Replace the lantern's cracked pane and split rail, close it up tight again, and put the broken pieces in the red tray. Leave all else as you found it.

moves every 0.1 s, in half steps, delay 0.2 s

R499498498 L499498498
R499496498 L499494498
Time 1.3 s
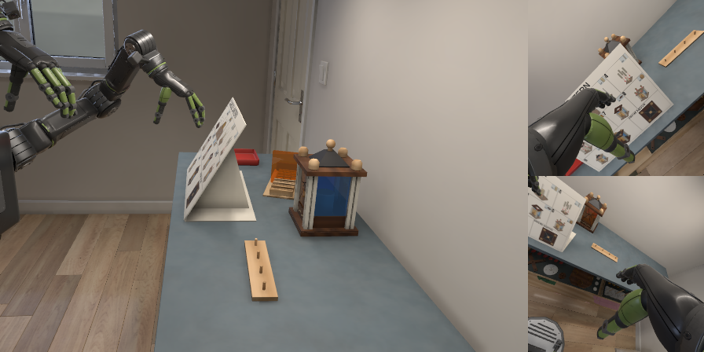C519 R395545450499600500600501495096t515488623i521606624m504606625r487607622l472604602e361523380 L443567542500600500400500506096t515512623i521394624m504394625r487393622l472396602e376564587

R499488498e500490500 L499488498e500490500
R499478498e501478498 L499476498e500478500
R499466498e501466498 L499466498e500466500
R501458498e500460500 L501458498e500460500
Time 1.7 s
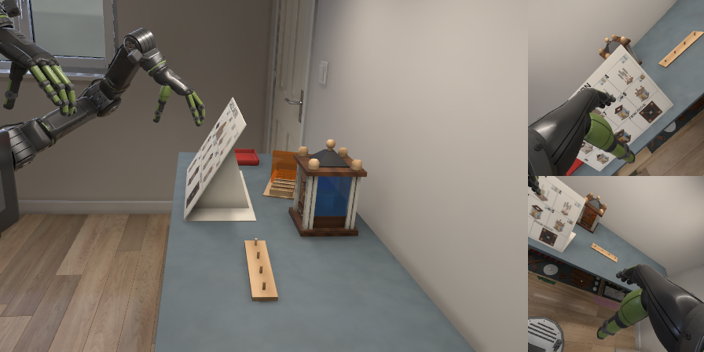C519 R395543450499600499600501495096t515488623i521606624m504606625r487607622l472604602e361521380 L443565542500600500400500506096t515512623i521394624m504394625r487393622l472396602e376562587

R501450498e499456502 L501450498e501454498
R499448498e499456502 L499448498e503454497
R497452497e499458502 L499450498e502456499
R499456498e500460500 L499454498e501458498
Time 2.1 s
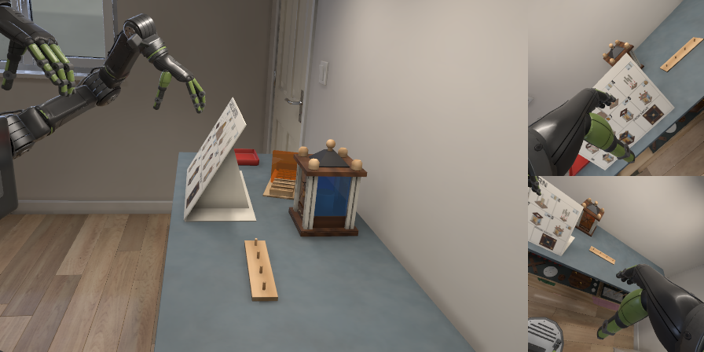C519 R395532450499600500600501495096t515488623i521606624m504606625r487607622l472604602e361511380 L443554542500600500400500506096t515512623i521394624m504394625r487393622l472396602e376552587

R499460496e500460500 L499460498e500460500
R499460496e501460498 L499460498e500460500
R499458498e500460500 L499456498e500458500
R499460498e500460500 L499458498e500460500
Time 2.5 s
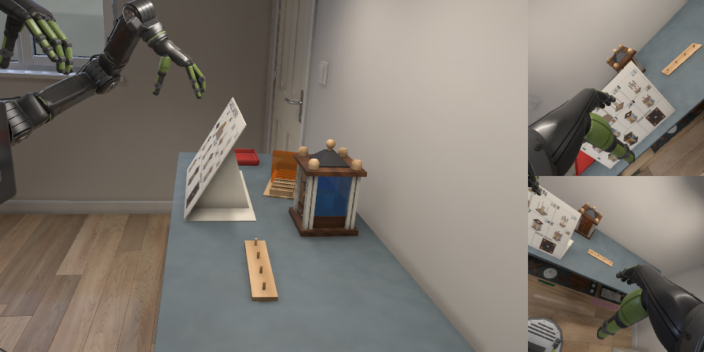C519 R395523450499600499600501495096t515488623i521606624m504606625r487607622l472604602e361503381 L443545542500600500400500506096t515512623i521394624m504394625r487393622l472396602e376543586

R497458497e500460500 L499458498e500460500
R497460497e501460498 L499458498e500460500
R499460498e500458500 L499456496e500458500
R499458496e500458500 L497458497e500458500
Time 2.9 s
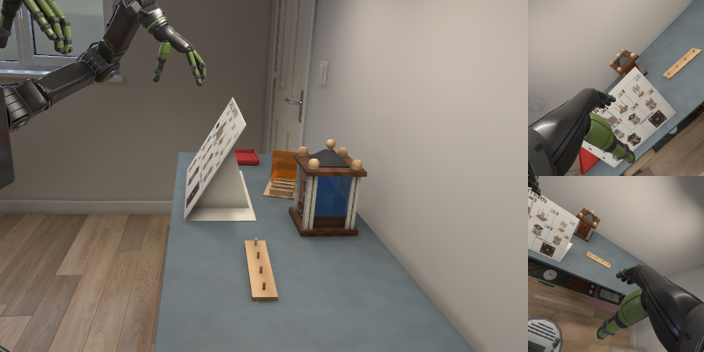C519 R395514450499600499600501495096t515488623i521606624m504606625r487607622l472604602e361494381 L443536542500600500400500506096t515512623i521394624m504394625r487393622l472396602e376534586

R499454496e500458500 L497454497e500458500
R497456497e500458500 L499456498e500460500
R496460499e500458500 L499458498e500460500
R496458499e500458500 L497458497e500460500
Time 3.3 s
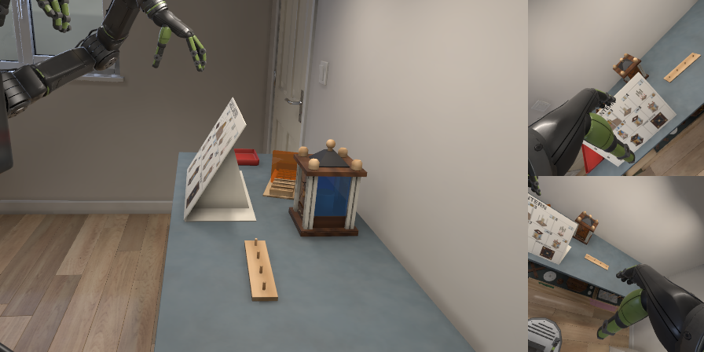C519 R395505450499600500600501495096t515488623i521606624m504606625r487607622l472604602e361484380 L443527542500600500400500506096t515512623i521394624m504394625r487393622l472396602e376525586

R499458498e500458500 L497456497e500458500
R497460497e501460498 L499458498e498458501
R497466495e501462496 L499464498e497462503
R497476497e501468496 L497474497e497472503
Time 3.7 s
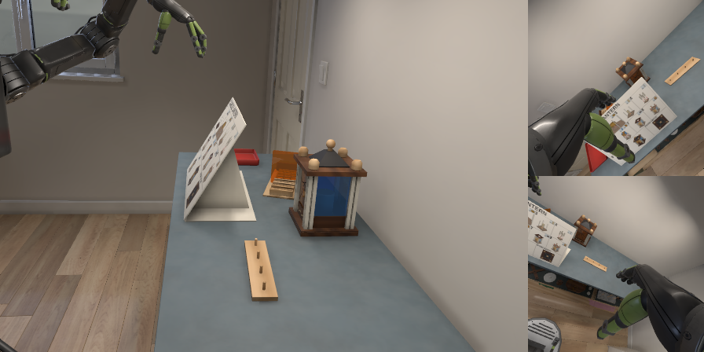C519 R395496450499600499600501495096t515488623i521606624m504606625r487607622l472604602e361475380 L443518542500600500400500506096t515512623i521394624m504394625r487393622l472396602e376516586

R497486497e501482498 L497486497
hold
hold
hold
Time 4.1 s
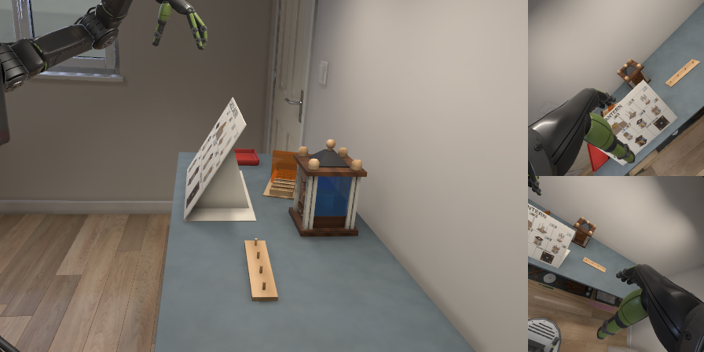C519 R395493450499600499600501495096t515488623i521606624m504606625r487607622l472604602e361471380 L443516542500600500400500506096t515512623i521394624m504394625r487393622l472396602e375512587

hold
L497496497
R499498498
Li501500500r500511501l500502501
Li502500500m501500500r500542494l502524507
Li502500500m502500500r502563467l506554496
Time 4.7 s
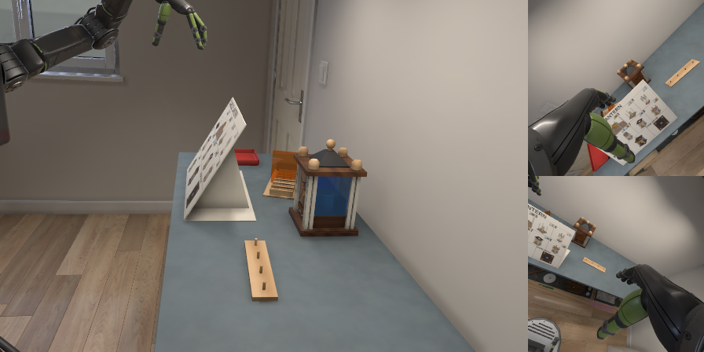C519 R395493450499600499600501495096t515488623i521606624m504606625r487607622l472604602e361471380 L443515542500600500400500506096t515512623i521394624m504394625r488396622l472396603e376512587

Lr503550448l507560468
Ll505537455
Ll501510466
Ll500500486
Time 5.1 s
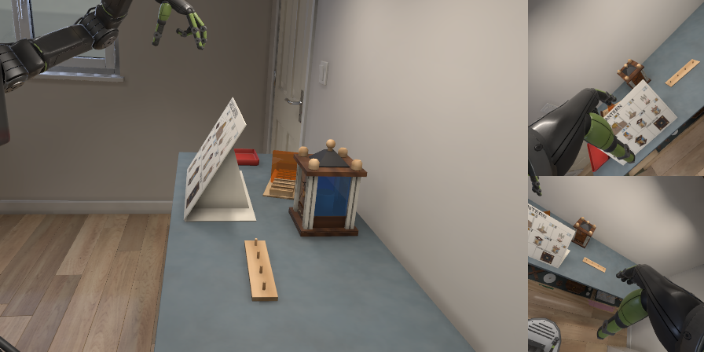C519 R395493450499600499600501495096t515488623i521606624m504606625r487607622l472604602e361471380 L443515542500600500400500505096t515512623i523394624m506394625r490461574l479462576e375512587

Lr500499495l500499494
hold
Ri501500500r500489501l500498501 Lr500500498
Ri502500500m501500500r500458494l502476507 Lr500500499
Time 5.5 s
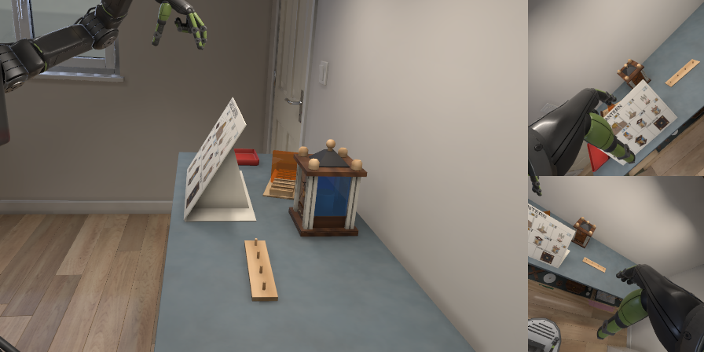C519 R395493450499600499600501495096t515488623i521606624m504606625r487607622l472604602e361471380 L443515542500600500400500505096t515512623i523394624m506394625r490460567l479461560e375512587

Ri502500500m502500500r502437467l506446496
Rm502500500r503451448l507440468
Rl505463455
Rl501490466
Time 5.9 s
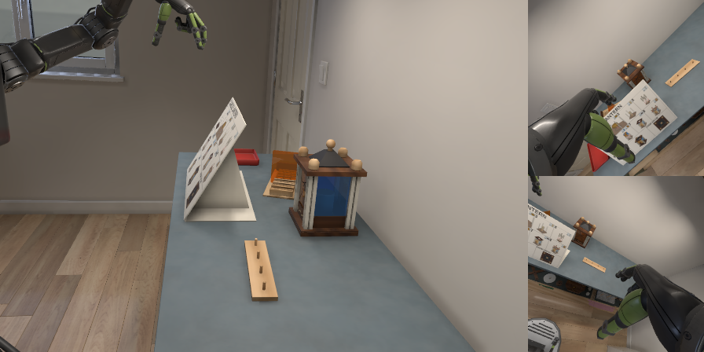C519 R395493450499600499600501495096t515488623i523605624m506606625r489543590l477549597e361471380 L443515542500600500400500506096t515512623i523394624m506394625r490460566l479461560e376512587

Rl500500486
Rr500500495l500501494
E492510
E474535
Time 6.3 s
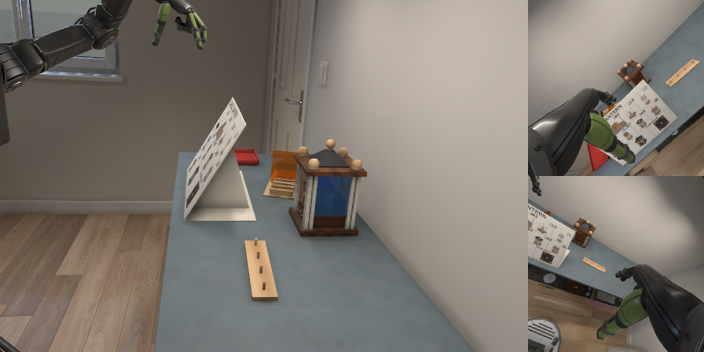C519 R395493450499600499600501495096t515488623i523606624m506606625r490540569l478538562e361471380 L443515542500600500400500506096t515512623i523394624m506394625r490460566l479461560e376512587

E452566
E436587
E435587
E451565
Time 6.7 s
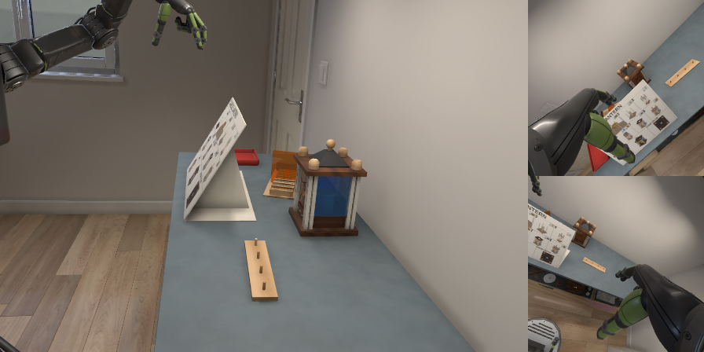C519 R395493450499600499600501495096t515488623i523606624m506606625r490540566l479539560e361471380 L443515542500600500400500506096t515512623i523394624m506394625r490460566l479461560e376512587

hold
hold
hold
hold
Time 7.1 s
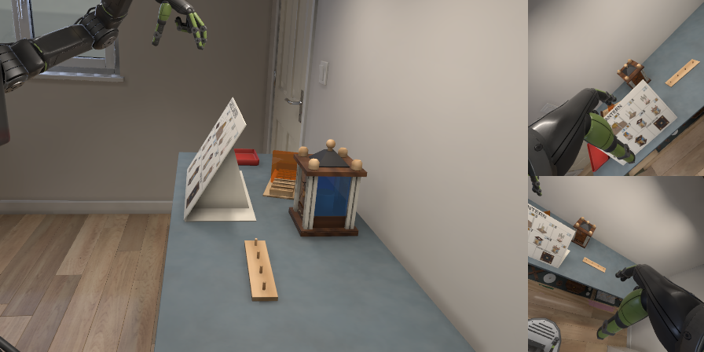C519 R395493450499600500600501495096t515488623i523606624m506606625r490540566l479539560e361471380 L443515542500600500400500506096t515512623i523394624m506394625r490460566l479461560e376512587

hold
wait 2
B503500501
B511499502
B521498504
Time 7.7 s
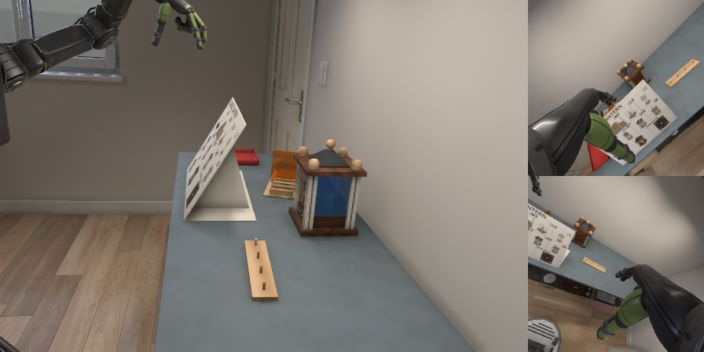C519 R395493450499600499600501495096t515488623i523606624m506606625r490540566l479539560e361471380 L443515542500600500400500505096t515512623i523394624m506394625r490460566l479461560e376512587

B531496506
R514502495 B540495508
B547495509
B551495509
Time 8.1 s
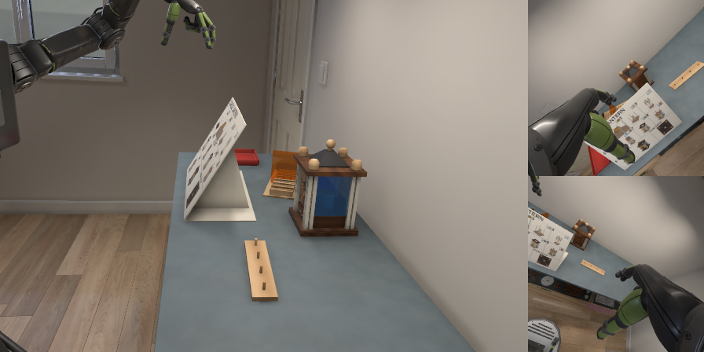C519 R408493449500600499600500497096t515488623i523606624m506606625r490540566l479539560e376471378 L454515542501600500400501504096t515512623i523394624m506394625r490460566l479461560e387512586

B553495510
B553495510
B550495510
L494496498 B545495509
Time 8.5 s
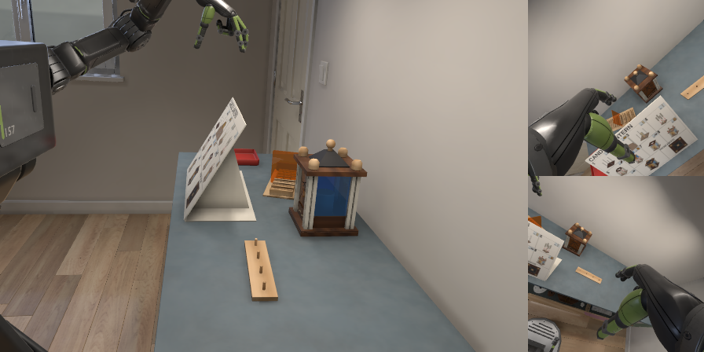C519 R432493448499600499600501500096t515488623i523606624m506606625r490540566l479539560e401471377 L476515542500600500400500501096t515512623i523394624m506394625r490460566l479461560e406512584

B539496508
B530497506
B520498504
B510499502
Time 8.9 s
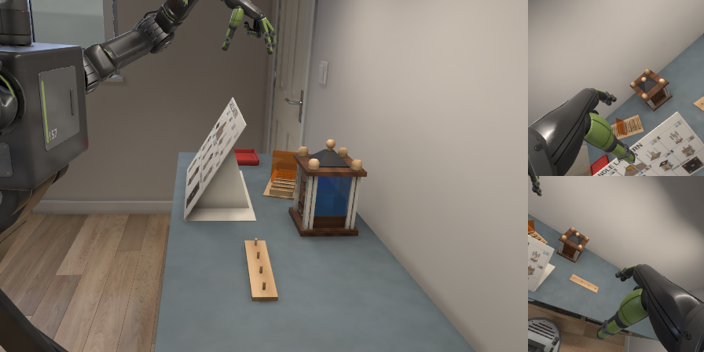C519 R450493448499600500600501502096t515488623i523606624m506606625r490540566l479539560e420471376 L491515543500600500400500498096t515512623i523394624m506394625r490460566l479461560e419512584

hold
hold
hold
hold
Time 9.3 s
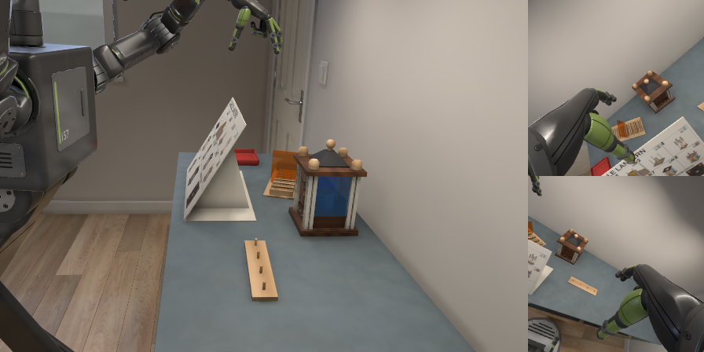C519 R451493448500600499600500503096t515488623i523606624m506606625r490540566l479539560e422471376 L492515544501600500400501498096t515512623i523394624m506394625r490460566l479461560e421512584

hold
hold
hold
hold
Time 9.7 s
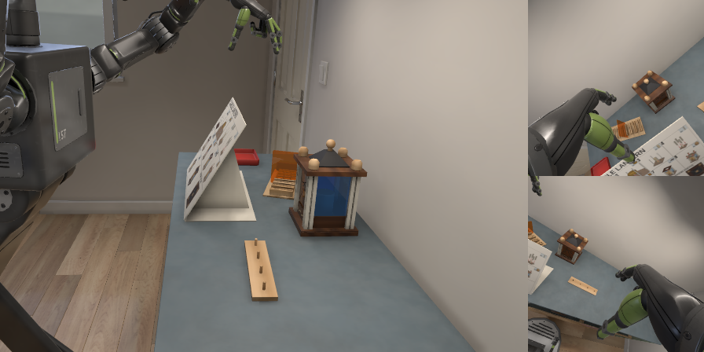C519 R453493448499600499600501503096t515488623i523606624m506606625r490540566l479539560e423471376 L493515544500600500400500498096t515512623i523394624m506394625r490460566l479461560e422512583

R494498498t500502501i500497501m500498500 L508508490500496500500t500498501i500503501m500502500
Rt500512501i500485501m500488500 L526522483500492500500t500488501i500515501m500512500
Rt500511501 L549540471500486500500t500489501
Rt500513501i501489500m500488500 L563550463500482500500t500487500i501511500m500512500
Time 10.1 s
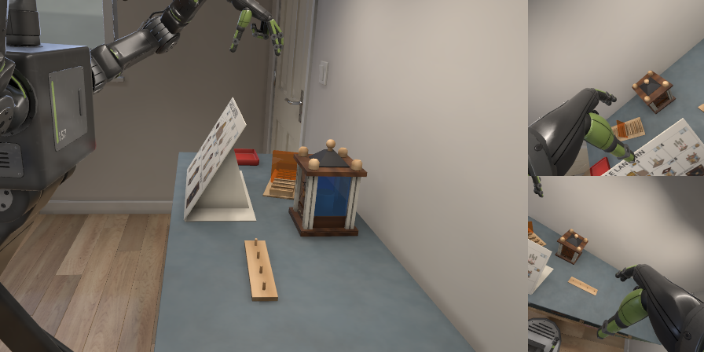C519 R452493448499600499600501503094t515492624i523600626m506602625r490540566l479539560e423471376 L496518542500600500400500495094t515508624i523400626m506398625r490460566l479461560e424512583

Rt500512500i501490500m500488500 L567556461502480500500t500488500i501510500m500512500
Rt500512500i500489500m500488500 L567558461502478498500t500487500i500511500m500512500
Rt500511500i500489500m500488500 L567558459500478498500t500486500i500511500m500512500
Rt500511500i500495500m500489500 L567556459500480498500t500488500i500511500m500512500e551504459
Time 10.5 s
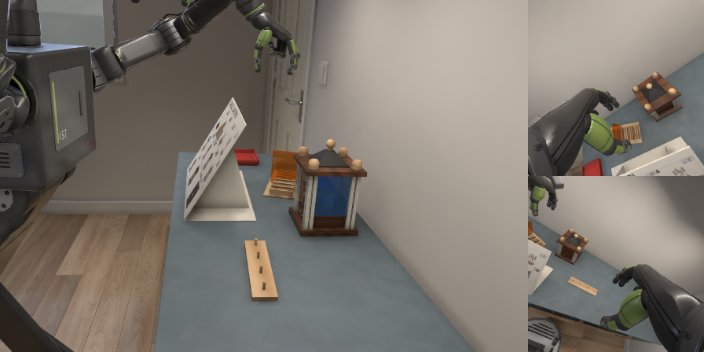C519 R453493448499600499600501503061t515508625i524583626m506585625r490540566l479539560e423471376 L511530534500600500402500480061t515491624i524417626m506415625r490460566l479461560e434513576

Rt500503500i500495500m500495500 L567556461500480500500t500491500i500505500m500505500e553502451
Rt500502500m500496500 L569558461500478500500t500498500i500504500m500505500e553506447
Rt500499500i500499500m500499500 L569558459502478498500t500502500m501500500
Rt501514498i499493499m500493498r500500498l500500499 L567556459502480498500t501490498i499508498m500507498r500500499l500500499
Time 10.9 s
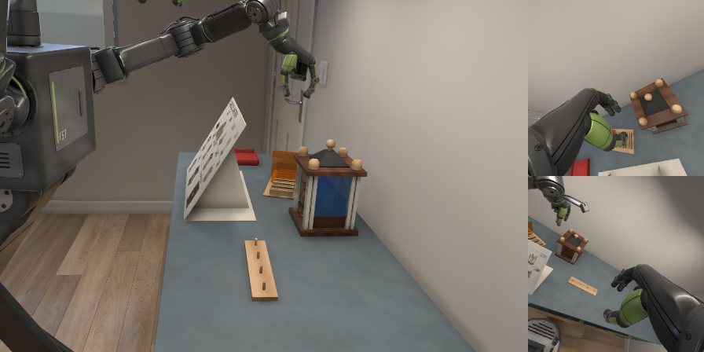C519 R452493448499600499600501503045t515516625i524576626m506576625r490540566l479539560e423471376 L526544526499600499406499465039t515480624i524426626m506425625r490460566l479461560e446514566

Rt500503500i500499500m500499500r500501500 L567556461500480498500t500498500i500501500m500502500r500499500
Rt501514497i499493498m500494498r500500499 L563552465500480498500t501488498i499505499m500507499r500500499
Rt499496500i500503500m500503501r500500501 L547540473500484498500t499504501i500497501m500499501r500500501
Rl501500501 L530524481500490498500l500500501
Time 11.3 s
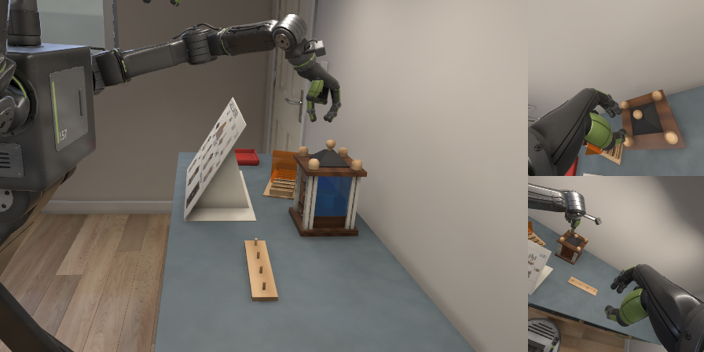C519 R452493448499600499600501503032t516524624i523571625m506572625r490540566l478539559e423471376 L541556518499600500413499451030t516475624i523431625m506430625r490460566l478461559e457519551

Ri501504501 L514510490t499506501
hold
Lm500499500
hold
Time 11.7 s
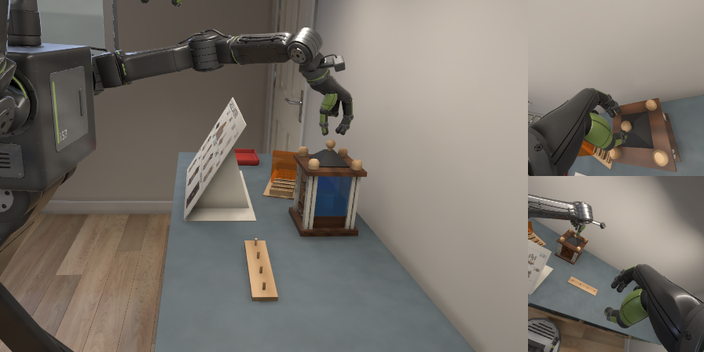C519 R452493448499600500600501503039t515520624i524574625m506574625r490540566l479539560e423471376 L546560515500600500415500447035t515478624i523428626m506428625r490460567l478461560e461521545

hold
hold
R498498498
R496496498 L496496500
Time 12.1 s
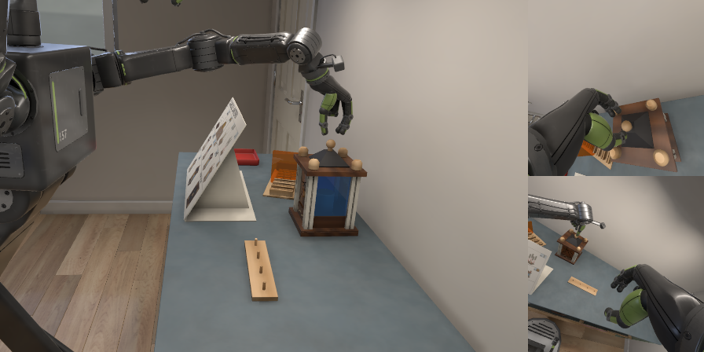C519 R452493448499600499600501503040t515520624i524574625m506575625r490540566l479539560e423471376 L546560515500600500415500447035t515478624i523428626m506428625r490460567l478461560e460521546

hold
hold
hold
hold
hold
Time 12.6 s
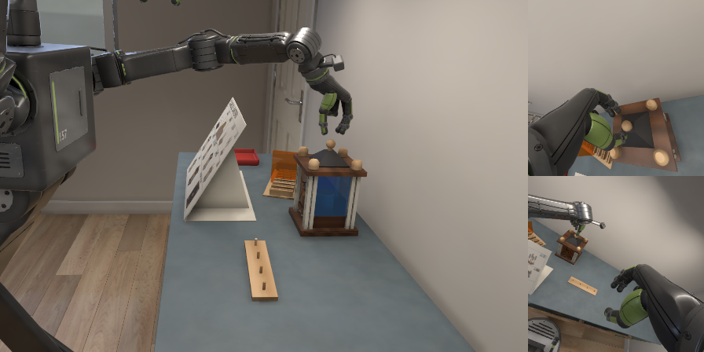C519 R452493448499600500600501503040t515520624i524574625m506575625r490540566l479539560e423471376 L546560515500600500415500447035t515478624i523428626m506427625r490460567l478461560e460521546

R498502502502500502500
R498508506508500508500
R500514512514500512500
R502518518518500516500
R500522524522502522500
R497524530527504531500
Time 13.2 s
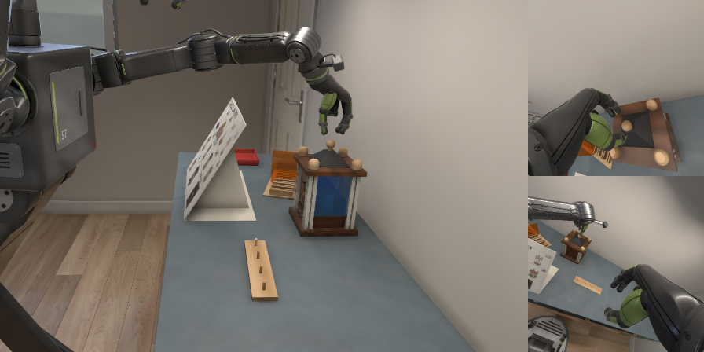C519 R452496450492599507600507503040t515520624i524574625m506575625r490540566l479539560e426473375 L545560515500600500415500447035t515478624i523428626m506427625r490460567l478461560e460521546

R497524534533504535500
R497524536537508541500
R495522540541512549500e538538485
R495516542543514555500
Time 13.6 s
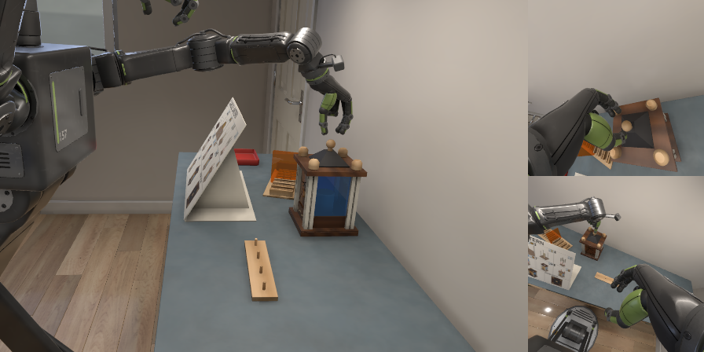C519 R451501458470591528595530504040t515520624i524574625m506575625r490540566l479539560e434479373 L546560515500600500415500447035t515478624i523428626m506427625r490460567l478461560e460521546

R499508542545520563500
R505500542547524571500
R513492538546528579500
R525484531546534587500
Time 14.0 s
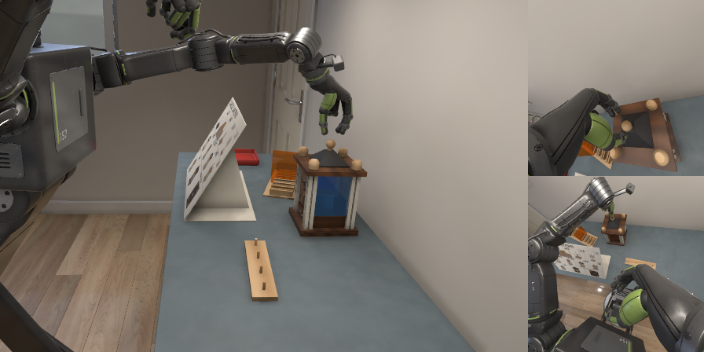C519 R450502469442556559574567508040t515520624i524574625m506575625r490540566l479539560e443490369 L546560515500600500415500447035t515478624i523428626m506427625r490460567l478461560e460521546

R544480523544538593500
R564480515542540603500
R584484506542542611500
R608490492542544621500
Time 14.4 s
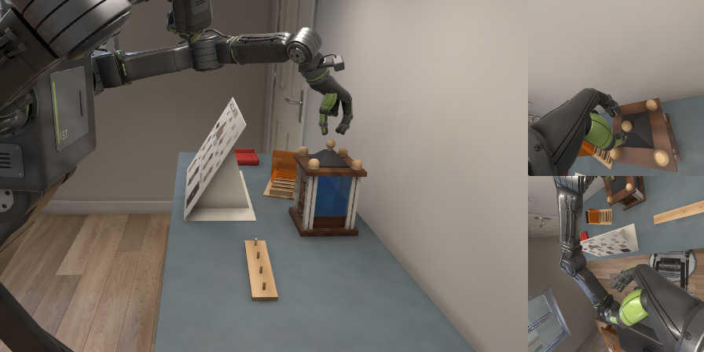C519 R458496477446491584521595524040t515520624i524574625m506575625r490540566l479539560e451506364 L546560515500600500415500447035t515478624i523428626m506427625r490460567l478461560e460521546

R633498477541546631500
R649504459541548633500
R651510443543548629500
R641514431544544621500 L496496500
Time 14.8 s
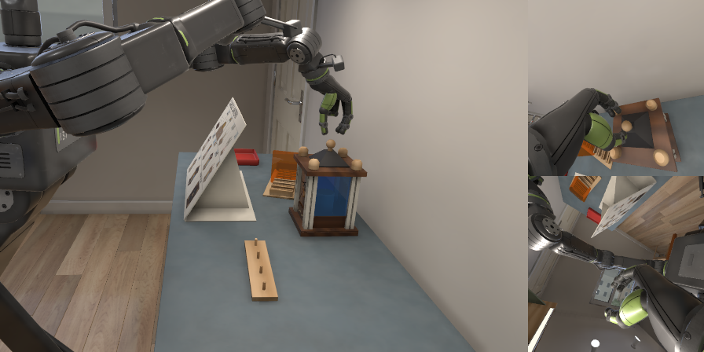C519 R487493474512442581451567556040t515520624i524574625m506575625r490540566l479539560e454525359 L546560515500600500415500447035t515478624i523428626m506427625r490460567l478461560e460521546

R628518423544542613500
R612524418544540607500
R596532416544538601500
R576540416544534597500
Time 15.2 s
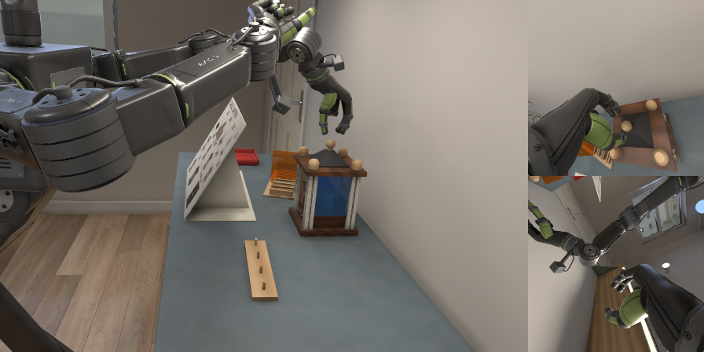C519 R520498457581466548446492584040t515520624i524574625m506575625r490540566l479539560e451534354 L546560515500600500415500447035t515478624i523428626m506427625r490460567l478461560e460521546

R556548419542532593500e488512488
R537558427540530591500e490514488
R519564434538528587500e490510488
R501568442536526585500e490508490
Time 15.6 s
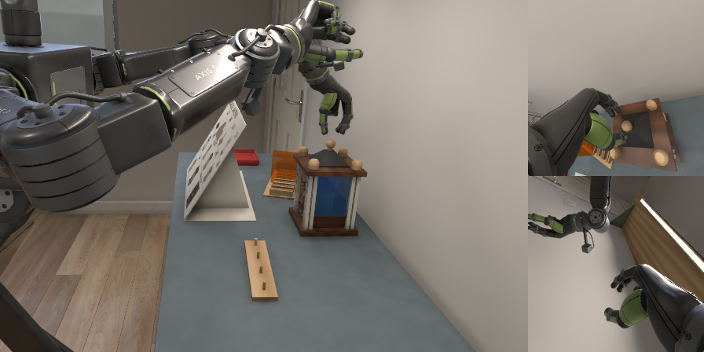C519 R537511439595523523494441581040t515520624i524574625m506575625r490540566l479539560e448537351 L546560515500600500415500447035t515478624i523428626m506427625r490460567l478461560e460520546

R487568450530526581500e492508492
R479566458524524575500e496504496
R473562463519522568500e498504498
R471554467513518560500e502504502
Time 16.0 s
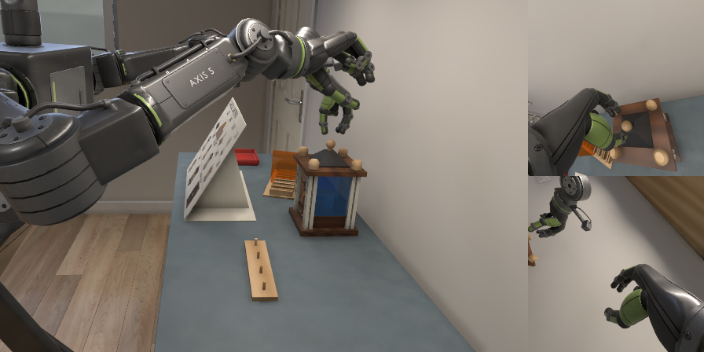C519 R536529426568571519549437560040t515520624i524574625m506575625r490540566l479539560e446539349 L546560515500600500415500447035t515478624i523428626m506427625r490460567l478461560e460521546

R471550471505514554500e506506506
R474542475499512548500e512506512
R480536478493508540500e516506516
R488532480487502532500e520504520
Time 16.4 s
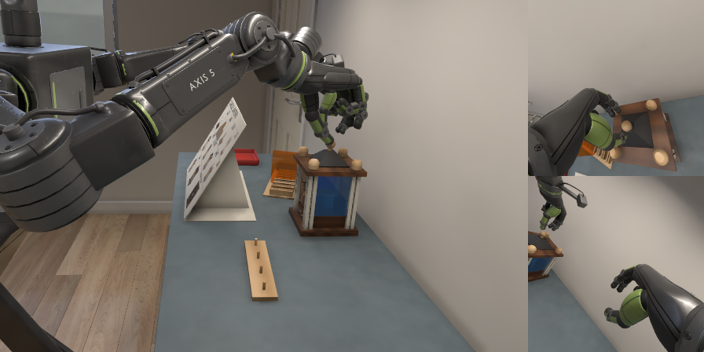C519 R529542419534592519579461547040t515520624i524574625m506575625r490540566l479539560e446540349 L546560515500600500415500447035t515478624i523428626m506427625r490460567l478461560e460520546

R492528484485498526500e520502520
R496520486486496522500e524500524
R498516488484494518500e523502526
R498514492486492514500e522500524
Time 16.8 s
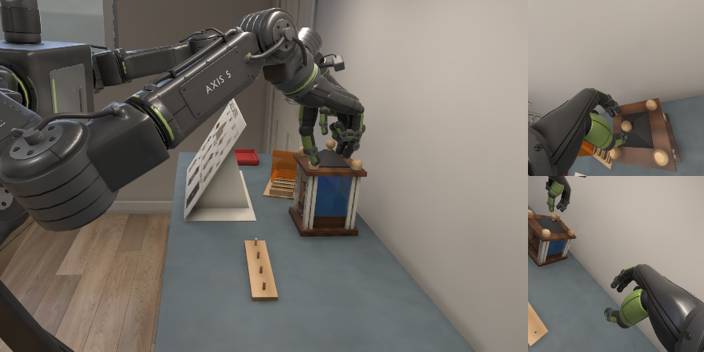C519 R526549414511599511586485548040t515520624i524574625m506575625r490540566l479539560e450540353 L546560515500600500415500447035t515478624i523428626m506427625r490460567l478461560e460521546

R500510494490492510500e518498520
R498508494492494508500e514506518
R498502498e510502512
R498500500498498500500
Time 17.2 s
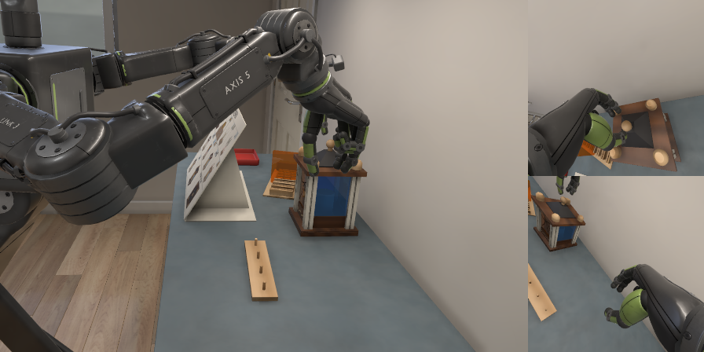C519 R526553412501600502584498554040t515520624i524574625m506575625r490540566l479539560e453541357 L546560515500600500415500447035t515478624i523428626m506427625r490460567l478461560e460520546

R498500500498500500500
hold
hold
hold
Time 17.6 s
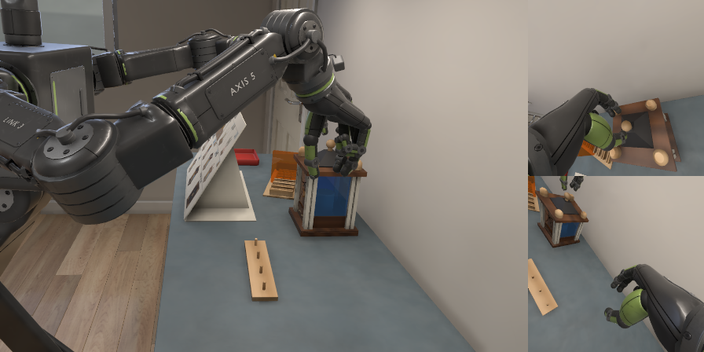C519 R526553411500600500584500555040t515520624i524574625m506575625r490540566l479539560e454541357 L546560515500600500415500447035t515478624i523428626m506427625r490460567l478461560e460520546

hold
hold
R496496502
R496496504
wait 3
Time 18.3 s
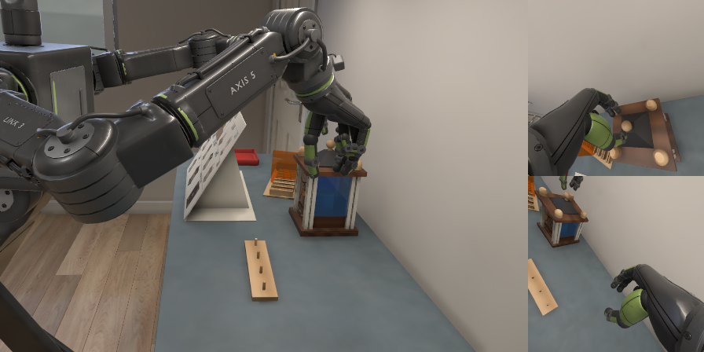C519 R526553412500600500584500555040t515520624i524574625m506575625r490540566l479539560e454541358 L546560515500600500415500447035t515478624i523428626m506427625r490460567l478461560e460520546

L496512500
L496524500
L496528502
L498526502
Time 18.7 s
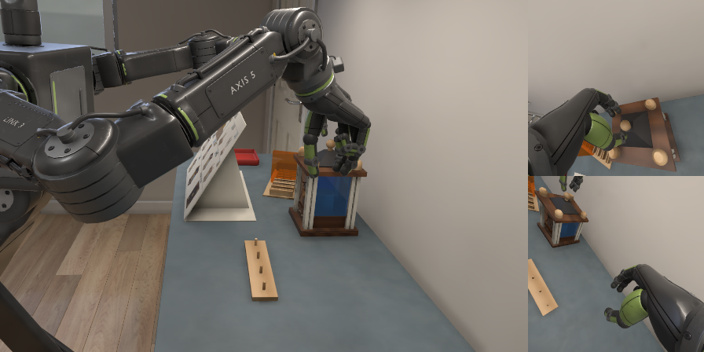C519 R526553412500600500584500555040t515520624i524574625m506575625r490540566l479539560e454541358 L545563515500600500415500447035t515478624i523428626m506427625r490460567l478461560e460522547

L498524500
L496520500
L496510500
hold
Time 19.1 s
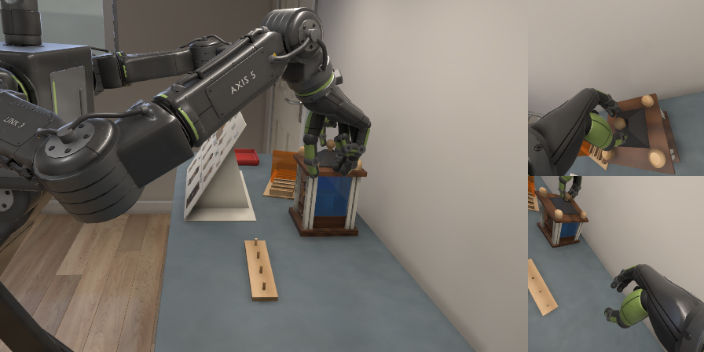C519 R526553412500600500584500555040t515520624i524574625m506575625r490540566l479539560e454541358 L545568515500600500415500447035t515478624i523428626m506427625r490460567l478461560e461525547

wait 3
L496498502
L496498504
hold
hold
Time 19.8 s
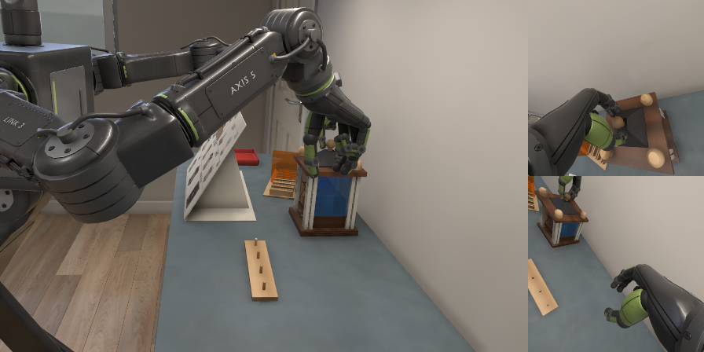C519 R526553412500600500584500555040t515520624i524574625m506575625r490540566l479539560e454541358 L545569515500600500415500447035t515478624i523428626m506427625r490460567l478461560e460525548

hold
Lt500495500i500506500m500505500
hold
Lt500495500i500506500m500505500
Lt500496500i500506500m500505500
Lt500496500i500506500m500505500
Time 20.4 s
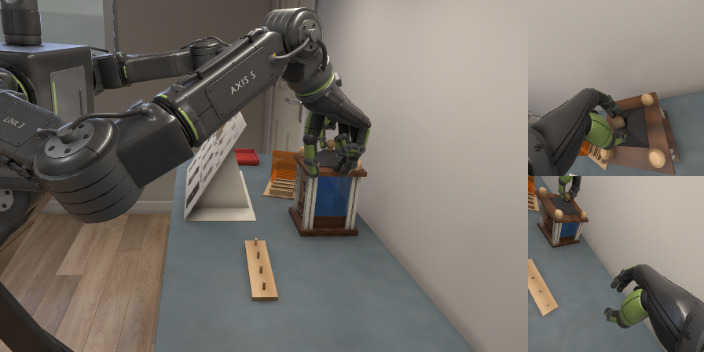C519 R526553412500600500584500555040t515520624i524574625m506575625r490540566l479539560e454541358 L545569515500600500415500447027t515474624i523434626m506432625r490460567l478461560e460525548

Lt500496500i500506500m500505500
Lt500501500i500502500m500505500
Lt500501500i500501499m500505500
Lt500498500i500504499m500501500
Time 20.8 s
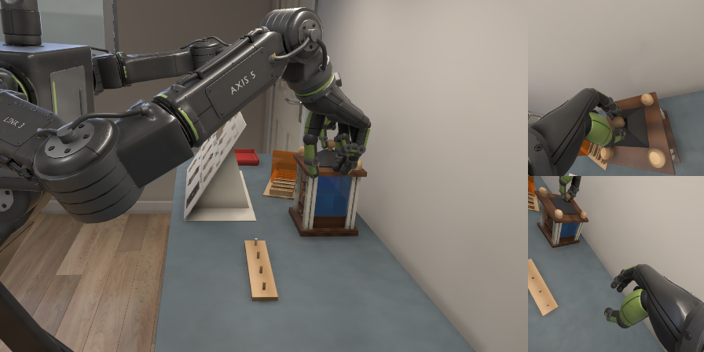C519 R526553412500600500584500555040t515520624i524574625m506575625r490540566l479539560e454541358 L545569515500600500415500447018t515471625i524439626m506438625r490460567l478461560e460525548

Lt501492498i500505499m500501499r500500499l501500499
Lt501487497i499507498m500502498r500500497l501500497
Lt501486496m500505497
Lt501488497i498507498r500500497l501500497
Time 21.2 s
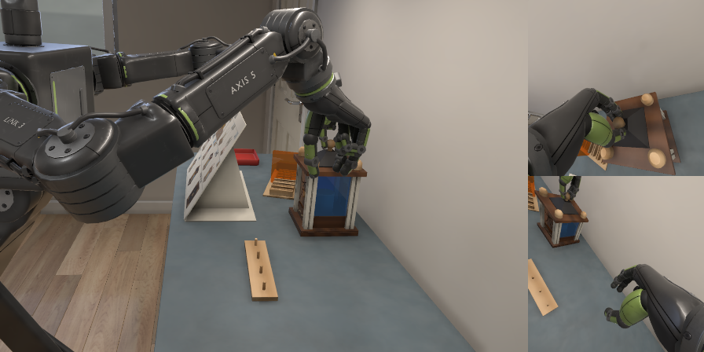C519 R526553412500600500584500555040t515520624i524574625m506575625r490540566l479539560e454541358 L545569515500600500415500447016t515471624i524440626m506439626r490460566l479461559e460525548

Lr500500497l501500497
Li499508498r500500497
Lr500500497l500500498
Lr500500497l500500498
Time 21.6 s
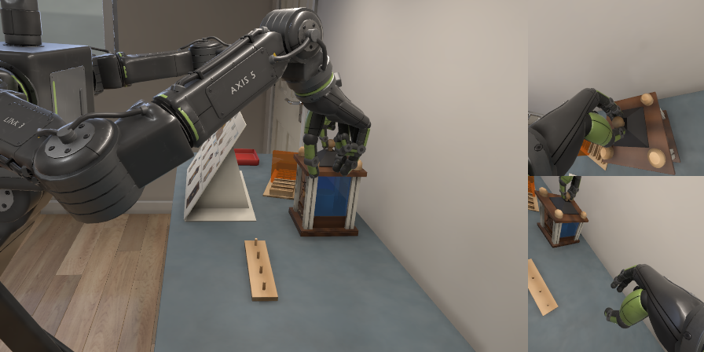C519 R526553412500600500584500555040t515520624i524574625m506575625r490540566l479539560e454541358 L545569515500600500415500447015t515470624i524441626m506440625r491460562l479461555e460525548

L498488500
L498474500t502488497r500499498l500499498
L498454500e500476488
L498436500e498464484
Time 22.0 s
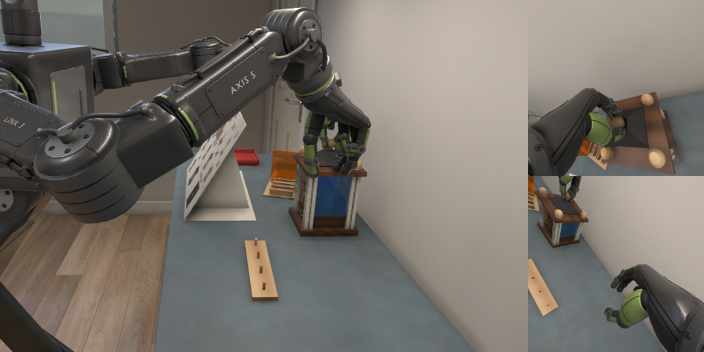C519 R526553412500600500584500555040t515520624i524574625m506575625r490540566l479539560e454541358 L545568515500600500415500447014t515470624i525441626m506440625r491460559l479461553e460524547

L490426492r499499499l500499499
L479424474
L465446453
L449488433r500499499l500499499
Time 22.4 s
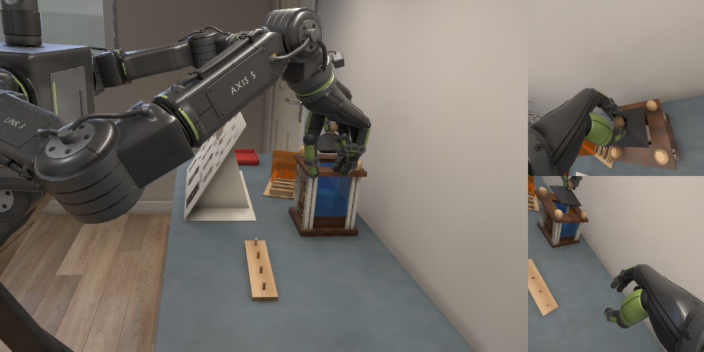C519 R526553412500600500584500555040t515520624i524574625m506575625r490540566l479539560e454541358 L544554514500600500415500447014t515470624i525441626m506440625r490459557l479459552e460516545

L442520421
L440528419
L440528421e511502474
L440530421e513502466
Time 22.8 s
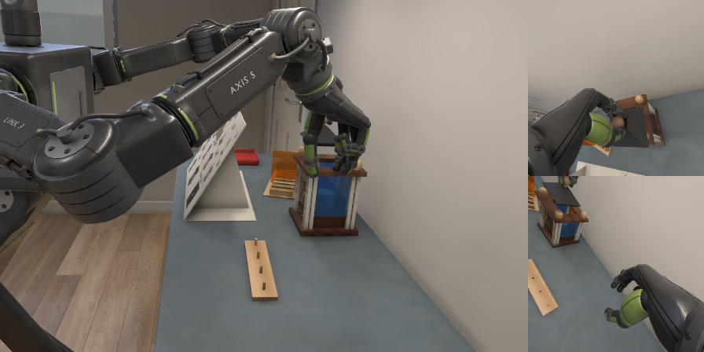C519 R526553412500600500584500555040t515520624i524574625m506575625r490540566l479539560e454541358 L534553499501600500415500447014t515470624i525441626m506440625r490458556l478458551e460516542

L440530421e515504458
L440530419
L440528421
L440528421
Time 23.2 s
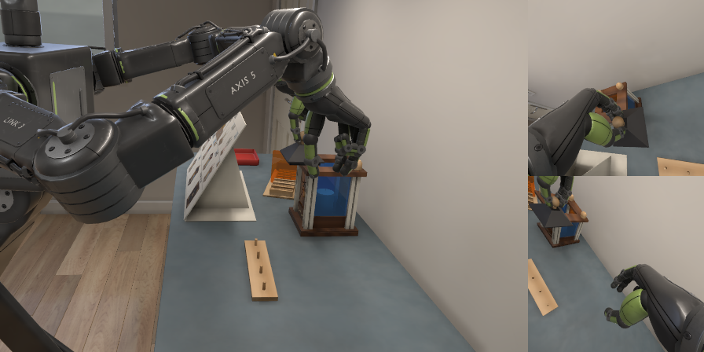C519 R526553412500600500584500555040t515520624i524574625m506575625r490540566l479539560e454541358 L521560481500600500415500447014t515470624i525441626m506440625r490458556l478458551e463516535

L442528421
L440528421e509504434
L440528421e501486428
L442528421500500500500e500490424
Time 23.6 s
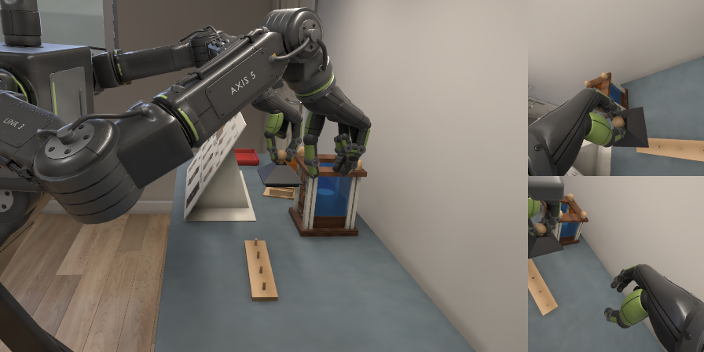C519 R526553411500600500584500555040t515520624i524574625m506575625r490540566l479539560e454541358 L508567463500600500415500447014t515470624i525441626m506440625r490458556l478458551e466518522

L443536427e503520428
L443548431e503538432
L449562441
L457574451
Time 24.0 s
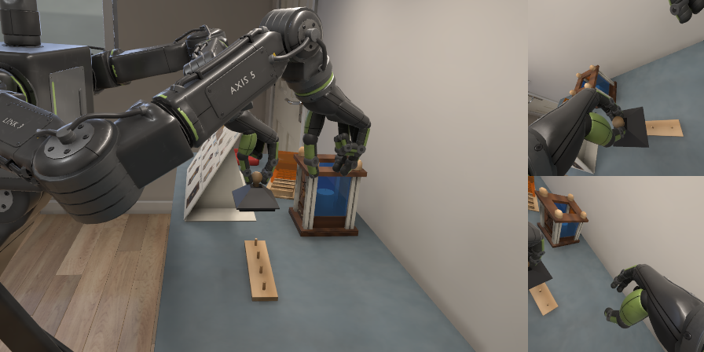C519 R526553411500600500584500555040t515520624i524574625m506575625r490540566l479539560e454541358 L496575445500600500415500447014t515470624i525441626m506440625r490458556l478458551e466521506

L463584461e501570456
L467590469e501592464
L474582477e495596474
L480568488e492582484
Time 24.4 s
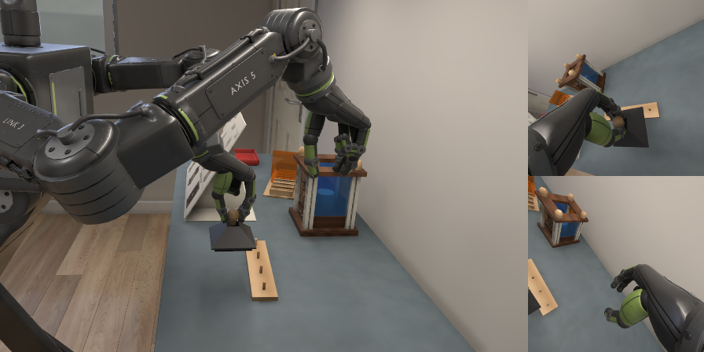C519 R526553411500600500584500555040t515520624i524574625m506575625r490540566l479539560e454541358 L487592435500600500415500447014t515470624i525441626m506440625r490458556l478458551e466535496

R496494502 L488548494t503488497i498508497m500504499r500499499e492560494
L494540498e492546494
L496526500e494528496
hold
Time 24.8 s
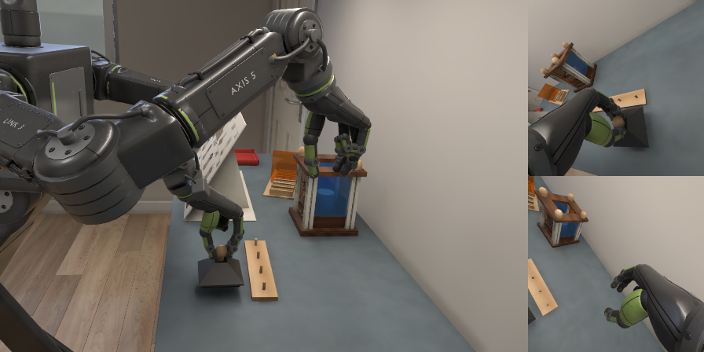C519 R526553411500600500584500555040t515520624i524574625m506575625r490540566l479539560e454541358 L484606432500600500415500447014t516470624i525441626m506440625r490458556l478458551e464550494

hold
hold
hold
hold
L498498504
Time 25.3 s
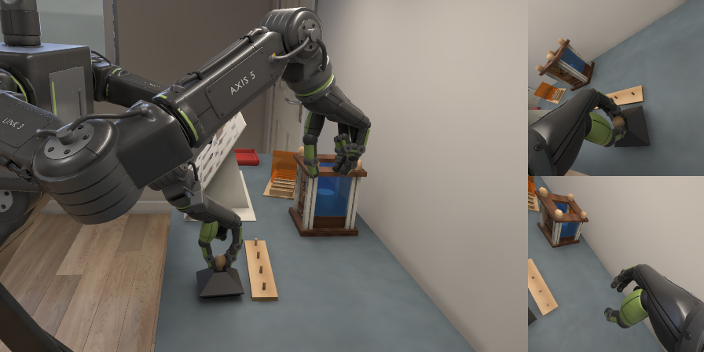C519 R526553411500600500584500555040t515520624i524574625m506575625r490540566l479539560e454541358 L484609431500600500415500447014t516470624i524441626m506440625r490457556l478458550e464551494

hold
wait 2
L498500502
L498506502t501488496
L498508502
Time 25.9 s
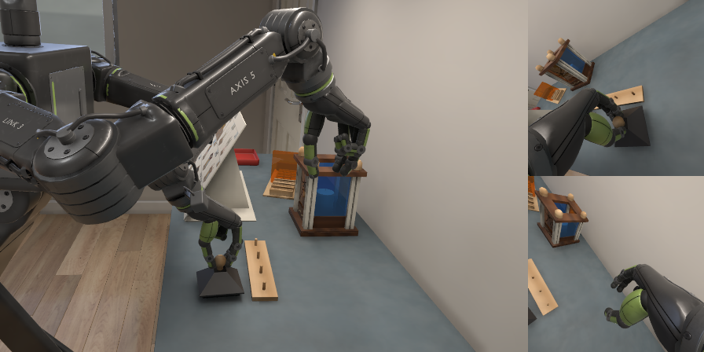C519 R526553411500600500584500555040t515520624i524574625m506575625r490540566l479539560e454541358 L484609432500600500415500447014t516470624i524441626m506440625r490457556l478458550e464551494

L498504502
L498500502
L498500502
hold
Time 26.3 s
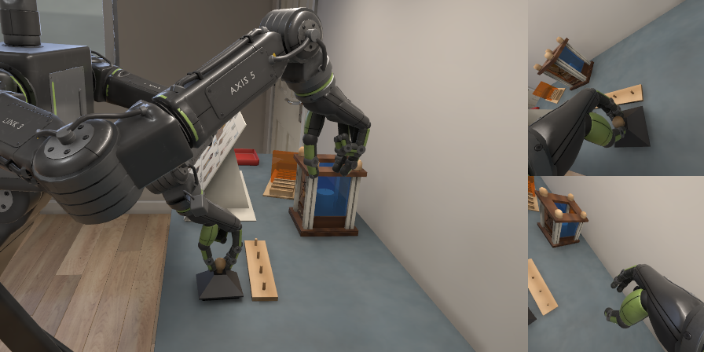C519 R526553411500600500584500555040t515520624i524574625m506575625r490540566l479539560e454541358 L484611432500600500415500447014t516470624i524441626m506440625r490457556l478458550e464552494

hold
L498498502
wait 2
Lt500494499i499504499m500502500
Lt500499500i500500501m500500501
Lt500502500i500498500m500498500
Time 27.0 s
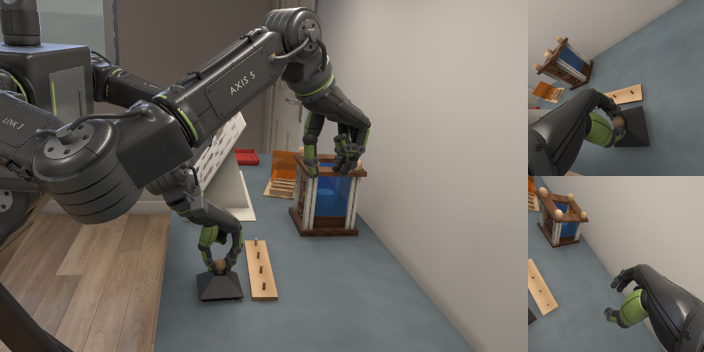C519 R526553411500600500584500555040t515520624i524574625m506575625r490540566l479539560e454541358 L484611432500600500415500447014t516470624i524441626m506440625r490457556l478458550e464552494

Lt500504499i500496499m500496499
Lt500510500i501486499m500488499r500501502l500501501
Li499487499r500502506l501502505
Lt500504500i499492499m500493500r500501504l500501504
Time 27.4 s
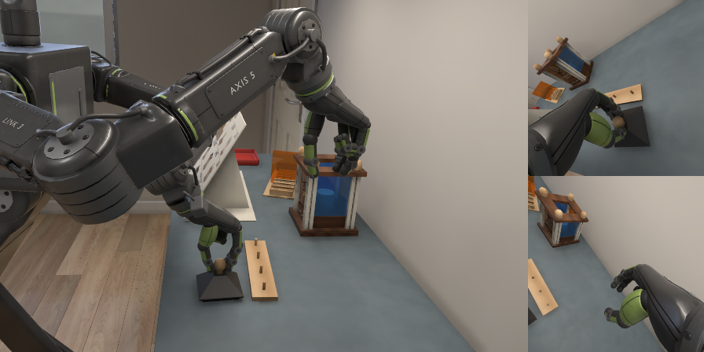C519 R526553411500600500584500555040t515520624i524574625m506575625r490540566l479539560e454541358 L484611432500600500415500447021t516473624i525438626m506437625r490457556l478458550e464552494

Li499499500r500501503l501502504
Lr500501505l500501504
Lt499499500l500501504
L498488502r500500504
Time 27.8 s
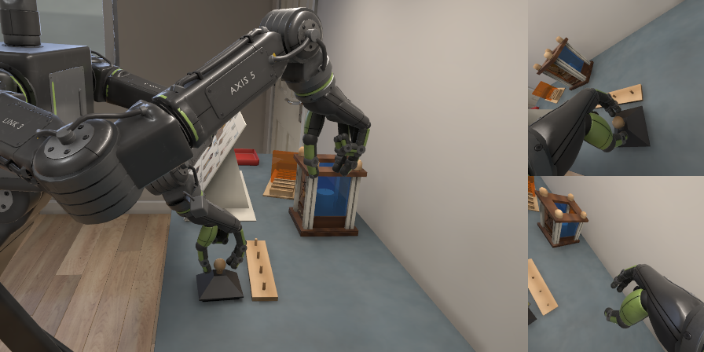C519 R526553411500600500584500555040t515520624i524574625m506575625r490540566l479539560e454541358 L484611432500600500415500447037t516479624i524427625m507427625r490459561l479461555e464552494

L498468502
L500446504l501500501
L502432508
L508418512e508452508
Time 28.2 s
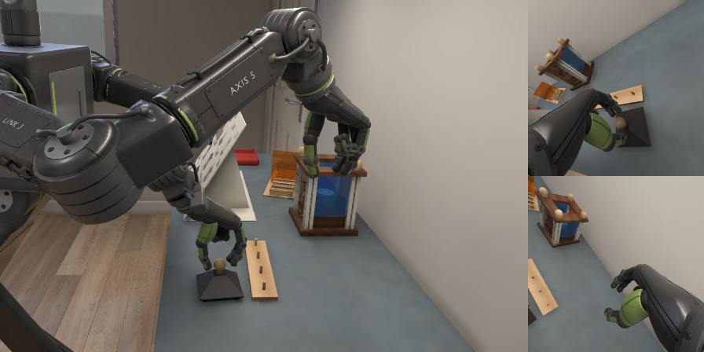C519 R526553411500600500584500555040t515520624i524574625m506575625r490540566l479539560e454541358 L484607432500600500415500447036t515479624i524428625m507427625r490460566l478461559e464550495

L514404516e510418512
L514394518e506392516
L514392520e496384514
L521404530500506500500t500502500i500498500m500498500e495410530
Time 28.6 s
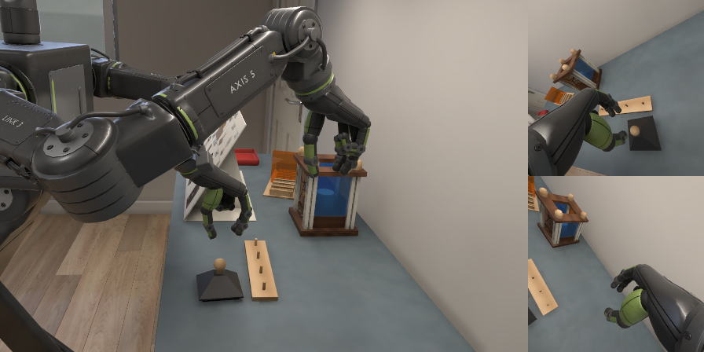C519 R526553411500600500584500555040t515520624i524574625m506575625r490540566l479539560e454541358 L486588434500600500415500447036t515478624i524428625m507427625r490460566l479461559e466533498

L533434551500512500500e501454556
L547460569500516500500e500462576
L556480583500518500500e498468586
R500498514 L560488589500518500500e496484590
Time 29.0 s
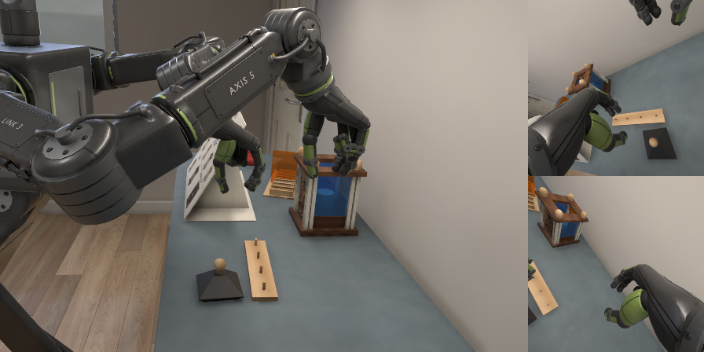C519 R526553411500600500584500555040t515520624i524574625m506575625r490540566l479539560e454541358 L492571442500600500412500452039t515480624i524426625m507426625r490460566l479461559e466518510

R499502532500498500500 L560492589500516500500e494498588
R501508558500496500500 L560492589500516500500e490504586
R504512582500494500500 L560490589500516500500e488512580
R506514600500494500500 L560492589500516500500e486522576
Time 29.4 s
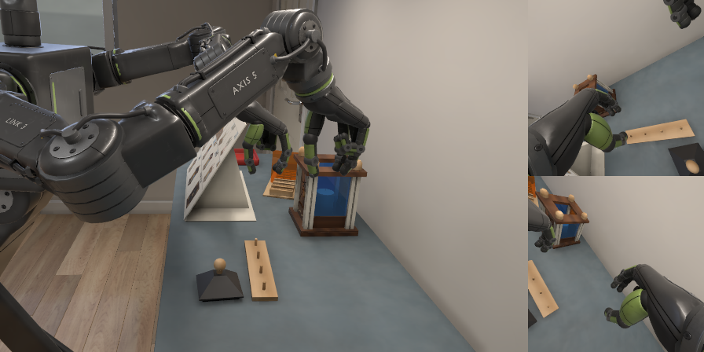C519 R526554416500600500583500556040t515520624i524574625m506575625r490540566l479539560e456541361 L506568461500600500407500464040t515480624i524426625m507425625r490460566l479461559e464516530

R508514604500494498500 L562492589500516500500
R506514604500494498500 L560492589500516500500
R504516602500494500500 L560490589498516498500
R504516602500496500500 L560490587498516498500
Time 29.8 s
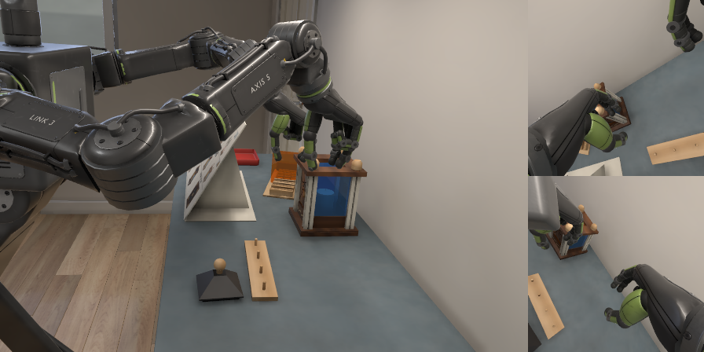C519 R528557437500600500580500559040t515520624i524574625m506575625r490540566l479539560e464542374 L520567480499600501403499476040t515480624i524426625m507425625r490460566l479461559e460520545

R506516602500494498500 L560492587500516498500
R506516602500494498500 L560492587500518500500e487512528
R506514602500494498500 L560490587500518500500e492508518
R504516600500494500500 L560490585500516498500e496510510
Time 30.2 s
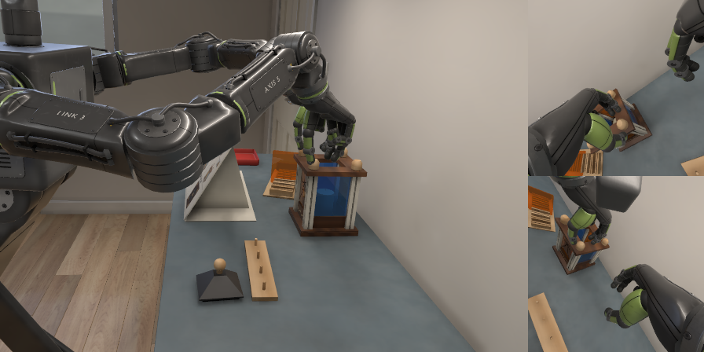C519 R530561460500600500578500563040t515520624i524574625m506575625r490540566l479539560e469542391 L534566500500600500401500488040t515480624i524426625m507425625r490460566l479461559e457523555

R504516600500494500500 L560490585500516498500
R506514598500494498500e498486592 L560490585500516498500
R506516596502494498500 L558492583502516498500
R504512582502496498500 L545504563502516498500
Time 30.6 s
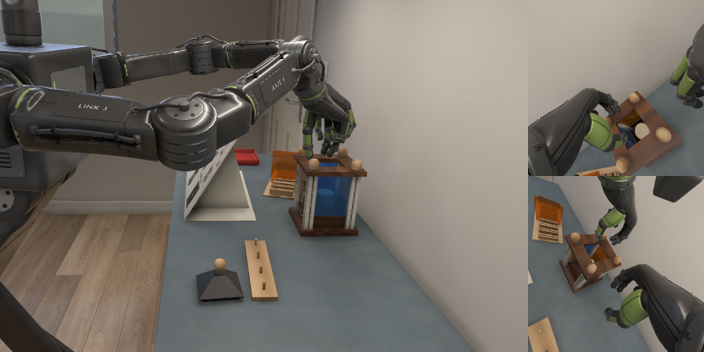C519 R532565482499600499575501566040t515520624i524574625m506575625r490540566l479539560e470539411 L548564519499600500400499501040t515480624i524426625m507425625r490460566l479461559e457526555

R501508558e489460562 L523524530500512498500e510512480
R499502532500498498500e491462536 L506526508500506498500e508516490
Re496486520 L496510498502502498500
R496498498
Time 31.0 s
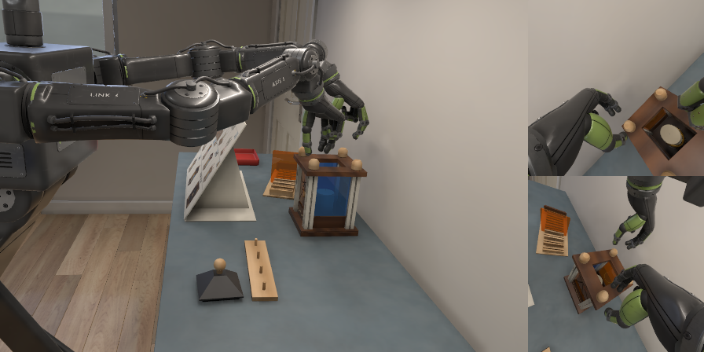C519 R533568499500600499573501568040t515520624i524574625m506575625r490540566l479539560e468533425 L557567531500600499401500511040t515480624i524426625m507425625r490460566l479461559e459528552

hold
L498498498500500500500
hold
hold
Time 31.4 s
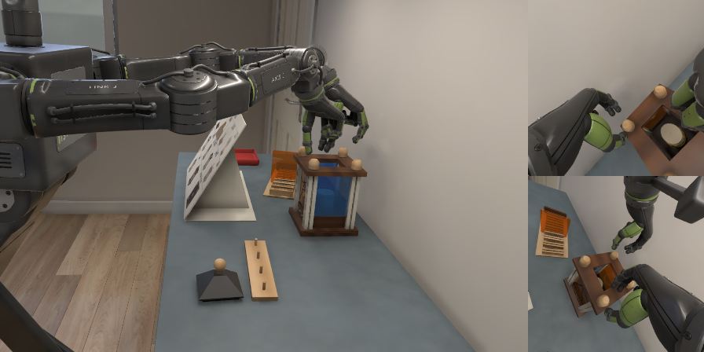C519 R534568500500600499573500569040t515520624i524574625m506575625r490540566l479539560e468533425 L557568531500600500401500512040t515480624i524426625m507425625r490460566l479461559e459529552

hold
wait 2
L496496498
hold
R496496494 L494496494
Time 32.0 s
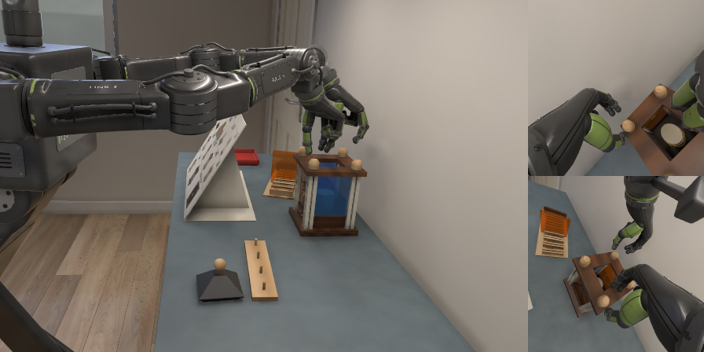C519 R534568500500600499573500569040t515520624i524574625m506575625r490540566l479539560e468533425 L557568531500600500401500512040t515480624i524426625m507425625r490460566l479461559e459529552

hold
hold
hold
R496508500 L494512496
R494520502e498504502 L492528496
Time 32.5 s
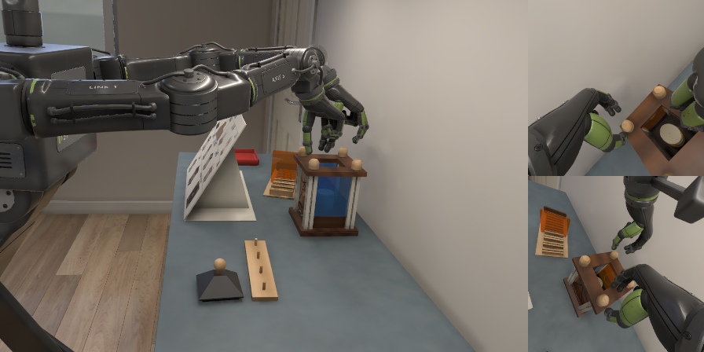C519 R534568499500600500573500569040t515520624i524574625m506575625r490540566l479539560e468533425 L557568530500600500401500512040t515480624i524426625m507425625r490460566l479461559e459529552

R494524502e498504500 L494536498
R496522498e500508502 L496532498
R496522498e498510502 L496516496
R496518496e500506504
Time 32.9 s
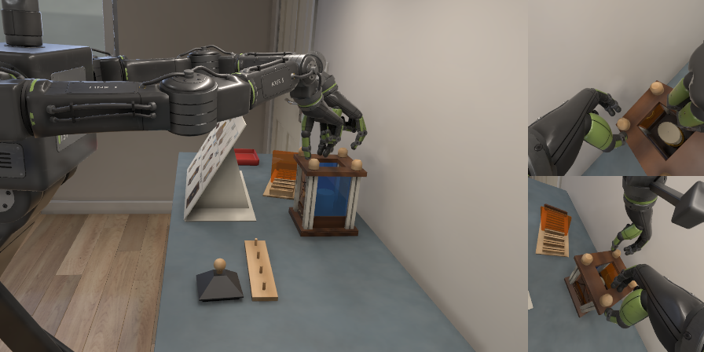C519 R533573500500600499573500569040t515520624i524574625m506575625r490540566l479539560e468534424 L556574530500600500401500512040t515480624i524426625m507425625r490460566l479461559e458532554

R496508496e498504502
Re498502504 L496496496
hold
hold
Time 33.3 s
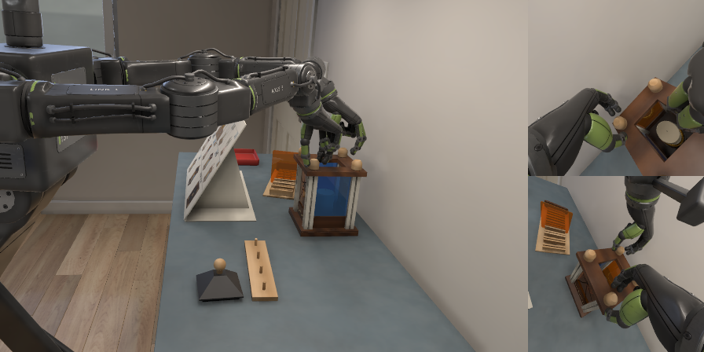C519 R533576500500600500573500569040t515520624i524574625m506575625r490540566l479539560e469535424 L556576530500600500401500512040t515480624i524426625m507425625r490460566l479461559e458532554

hold
hold
R496500498 L496498498
R496502498 L496502498
R498504496 L496504498
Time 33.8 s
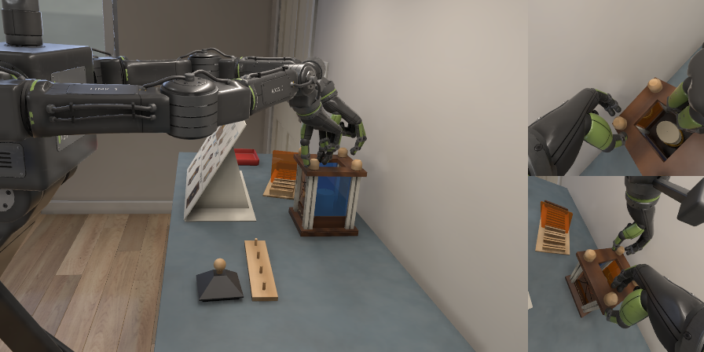C519 R533576500500600500573500569040t515520624i524574625m506575625r490540566l479539560e469535424 L556576530500600500401500512040t515480624i524426625m507425625r490460566l479461559e458532554

R498502496
R496500496
R496500498 L496498498
L496500498
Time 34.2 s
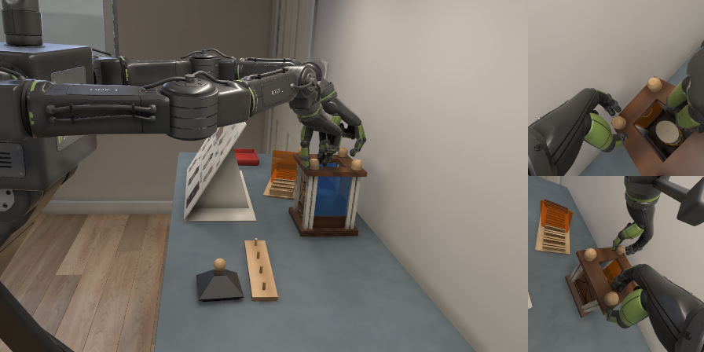C519 R533577500500600499573501569040t515520624i524574625m506575625r490540566l479539560e469536424 L556577530500600500401500512040t515480624i524426625m507425625r490460566l479461559e458533554

R496500498
R496500496
R496500496 L498498498
R496500496
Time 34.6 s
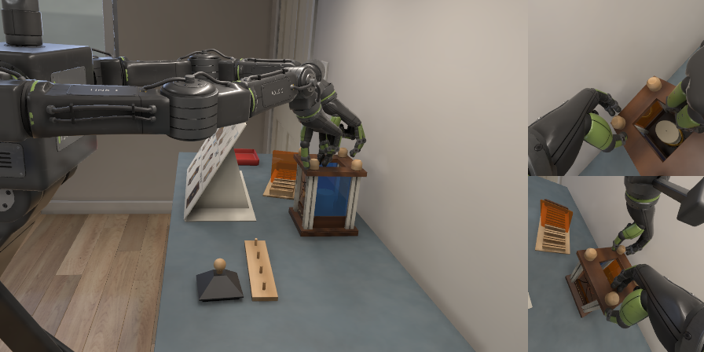C519 R533578500500600499573501569040t515520624i524574625m506575625r490540566l479539560e469536424 L556577530500600500401500512040t515480624i524426625m507425625r490460566l479461559e458533554

R496500498 L496500496
R496500498
hold
hold
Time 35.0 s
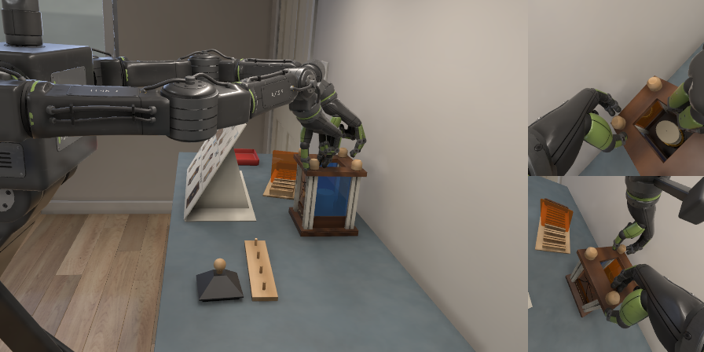C519 R533578500500600499573501569040t515520624i524574625m506575625r490540566l479539560e469536424 L556578530500600500401500512040t515480624i524426625m507425625r490460566l479461559e458533554

hold
hold
L496498498
L496500498
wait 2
L496498498
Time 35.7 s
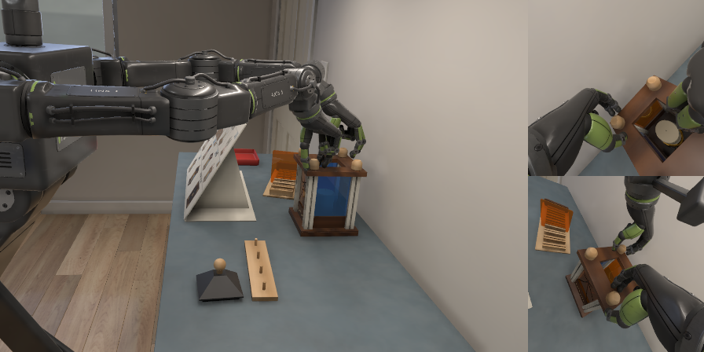C519 R533578500500600500573500569040t515520624i524574625m506575625r490540566l479539560e469536424 L556578530500600500401500512040t515480624i524426625m507425625r490460566l479461559e458534554

L496500498
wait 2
L498500498
Ri499500500 Lt500501501
hold
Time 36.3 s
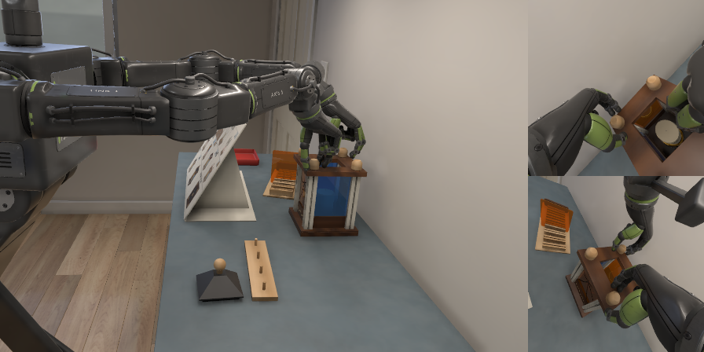C519 R533578500500600500573500569040t515520624i524574625m506575625r490540566l479539560e469536424 L556578530500600500401500512040t515481624i524426625m507425625r490460566l479461559e458534554

hold
R498494498t500503500i500499500m500498500l500500499 L498498500t500497500i500502500m500501500
R498492500502500500500t501507499i500496499m500496499r500500498l500500498 L500494500t500492498i500504499m500504499r500500498l500500499
R498492500t501513498i500493499m500494498r500500497l500500497 L500494500t501486498i499507499m500506499r500500497l500500497
Rt501515497i500492499m500492498r500500497 Lt501484496i499509498m499508498
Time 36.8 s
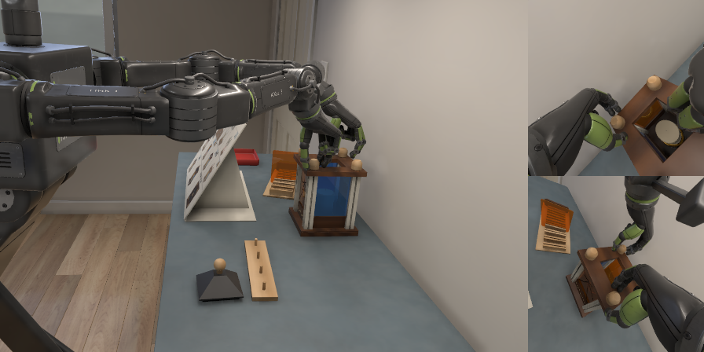C519 R533578500500600500573500569037t515521624i523574625m506574625r490540566l479539559e468536424 L557578531500600500401500512038t515480625i524427625m507426625r490460566l479461559e459534553

R496496496t499495501i501497501m500497501r500500502l500500502 Lt501487497i499507499m499507499r500500497l501500497
Ri501498501m500498502 Lt501489497i500506499m500506499r500500497l501499498
Ri500497501m500498502l500500502 Lt501490497i500506499m500504499l501499498
Ri500495500m500495500 Lt501489497i499506499m500504499r499500497l500500498
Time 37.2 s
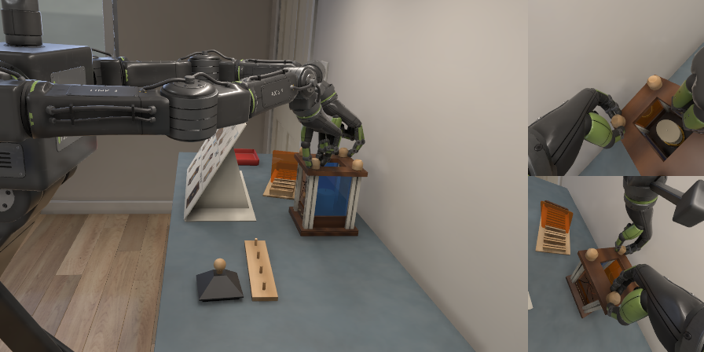C519 R533577500500600500573500569026t515526623i524567625m506567625r490540565l479539559e469536424 L557578531500600500401500512019t515469623i523434624m506435623r491460562l479461556e459534553

Ri500494500m500494500 Lt501488497i499506499l500500498
Ri500494500m500494500 Lt502487497i499506499r500499497l500500498
Rt501501500i500499499m500499499 Lt502486496i499507498m500504499l500499498
Rt501508499i499496498m500497498r500500499l500500499 Lr500499498
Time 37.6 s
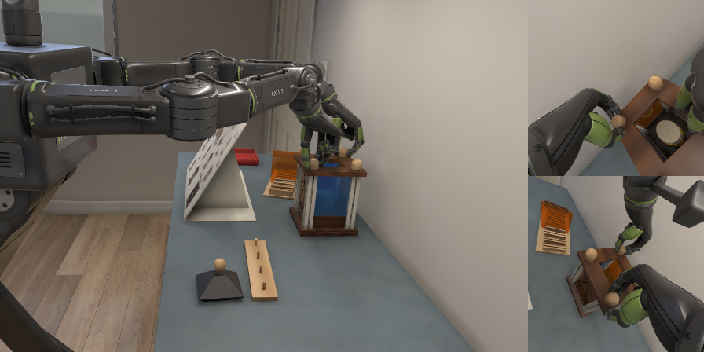C519 R533578501500600500573500569026t514521624i524562626m506562626r490540566l479539560e468536424 L557578531500600500401500512018t515469623i523435625m506436623r490460559l479460553e459534553

Rt501515498i499494498m500494497r500500497l500500497 Lr499499499l500499499
Rt501517496i498491497m500492496l501500497 Lr499499499l500499499
Rr500500497 Lr500499499
Rt501514496i498489497m500490497r500500497l501501497
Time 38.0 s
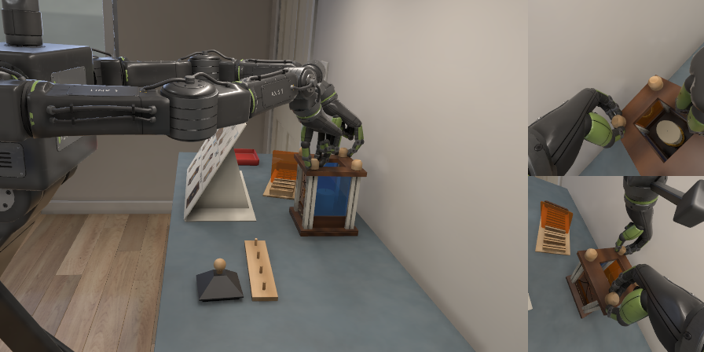C519 R533578501500600500573500569019t515527624i524561625m506561625r490540564l479539558e469536424 L557578531500600500401500512018t515469623i523435625m506437624r490459557l478459552e459534553

Rr500500497
Rr500500497l500500498
Ri498490497m499491496r500500497l500500498
hold
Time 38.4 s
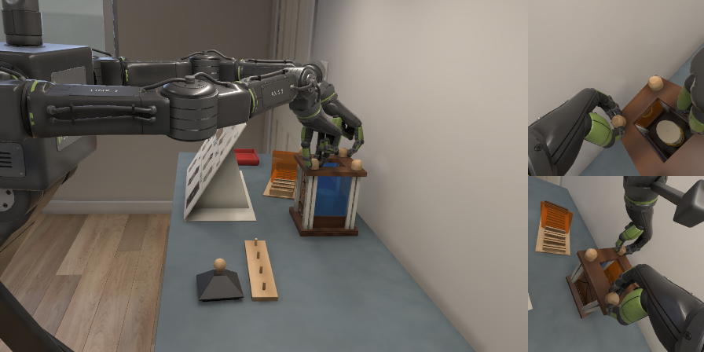C519 R533578501500600500573500569018t516528624i524560626m507561626r491540561l479540555e469536424 L557578531500600500401500512018t515469623i523435625m506437624r490458556l478459551e459534553

Rt501518495i498489496m499489495r499501498l500501498 Lt502482494i499509498m500505498r500499500
Rt502527491i497484494m499486493 Lt503474490i499513496m500509497
Rt502528490m499485493r500501499 Lt504473489i499514496m500510496
R496494496r500501499l500501499 L496492496t504472488i498515495m500510496
R496490496i497484493 L498488496m500511496
R496484496r500501499 L498484498
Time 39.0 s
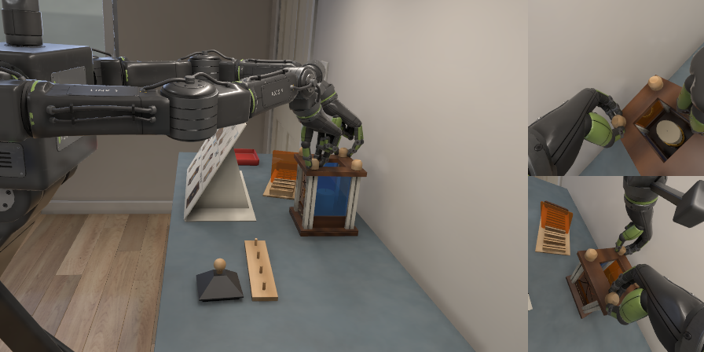C519 R533578501500600500573500569017t516528624i524560626m506560625r490541557l479541552e469536424 L557578531500600500401500512017t515468623i524436625m506437624r490457556l478459551e459533553

R496478496 L496478498
R494476496 L494474498
R492478498i498484494r499501499 L492476498
R492480496 L494480498
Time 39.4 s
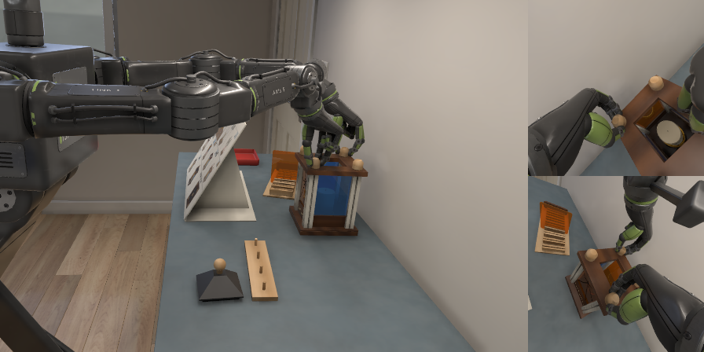C519 R534576500499600500573500569017t515528624i523560625m506560625r490542557l478542551e468535424 L557576531500600500401500512016t516468623i524436625m507437624r490457556l478459551e459532553

Re498490508
R496492496
hold
hold
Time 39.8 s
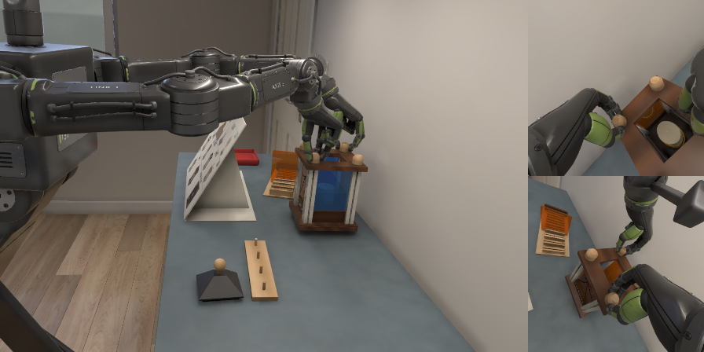C519 R533574500500600500573500569016t515528624i525559625m506560625r490542556l478542551e468533424 L557574531500600500401500512016t516468623i524436625m507437624r490457556l478459551e459532553

hold
hold
hold
hold
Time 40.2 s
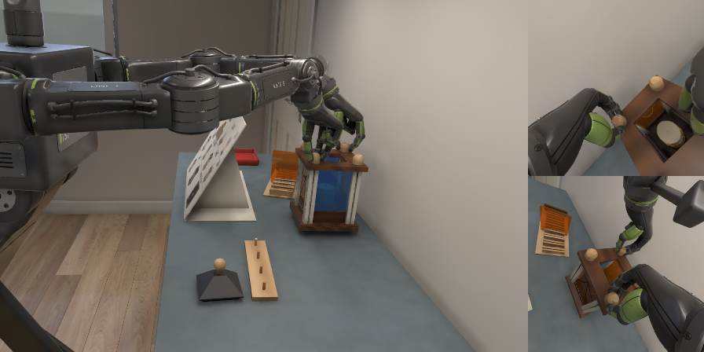C519 R534574501500600500573500569016t515528624i525559625m505559625r490542556l478542551e468533424 L557574531500600500401500512016t516468623i524436625m507437624r490457556l478459551e459532553

R492494496 L492492496
hold
hold
R494492496
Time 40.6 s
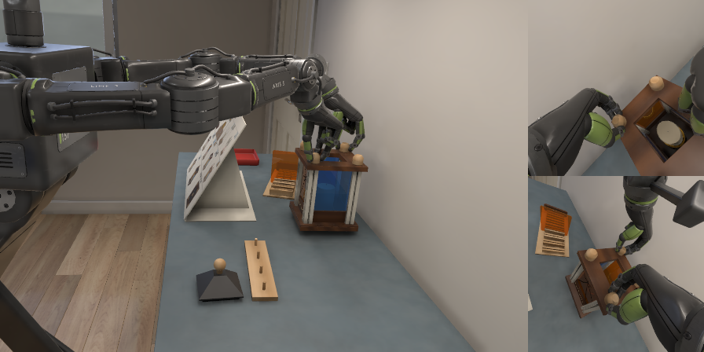C519 R533574500500600500573500569016t515528624i525559625m505559625r490542556l478542551e469533423 L557574531500600500401500512016t516468623i524436625m507437624r490457556l478459551e458532554

hold
hold
hold
R494494494 L494492494
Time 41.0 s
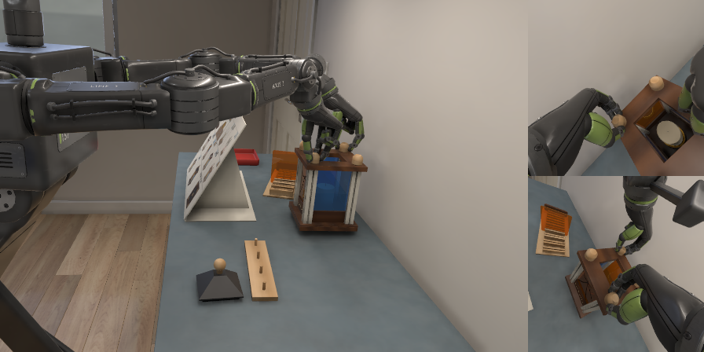C519 R533574500500600500573500569016t515528624i525559625m505559625r490542556l478542551e469533423 L557574531500600500401500512016t516468623i524436625m507437624r490457556l478459551e458532554

R492494488 L492492490
R490494480 L490492482
R489494474 L489492474t504473489m499512495
R485494466 L487492468
R483492460 L485494462
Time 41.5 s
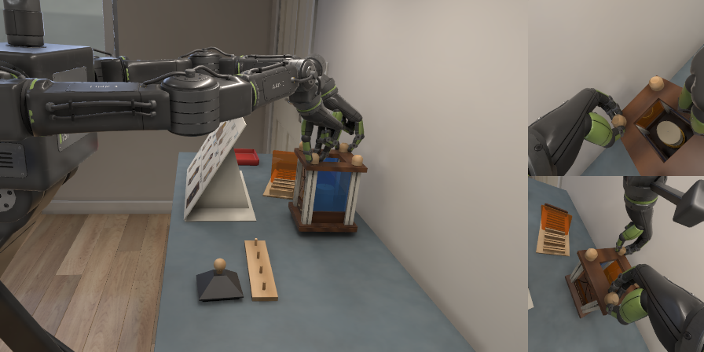C519 R532574498500600500573500569016t515528624i525559625m505559625r490542556l478542551e469533419 L556574528500600500401500512016t516468623i524436625m507437624r490457556l478459551e458532554

R483492454 L481494456
R481494450i496483493 L481492452
R481494448e499502446 L481492448
R479494444e495498442 L479492444e510494482
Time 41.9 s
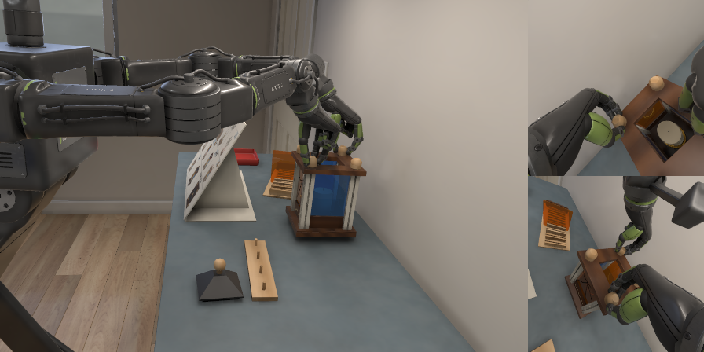C519 R530574489500600500573500569016t515528624i525559626m505559625r490542556l478542551e470534407 L553574520500600500401500512016t516468623i524436625m506438624r490457556l478459551e458531553

R479492442e495498444 L479492442e512490478
R479494440e493502442 L479492440e508490478
R479494442 L479494442
R479496442 L479494442
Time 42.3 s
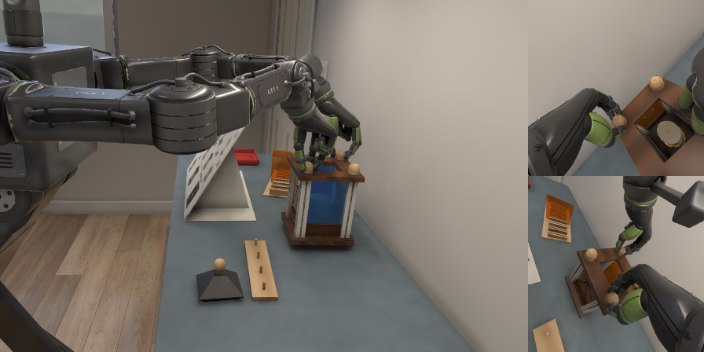C519 R526573477500600500573500569016t515528624i526559625m505559625r490542556l478542551e469534393 L550574508500600500401500512016t516468623i524436625m506438624r490457556l478459551e459529551

R481494446 L479492446
R481494450t504528489r500501500 L481492450
R483492456 L483492456
R485492460 L485492460
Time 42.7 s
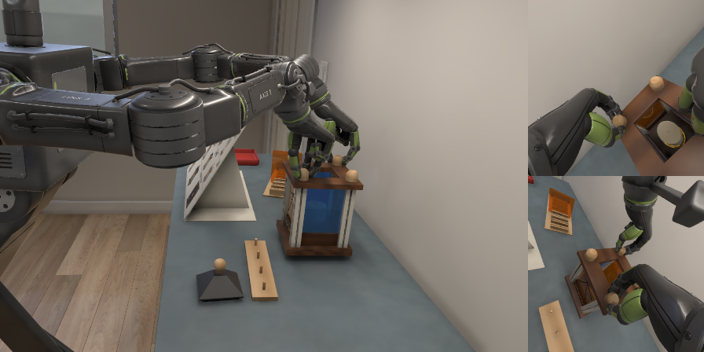C519 R522574465500600500573500569015t515528624i526559625m505559625r490542556l478542551e466535381 L546574496500600500401500512016t516468623i524436625m506438624r490457556l478459551e461529547

R487494468 L487492468
R488494476 L488494476
R492494484i494483492m500487493 L490494484
R494496490 L492494490
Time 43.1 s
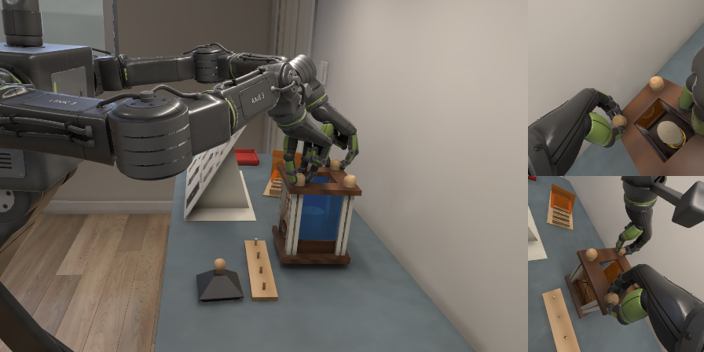C519 R520574457500600500573500569015t515529624i526559625m505559625r490543556l478542551e464536374 L544574488500600500401500512016t516468623i524436625m506438624r490457556l478459551e462528544

R494500496 L494498494
R496502498e500500500 L496502498
R496506500e502500504 L496506500
R498506500e502504504 L496506500500500500500
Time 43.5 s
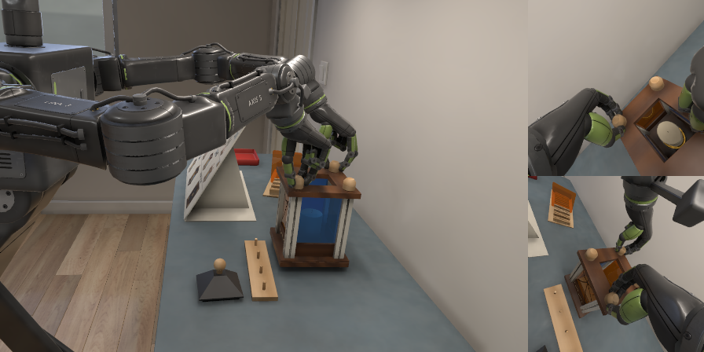C519 R519574455500600500573500569016t515528624i523560625m505559625r490543556l478542551e463536373 L543575486500600500401500512016t516468623i524435625m506438624r490457556l478459551e463529543

R496506500e502506504 L496508502
R496504500e502504502 L496502500e502500494
R496504500 L496502500e502498494
R498506500 L496504500
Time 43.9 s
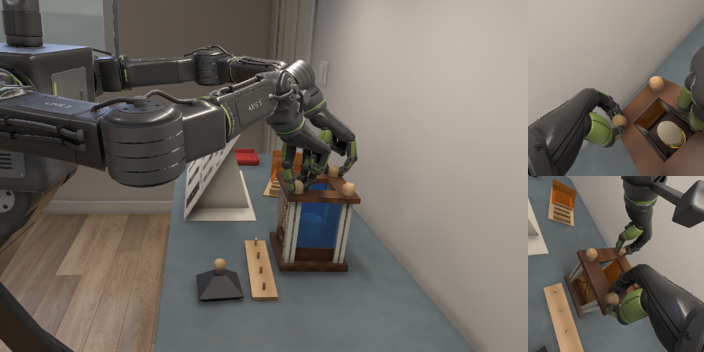C519 R519577455500600500573500569016t515528624i523560625m505559625r490543556l478542551e463537373 L543577486500600500401500512016t516468623i524436625m506438624r490457556l478459551e463530543

L498504500
hold
hold
hold
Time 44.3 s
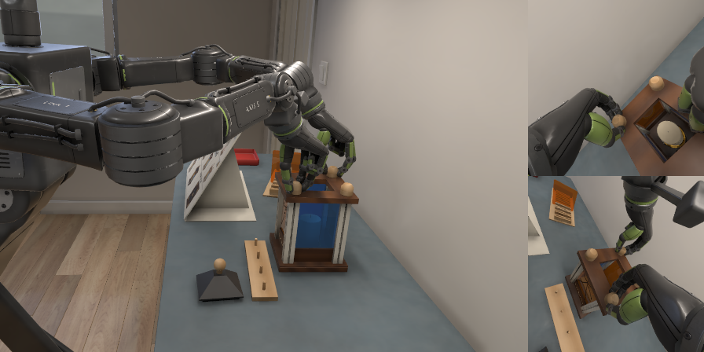C519 R519577456500600500572500569016t516528624i523560625m505558625r490543556l478542551e463537373 L543578486500600500401500512016t516468623i524436625m506438624r490457556l478459551e463530543

Rt502528489i498482493m500489494
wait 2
R500504496500478500500 L498502496500478500500
R500504496500456500500 L498502496500454500500
R500504496500446500500 L498500496500446500500
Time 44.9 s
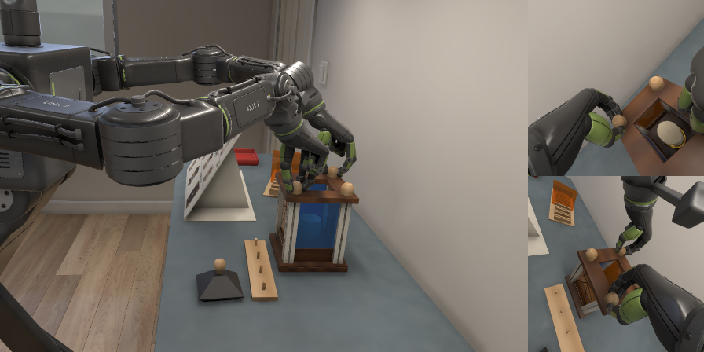C519 R519577456500600500571500570016t516528624i524560625m505558625r490543556l478542551e463538373 L543578486500600500400500510016t516468623i524436625m506438624r490457556l478459551e463529542

R500504496498444500500 L500500496500444500500
R500504498498444500500 L500500496502444502500
R498504498500444502500 L498500498502444502500e511494442
R498504498500444502500 L498500498500444500500
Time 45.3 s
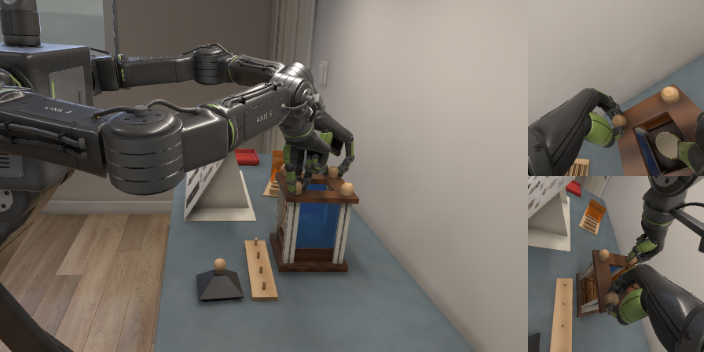C519 R519577456500600500538500592016t516529624i524560625m505559625r490543556l478542551e465541377 L543578486500600500405500470016t516468623i524436625m506438624r490457556l478459551e466528534

R498504498498446500500t501527490m500488495 L498498498500444500500
R498504498498444500500 L498498498502444500500
R496508498498448500500t500521493i497486495m500491496 L498502498502448500500t504479492i498512496m500508496
R496508498500466500500t500507498i499495498m500497498 L498502498500466500500t501493498i499504499m500503499
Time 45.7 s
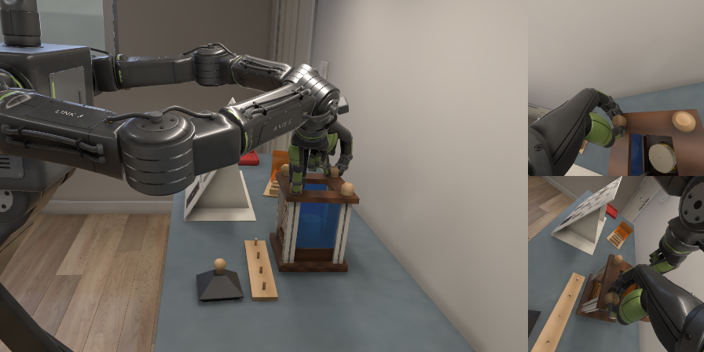C519 R519577456500600501498499600016t516529624i524560625m505559625r490543556l478542551e468542386 L543578486500600500425500434016t515468623i524436625m506438624r490457556l478459551e467528521

R498506498498486500500t500499500i500501500m500501500 Lt500501500i500499500m500499500
Rt500497500i500503500m500503500 Lt501503500i500497500m500497500
R500504496498508500500t500495500i500504500m500505500e498494492 L498500498502508500500t501504500i500495500m500495500
R500502496500544500500t499492500i499509499m500511500r500498503l500499501 L498500500502544500500t501507500i500493500m500493500r500501502l500500503e499492548
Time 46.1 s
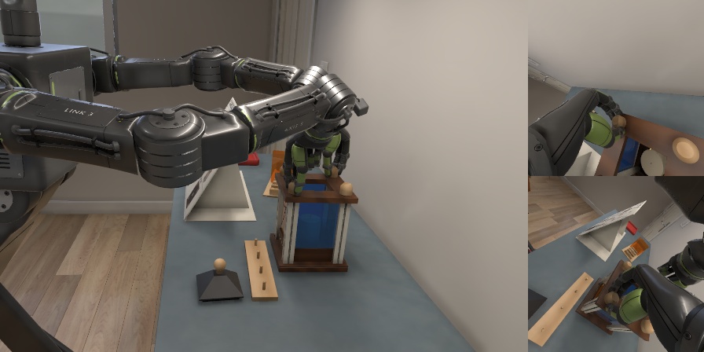C519 R519577457500600501478499598019t517527624i525563626m505560625r490543556l478542551e469542390 L543578486500600500440500420020t514470624i524435625m506436624r490457556l478459551e468529515

R498498496500580498500t499496501i499508499m501509501r500499503l501498505 L496498500500580500500i500497501m500493501r500502506l500501503
R494496498500590498500t499499500i498506499r500498507l500499504 L494496502498590500500m500497501r500501504l501502506
R492494502502588498500t499502500i499501500m501501500r500500504l500499503 L494496502498590500500t500501501l500501503e484504582
R496494504502588500500i500498500r500500503l500500502 L496498504498588502500i500500499m500501500r500500502l500500503
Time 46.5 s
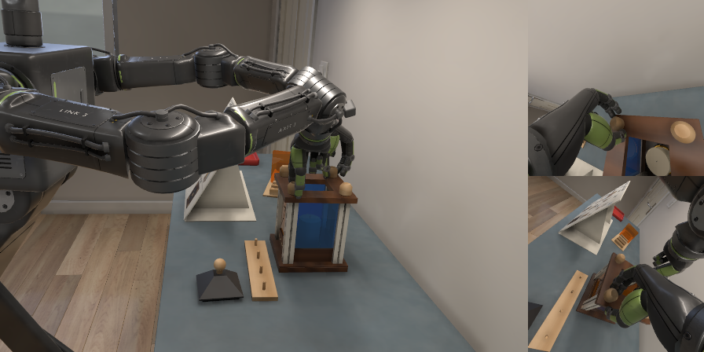C519 R519578455500600500518500598035t516521624i524572625m506570625r490542559l478540554e465541377 L543578485500600501413500450033t515477624i524429626m506428625r490459560l478459554e466528531

R496496502502586502500r500500502 L498498502498586500500m500501500l500500502
R498498500502584500500r500500502l501500502 L498500502498584500500i500499500
R498498500500582500500r500500502 L498498502500582500500r500500502l500500501
R496496500500582500500l500500502e515534538 L498498502500582500500l500500501e498516508
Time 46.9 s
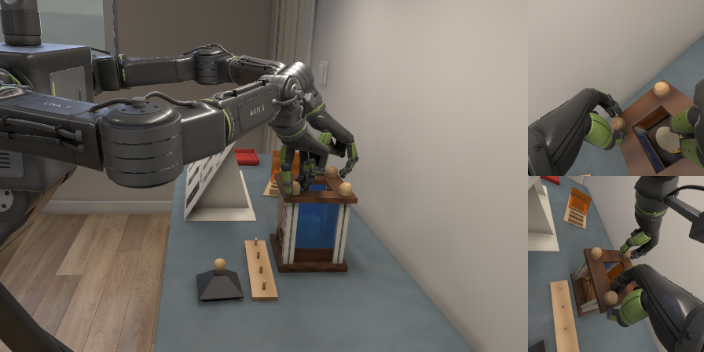C519 R518578456500600500574500567033t515523624i524571625m506570625r490541564l478540557e463535373 L543578485500600500401500513033t515478625i524430625m506429625r490459563l478460558e463531544

R496496500502582500500t500504500i500496500m500495500r500499502l500499502 L498498500498582500500t500494500i500505500m500505500r500501503l501501502
R496500498502582500500r500499501 L500496500498580500500i500506500l501501501
R498496500500578500500t500504500i500496500m500495500 L498498498500578500500t500494500i500506500m500505500
R496498500498554500500t500498500i500496500m500495500 L496498498500556500500t500499500i500506500m500505500
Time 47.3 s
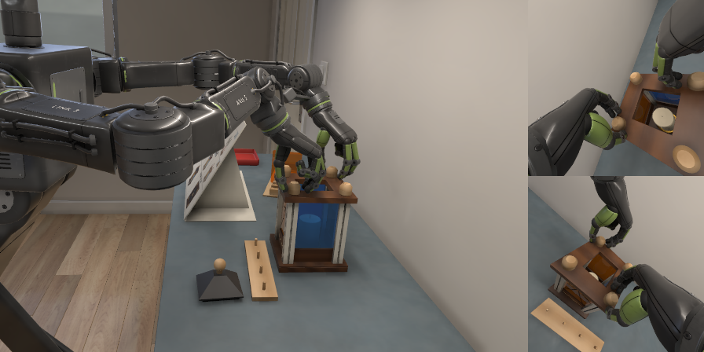C519 R518578455500600501599500512029t515524624i524569625m506568625r490541566l478539559e467539382 L543578486500600501427499568028t515475625i524432626m506432625r490460565l479461560e463536543

R496498500498524502500i500496500m500495500e507492528 L496500498498524500500i500506500m500505500
R498498498500508502500i500496500m500495500 L498498500500506500500i500506500m500505500
Ri500496500m500495500 Lt499499499i500506500m500505500
Ri500496500m500495500 L496498498i500501499m500505500
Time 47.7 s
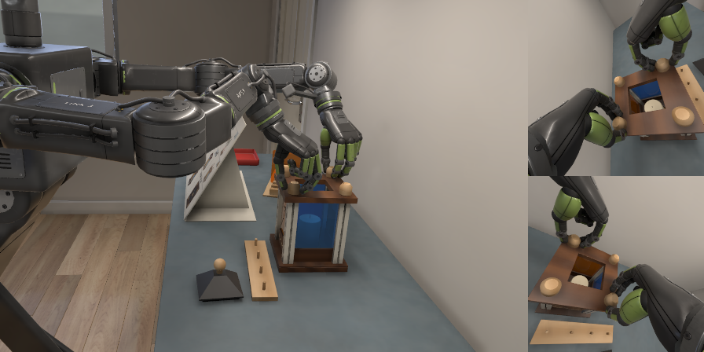C519 R518577456500600500598500480024t515523624i524564625m506562625r490540566l478539560e468538388 L543578486500600500452500588021t516475625i524439626m506438625r490460566l479461560e465537537

Ri500496500m500495500 Lt500487497i499505498m500503498r500500499
Ri500496500m500499500 Lt502475493i498510496m500507496r500500497l500500498
Rt501503500i499500500m500499499 Lt502470490i498512495m499510494l501500497
R496498500500486500500t501513498i499496498m499494497r500500498l501501499 L496496500500488498500t501477493i498510497m499509496r500500497
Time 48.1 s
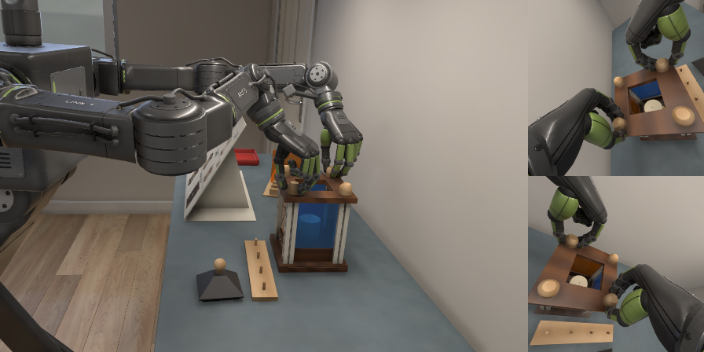C519 R519577455500600501598500479020t515523624i524560625m506557626r490540566l478539560e468538388 L543578485499600500453500588018t516474625i524441625m506440625r490460565l479461559e465537537

R498500500500456500500t502521495i498491497m499490495r500500497l501501497 L498496500500456498500r500500497l501499497
R498500500500430500500t501518495i499491497r500500497 L500496500500430500500t501481494i498509497m500507496
R498500500500420500500t501516496m500491497r500500497l501500497 L500498500500420500500t501486497i498506498m500505498r500500497l500500498
R500500500500418500500t500514497m500492497r500500497e485504458 L500498500500418500500r499500497l500500498
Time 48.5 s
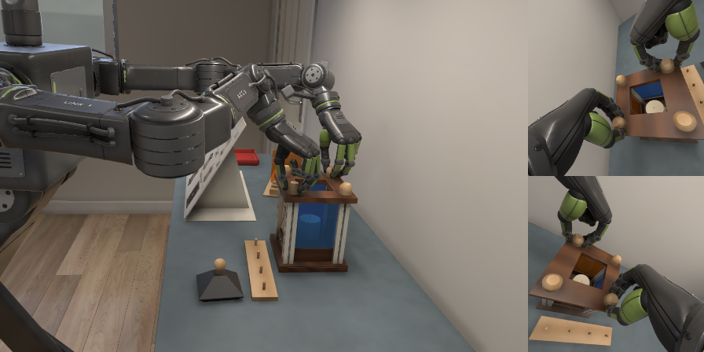C519 R518578456500600500600500501016t515526624i523560625m506556625r490540564l479539558e467539382 L543578486500600500435500576017t515472624i524441626m505440625r491460561l480461556e463536544

R498500500500418500500t500513497r500500497l500500498 L500498500500418500500t502485496i498507498l500500498e502490492
R498500500500416500500t500513497i499493498r500500497l500500498 L498498500500414500500r500499498l500499498e508506476
R498502500500414500500t500511497m500493497l500500498 L500498500500412500500t503485496r500499498
R496502500500412500500r500501497l500501498 L500498500502412500500i499506497l500499499
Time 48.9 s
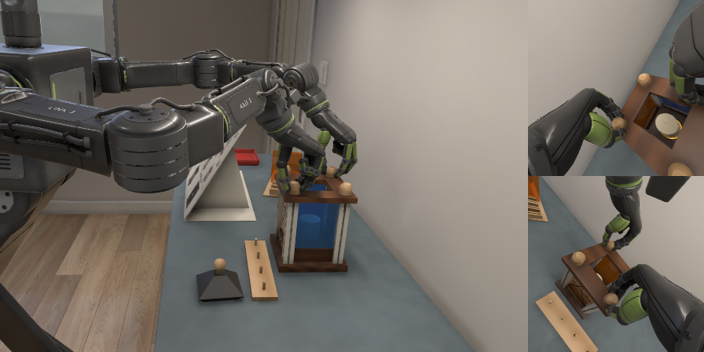C519 R519577456500600500581500559016t515527624i524560625m506556626r490540560l479540555e464540374 L543578486499600500403500524017t515473625i524441626m506440625r490460558l479460553e463533543

R496502500500412500500l500501498 L500496502502412500500
R496504498500410502500t499511497 L500496502502408500500t503486496i499506498r500499499l500499499
R496504498498406502500r500501499l500501499 L498496502502404500500
R494504498498412502500t499507499i499496499m499496498 L498496502502412500500t502490498i499503499m500503498e508492392
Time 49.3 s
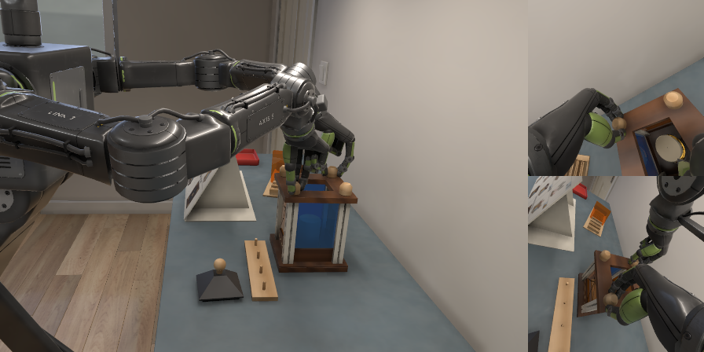C519 R519577457501600500527499596017t516526624i524559625m507556626r490541557l478540552e466544380 L543578486500600500409500460017t515473625i524442625m506440625r490459557l478459552e467532530

R494504498500448502500t500502500i500499500m500499500l500500501 L498498502502448500500t501497500i500501500m500501500
R496504498500482500500t500499500i500502500m500502500r500499501l500499501 L498496500500482500500t500501500i500498500m500498500r500501501l500501501
R496504496498498500500t500497500i500503500m500504500 Lt501503500i500496500m500496500
R496500496498514500500t500493500i500508500m500509500r500499501 L496496500500514500500t501505500i500490500m500492500r500501501
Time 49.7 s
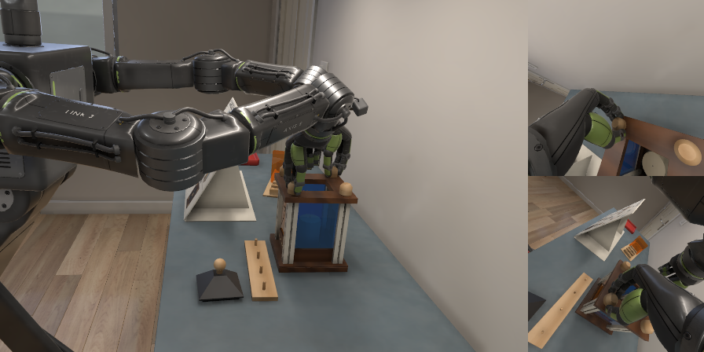C519 R518577457500600502478499598018t516526624i525561626m507557626r490542557l478541552e469543390 L544578486500600500439500421019t514475625i524442625m506439625r490459556l478459551e468531516

R496498496498552500500i500511499m500516499r500500502l501499502e489498452 L496498500500552500500t501506499i500489500m500491500r500500503l501502502
R496496498500584500500t500499500i499508499m500512499r500501505l501498503 L494498502500582502500t500501500r500500503l501501505
R496494500500592500500t499503500i499503500m500505500r500500504l501499505 L492498502500592502500t500498500m501497500r500500507e484500594
R496494502502590500500 L494498500498592500500l500500503e482506582
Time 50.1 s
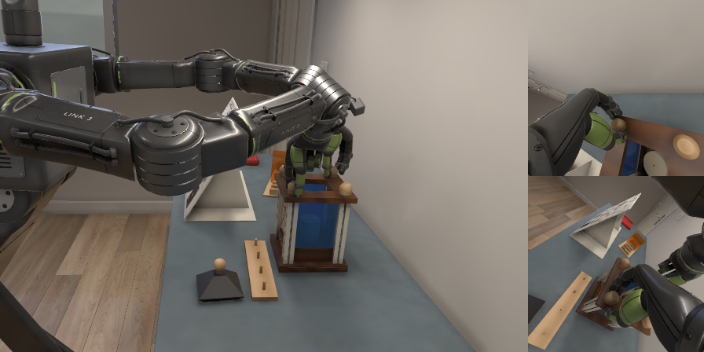C519 R518578456500600500503500600035t516520624i524570625m507570625r490541559l478540554e466543380 L544578486500600500421500438034t515480624i524431625m506431625r491460559l479461553e467531527

R498496502502588500500i500499500r500500502l500501503 L496498502498588500500l500500503
R498498502500588500500i500499500m500499500l500500502e496510494 L496500502498588502500r499500502l500500502
R498498502500586500500r500500502e506534518 L498500500498588502500l500500502
R496498500502586500500r500500502 L498498500498586500500r500500501
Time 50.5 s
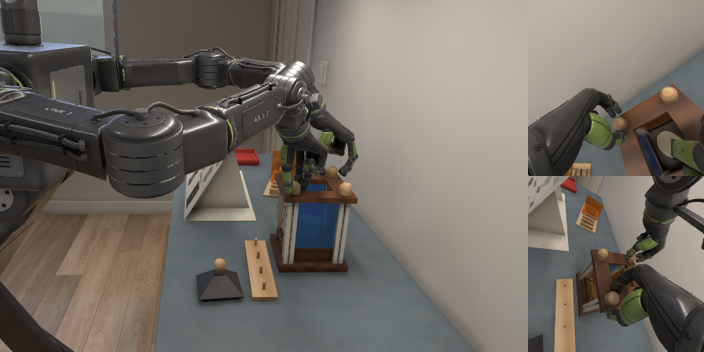C519 R518578456500600500565500576034t515523624i524571625m507572625r490541563l479539558e464541374 L543577486500600501400500501033t515478625i524429625m507429625r490460565l479461558e463533543

R496496498500586500500t500503500i500496500m500496500r500499502 L498498500498584500500t500495500i500503500m500504500
R496496500500586500500t500505500i500495500m500495500 L496498500498584500500t500494500i500505500m500505500
R496498500500584500500t500505500i500495500m500495500 L496498500498584500500t500494500m500505500
R498498500500572500500t500504500i500495500m500495500 L496498498498572498500t500494500i500505500m500505500
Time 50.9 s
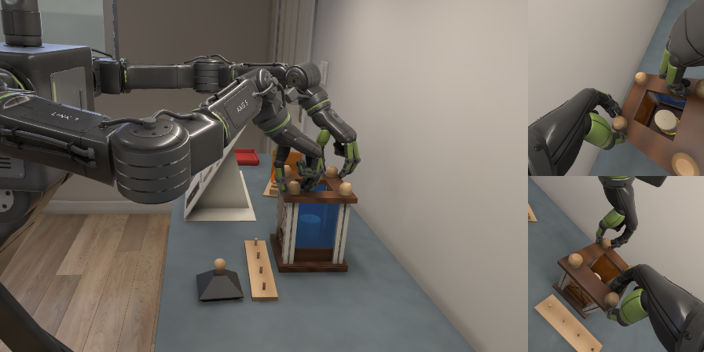C519 R518577456500600501598500522030t515524624i524569625m507569625r490540566l479539559e466543381 L543577486499600501421499561029t515475625i524431625m507431625r490460566l478461560e463538544

R498498500498542500500t501499500i500495500m500495500 L496498498500542498500t500500499i500505500m500505500
R498500498498514502500i500495500m500494500e504490514 Lt500500499i500505500m500505500
Ri500495500m500494500 L498498498i500501500m500505500
R496498496500484500500i500494500m500500499 L498498500500484500500t500494499i500501499m500501499
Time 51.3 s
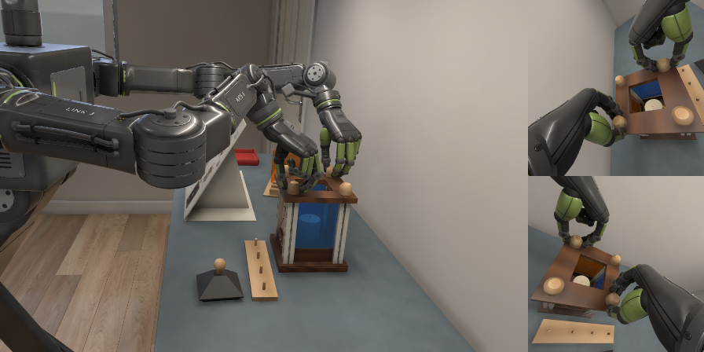C519 R518578457501600501598499480022t515526625i524562626m507563626r490540566l479539559e468542389 L543577486500600500452500588021t515472625i524436626m507437626r490460566l478461560e465539538

R494498498498452500500i500496500 L496498500500452500500t501488498i499503499m500501499r500500498l501500498e489490536
R494498500498426502500t500506499i499498499m499496499 L494498500502426500500t501490498i499502499m500500499r500500497
R496498500500416502500t500511498i499495498m499493499r500501498l500501498 L494498498500418498500t502491498i499503499m499502499l501500497
R496500498502414500500t500513497i498493497m499492498r500500497l501500497 L496498496500416498500i499505498m499504498r500500497
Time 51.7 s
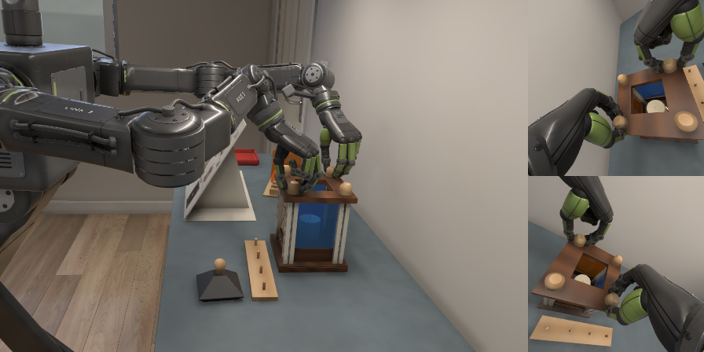C519 R518578456500600500600500503021t516525625i524560627m507562625r490540566l479539559e467542382 L543578486499600501433499574018t514471624i524437625m507438625r490460565l479461559e463537544

R496500498502414500500i499492497l501501497e485510464 L498498496500414500500t502490498i499506499r500500497l500500498
R498500496500412500500m500494497r500500497l501501497e490500478 L498498496500412500500t503489497m500505498r500500497l500500498e511486468
R498500496500410500500r500500497 L498498498500410500500t503488497r500500497l500499498
R498500496500408500500l500500498 L498498498500408500500i499506498r500500497l501499498
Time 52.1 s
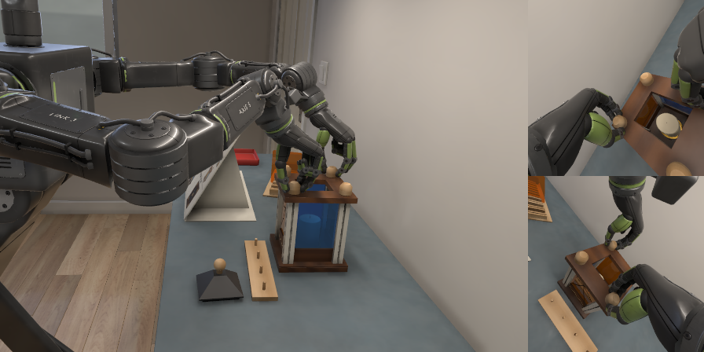C519 R518578456500600500578500562018t516528624i524561626m506560626r491540563l479540556e464543375 L543578486500600500402500520018t514471624i523437625m506438625r490460561l479461556e463532544

R498502496500408500500r499500497l500500498 L500498498502408500500l500499498
R498502496500404502500 L500498498502404500500
R496502496500398502500t499509498i498492498r500500498l500500498 L500498498502398500500t503489498i500505499m500503499r500499499l500500498e514494380
R496502498502424502500t500504499i499497499m500497499r501500500l501500500 L500500498502424500500t501495499i500502500m500501500l501500500
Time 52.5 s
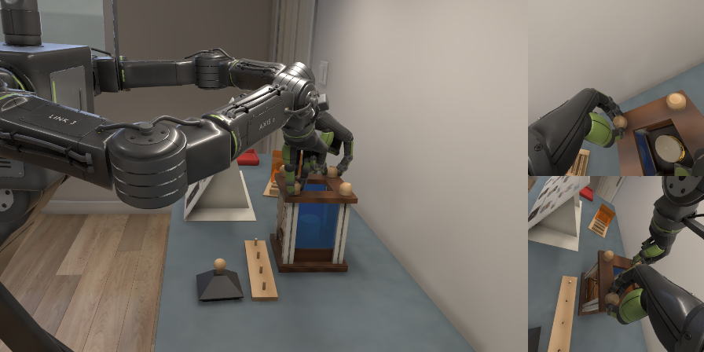C519 R518577456501600499521500598018t516528624i525561626m506560625r490540559l479540553e466545381 L543577486500600500411500453018t514471624i523438625m506439625r491460558l479460553e467531528

R498502496502464502500t500499500i500501500m500501500r500500501l500500501 L498498498502464500500t501500500i500499500m500499500r500500501l500500501
Rt500497500i500503500m500503500 Lt501502500i500497500m500497500
R496502498498502500500t500495500i500504500m500504500r500500501l500500501 L498500500500502500500t502504500i500495500m500496500
R496500498498534500500t500494500i500509499m500510500r500500502l500500502 L498498500500534500500t502506500i500493500m500492500r500500502l500500502
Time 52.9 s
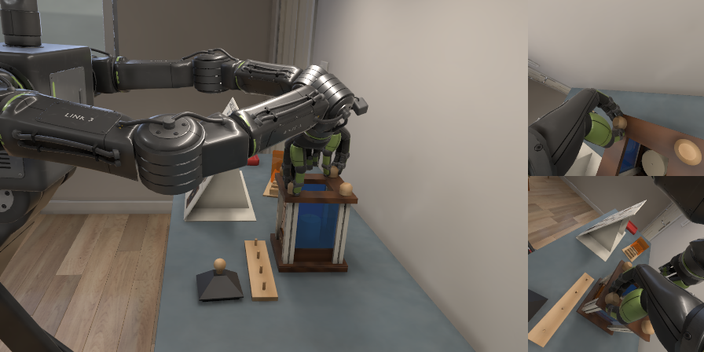C519 R518577456500600501477499597020t516527624i525563626m506561625r490540559l479540553e468545390 L543577486500600500440500420020t512473625i523437625m506438625r491460558l479460553e468530516

R498498498500574498500t500498500i499509499m500510500l500500503 L496498500500574502500l500500503
R496496500500594498500t499500500i499505499m500506500r500500502l500500503e477496428 L494496502500594502500t501501500r500500502l500500503
R494494502502594500500i499500500m500501500r500500502 L494496502498596500500r500500502l500500503
R496494504502592500500i500498500m500499500r500500502l500500502 L494498502498594500500i500499500e485510572
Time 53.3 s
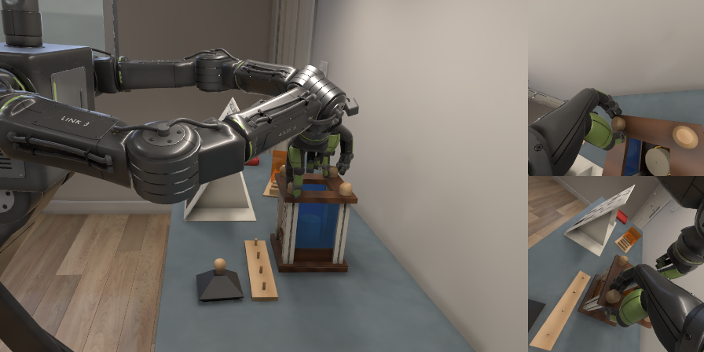C519 R518578455500600500514500599035t516522624i524573625m506572625r490540561l478540556e465545379 L543578486500600501415500447033t514478625i523430625m506430625r491460561l478460555e467531531

R498498504502592500500r500500502e496514494 L498500502498592500500r499500502
R500496502502592500500r500500502e504530516 L498500502498592502500r499500502l500500501
R500498500502588500500r500500502l500499501 L498498502498588502500r500500502
R498496500500586500500i500499500m500499500l501499501 L500496502498584500500t500498500i500501500m500501500r500500503l501501502
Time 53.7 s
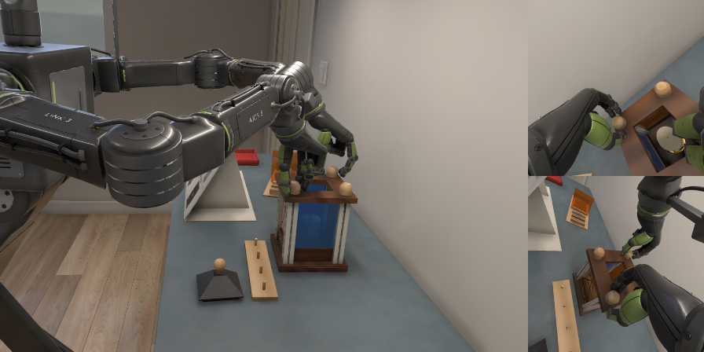C519 R518578456500600500574500567034t515523624i524571625m506571625r490540564l478540558e464547375 L543578486500600501401500514033t515477625i523429625m506429625r490460563l478460558e463534544

R496496500500584500500t500504500i500495500m500495500 L498498500498584500500t500494500i500505500m500505500
R496498500500584500500 L498498500498584500500
R498498500498578500500t500504500i500495500m500495500 L498498498498576498500t500495500i500505500m500505500
R498498500498548502500t500504500i500495500m500495500 L496498498500548498500t500495500i500505500m500505500
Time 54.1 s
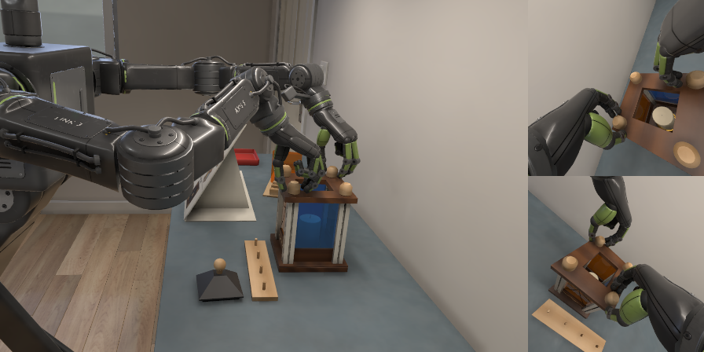C519 R518577456501600501600499509029t515525624i524568625m506568625r490540565l479539559e467546384 L543577486499600500429499570027t515474625i523432625m506432625r490460566l479461560e464539542

R496498500498518502500t500499500i500495500m500495500 L496498498500518498500t500500499i500505500m500505500
Ri500495500m500495500 L496496498500504500500i500501500m500505500
Ri500495500m500499500 Lt500497499i500502499m500500499
Rt500503500i500499500m500498499 L496498500t501491499i500503499m500501499r500500499l500500499
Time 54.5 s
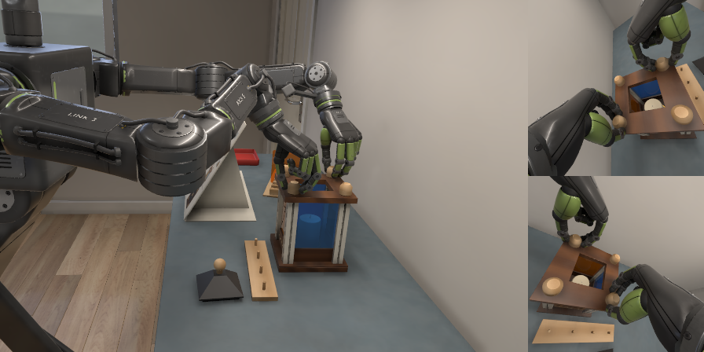C519 R518577456500600500598500480022t515526624i524562625m506563626r490540566l479539559e468545390 L543578486500600500453500588020t515472625i524436626m506438625r490460566l479461560e465539537

Rt501508499i499498499m500497498r500501499l500500499 Lt501488498i499504499m500502499r500500497l500500497
Rt501512498i499496498m500495498r500500497l500500497 Lt501491498
Rt501509498 Lt501491498i499505499m500504499r500500497l501500497
R500500500t500506498r500500497l501500497 L498498498r500500497l501499498
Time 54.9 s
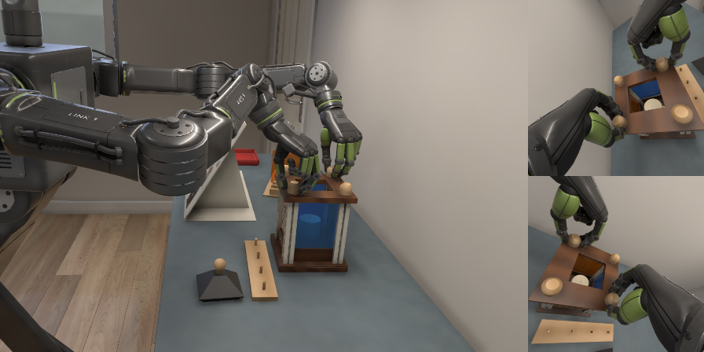C519 R518577456500600500598500480019t515528624i524561626m506562625r491540565l479539559e468545390 L543578486500600500453500588018t515470624i524436626m506437625r490460564l479461558e465539537

R500500502r500500497 L500500500l501499498
Ri499497499m500496498l500501498 Lr500500497l500500498
Rr499500497l500500498 Lt500489497i499506498m500503498l500500498
Lt500488497m500504498r500499497l500500498
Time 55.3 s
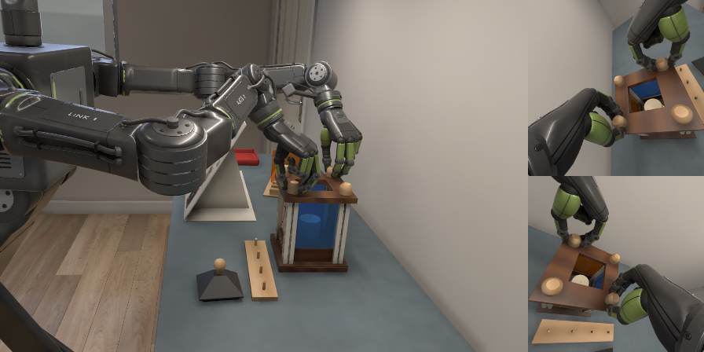C519 R518578456500600500598500480019t515528624i524561625m506562625r491540561l479539555e468545390 L543578486500600500453500588018t515470625i524436626m506438625r490460561l479460555e465539537

Rt501507499r500501498l500501498 Ll500499498
R498498500500482500500 L498498500502482500500i499506498r500499498l500499498
R498500500500450500500t501509498i500496499m500495498r500501498 L498500500502448500500t501487497r500499498e489492538
R498500498500428500500t501507499i500497500m500496499r499501499l500501499 L498500500500426498500
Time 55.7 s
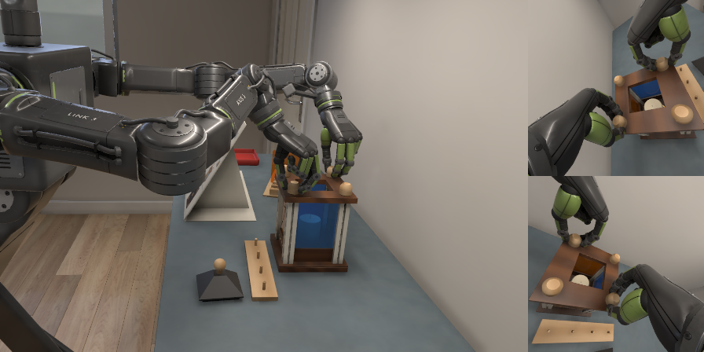C519 R518578456500600500599500485019t515528624i523561625m506562625r490540558l479541553e468546389 L543578486499600500448499586018t515470625i524437625m506439625r490459558l478459552e465539538

R498500498500420500500t501508498i500498499 L496500498500420498500
R498500498502418500500t500509498i499497499r500501499l500501499e483504452 L498500498500418500500r499498499l500499499
R498500496502418500500t500510497i499496498m500495498r500501499 L498500498500416500500
R498500496500414500500r500501499e490498476 L498500498500412500500
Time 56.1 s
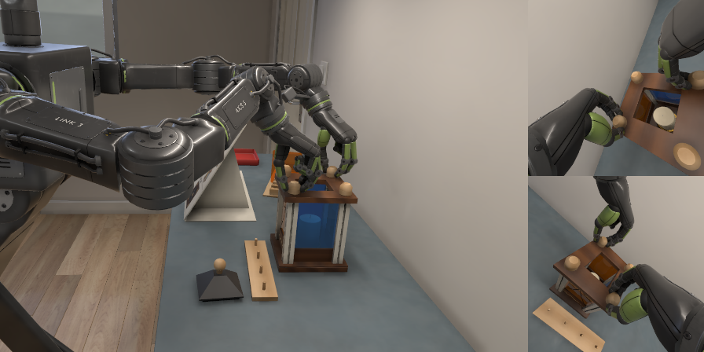C519 R518578457500600500591500542018t515528624i524561625m506562625r490541557l478542552e465547378 L543578486500600501410499543017t513470625i524437625m506439625r490458556l478458551e462535545

R498502496500410500500r500502499 L498500498500410500500
R498500496500408500500m500494498 L500500498500408498500t504488497
R498500496500408500500 L500500498502406500500
R500502496500404502500 L500500500502402500500
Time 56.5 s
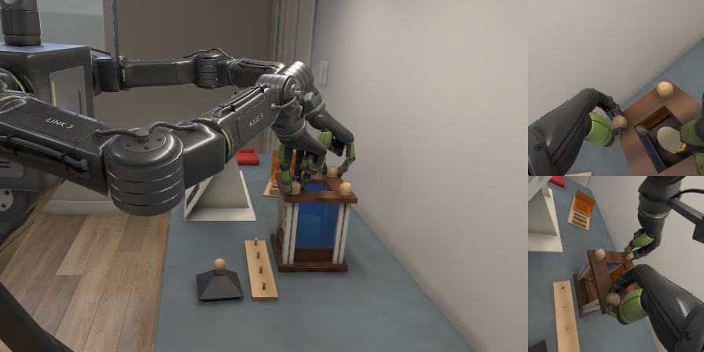C519 R517577457500600500545500589018t516529624i524561625m506562625r490543556l478542551e464547376 L543578486500600500402500478017t513470625i524437625m506439625r490457556l478458551e465531537

R498502496500400502500t499508498m500495498 L500500500502398500500t505488497i499505499m500503499
R496500496500426500500t499503499i500498499m500498499 L500500498502426500500t502495499i500502500m500501500
R498502496498466500500t500499500i500501500m499500500 L498500498500466500500t500501500i500499500m500499500
Rt500497500i500502500m500502500 L496500500t500503500i500497500m500497500
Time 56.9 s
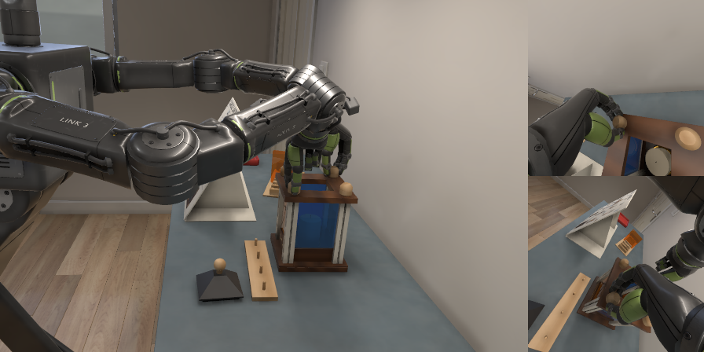C519 R518577457500600502481499598018t516529624i524562625m506563625r490543556l478542551e468547389 L543578486500600500436500423017t513470625i524437625m506439625r490457556l478458551e468531517

R496500496498502502500t500495500i500504500m500504500 L496500500500500502500t501504500i500495500m500496500
R498500496498534500500t499494501i499506500m500507500r500499502l500499501 L496500500502532502500t502507500i500493500m500492500r500501502l500501501
R498498498498574500500t499497501i499507500m500507500r500498506l500498505e483508436 L496498500500574500500t502505500i500495500r500502506l501503503e496496588
R496496498500594500500m500504499r500498504l500499503 L494496502498594500500t502502500r500501504l501502506
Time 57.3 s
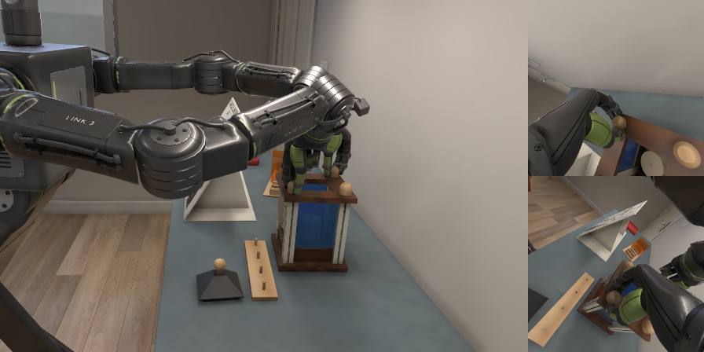C519 R518578456500600500488500599028t516524624i524567625m506568625r490543556l478542551e468547387 L544578486500600500432500426028t513475625i524432625m506434625r490457556l478458551e468532519

R496494502500596498500m500501500r500497504l501499505 L492496504498596502500r500503504l501502505
R496496504500592500500i500499500m500499500r500498504l501499504e489502472 L494498502500596502500r500501505l500500502
R498496504502592500500e496526500 L498498502498594500500l500500502
R500498502502594500500 L500498500498594500500r500499503
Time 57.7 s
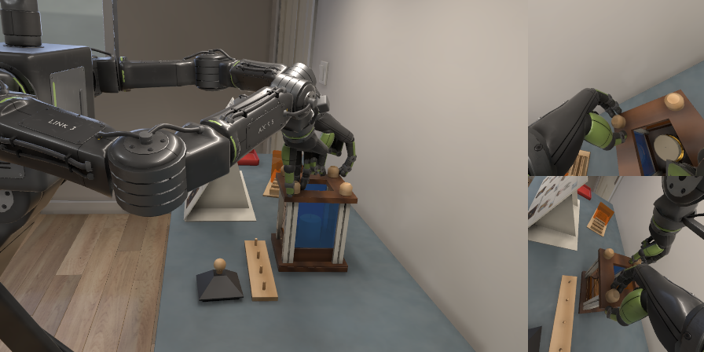C519 R518578456500600499555501584034t515523625i523572625m506572625r490539562l479540557e464547375 L543578486499600501401500488033t515478625i524430625m506429625r490461562l478461557e465533539

R500496500502592500500r500500502l500500501 L500496500498590500500r500500502
R498496500500588500500t500503500i500499500m500498500r500501502l500500501 L498498502498586500500t500496500i500502500m500501501l501500502
R496498500500584500500t500506500i500496500m500495500 L498496502498584500500t500494500i500505500m500504501r500500501
R496498502498584500500 L498496500498584500500t500494500m500505500
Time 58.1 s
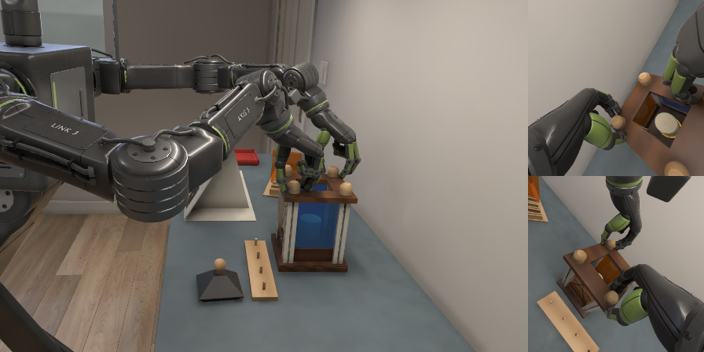C519 R518578456500600501595500530032t515524625i523571625m506570625r490540565l479539559e465549380 L543578486499600501415499553032t515477625i524430625m506429625r490460566l478461558e463537545

R498498500498574500500t500505500i500496500m500495500 L498498498498576500500t500495500i500505500m500506500
R498498500498544500500t500500499i500496500m500495500 L496498498500544498500t500495500i500505500m500506500
Ri500496500m500495500 L496498498500516498500t500500499i500505500m500505500
Ri500496500m500495500 L496498500500502500500t500498499i500501500m500501499
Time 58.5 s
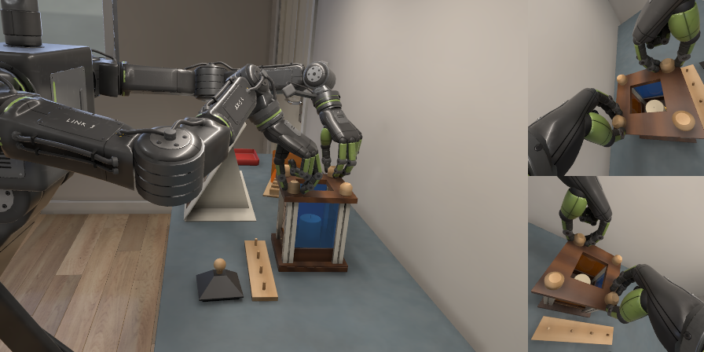C519 R518578456501600501598499481023t514527625i523565625m506564625r490540566l479539559e468549390 L543578486500600500451500587020t515471625i524436626m506436626r490460566l479461559e465540537

R498498498500488502500i500496500m500495500 L496500500502488500500t500493498i499502499m500503498r500500499l500500499e498496506
R498498498500456502500t500500501i500496500m500495500 L496500500502456500500t501488498i499503499m500504498r500500497l500500497
R496498498500430500500t500503500i500499500m500500499 L496498500500428500500t501487497i499505499m500506498
R496498500500418500500t500508499i500498499m500499499r500500498l500500499 L496498500500418498500r500500497l501500497e489480534
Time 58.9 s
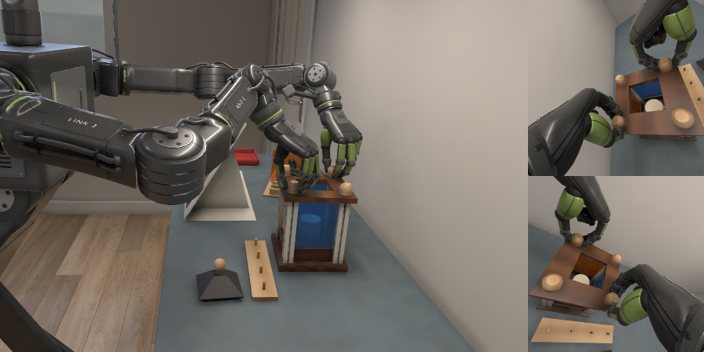C519 R518578456500600500600500495020t515525624i524562626m506559626r490540566l479539559e467549387 L543578486500600501440499580018t515470624i524437625m506436625r490460565l479461558e464539541

R496500500500416500500t501512497i499495498m500498498r500500497l501500497 L496498500500416500500i499506498r500500497
R498500500500414500500i499493498m500496498 L498500500500414500500r500500497l501499498
R496500500500410500500t501511497i499491497m500494498r500500497l501501497 L498500500500410500500t502489497m500507497r500500497l500500498
R496500500500406500500t501509498r500500497e498496492 L498498500500406500500
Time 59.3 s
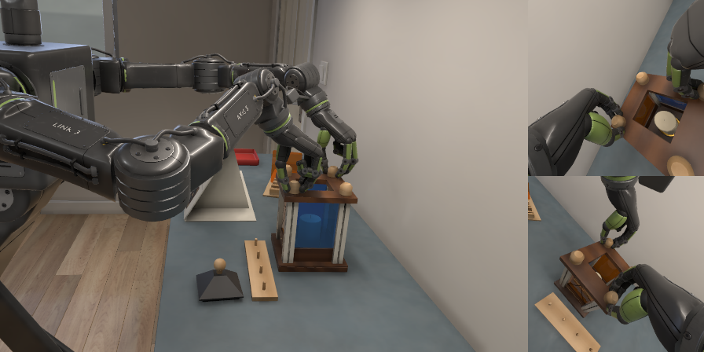C519 R518578456500600500584500555017t515529624i524564626m506558625r490540563l479539557e464550378 L543578486500600501405500530017t514469624i524437625m506436625r490460561l479460555e463534545

R496500500500406502500i498490497r500500497l500500498 L498498500500404500500m500506498r500499497l500500498
R494500498500404502500r500500497l500500498 L498498502500402498500
R494500498500400502500l500500498 L498498502502400498500
R492502498500400502500t500507498i499492498m500496498r500500498 L498498502502400500500t502490497i499504499m500504498r500499499l500499499
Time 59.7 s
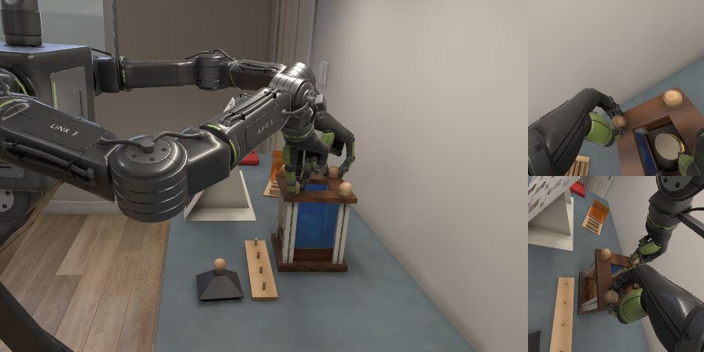C519 R519577456500600500528500596015t515531624i524564626m506558625r491540560l479540554e465550380 L543578486500600500409500460018t515470624i524438625m507437625r490459558l479460553e466532533

R490502498500428502500t500503499i500496499m500498499r499500500 L496498502500430500500t501495499i500501500m500501500
R490502496498468502500t500499500i500501500m500501500r500500501l500500501 L496498502500470500500t500499500i500499500m500499500r500500501l500500501
Rt501497500i500503500m500503500 Lt500502500i500497500m500497500r500501501l500501501
R492500494496504500500t501495500i500504500m500504500 L496498502500504500500t500504500i500495500m500495500
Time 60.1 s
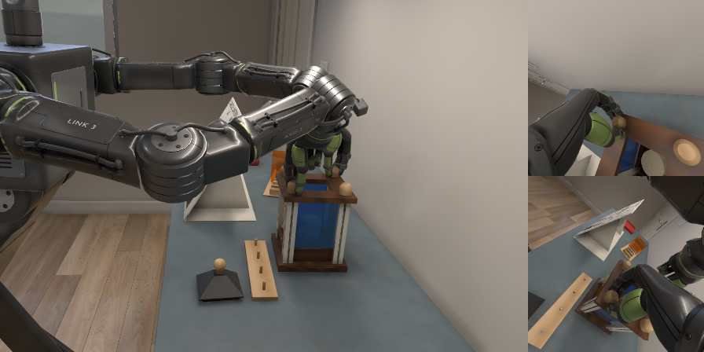C519 R519577457500600502478498597017t514530624i524565626m506559625r490540559l479540553e468547391 L543578486500600500439500420019t514472625i524437625m507437625r490459558l478459552e468532516

R494500496496538500500t501491500i499507499m500512500r500500502l500500502 L496498500500538500500t501506499i500492500m500493500r500500502l501501502e499494540
R494500496498578502500t500495501i499505500m501513500l501498503 L496500500500578502500i500494500r500501503l501501504
R494498498500598500500i500502500r500500502 L494498500498596502500t501502500r500500506l500500503
R496496502500598500500i500499500m500502500r500500502l500499502e483498450 L496496500498598500500l500500502
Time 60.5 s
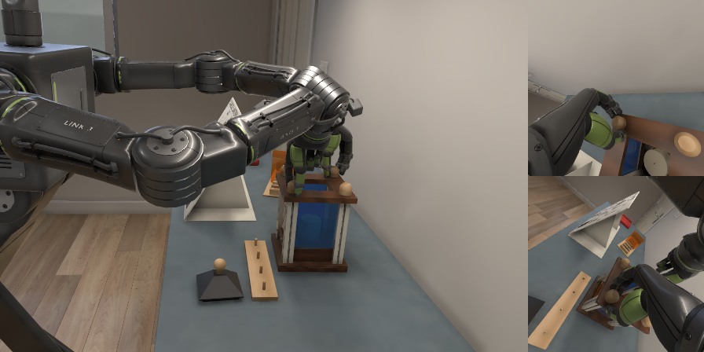C519 R518578456500600500506500600033t515522624i524572625m506570625r491540561l479539556e466550384 L543578486500600501419500441032t515477624i524430625m507430625r490460560l479461555e467531526

R498498504500596500500m500498500r500500502l500500502e488510476 L498498500498598500500i499500500l500500502
R498498502502598500500r500500502e496530504 L498500500498600500500r500500502
R498498500502596500500r500500502 L498498500498598500500l500500502
R498496500500590500500l500501501 L498496500498592500500
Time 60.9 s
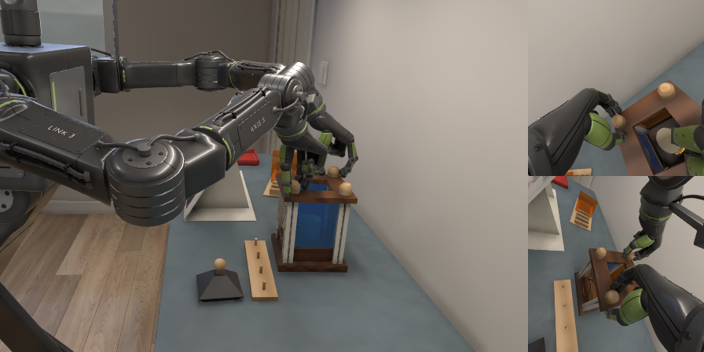C519 R518578456500600500572500570034t515523625i524571625m506572625r491540564l479538558e463553377 L543578486499600501401499510033t515477624i524429625m507429625r490460565l479461558e463534542

R498498500500586500500t500506500i500495500m500496500r499500502 L498494500496586500500t500495500i500504500m500505500l500500501
R498498500500586500500 L498496500496584500500
R496498500498586502500t500506500i500495500m500495500 L500496500498584500500t500495500i500504500m500505500
R496496500498566500500t500501499i500495500m500495500 L498498498500566498500t500495500i500504500m500505500
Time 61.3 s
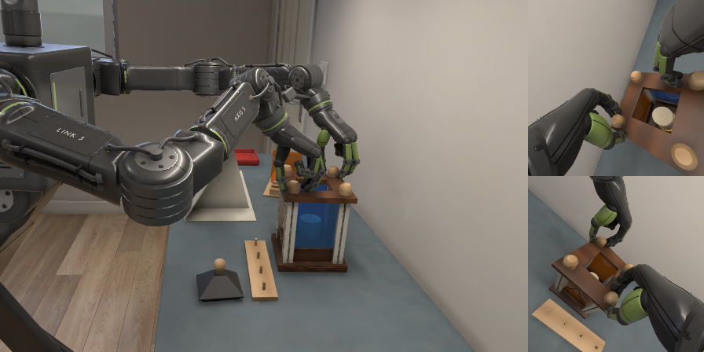C519 R518578456500600501599500511027t515526625i524567625m506568625r490540566l479539559e466553385 L543578486499600500428499569026t515474625i523432625m507433625r490460566l478461559e463539543

R498498500498534500500i500495500m500496500 L496498498500534498500t500496500i500504500m500505500
Ri500495500m500495500 L496498498500510500500t499500500i500504500m500502500
Ri500494500m500495500 L496498498500502500500t500498499i500501500
R496498498t501500500i500499500m500495500 Lt500493498i500502499m500503498r500500499
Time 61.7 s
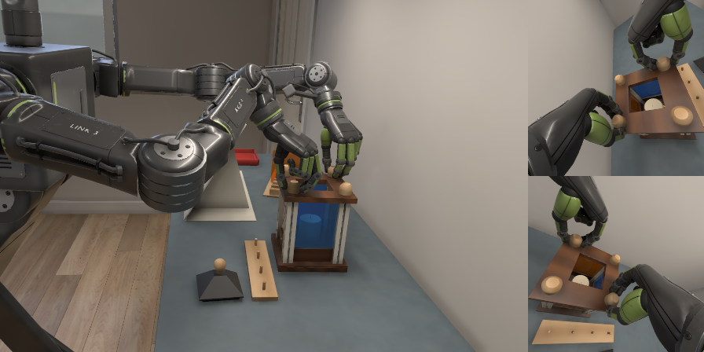C519 R518577456501600501598500480022t514525624i524562626m506563625r490540566l479539559e468552392 L543578486500600500452500588021t515471625i524436626m507436626r490460566l478461559e465540537

Rm500495500 Lt501488497i500503499m500505498r500500497l501500497
Rm500495500 Lt501487497i499504499m499506498
R496498500500482500500t500504499i499495499m500499499 L496496500500482500500r500500497e498494512
R496500500500448500500t500509498i499493498m500498498r500501498l500500498 L496496500500448500500i499505499r500500497l501499498
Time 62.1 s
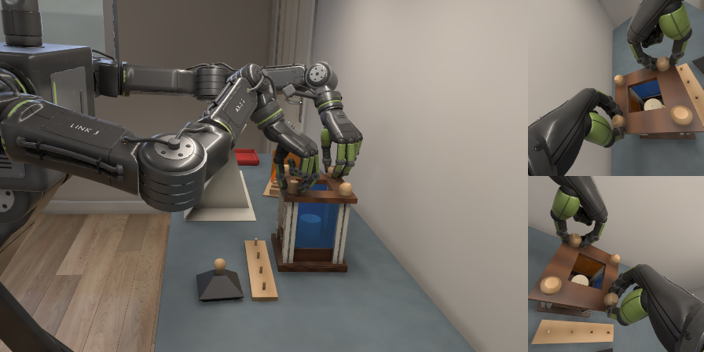C519 R518577456500600500598500480020t515525624i524562626m506558626r490540566l479539559e468552392 L543578486500600500453500588019t516470624i524436625m506437625r491460563l479461557e465540537

R496500500500424500500t501513497i499491497m500496497r500500497 L496496500500422500500t501489497m500506498l501499498
R496498500500416500500t501511498l501500497 L496498500500416498500r500500497l500499498
R496498500500414500500m499495498r500500497 L496498500500416500500
R496500500500412502500r500500497l501501498 L496498500500412500500r499500497l500500498
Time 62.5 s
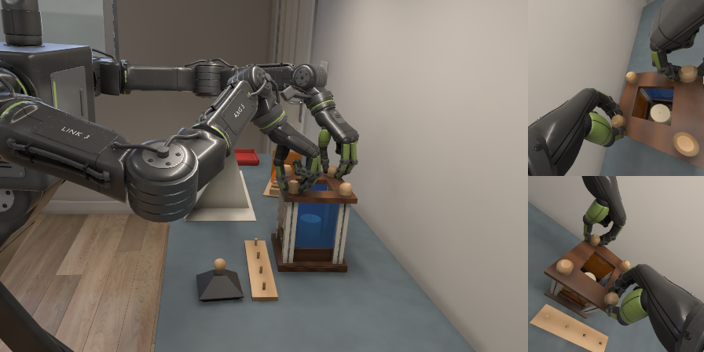C519 R518577456500600500596500529017t515527624i525561626m507559625r490540564l479539557e465553382 L543578486500600500417500555018t516470624i524436625m506437625r491460560l479460554e462537546

R496500498500408502500r500500497l501501498 L496498500500408500500
R496500498500404500500 L496496500500404500500i499505498r500499498l500499498
R494502498500402500500i498490497r500501497l500500498 L496496500502400500500
R494502496500400502500 L498496498502398500500
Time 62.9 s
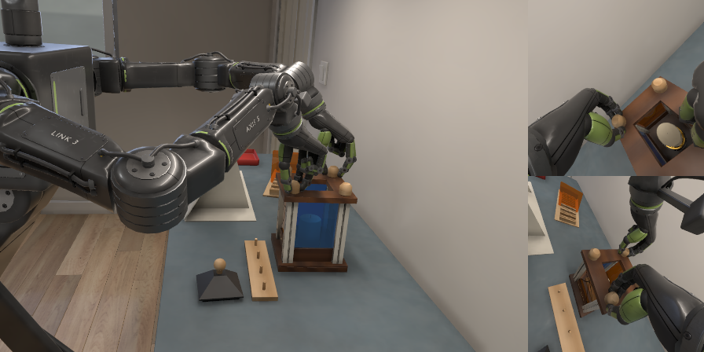C519 R518577457500600500555500583017t516528624i525562626m506559625r490540560l479540555e464554379 L543578486500600500401500490018t516470624i524436625m506437625r490460558l479459552e464533540

R494502496500396502500r500501497l500500498 L498496498500396500500t500489497r499499499l500499499e518492388
R494502496500406502500t500505499i498493498m500496499r500500499 L496494500500408498500t500492498i500503499m500504498r500499499
R494500496500444500500t500501500i499498500m500499500r500500501l500500501 L496494500502446498500t500498500i500501500m500501500r500500501l500501500
Rt500498500i500502500m500501500 L496496500502482500500t501501500i500498500m500498500r500501501l500501501
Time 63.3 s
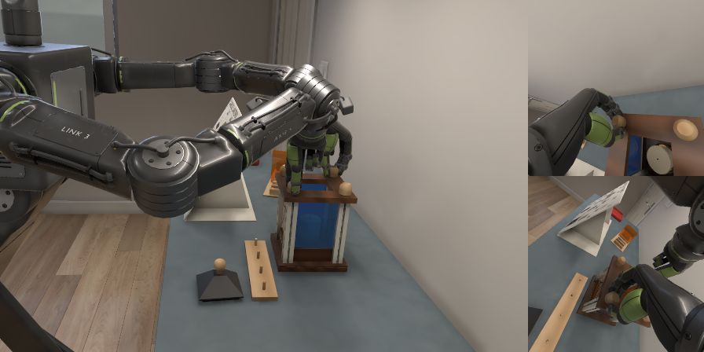C519 R518577457500600500485500599017t516528624i525562626m505559625r490541558l479540552e468550391 L543578486500600500434500425019t515471624i524437625m506437625r490459556l478458551e468532520

R494502496t500496500i500504500m500504500 Lt501503500i500495500m500496500
R494502496498514502500t500493500i500508499m500509500r500500501 L496496500500516500500t501506499i500493500m500493499r500500501
R496500496498554502500t500495500i499509499m501511499r500500503l501499502 L498498498500556500500i500495501m500494500r500501503l501502503
R498498498500590500500t500499500i499505499m501510499r500500504l501499504 L498500500498588502500t500503500r500500505l501502505e490500594
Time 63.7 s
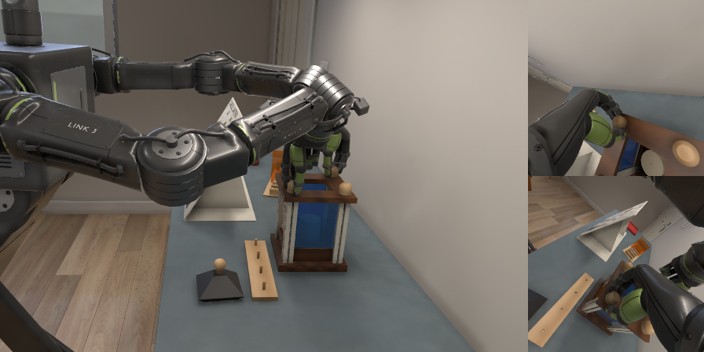C519 R518577457500600500482500598026t515524624i525566626m505564626r490540559l478540554e468550391 L543577486500600501437501423027t516474624i524432625m506433625r490460558l478459552e468532518

R498496500500600498500m501504500r500500504 L496500502498600502500t499501500r500500504
R496496502500600500500i500499500m500500501r500500503l500500503e485518466 L496498502498602500500r500500502l500500503
R498496502502600500500r500500502 L496498500498602500500r500500502l500500503
R500496502502598500500m500498500r500500502l500500502e498504498 L498498500498600500500r500500502l500500502e483516550
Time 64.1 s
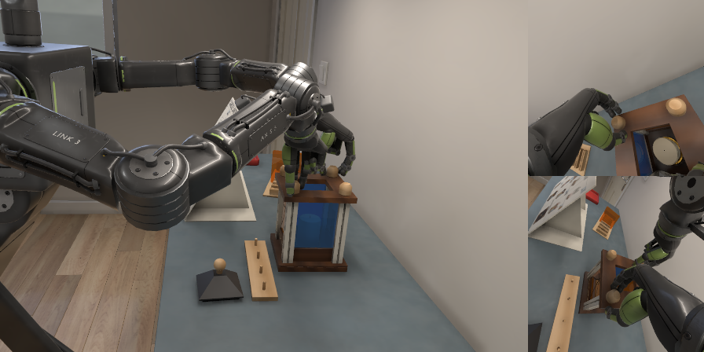C519 R517578456500600499550501587034t515523624i524571625m506572625r490540564l479539558e464555379 L543577486499600501402500482033t515477624i524429626m506429625r490460562l479461557e465533538

R500496500502594500500 L500498500498596500500r500500502l500500502
R498498500500588500500 L500496500498588500500r500500502
R498498500500584500500t500504500i500495500m500495500 L498496500498584500500t500496501i500506500m500505500
R498496502500584500500 L498498500498584500500
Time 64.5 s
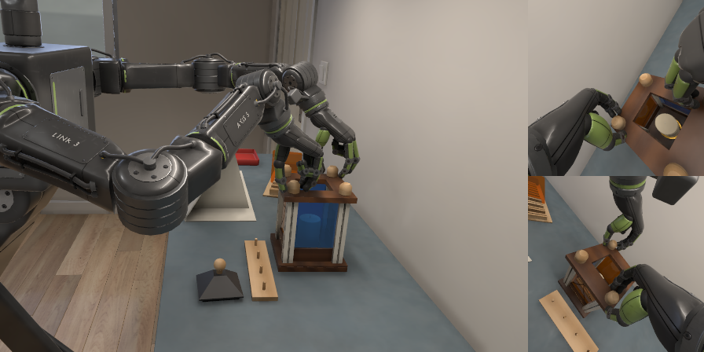C519 R518578456500600501594500534033t515523624i524571625m506571625r490540566l479539560e465555382 L543577486499600501414499551033t515477624i524429626m506429625r490460565l478461559e463536545

R496496500498580500500t499504500i500495500m500495500 L498498498498580500500t500495500i500507500m500506500
R496498498498550500500t499503500i500495500m500495500 L498498498498550498500t500494500i500507500m500505500
R496500498498520502500t500499500i500495500m500495500 L496498498500520498500t500494500i500507500m500505500
R496498498498504502500i500495500m500495500 Lt500499500i500502500m500506500
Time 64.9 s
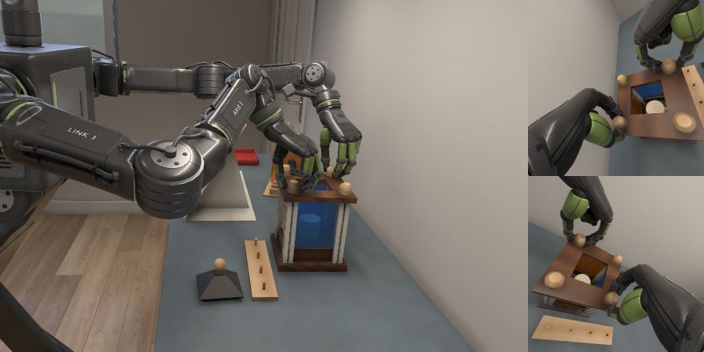C519 R518577456501600501598499482023t514526624i524565625m506564625r490540566l479539560e467554392 L543577486500600500451500587021t515473625i524437626m506436626r490460566l478461560e465540537

R498498500500492500500i499500500m500495500 L496498498500492500500t500496499i499504499m500501500e500490504
R498500500500462500500t500502500i499498500m500499500 L498498500500462500500t501491497i499506498m500502498l501500499e489490530
R496500500500432502500t501507499i499497499m500498498r500500499l500500499 L496498502502432500500t501487497i499506498m500503498r500500497l501500497
R496498498500418500500t501509499i500495499m500497498r500500497l501500497 L496498500502418498500
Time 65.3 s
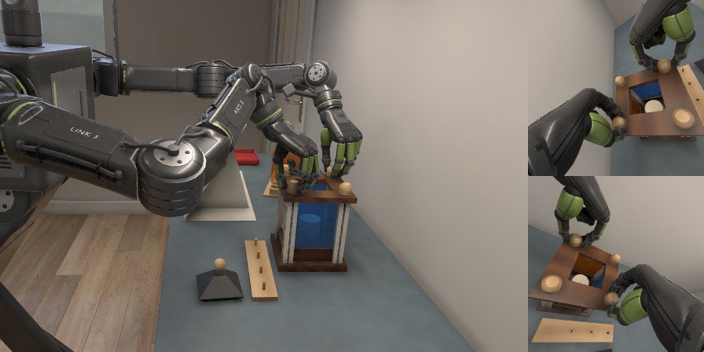C519 R518577456500600500600500492021t515525624i524563626m506560626r490540566l479539560e467554390 L543577486499600500442500582019t515472625i524439626m506438626r490460566l479461560e464538540

R498498498500416500500t501508498i499494498 L496498498500416498500t502488497i498508497m500504498r500500497l501500497
R496498500500416500500t500508498i499493498m500496498r500500497l501500497 L496498498498414500500t503487497m500505498r500500497l501500497
R496500500502410500500t500509497i499492497r500500497l500500498 L498498500500408500500t504486497i498509498m500506498r500500497
R496500498502402500500l500500498 L498498498500402500500r500500497l500500498
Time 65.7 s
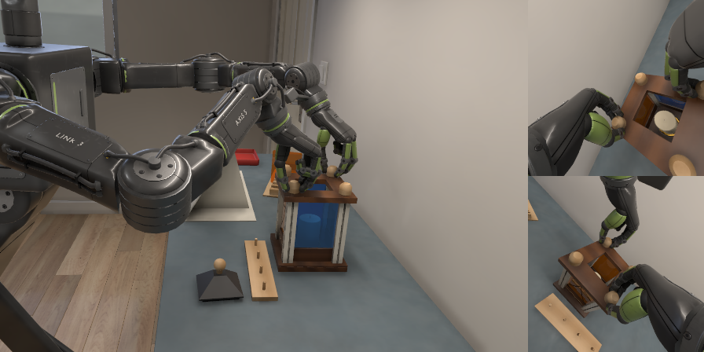C519 R518577456500600499586500551017t516529624i524563626m506560625r490540563l479539557e464555380 L543577486500600500405500533017t513471625i524439626m506438625r490460562l479461556e462534545

R496500496500400502500r500500497l500500498 L496498498500400500500i498509497r500500497l500500498
R496500498500400502500t500507498m500495498l500501498 L496498498500400500500t503486496
R496500498500398502500r500501497l500501498 L498498498502398500500
R494500496500398500500t501506499i498493498m500496499r500500498 L496498498502398500500t503488497i499507498m500505498r500499499l500499499
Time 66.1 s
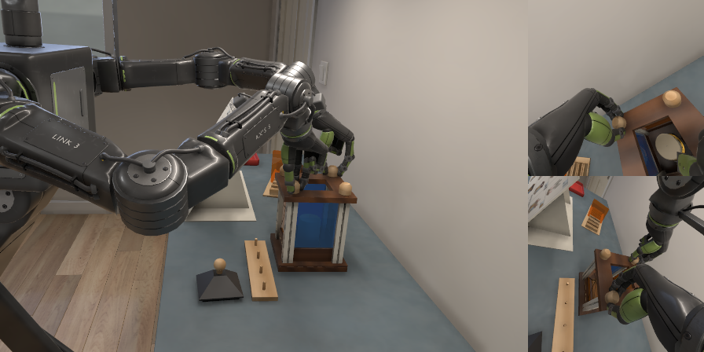C519 R518577457500600500529500596017t515530623i524563625m506561625r491540559l479540554e465555382 L543577486500600500408500460017t514471625i524439626m506438625r491460558l479461553e466530533

R492500496500428500500t501503499i499497499m500498499r499500500 L494498498502428500500t501494499i500503499m500502499
R494500496500468502500t501500500i500501500m500501500r500499502l500499501 L496498498500470500500t501500500i500499500m500499500r500500501l500500501
Rt500498500i501503500m500503500 Lt500502500i499497500m500497500r500501501l500501501
R494500498498504502500t500495500i501505500m500505500 L494498500500504502500t501504500i499495500m500495500
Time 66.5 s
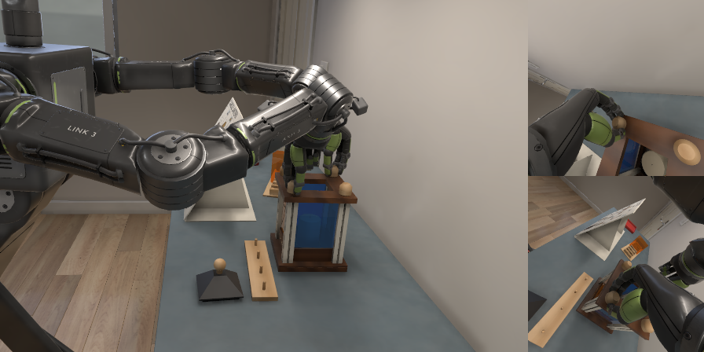C519 R518577457501600501478499597019t515529624i524564625m506561625r490540559l479540553e468551393 L543577486500600500440500420019t513472625i525439626m507438625r491460558l479460552e468531516

R494500498498538500500t500493501i500506500m500509500r500500502l500500502 L496498498500538502500t501508499i500489499m500491499r500500502l500500502
R496498496500578500500t500496501m500509500l501499502 L498498498500578500500t501505500i500489499m500491500r499500504l500500502e492498588
R498496498500598500500i499502500m500505500r500500502l501499503 L496498502500598500500t501502500i500494500m500496500r499500503l500499504
R498496502500602500500m500501500r500500502 L494498502498600500500t501499500i499500500r500500502l500500503
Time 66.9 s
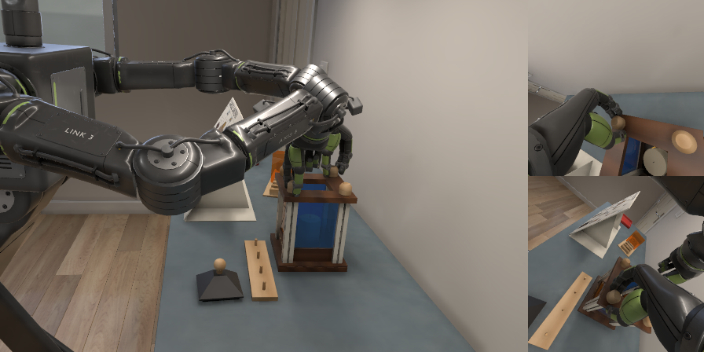C519 R518578456500600500506500600033t515523624i524571626m506571625r491540561l479539555e466554386 L543577485500600501419500441035t514479625i524428625m507429625r491461561l479461555e467531526

R496496504502600500500m500499500r500500502l500500502 L496500502498600502500i500503500m500502500r500500502l500500503e481512574
R498496504502600500500r500500502e498492488 L498498502498600502500i500502500r500500502
R498496502500596500500m500499500r500500502l500500502 L498496502498596500500t500499500r500500502l500500502
R498494500500588498500 L498496502498590500500l501500501
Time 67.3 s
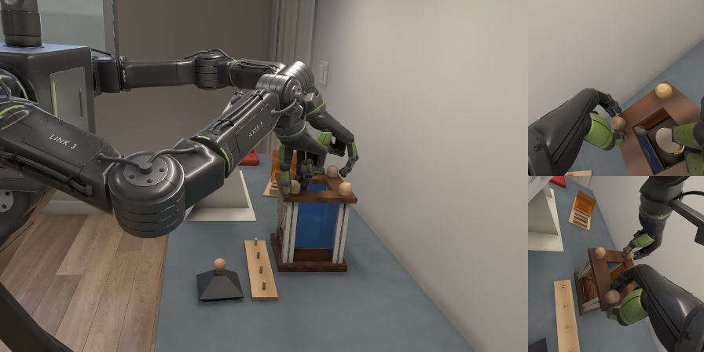C519 R518578456500600500574500568033t515523625i524571626m506572625r491539564l479539558e463555378 L543577486499600501401499512034t515478625i524429625m507429625r490461564l478461558e463533543

R498498500500586500500t500506500i500494500m500496500r499501502l500501501 L500500502498586500500t500495500i500505500m500505500r500499502
R498498500500586500500m500496500 L500498500496584500500t500495500
R498498500500584500500t500505500i500494500m500496500 L498498498498584500500t500495500i500506500m500505500
R496498500500562500500t501500500i500494500m500496500 L496496498498564498500t500495500i500506500m500505500
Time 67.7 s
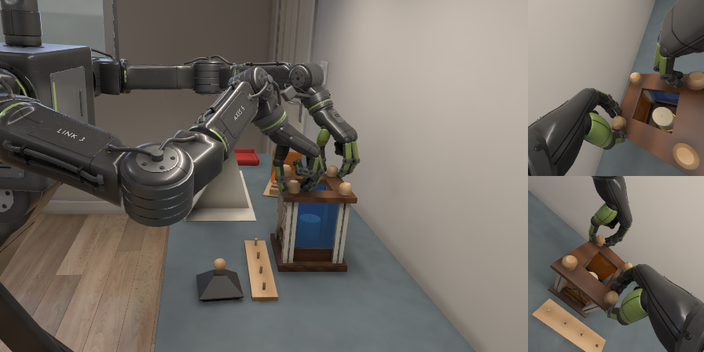C519 R518577456500600500600500509025t515527625i524567626m506568625r490540566l479539559e466553386 L543577486499600501429499570026t515474625i524433626m506433625r490460566l479461559e463538543

R496498500500530502500t501500500i500494500m500496501 L496498498500530498500t499500500i500506500m500505500
Ri500494499m500496500 L498498500500508500500i500506500m500505500
Ri500499499m500495500 L498498498500502500500m500501500
R498498500498500500500m500494499 Lt500492498i499502499m500501499r500500499
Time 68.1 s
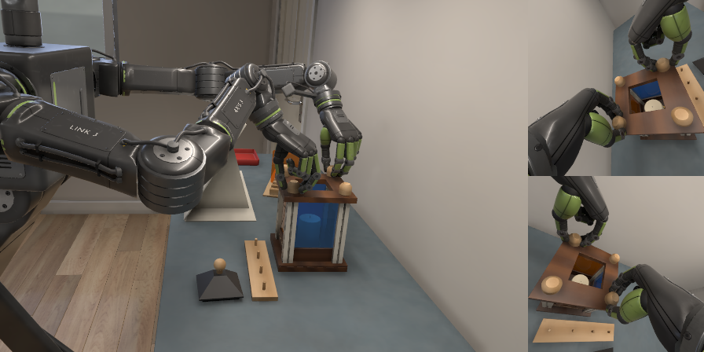C519 R518577456500600501598500480021t514526625i524562626m506563626r490540566l479539559e468553392 L543577486500600500453500588020t516474625i524439626m507438626r490460566l479461559e465539537

R496498500m500495500 Lt501487497i499502498m500502498r500500497l500500498
R496498500500500500500t501507498i499496499m500499499 Lt501485496i499503498m500504498
R498500500500478500500t501511497i499494499m500497498r500500497l500500498 L496496500500478500500t500489498r500500497l501500497
R498500500500444500500t501512497i499493498m500496497l501500497 L498496498502442500500i499505499r500500497
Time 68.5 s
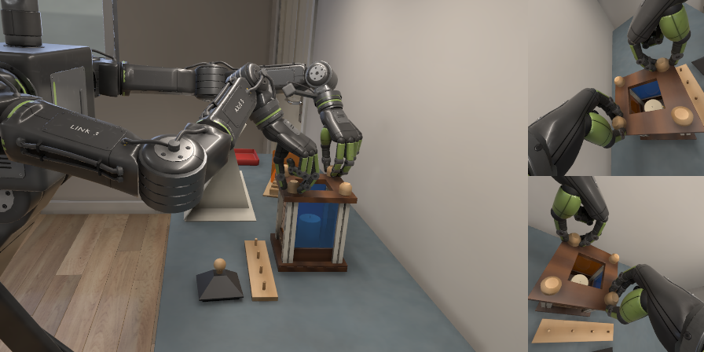C519 R518577456500600500598500480020t515527625i524563625m506561626r490540566l479539559e468553393 L543577486500600500453500588018t516472624i524439625m507438625r490460564l479461558e465539537

R498498498500422500500t501510498i499495499r500500497e485502442 L498498498502422500500t501489497m499505498r500500497l501500498e485480542
R498498498500416500500r500500497l501501498 L498498500500416498500t501488497r500500497l500500498
R498498498502416500500t501511497i499494498l501500498 L498498500500416498500t502487496r500500497l500500498
R498500498502412502500t500511497i499492498m499495498r500500497l500500498 L498498500500412500500t502488497i499505498m500506498l500500498e506484482
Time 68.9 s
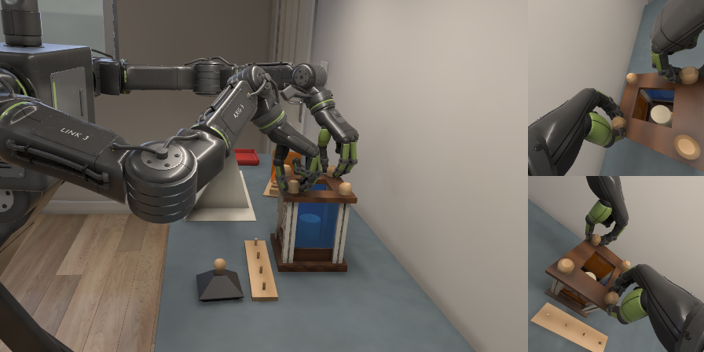C519 R518577456500600499595500531019t516528624i524562626m506561625r490540562l479540556e465553382 L543577486500600501416499554018t515471625i524439625m506438625r490460560l479461555e462536545

R498500498500408500500t500512497m499494498l500500498 L498498500500406500500r500499498l500499498
R496500498500406500500r500501497l500500498 L498498500500404500500l500499498
R496500498500402502500m500494498r500501497l500501498 L498498500500400500500
R496502498500398502500 L498498500500398500500r499499499l500499499
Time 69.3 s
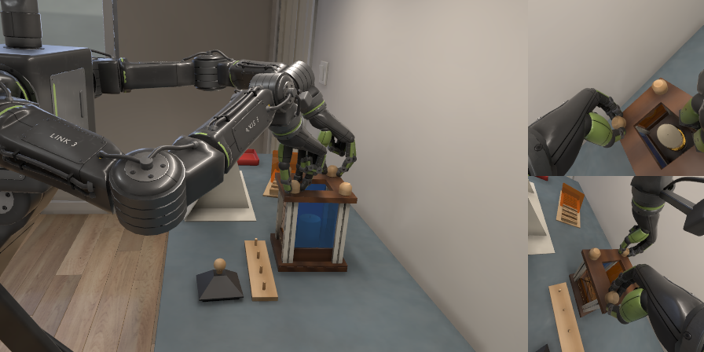C519 R518577457500600500555500584018t516529624i525563626m506562625r490540559l479540554e464554379 L543577486500600500401500488018t515471624i524439625m507438625r491459558l479460552e464532539

R496502498500396500500t499510497i498491497r500501498l500501498 L498496500502396500500
R494500498500410500500t500506499i499495499m500496499r500501499l500500499 L496496500502410500500t501492498i499503499m500503499e508496392
R494500496500448502500t500501500i500499500m500499500r500500501l500500501 L496496500500450500500t500498500i500501500m500501500r501500500l500501500
Rt501498500i500502500m500502500 L496498500500484500500t500502500i500498500m500498500r501501501
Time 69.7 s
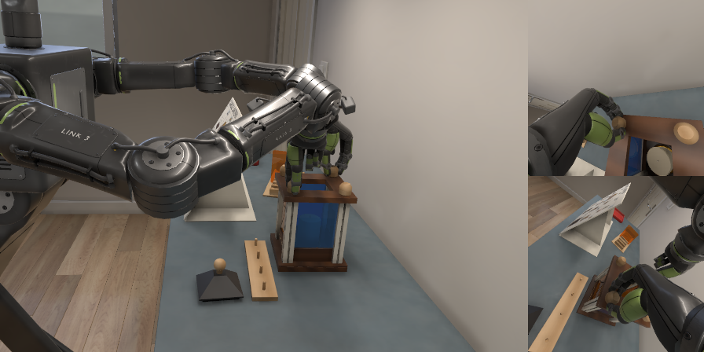C519 R518577457501600501485499599018t515529624i525562626m506562625r490541557l478541551e468551390 L543577486500600500434500425018t515472625i524439625m507438625r490459557l478459551e468531519

Rt501496500i500504500m500504500 Lt501503500i500496500m500496500
R496500498498518500500t500492500i500509499m500507499r500499501l500499501 L494498500500518500500t501506500i500491500m500492500r500501502l501500502
R498500498498560500500t500495500i499508499m500507499r500500503l500500502 L496498498500558500500i500492500r500501503l500500502
R498498500500592500500i499504500r500500504l500500502 L498498500500590500500t500502500r499499504l500501505
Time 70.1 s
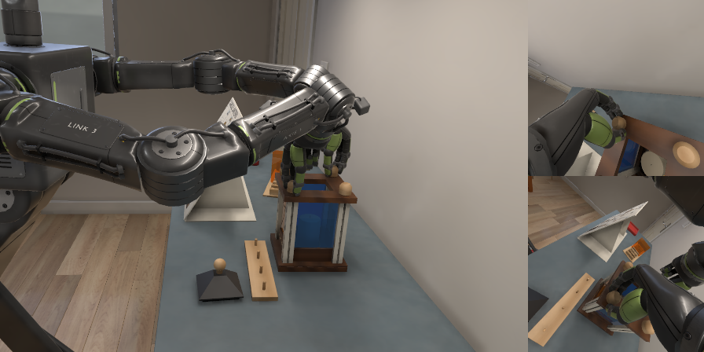C519 R518577456500600500482500598028t516525624i525568626m506567626r490541558l478541553e468550391 L543577486500600500436500423026t515475625i524435625m507433625r491460558l478460552e468531518

R496496502502600500500i499500500m501501500r500500503l501498503 L496498502500602500500r499500504l500501503e482504600
R496496502500600500500r500500502l501498503e485520468 L496498502498602502500r500501503
R498496502500600500500r500500502l501499504 L496498502498602502500r500501503l500500502
R498496502502598500500r500500502 L498498500498600500500
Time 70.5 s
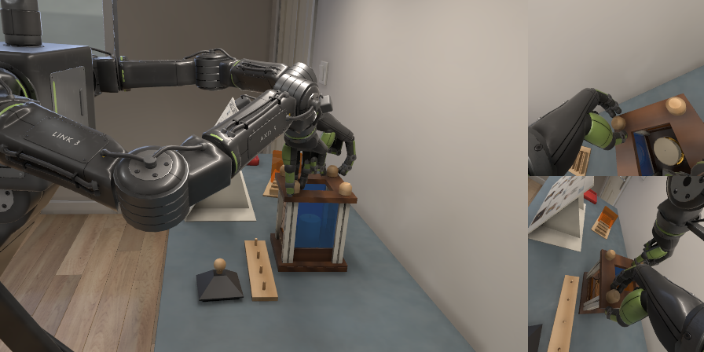C519 R517577456500600500551500586034t515522624i524571626m506571625r490541562l479539556e464555379 L543577486499600501401500484033t515478625i524430625m507429625r490460563l478461556e465532538

R498496502502594498500r500500502 L498496500498594500500
R498498502500588500500t500501500i500498500m500499500r500500502 L498498500498586500500t500497500m500502500r500499502l501500502
R498496500500584500500t500505500i500495500m500496500 L498498500496584500500t500494500i500504501m500505500
R498496500500584500500i500495500m500496500 L498498500498584500500t499494500m500505500
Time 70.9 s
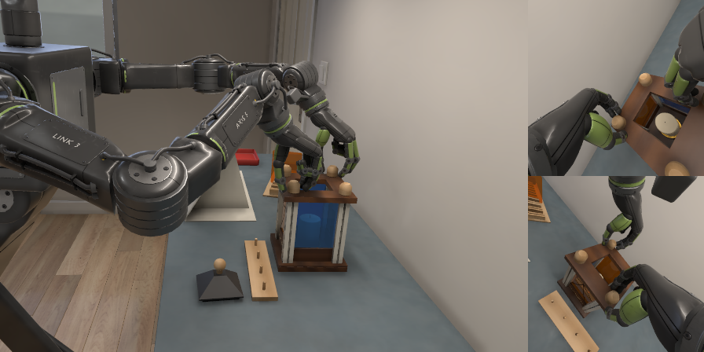C519 R518577456500600501595500532033t515522624i524571625m507571625r490541565l479539559e465555382 L543577486499600501414499552032t516477625i524429625m507429625r490460565l478461558e463537545

R496498500498576500500t500504500i500495500m500496500 L498496498498578498500t499494500i500505500m500506500
R496498500498548502500t500504500i500495500m500495500 L498496498498548498500t500497500i500507500m500506500
Rt500504500i500495500 L496498498500518500500t500500499i500507500m500506500
Rt500499500i500494500m500495500 L496498498502502500500i500506500m500506500
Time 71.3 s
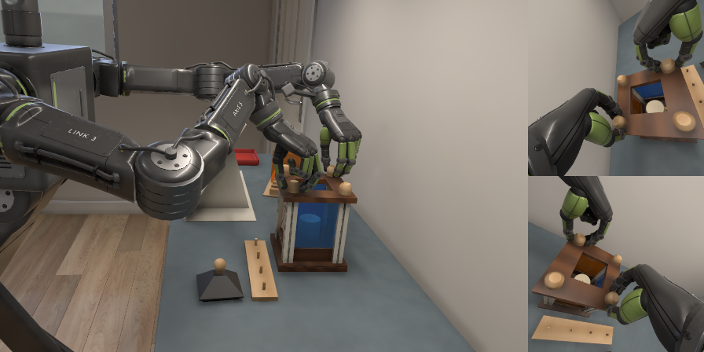C519 R518577456500600501598500481023t515527624i524564626m507565625r490541566l479539559e467555393 L543577486500600500451500587021t515472625i524435626m507437626r490460566l479461559e465540538

R498500498500490500500i500499500m500495500 L496498498502490500500t500493499i500502499m500502499r500500499e496494506
R498500498500460500500m500495500 L496498500502458500500t501487497i499502498m500502498r500500497l500500498
R496500500500430500500m500495500 L496498502500430500500t502483496i499504498m499503497
R496498500500418500500t500505499i499495499m500499499 L496498500500418498500t503485496r500500497l501500497
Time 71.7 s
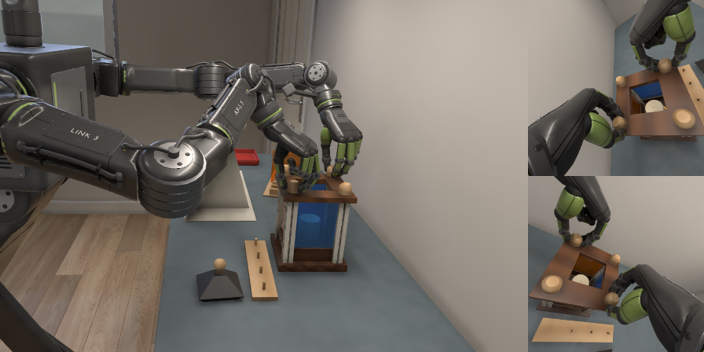C519 R518577456500600500600500493021t515526624i524563626m507560625r490541566l479539559e467555390 L543577486499600501441499581019t514472625i524438626m507438626r490460565l479461559e464539541

R496498500500416500500t500509498i499492498m500498498r500500498l500500499 L496498498500416498500t503487497i499506498m499506498r500500497
R496500500500414500500t500513497i499490497m499496497r500500497l501500497 L496498496500414500500r500500497l501499498
R496500500500408500500t500511497 L498498498500408500500r500500497l500500498
R496500498500404502500t501510498m500495498r500500497l501501497 L498498498500404500500
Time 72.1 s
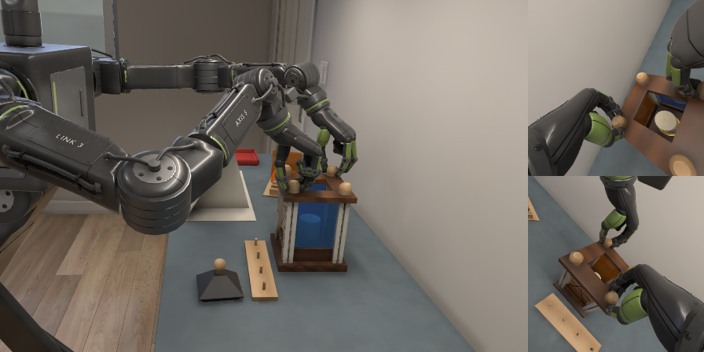C519 R518577456500600499585500553018t515528624i524563626m506560625r490541564l479539558e464556380 L543577486500600500405499531017t514470624i524437625m506438625r490460562l479460556e462535545

R496500498502400502500r500500497 L498498498500400500500r500500497l500500498
R494500498502400502500l500500498 L498498498502398500500
R494502498500398502500m500494498r500500497l500500498 L498498498502396500500
R494502498500400502500t501507498i498492498m500496498 L498498498502400500500t502489498i499505499m500504499r500499499l500500499e512496382
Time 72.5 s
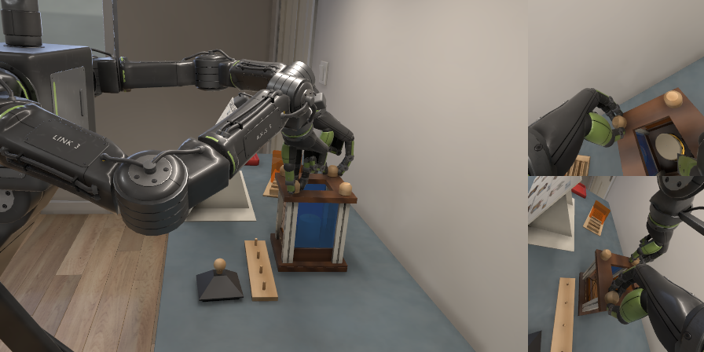C519 R518577457500600500527500596017t515529624i525563626m506560625r490541561l479540555e465555383 L543577486500600499409499459017t514471625i524437625m506439625r491460559l479460553e466532533

R492500496500432500500t500503499i499497499m500498499r500501500l500501500 L496498500502432500500t501496499i500502499m500501499
R492502496500472500500t500499500i500501500m500501500r500500502l500500501 L496498500502472500500t500501500i500499500m500499500r500500501l500500501
Rt501497500i500503500m500503500 Lt501503500i500497500m500497500l500500501
R494500496498506502500t501495500i500505500m500504500 L494498500502506500500t501504500i500495500m500495500
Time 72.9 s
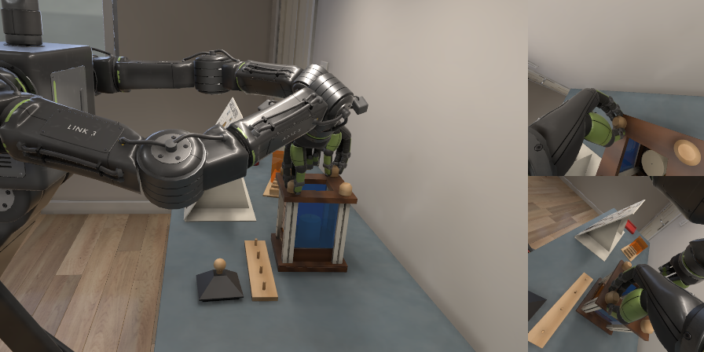C519 R518577457501600501478499597019t514529624i525564626m506561625r491541560l479540554e468551393 L543577486500600500440500420019t513472625i524437625m506438625r491459558l479460553e468531516

R496500496498542502500t500493500i499509499m500509500r500500502l500500502 L496498500500542502500t502506500i500493500m500492500r500500502l500500502
R496500498498582502500t500496500i499506499m501509500r500500503l501499502 L496498502500580502500t501504500l501501503
R496498500500600500500i499502499r500500504l501499503 L496498502500598500500r500500502l501502503e484502602
R496496502500600500500m500501500r500500502l500499502e483506450 L494498502498602500500r500500502l501501503
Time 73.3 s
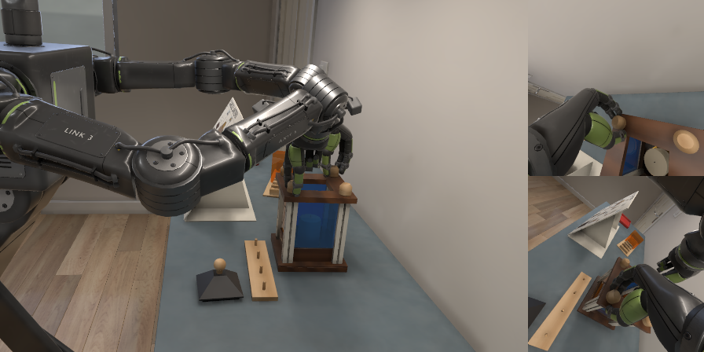C519 R518578456500600500508500600034t515523624i524572625m506570625r491540562l479539556e466554386 L543577486500600501419500442032t515478625i524430625m506430625r491460560l479461555e467532526

R496496502500600500500i500499500r499500502l500500502 L496498502498602502500t500499500m501500500l500500502
R498496502500600500500 L498498502498602502500r499500502
R500496502502596500500m500499500 L500498500498596500500r499500502l500500501e487516536
R500496502502588498500r500500501l500500501 L500498500498588498500r500500502l500500501
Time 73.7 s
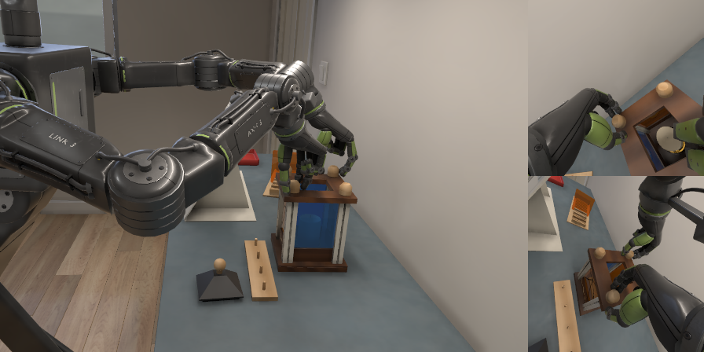C519 R517577456500600500575501567034t515522624i524571625m506571625r490540565l479539559e463554378 L543577486499600501401499514033t515477625i524429625m506429625r490460563l479462558e463534543

R498496500500584500500t500504500i500496500m500495500 L498496500498586500500t500494500i500505500m500505500r500500503l500499501
R496498500500584502500 L498498500498584500500r500500502
R496496500500584500500i500496500m500495500 L498496500498584500500t500494500i500505500m500505500
R496498500498560500500t500503500i500496500m500495500 L496498500498560500500t500494500i500505500m500505500
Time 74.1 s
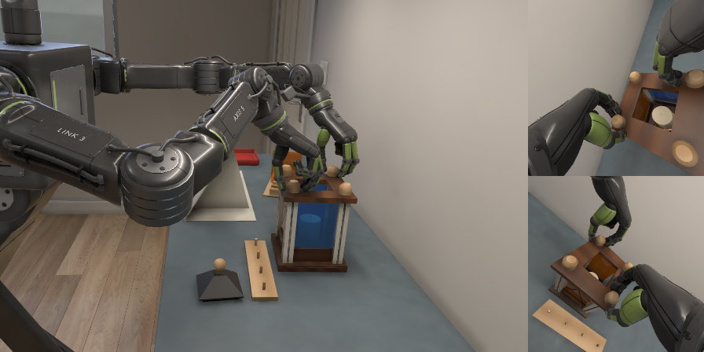C519 R518577456500600501600500508028t515525624i524568625m506567625r490540566l479539560e466553386 L543577486500600501430499571025t515473625i524433625m507433625r490460566l479461559e463538543

R498500500498528502500t500503500i500496500m500495500 L496498498498528500500t500495500i499500500m500501500
Rt500500501i500496500m500495500 Lt500497499i500501500m500502499
R496498498t500498500i500496500m500495500 Lt500493497i499503499m500503498r500500499l500500499
R496498498500500500500i500496500m500498500 Lt501490496i499506498m499506497r500500497l500500497
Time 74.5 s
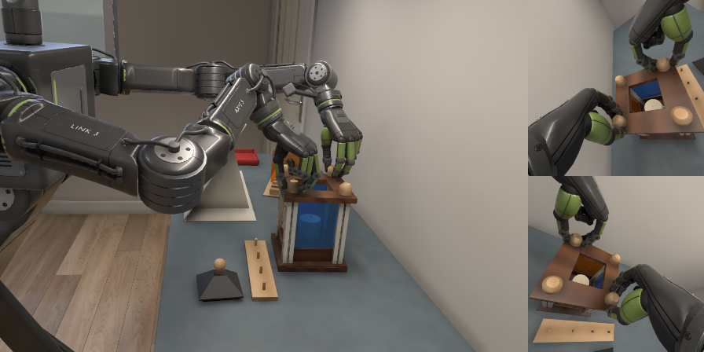C519 R518577456500600501598500480021t515526624i524563625m506562625r490540566l479539560e468553393 L543577486499600500453500588020t515470625i524434626m507435626r490460566l479461559e465539537

Rt500503500i499500500 Lt501489497m499507498l501500497
Rt501508499i499498499m500497498r500500499l500501499 Lt500492498i500503499m500504499r500500497
Rt501512498i499496499m500495498r500500497l501500497 Lr500500497l501499498
R498498500500476500500t501512497i499494498m500494497l501500497 L496496498502476498500l500500498
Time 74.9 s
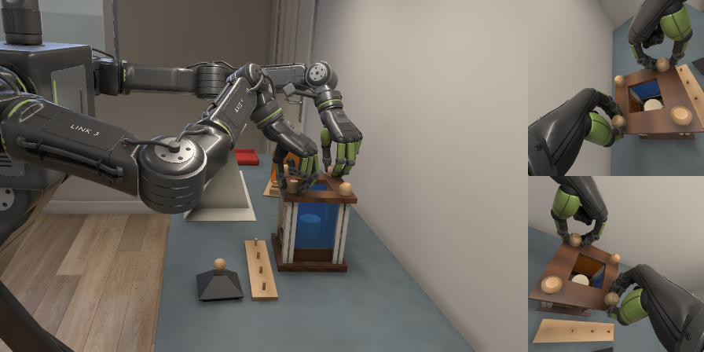C519 R518577456500600501598500480020t515527624i524563625m506561626r490540566l479539559e468553393 L543577486499600500452500588018t515469624i524436625m506436625r490460563l479461556e465539537

R498498500500442500500i499493498m500493497r500500497l501501497 L496496498502442498500r500500497l500500498e487490542
R498498498500424500500t501512497r500500497l501501497 L496496500500424500500i499502500l500500498
R498498498500420500500t501511497 L496496500500420500500r500499497l500499498
R496498498500418500500t500511497r500500497l500500498 L496498498500418500500t502491498i499504499m500505498l500499498
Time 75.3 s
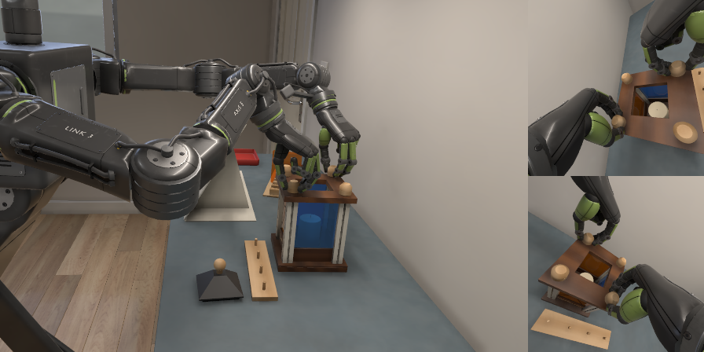C519 R518577456500600500599500515017t515529624i524562625m506560625r490540562l479540555e466554385 L543577486500600501425499566019t514469624i524436625m506435625r490460559l479460554e463537545

R496500498500416500500 L496498498500414500500t502489497m500506498
R496500498502410500500r500501497l500500498 L496498498500410500500r500499499l500499499
R496500498502404500500 L496496498500404498500l500499499
R496500498500402500500 L496496498500400498500r499499499
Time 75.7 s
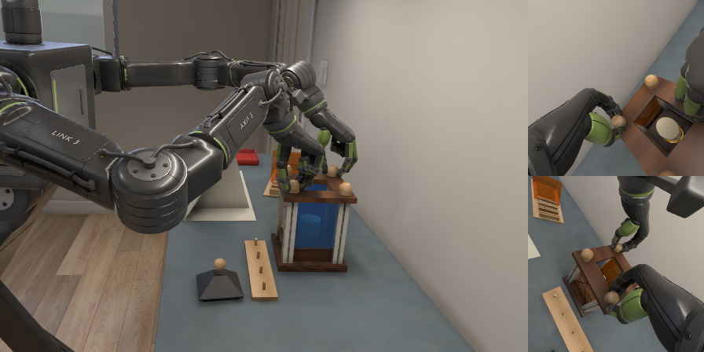C519 R518577456500600500570500572017t516529624i524563625m507560625r490540559l479540553e463554378 L543577486499600500400499508018t514469624i524436625m507435625r490459557l478459552e463532543

R496500498500400502500t499510498r500501498l500501499 L498496500500398500500
R494502496500396502500 L498496500500396500500e520492384
R494502496500406500500t500506499i499495499m500496499r500501499 L498496498502408500500t501493498i499503499m500504498r500499499
R494500496500444500500t500501500i500499500m500499500r500500501l500499501 L496494498502446500500t500498500i500501500m500501500r501500500
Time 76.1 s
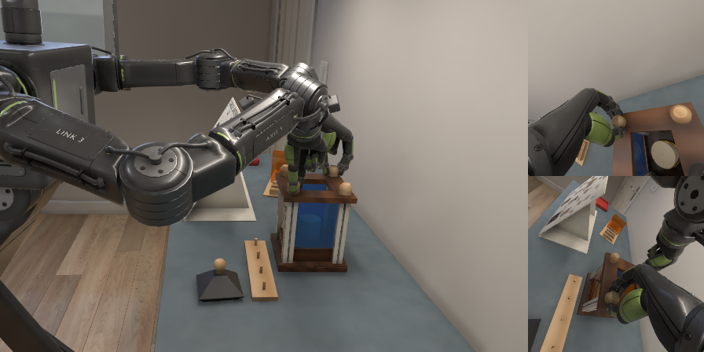C519 R518577457500600501502499600017t515530624i524563625m507560625r490542557l478541552e467552387 L543577486500600500422500437018t514469624i524436625m507436625r490458557l478458551e467530525

Rt501498500i500502500m500501500r500499501 L496496500500480500500t500501500i500498500m500498500
R494502498t501496500i500504500m500503500 L496498500500498500500t500503500i500496500m500496500
R494502498498514502500t501493499i500506499m500508499r500499501 L496498500500516502500t501506500i500493500m500494500r499500501l500500501
R496500496498554502500t500495500i500506500m500509499r500498503l501499504 L496498500500554502500t501506500m500495500r499501504l500502504
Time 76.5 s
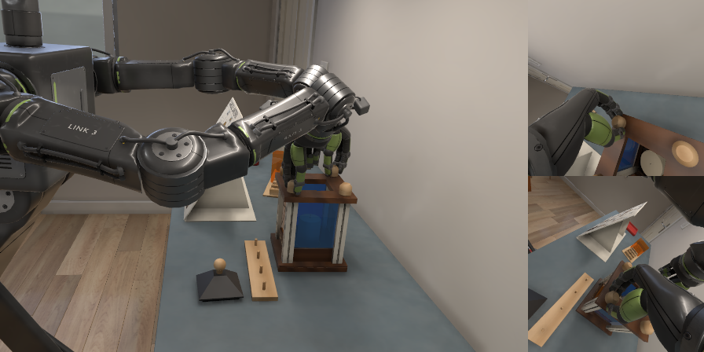C519 R518577457501600501477499597022t516528624i524566626m506563626r490541558l478540552e468550392 L543577486500600500440501420022t514471624i524434625m507433625r491458556l478458551e468530516

R498498498498590500500i500504500m500509499r500500506l501499503e479518434 L498498502498588500500i500497500m500498500l500501503e490498598
R496496502500600500500i500501500m500503500r500500505 L496498502498600500500r500501507l501502505
R496496504502600500500m500499501l500500502e485518466 L494498502498602500500l500500503
R498496502500600500500r500500502e490522490 L496500502498602502500r500500504l500500503
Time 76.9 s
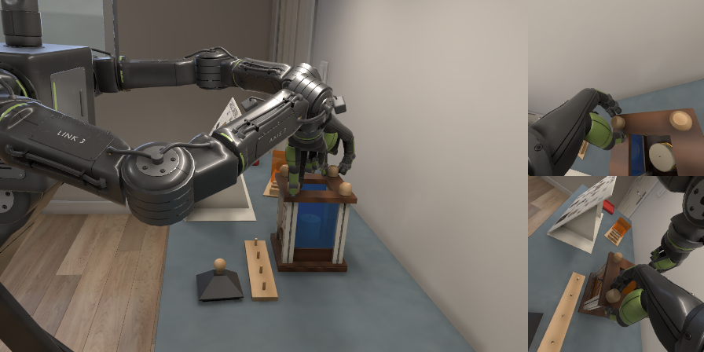C519 R518577456500600500533500595035t516522624i524571625m507573625r491540563l479539556e464553380 L543577485500600501407500464033t515477624i524429625m507429625r490460561l478460555e466530533

R500496502500600500500m500499500r500500502l500500502 L500498502498600500500r500500502l500500502
R498496502502594500500t499500500l500500502 L500498500498594500500
R498496500500588500500r499500501 L498498500498588500500
R498496500500584500500t500505500i500495500m500495500l500500502 L498498500498584500500t500495500i500504500m500505500l501501501
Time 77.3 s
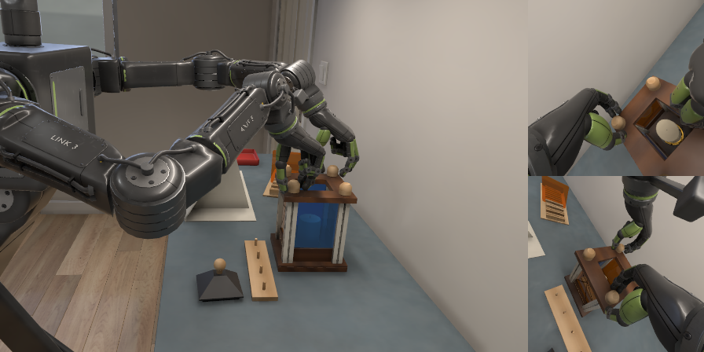C519 R518577456500600501588500548033t515522624i524571625m506571625r491540565l479539558e464556380 L543577486499600501407499536033t515477624i524429625m507429625r490460566l478460558e463535545

R496498500498584500500t500505500r500500501 L498498500498584500500
R496498500498578500500t500505500i500495500m500495500 L498498498498578500500t500495500i500504500m500505500
R498498500498550500500t500504500i500495500m500495500 L498498498498550498500t500496500i500504500m500505500
R498498498498520502500t500499500i500495500m500495500 L498498498500520498500t500501500i500504500m500505500
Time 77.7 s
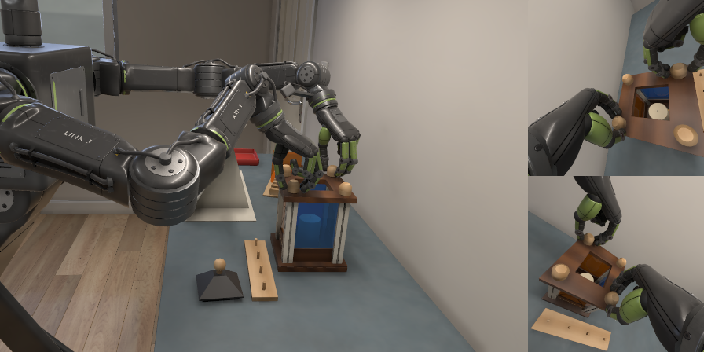C519 R518577456501600501599500489024t515527624i524566625m506566625r490540566l478539560e467555391 L543577486499600500445499583024t515473625i524433625m507434625r490460566l479461559e465539539

Rt500499500i500495500m500495500 Li500504501m500506500
R498498498500492500500t500502500i500499500m500499500 L496496498500492500500i500504500m500501499
R496500498500462500500t500507499i499498499m500498499r500500499l501501499e495498468 L496498500500462500500t500499500i500505500e491494530
R496500498500432500500t501512497i499496498m500497498r500500497l501500497 L496498500502432500500i500506500
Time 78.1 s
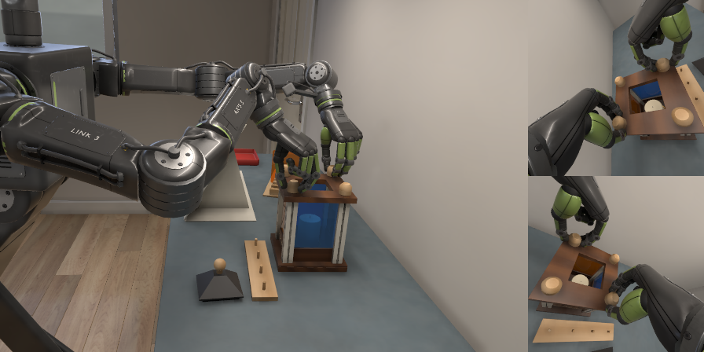C519 R518577456500600500598500482021t515526625i524562626m507562626r490540566l478539560e467555393 L543577486500600500450500587022t515475625i524438626m507439626r490460566l479461559e465539538

R496498498500418500500t500513497i499495498m499495498l501500497 L496496500502418498500t500496499i500501499m500502500
R498498498500416500500i499494498r500500497l501500497 L496498500500416498500t500492498i499503498m499504499r500500499l500499499
R498498498500414500500i499492498m500494498r500500497l501500497 L498500502500414500500t501489497i498504498m499507498r500500497l501500497
R498500498500408500500r500500497 L498498502500408500500t501489497i498506498m499508497l501500497
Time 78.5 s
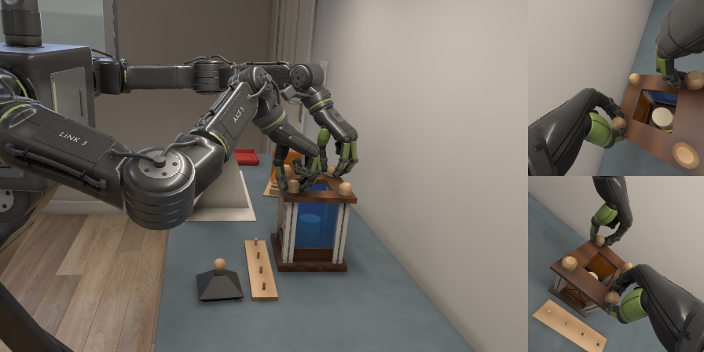C519 R518577456500600500593500537018t516529624i524563625m506562625r490540563l479539557e465556382 L543577486500600501412500547019t515472624i524440625m507436626r490460566l479461559e462535546

R498500496500404500500r500500497l500500498 L496498500500404500500r500500497l501500497
R498500496500400500500 L496498500500400500500t500491498i499506498r500500497l501500498
R498500498500400502500t498510497r500501497l500501498 L498498500500400500500l500500498
R496502498500398502500 L498498498502398500500r500500497l500500498
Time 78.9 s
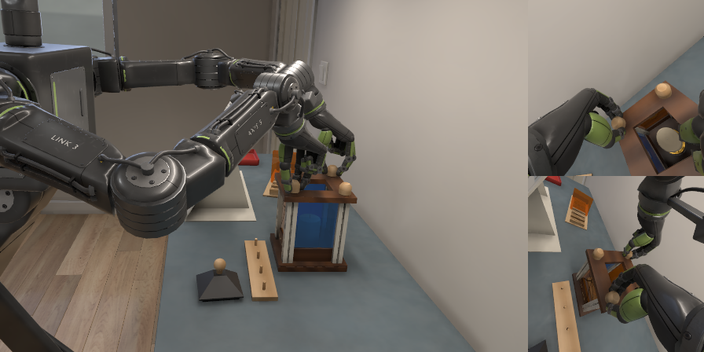C519 R518577457500600499546500589018t516529624i524563626m507562625r491540560l479539554e464555380 L543577486500600500402500478017t515471624i523440625m506437625r490460562l479461555e465531537

R496502496502398502500t498509498i499494498m499494498 L498496498502398500500t500491498i499504499m500506498
R496500496502426500500t500504499i499498499m500498499r500500501 L496496498500430498500t500496499i500501499m500502499r500499500
R496500498500468500500t501499500i500501500m500501500l500499501 L494498498500470500500t501500500i500499500m500499500r500500502l500500501
Rt501497500i500503500m501503500r500499501 L494498498500494500500t501503500i500497500m500497500
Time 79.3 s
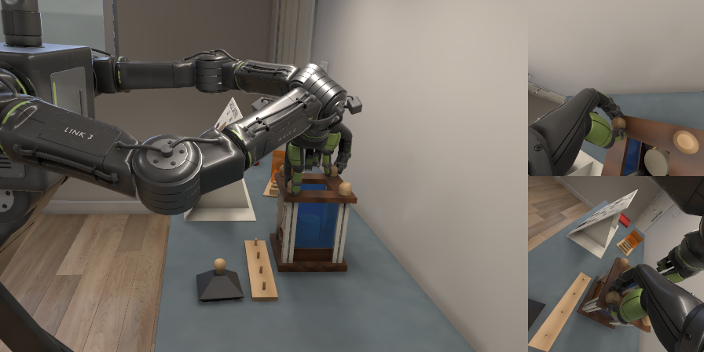C519 R518577456500600501481499598019t515529624i524563625m506563625r491540558l479540552e468551392 L543577486500600500438500422018t514472624i524440625m506437626r490460560l479461553e468531517

R496500498500502500500t500495500i500504500m500504500 L496498498500504500500t501505500i500495500m500496500
R496500498500536500500t500493500i500508500m500507500r500500502l500500502 L498498498500538500500t500506500i500490500m500493499r500500502l501500502e499494538
R498498498500578500500t499496500i500506500m500507500r499500504 L498498500500578500500t500503500l500500503
R498496500500598500500i499503500m500503500r499500503l500501504 L496498504500598500500i500495500m500497499r500500502
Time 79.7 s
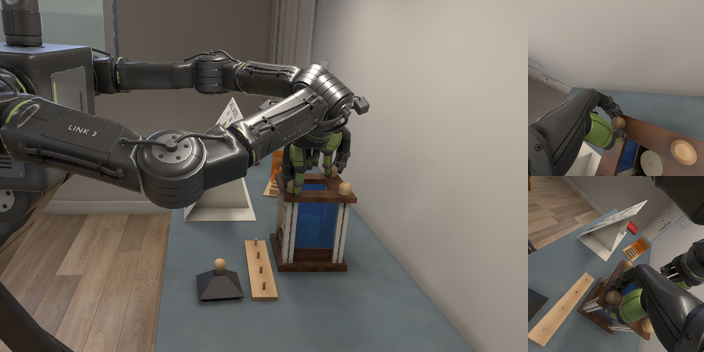C519 R518577456500600500489500599029t516524624i524568626m507568626r491540559l479539554e467552390 L543577485500600500431500427029t515476624i524434625m506431626r490460562l479461555e468531519

R496494504502602500500r500500502l500500503 L494498502498602502500r500500502l500500502e482506592
R496496504502600500500r500500502l500500504 L496498502498602502500m500501500r500500502l500500502
R498498502500600500500r500500502l500500502 L498496502498602500500r500500502
R500498500500596500500r500500502 L498498502498598500500
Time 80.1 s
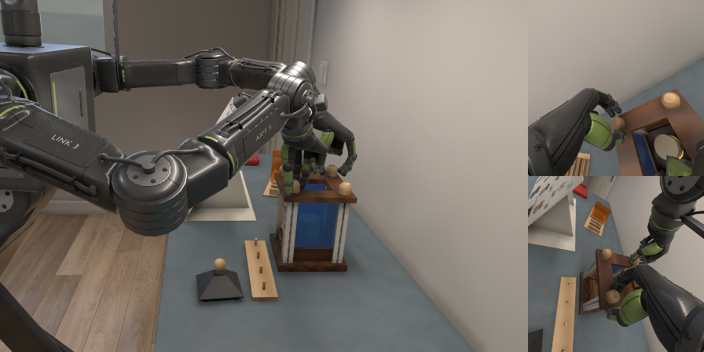C519 R517577456500600500559500581034t515522624i523571626m507571626r490540563l478539558e463555379 L543577486499600501400499493034t515477624i524429625m506429625r490460565l478461558e464532540

R498496502502590498500 L500498500498590500500
R498496500500586500500t500505500i500495500m500494500r500501502l501500501e515490538 L500498500496586500500t500496500i500504500m500504500l501500501
R498496500500584500500r500501501 L498496500496584498500
R498496500500584500500t500505500i500494500m500494500 L498496500498584498500t500496500i500504500m500504500
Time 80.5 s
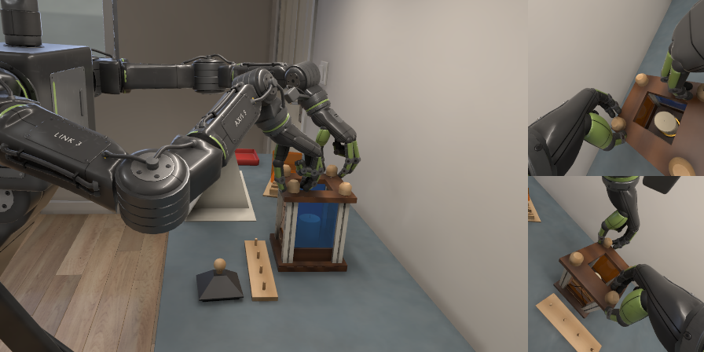C519 R518577456500600501597500524032t515523624i523570626m507570626r490540565l479539559e465554383 L543577486499600501419499559032t515477624i524430625m506430625r490460566l478461559e463537544

R496498500498562500500t500504500i500494500m500494500 L498496500500564498500t500501500i500504500m500504500
R496498500498530502500t499500500i500494500m500494500 L496498498500530500500i500504500m500504500
Rt500499500i500494500m500494500 L496498498500508500500i500504500m501504500
Rt501503499i500498499m500499499 Li500504500m501504500
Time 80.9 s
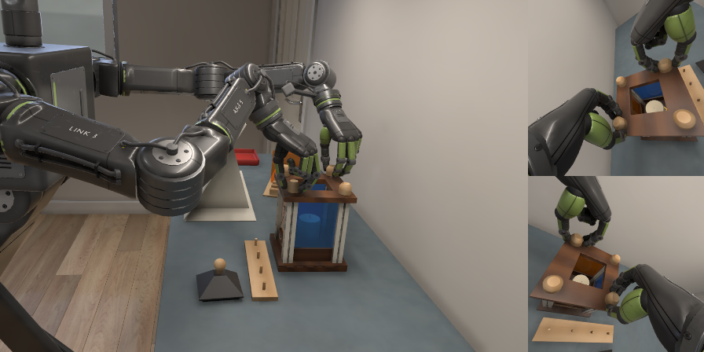C519 R518577456500600501598500480020t515527625i524563626m507562626r490540566l479539560e468553393 L543577486500600500452500588025t515476624i524436625m506436625r490460566l479461560e465539537

R496498500500500500500t501509498i500497498m499498498r500500499l500500499 Li500504500m500504500
Rt501513497i499496498m499496498r500500497l500500497 Li500504500m500505500
Rt501513497i499494498m500495498 Li500504500m500505500
R498498498500478500500m500495498r500500497l501500497 L498498500502478500500t500499500i500501500m500501500
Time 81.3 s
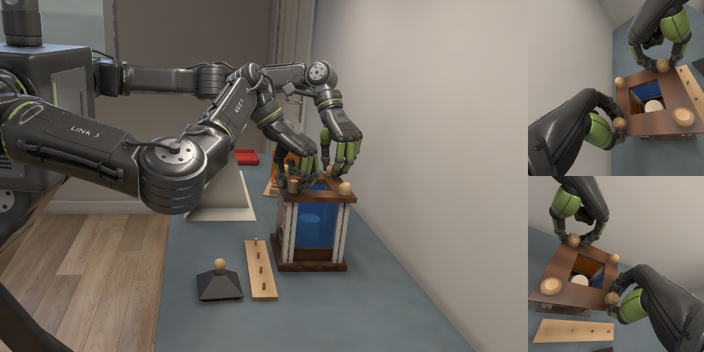C519 R518577456500600500598500480018t515529624i524563625m506561625r490540565l479540559e468553393 L543577486500600500453500588021t515477624i524440625m506440625r490460566l479461560e465539537

R498498498500444500500i499493498r500500497l501500498 L498498500502444500500t500494499i499501499m500501499l500500499e485492540
R498498498500422500500r500500497l500500498 L496498502500422500500t501489498i499502499m499503498r500500498l500500497
R498500500500416500500r500500497l500500498e485500448 L496498502500416498500t501487497i499504498m499506497r500500497
R498500498500414500500 L498498500500414498500t501490498m499507497r500500497l501500497
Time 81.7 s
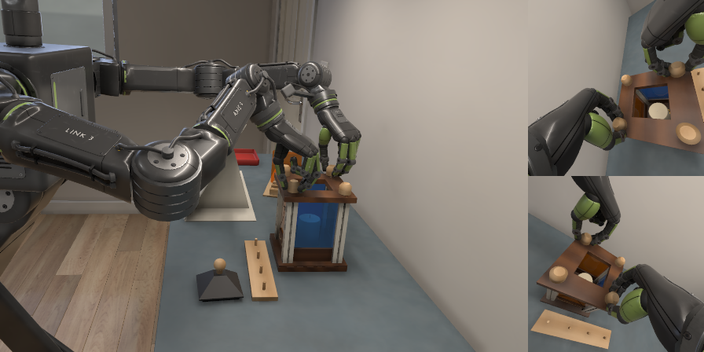C519 R518577456500600500599500515017t515529624i524563625m506560625r490540561l479540555e466554385 L543577486500600501425499566019t515474624i524441625m507439626r490460565l479461559e463538544

R498500498500410500500r500501497l500501498 L498498500500410500500i499505498r500500497l501499497
R498500498500404500500 L498498500500404500500i499505499r500500497
R496500498502402500500 L498498500500400500500m500508497r500500497l500500498
R496502498502400502500r499501499l500501498 L498498500500400500500r500500497l500500498
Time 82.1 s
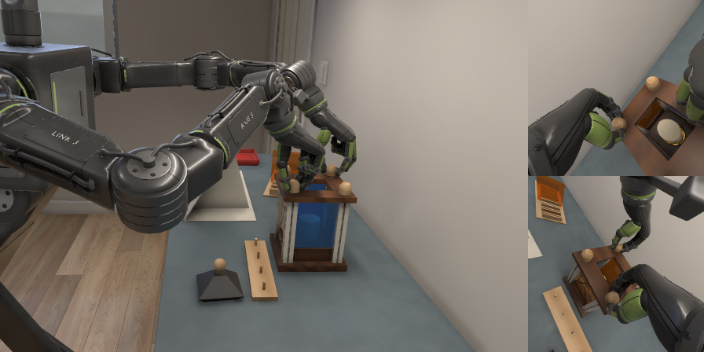C519 R518577457500600499568501574017t516529624i524563625m506560625r491541558l479540553e464554378 L543577486500600501400500505018t515473624i524441625m506440625r491460561l479460555e464532542

R496502498500398502500 L498498500500398500500
R496502498500396500500 L498498500500396500500i499504499m500507497r500499498l500499498
R494502498500412500500t500505499i499495499m500497499 L496498498502414500500t501494499i500502499m500503498r500500499l500500499
R494502498500452500500t500501500i500499500m500499500l500500501 L494498496502454500500t501499500i500499500m499500500r500500501l500500501
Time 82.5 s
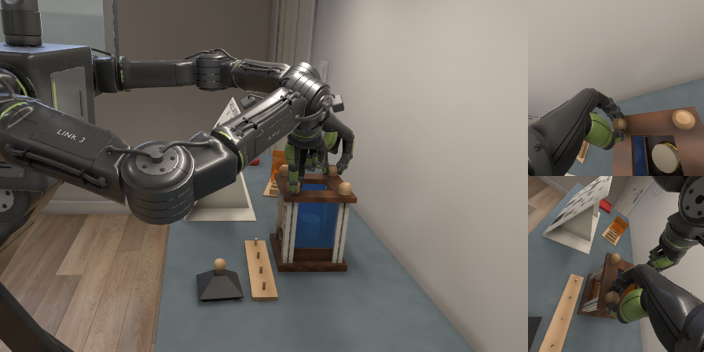C519 R518577457500600500498500600017t515530624i524563625m506561625r490542557l478541551e467552387 L544577487500600500425500434018t514475624i523443625m506441625r491460558l479460553e468531524

Rt500498500i500502500m500502500 L494500496500486500500t501501500i500497500m500498500
Rt500496500i500504500m500504500 Lt501504500i500496500m500497500
R496500498498520502500t500493500i500507500m500510500r500500502l500500501 L494498500500520502500t501507500i500489500m500490499r500500502l500500501e500496518
R498498498500560500500t500495500m500510500l500500503 L496498500500560502500t501504500i500490500m500489499l500500503
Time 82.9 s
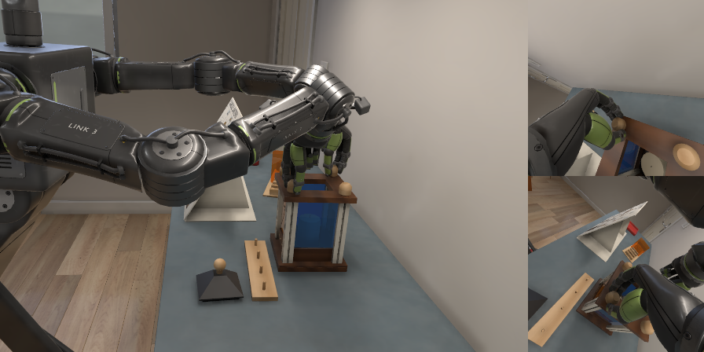C519 R518577457501600501477500597022t515527624i524566626m506563625r490542557l478541552e468550392 L543577486501600500440501420023t514476624i523440625m506437626r491460559l479460553e468532516

R498496498500590500500m500506500r500499506l501498505 L496498500498590500500t500499500m500493499r500500502
R496496500500600500500i499500500m500501500r500500504l501499503 L496498502498598500500t500497500m500499500r500500502l500500503e484506596
R496496504502600500500r500500504l500500502e485518466 L496498502498600502500
R496498504502600500500m500499500r500500502l500500502e492518490 L496498502498602502500r499500502l500500502
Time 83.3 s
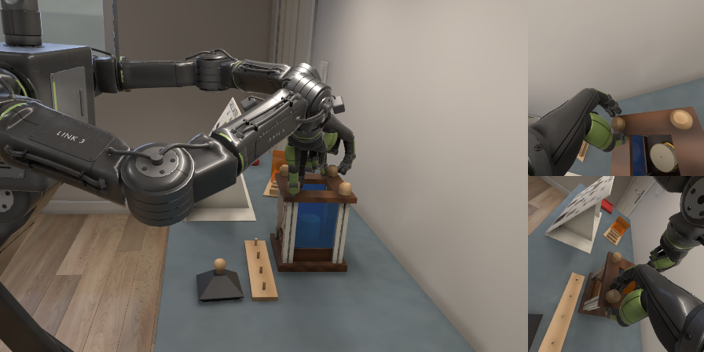C519 R518577456500600499535501594034t515523624i524571626m506572625r490541562l478540556e464554381 L543577486500600501406500466034t515478624i523430625m506428625r491460562l478460556e466531534

R498496502502598500500r500500502 L498498500498600500500r499500502
R500496500500594500500r500500502 L500496500498594498500r500500502
R498496500500588500500t500501500i500497500m500499500r500499502l501499502 L498498502498586500500t500499500r500499503l501501501
R498498500500584500500t500505500i500494500m500495500 L498498500498584500500t500495500i500503500m500504500
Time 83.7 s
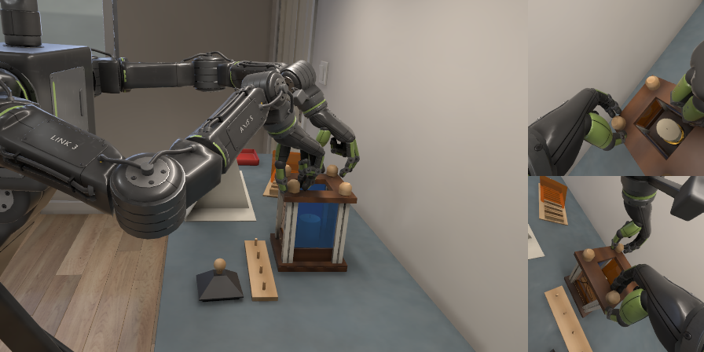C519 R518577456500600500588500547033t515522624i523570626m506571625r490541565l478540558e464556381 L543577486499600501407499538033t515477624i523430625m506429625r490460564l478460558e463535545

R498498500498584500500i500493500 L498498500498584500500
R496498500498576500500t500504500i500493500m500495500 L498496498498578500500t500496500i500503500m500504500
R496498500498546500500t500504500i500493499m500495500 L496496498498548498500t500496500i500503500m500504500
R498498498498518500500t500499500i500498499m500495500 L496498498500518498500t500501500i500503500m500504500
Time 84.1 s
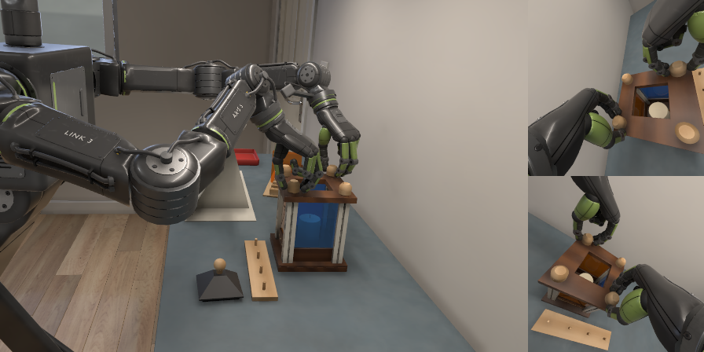C519 R518577457500600501599500488023t515527624i523563626m506566625r490540566l479539560e467555391 L543577486499600500446499584026t515473624i523432625m506433625r490460566l479461559e465539539

Rm500495500 L496498498502502500500i500503500m500504500
R496498498500490502500m500495500 L496498498502490500500i500503500m500504500
R496498498500460502500t500505499i500497500m500498499l500500499 L496498500500458500500i500503500m500504500e491496532
R496500498500430500500t501510498i499495499m500497498r500500498l500500498 L496498500500430500500i500503500m500505500
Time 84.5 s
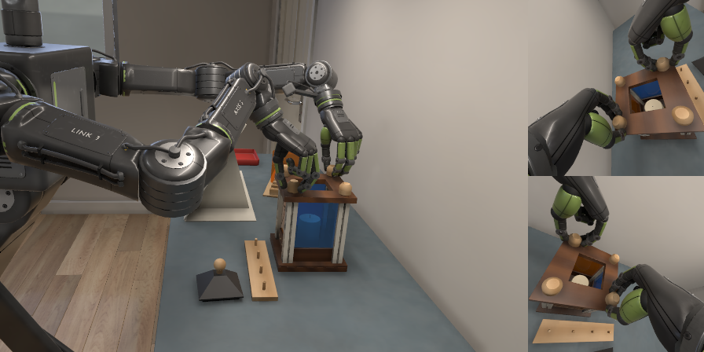C519 R518577457500600500598500483021t515526624i524562625m506562626r490540566l479539560e467555393 L543577486500600500450499587022t515474624i523436625m506438625r490460566l479461559e465540538

R496498498500418500500t501513497i499493498m500496497r500500497l501500497 L496496500500418498500i500504500m501500500
R496498498500416500500i499492498r500500497 L496498500500416498500t500496500i500500499m500502499r500500499
R496500500502414500500i499491497r500500497l501501497 L496498500500414500500t501492498i500501499m500504497r500500498l500500499
R496500500502408500500t500509498r500500497 L498498502500408500500t501488497i499503499m499507497r500500497l500500497
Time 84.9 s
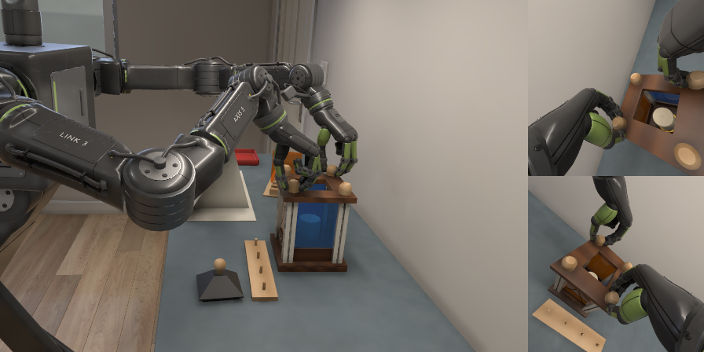C519 R518577456500600500592500539017t516529624i524563626m506561625r490540563l479539557e464556382 L543577486500600500411500546021t515474624i524439625m507437626r490460566l479461559e462536546

R496500498500402500500r500500497l500500498 L498498498500404500500i499505499r500500497
R496500498500400502500r500500497l500500498 L498496496502400500500i499506499r500500497l501500497
R496500498500400502500 L498496498502398500500r500500497
R496502498500398502500r500501497l500501498 L498496498502396500500r500500497l501499498e518490392
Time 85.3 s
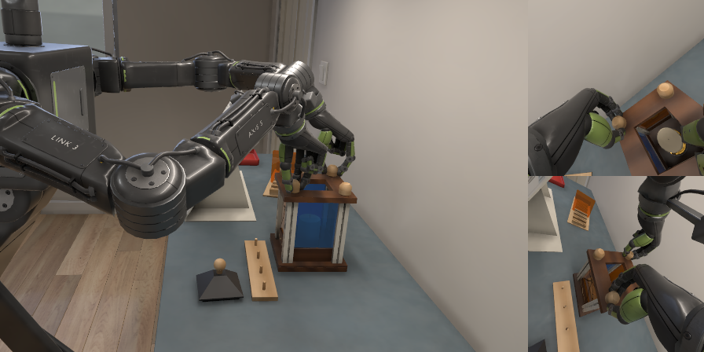C519 R518577457500600500544500590017t515530624i524563626m506561625r490540560l479540554e464556381 L543577486500600500403500477018t514472624i524438625m506440625r490460563l479461556e465533537

R494502498500400500500t501507499i498493498m500496499r500501498 L496496498502400500500t502491498i499503499m500503499l500500498
R494500498502432500500t500503500i499497500m500499500r500500501l501500500 L496496498502434500500t501496500i500501500m500501500r500500501l500501500
R494502498500470502500t500499500i500501500m500501500l500499501 L496498498500472500500t501500500i500499500m500499500l500501501
R494502498498494502500t500497500i501503500m500503500 Lt501503500i500497500m500497500
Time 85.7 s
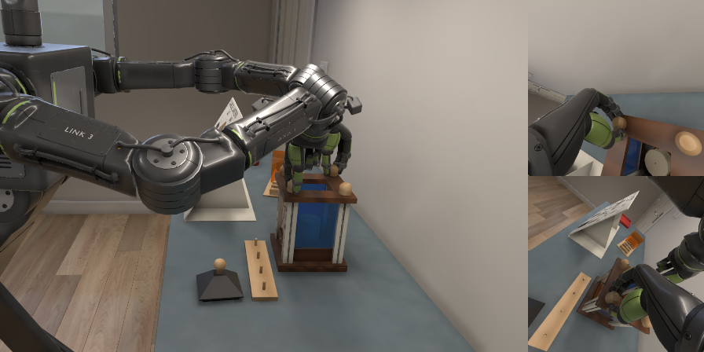C519 R518577457501600501480499598018t514529624i524563626m506561625r490540558l479540552e468551392 L543577486500600500438500422019t514473624i523439625m506439625r490460560l479461554e468531517

R494500498498506500500t500495500i500504500m500505500 L494498498500506500500t501504500i500495500m500495500
R496500496498542500500t501493500i500508499m500508500r500500502l500500502 L496498498500542500500t501506500i500492500m500490500r500500502l500500502
R498498498500582500500t501497500i500506499m500508500r500500504 L498498500500582502500t501502500m500493500e492496588
R498496500500600500500i500503500m500504500r500500504 L496498504500600502500r500500502
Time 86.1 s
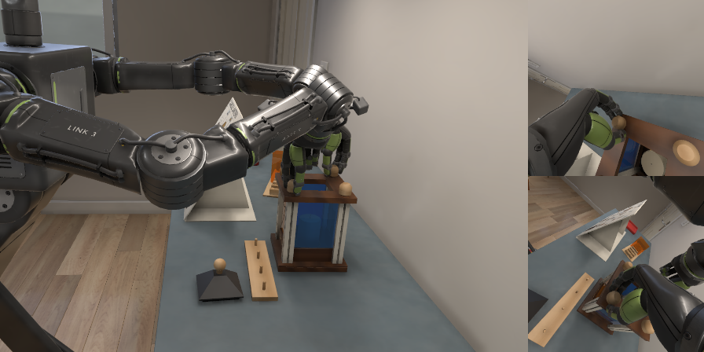C519 R518577456500600500490500600029t514524624i524568626m506567625r490540560l478540554e467553390 L543577486500600500430500429029t514477624i524433625m506433625r490460562l479461556e468532521

R496496502502600500500r500501503l500500502 L494498502498602500500r500500502l500500502
R498496504502598500500m500499500r500500502 L496498502498600500500
R498498504502600500500r500500502 L498498502498600500500r500500502
R498496502500596500500l500500502e500500504 L498498502498596500500l500500501e487510536
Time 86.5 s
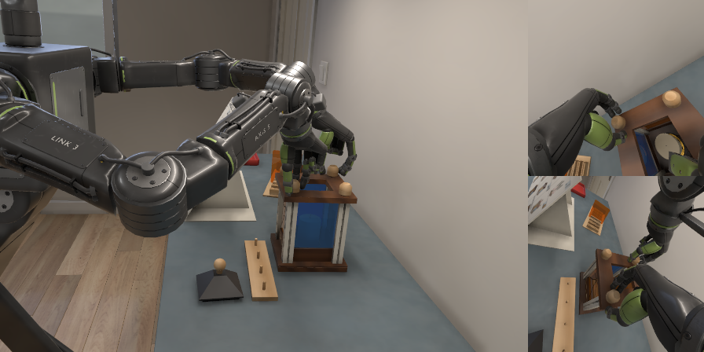C519 R517577456500600500561500579033t515523624i524571626m506571625r490540564l478540557e463556379 L543577486500600501400500496033t515478624i524430625m506429625r490460565l478461558e464533540

R498496500500590500500e511488526 L498498502498590500500
R498496500500586500500t500504500i500493499m500495500l501500502 L500494500498586500500t500495500i500504500m500505500
R498498500500584500500 L500498500498584500500
R498498500500582500500t500504500i499494500m500495500 L498498498498582500500t500495500i500504500m500505500
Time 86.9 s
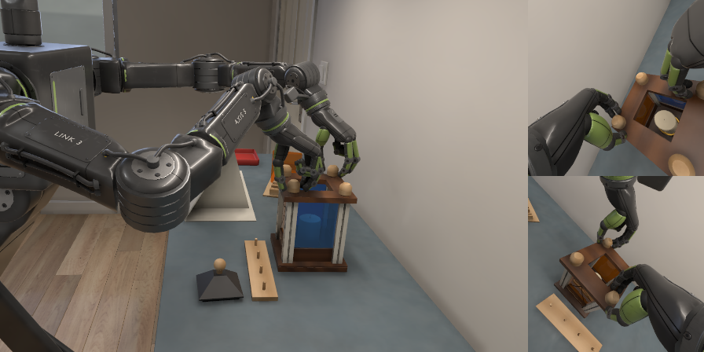C519 R517577456500600501597500523031t515524624i524570626m506570625r490540566l478539559e465554383 L543577486499600501420499560031t515477624i524430625m506430625r490460566l478461559e463536545

R498496500498560500500t500504500i499496500m500495500 L496496498498560500500t500496500i500504500m500505500
R496498500498528502500t500499500i500496500m500495500 L496496498500528498500t500496500i500504500m500505500
Ri500495500m500495500 L496496500500508498500t500499500i500504500m500505500
Rt500502500i500499500m500499500 Lt500499500i500501500m500501500
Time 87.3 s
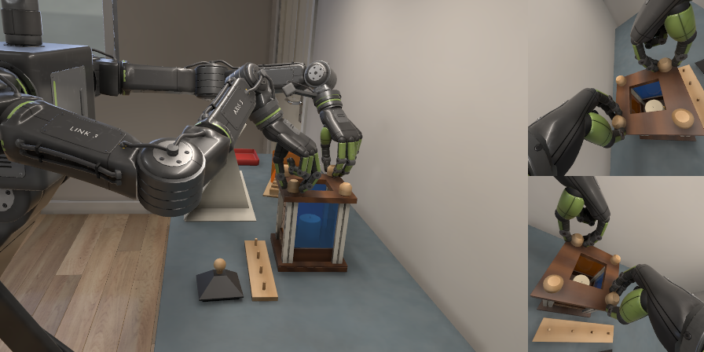C519 R518577456500600501598500480021t515527625i524563625m506563625r490540566l479539559e468554393 L543577486500600500452500588021t515472625i524435625m506437626r490460566l478461559e465539537

Rt501507499i499498499m500498499 L496498500t500494498i500502499m500503498r500500499
Rt501511498i499496498m500497498r500500497l500500498 Lt500491498i499502499r500500497l501499497
Rt501512497i499494498m500495497 Li499503499m500504498
Rr500500497l501500497 Lt500492498i499504499m500505498r500500497
R498498498500490500500i499493498m500494498r500500497 L496498498502490500500r500500497l500500498
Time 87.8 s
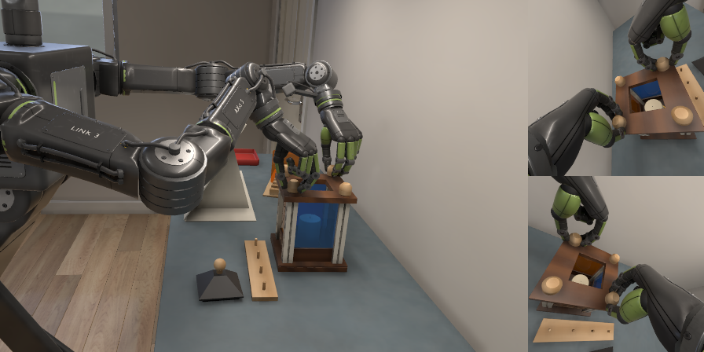C519 R518577456500600500598500480019t515529624i524563625m506562625r490540564l479540558e468554393 L543577486500600500453500588019t515470624i524436625m506437625r490460564l479461557e465539538

R498498498500458500500t500508499i499494499m500495499r500500497l501500498 L496498498502458500500l500500498
R498498498500430500500t500507499i499495499m500496499r500500497l500500498e487500444 L496498500500428500500t501491498r500500497l500499498e485486544
R498498498500418500500t500508498r500500497l500500498 L496498500500418498500m500505498r500500497l501499498
R498500498500418500500t500509497i499494498m500495498l500500498 L496498500500418500500t502490497i499505499m500506498l500499498
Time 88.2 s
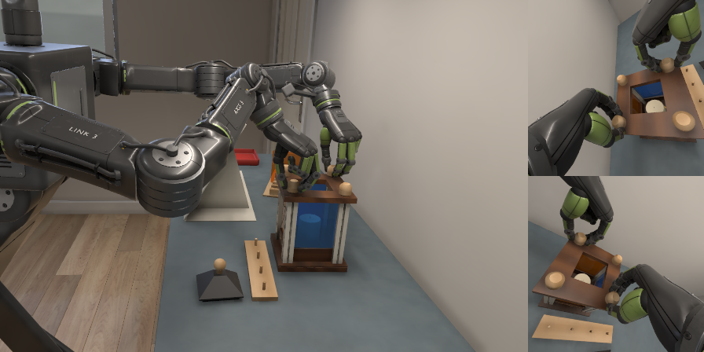C519 R518577456500600500600500501018t515529625i524562626m506562625r491540561l479540555e466554387 L543577486500600501435499576018t514470624i524437625m506437625r491460561l479460555e463537544

R498500498502418500500t500510497r500501498l500501498 L496498500500416500500t502489497i499506499m500507498r499499498l500499498
R496500496502412500500t500511497i499493498m500494498 L496498500500410500500
R496500496500406500500r499501499l500501499 L496498498500406500500r500499499l500499498
R498500496500402500500r499501499l500501499 L496498498500402500500i499506498r500499499
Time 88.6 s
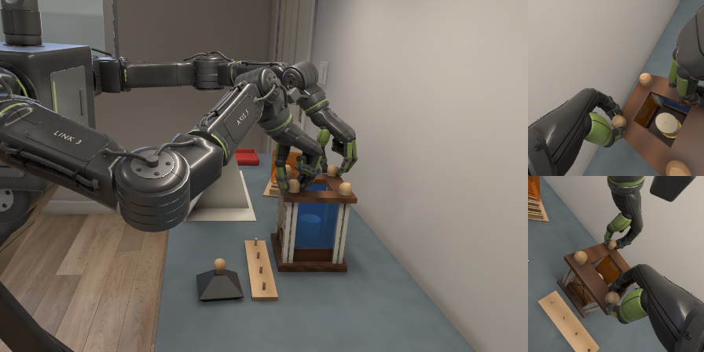C519 R518577456500600500580500559018t516529624i524562625m506562625r491540558l479540553e463555379 L543577486500600501403500523018t515469624i524436626m506437626r490460558l479459552e463532544

R498502498500400500500 L498498498500400500500
R496502496500398500500 L498498498500398500500
R496502496500398502500t499508498i499494498m500495498r500501499 L498498498502398500500t501491498i499505499m500505498r500499499
R496502498500428502500t500503499i499497499m500498499 L496498498502428500500t501496499i500502500m500502499
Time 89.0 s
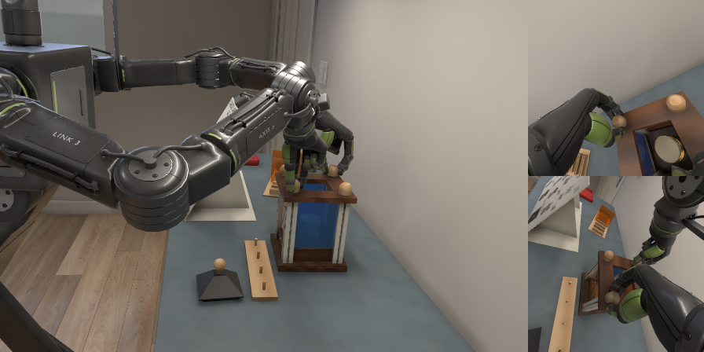C519 R518577457501600500520500598018t516530624i524563626m506562625r490541557l478541552e466553385 L543577486500600500412500452017t515470624i524437625m506438625r490459557l478458551e467530528

R496502496500468500500t500499500i500501500m500501500r500499500 L496498498500470500500t501500500i500499500m500499500r500500501
R494500496498492500500t501497500i500503500m500503500r500499501 Lt501502500i500497500m500497500r500501501
R496500498498504500500t500495500i500504500m500504500 L496498500500504500500t501504500i500495500m500495500
R498500498498538500500t500494500i500508499m500507499r500500502l500499503 L496498500500538500500t500507500i500492500m500491500r500501502l501502502e499498542
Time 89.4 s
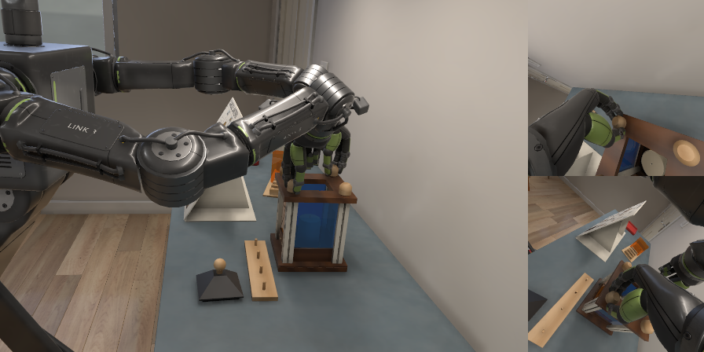C519 R518577456501600501477499597020t515529624i525564626m506564626r490541556l478541551e468550392 L543577486500600500440500420020t515471624i524436625m506437626r490458557l478458551e468531516

R498498498500578500500i499506500m500507499r500501504 L498498500500578500500t500505500i500495500r500502503l501502505
R496496500500598500500i499503500m500504500r500499504 L496498502500598500500t500502500m500497500r500501506l500501504e488500598
R496494502500600500500m500500501r500499503l501498503 L494496502498602502500r500500504l500501502
R498496504502600500500i500499500r500500502l501498503 L496496502498602502500r500500503l500501504
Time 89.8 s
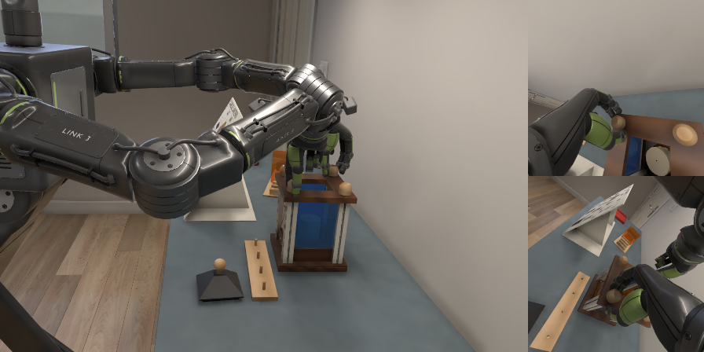C519 R518577456500600500516500599034t515523624i524572625m506572625r490541560l478541554e465554382 L543577486500600501414500448034t515477624i524429625m506428626r490460560l479460554e466531531

R498498502502600500500m500499500r500500502l501499503 L498498502498602500500r500500502l500501504
R498498502502596500500r500500502l500500502e500498500 L500500500498596500500r500500502l500500504e487522540
R498496502500588500500r500500502l500500502 L500498500498588500500r500500502
R498494502500586500500t500504500i500495500m500495500r500500503l500500502 L498496500498586500500t500495500i500505500m500506500
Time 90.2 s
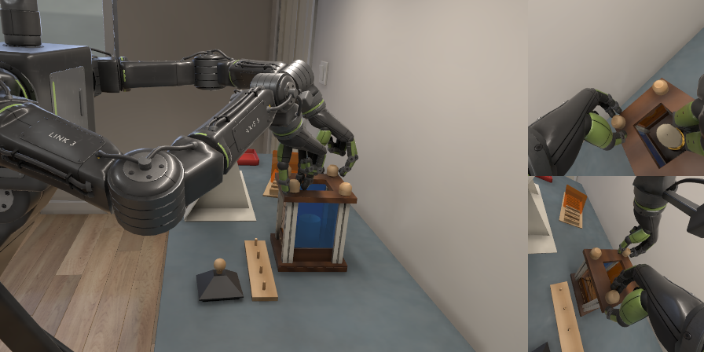C519 R518577456500600500579500561033t515523624i524571625m506571626r490540563l479539557e464554378 L542577486499600501402499521033t515477624i524429625m506429626r490460564l478461558e463534545

R498496500500586500500 L498496500496586500500
R498498500500584500500i500495500m500495500e519488560 L498498500498584500500t500495500i500506500m500506500
R498498500498562500500t499503500i500495500m500495500 L498498498498564498500t500496500i500506500m500506500
R496498498498530500500t499503500i500495500m500495500 L496496498498532498500t500496500i500506500m500506500
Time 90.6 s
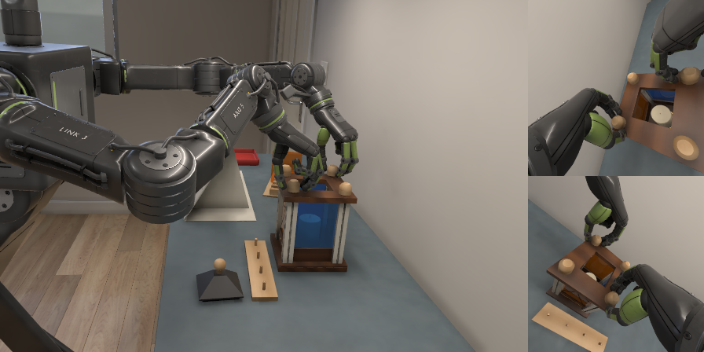C519 R518577456500600501600500501026t516526624i524566625m506567625r490540566l479539560e467552389 L543577486499600500435499576024t515473624i524433625m506434626r490460565l478461560e464539541

R496498498t500499500i500495500m500495500 L496496498500508500500t500501500i500506500m500506500
Ri500499500m500494500 L496498498502498500500t500497499i499502499m500502498
R498498498500476502500t500502500i500498500m500499500 L498498500502476500500t500492498i499503499m500504498r500499499l500500499
R496498500500442502500t501507499i499496499m500498498r500500499l500500499 L496498502500442500500t501487496i499504498m500504497r500500497l501500497e487490542
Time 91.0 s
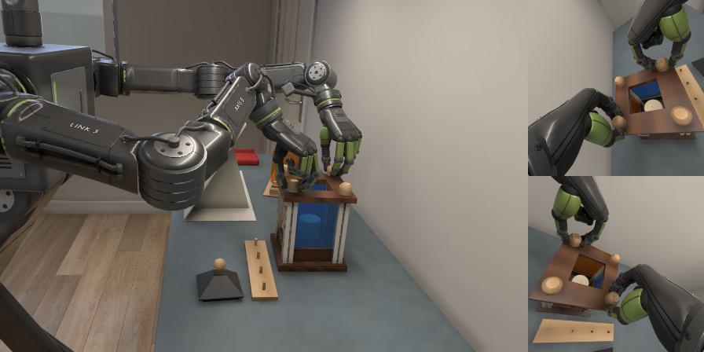C519 R518577456501600500598500480021t515526624i524562626m506561626r490540566l479539560e468551392 L543577486500600500452500588020t515474625i525439626m506438627r490460565l478461560e465539538

R496498500500422500500t501511498i499494498m500497497r500500497l501500497 L496498500500422498500t501486497m500506498
R496498500500416500500t500508498 L496498500500416498500i499505498r500500497l501499497
R496500500500416500500t500508498i499493498r500500497l501501497 L496498500500416500500t501489497m500507497r500500497l501500498
R496500498502412500500t500509498i499492498m499495499r500500497l501500497 L498498500500412500500m500508497l500500498
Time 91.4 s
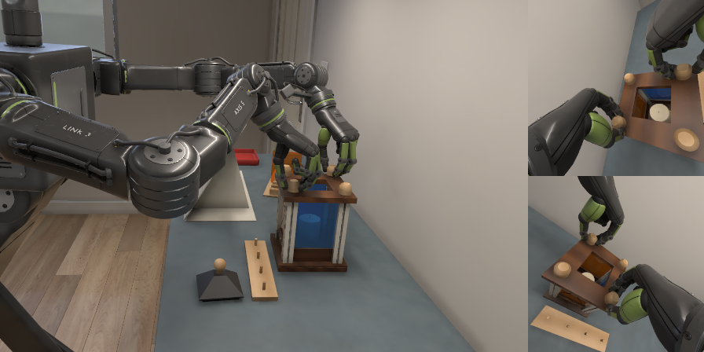C519 R518577456500600500597500524018t515528624i524563626m507560625r490540564l479539558e465552382 L543577486500600500420500560018t515471624i524439625m506438626r491460563l479461557e462536546

R496500498502404500500m499495498r500500497l500500498 L498498500500404500500r500500497l500500498
R496500498500402500500i498492497r500500497l500500498 L496498500500400500500
R496500498500400500500t502508498i498491497r500500497l500500498 L496498500500398500500r499499497l500499498
R496502498500398502500l500501498 L498498498500398500500
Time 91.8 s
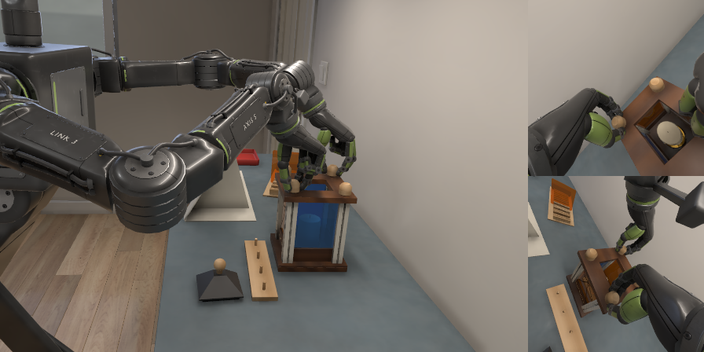C519 R518577456500600500560500580017t514529624i525563626m506560625r490540561l479539555e464553378 L543577486500600500400500495018t515471624i524439625m506438626r491460559l479460554e464531539

R496502498500396502500 L498496498502398500500
R494500498500414502500r500501498l500501499 L496498498502416500500t501488497r500499499l500499498
R494500496500454500500 L496498498500454500500
R496500496500486500500 Lt501490498i499504500m500506498r500498499
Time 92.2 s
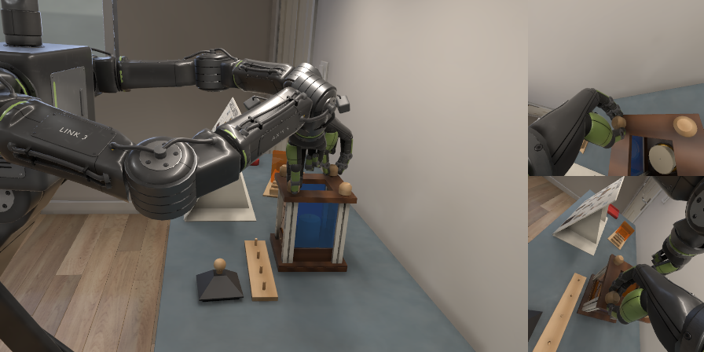C519 R518577457500600500489500599017t514529624i524563626m506560625r490540558l479540552e468550391 L543577486500600500431500428018t515472624i524439625m506438626r490459557l478459553e468531518

Rm500496499r499501499l500501499 L496498498500498500500t501491498i499503499m500505498
L496498498
hold
Rr500502499
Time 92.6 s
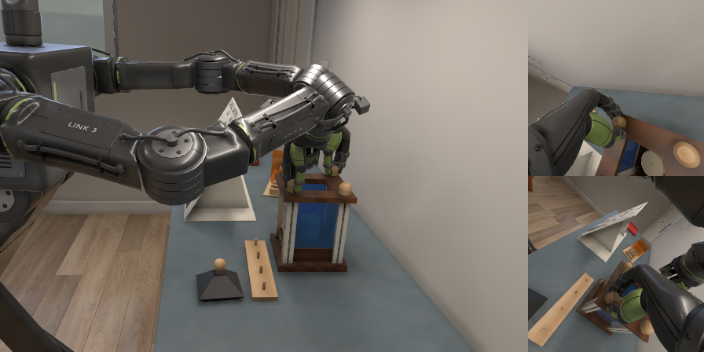C519 R518577457501600501477499597017t514529624i524562626m506560625r490541557l478541551e468549392 L543577486500600500440500420018t515472624i524439625m507438626r490458556l478458551e468531516

R496500498 L496496500
R496498498 L496494500
R496496498 L496492500
R496496498
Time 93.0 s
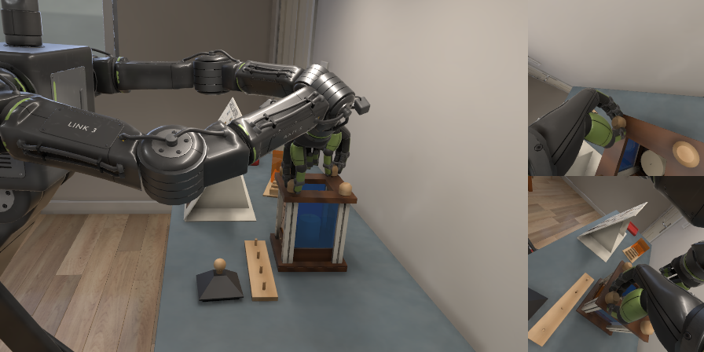C519 R518577457500600501477499597017t514529624i524562626m506560625r490543556l478541551e468549392 L543577486500600500440500420018t515472624i524439625m507438626r490458556l478458551e468531516

R496494498
hold
hold
hold
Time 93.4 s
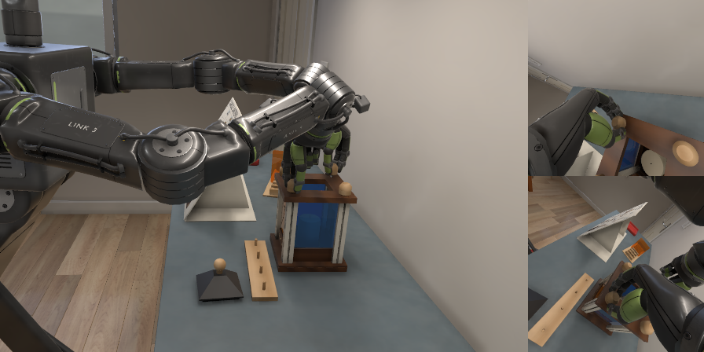C519 R518576457500600501477499597017t514529624i524563626m506560625r490543556l478541551e468549392 L543576486500600500440500420018t515472624i524439625m507438626r490458556l478458551e468531516

hold
R496498498
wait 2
R498496500 L498496500
R498494500 L498492498
R496490500t502507498m500498499 L496490498
R496490500t501506499i499493498m501499500 L496490500
R496492502 Lt501491498i500503500
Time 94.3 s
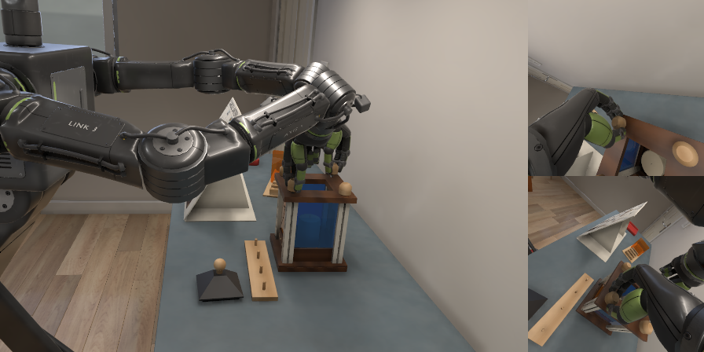C519 R518576457500600501477500597017t515528624i524562626m506559625r490543556l478541551e469549393 L543576486500600500440500420018t515472624i524439625m507438626r490458556l478458551e468530515

Ri499494498
Rt502508498m500499500r500500501
hold
hold
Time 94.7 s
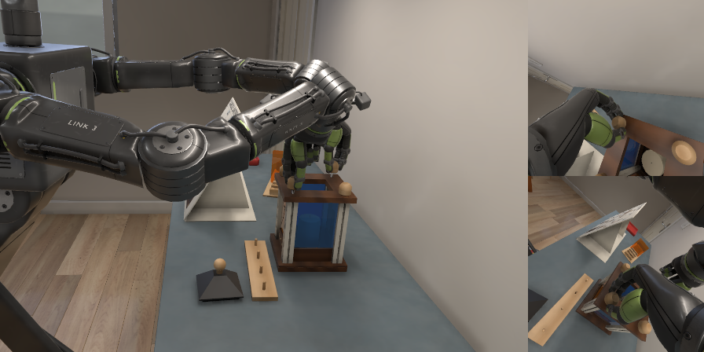C519 R518575457500600501477500597018t515528624i524561625m507560625r490543556l478541551e469548393 L543575486500600500440500420018t516472624i524439626m507438626r490458556l478458551e468530515

hold
hold
L496498504
hold
hold
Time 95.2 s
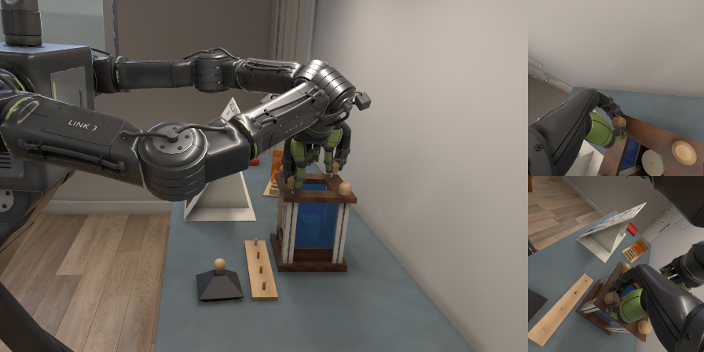C519 R518575457500600501477500597018t515528624i524562625m507560626r490543557l478541551e469548393 L543575486500600500440500420018t516472624i524439626m507438626r490458556l478458551e468530516

hold
R500486496500502500500 L496480502
R504476490500506500500 L494464502500504500500
R513486474500516500500 L476456500500512500500e495472526
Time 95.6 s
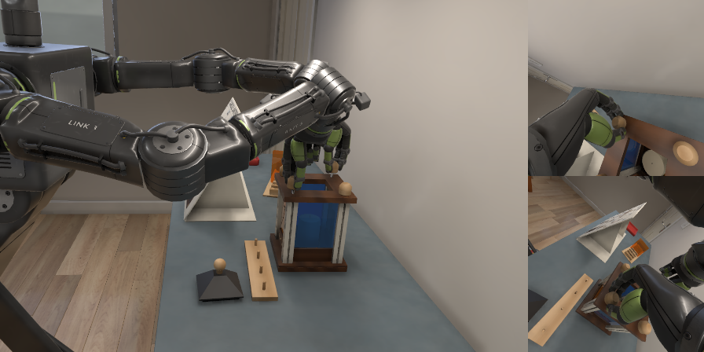C519 R518575457500600500478500597018t515528624i524562625m507560626r490543557l478541551e469548393 L543575486500600500440500420018t516472624i524439626m507438626r490458556l478458551e468530516

R523504458500528500500 L452460501500520500500
R527514449500534500500 L424472500500526500500
R531516447500538500500 L402486500500528500500t501490497m499506497
R529518451500538500500 L394494502500528500500t501488497i499504498m499507497
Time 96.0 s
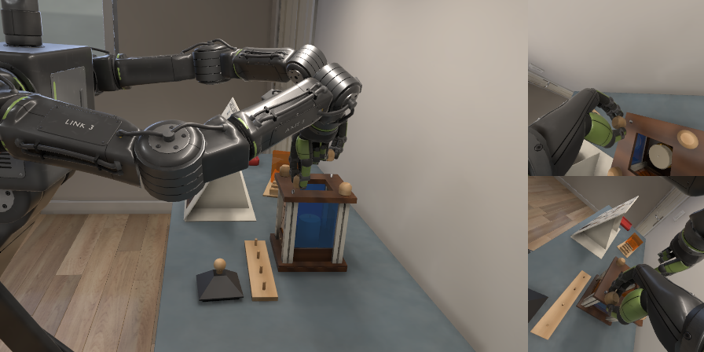C519 R522573450500600501493499600018t515528624i524562625m507560626r490543557l478541551e467548387 L536566486500600500432500427018t516472624i524439626m507438626r490458556l478458551e466524528

R525522454500538498500e487508464 L392494500498528502500e475482570
R523530460498538498500 L392494500500528502500i499505498e473466559
R517536466500536500500 L392492500500528502500e469458553
R513542474500536500500 L392496500500530504500e471470547
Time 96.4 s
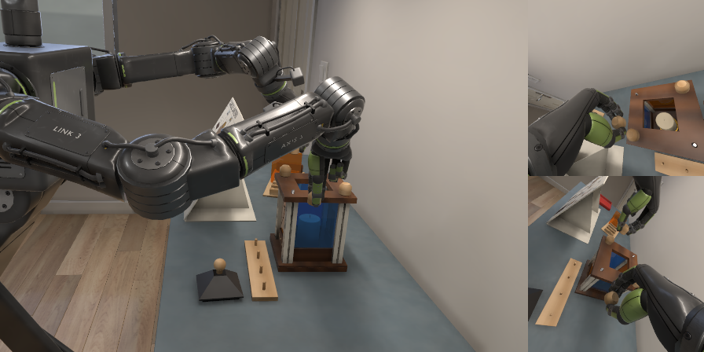C519 R529578439500600500522500598018t515528624i524562625m507560626r490543557l478541551e464551378 L514565486501600500418501443018t516471624i524439625m506438625r490458556l478458551e461521544

R510548482500538498500 L394498500500530504500e475486542
R504556492500538498500 L400512500500532502500e479500538
R500562496500538500500 L408530500500534502500
R498562500500538500500 L430556499500534502500
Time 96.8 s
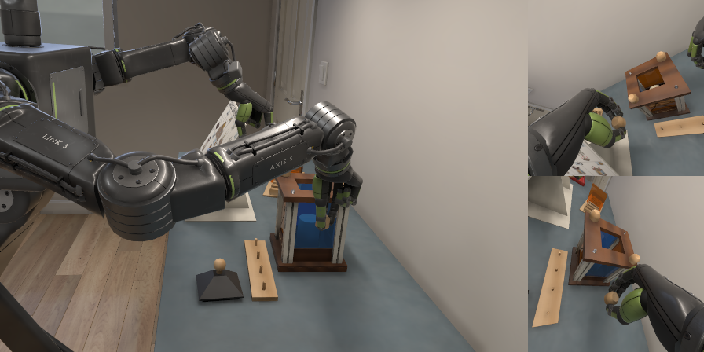C519 R532589434500600500548500588018t515528624i524562625m507560626r490543557l478541551e460557372 L491565486501600501407501463018t516471624i524439625m506438625r490458556l478458551e455517554

R498564500500538498500 L452578499500534502500
R498566500500536498500r500500499 L474594499500534502500t500490498i499504499m500506498
R498564500500534500500t502508498i498493498 L490600500498530502500t500492498i500503499m500505498
R498558500500528500500 L496602502498528502500
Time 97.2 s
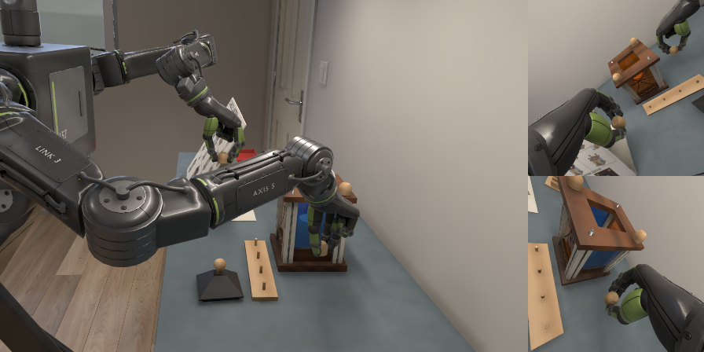C519 R532603434500600500571500570018t515528624i524562625m507560626r490543557l478541551e456564370 L478579486501600501401501488018t516471624i524439625m506438625r490458556l478458551e453526560

R498552502500518500500m500498499 L496602502500528500500t500490497
R496544502498510498500t501509498 L498598500500528500500t500489497i499504499m500506497
R496536500 L498592500500524500500t500488497m500507497
R498520500m500499500 L498574502498516498500
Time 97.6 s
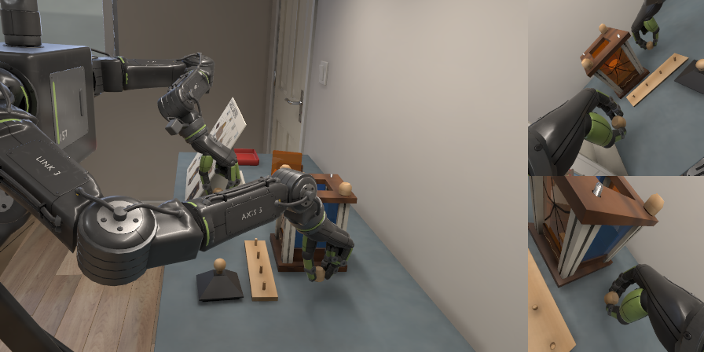C519 R532616434500600501583500556017t515528624i523562626m507560625r490543556l478541551e454570371 L477601486500600501401499510018t516471624i525439625m506438626r490458556l478458551e451541565

R498504500500500500500 L498554500498510498500e494526504
L500540500t500491498m500506498
L500532500t500492498i499503499
L498518500500500500500
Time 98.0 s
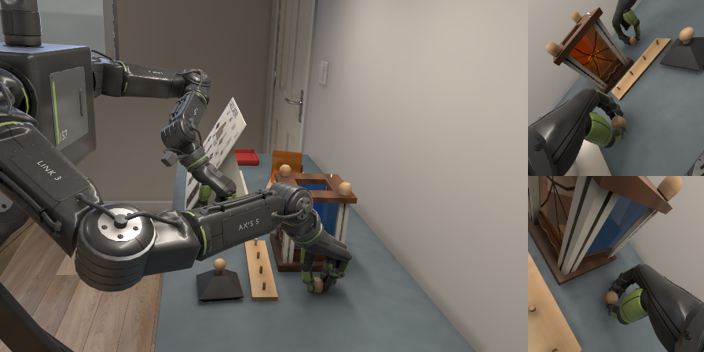C519 R532620434500600500583500555017t515529624i523562626m507559625r490543556l478541551e454571372 L477617486500600500402500521018t516471624i524439625m506438625r490458556l478458551e449548566

Rt502510497i499492497m500499499
Lm499505498
hold
hold
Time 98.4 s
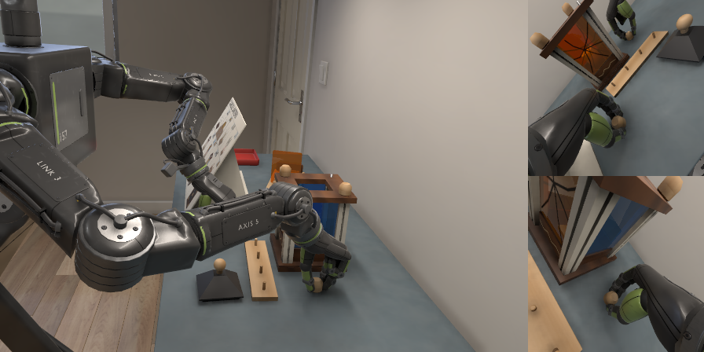C519 R532620434500600500583500555017t515529624i523562625m507559625r490543556l478541551e454571372 L477620486500600500402500522018t516471624i524438625m506438625r490458556l478458551e449549566

hold
hold
R500498500 L500498500
L500498498
L500498498
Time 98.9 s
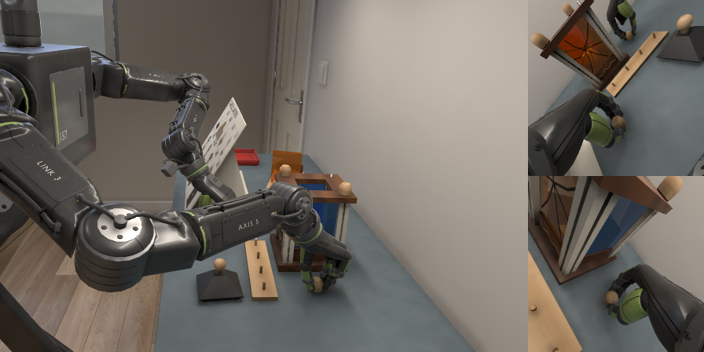C519 R532620434500600500583500555017t515529624i524562625m507559625r490543556l478541551e454571372 L477620486500600500402500521018t516471624i524438625m506438625r490458556l478458551e449549566

R498496500
hold
hold
R498502500 L498500500
R498508500 L498508500
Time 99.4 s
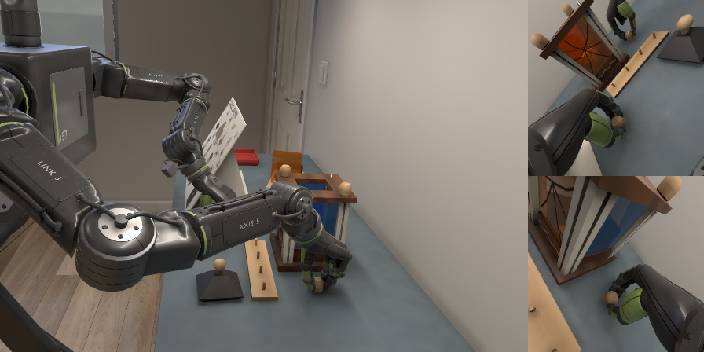C519 R532620434500600500583500555017t515529624i524562625m507559625r490543556l478541551e454571372 L477620486500600500402500521018t516471624i524438625m506438625r490458556l478458551e449549565

R498510500 L498510500
hold
R498500500 L498500500
R498500500 L498500500
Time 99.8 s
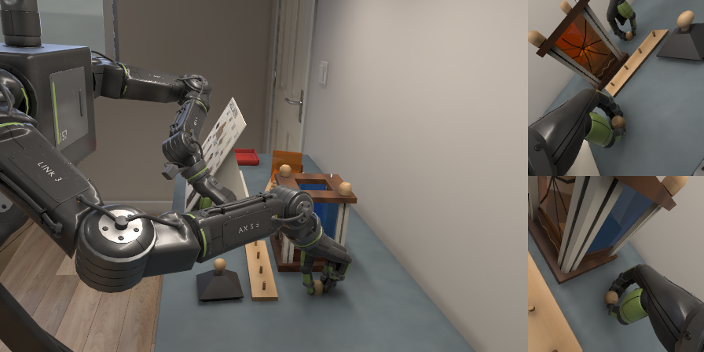C519 R533622434500600500583500555017t515529624i524562625m507559625r490543556l478541551e454572372 L478622486500600500402500521018t516471624i524438625m506438625r490458556l478458551e449551565

hold
R498502500 L498500500
hold
hold
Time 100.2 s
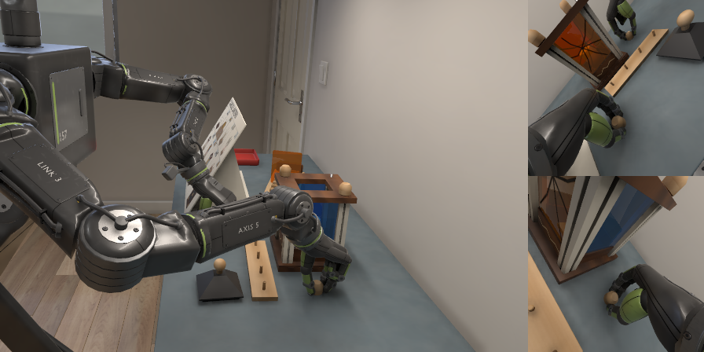C519 R533622434500600500583500555017t515529624i524562625m507559625r490543556l478541551e454572372 L477622486500600500402500521018t516471624i524438625m506438625r490458556l478458551e449551565

hold
hold
L498500500t499492498
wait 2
L498500500
hold
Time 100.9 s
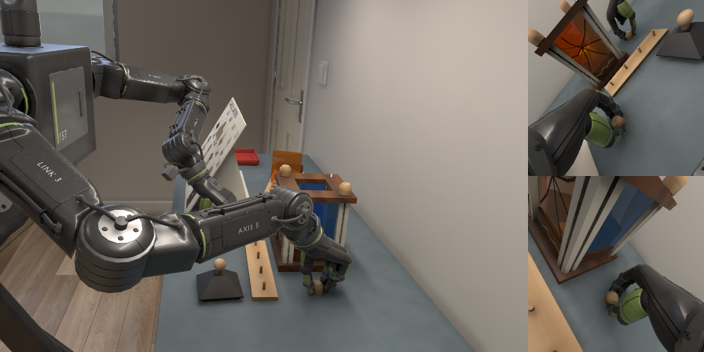C519 R533622434500600500583500555017t515529624i524562625m507559625r490543556l478541551e454572372 L477622486500600500402500521018t515471624i524439625m505438625r490458556l478458551e449551565

hold
Lt500491498m500506498
Lt500490498i500504499
Lt500489497m500507497
hold
Rt501505499i500496499 Lt500494499i499502500m500503499
Rt501500500i500499500m500499500 Lt500501500i499500500m500500501
Rt500498500i500502500m500502500 Lt500502500i500498500m500498500
Rt500496500i500504500m500505500 Lt500504500i500496500m500496500
Rt500491500i500510500m500514500r500499502l500499501 Lt500509500i500489500m500489499r500501502l500501501
Ri500512500r500497503l501497503 Li500489500m500488500r500503503l501503503
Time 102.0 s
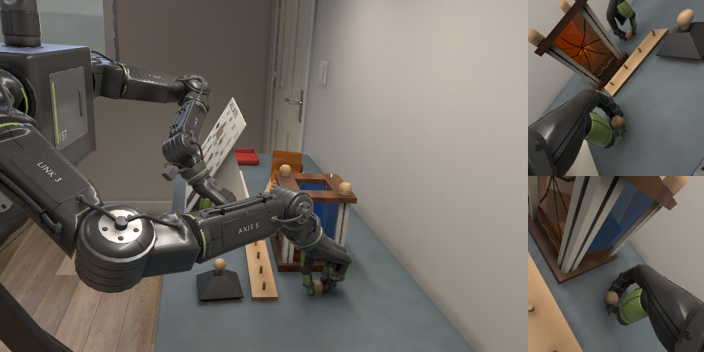C519 R533622434500600500583500555020t515527624i524563625m507560625r490543556l478541551e454572372 L477622486500600500402500521021t515473624i524437625m506437626r490458556l478458551e449551565

Rt500496500i499512500r500498506l501498505 Lt500504500i500490500r500502506l501502505
Rt500500501i499508500r500499504 Li499494500m501498500r500501504l500501503
Lt500499500m501501500r500500503l500500502
Ri500502500r500500502l500500502 Lr500500502l500499503
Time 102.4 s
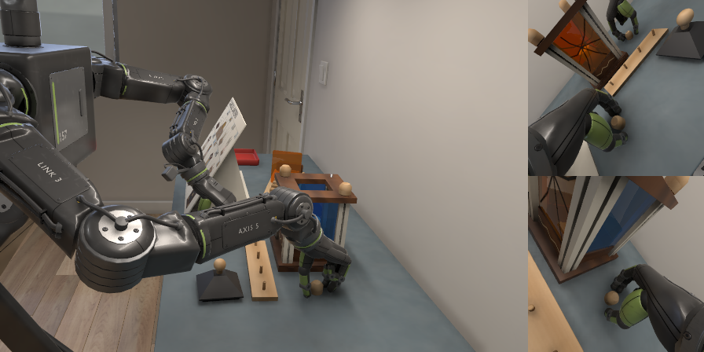C519 R532622434500600500583500555040t514519624i523575625m507573625r490540561l479539555e454572372 L477622486500600500402500521040t515481624i524426625m506425625r490460561l479461555e449551565

R498488500t501505499i501500500m500499500r500500504l500500504 L498488500i500501500m500502500r500500502
R498468500t501509499i500496500m499497500r500500502l500500502 L498468500i501503500r500500502
R498448496500502500500t501507499i500496500 L498448500r500500502l500500501
R498436492t500501500m499500500r500500501 L498436500500502500500i500502500r500500502
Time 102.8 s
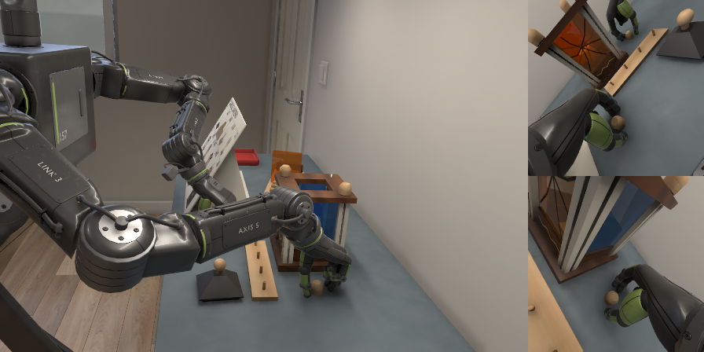C519 R533621434500600500583500555038t515522624i523578625m507573625r490540564l479539558e454571372 L477621486500600500402500521039t515480624i523424625m506427625r490460564l478460558e449549566

R500424480502506500500t499494500m500503500l500500501 L498422498500506500500e498448512
R503414464502512500500t499493501m501504501 L498406500500508500500l501501501e496434510
R505406452500514500500r500500501 L500394496500510500500
R505404450500514500500t500497500m500501500 L502392492500512500500
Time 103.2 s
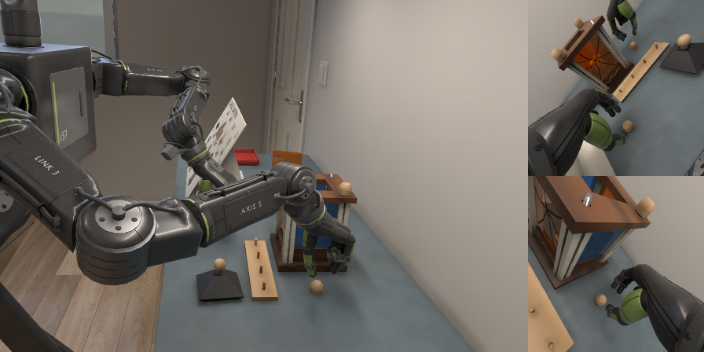C519 R533606431500600500585500552035t515523624i523574625m506573625r490540565l478539559e455565368 L477606486500600500403500524038t515480624i524427625m506427625r490460566l478460559e448539568

R505402450500514500500 L514396482500512500500t500501500i500499500m500498500
R505404450500514500500e504448482 L529408467500512500500
R505404452500514502500 L545424447500512500500m500499500
R505406450500516502500 L557444431500512500500e539464439
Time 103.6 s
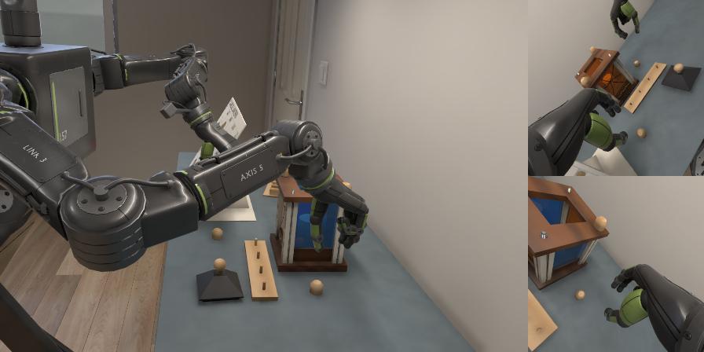C519 R534586420500600500590499543040t515519624i523574625m506574625r490540566l478539559e455555362 L480583483500600500405500532039t515480624i524426625m506426625r490460566l479461560e448526567

R505420456500514500500 L564462423500512500500e543476429
R503440468498510500500 L564472421500512500500e541486427
R498462482 L566474421500512500500
R498482496 L566474423498510498500
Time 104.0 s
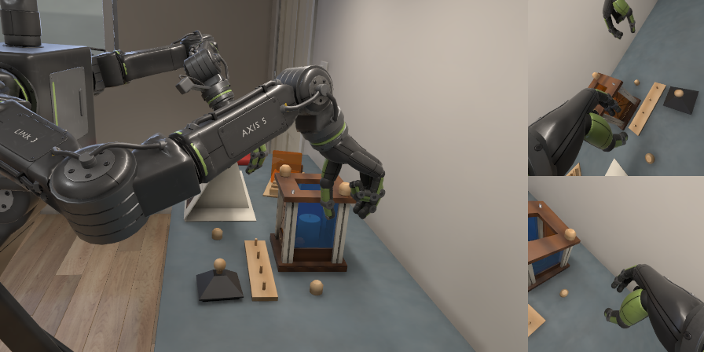C519 R536568410500600500594500533040t515519624i523574625m506574625r490540566l478539559e455546361 L493572468500600501409499541040t515481624i524426625m506426625r490460566l479461560e457520552

L566476423498510498500
R498498502500500500500 L566476425500510498500
L555480435500508498500
R496498502 L541486453498506498500
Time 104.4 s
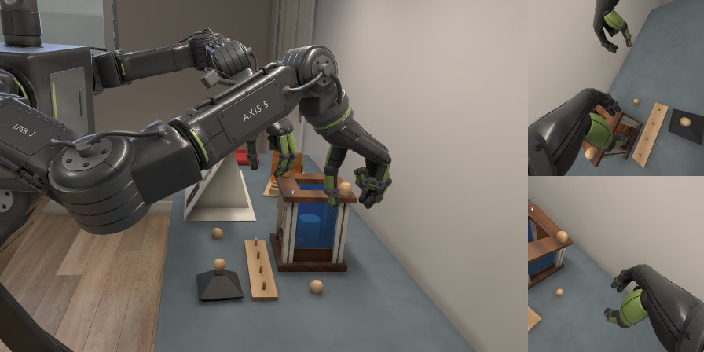C519 R536564408500600500595500532040t515519624i523574625m506574625r490540566l478539559e456545361 L507567451499600501413499549040t515481624i524426625m506426625r490460566l479461560e464520534

L523490472498504498500
L508494492
hold
hold
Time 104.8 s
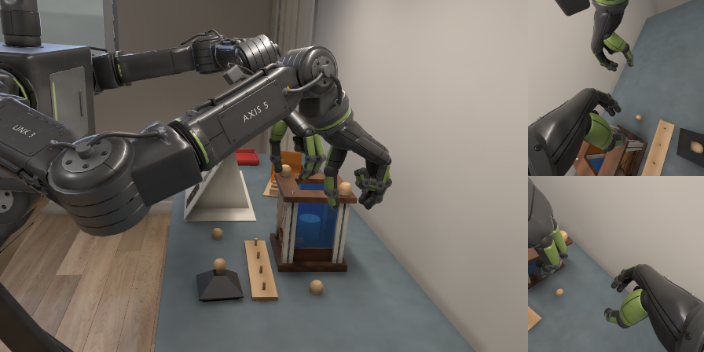C519 R536564408500600500595500532040t515519624i523574625m506574625r490540566l478539559e456545361 L515564441499600500415499552040t515481624i524426625m506426625r490460566l479461560e466520526

hold
hold
hold
hold
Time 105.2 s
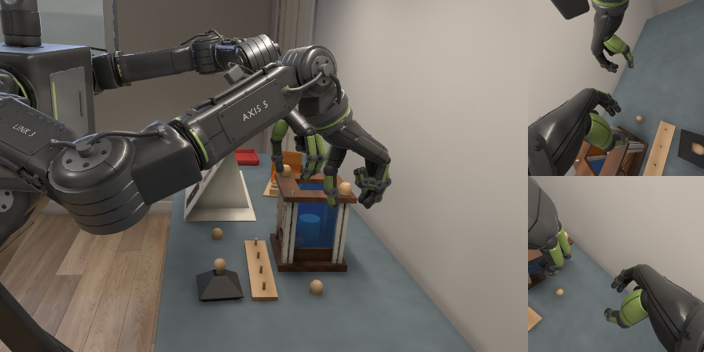C519 R536564408500600500595500532040t515519624i523574625m506574625r490540566l478539559e456545361 L516564441500600500415500552040t515481624i524426625m506426625r490460566l479461560e466520526

L496498504
hold
L498498504
hold
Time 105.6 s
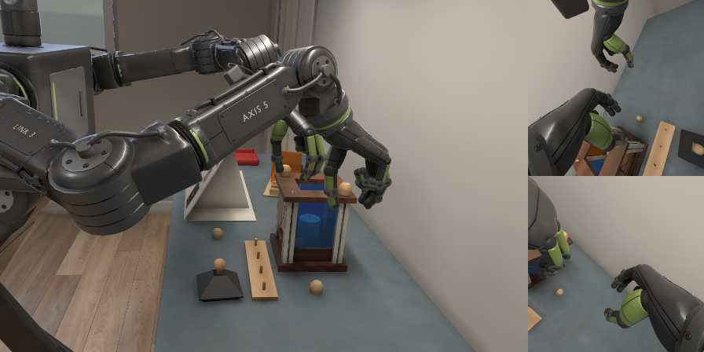C519 R536564408500600500595500532040t515519624i523574625m506574625r490540566l478539559e456545361 L515564441500600500415500552040t515481624i524426625m506426625r490460566l479461560e466521526

B500500501
B500500510
B500500526
B500500543
B500500555
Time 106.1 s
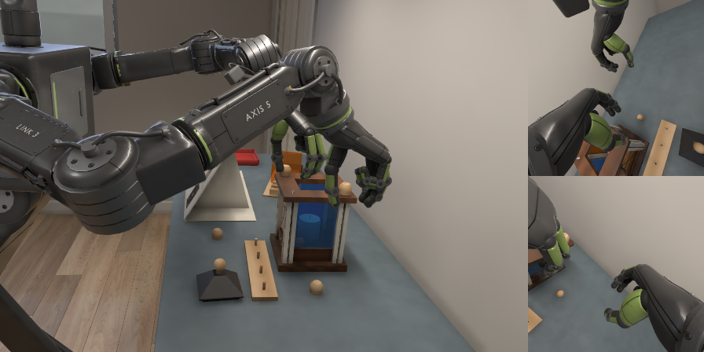C519 R538564413500600500594500535040t515519624i523574625m506574625r490540566l478539559e459545363 L516564446500600500413500549040t515481624i524426625m506426625r490460566l479461560e463521529

B500500562
B500500563
B500500558
B500500546
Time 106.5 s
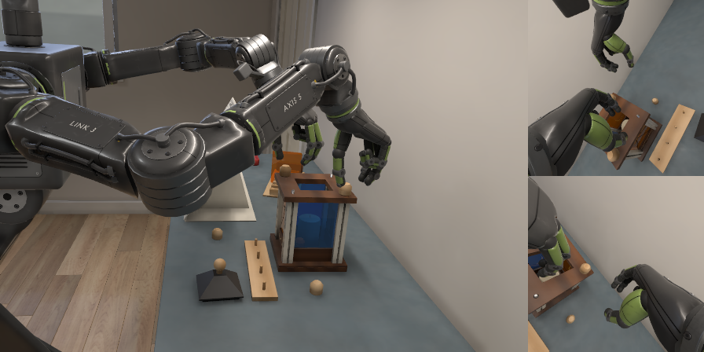C519 R543565443500600500586500551040t515519624i523574625m506574625r490540566l478539559e475545379 L517564471500600500406500533040t515481624i524426625m506426625r490460566l479461560e450521543

B500500530
B500500513
hold
hold
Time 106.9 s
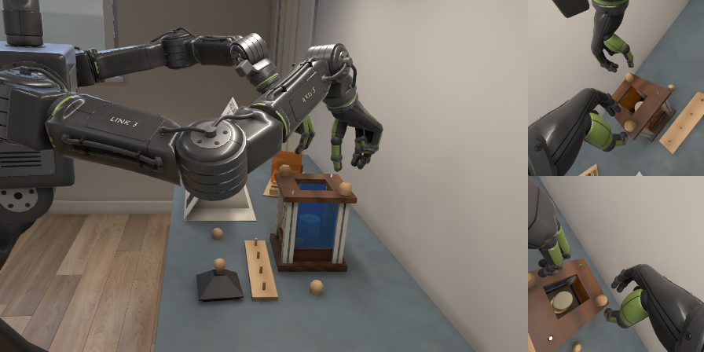C519 R544564459500600500580500560040t515519624i523574625m506574625r490540566l478539559e483545389 L515564484500600500403500523040t515481624i524426625m506426625r490460566l479461560e441521549

hold
hold
hold
R499516504 L498516499
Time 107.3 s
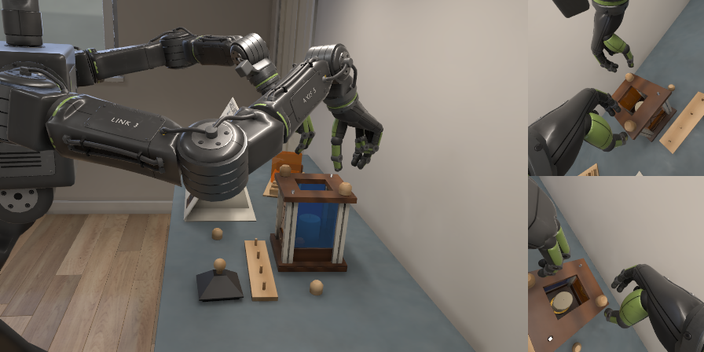C519 R544564459500600500580500560040t515519624i523574625m506574625r490540566l478539559e483545389 L515564484500600500403500523040t515481624i524426625m506426625r490460566l479461560e441521549

R501534504 L499536497
R501544504 L499544497
R501540504 L501542498
R499536504 L498536499
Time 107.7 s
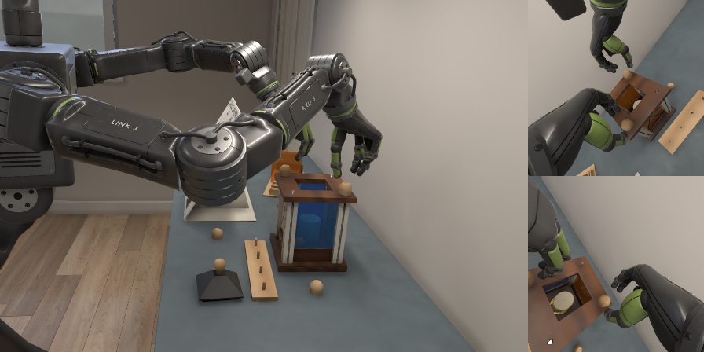C519 R545571459499600500580500560040t515519624i523574625m506574625r490540566l478539559e482549388 L515571483500600500403500523040t515481624i524426625m506426625r490460566l479461560e442524549

R496528501 L497530501
R496516501 L495516502
hold
hold
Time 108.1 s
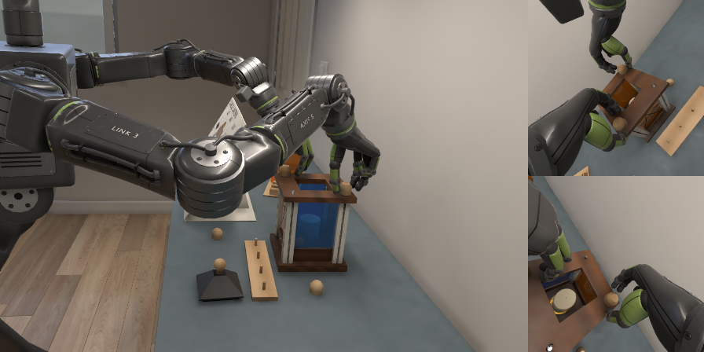C519 R545578460500600500580500559040t515519624i523574625m506574625r490540566l478539559e481552388 L516578483500600500403500523040t515481624i524426625m506426625r490460566l479461560e443528549

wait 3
R495496502
hold
R497496503
hold
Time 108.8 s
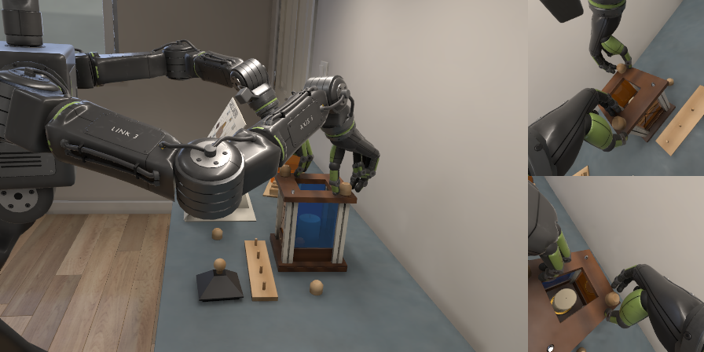C519 R545577460500600500580500560040t515519624i523574625m506574625r490540566l478539559e482552388 L515578483500600500403500523040t515481624i524426625m506426625r490460566l479461560e443528549

hold
Rt500505500i501496500m500495500 Lt500495500i500504500m500505500
hold
Ri500496500m500495500 Lt500495500i500504500m500505500
Rt500504500i500496500m500495500 Lt500496500i500504500m500505500
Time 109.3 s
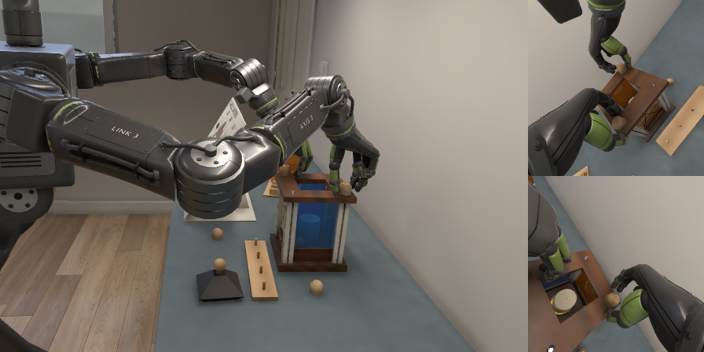C519 R545577460500600500580500560036t515521624i524572625m506572625r490540566l478539559e482552388 L515578483500600500403500523035t515478624i524428625m506428625r490460566l479461560e443528549

Ri500496500m500495500 Lt500496500i500504500m500505500
Rt500503500i500496500m500495500 Lt500496500i500504500m500505500
Rt500504500i500496500m500495500 Lt500496500i500504500m500505500
Ri500496500m500495500 Lt499500500i500504500m500505500
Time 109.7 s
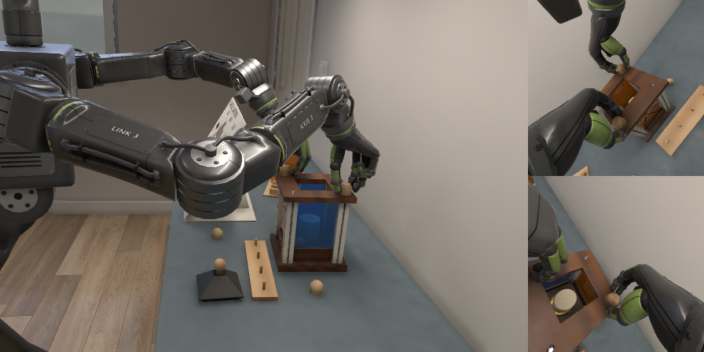C519 R545577460500600500580500560025t515526624i524567625m506565625r490540566l478539559e482552388 L515578483500600500403500523024t515473624i524433625m506435625r490460566l479461560e443528549

Rt500499500i500496500m500495500 Lt500501500i500504500m500501500
Ri500496500m500501500 Li500505500m500500499
Ri500496500m500501499 L497498501i500505500
R496498501i500496500 Lt500492498i500502499m500505498
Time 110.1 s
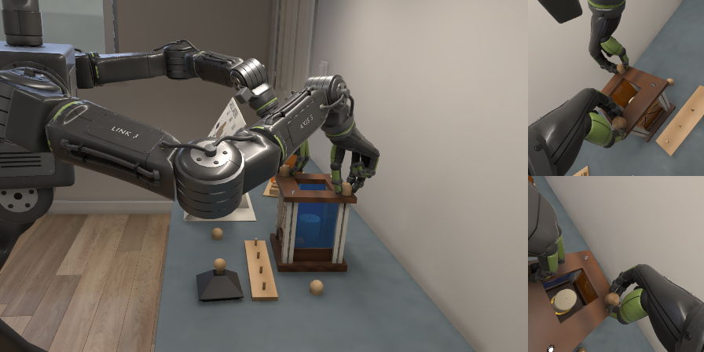C519 R545577460500600500580500560021t515526624i524562625m506562626r490540566l478539559e482552388 L516578483500600500403500523021t515474625i524437625m506437626r490460566l479461560e443528549

Rt500504499i499499499m500497499 Lt501486497i499504498m500507498r500500497l500500498
Rt501509499i499498499m500495499r500500498l501501498 Lt501483495i499505497m499508497
Rm500495499r500500497 Lt501487497i499505498m499506498r500500497l501500497
Rt501509498i499496499m500495498l501500497 Lt501488497r500500497
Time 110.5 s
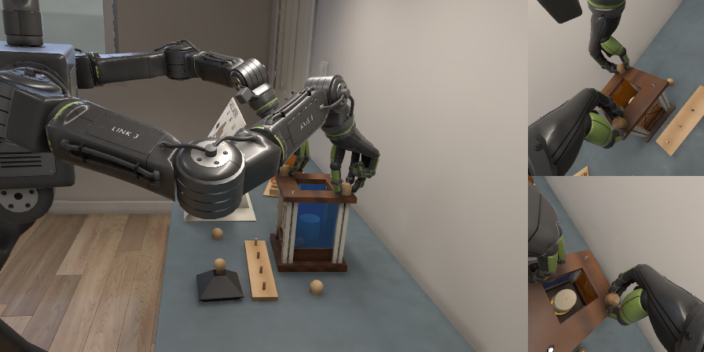C519 R545577460500600500580500560020t515527624i524561625m506562625r490540566l478539559e482552388 L516578483500600500403500523018t515472624i524439625m507438625r490460564l479461558e443528549

Rt501510497i499495498m500494497r500500497l500500498 Lm500506498r500500497l501499497
Ri499494498m500493497r500500497l500500498 Lr500500497
Rr500500497l500500498
Rt501513496i499494498m499492497r500500497l501501498 Lt501486496i499506498m500507497r500499497l500500498
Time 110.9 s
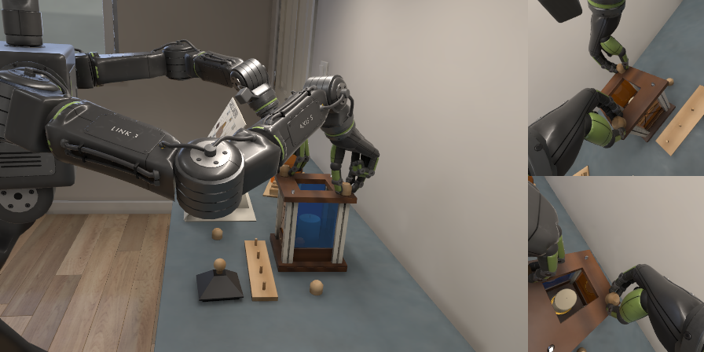C519 R545577460500600500580500560018t515528624i524561625m506562625r490540562l479540556e482552388 L515578483500600500403500523018t515471624i524439625m506439625r490460561l479460555e443528549

Rt501519494i498491497m499489496l500501498 Lt502479493i498509497m500510496l500500498
R497496501500494500500t501520494r500501497l500501498 L497496501500492500500
R497496501500470500500t501520494i499490497l500500498 L497496501500470500500t502478493i498509497m500511496r499499499l500499499
R496498501500446500500i499490497l500501498 L497498501501446498500r499499499l500499499e511480468
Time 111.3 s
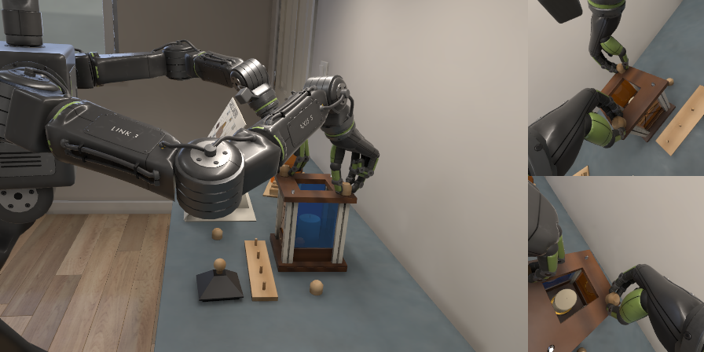C519 R545577460500600500579500561017t515529624i523560625m506561625r491541559l479541553e482552388 L515578483500600500402500521017t515471624i524439625m506439625r491460558l479460552e443528549

R496498501500436500500r499501499 L497498501501436498500
R496498501500434500500t501523492i498489496m500487494r499501499 L497496501500434500500
R496500501500434500500t501526490i497488495m500486493r499501499 L497498501500434500500t503475491i498511496m499513494r500498499l500499499
R496500501500434500500t501529489i497486495m499485493r500501499 L498498499500434500500t503472490i498512496m499514493
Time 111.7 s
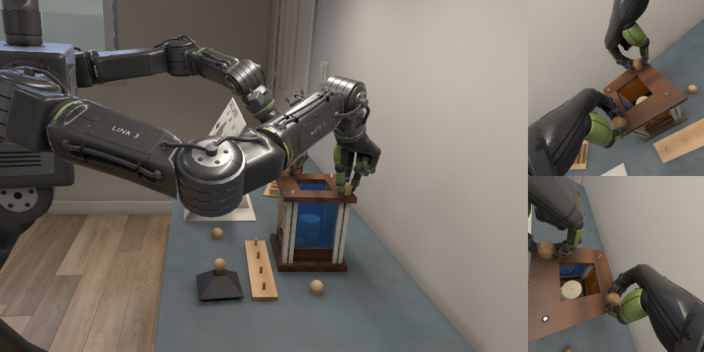C519 R545577460500600500545500589016t516529624i524560625m506561625r490542557l478542551e482551391 L516578483500600500403500477017t515471624i524439625m506439625r490459557l479459552e446524541

R496500501500434500500m499485493 L498496499500434500500t504470488i498513495m499515492e518518436
R497500501500438500500t501522492i499490496m500488495 L496498501500438500500t503477492i498510497m500512495
R497500501498460499500t500508498i500496499m501496499 L496498501500460500500t501492498i499503499m500504498
R497500501498484499500t500499500i500501500m500501500 L498498499500484500500t500502500i500498500m500499500r500501500
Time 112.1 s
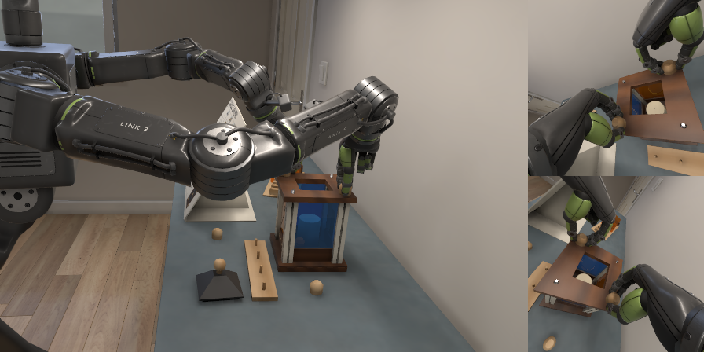C519 R545577460499600501498499600016t516529624i524560625m506561625r490543556l478542551e485548402 L516578483500600500425500434016t514470624i524440625m506439625r490457556l478458551e449526529

Rt500497500i499504500m500503500 L498498499500498500500t500504500i500496500m500497500
R496500499498508499500t499496500i499505500m500505500 L496498501499508502500t501505500i500495500m500495500
R498500499499540497500t499494500i500510500m500510500r500498504l500500503 L496498501499538502500t501507500i499492500m500491500r500500503l500500503
R498496499501570498500t499496500i500508500m500507500r500499504l500499503 L497498501500570500500t501503500r500501504l500501504
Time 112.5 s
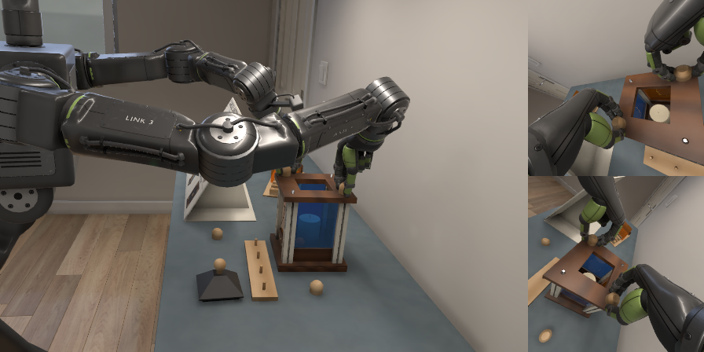C519 R545578460500600500493500600023t516525624i523563625m506564625r490543556l478542551e486547404 L516578483500600500428500431024t514474624i524436625m506435625r490458556l478458551e449527527

R496494501501586498500t499499500i500505500r500500505l501498506e483518433 L497498503500586500500m500496500r500502507l501502506e480502576
R495494502501592498500i500501500r500499505l500499503 L495498502498592499500i500498501r500501505l500501503
R497496503501594498500r500499505l500500503 L495498502498594499500m501501500r500500504
R499496504502594501500r500499503l500500502 L497500503498594499500r500500502l500500502
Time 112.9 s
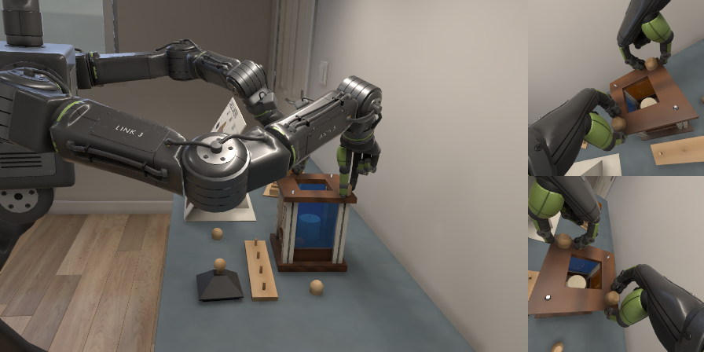C519 R545577460500600499551501586034t515522624i523571625m506571625r490541562l479540556e482551389 L516578483500600500401500484034t515478624i523430625m506428625r490460563l478460557e446527543

R499496504502592501500r500500502 L499498502498592499500m500501500r500500502e485514537
R497496501501588498500 L499498502498588499500
R497496501501584498500l500499501 L497496501498584499500r500500501
R496496501500582500500 L496498501498582499500
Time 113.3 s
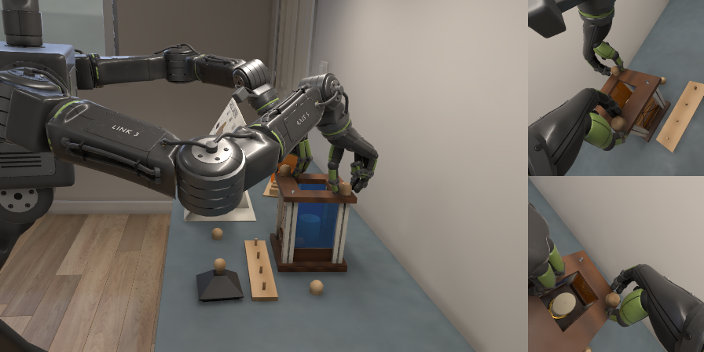C519 R545577460500600500594500534033t515523624i523571625m506571625r490540566l478540558e482551390 L516578483500600501413500550033t515478624i524429626m506429625r490460565l478460558e442531551

R495496502500582500500t500502500i500499500m500498500e515488560 L497498501500582500500t500498500i500503500m500503500l501501501
R497498503500584500500t500504500i500496500m500495500l501500501 L497498501500584500500t500495500i500506500m500505500
R497498501499586502500t500504500 L497496501498586499500i500506500m500505500
R496498501497570501500t500504500i500496500m500495500 L497498501498572499500t500496500i500506500m500505500
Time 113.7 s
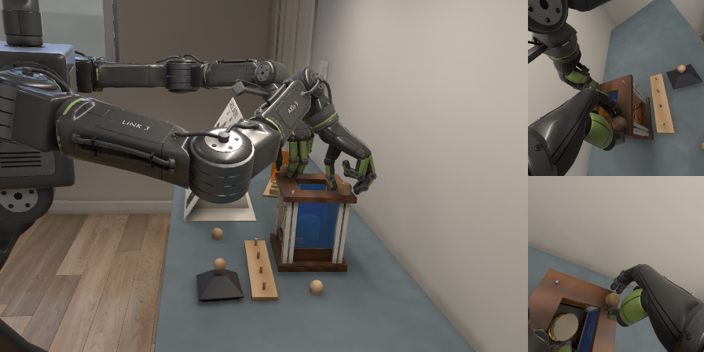C519 R545577460501600501596499473030t515524624i523569625m506569625r490540566l478539559e485549401 L516577483500600500459500591029t515476624i524432626m506432625r490460566l479461559e445539546

R494496500497538501500t500504500i500496500m500495500 L496498501501538498500t500501500i500506500m500505500
Ri500496500m500495500 L496498501501512498500i500506500m500505500
R496498501500502500500t500499500i500496500m500500499 L496496501i500502500m500505500
Ri500496500m500501499 Li500501499m500505500
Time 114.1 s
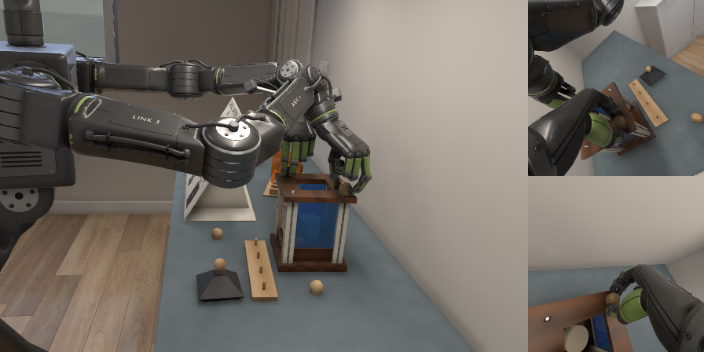C519 R545577460500600500582500443021t516528624i523564625m506564626r490540566l479539560e486549410 L516578483500600499491501600021t515474624i524438626m506438626r490460566l479461559e448539536

Ri500496500 Lm500506500
Rt500505499i500499499m500498499 Lt500495500i500505499m500502499
Rt500513497i499495498m500494498r500500498l500500498 Lt501487497i499509498m500505497r500500498l500500498
Rt501515496i499494498m500493498r500500497 Lt501480495i498512497m500508495r500500497
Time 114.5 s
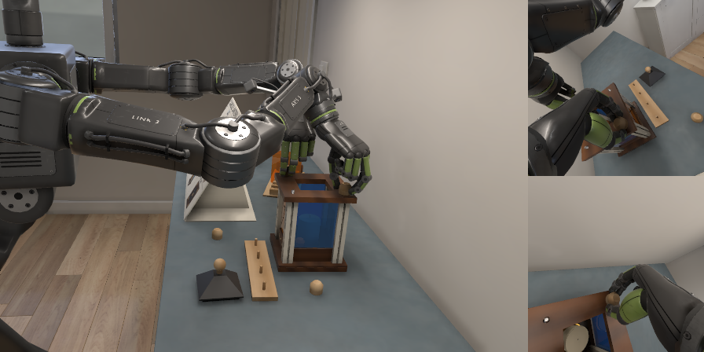C519 R545577460500600500582500443021t516527624i524562625m506564625r490540566l479539560e486549411 L516577483500600499491501600019t515475624i524439626m506442626r490460566l479461559e448539536

R495496502t501516496i499492498m500492498l501500497 Lt502478493i497513495m499510494l501500497
Rt501518494i499491497m499491497r500500497 Lt502478493i497514495m499511495r500500497
Rt501519494i498490497m499490496r500500497l501501497 Lt502479493m499510495r500500497l501499498
R495498502t501520493i498489496m499488495r500500497 Li498513495r500500497l500500498
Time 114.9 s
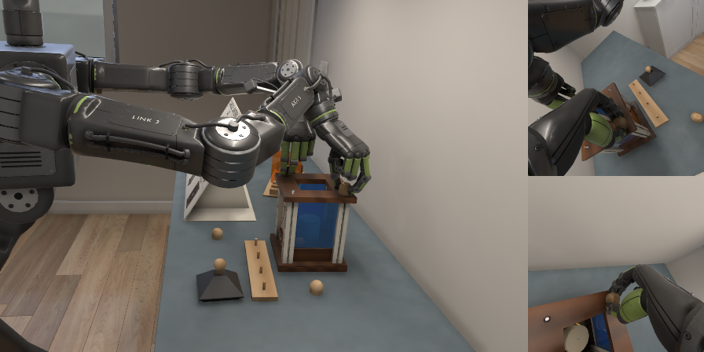C519 R545577460500600500582500443017t516530624i524561625m506563625r490540563l479539557e486549411 L516578483500600500491500600016t515472624i524440626m506443625r490460563l479461556e448539536

Rr500500497l500500498 Lr500500497l500500498
R496498501500496500500t501520493r500500497l500500498 L495498502500496500500l500500498
R496498501500468500500t501519494m500489496l500500498 L495498502502468501500t502485496i498510496m500506497r500499497l500499498
R494498500499434502500t501517495i498491497m500490497r500501498l500501498 L497498503502434501500t502487497i498510497l500499498e475496565
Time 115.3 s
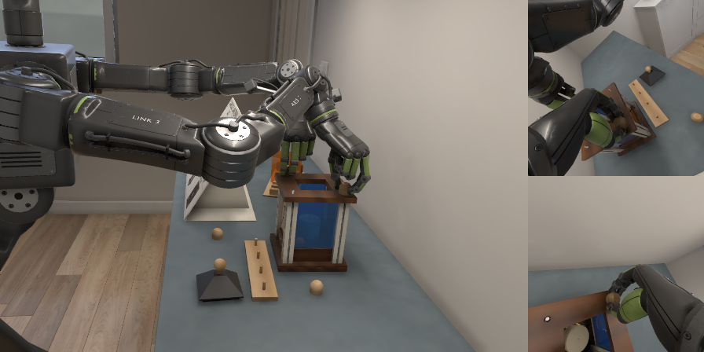C519 R545577460500600500583500444016t516531624i524561625m506563625r490540559l479540554e486549410 L516578483500600499490501599016t515472624i524440626m506443625r491460559l479460554e448539537

R494498500499418502500t501516495 L496498505501418498500
R496498501500416500500t500514496i499493498m500491497l500501499e488502430 L494498504501416498500r499499499l500499499
R496500501500416500500t500513497m500492497r499501499l500501499 L495500502500416500500t502488497m500506498
R496500501500416500500t500512497m500493497 L495500502498416499500m500506498r499499499l500499499
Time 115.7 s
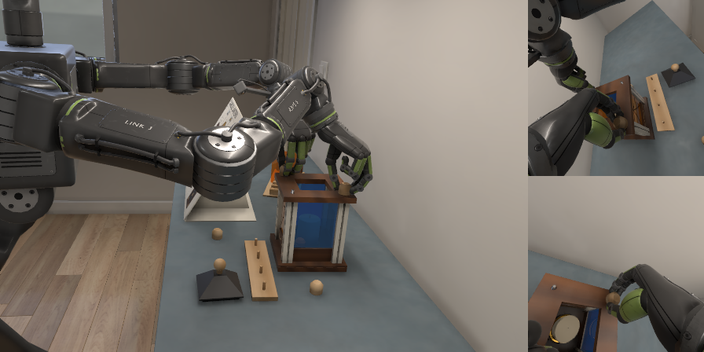C519 R545577460500600500600500495017t516530624i523561625m506563625r491541557l479541552e484550396 L516577483500600501439500579016t514472624i525440626m506442625r490459557l479459552e443536550

R496500499502416501500i499494498r499501499 L493500502500416500500t503489497m500505498r500499499e501488496
R496500499502412501500r500502499 L493500502500412500500i498509497r500498499e512512479
R496502499500408500500t500511497m499494498 L496500501500408500500
R496502499499406502500i499495499 L494500500500406500500t503490498
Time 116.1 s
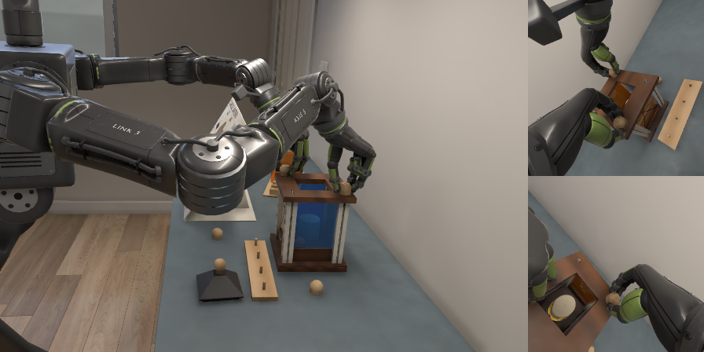C519 R544577460500600500582500557017t516530624i524561625m507563625r490542556l478542551e482551387 L516577484500600500404500527017t514472624i525440626m506442625r490458556l478458551e443533550

R497502497499406502500 L494500500500404500500t503490497
R497502497500406500500 L494500500502404501500
R497504497499404502500 L494500498502404501500m500504499e524488407
R496502499501424503500t499505499i499497499m500497499 L494498498502424501500t501494499i499504498m500502499e514482422
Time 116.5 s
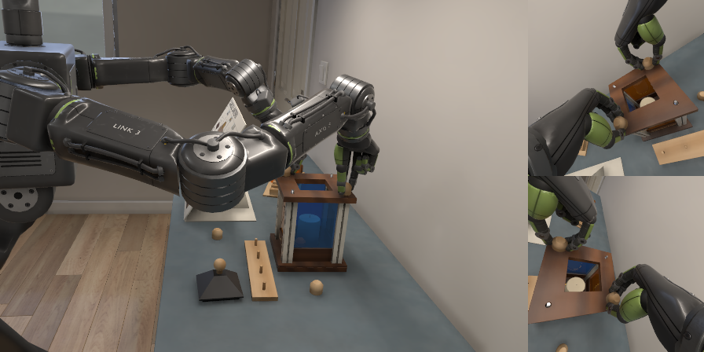C519 R544577460501600499526500596017t516530624i524561625m506563625r490543556l478542551e483550393 L516577484500600499409500458017t515473624i525440626m506442625r490457556l478458551e447531538

R496502499502462501500t499500500i500499500m500499500 L494498498502462501500t500499500i500499500m500499500
Rt500498500i500502500m500502500 Lt500502500i500497500m500498500
Rt500496500i500505500m500505500 L496498499500500500500t501504500i500496500m500496500
R498502499497522501500t500493500i500509500m500508500r500499502l500499501 L496498499500522500500t501508500i500489500m500488500r500501502l500501501
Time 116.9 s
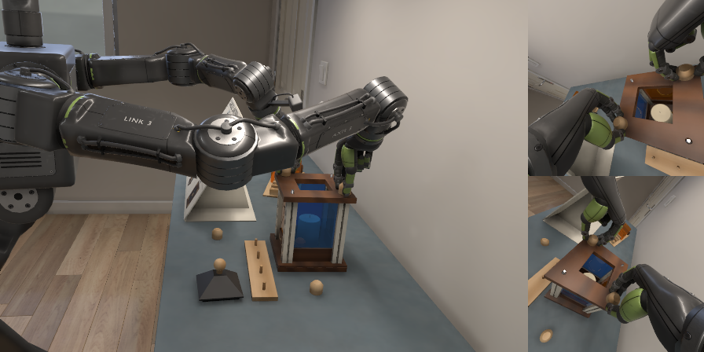C519 R544577460500600501491499600020t516528625i524562626m506564625r490543556l478542551e486546402 L515578484500600500429500429020t514474624i525438626m506440625r490457556l478458551e449529528

R498498499498558499500t499495500r500496504l501497503 L498498499500558500500t501505500m500487499r500504504l501503503
R497496501499584497500r500499505l500498505 L497498501500582500500t501500500i499494500m500491500r500501505l501502505e483502573
R497494503501592498500t499500500i500501500m501500500r500499503 L493498502498592499500m500498500r500501503
R496494505503594499500r500501504l500500502 L495498502498594499500i499501499m500502500r500499504l500500502
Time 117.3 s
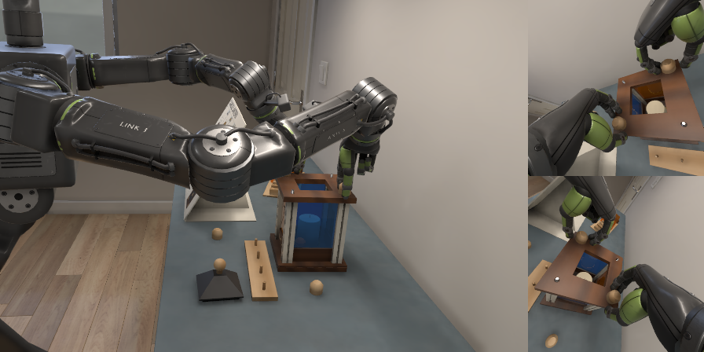C519 R545578459500600499529501596034t516523625i524571626m506571625r490540560l479539554e483550392 L516578483500600501408500460037t515480624i525428626m506427625r490460560l479461554e447529537

R497496503502594501500l501500502 L497498503498594499500t500499500i500501500m500502500r500499503l500500502
R499496504502592501500r500501503 L497498501498594499500r500499503e483518543
R499496502501588498500r500500502l501500502 L497498501498590499500r500500502l500500502
R497496501501586498500l500500502e503498516 L497498501498584499500l500500502e497520509
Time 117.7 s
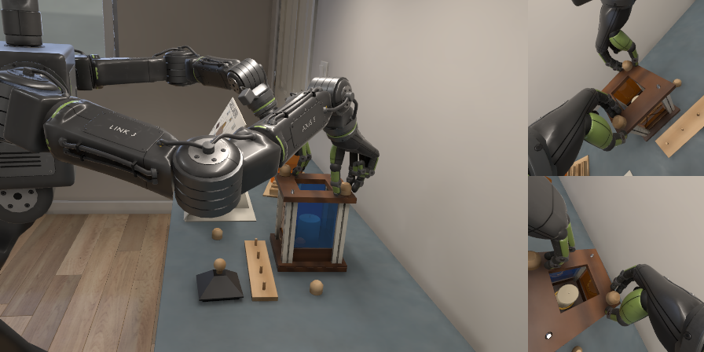C519 R545578459500600500584501555033t515523625i524571626m507571625r490541564l479539557e481551387 L515578484500600501404500529034t515478624i524429626m506429625r490458564l478461557e443532551

R497496501500584500500r500499501 L498498499498582499500r500501501
R497496503499582502500r500499501l500500501 L497496501498582499500r500501501l501500501
R497496503500584500500t500506500i500494500m500495500r500499501 L497496501500584500500t500496500i500506499m500505500r500501501
R497498503498588499500 L497498501500588500500
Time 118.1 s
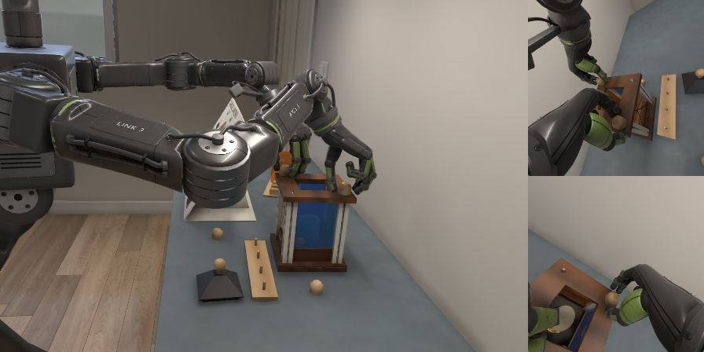C519 R545577459500600501600500495033t515523625i524571626m507570625r490541565l479539559e484549395 L515577484500600500440500580034t515478624i524429626m506429625r490459565l478461559e443538550

R497498503497580501500t500505500i500494500m500495500e509486579 L496498499498582499500t500496500i500506500m500505500
R496498501499550502500t500505500i500494500m500495500 L496498499498552499500t500497500i500504500m500505500
R496496499500520500500t500500499i500494500m500495500 Lt500497500i500504500m500505500
R496498501498502499500i500493500m500495500 Lt500501500i500505500m500505500
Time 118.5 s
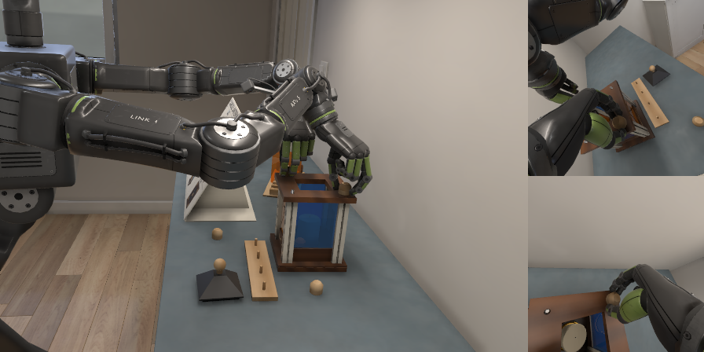C519 R545577460500600500583500444022t515528625i524564626m507565625r490540566l479539559e486548409 L515578483500600499490501599023t515474624i524436625m506435625r490460566l479461559e448540537

R496498501498490499500t500506499i499498499m500499499 L496496501503490499500m500505500
R495498502499458502500t501511498i499497498m499498498r500500498l500500499 L497498503503458499500t500497500i499500500m500501500
R495498502499428502500t501515497i499495498m499496498r500500497l501500497 L496500505501428498500t501491498i499501499m500501498r500500499l500500499e478498569
R497498501500418500500i499493498r500500497 L494498504500416500500t501487497i499503498m500503497r500500497l500500497
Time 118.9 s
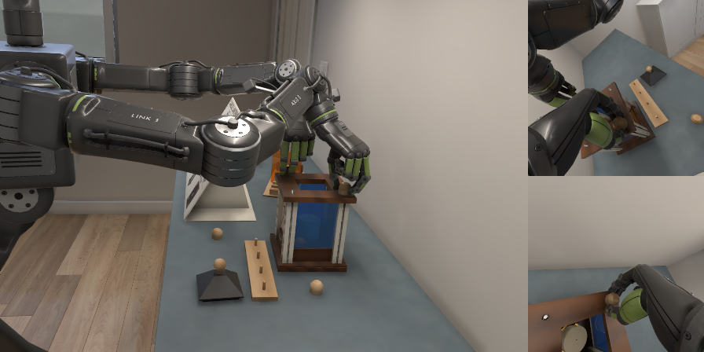C519 R545578460500600500589500455019t515528625i524562626m506563625r490540565l479539559e486548406 L516578483500600501478499597021t515475624i524439626m506439626r490460566l479461559e447540541

R498498499500416500500r500500497l501501497 L497498503500416500500i499505498m500506497
R498498499502416501500m500495498r500500497 L497498501498416499500m500508497r500500497l501500497
R498498499502416501500r500500497l500500498e489500454 L497498501499416497500r500500497
R498500499500416500500t499512497r500500497l500500498 L497498501501418498500l501499498e502492494
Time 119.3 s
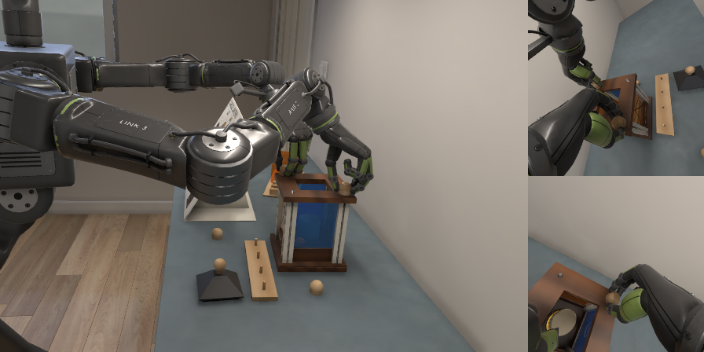C519 R545577460500600500599500515018t516529624i524562626m506562625r490540561l479540555e483550392 L515578483499600500425499566018t515470624i524438625m506437625r490460563l479461556e442535552

R498500499500412500500 L497498501500412500500r500500497l500500498
R500500500500408500500m500496498r500501497l500501498 L497498501500408500500
R498500499500406500500 L497498501500406500500r500499497l500500498
R498500499501406503500 L497498501500404500500
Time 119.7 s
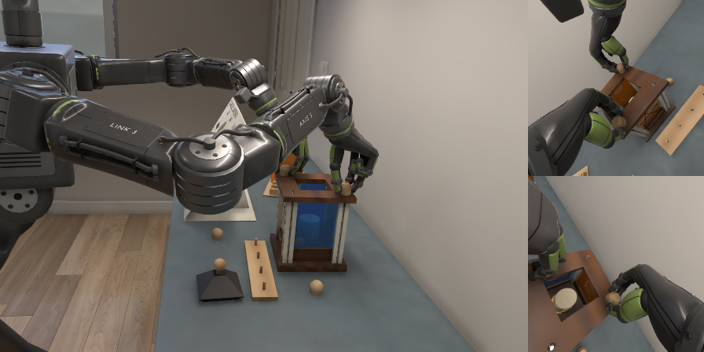C519 R545577460500600499569501573018t516529625i524562626m506562625r491540558l479540553e482550387 L515578483500600500400500506018t515471624i524438625m506437625r490460559l479461554e444532547

R498502499501406503500r499501499l500501499 L497498501500406500500
R497502501500408500500t498511497 L497498501502408501500t501492498r500499499l500499499
R497500501500432500500t499505499i499496499m500498500 L496496501502432501500t501496499i500502499m500503499
R497500501500466500500t500499500i500501500m500501500r501499500l500499501 L496496501500468500500t500499500i500499500m500499500r500500501l500500501
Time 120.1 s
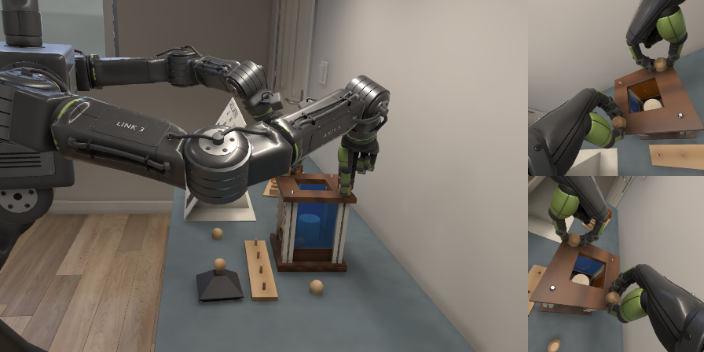C519 R545577460500600500506500600018t516530625i524562626m506562625r490542557l478541552e485547398 L515578484500600500420500440018t515471624i524439625m506437625r490459557l479460552e449531531

R496500501500490500500t500498500i500502500m500503500 Lt500502500i500497500m500497500r500501501l500501501
R496500501500502500500t500496500i500504500m500505500 L496498501500502500500t500504500i500495500m500496500
R496500501500526500500t500493499i499509499m500508500r500499502l500500502 L496498501500526500500t500506500i500493500m500493500r500500502l500500502
R497498501500558500500t500495499i499507499r499501505l501499504 L497498501500558500500t500504500i500494500m500495500r500502503l500500502e491498552
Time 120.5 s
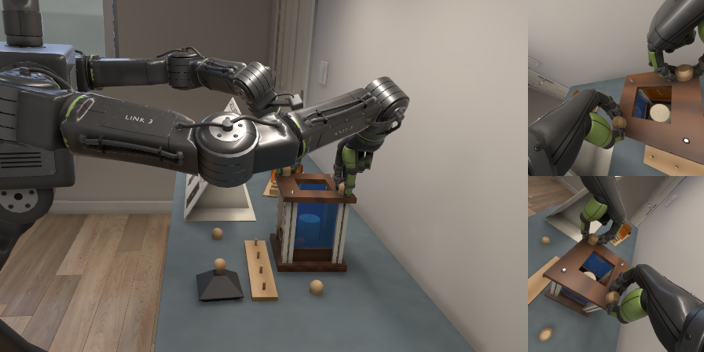C519 R545577460500600500492500600023t516527625i524565626m506565625r491541557l478540552e486546403 L515578483500600500429500430024t515473624i524435625m507434625r491459558l478460553e450531528

R497494501500580500500t499498500i500504500r499500505l501499503 L497498503500580500500r500501506l500500504
R495494502501590498500i500499500r500499504l500500502 L495498502500590500500
R495496502501594498500i500499500r500499503l500500502e486500455 L495498502498594499500l500500503e474512569
R497496503501594498500 L497498501497596501500r499500502
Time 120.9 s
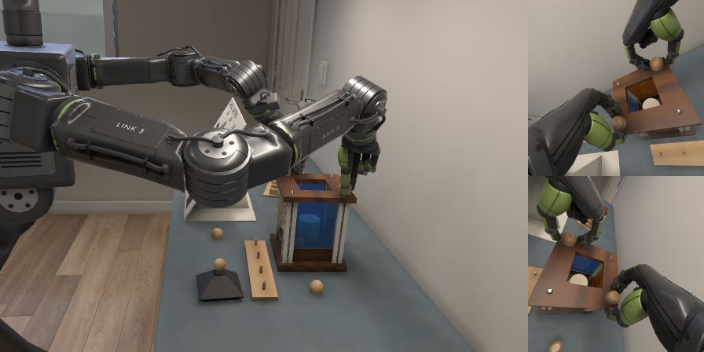C519 R545578459500600499545501589034t515523624i524572626m506571625r490540562l479539556e482550390 L515578483500600501403500476033t515477624i524430625m507429625r491461564l478460556e446532542

R497496501502594501500m501500501r500500502l500500502 L497498501498594499500r499499502l501501502
R497496501502588501500r500500502l500500502e501498509 L497498501498588499500l501500501e488516528
R499496504501584498500 L499498502498586499500l501500501
R497496503500584500500r500501501 L499496502498584499500l500500501
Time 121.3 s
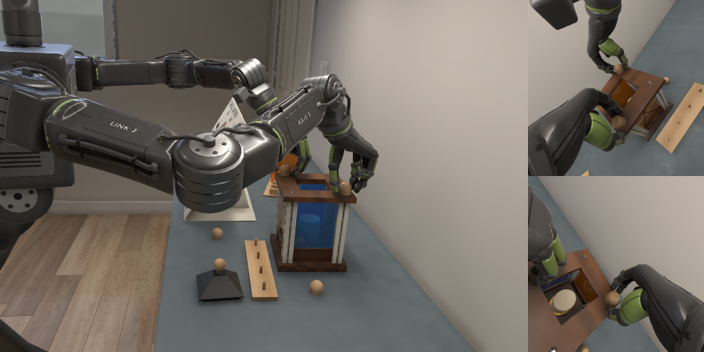C519 R545578459500600500591500541033t515523624i524571625m507571626r490540565l478539558e482549387 L515578483500600501410499544033t515477624i524429625m507429625r490460566l479461559e442535552

R497496503500584500500 L497498501498582499500
R497496501500584500500t500505500i500495500m500494500 L497498501498584499500t500496501i500503501m500505500
R496496501500586500500 L497498501500586500500
R496498501497582501500t500505500i500495500m500494500e509490579 L496498499500582500500t500496500i500504500m500505500
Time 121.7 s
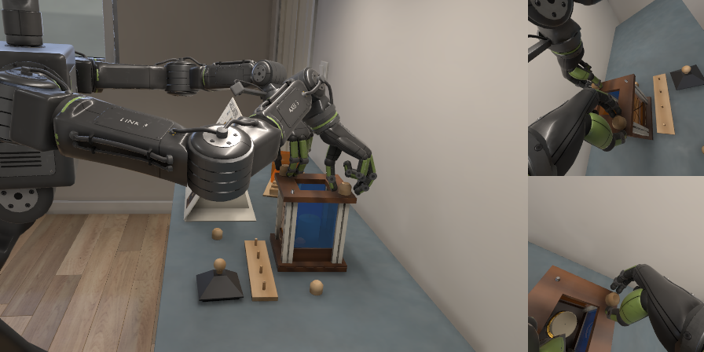C519 R545577460501600501598500479031t515524624i524570625m507570626r490540566l478539559e485548399 L515578484500600500454500589031t515477624i524430625m507430625r490460566l478461560e444541547

R496498501497550501500t500505500i500495500m500494500 L496496499498552499500t500494500i500506500m500505500
R496498501499518502500t500500499i500495500m500494500 L496496501501518498500i500506500m500505500
Ri500495500m500499499 Lt500500499i500506500m500505500
Ri500495500 Lt500498499i500502499m500501499
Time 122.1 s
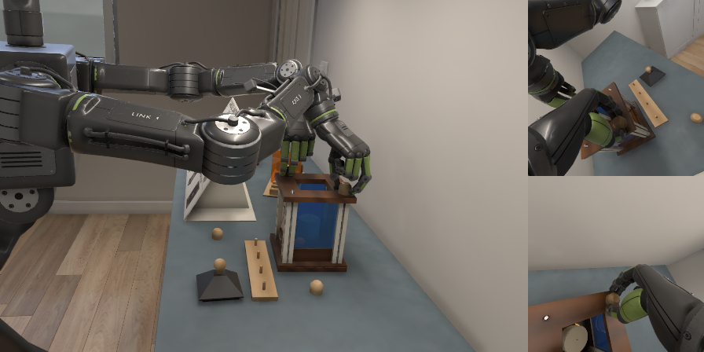C519 R545577460500600500582500443021t515527625i524563625m507563626r490540566l478539559e486547409 L515577483500600499491500600020t515472625i524436626m507437626r490460566l478461560e448540536

R495498502498500499500t500503500i500499500m499496499 L497498503500500500500t501492498i499503499m500502499r500500499l500500499
Rt501507499i499498499m499494499r500500499l501500499 L497498503t501487497i499504498m500504498r500500497l501500497
R495498502500500500500t501509498i499497498m499493498r500500497l501500497 Lt502486497i499506498m499505498
Rt501509498i499495498 Li499507498m499506498r500500497l501499497
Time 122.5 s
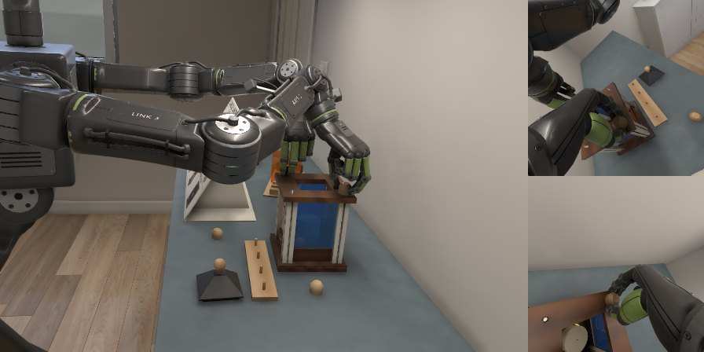C519 R545577459500600500582499443019t515528624i524562626m506563626r490540566l478539559e486547409 L515577483500600500491500600019t515471624i524437626m507438625r490460565l478461558e448540536

Rt500507499r500500497l501500497 Lt501488497r500500497
Rr500500497 L494496500t501490497i499506498m500504498l500500498
Rr500500497l500500498 Lr500500497l500500498
Rt500509498m500493498r500500497l500500498 Ll500500498
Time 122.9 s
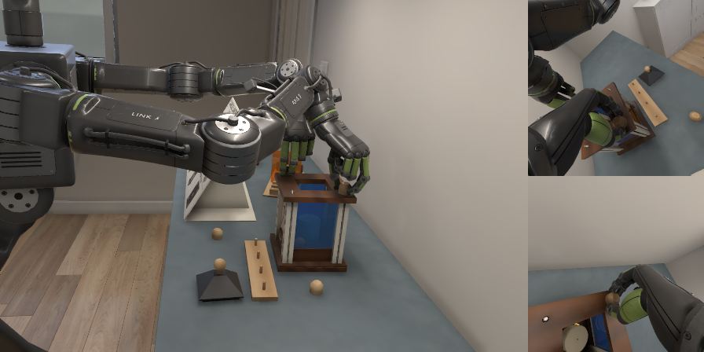C519 R545577460500600500582500443018t515529624i524562625m506562626r490540562l479540556e486547409 L515577484500600500491500600017t515471624i524437625m506439625r490460562l479460555e448540536

Rt501510497i499494498r500500497l500500498 Lr500499497l500499498
Rl500501498
Rm500493497r499501498l500501498 Lr500499498l500499498
R497498501500476500500 L496496501500476500500t501488497i498506499r500499498
R497498501500440500500 L495496502500440500500e482504559
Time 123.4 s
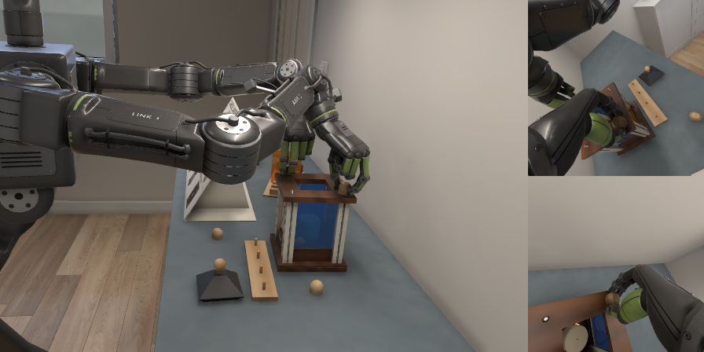C519 R545577460500600500582500443017t515529624i524561625m506562626r491540558l479540553e486547409 L515578483500600500491500600018t515471624i524437625m506439625r490459558l478459553e448540537

R496498501500418500500t500510498r500501499l500501499 L493498502501418498500t502488497r500499499l500499499
R496498501500414500500 L494498500501414498500i499507498m500505498r500499499e476480557
R497498501500416500500 L496498501498416499500
R497500501500418500500r500502499e486502449 L496498501498418499500
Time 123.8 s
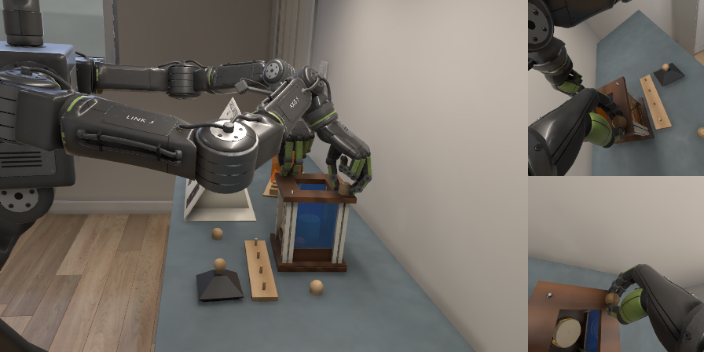C519 R545577460500600500599500485017t516529624i524561625m506561626r490541557l478541551e484548396 L515577484500600501448500585017t513470624i523437626m506438625r490458556l478458551e443539550

R496500499500418500500 L496498499500416500500e501474496
R496500499499414502500 L496498499502414501500
R499500497501410503500 L496498499502408501500t505489497
R499502497502408501500 L498498499500406500500
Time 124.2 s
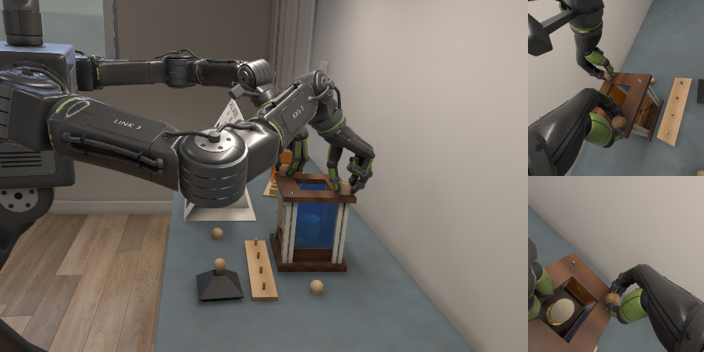C519 R545577460500600499589500546017t516529624i524561625m506561626r490543556l478542551e482549387 L515577483500600500408500539017t513470624i524437626m506438625r490458556l478458551e442533551

R497502497500406500500t498510497m501494498 L498498499501404498500
R497502497499406502500 L498498499502404501500
R499502497499408502500 L498498499502406501500e525490409
R496502499499420502500t499506498i499496499m500496498 L498498499502420501500t503492498i499505498m500503499
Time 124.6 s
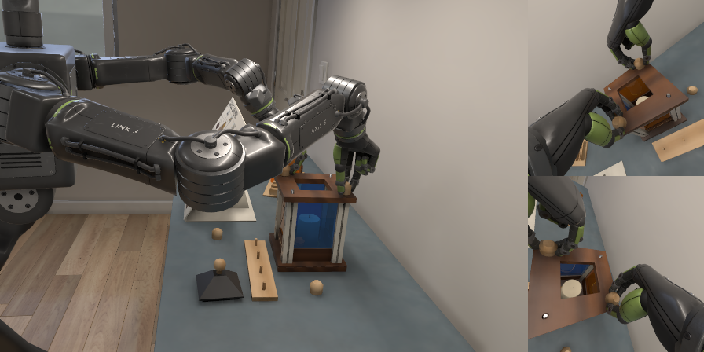C519 R545577460501600499538500593017t516529624i524561625m506562626r490543556l478542551e483549392 L515577483500600499405500470017t514470624i524437626m506439625r490458556l478458551e447529538

R496502499499452502500t500502500i500499500m500499500 L498498499502454501500t501498500i500501500m500501500
Rt500499500i500502500m499501500 L500498500502482501500t500501500i500498500m500498500
Rt500497500i500504500m500503500 L498498499502496501500t501503500i500496500m500496500
R496502499497514501500t500493500i500507500m500509500r500499501l500500501 L498498499502512501500t501506500i500492500m500492500r500500501l500500501
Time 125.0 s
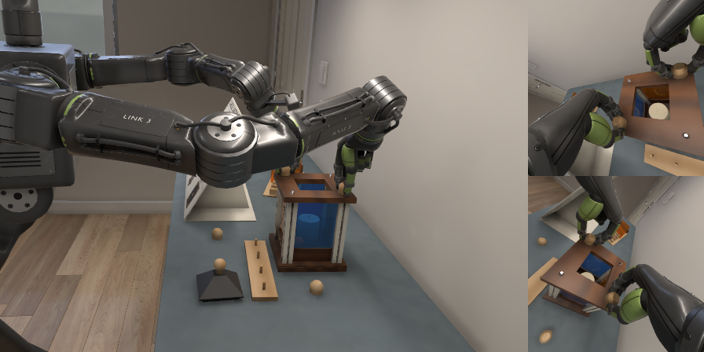C519 R545577460500600501491499600019t516528624i525562625m507563626r490543556l478542551e486545403 L515577483500600499429500430019t513472624i524437626m506438625r490458556l478458551e449529527

R496500499500546500500i499508500m500509499r500498504l500499504 L497496501502546501500t501506500m500492500r500500503l501502503
R496496499501574498500t500497500m500506499r500499503l500499503 L497496503500574500500t501503500r500501503l501502505
R495494502501588498500i499502500m500501499r500499506l501498505e482510435 L494498504498588499500m500498500r500502507l500501503e480504578
R496494505500592500500m500499500l500500503 L494498504498592499500l501502503
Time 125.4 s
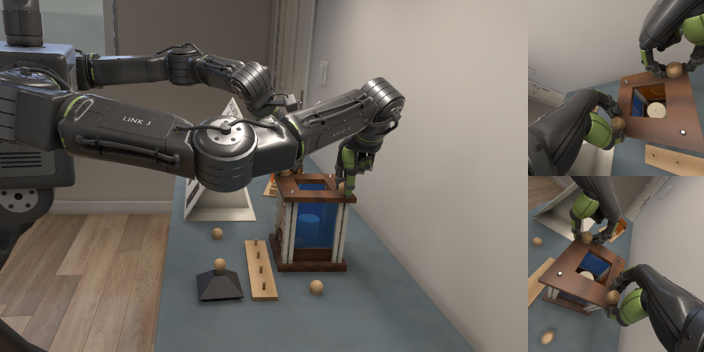C519 R545578459500600500514500599034t516522624i524570625m506572625r490542558l478541553e484549393 L515577483500600500415500447033t514478624i524430626m506430625r490458558l478459553e448529535

R497496503500594500500i500499500l500500503 L496496505500594500500r500500504l501502503
R497496503503594499500r500500502l500500502 L499498504500594500500r500500502
R497496501503590499500r500500502 L499498502498592499500r500500502l500500502e486516533
R497496501500586500500 L499498502498586499500
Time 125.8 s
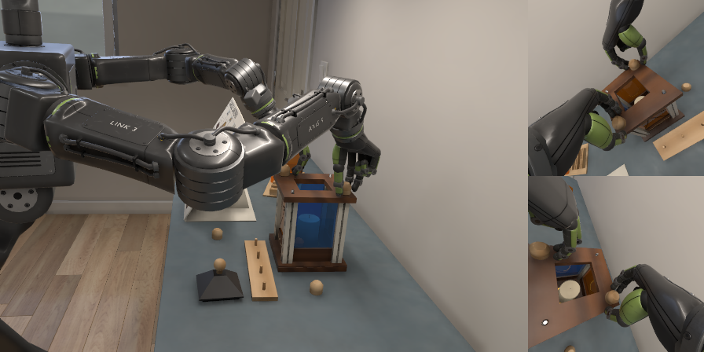C519 R545578459500600499574501567034t516522624i523571625m506571625r490541563l478540557e481548386 L515577483500600501401500514034t514478624i524429626m506429625r490459564l479462557e443532550

R497496501500584500500r500500502l501500501 L499496502498582499500
R497494503501582498500r500499501 L499496502498582499500l500500501
R497496503500584500500t499504500i500495500m500495500l501499501e516490565 L499498504500584500500t501495500i500506500m500504500
R497498501499586502500 L497498501500586500500
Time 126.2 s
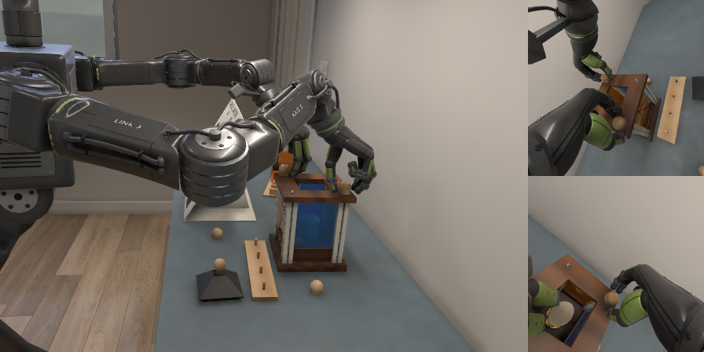C519 R545577459500600500600500509034t516522624i524571625m506571625r490541566l479540559e484548393 L515577483500600500429500571034t514478624i524429626m506429625r490460566l479461559e443537551

R496498501498588499500t500504500i500495500m500495500 L497498501498588499500i500506500m500504500
R494498500498564499500t500499500i500495500m500495500 L496498501498564499500t500496500i500506499m500504500
R496498501499530502500i500495500m500495500 L496498501500530500500t500496500i500506499m500504500
R496498501499508502500i500495500m500495500 Lt500501500i500501500m500504500
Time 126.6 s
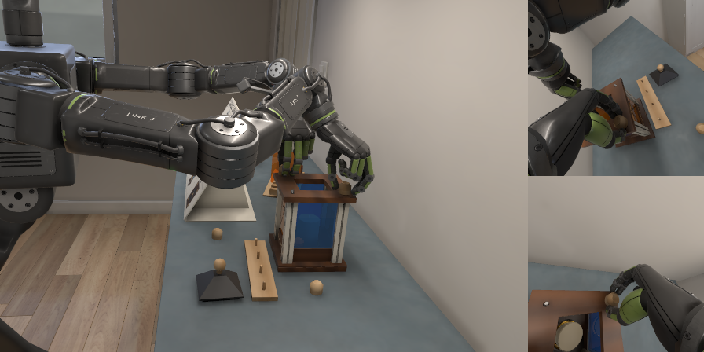C519 R545577460501600500586499449025t515526624i524565625m506566625r490540566l479539560e486546408 L515577483500600499484501599024t515473624i524435626m506433625r490460566l479461559e448540538

R495496502499498502500i500495500m500495500 L496496501501498498500m500504500
R495496502500472500500t500501500i500499500m500499500 L495498502501470498500m500504500
R497498503500438500500t501505500i499498499m500498499r500500499l500500499e494500443 L497500503502438501500m500504500e478500562
R495498502500418500500t501510498i499496498m500496497r500500497l500500498 L495498502500420500500m500502500
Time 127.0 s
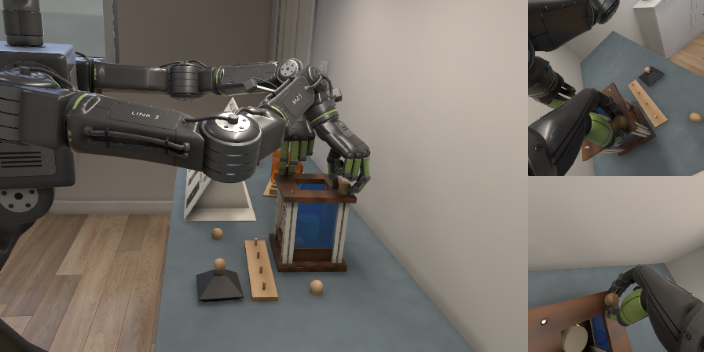C519 R545577459500600500584500445022t515524624i524561626m506561626r490540566l479539560e486546407 L515577483500600500488500599021t515474624i524437626m506438625r490460566l479461559e447540540

R496498501500416500500t501511498i499494498m500495498l500500497 L495496502501416498500t500495499i499504499
R496498501500418500500m500496498r500500497 L496498501501416498500t501490498i499506498m500503498r500500497l500499498
R497498501500418500500t500509498i499491498m500495499r500500497l501501497 L497498501498416499500t501488497i499507498m500505497l501500497
R497498501500416500500m500494498r500500497 L497498501498418499500r500500497l501499497e501482498
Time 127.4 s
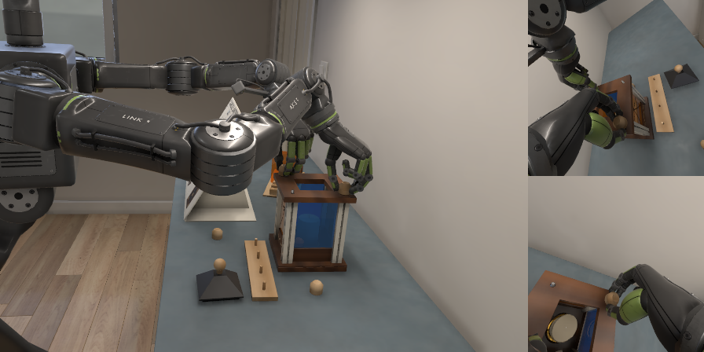C519 R545578459500600500600500501018t516528624i524562626m506560625r490540563l479539557e484547392 L515577483500600501435499576019t515472624i524437626m506439626r490460566l479461559e442536551

R496500499499414502500i499491497r500500497l501501498 L496498501500414500500t503489497r500500497l501499497
R496500499499410502500r500500497l500500498 L496498499500410500500r500500497
R496500499501406503500 L498496499500406500500r500500497l500500498
R494502498501406503500m499495498r500501498l500500498 L498496499500404500500m500504499r500500497l500500498
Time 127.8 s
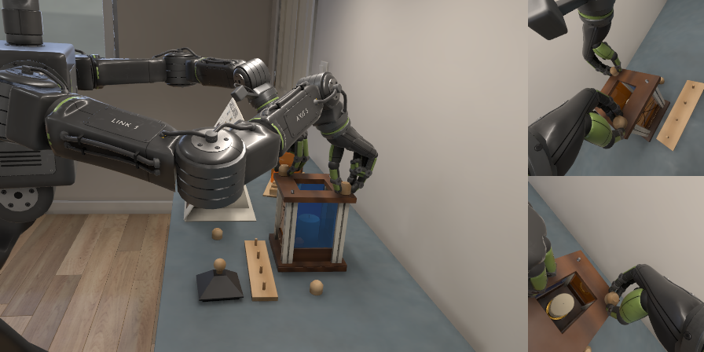C519 R545577460500600499579501561018t516528624i524561626m507560625r491540560l479540554e482548386 L515577484500600500402500522017t514471624i524438625m506440624r490460561l479460555e443531549

R494502498501406503500 L496496499501406498500
R494502500499408502500 L498498499502408501500r500499498l500499498e521488414
R493502502499420502500t500506499i499495499m500497499 L498498499502418501500t502493499i499504499m500503499
R494500500499452502500t500502500i500499500m500499500 L496496499502452501500t501498500i500501500m500501500r500500501l500500501
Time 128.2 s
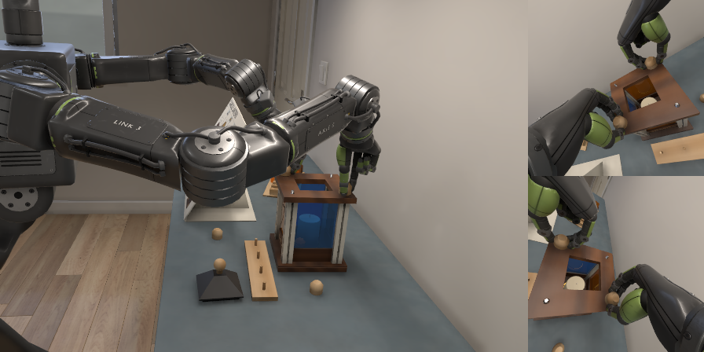C519 R545577460500600500521500598017t515528624i524561625m506559625r491541558l479540552e484547396 L515577484501600499411500454017t514471624i524438625m506440625r490460558l479460553e448529534

Rt500499500i500502500m500502500l500500501 L496498499500484500500t501501500i500498500m500498500
Rt500497500i500504500m500504500 Lt501503500i500496500m500496500
R494500498500512500500t500493500i500509500m500509500r500499501 L496498499499512502500t501506500i500491500m500491500r500500501
R496498499500546500500i499510499m500511500r500500502l500499502 L498498499499546502500t501506500m500490500r500500502l500500502
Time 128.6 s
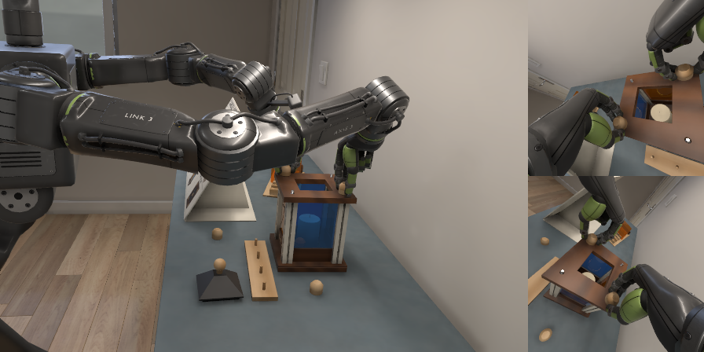C519 R545577460500600500492500600020t515527624i525563626m506561625r491541558l479540552e486545403 L515577484501600500429501429020t513473624i524437625m506439625r491459559l479460553e449528527

R498496499501574498500t500499500i499506500m500507500r499501505l501498503e486518432 L497498503500574500500t501502500m500494500r500502503l500500503
R497496503501588498500i500501500r499500504l500499505 L494498504500586500500r500502503l500500503
R496496505501592498500i500499500r500499503 L495498502499592502500r500500502l500500503e478508571
R496496505500594500500m500499500r500499503l500501503e491508478 L495498502497596501500i499500500r500500502
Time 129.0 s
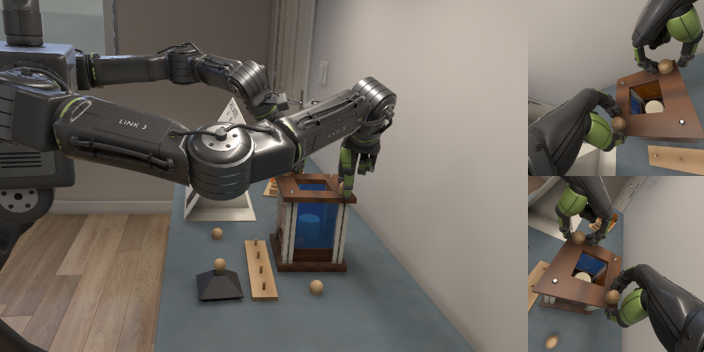C519 R545578459500600499530500595035t515522624i524572626m506571625r490541561l479538555e483548389 L515577483500600500408500462034t514478624i524429625m506429625r491461562l478460556e447529540

R497496503502598501500r500500502 L497498503498598499500
R497496501503594499500r500500502 L497498501498594499500r500500502l500500501e486526535
R499494502501588498500l500500501 L499498502498588499500r499499502l501501502
R497496501500584500500r500500501 L499496502498584499500
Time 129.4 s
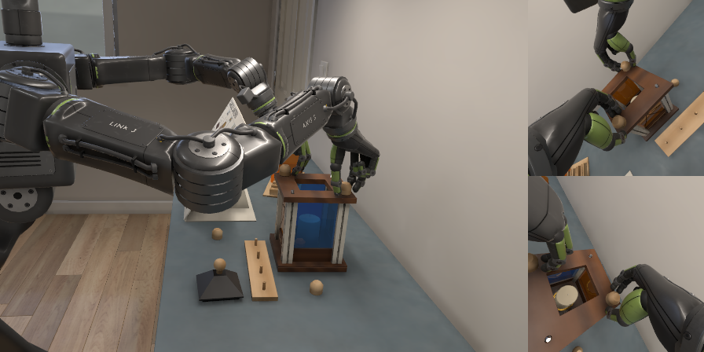C519 R545578459500600500586500552033t515523624i524571625m506571625r490540565l479539559e482549387 L515577483500600501405500532033t514477624i523429625m506429625r491461564l478460558e442533551

R497498501500582500500 L497498501497582501500
R497496501500584500500t500505500i500495500m500495500e516486563 L498498499498582499500t501496500i500505500m500505500
R496496501498586499500 L498498499500586500500
R496496501497586501500i500495500m500495500 L496498501500588500500t500496500i500505500m500505500
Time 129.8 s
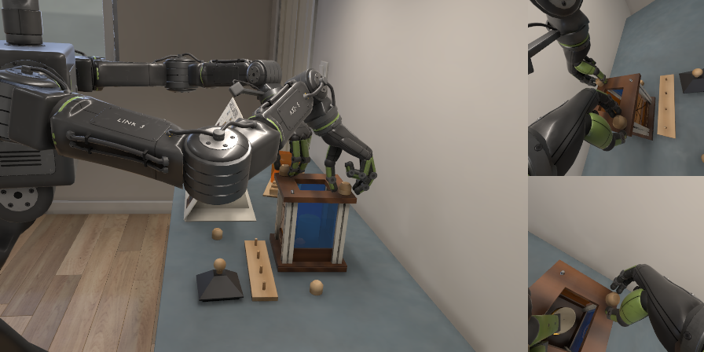C519 R545578459500600501600500492033t515523624i524571625m506570625r490540566l478539560e485547397 L515577483500600500442500582033t514477624i523429625m506429625r490460566l479461560e444539548

R495498502499562502500t500504500i500495500m500495500 L494496500498562499500t500497500i500505500m500505500
R496498501499526502500t500499500i500495500m500495500 L496498501499526497500t500497500i500505500m500505500
Rt500499500i500495500m501500500 L497498501501506498500t500502500i500506500m500505500
R496498501498502499500i500495500m500501500 Lt500502500i500501500m500503500
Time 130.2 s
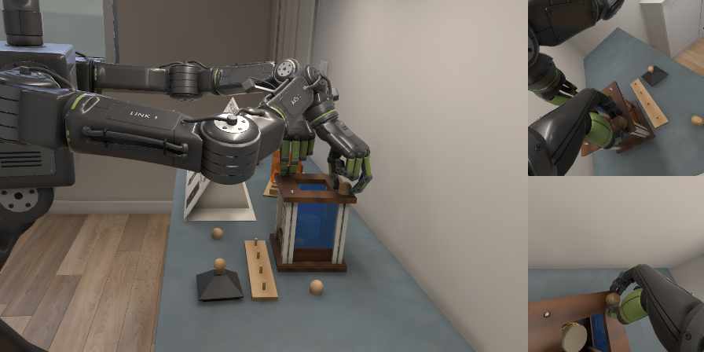C519 R545577460500600501583500444021t515527625i524564625m506564626r490540566l478539560e486546409 L515577483500600499490501600022t515473624i523436626m506436625r490460566l479461560e448540537

R495498502t500504499i500499499m500498499 Lt500495499i500502499m500501499l500500499
Rt501509498i499497498m500495498r500501498l501500498 Lt501490498i499504498m500503498r500499498l500500497
Rt501506499i499498499m500496499r500500497 Lt501487497i499506498m500505497r500500497
Rt501506499i499496499r500500497l501500497 Lt501489498r500500497l501500497
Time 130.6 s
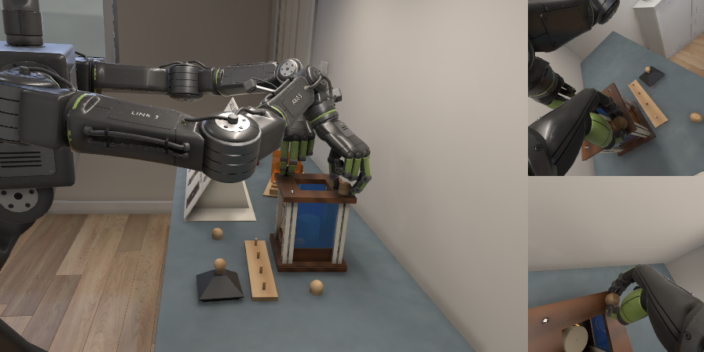C519 R545577459500600500582499442020t515527624i524562626m506563625r490540566l478539560e486546409 L515577483500600500491500600020t515473624i524438626m506438625r490460566l479461559e448540536

R497496501500486500500t501507499i499495499m500496499r500500497 L495496502500486500500i499507498r500500497l501499498
R497498501500450500500m500495498r500500497l501500497 L497498503500450500500r500500497l501499498e484496554
R497498501500422500500r500500497 L497498501500422500500r500500497l500500498
R496498501499414502500r500500497l500500498e489502428 L495498502500416500500r500500497l500500498
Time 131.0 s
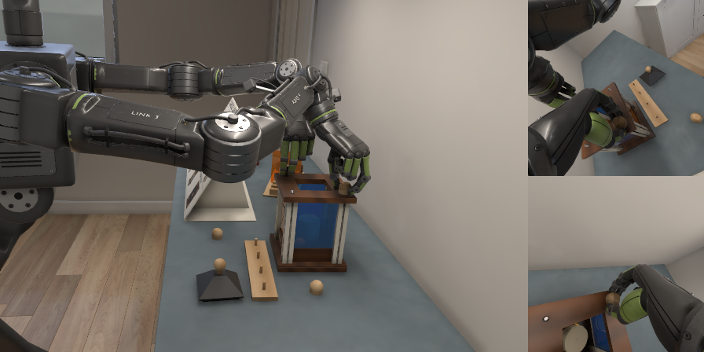C519 R545577459500600500587500450019t515528624i524562625m506562625r490540562l479539556e486547405 L515577483500600500482500598018t515472624i524438625m507439625r490460562l479460556e446540542

R497498501499416502500t499509498l500500498 L496498501500416500500
R497498501502418501500t499510497i499495498m500495498r500501498l500501498 L497498501500416500500r500499497l500499498
R497500501502418501500t499511497i499494498 L496500501501416498500e495486507
R497500501500414500500l500501499 L496500501501414498500e506502487
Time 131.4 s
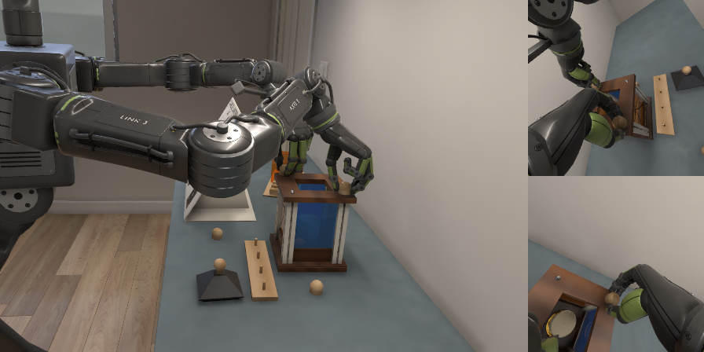C519 R545577460500600499599500511018t516528624i524561625m506562625r490540559l479539553e483547391 L515577483499600500428499569018t514472624i524438625m507438625r490460559l479460553e442534552

R497500501500410500500r499501499l500501499 L497500501500410500500i499506498r500499499l500499499
R498500499502408501500 L497498501500406500500
R498500499501406503500 L497498501500404500500
R498502499499406502500t499510497r500501499l500501499 L497498501500404500500t503490497r500499499
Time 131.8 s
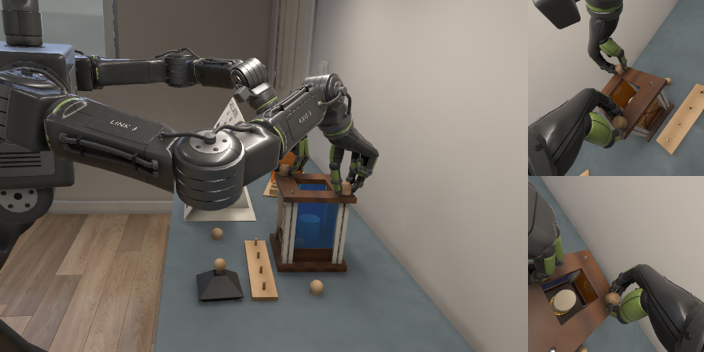C519 R545577460500600499572500570018t516529624i524561625m506562625r490541557l479541552e482549386 L515577483500600500401500510018t514472624i524438625m507438625r490459557l478459552e444532547

R496502501500406500500 L499498502500404500500
R496500501500410500500t499508498i499496499m500496499 L499498502502412501500t502492498i499504499m499504499
R496500501500442500500t500503500i500499500m500499500 L498498499502444501500t500496500i500501500m500501500
R496502501497478501500t500499500i500501500m500501500r500499501l500499501 L496498499502476501500t500500501i500498500m500498500r500501501
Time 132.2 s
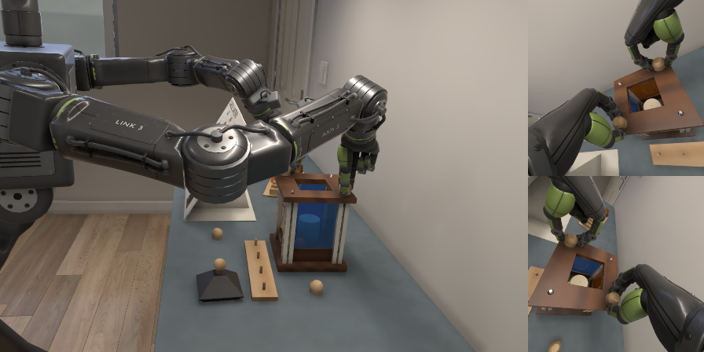C519 R545577460500600500509500600018t516529624i524561625m506562625r490542556l478542551e485546399 L515577484500600499418500443019t514473624i524439625m507439624r490458556l478458551e449531531

Rt500497500i500503500m500503500 L496498501500496500500t501502500i500496500m501496500
R496500501498508499500t500495500i500505500m500505500 L496498501500508500500t501504500i500494500m500494500
R496498501500540500500t499494500i500509500m500509500r500499504l500500502 L497498501500540500500t501505499i500492500m500492500r500500503l501502502e495496534
R496496499500572500500t499497500i500507500m500507500l500500503 L496498501499572502500t501503499r500501503l500501503
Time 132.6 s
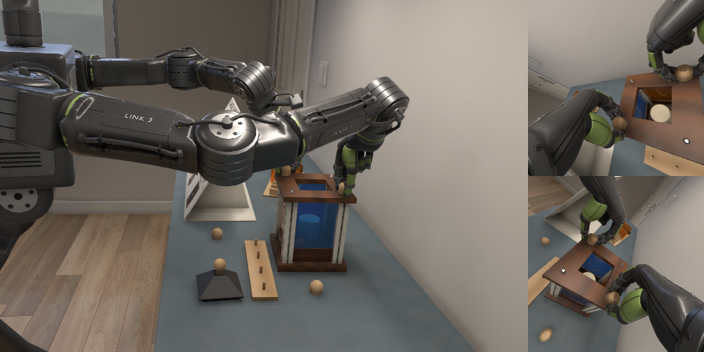C519 R545577460500600500492500600023t516526624i524564625m506564625r490541557l478541552e486546402 L515577483501600500428500430024t514475625i524436625m507436625r490459557l478458551e450531528

R496494499499588497500i499503500m500503500r500500507l501499503e482510430 L495498502499588502500t501500500m500497500r500501507l500502506
R497494503501594498500r500500505 L495498502500594500500t500499500
R496496505503596499500r500501503l501498503e490510473 L495498502498596499500l500500503e475514567
R497498503502596501500r500500502 L497498503497598501500r500500502l501500502
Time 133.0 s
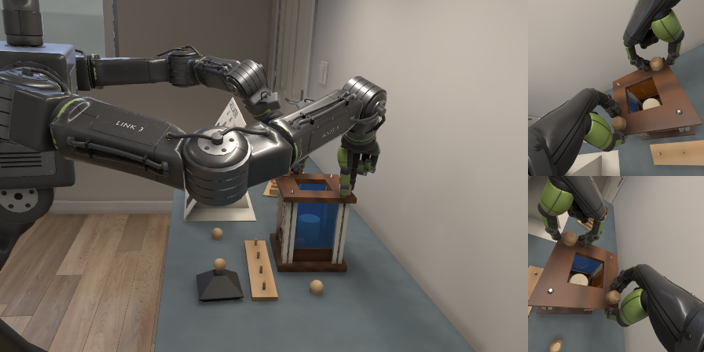C519 R545577459500600499545501589034t515522624i524571625m506571625r490540563l478540555e482548387 L515577483500600501403500476034t515478624i524429625m507429625r491460562l478460556e446532543

R497496501500594500500l500499503e500502506 L497496501498596499500r500500502e483518536
R497494501501592498500 L497496501498592499500
R497496501501588498500 L497498501498588499500l500500501
R497496501500586500500 L499498502498586499500
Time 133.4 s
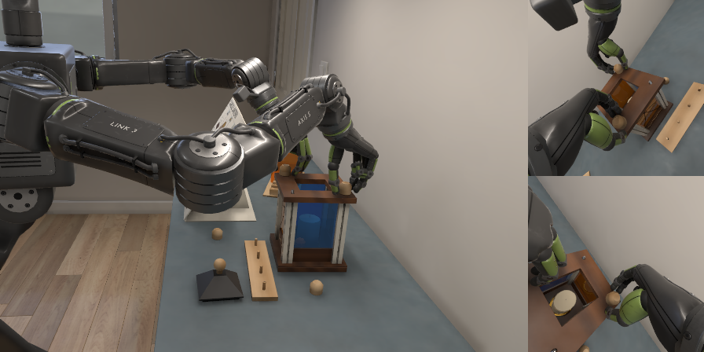C519 R545577459500600500592500539033t515522624i523571625m506571625r490540566l479538558e482549389 L515577484500600501411499546033t515477624i524429625m507429625r490460566l479461559e442535552

R497496501500588500500t500505500i500495500m500496500e517486567 L497498501498586499500t500496500i500504500m500504500
R497498501497588501500 L497498501498588499500
R496496501497586501500t500505500i500495500m500495500 L496496499498586499500t500496500i500504500m500504500
R495496502500558500500t500504500i500495500m500495500 L496498499500558500500t500496500i500504500m500504500
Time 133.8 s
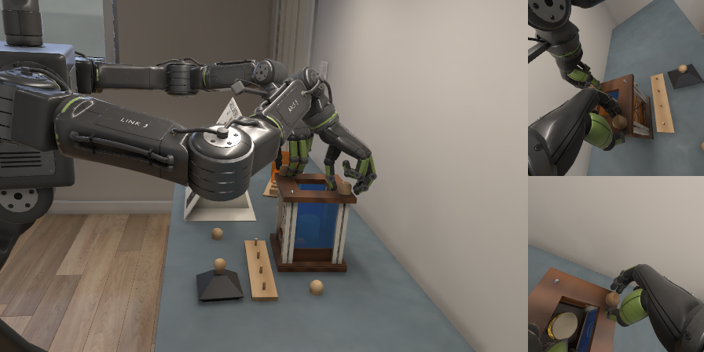C519 R545577459501600501597500474029t515525624i523568625m506569625r490540566l478538559e485547402 L515577484500600500458500591029t515475624i524431625m507431625r490460566l479461560e445541544

R496496501500524500500t500504500i500495500m500495500 L496496501501524498500i500504500m500504500
R494498498t500501500i500495500m500495500 Lt500502500i500504500m500504500
R494498500497494501500t500499500i500494500m500501500 L496498501500494500500t500502500i500504500m500504500
R496500501497466501500t500504499i500498499m500498499 L497498501502464501500t500496500i500501500m500501500e488500534
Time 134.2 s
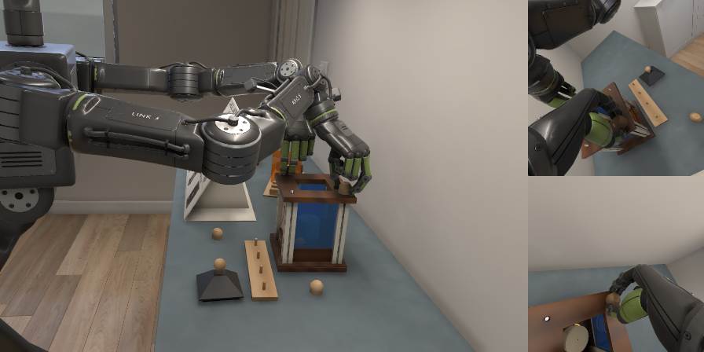C519 R545577459501600501582500443020t516528625i523562626m507564626r490540566l478538559e486547409 L515577483500600500491500600021t515472624i524436625m507436625r490460566l479461560e448540537

R497500501499434502500t500509498i499497498m500496498r500500498l501501499 L497500503502432501500t501491498i499502499m500502499r500500498l500500498
R496498501499418502500t500513497i499496498m499494498r500500497l501501497e489506428 L494498504501418498500t501487497i499504498m499503498r500500497
R496498501500416500500i499495498r500500497 L495498502499416497500t501490497i499506498m499504498l501500497
R498498499500416500500i499494498r500500497l501500498 L496498501498418499500t502491498i499508498m500506498r500500497
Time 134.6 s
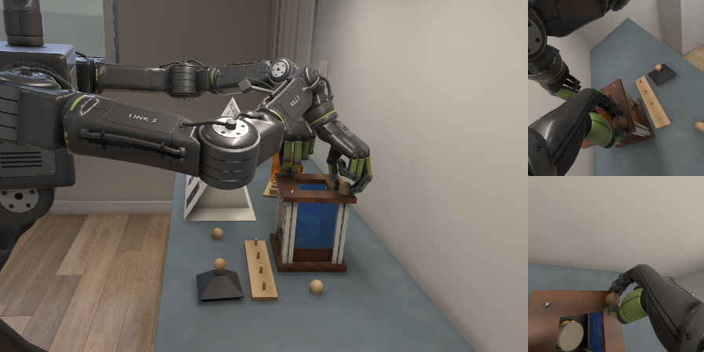C519 R545577460500600500596500473018t516529624i524561625m507563625r490540565l479539558e485548399 L515577484500600501458499591019t514471624i524436625m507437625r490460565l479461559e444540548

R498498499502416501500r500500497l500500498 L496498499500418500500r500500497l501499498
R499498497502416501500r500500497l500500498 L498498499500416500500t503491498l500500498
R499498497500412500500r500500497l500500498e492498474 L496498501500412500500t504491498r500500497l500500498
R499500497500408500500r500500497l500501498 L496498501500408500500
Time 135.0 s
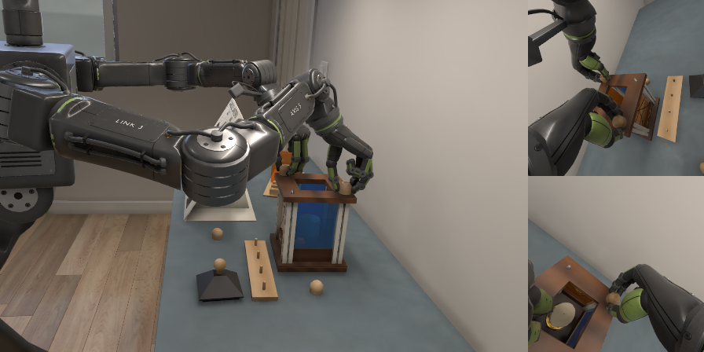C519 R545577460500600500594500535017t516529624i523561625m506562625r490540561l479539555e482549388 L515577484500600500413500550017t513470624i524437625m506438625r491460561l479460556e442534552

R499500497500406500500 L498498499500406500500m499504498r499500497l500499498
R498500499502406501500 L498498499502406501500
R498500499501406503500t498511496r500501499l500501498 L498498499502406501500
R498502499499404502500 L498498499502404501500m500503499r500499499l500499498
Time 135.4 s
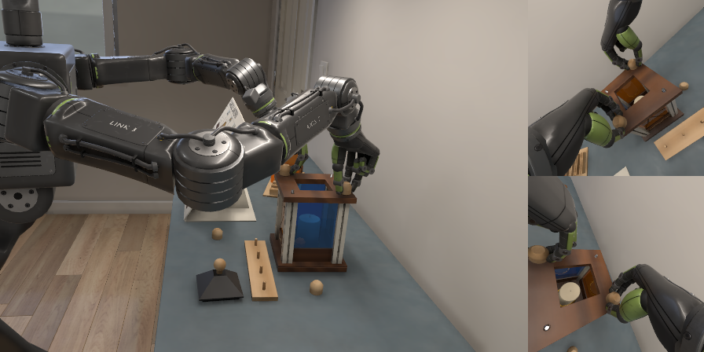C519 R544577460500600499551501586017t517530624i524561625m506562625r490540558l479540553e482549389 L515577484500600499401500483017t514470624i524437625m506439624r490460558l479460553e446529541

R497500501500424500500t499505499i500497499m500497499l500500499 L498498499502424501500t502495499i499503499m500501500l500500499
R497500501502460501500t500500501i500499500m500499500r500499501l500499501 L498498499502462501500t501500500i500499500m501500500r500500501l500500501
Rt500498500i500502500m500502500 Lt501502500i500497500m500498500r500501501
R496500501500500500500t500496500i500505500m500505500 L496498501500500500500t501504500i500495500m500496500
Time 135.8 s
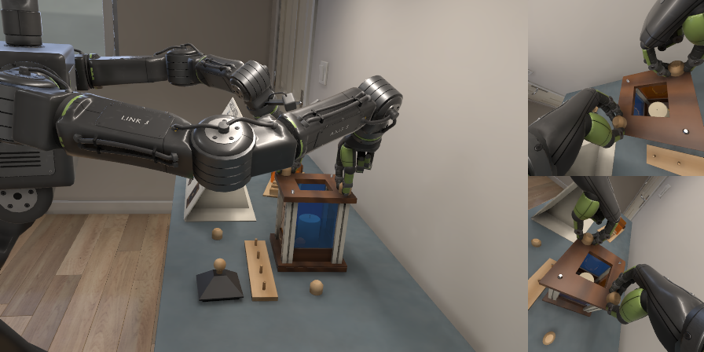C519 R545577460500600500494500600018t516529624i524561625m506562625r491541557l478541551e486545402 L515577483500600500428500431018t513471624i524437625m506439625r490459557l478459552e450529528

R498500499498522499500t499494500i500508500m500508500r500500502l500500502 L496498501500522500500t501505500i500493500m500492500r500500502l500500501e495492521
R498498499498558499500t499495500i500507500r500500503l500500503 L497498501500558500500t501505500r500500502l501501504
R496496501501584498500t499498500r500499503 L495498502500582500500t501502500r500499504
R495492502501592496500r500500502l501498503e484506437 L493496502500592500500r500500504l500500503
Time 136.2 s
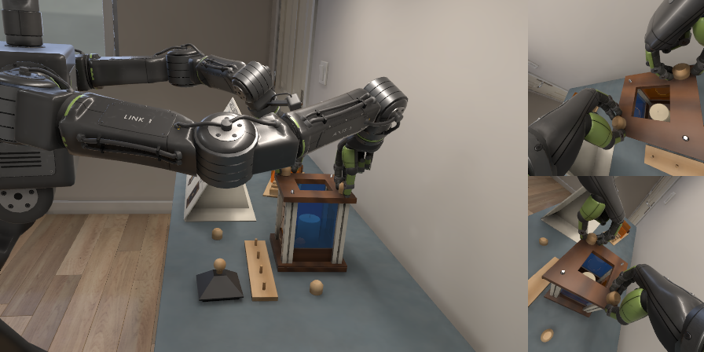C519 R545578459500600499504501600030t516524625i524568625m506569625r491540559l478540553e484548396 L516578483500600500421500439029t514476624i524431625m506432625r490460559l478459554e448528533

R494494504501594498500m501500500r500500502l501498503e487502459 L495496502499594502500m500499500r500500504l500500502
R497496503503596499500r500500502l501499503e494514487 L497498503497596501500r500500502
R499498502502596501500r500500502 L499500502497598501500r500500502l500500501
R499496502502590501500r499500502 L499498502498592499500l500500501e489518526
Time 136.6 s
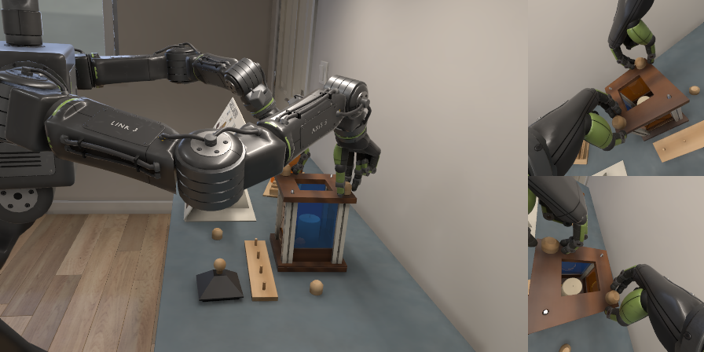C519 R544577459500600499567501574033t516523625i524571625m506571625r491539562l479538557e481550386 L515577483499600501400499503033t515477624i524429625m506430625r490460564l478460558e444531548

R497496503501586498500l500500501 L497498501498584499500
R496496501500584500500r500500502e514488545 L497496501498582499500r500500501
R497492501500582500500r500501501l500501501 L497494501498582499500l501501501
R497496501498584499500t499506500i500496500m500495500r500501501e515482567 L497498501498584499500t500495500i500504500m500504500
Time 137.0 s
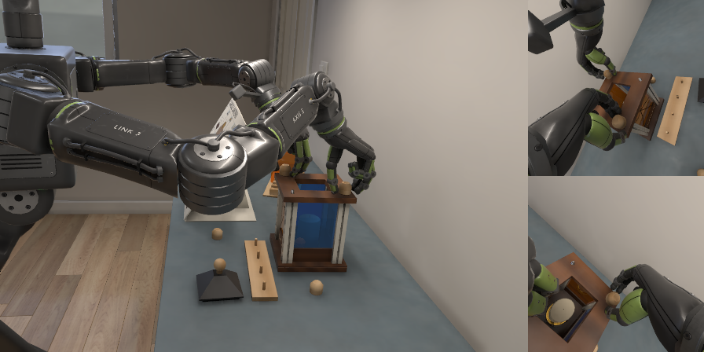C519 R545578459500600500599500516033t516523625i524571625m507571625r490539565l479538559e483550392 L515577483500600501424499565033t515477624i524429625m506429625r490460565l478460559e442536551

R495500502498588499500 L497500501500588500500
R496496501500580500500t500505500i500496500m500495500 L498498499498580499500i500504500m500504500
R496498501499546502500t500505500i500496500m500495500 L496498499498548499500t500496500i500504500m500504500
R496496501497516501500t501500500i500496500m500495500 Lt500496500i500504500m500504500
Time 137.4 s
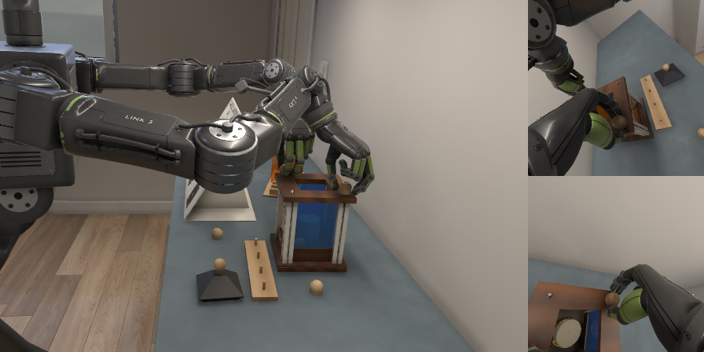C519 R545577460501600501589500454025t515527625i524567625m507567625r490540566l479539560e486547407 L515577484500600500478500597025t515473624i524433625m506433625r490460566l479461560e447540539

Ri500496500m500495500 Lt500501500i500504500m500504500
Ri500496500m500500499 Li500505500m500504500
Rt500502499i500499500m500498499 Li499500500m500504501
Rt500507499m499497499 Lt501496500i500501500m501500500
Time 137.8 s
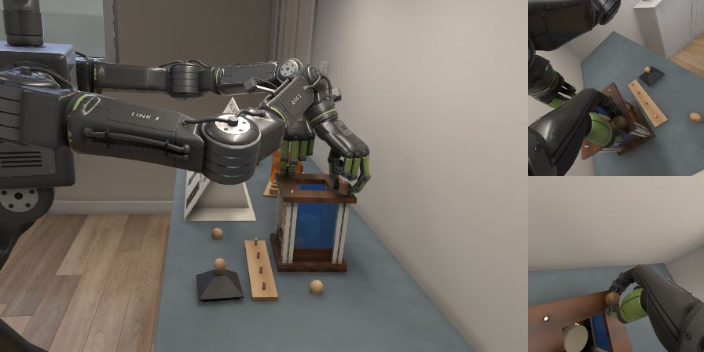C519 R545577459500600500582500443021t515527625i524563625m507563626r490540566l479539560e486547409 L515577483500600499491501600021t514473625i524437625m506437625r490460566l479461560e448539536

Rt500511498i499497499m499495499r500500497l500500497 Lt501491498i499502499m500501499r500499498l500500498
Rl501500497 Lt501489498i500504499m500502498r500500497l500500497
Ri499496499m500495499r500500497 L494498504t501492498r500500497
Rm500494498r500500497l501501498 Lt501492498i499506498m500504498r500500497l501500497
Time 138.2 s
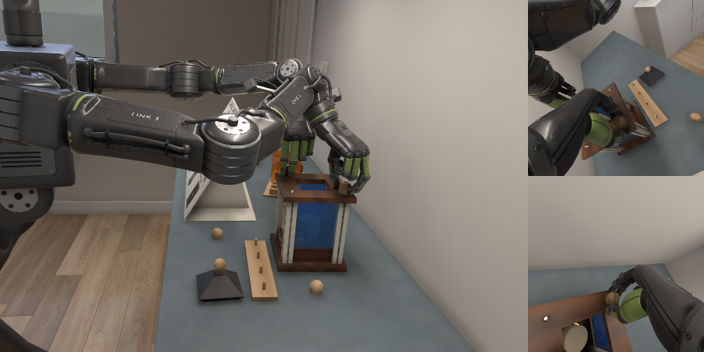C519 R545577459500600500582500443019t515529625i524563625m506563626r490540564l479539558e486547409 L515577483500600500491500600019t515471624i524437626m506438625r490460565l479461559e448539536

Rl500500498 Lm500505498r500500497
Rr500500497l500500498 Lt501491498i499507498r500500497l501499498
Rr500500497l500500498 Lt502490498m499506498r500500497l500500498
Lt502489497l500500498
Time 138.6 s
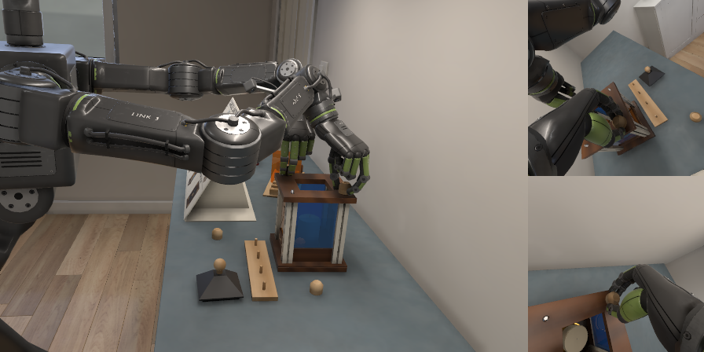C519 R545577459500600500582500443019t515529625i524563625m506562626r490540561l479540555e486547409 L515577484500600500491500600018t514471624i524437625m507438625r490460561l479461555e448539537

R497498501500474500500t501510497i499495498r500501498l500501498 L495498502500476500500r500499497l500500498
R497498501500440500500r500501498l500501498 L495498502502440501500i499508498l500499498
R497498501500420500500t501512497e491504429 L495498502501418498500e475492572
R497498501500416500500r500501499l500501499 L495498502501416498500r499499499l500499499
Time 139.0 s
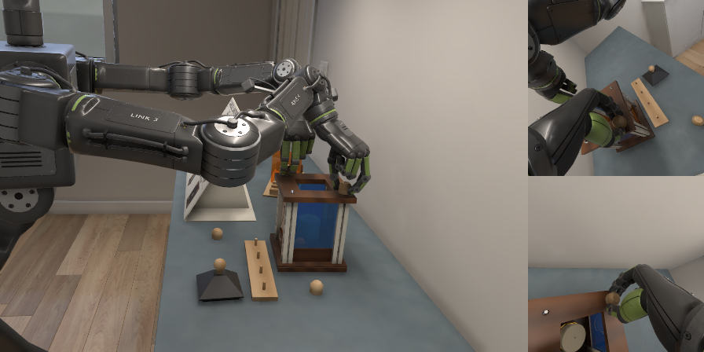C519 R545577459500600500592500462018t515528625i523562625m506561625r490541558l479541552e486548404 L515577484499600500470499595017t514470624i524437625m506438625r491459558l479460552e446540543

R497498501502418501500t500513497i500495499m500495498l500501499 L495498502500416500500
R498498499502418501500r499501499 L495500502498416499500
R498498499500416500500r499501499 L496500501498416499500r500499499l500499499e500486500
R497500501500414500500i499494498r499501499 L496500501500414500500e508502484
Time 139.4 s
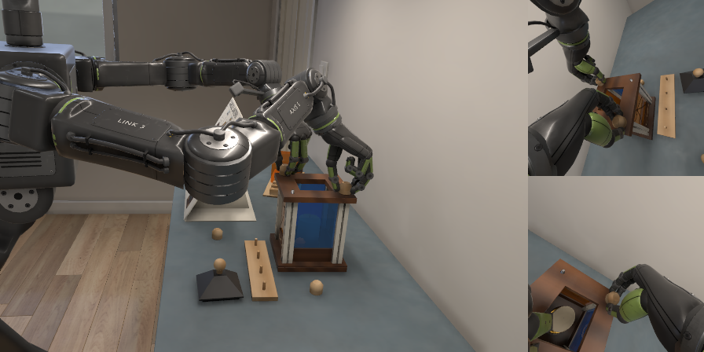C519 R545577459500600500597500524018t516529625i524563625m506561625r490542557l478542551e483549390 L515577484500600500420500560017t514470624i524437626m506438625r490459557l478459551e442534552

R497500501499410502500 L496500501500408500500
R497500501499406502500 L496498501502404501500
R497502501502404501500 L498498499502404501500
R497502501501406503500 L498498499503406499500
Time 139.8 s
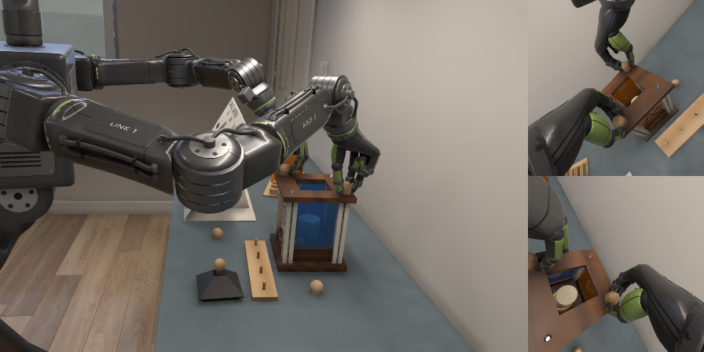C519 R545577459500600499561501579018t516529625i524563625m506561625r489542556l478542551e482549387 L515577484500600499400500496017t514470624i524437626m506438625r490458556l478458551e445532546

R497502501499408502500 L498498499503406499500e524492411
R496502501500420500500t499508498i499496499m500497499 L498498499500418500500t502493499i499504499m500503499r500499500
R496502501500452500500t500502500i500499500m500499500 L498498499500452500500t501498500i500501500m500501500r500499500
Rt500498500i500501500m500502500 L496498501502484501500t500501500i500498500m500498500r500501500
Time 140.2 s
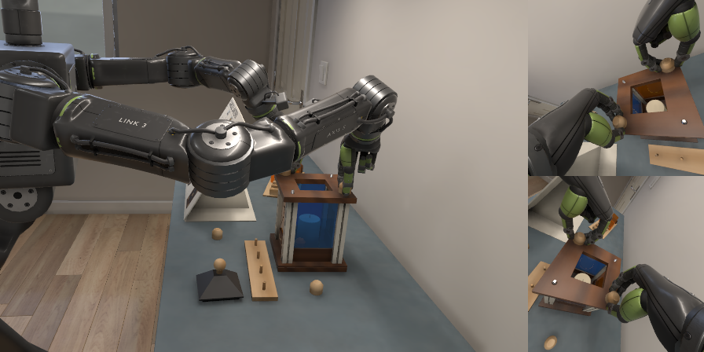C519 R545577459500600501499499600018t516530625i524563625m506561625r489542556l478542551e485546400 L515577484500600499424500435018t514471624i524438625m506439625r490458556l478458551e449531530

Rt500496500i500504500m500504500 Lt501503500i500496500m500496500r500501500
R494500500498512499500t500494500i500507500m500509500r500500501l500500501 L498498499501512498500t501506500i500491500m500492500r500501501l500500501
R496496501498544499500i500508500m500509500r500500503l501498503 L498498499500544500500t501506500m500493500r500501504l500502503
R497494501498574499500i500503500m500505500r500499504l501497504 L497498503500574500500t501502500r500501503l501503504e485498567
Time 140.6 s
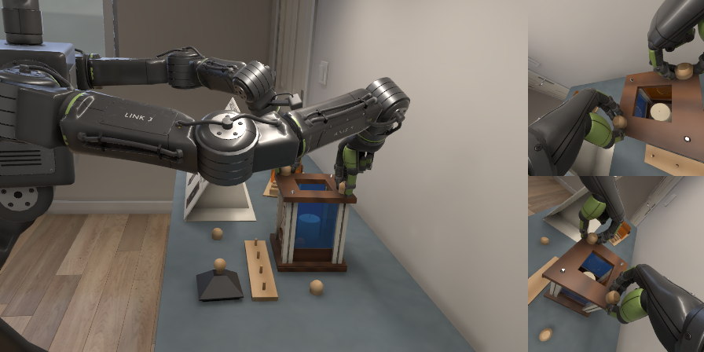C519 R545578459500600500495500600026t516525625i524567625m506566625r489542556l478542551e485546401 L515577483500600500426500432026t514475624i524433626m506434625r490458556l478458551e450531529

R495496502501588498500r500498506l500499504 L495498502498588499500i499499500r500501506l500501504
R495496502501592498500r500500504l500499503e483504445 L495496502498592499500l500500503
R497494503503594499500r500501503 L497496503498594499500m501499500r500500504l500500502
R499494504503594499500r500500502l501500502 L499498502498594499500r500500502l501500502
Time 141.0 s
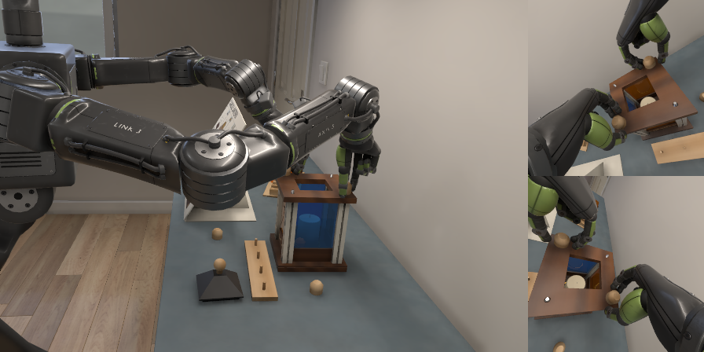C519 R545578459500600499554501584033t515523625i524571625m506571625r490541562l478540556e482549388 L515577483500600500401500487033t515477624i524429626m506430625r490460562l478460556e445532544

R499496502502592501500r500500502l501500502e499498504 L497498501498592499500r500500502e484514533
R497496501500588500500 L497498501498590499500r500500502l500500502
R497496503500586500500r500499501l500500502 L499494502498588499500l500500502
R497496503500586500500r500499501 L499498502498586499500
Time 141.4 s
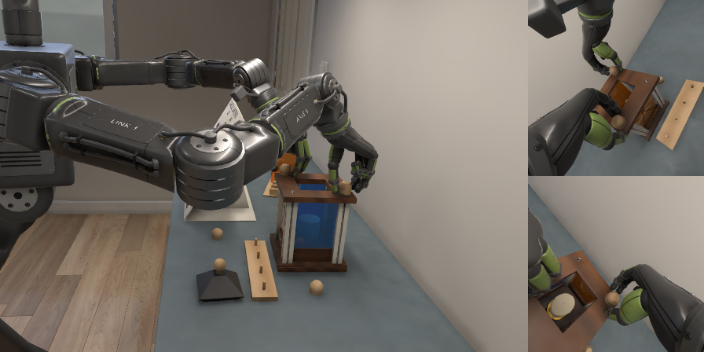C519 R545577459500600500595500531033t515522625i524571625m506571625r490541565l479539558e482548388 L515577484500600501416500554033t515477624i523429626m507429625r490460565l479460558e442536552

R497496501500588500500t500507499i500495500m500495500r500499501e517488567 L497498501498586499500t500495500i500506500m500505500
R496498501498590499500 L497498501500588500500
R494498500498586499500i500495500m500495500 L497496501500586500500t500495500i500506500m500505500
R494498500499556502500t500499500i500495500m500495500 L496496499498558499500t500495500i500506500m500505500
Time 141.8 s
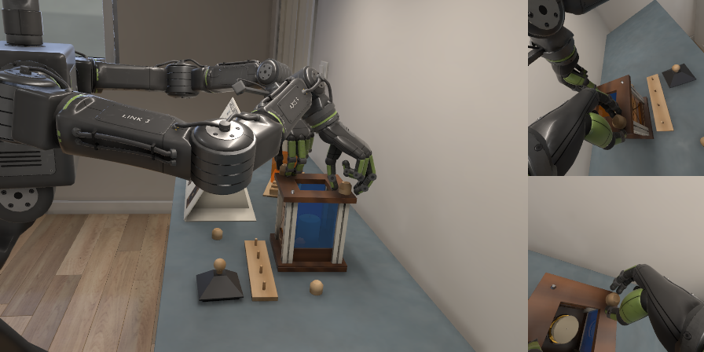C519 R545577459501600501594500466026t515526624i524567625m506567625r490540566l478539560e486546401 L515577484500600500466500594026t515474624i523433626m507433625r490460566l479460559e445541544

R496498501499524502500i500495500m500495500 L496498499501524498500t500496500i500501499m500505500
Ri500495500m500495500 L496498501501504498500t500501500m500505500
R495496502498494499500t500501500i500499500m500499500 L495498502500494500500t500496499i500504499m500500499
R497498503499464502500t500505499i499498499m500498499l501500499 L497498503500464500500t500491497i500506499m499502498r500500499l500500499
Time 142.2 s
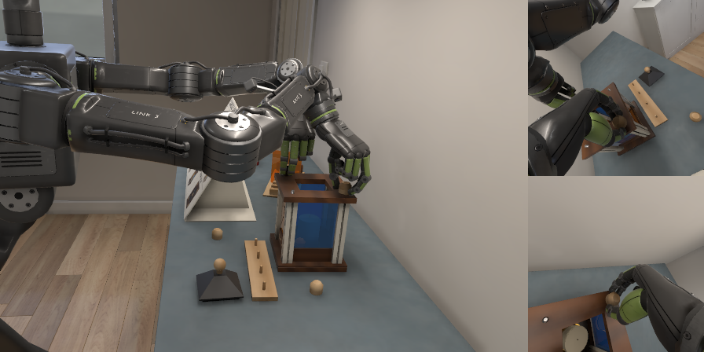C519 R545577459500600500582500442022t515526624i524562626m506562626r490540566l478539560e486546409 L515577483500600500491500600021t515472625i524436625m507437626r490460566l479460559e448540536

R497498503499432502500t500509498i499496498m500496498r500500497l501500497 L497498503503432499500t501489497i499506499r500500497l501500497e477502566
R496498501500418500500t500510498 L495498502501418498500t501491498i499505499m500503499
R496498499500418500500m500495498r500500497l501500497e487502432 L495498502500416500500t502491498i499506499r500500497l501500498e477478547
R498498499500418500500t499509498i499496499r500500497l501500498 L497498501500416500500t502490498m500504499r500500497l500500498
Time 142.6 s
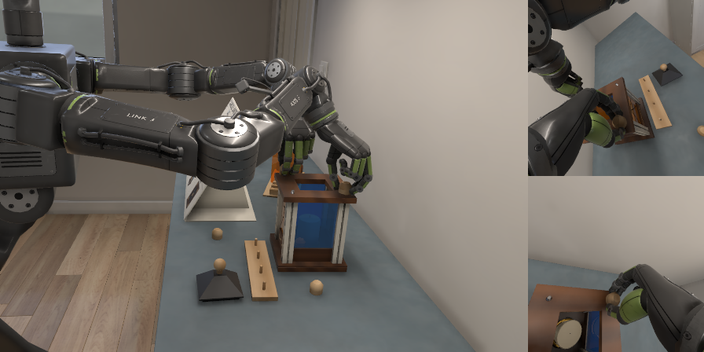C519 R545577460500600500598500481018t516529624i524561625m506562625r490540563l479539557e485547398 L515577484500600501452500588018t514470624i524437625m506437625r490460564l479460557e444540548

R498498499500418500500l501501498 L497500501500418500500t502490497i498508498m500506498l500500498
R498498499502416501500r500500497l500500498 L497500501498418499500t502489497r500500497l500500498
R499500497501412503500l500500498 L497500501500414500500t503489497m500505498r500500497l500499498
R499500497499410502500r500501497l500500498 L497500501500408500500l500499498
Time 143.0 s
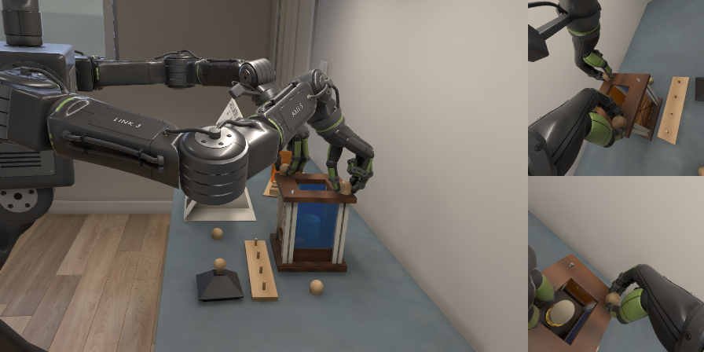C519 R545577460500600499591500542018t517529624i523561625m506562625r490540560l479540555e482548387 L515577483500600500410500543018t514470624i524438626m506437625r491460560l479460554e442533552

R499500497500408500500 L497500501500404500500r500499498l500499498
R498500499502406501500t497508498r500501498l500501498 L497500501500404500500
R499502497501406503500 L499500502500406500500
R498502499499408502500 L499498502500408500500m500504499r499499499l500499499
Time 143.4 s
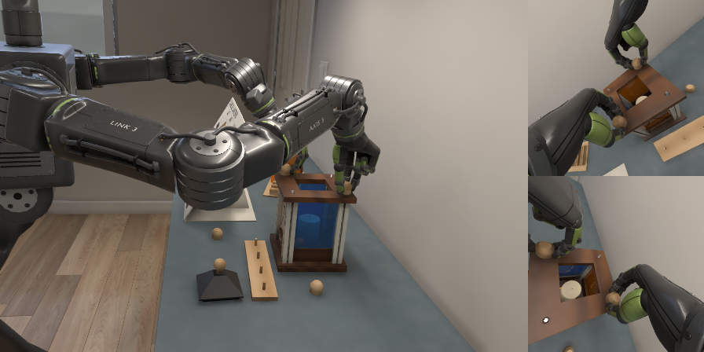C519 R545577460500600500543500590018t517529624i523561625m506562625r490541558l479540552e483548389 L515577483500600500403500474018t515470624i524438626m506437625r491459558l479459552e446529541

R498502499500424500500t498504499i500497500m500497499 L497498503500426500500t501494499i499504499m500502500r500499499
R498502499500460500500t500501500i500499500m500499500l500500501 L497500501502460501500t500499500i500500499m500500499r500501500l500500501
Rt500498500i500502500m500502500 L497500501t500501500i500498500m500498500r500501501l500501501
Rt500496500i500504500m500504500 Lt501503500i500495500m500495500
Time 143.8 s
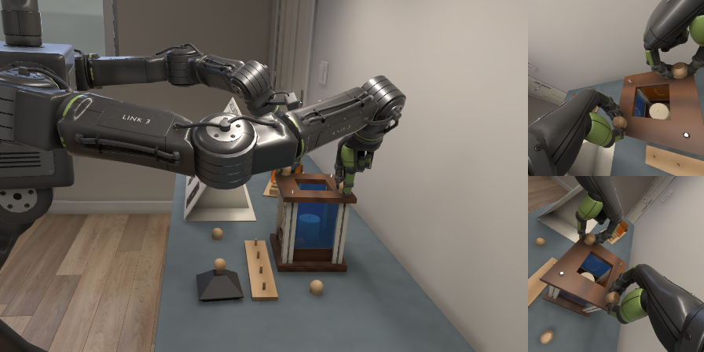C519 R545577460501600500492500600019t517529624i524562626m506563625r490541557l478541552e486545402 L515577484501600500429500430019t514472625i524438625m506437625r490459557l478458551e450529528

R496500501500518500500t499493500i500508500m500508500r500500502l500500501 L497498501500518500500t501506499i500491500m500492500r500500502l500501501
R496498501500552500500t499495500i499508500m500507500r500500504l501499504e489514445 L497498501498552499500t501506499m500494500r500500504l500500503e489492549
R496496499500578500500t499498500i500505500m500504500r500499503l500499503 L496498501497578501500t500503500i500496500r500501504l500500503
R496494501501588498500t499500500i500501500r500499506l500500503 L493496502499590502500r500502503l500501502
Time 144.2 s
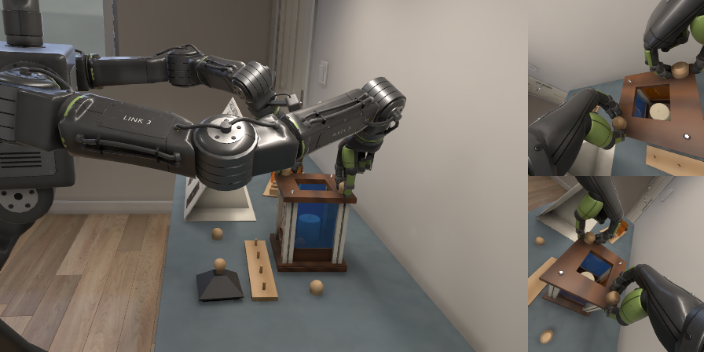C519 R545578459500600500510500600032t516523624i524570626m506570626r490541559l478540554e485547396 L516578484500600500418500443032t515477624i524430625m506430625r490460560l478460553e449529532

R495494502501592498500l500500503 L493496502500596500500r500500502l500500503
R497496503502596501500r500501503l501500502e494512485 L497496501498598499500t500499500r500500502l500500502
R499496504502598501500r500500502l500500502 L499498502498598499500r500499503l501501504
R499496504501592498500l500500501 L497498501498592499500e488514530
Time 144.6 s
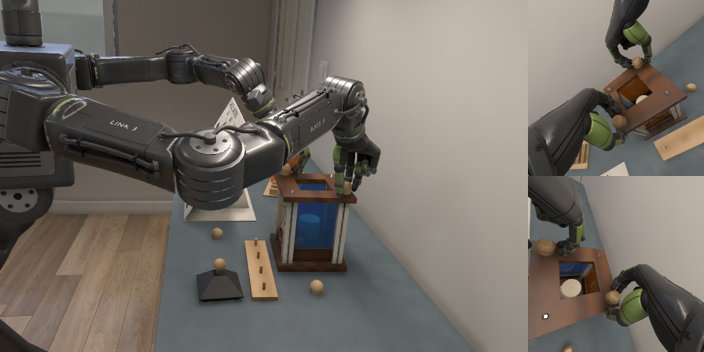C519 R545577459500600499571501571033t516523624i524571626m506571626r490540565l478540558e482549386 L515577484499600501400499509034t515478624i524429625m506429625r490461563l478460557e444532548

R497494501501586498500r500500501 L497496501496586499500l501500501
R496496501500584500500l501499501 L498494499496584499500l501500500
R495498502500584500500e516486556 L498496499498582499500
R497498503500584500500t499505500i500494500m500495500 L497498501498584499500t500495500i500505500m500504500
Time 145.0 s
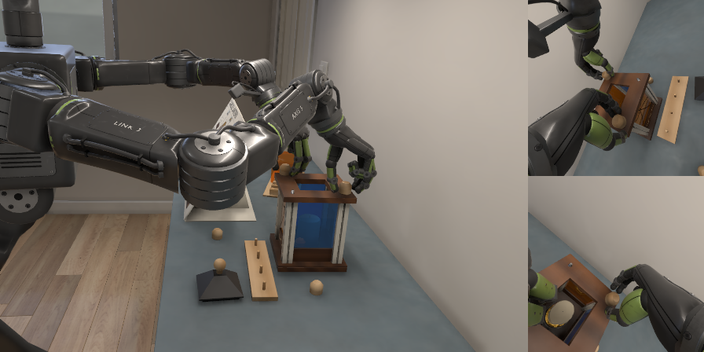C519 R545577459500600500599500512033t516523624i524571626m506571626r490540566l478539559e483549392 L515577484500600500427500569033t515478624i524429625m506429625r490460565l479460559e442536552

R497496501500586500500 L497498501500588500500
R496498501499584502500t500505500i500494500m500494500 L498498499500584500500i500505500m500504500
R496496501497554501500t500504500i500494500m500494500 L496496499498554499500t500496500i500505500m500504500
R496496501497522501500t500499500i500494500m500494500 L496498501499522497500t500496500i500505500m500504500
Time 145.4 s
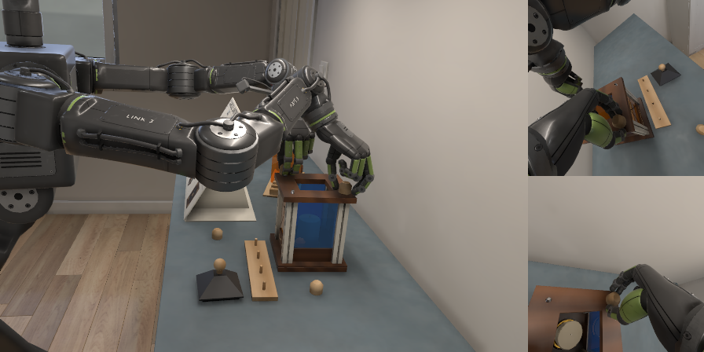C519 R545577460501600501587500451024t515526624i524565626m506566626r490540566l479539560e486547406 L515577484499600500482500598025t515473624i524434625m506433625r490460565l479461559e447540539

Rt500499500i500494500m500494500 L495498502501504498500t500496500i500505500m500504500
Rt500503499i500498499m500499499 Lt500501500i499500500m500504501
Rt501509498i499497498m500498498r500500499l500500499 Lt500497499i499503499m500501500
Rt501513497i499496498m500496497r500500497l500500497 L497498503t501492498i499505499m500501499r500500499l500500499
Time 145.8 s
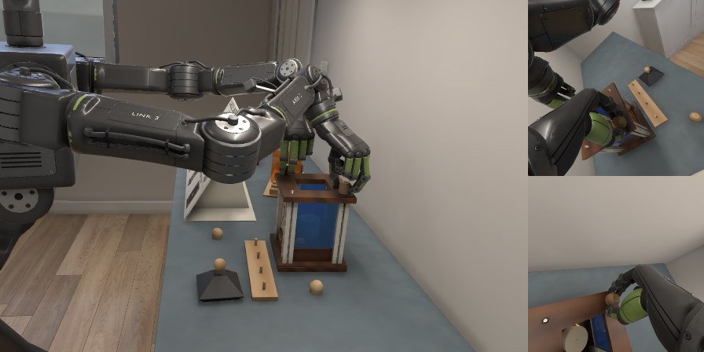C519 R545577459500600500582500442020t515526624i524561626m506562626r490540566l479539559e486547409 L515577483500600500492500600020t515472625i524436626m506437626r490460565l479461559e448540537

R496498501500494500500t501513497i499494498m500494498l501500497 L497498503500494500500t501491498i499506499m500502498r500500497l500500497
R497498501500464500500r500500497e498500468 L497498501500464500500e488498534
R497498501500430500500r500500497l501501498 L497498501502430501500i499506498r500500497l500500497
R497498501500418500500l500500498 L496498501501418498500r500500497
R497498501500416500500r500500497l500500498e488504437 L496498501501416498500t501491498i499506498m500503499l501499498
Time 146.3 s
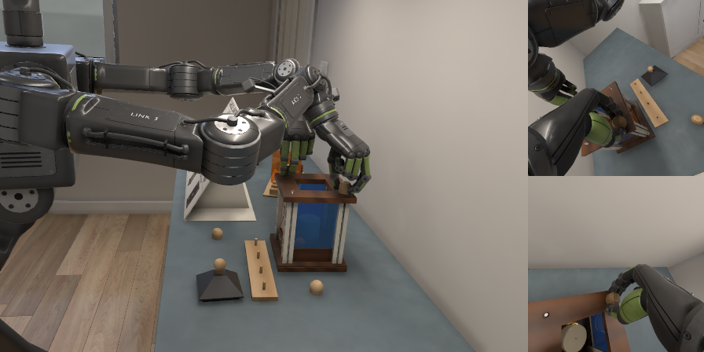C519 R545577460500600500591500459018t515528624i524561625m507562625r490540563l479539556e485547402 L515577484500600500473500596018t515470624i524437626m506437625r491460563l479461557e445539544

R497498501500416500500r500500497l500500498 L497498501500416500500t502489497i499506498m500504499r500500497l501499498
R497500501500416500500 L497500501498416499500i499507498l500499498
R497500501500418500500r499501498l500501498 L497500501498416499500r499499497l500500498e501496496
R497500501501414503500 L497500501500412500500l500500498
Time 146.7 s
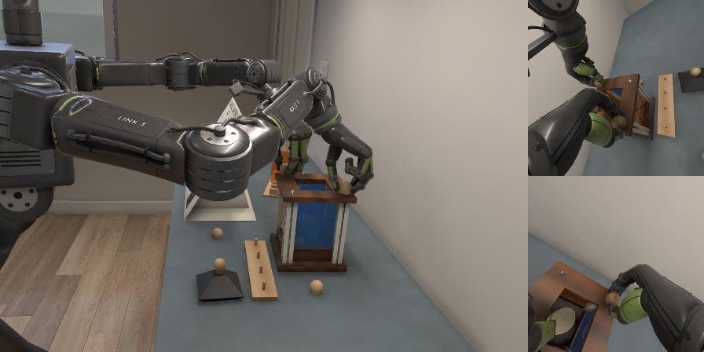C519 R545577460500600499598500521018t515528624i524561625m507562625r491540559l479539554e483548389 L515577483500600501421500562018t514470624i524437626m506437625r491460559l479460554e442533552

R497500501501408503500 L498498499500408500500
R497502501500406500500r500501498l500501499 L500498500500406500500
R497502503500406500500 L500498500500404500500t503489497r500498499l500499499
R495502502499406502500 L500498500500404500500
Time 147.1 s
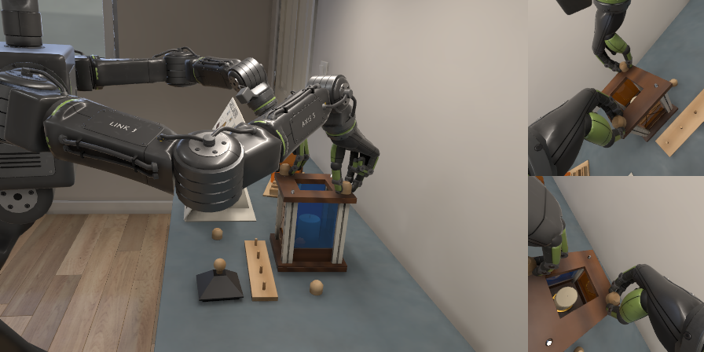C519 R545577460500600500564500577018t516528624i524561625m507562625r490541558l479540552e482549388 L515577483500600500400500500018t514470624i525438626m506437625r490460557l479460552e445531545

R495502502499404502500r500501500 L500498500500404500500t504489497i498506498
R495502502499428502500t500505499i499497499m500498499 L500498500500428500500t502495499i499502499m500501499r500501500
R495502502500464500500t500499500i500501500m500501500r500499500 L498498499502466501500t500499500i500499500m500499500l500501501
Rt500498500i500503500m500503500r500499500 Lt501502500i501497500m500497500
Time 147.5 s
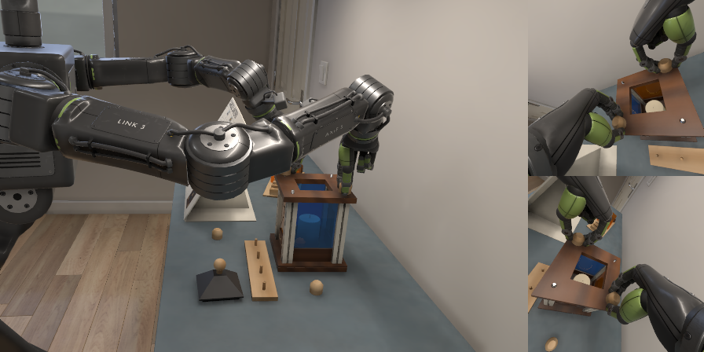C519 R545577460500600500500500600018t516528624i524560625m507561625r490542556l478541551e486546401 L515577483501600500423500436018t514471624i524438625m506438625r490458556l478459551e449531529

R495500502497502501500t500497500i500505500m500505500 L497498501499500502500t501504500i501495500m500495500
R496500501497526501500t500494500i500509500m500509500r500499502l500499501 L497498501499526502500t502506500i500492500m500493500r500501502l501500502
R496498501500562500500m500507500r500499503l500499503e488516437 L496498501500560500500t501505500r500499505l501501504e489498557
R496496499501584498500t499498500r500501505 L495498502500584500500t501502500r500501506l500501503
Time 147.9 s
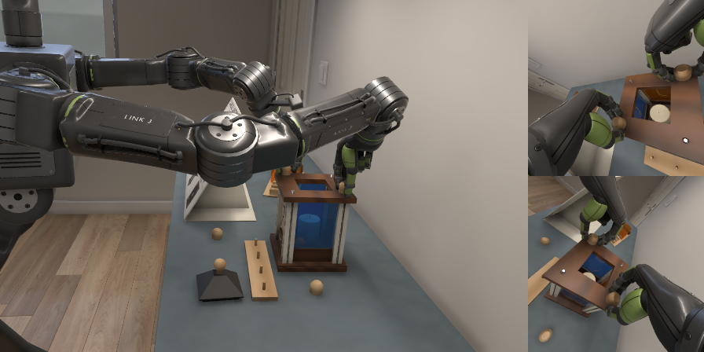C519 R545577460500600500495500600026t516524624i524565625m507565625r490541557l478541551e485546400 L516577483500600500427500432026t514475624i525434625m506434625r490459557l478460552e449531529

R496494501501592498500t499502500r500500506l501499506 L493496502499592502500r500500503l501502503
R495494502501594498500l501499504 L495498502497594501500t500499500r500500502l501501503e475514572
R497496503500596500500r500499503l500499504e495510490 L497500503497598501500r500500502
R499496502503596499500r500500502l500500502 L497498503498598499500
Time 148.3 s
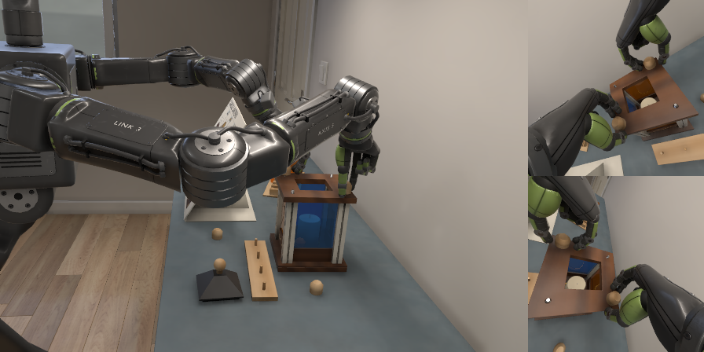C519 R545577460500600499554501584034t515522624i524571625m507571625r490540563l479539557e482548387 L515577483500600501401500487034t515478624i524429625m506429625r490460562l479461556e445532545

R499496502503592499500 L499498502498592499500r500500502l500500501
R498496499500590500500 L499498502498588499500r500500502l500500501e497522508
R496496501500588500500 L498496499497586501500
R496496501500586500500t500503500i500498500m500498500e516490563 L497496501498586499500t500498500i499503500m500502500l500499501
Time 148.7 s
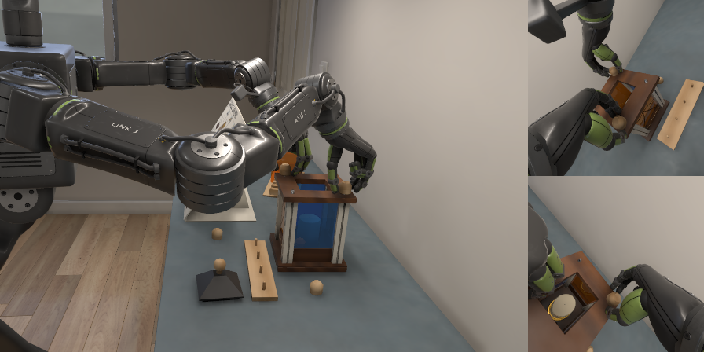C519 R545577460500600500596500529033t515523624i524571625m507571625r490540565l479539559e483549390 L515577484500600501417499555033t515477624i524429625m506429625r490460565l479462558e442537551

R497498501500588500500t500505500i500495500m500495500 L496498501498588499500t500495500i499505500m500504500
R497496501497590501500t500505500 L497498501498588499500i500505500
R495498502497570501500t500505500i500495500m500495500e509488573 L496498501498572499500t500496500i500505500m500504500
R494498500497536501500t500505500i500495500m500495500 L496498501500536500500t500496500i500505500m500504500
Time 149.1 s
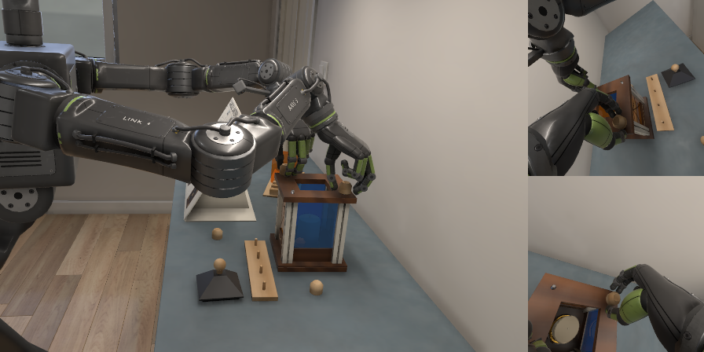C519 R545577460501600501593500464026t515526624i524568625m507568625r490540566l479539559e486548405 L516577484500600500467500594027t515474624i523433625m506432625r490460566l479461559e447541541

R494496498t501500500i500495500m500495500 L496496501503510499500t500496500i500505500m500504500
R496496501500500500500t500499500i499495500m499500500 Lt500501500i500501500m500504501
R497498501500478500500t500506498i499498499m499498499 L495498502501478498500m500504501
R497498503499442502500t500511497i499497498m500497498r500500498l500500498 L497500503500442500500i500499499m500505500
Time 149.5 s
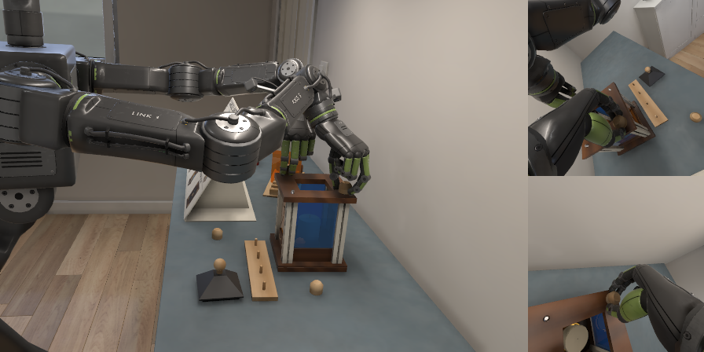C519 R545577459500600500582500443021t515528625i525563626m507564626r490540566l479539559e486546409 L516577483500600500491500600020t515472625i524437626m506437625r490460566l479461560e448540536

R495498502499418502500t500509498i499498499r500500497l501500497 L497500503500418500500t500498499i500502499m500501499e473496571
R496498501500414500500t500509498m500497499 L495498502500414500500t501493499i499504499m500504498
R498498499500416500500t500509498i499496499m500496499r500500497l501501498e486504438 L495498502500416500500t501489498i499506499m500506497r500500497l500500498
R498498499502418501500t500510498i499495499r500500497l500500498 L497498503501416498500t501488497i499507498m499508496e492472518
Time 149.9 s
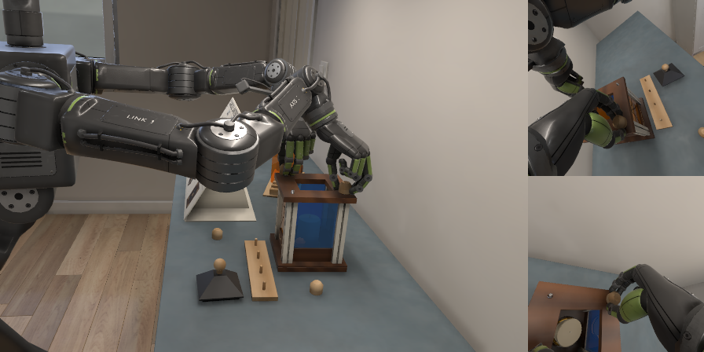C519 R545577460500600499599500484019t515530624i524564625m506564625r490540563l479539557e484548396 L516577483500600501449499586021t515473624i524436625m506438626r490460566l479461560e443539549

R498498499502418501500t499511497i499494498m500495498l500500498 L497498501501416498500t502489497r500500497l501500497
R497500501500414500500m500495498r500500497l500500498e491500471 L497498501498414499500m499508497r500500497
R497500501500410500500l500501498 L497498501500410500500m500507498l501499498e512480470
R498500499501408503500r500501497l500501498 L497498501501406498500r500500497l500500498
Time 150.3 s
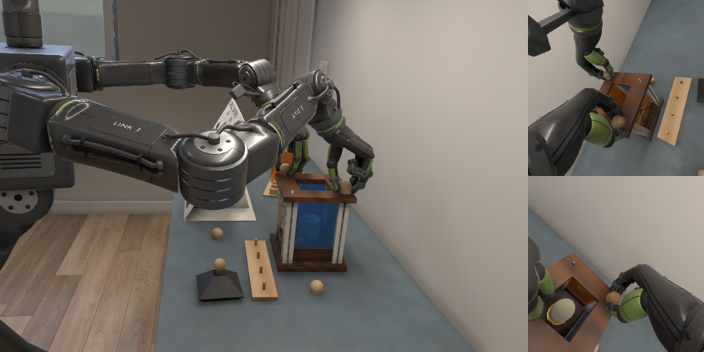C519 R544577460500600499589500545018t516530624i523563625m506563625r491540560l479540554e482549387 L515577483500600500408500540017t514470624i524438625m506439625r490460563l479461557e442532551

R497500501501406503500 L497498501501406498500
R497500501500406500500 L497496501500406500500r500500497l500500498
R497500501500406500500t499511497r499501499l500501499 L499496502500406500500e524488411
R497500503500416500500t499507498i500497499m500497499 L497496501502416501500t501493498i499504499m500504498
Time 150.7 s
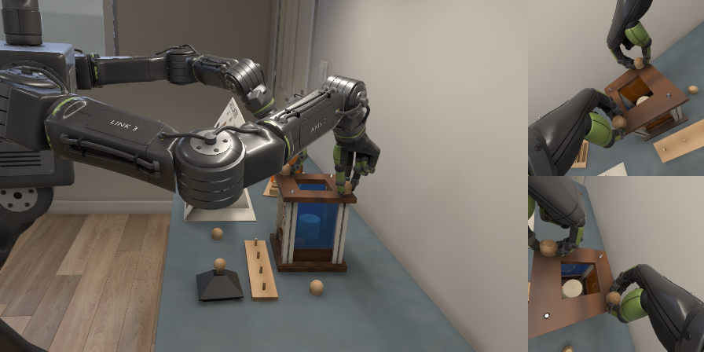C519 R544577459500600500539501592018t516530624i523563625m506563625r491541557l479541552e483548391 L515577484500600500404500471017t515471624i524438625m506439626r491460560l479460554e447530539

R495500502500450500500t500502500i500499500m500499500r501500500l500499500 L497496501502450501500t500498500i500501500m500501500r500500501l500500501
R495500502t500499500i500502500m500502500r501499501l500499501 L497498501500482500500t500501500i500498500m500498500
Rt500497500i500504500m500504500 Lt501503500i500496500m500496500
R496500501500512500500t500494500i500507500m500507500 L496498499499514502500t502505500i500492500m500490500r500500501l500500501
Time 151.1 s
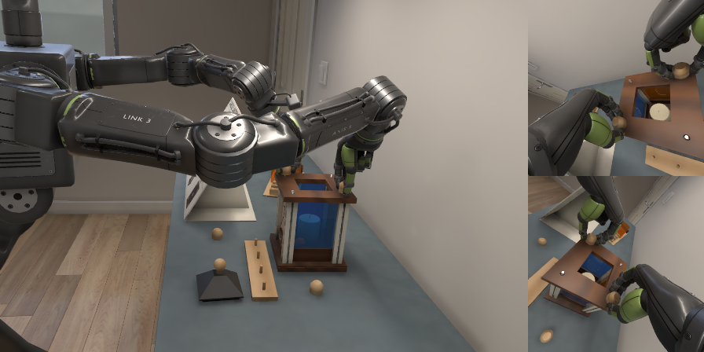C519 R545577460500600501492500600019t516529625i524563625m506563625r491541557l478541552e486545402 L516577484500600500429501430019t513473624i524438625m506439626r491460559l479460554e449529528

R497498501500546500500t500494499m500506500r499499502l500500502 L496498499499548502500t502506500m500491500r500500502l500500502
R498496499498578499500r499501505l501498503 L497498501500576500500t501502500l500500503
R496494501501592498500t500499500r499501505l501499505 L495498502500590500500r500500502e479504578
R495494502501594498500r500499504 L495498502498594499500r500500502
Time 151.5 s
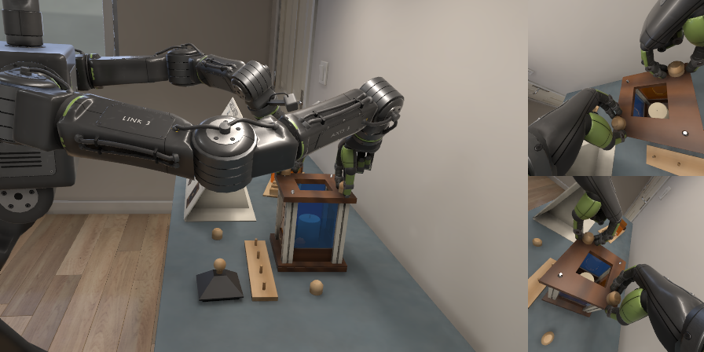C519 R545578459500600500515500599032t515523624i524570625m506570625r490540559l478540553e484548393 L516577483500600500414500448033t515478624i524430625m506430626r491460561l478460556e448530536

R497496503500594500500r500499503l500500503 L495496502498594499500l500500502
R499496504502592501500r500500502 L497498503497594501500i499499500r499500502
R499496502503590499500r500500502l500500502 L499498502497592501500r499500502e484516535
R497498501501586498500 L499498502498586499500r500500502
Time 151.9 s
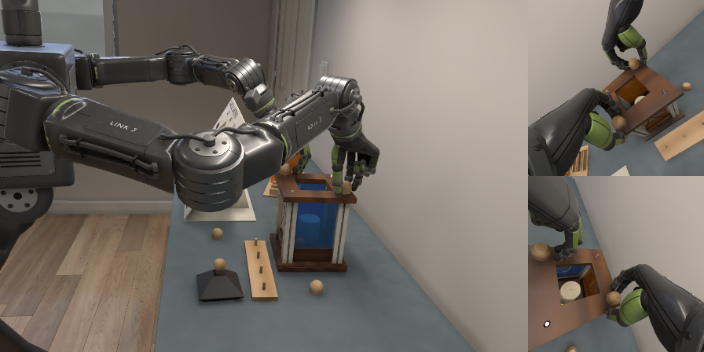C519 R544577460500600499576501566033t515522624i524571625m506571625r490540564l479539558e482548386 L515577483500600501401500516033t515478624i524430625m506429626r491460563l478460558e443533550

R497496501501584498500r500500501 L497496501498582499500r500500502l501501501
R496498501500582500500 L497498501498582499500
R495496502500584500500t500505500i500496500m500496500 L498496499498584499500t500495500i500504500m500506500
R497496503499586502500e516490577 L497498501498586499500
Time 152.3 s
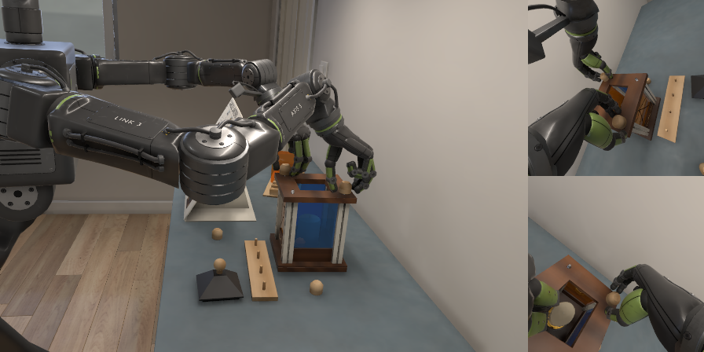C519 R545577460500600500600500507033t515522624i524571625m506571625r490540566l479539560e484547394 L515577484499600500431499572034t515477624i523429625m506429626r490460565l479461559e443538550

R497498501499586502500t499505500i500496500m500496500 L497498501499586497500t500495500i500504500m500506500
R496496501498560499500t499504500i500496500m500496500 L496498501501562498500t500496500i500504500m500506500
R494496500498526499500t500504500i500496500m500496500 L494496498500528500500t500496500i500504500m500506500
Rt500504500i500496500m500496500 Lt500496500i500504500m500506500
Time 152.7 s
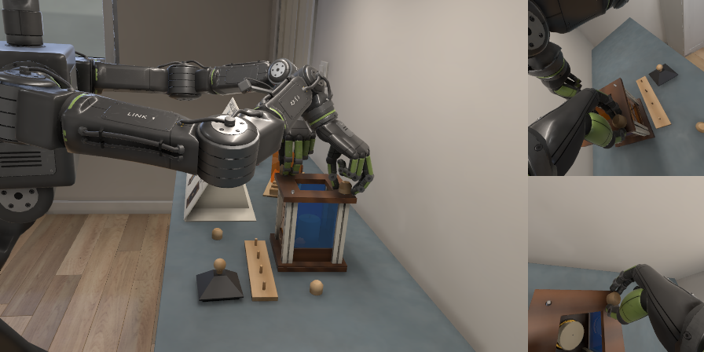C519 R545577460500600501585500448024t515528624i524566625m506567625r490540566l479539560e486546408 L516577484500600499485501599023t515472624i523433625m506435626r490460566l479461560e448540537

R496498501499502502500t500499500i500496500m500501500 Lt500501500i500504500m500501499
Rt500503499i500499500m500499500 Lt500496499i500501500m500502499
Rt500508498i499498499m500497499r500500498l500500498 L497498503t501491498i500502499m500504498r500499499l500500498
Rt500510498m500496499r500500497l501500497 Lt501487497i499503499m500506498r500500497
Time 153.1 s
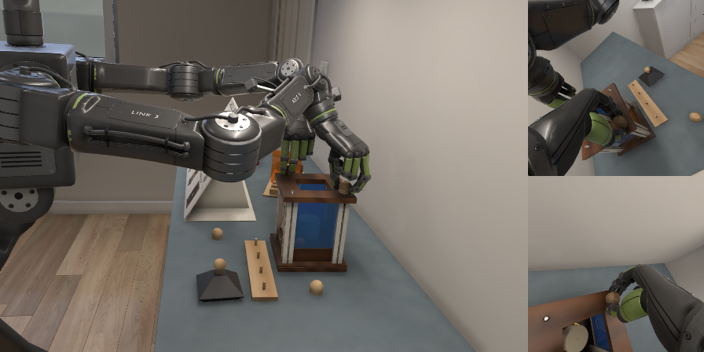C519 R545577460500600500582500442021t515528625i524563626m506565625r490540566l479539560e486546409 L515577483500600500492500600020t515472625i524437626m506439626r490460566l479461560e448540536

R496498501500496500500i499497499r500500497 L495498502501498498500i499505498m500507497l501500497
R497498501500470500500i499496499m500496499r500500497l501501497 L496498501501470498500t501488496i499506498m500508497r500500497
R498498499500436500500m500495498r500500497e496498444 L497498501500434500500r500500497l501499497
R496498499500418500500t501509497r500500497l500500498 L495498502500418500500r500500497
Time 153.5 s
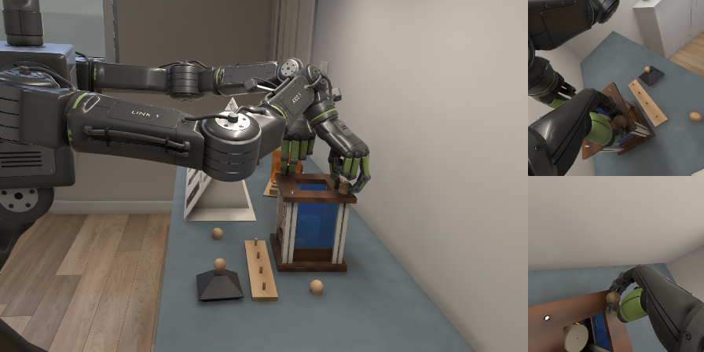C519 R545577460500600500584500446018t515531624i524563625m506565625r490540563l479539557e486546407 L516577483500600500488500599017t515470625i523436625m506439626r490460563l479461557e447540539

R496498499500414500500t500510497i500495499r500500497l500500498 L495498502500414500500r500500497l500500498
R498498499500414500500t500511496m500495498l500500498 L496498501500414500500t502488497r500499497l500500498
R498498499500416500500t499511497r500501497l500501498 L496498501500416500500
R498498499500416500500l500501498 L496498501500416500500r500499498l500499498
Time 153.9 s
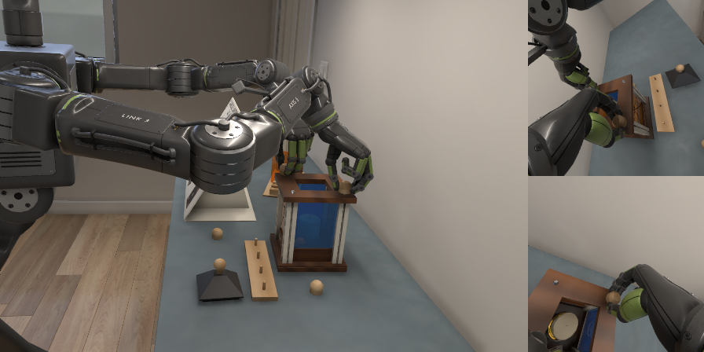C519 R544577460500600500600500503018t516531624i524563625m506564625r490540559l479540554e483547392 L515577484500600500434500575017t515470624i523437625m506439626r490460560l479460554e442538551

R498498499502412501500 L496500501500412500500
R498498499502408501500r500501499l500501499 L496500499500408500500
R498500499500406500500 L496498499500406500500r499499499l500499499
R498500499499406502500 L498498499502404501500
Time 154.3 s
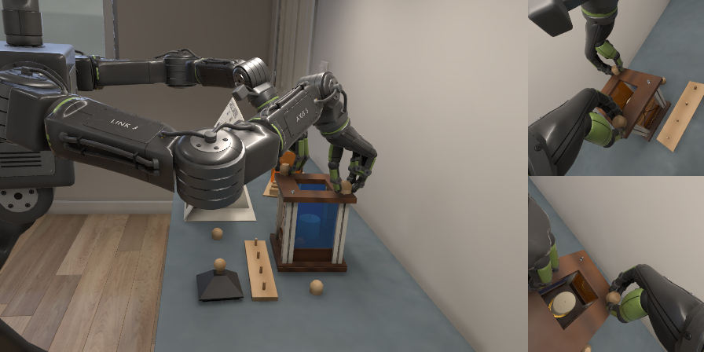C519 R544577459500600499578501563017t516531624i524563625m506564625r490541557l478541552e481548386 L515577484500600499402500519017t515470624i523437625m506439626r490459557l479459552e444532548

R498500499501406503500t498511497r499501499 L498498499502404501500
R497500501501406503500 L498498499502406501500r500499499
R497500501500424500500t499506499i499497499m500497499r500501500 L498498499503426499500t502493499i500502500m500504499
R497500503500460500500t501500500i500499500m500499500r501499500 L498498499502460501500t500499500i500499500m500501500r500501500
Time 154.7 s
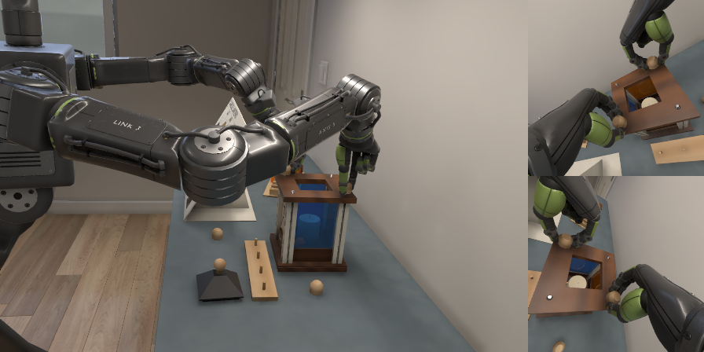C519 R545577459500600500518500598017t516531624i524563625m506564625r490542556l478542551e485547397 L515577484500600499413500451017t514471624i523437625m506440626r490458557l478459551e449531533

R495500502500488500500t501498500i500502500m500502500 Lt501501500i500497500m500498500r500501501
R496500501t500497500i500504500m500504500 Lt501503500i500495500m500496500
R498500499498520499500t500494500i500508500m500507500r500499502l500499501 L496498499500518500500t502506499i500493500m500489499r500500502l500501501e497494514
R498496499499556497500t499494500m500505500r499501504l501498503e489516441 L496498501500554500500t502506499i500496500m500489499r500501504l500501504
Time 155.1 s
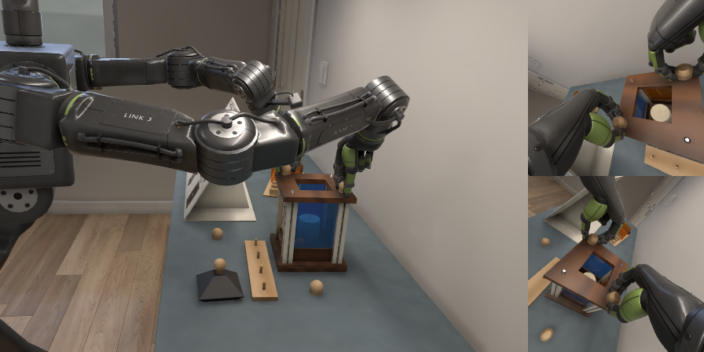C519 R545577459500600500492500600021t517529625i524564625m506566625r491541556l478542551e486545402 L515577484500600500429500430021t513473625i523436625m506438626r490459557l478459551e450531528

R496494501501582498500t499496500m500502500r499500504l501497504 L497496503500582500500t501503500i500497501m500494500l500501503
R495494502501590498500r500499503l500499505 L495496502500592500500m500499500r500501506l501501505
R496496505501594498500r500500502 L495496502500594500500t500499500i500499500l501501504e475512572
R496496505503596499500r500500502l500500503e493508483 L497498503498596499500m500501500r500499503l501501504
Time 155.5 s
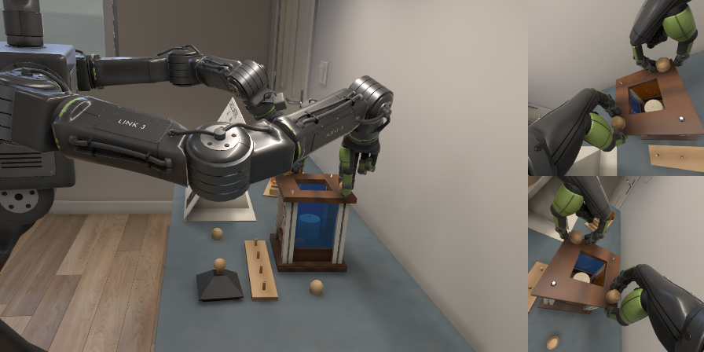C519 R545577459500600499536501593033t516523625i524571626m506571625r490541560l479539555e482548389 L515577483500600500406500467035t515479624i524430626m506428625r490460561l478460555e446531541

R497496503503596499500i499500500r500500502 L499498504498598499500r500500502l500500502
R499496502502592501500r500500502l501500502e499502508 L499498502498592499500e488520528
R499496502500586500500r500500502 L499498502498586499500r500500501
R497496501500584500500r500500502 L497496501498584499500
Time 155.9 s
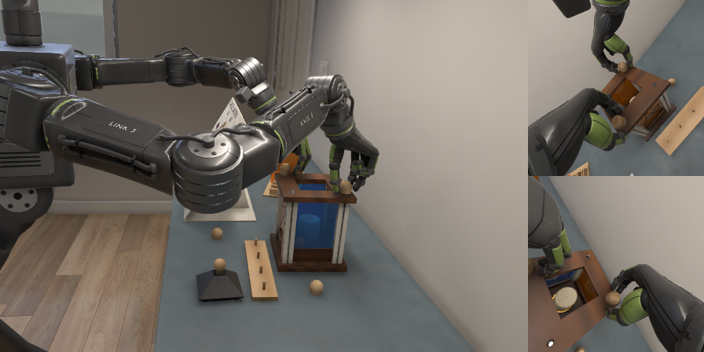C519 R544577459500600500588500548033t515523625i524571626m506571625r490540563l478539558e482549387 L515577483500600500407500537033t515478624i523429625m506429625r490460565l479461559e442534552

R497496503500586500500r500500502e517488561 L497498501500584500500
R497496501498588499500t500506500i500495500m500495500 L497498501500586500500t500496500i500504500m500505500
R497496501498588499500 L497498501498590499500
R495498502499578502500i500494500m500495500 L497498501498580499500i500504500m500505500
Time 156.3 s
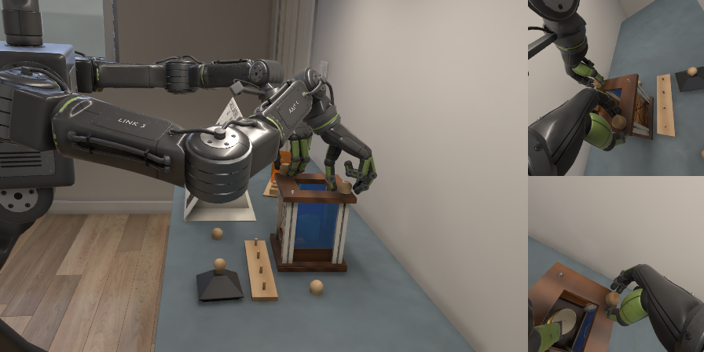C519 R545577460500600501599500485033t515523625i523571626m506570625r490541565l479539560e485547399 L515577484500600501447499585033t515477624i524429625m506429625r490460566l478461559e444540547

R496496501499548502500t499500500i500494500m500495500 L496498499500546500500t499497500i500504500m500505500
Rt500499500i500494500m500495500 L496496499501516498500t499497500i500504500m500505500
R494498500i500494500m500495500 Lt500497500i500504500m500505500
R493498502498486499500i500494500m501500500e501496492 L495498502501488498500t500501500i500504500m500505500
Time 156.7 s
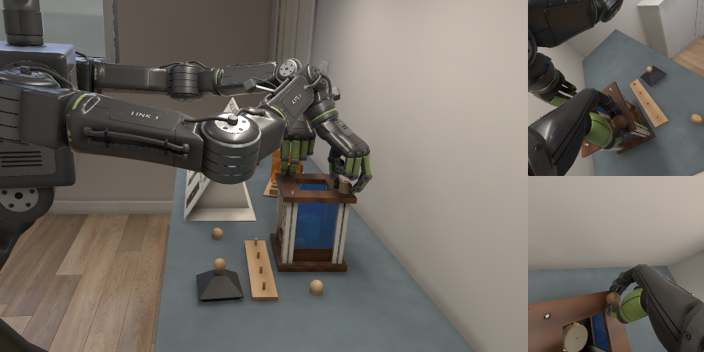C519 R545577459500600500582500443022t515527625i523563626m506564625r490541566l479539560e486546409 L516577483499600500491500600023t515473624i524435625m506436625r490460566l478461559e448540536

R495500502500454500500t500505499i500497499m500498499 L497498503502454501500i500505500m500501500
R495500502499426502500t500510498i499496498m500496498r500500498l500500498 L497500503502426501500t500497500i500501500m500502499e475500567
R496498501499416502500t500513497i499494497m499494498r500500497 L494500504500416500500t501491498i499501499m500504498r500500499l501500499
R497498501500416500500l501500497 L496498505498416499500t501488497i499504498m500506497r500500497l501500497
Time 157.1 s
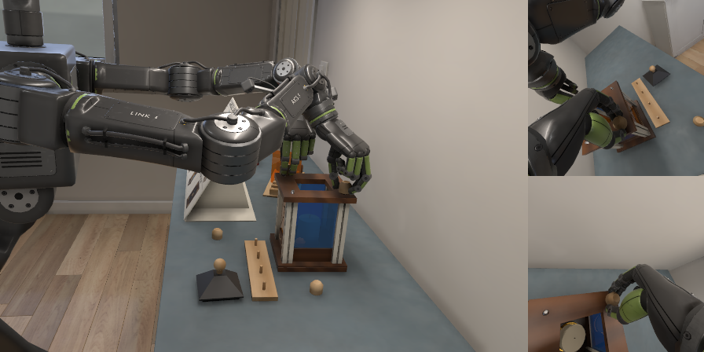C519 R545577459500600500593500462020t516527625i524561626m506562625r490541566l479539560e485547401 L516577483500600501469499595021t515474624i524438626m506438626r490460566l478461559e445540545

R497498501500418500500r500500497e485504444 L497498503501416498500i499506498m499508497
R498498499500416500500r500500497l501500497 L497498501501416498500r500500497l500500497
R498500499502414501500 L497498501500416500500t501491498r500500497
R496500499502412501500r500500497l500500498 L497496503500412500500m500507497l500499498
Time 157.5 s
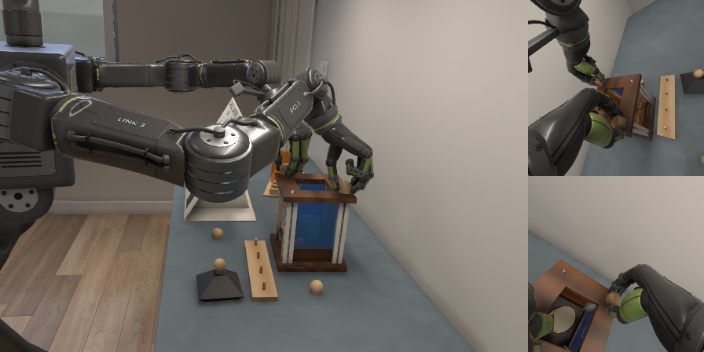C519 R545577460500600499597500524018t516528624i524561626m506562625r490540562l479539556e483547389 L515577483500600501419499559018t515471624i524438625m506438626r490460563l479461557e442534552

R496500499500408500500l500500498 L497498501500408500500r500500497l501499498
R498500499500404500500r500501497l500500498 L497498501501404498500
R498500499499404502500 L497496501501404498500r500499497l500499498
R496500499499406502500r499501498l500501499 L497496501500406500500
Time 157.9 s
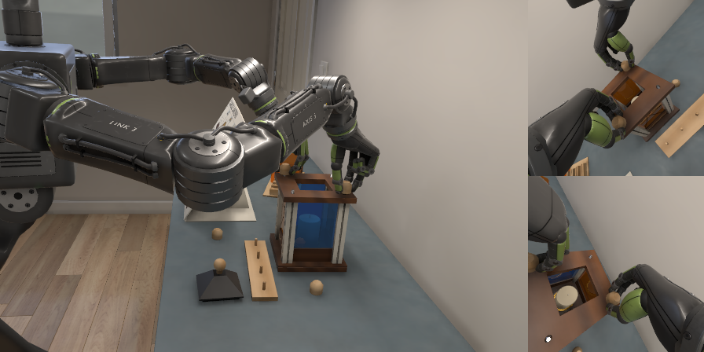C519 R545577460500600499561501579018t516529624i524562626m506562625r491540559l479539553e482549388 L515577483500600500400500496017t515471624i524438625m506439625r490460560l479460554e445529544

R496502501502408501500t500509497m500496498 L497496501500408500500t501491498i499504499m500505498l500500498
R496500501502436501500t500504499i499498499m500498499r500501500 L496496501500436500500t500496499i500502499m500502499r500501500l500501500e512494436
R496500501500472500500t500499500i500501500m500501500r501500501l500499501 L496498501500474500500t501500500i500499500m500499500r500501501l500500501
Rt500497500i500503500m500503500 Lt501503500i500497500m500497500
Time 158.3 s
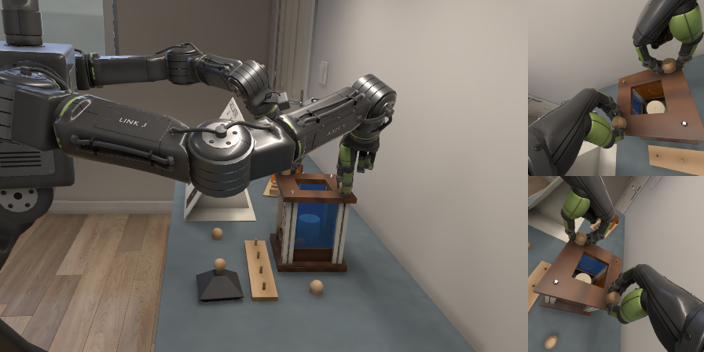C519 R545577460500600500498500600018t515528624i524561625m506562625r490541557l479540552e486545401 L515577484500600500425500434018t514472624i524438625m506439625r490459557l479459552e449528528

R496500501500504500500t500496500i500505500m500505500 L497496501500504500500t501504500i500495500m500496500r500500501
R497498501500534500500t500493500i500509500m500509500r499499502l500500502 L498498499500532500500t501507500i500492500m500491500r500500503l501501502
R498496499500568500500t500497500i500507500m500506500l500500503e488516437 L497498501500568500500t500503500r500500504l501501504
R497496501501586498500r499499506 L495498502500586500500r500501503l500500503
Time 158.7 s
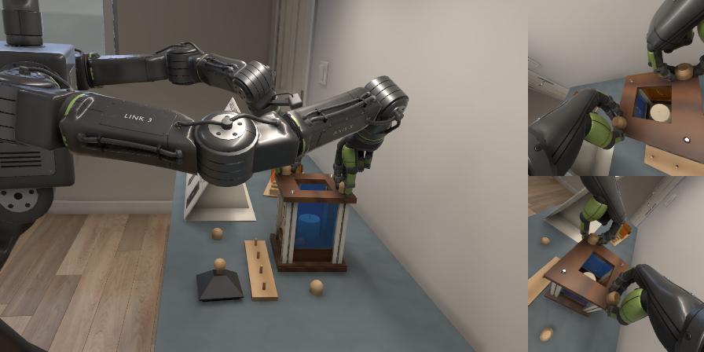C519 R545577460500600500496500600026t515525624i524566625m506566625r491541558l478539553e485546399 L516577483500600500426500433025t515475624i524434625m506435626r490460559l478459553e449528530

R495496502501592498500 L495496502500592500500t500499500r500500502l500500503
R494494504500594500500r500500504l501500502e489510471 L496498501497596501500r500500502
R497496503502598501500r500500502 L497500501497598501500l500500502
R499498502503596499500r500500502l500500502 L497498501498596499500r500500502l500500501e484520539
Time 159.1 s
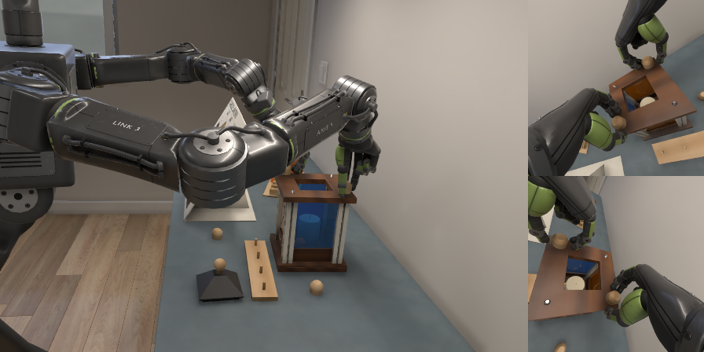C519 R545577459500600499557501582034t515522624i524571625m506571625r490540564l478539556e482549387 L515577483500600501400500491034t515477624i524429625m506429626r490461563l479460557e444531546

R499496502501588498500i499499500l500500502e508502526 L497498501498590499500l500501501e490514522
R497494501501584498500 L499496502498584499500
R496496501500584500500 L497498501498582499500r500499501l500501501
R497496501500584500500t500502500i500498500m501498500e517482561 L497496501498582499500t500498500i499502500m500503500
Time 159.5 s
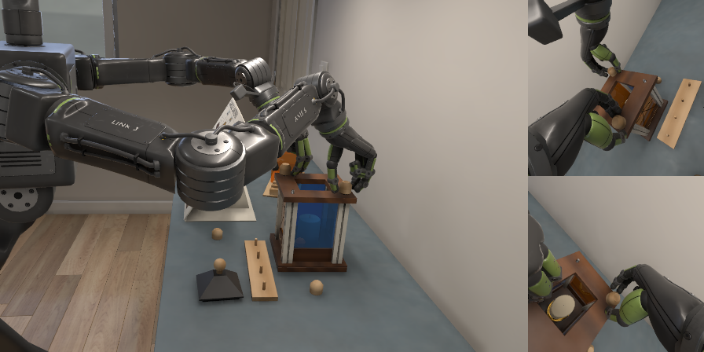C519 R545577459500600500596500527034t515522624i524571625m506571625r490540566l478539559e483549390 L515577484500600501418499557033t515477624i524429625m506429626r490461565l479461559e442535552

R497498503499586502500t500505500i500495500m501496500 L497498501498586499500t500496500i499505500m500506500
R497496501497588501500m500496500 L497498501498588499500t500496500
R496496501498570499500t500504500i500495500m500495500 L496498499498570499500t500496500i500505500m500506499
R496496501500536500500t499504500i500495500m500495500 L496498499500536500500t500496500i500504500m500506499
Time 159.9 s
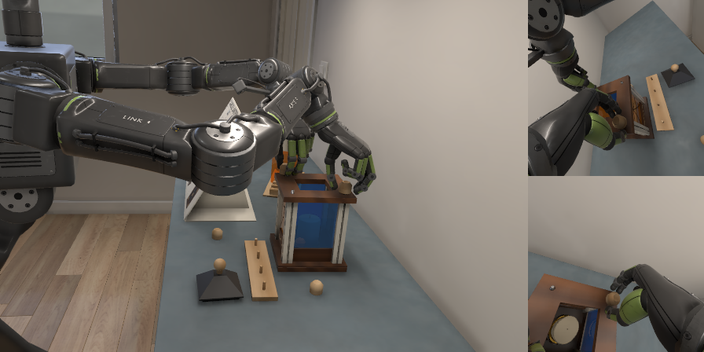C519 R545577460500600501593500464027t515525624i523567625m507568625r490540566l478539559e486547405 L515577484500600500467500595027t515475624i523432625m506433626r491460566l478461560e446540542

R494498500499510502500t499504500i500495500m500495500 L496498501503512499500i500505500
Rt500499500i500495500m500495500 Lt500501500i500502500m500504500
Rt500503499i500498499m500499499 Lt500498500i500501500m501500500
Rt501507498i499496498m500498498r500501498l501500499 Lt501493498i500502499m500501499r500500499l500500499
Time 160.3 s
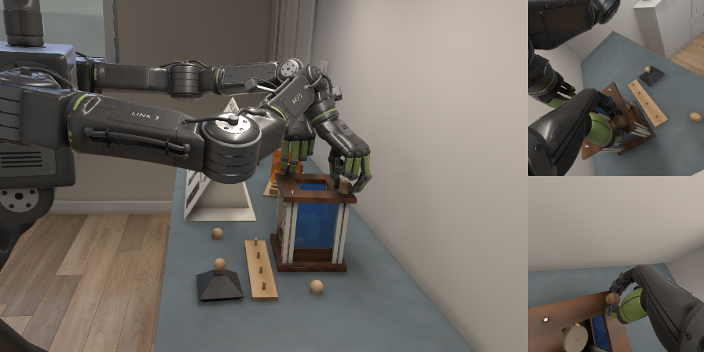C519 R545577459500600500582500443020t515528625i524563626m507563626r490540566l478539559e486546409 L516577483500600500492500600020t515472624i524436626m506439625r491460566l478461560e448539536

R497498503500500500500t501512497i499495498m500497498r500500497l501500497 Lt501488497i499504498m500503498r500500497l501500497
Rt501512497i499494498r500500497 Lt501488497i499505498m500504498
Rm499496499r500500497l501500497 Li499506498m500505498r500500497l501499497
Ri499493498r500500497 L496496501r499500497l501499497
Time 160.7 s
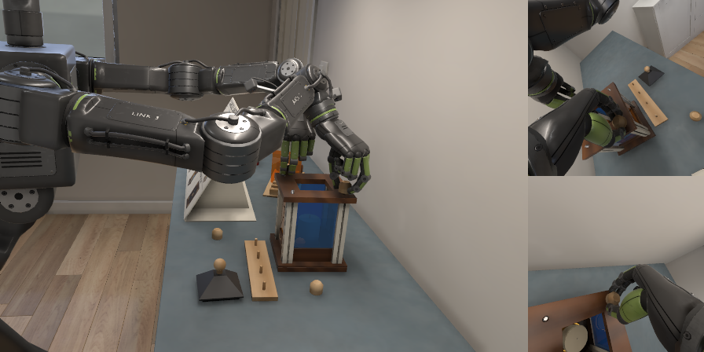C519 R545577460500600500582500443019t515529624i524563625m507563625r490540564l479539557e486546409 L516577483500600500492500600018t515470624i523436625m506439625r491460564l479461558e448539536

Rr500500497l500500498
R496496499r500500497l500500498 L494494498r500500497l500500498
hold
Rr500501497l500501498 Lr500499497l500500498
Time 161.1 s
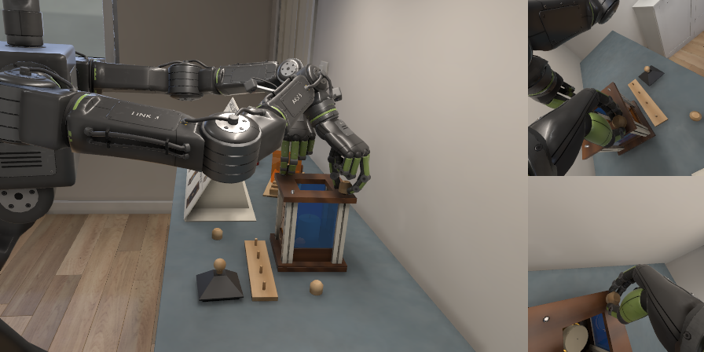C519 R545577460500600500582500443018t515529624i524562625m506562625r490540560l479539554e486546409 L516577483500600500492500600017t515470624i523437625m506439625r490460561l479460554e448539536

hold
hold
R498498499500464500500 L496496501500464500500r500499498l500499499
R498498499500428500500r500501499l500501499e494502437 L496496501500426500500
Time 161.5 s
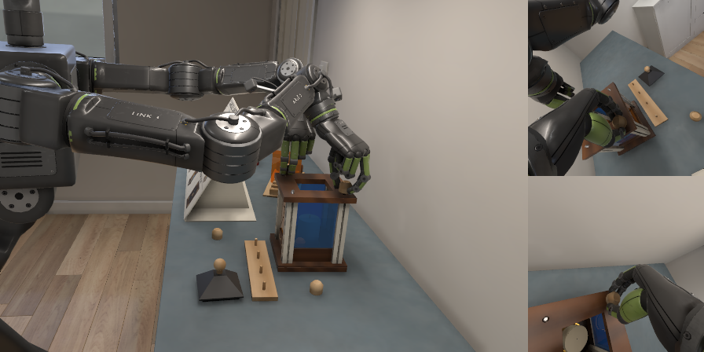C519 R545577459500600500582500443018t515529624i524562625m506562625r490541557l479540552e486546409 L516577483500600500492500600018t515471624i523437625m506439625r490459558l479460552e448539536

R498496499500416500500 L495496502500414500500
R498498499500416500500 L496496501498416499500t502489497r499498499l500499499
R498498499500416500500r499501499l500501500 L496496501498416499500
R498498499500416500500 L496498501500418500500
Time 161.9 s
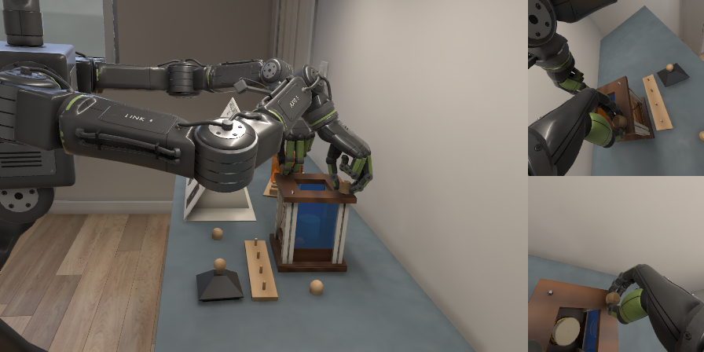C519 R545577459499600500599501489018t515529624i524562625m506562625r490541556l478541551e484547395 L515577483500600501444499583017t514470624i523437625m506439625r490458556l478459551e443538550

R498498499500416500500 L496498499500416500500e502476494
R499498497502412501500e493498477 L498498499502412501500
R499500497502408501500 L498498499502408501500
R499500497502406501500 L498496499503406499500
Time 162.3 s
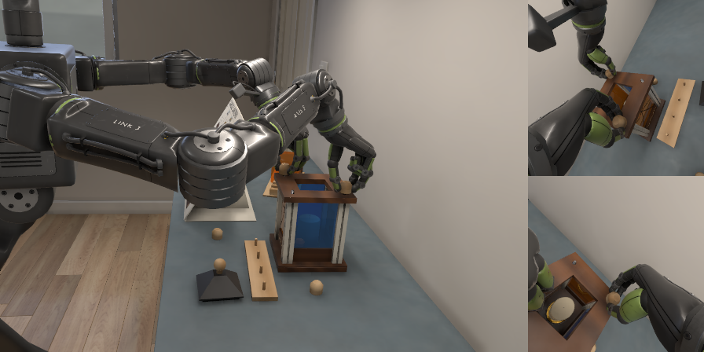C519 R545577460499600499586501550018t515529624i524562625m505562625r490542556l478542551e482548386 L515577483500600499406500534017t514470624i523437625m506439624r490457556l478458551e443532550

R498500499500404500500 L498498499503404499500
R497500501500406500500 L498496499503404499500
R497502501502408501500 L497498501502406501500
R497500501502428501500 L499498502502428501500
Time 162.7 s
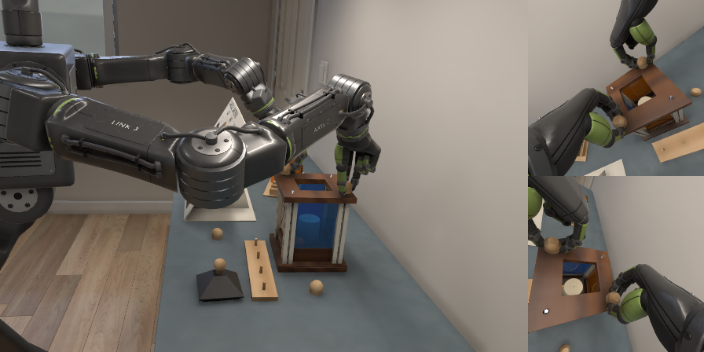C519 R545577459500600499533501594018t516530624i524562625m505562625r490542556l478542551e484548393 L515577483500600499406500465017t515470624i523437625m506440624r490457556l478458551e448529537

R497500501500464500500 L500498500502464501500
L498498499t504489497i500505499
R496500501498498499500 L498498499500498500500
L498498499
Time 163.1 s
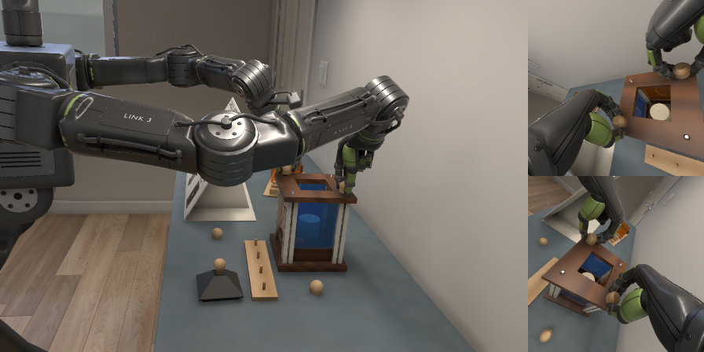C519 R545577459500600501492499600017t516530624i524562625m505562625r490542556l478542551e486545403 L515577483500600500429500430017t514470624i523437625m506439624r490457556l478458551e450530527

hold
Rt499510498m501497499r500501500
R497498501 L497496501
R497494501 L497494501
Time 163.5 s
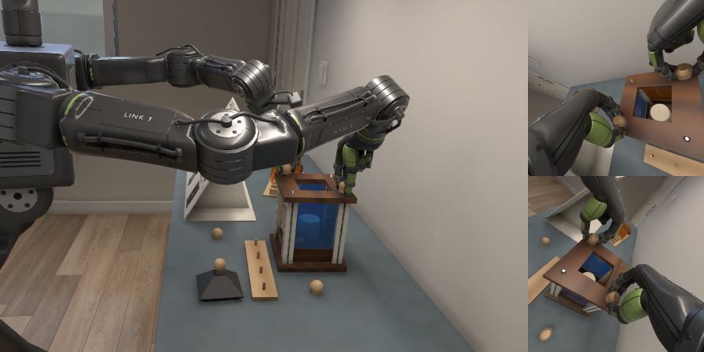C519 R545577459500600500491500600017t516530624i524562625m505562625r490542556l478542551e486545403 L515577483500600499429500430017t515470624i524437625m506440624r490457556l478458551e450530527

R497494501 L497494503
R498494499
hold
hold
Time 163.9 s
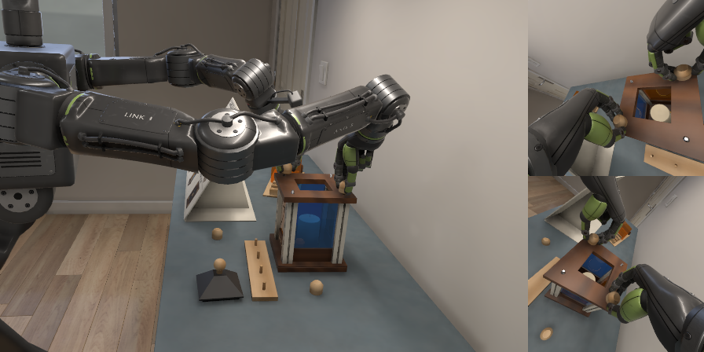C519 R545576459500600500491500600018t515530624i524563625m506563625r490543556l478542551e486544403 L515576483500600500429500430017t517470624i524436625m506440624r490457556l478458551e450529528

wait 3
R497496501
L497500501
Rt501509497i498492498m500495498
hold
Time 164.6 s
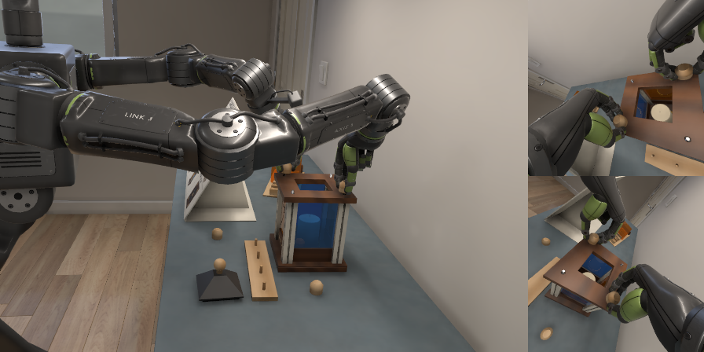C519 R545576459500600500491500600018t515530624i524563625m506563625r490543556l478542551e486544403 L515576484500600500429500430017t517470624i524436625m506440624r490457556l478458551e450530528

Lt500490497i498506498m500503499
hold
L497496501
R496492501 L497492501
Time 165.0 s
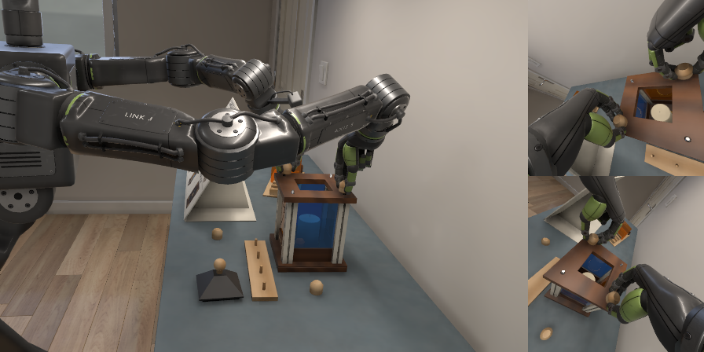C519 R545576459500600500491500600018t516530624i524562626m506563625r490543556l478542551e486544403 L515576484500600500429500430017t516470624i524436625m506440624r490457556l478458551e450530528

R496486499 L495488502
R498482487500504500500 L485482506500498500500
R499486472500510500500 L469480510e497484516
R501498443500520500500 L441486518500496500500e492484535
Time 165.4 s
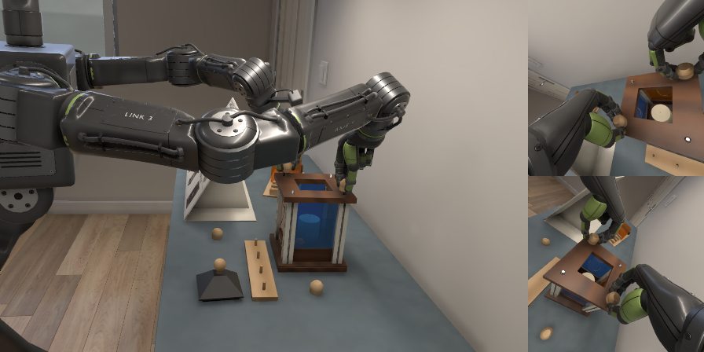C519 R545575459500600500492500600018t515529624i524562625m506562625r490543556l478542551e486544402 L515575484500600500429500430017t516470624i523436625m506440624r490457556l478458551e449529528

R503512417500528500500 L419496525501492498500e485474550
R506526409500532500500 L414520527500490500500e482466547
R505538417500534500500 L422546524499488502500e488488534
R504558438500534500500 L450572517499488502500e499524516
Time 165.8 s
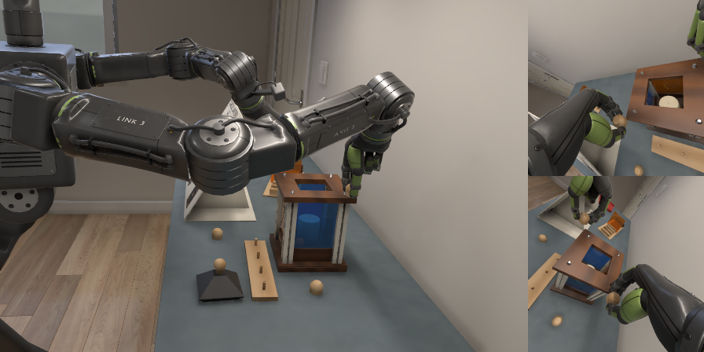C519 R547576445500600500509500600018t515529624i524562625m506562625r490543556l478542551e482547387 L502574488501600500432501427017t516470624i523436625m506440624r490457556l478458551e446523538

R504574459500534500500 L477592511499490502500
R501590479500534500500e473538463 L492600506501490503500
R498594493501532498500e476534473 L496600501502492501500
R496596499499530497500 L497596501500492500500
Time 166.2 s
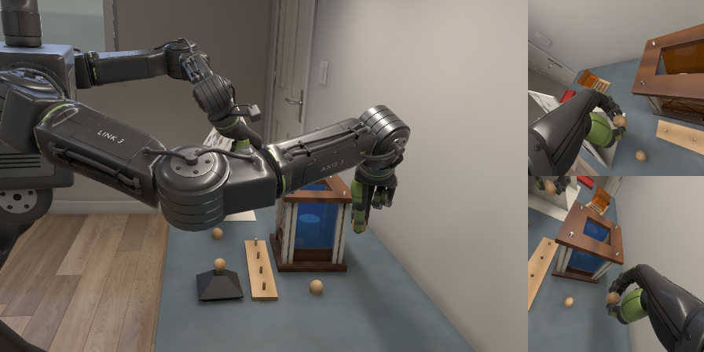C519 R548590432499600500534500594018t515529624i524562625m506562625r490543556l478542551e476555376 L493591491500600500438500421017t516470624i523436625m506440624r490457556l478458551e447531540

R496590501498526499500 L496586501500492500500t499490498i500506499
R495570502500518500500 L496568501
R495552502501510498500 L497550501
R497538501 L497538501
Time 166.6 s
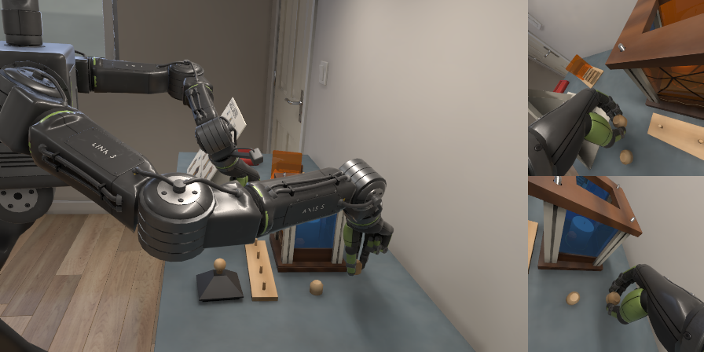C519 R548611432499600500553501585018t515529624i524562625m506562625r490543556l478542551e472562374 L493611490500600500443500418017t515470624i524436625m506439625r490457556l478458551e448543537

R497530501500502500500 L497530501
R497516501 L497516503
L497504501498498499500
Lt502490497
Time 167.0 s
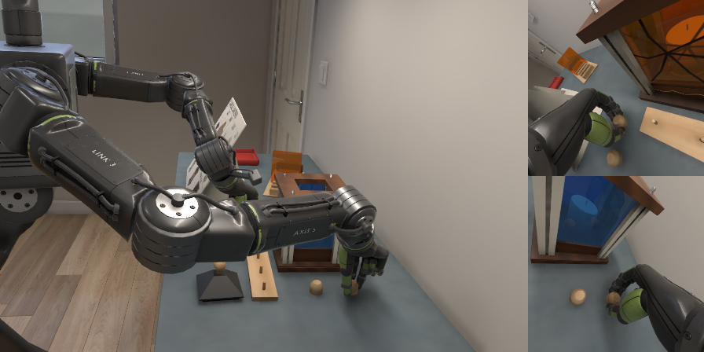C519 R548620432499600500556500583018t515529624i524562625m506562625r490543556l478542551e471565374 L493620491500600500443500418017t515470624i524437626m506439625r490457556l478458551e448547536

hold
hold
R497500501 L497500501
R497508501 L497508501
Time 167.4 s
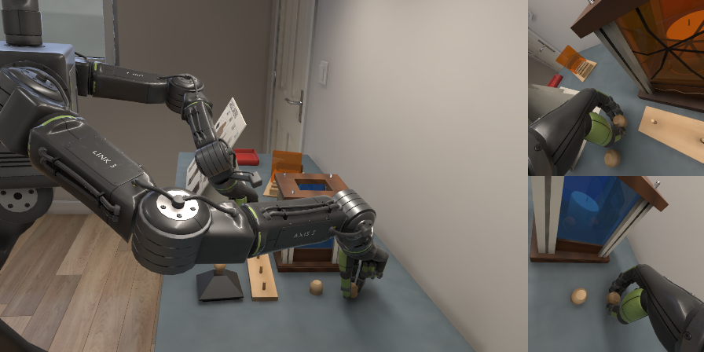C519 R548620432500600500556500583018t515529624i524562625m506562625r490543556l478542551e471565374 L493620490500600500444500417017t515470624i524437626m506439625r490457556l478458551e448547536

R496510501 L497510501
hold
R497500501 L497500501
Rt502511498m500497499
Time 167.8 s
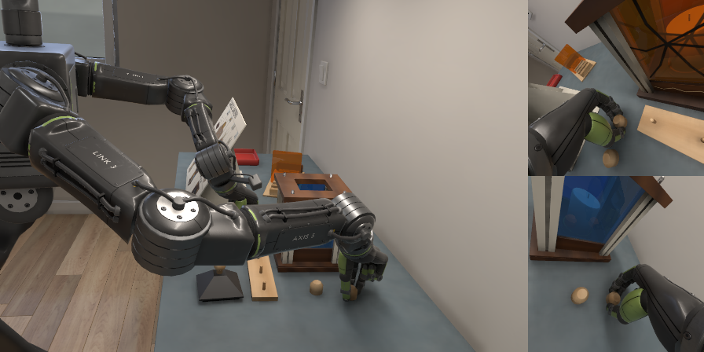C519 R548622432500600500556500583018t515529624i524562625m506562625r490543556l478542551e471566375 L493622491500600500444500417017t515470624i524437626m506439625r490457556l478458551e447548536

L497500501
hold
hold
hold
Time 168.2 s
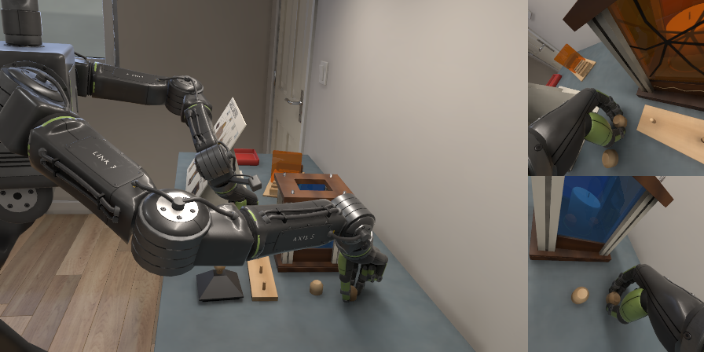C519 R548622432500600500556500583018t515529624i524562625m506562625r490543556l478542551e471566375 L493622490500600500444500417017t515470624i524437626m506439625r490457556l478458551e447549536

Rt501506499i499497499m500499500 Lt501495499i499503499m500502499
Rt500500499i500499500m500499500 Lt500501500i500501500m500501500
Rt500498500i500502500m500502500 Lt500502500i500498500m500498500
Rt500496500i500504500m500504500 Lt500504500i500496500m500495500
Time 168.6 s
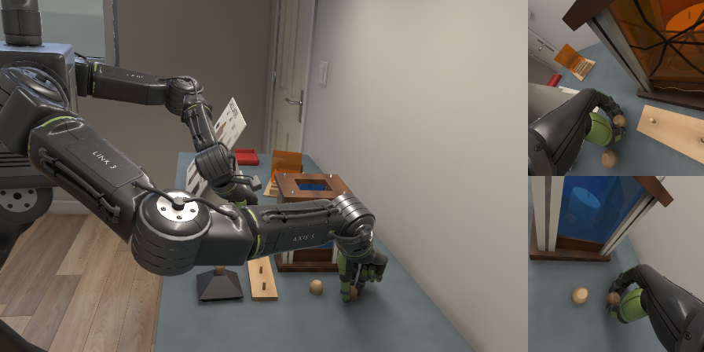C519 R548622432500600500556500583019t515528625i524562626m506562625r490543556l478542551e471566375 L493622490500600500444500417018t515471624i524436626m506439625r490457556l478458551e447549536

R496500501t500491500i500512500m500511500r500499502l500499501 Lt500509500i500489500m500488500r500501502l500501501
Rt500492500m500510500r500500504l501498505 Lt500507500i500492500r501504504l501503503
Rt500496500i500510500m500506500r500499504l500499503 Lr500501505l501502505
Ri500506500r500497504l501499505 Lr500501503
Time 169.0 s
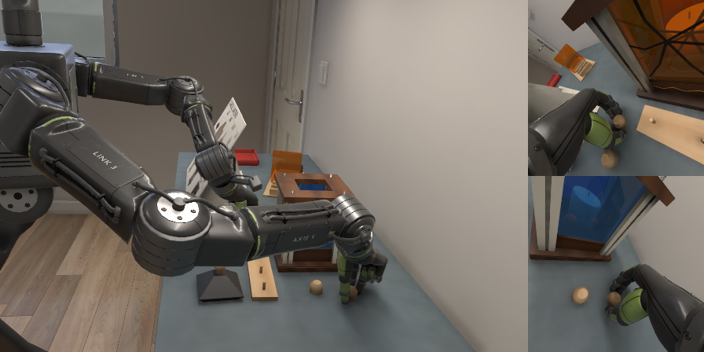C519 R548622432500600500556500583036t515520624i524571625m506572625r490542558l478541553e471566375 L493622490500600500444500417036t515479624i524427626m506429625r490459558l478460552e447549536

Rt500501500r500498504l501499504 Lr500499505l500500502
Rr500499505 Ll500499503
Ri500501500l500500502
Ri499500500l500500501 Lr500500502l500500502
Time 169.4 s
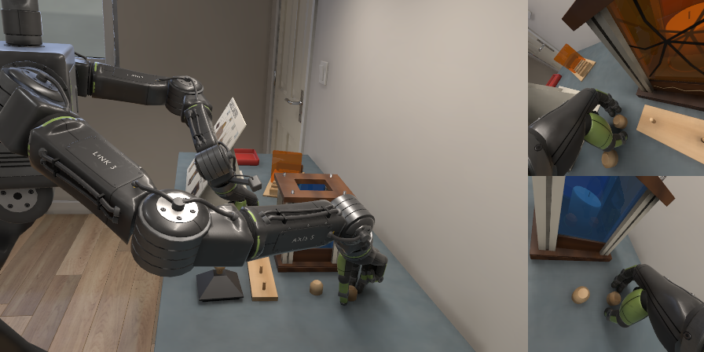C519 R548622432500600500556500583040t515520624i524576625m506573625r490540564l479539558e471566375 L493622490500600500444500417038t515480624i524427626m506427625r490459563l478461556e447549536

R497486501i500499500 L497488501l500500501
R497468501 L497470501r500501501
R497450501i500498500 L496454501500502500500t500495500i499506499m500504500r500501501l501501501
R497436501501496498500i500498500 L494442500500504500500
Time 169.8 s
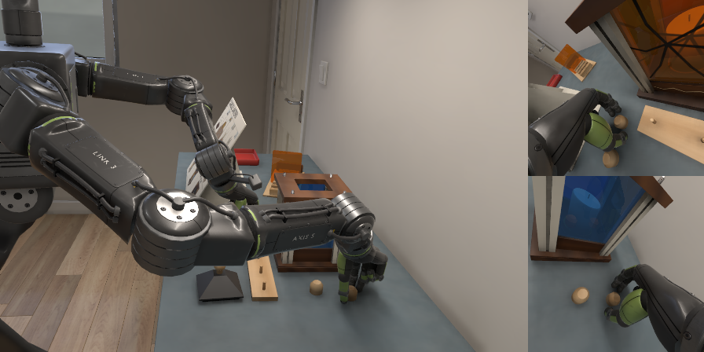C519 R548619432499600500556500583039t515520624i524575625m506573625r490540566l478539559e471565374 L493619490500600500444500417038t515480624i524427626m506427625r490459565l478460559e447547536

R497422501500488500500 L491432497500512500500i500505500m500504500
R497408501500478500500 L484422492500524500500t500496500i500504500m500504500e497448520
R499398504500472500500 L480416491500532500500t500499500i500500501m500501500
R496394505500468500500 L478412490500534500500t500496500i500501500m500502500r500500499
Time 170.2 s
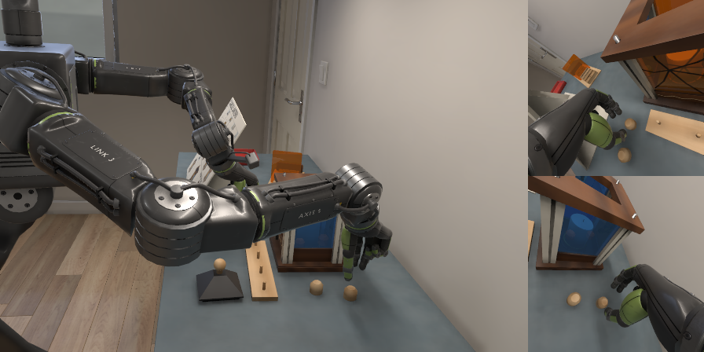C519 R548603432500600500549500587038t515520624i524574625m506573625r490540566l478539559e473560373 L491605489500600500436500423027t515475624i524433625m506432625r490460566l479461559e447538540

R489400513500466500500t500490500i500510500m500510500 L478412490500534500500t500498500i500501500m500502500r499500500
R480410527499466502500 L477414488500534500500t500497499i500503499r500500499e486446523
R469428546499466502500 L477414488500534500500t500501500i500501500m500499500r500500501e483442518
R457446563500466500500 L479416488500532500500t499500500m500500501
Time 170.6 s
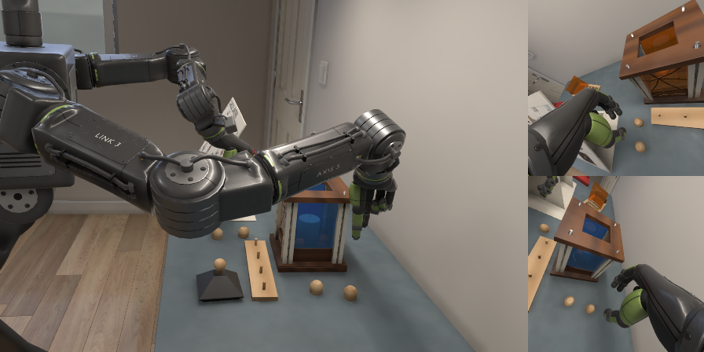C519 R546582435500600500525500597053t515513625i524581625m506581625r490540566l478539559e478551379 L486586487500600500418500442022t515471624i524435625m506434625r490460566l479461559e444526546

R449464575498466499500e514488532 L480428491499528502500
R444474582500468500500e515490535 L486444493499522502500m500501500
R451484574500474500500 L491468497500512500500
R462488555500482500500 L496486501
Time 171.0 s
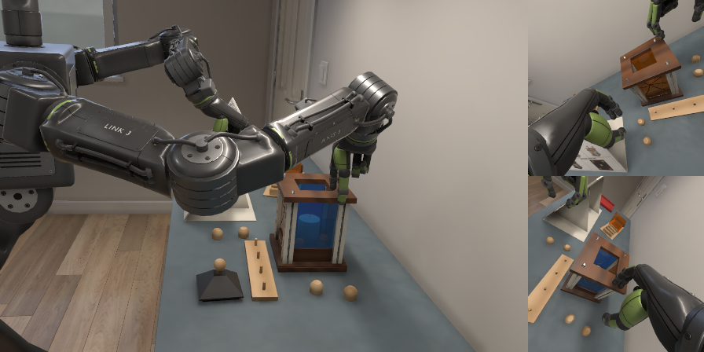C519 R536574450501600500500500600058t515510624i524583625m506583625r490540566l478539559e481548385 L483571485500600500408500461022t515472624i524435625m506434626r490460567l479461559e440517550

R476492532500490500500
hold
hold
hold
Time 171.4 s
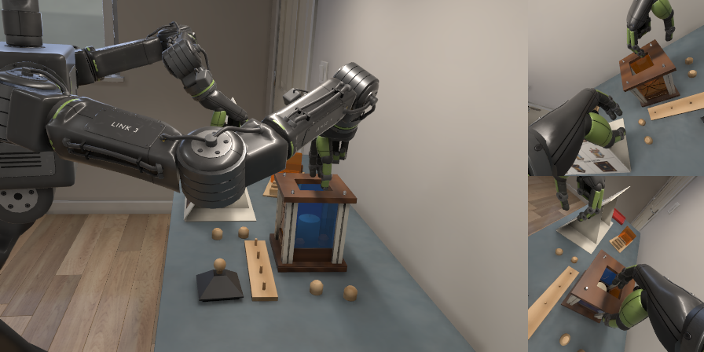C519 R531572458501600500490500600058t515510624i524583625m506583625r490540566l478539559e483548389 L483569485500600500407500462022t515472624i524435625m506435625r490460567l479461559e440517550

hold
hold
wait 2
R497512503500498500500t500504500i500496500m500496500
R499526504500496500500t500505500i500498500m500498500
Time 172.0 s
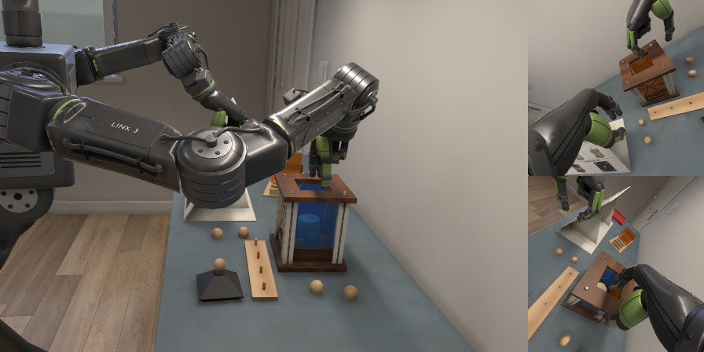C519 R531572458501600500491500600058t515510624i524583625m506583625r490540566l478539559e482548389 L483569484500600500407500462022t515472624i524435625m506435625r490460567l479461559e440517550

R499530504t500503500i500497500m500497500
R499528504500498500500t500504500i500498500m500498500
R497526501t500499500i500499500m500500501
R496520501t500504500i500498500m500498500
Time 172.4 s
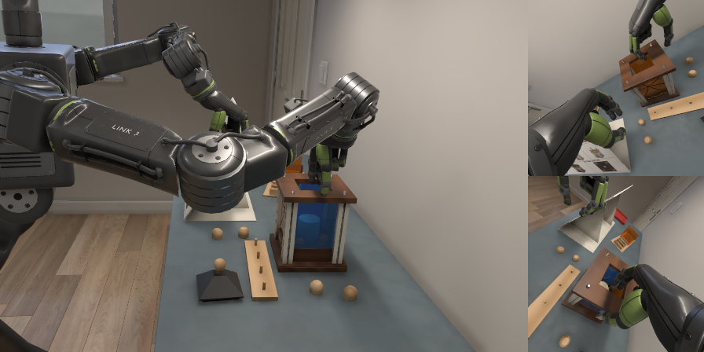C519 R531578458500600500489500599051t515514624i524580625m506580625r490540566l478539559e482551390 L483569484500600500407500462022t515472624i524435625m506435625r490460567l479461559e440517550

R496510501t500499500i500499500m500499500
Ri501500500m500500499
Ri500501500m500501500
hold
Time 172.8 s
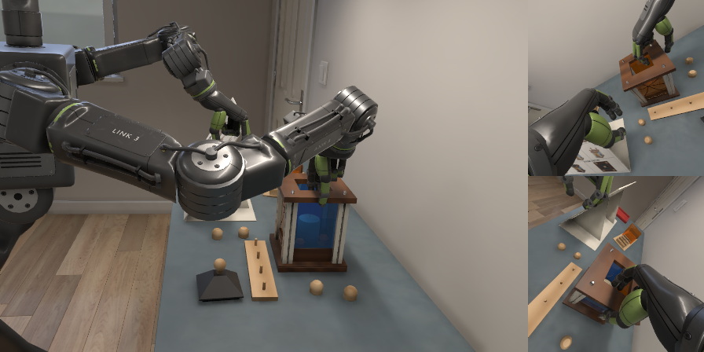C519 R531582458500600500488500599049t515515624i524579625m506579625r490540566l478539559e482553389 L483569484500600500407500462022t515472624i524435625m506435625r490460567l479461559e440517550

hold
Rt500505500i500495500m500495500
hold
Rt500505500i500495500m500495500
Rt500504500i500495500m500495500
Rt500504500i500495500m500495500
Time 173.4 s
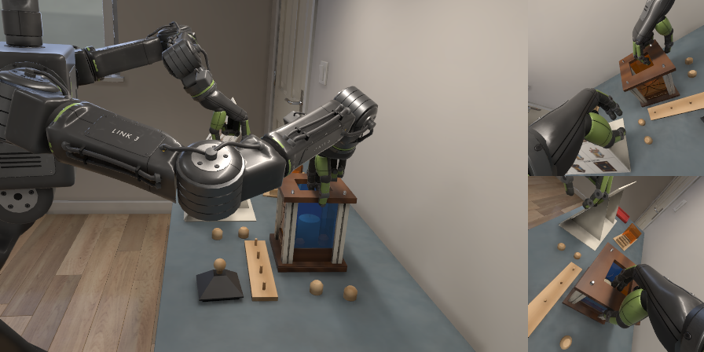C519 R531582458500600500488500599042t515518625i524575625m506575625r490540566l478539559e482553389 L483569484500600500407500462022t515472624i524435625m506435625r490460567l479461559e440517550

Rt500499500i500495500m500495500
Rt500505499i500498499m500499499
Rt501514497i499496499m500496498r500500498l501500498
Rt502523495i499493498m500493497r500500497
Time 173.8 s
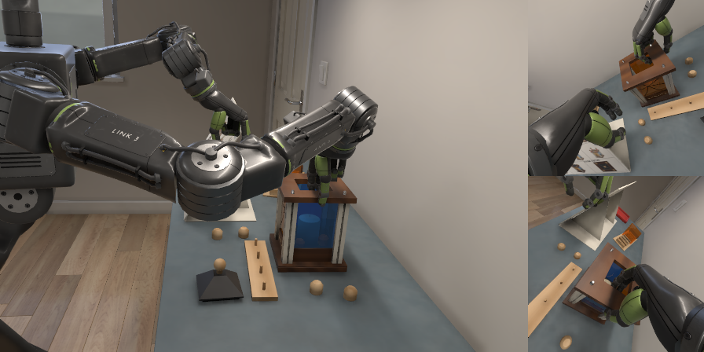C519 R531582458500600500489500599038t515518625i524571626m506571626r490540566l478539559e482553389 L483569484500600500407500462022t515472624i524435625m506435625r490460567l479461559e440517550

Rt502522495i499490498m500490497r500500497l501500497
Rt502522495i499489498m499489497r500500497
Rr500500497l500500498
Rr500500497l500500498
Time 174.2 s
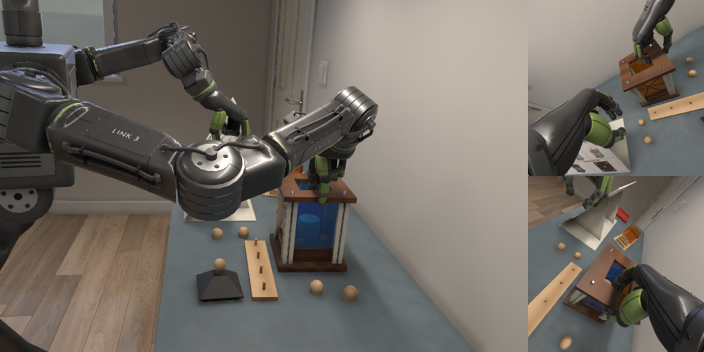C519 R531582458500600500488500599035t515522624i524571625m507571625r490540563l479539557e482553389 L483569484500600500407500462022t515472624i524435625m506435625r490460567l479461559e440517550

Rm500490497r500500497l500501498
hold
R497496501502500501500r500501498l500501498
R497492501504500501500
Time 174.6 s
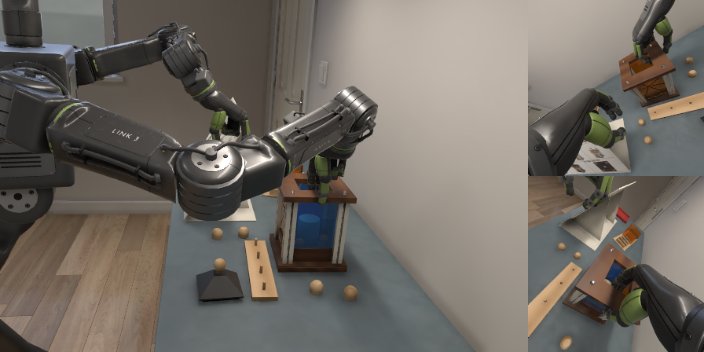C519 R531582458500600500488500599035t515521624i524571625m506571625r490540559l479540554e482553389 L483569484500600500407500462022t515472624i524435625m506435625r490460567l479461559e440517550

R497486501504500499500
R496482501r500501499l500501498
R495484502
hold
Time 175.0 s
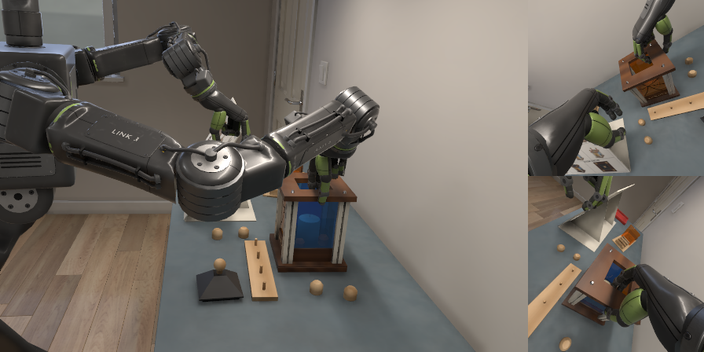C519 R531581458500600502488498599035t515521624i524571626m506571625r490541558l478541552e482553389 L483569484500600500407500462022t515472624i524435625m506435625r490460567l479461559e440517550

R497494501502500501500r500501499
hold
hold
hold
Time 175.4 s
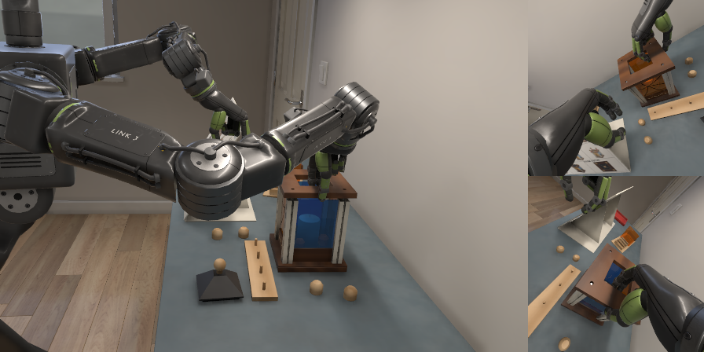C519 R531579458500600503488497599035t515522624i524571626m506571625r490542556l478542551e482553389 L483569484500600500407500462022t515472624i524435625m506435625r490460567l479461559e440517550

R497492503
R497486503
R497482503
R497482503
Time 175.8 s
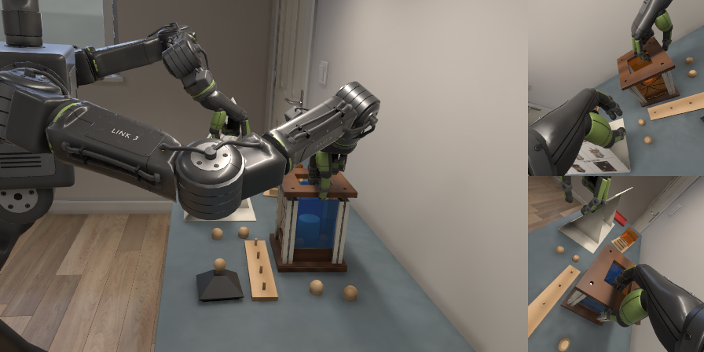C519 R531578458500600503488497599035t515521624i524571626m506571625r490542556l478542551e482552389 L483569484500600500407500462022t515472624i524435625m506435625r490460567l479461559e440517550

R495480502
R496480501
R498486499
hold
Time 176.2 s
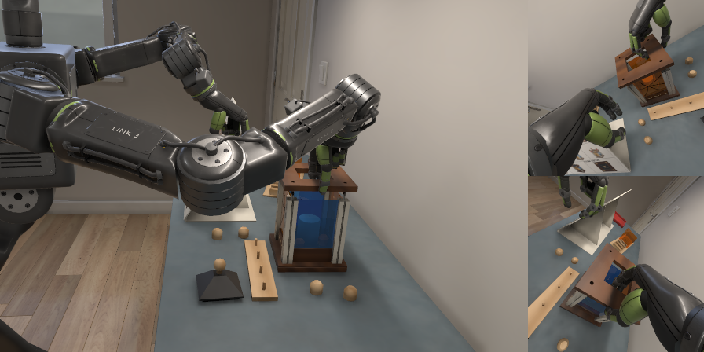C519 R531575458500600503488497599035t515522624i524571626m506571625r490542556l478542551e482551389 L483569485500600500407500462022t515472624i524435625m506435625r490460567l479461559e440517550

hold
hold
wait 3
R499492491500506500500
R502490477500514500500
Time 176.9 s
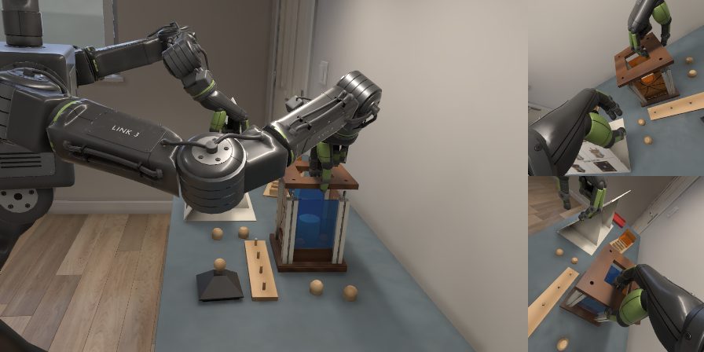C519 R531575458500600503488497599035t515522624i524571626m506571625r490542556l478542551e482550390 L483569484500600500407500462022t515472624i524435625m506435625r490460567l479461559e440517550

R505486461500524500500
R506484451500530500500
R508480446500534500500e484488454
R508480446498534499500e482488456
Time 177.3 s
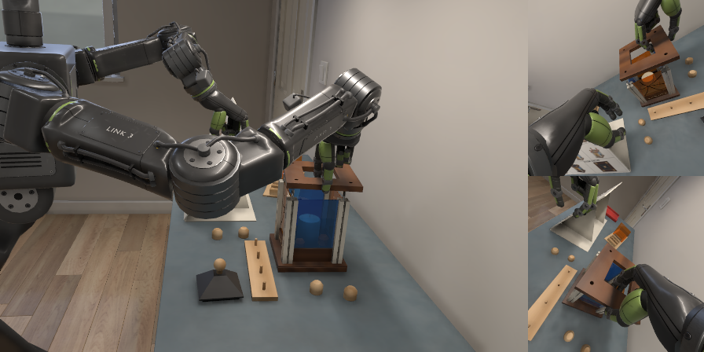C519 R533573450500600503505497600035t515522624i524571626m506571625r490542556l478542551e480550382 L483569484500600500407500462022t515472624i524435625m506435625r490460567l479461559e440517550

R509480448498534499500e482488460
R509482448500534500500
R510480446500534500500
R508482446498534499500
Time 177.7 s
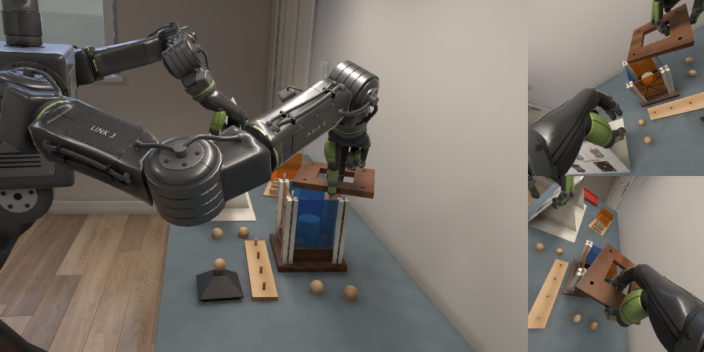C519 R536569438500600502531498595035t515522624i524571626m506571625r490542556l478542551e475548372 L483569484500600500407500462022t515472624i524435625m506435625r490460567l479461559e440517550

R508480448498532499500
R509482450498530499500
R507484462500524500500
R502488475500518500500
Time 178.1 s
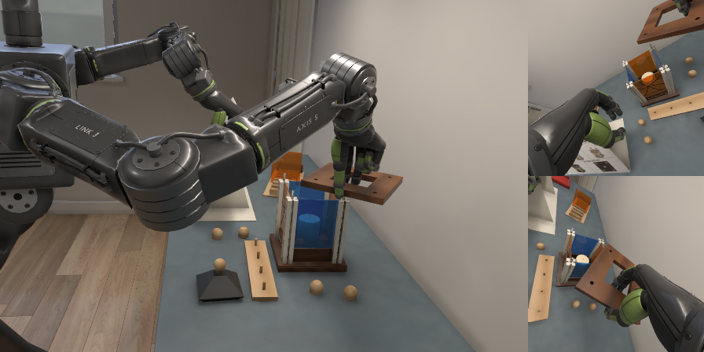C519 R538566426500600500553500585035t515522624i524571626m506571625r490542556l478542551e471546365 L483569484500600500407500462022t515472624i524435625m506435625r490460567l479461559e440517550

R500492487
hold
hold
hold
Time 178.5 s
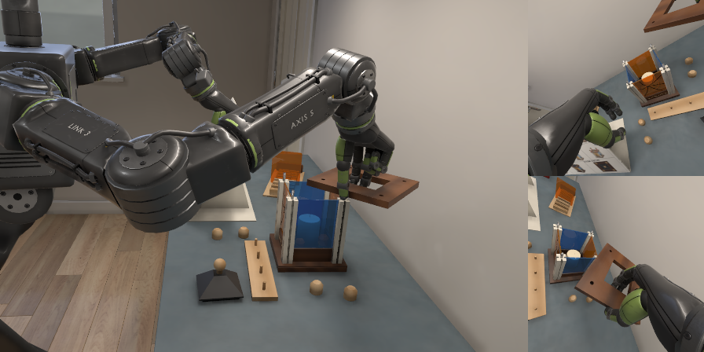C519 R539565423500600500560500580035t515522624i524571626m506571625r490542556l478542551e469545363 L483569484500600500407500462022t515472624i524435625m506435625r490460567l479461559e440517550

hold
B500500499
B497504492
B492510479
B486518464
B481525451
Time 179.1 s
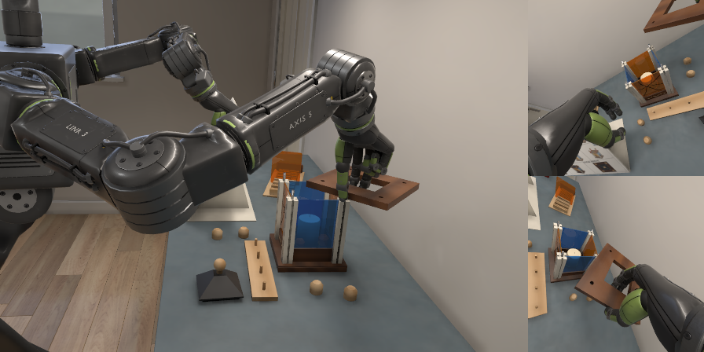C519 R537566419500600500562500579035t515522624i524571626m506571625r490542556l478542551e465545362 L482570482500600500406500465022t515472624i524435625m506435625r490460567l479461559e440517550

B477530440
B475533433
B474535429
B474535430
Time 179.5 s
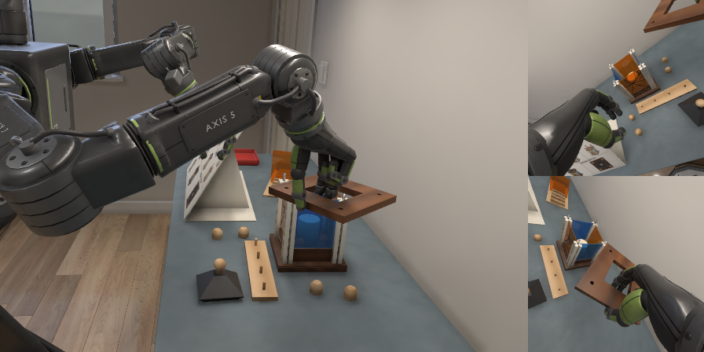C519 R513564402500600500574500567035t515522624i524571626m506571625r490542556l478542551e433545358 L470569474500600500402500482022t515472624i524435625m506435625r490460567l479461559e442516547

B475533433
B478529441
B482524450
B486518463
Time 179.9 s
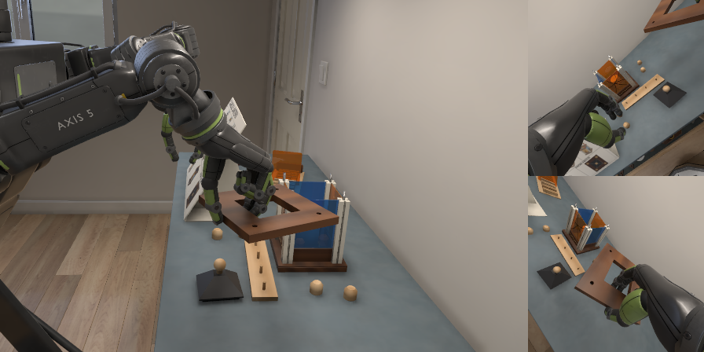C519 R484565388500600500586500551035t515522624i524571626m506571625r490542556l478542551e398545360 L457569466500600500400500502022t515472624i524435625m506435625r490460567l479461559e444517543

B491511478
hold
hold
L520502501500498500500 B500500500
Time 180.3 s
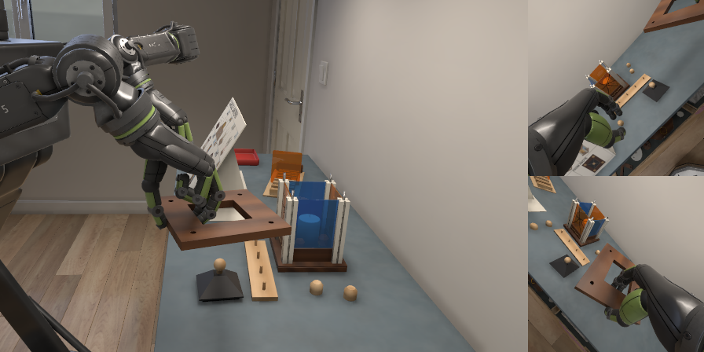C519 R473565384500600500590500544035t515522624i524571626m506571625r490542556l478542551e384545363 L451569464500600500400500510022t515472624i524435625m506435625r490460567l479461559e444517541

L541502506500496498500
L565502515500494498500
L585504516500492498500
L599506513500490498500e503512504
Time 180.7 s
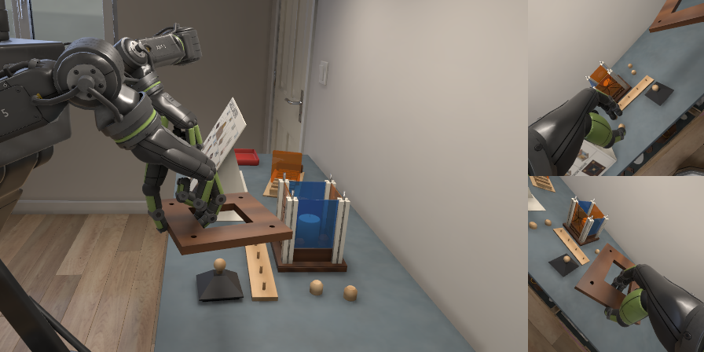C519 R473565383500600500590500544035t515522624i524571626m506571625r490542556l478542551e384545363 L461570464501600501400501507022t515472624i524435625m506435625r490460567l479461559e445518543

L603508511499490496500e502510500
L603508511499490496500e503514491
L601508511499490496500e504518483
L601506511499490496500e503518477
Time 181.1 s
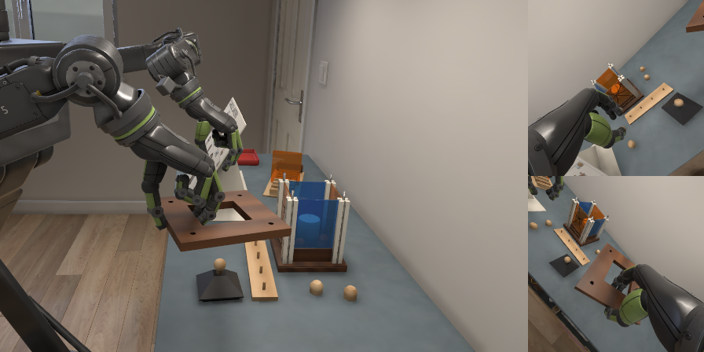C519 R473565383500600500590500544035t515522624i524571626m506571625r490542556l478542551e384545363 L483572467502600501400502499022t515472624i524435625m506435625r490460567l479461559e445521544

L599506512497490496500e503518467
L599506512497490494500
L595506512499490494500
L574504509499492496500
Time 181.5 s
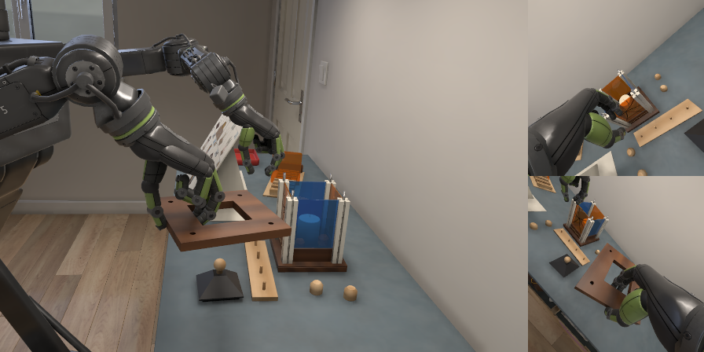C519 R473565383500600500590500544035t515522624i524571626m506571625r490542556l478542551e384545363 L506574469503600501400504491022t515472624i524435625m506435625r490460567l479461559e446525538

L549500505
L523498503
hold
L496498503500498498500
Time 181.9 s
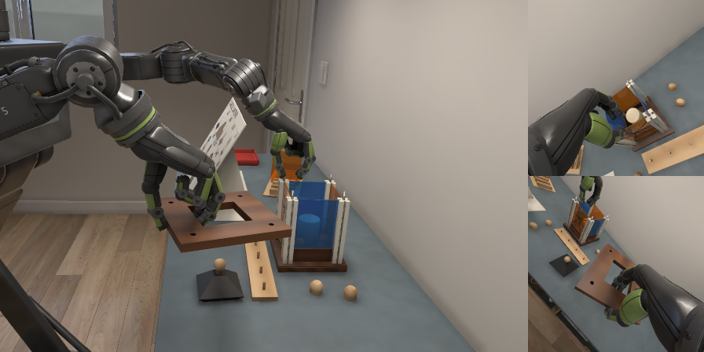C519 R473565383500600500590500544035t515522624i524571626m506571625r490542556l478542551e384545363 L518575470504600501401504488022t515472624i524435625m506434625r490460567l479461559e445528531

hold
hold
hold
hold
hold
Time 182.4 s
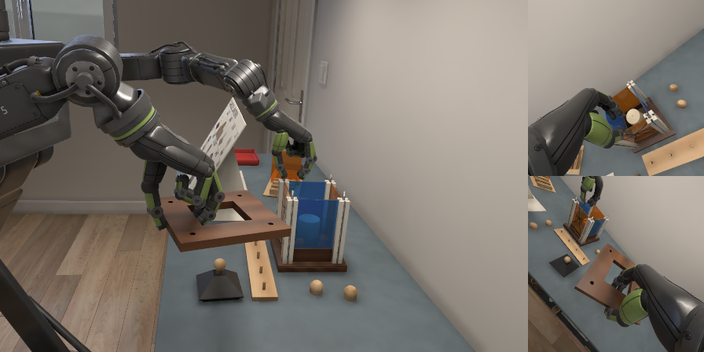C519 R473565383500600500590500544035t515522624i524571626m506571625r490542556l478542551e384545363 L518575470505600501401505487022t515472624i524435625m506434625r490460567l479461559e445528530

hold
L496496503
hold
hold
L498496502
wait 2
L490508499500504500500t501498500i500501500m500501500r500500499
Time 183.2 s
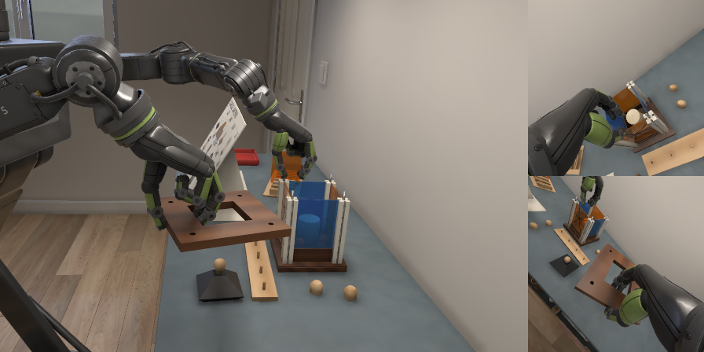C519 R473565383500600500590500544035t515522624i524571626m506571625r490542556l478542551e384545363 L518575470505600501401505487022t515472624i524435625m506434625r490460567l479461559e445528530

L486520498t501494499i500503499m500503499r500500498l500499499
L488528500500502500500t500499500i500501500m500501500r500500499l500499500
L494532501t500496499i500503499m500502499r500500499l500500499
L496534503t500501500i500499500m500500501r500500501l500500501
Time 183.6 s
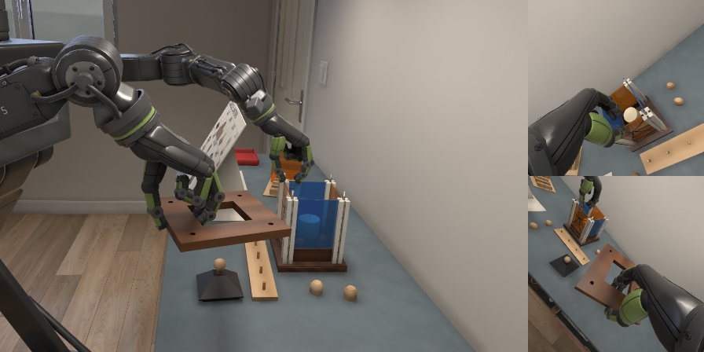C519 R473565383500600500590500544035t515522624i524571626m506571625r490542556l478542551e384545363 L516579469505600501401505489016t515468624i524437625m506436625r490460565l479461559e446530531

L496532503t500496499i500502499m500502499r500500499l500500499e498514498
L498528502t501493498i499503499m500504498r500500497l501500497e497514496
L498524502t501492498i499504499m500504498e499516492
L496514503r500500497l501499497e499508492
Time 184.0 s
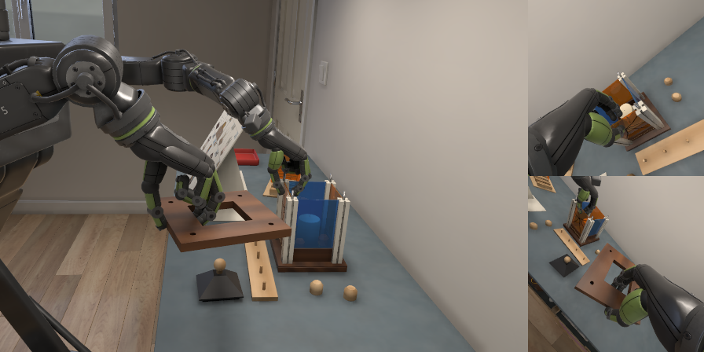C519 R473565383500600500590500544035t515522624i524571626m506571625r490542556l478542551e384545363 L516587469505600501401505489011t516465623i523439624m506439624r490460564l479461558e446533531

Lt499508502i501497501m500497502r500500502l500500503
Lt499511503i501496502r500500502l500500503
Lt499509503
Lt500503501r500500502l500500502
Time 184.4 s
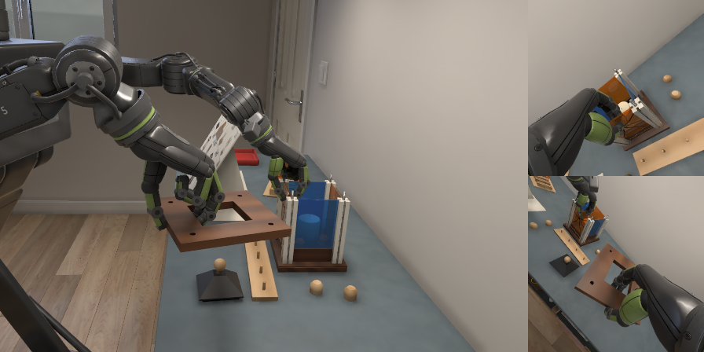C519 R473565383500600500590500544035t515522624i524571626m506571625r490542556l478542551e384545363 L516589469505600501401505489014t515467623i524438625m506438625r490460564l479461558e446534531

Lt500494500i500505500m500504500
Lt500493500i500506500
Lt500494500i500506500m500505500
Lt500495500i500506500m500505500
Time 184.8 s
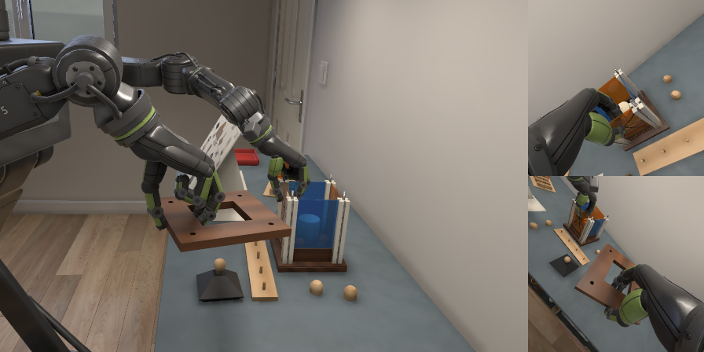C519 R473565383500600500590500544035t515522624i524571626m506571625r490542556l478542551e384545363 L516589469505600501401505489010t515466625i524441626m506440625r490460566l479461560e446534531

Lt500495500i500506500m500505500
Lt500495500i500506500m500505500
Lt500498499i500502499m500505500
Lt500493498i499504498m500501499l500500499
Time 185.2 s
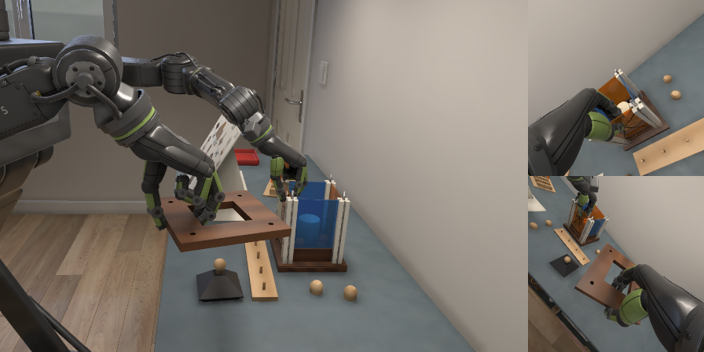C519 R473565383500600500590500544035t515522624i524571626m506571625r490542556l478542551e384545363 L516589469505600501401505489001t515462625i524446626m506446625r490460566l479461560e446534531

Lt501488496i498506497m500502498r500500498l500500497
Lt501484494i498505497m499504497r500500497l501500497
Lt502484494i498505497r500500497
L496496503i499505497r500500497l501499498
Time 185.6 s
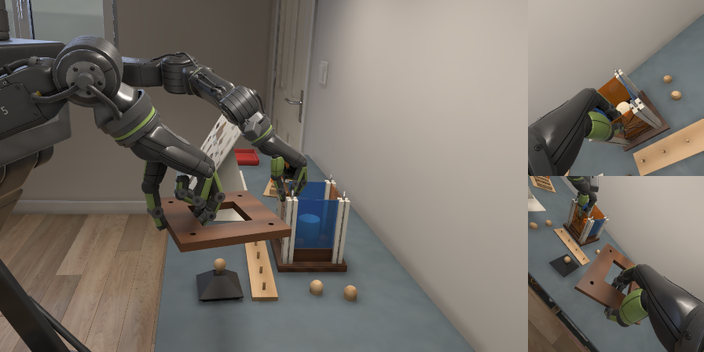C519 R473565383500600500590500544035t515522624i524571626m506571625r490542556l478542551e384545363 L516589469505600501401505489000t515461625i524448626m506447625r490460564l479461558e446534531

L498484502t502486495i499505497r500500497l501500498
L499468504i499505497m500503498r500500497l500500498
L497448505i499505497r500500497l500500498
L497432505
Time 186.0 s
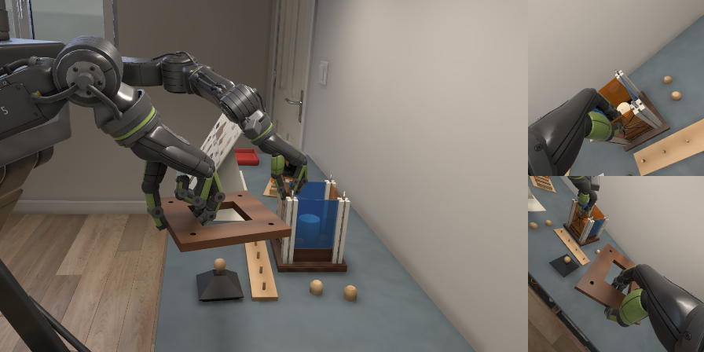C519 R473565383500600500590500544035t515522624i524571626m506571625r490542556l478542551e384545363 L517586469505600501401505489000t515461625i524448626m506447625r490460561l479460555e446533531

L496418503i499505497r500499497l500499498
L496410503
L496408503e489452483
L496408503i498505497r499499499l500499499
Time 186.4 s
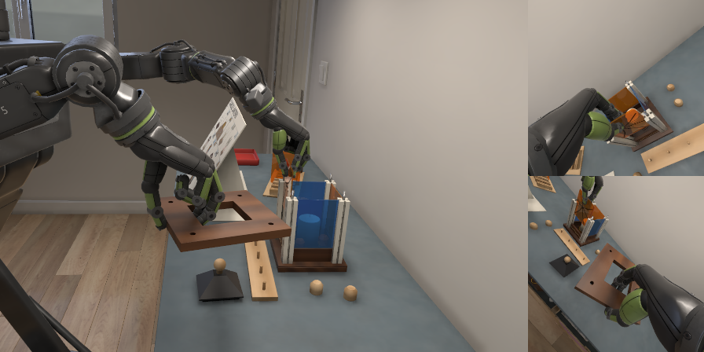C519 R473565383500600500590500544035t515522624i524571626m506571625r490542556l478542551e384545363 L516569469505600501401505489000t515461625i524449626m506447624r491460557l479459553e445525531

Rt502521495i499488497m499489496r499501499 L496408511500502498500
L493418523
L488452554500500498500i499503498m500505498r500498499l500500499
L484486585
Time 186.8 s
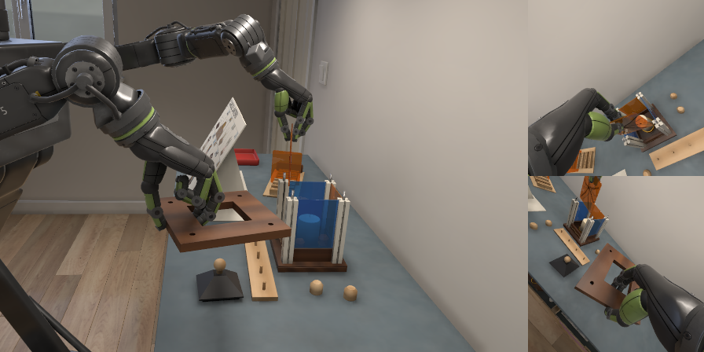C519 R473565383500600500590500544035t515521624i524571625m506571625r490543556l478542551e384545363 L516550471506600501401506490000t514461625i523450626m506446625r490459557l478458552e443515531

L483504602500498498500e500496605
L479506602
L479504600
L480504598500500498500
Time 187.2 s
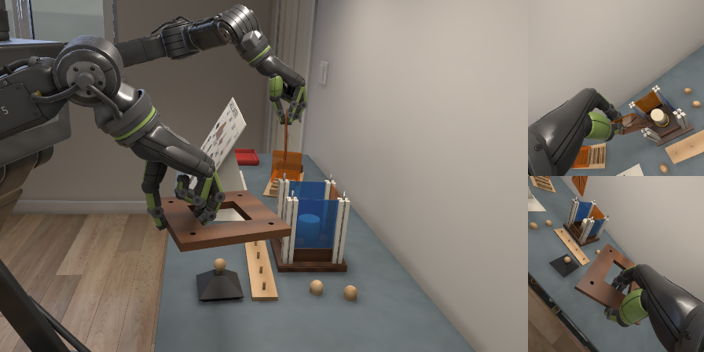C519 R473565384500600500590500544035t515521624i524571625m506571625r490543556l478542551e384545363 L513549491508600501401508489000t514461625i523450626m506446625r490457556l478459551e443514553

L480504598
L480504598
L481504600502500500500e467508580
L481506600e463508576
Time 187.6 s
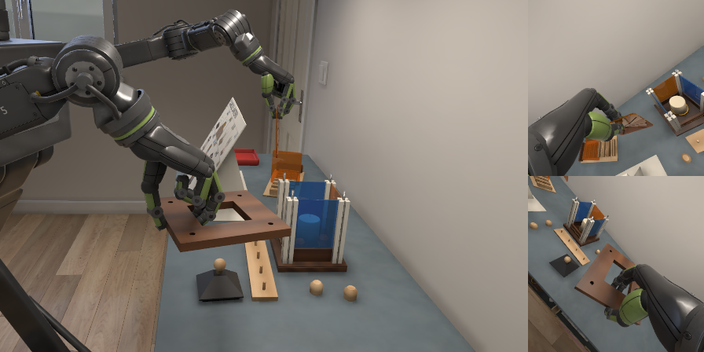C519 R473565383500600500590500544035t515521624i524571625m506571625r490543556l478542551e384545363 L509551512509600500401509489000t514461625i523450626m506446625r490457556l478459551e438517574

L480504598500500498500e459514575
L478504598t504485495i499503498e456520571
L481504600500498498500e453518566
L480504598e452520560
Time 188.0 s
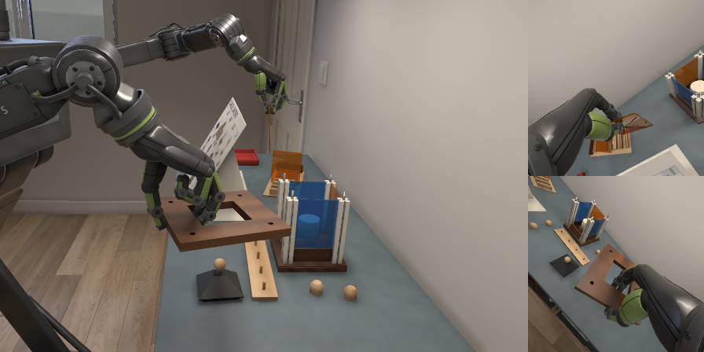C519 R473565383500600500590500544035t515521624i524571625m506571625r490543556l478542551e384545363 L505552533511599501401511489000t514461625i523450626m506446625r490457556l478459551e428520591

L480504598e450520556
L480504598500500498500e445518553
L480504598
L480504596
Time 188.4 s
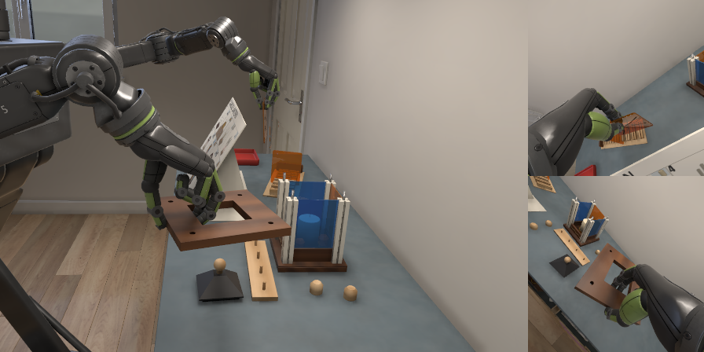C519 R473565383500600500590500544035t515521624i524571625m506571625r490543556l478542551e384545363 L501553555512599501401512488000t514461625i523450626m506446625r490457556l478459551e416524604

L480504598502498498500
L480504598
L480504596
L480504596500500498500
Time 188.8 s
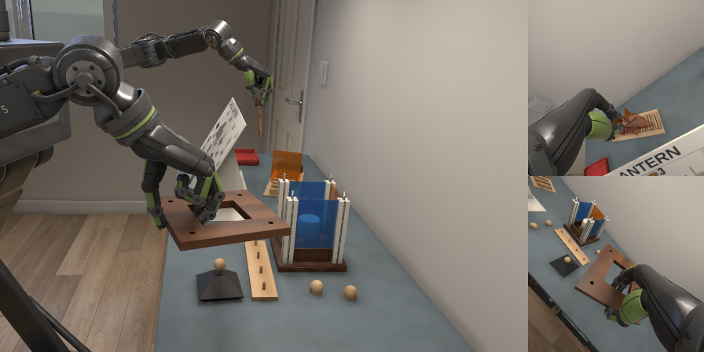C519 R473565384500600500590500544035t515521624i524571625m506571625r490543556l478542551e384545363 L497555576513599502402513487000t514461625i523450626m506446625r490457556l478459551e404529613

L480504596
L480502598500500498500
L480502596500500498500
L480504596502498498500
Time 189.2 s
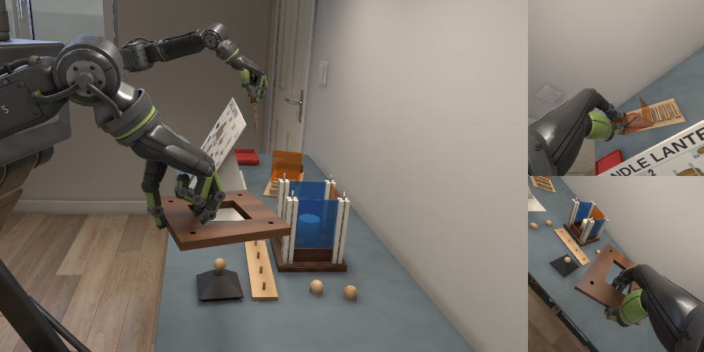C519 R473565384500600500590500544035t515521624i524571625m506571625r490543556l478542551e384545363 L494556598514599501402514488000t514461625i523450626m506446625r490457556l478459551e393533618

L480504596501498496500
L480504596t505485495i500502498
L480504596
L482502596502500498500
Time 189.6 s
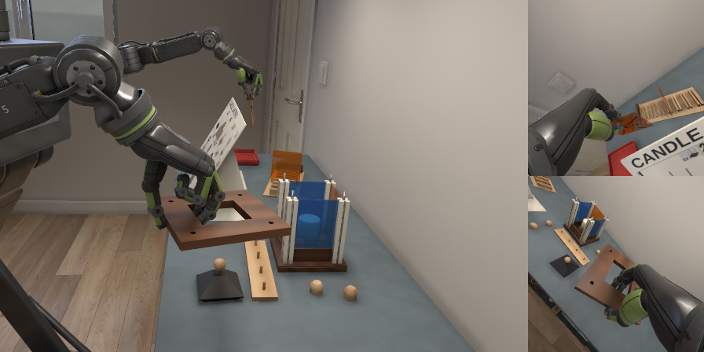C519 R473565384500600500590500544035t515521624i524571625m506571625r490543556l478542551e384545363 L490558619516599502402516487000t514461625i523450626m506446625r490457556l478459551e385536621

L480502596
L480506594500498498500
L481518590499498496500
L482534582
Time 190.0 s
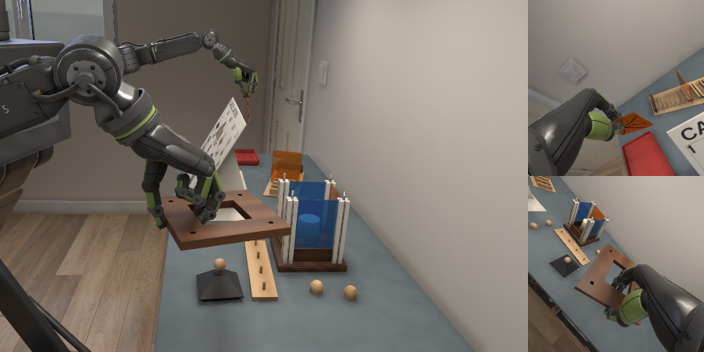C519 R473565384500600500590500544035t515521624i524571625m506571625r490543556l478542551e384545363 L486559640517598502402517486000t515461625i524450626m506446625r490457556l478459551e383536621

L485560561502500498500
L491580536502500498500
L494590517501498496500
L495588505
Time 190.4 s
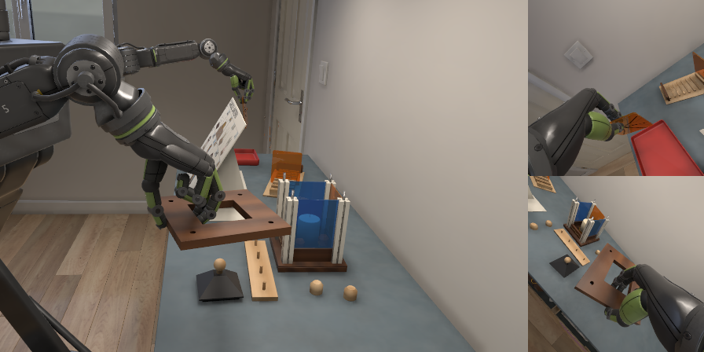C519 R473565384500600500590500544035t515521624i524571625m506571625r490543556l478542551e384545363 L484572654519598502403519487000t515461625i524450626m506446625r490457556l478459551e383537621

L496572499
L497552496
L497526496
hold
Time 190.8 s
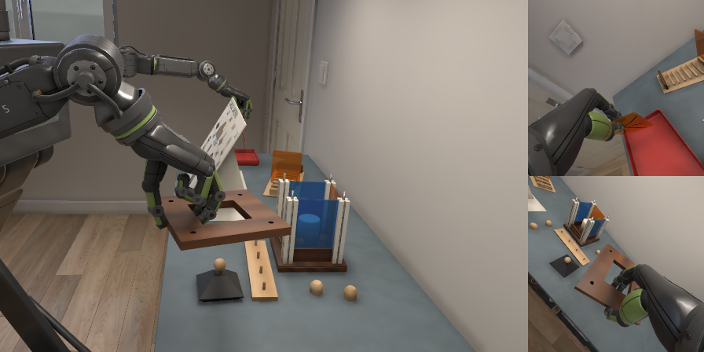C519 R473565384500600500590500544035t515521624i524571625m506571625r490543556l478542551e384545363 L484589655520598502403521486000t515461625i524450626m506446625r490457556l478459551e382538621

hold
hold
hold
hold
hold
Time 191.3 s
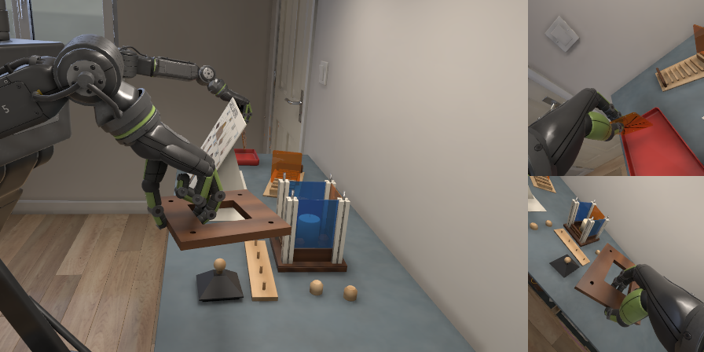C519 R473565384500600500590500544035t515521624i524571625m506571625r490543556l478542551e384545363 L484590655520598502403521486000t515461625i524450626m506446625r490457556l478459551e382538621

hold
L499494496
L501494494
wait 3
L507512495
L517528491502496498500t505486495i500501499m499504498
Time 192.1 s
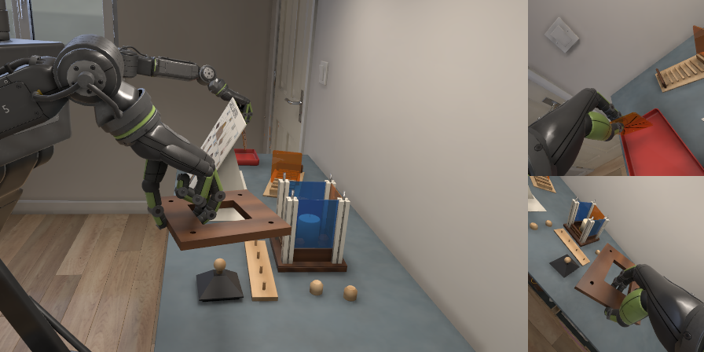C519 R473565384500600500590500544035t515521624i524571625m506571625r490543556l478542551e384545363 L484590654520598502403521486000t515461625i524450626m506446625r490457556l478459551e382538621

L521536491t505487495i500501499
L517536491500498500500t504487496i500501499
L505528495500498498500t504488496i499501499m500503499
L495522497501498494500
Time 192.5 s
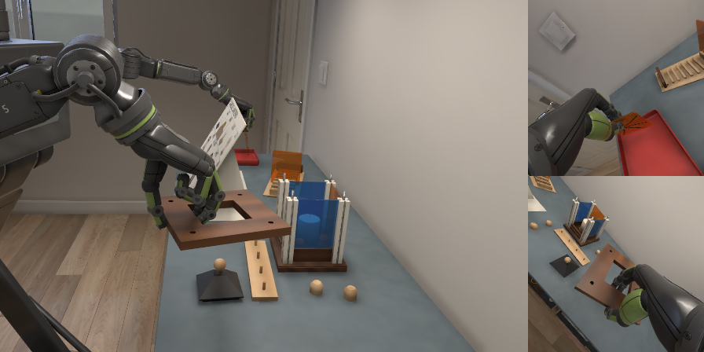C519 R473565384500600500590500544035t515521624i524571625m506571625r490543556l478542551e384545363 L488596653521598503404521484000t515461625i524449626m506446625r490457556l478459551e387539620

L481514497504500485500
L475506494505500477500i500501499
L477502493503502477500i500501499
L485502494502502484500
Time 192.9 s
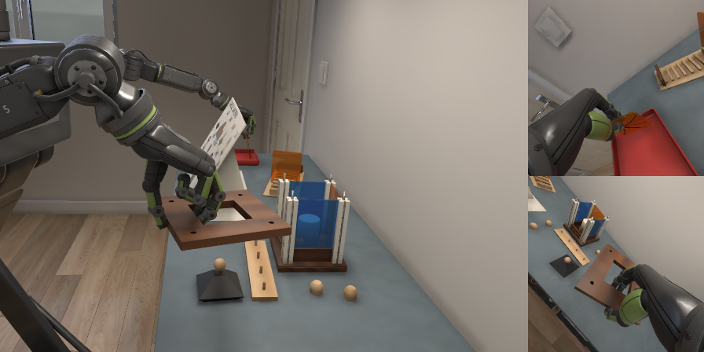C519 R473565384500600500590500544035t515521624i524571625m506571625r490543556l478542551e384545363 L487601653528596505406529484000t515461625i523449626m506446625r490457556l478459551e382539621

L488502498502500488500t504489496
L484498502504498489500
Re500500502 L484498502504498489500e474520502
L487504496500500488500e476530500
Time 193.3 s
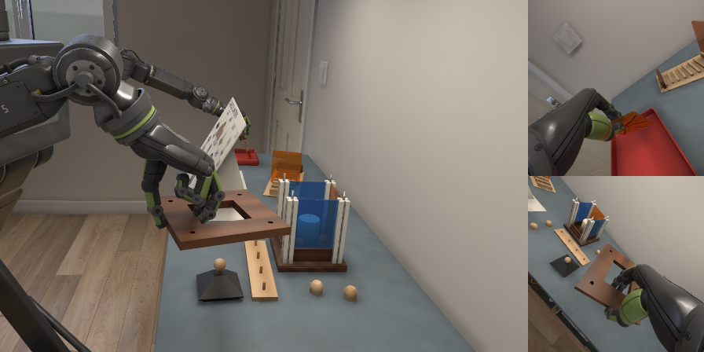C519 R473565384500600500590500544035t515521624i524571625m506571625r490543556l478542551e384545363 L484602652540592507410540485000t515461625i524449626m506446625r490457556l478459551e377539622

L485506494502500486500e469546499
L480510491503500481500e455564495
L478516487503502479500e450578489
L480512489502502486500
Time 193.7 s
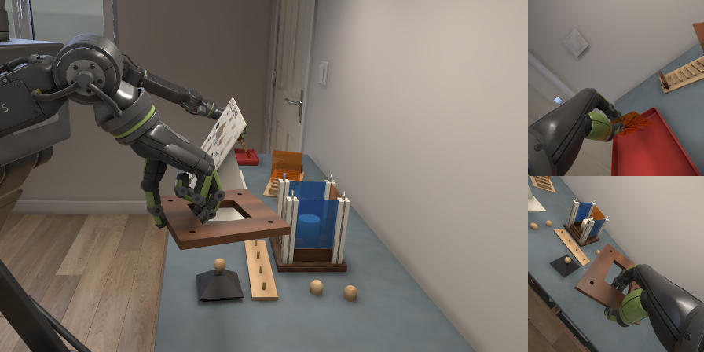C519 R473564384500600500590500544035t515521624i524571625m506571625r490543556l478542551e384545363 L482602653548587509414549485000t515461624i524449626m506446625r490457556l478459551e369548622

L483510492
L483512494500500498500
L483512496499500496500
L483512496e482542487
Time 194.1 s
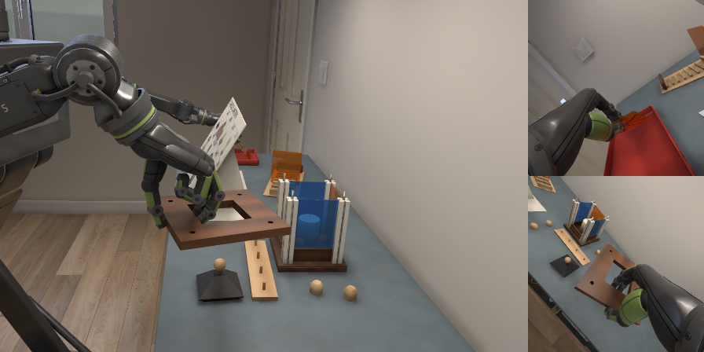C519 R473565384500600500590500544035t515521624i524571625m506571625r490543556l478542551e384545363 L478606651555583510419556486000t516462625i524449626m506447625r490457556l478459551e363557620

L481518497t502488496i500501499m500501499e481552481
L479528497e482556476
L477534495e485550478
L481532497e489540481
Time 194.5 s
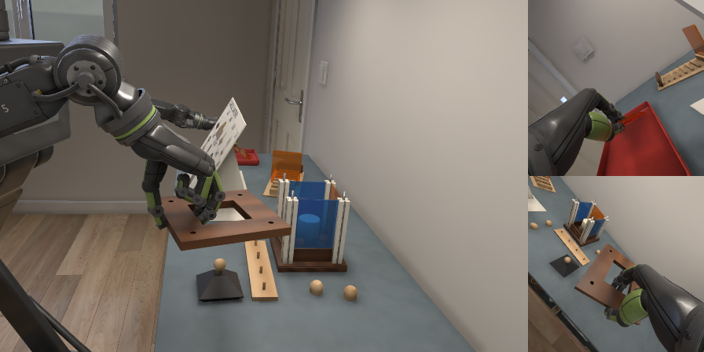C519 R473565384500600500590500544035t515521624i524571625m506571625r490543556l478542550e384545363 L475610650557582510420558486000t516462625i524448626m506447624r490457556l478459551e359568616

L488524498e494526487
L492516499
Ri498487496
hold
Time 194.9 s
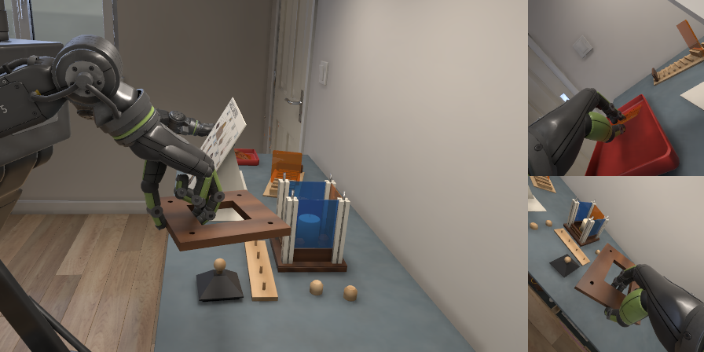C519 R473565384500600500590500544035t515521624i524571625m506571625r490543556l478542550e384545363 L472615650558581510421559486005t516466625i524447626m506445625r490457556l478459551e357575612

hold
L498498500500500500500
Lt500484495i499502498
hold
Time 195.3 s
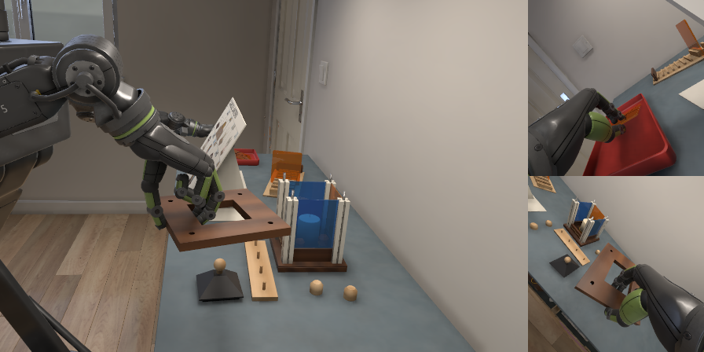C519 R473565384500600500590500544035t515521624i523571625m506571625r490543556l478542550e384545363 L471615649559580510421559486005t517466625i524447626m506445625r490457556l478459551e357576612

hold
Lt500489497i500502499m500502500
Lt500497499i500501500m500501500
Lt500501500i500498501m500499500
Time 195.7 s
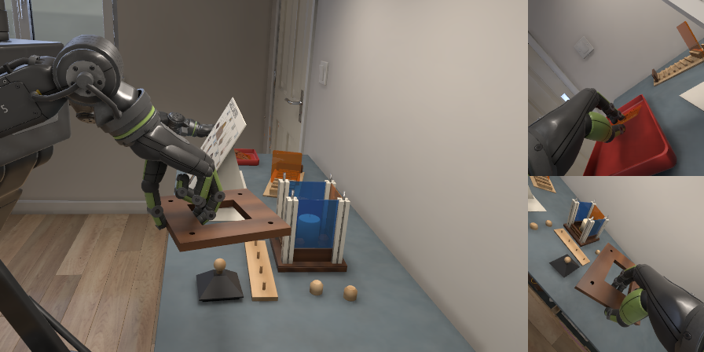C519 R473565384500600500590500544035t515521624i523571625m506571625r490543556l478542551e384545363 L472614649559580510421560485004t516465625i524447626m506445625r490457556l478459551e357576612

Lt500503500i500496501m500496500
Lt500504499i500494500m500494500
Lt500507499i500490498m500492500r500501502l500501501
Li500484498r500502506l501502505
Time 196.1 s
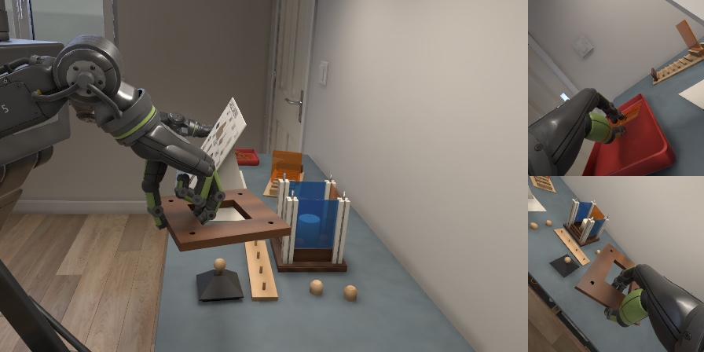C519 R473565384500600500590500544035t515521624i523571625m506571625r490543556l478542551e384545363 L471615650558581510421559486012t516470625i524444627m506441625r490457556l478459551e357576612

Lt499502499i500489499r500501505l501501504
Lt499499499i500498499r500503504l500501503
Rt501521495i499488497m501490497 Lt499498500r500502504l500500502
Li500504499
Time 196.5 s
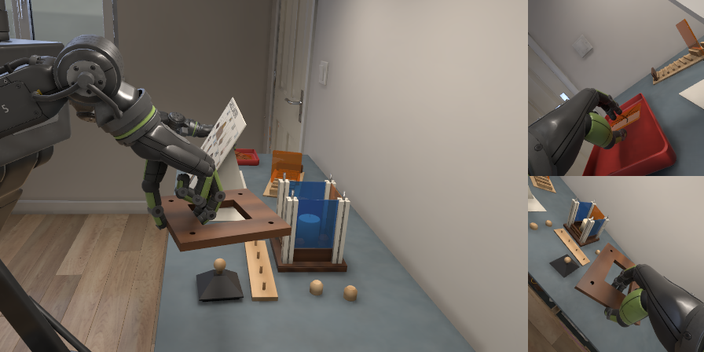C519 R473565384500600500590500544035t515521624i523571625m506571625r490543556l478542550e384545363 L471615650558581510421559486025t515474624i524432626m506436625r490459561l478460555e357575612

Ll501500502
Lt500499500r500499501
Lr500499501l500500502
Lr500499501l500500502
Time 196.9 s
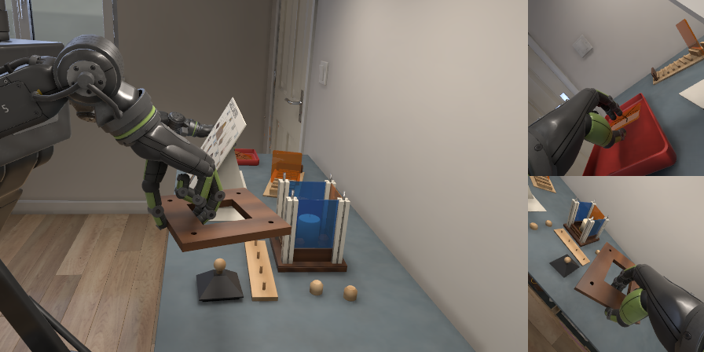C519 R473565384500600500590500544035t515521624i524571625m507571625r490543556l478542551e384545363 L471615650558581510421559486022t515473625i524436625m506436625r490460565l479461558e357575612

L490500498500500502500
L481500497501500504500
L479496497
L481492497
L481486497t500498500
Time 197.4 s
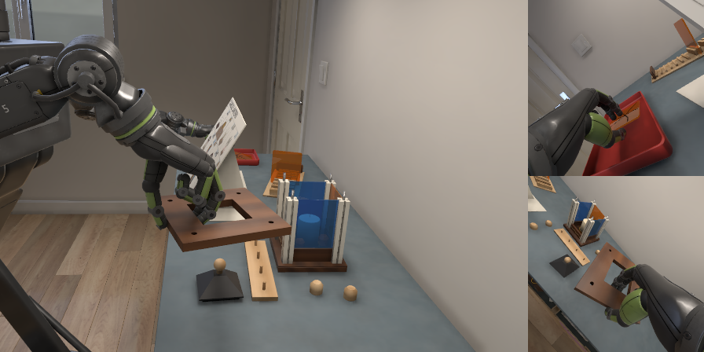C519 R473565384500600500590500544035t515521624i524571625m507571625r490543556l478542550e384545363 L469615649557582510419558486022t515473625i524436625m506436625r490460566l478461559e355574613

L483474496
L484456498
L484436498500500502500
Rt503521495m499489496 L487420496499502508500e486408528
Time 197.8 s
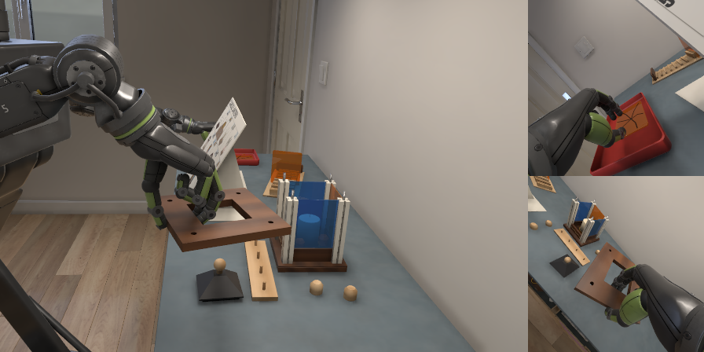C519 R473565384500600500590500544035t515521624i524571625m507571625r490543556l478542551e384545363 L465610649557582510419558486020t515471625i524436625m506436625r490460566l478461559e350569614

L491412493498504514500e496398527
R498498498 L497406490497506521500e503404520
L499406490498508525500e508418513
L499398492498506527500e514426510
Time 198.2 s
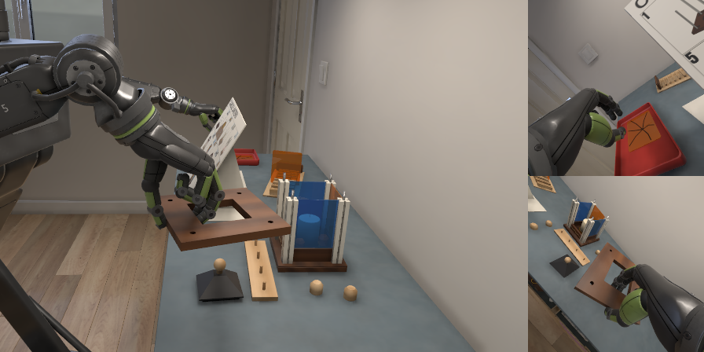C519 R473565384500600500590500544035t515521624i524571625m507571625r490543556l478542551e384545363 L463592647548587508414549488020t515471625i524436625m506436625r490460566l478461559e348548620

L499390490496506527500
L499386482496508527500
L498388474496508527500
L499398456498506527500
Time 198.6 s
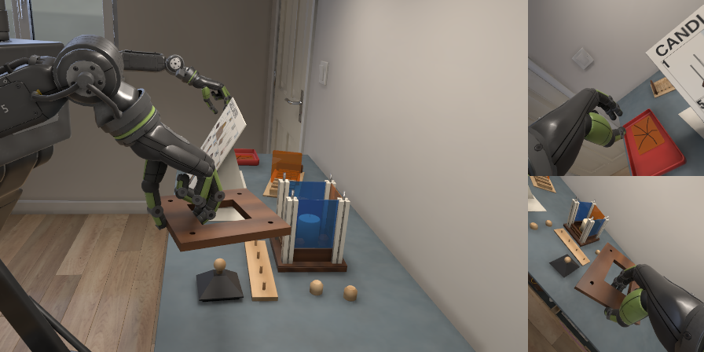C519 R473565384500600500590500544035t515521624i524571625m507571625r490543556l478542550e384545363 L463570645530595503405530492020t515471625i524436625m506436625r490460566l478461559e353536621

L500410435497506523500
L501430415498504516500
L503448400500502510500
L504466394
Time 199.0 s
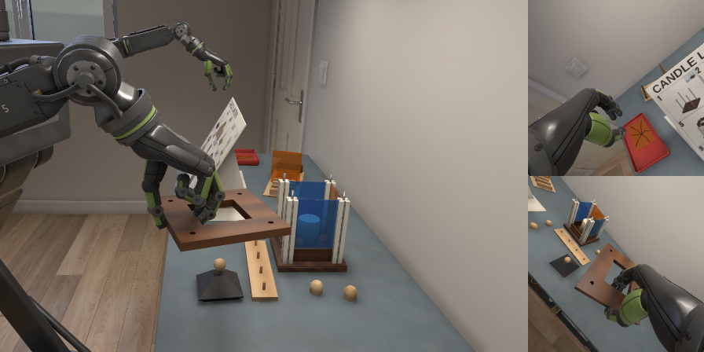C519 R473565384500600500590500544035t515521624i524571625m507571625r490543556l478542551e384545363 L463551631514599501401514495020t515471625i524436625m506436625r490460566l478461559e362533622

L504476392
L506482390500502502500e536506501
L506484390e549510501
L508484390
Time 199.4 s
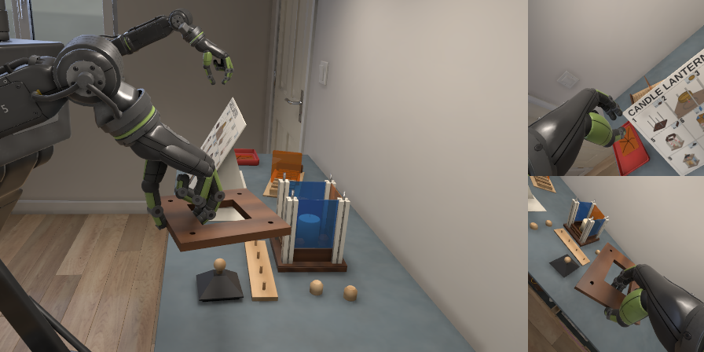C519 R473565384500600500590500544035t515521624i524571625m507571625r490543556l478542551e384545363 L464546608511599501401511496020t515471625i524436625m506436625r490460566l478461559e368533623

L508484390498500500500
L508488390
L510492389
L512494391500498500500
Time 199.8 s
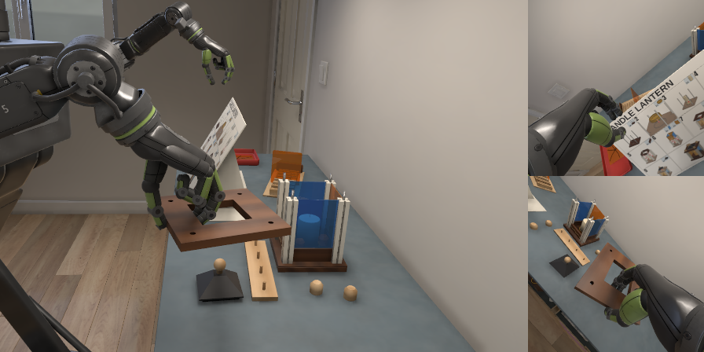C519 R473565384500600500590500544035t515521624i524571625m507571625r490543556l478542551e384545363 L466543583511599500401511496020t515471625i524436625m506436625r490460566l478461559e382535621

L514498391
L518500390e601500457
L518502392500500498500
L518502392
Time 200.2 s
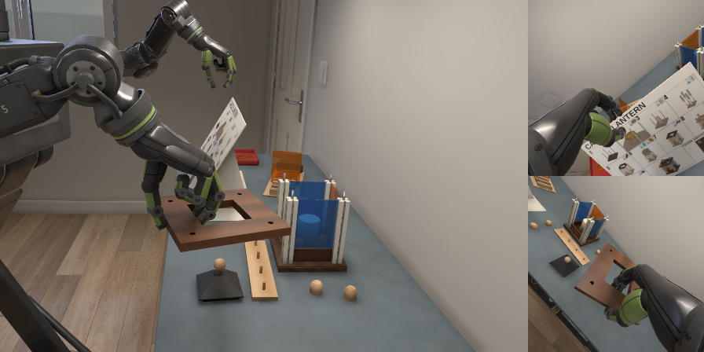C519 R473565384500600500590500544035t515521624i524571625m507571625r490543556l478542551e384545363 L470543559511599500401511495020t515471625i524436625m506436625r490460566l478461559e404536614

L518504392500498498500
L518504392
L518504392500498498500e573474422
L518504392e561460422
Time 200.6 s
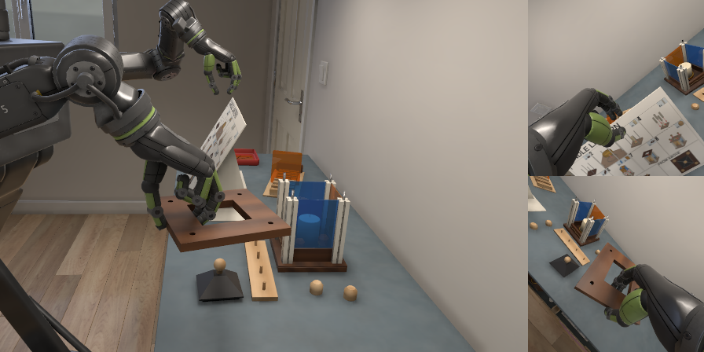C519 R473565383500600500590500544035t515521624i524571625m507571625r490543556l478542551e384545363 L474544535512599501401512493020t515471625i524436625m506436625r490460566l478461559e424535599

L519504394500498498500e553456419
L519506394499498496500e546456416
L521504394e541462411
L523514397501500494500e539484407
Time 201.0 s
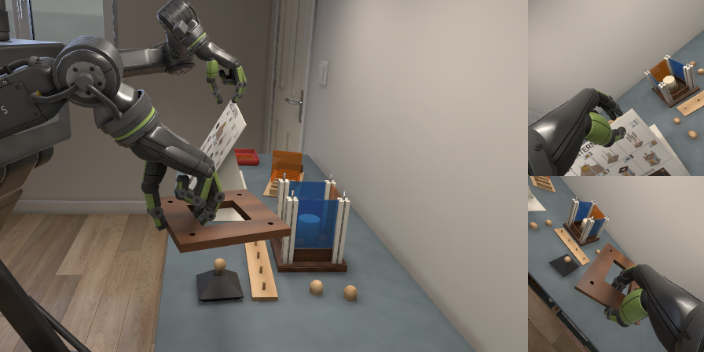C519 R473565383500600500590500544035t515521624i524571625m507571625r490543556l478542551e384545362 L479545511513599501401514492020t515471625i524436625m506436625r490460566l478461559e436525581

L526526401503500491500e534500406
L527544409504500489500e529512409
L530558419508500485500e522522420
L533574434509500480500e517534427
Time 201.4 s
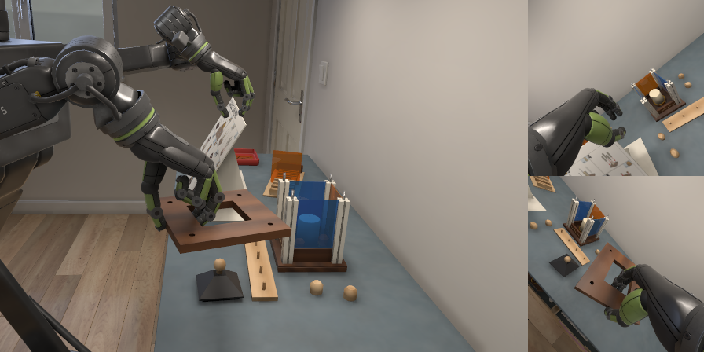C519 R473565383500600500590500544035t515521624i524571625m507571625r490543556l478542551e384545362 L485551489519598504402519492020t515471625i524436625m506436625r490460566l478461559e444524561

L534584446511502478500e513540435
L536592456511502476500e509548440
Re504498501 L537596462513502476500e506558445
Re504500501 L535598464513504476500e502566443
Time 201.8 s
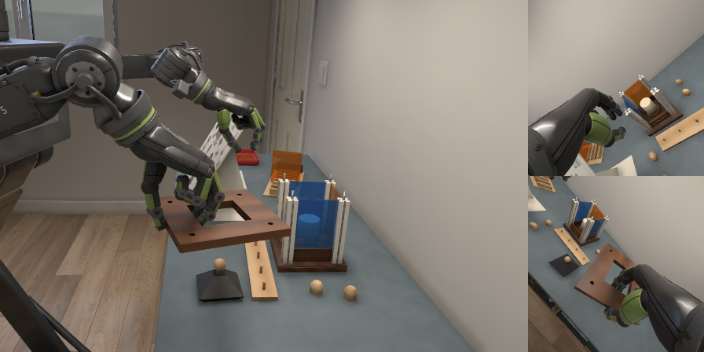C519 R473565383500600500590500544035t515521624i524571625m507571625r490543556l478542550e384545362 L494569475533594512406534495020t515471625i524436625m506436625r490460566l478461559e447532546

L533596467513504476500e496566444
L526580474511502480500e493554451
L519558481508500485500e492538457
L511532492
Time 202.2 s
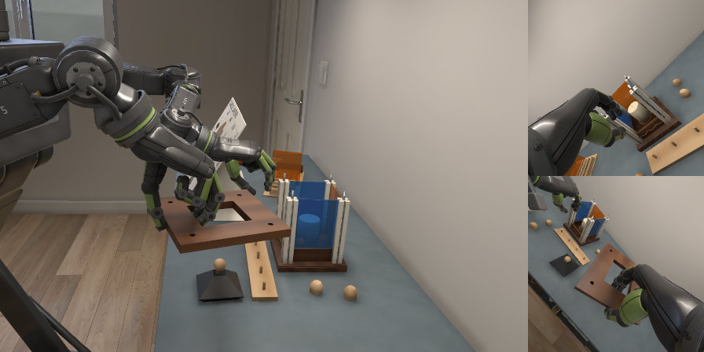C519 R473565383500600500590500544035t515521624i524571625m507571625r490543556l478542551e383545362 L502589468548585520413549500020t515471625i524436625m506436625r490460566l479461559e446544534

hold
L499500504500502498500
hold
L499498504500500500500
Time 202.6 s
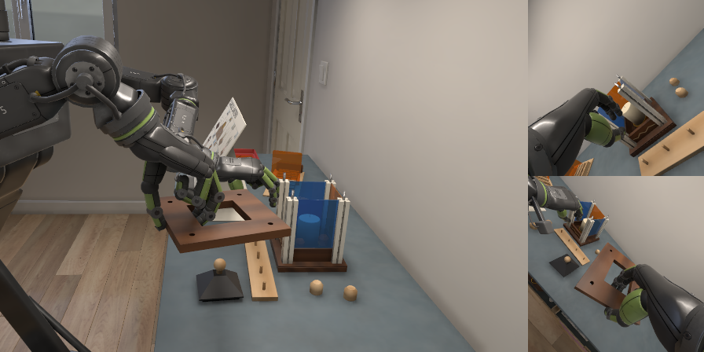C519 R473565383500600500590500544035t515521624i524571625m507571625r490543556l478542551e383545362 L504593466552583521415552501020t515471625i524436625m506436625r490460566l479461559e445547531

hold
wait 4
L497500505
L497500507
hold
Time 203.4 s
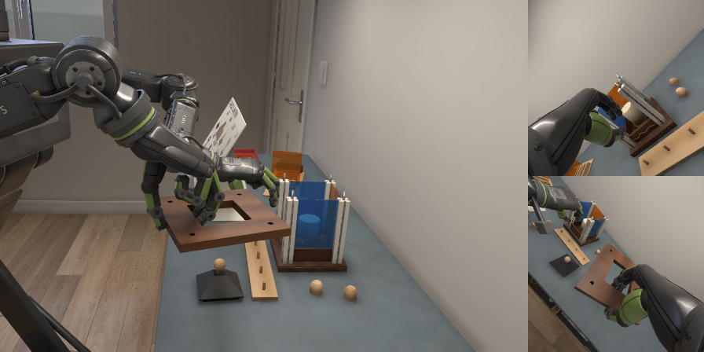C519 R473565383500600500590500544035t515521624i524571625m507571625r490543556l478542551e383545362 L504593466551583522415552502020t515471625i524436625m506436625r490460566l479461559e446547531

hold
hold
L507512503
L515528506
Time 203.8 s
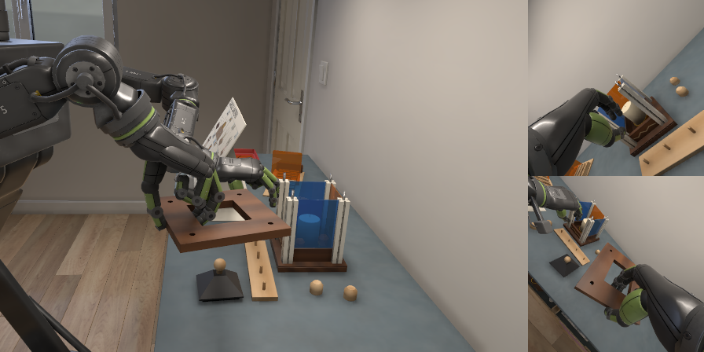C519 R473565383500600500590500544035t515521624i524571625m507571625r490543556l478542550e383545362 L504593467551583522415552501020t515471625i524436625m506436625r490460566l479461559e446547532

L523542507
L527550506
L529554506e491528479
L527554506
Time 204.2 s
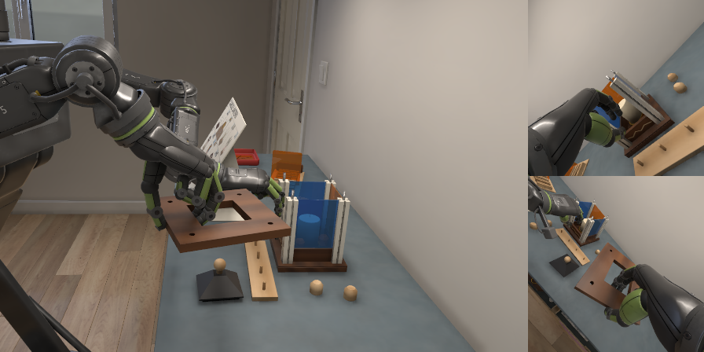C519 R473565383500600500590500544035t515521624i524571625m507571625r490543556l478542550e383545362 L509602467551583522415552501020t515471625i524436625m506436625r490460566l479461559e444552530

L521542505
L515532506
L510524502
L509520503
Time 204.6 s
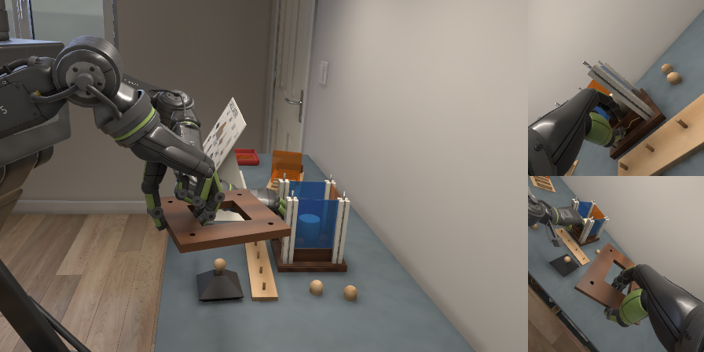C519 R473565383500600500590500544035t515521624i524571625m507571625r490543556l478542551e383545362 L514612468551583522415552501020t515471625i524436625m506436625r490460566l479461559e443558527

L505510503
L501500504
hold
hold
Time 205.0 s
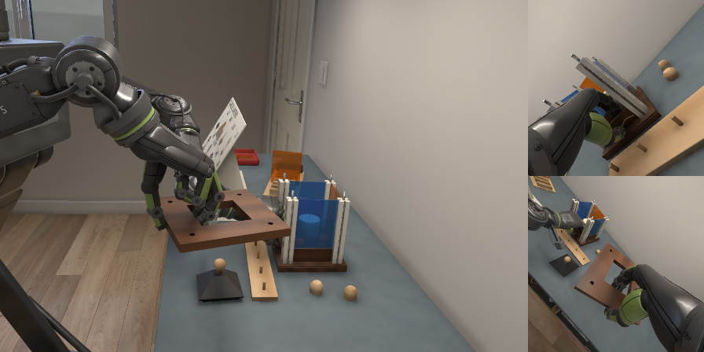C519 R473565383500600500590500544035t515521624i524571625m507571625r490543556l478542551e383544362 L516615468551583522415552502020t515471625i524436625m506436625r490460566l479461559e442560526

Lt500495500i500504501m500504501
Li500504500m500504500
Lt500495500i500505500m500505500
Lt500495500i500506500m500506500
Lt500499500
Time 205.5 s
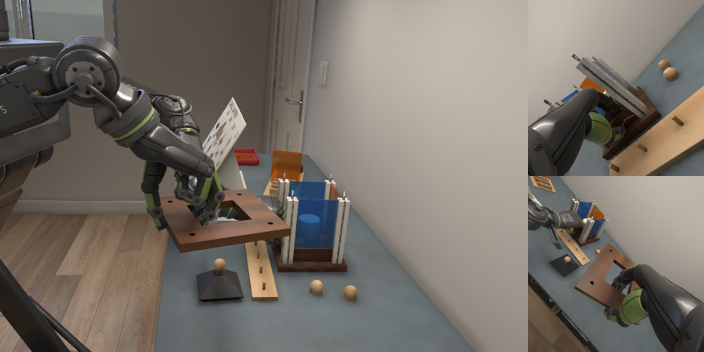C519 R473565383500600500590500544035t515521624i524571625m507571625r490543556l478542550e383544362 L516615468551583522415552502013t515467625i524439625m506439625r490460566l479461559e442560526

Li500502500
Lt500494498i499503498m500502498
Lt501488497i499504498m500503498r500500498l500500498
Ri499489498m498489497 Lt501485495i499506498m500505497r500500497l501500497
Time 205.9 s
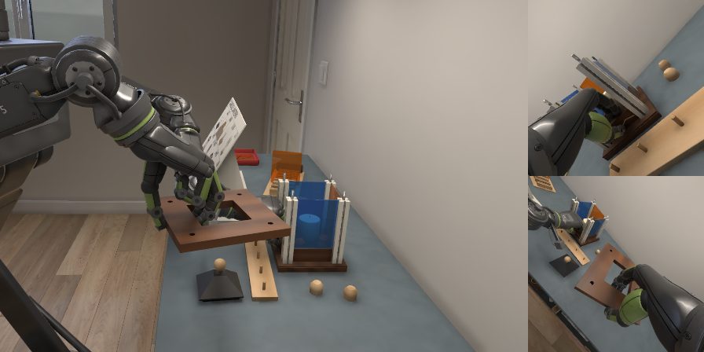C519 R473565383500600500590500544035t515521624i524571625m507571625r490543556l478542550e383544362 L516615468551583522415552501009t515467625i524442626m506443626r490460566l479461559e442560526

Lt501487496r500500497
Lr500500497l501499498
Lr500500497l501500498
Lr500500497l500500498
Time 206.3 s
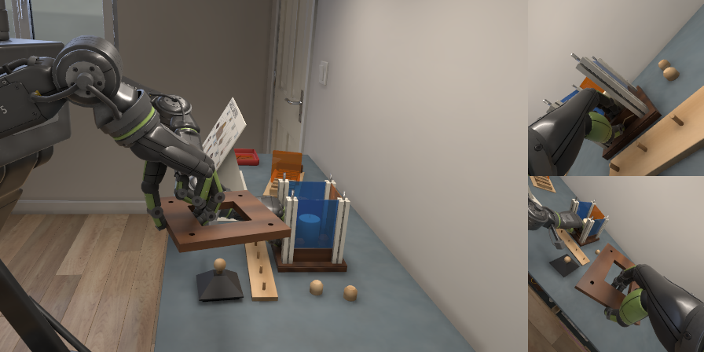C519 R473565383500600500590500544035t516521624i524571626m505571625r490543556l478542551e383545362 L516615468551583522415552501007t515464624i524442626m507442626r490460563l479461556e442560526

L498494502
L498476502t501490497m499505498r500500497l500500498
L498456502t501491497i498505498m499504498l500499498
L498444502500500500500r500499498l500499498
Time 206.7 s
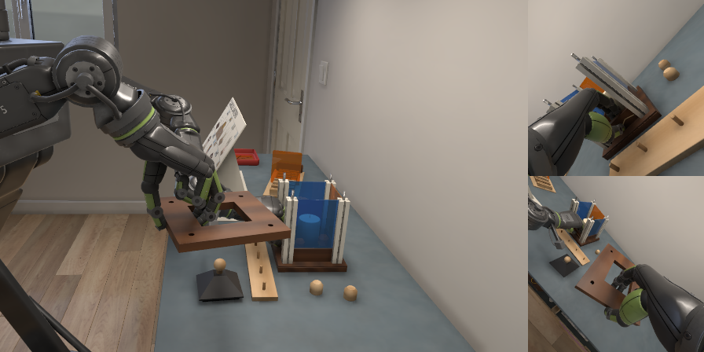C519 R473565383500600500590500544035t516521624i524571626m505571625r490543556l478542551e383545362 L516615468551583522415552501007t515464624i524442626m507442625r490460560l479460554e442559526

L498438502t501491497i499504498
L498434502500498502500r499499499l500499499
L499438504499498506500t501492498i500504499r499499499
L501448504498496516500r499498499
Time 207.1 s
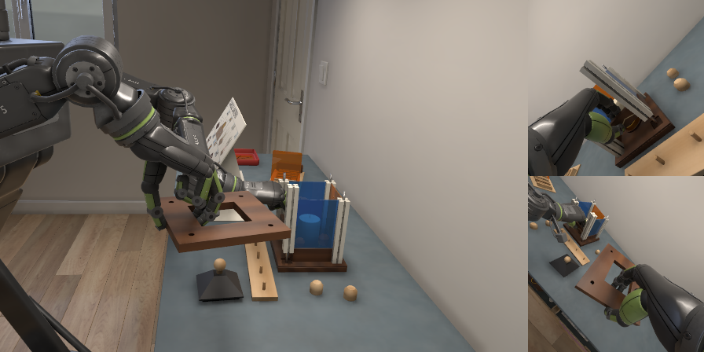C519 R473565383500600500590500544035t516521624i524571626m505571625r490543556l478542551e383544362 L516603468551583522414552501007t515465624i524442625m506443625r490459557l478459552e444553529

L505458503496494527500
L504462501495494533500
L504462501495494535500m500503499
L504464501497492535500
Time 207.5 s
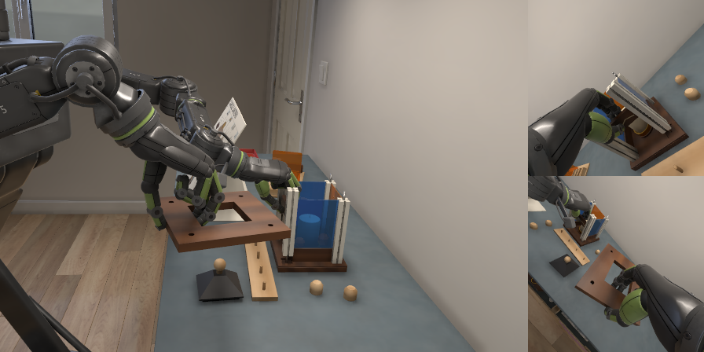C519 R473565383500600500590500544035t516521624i524571626m505571625r490543556l478542551e383544362 L516593469537590522408538497007t515464624i524443625m506443625r490458556l478458551e445546528

Rt501521495i499488497m500490496 L504464501497494535500r500500501
L502458502496496529500
L501450504497496521500
L499444504
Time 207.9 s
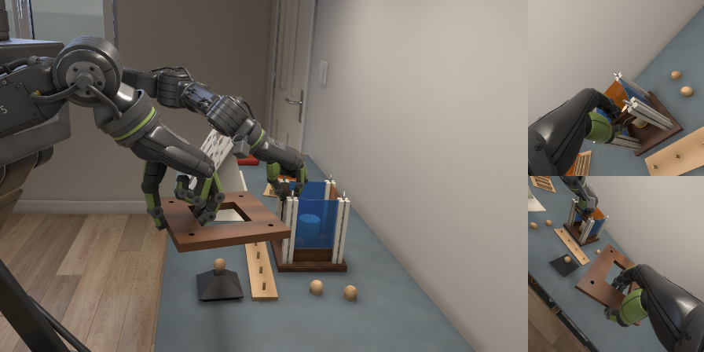C519 R473565383500600500590500544035t516521624i524571626m505571625r490543556l478542551e383544362 L517586468510597520401512492006t515464624i524443625m506443625r490458557l478458551e444540521

L497436505498498502500
L495428507e495456491
L494422511500500500500
L491410520
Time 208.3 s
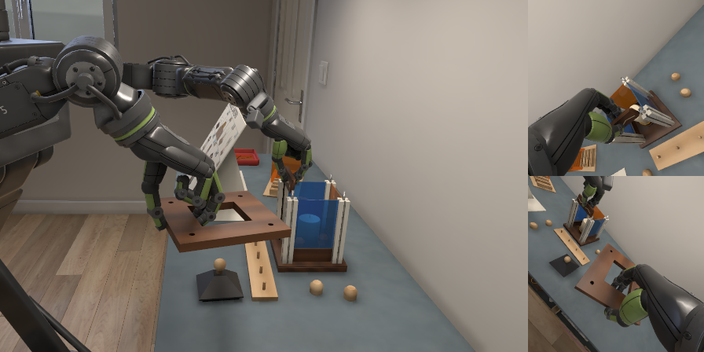C519 R473565383500600500590500544035t515521624i524571625m505571625r490543556l478542551e383545362 L517573468503598519401505490006t515464624i524443625m506443625r490458557l478458551e443532519

L486402530
L482416555e506450552
L480438582e510456583
L479464602
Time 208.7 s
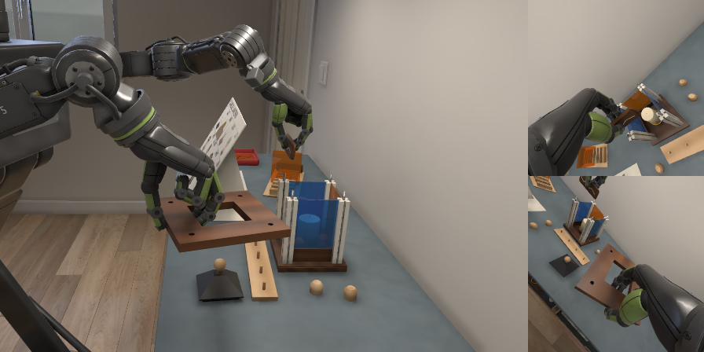C519 R473565383500600500590500544035t515521624i524571625m505571625r490543556l478542551e383545362 L515554473504598519401506490006t515464624i524443625m506443625r490458557l478458551e443522526

L478484610
Rt500521495m500490496 L478492610
L478494608
L480494608e484502595
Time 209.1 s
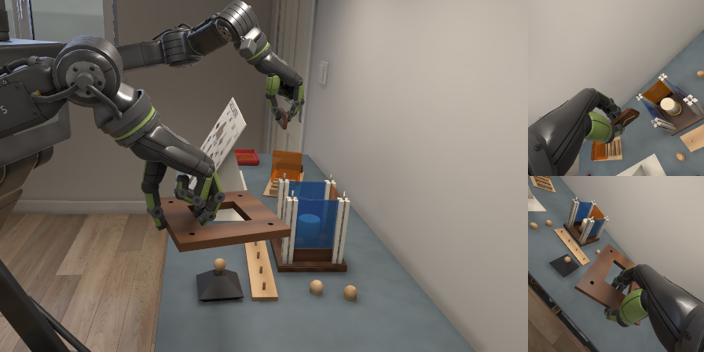C519 R473565384500600500590500544035t515521624i524571625m506571625r490543556l478542550e383545362 L511547494504598519401506490006t515464624i524443625m506443625r490458557l478458551e444519551

L480492610
L478490610
L478490610
L478492608
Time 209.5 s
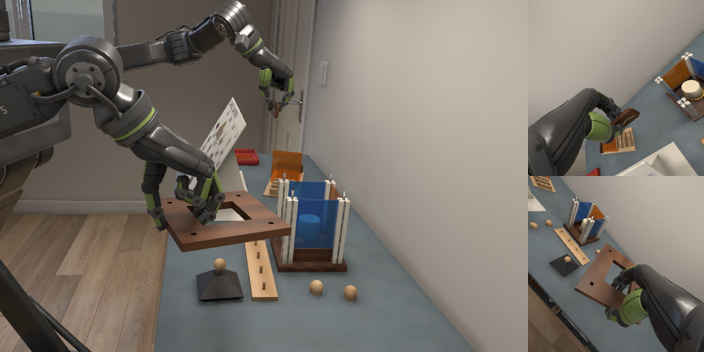C519 R473565383500600500590500544035t514521624i524571625m506571625r490543556l478542551e383545362 L507546518504598519401506490006t515464624i524443625m506443625r490458557l478458551e439521572

L480492608
L480492608e454506572
L477492606
Rt503521495 L476494607
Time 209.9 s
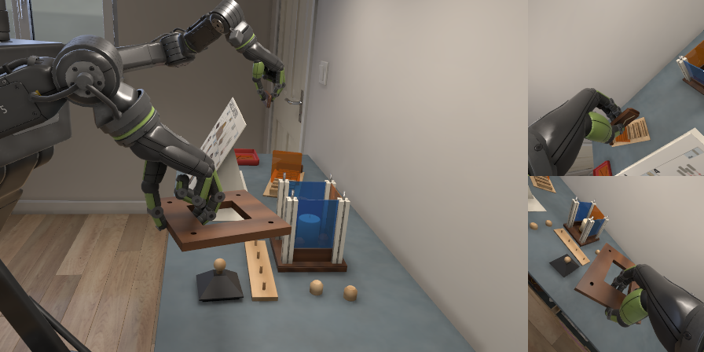C519 R473565383500600500590500544035t514521624i524571625m506571625r490543556l478542550e383545362 L502544541504598519401506490006t515464624i524443625m506443625r490458557l478458551e430523590

L476496607
L476498609
L476498607500498502500
L473500605
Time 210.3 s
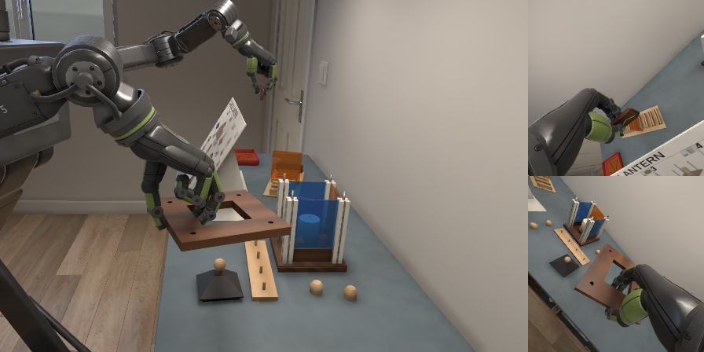C519 R473565383500600500590500544035t515521624i524571625m506571625r490543556l478542551e383545362 L498544565504598519401506490006t515464624i524443625m506443625r490458557l478458551e418527604

L473500605
L472500607500498500500
L471500605
L473500603
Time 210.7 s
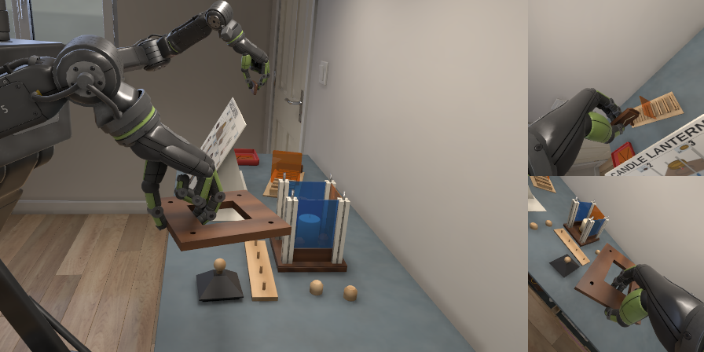C519 R473565384500600500590500544035t515521624i524571625m506571625r490543556l478542551e384545362 L493544588503598519401505489006t515464624i524443625m506443625r490458557l478458551e405530613

L473500605
L473500605500498500500
L473502605
L473502603
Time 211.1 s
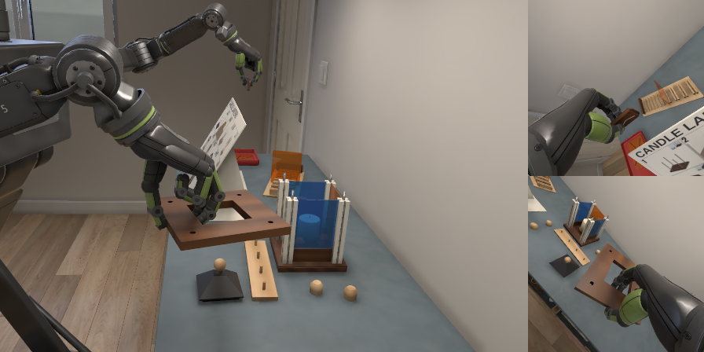C519 R473565384500600500590500544035t515521624i524571625m506571625r490543556l478542551e384545362 L487544612502598519401505489006t515464624i524443625m506443625r490458557l478458551e395533618

L471502603502498498500
L469510602
L468526596500498500500
L465550580
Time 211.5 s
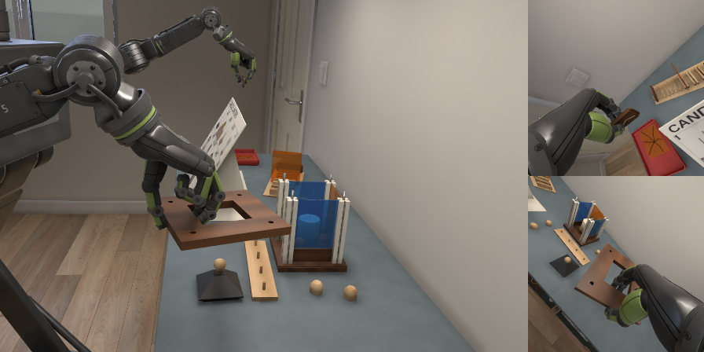C519 R473565384500600500590500544035t515521624i524571625m506571625r490543556l478542551e384545363 L481546635503598520401505487006t515464624i524443625m506443625r490458557l478458551e388534620

L464572560
L467588533
L472596512
Re500500502 L473600498e452510505
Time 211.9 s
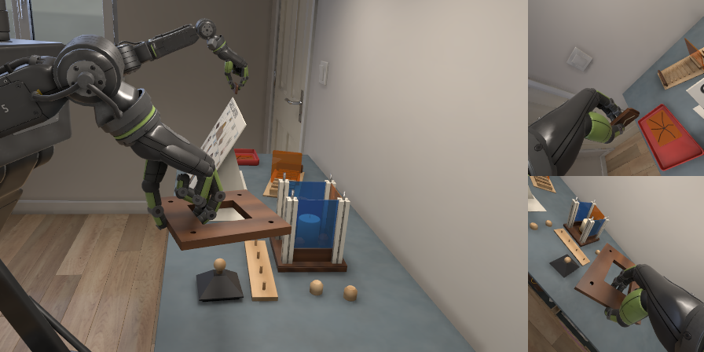C519 R473565384500600500590500544035t515521624i524571625m506571625r490543556l478542551e384545363 L475559651502598519401505487006t515464624i524443625m506443625r490458557l478458551e379536622

L472602490e458510502
L474602490e466504501
L474602490e476500502
L474600490e484500502
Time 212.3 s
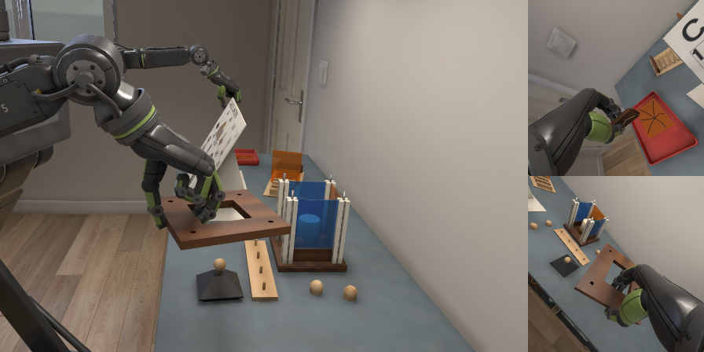C519 R473565384500600500590500544035t515521624i524571625m506571625r490543556l478542551e384545363 L469582651502598520401505487006t515464624i524443625m506443625r490458557l478458551e369538623

L474596492e492500501
L481574493t500494498i499502499l500500501e498500502
L485550494e502500502
L491524495e502500502
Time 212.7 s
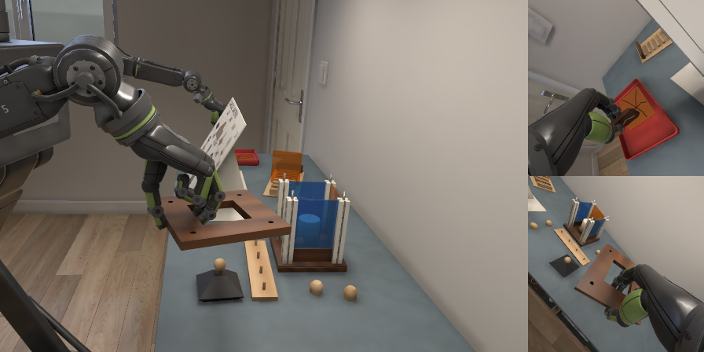C519 R473565384500600500590500544035t515521624i524571625m506571625r490543556l478542551e384545363 L464604649502598519401505487006t515464624i524443625m506443625r490458557l478458551e367538623

hold
hold
hold
hold
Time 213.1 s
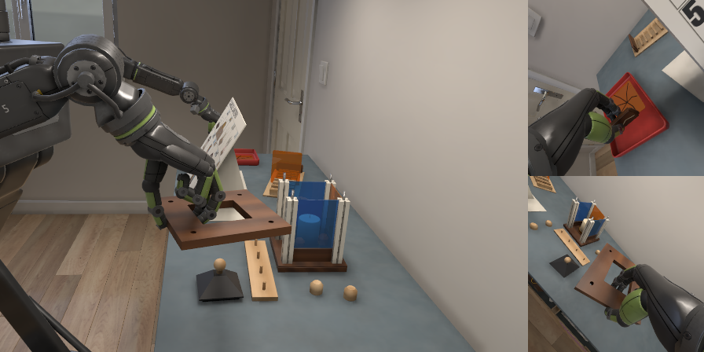C519 R473565384500600500590500544035t515521624i524571625m506571625r490543556l478542551e384545363 L463609648502598519401505487006t515464624i523443625m506443625r490457558l478458552e367538623

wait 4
L499496496
hold
hold
hold
L495516497
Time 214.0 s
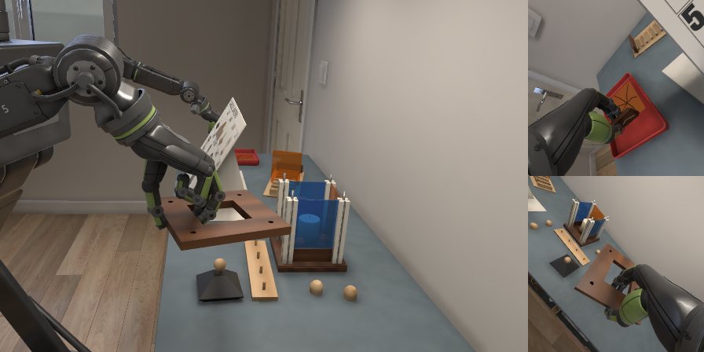C519 R473565384500600500590500544035t515521624i524571625m506571625r490543556l478542551e384545363 L463609648502598519401505487006t515464624i523443625m506443625r490457558l478458552e368538623

L493534495
L495534497
Rt503521495i498487496m500490497 L498528498
L498522498
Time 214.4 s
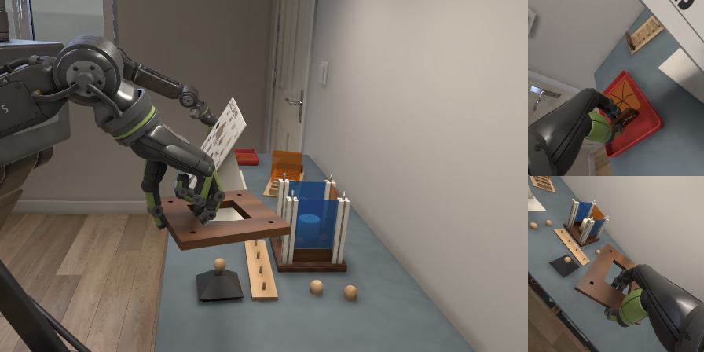C519 R473565384500600500590500544035t515521624i524571625m506571625r490543556l478542551e384545363 L463615648502598519401505487006t515464624i523443625m506443625r490457558l478458552e369538623

L498516498
L498506498
hold
L498498498
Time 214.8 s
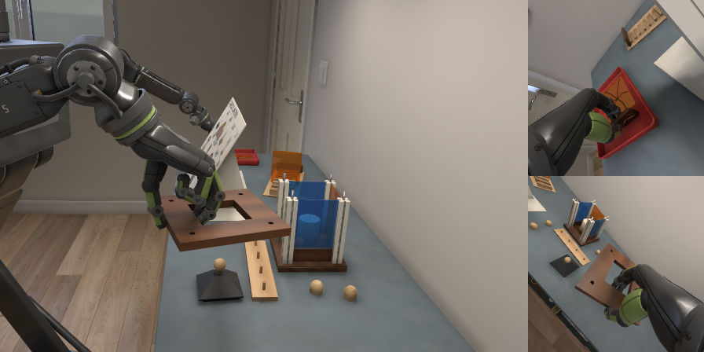C519 R473565384500600500590500544035t516521624i523571625m506571625r490543556l478542550e384545363 L463619648502598519401505487006t515464624i523443625m506443625r490457558l478458552e371538623

hold
Lt499495499i500502500
Lt500498500i500501500m500501500
Lt500501500i500499500m500499500
Lt500503500i500497500m500497500
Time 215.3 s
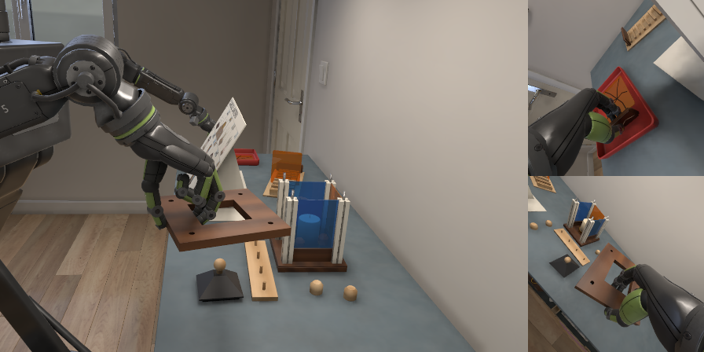C519 R473565384500600500590500544035t516521624i523571625m506571625r490543556l478542550e384545363 L463619647502598519401505487006t515464625i524443625m506443625r490457558l478458552e371538623

Lt500505500i500494500m500494500
Lt500507500i500494500m500493500r500502503l500500502
Rt501521495i499488497 Lt500505500i500495500r500501504l501502505
Lr500500504l501501503
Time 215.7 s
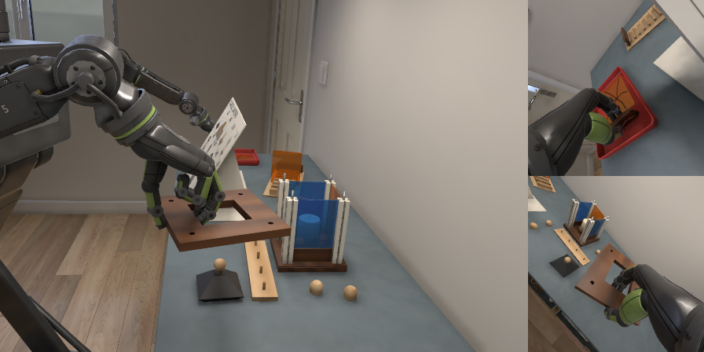C519 R473565384500600500590500544035t516521624i523571625m506571625r490543556l478542551e384545363 L463619647502598519401505487017t515469625i524437625m506437625r490458558l478458553e371538623

Lr500500504l500501502
Lr500500502l500500502
Lr500500502
Lr500500502
L498494500l501500501
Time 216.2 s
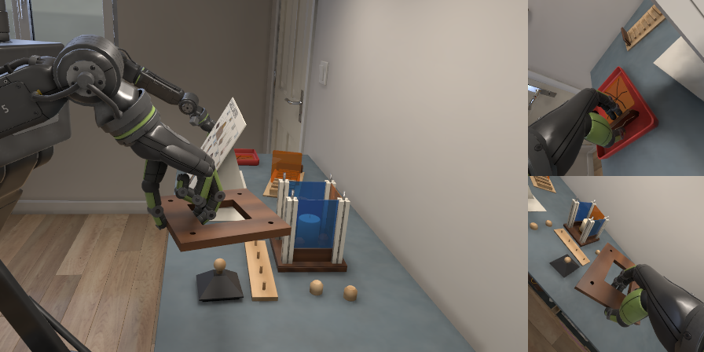C519 R473565384500600500590500544035t515521624i524571625m506571625r490543556l478542550e384545363 L463619647502598519401505487022t515472625i524435625m506435625r490459564l478460558e371538623

L498478498r500501501
L498458498t500502500i500498500m500498500r500501501
L496448499500508500500l500501501
L491446497498516500500
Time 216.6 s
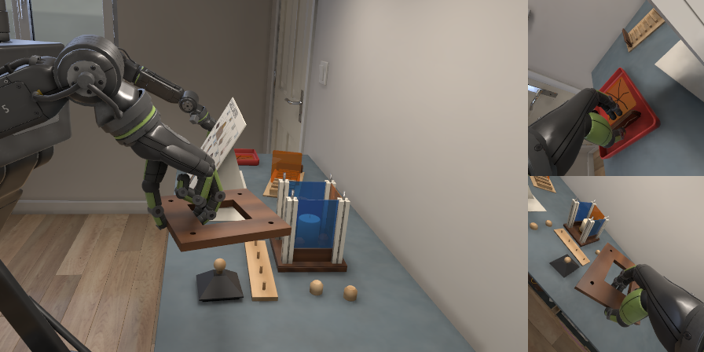C519 R473565384500600500590500544035t515521624i524571625m506571625r490543556l478542551e384545363 L463615647502598519401505487023t515472625i524434625m506434625r490459566l479460559e369538623

L489454494494526503500
L487462494493534505500
Re498500500 L487466494493536505500e494514499
L487466494495536505500
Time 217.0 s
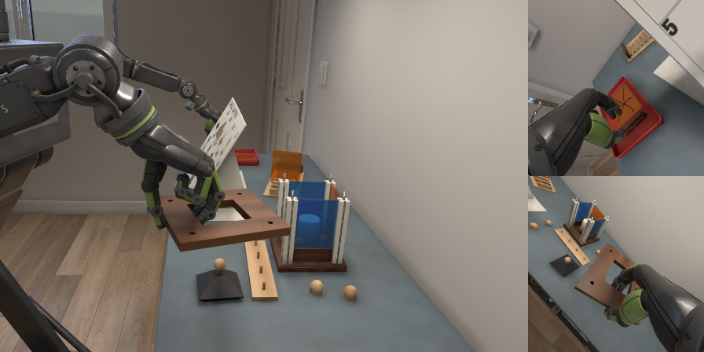C519 R473565384500600500590500544035t515521624i524571625m506571625r490543556l478542550e384545363 L461605646503599516400503505026t514474625i524433625m506433625r490460566l478461559e365537623

L489466492494538503500
L487466492492538503500
L487464494493538505500
L487466494493536505500
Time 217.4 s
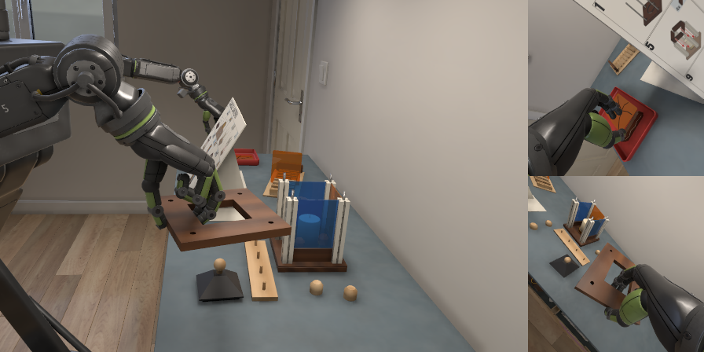C519 R473565384500600500590500544035t515521624i524571625m506571625r490543556l478542551e384545363 L459598645504599510405501532026t514474625i524433625m506433625r490460566l478461559e366540623

L489466492495536505500
L487466494495536505500
L489466494493536505500
L489468494493534505500
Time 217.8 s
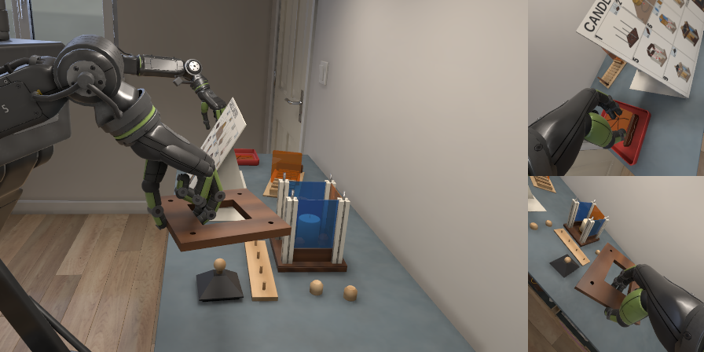C519 R473565384500600500590500544035t515521624i524571625m506571625r490543556l478542551e384545363 L456591643503600504418500557026t514474625i524433625m506433625r490460566l478461559e371539623

L491472493494528503500
L491480495496520503500
L493490497
hold
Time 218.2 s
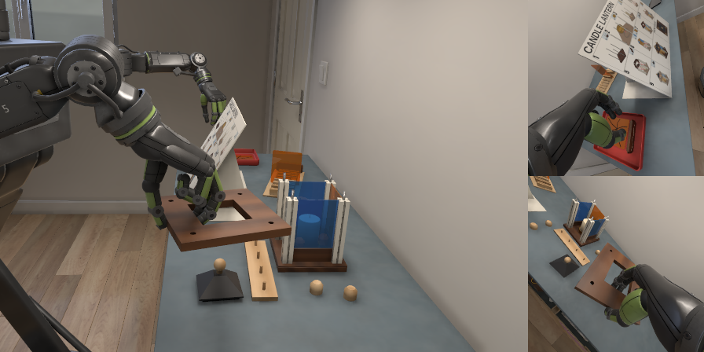C519 R473565384500600500590500544035t515521624i524571625m506571625r490543556l478542550e384545363 L454586642501600500432501573026t514474625i524433625m506433625r490460566l478461559e378538622

hold
hold
B500505496
B499514490
B498525482
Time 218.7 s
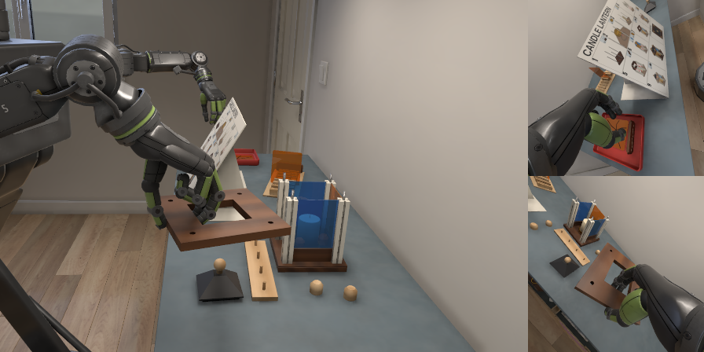C519 R473565384500600500590500543035t515521624i524571625m506571625r490543556l478542551e384545363 L455585642500600500433500574026t514474625i524433625m506433625r490460566l478461559e379538622

B498534476
B498542470
B497548466
B497552462
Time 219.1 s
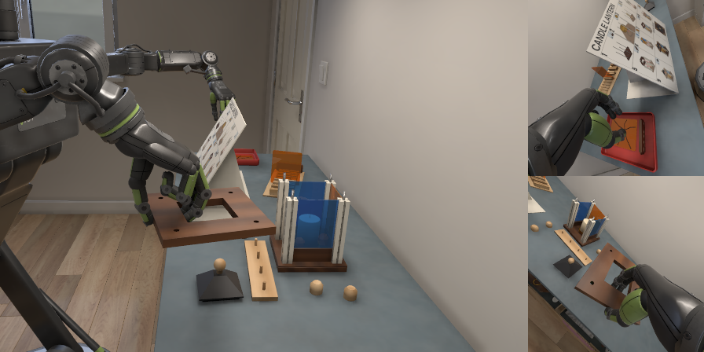C519 R466565389500600500593500537035t515521624i524571625m506571625r490543556l478542551e376545375 L466585648500600500438500579026t514474625i524433625m506433625r490460566l478461559e390538634

B498555460
B498557458
B498556459
B497553461
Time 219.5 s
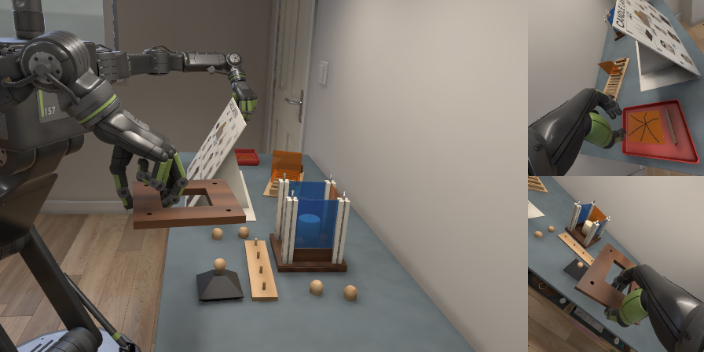C519 R456565400500600500597500525035t515521624i524571625m506571625r490543556l478542551e365545397 L488585657500600500448500585026t514474625i524433625m506433625r490460566l478461559e410538652

B497549465
B498542469
B498534475
B498526481
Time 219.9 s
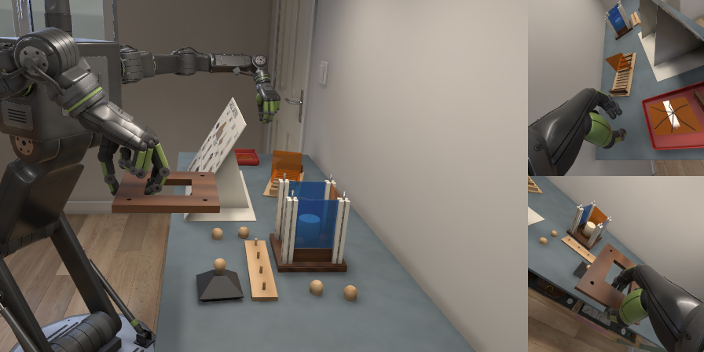C519 R448564411500600500599500515035t515521624i524571625m506571625r490543556l478542551e357545417 L508586663500600499458501591026t514474625i524433625m506433625r490460566l478461559e429538666

B499517488
hold
hold
hold
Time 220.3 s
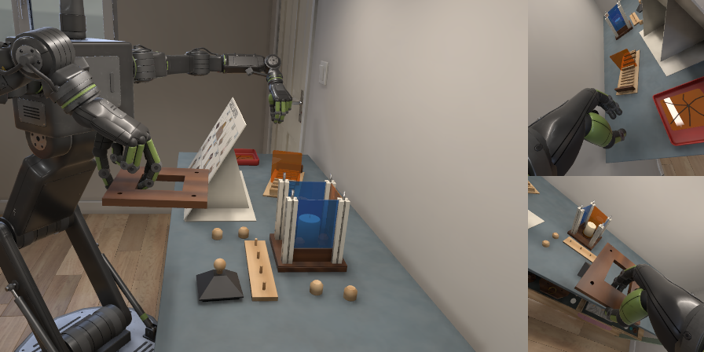C519 R446565415500600500599500511035t515521624i524571625m506571625r490543556l478542550e354545424 L516586664500600500461500592026t514474625i524433625m506433625r490460566l478461559e437538670

hold
hold
hold
hold
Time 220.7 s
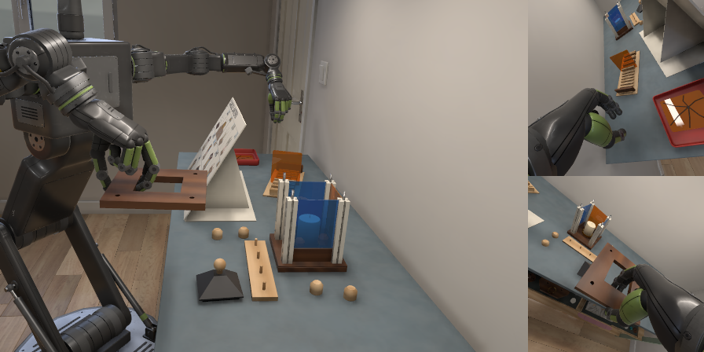C519 R446565414500600500599500511035t515521624i524571625m506571625r490543556l478542550e355545424 L515585663500600500461500592026t514474625i524433625m506433625r490460566l478461559e437538670

hold
hold
L502504483501506497500
L507514467500512496500
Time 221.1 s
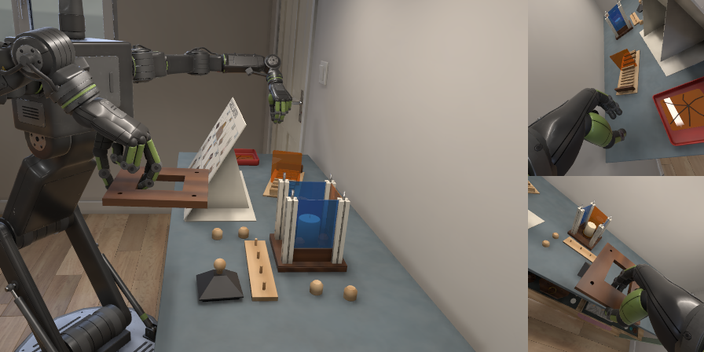C519 R446565414500600500599500511035t515521624i524571625m506571625r490543556l478542550e355545424 L515586664500600500461500592026t514474625i524433625m506433625r490460566l478461559e437538670

L513526443499520494500
L519534429499526489500
L523538420498530488500
L522540418498532488500
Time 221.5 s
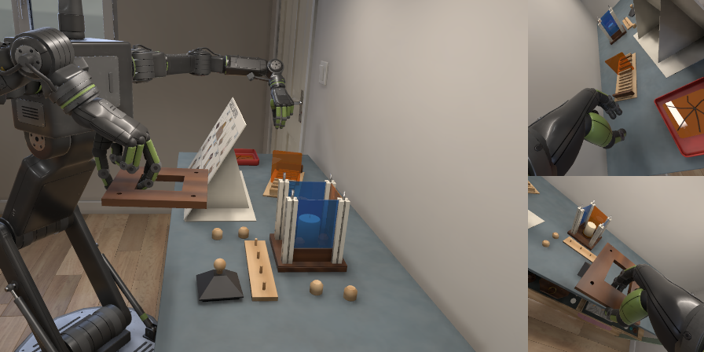C519 R446565414500600500599500511035t515521624i524571625m506571625r490543556l478542550e355545424 L519591653505600499475502597026t514474625i524433625m506433625r490460566l478461559e440538668

L521540416499532489500
L522538418499530489500
L521538421498530488500
L519536426496528488500
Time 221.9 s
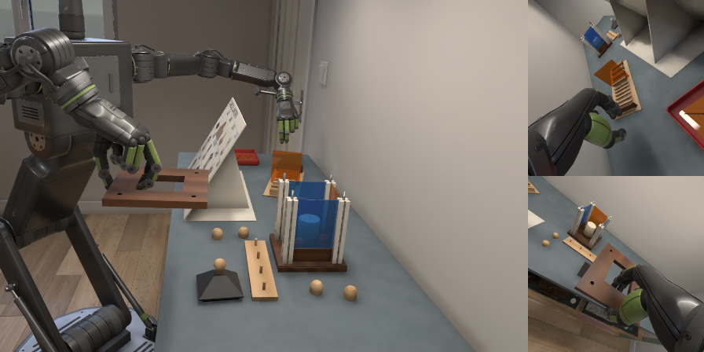C519 R446565414500600500599500511035t515521624i524571625m506571625r490543556l478542550e355545424 L524601634512599496499504600026t514474625i524433625m506433625r490460566l478461559e449539662

L514526442498522492500
L509516461499514494500
L504506482
L500500496499502498500
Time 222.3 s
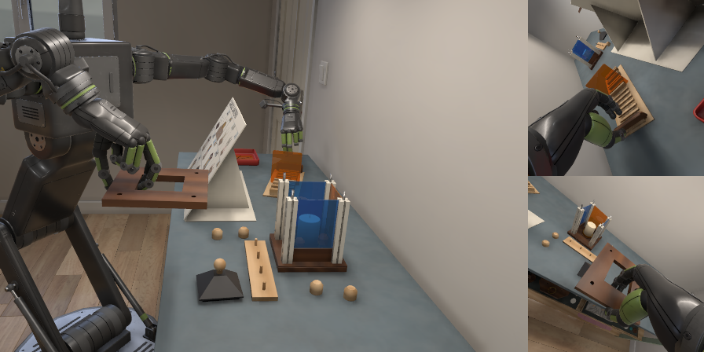C519 R446565414500600500599500511035t515521624i524571625m506571625r490543556l478542550e354545424 L528608621518598492516505599026t514474625i524433625m506433625r490460566l478461559e456541656

hold
hold
hold
hold
hold
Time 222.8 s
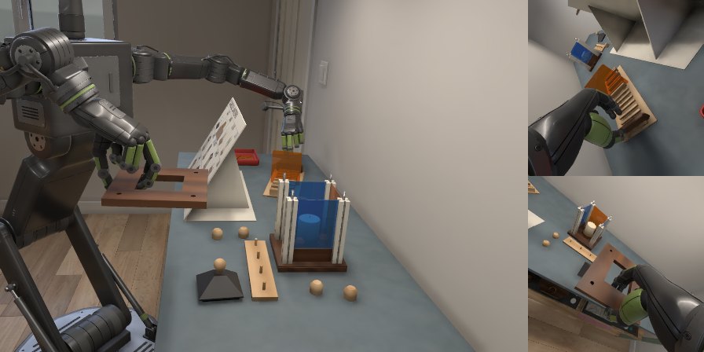C519 R446565414500600500599500511035t515521624i524571625m506571625r490543556l478542550e354545424 L529608621518598491517505598026t514474625i524433625m506433625r490460566l478461559e457541655

L494510501t501495499i500501499m500502499
L490522503t501491498i500503499m500503499r500500497l501500498
L493528504t501497500i500501500m500501500r501500500l501500500
L496530502t500496499i500502500m500502500r500500499l500500499
L497528499t500497499i500502500r500500497l500500498
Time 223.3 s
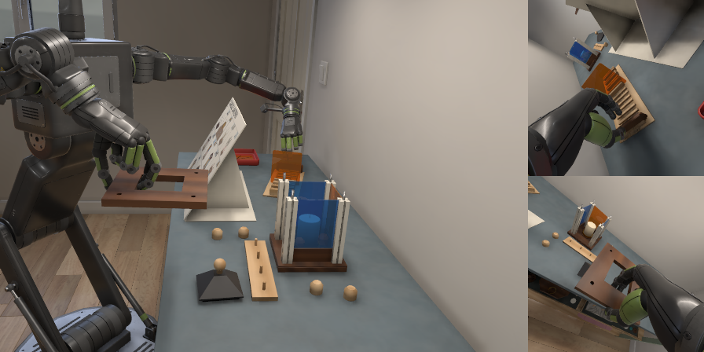C519 R446565414500600500599500511035t515521624i524571625m506571625r490543556l478542551e354545424 L528611621518598491517506598018t515468623i524435625m506435624r490460565l479461558e457542655

L497524499t500504501i500500501m500500501r500500501l500500501
L498514501r500500502
Lm500499500r500500502
Lr500500501
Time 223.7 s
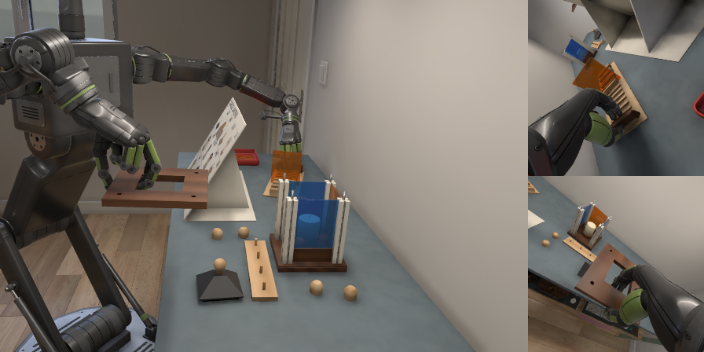C519 R446565414500600500599500511035t515521624i524571625m506571625r490543556l478542550e354545424 L528618621518598491517505598018t515469624i524435625m506435625r490460565l479461558e458545654

hold
Lt500494500i500507500m500505500
hold
Lt500494499i500507499
Lt500495500i500507499m500505500
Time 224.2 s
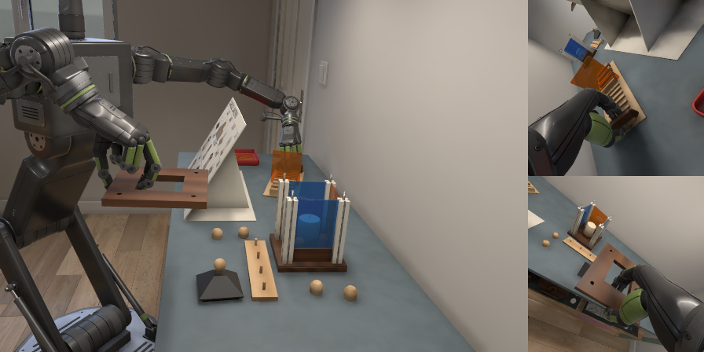C519 R446565414500600500599500511035t515521624i524571625m506571625r490543556l478542550e354545424 L528618621518598491517506598016t515469625i524438626m506438625r490460566l479461560e458545654

Lt500496500i500506500m500505500
Lt500501500i499500500m500505500
Li499499499m500505500
Lt500494498i499505498m500501499
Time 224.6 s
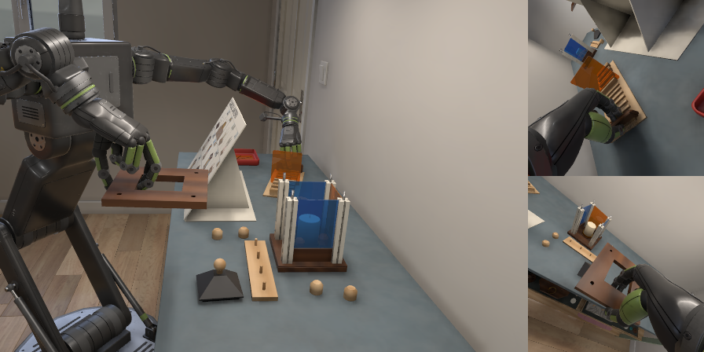C519 R446565414500600500599500511035t515521624i524571625m506571625r490543556l478542550e354545424 L528618621518598491517506598006t515465625i524444626m506443625r490460566l479461560e458545654

Lt500488497i499507498m500501498r500500498l500500498
Lt501484495i499508498m499503497r500500497l501500497
Lt501487496m499505498r500500497
Li498509497r500500497l501499497
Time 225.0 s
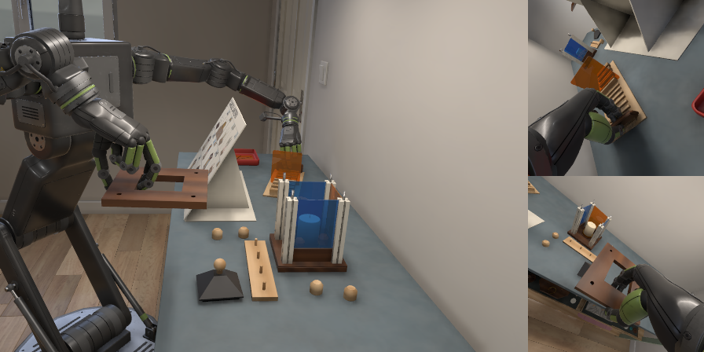C519 R446565414500600500599500511035t515521624i524571625m506571625r490543556l478542550e354545424 L528618621518598491517506598005t515464624i524444626m507443625r490460565l479461558e458545654

Lr500500497
Lr500500497l500500498
Lr500500497l500500498
L497494499
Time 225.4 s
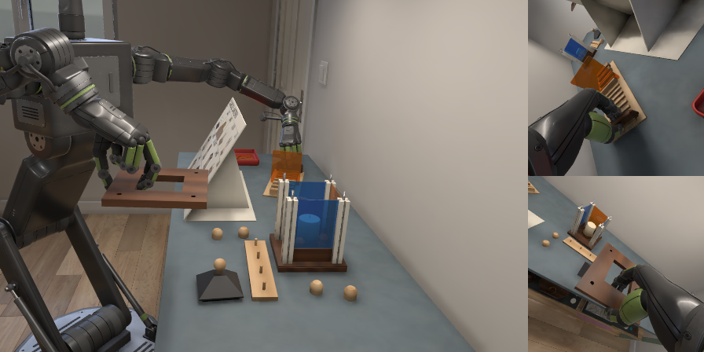C519 R446565414500600500599500511035t515521624i524571625m506571625r490543556l478542550e354545424 L528618621518598491517506598004t515463624i524444626m506444625r490460561l479460555e458545654

L497478499r500499497l500499498e501486502
L496458500500498500500
L494434501500490500500
L491416500500484500500r499499499l500499499
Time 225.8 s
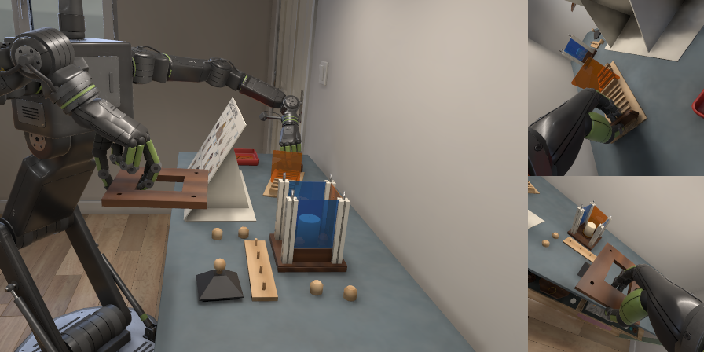C519 R446565414500600500599500511035t515521624i524571625m506571625r490543556l478542550e354545424 L528615621518598491517505598004t515464624i523445626m506444625r491460558l479460553e457542655

L490404498500480500500
L490400498500478500500
L492400498500478500500r500498499
L490400494500478500500
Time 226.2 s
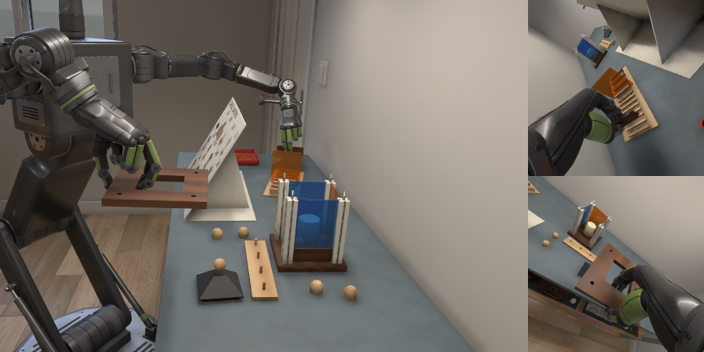C519 R446565414500600500599500511035t515521624i524571625m506571625r490543556l478542550e354545424 L526597621519598494504505600004t515464624i523445626m506444625r490459557l478459551e448538663

L490402485501474502500
L489406474501470502500
L488412461500466500500
L489418449500464500500
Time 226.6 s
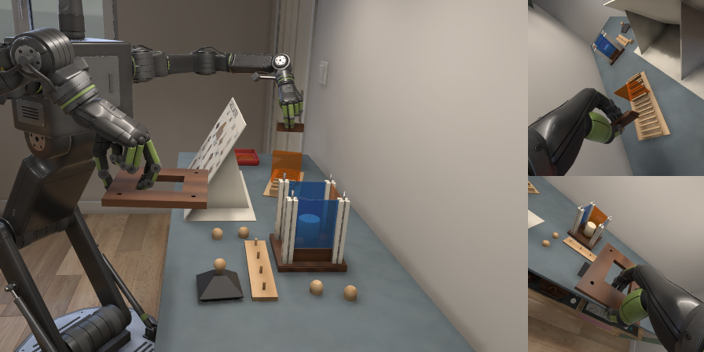C519 R446565414500600500599500511035t515521624i524571625m506571625r490543556l478542550e355545424 L525576619520598498485505599004t515464624i523445626m506444625r490457556l478459551e444536666

L488428440498464501500t502489497i499509497
L490438435498464501500
L490446430500462500500
L490452426500462500500
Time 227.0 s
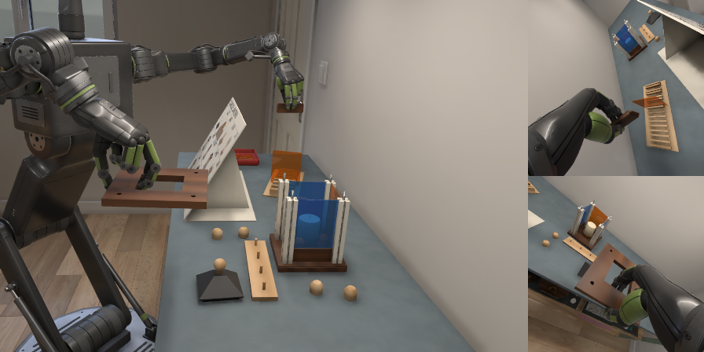C519 R446565414500600500599500511035t515521624i524571625m506571625r490543556l478542551e355545424 L523559608519598503460505591004t515464624i524445626m506444625r490457556l478459551e445535665

L492454421499464498500e537468467
L493460415499464498500
L495466410500464500500
L496476404500466500500t503488496
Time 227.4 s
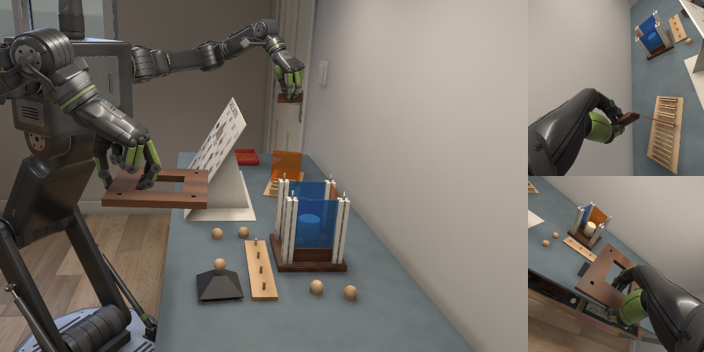C519 R446565414500600500599500511035t515521624i524571625m506571625r490543556l478542550e355545424 L521549591518598508436505577004t515464625i524446626m506444625r490457556l478459551e453529659

L500484402499470498500
L503492403500474500500
L504502405500478500500
L505508407500480500500e541472415
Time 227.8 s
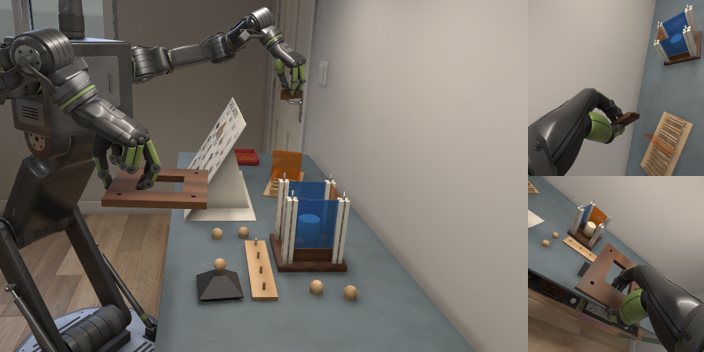C519 R446565414500600500599500511035t515521624i524571625m506571625r490543556l478542550e355545424 L521545570516598513420505559004t515464624i525446626m506444625r490457556l478459551e465521643

L506512406499482498500e536474410
L506512406499484498500e531480406
L506516406500484500500e527488402
L509516407500484500500t504488496i497509496m500505497e521492396
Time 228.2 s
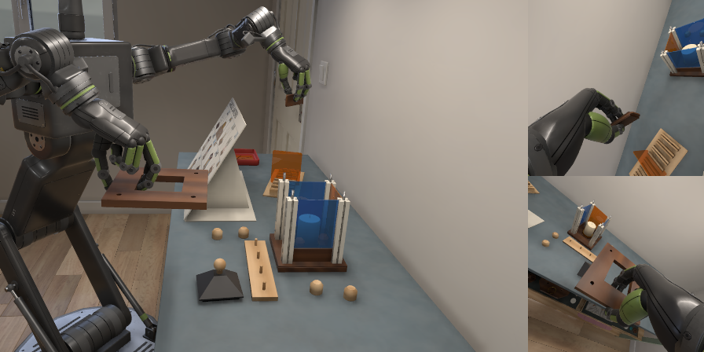C519 R446565414500600500599500511035t515521624i524571625m506571625r490543556l478542550e354545424 L523547549514598515412505547004t515464624i525446626m506444625r490457556l478459551e473516623

L509514407499484498500e514494395
L506514406499484498500e509500389
L507514408499484498500e500502386
L507514408499484498500e491504382
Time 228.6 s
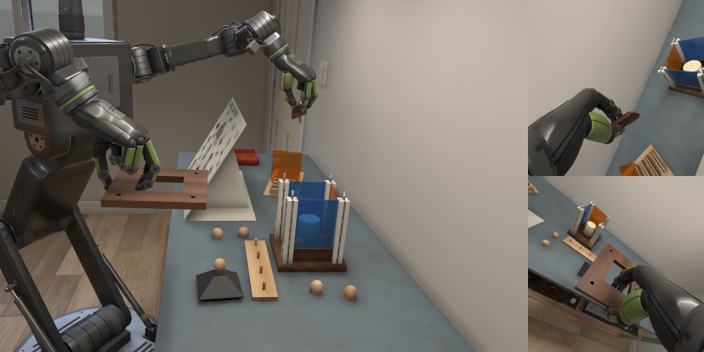C519 R446565414500600500599500511035t515521624i524571625m506571625r490543556l478542550e354545424 L525551528512598516407505535004t515465624i524446625m506444625r490457556l478459551e476514600

L507512408499484498500e482512378
L507514412499486498500e473516378
L506510431499488498500e469516396
L504506452499492498500e471514420
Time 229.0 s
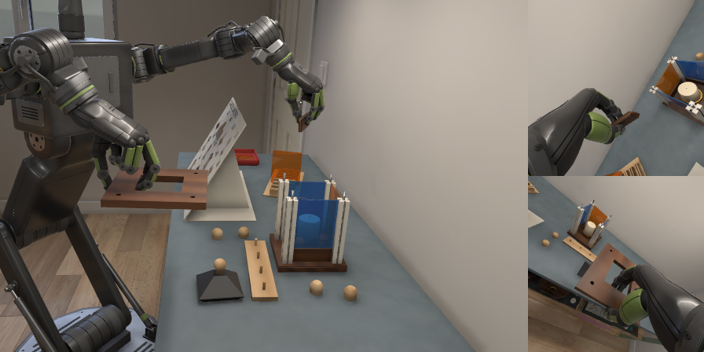C519 R446565414500600500599500511035t515521624i524571625m506571625r490543556l478542550e354545424 L527555506509598518403505524004t516465624i524446625m506445625r490457556l478459551e472516575

L502502478499496498500
hold
hold
hold
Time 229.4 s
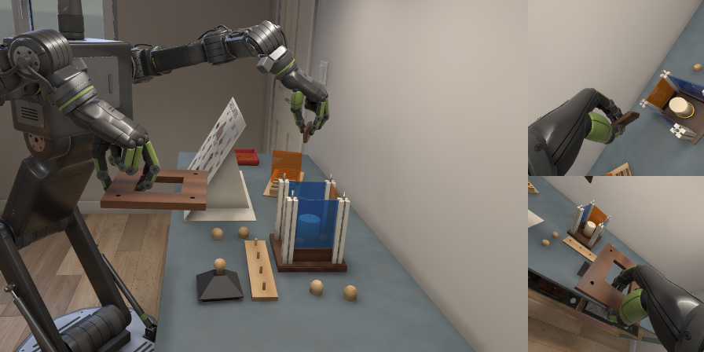C519 R445565413500600500599500511035t515521624i524571625m506571625r490543556l478542550e354545424 L527556497509598518402505518004t516465624i524446625m506445625r490457556l478459551e468518565

Lt503488497m500503499
hold
hold
L498498505
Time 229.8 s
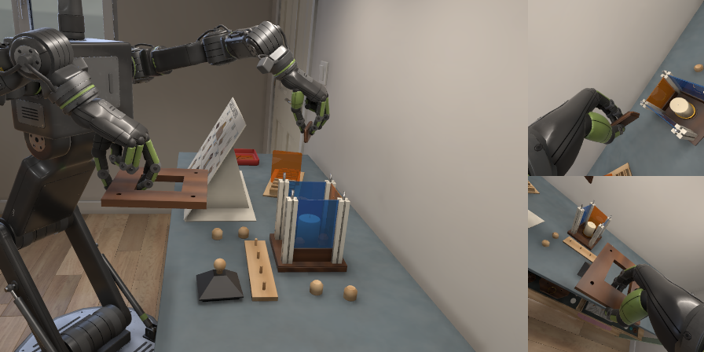C519 R446565414500600500599500511035t515521624i524571625m506571625r490543556l478542550e354545424 L528556497509598518402506519005t515465625i524446625m506444625r490457556l478459551e468518565

hold
hold
hold
hold
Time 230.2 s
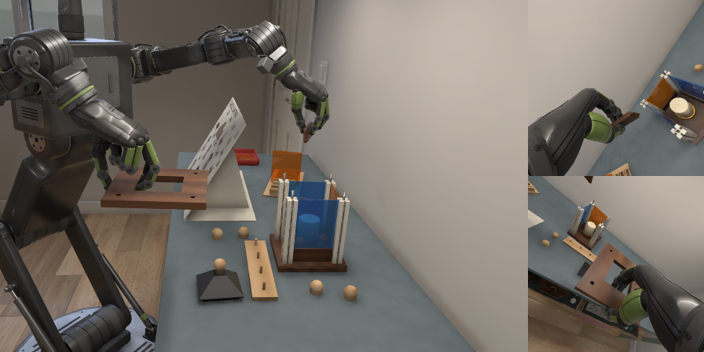C519 R446565414500600500599500511035t515521624i524571625m506571625r490543556l478542551e354545424 L528556497509598518402506519005t515465625i524446625m506444625r490457556l478459551e469518565

B500496502
B501488506
B502479511
B503471515
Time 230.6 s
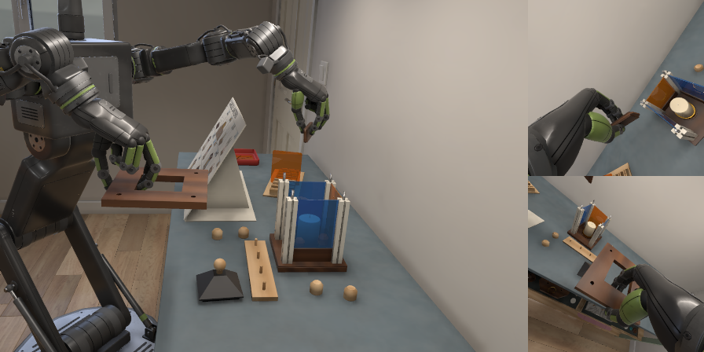C519 R446564413500600500599500512035t515521624i524571625m506571625r490543556l478542550e354545422 L528556497509598518402506518005t515465625i524446625m506444625r490457556l478459551e468518564

B503464518
B504458521
B505453524
B505449527
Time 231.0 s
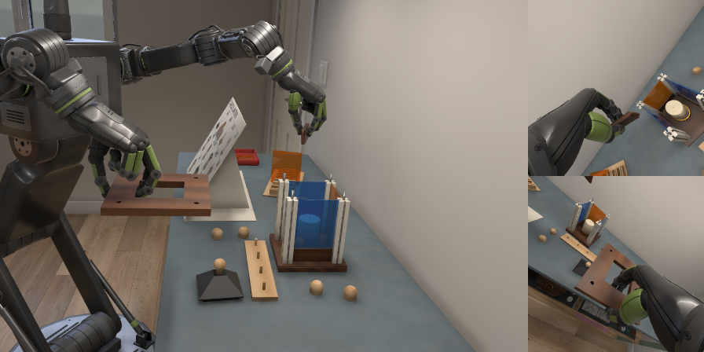C519 R448565403500600500599500517035t515521624i524571625m506571625r490543556l478542550e356545408 L525556491508598519401506513005t515465625i524446625m506444625r490457556l478459551e461518555

B506446529
B506444529
B506444529
L498498505 B506445528
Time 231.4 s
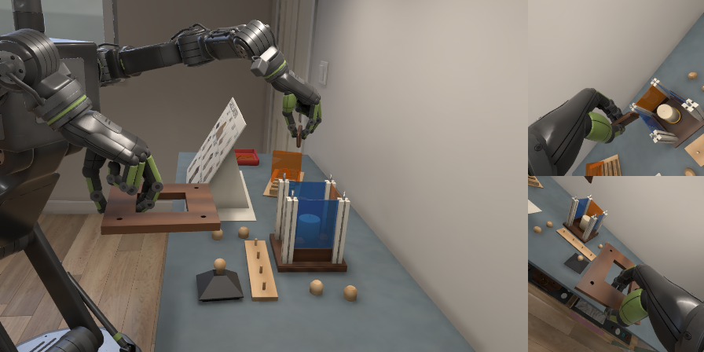C519 R452565388500600500597500525035t515521624i524571625m506571625r490543556l478542550e360545386 L521556483506598519400506504005t515465625i524446625m506444625r490457556l478459551e453518541

B505447527
B505451525
B505456523
B504462520
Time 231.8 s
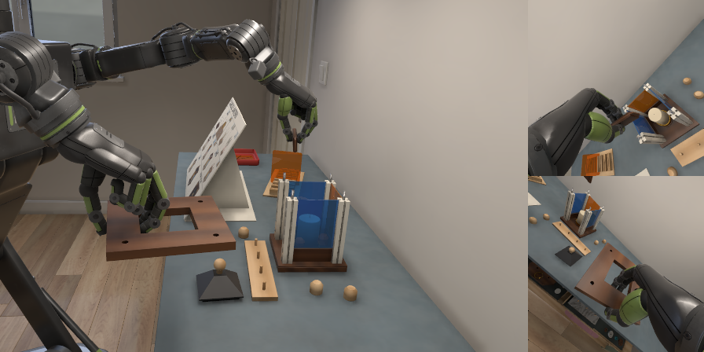C519 R457565374500600500594500533035t515521624i524571625m506571625r490543556l478542551e366545364 L518556474505598520400506496005t515465625i524446625m506444625r490457556l478459551e445518527

B503469517
B502476513
B501483508
B500492504
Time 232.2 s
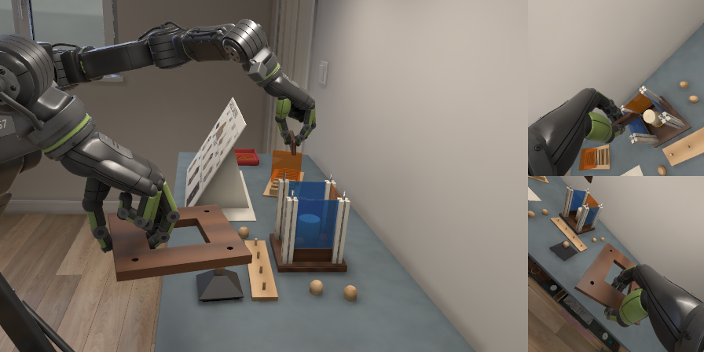C519 R461565366500600500592500538035t515521624i524571625m506571625r490543556l478542550e371545351 L517556469504598520401506490005t515465625i524446625m506444625r490457556l478459551e441518519

hold
hold
hold
hold
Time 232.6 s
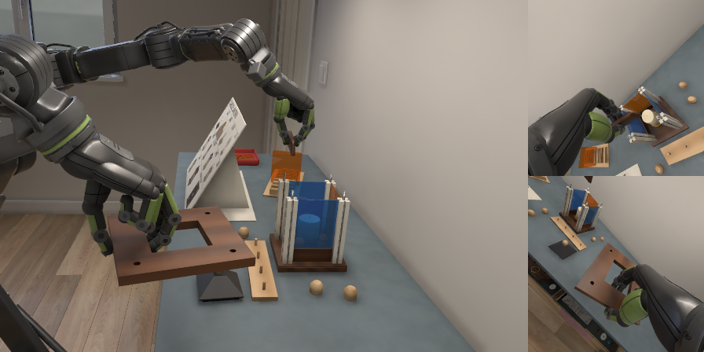C519 R462565366500600500592500539035t515521624i524571625m506571625r490543556l478542550e371545349 L516556469503598520401506490005t515465625i524446625m506444625r490457556l478459551e441518518

hold
hold
hold
hold
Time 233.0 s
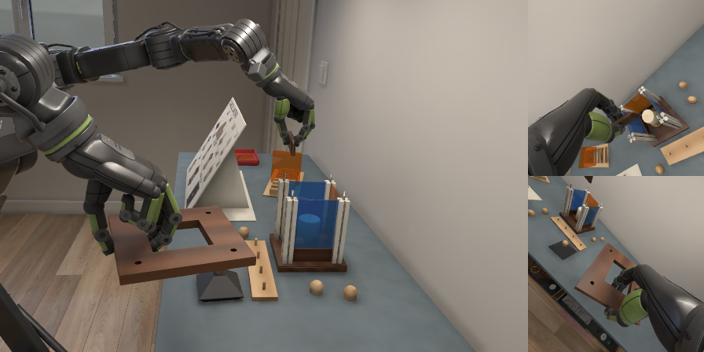C519 R462565365500600500592500539035t515521624i524571625m506571625r490543556l478542550e371545349 L516556468503598520401506490005t515465625i524446625m506444625r490457556l478459551e440518517

hold
L496516503500496500500
L498536500500492500500
L500556500500488500500
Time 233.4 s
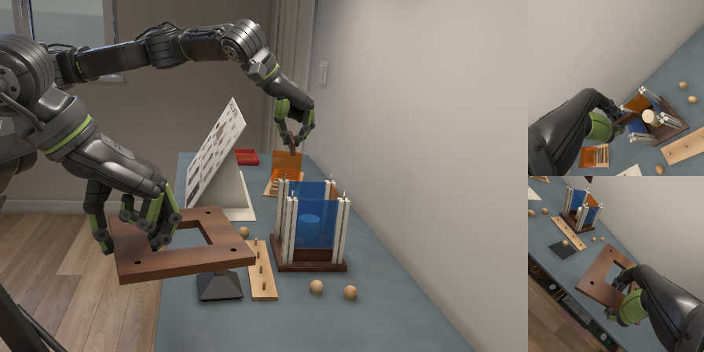C519 R462565365500600500592500539035t515521624i524571625m506571625r490543556l478542550e371545349 L516558469503598520401506489005t515465625i524446625m506444625r490457556l478459551e441518517

L500562502500488500500
L498554502500492500500
L496534503500496498500
L497514505500498498500
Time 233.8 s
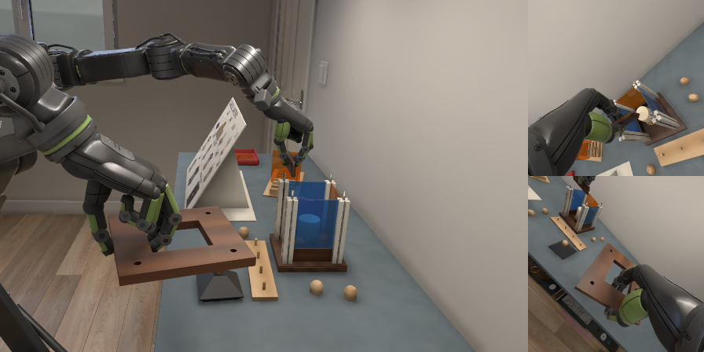C519 R462565365500600500592500539035t515521624i524571625m506571625r490543556l478542551e371545349 L517570468501598520402505481005t515465625i524446625m506444625r490457556l478459551e442525514

hold
hold
Rm500489496
hold
hold
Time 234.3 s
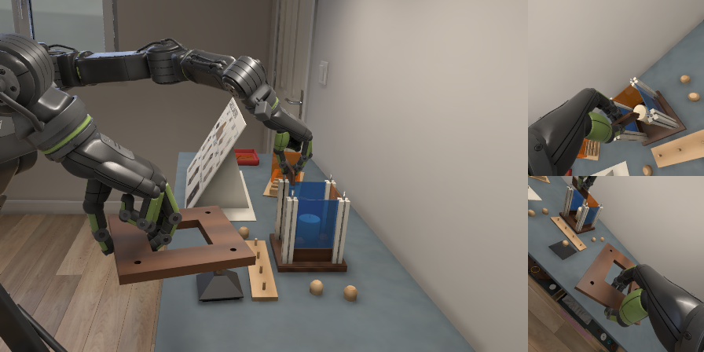C519 R462565365500600500592500539035t515521624i524571625m507571625r490543556l478542550e371545349 L517573469502598520402506480005t515465625i524446625m506444625r490457556l478459551e442526514

hold
L494506499498500500500
L489512496
L491516498
L496514501
L496514503
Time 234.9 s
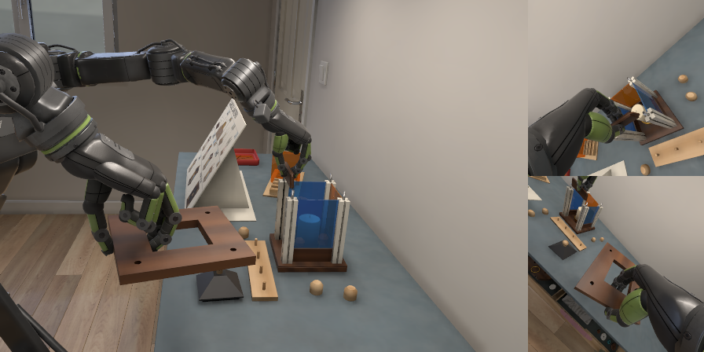C519 R462565365500600500592500539035t515521624i524571625m507571625r490543556l478542550e371545349 L516575468501598520402505480005t515465625i524446625m506444625r490457556l478459551e442527515

L496512503
L499508504
hold
L498500502
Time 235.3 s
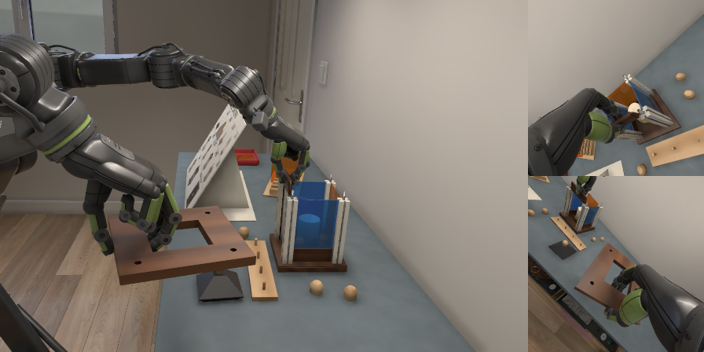C519 R462565365500600500592500539035t515521624i524571625m507571625r490543556l478542551e371545349 L516578467501598520402505480005t515465625i524446625m506444625r490457556l478459551e442529515

L500500502
L503502504
hold
L499500504
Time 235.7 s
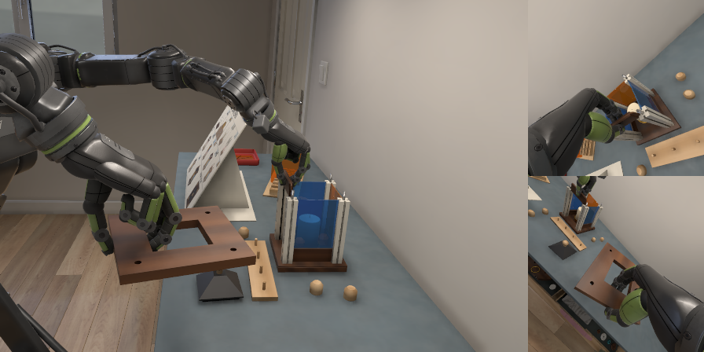C519 R462565365500600500592500539035t515521624i524571625m507571625r490543556l478542551e371545349 L516579467501598520402505480005t515465625i524446625m506444625r490457556l478459551e442530514

hold
L496500503
L495500503
L492500502
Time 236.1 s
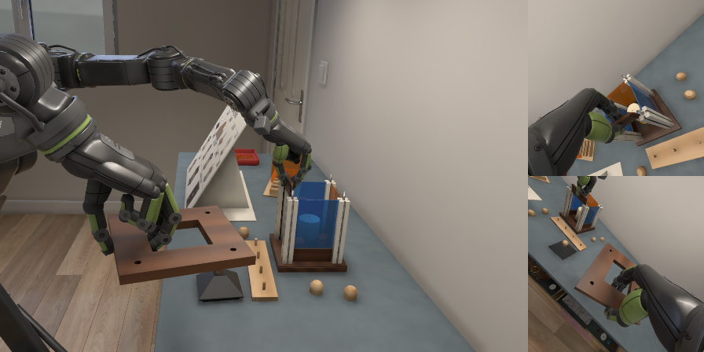C519 R462565365500600500592500539035t515521624i524571625m507571625r490543556l478542551e371545349 L517579468501598520402505480005t515465625i523446625m506444625r490457556l478459551e442530514

L490500502
hold
L496498503t504487496m500503499
L498500502
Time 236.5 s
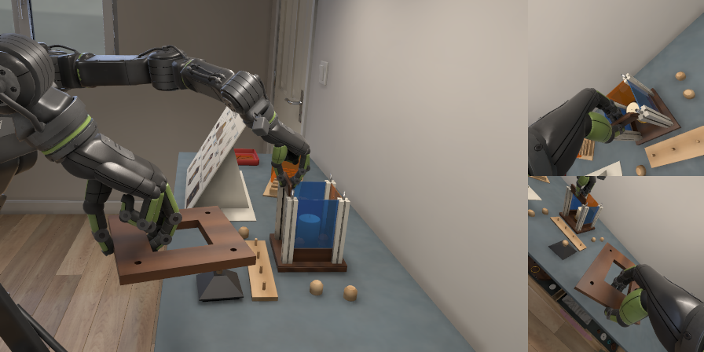C519 R462565365500600500592500539035t515521624i524571625m507571625r490543556l478542550e371545349 L516580468502598520402506480005t515465625i524446625m506444625r490457556l478459551e442530515

L498502502
L498504502
L498504502
hold
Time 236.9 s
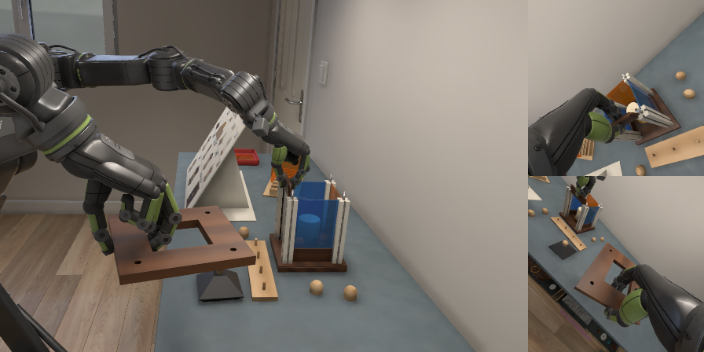C519 R462565365500600500592500539035t515521624i524571625m507571625r490543556l478542550e371545349 L516580468502598520402506480005t515465625i523446625m507444625r490457556l478459551e442530514

hold
L496498503
hold
hold
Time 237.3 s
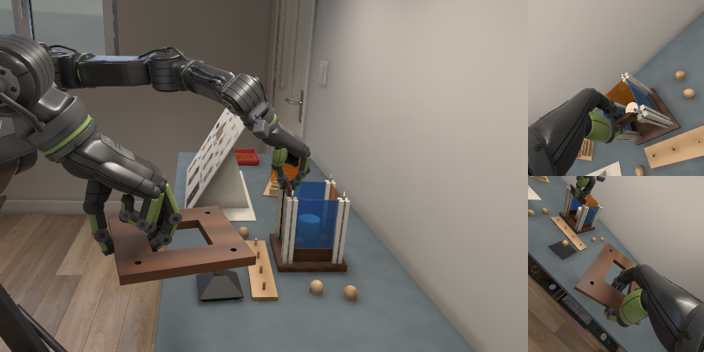C519 R462565365500600500592500539035t515521624i524571625m507571625r490543556l478542550e371545349 L516581468501598520402505480005t515465625i523446625m507444625r490457556l478459551e442531514

Rt503521495i499489497
hold
hold
L496506503500506500500t504489497i498507498e500498500
L496514503500514498500t503490497i499507498m499502499
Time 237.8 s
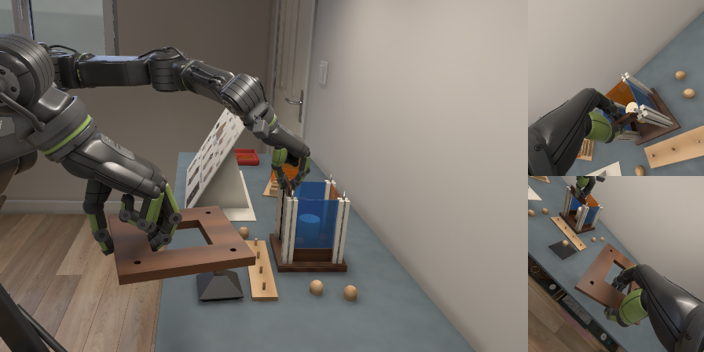C519 R462565365500600500592500539035t516521624i524571625m507571625r490543556l478542551e371545349 L516581468501598520402505480005t515465625i523446625m507444625r490457556l478459551e442531514

L496522503502516489500t503491497i499507498
L493530504502516481500t502492497m500502499
L490534502503512475500t502493498i498507497r500500501
L490532502504508469500t501493498l500500501
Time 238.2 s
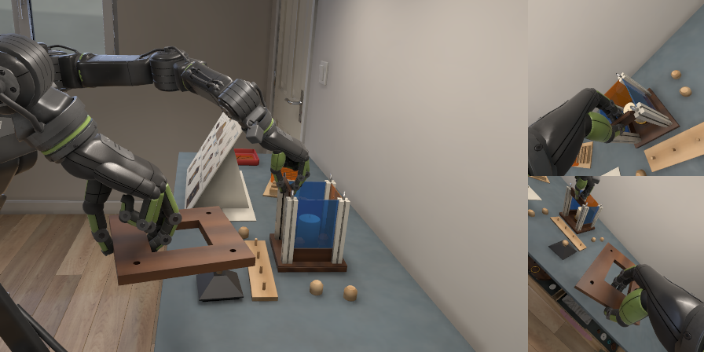C519 R462565365500600500592500539035t516521624i524571625m507571625r490543556l478542551e371545349 L516585468509597520401511490005t516464625i524445626m506444626r490457556l478459551e443531520

L490532502503506467500r500501501
L490532500503508467500t501494499r500501501
L492532502502506471500i499507498
L492532502501506475500e501520494
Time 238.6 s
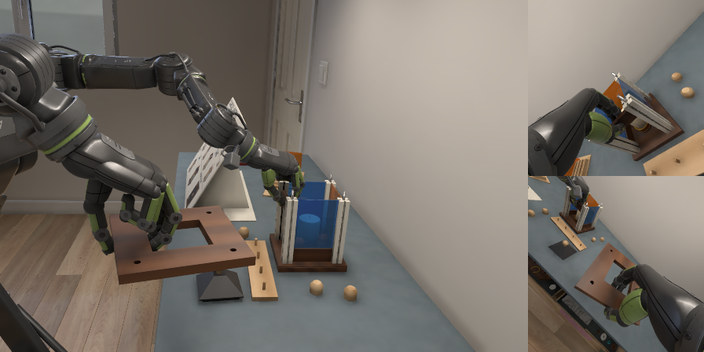C519 R462565365500600500592500539035t516521624i524571625m507571625r490543556l478542550e371545349 L516592468532592522406534496005t516464624i524444626m507443626r490458557l478459552e444535525

L494538501502504481500r500500501l501501501
L496544501
L496548503500500498500
L496548503
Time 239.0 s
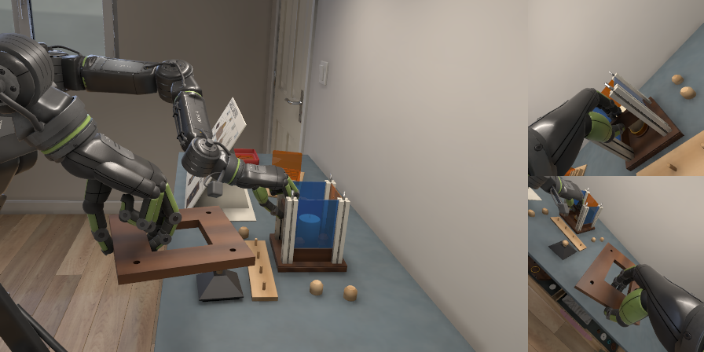C519 R462565365500600500592500539035t516521624i524571625m507571625r490543556l478542550e371545349 L516600467548585522413549500007t516464625i525443627m507442626r490458558l478459553e444541523

L496548503
R496496503 L496544501
Rt501521495 L496532501
L496520501
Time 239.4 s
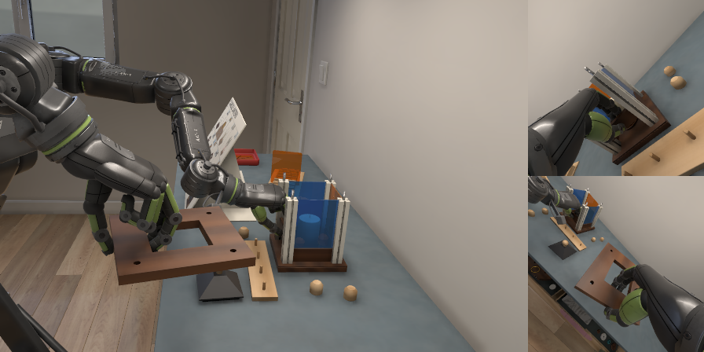C519 R462565365500600500592500539035t516521624i524571625m507571625r490543556l478542551e371545349 L516611467548585522413549500007t516464625i525443627m507442626r490458559l479460553e443548521

L496512503
L496512503e496522501
hold
L496504503
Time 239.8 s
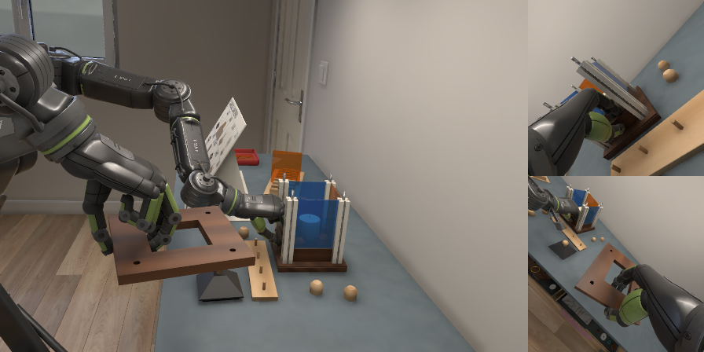C519 R462565365500600500592500539035t516521624i524571625m507571625r490543556l478542550e371545349 L516615467548585522413549500007t516464625i525442627m507442626r490458559l479460553e443551521

hold
hold
L498498502500500500500
hold
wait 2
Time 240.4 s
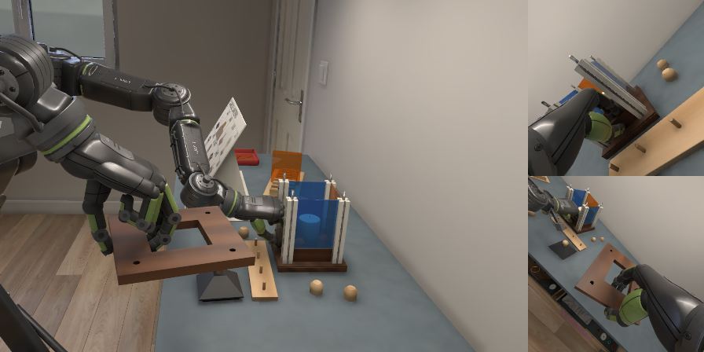C519 R462565365500600500592500539035t516521624i524571625m507571625r490543556l478542550e371545349 L516615467548585521413549500007t516464625i525442627m507442626r490458559l479460553e442552521

L498498502
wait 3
Lt500496499i498506498m500503499
Lt500499500i500502500m500501500
Lt500501500i500499500m500499500
Lt500503500i500497500m500496500
Lt500505499i500494499m500494499
Lt500507499i500492498m500494499r500502503l500500502
Lt500504500i499495499m499497500
Lt499501500i499499499m499500500r500502504
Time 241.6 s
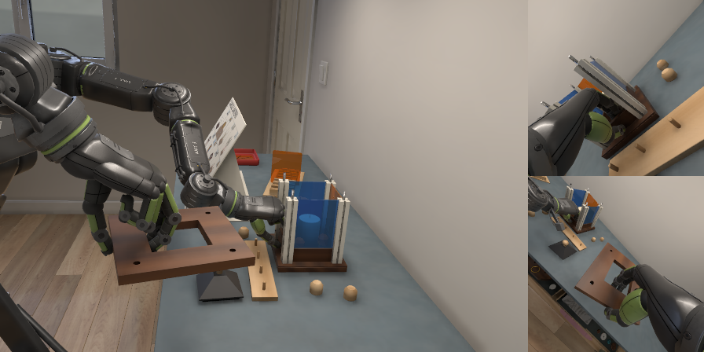C519 R462565365500600500592500539035t516521624i524571625m507571625r490543556l478542550e371545349 L516615467548585521413549500016t516468625i525438627m507437626r490458559l479460553e442552521

Li499502500r500500502l500500502
Lr500500502
L496494503r500500502l500500502
L488482502r500500502l500500502
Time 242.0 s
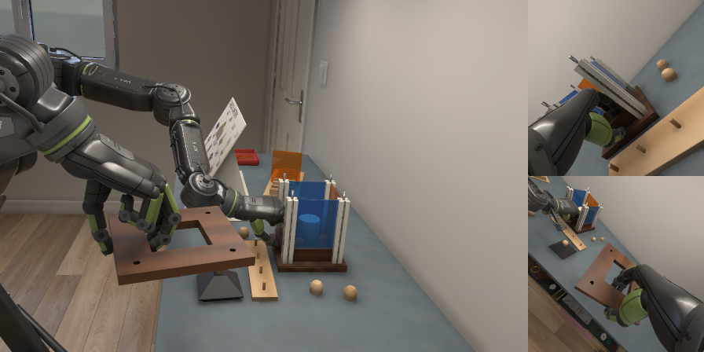C519 R462565365500600500592500539035t516521624i524571625m507571625r490543556l478542551e371545349 L516615467548585522413549500020t515471624i524436625m506436626r490460563l478460556e442552521

L480470502r500500502
L474456501
L467444499l501501502
L461426498e505450515
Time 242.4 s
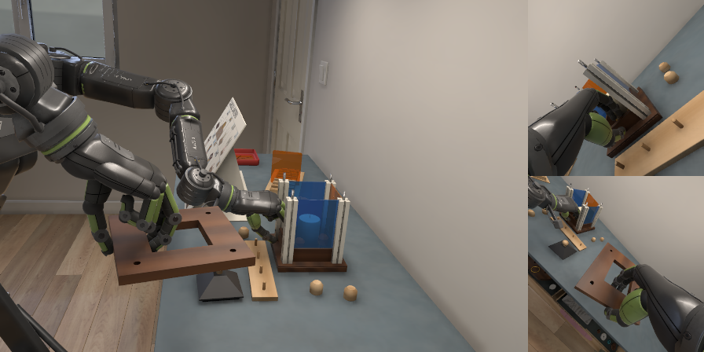C519 R462565365500600500592500539035t516521624i524571625m507571625r490543556l478542550e371545349 L512610467548585521413549500020t515471624i524436626m506436626r490460565l478460558e443548524

L457412499499502504500t500503500i500497500m500497500l500501501
L464402505496510511500
L474400511496518519500
L483400516493522524500e492432561
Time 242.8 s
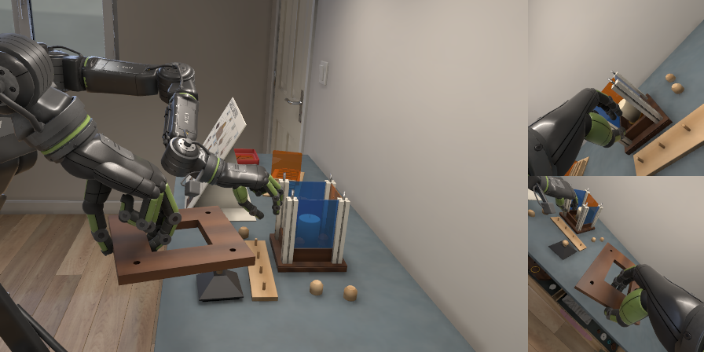C519 R462565365500600500592500539035t516521624i524571625m507571625r490543556l478542551e371545349 L504592466546587519411546503024t515473624i524434626m506434626r490460566l478461560e444536531

L487404515491522526500
L489404517491524526500
L488408519493526526500
L489414525495526524500
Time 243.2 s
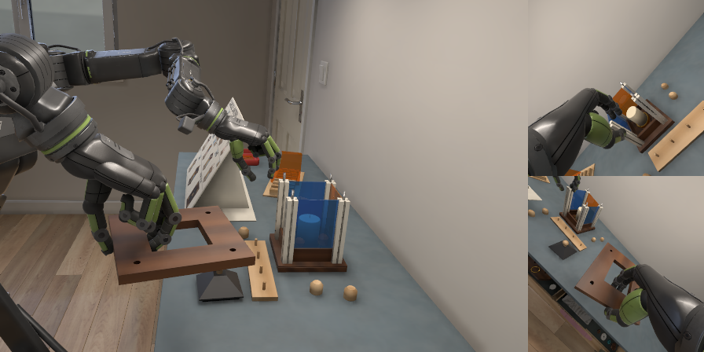C519 R462565365500600500592500539035t516521624i524571625m507571625r490543556l478542550e371545349 L500571469531595507406530516026t515474624i524433626m506433626r490460566l478461560e442523545

L490422533494528522500e479468547
L490432541496530519500
L492442549497532515500
L493456557498534511500
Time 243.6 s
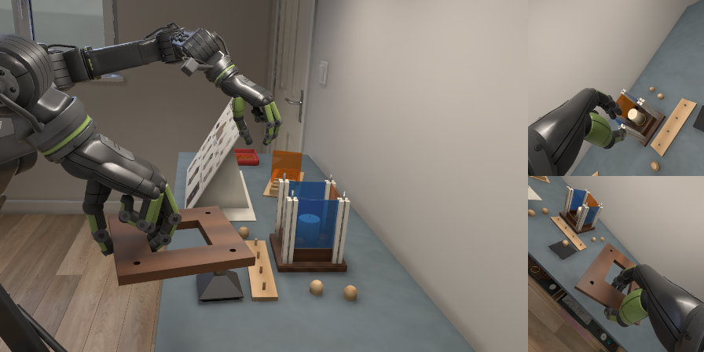C519 R462565365500600500592500539035t516521624i524571625m507571625r490543556l478542550e371545349 L498555475516599499408515536026t515474624i524433626m506433626r490460566l478461560e437517556

L494464562498536509500
L493474567500536508500
L494482573501536506500
L495488575500536502500
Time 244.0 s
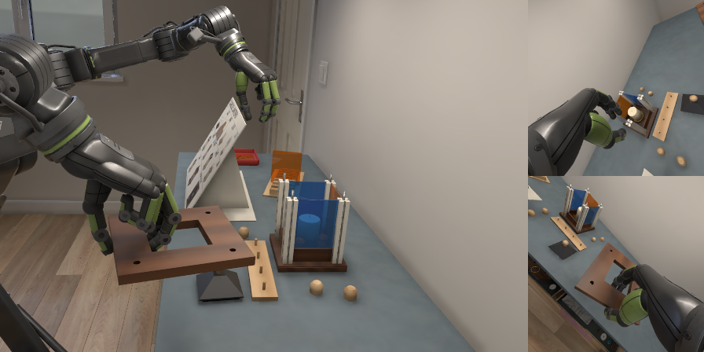C519 R462565365500600500592500539035t516521624i524571625m507571625r490543556l478542551e371545349 L496547488508600495419510558026t515474624i524433626m506433626r490460566l478461560e432519568

L497490574500536500500
L497492574502536502500
L495492577502536502500e488508521
L495492575502536502500
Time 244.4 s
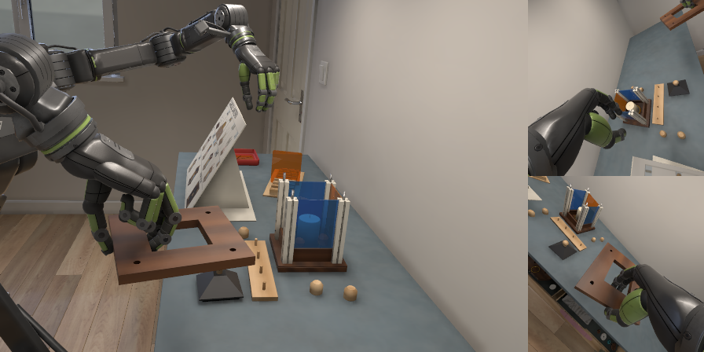C519 R462565365500600500592500539035t516521624i524571625m507571625r490543556l478542550e371545349 L496545504505600494438508578026t515474624i524433626m506433626r490460566l478461560e428523576

L495492575502536500500
Rt500521495i499489498 L497492574502536500500
L497492574502536502500
L496492572502536502500
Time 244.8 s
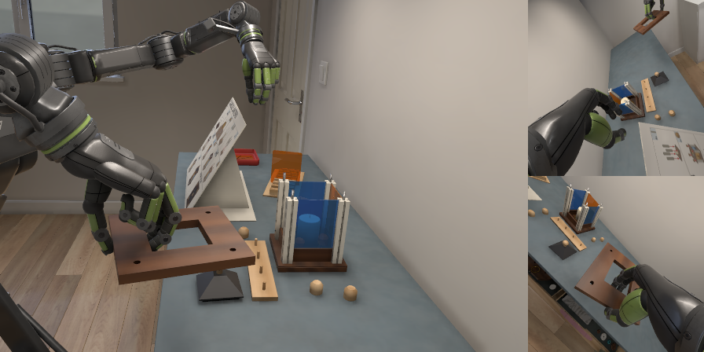C519 R462565365500600500592500539035t515521624i524571625m507571625r490543556l478542550e371545349 L495543520503600494461507592026t515474624i524433626m506433626r490460566l478461560e426525580

L495492566502534502500
L494492550500526502500
L497494533500518500500
L497496517
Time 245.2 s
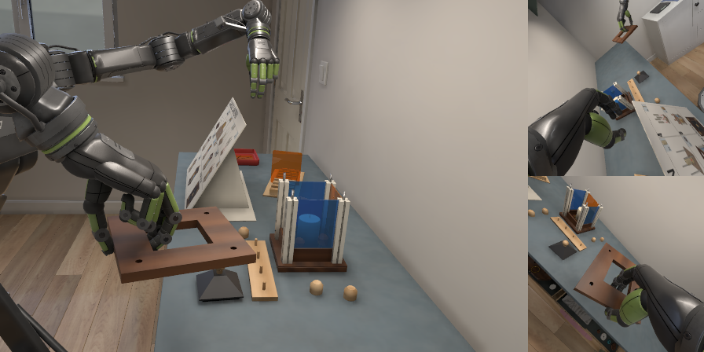C519 R462565365500600500592500539035t515521624i524571625m507571625r490543556l478542550e371545349 L495542534501600494484506599026t515474624i524433626m506433626r490460566l478461560e427525578

L497498505502502500500
L496498501
Rt503521495m499489496
hold
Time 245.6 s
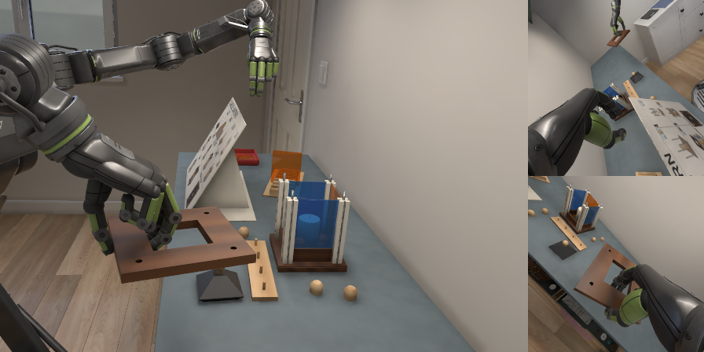C519 R462565365500600500592500539035t515521624i524571625m507571625r490543556l478542550e371545349 L495542536501600494488506599026t515474624i524433626m506433626r490460566l478461560e428525577

B499505498
B498513494
B497523490
B496531487
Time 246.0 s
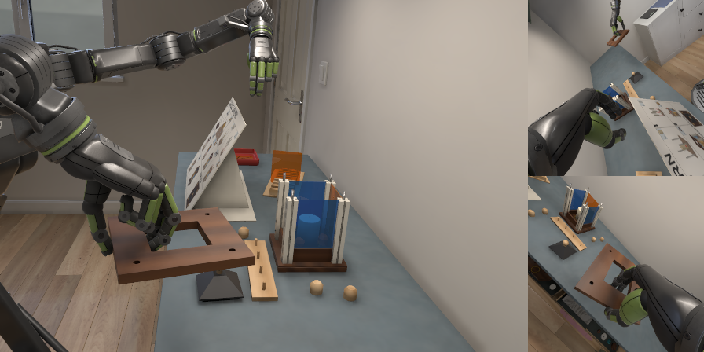C519 R461565366500600500592500538035t516521624i524571625m506571625r490543556l478542551e370545351 L495542536501600495489505599026t515474624i524433626m506433626r490460566l478461560e429524579

B495538484
B494545481
B493551478
B493556476
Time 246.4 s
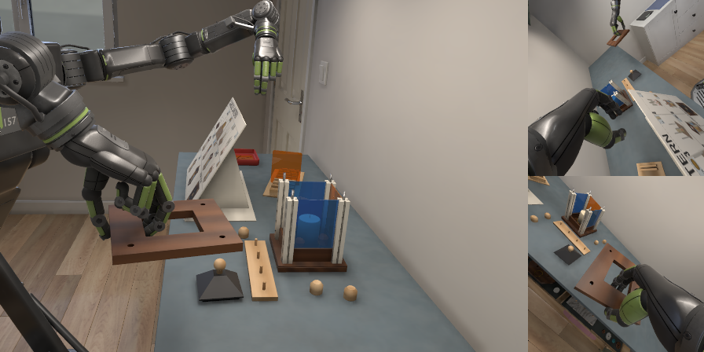C519 R457565378500600500594500534035t516521624i524571625m506571625r490543556l478542550e366545367 L499542546500600494494506600026t515474624i524433626m506433626r490460566l478461560e435525591

B492559475
B492561474
B492562474
B492562473
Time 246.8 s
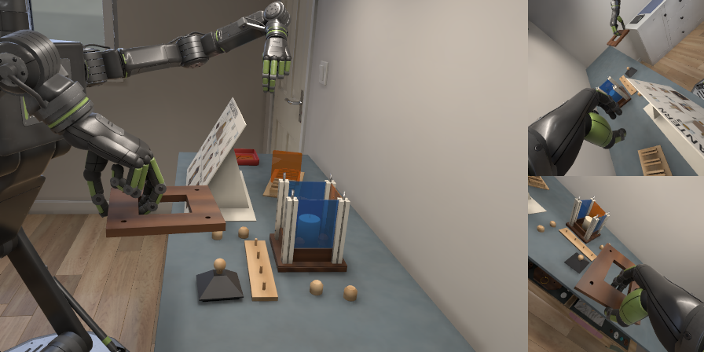C519 R451565395500600500596500526035t516521624i524571625m506571625r490543556l478542551e359545391 L506542560500600494501506600026t515474624i524433626m506433626r490460566l478461560e445524609

B492560474
B493557476
B493553478
B494547479
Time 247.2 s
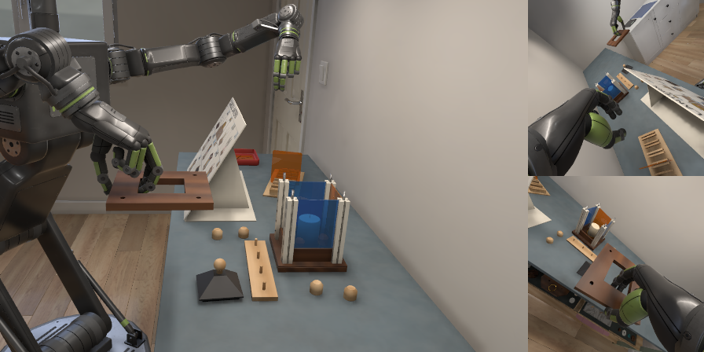C519 R446565414500600500598500519035t516521624i524571625m506571625r490543556l478542550e355545417 L514542574500600494509506599026t515474624i524433626m506433626r490460566l478461560e458524627

B495541482
B496534485
B496527489
B497518492
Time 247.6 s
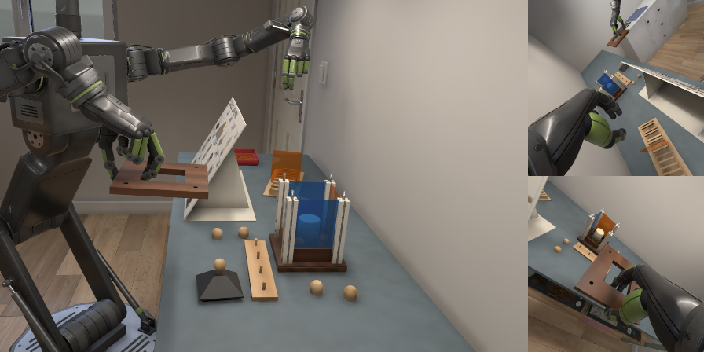C519 R444565427500600500599500513035t516521624i524571625m506571625r490543556l478542551e353545435 L521542583499600494515506599026t515474624i524433626m506433626r490460566l478461560e467524639

B499509496
hold
hold
hold
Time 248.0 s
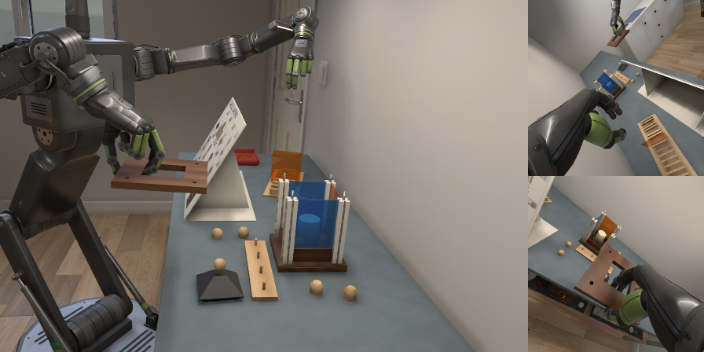C519 R444565431500600500599500512035t516521624i524571625m506571625r490543556l478542550e352545440 L523542585499600494516506599026t515474624i524433626m506433626r490460566l478461560e470524642

hold
hold
L498520505
L499546503
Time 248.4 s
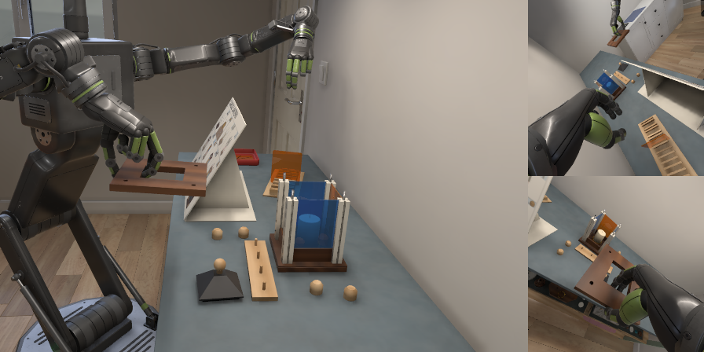C519 R443565430500600500599500512035t516521624i524571625m506571625r490543556l478542551e352545440 L523542585499600495516506599026t515474624i524433626m506433626r490460566l478461560e470524642

L499574503
L500594504
L499604507
L499604507e495538516
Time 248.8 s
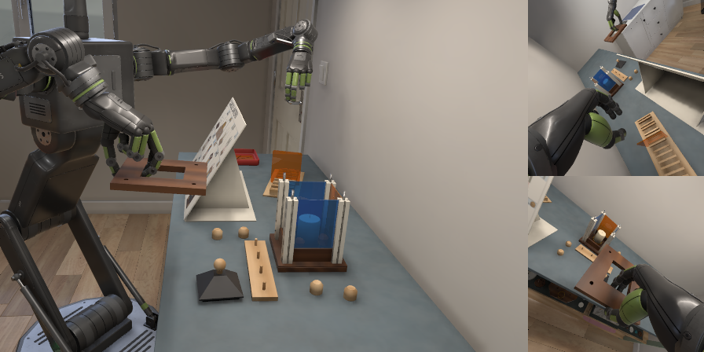C519 R443565430500600500599500512035t516521624i524571625m506571625r490543556l478542550e352545440 L523557585499600495516505599026t515474624i524433626m506433626r490460566l478461560e469532647

L501604506e495534512
L500598504
L498578505
L497552504
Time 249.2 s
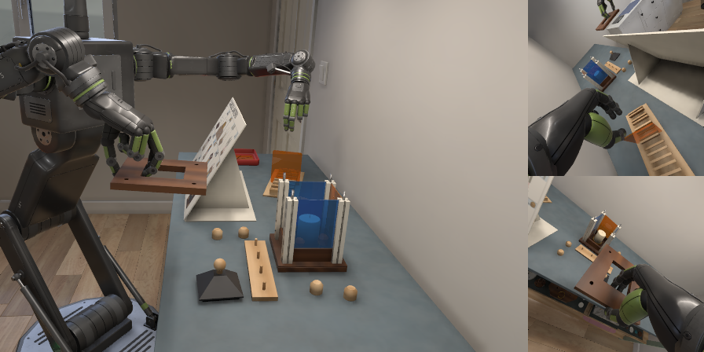C519 R443565430500600500599500512035t516521624i524571625m506571625r490543556l478542550e352545440 L524580586499600495516506599026t515474624i524433626m506433626r490460566l478461560e468541650

L498524501
hold
hold
hold
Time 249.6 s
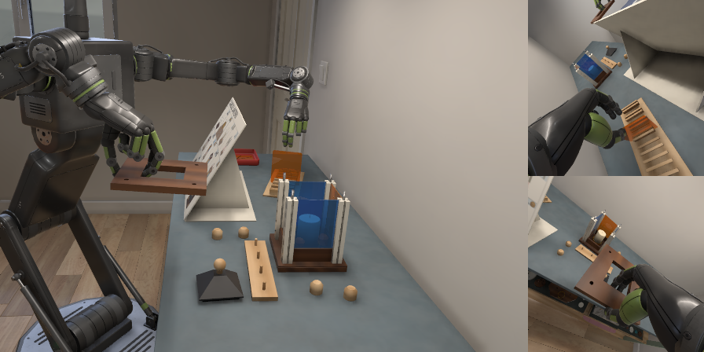C519 R443565430500600500599500512035t516521624i524571625m506571625r490543556l478542551e352545440 L524588586499600494516506599026t515474624i524433626m506433626r490460566l478461560e467544651

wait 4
Rt501521495i498488497m500490497
L497498499
hold
hold
hold
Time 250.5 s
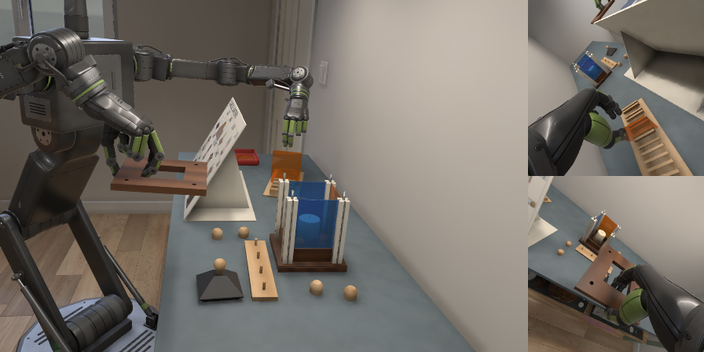C519 R443565430500600500599500512035t515521624i524571625m507571625r490543556l478542550e352545440 L524588586499600494516506599026t515474624i524433626m506433626r490460566l478461560e467544651

L497512506t501496499i500502499m500502499
L496528509t501493499i500504499m500504499r500499498l501500498
L497534506t500498500i500501500m500501500r500499500l501500500
L496536502t500496499i500502500m500502499r500499499l500500499
L498534501t500497499r500500497l500500498
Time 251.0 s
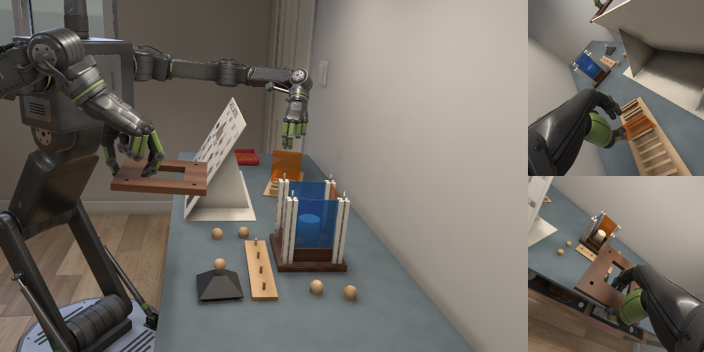C519 R443565430500600500599500512035t515521624i524571625m507571625r490543556l478542550e352545440 L523592587499600494516506599018t515469624i524436625m506436625r490460565l479461559e467546651

L498530501t500501500i500499500m500501500r500500501l500500501
L498516501t500498500i500501500m500501500r499500500l501500500
Lm500501500r499499498l500499498
Lr500500497l500500497
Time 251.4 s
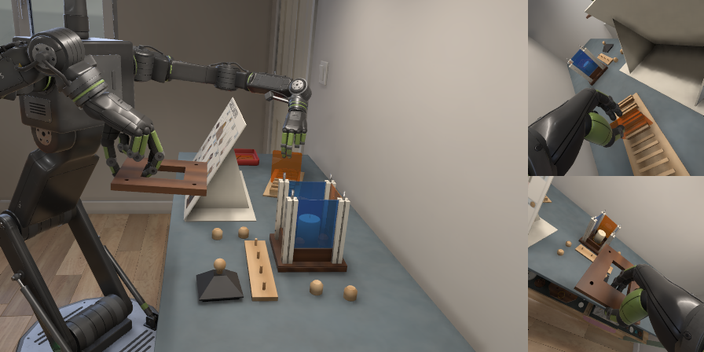C519 R444565430500600500599500512035t515521624i524571625m507571625r490543556l478542550e352545440 L523599587499600494516506599017t515468623i524436625m506437625r490460564l479461559e467549651

Lt500502500i500499500m500500501r500501502l500500502
Lt500499501i500504500m500503501r500501504
Lt500499501i500504500
Lm500505500
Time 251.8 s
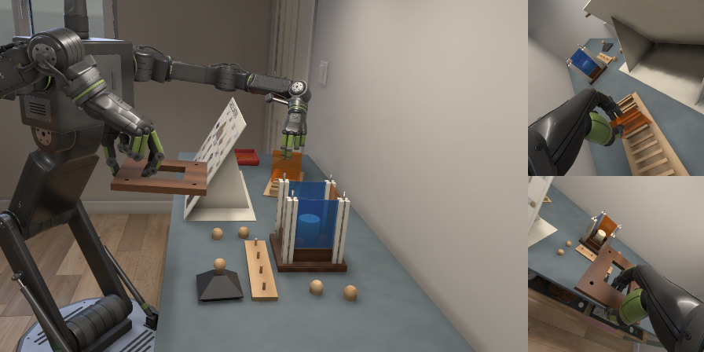C519 R443565430500600500599500512035t515521624i524571625m507571625r490543556l478542551e352545440 L523599587499600494516506599015t515467623i524437625m506437625r490460564l479461558e467549651

Lt500497500i500504500m500505500
Lt500496500i500504500m500505500
Li500504500m500505500
Lt499496500i500504500m500505500
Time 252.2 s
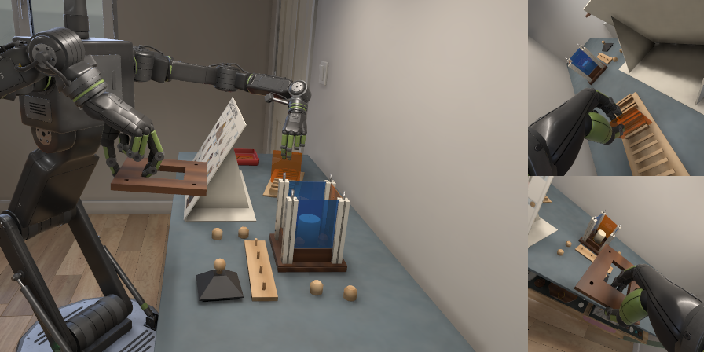C519 R443565430500600500599500512035t515521624i524571625m507571625r490543556l478542550e352545440 L524599587499600494516506599006t516464624i524442625m506443625r490460566l479461560e467549651

Lt499496500i500504500
Lt500501500i500504500m500500499
Lt501495498i499501499m500504498r500500499l500500499
Lt501488496i499503498m500506497r500500497l500500497
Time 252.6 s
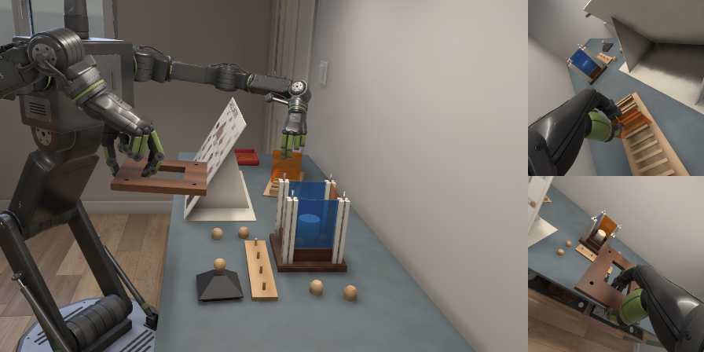C519 R443565430500600500599500512035t515521624i524571625m507571625r490543556l478542550e352545440 L524599587499600494516506599000t515462625i524446626m506447626r490460566l479461560e467549651

Lt502483493i498505497m499508496l501500497
Lt501484494r500500497
Li499506498m499508496r500500497l501499498
Ll501499498
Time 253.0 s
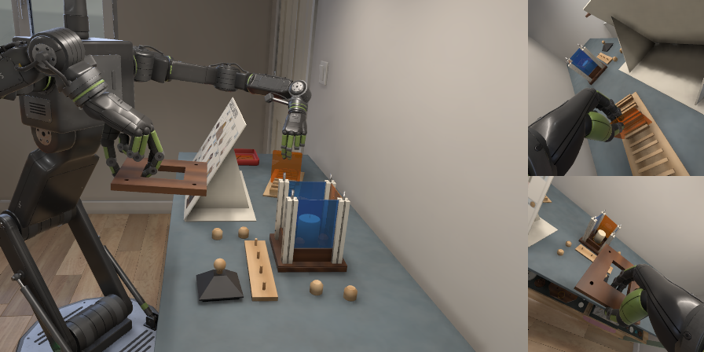C519 R444565430500600500599500512035t515521624i524571625m507571625r490543556l478542550e352545440 L524599587499600494516506599000t515460624i523447625m506447625r490460563l479461557e467549651

Lr500500497l500500498
Ll500500498
L498494501t501487495r500499497l500500498
L498480501t501488496i499505498m500507497l500499498
L497460499t501489496i499504498m500506497r500499498l500499498
L497444499500496500500t501490497r500499498e504476500
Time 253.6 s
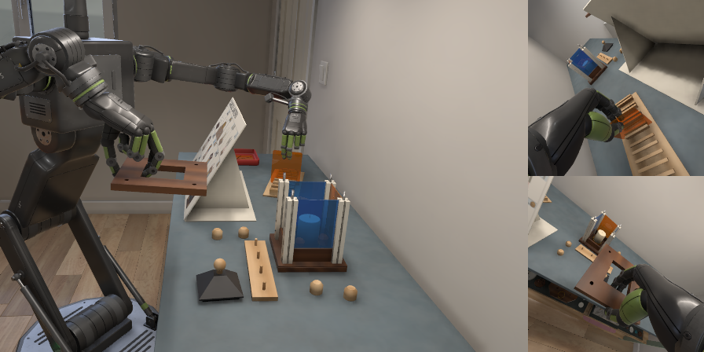C519 R444565430500600500599500512035t515521624i524571625m507571625r490543556l478542550e352545440 L524599587499600494516506599000t515460624i524447625m506447625r490460558l479460553e467548651

L495432498500492500500t501490497i499503499l500499499e503468505
L495418496500486500500t501491497m499505498r500499499l500499499
L495408496500482500500r499498499
R498496501 L495400494500480500500
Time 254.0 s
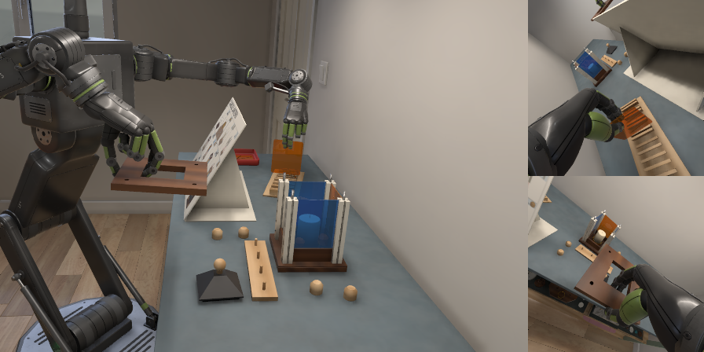C519 R443565430500600500599500512035t515521624i524571625m507571625r490543556l478542551e352545440 L523586586499600494512506599000t516461624i524446625m507448625r490459556l478458551e466542653

L493400490500480500500
L491404478500476500500
L490412464500474500500t500492498m500504498e503464489
L489424445500472500500e510462477
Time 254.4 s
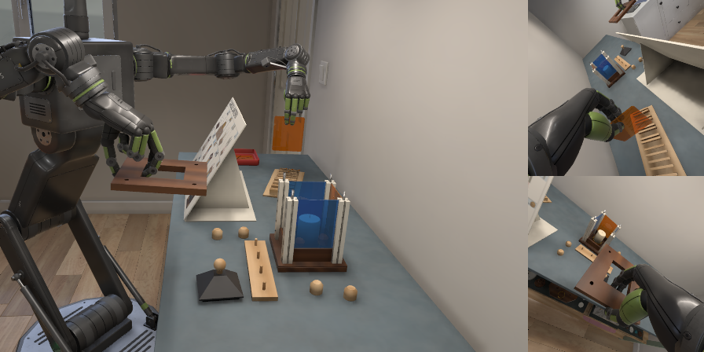C519 R444565430500600500599500512035t515521624i524571625m507571625r490543556l478542550e352545440 L523565584500600494496506600000t516461624i524446625m506448626r490457556l478458551e466535654

L485438429500470500500t500492497e510466472
L484456418500468500500
L483470412500468500500
L481480408500470500500
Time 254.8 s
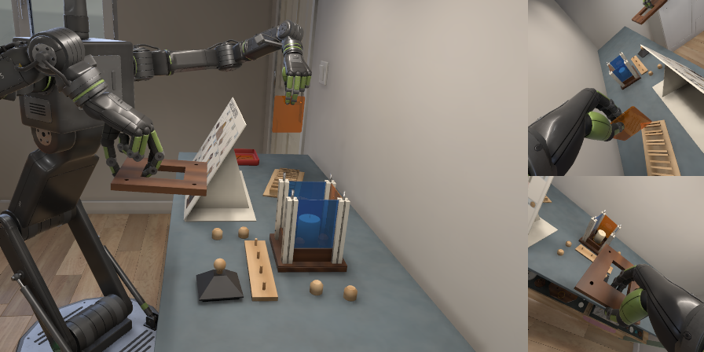C519 R444565430500600500599500512035t515521624i524571625m507571625r490543556l478542550e352545440 L520550571501600495475505597000t516461624i524446625m507448626r490457556l478458551e468528648

L482484406499472498500
L482486406499472498500
L483486407500472500500e512468428
L481484408500470500500
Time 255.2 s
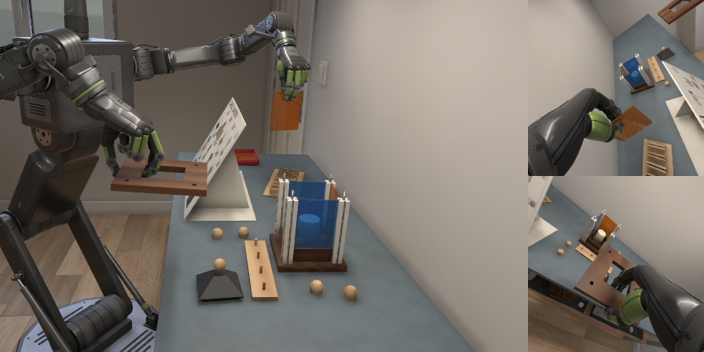C519 R444565430500600500599500512035t515521624i524571625m507571625r490543556l478542550e352545440 L517546550503600495454505588000t516461624i523446625m507448626r490457556l478458551e472523636

L483484407499470498500
L483486407499472498500
L484486414499472498500
L486488430499478498500
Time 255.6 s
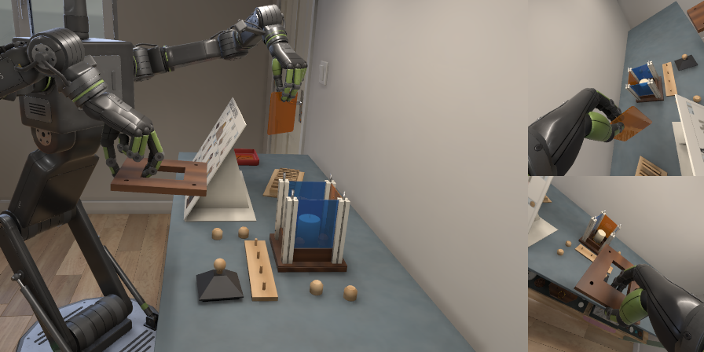C519 R443565430500600500599500512035t515521624i524571625m507571625r490543556l478542551e352545440 L513543529503600496436505576000t516461624i523446625m507448626r490457556l478458551e473516618

L490492451499484498500
L495494478e492488468
hold
L498496505498500501500
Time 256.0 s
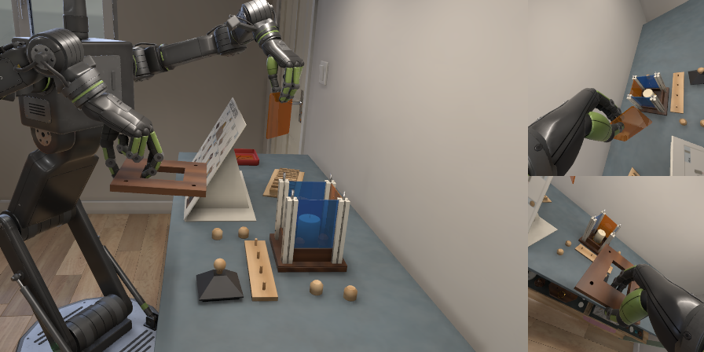C519 R443565429500600500599500512035t515521624i524571625m507571625r490543556l478542550e352545440 L511542515504600497425505566000t516461624i523446625m507448626r490457556l478458551e471513606

hold
hold
B501496503
B503490509
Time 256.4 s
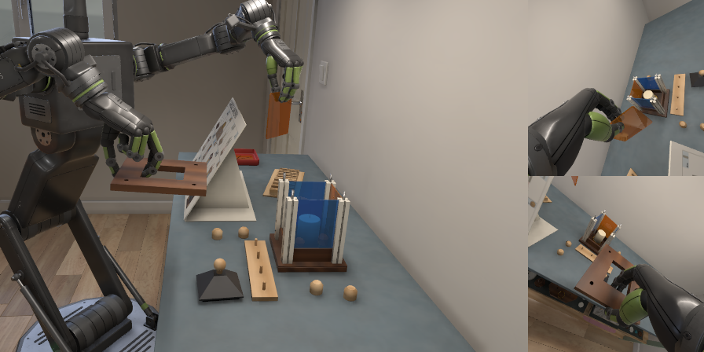C519 R443565430500600500599500512035t515521624i524571625m507571625r490543556l478542550e352545440 L511542515504600496425505566000t516461624i523446625m507448626r490457556l478458551e471512606

B504484517
B506477524
B508470530
Rt503521495 B510465535
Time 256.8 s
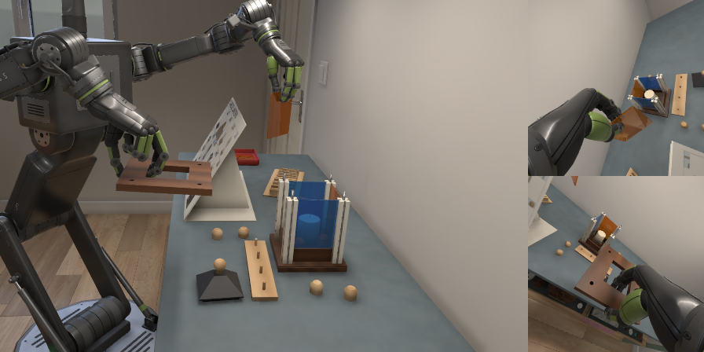C519 R448565428500600500599500515035t515521624i524571625m507571625r490543556l478542550e357545433 L512542516504600496422506563000t516461624i523446625m507448626r490457556l478458551e468512604

B511460540
B513455546
B515451550
B516447554
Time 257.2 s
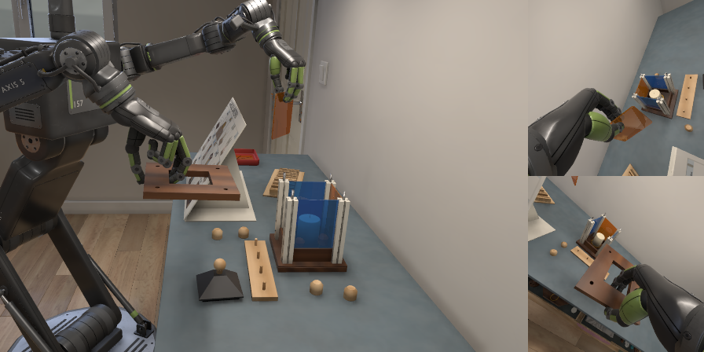C519 R460565422500600500596500526035t516521624i524571625m507571625r490543556l478542550e371545415 L514542516505600497416505554000t516461624i523446625m507448626r490457556l478458551e460512599

B516445557
B517443559
B518441559
B518441560
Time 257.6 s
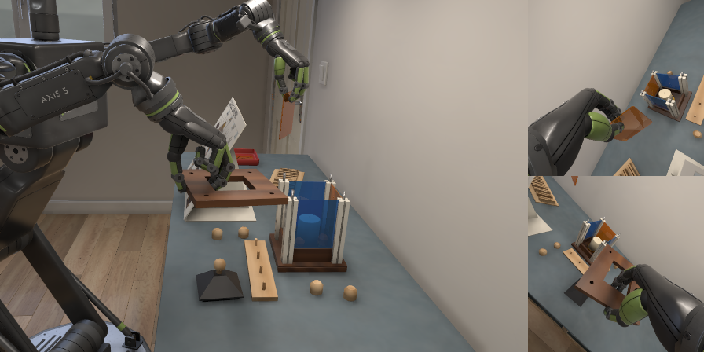C519 R480565416500600500591500542035t516521624i524571625m507571625r490543556l478542550e393545394 L517542518505600498408505539000t516461624i523446625m507448626r490457556l478458551e450512590

B518442560
B518443559
Rt501521495 B517444557
B516447554
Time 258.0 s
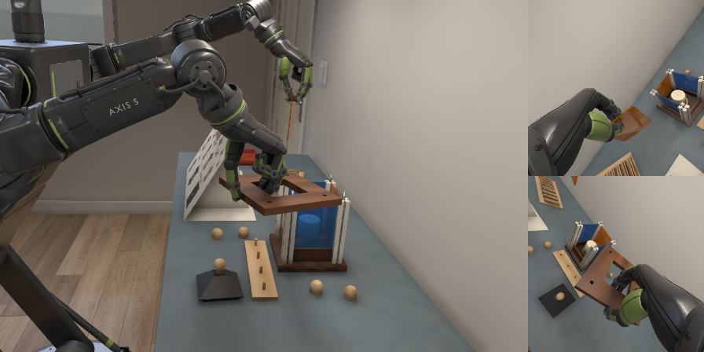C519 R502565413500600500581500558035t516521625i524571625m507571625r490543556l478542550e421545377 L521542520505600499403505522000t516461624i523446625m507448626r490457556l478458551e441512580

B515450551
B513454547
B511459542
B510464536
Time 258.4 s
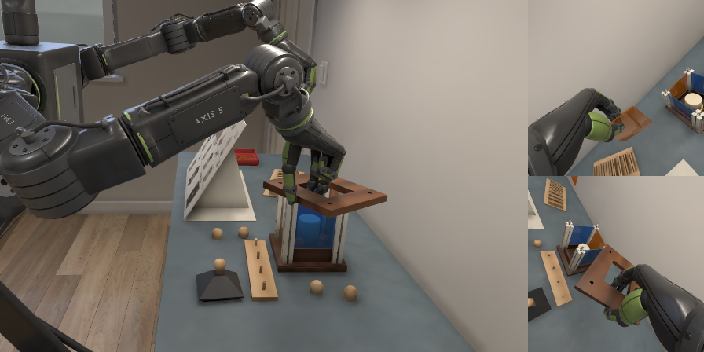C519 R522565415500600500571500571035t516521624i524571625m507571625r490543556l478542550e447545366 L523542523505600500400505505000t516461624i523446625m507448626r490457556l478458551e435512569

B509470530
B507476525
B504483518
B502489511
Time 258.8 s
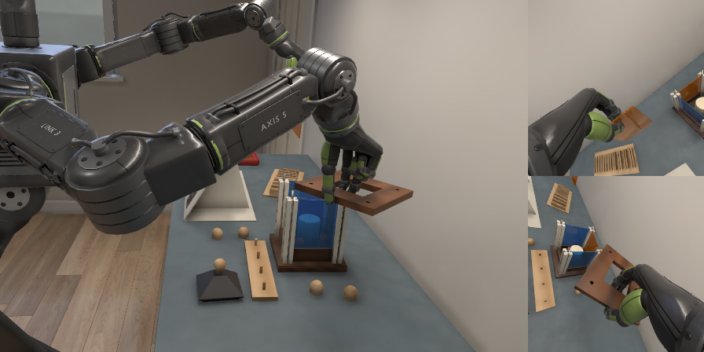C519 R535565417500600500563500578035t516521624i524571625m507571625r490543556l478542550e464545361 L524542525505600500400505495000t516461624i523446625m507448626r490457556l478458551e432512563

hold
hold
hold
Lt499492498i500503499
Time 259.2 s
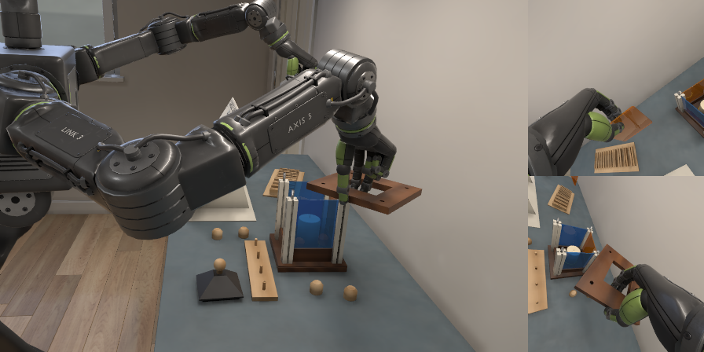C519 R538565418500600500561500579035t516521624i524571625m507571625r490543556l478542550e467545360 L524542526505600501400505492000t516461624i523446625m507448626r490457556l478458551e431512561

hold
hold
hold
Rt500521495
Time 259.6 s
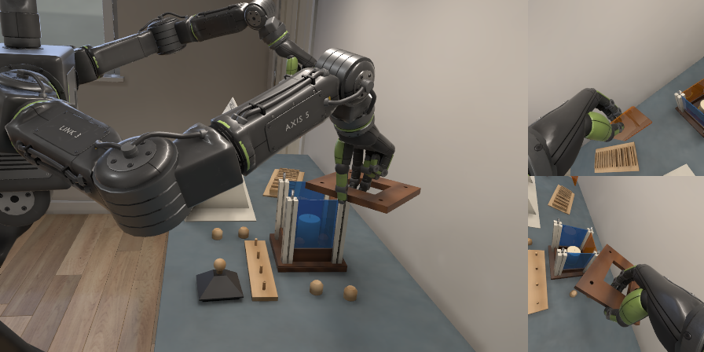C519 R538565418500600500561500579035t516521624i524571625m507571625r490543556l478542550e467545360 L525542526505600500400505492000t515461624i524446625m507448626r490457556l478458551e431512561

hold
hold
L494502481
L490506459
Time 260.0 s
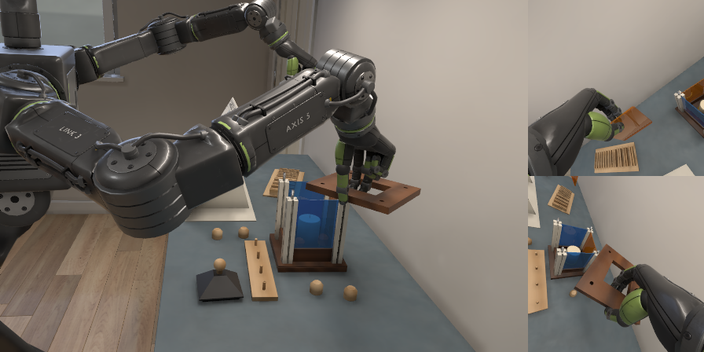C519 R538565418500600500561500579035t515521624i524571625m507571625r490543556l478542550e467545360 L524542526505600501400505492000t515461624i524446625m507447626r490457556l478458551e431512561

L487510435
L486512420
L484514413500502500500
L482514412e521492461
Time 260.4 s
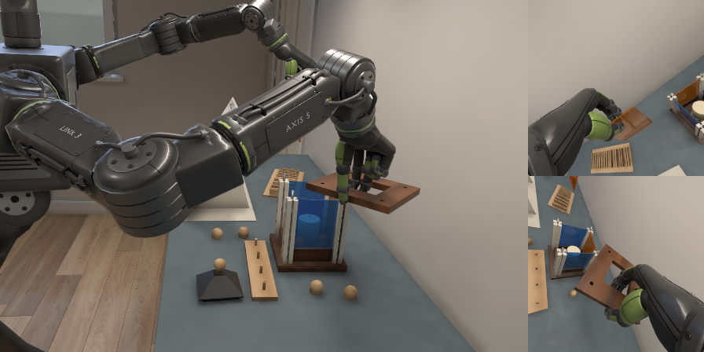C519 R538565418500600500561500579035t515521624i524571625m507571625r490543556l478542550e467545360 L523544515505600500400505492000t515461624i524446625m507447626r490457556l478458551e434512557

L482514412e521490456
L484512413
L485514411500502500500
L484514413
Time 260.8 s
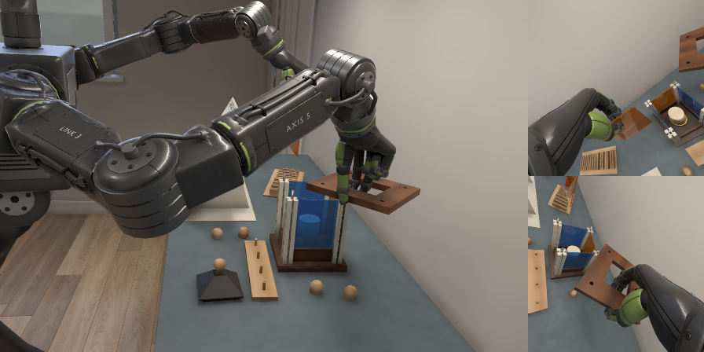C519 R538565418500600500561500579035t515521624i524571625m507571625r490543556l478542550e467545360 L520547495505600500400505493000t515461624i524446625m507447626r490457556l478458551e439510547

L484514415
L485512422499502497500e518498445
Rt503521495m499490497 L488514448
L492516474
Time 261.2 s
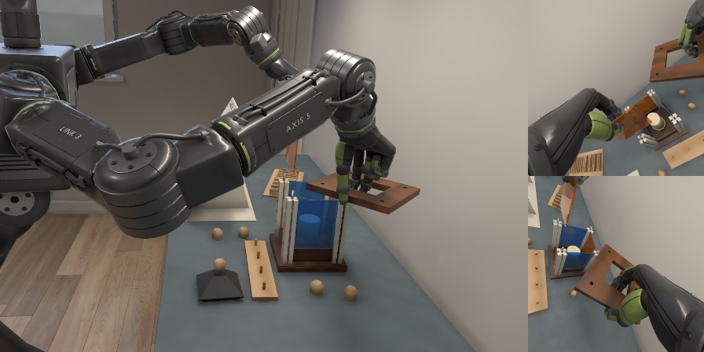C519 R538565418500600500561500579035t515521624i524571625m507571625r490543556l478542550e467545360 L517551476505600501400505494000t515461624i524446625m507447626r490457556l478458551e444510536

L495510490
L496502499
hold
hold
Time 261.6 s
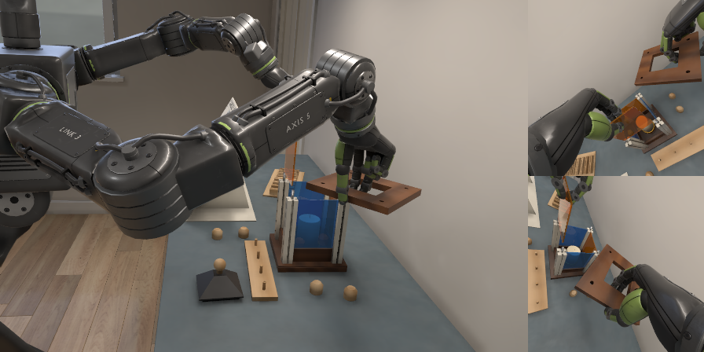C519 R538565418500600500561500579035t516521624i524571625m506571625r490543556l478542550e467545360 L516554470506600500400506495000t515461624i524446625m507447626r490457556l478458551e444511533

hold
hold
Lt500492497i499503499
hold
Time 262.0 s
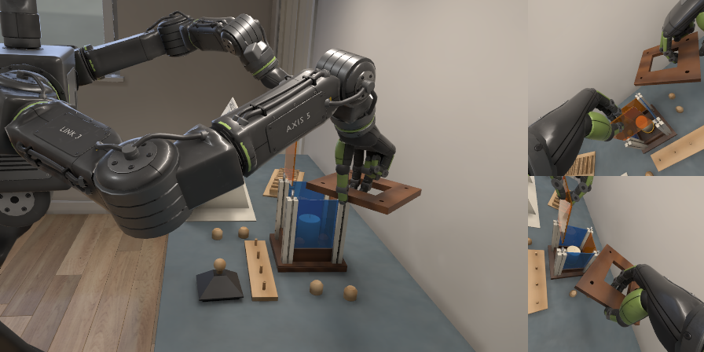C519 R538565418500600500561500579035t516521624i524571625m506571625r490543556l478542550e467545360 L516554470506600500400506495000t515461624i524446625m507447626r490457556l478458551e444511533

hold
hold
hold
L494498504
Rt501521495
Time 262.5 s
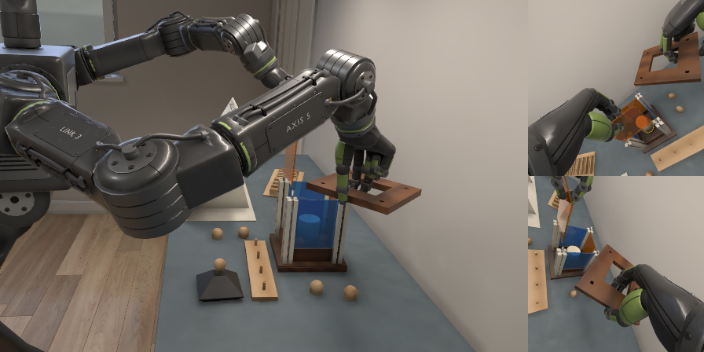C519 R538565418500600500561500579035t516521624i524571625m506571625r490543556l478542550e467545360 L516554470506600500400506495000t515461624i524446625m507447626r490457556l478458551e444511533

hold
hold
L501506498
L502516494502500501500
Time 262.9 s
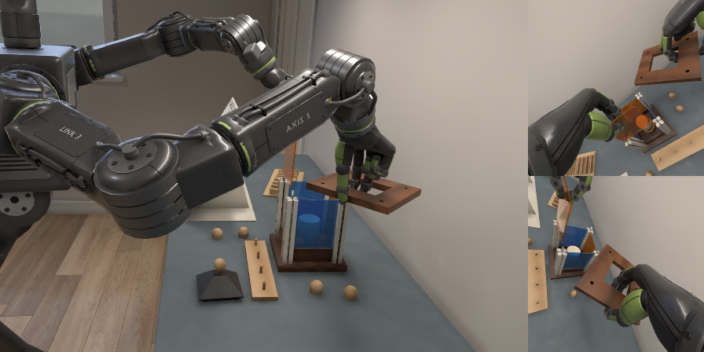C519 R538565418500600500561500579035t515521624i524571625m506571625r490543556l478542550e467545360 L516554470506600500400506495000t515461624i524446625m507447626r490457556l478458551e444511534

L499520496
L498518499
L497514503
L495510503
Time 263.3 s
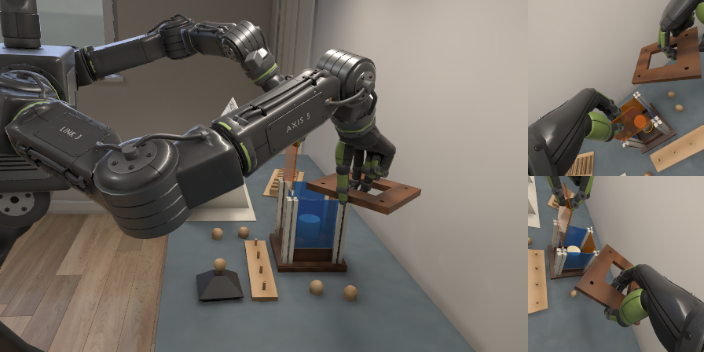C519 R538565418500600500561500579035t515521624i524571625m506571625r490543556l478542550e467545360 L517558469506600501400506495000t515461624i524446625m507447626r490457556l478458551e445513533

L495508503
L497508501
L497504501
hold
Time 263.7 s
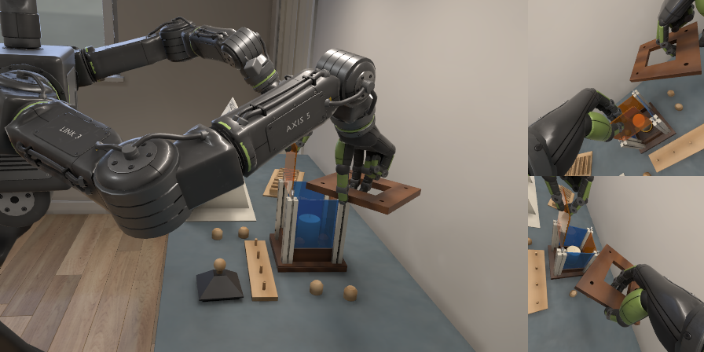C519 R538565418500600500561500579035t515521624i524571625m506571625r490543556l478542550e467545360 L517561470506600501400506495000t515461624i524446625m507447626r490457556l478458551e446514533

hold
hold
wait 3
L497512501
L497530501
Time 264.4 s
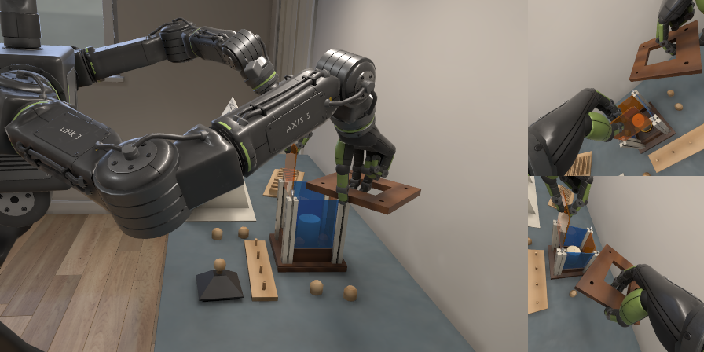C519 R538565418500600500561500579035t515521624i524571625m506571625r490543556l478542550e467545360 L517561470506600501400506495000t515461624i524446625m507447626r490457556l478458551e446514533

L496540501
L497540501e505516497
L497542501
L496542501
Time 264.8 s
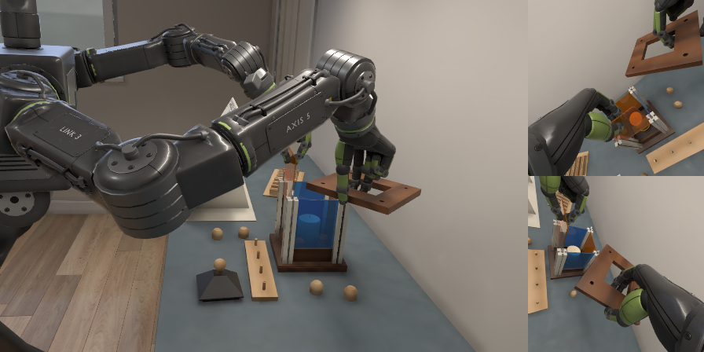C519 R538565418500600500561500579035t515521624i524571625m506571625r490543556l478542550e467545360 L517569470506600501400506495000t515461624i524446625m507447626r490457556l478458551e447518534

L496542501
L497540503
L497542501t501492497
L497540501
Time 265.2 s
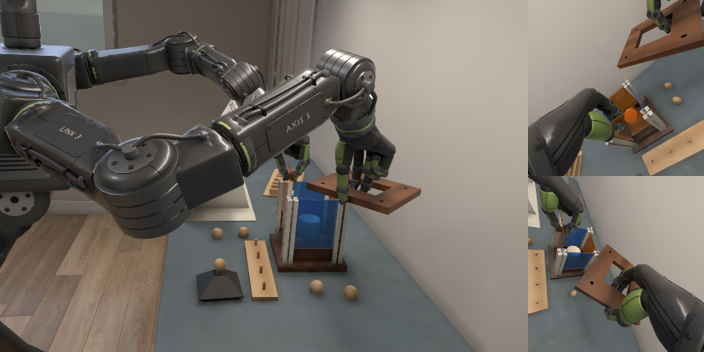C519 R538565418500600500561500579035t515521624i524571625m506571625r490543556l478542550e467545360 L517579469506600501400506495000t515461624i524446625m507447626r490457556l478458551e448523534

L497534501502498501500
L497526501e503510490
L497516501
L497508501
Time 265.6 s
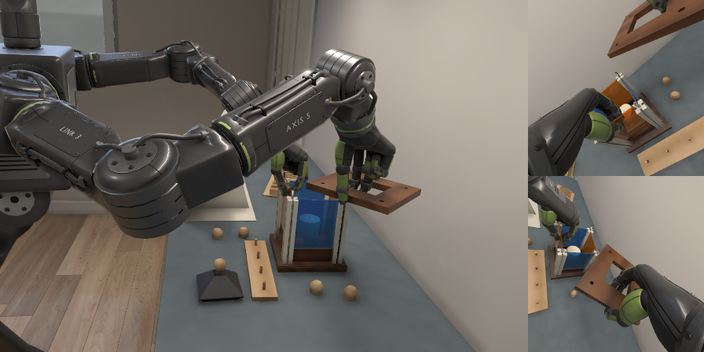C519 R538565418500600500561500579035t515521624i524571625m506571625r490543556l478542550e467545360 L517587469505600502400505494000t516461624i524446625m507447626r490457556l478458551e449527533

L497504503
hold
hold
hold
Lt501494498m500503499
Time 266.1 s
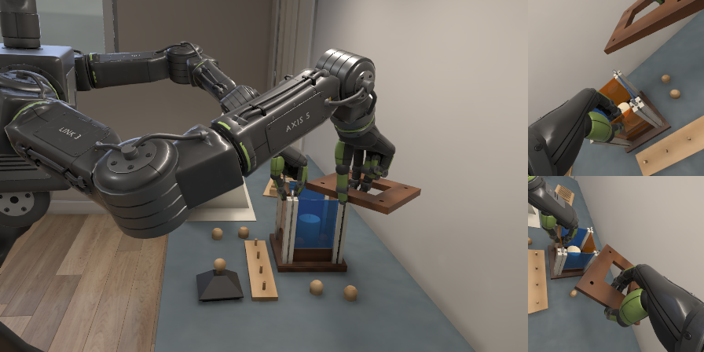C519 R538565418500600500561500579035t515521624i524571625m506571625r490543556l478542550e467545360 L517588469506600502400506494000t516462624i524446625m507447626r490457556l478458551e449527533

Lt500498500i500501500m500501500
Lt500501500i500499500m500499500
Lt500503500i500497500m500497500
Lt500505500i500495500m500495500
Rt500521495 Lt500510500i500490500m500489500r500502504l501502503
Lt499506500i500492500r500501504l500501503
Lr500502507l501502505
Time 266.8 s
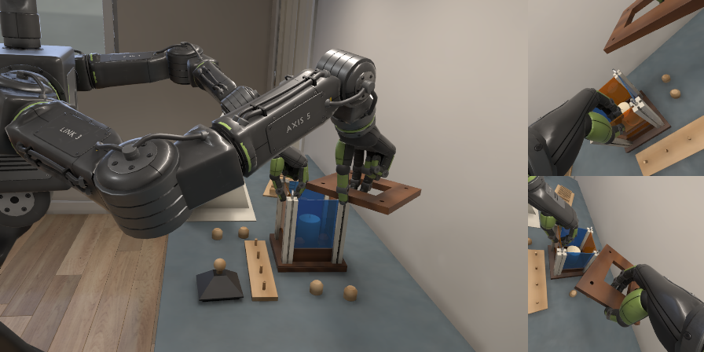C519 R538565418500600500561500579035t515521624i524571625m506571625r490543556l478542550e467545360 L517589470505600502400505494011t516467624i524441625m507441626r490458557l478459552e449528533

Ll500501503
Lr500500504
Lr500500502l500500502
Lr500500502
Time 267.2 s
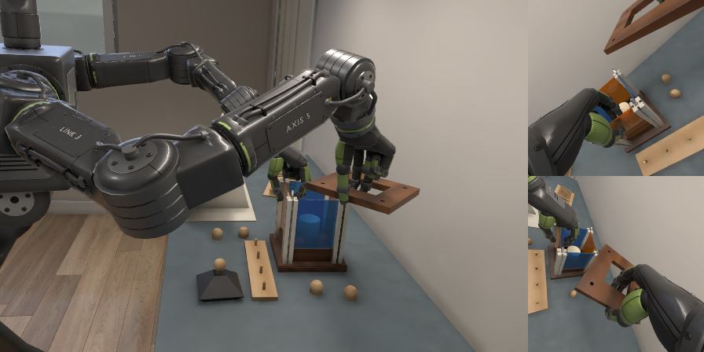C519 R538565418500600500561500579035t514521624i524571625m506571625r490543556l478542550e467545360 L517589470505600502400505494020t515470624i524436625m507435626r490459564l478460556e449528533

L497494501
L496476501r500500501l501500502
R497496503t503520495 L496452501
R493498515500492500500 L496428501498496499500r500500501
R491502529501484498500 L495414503498488499500t500506500i500494500m500494499
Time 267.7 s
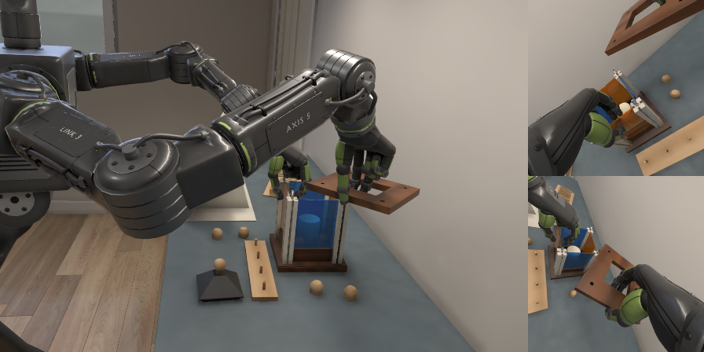C519 R538565418500600500561500579035t514521624i524571625m506571625r490543556l478542550e467545360 L517585469506600502400506494020t515470624i524436625m507435626r490460565l478461559e448525533

R490506545503476499500 L492414506499478502500t500509500i500491500m500492499
R488508557503470499500 L484428512499470502500m500493500e500478481
R486510563503466499500 L466476527499464502500e499498502
R485510567503464499500 L450526545499464502500e496508524
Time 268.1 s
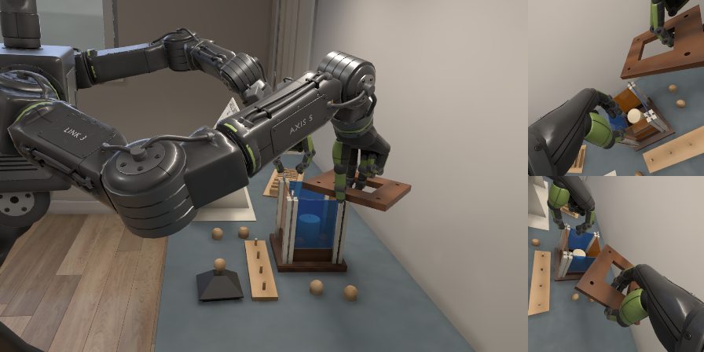C519 R537566425500600501549499587035t515521624i524571625m506571625r490543556l478542550e471547365 L516568470505600502402505482033t515477624i524429625m507429625r490460566l479460559e447518531

R487510567503464499500 L440556556499464502500e495518536
R485508567503464499500 L435566557497464501500e495524536
R485508565503464499500 L437572553499464502500e496530530
R486508563503464499500 L440576548499464504500e498534525
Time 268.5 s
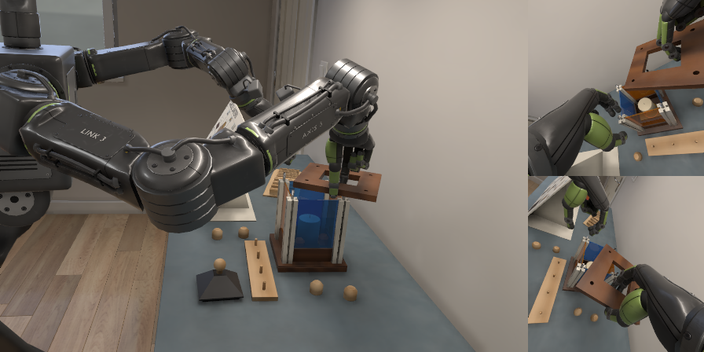C519 R534569439501600503524497597035t515521624i524571625m506571625r490543556l478542550e476549374 L505574480503600502410504456037t515479624i524427625m507427625r490460566l479460559e446521539

R487510559502466501500 L452584539499464504500
R487510554502470501500 L465592529499464504500
R489512541503478499500 L481598515499464502500
R492514525503488499500 L490598505499466502500
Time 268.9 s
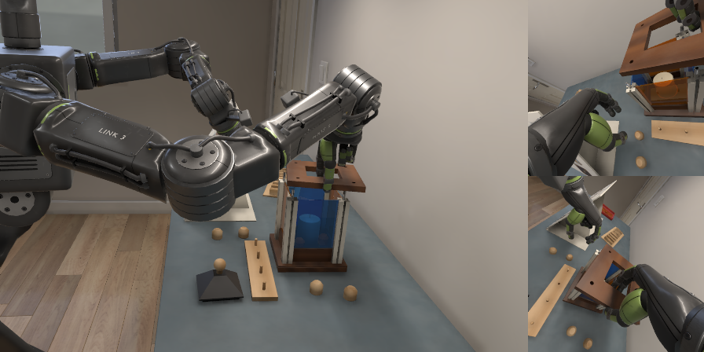C519 R532572453500600504498496600035t515521624i524571625m506571625r490543556l478542550e481550386 L494592489502600501426502433037t515479624i524427625m507427625r490460566l479460559e446530542

R495508509502496501500 L496578501499474502500e509550471
L496554501500482500500
R496496501 L497524501500490500500
L495508503
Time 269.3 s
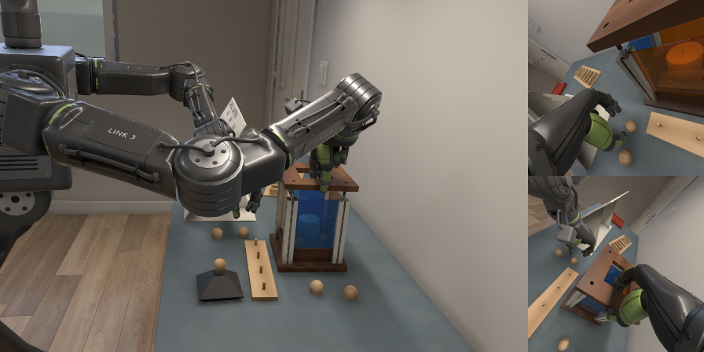C519 R531575457499600505489495599035t515521624i524571625m506571625r490543556l478542550e481550388 L493611490500600500443500418037t515479624i524427625m507427625r490460566l479460559e448542537

hold
hold
hold
hold
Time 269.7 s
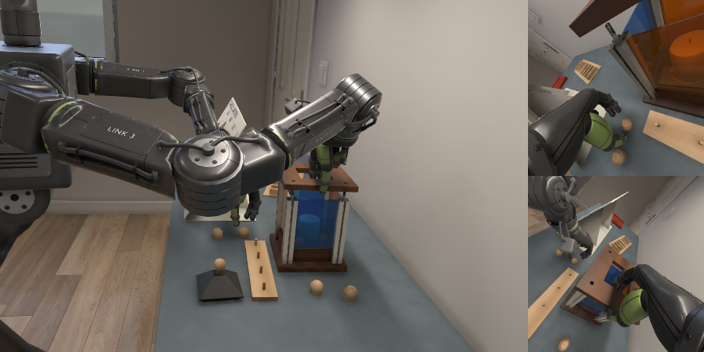C519 R531575457499600505489495599035t515521624i524571625m506571625r490543556l478542550e481551388 L493613490500600500445500417037t515479624i524427625m507427625r490460566l479460559e448543536

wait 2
R499502504503498499500
R499506504
R499504504
R497500501
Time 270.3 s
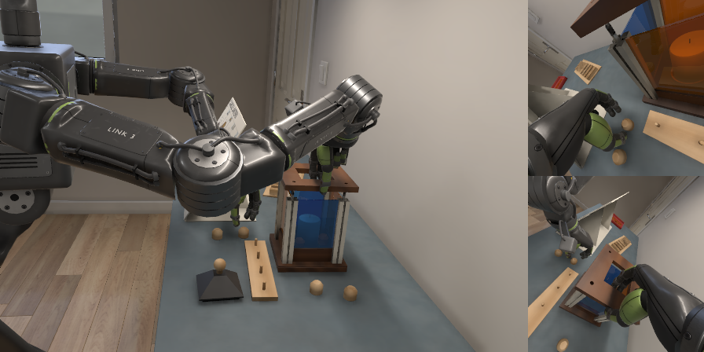C519 R531576458500600506489494599035t515521624i524571625m506571625r490543556l478542550e481551388 L493613490500600500445500417037t515479624i524427625m507427625r490460566l479460559e448543536

R497502501
R496506501
R496508501
R497508501
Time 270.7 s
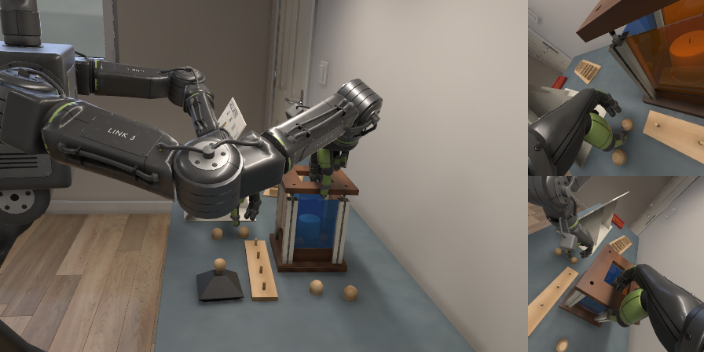C519 R531577458500600506489494599035t515521624i524571625m506571625r490543556l478542550e481552388 L493613490500600500445500417037t515479624i524427625m507427625r490460566l479460559e448543536

hold
hold
hold
hold
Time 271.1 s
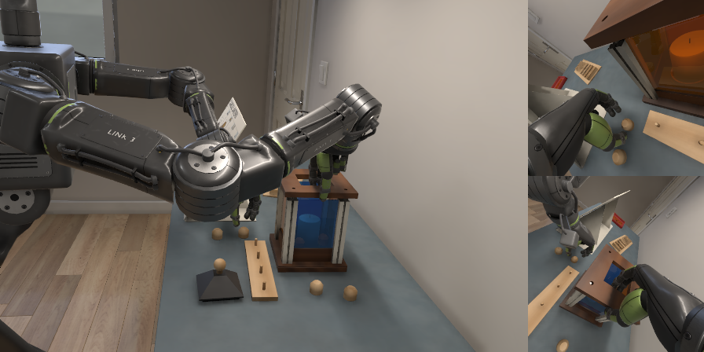C519 R532579458500600506489494599035t515521624i524571625m506571625r490543556l478542550e481553388 L493613490500600500445500417037t515479624i524427625m507427625r490460566l479460559e448543536

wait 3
R496504501
R496510501
R497512501
R497508501
R497504501
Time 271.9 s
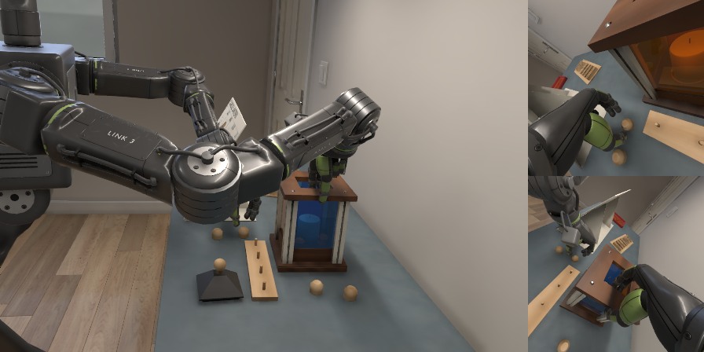C519 R532581458500600506489494599035t515521624i524571625m506571625r490543556l478542550e481554388 L493613490500600500445500417037t515479624i524427625m507427625r490460566l479460559e448543536

hold
hold
Rt501515497i498490497m500492497 L500496500
Rt500505499i499497499m500497499 L500494500
Rt500499500i500501500m500501500
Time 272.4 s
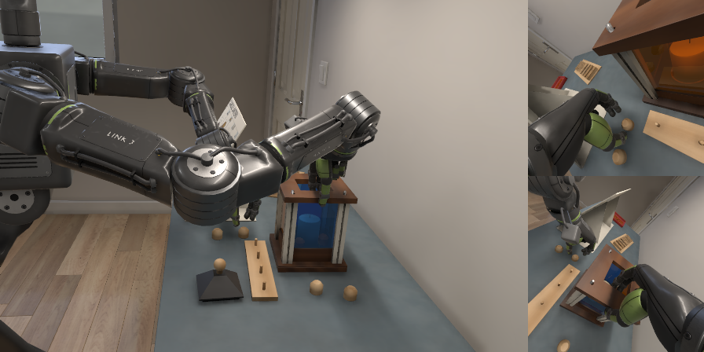C519 R532582458500600506489494599035t515521624i524571625m506571625r490543556l478542550e481554388 L493613490500600500445500417037t515479624i524427625m507427625r490460566l479460559e449543536

R497496501t500497500i501503500m500503500
R497480501t500495500i500505500m500505500
R498462499t500499500i500501500m500501500r500499502l500499501
R507456483500506500500t500502500
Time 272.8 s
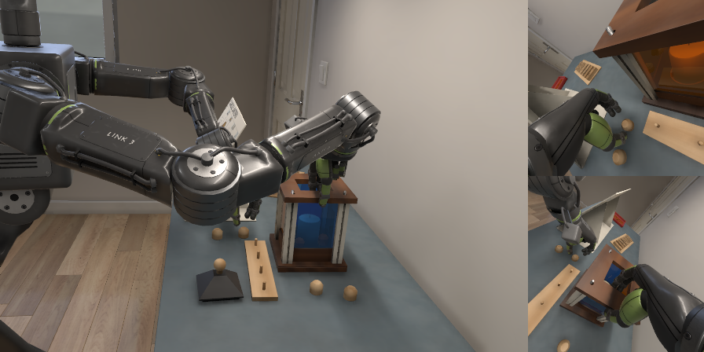C519 R532581458500600506489494599040t515518624i524573625m506573625r490543556l478542550e481554388 L493613490500600500445500417037t515479624i524427625m507427625r490460566l479460559e449542536

R520464464498512499500m500498500r500498506l501498505
R538478441498520499500i500499500r500499504l501499503
R547492425497526501500t500501500l501499506
R549510421497532501500r500500502
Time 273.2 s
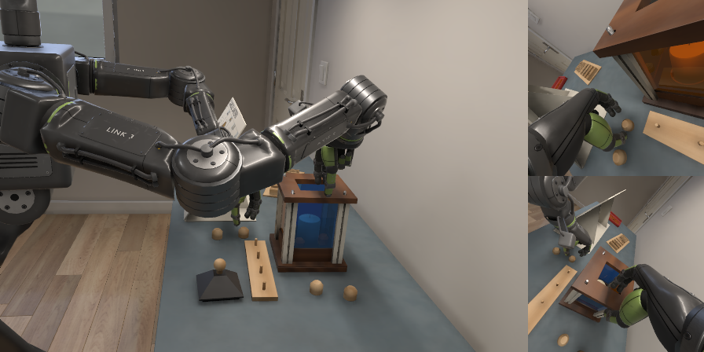C519 R535574452500600506495494600040t515519624i524574625m506574625r490541560l478540554e481550386 L493613490500600500445500417037t515479624i524427625m507427625r490460566l479460559e449542536

R544524430496534501500l500499504
R534550448496534501500r500500502l500500502
R521574467496534499500r500500502e484528472
R507590483496532499500r500500502e482536471
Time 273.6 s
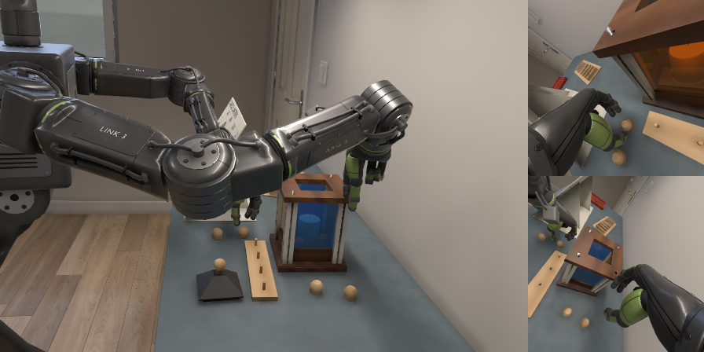C519 R546578436500600504519496598039t515520624i524573625m506573625r490541563l478539559e479551380 L493613490500600500445500417037t515479624i524427625m507427625r490460566l479460559e449542536

R499594496498530499500r500500502e481542479
R497596501498528499500e481544487
R497592501496528499500e483538493
R495574503498522499500e489530496
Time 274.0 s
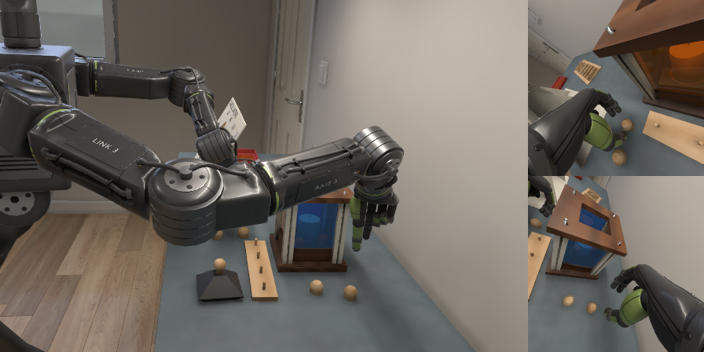C519 R549598432500600502542499591039t515520624i524573625m506573625r490541565l478539559e474559375 L493613490500600500445500417037t515479624i524427625m507427625r490460566l479460559e449543536

R495548503498514499500e494518500
R497522501 L497498501
R497504501
hold
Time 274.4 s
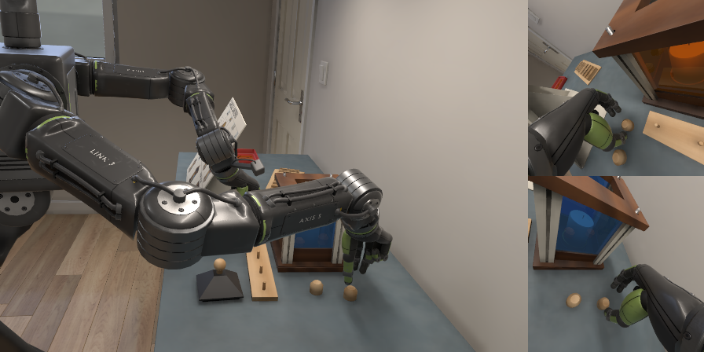C519 R549613432500600500555500584039t515520624i524573625m506573625r490541566l478539559e472564374 L493613490500600500445500417037t515479624i524427625m507427625r490460566l479460559e449543536

hold
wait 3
R496508499t500504500i500499500m500498500 L499510502t501497500i500501500m500501500
R496520499t500510498i499495499m500495498r500500499l501500498 L501522503t501492499i499503500m499504499r500500498l500500498
R496526499t500505499i500498499m500498499r500499500l501500500 L500528500t500498500i500501500m500501500r500500499l500501500
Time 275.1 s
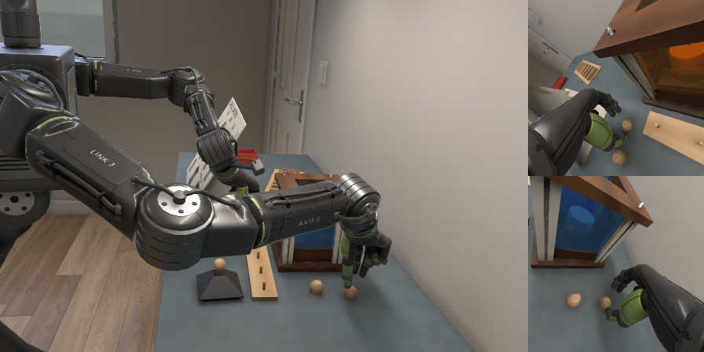C519 R549613432500600500555500584039t515520624i524573625m506573625r490541566l478539559e472564374 L493613490500600500445500417037t515479624i524427625m507427625r490460566l479460559e449543536

R498524499t500499500i500499500m500500501 L500528500t500502500i500501500r501500500
R497522501r500500501l500500501 L497524501r500500501e500512494
R497518501i500501501m500501501 L497520501e499510496
R496510501 L497512501499500497500e502504494
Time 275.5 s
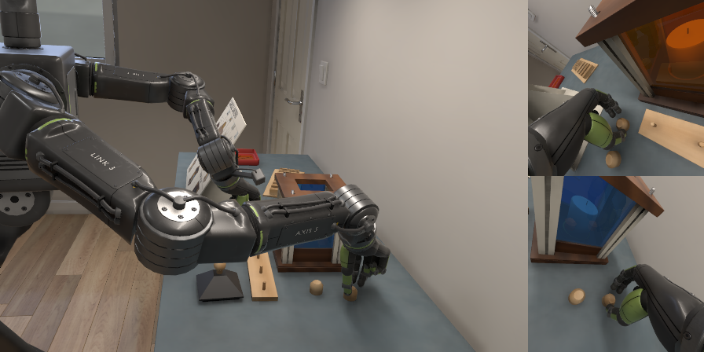C519 R549619432500600500555500584031t515525624i523571625m506571625r490540566l479539559e472566375 L494619490499600500445500417033t515477624i524429625m507429625r490460566l478461559e449547535

Le501502496
hold
hold
hold
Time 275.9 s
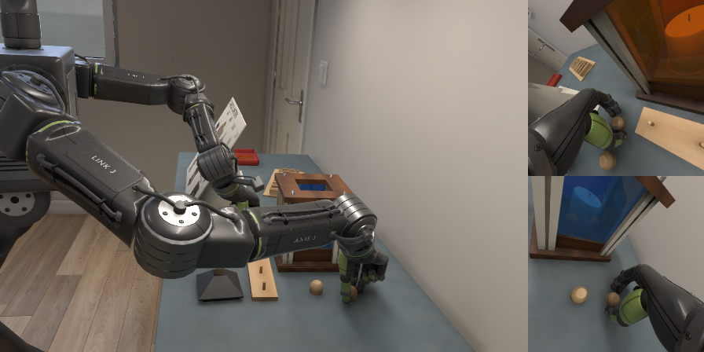C519 R548621432500600500555500584033t515523624i524572626m506572626r490540566l479539560e471567375 L494622490500600500445500417034t515478624i524429625m507428625r490460566l478461559e449547535

hold
Rt500504501i500495500m500494500 Lt500496500i500504500m500505500
hold
Rt500505500i500494500m500494500 Lt500496500i500504500m500505500
Rt500506500i500494500m500494500 Lt500497500i500504500m500505500
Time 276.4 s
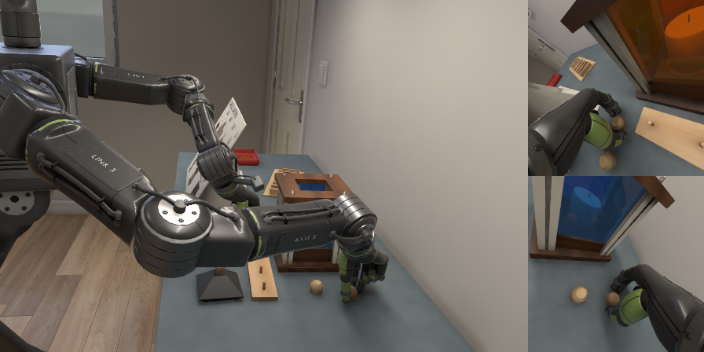C519 R548621432500600500555500584029t515525625i524569626m506568626r490540566l479539560e471567375 L494622490500600500445500417030t515476624i524431625m507431625r490460566l478461559e449547535

Rt500506500i500494500m500494500 Lt500497500i500504500m500505500
Rt500500499i500499500m500494500 Lt500497500i500504500m500505500
R497498501t500506498i500496499m500497498 Lt500501500i500504500m500501500
Rt501515496i499493498m500495497r500500498l500500498 Li500505500
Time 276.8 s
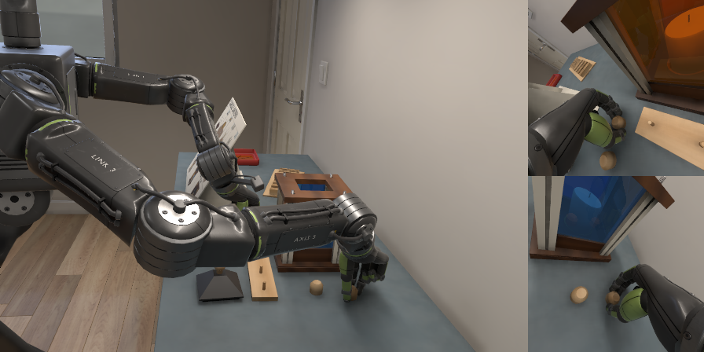C519 R549621432500600500555500584019t515529625i524564626m506562626r490540566l479539560e471567375 L494622490500600500445500417021t515473624i524436625m507437626r490460566l478461559e449547535

Rt502521494i499490497m499493496r500500497l501500497 Lt500495499i500501500m499503499
Rt502517495i499492497m500494497r500500497 Lt501485496i499503498m499507497r500500497l501499498
Rm500493497r500500497l501501497 Lt501486497
Ri498491497r500500497 Lt501490498m500505498r500500497l501499497
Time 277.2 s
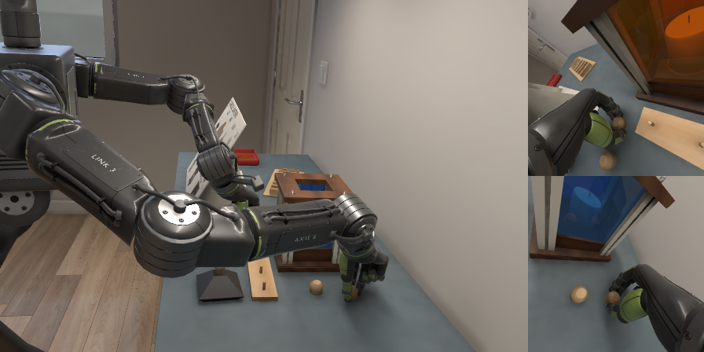C519 R549621432500600500555500584017t515530624i524563626m506561625r490540564l479539557e471567375 L494622490500600500445500417020t515473624i524438626m506438625r490460566l479461559e449547535

Rr500500497l500500498 Lt501489497i499506498m500506498r500500497
Rt502516495r500500497l500500498 Lt501487496i499507498m500507497l500500498
Rt502517495i498490497l500500498 Lt501486496r500500497l500500498
Rm499492497r500501497l500501498 Lt501486496i499508498l500500498
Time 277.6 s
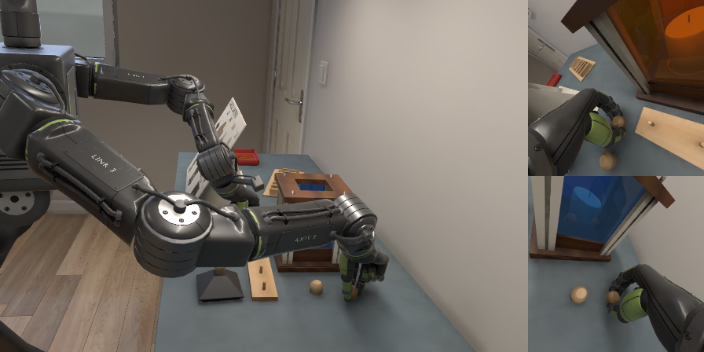C519 R549622432500600500555500584017t515530624i524563625m507561625r490540560l479540554e471567375 L494622490500600500445500417018t516471624i524437625m506439625r490460562l479460556e449547535

Rt502518494l500501498 Lt501485496m500508497r500499497l500499498
R497486501500502500500i498489497 L497486501l500499498
R497468501t503519494r500501499l500501499 L497468501t501484496r500499497l500499498
R497444501501504498500m500492496 L497442501500506500500t501484495r500499498l500499498
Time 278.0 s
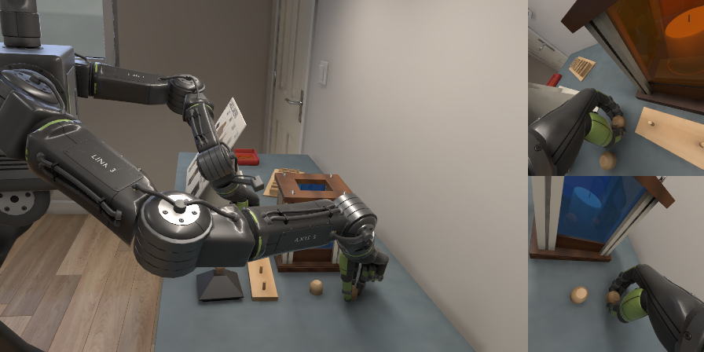C519 R549621432500600500555500584017t515531624i524563625m506561625r490541557l478541552e471567375 L494622490500600500445500417017t516471624i524438625m506439625r490459559l478460553e449547535

R498420499501510498500i498488496r500502499 L497418501500516500500t501483495i498509498
R497402501500516500500t502519493m500491496e502482492 L499400502500522500500i498509497m499509496r500499499e494436523
R496396505500518500500t502520493e509458490 L503394499500526500500r500499499e491430522
R497398516500518500500t502521493 L509392497500528500500t501482495i499510497e491436516
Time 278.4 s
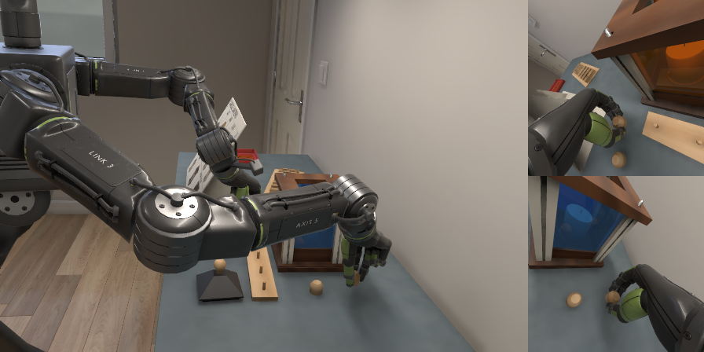C519 R549608432500600500559500581016t516531624i524563626m506561625r490542556l478542551e472562372 L494608490500600500438500421017t516470624i524437625m507439625r490458556l478458551e448537539

R495398528500520500500i497488496 L518392495500528500500e487438515
R490408549500520500500 L525394493500528500500t502482494m500506498
R489418566500520500500 L526396492500526500500t502481493i498511496
R487426578500518500500 L528394492500526500500m500507497
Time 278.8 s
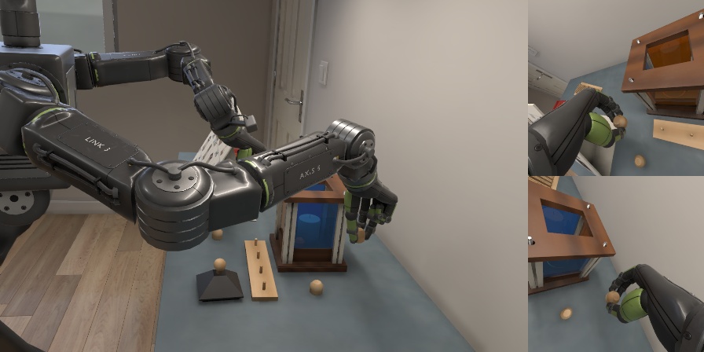C519 R548587436500600500570500571016t515531624i524563626m506561625r490543556l478542551e475553373 L497584489501600500423501436016t515470624i524437625m506441624r490457556l478458551e445523543

R486434582500518500500 L528396492500528500500
R488450576500518500500 L526394492498528499500e487452494
R488478561500518500500 L526394492498526499500
R491504541500514500500 L526394492500526500500
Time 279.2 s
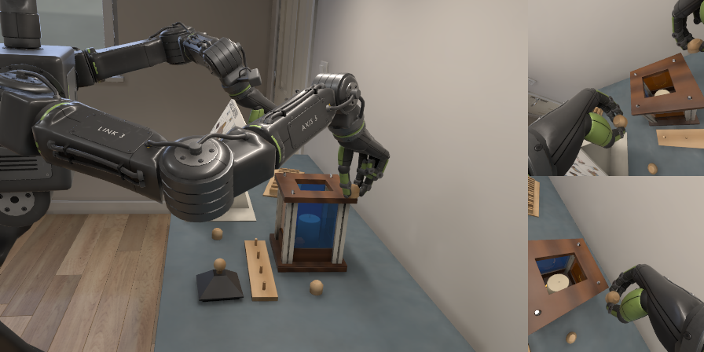C519 R546572453500600500580500560016t515531624i523563626m506561625r490543556l478542551e481547384 L504562487500600500412500453016t515470624i524437625m506441625r490457556l478458551e442513543

R494520517 L526396490500528500500
R497520503 L526404490501530498500
L526422492501532498500
L521462494500534500500
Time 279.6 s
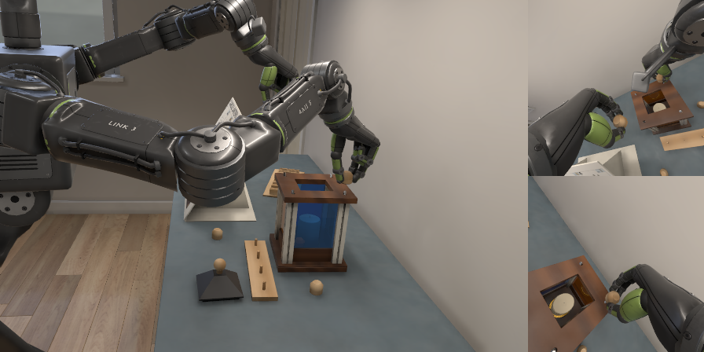C519 R545573460500600500584500554016t515531624i523563626m506561625r490543556l478542551e482549388 L510539485500600500404500472016t515470624i524437625m506441625r490457556l478458551e441505539

L513516498498536499500
R497498503 L508564502499534497500e505542535
L503592505499530497500
L497604501500528500500
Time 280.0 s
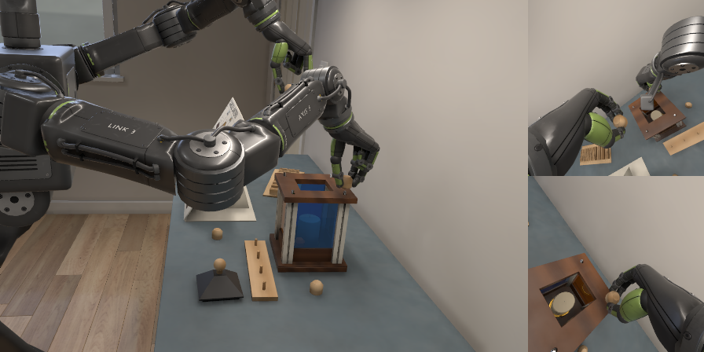C519 R545574460500600500584500554016t515531624i523563626m506561625r490543556l478542551e482549388 L515536483500600500400500498016t515470624i524437625m506441625r490457556l478458551e441509541

L496606499500528500500
L496602499500526500500
L496594501500524500500e501558521
L495576503498518499500e499540516
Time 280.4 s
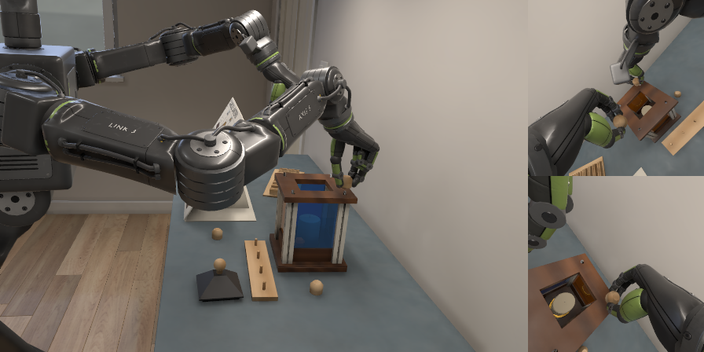C519 R545574460500600500584500554016t515531624i523563626m506561625r490543556l478542551e482549388 L515559483500600500402500520016t515470624i524437625m506441625r490457556l478458551e443524548

L497548503498508499500e499526508
L496526501500504500500
L496508501
hold
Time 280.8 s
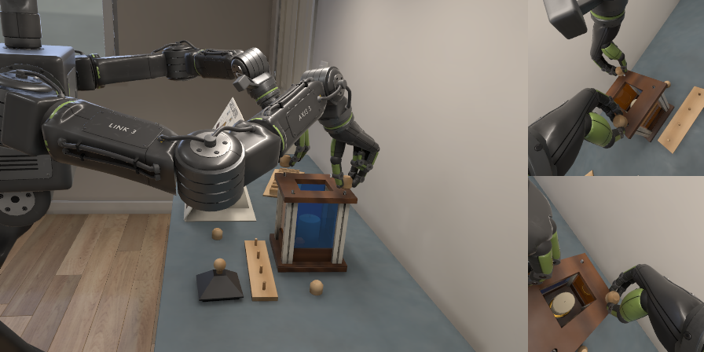C519 R545574460500600500584500554016t515531624i523563626m506561625r490543556l478542551e482549388 L515573483500600500405500530016t515470624i524437625m506441625r490457556l478458551e442530551

L497498501
hold
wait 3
R496500499t501520493i499487496m500492497 L497500503t503482494i498512496m500507497
R494502498500502500500 L497504503
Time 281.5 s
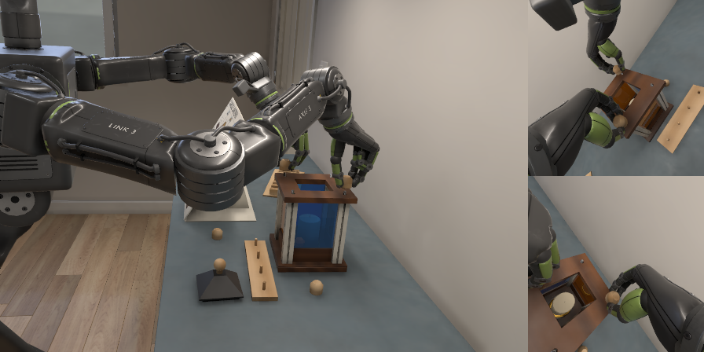C519 R545574460500600500584500554016t515531624i523563626m506561625r490543556l478542551e482549388 L515574483500600500405500531016t515470624i524437625m506441625r490457556l478458551e442530551

R494504498 L497506503
R496504501 L497504501
R496502501 L497502503
R494502500 L495502503
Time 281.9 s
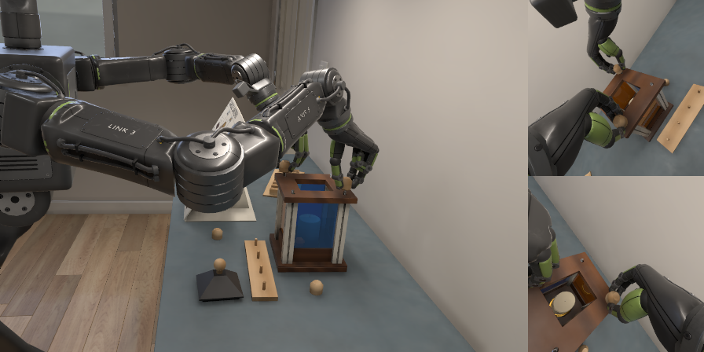C519 R544575459500600500585500553016t514531624i525563626m507561625r490543556l478542551e481549387 L515575484500600500405500531016t515470624i524437625m506441625r490457556l478458551e442531551

R495502503
R496500505t504520493 L496498499
R499498504 L499500497
R501498503 L501500498
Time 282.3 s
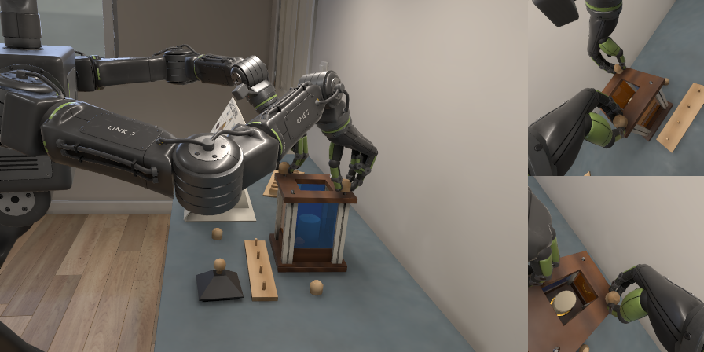C519 R544576459500600500585500553016t514531624i525563626m507561625r490543556l478542551e481550387 L515576484500600500405500531016t515470624i524437625m506441625r490457556l478458551e442531551

R500500500 L502500501
L501500503
R497498497 L497500503
Re501492498 L494500504
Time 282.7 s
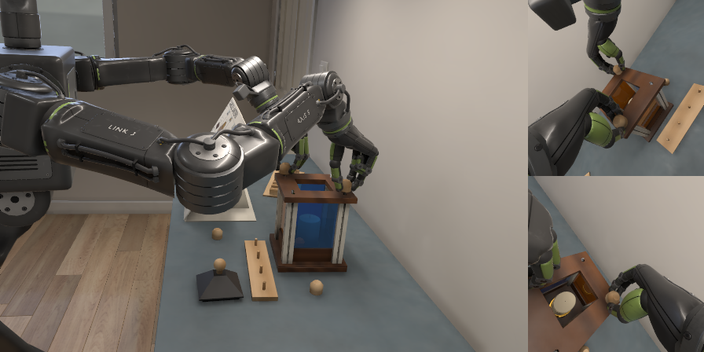C519 R545576459500600500585500553016t515531624i525563626m507561625r490543556l478542551e481550387 L516576484500600500405500531016t515470624i524437625m506441624r490457556l478458551e443531551

R496498501
R495498503 L496498501
Rt504520493i497487495 L496496499
hold
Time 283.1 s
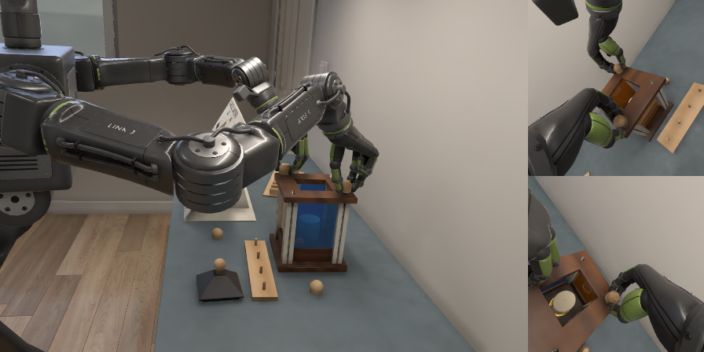C519 R545577459500600500585500553016t515531624i525563626m507561625r490543556l478542551e481549386 L515577484500600500405500531016t515470624i524438625m506441624r490457556l478458551e442532551

hold
hold
Lt503481494i498512496m499506498
hold
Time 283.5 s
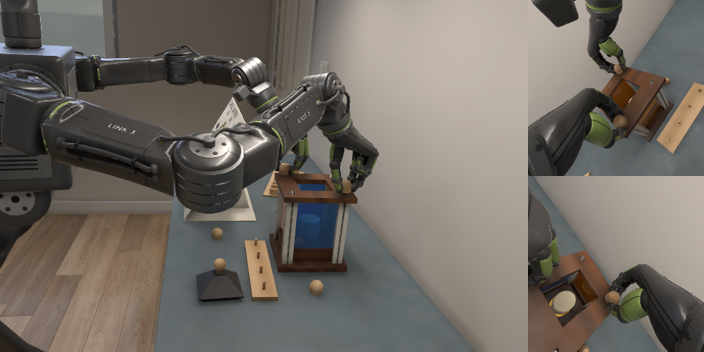C519 R545577459500600500585500553016t515531624i524563625m507561625r490543556l478542551e481549386 L515577484500600500405500531016t515470624i524438625m506441625r490457556l478458551e442532551

hold
R497496501 L496496501
R497496501500508500500 L495496503500508500500
R497496503501536498500 L497496501500536500500
R497496503499566497500 L497498501500566500500
R496496505498578499500 L499498502500578500500
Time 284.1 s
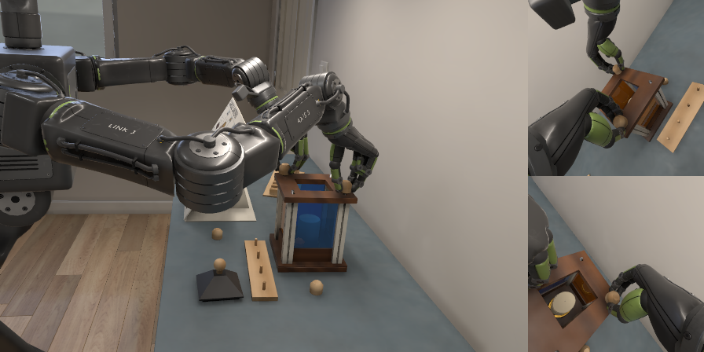C519 R545577459500600500590500543016t516531624i524563625m507561625r490543556l478542551e482549387 L515577484500600500409500542016t516470624i524438625m506441625r490457556l478458551e442533552

R498496506500580500500 L499498502500580500500
R499498504500582500500 L499496502500582500500
R497498503500578500500 L499498502498578499500
R497498503498550499500 L497498501498550499500
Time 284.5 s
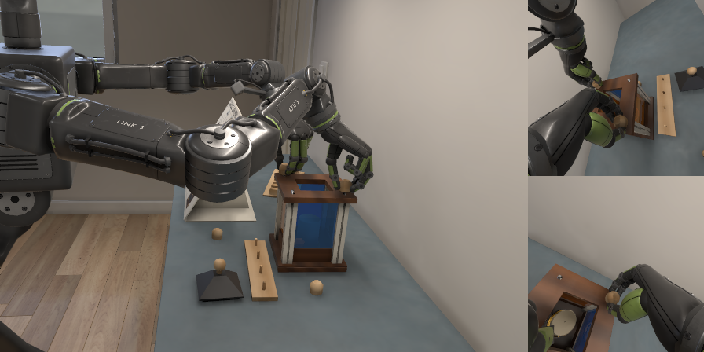C519 R545577459500600500599500484016t515531624i524563625m507561625r490543556l478542551e484548398 L516577484500600500448500586016t517470624i524437625m506442625r490457556l478458551e444540548

R497498503498520499500 L497496503501520498500
Lt500484495i498512496m501502499
Lt500482494i497513495m501504498
hold
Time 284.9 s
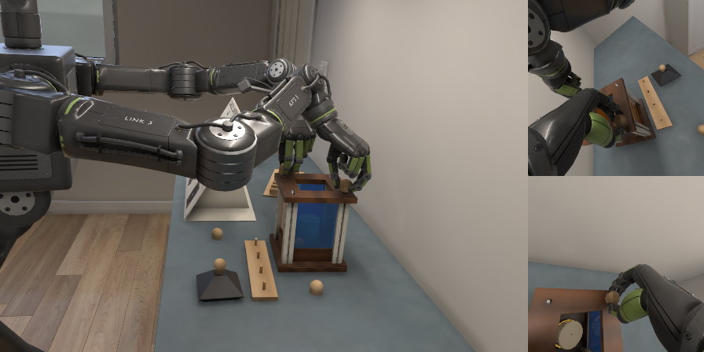C519 R545576460500600500592500462016t515531624i524563625m507561625r490543556l478542551e485548404 L516577483500600500469501595016t517470624i524437625m506442625r490457556l478458551e446541544

hold
R497496503 L497494501
R497494501
L496492501
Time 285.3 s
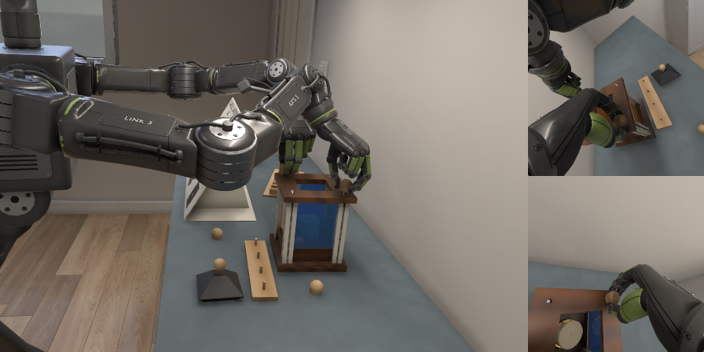C519 R545576460500600500592500462016t515531624i524563625m507561625r490543556l478542551e485548404 L516577484500600500469500595016t516470624i523437625m507441625r490457556l478458551e446541544

hold
hold
R496496501
hold
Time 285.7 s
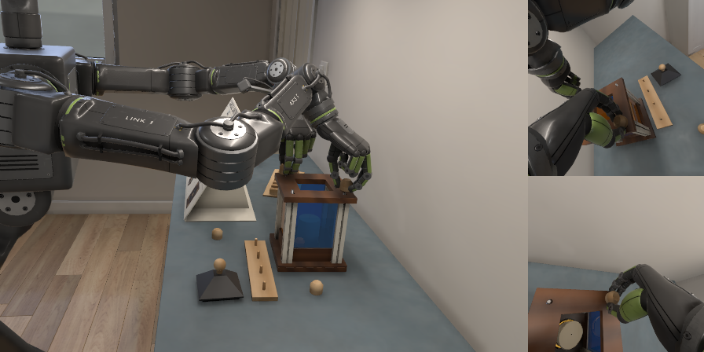C519 R545576460500600500592500462016t516531624i524563625m507561625r490543556l478542551e485547404 L516577484500600500469500595016t516470624i523437625m507441625r490457556l478458551e446541544

L496494501
Lt500481494
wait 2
R496496501
R496494501
Re501492503
hold
R498496499
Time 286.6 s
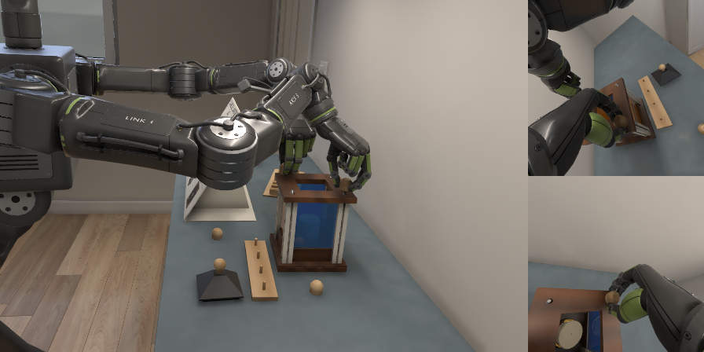C519 R545576460500600500593500462016t516531624i524563625m507561625r490543556l478542551e485547404 L516577484500600500469500595016t516470624i523437625m507441625r490457556l478458551e446541544

hold
hold
hold
R496500501500498500500 L496496501500502500500t500490497i500507498m500502499
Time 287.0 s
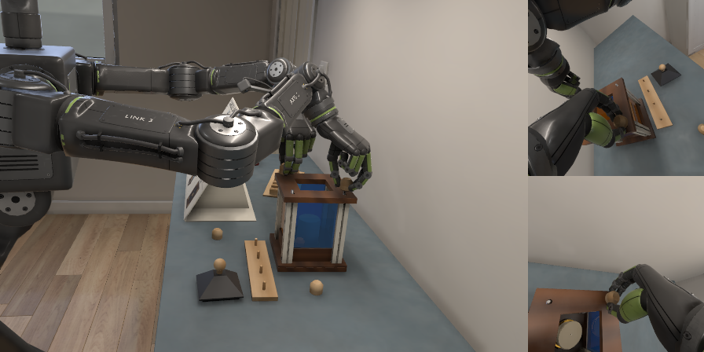C519 R545576460500600500593500462016t516531624i524563625m507561625r490543556l478542551e485546404 L516577484500600500469500595016t516470624i523437625m507441625r490457556l478458551e446541544

R496502501500492500500 L496498501500504500500t501500500i500501500m500501500
R496502501500464500500 L496498501500504500500t500502500i500498500m500498500
R498500499500434500500 L496498501500506500500t500504500i499496500m500496500
R497498497500422500500 L494498498500516500500t500506500i500492500m500489500r500501502l500501501
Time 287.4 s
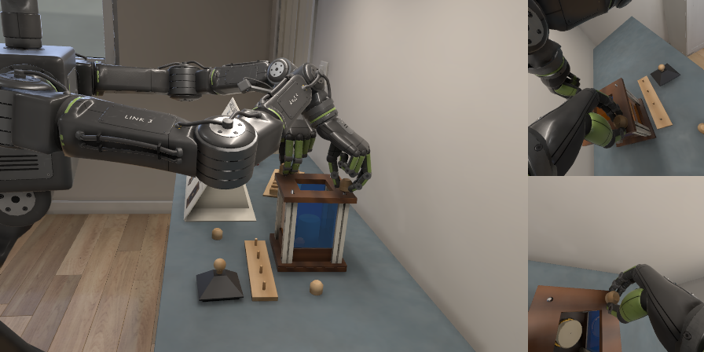C519 R545576460500600500596500473016t516531624i524563625m507561625r490543556l478542551e485547401 L516577484500600500471501596019t516472624i523436625m507440625r490457556l478458551e446541543

R497498497500418500500 L495500496500526500500m500489500r500503503l501503503
R499500497500418500500e488504454 L497500497500532500500t499502500i501497500m500493500r500502506l501502505
R498500499500424500500 L496500499500532500500r500501504l500501503
R497496501503450499500 L496498501500520500500r500500503l500500502
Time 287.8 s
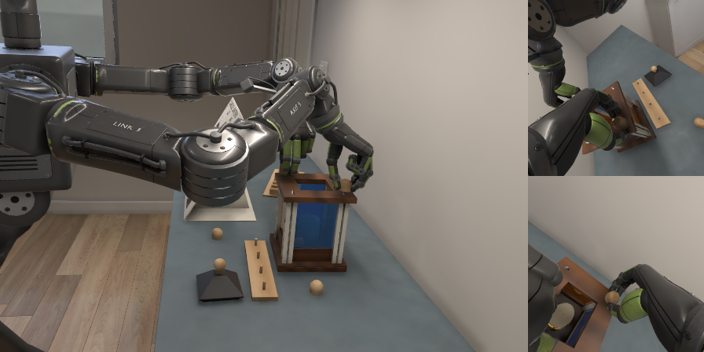C519 R545577459500600499595501533016t516531624i524563625m507561625r490543556l478542551e482549389 L516577483500600500488501599034t516477624i523429625m507429625r490460559l479461554e448541538

R497496501503480499500 L495500503502508501500r500500502l500500502
R495488503500496500500 Lr500500502
R493482502 L495496503r500500502l501500502
R495484503 Lr500500502
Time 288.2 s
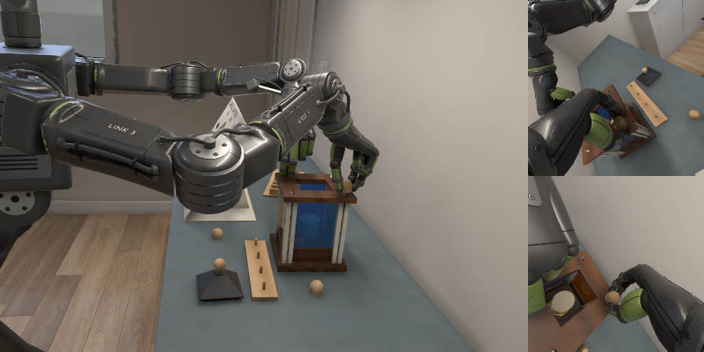C519 R545576459500600500585500553016t516531624i524563625m507561625r490543556l478542551e481549387 L516577483500600500498500600033t515477624i524429625m507429625r490460563l478461557e449540534

Lr500500502l500500502
hold
Ll500500501
hold
hold
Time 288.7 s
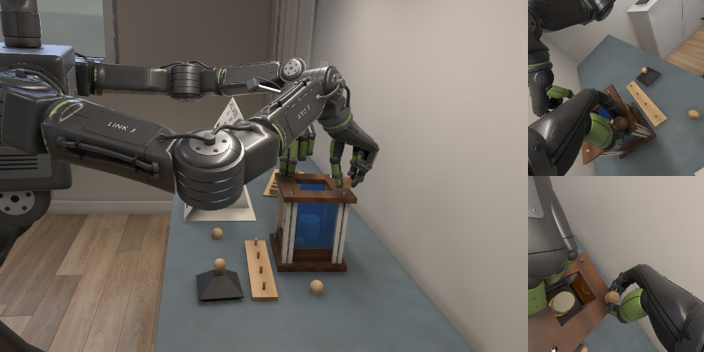C519 R545574459500600500585500553016t516531624i524563625m507561625r490543556l478542551e482548387 L516577483500600500497500600033t515477624i524429625m507429625r490460566l479461559e449540534

hold
R496500501
R496502501
R496504501
R496504501
R496504501
R496502501
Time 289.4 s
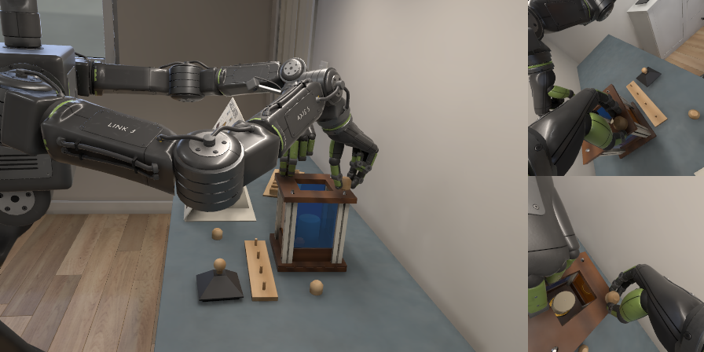C519 R544575459500600500585500553016t516531624i524563625m507561625r490543556l478542551e481549387 L516577483500600500497500600033t515477624i524429625m507429625r490460566l479461559e449540534

hold
R497500503
R499500504
hold
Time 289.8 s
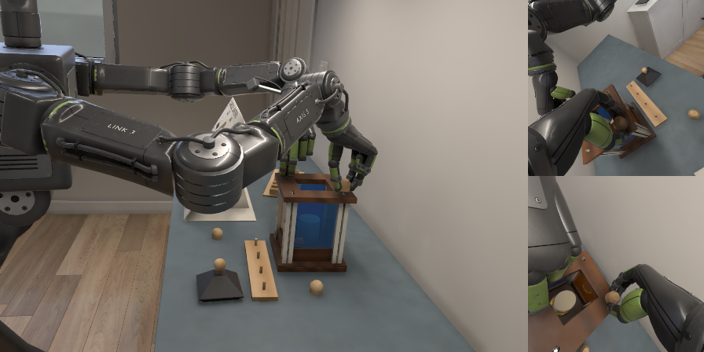C519 R544576459500600500585500553016t516531624i524563625m507561625r490543556l478542551e481549386 L516577483500600500497500600033t515477624i524429625m507429625r490460566l479461559e449540534

R500500500
hold
R498498499
R496496499
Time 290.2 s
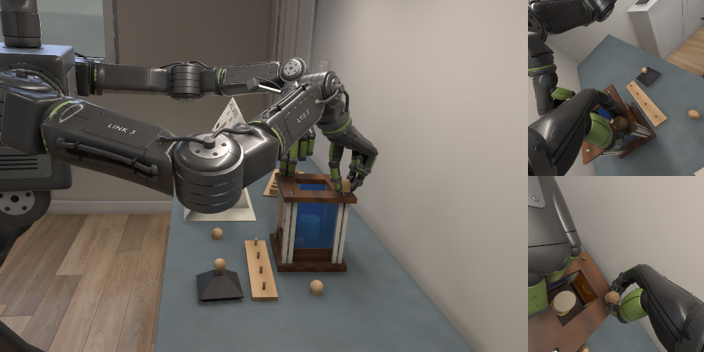C519 R545577459500600500585500553016t516531624i524563625m507561625r490543556l478542551e481549387 L516577483500600500497500600033t515477624i524429625m507429625r490460566l479461559e449540534

R494496500
R495498503
Ri497486495
hold
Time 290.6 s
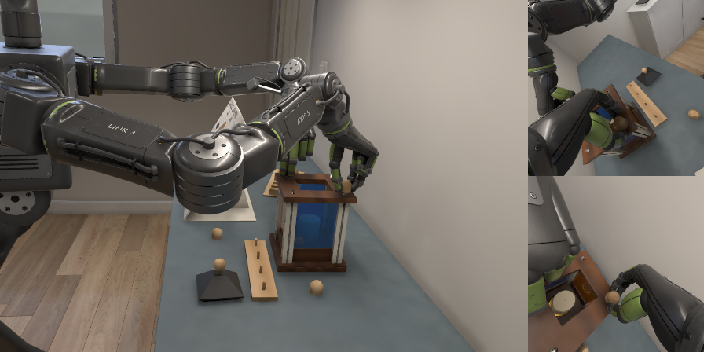C519 R545577459500600500585500553016t516531624i524563625m507561625r490543556l478542551e481549386 L516577483500600500497500600033t515477624i524429625m507429625r490460566l479461559e449540534

hold
hold
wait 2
R497498501500508500500
R497498503500536500500
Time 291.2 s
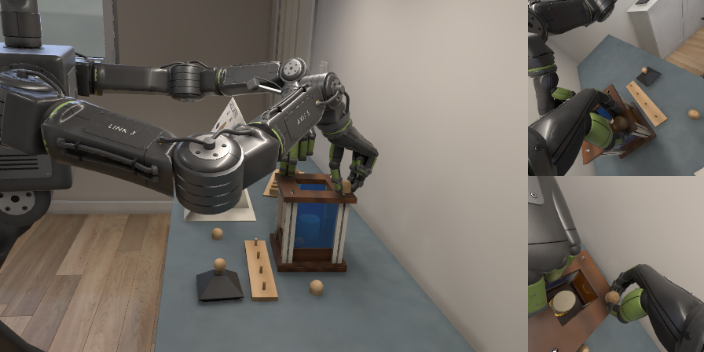C519 R545577459500600500585500553016t516531624i523563625m506561625r490543556l478542551e481549387 L516577483500600500497500600033t515477624i524429625m507429625r490460566l479461559e449540534

R497496503500564500500
R496496505501578498500e512488540
R496496505501582498500
R496496505500582500500
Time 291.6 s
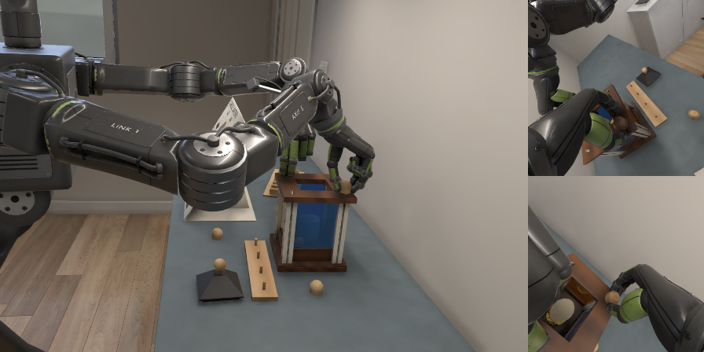C519 R545577459500600500599500515017t515530624i523563625m506561625r490543556l478542551e483548391 L516577483500600500497500600033t515477624i524429625m507429625r490460566l479461559e449540534

R496496505500576500500
R496496505498550499500
R498496506498520499500
L496498501
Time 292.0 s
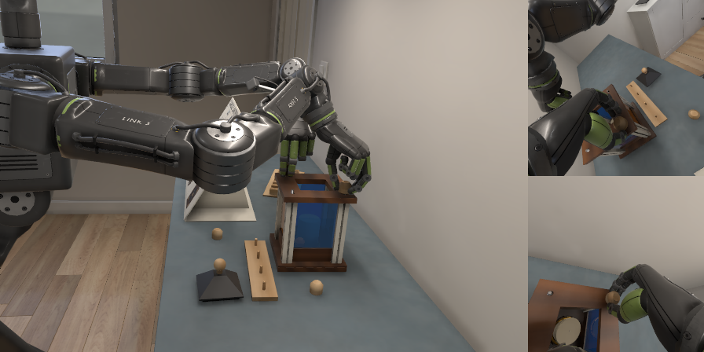C519 R544577459500600500593500464017t515531624i523563625m506561625r490543556l478542551e485547403 L516577483500600500497500600033t515477624i524429625m507429625r490460566l479461559e449540534

R497496503
hold
hold
R497492503
hold
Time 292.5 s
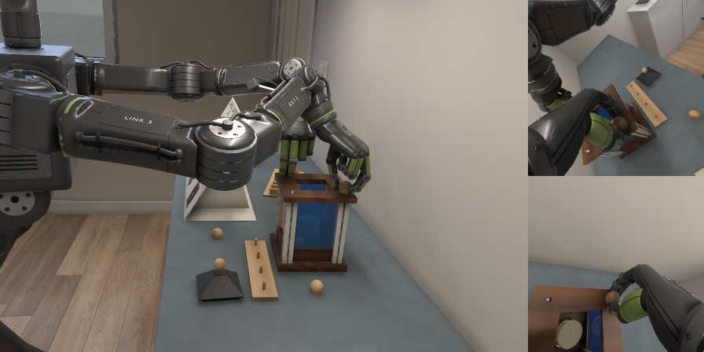C519 R545577459500600500593500462017t514531624i523563625m506561625r490543556l478542551e485547404 L516577483500600500497500600033t515477624i524429625m507429625r490460566l479461559e449540534

R497492501
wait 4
R497494501500502500500
R497494501500508500500
R497494503501532498500
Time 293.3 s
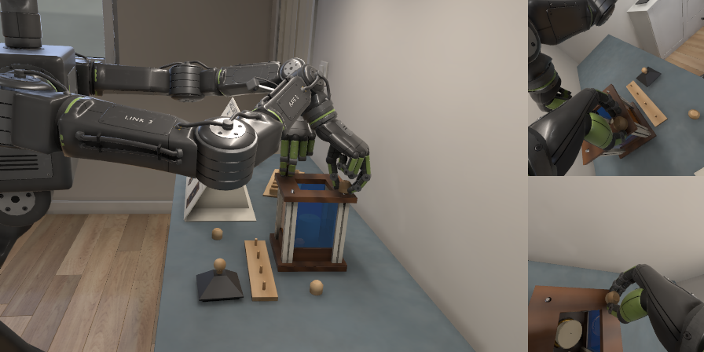C519 R545577460500600500593500462017t515530624i523563625m506561625r490543556l478542551e485547404 L516577483500600500497500600033t515477624i524429625m507429625r490460566l479461559e449540534

R497494503501552498500
R497494503500540500500
R497494503500516500500
hold
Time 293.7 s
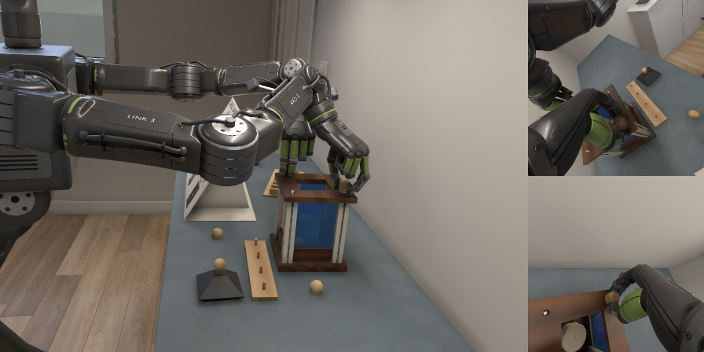C519 R545577460500600500580500440017t515530624i523563625m506561625r490543556l478542551e485547411 L516577483500600500497500600033t515477624i524429625m507429625r490460566l479461559e449540534

hold
hold
hold
hold
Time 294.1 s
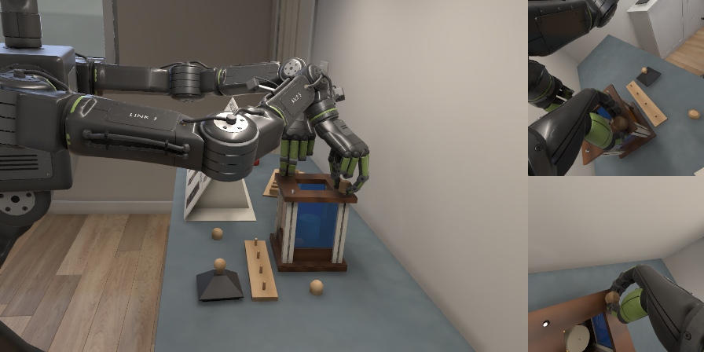C519 R545577460500600500578500438017t515530624i523563625m506561625r490543556l478542551e485547412 L516577483500600500497500600033t515477624i524429625m507429625r490460566l479461559e449540534

R496496501
hold
hold
R497496503
Rt504518494i499488496m499492497
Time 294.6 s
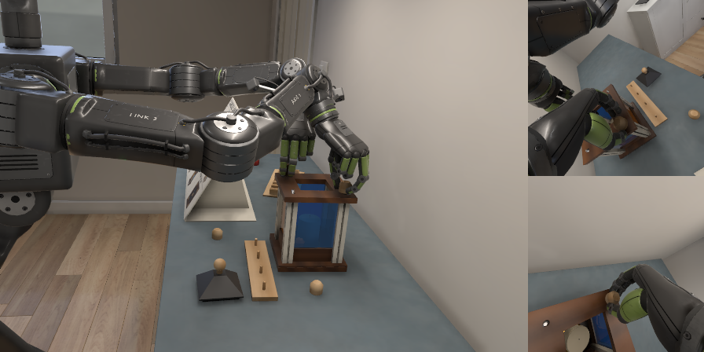C519 R545577459500600500578500438017t515530624i523563625m506561625r490543556l478542551e485547411 L516577483500600500497500600033t515477624i524429625m507429625r490460566l479461559e449540534

R497496503500502500500t502508498i500495499m500497499 L495498503498502499500
Rt500499500i500501500m500501500
R497494503t500497500i499503500m500503500
R497496503500498500500t500496500i499504500m500504500 L496498501500498500500
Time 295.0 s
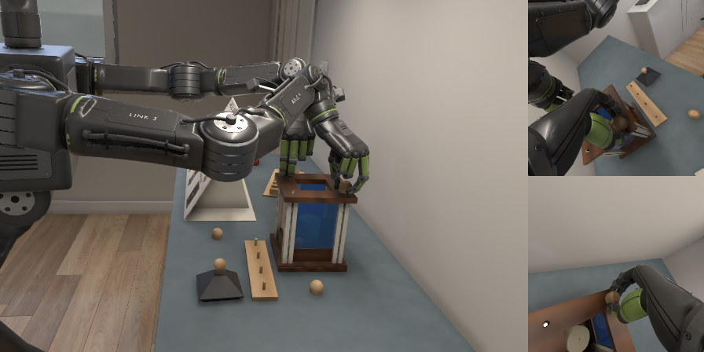C519 R545577459500600500578500437019t515529624i524564625m506562626r490543556l478542551e485547412 L516577483500600500498500600033t515477624i524429625m507429625r490460566l479461559e449540534

R497498501500474500500t501493500i500507500m500509500r500498502l500499501 L496498501500474500500
R498498499498442499500t500495500i500505500m500509499r500497504l500500503 L497498503503442499500
R496498499498422499500m500506499r500498506l500499504 L495498503501422498500
R496498499500416500500m500501500l501497504 L494498500498416499500e473490565
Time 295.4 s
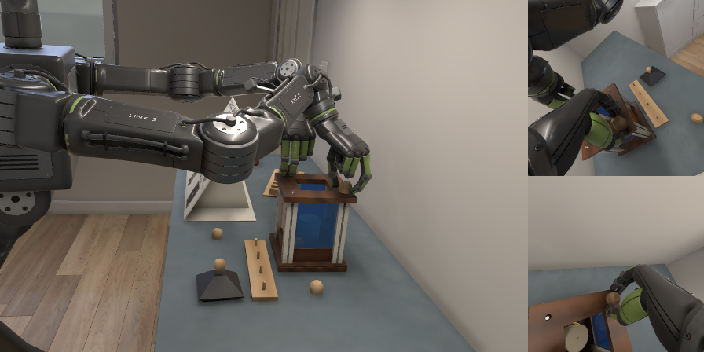C519 R545577460500600500589500455033t515523624i523571625m506571625r490541558l478541552e485547406 L516577483500600501477499597033t515477624i524429625m507429625r490460566l479461559e447541541

R496498499502414501500m500498500r500500502l501498505 L496498501498414499500
R498498499502414501500i501500500r500500502e488504441 L497496501500414500500
R499500497500414500500m500499500r500500502 L496498499499412502500e499496504
R501498498500412500500r500500502l500500501 L498498499498410499500e509512486
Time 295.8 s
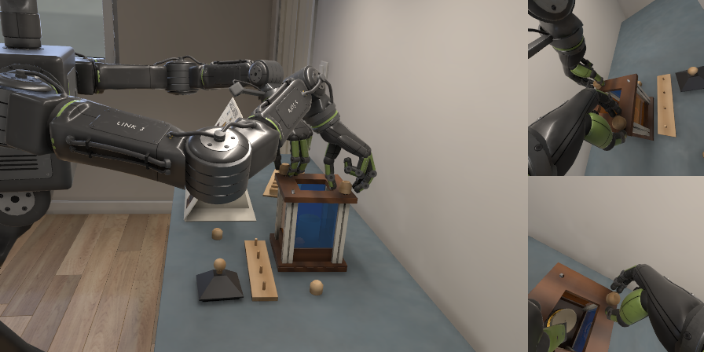C519 R544577460500600500598500518034t515522624i523571625m506571625r490540563l479539558e483549392 L515577483500600501423500564033t515477624i524429625m507429625r490460566l479461559e442537552

R500500500499408502500r500500502l500500501 L497498501498406499500
R498500499501406503500r500500502 L497496501500404500500
R496500501502406501500 L497498501500404500500
R497498501502406501500t500505500i500495500m500495500 L497498501500404500500t500495500i500505500m500505500e525482428
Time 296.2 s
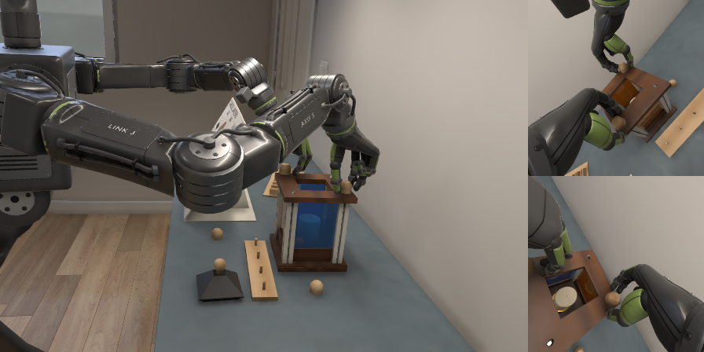C519 R545577460499600499565501576034t515522624i524571625m506571625r490540565l479539559e482550387 L515577483500600500400500501033t515477624i524429625m507429625r490460566l479461559e445536546

R497498501500406500500 L497498503501404503500
R495498503500422500500i500495500m500495500 L495496503502422501500i500505500m500505500e518474424
R495498503500456500500t500504500i500495500m500495500 L495498503502458501500t500501500i500505500m500505500
Ri500495500m500495500 L495496503i500505500m500505500
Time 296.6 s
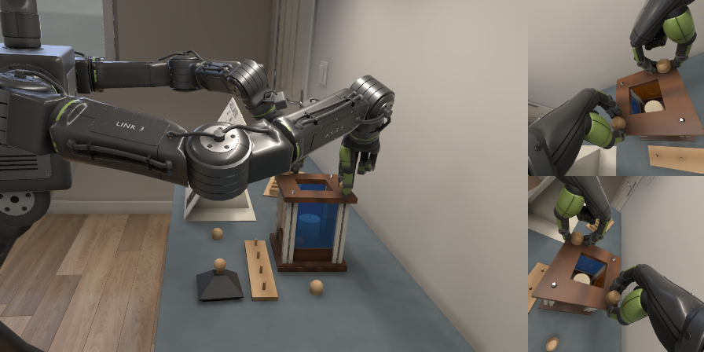C519 R545577460499600500504500600024t515527624i524566625m506566625r490540566l479539560e485547400 L516577483501600500421500439024t515473624i524434625m507434625r490460566l479461559e450532531

Rt500504500i500494500m500495500 Li500505500m500505500
R496496501499520497500t500501500i499498500m500499500 L496498501500518500500i500505500m500505500
R498498499499556497500t501506499i499497499m500498499r500500499l500500499 L496498499499554502500t500499500i500501500m499501500
R497498497501582498500t502511497i499496498m500497498r500500497l501500497 L496498499499582502500t501495499i499502499m499502499
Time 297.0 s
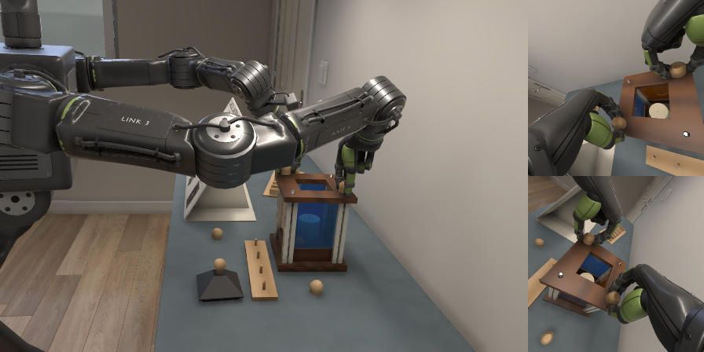C519 R545577460500600500504500600020t514528625i524562626m506562626r490540566l479539560e485547400 L516577483501600500421501438021t515475624i524439626m507438626r490460566l479461559e450531531

R496496499501590498500t502512497i499495498m500496498 L494498500498592499500t501490498i499504498m499504498r500499498l500499498
R497496501500594500500t502512497i499492498m500494498r500500497l501501497 L495500503498594499500t501488498i499506498m500505498r500500497l501500497
R497496503503594499500m500493498r500500497l501500498 L496500501498594499500t500490498i499507498m500505498l501499497
R497494503503594499500l500500498e503488503 L496500501498592499500r500500497l501499498
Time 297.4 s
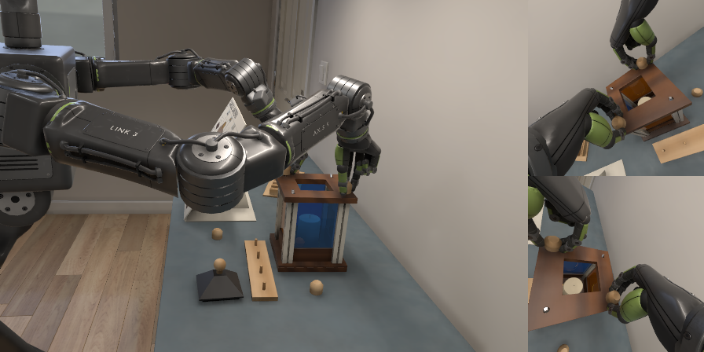C519 R545577459500600499564501577018t514530624i524563626m506562625r491540563l479539556e481550388 L515577483500600500400500499018t516472624i524439625m506439625r490459564l479461558e445534546

R497496503502592501500r500500497l500500498 L497500501500590500500t499492498r500500497l500500498
R497496503500588500500 L497498501500588500500l500500498
R497494503500586500500t503512497m499495498r499501497l500501498 L497498503498586499500r500500497l500500498e506518489
R497494503500586500500 L497498503498586499500
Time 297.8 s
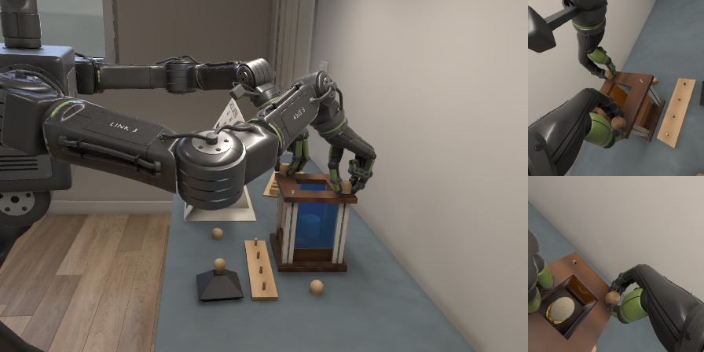C519 R545577459500600500598500520018t514529624i524562626m507562625r491540559l479540554e483548390 L515577483500600501422499563018t516472624i524439625m506439625r491460561l479460555e443540551

R497494503500586500500 L497498501500586500500r499499497l500499498
R497494503498586499500t504512497r500501499l500501498 L499498502500586500500
R497494503498580499500t503509498i499495499m500496499l500501499 L499498504501580498500t499493498i499504498m500503498
R495494503500550500500t501503499i500498499m500499499l501500500 L497498503501550498500t499498500i500502500m500501500r500500501l500501501
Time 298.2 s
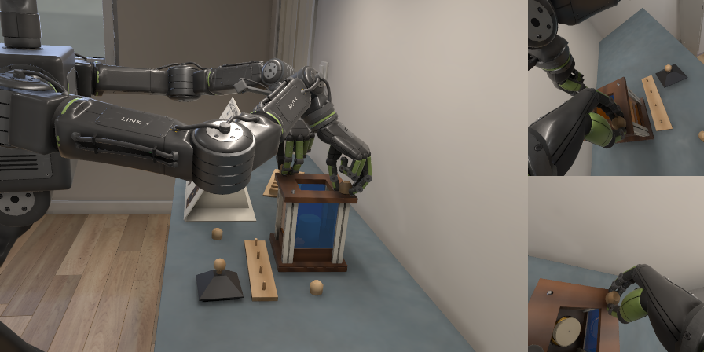C519 R545577459500600501590500457018t514529624i524562626m506562625r490541557l478541552e485547405 L515577483500600500475500597017t516472624i524439625m506439625r490459557l479459552e447542541

Rt500499500i500501500m500501500r500499501l500499501 L495498503500520500500t500501500i500499500m500498500r501501501
Rt500497500i500503500m500503500 L495498503500502500500t500503500i500497500m500496500
R497496501497494501500t500495500i500505500m500505500 L495498503502492501500t500505500i499496500m500494500
R497498501497464501500t501493500i499508500m500508500r500500502l501499502e500496468 L497498503502462501500t499507500i500491499m500491500r500500502l500500502e487502540
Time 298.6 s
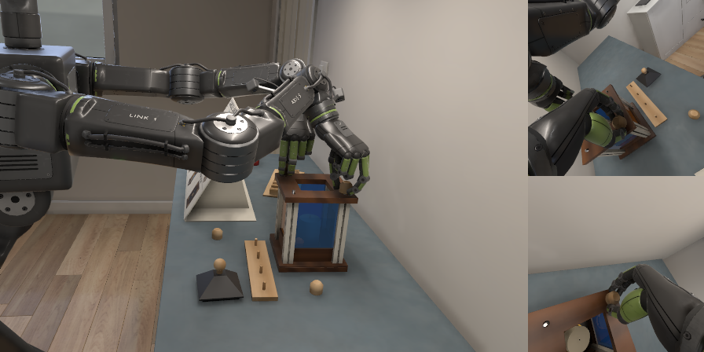C519 R545577459501600501578500438021t514527624i525564626m506563626r490540558l478540552e485547411 L515577483500600499497501600021t516473624i525437626m506437625r491460558l478460553e449541534

R497498501499432502500t501496500r500501505l501498503 L497498503503430499500t499503500i499493500m500494500r499499505
R496498499500416500500t501499500i499503500l501499505 L495498503501416498500
R496498499500412500500r500500503 L494498498498414499500t500499500i499499500r500500504l500500502
R496498499502412501500i500499499r500500502l500500503 L496496499498414499500t500499500r500500502e484474535
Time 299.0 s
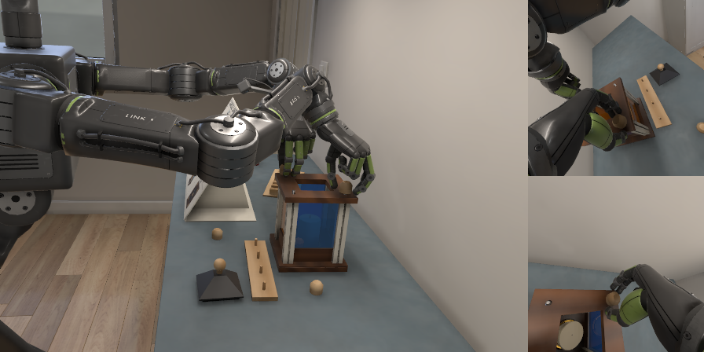C519 R545577460500600499597500476034t515522624i524572626m506571626r490541562l479539556e485547400 L515577484500600501455500589034t515478624i524429626m506429625r490459562l478460555e445541547

R498498499502414501500r500500502 L496498499500414500500r500500502
R498500499500414500500r500500502l500500502 L497498501500412500500m501500500r500500502l500500502e503498497
R497500501499410502500m500499499 L497498501498410499500
R497498501499406502500r500499501 L497498501498406499500
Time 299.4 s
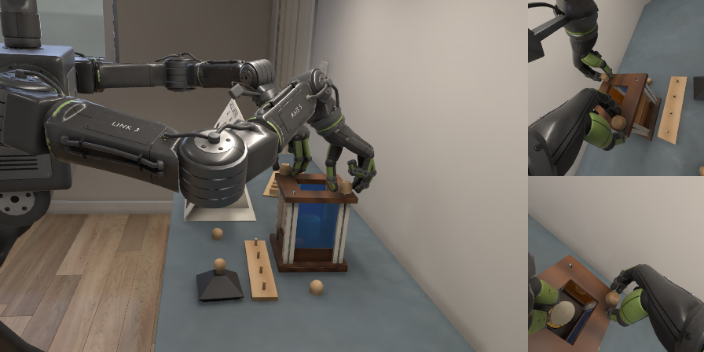C519 R545577459500600499592500540033t515522624i524570625m506571626r490541565l479539559e482549388 L515577483500600501410500544033t515477624i523429625m506429625r490460565l478460557e443537551

R497498501502406501500 L497494501500404500500l501501502
R497500501502406501500t500505500i500496500m500496500r500500501 L498496499500406500500t500495500i500504500m500504500
R497498501500406500500 L497498501500406500500
R496496501500408500500t500505500i500496500m500496500 L495500503501406503500t500495500i500504500m500505500e524478413
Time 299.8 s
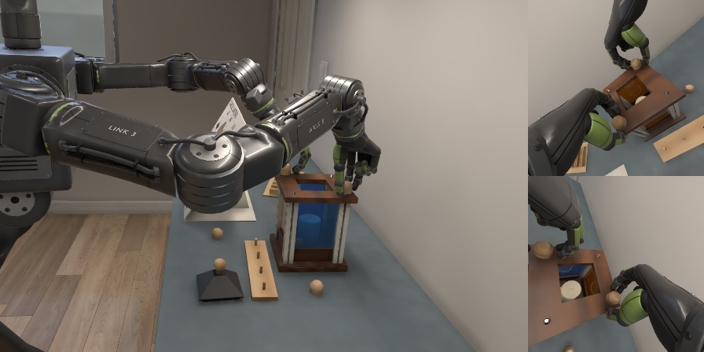C519 R545577459500600499544501590031t515524624i524570625m506570625r490540566l479539560e482550390 L515577483501600499403501476031t515476624i523430625m507430625r490460566l479461560e447535542

R495496503502436501500t500505500i500496500m500496500 L495498503501434503500t500501500i500504500m500505500e516470432
R495498503500472500500t500504500i500496500m500496500 L497494501502472501500t500501500i500504500m500505500
Rt500499500i500496500m500496500 L495498503i500504500m500505500
Ri500496500m500501500 Li500504500m500505500
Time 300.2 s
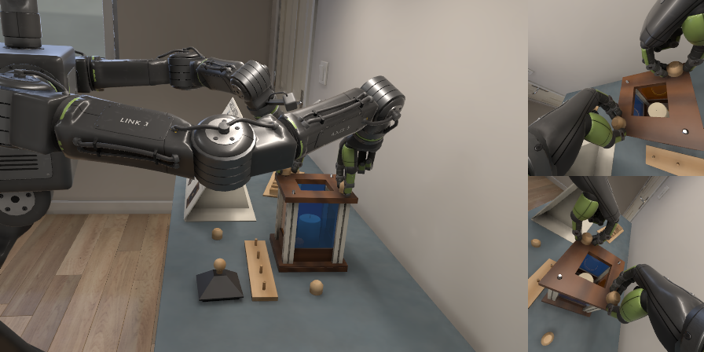C519 R545577459500600501498499600021t515529625i524564625m506564625r490540566l479539560e485546401 L516577483501600500425500434023t515474624i523435625m507437625r490460566l479461560e450531530

Rt500505499i500499500m500499500r500500499 Li500504500m499500500
Rt501511498i499498499m500497499r500500497l500501498 Lt500499500i500501500m499501499
Rl501500497 Lt500494499i500501499m500503498r500500499l500500499
Ri499496499m500495498r500500497l501500497 Lt500491498i500503499m500506498r500500497l500500497
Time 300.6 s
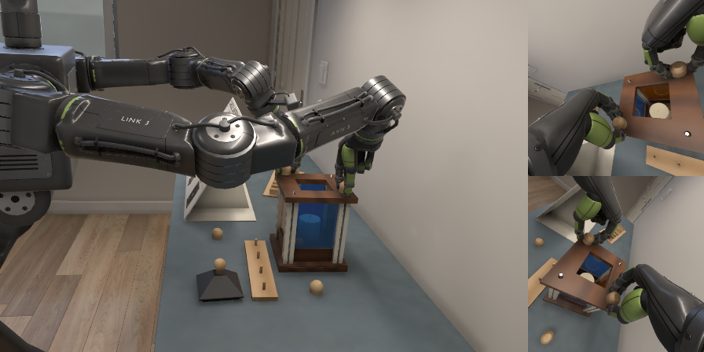C519 R545577460500600500498500600019t515529625i524563625m506564625r490540565l479539559e485546401 L515577483500600500425500434022t515474624i524438626m506437626r490460566l479461560e450531529

R495498503501512498500t500508498r500500497l501501497 L496498501500512500500t500495499i500502499m500504499l501500497
R497498503501546498500r500500497l501500498 L497498501498546499500t500495499i499503499m500505499r500500497
R497496501500576500500r500500497l500500498e487516437 L497498501498576499500t500494499m500505498r500500497l501499497
R497496501500588500500t501509498r500500497l500500498 L497498501500588500500t500493498i499503499m500506497r500500497
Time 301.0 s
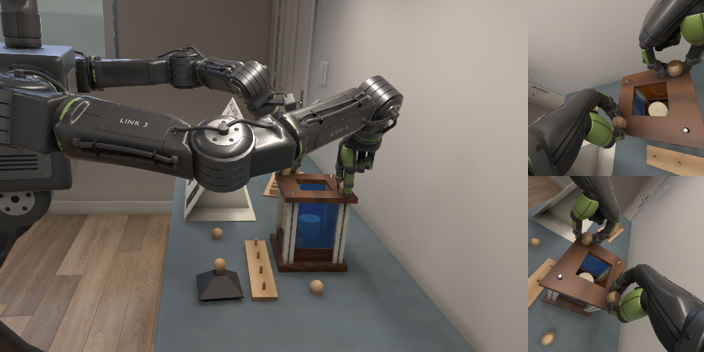C519 R545577460500600500514500599018t515530625i523563625m506564625r490540561l479540555e484548396 L515577483500600500415500447019t516472624i524438625m506438626r490460563l479461557e449531534

R499498502501592498500t501511497i499495498m500494498l500500498e488514465 L499498502500592500500t499492498m500506498r500500497l500500498e475512565
R499498502501594498500t501512497r500501498l500501498 L499500502498594499500t499491498i500504499r500500497l500500498
R499496502503596499500 L499500502498594499500t499490498m500506498l500500498
R499496502503594499500r499501498l500501499e501498509 L499498502500592500500r500499498l500499498e488514525
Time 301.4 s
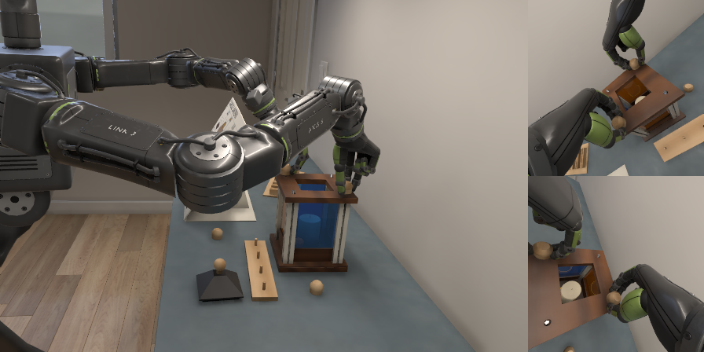C519 R545577460500600499573500569018t515530625i523562625m506564625r491540558l479540553e481550387 L515577483500600500401500512018t516472624i523439625m507439626r491460559l479461554e444534548

R499496502500590500500l500501499 L500498500500588500500
R499496502500588500500 L500498500498586499500t498490497m499506497r499499499l500499499
R501496503500588500500r500502499l500501499 L500498500497588501500
R499496502500586500500e512488573 L500498500498586499500t498489497r499499499l500499499
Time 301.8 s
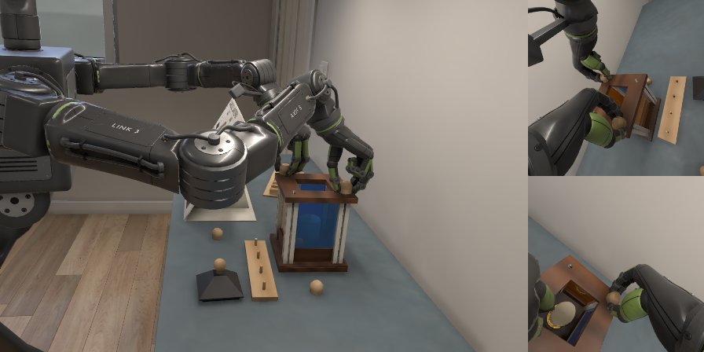C519 R545577460500600500600500507018t514530625i523562625m506564625r490541557l478541551e483549394 L516577483500600501430500572018t517472624i524439625m507439625r490459557l479459552e443539550

R498496499500582500500 L500500500498584499500
R498496499498580499500t502511497i500496499 L498498499500580500500t498490497i499502499m500505498r500499499
R496496501498558499500t501505499i500498500m500497499 L496498494499558502500t499496499i500501500m500502499
R496496501500526500500t500499500i500501500m500501500 L496498494500526500500t500501500i500499500m500499500r500501501l500501500
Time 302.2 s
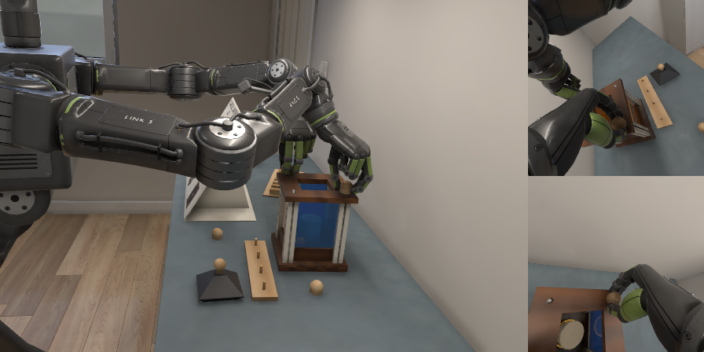C519 R546577460500600500585500447018t514530625i523562625m506564626r490543556l478542551e485547409 L516577483501600500486500599018t517473624i524440625m506440625r490458557l478458551e448541538

Rt500497500i500503500m500502500 Lt500502500i500497500m500497500r500501501
R496496499499498502500t500496500i500505500m500504500 L495498496500498500500t499503500i500495500m500494500
R498498499499472502500t501493499i500507500m500506499r500499502l500499501 L496498499499474502500t498504500i500492501m500491501r500500502l501501503
R498498499500440500500t501495500r500498506l501498505e500502443 L497498501499440502500i500493501r500502503e480506563
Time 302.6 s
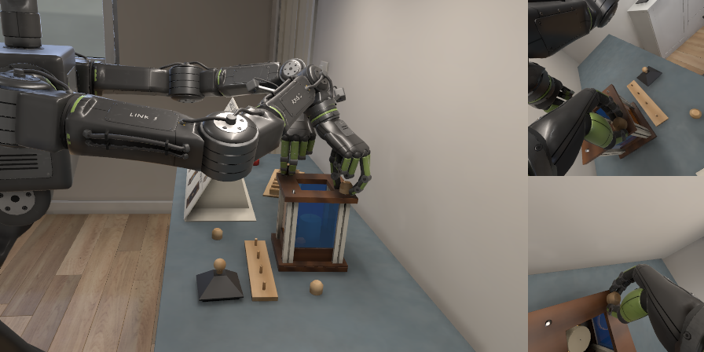C519 R545577460500600500578500438024t514527625i524565625m506567626r490543556l478542551e485547412 L516577483501600500497500600025t517477625i524437625m506437625r490459557l478459551e449540534

R496498499500422500500m500502500r500499504l500499504 L495500503500422500500t498502499r500501506l501501506
R496498501500416500500r500497504l501498504 L491498501500416500500t499498500i500498500m500498500r500500504
R496498501500414500500r500498504l501498503 L494496500500414500500r500500502
R498498499500416500500l501499503 L496496501498416499500r500500502l500500502
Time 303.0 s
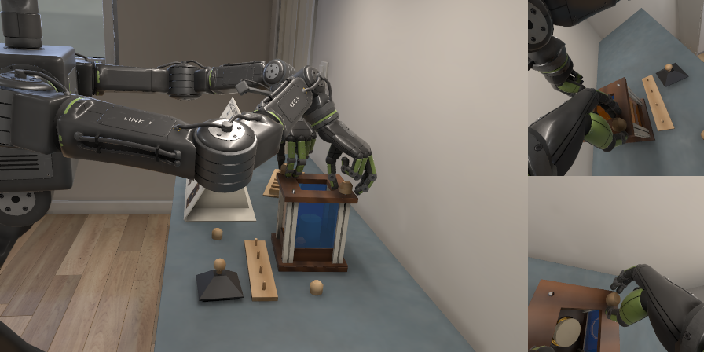C519 R545577460500600500599500486033t514522625i524570625m506571625r490541561l478540555e484548398 L516577483500600501447500585035t515479624i524430626m506430626r490460563l479461557e444540548

R498498499502416501500e490502455 L497498501498418499500r500500502l500500502e498490506
R498500499502414501500r500501502l500500501 L497498501499414502500r500500502e506502487
R498498499500410500500l500500501 L498498499499408502500r500500502
R498498499500406500500l500500501 L498498499500406500500
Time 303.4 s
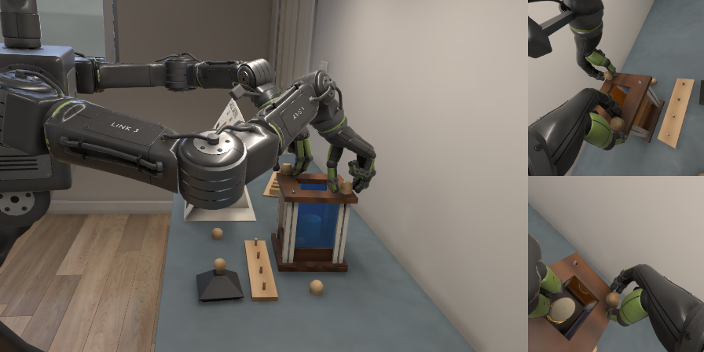C519 R545577460500600499588500548033t514522625i524570625m506571625r490539565l479539558e482549388 L516577483500600500407500536033t515477625i524430625m506429625r490460565l479461559e443537550

R498496499502406501500 L497496501501404498500
R496498501501408503500t501506500i500496501m500495500 L495498503500406500500t500495500i500505500m500505500
R495498503500408500500 L495498503500408500500e523488421
R495498503500420500500t500506500i500495500m500494500 L495498503502420501500t500495500i500505500m500505500
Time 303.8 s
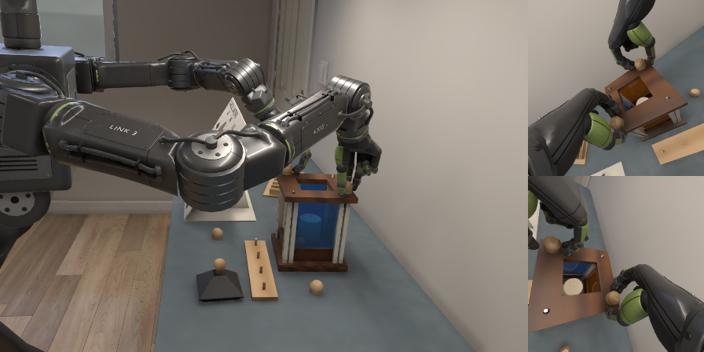C519 R545577459499600500536501593031t515524625i524570625m506570626r490540566l479539559e483549392 L516577482501600499405500467031t515476625i524431626m506430626r490460566l479461559e448534539

R495496503500454500500t500505500i500493500m500494500 L496496501501452503500t500495500i500506500m500500499
R496496501501484498500t500505500i500494500m500494500 Lt500495500
Rt500500499i500494500m500499500 Lt500496500i500500499
R496498501498512499500t500505499i500498499m500497499 L494498500502512501500t500495500i500499499
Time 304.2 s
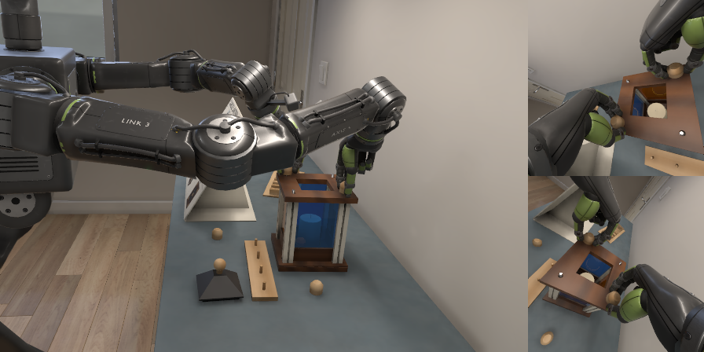C519 R545577460500600501498499600020t515528625i524563626m506563626r490540566l479539559e485546402 L516577483501600499425500434020t515470625i524436626m506432625r490460566l479461559e450533529

R498498499498546499500t501510497i499496498m500495497r500500498l500501499 L496500501500544500500t500498499i499505499m500501500
R498498499500574500500t501513497i499496498m500494497r500500497l501500497 L495500503500574500500t500494498i499508499m500504499r500499498l500500498
R498496499501588498500i499494498l501500497e484510438 L495500503500588500500r500500497l501500497e478508573
R497496501501594498500m499494498r500500497l501501497 L497500503500592500500t499493498m500505499r500500497
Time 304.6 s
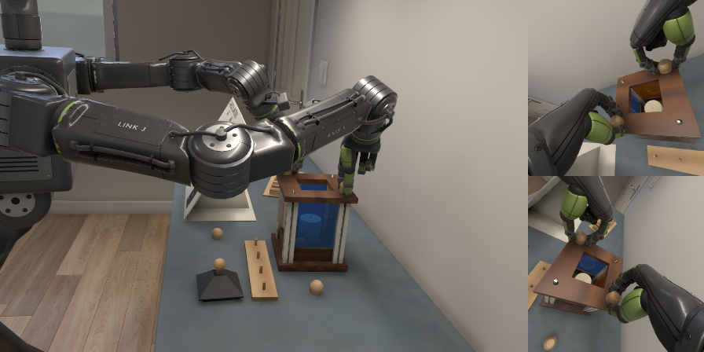C519 R545577460500600500528500596018t515530624i524563626m507563625r490540564l479539558e483549394 L516577482500600500408500460018t516467624i524438626m506431625r490460566l479461559e448534537

R497496501501594498500t501511497i498493498r500500497l501500498 L497500503499594502500t499492497m500505498r500500497l501499497
R497496501503594499500r500500497l500500498 L497500503497596501500t499490497m500505498r500500497
R499494502503592499500m500494498r500500497l500500498 L499498504498592499500m500505498r500500497l500500498e485514533
R499494502500588500500 L501498504499588497500r500500497l500500498
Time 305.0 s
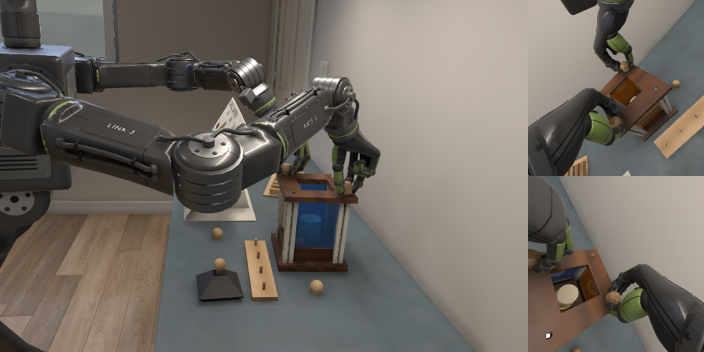C519 R545578460500600500584500555017t515530624i524563626m506562625r490540560l479539555e481549387 L515577482499600500404499529014t517466624i524441625m506433624r490460562l479460555e444537549

R499494502500588500500t502511497r500501498l500501498 L503498503498588499500i499503499l500500498e502514494
R497494501501588498500 L501498503498588499500t497492497m500504499r500499497l500499498
R496494501501586498500 L500494500498586499500t499495498i500503499m500502500l500499498
R496494501500584500500r499501498l500501499 L497496501498584499500
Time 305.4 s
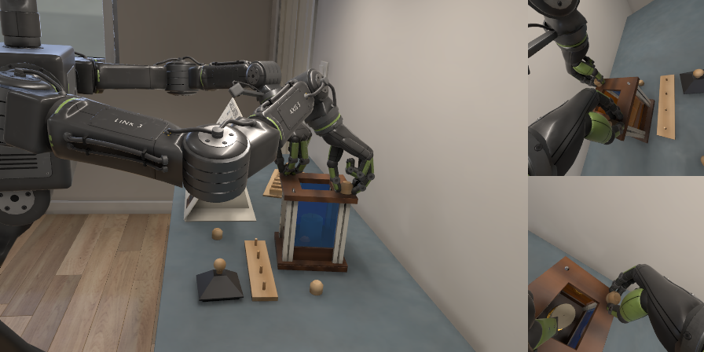C519 R545578460500600500600500491017t515530624i524562626m506562625r491541558l479540552e484548396 L515578483500600501442499582004t517460622i523444624m506437623r490460558l479460553e444540549

R497494501499578502500e508484580 L498498499498580499500r500499499l500499499
R495494503500546500500 L498498499500548500500t499498500m500501500
R495494503498516499500r500502499l500501499 L498498499500516500500r499499499
Li500501500m500501500r499499499
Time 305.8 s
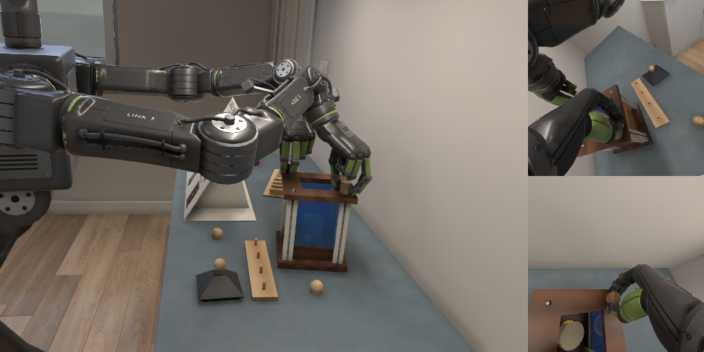C519 R545578460500600501582500443017t515530624i524563626m506562626r490541556l478541551e485546409 L516577483500600500490500600001t518457621i523445624m506438623r490459557l478458551e448541537

Lt498498499i500502500m500501500r500498499
R496498501 L496498501m500501500
Li499503500m500501500
R496496501 Lt498498500
hold
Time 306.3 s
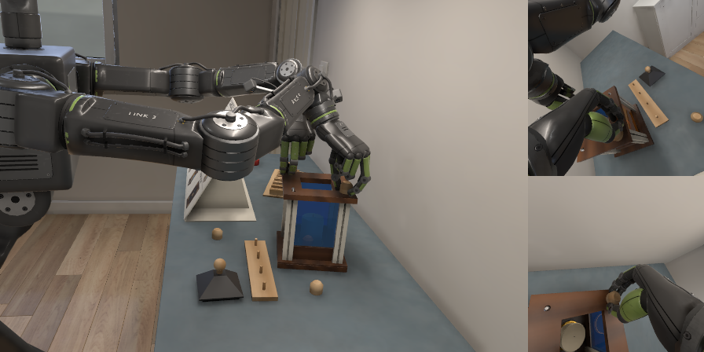C519 R545578460500600500582500442017t515530624i524563626m506562626r490543556l478542551e485546410 L515577483500600500491500600000t518457621i523446624m506439623r490457556l478458551e449541536

Lt498497500m500501500
Lt498496499i500503499m500502500
Li500504499
Lt498496499
Lm500501500
Lt498495499i499504499m500501500
Lt499495498i499505498m500501500
Lm500501500
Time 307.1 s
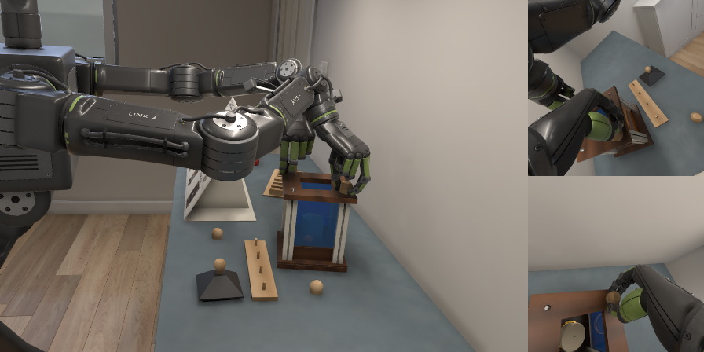C519 R545578460500600500582500442017t515530624i524563626m506562626r490543556l478542551e485546410 L515577483500600500491500600000t518456622i524447625m506443623r490457556l478458551e449541536

Lt498498499i499504499m500500501r499500499l500499499
Lt498502501i500502500m500498501r499500501l500500501
Lt497502502i500503500m500502501r500503511l501503509
Lm500503501
L497498503t498500501
R497496501t500508498i499494498m500496498 Lm500504500r500500502
R497496501500502500500t500503499i500498499m500499499 Lm500505500
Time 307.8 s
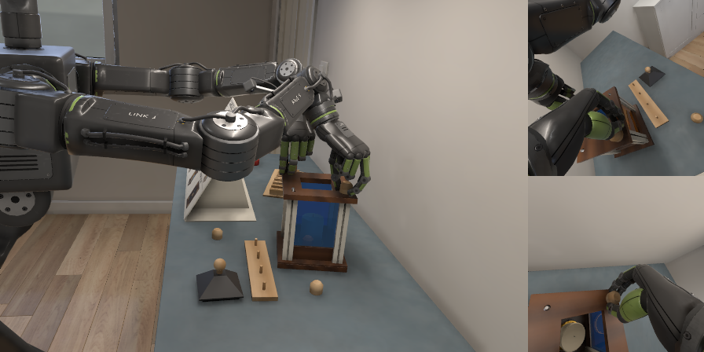C519 R545578460500600500582500442017t515530624i524563626m506562626r490543556l478542551e485546410 L515577482500600500491500600000t517457624i524447626m506444625r490460565l479461559e449541536

Rt500499500i500501500m500501500 Lt498499499m500500499
Rt500497500i500503500m500503500 Lt498494498i499505499m500501499r500500498l500500499
R497496501500492500500t500495500i499505500m500505500 Lt499490497i498507498m500502498r500500497l500500497
R497496501500458500500t500493500i499508500m500509500r500498504l500498503 Lt499489496i498508497m500504498r500500497l501500497
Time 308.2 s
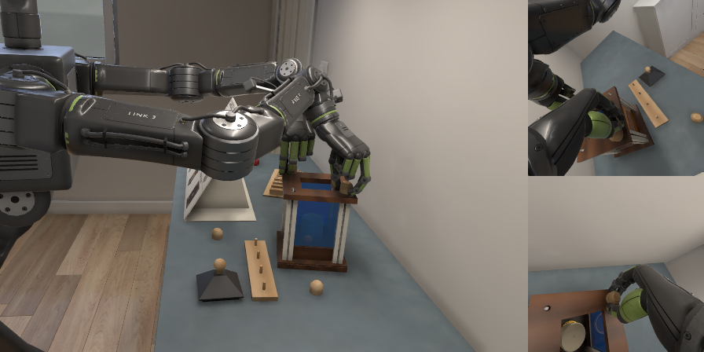C519 R545578460500600500581500442020t515529624i524564626m506564626r490543556l478542551e485546410 L515577483500600500491500600000t517457624i524447626m506447625r490460566l479461560e449541536

R498498499500424500500t500496500i500505500m500507500l500499503 Lt499493498i498506498m500502500r500500497l501499497
R499498497500408500500m501503500r500498507l501498506 L495492496t499498499i499504498m500499500r500500497l501499498
R499498497500404500500r500500504l500499503e487506424 L494484494m500499500r500500497l500500498
R498498499502402501500m500499500r500500502l501498503 L492472498t499498499i499504499r500499498l500499498
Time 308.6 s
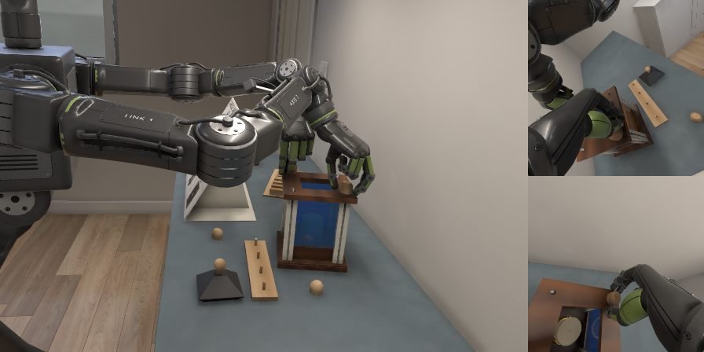C519 R545577460500600500597500477034t515523624i524571626m506572626r490541559l478541553e484548398 L515577483500600500491500600000t517455624i524447626m506448624r490460562l479460556e449541537

R498496499502402501500r500500502l501499503 L495466503i499503499l500499499
R498496499500402500500r500499503 L503466511t499504500i500497500m500495501r500499501l500500501
R498498499500404500500r500500502 L511472518t499516501i501487501m500486502r500501503
R497498501502406501500r500500502 L516484522t499523500i501481500m500480501r500502504
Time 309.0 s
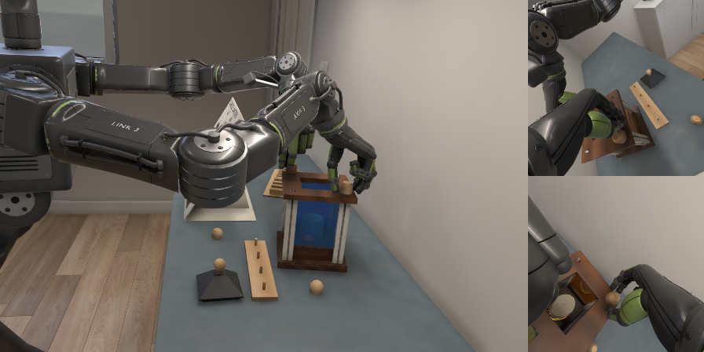C519 R545577459500600499588500548033t515523624i524571626m506571626r490541564l479539558e482549387 L515572482500600500491500600000t516456624i524448626m506447624r490459560l479459554e449538536

R497498501502408501500t500505500i500494500m500495500l500500501 L516494522t500520500i500482499m500484500l500500502e504478474
R497498501500408500500 L508498515i498489499r500500502e504478482
R496496501500410500500t500505500i500494500m500494500 L500496506500496500500r500500502l500500502e497488497
R493496502500438500500t500504500i500494500m500494500 L495498503500474500500i499499500r500499501l500500502
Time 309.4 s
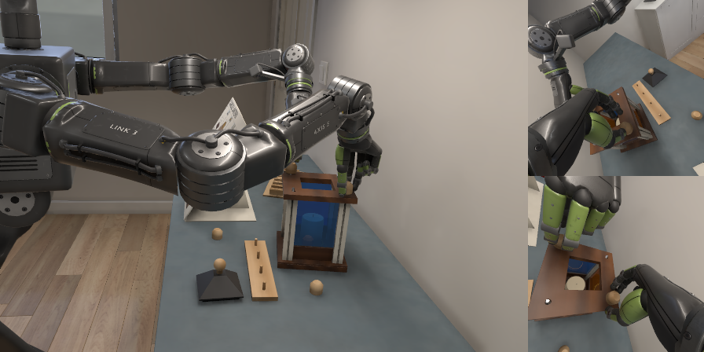C519 R546577459500600500535500594028t515525624i524568626m506569626r490540566l479539560e483548393 L519569487500600500491500600036t515478624i525428626m506427625r490461564l479460556e450533532

R495496503501472498500t500504500i500498500m500494500 L495496503501448498500r500499501
Rt500499500m500494500 L493498502501434498500
Rt500503499i499496499m500499499 L494498500498424499500l500501501e476484560
Rt501508498i499494498m500498498r500500498l500501498 L496498499498416499500
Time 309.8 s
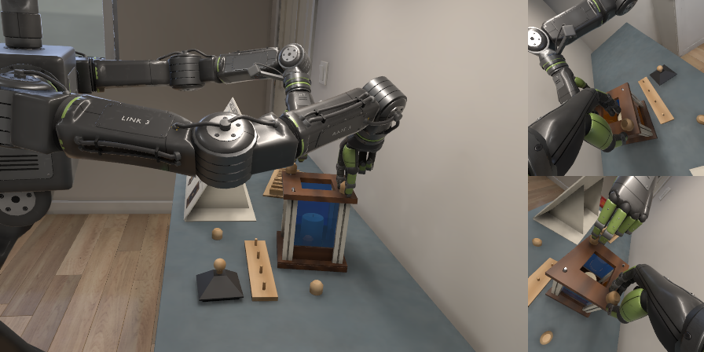C519 R546577460500600501498499600020t515528625i524564626m506562626r490540566l479539560e485545401 L519569487500600501466499594040t515481624i523426625m506426625r490460566l478460558e446533544

Rr500500497l501500497 L496496499498414499500
Rt501508498r500500497l501500497 L496496499498416499500
Rm500497499r500500497l501500497 L496496499500414500500l501500500
Ri499494499r500500497 L498498499500410500500e504454468
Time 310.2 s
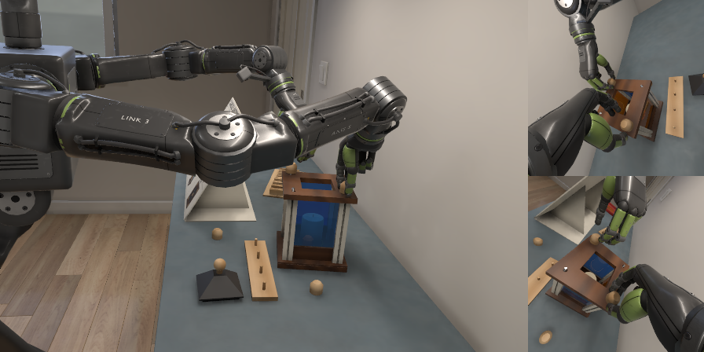C519 R546577460500600501498499600018t515529624i524563625m506562625r490540564l479539558e485545401 L519569487500600500418500557040t515481624i523426625m506426625r490460566l478461559e442525551

Rt500508498r500500497l500500498 L498498499500408500500
Rm500496498r500500497l500500498 L497498501498406499500
Rl500501498 L497496501498404499500e521476423
Rt501508498i499493498r500501497l500501498 L497496501500402500500e527498412
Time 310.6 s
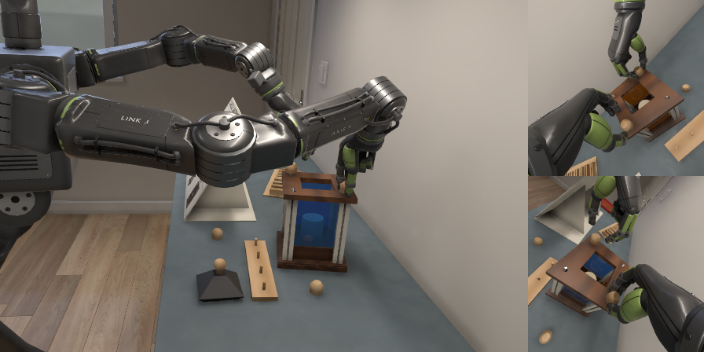C519 R546577460500600501498500600018t515530624i524563626m506562625r490540560l479539555e485545401 L519569487500600500400500493040t515481624i523426625m506426625r490460566l479461559e443516542

Rt501509498l500501498 L496496499502420501500e529530425
L494500498499458502500
Rt501510497i498492497m500495498r499501499l500501499 L495500503499486502500e509520486
L495498503
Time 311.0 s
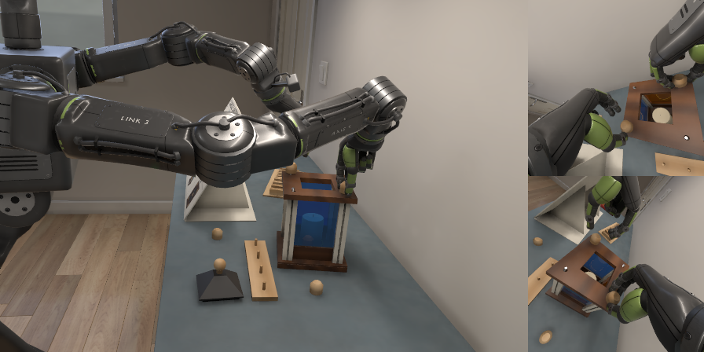C519 R546577459500600501498499600018t515530624i525563626m506562625r490541557l479540552e485545402 L519569486501600500423501436040t515481624i523426625m506426625r490460566l479461559e448518529

Ri498492498r499501499l500501499 L496500501
Rr500501499
hold
hold
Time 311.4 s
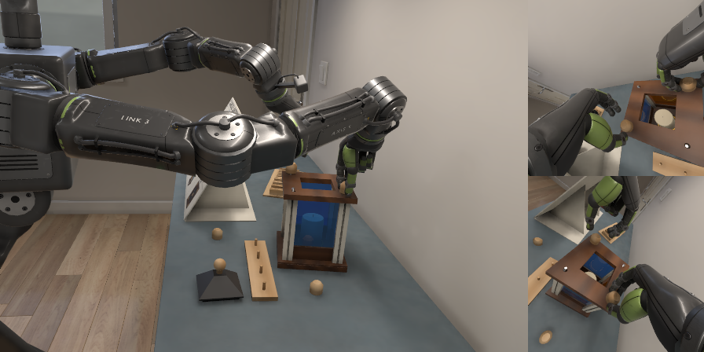C519 R546577460500600500498500600018t515530624i524563626m506562625r490542556l478542551e485545401 L519569487500600500425500434040t515481624i523426625m506426625r490460566l479461559e448519529

hold
L496508501t500497500i500501500m500501500
L496518499t500493499i500504499m500503499r500500499l500500499e504524501
L498524499t500498500i500502500m500501500r499500500l500500501e506532500
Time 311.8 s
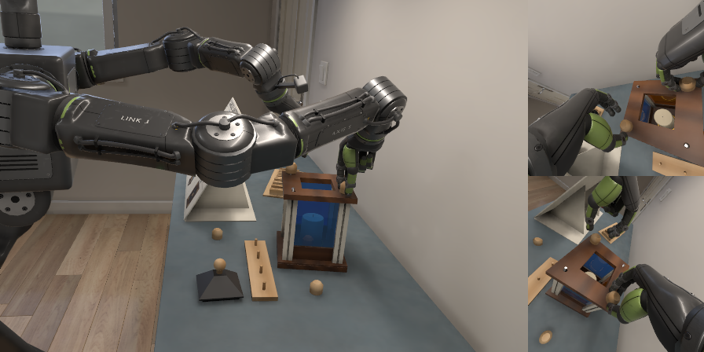C519 R546577460500600501498499600018t515530624i524563626m506562625r490542556l478542551e485545401 L519570487500600500425500434040t515480624i523426625m506426625r490460566l479461559e448520529

L497526501t500495499i500503499m500503499r500500499l500500499e506530500
L497524501t500502501i500499501m500500501r500500501l500500501
L497520501
L497510501
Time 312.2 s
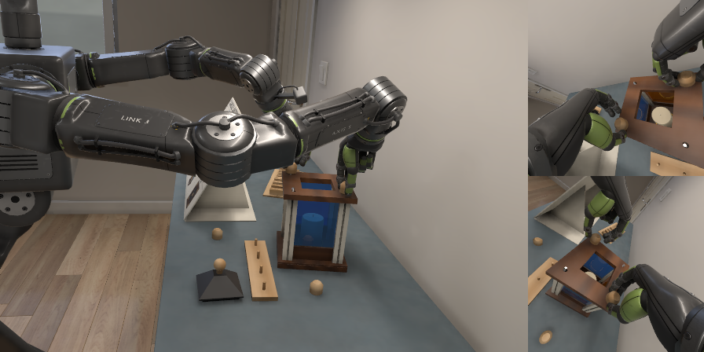C519 R546577460500600501498499600018t515530624i524563626m506562625r490542556l478542551e485545401 L519576486500600500425500434032t515476624i523429625m506428625r490460565l479461559e449525529

Lt500501500
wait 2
Lt500495500i500507500m500506500
hold
Lt500495500i500507500m500506500
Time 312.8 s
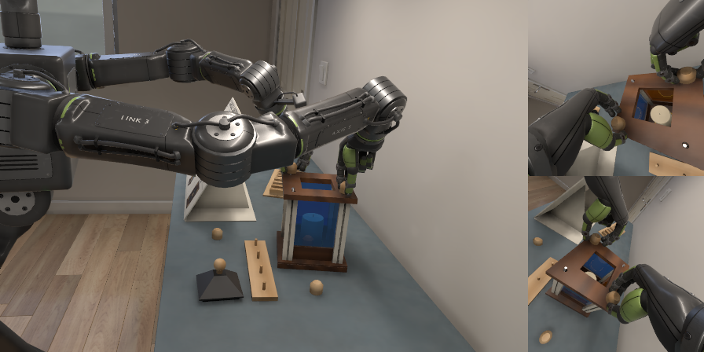C519 R546577460500600501498499600018t515530624i524563626m506562625r490542556l478542551e485545401 L519577486500600500425500434034t515478624i524429626m506429626r490460566l479461560e449526529

L496498501t500495500i500507500m500506500
Lt500495500i500507500m500506500
Lt500495500i500507500m500506500
Lt500497499i500503499m500502499
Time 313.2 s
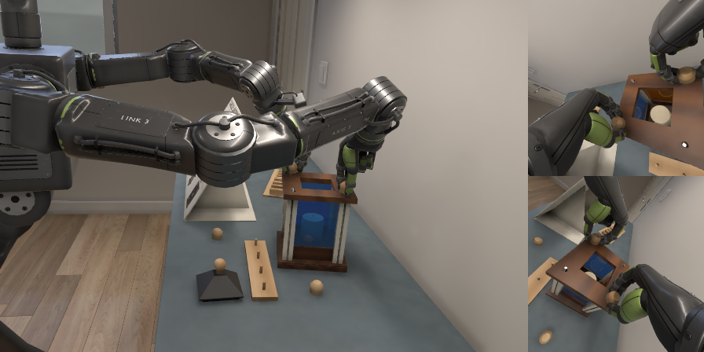C519 R546577460500600501498499600018t515530624i524563626m506562625r490542556l478542551e485545401 L519577486500600500425500434020t515472625i524438626m506436626r490460566l479461560e449526529

Lt500492498i499505498m500503498r500500498l500500498
Lt501488496i499506497m500505497r500500497l501500497
Lm500506497r500500497
Lt500490497m500505498r500500497l501499497
Lt500493498i499505498m500504498r500500497
Lr500500497l500500498
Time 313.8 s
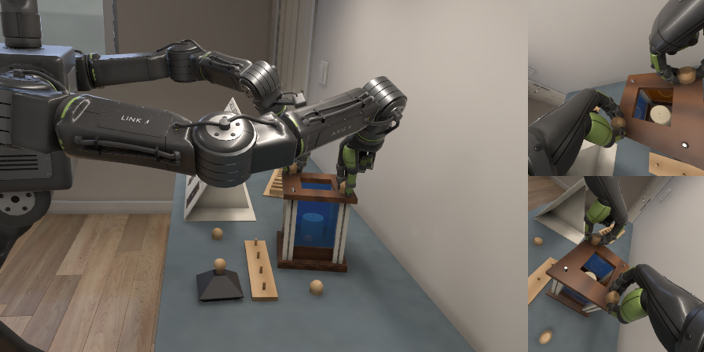C519 R546577460500600501498499600018t515530624i524563626m506562625r490542556l478542551e485545401 L519577486500600500425500434018t516471624i524439626m506437625r490460563l479461557e450526529

Lr500500497l500500498
Li499504499l500500498
Lm500504499r500499497l500499498
L497496501500502500500
R496498499498520499500 L497496501500524500500
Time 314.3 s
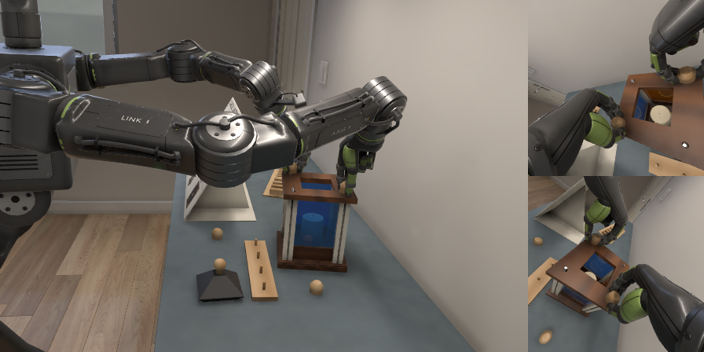C519 R546577460500600501498499600018t515530624i524563626m506562625r490542556l478542551e485545401 L519577486500600500425500434019t516471624i524439626m506437625r490460559l479460553e449526529

R498498499498556499500 L497496501500558500500r499499499l500499499
R498496499500582500500 L495498503500582500500
R498496499503594499500 L497498503498590499500e475512576
R498498499501596498500 L497498503498594499500t500490498i499505499m500505498r500499499
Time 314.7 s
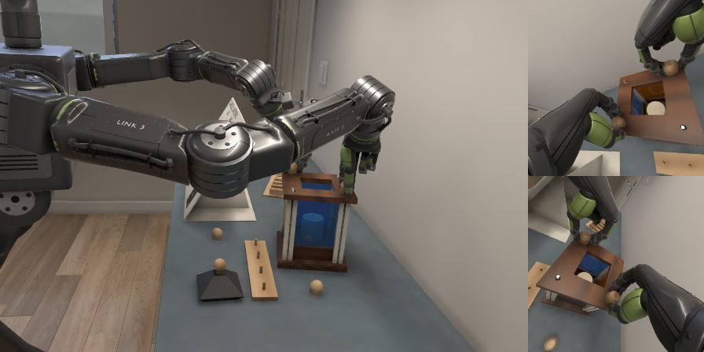C519 R546577459500600499533501594018t515530624i524563626m506562625r490542556l478542551e483548392 L519577486500600501406500466019t516472624i524439626m506437626r490458557l478459552e447527539

R498496499501592498500 L497498503498590499500t500489497i499506498l500500499e479516552
R498496499501586498500 L499498504498586499500t500488497r500499499
R498496499500584500500m500497499r500501500 L499498502500584500500
R498496499500584500500 L499498502498584499500
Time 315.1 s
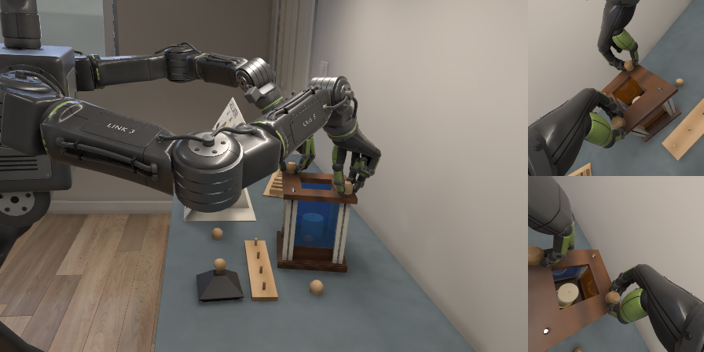C519 R545577459500600500586500552017t515530624i524563626m506562625r490542556l478542551e481549387 L519577486500600500406500533018t516471624i524439625m507437625r490458556l478458551e443531550

R497496501501584498500 L499496502498584499500
R497494501501586498500 L498496499500584500500
R496494499500588500500t502510498i499493498 L498496499500588500500
R496494499500580500500t501507499i499496499m500498500 L498498499498580499500t500492498i499503499m500503499
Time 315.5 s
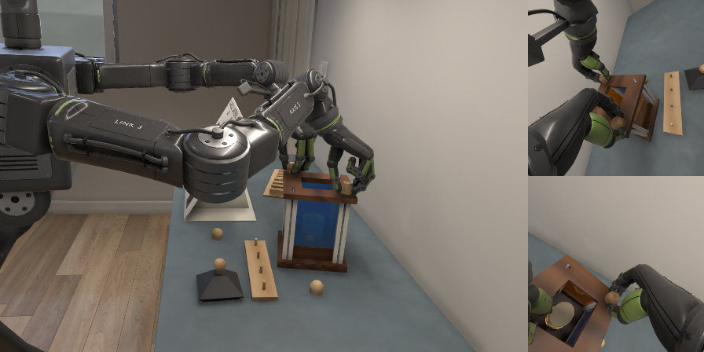C519 R546578459500600500600500490017t514529624i524562626m506561625r490543556l478542551e484548396 L519577487500600501443499582018t516471624i524440625m507437625r490457556l478458551e444538548

R496496501500546500500t500502500i500499500m500499500 L495498496498548499500t500498500i500501500m500501500
R496496501500516500500t500499500i500502500m500502500 L494498494501518498500t500501500i500498500m500498500
R496496499500502500500t501497500i500504500m500504500 L495496496t499502500i500496500m500496500
R498496499500486500500t501494499i500509499m500508499r500499501l500500501 L496498499502486501500t499505499i500490500m500492500r500500501l500500501e499492508
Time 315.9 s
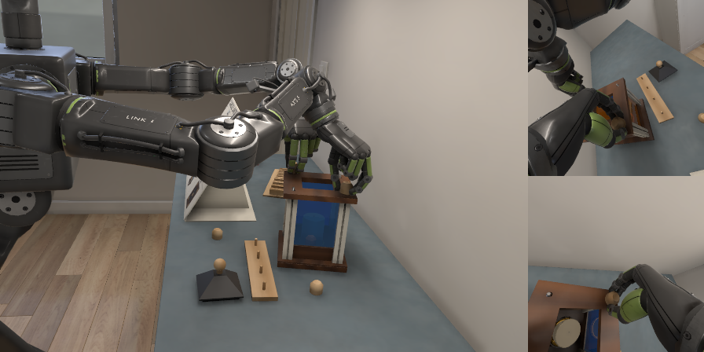C519 R545577459501600500589500454020t513528625i524563626m506562625r490543556l478542551e485547405 L519577487500600499478501598021t517474625i524440625m507437625r490457556l478458551e448540539

R497498501499452502500t501494500m500507500r500498503l500499504 L498498499502452501500t499504499r500500503l500501504
R497500501499424502500t501497500i500504500r500497505l501497504e493500439 L497498501500424500500t499503499r500501503l500501503
R496498501500414500500r500499506l500499504 L495498503500414500500t499499500r500502506l501502505
R496496501500414500500r500499504 L496496501500414500500i499499500r500501504l501500503
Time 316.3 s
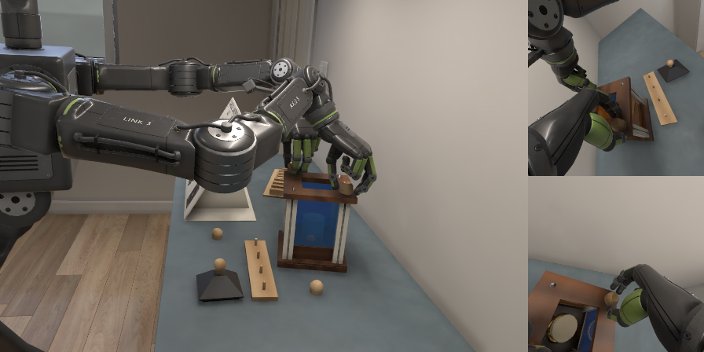C519 R546577459500600500599500484034t514522624i524571625m506570625r490541559l478540554e484547398 L520577487500600500449500586034t516479624i524430625m507430625r490458559l478459554e445538547

R496500501500416500500r500500504l500500502 L496498499498416499500r500500504l500499503
R497500501502416501500r500500502 L496498499498416499500r500500502l500500502e502478494
R497500501502416501500r500500502l501500502e494498479 L497498501500416500500r500500502e508506482
R497498501500412500500r500500502 L497498501500414500500
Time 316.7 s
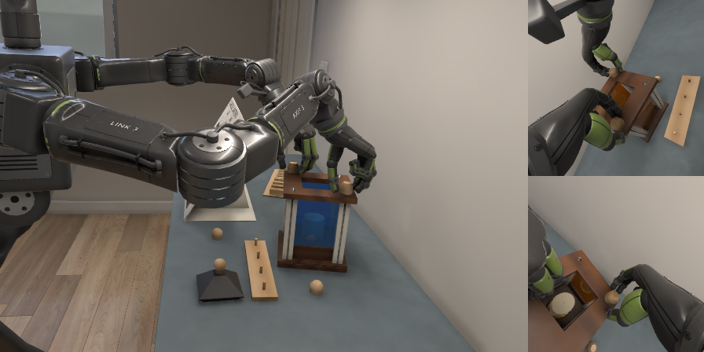C519 R545577459500600499589500546033t515522624i524571626m506570625r490540564l478540557e482549387 L519577486500600500408500538033t515477624i523429625m507429625r490459564l478459558e443531551

R497496501500408500500l500500502 L498498499500408500500r500500502l501500501
R497498501502408501500t500505500i500494500m500495500l500499502 L497498501500406500500t500496500i500505500m500505500r500501502l501501501
R497498501502410501500 L497496501500408500500r500501501
R495498503500414500500t500505500i500493500m500495500 L496498501502414501500t500496500i500505500m500505500
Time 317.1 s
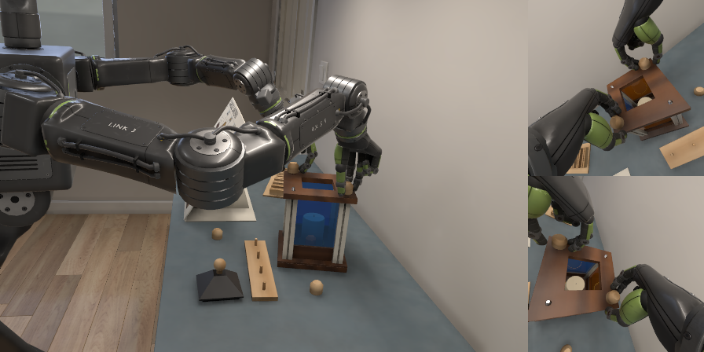C519 R545577459500600500541500591031t515523624i524570626m506569625r490540566l478539559e482548390 L520577486500600499404500473031t515476624i523430625m507430625r490459566l479460559e447531541

R494498504500440500500t500504500i500498499m500495500 L494498500502442501500t500496500i500505500m500500499
R495496503500474500500t500504500m500501500 L493498502501474503500i500505500m500500499
R494496500t500504500m500501500 Lt500497500i500505500
Rt500502499i499498500m500498499 L494498500t500496500i500500499
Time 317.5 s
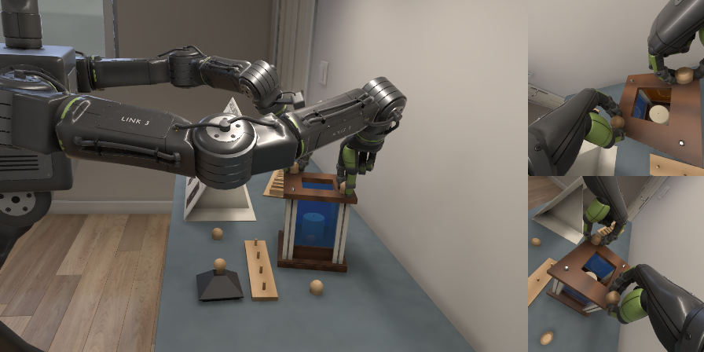C519 R546577459500600500498500600021t515529624i524565625m506565626r490540566l478539560e485545401 L520577487501600500424500435022t515471624i524436626m507432625r490460566l479461559e450530530

Rt500506498i499495499m500494498r500500498l501501498 L494500500500500500500i500500499
Rt500503499i499496500m500495499r500500497 Lt500497500
Rt501504499r500500497l501500497 L496498501t500497500m500501500
Rt501506498i500497499r500500497l500500498 Lt500501500i499500500
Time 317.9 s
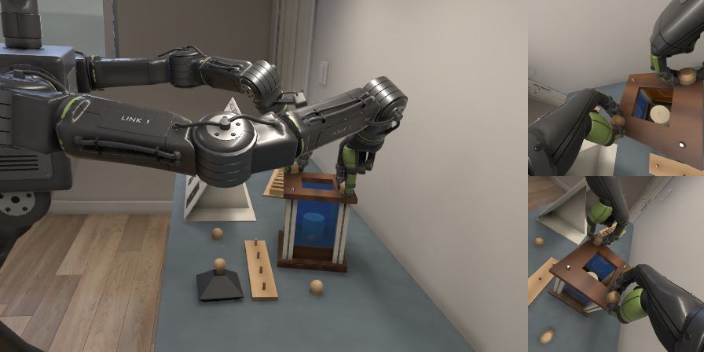C519 R545577459500600500498500600019t515530624i524563625m506565625r490540565l479540558e485545401 L520577487501600500425500434020t515468624i524435625m507431625r490460566l479461559e450530530

Rm500496498r500500497l500500498 Lt500497499i499503499m499503499r500500499
R496498499499504497500r500500497l500500498 L496498501500504500500t500492498i499505499m499505499r500500497l500500498
R496498501499534497500t500506499r500500497l500501498 L495498503500534500500t501490497i499506499m500506498l501500497e491494533
R496496501501568498500 L493498502500568500500m500506498r500500497
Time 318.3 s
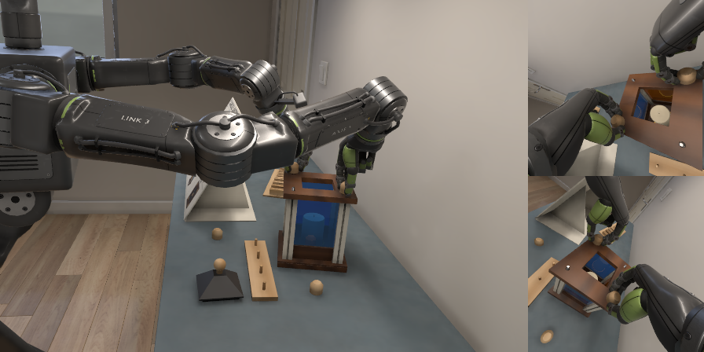C519 R546577459500600500499500600019t515530624i524563625m506565625r490540561l479540555e485545401 L520577486500600500424500435018t515467624i524436625m506431625r490460565l479461559e450530530

R496496501501586498500m500495499r500501497l500501498e484512434 L492498504500586500500t500491497i499506498m500506498r500500497l501499497
R497496503500592500500t501507498i499496499l500501498 L494500504497590501500r500500497
R497496503503590499500t502508498m499493498l500501498 L494500504497590501500r500500497l500500498
R497496503503588499500t502509497r499501498l500501498 L494500504498590499500r500500497l500500498e481516546
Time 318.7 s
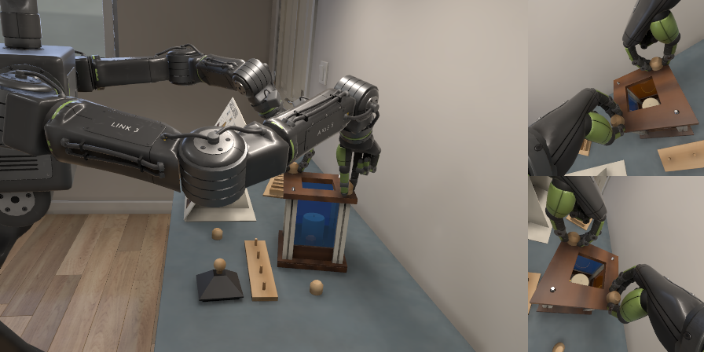C519 R545577459500600499554501584019t515530624i524563625m507565626r490541558l478541553e482548388 L519577487500600500401500487016t516466624i524436625m506432625r490460561l479460555e446531544

R497496503503588499500i499496499 L496500505498588499500
R497496503501586498500r500501499 L496498505498586499500
R496494505500586500500t501509498r500502499 L499498504498586499500r500499498l500499498
R496494505500584500500 L499500504498584499500
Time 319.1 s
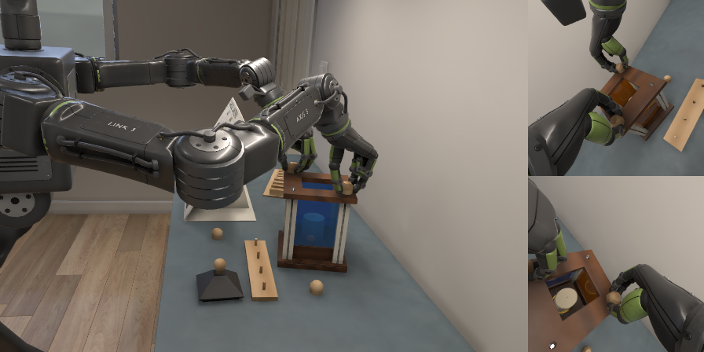C519 R545578460501600500594499533018t515531624i524563625m506564625r490542556l478542551e482547388 L519577487500600501414499551016t516466624i523436625m506432625r490460558l479460553e442536552

R498494506500586500500 L501500504498586499500
R498494506500588500500 L501498504500588500500t498490497m500504499r499499499l500499499
R496494505500570500500 L499498502501572498500
R497496503500536500500 L498500499499538497500
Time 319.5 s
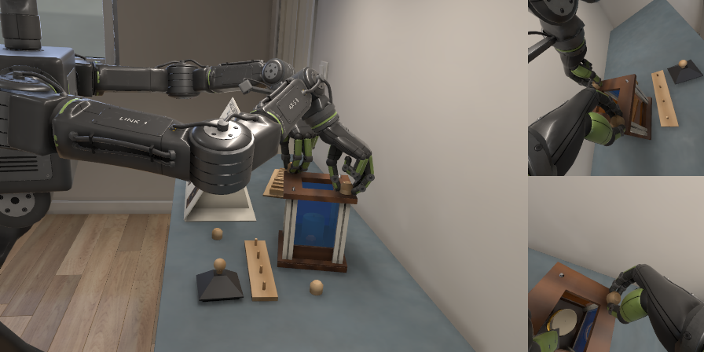C519 R545578460500600500595500469018t514530624i524562625m506564626r490543555l478542551e485546402 L519577488499600500462500593016t517467624i523437625m506434625r490459557l478459551e446541544

L498498499t497490497m500503499r500498499
R495496503500502500500 L498498499502502501500
L498498499502500501500
R497496503
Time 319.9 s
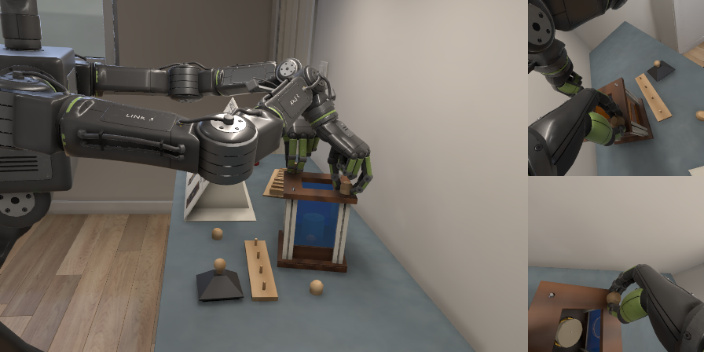C519 R545577460501600500589499454018t514531624i524563625m506565626r490543555l478542551e485546406 L519577488500600500479500598016t517467624i523437625m506434625r490457556l478458551e448541539

hold
L496498501500500500500
hold
hold
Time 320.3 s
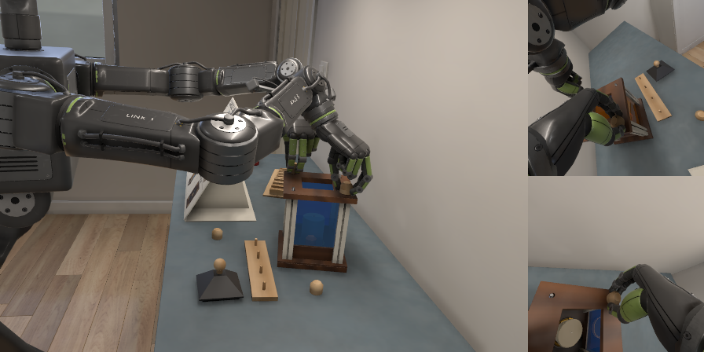C519 R545578460501600500589499454018t514531624i524562625m506565626r490543555l478542551e485546406 L519577488500600500479500598016t516467624i523437625m506433625r490457556l478458551e448541539

Rt503508498m500492497
L496498501500500500500
hold
hold
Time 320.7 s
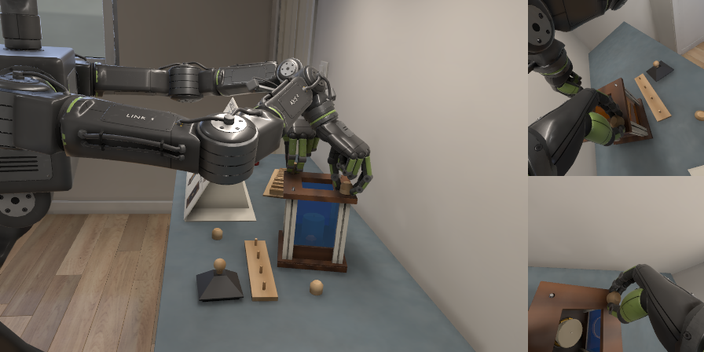C519 R545578460501600500589499454018t514531624i524562625m506565626r490543555l478542551e485546406 L519577488500600499479501598016t515467624i523437625m506433625r490457556l478458551e448541539

Lt497490497i500504499
Rt502506499i499497500m500495498 Lt498493498i500503500m500503499
Rt501502500i500499500m500498500 L500498500t500498500i500501500m500501500
R497496503499502502500t500499500i500501500m500501500 Lt501501500i500498500m500499500
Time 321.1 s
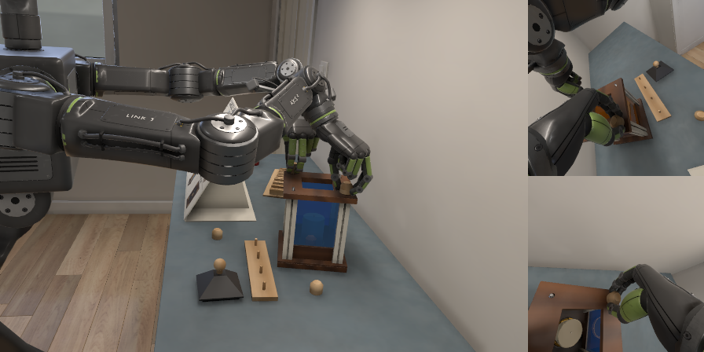C519 R545577460501600500589499454018t514531624i524563625m506565626r490543555l478542551e485546406 L519577488500600499479501598017t515467624i524438625m506433625r490457556l478458551e448541539

R497496503499500502500t500497500i500503500m500503500 L500500500501500498500t500503500i500496500m500496500
R497498501500490500500t500494500i500505500m500505499 L499500502503490499500t500506500i500494500m500494500
R496498499500456500500t500494500i500506500m500505499r500499502l500499501 L497498501502456501500t499508500i500494500m500496500r500501502l500501501
R496498499500426500500r500498506l501498505 L496498501500424500500m501500500r500502506l500502505
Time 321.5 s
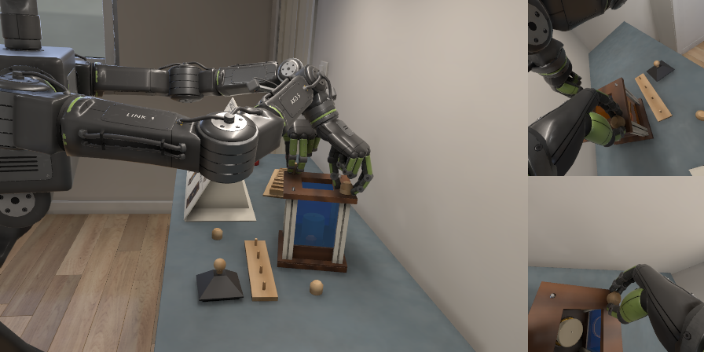C519 R545577461500600500590500456025t514527624i524566625m506568626r490543555l478542551e485546406 L520577488500600500476500597025t516471624i524434625m506429625r490457556l478458551e448541539

R497496497500414500500t501498500m501501500r500498504l500498504 L494496498501414498500m500501500r500502505l500501504
R497496497500412500500i500501500r500498506l501499506 L496496499501414498500t500501500m500501500r500502504l501501506e481474538
R499498497500412500500r500499505 L498496499498414499500r500502503
R501500498500414500500l501499504 L498498499498412499500r500501503l501501504
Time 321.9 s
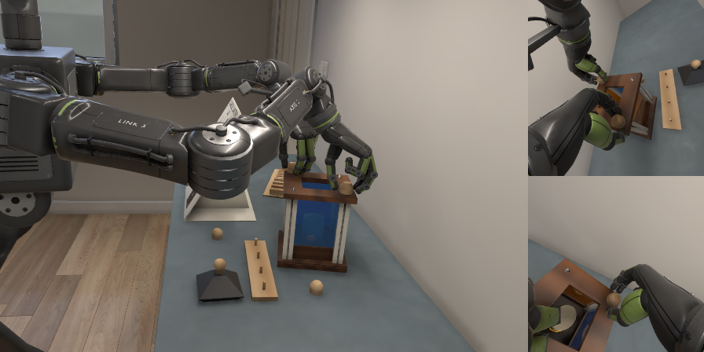C519 R545577460500600499599500515033t515523624i524570625m506572626r490541561l478540556e483548392 L519577488500600501425499567033t515477624i524430625m506429625r490460561l478460556e443539551

R498500499501412503500r500500502l500500502 L500498500498410499500l500500502
R498498499501410503500r500500501l500500501 L500498500500410500500r500500502e517472461
R498498499500410500500r500500501 L498498499500410500500
R496498499500410500500t500504500i500495500m500495500 L497496501500408500500t500495500i500504500m500504500r500499502e523478436
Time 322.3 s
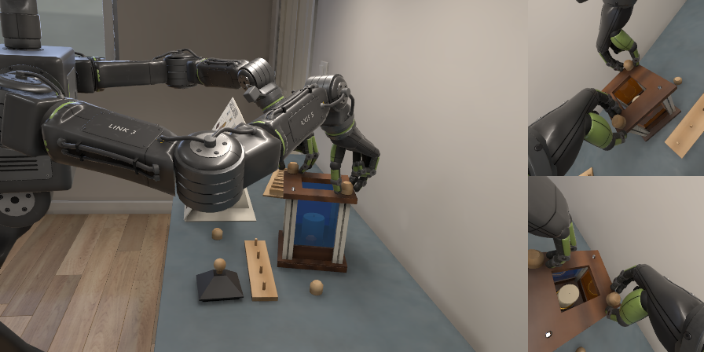C519 R545577460499600499569501573033t515523624i524570625m507571626r490540565l479539560e482549388 L520577488500600500400500506033t515477624i524430625m506429625r490461564l478461559e444532548

R496496499502410501500m500494500 L497496501500410500500r500499501
R496496501502414501500t500504500i500495500m500494500 L497496501500414500500t500495500i500504500m500505500
R495498503500442500500t500504500i500495500m500494500 L497498501502440501500t500496500i500504500m500505500
R495498503499474497500i500495500m500494500 L496498501501474503500t500501500i500504500m500505500
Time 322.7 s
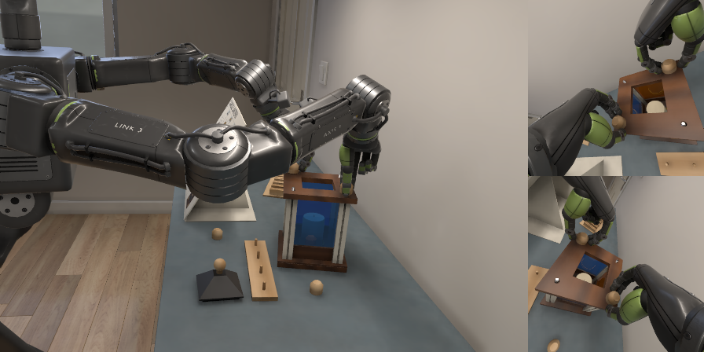C519 R546577459499600500509500600024t515527624i524566625m507566626r490540566l479539560e484547399 L520577488501600500417500443025t515473624i524434625m506433625r490460566l478461559e449529534

Rt500499500i500495500m500494500 Li500504500m500505500
Rt500503499i500498499m500498498 Li500504500m501500500
Rt500508498i499497499m499497498r500500498l500500498 L496498501500500500500t500498500i499500500m500501500
Rt501513497i499496498m499496497r500500497 Lt501493499i499501500m500502499r500500499
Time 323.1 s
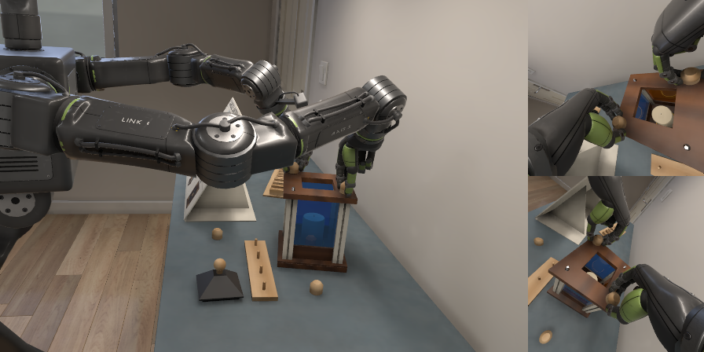C519 R546577460501600500498500600020t515527624i524562626m507562626r490540566l479539560e485546402 L520577488500600500425500434021t515474625i524437625m506437626r490460566l478461559e450529530

Rr500500497l501500497 Lt501489497i499503498m499505498r500500497l501500497
R496496501500500500500i499494498m500494498r500500497 Li499505498
Rr500500497l501501498 Lt501490498i499506499m500506498r500500497
R496496501500502500500r500500497l501500498 L497498501500502500500i499506499r500500497l501500498
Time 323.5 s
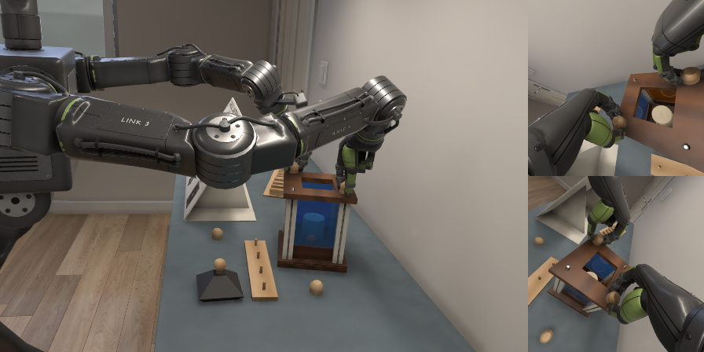C519 R546577459500600500498500600018t515529624i524563625m506563625r490540562l479539557e485546402 L520577488500600500425500434019t515471624i523437625m506437625r490460563l479461557e450529530

R496498501500518500500i499493498r500500497l500500498 L496498501500516500500t501490498m500506498l501500498
R497498501500550500500e491514451 L496498501498550499500t501489497r500500497l500500498e489498547
R498496499500578500500r500501497l500500498 L496498501498578499500l500500498
R498496499501590498500 L496500501500590500500r500499497l500500498
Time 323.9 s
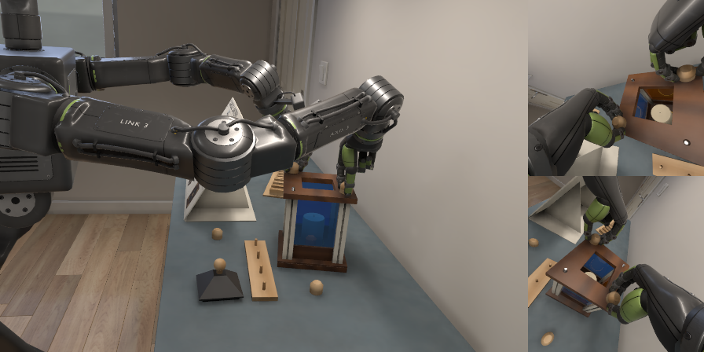C519 R546577460500600500515500599018t515529624i524563625m506562625r490540559l479540554e484547396 L520577488500600500414500448018t515471624i523437625m506438625r490460560l479461555e448529535

R497498501501594498500l500501498 L497500501500594500500i500507498l500499498
R498496499501594498500 L496500501497592501500e479516552
R498496499501590498500r499501499l500501499e501502504 L496500501497590501500r499499498l500499499
R497496501503586499500 L496500501498586499500
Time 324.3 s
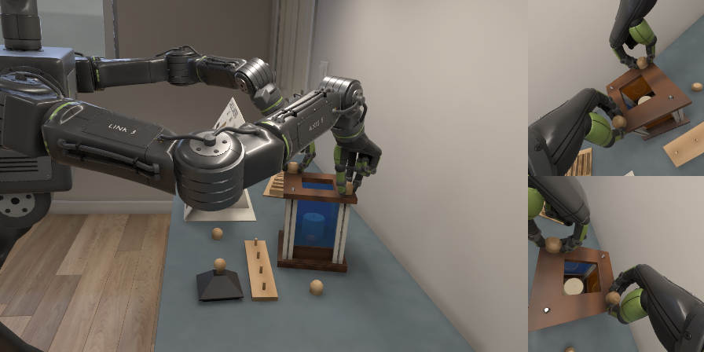C519 R545577460500600499575501567018t515529624i524563625m506562626r490541557l478540552e481548386 L520577488500600501401500515018t515471624i524437625m506438625r490459558l479460552e444532549

R497496501502586501500 L496500501498584499500
R497496501500584500500r500502499l500501499 L497500501500584500500r500498499l500499499
R497496501498586499500 L497500501500586500500
R497496501500588500500e513490571 L497498501500588500500
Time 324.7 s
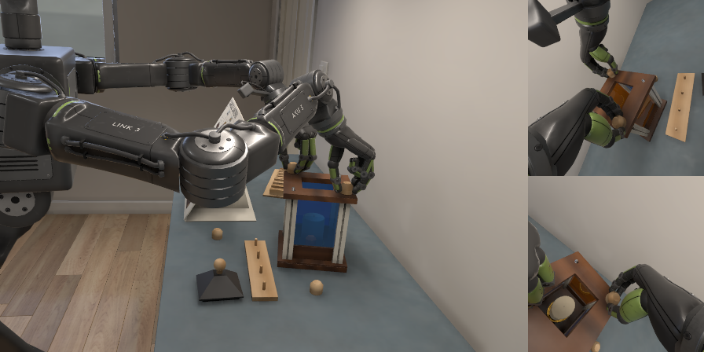C519 R545577459500600500600500509018t515529624i524562625m506562625r490542556l478541551e483549393 L520577488500600501429500571018t515471624i524437625m506438625r490458556l478459552e443538550

R496496501501582498500t501508498i499496499m500496498 L497498501500582500500t500493499i499505499m500504499
R496496501498550499500t500502500i500499500m500499500 L496498501498552499500t500498500i500501500m500501500r500501500
R496496501498518499500t500499500i500501500m500501500r500499500 Lt500501500i500499500m500498500
R496496501500502500500t500497500i500504500m500503500 Lt500503500i500496500m500496500
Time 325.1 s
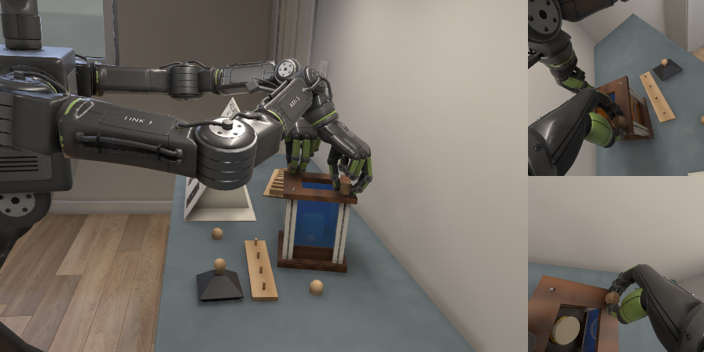C519 R545578459500600500589500455019t515528624i524563625m506562626r490543556l478542551e485547406 L520577488500600499477500597019t515472625i524437626m506439625r490457556l478458551e448540538

R496496501500490500500t501495500i500506500m500507500r500499501l500499501 L496498501503490499500t500505500i500494500m500493500r500500501l500500501
R497498501500456500500t500494500i500507500m500509500r500500503l501498503 L497498501502456501500t500506500i500493500m500492500r500500503l501502503e485496541
R497498501499424502500t500497500m500506500r500499504l501498506 L497498501500426500500t500503500m500495500r500501504l501502505
R498498499500414500500i500502500r500498507l500500504e490502434 L496498501501414498500i499498500r500502507l500501503
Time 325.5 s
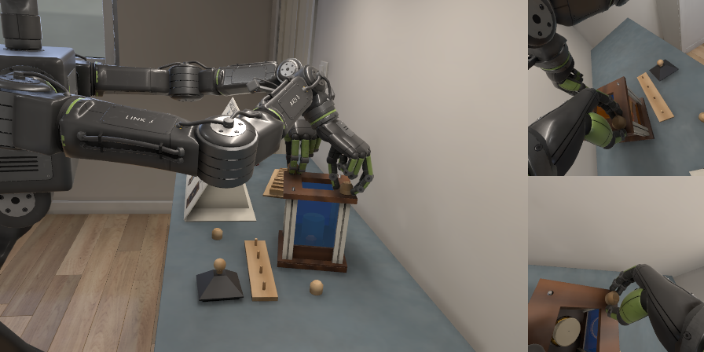C519 R545577460500600500594500467030t515523624i524569625m506569626r490542557l478541552e485547402 L520577488500600501464499593030t515476625i524431626m506431625r490458557l478459552e447540542

R498496499500414500500r500499505l500500502 L494496498501414498500r500501505
R496498499500414500500m500499500l500500502 L496496499498416499500r500500504l500500502
R497500501502412501500r500500502 L498500499498414499500r500500502e501500498
R499498502502410501500r500500502 L497498501500410500500r500500502e511516480
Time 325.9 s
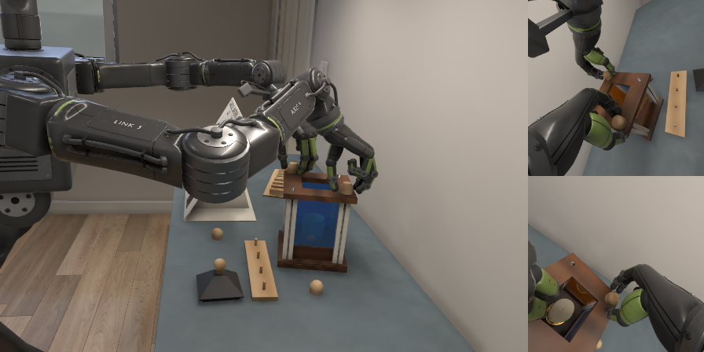C519 R545577459500600499595500530034t515522624i524571625m506571626r490541563l478540556e482548389 L520577488500600501416500554033t515478625i524429626m506429625r490460564l478460556e442534551

R499498502502408501500r500500502l500500502 L497498501500408500500l500500502
R497498501502408501500 L498498499500406500500
R496500501502408501500t500505500i500495500m500494500l501499502 L498498499500406500500t500494500i500506500m500505500l501501502
R496498501500410500500l501499501 L497496501500410500500e524488426
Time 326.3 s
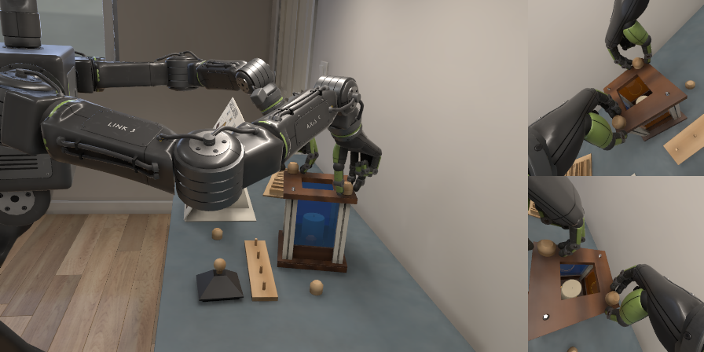C519 R545577459500600500554501584033t515522624i524571625m506571626r490540566l478540559e482549388 L520578488500600500401500488033t515478625i523429626m506429625r490460566l478460558e446535545

R495496503500416500500t500505500i499494500m500494500 L495496503500416500500t500495500i500506500m500505500
R494496504500444500500t500504500i499494500m500494500 L495496503502444501500t500499500i500506500m500505500
R495496503500478500500t500504500i500494500m500499499 L496498501501476503500i500506500m500505500
Rt500499500i500494500 Lt500501500i500507500m500505500
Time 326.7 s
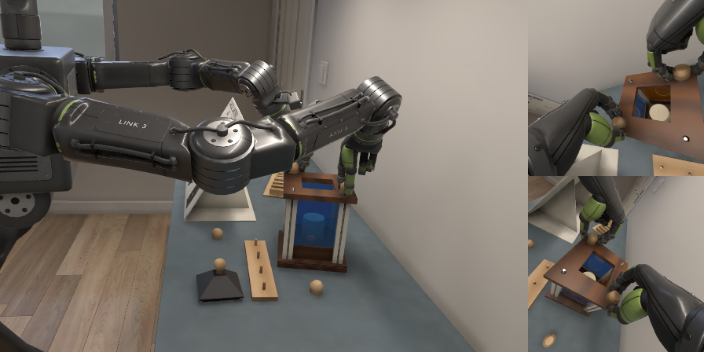C519 R545577460500600500500500600021t515528624i523564626m506564626r490540566l479539560e485546401 L520577488501600500423500436022t515473625i524436626m506436625r490460566l479461559e450533531

Rt500502499i500498499m500496498 Lt500497499i500502499m500501499
R496498499499500497500t500507498i499497498m500493498r500500499l500500498 L494498500500500500500t500492498i499503498m500502498r500500499l500500499
Rt501509498m500494499r500500497l501500497 Lt501488497i499505498m500504498r500500497l500500498
R496498499500500500500t501509498i499496499 Lt501488497i499507498m500506498l501500497
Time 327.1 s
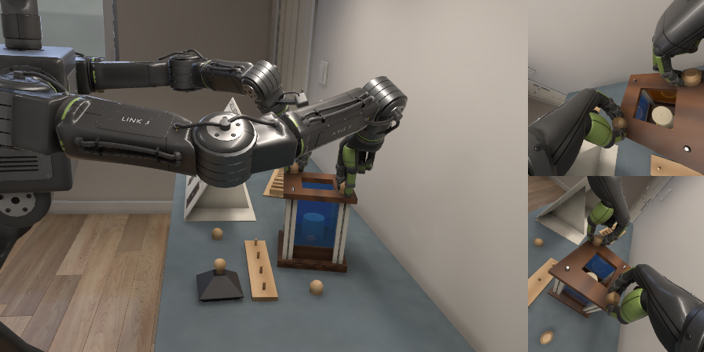C519 R545577460500600500498500600019t515528624i524562625m507563625r490540566l479539559e485546402 L520577488500600500425500434019t515472624i524439626m506437625r490460566l479461559e450533530

Rt501509498i499495499m499494498r500500497l501501497 L496498501r500500497
Rt501510497m499493497r500500497 Lr500500497l501499497
R496498501498504499500i499494498m500492497l500500498 L496498501500504500500r500500497
R497498501498534499500r500500497l500500498e494506467 L496498501500534500500r500500497l500500498
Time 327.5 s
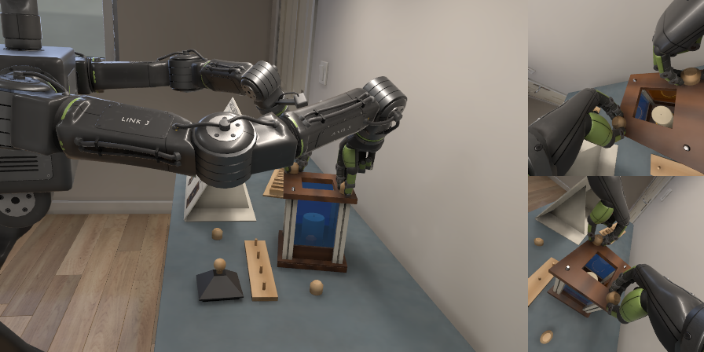C519 R545577460500600500498500600018t515530624i524562625m506563625r490540562l479540556e485546402 L520577488500600500425500434018t515471624i524439626m507437625r490460562l479461556e450533530

R498496499501568498500l500500498 L496498501500568500500r500500497l500500498e484502562
R496496499501584498500t500511497r500501497l500501498 L496498501500584500500
R498496499501588498500 L496500501497588501500
R497496501501590498500e492508474 L496500501497590501500t499490498r499499498l500499499e477518558
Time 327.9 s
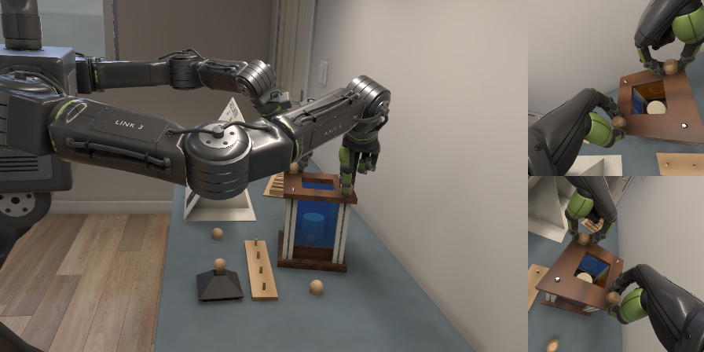C519 R545577460500600499538501592018t516529624i524562625m507563625r490540559l479540553e483548390 L520577488500600501405500470017t516470624i524439626m507437625r491460558l479460553e447533541

R497496501503590499500r499501498l500501499 L496500501498590499500e478512548
R497496501503590499500 L496500501498590499500
R497496501500588500500 L495500503498586499500m499507497r500499499l500499499
R497496501500586500500 L495500503500584500500
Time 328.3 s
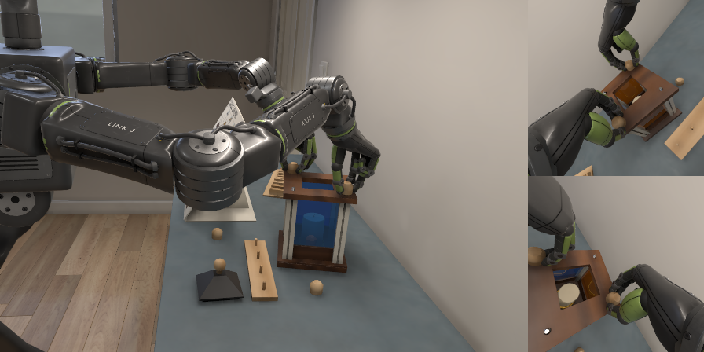C519 R545578460500600500588500548018t515529624i524561625m507563625r490542556l478541552e482548387 L520577487500600500407500536017t516470624i524439626m507437625r490459557l479459552e443536551

R497496503500584500500 L497498503500584500500
R497494503501586498500 L497498501498588499500r500498499
R497496503501588498500 L497500503497590501500
R497496503500570500500t500505499i500498500m499496499r500501500 L497498501500572500500t499495499i499503499m500503499r500499500e525488430
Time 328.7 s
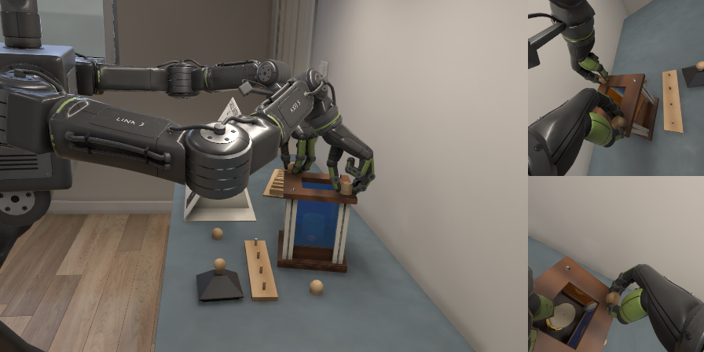C519 R545578460500600500599500485018t515529624i524561625m507563625r490542556l478541552e484547397 L520577488500600500447500585017t516471625i524439626m506438625r490458556l478459551e445542547

R497496501497536501500t501500500i500501500m500499500r500500499 L496498501500536500500t499500500i500499500m500499500r500501500
Rt501498500i500503500m500502500r500499500 L496498501500510500500t499502500i500498500m500497500
R495496503500500500500t501496500i500505500m501504500r500499500 L497498501500500500500t499504500i500496500m500495500r500501500
R495498503500478500500t500494500i500508500m500508499r500499502l500499502e499494479 L497498501500478500500t499507500i500490500m500492500r500501502l500501501
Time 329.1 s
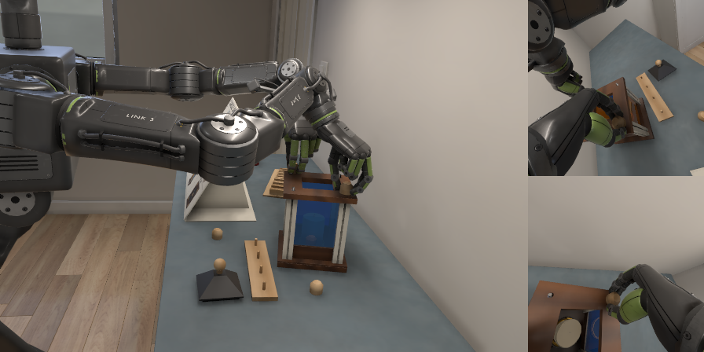C519 R546577460500600500589500454021t515527624i524563625m507564626r490542556l478541552e485546406 L520577488500600500478500598020t516472625i524438626m506436625r490458556l478459551e448540538

R497498501500442500500t500496500r500499504l500499504 L497498501500442500500m500495500r500502506l501503503
R498496499500418500500m499504500l500499503 L495498503500418500500t500502499i500495499l501502505e474488567
R496496499502412501500m499500500r500500506l501498503 L494496500500414500500l500501503
R496498499500414500500l501498503 L494496500498414499500t500499500r500500502l500500502
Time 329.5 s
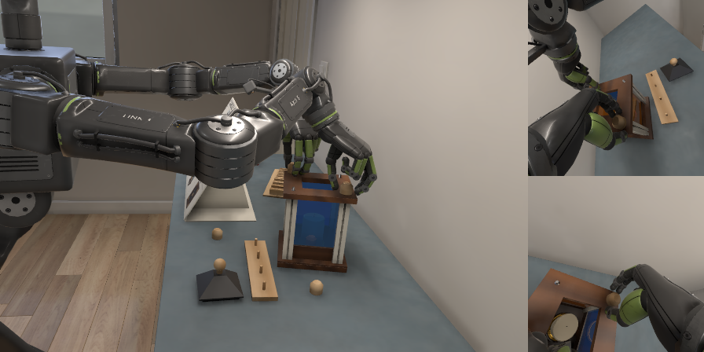C519 R546577460500600499599500489033t515523624i524570625m507571625r490540560l478540555e484546397 L520578488500600501444499583034t515478625i524429626m506429625r490460561l479461554e445539548

R498498499500414500500r500500504l501499503 L496498499498414499500r500500502l500500502e495482509
R497500501499412502500r500500502e491500470 L498498499500412500500r500500502e506510489
R500500500501410503500r500500502l500500501 L500498500500410500500r500500502l501500502
R500496500502408501500l500500501 L500496500500408500500r500500502
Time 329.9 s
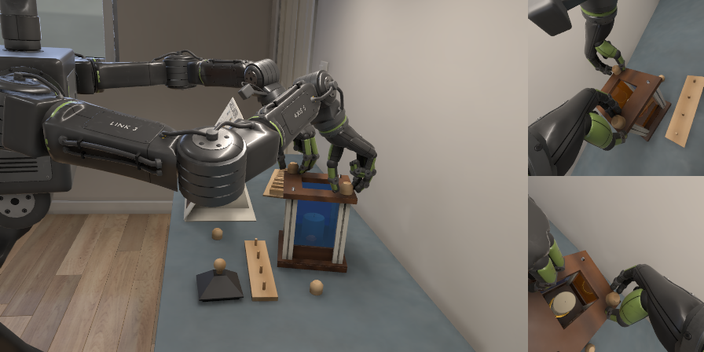C519 R545578460500600499586501551033t515522624i524570625m506571625r490540565l479538558e482547387 L520578488500600500405500533033t515477625i524429625m506429625r490460564l478461557e443536551

R498500499502406501500t500503500i500497500m500497500l500501501 L497498501500406500500t500496500i499502501m501503501r500500502l500500502
R496498501502408501500t500504500i500495500m500495500 L497498501500406500500t500494500i499504501m501504501
R495498503500412500500t500504500 L497496503502410501500i500504500m500505500
R495496503500424500500t500504500i500495500m500495500 L495496503502424501500t500495500i500506500m500506500
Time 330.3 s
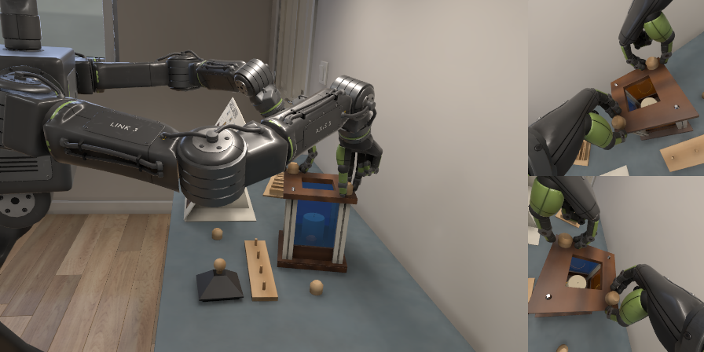C519 R546577459499600500533501594028t515525624i524568625m506568625r490540566l478539559e483548392 L520577488500600499406500465028t515474625i523431626m507432626r490460566l479461559e447534540

R495498503500458500500t500503500i500495500m500495500 L495498503502458501500t500500499i500506500m500506500
R495498503501486498500t500503500i500495500m500495500 L495498503500486500500i500505500m500506500
Rt500499500i500499500m500495500 L496498501i500506500m500501499
Rt500501500i500499500m501500500 Lt500498500i500502500m500502499
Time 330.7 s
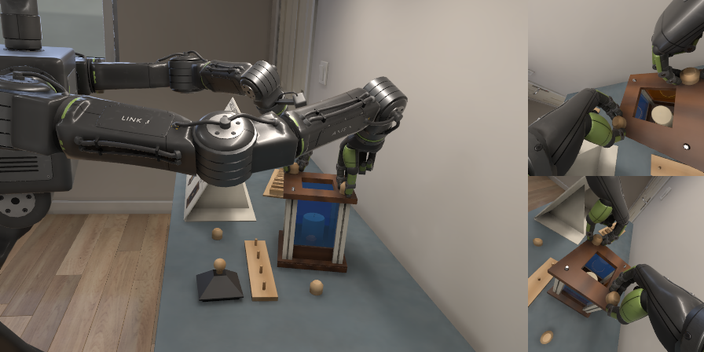C519 R546577460500600500498500600020t515527624i524563626m506562625r490540566l478539559e485545402 L520577488501600500425500434021t515473624i524437626m507438626r490460566l478461559e450534531

Rt500506499i499497499m500499499r500500499 Lt501493499i499503499m500504498r500500499l501500499
R496498499t501510498i499495499m500498498r500500497l500500497 Lt501491498i499504498m500506498r500500497l501500497
Rm500497499l501500497
R496498501500502500500i499494499m500496499r500500497 L496498501500502500500t501492498i499505498m499506498r500500497l501500497
R497498501498530499500i499494498r500500497l501501498 L496498501500530500500t501491498i499506498r500500497l501499497
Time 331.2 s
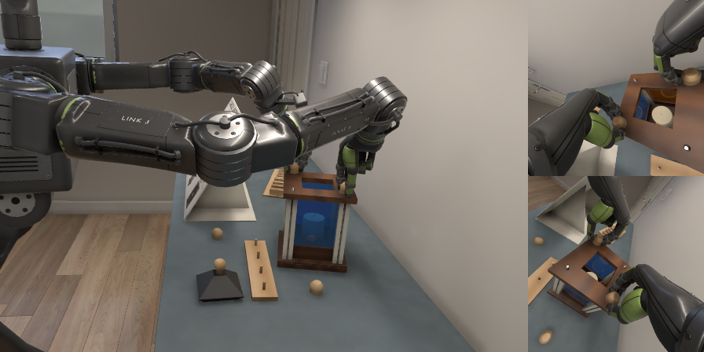C519 R546577460500600500498500600019t515529624i524563626m506562625r490540564l479539557e485545402 L520577488501600500425500434019t515472624i524438626m507438626r490460564l479461557e450534530

R498496499498564499500t501509498m500495498l501501498e489514437 L497498501499564502500t501490498m499507497r500500497e487502559
R496496499501584498500r500500497l500500498 L496498501499582502500i499507498r500500497l500500498
R496496499503588499500t501511497i499494498r500500497l500500498 L496498499500588500500r500500497l500500498
R497496501503590499500i499493498m499495498l500500498 L496500499498590499500e476520560
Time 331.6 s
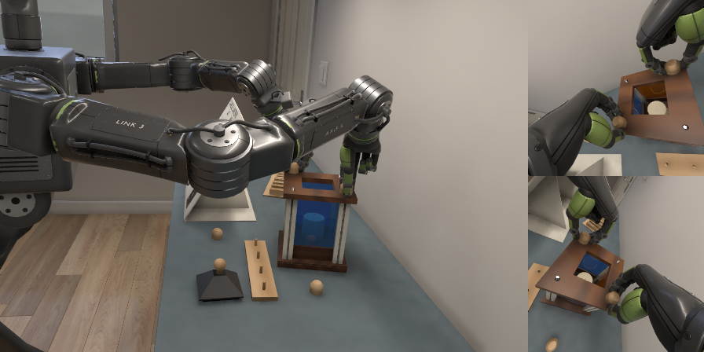C519 R546577460500600499537501593018t515529624i524562626m507561625r490540561l479540555e483547391 L520577488499600500405500468018t516471624i524438625m506439625r491460560l479460554e447534540

R497496501501590498500t502511497r500501497l500501498e497498491 L496500501498592499500e479514544
R497496501501590498500l500501498 L496500501498592499500t500490497m500505498r499499499l500499499
R497496501501592498500 L496500499498590499500e495520515
R497494501500590500500 L496500499498588499500
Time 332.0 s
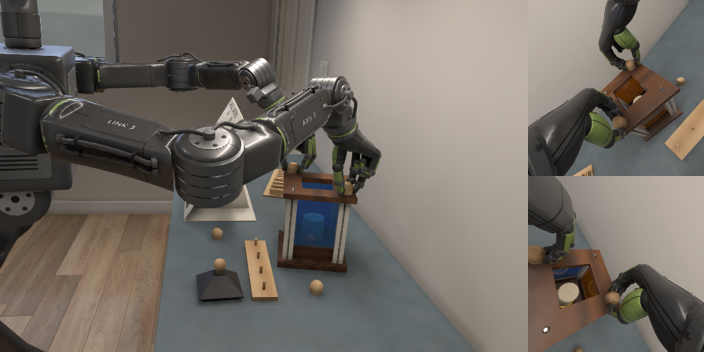C519 R545578459500600500587500549017t515529624i524562626m506561625r490541557l478541552e482547386 L520577488500600501407500536018t515471624i523438625m506439625r490460558l479460552e443538550

R497494501500588500500r500501499l500501499 L496498501498588499500r500499499l500499499e514518475
R497494501500588500500 L496498501500588500500
R496494501501590498500 L497498501500590500500t500490498i499506498
R496494501501568498500t501505499i499497499m500498499e509488564 L496498499498568499500t500495499i500503499m500502499
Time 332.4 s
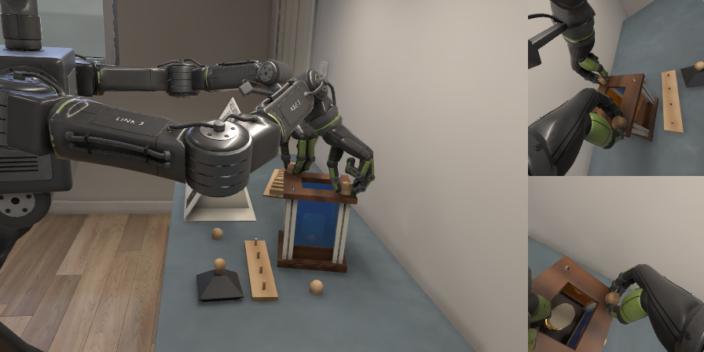C519 R545578459500600500599500484017t515529624i524562626m506561625r490542556l478542551e484546397 L520577488500600500449500586018t515472624i523438625m506439625r490459557l478459551e445541546

R497494501500534500500t500499500i500501500m500501500r500499501l500499501 L496498499498534499500t499500500i500499500m500499500r500500501l500501501
Rt500498500i500503500m500503500 Lt500502500i500497500m500497500
R495496503499498502500t501496500i500505500m500504500 L496498501503498499500t500504500i500495500m500495500
R495498503497474501500t501494500i500508500m500508500r500499502l500500501 L496498501503474499500t500506500i500492500m500491500r500500502l500500502
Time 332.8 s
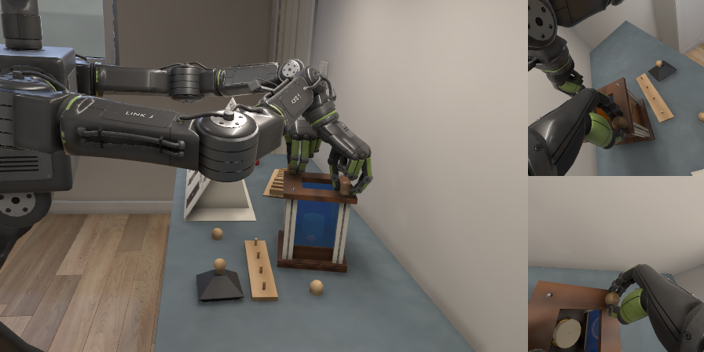C519 R546577459501600501589500454021t514526624i524563626m506562625r491541557l478541551e485544405 L520577487499600499478501598021t515474624i523437625m506438625r490459558l478459552e448541537

R497498501500438500500t501496500m500507500r500500504l500500503 L497498503502438501500t500505500i500494500r500502503l500500503
R498498499500418500500t500499500r500499504l501499503 L497498503500416500500t500501500r500501506l500501503e472492567
R496498499500414500500r499501505l501498505 L496496501499414497500t500499500l501502503
R496498499500414500500t500501500 L496496501499416497500l501501503
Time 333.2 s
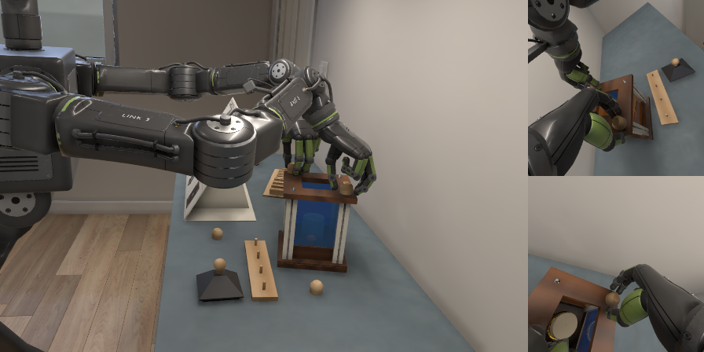C519 R546577460500600500600500491033t515522624i524571626m506570625r491540560l478541554e484546396 L520578488500600501443499582034t515479624i523430625m506430625r490461561l478460555e445540547

R498498499500414500500r500501503l500499504e488504458 L496498501500416500500r500500502l501501503e496486507
R499498502502412501500r500500502l500500502e492496472 L496500499499412502500r500500502e509512486
R500500500501410503500i499500500 L498498499498408499500l500500502
R498500499502410501500r500499501 L497498501500408500500
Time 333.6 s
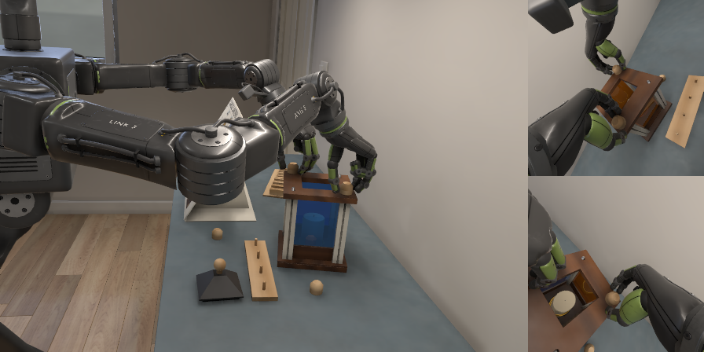C519 R545577460500600499585500553033t515523624i524571626m506570625r490541565l478539559e482546386 L520577488500600500405500531033t515478624i523429625m506429625r490460565l479462558e443538550

R496498501502410501500t500503500i500496500m501497500 L497496501500410500500t500497500i500503500m500503500
R495496503500412500500t500505500i500495500m501496500r500500501 L497498501500410500500t500495500i500505500m500505500
R495496503500412500500i500494500m500496500 L497496501502410501500
R495498503500426500500t500504500i500494500m500495500 L495496503502426501500t500496500i500505500m500505500e520484426
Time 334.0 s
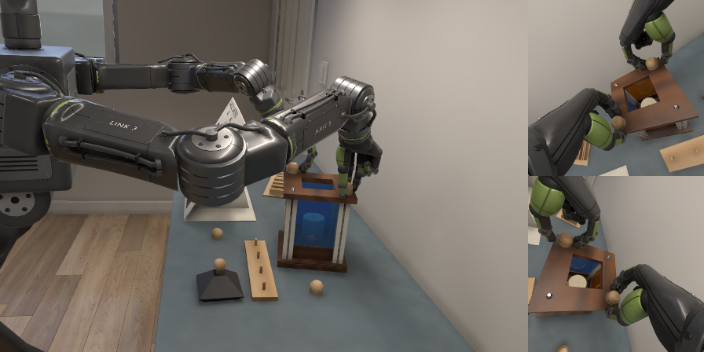C519 R545577459500600500533500594028t515525624i524568626m507568625r490540566l478539559e483547391 L520577487501600499407500465028t515475624i524432625m506432625r490460566l479461559e448536540

R495498503500458500500t500504500i500494500m500495500 L495498503502458501500t500496500i500505500m500505500
Rt500504500i500494500m500495500 L495498503i500505500m500505500
Rt500501500i500498500m500499500 L493498502499498502500t500501500i500505500m501500500
R496498499499516497500t500506498i499497498m500498498r500500499 L496498501499516502500t500499500i500501500m500501500
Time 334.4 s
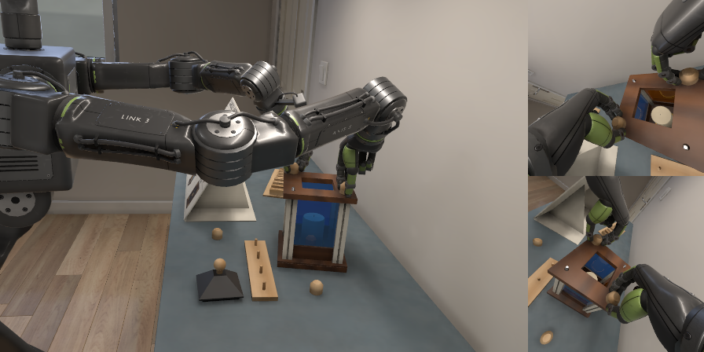C519 R545577460500600500498500600020t515528625i524562626m506564626r490540566l478539559e485544401 L520577488501600500424501434020t515472625i524438625m506437626r490460566l479461559e450534530

R498498499499550497500t501511497i499496498m500496498r500500497l501500497 L496500501499550502500t500494499i499502499m500504498r500499499l500500499e487500546
R498498499500578500500t501512497i499495498e487512435 L496500501500578500500t501489497i499504498m500506497r500500497l501500497
R498496499501590498500t501510497i499494498m499495498r500500497 L496498501500590500500t500489497i499506498
R497496501501592498500m499494498r500500497l501501498 L496498501498592499500m500506498r500500497l501499497
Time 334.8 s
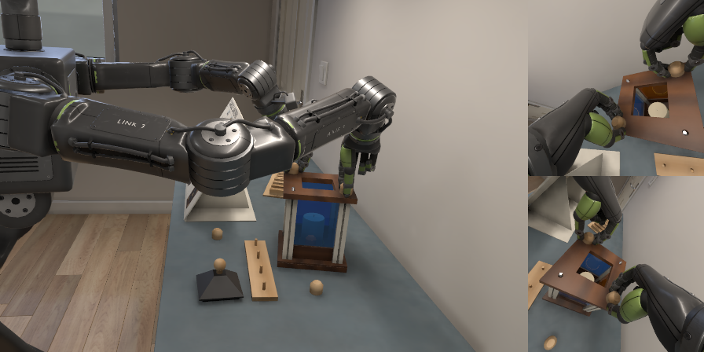C519 R545578459500600499531501595018t515530624i524562625m507564625r490540564l479539557e483547392 L520578488500600500407500462018t516471624i523438625m506437625r490460565l479461558e448534539

R499496502503590499500l501501498 L497498501498590499500r500500497l501499497
R499494502503590499500r500500497l500500498 L497498501498590499500r500500497
R497494501501590498500m500496498l500500498 L497498501498590499500r500500497l500500498
R497494501501590498500r500501497l500500498 L497498501498590499500e499514504
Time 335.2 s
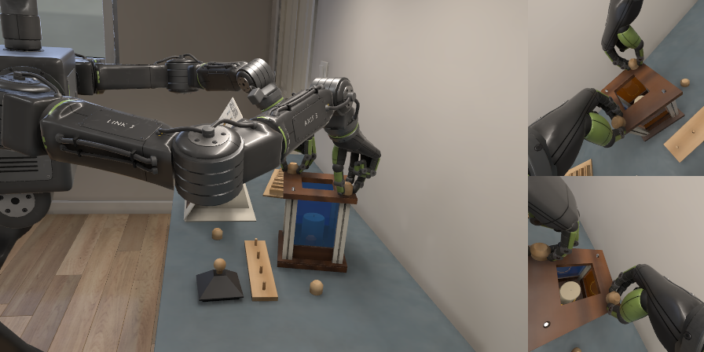C519 R545578460500600500584500554018t515530624i524562625m506563625r490540561l479540554e481546386 L520578487500600501404500529018t516470624i524438625m506437625r490460561l480460554e443538550

R497494501500588500500 L497498501498588499500t499490497r500499497l500500498
R497494501500588500500r500501498l500501498 L497498501500588500500
R497494501500590500500 L497498501500590500500
R497494501501578498500t501507498i499497499m500497499 L497498501498580499500t499493498i500503499m500503499l500499500
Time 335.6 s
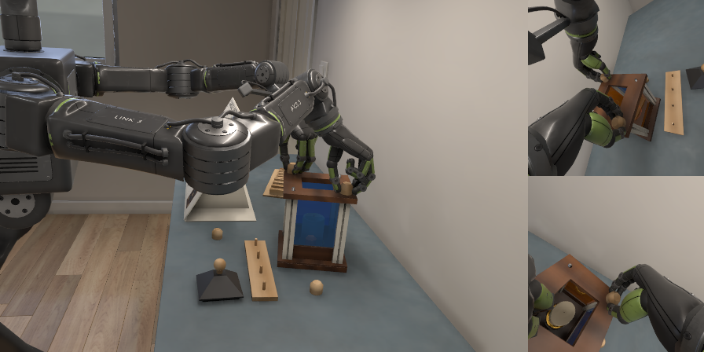C519 R545578460500600500600500490018t514530624i524562625m506563625r490541558l479540552e484544395 L520578488500600501443499582018t516471624i524439625m506438625r491459558l479460552e445542547

R497494501499546497500t500502500i500499500m500499500l500499501 L496498501498548499500t500498500i500501500m500501500r500500501l500500501
R496494501498516499500t501499500i500502500m500502500r500500501 Lt500501500i500498500m500498500
Rt501497500i500504500m500504500 Lt500503500i500496500m500496500
R496498501499486502500t501495500i500508500m500506500r500500501l501500501 L496498501502488501500t499506500i500491500m500492500r500500501
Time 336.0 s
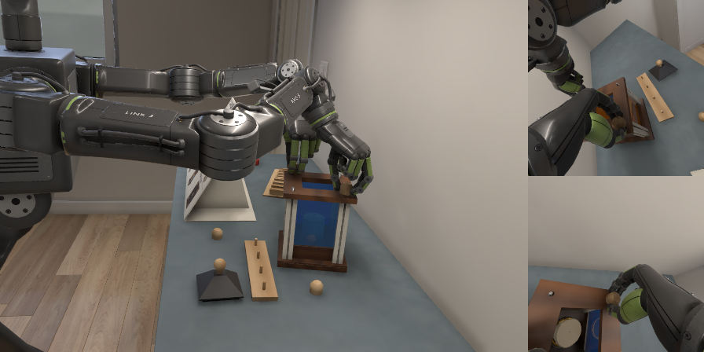C519 R546578460501600500589499454020t514528624i524563625m506564625r490541557l478540552e485544405 L520578488500600499478501597020t516472624i524438625m506437625r491459558l479460553e448542538

R497498501499452502500t500494500i500508500r500498503l500500502 L497498501502454501500t499506500r500501503l500501502e481500544
R498498499500424500500t500497500i500505500m500503500r500498503l500500504 L497498501500422500500t499503500r500502503l501502503
R496498499500412500500r500500505 L496496501498412499500t499500500r500502503l500500505
R496500499500412500500l500500503e486504439 L494498498498412499500r500500502
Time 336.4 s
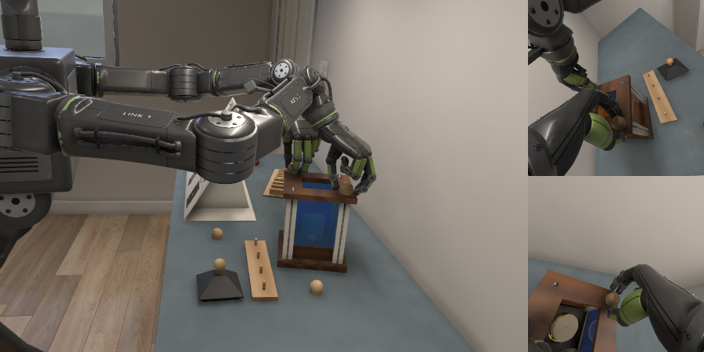C519 R546577460500600499599500484033t514523624i524571625m506570625r490539560l478540555e484544397 L520578488500600501448499586034t515478624i524429625m506429625r491461561l479462555e445542546

R498498499502412501500r500501503 L496498499500412500500t500499500r500500502l500499503
R497498501501408503500r500500502l500500502 L497498501500410500500
R498500499499406502500r500500502e495502484 L497496501500406500500r499500502e514506475
R498500499502406501500 L498496499500406500500
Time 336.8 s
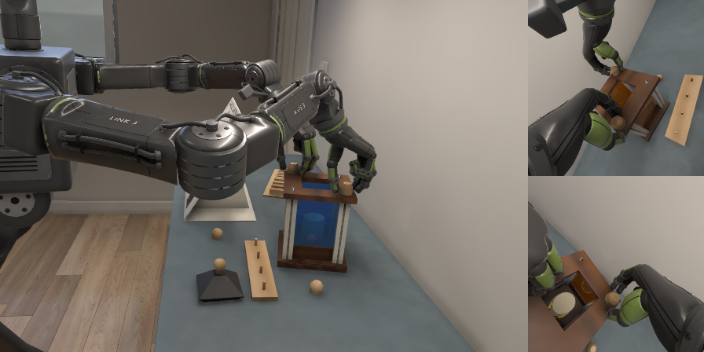C519 R545577459499600499587501549033t515523624i524571625m506570625r490540565l478540558e482546386 L520578488500600500406500535033t515477624i524429625m506429625r491461564l479461559e443536551

R499496502502408501500i499499500m500499500l501499501 L498498499500408500500t500499500i500502500m500502500r500499502
R497498503502412501500t501504500i499495500m500496500 L497496501500410500500t500495500i500505500m500505500
R495498503502412501500 L497498503500410500500i500505500m500505500r500499501
R495498503500420500500t500504500i500496500m500496500 L495498503502420501500t500495500i500506500m500506500e521482423
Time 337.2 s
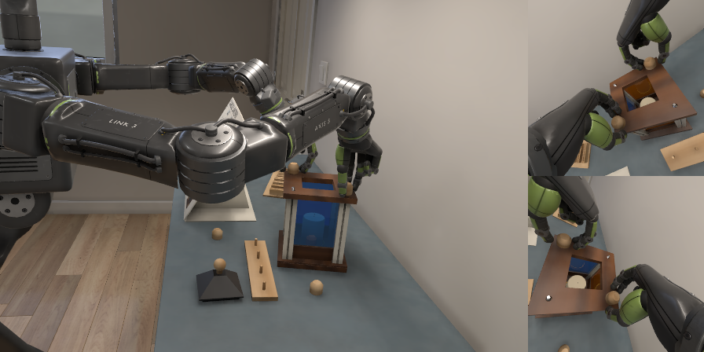C519 R546577459499600500536501593031t515524624i523570625m506569625r491540566l479539559e483546390 L520577487500600500405500468029t515476624i524431626m506431625r490460566l479461559e447537540

R495496503501450498500t500503500i500496500m500496500 L496498501502452501500t500496500i500506500m500506500e510476451
Rt500503500i500496500m500496500 L496496501500482500500t500496500i500506500m500501500
Rt500499500i500495500m500496500 Lt500499499i500501499m500502499
R496498501498500499500t500498500i500495500m500496500 Lt501494498i499502499m500503498r500500499
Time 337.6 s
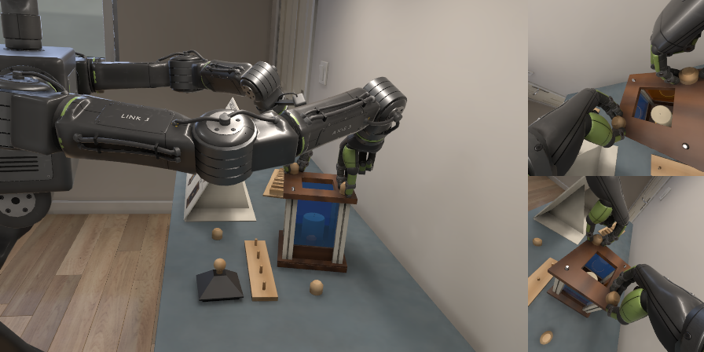C519 R546577460500600501498499600021t515528624i523564625m506564625r491540566l479539559e485544401 L520577488501600500425500434020t515472625i524437626m507436626r490460566l479461559e450533530

Rt500502500i500499500m501500500 Lt501492498i499504498m500505498r500500497l500500497
R496498499t501507499i500498499m500499499r500500499l500500499 Ll501500497
R496498499500500500500t501512497i499496498m500497498r500500497l500500497 Li499505499r500500497
Rt501511497i499494498m500495498l501500497 Lr500500497l501499498
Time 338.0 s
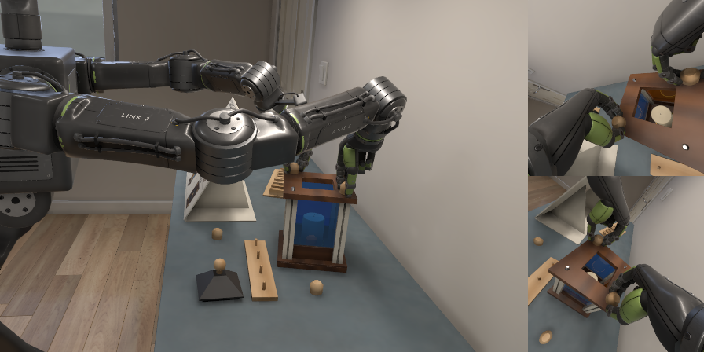C519 R546577460500600500498500600020t515528624i524563626m506563625r491540566l479539559e485544401 L520577488500600500425500434019t515470624i524437625m507436625r490460563l479461557e450533530

Ri499493498m500494498r500500497 Ll500500498
R496496501r499500497l501501498 Lm499505498r500500497l500500498
Rt501510498l500500498 Lr500500497l500500498
Rr500500497l500500498
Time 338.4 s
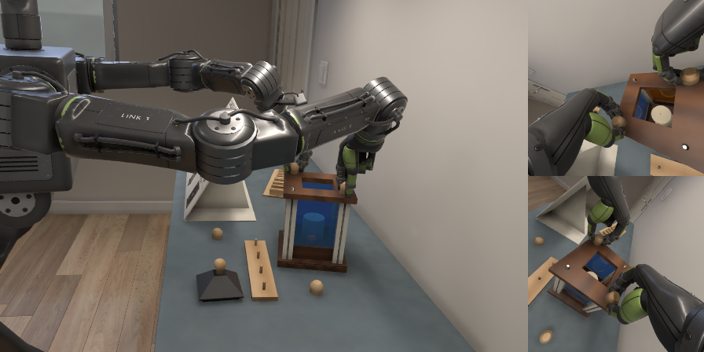C519 R546577460500600500498500600018t515529624i524562625m506562625r490540562l479539556e485544401 L520577488500600500425500434019t515470624i524436626m506436625r490460560l479460555e450533530

Rl500500498 Lr500499498l500499498
Rr500501497l500501498
R496498499500524500500t502518494i498490496m499491496 L496498501500522500500t501488497i498508498m500507498r500498499l500499499
R496496499500558500500t503526490i498486495m499487494l500501499 L496498501500558500500t502482494i498511496m500510496e488498551
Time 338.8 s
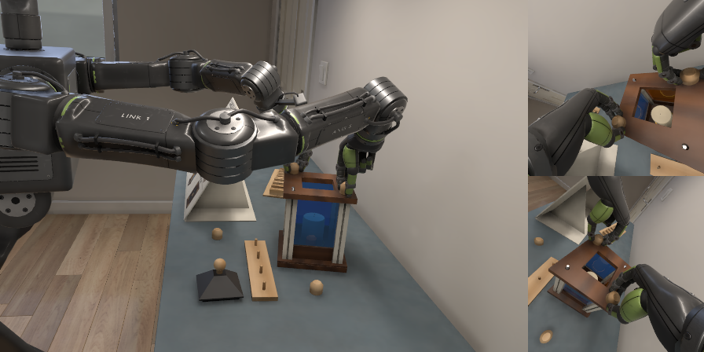C519 R546577460500600500498500600018t515529624i524563625m506562625r490540559l479540553e485544401 L520577488500600500424500434019t515470624i524436626m506436625r490460558l479459552e450533530

R496496501499580497500t503526490i498485495r500501499l500501499 L494498500500580500500l500499499
R497496501501588498500t503526490m500487494l500501499e485500443 L494498500500588500500r499499499
R497496501501590498500r500501499l500501499 L496498501498590499500t501479493i498512496m500511496
R497494501501590498500r499501499 L496498501497590501500t501477491i498514495m500513494r499499499
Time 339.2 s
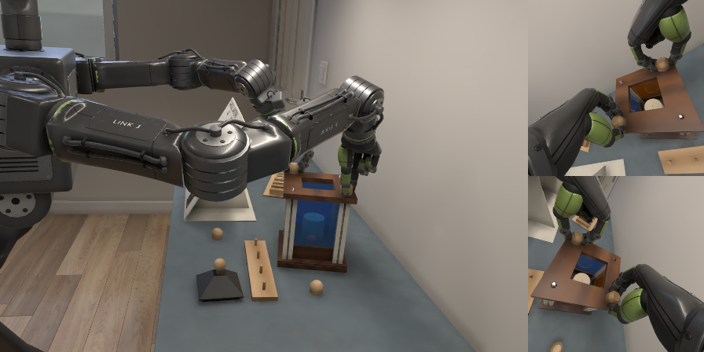C519 R545578459500600499549501587016t514530624i525562625m506561625r490541557l478541552e482546388 L520577488500600501402500482017t516469624i524437625m506437625r490458557l478458551e446534543

R497494501503588499500 L496498501497588501500t501475490e483514534
R497494501503588499500 L496498499498586499500i497514495
R497494501501586498500 L496498499498584499500
R497494501500584500500 L496498501498584499500
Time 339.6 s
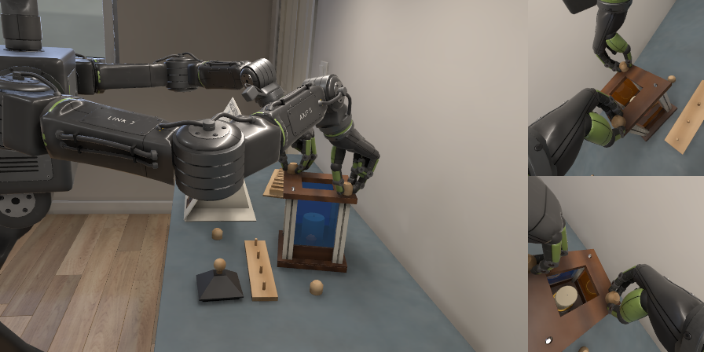C519 R545578459500600500592500538016t514530624i525562625m507561625r490542556l478542551e482544386 L520577488500600500411500546016t515468624i524438625m506437625r490457556l478458551e443537551

R497494501500586500500 L497498501500586500500
R497494501500590500500t505526490r500501499 L499498502500590500500
R497492501500580500500t503518495i498490497m499491497 L497498501500580500500t501483494i498509497m500509496e527488429
R496492501498548499500t501504499i499498499m500498499r500499500 L496498499499548497500t500496499i500502499m500502499
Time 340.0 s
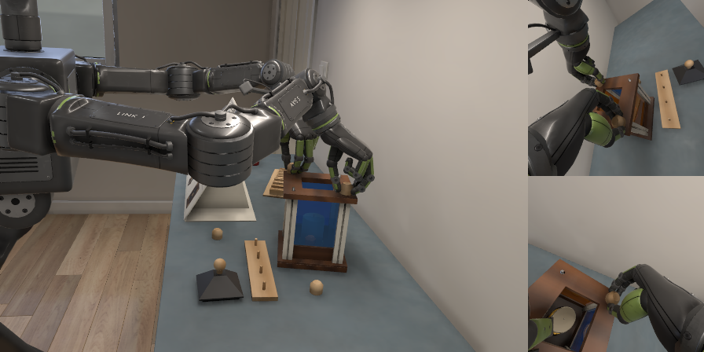C519 R545578459500600500597500474016t514530624i525562625m507561625r490542556l478542551e485543399 L520578488499600500458500591016t516469624i524438625m506437625r490457556l478458551e446542544

R496494501t500499500i500501500m500501500r500499500 L497496501501518498500t499501500i500498500m500498500
Rt500497500i500504500m500503500 L496496501502502501500t499503500i500496500m500496500
R496494501500486500500t500494500i500507500m500506500r500500501l500500501 L496496501502486501500t499506500i500494500m500493500r500500501l500500501
R497498501500452500500t501493500i499508500m500508500r500499502l500498504 L497498503503452499500t499507500i500494500m500493500r500501502l501502503
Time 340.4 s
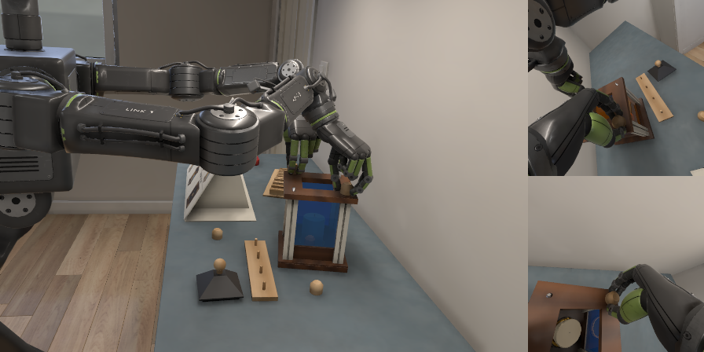C519 R545577459500600500589499454021t514528624i525564626m507563625r490542556l478542551e485542404 L520577488500600500478500598021t516471624i524435625m506435625r490457556l478458551e448540538

R497500501499424502500t501496500i499505500r500499506l500499503 L497500503500422500500m500496500r500502506l501503504
R496498501499414502500t501499500m499503500r500499504l501498505 L496498501498414499500t500502500r500501504l500501503
R496498501500414500500l501500503e487506443 L496496501500416500500l500500502e480468536
R498500499502416501500r500500502l500500503 L496498499500416500500r500500502l500500502e491466514
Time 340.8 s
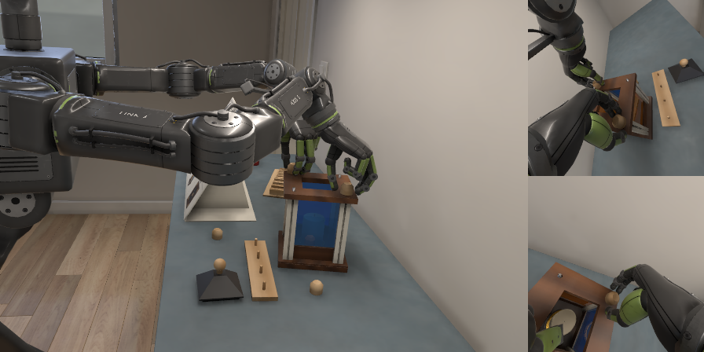C519 R545577460500600499600500501034t515522624i524571626m507571625r490540561l478540555e484544393 L520577488500600500435500576033t515478624i524429625m506429625r490459561l478461555e444539550

R498500499502414501500r500500502l500500502e490504467 L496498499500414500500e499498496
R498500499500410500500r500500502 L497498501500410500500i499500500r500500502l501500502e511512478
R500496500500410500500r500500502l501500501 L500496500500408500500r500500502
R497500501501410503500r500500502l501500501 L498500499500408500500r500500502l500500502
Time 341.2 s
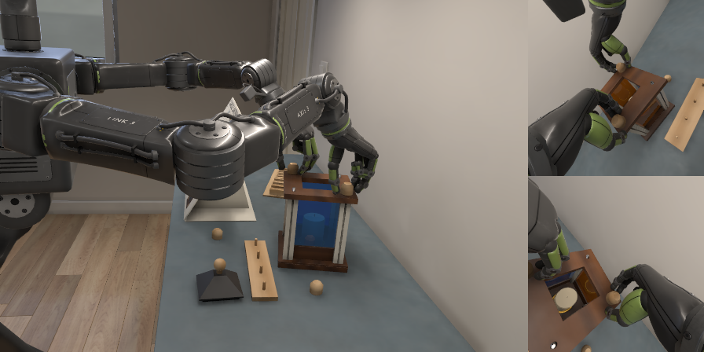C519 R545577459500600499579500562034t515522624i524571626m506571625r490540563l478540558e481544385 L520577488500600500402500521033t515478624i524429625m506429625r490459563l478461557e443536550

R495498503501410503500t500505500i500495500m500495500r500500502l501499501 L497496501500410500500t500496500i500504500m501504500r500501502l500500502
R495498503500410500500 L497496503500412500500
R495498503501416498500i500494500m500495500 L497498503502416501500t500496500i500504500m500504500
R495498503500444500500t500504500i500494500m500495500 L496498501502442501500t500497500i500504500m500504500
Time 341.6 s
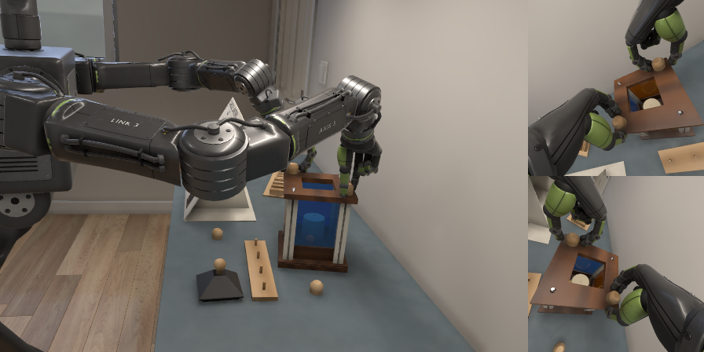C519 R545577459499600500523501597027t515526624i524567626m506567625r490540566l479539560e484545393 L520577488501600499410500456028t515475624i523432625m507432625r490460566l478461559e448534538

R496498501500478500500t500504500i500494500m500495500 L496498501502476501500t500501500i500504500m500504500
Rt500504500i500494500m500499500 Lt500502500i500504500m500504500
R496496499498506499500t500499500 L495498503499506502500i500504500m500504500
R498498499498536499500t501509497i499495498m500494497r500500499l500500499e493504462 L496498501499536502500i500504500m500504500e494500532
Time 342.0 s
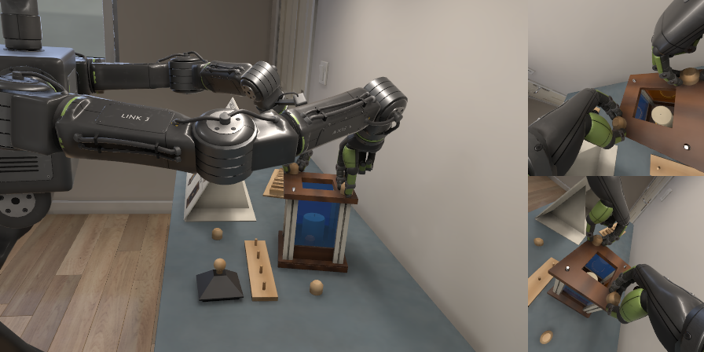C519 R545577460500600500498500600019t515529625i524561626m506564626r490540566l479539560e485544401 L520577488501600500425501434023t515475624i523437625m506437625r490460566l478461559e450534530

R498498499499570497500t502519494i498491496m500488495r500500497l500500498 L496500501500570500500t500498500i500501500m500501500
R496496499501588498500t503527490i497487495m500486494l501500497 L494498500500588500500t501489498i499504498m500503498r500500499l501500499
R498496499503592499500t503527490i497486495m499486494r500500497 L494498498500590500500t502479494i498509496m499507496r500500497l501500497e477514564
R497496501501592498500r500500497l501501497 L496500499497590501500t502474491i498515495m499511495
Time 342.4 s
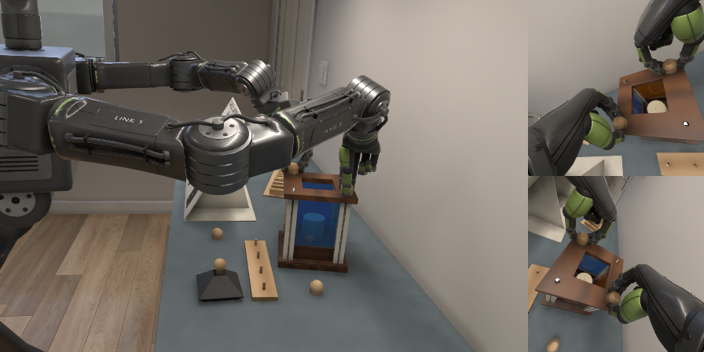C519 R545578460500600499540501592016t515531624i524560625m507563625r490540563l479539558e483545389 L520577488500600501404500472019t515473624i524437626m506439625r490460566l479461559e447535541

R497494501501590498500m499486494e498492493 L496498499497590501500i498515495r500500497l501500497e482512543
R497494501501590498500t503525490r500500497l500500498 L497498501498590499500i498517494m500511495r500500497l501500498
R498494499501590498500r500501497l500500498 L496498501498590499500l500500498e496516511
R497494501501588498500 L496498501497588501500t503476491r500500497l500500498
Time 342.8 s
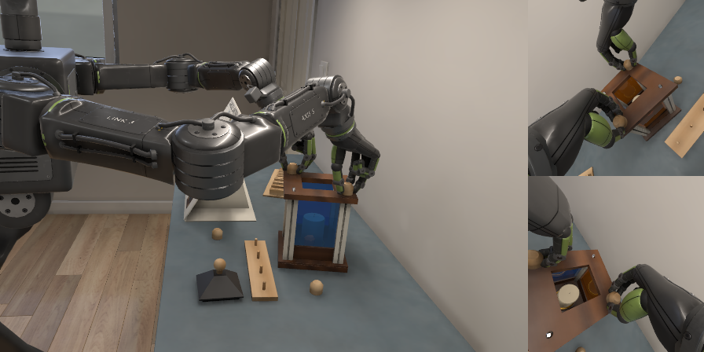C519 R545578460500600500589501546016t515531624i524560625m506563625r490540560l479540555e482544386 L520577488500600501408500539016t515470623i524437625m506441624r490460562l479461556e443538551

R498494499501588498500r500501498l500501498 L494498500498588499500m499511495l500500498
R496494499500590500500 L494498500500588500500r500499497l500499498
R496494499500588500500t501522492i497488495m500488495r500501499 L496496501499588502500t503480493i497514495m499509496
R496494501501560498500t500510497i499495498m500495498 L494496500499562502500t501492498i499506499m500504499r500499500
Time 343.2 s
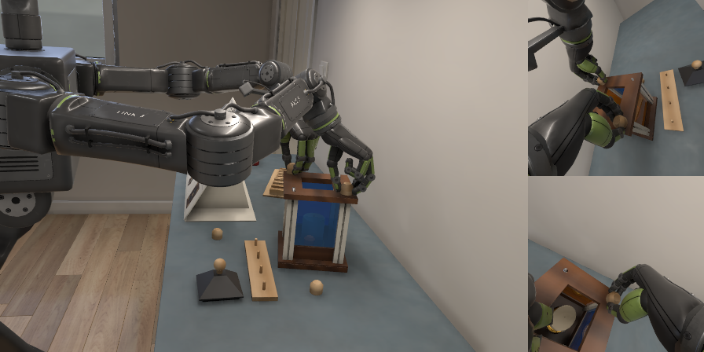C519 R545578459500600500598500480016t516531624i524560625m506563625r490541557l479540552e485542397 L520578488501600500452500588015t515469623i525437625m506441624r490460559l479460553e445542546

R497494501500526500500t501500500i500501500m500501500r500500501l500499501 L493496502500528500500t500501500i500499500m501499500r500501502l500501501
Rt501498500i500503500m500503500 L493496502500506500500t500503500i500498500m501497500
R496494501498496499500t501497500i500505500m500505500 L493498502500496500500t500505500i500496500m501495500
R495496503498466499500t500494500i500511500m500508500r500500502l500500502e499496472 L493498502500466500500t500507500i500493499m500491500r500500502l501500502e489498534
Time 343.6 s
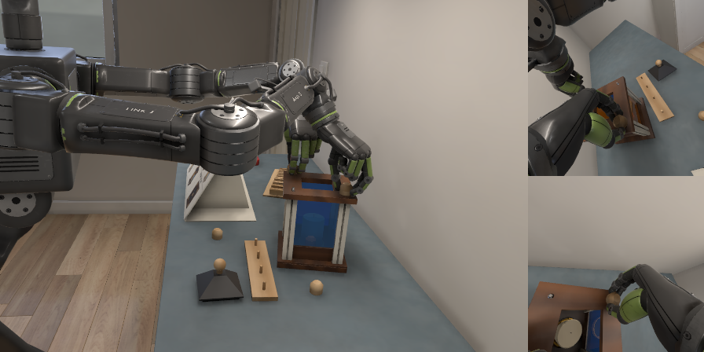C519 R546578459500600500589500454020t516528624i524562625m506564625r490541558l478540553e485542404 L520577487500600500478500598020t515471624i525435626m506439625r490460559l478460553e448541537

R497500501500432500500i500509500m500505500 L495500503502432501500t500505500m500490500r500500502l501501502
R497500501500414500500t499497500i500505500r500498504l500501504 L496498501500416500500t500502501i499497500m500494501r500500502l501501503
R496500501500414500500r500498504l500500503 L496498499499414497500r500500502l500500502
R496498499500414500500l500500503 L498496499501414498500m500501500r500500502l500500502
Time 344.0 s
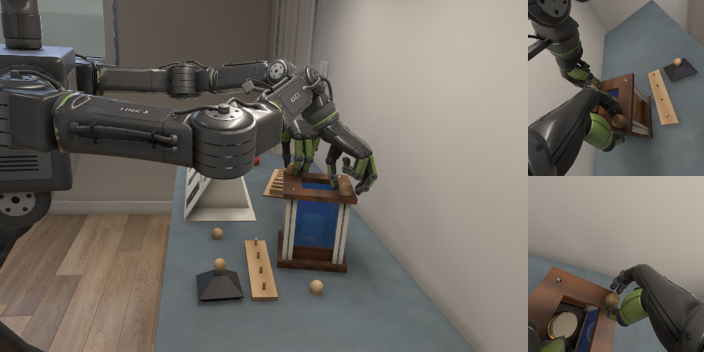C519 R545577460500600500600500494034t515523624i524572625m506571625r490541561l478540555e484542394 L520578488500600500440499580034t515477624i524429625m506428625r490461562l479461556e444540548

R498498499499412502500r500500502e490502461 L498498499500414500500m500501500r500500502l500500502e501488503
R497500501501410503500r500500502 L498498499498412499500r500500502e509512484
R497498501502410501500l501500501 L497498501498410499500l500500502
R497500501502410501500r500501502l501499501 L497498501500410500500r500499501
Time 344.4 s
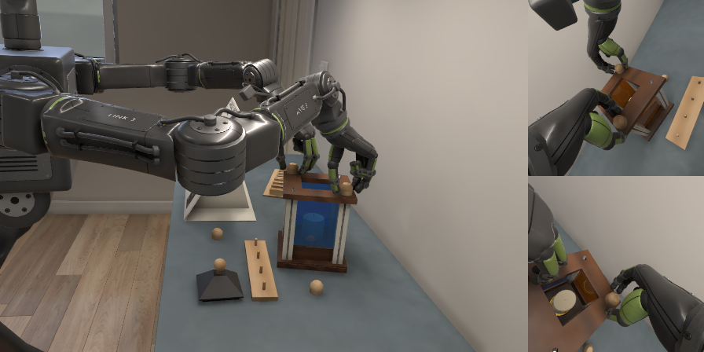C519 R545577459499600499583501556034t515522624i524571625m506571625r490539564l478540558e482543385 L520578488500600500404500528033t515477625i524429626m507429625r490461564l479461558e443538550

R497498501502410501500t500505500i500495500m500495500 L497496501500408500500t500494500i500506500m500505500r500499501
R497498503500412500500 L496498501500410500500
R495500503500412500500i499495500m500495500 L496498501501412503500t500494500i500506500m500505500r500500501e525484418
R495498503500432500500t500504500i499495500m500495500 L496498501501432503500t501500500i500506500m500505500e516476432
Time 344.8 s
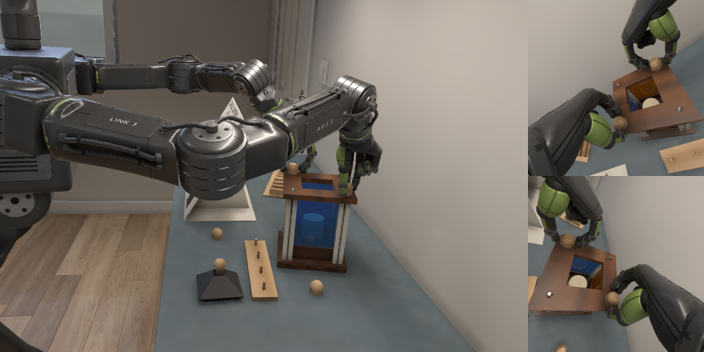C519 R546577459500600500529500596027t515526624i524568625m506567625r491540566l479539559e483545391 L520577487501600499408501461025t514474625i524433626m507433625r490460565l479461560e448536539

R495496503500466500500t500499500i500495500m500495500 L497496501500464500500i500506500m500505500
Ri500495500m500495500 Li500506500m500505500
R495496503501498498500i500499500m500495500 Li500507500m500506500
Ri500501500m500497500 Lt501491498i499504498m500503498
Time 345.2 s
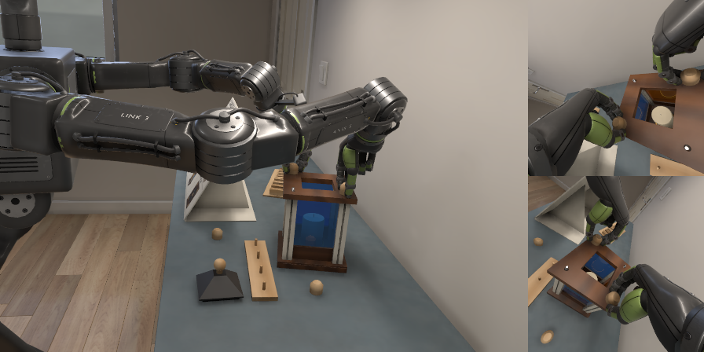C519 R545577460499600500498500600021t515526624i524563626m506562625r491540566l479539559e485543401 L520577488501600500425500434021t515474625i524440626m507438626r490460566l479461560e450533530

Rt501511498i499495499m500497498r500500499 Lt501480494i498507496m499506496r500500498l501499498
R496498499498500499500t502518495i499491497m500493496r500500497l500500497 Lt502470490i497512495m499511494r500500497
Rt501513497i499493498m500494497l501500497 Lt503471489i497514494m499513494l501500497
Rt501514496i499492497m500492496r500500497 Lr500500497l500500497
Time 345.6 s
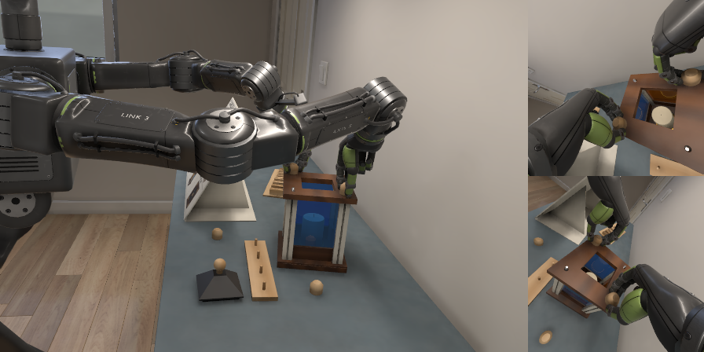C519 R546577459500600500498500600018t515528624i524562626m506560625r491540565l479539559e485543400 L520578487500600500425500434017t515471624i524440625m506439625r490460564l479461558e450533530

Rt501517495i498491497m499491496r500500497l501501497 Li498515494r500500497
Rt502518495i498490497 Lr500500497l500500498
R494496500r499500497l500500498 Lt502473490r500500497l501499498
Rr499500497l500500498
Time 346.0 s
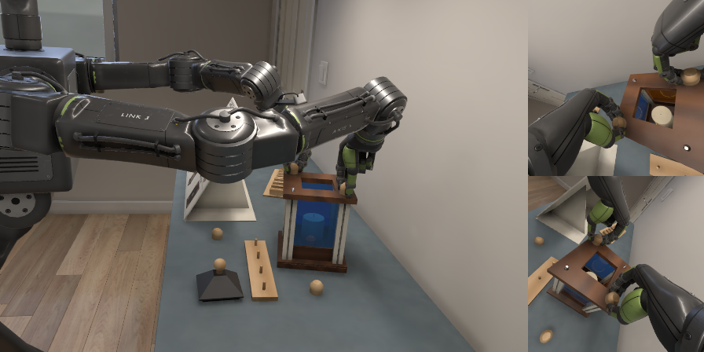C519 R546577460500600500497500600017t515528624i523561625m506560625r491540561l479540555e485543401 L520578487500600500425500434016t515471624i525441625m506439625r490460561l479461555e450533530

Rl500500498 Lt501480494i497511497m500510496r500499497l500499498
Rt502520493i499488495m500490495r500501498l500501498 Lt501481494i497510497l500500498
Rt503523492i498487495m500489495r500501498 Ll500499498
R496496501500506500500t503526491i498486495m500487494l500501499 L495498503500506500500t501480494r499499499l500499499e499494504
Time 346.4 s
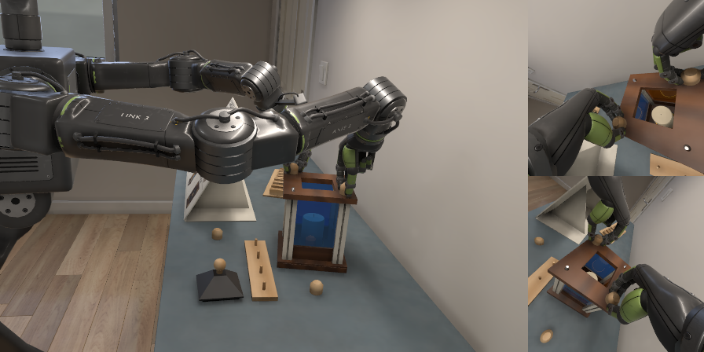C519 R545577459500600500498500600017t515529624i524561625m506560625r490540558l479540552e485543400 L520577487500600500425500434017t515471624i524441626m507439625r491459558l479460552e450533530

R496496501500538500500r500501499l500501499 L495498503500538500500e494494532
R496496501501572498500 L495498503500572500500t501478493i498511496r499499499
R496496501501588498500t503523492i498488496m499489495r500501499e483500429 L495498503500588500500t501475492i497512495m499511495r500498499
R496496501501592498500t504525491i497486495m499487494r500501499l500501500 L495498503500590500500t502473490i497514494m499513494
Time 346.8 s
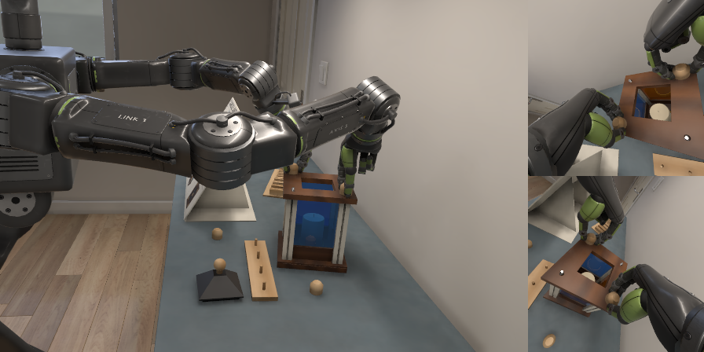C519 R545577459500600500525500597016t514529624i524561625m506560625r490541557l478541551e483545392 L520577487500600500410500457017t515471624i524441626m507439625r490459557l479459551e448532538

R496496501501590498500r500502499 L495500503500590500500t502472490i497515494
R497496503501588498500 L495500503498590499500e483510541
R499496504501588498500 L495498503498590499500
R497494503500586500500 L495498503498588499500
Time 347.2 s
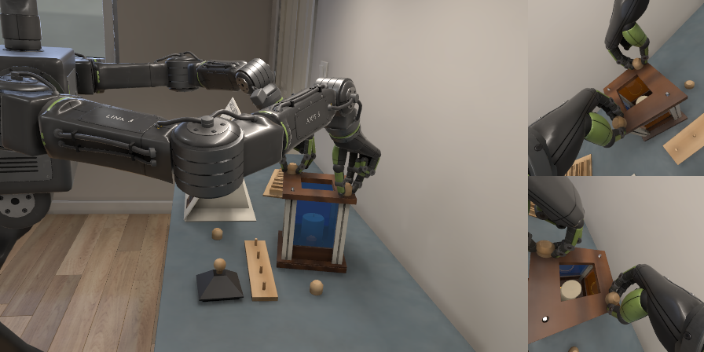C519 R545578459500600500580500560016t514529624i524561625m506560625r490543556l478542551e481542384 L520577487500600500403500523016t516471624i525440626m507439625r490457556l479459551e443535550

R497494503500586500500 L495500503497586501500e504520495
R497496503501586498500e515494557 L495498503500586500500
R497496503501588498500 L495498503500588500500
R495496503500588500500t504524491i498487495m500490495 L495498503498590499500t501476491i497514495m499513494
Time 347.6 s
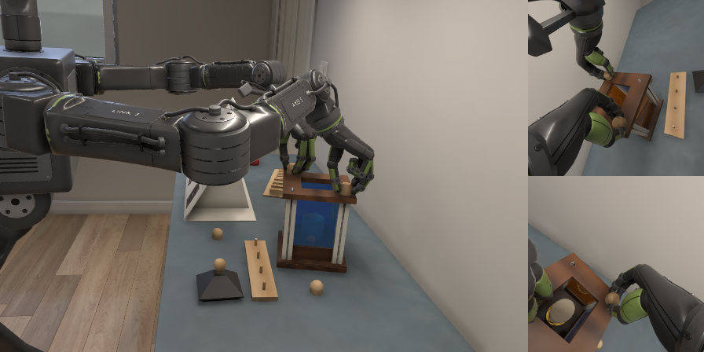C519 R545578459500600500600500499016t514529624i524561625m506559625r490543556l478542551e484540392 L520577487500600501436499577016t516470624i525440626m507438625r490457556l479459551e444539549

R497496503498564499500t502511497i499494498m500495498 L495498503498566499500t500489497i498506498m499506498
R497496503498530499500t500499500i500501500m500501500 L496498501498530499500t500501500i500499500m500499500
Rt501498500i500503500m500502500 Lt500502500i500497500m500497500
R497496503499498502500t501496500i500505500m500504500 L495498503502498501500t500504500i500496500m501496500
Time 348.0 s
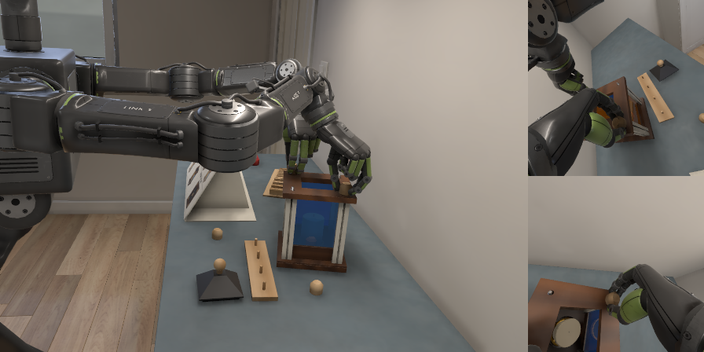C519 R545578459501600500589500455018t513528624i524561625m506561625r490543556l478542551e485540403 L520578487500600499478501597018t516472625i524439626m506438626r490457556l479459551e448541539

R497496503499470502500t502493500i500509500m500509499r500499502l500499501 L497498503502470501500t500508500i500490500m500492500r500501502l500501502
R497498503500436500500t501495500i500507500m500510499r500498506l501498505 L497498503500434500500t499505500i499491500m500492500r500502506l500501503e478494560
R496498501500418500500t501499500m500507500r500499504l500499503 L496498501500416500500i499495500m499496500r500501505
R496496499500414500500m500501500r500497504l501499505 L494496498501414498500t500499500r500501502l501501505
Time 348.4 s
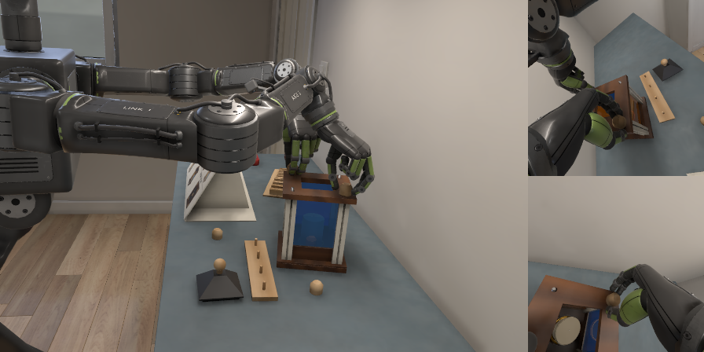C519 R545578460500600500597500477033t515522624i524570625m506570625r490542558l478541553e485541398 L520578488500600501455499589033t516478625i524430626m507429626r490458559l478459553e445541545

R497498497500414500500r500498504l500499504e488504448 L496498499498416499500t500499500r500500502
R499500497500414500500 L498498499498414499500l500501504e496486505
R498498499500412500500l500499502 L497498501500412500500r500500502e509510484
R498496499500410500500r500500502 L498496499500410500500r500500502
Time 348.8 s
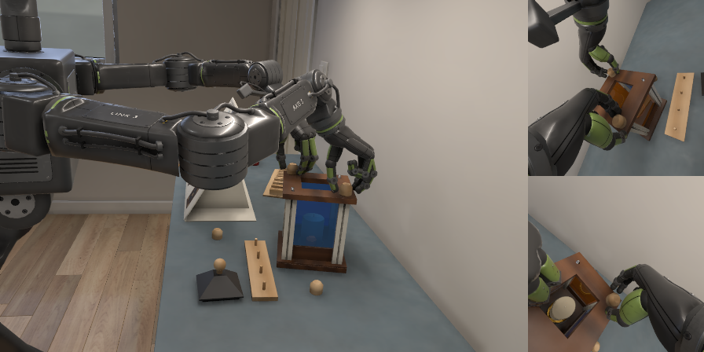C519 R545578459500600499592500540033t515523624i524571625m506571625r490539564l478539558e482542386 L519578488500600500410500545033t515477625i524429626m506429626r490459562l479461558e442536552

R498500499499410502500 L498498499498408499500r500500502
R497500501501410503500t500504500i500495500m501496500r500501502 L497498501500408500500t500495500i500506500m500505500r500501503
R495498503502410501500 L497496503502410501500i500507500r500501502
R496498501500412500500t500504500i500495500m500496500 L496498501502412501500t500495500i500507500m500506500
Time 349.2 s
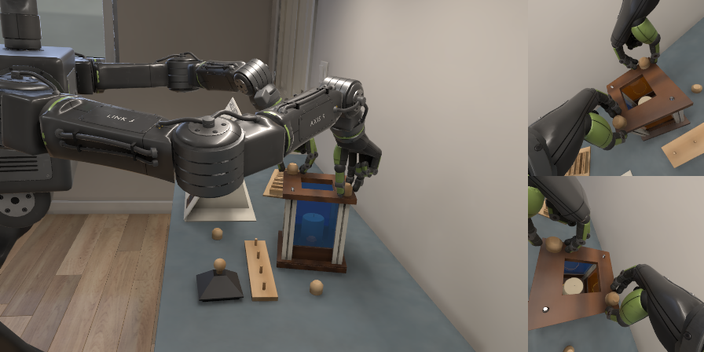C519 R545578459499600499546501589031t515523624i524570625m506570625r490540566l478539559e482544387 L520578488500600499402500479031t515476625i524430626m506430626r490459565l478461559e446535543

R496498501500428500500t500503500i500495500m500496500 L496498501500428500500t500495500i500507500m500506500
R495496503501460498500t500503500i500495500m500496500 L495498503500460500500t500500499i500507500m500506500
Rt500504500i500495500m500496500 L495498503m500506500
R495498503498500499500t500499500i500499500m500496500 L496498501501500503500t501500500i500501499m500506500
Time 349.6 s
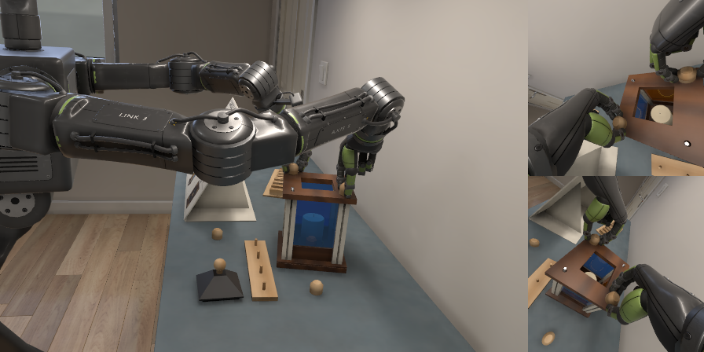C519 R545577459500600501498499600022t515527624i524563626m506565625r490540567l478539559e485543400 L520577488501600500424500435020t514473625i524438626m506438626r490460566l478461559e450535531

R497498501498520499500m500496501 L496498501501520503500t501496499i499506498m500502499
R498498499498556499500t500506499i499496499m500499500r500500499e491506444 L496500501499554502500t502485496i498511496m500506496r500499498l501500499e488498551
R496498499501582498500t501519495i499491497m499496497r500500497l501501498 L494500500498580499500t502475492i497516495m499510494r500500497l501500497
R496496501501588498500t503528491i498486495m499491495 L494498500500588500500t501478493i497514495m499508496r500500497
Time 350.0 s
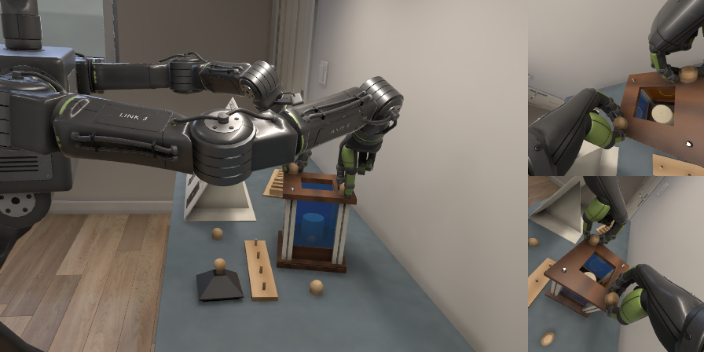C519 R545578459500600499517501599020t515527624i524562626m507561626r490540566l478539559e484544394 L520578488500600500414500449018t515473624i524440626m506441625r490460566l479461559e449534535

R497494501503586499500t505528489i497484494m499490495r500500497l501501497 L494498500500588500500t501477492i497516494m500509495r500500497l501500497
R497494503503586499500t507527490i496483494m500489495r500500497e496498486 L496500501497588501500t502475491i496519493m500511495r500500497e480518548
R497494503501590498500l500500498e498502499 L496500501497590501500t503474491r500500497l500499498e484510537
R497494503501584498500r500500497l500500498e508482520 L496498501498584499500r500500497l500500498
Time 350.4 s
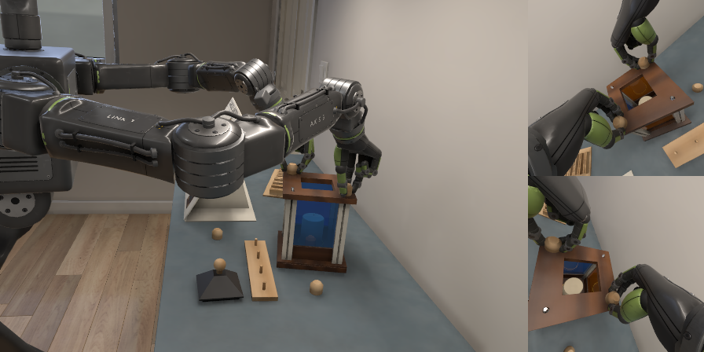C519 R545578459500600500573500568015t512531624i524562626m506560624r491540563l479540556e481543384 L520578488500600500401500513016t514471624i525440626m506441625r490460562l479461555e444537549

R497494503501562498500l500500498 L495498503498562499500l500500498
R497492501500542500500t508527490r499500497l500501498 L495498503500542500500r500499497l500499498
R497494501500532500500 L495498503500532500500
R497494501500528500500t509527490r500501498l500501498 L496498501500528500500e502502494
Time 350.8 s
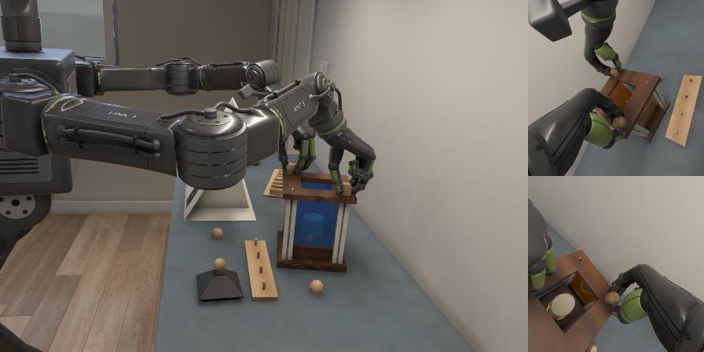C519 R545578459500600500597500526015t512530624i524561626m506560624r490540559l479540553e482541387 L520577487500600500418500558016t514471624i524439626m506441625r491460558l479460553e443540551

R497494501500528500500 L495498503500528500500r499499499l500499499
R497494501500530500500 L495498503499528502500e506500487
R496496501500492500500t510528489r500501499l500501499 L496496501500492500500t502478493i497517494m500509496r499499499l500499499
Lr500499499
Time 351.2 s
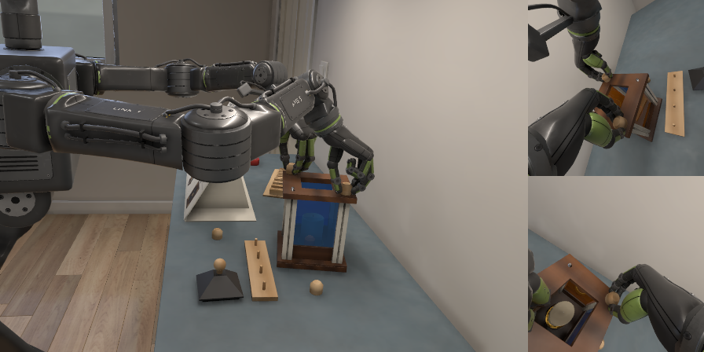C519 R545578459500600500600500505015t511530624i524561626m507560624r490541558l479541552e483540391 L520577487500600500432500574016t514471624i524439626m506441625r490458557l478459551e443540550

Lr500498499
Rt509528489i497482493m499490496r499501499 Lt504477492i497516494m499510495
hold
Lt504481494i498514495m499508496
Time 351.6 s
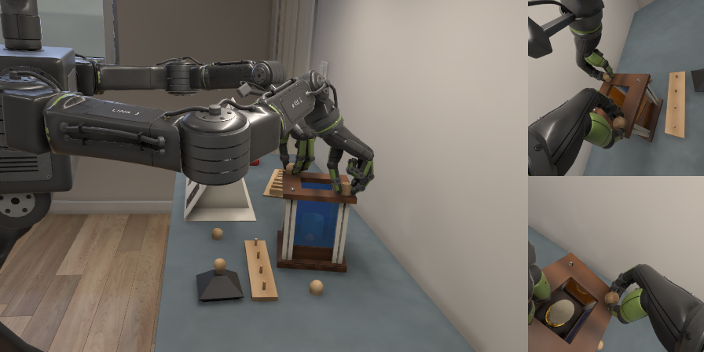C519 R545578459500600501599500514015t513530624i524561626m506560624r490542557l478542551e483540389 L520577487501600500426500567016t513472624i524440626m506441625r490457556l478458551e443539551

hold
hold
R495496503498502499500 L495498503500502500500
R495496503498510499500 L495498503499510502500
R495494503500528500500 L495496503499528502500t503480494m500507497
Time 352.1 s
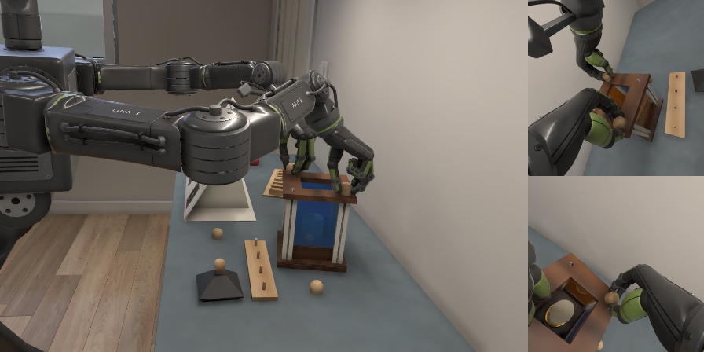C519 R545578459500600500599500514015t514530624i524561626m506560624r490542556l478542551e483540389 L520577487501600500427500568016t514472624i525440626m505441625r490457556l478458551e443539551

R497496503500542500500 L496498501500540500500
R497498501500498500500t511528489 L497498501500498500500i496515494
Lt503479493
hold
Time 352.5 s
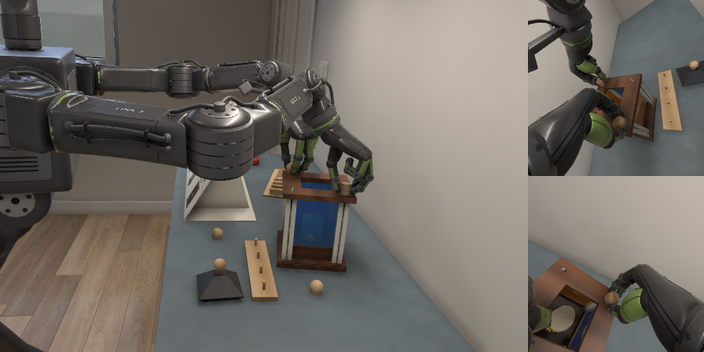C519 R545578459500600500600500501015t513530624i524561626m506560624r490542556l478542551e484540392 L520577488500600500436500576016t513472624i525441626m506441625r490457556l478458551e444541549

R497496503 Lt505479494
hold
Lt505480494i497513495
Rt508526490i497483493m500493496
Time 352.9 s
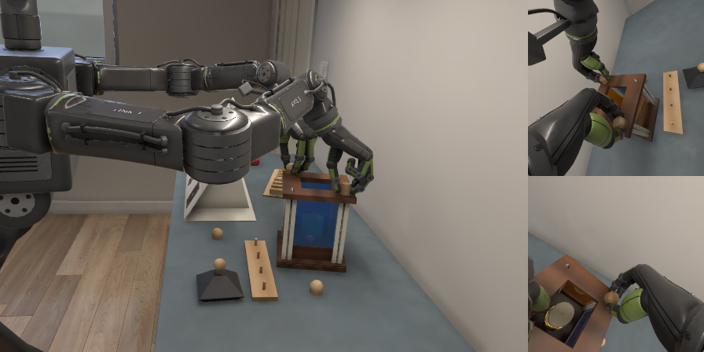C519 R545578459500600500600500506015t515530624i524561626m506559624r490542556l478542551e483541391 L520577487500600500433500574016t513472624i525441626m506441625r490457556l478458551e443540550

Rt504512497i498492498m500497499
R495496503500498500500t500499500i500501500m500501500
Rt500497500i499503500m500502500
R497498503500496500500t500496500i500504500m500504500
R497498501498468499500t501492500i499509499m500509500r500498502l500499501
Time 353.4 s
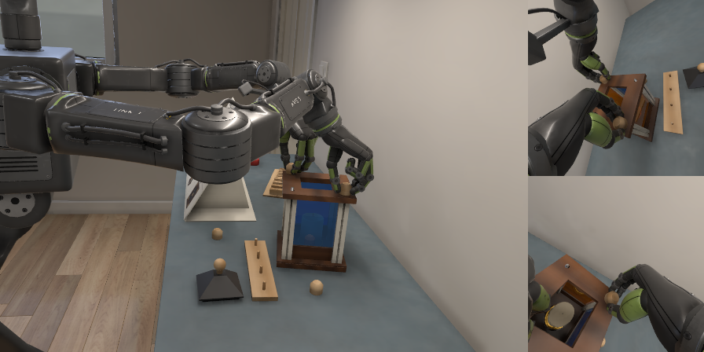C519 R545578459500600500600500506018t514529624i525563626m506561625r490542556l478542551e483541391 L520577487500600500433500574016t513472624i525441626m506441625r490457556l478458551e444540550

R497498501498430499500t501494500i500507499m500510500r500498506l501498505
R496496499500410500500t500497500l500499503 Lt505479493i496515494
R499498497499408502500i500501500m500502500l501498505 Lt505480494i496514495
R500498500499410502500t500501500i500499500r500500502l500499504
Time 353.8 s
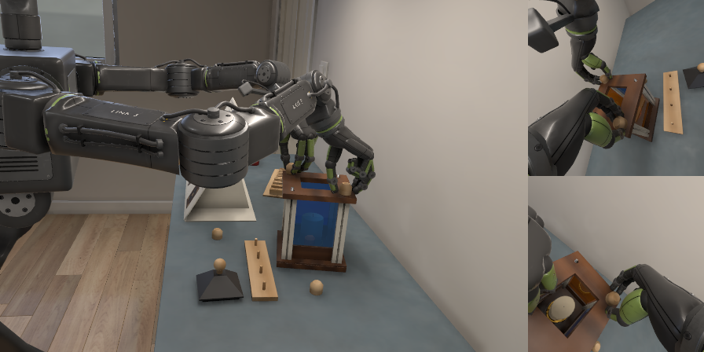C519 R545578460500600499591500540034t515522624i524571625m506571625r490540560l478540554e482542385 L520577487500600500433500574016t514472624i525441626m506441625r490457556l478458551e444540550

R497498501500410500500r500500502 Lt506480494
R497498503500410500500t500505500i500495500m500496501r500500504l500500503 Lm500506498
R497496503500410500500
R495498503502416501500t500504500i500495500m500496500l501500501 L495498503
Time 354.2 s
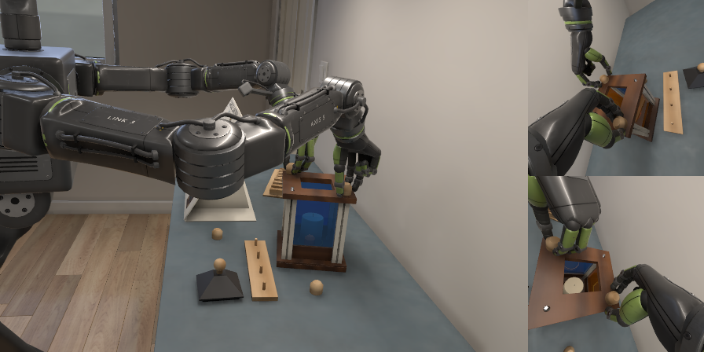C519 R545578459500600499545501589033t515523624i524571625m506571625r490540564l478539558e483545389 L520577487500600500433500574016t515472624i524440626m506442625r490457556l478458551e444540550

R493496502500448500500t500504500i500495500m500494500
R496496501498482499500t500504500i500495500
R496496499t500499500i500495500m500495500 Lt503477493i497517494m500507497
R496498501500500500500i499500500m500494500 Lt503475491i497518493m500508496
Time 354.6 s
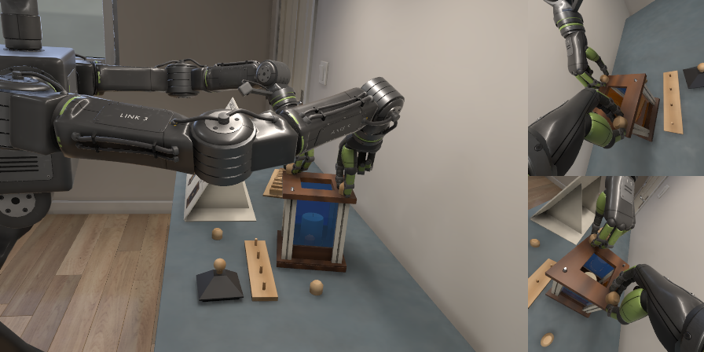C519 R545577460500600500499500600022t515527625i524564625m506565626r490540566l479539560e485543400 L520577488500600500433500574016t515472624i524440626m506442625r490457556l478458551e443540550

Rt500507499i499497499m500497499r500500499 Lt504472489i497519492m500510495
Rt501519495i498492497m500493496r500500497l500500498
Rt502526491i498488496m500489494
Rt502520494i499490497m500491496r500500497l501500497 Lt504473490i495519492
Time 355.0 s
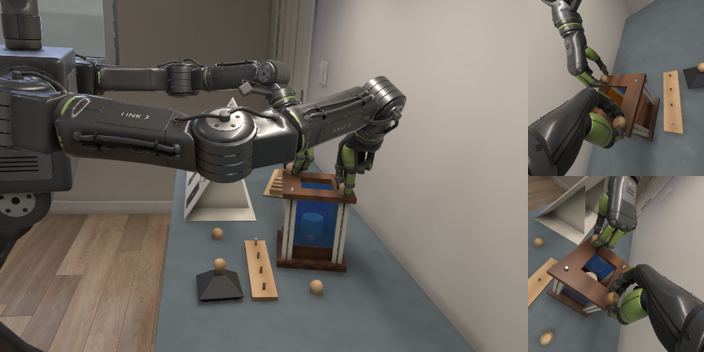C519 R545577460500600500498500600019t515528625i524563625m506562626r490540566l479539560e485543400 L520577488500600500432500574015t515471624i525440626m506442625r490457556l478458551e443540550

Rt502518494r500500497
Rm499491496l501501498 L496498501500502500500
Ri498490497r500500497l500500498 L496498501500508500500
L496498501500532500500t504477492i497517494m500507497
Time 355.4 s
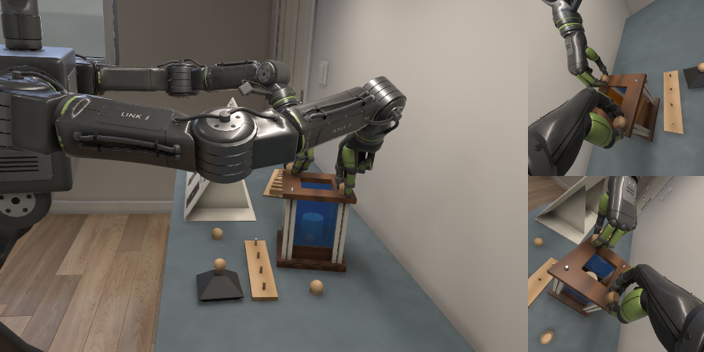C519 R545577460500600500498500600017t515530624i524562625m506561625r490540562l479539556e485543400 L520577488500600500433500574016t515471624i524440626m506442625r490457556l478458551e443540550

Rr500501497l500500498 L496498501500554500500t503481494i497515495m500505498
L496498501500564500500t503479493i497516494m500506497
Rt503518494r500501497l500501498 L496498501500560500500t501486496i498511496m500504498
L496498501499538497500t500496499i500504499m500501499
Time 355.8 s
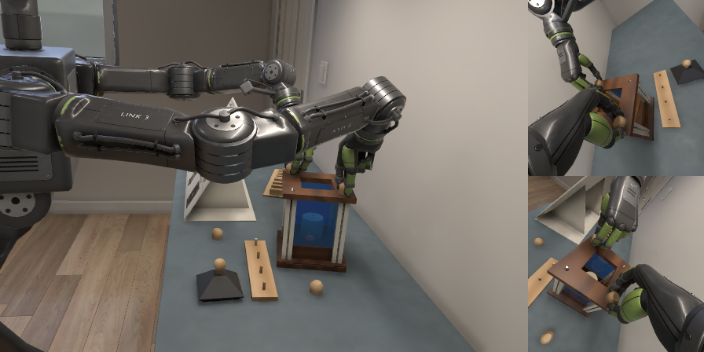C519 R545577460500600500498500600017t515530624i524562625m506561625r490541559l479540554e485543400 L520577488500600500456500590016t516471624i524439627m507441625r490457556l478458551e446542543

L495498503501514498500t500501500i500499500m500499500
Rr500501499l500501499 Lt500503500i499496500m500497500
L495498503500490500500t500505500i500494500m500494500
L495498503500456500500t500509500i500488499m500488500r500501502l500501501e486502542
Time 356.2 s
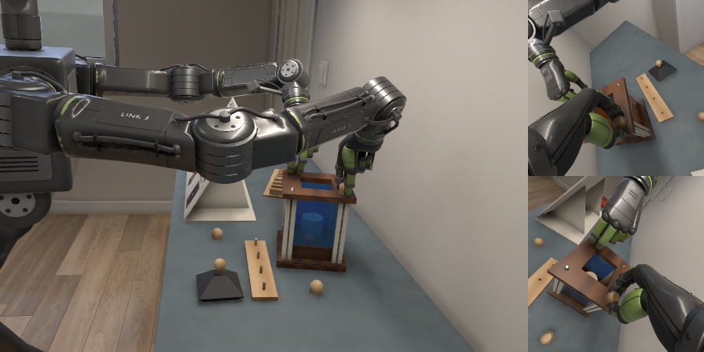C519 R545577460500600500498500600017t515530624i524562625m506561625r490541557l478541552e485543400 L520578487500600500478500598019t515473624i525438627m507440625r490457556l478458551e448542538

L497498503500424500500t500503500i499492499m500490500r500502506l501502505
L495496503500412500500i499497499m500495500r500502504l500502504
L496496501500412500500t500498500r500502506l501501506
L496496499500414500500t500498500r500501505e493486515
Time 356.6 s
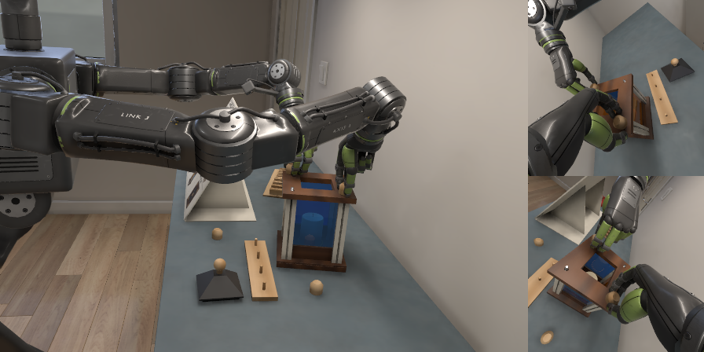C519 R545577460500600500498500600017t515530624i524562625m506561625r490542556l478542552e485543400 L520578488500600500442500582036t515479624i524428626m507429625r490458560l478460554e444541549

Re501500509 L496498499498410499500l501501504e504506493
Re499494504 L498498499499406497500r500500502l500500502
L498496499500400500500r500500501l500500501e521492456
L497496501500394500500t500496500i500505500m500504500
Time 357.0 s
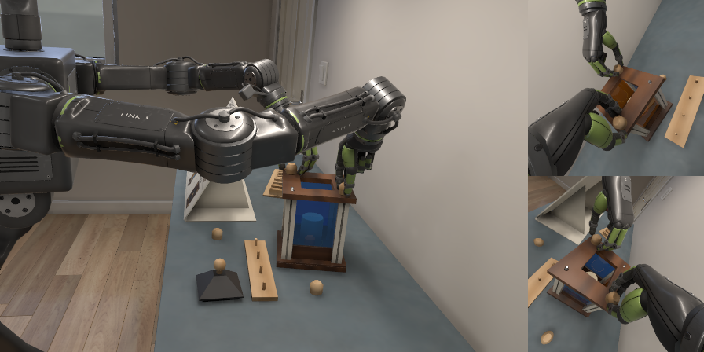C519 R545577460500600500498500600017t515530624i524562625m506561625r490542556l478542552e485543400 L519578488500600500404500528034t515477624i524429625m507429625r490460565l479461559e443539550

L496498501500390500500
L497496501502396501500t499496500i500505500m500505500e528476406
L496496501502430501500t500501500i500506500m500505500
L495496503502472501500i500505500m500505500e505480470
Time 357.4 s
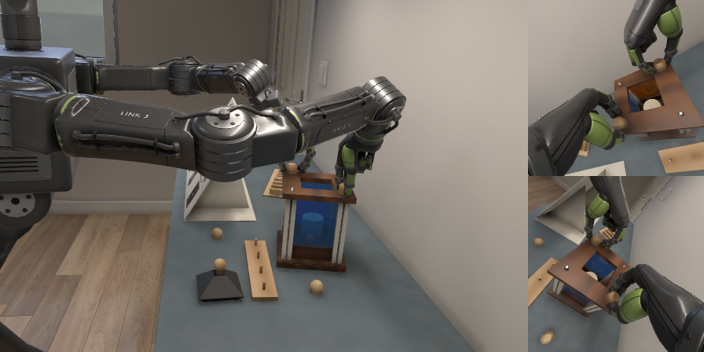C519 R545577460500600500498500600017t515530624i524562625m506561625r490542556l478542552e485543400 L520578488501600499412500452027t515474624i524433625m507432625r490460566l479461560e449536534

Rt503520494i498488496r499501499l500500499 Lt500502500i500506500m500505500
Rt503519494i498489496m500492497 L497498503500498500500i500506500m500505500
Li500506500m500505500
L496498499t500494499i499503499m499502499
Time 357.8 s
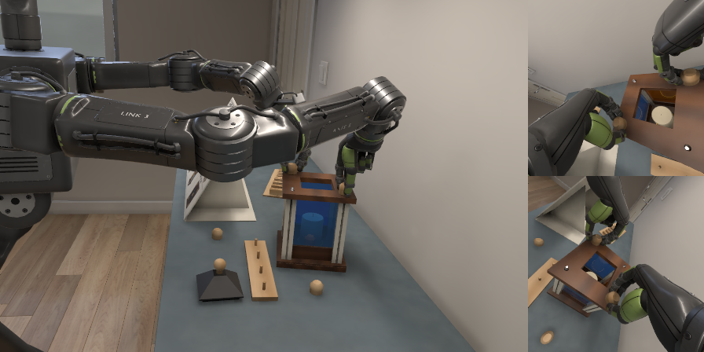C519 R545577460500600500498500600017t515530624i524562625m506561625r490542556l478542551e485543400 L520577488501600500425500434022t515476624i524439626m507438625r490460566l479461560e450533531

L496498499499506502500t501483496i498507497m499506497r500500498l500500498
L494498498499542502500t502474492i497511495m499511494r500500497
L496498499500584500500t503474491i497513494m500513493r500500497l501500497
L496500501498604499500t502473491i497515494m500515493r500500497e473512584
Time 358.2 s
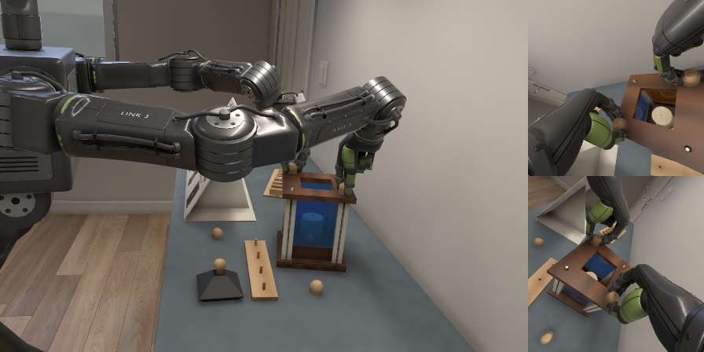C519 R545577460500600500498500600017t515530624i524562625m506561625r489543555l478542551e485543400 L520577488500600500421500438017t515473624i524441626m506439625r490460565l479461559e449533534

L496500501498608499500r500500497l501499497
L494500498500602500500r500500497
Re501500509 L496500499500596500500m498514494r500500497l500500498e485516533
L496500499498592499500r500499497l500500498
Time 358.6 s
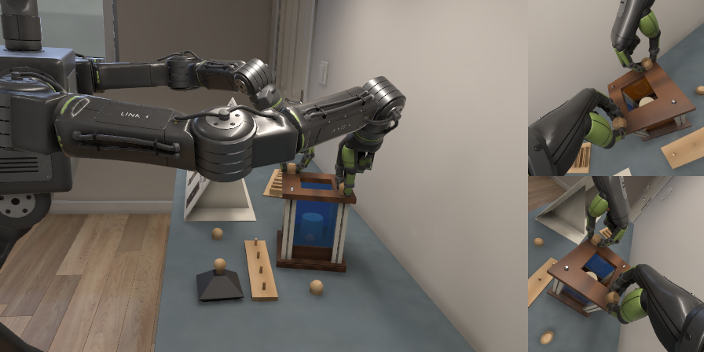C519 R545577460500600500498500600017t515530624i524562625m506561625r489543555l478542551e485543400 L520577487500600500400500509016t517472624i523441625m507440625r490460561l479460555e444537549

L496500501498590499500e500520500
L496500501498588499500t499474490r500499498l500499498
L496500499498590499500
L496500501498590499500t497475491m500511495
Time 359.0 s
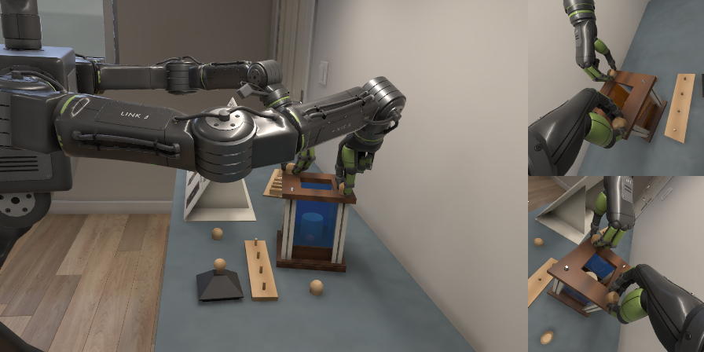C519 R545577460500600500498500600017t515530624i524562625m506561625r489543555l478542551e485543400 L519577487500600501429500570015t518472624i523441625m505441625r490459558l479460553e444540549

L494500500498568499500t497488497i499507498m500505498
L494500498500534500500t499500500i500500499m500499500r500500501l500501501
L497498501500492500500t498502500i500498500m500497500
Lt498504500i500496500m500495500
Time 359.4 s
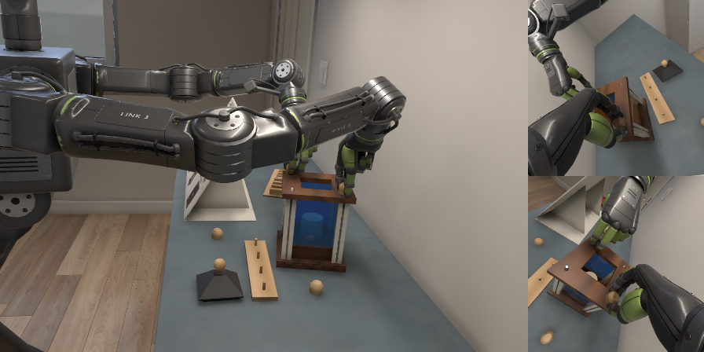C519 R545577460500600500498500600017t515530624i524562625m506561625r489543555l478542551e485543400 L519578487500600499476501597016t520472624i523441626m505442625r490459557l478459552e448542539

Lt497507499i500488500m500489500r500500502l500500502
Lt496507500r500501504l500500503
Lt497502500i501493500m501494501l500500503
Lt498498500r500502503l500500503
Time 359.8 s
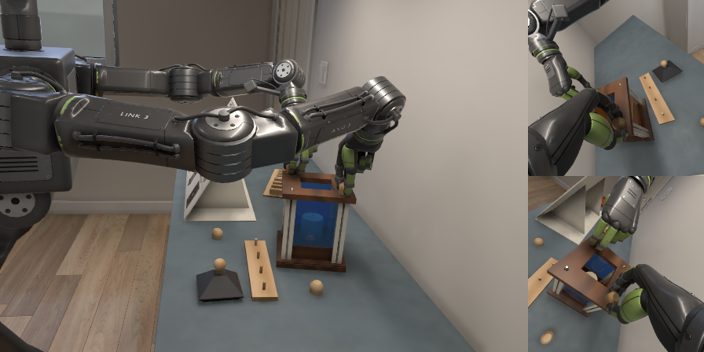C519 R545577460500600500498500600017t515529624i524562625m506561625r489543555l478542551e485543400 L519578487500600499470501595031t518478624i523433625m505433625r490459559l478460554e447542541

L495496503501502498500i501500500r500501503
hold
Lr500499503l501501502
L496498501502492501500l501501502
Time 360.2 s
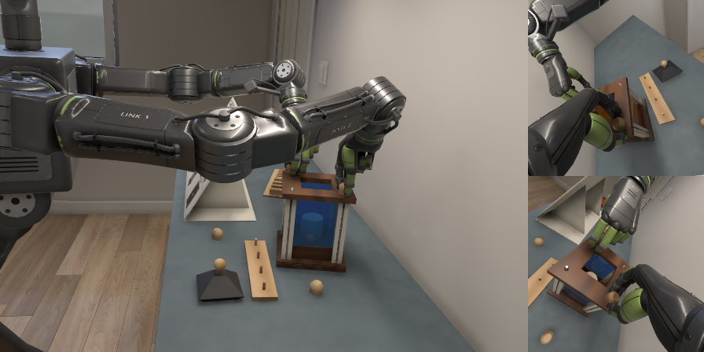C519 R545577460500600500498500600017t515530624i524562625m506561625r489543555l478542551e485543400 L519577487500600500471500596034t516478624i524429625m506430626r491461563l478460557e447542541

L497498501502460501500
Rm500493498 L497498503500428500500
L496498505499414497500e477484551
L495498503499412497500
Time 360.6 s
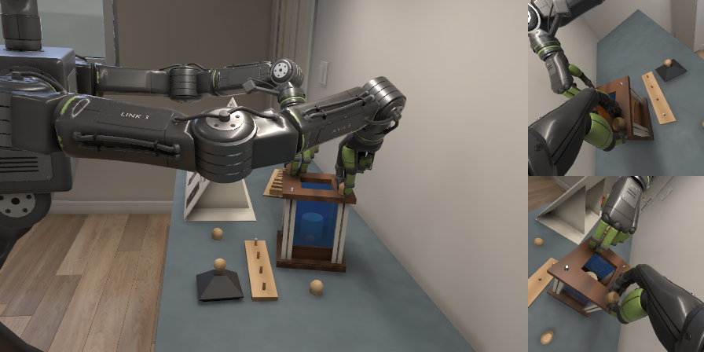C519 R545577460500600500498500600017t515530624i524562625m506561625r489543555l478542551e485543400 L519578487500600501452499588034t516478624i524429625m506430626r491460566l479461559e445542547

Re501498509 L496498501500412500500e498496506
L498498499500408500500
L497498501498404499500
L497496501498400499500
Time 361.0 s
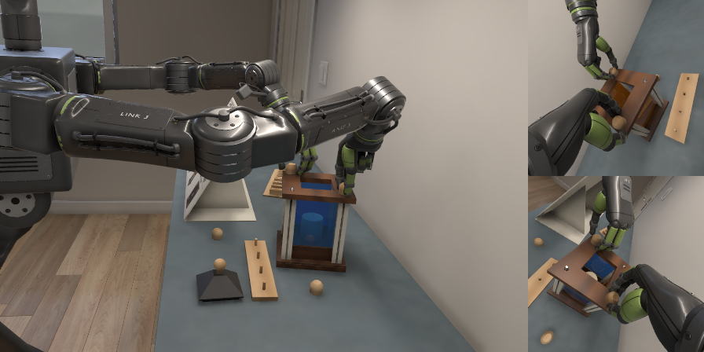C519 R545577460500600500498500600017t515530624i524562625m506561626r489543555l478542551e485543400 L519578487500600501408500539034t516478624i524429625m506430626r491460566l479461559e443539550

L499496502500396500500t499496500i500505500m500506499
L497498501502394501500
L497498503502404501500i500505500m500505500e523482415
L495498503502442501500t500497500i500505500m500504500
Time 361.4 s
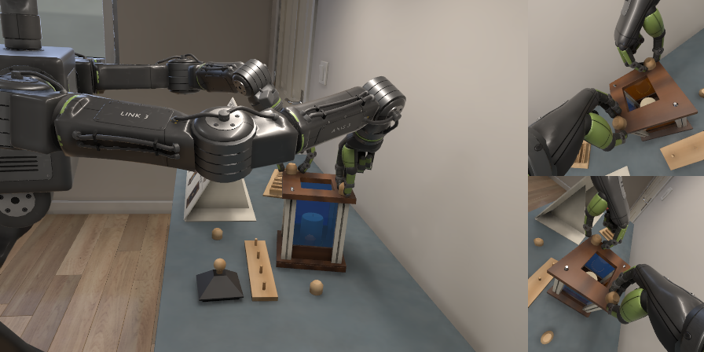C519 R545577460500600500498500600017t515529624i524562625m506561626r489543555l478542551e485543400 L520578488501600500406500465029t515476624i524432625m506433625r491460566l479461559e448536538

L495496503500478500500t500497500i500505500m500504500e507484473
Lt500497500i500505500m500505500
Lt500501500i500505500m500499500
Lt500499500i500501500m500501500
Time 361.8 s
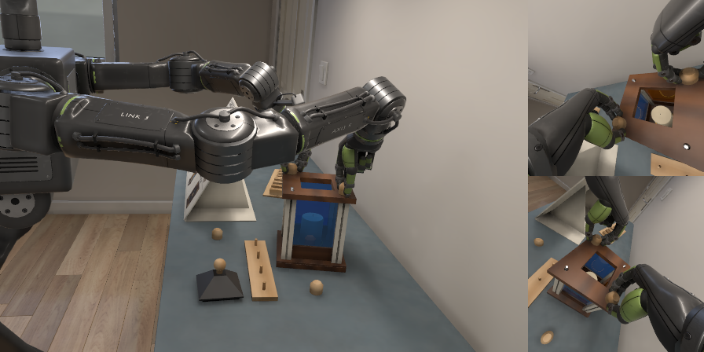C519 R545577460500600500498500600017t515530624i524562625m506561626r489543555l478542551e485543400 L519577488501600500425501434021t515473624i524438625m506437625r491460566l479461559e450533531

Lt501488497i499505498m500506497r499500499l500500499
L496498501500504500500t502482495i498507497m500509496r500500497l501500497
L496498501500522500500t502481495i498508497m500509496r500500497
L497498501500540500500t501481494i498509497m499510496r500500497l501499497
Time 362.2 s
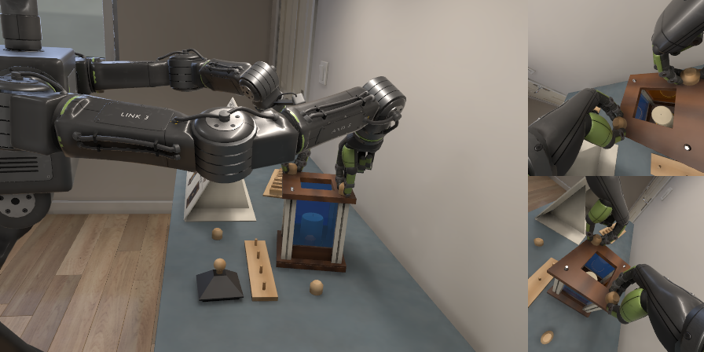C519 R545577460500600500498500600017t515530624i524562625m506561626r489543555l478542551e485543400 L519578488501600500424501435018t515472624i524440625m506438625r490460565l479461558e450533531

L497498501500548500500r500500497l500500498
L497498501500550500500t499480494i498510497r500500497l500500498
L497498501500548500500t498478493i498511496m500510496r500500497l500500498
L497498501500546500500t497476491i498513495m500511495r500500497l500499498e486504536
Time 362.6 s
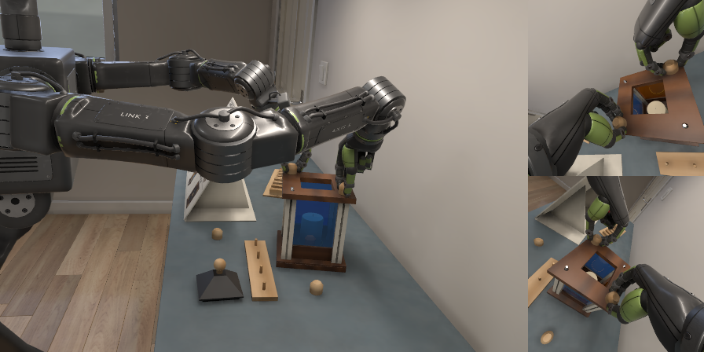C519 R545577460500600500498500600017t515530624i524562625m506561626r489543555l478542551e485543400 L519578488500600501407501464016t519471624i524439625m505440625r491460561l479461555e447534540

L497498501498534499500t495475490i498514494l500499498
L496498501498522499500i498514495r500499498l500499498
L496498501500518500500t493475490
L497498501500516500500
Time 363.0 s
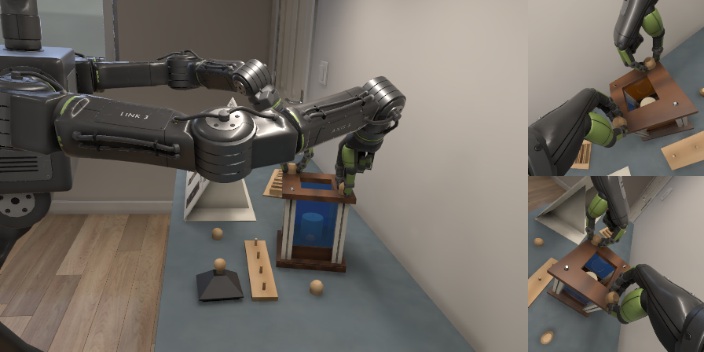C519 R545577460500600500498500600017t515529624i524562625m506561626r489543555l478542551e485543400 L519578488501600500401501489015t521470624i523439625m505441625r491460558l479460552e445534545

L497498501500516500500t492476490r499499499l500499499
L496498501500494500500
Lt490475490r499498499
L497498501
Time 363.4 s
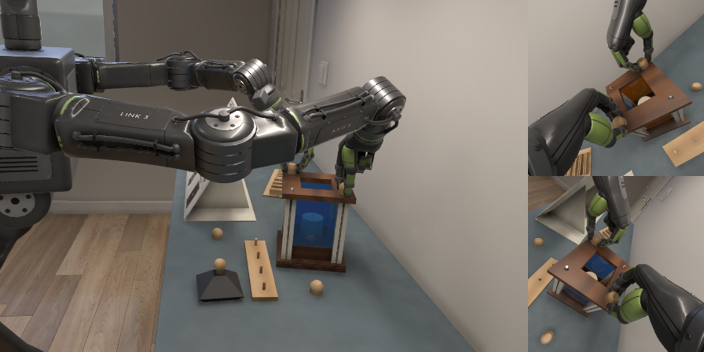C519 R545577460500600500498500600017t515529624i524562625m506561626r489543555l478542551e485543400 L519578488501600501400501494015t520470624i524439625m505440625r490459556l478458551e445535546

hold
hold
R497498501500522500500 Lt491476490r500499500
R497498501500544500500
R497496501501552498500t504521493m499492496 Lt490476490
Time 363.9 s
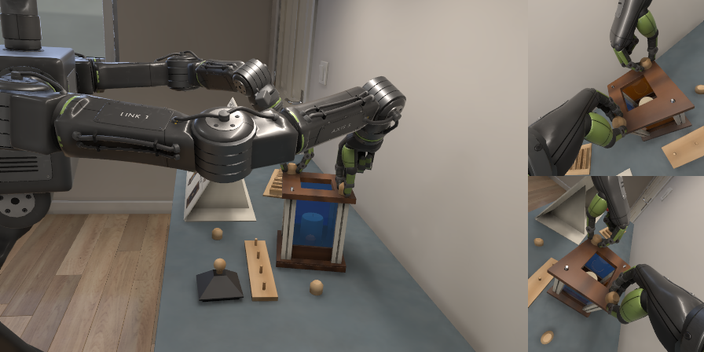C519 R545577460500600500500500600017t515529624i524562625m506561626r489543555l478542551e485544398 L519578488501600501400501491015t519470624i524439625m505440625r490458556l478458551e445535546

R497496501501552498500t506524492i498488496m499490495
R499496502501554498500t508526490i498487495m499488494
R497498503500492500500t509527489i497486495m500487494 L497498503500500500500t490476490i498513495
Rm500489495
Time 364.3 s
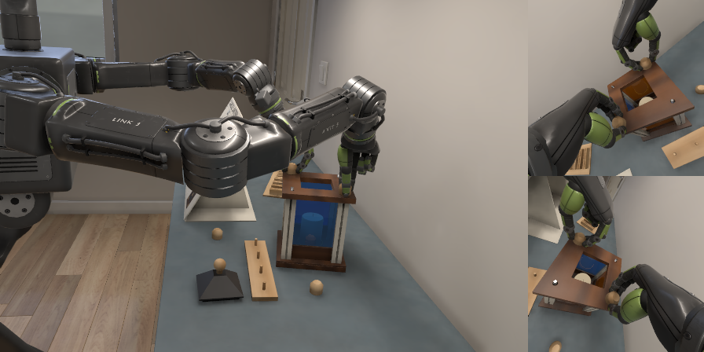C519 R545578460500600500538500593016t512530624i525561625m506562625r489543555l478542551e482545388 L519578487501600501400501491015t518470624i524440625m505439625r490457556l478458551e445535546

hold
hold
hold
hold
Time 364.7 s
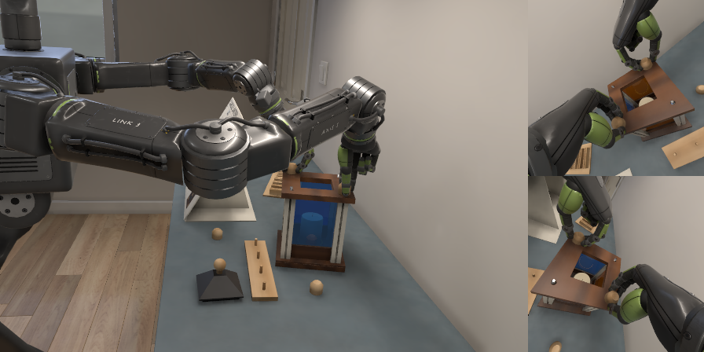C519 R545578460500600500530500596016t513531624i525562625m506560625r489543555l478542551e483546391 L519578488501600501400501491015t516470624i524440625m505439625r490457556l478458551e445535546

Rt506520493i497488496m500493497 Lt494482494i499509497m500510496
Rt502507498i499496499m500498499 Lt498494498i500503499m500504499
Rt500499500i500501500m500501500 Lt500501500i500498500m500499500
Rt500497500i500503500m500503500 Lt500503500i499496500m500497500
Rt500496500i500505500m500506500 Lt500505500i500494500m500495500
Rt501491500i499511500m500513500r500499504l501499504 Lt499510500i500487500m501489499r500502503l500501504
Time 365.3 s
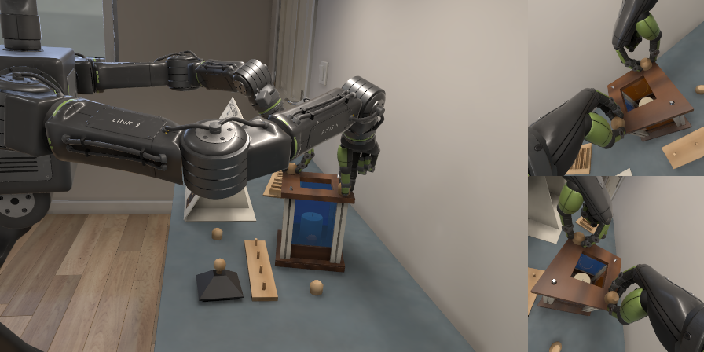C519 R545578460500600500530500596019t513528624i525563625m506561625r489543555l478542551e483546391 L519578487501600501400501491018t516472624i524440625m505437625r490457556l478458551e445535546

Rt502491500i499508500l501499503 Lm501491500r500501503l500501503
Rt502495500m500506500r500498507l501498506 Lt500504500i499494500m501495500r500502507l501502506
Rt501500500r500499503l500500503 Lr500500504l500501503
Rr500500502l500500503 Lr500500504l500500503
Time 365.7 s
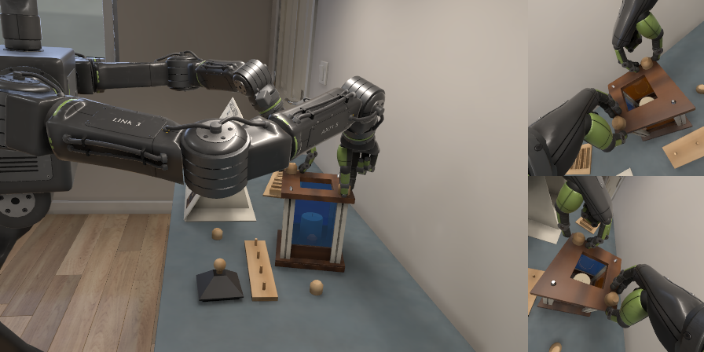C519 R545578460500600500530500596039t514519624i524573625m506573625r490542559l478540554e483546391 L519578488500600501400501491039t515481624i524427625m505427625r490458559l478459554e445535546

Rr500500502 Lr500500502l500500502
Rl500500502 Lr500500502
R497494501r500500502l501500501 L497494501
R496476501r500500502l501500501 L497478501r500501501l501500501
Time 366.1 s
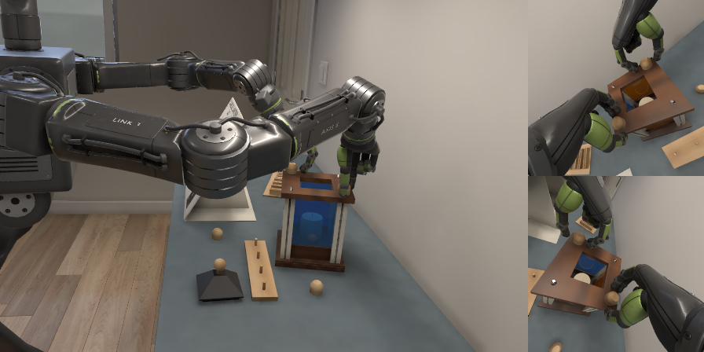C519 R545578460500600500530500596038t515520624i524573625m506573625r490541564l478540558e483546391 L519578488500600501400501491039t515480624i523427625m506427625r490459564l478460558e445535546

R496456501 L494462500r500501501
R494440498500504500500l500499501 L475456498500496500500
R492440491500512500500r500500501 L451462497500494500500r500500501
R477476461500520500500 L423476496498490499500
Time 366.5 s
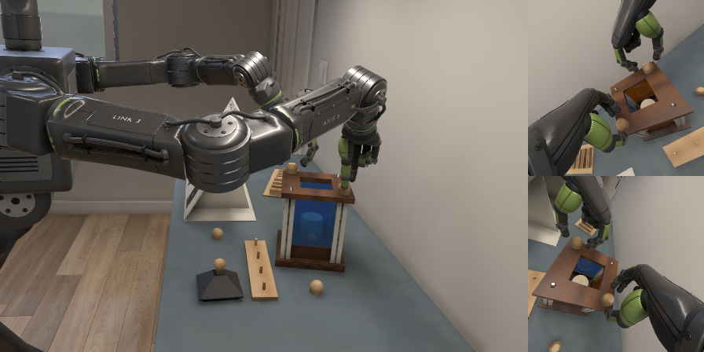C519 R545570460500600500531500595038t515520624i524573625m506573625r490541565l479540559e483542392 L518571487500600501400500490039t515480624i523427625m506427625r490460565l479461559e445532546

R463518431500524500500 L404490492498486499500e484486529
R458544415500528500500 L394498489500484500500
R460552417501528498500e451518404 L394504489501486503500
R463566431500528500500e452520421 L403526494499486502500
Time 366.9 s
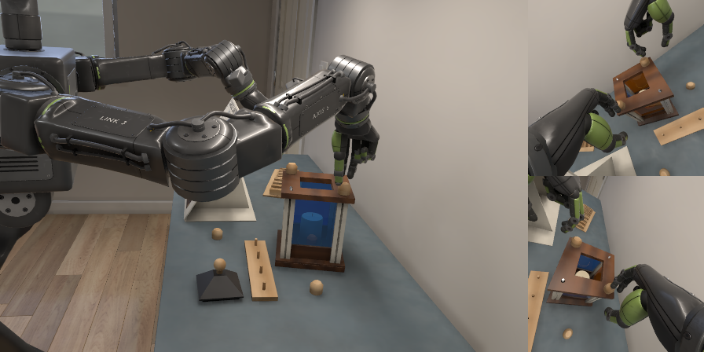C519 R539571447500600500547500588038t515520624i524573625m506573625r490541566l478539560e477544375 L499569486502600500402502481039t515480624i523427625m506427625r490460566l479460559e442529552

R470580448500530500500e458526442 L415548498499488502500
R482592471500530500500e468526462 L438574503499492502500
R490600486500528500500 L463592505499496502500
R495602496500526500500 L478602503
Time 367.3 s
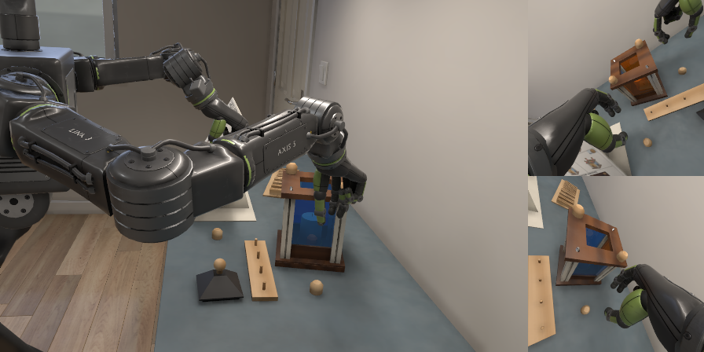C519 R533589435500600500566500575038t515520624i524573625m506573625r490541566l478539560e467549361 L481578485501600500404501473039t515480624i523427625m506427625r490460566l479460559e441533554

R496596499498526499500 L486602504
R496574501498520499500 L491600503e497552501
R497548501501512498500 L491594503
R497524501501506498500 L491572503
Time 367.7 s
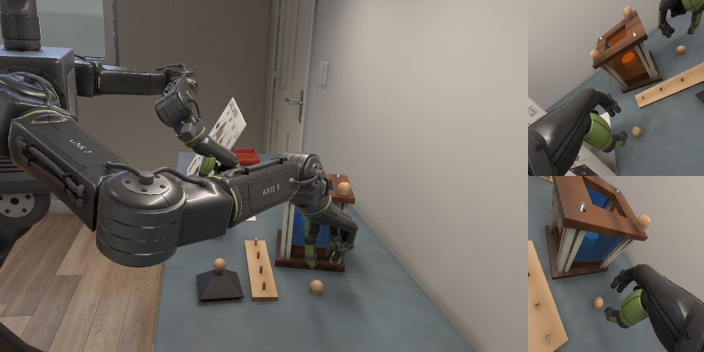C519 R532609434500600500579501562038t515520624i524573625m506573625r490541566l478539560e466556360 L478601485500600500404500472038t515480624i523427625m506427625r490460566l479460559e441546554

L494548504500500500500
L497524503
hold
hold
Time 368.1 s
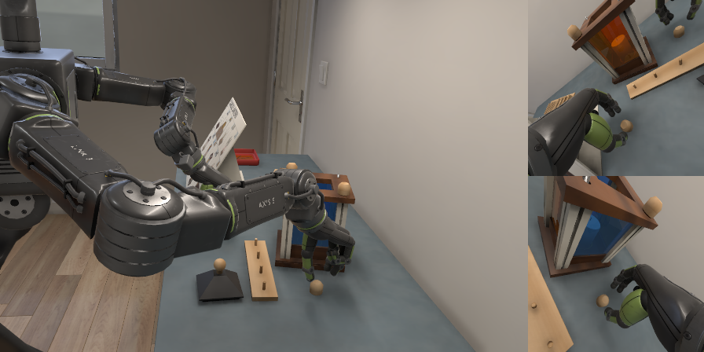C519 R532613434500600500580500560038t515520624i524573625m506573625r490541566l478539560e465558360 L477613486500600500404500472038t515480624i523427625m506427625r490460566l479460559e440553554

hold
L497498501
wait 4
R499498502 L499498502
hold
hold
hold
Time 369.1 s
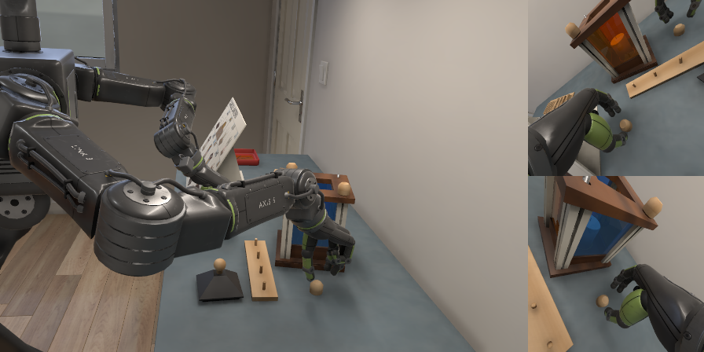C519 R533613434500600500580500560038t515520624i524573625m506573625r490541566l478539560e466558360 L477613486500600500404500472038t515480624i523427625m506427625r490460566l479460559e440553554

R494508504t500502500i499499500m500499500e502494507 L499510504t500498500m500501499e498500499
R491520508t501511499i499494499m500495499r500500498l501500498 L499522508t501489499i500504500m500505499r500500498l500500499e494508500
R494526506t500504500i500498500m500498500r501500500l501500500 L499528508t500496500i500501500m500502500r500500499l500501500e496510501
R492530504t501513498i500493499m500493499r500500498l501500498 L496530505t501487498i500506499m500506499r500500498l500500499
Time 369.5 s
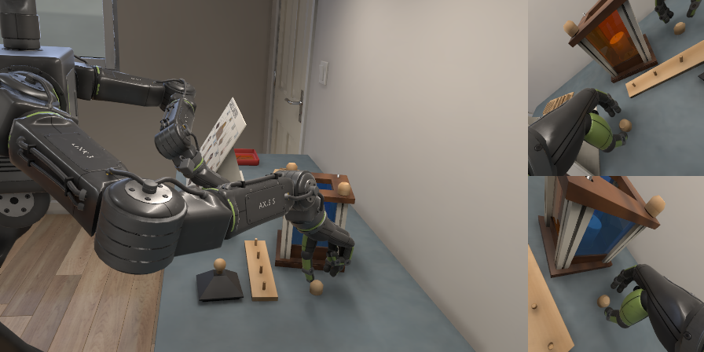C519 R532615435501600500580500560033t515523624i523571625m506572625r490541566l478539559e466557361 L478615486500600500404500472034t516477624i523428625m506428624r490460566l479460559e439553554

R496524501t499495501i500502501m501501501r500500501l500500501 L497522501t499504501i500499501m501499501r500500501l500500501
R496520501 L498520499
R497512501 L498512499
L497502501m500499500
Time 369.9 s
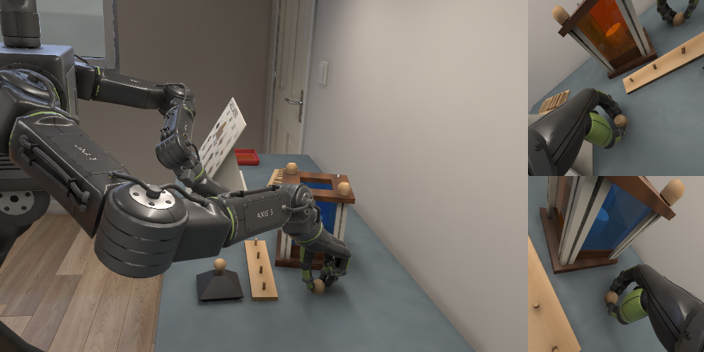C519 R532621435500600500580500560030t515525624i523570626m507570625r490540565l479539559e465560362 L478622487500600500404500472030t515475624i523429626m507430625r490460566l478461559e439557554

hold
hold
Rt500506500i500494500m500495500 Lt500495500i500507499m500505500
hold
Ri500493500m500495500 Lt500495500i500506500m500505500
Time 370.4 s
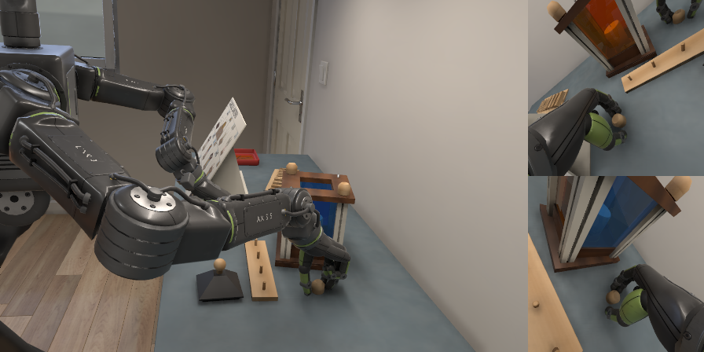C519 R532622435500600500580500560034t515522624i523571626m507571625r490540566l479539559e465560362 L478622487500600500404500472033t515477624i523429626m507429625r490460566l478461560e438557554

Rt500504500i500493500m500495500 Lt500496500i500504500m500505500
Rt500504500i500493500m500495500 Lt500496500i500504500m500505500
Rt500499500i500498499m500494500 Lt500501500i500501500m500505500
Rt501501500i500497499m500499500 Lm500505500
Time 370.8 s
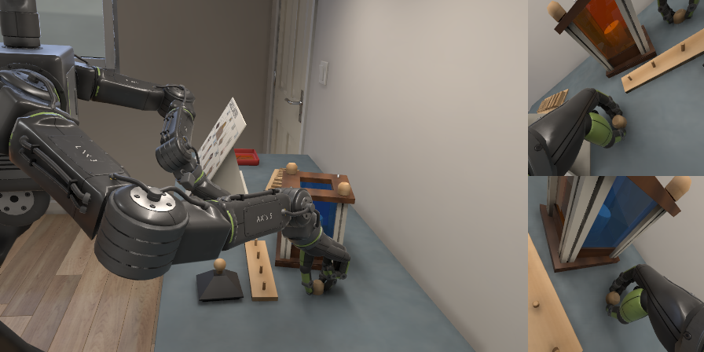C519 R532622435500600500580500560021t515528625i524563626m507564626r490540566l479539559e465560362 L478622487500600500404500472021t515472624i523436626m507436625r490460566l478461560e438557554

Rt501511497i499493498m499497498r500500499l500500499 Lt501494499i500503499m500501499
Rt502519495i499490498m499495497r500500497l501500497 Lt501485496i499507498m499503498r500500498l501500498
Ri499490497m499494497 Lt501485496r500500497
Rr500500497l501501497 Lt501485496i499508498m500505498r500500497l501500497
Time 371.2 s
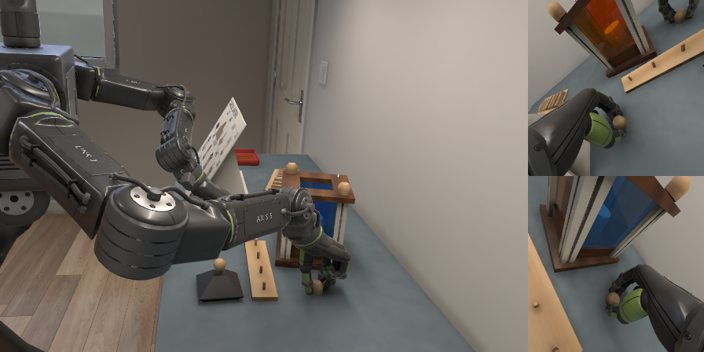C519 R532622435500600500580500560018t514528625i524562626m506561625r490540565l478539559e465560362 L478622487500600500404500472019t515472625i524437625m507439625r490460566l478461560e438557554

Ri498489496m500494498r500500497l501500498 Lt502486496i499509497m500506498r500500497
Rt503517495l500500498 Lt502485496i499510497r500500497l501500498
Rr500500497l500500498 Lr500500497l500500498
Rt503518495l500500498 Lt503484495m500506497r500500497l500500498
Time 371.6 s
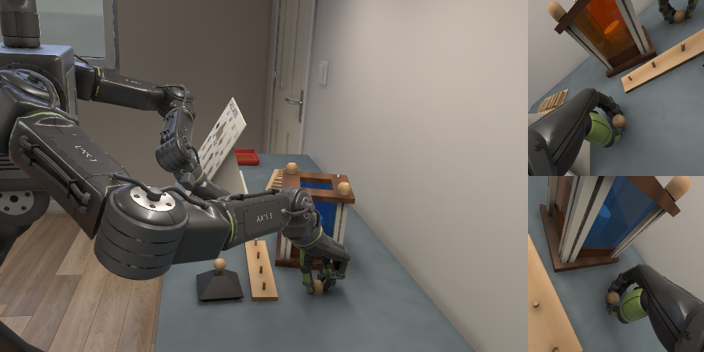C519 R532622435500600500580500560017t514529624i525561626m506561625r490540561l479539555e465560362 L478622487500600500404500472016t514470624i524437625m506440625r490460562l479461556e438557554

Rr500501497l500501498 L497494501i498510497l500500498
Rl500501498 L497478501t503483495r500499497l500499498
R497494501i497489496r500501498 L497454501l500499498
R497478501 L500426500t502482494i498511496
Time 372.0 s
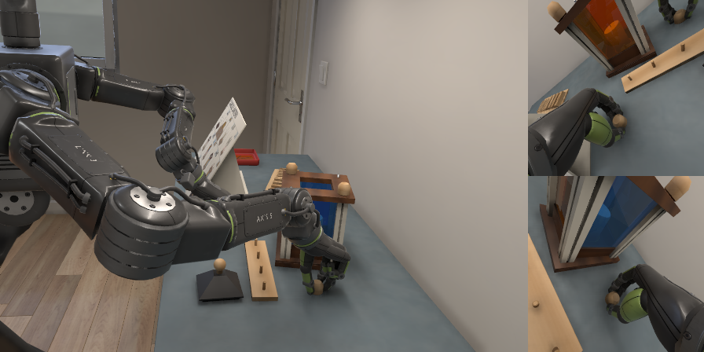C519 R532622435500600500580500560017t514529624i525561626m506561625r490541558l479540553e465560362 L478621487500600500404500472016t515470624i524437625m506440625r490460559l479461554e439556554

R497456501r500501499l500501499 L503404497m499507497r500499499l500499499e510444501
R497430501 L505394497l500499499e510434503
R497412501 L505388497t503480493i498512496r499499499e507438498
R497398501r499501499 L505386497m500508497r499499499l500499499e505440497
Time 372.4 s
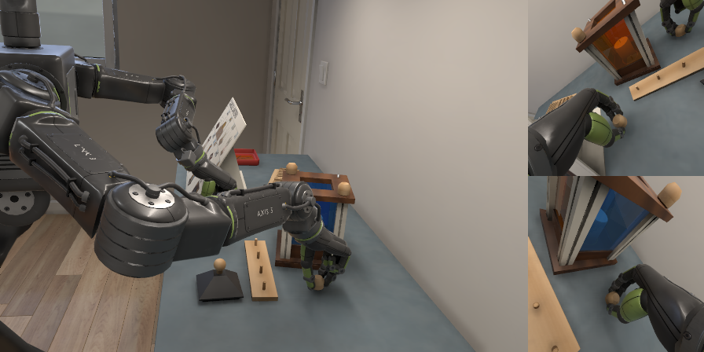C519 R532616435500600500580500560017t514529624i524561626m506561625r490542557l478541551e465557361 L479604486501600500404500472016t514469624i524437625m506440625r490459557l478459552e440545555

R499394504e504480499 L505388497e504438495
R499392504e510468503 L510390501r500499499e500438494
R497394503499500502500t503519494i498488496e513458504 L520394504e497440495
R496390505t503520493i498487496m500493497 L544406514e498456493
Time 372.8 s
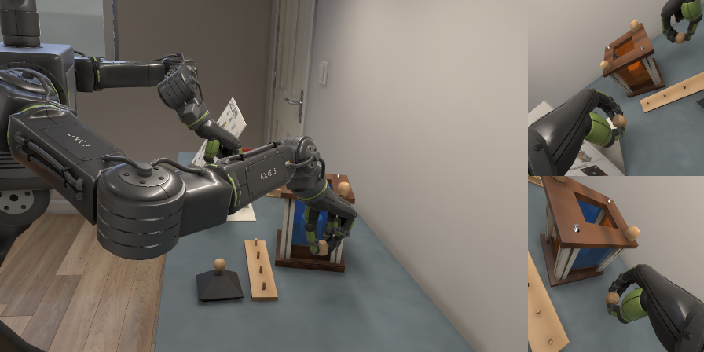C519 R532594435501600500580499560017t514529624i524561626m506561625r490543556l478542551e467550360 L480580486500600500404500472015t514469624i525437625m506440625r490458556l478458551e440532555

R493398515499496502500 L568426524e497470495
R488406538500488500500 L588450535e500482494
R478426562500482500500 L596472540e502492492
R471450583500476500500 L596482546499498497500
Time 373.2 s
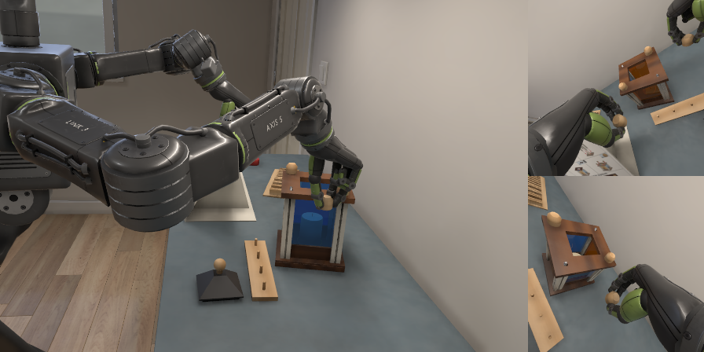C519 R531572437500600500579500562016t514530624i525561626m506561625r490543556l478542551e471542364 L492562489500600500404500472015t514469624i525437625m506440625r490457555l478458551e440524554

R467474596500472500500 L595486552501496498500
R463490600500470500500 L584492565501492498500
R463496600500470500500 L573498578501486498500t504480494i497513496
R463496601500470500500 L556506592499482497500
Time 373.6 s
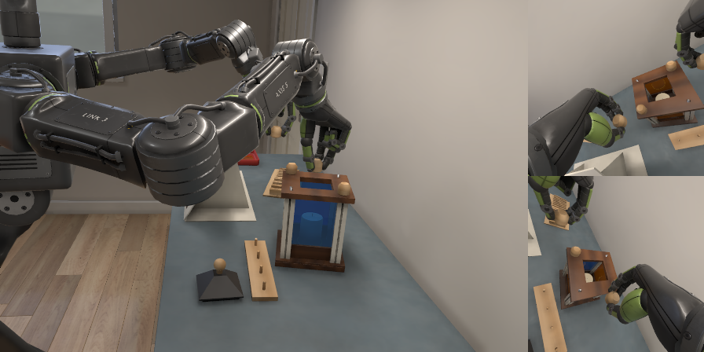C519 R525563456500600500566500576016t514530624i525561626m506561625r490543556l478542551e478540376 L514558499499600500405499470015t514469624i525437625m506440625r490457555l478458551e441524551

R463498601500468500500 L541512602501478498500
R463498600500468500500e522496574 L531516607501476498500e493508517
R465498600502470501500e518494580 L524516602501476498500e493506515
R464496598502472501500t504519494i496486495e513496582 L516512581501480498500e492506512
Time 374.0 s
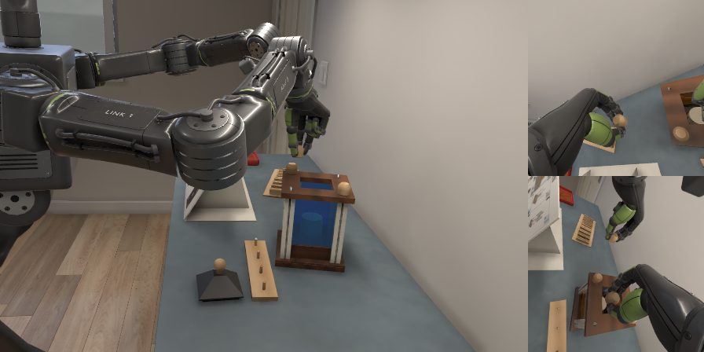C519 R518563478500600499546501589016t514530624i525561626m506561625r490543556l478542551e484540392 L526560520499600500410499457016t515469624i524437626m506440625r490457555l478458551e440526554

R466498592500472500500t504520494 L509508556501486498500
R472498573501478498500t504522493i497485495 L504502527
R480498548501484498500 L499500508
R489496522
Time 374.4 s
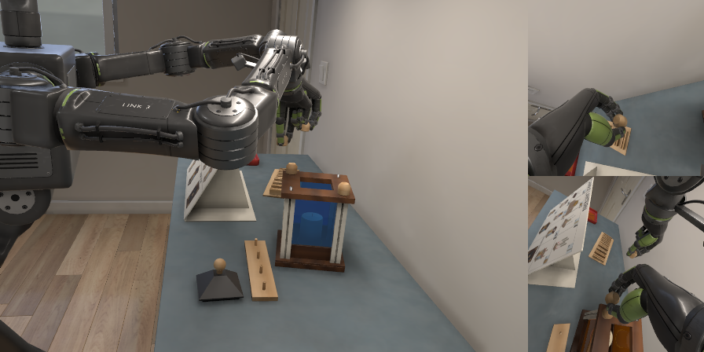C519 R511563498499600499525501597017t515530624i523562626m506561625r490543556l478542551e486539408 L530563535500600499416499446016t515469624i524437626m506440625r490457555l478458551e439527556

R494496504502498501500i497484494
R499498497
hold
hold
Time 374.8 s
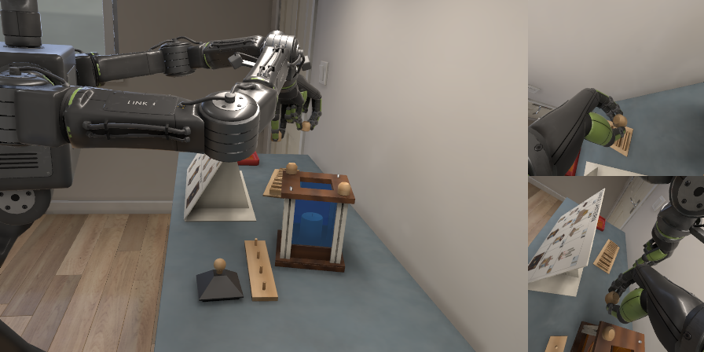C519 R509562503500600500520501598016t515530624i525561626m506561625r490543556l478542551e486539411 L530563536500600499416500446016t515469624i524437626m506440625r490457555l478458551e439527556

hold
R499498497 L497498497
hold
Lt502480493m500506497
hold
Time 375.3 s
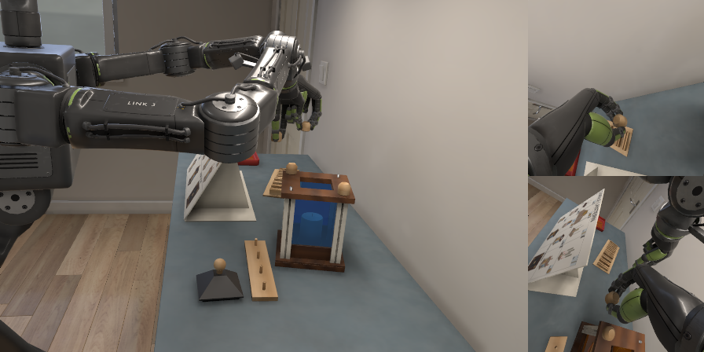C519 R509563503500600500521500598016t515530624i525561626m506561625r490543556l478542551e486539411 L530563536500600500416500446016t515469624i524437626m506440625r490457555l478458551e439527556

hold
B500500496
B500501483
B501503466
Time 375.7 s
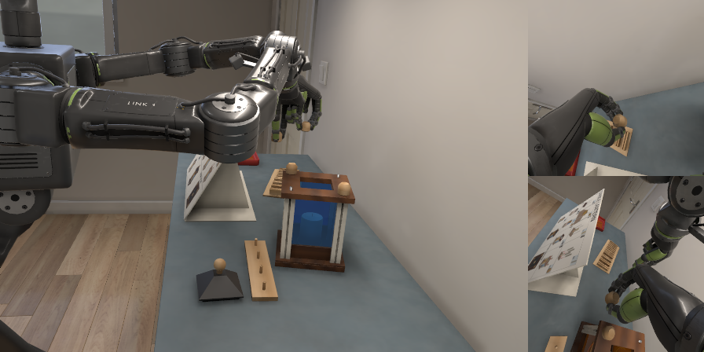C519 R509563503500600500521500598016t515530624i525561626m506561625r490543556l478542551e486539411 L530563535500600500416500446016t515469624i524437626m506440625r490457555l478458551e440527555

B501504450
B501505440
B501505437
R496498497 B501505439
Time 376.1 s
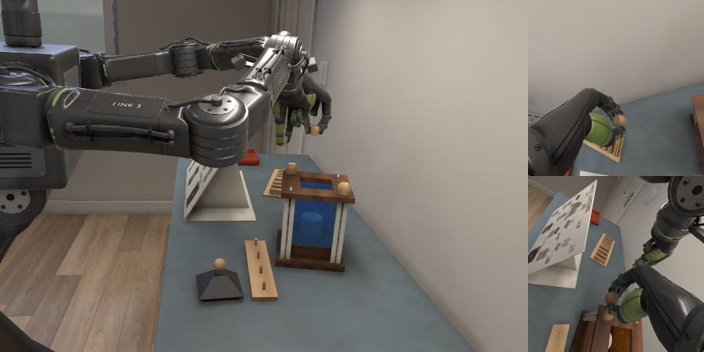C519 R513563489500600500532500595016t515530624i525561626m506561625r490543556l478542551e478539398 L538563519500600499410500456016t515469624i524437626m506440625r490457555l478458551e452527548

B501504446
B501503458
Li497514495 B501502475
hold
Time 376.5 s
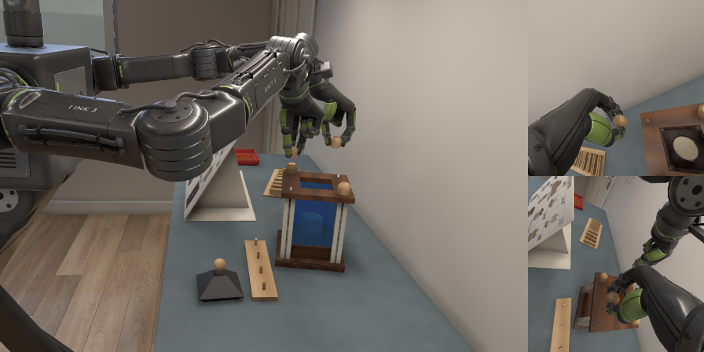C519 R516563467500600500548500588016t515530624i525561626m506561625r490543556l478542551e466539385 L545563492500600500404500472016t515469624i524437626m506440625r490457555l478458551e466527537

hold
hold
hold
hold
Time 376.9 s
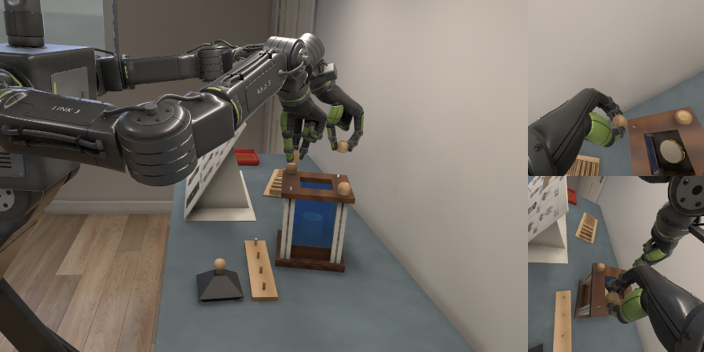C519 R517563463500600500550500586016t515530624i525561626m506561625r490543556l478542551e465539384 L547563488500600500403500475016t515469624i523437625m506440625r490457555l478458551e467527536

R498512496 L498514498
R498528494 L498530496
R498540494 L498540496
R498542494 L498540496
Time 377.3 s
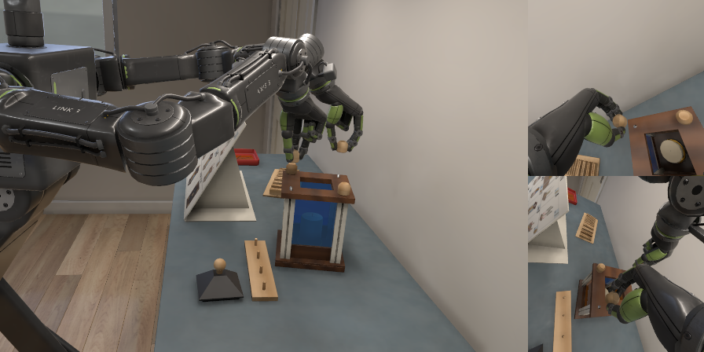C519 R517565463500600500550500586016t515530624i525561626m506561625r490543556l478542551e465541383 L546565488500600500403500475016t515469624i523437625m506440625r490457555l478458551e467529536

R498536496 L496536498
R498524498 L496524498
R496512500 L496512500
hold
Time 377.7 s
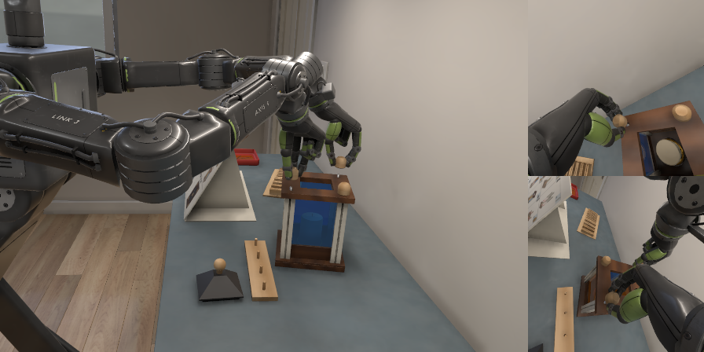C519 R517573462499600500550500586016t515530624i525561626m506561625r490543556l478542551e464546382 L546574487500600500403500475016t515469624i523437625m506440625r490457555l478458551e467533536

hold
hold
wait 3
R498500498500500498500 L498498498
R500502496 L498500496
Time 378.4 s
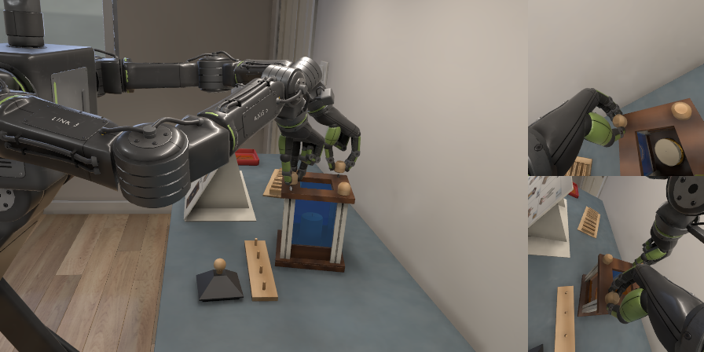C519 R517574462500600500550500586016t515530624i525561626m506561625r490543556l478542551e464546381 L546575487500600500403500475016t515469624i523437625m506440625r490457555l478458551e467533536

R500504496 L496504498
R498504498t503522493i496483494m500494498 L496506500
R496504500 L496504502
R494502500 L496502502
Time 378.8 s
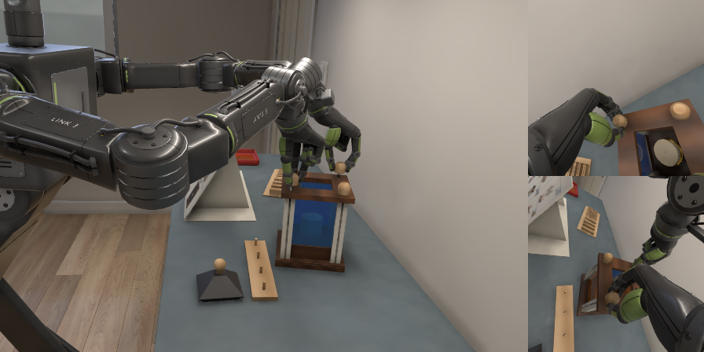C519 R517575461500600500550500586016t515530624i525561626m506561625r490543556l478542551e464547381 L546576487500600500403500475016t515469624i523437625m506440625r490457555l478458551e467534536

R494502502 L496500500
L496500496
R500500504 L498500496
R502500502 L500500498
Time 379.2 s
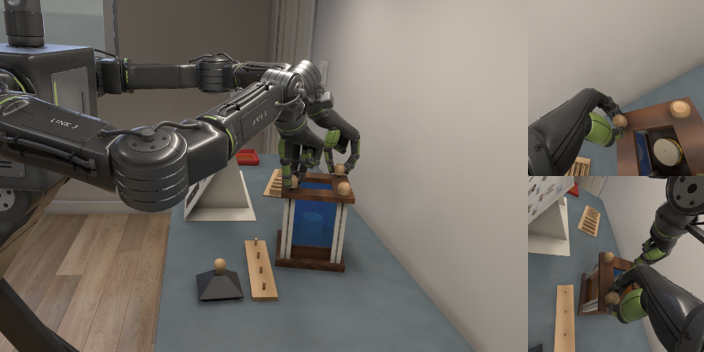C519 R517576462500600500550500586017t514529624i523561626m507561625r490543556l478542551e464547381 L546576487500600500403500475016t515469624i523437625m506440625r490457555l478458551e467534536

L500500500t501480493m500506498
R500498498 L500500504
R500498496
R498498496 L498502506
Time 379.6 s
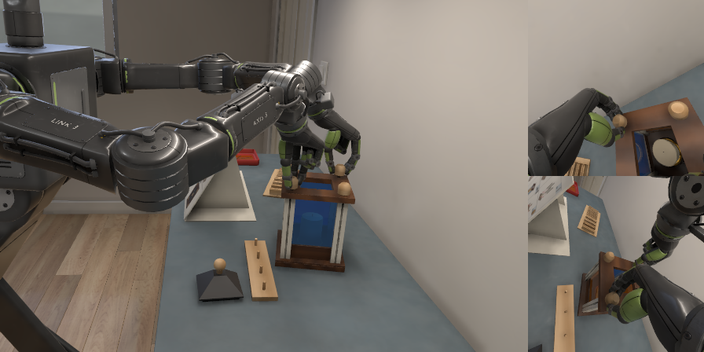C519 R517577462500600500550500586017t514529625i523561626m507560625r490543556l478542551e464548381 L547576486500600500403500475016t514469624i523437625m507440625r490457555l478458551e468534536

R498498498 L496500502
R498498500 L496498498
L496496498
hold
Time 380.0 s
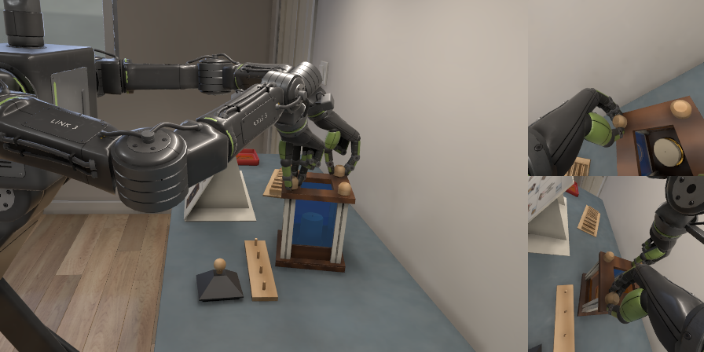C519 R517577462500600500550500586017t515529625i523561626m507560625r490543556l478542551e464548381 L547577487500600500403500475016t513469624i523437625m507440625r490457555l478458551e467535536

hold
Lt504480493i499514495
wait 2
R496498500500502500500t503523492i498485494m500495498
R496498500500508500500 L498496498500508500500
R496498500500536500500 L498496500500536500500
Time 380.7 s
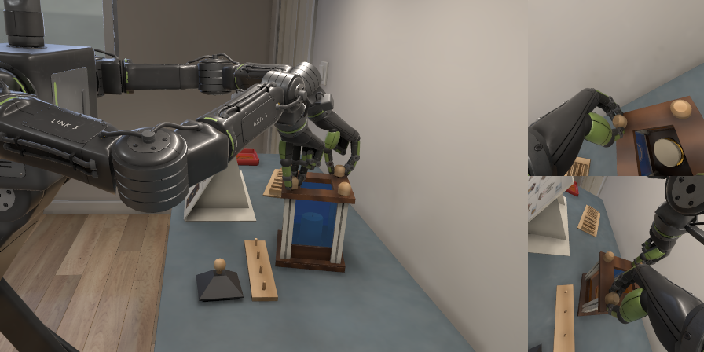C519 R517577462500600500551500586017t514529624i523561626m507560625r490543556l478542551e464548381 L547577487500600500403500475016t514469624i524437625m507440625r490457555l478458551e467535536

R496498500500566500500 L498496500500566500500e490506536
R496498500500578500500e504484506 L498496500500580500500
R494496500500582500500 L498496500500582500500t505480493
R496498502500582500500 L498498500498582500500
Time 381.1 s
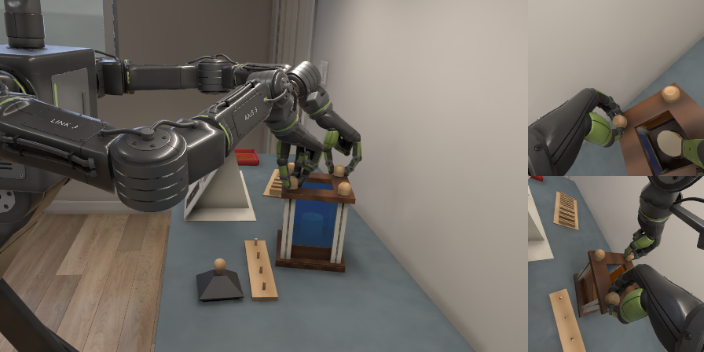C519 R517577461500600500581500559016t513529624i524561626m507561625r490543556l478542551e464546380 L547577487500600500401500516016t514469624i524437625m507440625r490457555l478458551e465536543

R496498500500576500500 L498498500498576500500
R494496500500550500500 L496496502500550500500
R496496502500520500500 L496496500500520500500
Rt507522492i497485494
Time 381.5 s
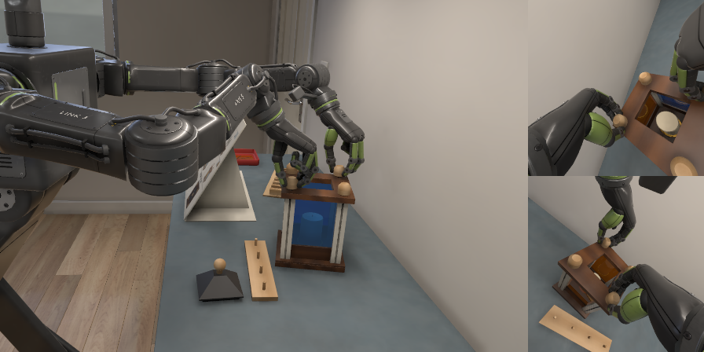C519 R517577461500600500599500511016t512529624i524560626m507561625r490543556l478542551e466544387 L547577487500600500422500563016t516469624i524437625m507440625r490457555l478458551e465539543

hold
hold
R496494500 L496494502
R496492500
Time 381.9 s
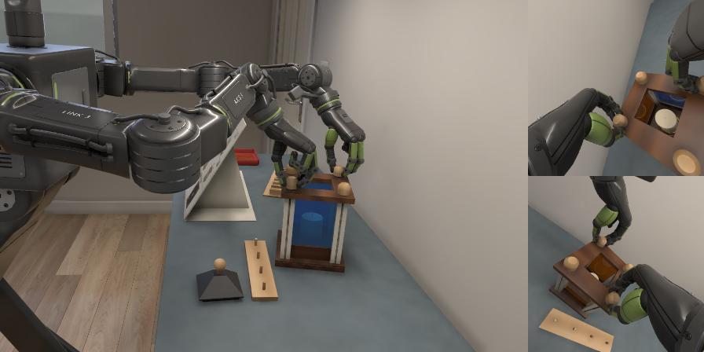C519 R517577461500600500600500509017t513529624i524560626m507561625r490543556l478542551e466544388 L547577487500600500423500564016t516469624i524437625m507440625r490457555l478458551e465539543

L496492502
hold
hold
Rt507523492
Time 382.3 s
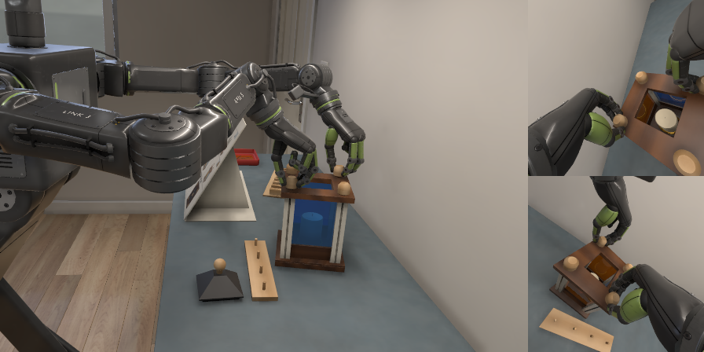C519 R517577461500600500600500509017t513529624i524561626m507561625r490543556l478542551e466544388 L547577487500600500423500564016t516469624i524437625m507440625r490457555l478458551e465539543

hold
hold
hold
hold
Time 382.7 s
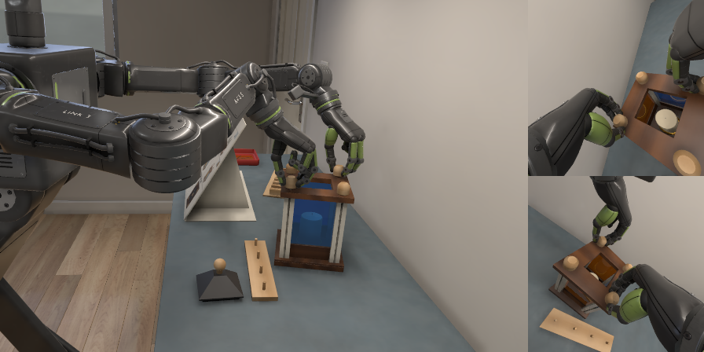C519 R517577462500600500600500509017t515529624i524561626m507560625r490543556l478542551e466544388 L547577488500600500423500564016t516469624i524437625m507440625r490457555l478458551e465539543

R498496498500502500500 L496494498
R496496498500508500500 L496496498500508498500
R496496498500532500500t504523493 L496496498500532500500
R496496498500552500500e510492544 L496496498500552500500
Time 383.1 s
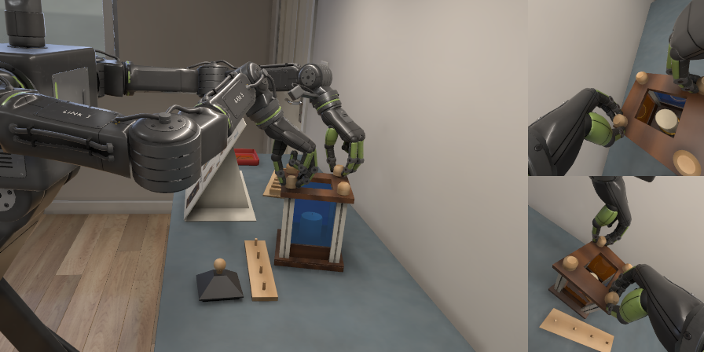C519 R517577462500600500600500507017t516529624i524561626m507560625r490543556l478542551e466544388 L547577488500600500425500566016t516469624i524437625m507440625r490457555l478458551e465540543

R498496498500540500500 L496496498500540500500t501480494i497515495
R498496498500516500500 L496496498500516500500
hold
hold
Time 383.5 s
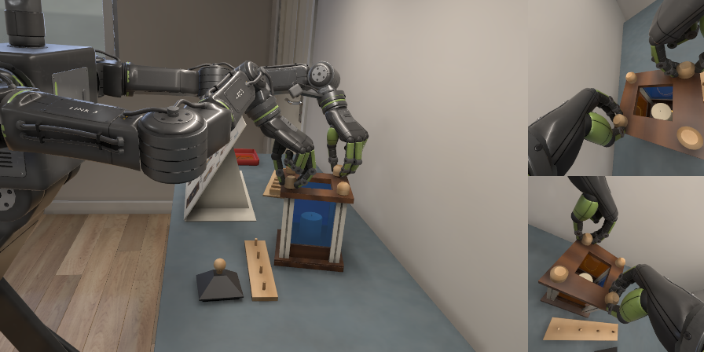C519 R516577462500600500598500481017t515529625i524561626m507560625r490543556l478542551e468543394 L547577487500600500444500583016t516469624i524437625m507440625r490457555l478458551e467540538

hold
R498496498500502500500t502512497i499492498m500497499 L496496500500502500500t500490497i499508498m500503499
Rt500501500i500500501m500499500 Lt500501500i500501500m500501500
Rt500498500i500502500m500502500 Lt500502500i500498500m500498500
R498496500500492500500t500496500i499504500m500504500 L496496500502494500500t500504500i500496500m500496500
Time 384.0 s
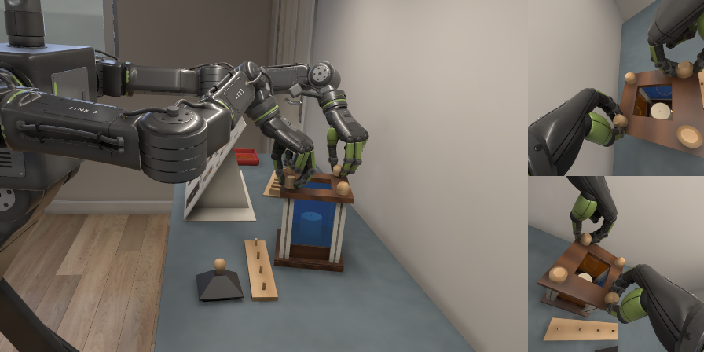C519 R516577461500600500598500480018t515528625i524561626m507560625r490543556l478542551e468543395 L547577487500600500445500583017t516470625i524436626m507440625r490457555l478458551e467540537

R498498500500464500500t500493500i500510499m500510500r500499502l500499501 L496498498502464500500t500507500i500492500m500489500r500501502l500501501
R498500500500434500500t500494499r501497503l501497503 L496498498500432500500r500502506l501503503
R496500498500418500500t500498499i500505499r500498506l501498505e486506444 L494498498500418500500t499503500i500497500r500501504l500502504
R496500498500416500500t500501500r500499504e492502466 L494498496500416500500m499499500r500502504l501501506e498492508
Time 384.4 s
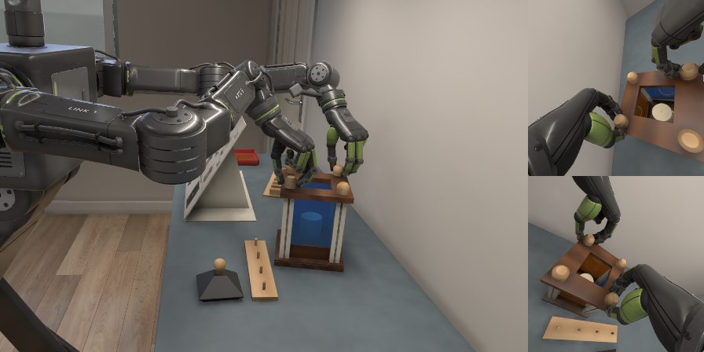C519 R517577462500600500600500498031t515522625i524569626m507568625r490542557l478541552e467544389 L547577488500600500430499572030t516476625i524430626m507432625r490458557l478459551e466540542

R496498498500414500500t500502500i500499500m499500500r500500503l500500502 L496498496500414500500r500501505
R498500498502408500500r500500502l500501503 L496498496500410500500l501500504
R500500498502406500500r500500502 L498496496500406498500r500499503
R498500500502406500500r500500502l500500502 L498496496502406498500r500500502
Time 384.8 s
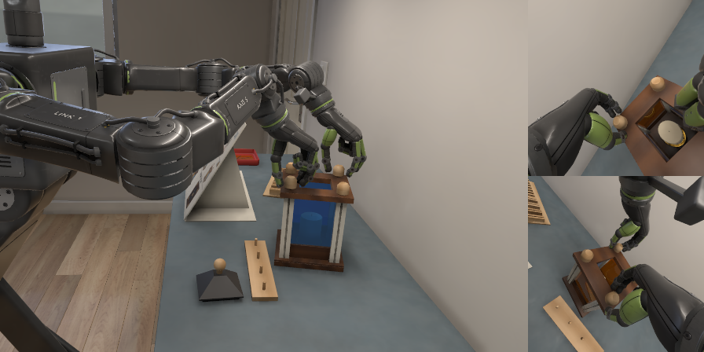C519 R516577462500600499581501559034t515522624i524571625m506571625r490540562l478539556e464545380 L547577487499600500401500516034t515478625i524428626m506429625r490460563l479460558e466537542

R496500502500406500500t500505500i500494500m500495500r500500503l501499502 L496498498502406500500t500494500i500507500m500505500
R496500502500406500500 L496498498500404502500r500500501
R496498502500420500500i500494500m500495500 L494498500500418500500t500494500i500507500m500505500
R496498502500454500500t500504500i500494500m500495500 L494496500500454500500t500499500i500507500m500505500
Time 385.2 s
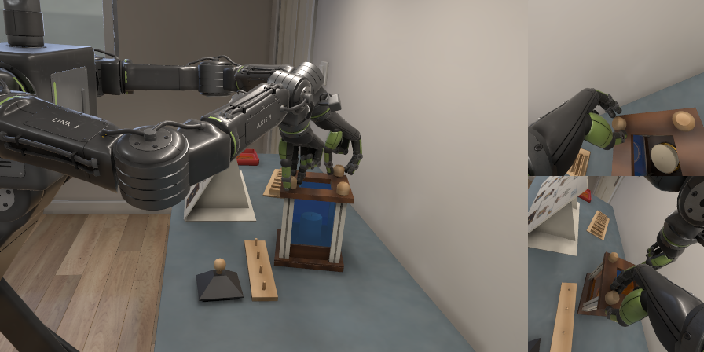C519 R517577462500600499523501597028t515525624i524568626m506568625r490540565l479539559e465547386 L547577487501600500415500448027t515475625i524432626m506432625r490460566l479460559e469535525

R496498502500484500500t500504500i500499500m500495500 L494496502500484502500i500507500m500505500
R496498500t500504500m500495500 Li500507500m500506500
Rt500502499i499496499m500499499 Lt500496499i499503499m500501499
Rt500506498i499493498m500498498r500500499l500500499 Lt501491498i499504498m500502498r500500499
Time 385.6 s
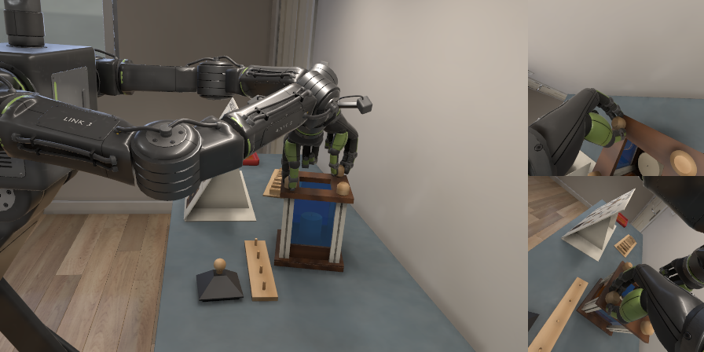C519 R517577462500600500494500600020t515528625i524564626m506563626r490540566l479539560e467547391 L547577487500600500434500425020t515474625i524439626m506437626r490460566l479460559e470535517

Rt500508498i499492498m500497498r500500497l500500497 L494500498t501486496i498506497m500504497r500500497l500500497
R498498498500514500500i499494498l501500497 L496500498500516500500t501486497i498507498m500505498
R498498498500552500500r500500497 L496498500500552500500t501488497i498508497r500500497e498500558
R498498498500582498500t501508498i499494499m500496499r500500497l501501497e486498446 L496500500500582500500m500506498r500500497l501499498
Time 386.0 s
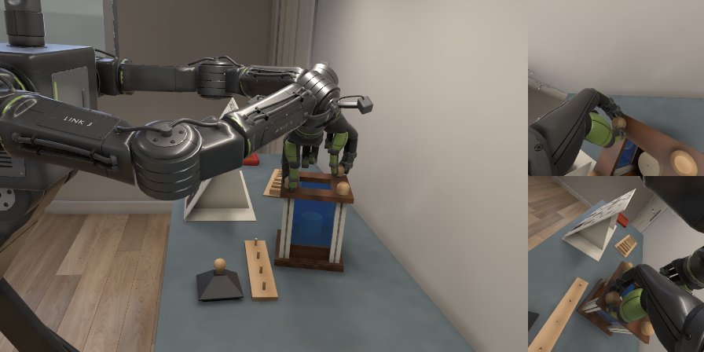C519 R517577462500600500495500600018t515529624i524563626m506562625r490540564l479539558e466547390 L547577486500600500433500426018t515471624i524439626m506437625r490460564l479460557e470535519

R498496498500592498500t502509498i499493499 L496500500500592500500r500500497l501499498
R500496500500594498500t503510497i498492498m500495498r500500497l500500498 L496500500498592500500t500489497r500500497l501499498
R500498500502592498500r500500497l500500498 L496502500498592500500r500500497l500500498
R498498500502590500500l500500498 L498502498498592500500
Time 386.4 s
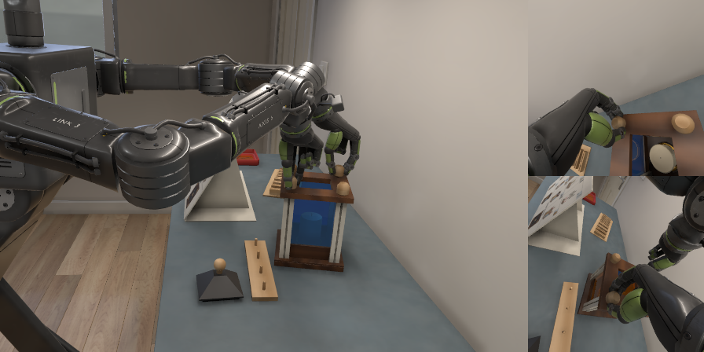C519 R516577462500600500552501585018t514530624i525563626m506562625r490540561l479540555e464546380 L547577486500600501403500476017t516471624i524440626m506438625r490460561l479459555e467536537

R498496498502590500500t502511497r500501498l500501498 L498502498500592500500r500499498l500500498
R498496500500590500500 L498502498500590500500
R498496500500586500500e518480556 L498502500498586500500
R498496500500584500500i499493498r500501499l500501499 L498502500498584500500i499506498m500504498r500499499
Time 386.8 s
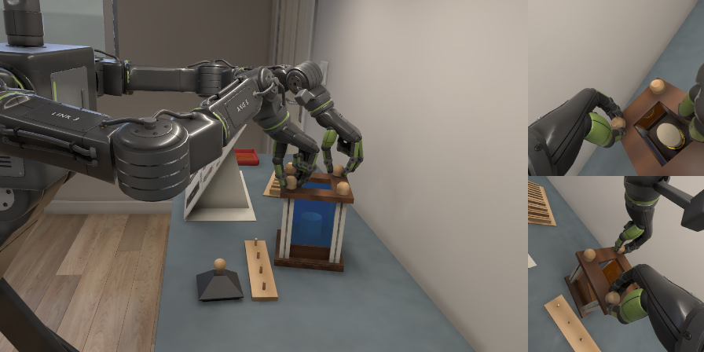C519 R516577462500600500594500534018t515530624i524563626m506561625r490540558l479540552e465543385 L546577486500600501410500543017t515472624i524440625m506438625r490459558l479459552e465540543

R496496500500564500500t501505499i500497499m500498499 L498500498498562500500t500494498i500503499m500502499
R498496500500532500500t500499500i500501500m500501500r500499500l500499500 L498500498498530500500t499500500i500499500m500499500r500501500
Rt500497500i500502500m500502500r500499501l500499501 Lt499502500i500497500m500497500r500501501
R496496498500498500500t501496500i499505500m500504500 Lt499503500i500495500m500495500
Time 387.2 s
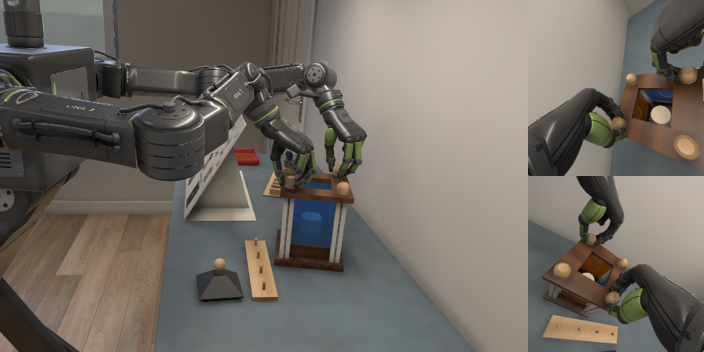C519 R516577462500600500598500482018t514529624i524563626m506562625r491541557l478541551e468541394 L546577486500600500443500582018t516473624i524441625m506439625r490459557l479459552e467542538

R496498500500474500500t501494500i500508500m500508500r500500502l500500502 L498500498502476500500t499506500i500490500m500492501r500500502l500501502
R498500500500442500500t501496500l500500503 L498500500502442502500r500500504l500501504e490490532
R498500498500422500500i500503499r499501504l500499503 L496498500500422500500t500502500r500501504l500501503
R496498496500416500500r500500504l500500502e492510468 L494496498500416498500t500499500l500501505e496500514
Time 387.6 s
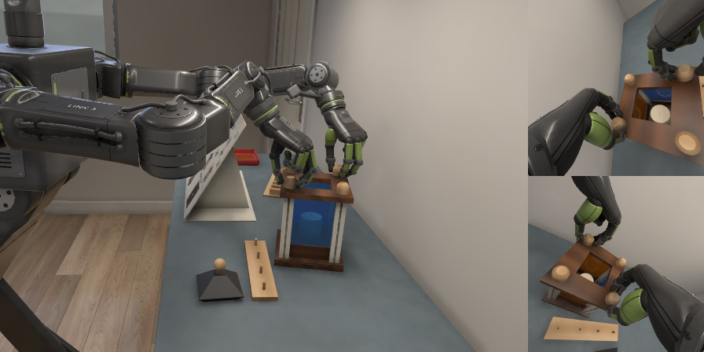C519 R516577462500600500600500494031t515523624i524570626m506568625r491540559l478540553e467542390 L547578486500600501434500575031t515478625i524432625m506432625r491460559l479460553e466541541

R496496498500414500500r500499503l500500502e486508458 L496496498500412500500t500498500r500500502
R498498498502410500500r500499503 L498498498498410500500r500500502
R500502498502408500500l501500502 L498498500500410500500r500500502l500500502
R500498498500408500500r500500502 L498496500500408500500r499500502
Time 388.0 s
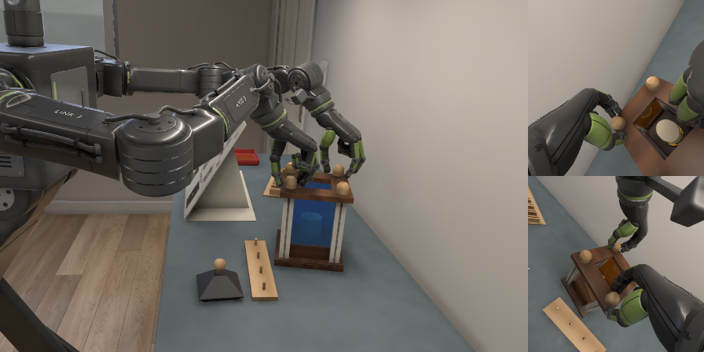C519 R516577462500600499584501554033t515522624i524571625m506571625r490540563l478540556e464544380 L546577486500600500402500521033t515478625i524429625m506430626r491460563l478461558e466540542

R498498498500410500500t500504500i500497500m500496500r500501502l501499503 L498496500502406500500t500494500i500505500m500505500r499499502
R496500502500408502500 L496496500502406500500m500506500
R496498502500410500500t500504500i500497500m500496500 L496496500500410500500t500494500i500505500m500506500
R496498502502438500500t500503500i500496500m500496500 L496498500500438500500t500495500i500505500m500506500
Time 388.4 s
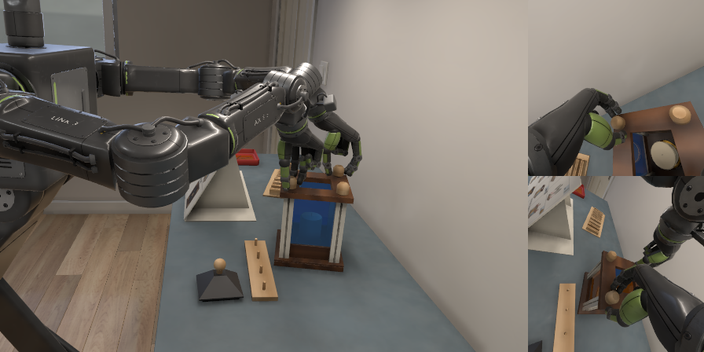C519 R516577462500600499530501595030t515524624i524570625m506569625r490540566l479539559e465547384 L547577486500600500411500454028t515475625i524432625m506432626r490460565l478461560e469537527

R496498502502474500500t500503500m500496500 L494498500502474502500t500495500i500505500m500506500
R496498500t500503500i500496500m500496500 Lt500500499i500505500m500501499
Rt500503500i500496500m500501500 Lt500500499i500505500
Rt500499500m500501500 L494500500500500500500t500495499i500501500m500505498
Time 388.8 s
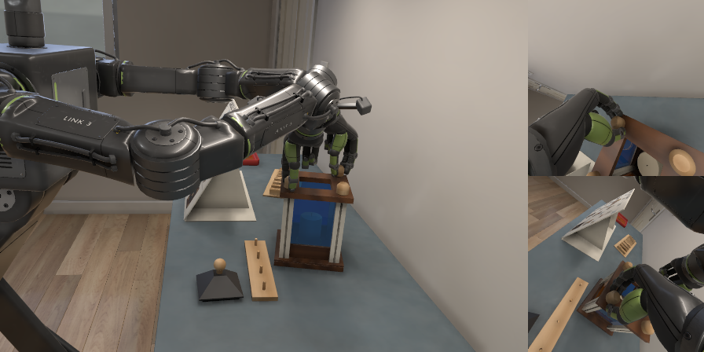C519 R516577462500600501494499600022t515528624i524565625m506564625r490540566l479539560e467547390 L547577486500600500434500425019t515471625i524438626m507436627r490460566l478461560e470536517

Rt500502500i500501500m500498500 Lt501490498i499502499m500508498r500500499l501500498
Rt501506499i499499500m500495499r500500498l500501498 Li499503498m500507498r500500498
Rt500505499m500496499r500500497l500500497 Lt500498499i500502500m500502499r500500499l500500499
Rt500505498i500497499 Lt500503500i500500501m500499500r500500501l499500501
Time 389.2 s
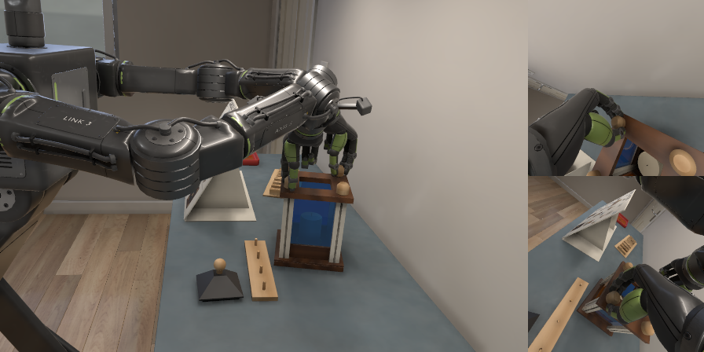C519 R516577462500600501494499600021t515528624i524564625m506564626r490540566l479539560e467547390 L547577486500600500434500425018t515470624i524438626m507436626r490460565l479461559e470537517

Rt500506498m500496498r500500497l500500497 L496498500t500505500i500497501m500496500
Ri500497499m500495498r500500497 Lt500506500i500495500m500495500l500500501
Rr500500497l501501498 Lt500505500i500489499m499494499
Rr500500497l501501498 Li500492499m499497499
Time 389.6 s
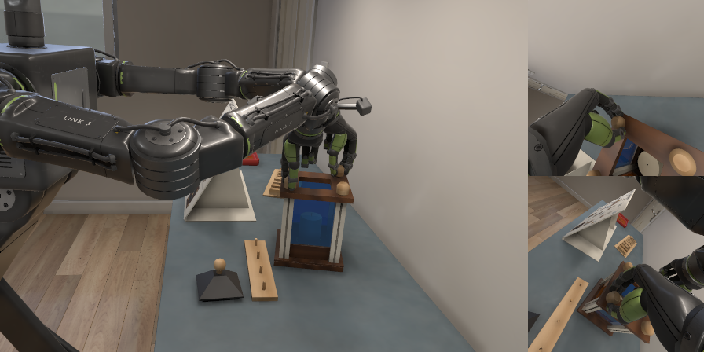C519 R516577462500600500494500600019t515530624i524564625m506564625r490540562l479539556e467547390 L546577486500600500434500425024t515473624i524436627m507433626r490460566l478461559e470537517

Rt500507498i499497499l501501498 Li499496499l501500500
Rr500501497l500500498 Li499501500
Rl500500498 L496498502
Rl500501498 L494498504i500501500
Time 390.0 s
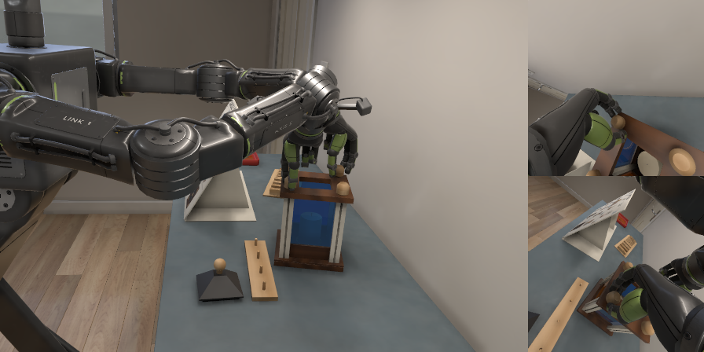C519 R516577462500600500494500600019t515530624i524564625m506564625r491540559l479540553e467547390 L546577486500600500434500425034t515477624i524428625m506429625r490460566l478461560e470537517

Rm500495498r499501499l500501499
Rt500507498r499501499
Rt501508498l500501499 Lt500495500i500505500m500505500
Rr500501499
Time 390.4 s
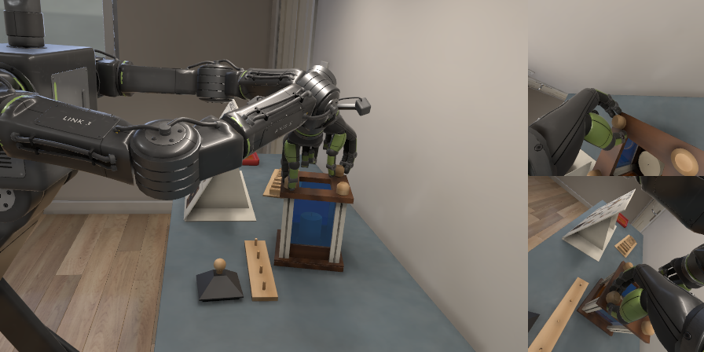C519 R516577462500600500494500600019t515530624i524564625m506564625r490542557l479541551e467547390 L546577487500600500434500425033t515477624i524429625m506429625r490460566l479461560e470537518

Ri499496499m500494498 Lt500495500i500505500m500505500
Rr500501499 Lt500496500i500506500m500505500
Rt500509498 Lt500496500i500505500m500505500
Lt500496500i500501500m500505500
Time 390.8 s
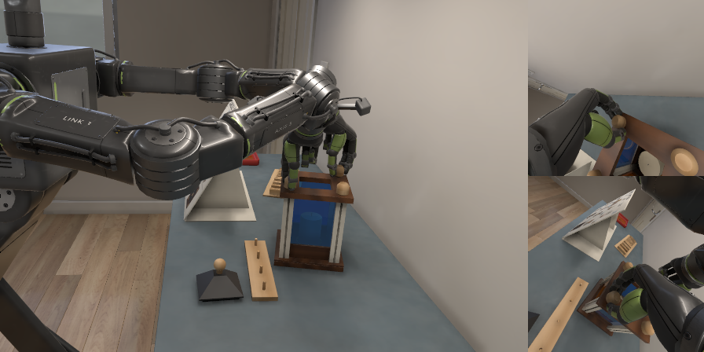C519 R516577462500600500494499600019t515530624i523564625m507564625r490543556l478542551e467547390 L546577487500600500434500425021t515471625i524436626m506436626r490460566l479461560e470537518

Ri500496499 Lt500497499i500502499m500501499
Lt500492498i499505498m500503498r500500498l500499498
Lr500500497l501500497
Lt500492498i499506499m500505499r500500497l501499497
Lt501492498r500500497l501499497
Lr500500497
Lm500504498r500500497l500500498
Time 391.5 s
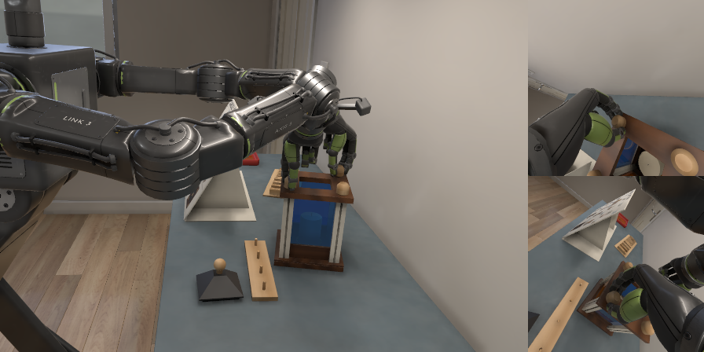C519 R516577462500600500494500600018t515530624i524563625m507564625r490543556l478542551e467547390 L546577487500600500434500425018t515470624i524437626m506437626r490460563l479460557e470537518

R496496500500504500500 L496496500500504500500r500499497l500500498
R498496500498536498500 L496498500500536500500e496498544
R498498500498574498500 L496498500498574500500r500499498l500499498
R498496500500590498500e484492448 L494498502498590500500
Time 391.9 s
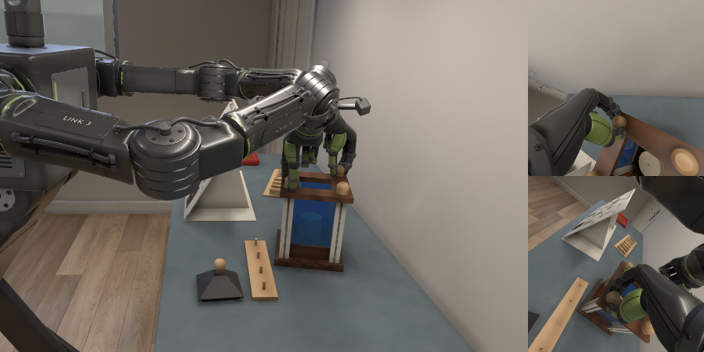C519 R516577462500600500499500600018t515530624i524563625m507564625r490543556l478542551e466547388 L546577487500600501430500428018t515470624i524437626m506436625r490459559l479460554e470536522

R498496500502592500500 L496498500500592500500t500491497i499506498m500505498r500499498l500499498
R498496500502592500500 L496498500500592502500t499490497i499507498m500506498
R498496500502592498500 L496498500498592502500r500499499
R498496500502590498500 L496498500498592500500i499508498
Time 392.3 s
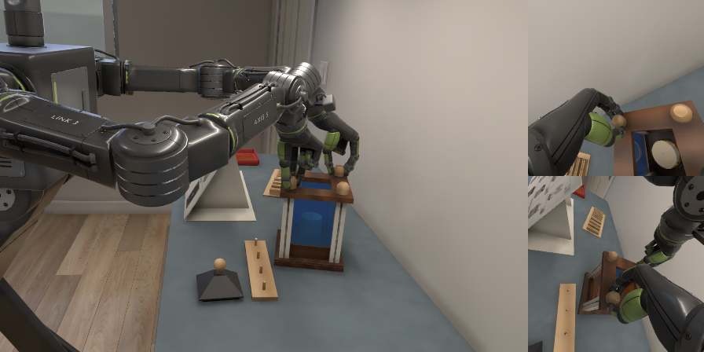C519 R516577462500600499561501580018t515530624i524563625m507563625r490543556l478542551e463544379 L546577487500600501401500487018t516469624i524437626m506436625r490458557l478459552e467539540

R498494500502590500500e514482538 L496498500498590500500
R498494500500588500500 L496496500498586500500
R498496500500586500500t502510498m499495498 L496496500498584500500
R498496500500574500500t502506499i499498500m500497499 L496496498498574500500t500493498i499505498m500504498
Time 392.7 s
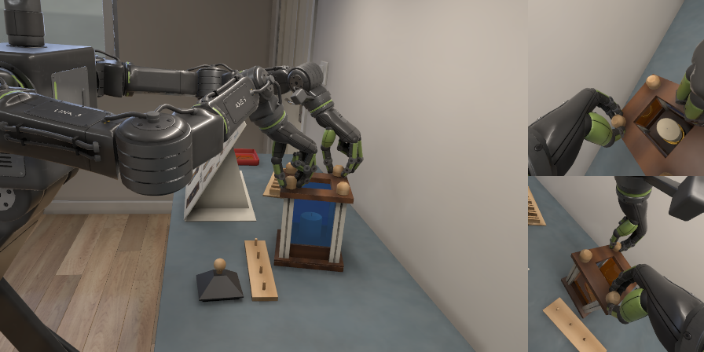C519 R516577462500600500597500524018t514530624i524563625m507563625r490543556l478542551e466541386 L546577487500600501415500552018t516469624i525437626m506436626r490458556l478458551e465542544

R498494500500544500500t501502500i500499500m500499500e508492538 L496496498498544500500t500498500i500501500m500501500
Rt500499500i500502500m501502500 L496496498500516500500t500501500i500498500m500498500
Rt501497500i500504500m500504500 Lt500503500i500496500m500496500
R496498500498488500500t501495500i500507500m500508500r500500501l500500501 L496496498500486500500t500506500i500491500m500493500r500500501l500500501
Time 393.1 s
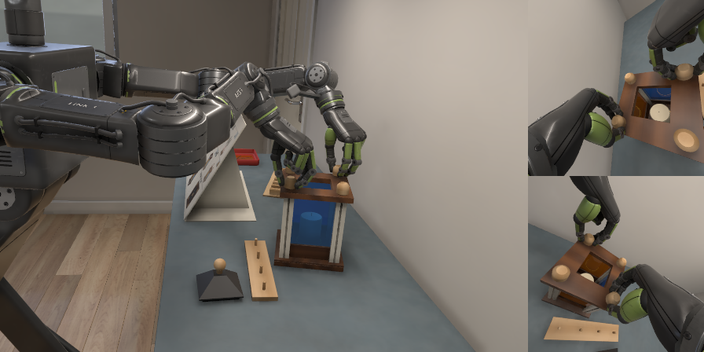C519 R516577462500600501598500481020t513528625i524563625m506563625r490543556l478542551e468540394 L546577487500600499444500583019t515471624i525437626m506436626r490458556l478458551e467543538

R498500500498456500500t501495500m500507500r500499504l500498504 L498498500502454500500t500507500r500501502
R498500498500426502500t501497500m500504500r500497505l501497504 L498500502502426500500t500504500i499496500m500497500r500502506l501502505
R498498496500412502500r500498506l500499503 L496498498500412500500r500501504l500501503
R498500496500408500500r500499503l500500502e484508448 L496496496500410500500l501503504
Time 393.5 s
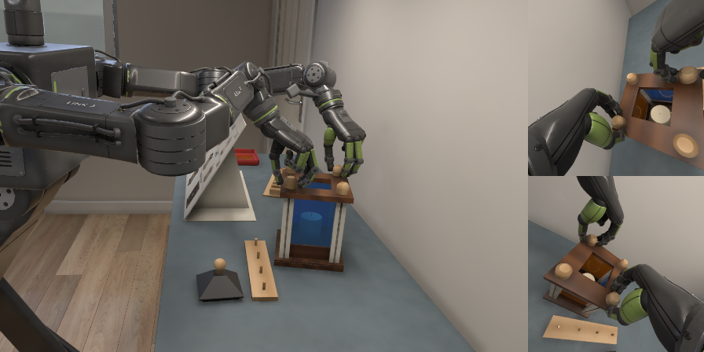C519 R516577462500600500600500503032t514523625i524570625m507571625r490542558l478541553e466541388 L546577487500600501427499568033t515477624i525428626m506429626r490458558l478459552e465543543

R498500498500408500500r500500502l500500502 L498498496500410498500r500500502l501502503
R498498498500408500500r500500502 L498498496500408498500
R498498498502408500500r500500502l500500502 L498496498500408500500r500500502
R498498498502410502500t500503500i500498500m500498500r500500503l501499503 L498498500500408500500t500498500i500504500m500503500r500500503l500499502
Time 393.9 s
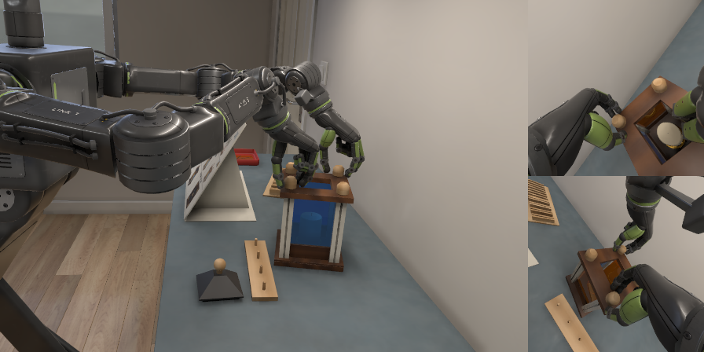C519 R516577462500600499576501565033t515523625i524570625m507571625r490540563l478540556e464543380 L546577487500600500400500508034t515477624i524428626m506429626r490459562l479462557e466540541

R498500500500408502500t500506500i500496500m500495500 L498498500500406500500t500495500i500507500m500505500e517482410
R498498502500406500500i500496500m500495500 L496496500500406500500i500507500m500505500
R496498502502432500500t500505500i500496500m500495500 L496496500502432500500t500496500i500507499m500506499
R494500502502468500500t500505500i500496500m500495500 L494498500502468502500t500496500i500507499m500506499
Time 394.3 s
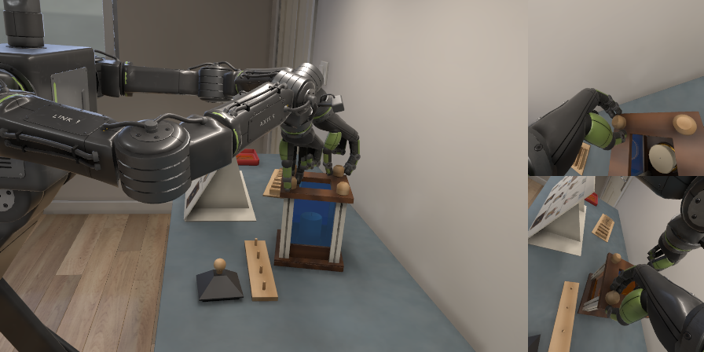C519 R517577462500600499516501599026t515527625i524568625m507568625r490540566l479539559e466545387 L546577487501600499419500442026t515474624i524433626m506433626r490459566l479461559e470537523

R496498500t500499500i500496500m500495500 Lt500496500i500506500m500505500
Ri499495500m500499500 L494498500t500499500i500502500m501500500
Rt500505499i499499500m500498499 Lt500494498i499503498m500501499r500500499l500500499
Rt500510498i499498499m500496498r500500498l500501499 Lt500490497i498506497m500503498r500500497l500500497
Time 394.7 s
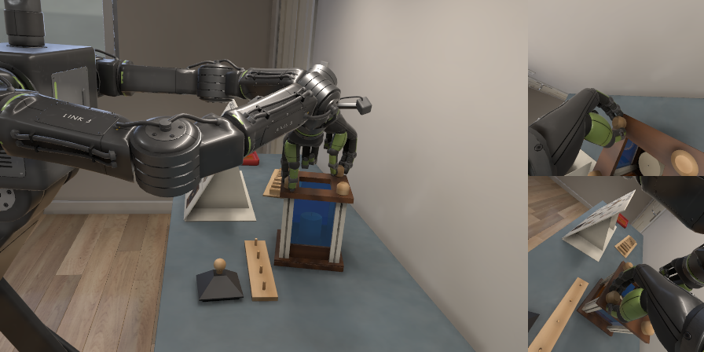C519 R516577462500600501493499600021t515528625i524564625m507564626r490540566l479539559e467545390 L546577487500600500434500425019t515472625i525438626m506437626r490459566l479461560e470537517

Rt501512497i499497498m500495498r500500497l501500497 Lt501489497m500504498l501500497
Rt500509498r500500497l501500497 Lm500504498r500500497
R498498500498512498500r500500497l501500497 L496498502498512500500t501492498r500500497l501499497
R498498500498548498500m499495498r500500497 L496498500498548500500t501495498i499505498m500502499
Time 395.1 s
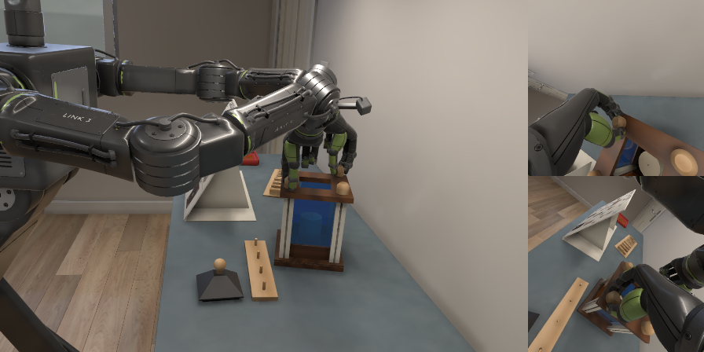C519 R516577462500600500494500600019t515530624i524564625m507564626r490540564l479539557e467545390 L546577487500600501434500425018t515470624i524437625m506437625r490459563l479461557e470537517

R498498500500580500500r500500497l500500498 L496498500500580500500t500495499r500500497l500500498e493506588
R498496500502592500500 L496498500500592500500t500494499i499506499r499500497l500500498
R498496500502592498500t501510497i499496499m500495498r500500497l500500498e492494474 L496498500500592500500t500493498m500503499
R498498500502594498500t501511497i499495499m500494498l500501498e498500494 L496500500498594500500t499492498i499508498m500504499r500499498l500499498
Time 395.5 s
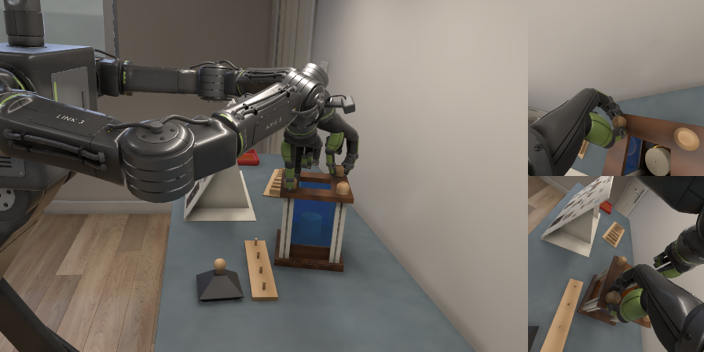C519 R516577462500600499535501594019t515530625i524563625m506563625r490540560l479539554e464545381 L546577487500600501409500458018t516470624i524437625m506437625r491459560l479460554e468538533

R498496500502596500500t501512497r500501498 L496500500498596502500
R498496500502594500500l500501499 L496500500498594502500l500499499
R498496502500590500500r499501499l500501499 L496500500498590500500m500505498r499499499l500499499
R498496502500588500500 L496500500498588500500t501492498
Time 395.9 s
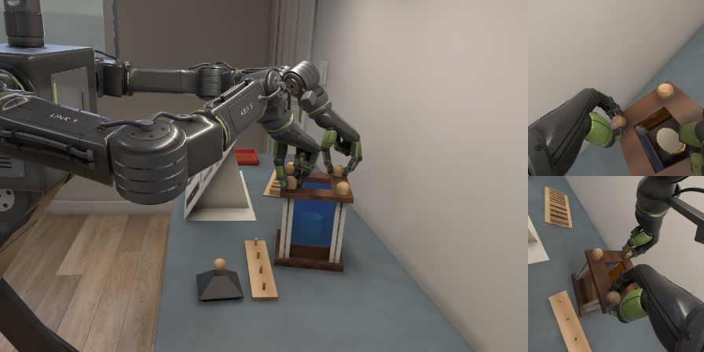C519 R516578462500600500587500549018t515530624i523563625m506563625r491540558l479540552e464544382 L546577487500600501404499527018t515470624i524437626m506437625r490459557l479459552e465542544

R498496500500586500500t501511497m500495498r500501499e518478568 L498500500500586500500t501493498i498506498
R498496500500564498500t501505499i500498500m500498499 L496498500498562500500t500497499i499503499m500502499
R498496500500530498500t501500500i500501500m500501500r500500501 L496498498498528500500t499500500i500499500m500499500r501500500
Rt501498500i500503500m500503500r500499501 Lt499502500i501497500m500497500
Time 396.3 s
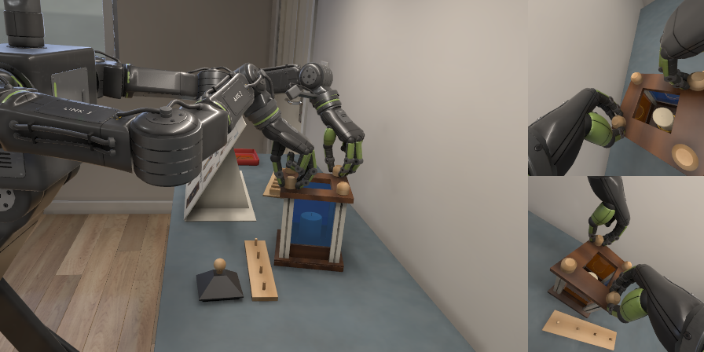C519 R516578462500600500599500488018t514530625i523563625m506563625r490541557l478541551e468540393 L546577487500600500439500579018t516470624i524438625m506437624r490458557l478459551e467543539

R498496498500498502500t501496500i500505500m500504500 L496498498500498500500t499504500i500495500m500495501
R498498498498472502500t501493500i500507500m500507500r500500502l500499502 L496498500502472500500t500506500i500492500m500493501r500501502l500501503
R498498498498438500500t501495500i500505500m500505500r500500502l500498505 L498498500502438500500i499494500r500502506
R496498498500416500500r500501505 L496498498500418500500l500502506
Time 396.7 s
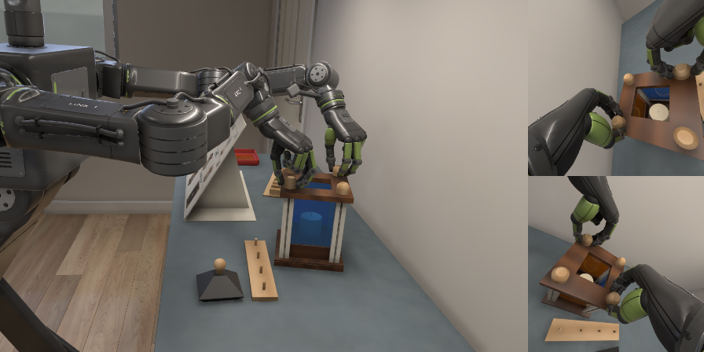C519 R516577462500600500599500484026t514526625i523567625m506567626r490540558l478541552e468540392 L546577487500600500442500581025t515473624i524433625m506433625r491458557l478459551e466543540

R496498498500410502500r500500504e484510444 L496496498500410498500e496502510
R498500498500410502500l501500502 L498496498500408498500r499500502l500500503
R500498498500408500500r500500502 L498498498500408500500i500501500r499500502l501500502
R500500498502408500500t500501500r500500502l500500502 L498498498500408500500r500500502
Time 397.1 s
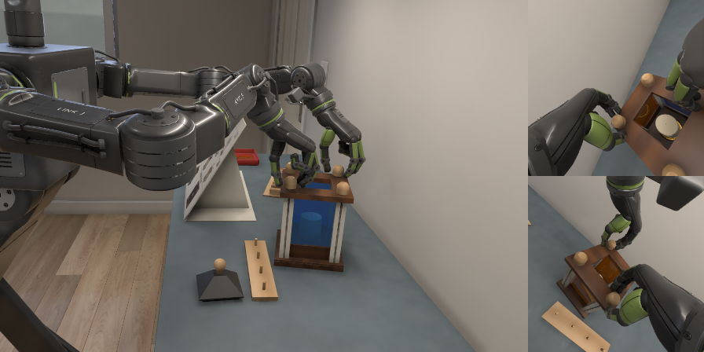C519 R516577462500600499590501544034t515522625i523570625m506571626r490541563l478539556e464542381 L546577487500600500405500533034t515477624i524429625m506429626r491460562l478461557e465543543

R498500498502408500500r500500502l500500502 L498498498500408500500r500500502
R498498498500408500500t500506500i500496501m500494500r500500502l500500502 L498496498500408500500t500496501i500505500m501505500r500500502l500500501e518476420
R496498500500406500500t500506500 L496496500502406500500i500505500
R496498502502416500500t500506500i500495500m500494500 L496496502502416500500t500496500i500505500m500506500
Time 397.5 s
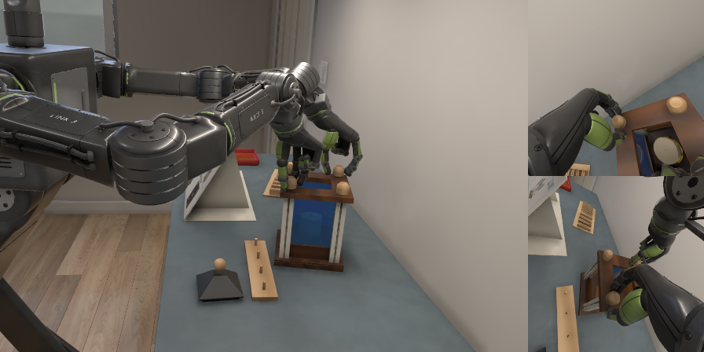C519 R516577462500600499541500591033t515523625i523570625m506571626r490541565l479539559e464546382 L546577487500600499406500465033t515477624i524430625m506429626r490460565l479461559e469540531

R496498502502450500500t500505500i500493500m500494500 L496498500500450502500t500494500i500505500m500506500
Rt500502500i500493500m500494500 L494498500500482502500t500494500i500505500m500506500
Rt500500499i500496499m500499499 Lt500498500i500506500m500501500
R496498502498514500500t500506498m500497498 L494498500500514500500t500497499i500502499m500502499
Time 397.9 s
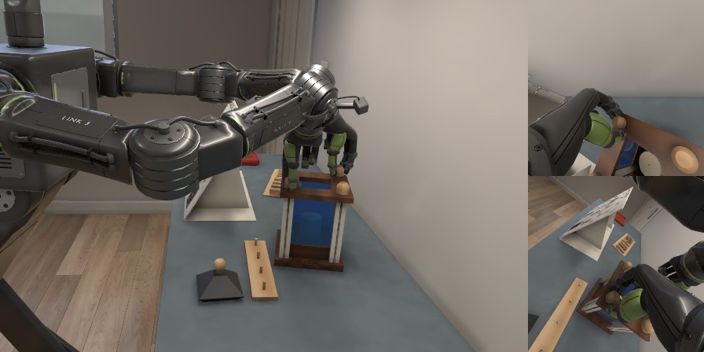C519 R516577462500600501494499600020t515529625i524564626m506564626r490541566l479539560e467546390 L547577487500600500433500425021t515472625i524436626m506436626r490460566l478461559e470538518

R498498500498550500500t501512497i499497498m500496498r500500497l500501498 L496500500500550500500t500492498i499504499m500504498r500500498l500500499e498502556
R498498498500582498500l501500497 L496500500500582500500t500489497i499506498m500506498r500500497l501500497
R498496500500592498500r500500497l501501497 L496498500500592500500r500500497
R498496500502592500500i499495499m500495498r500500497l501501497e494494478 L496500500500592502500t500489497i499507498m499506498r500500497l501499497
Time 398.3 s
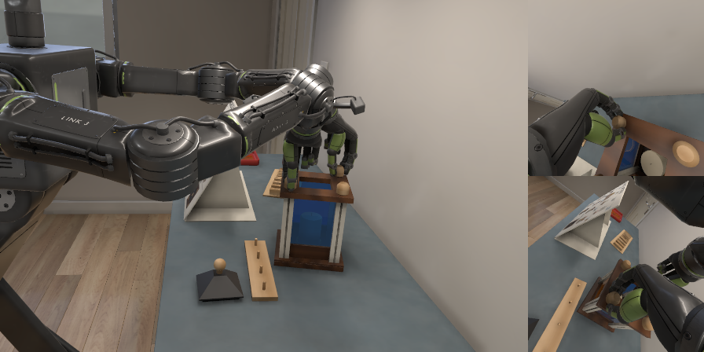C519 R516577462500600499519501598019t515529624i524563625m506563626r490541564l478539559e465546383 L546577487500600500417500444019t516471625i524437626m507437626r490460565l478461559e469538529

R498496500502592500500t501511497m500494497e498498494 L496500500498594502500r500500497
R498496500502594500500t501512496i499494498m500493497r500500497l500500498 L496500500498596500500r500500497l500500498
R500496502500592498500r499500497l500500498 L496498500498592500500r500500497l500500498
R498496502500590498500t501512497l500500498 L496498500498588500500
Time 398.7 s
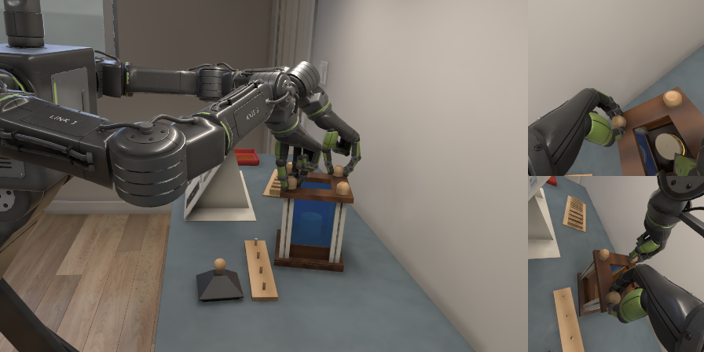C519 R516577462500600500578500563018t515530624i524563626m507563625r491541561l479540555e464545380 L546577487500600501401500511017t516470624i524437626m506437626r490460561l479460555e466542543

R498494500502588500500i499496499m499494498r500501497l500501498 L498498500498588500500i498507497r500499497l500499498
R498494500502586500500t502512497m499495498e516482562 L498498500500586500500t500491498i498507498r500499498
R498494500500562500500t501505499i500498500m500498499r500500499 L496498498498562500500t500496499i499503499m500502499r500500499
R498494500498528500500t500499500i500500499m501500500r500499502l500499501 L496498498498528500500t499500500i501499500m500499500r500501502l500501501
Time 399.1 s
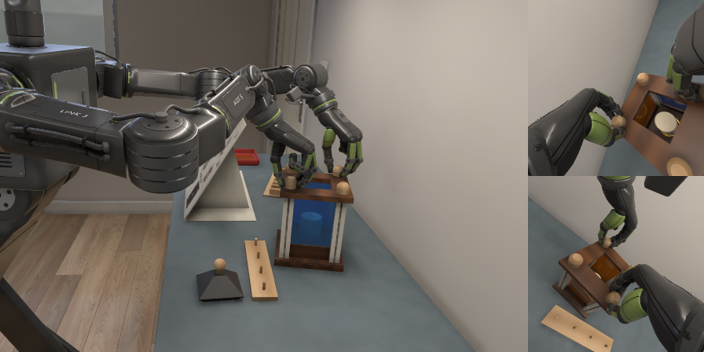C519 R516578462500600501600500501018t514529624i523562625m506563625r490541558l479541552e467542391 L546577487500600500429500570017t516470624i524437625m505438626r490460558l478459553e466543540

Rt500497500i500503500m501502500 Lt500502500i501497500m500497500
R498498498500498500500t500496500i500505500m500504500 L496496498502498500500t500504500i500495500m500495500r500500501
R498500498500472500500t501494499i500507500m500507499r500500502l500500502 L496498498502472500500t499507500i499492500m500492500r500500502l500500502
R498500498498438500500t501496500r500499503l501498503 L496498498500438500500t499505500i499494500m501493500l501500504
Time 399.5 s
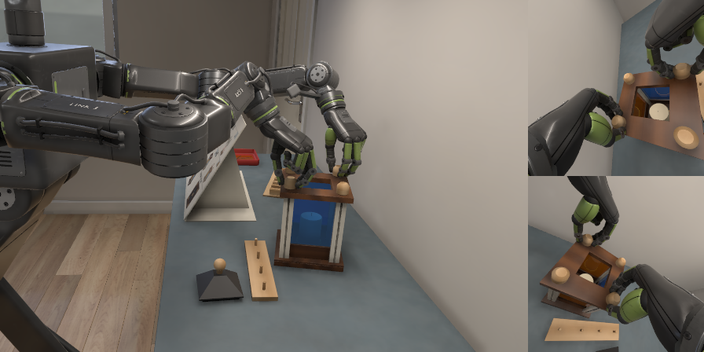C519 R516577462500600500598500481023t514527624i523564625m507565626r490540559l478540553e468541394 L546577487500600500444500583022t516472625i525435626m505435626r490461559l478460553e467543538

R496498498500418500500i500504500m500503500r500500502l501498503e486504440 L496498500500418500500i500497500m501496500r500499504e490508528
R496498498500410502500r500500502l501499503 L496498498500410498500m501500500r500499504l501501504
R498498496500408502500t500501500r500500502 L498498498500408498500i500501500l500500502
R500498496500410500500r500500502 L500496498500408500500r500500502l500500502
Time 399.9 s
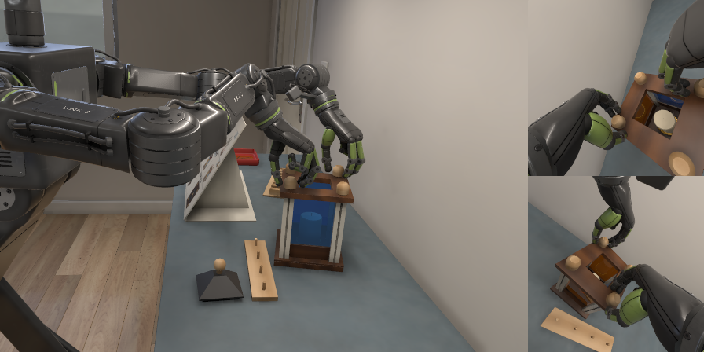C519 R516577462500600499596500528034t515522624i524570625m507571625r490540562l479538556e465542383 L546577487500600500413499549034t515477625i524428626m506428626r490460562l479460557e465544544

R500498498502410500500r500500502l500500501 L500496498500408500500r500500502l500500501
R498500500502408500500r500500502l500500501 L498496498500408500500
R498498500500408500500t500505500i500496500m499495500r500500502l500501502 L496498500500408500500t500494500i500506500m500506500e518476422
R496498500500406500500 L496496500502406500500
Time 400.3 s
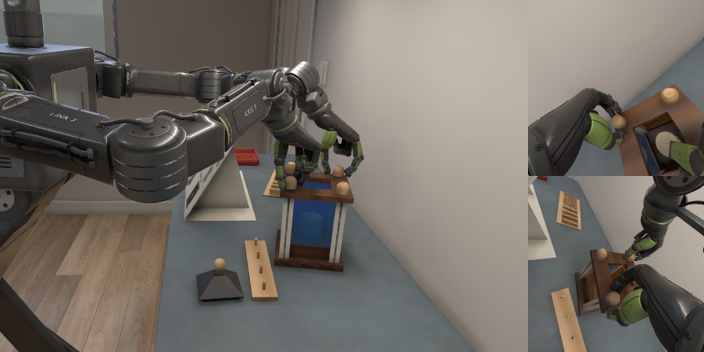C519 R516577462500600499557501582033t515523624i524571625m507571625r490540564l479538558e464545380 L546577487500600500402500482033t515477625i524429626m507429626r490460566l479461560e468542535

R496498500502416500500t500505500i500496500m500495500 L498496500502416500500t500494500i500506500m500506500
R496500500500450500500t500504500i500496500m500495500 L496498498500450502500t500495500i500506500m500506500
R496498502500482500500t500504500i500496500m500495500 L494498500500482502500t500500499i500506500m500506500
R496496502t500499500i500496500m500498500 L494498502t500498499i500502499m500502499
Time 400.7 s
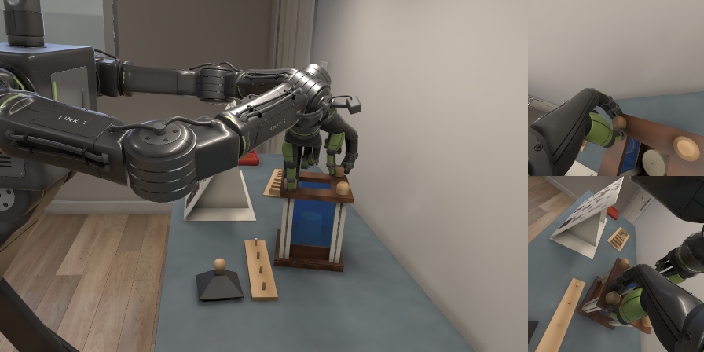C519 R516577462500600501497499600023t515528624i524566625m506565625r490540566l479539560e467546390 L546577487500600500431500427021t515472625i524436626m507435626r490460566l479461560e470538518

Ri500496500m500501500 L494498502500500500500t501493498i499503499m500503498r500500499l500500499
Rt500504499i500501500m500498499 Lt501488497i499504498m499504497r500500497l500500497
Rt501510498i500499499m500496498r500501499l500500498 L496498500t501487497i499506498m499505498l501500497
Rt501511497i499498499m500495498r500500497 L496498500r500500497
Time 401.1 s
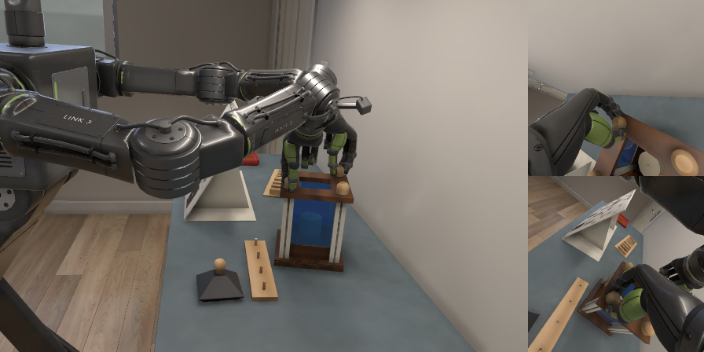C519 R516577462500600500494499600022t515527625i524563626m506564626r490540566l479539560e467546390 L546577487500600500434500425019t515472624i524437626m507437626r491460565l479461559e470538518

R498498500500512500500t501509498i499497499l501500497 L496498500500512500500m500505498r500500497l501499498
R498498502498548500500i499496499m500495498r500500497 L496498502500548500500l500500498
R498496502498580498500r500500497l501500497 L496498502500582500500i498507498r499500497l500500498
R498496502500592498500t501509498 L496498502500592500500r499500497l500500498e489514586
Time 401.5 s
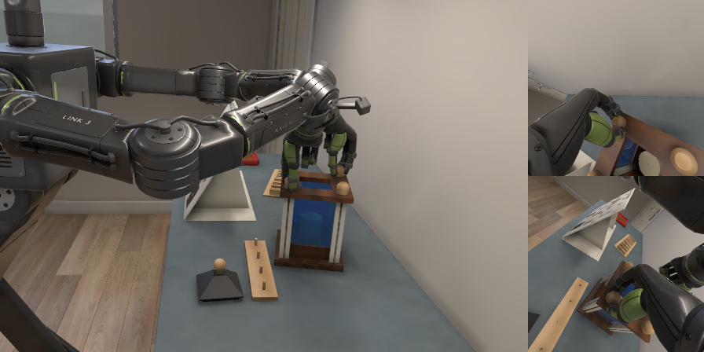C519 R516577462500600500502500600019t515529624i523564625m506563625r491540563l479539557e466546387 L546577487500600500428500431018t515470624i524437626m506437625r491460561l479460556e470539523

R498496502502594498500t501511497m499494498r500500497l500500498e490494470 L498500500498592500500
R498496500502594498500t501512497i500496499l500500498e498500494 L498500500498594502500t500489497r500499498l500499498
R498496500502594500500r499500497l500500498 L498500500498596500500
R500496502502592500500r499501498l500501498 L498500500498592500500
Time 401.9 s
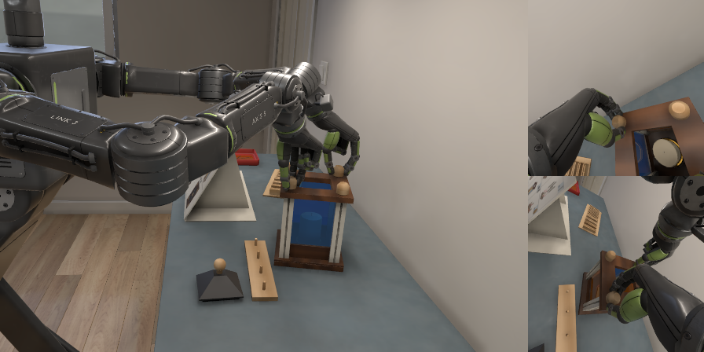C519 R516578462500600499565500576019t515529624i523563625m506563625r491540560l479539554e464546380 L546577487500600500400500492018t516470624i523437626m506437625r490460559l479460553e466542540

R500496502502590500500 L498498500498588500500t500489497r500499499l500499499
R500494502500590500500e518478558 L498498500500588500500
R500494500500588500500t502511497i499497499r500501499l500501499 L498498500500588500500t499490497i499507498r500499499
R498494500500562498500t501505499i500499500m500498499 L498498498498562498500t500496499i500503499m500502499
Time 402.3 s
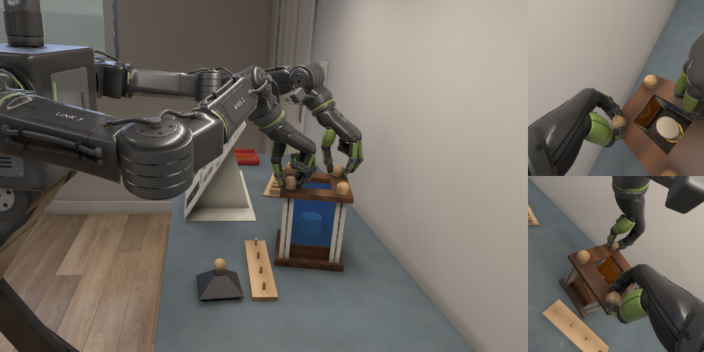C519 R516578462500600501598500518018t514529624i524563625m506563625r490540558l479540552e466543388 L546577487499600500418499557018t516470624i523437626m506437625r490459557l478459552e466544542

R498496500498530500500t500499500i500501500m500501500r500499500l500499500 L496498498500528498500t500501500i500499500m500499500r500501501l500501501
Rt500497500i500503500m500502500r500499501l500499501 Lt500502500i500497500m500497500r500501501
R498496498500498500500t500496500i500505500m500504500 L496498498500498500500t500504500i500495500m500495500
R498498498500472500500t501495500i500506501m500507500r500500503l500500502e496496476 L498498500500472500500t500506500i500493500m500492500r500500502l500500502
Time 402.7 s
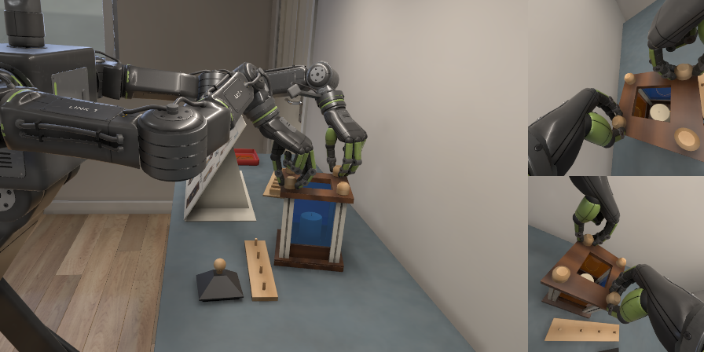C519 R516577462500600500598500480021t514527625i524563625m506564625r490540557l478540552e468542395 L546577487500600500444500583020t515472624i524436626m506437625r490459557l478459552e467544537

R498500498498438502500r500500504l501499504 L496498500502438500500t500504500i500495500m500494500r500500504l500500503
R496498496498416502500t501498500i500503500r500499503l501499503 L494498498500418500500l501500503
R496498496500410500500r500501504 L496498496500412498500l500500503e496502510
R498498498502410500500r500501504l500500502 L498496498500410498500r500500502
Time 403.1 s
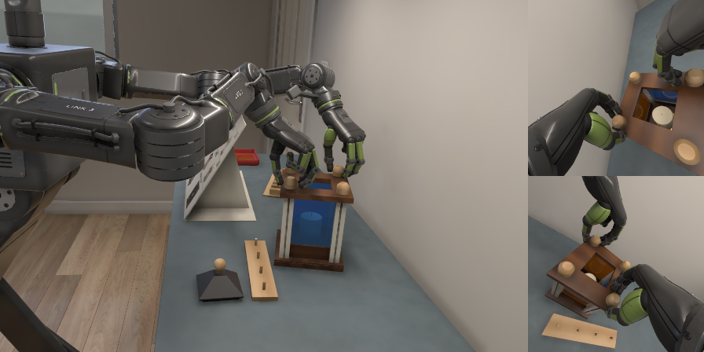C519 R516577463500600499599500511032t515523625i524569626m506571625r490540561l478539555e466542386 L546577487500600501422499562033t515477624i524429626m506429625r490459560l478460555e465544543

R498498498502408502500 L498496498500408500500r500500502l500500502
R498500498500408500500r500500502l500500502 L500496498500408500500r500500502
R498500498500408500500l500500502 L498496498500408500500r500500502
R498500498500408502500t500506500i500496500m501495500r500500501 L496498500500408500500t500495500i500505500m500504500r500501503l501501502e518478422
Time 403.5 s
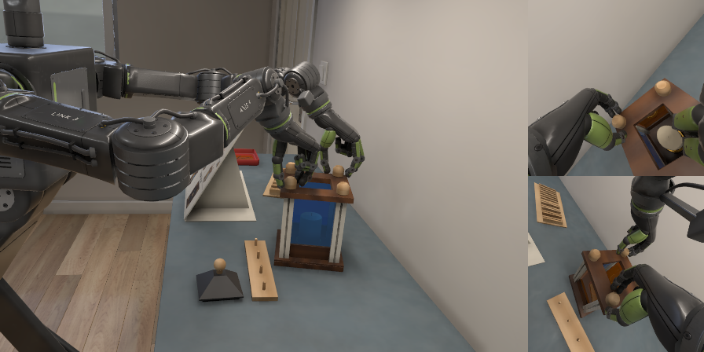C519 R516577462500600499570501572033t515522625i524570625m506571625r490541565l478539558e464545380 L546577487500600500400500499033t515477624i524429626m506429625r490459563l478460558e467543538

R498498500500406502500 L496498500502406500500
R496498502502416500500t500506500i500496500m500495500 L498494500502416500500i500506500m500504500r500500501
R496498502502450498500t500505500i500496500m500495500 L496498500500450502500t500496500i500506500m500504500
R496498500t499500500i500496500m500495500 L494496500500482500500t500499500i500506500m500504500
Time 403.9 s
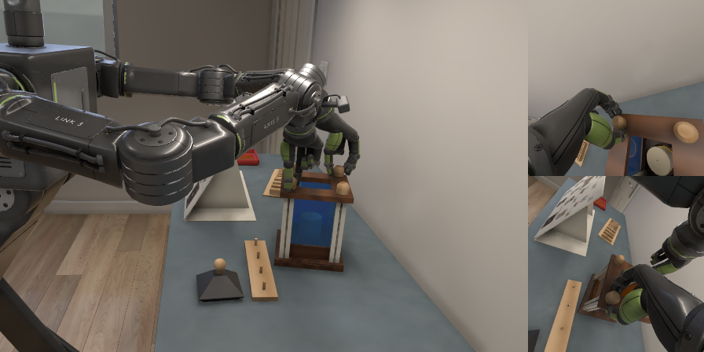C519 R516577462500600500508501600025t515527625i524567625m507567625r490540566l478539559e466546389 L546577487501600500423500436025t515473624i524433626m506432625r490460566l479461560e470539520

Ri500496500m500495500 Lt500501500i500506500m500504500
R496498502498514500500t500504499i500499500m500499499 L496498502502514500500i500501499m500504500
R498498500498550500500t501510497i499499499m500498498r500500499l501500499 L496500500500550502500t500495499i499503499m500501500
R498498498500582500500t502513497i499498499m500498498r500500497l501500497 L494500500500580502500t500490498i499505498m500501499r500500498l500500498e491512588
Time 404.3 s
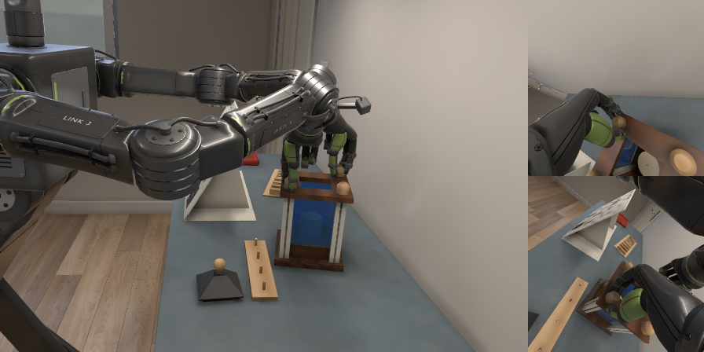C519 R516577462500600500495500600021t515527625i524563626m506562626r490540566l478539559e466547389 L546577487501600500433500426021t515473624i524438626m506436625r490460566l479461560e470539519

R496496500502592498500m500496499e486490452 L494498500500592500500t500488497i499507498m500502498r500500497
R496496502502592498500i499495499m499495499r500500497l501500497 L496498500498592500500i499508498m500504498l501500497
R498496504502590500500t502511497m499494498r500500497 L498498502498592502500r500500497
R498496504502590500500r500500497l500501498 L498498502498592500500r500500497l501499498
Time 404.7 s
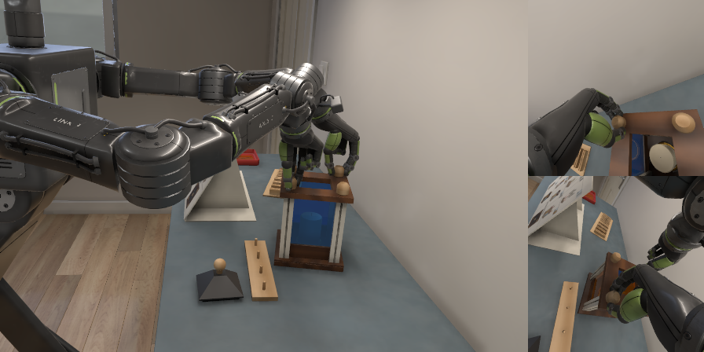C519 R516577462500600499551500586018t515531624i524565625m507563625r490540563l479539557e463545379 L546577487500600501403500475019t515470624i524437626m506436625r490460564l479461558e467542537

R498496502502592500500t503512497r500500497l500500498 L496498500498590500500r500500497l500500498
R498494502500592500500r500500497l500500498e516482546 L498498502498590500500t502490497r500500497l500500498
R498494504500590500500 L498498500498590500500
R498494504500588498500t502511497m500496498r500500498l500500499 L498498500498588500500t501491498i499507498r500500498l500500498
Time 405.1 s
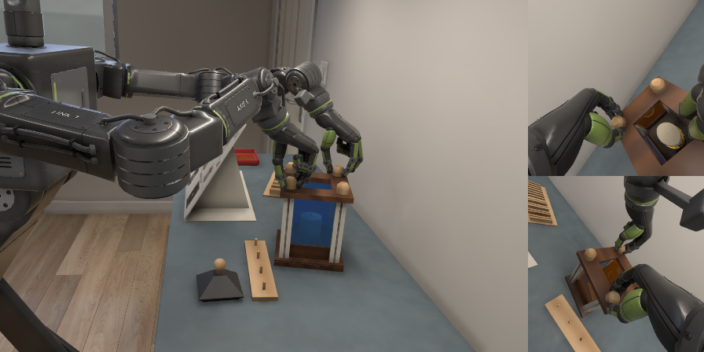C519 R516578462500600500594500534018t514530624i523564625m506562625r490540560l479540554e465542384 L546577487500600501410499543018t515471624i524438626m506437625r491460560l479460555e465545543

R500496500500564498500t501505499i500498500m500499500r500501500e512486552 L496498498498562500500t500496499i499503499m500501499r500500499l500500499
R500496500498528500500t500499500i500501500m500501500r500500501l500500501 L496498498500528500500t499500500i500499500m500499500r500500501l500500501
Rt501498500i500504500m500503500 Lt499502500i500497500m500497500
Rt501497500i500506500m500505500 L498498500500498498500t500504500i500495500m500495500
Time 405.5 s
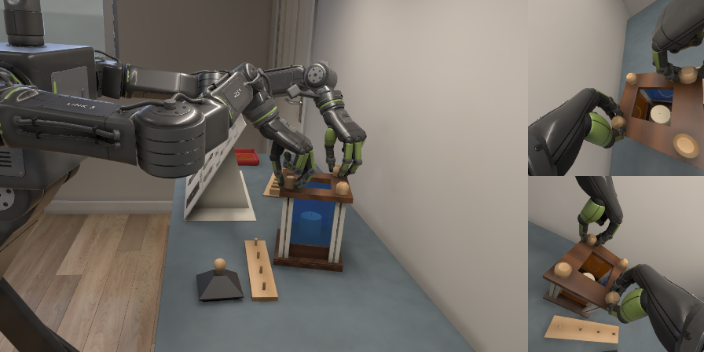C519 R516578462501600501598499482019t514528625i523563625m506562625r491541558l479540553e468539394 L546577487500600499443500582019t515472624i524437626m506437625r491460558l479460553e467544537

R498498498500474502500t501495499i500506500m500507500r500500502l500500502 L498498500500472498500t500506500i500492500m500493501r500500502l500500502
R498498500500438502500t501496499m500506500r500500504 L496498500502438500500m500495501r500499503l500501503
R498498498500416500500t501498500 L496498498502418500500t500502500i500497499r499499503l500501504e492512522
R496498496500410500500r499500504l500500502 L496496496500410500500r499499503
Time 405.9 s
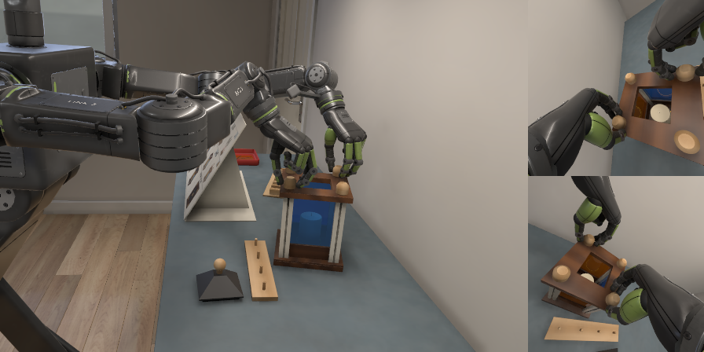C519 R516577463500600500600500495030t514524624i523569625m506568625r491540560l478539555e467540389 L546578487500600500433500574031t515477624i524430626m506430625r491460561l479460555e466545541

R496498494500410500500 L496496496498408500500r500500502
R498498496500408500500i501500500r500500502l500500502 L498496498500408498500r500500502
R500500498500408500500r500500502l500500502 L500498498500408500500l501500501
R500500500502408500500r500500501 L500496500500408500500
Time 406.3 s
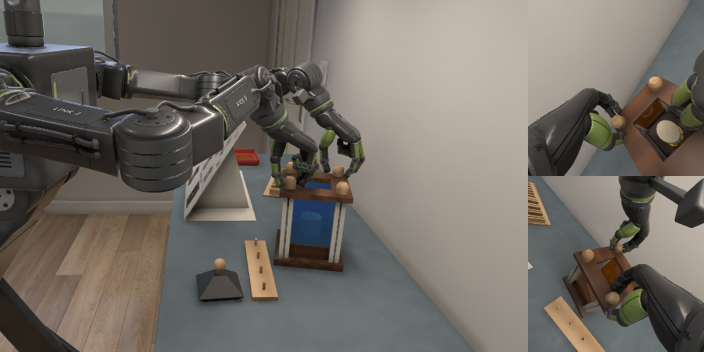C519 R516577462500600499581501558033t515522624i523570625m506571625r490540565l478539557e464543380 L546577487500600500401500516034t515478624i524429625m506429626r490459564l478461559e466545540

R498498500502408502500t500506500i500495500m501496500l501500502 L498498500502408500500t500495500i500504500m500505499r500500501e518474420
R496498500500406500500 L496498500502406500500m500505499
R496498500500416500500t500505500i500495500m500495500 L496494500500416500500i500504500m500505500
R496498502500450500500t500505500i500495500m500495500 L494496500500450500500t500496500i500504500m500504500
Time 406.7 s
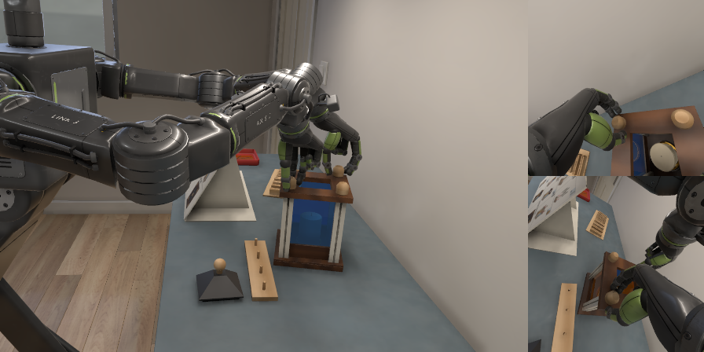C519 R516577462500600500525500597028t515525625i524568625m506569625r490540566l479539559e465546385 L547577487500600500414500449029t515475624i524431625m506432625r490459566l479461560e469541525

Rt500504500i500499500m500495500 L494498502502482502500t500496500i500504500m500504500
R496498500500498498500t500504500m500495500 Lt500496500i500504500m500499500
Rt500502499i499497499m500499500 L496498500500500500500t500501500i500504500
Rt500507498i499494499m500498499r500500499l500500499 Lt500499500i499500500m500501500
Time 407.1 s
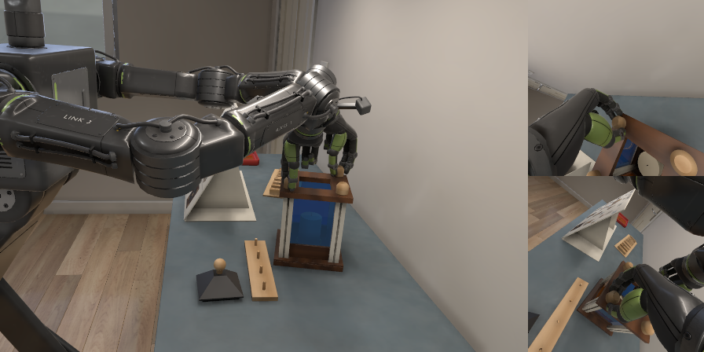C519 R516577462500600500494500600020t515529625i524565626m507563625r490540566l479539560e467546390 L546577487500600500434500425021t515471624i524436625m506436625r490459566l479461560e470540516

Rt501509497i499493498m500497498r500500497l500500497 Lt500495498i499501499m500504499r500500499l500500499
R498498500500512500500i499494499 L496498502500512500500t500494498i499501499r500500497l500500498
R498498500498548500500r500500497l501500497 L496500502500548500500t500494499i500502500l500500497e496506560
R498496498498580500500r500500497 L496500502500582500500t500494499i500503500m500503499r500500497
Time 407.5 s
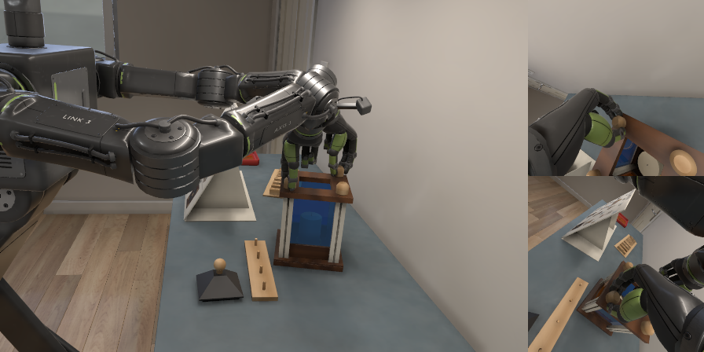C519 R516577462500600500497500600018t515531624i524564626m507563625r490540564l479539557e466546389 L546577487500600500432500427019t515471624i523437625m506436625r490459565l479461559e470540518

R496496500500592498500i499494498m499496499l501501498 L494498502500592502500t500493499r500500497l501499497
R496498500502592498500t502509498i499493498m499495498r500500497l500500498 L494500502498594502500t499491498i499504499m500504499r500500497
R496496500502594498500t502510497i499492498l500500498e498500494 L496500502498596500500i499505498m500505498r500500497l501499498
R496496500502596500500t502511497i499493498r500501497l500500498 L496500502498596500500t499491497i499506498m500506498r500500497l500500498
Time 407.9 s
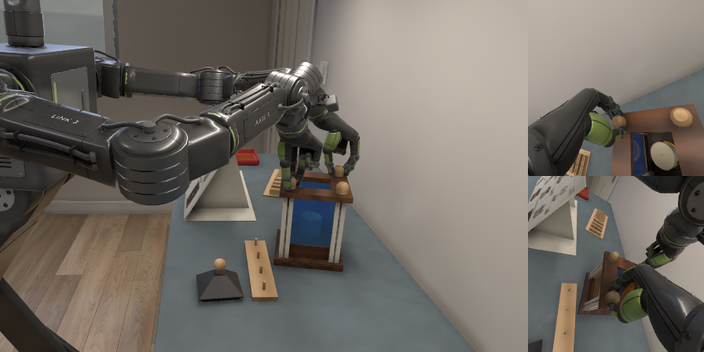C519 R516578462500600499558500582018t514531624i524564626m506563625r490540560l479540554e463544379 L546577487500600500401500483018t516469624i524436626m506436625r490459561l479460555e467543536

R498496502502594500500l500501498 L496500502498594500500l500500498
R498496502500592500500 L496500502498592500500r500499498l500500498
R496496502500592500500t503511497r500501498l500501499e518480558 L496500502500592500500t499491498l500499498
R496494502500588500500t503509498i499494499m500497499r500501499e518476568 L498500502500588500500t499493498i499504499m500505498
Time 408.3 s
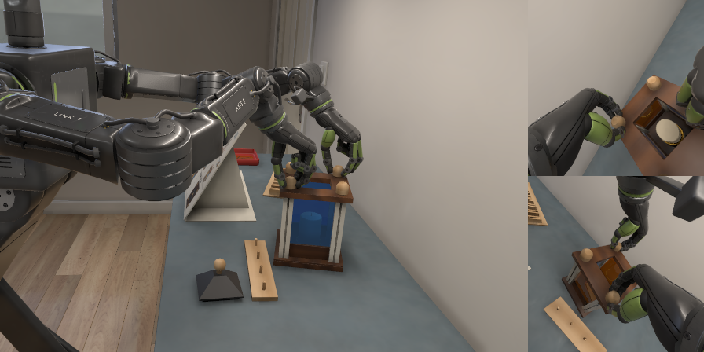C519 R516578462500600500597500525017t514531624i524564626m506562625r490541558l479541552e465544385 L546577487500600500414499551018t516469624i524437625m506436625r490459558l479460553e465546543

R498494502500560498500t501504499i499498499m500499499 L496498500498560500500t500497499i500502499m500502499l500500501
R498496502498526500500t500499500i500501500m500501500r500499501l500499501 L496498500498526500500t500501500i500499500m500499500r500501501
Rt500498500i500503500m500503500 Lt500502500i500497500m500497500
R498496498500496500500t501496500i500505500m500505500 L496498498500496500500t500504500i500495500m500495500
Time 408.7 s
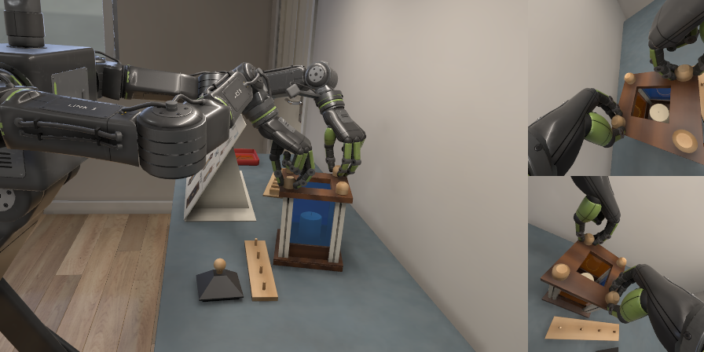C519 R516578462500600500598500481019t513529624i524564625m506563624r490541557l478541552e468541394 L546577487500600500444500583020t516470624i524436625m506435625r490459558l478460553e467545537

R498498500500468500500t501494500i500506500m500506500r500500503l500500502 L498500500500468500500t499506500i500494500m500494500r500500502l500500502
R498500498500434502500t501495500m500505501r500500504l500500503e488504446 L498500500500436500500m500496500r500500504l500500503
R498498498500416502500t501497500r500499504 L496498498500416500500m500499500r500501504l500500503e490514524
R498498496500410500500r500500502 L496496496500410498500l500500503
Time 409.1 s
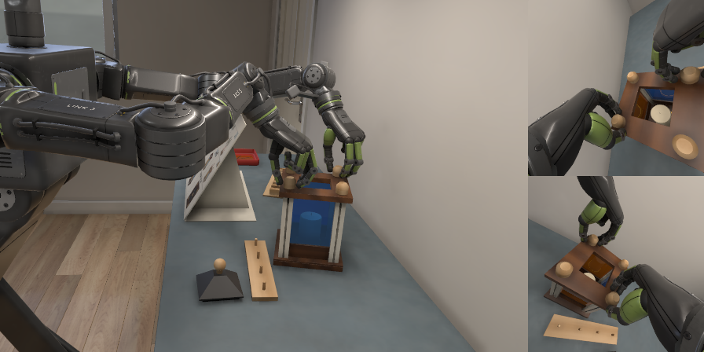C519 R516578463500600500600500505031t514524624i524570626m506569625r490540560l478540554e467541389 L546578488499600500426499567031t515476624i524430625m506429625r491460560l478460555e466546542

R498500498500410500500m501501500r500500502l500500502 L498496496500410498500r500500502
R498498498500408500500r500500502 L500496498500408500500r500500502l500500502
R498498498502408500500 L498498498500408500500
R500500498502410502500r500500503l501499503 L498496498500408500500r499500502l501501502
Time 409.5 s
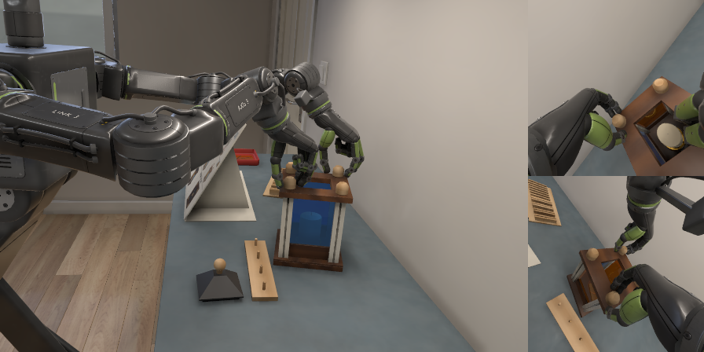C519 R516577462500600499574501567033t515523624i524571626m506571625r490540563l478540557e464543380 L546578487500600500400500506032t515477624i524429625m506429625r491460564l478460558e466546540

R500498500500408502500t500505500i500494500m500495500 L498496498502408500500t500496500i500504500m500505500e517474418
R496498502500406500500 L498496500502406500500
R496498502502418500500t500505500i500494500m500495500 L496496502500418500500i500504500m500505500
R496498502502454500500t500504500i500494500m500495500 L494498500500454502500t499500500i500504500m500505500
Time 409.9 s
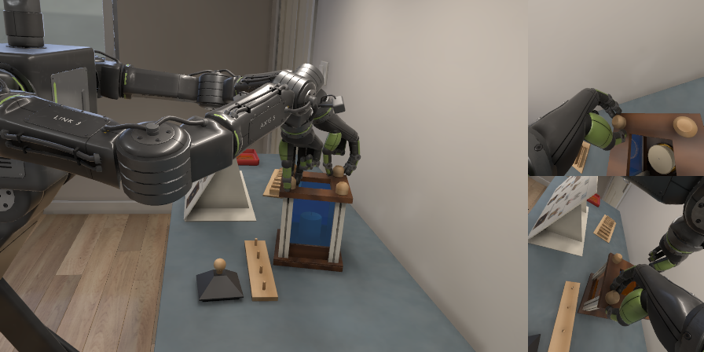C519 R516577462500600499515501599026t515526624i524567626m507567625r490540566l479539559e465546386 L547577487501600500420501440027t515474624i524432625m506433625r490460566l479461560e469542524

R496498500500484498500t500504500i499498500m500495500 Lt500502500i500504500m500505500
Rt500504500m500497500 L496498500500498500500i500504500m500505500
Rt500502499i499495499 Li500504500m500500499
Rt501506498i499492498m500497498r500501498l500500498 Li500505500m500499499
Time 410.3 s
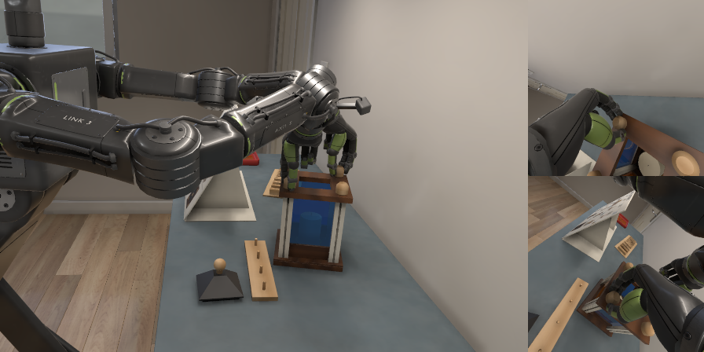C519 R516577462500600500493500600020t515529625i524565626m507564626r490540566l479539560e467546390 L546577487500600500434500425023t515475624i524437625m506438626r490460566l479461560e470541517

Rt501507498m499496498r500500497 Lt500499500i499500500m500502500
Rt501508498l501500497 Lt500494499i499502499m500505499r500499499l500500499
Rt501509498i499493498m500495498r500500497 Lt501490498i499504498m500507498r500500497l500500497
Rr500500497l501501498 Lt501490498l501500497
R498498498500504500500t501510497l500500498 L494498500500502500500i499505499r500500497
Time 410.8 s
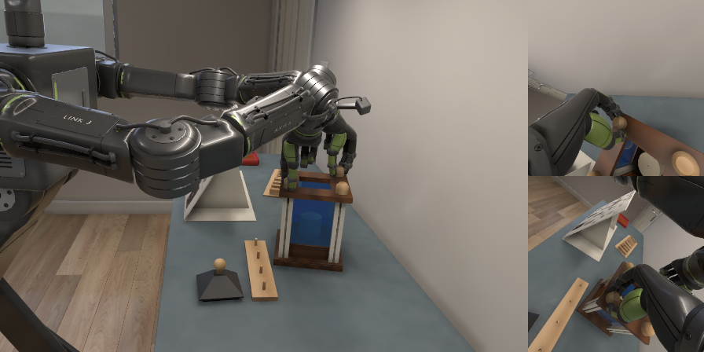C519 R516577463500600500493500600018t515530624i524563626m506563625r491540563l479539557e467546390 L546577487500600500434500425020t515473624i524438625m506438625r490460565l479461559e470541517

R498498498500534500500r499500497l500500498 L496498498500532500500r500500497l501499497e498504536
R498496498500570500500i499492497l500500498 L496498498500570500500t500492498
R498496498500590498500r500501497l500501498e484488446 L496498498500590500500i499505498r500500497l500500498
R498496498500594498500i498492498l500501498 L496498498500594500500m499507498r500499497l500500498
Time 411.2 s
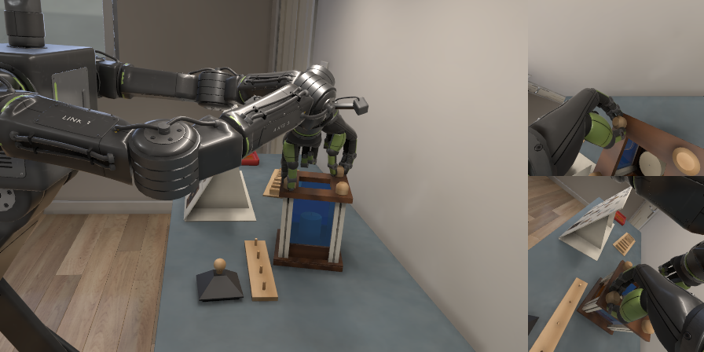C519 R516577462500600500511500599018t515530624i524563626m507563625r490540560l479540554e465547384 L546577487500600500422500438018t516472624i523438625m506438625r490460561l479460555e469542526

R498496498502594500500r500501498l500501498e496498488 L496498496500594502500
R498496500502594500500 L496498496498594502500
R498496500502594498500 L496500496498594500500t499493498r500499498l500499498
R498494498500594498500i499493498r500501499l500501499 L496498496498594500500
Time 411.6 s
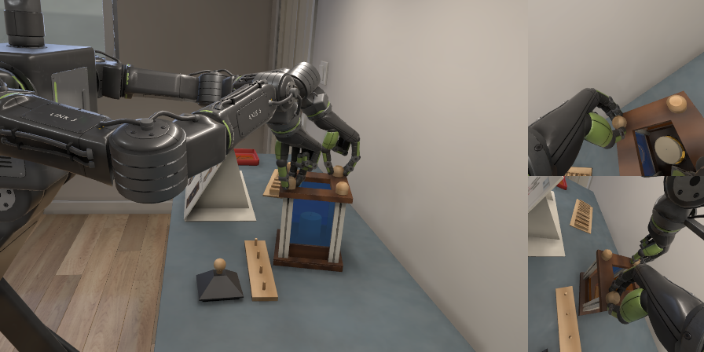C519 R516578462499600500573501569018t514530624i524563626m507562625r490541557l478541552e464545380 L546577487499600501400499503018t516471624i523438625m505438626r490460558l479460553e466545540

R498494498500592500500 L496498496498592500500
R498494500500590500500e518482566 L496498496498590500500t499493498r500498499l500499499
R498494500500572498500t502506499i499496499m500498499 L494498496498572500500t499495499i500502500m500503499r500499500
R498494500500538498500t501501500i499500500m500499500 L494498498498538500500t500499500i500499500m500499500r500501500l500500501
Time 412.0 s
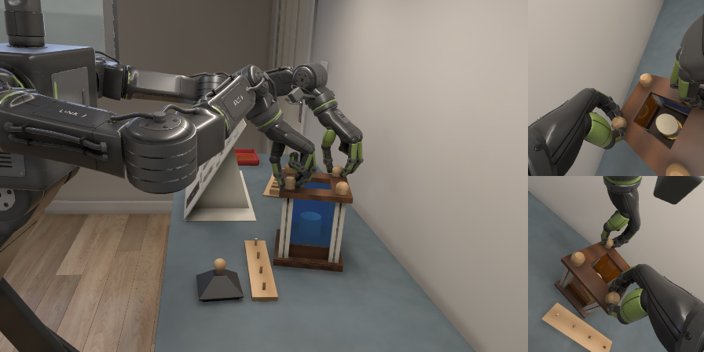C519 R516578462500600500600500506018t514529624i524562626m507562625r490542556l478542551e467542390 L546577487500600501425499567018t516472624i523439625m505439625r490459556l478459551e466546539

Rt501498500i500503500m500502500 L496496498t500501500i500497500m500497500l500501501
Rt501497500i500505500m500504500 Lt500503500i500495500m500496500
R498498500500482502500t501494500i500509500m500508500r500499502l500499502 L498498498502482498500t500505500i500493500m500491500r500500502l500500501
R498500498500448502500i500507500r500499504l500499503e492502460 L498498500502448500500t500505500i500494500r500501506l501501504
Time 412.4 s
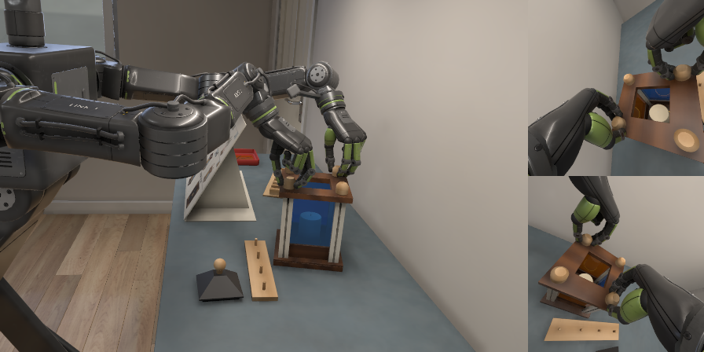C519 R516577462501600500598499481022t514527624i524564626m507563625r490542556l478542551e468541394 L546577486500600500444500583022t515474624i523437625m505437626r490459556l478459552e467545536

R498500498500422500500t501498500i500503499l501498506 L496500502500422500500t500502501i500495501m501495500r500500504l501501503
R496498498500412500500r500499506l500499504 L496498500500412498500t500499501r500500503l501502503e494512516
R496498498500408500500l500500503 L496498498500408500500r500500502l501502503
R498498496500408500500r500500504l500500502 L496496498500408500500t500499500
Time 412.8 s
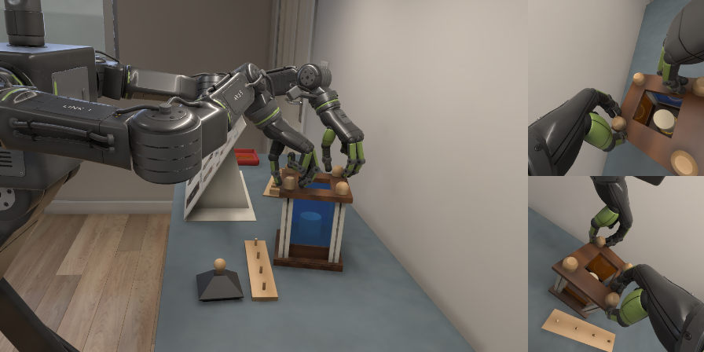C519 R516577463500600500597500522033t515522624i524571625m507570625r490541560l479540555e465542384 L546578487500600500415500553034t515478624i523430625m506429626r490460561l478460555e465547543

R500498498502408500500 L498494498500408498500r500500502l500500502
R498500498502408502500r500500502l501499502 L500496500500408500500r500500502
R498498498500408502500t500504500i500497500m500496500 L498498500502408500500t500494500i500506500m500506500r500500503l500499502e518474426
R498498500500408500500t500505500m500495500 L496496500502406500500
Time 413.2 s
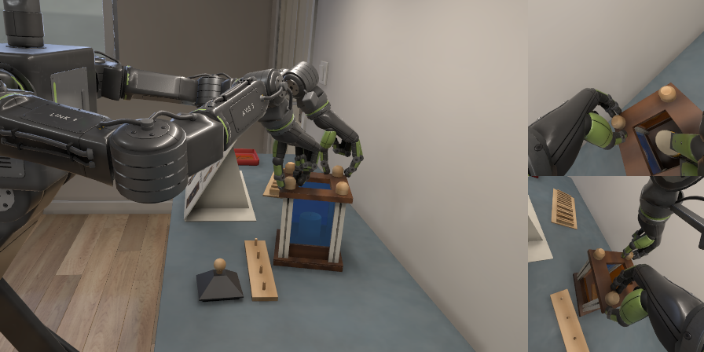C519 R516577462500600499561500580033t515523624i524571625m507571625r491540565l478540558e464545380 L546577487500600499401500487033t515477625i523429626m506429626r490460563l479462558e467546535

R496498502502410500500i500496500m500495500 L496494502502410500500t500494500i500507500m500506500
R494498502502438500500t500504500i500496500m500495500 L496496502500440502500t499495500i500507500m500506500
R496498502500474498500t500504500m500495500 L494498500500474502500t499498500i500507500m500506500
Rt500504500i500496500m499500500 Lt500497499i500502499m500502499
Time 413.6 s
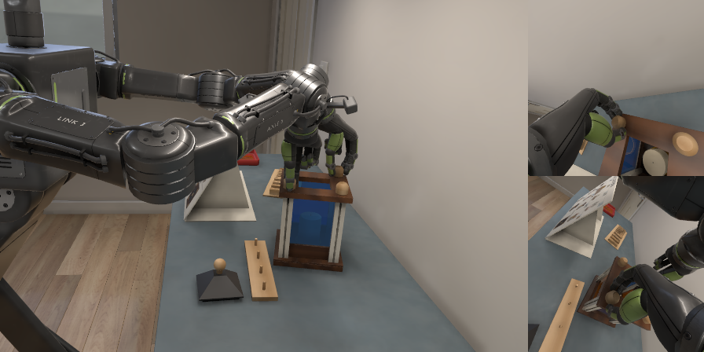C519 R516577462499600501499499600024t515528624i524567625m507565625r491540566l479539559e466547389 L546577487501600500430500429021t515471625i523436626m506434626r490460566l479461560e470542518

Rt500499500i500501500m500499499 L494498500t501492497i499503498m500503497r500500498l500500499
Rt500504499i499500500m500497499r500500499 Lt501488496i499505497m500506496r500500497l501500497
Rt501508498i499498500m500495499r500500497l500500498 Li499506498
R496498500500504500500t500505499i499498500m500497499 L496496500500504500500t501493499i499505499m499505499r500500497l501499497
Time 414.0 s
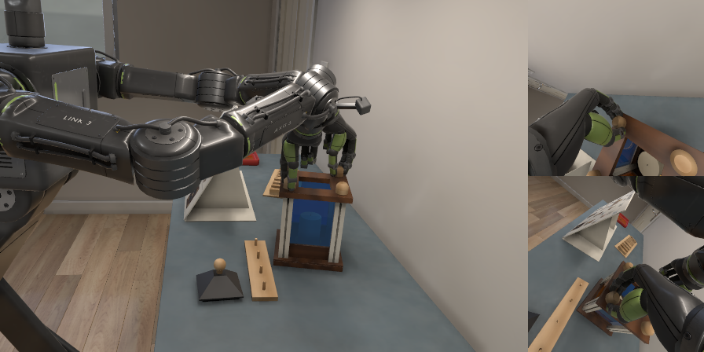C519 R516577462500600500494500600021t515529625i524565625m506564625r491540566l479539559e467546390 L546577487500600500434500425019t515470624i524437626m507435626r490460565l479461559e470541517

R498498500500536500500m500497499r500500497l500500497 L496496500500536500500r500500497
R498498500500574500500t500505499i500498499m500496499r500500497e486496450 L494498500500574500500t501493498l500500498e495514582
R496498500500592500500t501507498i500497499l501501498 L494498502500592500500m500505498r500500497l500500498
R494496502500592498500t502508498i500496499m500496499r499500497l501501498 L494500502498594500500t499492497i499505498l500500498
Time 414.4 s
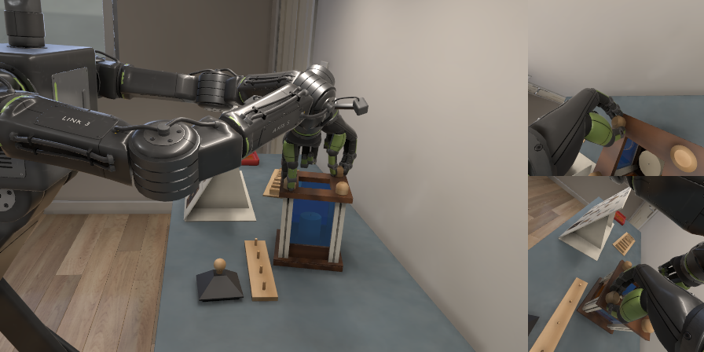C519 R516577462500600500513500599019t514530624i523565626m506563625r491540563l479539556e465546384 L546577487500600500421500439018t516470625i524438626m506436626r491460561l479460555e469543526

R494496502502592498500t503509498i499495499m500495498l500501498e496506490 L496500502498594500500t498491498i499506498m500505498r500499497l500499498
R496496502502594498500r500500497l500500498 L496500502498594502500t498490497m500506498l500499498
R496496502502596500500t504511498i499494499m499494498r500501498l500500498 L496498502500594502500r499499498
R496496504500594500500i499494498r500501498l500501498 L496498502498594500500r499499499l500499499
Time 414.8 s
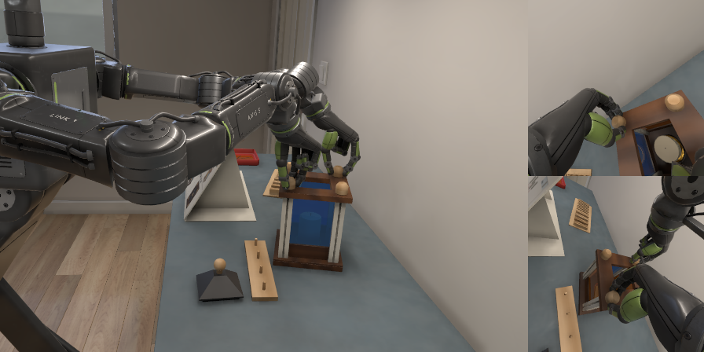C519 R516578462500600500574500568017t513531624i524564625m507562625r490540559l479540554e464545380 L546577487500600501400500505017t517469624i524437625m506436626r491459558l479460553e466546541

R496496504500592498500 L496498502498590500500
R498496504500590498500e518478566 L498498502498588500500
R498496504500568500500t502506498i500497499m500498499 L498498500498570500500t499495499i500503499m500503499
R498496504498536500500t500501500i500500501m501500500l500499500 L496498500498536500500t500499500i500499500m500499500
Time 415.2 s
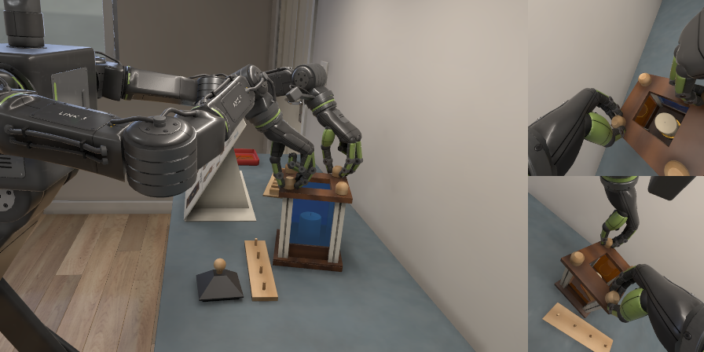C519 R515578462500600501600500504017t514531624i523564625m506562625r490541557l478541552e467543390 L546577487500600501426499567017t516469624i524437625m506436626r490459557l478459552e466547540

Rt500498500i500503501m500503500 L496498500t500502500i500497500m500498500
Rt501497500i500505500m500505500 Lt500504500i500496500m500496500
R498496500500478500500t502493500i500507500m500509500r500500502l501500502 L498498500500478500500t499507500i500493500m500494500r500500502l500501501
R498498500500442500500t502493500i500504500m500507500r500500504 L498498500500444500500r500500504l500500503
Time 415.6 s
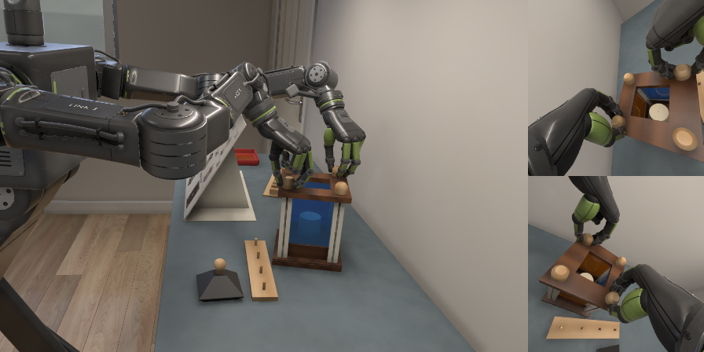C519 R515578462500600500598500480021t512528625i523565626m506563625r490541557l478540552e468541395 L546577487500600500445500583021t516471624i524435625m506434626r490459557l478459551e467546537

R498498496498420500500t501496500i500502500m500504500l501499505 L496498498502420500500m501498500r500501503l500501504e490518524
R498498496500410500500t501500500r500500506l500499503e484506442 L496496496502408500500i500499500r500501506
R498498496500406500500 L496498496500404500500l501502504
R500496496500406500500r500500504l500500502 L498496498500406498500r500500504
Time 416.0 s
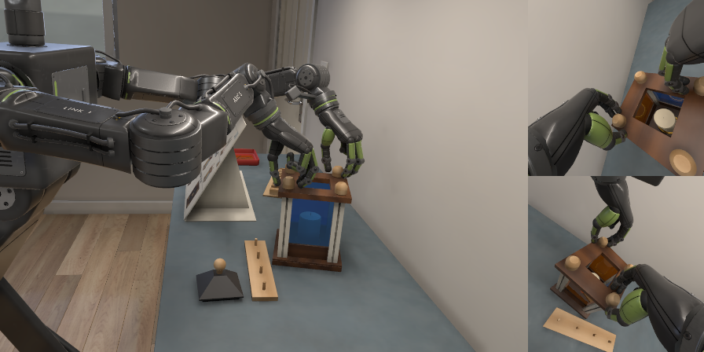C519 R515578463500600499597500525034t514522625i523570626m506571625r490540561l479540556e465543384 L546577487500600501414499551033t516477624i524429626m506429626r490459560l478459555e465548542

R500498498500408500500 L500496498500410498500r500500502l501501503
R500500500502408500500 L500498498500410500500
R500500498502408502500t500506500i500495500m500495500l500500502 L498498500500408500500t499495500i500506500m500506499r500500501e518472426
R498500500500408502500 L496498500500406500500
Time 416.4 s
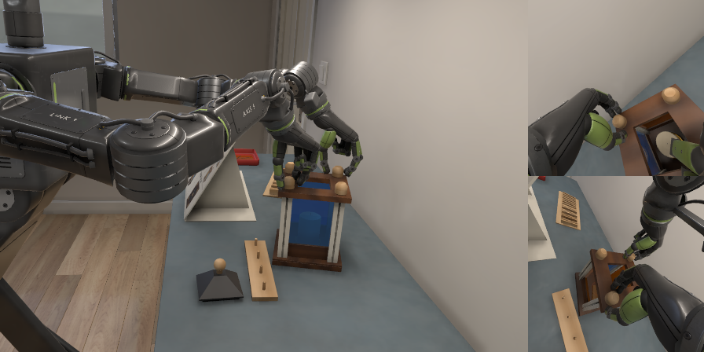C519 R516577462500600499558501582033t515523625i523571625m506571625r490540566l479539558e464545380 L546577487500600500401500484033t516477624i524429626m507429626r490460565l479461559e467547534

R496498502500414500500t500506500i500495500m500495500 L496494500502414500500i500506500m500506500
R494498502500446498500t500505500i500494500m500495500 L494498500502446502500t500496500i500506500m500505500
R496496500500480498500t500505500i500499500m500495500 L496498500t500496500i500506500m500505500
Rt500500499m500495500 Lt501500500i500502500m500501500
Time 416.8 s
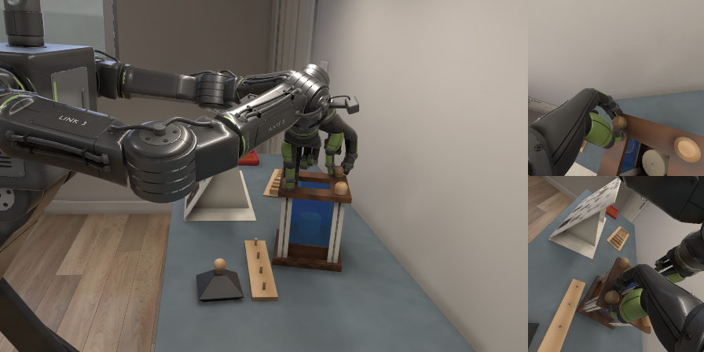C519 R516578463499600500498500600022t515529625i524566626m506566625r490540566l478539560e466546390 L546577487500600500431500428022t515473624i524435626m507435625r490460566l479461559e470542518

R498498500500512500500t500503499i500496499m500499499 L496498500500510500500t501496499i499503499m500502499r500500499
R498498500500548500500t500508498i499493499m500498499r500500499l501500499 L496498500500546500500t501491497i499504498m499503498r500500497l500499498
R498498498500580498500t501511497i499493498m500497498r500500497l501500497 L496500500500580500500t501488497i499506498m499505498l501500497
R498498500500590498500 L494500500498592500500t500489497r500500497l501500497e489516588
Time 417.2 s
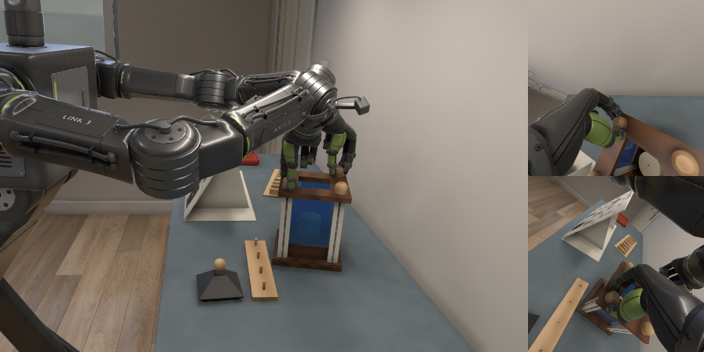C519 R516577463500600500502500600019t515529625i524565626m506562625r490540566l478539560e466547387 L546577487500600500428500431019t515472624i524437626m507437625r490460566l479461559e469543522

R498496500502590500500t503511497i499493498m500496498r500500497l501500497 L496498500498592500500i499507498m500505498r500500497l501500498
R498496502502592500500t503512497i499492498r500500497l501500498 L496500502500590502500m500506498r500500497l500500498
R498496502502592500500r500500497l500500498e506478510 L496500500500590502500r500500497l500500498
R498496502500592500500r500500497l500500498 L496498500498592500500
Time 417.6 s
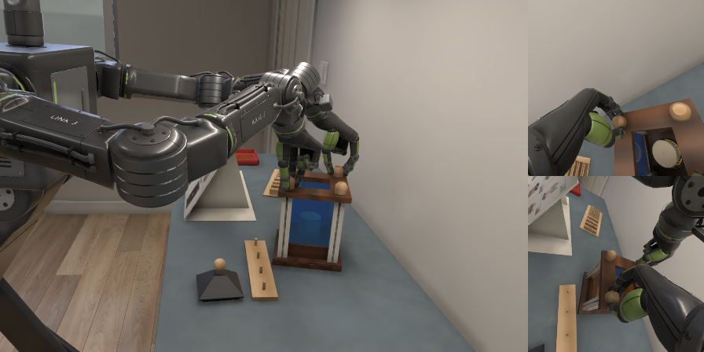C519 R516578462500600500564500577017t514531624i524564626m506562625r490540562l479539556e463544379 L546577487500600501400500491017t516470624i524437626m506437625r490460562l479461556e466546539

R498496502500592498500r500500497l500500498 L496498500498592500500t499491498r500499497l500499498
R498494504500590498500 L498498500498590500500
R500494504500588500500t504513497i499495499r500500498l500500498e518486570 L498498500498588502500
R500496502500566500500t502506499i499498500m500499500r500500499l500500499 L496498500498566500500t500496499i499503499m500503499
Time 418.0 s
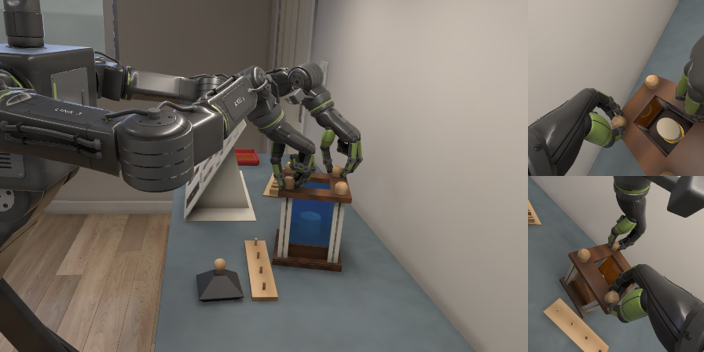C519 R515578462500600500598500519017t513530624i524563625m506561624r491540559l479539553e466541387 L546577487500600501417499556017t515470624i524438626m505437625r490460559l479460553e465548541

R500496500500532500500t501500500i500501500m500501500r500500501l500500501 L496498498498532500500t501500500i500499500m500499500r500501501l500501501
Rt501498500i500503500m500503500 Lt501502500i500497500m500497500
R498496502500500500500t502497500i501505500m500505500 Lt500504500i500495500m500495500
R498498502498476500500t503494499i500508500m500507500r500500502l500500502 L496498500500474500500t500507500i500491500m500492500r500500502l500500502
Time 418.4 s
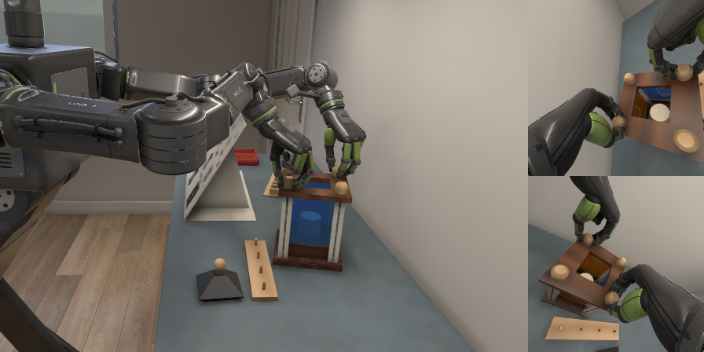C519 R516578462500600500598500481019t512528625i524563626m506562624r491540558l479539553e468540394 L546577487500600500444500583019t515471624i524437626m505437625r490460558l478460553e467546536

R498498500498440502500t503495499i500506500m500506501r500500503l501499502 L496500500502440500500t500505500i500494500m501494500l501500503
R496500498500418502500m500504501r500500504l501499503 L496498500502418500500m501497500r500499504l501500503e488520524
R496498496500408500500t501500500r499501503l500500502 L496496498500408498500r500500504l500500504
R496498496500406500500m500501500r499501503l500500502 L498496496500406498500i499500500r500499503
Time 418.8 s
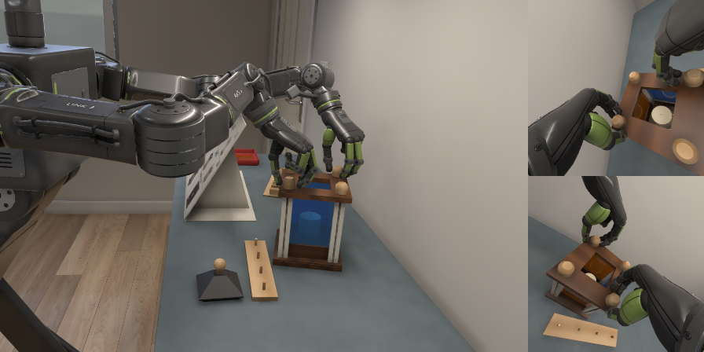C519 R516577463500600500600500510033t515522624i524571626m506569625r491540561l479539555e466541386 L546578487499600501423499564033t515477624i524429626m506429625r490460561l479461556e465549541

R498500496500408500500r500500502l500500502 L498498498500408500500r500500502l500500502
R500500498500408500500r500500502 L498496498500408500500r500500502
R500500498500408502500l500500501 L498498498500408500500e518482436
R498498500502408502500t500505500i500494500m500495500l500500501 L498496500500408500500t500495500i500505500m500505500
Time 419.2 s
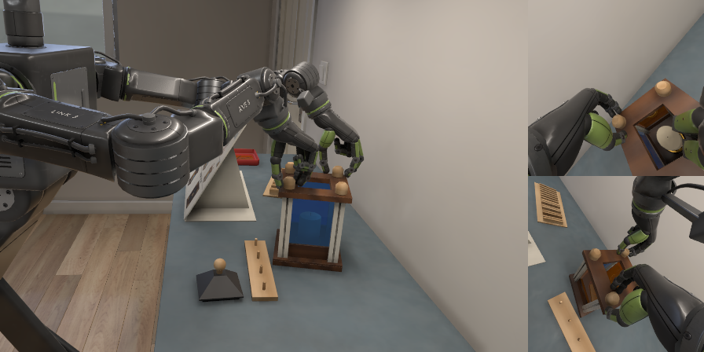C519 R516577462500600499570500572033t515522624i524571626m506570625r490540565l479539558e464544380 L546577487500600500400500499034t515478624i523429625m506429625r490460565l479461559e467549537

R496498500502406500500 L498496500502406500500e513470408
R496498500500416500500i499494500m500495500 L496498500502416500500i500505500m500505500
R496498502500450500500t500504500i499494500m500495500 L496496500502450500500t500496500i500506500m500505500
Ri500498499m500495500 Lt500496500i500505500m500505500
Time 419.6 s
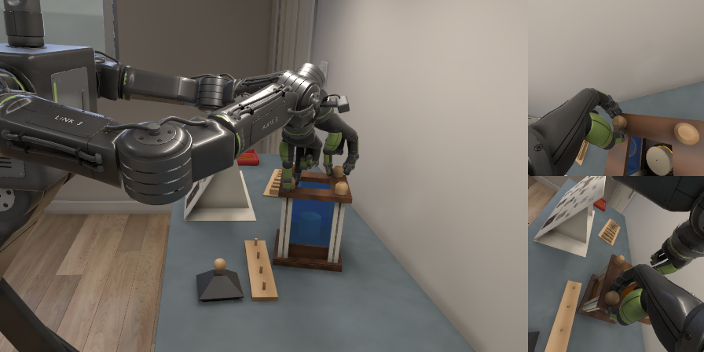C519 R516578462500600500508500600024t515527624i524566626m506566625r490540566l479539559e466546388 L546577487500600500424500435025t515473624i523433626m506433625r491460566l479461559e470543520

R496498500t500504500i500499499m500495500 L496496502500498500500t500501500i500506500m500505500
Rt499500500i500497499m501500500 Lt500499499i500502499m500501499
Rt500504499i499494499m500498499 L496498500t500494499i499504499m500502499r500500499
Rt501508498i499493499m500497498r500500497l501500498 Lt501488497i499505498m500503498r500500497l500500498
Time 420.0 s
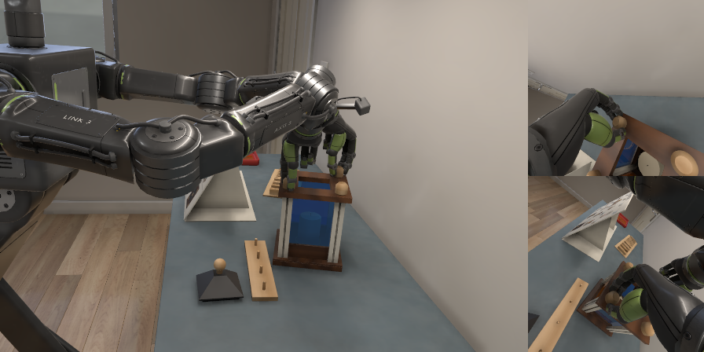C519 R516577463500600500494500600020t515529625i524565625m506562626r490540566l479539559e467546390 L546577487500600500434500425020t515473625i524437626m506438626r490460566l479461559e470542517

Lt501487497i499506498m500504498l501500497
Rr500500497l501501497 Lr500500497
R498498498500528500500r500500497l501500497 L496498500500528500500i499507498m500505498r500500497l501499497
R498498498500568498500m500496498l501500497e488496452 L498498500500568500500
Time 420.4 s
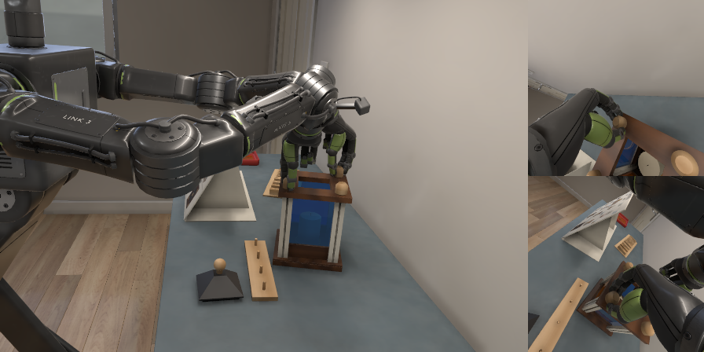C519 R516577463500600500494500600018t515530624i524564626m506562625r490540563l479539557e467546390 L546577487500600500434500425018t515471624i524437626m507438625r491460563l479461557e470543517

R496498498500588498500t502508498i499494498r500500497l500500498 L496498500500590500500i499508498r499500497l500500498
R496496498500592500500t502509498i499493498r500500497l500500498 L496500500500594500500r499500497l500500498
R496498498502594500500t503510497m500495498l500501498e494502484 L498500500498592502500
R496496498502596498500r500501498 L498500500498594502500r500499498l500499498
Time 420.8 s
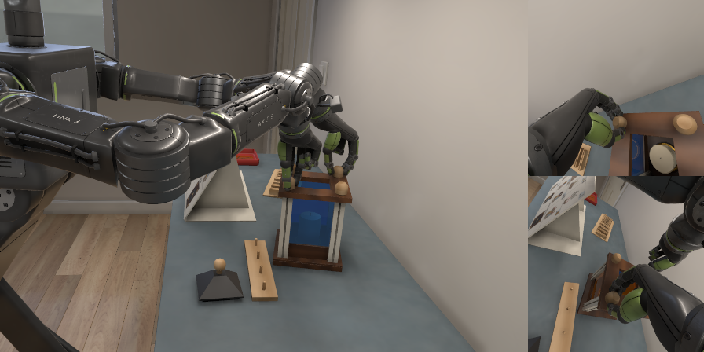C519 R516578462500600499550501587018t514530624i524563626m506562625r490540559l479539554e464544380 L546577487500600501403500475018t515470624i524437626m507438625r490460559l479460554e468547534

R496496500502596498500r500501498l500501499 L496500498498594500500e490504536
R496496500500594498500i498492498l500501499 L496500498498594500500
R496494500500592500500 L498500500500592500500r500499499l500499499
R496494502500590500500r499501499l500501499e518484564 L498500498500590500500
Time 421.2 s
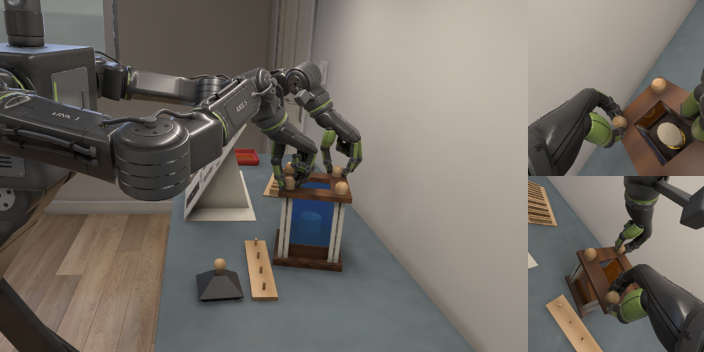C519 R515578462500600500594500533017t515530624i524563626m507561625r490541557l479540552e465543383 L546577487500600500410500544018t515470624i524437626m507438625r490459557l479459552e465548542

R496494500500576498500t502506499i499495499m500497499r500501499 L496498498498574500500t501493499i499505499m500503500
R496494500498544498500t500501500i500499500m500499500r500500501l500500501e508488538 L496498498498542500500t500499500i500501500m500501500l500501500
Rt500498500i500502500m500502500r500499501l500499501 Lt500501500i500498500m500498500r500501501l500501501
Rt500497500i500504500m500504500 Lt499503500i500496500m500495500
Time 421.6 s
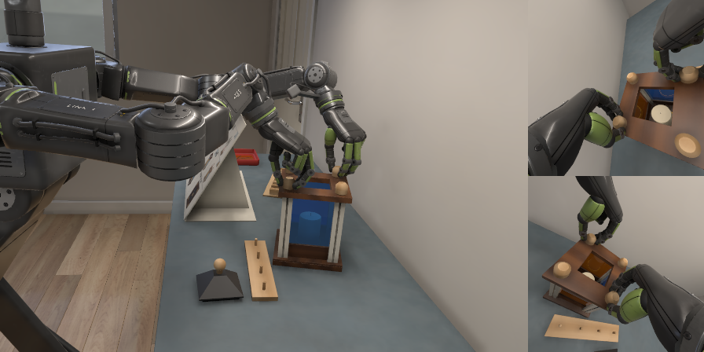C519 R515578462500600500598500481019t514529624i524563626m507562625r490542557l478541551e468541394 L546577487500600500444500583019t516472625i524437626m507439625r490458557l478459551e467546536

R498496500500484500500t501494500i500508500m500508500r500500501l500499501 L496500498500484500500t499506500i500491500m500492500r500501502l501500501
R498498500500450500500i500506499m500507500r500500502l500500503 L496500500502450500500t500506500i500493500m500493500l501501504
R498500498500424502500r500501504l501499503 L496498500502424500500t500503500r500499505l500501503e490528522
R498500498500412502500t500499500r500500504 L496496498500412498500i500500499r500500504
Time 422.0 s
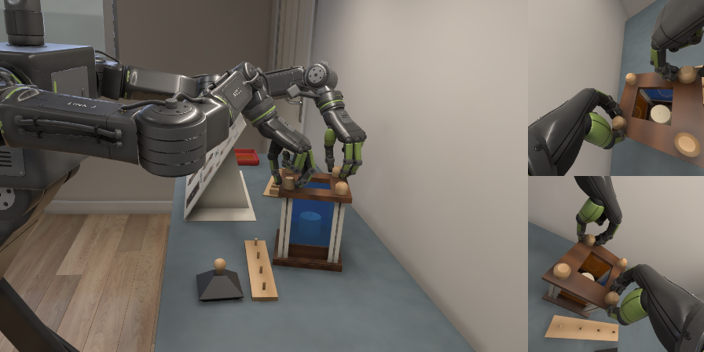C519 R515577463500600500600500497031t515524624i524571626m507569625r490541559l478540553e467541390 L546578487499600500431499572032t515477625i524429626m507431625r490460558l479460553e466547539

R498498498500406500500r500500504l501498503e484510450 L496496496500406500500t500499500l500500502
R498498498500406500500r500500503 L498496498500406500500r500500502
R498498498500408500500i500499500r500500502l500500502 L498496498500408498500r500500502
R500498498502408500500r500500502l500500501 L498496498500408498500r500500502l500500502
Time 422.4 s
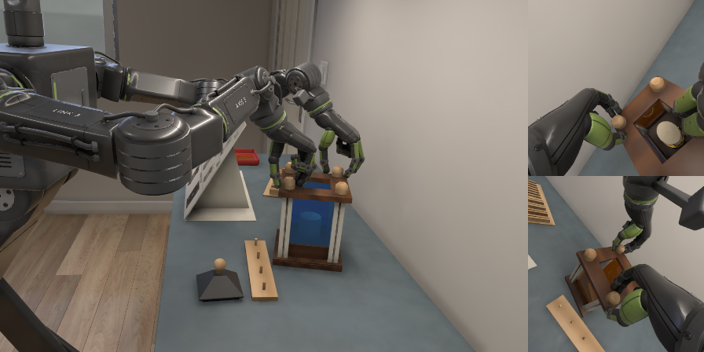C519 R515578462500600499579501561034t515523624i524571625m507571625r490541563l479538557e464543380 L546578487500600500401500513033t515477625i524429625m507429625r490460563l478460556e466550539

R500498498502408500500t500505500i500496500m500496500r500499502l500501502 L498496498500408500500t500495500i500504500m500504500r500500503l501501503e520472426
R498498500500406500500i500496500 L498498500502406502500t500494500m500505500
R496500502500410500500t500505500i500496500m500496500 L498496500502410500500i499504500
R496500502502440500500t500504500i500496500m500496500 L494498500502440500500t500495500i499504500m500505500
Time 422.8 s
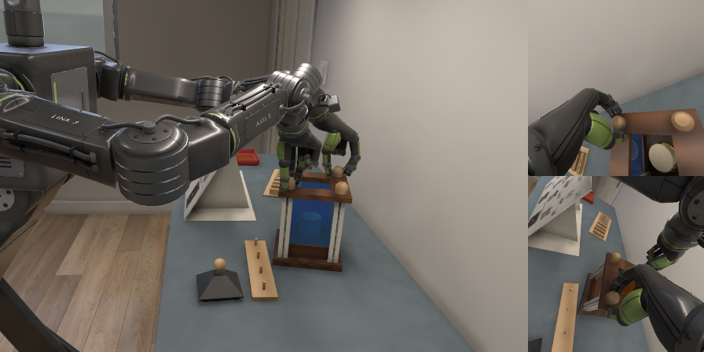C519 R515577462500600499521501598027t515526624i524568625m507568625r490540566l479539559e465546384 L546577487500600499416500446026t515474625i524432625m507432625r490460566l479461559e469546525

R496498502500474500500t500504500i500496500m500496500 L494498502502474500500t500500499i500504500m500505500
Rt500504500i500496500m499500500 Lt500501500i500504500m500505500
Rt500501500i499500500m500499500 Li500504500m499500500
Rt500505498i499499499m500497499r500500499l500500499 Li500504500
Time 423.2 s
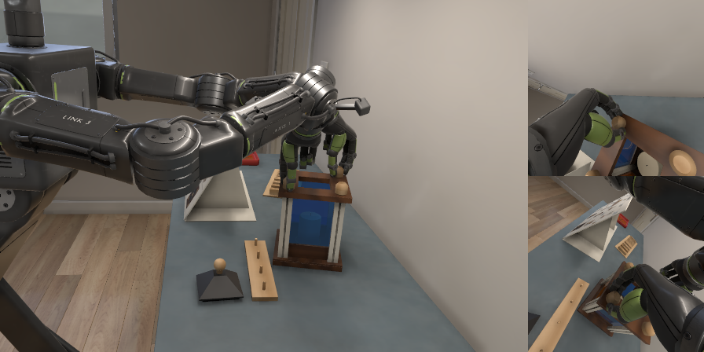C519 R515577462500600500493500600020t515529625i524564625m506565625r490540566l479539560e467546390 L546578487501600500434501425021t515473624i524437625m507437626r490460566l479461560e469544516

Rt501508497i499498499m500496498r500500497l501500497 Lt500495499i500501500m500503499r500500499
Rt501506498 Lt500491498i499503499m500506498r500500497l500499498
Rt501507499r500500497l501501497 Lt500494499i499502499m500504499l501500497
Rm500497499r500500497l500500498 Lt500494499i499503499m500504499r500500497l501500497
Rr500500497l500500498 L494498500t500493498r500500497l500500497
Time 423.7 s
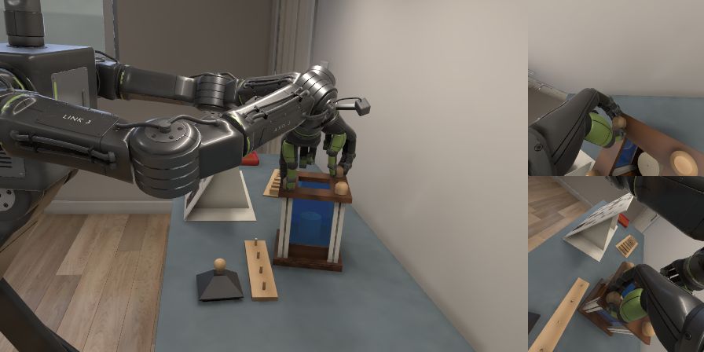C519 R515578462500600500493500600019t515530624i523564625m506565625r490540563l479539557e467546390 L546578487500600501434501425019t515472624i524438626m506437625r490459565l479461558e469544516

R496496502r500500497l500500498 Li500504499m500505498
Lt500493498r500500497l500500498
Rt500507498m500496499r500501498l500501498 Lt500492498i499505498m499506497r500500497l501499498
Lt500491498i499506498m499507498l501499498
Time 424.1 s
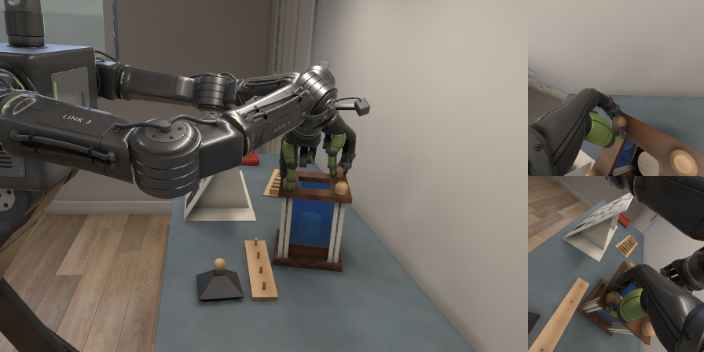C519 R515577462500600500494500600019t515530624i523564625m506565625r491540560l479540554e467546390 L546578487501600501434501425019t515471624i524437626m506437626r491460561l479461555e469544516

Lt500490497r499499497l500499498e502490496
Rm500497499r499501499l500501499 Le502476502
L496496500m500507497l500499499e500468504
L496496500e502464502
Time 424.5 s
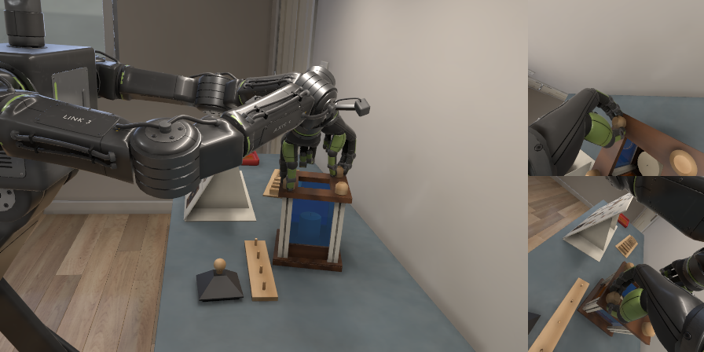C519 R515577463500600500494500600019t515530624i523564625m506564625r491541558l479540552e467546390 L546578487501600501434501425018t515471624i524438625m506437626r490459558l479460552e470541517

Rr500501499e502496506 Lr500499499l500499499e500464498
Le498464498
R496496500t501508498r500501499 L494496500498500500500e500464494
Rt501509498i500497500m500496499r500501499 Le498468494
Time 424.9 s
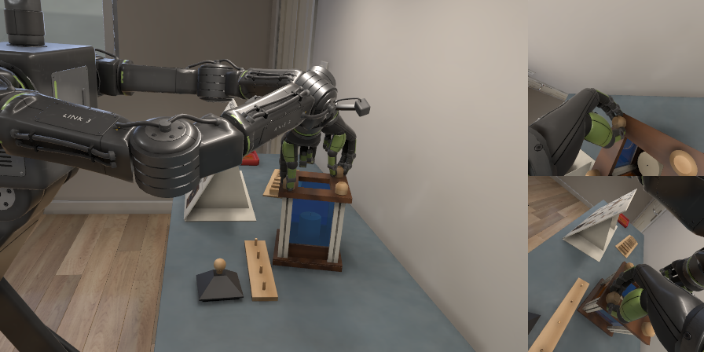C519 R515577463500600500494500600019t515530624i523564625m506564625r490542557l478541552e467546390 L546578487501600501434501425018t515471624i524438625m506438625r490458557l478459551e470533518

Rt501507498i500498500m500497499 Le498468490
Le496468488
hold
L496496500
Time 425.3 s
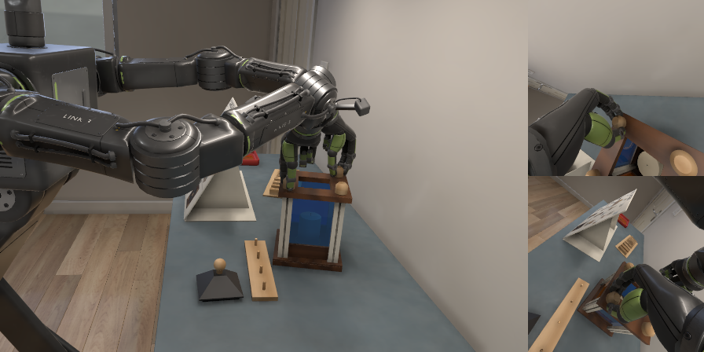C519 R515577463500600500494500600019t515530624i523563625m506564625r490543556l478541552e467546389 L546578487500600500434500425018t515471624i524438625m506437625r490458556l478458551e469526518

hold
hold
L494496500500506500500
R496496500500502500500t501513497i500496499m500494498 L496498500500540500500t501484495i498509497m500510495r500499500
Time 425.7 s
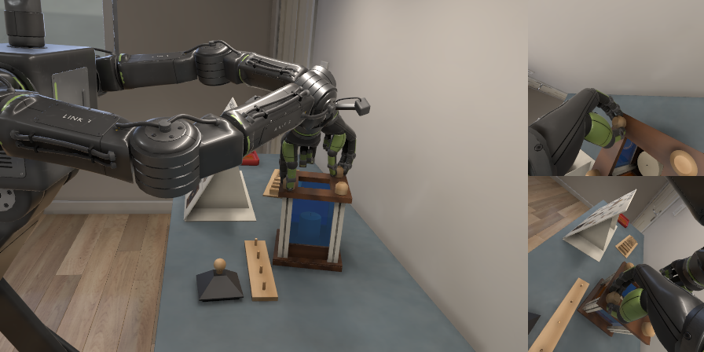C519 R515577463500600500494500600019t515530624i523563625m506564625r490543556l478541552e467546389 L546578487500600500434500425018t515471624i524438625m506438625r490458556l478458551e469525518

R496496500500510500500t501519494i499493498m499491497 L496498500500578502500t502475491i498513495m500514493e492492580
R498496502500542498500i499492497 L494496502498594502500t502474491
R498496502500576498500t502520493i499491497m500489496 L494498502498596500500i498513496m499514494
R498496502502590498500t502521492i498491497 L494498500498594500500e484516570
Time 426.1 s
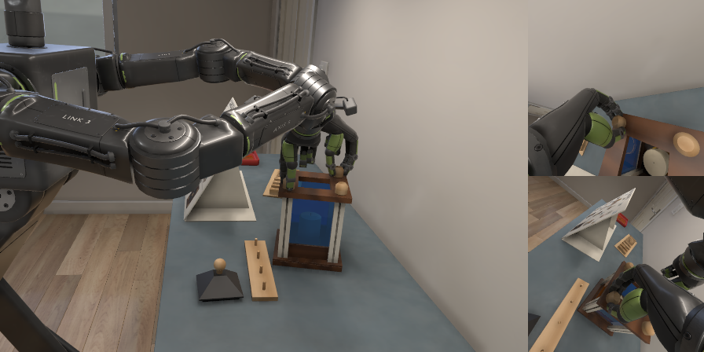C519 R515577462500600500501500600017t515531624i524563625m506563625r490543556l478541552e466546386 L546578487500600501410500456017t516470624i524438625m507438625r490457556l478458551e467524532

R498496502502592500500t503525490i498489496m500489495l500501499 L496498500498594500500m499515493
R498496502502588500500t503528489i497488496m499487495e498504496 L496498500498588500500i497515495r500499499
R498494502502582500500 L496498500498584500500
R498494502500580500500 L496498500500582500500
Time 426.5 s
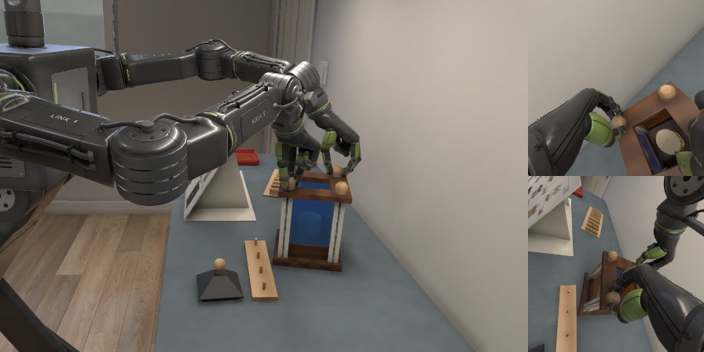C519 R515578462500600500562500578016t514531624i524562625m506563625r490543556l478542551e463545379 L546578487500600500403500524017t516469624i524438625m506437625r490457556l478458551e464528545

R498494502500580500500t504528489i498488496m500488494 L496496500500580500500
R498494502500582500500 L496496500498574500500t501482494i498509497m499511496
R498494502500590500500 L496496500498546500500t500495499i499503499m500503499
R498494502500586500500t503520493i499492497m500491496e516488568 L496496500500516498500t500501500i500499500m500499500
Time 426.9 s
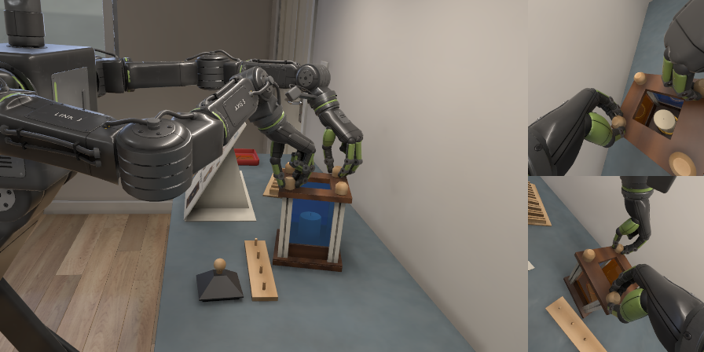C519 R515578463500600501596500529016t514531624i524562625m505562625r490543556l478542551e466544386 L546578487500600501434499575017t516470624i524439625m506438625r490457556l478458551e466535542

R498494500500554500500t501506498i500498499m500497499 Lt500503500i500497500m501496500
R498494500498520500500t500499500i500501500m500501500 L496498500500490500500t500504500i500494500m500494500r500500501
Rt500497500i499504500m500503500 L496498500500462500500t500506500i500491500m500492500r500501502l500501501
R498496498498498500500t501495500i499506500m500505500 L496498498500434500500t500504500i500494500m500495500r500502506l501502505e488472530
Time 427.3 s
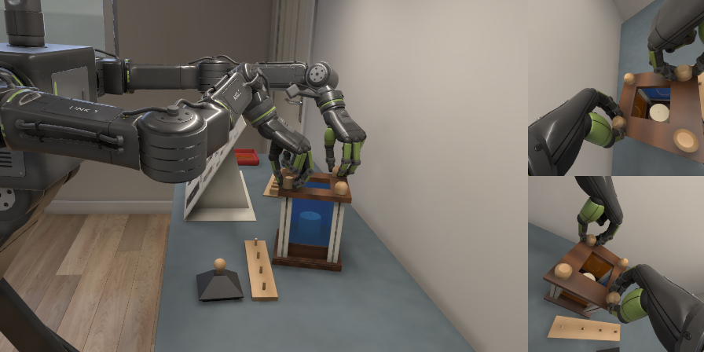C519 R515578463500600501598500481018t513530624i524562625m505563625r490543556l478542551e468542395 L546577487500600500444500583023t515473624i524436625m506435625r490457556l478458551e466536541

R498498498498474500500t502493500i500508501m500507500r500498504l500500503 L496498498500422500500r500501503l500501504
R498498498500442502500i500505501m501505500r500499504l500499504 L498498500500420500500r500502506l500501503
R498498494500424502500t501498500i500502500r500498507l501497506e486504440 L498496498500418500500r500501505l501502503e504480484
R498500494500412500500l500499503 L498498494500412500500l501501503
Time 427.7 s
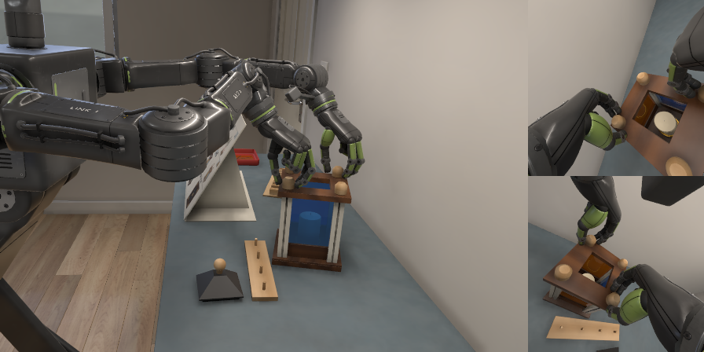C519 R515577464500600500600499495031t514523624i524570625m505570625r490542558l478542552e467543391 L546578487500600500412500547033t515477624i524429625m506429625r490458560l478460555e464529546

R498500496500406500500r500499505 L498498494500406500500
R498502496500404502500r500500502l500500502 L498496498502404500500r500500501l500500501
R498500498500404502500r500500502 L498496500502404500500t500495500i500505500m500505500l500500502
R498500500502408500500 L496498500500406500500
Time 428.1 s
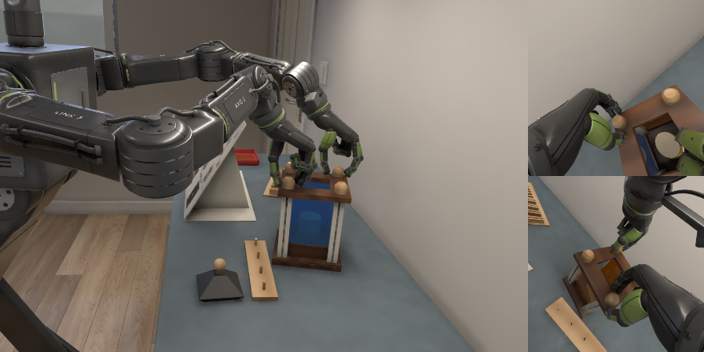C519 R515577463500600499582501558033t515522624i523570625m506571625r490540565l478541556e464545381 L546577487500600500402500482034t515477624i524429625m506429625r490459565l479461558e467525536

R498498500502408500500t500505500i500496500m500495500l501499502 L496500500500418500500t500495500i500505500m500506500
R498498500500406500500 L494498498502452502500t500496500i500505500m500506500
R496500502500416500500i500496500m500495500 L494498500502482502500t500496500i500505500m500506500
R494498504500450500500t500504500i500501500m500495500 L494500502500498500500t500496500i500505500m500501499
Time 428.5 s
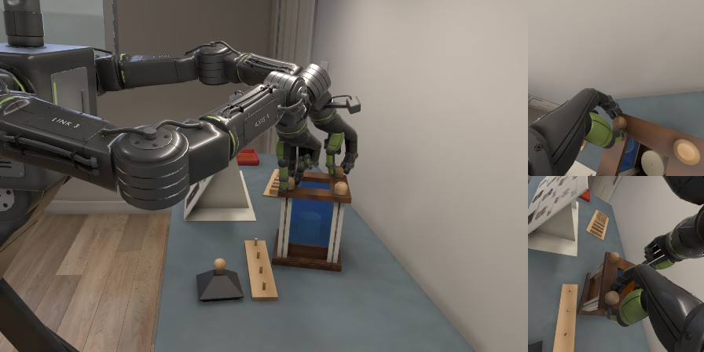C519 R516577462500600500525500597028t515525624i523568625m506568625r490540566l479539559e465547386 L546577487501600500431500428023t515472624i524434625m506435626r490460566l479461560e469527519

Rt500504500i500501500m500495500 L494500502500514500500t500501500i500506500
Rt500504500m500495500 L494498500500550500500t500492498i499504499m500506498l500500499e498492552
R498498498500514500500t500506498i500496499m500497498r500500499l500500499 L496498500500582502500t501481494i498508497m499512496r500500497l500500498
R498498500500550500500t502516495i499491498m499491496r500500497l500500498 L494500502498594502500t502472489i497513494m499515494l501500497
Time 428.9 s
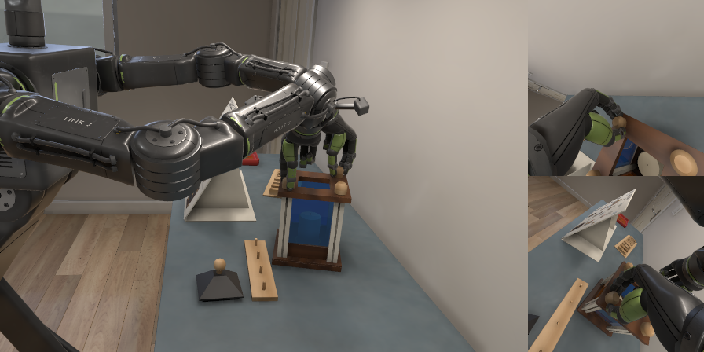C519 R515577463500600500494500600022t515528625i523568625m506564626r490540566l479539560e467547390 L546577487500600500427501432020t516472625i524438626m507435625r490460566l479461560e469526524

R498498500500580498500t503524491i499488497m499487494l501500497e486496448 L494500502498596500500t502472489i498514494r500500497e485510582
R496496500500592498500i498489497r500500497 L496498500498594500500t501473489m499515494r500500497l501499497
R496496500502590500500t504524490i498488496m500490495r500500497l501501497 L496498500498592500500
R498496502502586500500r500500497 L496498500498588500500i497514495m500515494r500500497l500500498
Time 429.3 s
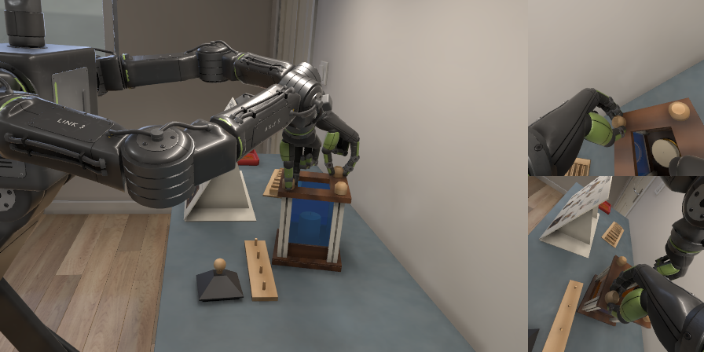C519 R516578462500600499536501593016t515532623i524565625m506561625r490540563l479539557e464546381 L546577487500600501400500494016t517469624i524438625m506437625r490460563l479461557e465527541

R498496502502582498500t504525490i498487496m500489495r500500497l500500498 L496498502498582500500t500474490r500500497l500500498
R498494504500580498500r500500497l500500498 L498498502498580500500
R498494504500580500500 L498498500498582500500r500499497l500499498
R500494504500584500500t505526490r500501498l500501498e516484550 L498498500498570500500t500483495i499508498m499509497r500500499l500500499
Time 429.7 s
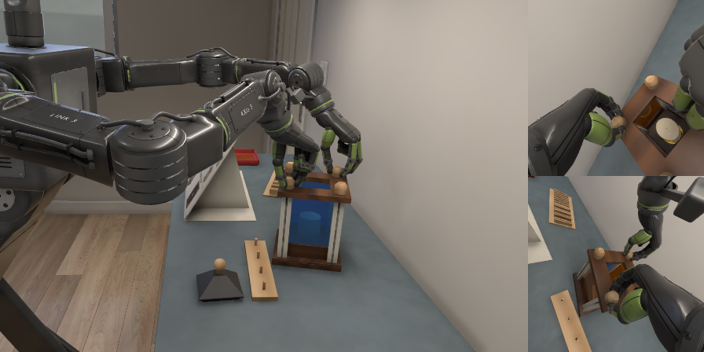C519 R515578462500600500584500554016t514531623i523564624m506560624r490540560l479540554e464544381 L546577487500600501416499555016t517469624i524439625m506437625r491460559l479461554e465534545

R500496502500590500500 L496498500498538500500t500497500i500501500m500502500r500500501l500500501
R500496502500580500500t503516495i499493498m500493497 L496498500500512500500t500501500i500498500m500498500
R500494502500546500500t501503500i500499500m500499500r500499501l500499501 Lt500503500i500496500m500496500
R500494502500516500500t501498500i500502500m500502500 L498498498500494500500t500507499i500492499m500492499r500500501l500500501
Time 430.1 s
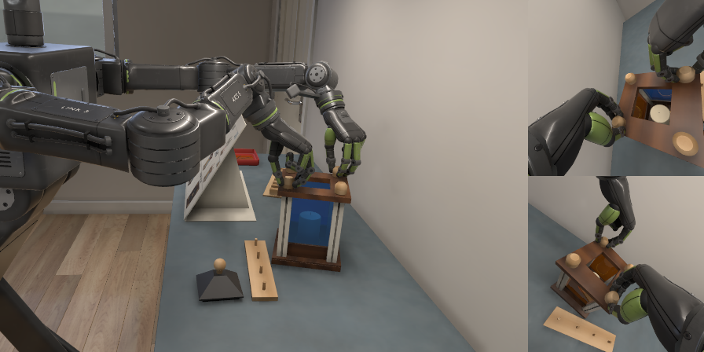C519 R515578463500600500600500494016t513531623i523563624m506560624r491541558l479541552e468541393 L546577487500600500444500583018t516470625i524438626m506437626r491460558l479460553e467537540

R500496500t502497500i500505500m500504500 L498498498500484498500t500507499i500492500m500493499r500500502l501501502
Rt502495499i500508500m500509500r500500501l500500501 L496498498500476498500t499504500i500495500m500496500l501501503
Rt503495500i500504501r500500503l500500503 L496498502500472500500r500500502
Rt503496500i500502500m500506500l500500504 L496496500500472500500m500501500r499500502l500500502e496488510
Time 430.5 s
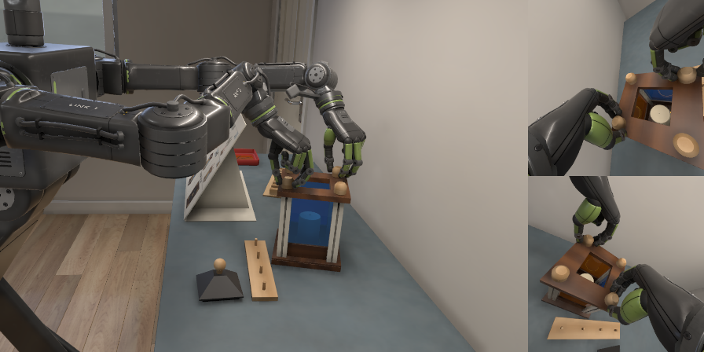C519 R516577463500600501598500481024t512526624i523566624m506563625r491540559l478540553e468541395 L546578487500600500438500579033t516477624i524430625m506429625r491460561l479461555e466536543

Rt501499501i500500501r500500502 L498496500500474500500l500500502
R496498498498498500500i500501500r500500502l501499503 L498496498500474500500r500500502
R498498498500488500500l500500502e498494488 L496498498500466500500r500500502l500500502
R498500498500460500500m500500501r500500502l500500502 L496498498502446500500r500500502
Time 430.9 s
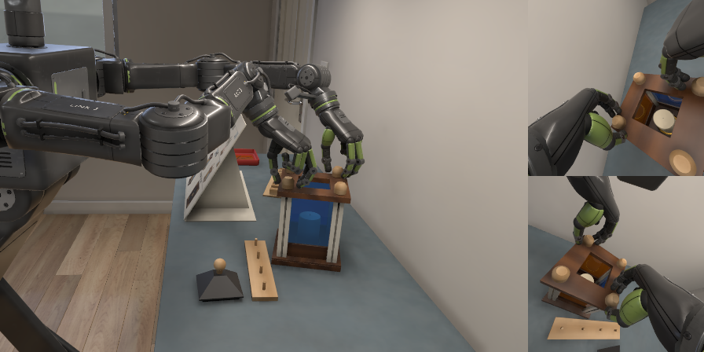C519 R515577463500600500598500481033t515522624i523570625m506571625r491540562l478540557e468541395 L546577487500600500423500564033t515477624i524429625m506429625r490460563l479461558e465534545

R498498496500434500500r500500502l500500501 L496498500502428500500r500500502
R496498496500416500500 L496498496500418500500e508484474
R498498496500408500500r499501501 L498496496500410500500
R500498496500408500500r499501501 L498496496500406500500
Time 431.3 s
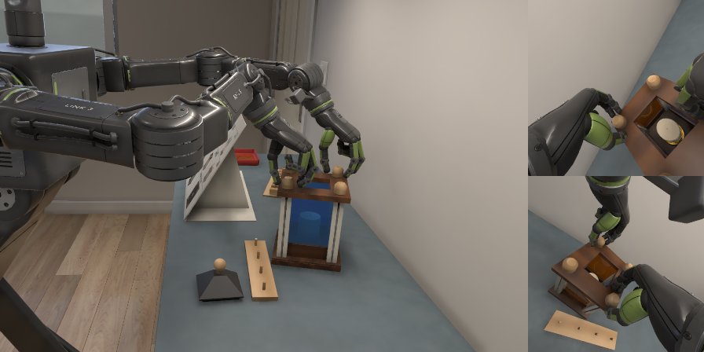C519 R515577463500600500599500517033t515523625i523571625m506571626r491539565l478539559e466542385 L546578487500600500403500525033t515477624i524429625m506429625r490460565l479461559e465529544

R500498496500408500500 L500496498502406498500t500497500i500502500m500502500
R498500498500408500500r500500501 L498498500502408500500t500495500i500504500m500505500
R498498500502408500500t500502500m500498500 L498498500500408500500t500495500i500504500
R498498500502408502500t500506500i500496501m500494500 L496498500500430500500t500495500i500505500m500505500
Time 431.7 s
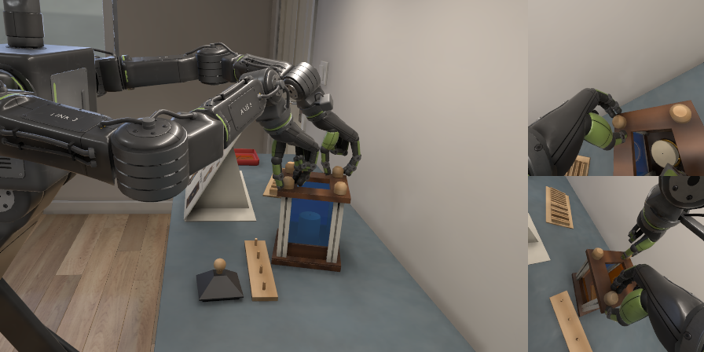C519 R515577463500600499565501576033t515523625i523571625m506571626r490540566l478539559e464545380 L546577487500600500409500458030t515476624i524430625m506430625r490460566l479461560e468528529

R496500500500406500500 L494498500500468500500t500495500i500505500m500505500
R496498504500428498500t500505500i500495500m500494500 L494500502500490502500t500496500i500505500m500505500
R496498506500466500500t500505500i500498500m500494500 L494500502500498502500t500501500i500505500m500500499
R496496500t500505500i500499500m500494500 Lt500498499i499500500m500502499
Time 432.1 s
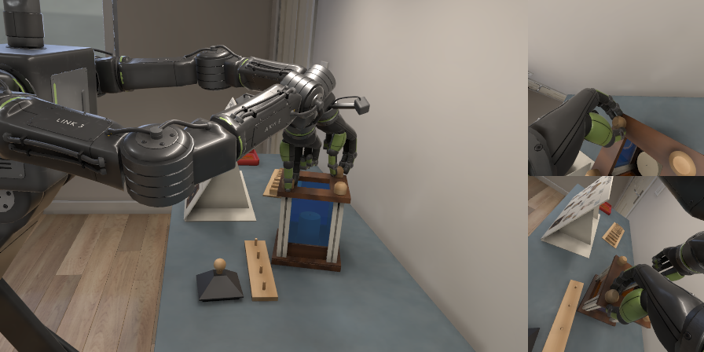C519 R516577462500600500502500600024t515528625i523568626m506566626r490540566l478539559e466547389 L546577487501600500434500425020t515471625i524436625m506435626r490460566l479461560e469529518

Rt500501499i500498499m500499499 Lt500486496i498505498m500506497r500500499l500499499
R496498498t501512496i499492498m500494497r500500498l501500499 Lt502476492i498510496m500512496r500500497l501500497
Rt502520492i499488496m499489494r500500497l501500497 Lt501479493m500510496l501500497
Rt503527489i498484495m499485493r500500497 Lr500500497l501499497
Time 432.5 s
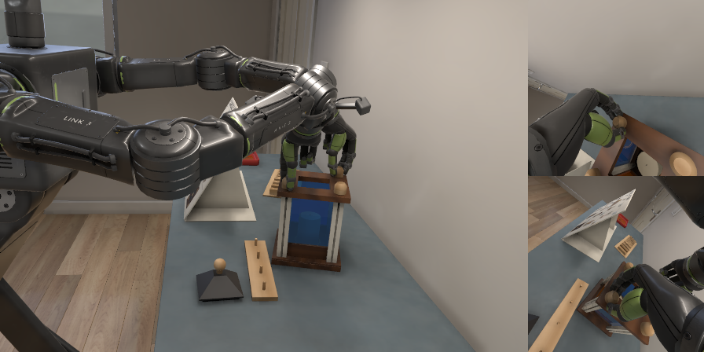C519 R516577463500600500494500600020t515530625i524567626m506563626r490540566l478539559e467547390 L546577487500600500434500425018t515469624i524437625m506436625r490460565l479461559e469529518

R496496500500524498500t502522492i498487496m500488494r500500497l501500497e496494482 L496498502500526500500m499510496r500500497l501500497e498494528
R498496498500564498500t502517494i498490497m500490496r500500497 L496498502500564500500t502479493r500500497l500500498
R496496498500588500500m500491496r500500497l501500498 L496498502500586500500i498510497m500511496r500500497l500500498
R496496498500592500500t503520493i498488497m499489495r500500497l500500498 L496500502498592500500t502476491i498512496m500512495r500500497l500500498e485504586
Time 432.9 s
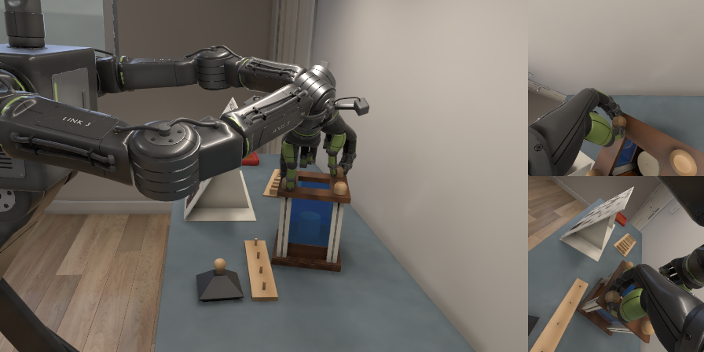C519 R515577463500600500508500600016t515532624i524565625m506562625r490540562l479539556e465546385 L546577487500600500424500435016t515469624i524438625m506437625r490460561l479461555e469527526

R496496500500594498500t503524491i498486496m500487494l500500498e494502484 L496500502498596500500t502473489i497514495m500513494l500499498
R496496500502596498500t504525490i498485495r500501497l500501498 L496500502500596500500r500499498
R496496500502592500500l500501498 L496500502500592500500l500499499
R496496502500586500500m499487494 L496500500498588500500l500499499
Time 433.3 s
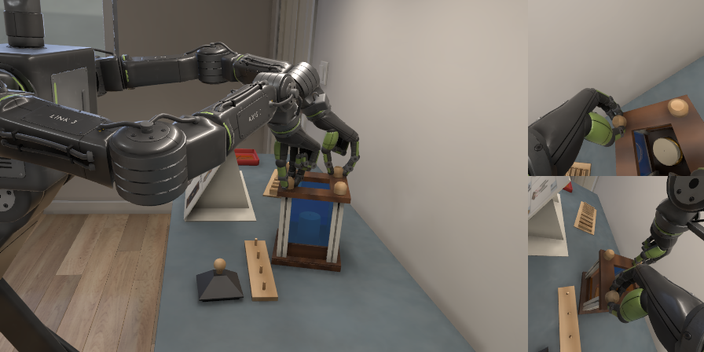C519 R515578462500600500570500571016t514532624i524565626m506562625r490540559l479539553e463546380 L546577487500600500400500499016t516468624i524437625m506437625r491460558l479460552e465529543

R496494502500582498500r500501499l500501499 L496500500498584500500r499499499
R496494502500580498500e516484554 L498500500498582500500
R496494502500580500500t505523491i498488496m499488495e516478562 L498500500500580500500t501477491i498513495m500512495l500499499
R498494502500558500500t502511497i499495499m500495498 L496498500500556500500t500489497i499506498m500506498
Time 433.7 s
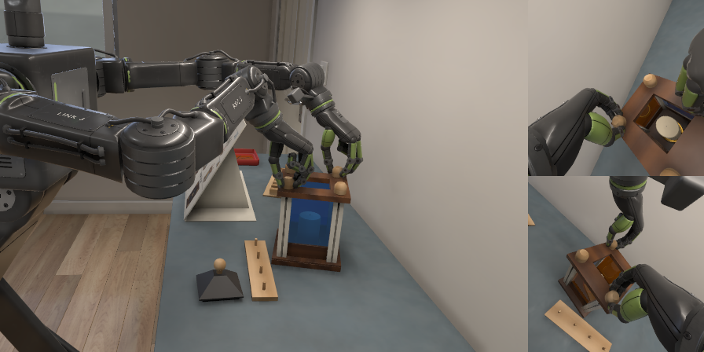C519 R515578462500600500599500515016t513532624i524564625m506561625r490541557l478541552e466543388 L546577487500600500420500560016t516468624i524437625m506437625r490459557l478459551e465536545

R498494500500526500500t500499500i500501500m500501500r500499500l500499500 L496498500500526500500t500501500i500499500m500499500r501500500l500501500
Rt500498500i500503500m500503500 Lt500502500i500497500m500497500l500501501
R498496500498498500500t501496500i500505500m500504500 L496500500500498500500t500504500i500496500m500496500
R498496500498474500500t501493500i500507500m500509500r500500503l500500502 L496500500500474500500t500508500i499493500m500493500r500502502l500500502
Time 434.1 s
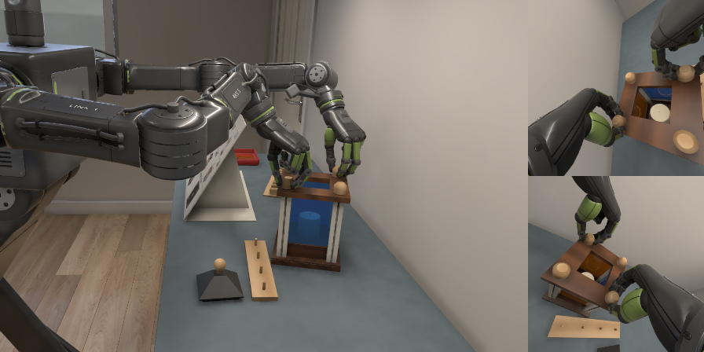C519 R515578463500600501598500481019t513530624i524565625m506562625r491541557l478540551e468542394 L546577487500600500445500583019t516470624i525436625m506435625r490458556l478459551e466537540

R498498500500442500500t502493500i500504500m500507500r500499504l501499503 L498498500500442500500m500493500r499501506l501501503
R498500498500426500500t501496500r500500506l500501504 L498494498500424498500t500504500i499497500m500497500l501502504
R498498496500420500500t501499500l501499505e486508450 L496494496500420498500m500501500r500500503l501501505
R498498496500418500500r499501503 L496496496500420500500r500500502
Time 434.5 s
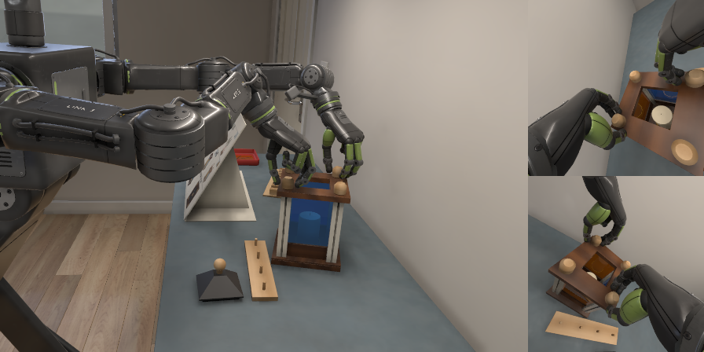C519 R515577463500600500600500509033t514523624i524571625m506571625r491539560l479539554e466543387 L546578488500600500423500564034t516477624i524429625m506428625r490460560l478460554e465535546

R500500498500416500500r500500502 L498498498500416500500r500500502l500500503e510488472
R500500498500412500500r500500502l500500502 L498498498500410500500r500500502
R500498500500410500500r500500502 L500498498500408500500r500500502
R498498500502408502500t500501500i500498500m500498500 L500496498500408500500t499498500i500502500m500502500r500500502
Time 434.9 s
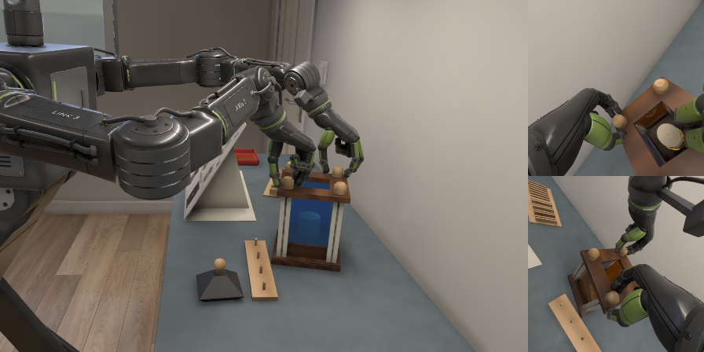C519 R515578463500600499576501565033t515523624i524571625m506571625r490540564l479539558e464545380 L546578487500600500400500508033t516477624i523429625m506429625r490460564l479461559e466531542

R498500500500406502500t500504500i500495500m500495500 L498496498500406500500t499496500i500504500m500505500e517490404
R498500500500406500500 L496498500502406500500t500496500i500504500
R496498502502432500500t500504500i500495500m500495500 L494496500502432500500t500496500i500504500m500505500
R496498502502470500500t500503500i500495500m500495500 L494498498500468502500t500496500i500504500m500505500
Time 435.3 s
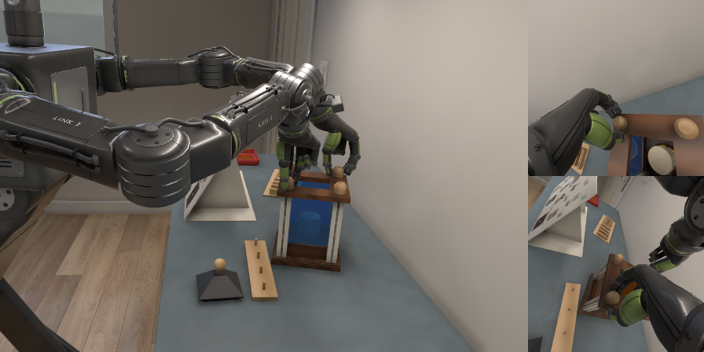C519 R515578463500600499516501599028t515525624i524568625m506568625r490540566l479539560e466547387 L546578487501600500419500442027t515475624i523432625m506433625r490460566l478461559e469529524

Rt500503500i500495500m500495500 L494498502500492502500t500496500i500504500m500505500
R496498500498502498500t500503500i499500500m500501500 L494498502500502500500t500501500i500504500m500502500
R498498498498530498500t500504501m500501500 L496498500500532500500t500499500i500501500
R498498498500568500500t501506498i499495498m500495498 L498500500500568500500t501488497i499505499m500505498r500500499l500500499
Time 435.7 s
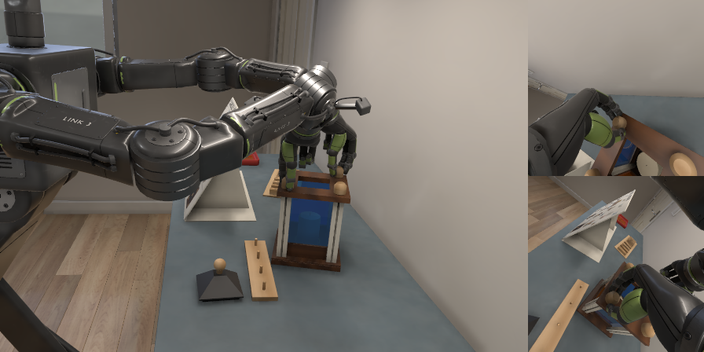C519 R515577463500600501494499600020t515528624i524564626m506564626r490540566l479539560e466547390 L546577487500600500433500425020t515472625i524436625m506437626r490460566l478461559e469529519

R498498500500590500500t502515496i499488497m500490497r500500497l500500498e486490450 L496500500500588500500t502477493i499510497m500510496r500500497l501500497e489500590
R496496502500592498500t503523491i498483495m499486495l501500497 L496498500498592500500t502475491i498512496m500512495
R498496500502590498500t504525490i497484494m499487494r500500497 L496498500498592502500t502474490i498513495m499513494r500500497l501499497
R498496500502590498500t505526489i497483494m499487494r500500497l501501497 L496500500498590502500r500500497
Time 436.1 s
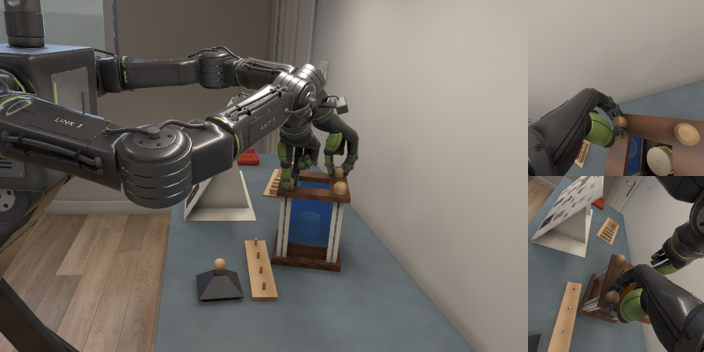C519 R515578463500600499544501590017t514531624i524563625m507562625r490540564l479539558e464545380 L546578487500600501405500467017t516470624i524437625m506438625r490460564l479461557e467530537

R498494500502590500500i497484495r500500497 L496500500498590500500l500500498
R498494502502586500500r500500497l500500498 L496498500498586500500i498513495r500500497l500500498e496522518
R498494502500584500500t505527490r500500497l500500498 L498498498498584500500
R498494502500584500500 L498498498498584500500t499476491i498514495r500499497l500499498
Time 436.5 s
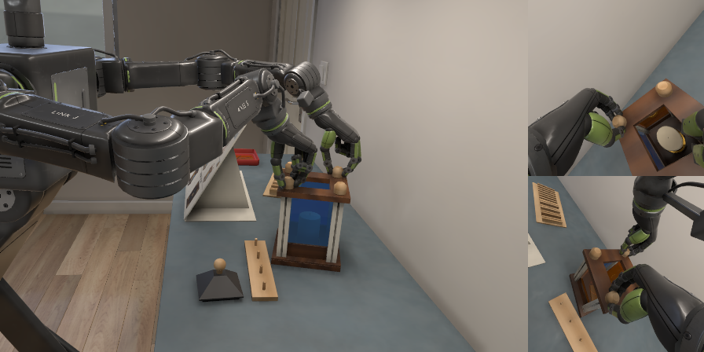C519 R515578463500600500590500543015t513531624i524562626m506560625r490540561l479540555e465542383 L546578487500600500406500534016t517468624i524437625m505439625r490460561l479460554e465534546

R498494502500580500500t505522492i498488495m500491496l500500498e516484566 L496498498498580500500t498482494i498510497m501509496
R498494500500554500500t502509498i499496499m500497499r500500501l500500501 L494498496500554500500t498493498i499504499m501503499r499500500l501500500
Rt501500500i500502500m500501500 L494498496500524500500t498501500i500499500m500499500r500501502l500501501
R496498498500498500500t501498500i500504500m500503500 L496496498500498500500t497503500i500498500m500496500
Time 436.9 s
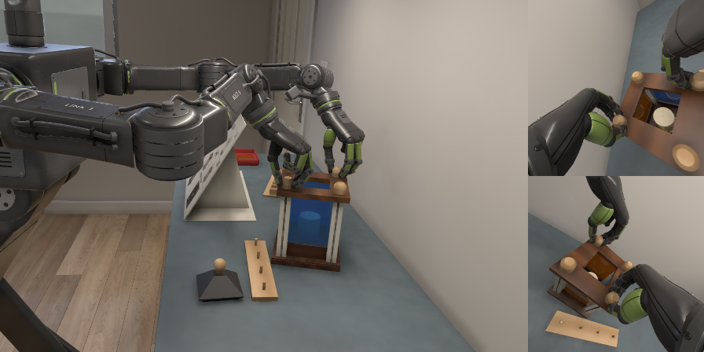C519 R515578463500600500599500485016t512530624i524561625m506560625r490540558l479540553e468540394 L546578487500600500440500580015t520469624i524436625m505440625r490459558l479459552e466538540

Rt501497499i500506500m500505500 Lt497505500i500496500m500494500
Rt502493500i500509500m500510500r500500502l500500502 L496498500t497507500i500494500m501491500r500500502l500500502
Rt502495500i500506500m500508500l501499503 Lt497506500i500496500r500499504
Rr500500502 Lt498503500m501496500r500500504
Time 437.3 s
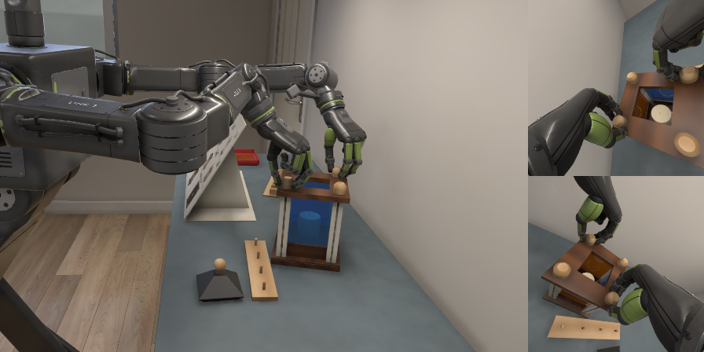C519 R515578463500600501599500483024t513526624i524566625m506564625r491540560l479540554e468540394 L546577487500600500442500581024t518473624i524433625m505435625r490460560l478460553e466538540

Rt501500500r500500502l500499502 Lr500499503l500500502
Rr500500502l500500502 Lr500500502
R496496498500502500500r500500502 L496496498502502500500r500500502l500500502
Rr500500502 Lt499500500
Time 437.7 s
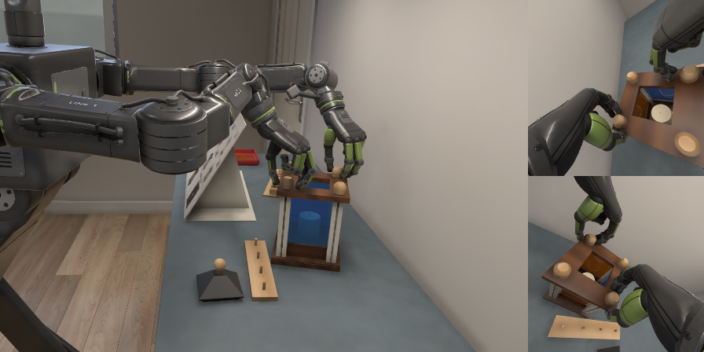C519 R515578463500600500599500483034t515522624i524571625m506571625r491540563l479539558e468540394 L546578487500600500442500581033t516477624i524430625m506429625r490460564l478460556e466538540

R498498500500496500500l500500501 L496498498500496500500l500500502
R500498500500470500500r499500502 L498498500500470500500l501501502
R498498498498438500500 L498498500500438500500
R498498496500422500500 L496496498500422500500
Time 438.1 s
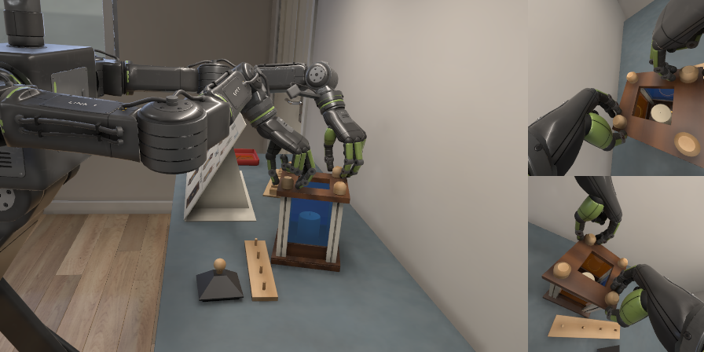C519 R515578463500600500599500487034t515522624i524571625m506571625r491540565l479539559e468540392 L546578487500600500439500579033t515477624i524430625m506429625r490460566l478460558e466538542

R498496498500418500500 L494496496500418498500
R498498498500416500500e486508458 L496498496500416498500e506488486
R498498498502414500500 L500498498500414500500
R500498498502412500500 L500498498500412500500
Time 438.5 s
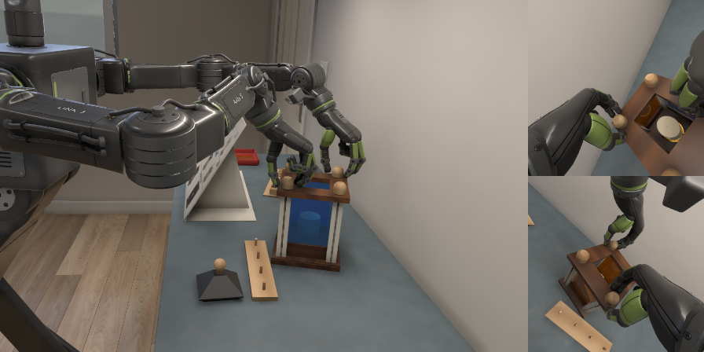C519 R515578463500600499590501543034t515522624i524571625m506571625r490540566l479539559e464542381 L546578487500600500406500533033t515477624i524430625m506429625r490460566l479461559e465534545

R500498498500410500500 L498496498500410500500
R500498498500410500500t500504500i500495500m500496500 L498498498500408500500t500496500i500505500m501504500
R498498500500408500500 L496498500502406500500
R496498502502412500500i500495500m500496501 L496498500502412500500t500496500i500505500m500504500e511494390
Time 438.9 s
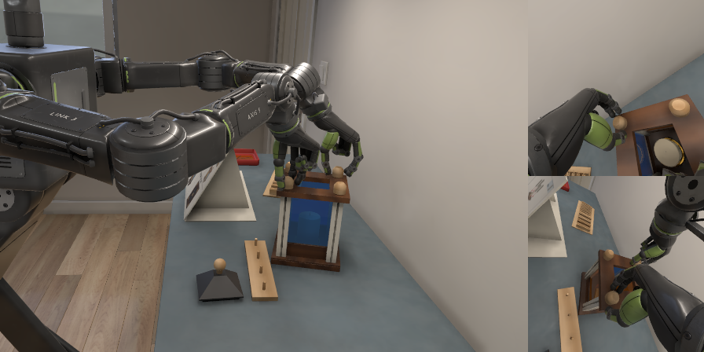C519 R515578463500600499544501590033t515522624i524571625m506571625r490540566l479539559e464545382 L546578487500600500405500468033t515477624i524430625m506429625r490460566l479461559e468532532

R496498502502442500500t500503501i500495500m500496501 L496498500500444500500t500501500i500505500m500504500
R496498502500478500500t500503500i500499500m500496500 L494496500500478500500i500505500m500504500
Rt500504500m500494500 L494498502i500505500m500504500
Rt500505500m500494500 Li500505500m500505500
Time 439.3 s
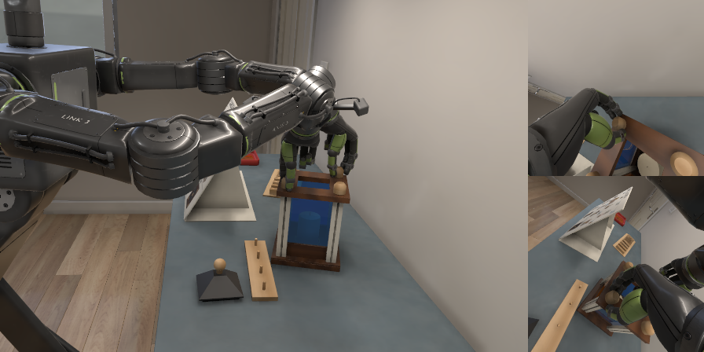C519 R515578463500600501494499600024t515527624i524566626m506565626r490540566l479539559e467546390 L547578487501600500434501425024t515475624i524437625m506435625r490460566l479461559e469531518

Rm501500500 L496498500500500502500i500501500m500505500
R498498498t501508498i499495499m500496498r500501499l500500499 Li500502499m499500500
Rt502516494i498490497m500492495r500500497l501500498 Lt501492499i499504499m500502499
Rt502519493i498489497m499489495l501500497 Lt502483496i498509497m500507496r500500497l500499498
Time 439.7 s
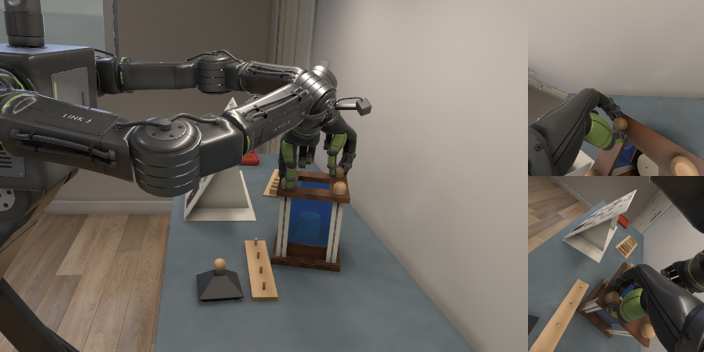C519 R515577463500600500494500600020t515530625i524566626m506563626r490540566l479539559e467546390 L547578487500600500434500425022t515476624i524440626m507439626r490460566l479461559e469531517

Rt502517494r500500497 Lt502476493i497513496m500511495l501500497
R496496500500510500500t502518494i499489497r500500497l501501497 L496498498500512500500i498513495m499511495r500500497l501500497
R496496498500530500500r500500497 L496498498500530500500t502477493i498514495m499512495r500500497l501500498
R496496498500544498500t502518494r500500497l500500498 L496498500500544500500t502478493l500500498
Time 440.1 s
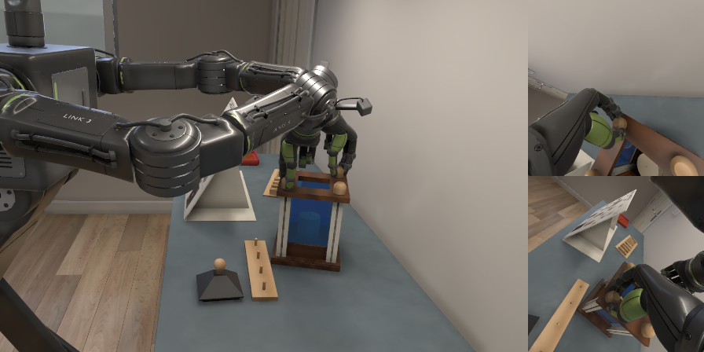C519 R515578463500600500495500600017t515531624i524564625m506561625r490540563l479539556e466546389 L547578487500600500433500425017t515472624i524441626m507439625r491460563l479461557e469531519

R496496498500548498500t503519494i498489497m500490496r500501497l500500498 L496498500500548500500t501475491i497515494m500513494r500500497l500500498
R498496498500548500500t504522492i498488496m500489495l500500498 L496498498498548500500l500500498
R498496498500548500500t505525491i497487496m500487495r500501498l500501498e494484478 L496498498498550500500t497475491i496516494m499511495r499500497l500499498
R498496498500542498500t504523492m499488495r500501498 L496498498500542500500l500499498
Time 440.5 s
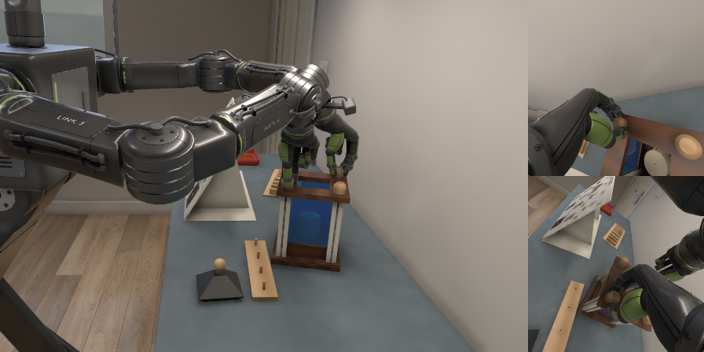C519 R515578463500600500526500597016t514531624i524564625m506561625r490540559l479540553e464546382 L547578487500600501413500450015t520471624i525441626m506441624r491460560l479461554e469532530

R496498500500486500500t504518494i498490497m499491496l500501499e504512514 L496498500500484500500t493475491r500499498
Rr500501499l500501499
R498498498r500501499 Lt492476491i497518493r500499499l500499499
Rm500492497r500501499l500501499
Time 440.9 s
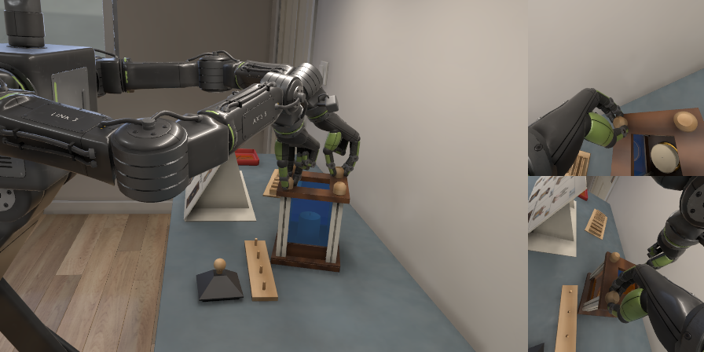C519 R515578463500600500534500594016t515531624i524564625m505560625r490541557l478541552e464546382 L547577487500600500410500457015t520471624i524440626m505441625r490460557l479460552e468532531

hold
Rt502522492i498487496m500490496r499501499 Lt493475490i496516493r499498499l500499499
Rt501520493i498488496m500491496 L496498502500502500500
R496498500500504498500t502522492i498487496m500490496 L496498502500506500500
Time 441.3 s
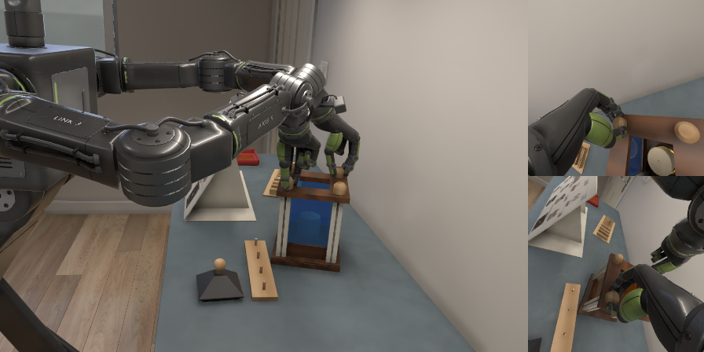C519 R515578463499600500533500594016t516531624i524564626m505560625r490542556l478542551e464546382 L547578487500600500410500456015t519471624i525441626m505441625r490459557l478459551e468532531

R496498500500510498500t502525490i497485495m500489495 L496498502500512500500
R496498500500500500500 L496498500500500500500t492475491
Rt502522492i498487496m500490496
hold
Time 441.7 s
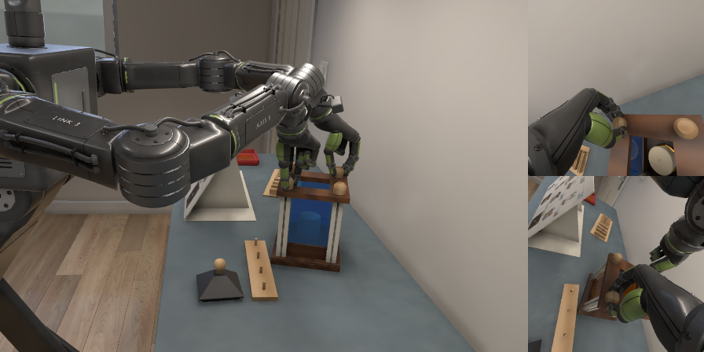C519 R515578463500600500535500594016t515532624i524564626m506560625r489543556l478542551e464546381 L547577486500600500409500459015t519471624i524441626m505441625r490457556l478458551e468532531

hold
Lt491475490
Rt502524491i497486495m500489495 Lt495478492i498515495m500509496
Rt502526490i497485495m500488495 L496498502t496490497i499507498m501504498
L496498502500504500500t500501500i500499500m500499500
Lt500503500i499497500m500498500
L496498502500504500500t499504500i499496500m499496500
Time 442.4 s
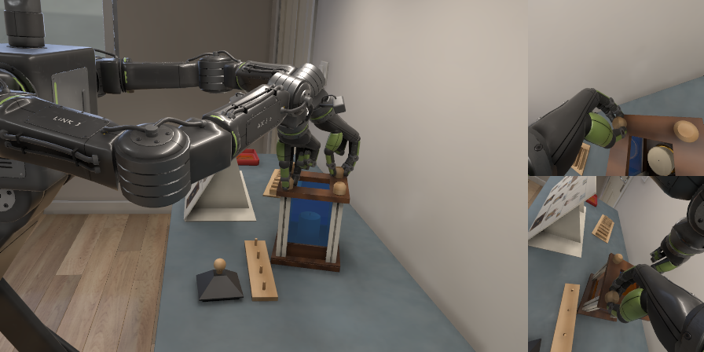C519 R515578463500600500534500594016t515532624i524564625m506560625r489543556l478542551e464546382 L547577486500600500409500458016t518472624i524440626m505440625r490457556l478458551e468532531

L496498502500530500500t498508500i500489499m500490500r500502502l500501501
L496498500498566500500t497506500i500490499m501491500r500502506l501502505
L496496502498586500500t497501500i500494499r500500505l500502504
L496496504498592498500i500499500r500500503l501502504e486514550
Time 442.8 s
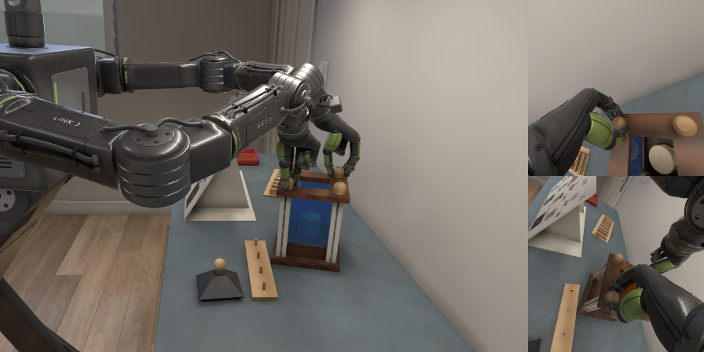C519 R515578463500600500534500594016t515532624i524564626m506561625r489543556l478542551e464546382 L547578487500600500404500474031t518478624i524432625m505433625r490459557l478459551e467534537

L496496500498590498500r500500502l501502503
L498494500498586498500r500500502l501501503
L496498500500584500500t500496500i500504500m501504500r500501504l500500503
L496496500500584500500
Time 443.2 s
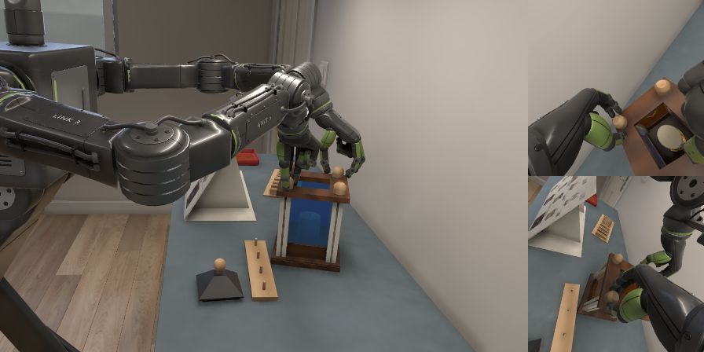C519 R515578463500600500535500594016t515531624i524564625m506560625r489543556l478542551e464546382 L546577487500600500408500540034t515478624i524429625m506429625r490459562l479462557e465537545

L496498498498572500500t500496500i500504500m500504500
L496498500498542498500t500497500i500504500m500504500
L496498500t500497500i500504500m500504500
Lt500497500i500504500m500504500
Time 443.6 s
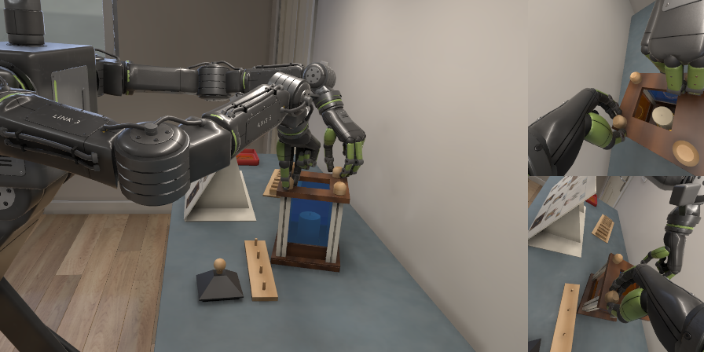C519 R515578463500600500535500594016t515531624i524564625m506560625r489543556l478542551e464546382 L546577487500600499442500582025t515473624i524433625m506433625r490460566l478461559e467540539

Lt500497500i500504500m500504500
Lt500498500i500501500m500501500
Lt501488497i499506498m500505498r500499499l501499499
Lt502477492i498510496m499510495r500500497l501499497
Lt502473489i498513495m499513494
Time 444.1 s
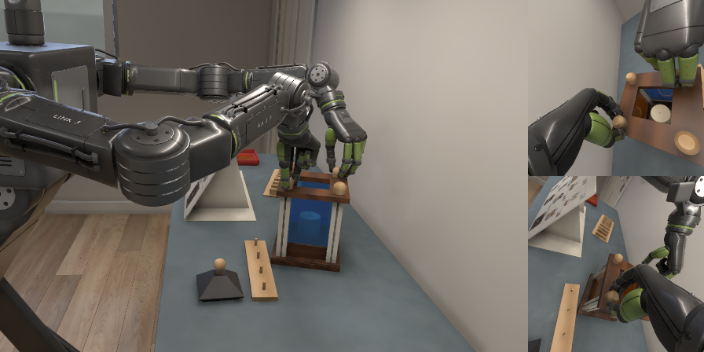C519 R515578463500600500535500594016t515531624i524564625m506560625r489543556l478542551e464546382 L546577487500600500445501583019t516471624i524437625m506437625r490460565l479461559e467540539

Lt502476491i498511496m499511495r500500497l501500497
Rt501526490i498485495m499488494 Lt501482494i498509497m500510496r500500497
R496498500500516500500 Ll500500498
R496498500500552500500 Lr500500497l500500498
R496496500500580500500t502524491i498486496m500489495 Ll500499498
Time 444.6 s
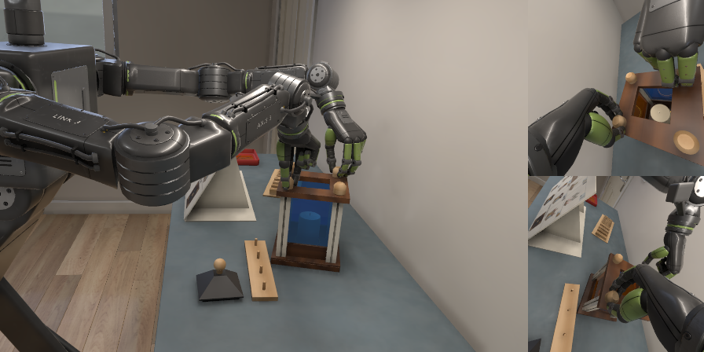C519 R515578463500600500536500593016t515531624i524564625m506560625r489543556l478542551e464545381 L546578487500600500445501583017t516469624i524437625m506437625r490460561l479461555e467540539

R496496500500590498500t503517494i499491497m500491496
R496496498500582498500t506517494 Lr500499498l500499498
R498498500500476500500t507519494i498491497m500489495 L496498500
Rt508519494
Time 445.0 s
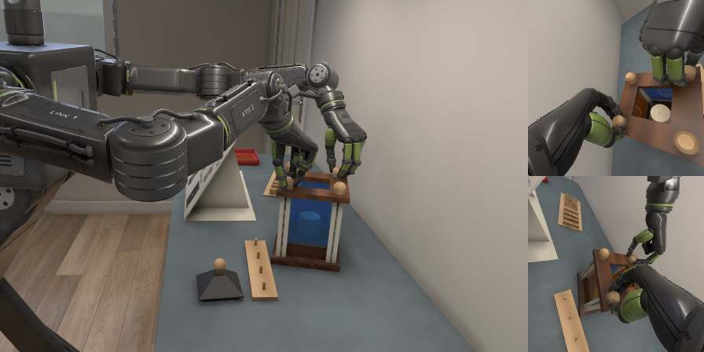C519 R514578463500600500581500559015t510532623i525562625m506562626r489543556l478542551e464542380 L546578487500600499444501583017t516469624i523437625m506437625r490460559l479460553e467540539

Lt500482494r500499499l500499499
Rm499491496
hold
Rt504523491i497487495m499489495 Lr500499499
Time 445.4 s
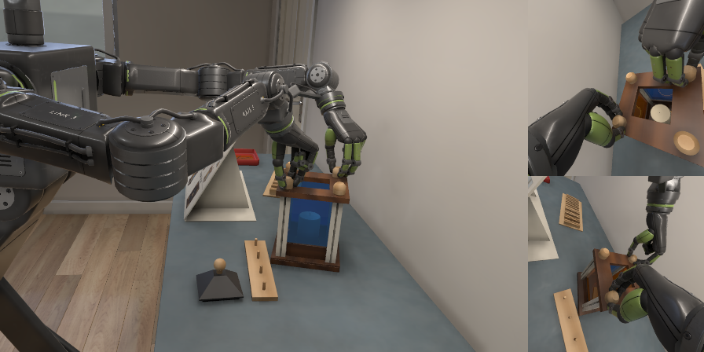C519 R515578463500600500569500572016t514531624i524563625m506560625r489543556l478542551e463543379 L546578487500600500444501583017t516470624i523437625m506437625r490458557l478458551e467540539

R496498502500502502500t504526490i497486495m500488495
R496498502502510502500
R496496502502528500500
R496496502500544498500
R496496502500552500500
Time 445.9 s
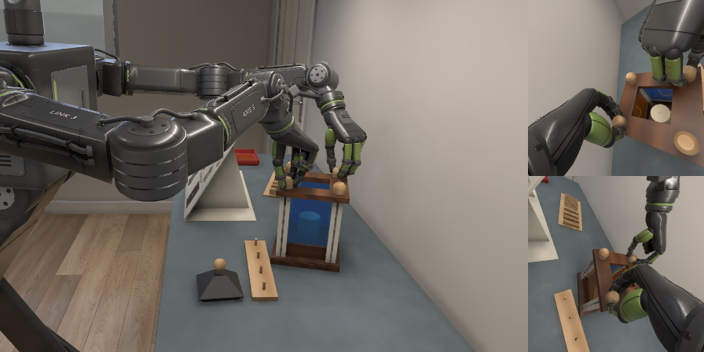C519 R515578463499600501573500568015t513532624i524563625m506561625r489543556l478542551e464543379 L546578487500600500444500583017t516470624i523437625m506437625r490458556l478458551e467540539

R496496500500554500500t509526490m499487494
R496496500500552500500
R496496500498552500500 Lr499499500
R494494502498554500500t512526490m499486493 Lt501479493i499511497m499512496
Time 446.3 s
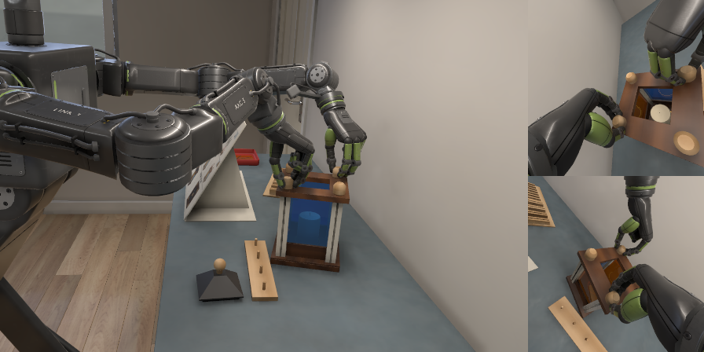C519 R514578463500600501593500536015t510532623i524562625m506562626r489543556l478542551e465542383 L546578487500600499444501583017t516470624i523437625m506437625r490458556l478458551e467540539

R494494502500554500500e512488544 Lt500482494i499509497m499510496
R496494502500552500500 Lt500481494
R498494500498546500500t514525490i497486495m500490496 Lt501479493i498511497m500512495
R498494498498528500500 Lt502476491i498512496m500513494
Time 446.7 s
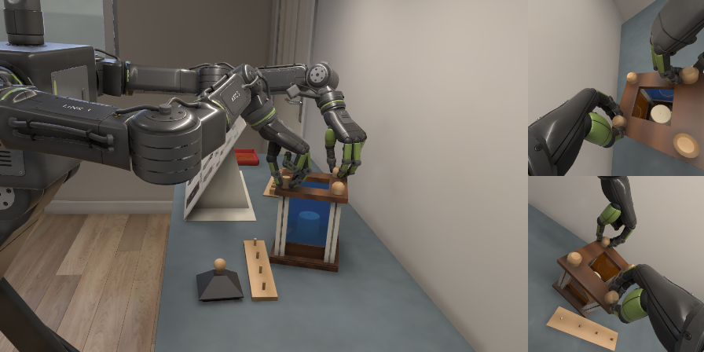C519 R514578464499600501600501498013t509533623i525563625m505558624r489543556l478542551e467540392 L546578487500600499445501583017t515469624i524438625m506437625r490457556l478458551e467540539

Rt511525489i497484494m501500500 Lt503474490m500514494
Rt510524490m500499499 Li498512496m499514494
R502496502
R502496502502502498500
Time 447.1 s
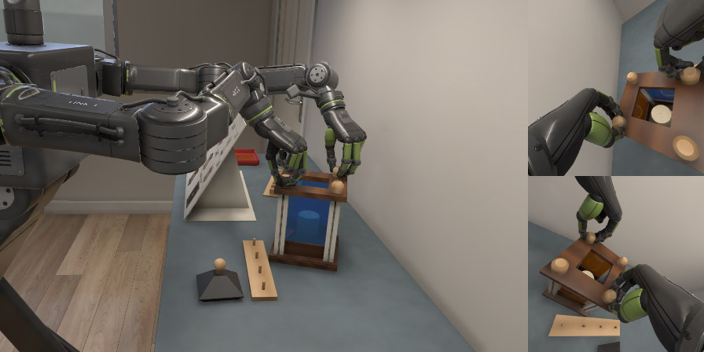C519 R513578463499600500598501481008t513534623i524563625m505550621r489543556l478542551e468540395 L546578487500600499444501583017t514470624i524438625m507437625r489457556l478458551e467540539

hold
R500498502500500500500
hold
Rt512524490
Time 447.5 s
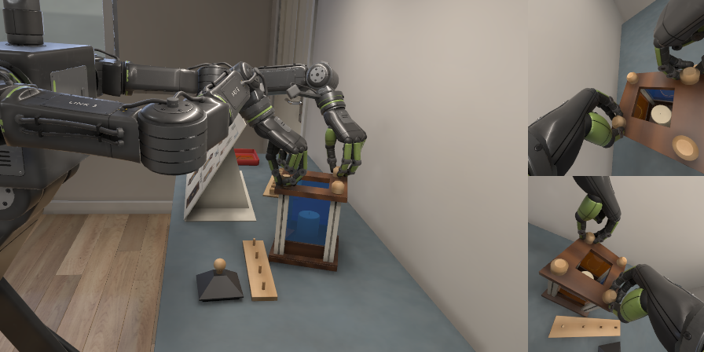C519 R513578463500600500598500480007t513534623i524563625m505549620r489543556l478542551e468540395 L546578487500600500444501583016t514469624i524439625m506437625r489457556l478458551e467540539

hold
R498498500500500500500
hold
hold
hold
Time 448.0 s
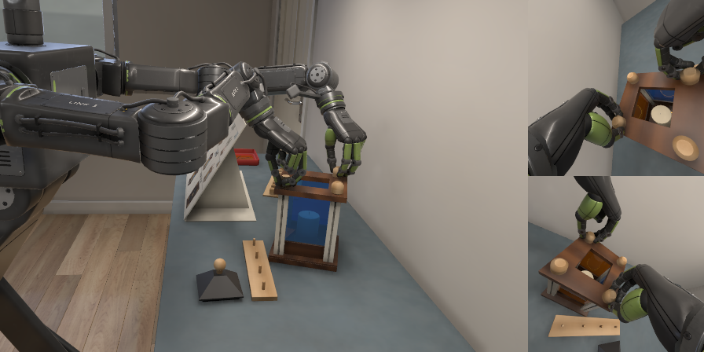C519 R513578463499600500598501480007t514534623i524563625m505549620r489543556l478542551e468540395 L546578487500600499444501583016t514469624i524439625m506437625r489457556l478458551e467540539

R502496504t509518493i498488496
Rt503506498i499496499
R502496504t500499500i500501500m500501500 Lt504474490
R502496504502492500500t500498500i500504500m500503500
R502496504502458500500t501497500i500506500m500506501
R500498504500422500500t503492500i500508500m500518504r500499504l501498504 Lt504481494i498508498m500511496r500500499
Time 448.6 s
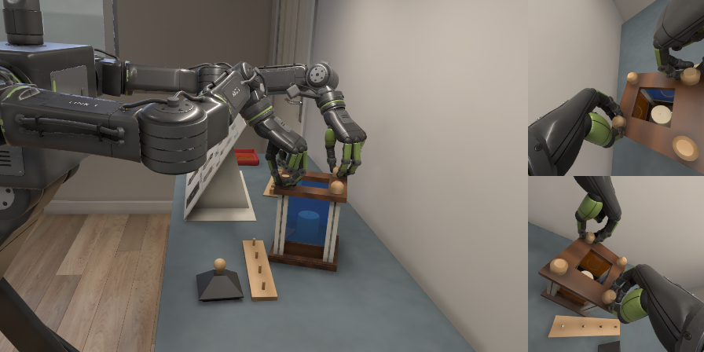C519 R514578463499600500598501480011t512531624i523564625m505549619r489543556l478542551e468540395 L546578487500600499445501583016t514469624i524439625m506437625r489457556l478458551e467540539

R498498502500406500500t504492500i500504500m501522505r500499503l500499503 Lt503482494
R496498500500404500500m501514503r500498506l501498506 Lt503479493i498510497m500512495
R498498502502404500500t501499500m501505501l500499503e486508458 Lt504476492i498511496m499513494
R498500502502406500500m500500501l500500503 Lt504474490i498513495m499514493
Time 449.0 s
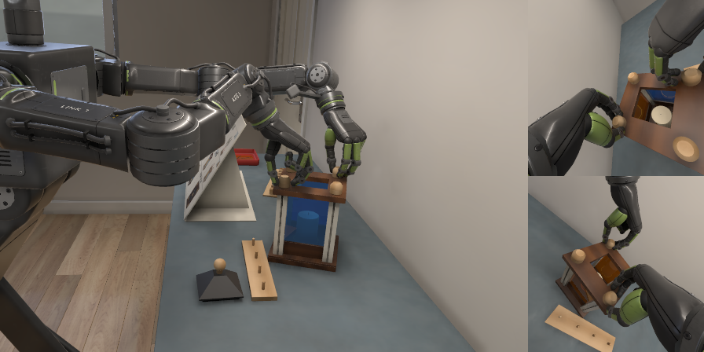C519 R514578464499600499594501535033t515522624i524571625m506569624r490542559l478541554e465543383 L546578487500600499445501583017t515470624i524438625m506437625r490457556l478458551e467540539

R498498502502408500500m500500501r500500502l500500502
R498498502502408500500t500503501i500497500m500498501r500500504l501499503 L498498502
R498498504502406500500t500504500i500496500m500496500
R498500504502406500500t500504500i500496500m500495500
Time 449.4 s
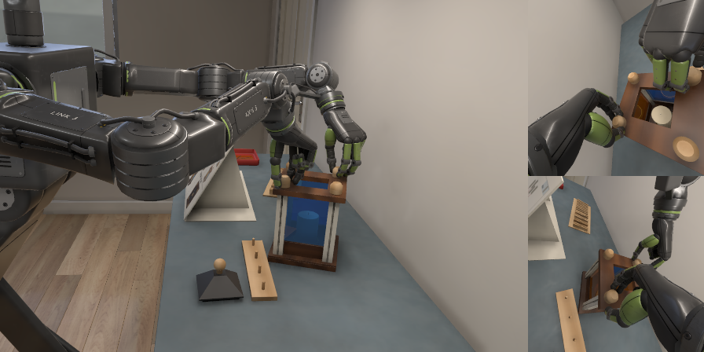C519 R514578464499600499548501587034t515522624i523571625m506571625r490540563l478540558e464545382 L546578487500600500445501583016t515469624i525439625m506437625r490457556l478458551e467540539

R496498504502434500500t499504500i500496500m500495500
R496498502500472498500i500501500m500495500
Rt500503500i500502500m500495500
Rt500504500m500495500
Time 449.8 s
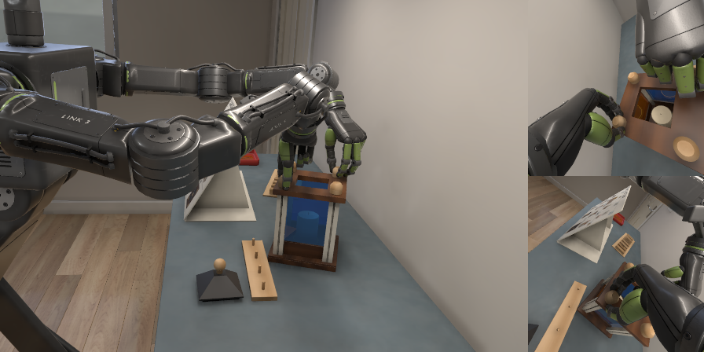C519 R514578465499600501495499600024t515527624i524566625m506565625r490540566l479539560e467546390 L546578487500600499445501583016t515469624i525438625m506437625r490457556l478458551e467540539

R498498498500500500500t500504500m500500499
Rt500502500i500499500m500497499
R498498500500502500500t501512496i499493498m500492496r500500498l500501498
R498498500500516500500t502522492i499488497m500487495r500500497l501500497
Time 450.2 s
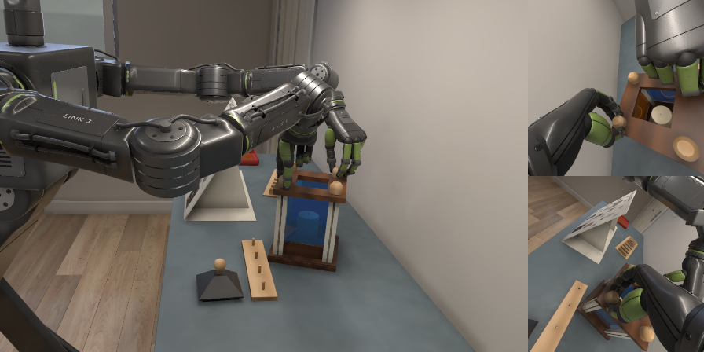C519 R514578465500600500494500600022t515530625i524568625m506564626r490540566l479539560e467546390 L546578487500600499445501583016t515469624i525438625m506437625r490457556l478458551e467540539

R496498500500536500500t502525490i499488496m500487494l501501497
R496496498500546500500t502517494i499493498m500491496r500500497l501501497
R496496498500548500500t503518494i498492498m499490496r500500497
R498496498500548500500t505520493i498491498m499488495l500500498e494488476
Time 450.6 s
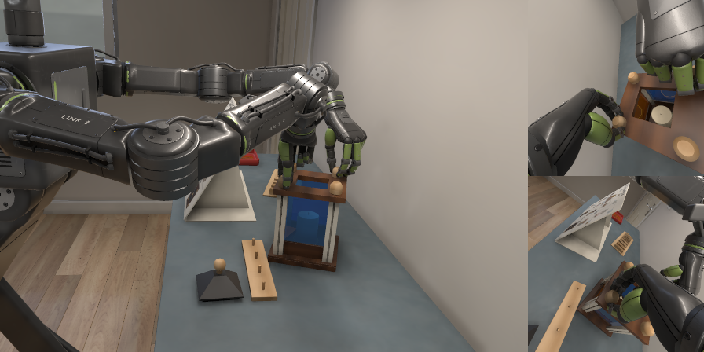C519 R514578465499600500512500599017t514532624i524565624m507561625r490540563l479539557e465547386 L546578487500600499445501583016t515469624i525439625m506437625r490457556l478458551e467540539

R496496500500548498500t506522492i498489497m499488495r500501497l500500498
R496494500500548498500t507523491i498488497l500500498
R494494500500548500500t508525490i498487496m499487494r500501497l500501498
R496494500500538500500i498484495m500491497r500501497l500501498
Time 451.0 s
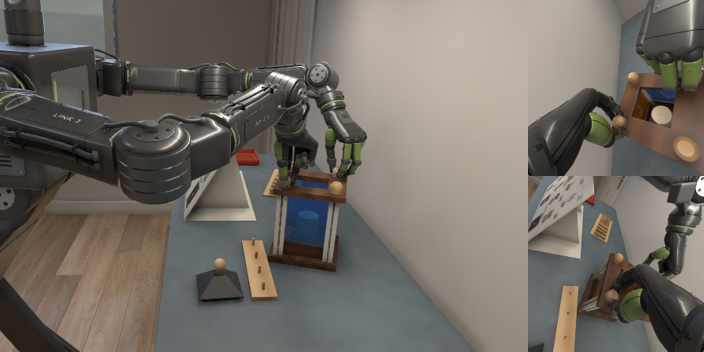C519 R514578465500600500546500589013t512534623i524565625m506559624r490541560l479540554e464544380 L546578487500600500445500583016t515469624i525439625m506438625r490457556l478458551e467540539

R496494500500526500500
R496494500500520500500
R496496500500516500500t510523491i496483495r500501499l500501499
R498494500498516500500
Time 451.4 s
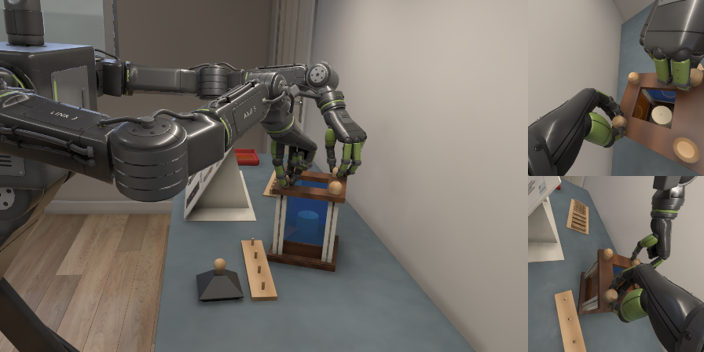C519 R514578465499600501567500574010t511536623i526565625m506555624r490542557l478541552e464543379 L546578487500600499445501583016t515469624i525439625m506438625r490457556l478458551e467540539

R496494500498516500500t510524490i496480493m500494498r500501499
R496494502500526498500t506521491m500495498
R496496500500540500500t505515494i496482494m500498499e506488514
R496496500500548500500t505516494
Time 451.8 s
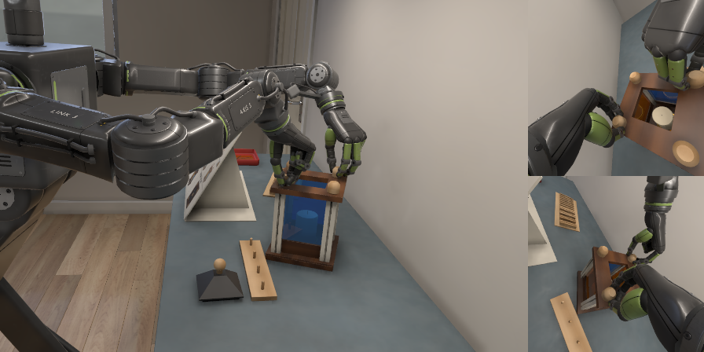C519 R513578464500600500576500565004t515538623i525566626m506548621r490543556l478542551e464543380 L546578487500600500445500583016t515469624i525439625m506438625r490457556l478458551e467540539

R496494500500548500500t506514495i497484495m500501500
R494496502500532500500t501515494i500492498m500499500 Lt505474490i496513495m500513494
R496498502498514500500t499512495i500495499m499497499
Rt497492504i501507502m500504504r500499505l501498504
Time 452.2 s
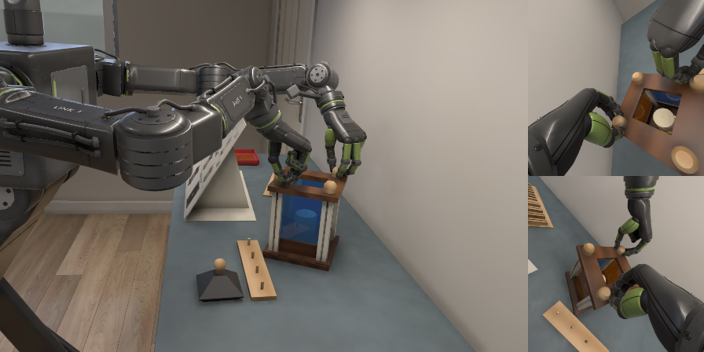C519 R513577464500600501593500536000t518545621i522556623m506548621r490543556l478542551e465541383 L546578487500600500445500583016t514469624i525439625m505438624r490457556l478458551e467540539

Rt497494504i501506502m500502504r500497510l501497509
Rt498496503m501502503
Rt499500501
Rt500507498i499495499m500496498l500500501
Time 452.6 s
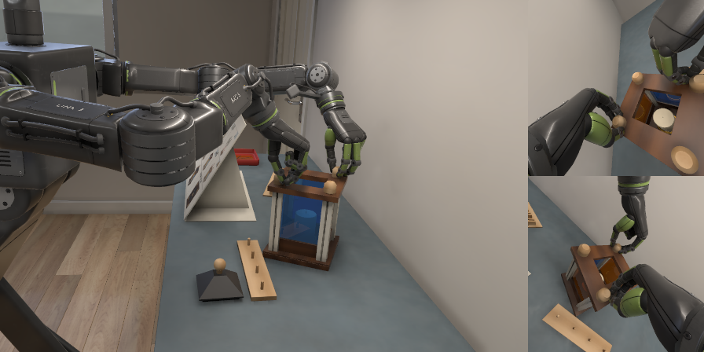C519 R513577464500600500594500533000t516542624i524562625m506551625r490540563l479539557e465540384 L546578487500600500445501583016t514469624i524438625m505438624r490457556l478458551e467540539

Rt501518492i498489496m499491495r500501498l501500498
Rt503526487i498485494m499487492r500500497
Rt502520491i499491497m499489494r500500497l501501497
Rt501515493m500493496r500500497 L496498500500500500500
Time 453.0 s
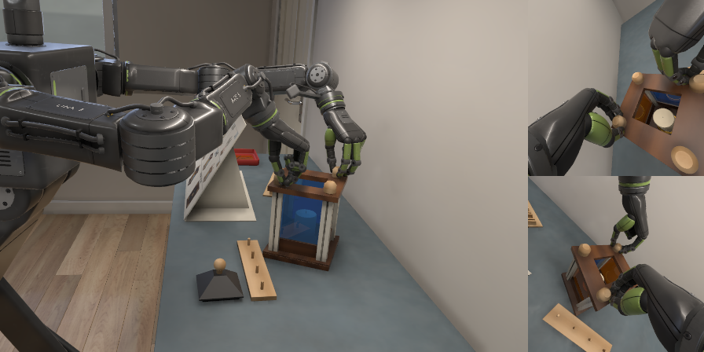C519 R513578464500600500594500533000t517547622i523557624m506549624r490540564l479539558e465540384 L546578487500600500445501583016t514469624i524438625m505438624r490457556l478458551e467540539

Rt501512494r500500497l500500498 Lt507474490i497514495
Rr500500497l500500498
Rr500500497l500500498
Rl500501498
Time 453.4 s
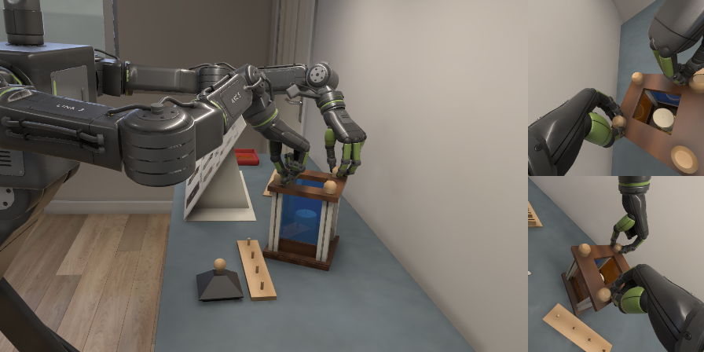C519 R513578464500600500594500533000t517552621i524558625m505542620r490540561l479539555e465540384 L546578487500600499445501584016t514469624i524438625m505438624r490457556l478458551e467540539

R498492498t500504498i498494498m500501502r500501497l500501498
R500482496t499499500i499496499m500504503l500501498
R500470496l500501498
R498456498t499502500r499501499
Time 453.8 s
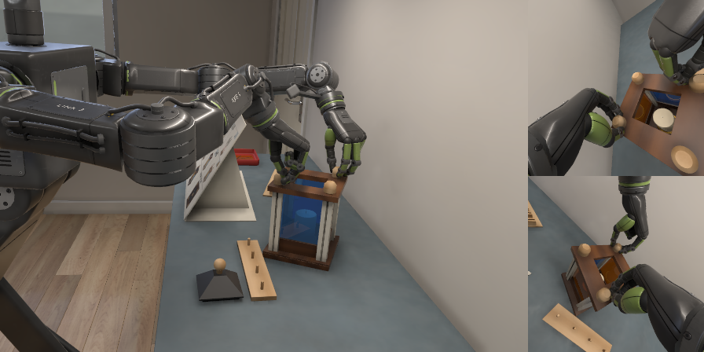C519 R513577464500600500594500533000t517551621i524559625m505541621r490541557l479541553e465540384 L546578487500600499445501584016t514469624i524438625m505438624r490457556l478458551e467540539

R496458502500492500500t499499500i499497499m501506502r499501500
R494476508500480500500t498487502i500505500m501516504r500500503l500500502
R492490510500470500500t498474503i501513501m501523504r500499508l501498507 L498498500
R490496514500464500500t498471503i501515500m501524503l500499505
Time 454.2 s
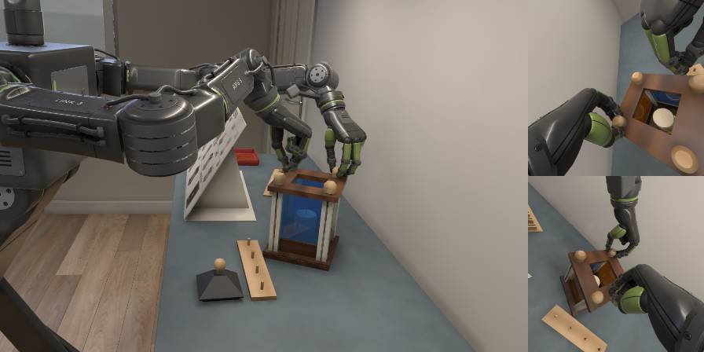C519 R513569464500600500593500537000t517550621i524559625m505544621r490542556l478541551e465537384 L546578487500600499445501584016t514469624i524438625m505438624r490457556l478458551e467540539

R490498514500464500500i500510500m500519501l500499503
R490500514500464500500r500500502l500500502
R492498512500470500500m500505500r500500502
R494498510502478500500
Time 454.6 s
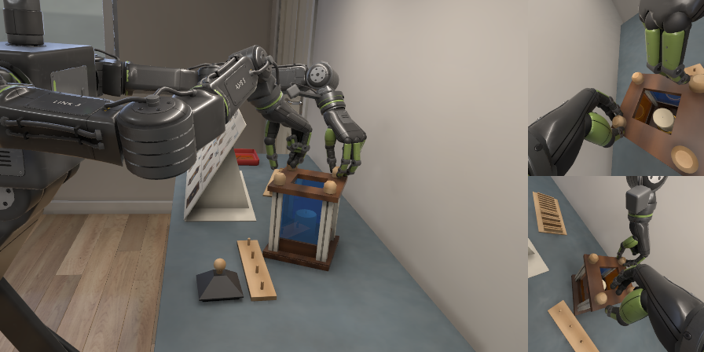C519 R511569467500600500580500560037t515521624i524573625m506572625r490540564l478540557e465538383 L546578487500600499445500584016t514469624i524438625m505438624r490457556l478458551e467540539

R494498506502486500500l501500501
hold
R498498500500498500500l500499501 Lt508474490m500513495
hold
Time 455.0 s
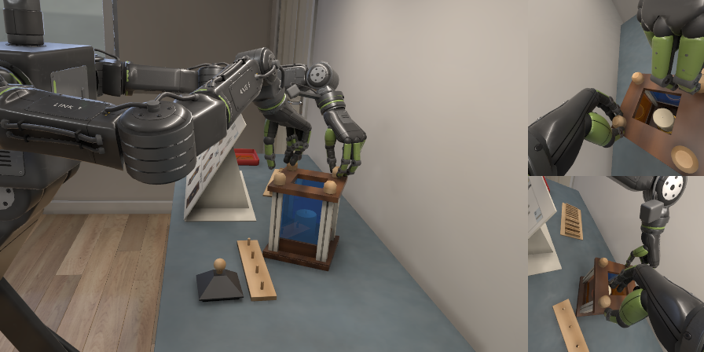C519 R511569469500600500570500571040t515519624i524574625m506574625r490540566l479540559e465539384 L546578487500600499445500584016t514469624i524438625m505438624r490457556l478458551e467540539

hold
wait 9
R498500498
hold
hold
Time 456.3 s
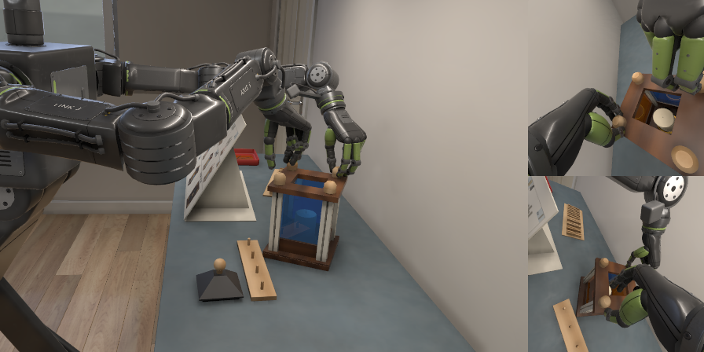C519 R511569469500600500570500572040t515519624i524574625m506574625r490540566l478539560e465539384 L546578487500600499445501584016t515469624i524438625m505438625r490457556l478458551e467540539

hold
R496508500t500503500i500499500m500499500 L496498500500498500500t504486496i498508498m500507498
R496520500t500508499i499497500m500497500r500500498l501501498 L496498500500496500500t500501500i500501500m500501500
R498526500t500503500i500499500m500499500r501500500l501500500e498510496 Lt500502500i500498500m500498500
R498526500t500499500m500499500r500500501 Lt500504500i500496500m500496500
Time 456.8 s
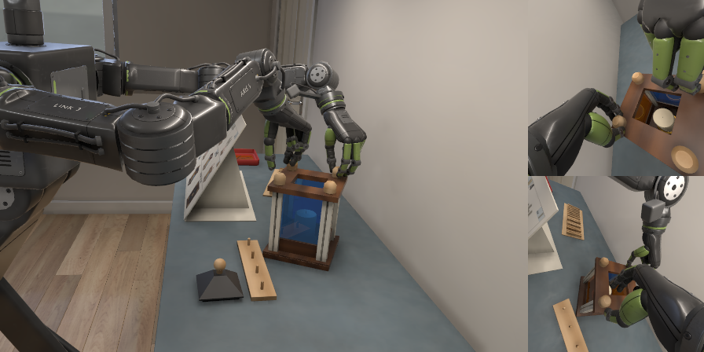C519 R511571469500600500570500572038t515521624i524573625m506574625r490540566l478539560e465541383 L546577487500600499444501583017t515469624i524438625m505437625r490457556l478458551e467540539

R498522500 Lt500507500i500492500m500492500r500501502l500501501
R496520500 L496498500500492500500i499492500m501492500r501503503l501503503
R496512498 L498498498500462500500t500503500i499495500m501496500r500502506l500501504
Rt500501500i500499500m500499500 L498498498500434500500t500498500i500502500m501501500r500501509l501501508
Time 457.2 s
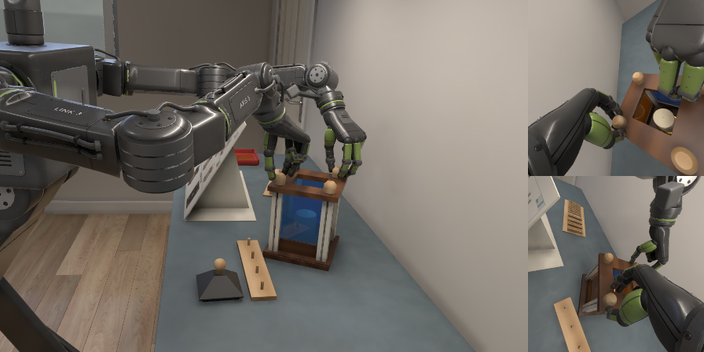C519 R511576469500600500570500572036t515522624i524572625m506572625r490540566l479539560e465543383 L546578487500600499443500582029t515476624i524432626m505431625r490458557l478459551e466540540

Rt500504500i500495500m500495500 L496496498500420500500t500494500i500505500m500505500
Re500500500 L496496498500416500500i500505500m500505500r500500504e500506498
Rt500504500i500495500m500495500 L498496496500426498500t500496500i500506500m500505500
Rt500504500i500495500m500495500 L498498496500456498500t500496500i500506500m500505500e506508484
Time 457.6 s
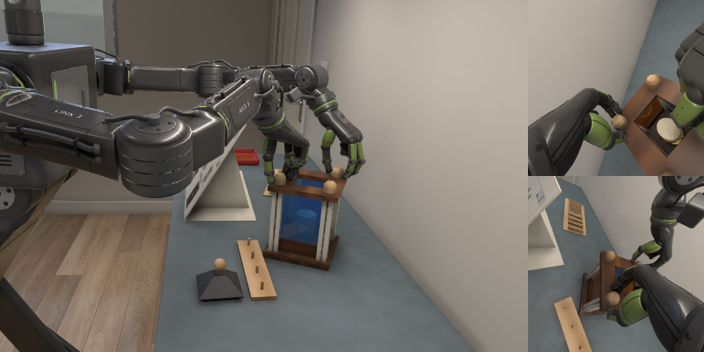C519 R510577469500600500570500572031t515524624i524570625m506569625r490540566l479539560e465543382 L546578487500600500411500546026t515474624i524432626m506432625r490460566l479461559e465540545

Ri500495500m500495500 Lt500501500i500506500m500505500
Rt499504500i500495500m500495500 L498498500500498502500i500502500m500505500
Rt499504500i499500500m500501500 Lt501496499i500502499m500501499
Rt500502499i499499499m500499499 Lt501490498i499504498m500502498r500500498l500500498
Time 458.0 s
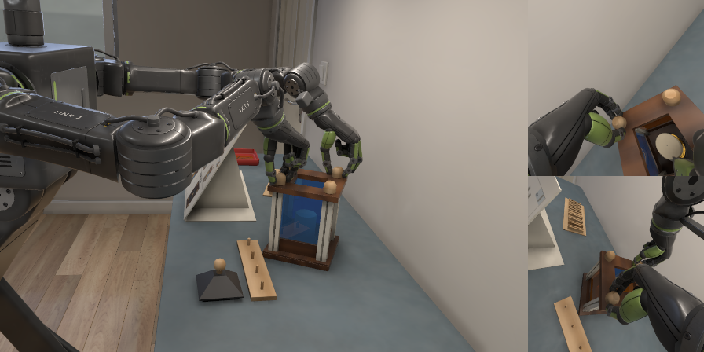C519 R511578469500600500570500572021t516528624i524564626m506564625r490540566l479539560e465543382 L546578486501600500402501520021t515473624i524438626m506437626r490460566l479461560e465540543

Rt501506498i499497499m500497498r500500498l500500499 Lr500500497
R498498500t501512496i499493498m500493497r500500497l500500498 Lt501488497i499506498m500505498r500500497l501500497
Rt502521494i499488497m499489496r500500497l501500497 Lt502482494i498510497m500509496r500500497
Rt503526490i498486495m499487494r500500497 Lt502479493i498511497m499510496r500500497l501499497
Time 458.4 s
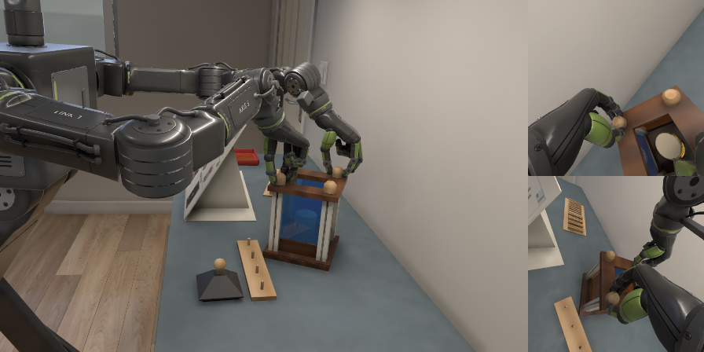C519 R511578469500600500570500572020t515529624i523564625m507564625r490540565l479539559e465544382 L546578486500600500402500520019t515471624i524438625m506437625r490460564l479461558e465540543

R498496500500502500500m499487495r500500497l501501497 Lt502479493m499510496r500500497
R498496500500508500500t502521493i498489497m500489496r500500497 Lt502479493i498511496r500500497l500500498
R498496500500518498500t501518494i499491497m500491496r500500497l500500498 Lt502478492i498512496r500499497l500500498
R498496500500528498500m500490496r500500497l500500498 Lm500510496l500500498
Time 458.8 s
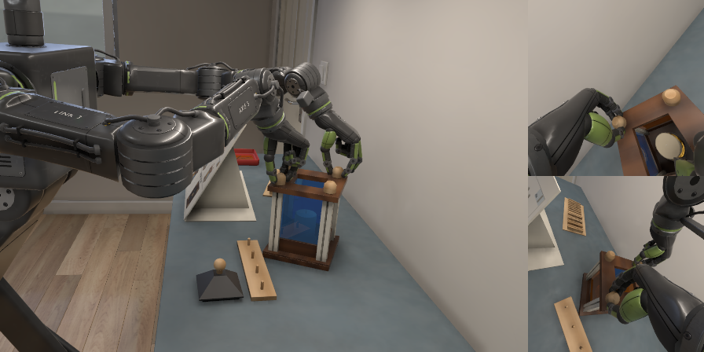C519 R511578469499600500572500570017t515530624i523562625m506563625r490540561l479540555e465543383 L546578486500600500402500520017t515470624i524438625m506438625r490460560l479460555e465540543

R498496500500532500500m499490496l500500498 Lt502477492r500499498l500499498
R498496498500532500500t504520493r500501498l500501498 Lr500499498l500499498
R498496498500530500500t506523492i498490497m499487495r500501498 Lt502476491i498513495
R498496498500530500500t507525491i498489496m499486494l500501499e506488518 Lr499499499l500499499
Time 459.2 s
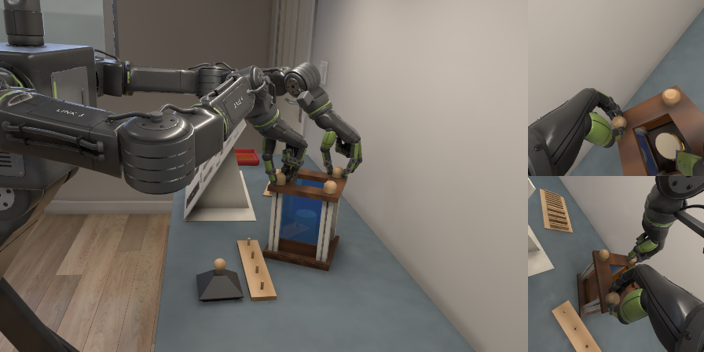C519 R511578469500600500585500552017t512530624i524561625m506563625r490540558l479540552e465543385 L546578486500600499402500520017t515470624i524439625m506438625r490459557l479459552e465540543

R498496500500532500500t508526490i497488496m499486494r500501499l500501499 Lr499499499
R498496498500532500500t509526490
R498496498500532500500t511526490r499501499l500501499 Lt502475490i497513495m500512495r500499499
R498498498500498500500 Lt502474490i497514495
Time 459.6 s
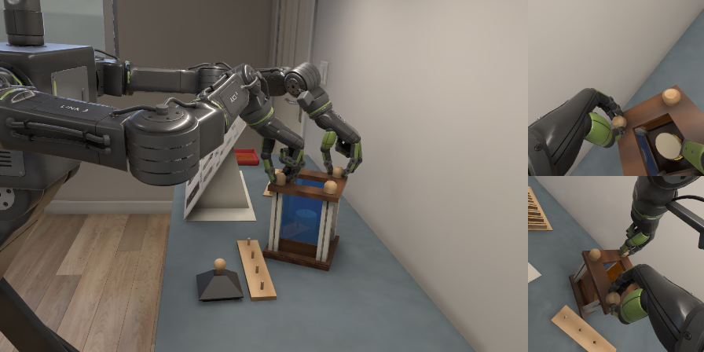C519 R511578469500600501595500532015t509532623i525560625m505563625r490541557l478541551e466541388 L546578487500600500402500520016t515469624i525439625m506438625r490458556l478458551e465540543

R498498498t513525490m500485493r499502499 Lr500499500
hold
hold
Rt513526490i497488495
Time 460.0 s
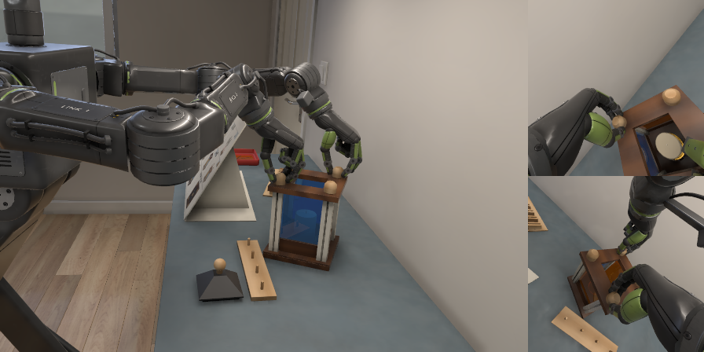C519 R511578469500600501595500533015t511531623i524560625m506563625r489543556l478542551e466541388 L546578487500600500402500520016t515470624i525439625m507438625r490457556l478458551e465540543

Rt512524491i497489496m500487494
Rt506511497i499495498m500494497
Rt500499500i500501500m500501500
Rt500497500i500503500m500503500
Rt500496500i500505500m500504500
Rt502493500i500509500m500508500r500499502l500499501
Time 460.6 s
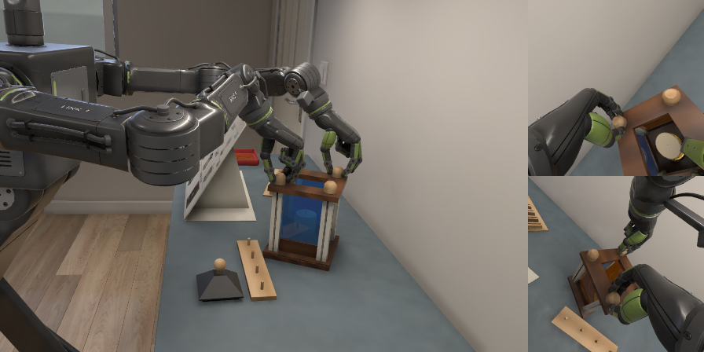C519 R511578469500600501595500533019t510529624i525562625m506564625r489543556l478542551e466541388 L546578487500600500402500520016t515470624i525439625m507438625r490457556l478458551e465540543

Rt503494500i499508500m500506500r500498506l501498505
Rt503497501i499505500m500503500r500499504l500498504
Rt502499501i499501500r501497504l501499506
R498498498r501498504
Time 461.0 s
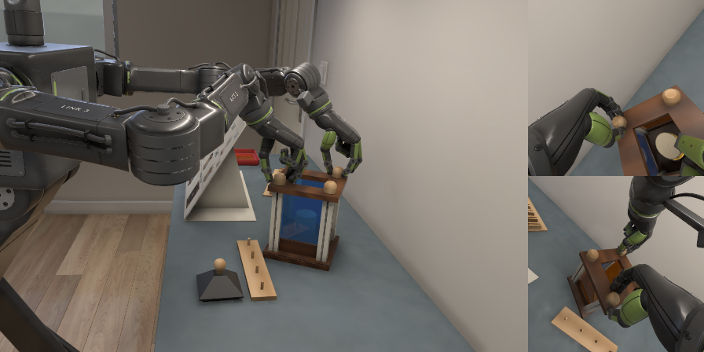C519 R511578469500600501595500532034t513522624i524571625m506571625r490542560l478540554e466541388 L546578487500600500402500520016t515470624i525439625m507438625r490457556l478458551e465540543

R500496496t501503500i500499500m501498500r500499505l501499504
R500496496498500500500t501506500i500496500m501495500
Rl500500501
Rt501505500i500496500m500495500
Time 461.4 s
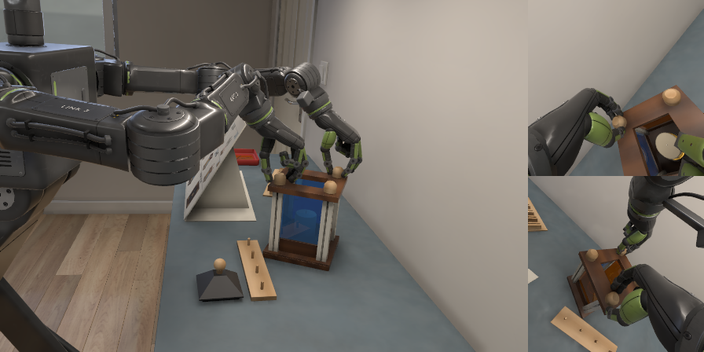C519 R511577469500600500595500532029t514525624i524570625m506569625r490540565l479539559e466541388 L546578487500600500402500520016t515470624i525439625m507438625r490457556l478458551e465540543

Rt500504500i500496500m500495500
Rt500499500i500496500m500495500
Ri500496500m500495500
Ri500498500m499500500
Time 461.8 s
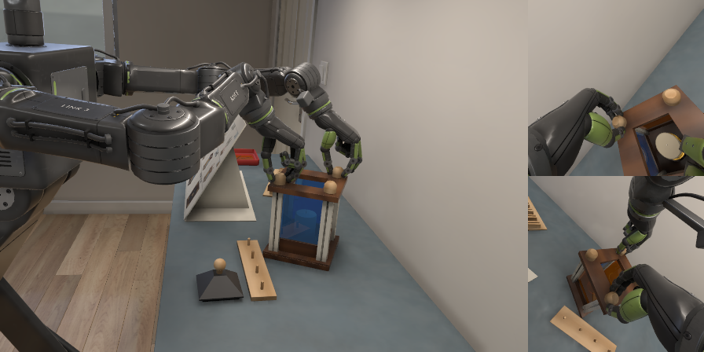C519 R511577469500600500595500532021t515528625i524565625m507563625r490540566l479539560e466541388 L546578487500600500402500520016t515470624i525439625m507438625r490457556l478458551e465540543

Rt501506499m500498499
Rt501508498i499499499r500500497l501500497
Rm500498499
Rt500507498i499498499m500497498r500500497
Rt500507498i500496499m499496498r500500497l500500498
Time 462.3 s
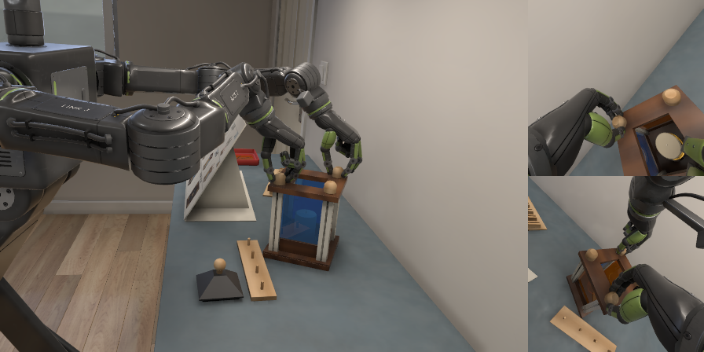C519 R511577469500600500595500532019t515529624i524564625m507562625r490540563l479539557e466541388 L546578487500600500402500520016t515470624i525439625m507438625r490457556l478458551e465540543

Rl500500498
Rt501507499r500500497l501501498
Rm500497499r500501497l501501498
Rt501508498l500501498
Rt501507498i499497499
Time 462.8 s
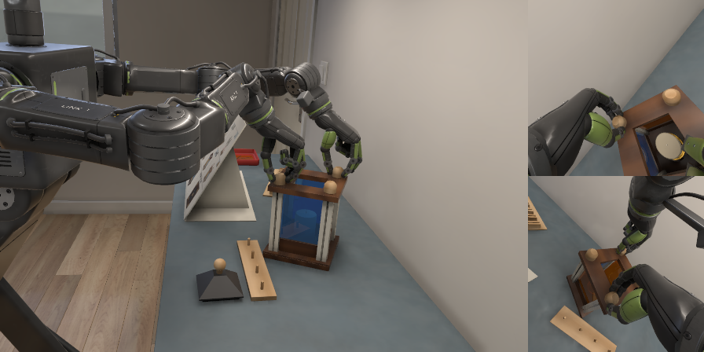C519 R511577469500600500595500532018t515529624i524563625m506561625r490540559l479540554e466541388 L546578487500600500402500520016t515470624i525439625m507438625r490457556l478458551e465540543

Rt500503500i500499500m500499500
Rt500499500i500501500m500501500r500499501l501500501
Rt500497500i500503500m500503500
Rt500496500i500505500m500505500r500500501
Rt500495500i500505500m500507500r500500502l500500502
Rm500506500l500500503
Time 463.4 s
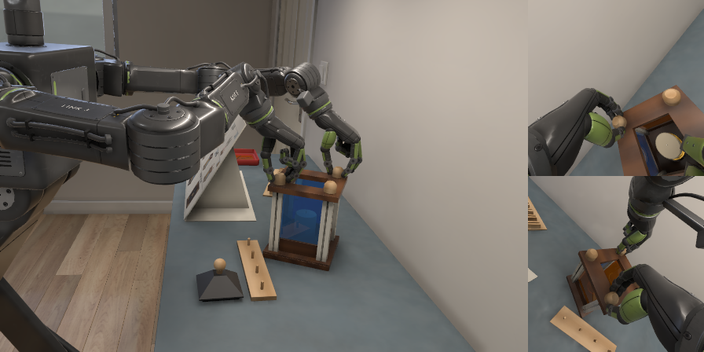C519 R511577469500600500595500532024t515526624i524567625m506564625r490540559l479541554e466541388 L546578487500600500402500520016t515470624i525439625m507438625r490457556l478458551e465540543

Ri500502500r500500502
Rr500500502
R496498500r500500502l500500502
R496498502r500500502
Rr500500502
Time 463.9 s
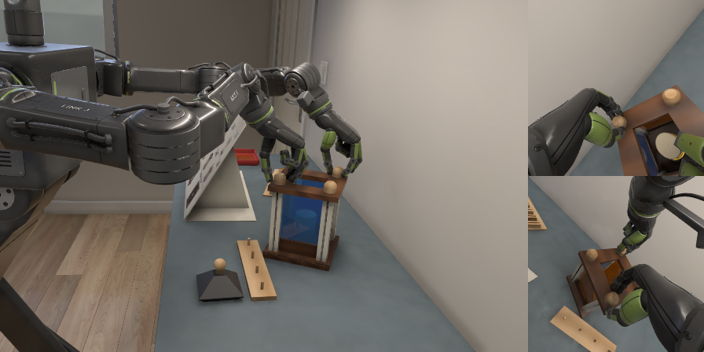C519 R511577469500600500595500532033t515523624i524570625m506570625r490540562l479541557e466541388 L546578487500600500402500520016t515470624i525439625m507438625r490457556l478458551e465540543

Rr500500502l500499501
Rt500505500i500496500m500496500r500500502l500499501
hold
Rt500505500i500496500m500496500
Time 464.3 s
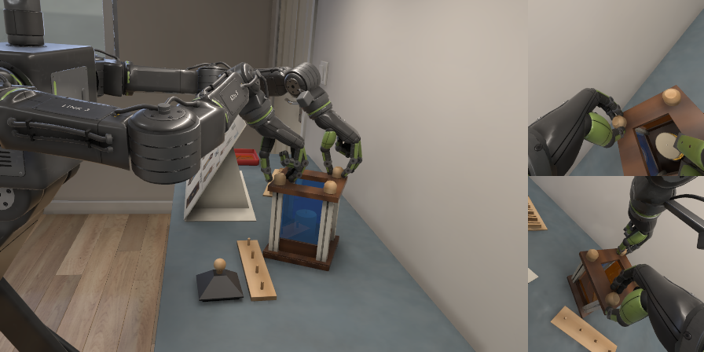C519 R511577469500600500595500532031t515523624i524570625m506570625r490540565l478540559e467541388 L546578487500600500402500520016t515470624i525439625m507438625r490457556l478458551e465540543

Rt500505500i500496500m500496500
Ri500496500m500496500
Rt500499500i500496500m500496500
Ri500496500m500498500
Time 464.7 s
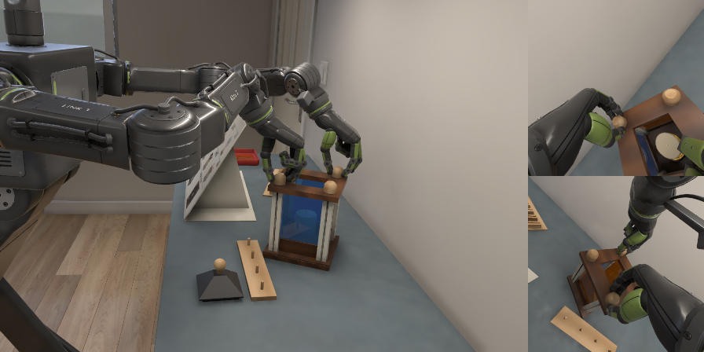C519 R511577469500600500595500532021t515528625i524564625m506564625r490540566l478539559e467541388 L546578487500600500402500520016t515470624i525439625m507438625r490457556l478458551e465540543

Rt501505499i499500500m500499500
Rt501510498i499498499m500498499r500501498l501500499
Rt501510498m500497499r500500497l501500497
Rt501509498i499496499m500496498
Rr500500497l500500498
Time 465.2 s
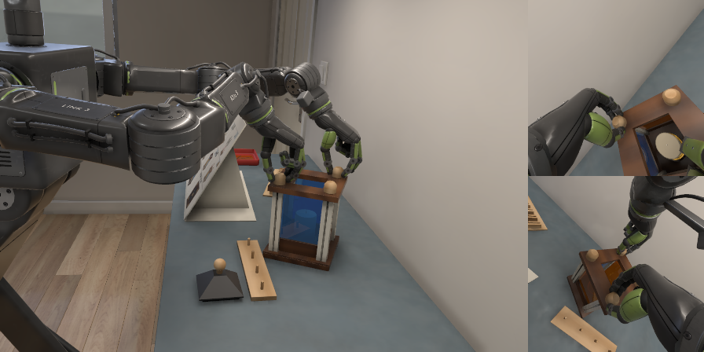C519 R511577469500600500595500532019t515529624i524563625m506563625r490540564l479540558e467541388 L546578487500600500402500520016t515470624i525439625m507438625r490457556l478458551e465540543

Rt501509498r500500497l500500498
Rl500500498
Ri500496499r500500497l501501498
Rt501513496i499494498m500494498l500501498
Rt502521493i499490497m500491496r499501498l500501498
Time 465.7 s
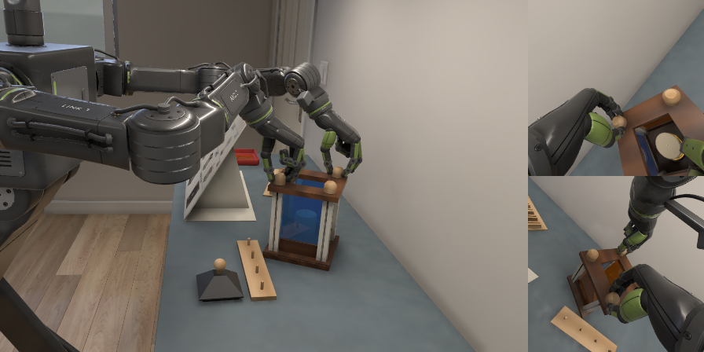C519 R511577469500600500595500532019t515529624i524563625m506563625r491540559l479540554e467541388 L546578487500600500402500520016t515470624i525439625m507438625r490457556l478458551e465540543

Rt502525491i498489496m500489495l500501498
Ri498488496r500501499 L498498498500502500500
Rt503525491m499489495r500501499 L498498498500506500500
Rt503526491m499488495r500501499l500501499 L498498498500518500500
Rt503526490i498488496 L498498498500528500500
Rr500501499 L498498498500530500500t500473490
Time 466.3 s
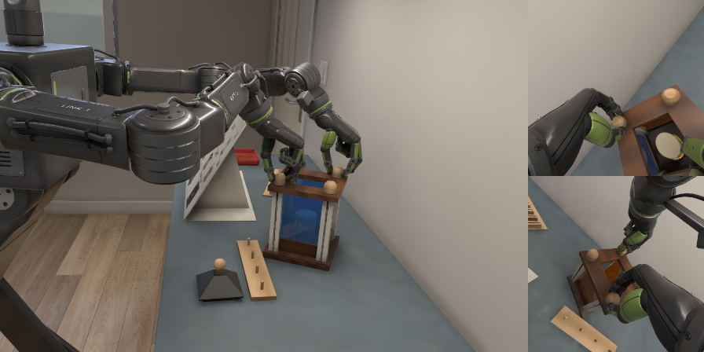C519 R511577469500600500595500532017t514530624i524562625m506562625r490541557l479541552e467541388 L546578487500600500403500523016t516470624i524439625m507438625r490457556l478458551e465541543

Rt504528489i498487495 L498498498500532500500
Rm500488495r500501499 L496498498500532500500
L496498498500532498500
Ri497488496 L496498498500532500500t496474490m499510496
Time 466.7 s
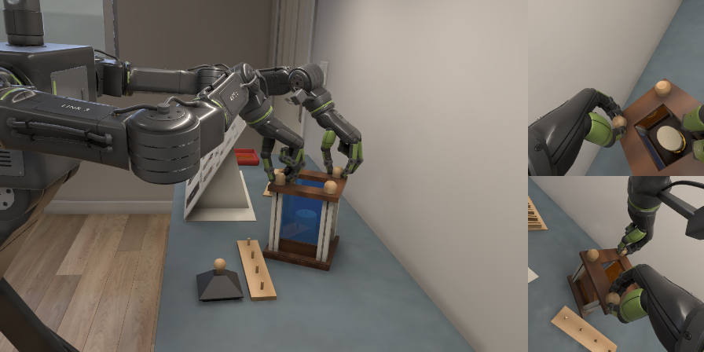C519 R511577469500600500595500533016t514531624i524562625m505562625r490542556l478542551e467541388 L546578487500600500411500545016t519470624i524439625m507439625r490457556l478458551e465542544

L498498498500530500500
R498498498 L498498498500490498500t493474490
hold
Lt492474490
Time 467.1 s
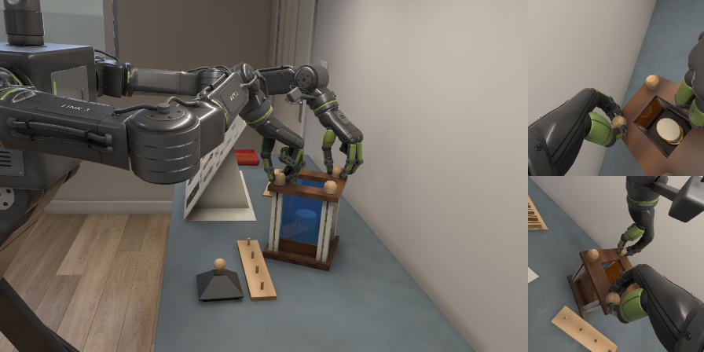C519 R511577469500600500595500533016t514531624i524562625m505562625r490542556l478542551e467541388 L546578486500600500421500561015t521469624i524438625m505440624r490457556l478458551e465543544

L498498500
hold
hold
L498498500500502500500e502480500
Lt492474489e502462504
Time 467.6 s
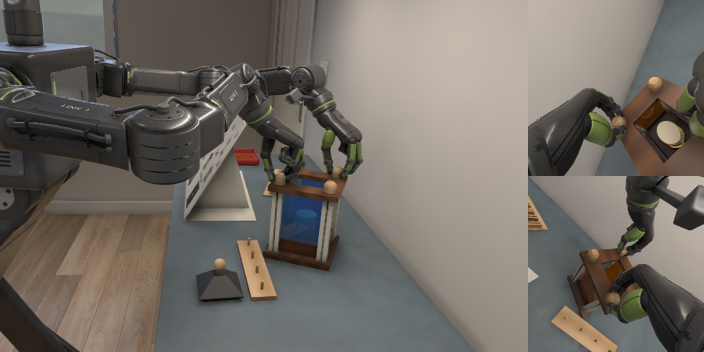C519 R510577469500600500595500533016t514531624i524562625m505562625r490542556l478542551e466541388 L546578486501600500415501553016t518469624i524439625m505439625r490457556l478458551e465543544

Le502460500
Re500502504 Le500466498
Le498458500
Le500460496
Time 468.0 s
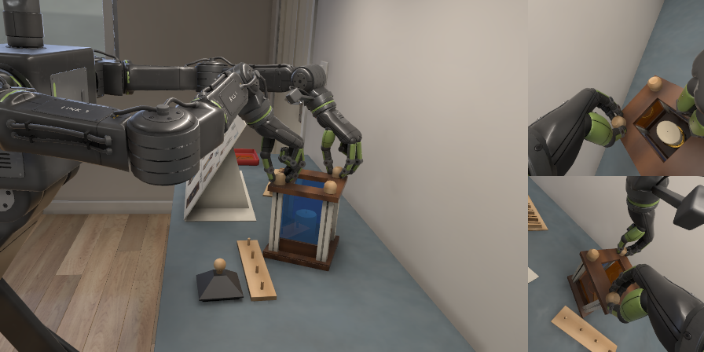C519 R510577469500600500595500533016t514531624i524562625m505563625r490542556l478542551e467542388 L546578486501600500416501554016t518469624i524439625m505439625r490457556l478458551e465535545

L498498502e500470494
Lt491474489e502488494
hold
hold
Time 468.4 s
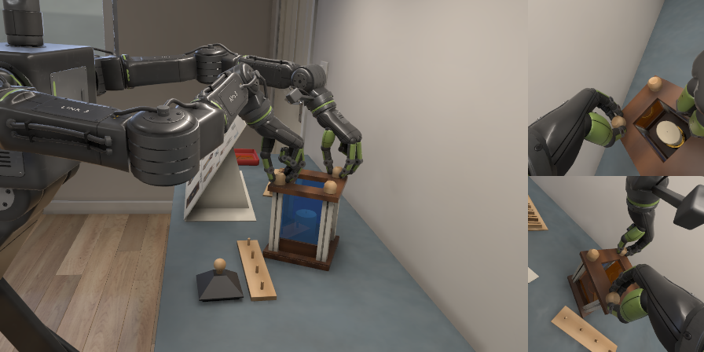C519 R510577469500600500595500533016t514531624i524562625m505563625r490542556l478542551e466542388 L546578486501600500416501554016t518469624i524439625m505438625r490457556l478458551e464528545

hold
L498498500500500500500
hold
Lt490474489
hold
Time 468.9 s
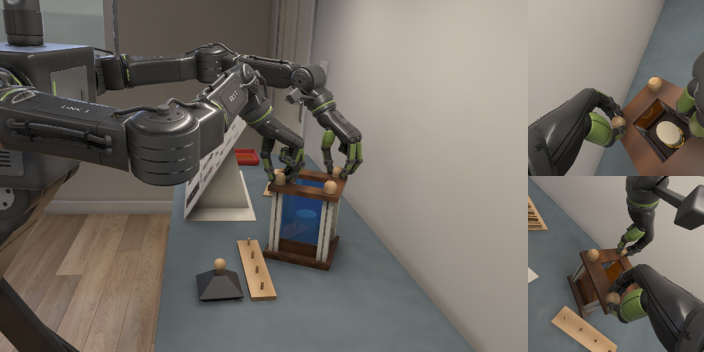C519 R510577469500600500595500533016t514531624i524562625m505563625r490542556l478542551e466542388 L546578486501600499415501553016t517469624i524439625m505438625r490457556l478458551e464528545

L498498500t494482494i498510497m500508497
Lt498495498i499503499m500502499
Lt500501500i500498500m500499500
Lt500503500i500496500m500497500
Lt499505500i500494500m500495500
Lt498507500i500492500m501491500r500500503l500500503
Lt498505500m501494500r500503506l500501504
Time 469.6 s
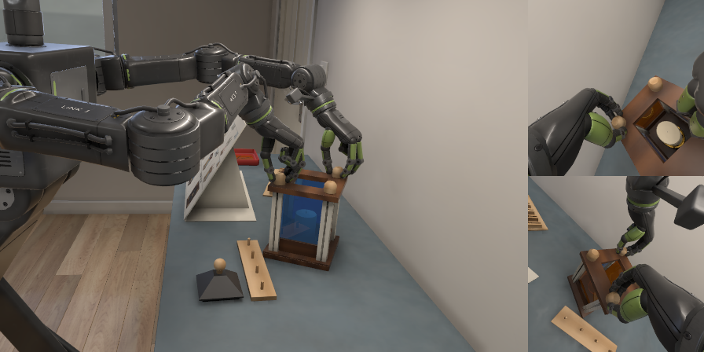C519 R510577469500600500595500533016t514531624i524562625m505562625r490542556l478542551e466542388 L546578486501600500415501553023t517473624i524435625m505435625r490457556l478458551e464528545

Lt498502500i499497500r500501504l501503504
Lr500502505l501502504
L498496500r500501505l500500503
Rt504527490m500487494 L500496500500502502500t500495500i500505500m500505500l500500504
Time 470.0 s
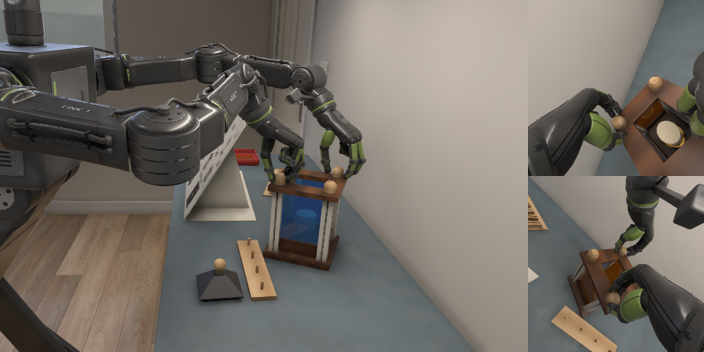C519 R510577469500600500595500533016t514531624i524562625m505562625r490542556l478542551e466542388 L546578486501600500416501554034t515478624i524429625m506429625r490459562l479461556e464528545

hold
Li500505500m500505500
Lt500496500i500505500m500505500
Li500505500m500505500
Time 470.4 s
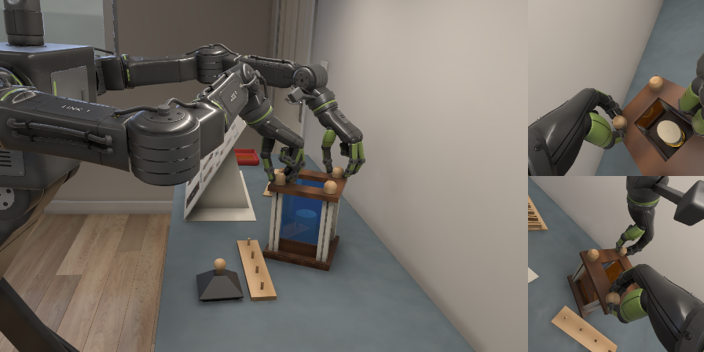C519 R510577469500600500595500533016t514531624i524562625m505562625r490542556l478542551e466542388 L546578487500600500416500554024t515473624i524434626m506434625r490460566l478461560e464529545

Lt500501500i500506500m500505500
Li500501500m500505500
Lt500496499i500503499m500501499
Lt501491498i499504498m500502498r500500498l501500498
Lt501489498i499506498m500503498r500500497
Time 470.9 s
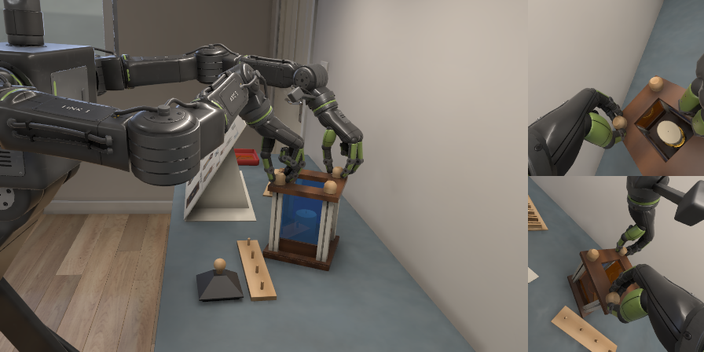C519 R510577469500600500595500533016t514531624i524562625m505562625r490542556l478542551e466542388 L546578487500600500416500554019t515472624i524437626m506438625r490460565l478461559e464529545

Lm500504498r500500497l501500497
Lr500500497
Lm500505498r500500497l501500498
Lr500500497l501500498
Lt501490497r500500497l500500498
Li499507498l500500498
Lr500499497l500500498
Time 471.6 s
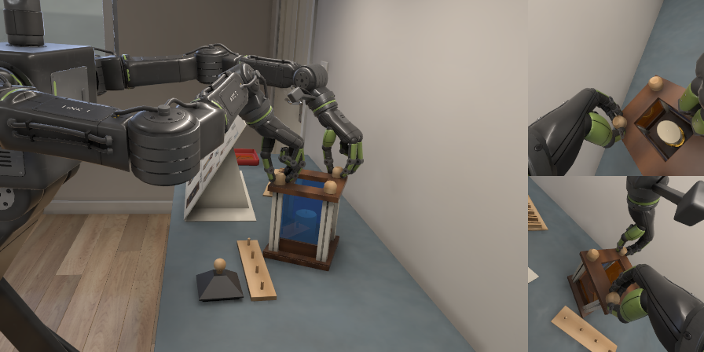C519 R510577469500600500595500533016t514531624i524562625m505562625r490542556l478542551e466542388 L546578487500600500416500554018t515471624i524437625m506439625r490460560l479461554e464529545

Ll500499498
hold
L498496498
Lr500499499l500499499
hold
L498496498
Lt501489497r499498499l500499499
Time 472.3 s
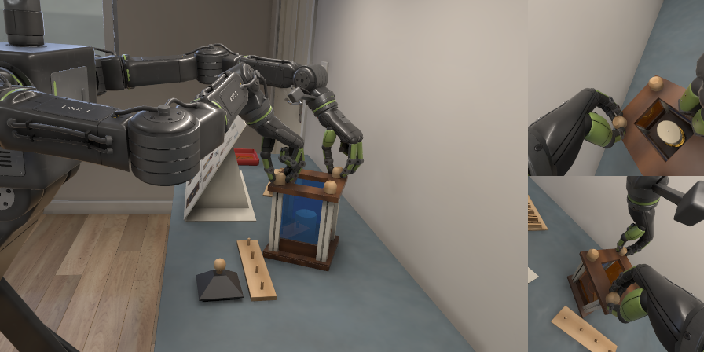C519 R510577469500600500595500533016t514531624i524562625m505562625r490542556l478542551e466542388 L546578487500600500416500554018t515471624i524438625m506439625r490458556l478458551e464529545

hold
Rt504529488i498486495m500486493 Lt502480494i498510497m500508497r500499500l501500500
Lt504471489i497515494m499513494r500500501
R498496498 L498494498t504470488
R498492498 L498490498t504470488i498516494m499513494
R498486500 L498484498i498516494r500499499
R498482500 L498480498
R496478500 L496476498
R494478500t504529488m500485493 L494476498
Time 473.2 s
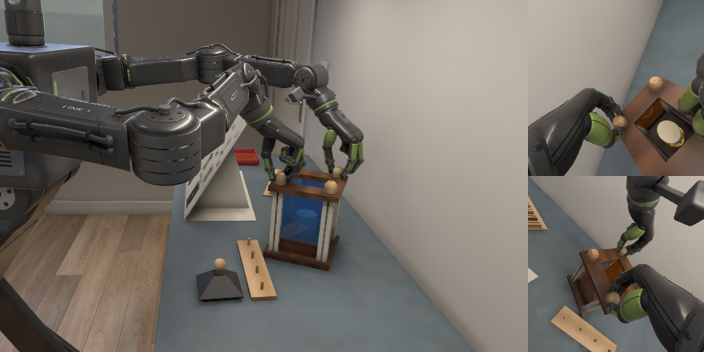C519 R511577469499600500595501532016t514531624i524562625m505562625r490542556l478542551e467541388 L547577486499600500416500554016t515470624i524438625m505440625r490457556l479458551e464528545

R494478500 L494482498
L496486498
R498492498 L496490500
hold
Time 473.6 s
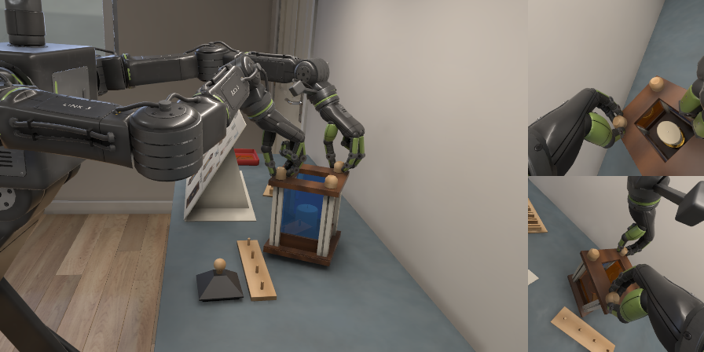C519 R511574469500600500595500532016t514531624i524562625m506562625r490542556l478542551e467540389 L547574486500600500416500554016t515470624i524438625m505440625r490457556l479458551e464527544

hold
hold
hold
L496492498
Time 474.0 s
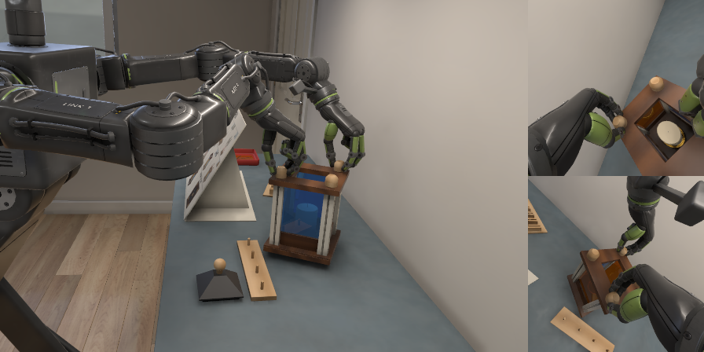C519 R511574469500600500595500533016t514531624i524562625m506562625r490542556l478542551e467540388 L547574487500600500416500554016t515470624i524438625m505440625r490457556l479458551e464527545

R496494498 L494492498
hold
R496492498
hold
hold
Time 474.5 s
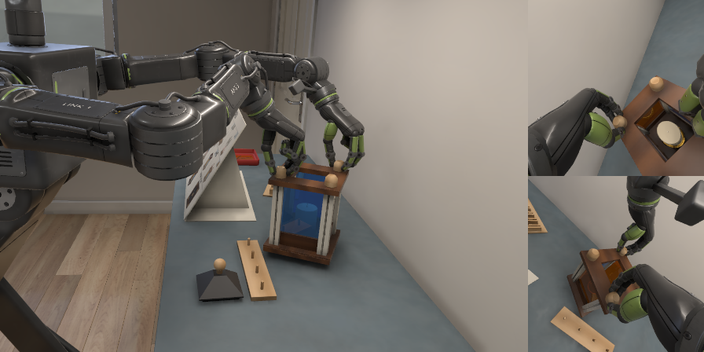C519 R511574469500600500595500533016t514531624i524562625m506562625r490542556l478542551e467540388 L547574486500600500416500554016t515470624i524438625m505440625r490457556l479458551e464527545

hold
L496492500
R498494502500498500500 L496492504502498500500
R500494506 L498494510502496500500t504470488i497517494m500512495
R504494510500496500500 L500494518500494500500
R508494516500492500500 L502494528500492500500
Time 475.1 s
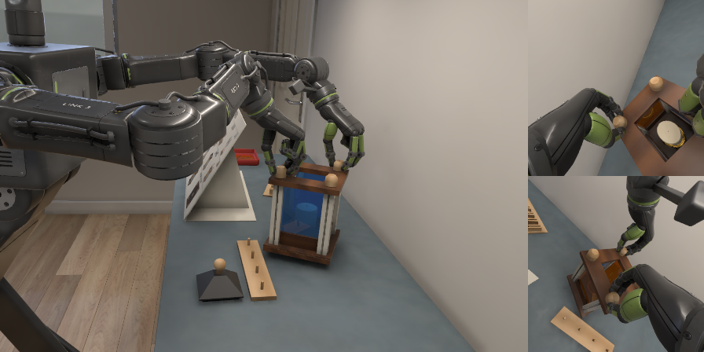C519 R511573470500600500594500533016t514531624i524562625m506562625r490542556l478542551e467539389 L547573487500600500416499554016t515470624i524438625m505440625r490457556l479458551e464527545

R512494524500488500500 L506492538500490500500
R514496530500486500500 L506492544500486500500i496518493
R518496532500486500500 L508492550500484500500e492496512
R522494536500484500500 L508492556500484500500e494496512
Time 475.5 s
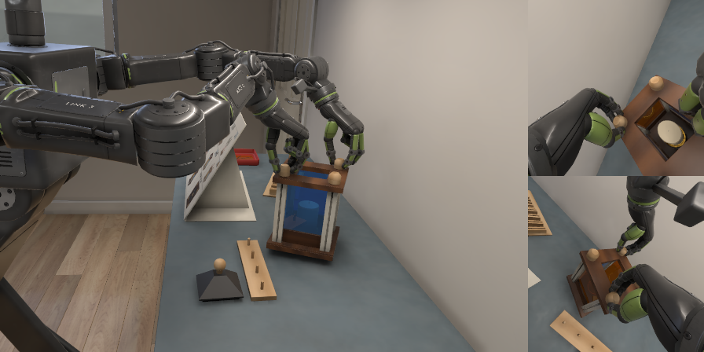C519 R514573474499600499592501540016t514531624i524562625m506563625r490542556l478542551e468540393 L548574494499600500412499548016t515470624i525438626m505440625r490457556l479458551e463527548

R524494540502482498500 L510492560500482498500e496498512
R524494540502482498500 L510494562500482500500
R524494540500482500500 L510492562502482500500
R524494542500482500500 L508492562502480500500
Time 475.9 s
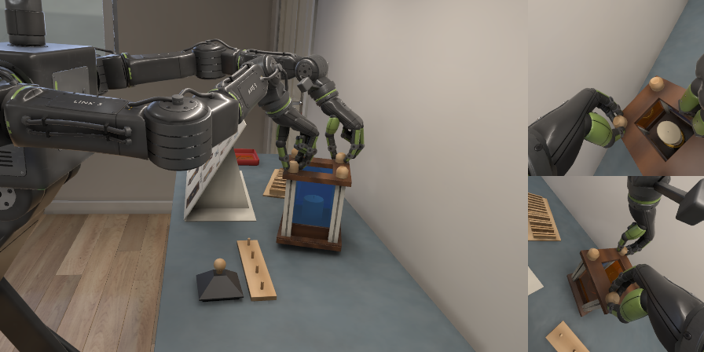C519 R520574483500600500586500551016t514531624i524562625m506563625r490542556l478542551e469540402 L551574507500600500407500536016t515470624i525438626m505440625r490457556l479458551e461526553

R524496540500482500500 L508492560500480500500
R522496536500482500500e498486554 L506492556500482500500
R520494532500484500500e496476552 L506492550502484498500e502502500
R518494528500488498500e494476550 L506492544502486498500e502502498
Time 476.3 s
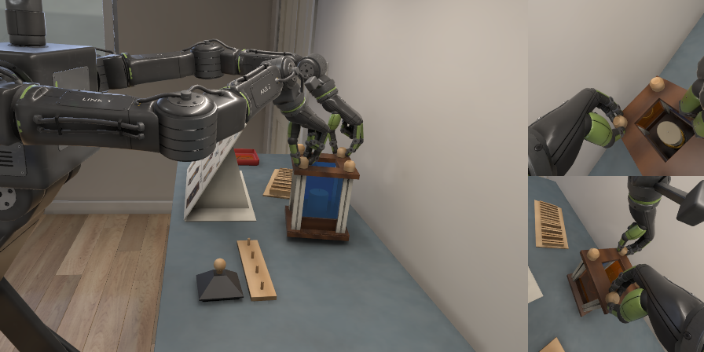C519 R526574493499600500578501563016t514531624i524562625m506563625r490542556l478542551e469538413 L554574521499600499403499522016t515470624i525438626m505440625r490457556l479458551e459527556

R514494522500490498500e492484548 L502492538500488500500e500502498
R510492518500490500500e492488544 L502490530500492500500e500500494
R504494510e492494536 L500492520502494500500
R500494504500498500500e494490524 L498492510
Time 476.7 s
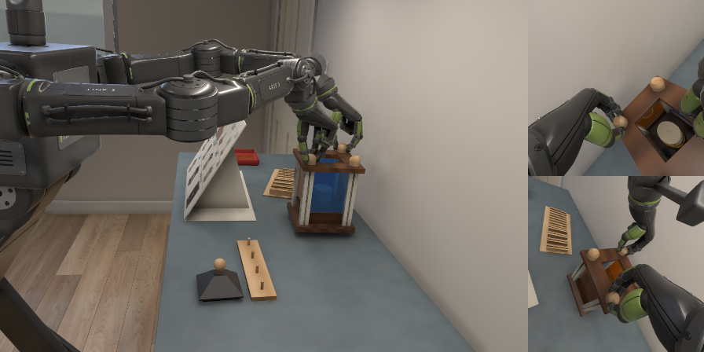C519 R531574500500600500572500570016t514531624i524562625m506563625r490542556l478542551e468534423 L556574530499600500401499513016t515470624i525438626m505440625r490457556l479458551e458526557

R498498498e494494512 L496496502
R496502494e498496510 L496500498500498498500
R494506494500500500500 L496504498
R494506494 L496506498500500500500
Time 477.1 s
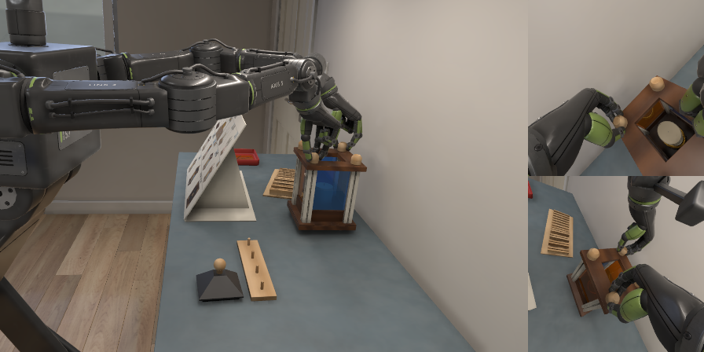C519 R532574501499600500570500571016t514531624i524562625m506563625r490542556l478542551e467533425 L557574533499600500401499511016t515470624i525438626m505440625r490457556l479458551e458526557

R494508494 L496506498
R494508494 L496504498
R494506494 L496500498
R496506492 L496502496
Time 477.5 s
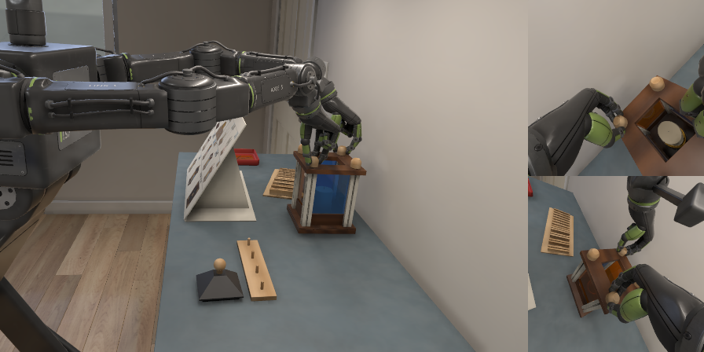C519 R532577502500600500570500572016t514532624i524562625m506563625r490542556l478542551e467534424 L557577533499600500401499511016t515470624i525438626m505440625r490457556l479458551e458528557

Li496519492m501511495
hold
hold
hold
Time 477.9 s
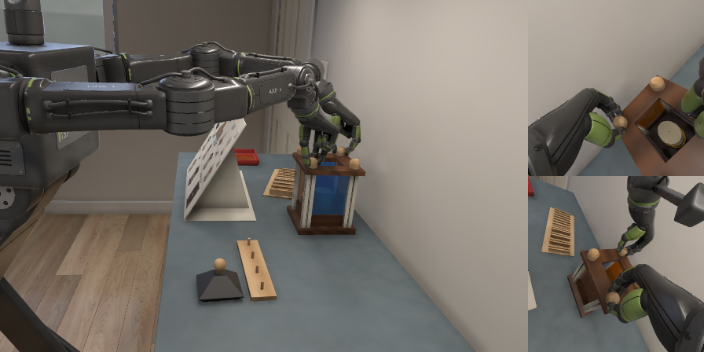C519 R532577502500600500570500572016t515532624i525562625m506563625r490542556l478542551e467534425 L556577533500600500401500510016t515470624i524439625m506440625r490457556l479458551e459528557

Li496518493m499510496
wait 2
R498494496500500500500 L498494498
hold
R496496496
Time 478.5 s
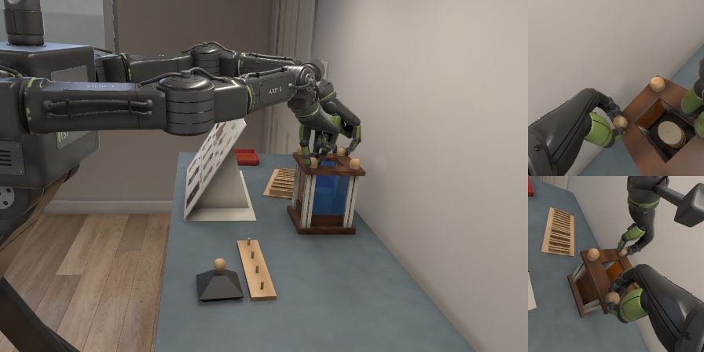C519 R532577502500600501569500572016t515532624i525562625m506563625r490542556l478542551e467534425 L556577533500600500401500510016t515470624i523438626m507440625r490457556l479458551e459528557

hold
hold
hold
hold
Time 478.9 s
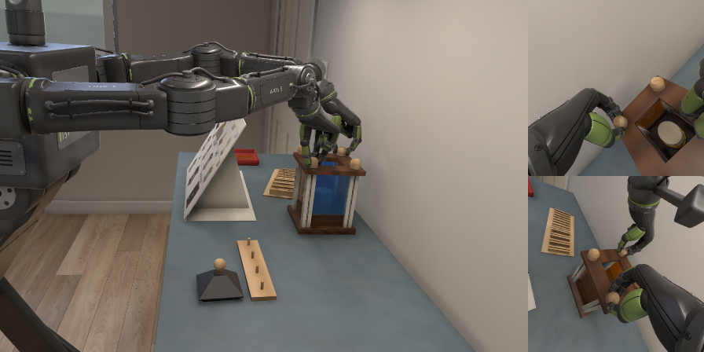C519 R532577502500600501569500572016t515532624i525562625m506563625r490542556l478542551e467534425 L557577533500600500401500511016t515470624i523438626m507440625r490457556l479458551e459528557

R496494496 L496492498
hold
hold
L496492496
R494498496t503520493i498490497m500489495 L496496496t502478493i498513496m499508497
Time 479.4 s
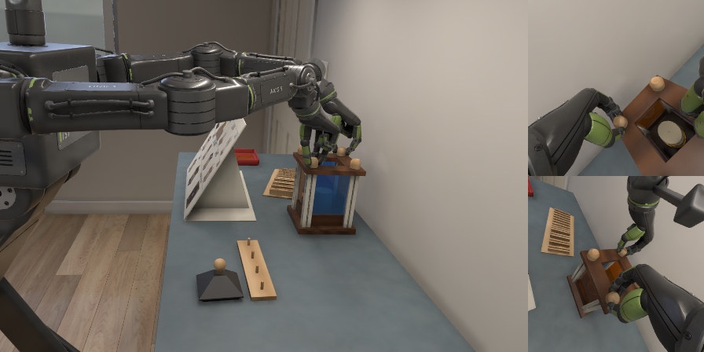C519 R532577502500600501570500572016t515532624i525562625m506563625r490542556l478542551e467534425 L557577533499600500401499510016t515470624i523438626m507440625r490457556l479458551e459528557

Rt501506498i499497499m500497498 Lt501493498i500504499m500502499
Rt500499500i500501500m500501500 Lt500501500i500499500m500499500
Rt500497500i500503500m500503500 Lt500503500i500496500m501496500
Rt500494500i500505500m500505500 Lt500504500i499494500m500493500r500500501
Rt500491500i499509500m500508500r500498503l500500503 Lt500508500i500490500m500489500r500500503l500502503
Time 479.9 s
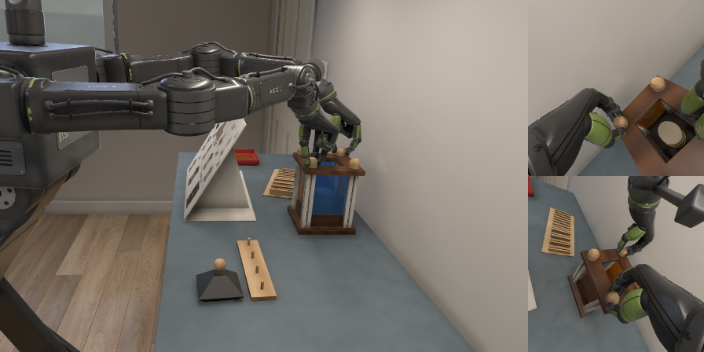C519 R532577502500600501569500572020t515529624i525564625m506564625r490542556l478542551e467534425 L556577533500600500401500510020t515473624i524437626m506439625r490457556l479458551e459528557

Rr500498506l501498505 Li500493500r500502506l500502505
Rt500496500i499504500l501497506 Lt500503500r500504505
Rl500499503 Lt500499500r500502505l500500502
Rt500501500i500499500r500500502l500500502 Lr500501504l500500502
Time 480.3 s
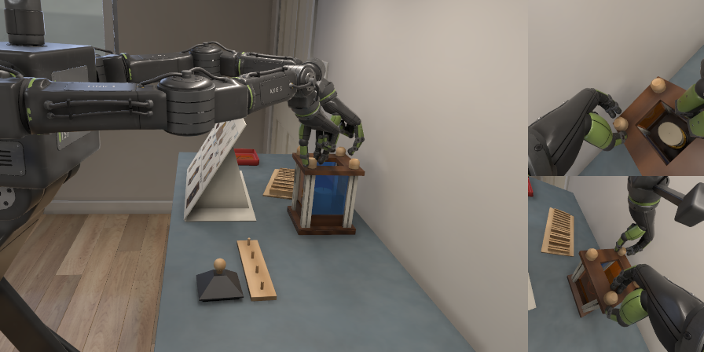C519 R532577502500600501570500572036t515521624i524573625m506572625r490540560l479541555e467534425 L557577533500600500401500510037t515481625i523428626m506428625r490458560l478460555e459528557

Rr500500502l500500502
Rr500500502l500499502 Lr500500502
R496494496r500500502 L496494498l501500502
R498480494498500500500r500500502 L496480496
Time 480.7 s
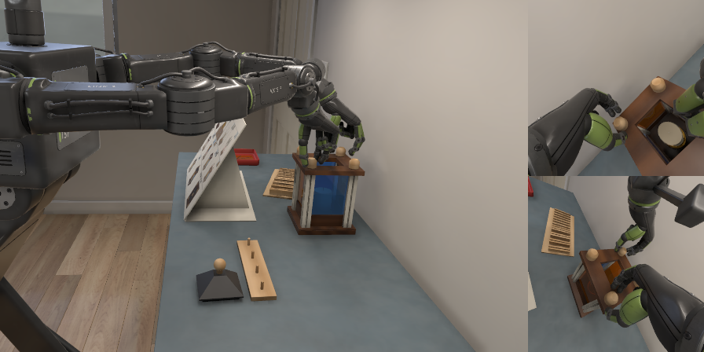C519 R532577502500600501570500572036t515521624i524572625m506572625r490540564l479540559e467534425 L557577533500600500401500510036t515479625i523427626m507428625r490460565l478461557e459528557

R496464488 L494462494
R490448476l501500501 L486446484
R484436460 L476440472
R480434436502502500500e508462436 L460436452500498500500
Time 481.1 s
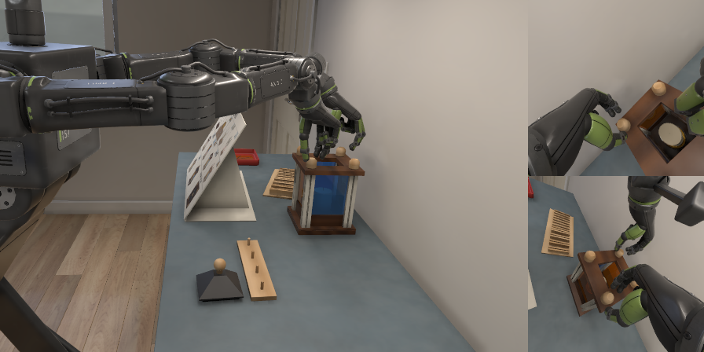C519 R531570500500600499570501572036t515522624i524572625m506572625r490540566l479539559e468531423 L556571532500600500401500510036t515479625i523427626m507428625r490460566l479461559e458525557

R477440414e501460410 L446442434500496500500
R481458398500504500500e499482406 L440460422500490500500
R487478392500506502500e495498410 L437482416500486500500
R495492388500506502500e489502410 L439498412500482502500e500470484
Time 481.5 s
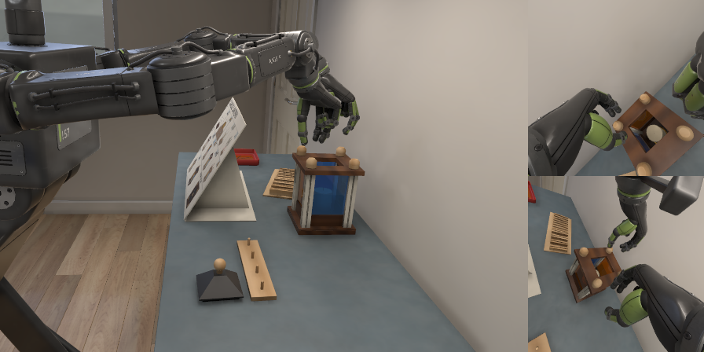C519 R527558483501600500571500571036t515522624i524572625m506572625r490540566l479539560e468524404 L545559519500600500400500506036t515479625i523427626m507428625r490460566l479461559e455517560

R497496388500506502500 L439504412500480502500
R497496388500508502500 L439506412500478500500
R495496388500508500500 L437506412500478500500
R495494388500506500500 L437504412500478502500
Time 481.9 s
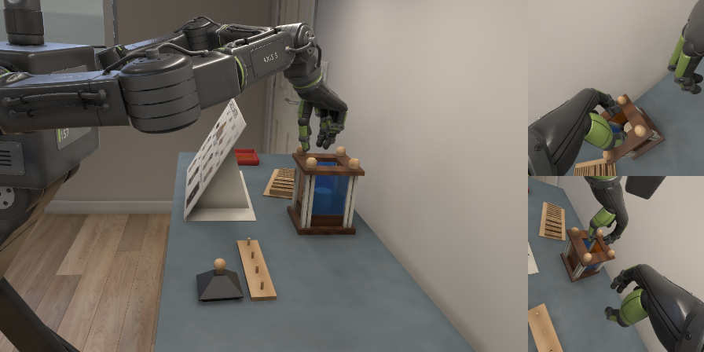C519 R527557459500600500575500567036t515522624i524572625m506572625r490540566l479539560e464525383 L532560500500600500400500492036t515479625i523427626m507428625r490460566l479461559e455511556

R495494388498506502500e468504430 L437504412500480502500e520476438
R495494388498508502500e464504434 L439506410500480500500
R497494390500508500500e462506438 L439506412500478500500
R497496392500506500500e462508444 L439506414500478500500
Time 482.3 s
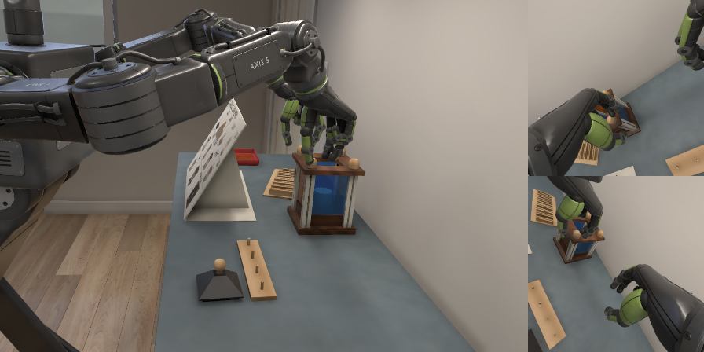C519 R526556434500600500578500562036t515522624i524572625m506572625r490540566l479539560e457526366 L519562481500600500403500476036t515479625i523427626m506428625r490460566l479461559e459506544

R495496390500508500500e464508450 L437508414500478502500
R495494392500508500500e460508452 L439506414500480502500
R495496398498506500500 L439510414500480500500
R496496422498504502500 L439520418500480500500
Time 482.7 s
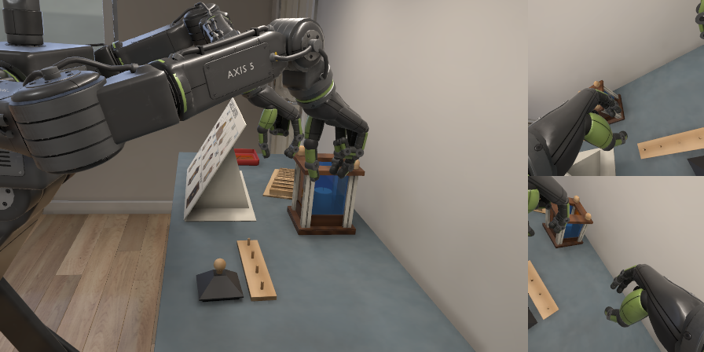C519 R526556410500600501582500558036t515522624i524572625m506572625r490540566l479539560e447528354 L506564462500600500408500460036t515479625i523427626m506428625r490460566l479461559e462503526

R498496450500504502500 L442536424500484500500e511534414
R498496478 L448554434500488500500e520568428
L452568444500490500500e522594438
L458580456e516594448
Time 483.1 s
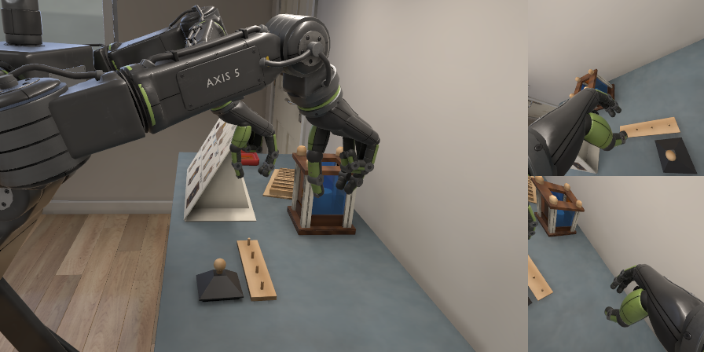C519 R526555397499600501583500556036t515522624i524572625m506572625r490540566l479539560e443529350 L494572444500600501414500449036t515479625i523427626m507428625r490460566l479461559e465511507

L464588464500498500500e508588454
L468592468e502588460
Re502498502 L470588472e498596468
L476566480e496582480
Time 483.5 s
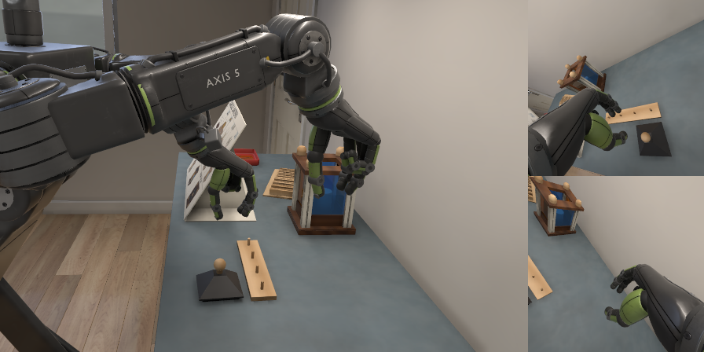C519 R526555397499600500583500556036t515522624i524572625m506572625r490540566l479539560e443530350 L486591435500600501415500447036t515479625i523427626m506428625r490460566l479461559e467531497

L484542488e494556486
L492522496e496530494
Le498510498
R498498502
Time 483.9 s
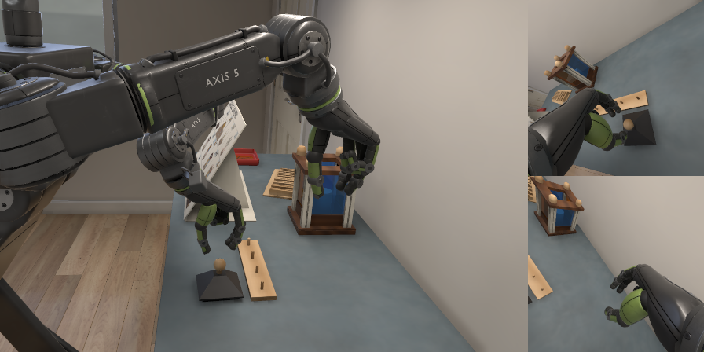C519 R526555397499600500583500556036t515522624i524572625m506572625r490540566l479539560e443529350 L483602432500600501415500447036t515479625i523427626m506428625r490460566l479461559e466543494

hold
hold
hold
hold
hold
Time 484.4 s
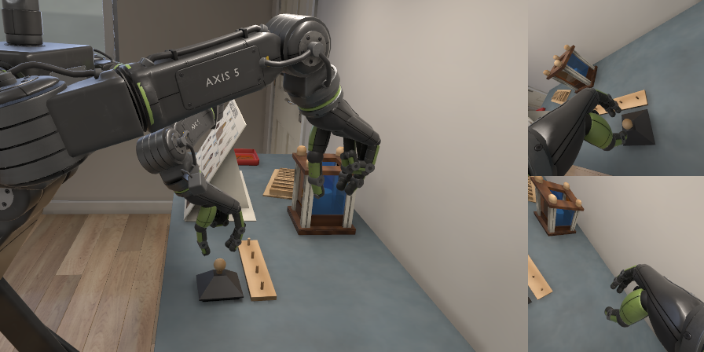C519 R526555397499600500583500556036t515522624i524572625m506572625r490540566l479539560e443529350 L483602432500600501415500447036t515479625i523427626m506428625r490460566l479461559e466544494

hold
R498496506 L500498504
hold
L500500504
R498498504
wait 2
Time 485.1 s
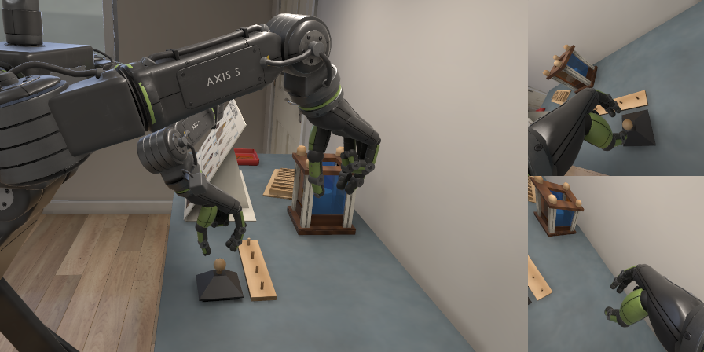C519 R526555398499600500583500556036t515522624i524572625m506572625r490540566l479539560e443529350 L483602432500600501415500447036t515479625i523427626m506428625r490460566l479461559e466544494

L498510502
L500522500e496526498
L500526500e494536496
L498526500e494532496
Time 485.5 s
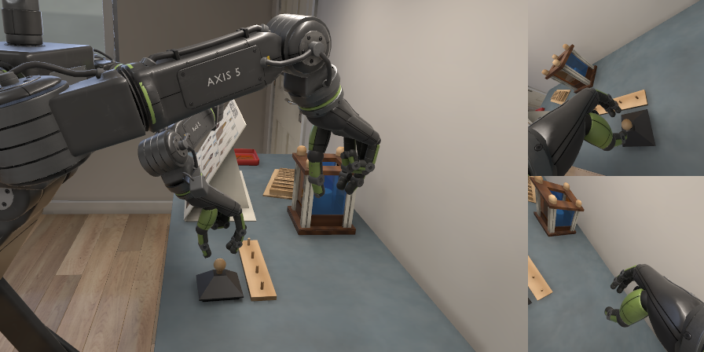C519 R526555398499600500583500556036t515522624i524572625m506572625r490540566l479539560e443529350 L483605432500600501415500447036t515479625i523427626m506428625r490460566l479461559e466546494

L498524502
L498520502
L498510502
hold
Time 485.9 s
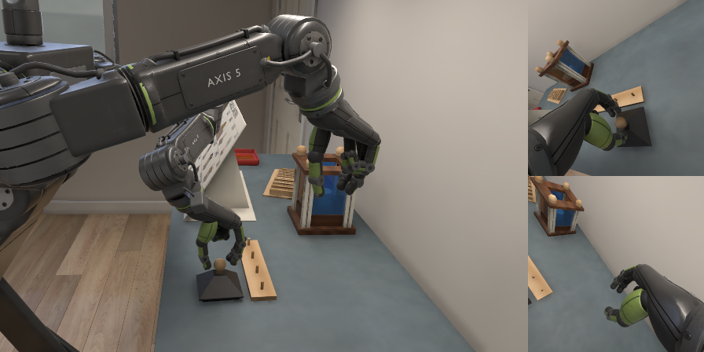C519 R526556398499600500583500556036t515522624i524572625m506572625r490540566l479539560e443529350 L484610432500600501415500447036t515479625i523427626m506428625r490460566l479461559e465551494

hold
Lt500494500i500507500m500505500
hold
Lt500495500i500507500m500505500
Lt500495500i500507500m500505500
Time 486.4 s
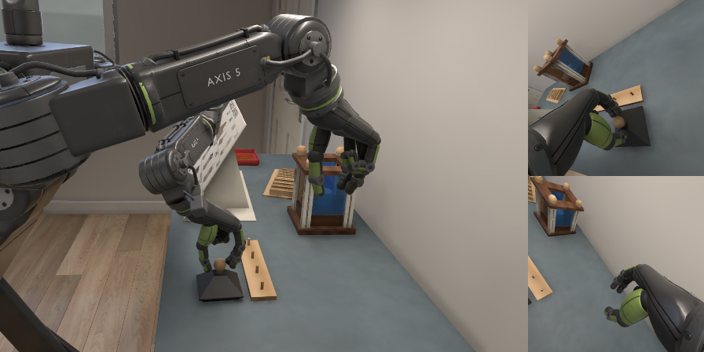C519 R526555398499600500583500556036t515522624i524572625m506572625r490540566l479539560e443529350 L483611432500600501415500447028t515475625i523433626m506431625r490460566l479461559e465552494

Lt500495500i500507500m500505500
Lt500495500i500507499m500505500
Lt500501500i500502499m500505500
Lm500505500
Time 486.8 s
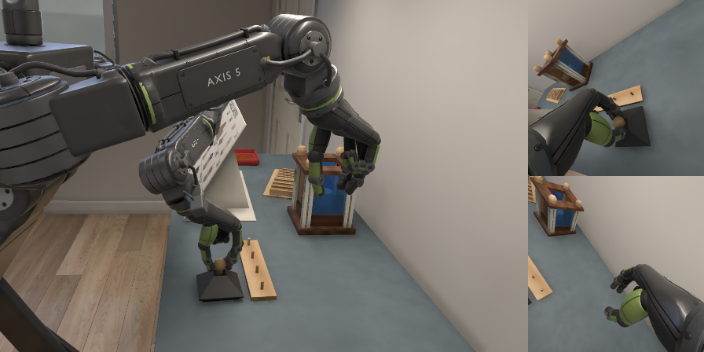C519 R526555398499600500583500556036t515522624i524572625m506572625r490540566l479539560e443529350 L483611432500600501415500447018t515471625i524439626m506437625r490460566l479461559e465552494

Lt500496499i500503499m500501499
Lt501490498i500504499m500501499r500500499
Lt501487497i499505499m500502499r500500497l500500497
Lm500503498
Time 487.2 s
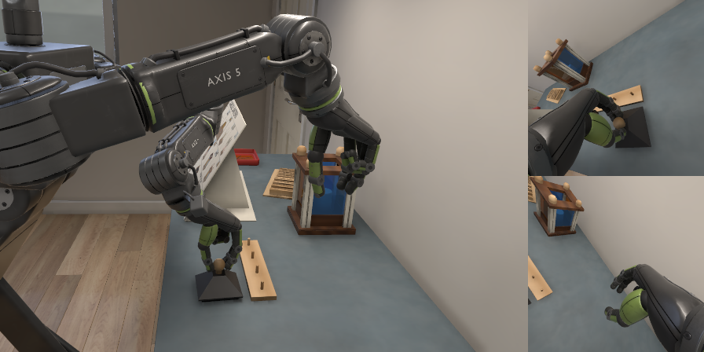C519 R526555398499600500583500556036t515522624i524572625m506572625r490540566l479539560e443529350 L483611432500600501415500447017t515471625i524440626m507439625r490460566l479461559e465552494

Li499506498m499504498r500500497
Lt501491498i499507498r500500497l501499498
Lr500500497l501499498
hold
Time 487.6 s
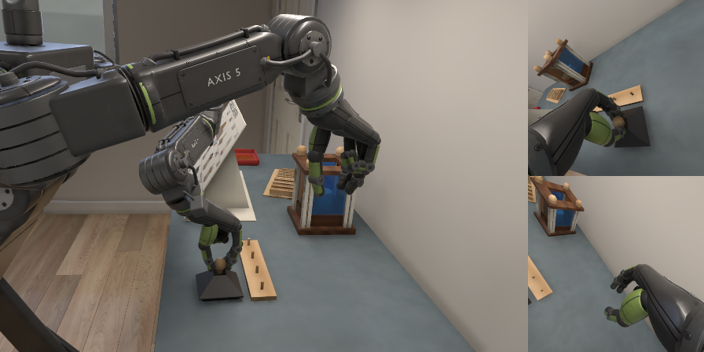C519 R526555398499600500583500556036t515522624i524572625m506572625r490540566l479539560e443529350 L483611432500600501415500447015t515470624i524440626m506439625r490460562l479460556e465552494

Lr500500497l500500498
L498494502t501490497l500500498
L498476502l500500498
L500454506t502489497r499499498l500499498
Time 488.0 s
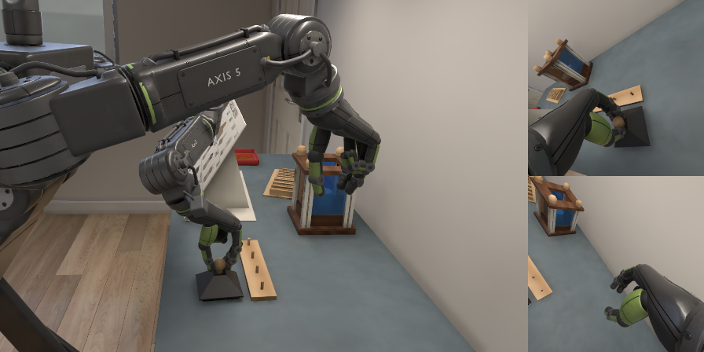C519 R526555398499600500583500556036t515522624i524572625m506572625r490540566l479539560e443529350 L483611432500600501415500447015t515470625i524440626m506439625r491460559l479460553e465552494

L508432514m500504498
L518414522i498507498m500505498r500499499e512448520
L522402528t501488497r500498499e514420524
L526398532i498508497e508404526
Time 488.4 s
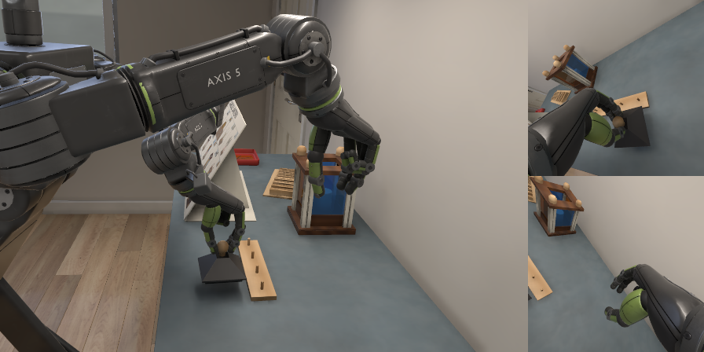C519 R526555398499600500583500556036t515522624i524572625m506572625r490540566l479539560e443529350 L486597434500600500415500447015t515470624i524440626m506439625r490459557l478459551e467544497

L528404540e504410538
L534410548r500499499e498410546
L544422562e496426556
L548434570e492438560
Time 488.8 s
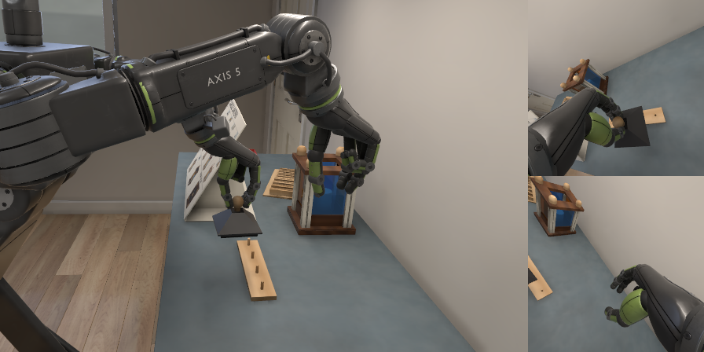C519 R526555398499600500583500556036t515522624i524572625m506572625r490540566l479539560e443528350 L493576442500600501415500447015t514470624i524441625m506439625r490458556l478459551e468524506

R498496502 L552446578e490450566
L555456584e492470568
L555460584e492484566
L557460584e492492560
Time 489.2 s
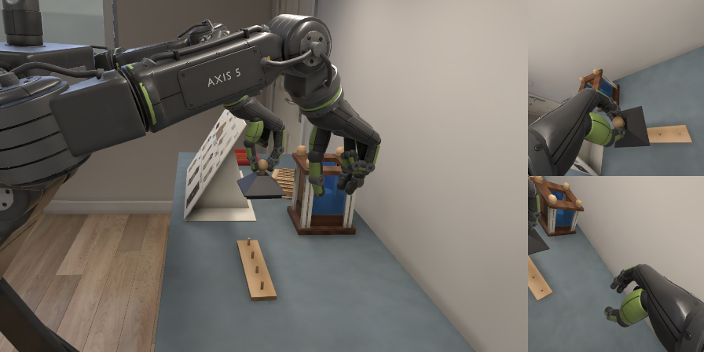C519 R526555398499600500583500556036t515522624i524572625m506572625r490540566l479539560e443529350 L504565458500600501415500447015t514470624i524441625m506439625r490457556l478459551e466513520

L557462584e490494556
L557460584e488492552
L557462584e486490546
L555464584
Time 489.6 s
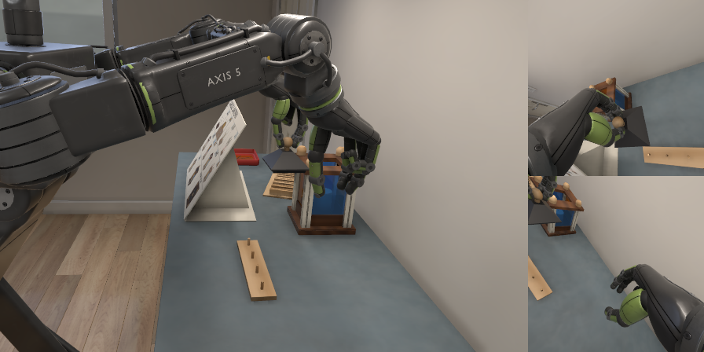C519 R526555398499600500583500556036t515522624i524572625m506572625r490540566l479539560e443529350 L518557476500600501415500447015t514470624i524441625m506439625r490457556l478459551e464511534

L555472588
L557480590500502500500
L557492590500506500500
L555502590500508498500
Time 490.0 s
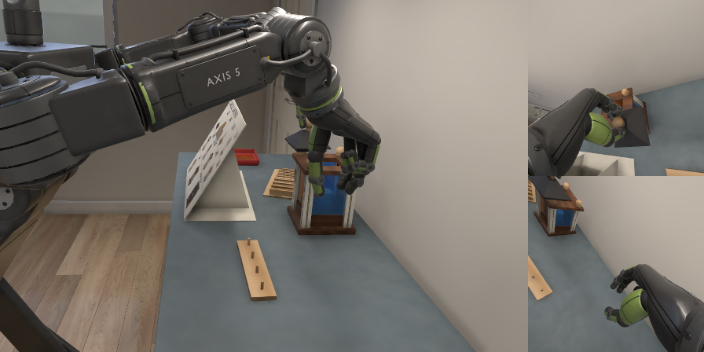C519 R526555398499600500583500556036t515522624i524572625m506572625r490540566l479539560e443529350 L531551495499600501415500447015t514470624i524441625m506439625r490457556l478459551e461511542

L551510586500506498500
L544514576500506498500
L528520550
L514526526500502498500
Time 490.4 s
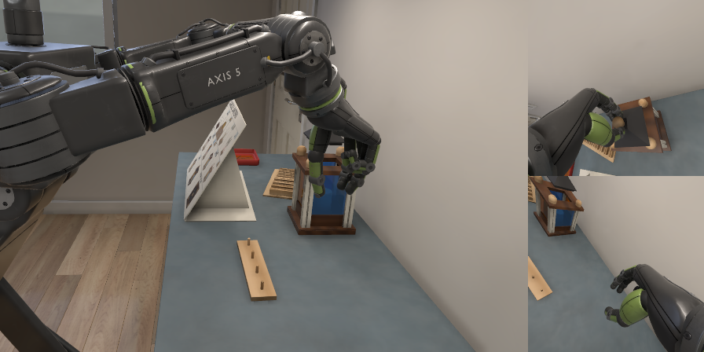C519 R526555398499600500583500556036t515522624i524572625m506572625r490540566l479539560e443529350 L542553513499600501412500452015t514470624i524441625m506439625r490457556l478459551e460515549

L504530510
L500530506
L498530502
L496528500
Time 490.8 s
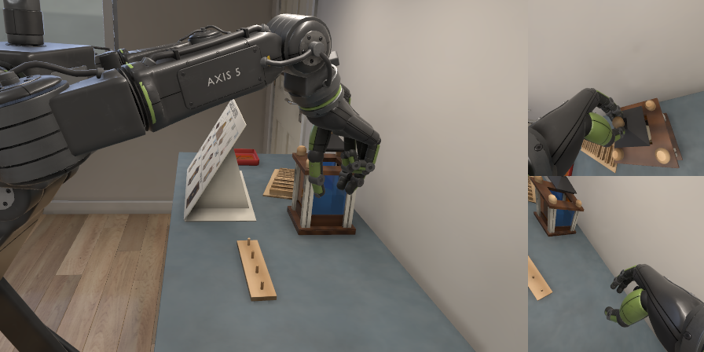C519 R526555398499600500583500556036t515522624i524572625m506572625r490540566l479539560e443529350 L545559517500600501412500453015t514470624i524441625m506439625r490457556l478459551e460519551

L496514500
hold
hold
hold
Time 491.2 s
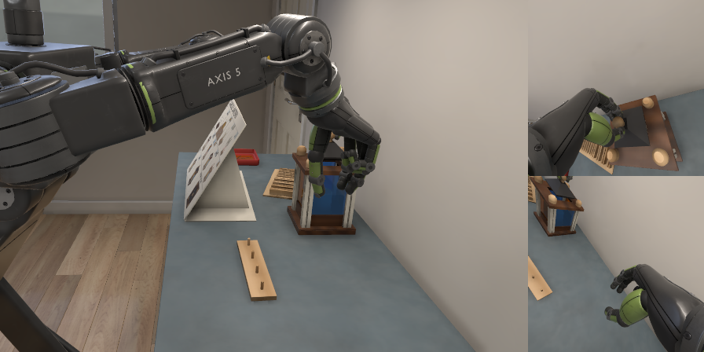C519 R526555398499600500583500556036t515522624i524572625m506572625r490540566l479539560e443529350 L545563517500600501412500453015t514470624i524441625m506439625r490457556l478459551e460521552

hold
L498498502
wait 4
L496498500
hold
L496498500
hold
hold
L496500502500502500500
L494506500500504500500
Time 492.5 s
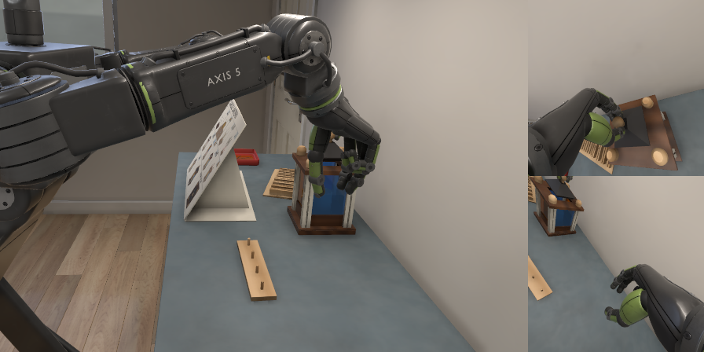C519 R526555398499600500583500556036t515522624i524572625m506572625r490540566l479539560e443529350 L545564517500600501412500453015t514470624i524441625m506439625r490457556l478459551e460521552

L494508500
L496506502500504500500
L496502502
hold
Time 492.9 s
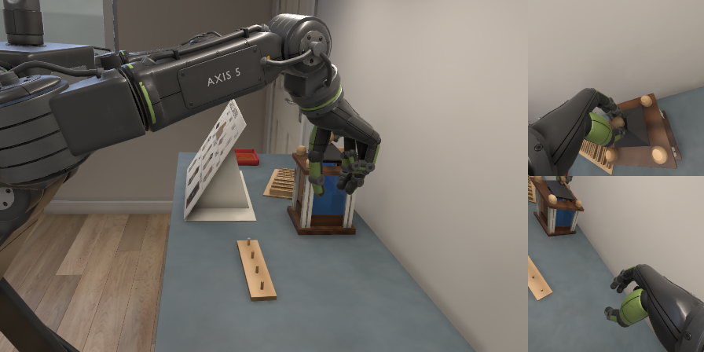C519 R526555398499600500583500556036t515522624i524572625m506572625r490540566l479539560e443529350 L544565517500600501411500455015t514470624i524441625m506439625r490457556l478459551e460522553

L496502502
L498506502
L498508502
L498508500
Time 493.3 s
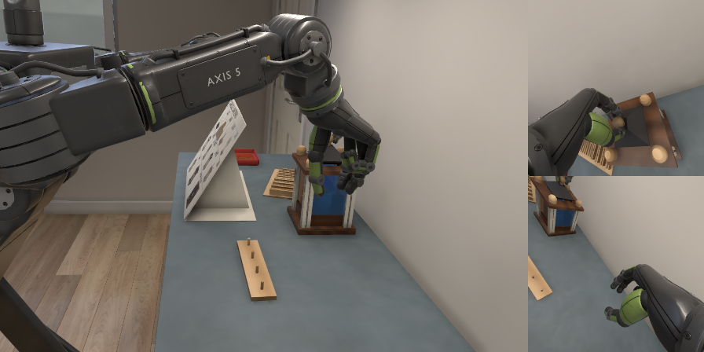C519 R526555398499600500583500556036t515522624i524572625m506572625r490540566l479539560e443529350 L544566517500600501410500456015t514470624i524441625m506439625r490457556l478459551e460523553

L496508500
L496506500
L498502502
hold
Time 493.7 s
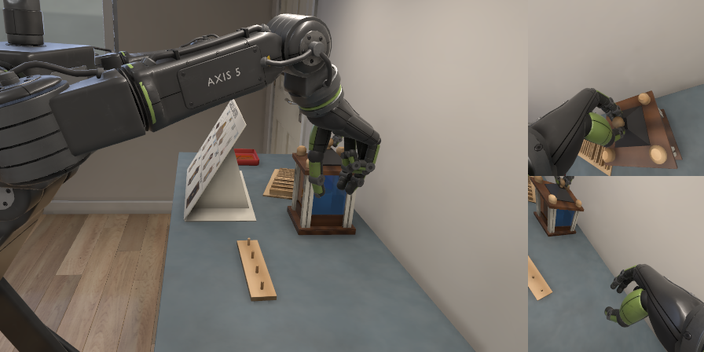C519 R526555398499600500583500556036t515522624i524572625m506572625r490540566l479539560e443529350 L544569517500600501410500456015t514470624i524441625m506439625r490457556l478459551e460524553

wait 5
Lt501494499i499504499m500502500
Lt501500500i500501500m500501500
Lt500502500i500498500m500498500
Lt500504500i500496500m500496500
Lt500510500i500487500m500489500r500501502l500501501
Lt500510500i500486500m500488500r500502506l501503503
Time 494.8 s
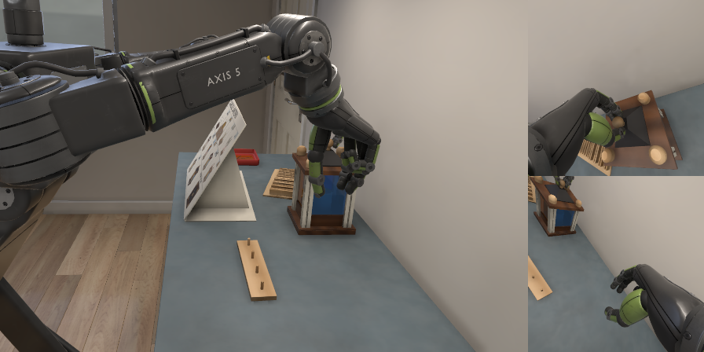C519 R526555398499600500583500556036t515522624i524572625m506572625r490540566l479539560e443529350 L544569517500600501410500456018t514472625i524439626m506438625r490457556l478459551e460524553

Lt501506500i500491500m500492500r500501504l500502505
hold
Lr500501505l500500502
Ll501500502
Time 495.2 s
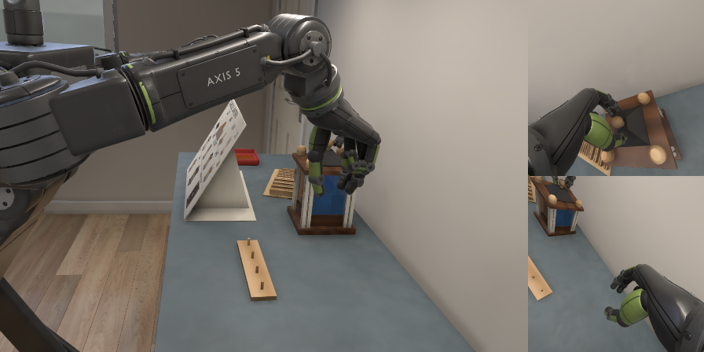C519 R526555398499600500583500556036t515522624i524572625m506572625r490540566l479539560e443529350 L544569517500600501410500456040t515481625i524425626m506426625r490459560l479461555e460524553

Lr500501505
Ll500500502
L496488502l500500502
L496470502
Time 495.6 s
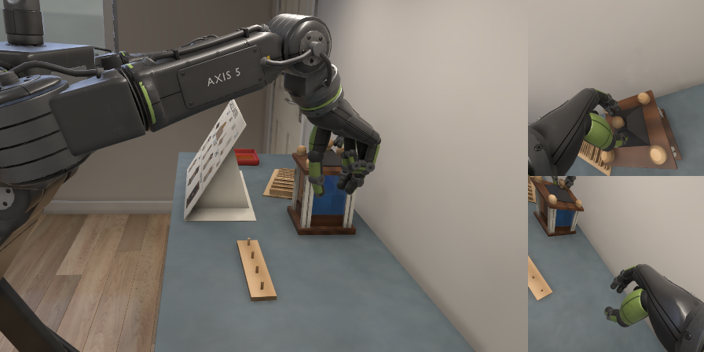C519 R526555398499600500583500556036t515522624i524572625m506572625r490540566l479539560e443529350 L544569517500600501410500456040t515481625i524425626m506426625r490460566l479461557e460524553

L490452500t500505500i500495500m500495500e496476496
L478442496500502500500l500500501e492472502
L458436494498508500500e482468518
L434434492498512500500
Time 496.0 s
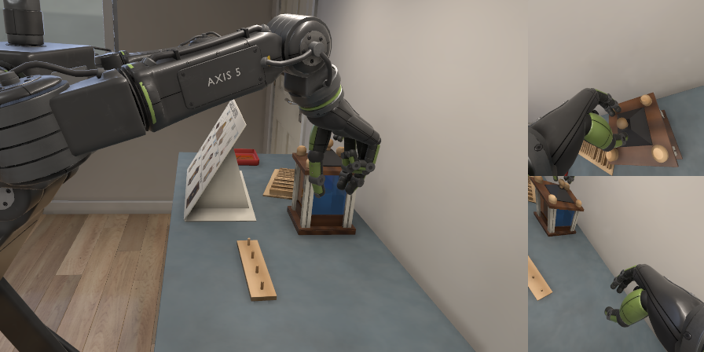C519 R526556398499600500583501556036t515522624i524572625m506572625r490540566l479539560e443529350 L543562517500600501410500456045t515483625i524423626m506423625r490460566l479461559e459520554

L420434492500514500500
L418432491500514502500
L420432488498514502500
L422434488498514502500
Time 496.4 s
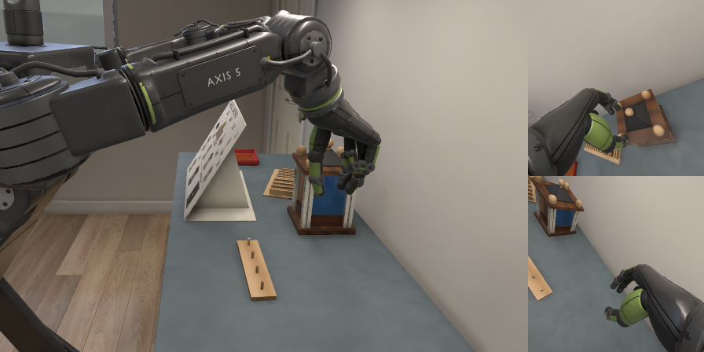C519 R526555398499600500583500556036t515522624i524572625m506572625r490540566l479539560e443529350 L529548515501600501407501464050t515486625i524421626m506421625r490460566l478461560e452513562

L432444490500514502500
L448458492500510502500e480480512
L468474496
L486488500500502500500
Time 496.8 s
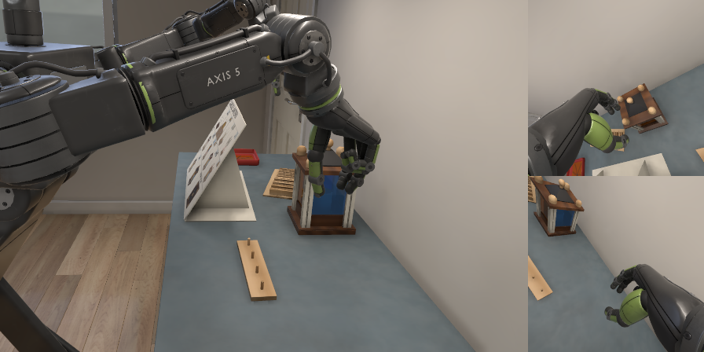C519 R526555398499600500583500556036t515522624i524572625m506572625r490540566l479539560e443529350 L514535512500600500404500474050t515486625i524421626m506421625r490460566l478461560e446509567

hold
hold
hold
L496498500
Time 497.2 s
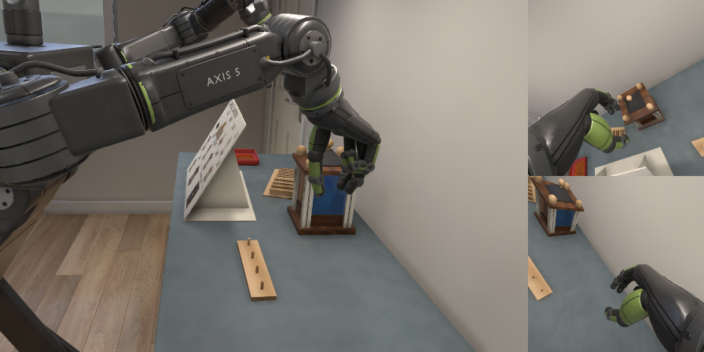C519 R526555398499600500583500556036t515522624i524572625m506572625r490540566l479539560e443529350 L511533512500600500403500475050t515486625i524421626m506421625r490460566l478461560e445508567

hold
hold
hold
hold
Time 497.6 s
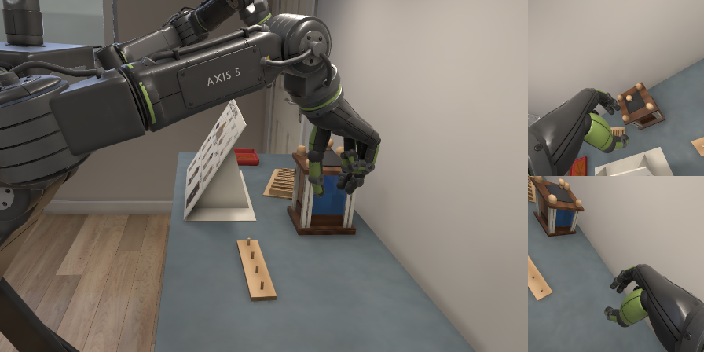C519 R526555398499600500583500556036t515522624i524572625m506572625r490540566l479539560e443529350 L511533512500600500403500475050t515486625i524421626m506421625r490460566l478461560e445508567

hold
hold
hold
hold
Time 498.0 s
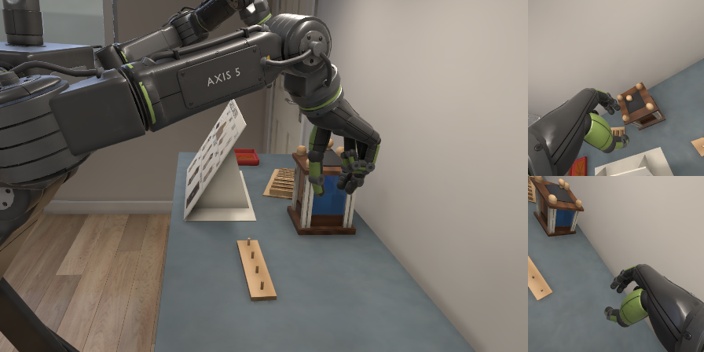C519 R526555398499600500583500556036t515522624i524572625m506572625r490540566l479539560e443529350 L511533512500600500403500475050t515486625i524421626m506421625r490460566l478461560e445508567

hold
hold
hold
hold
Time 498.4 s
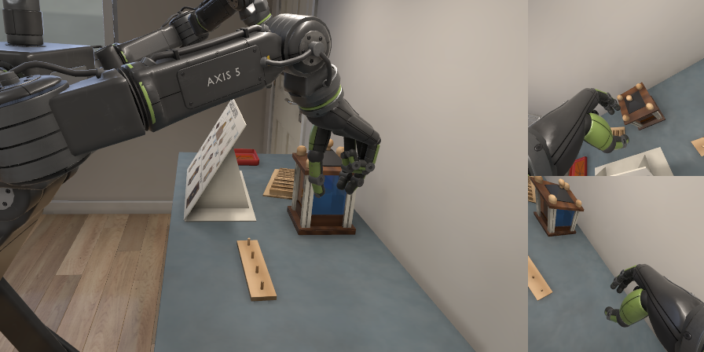C519 R526555398499600500583500556036t515522624i524572625m506572625r490540566l479539560e443529350 L511533512500600500403500475050t515486625i524421626m506421625r490460566l478461560e445508567

done
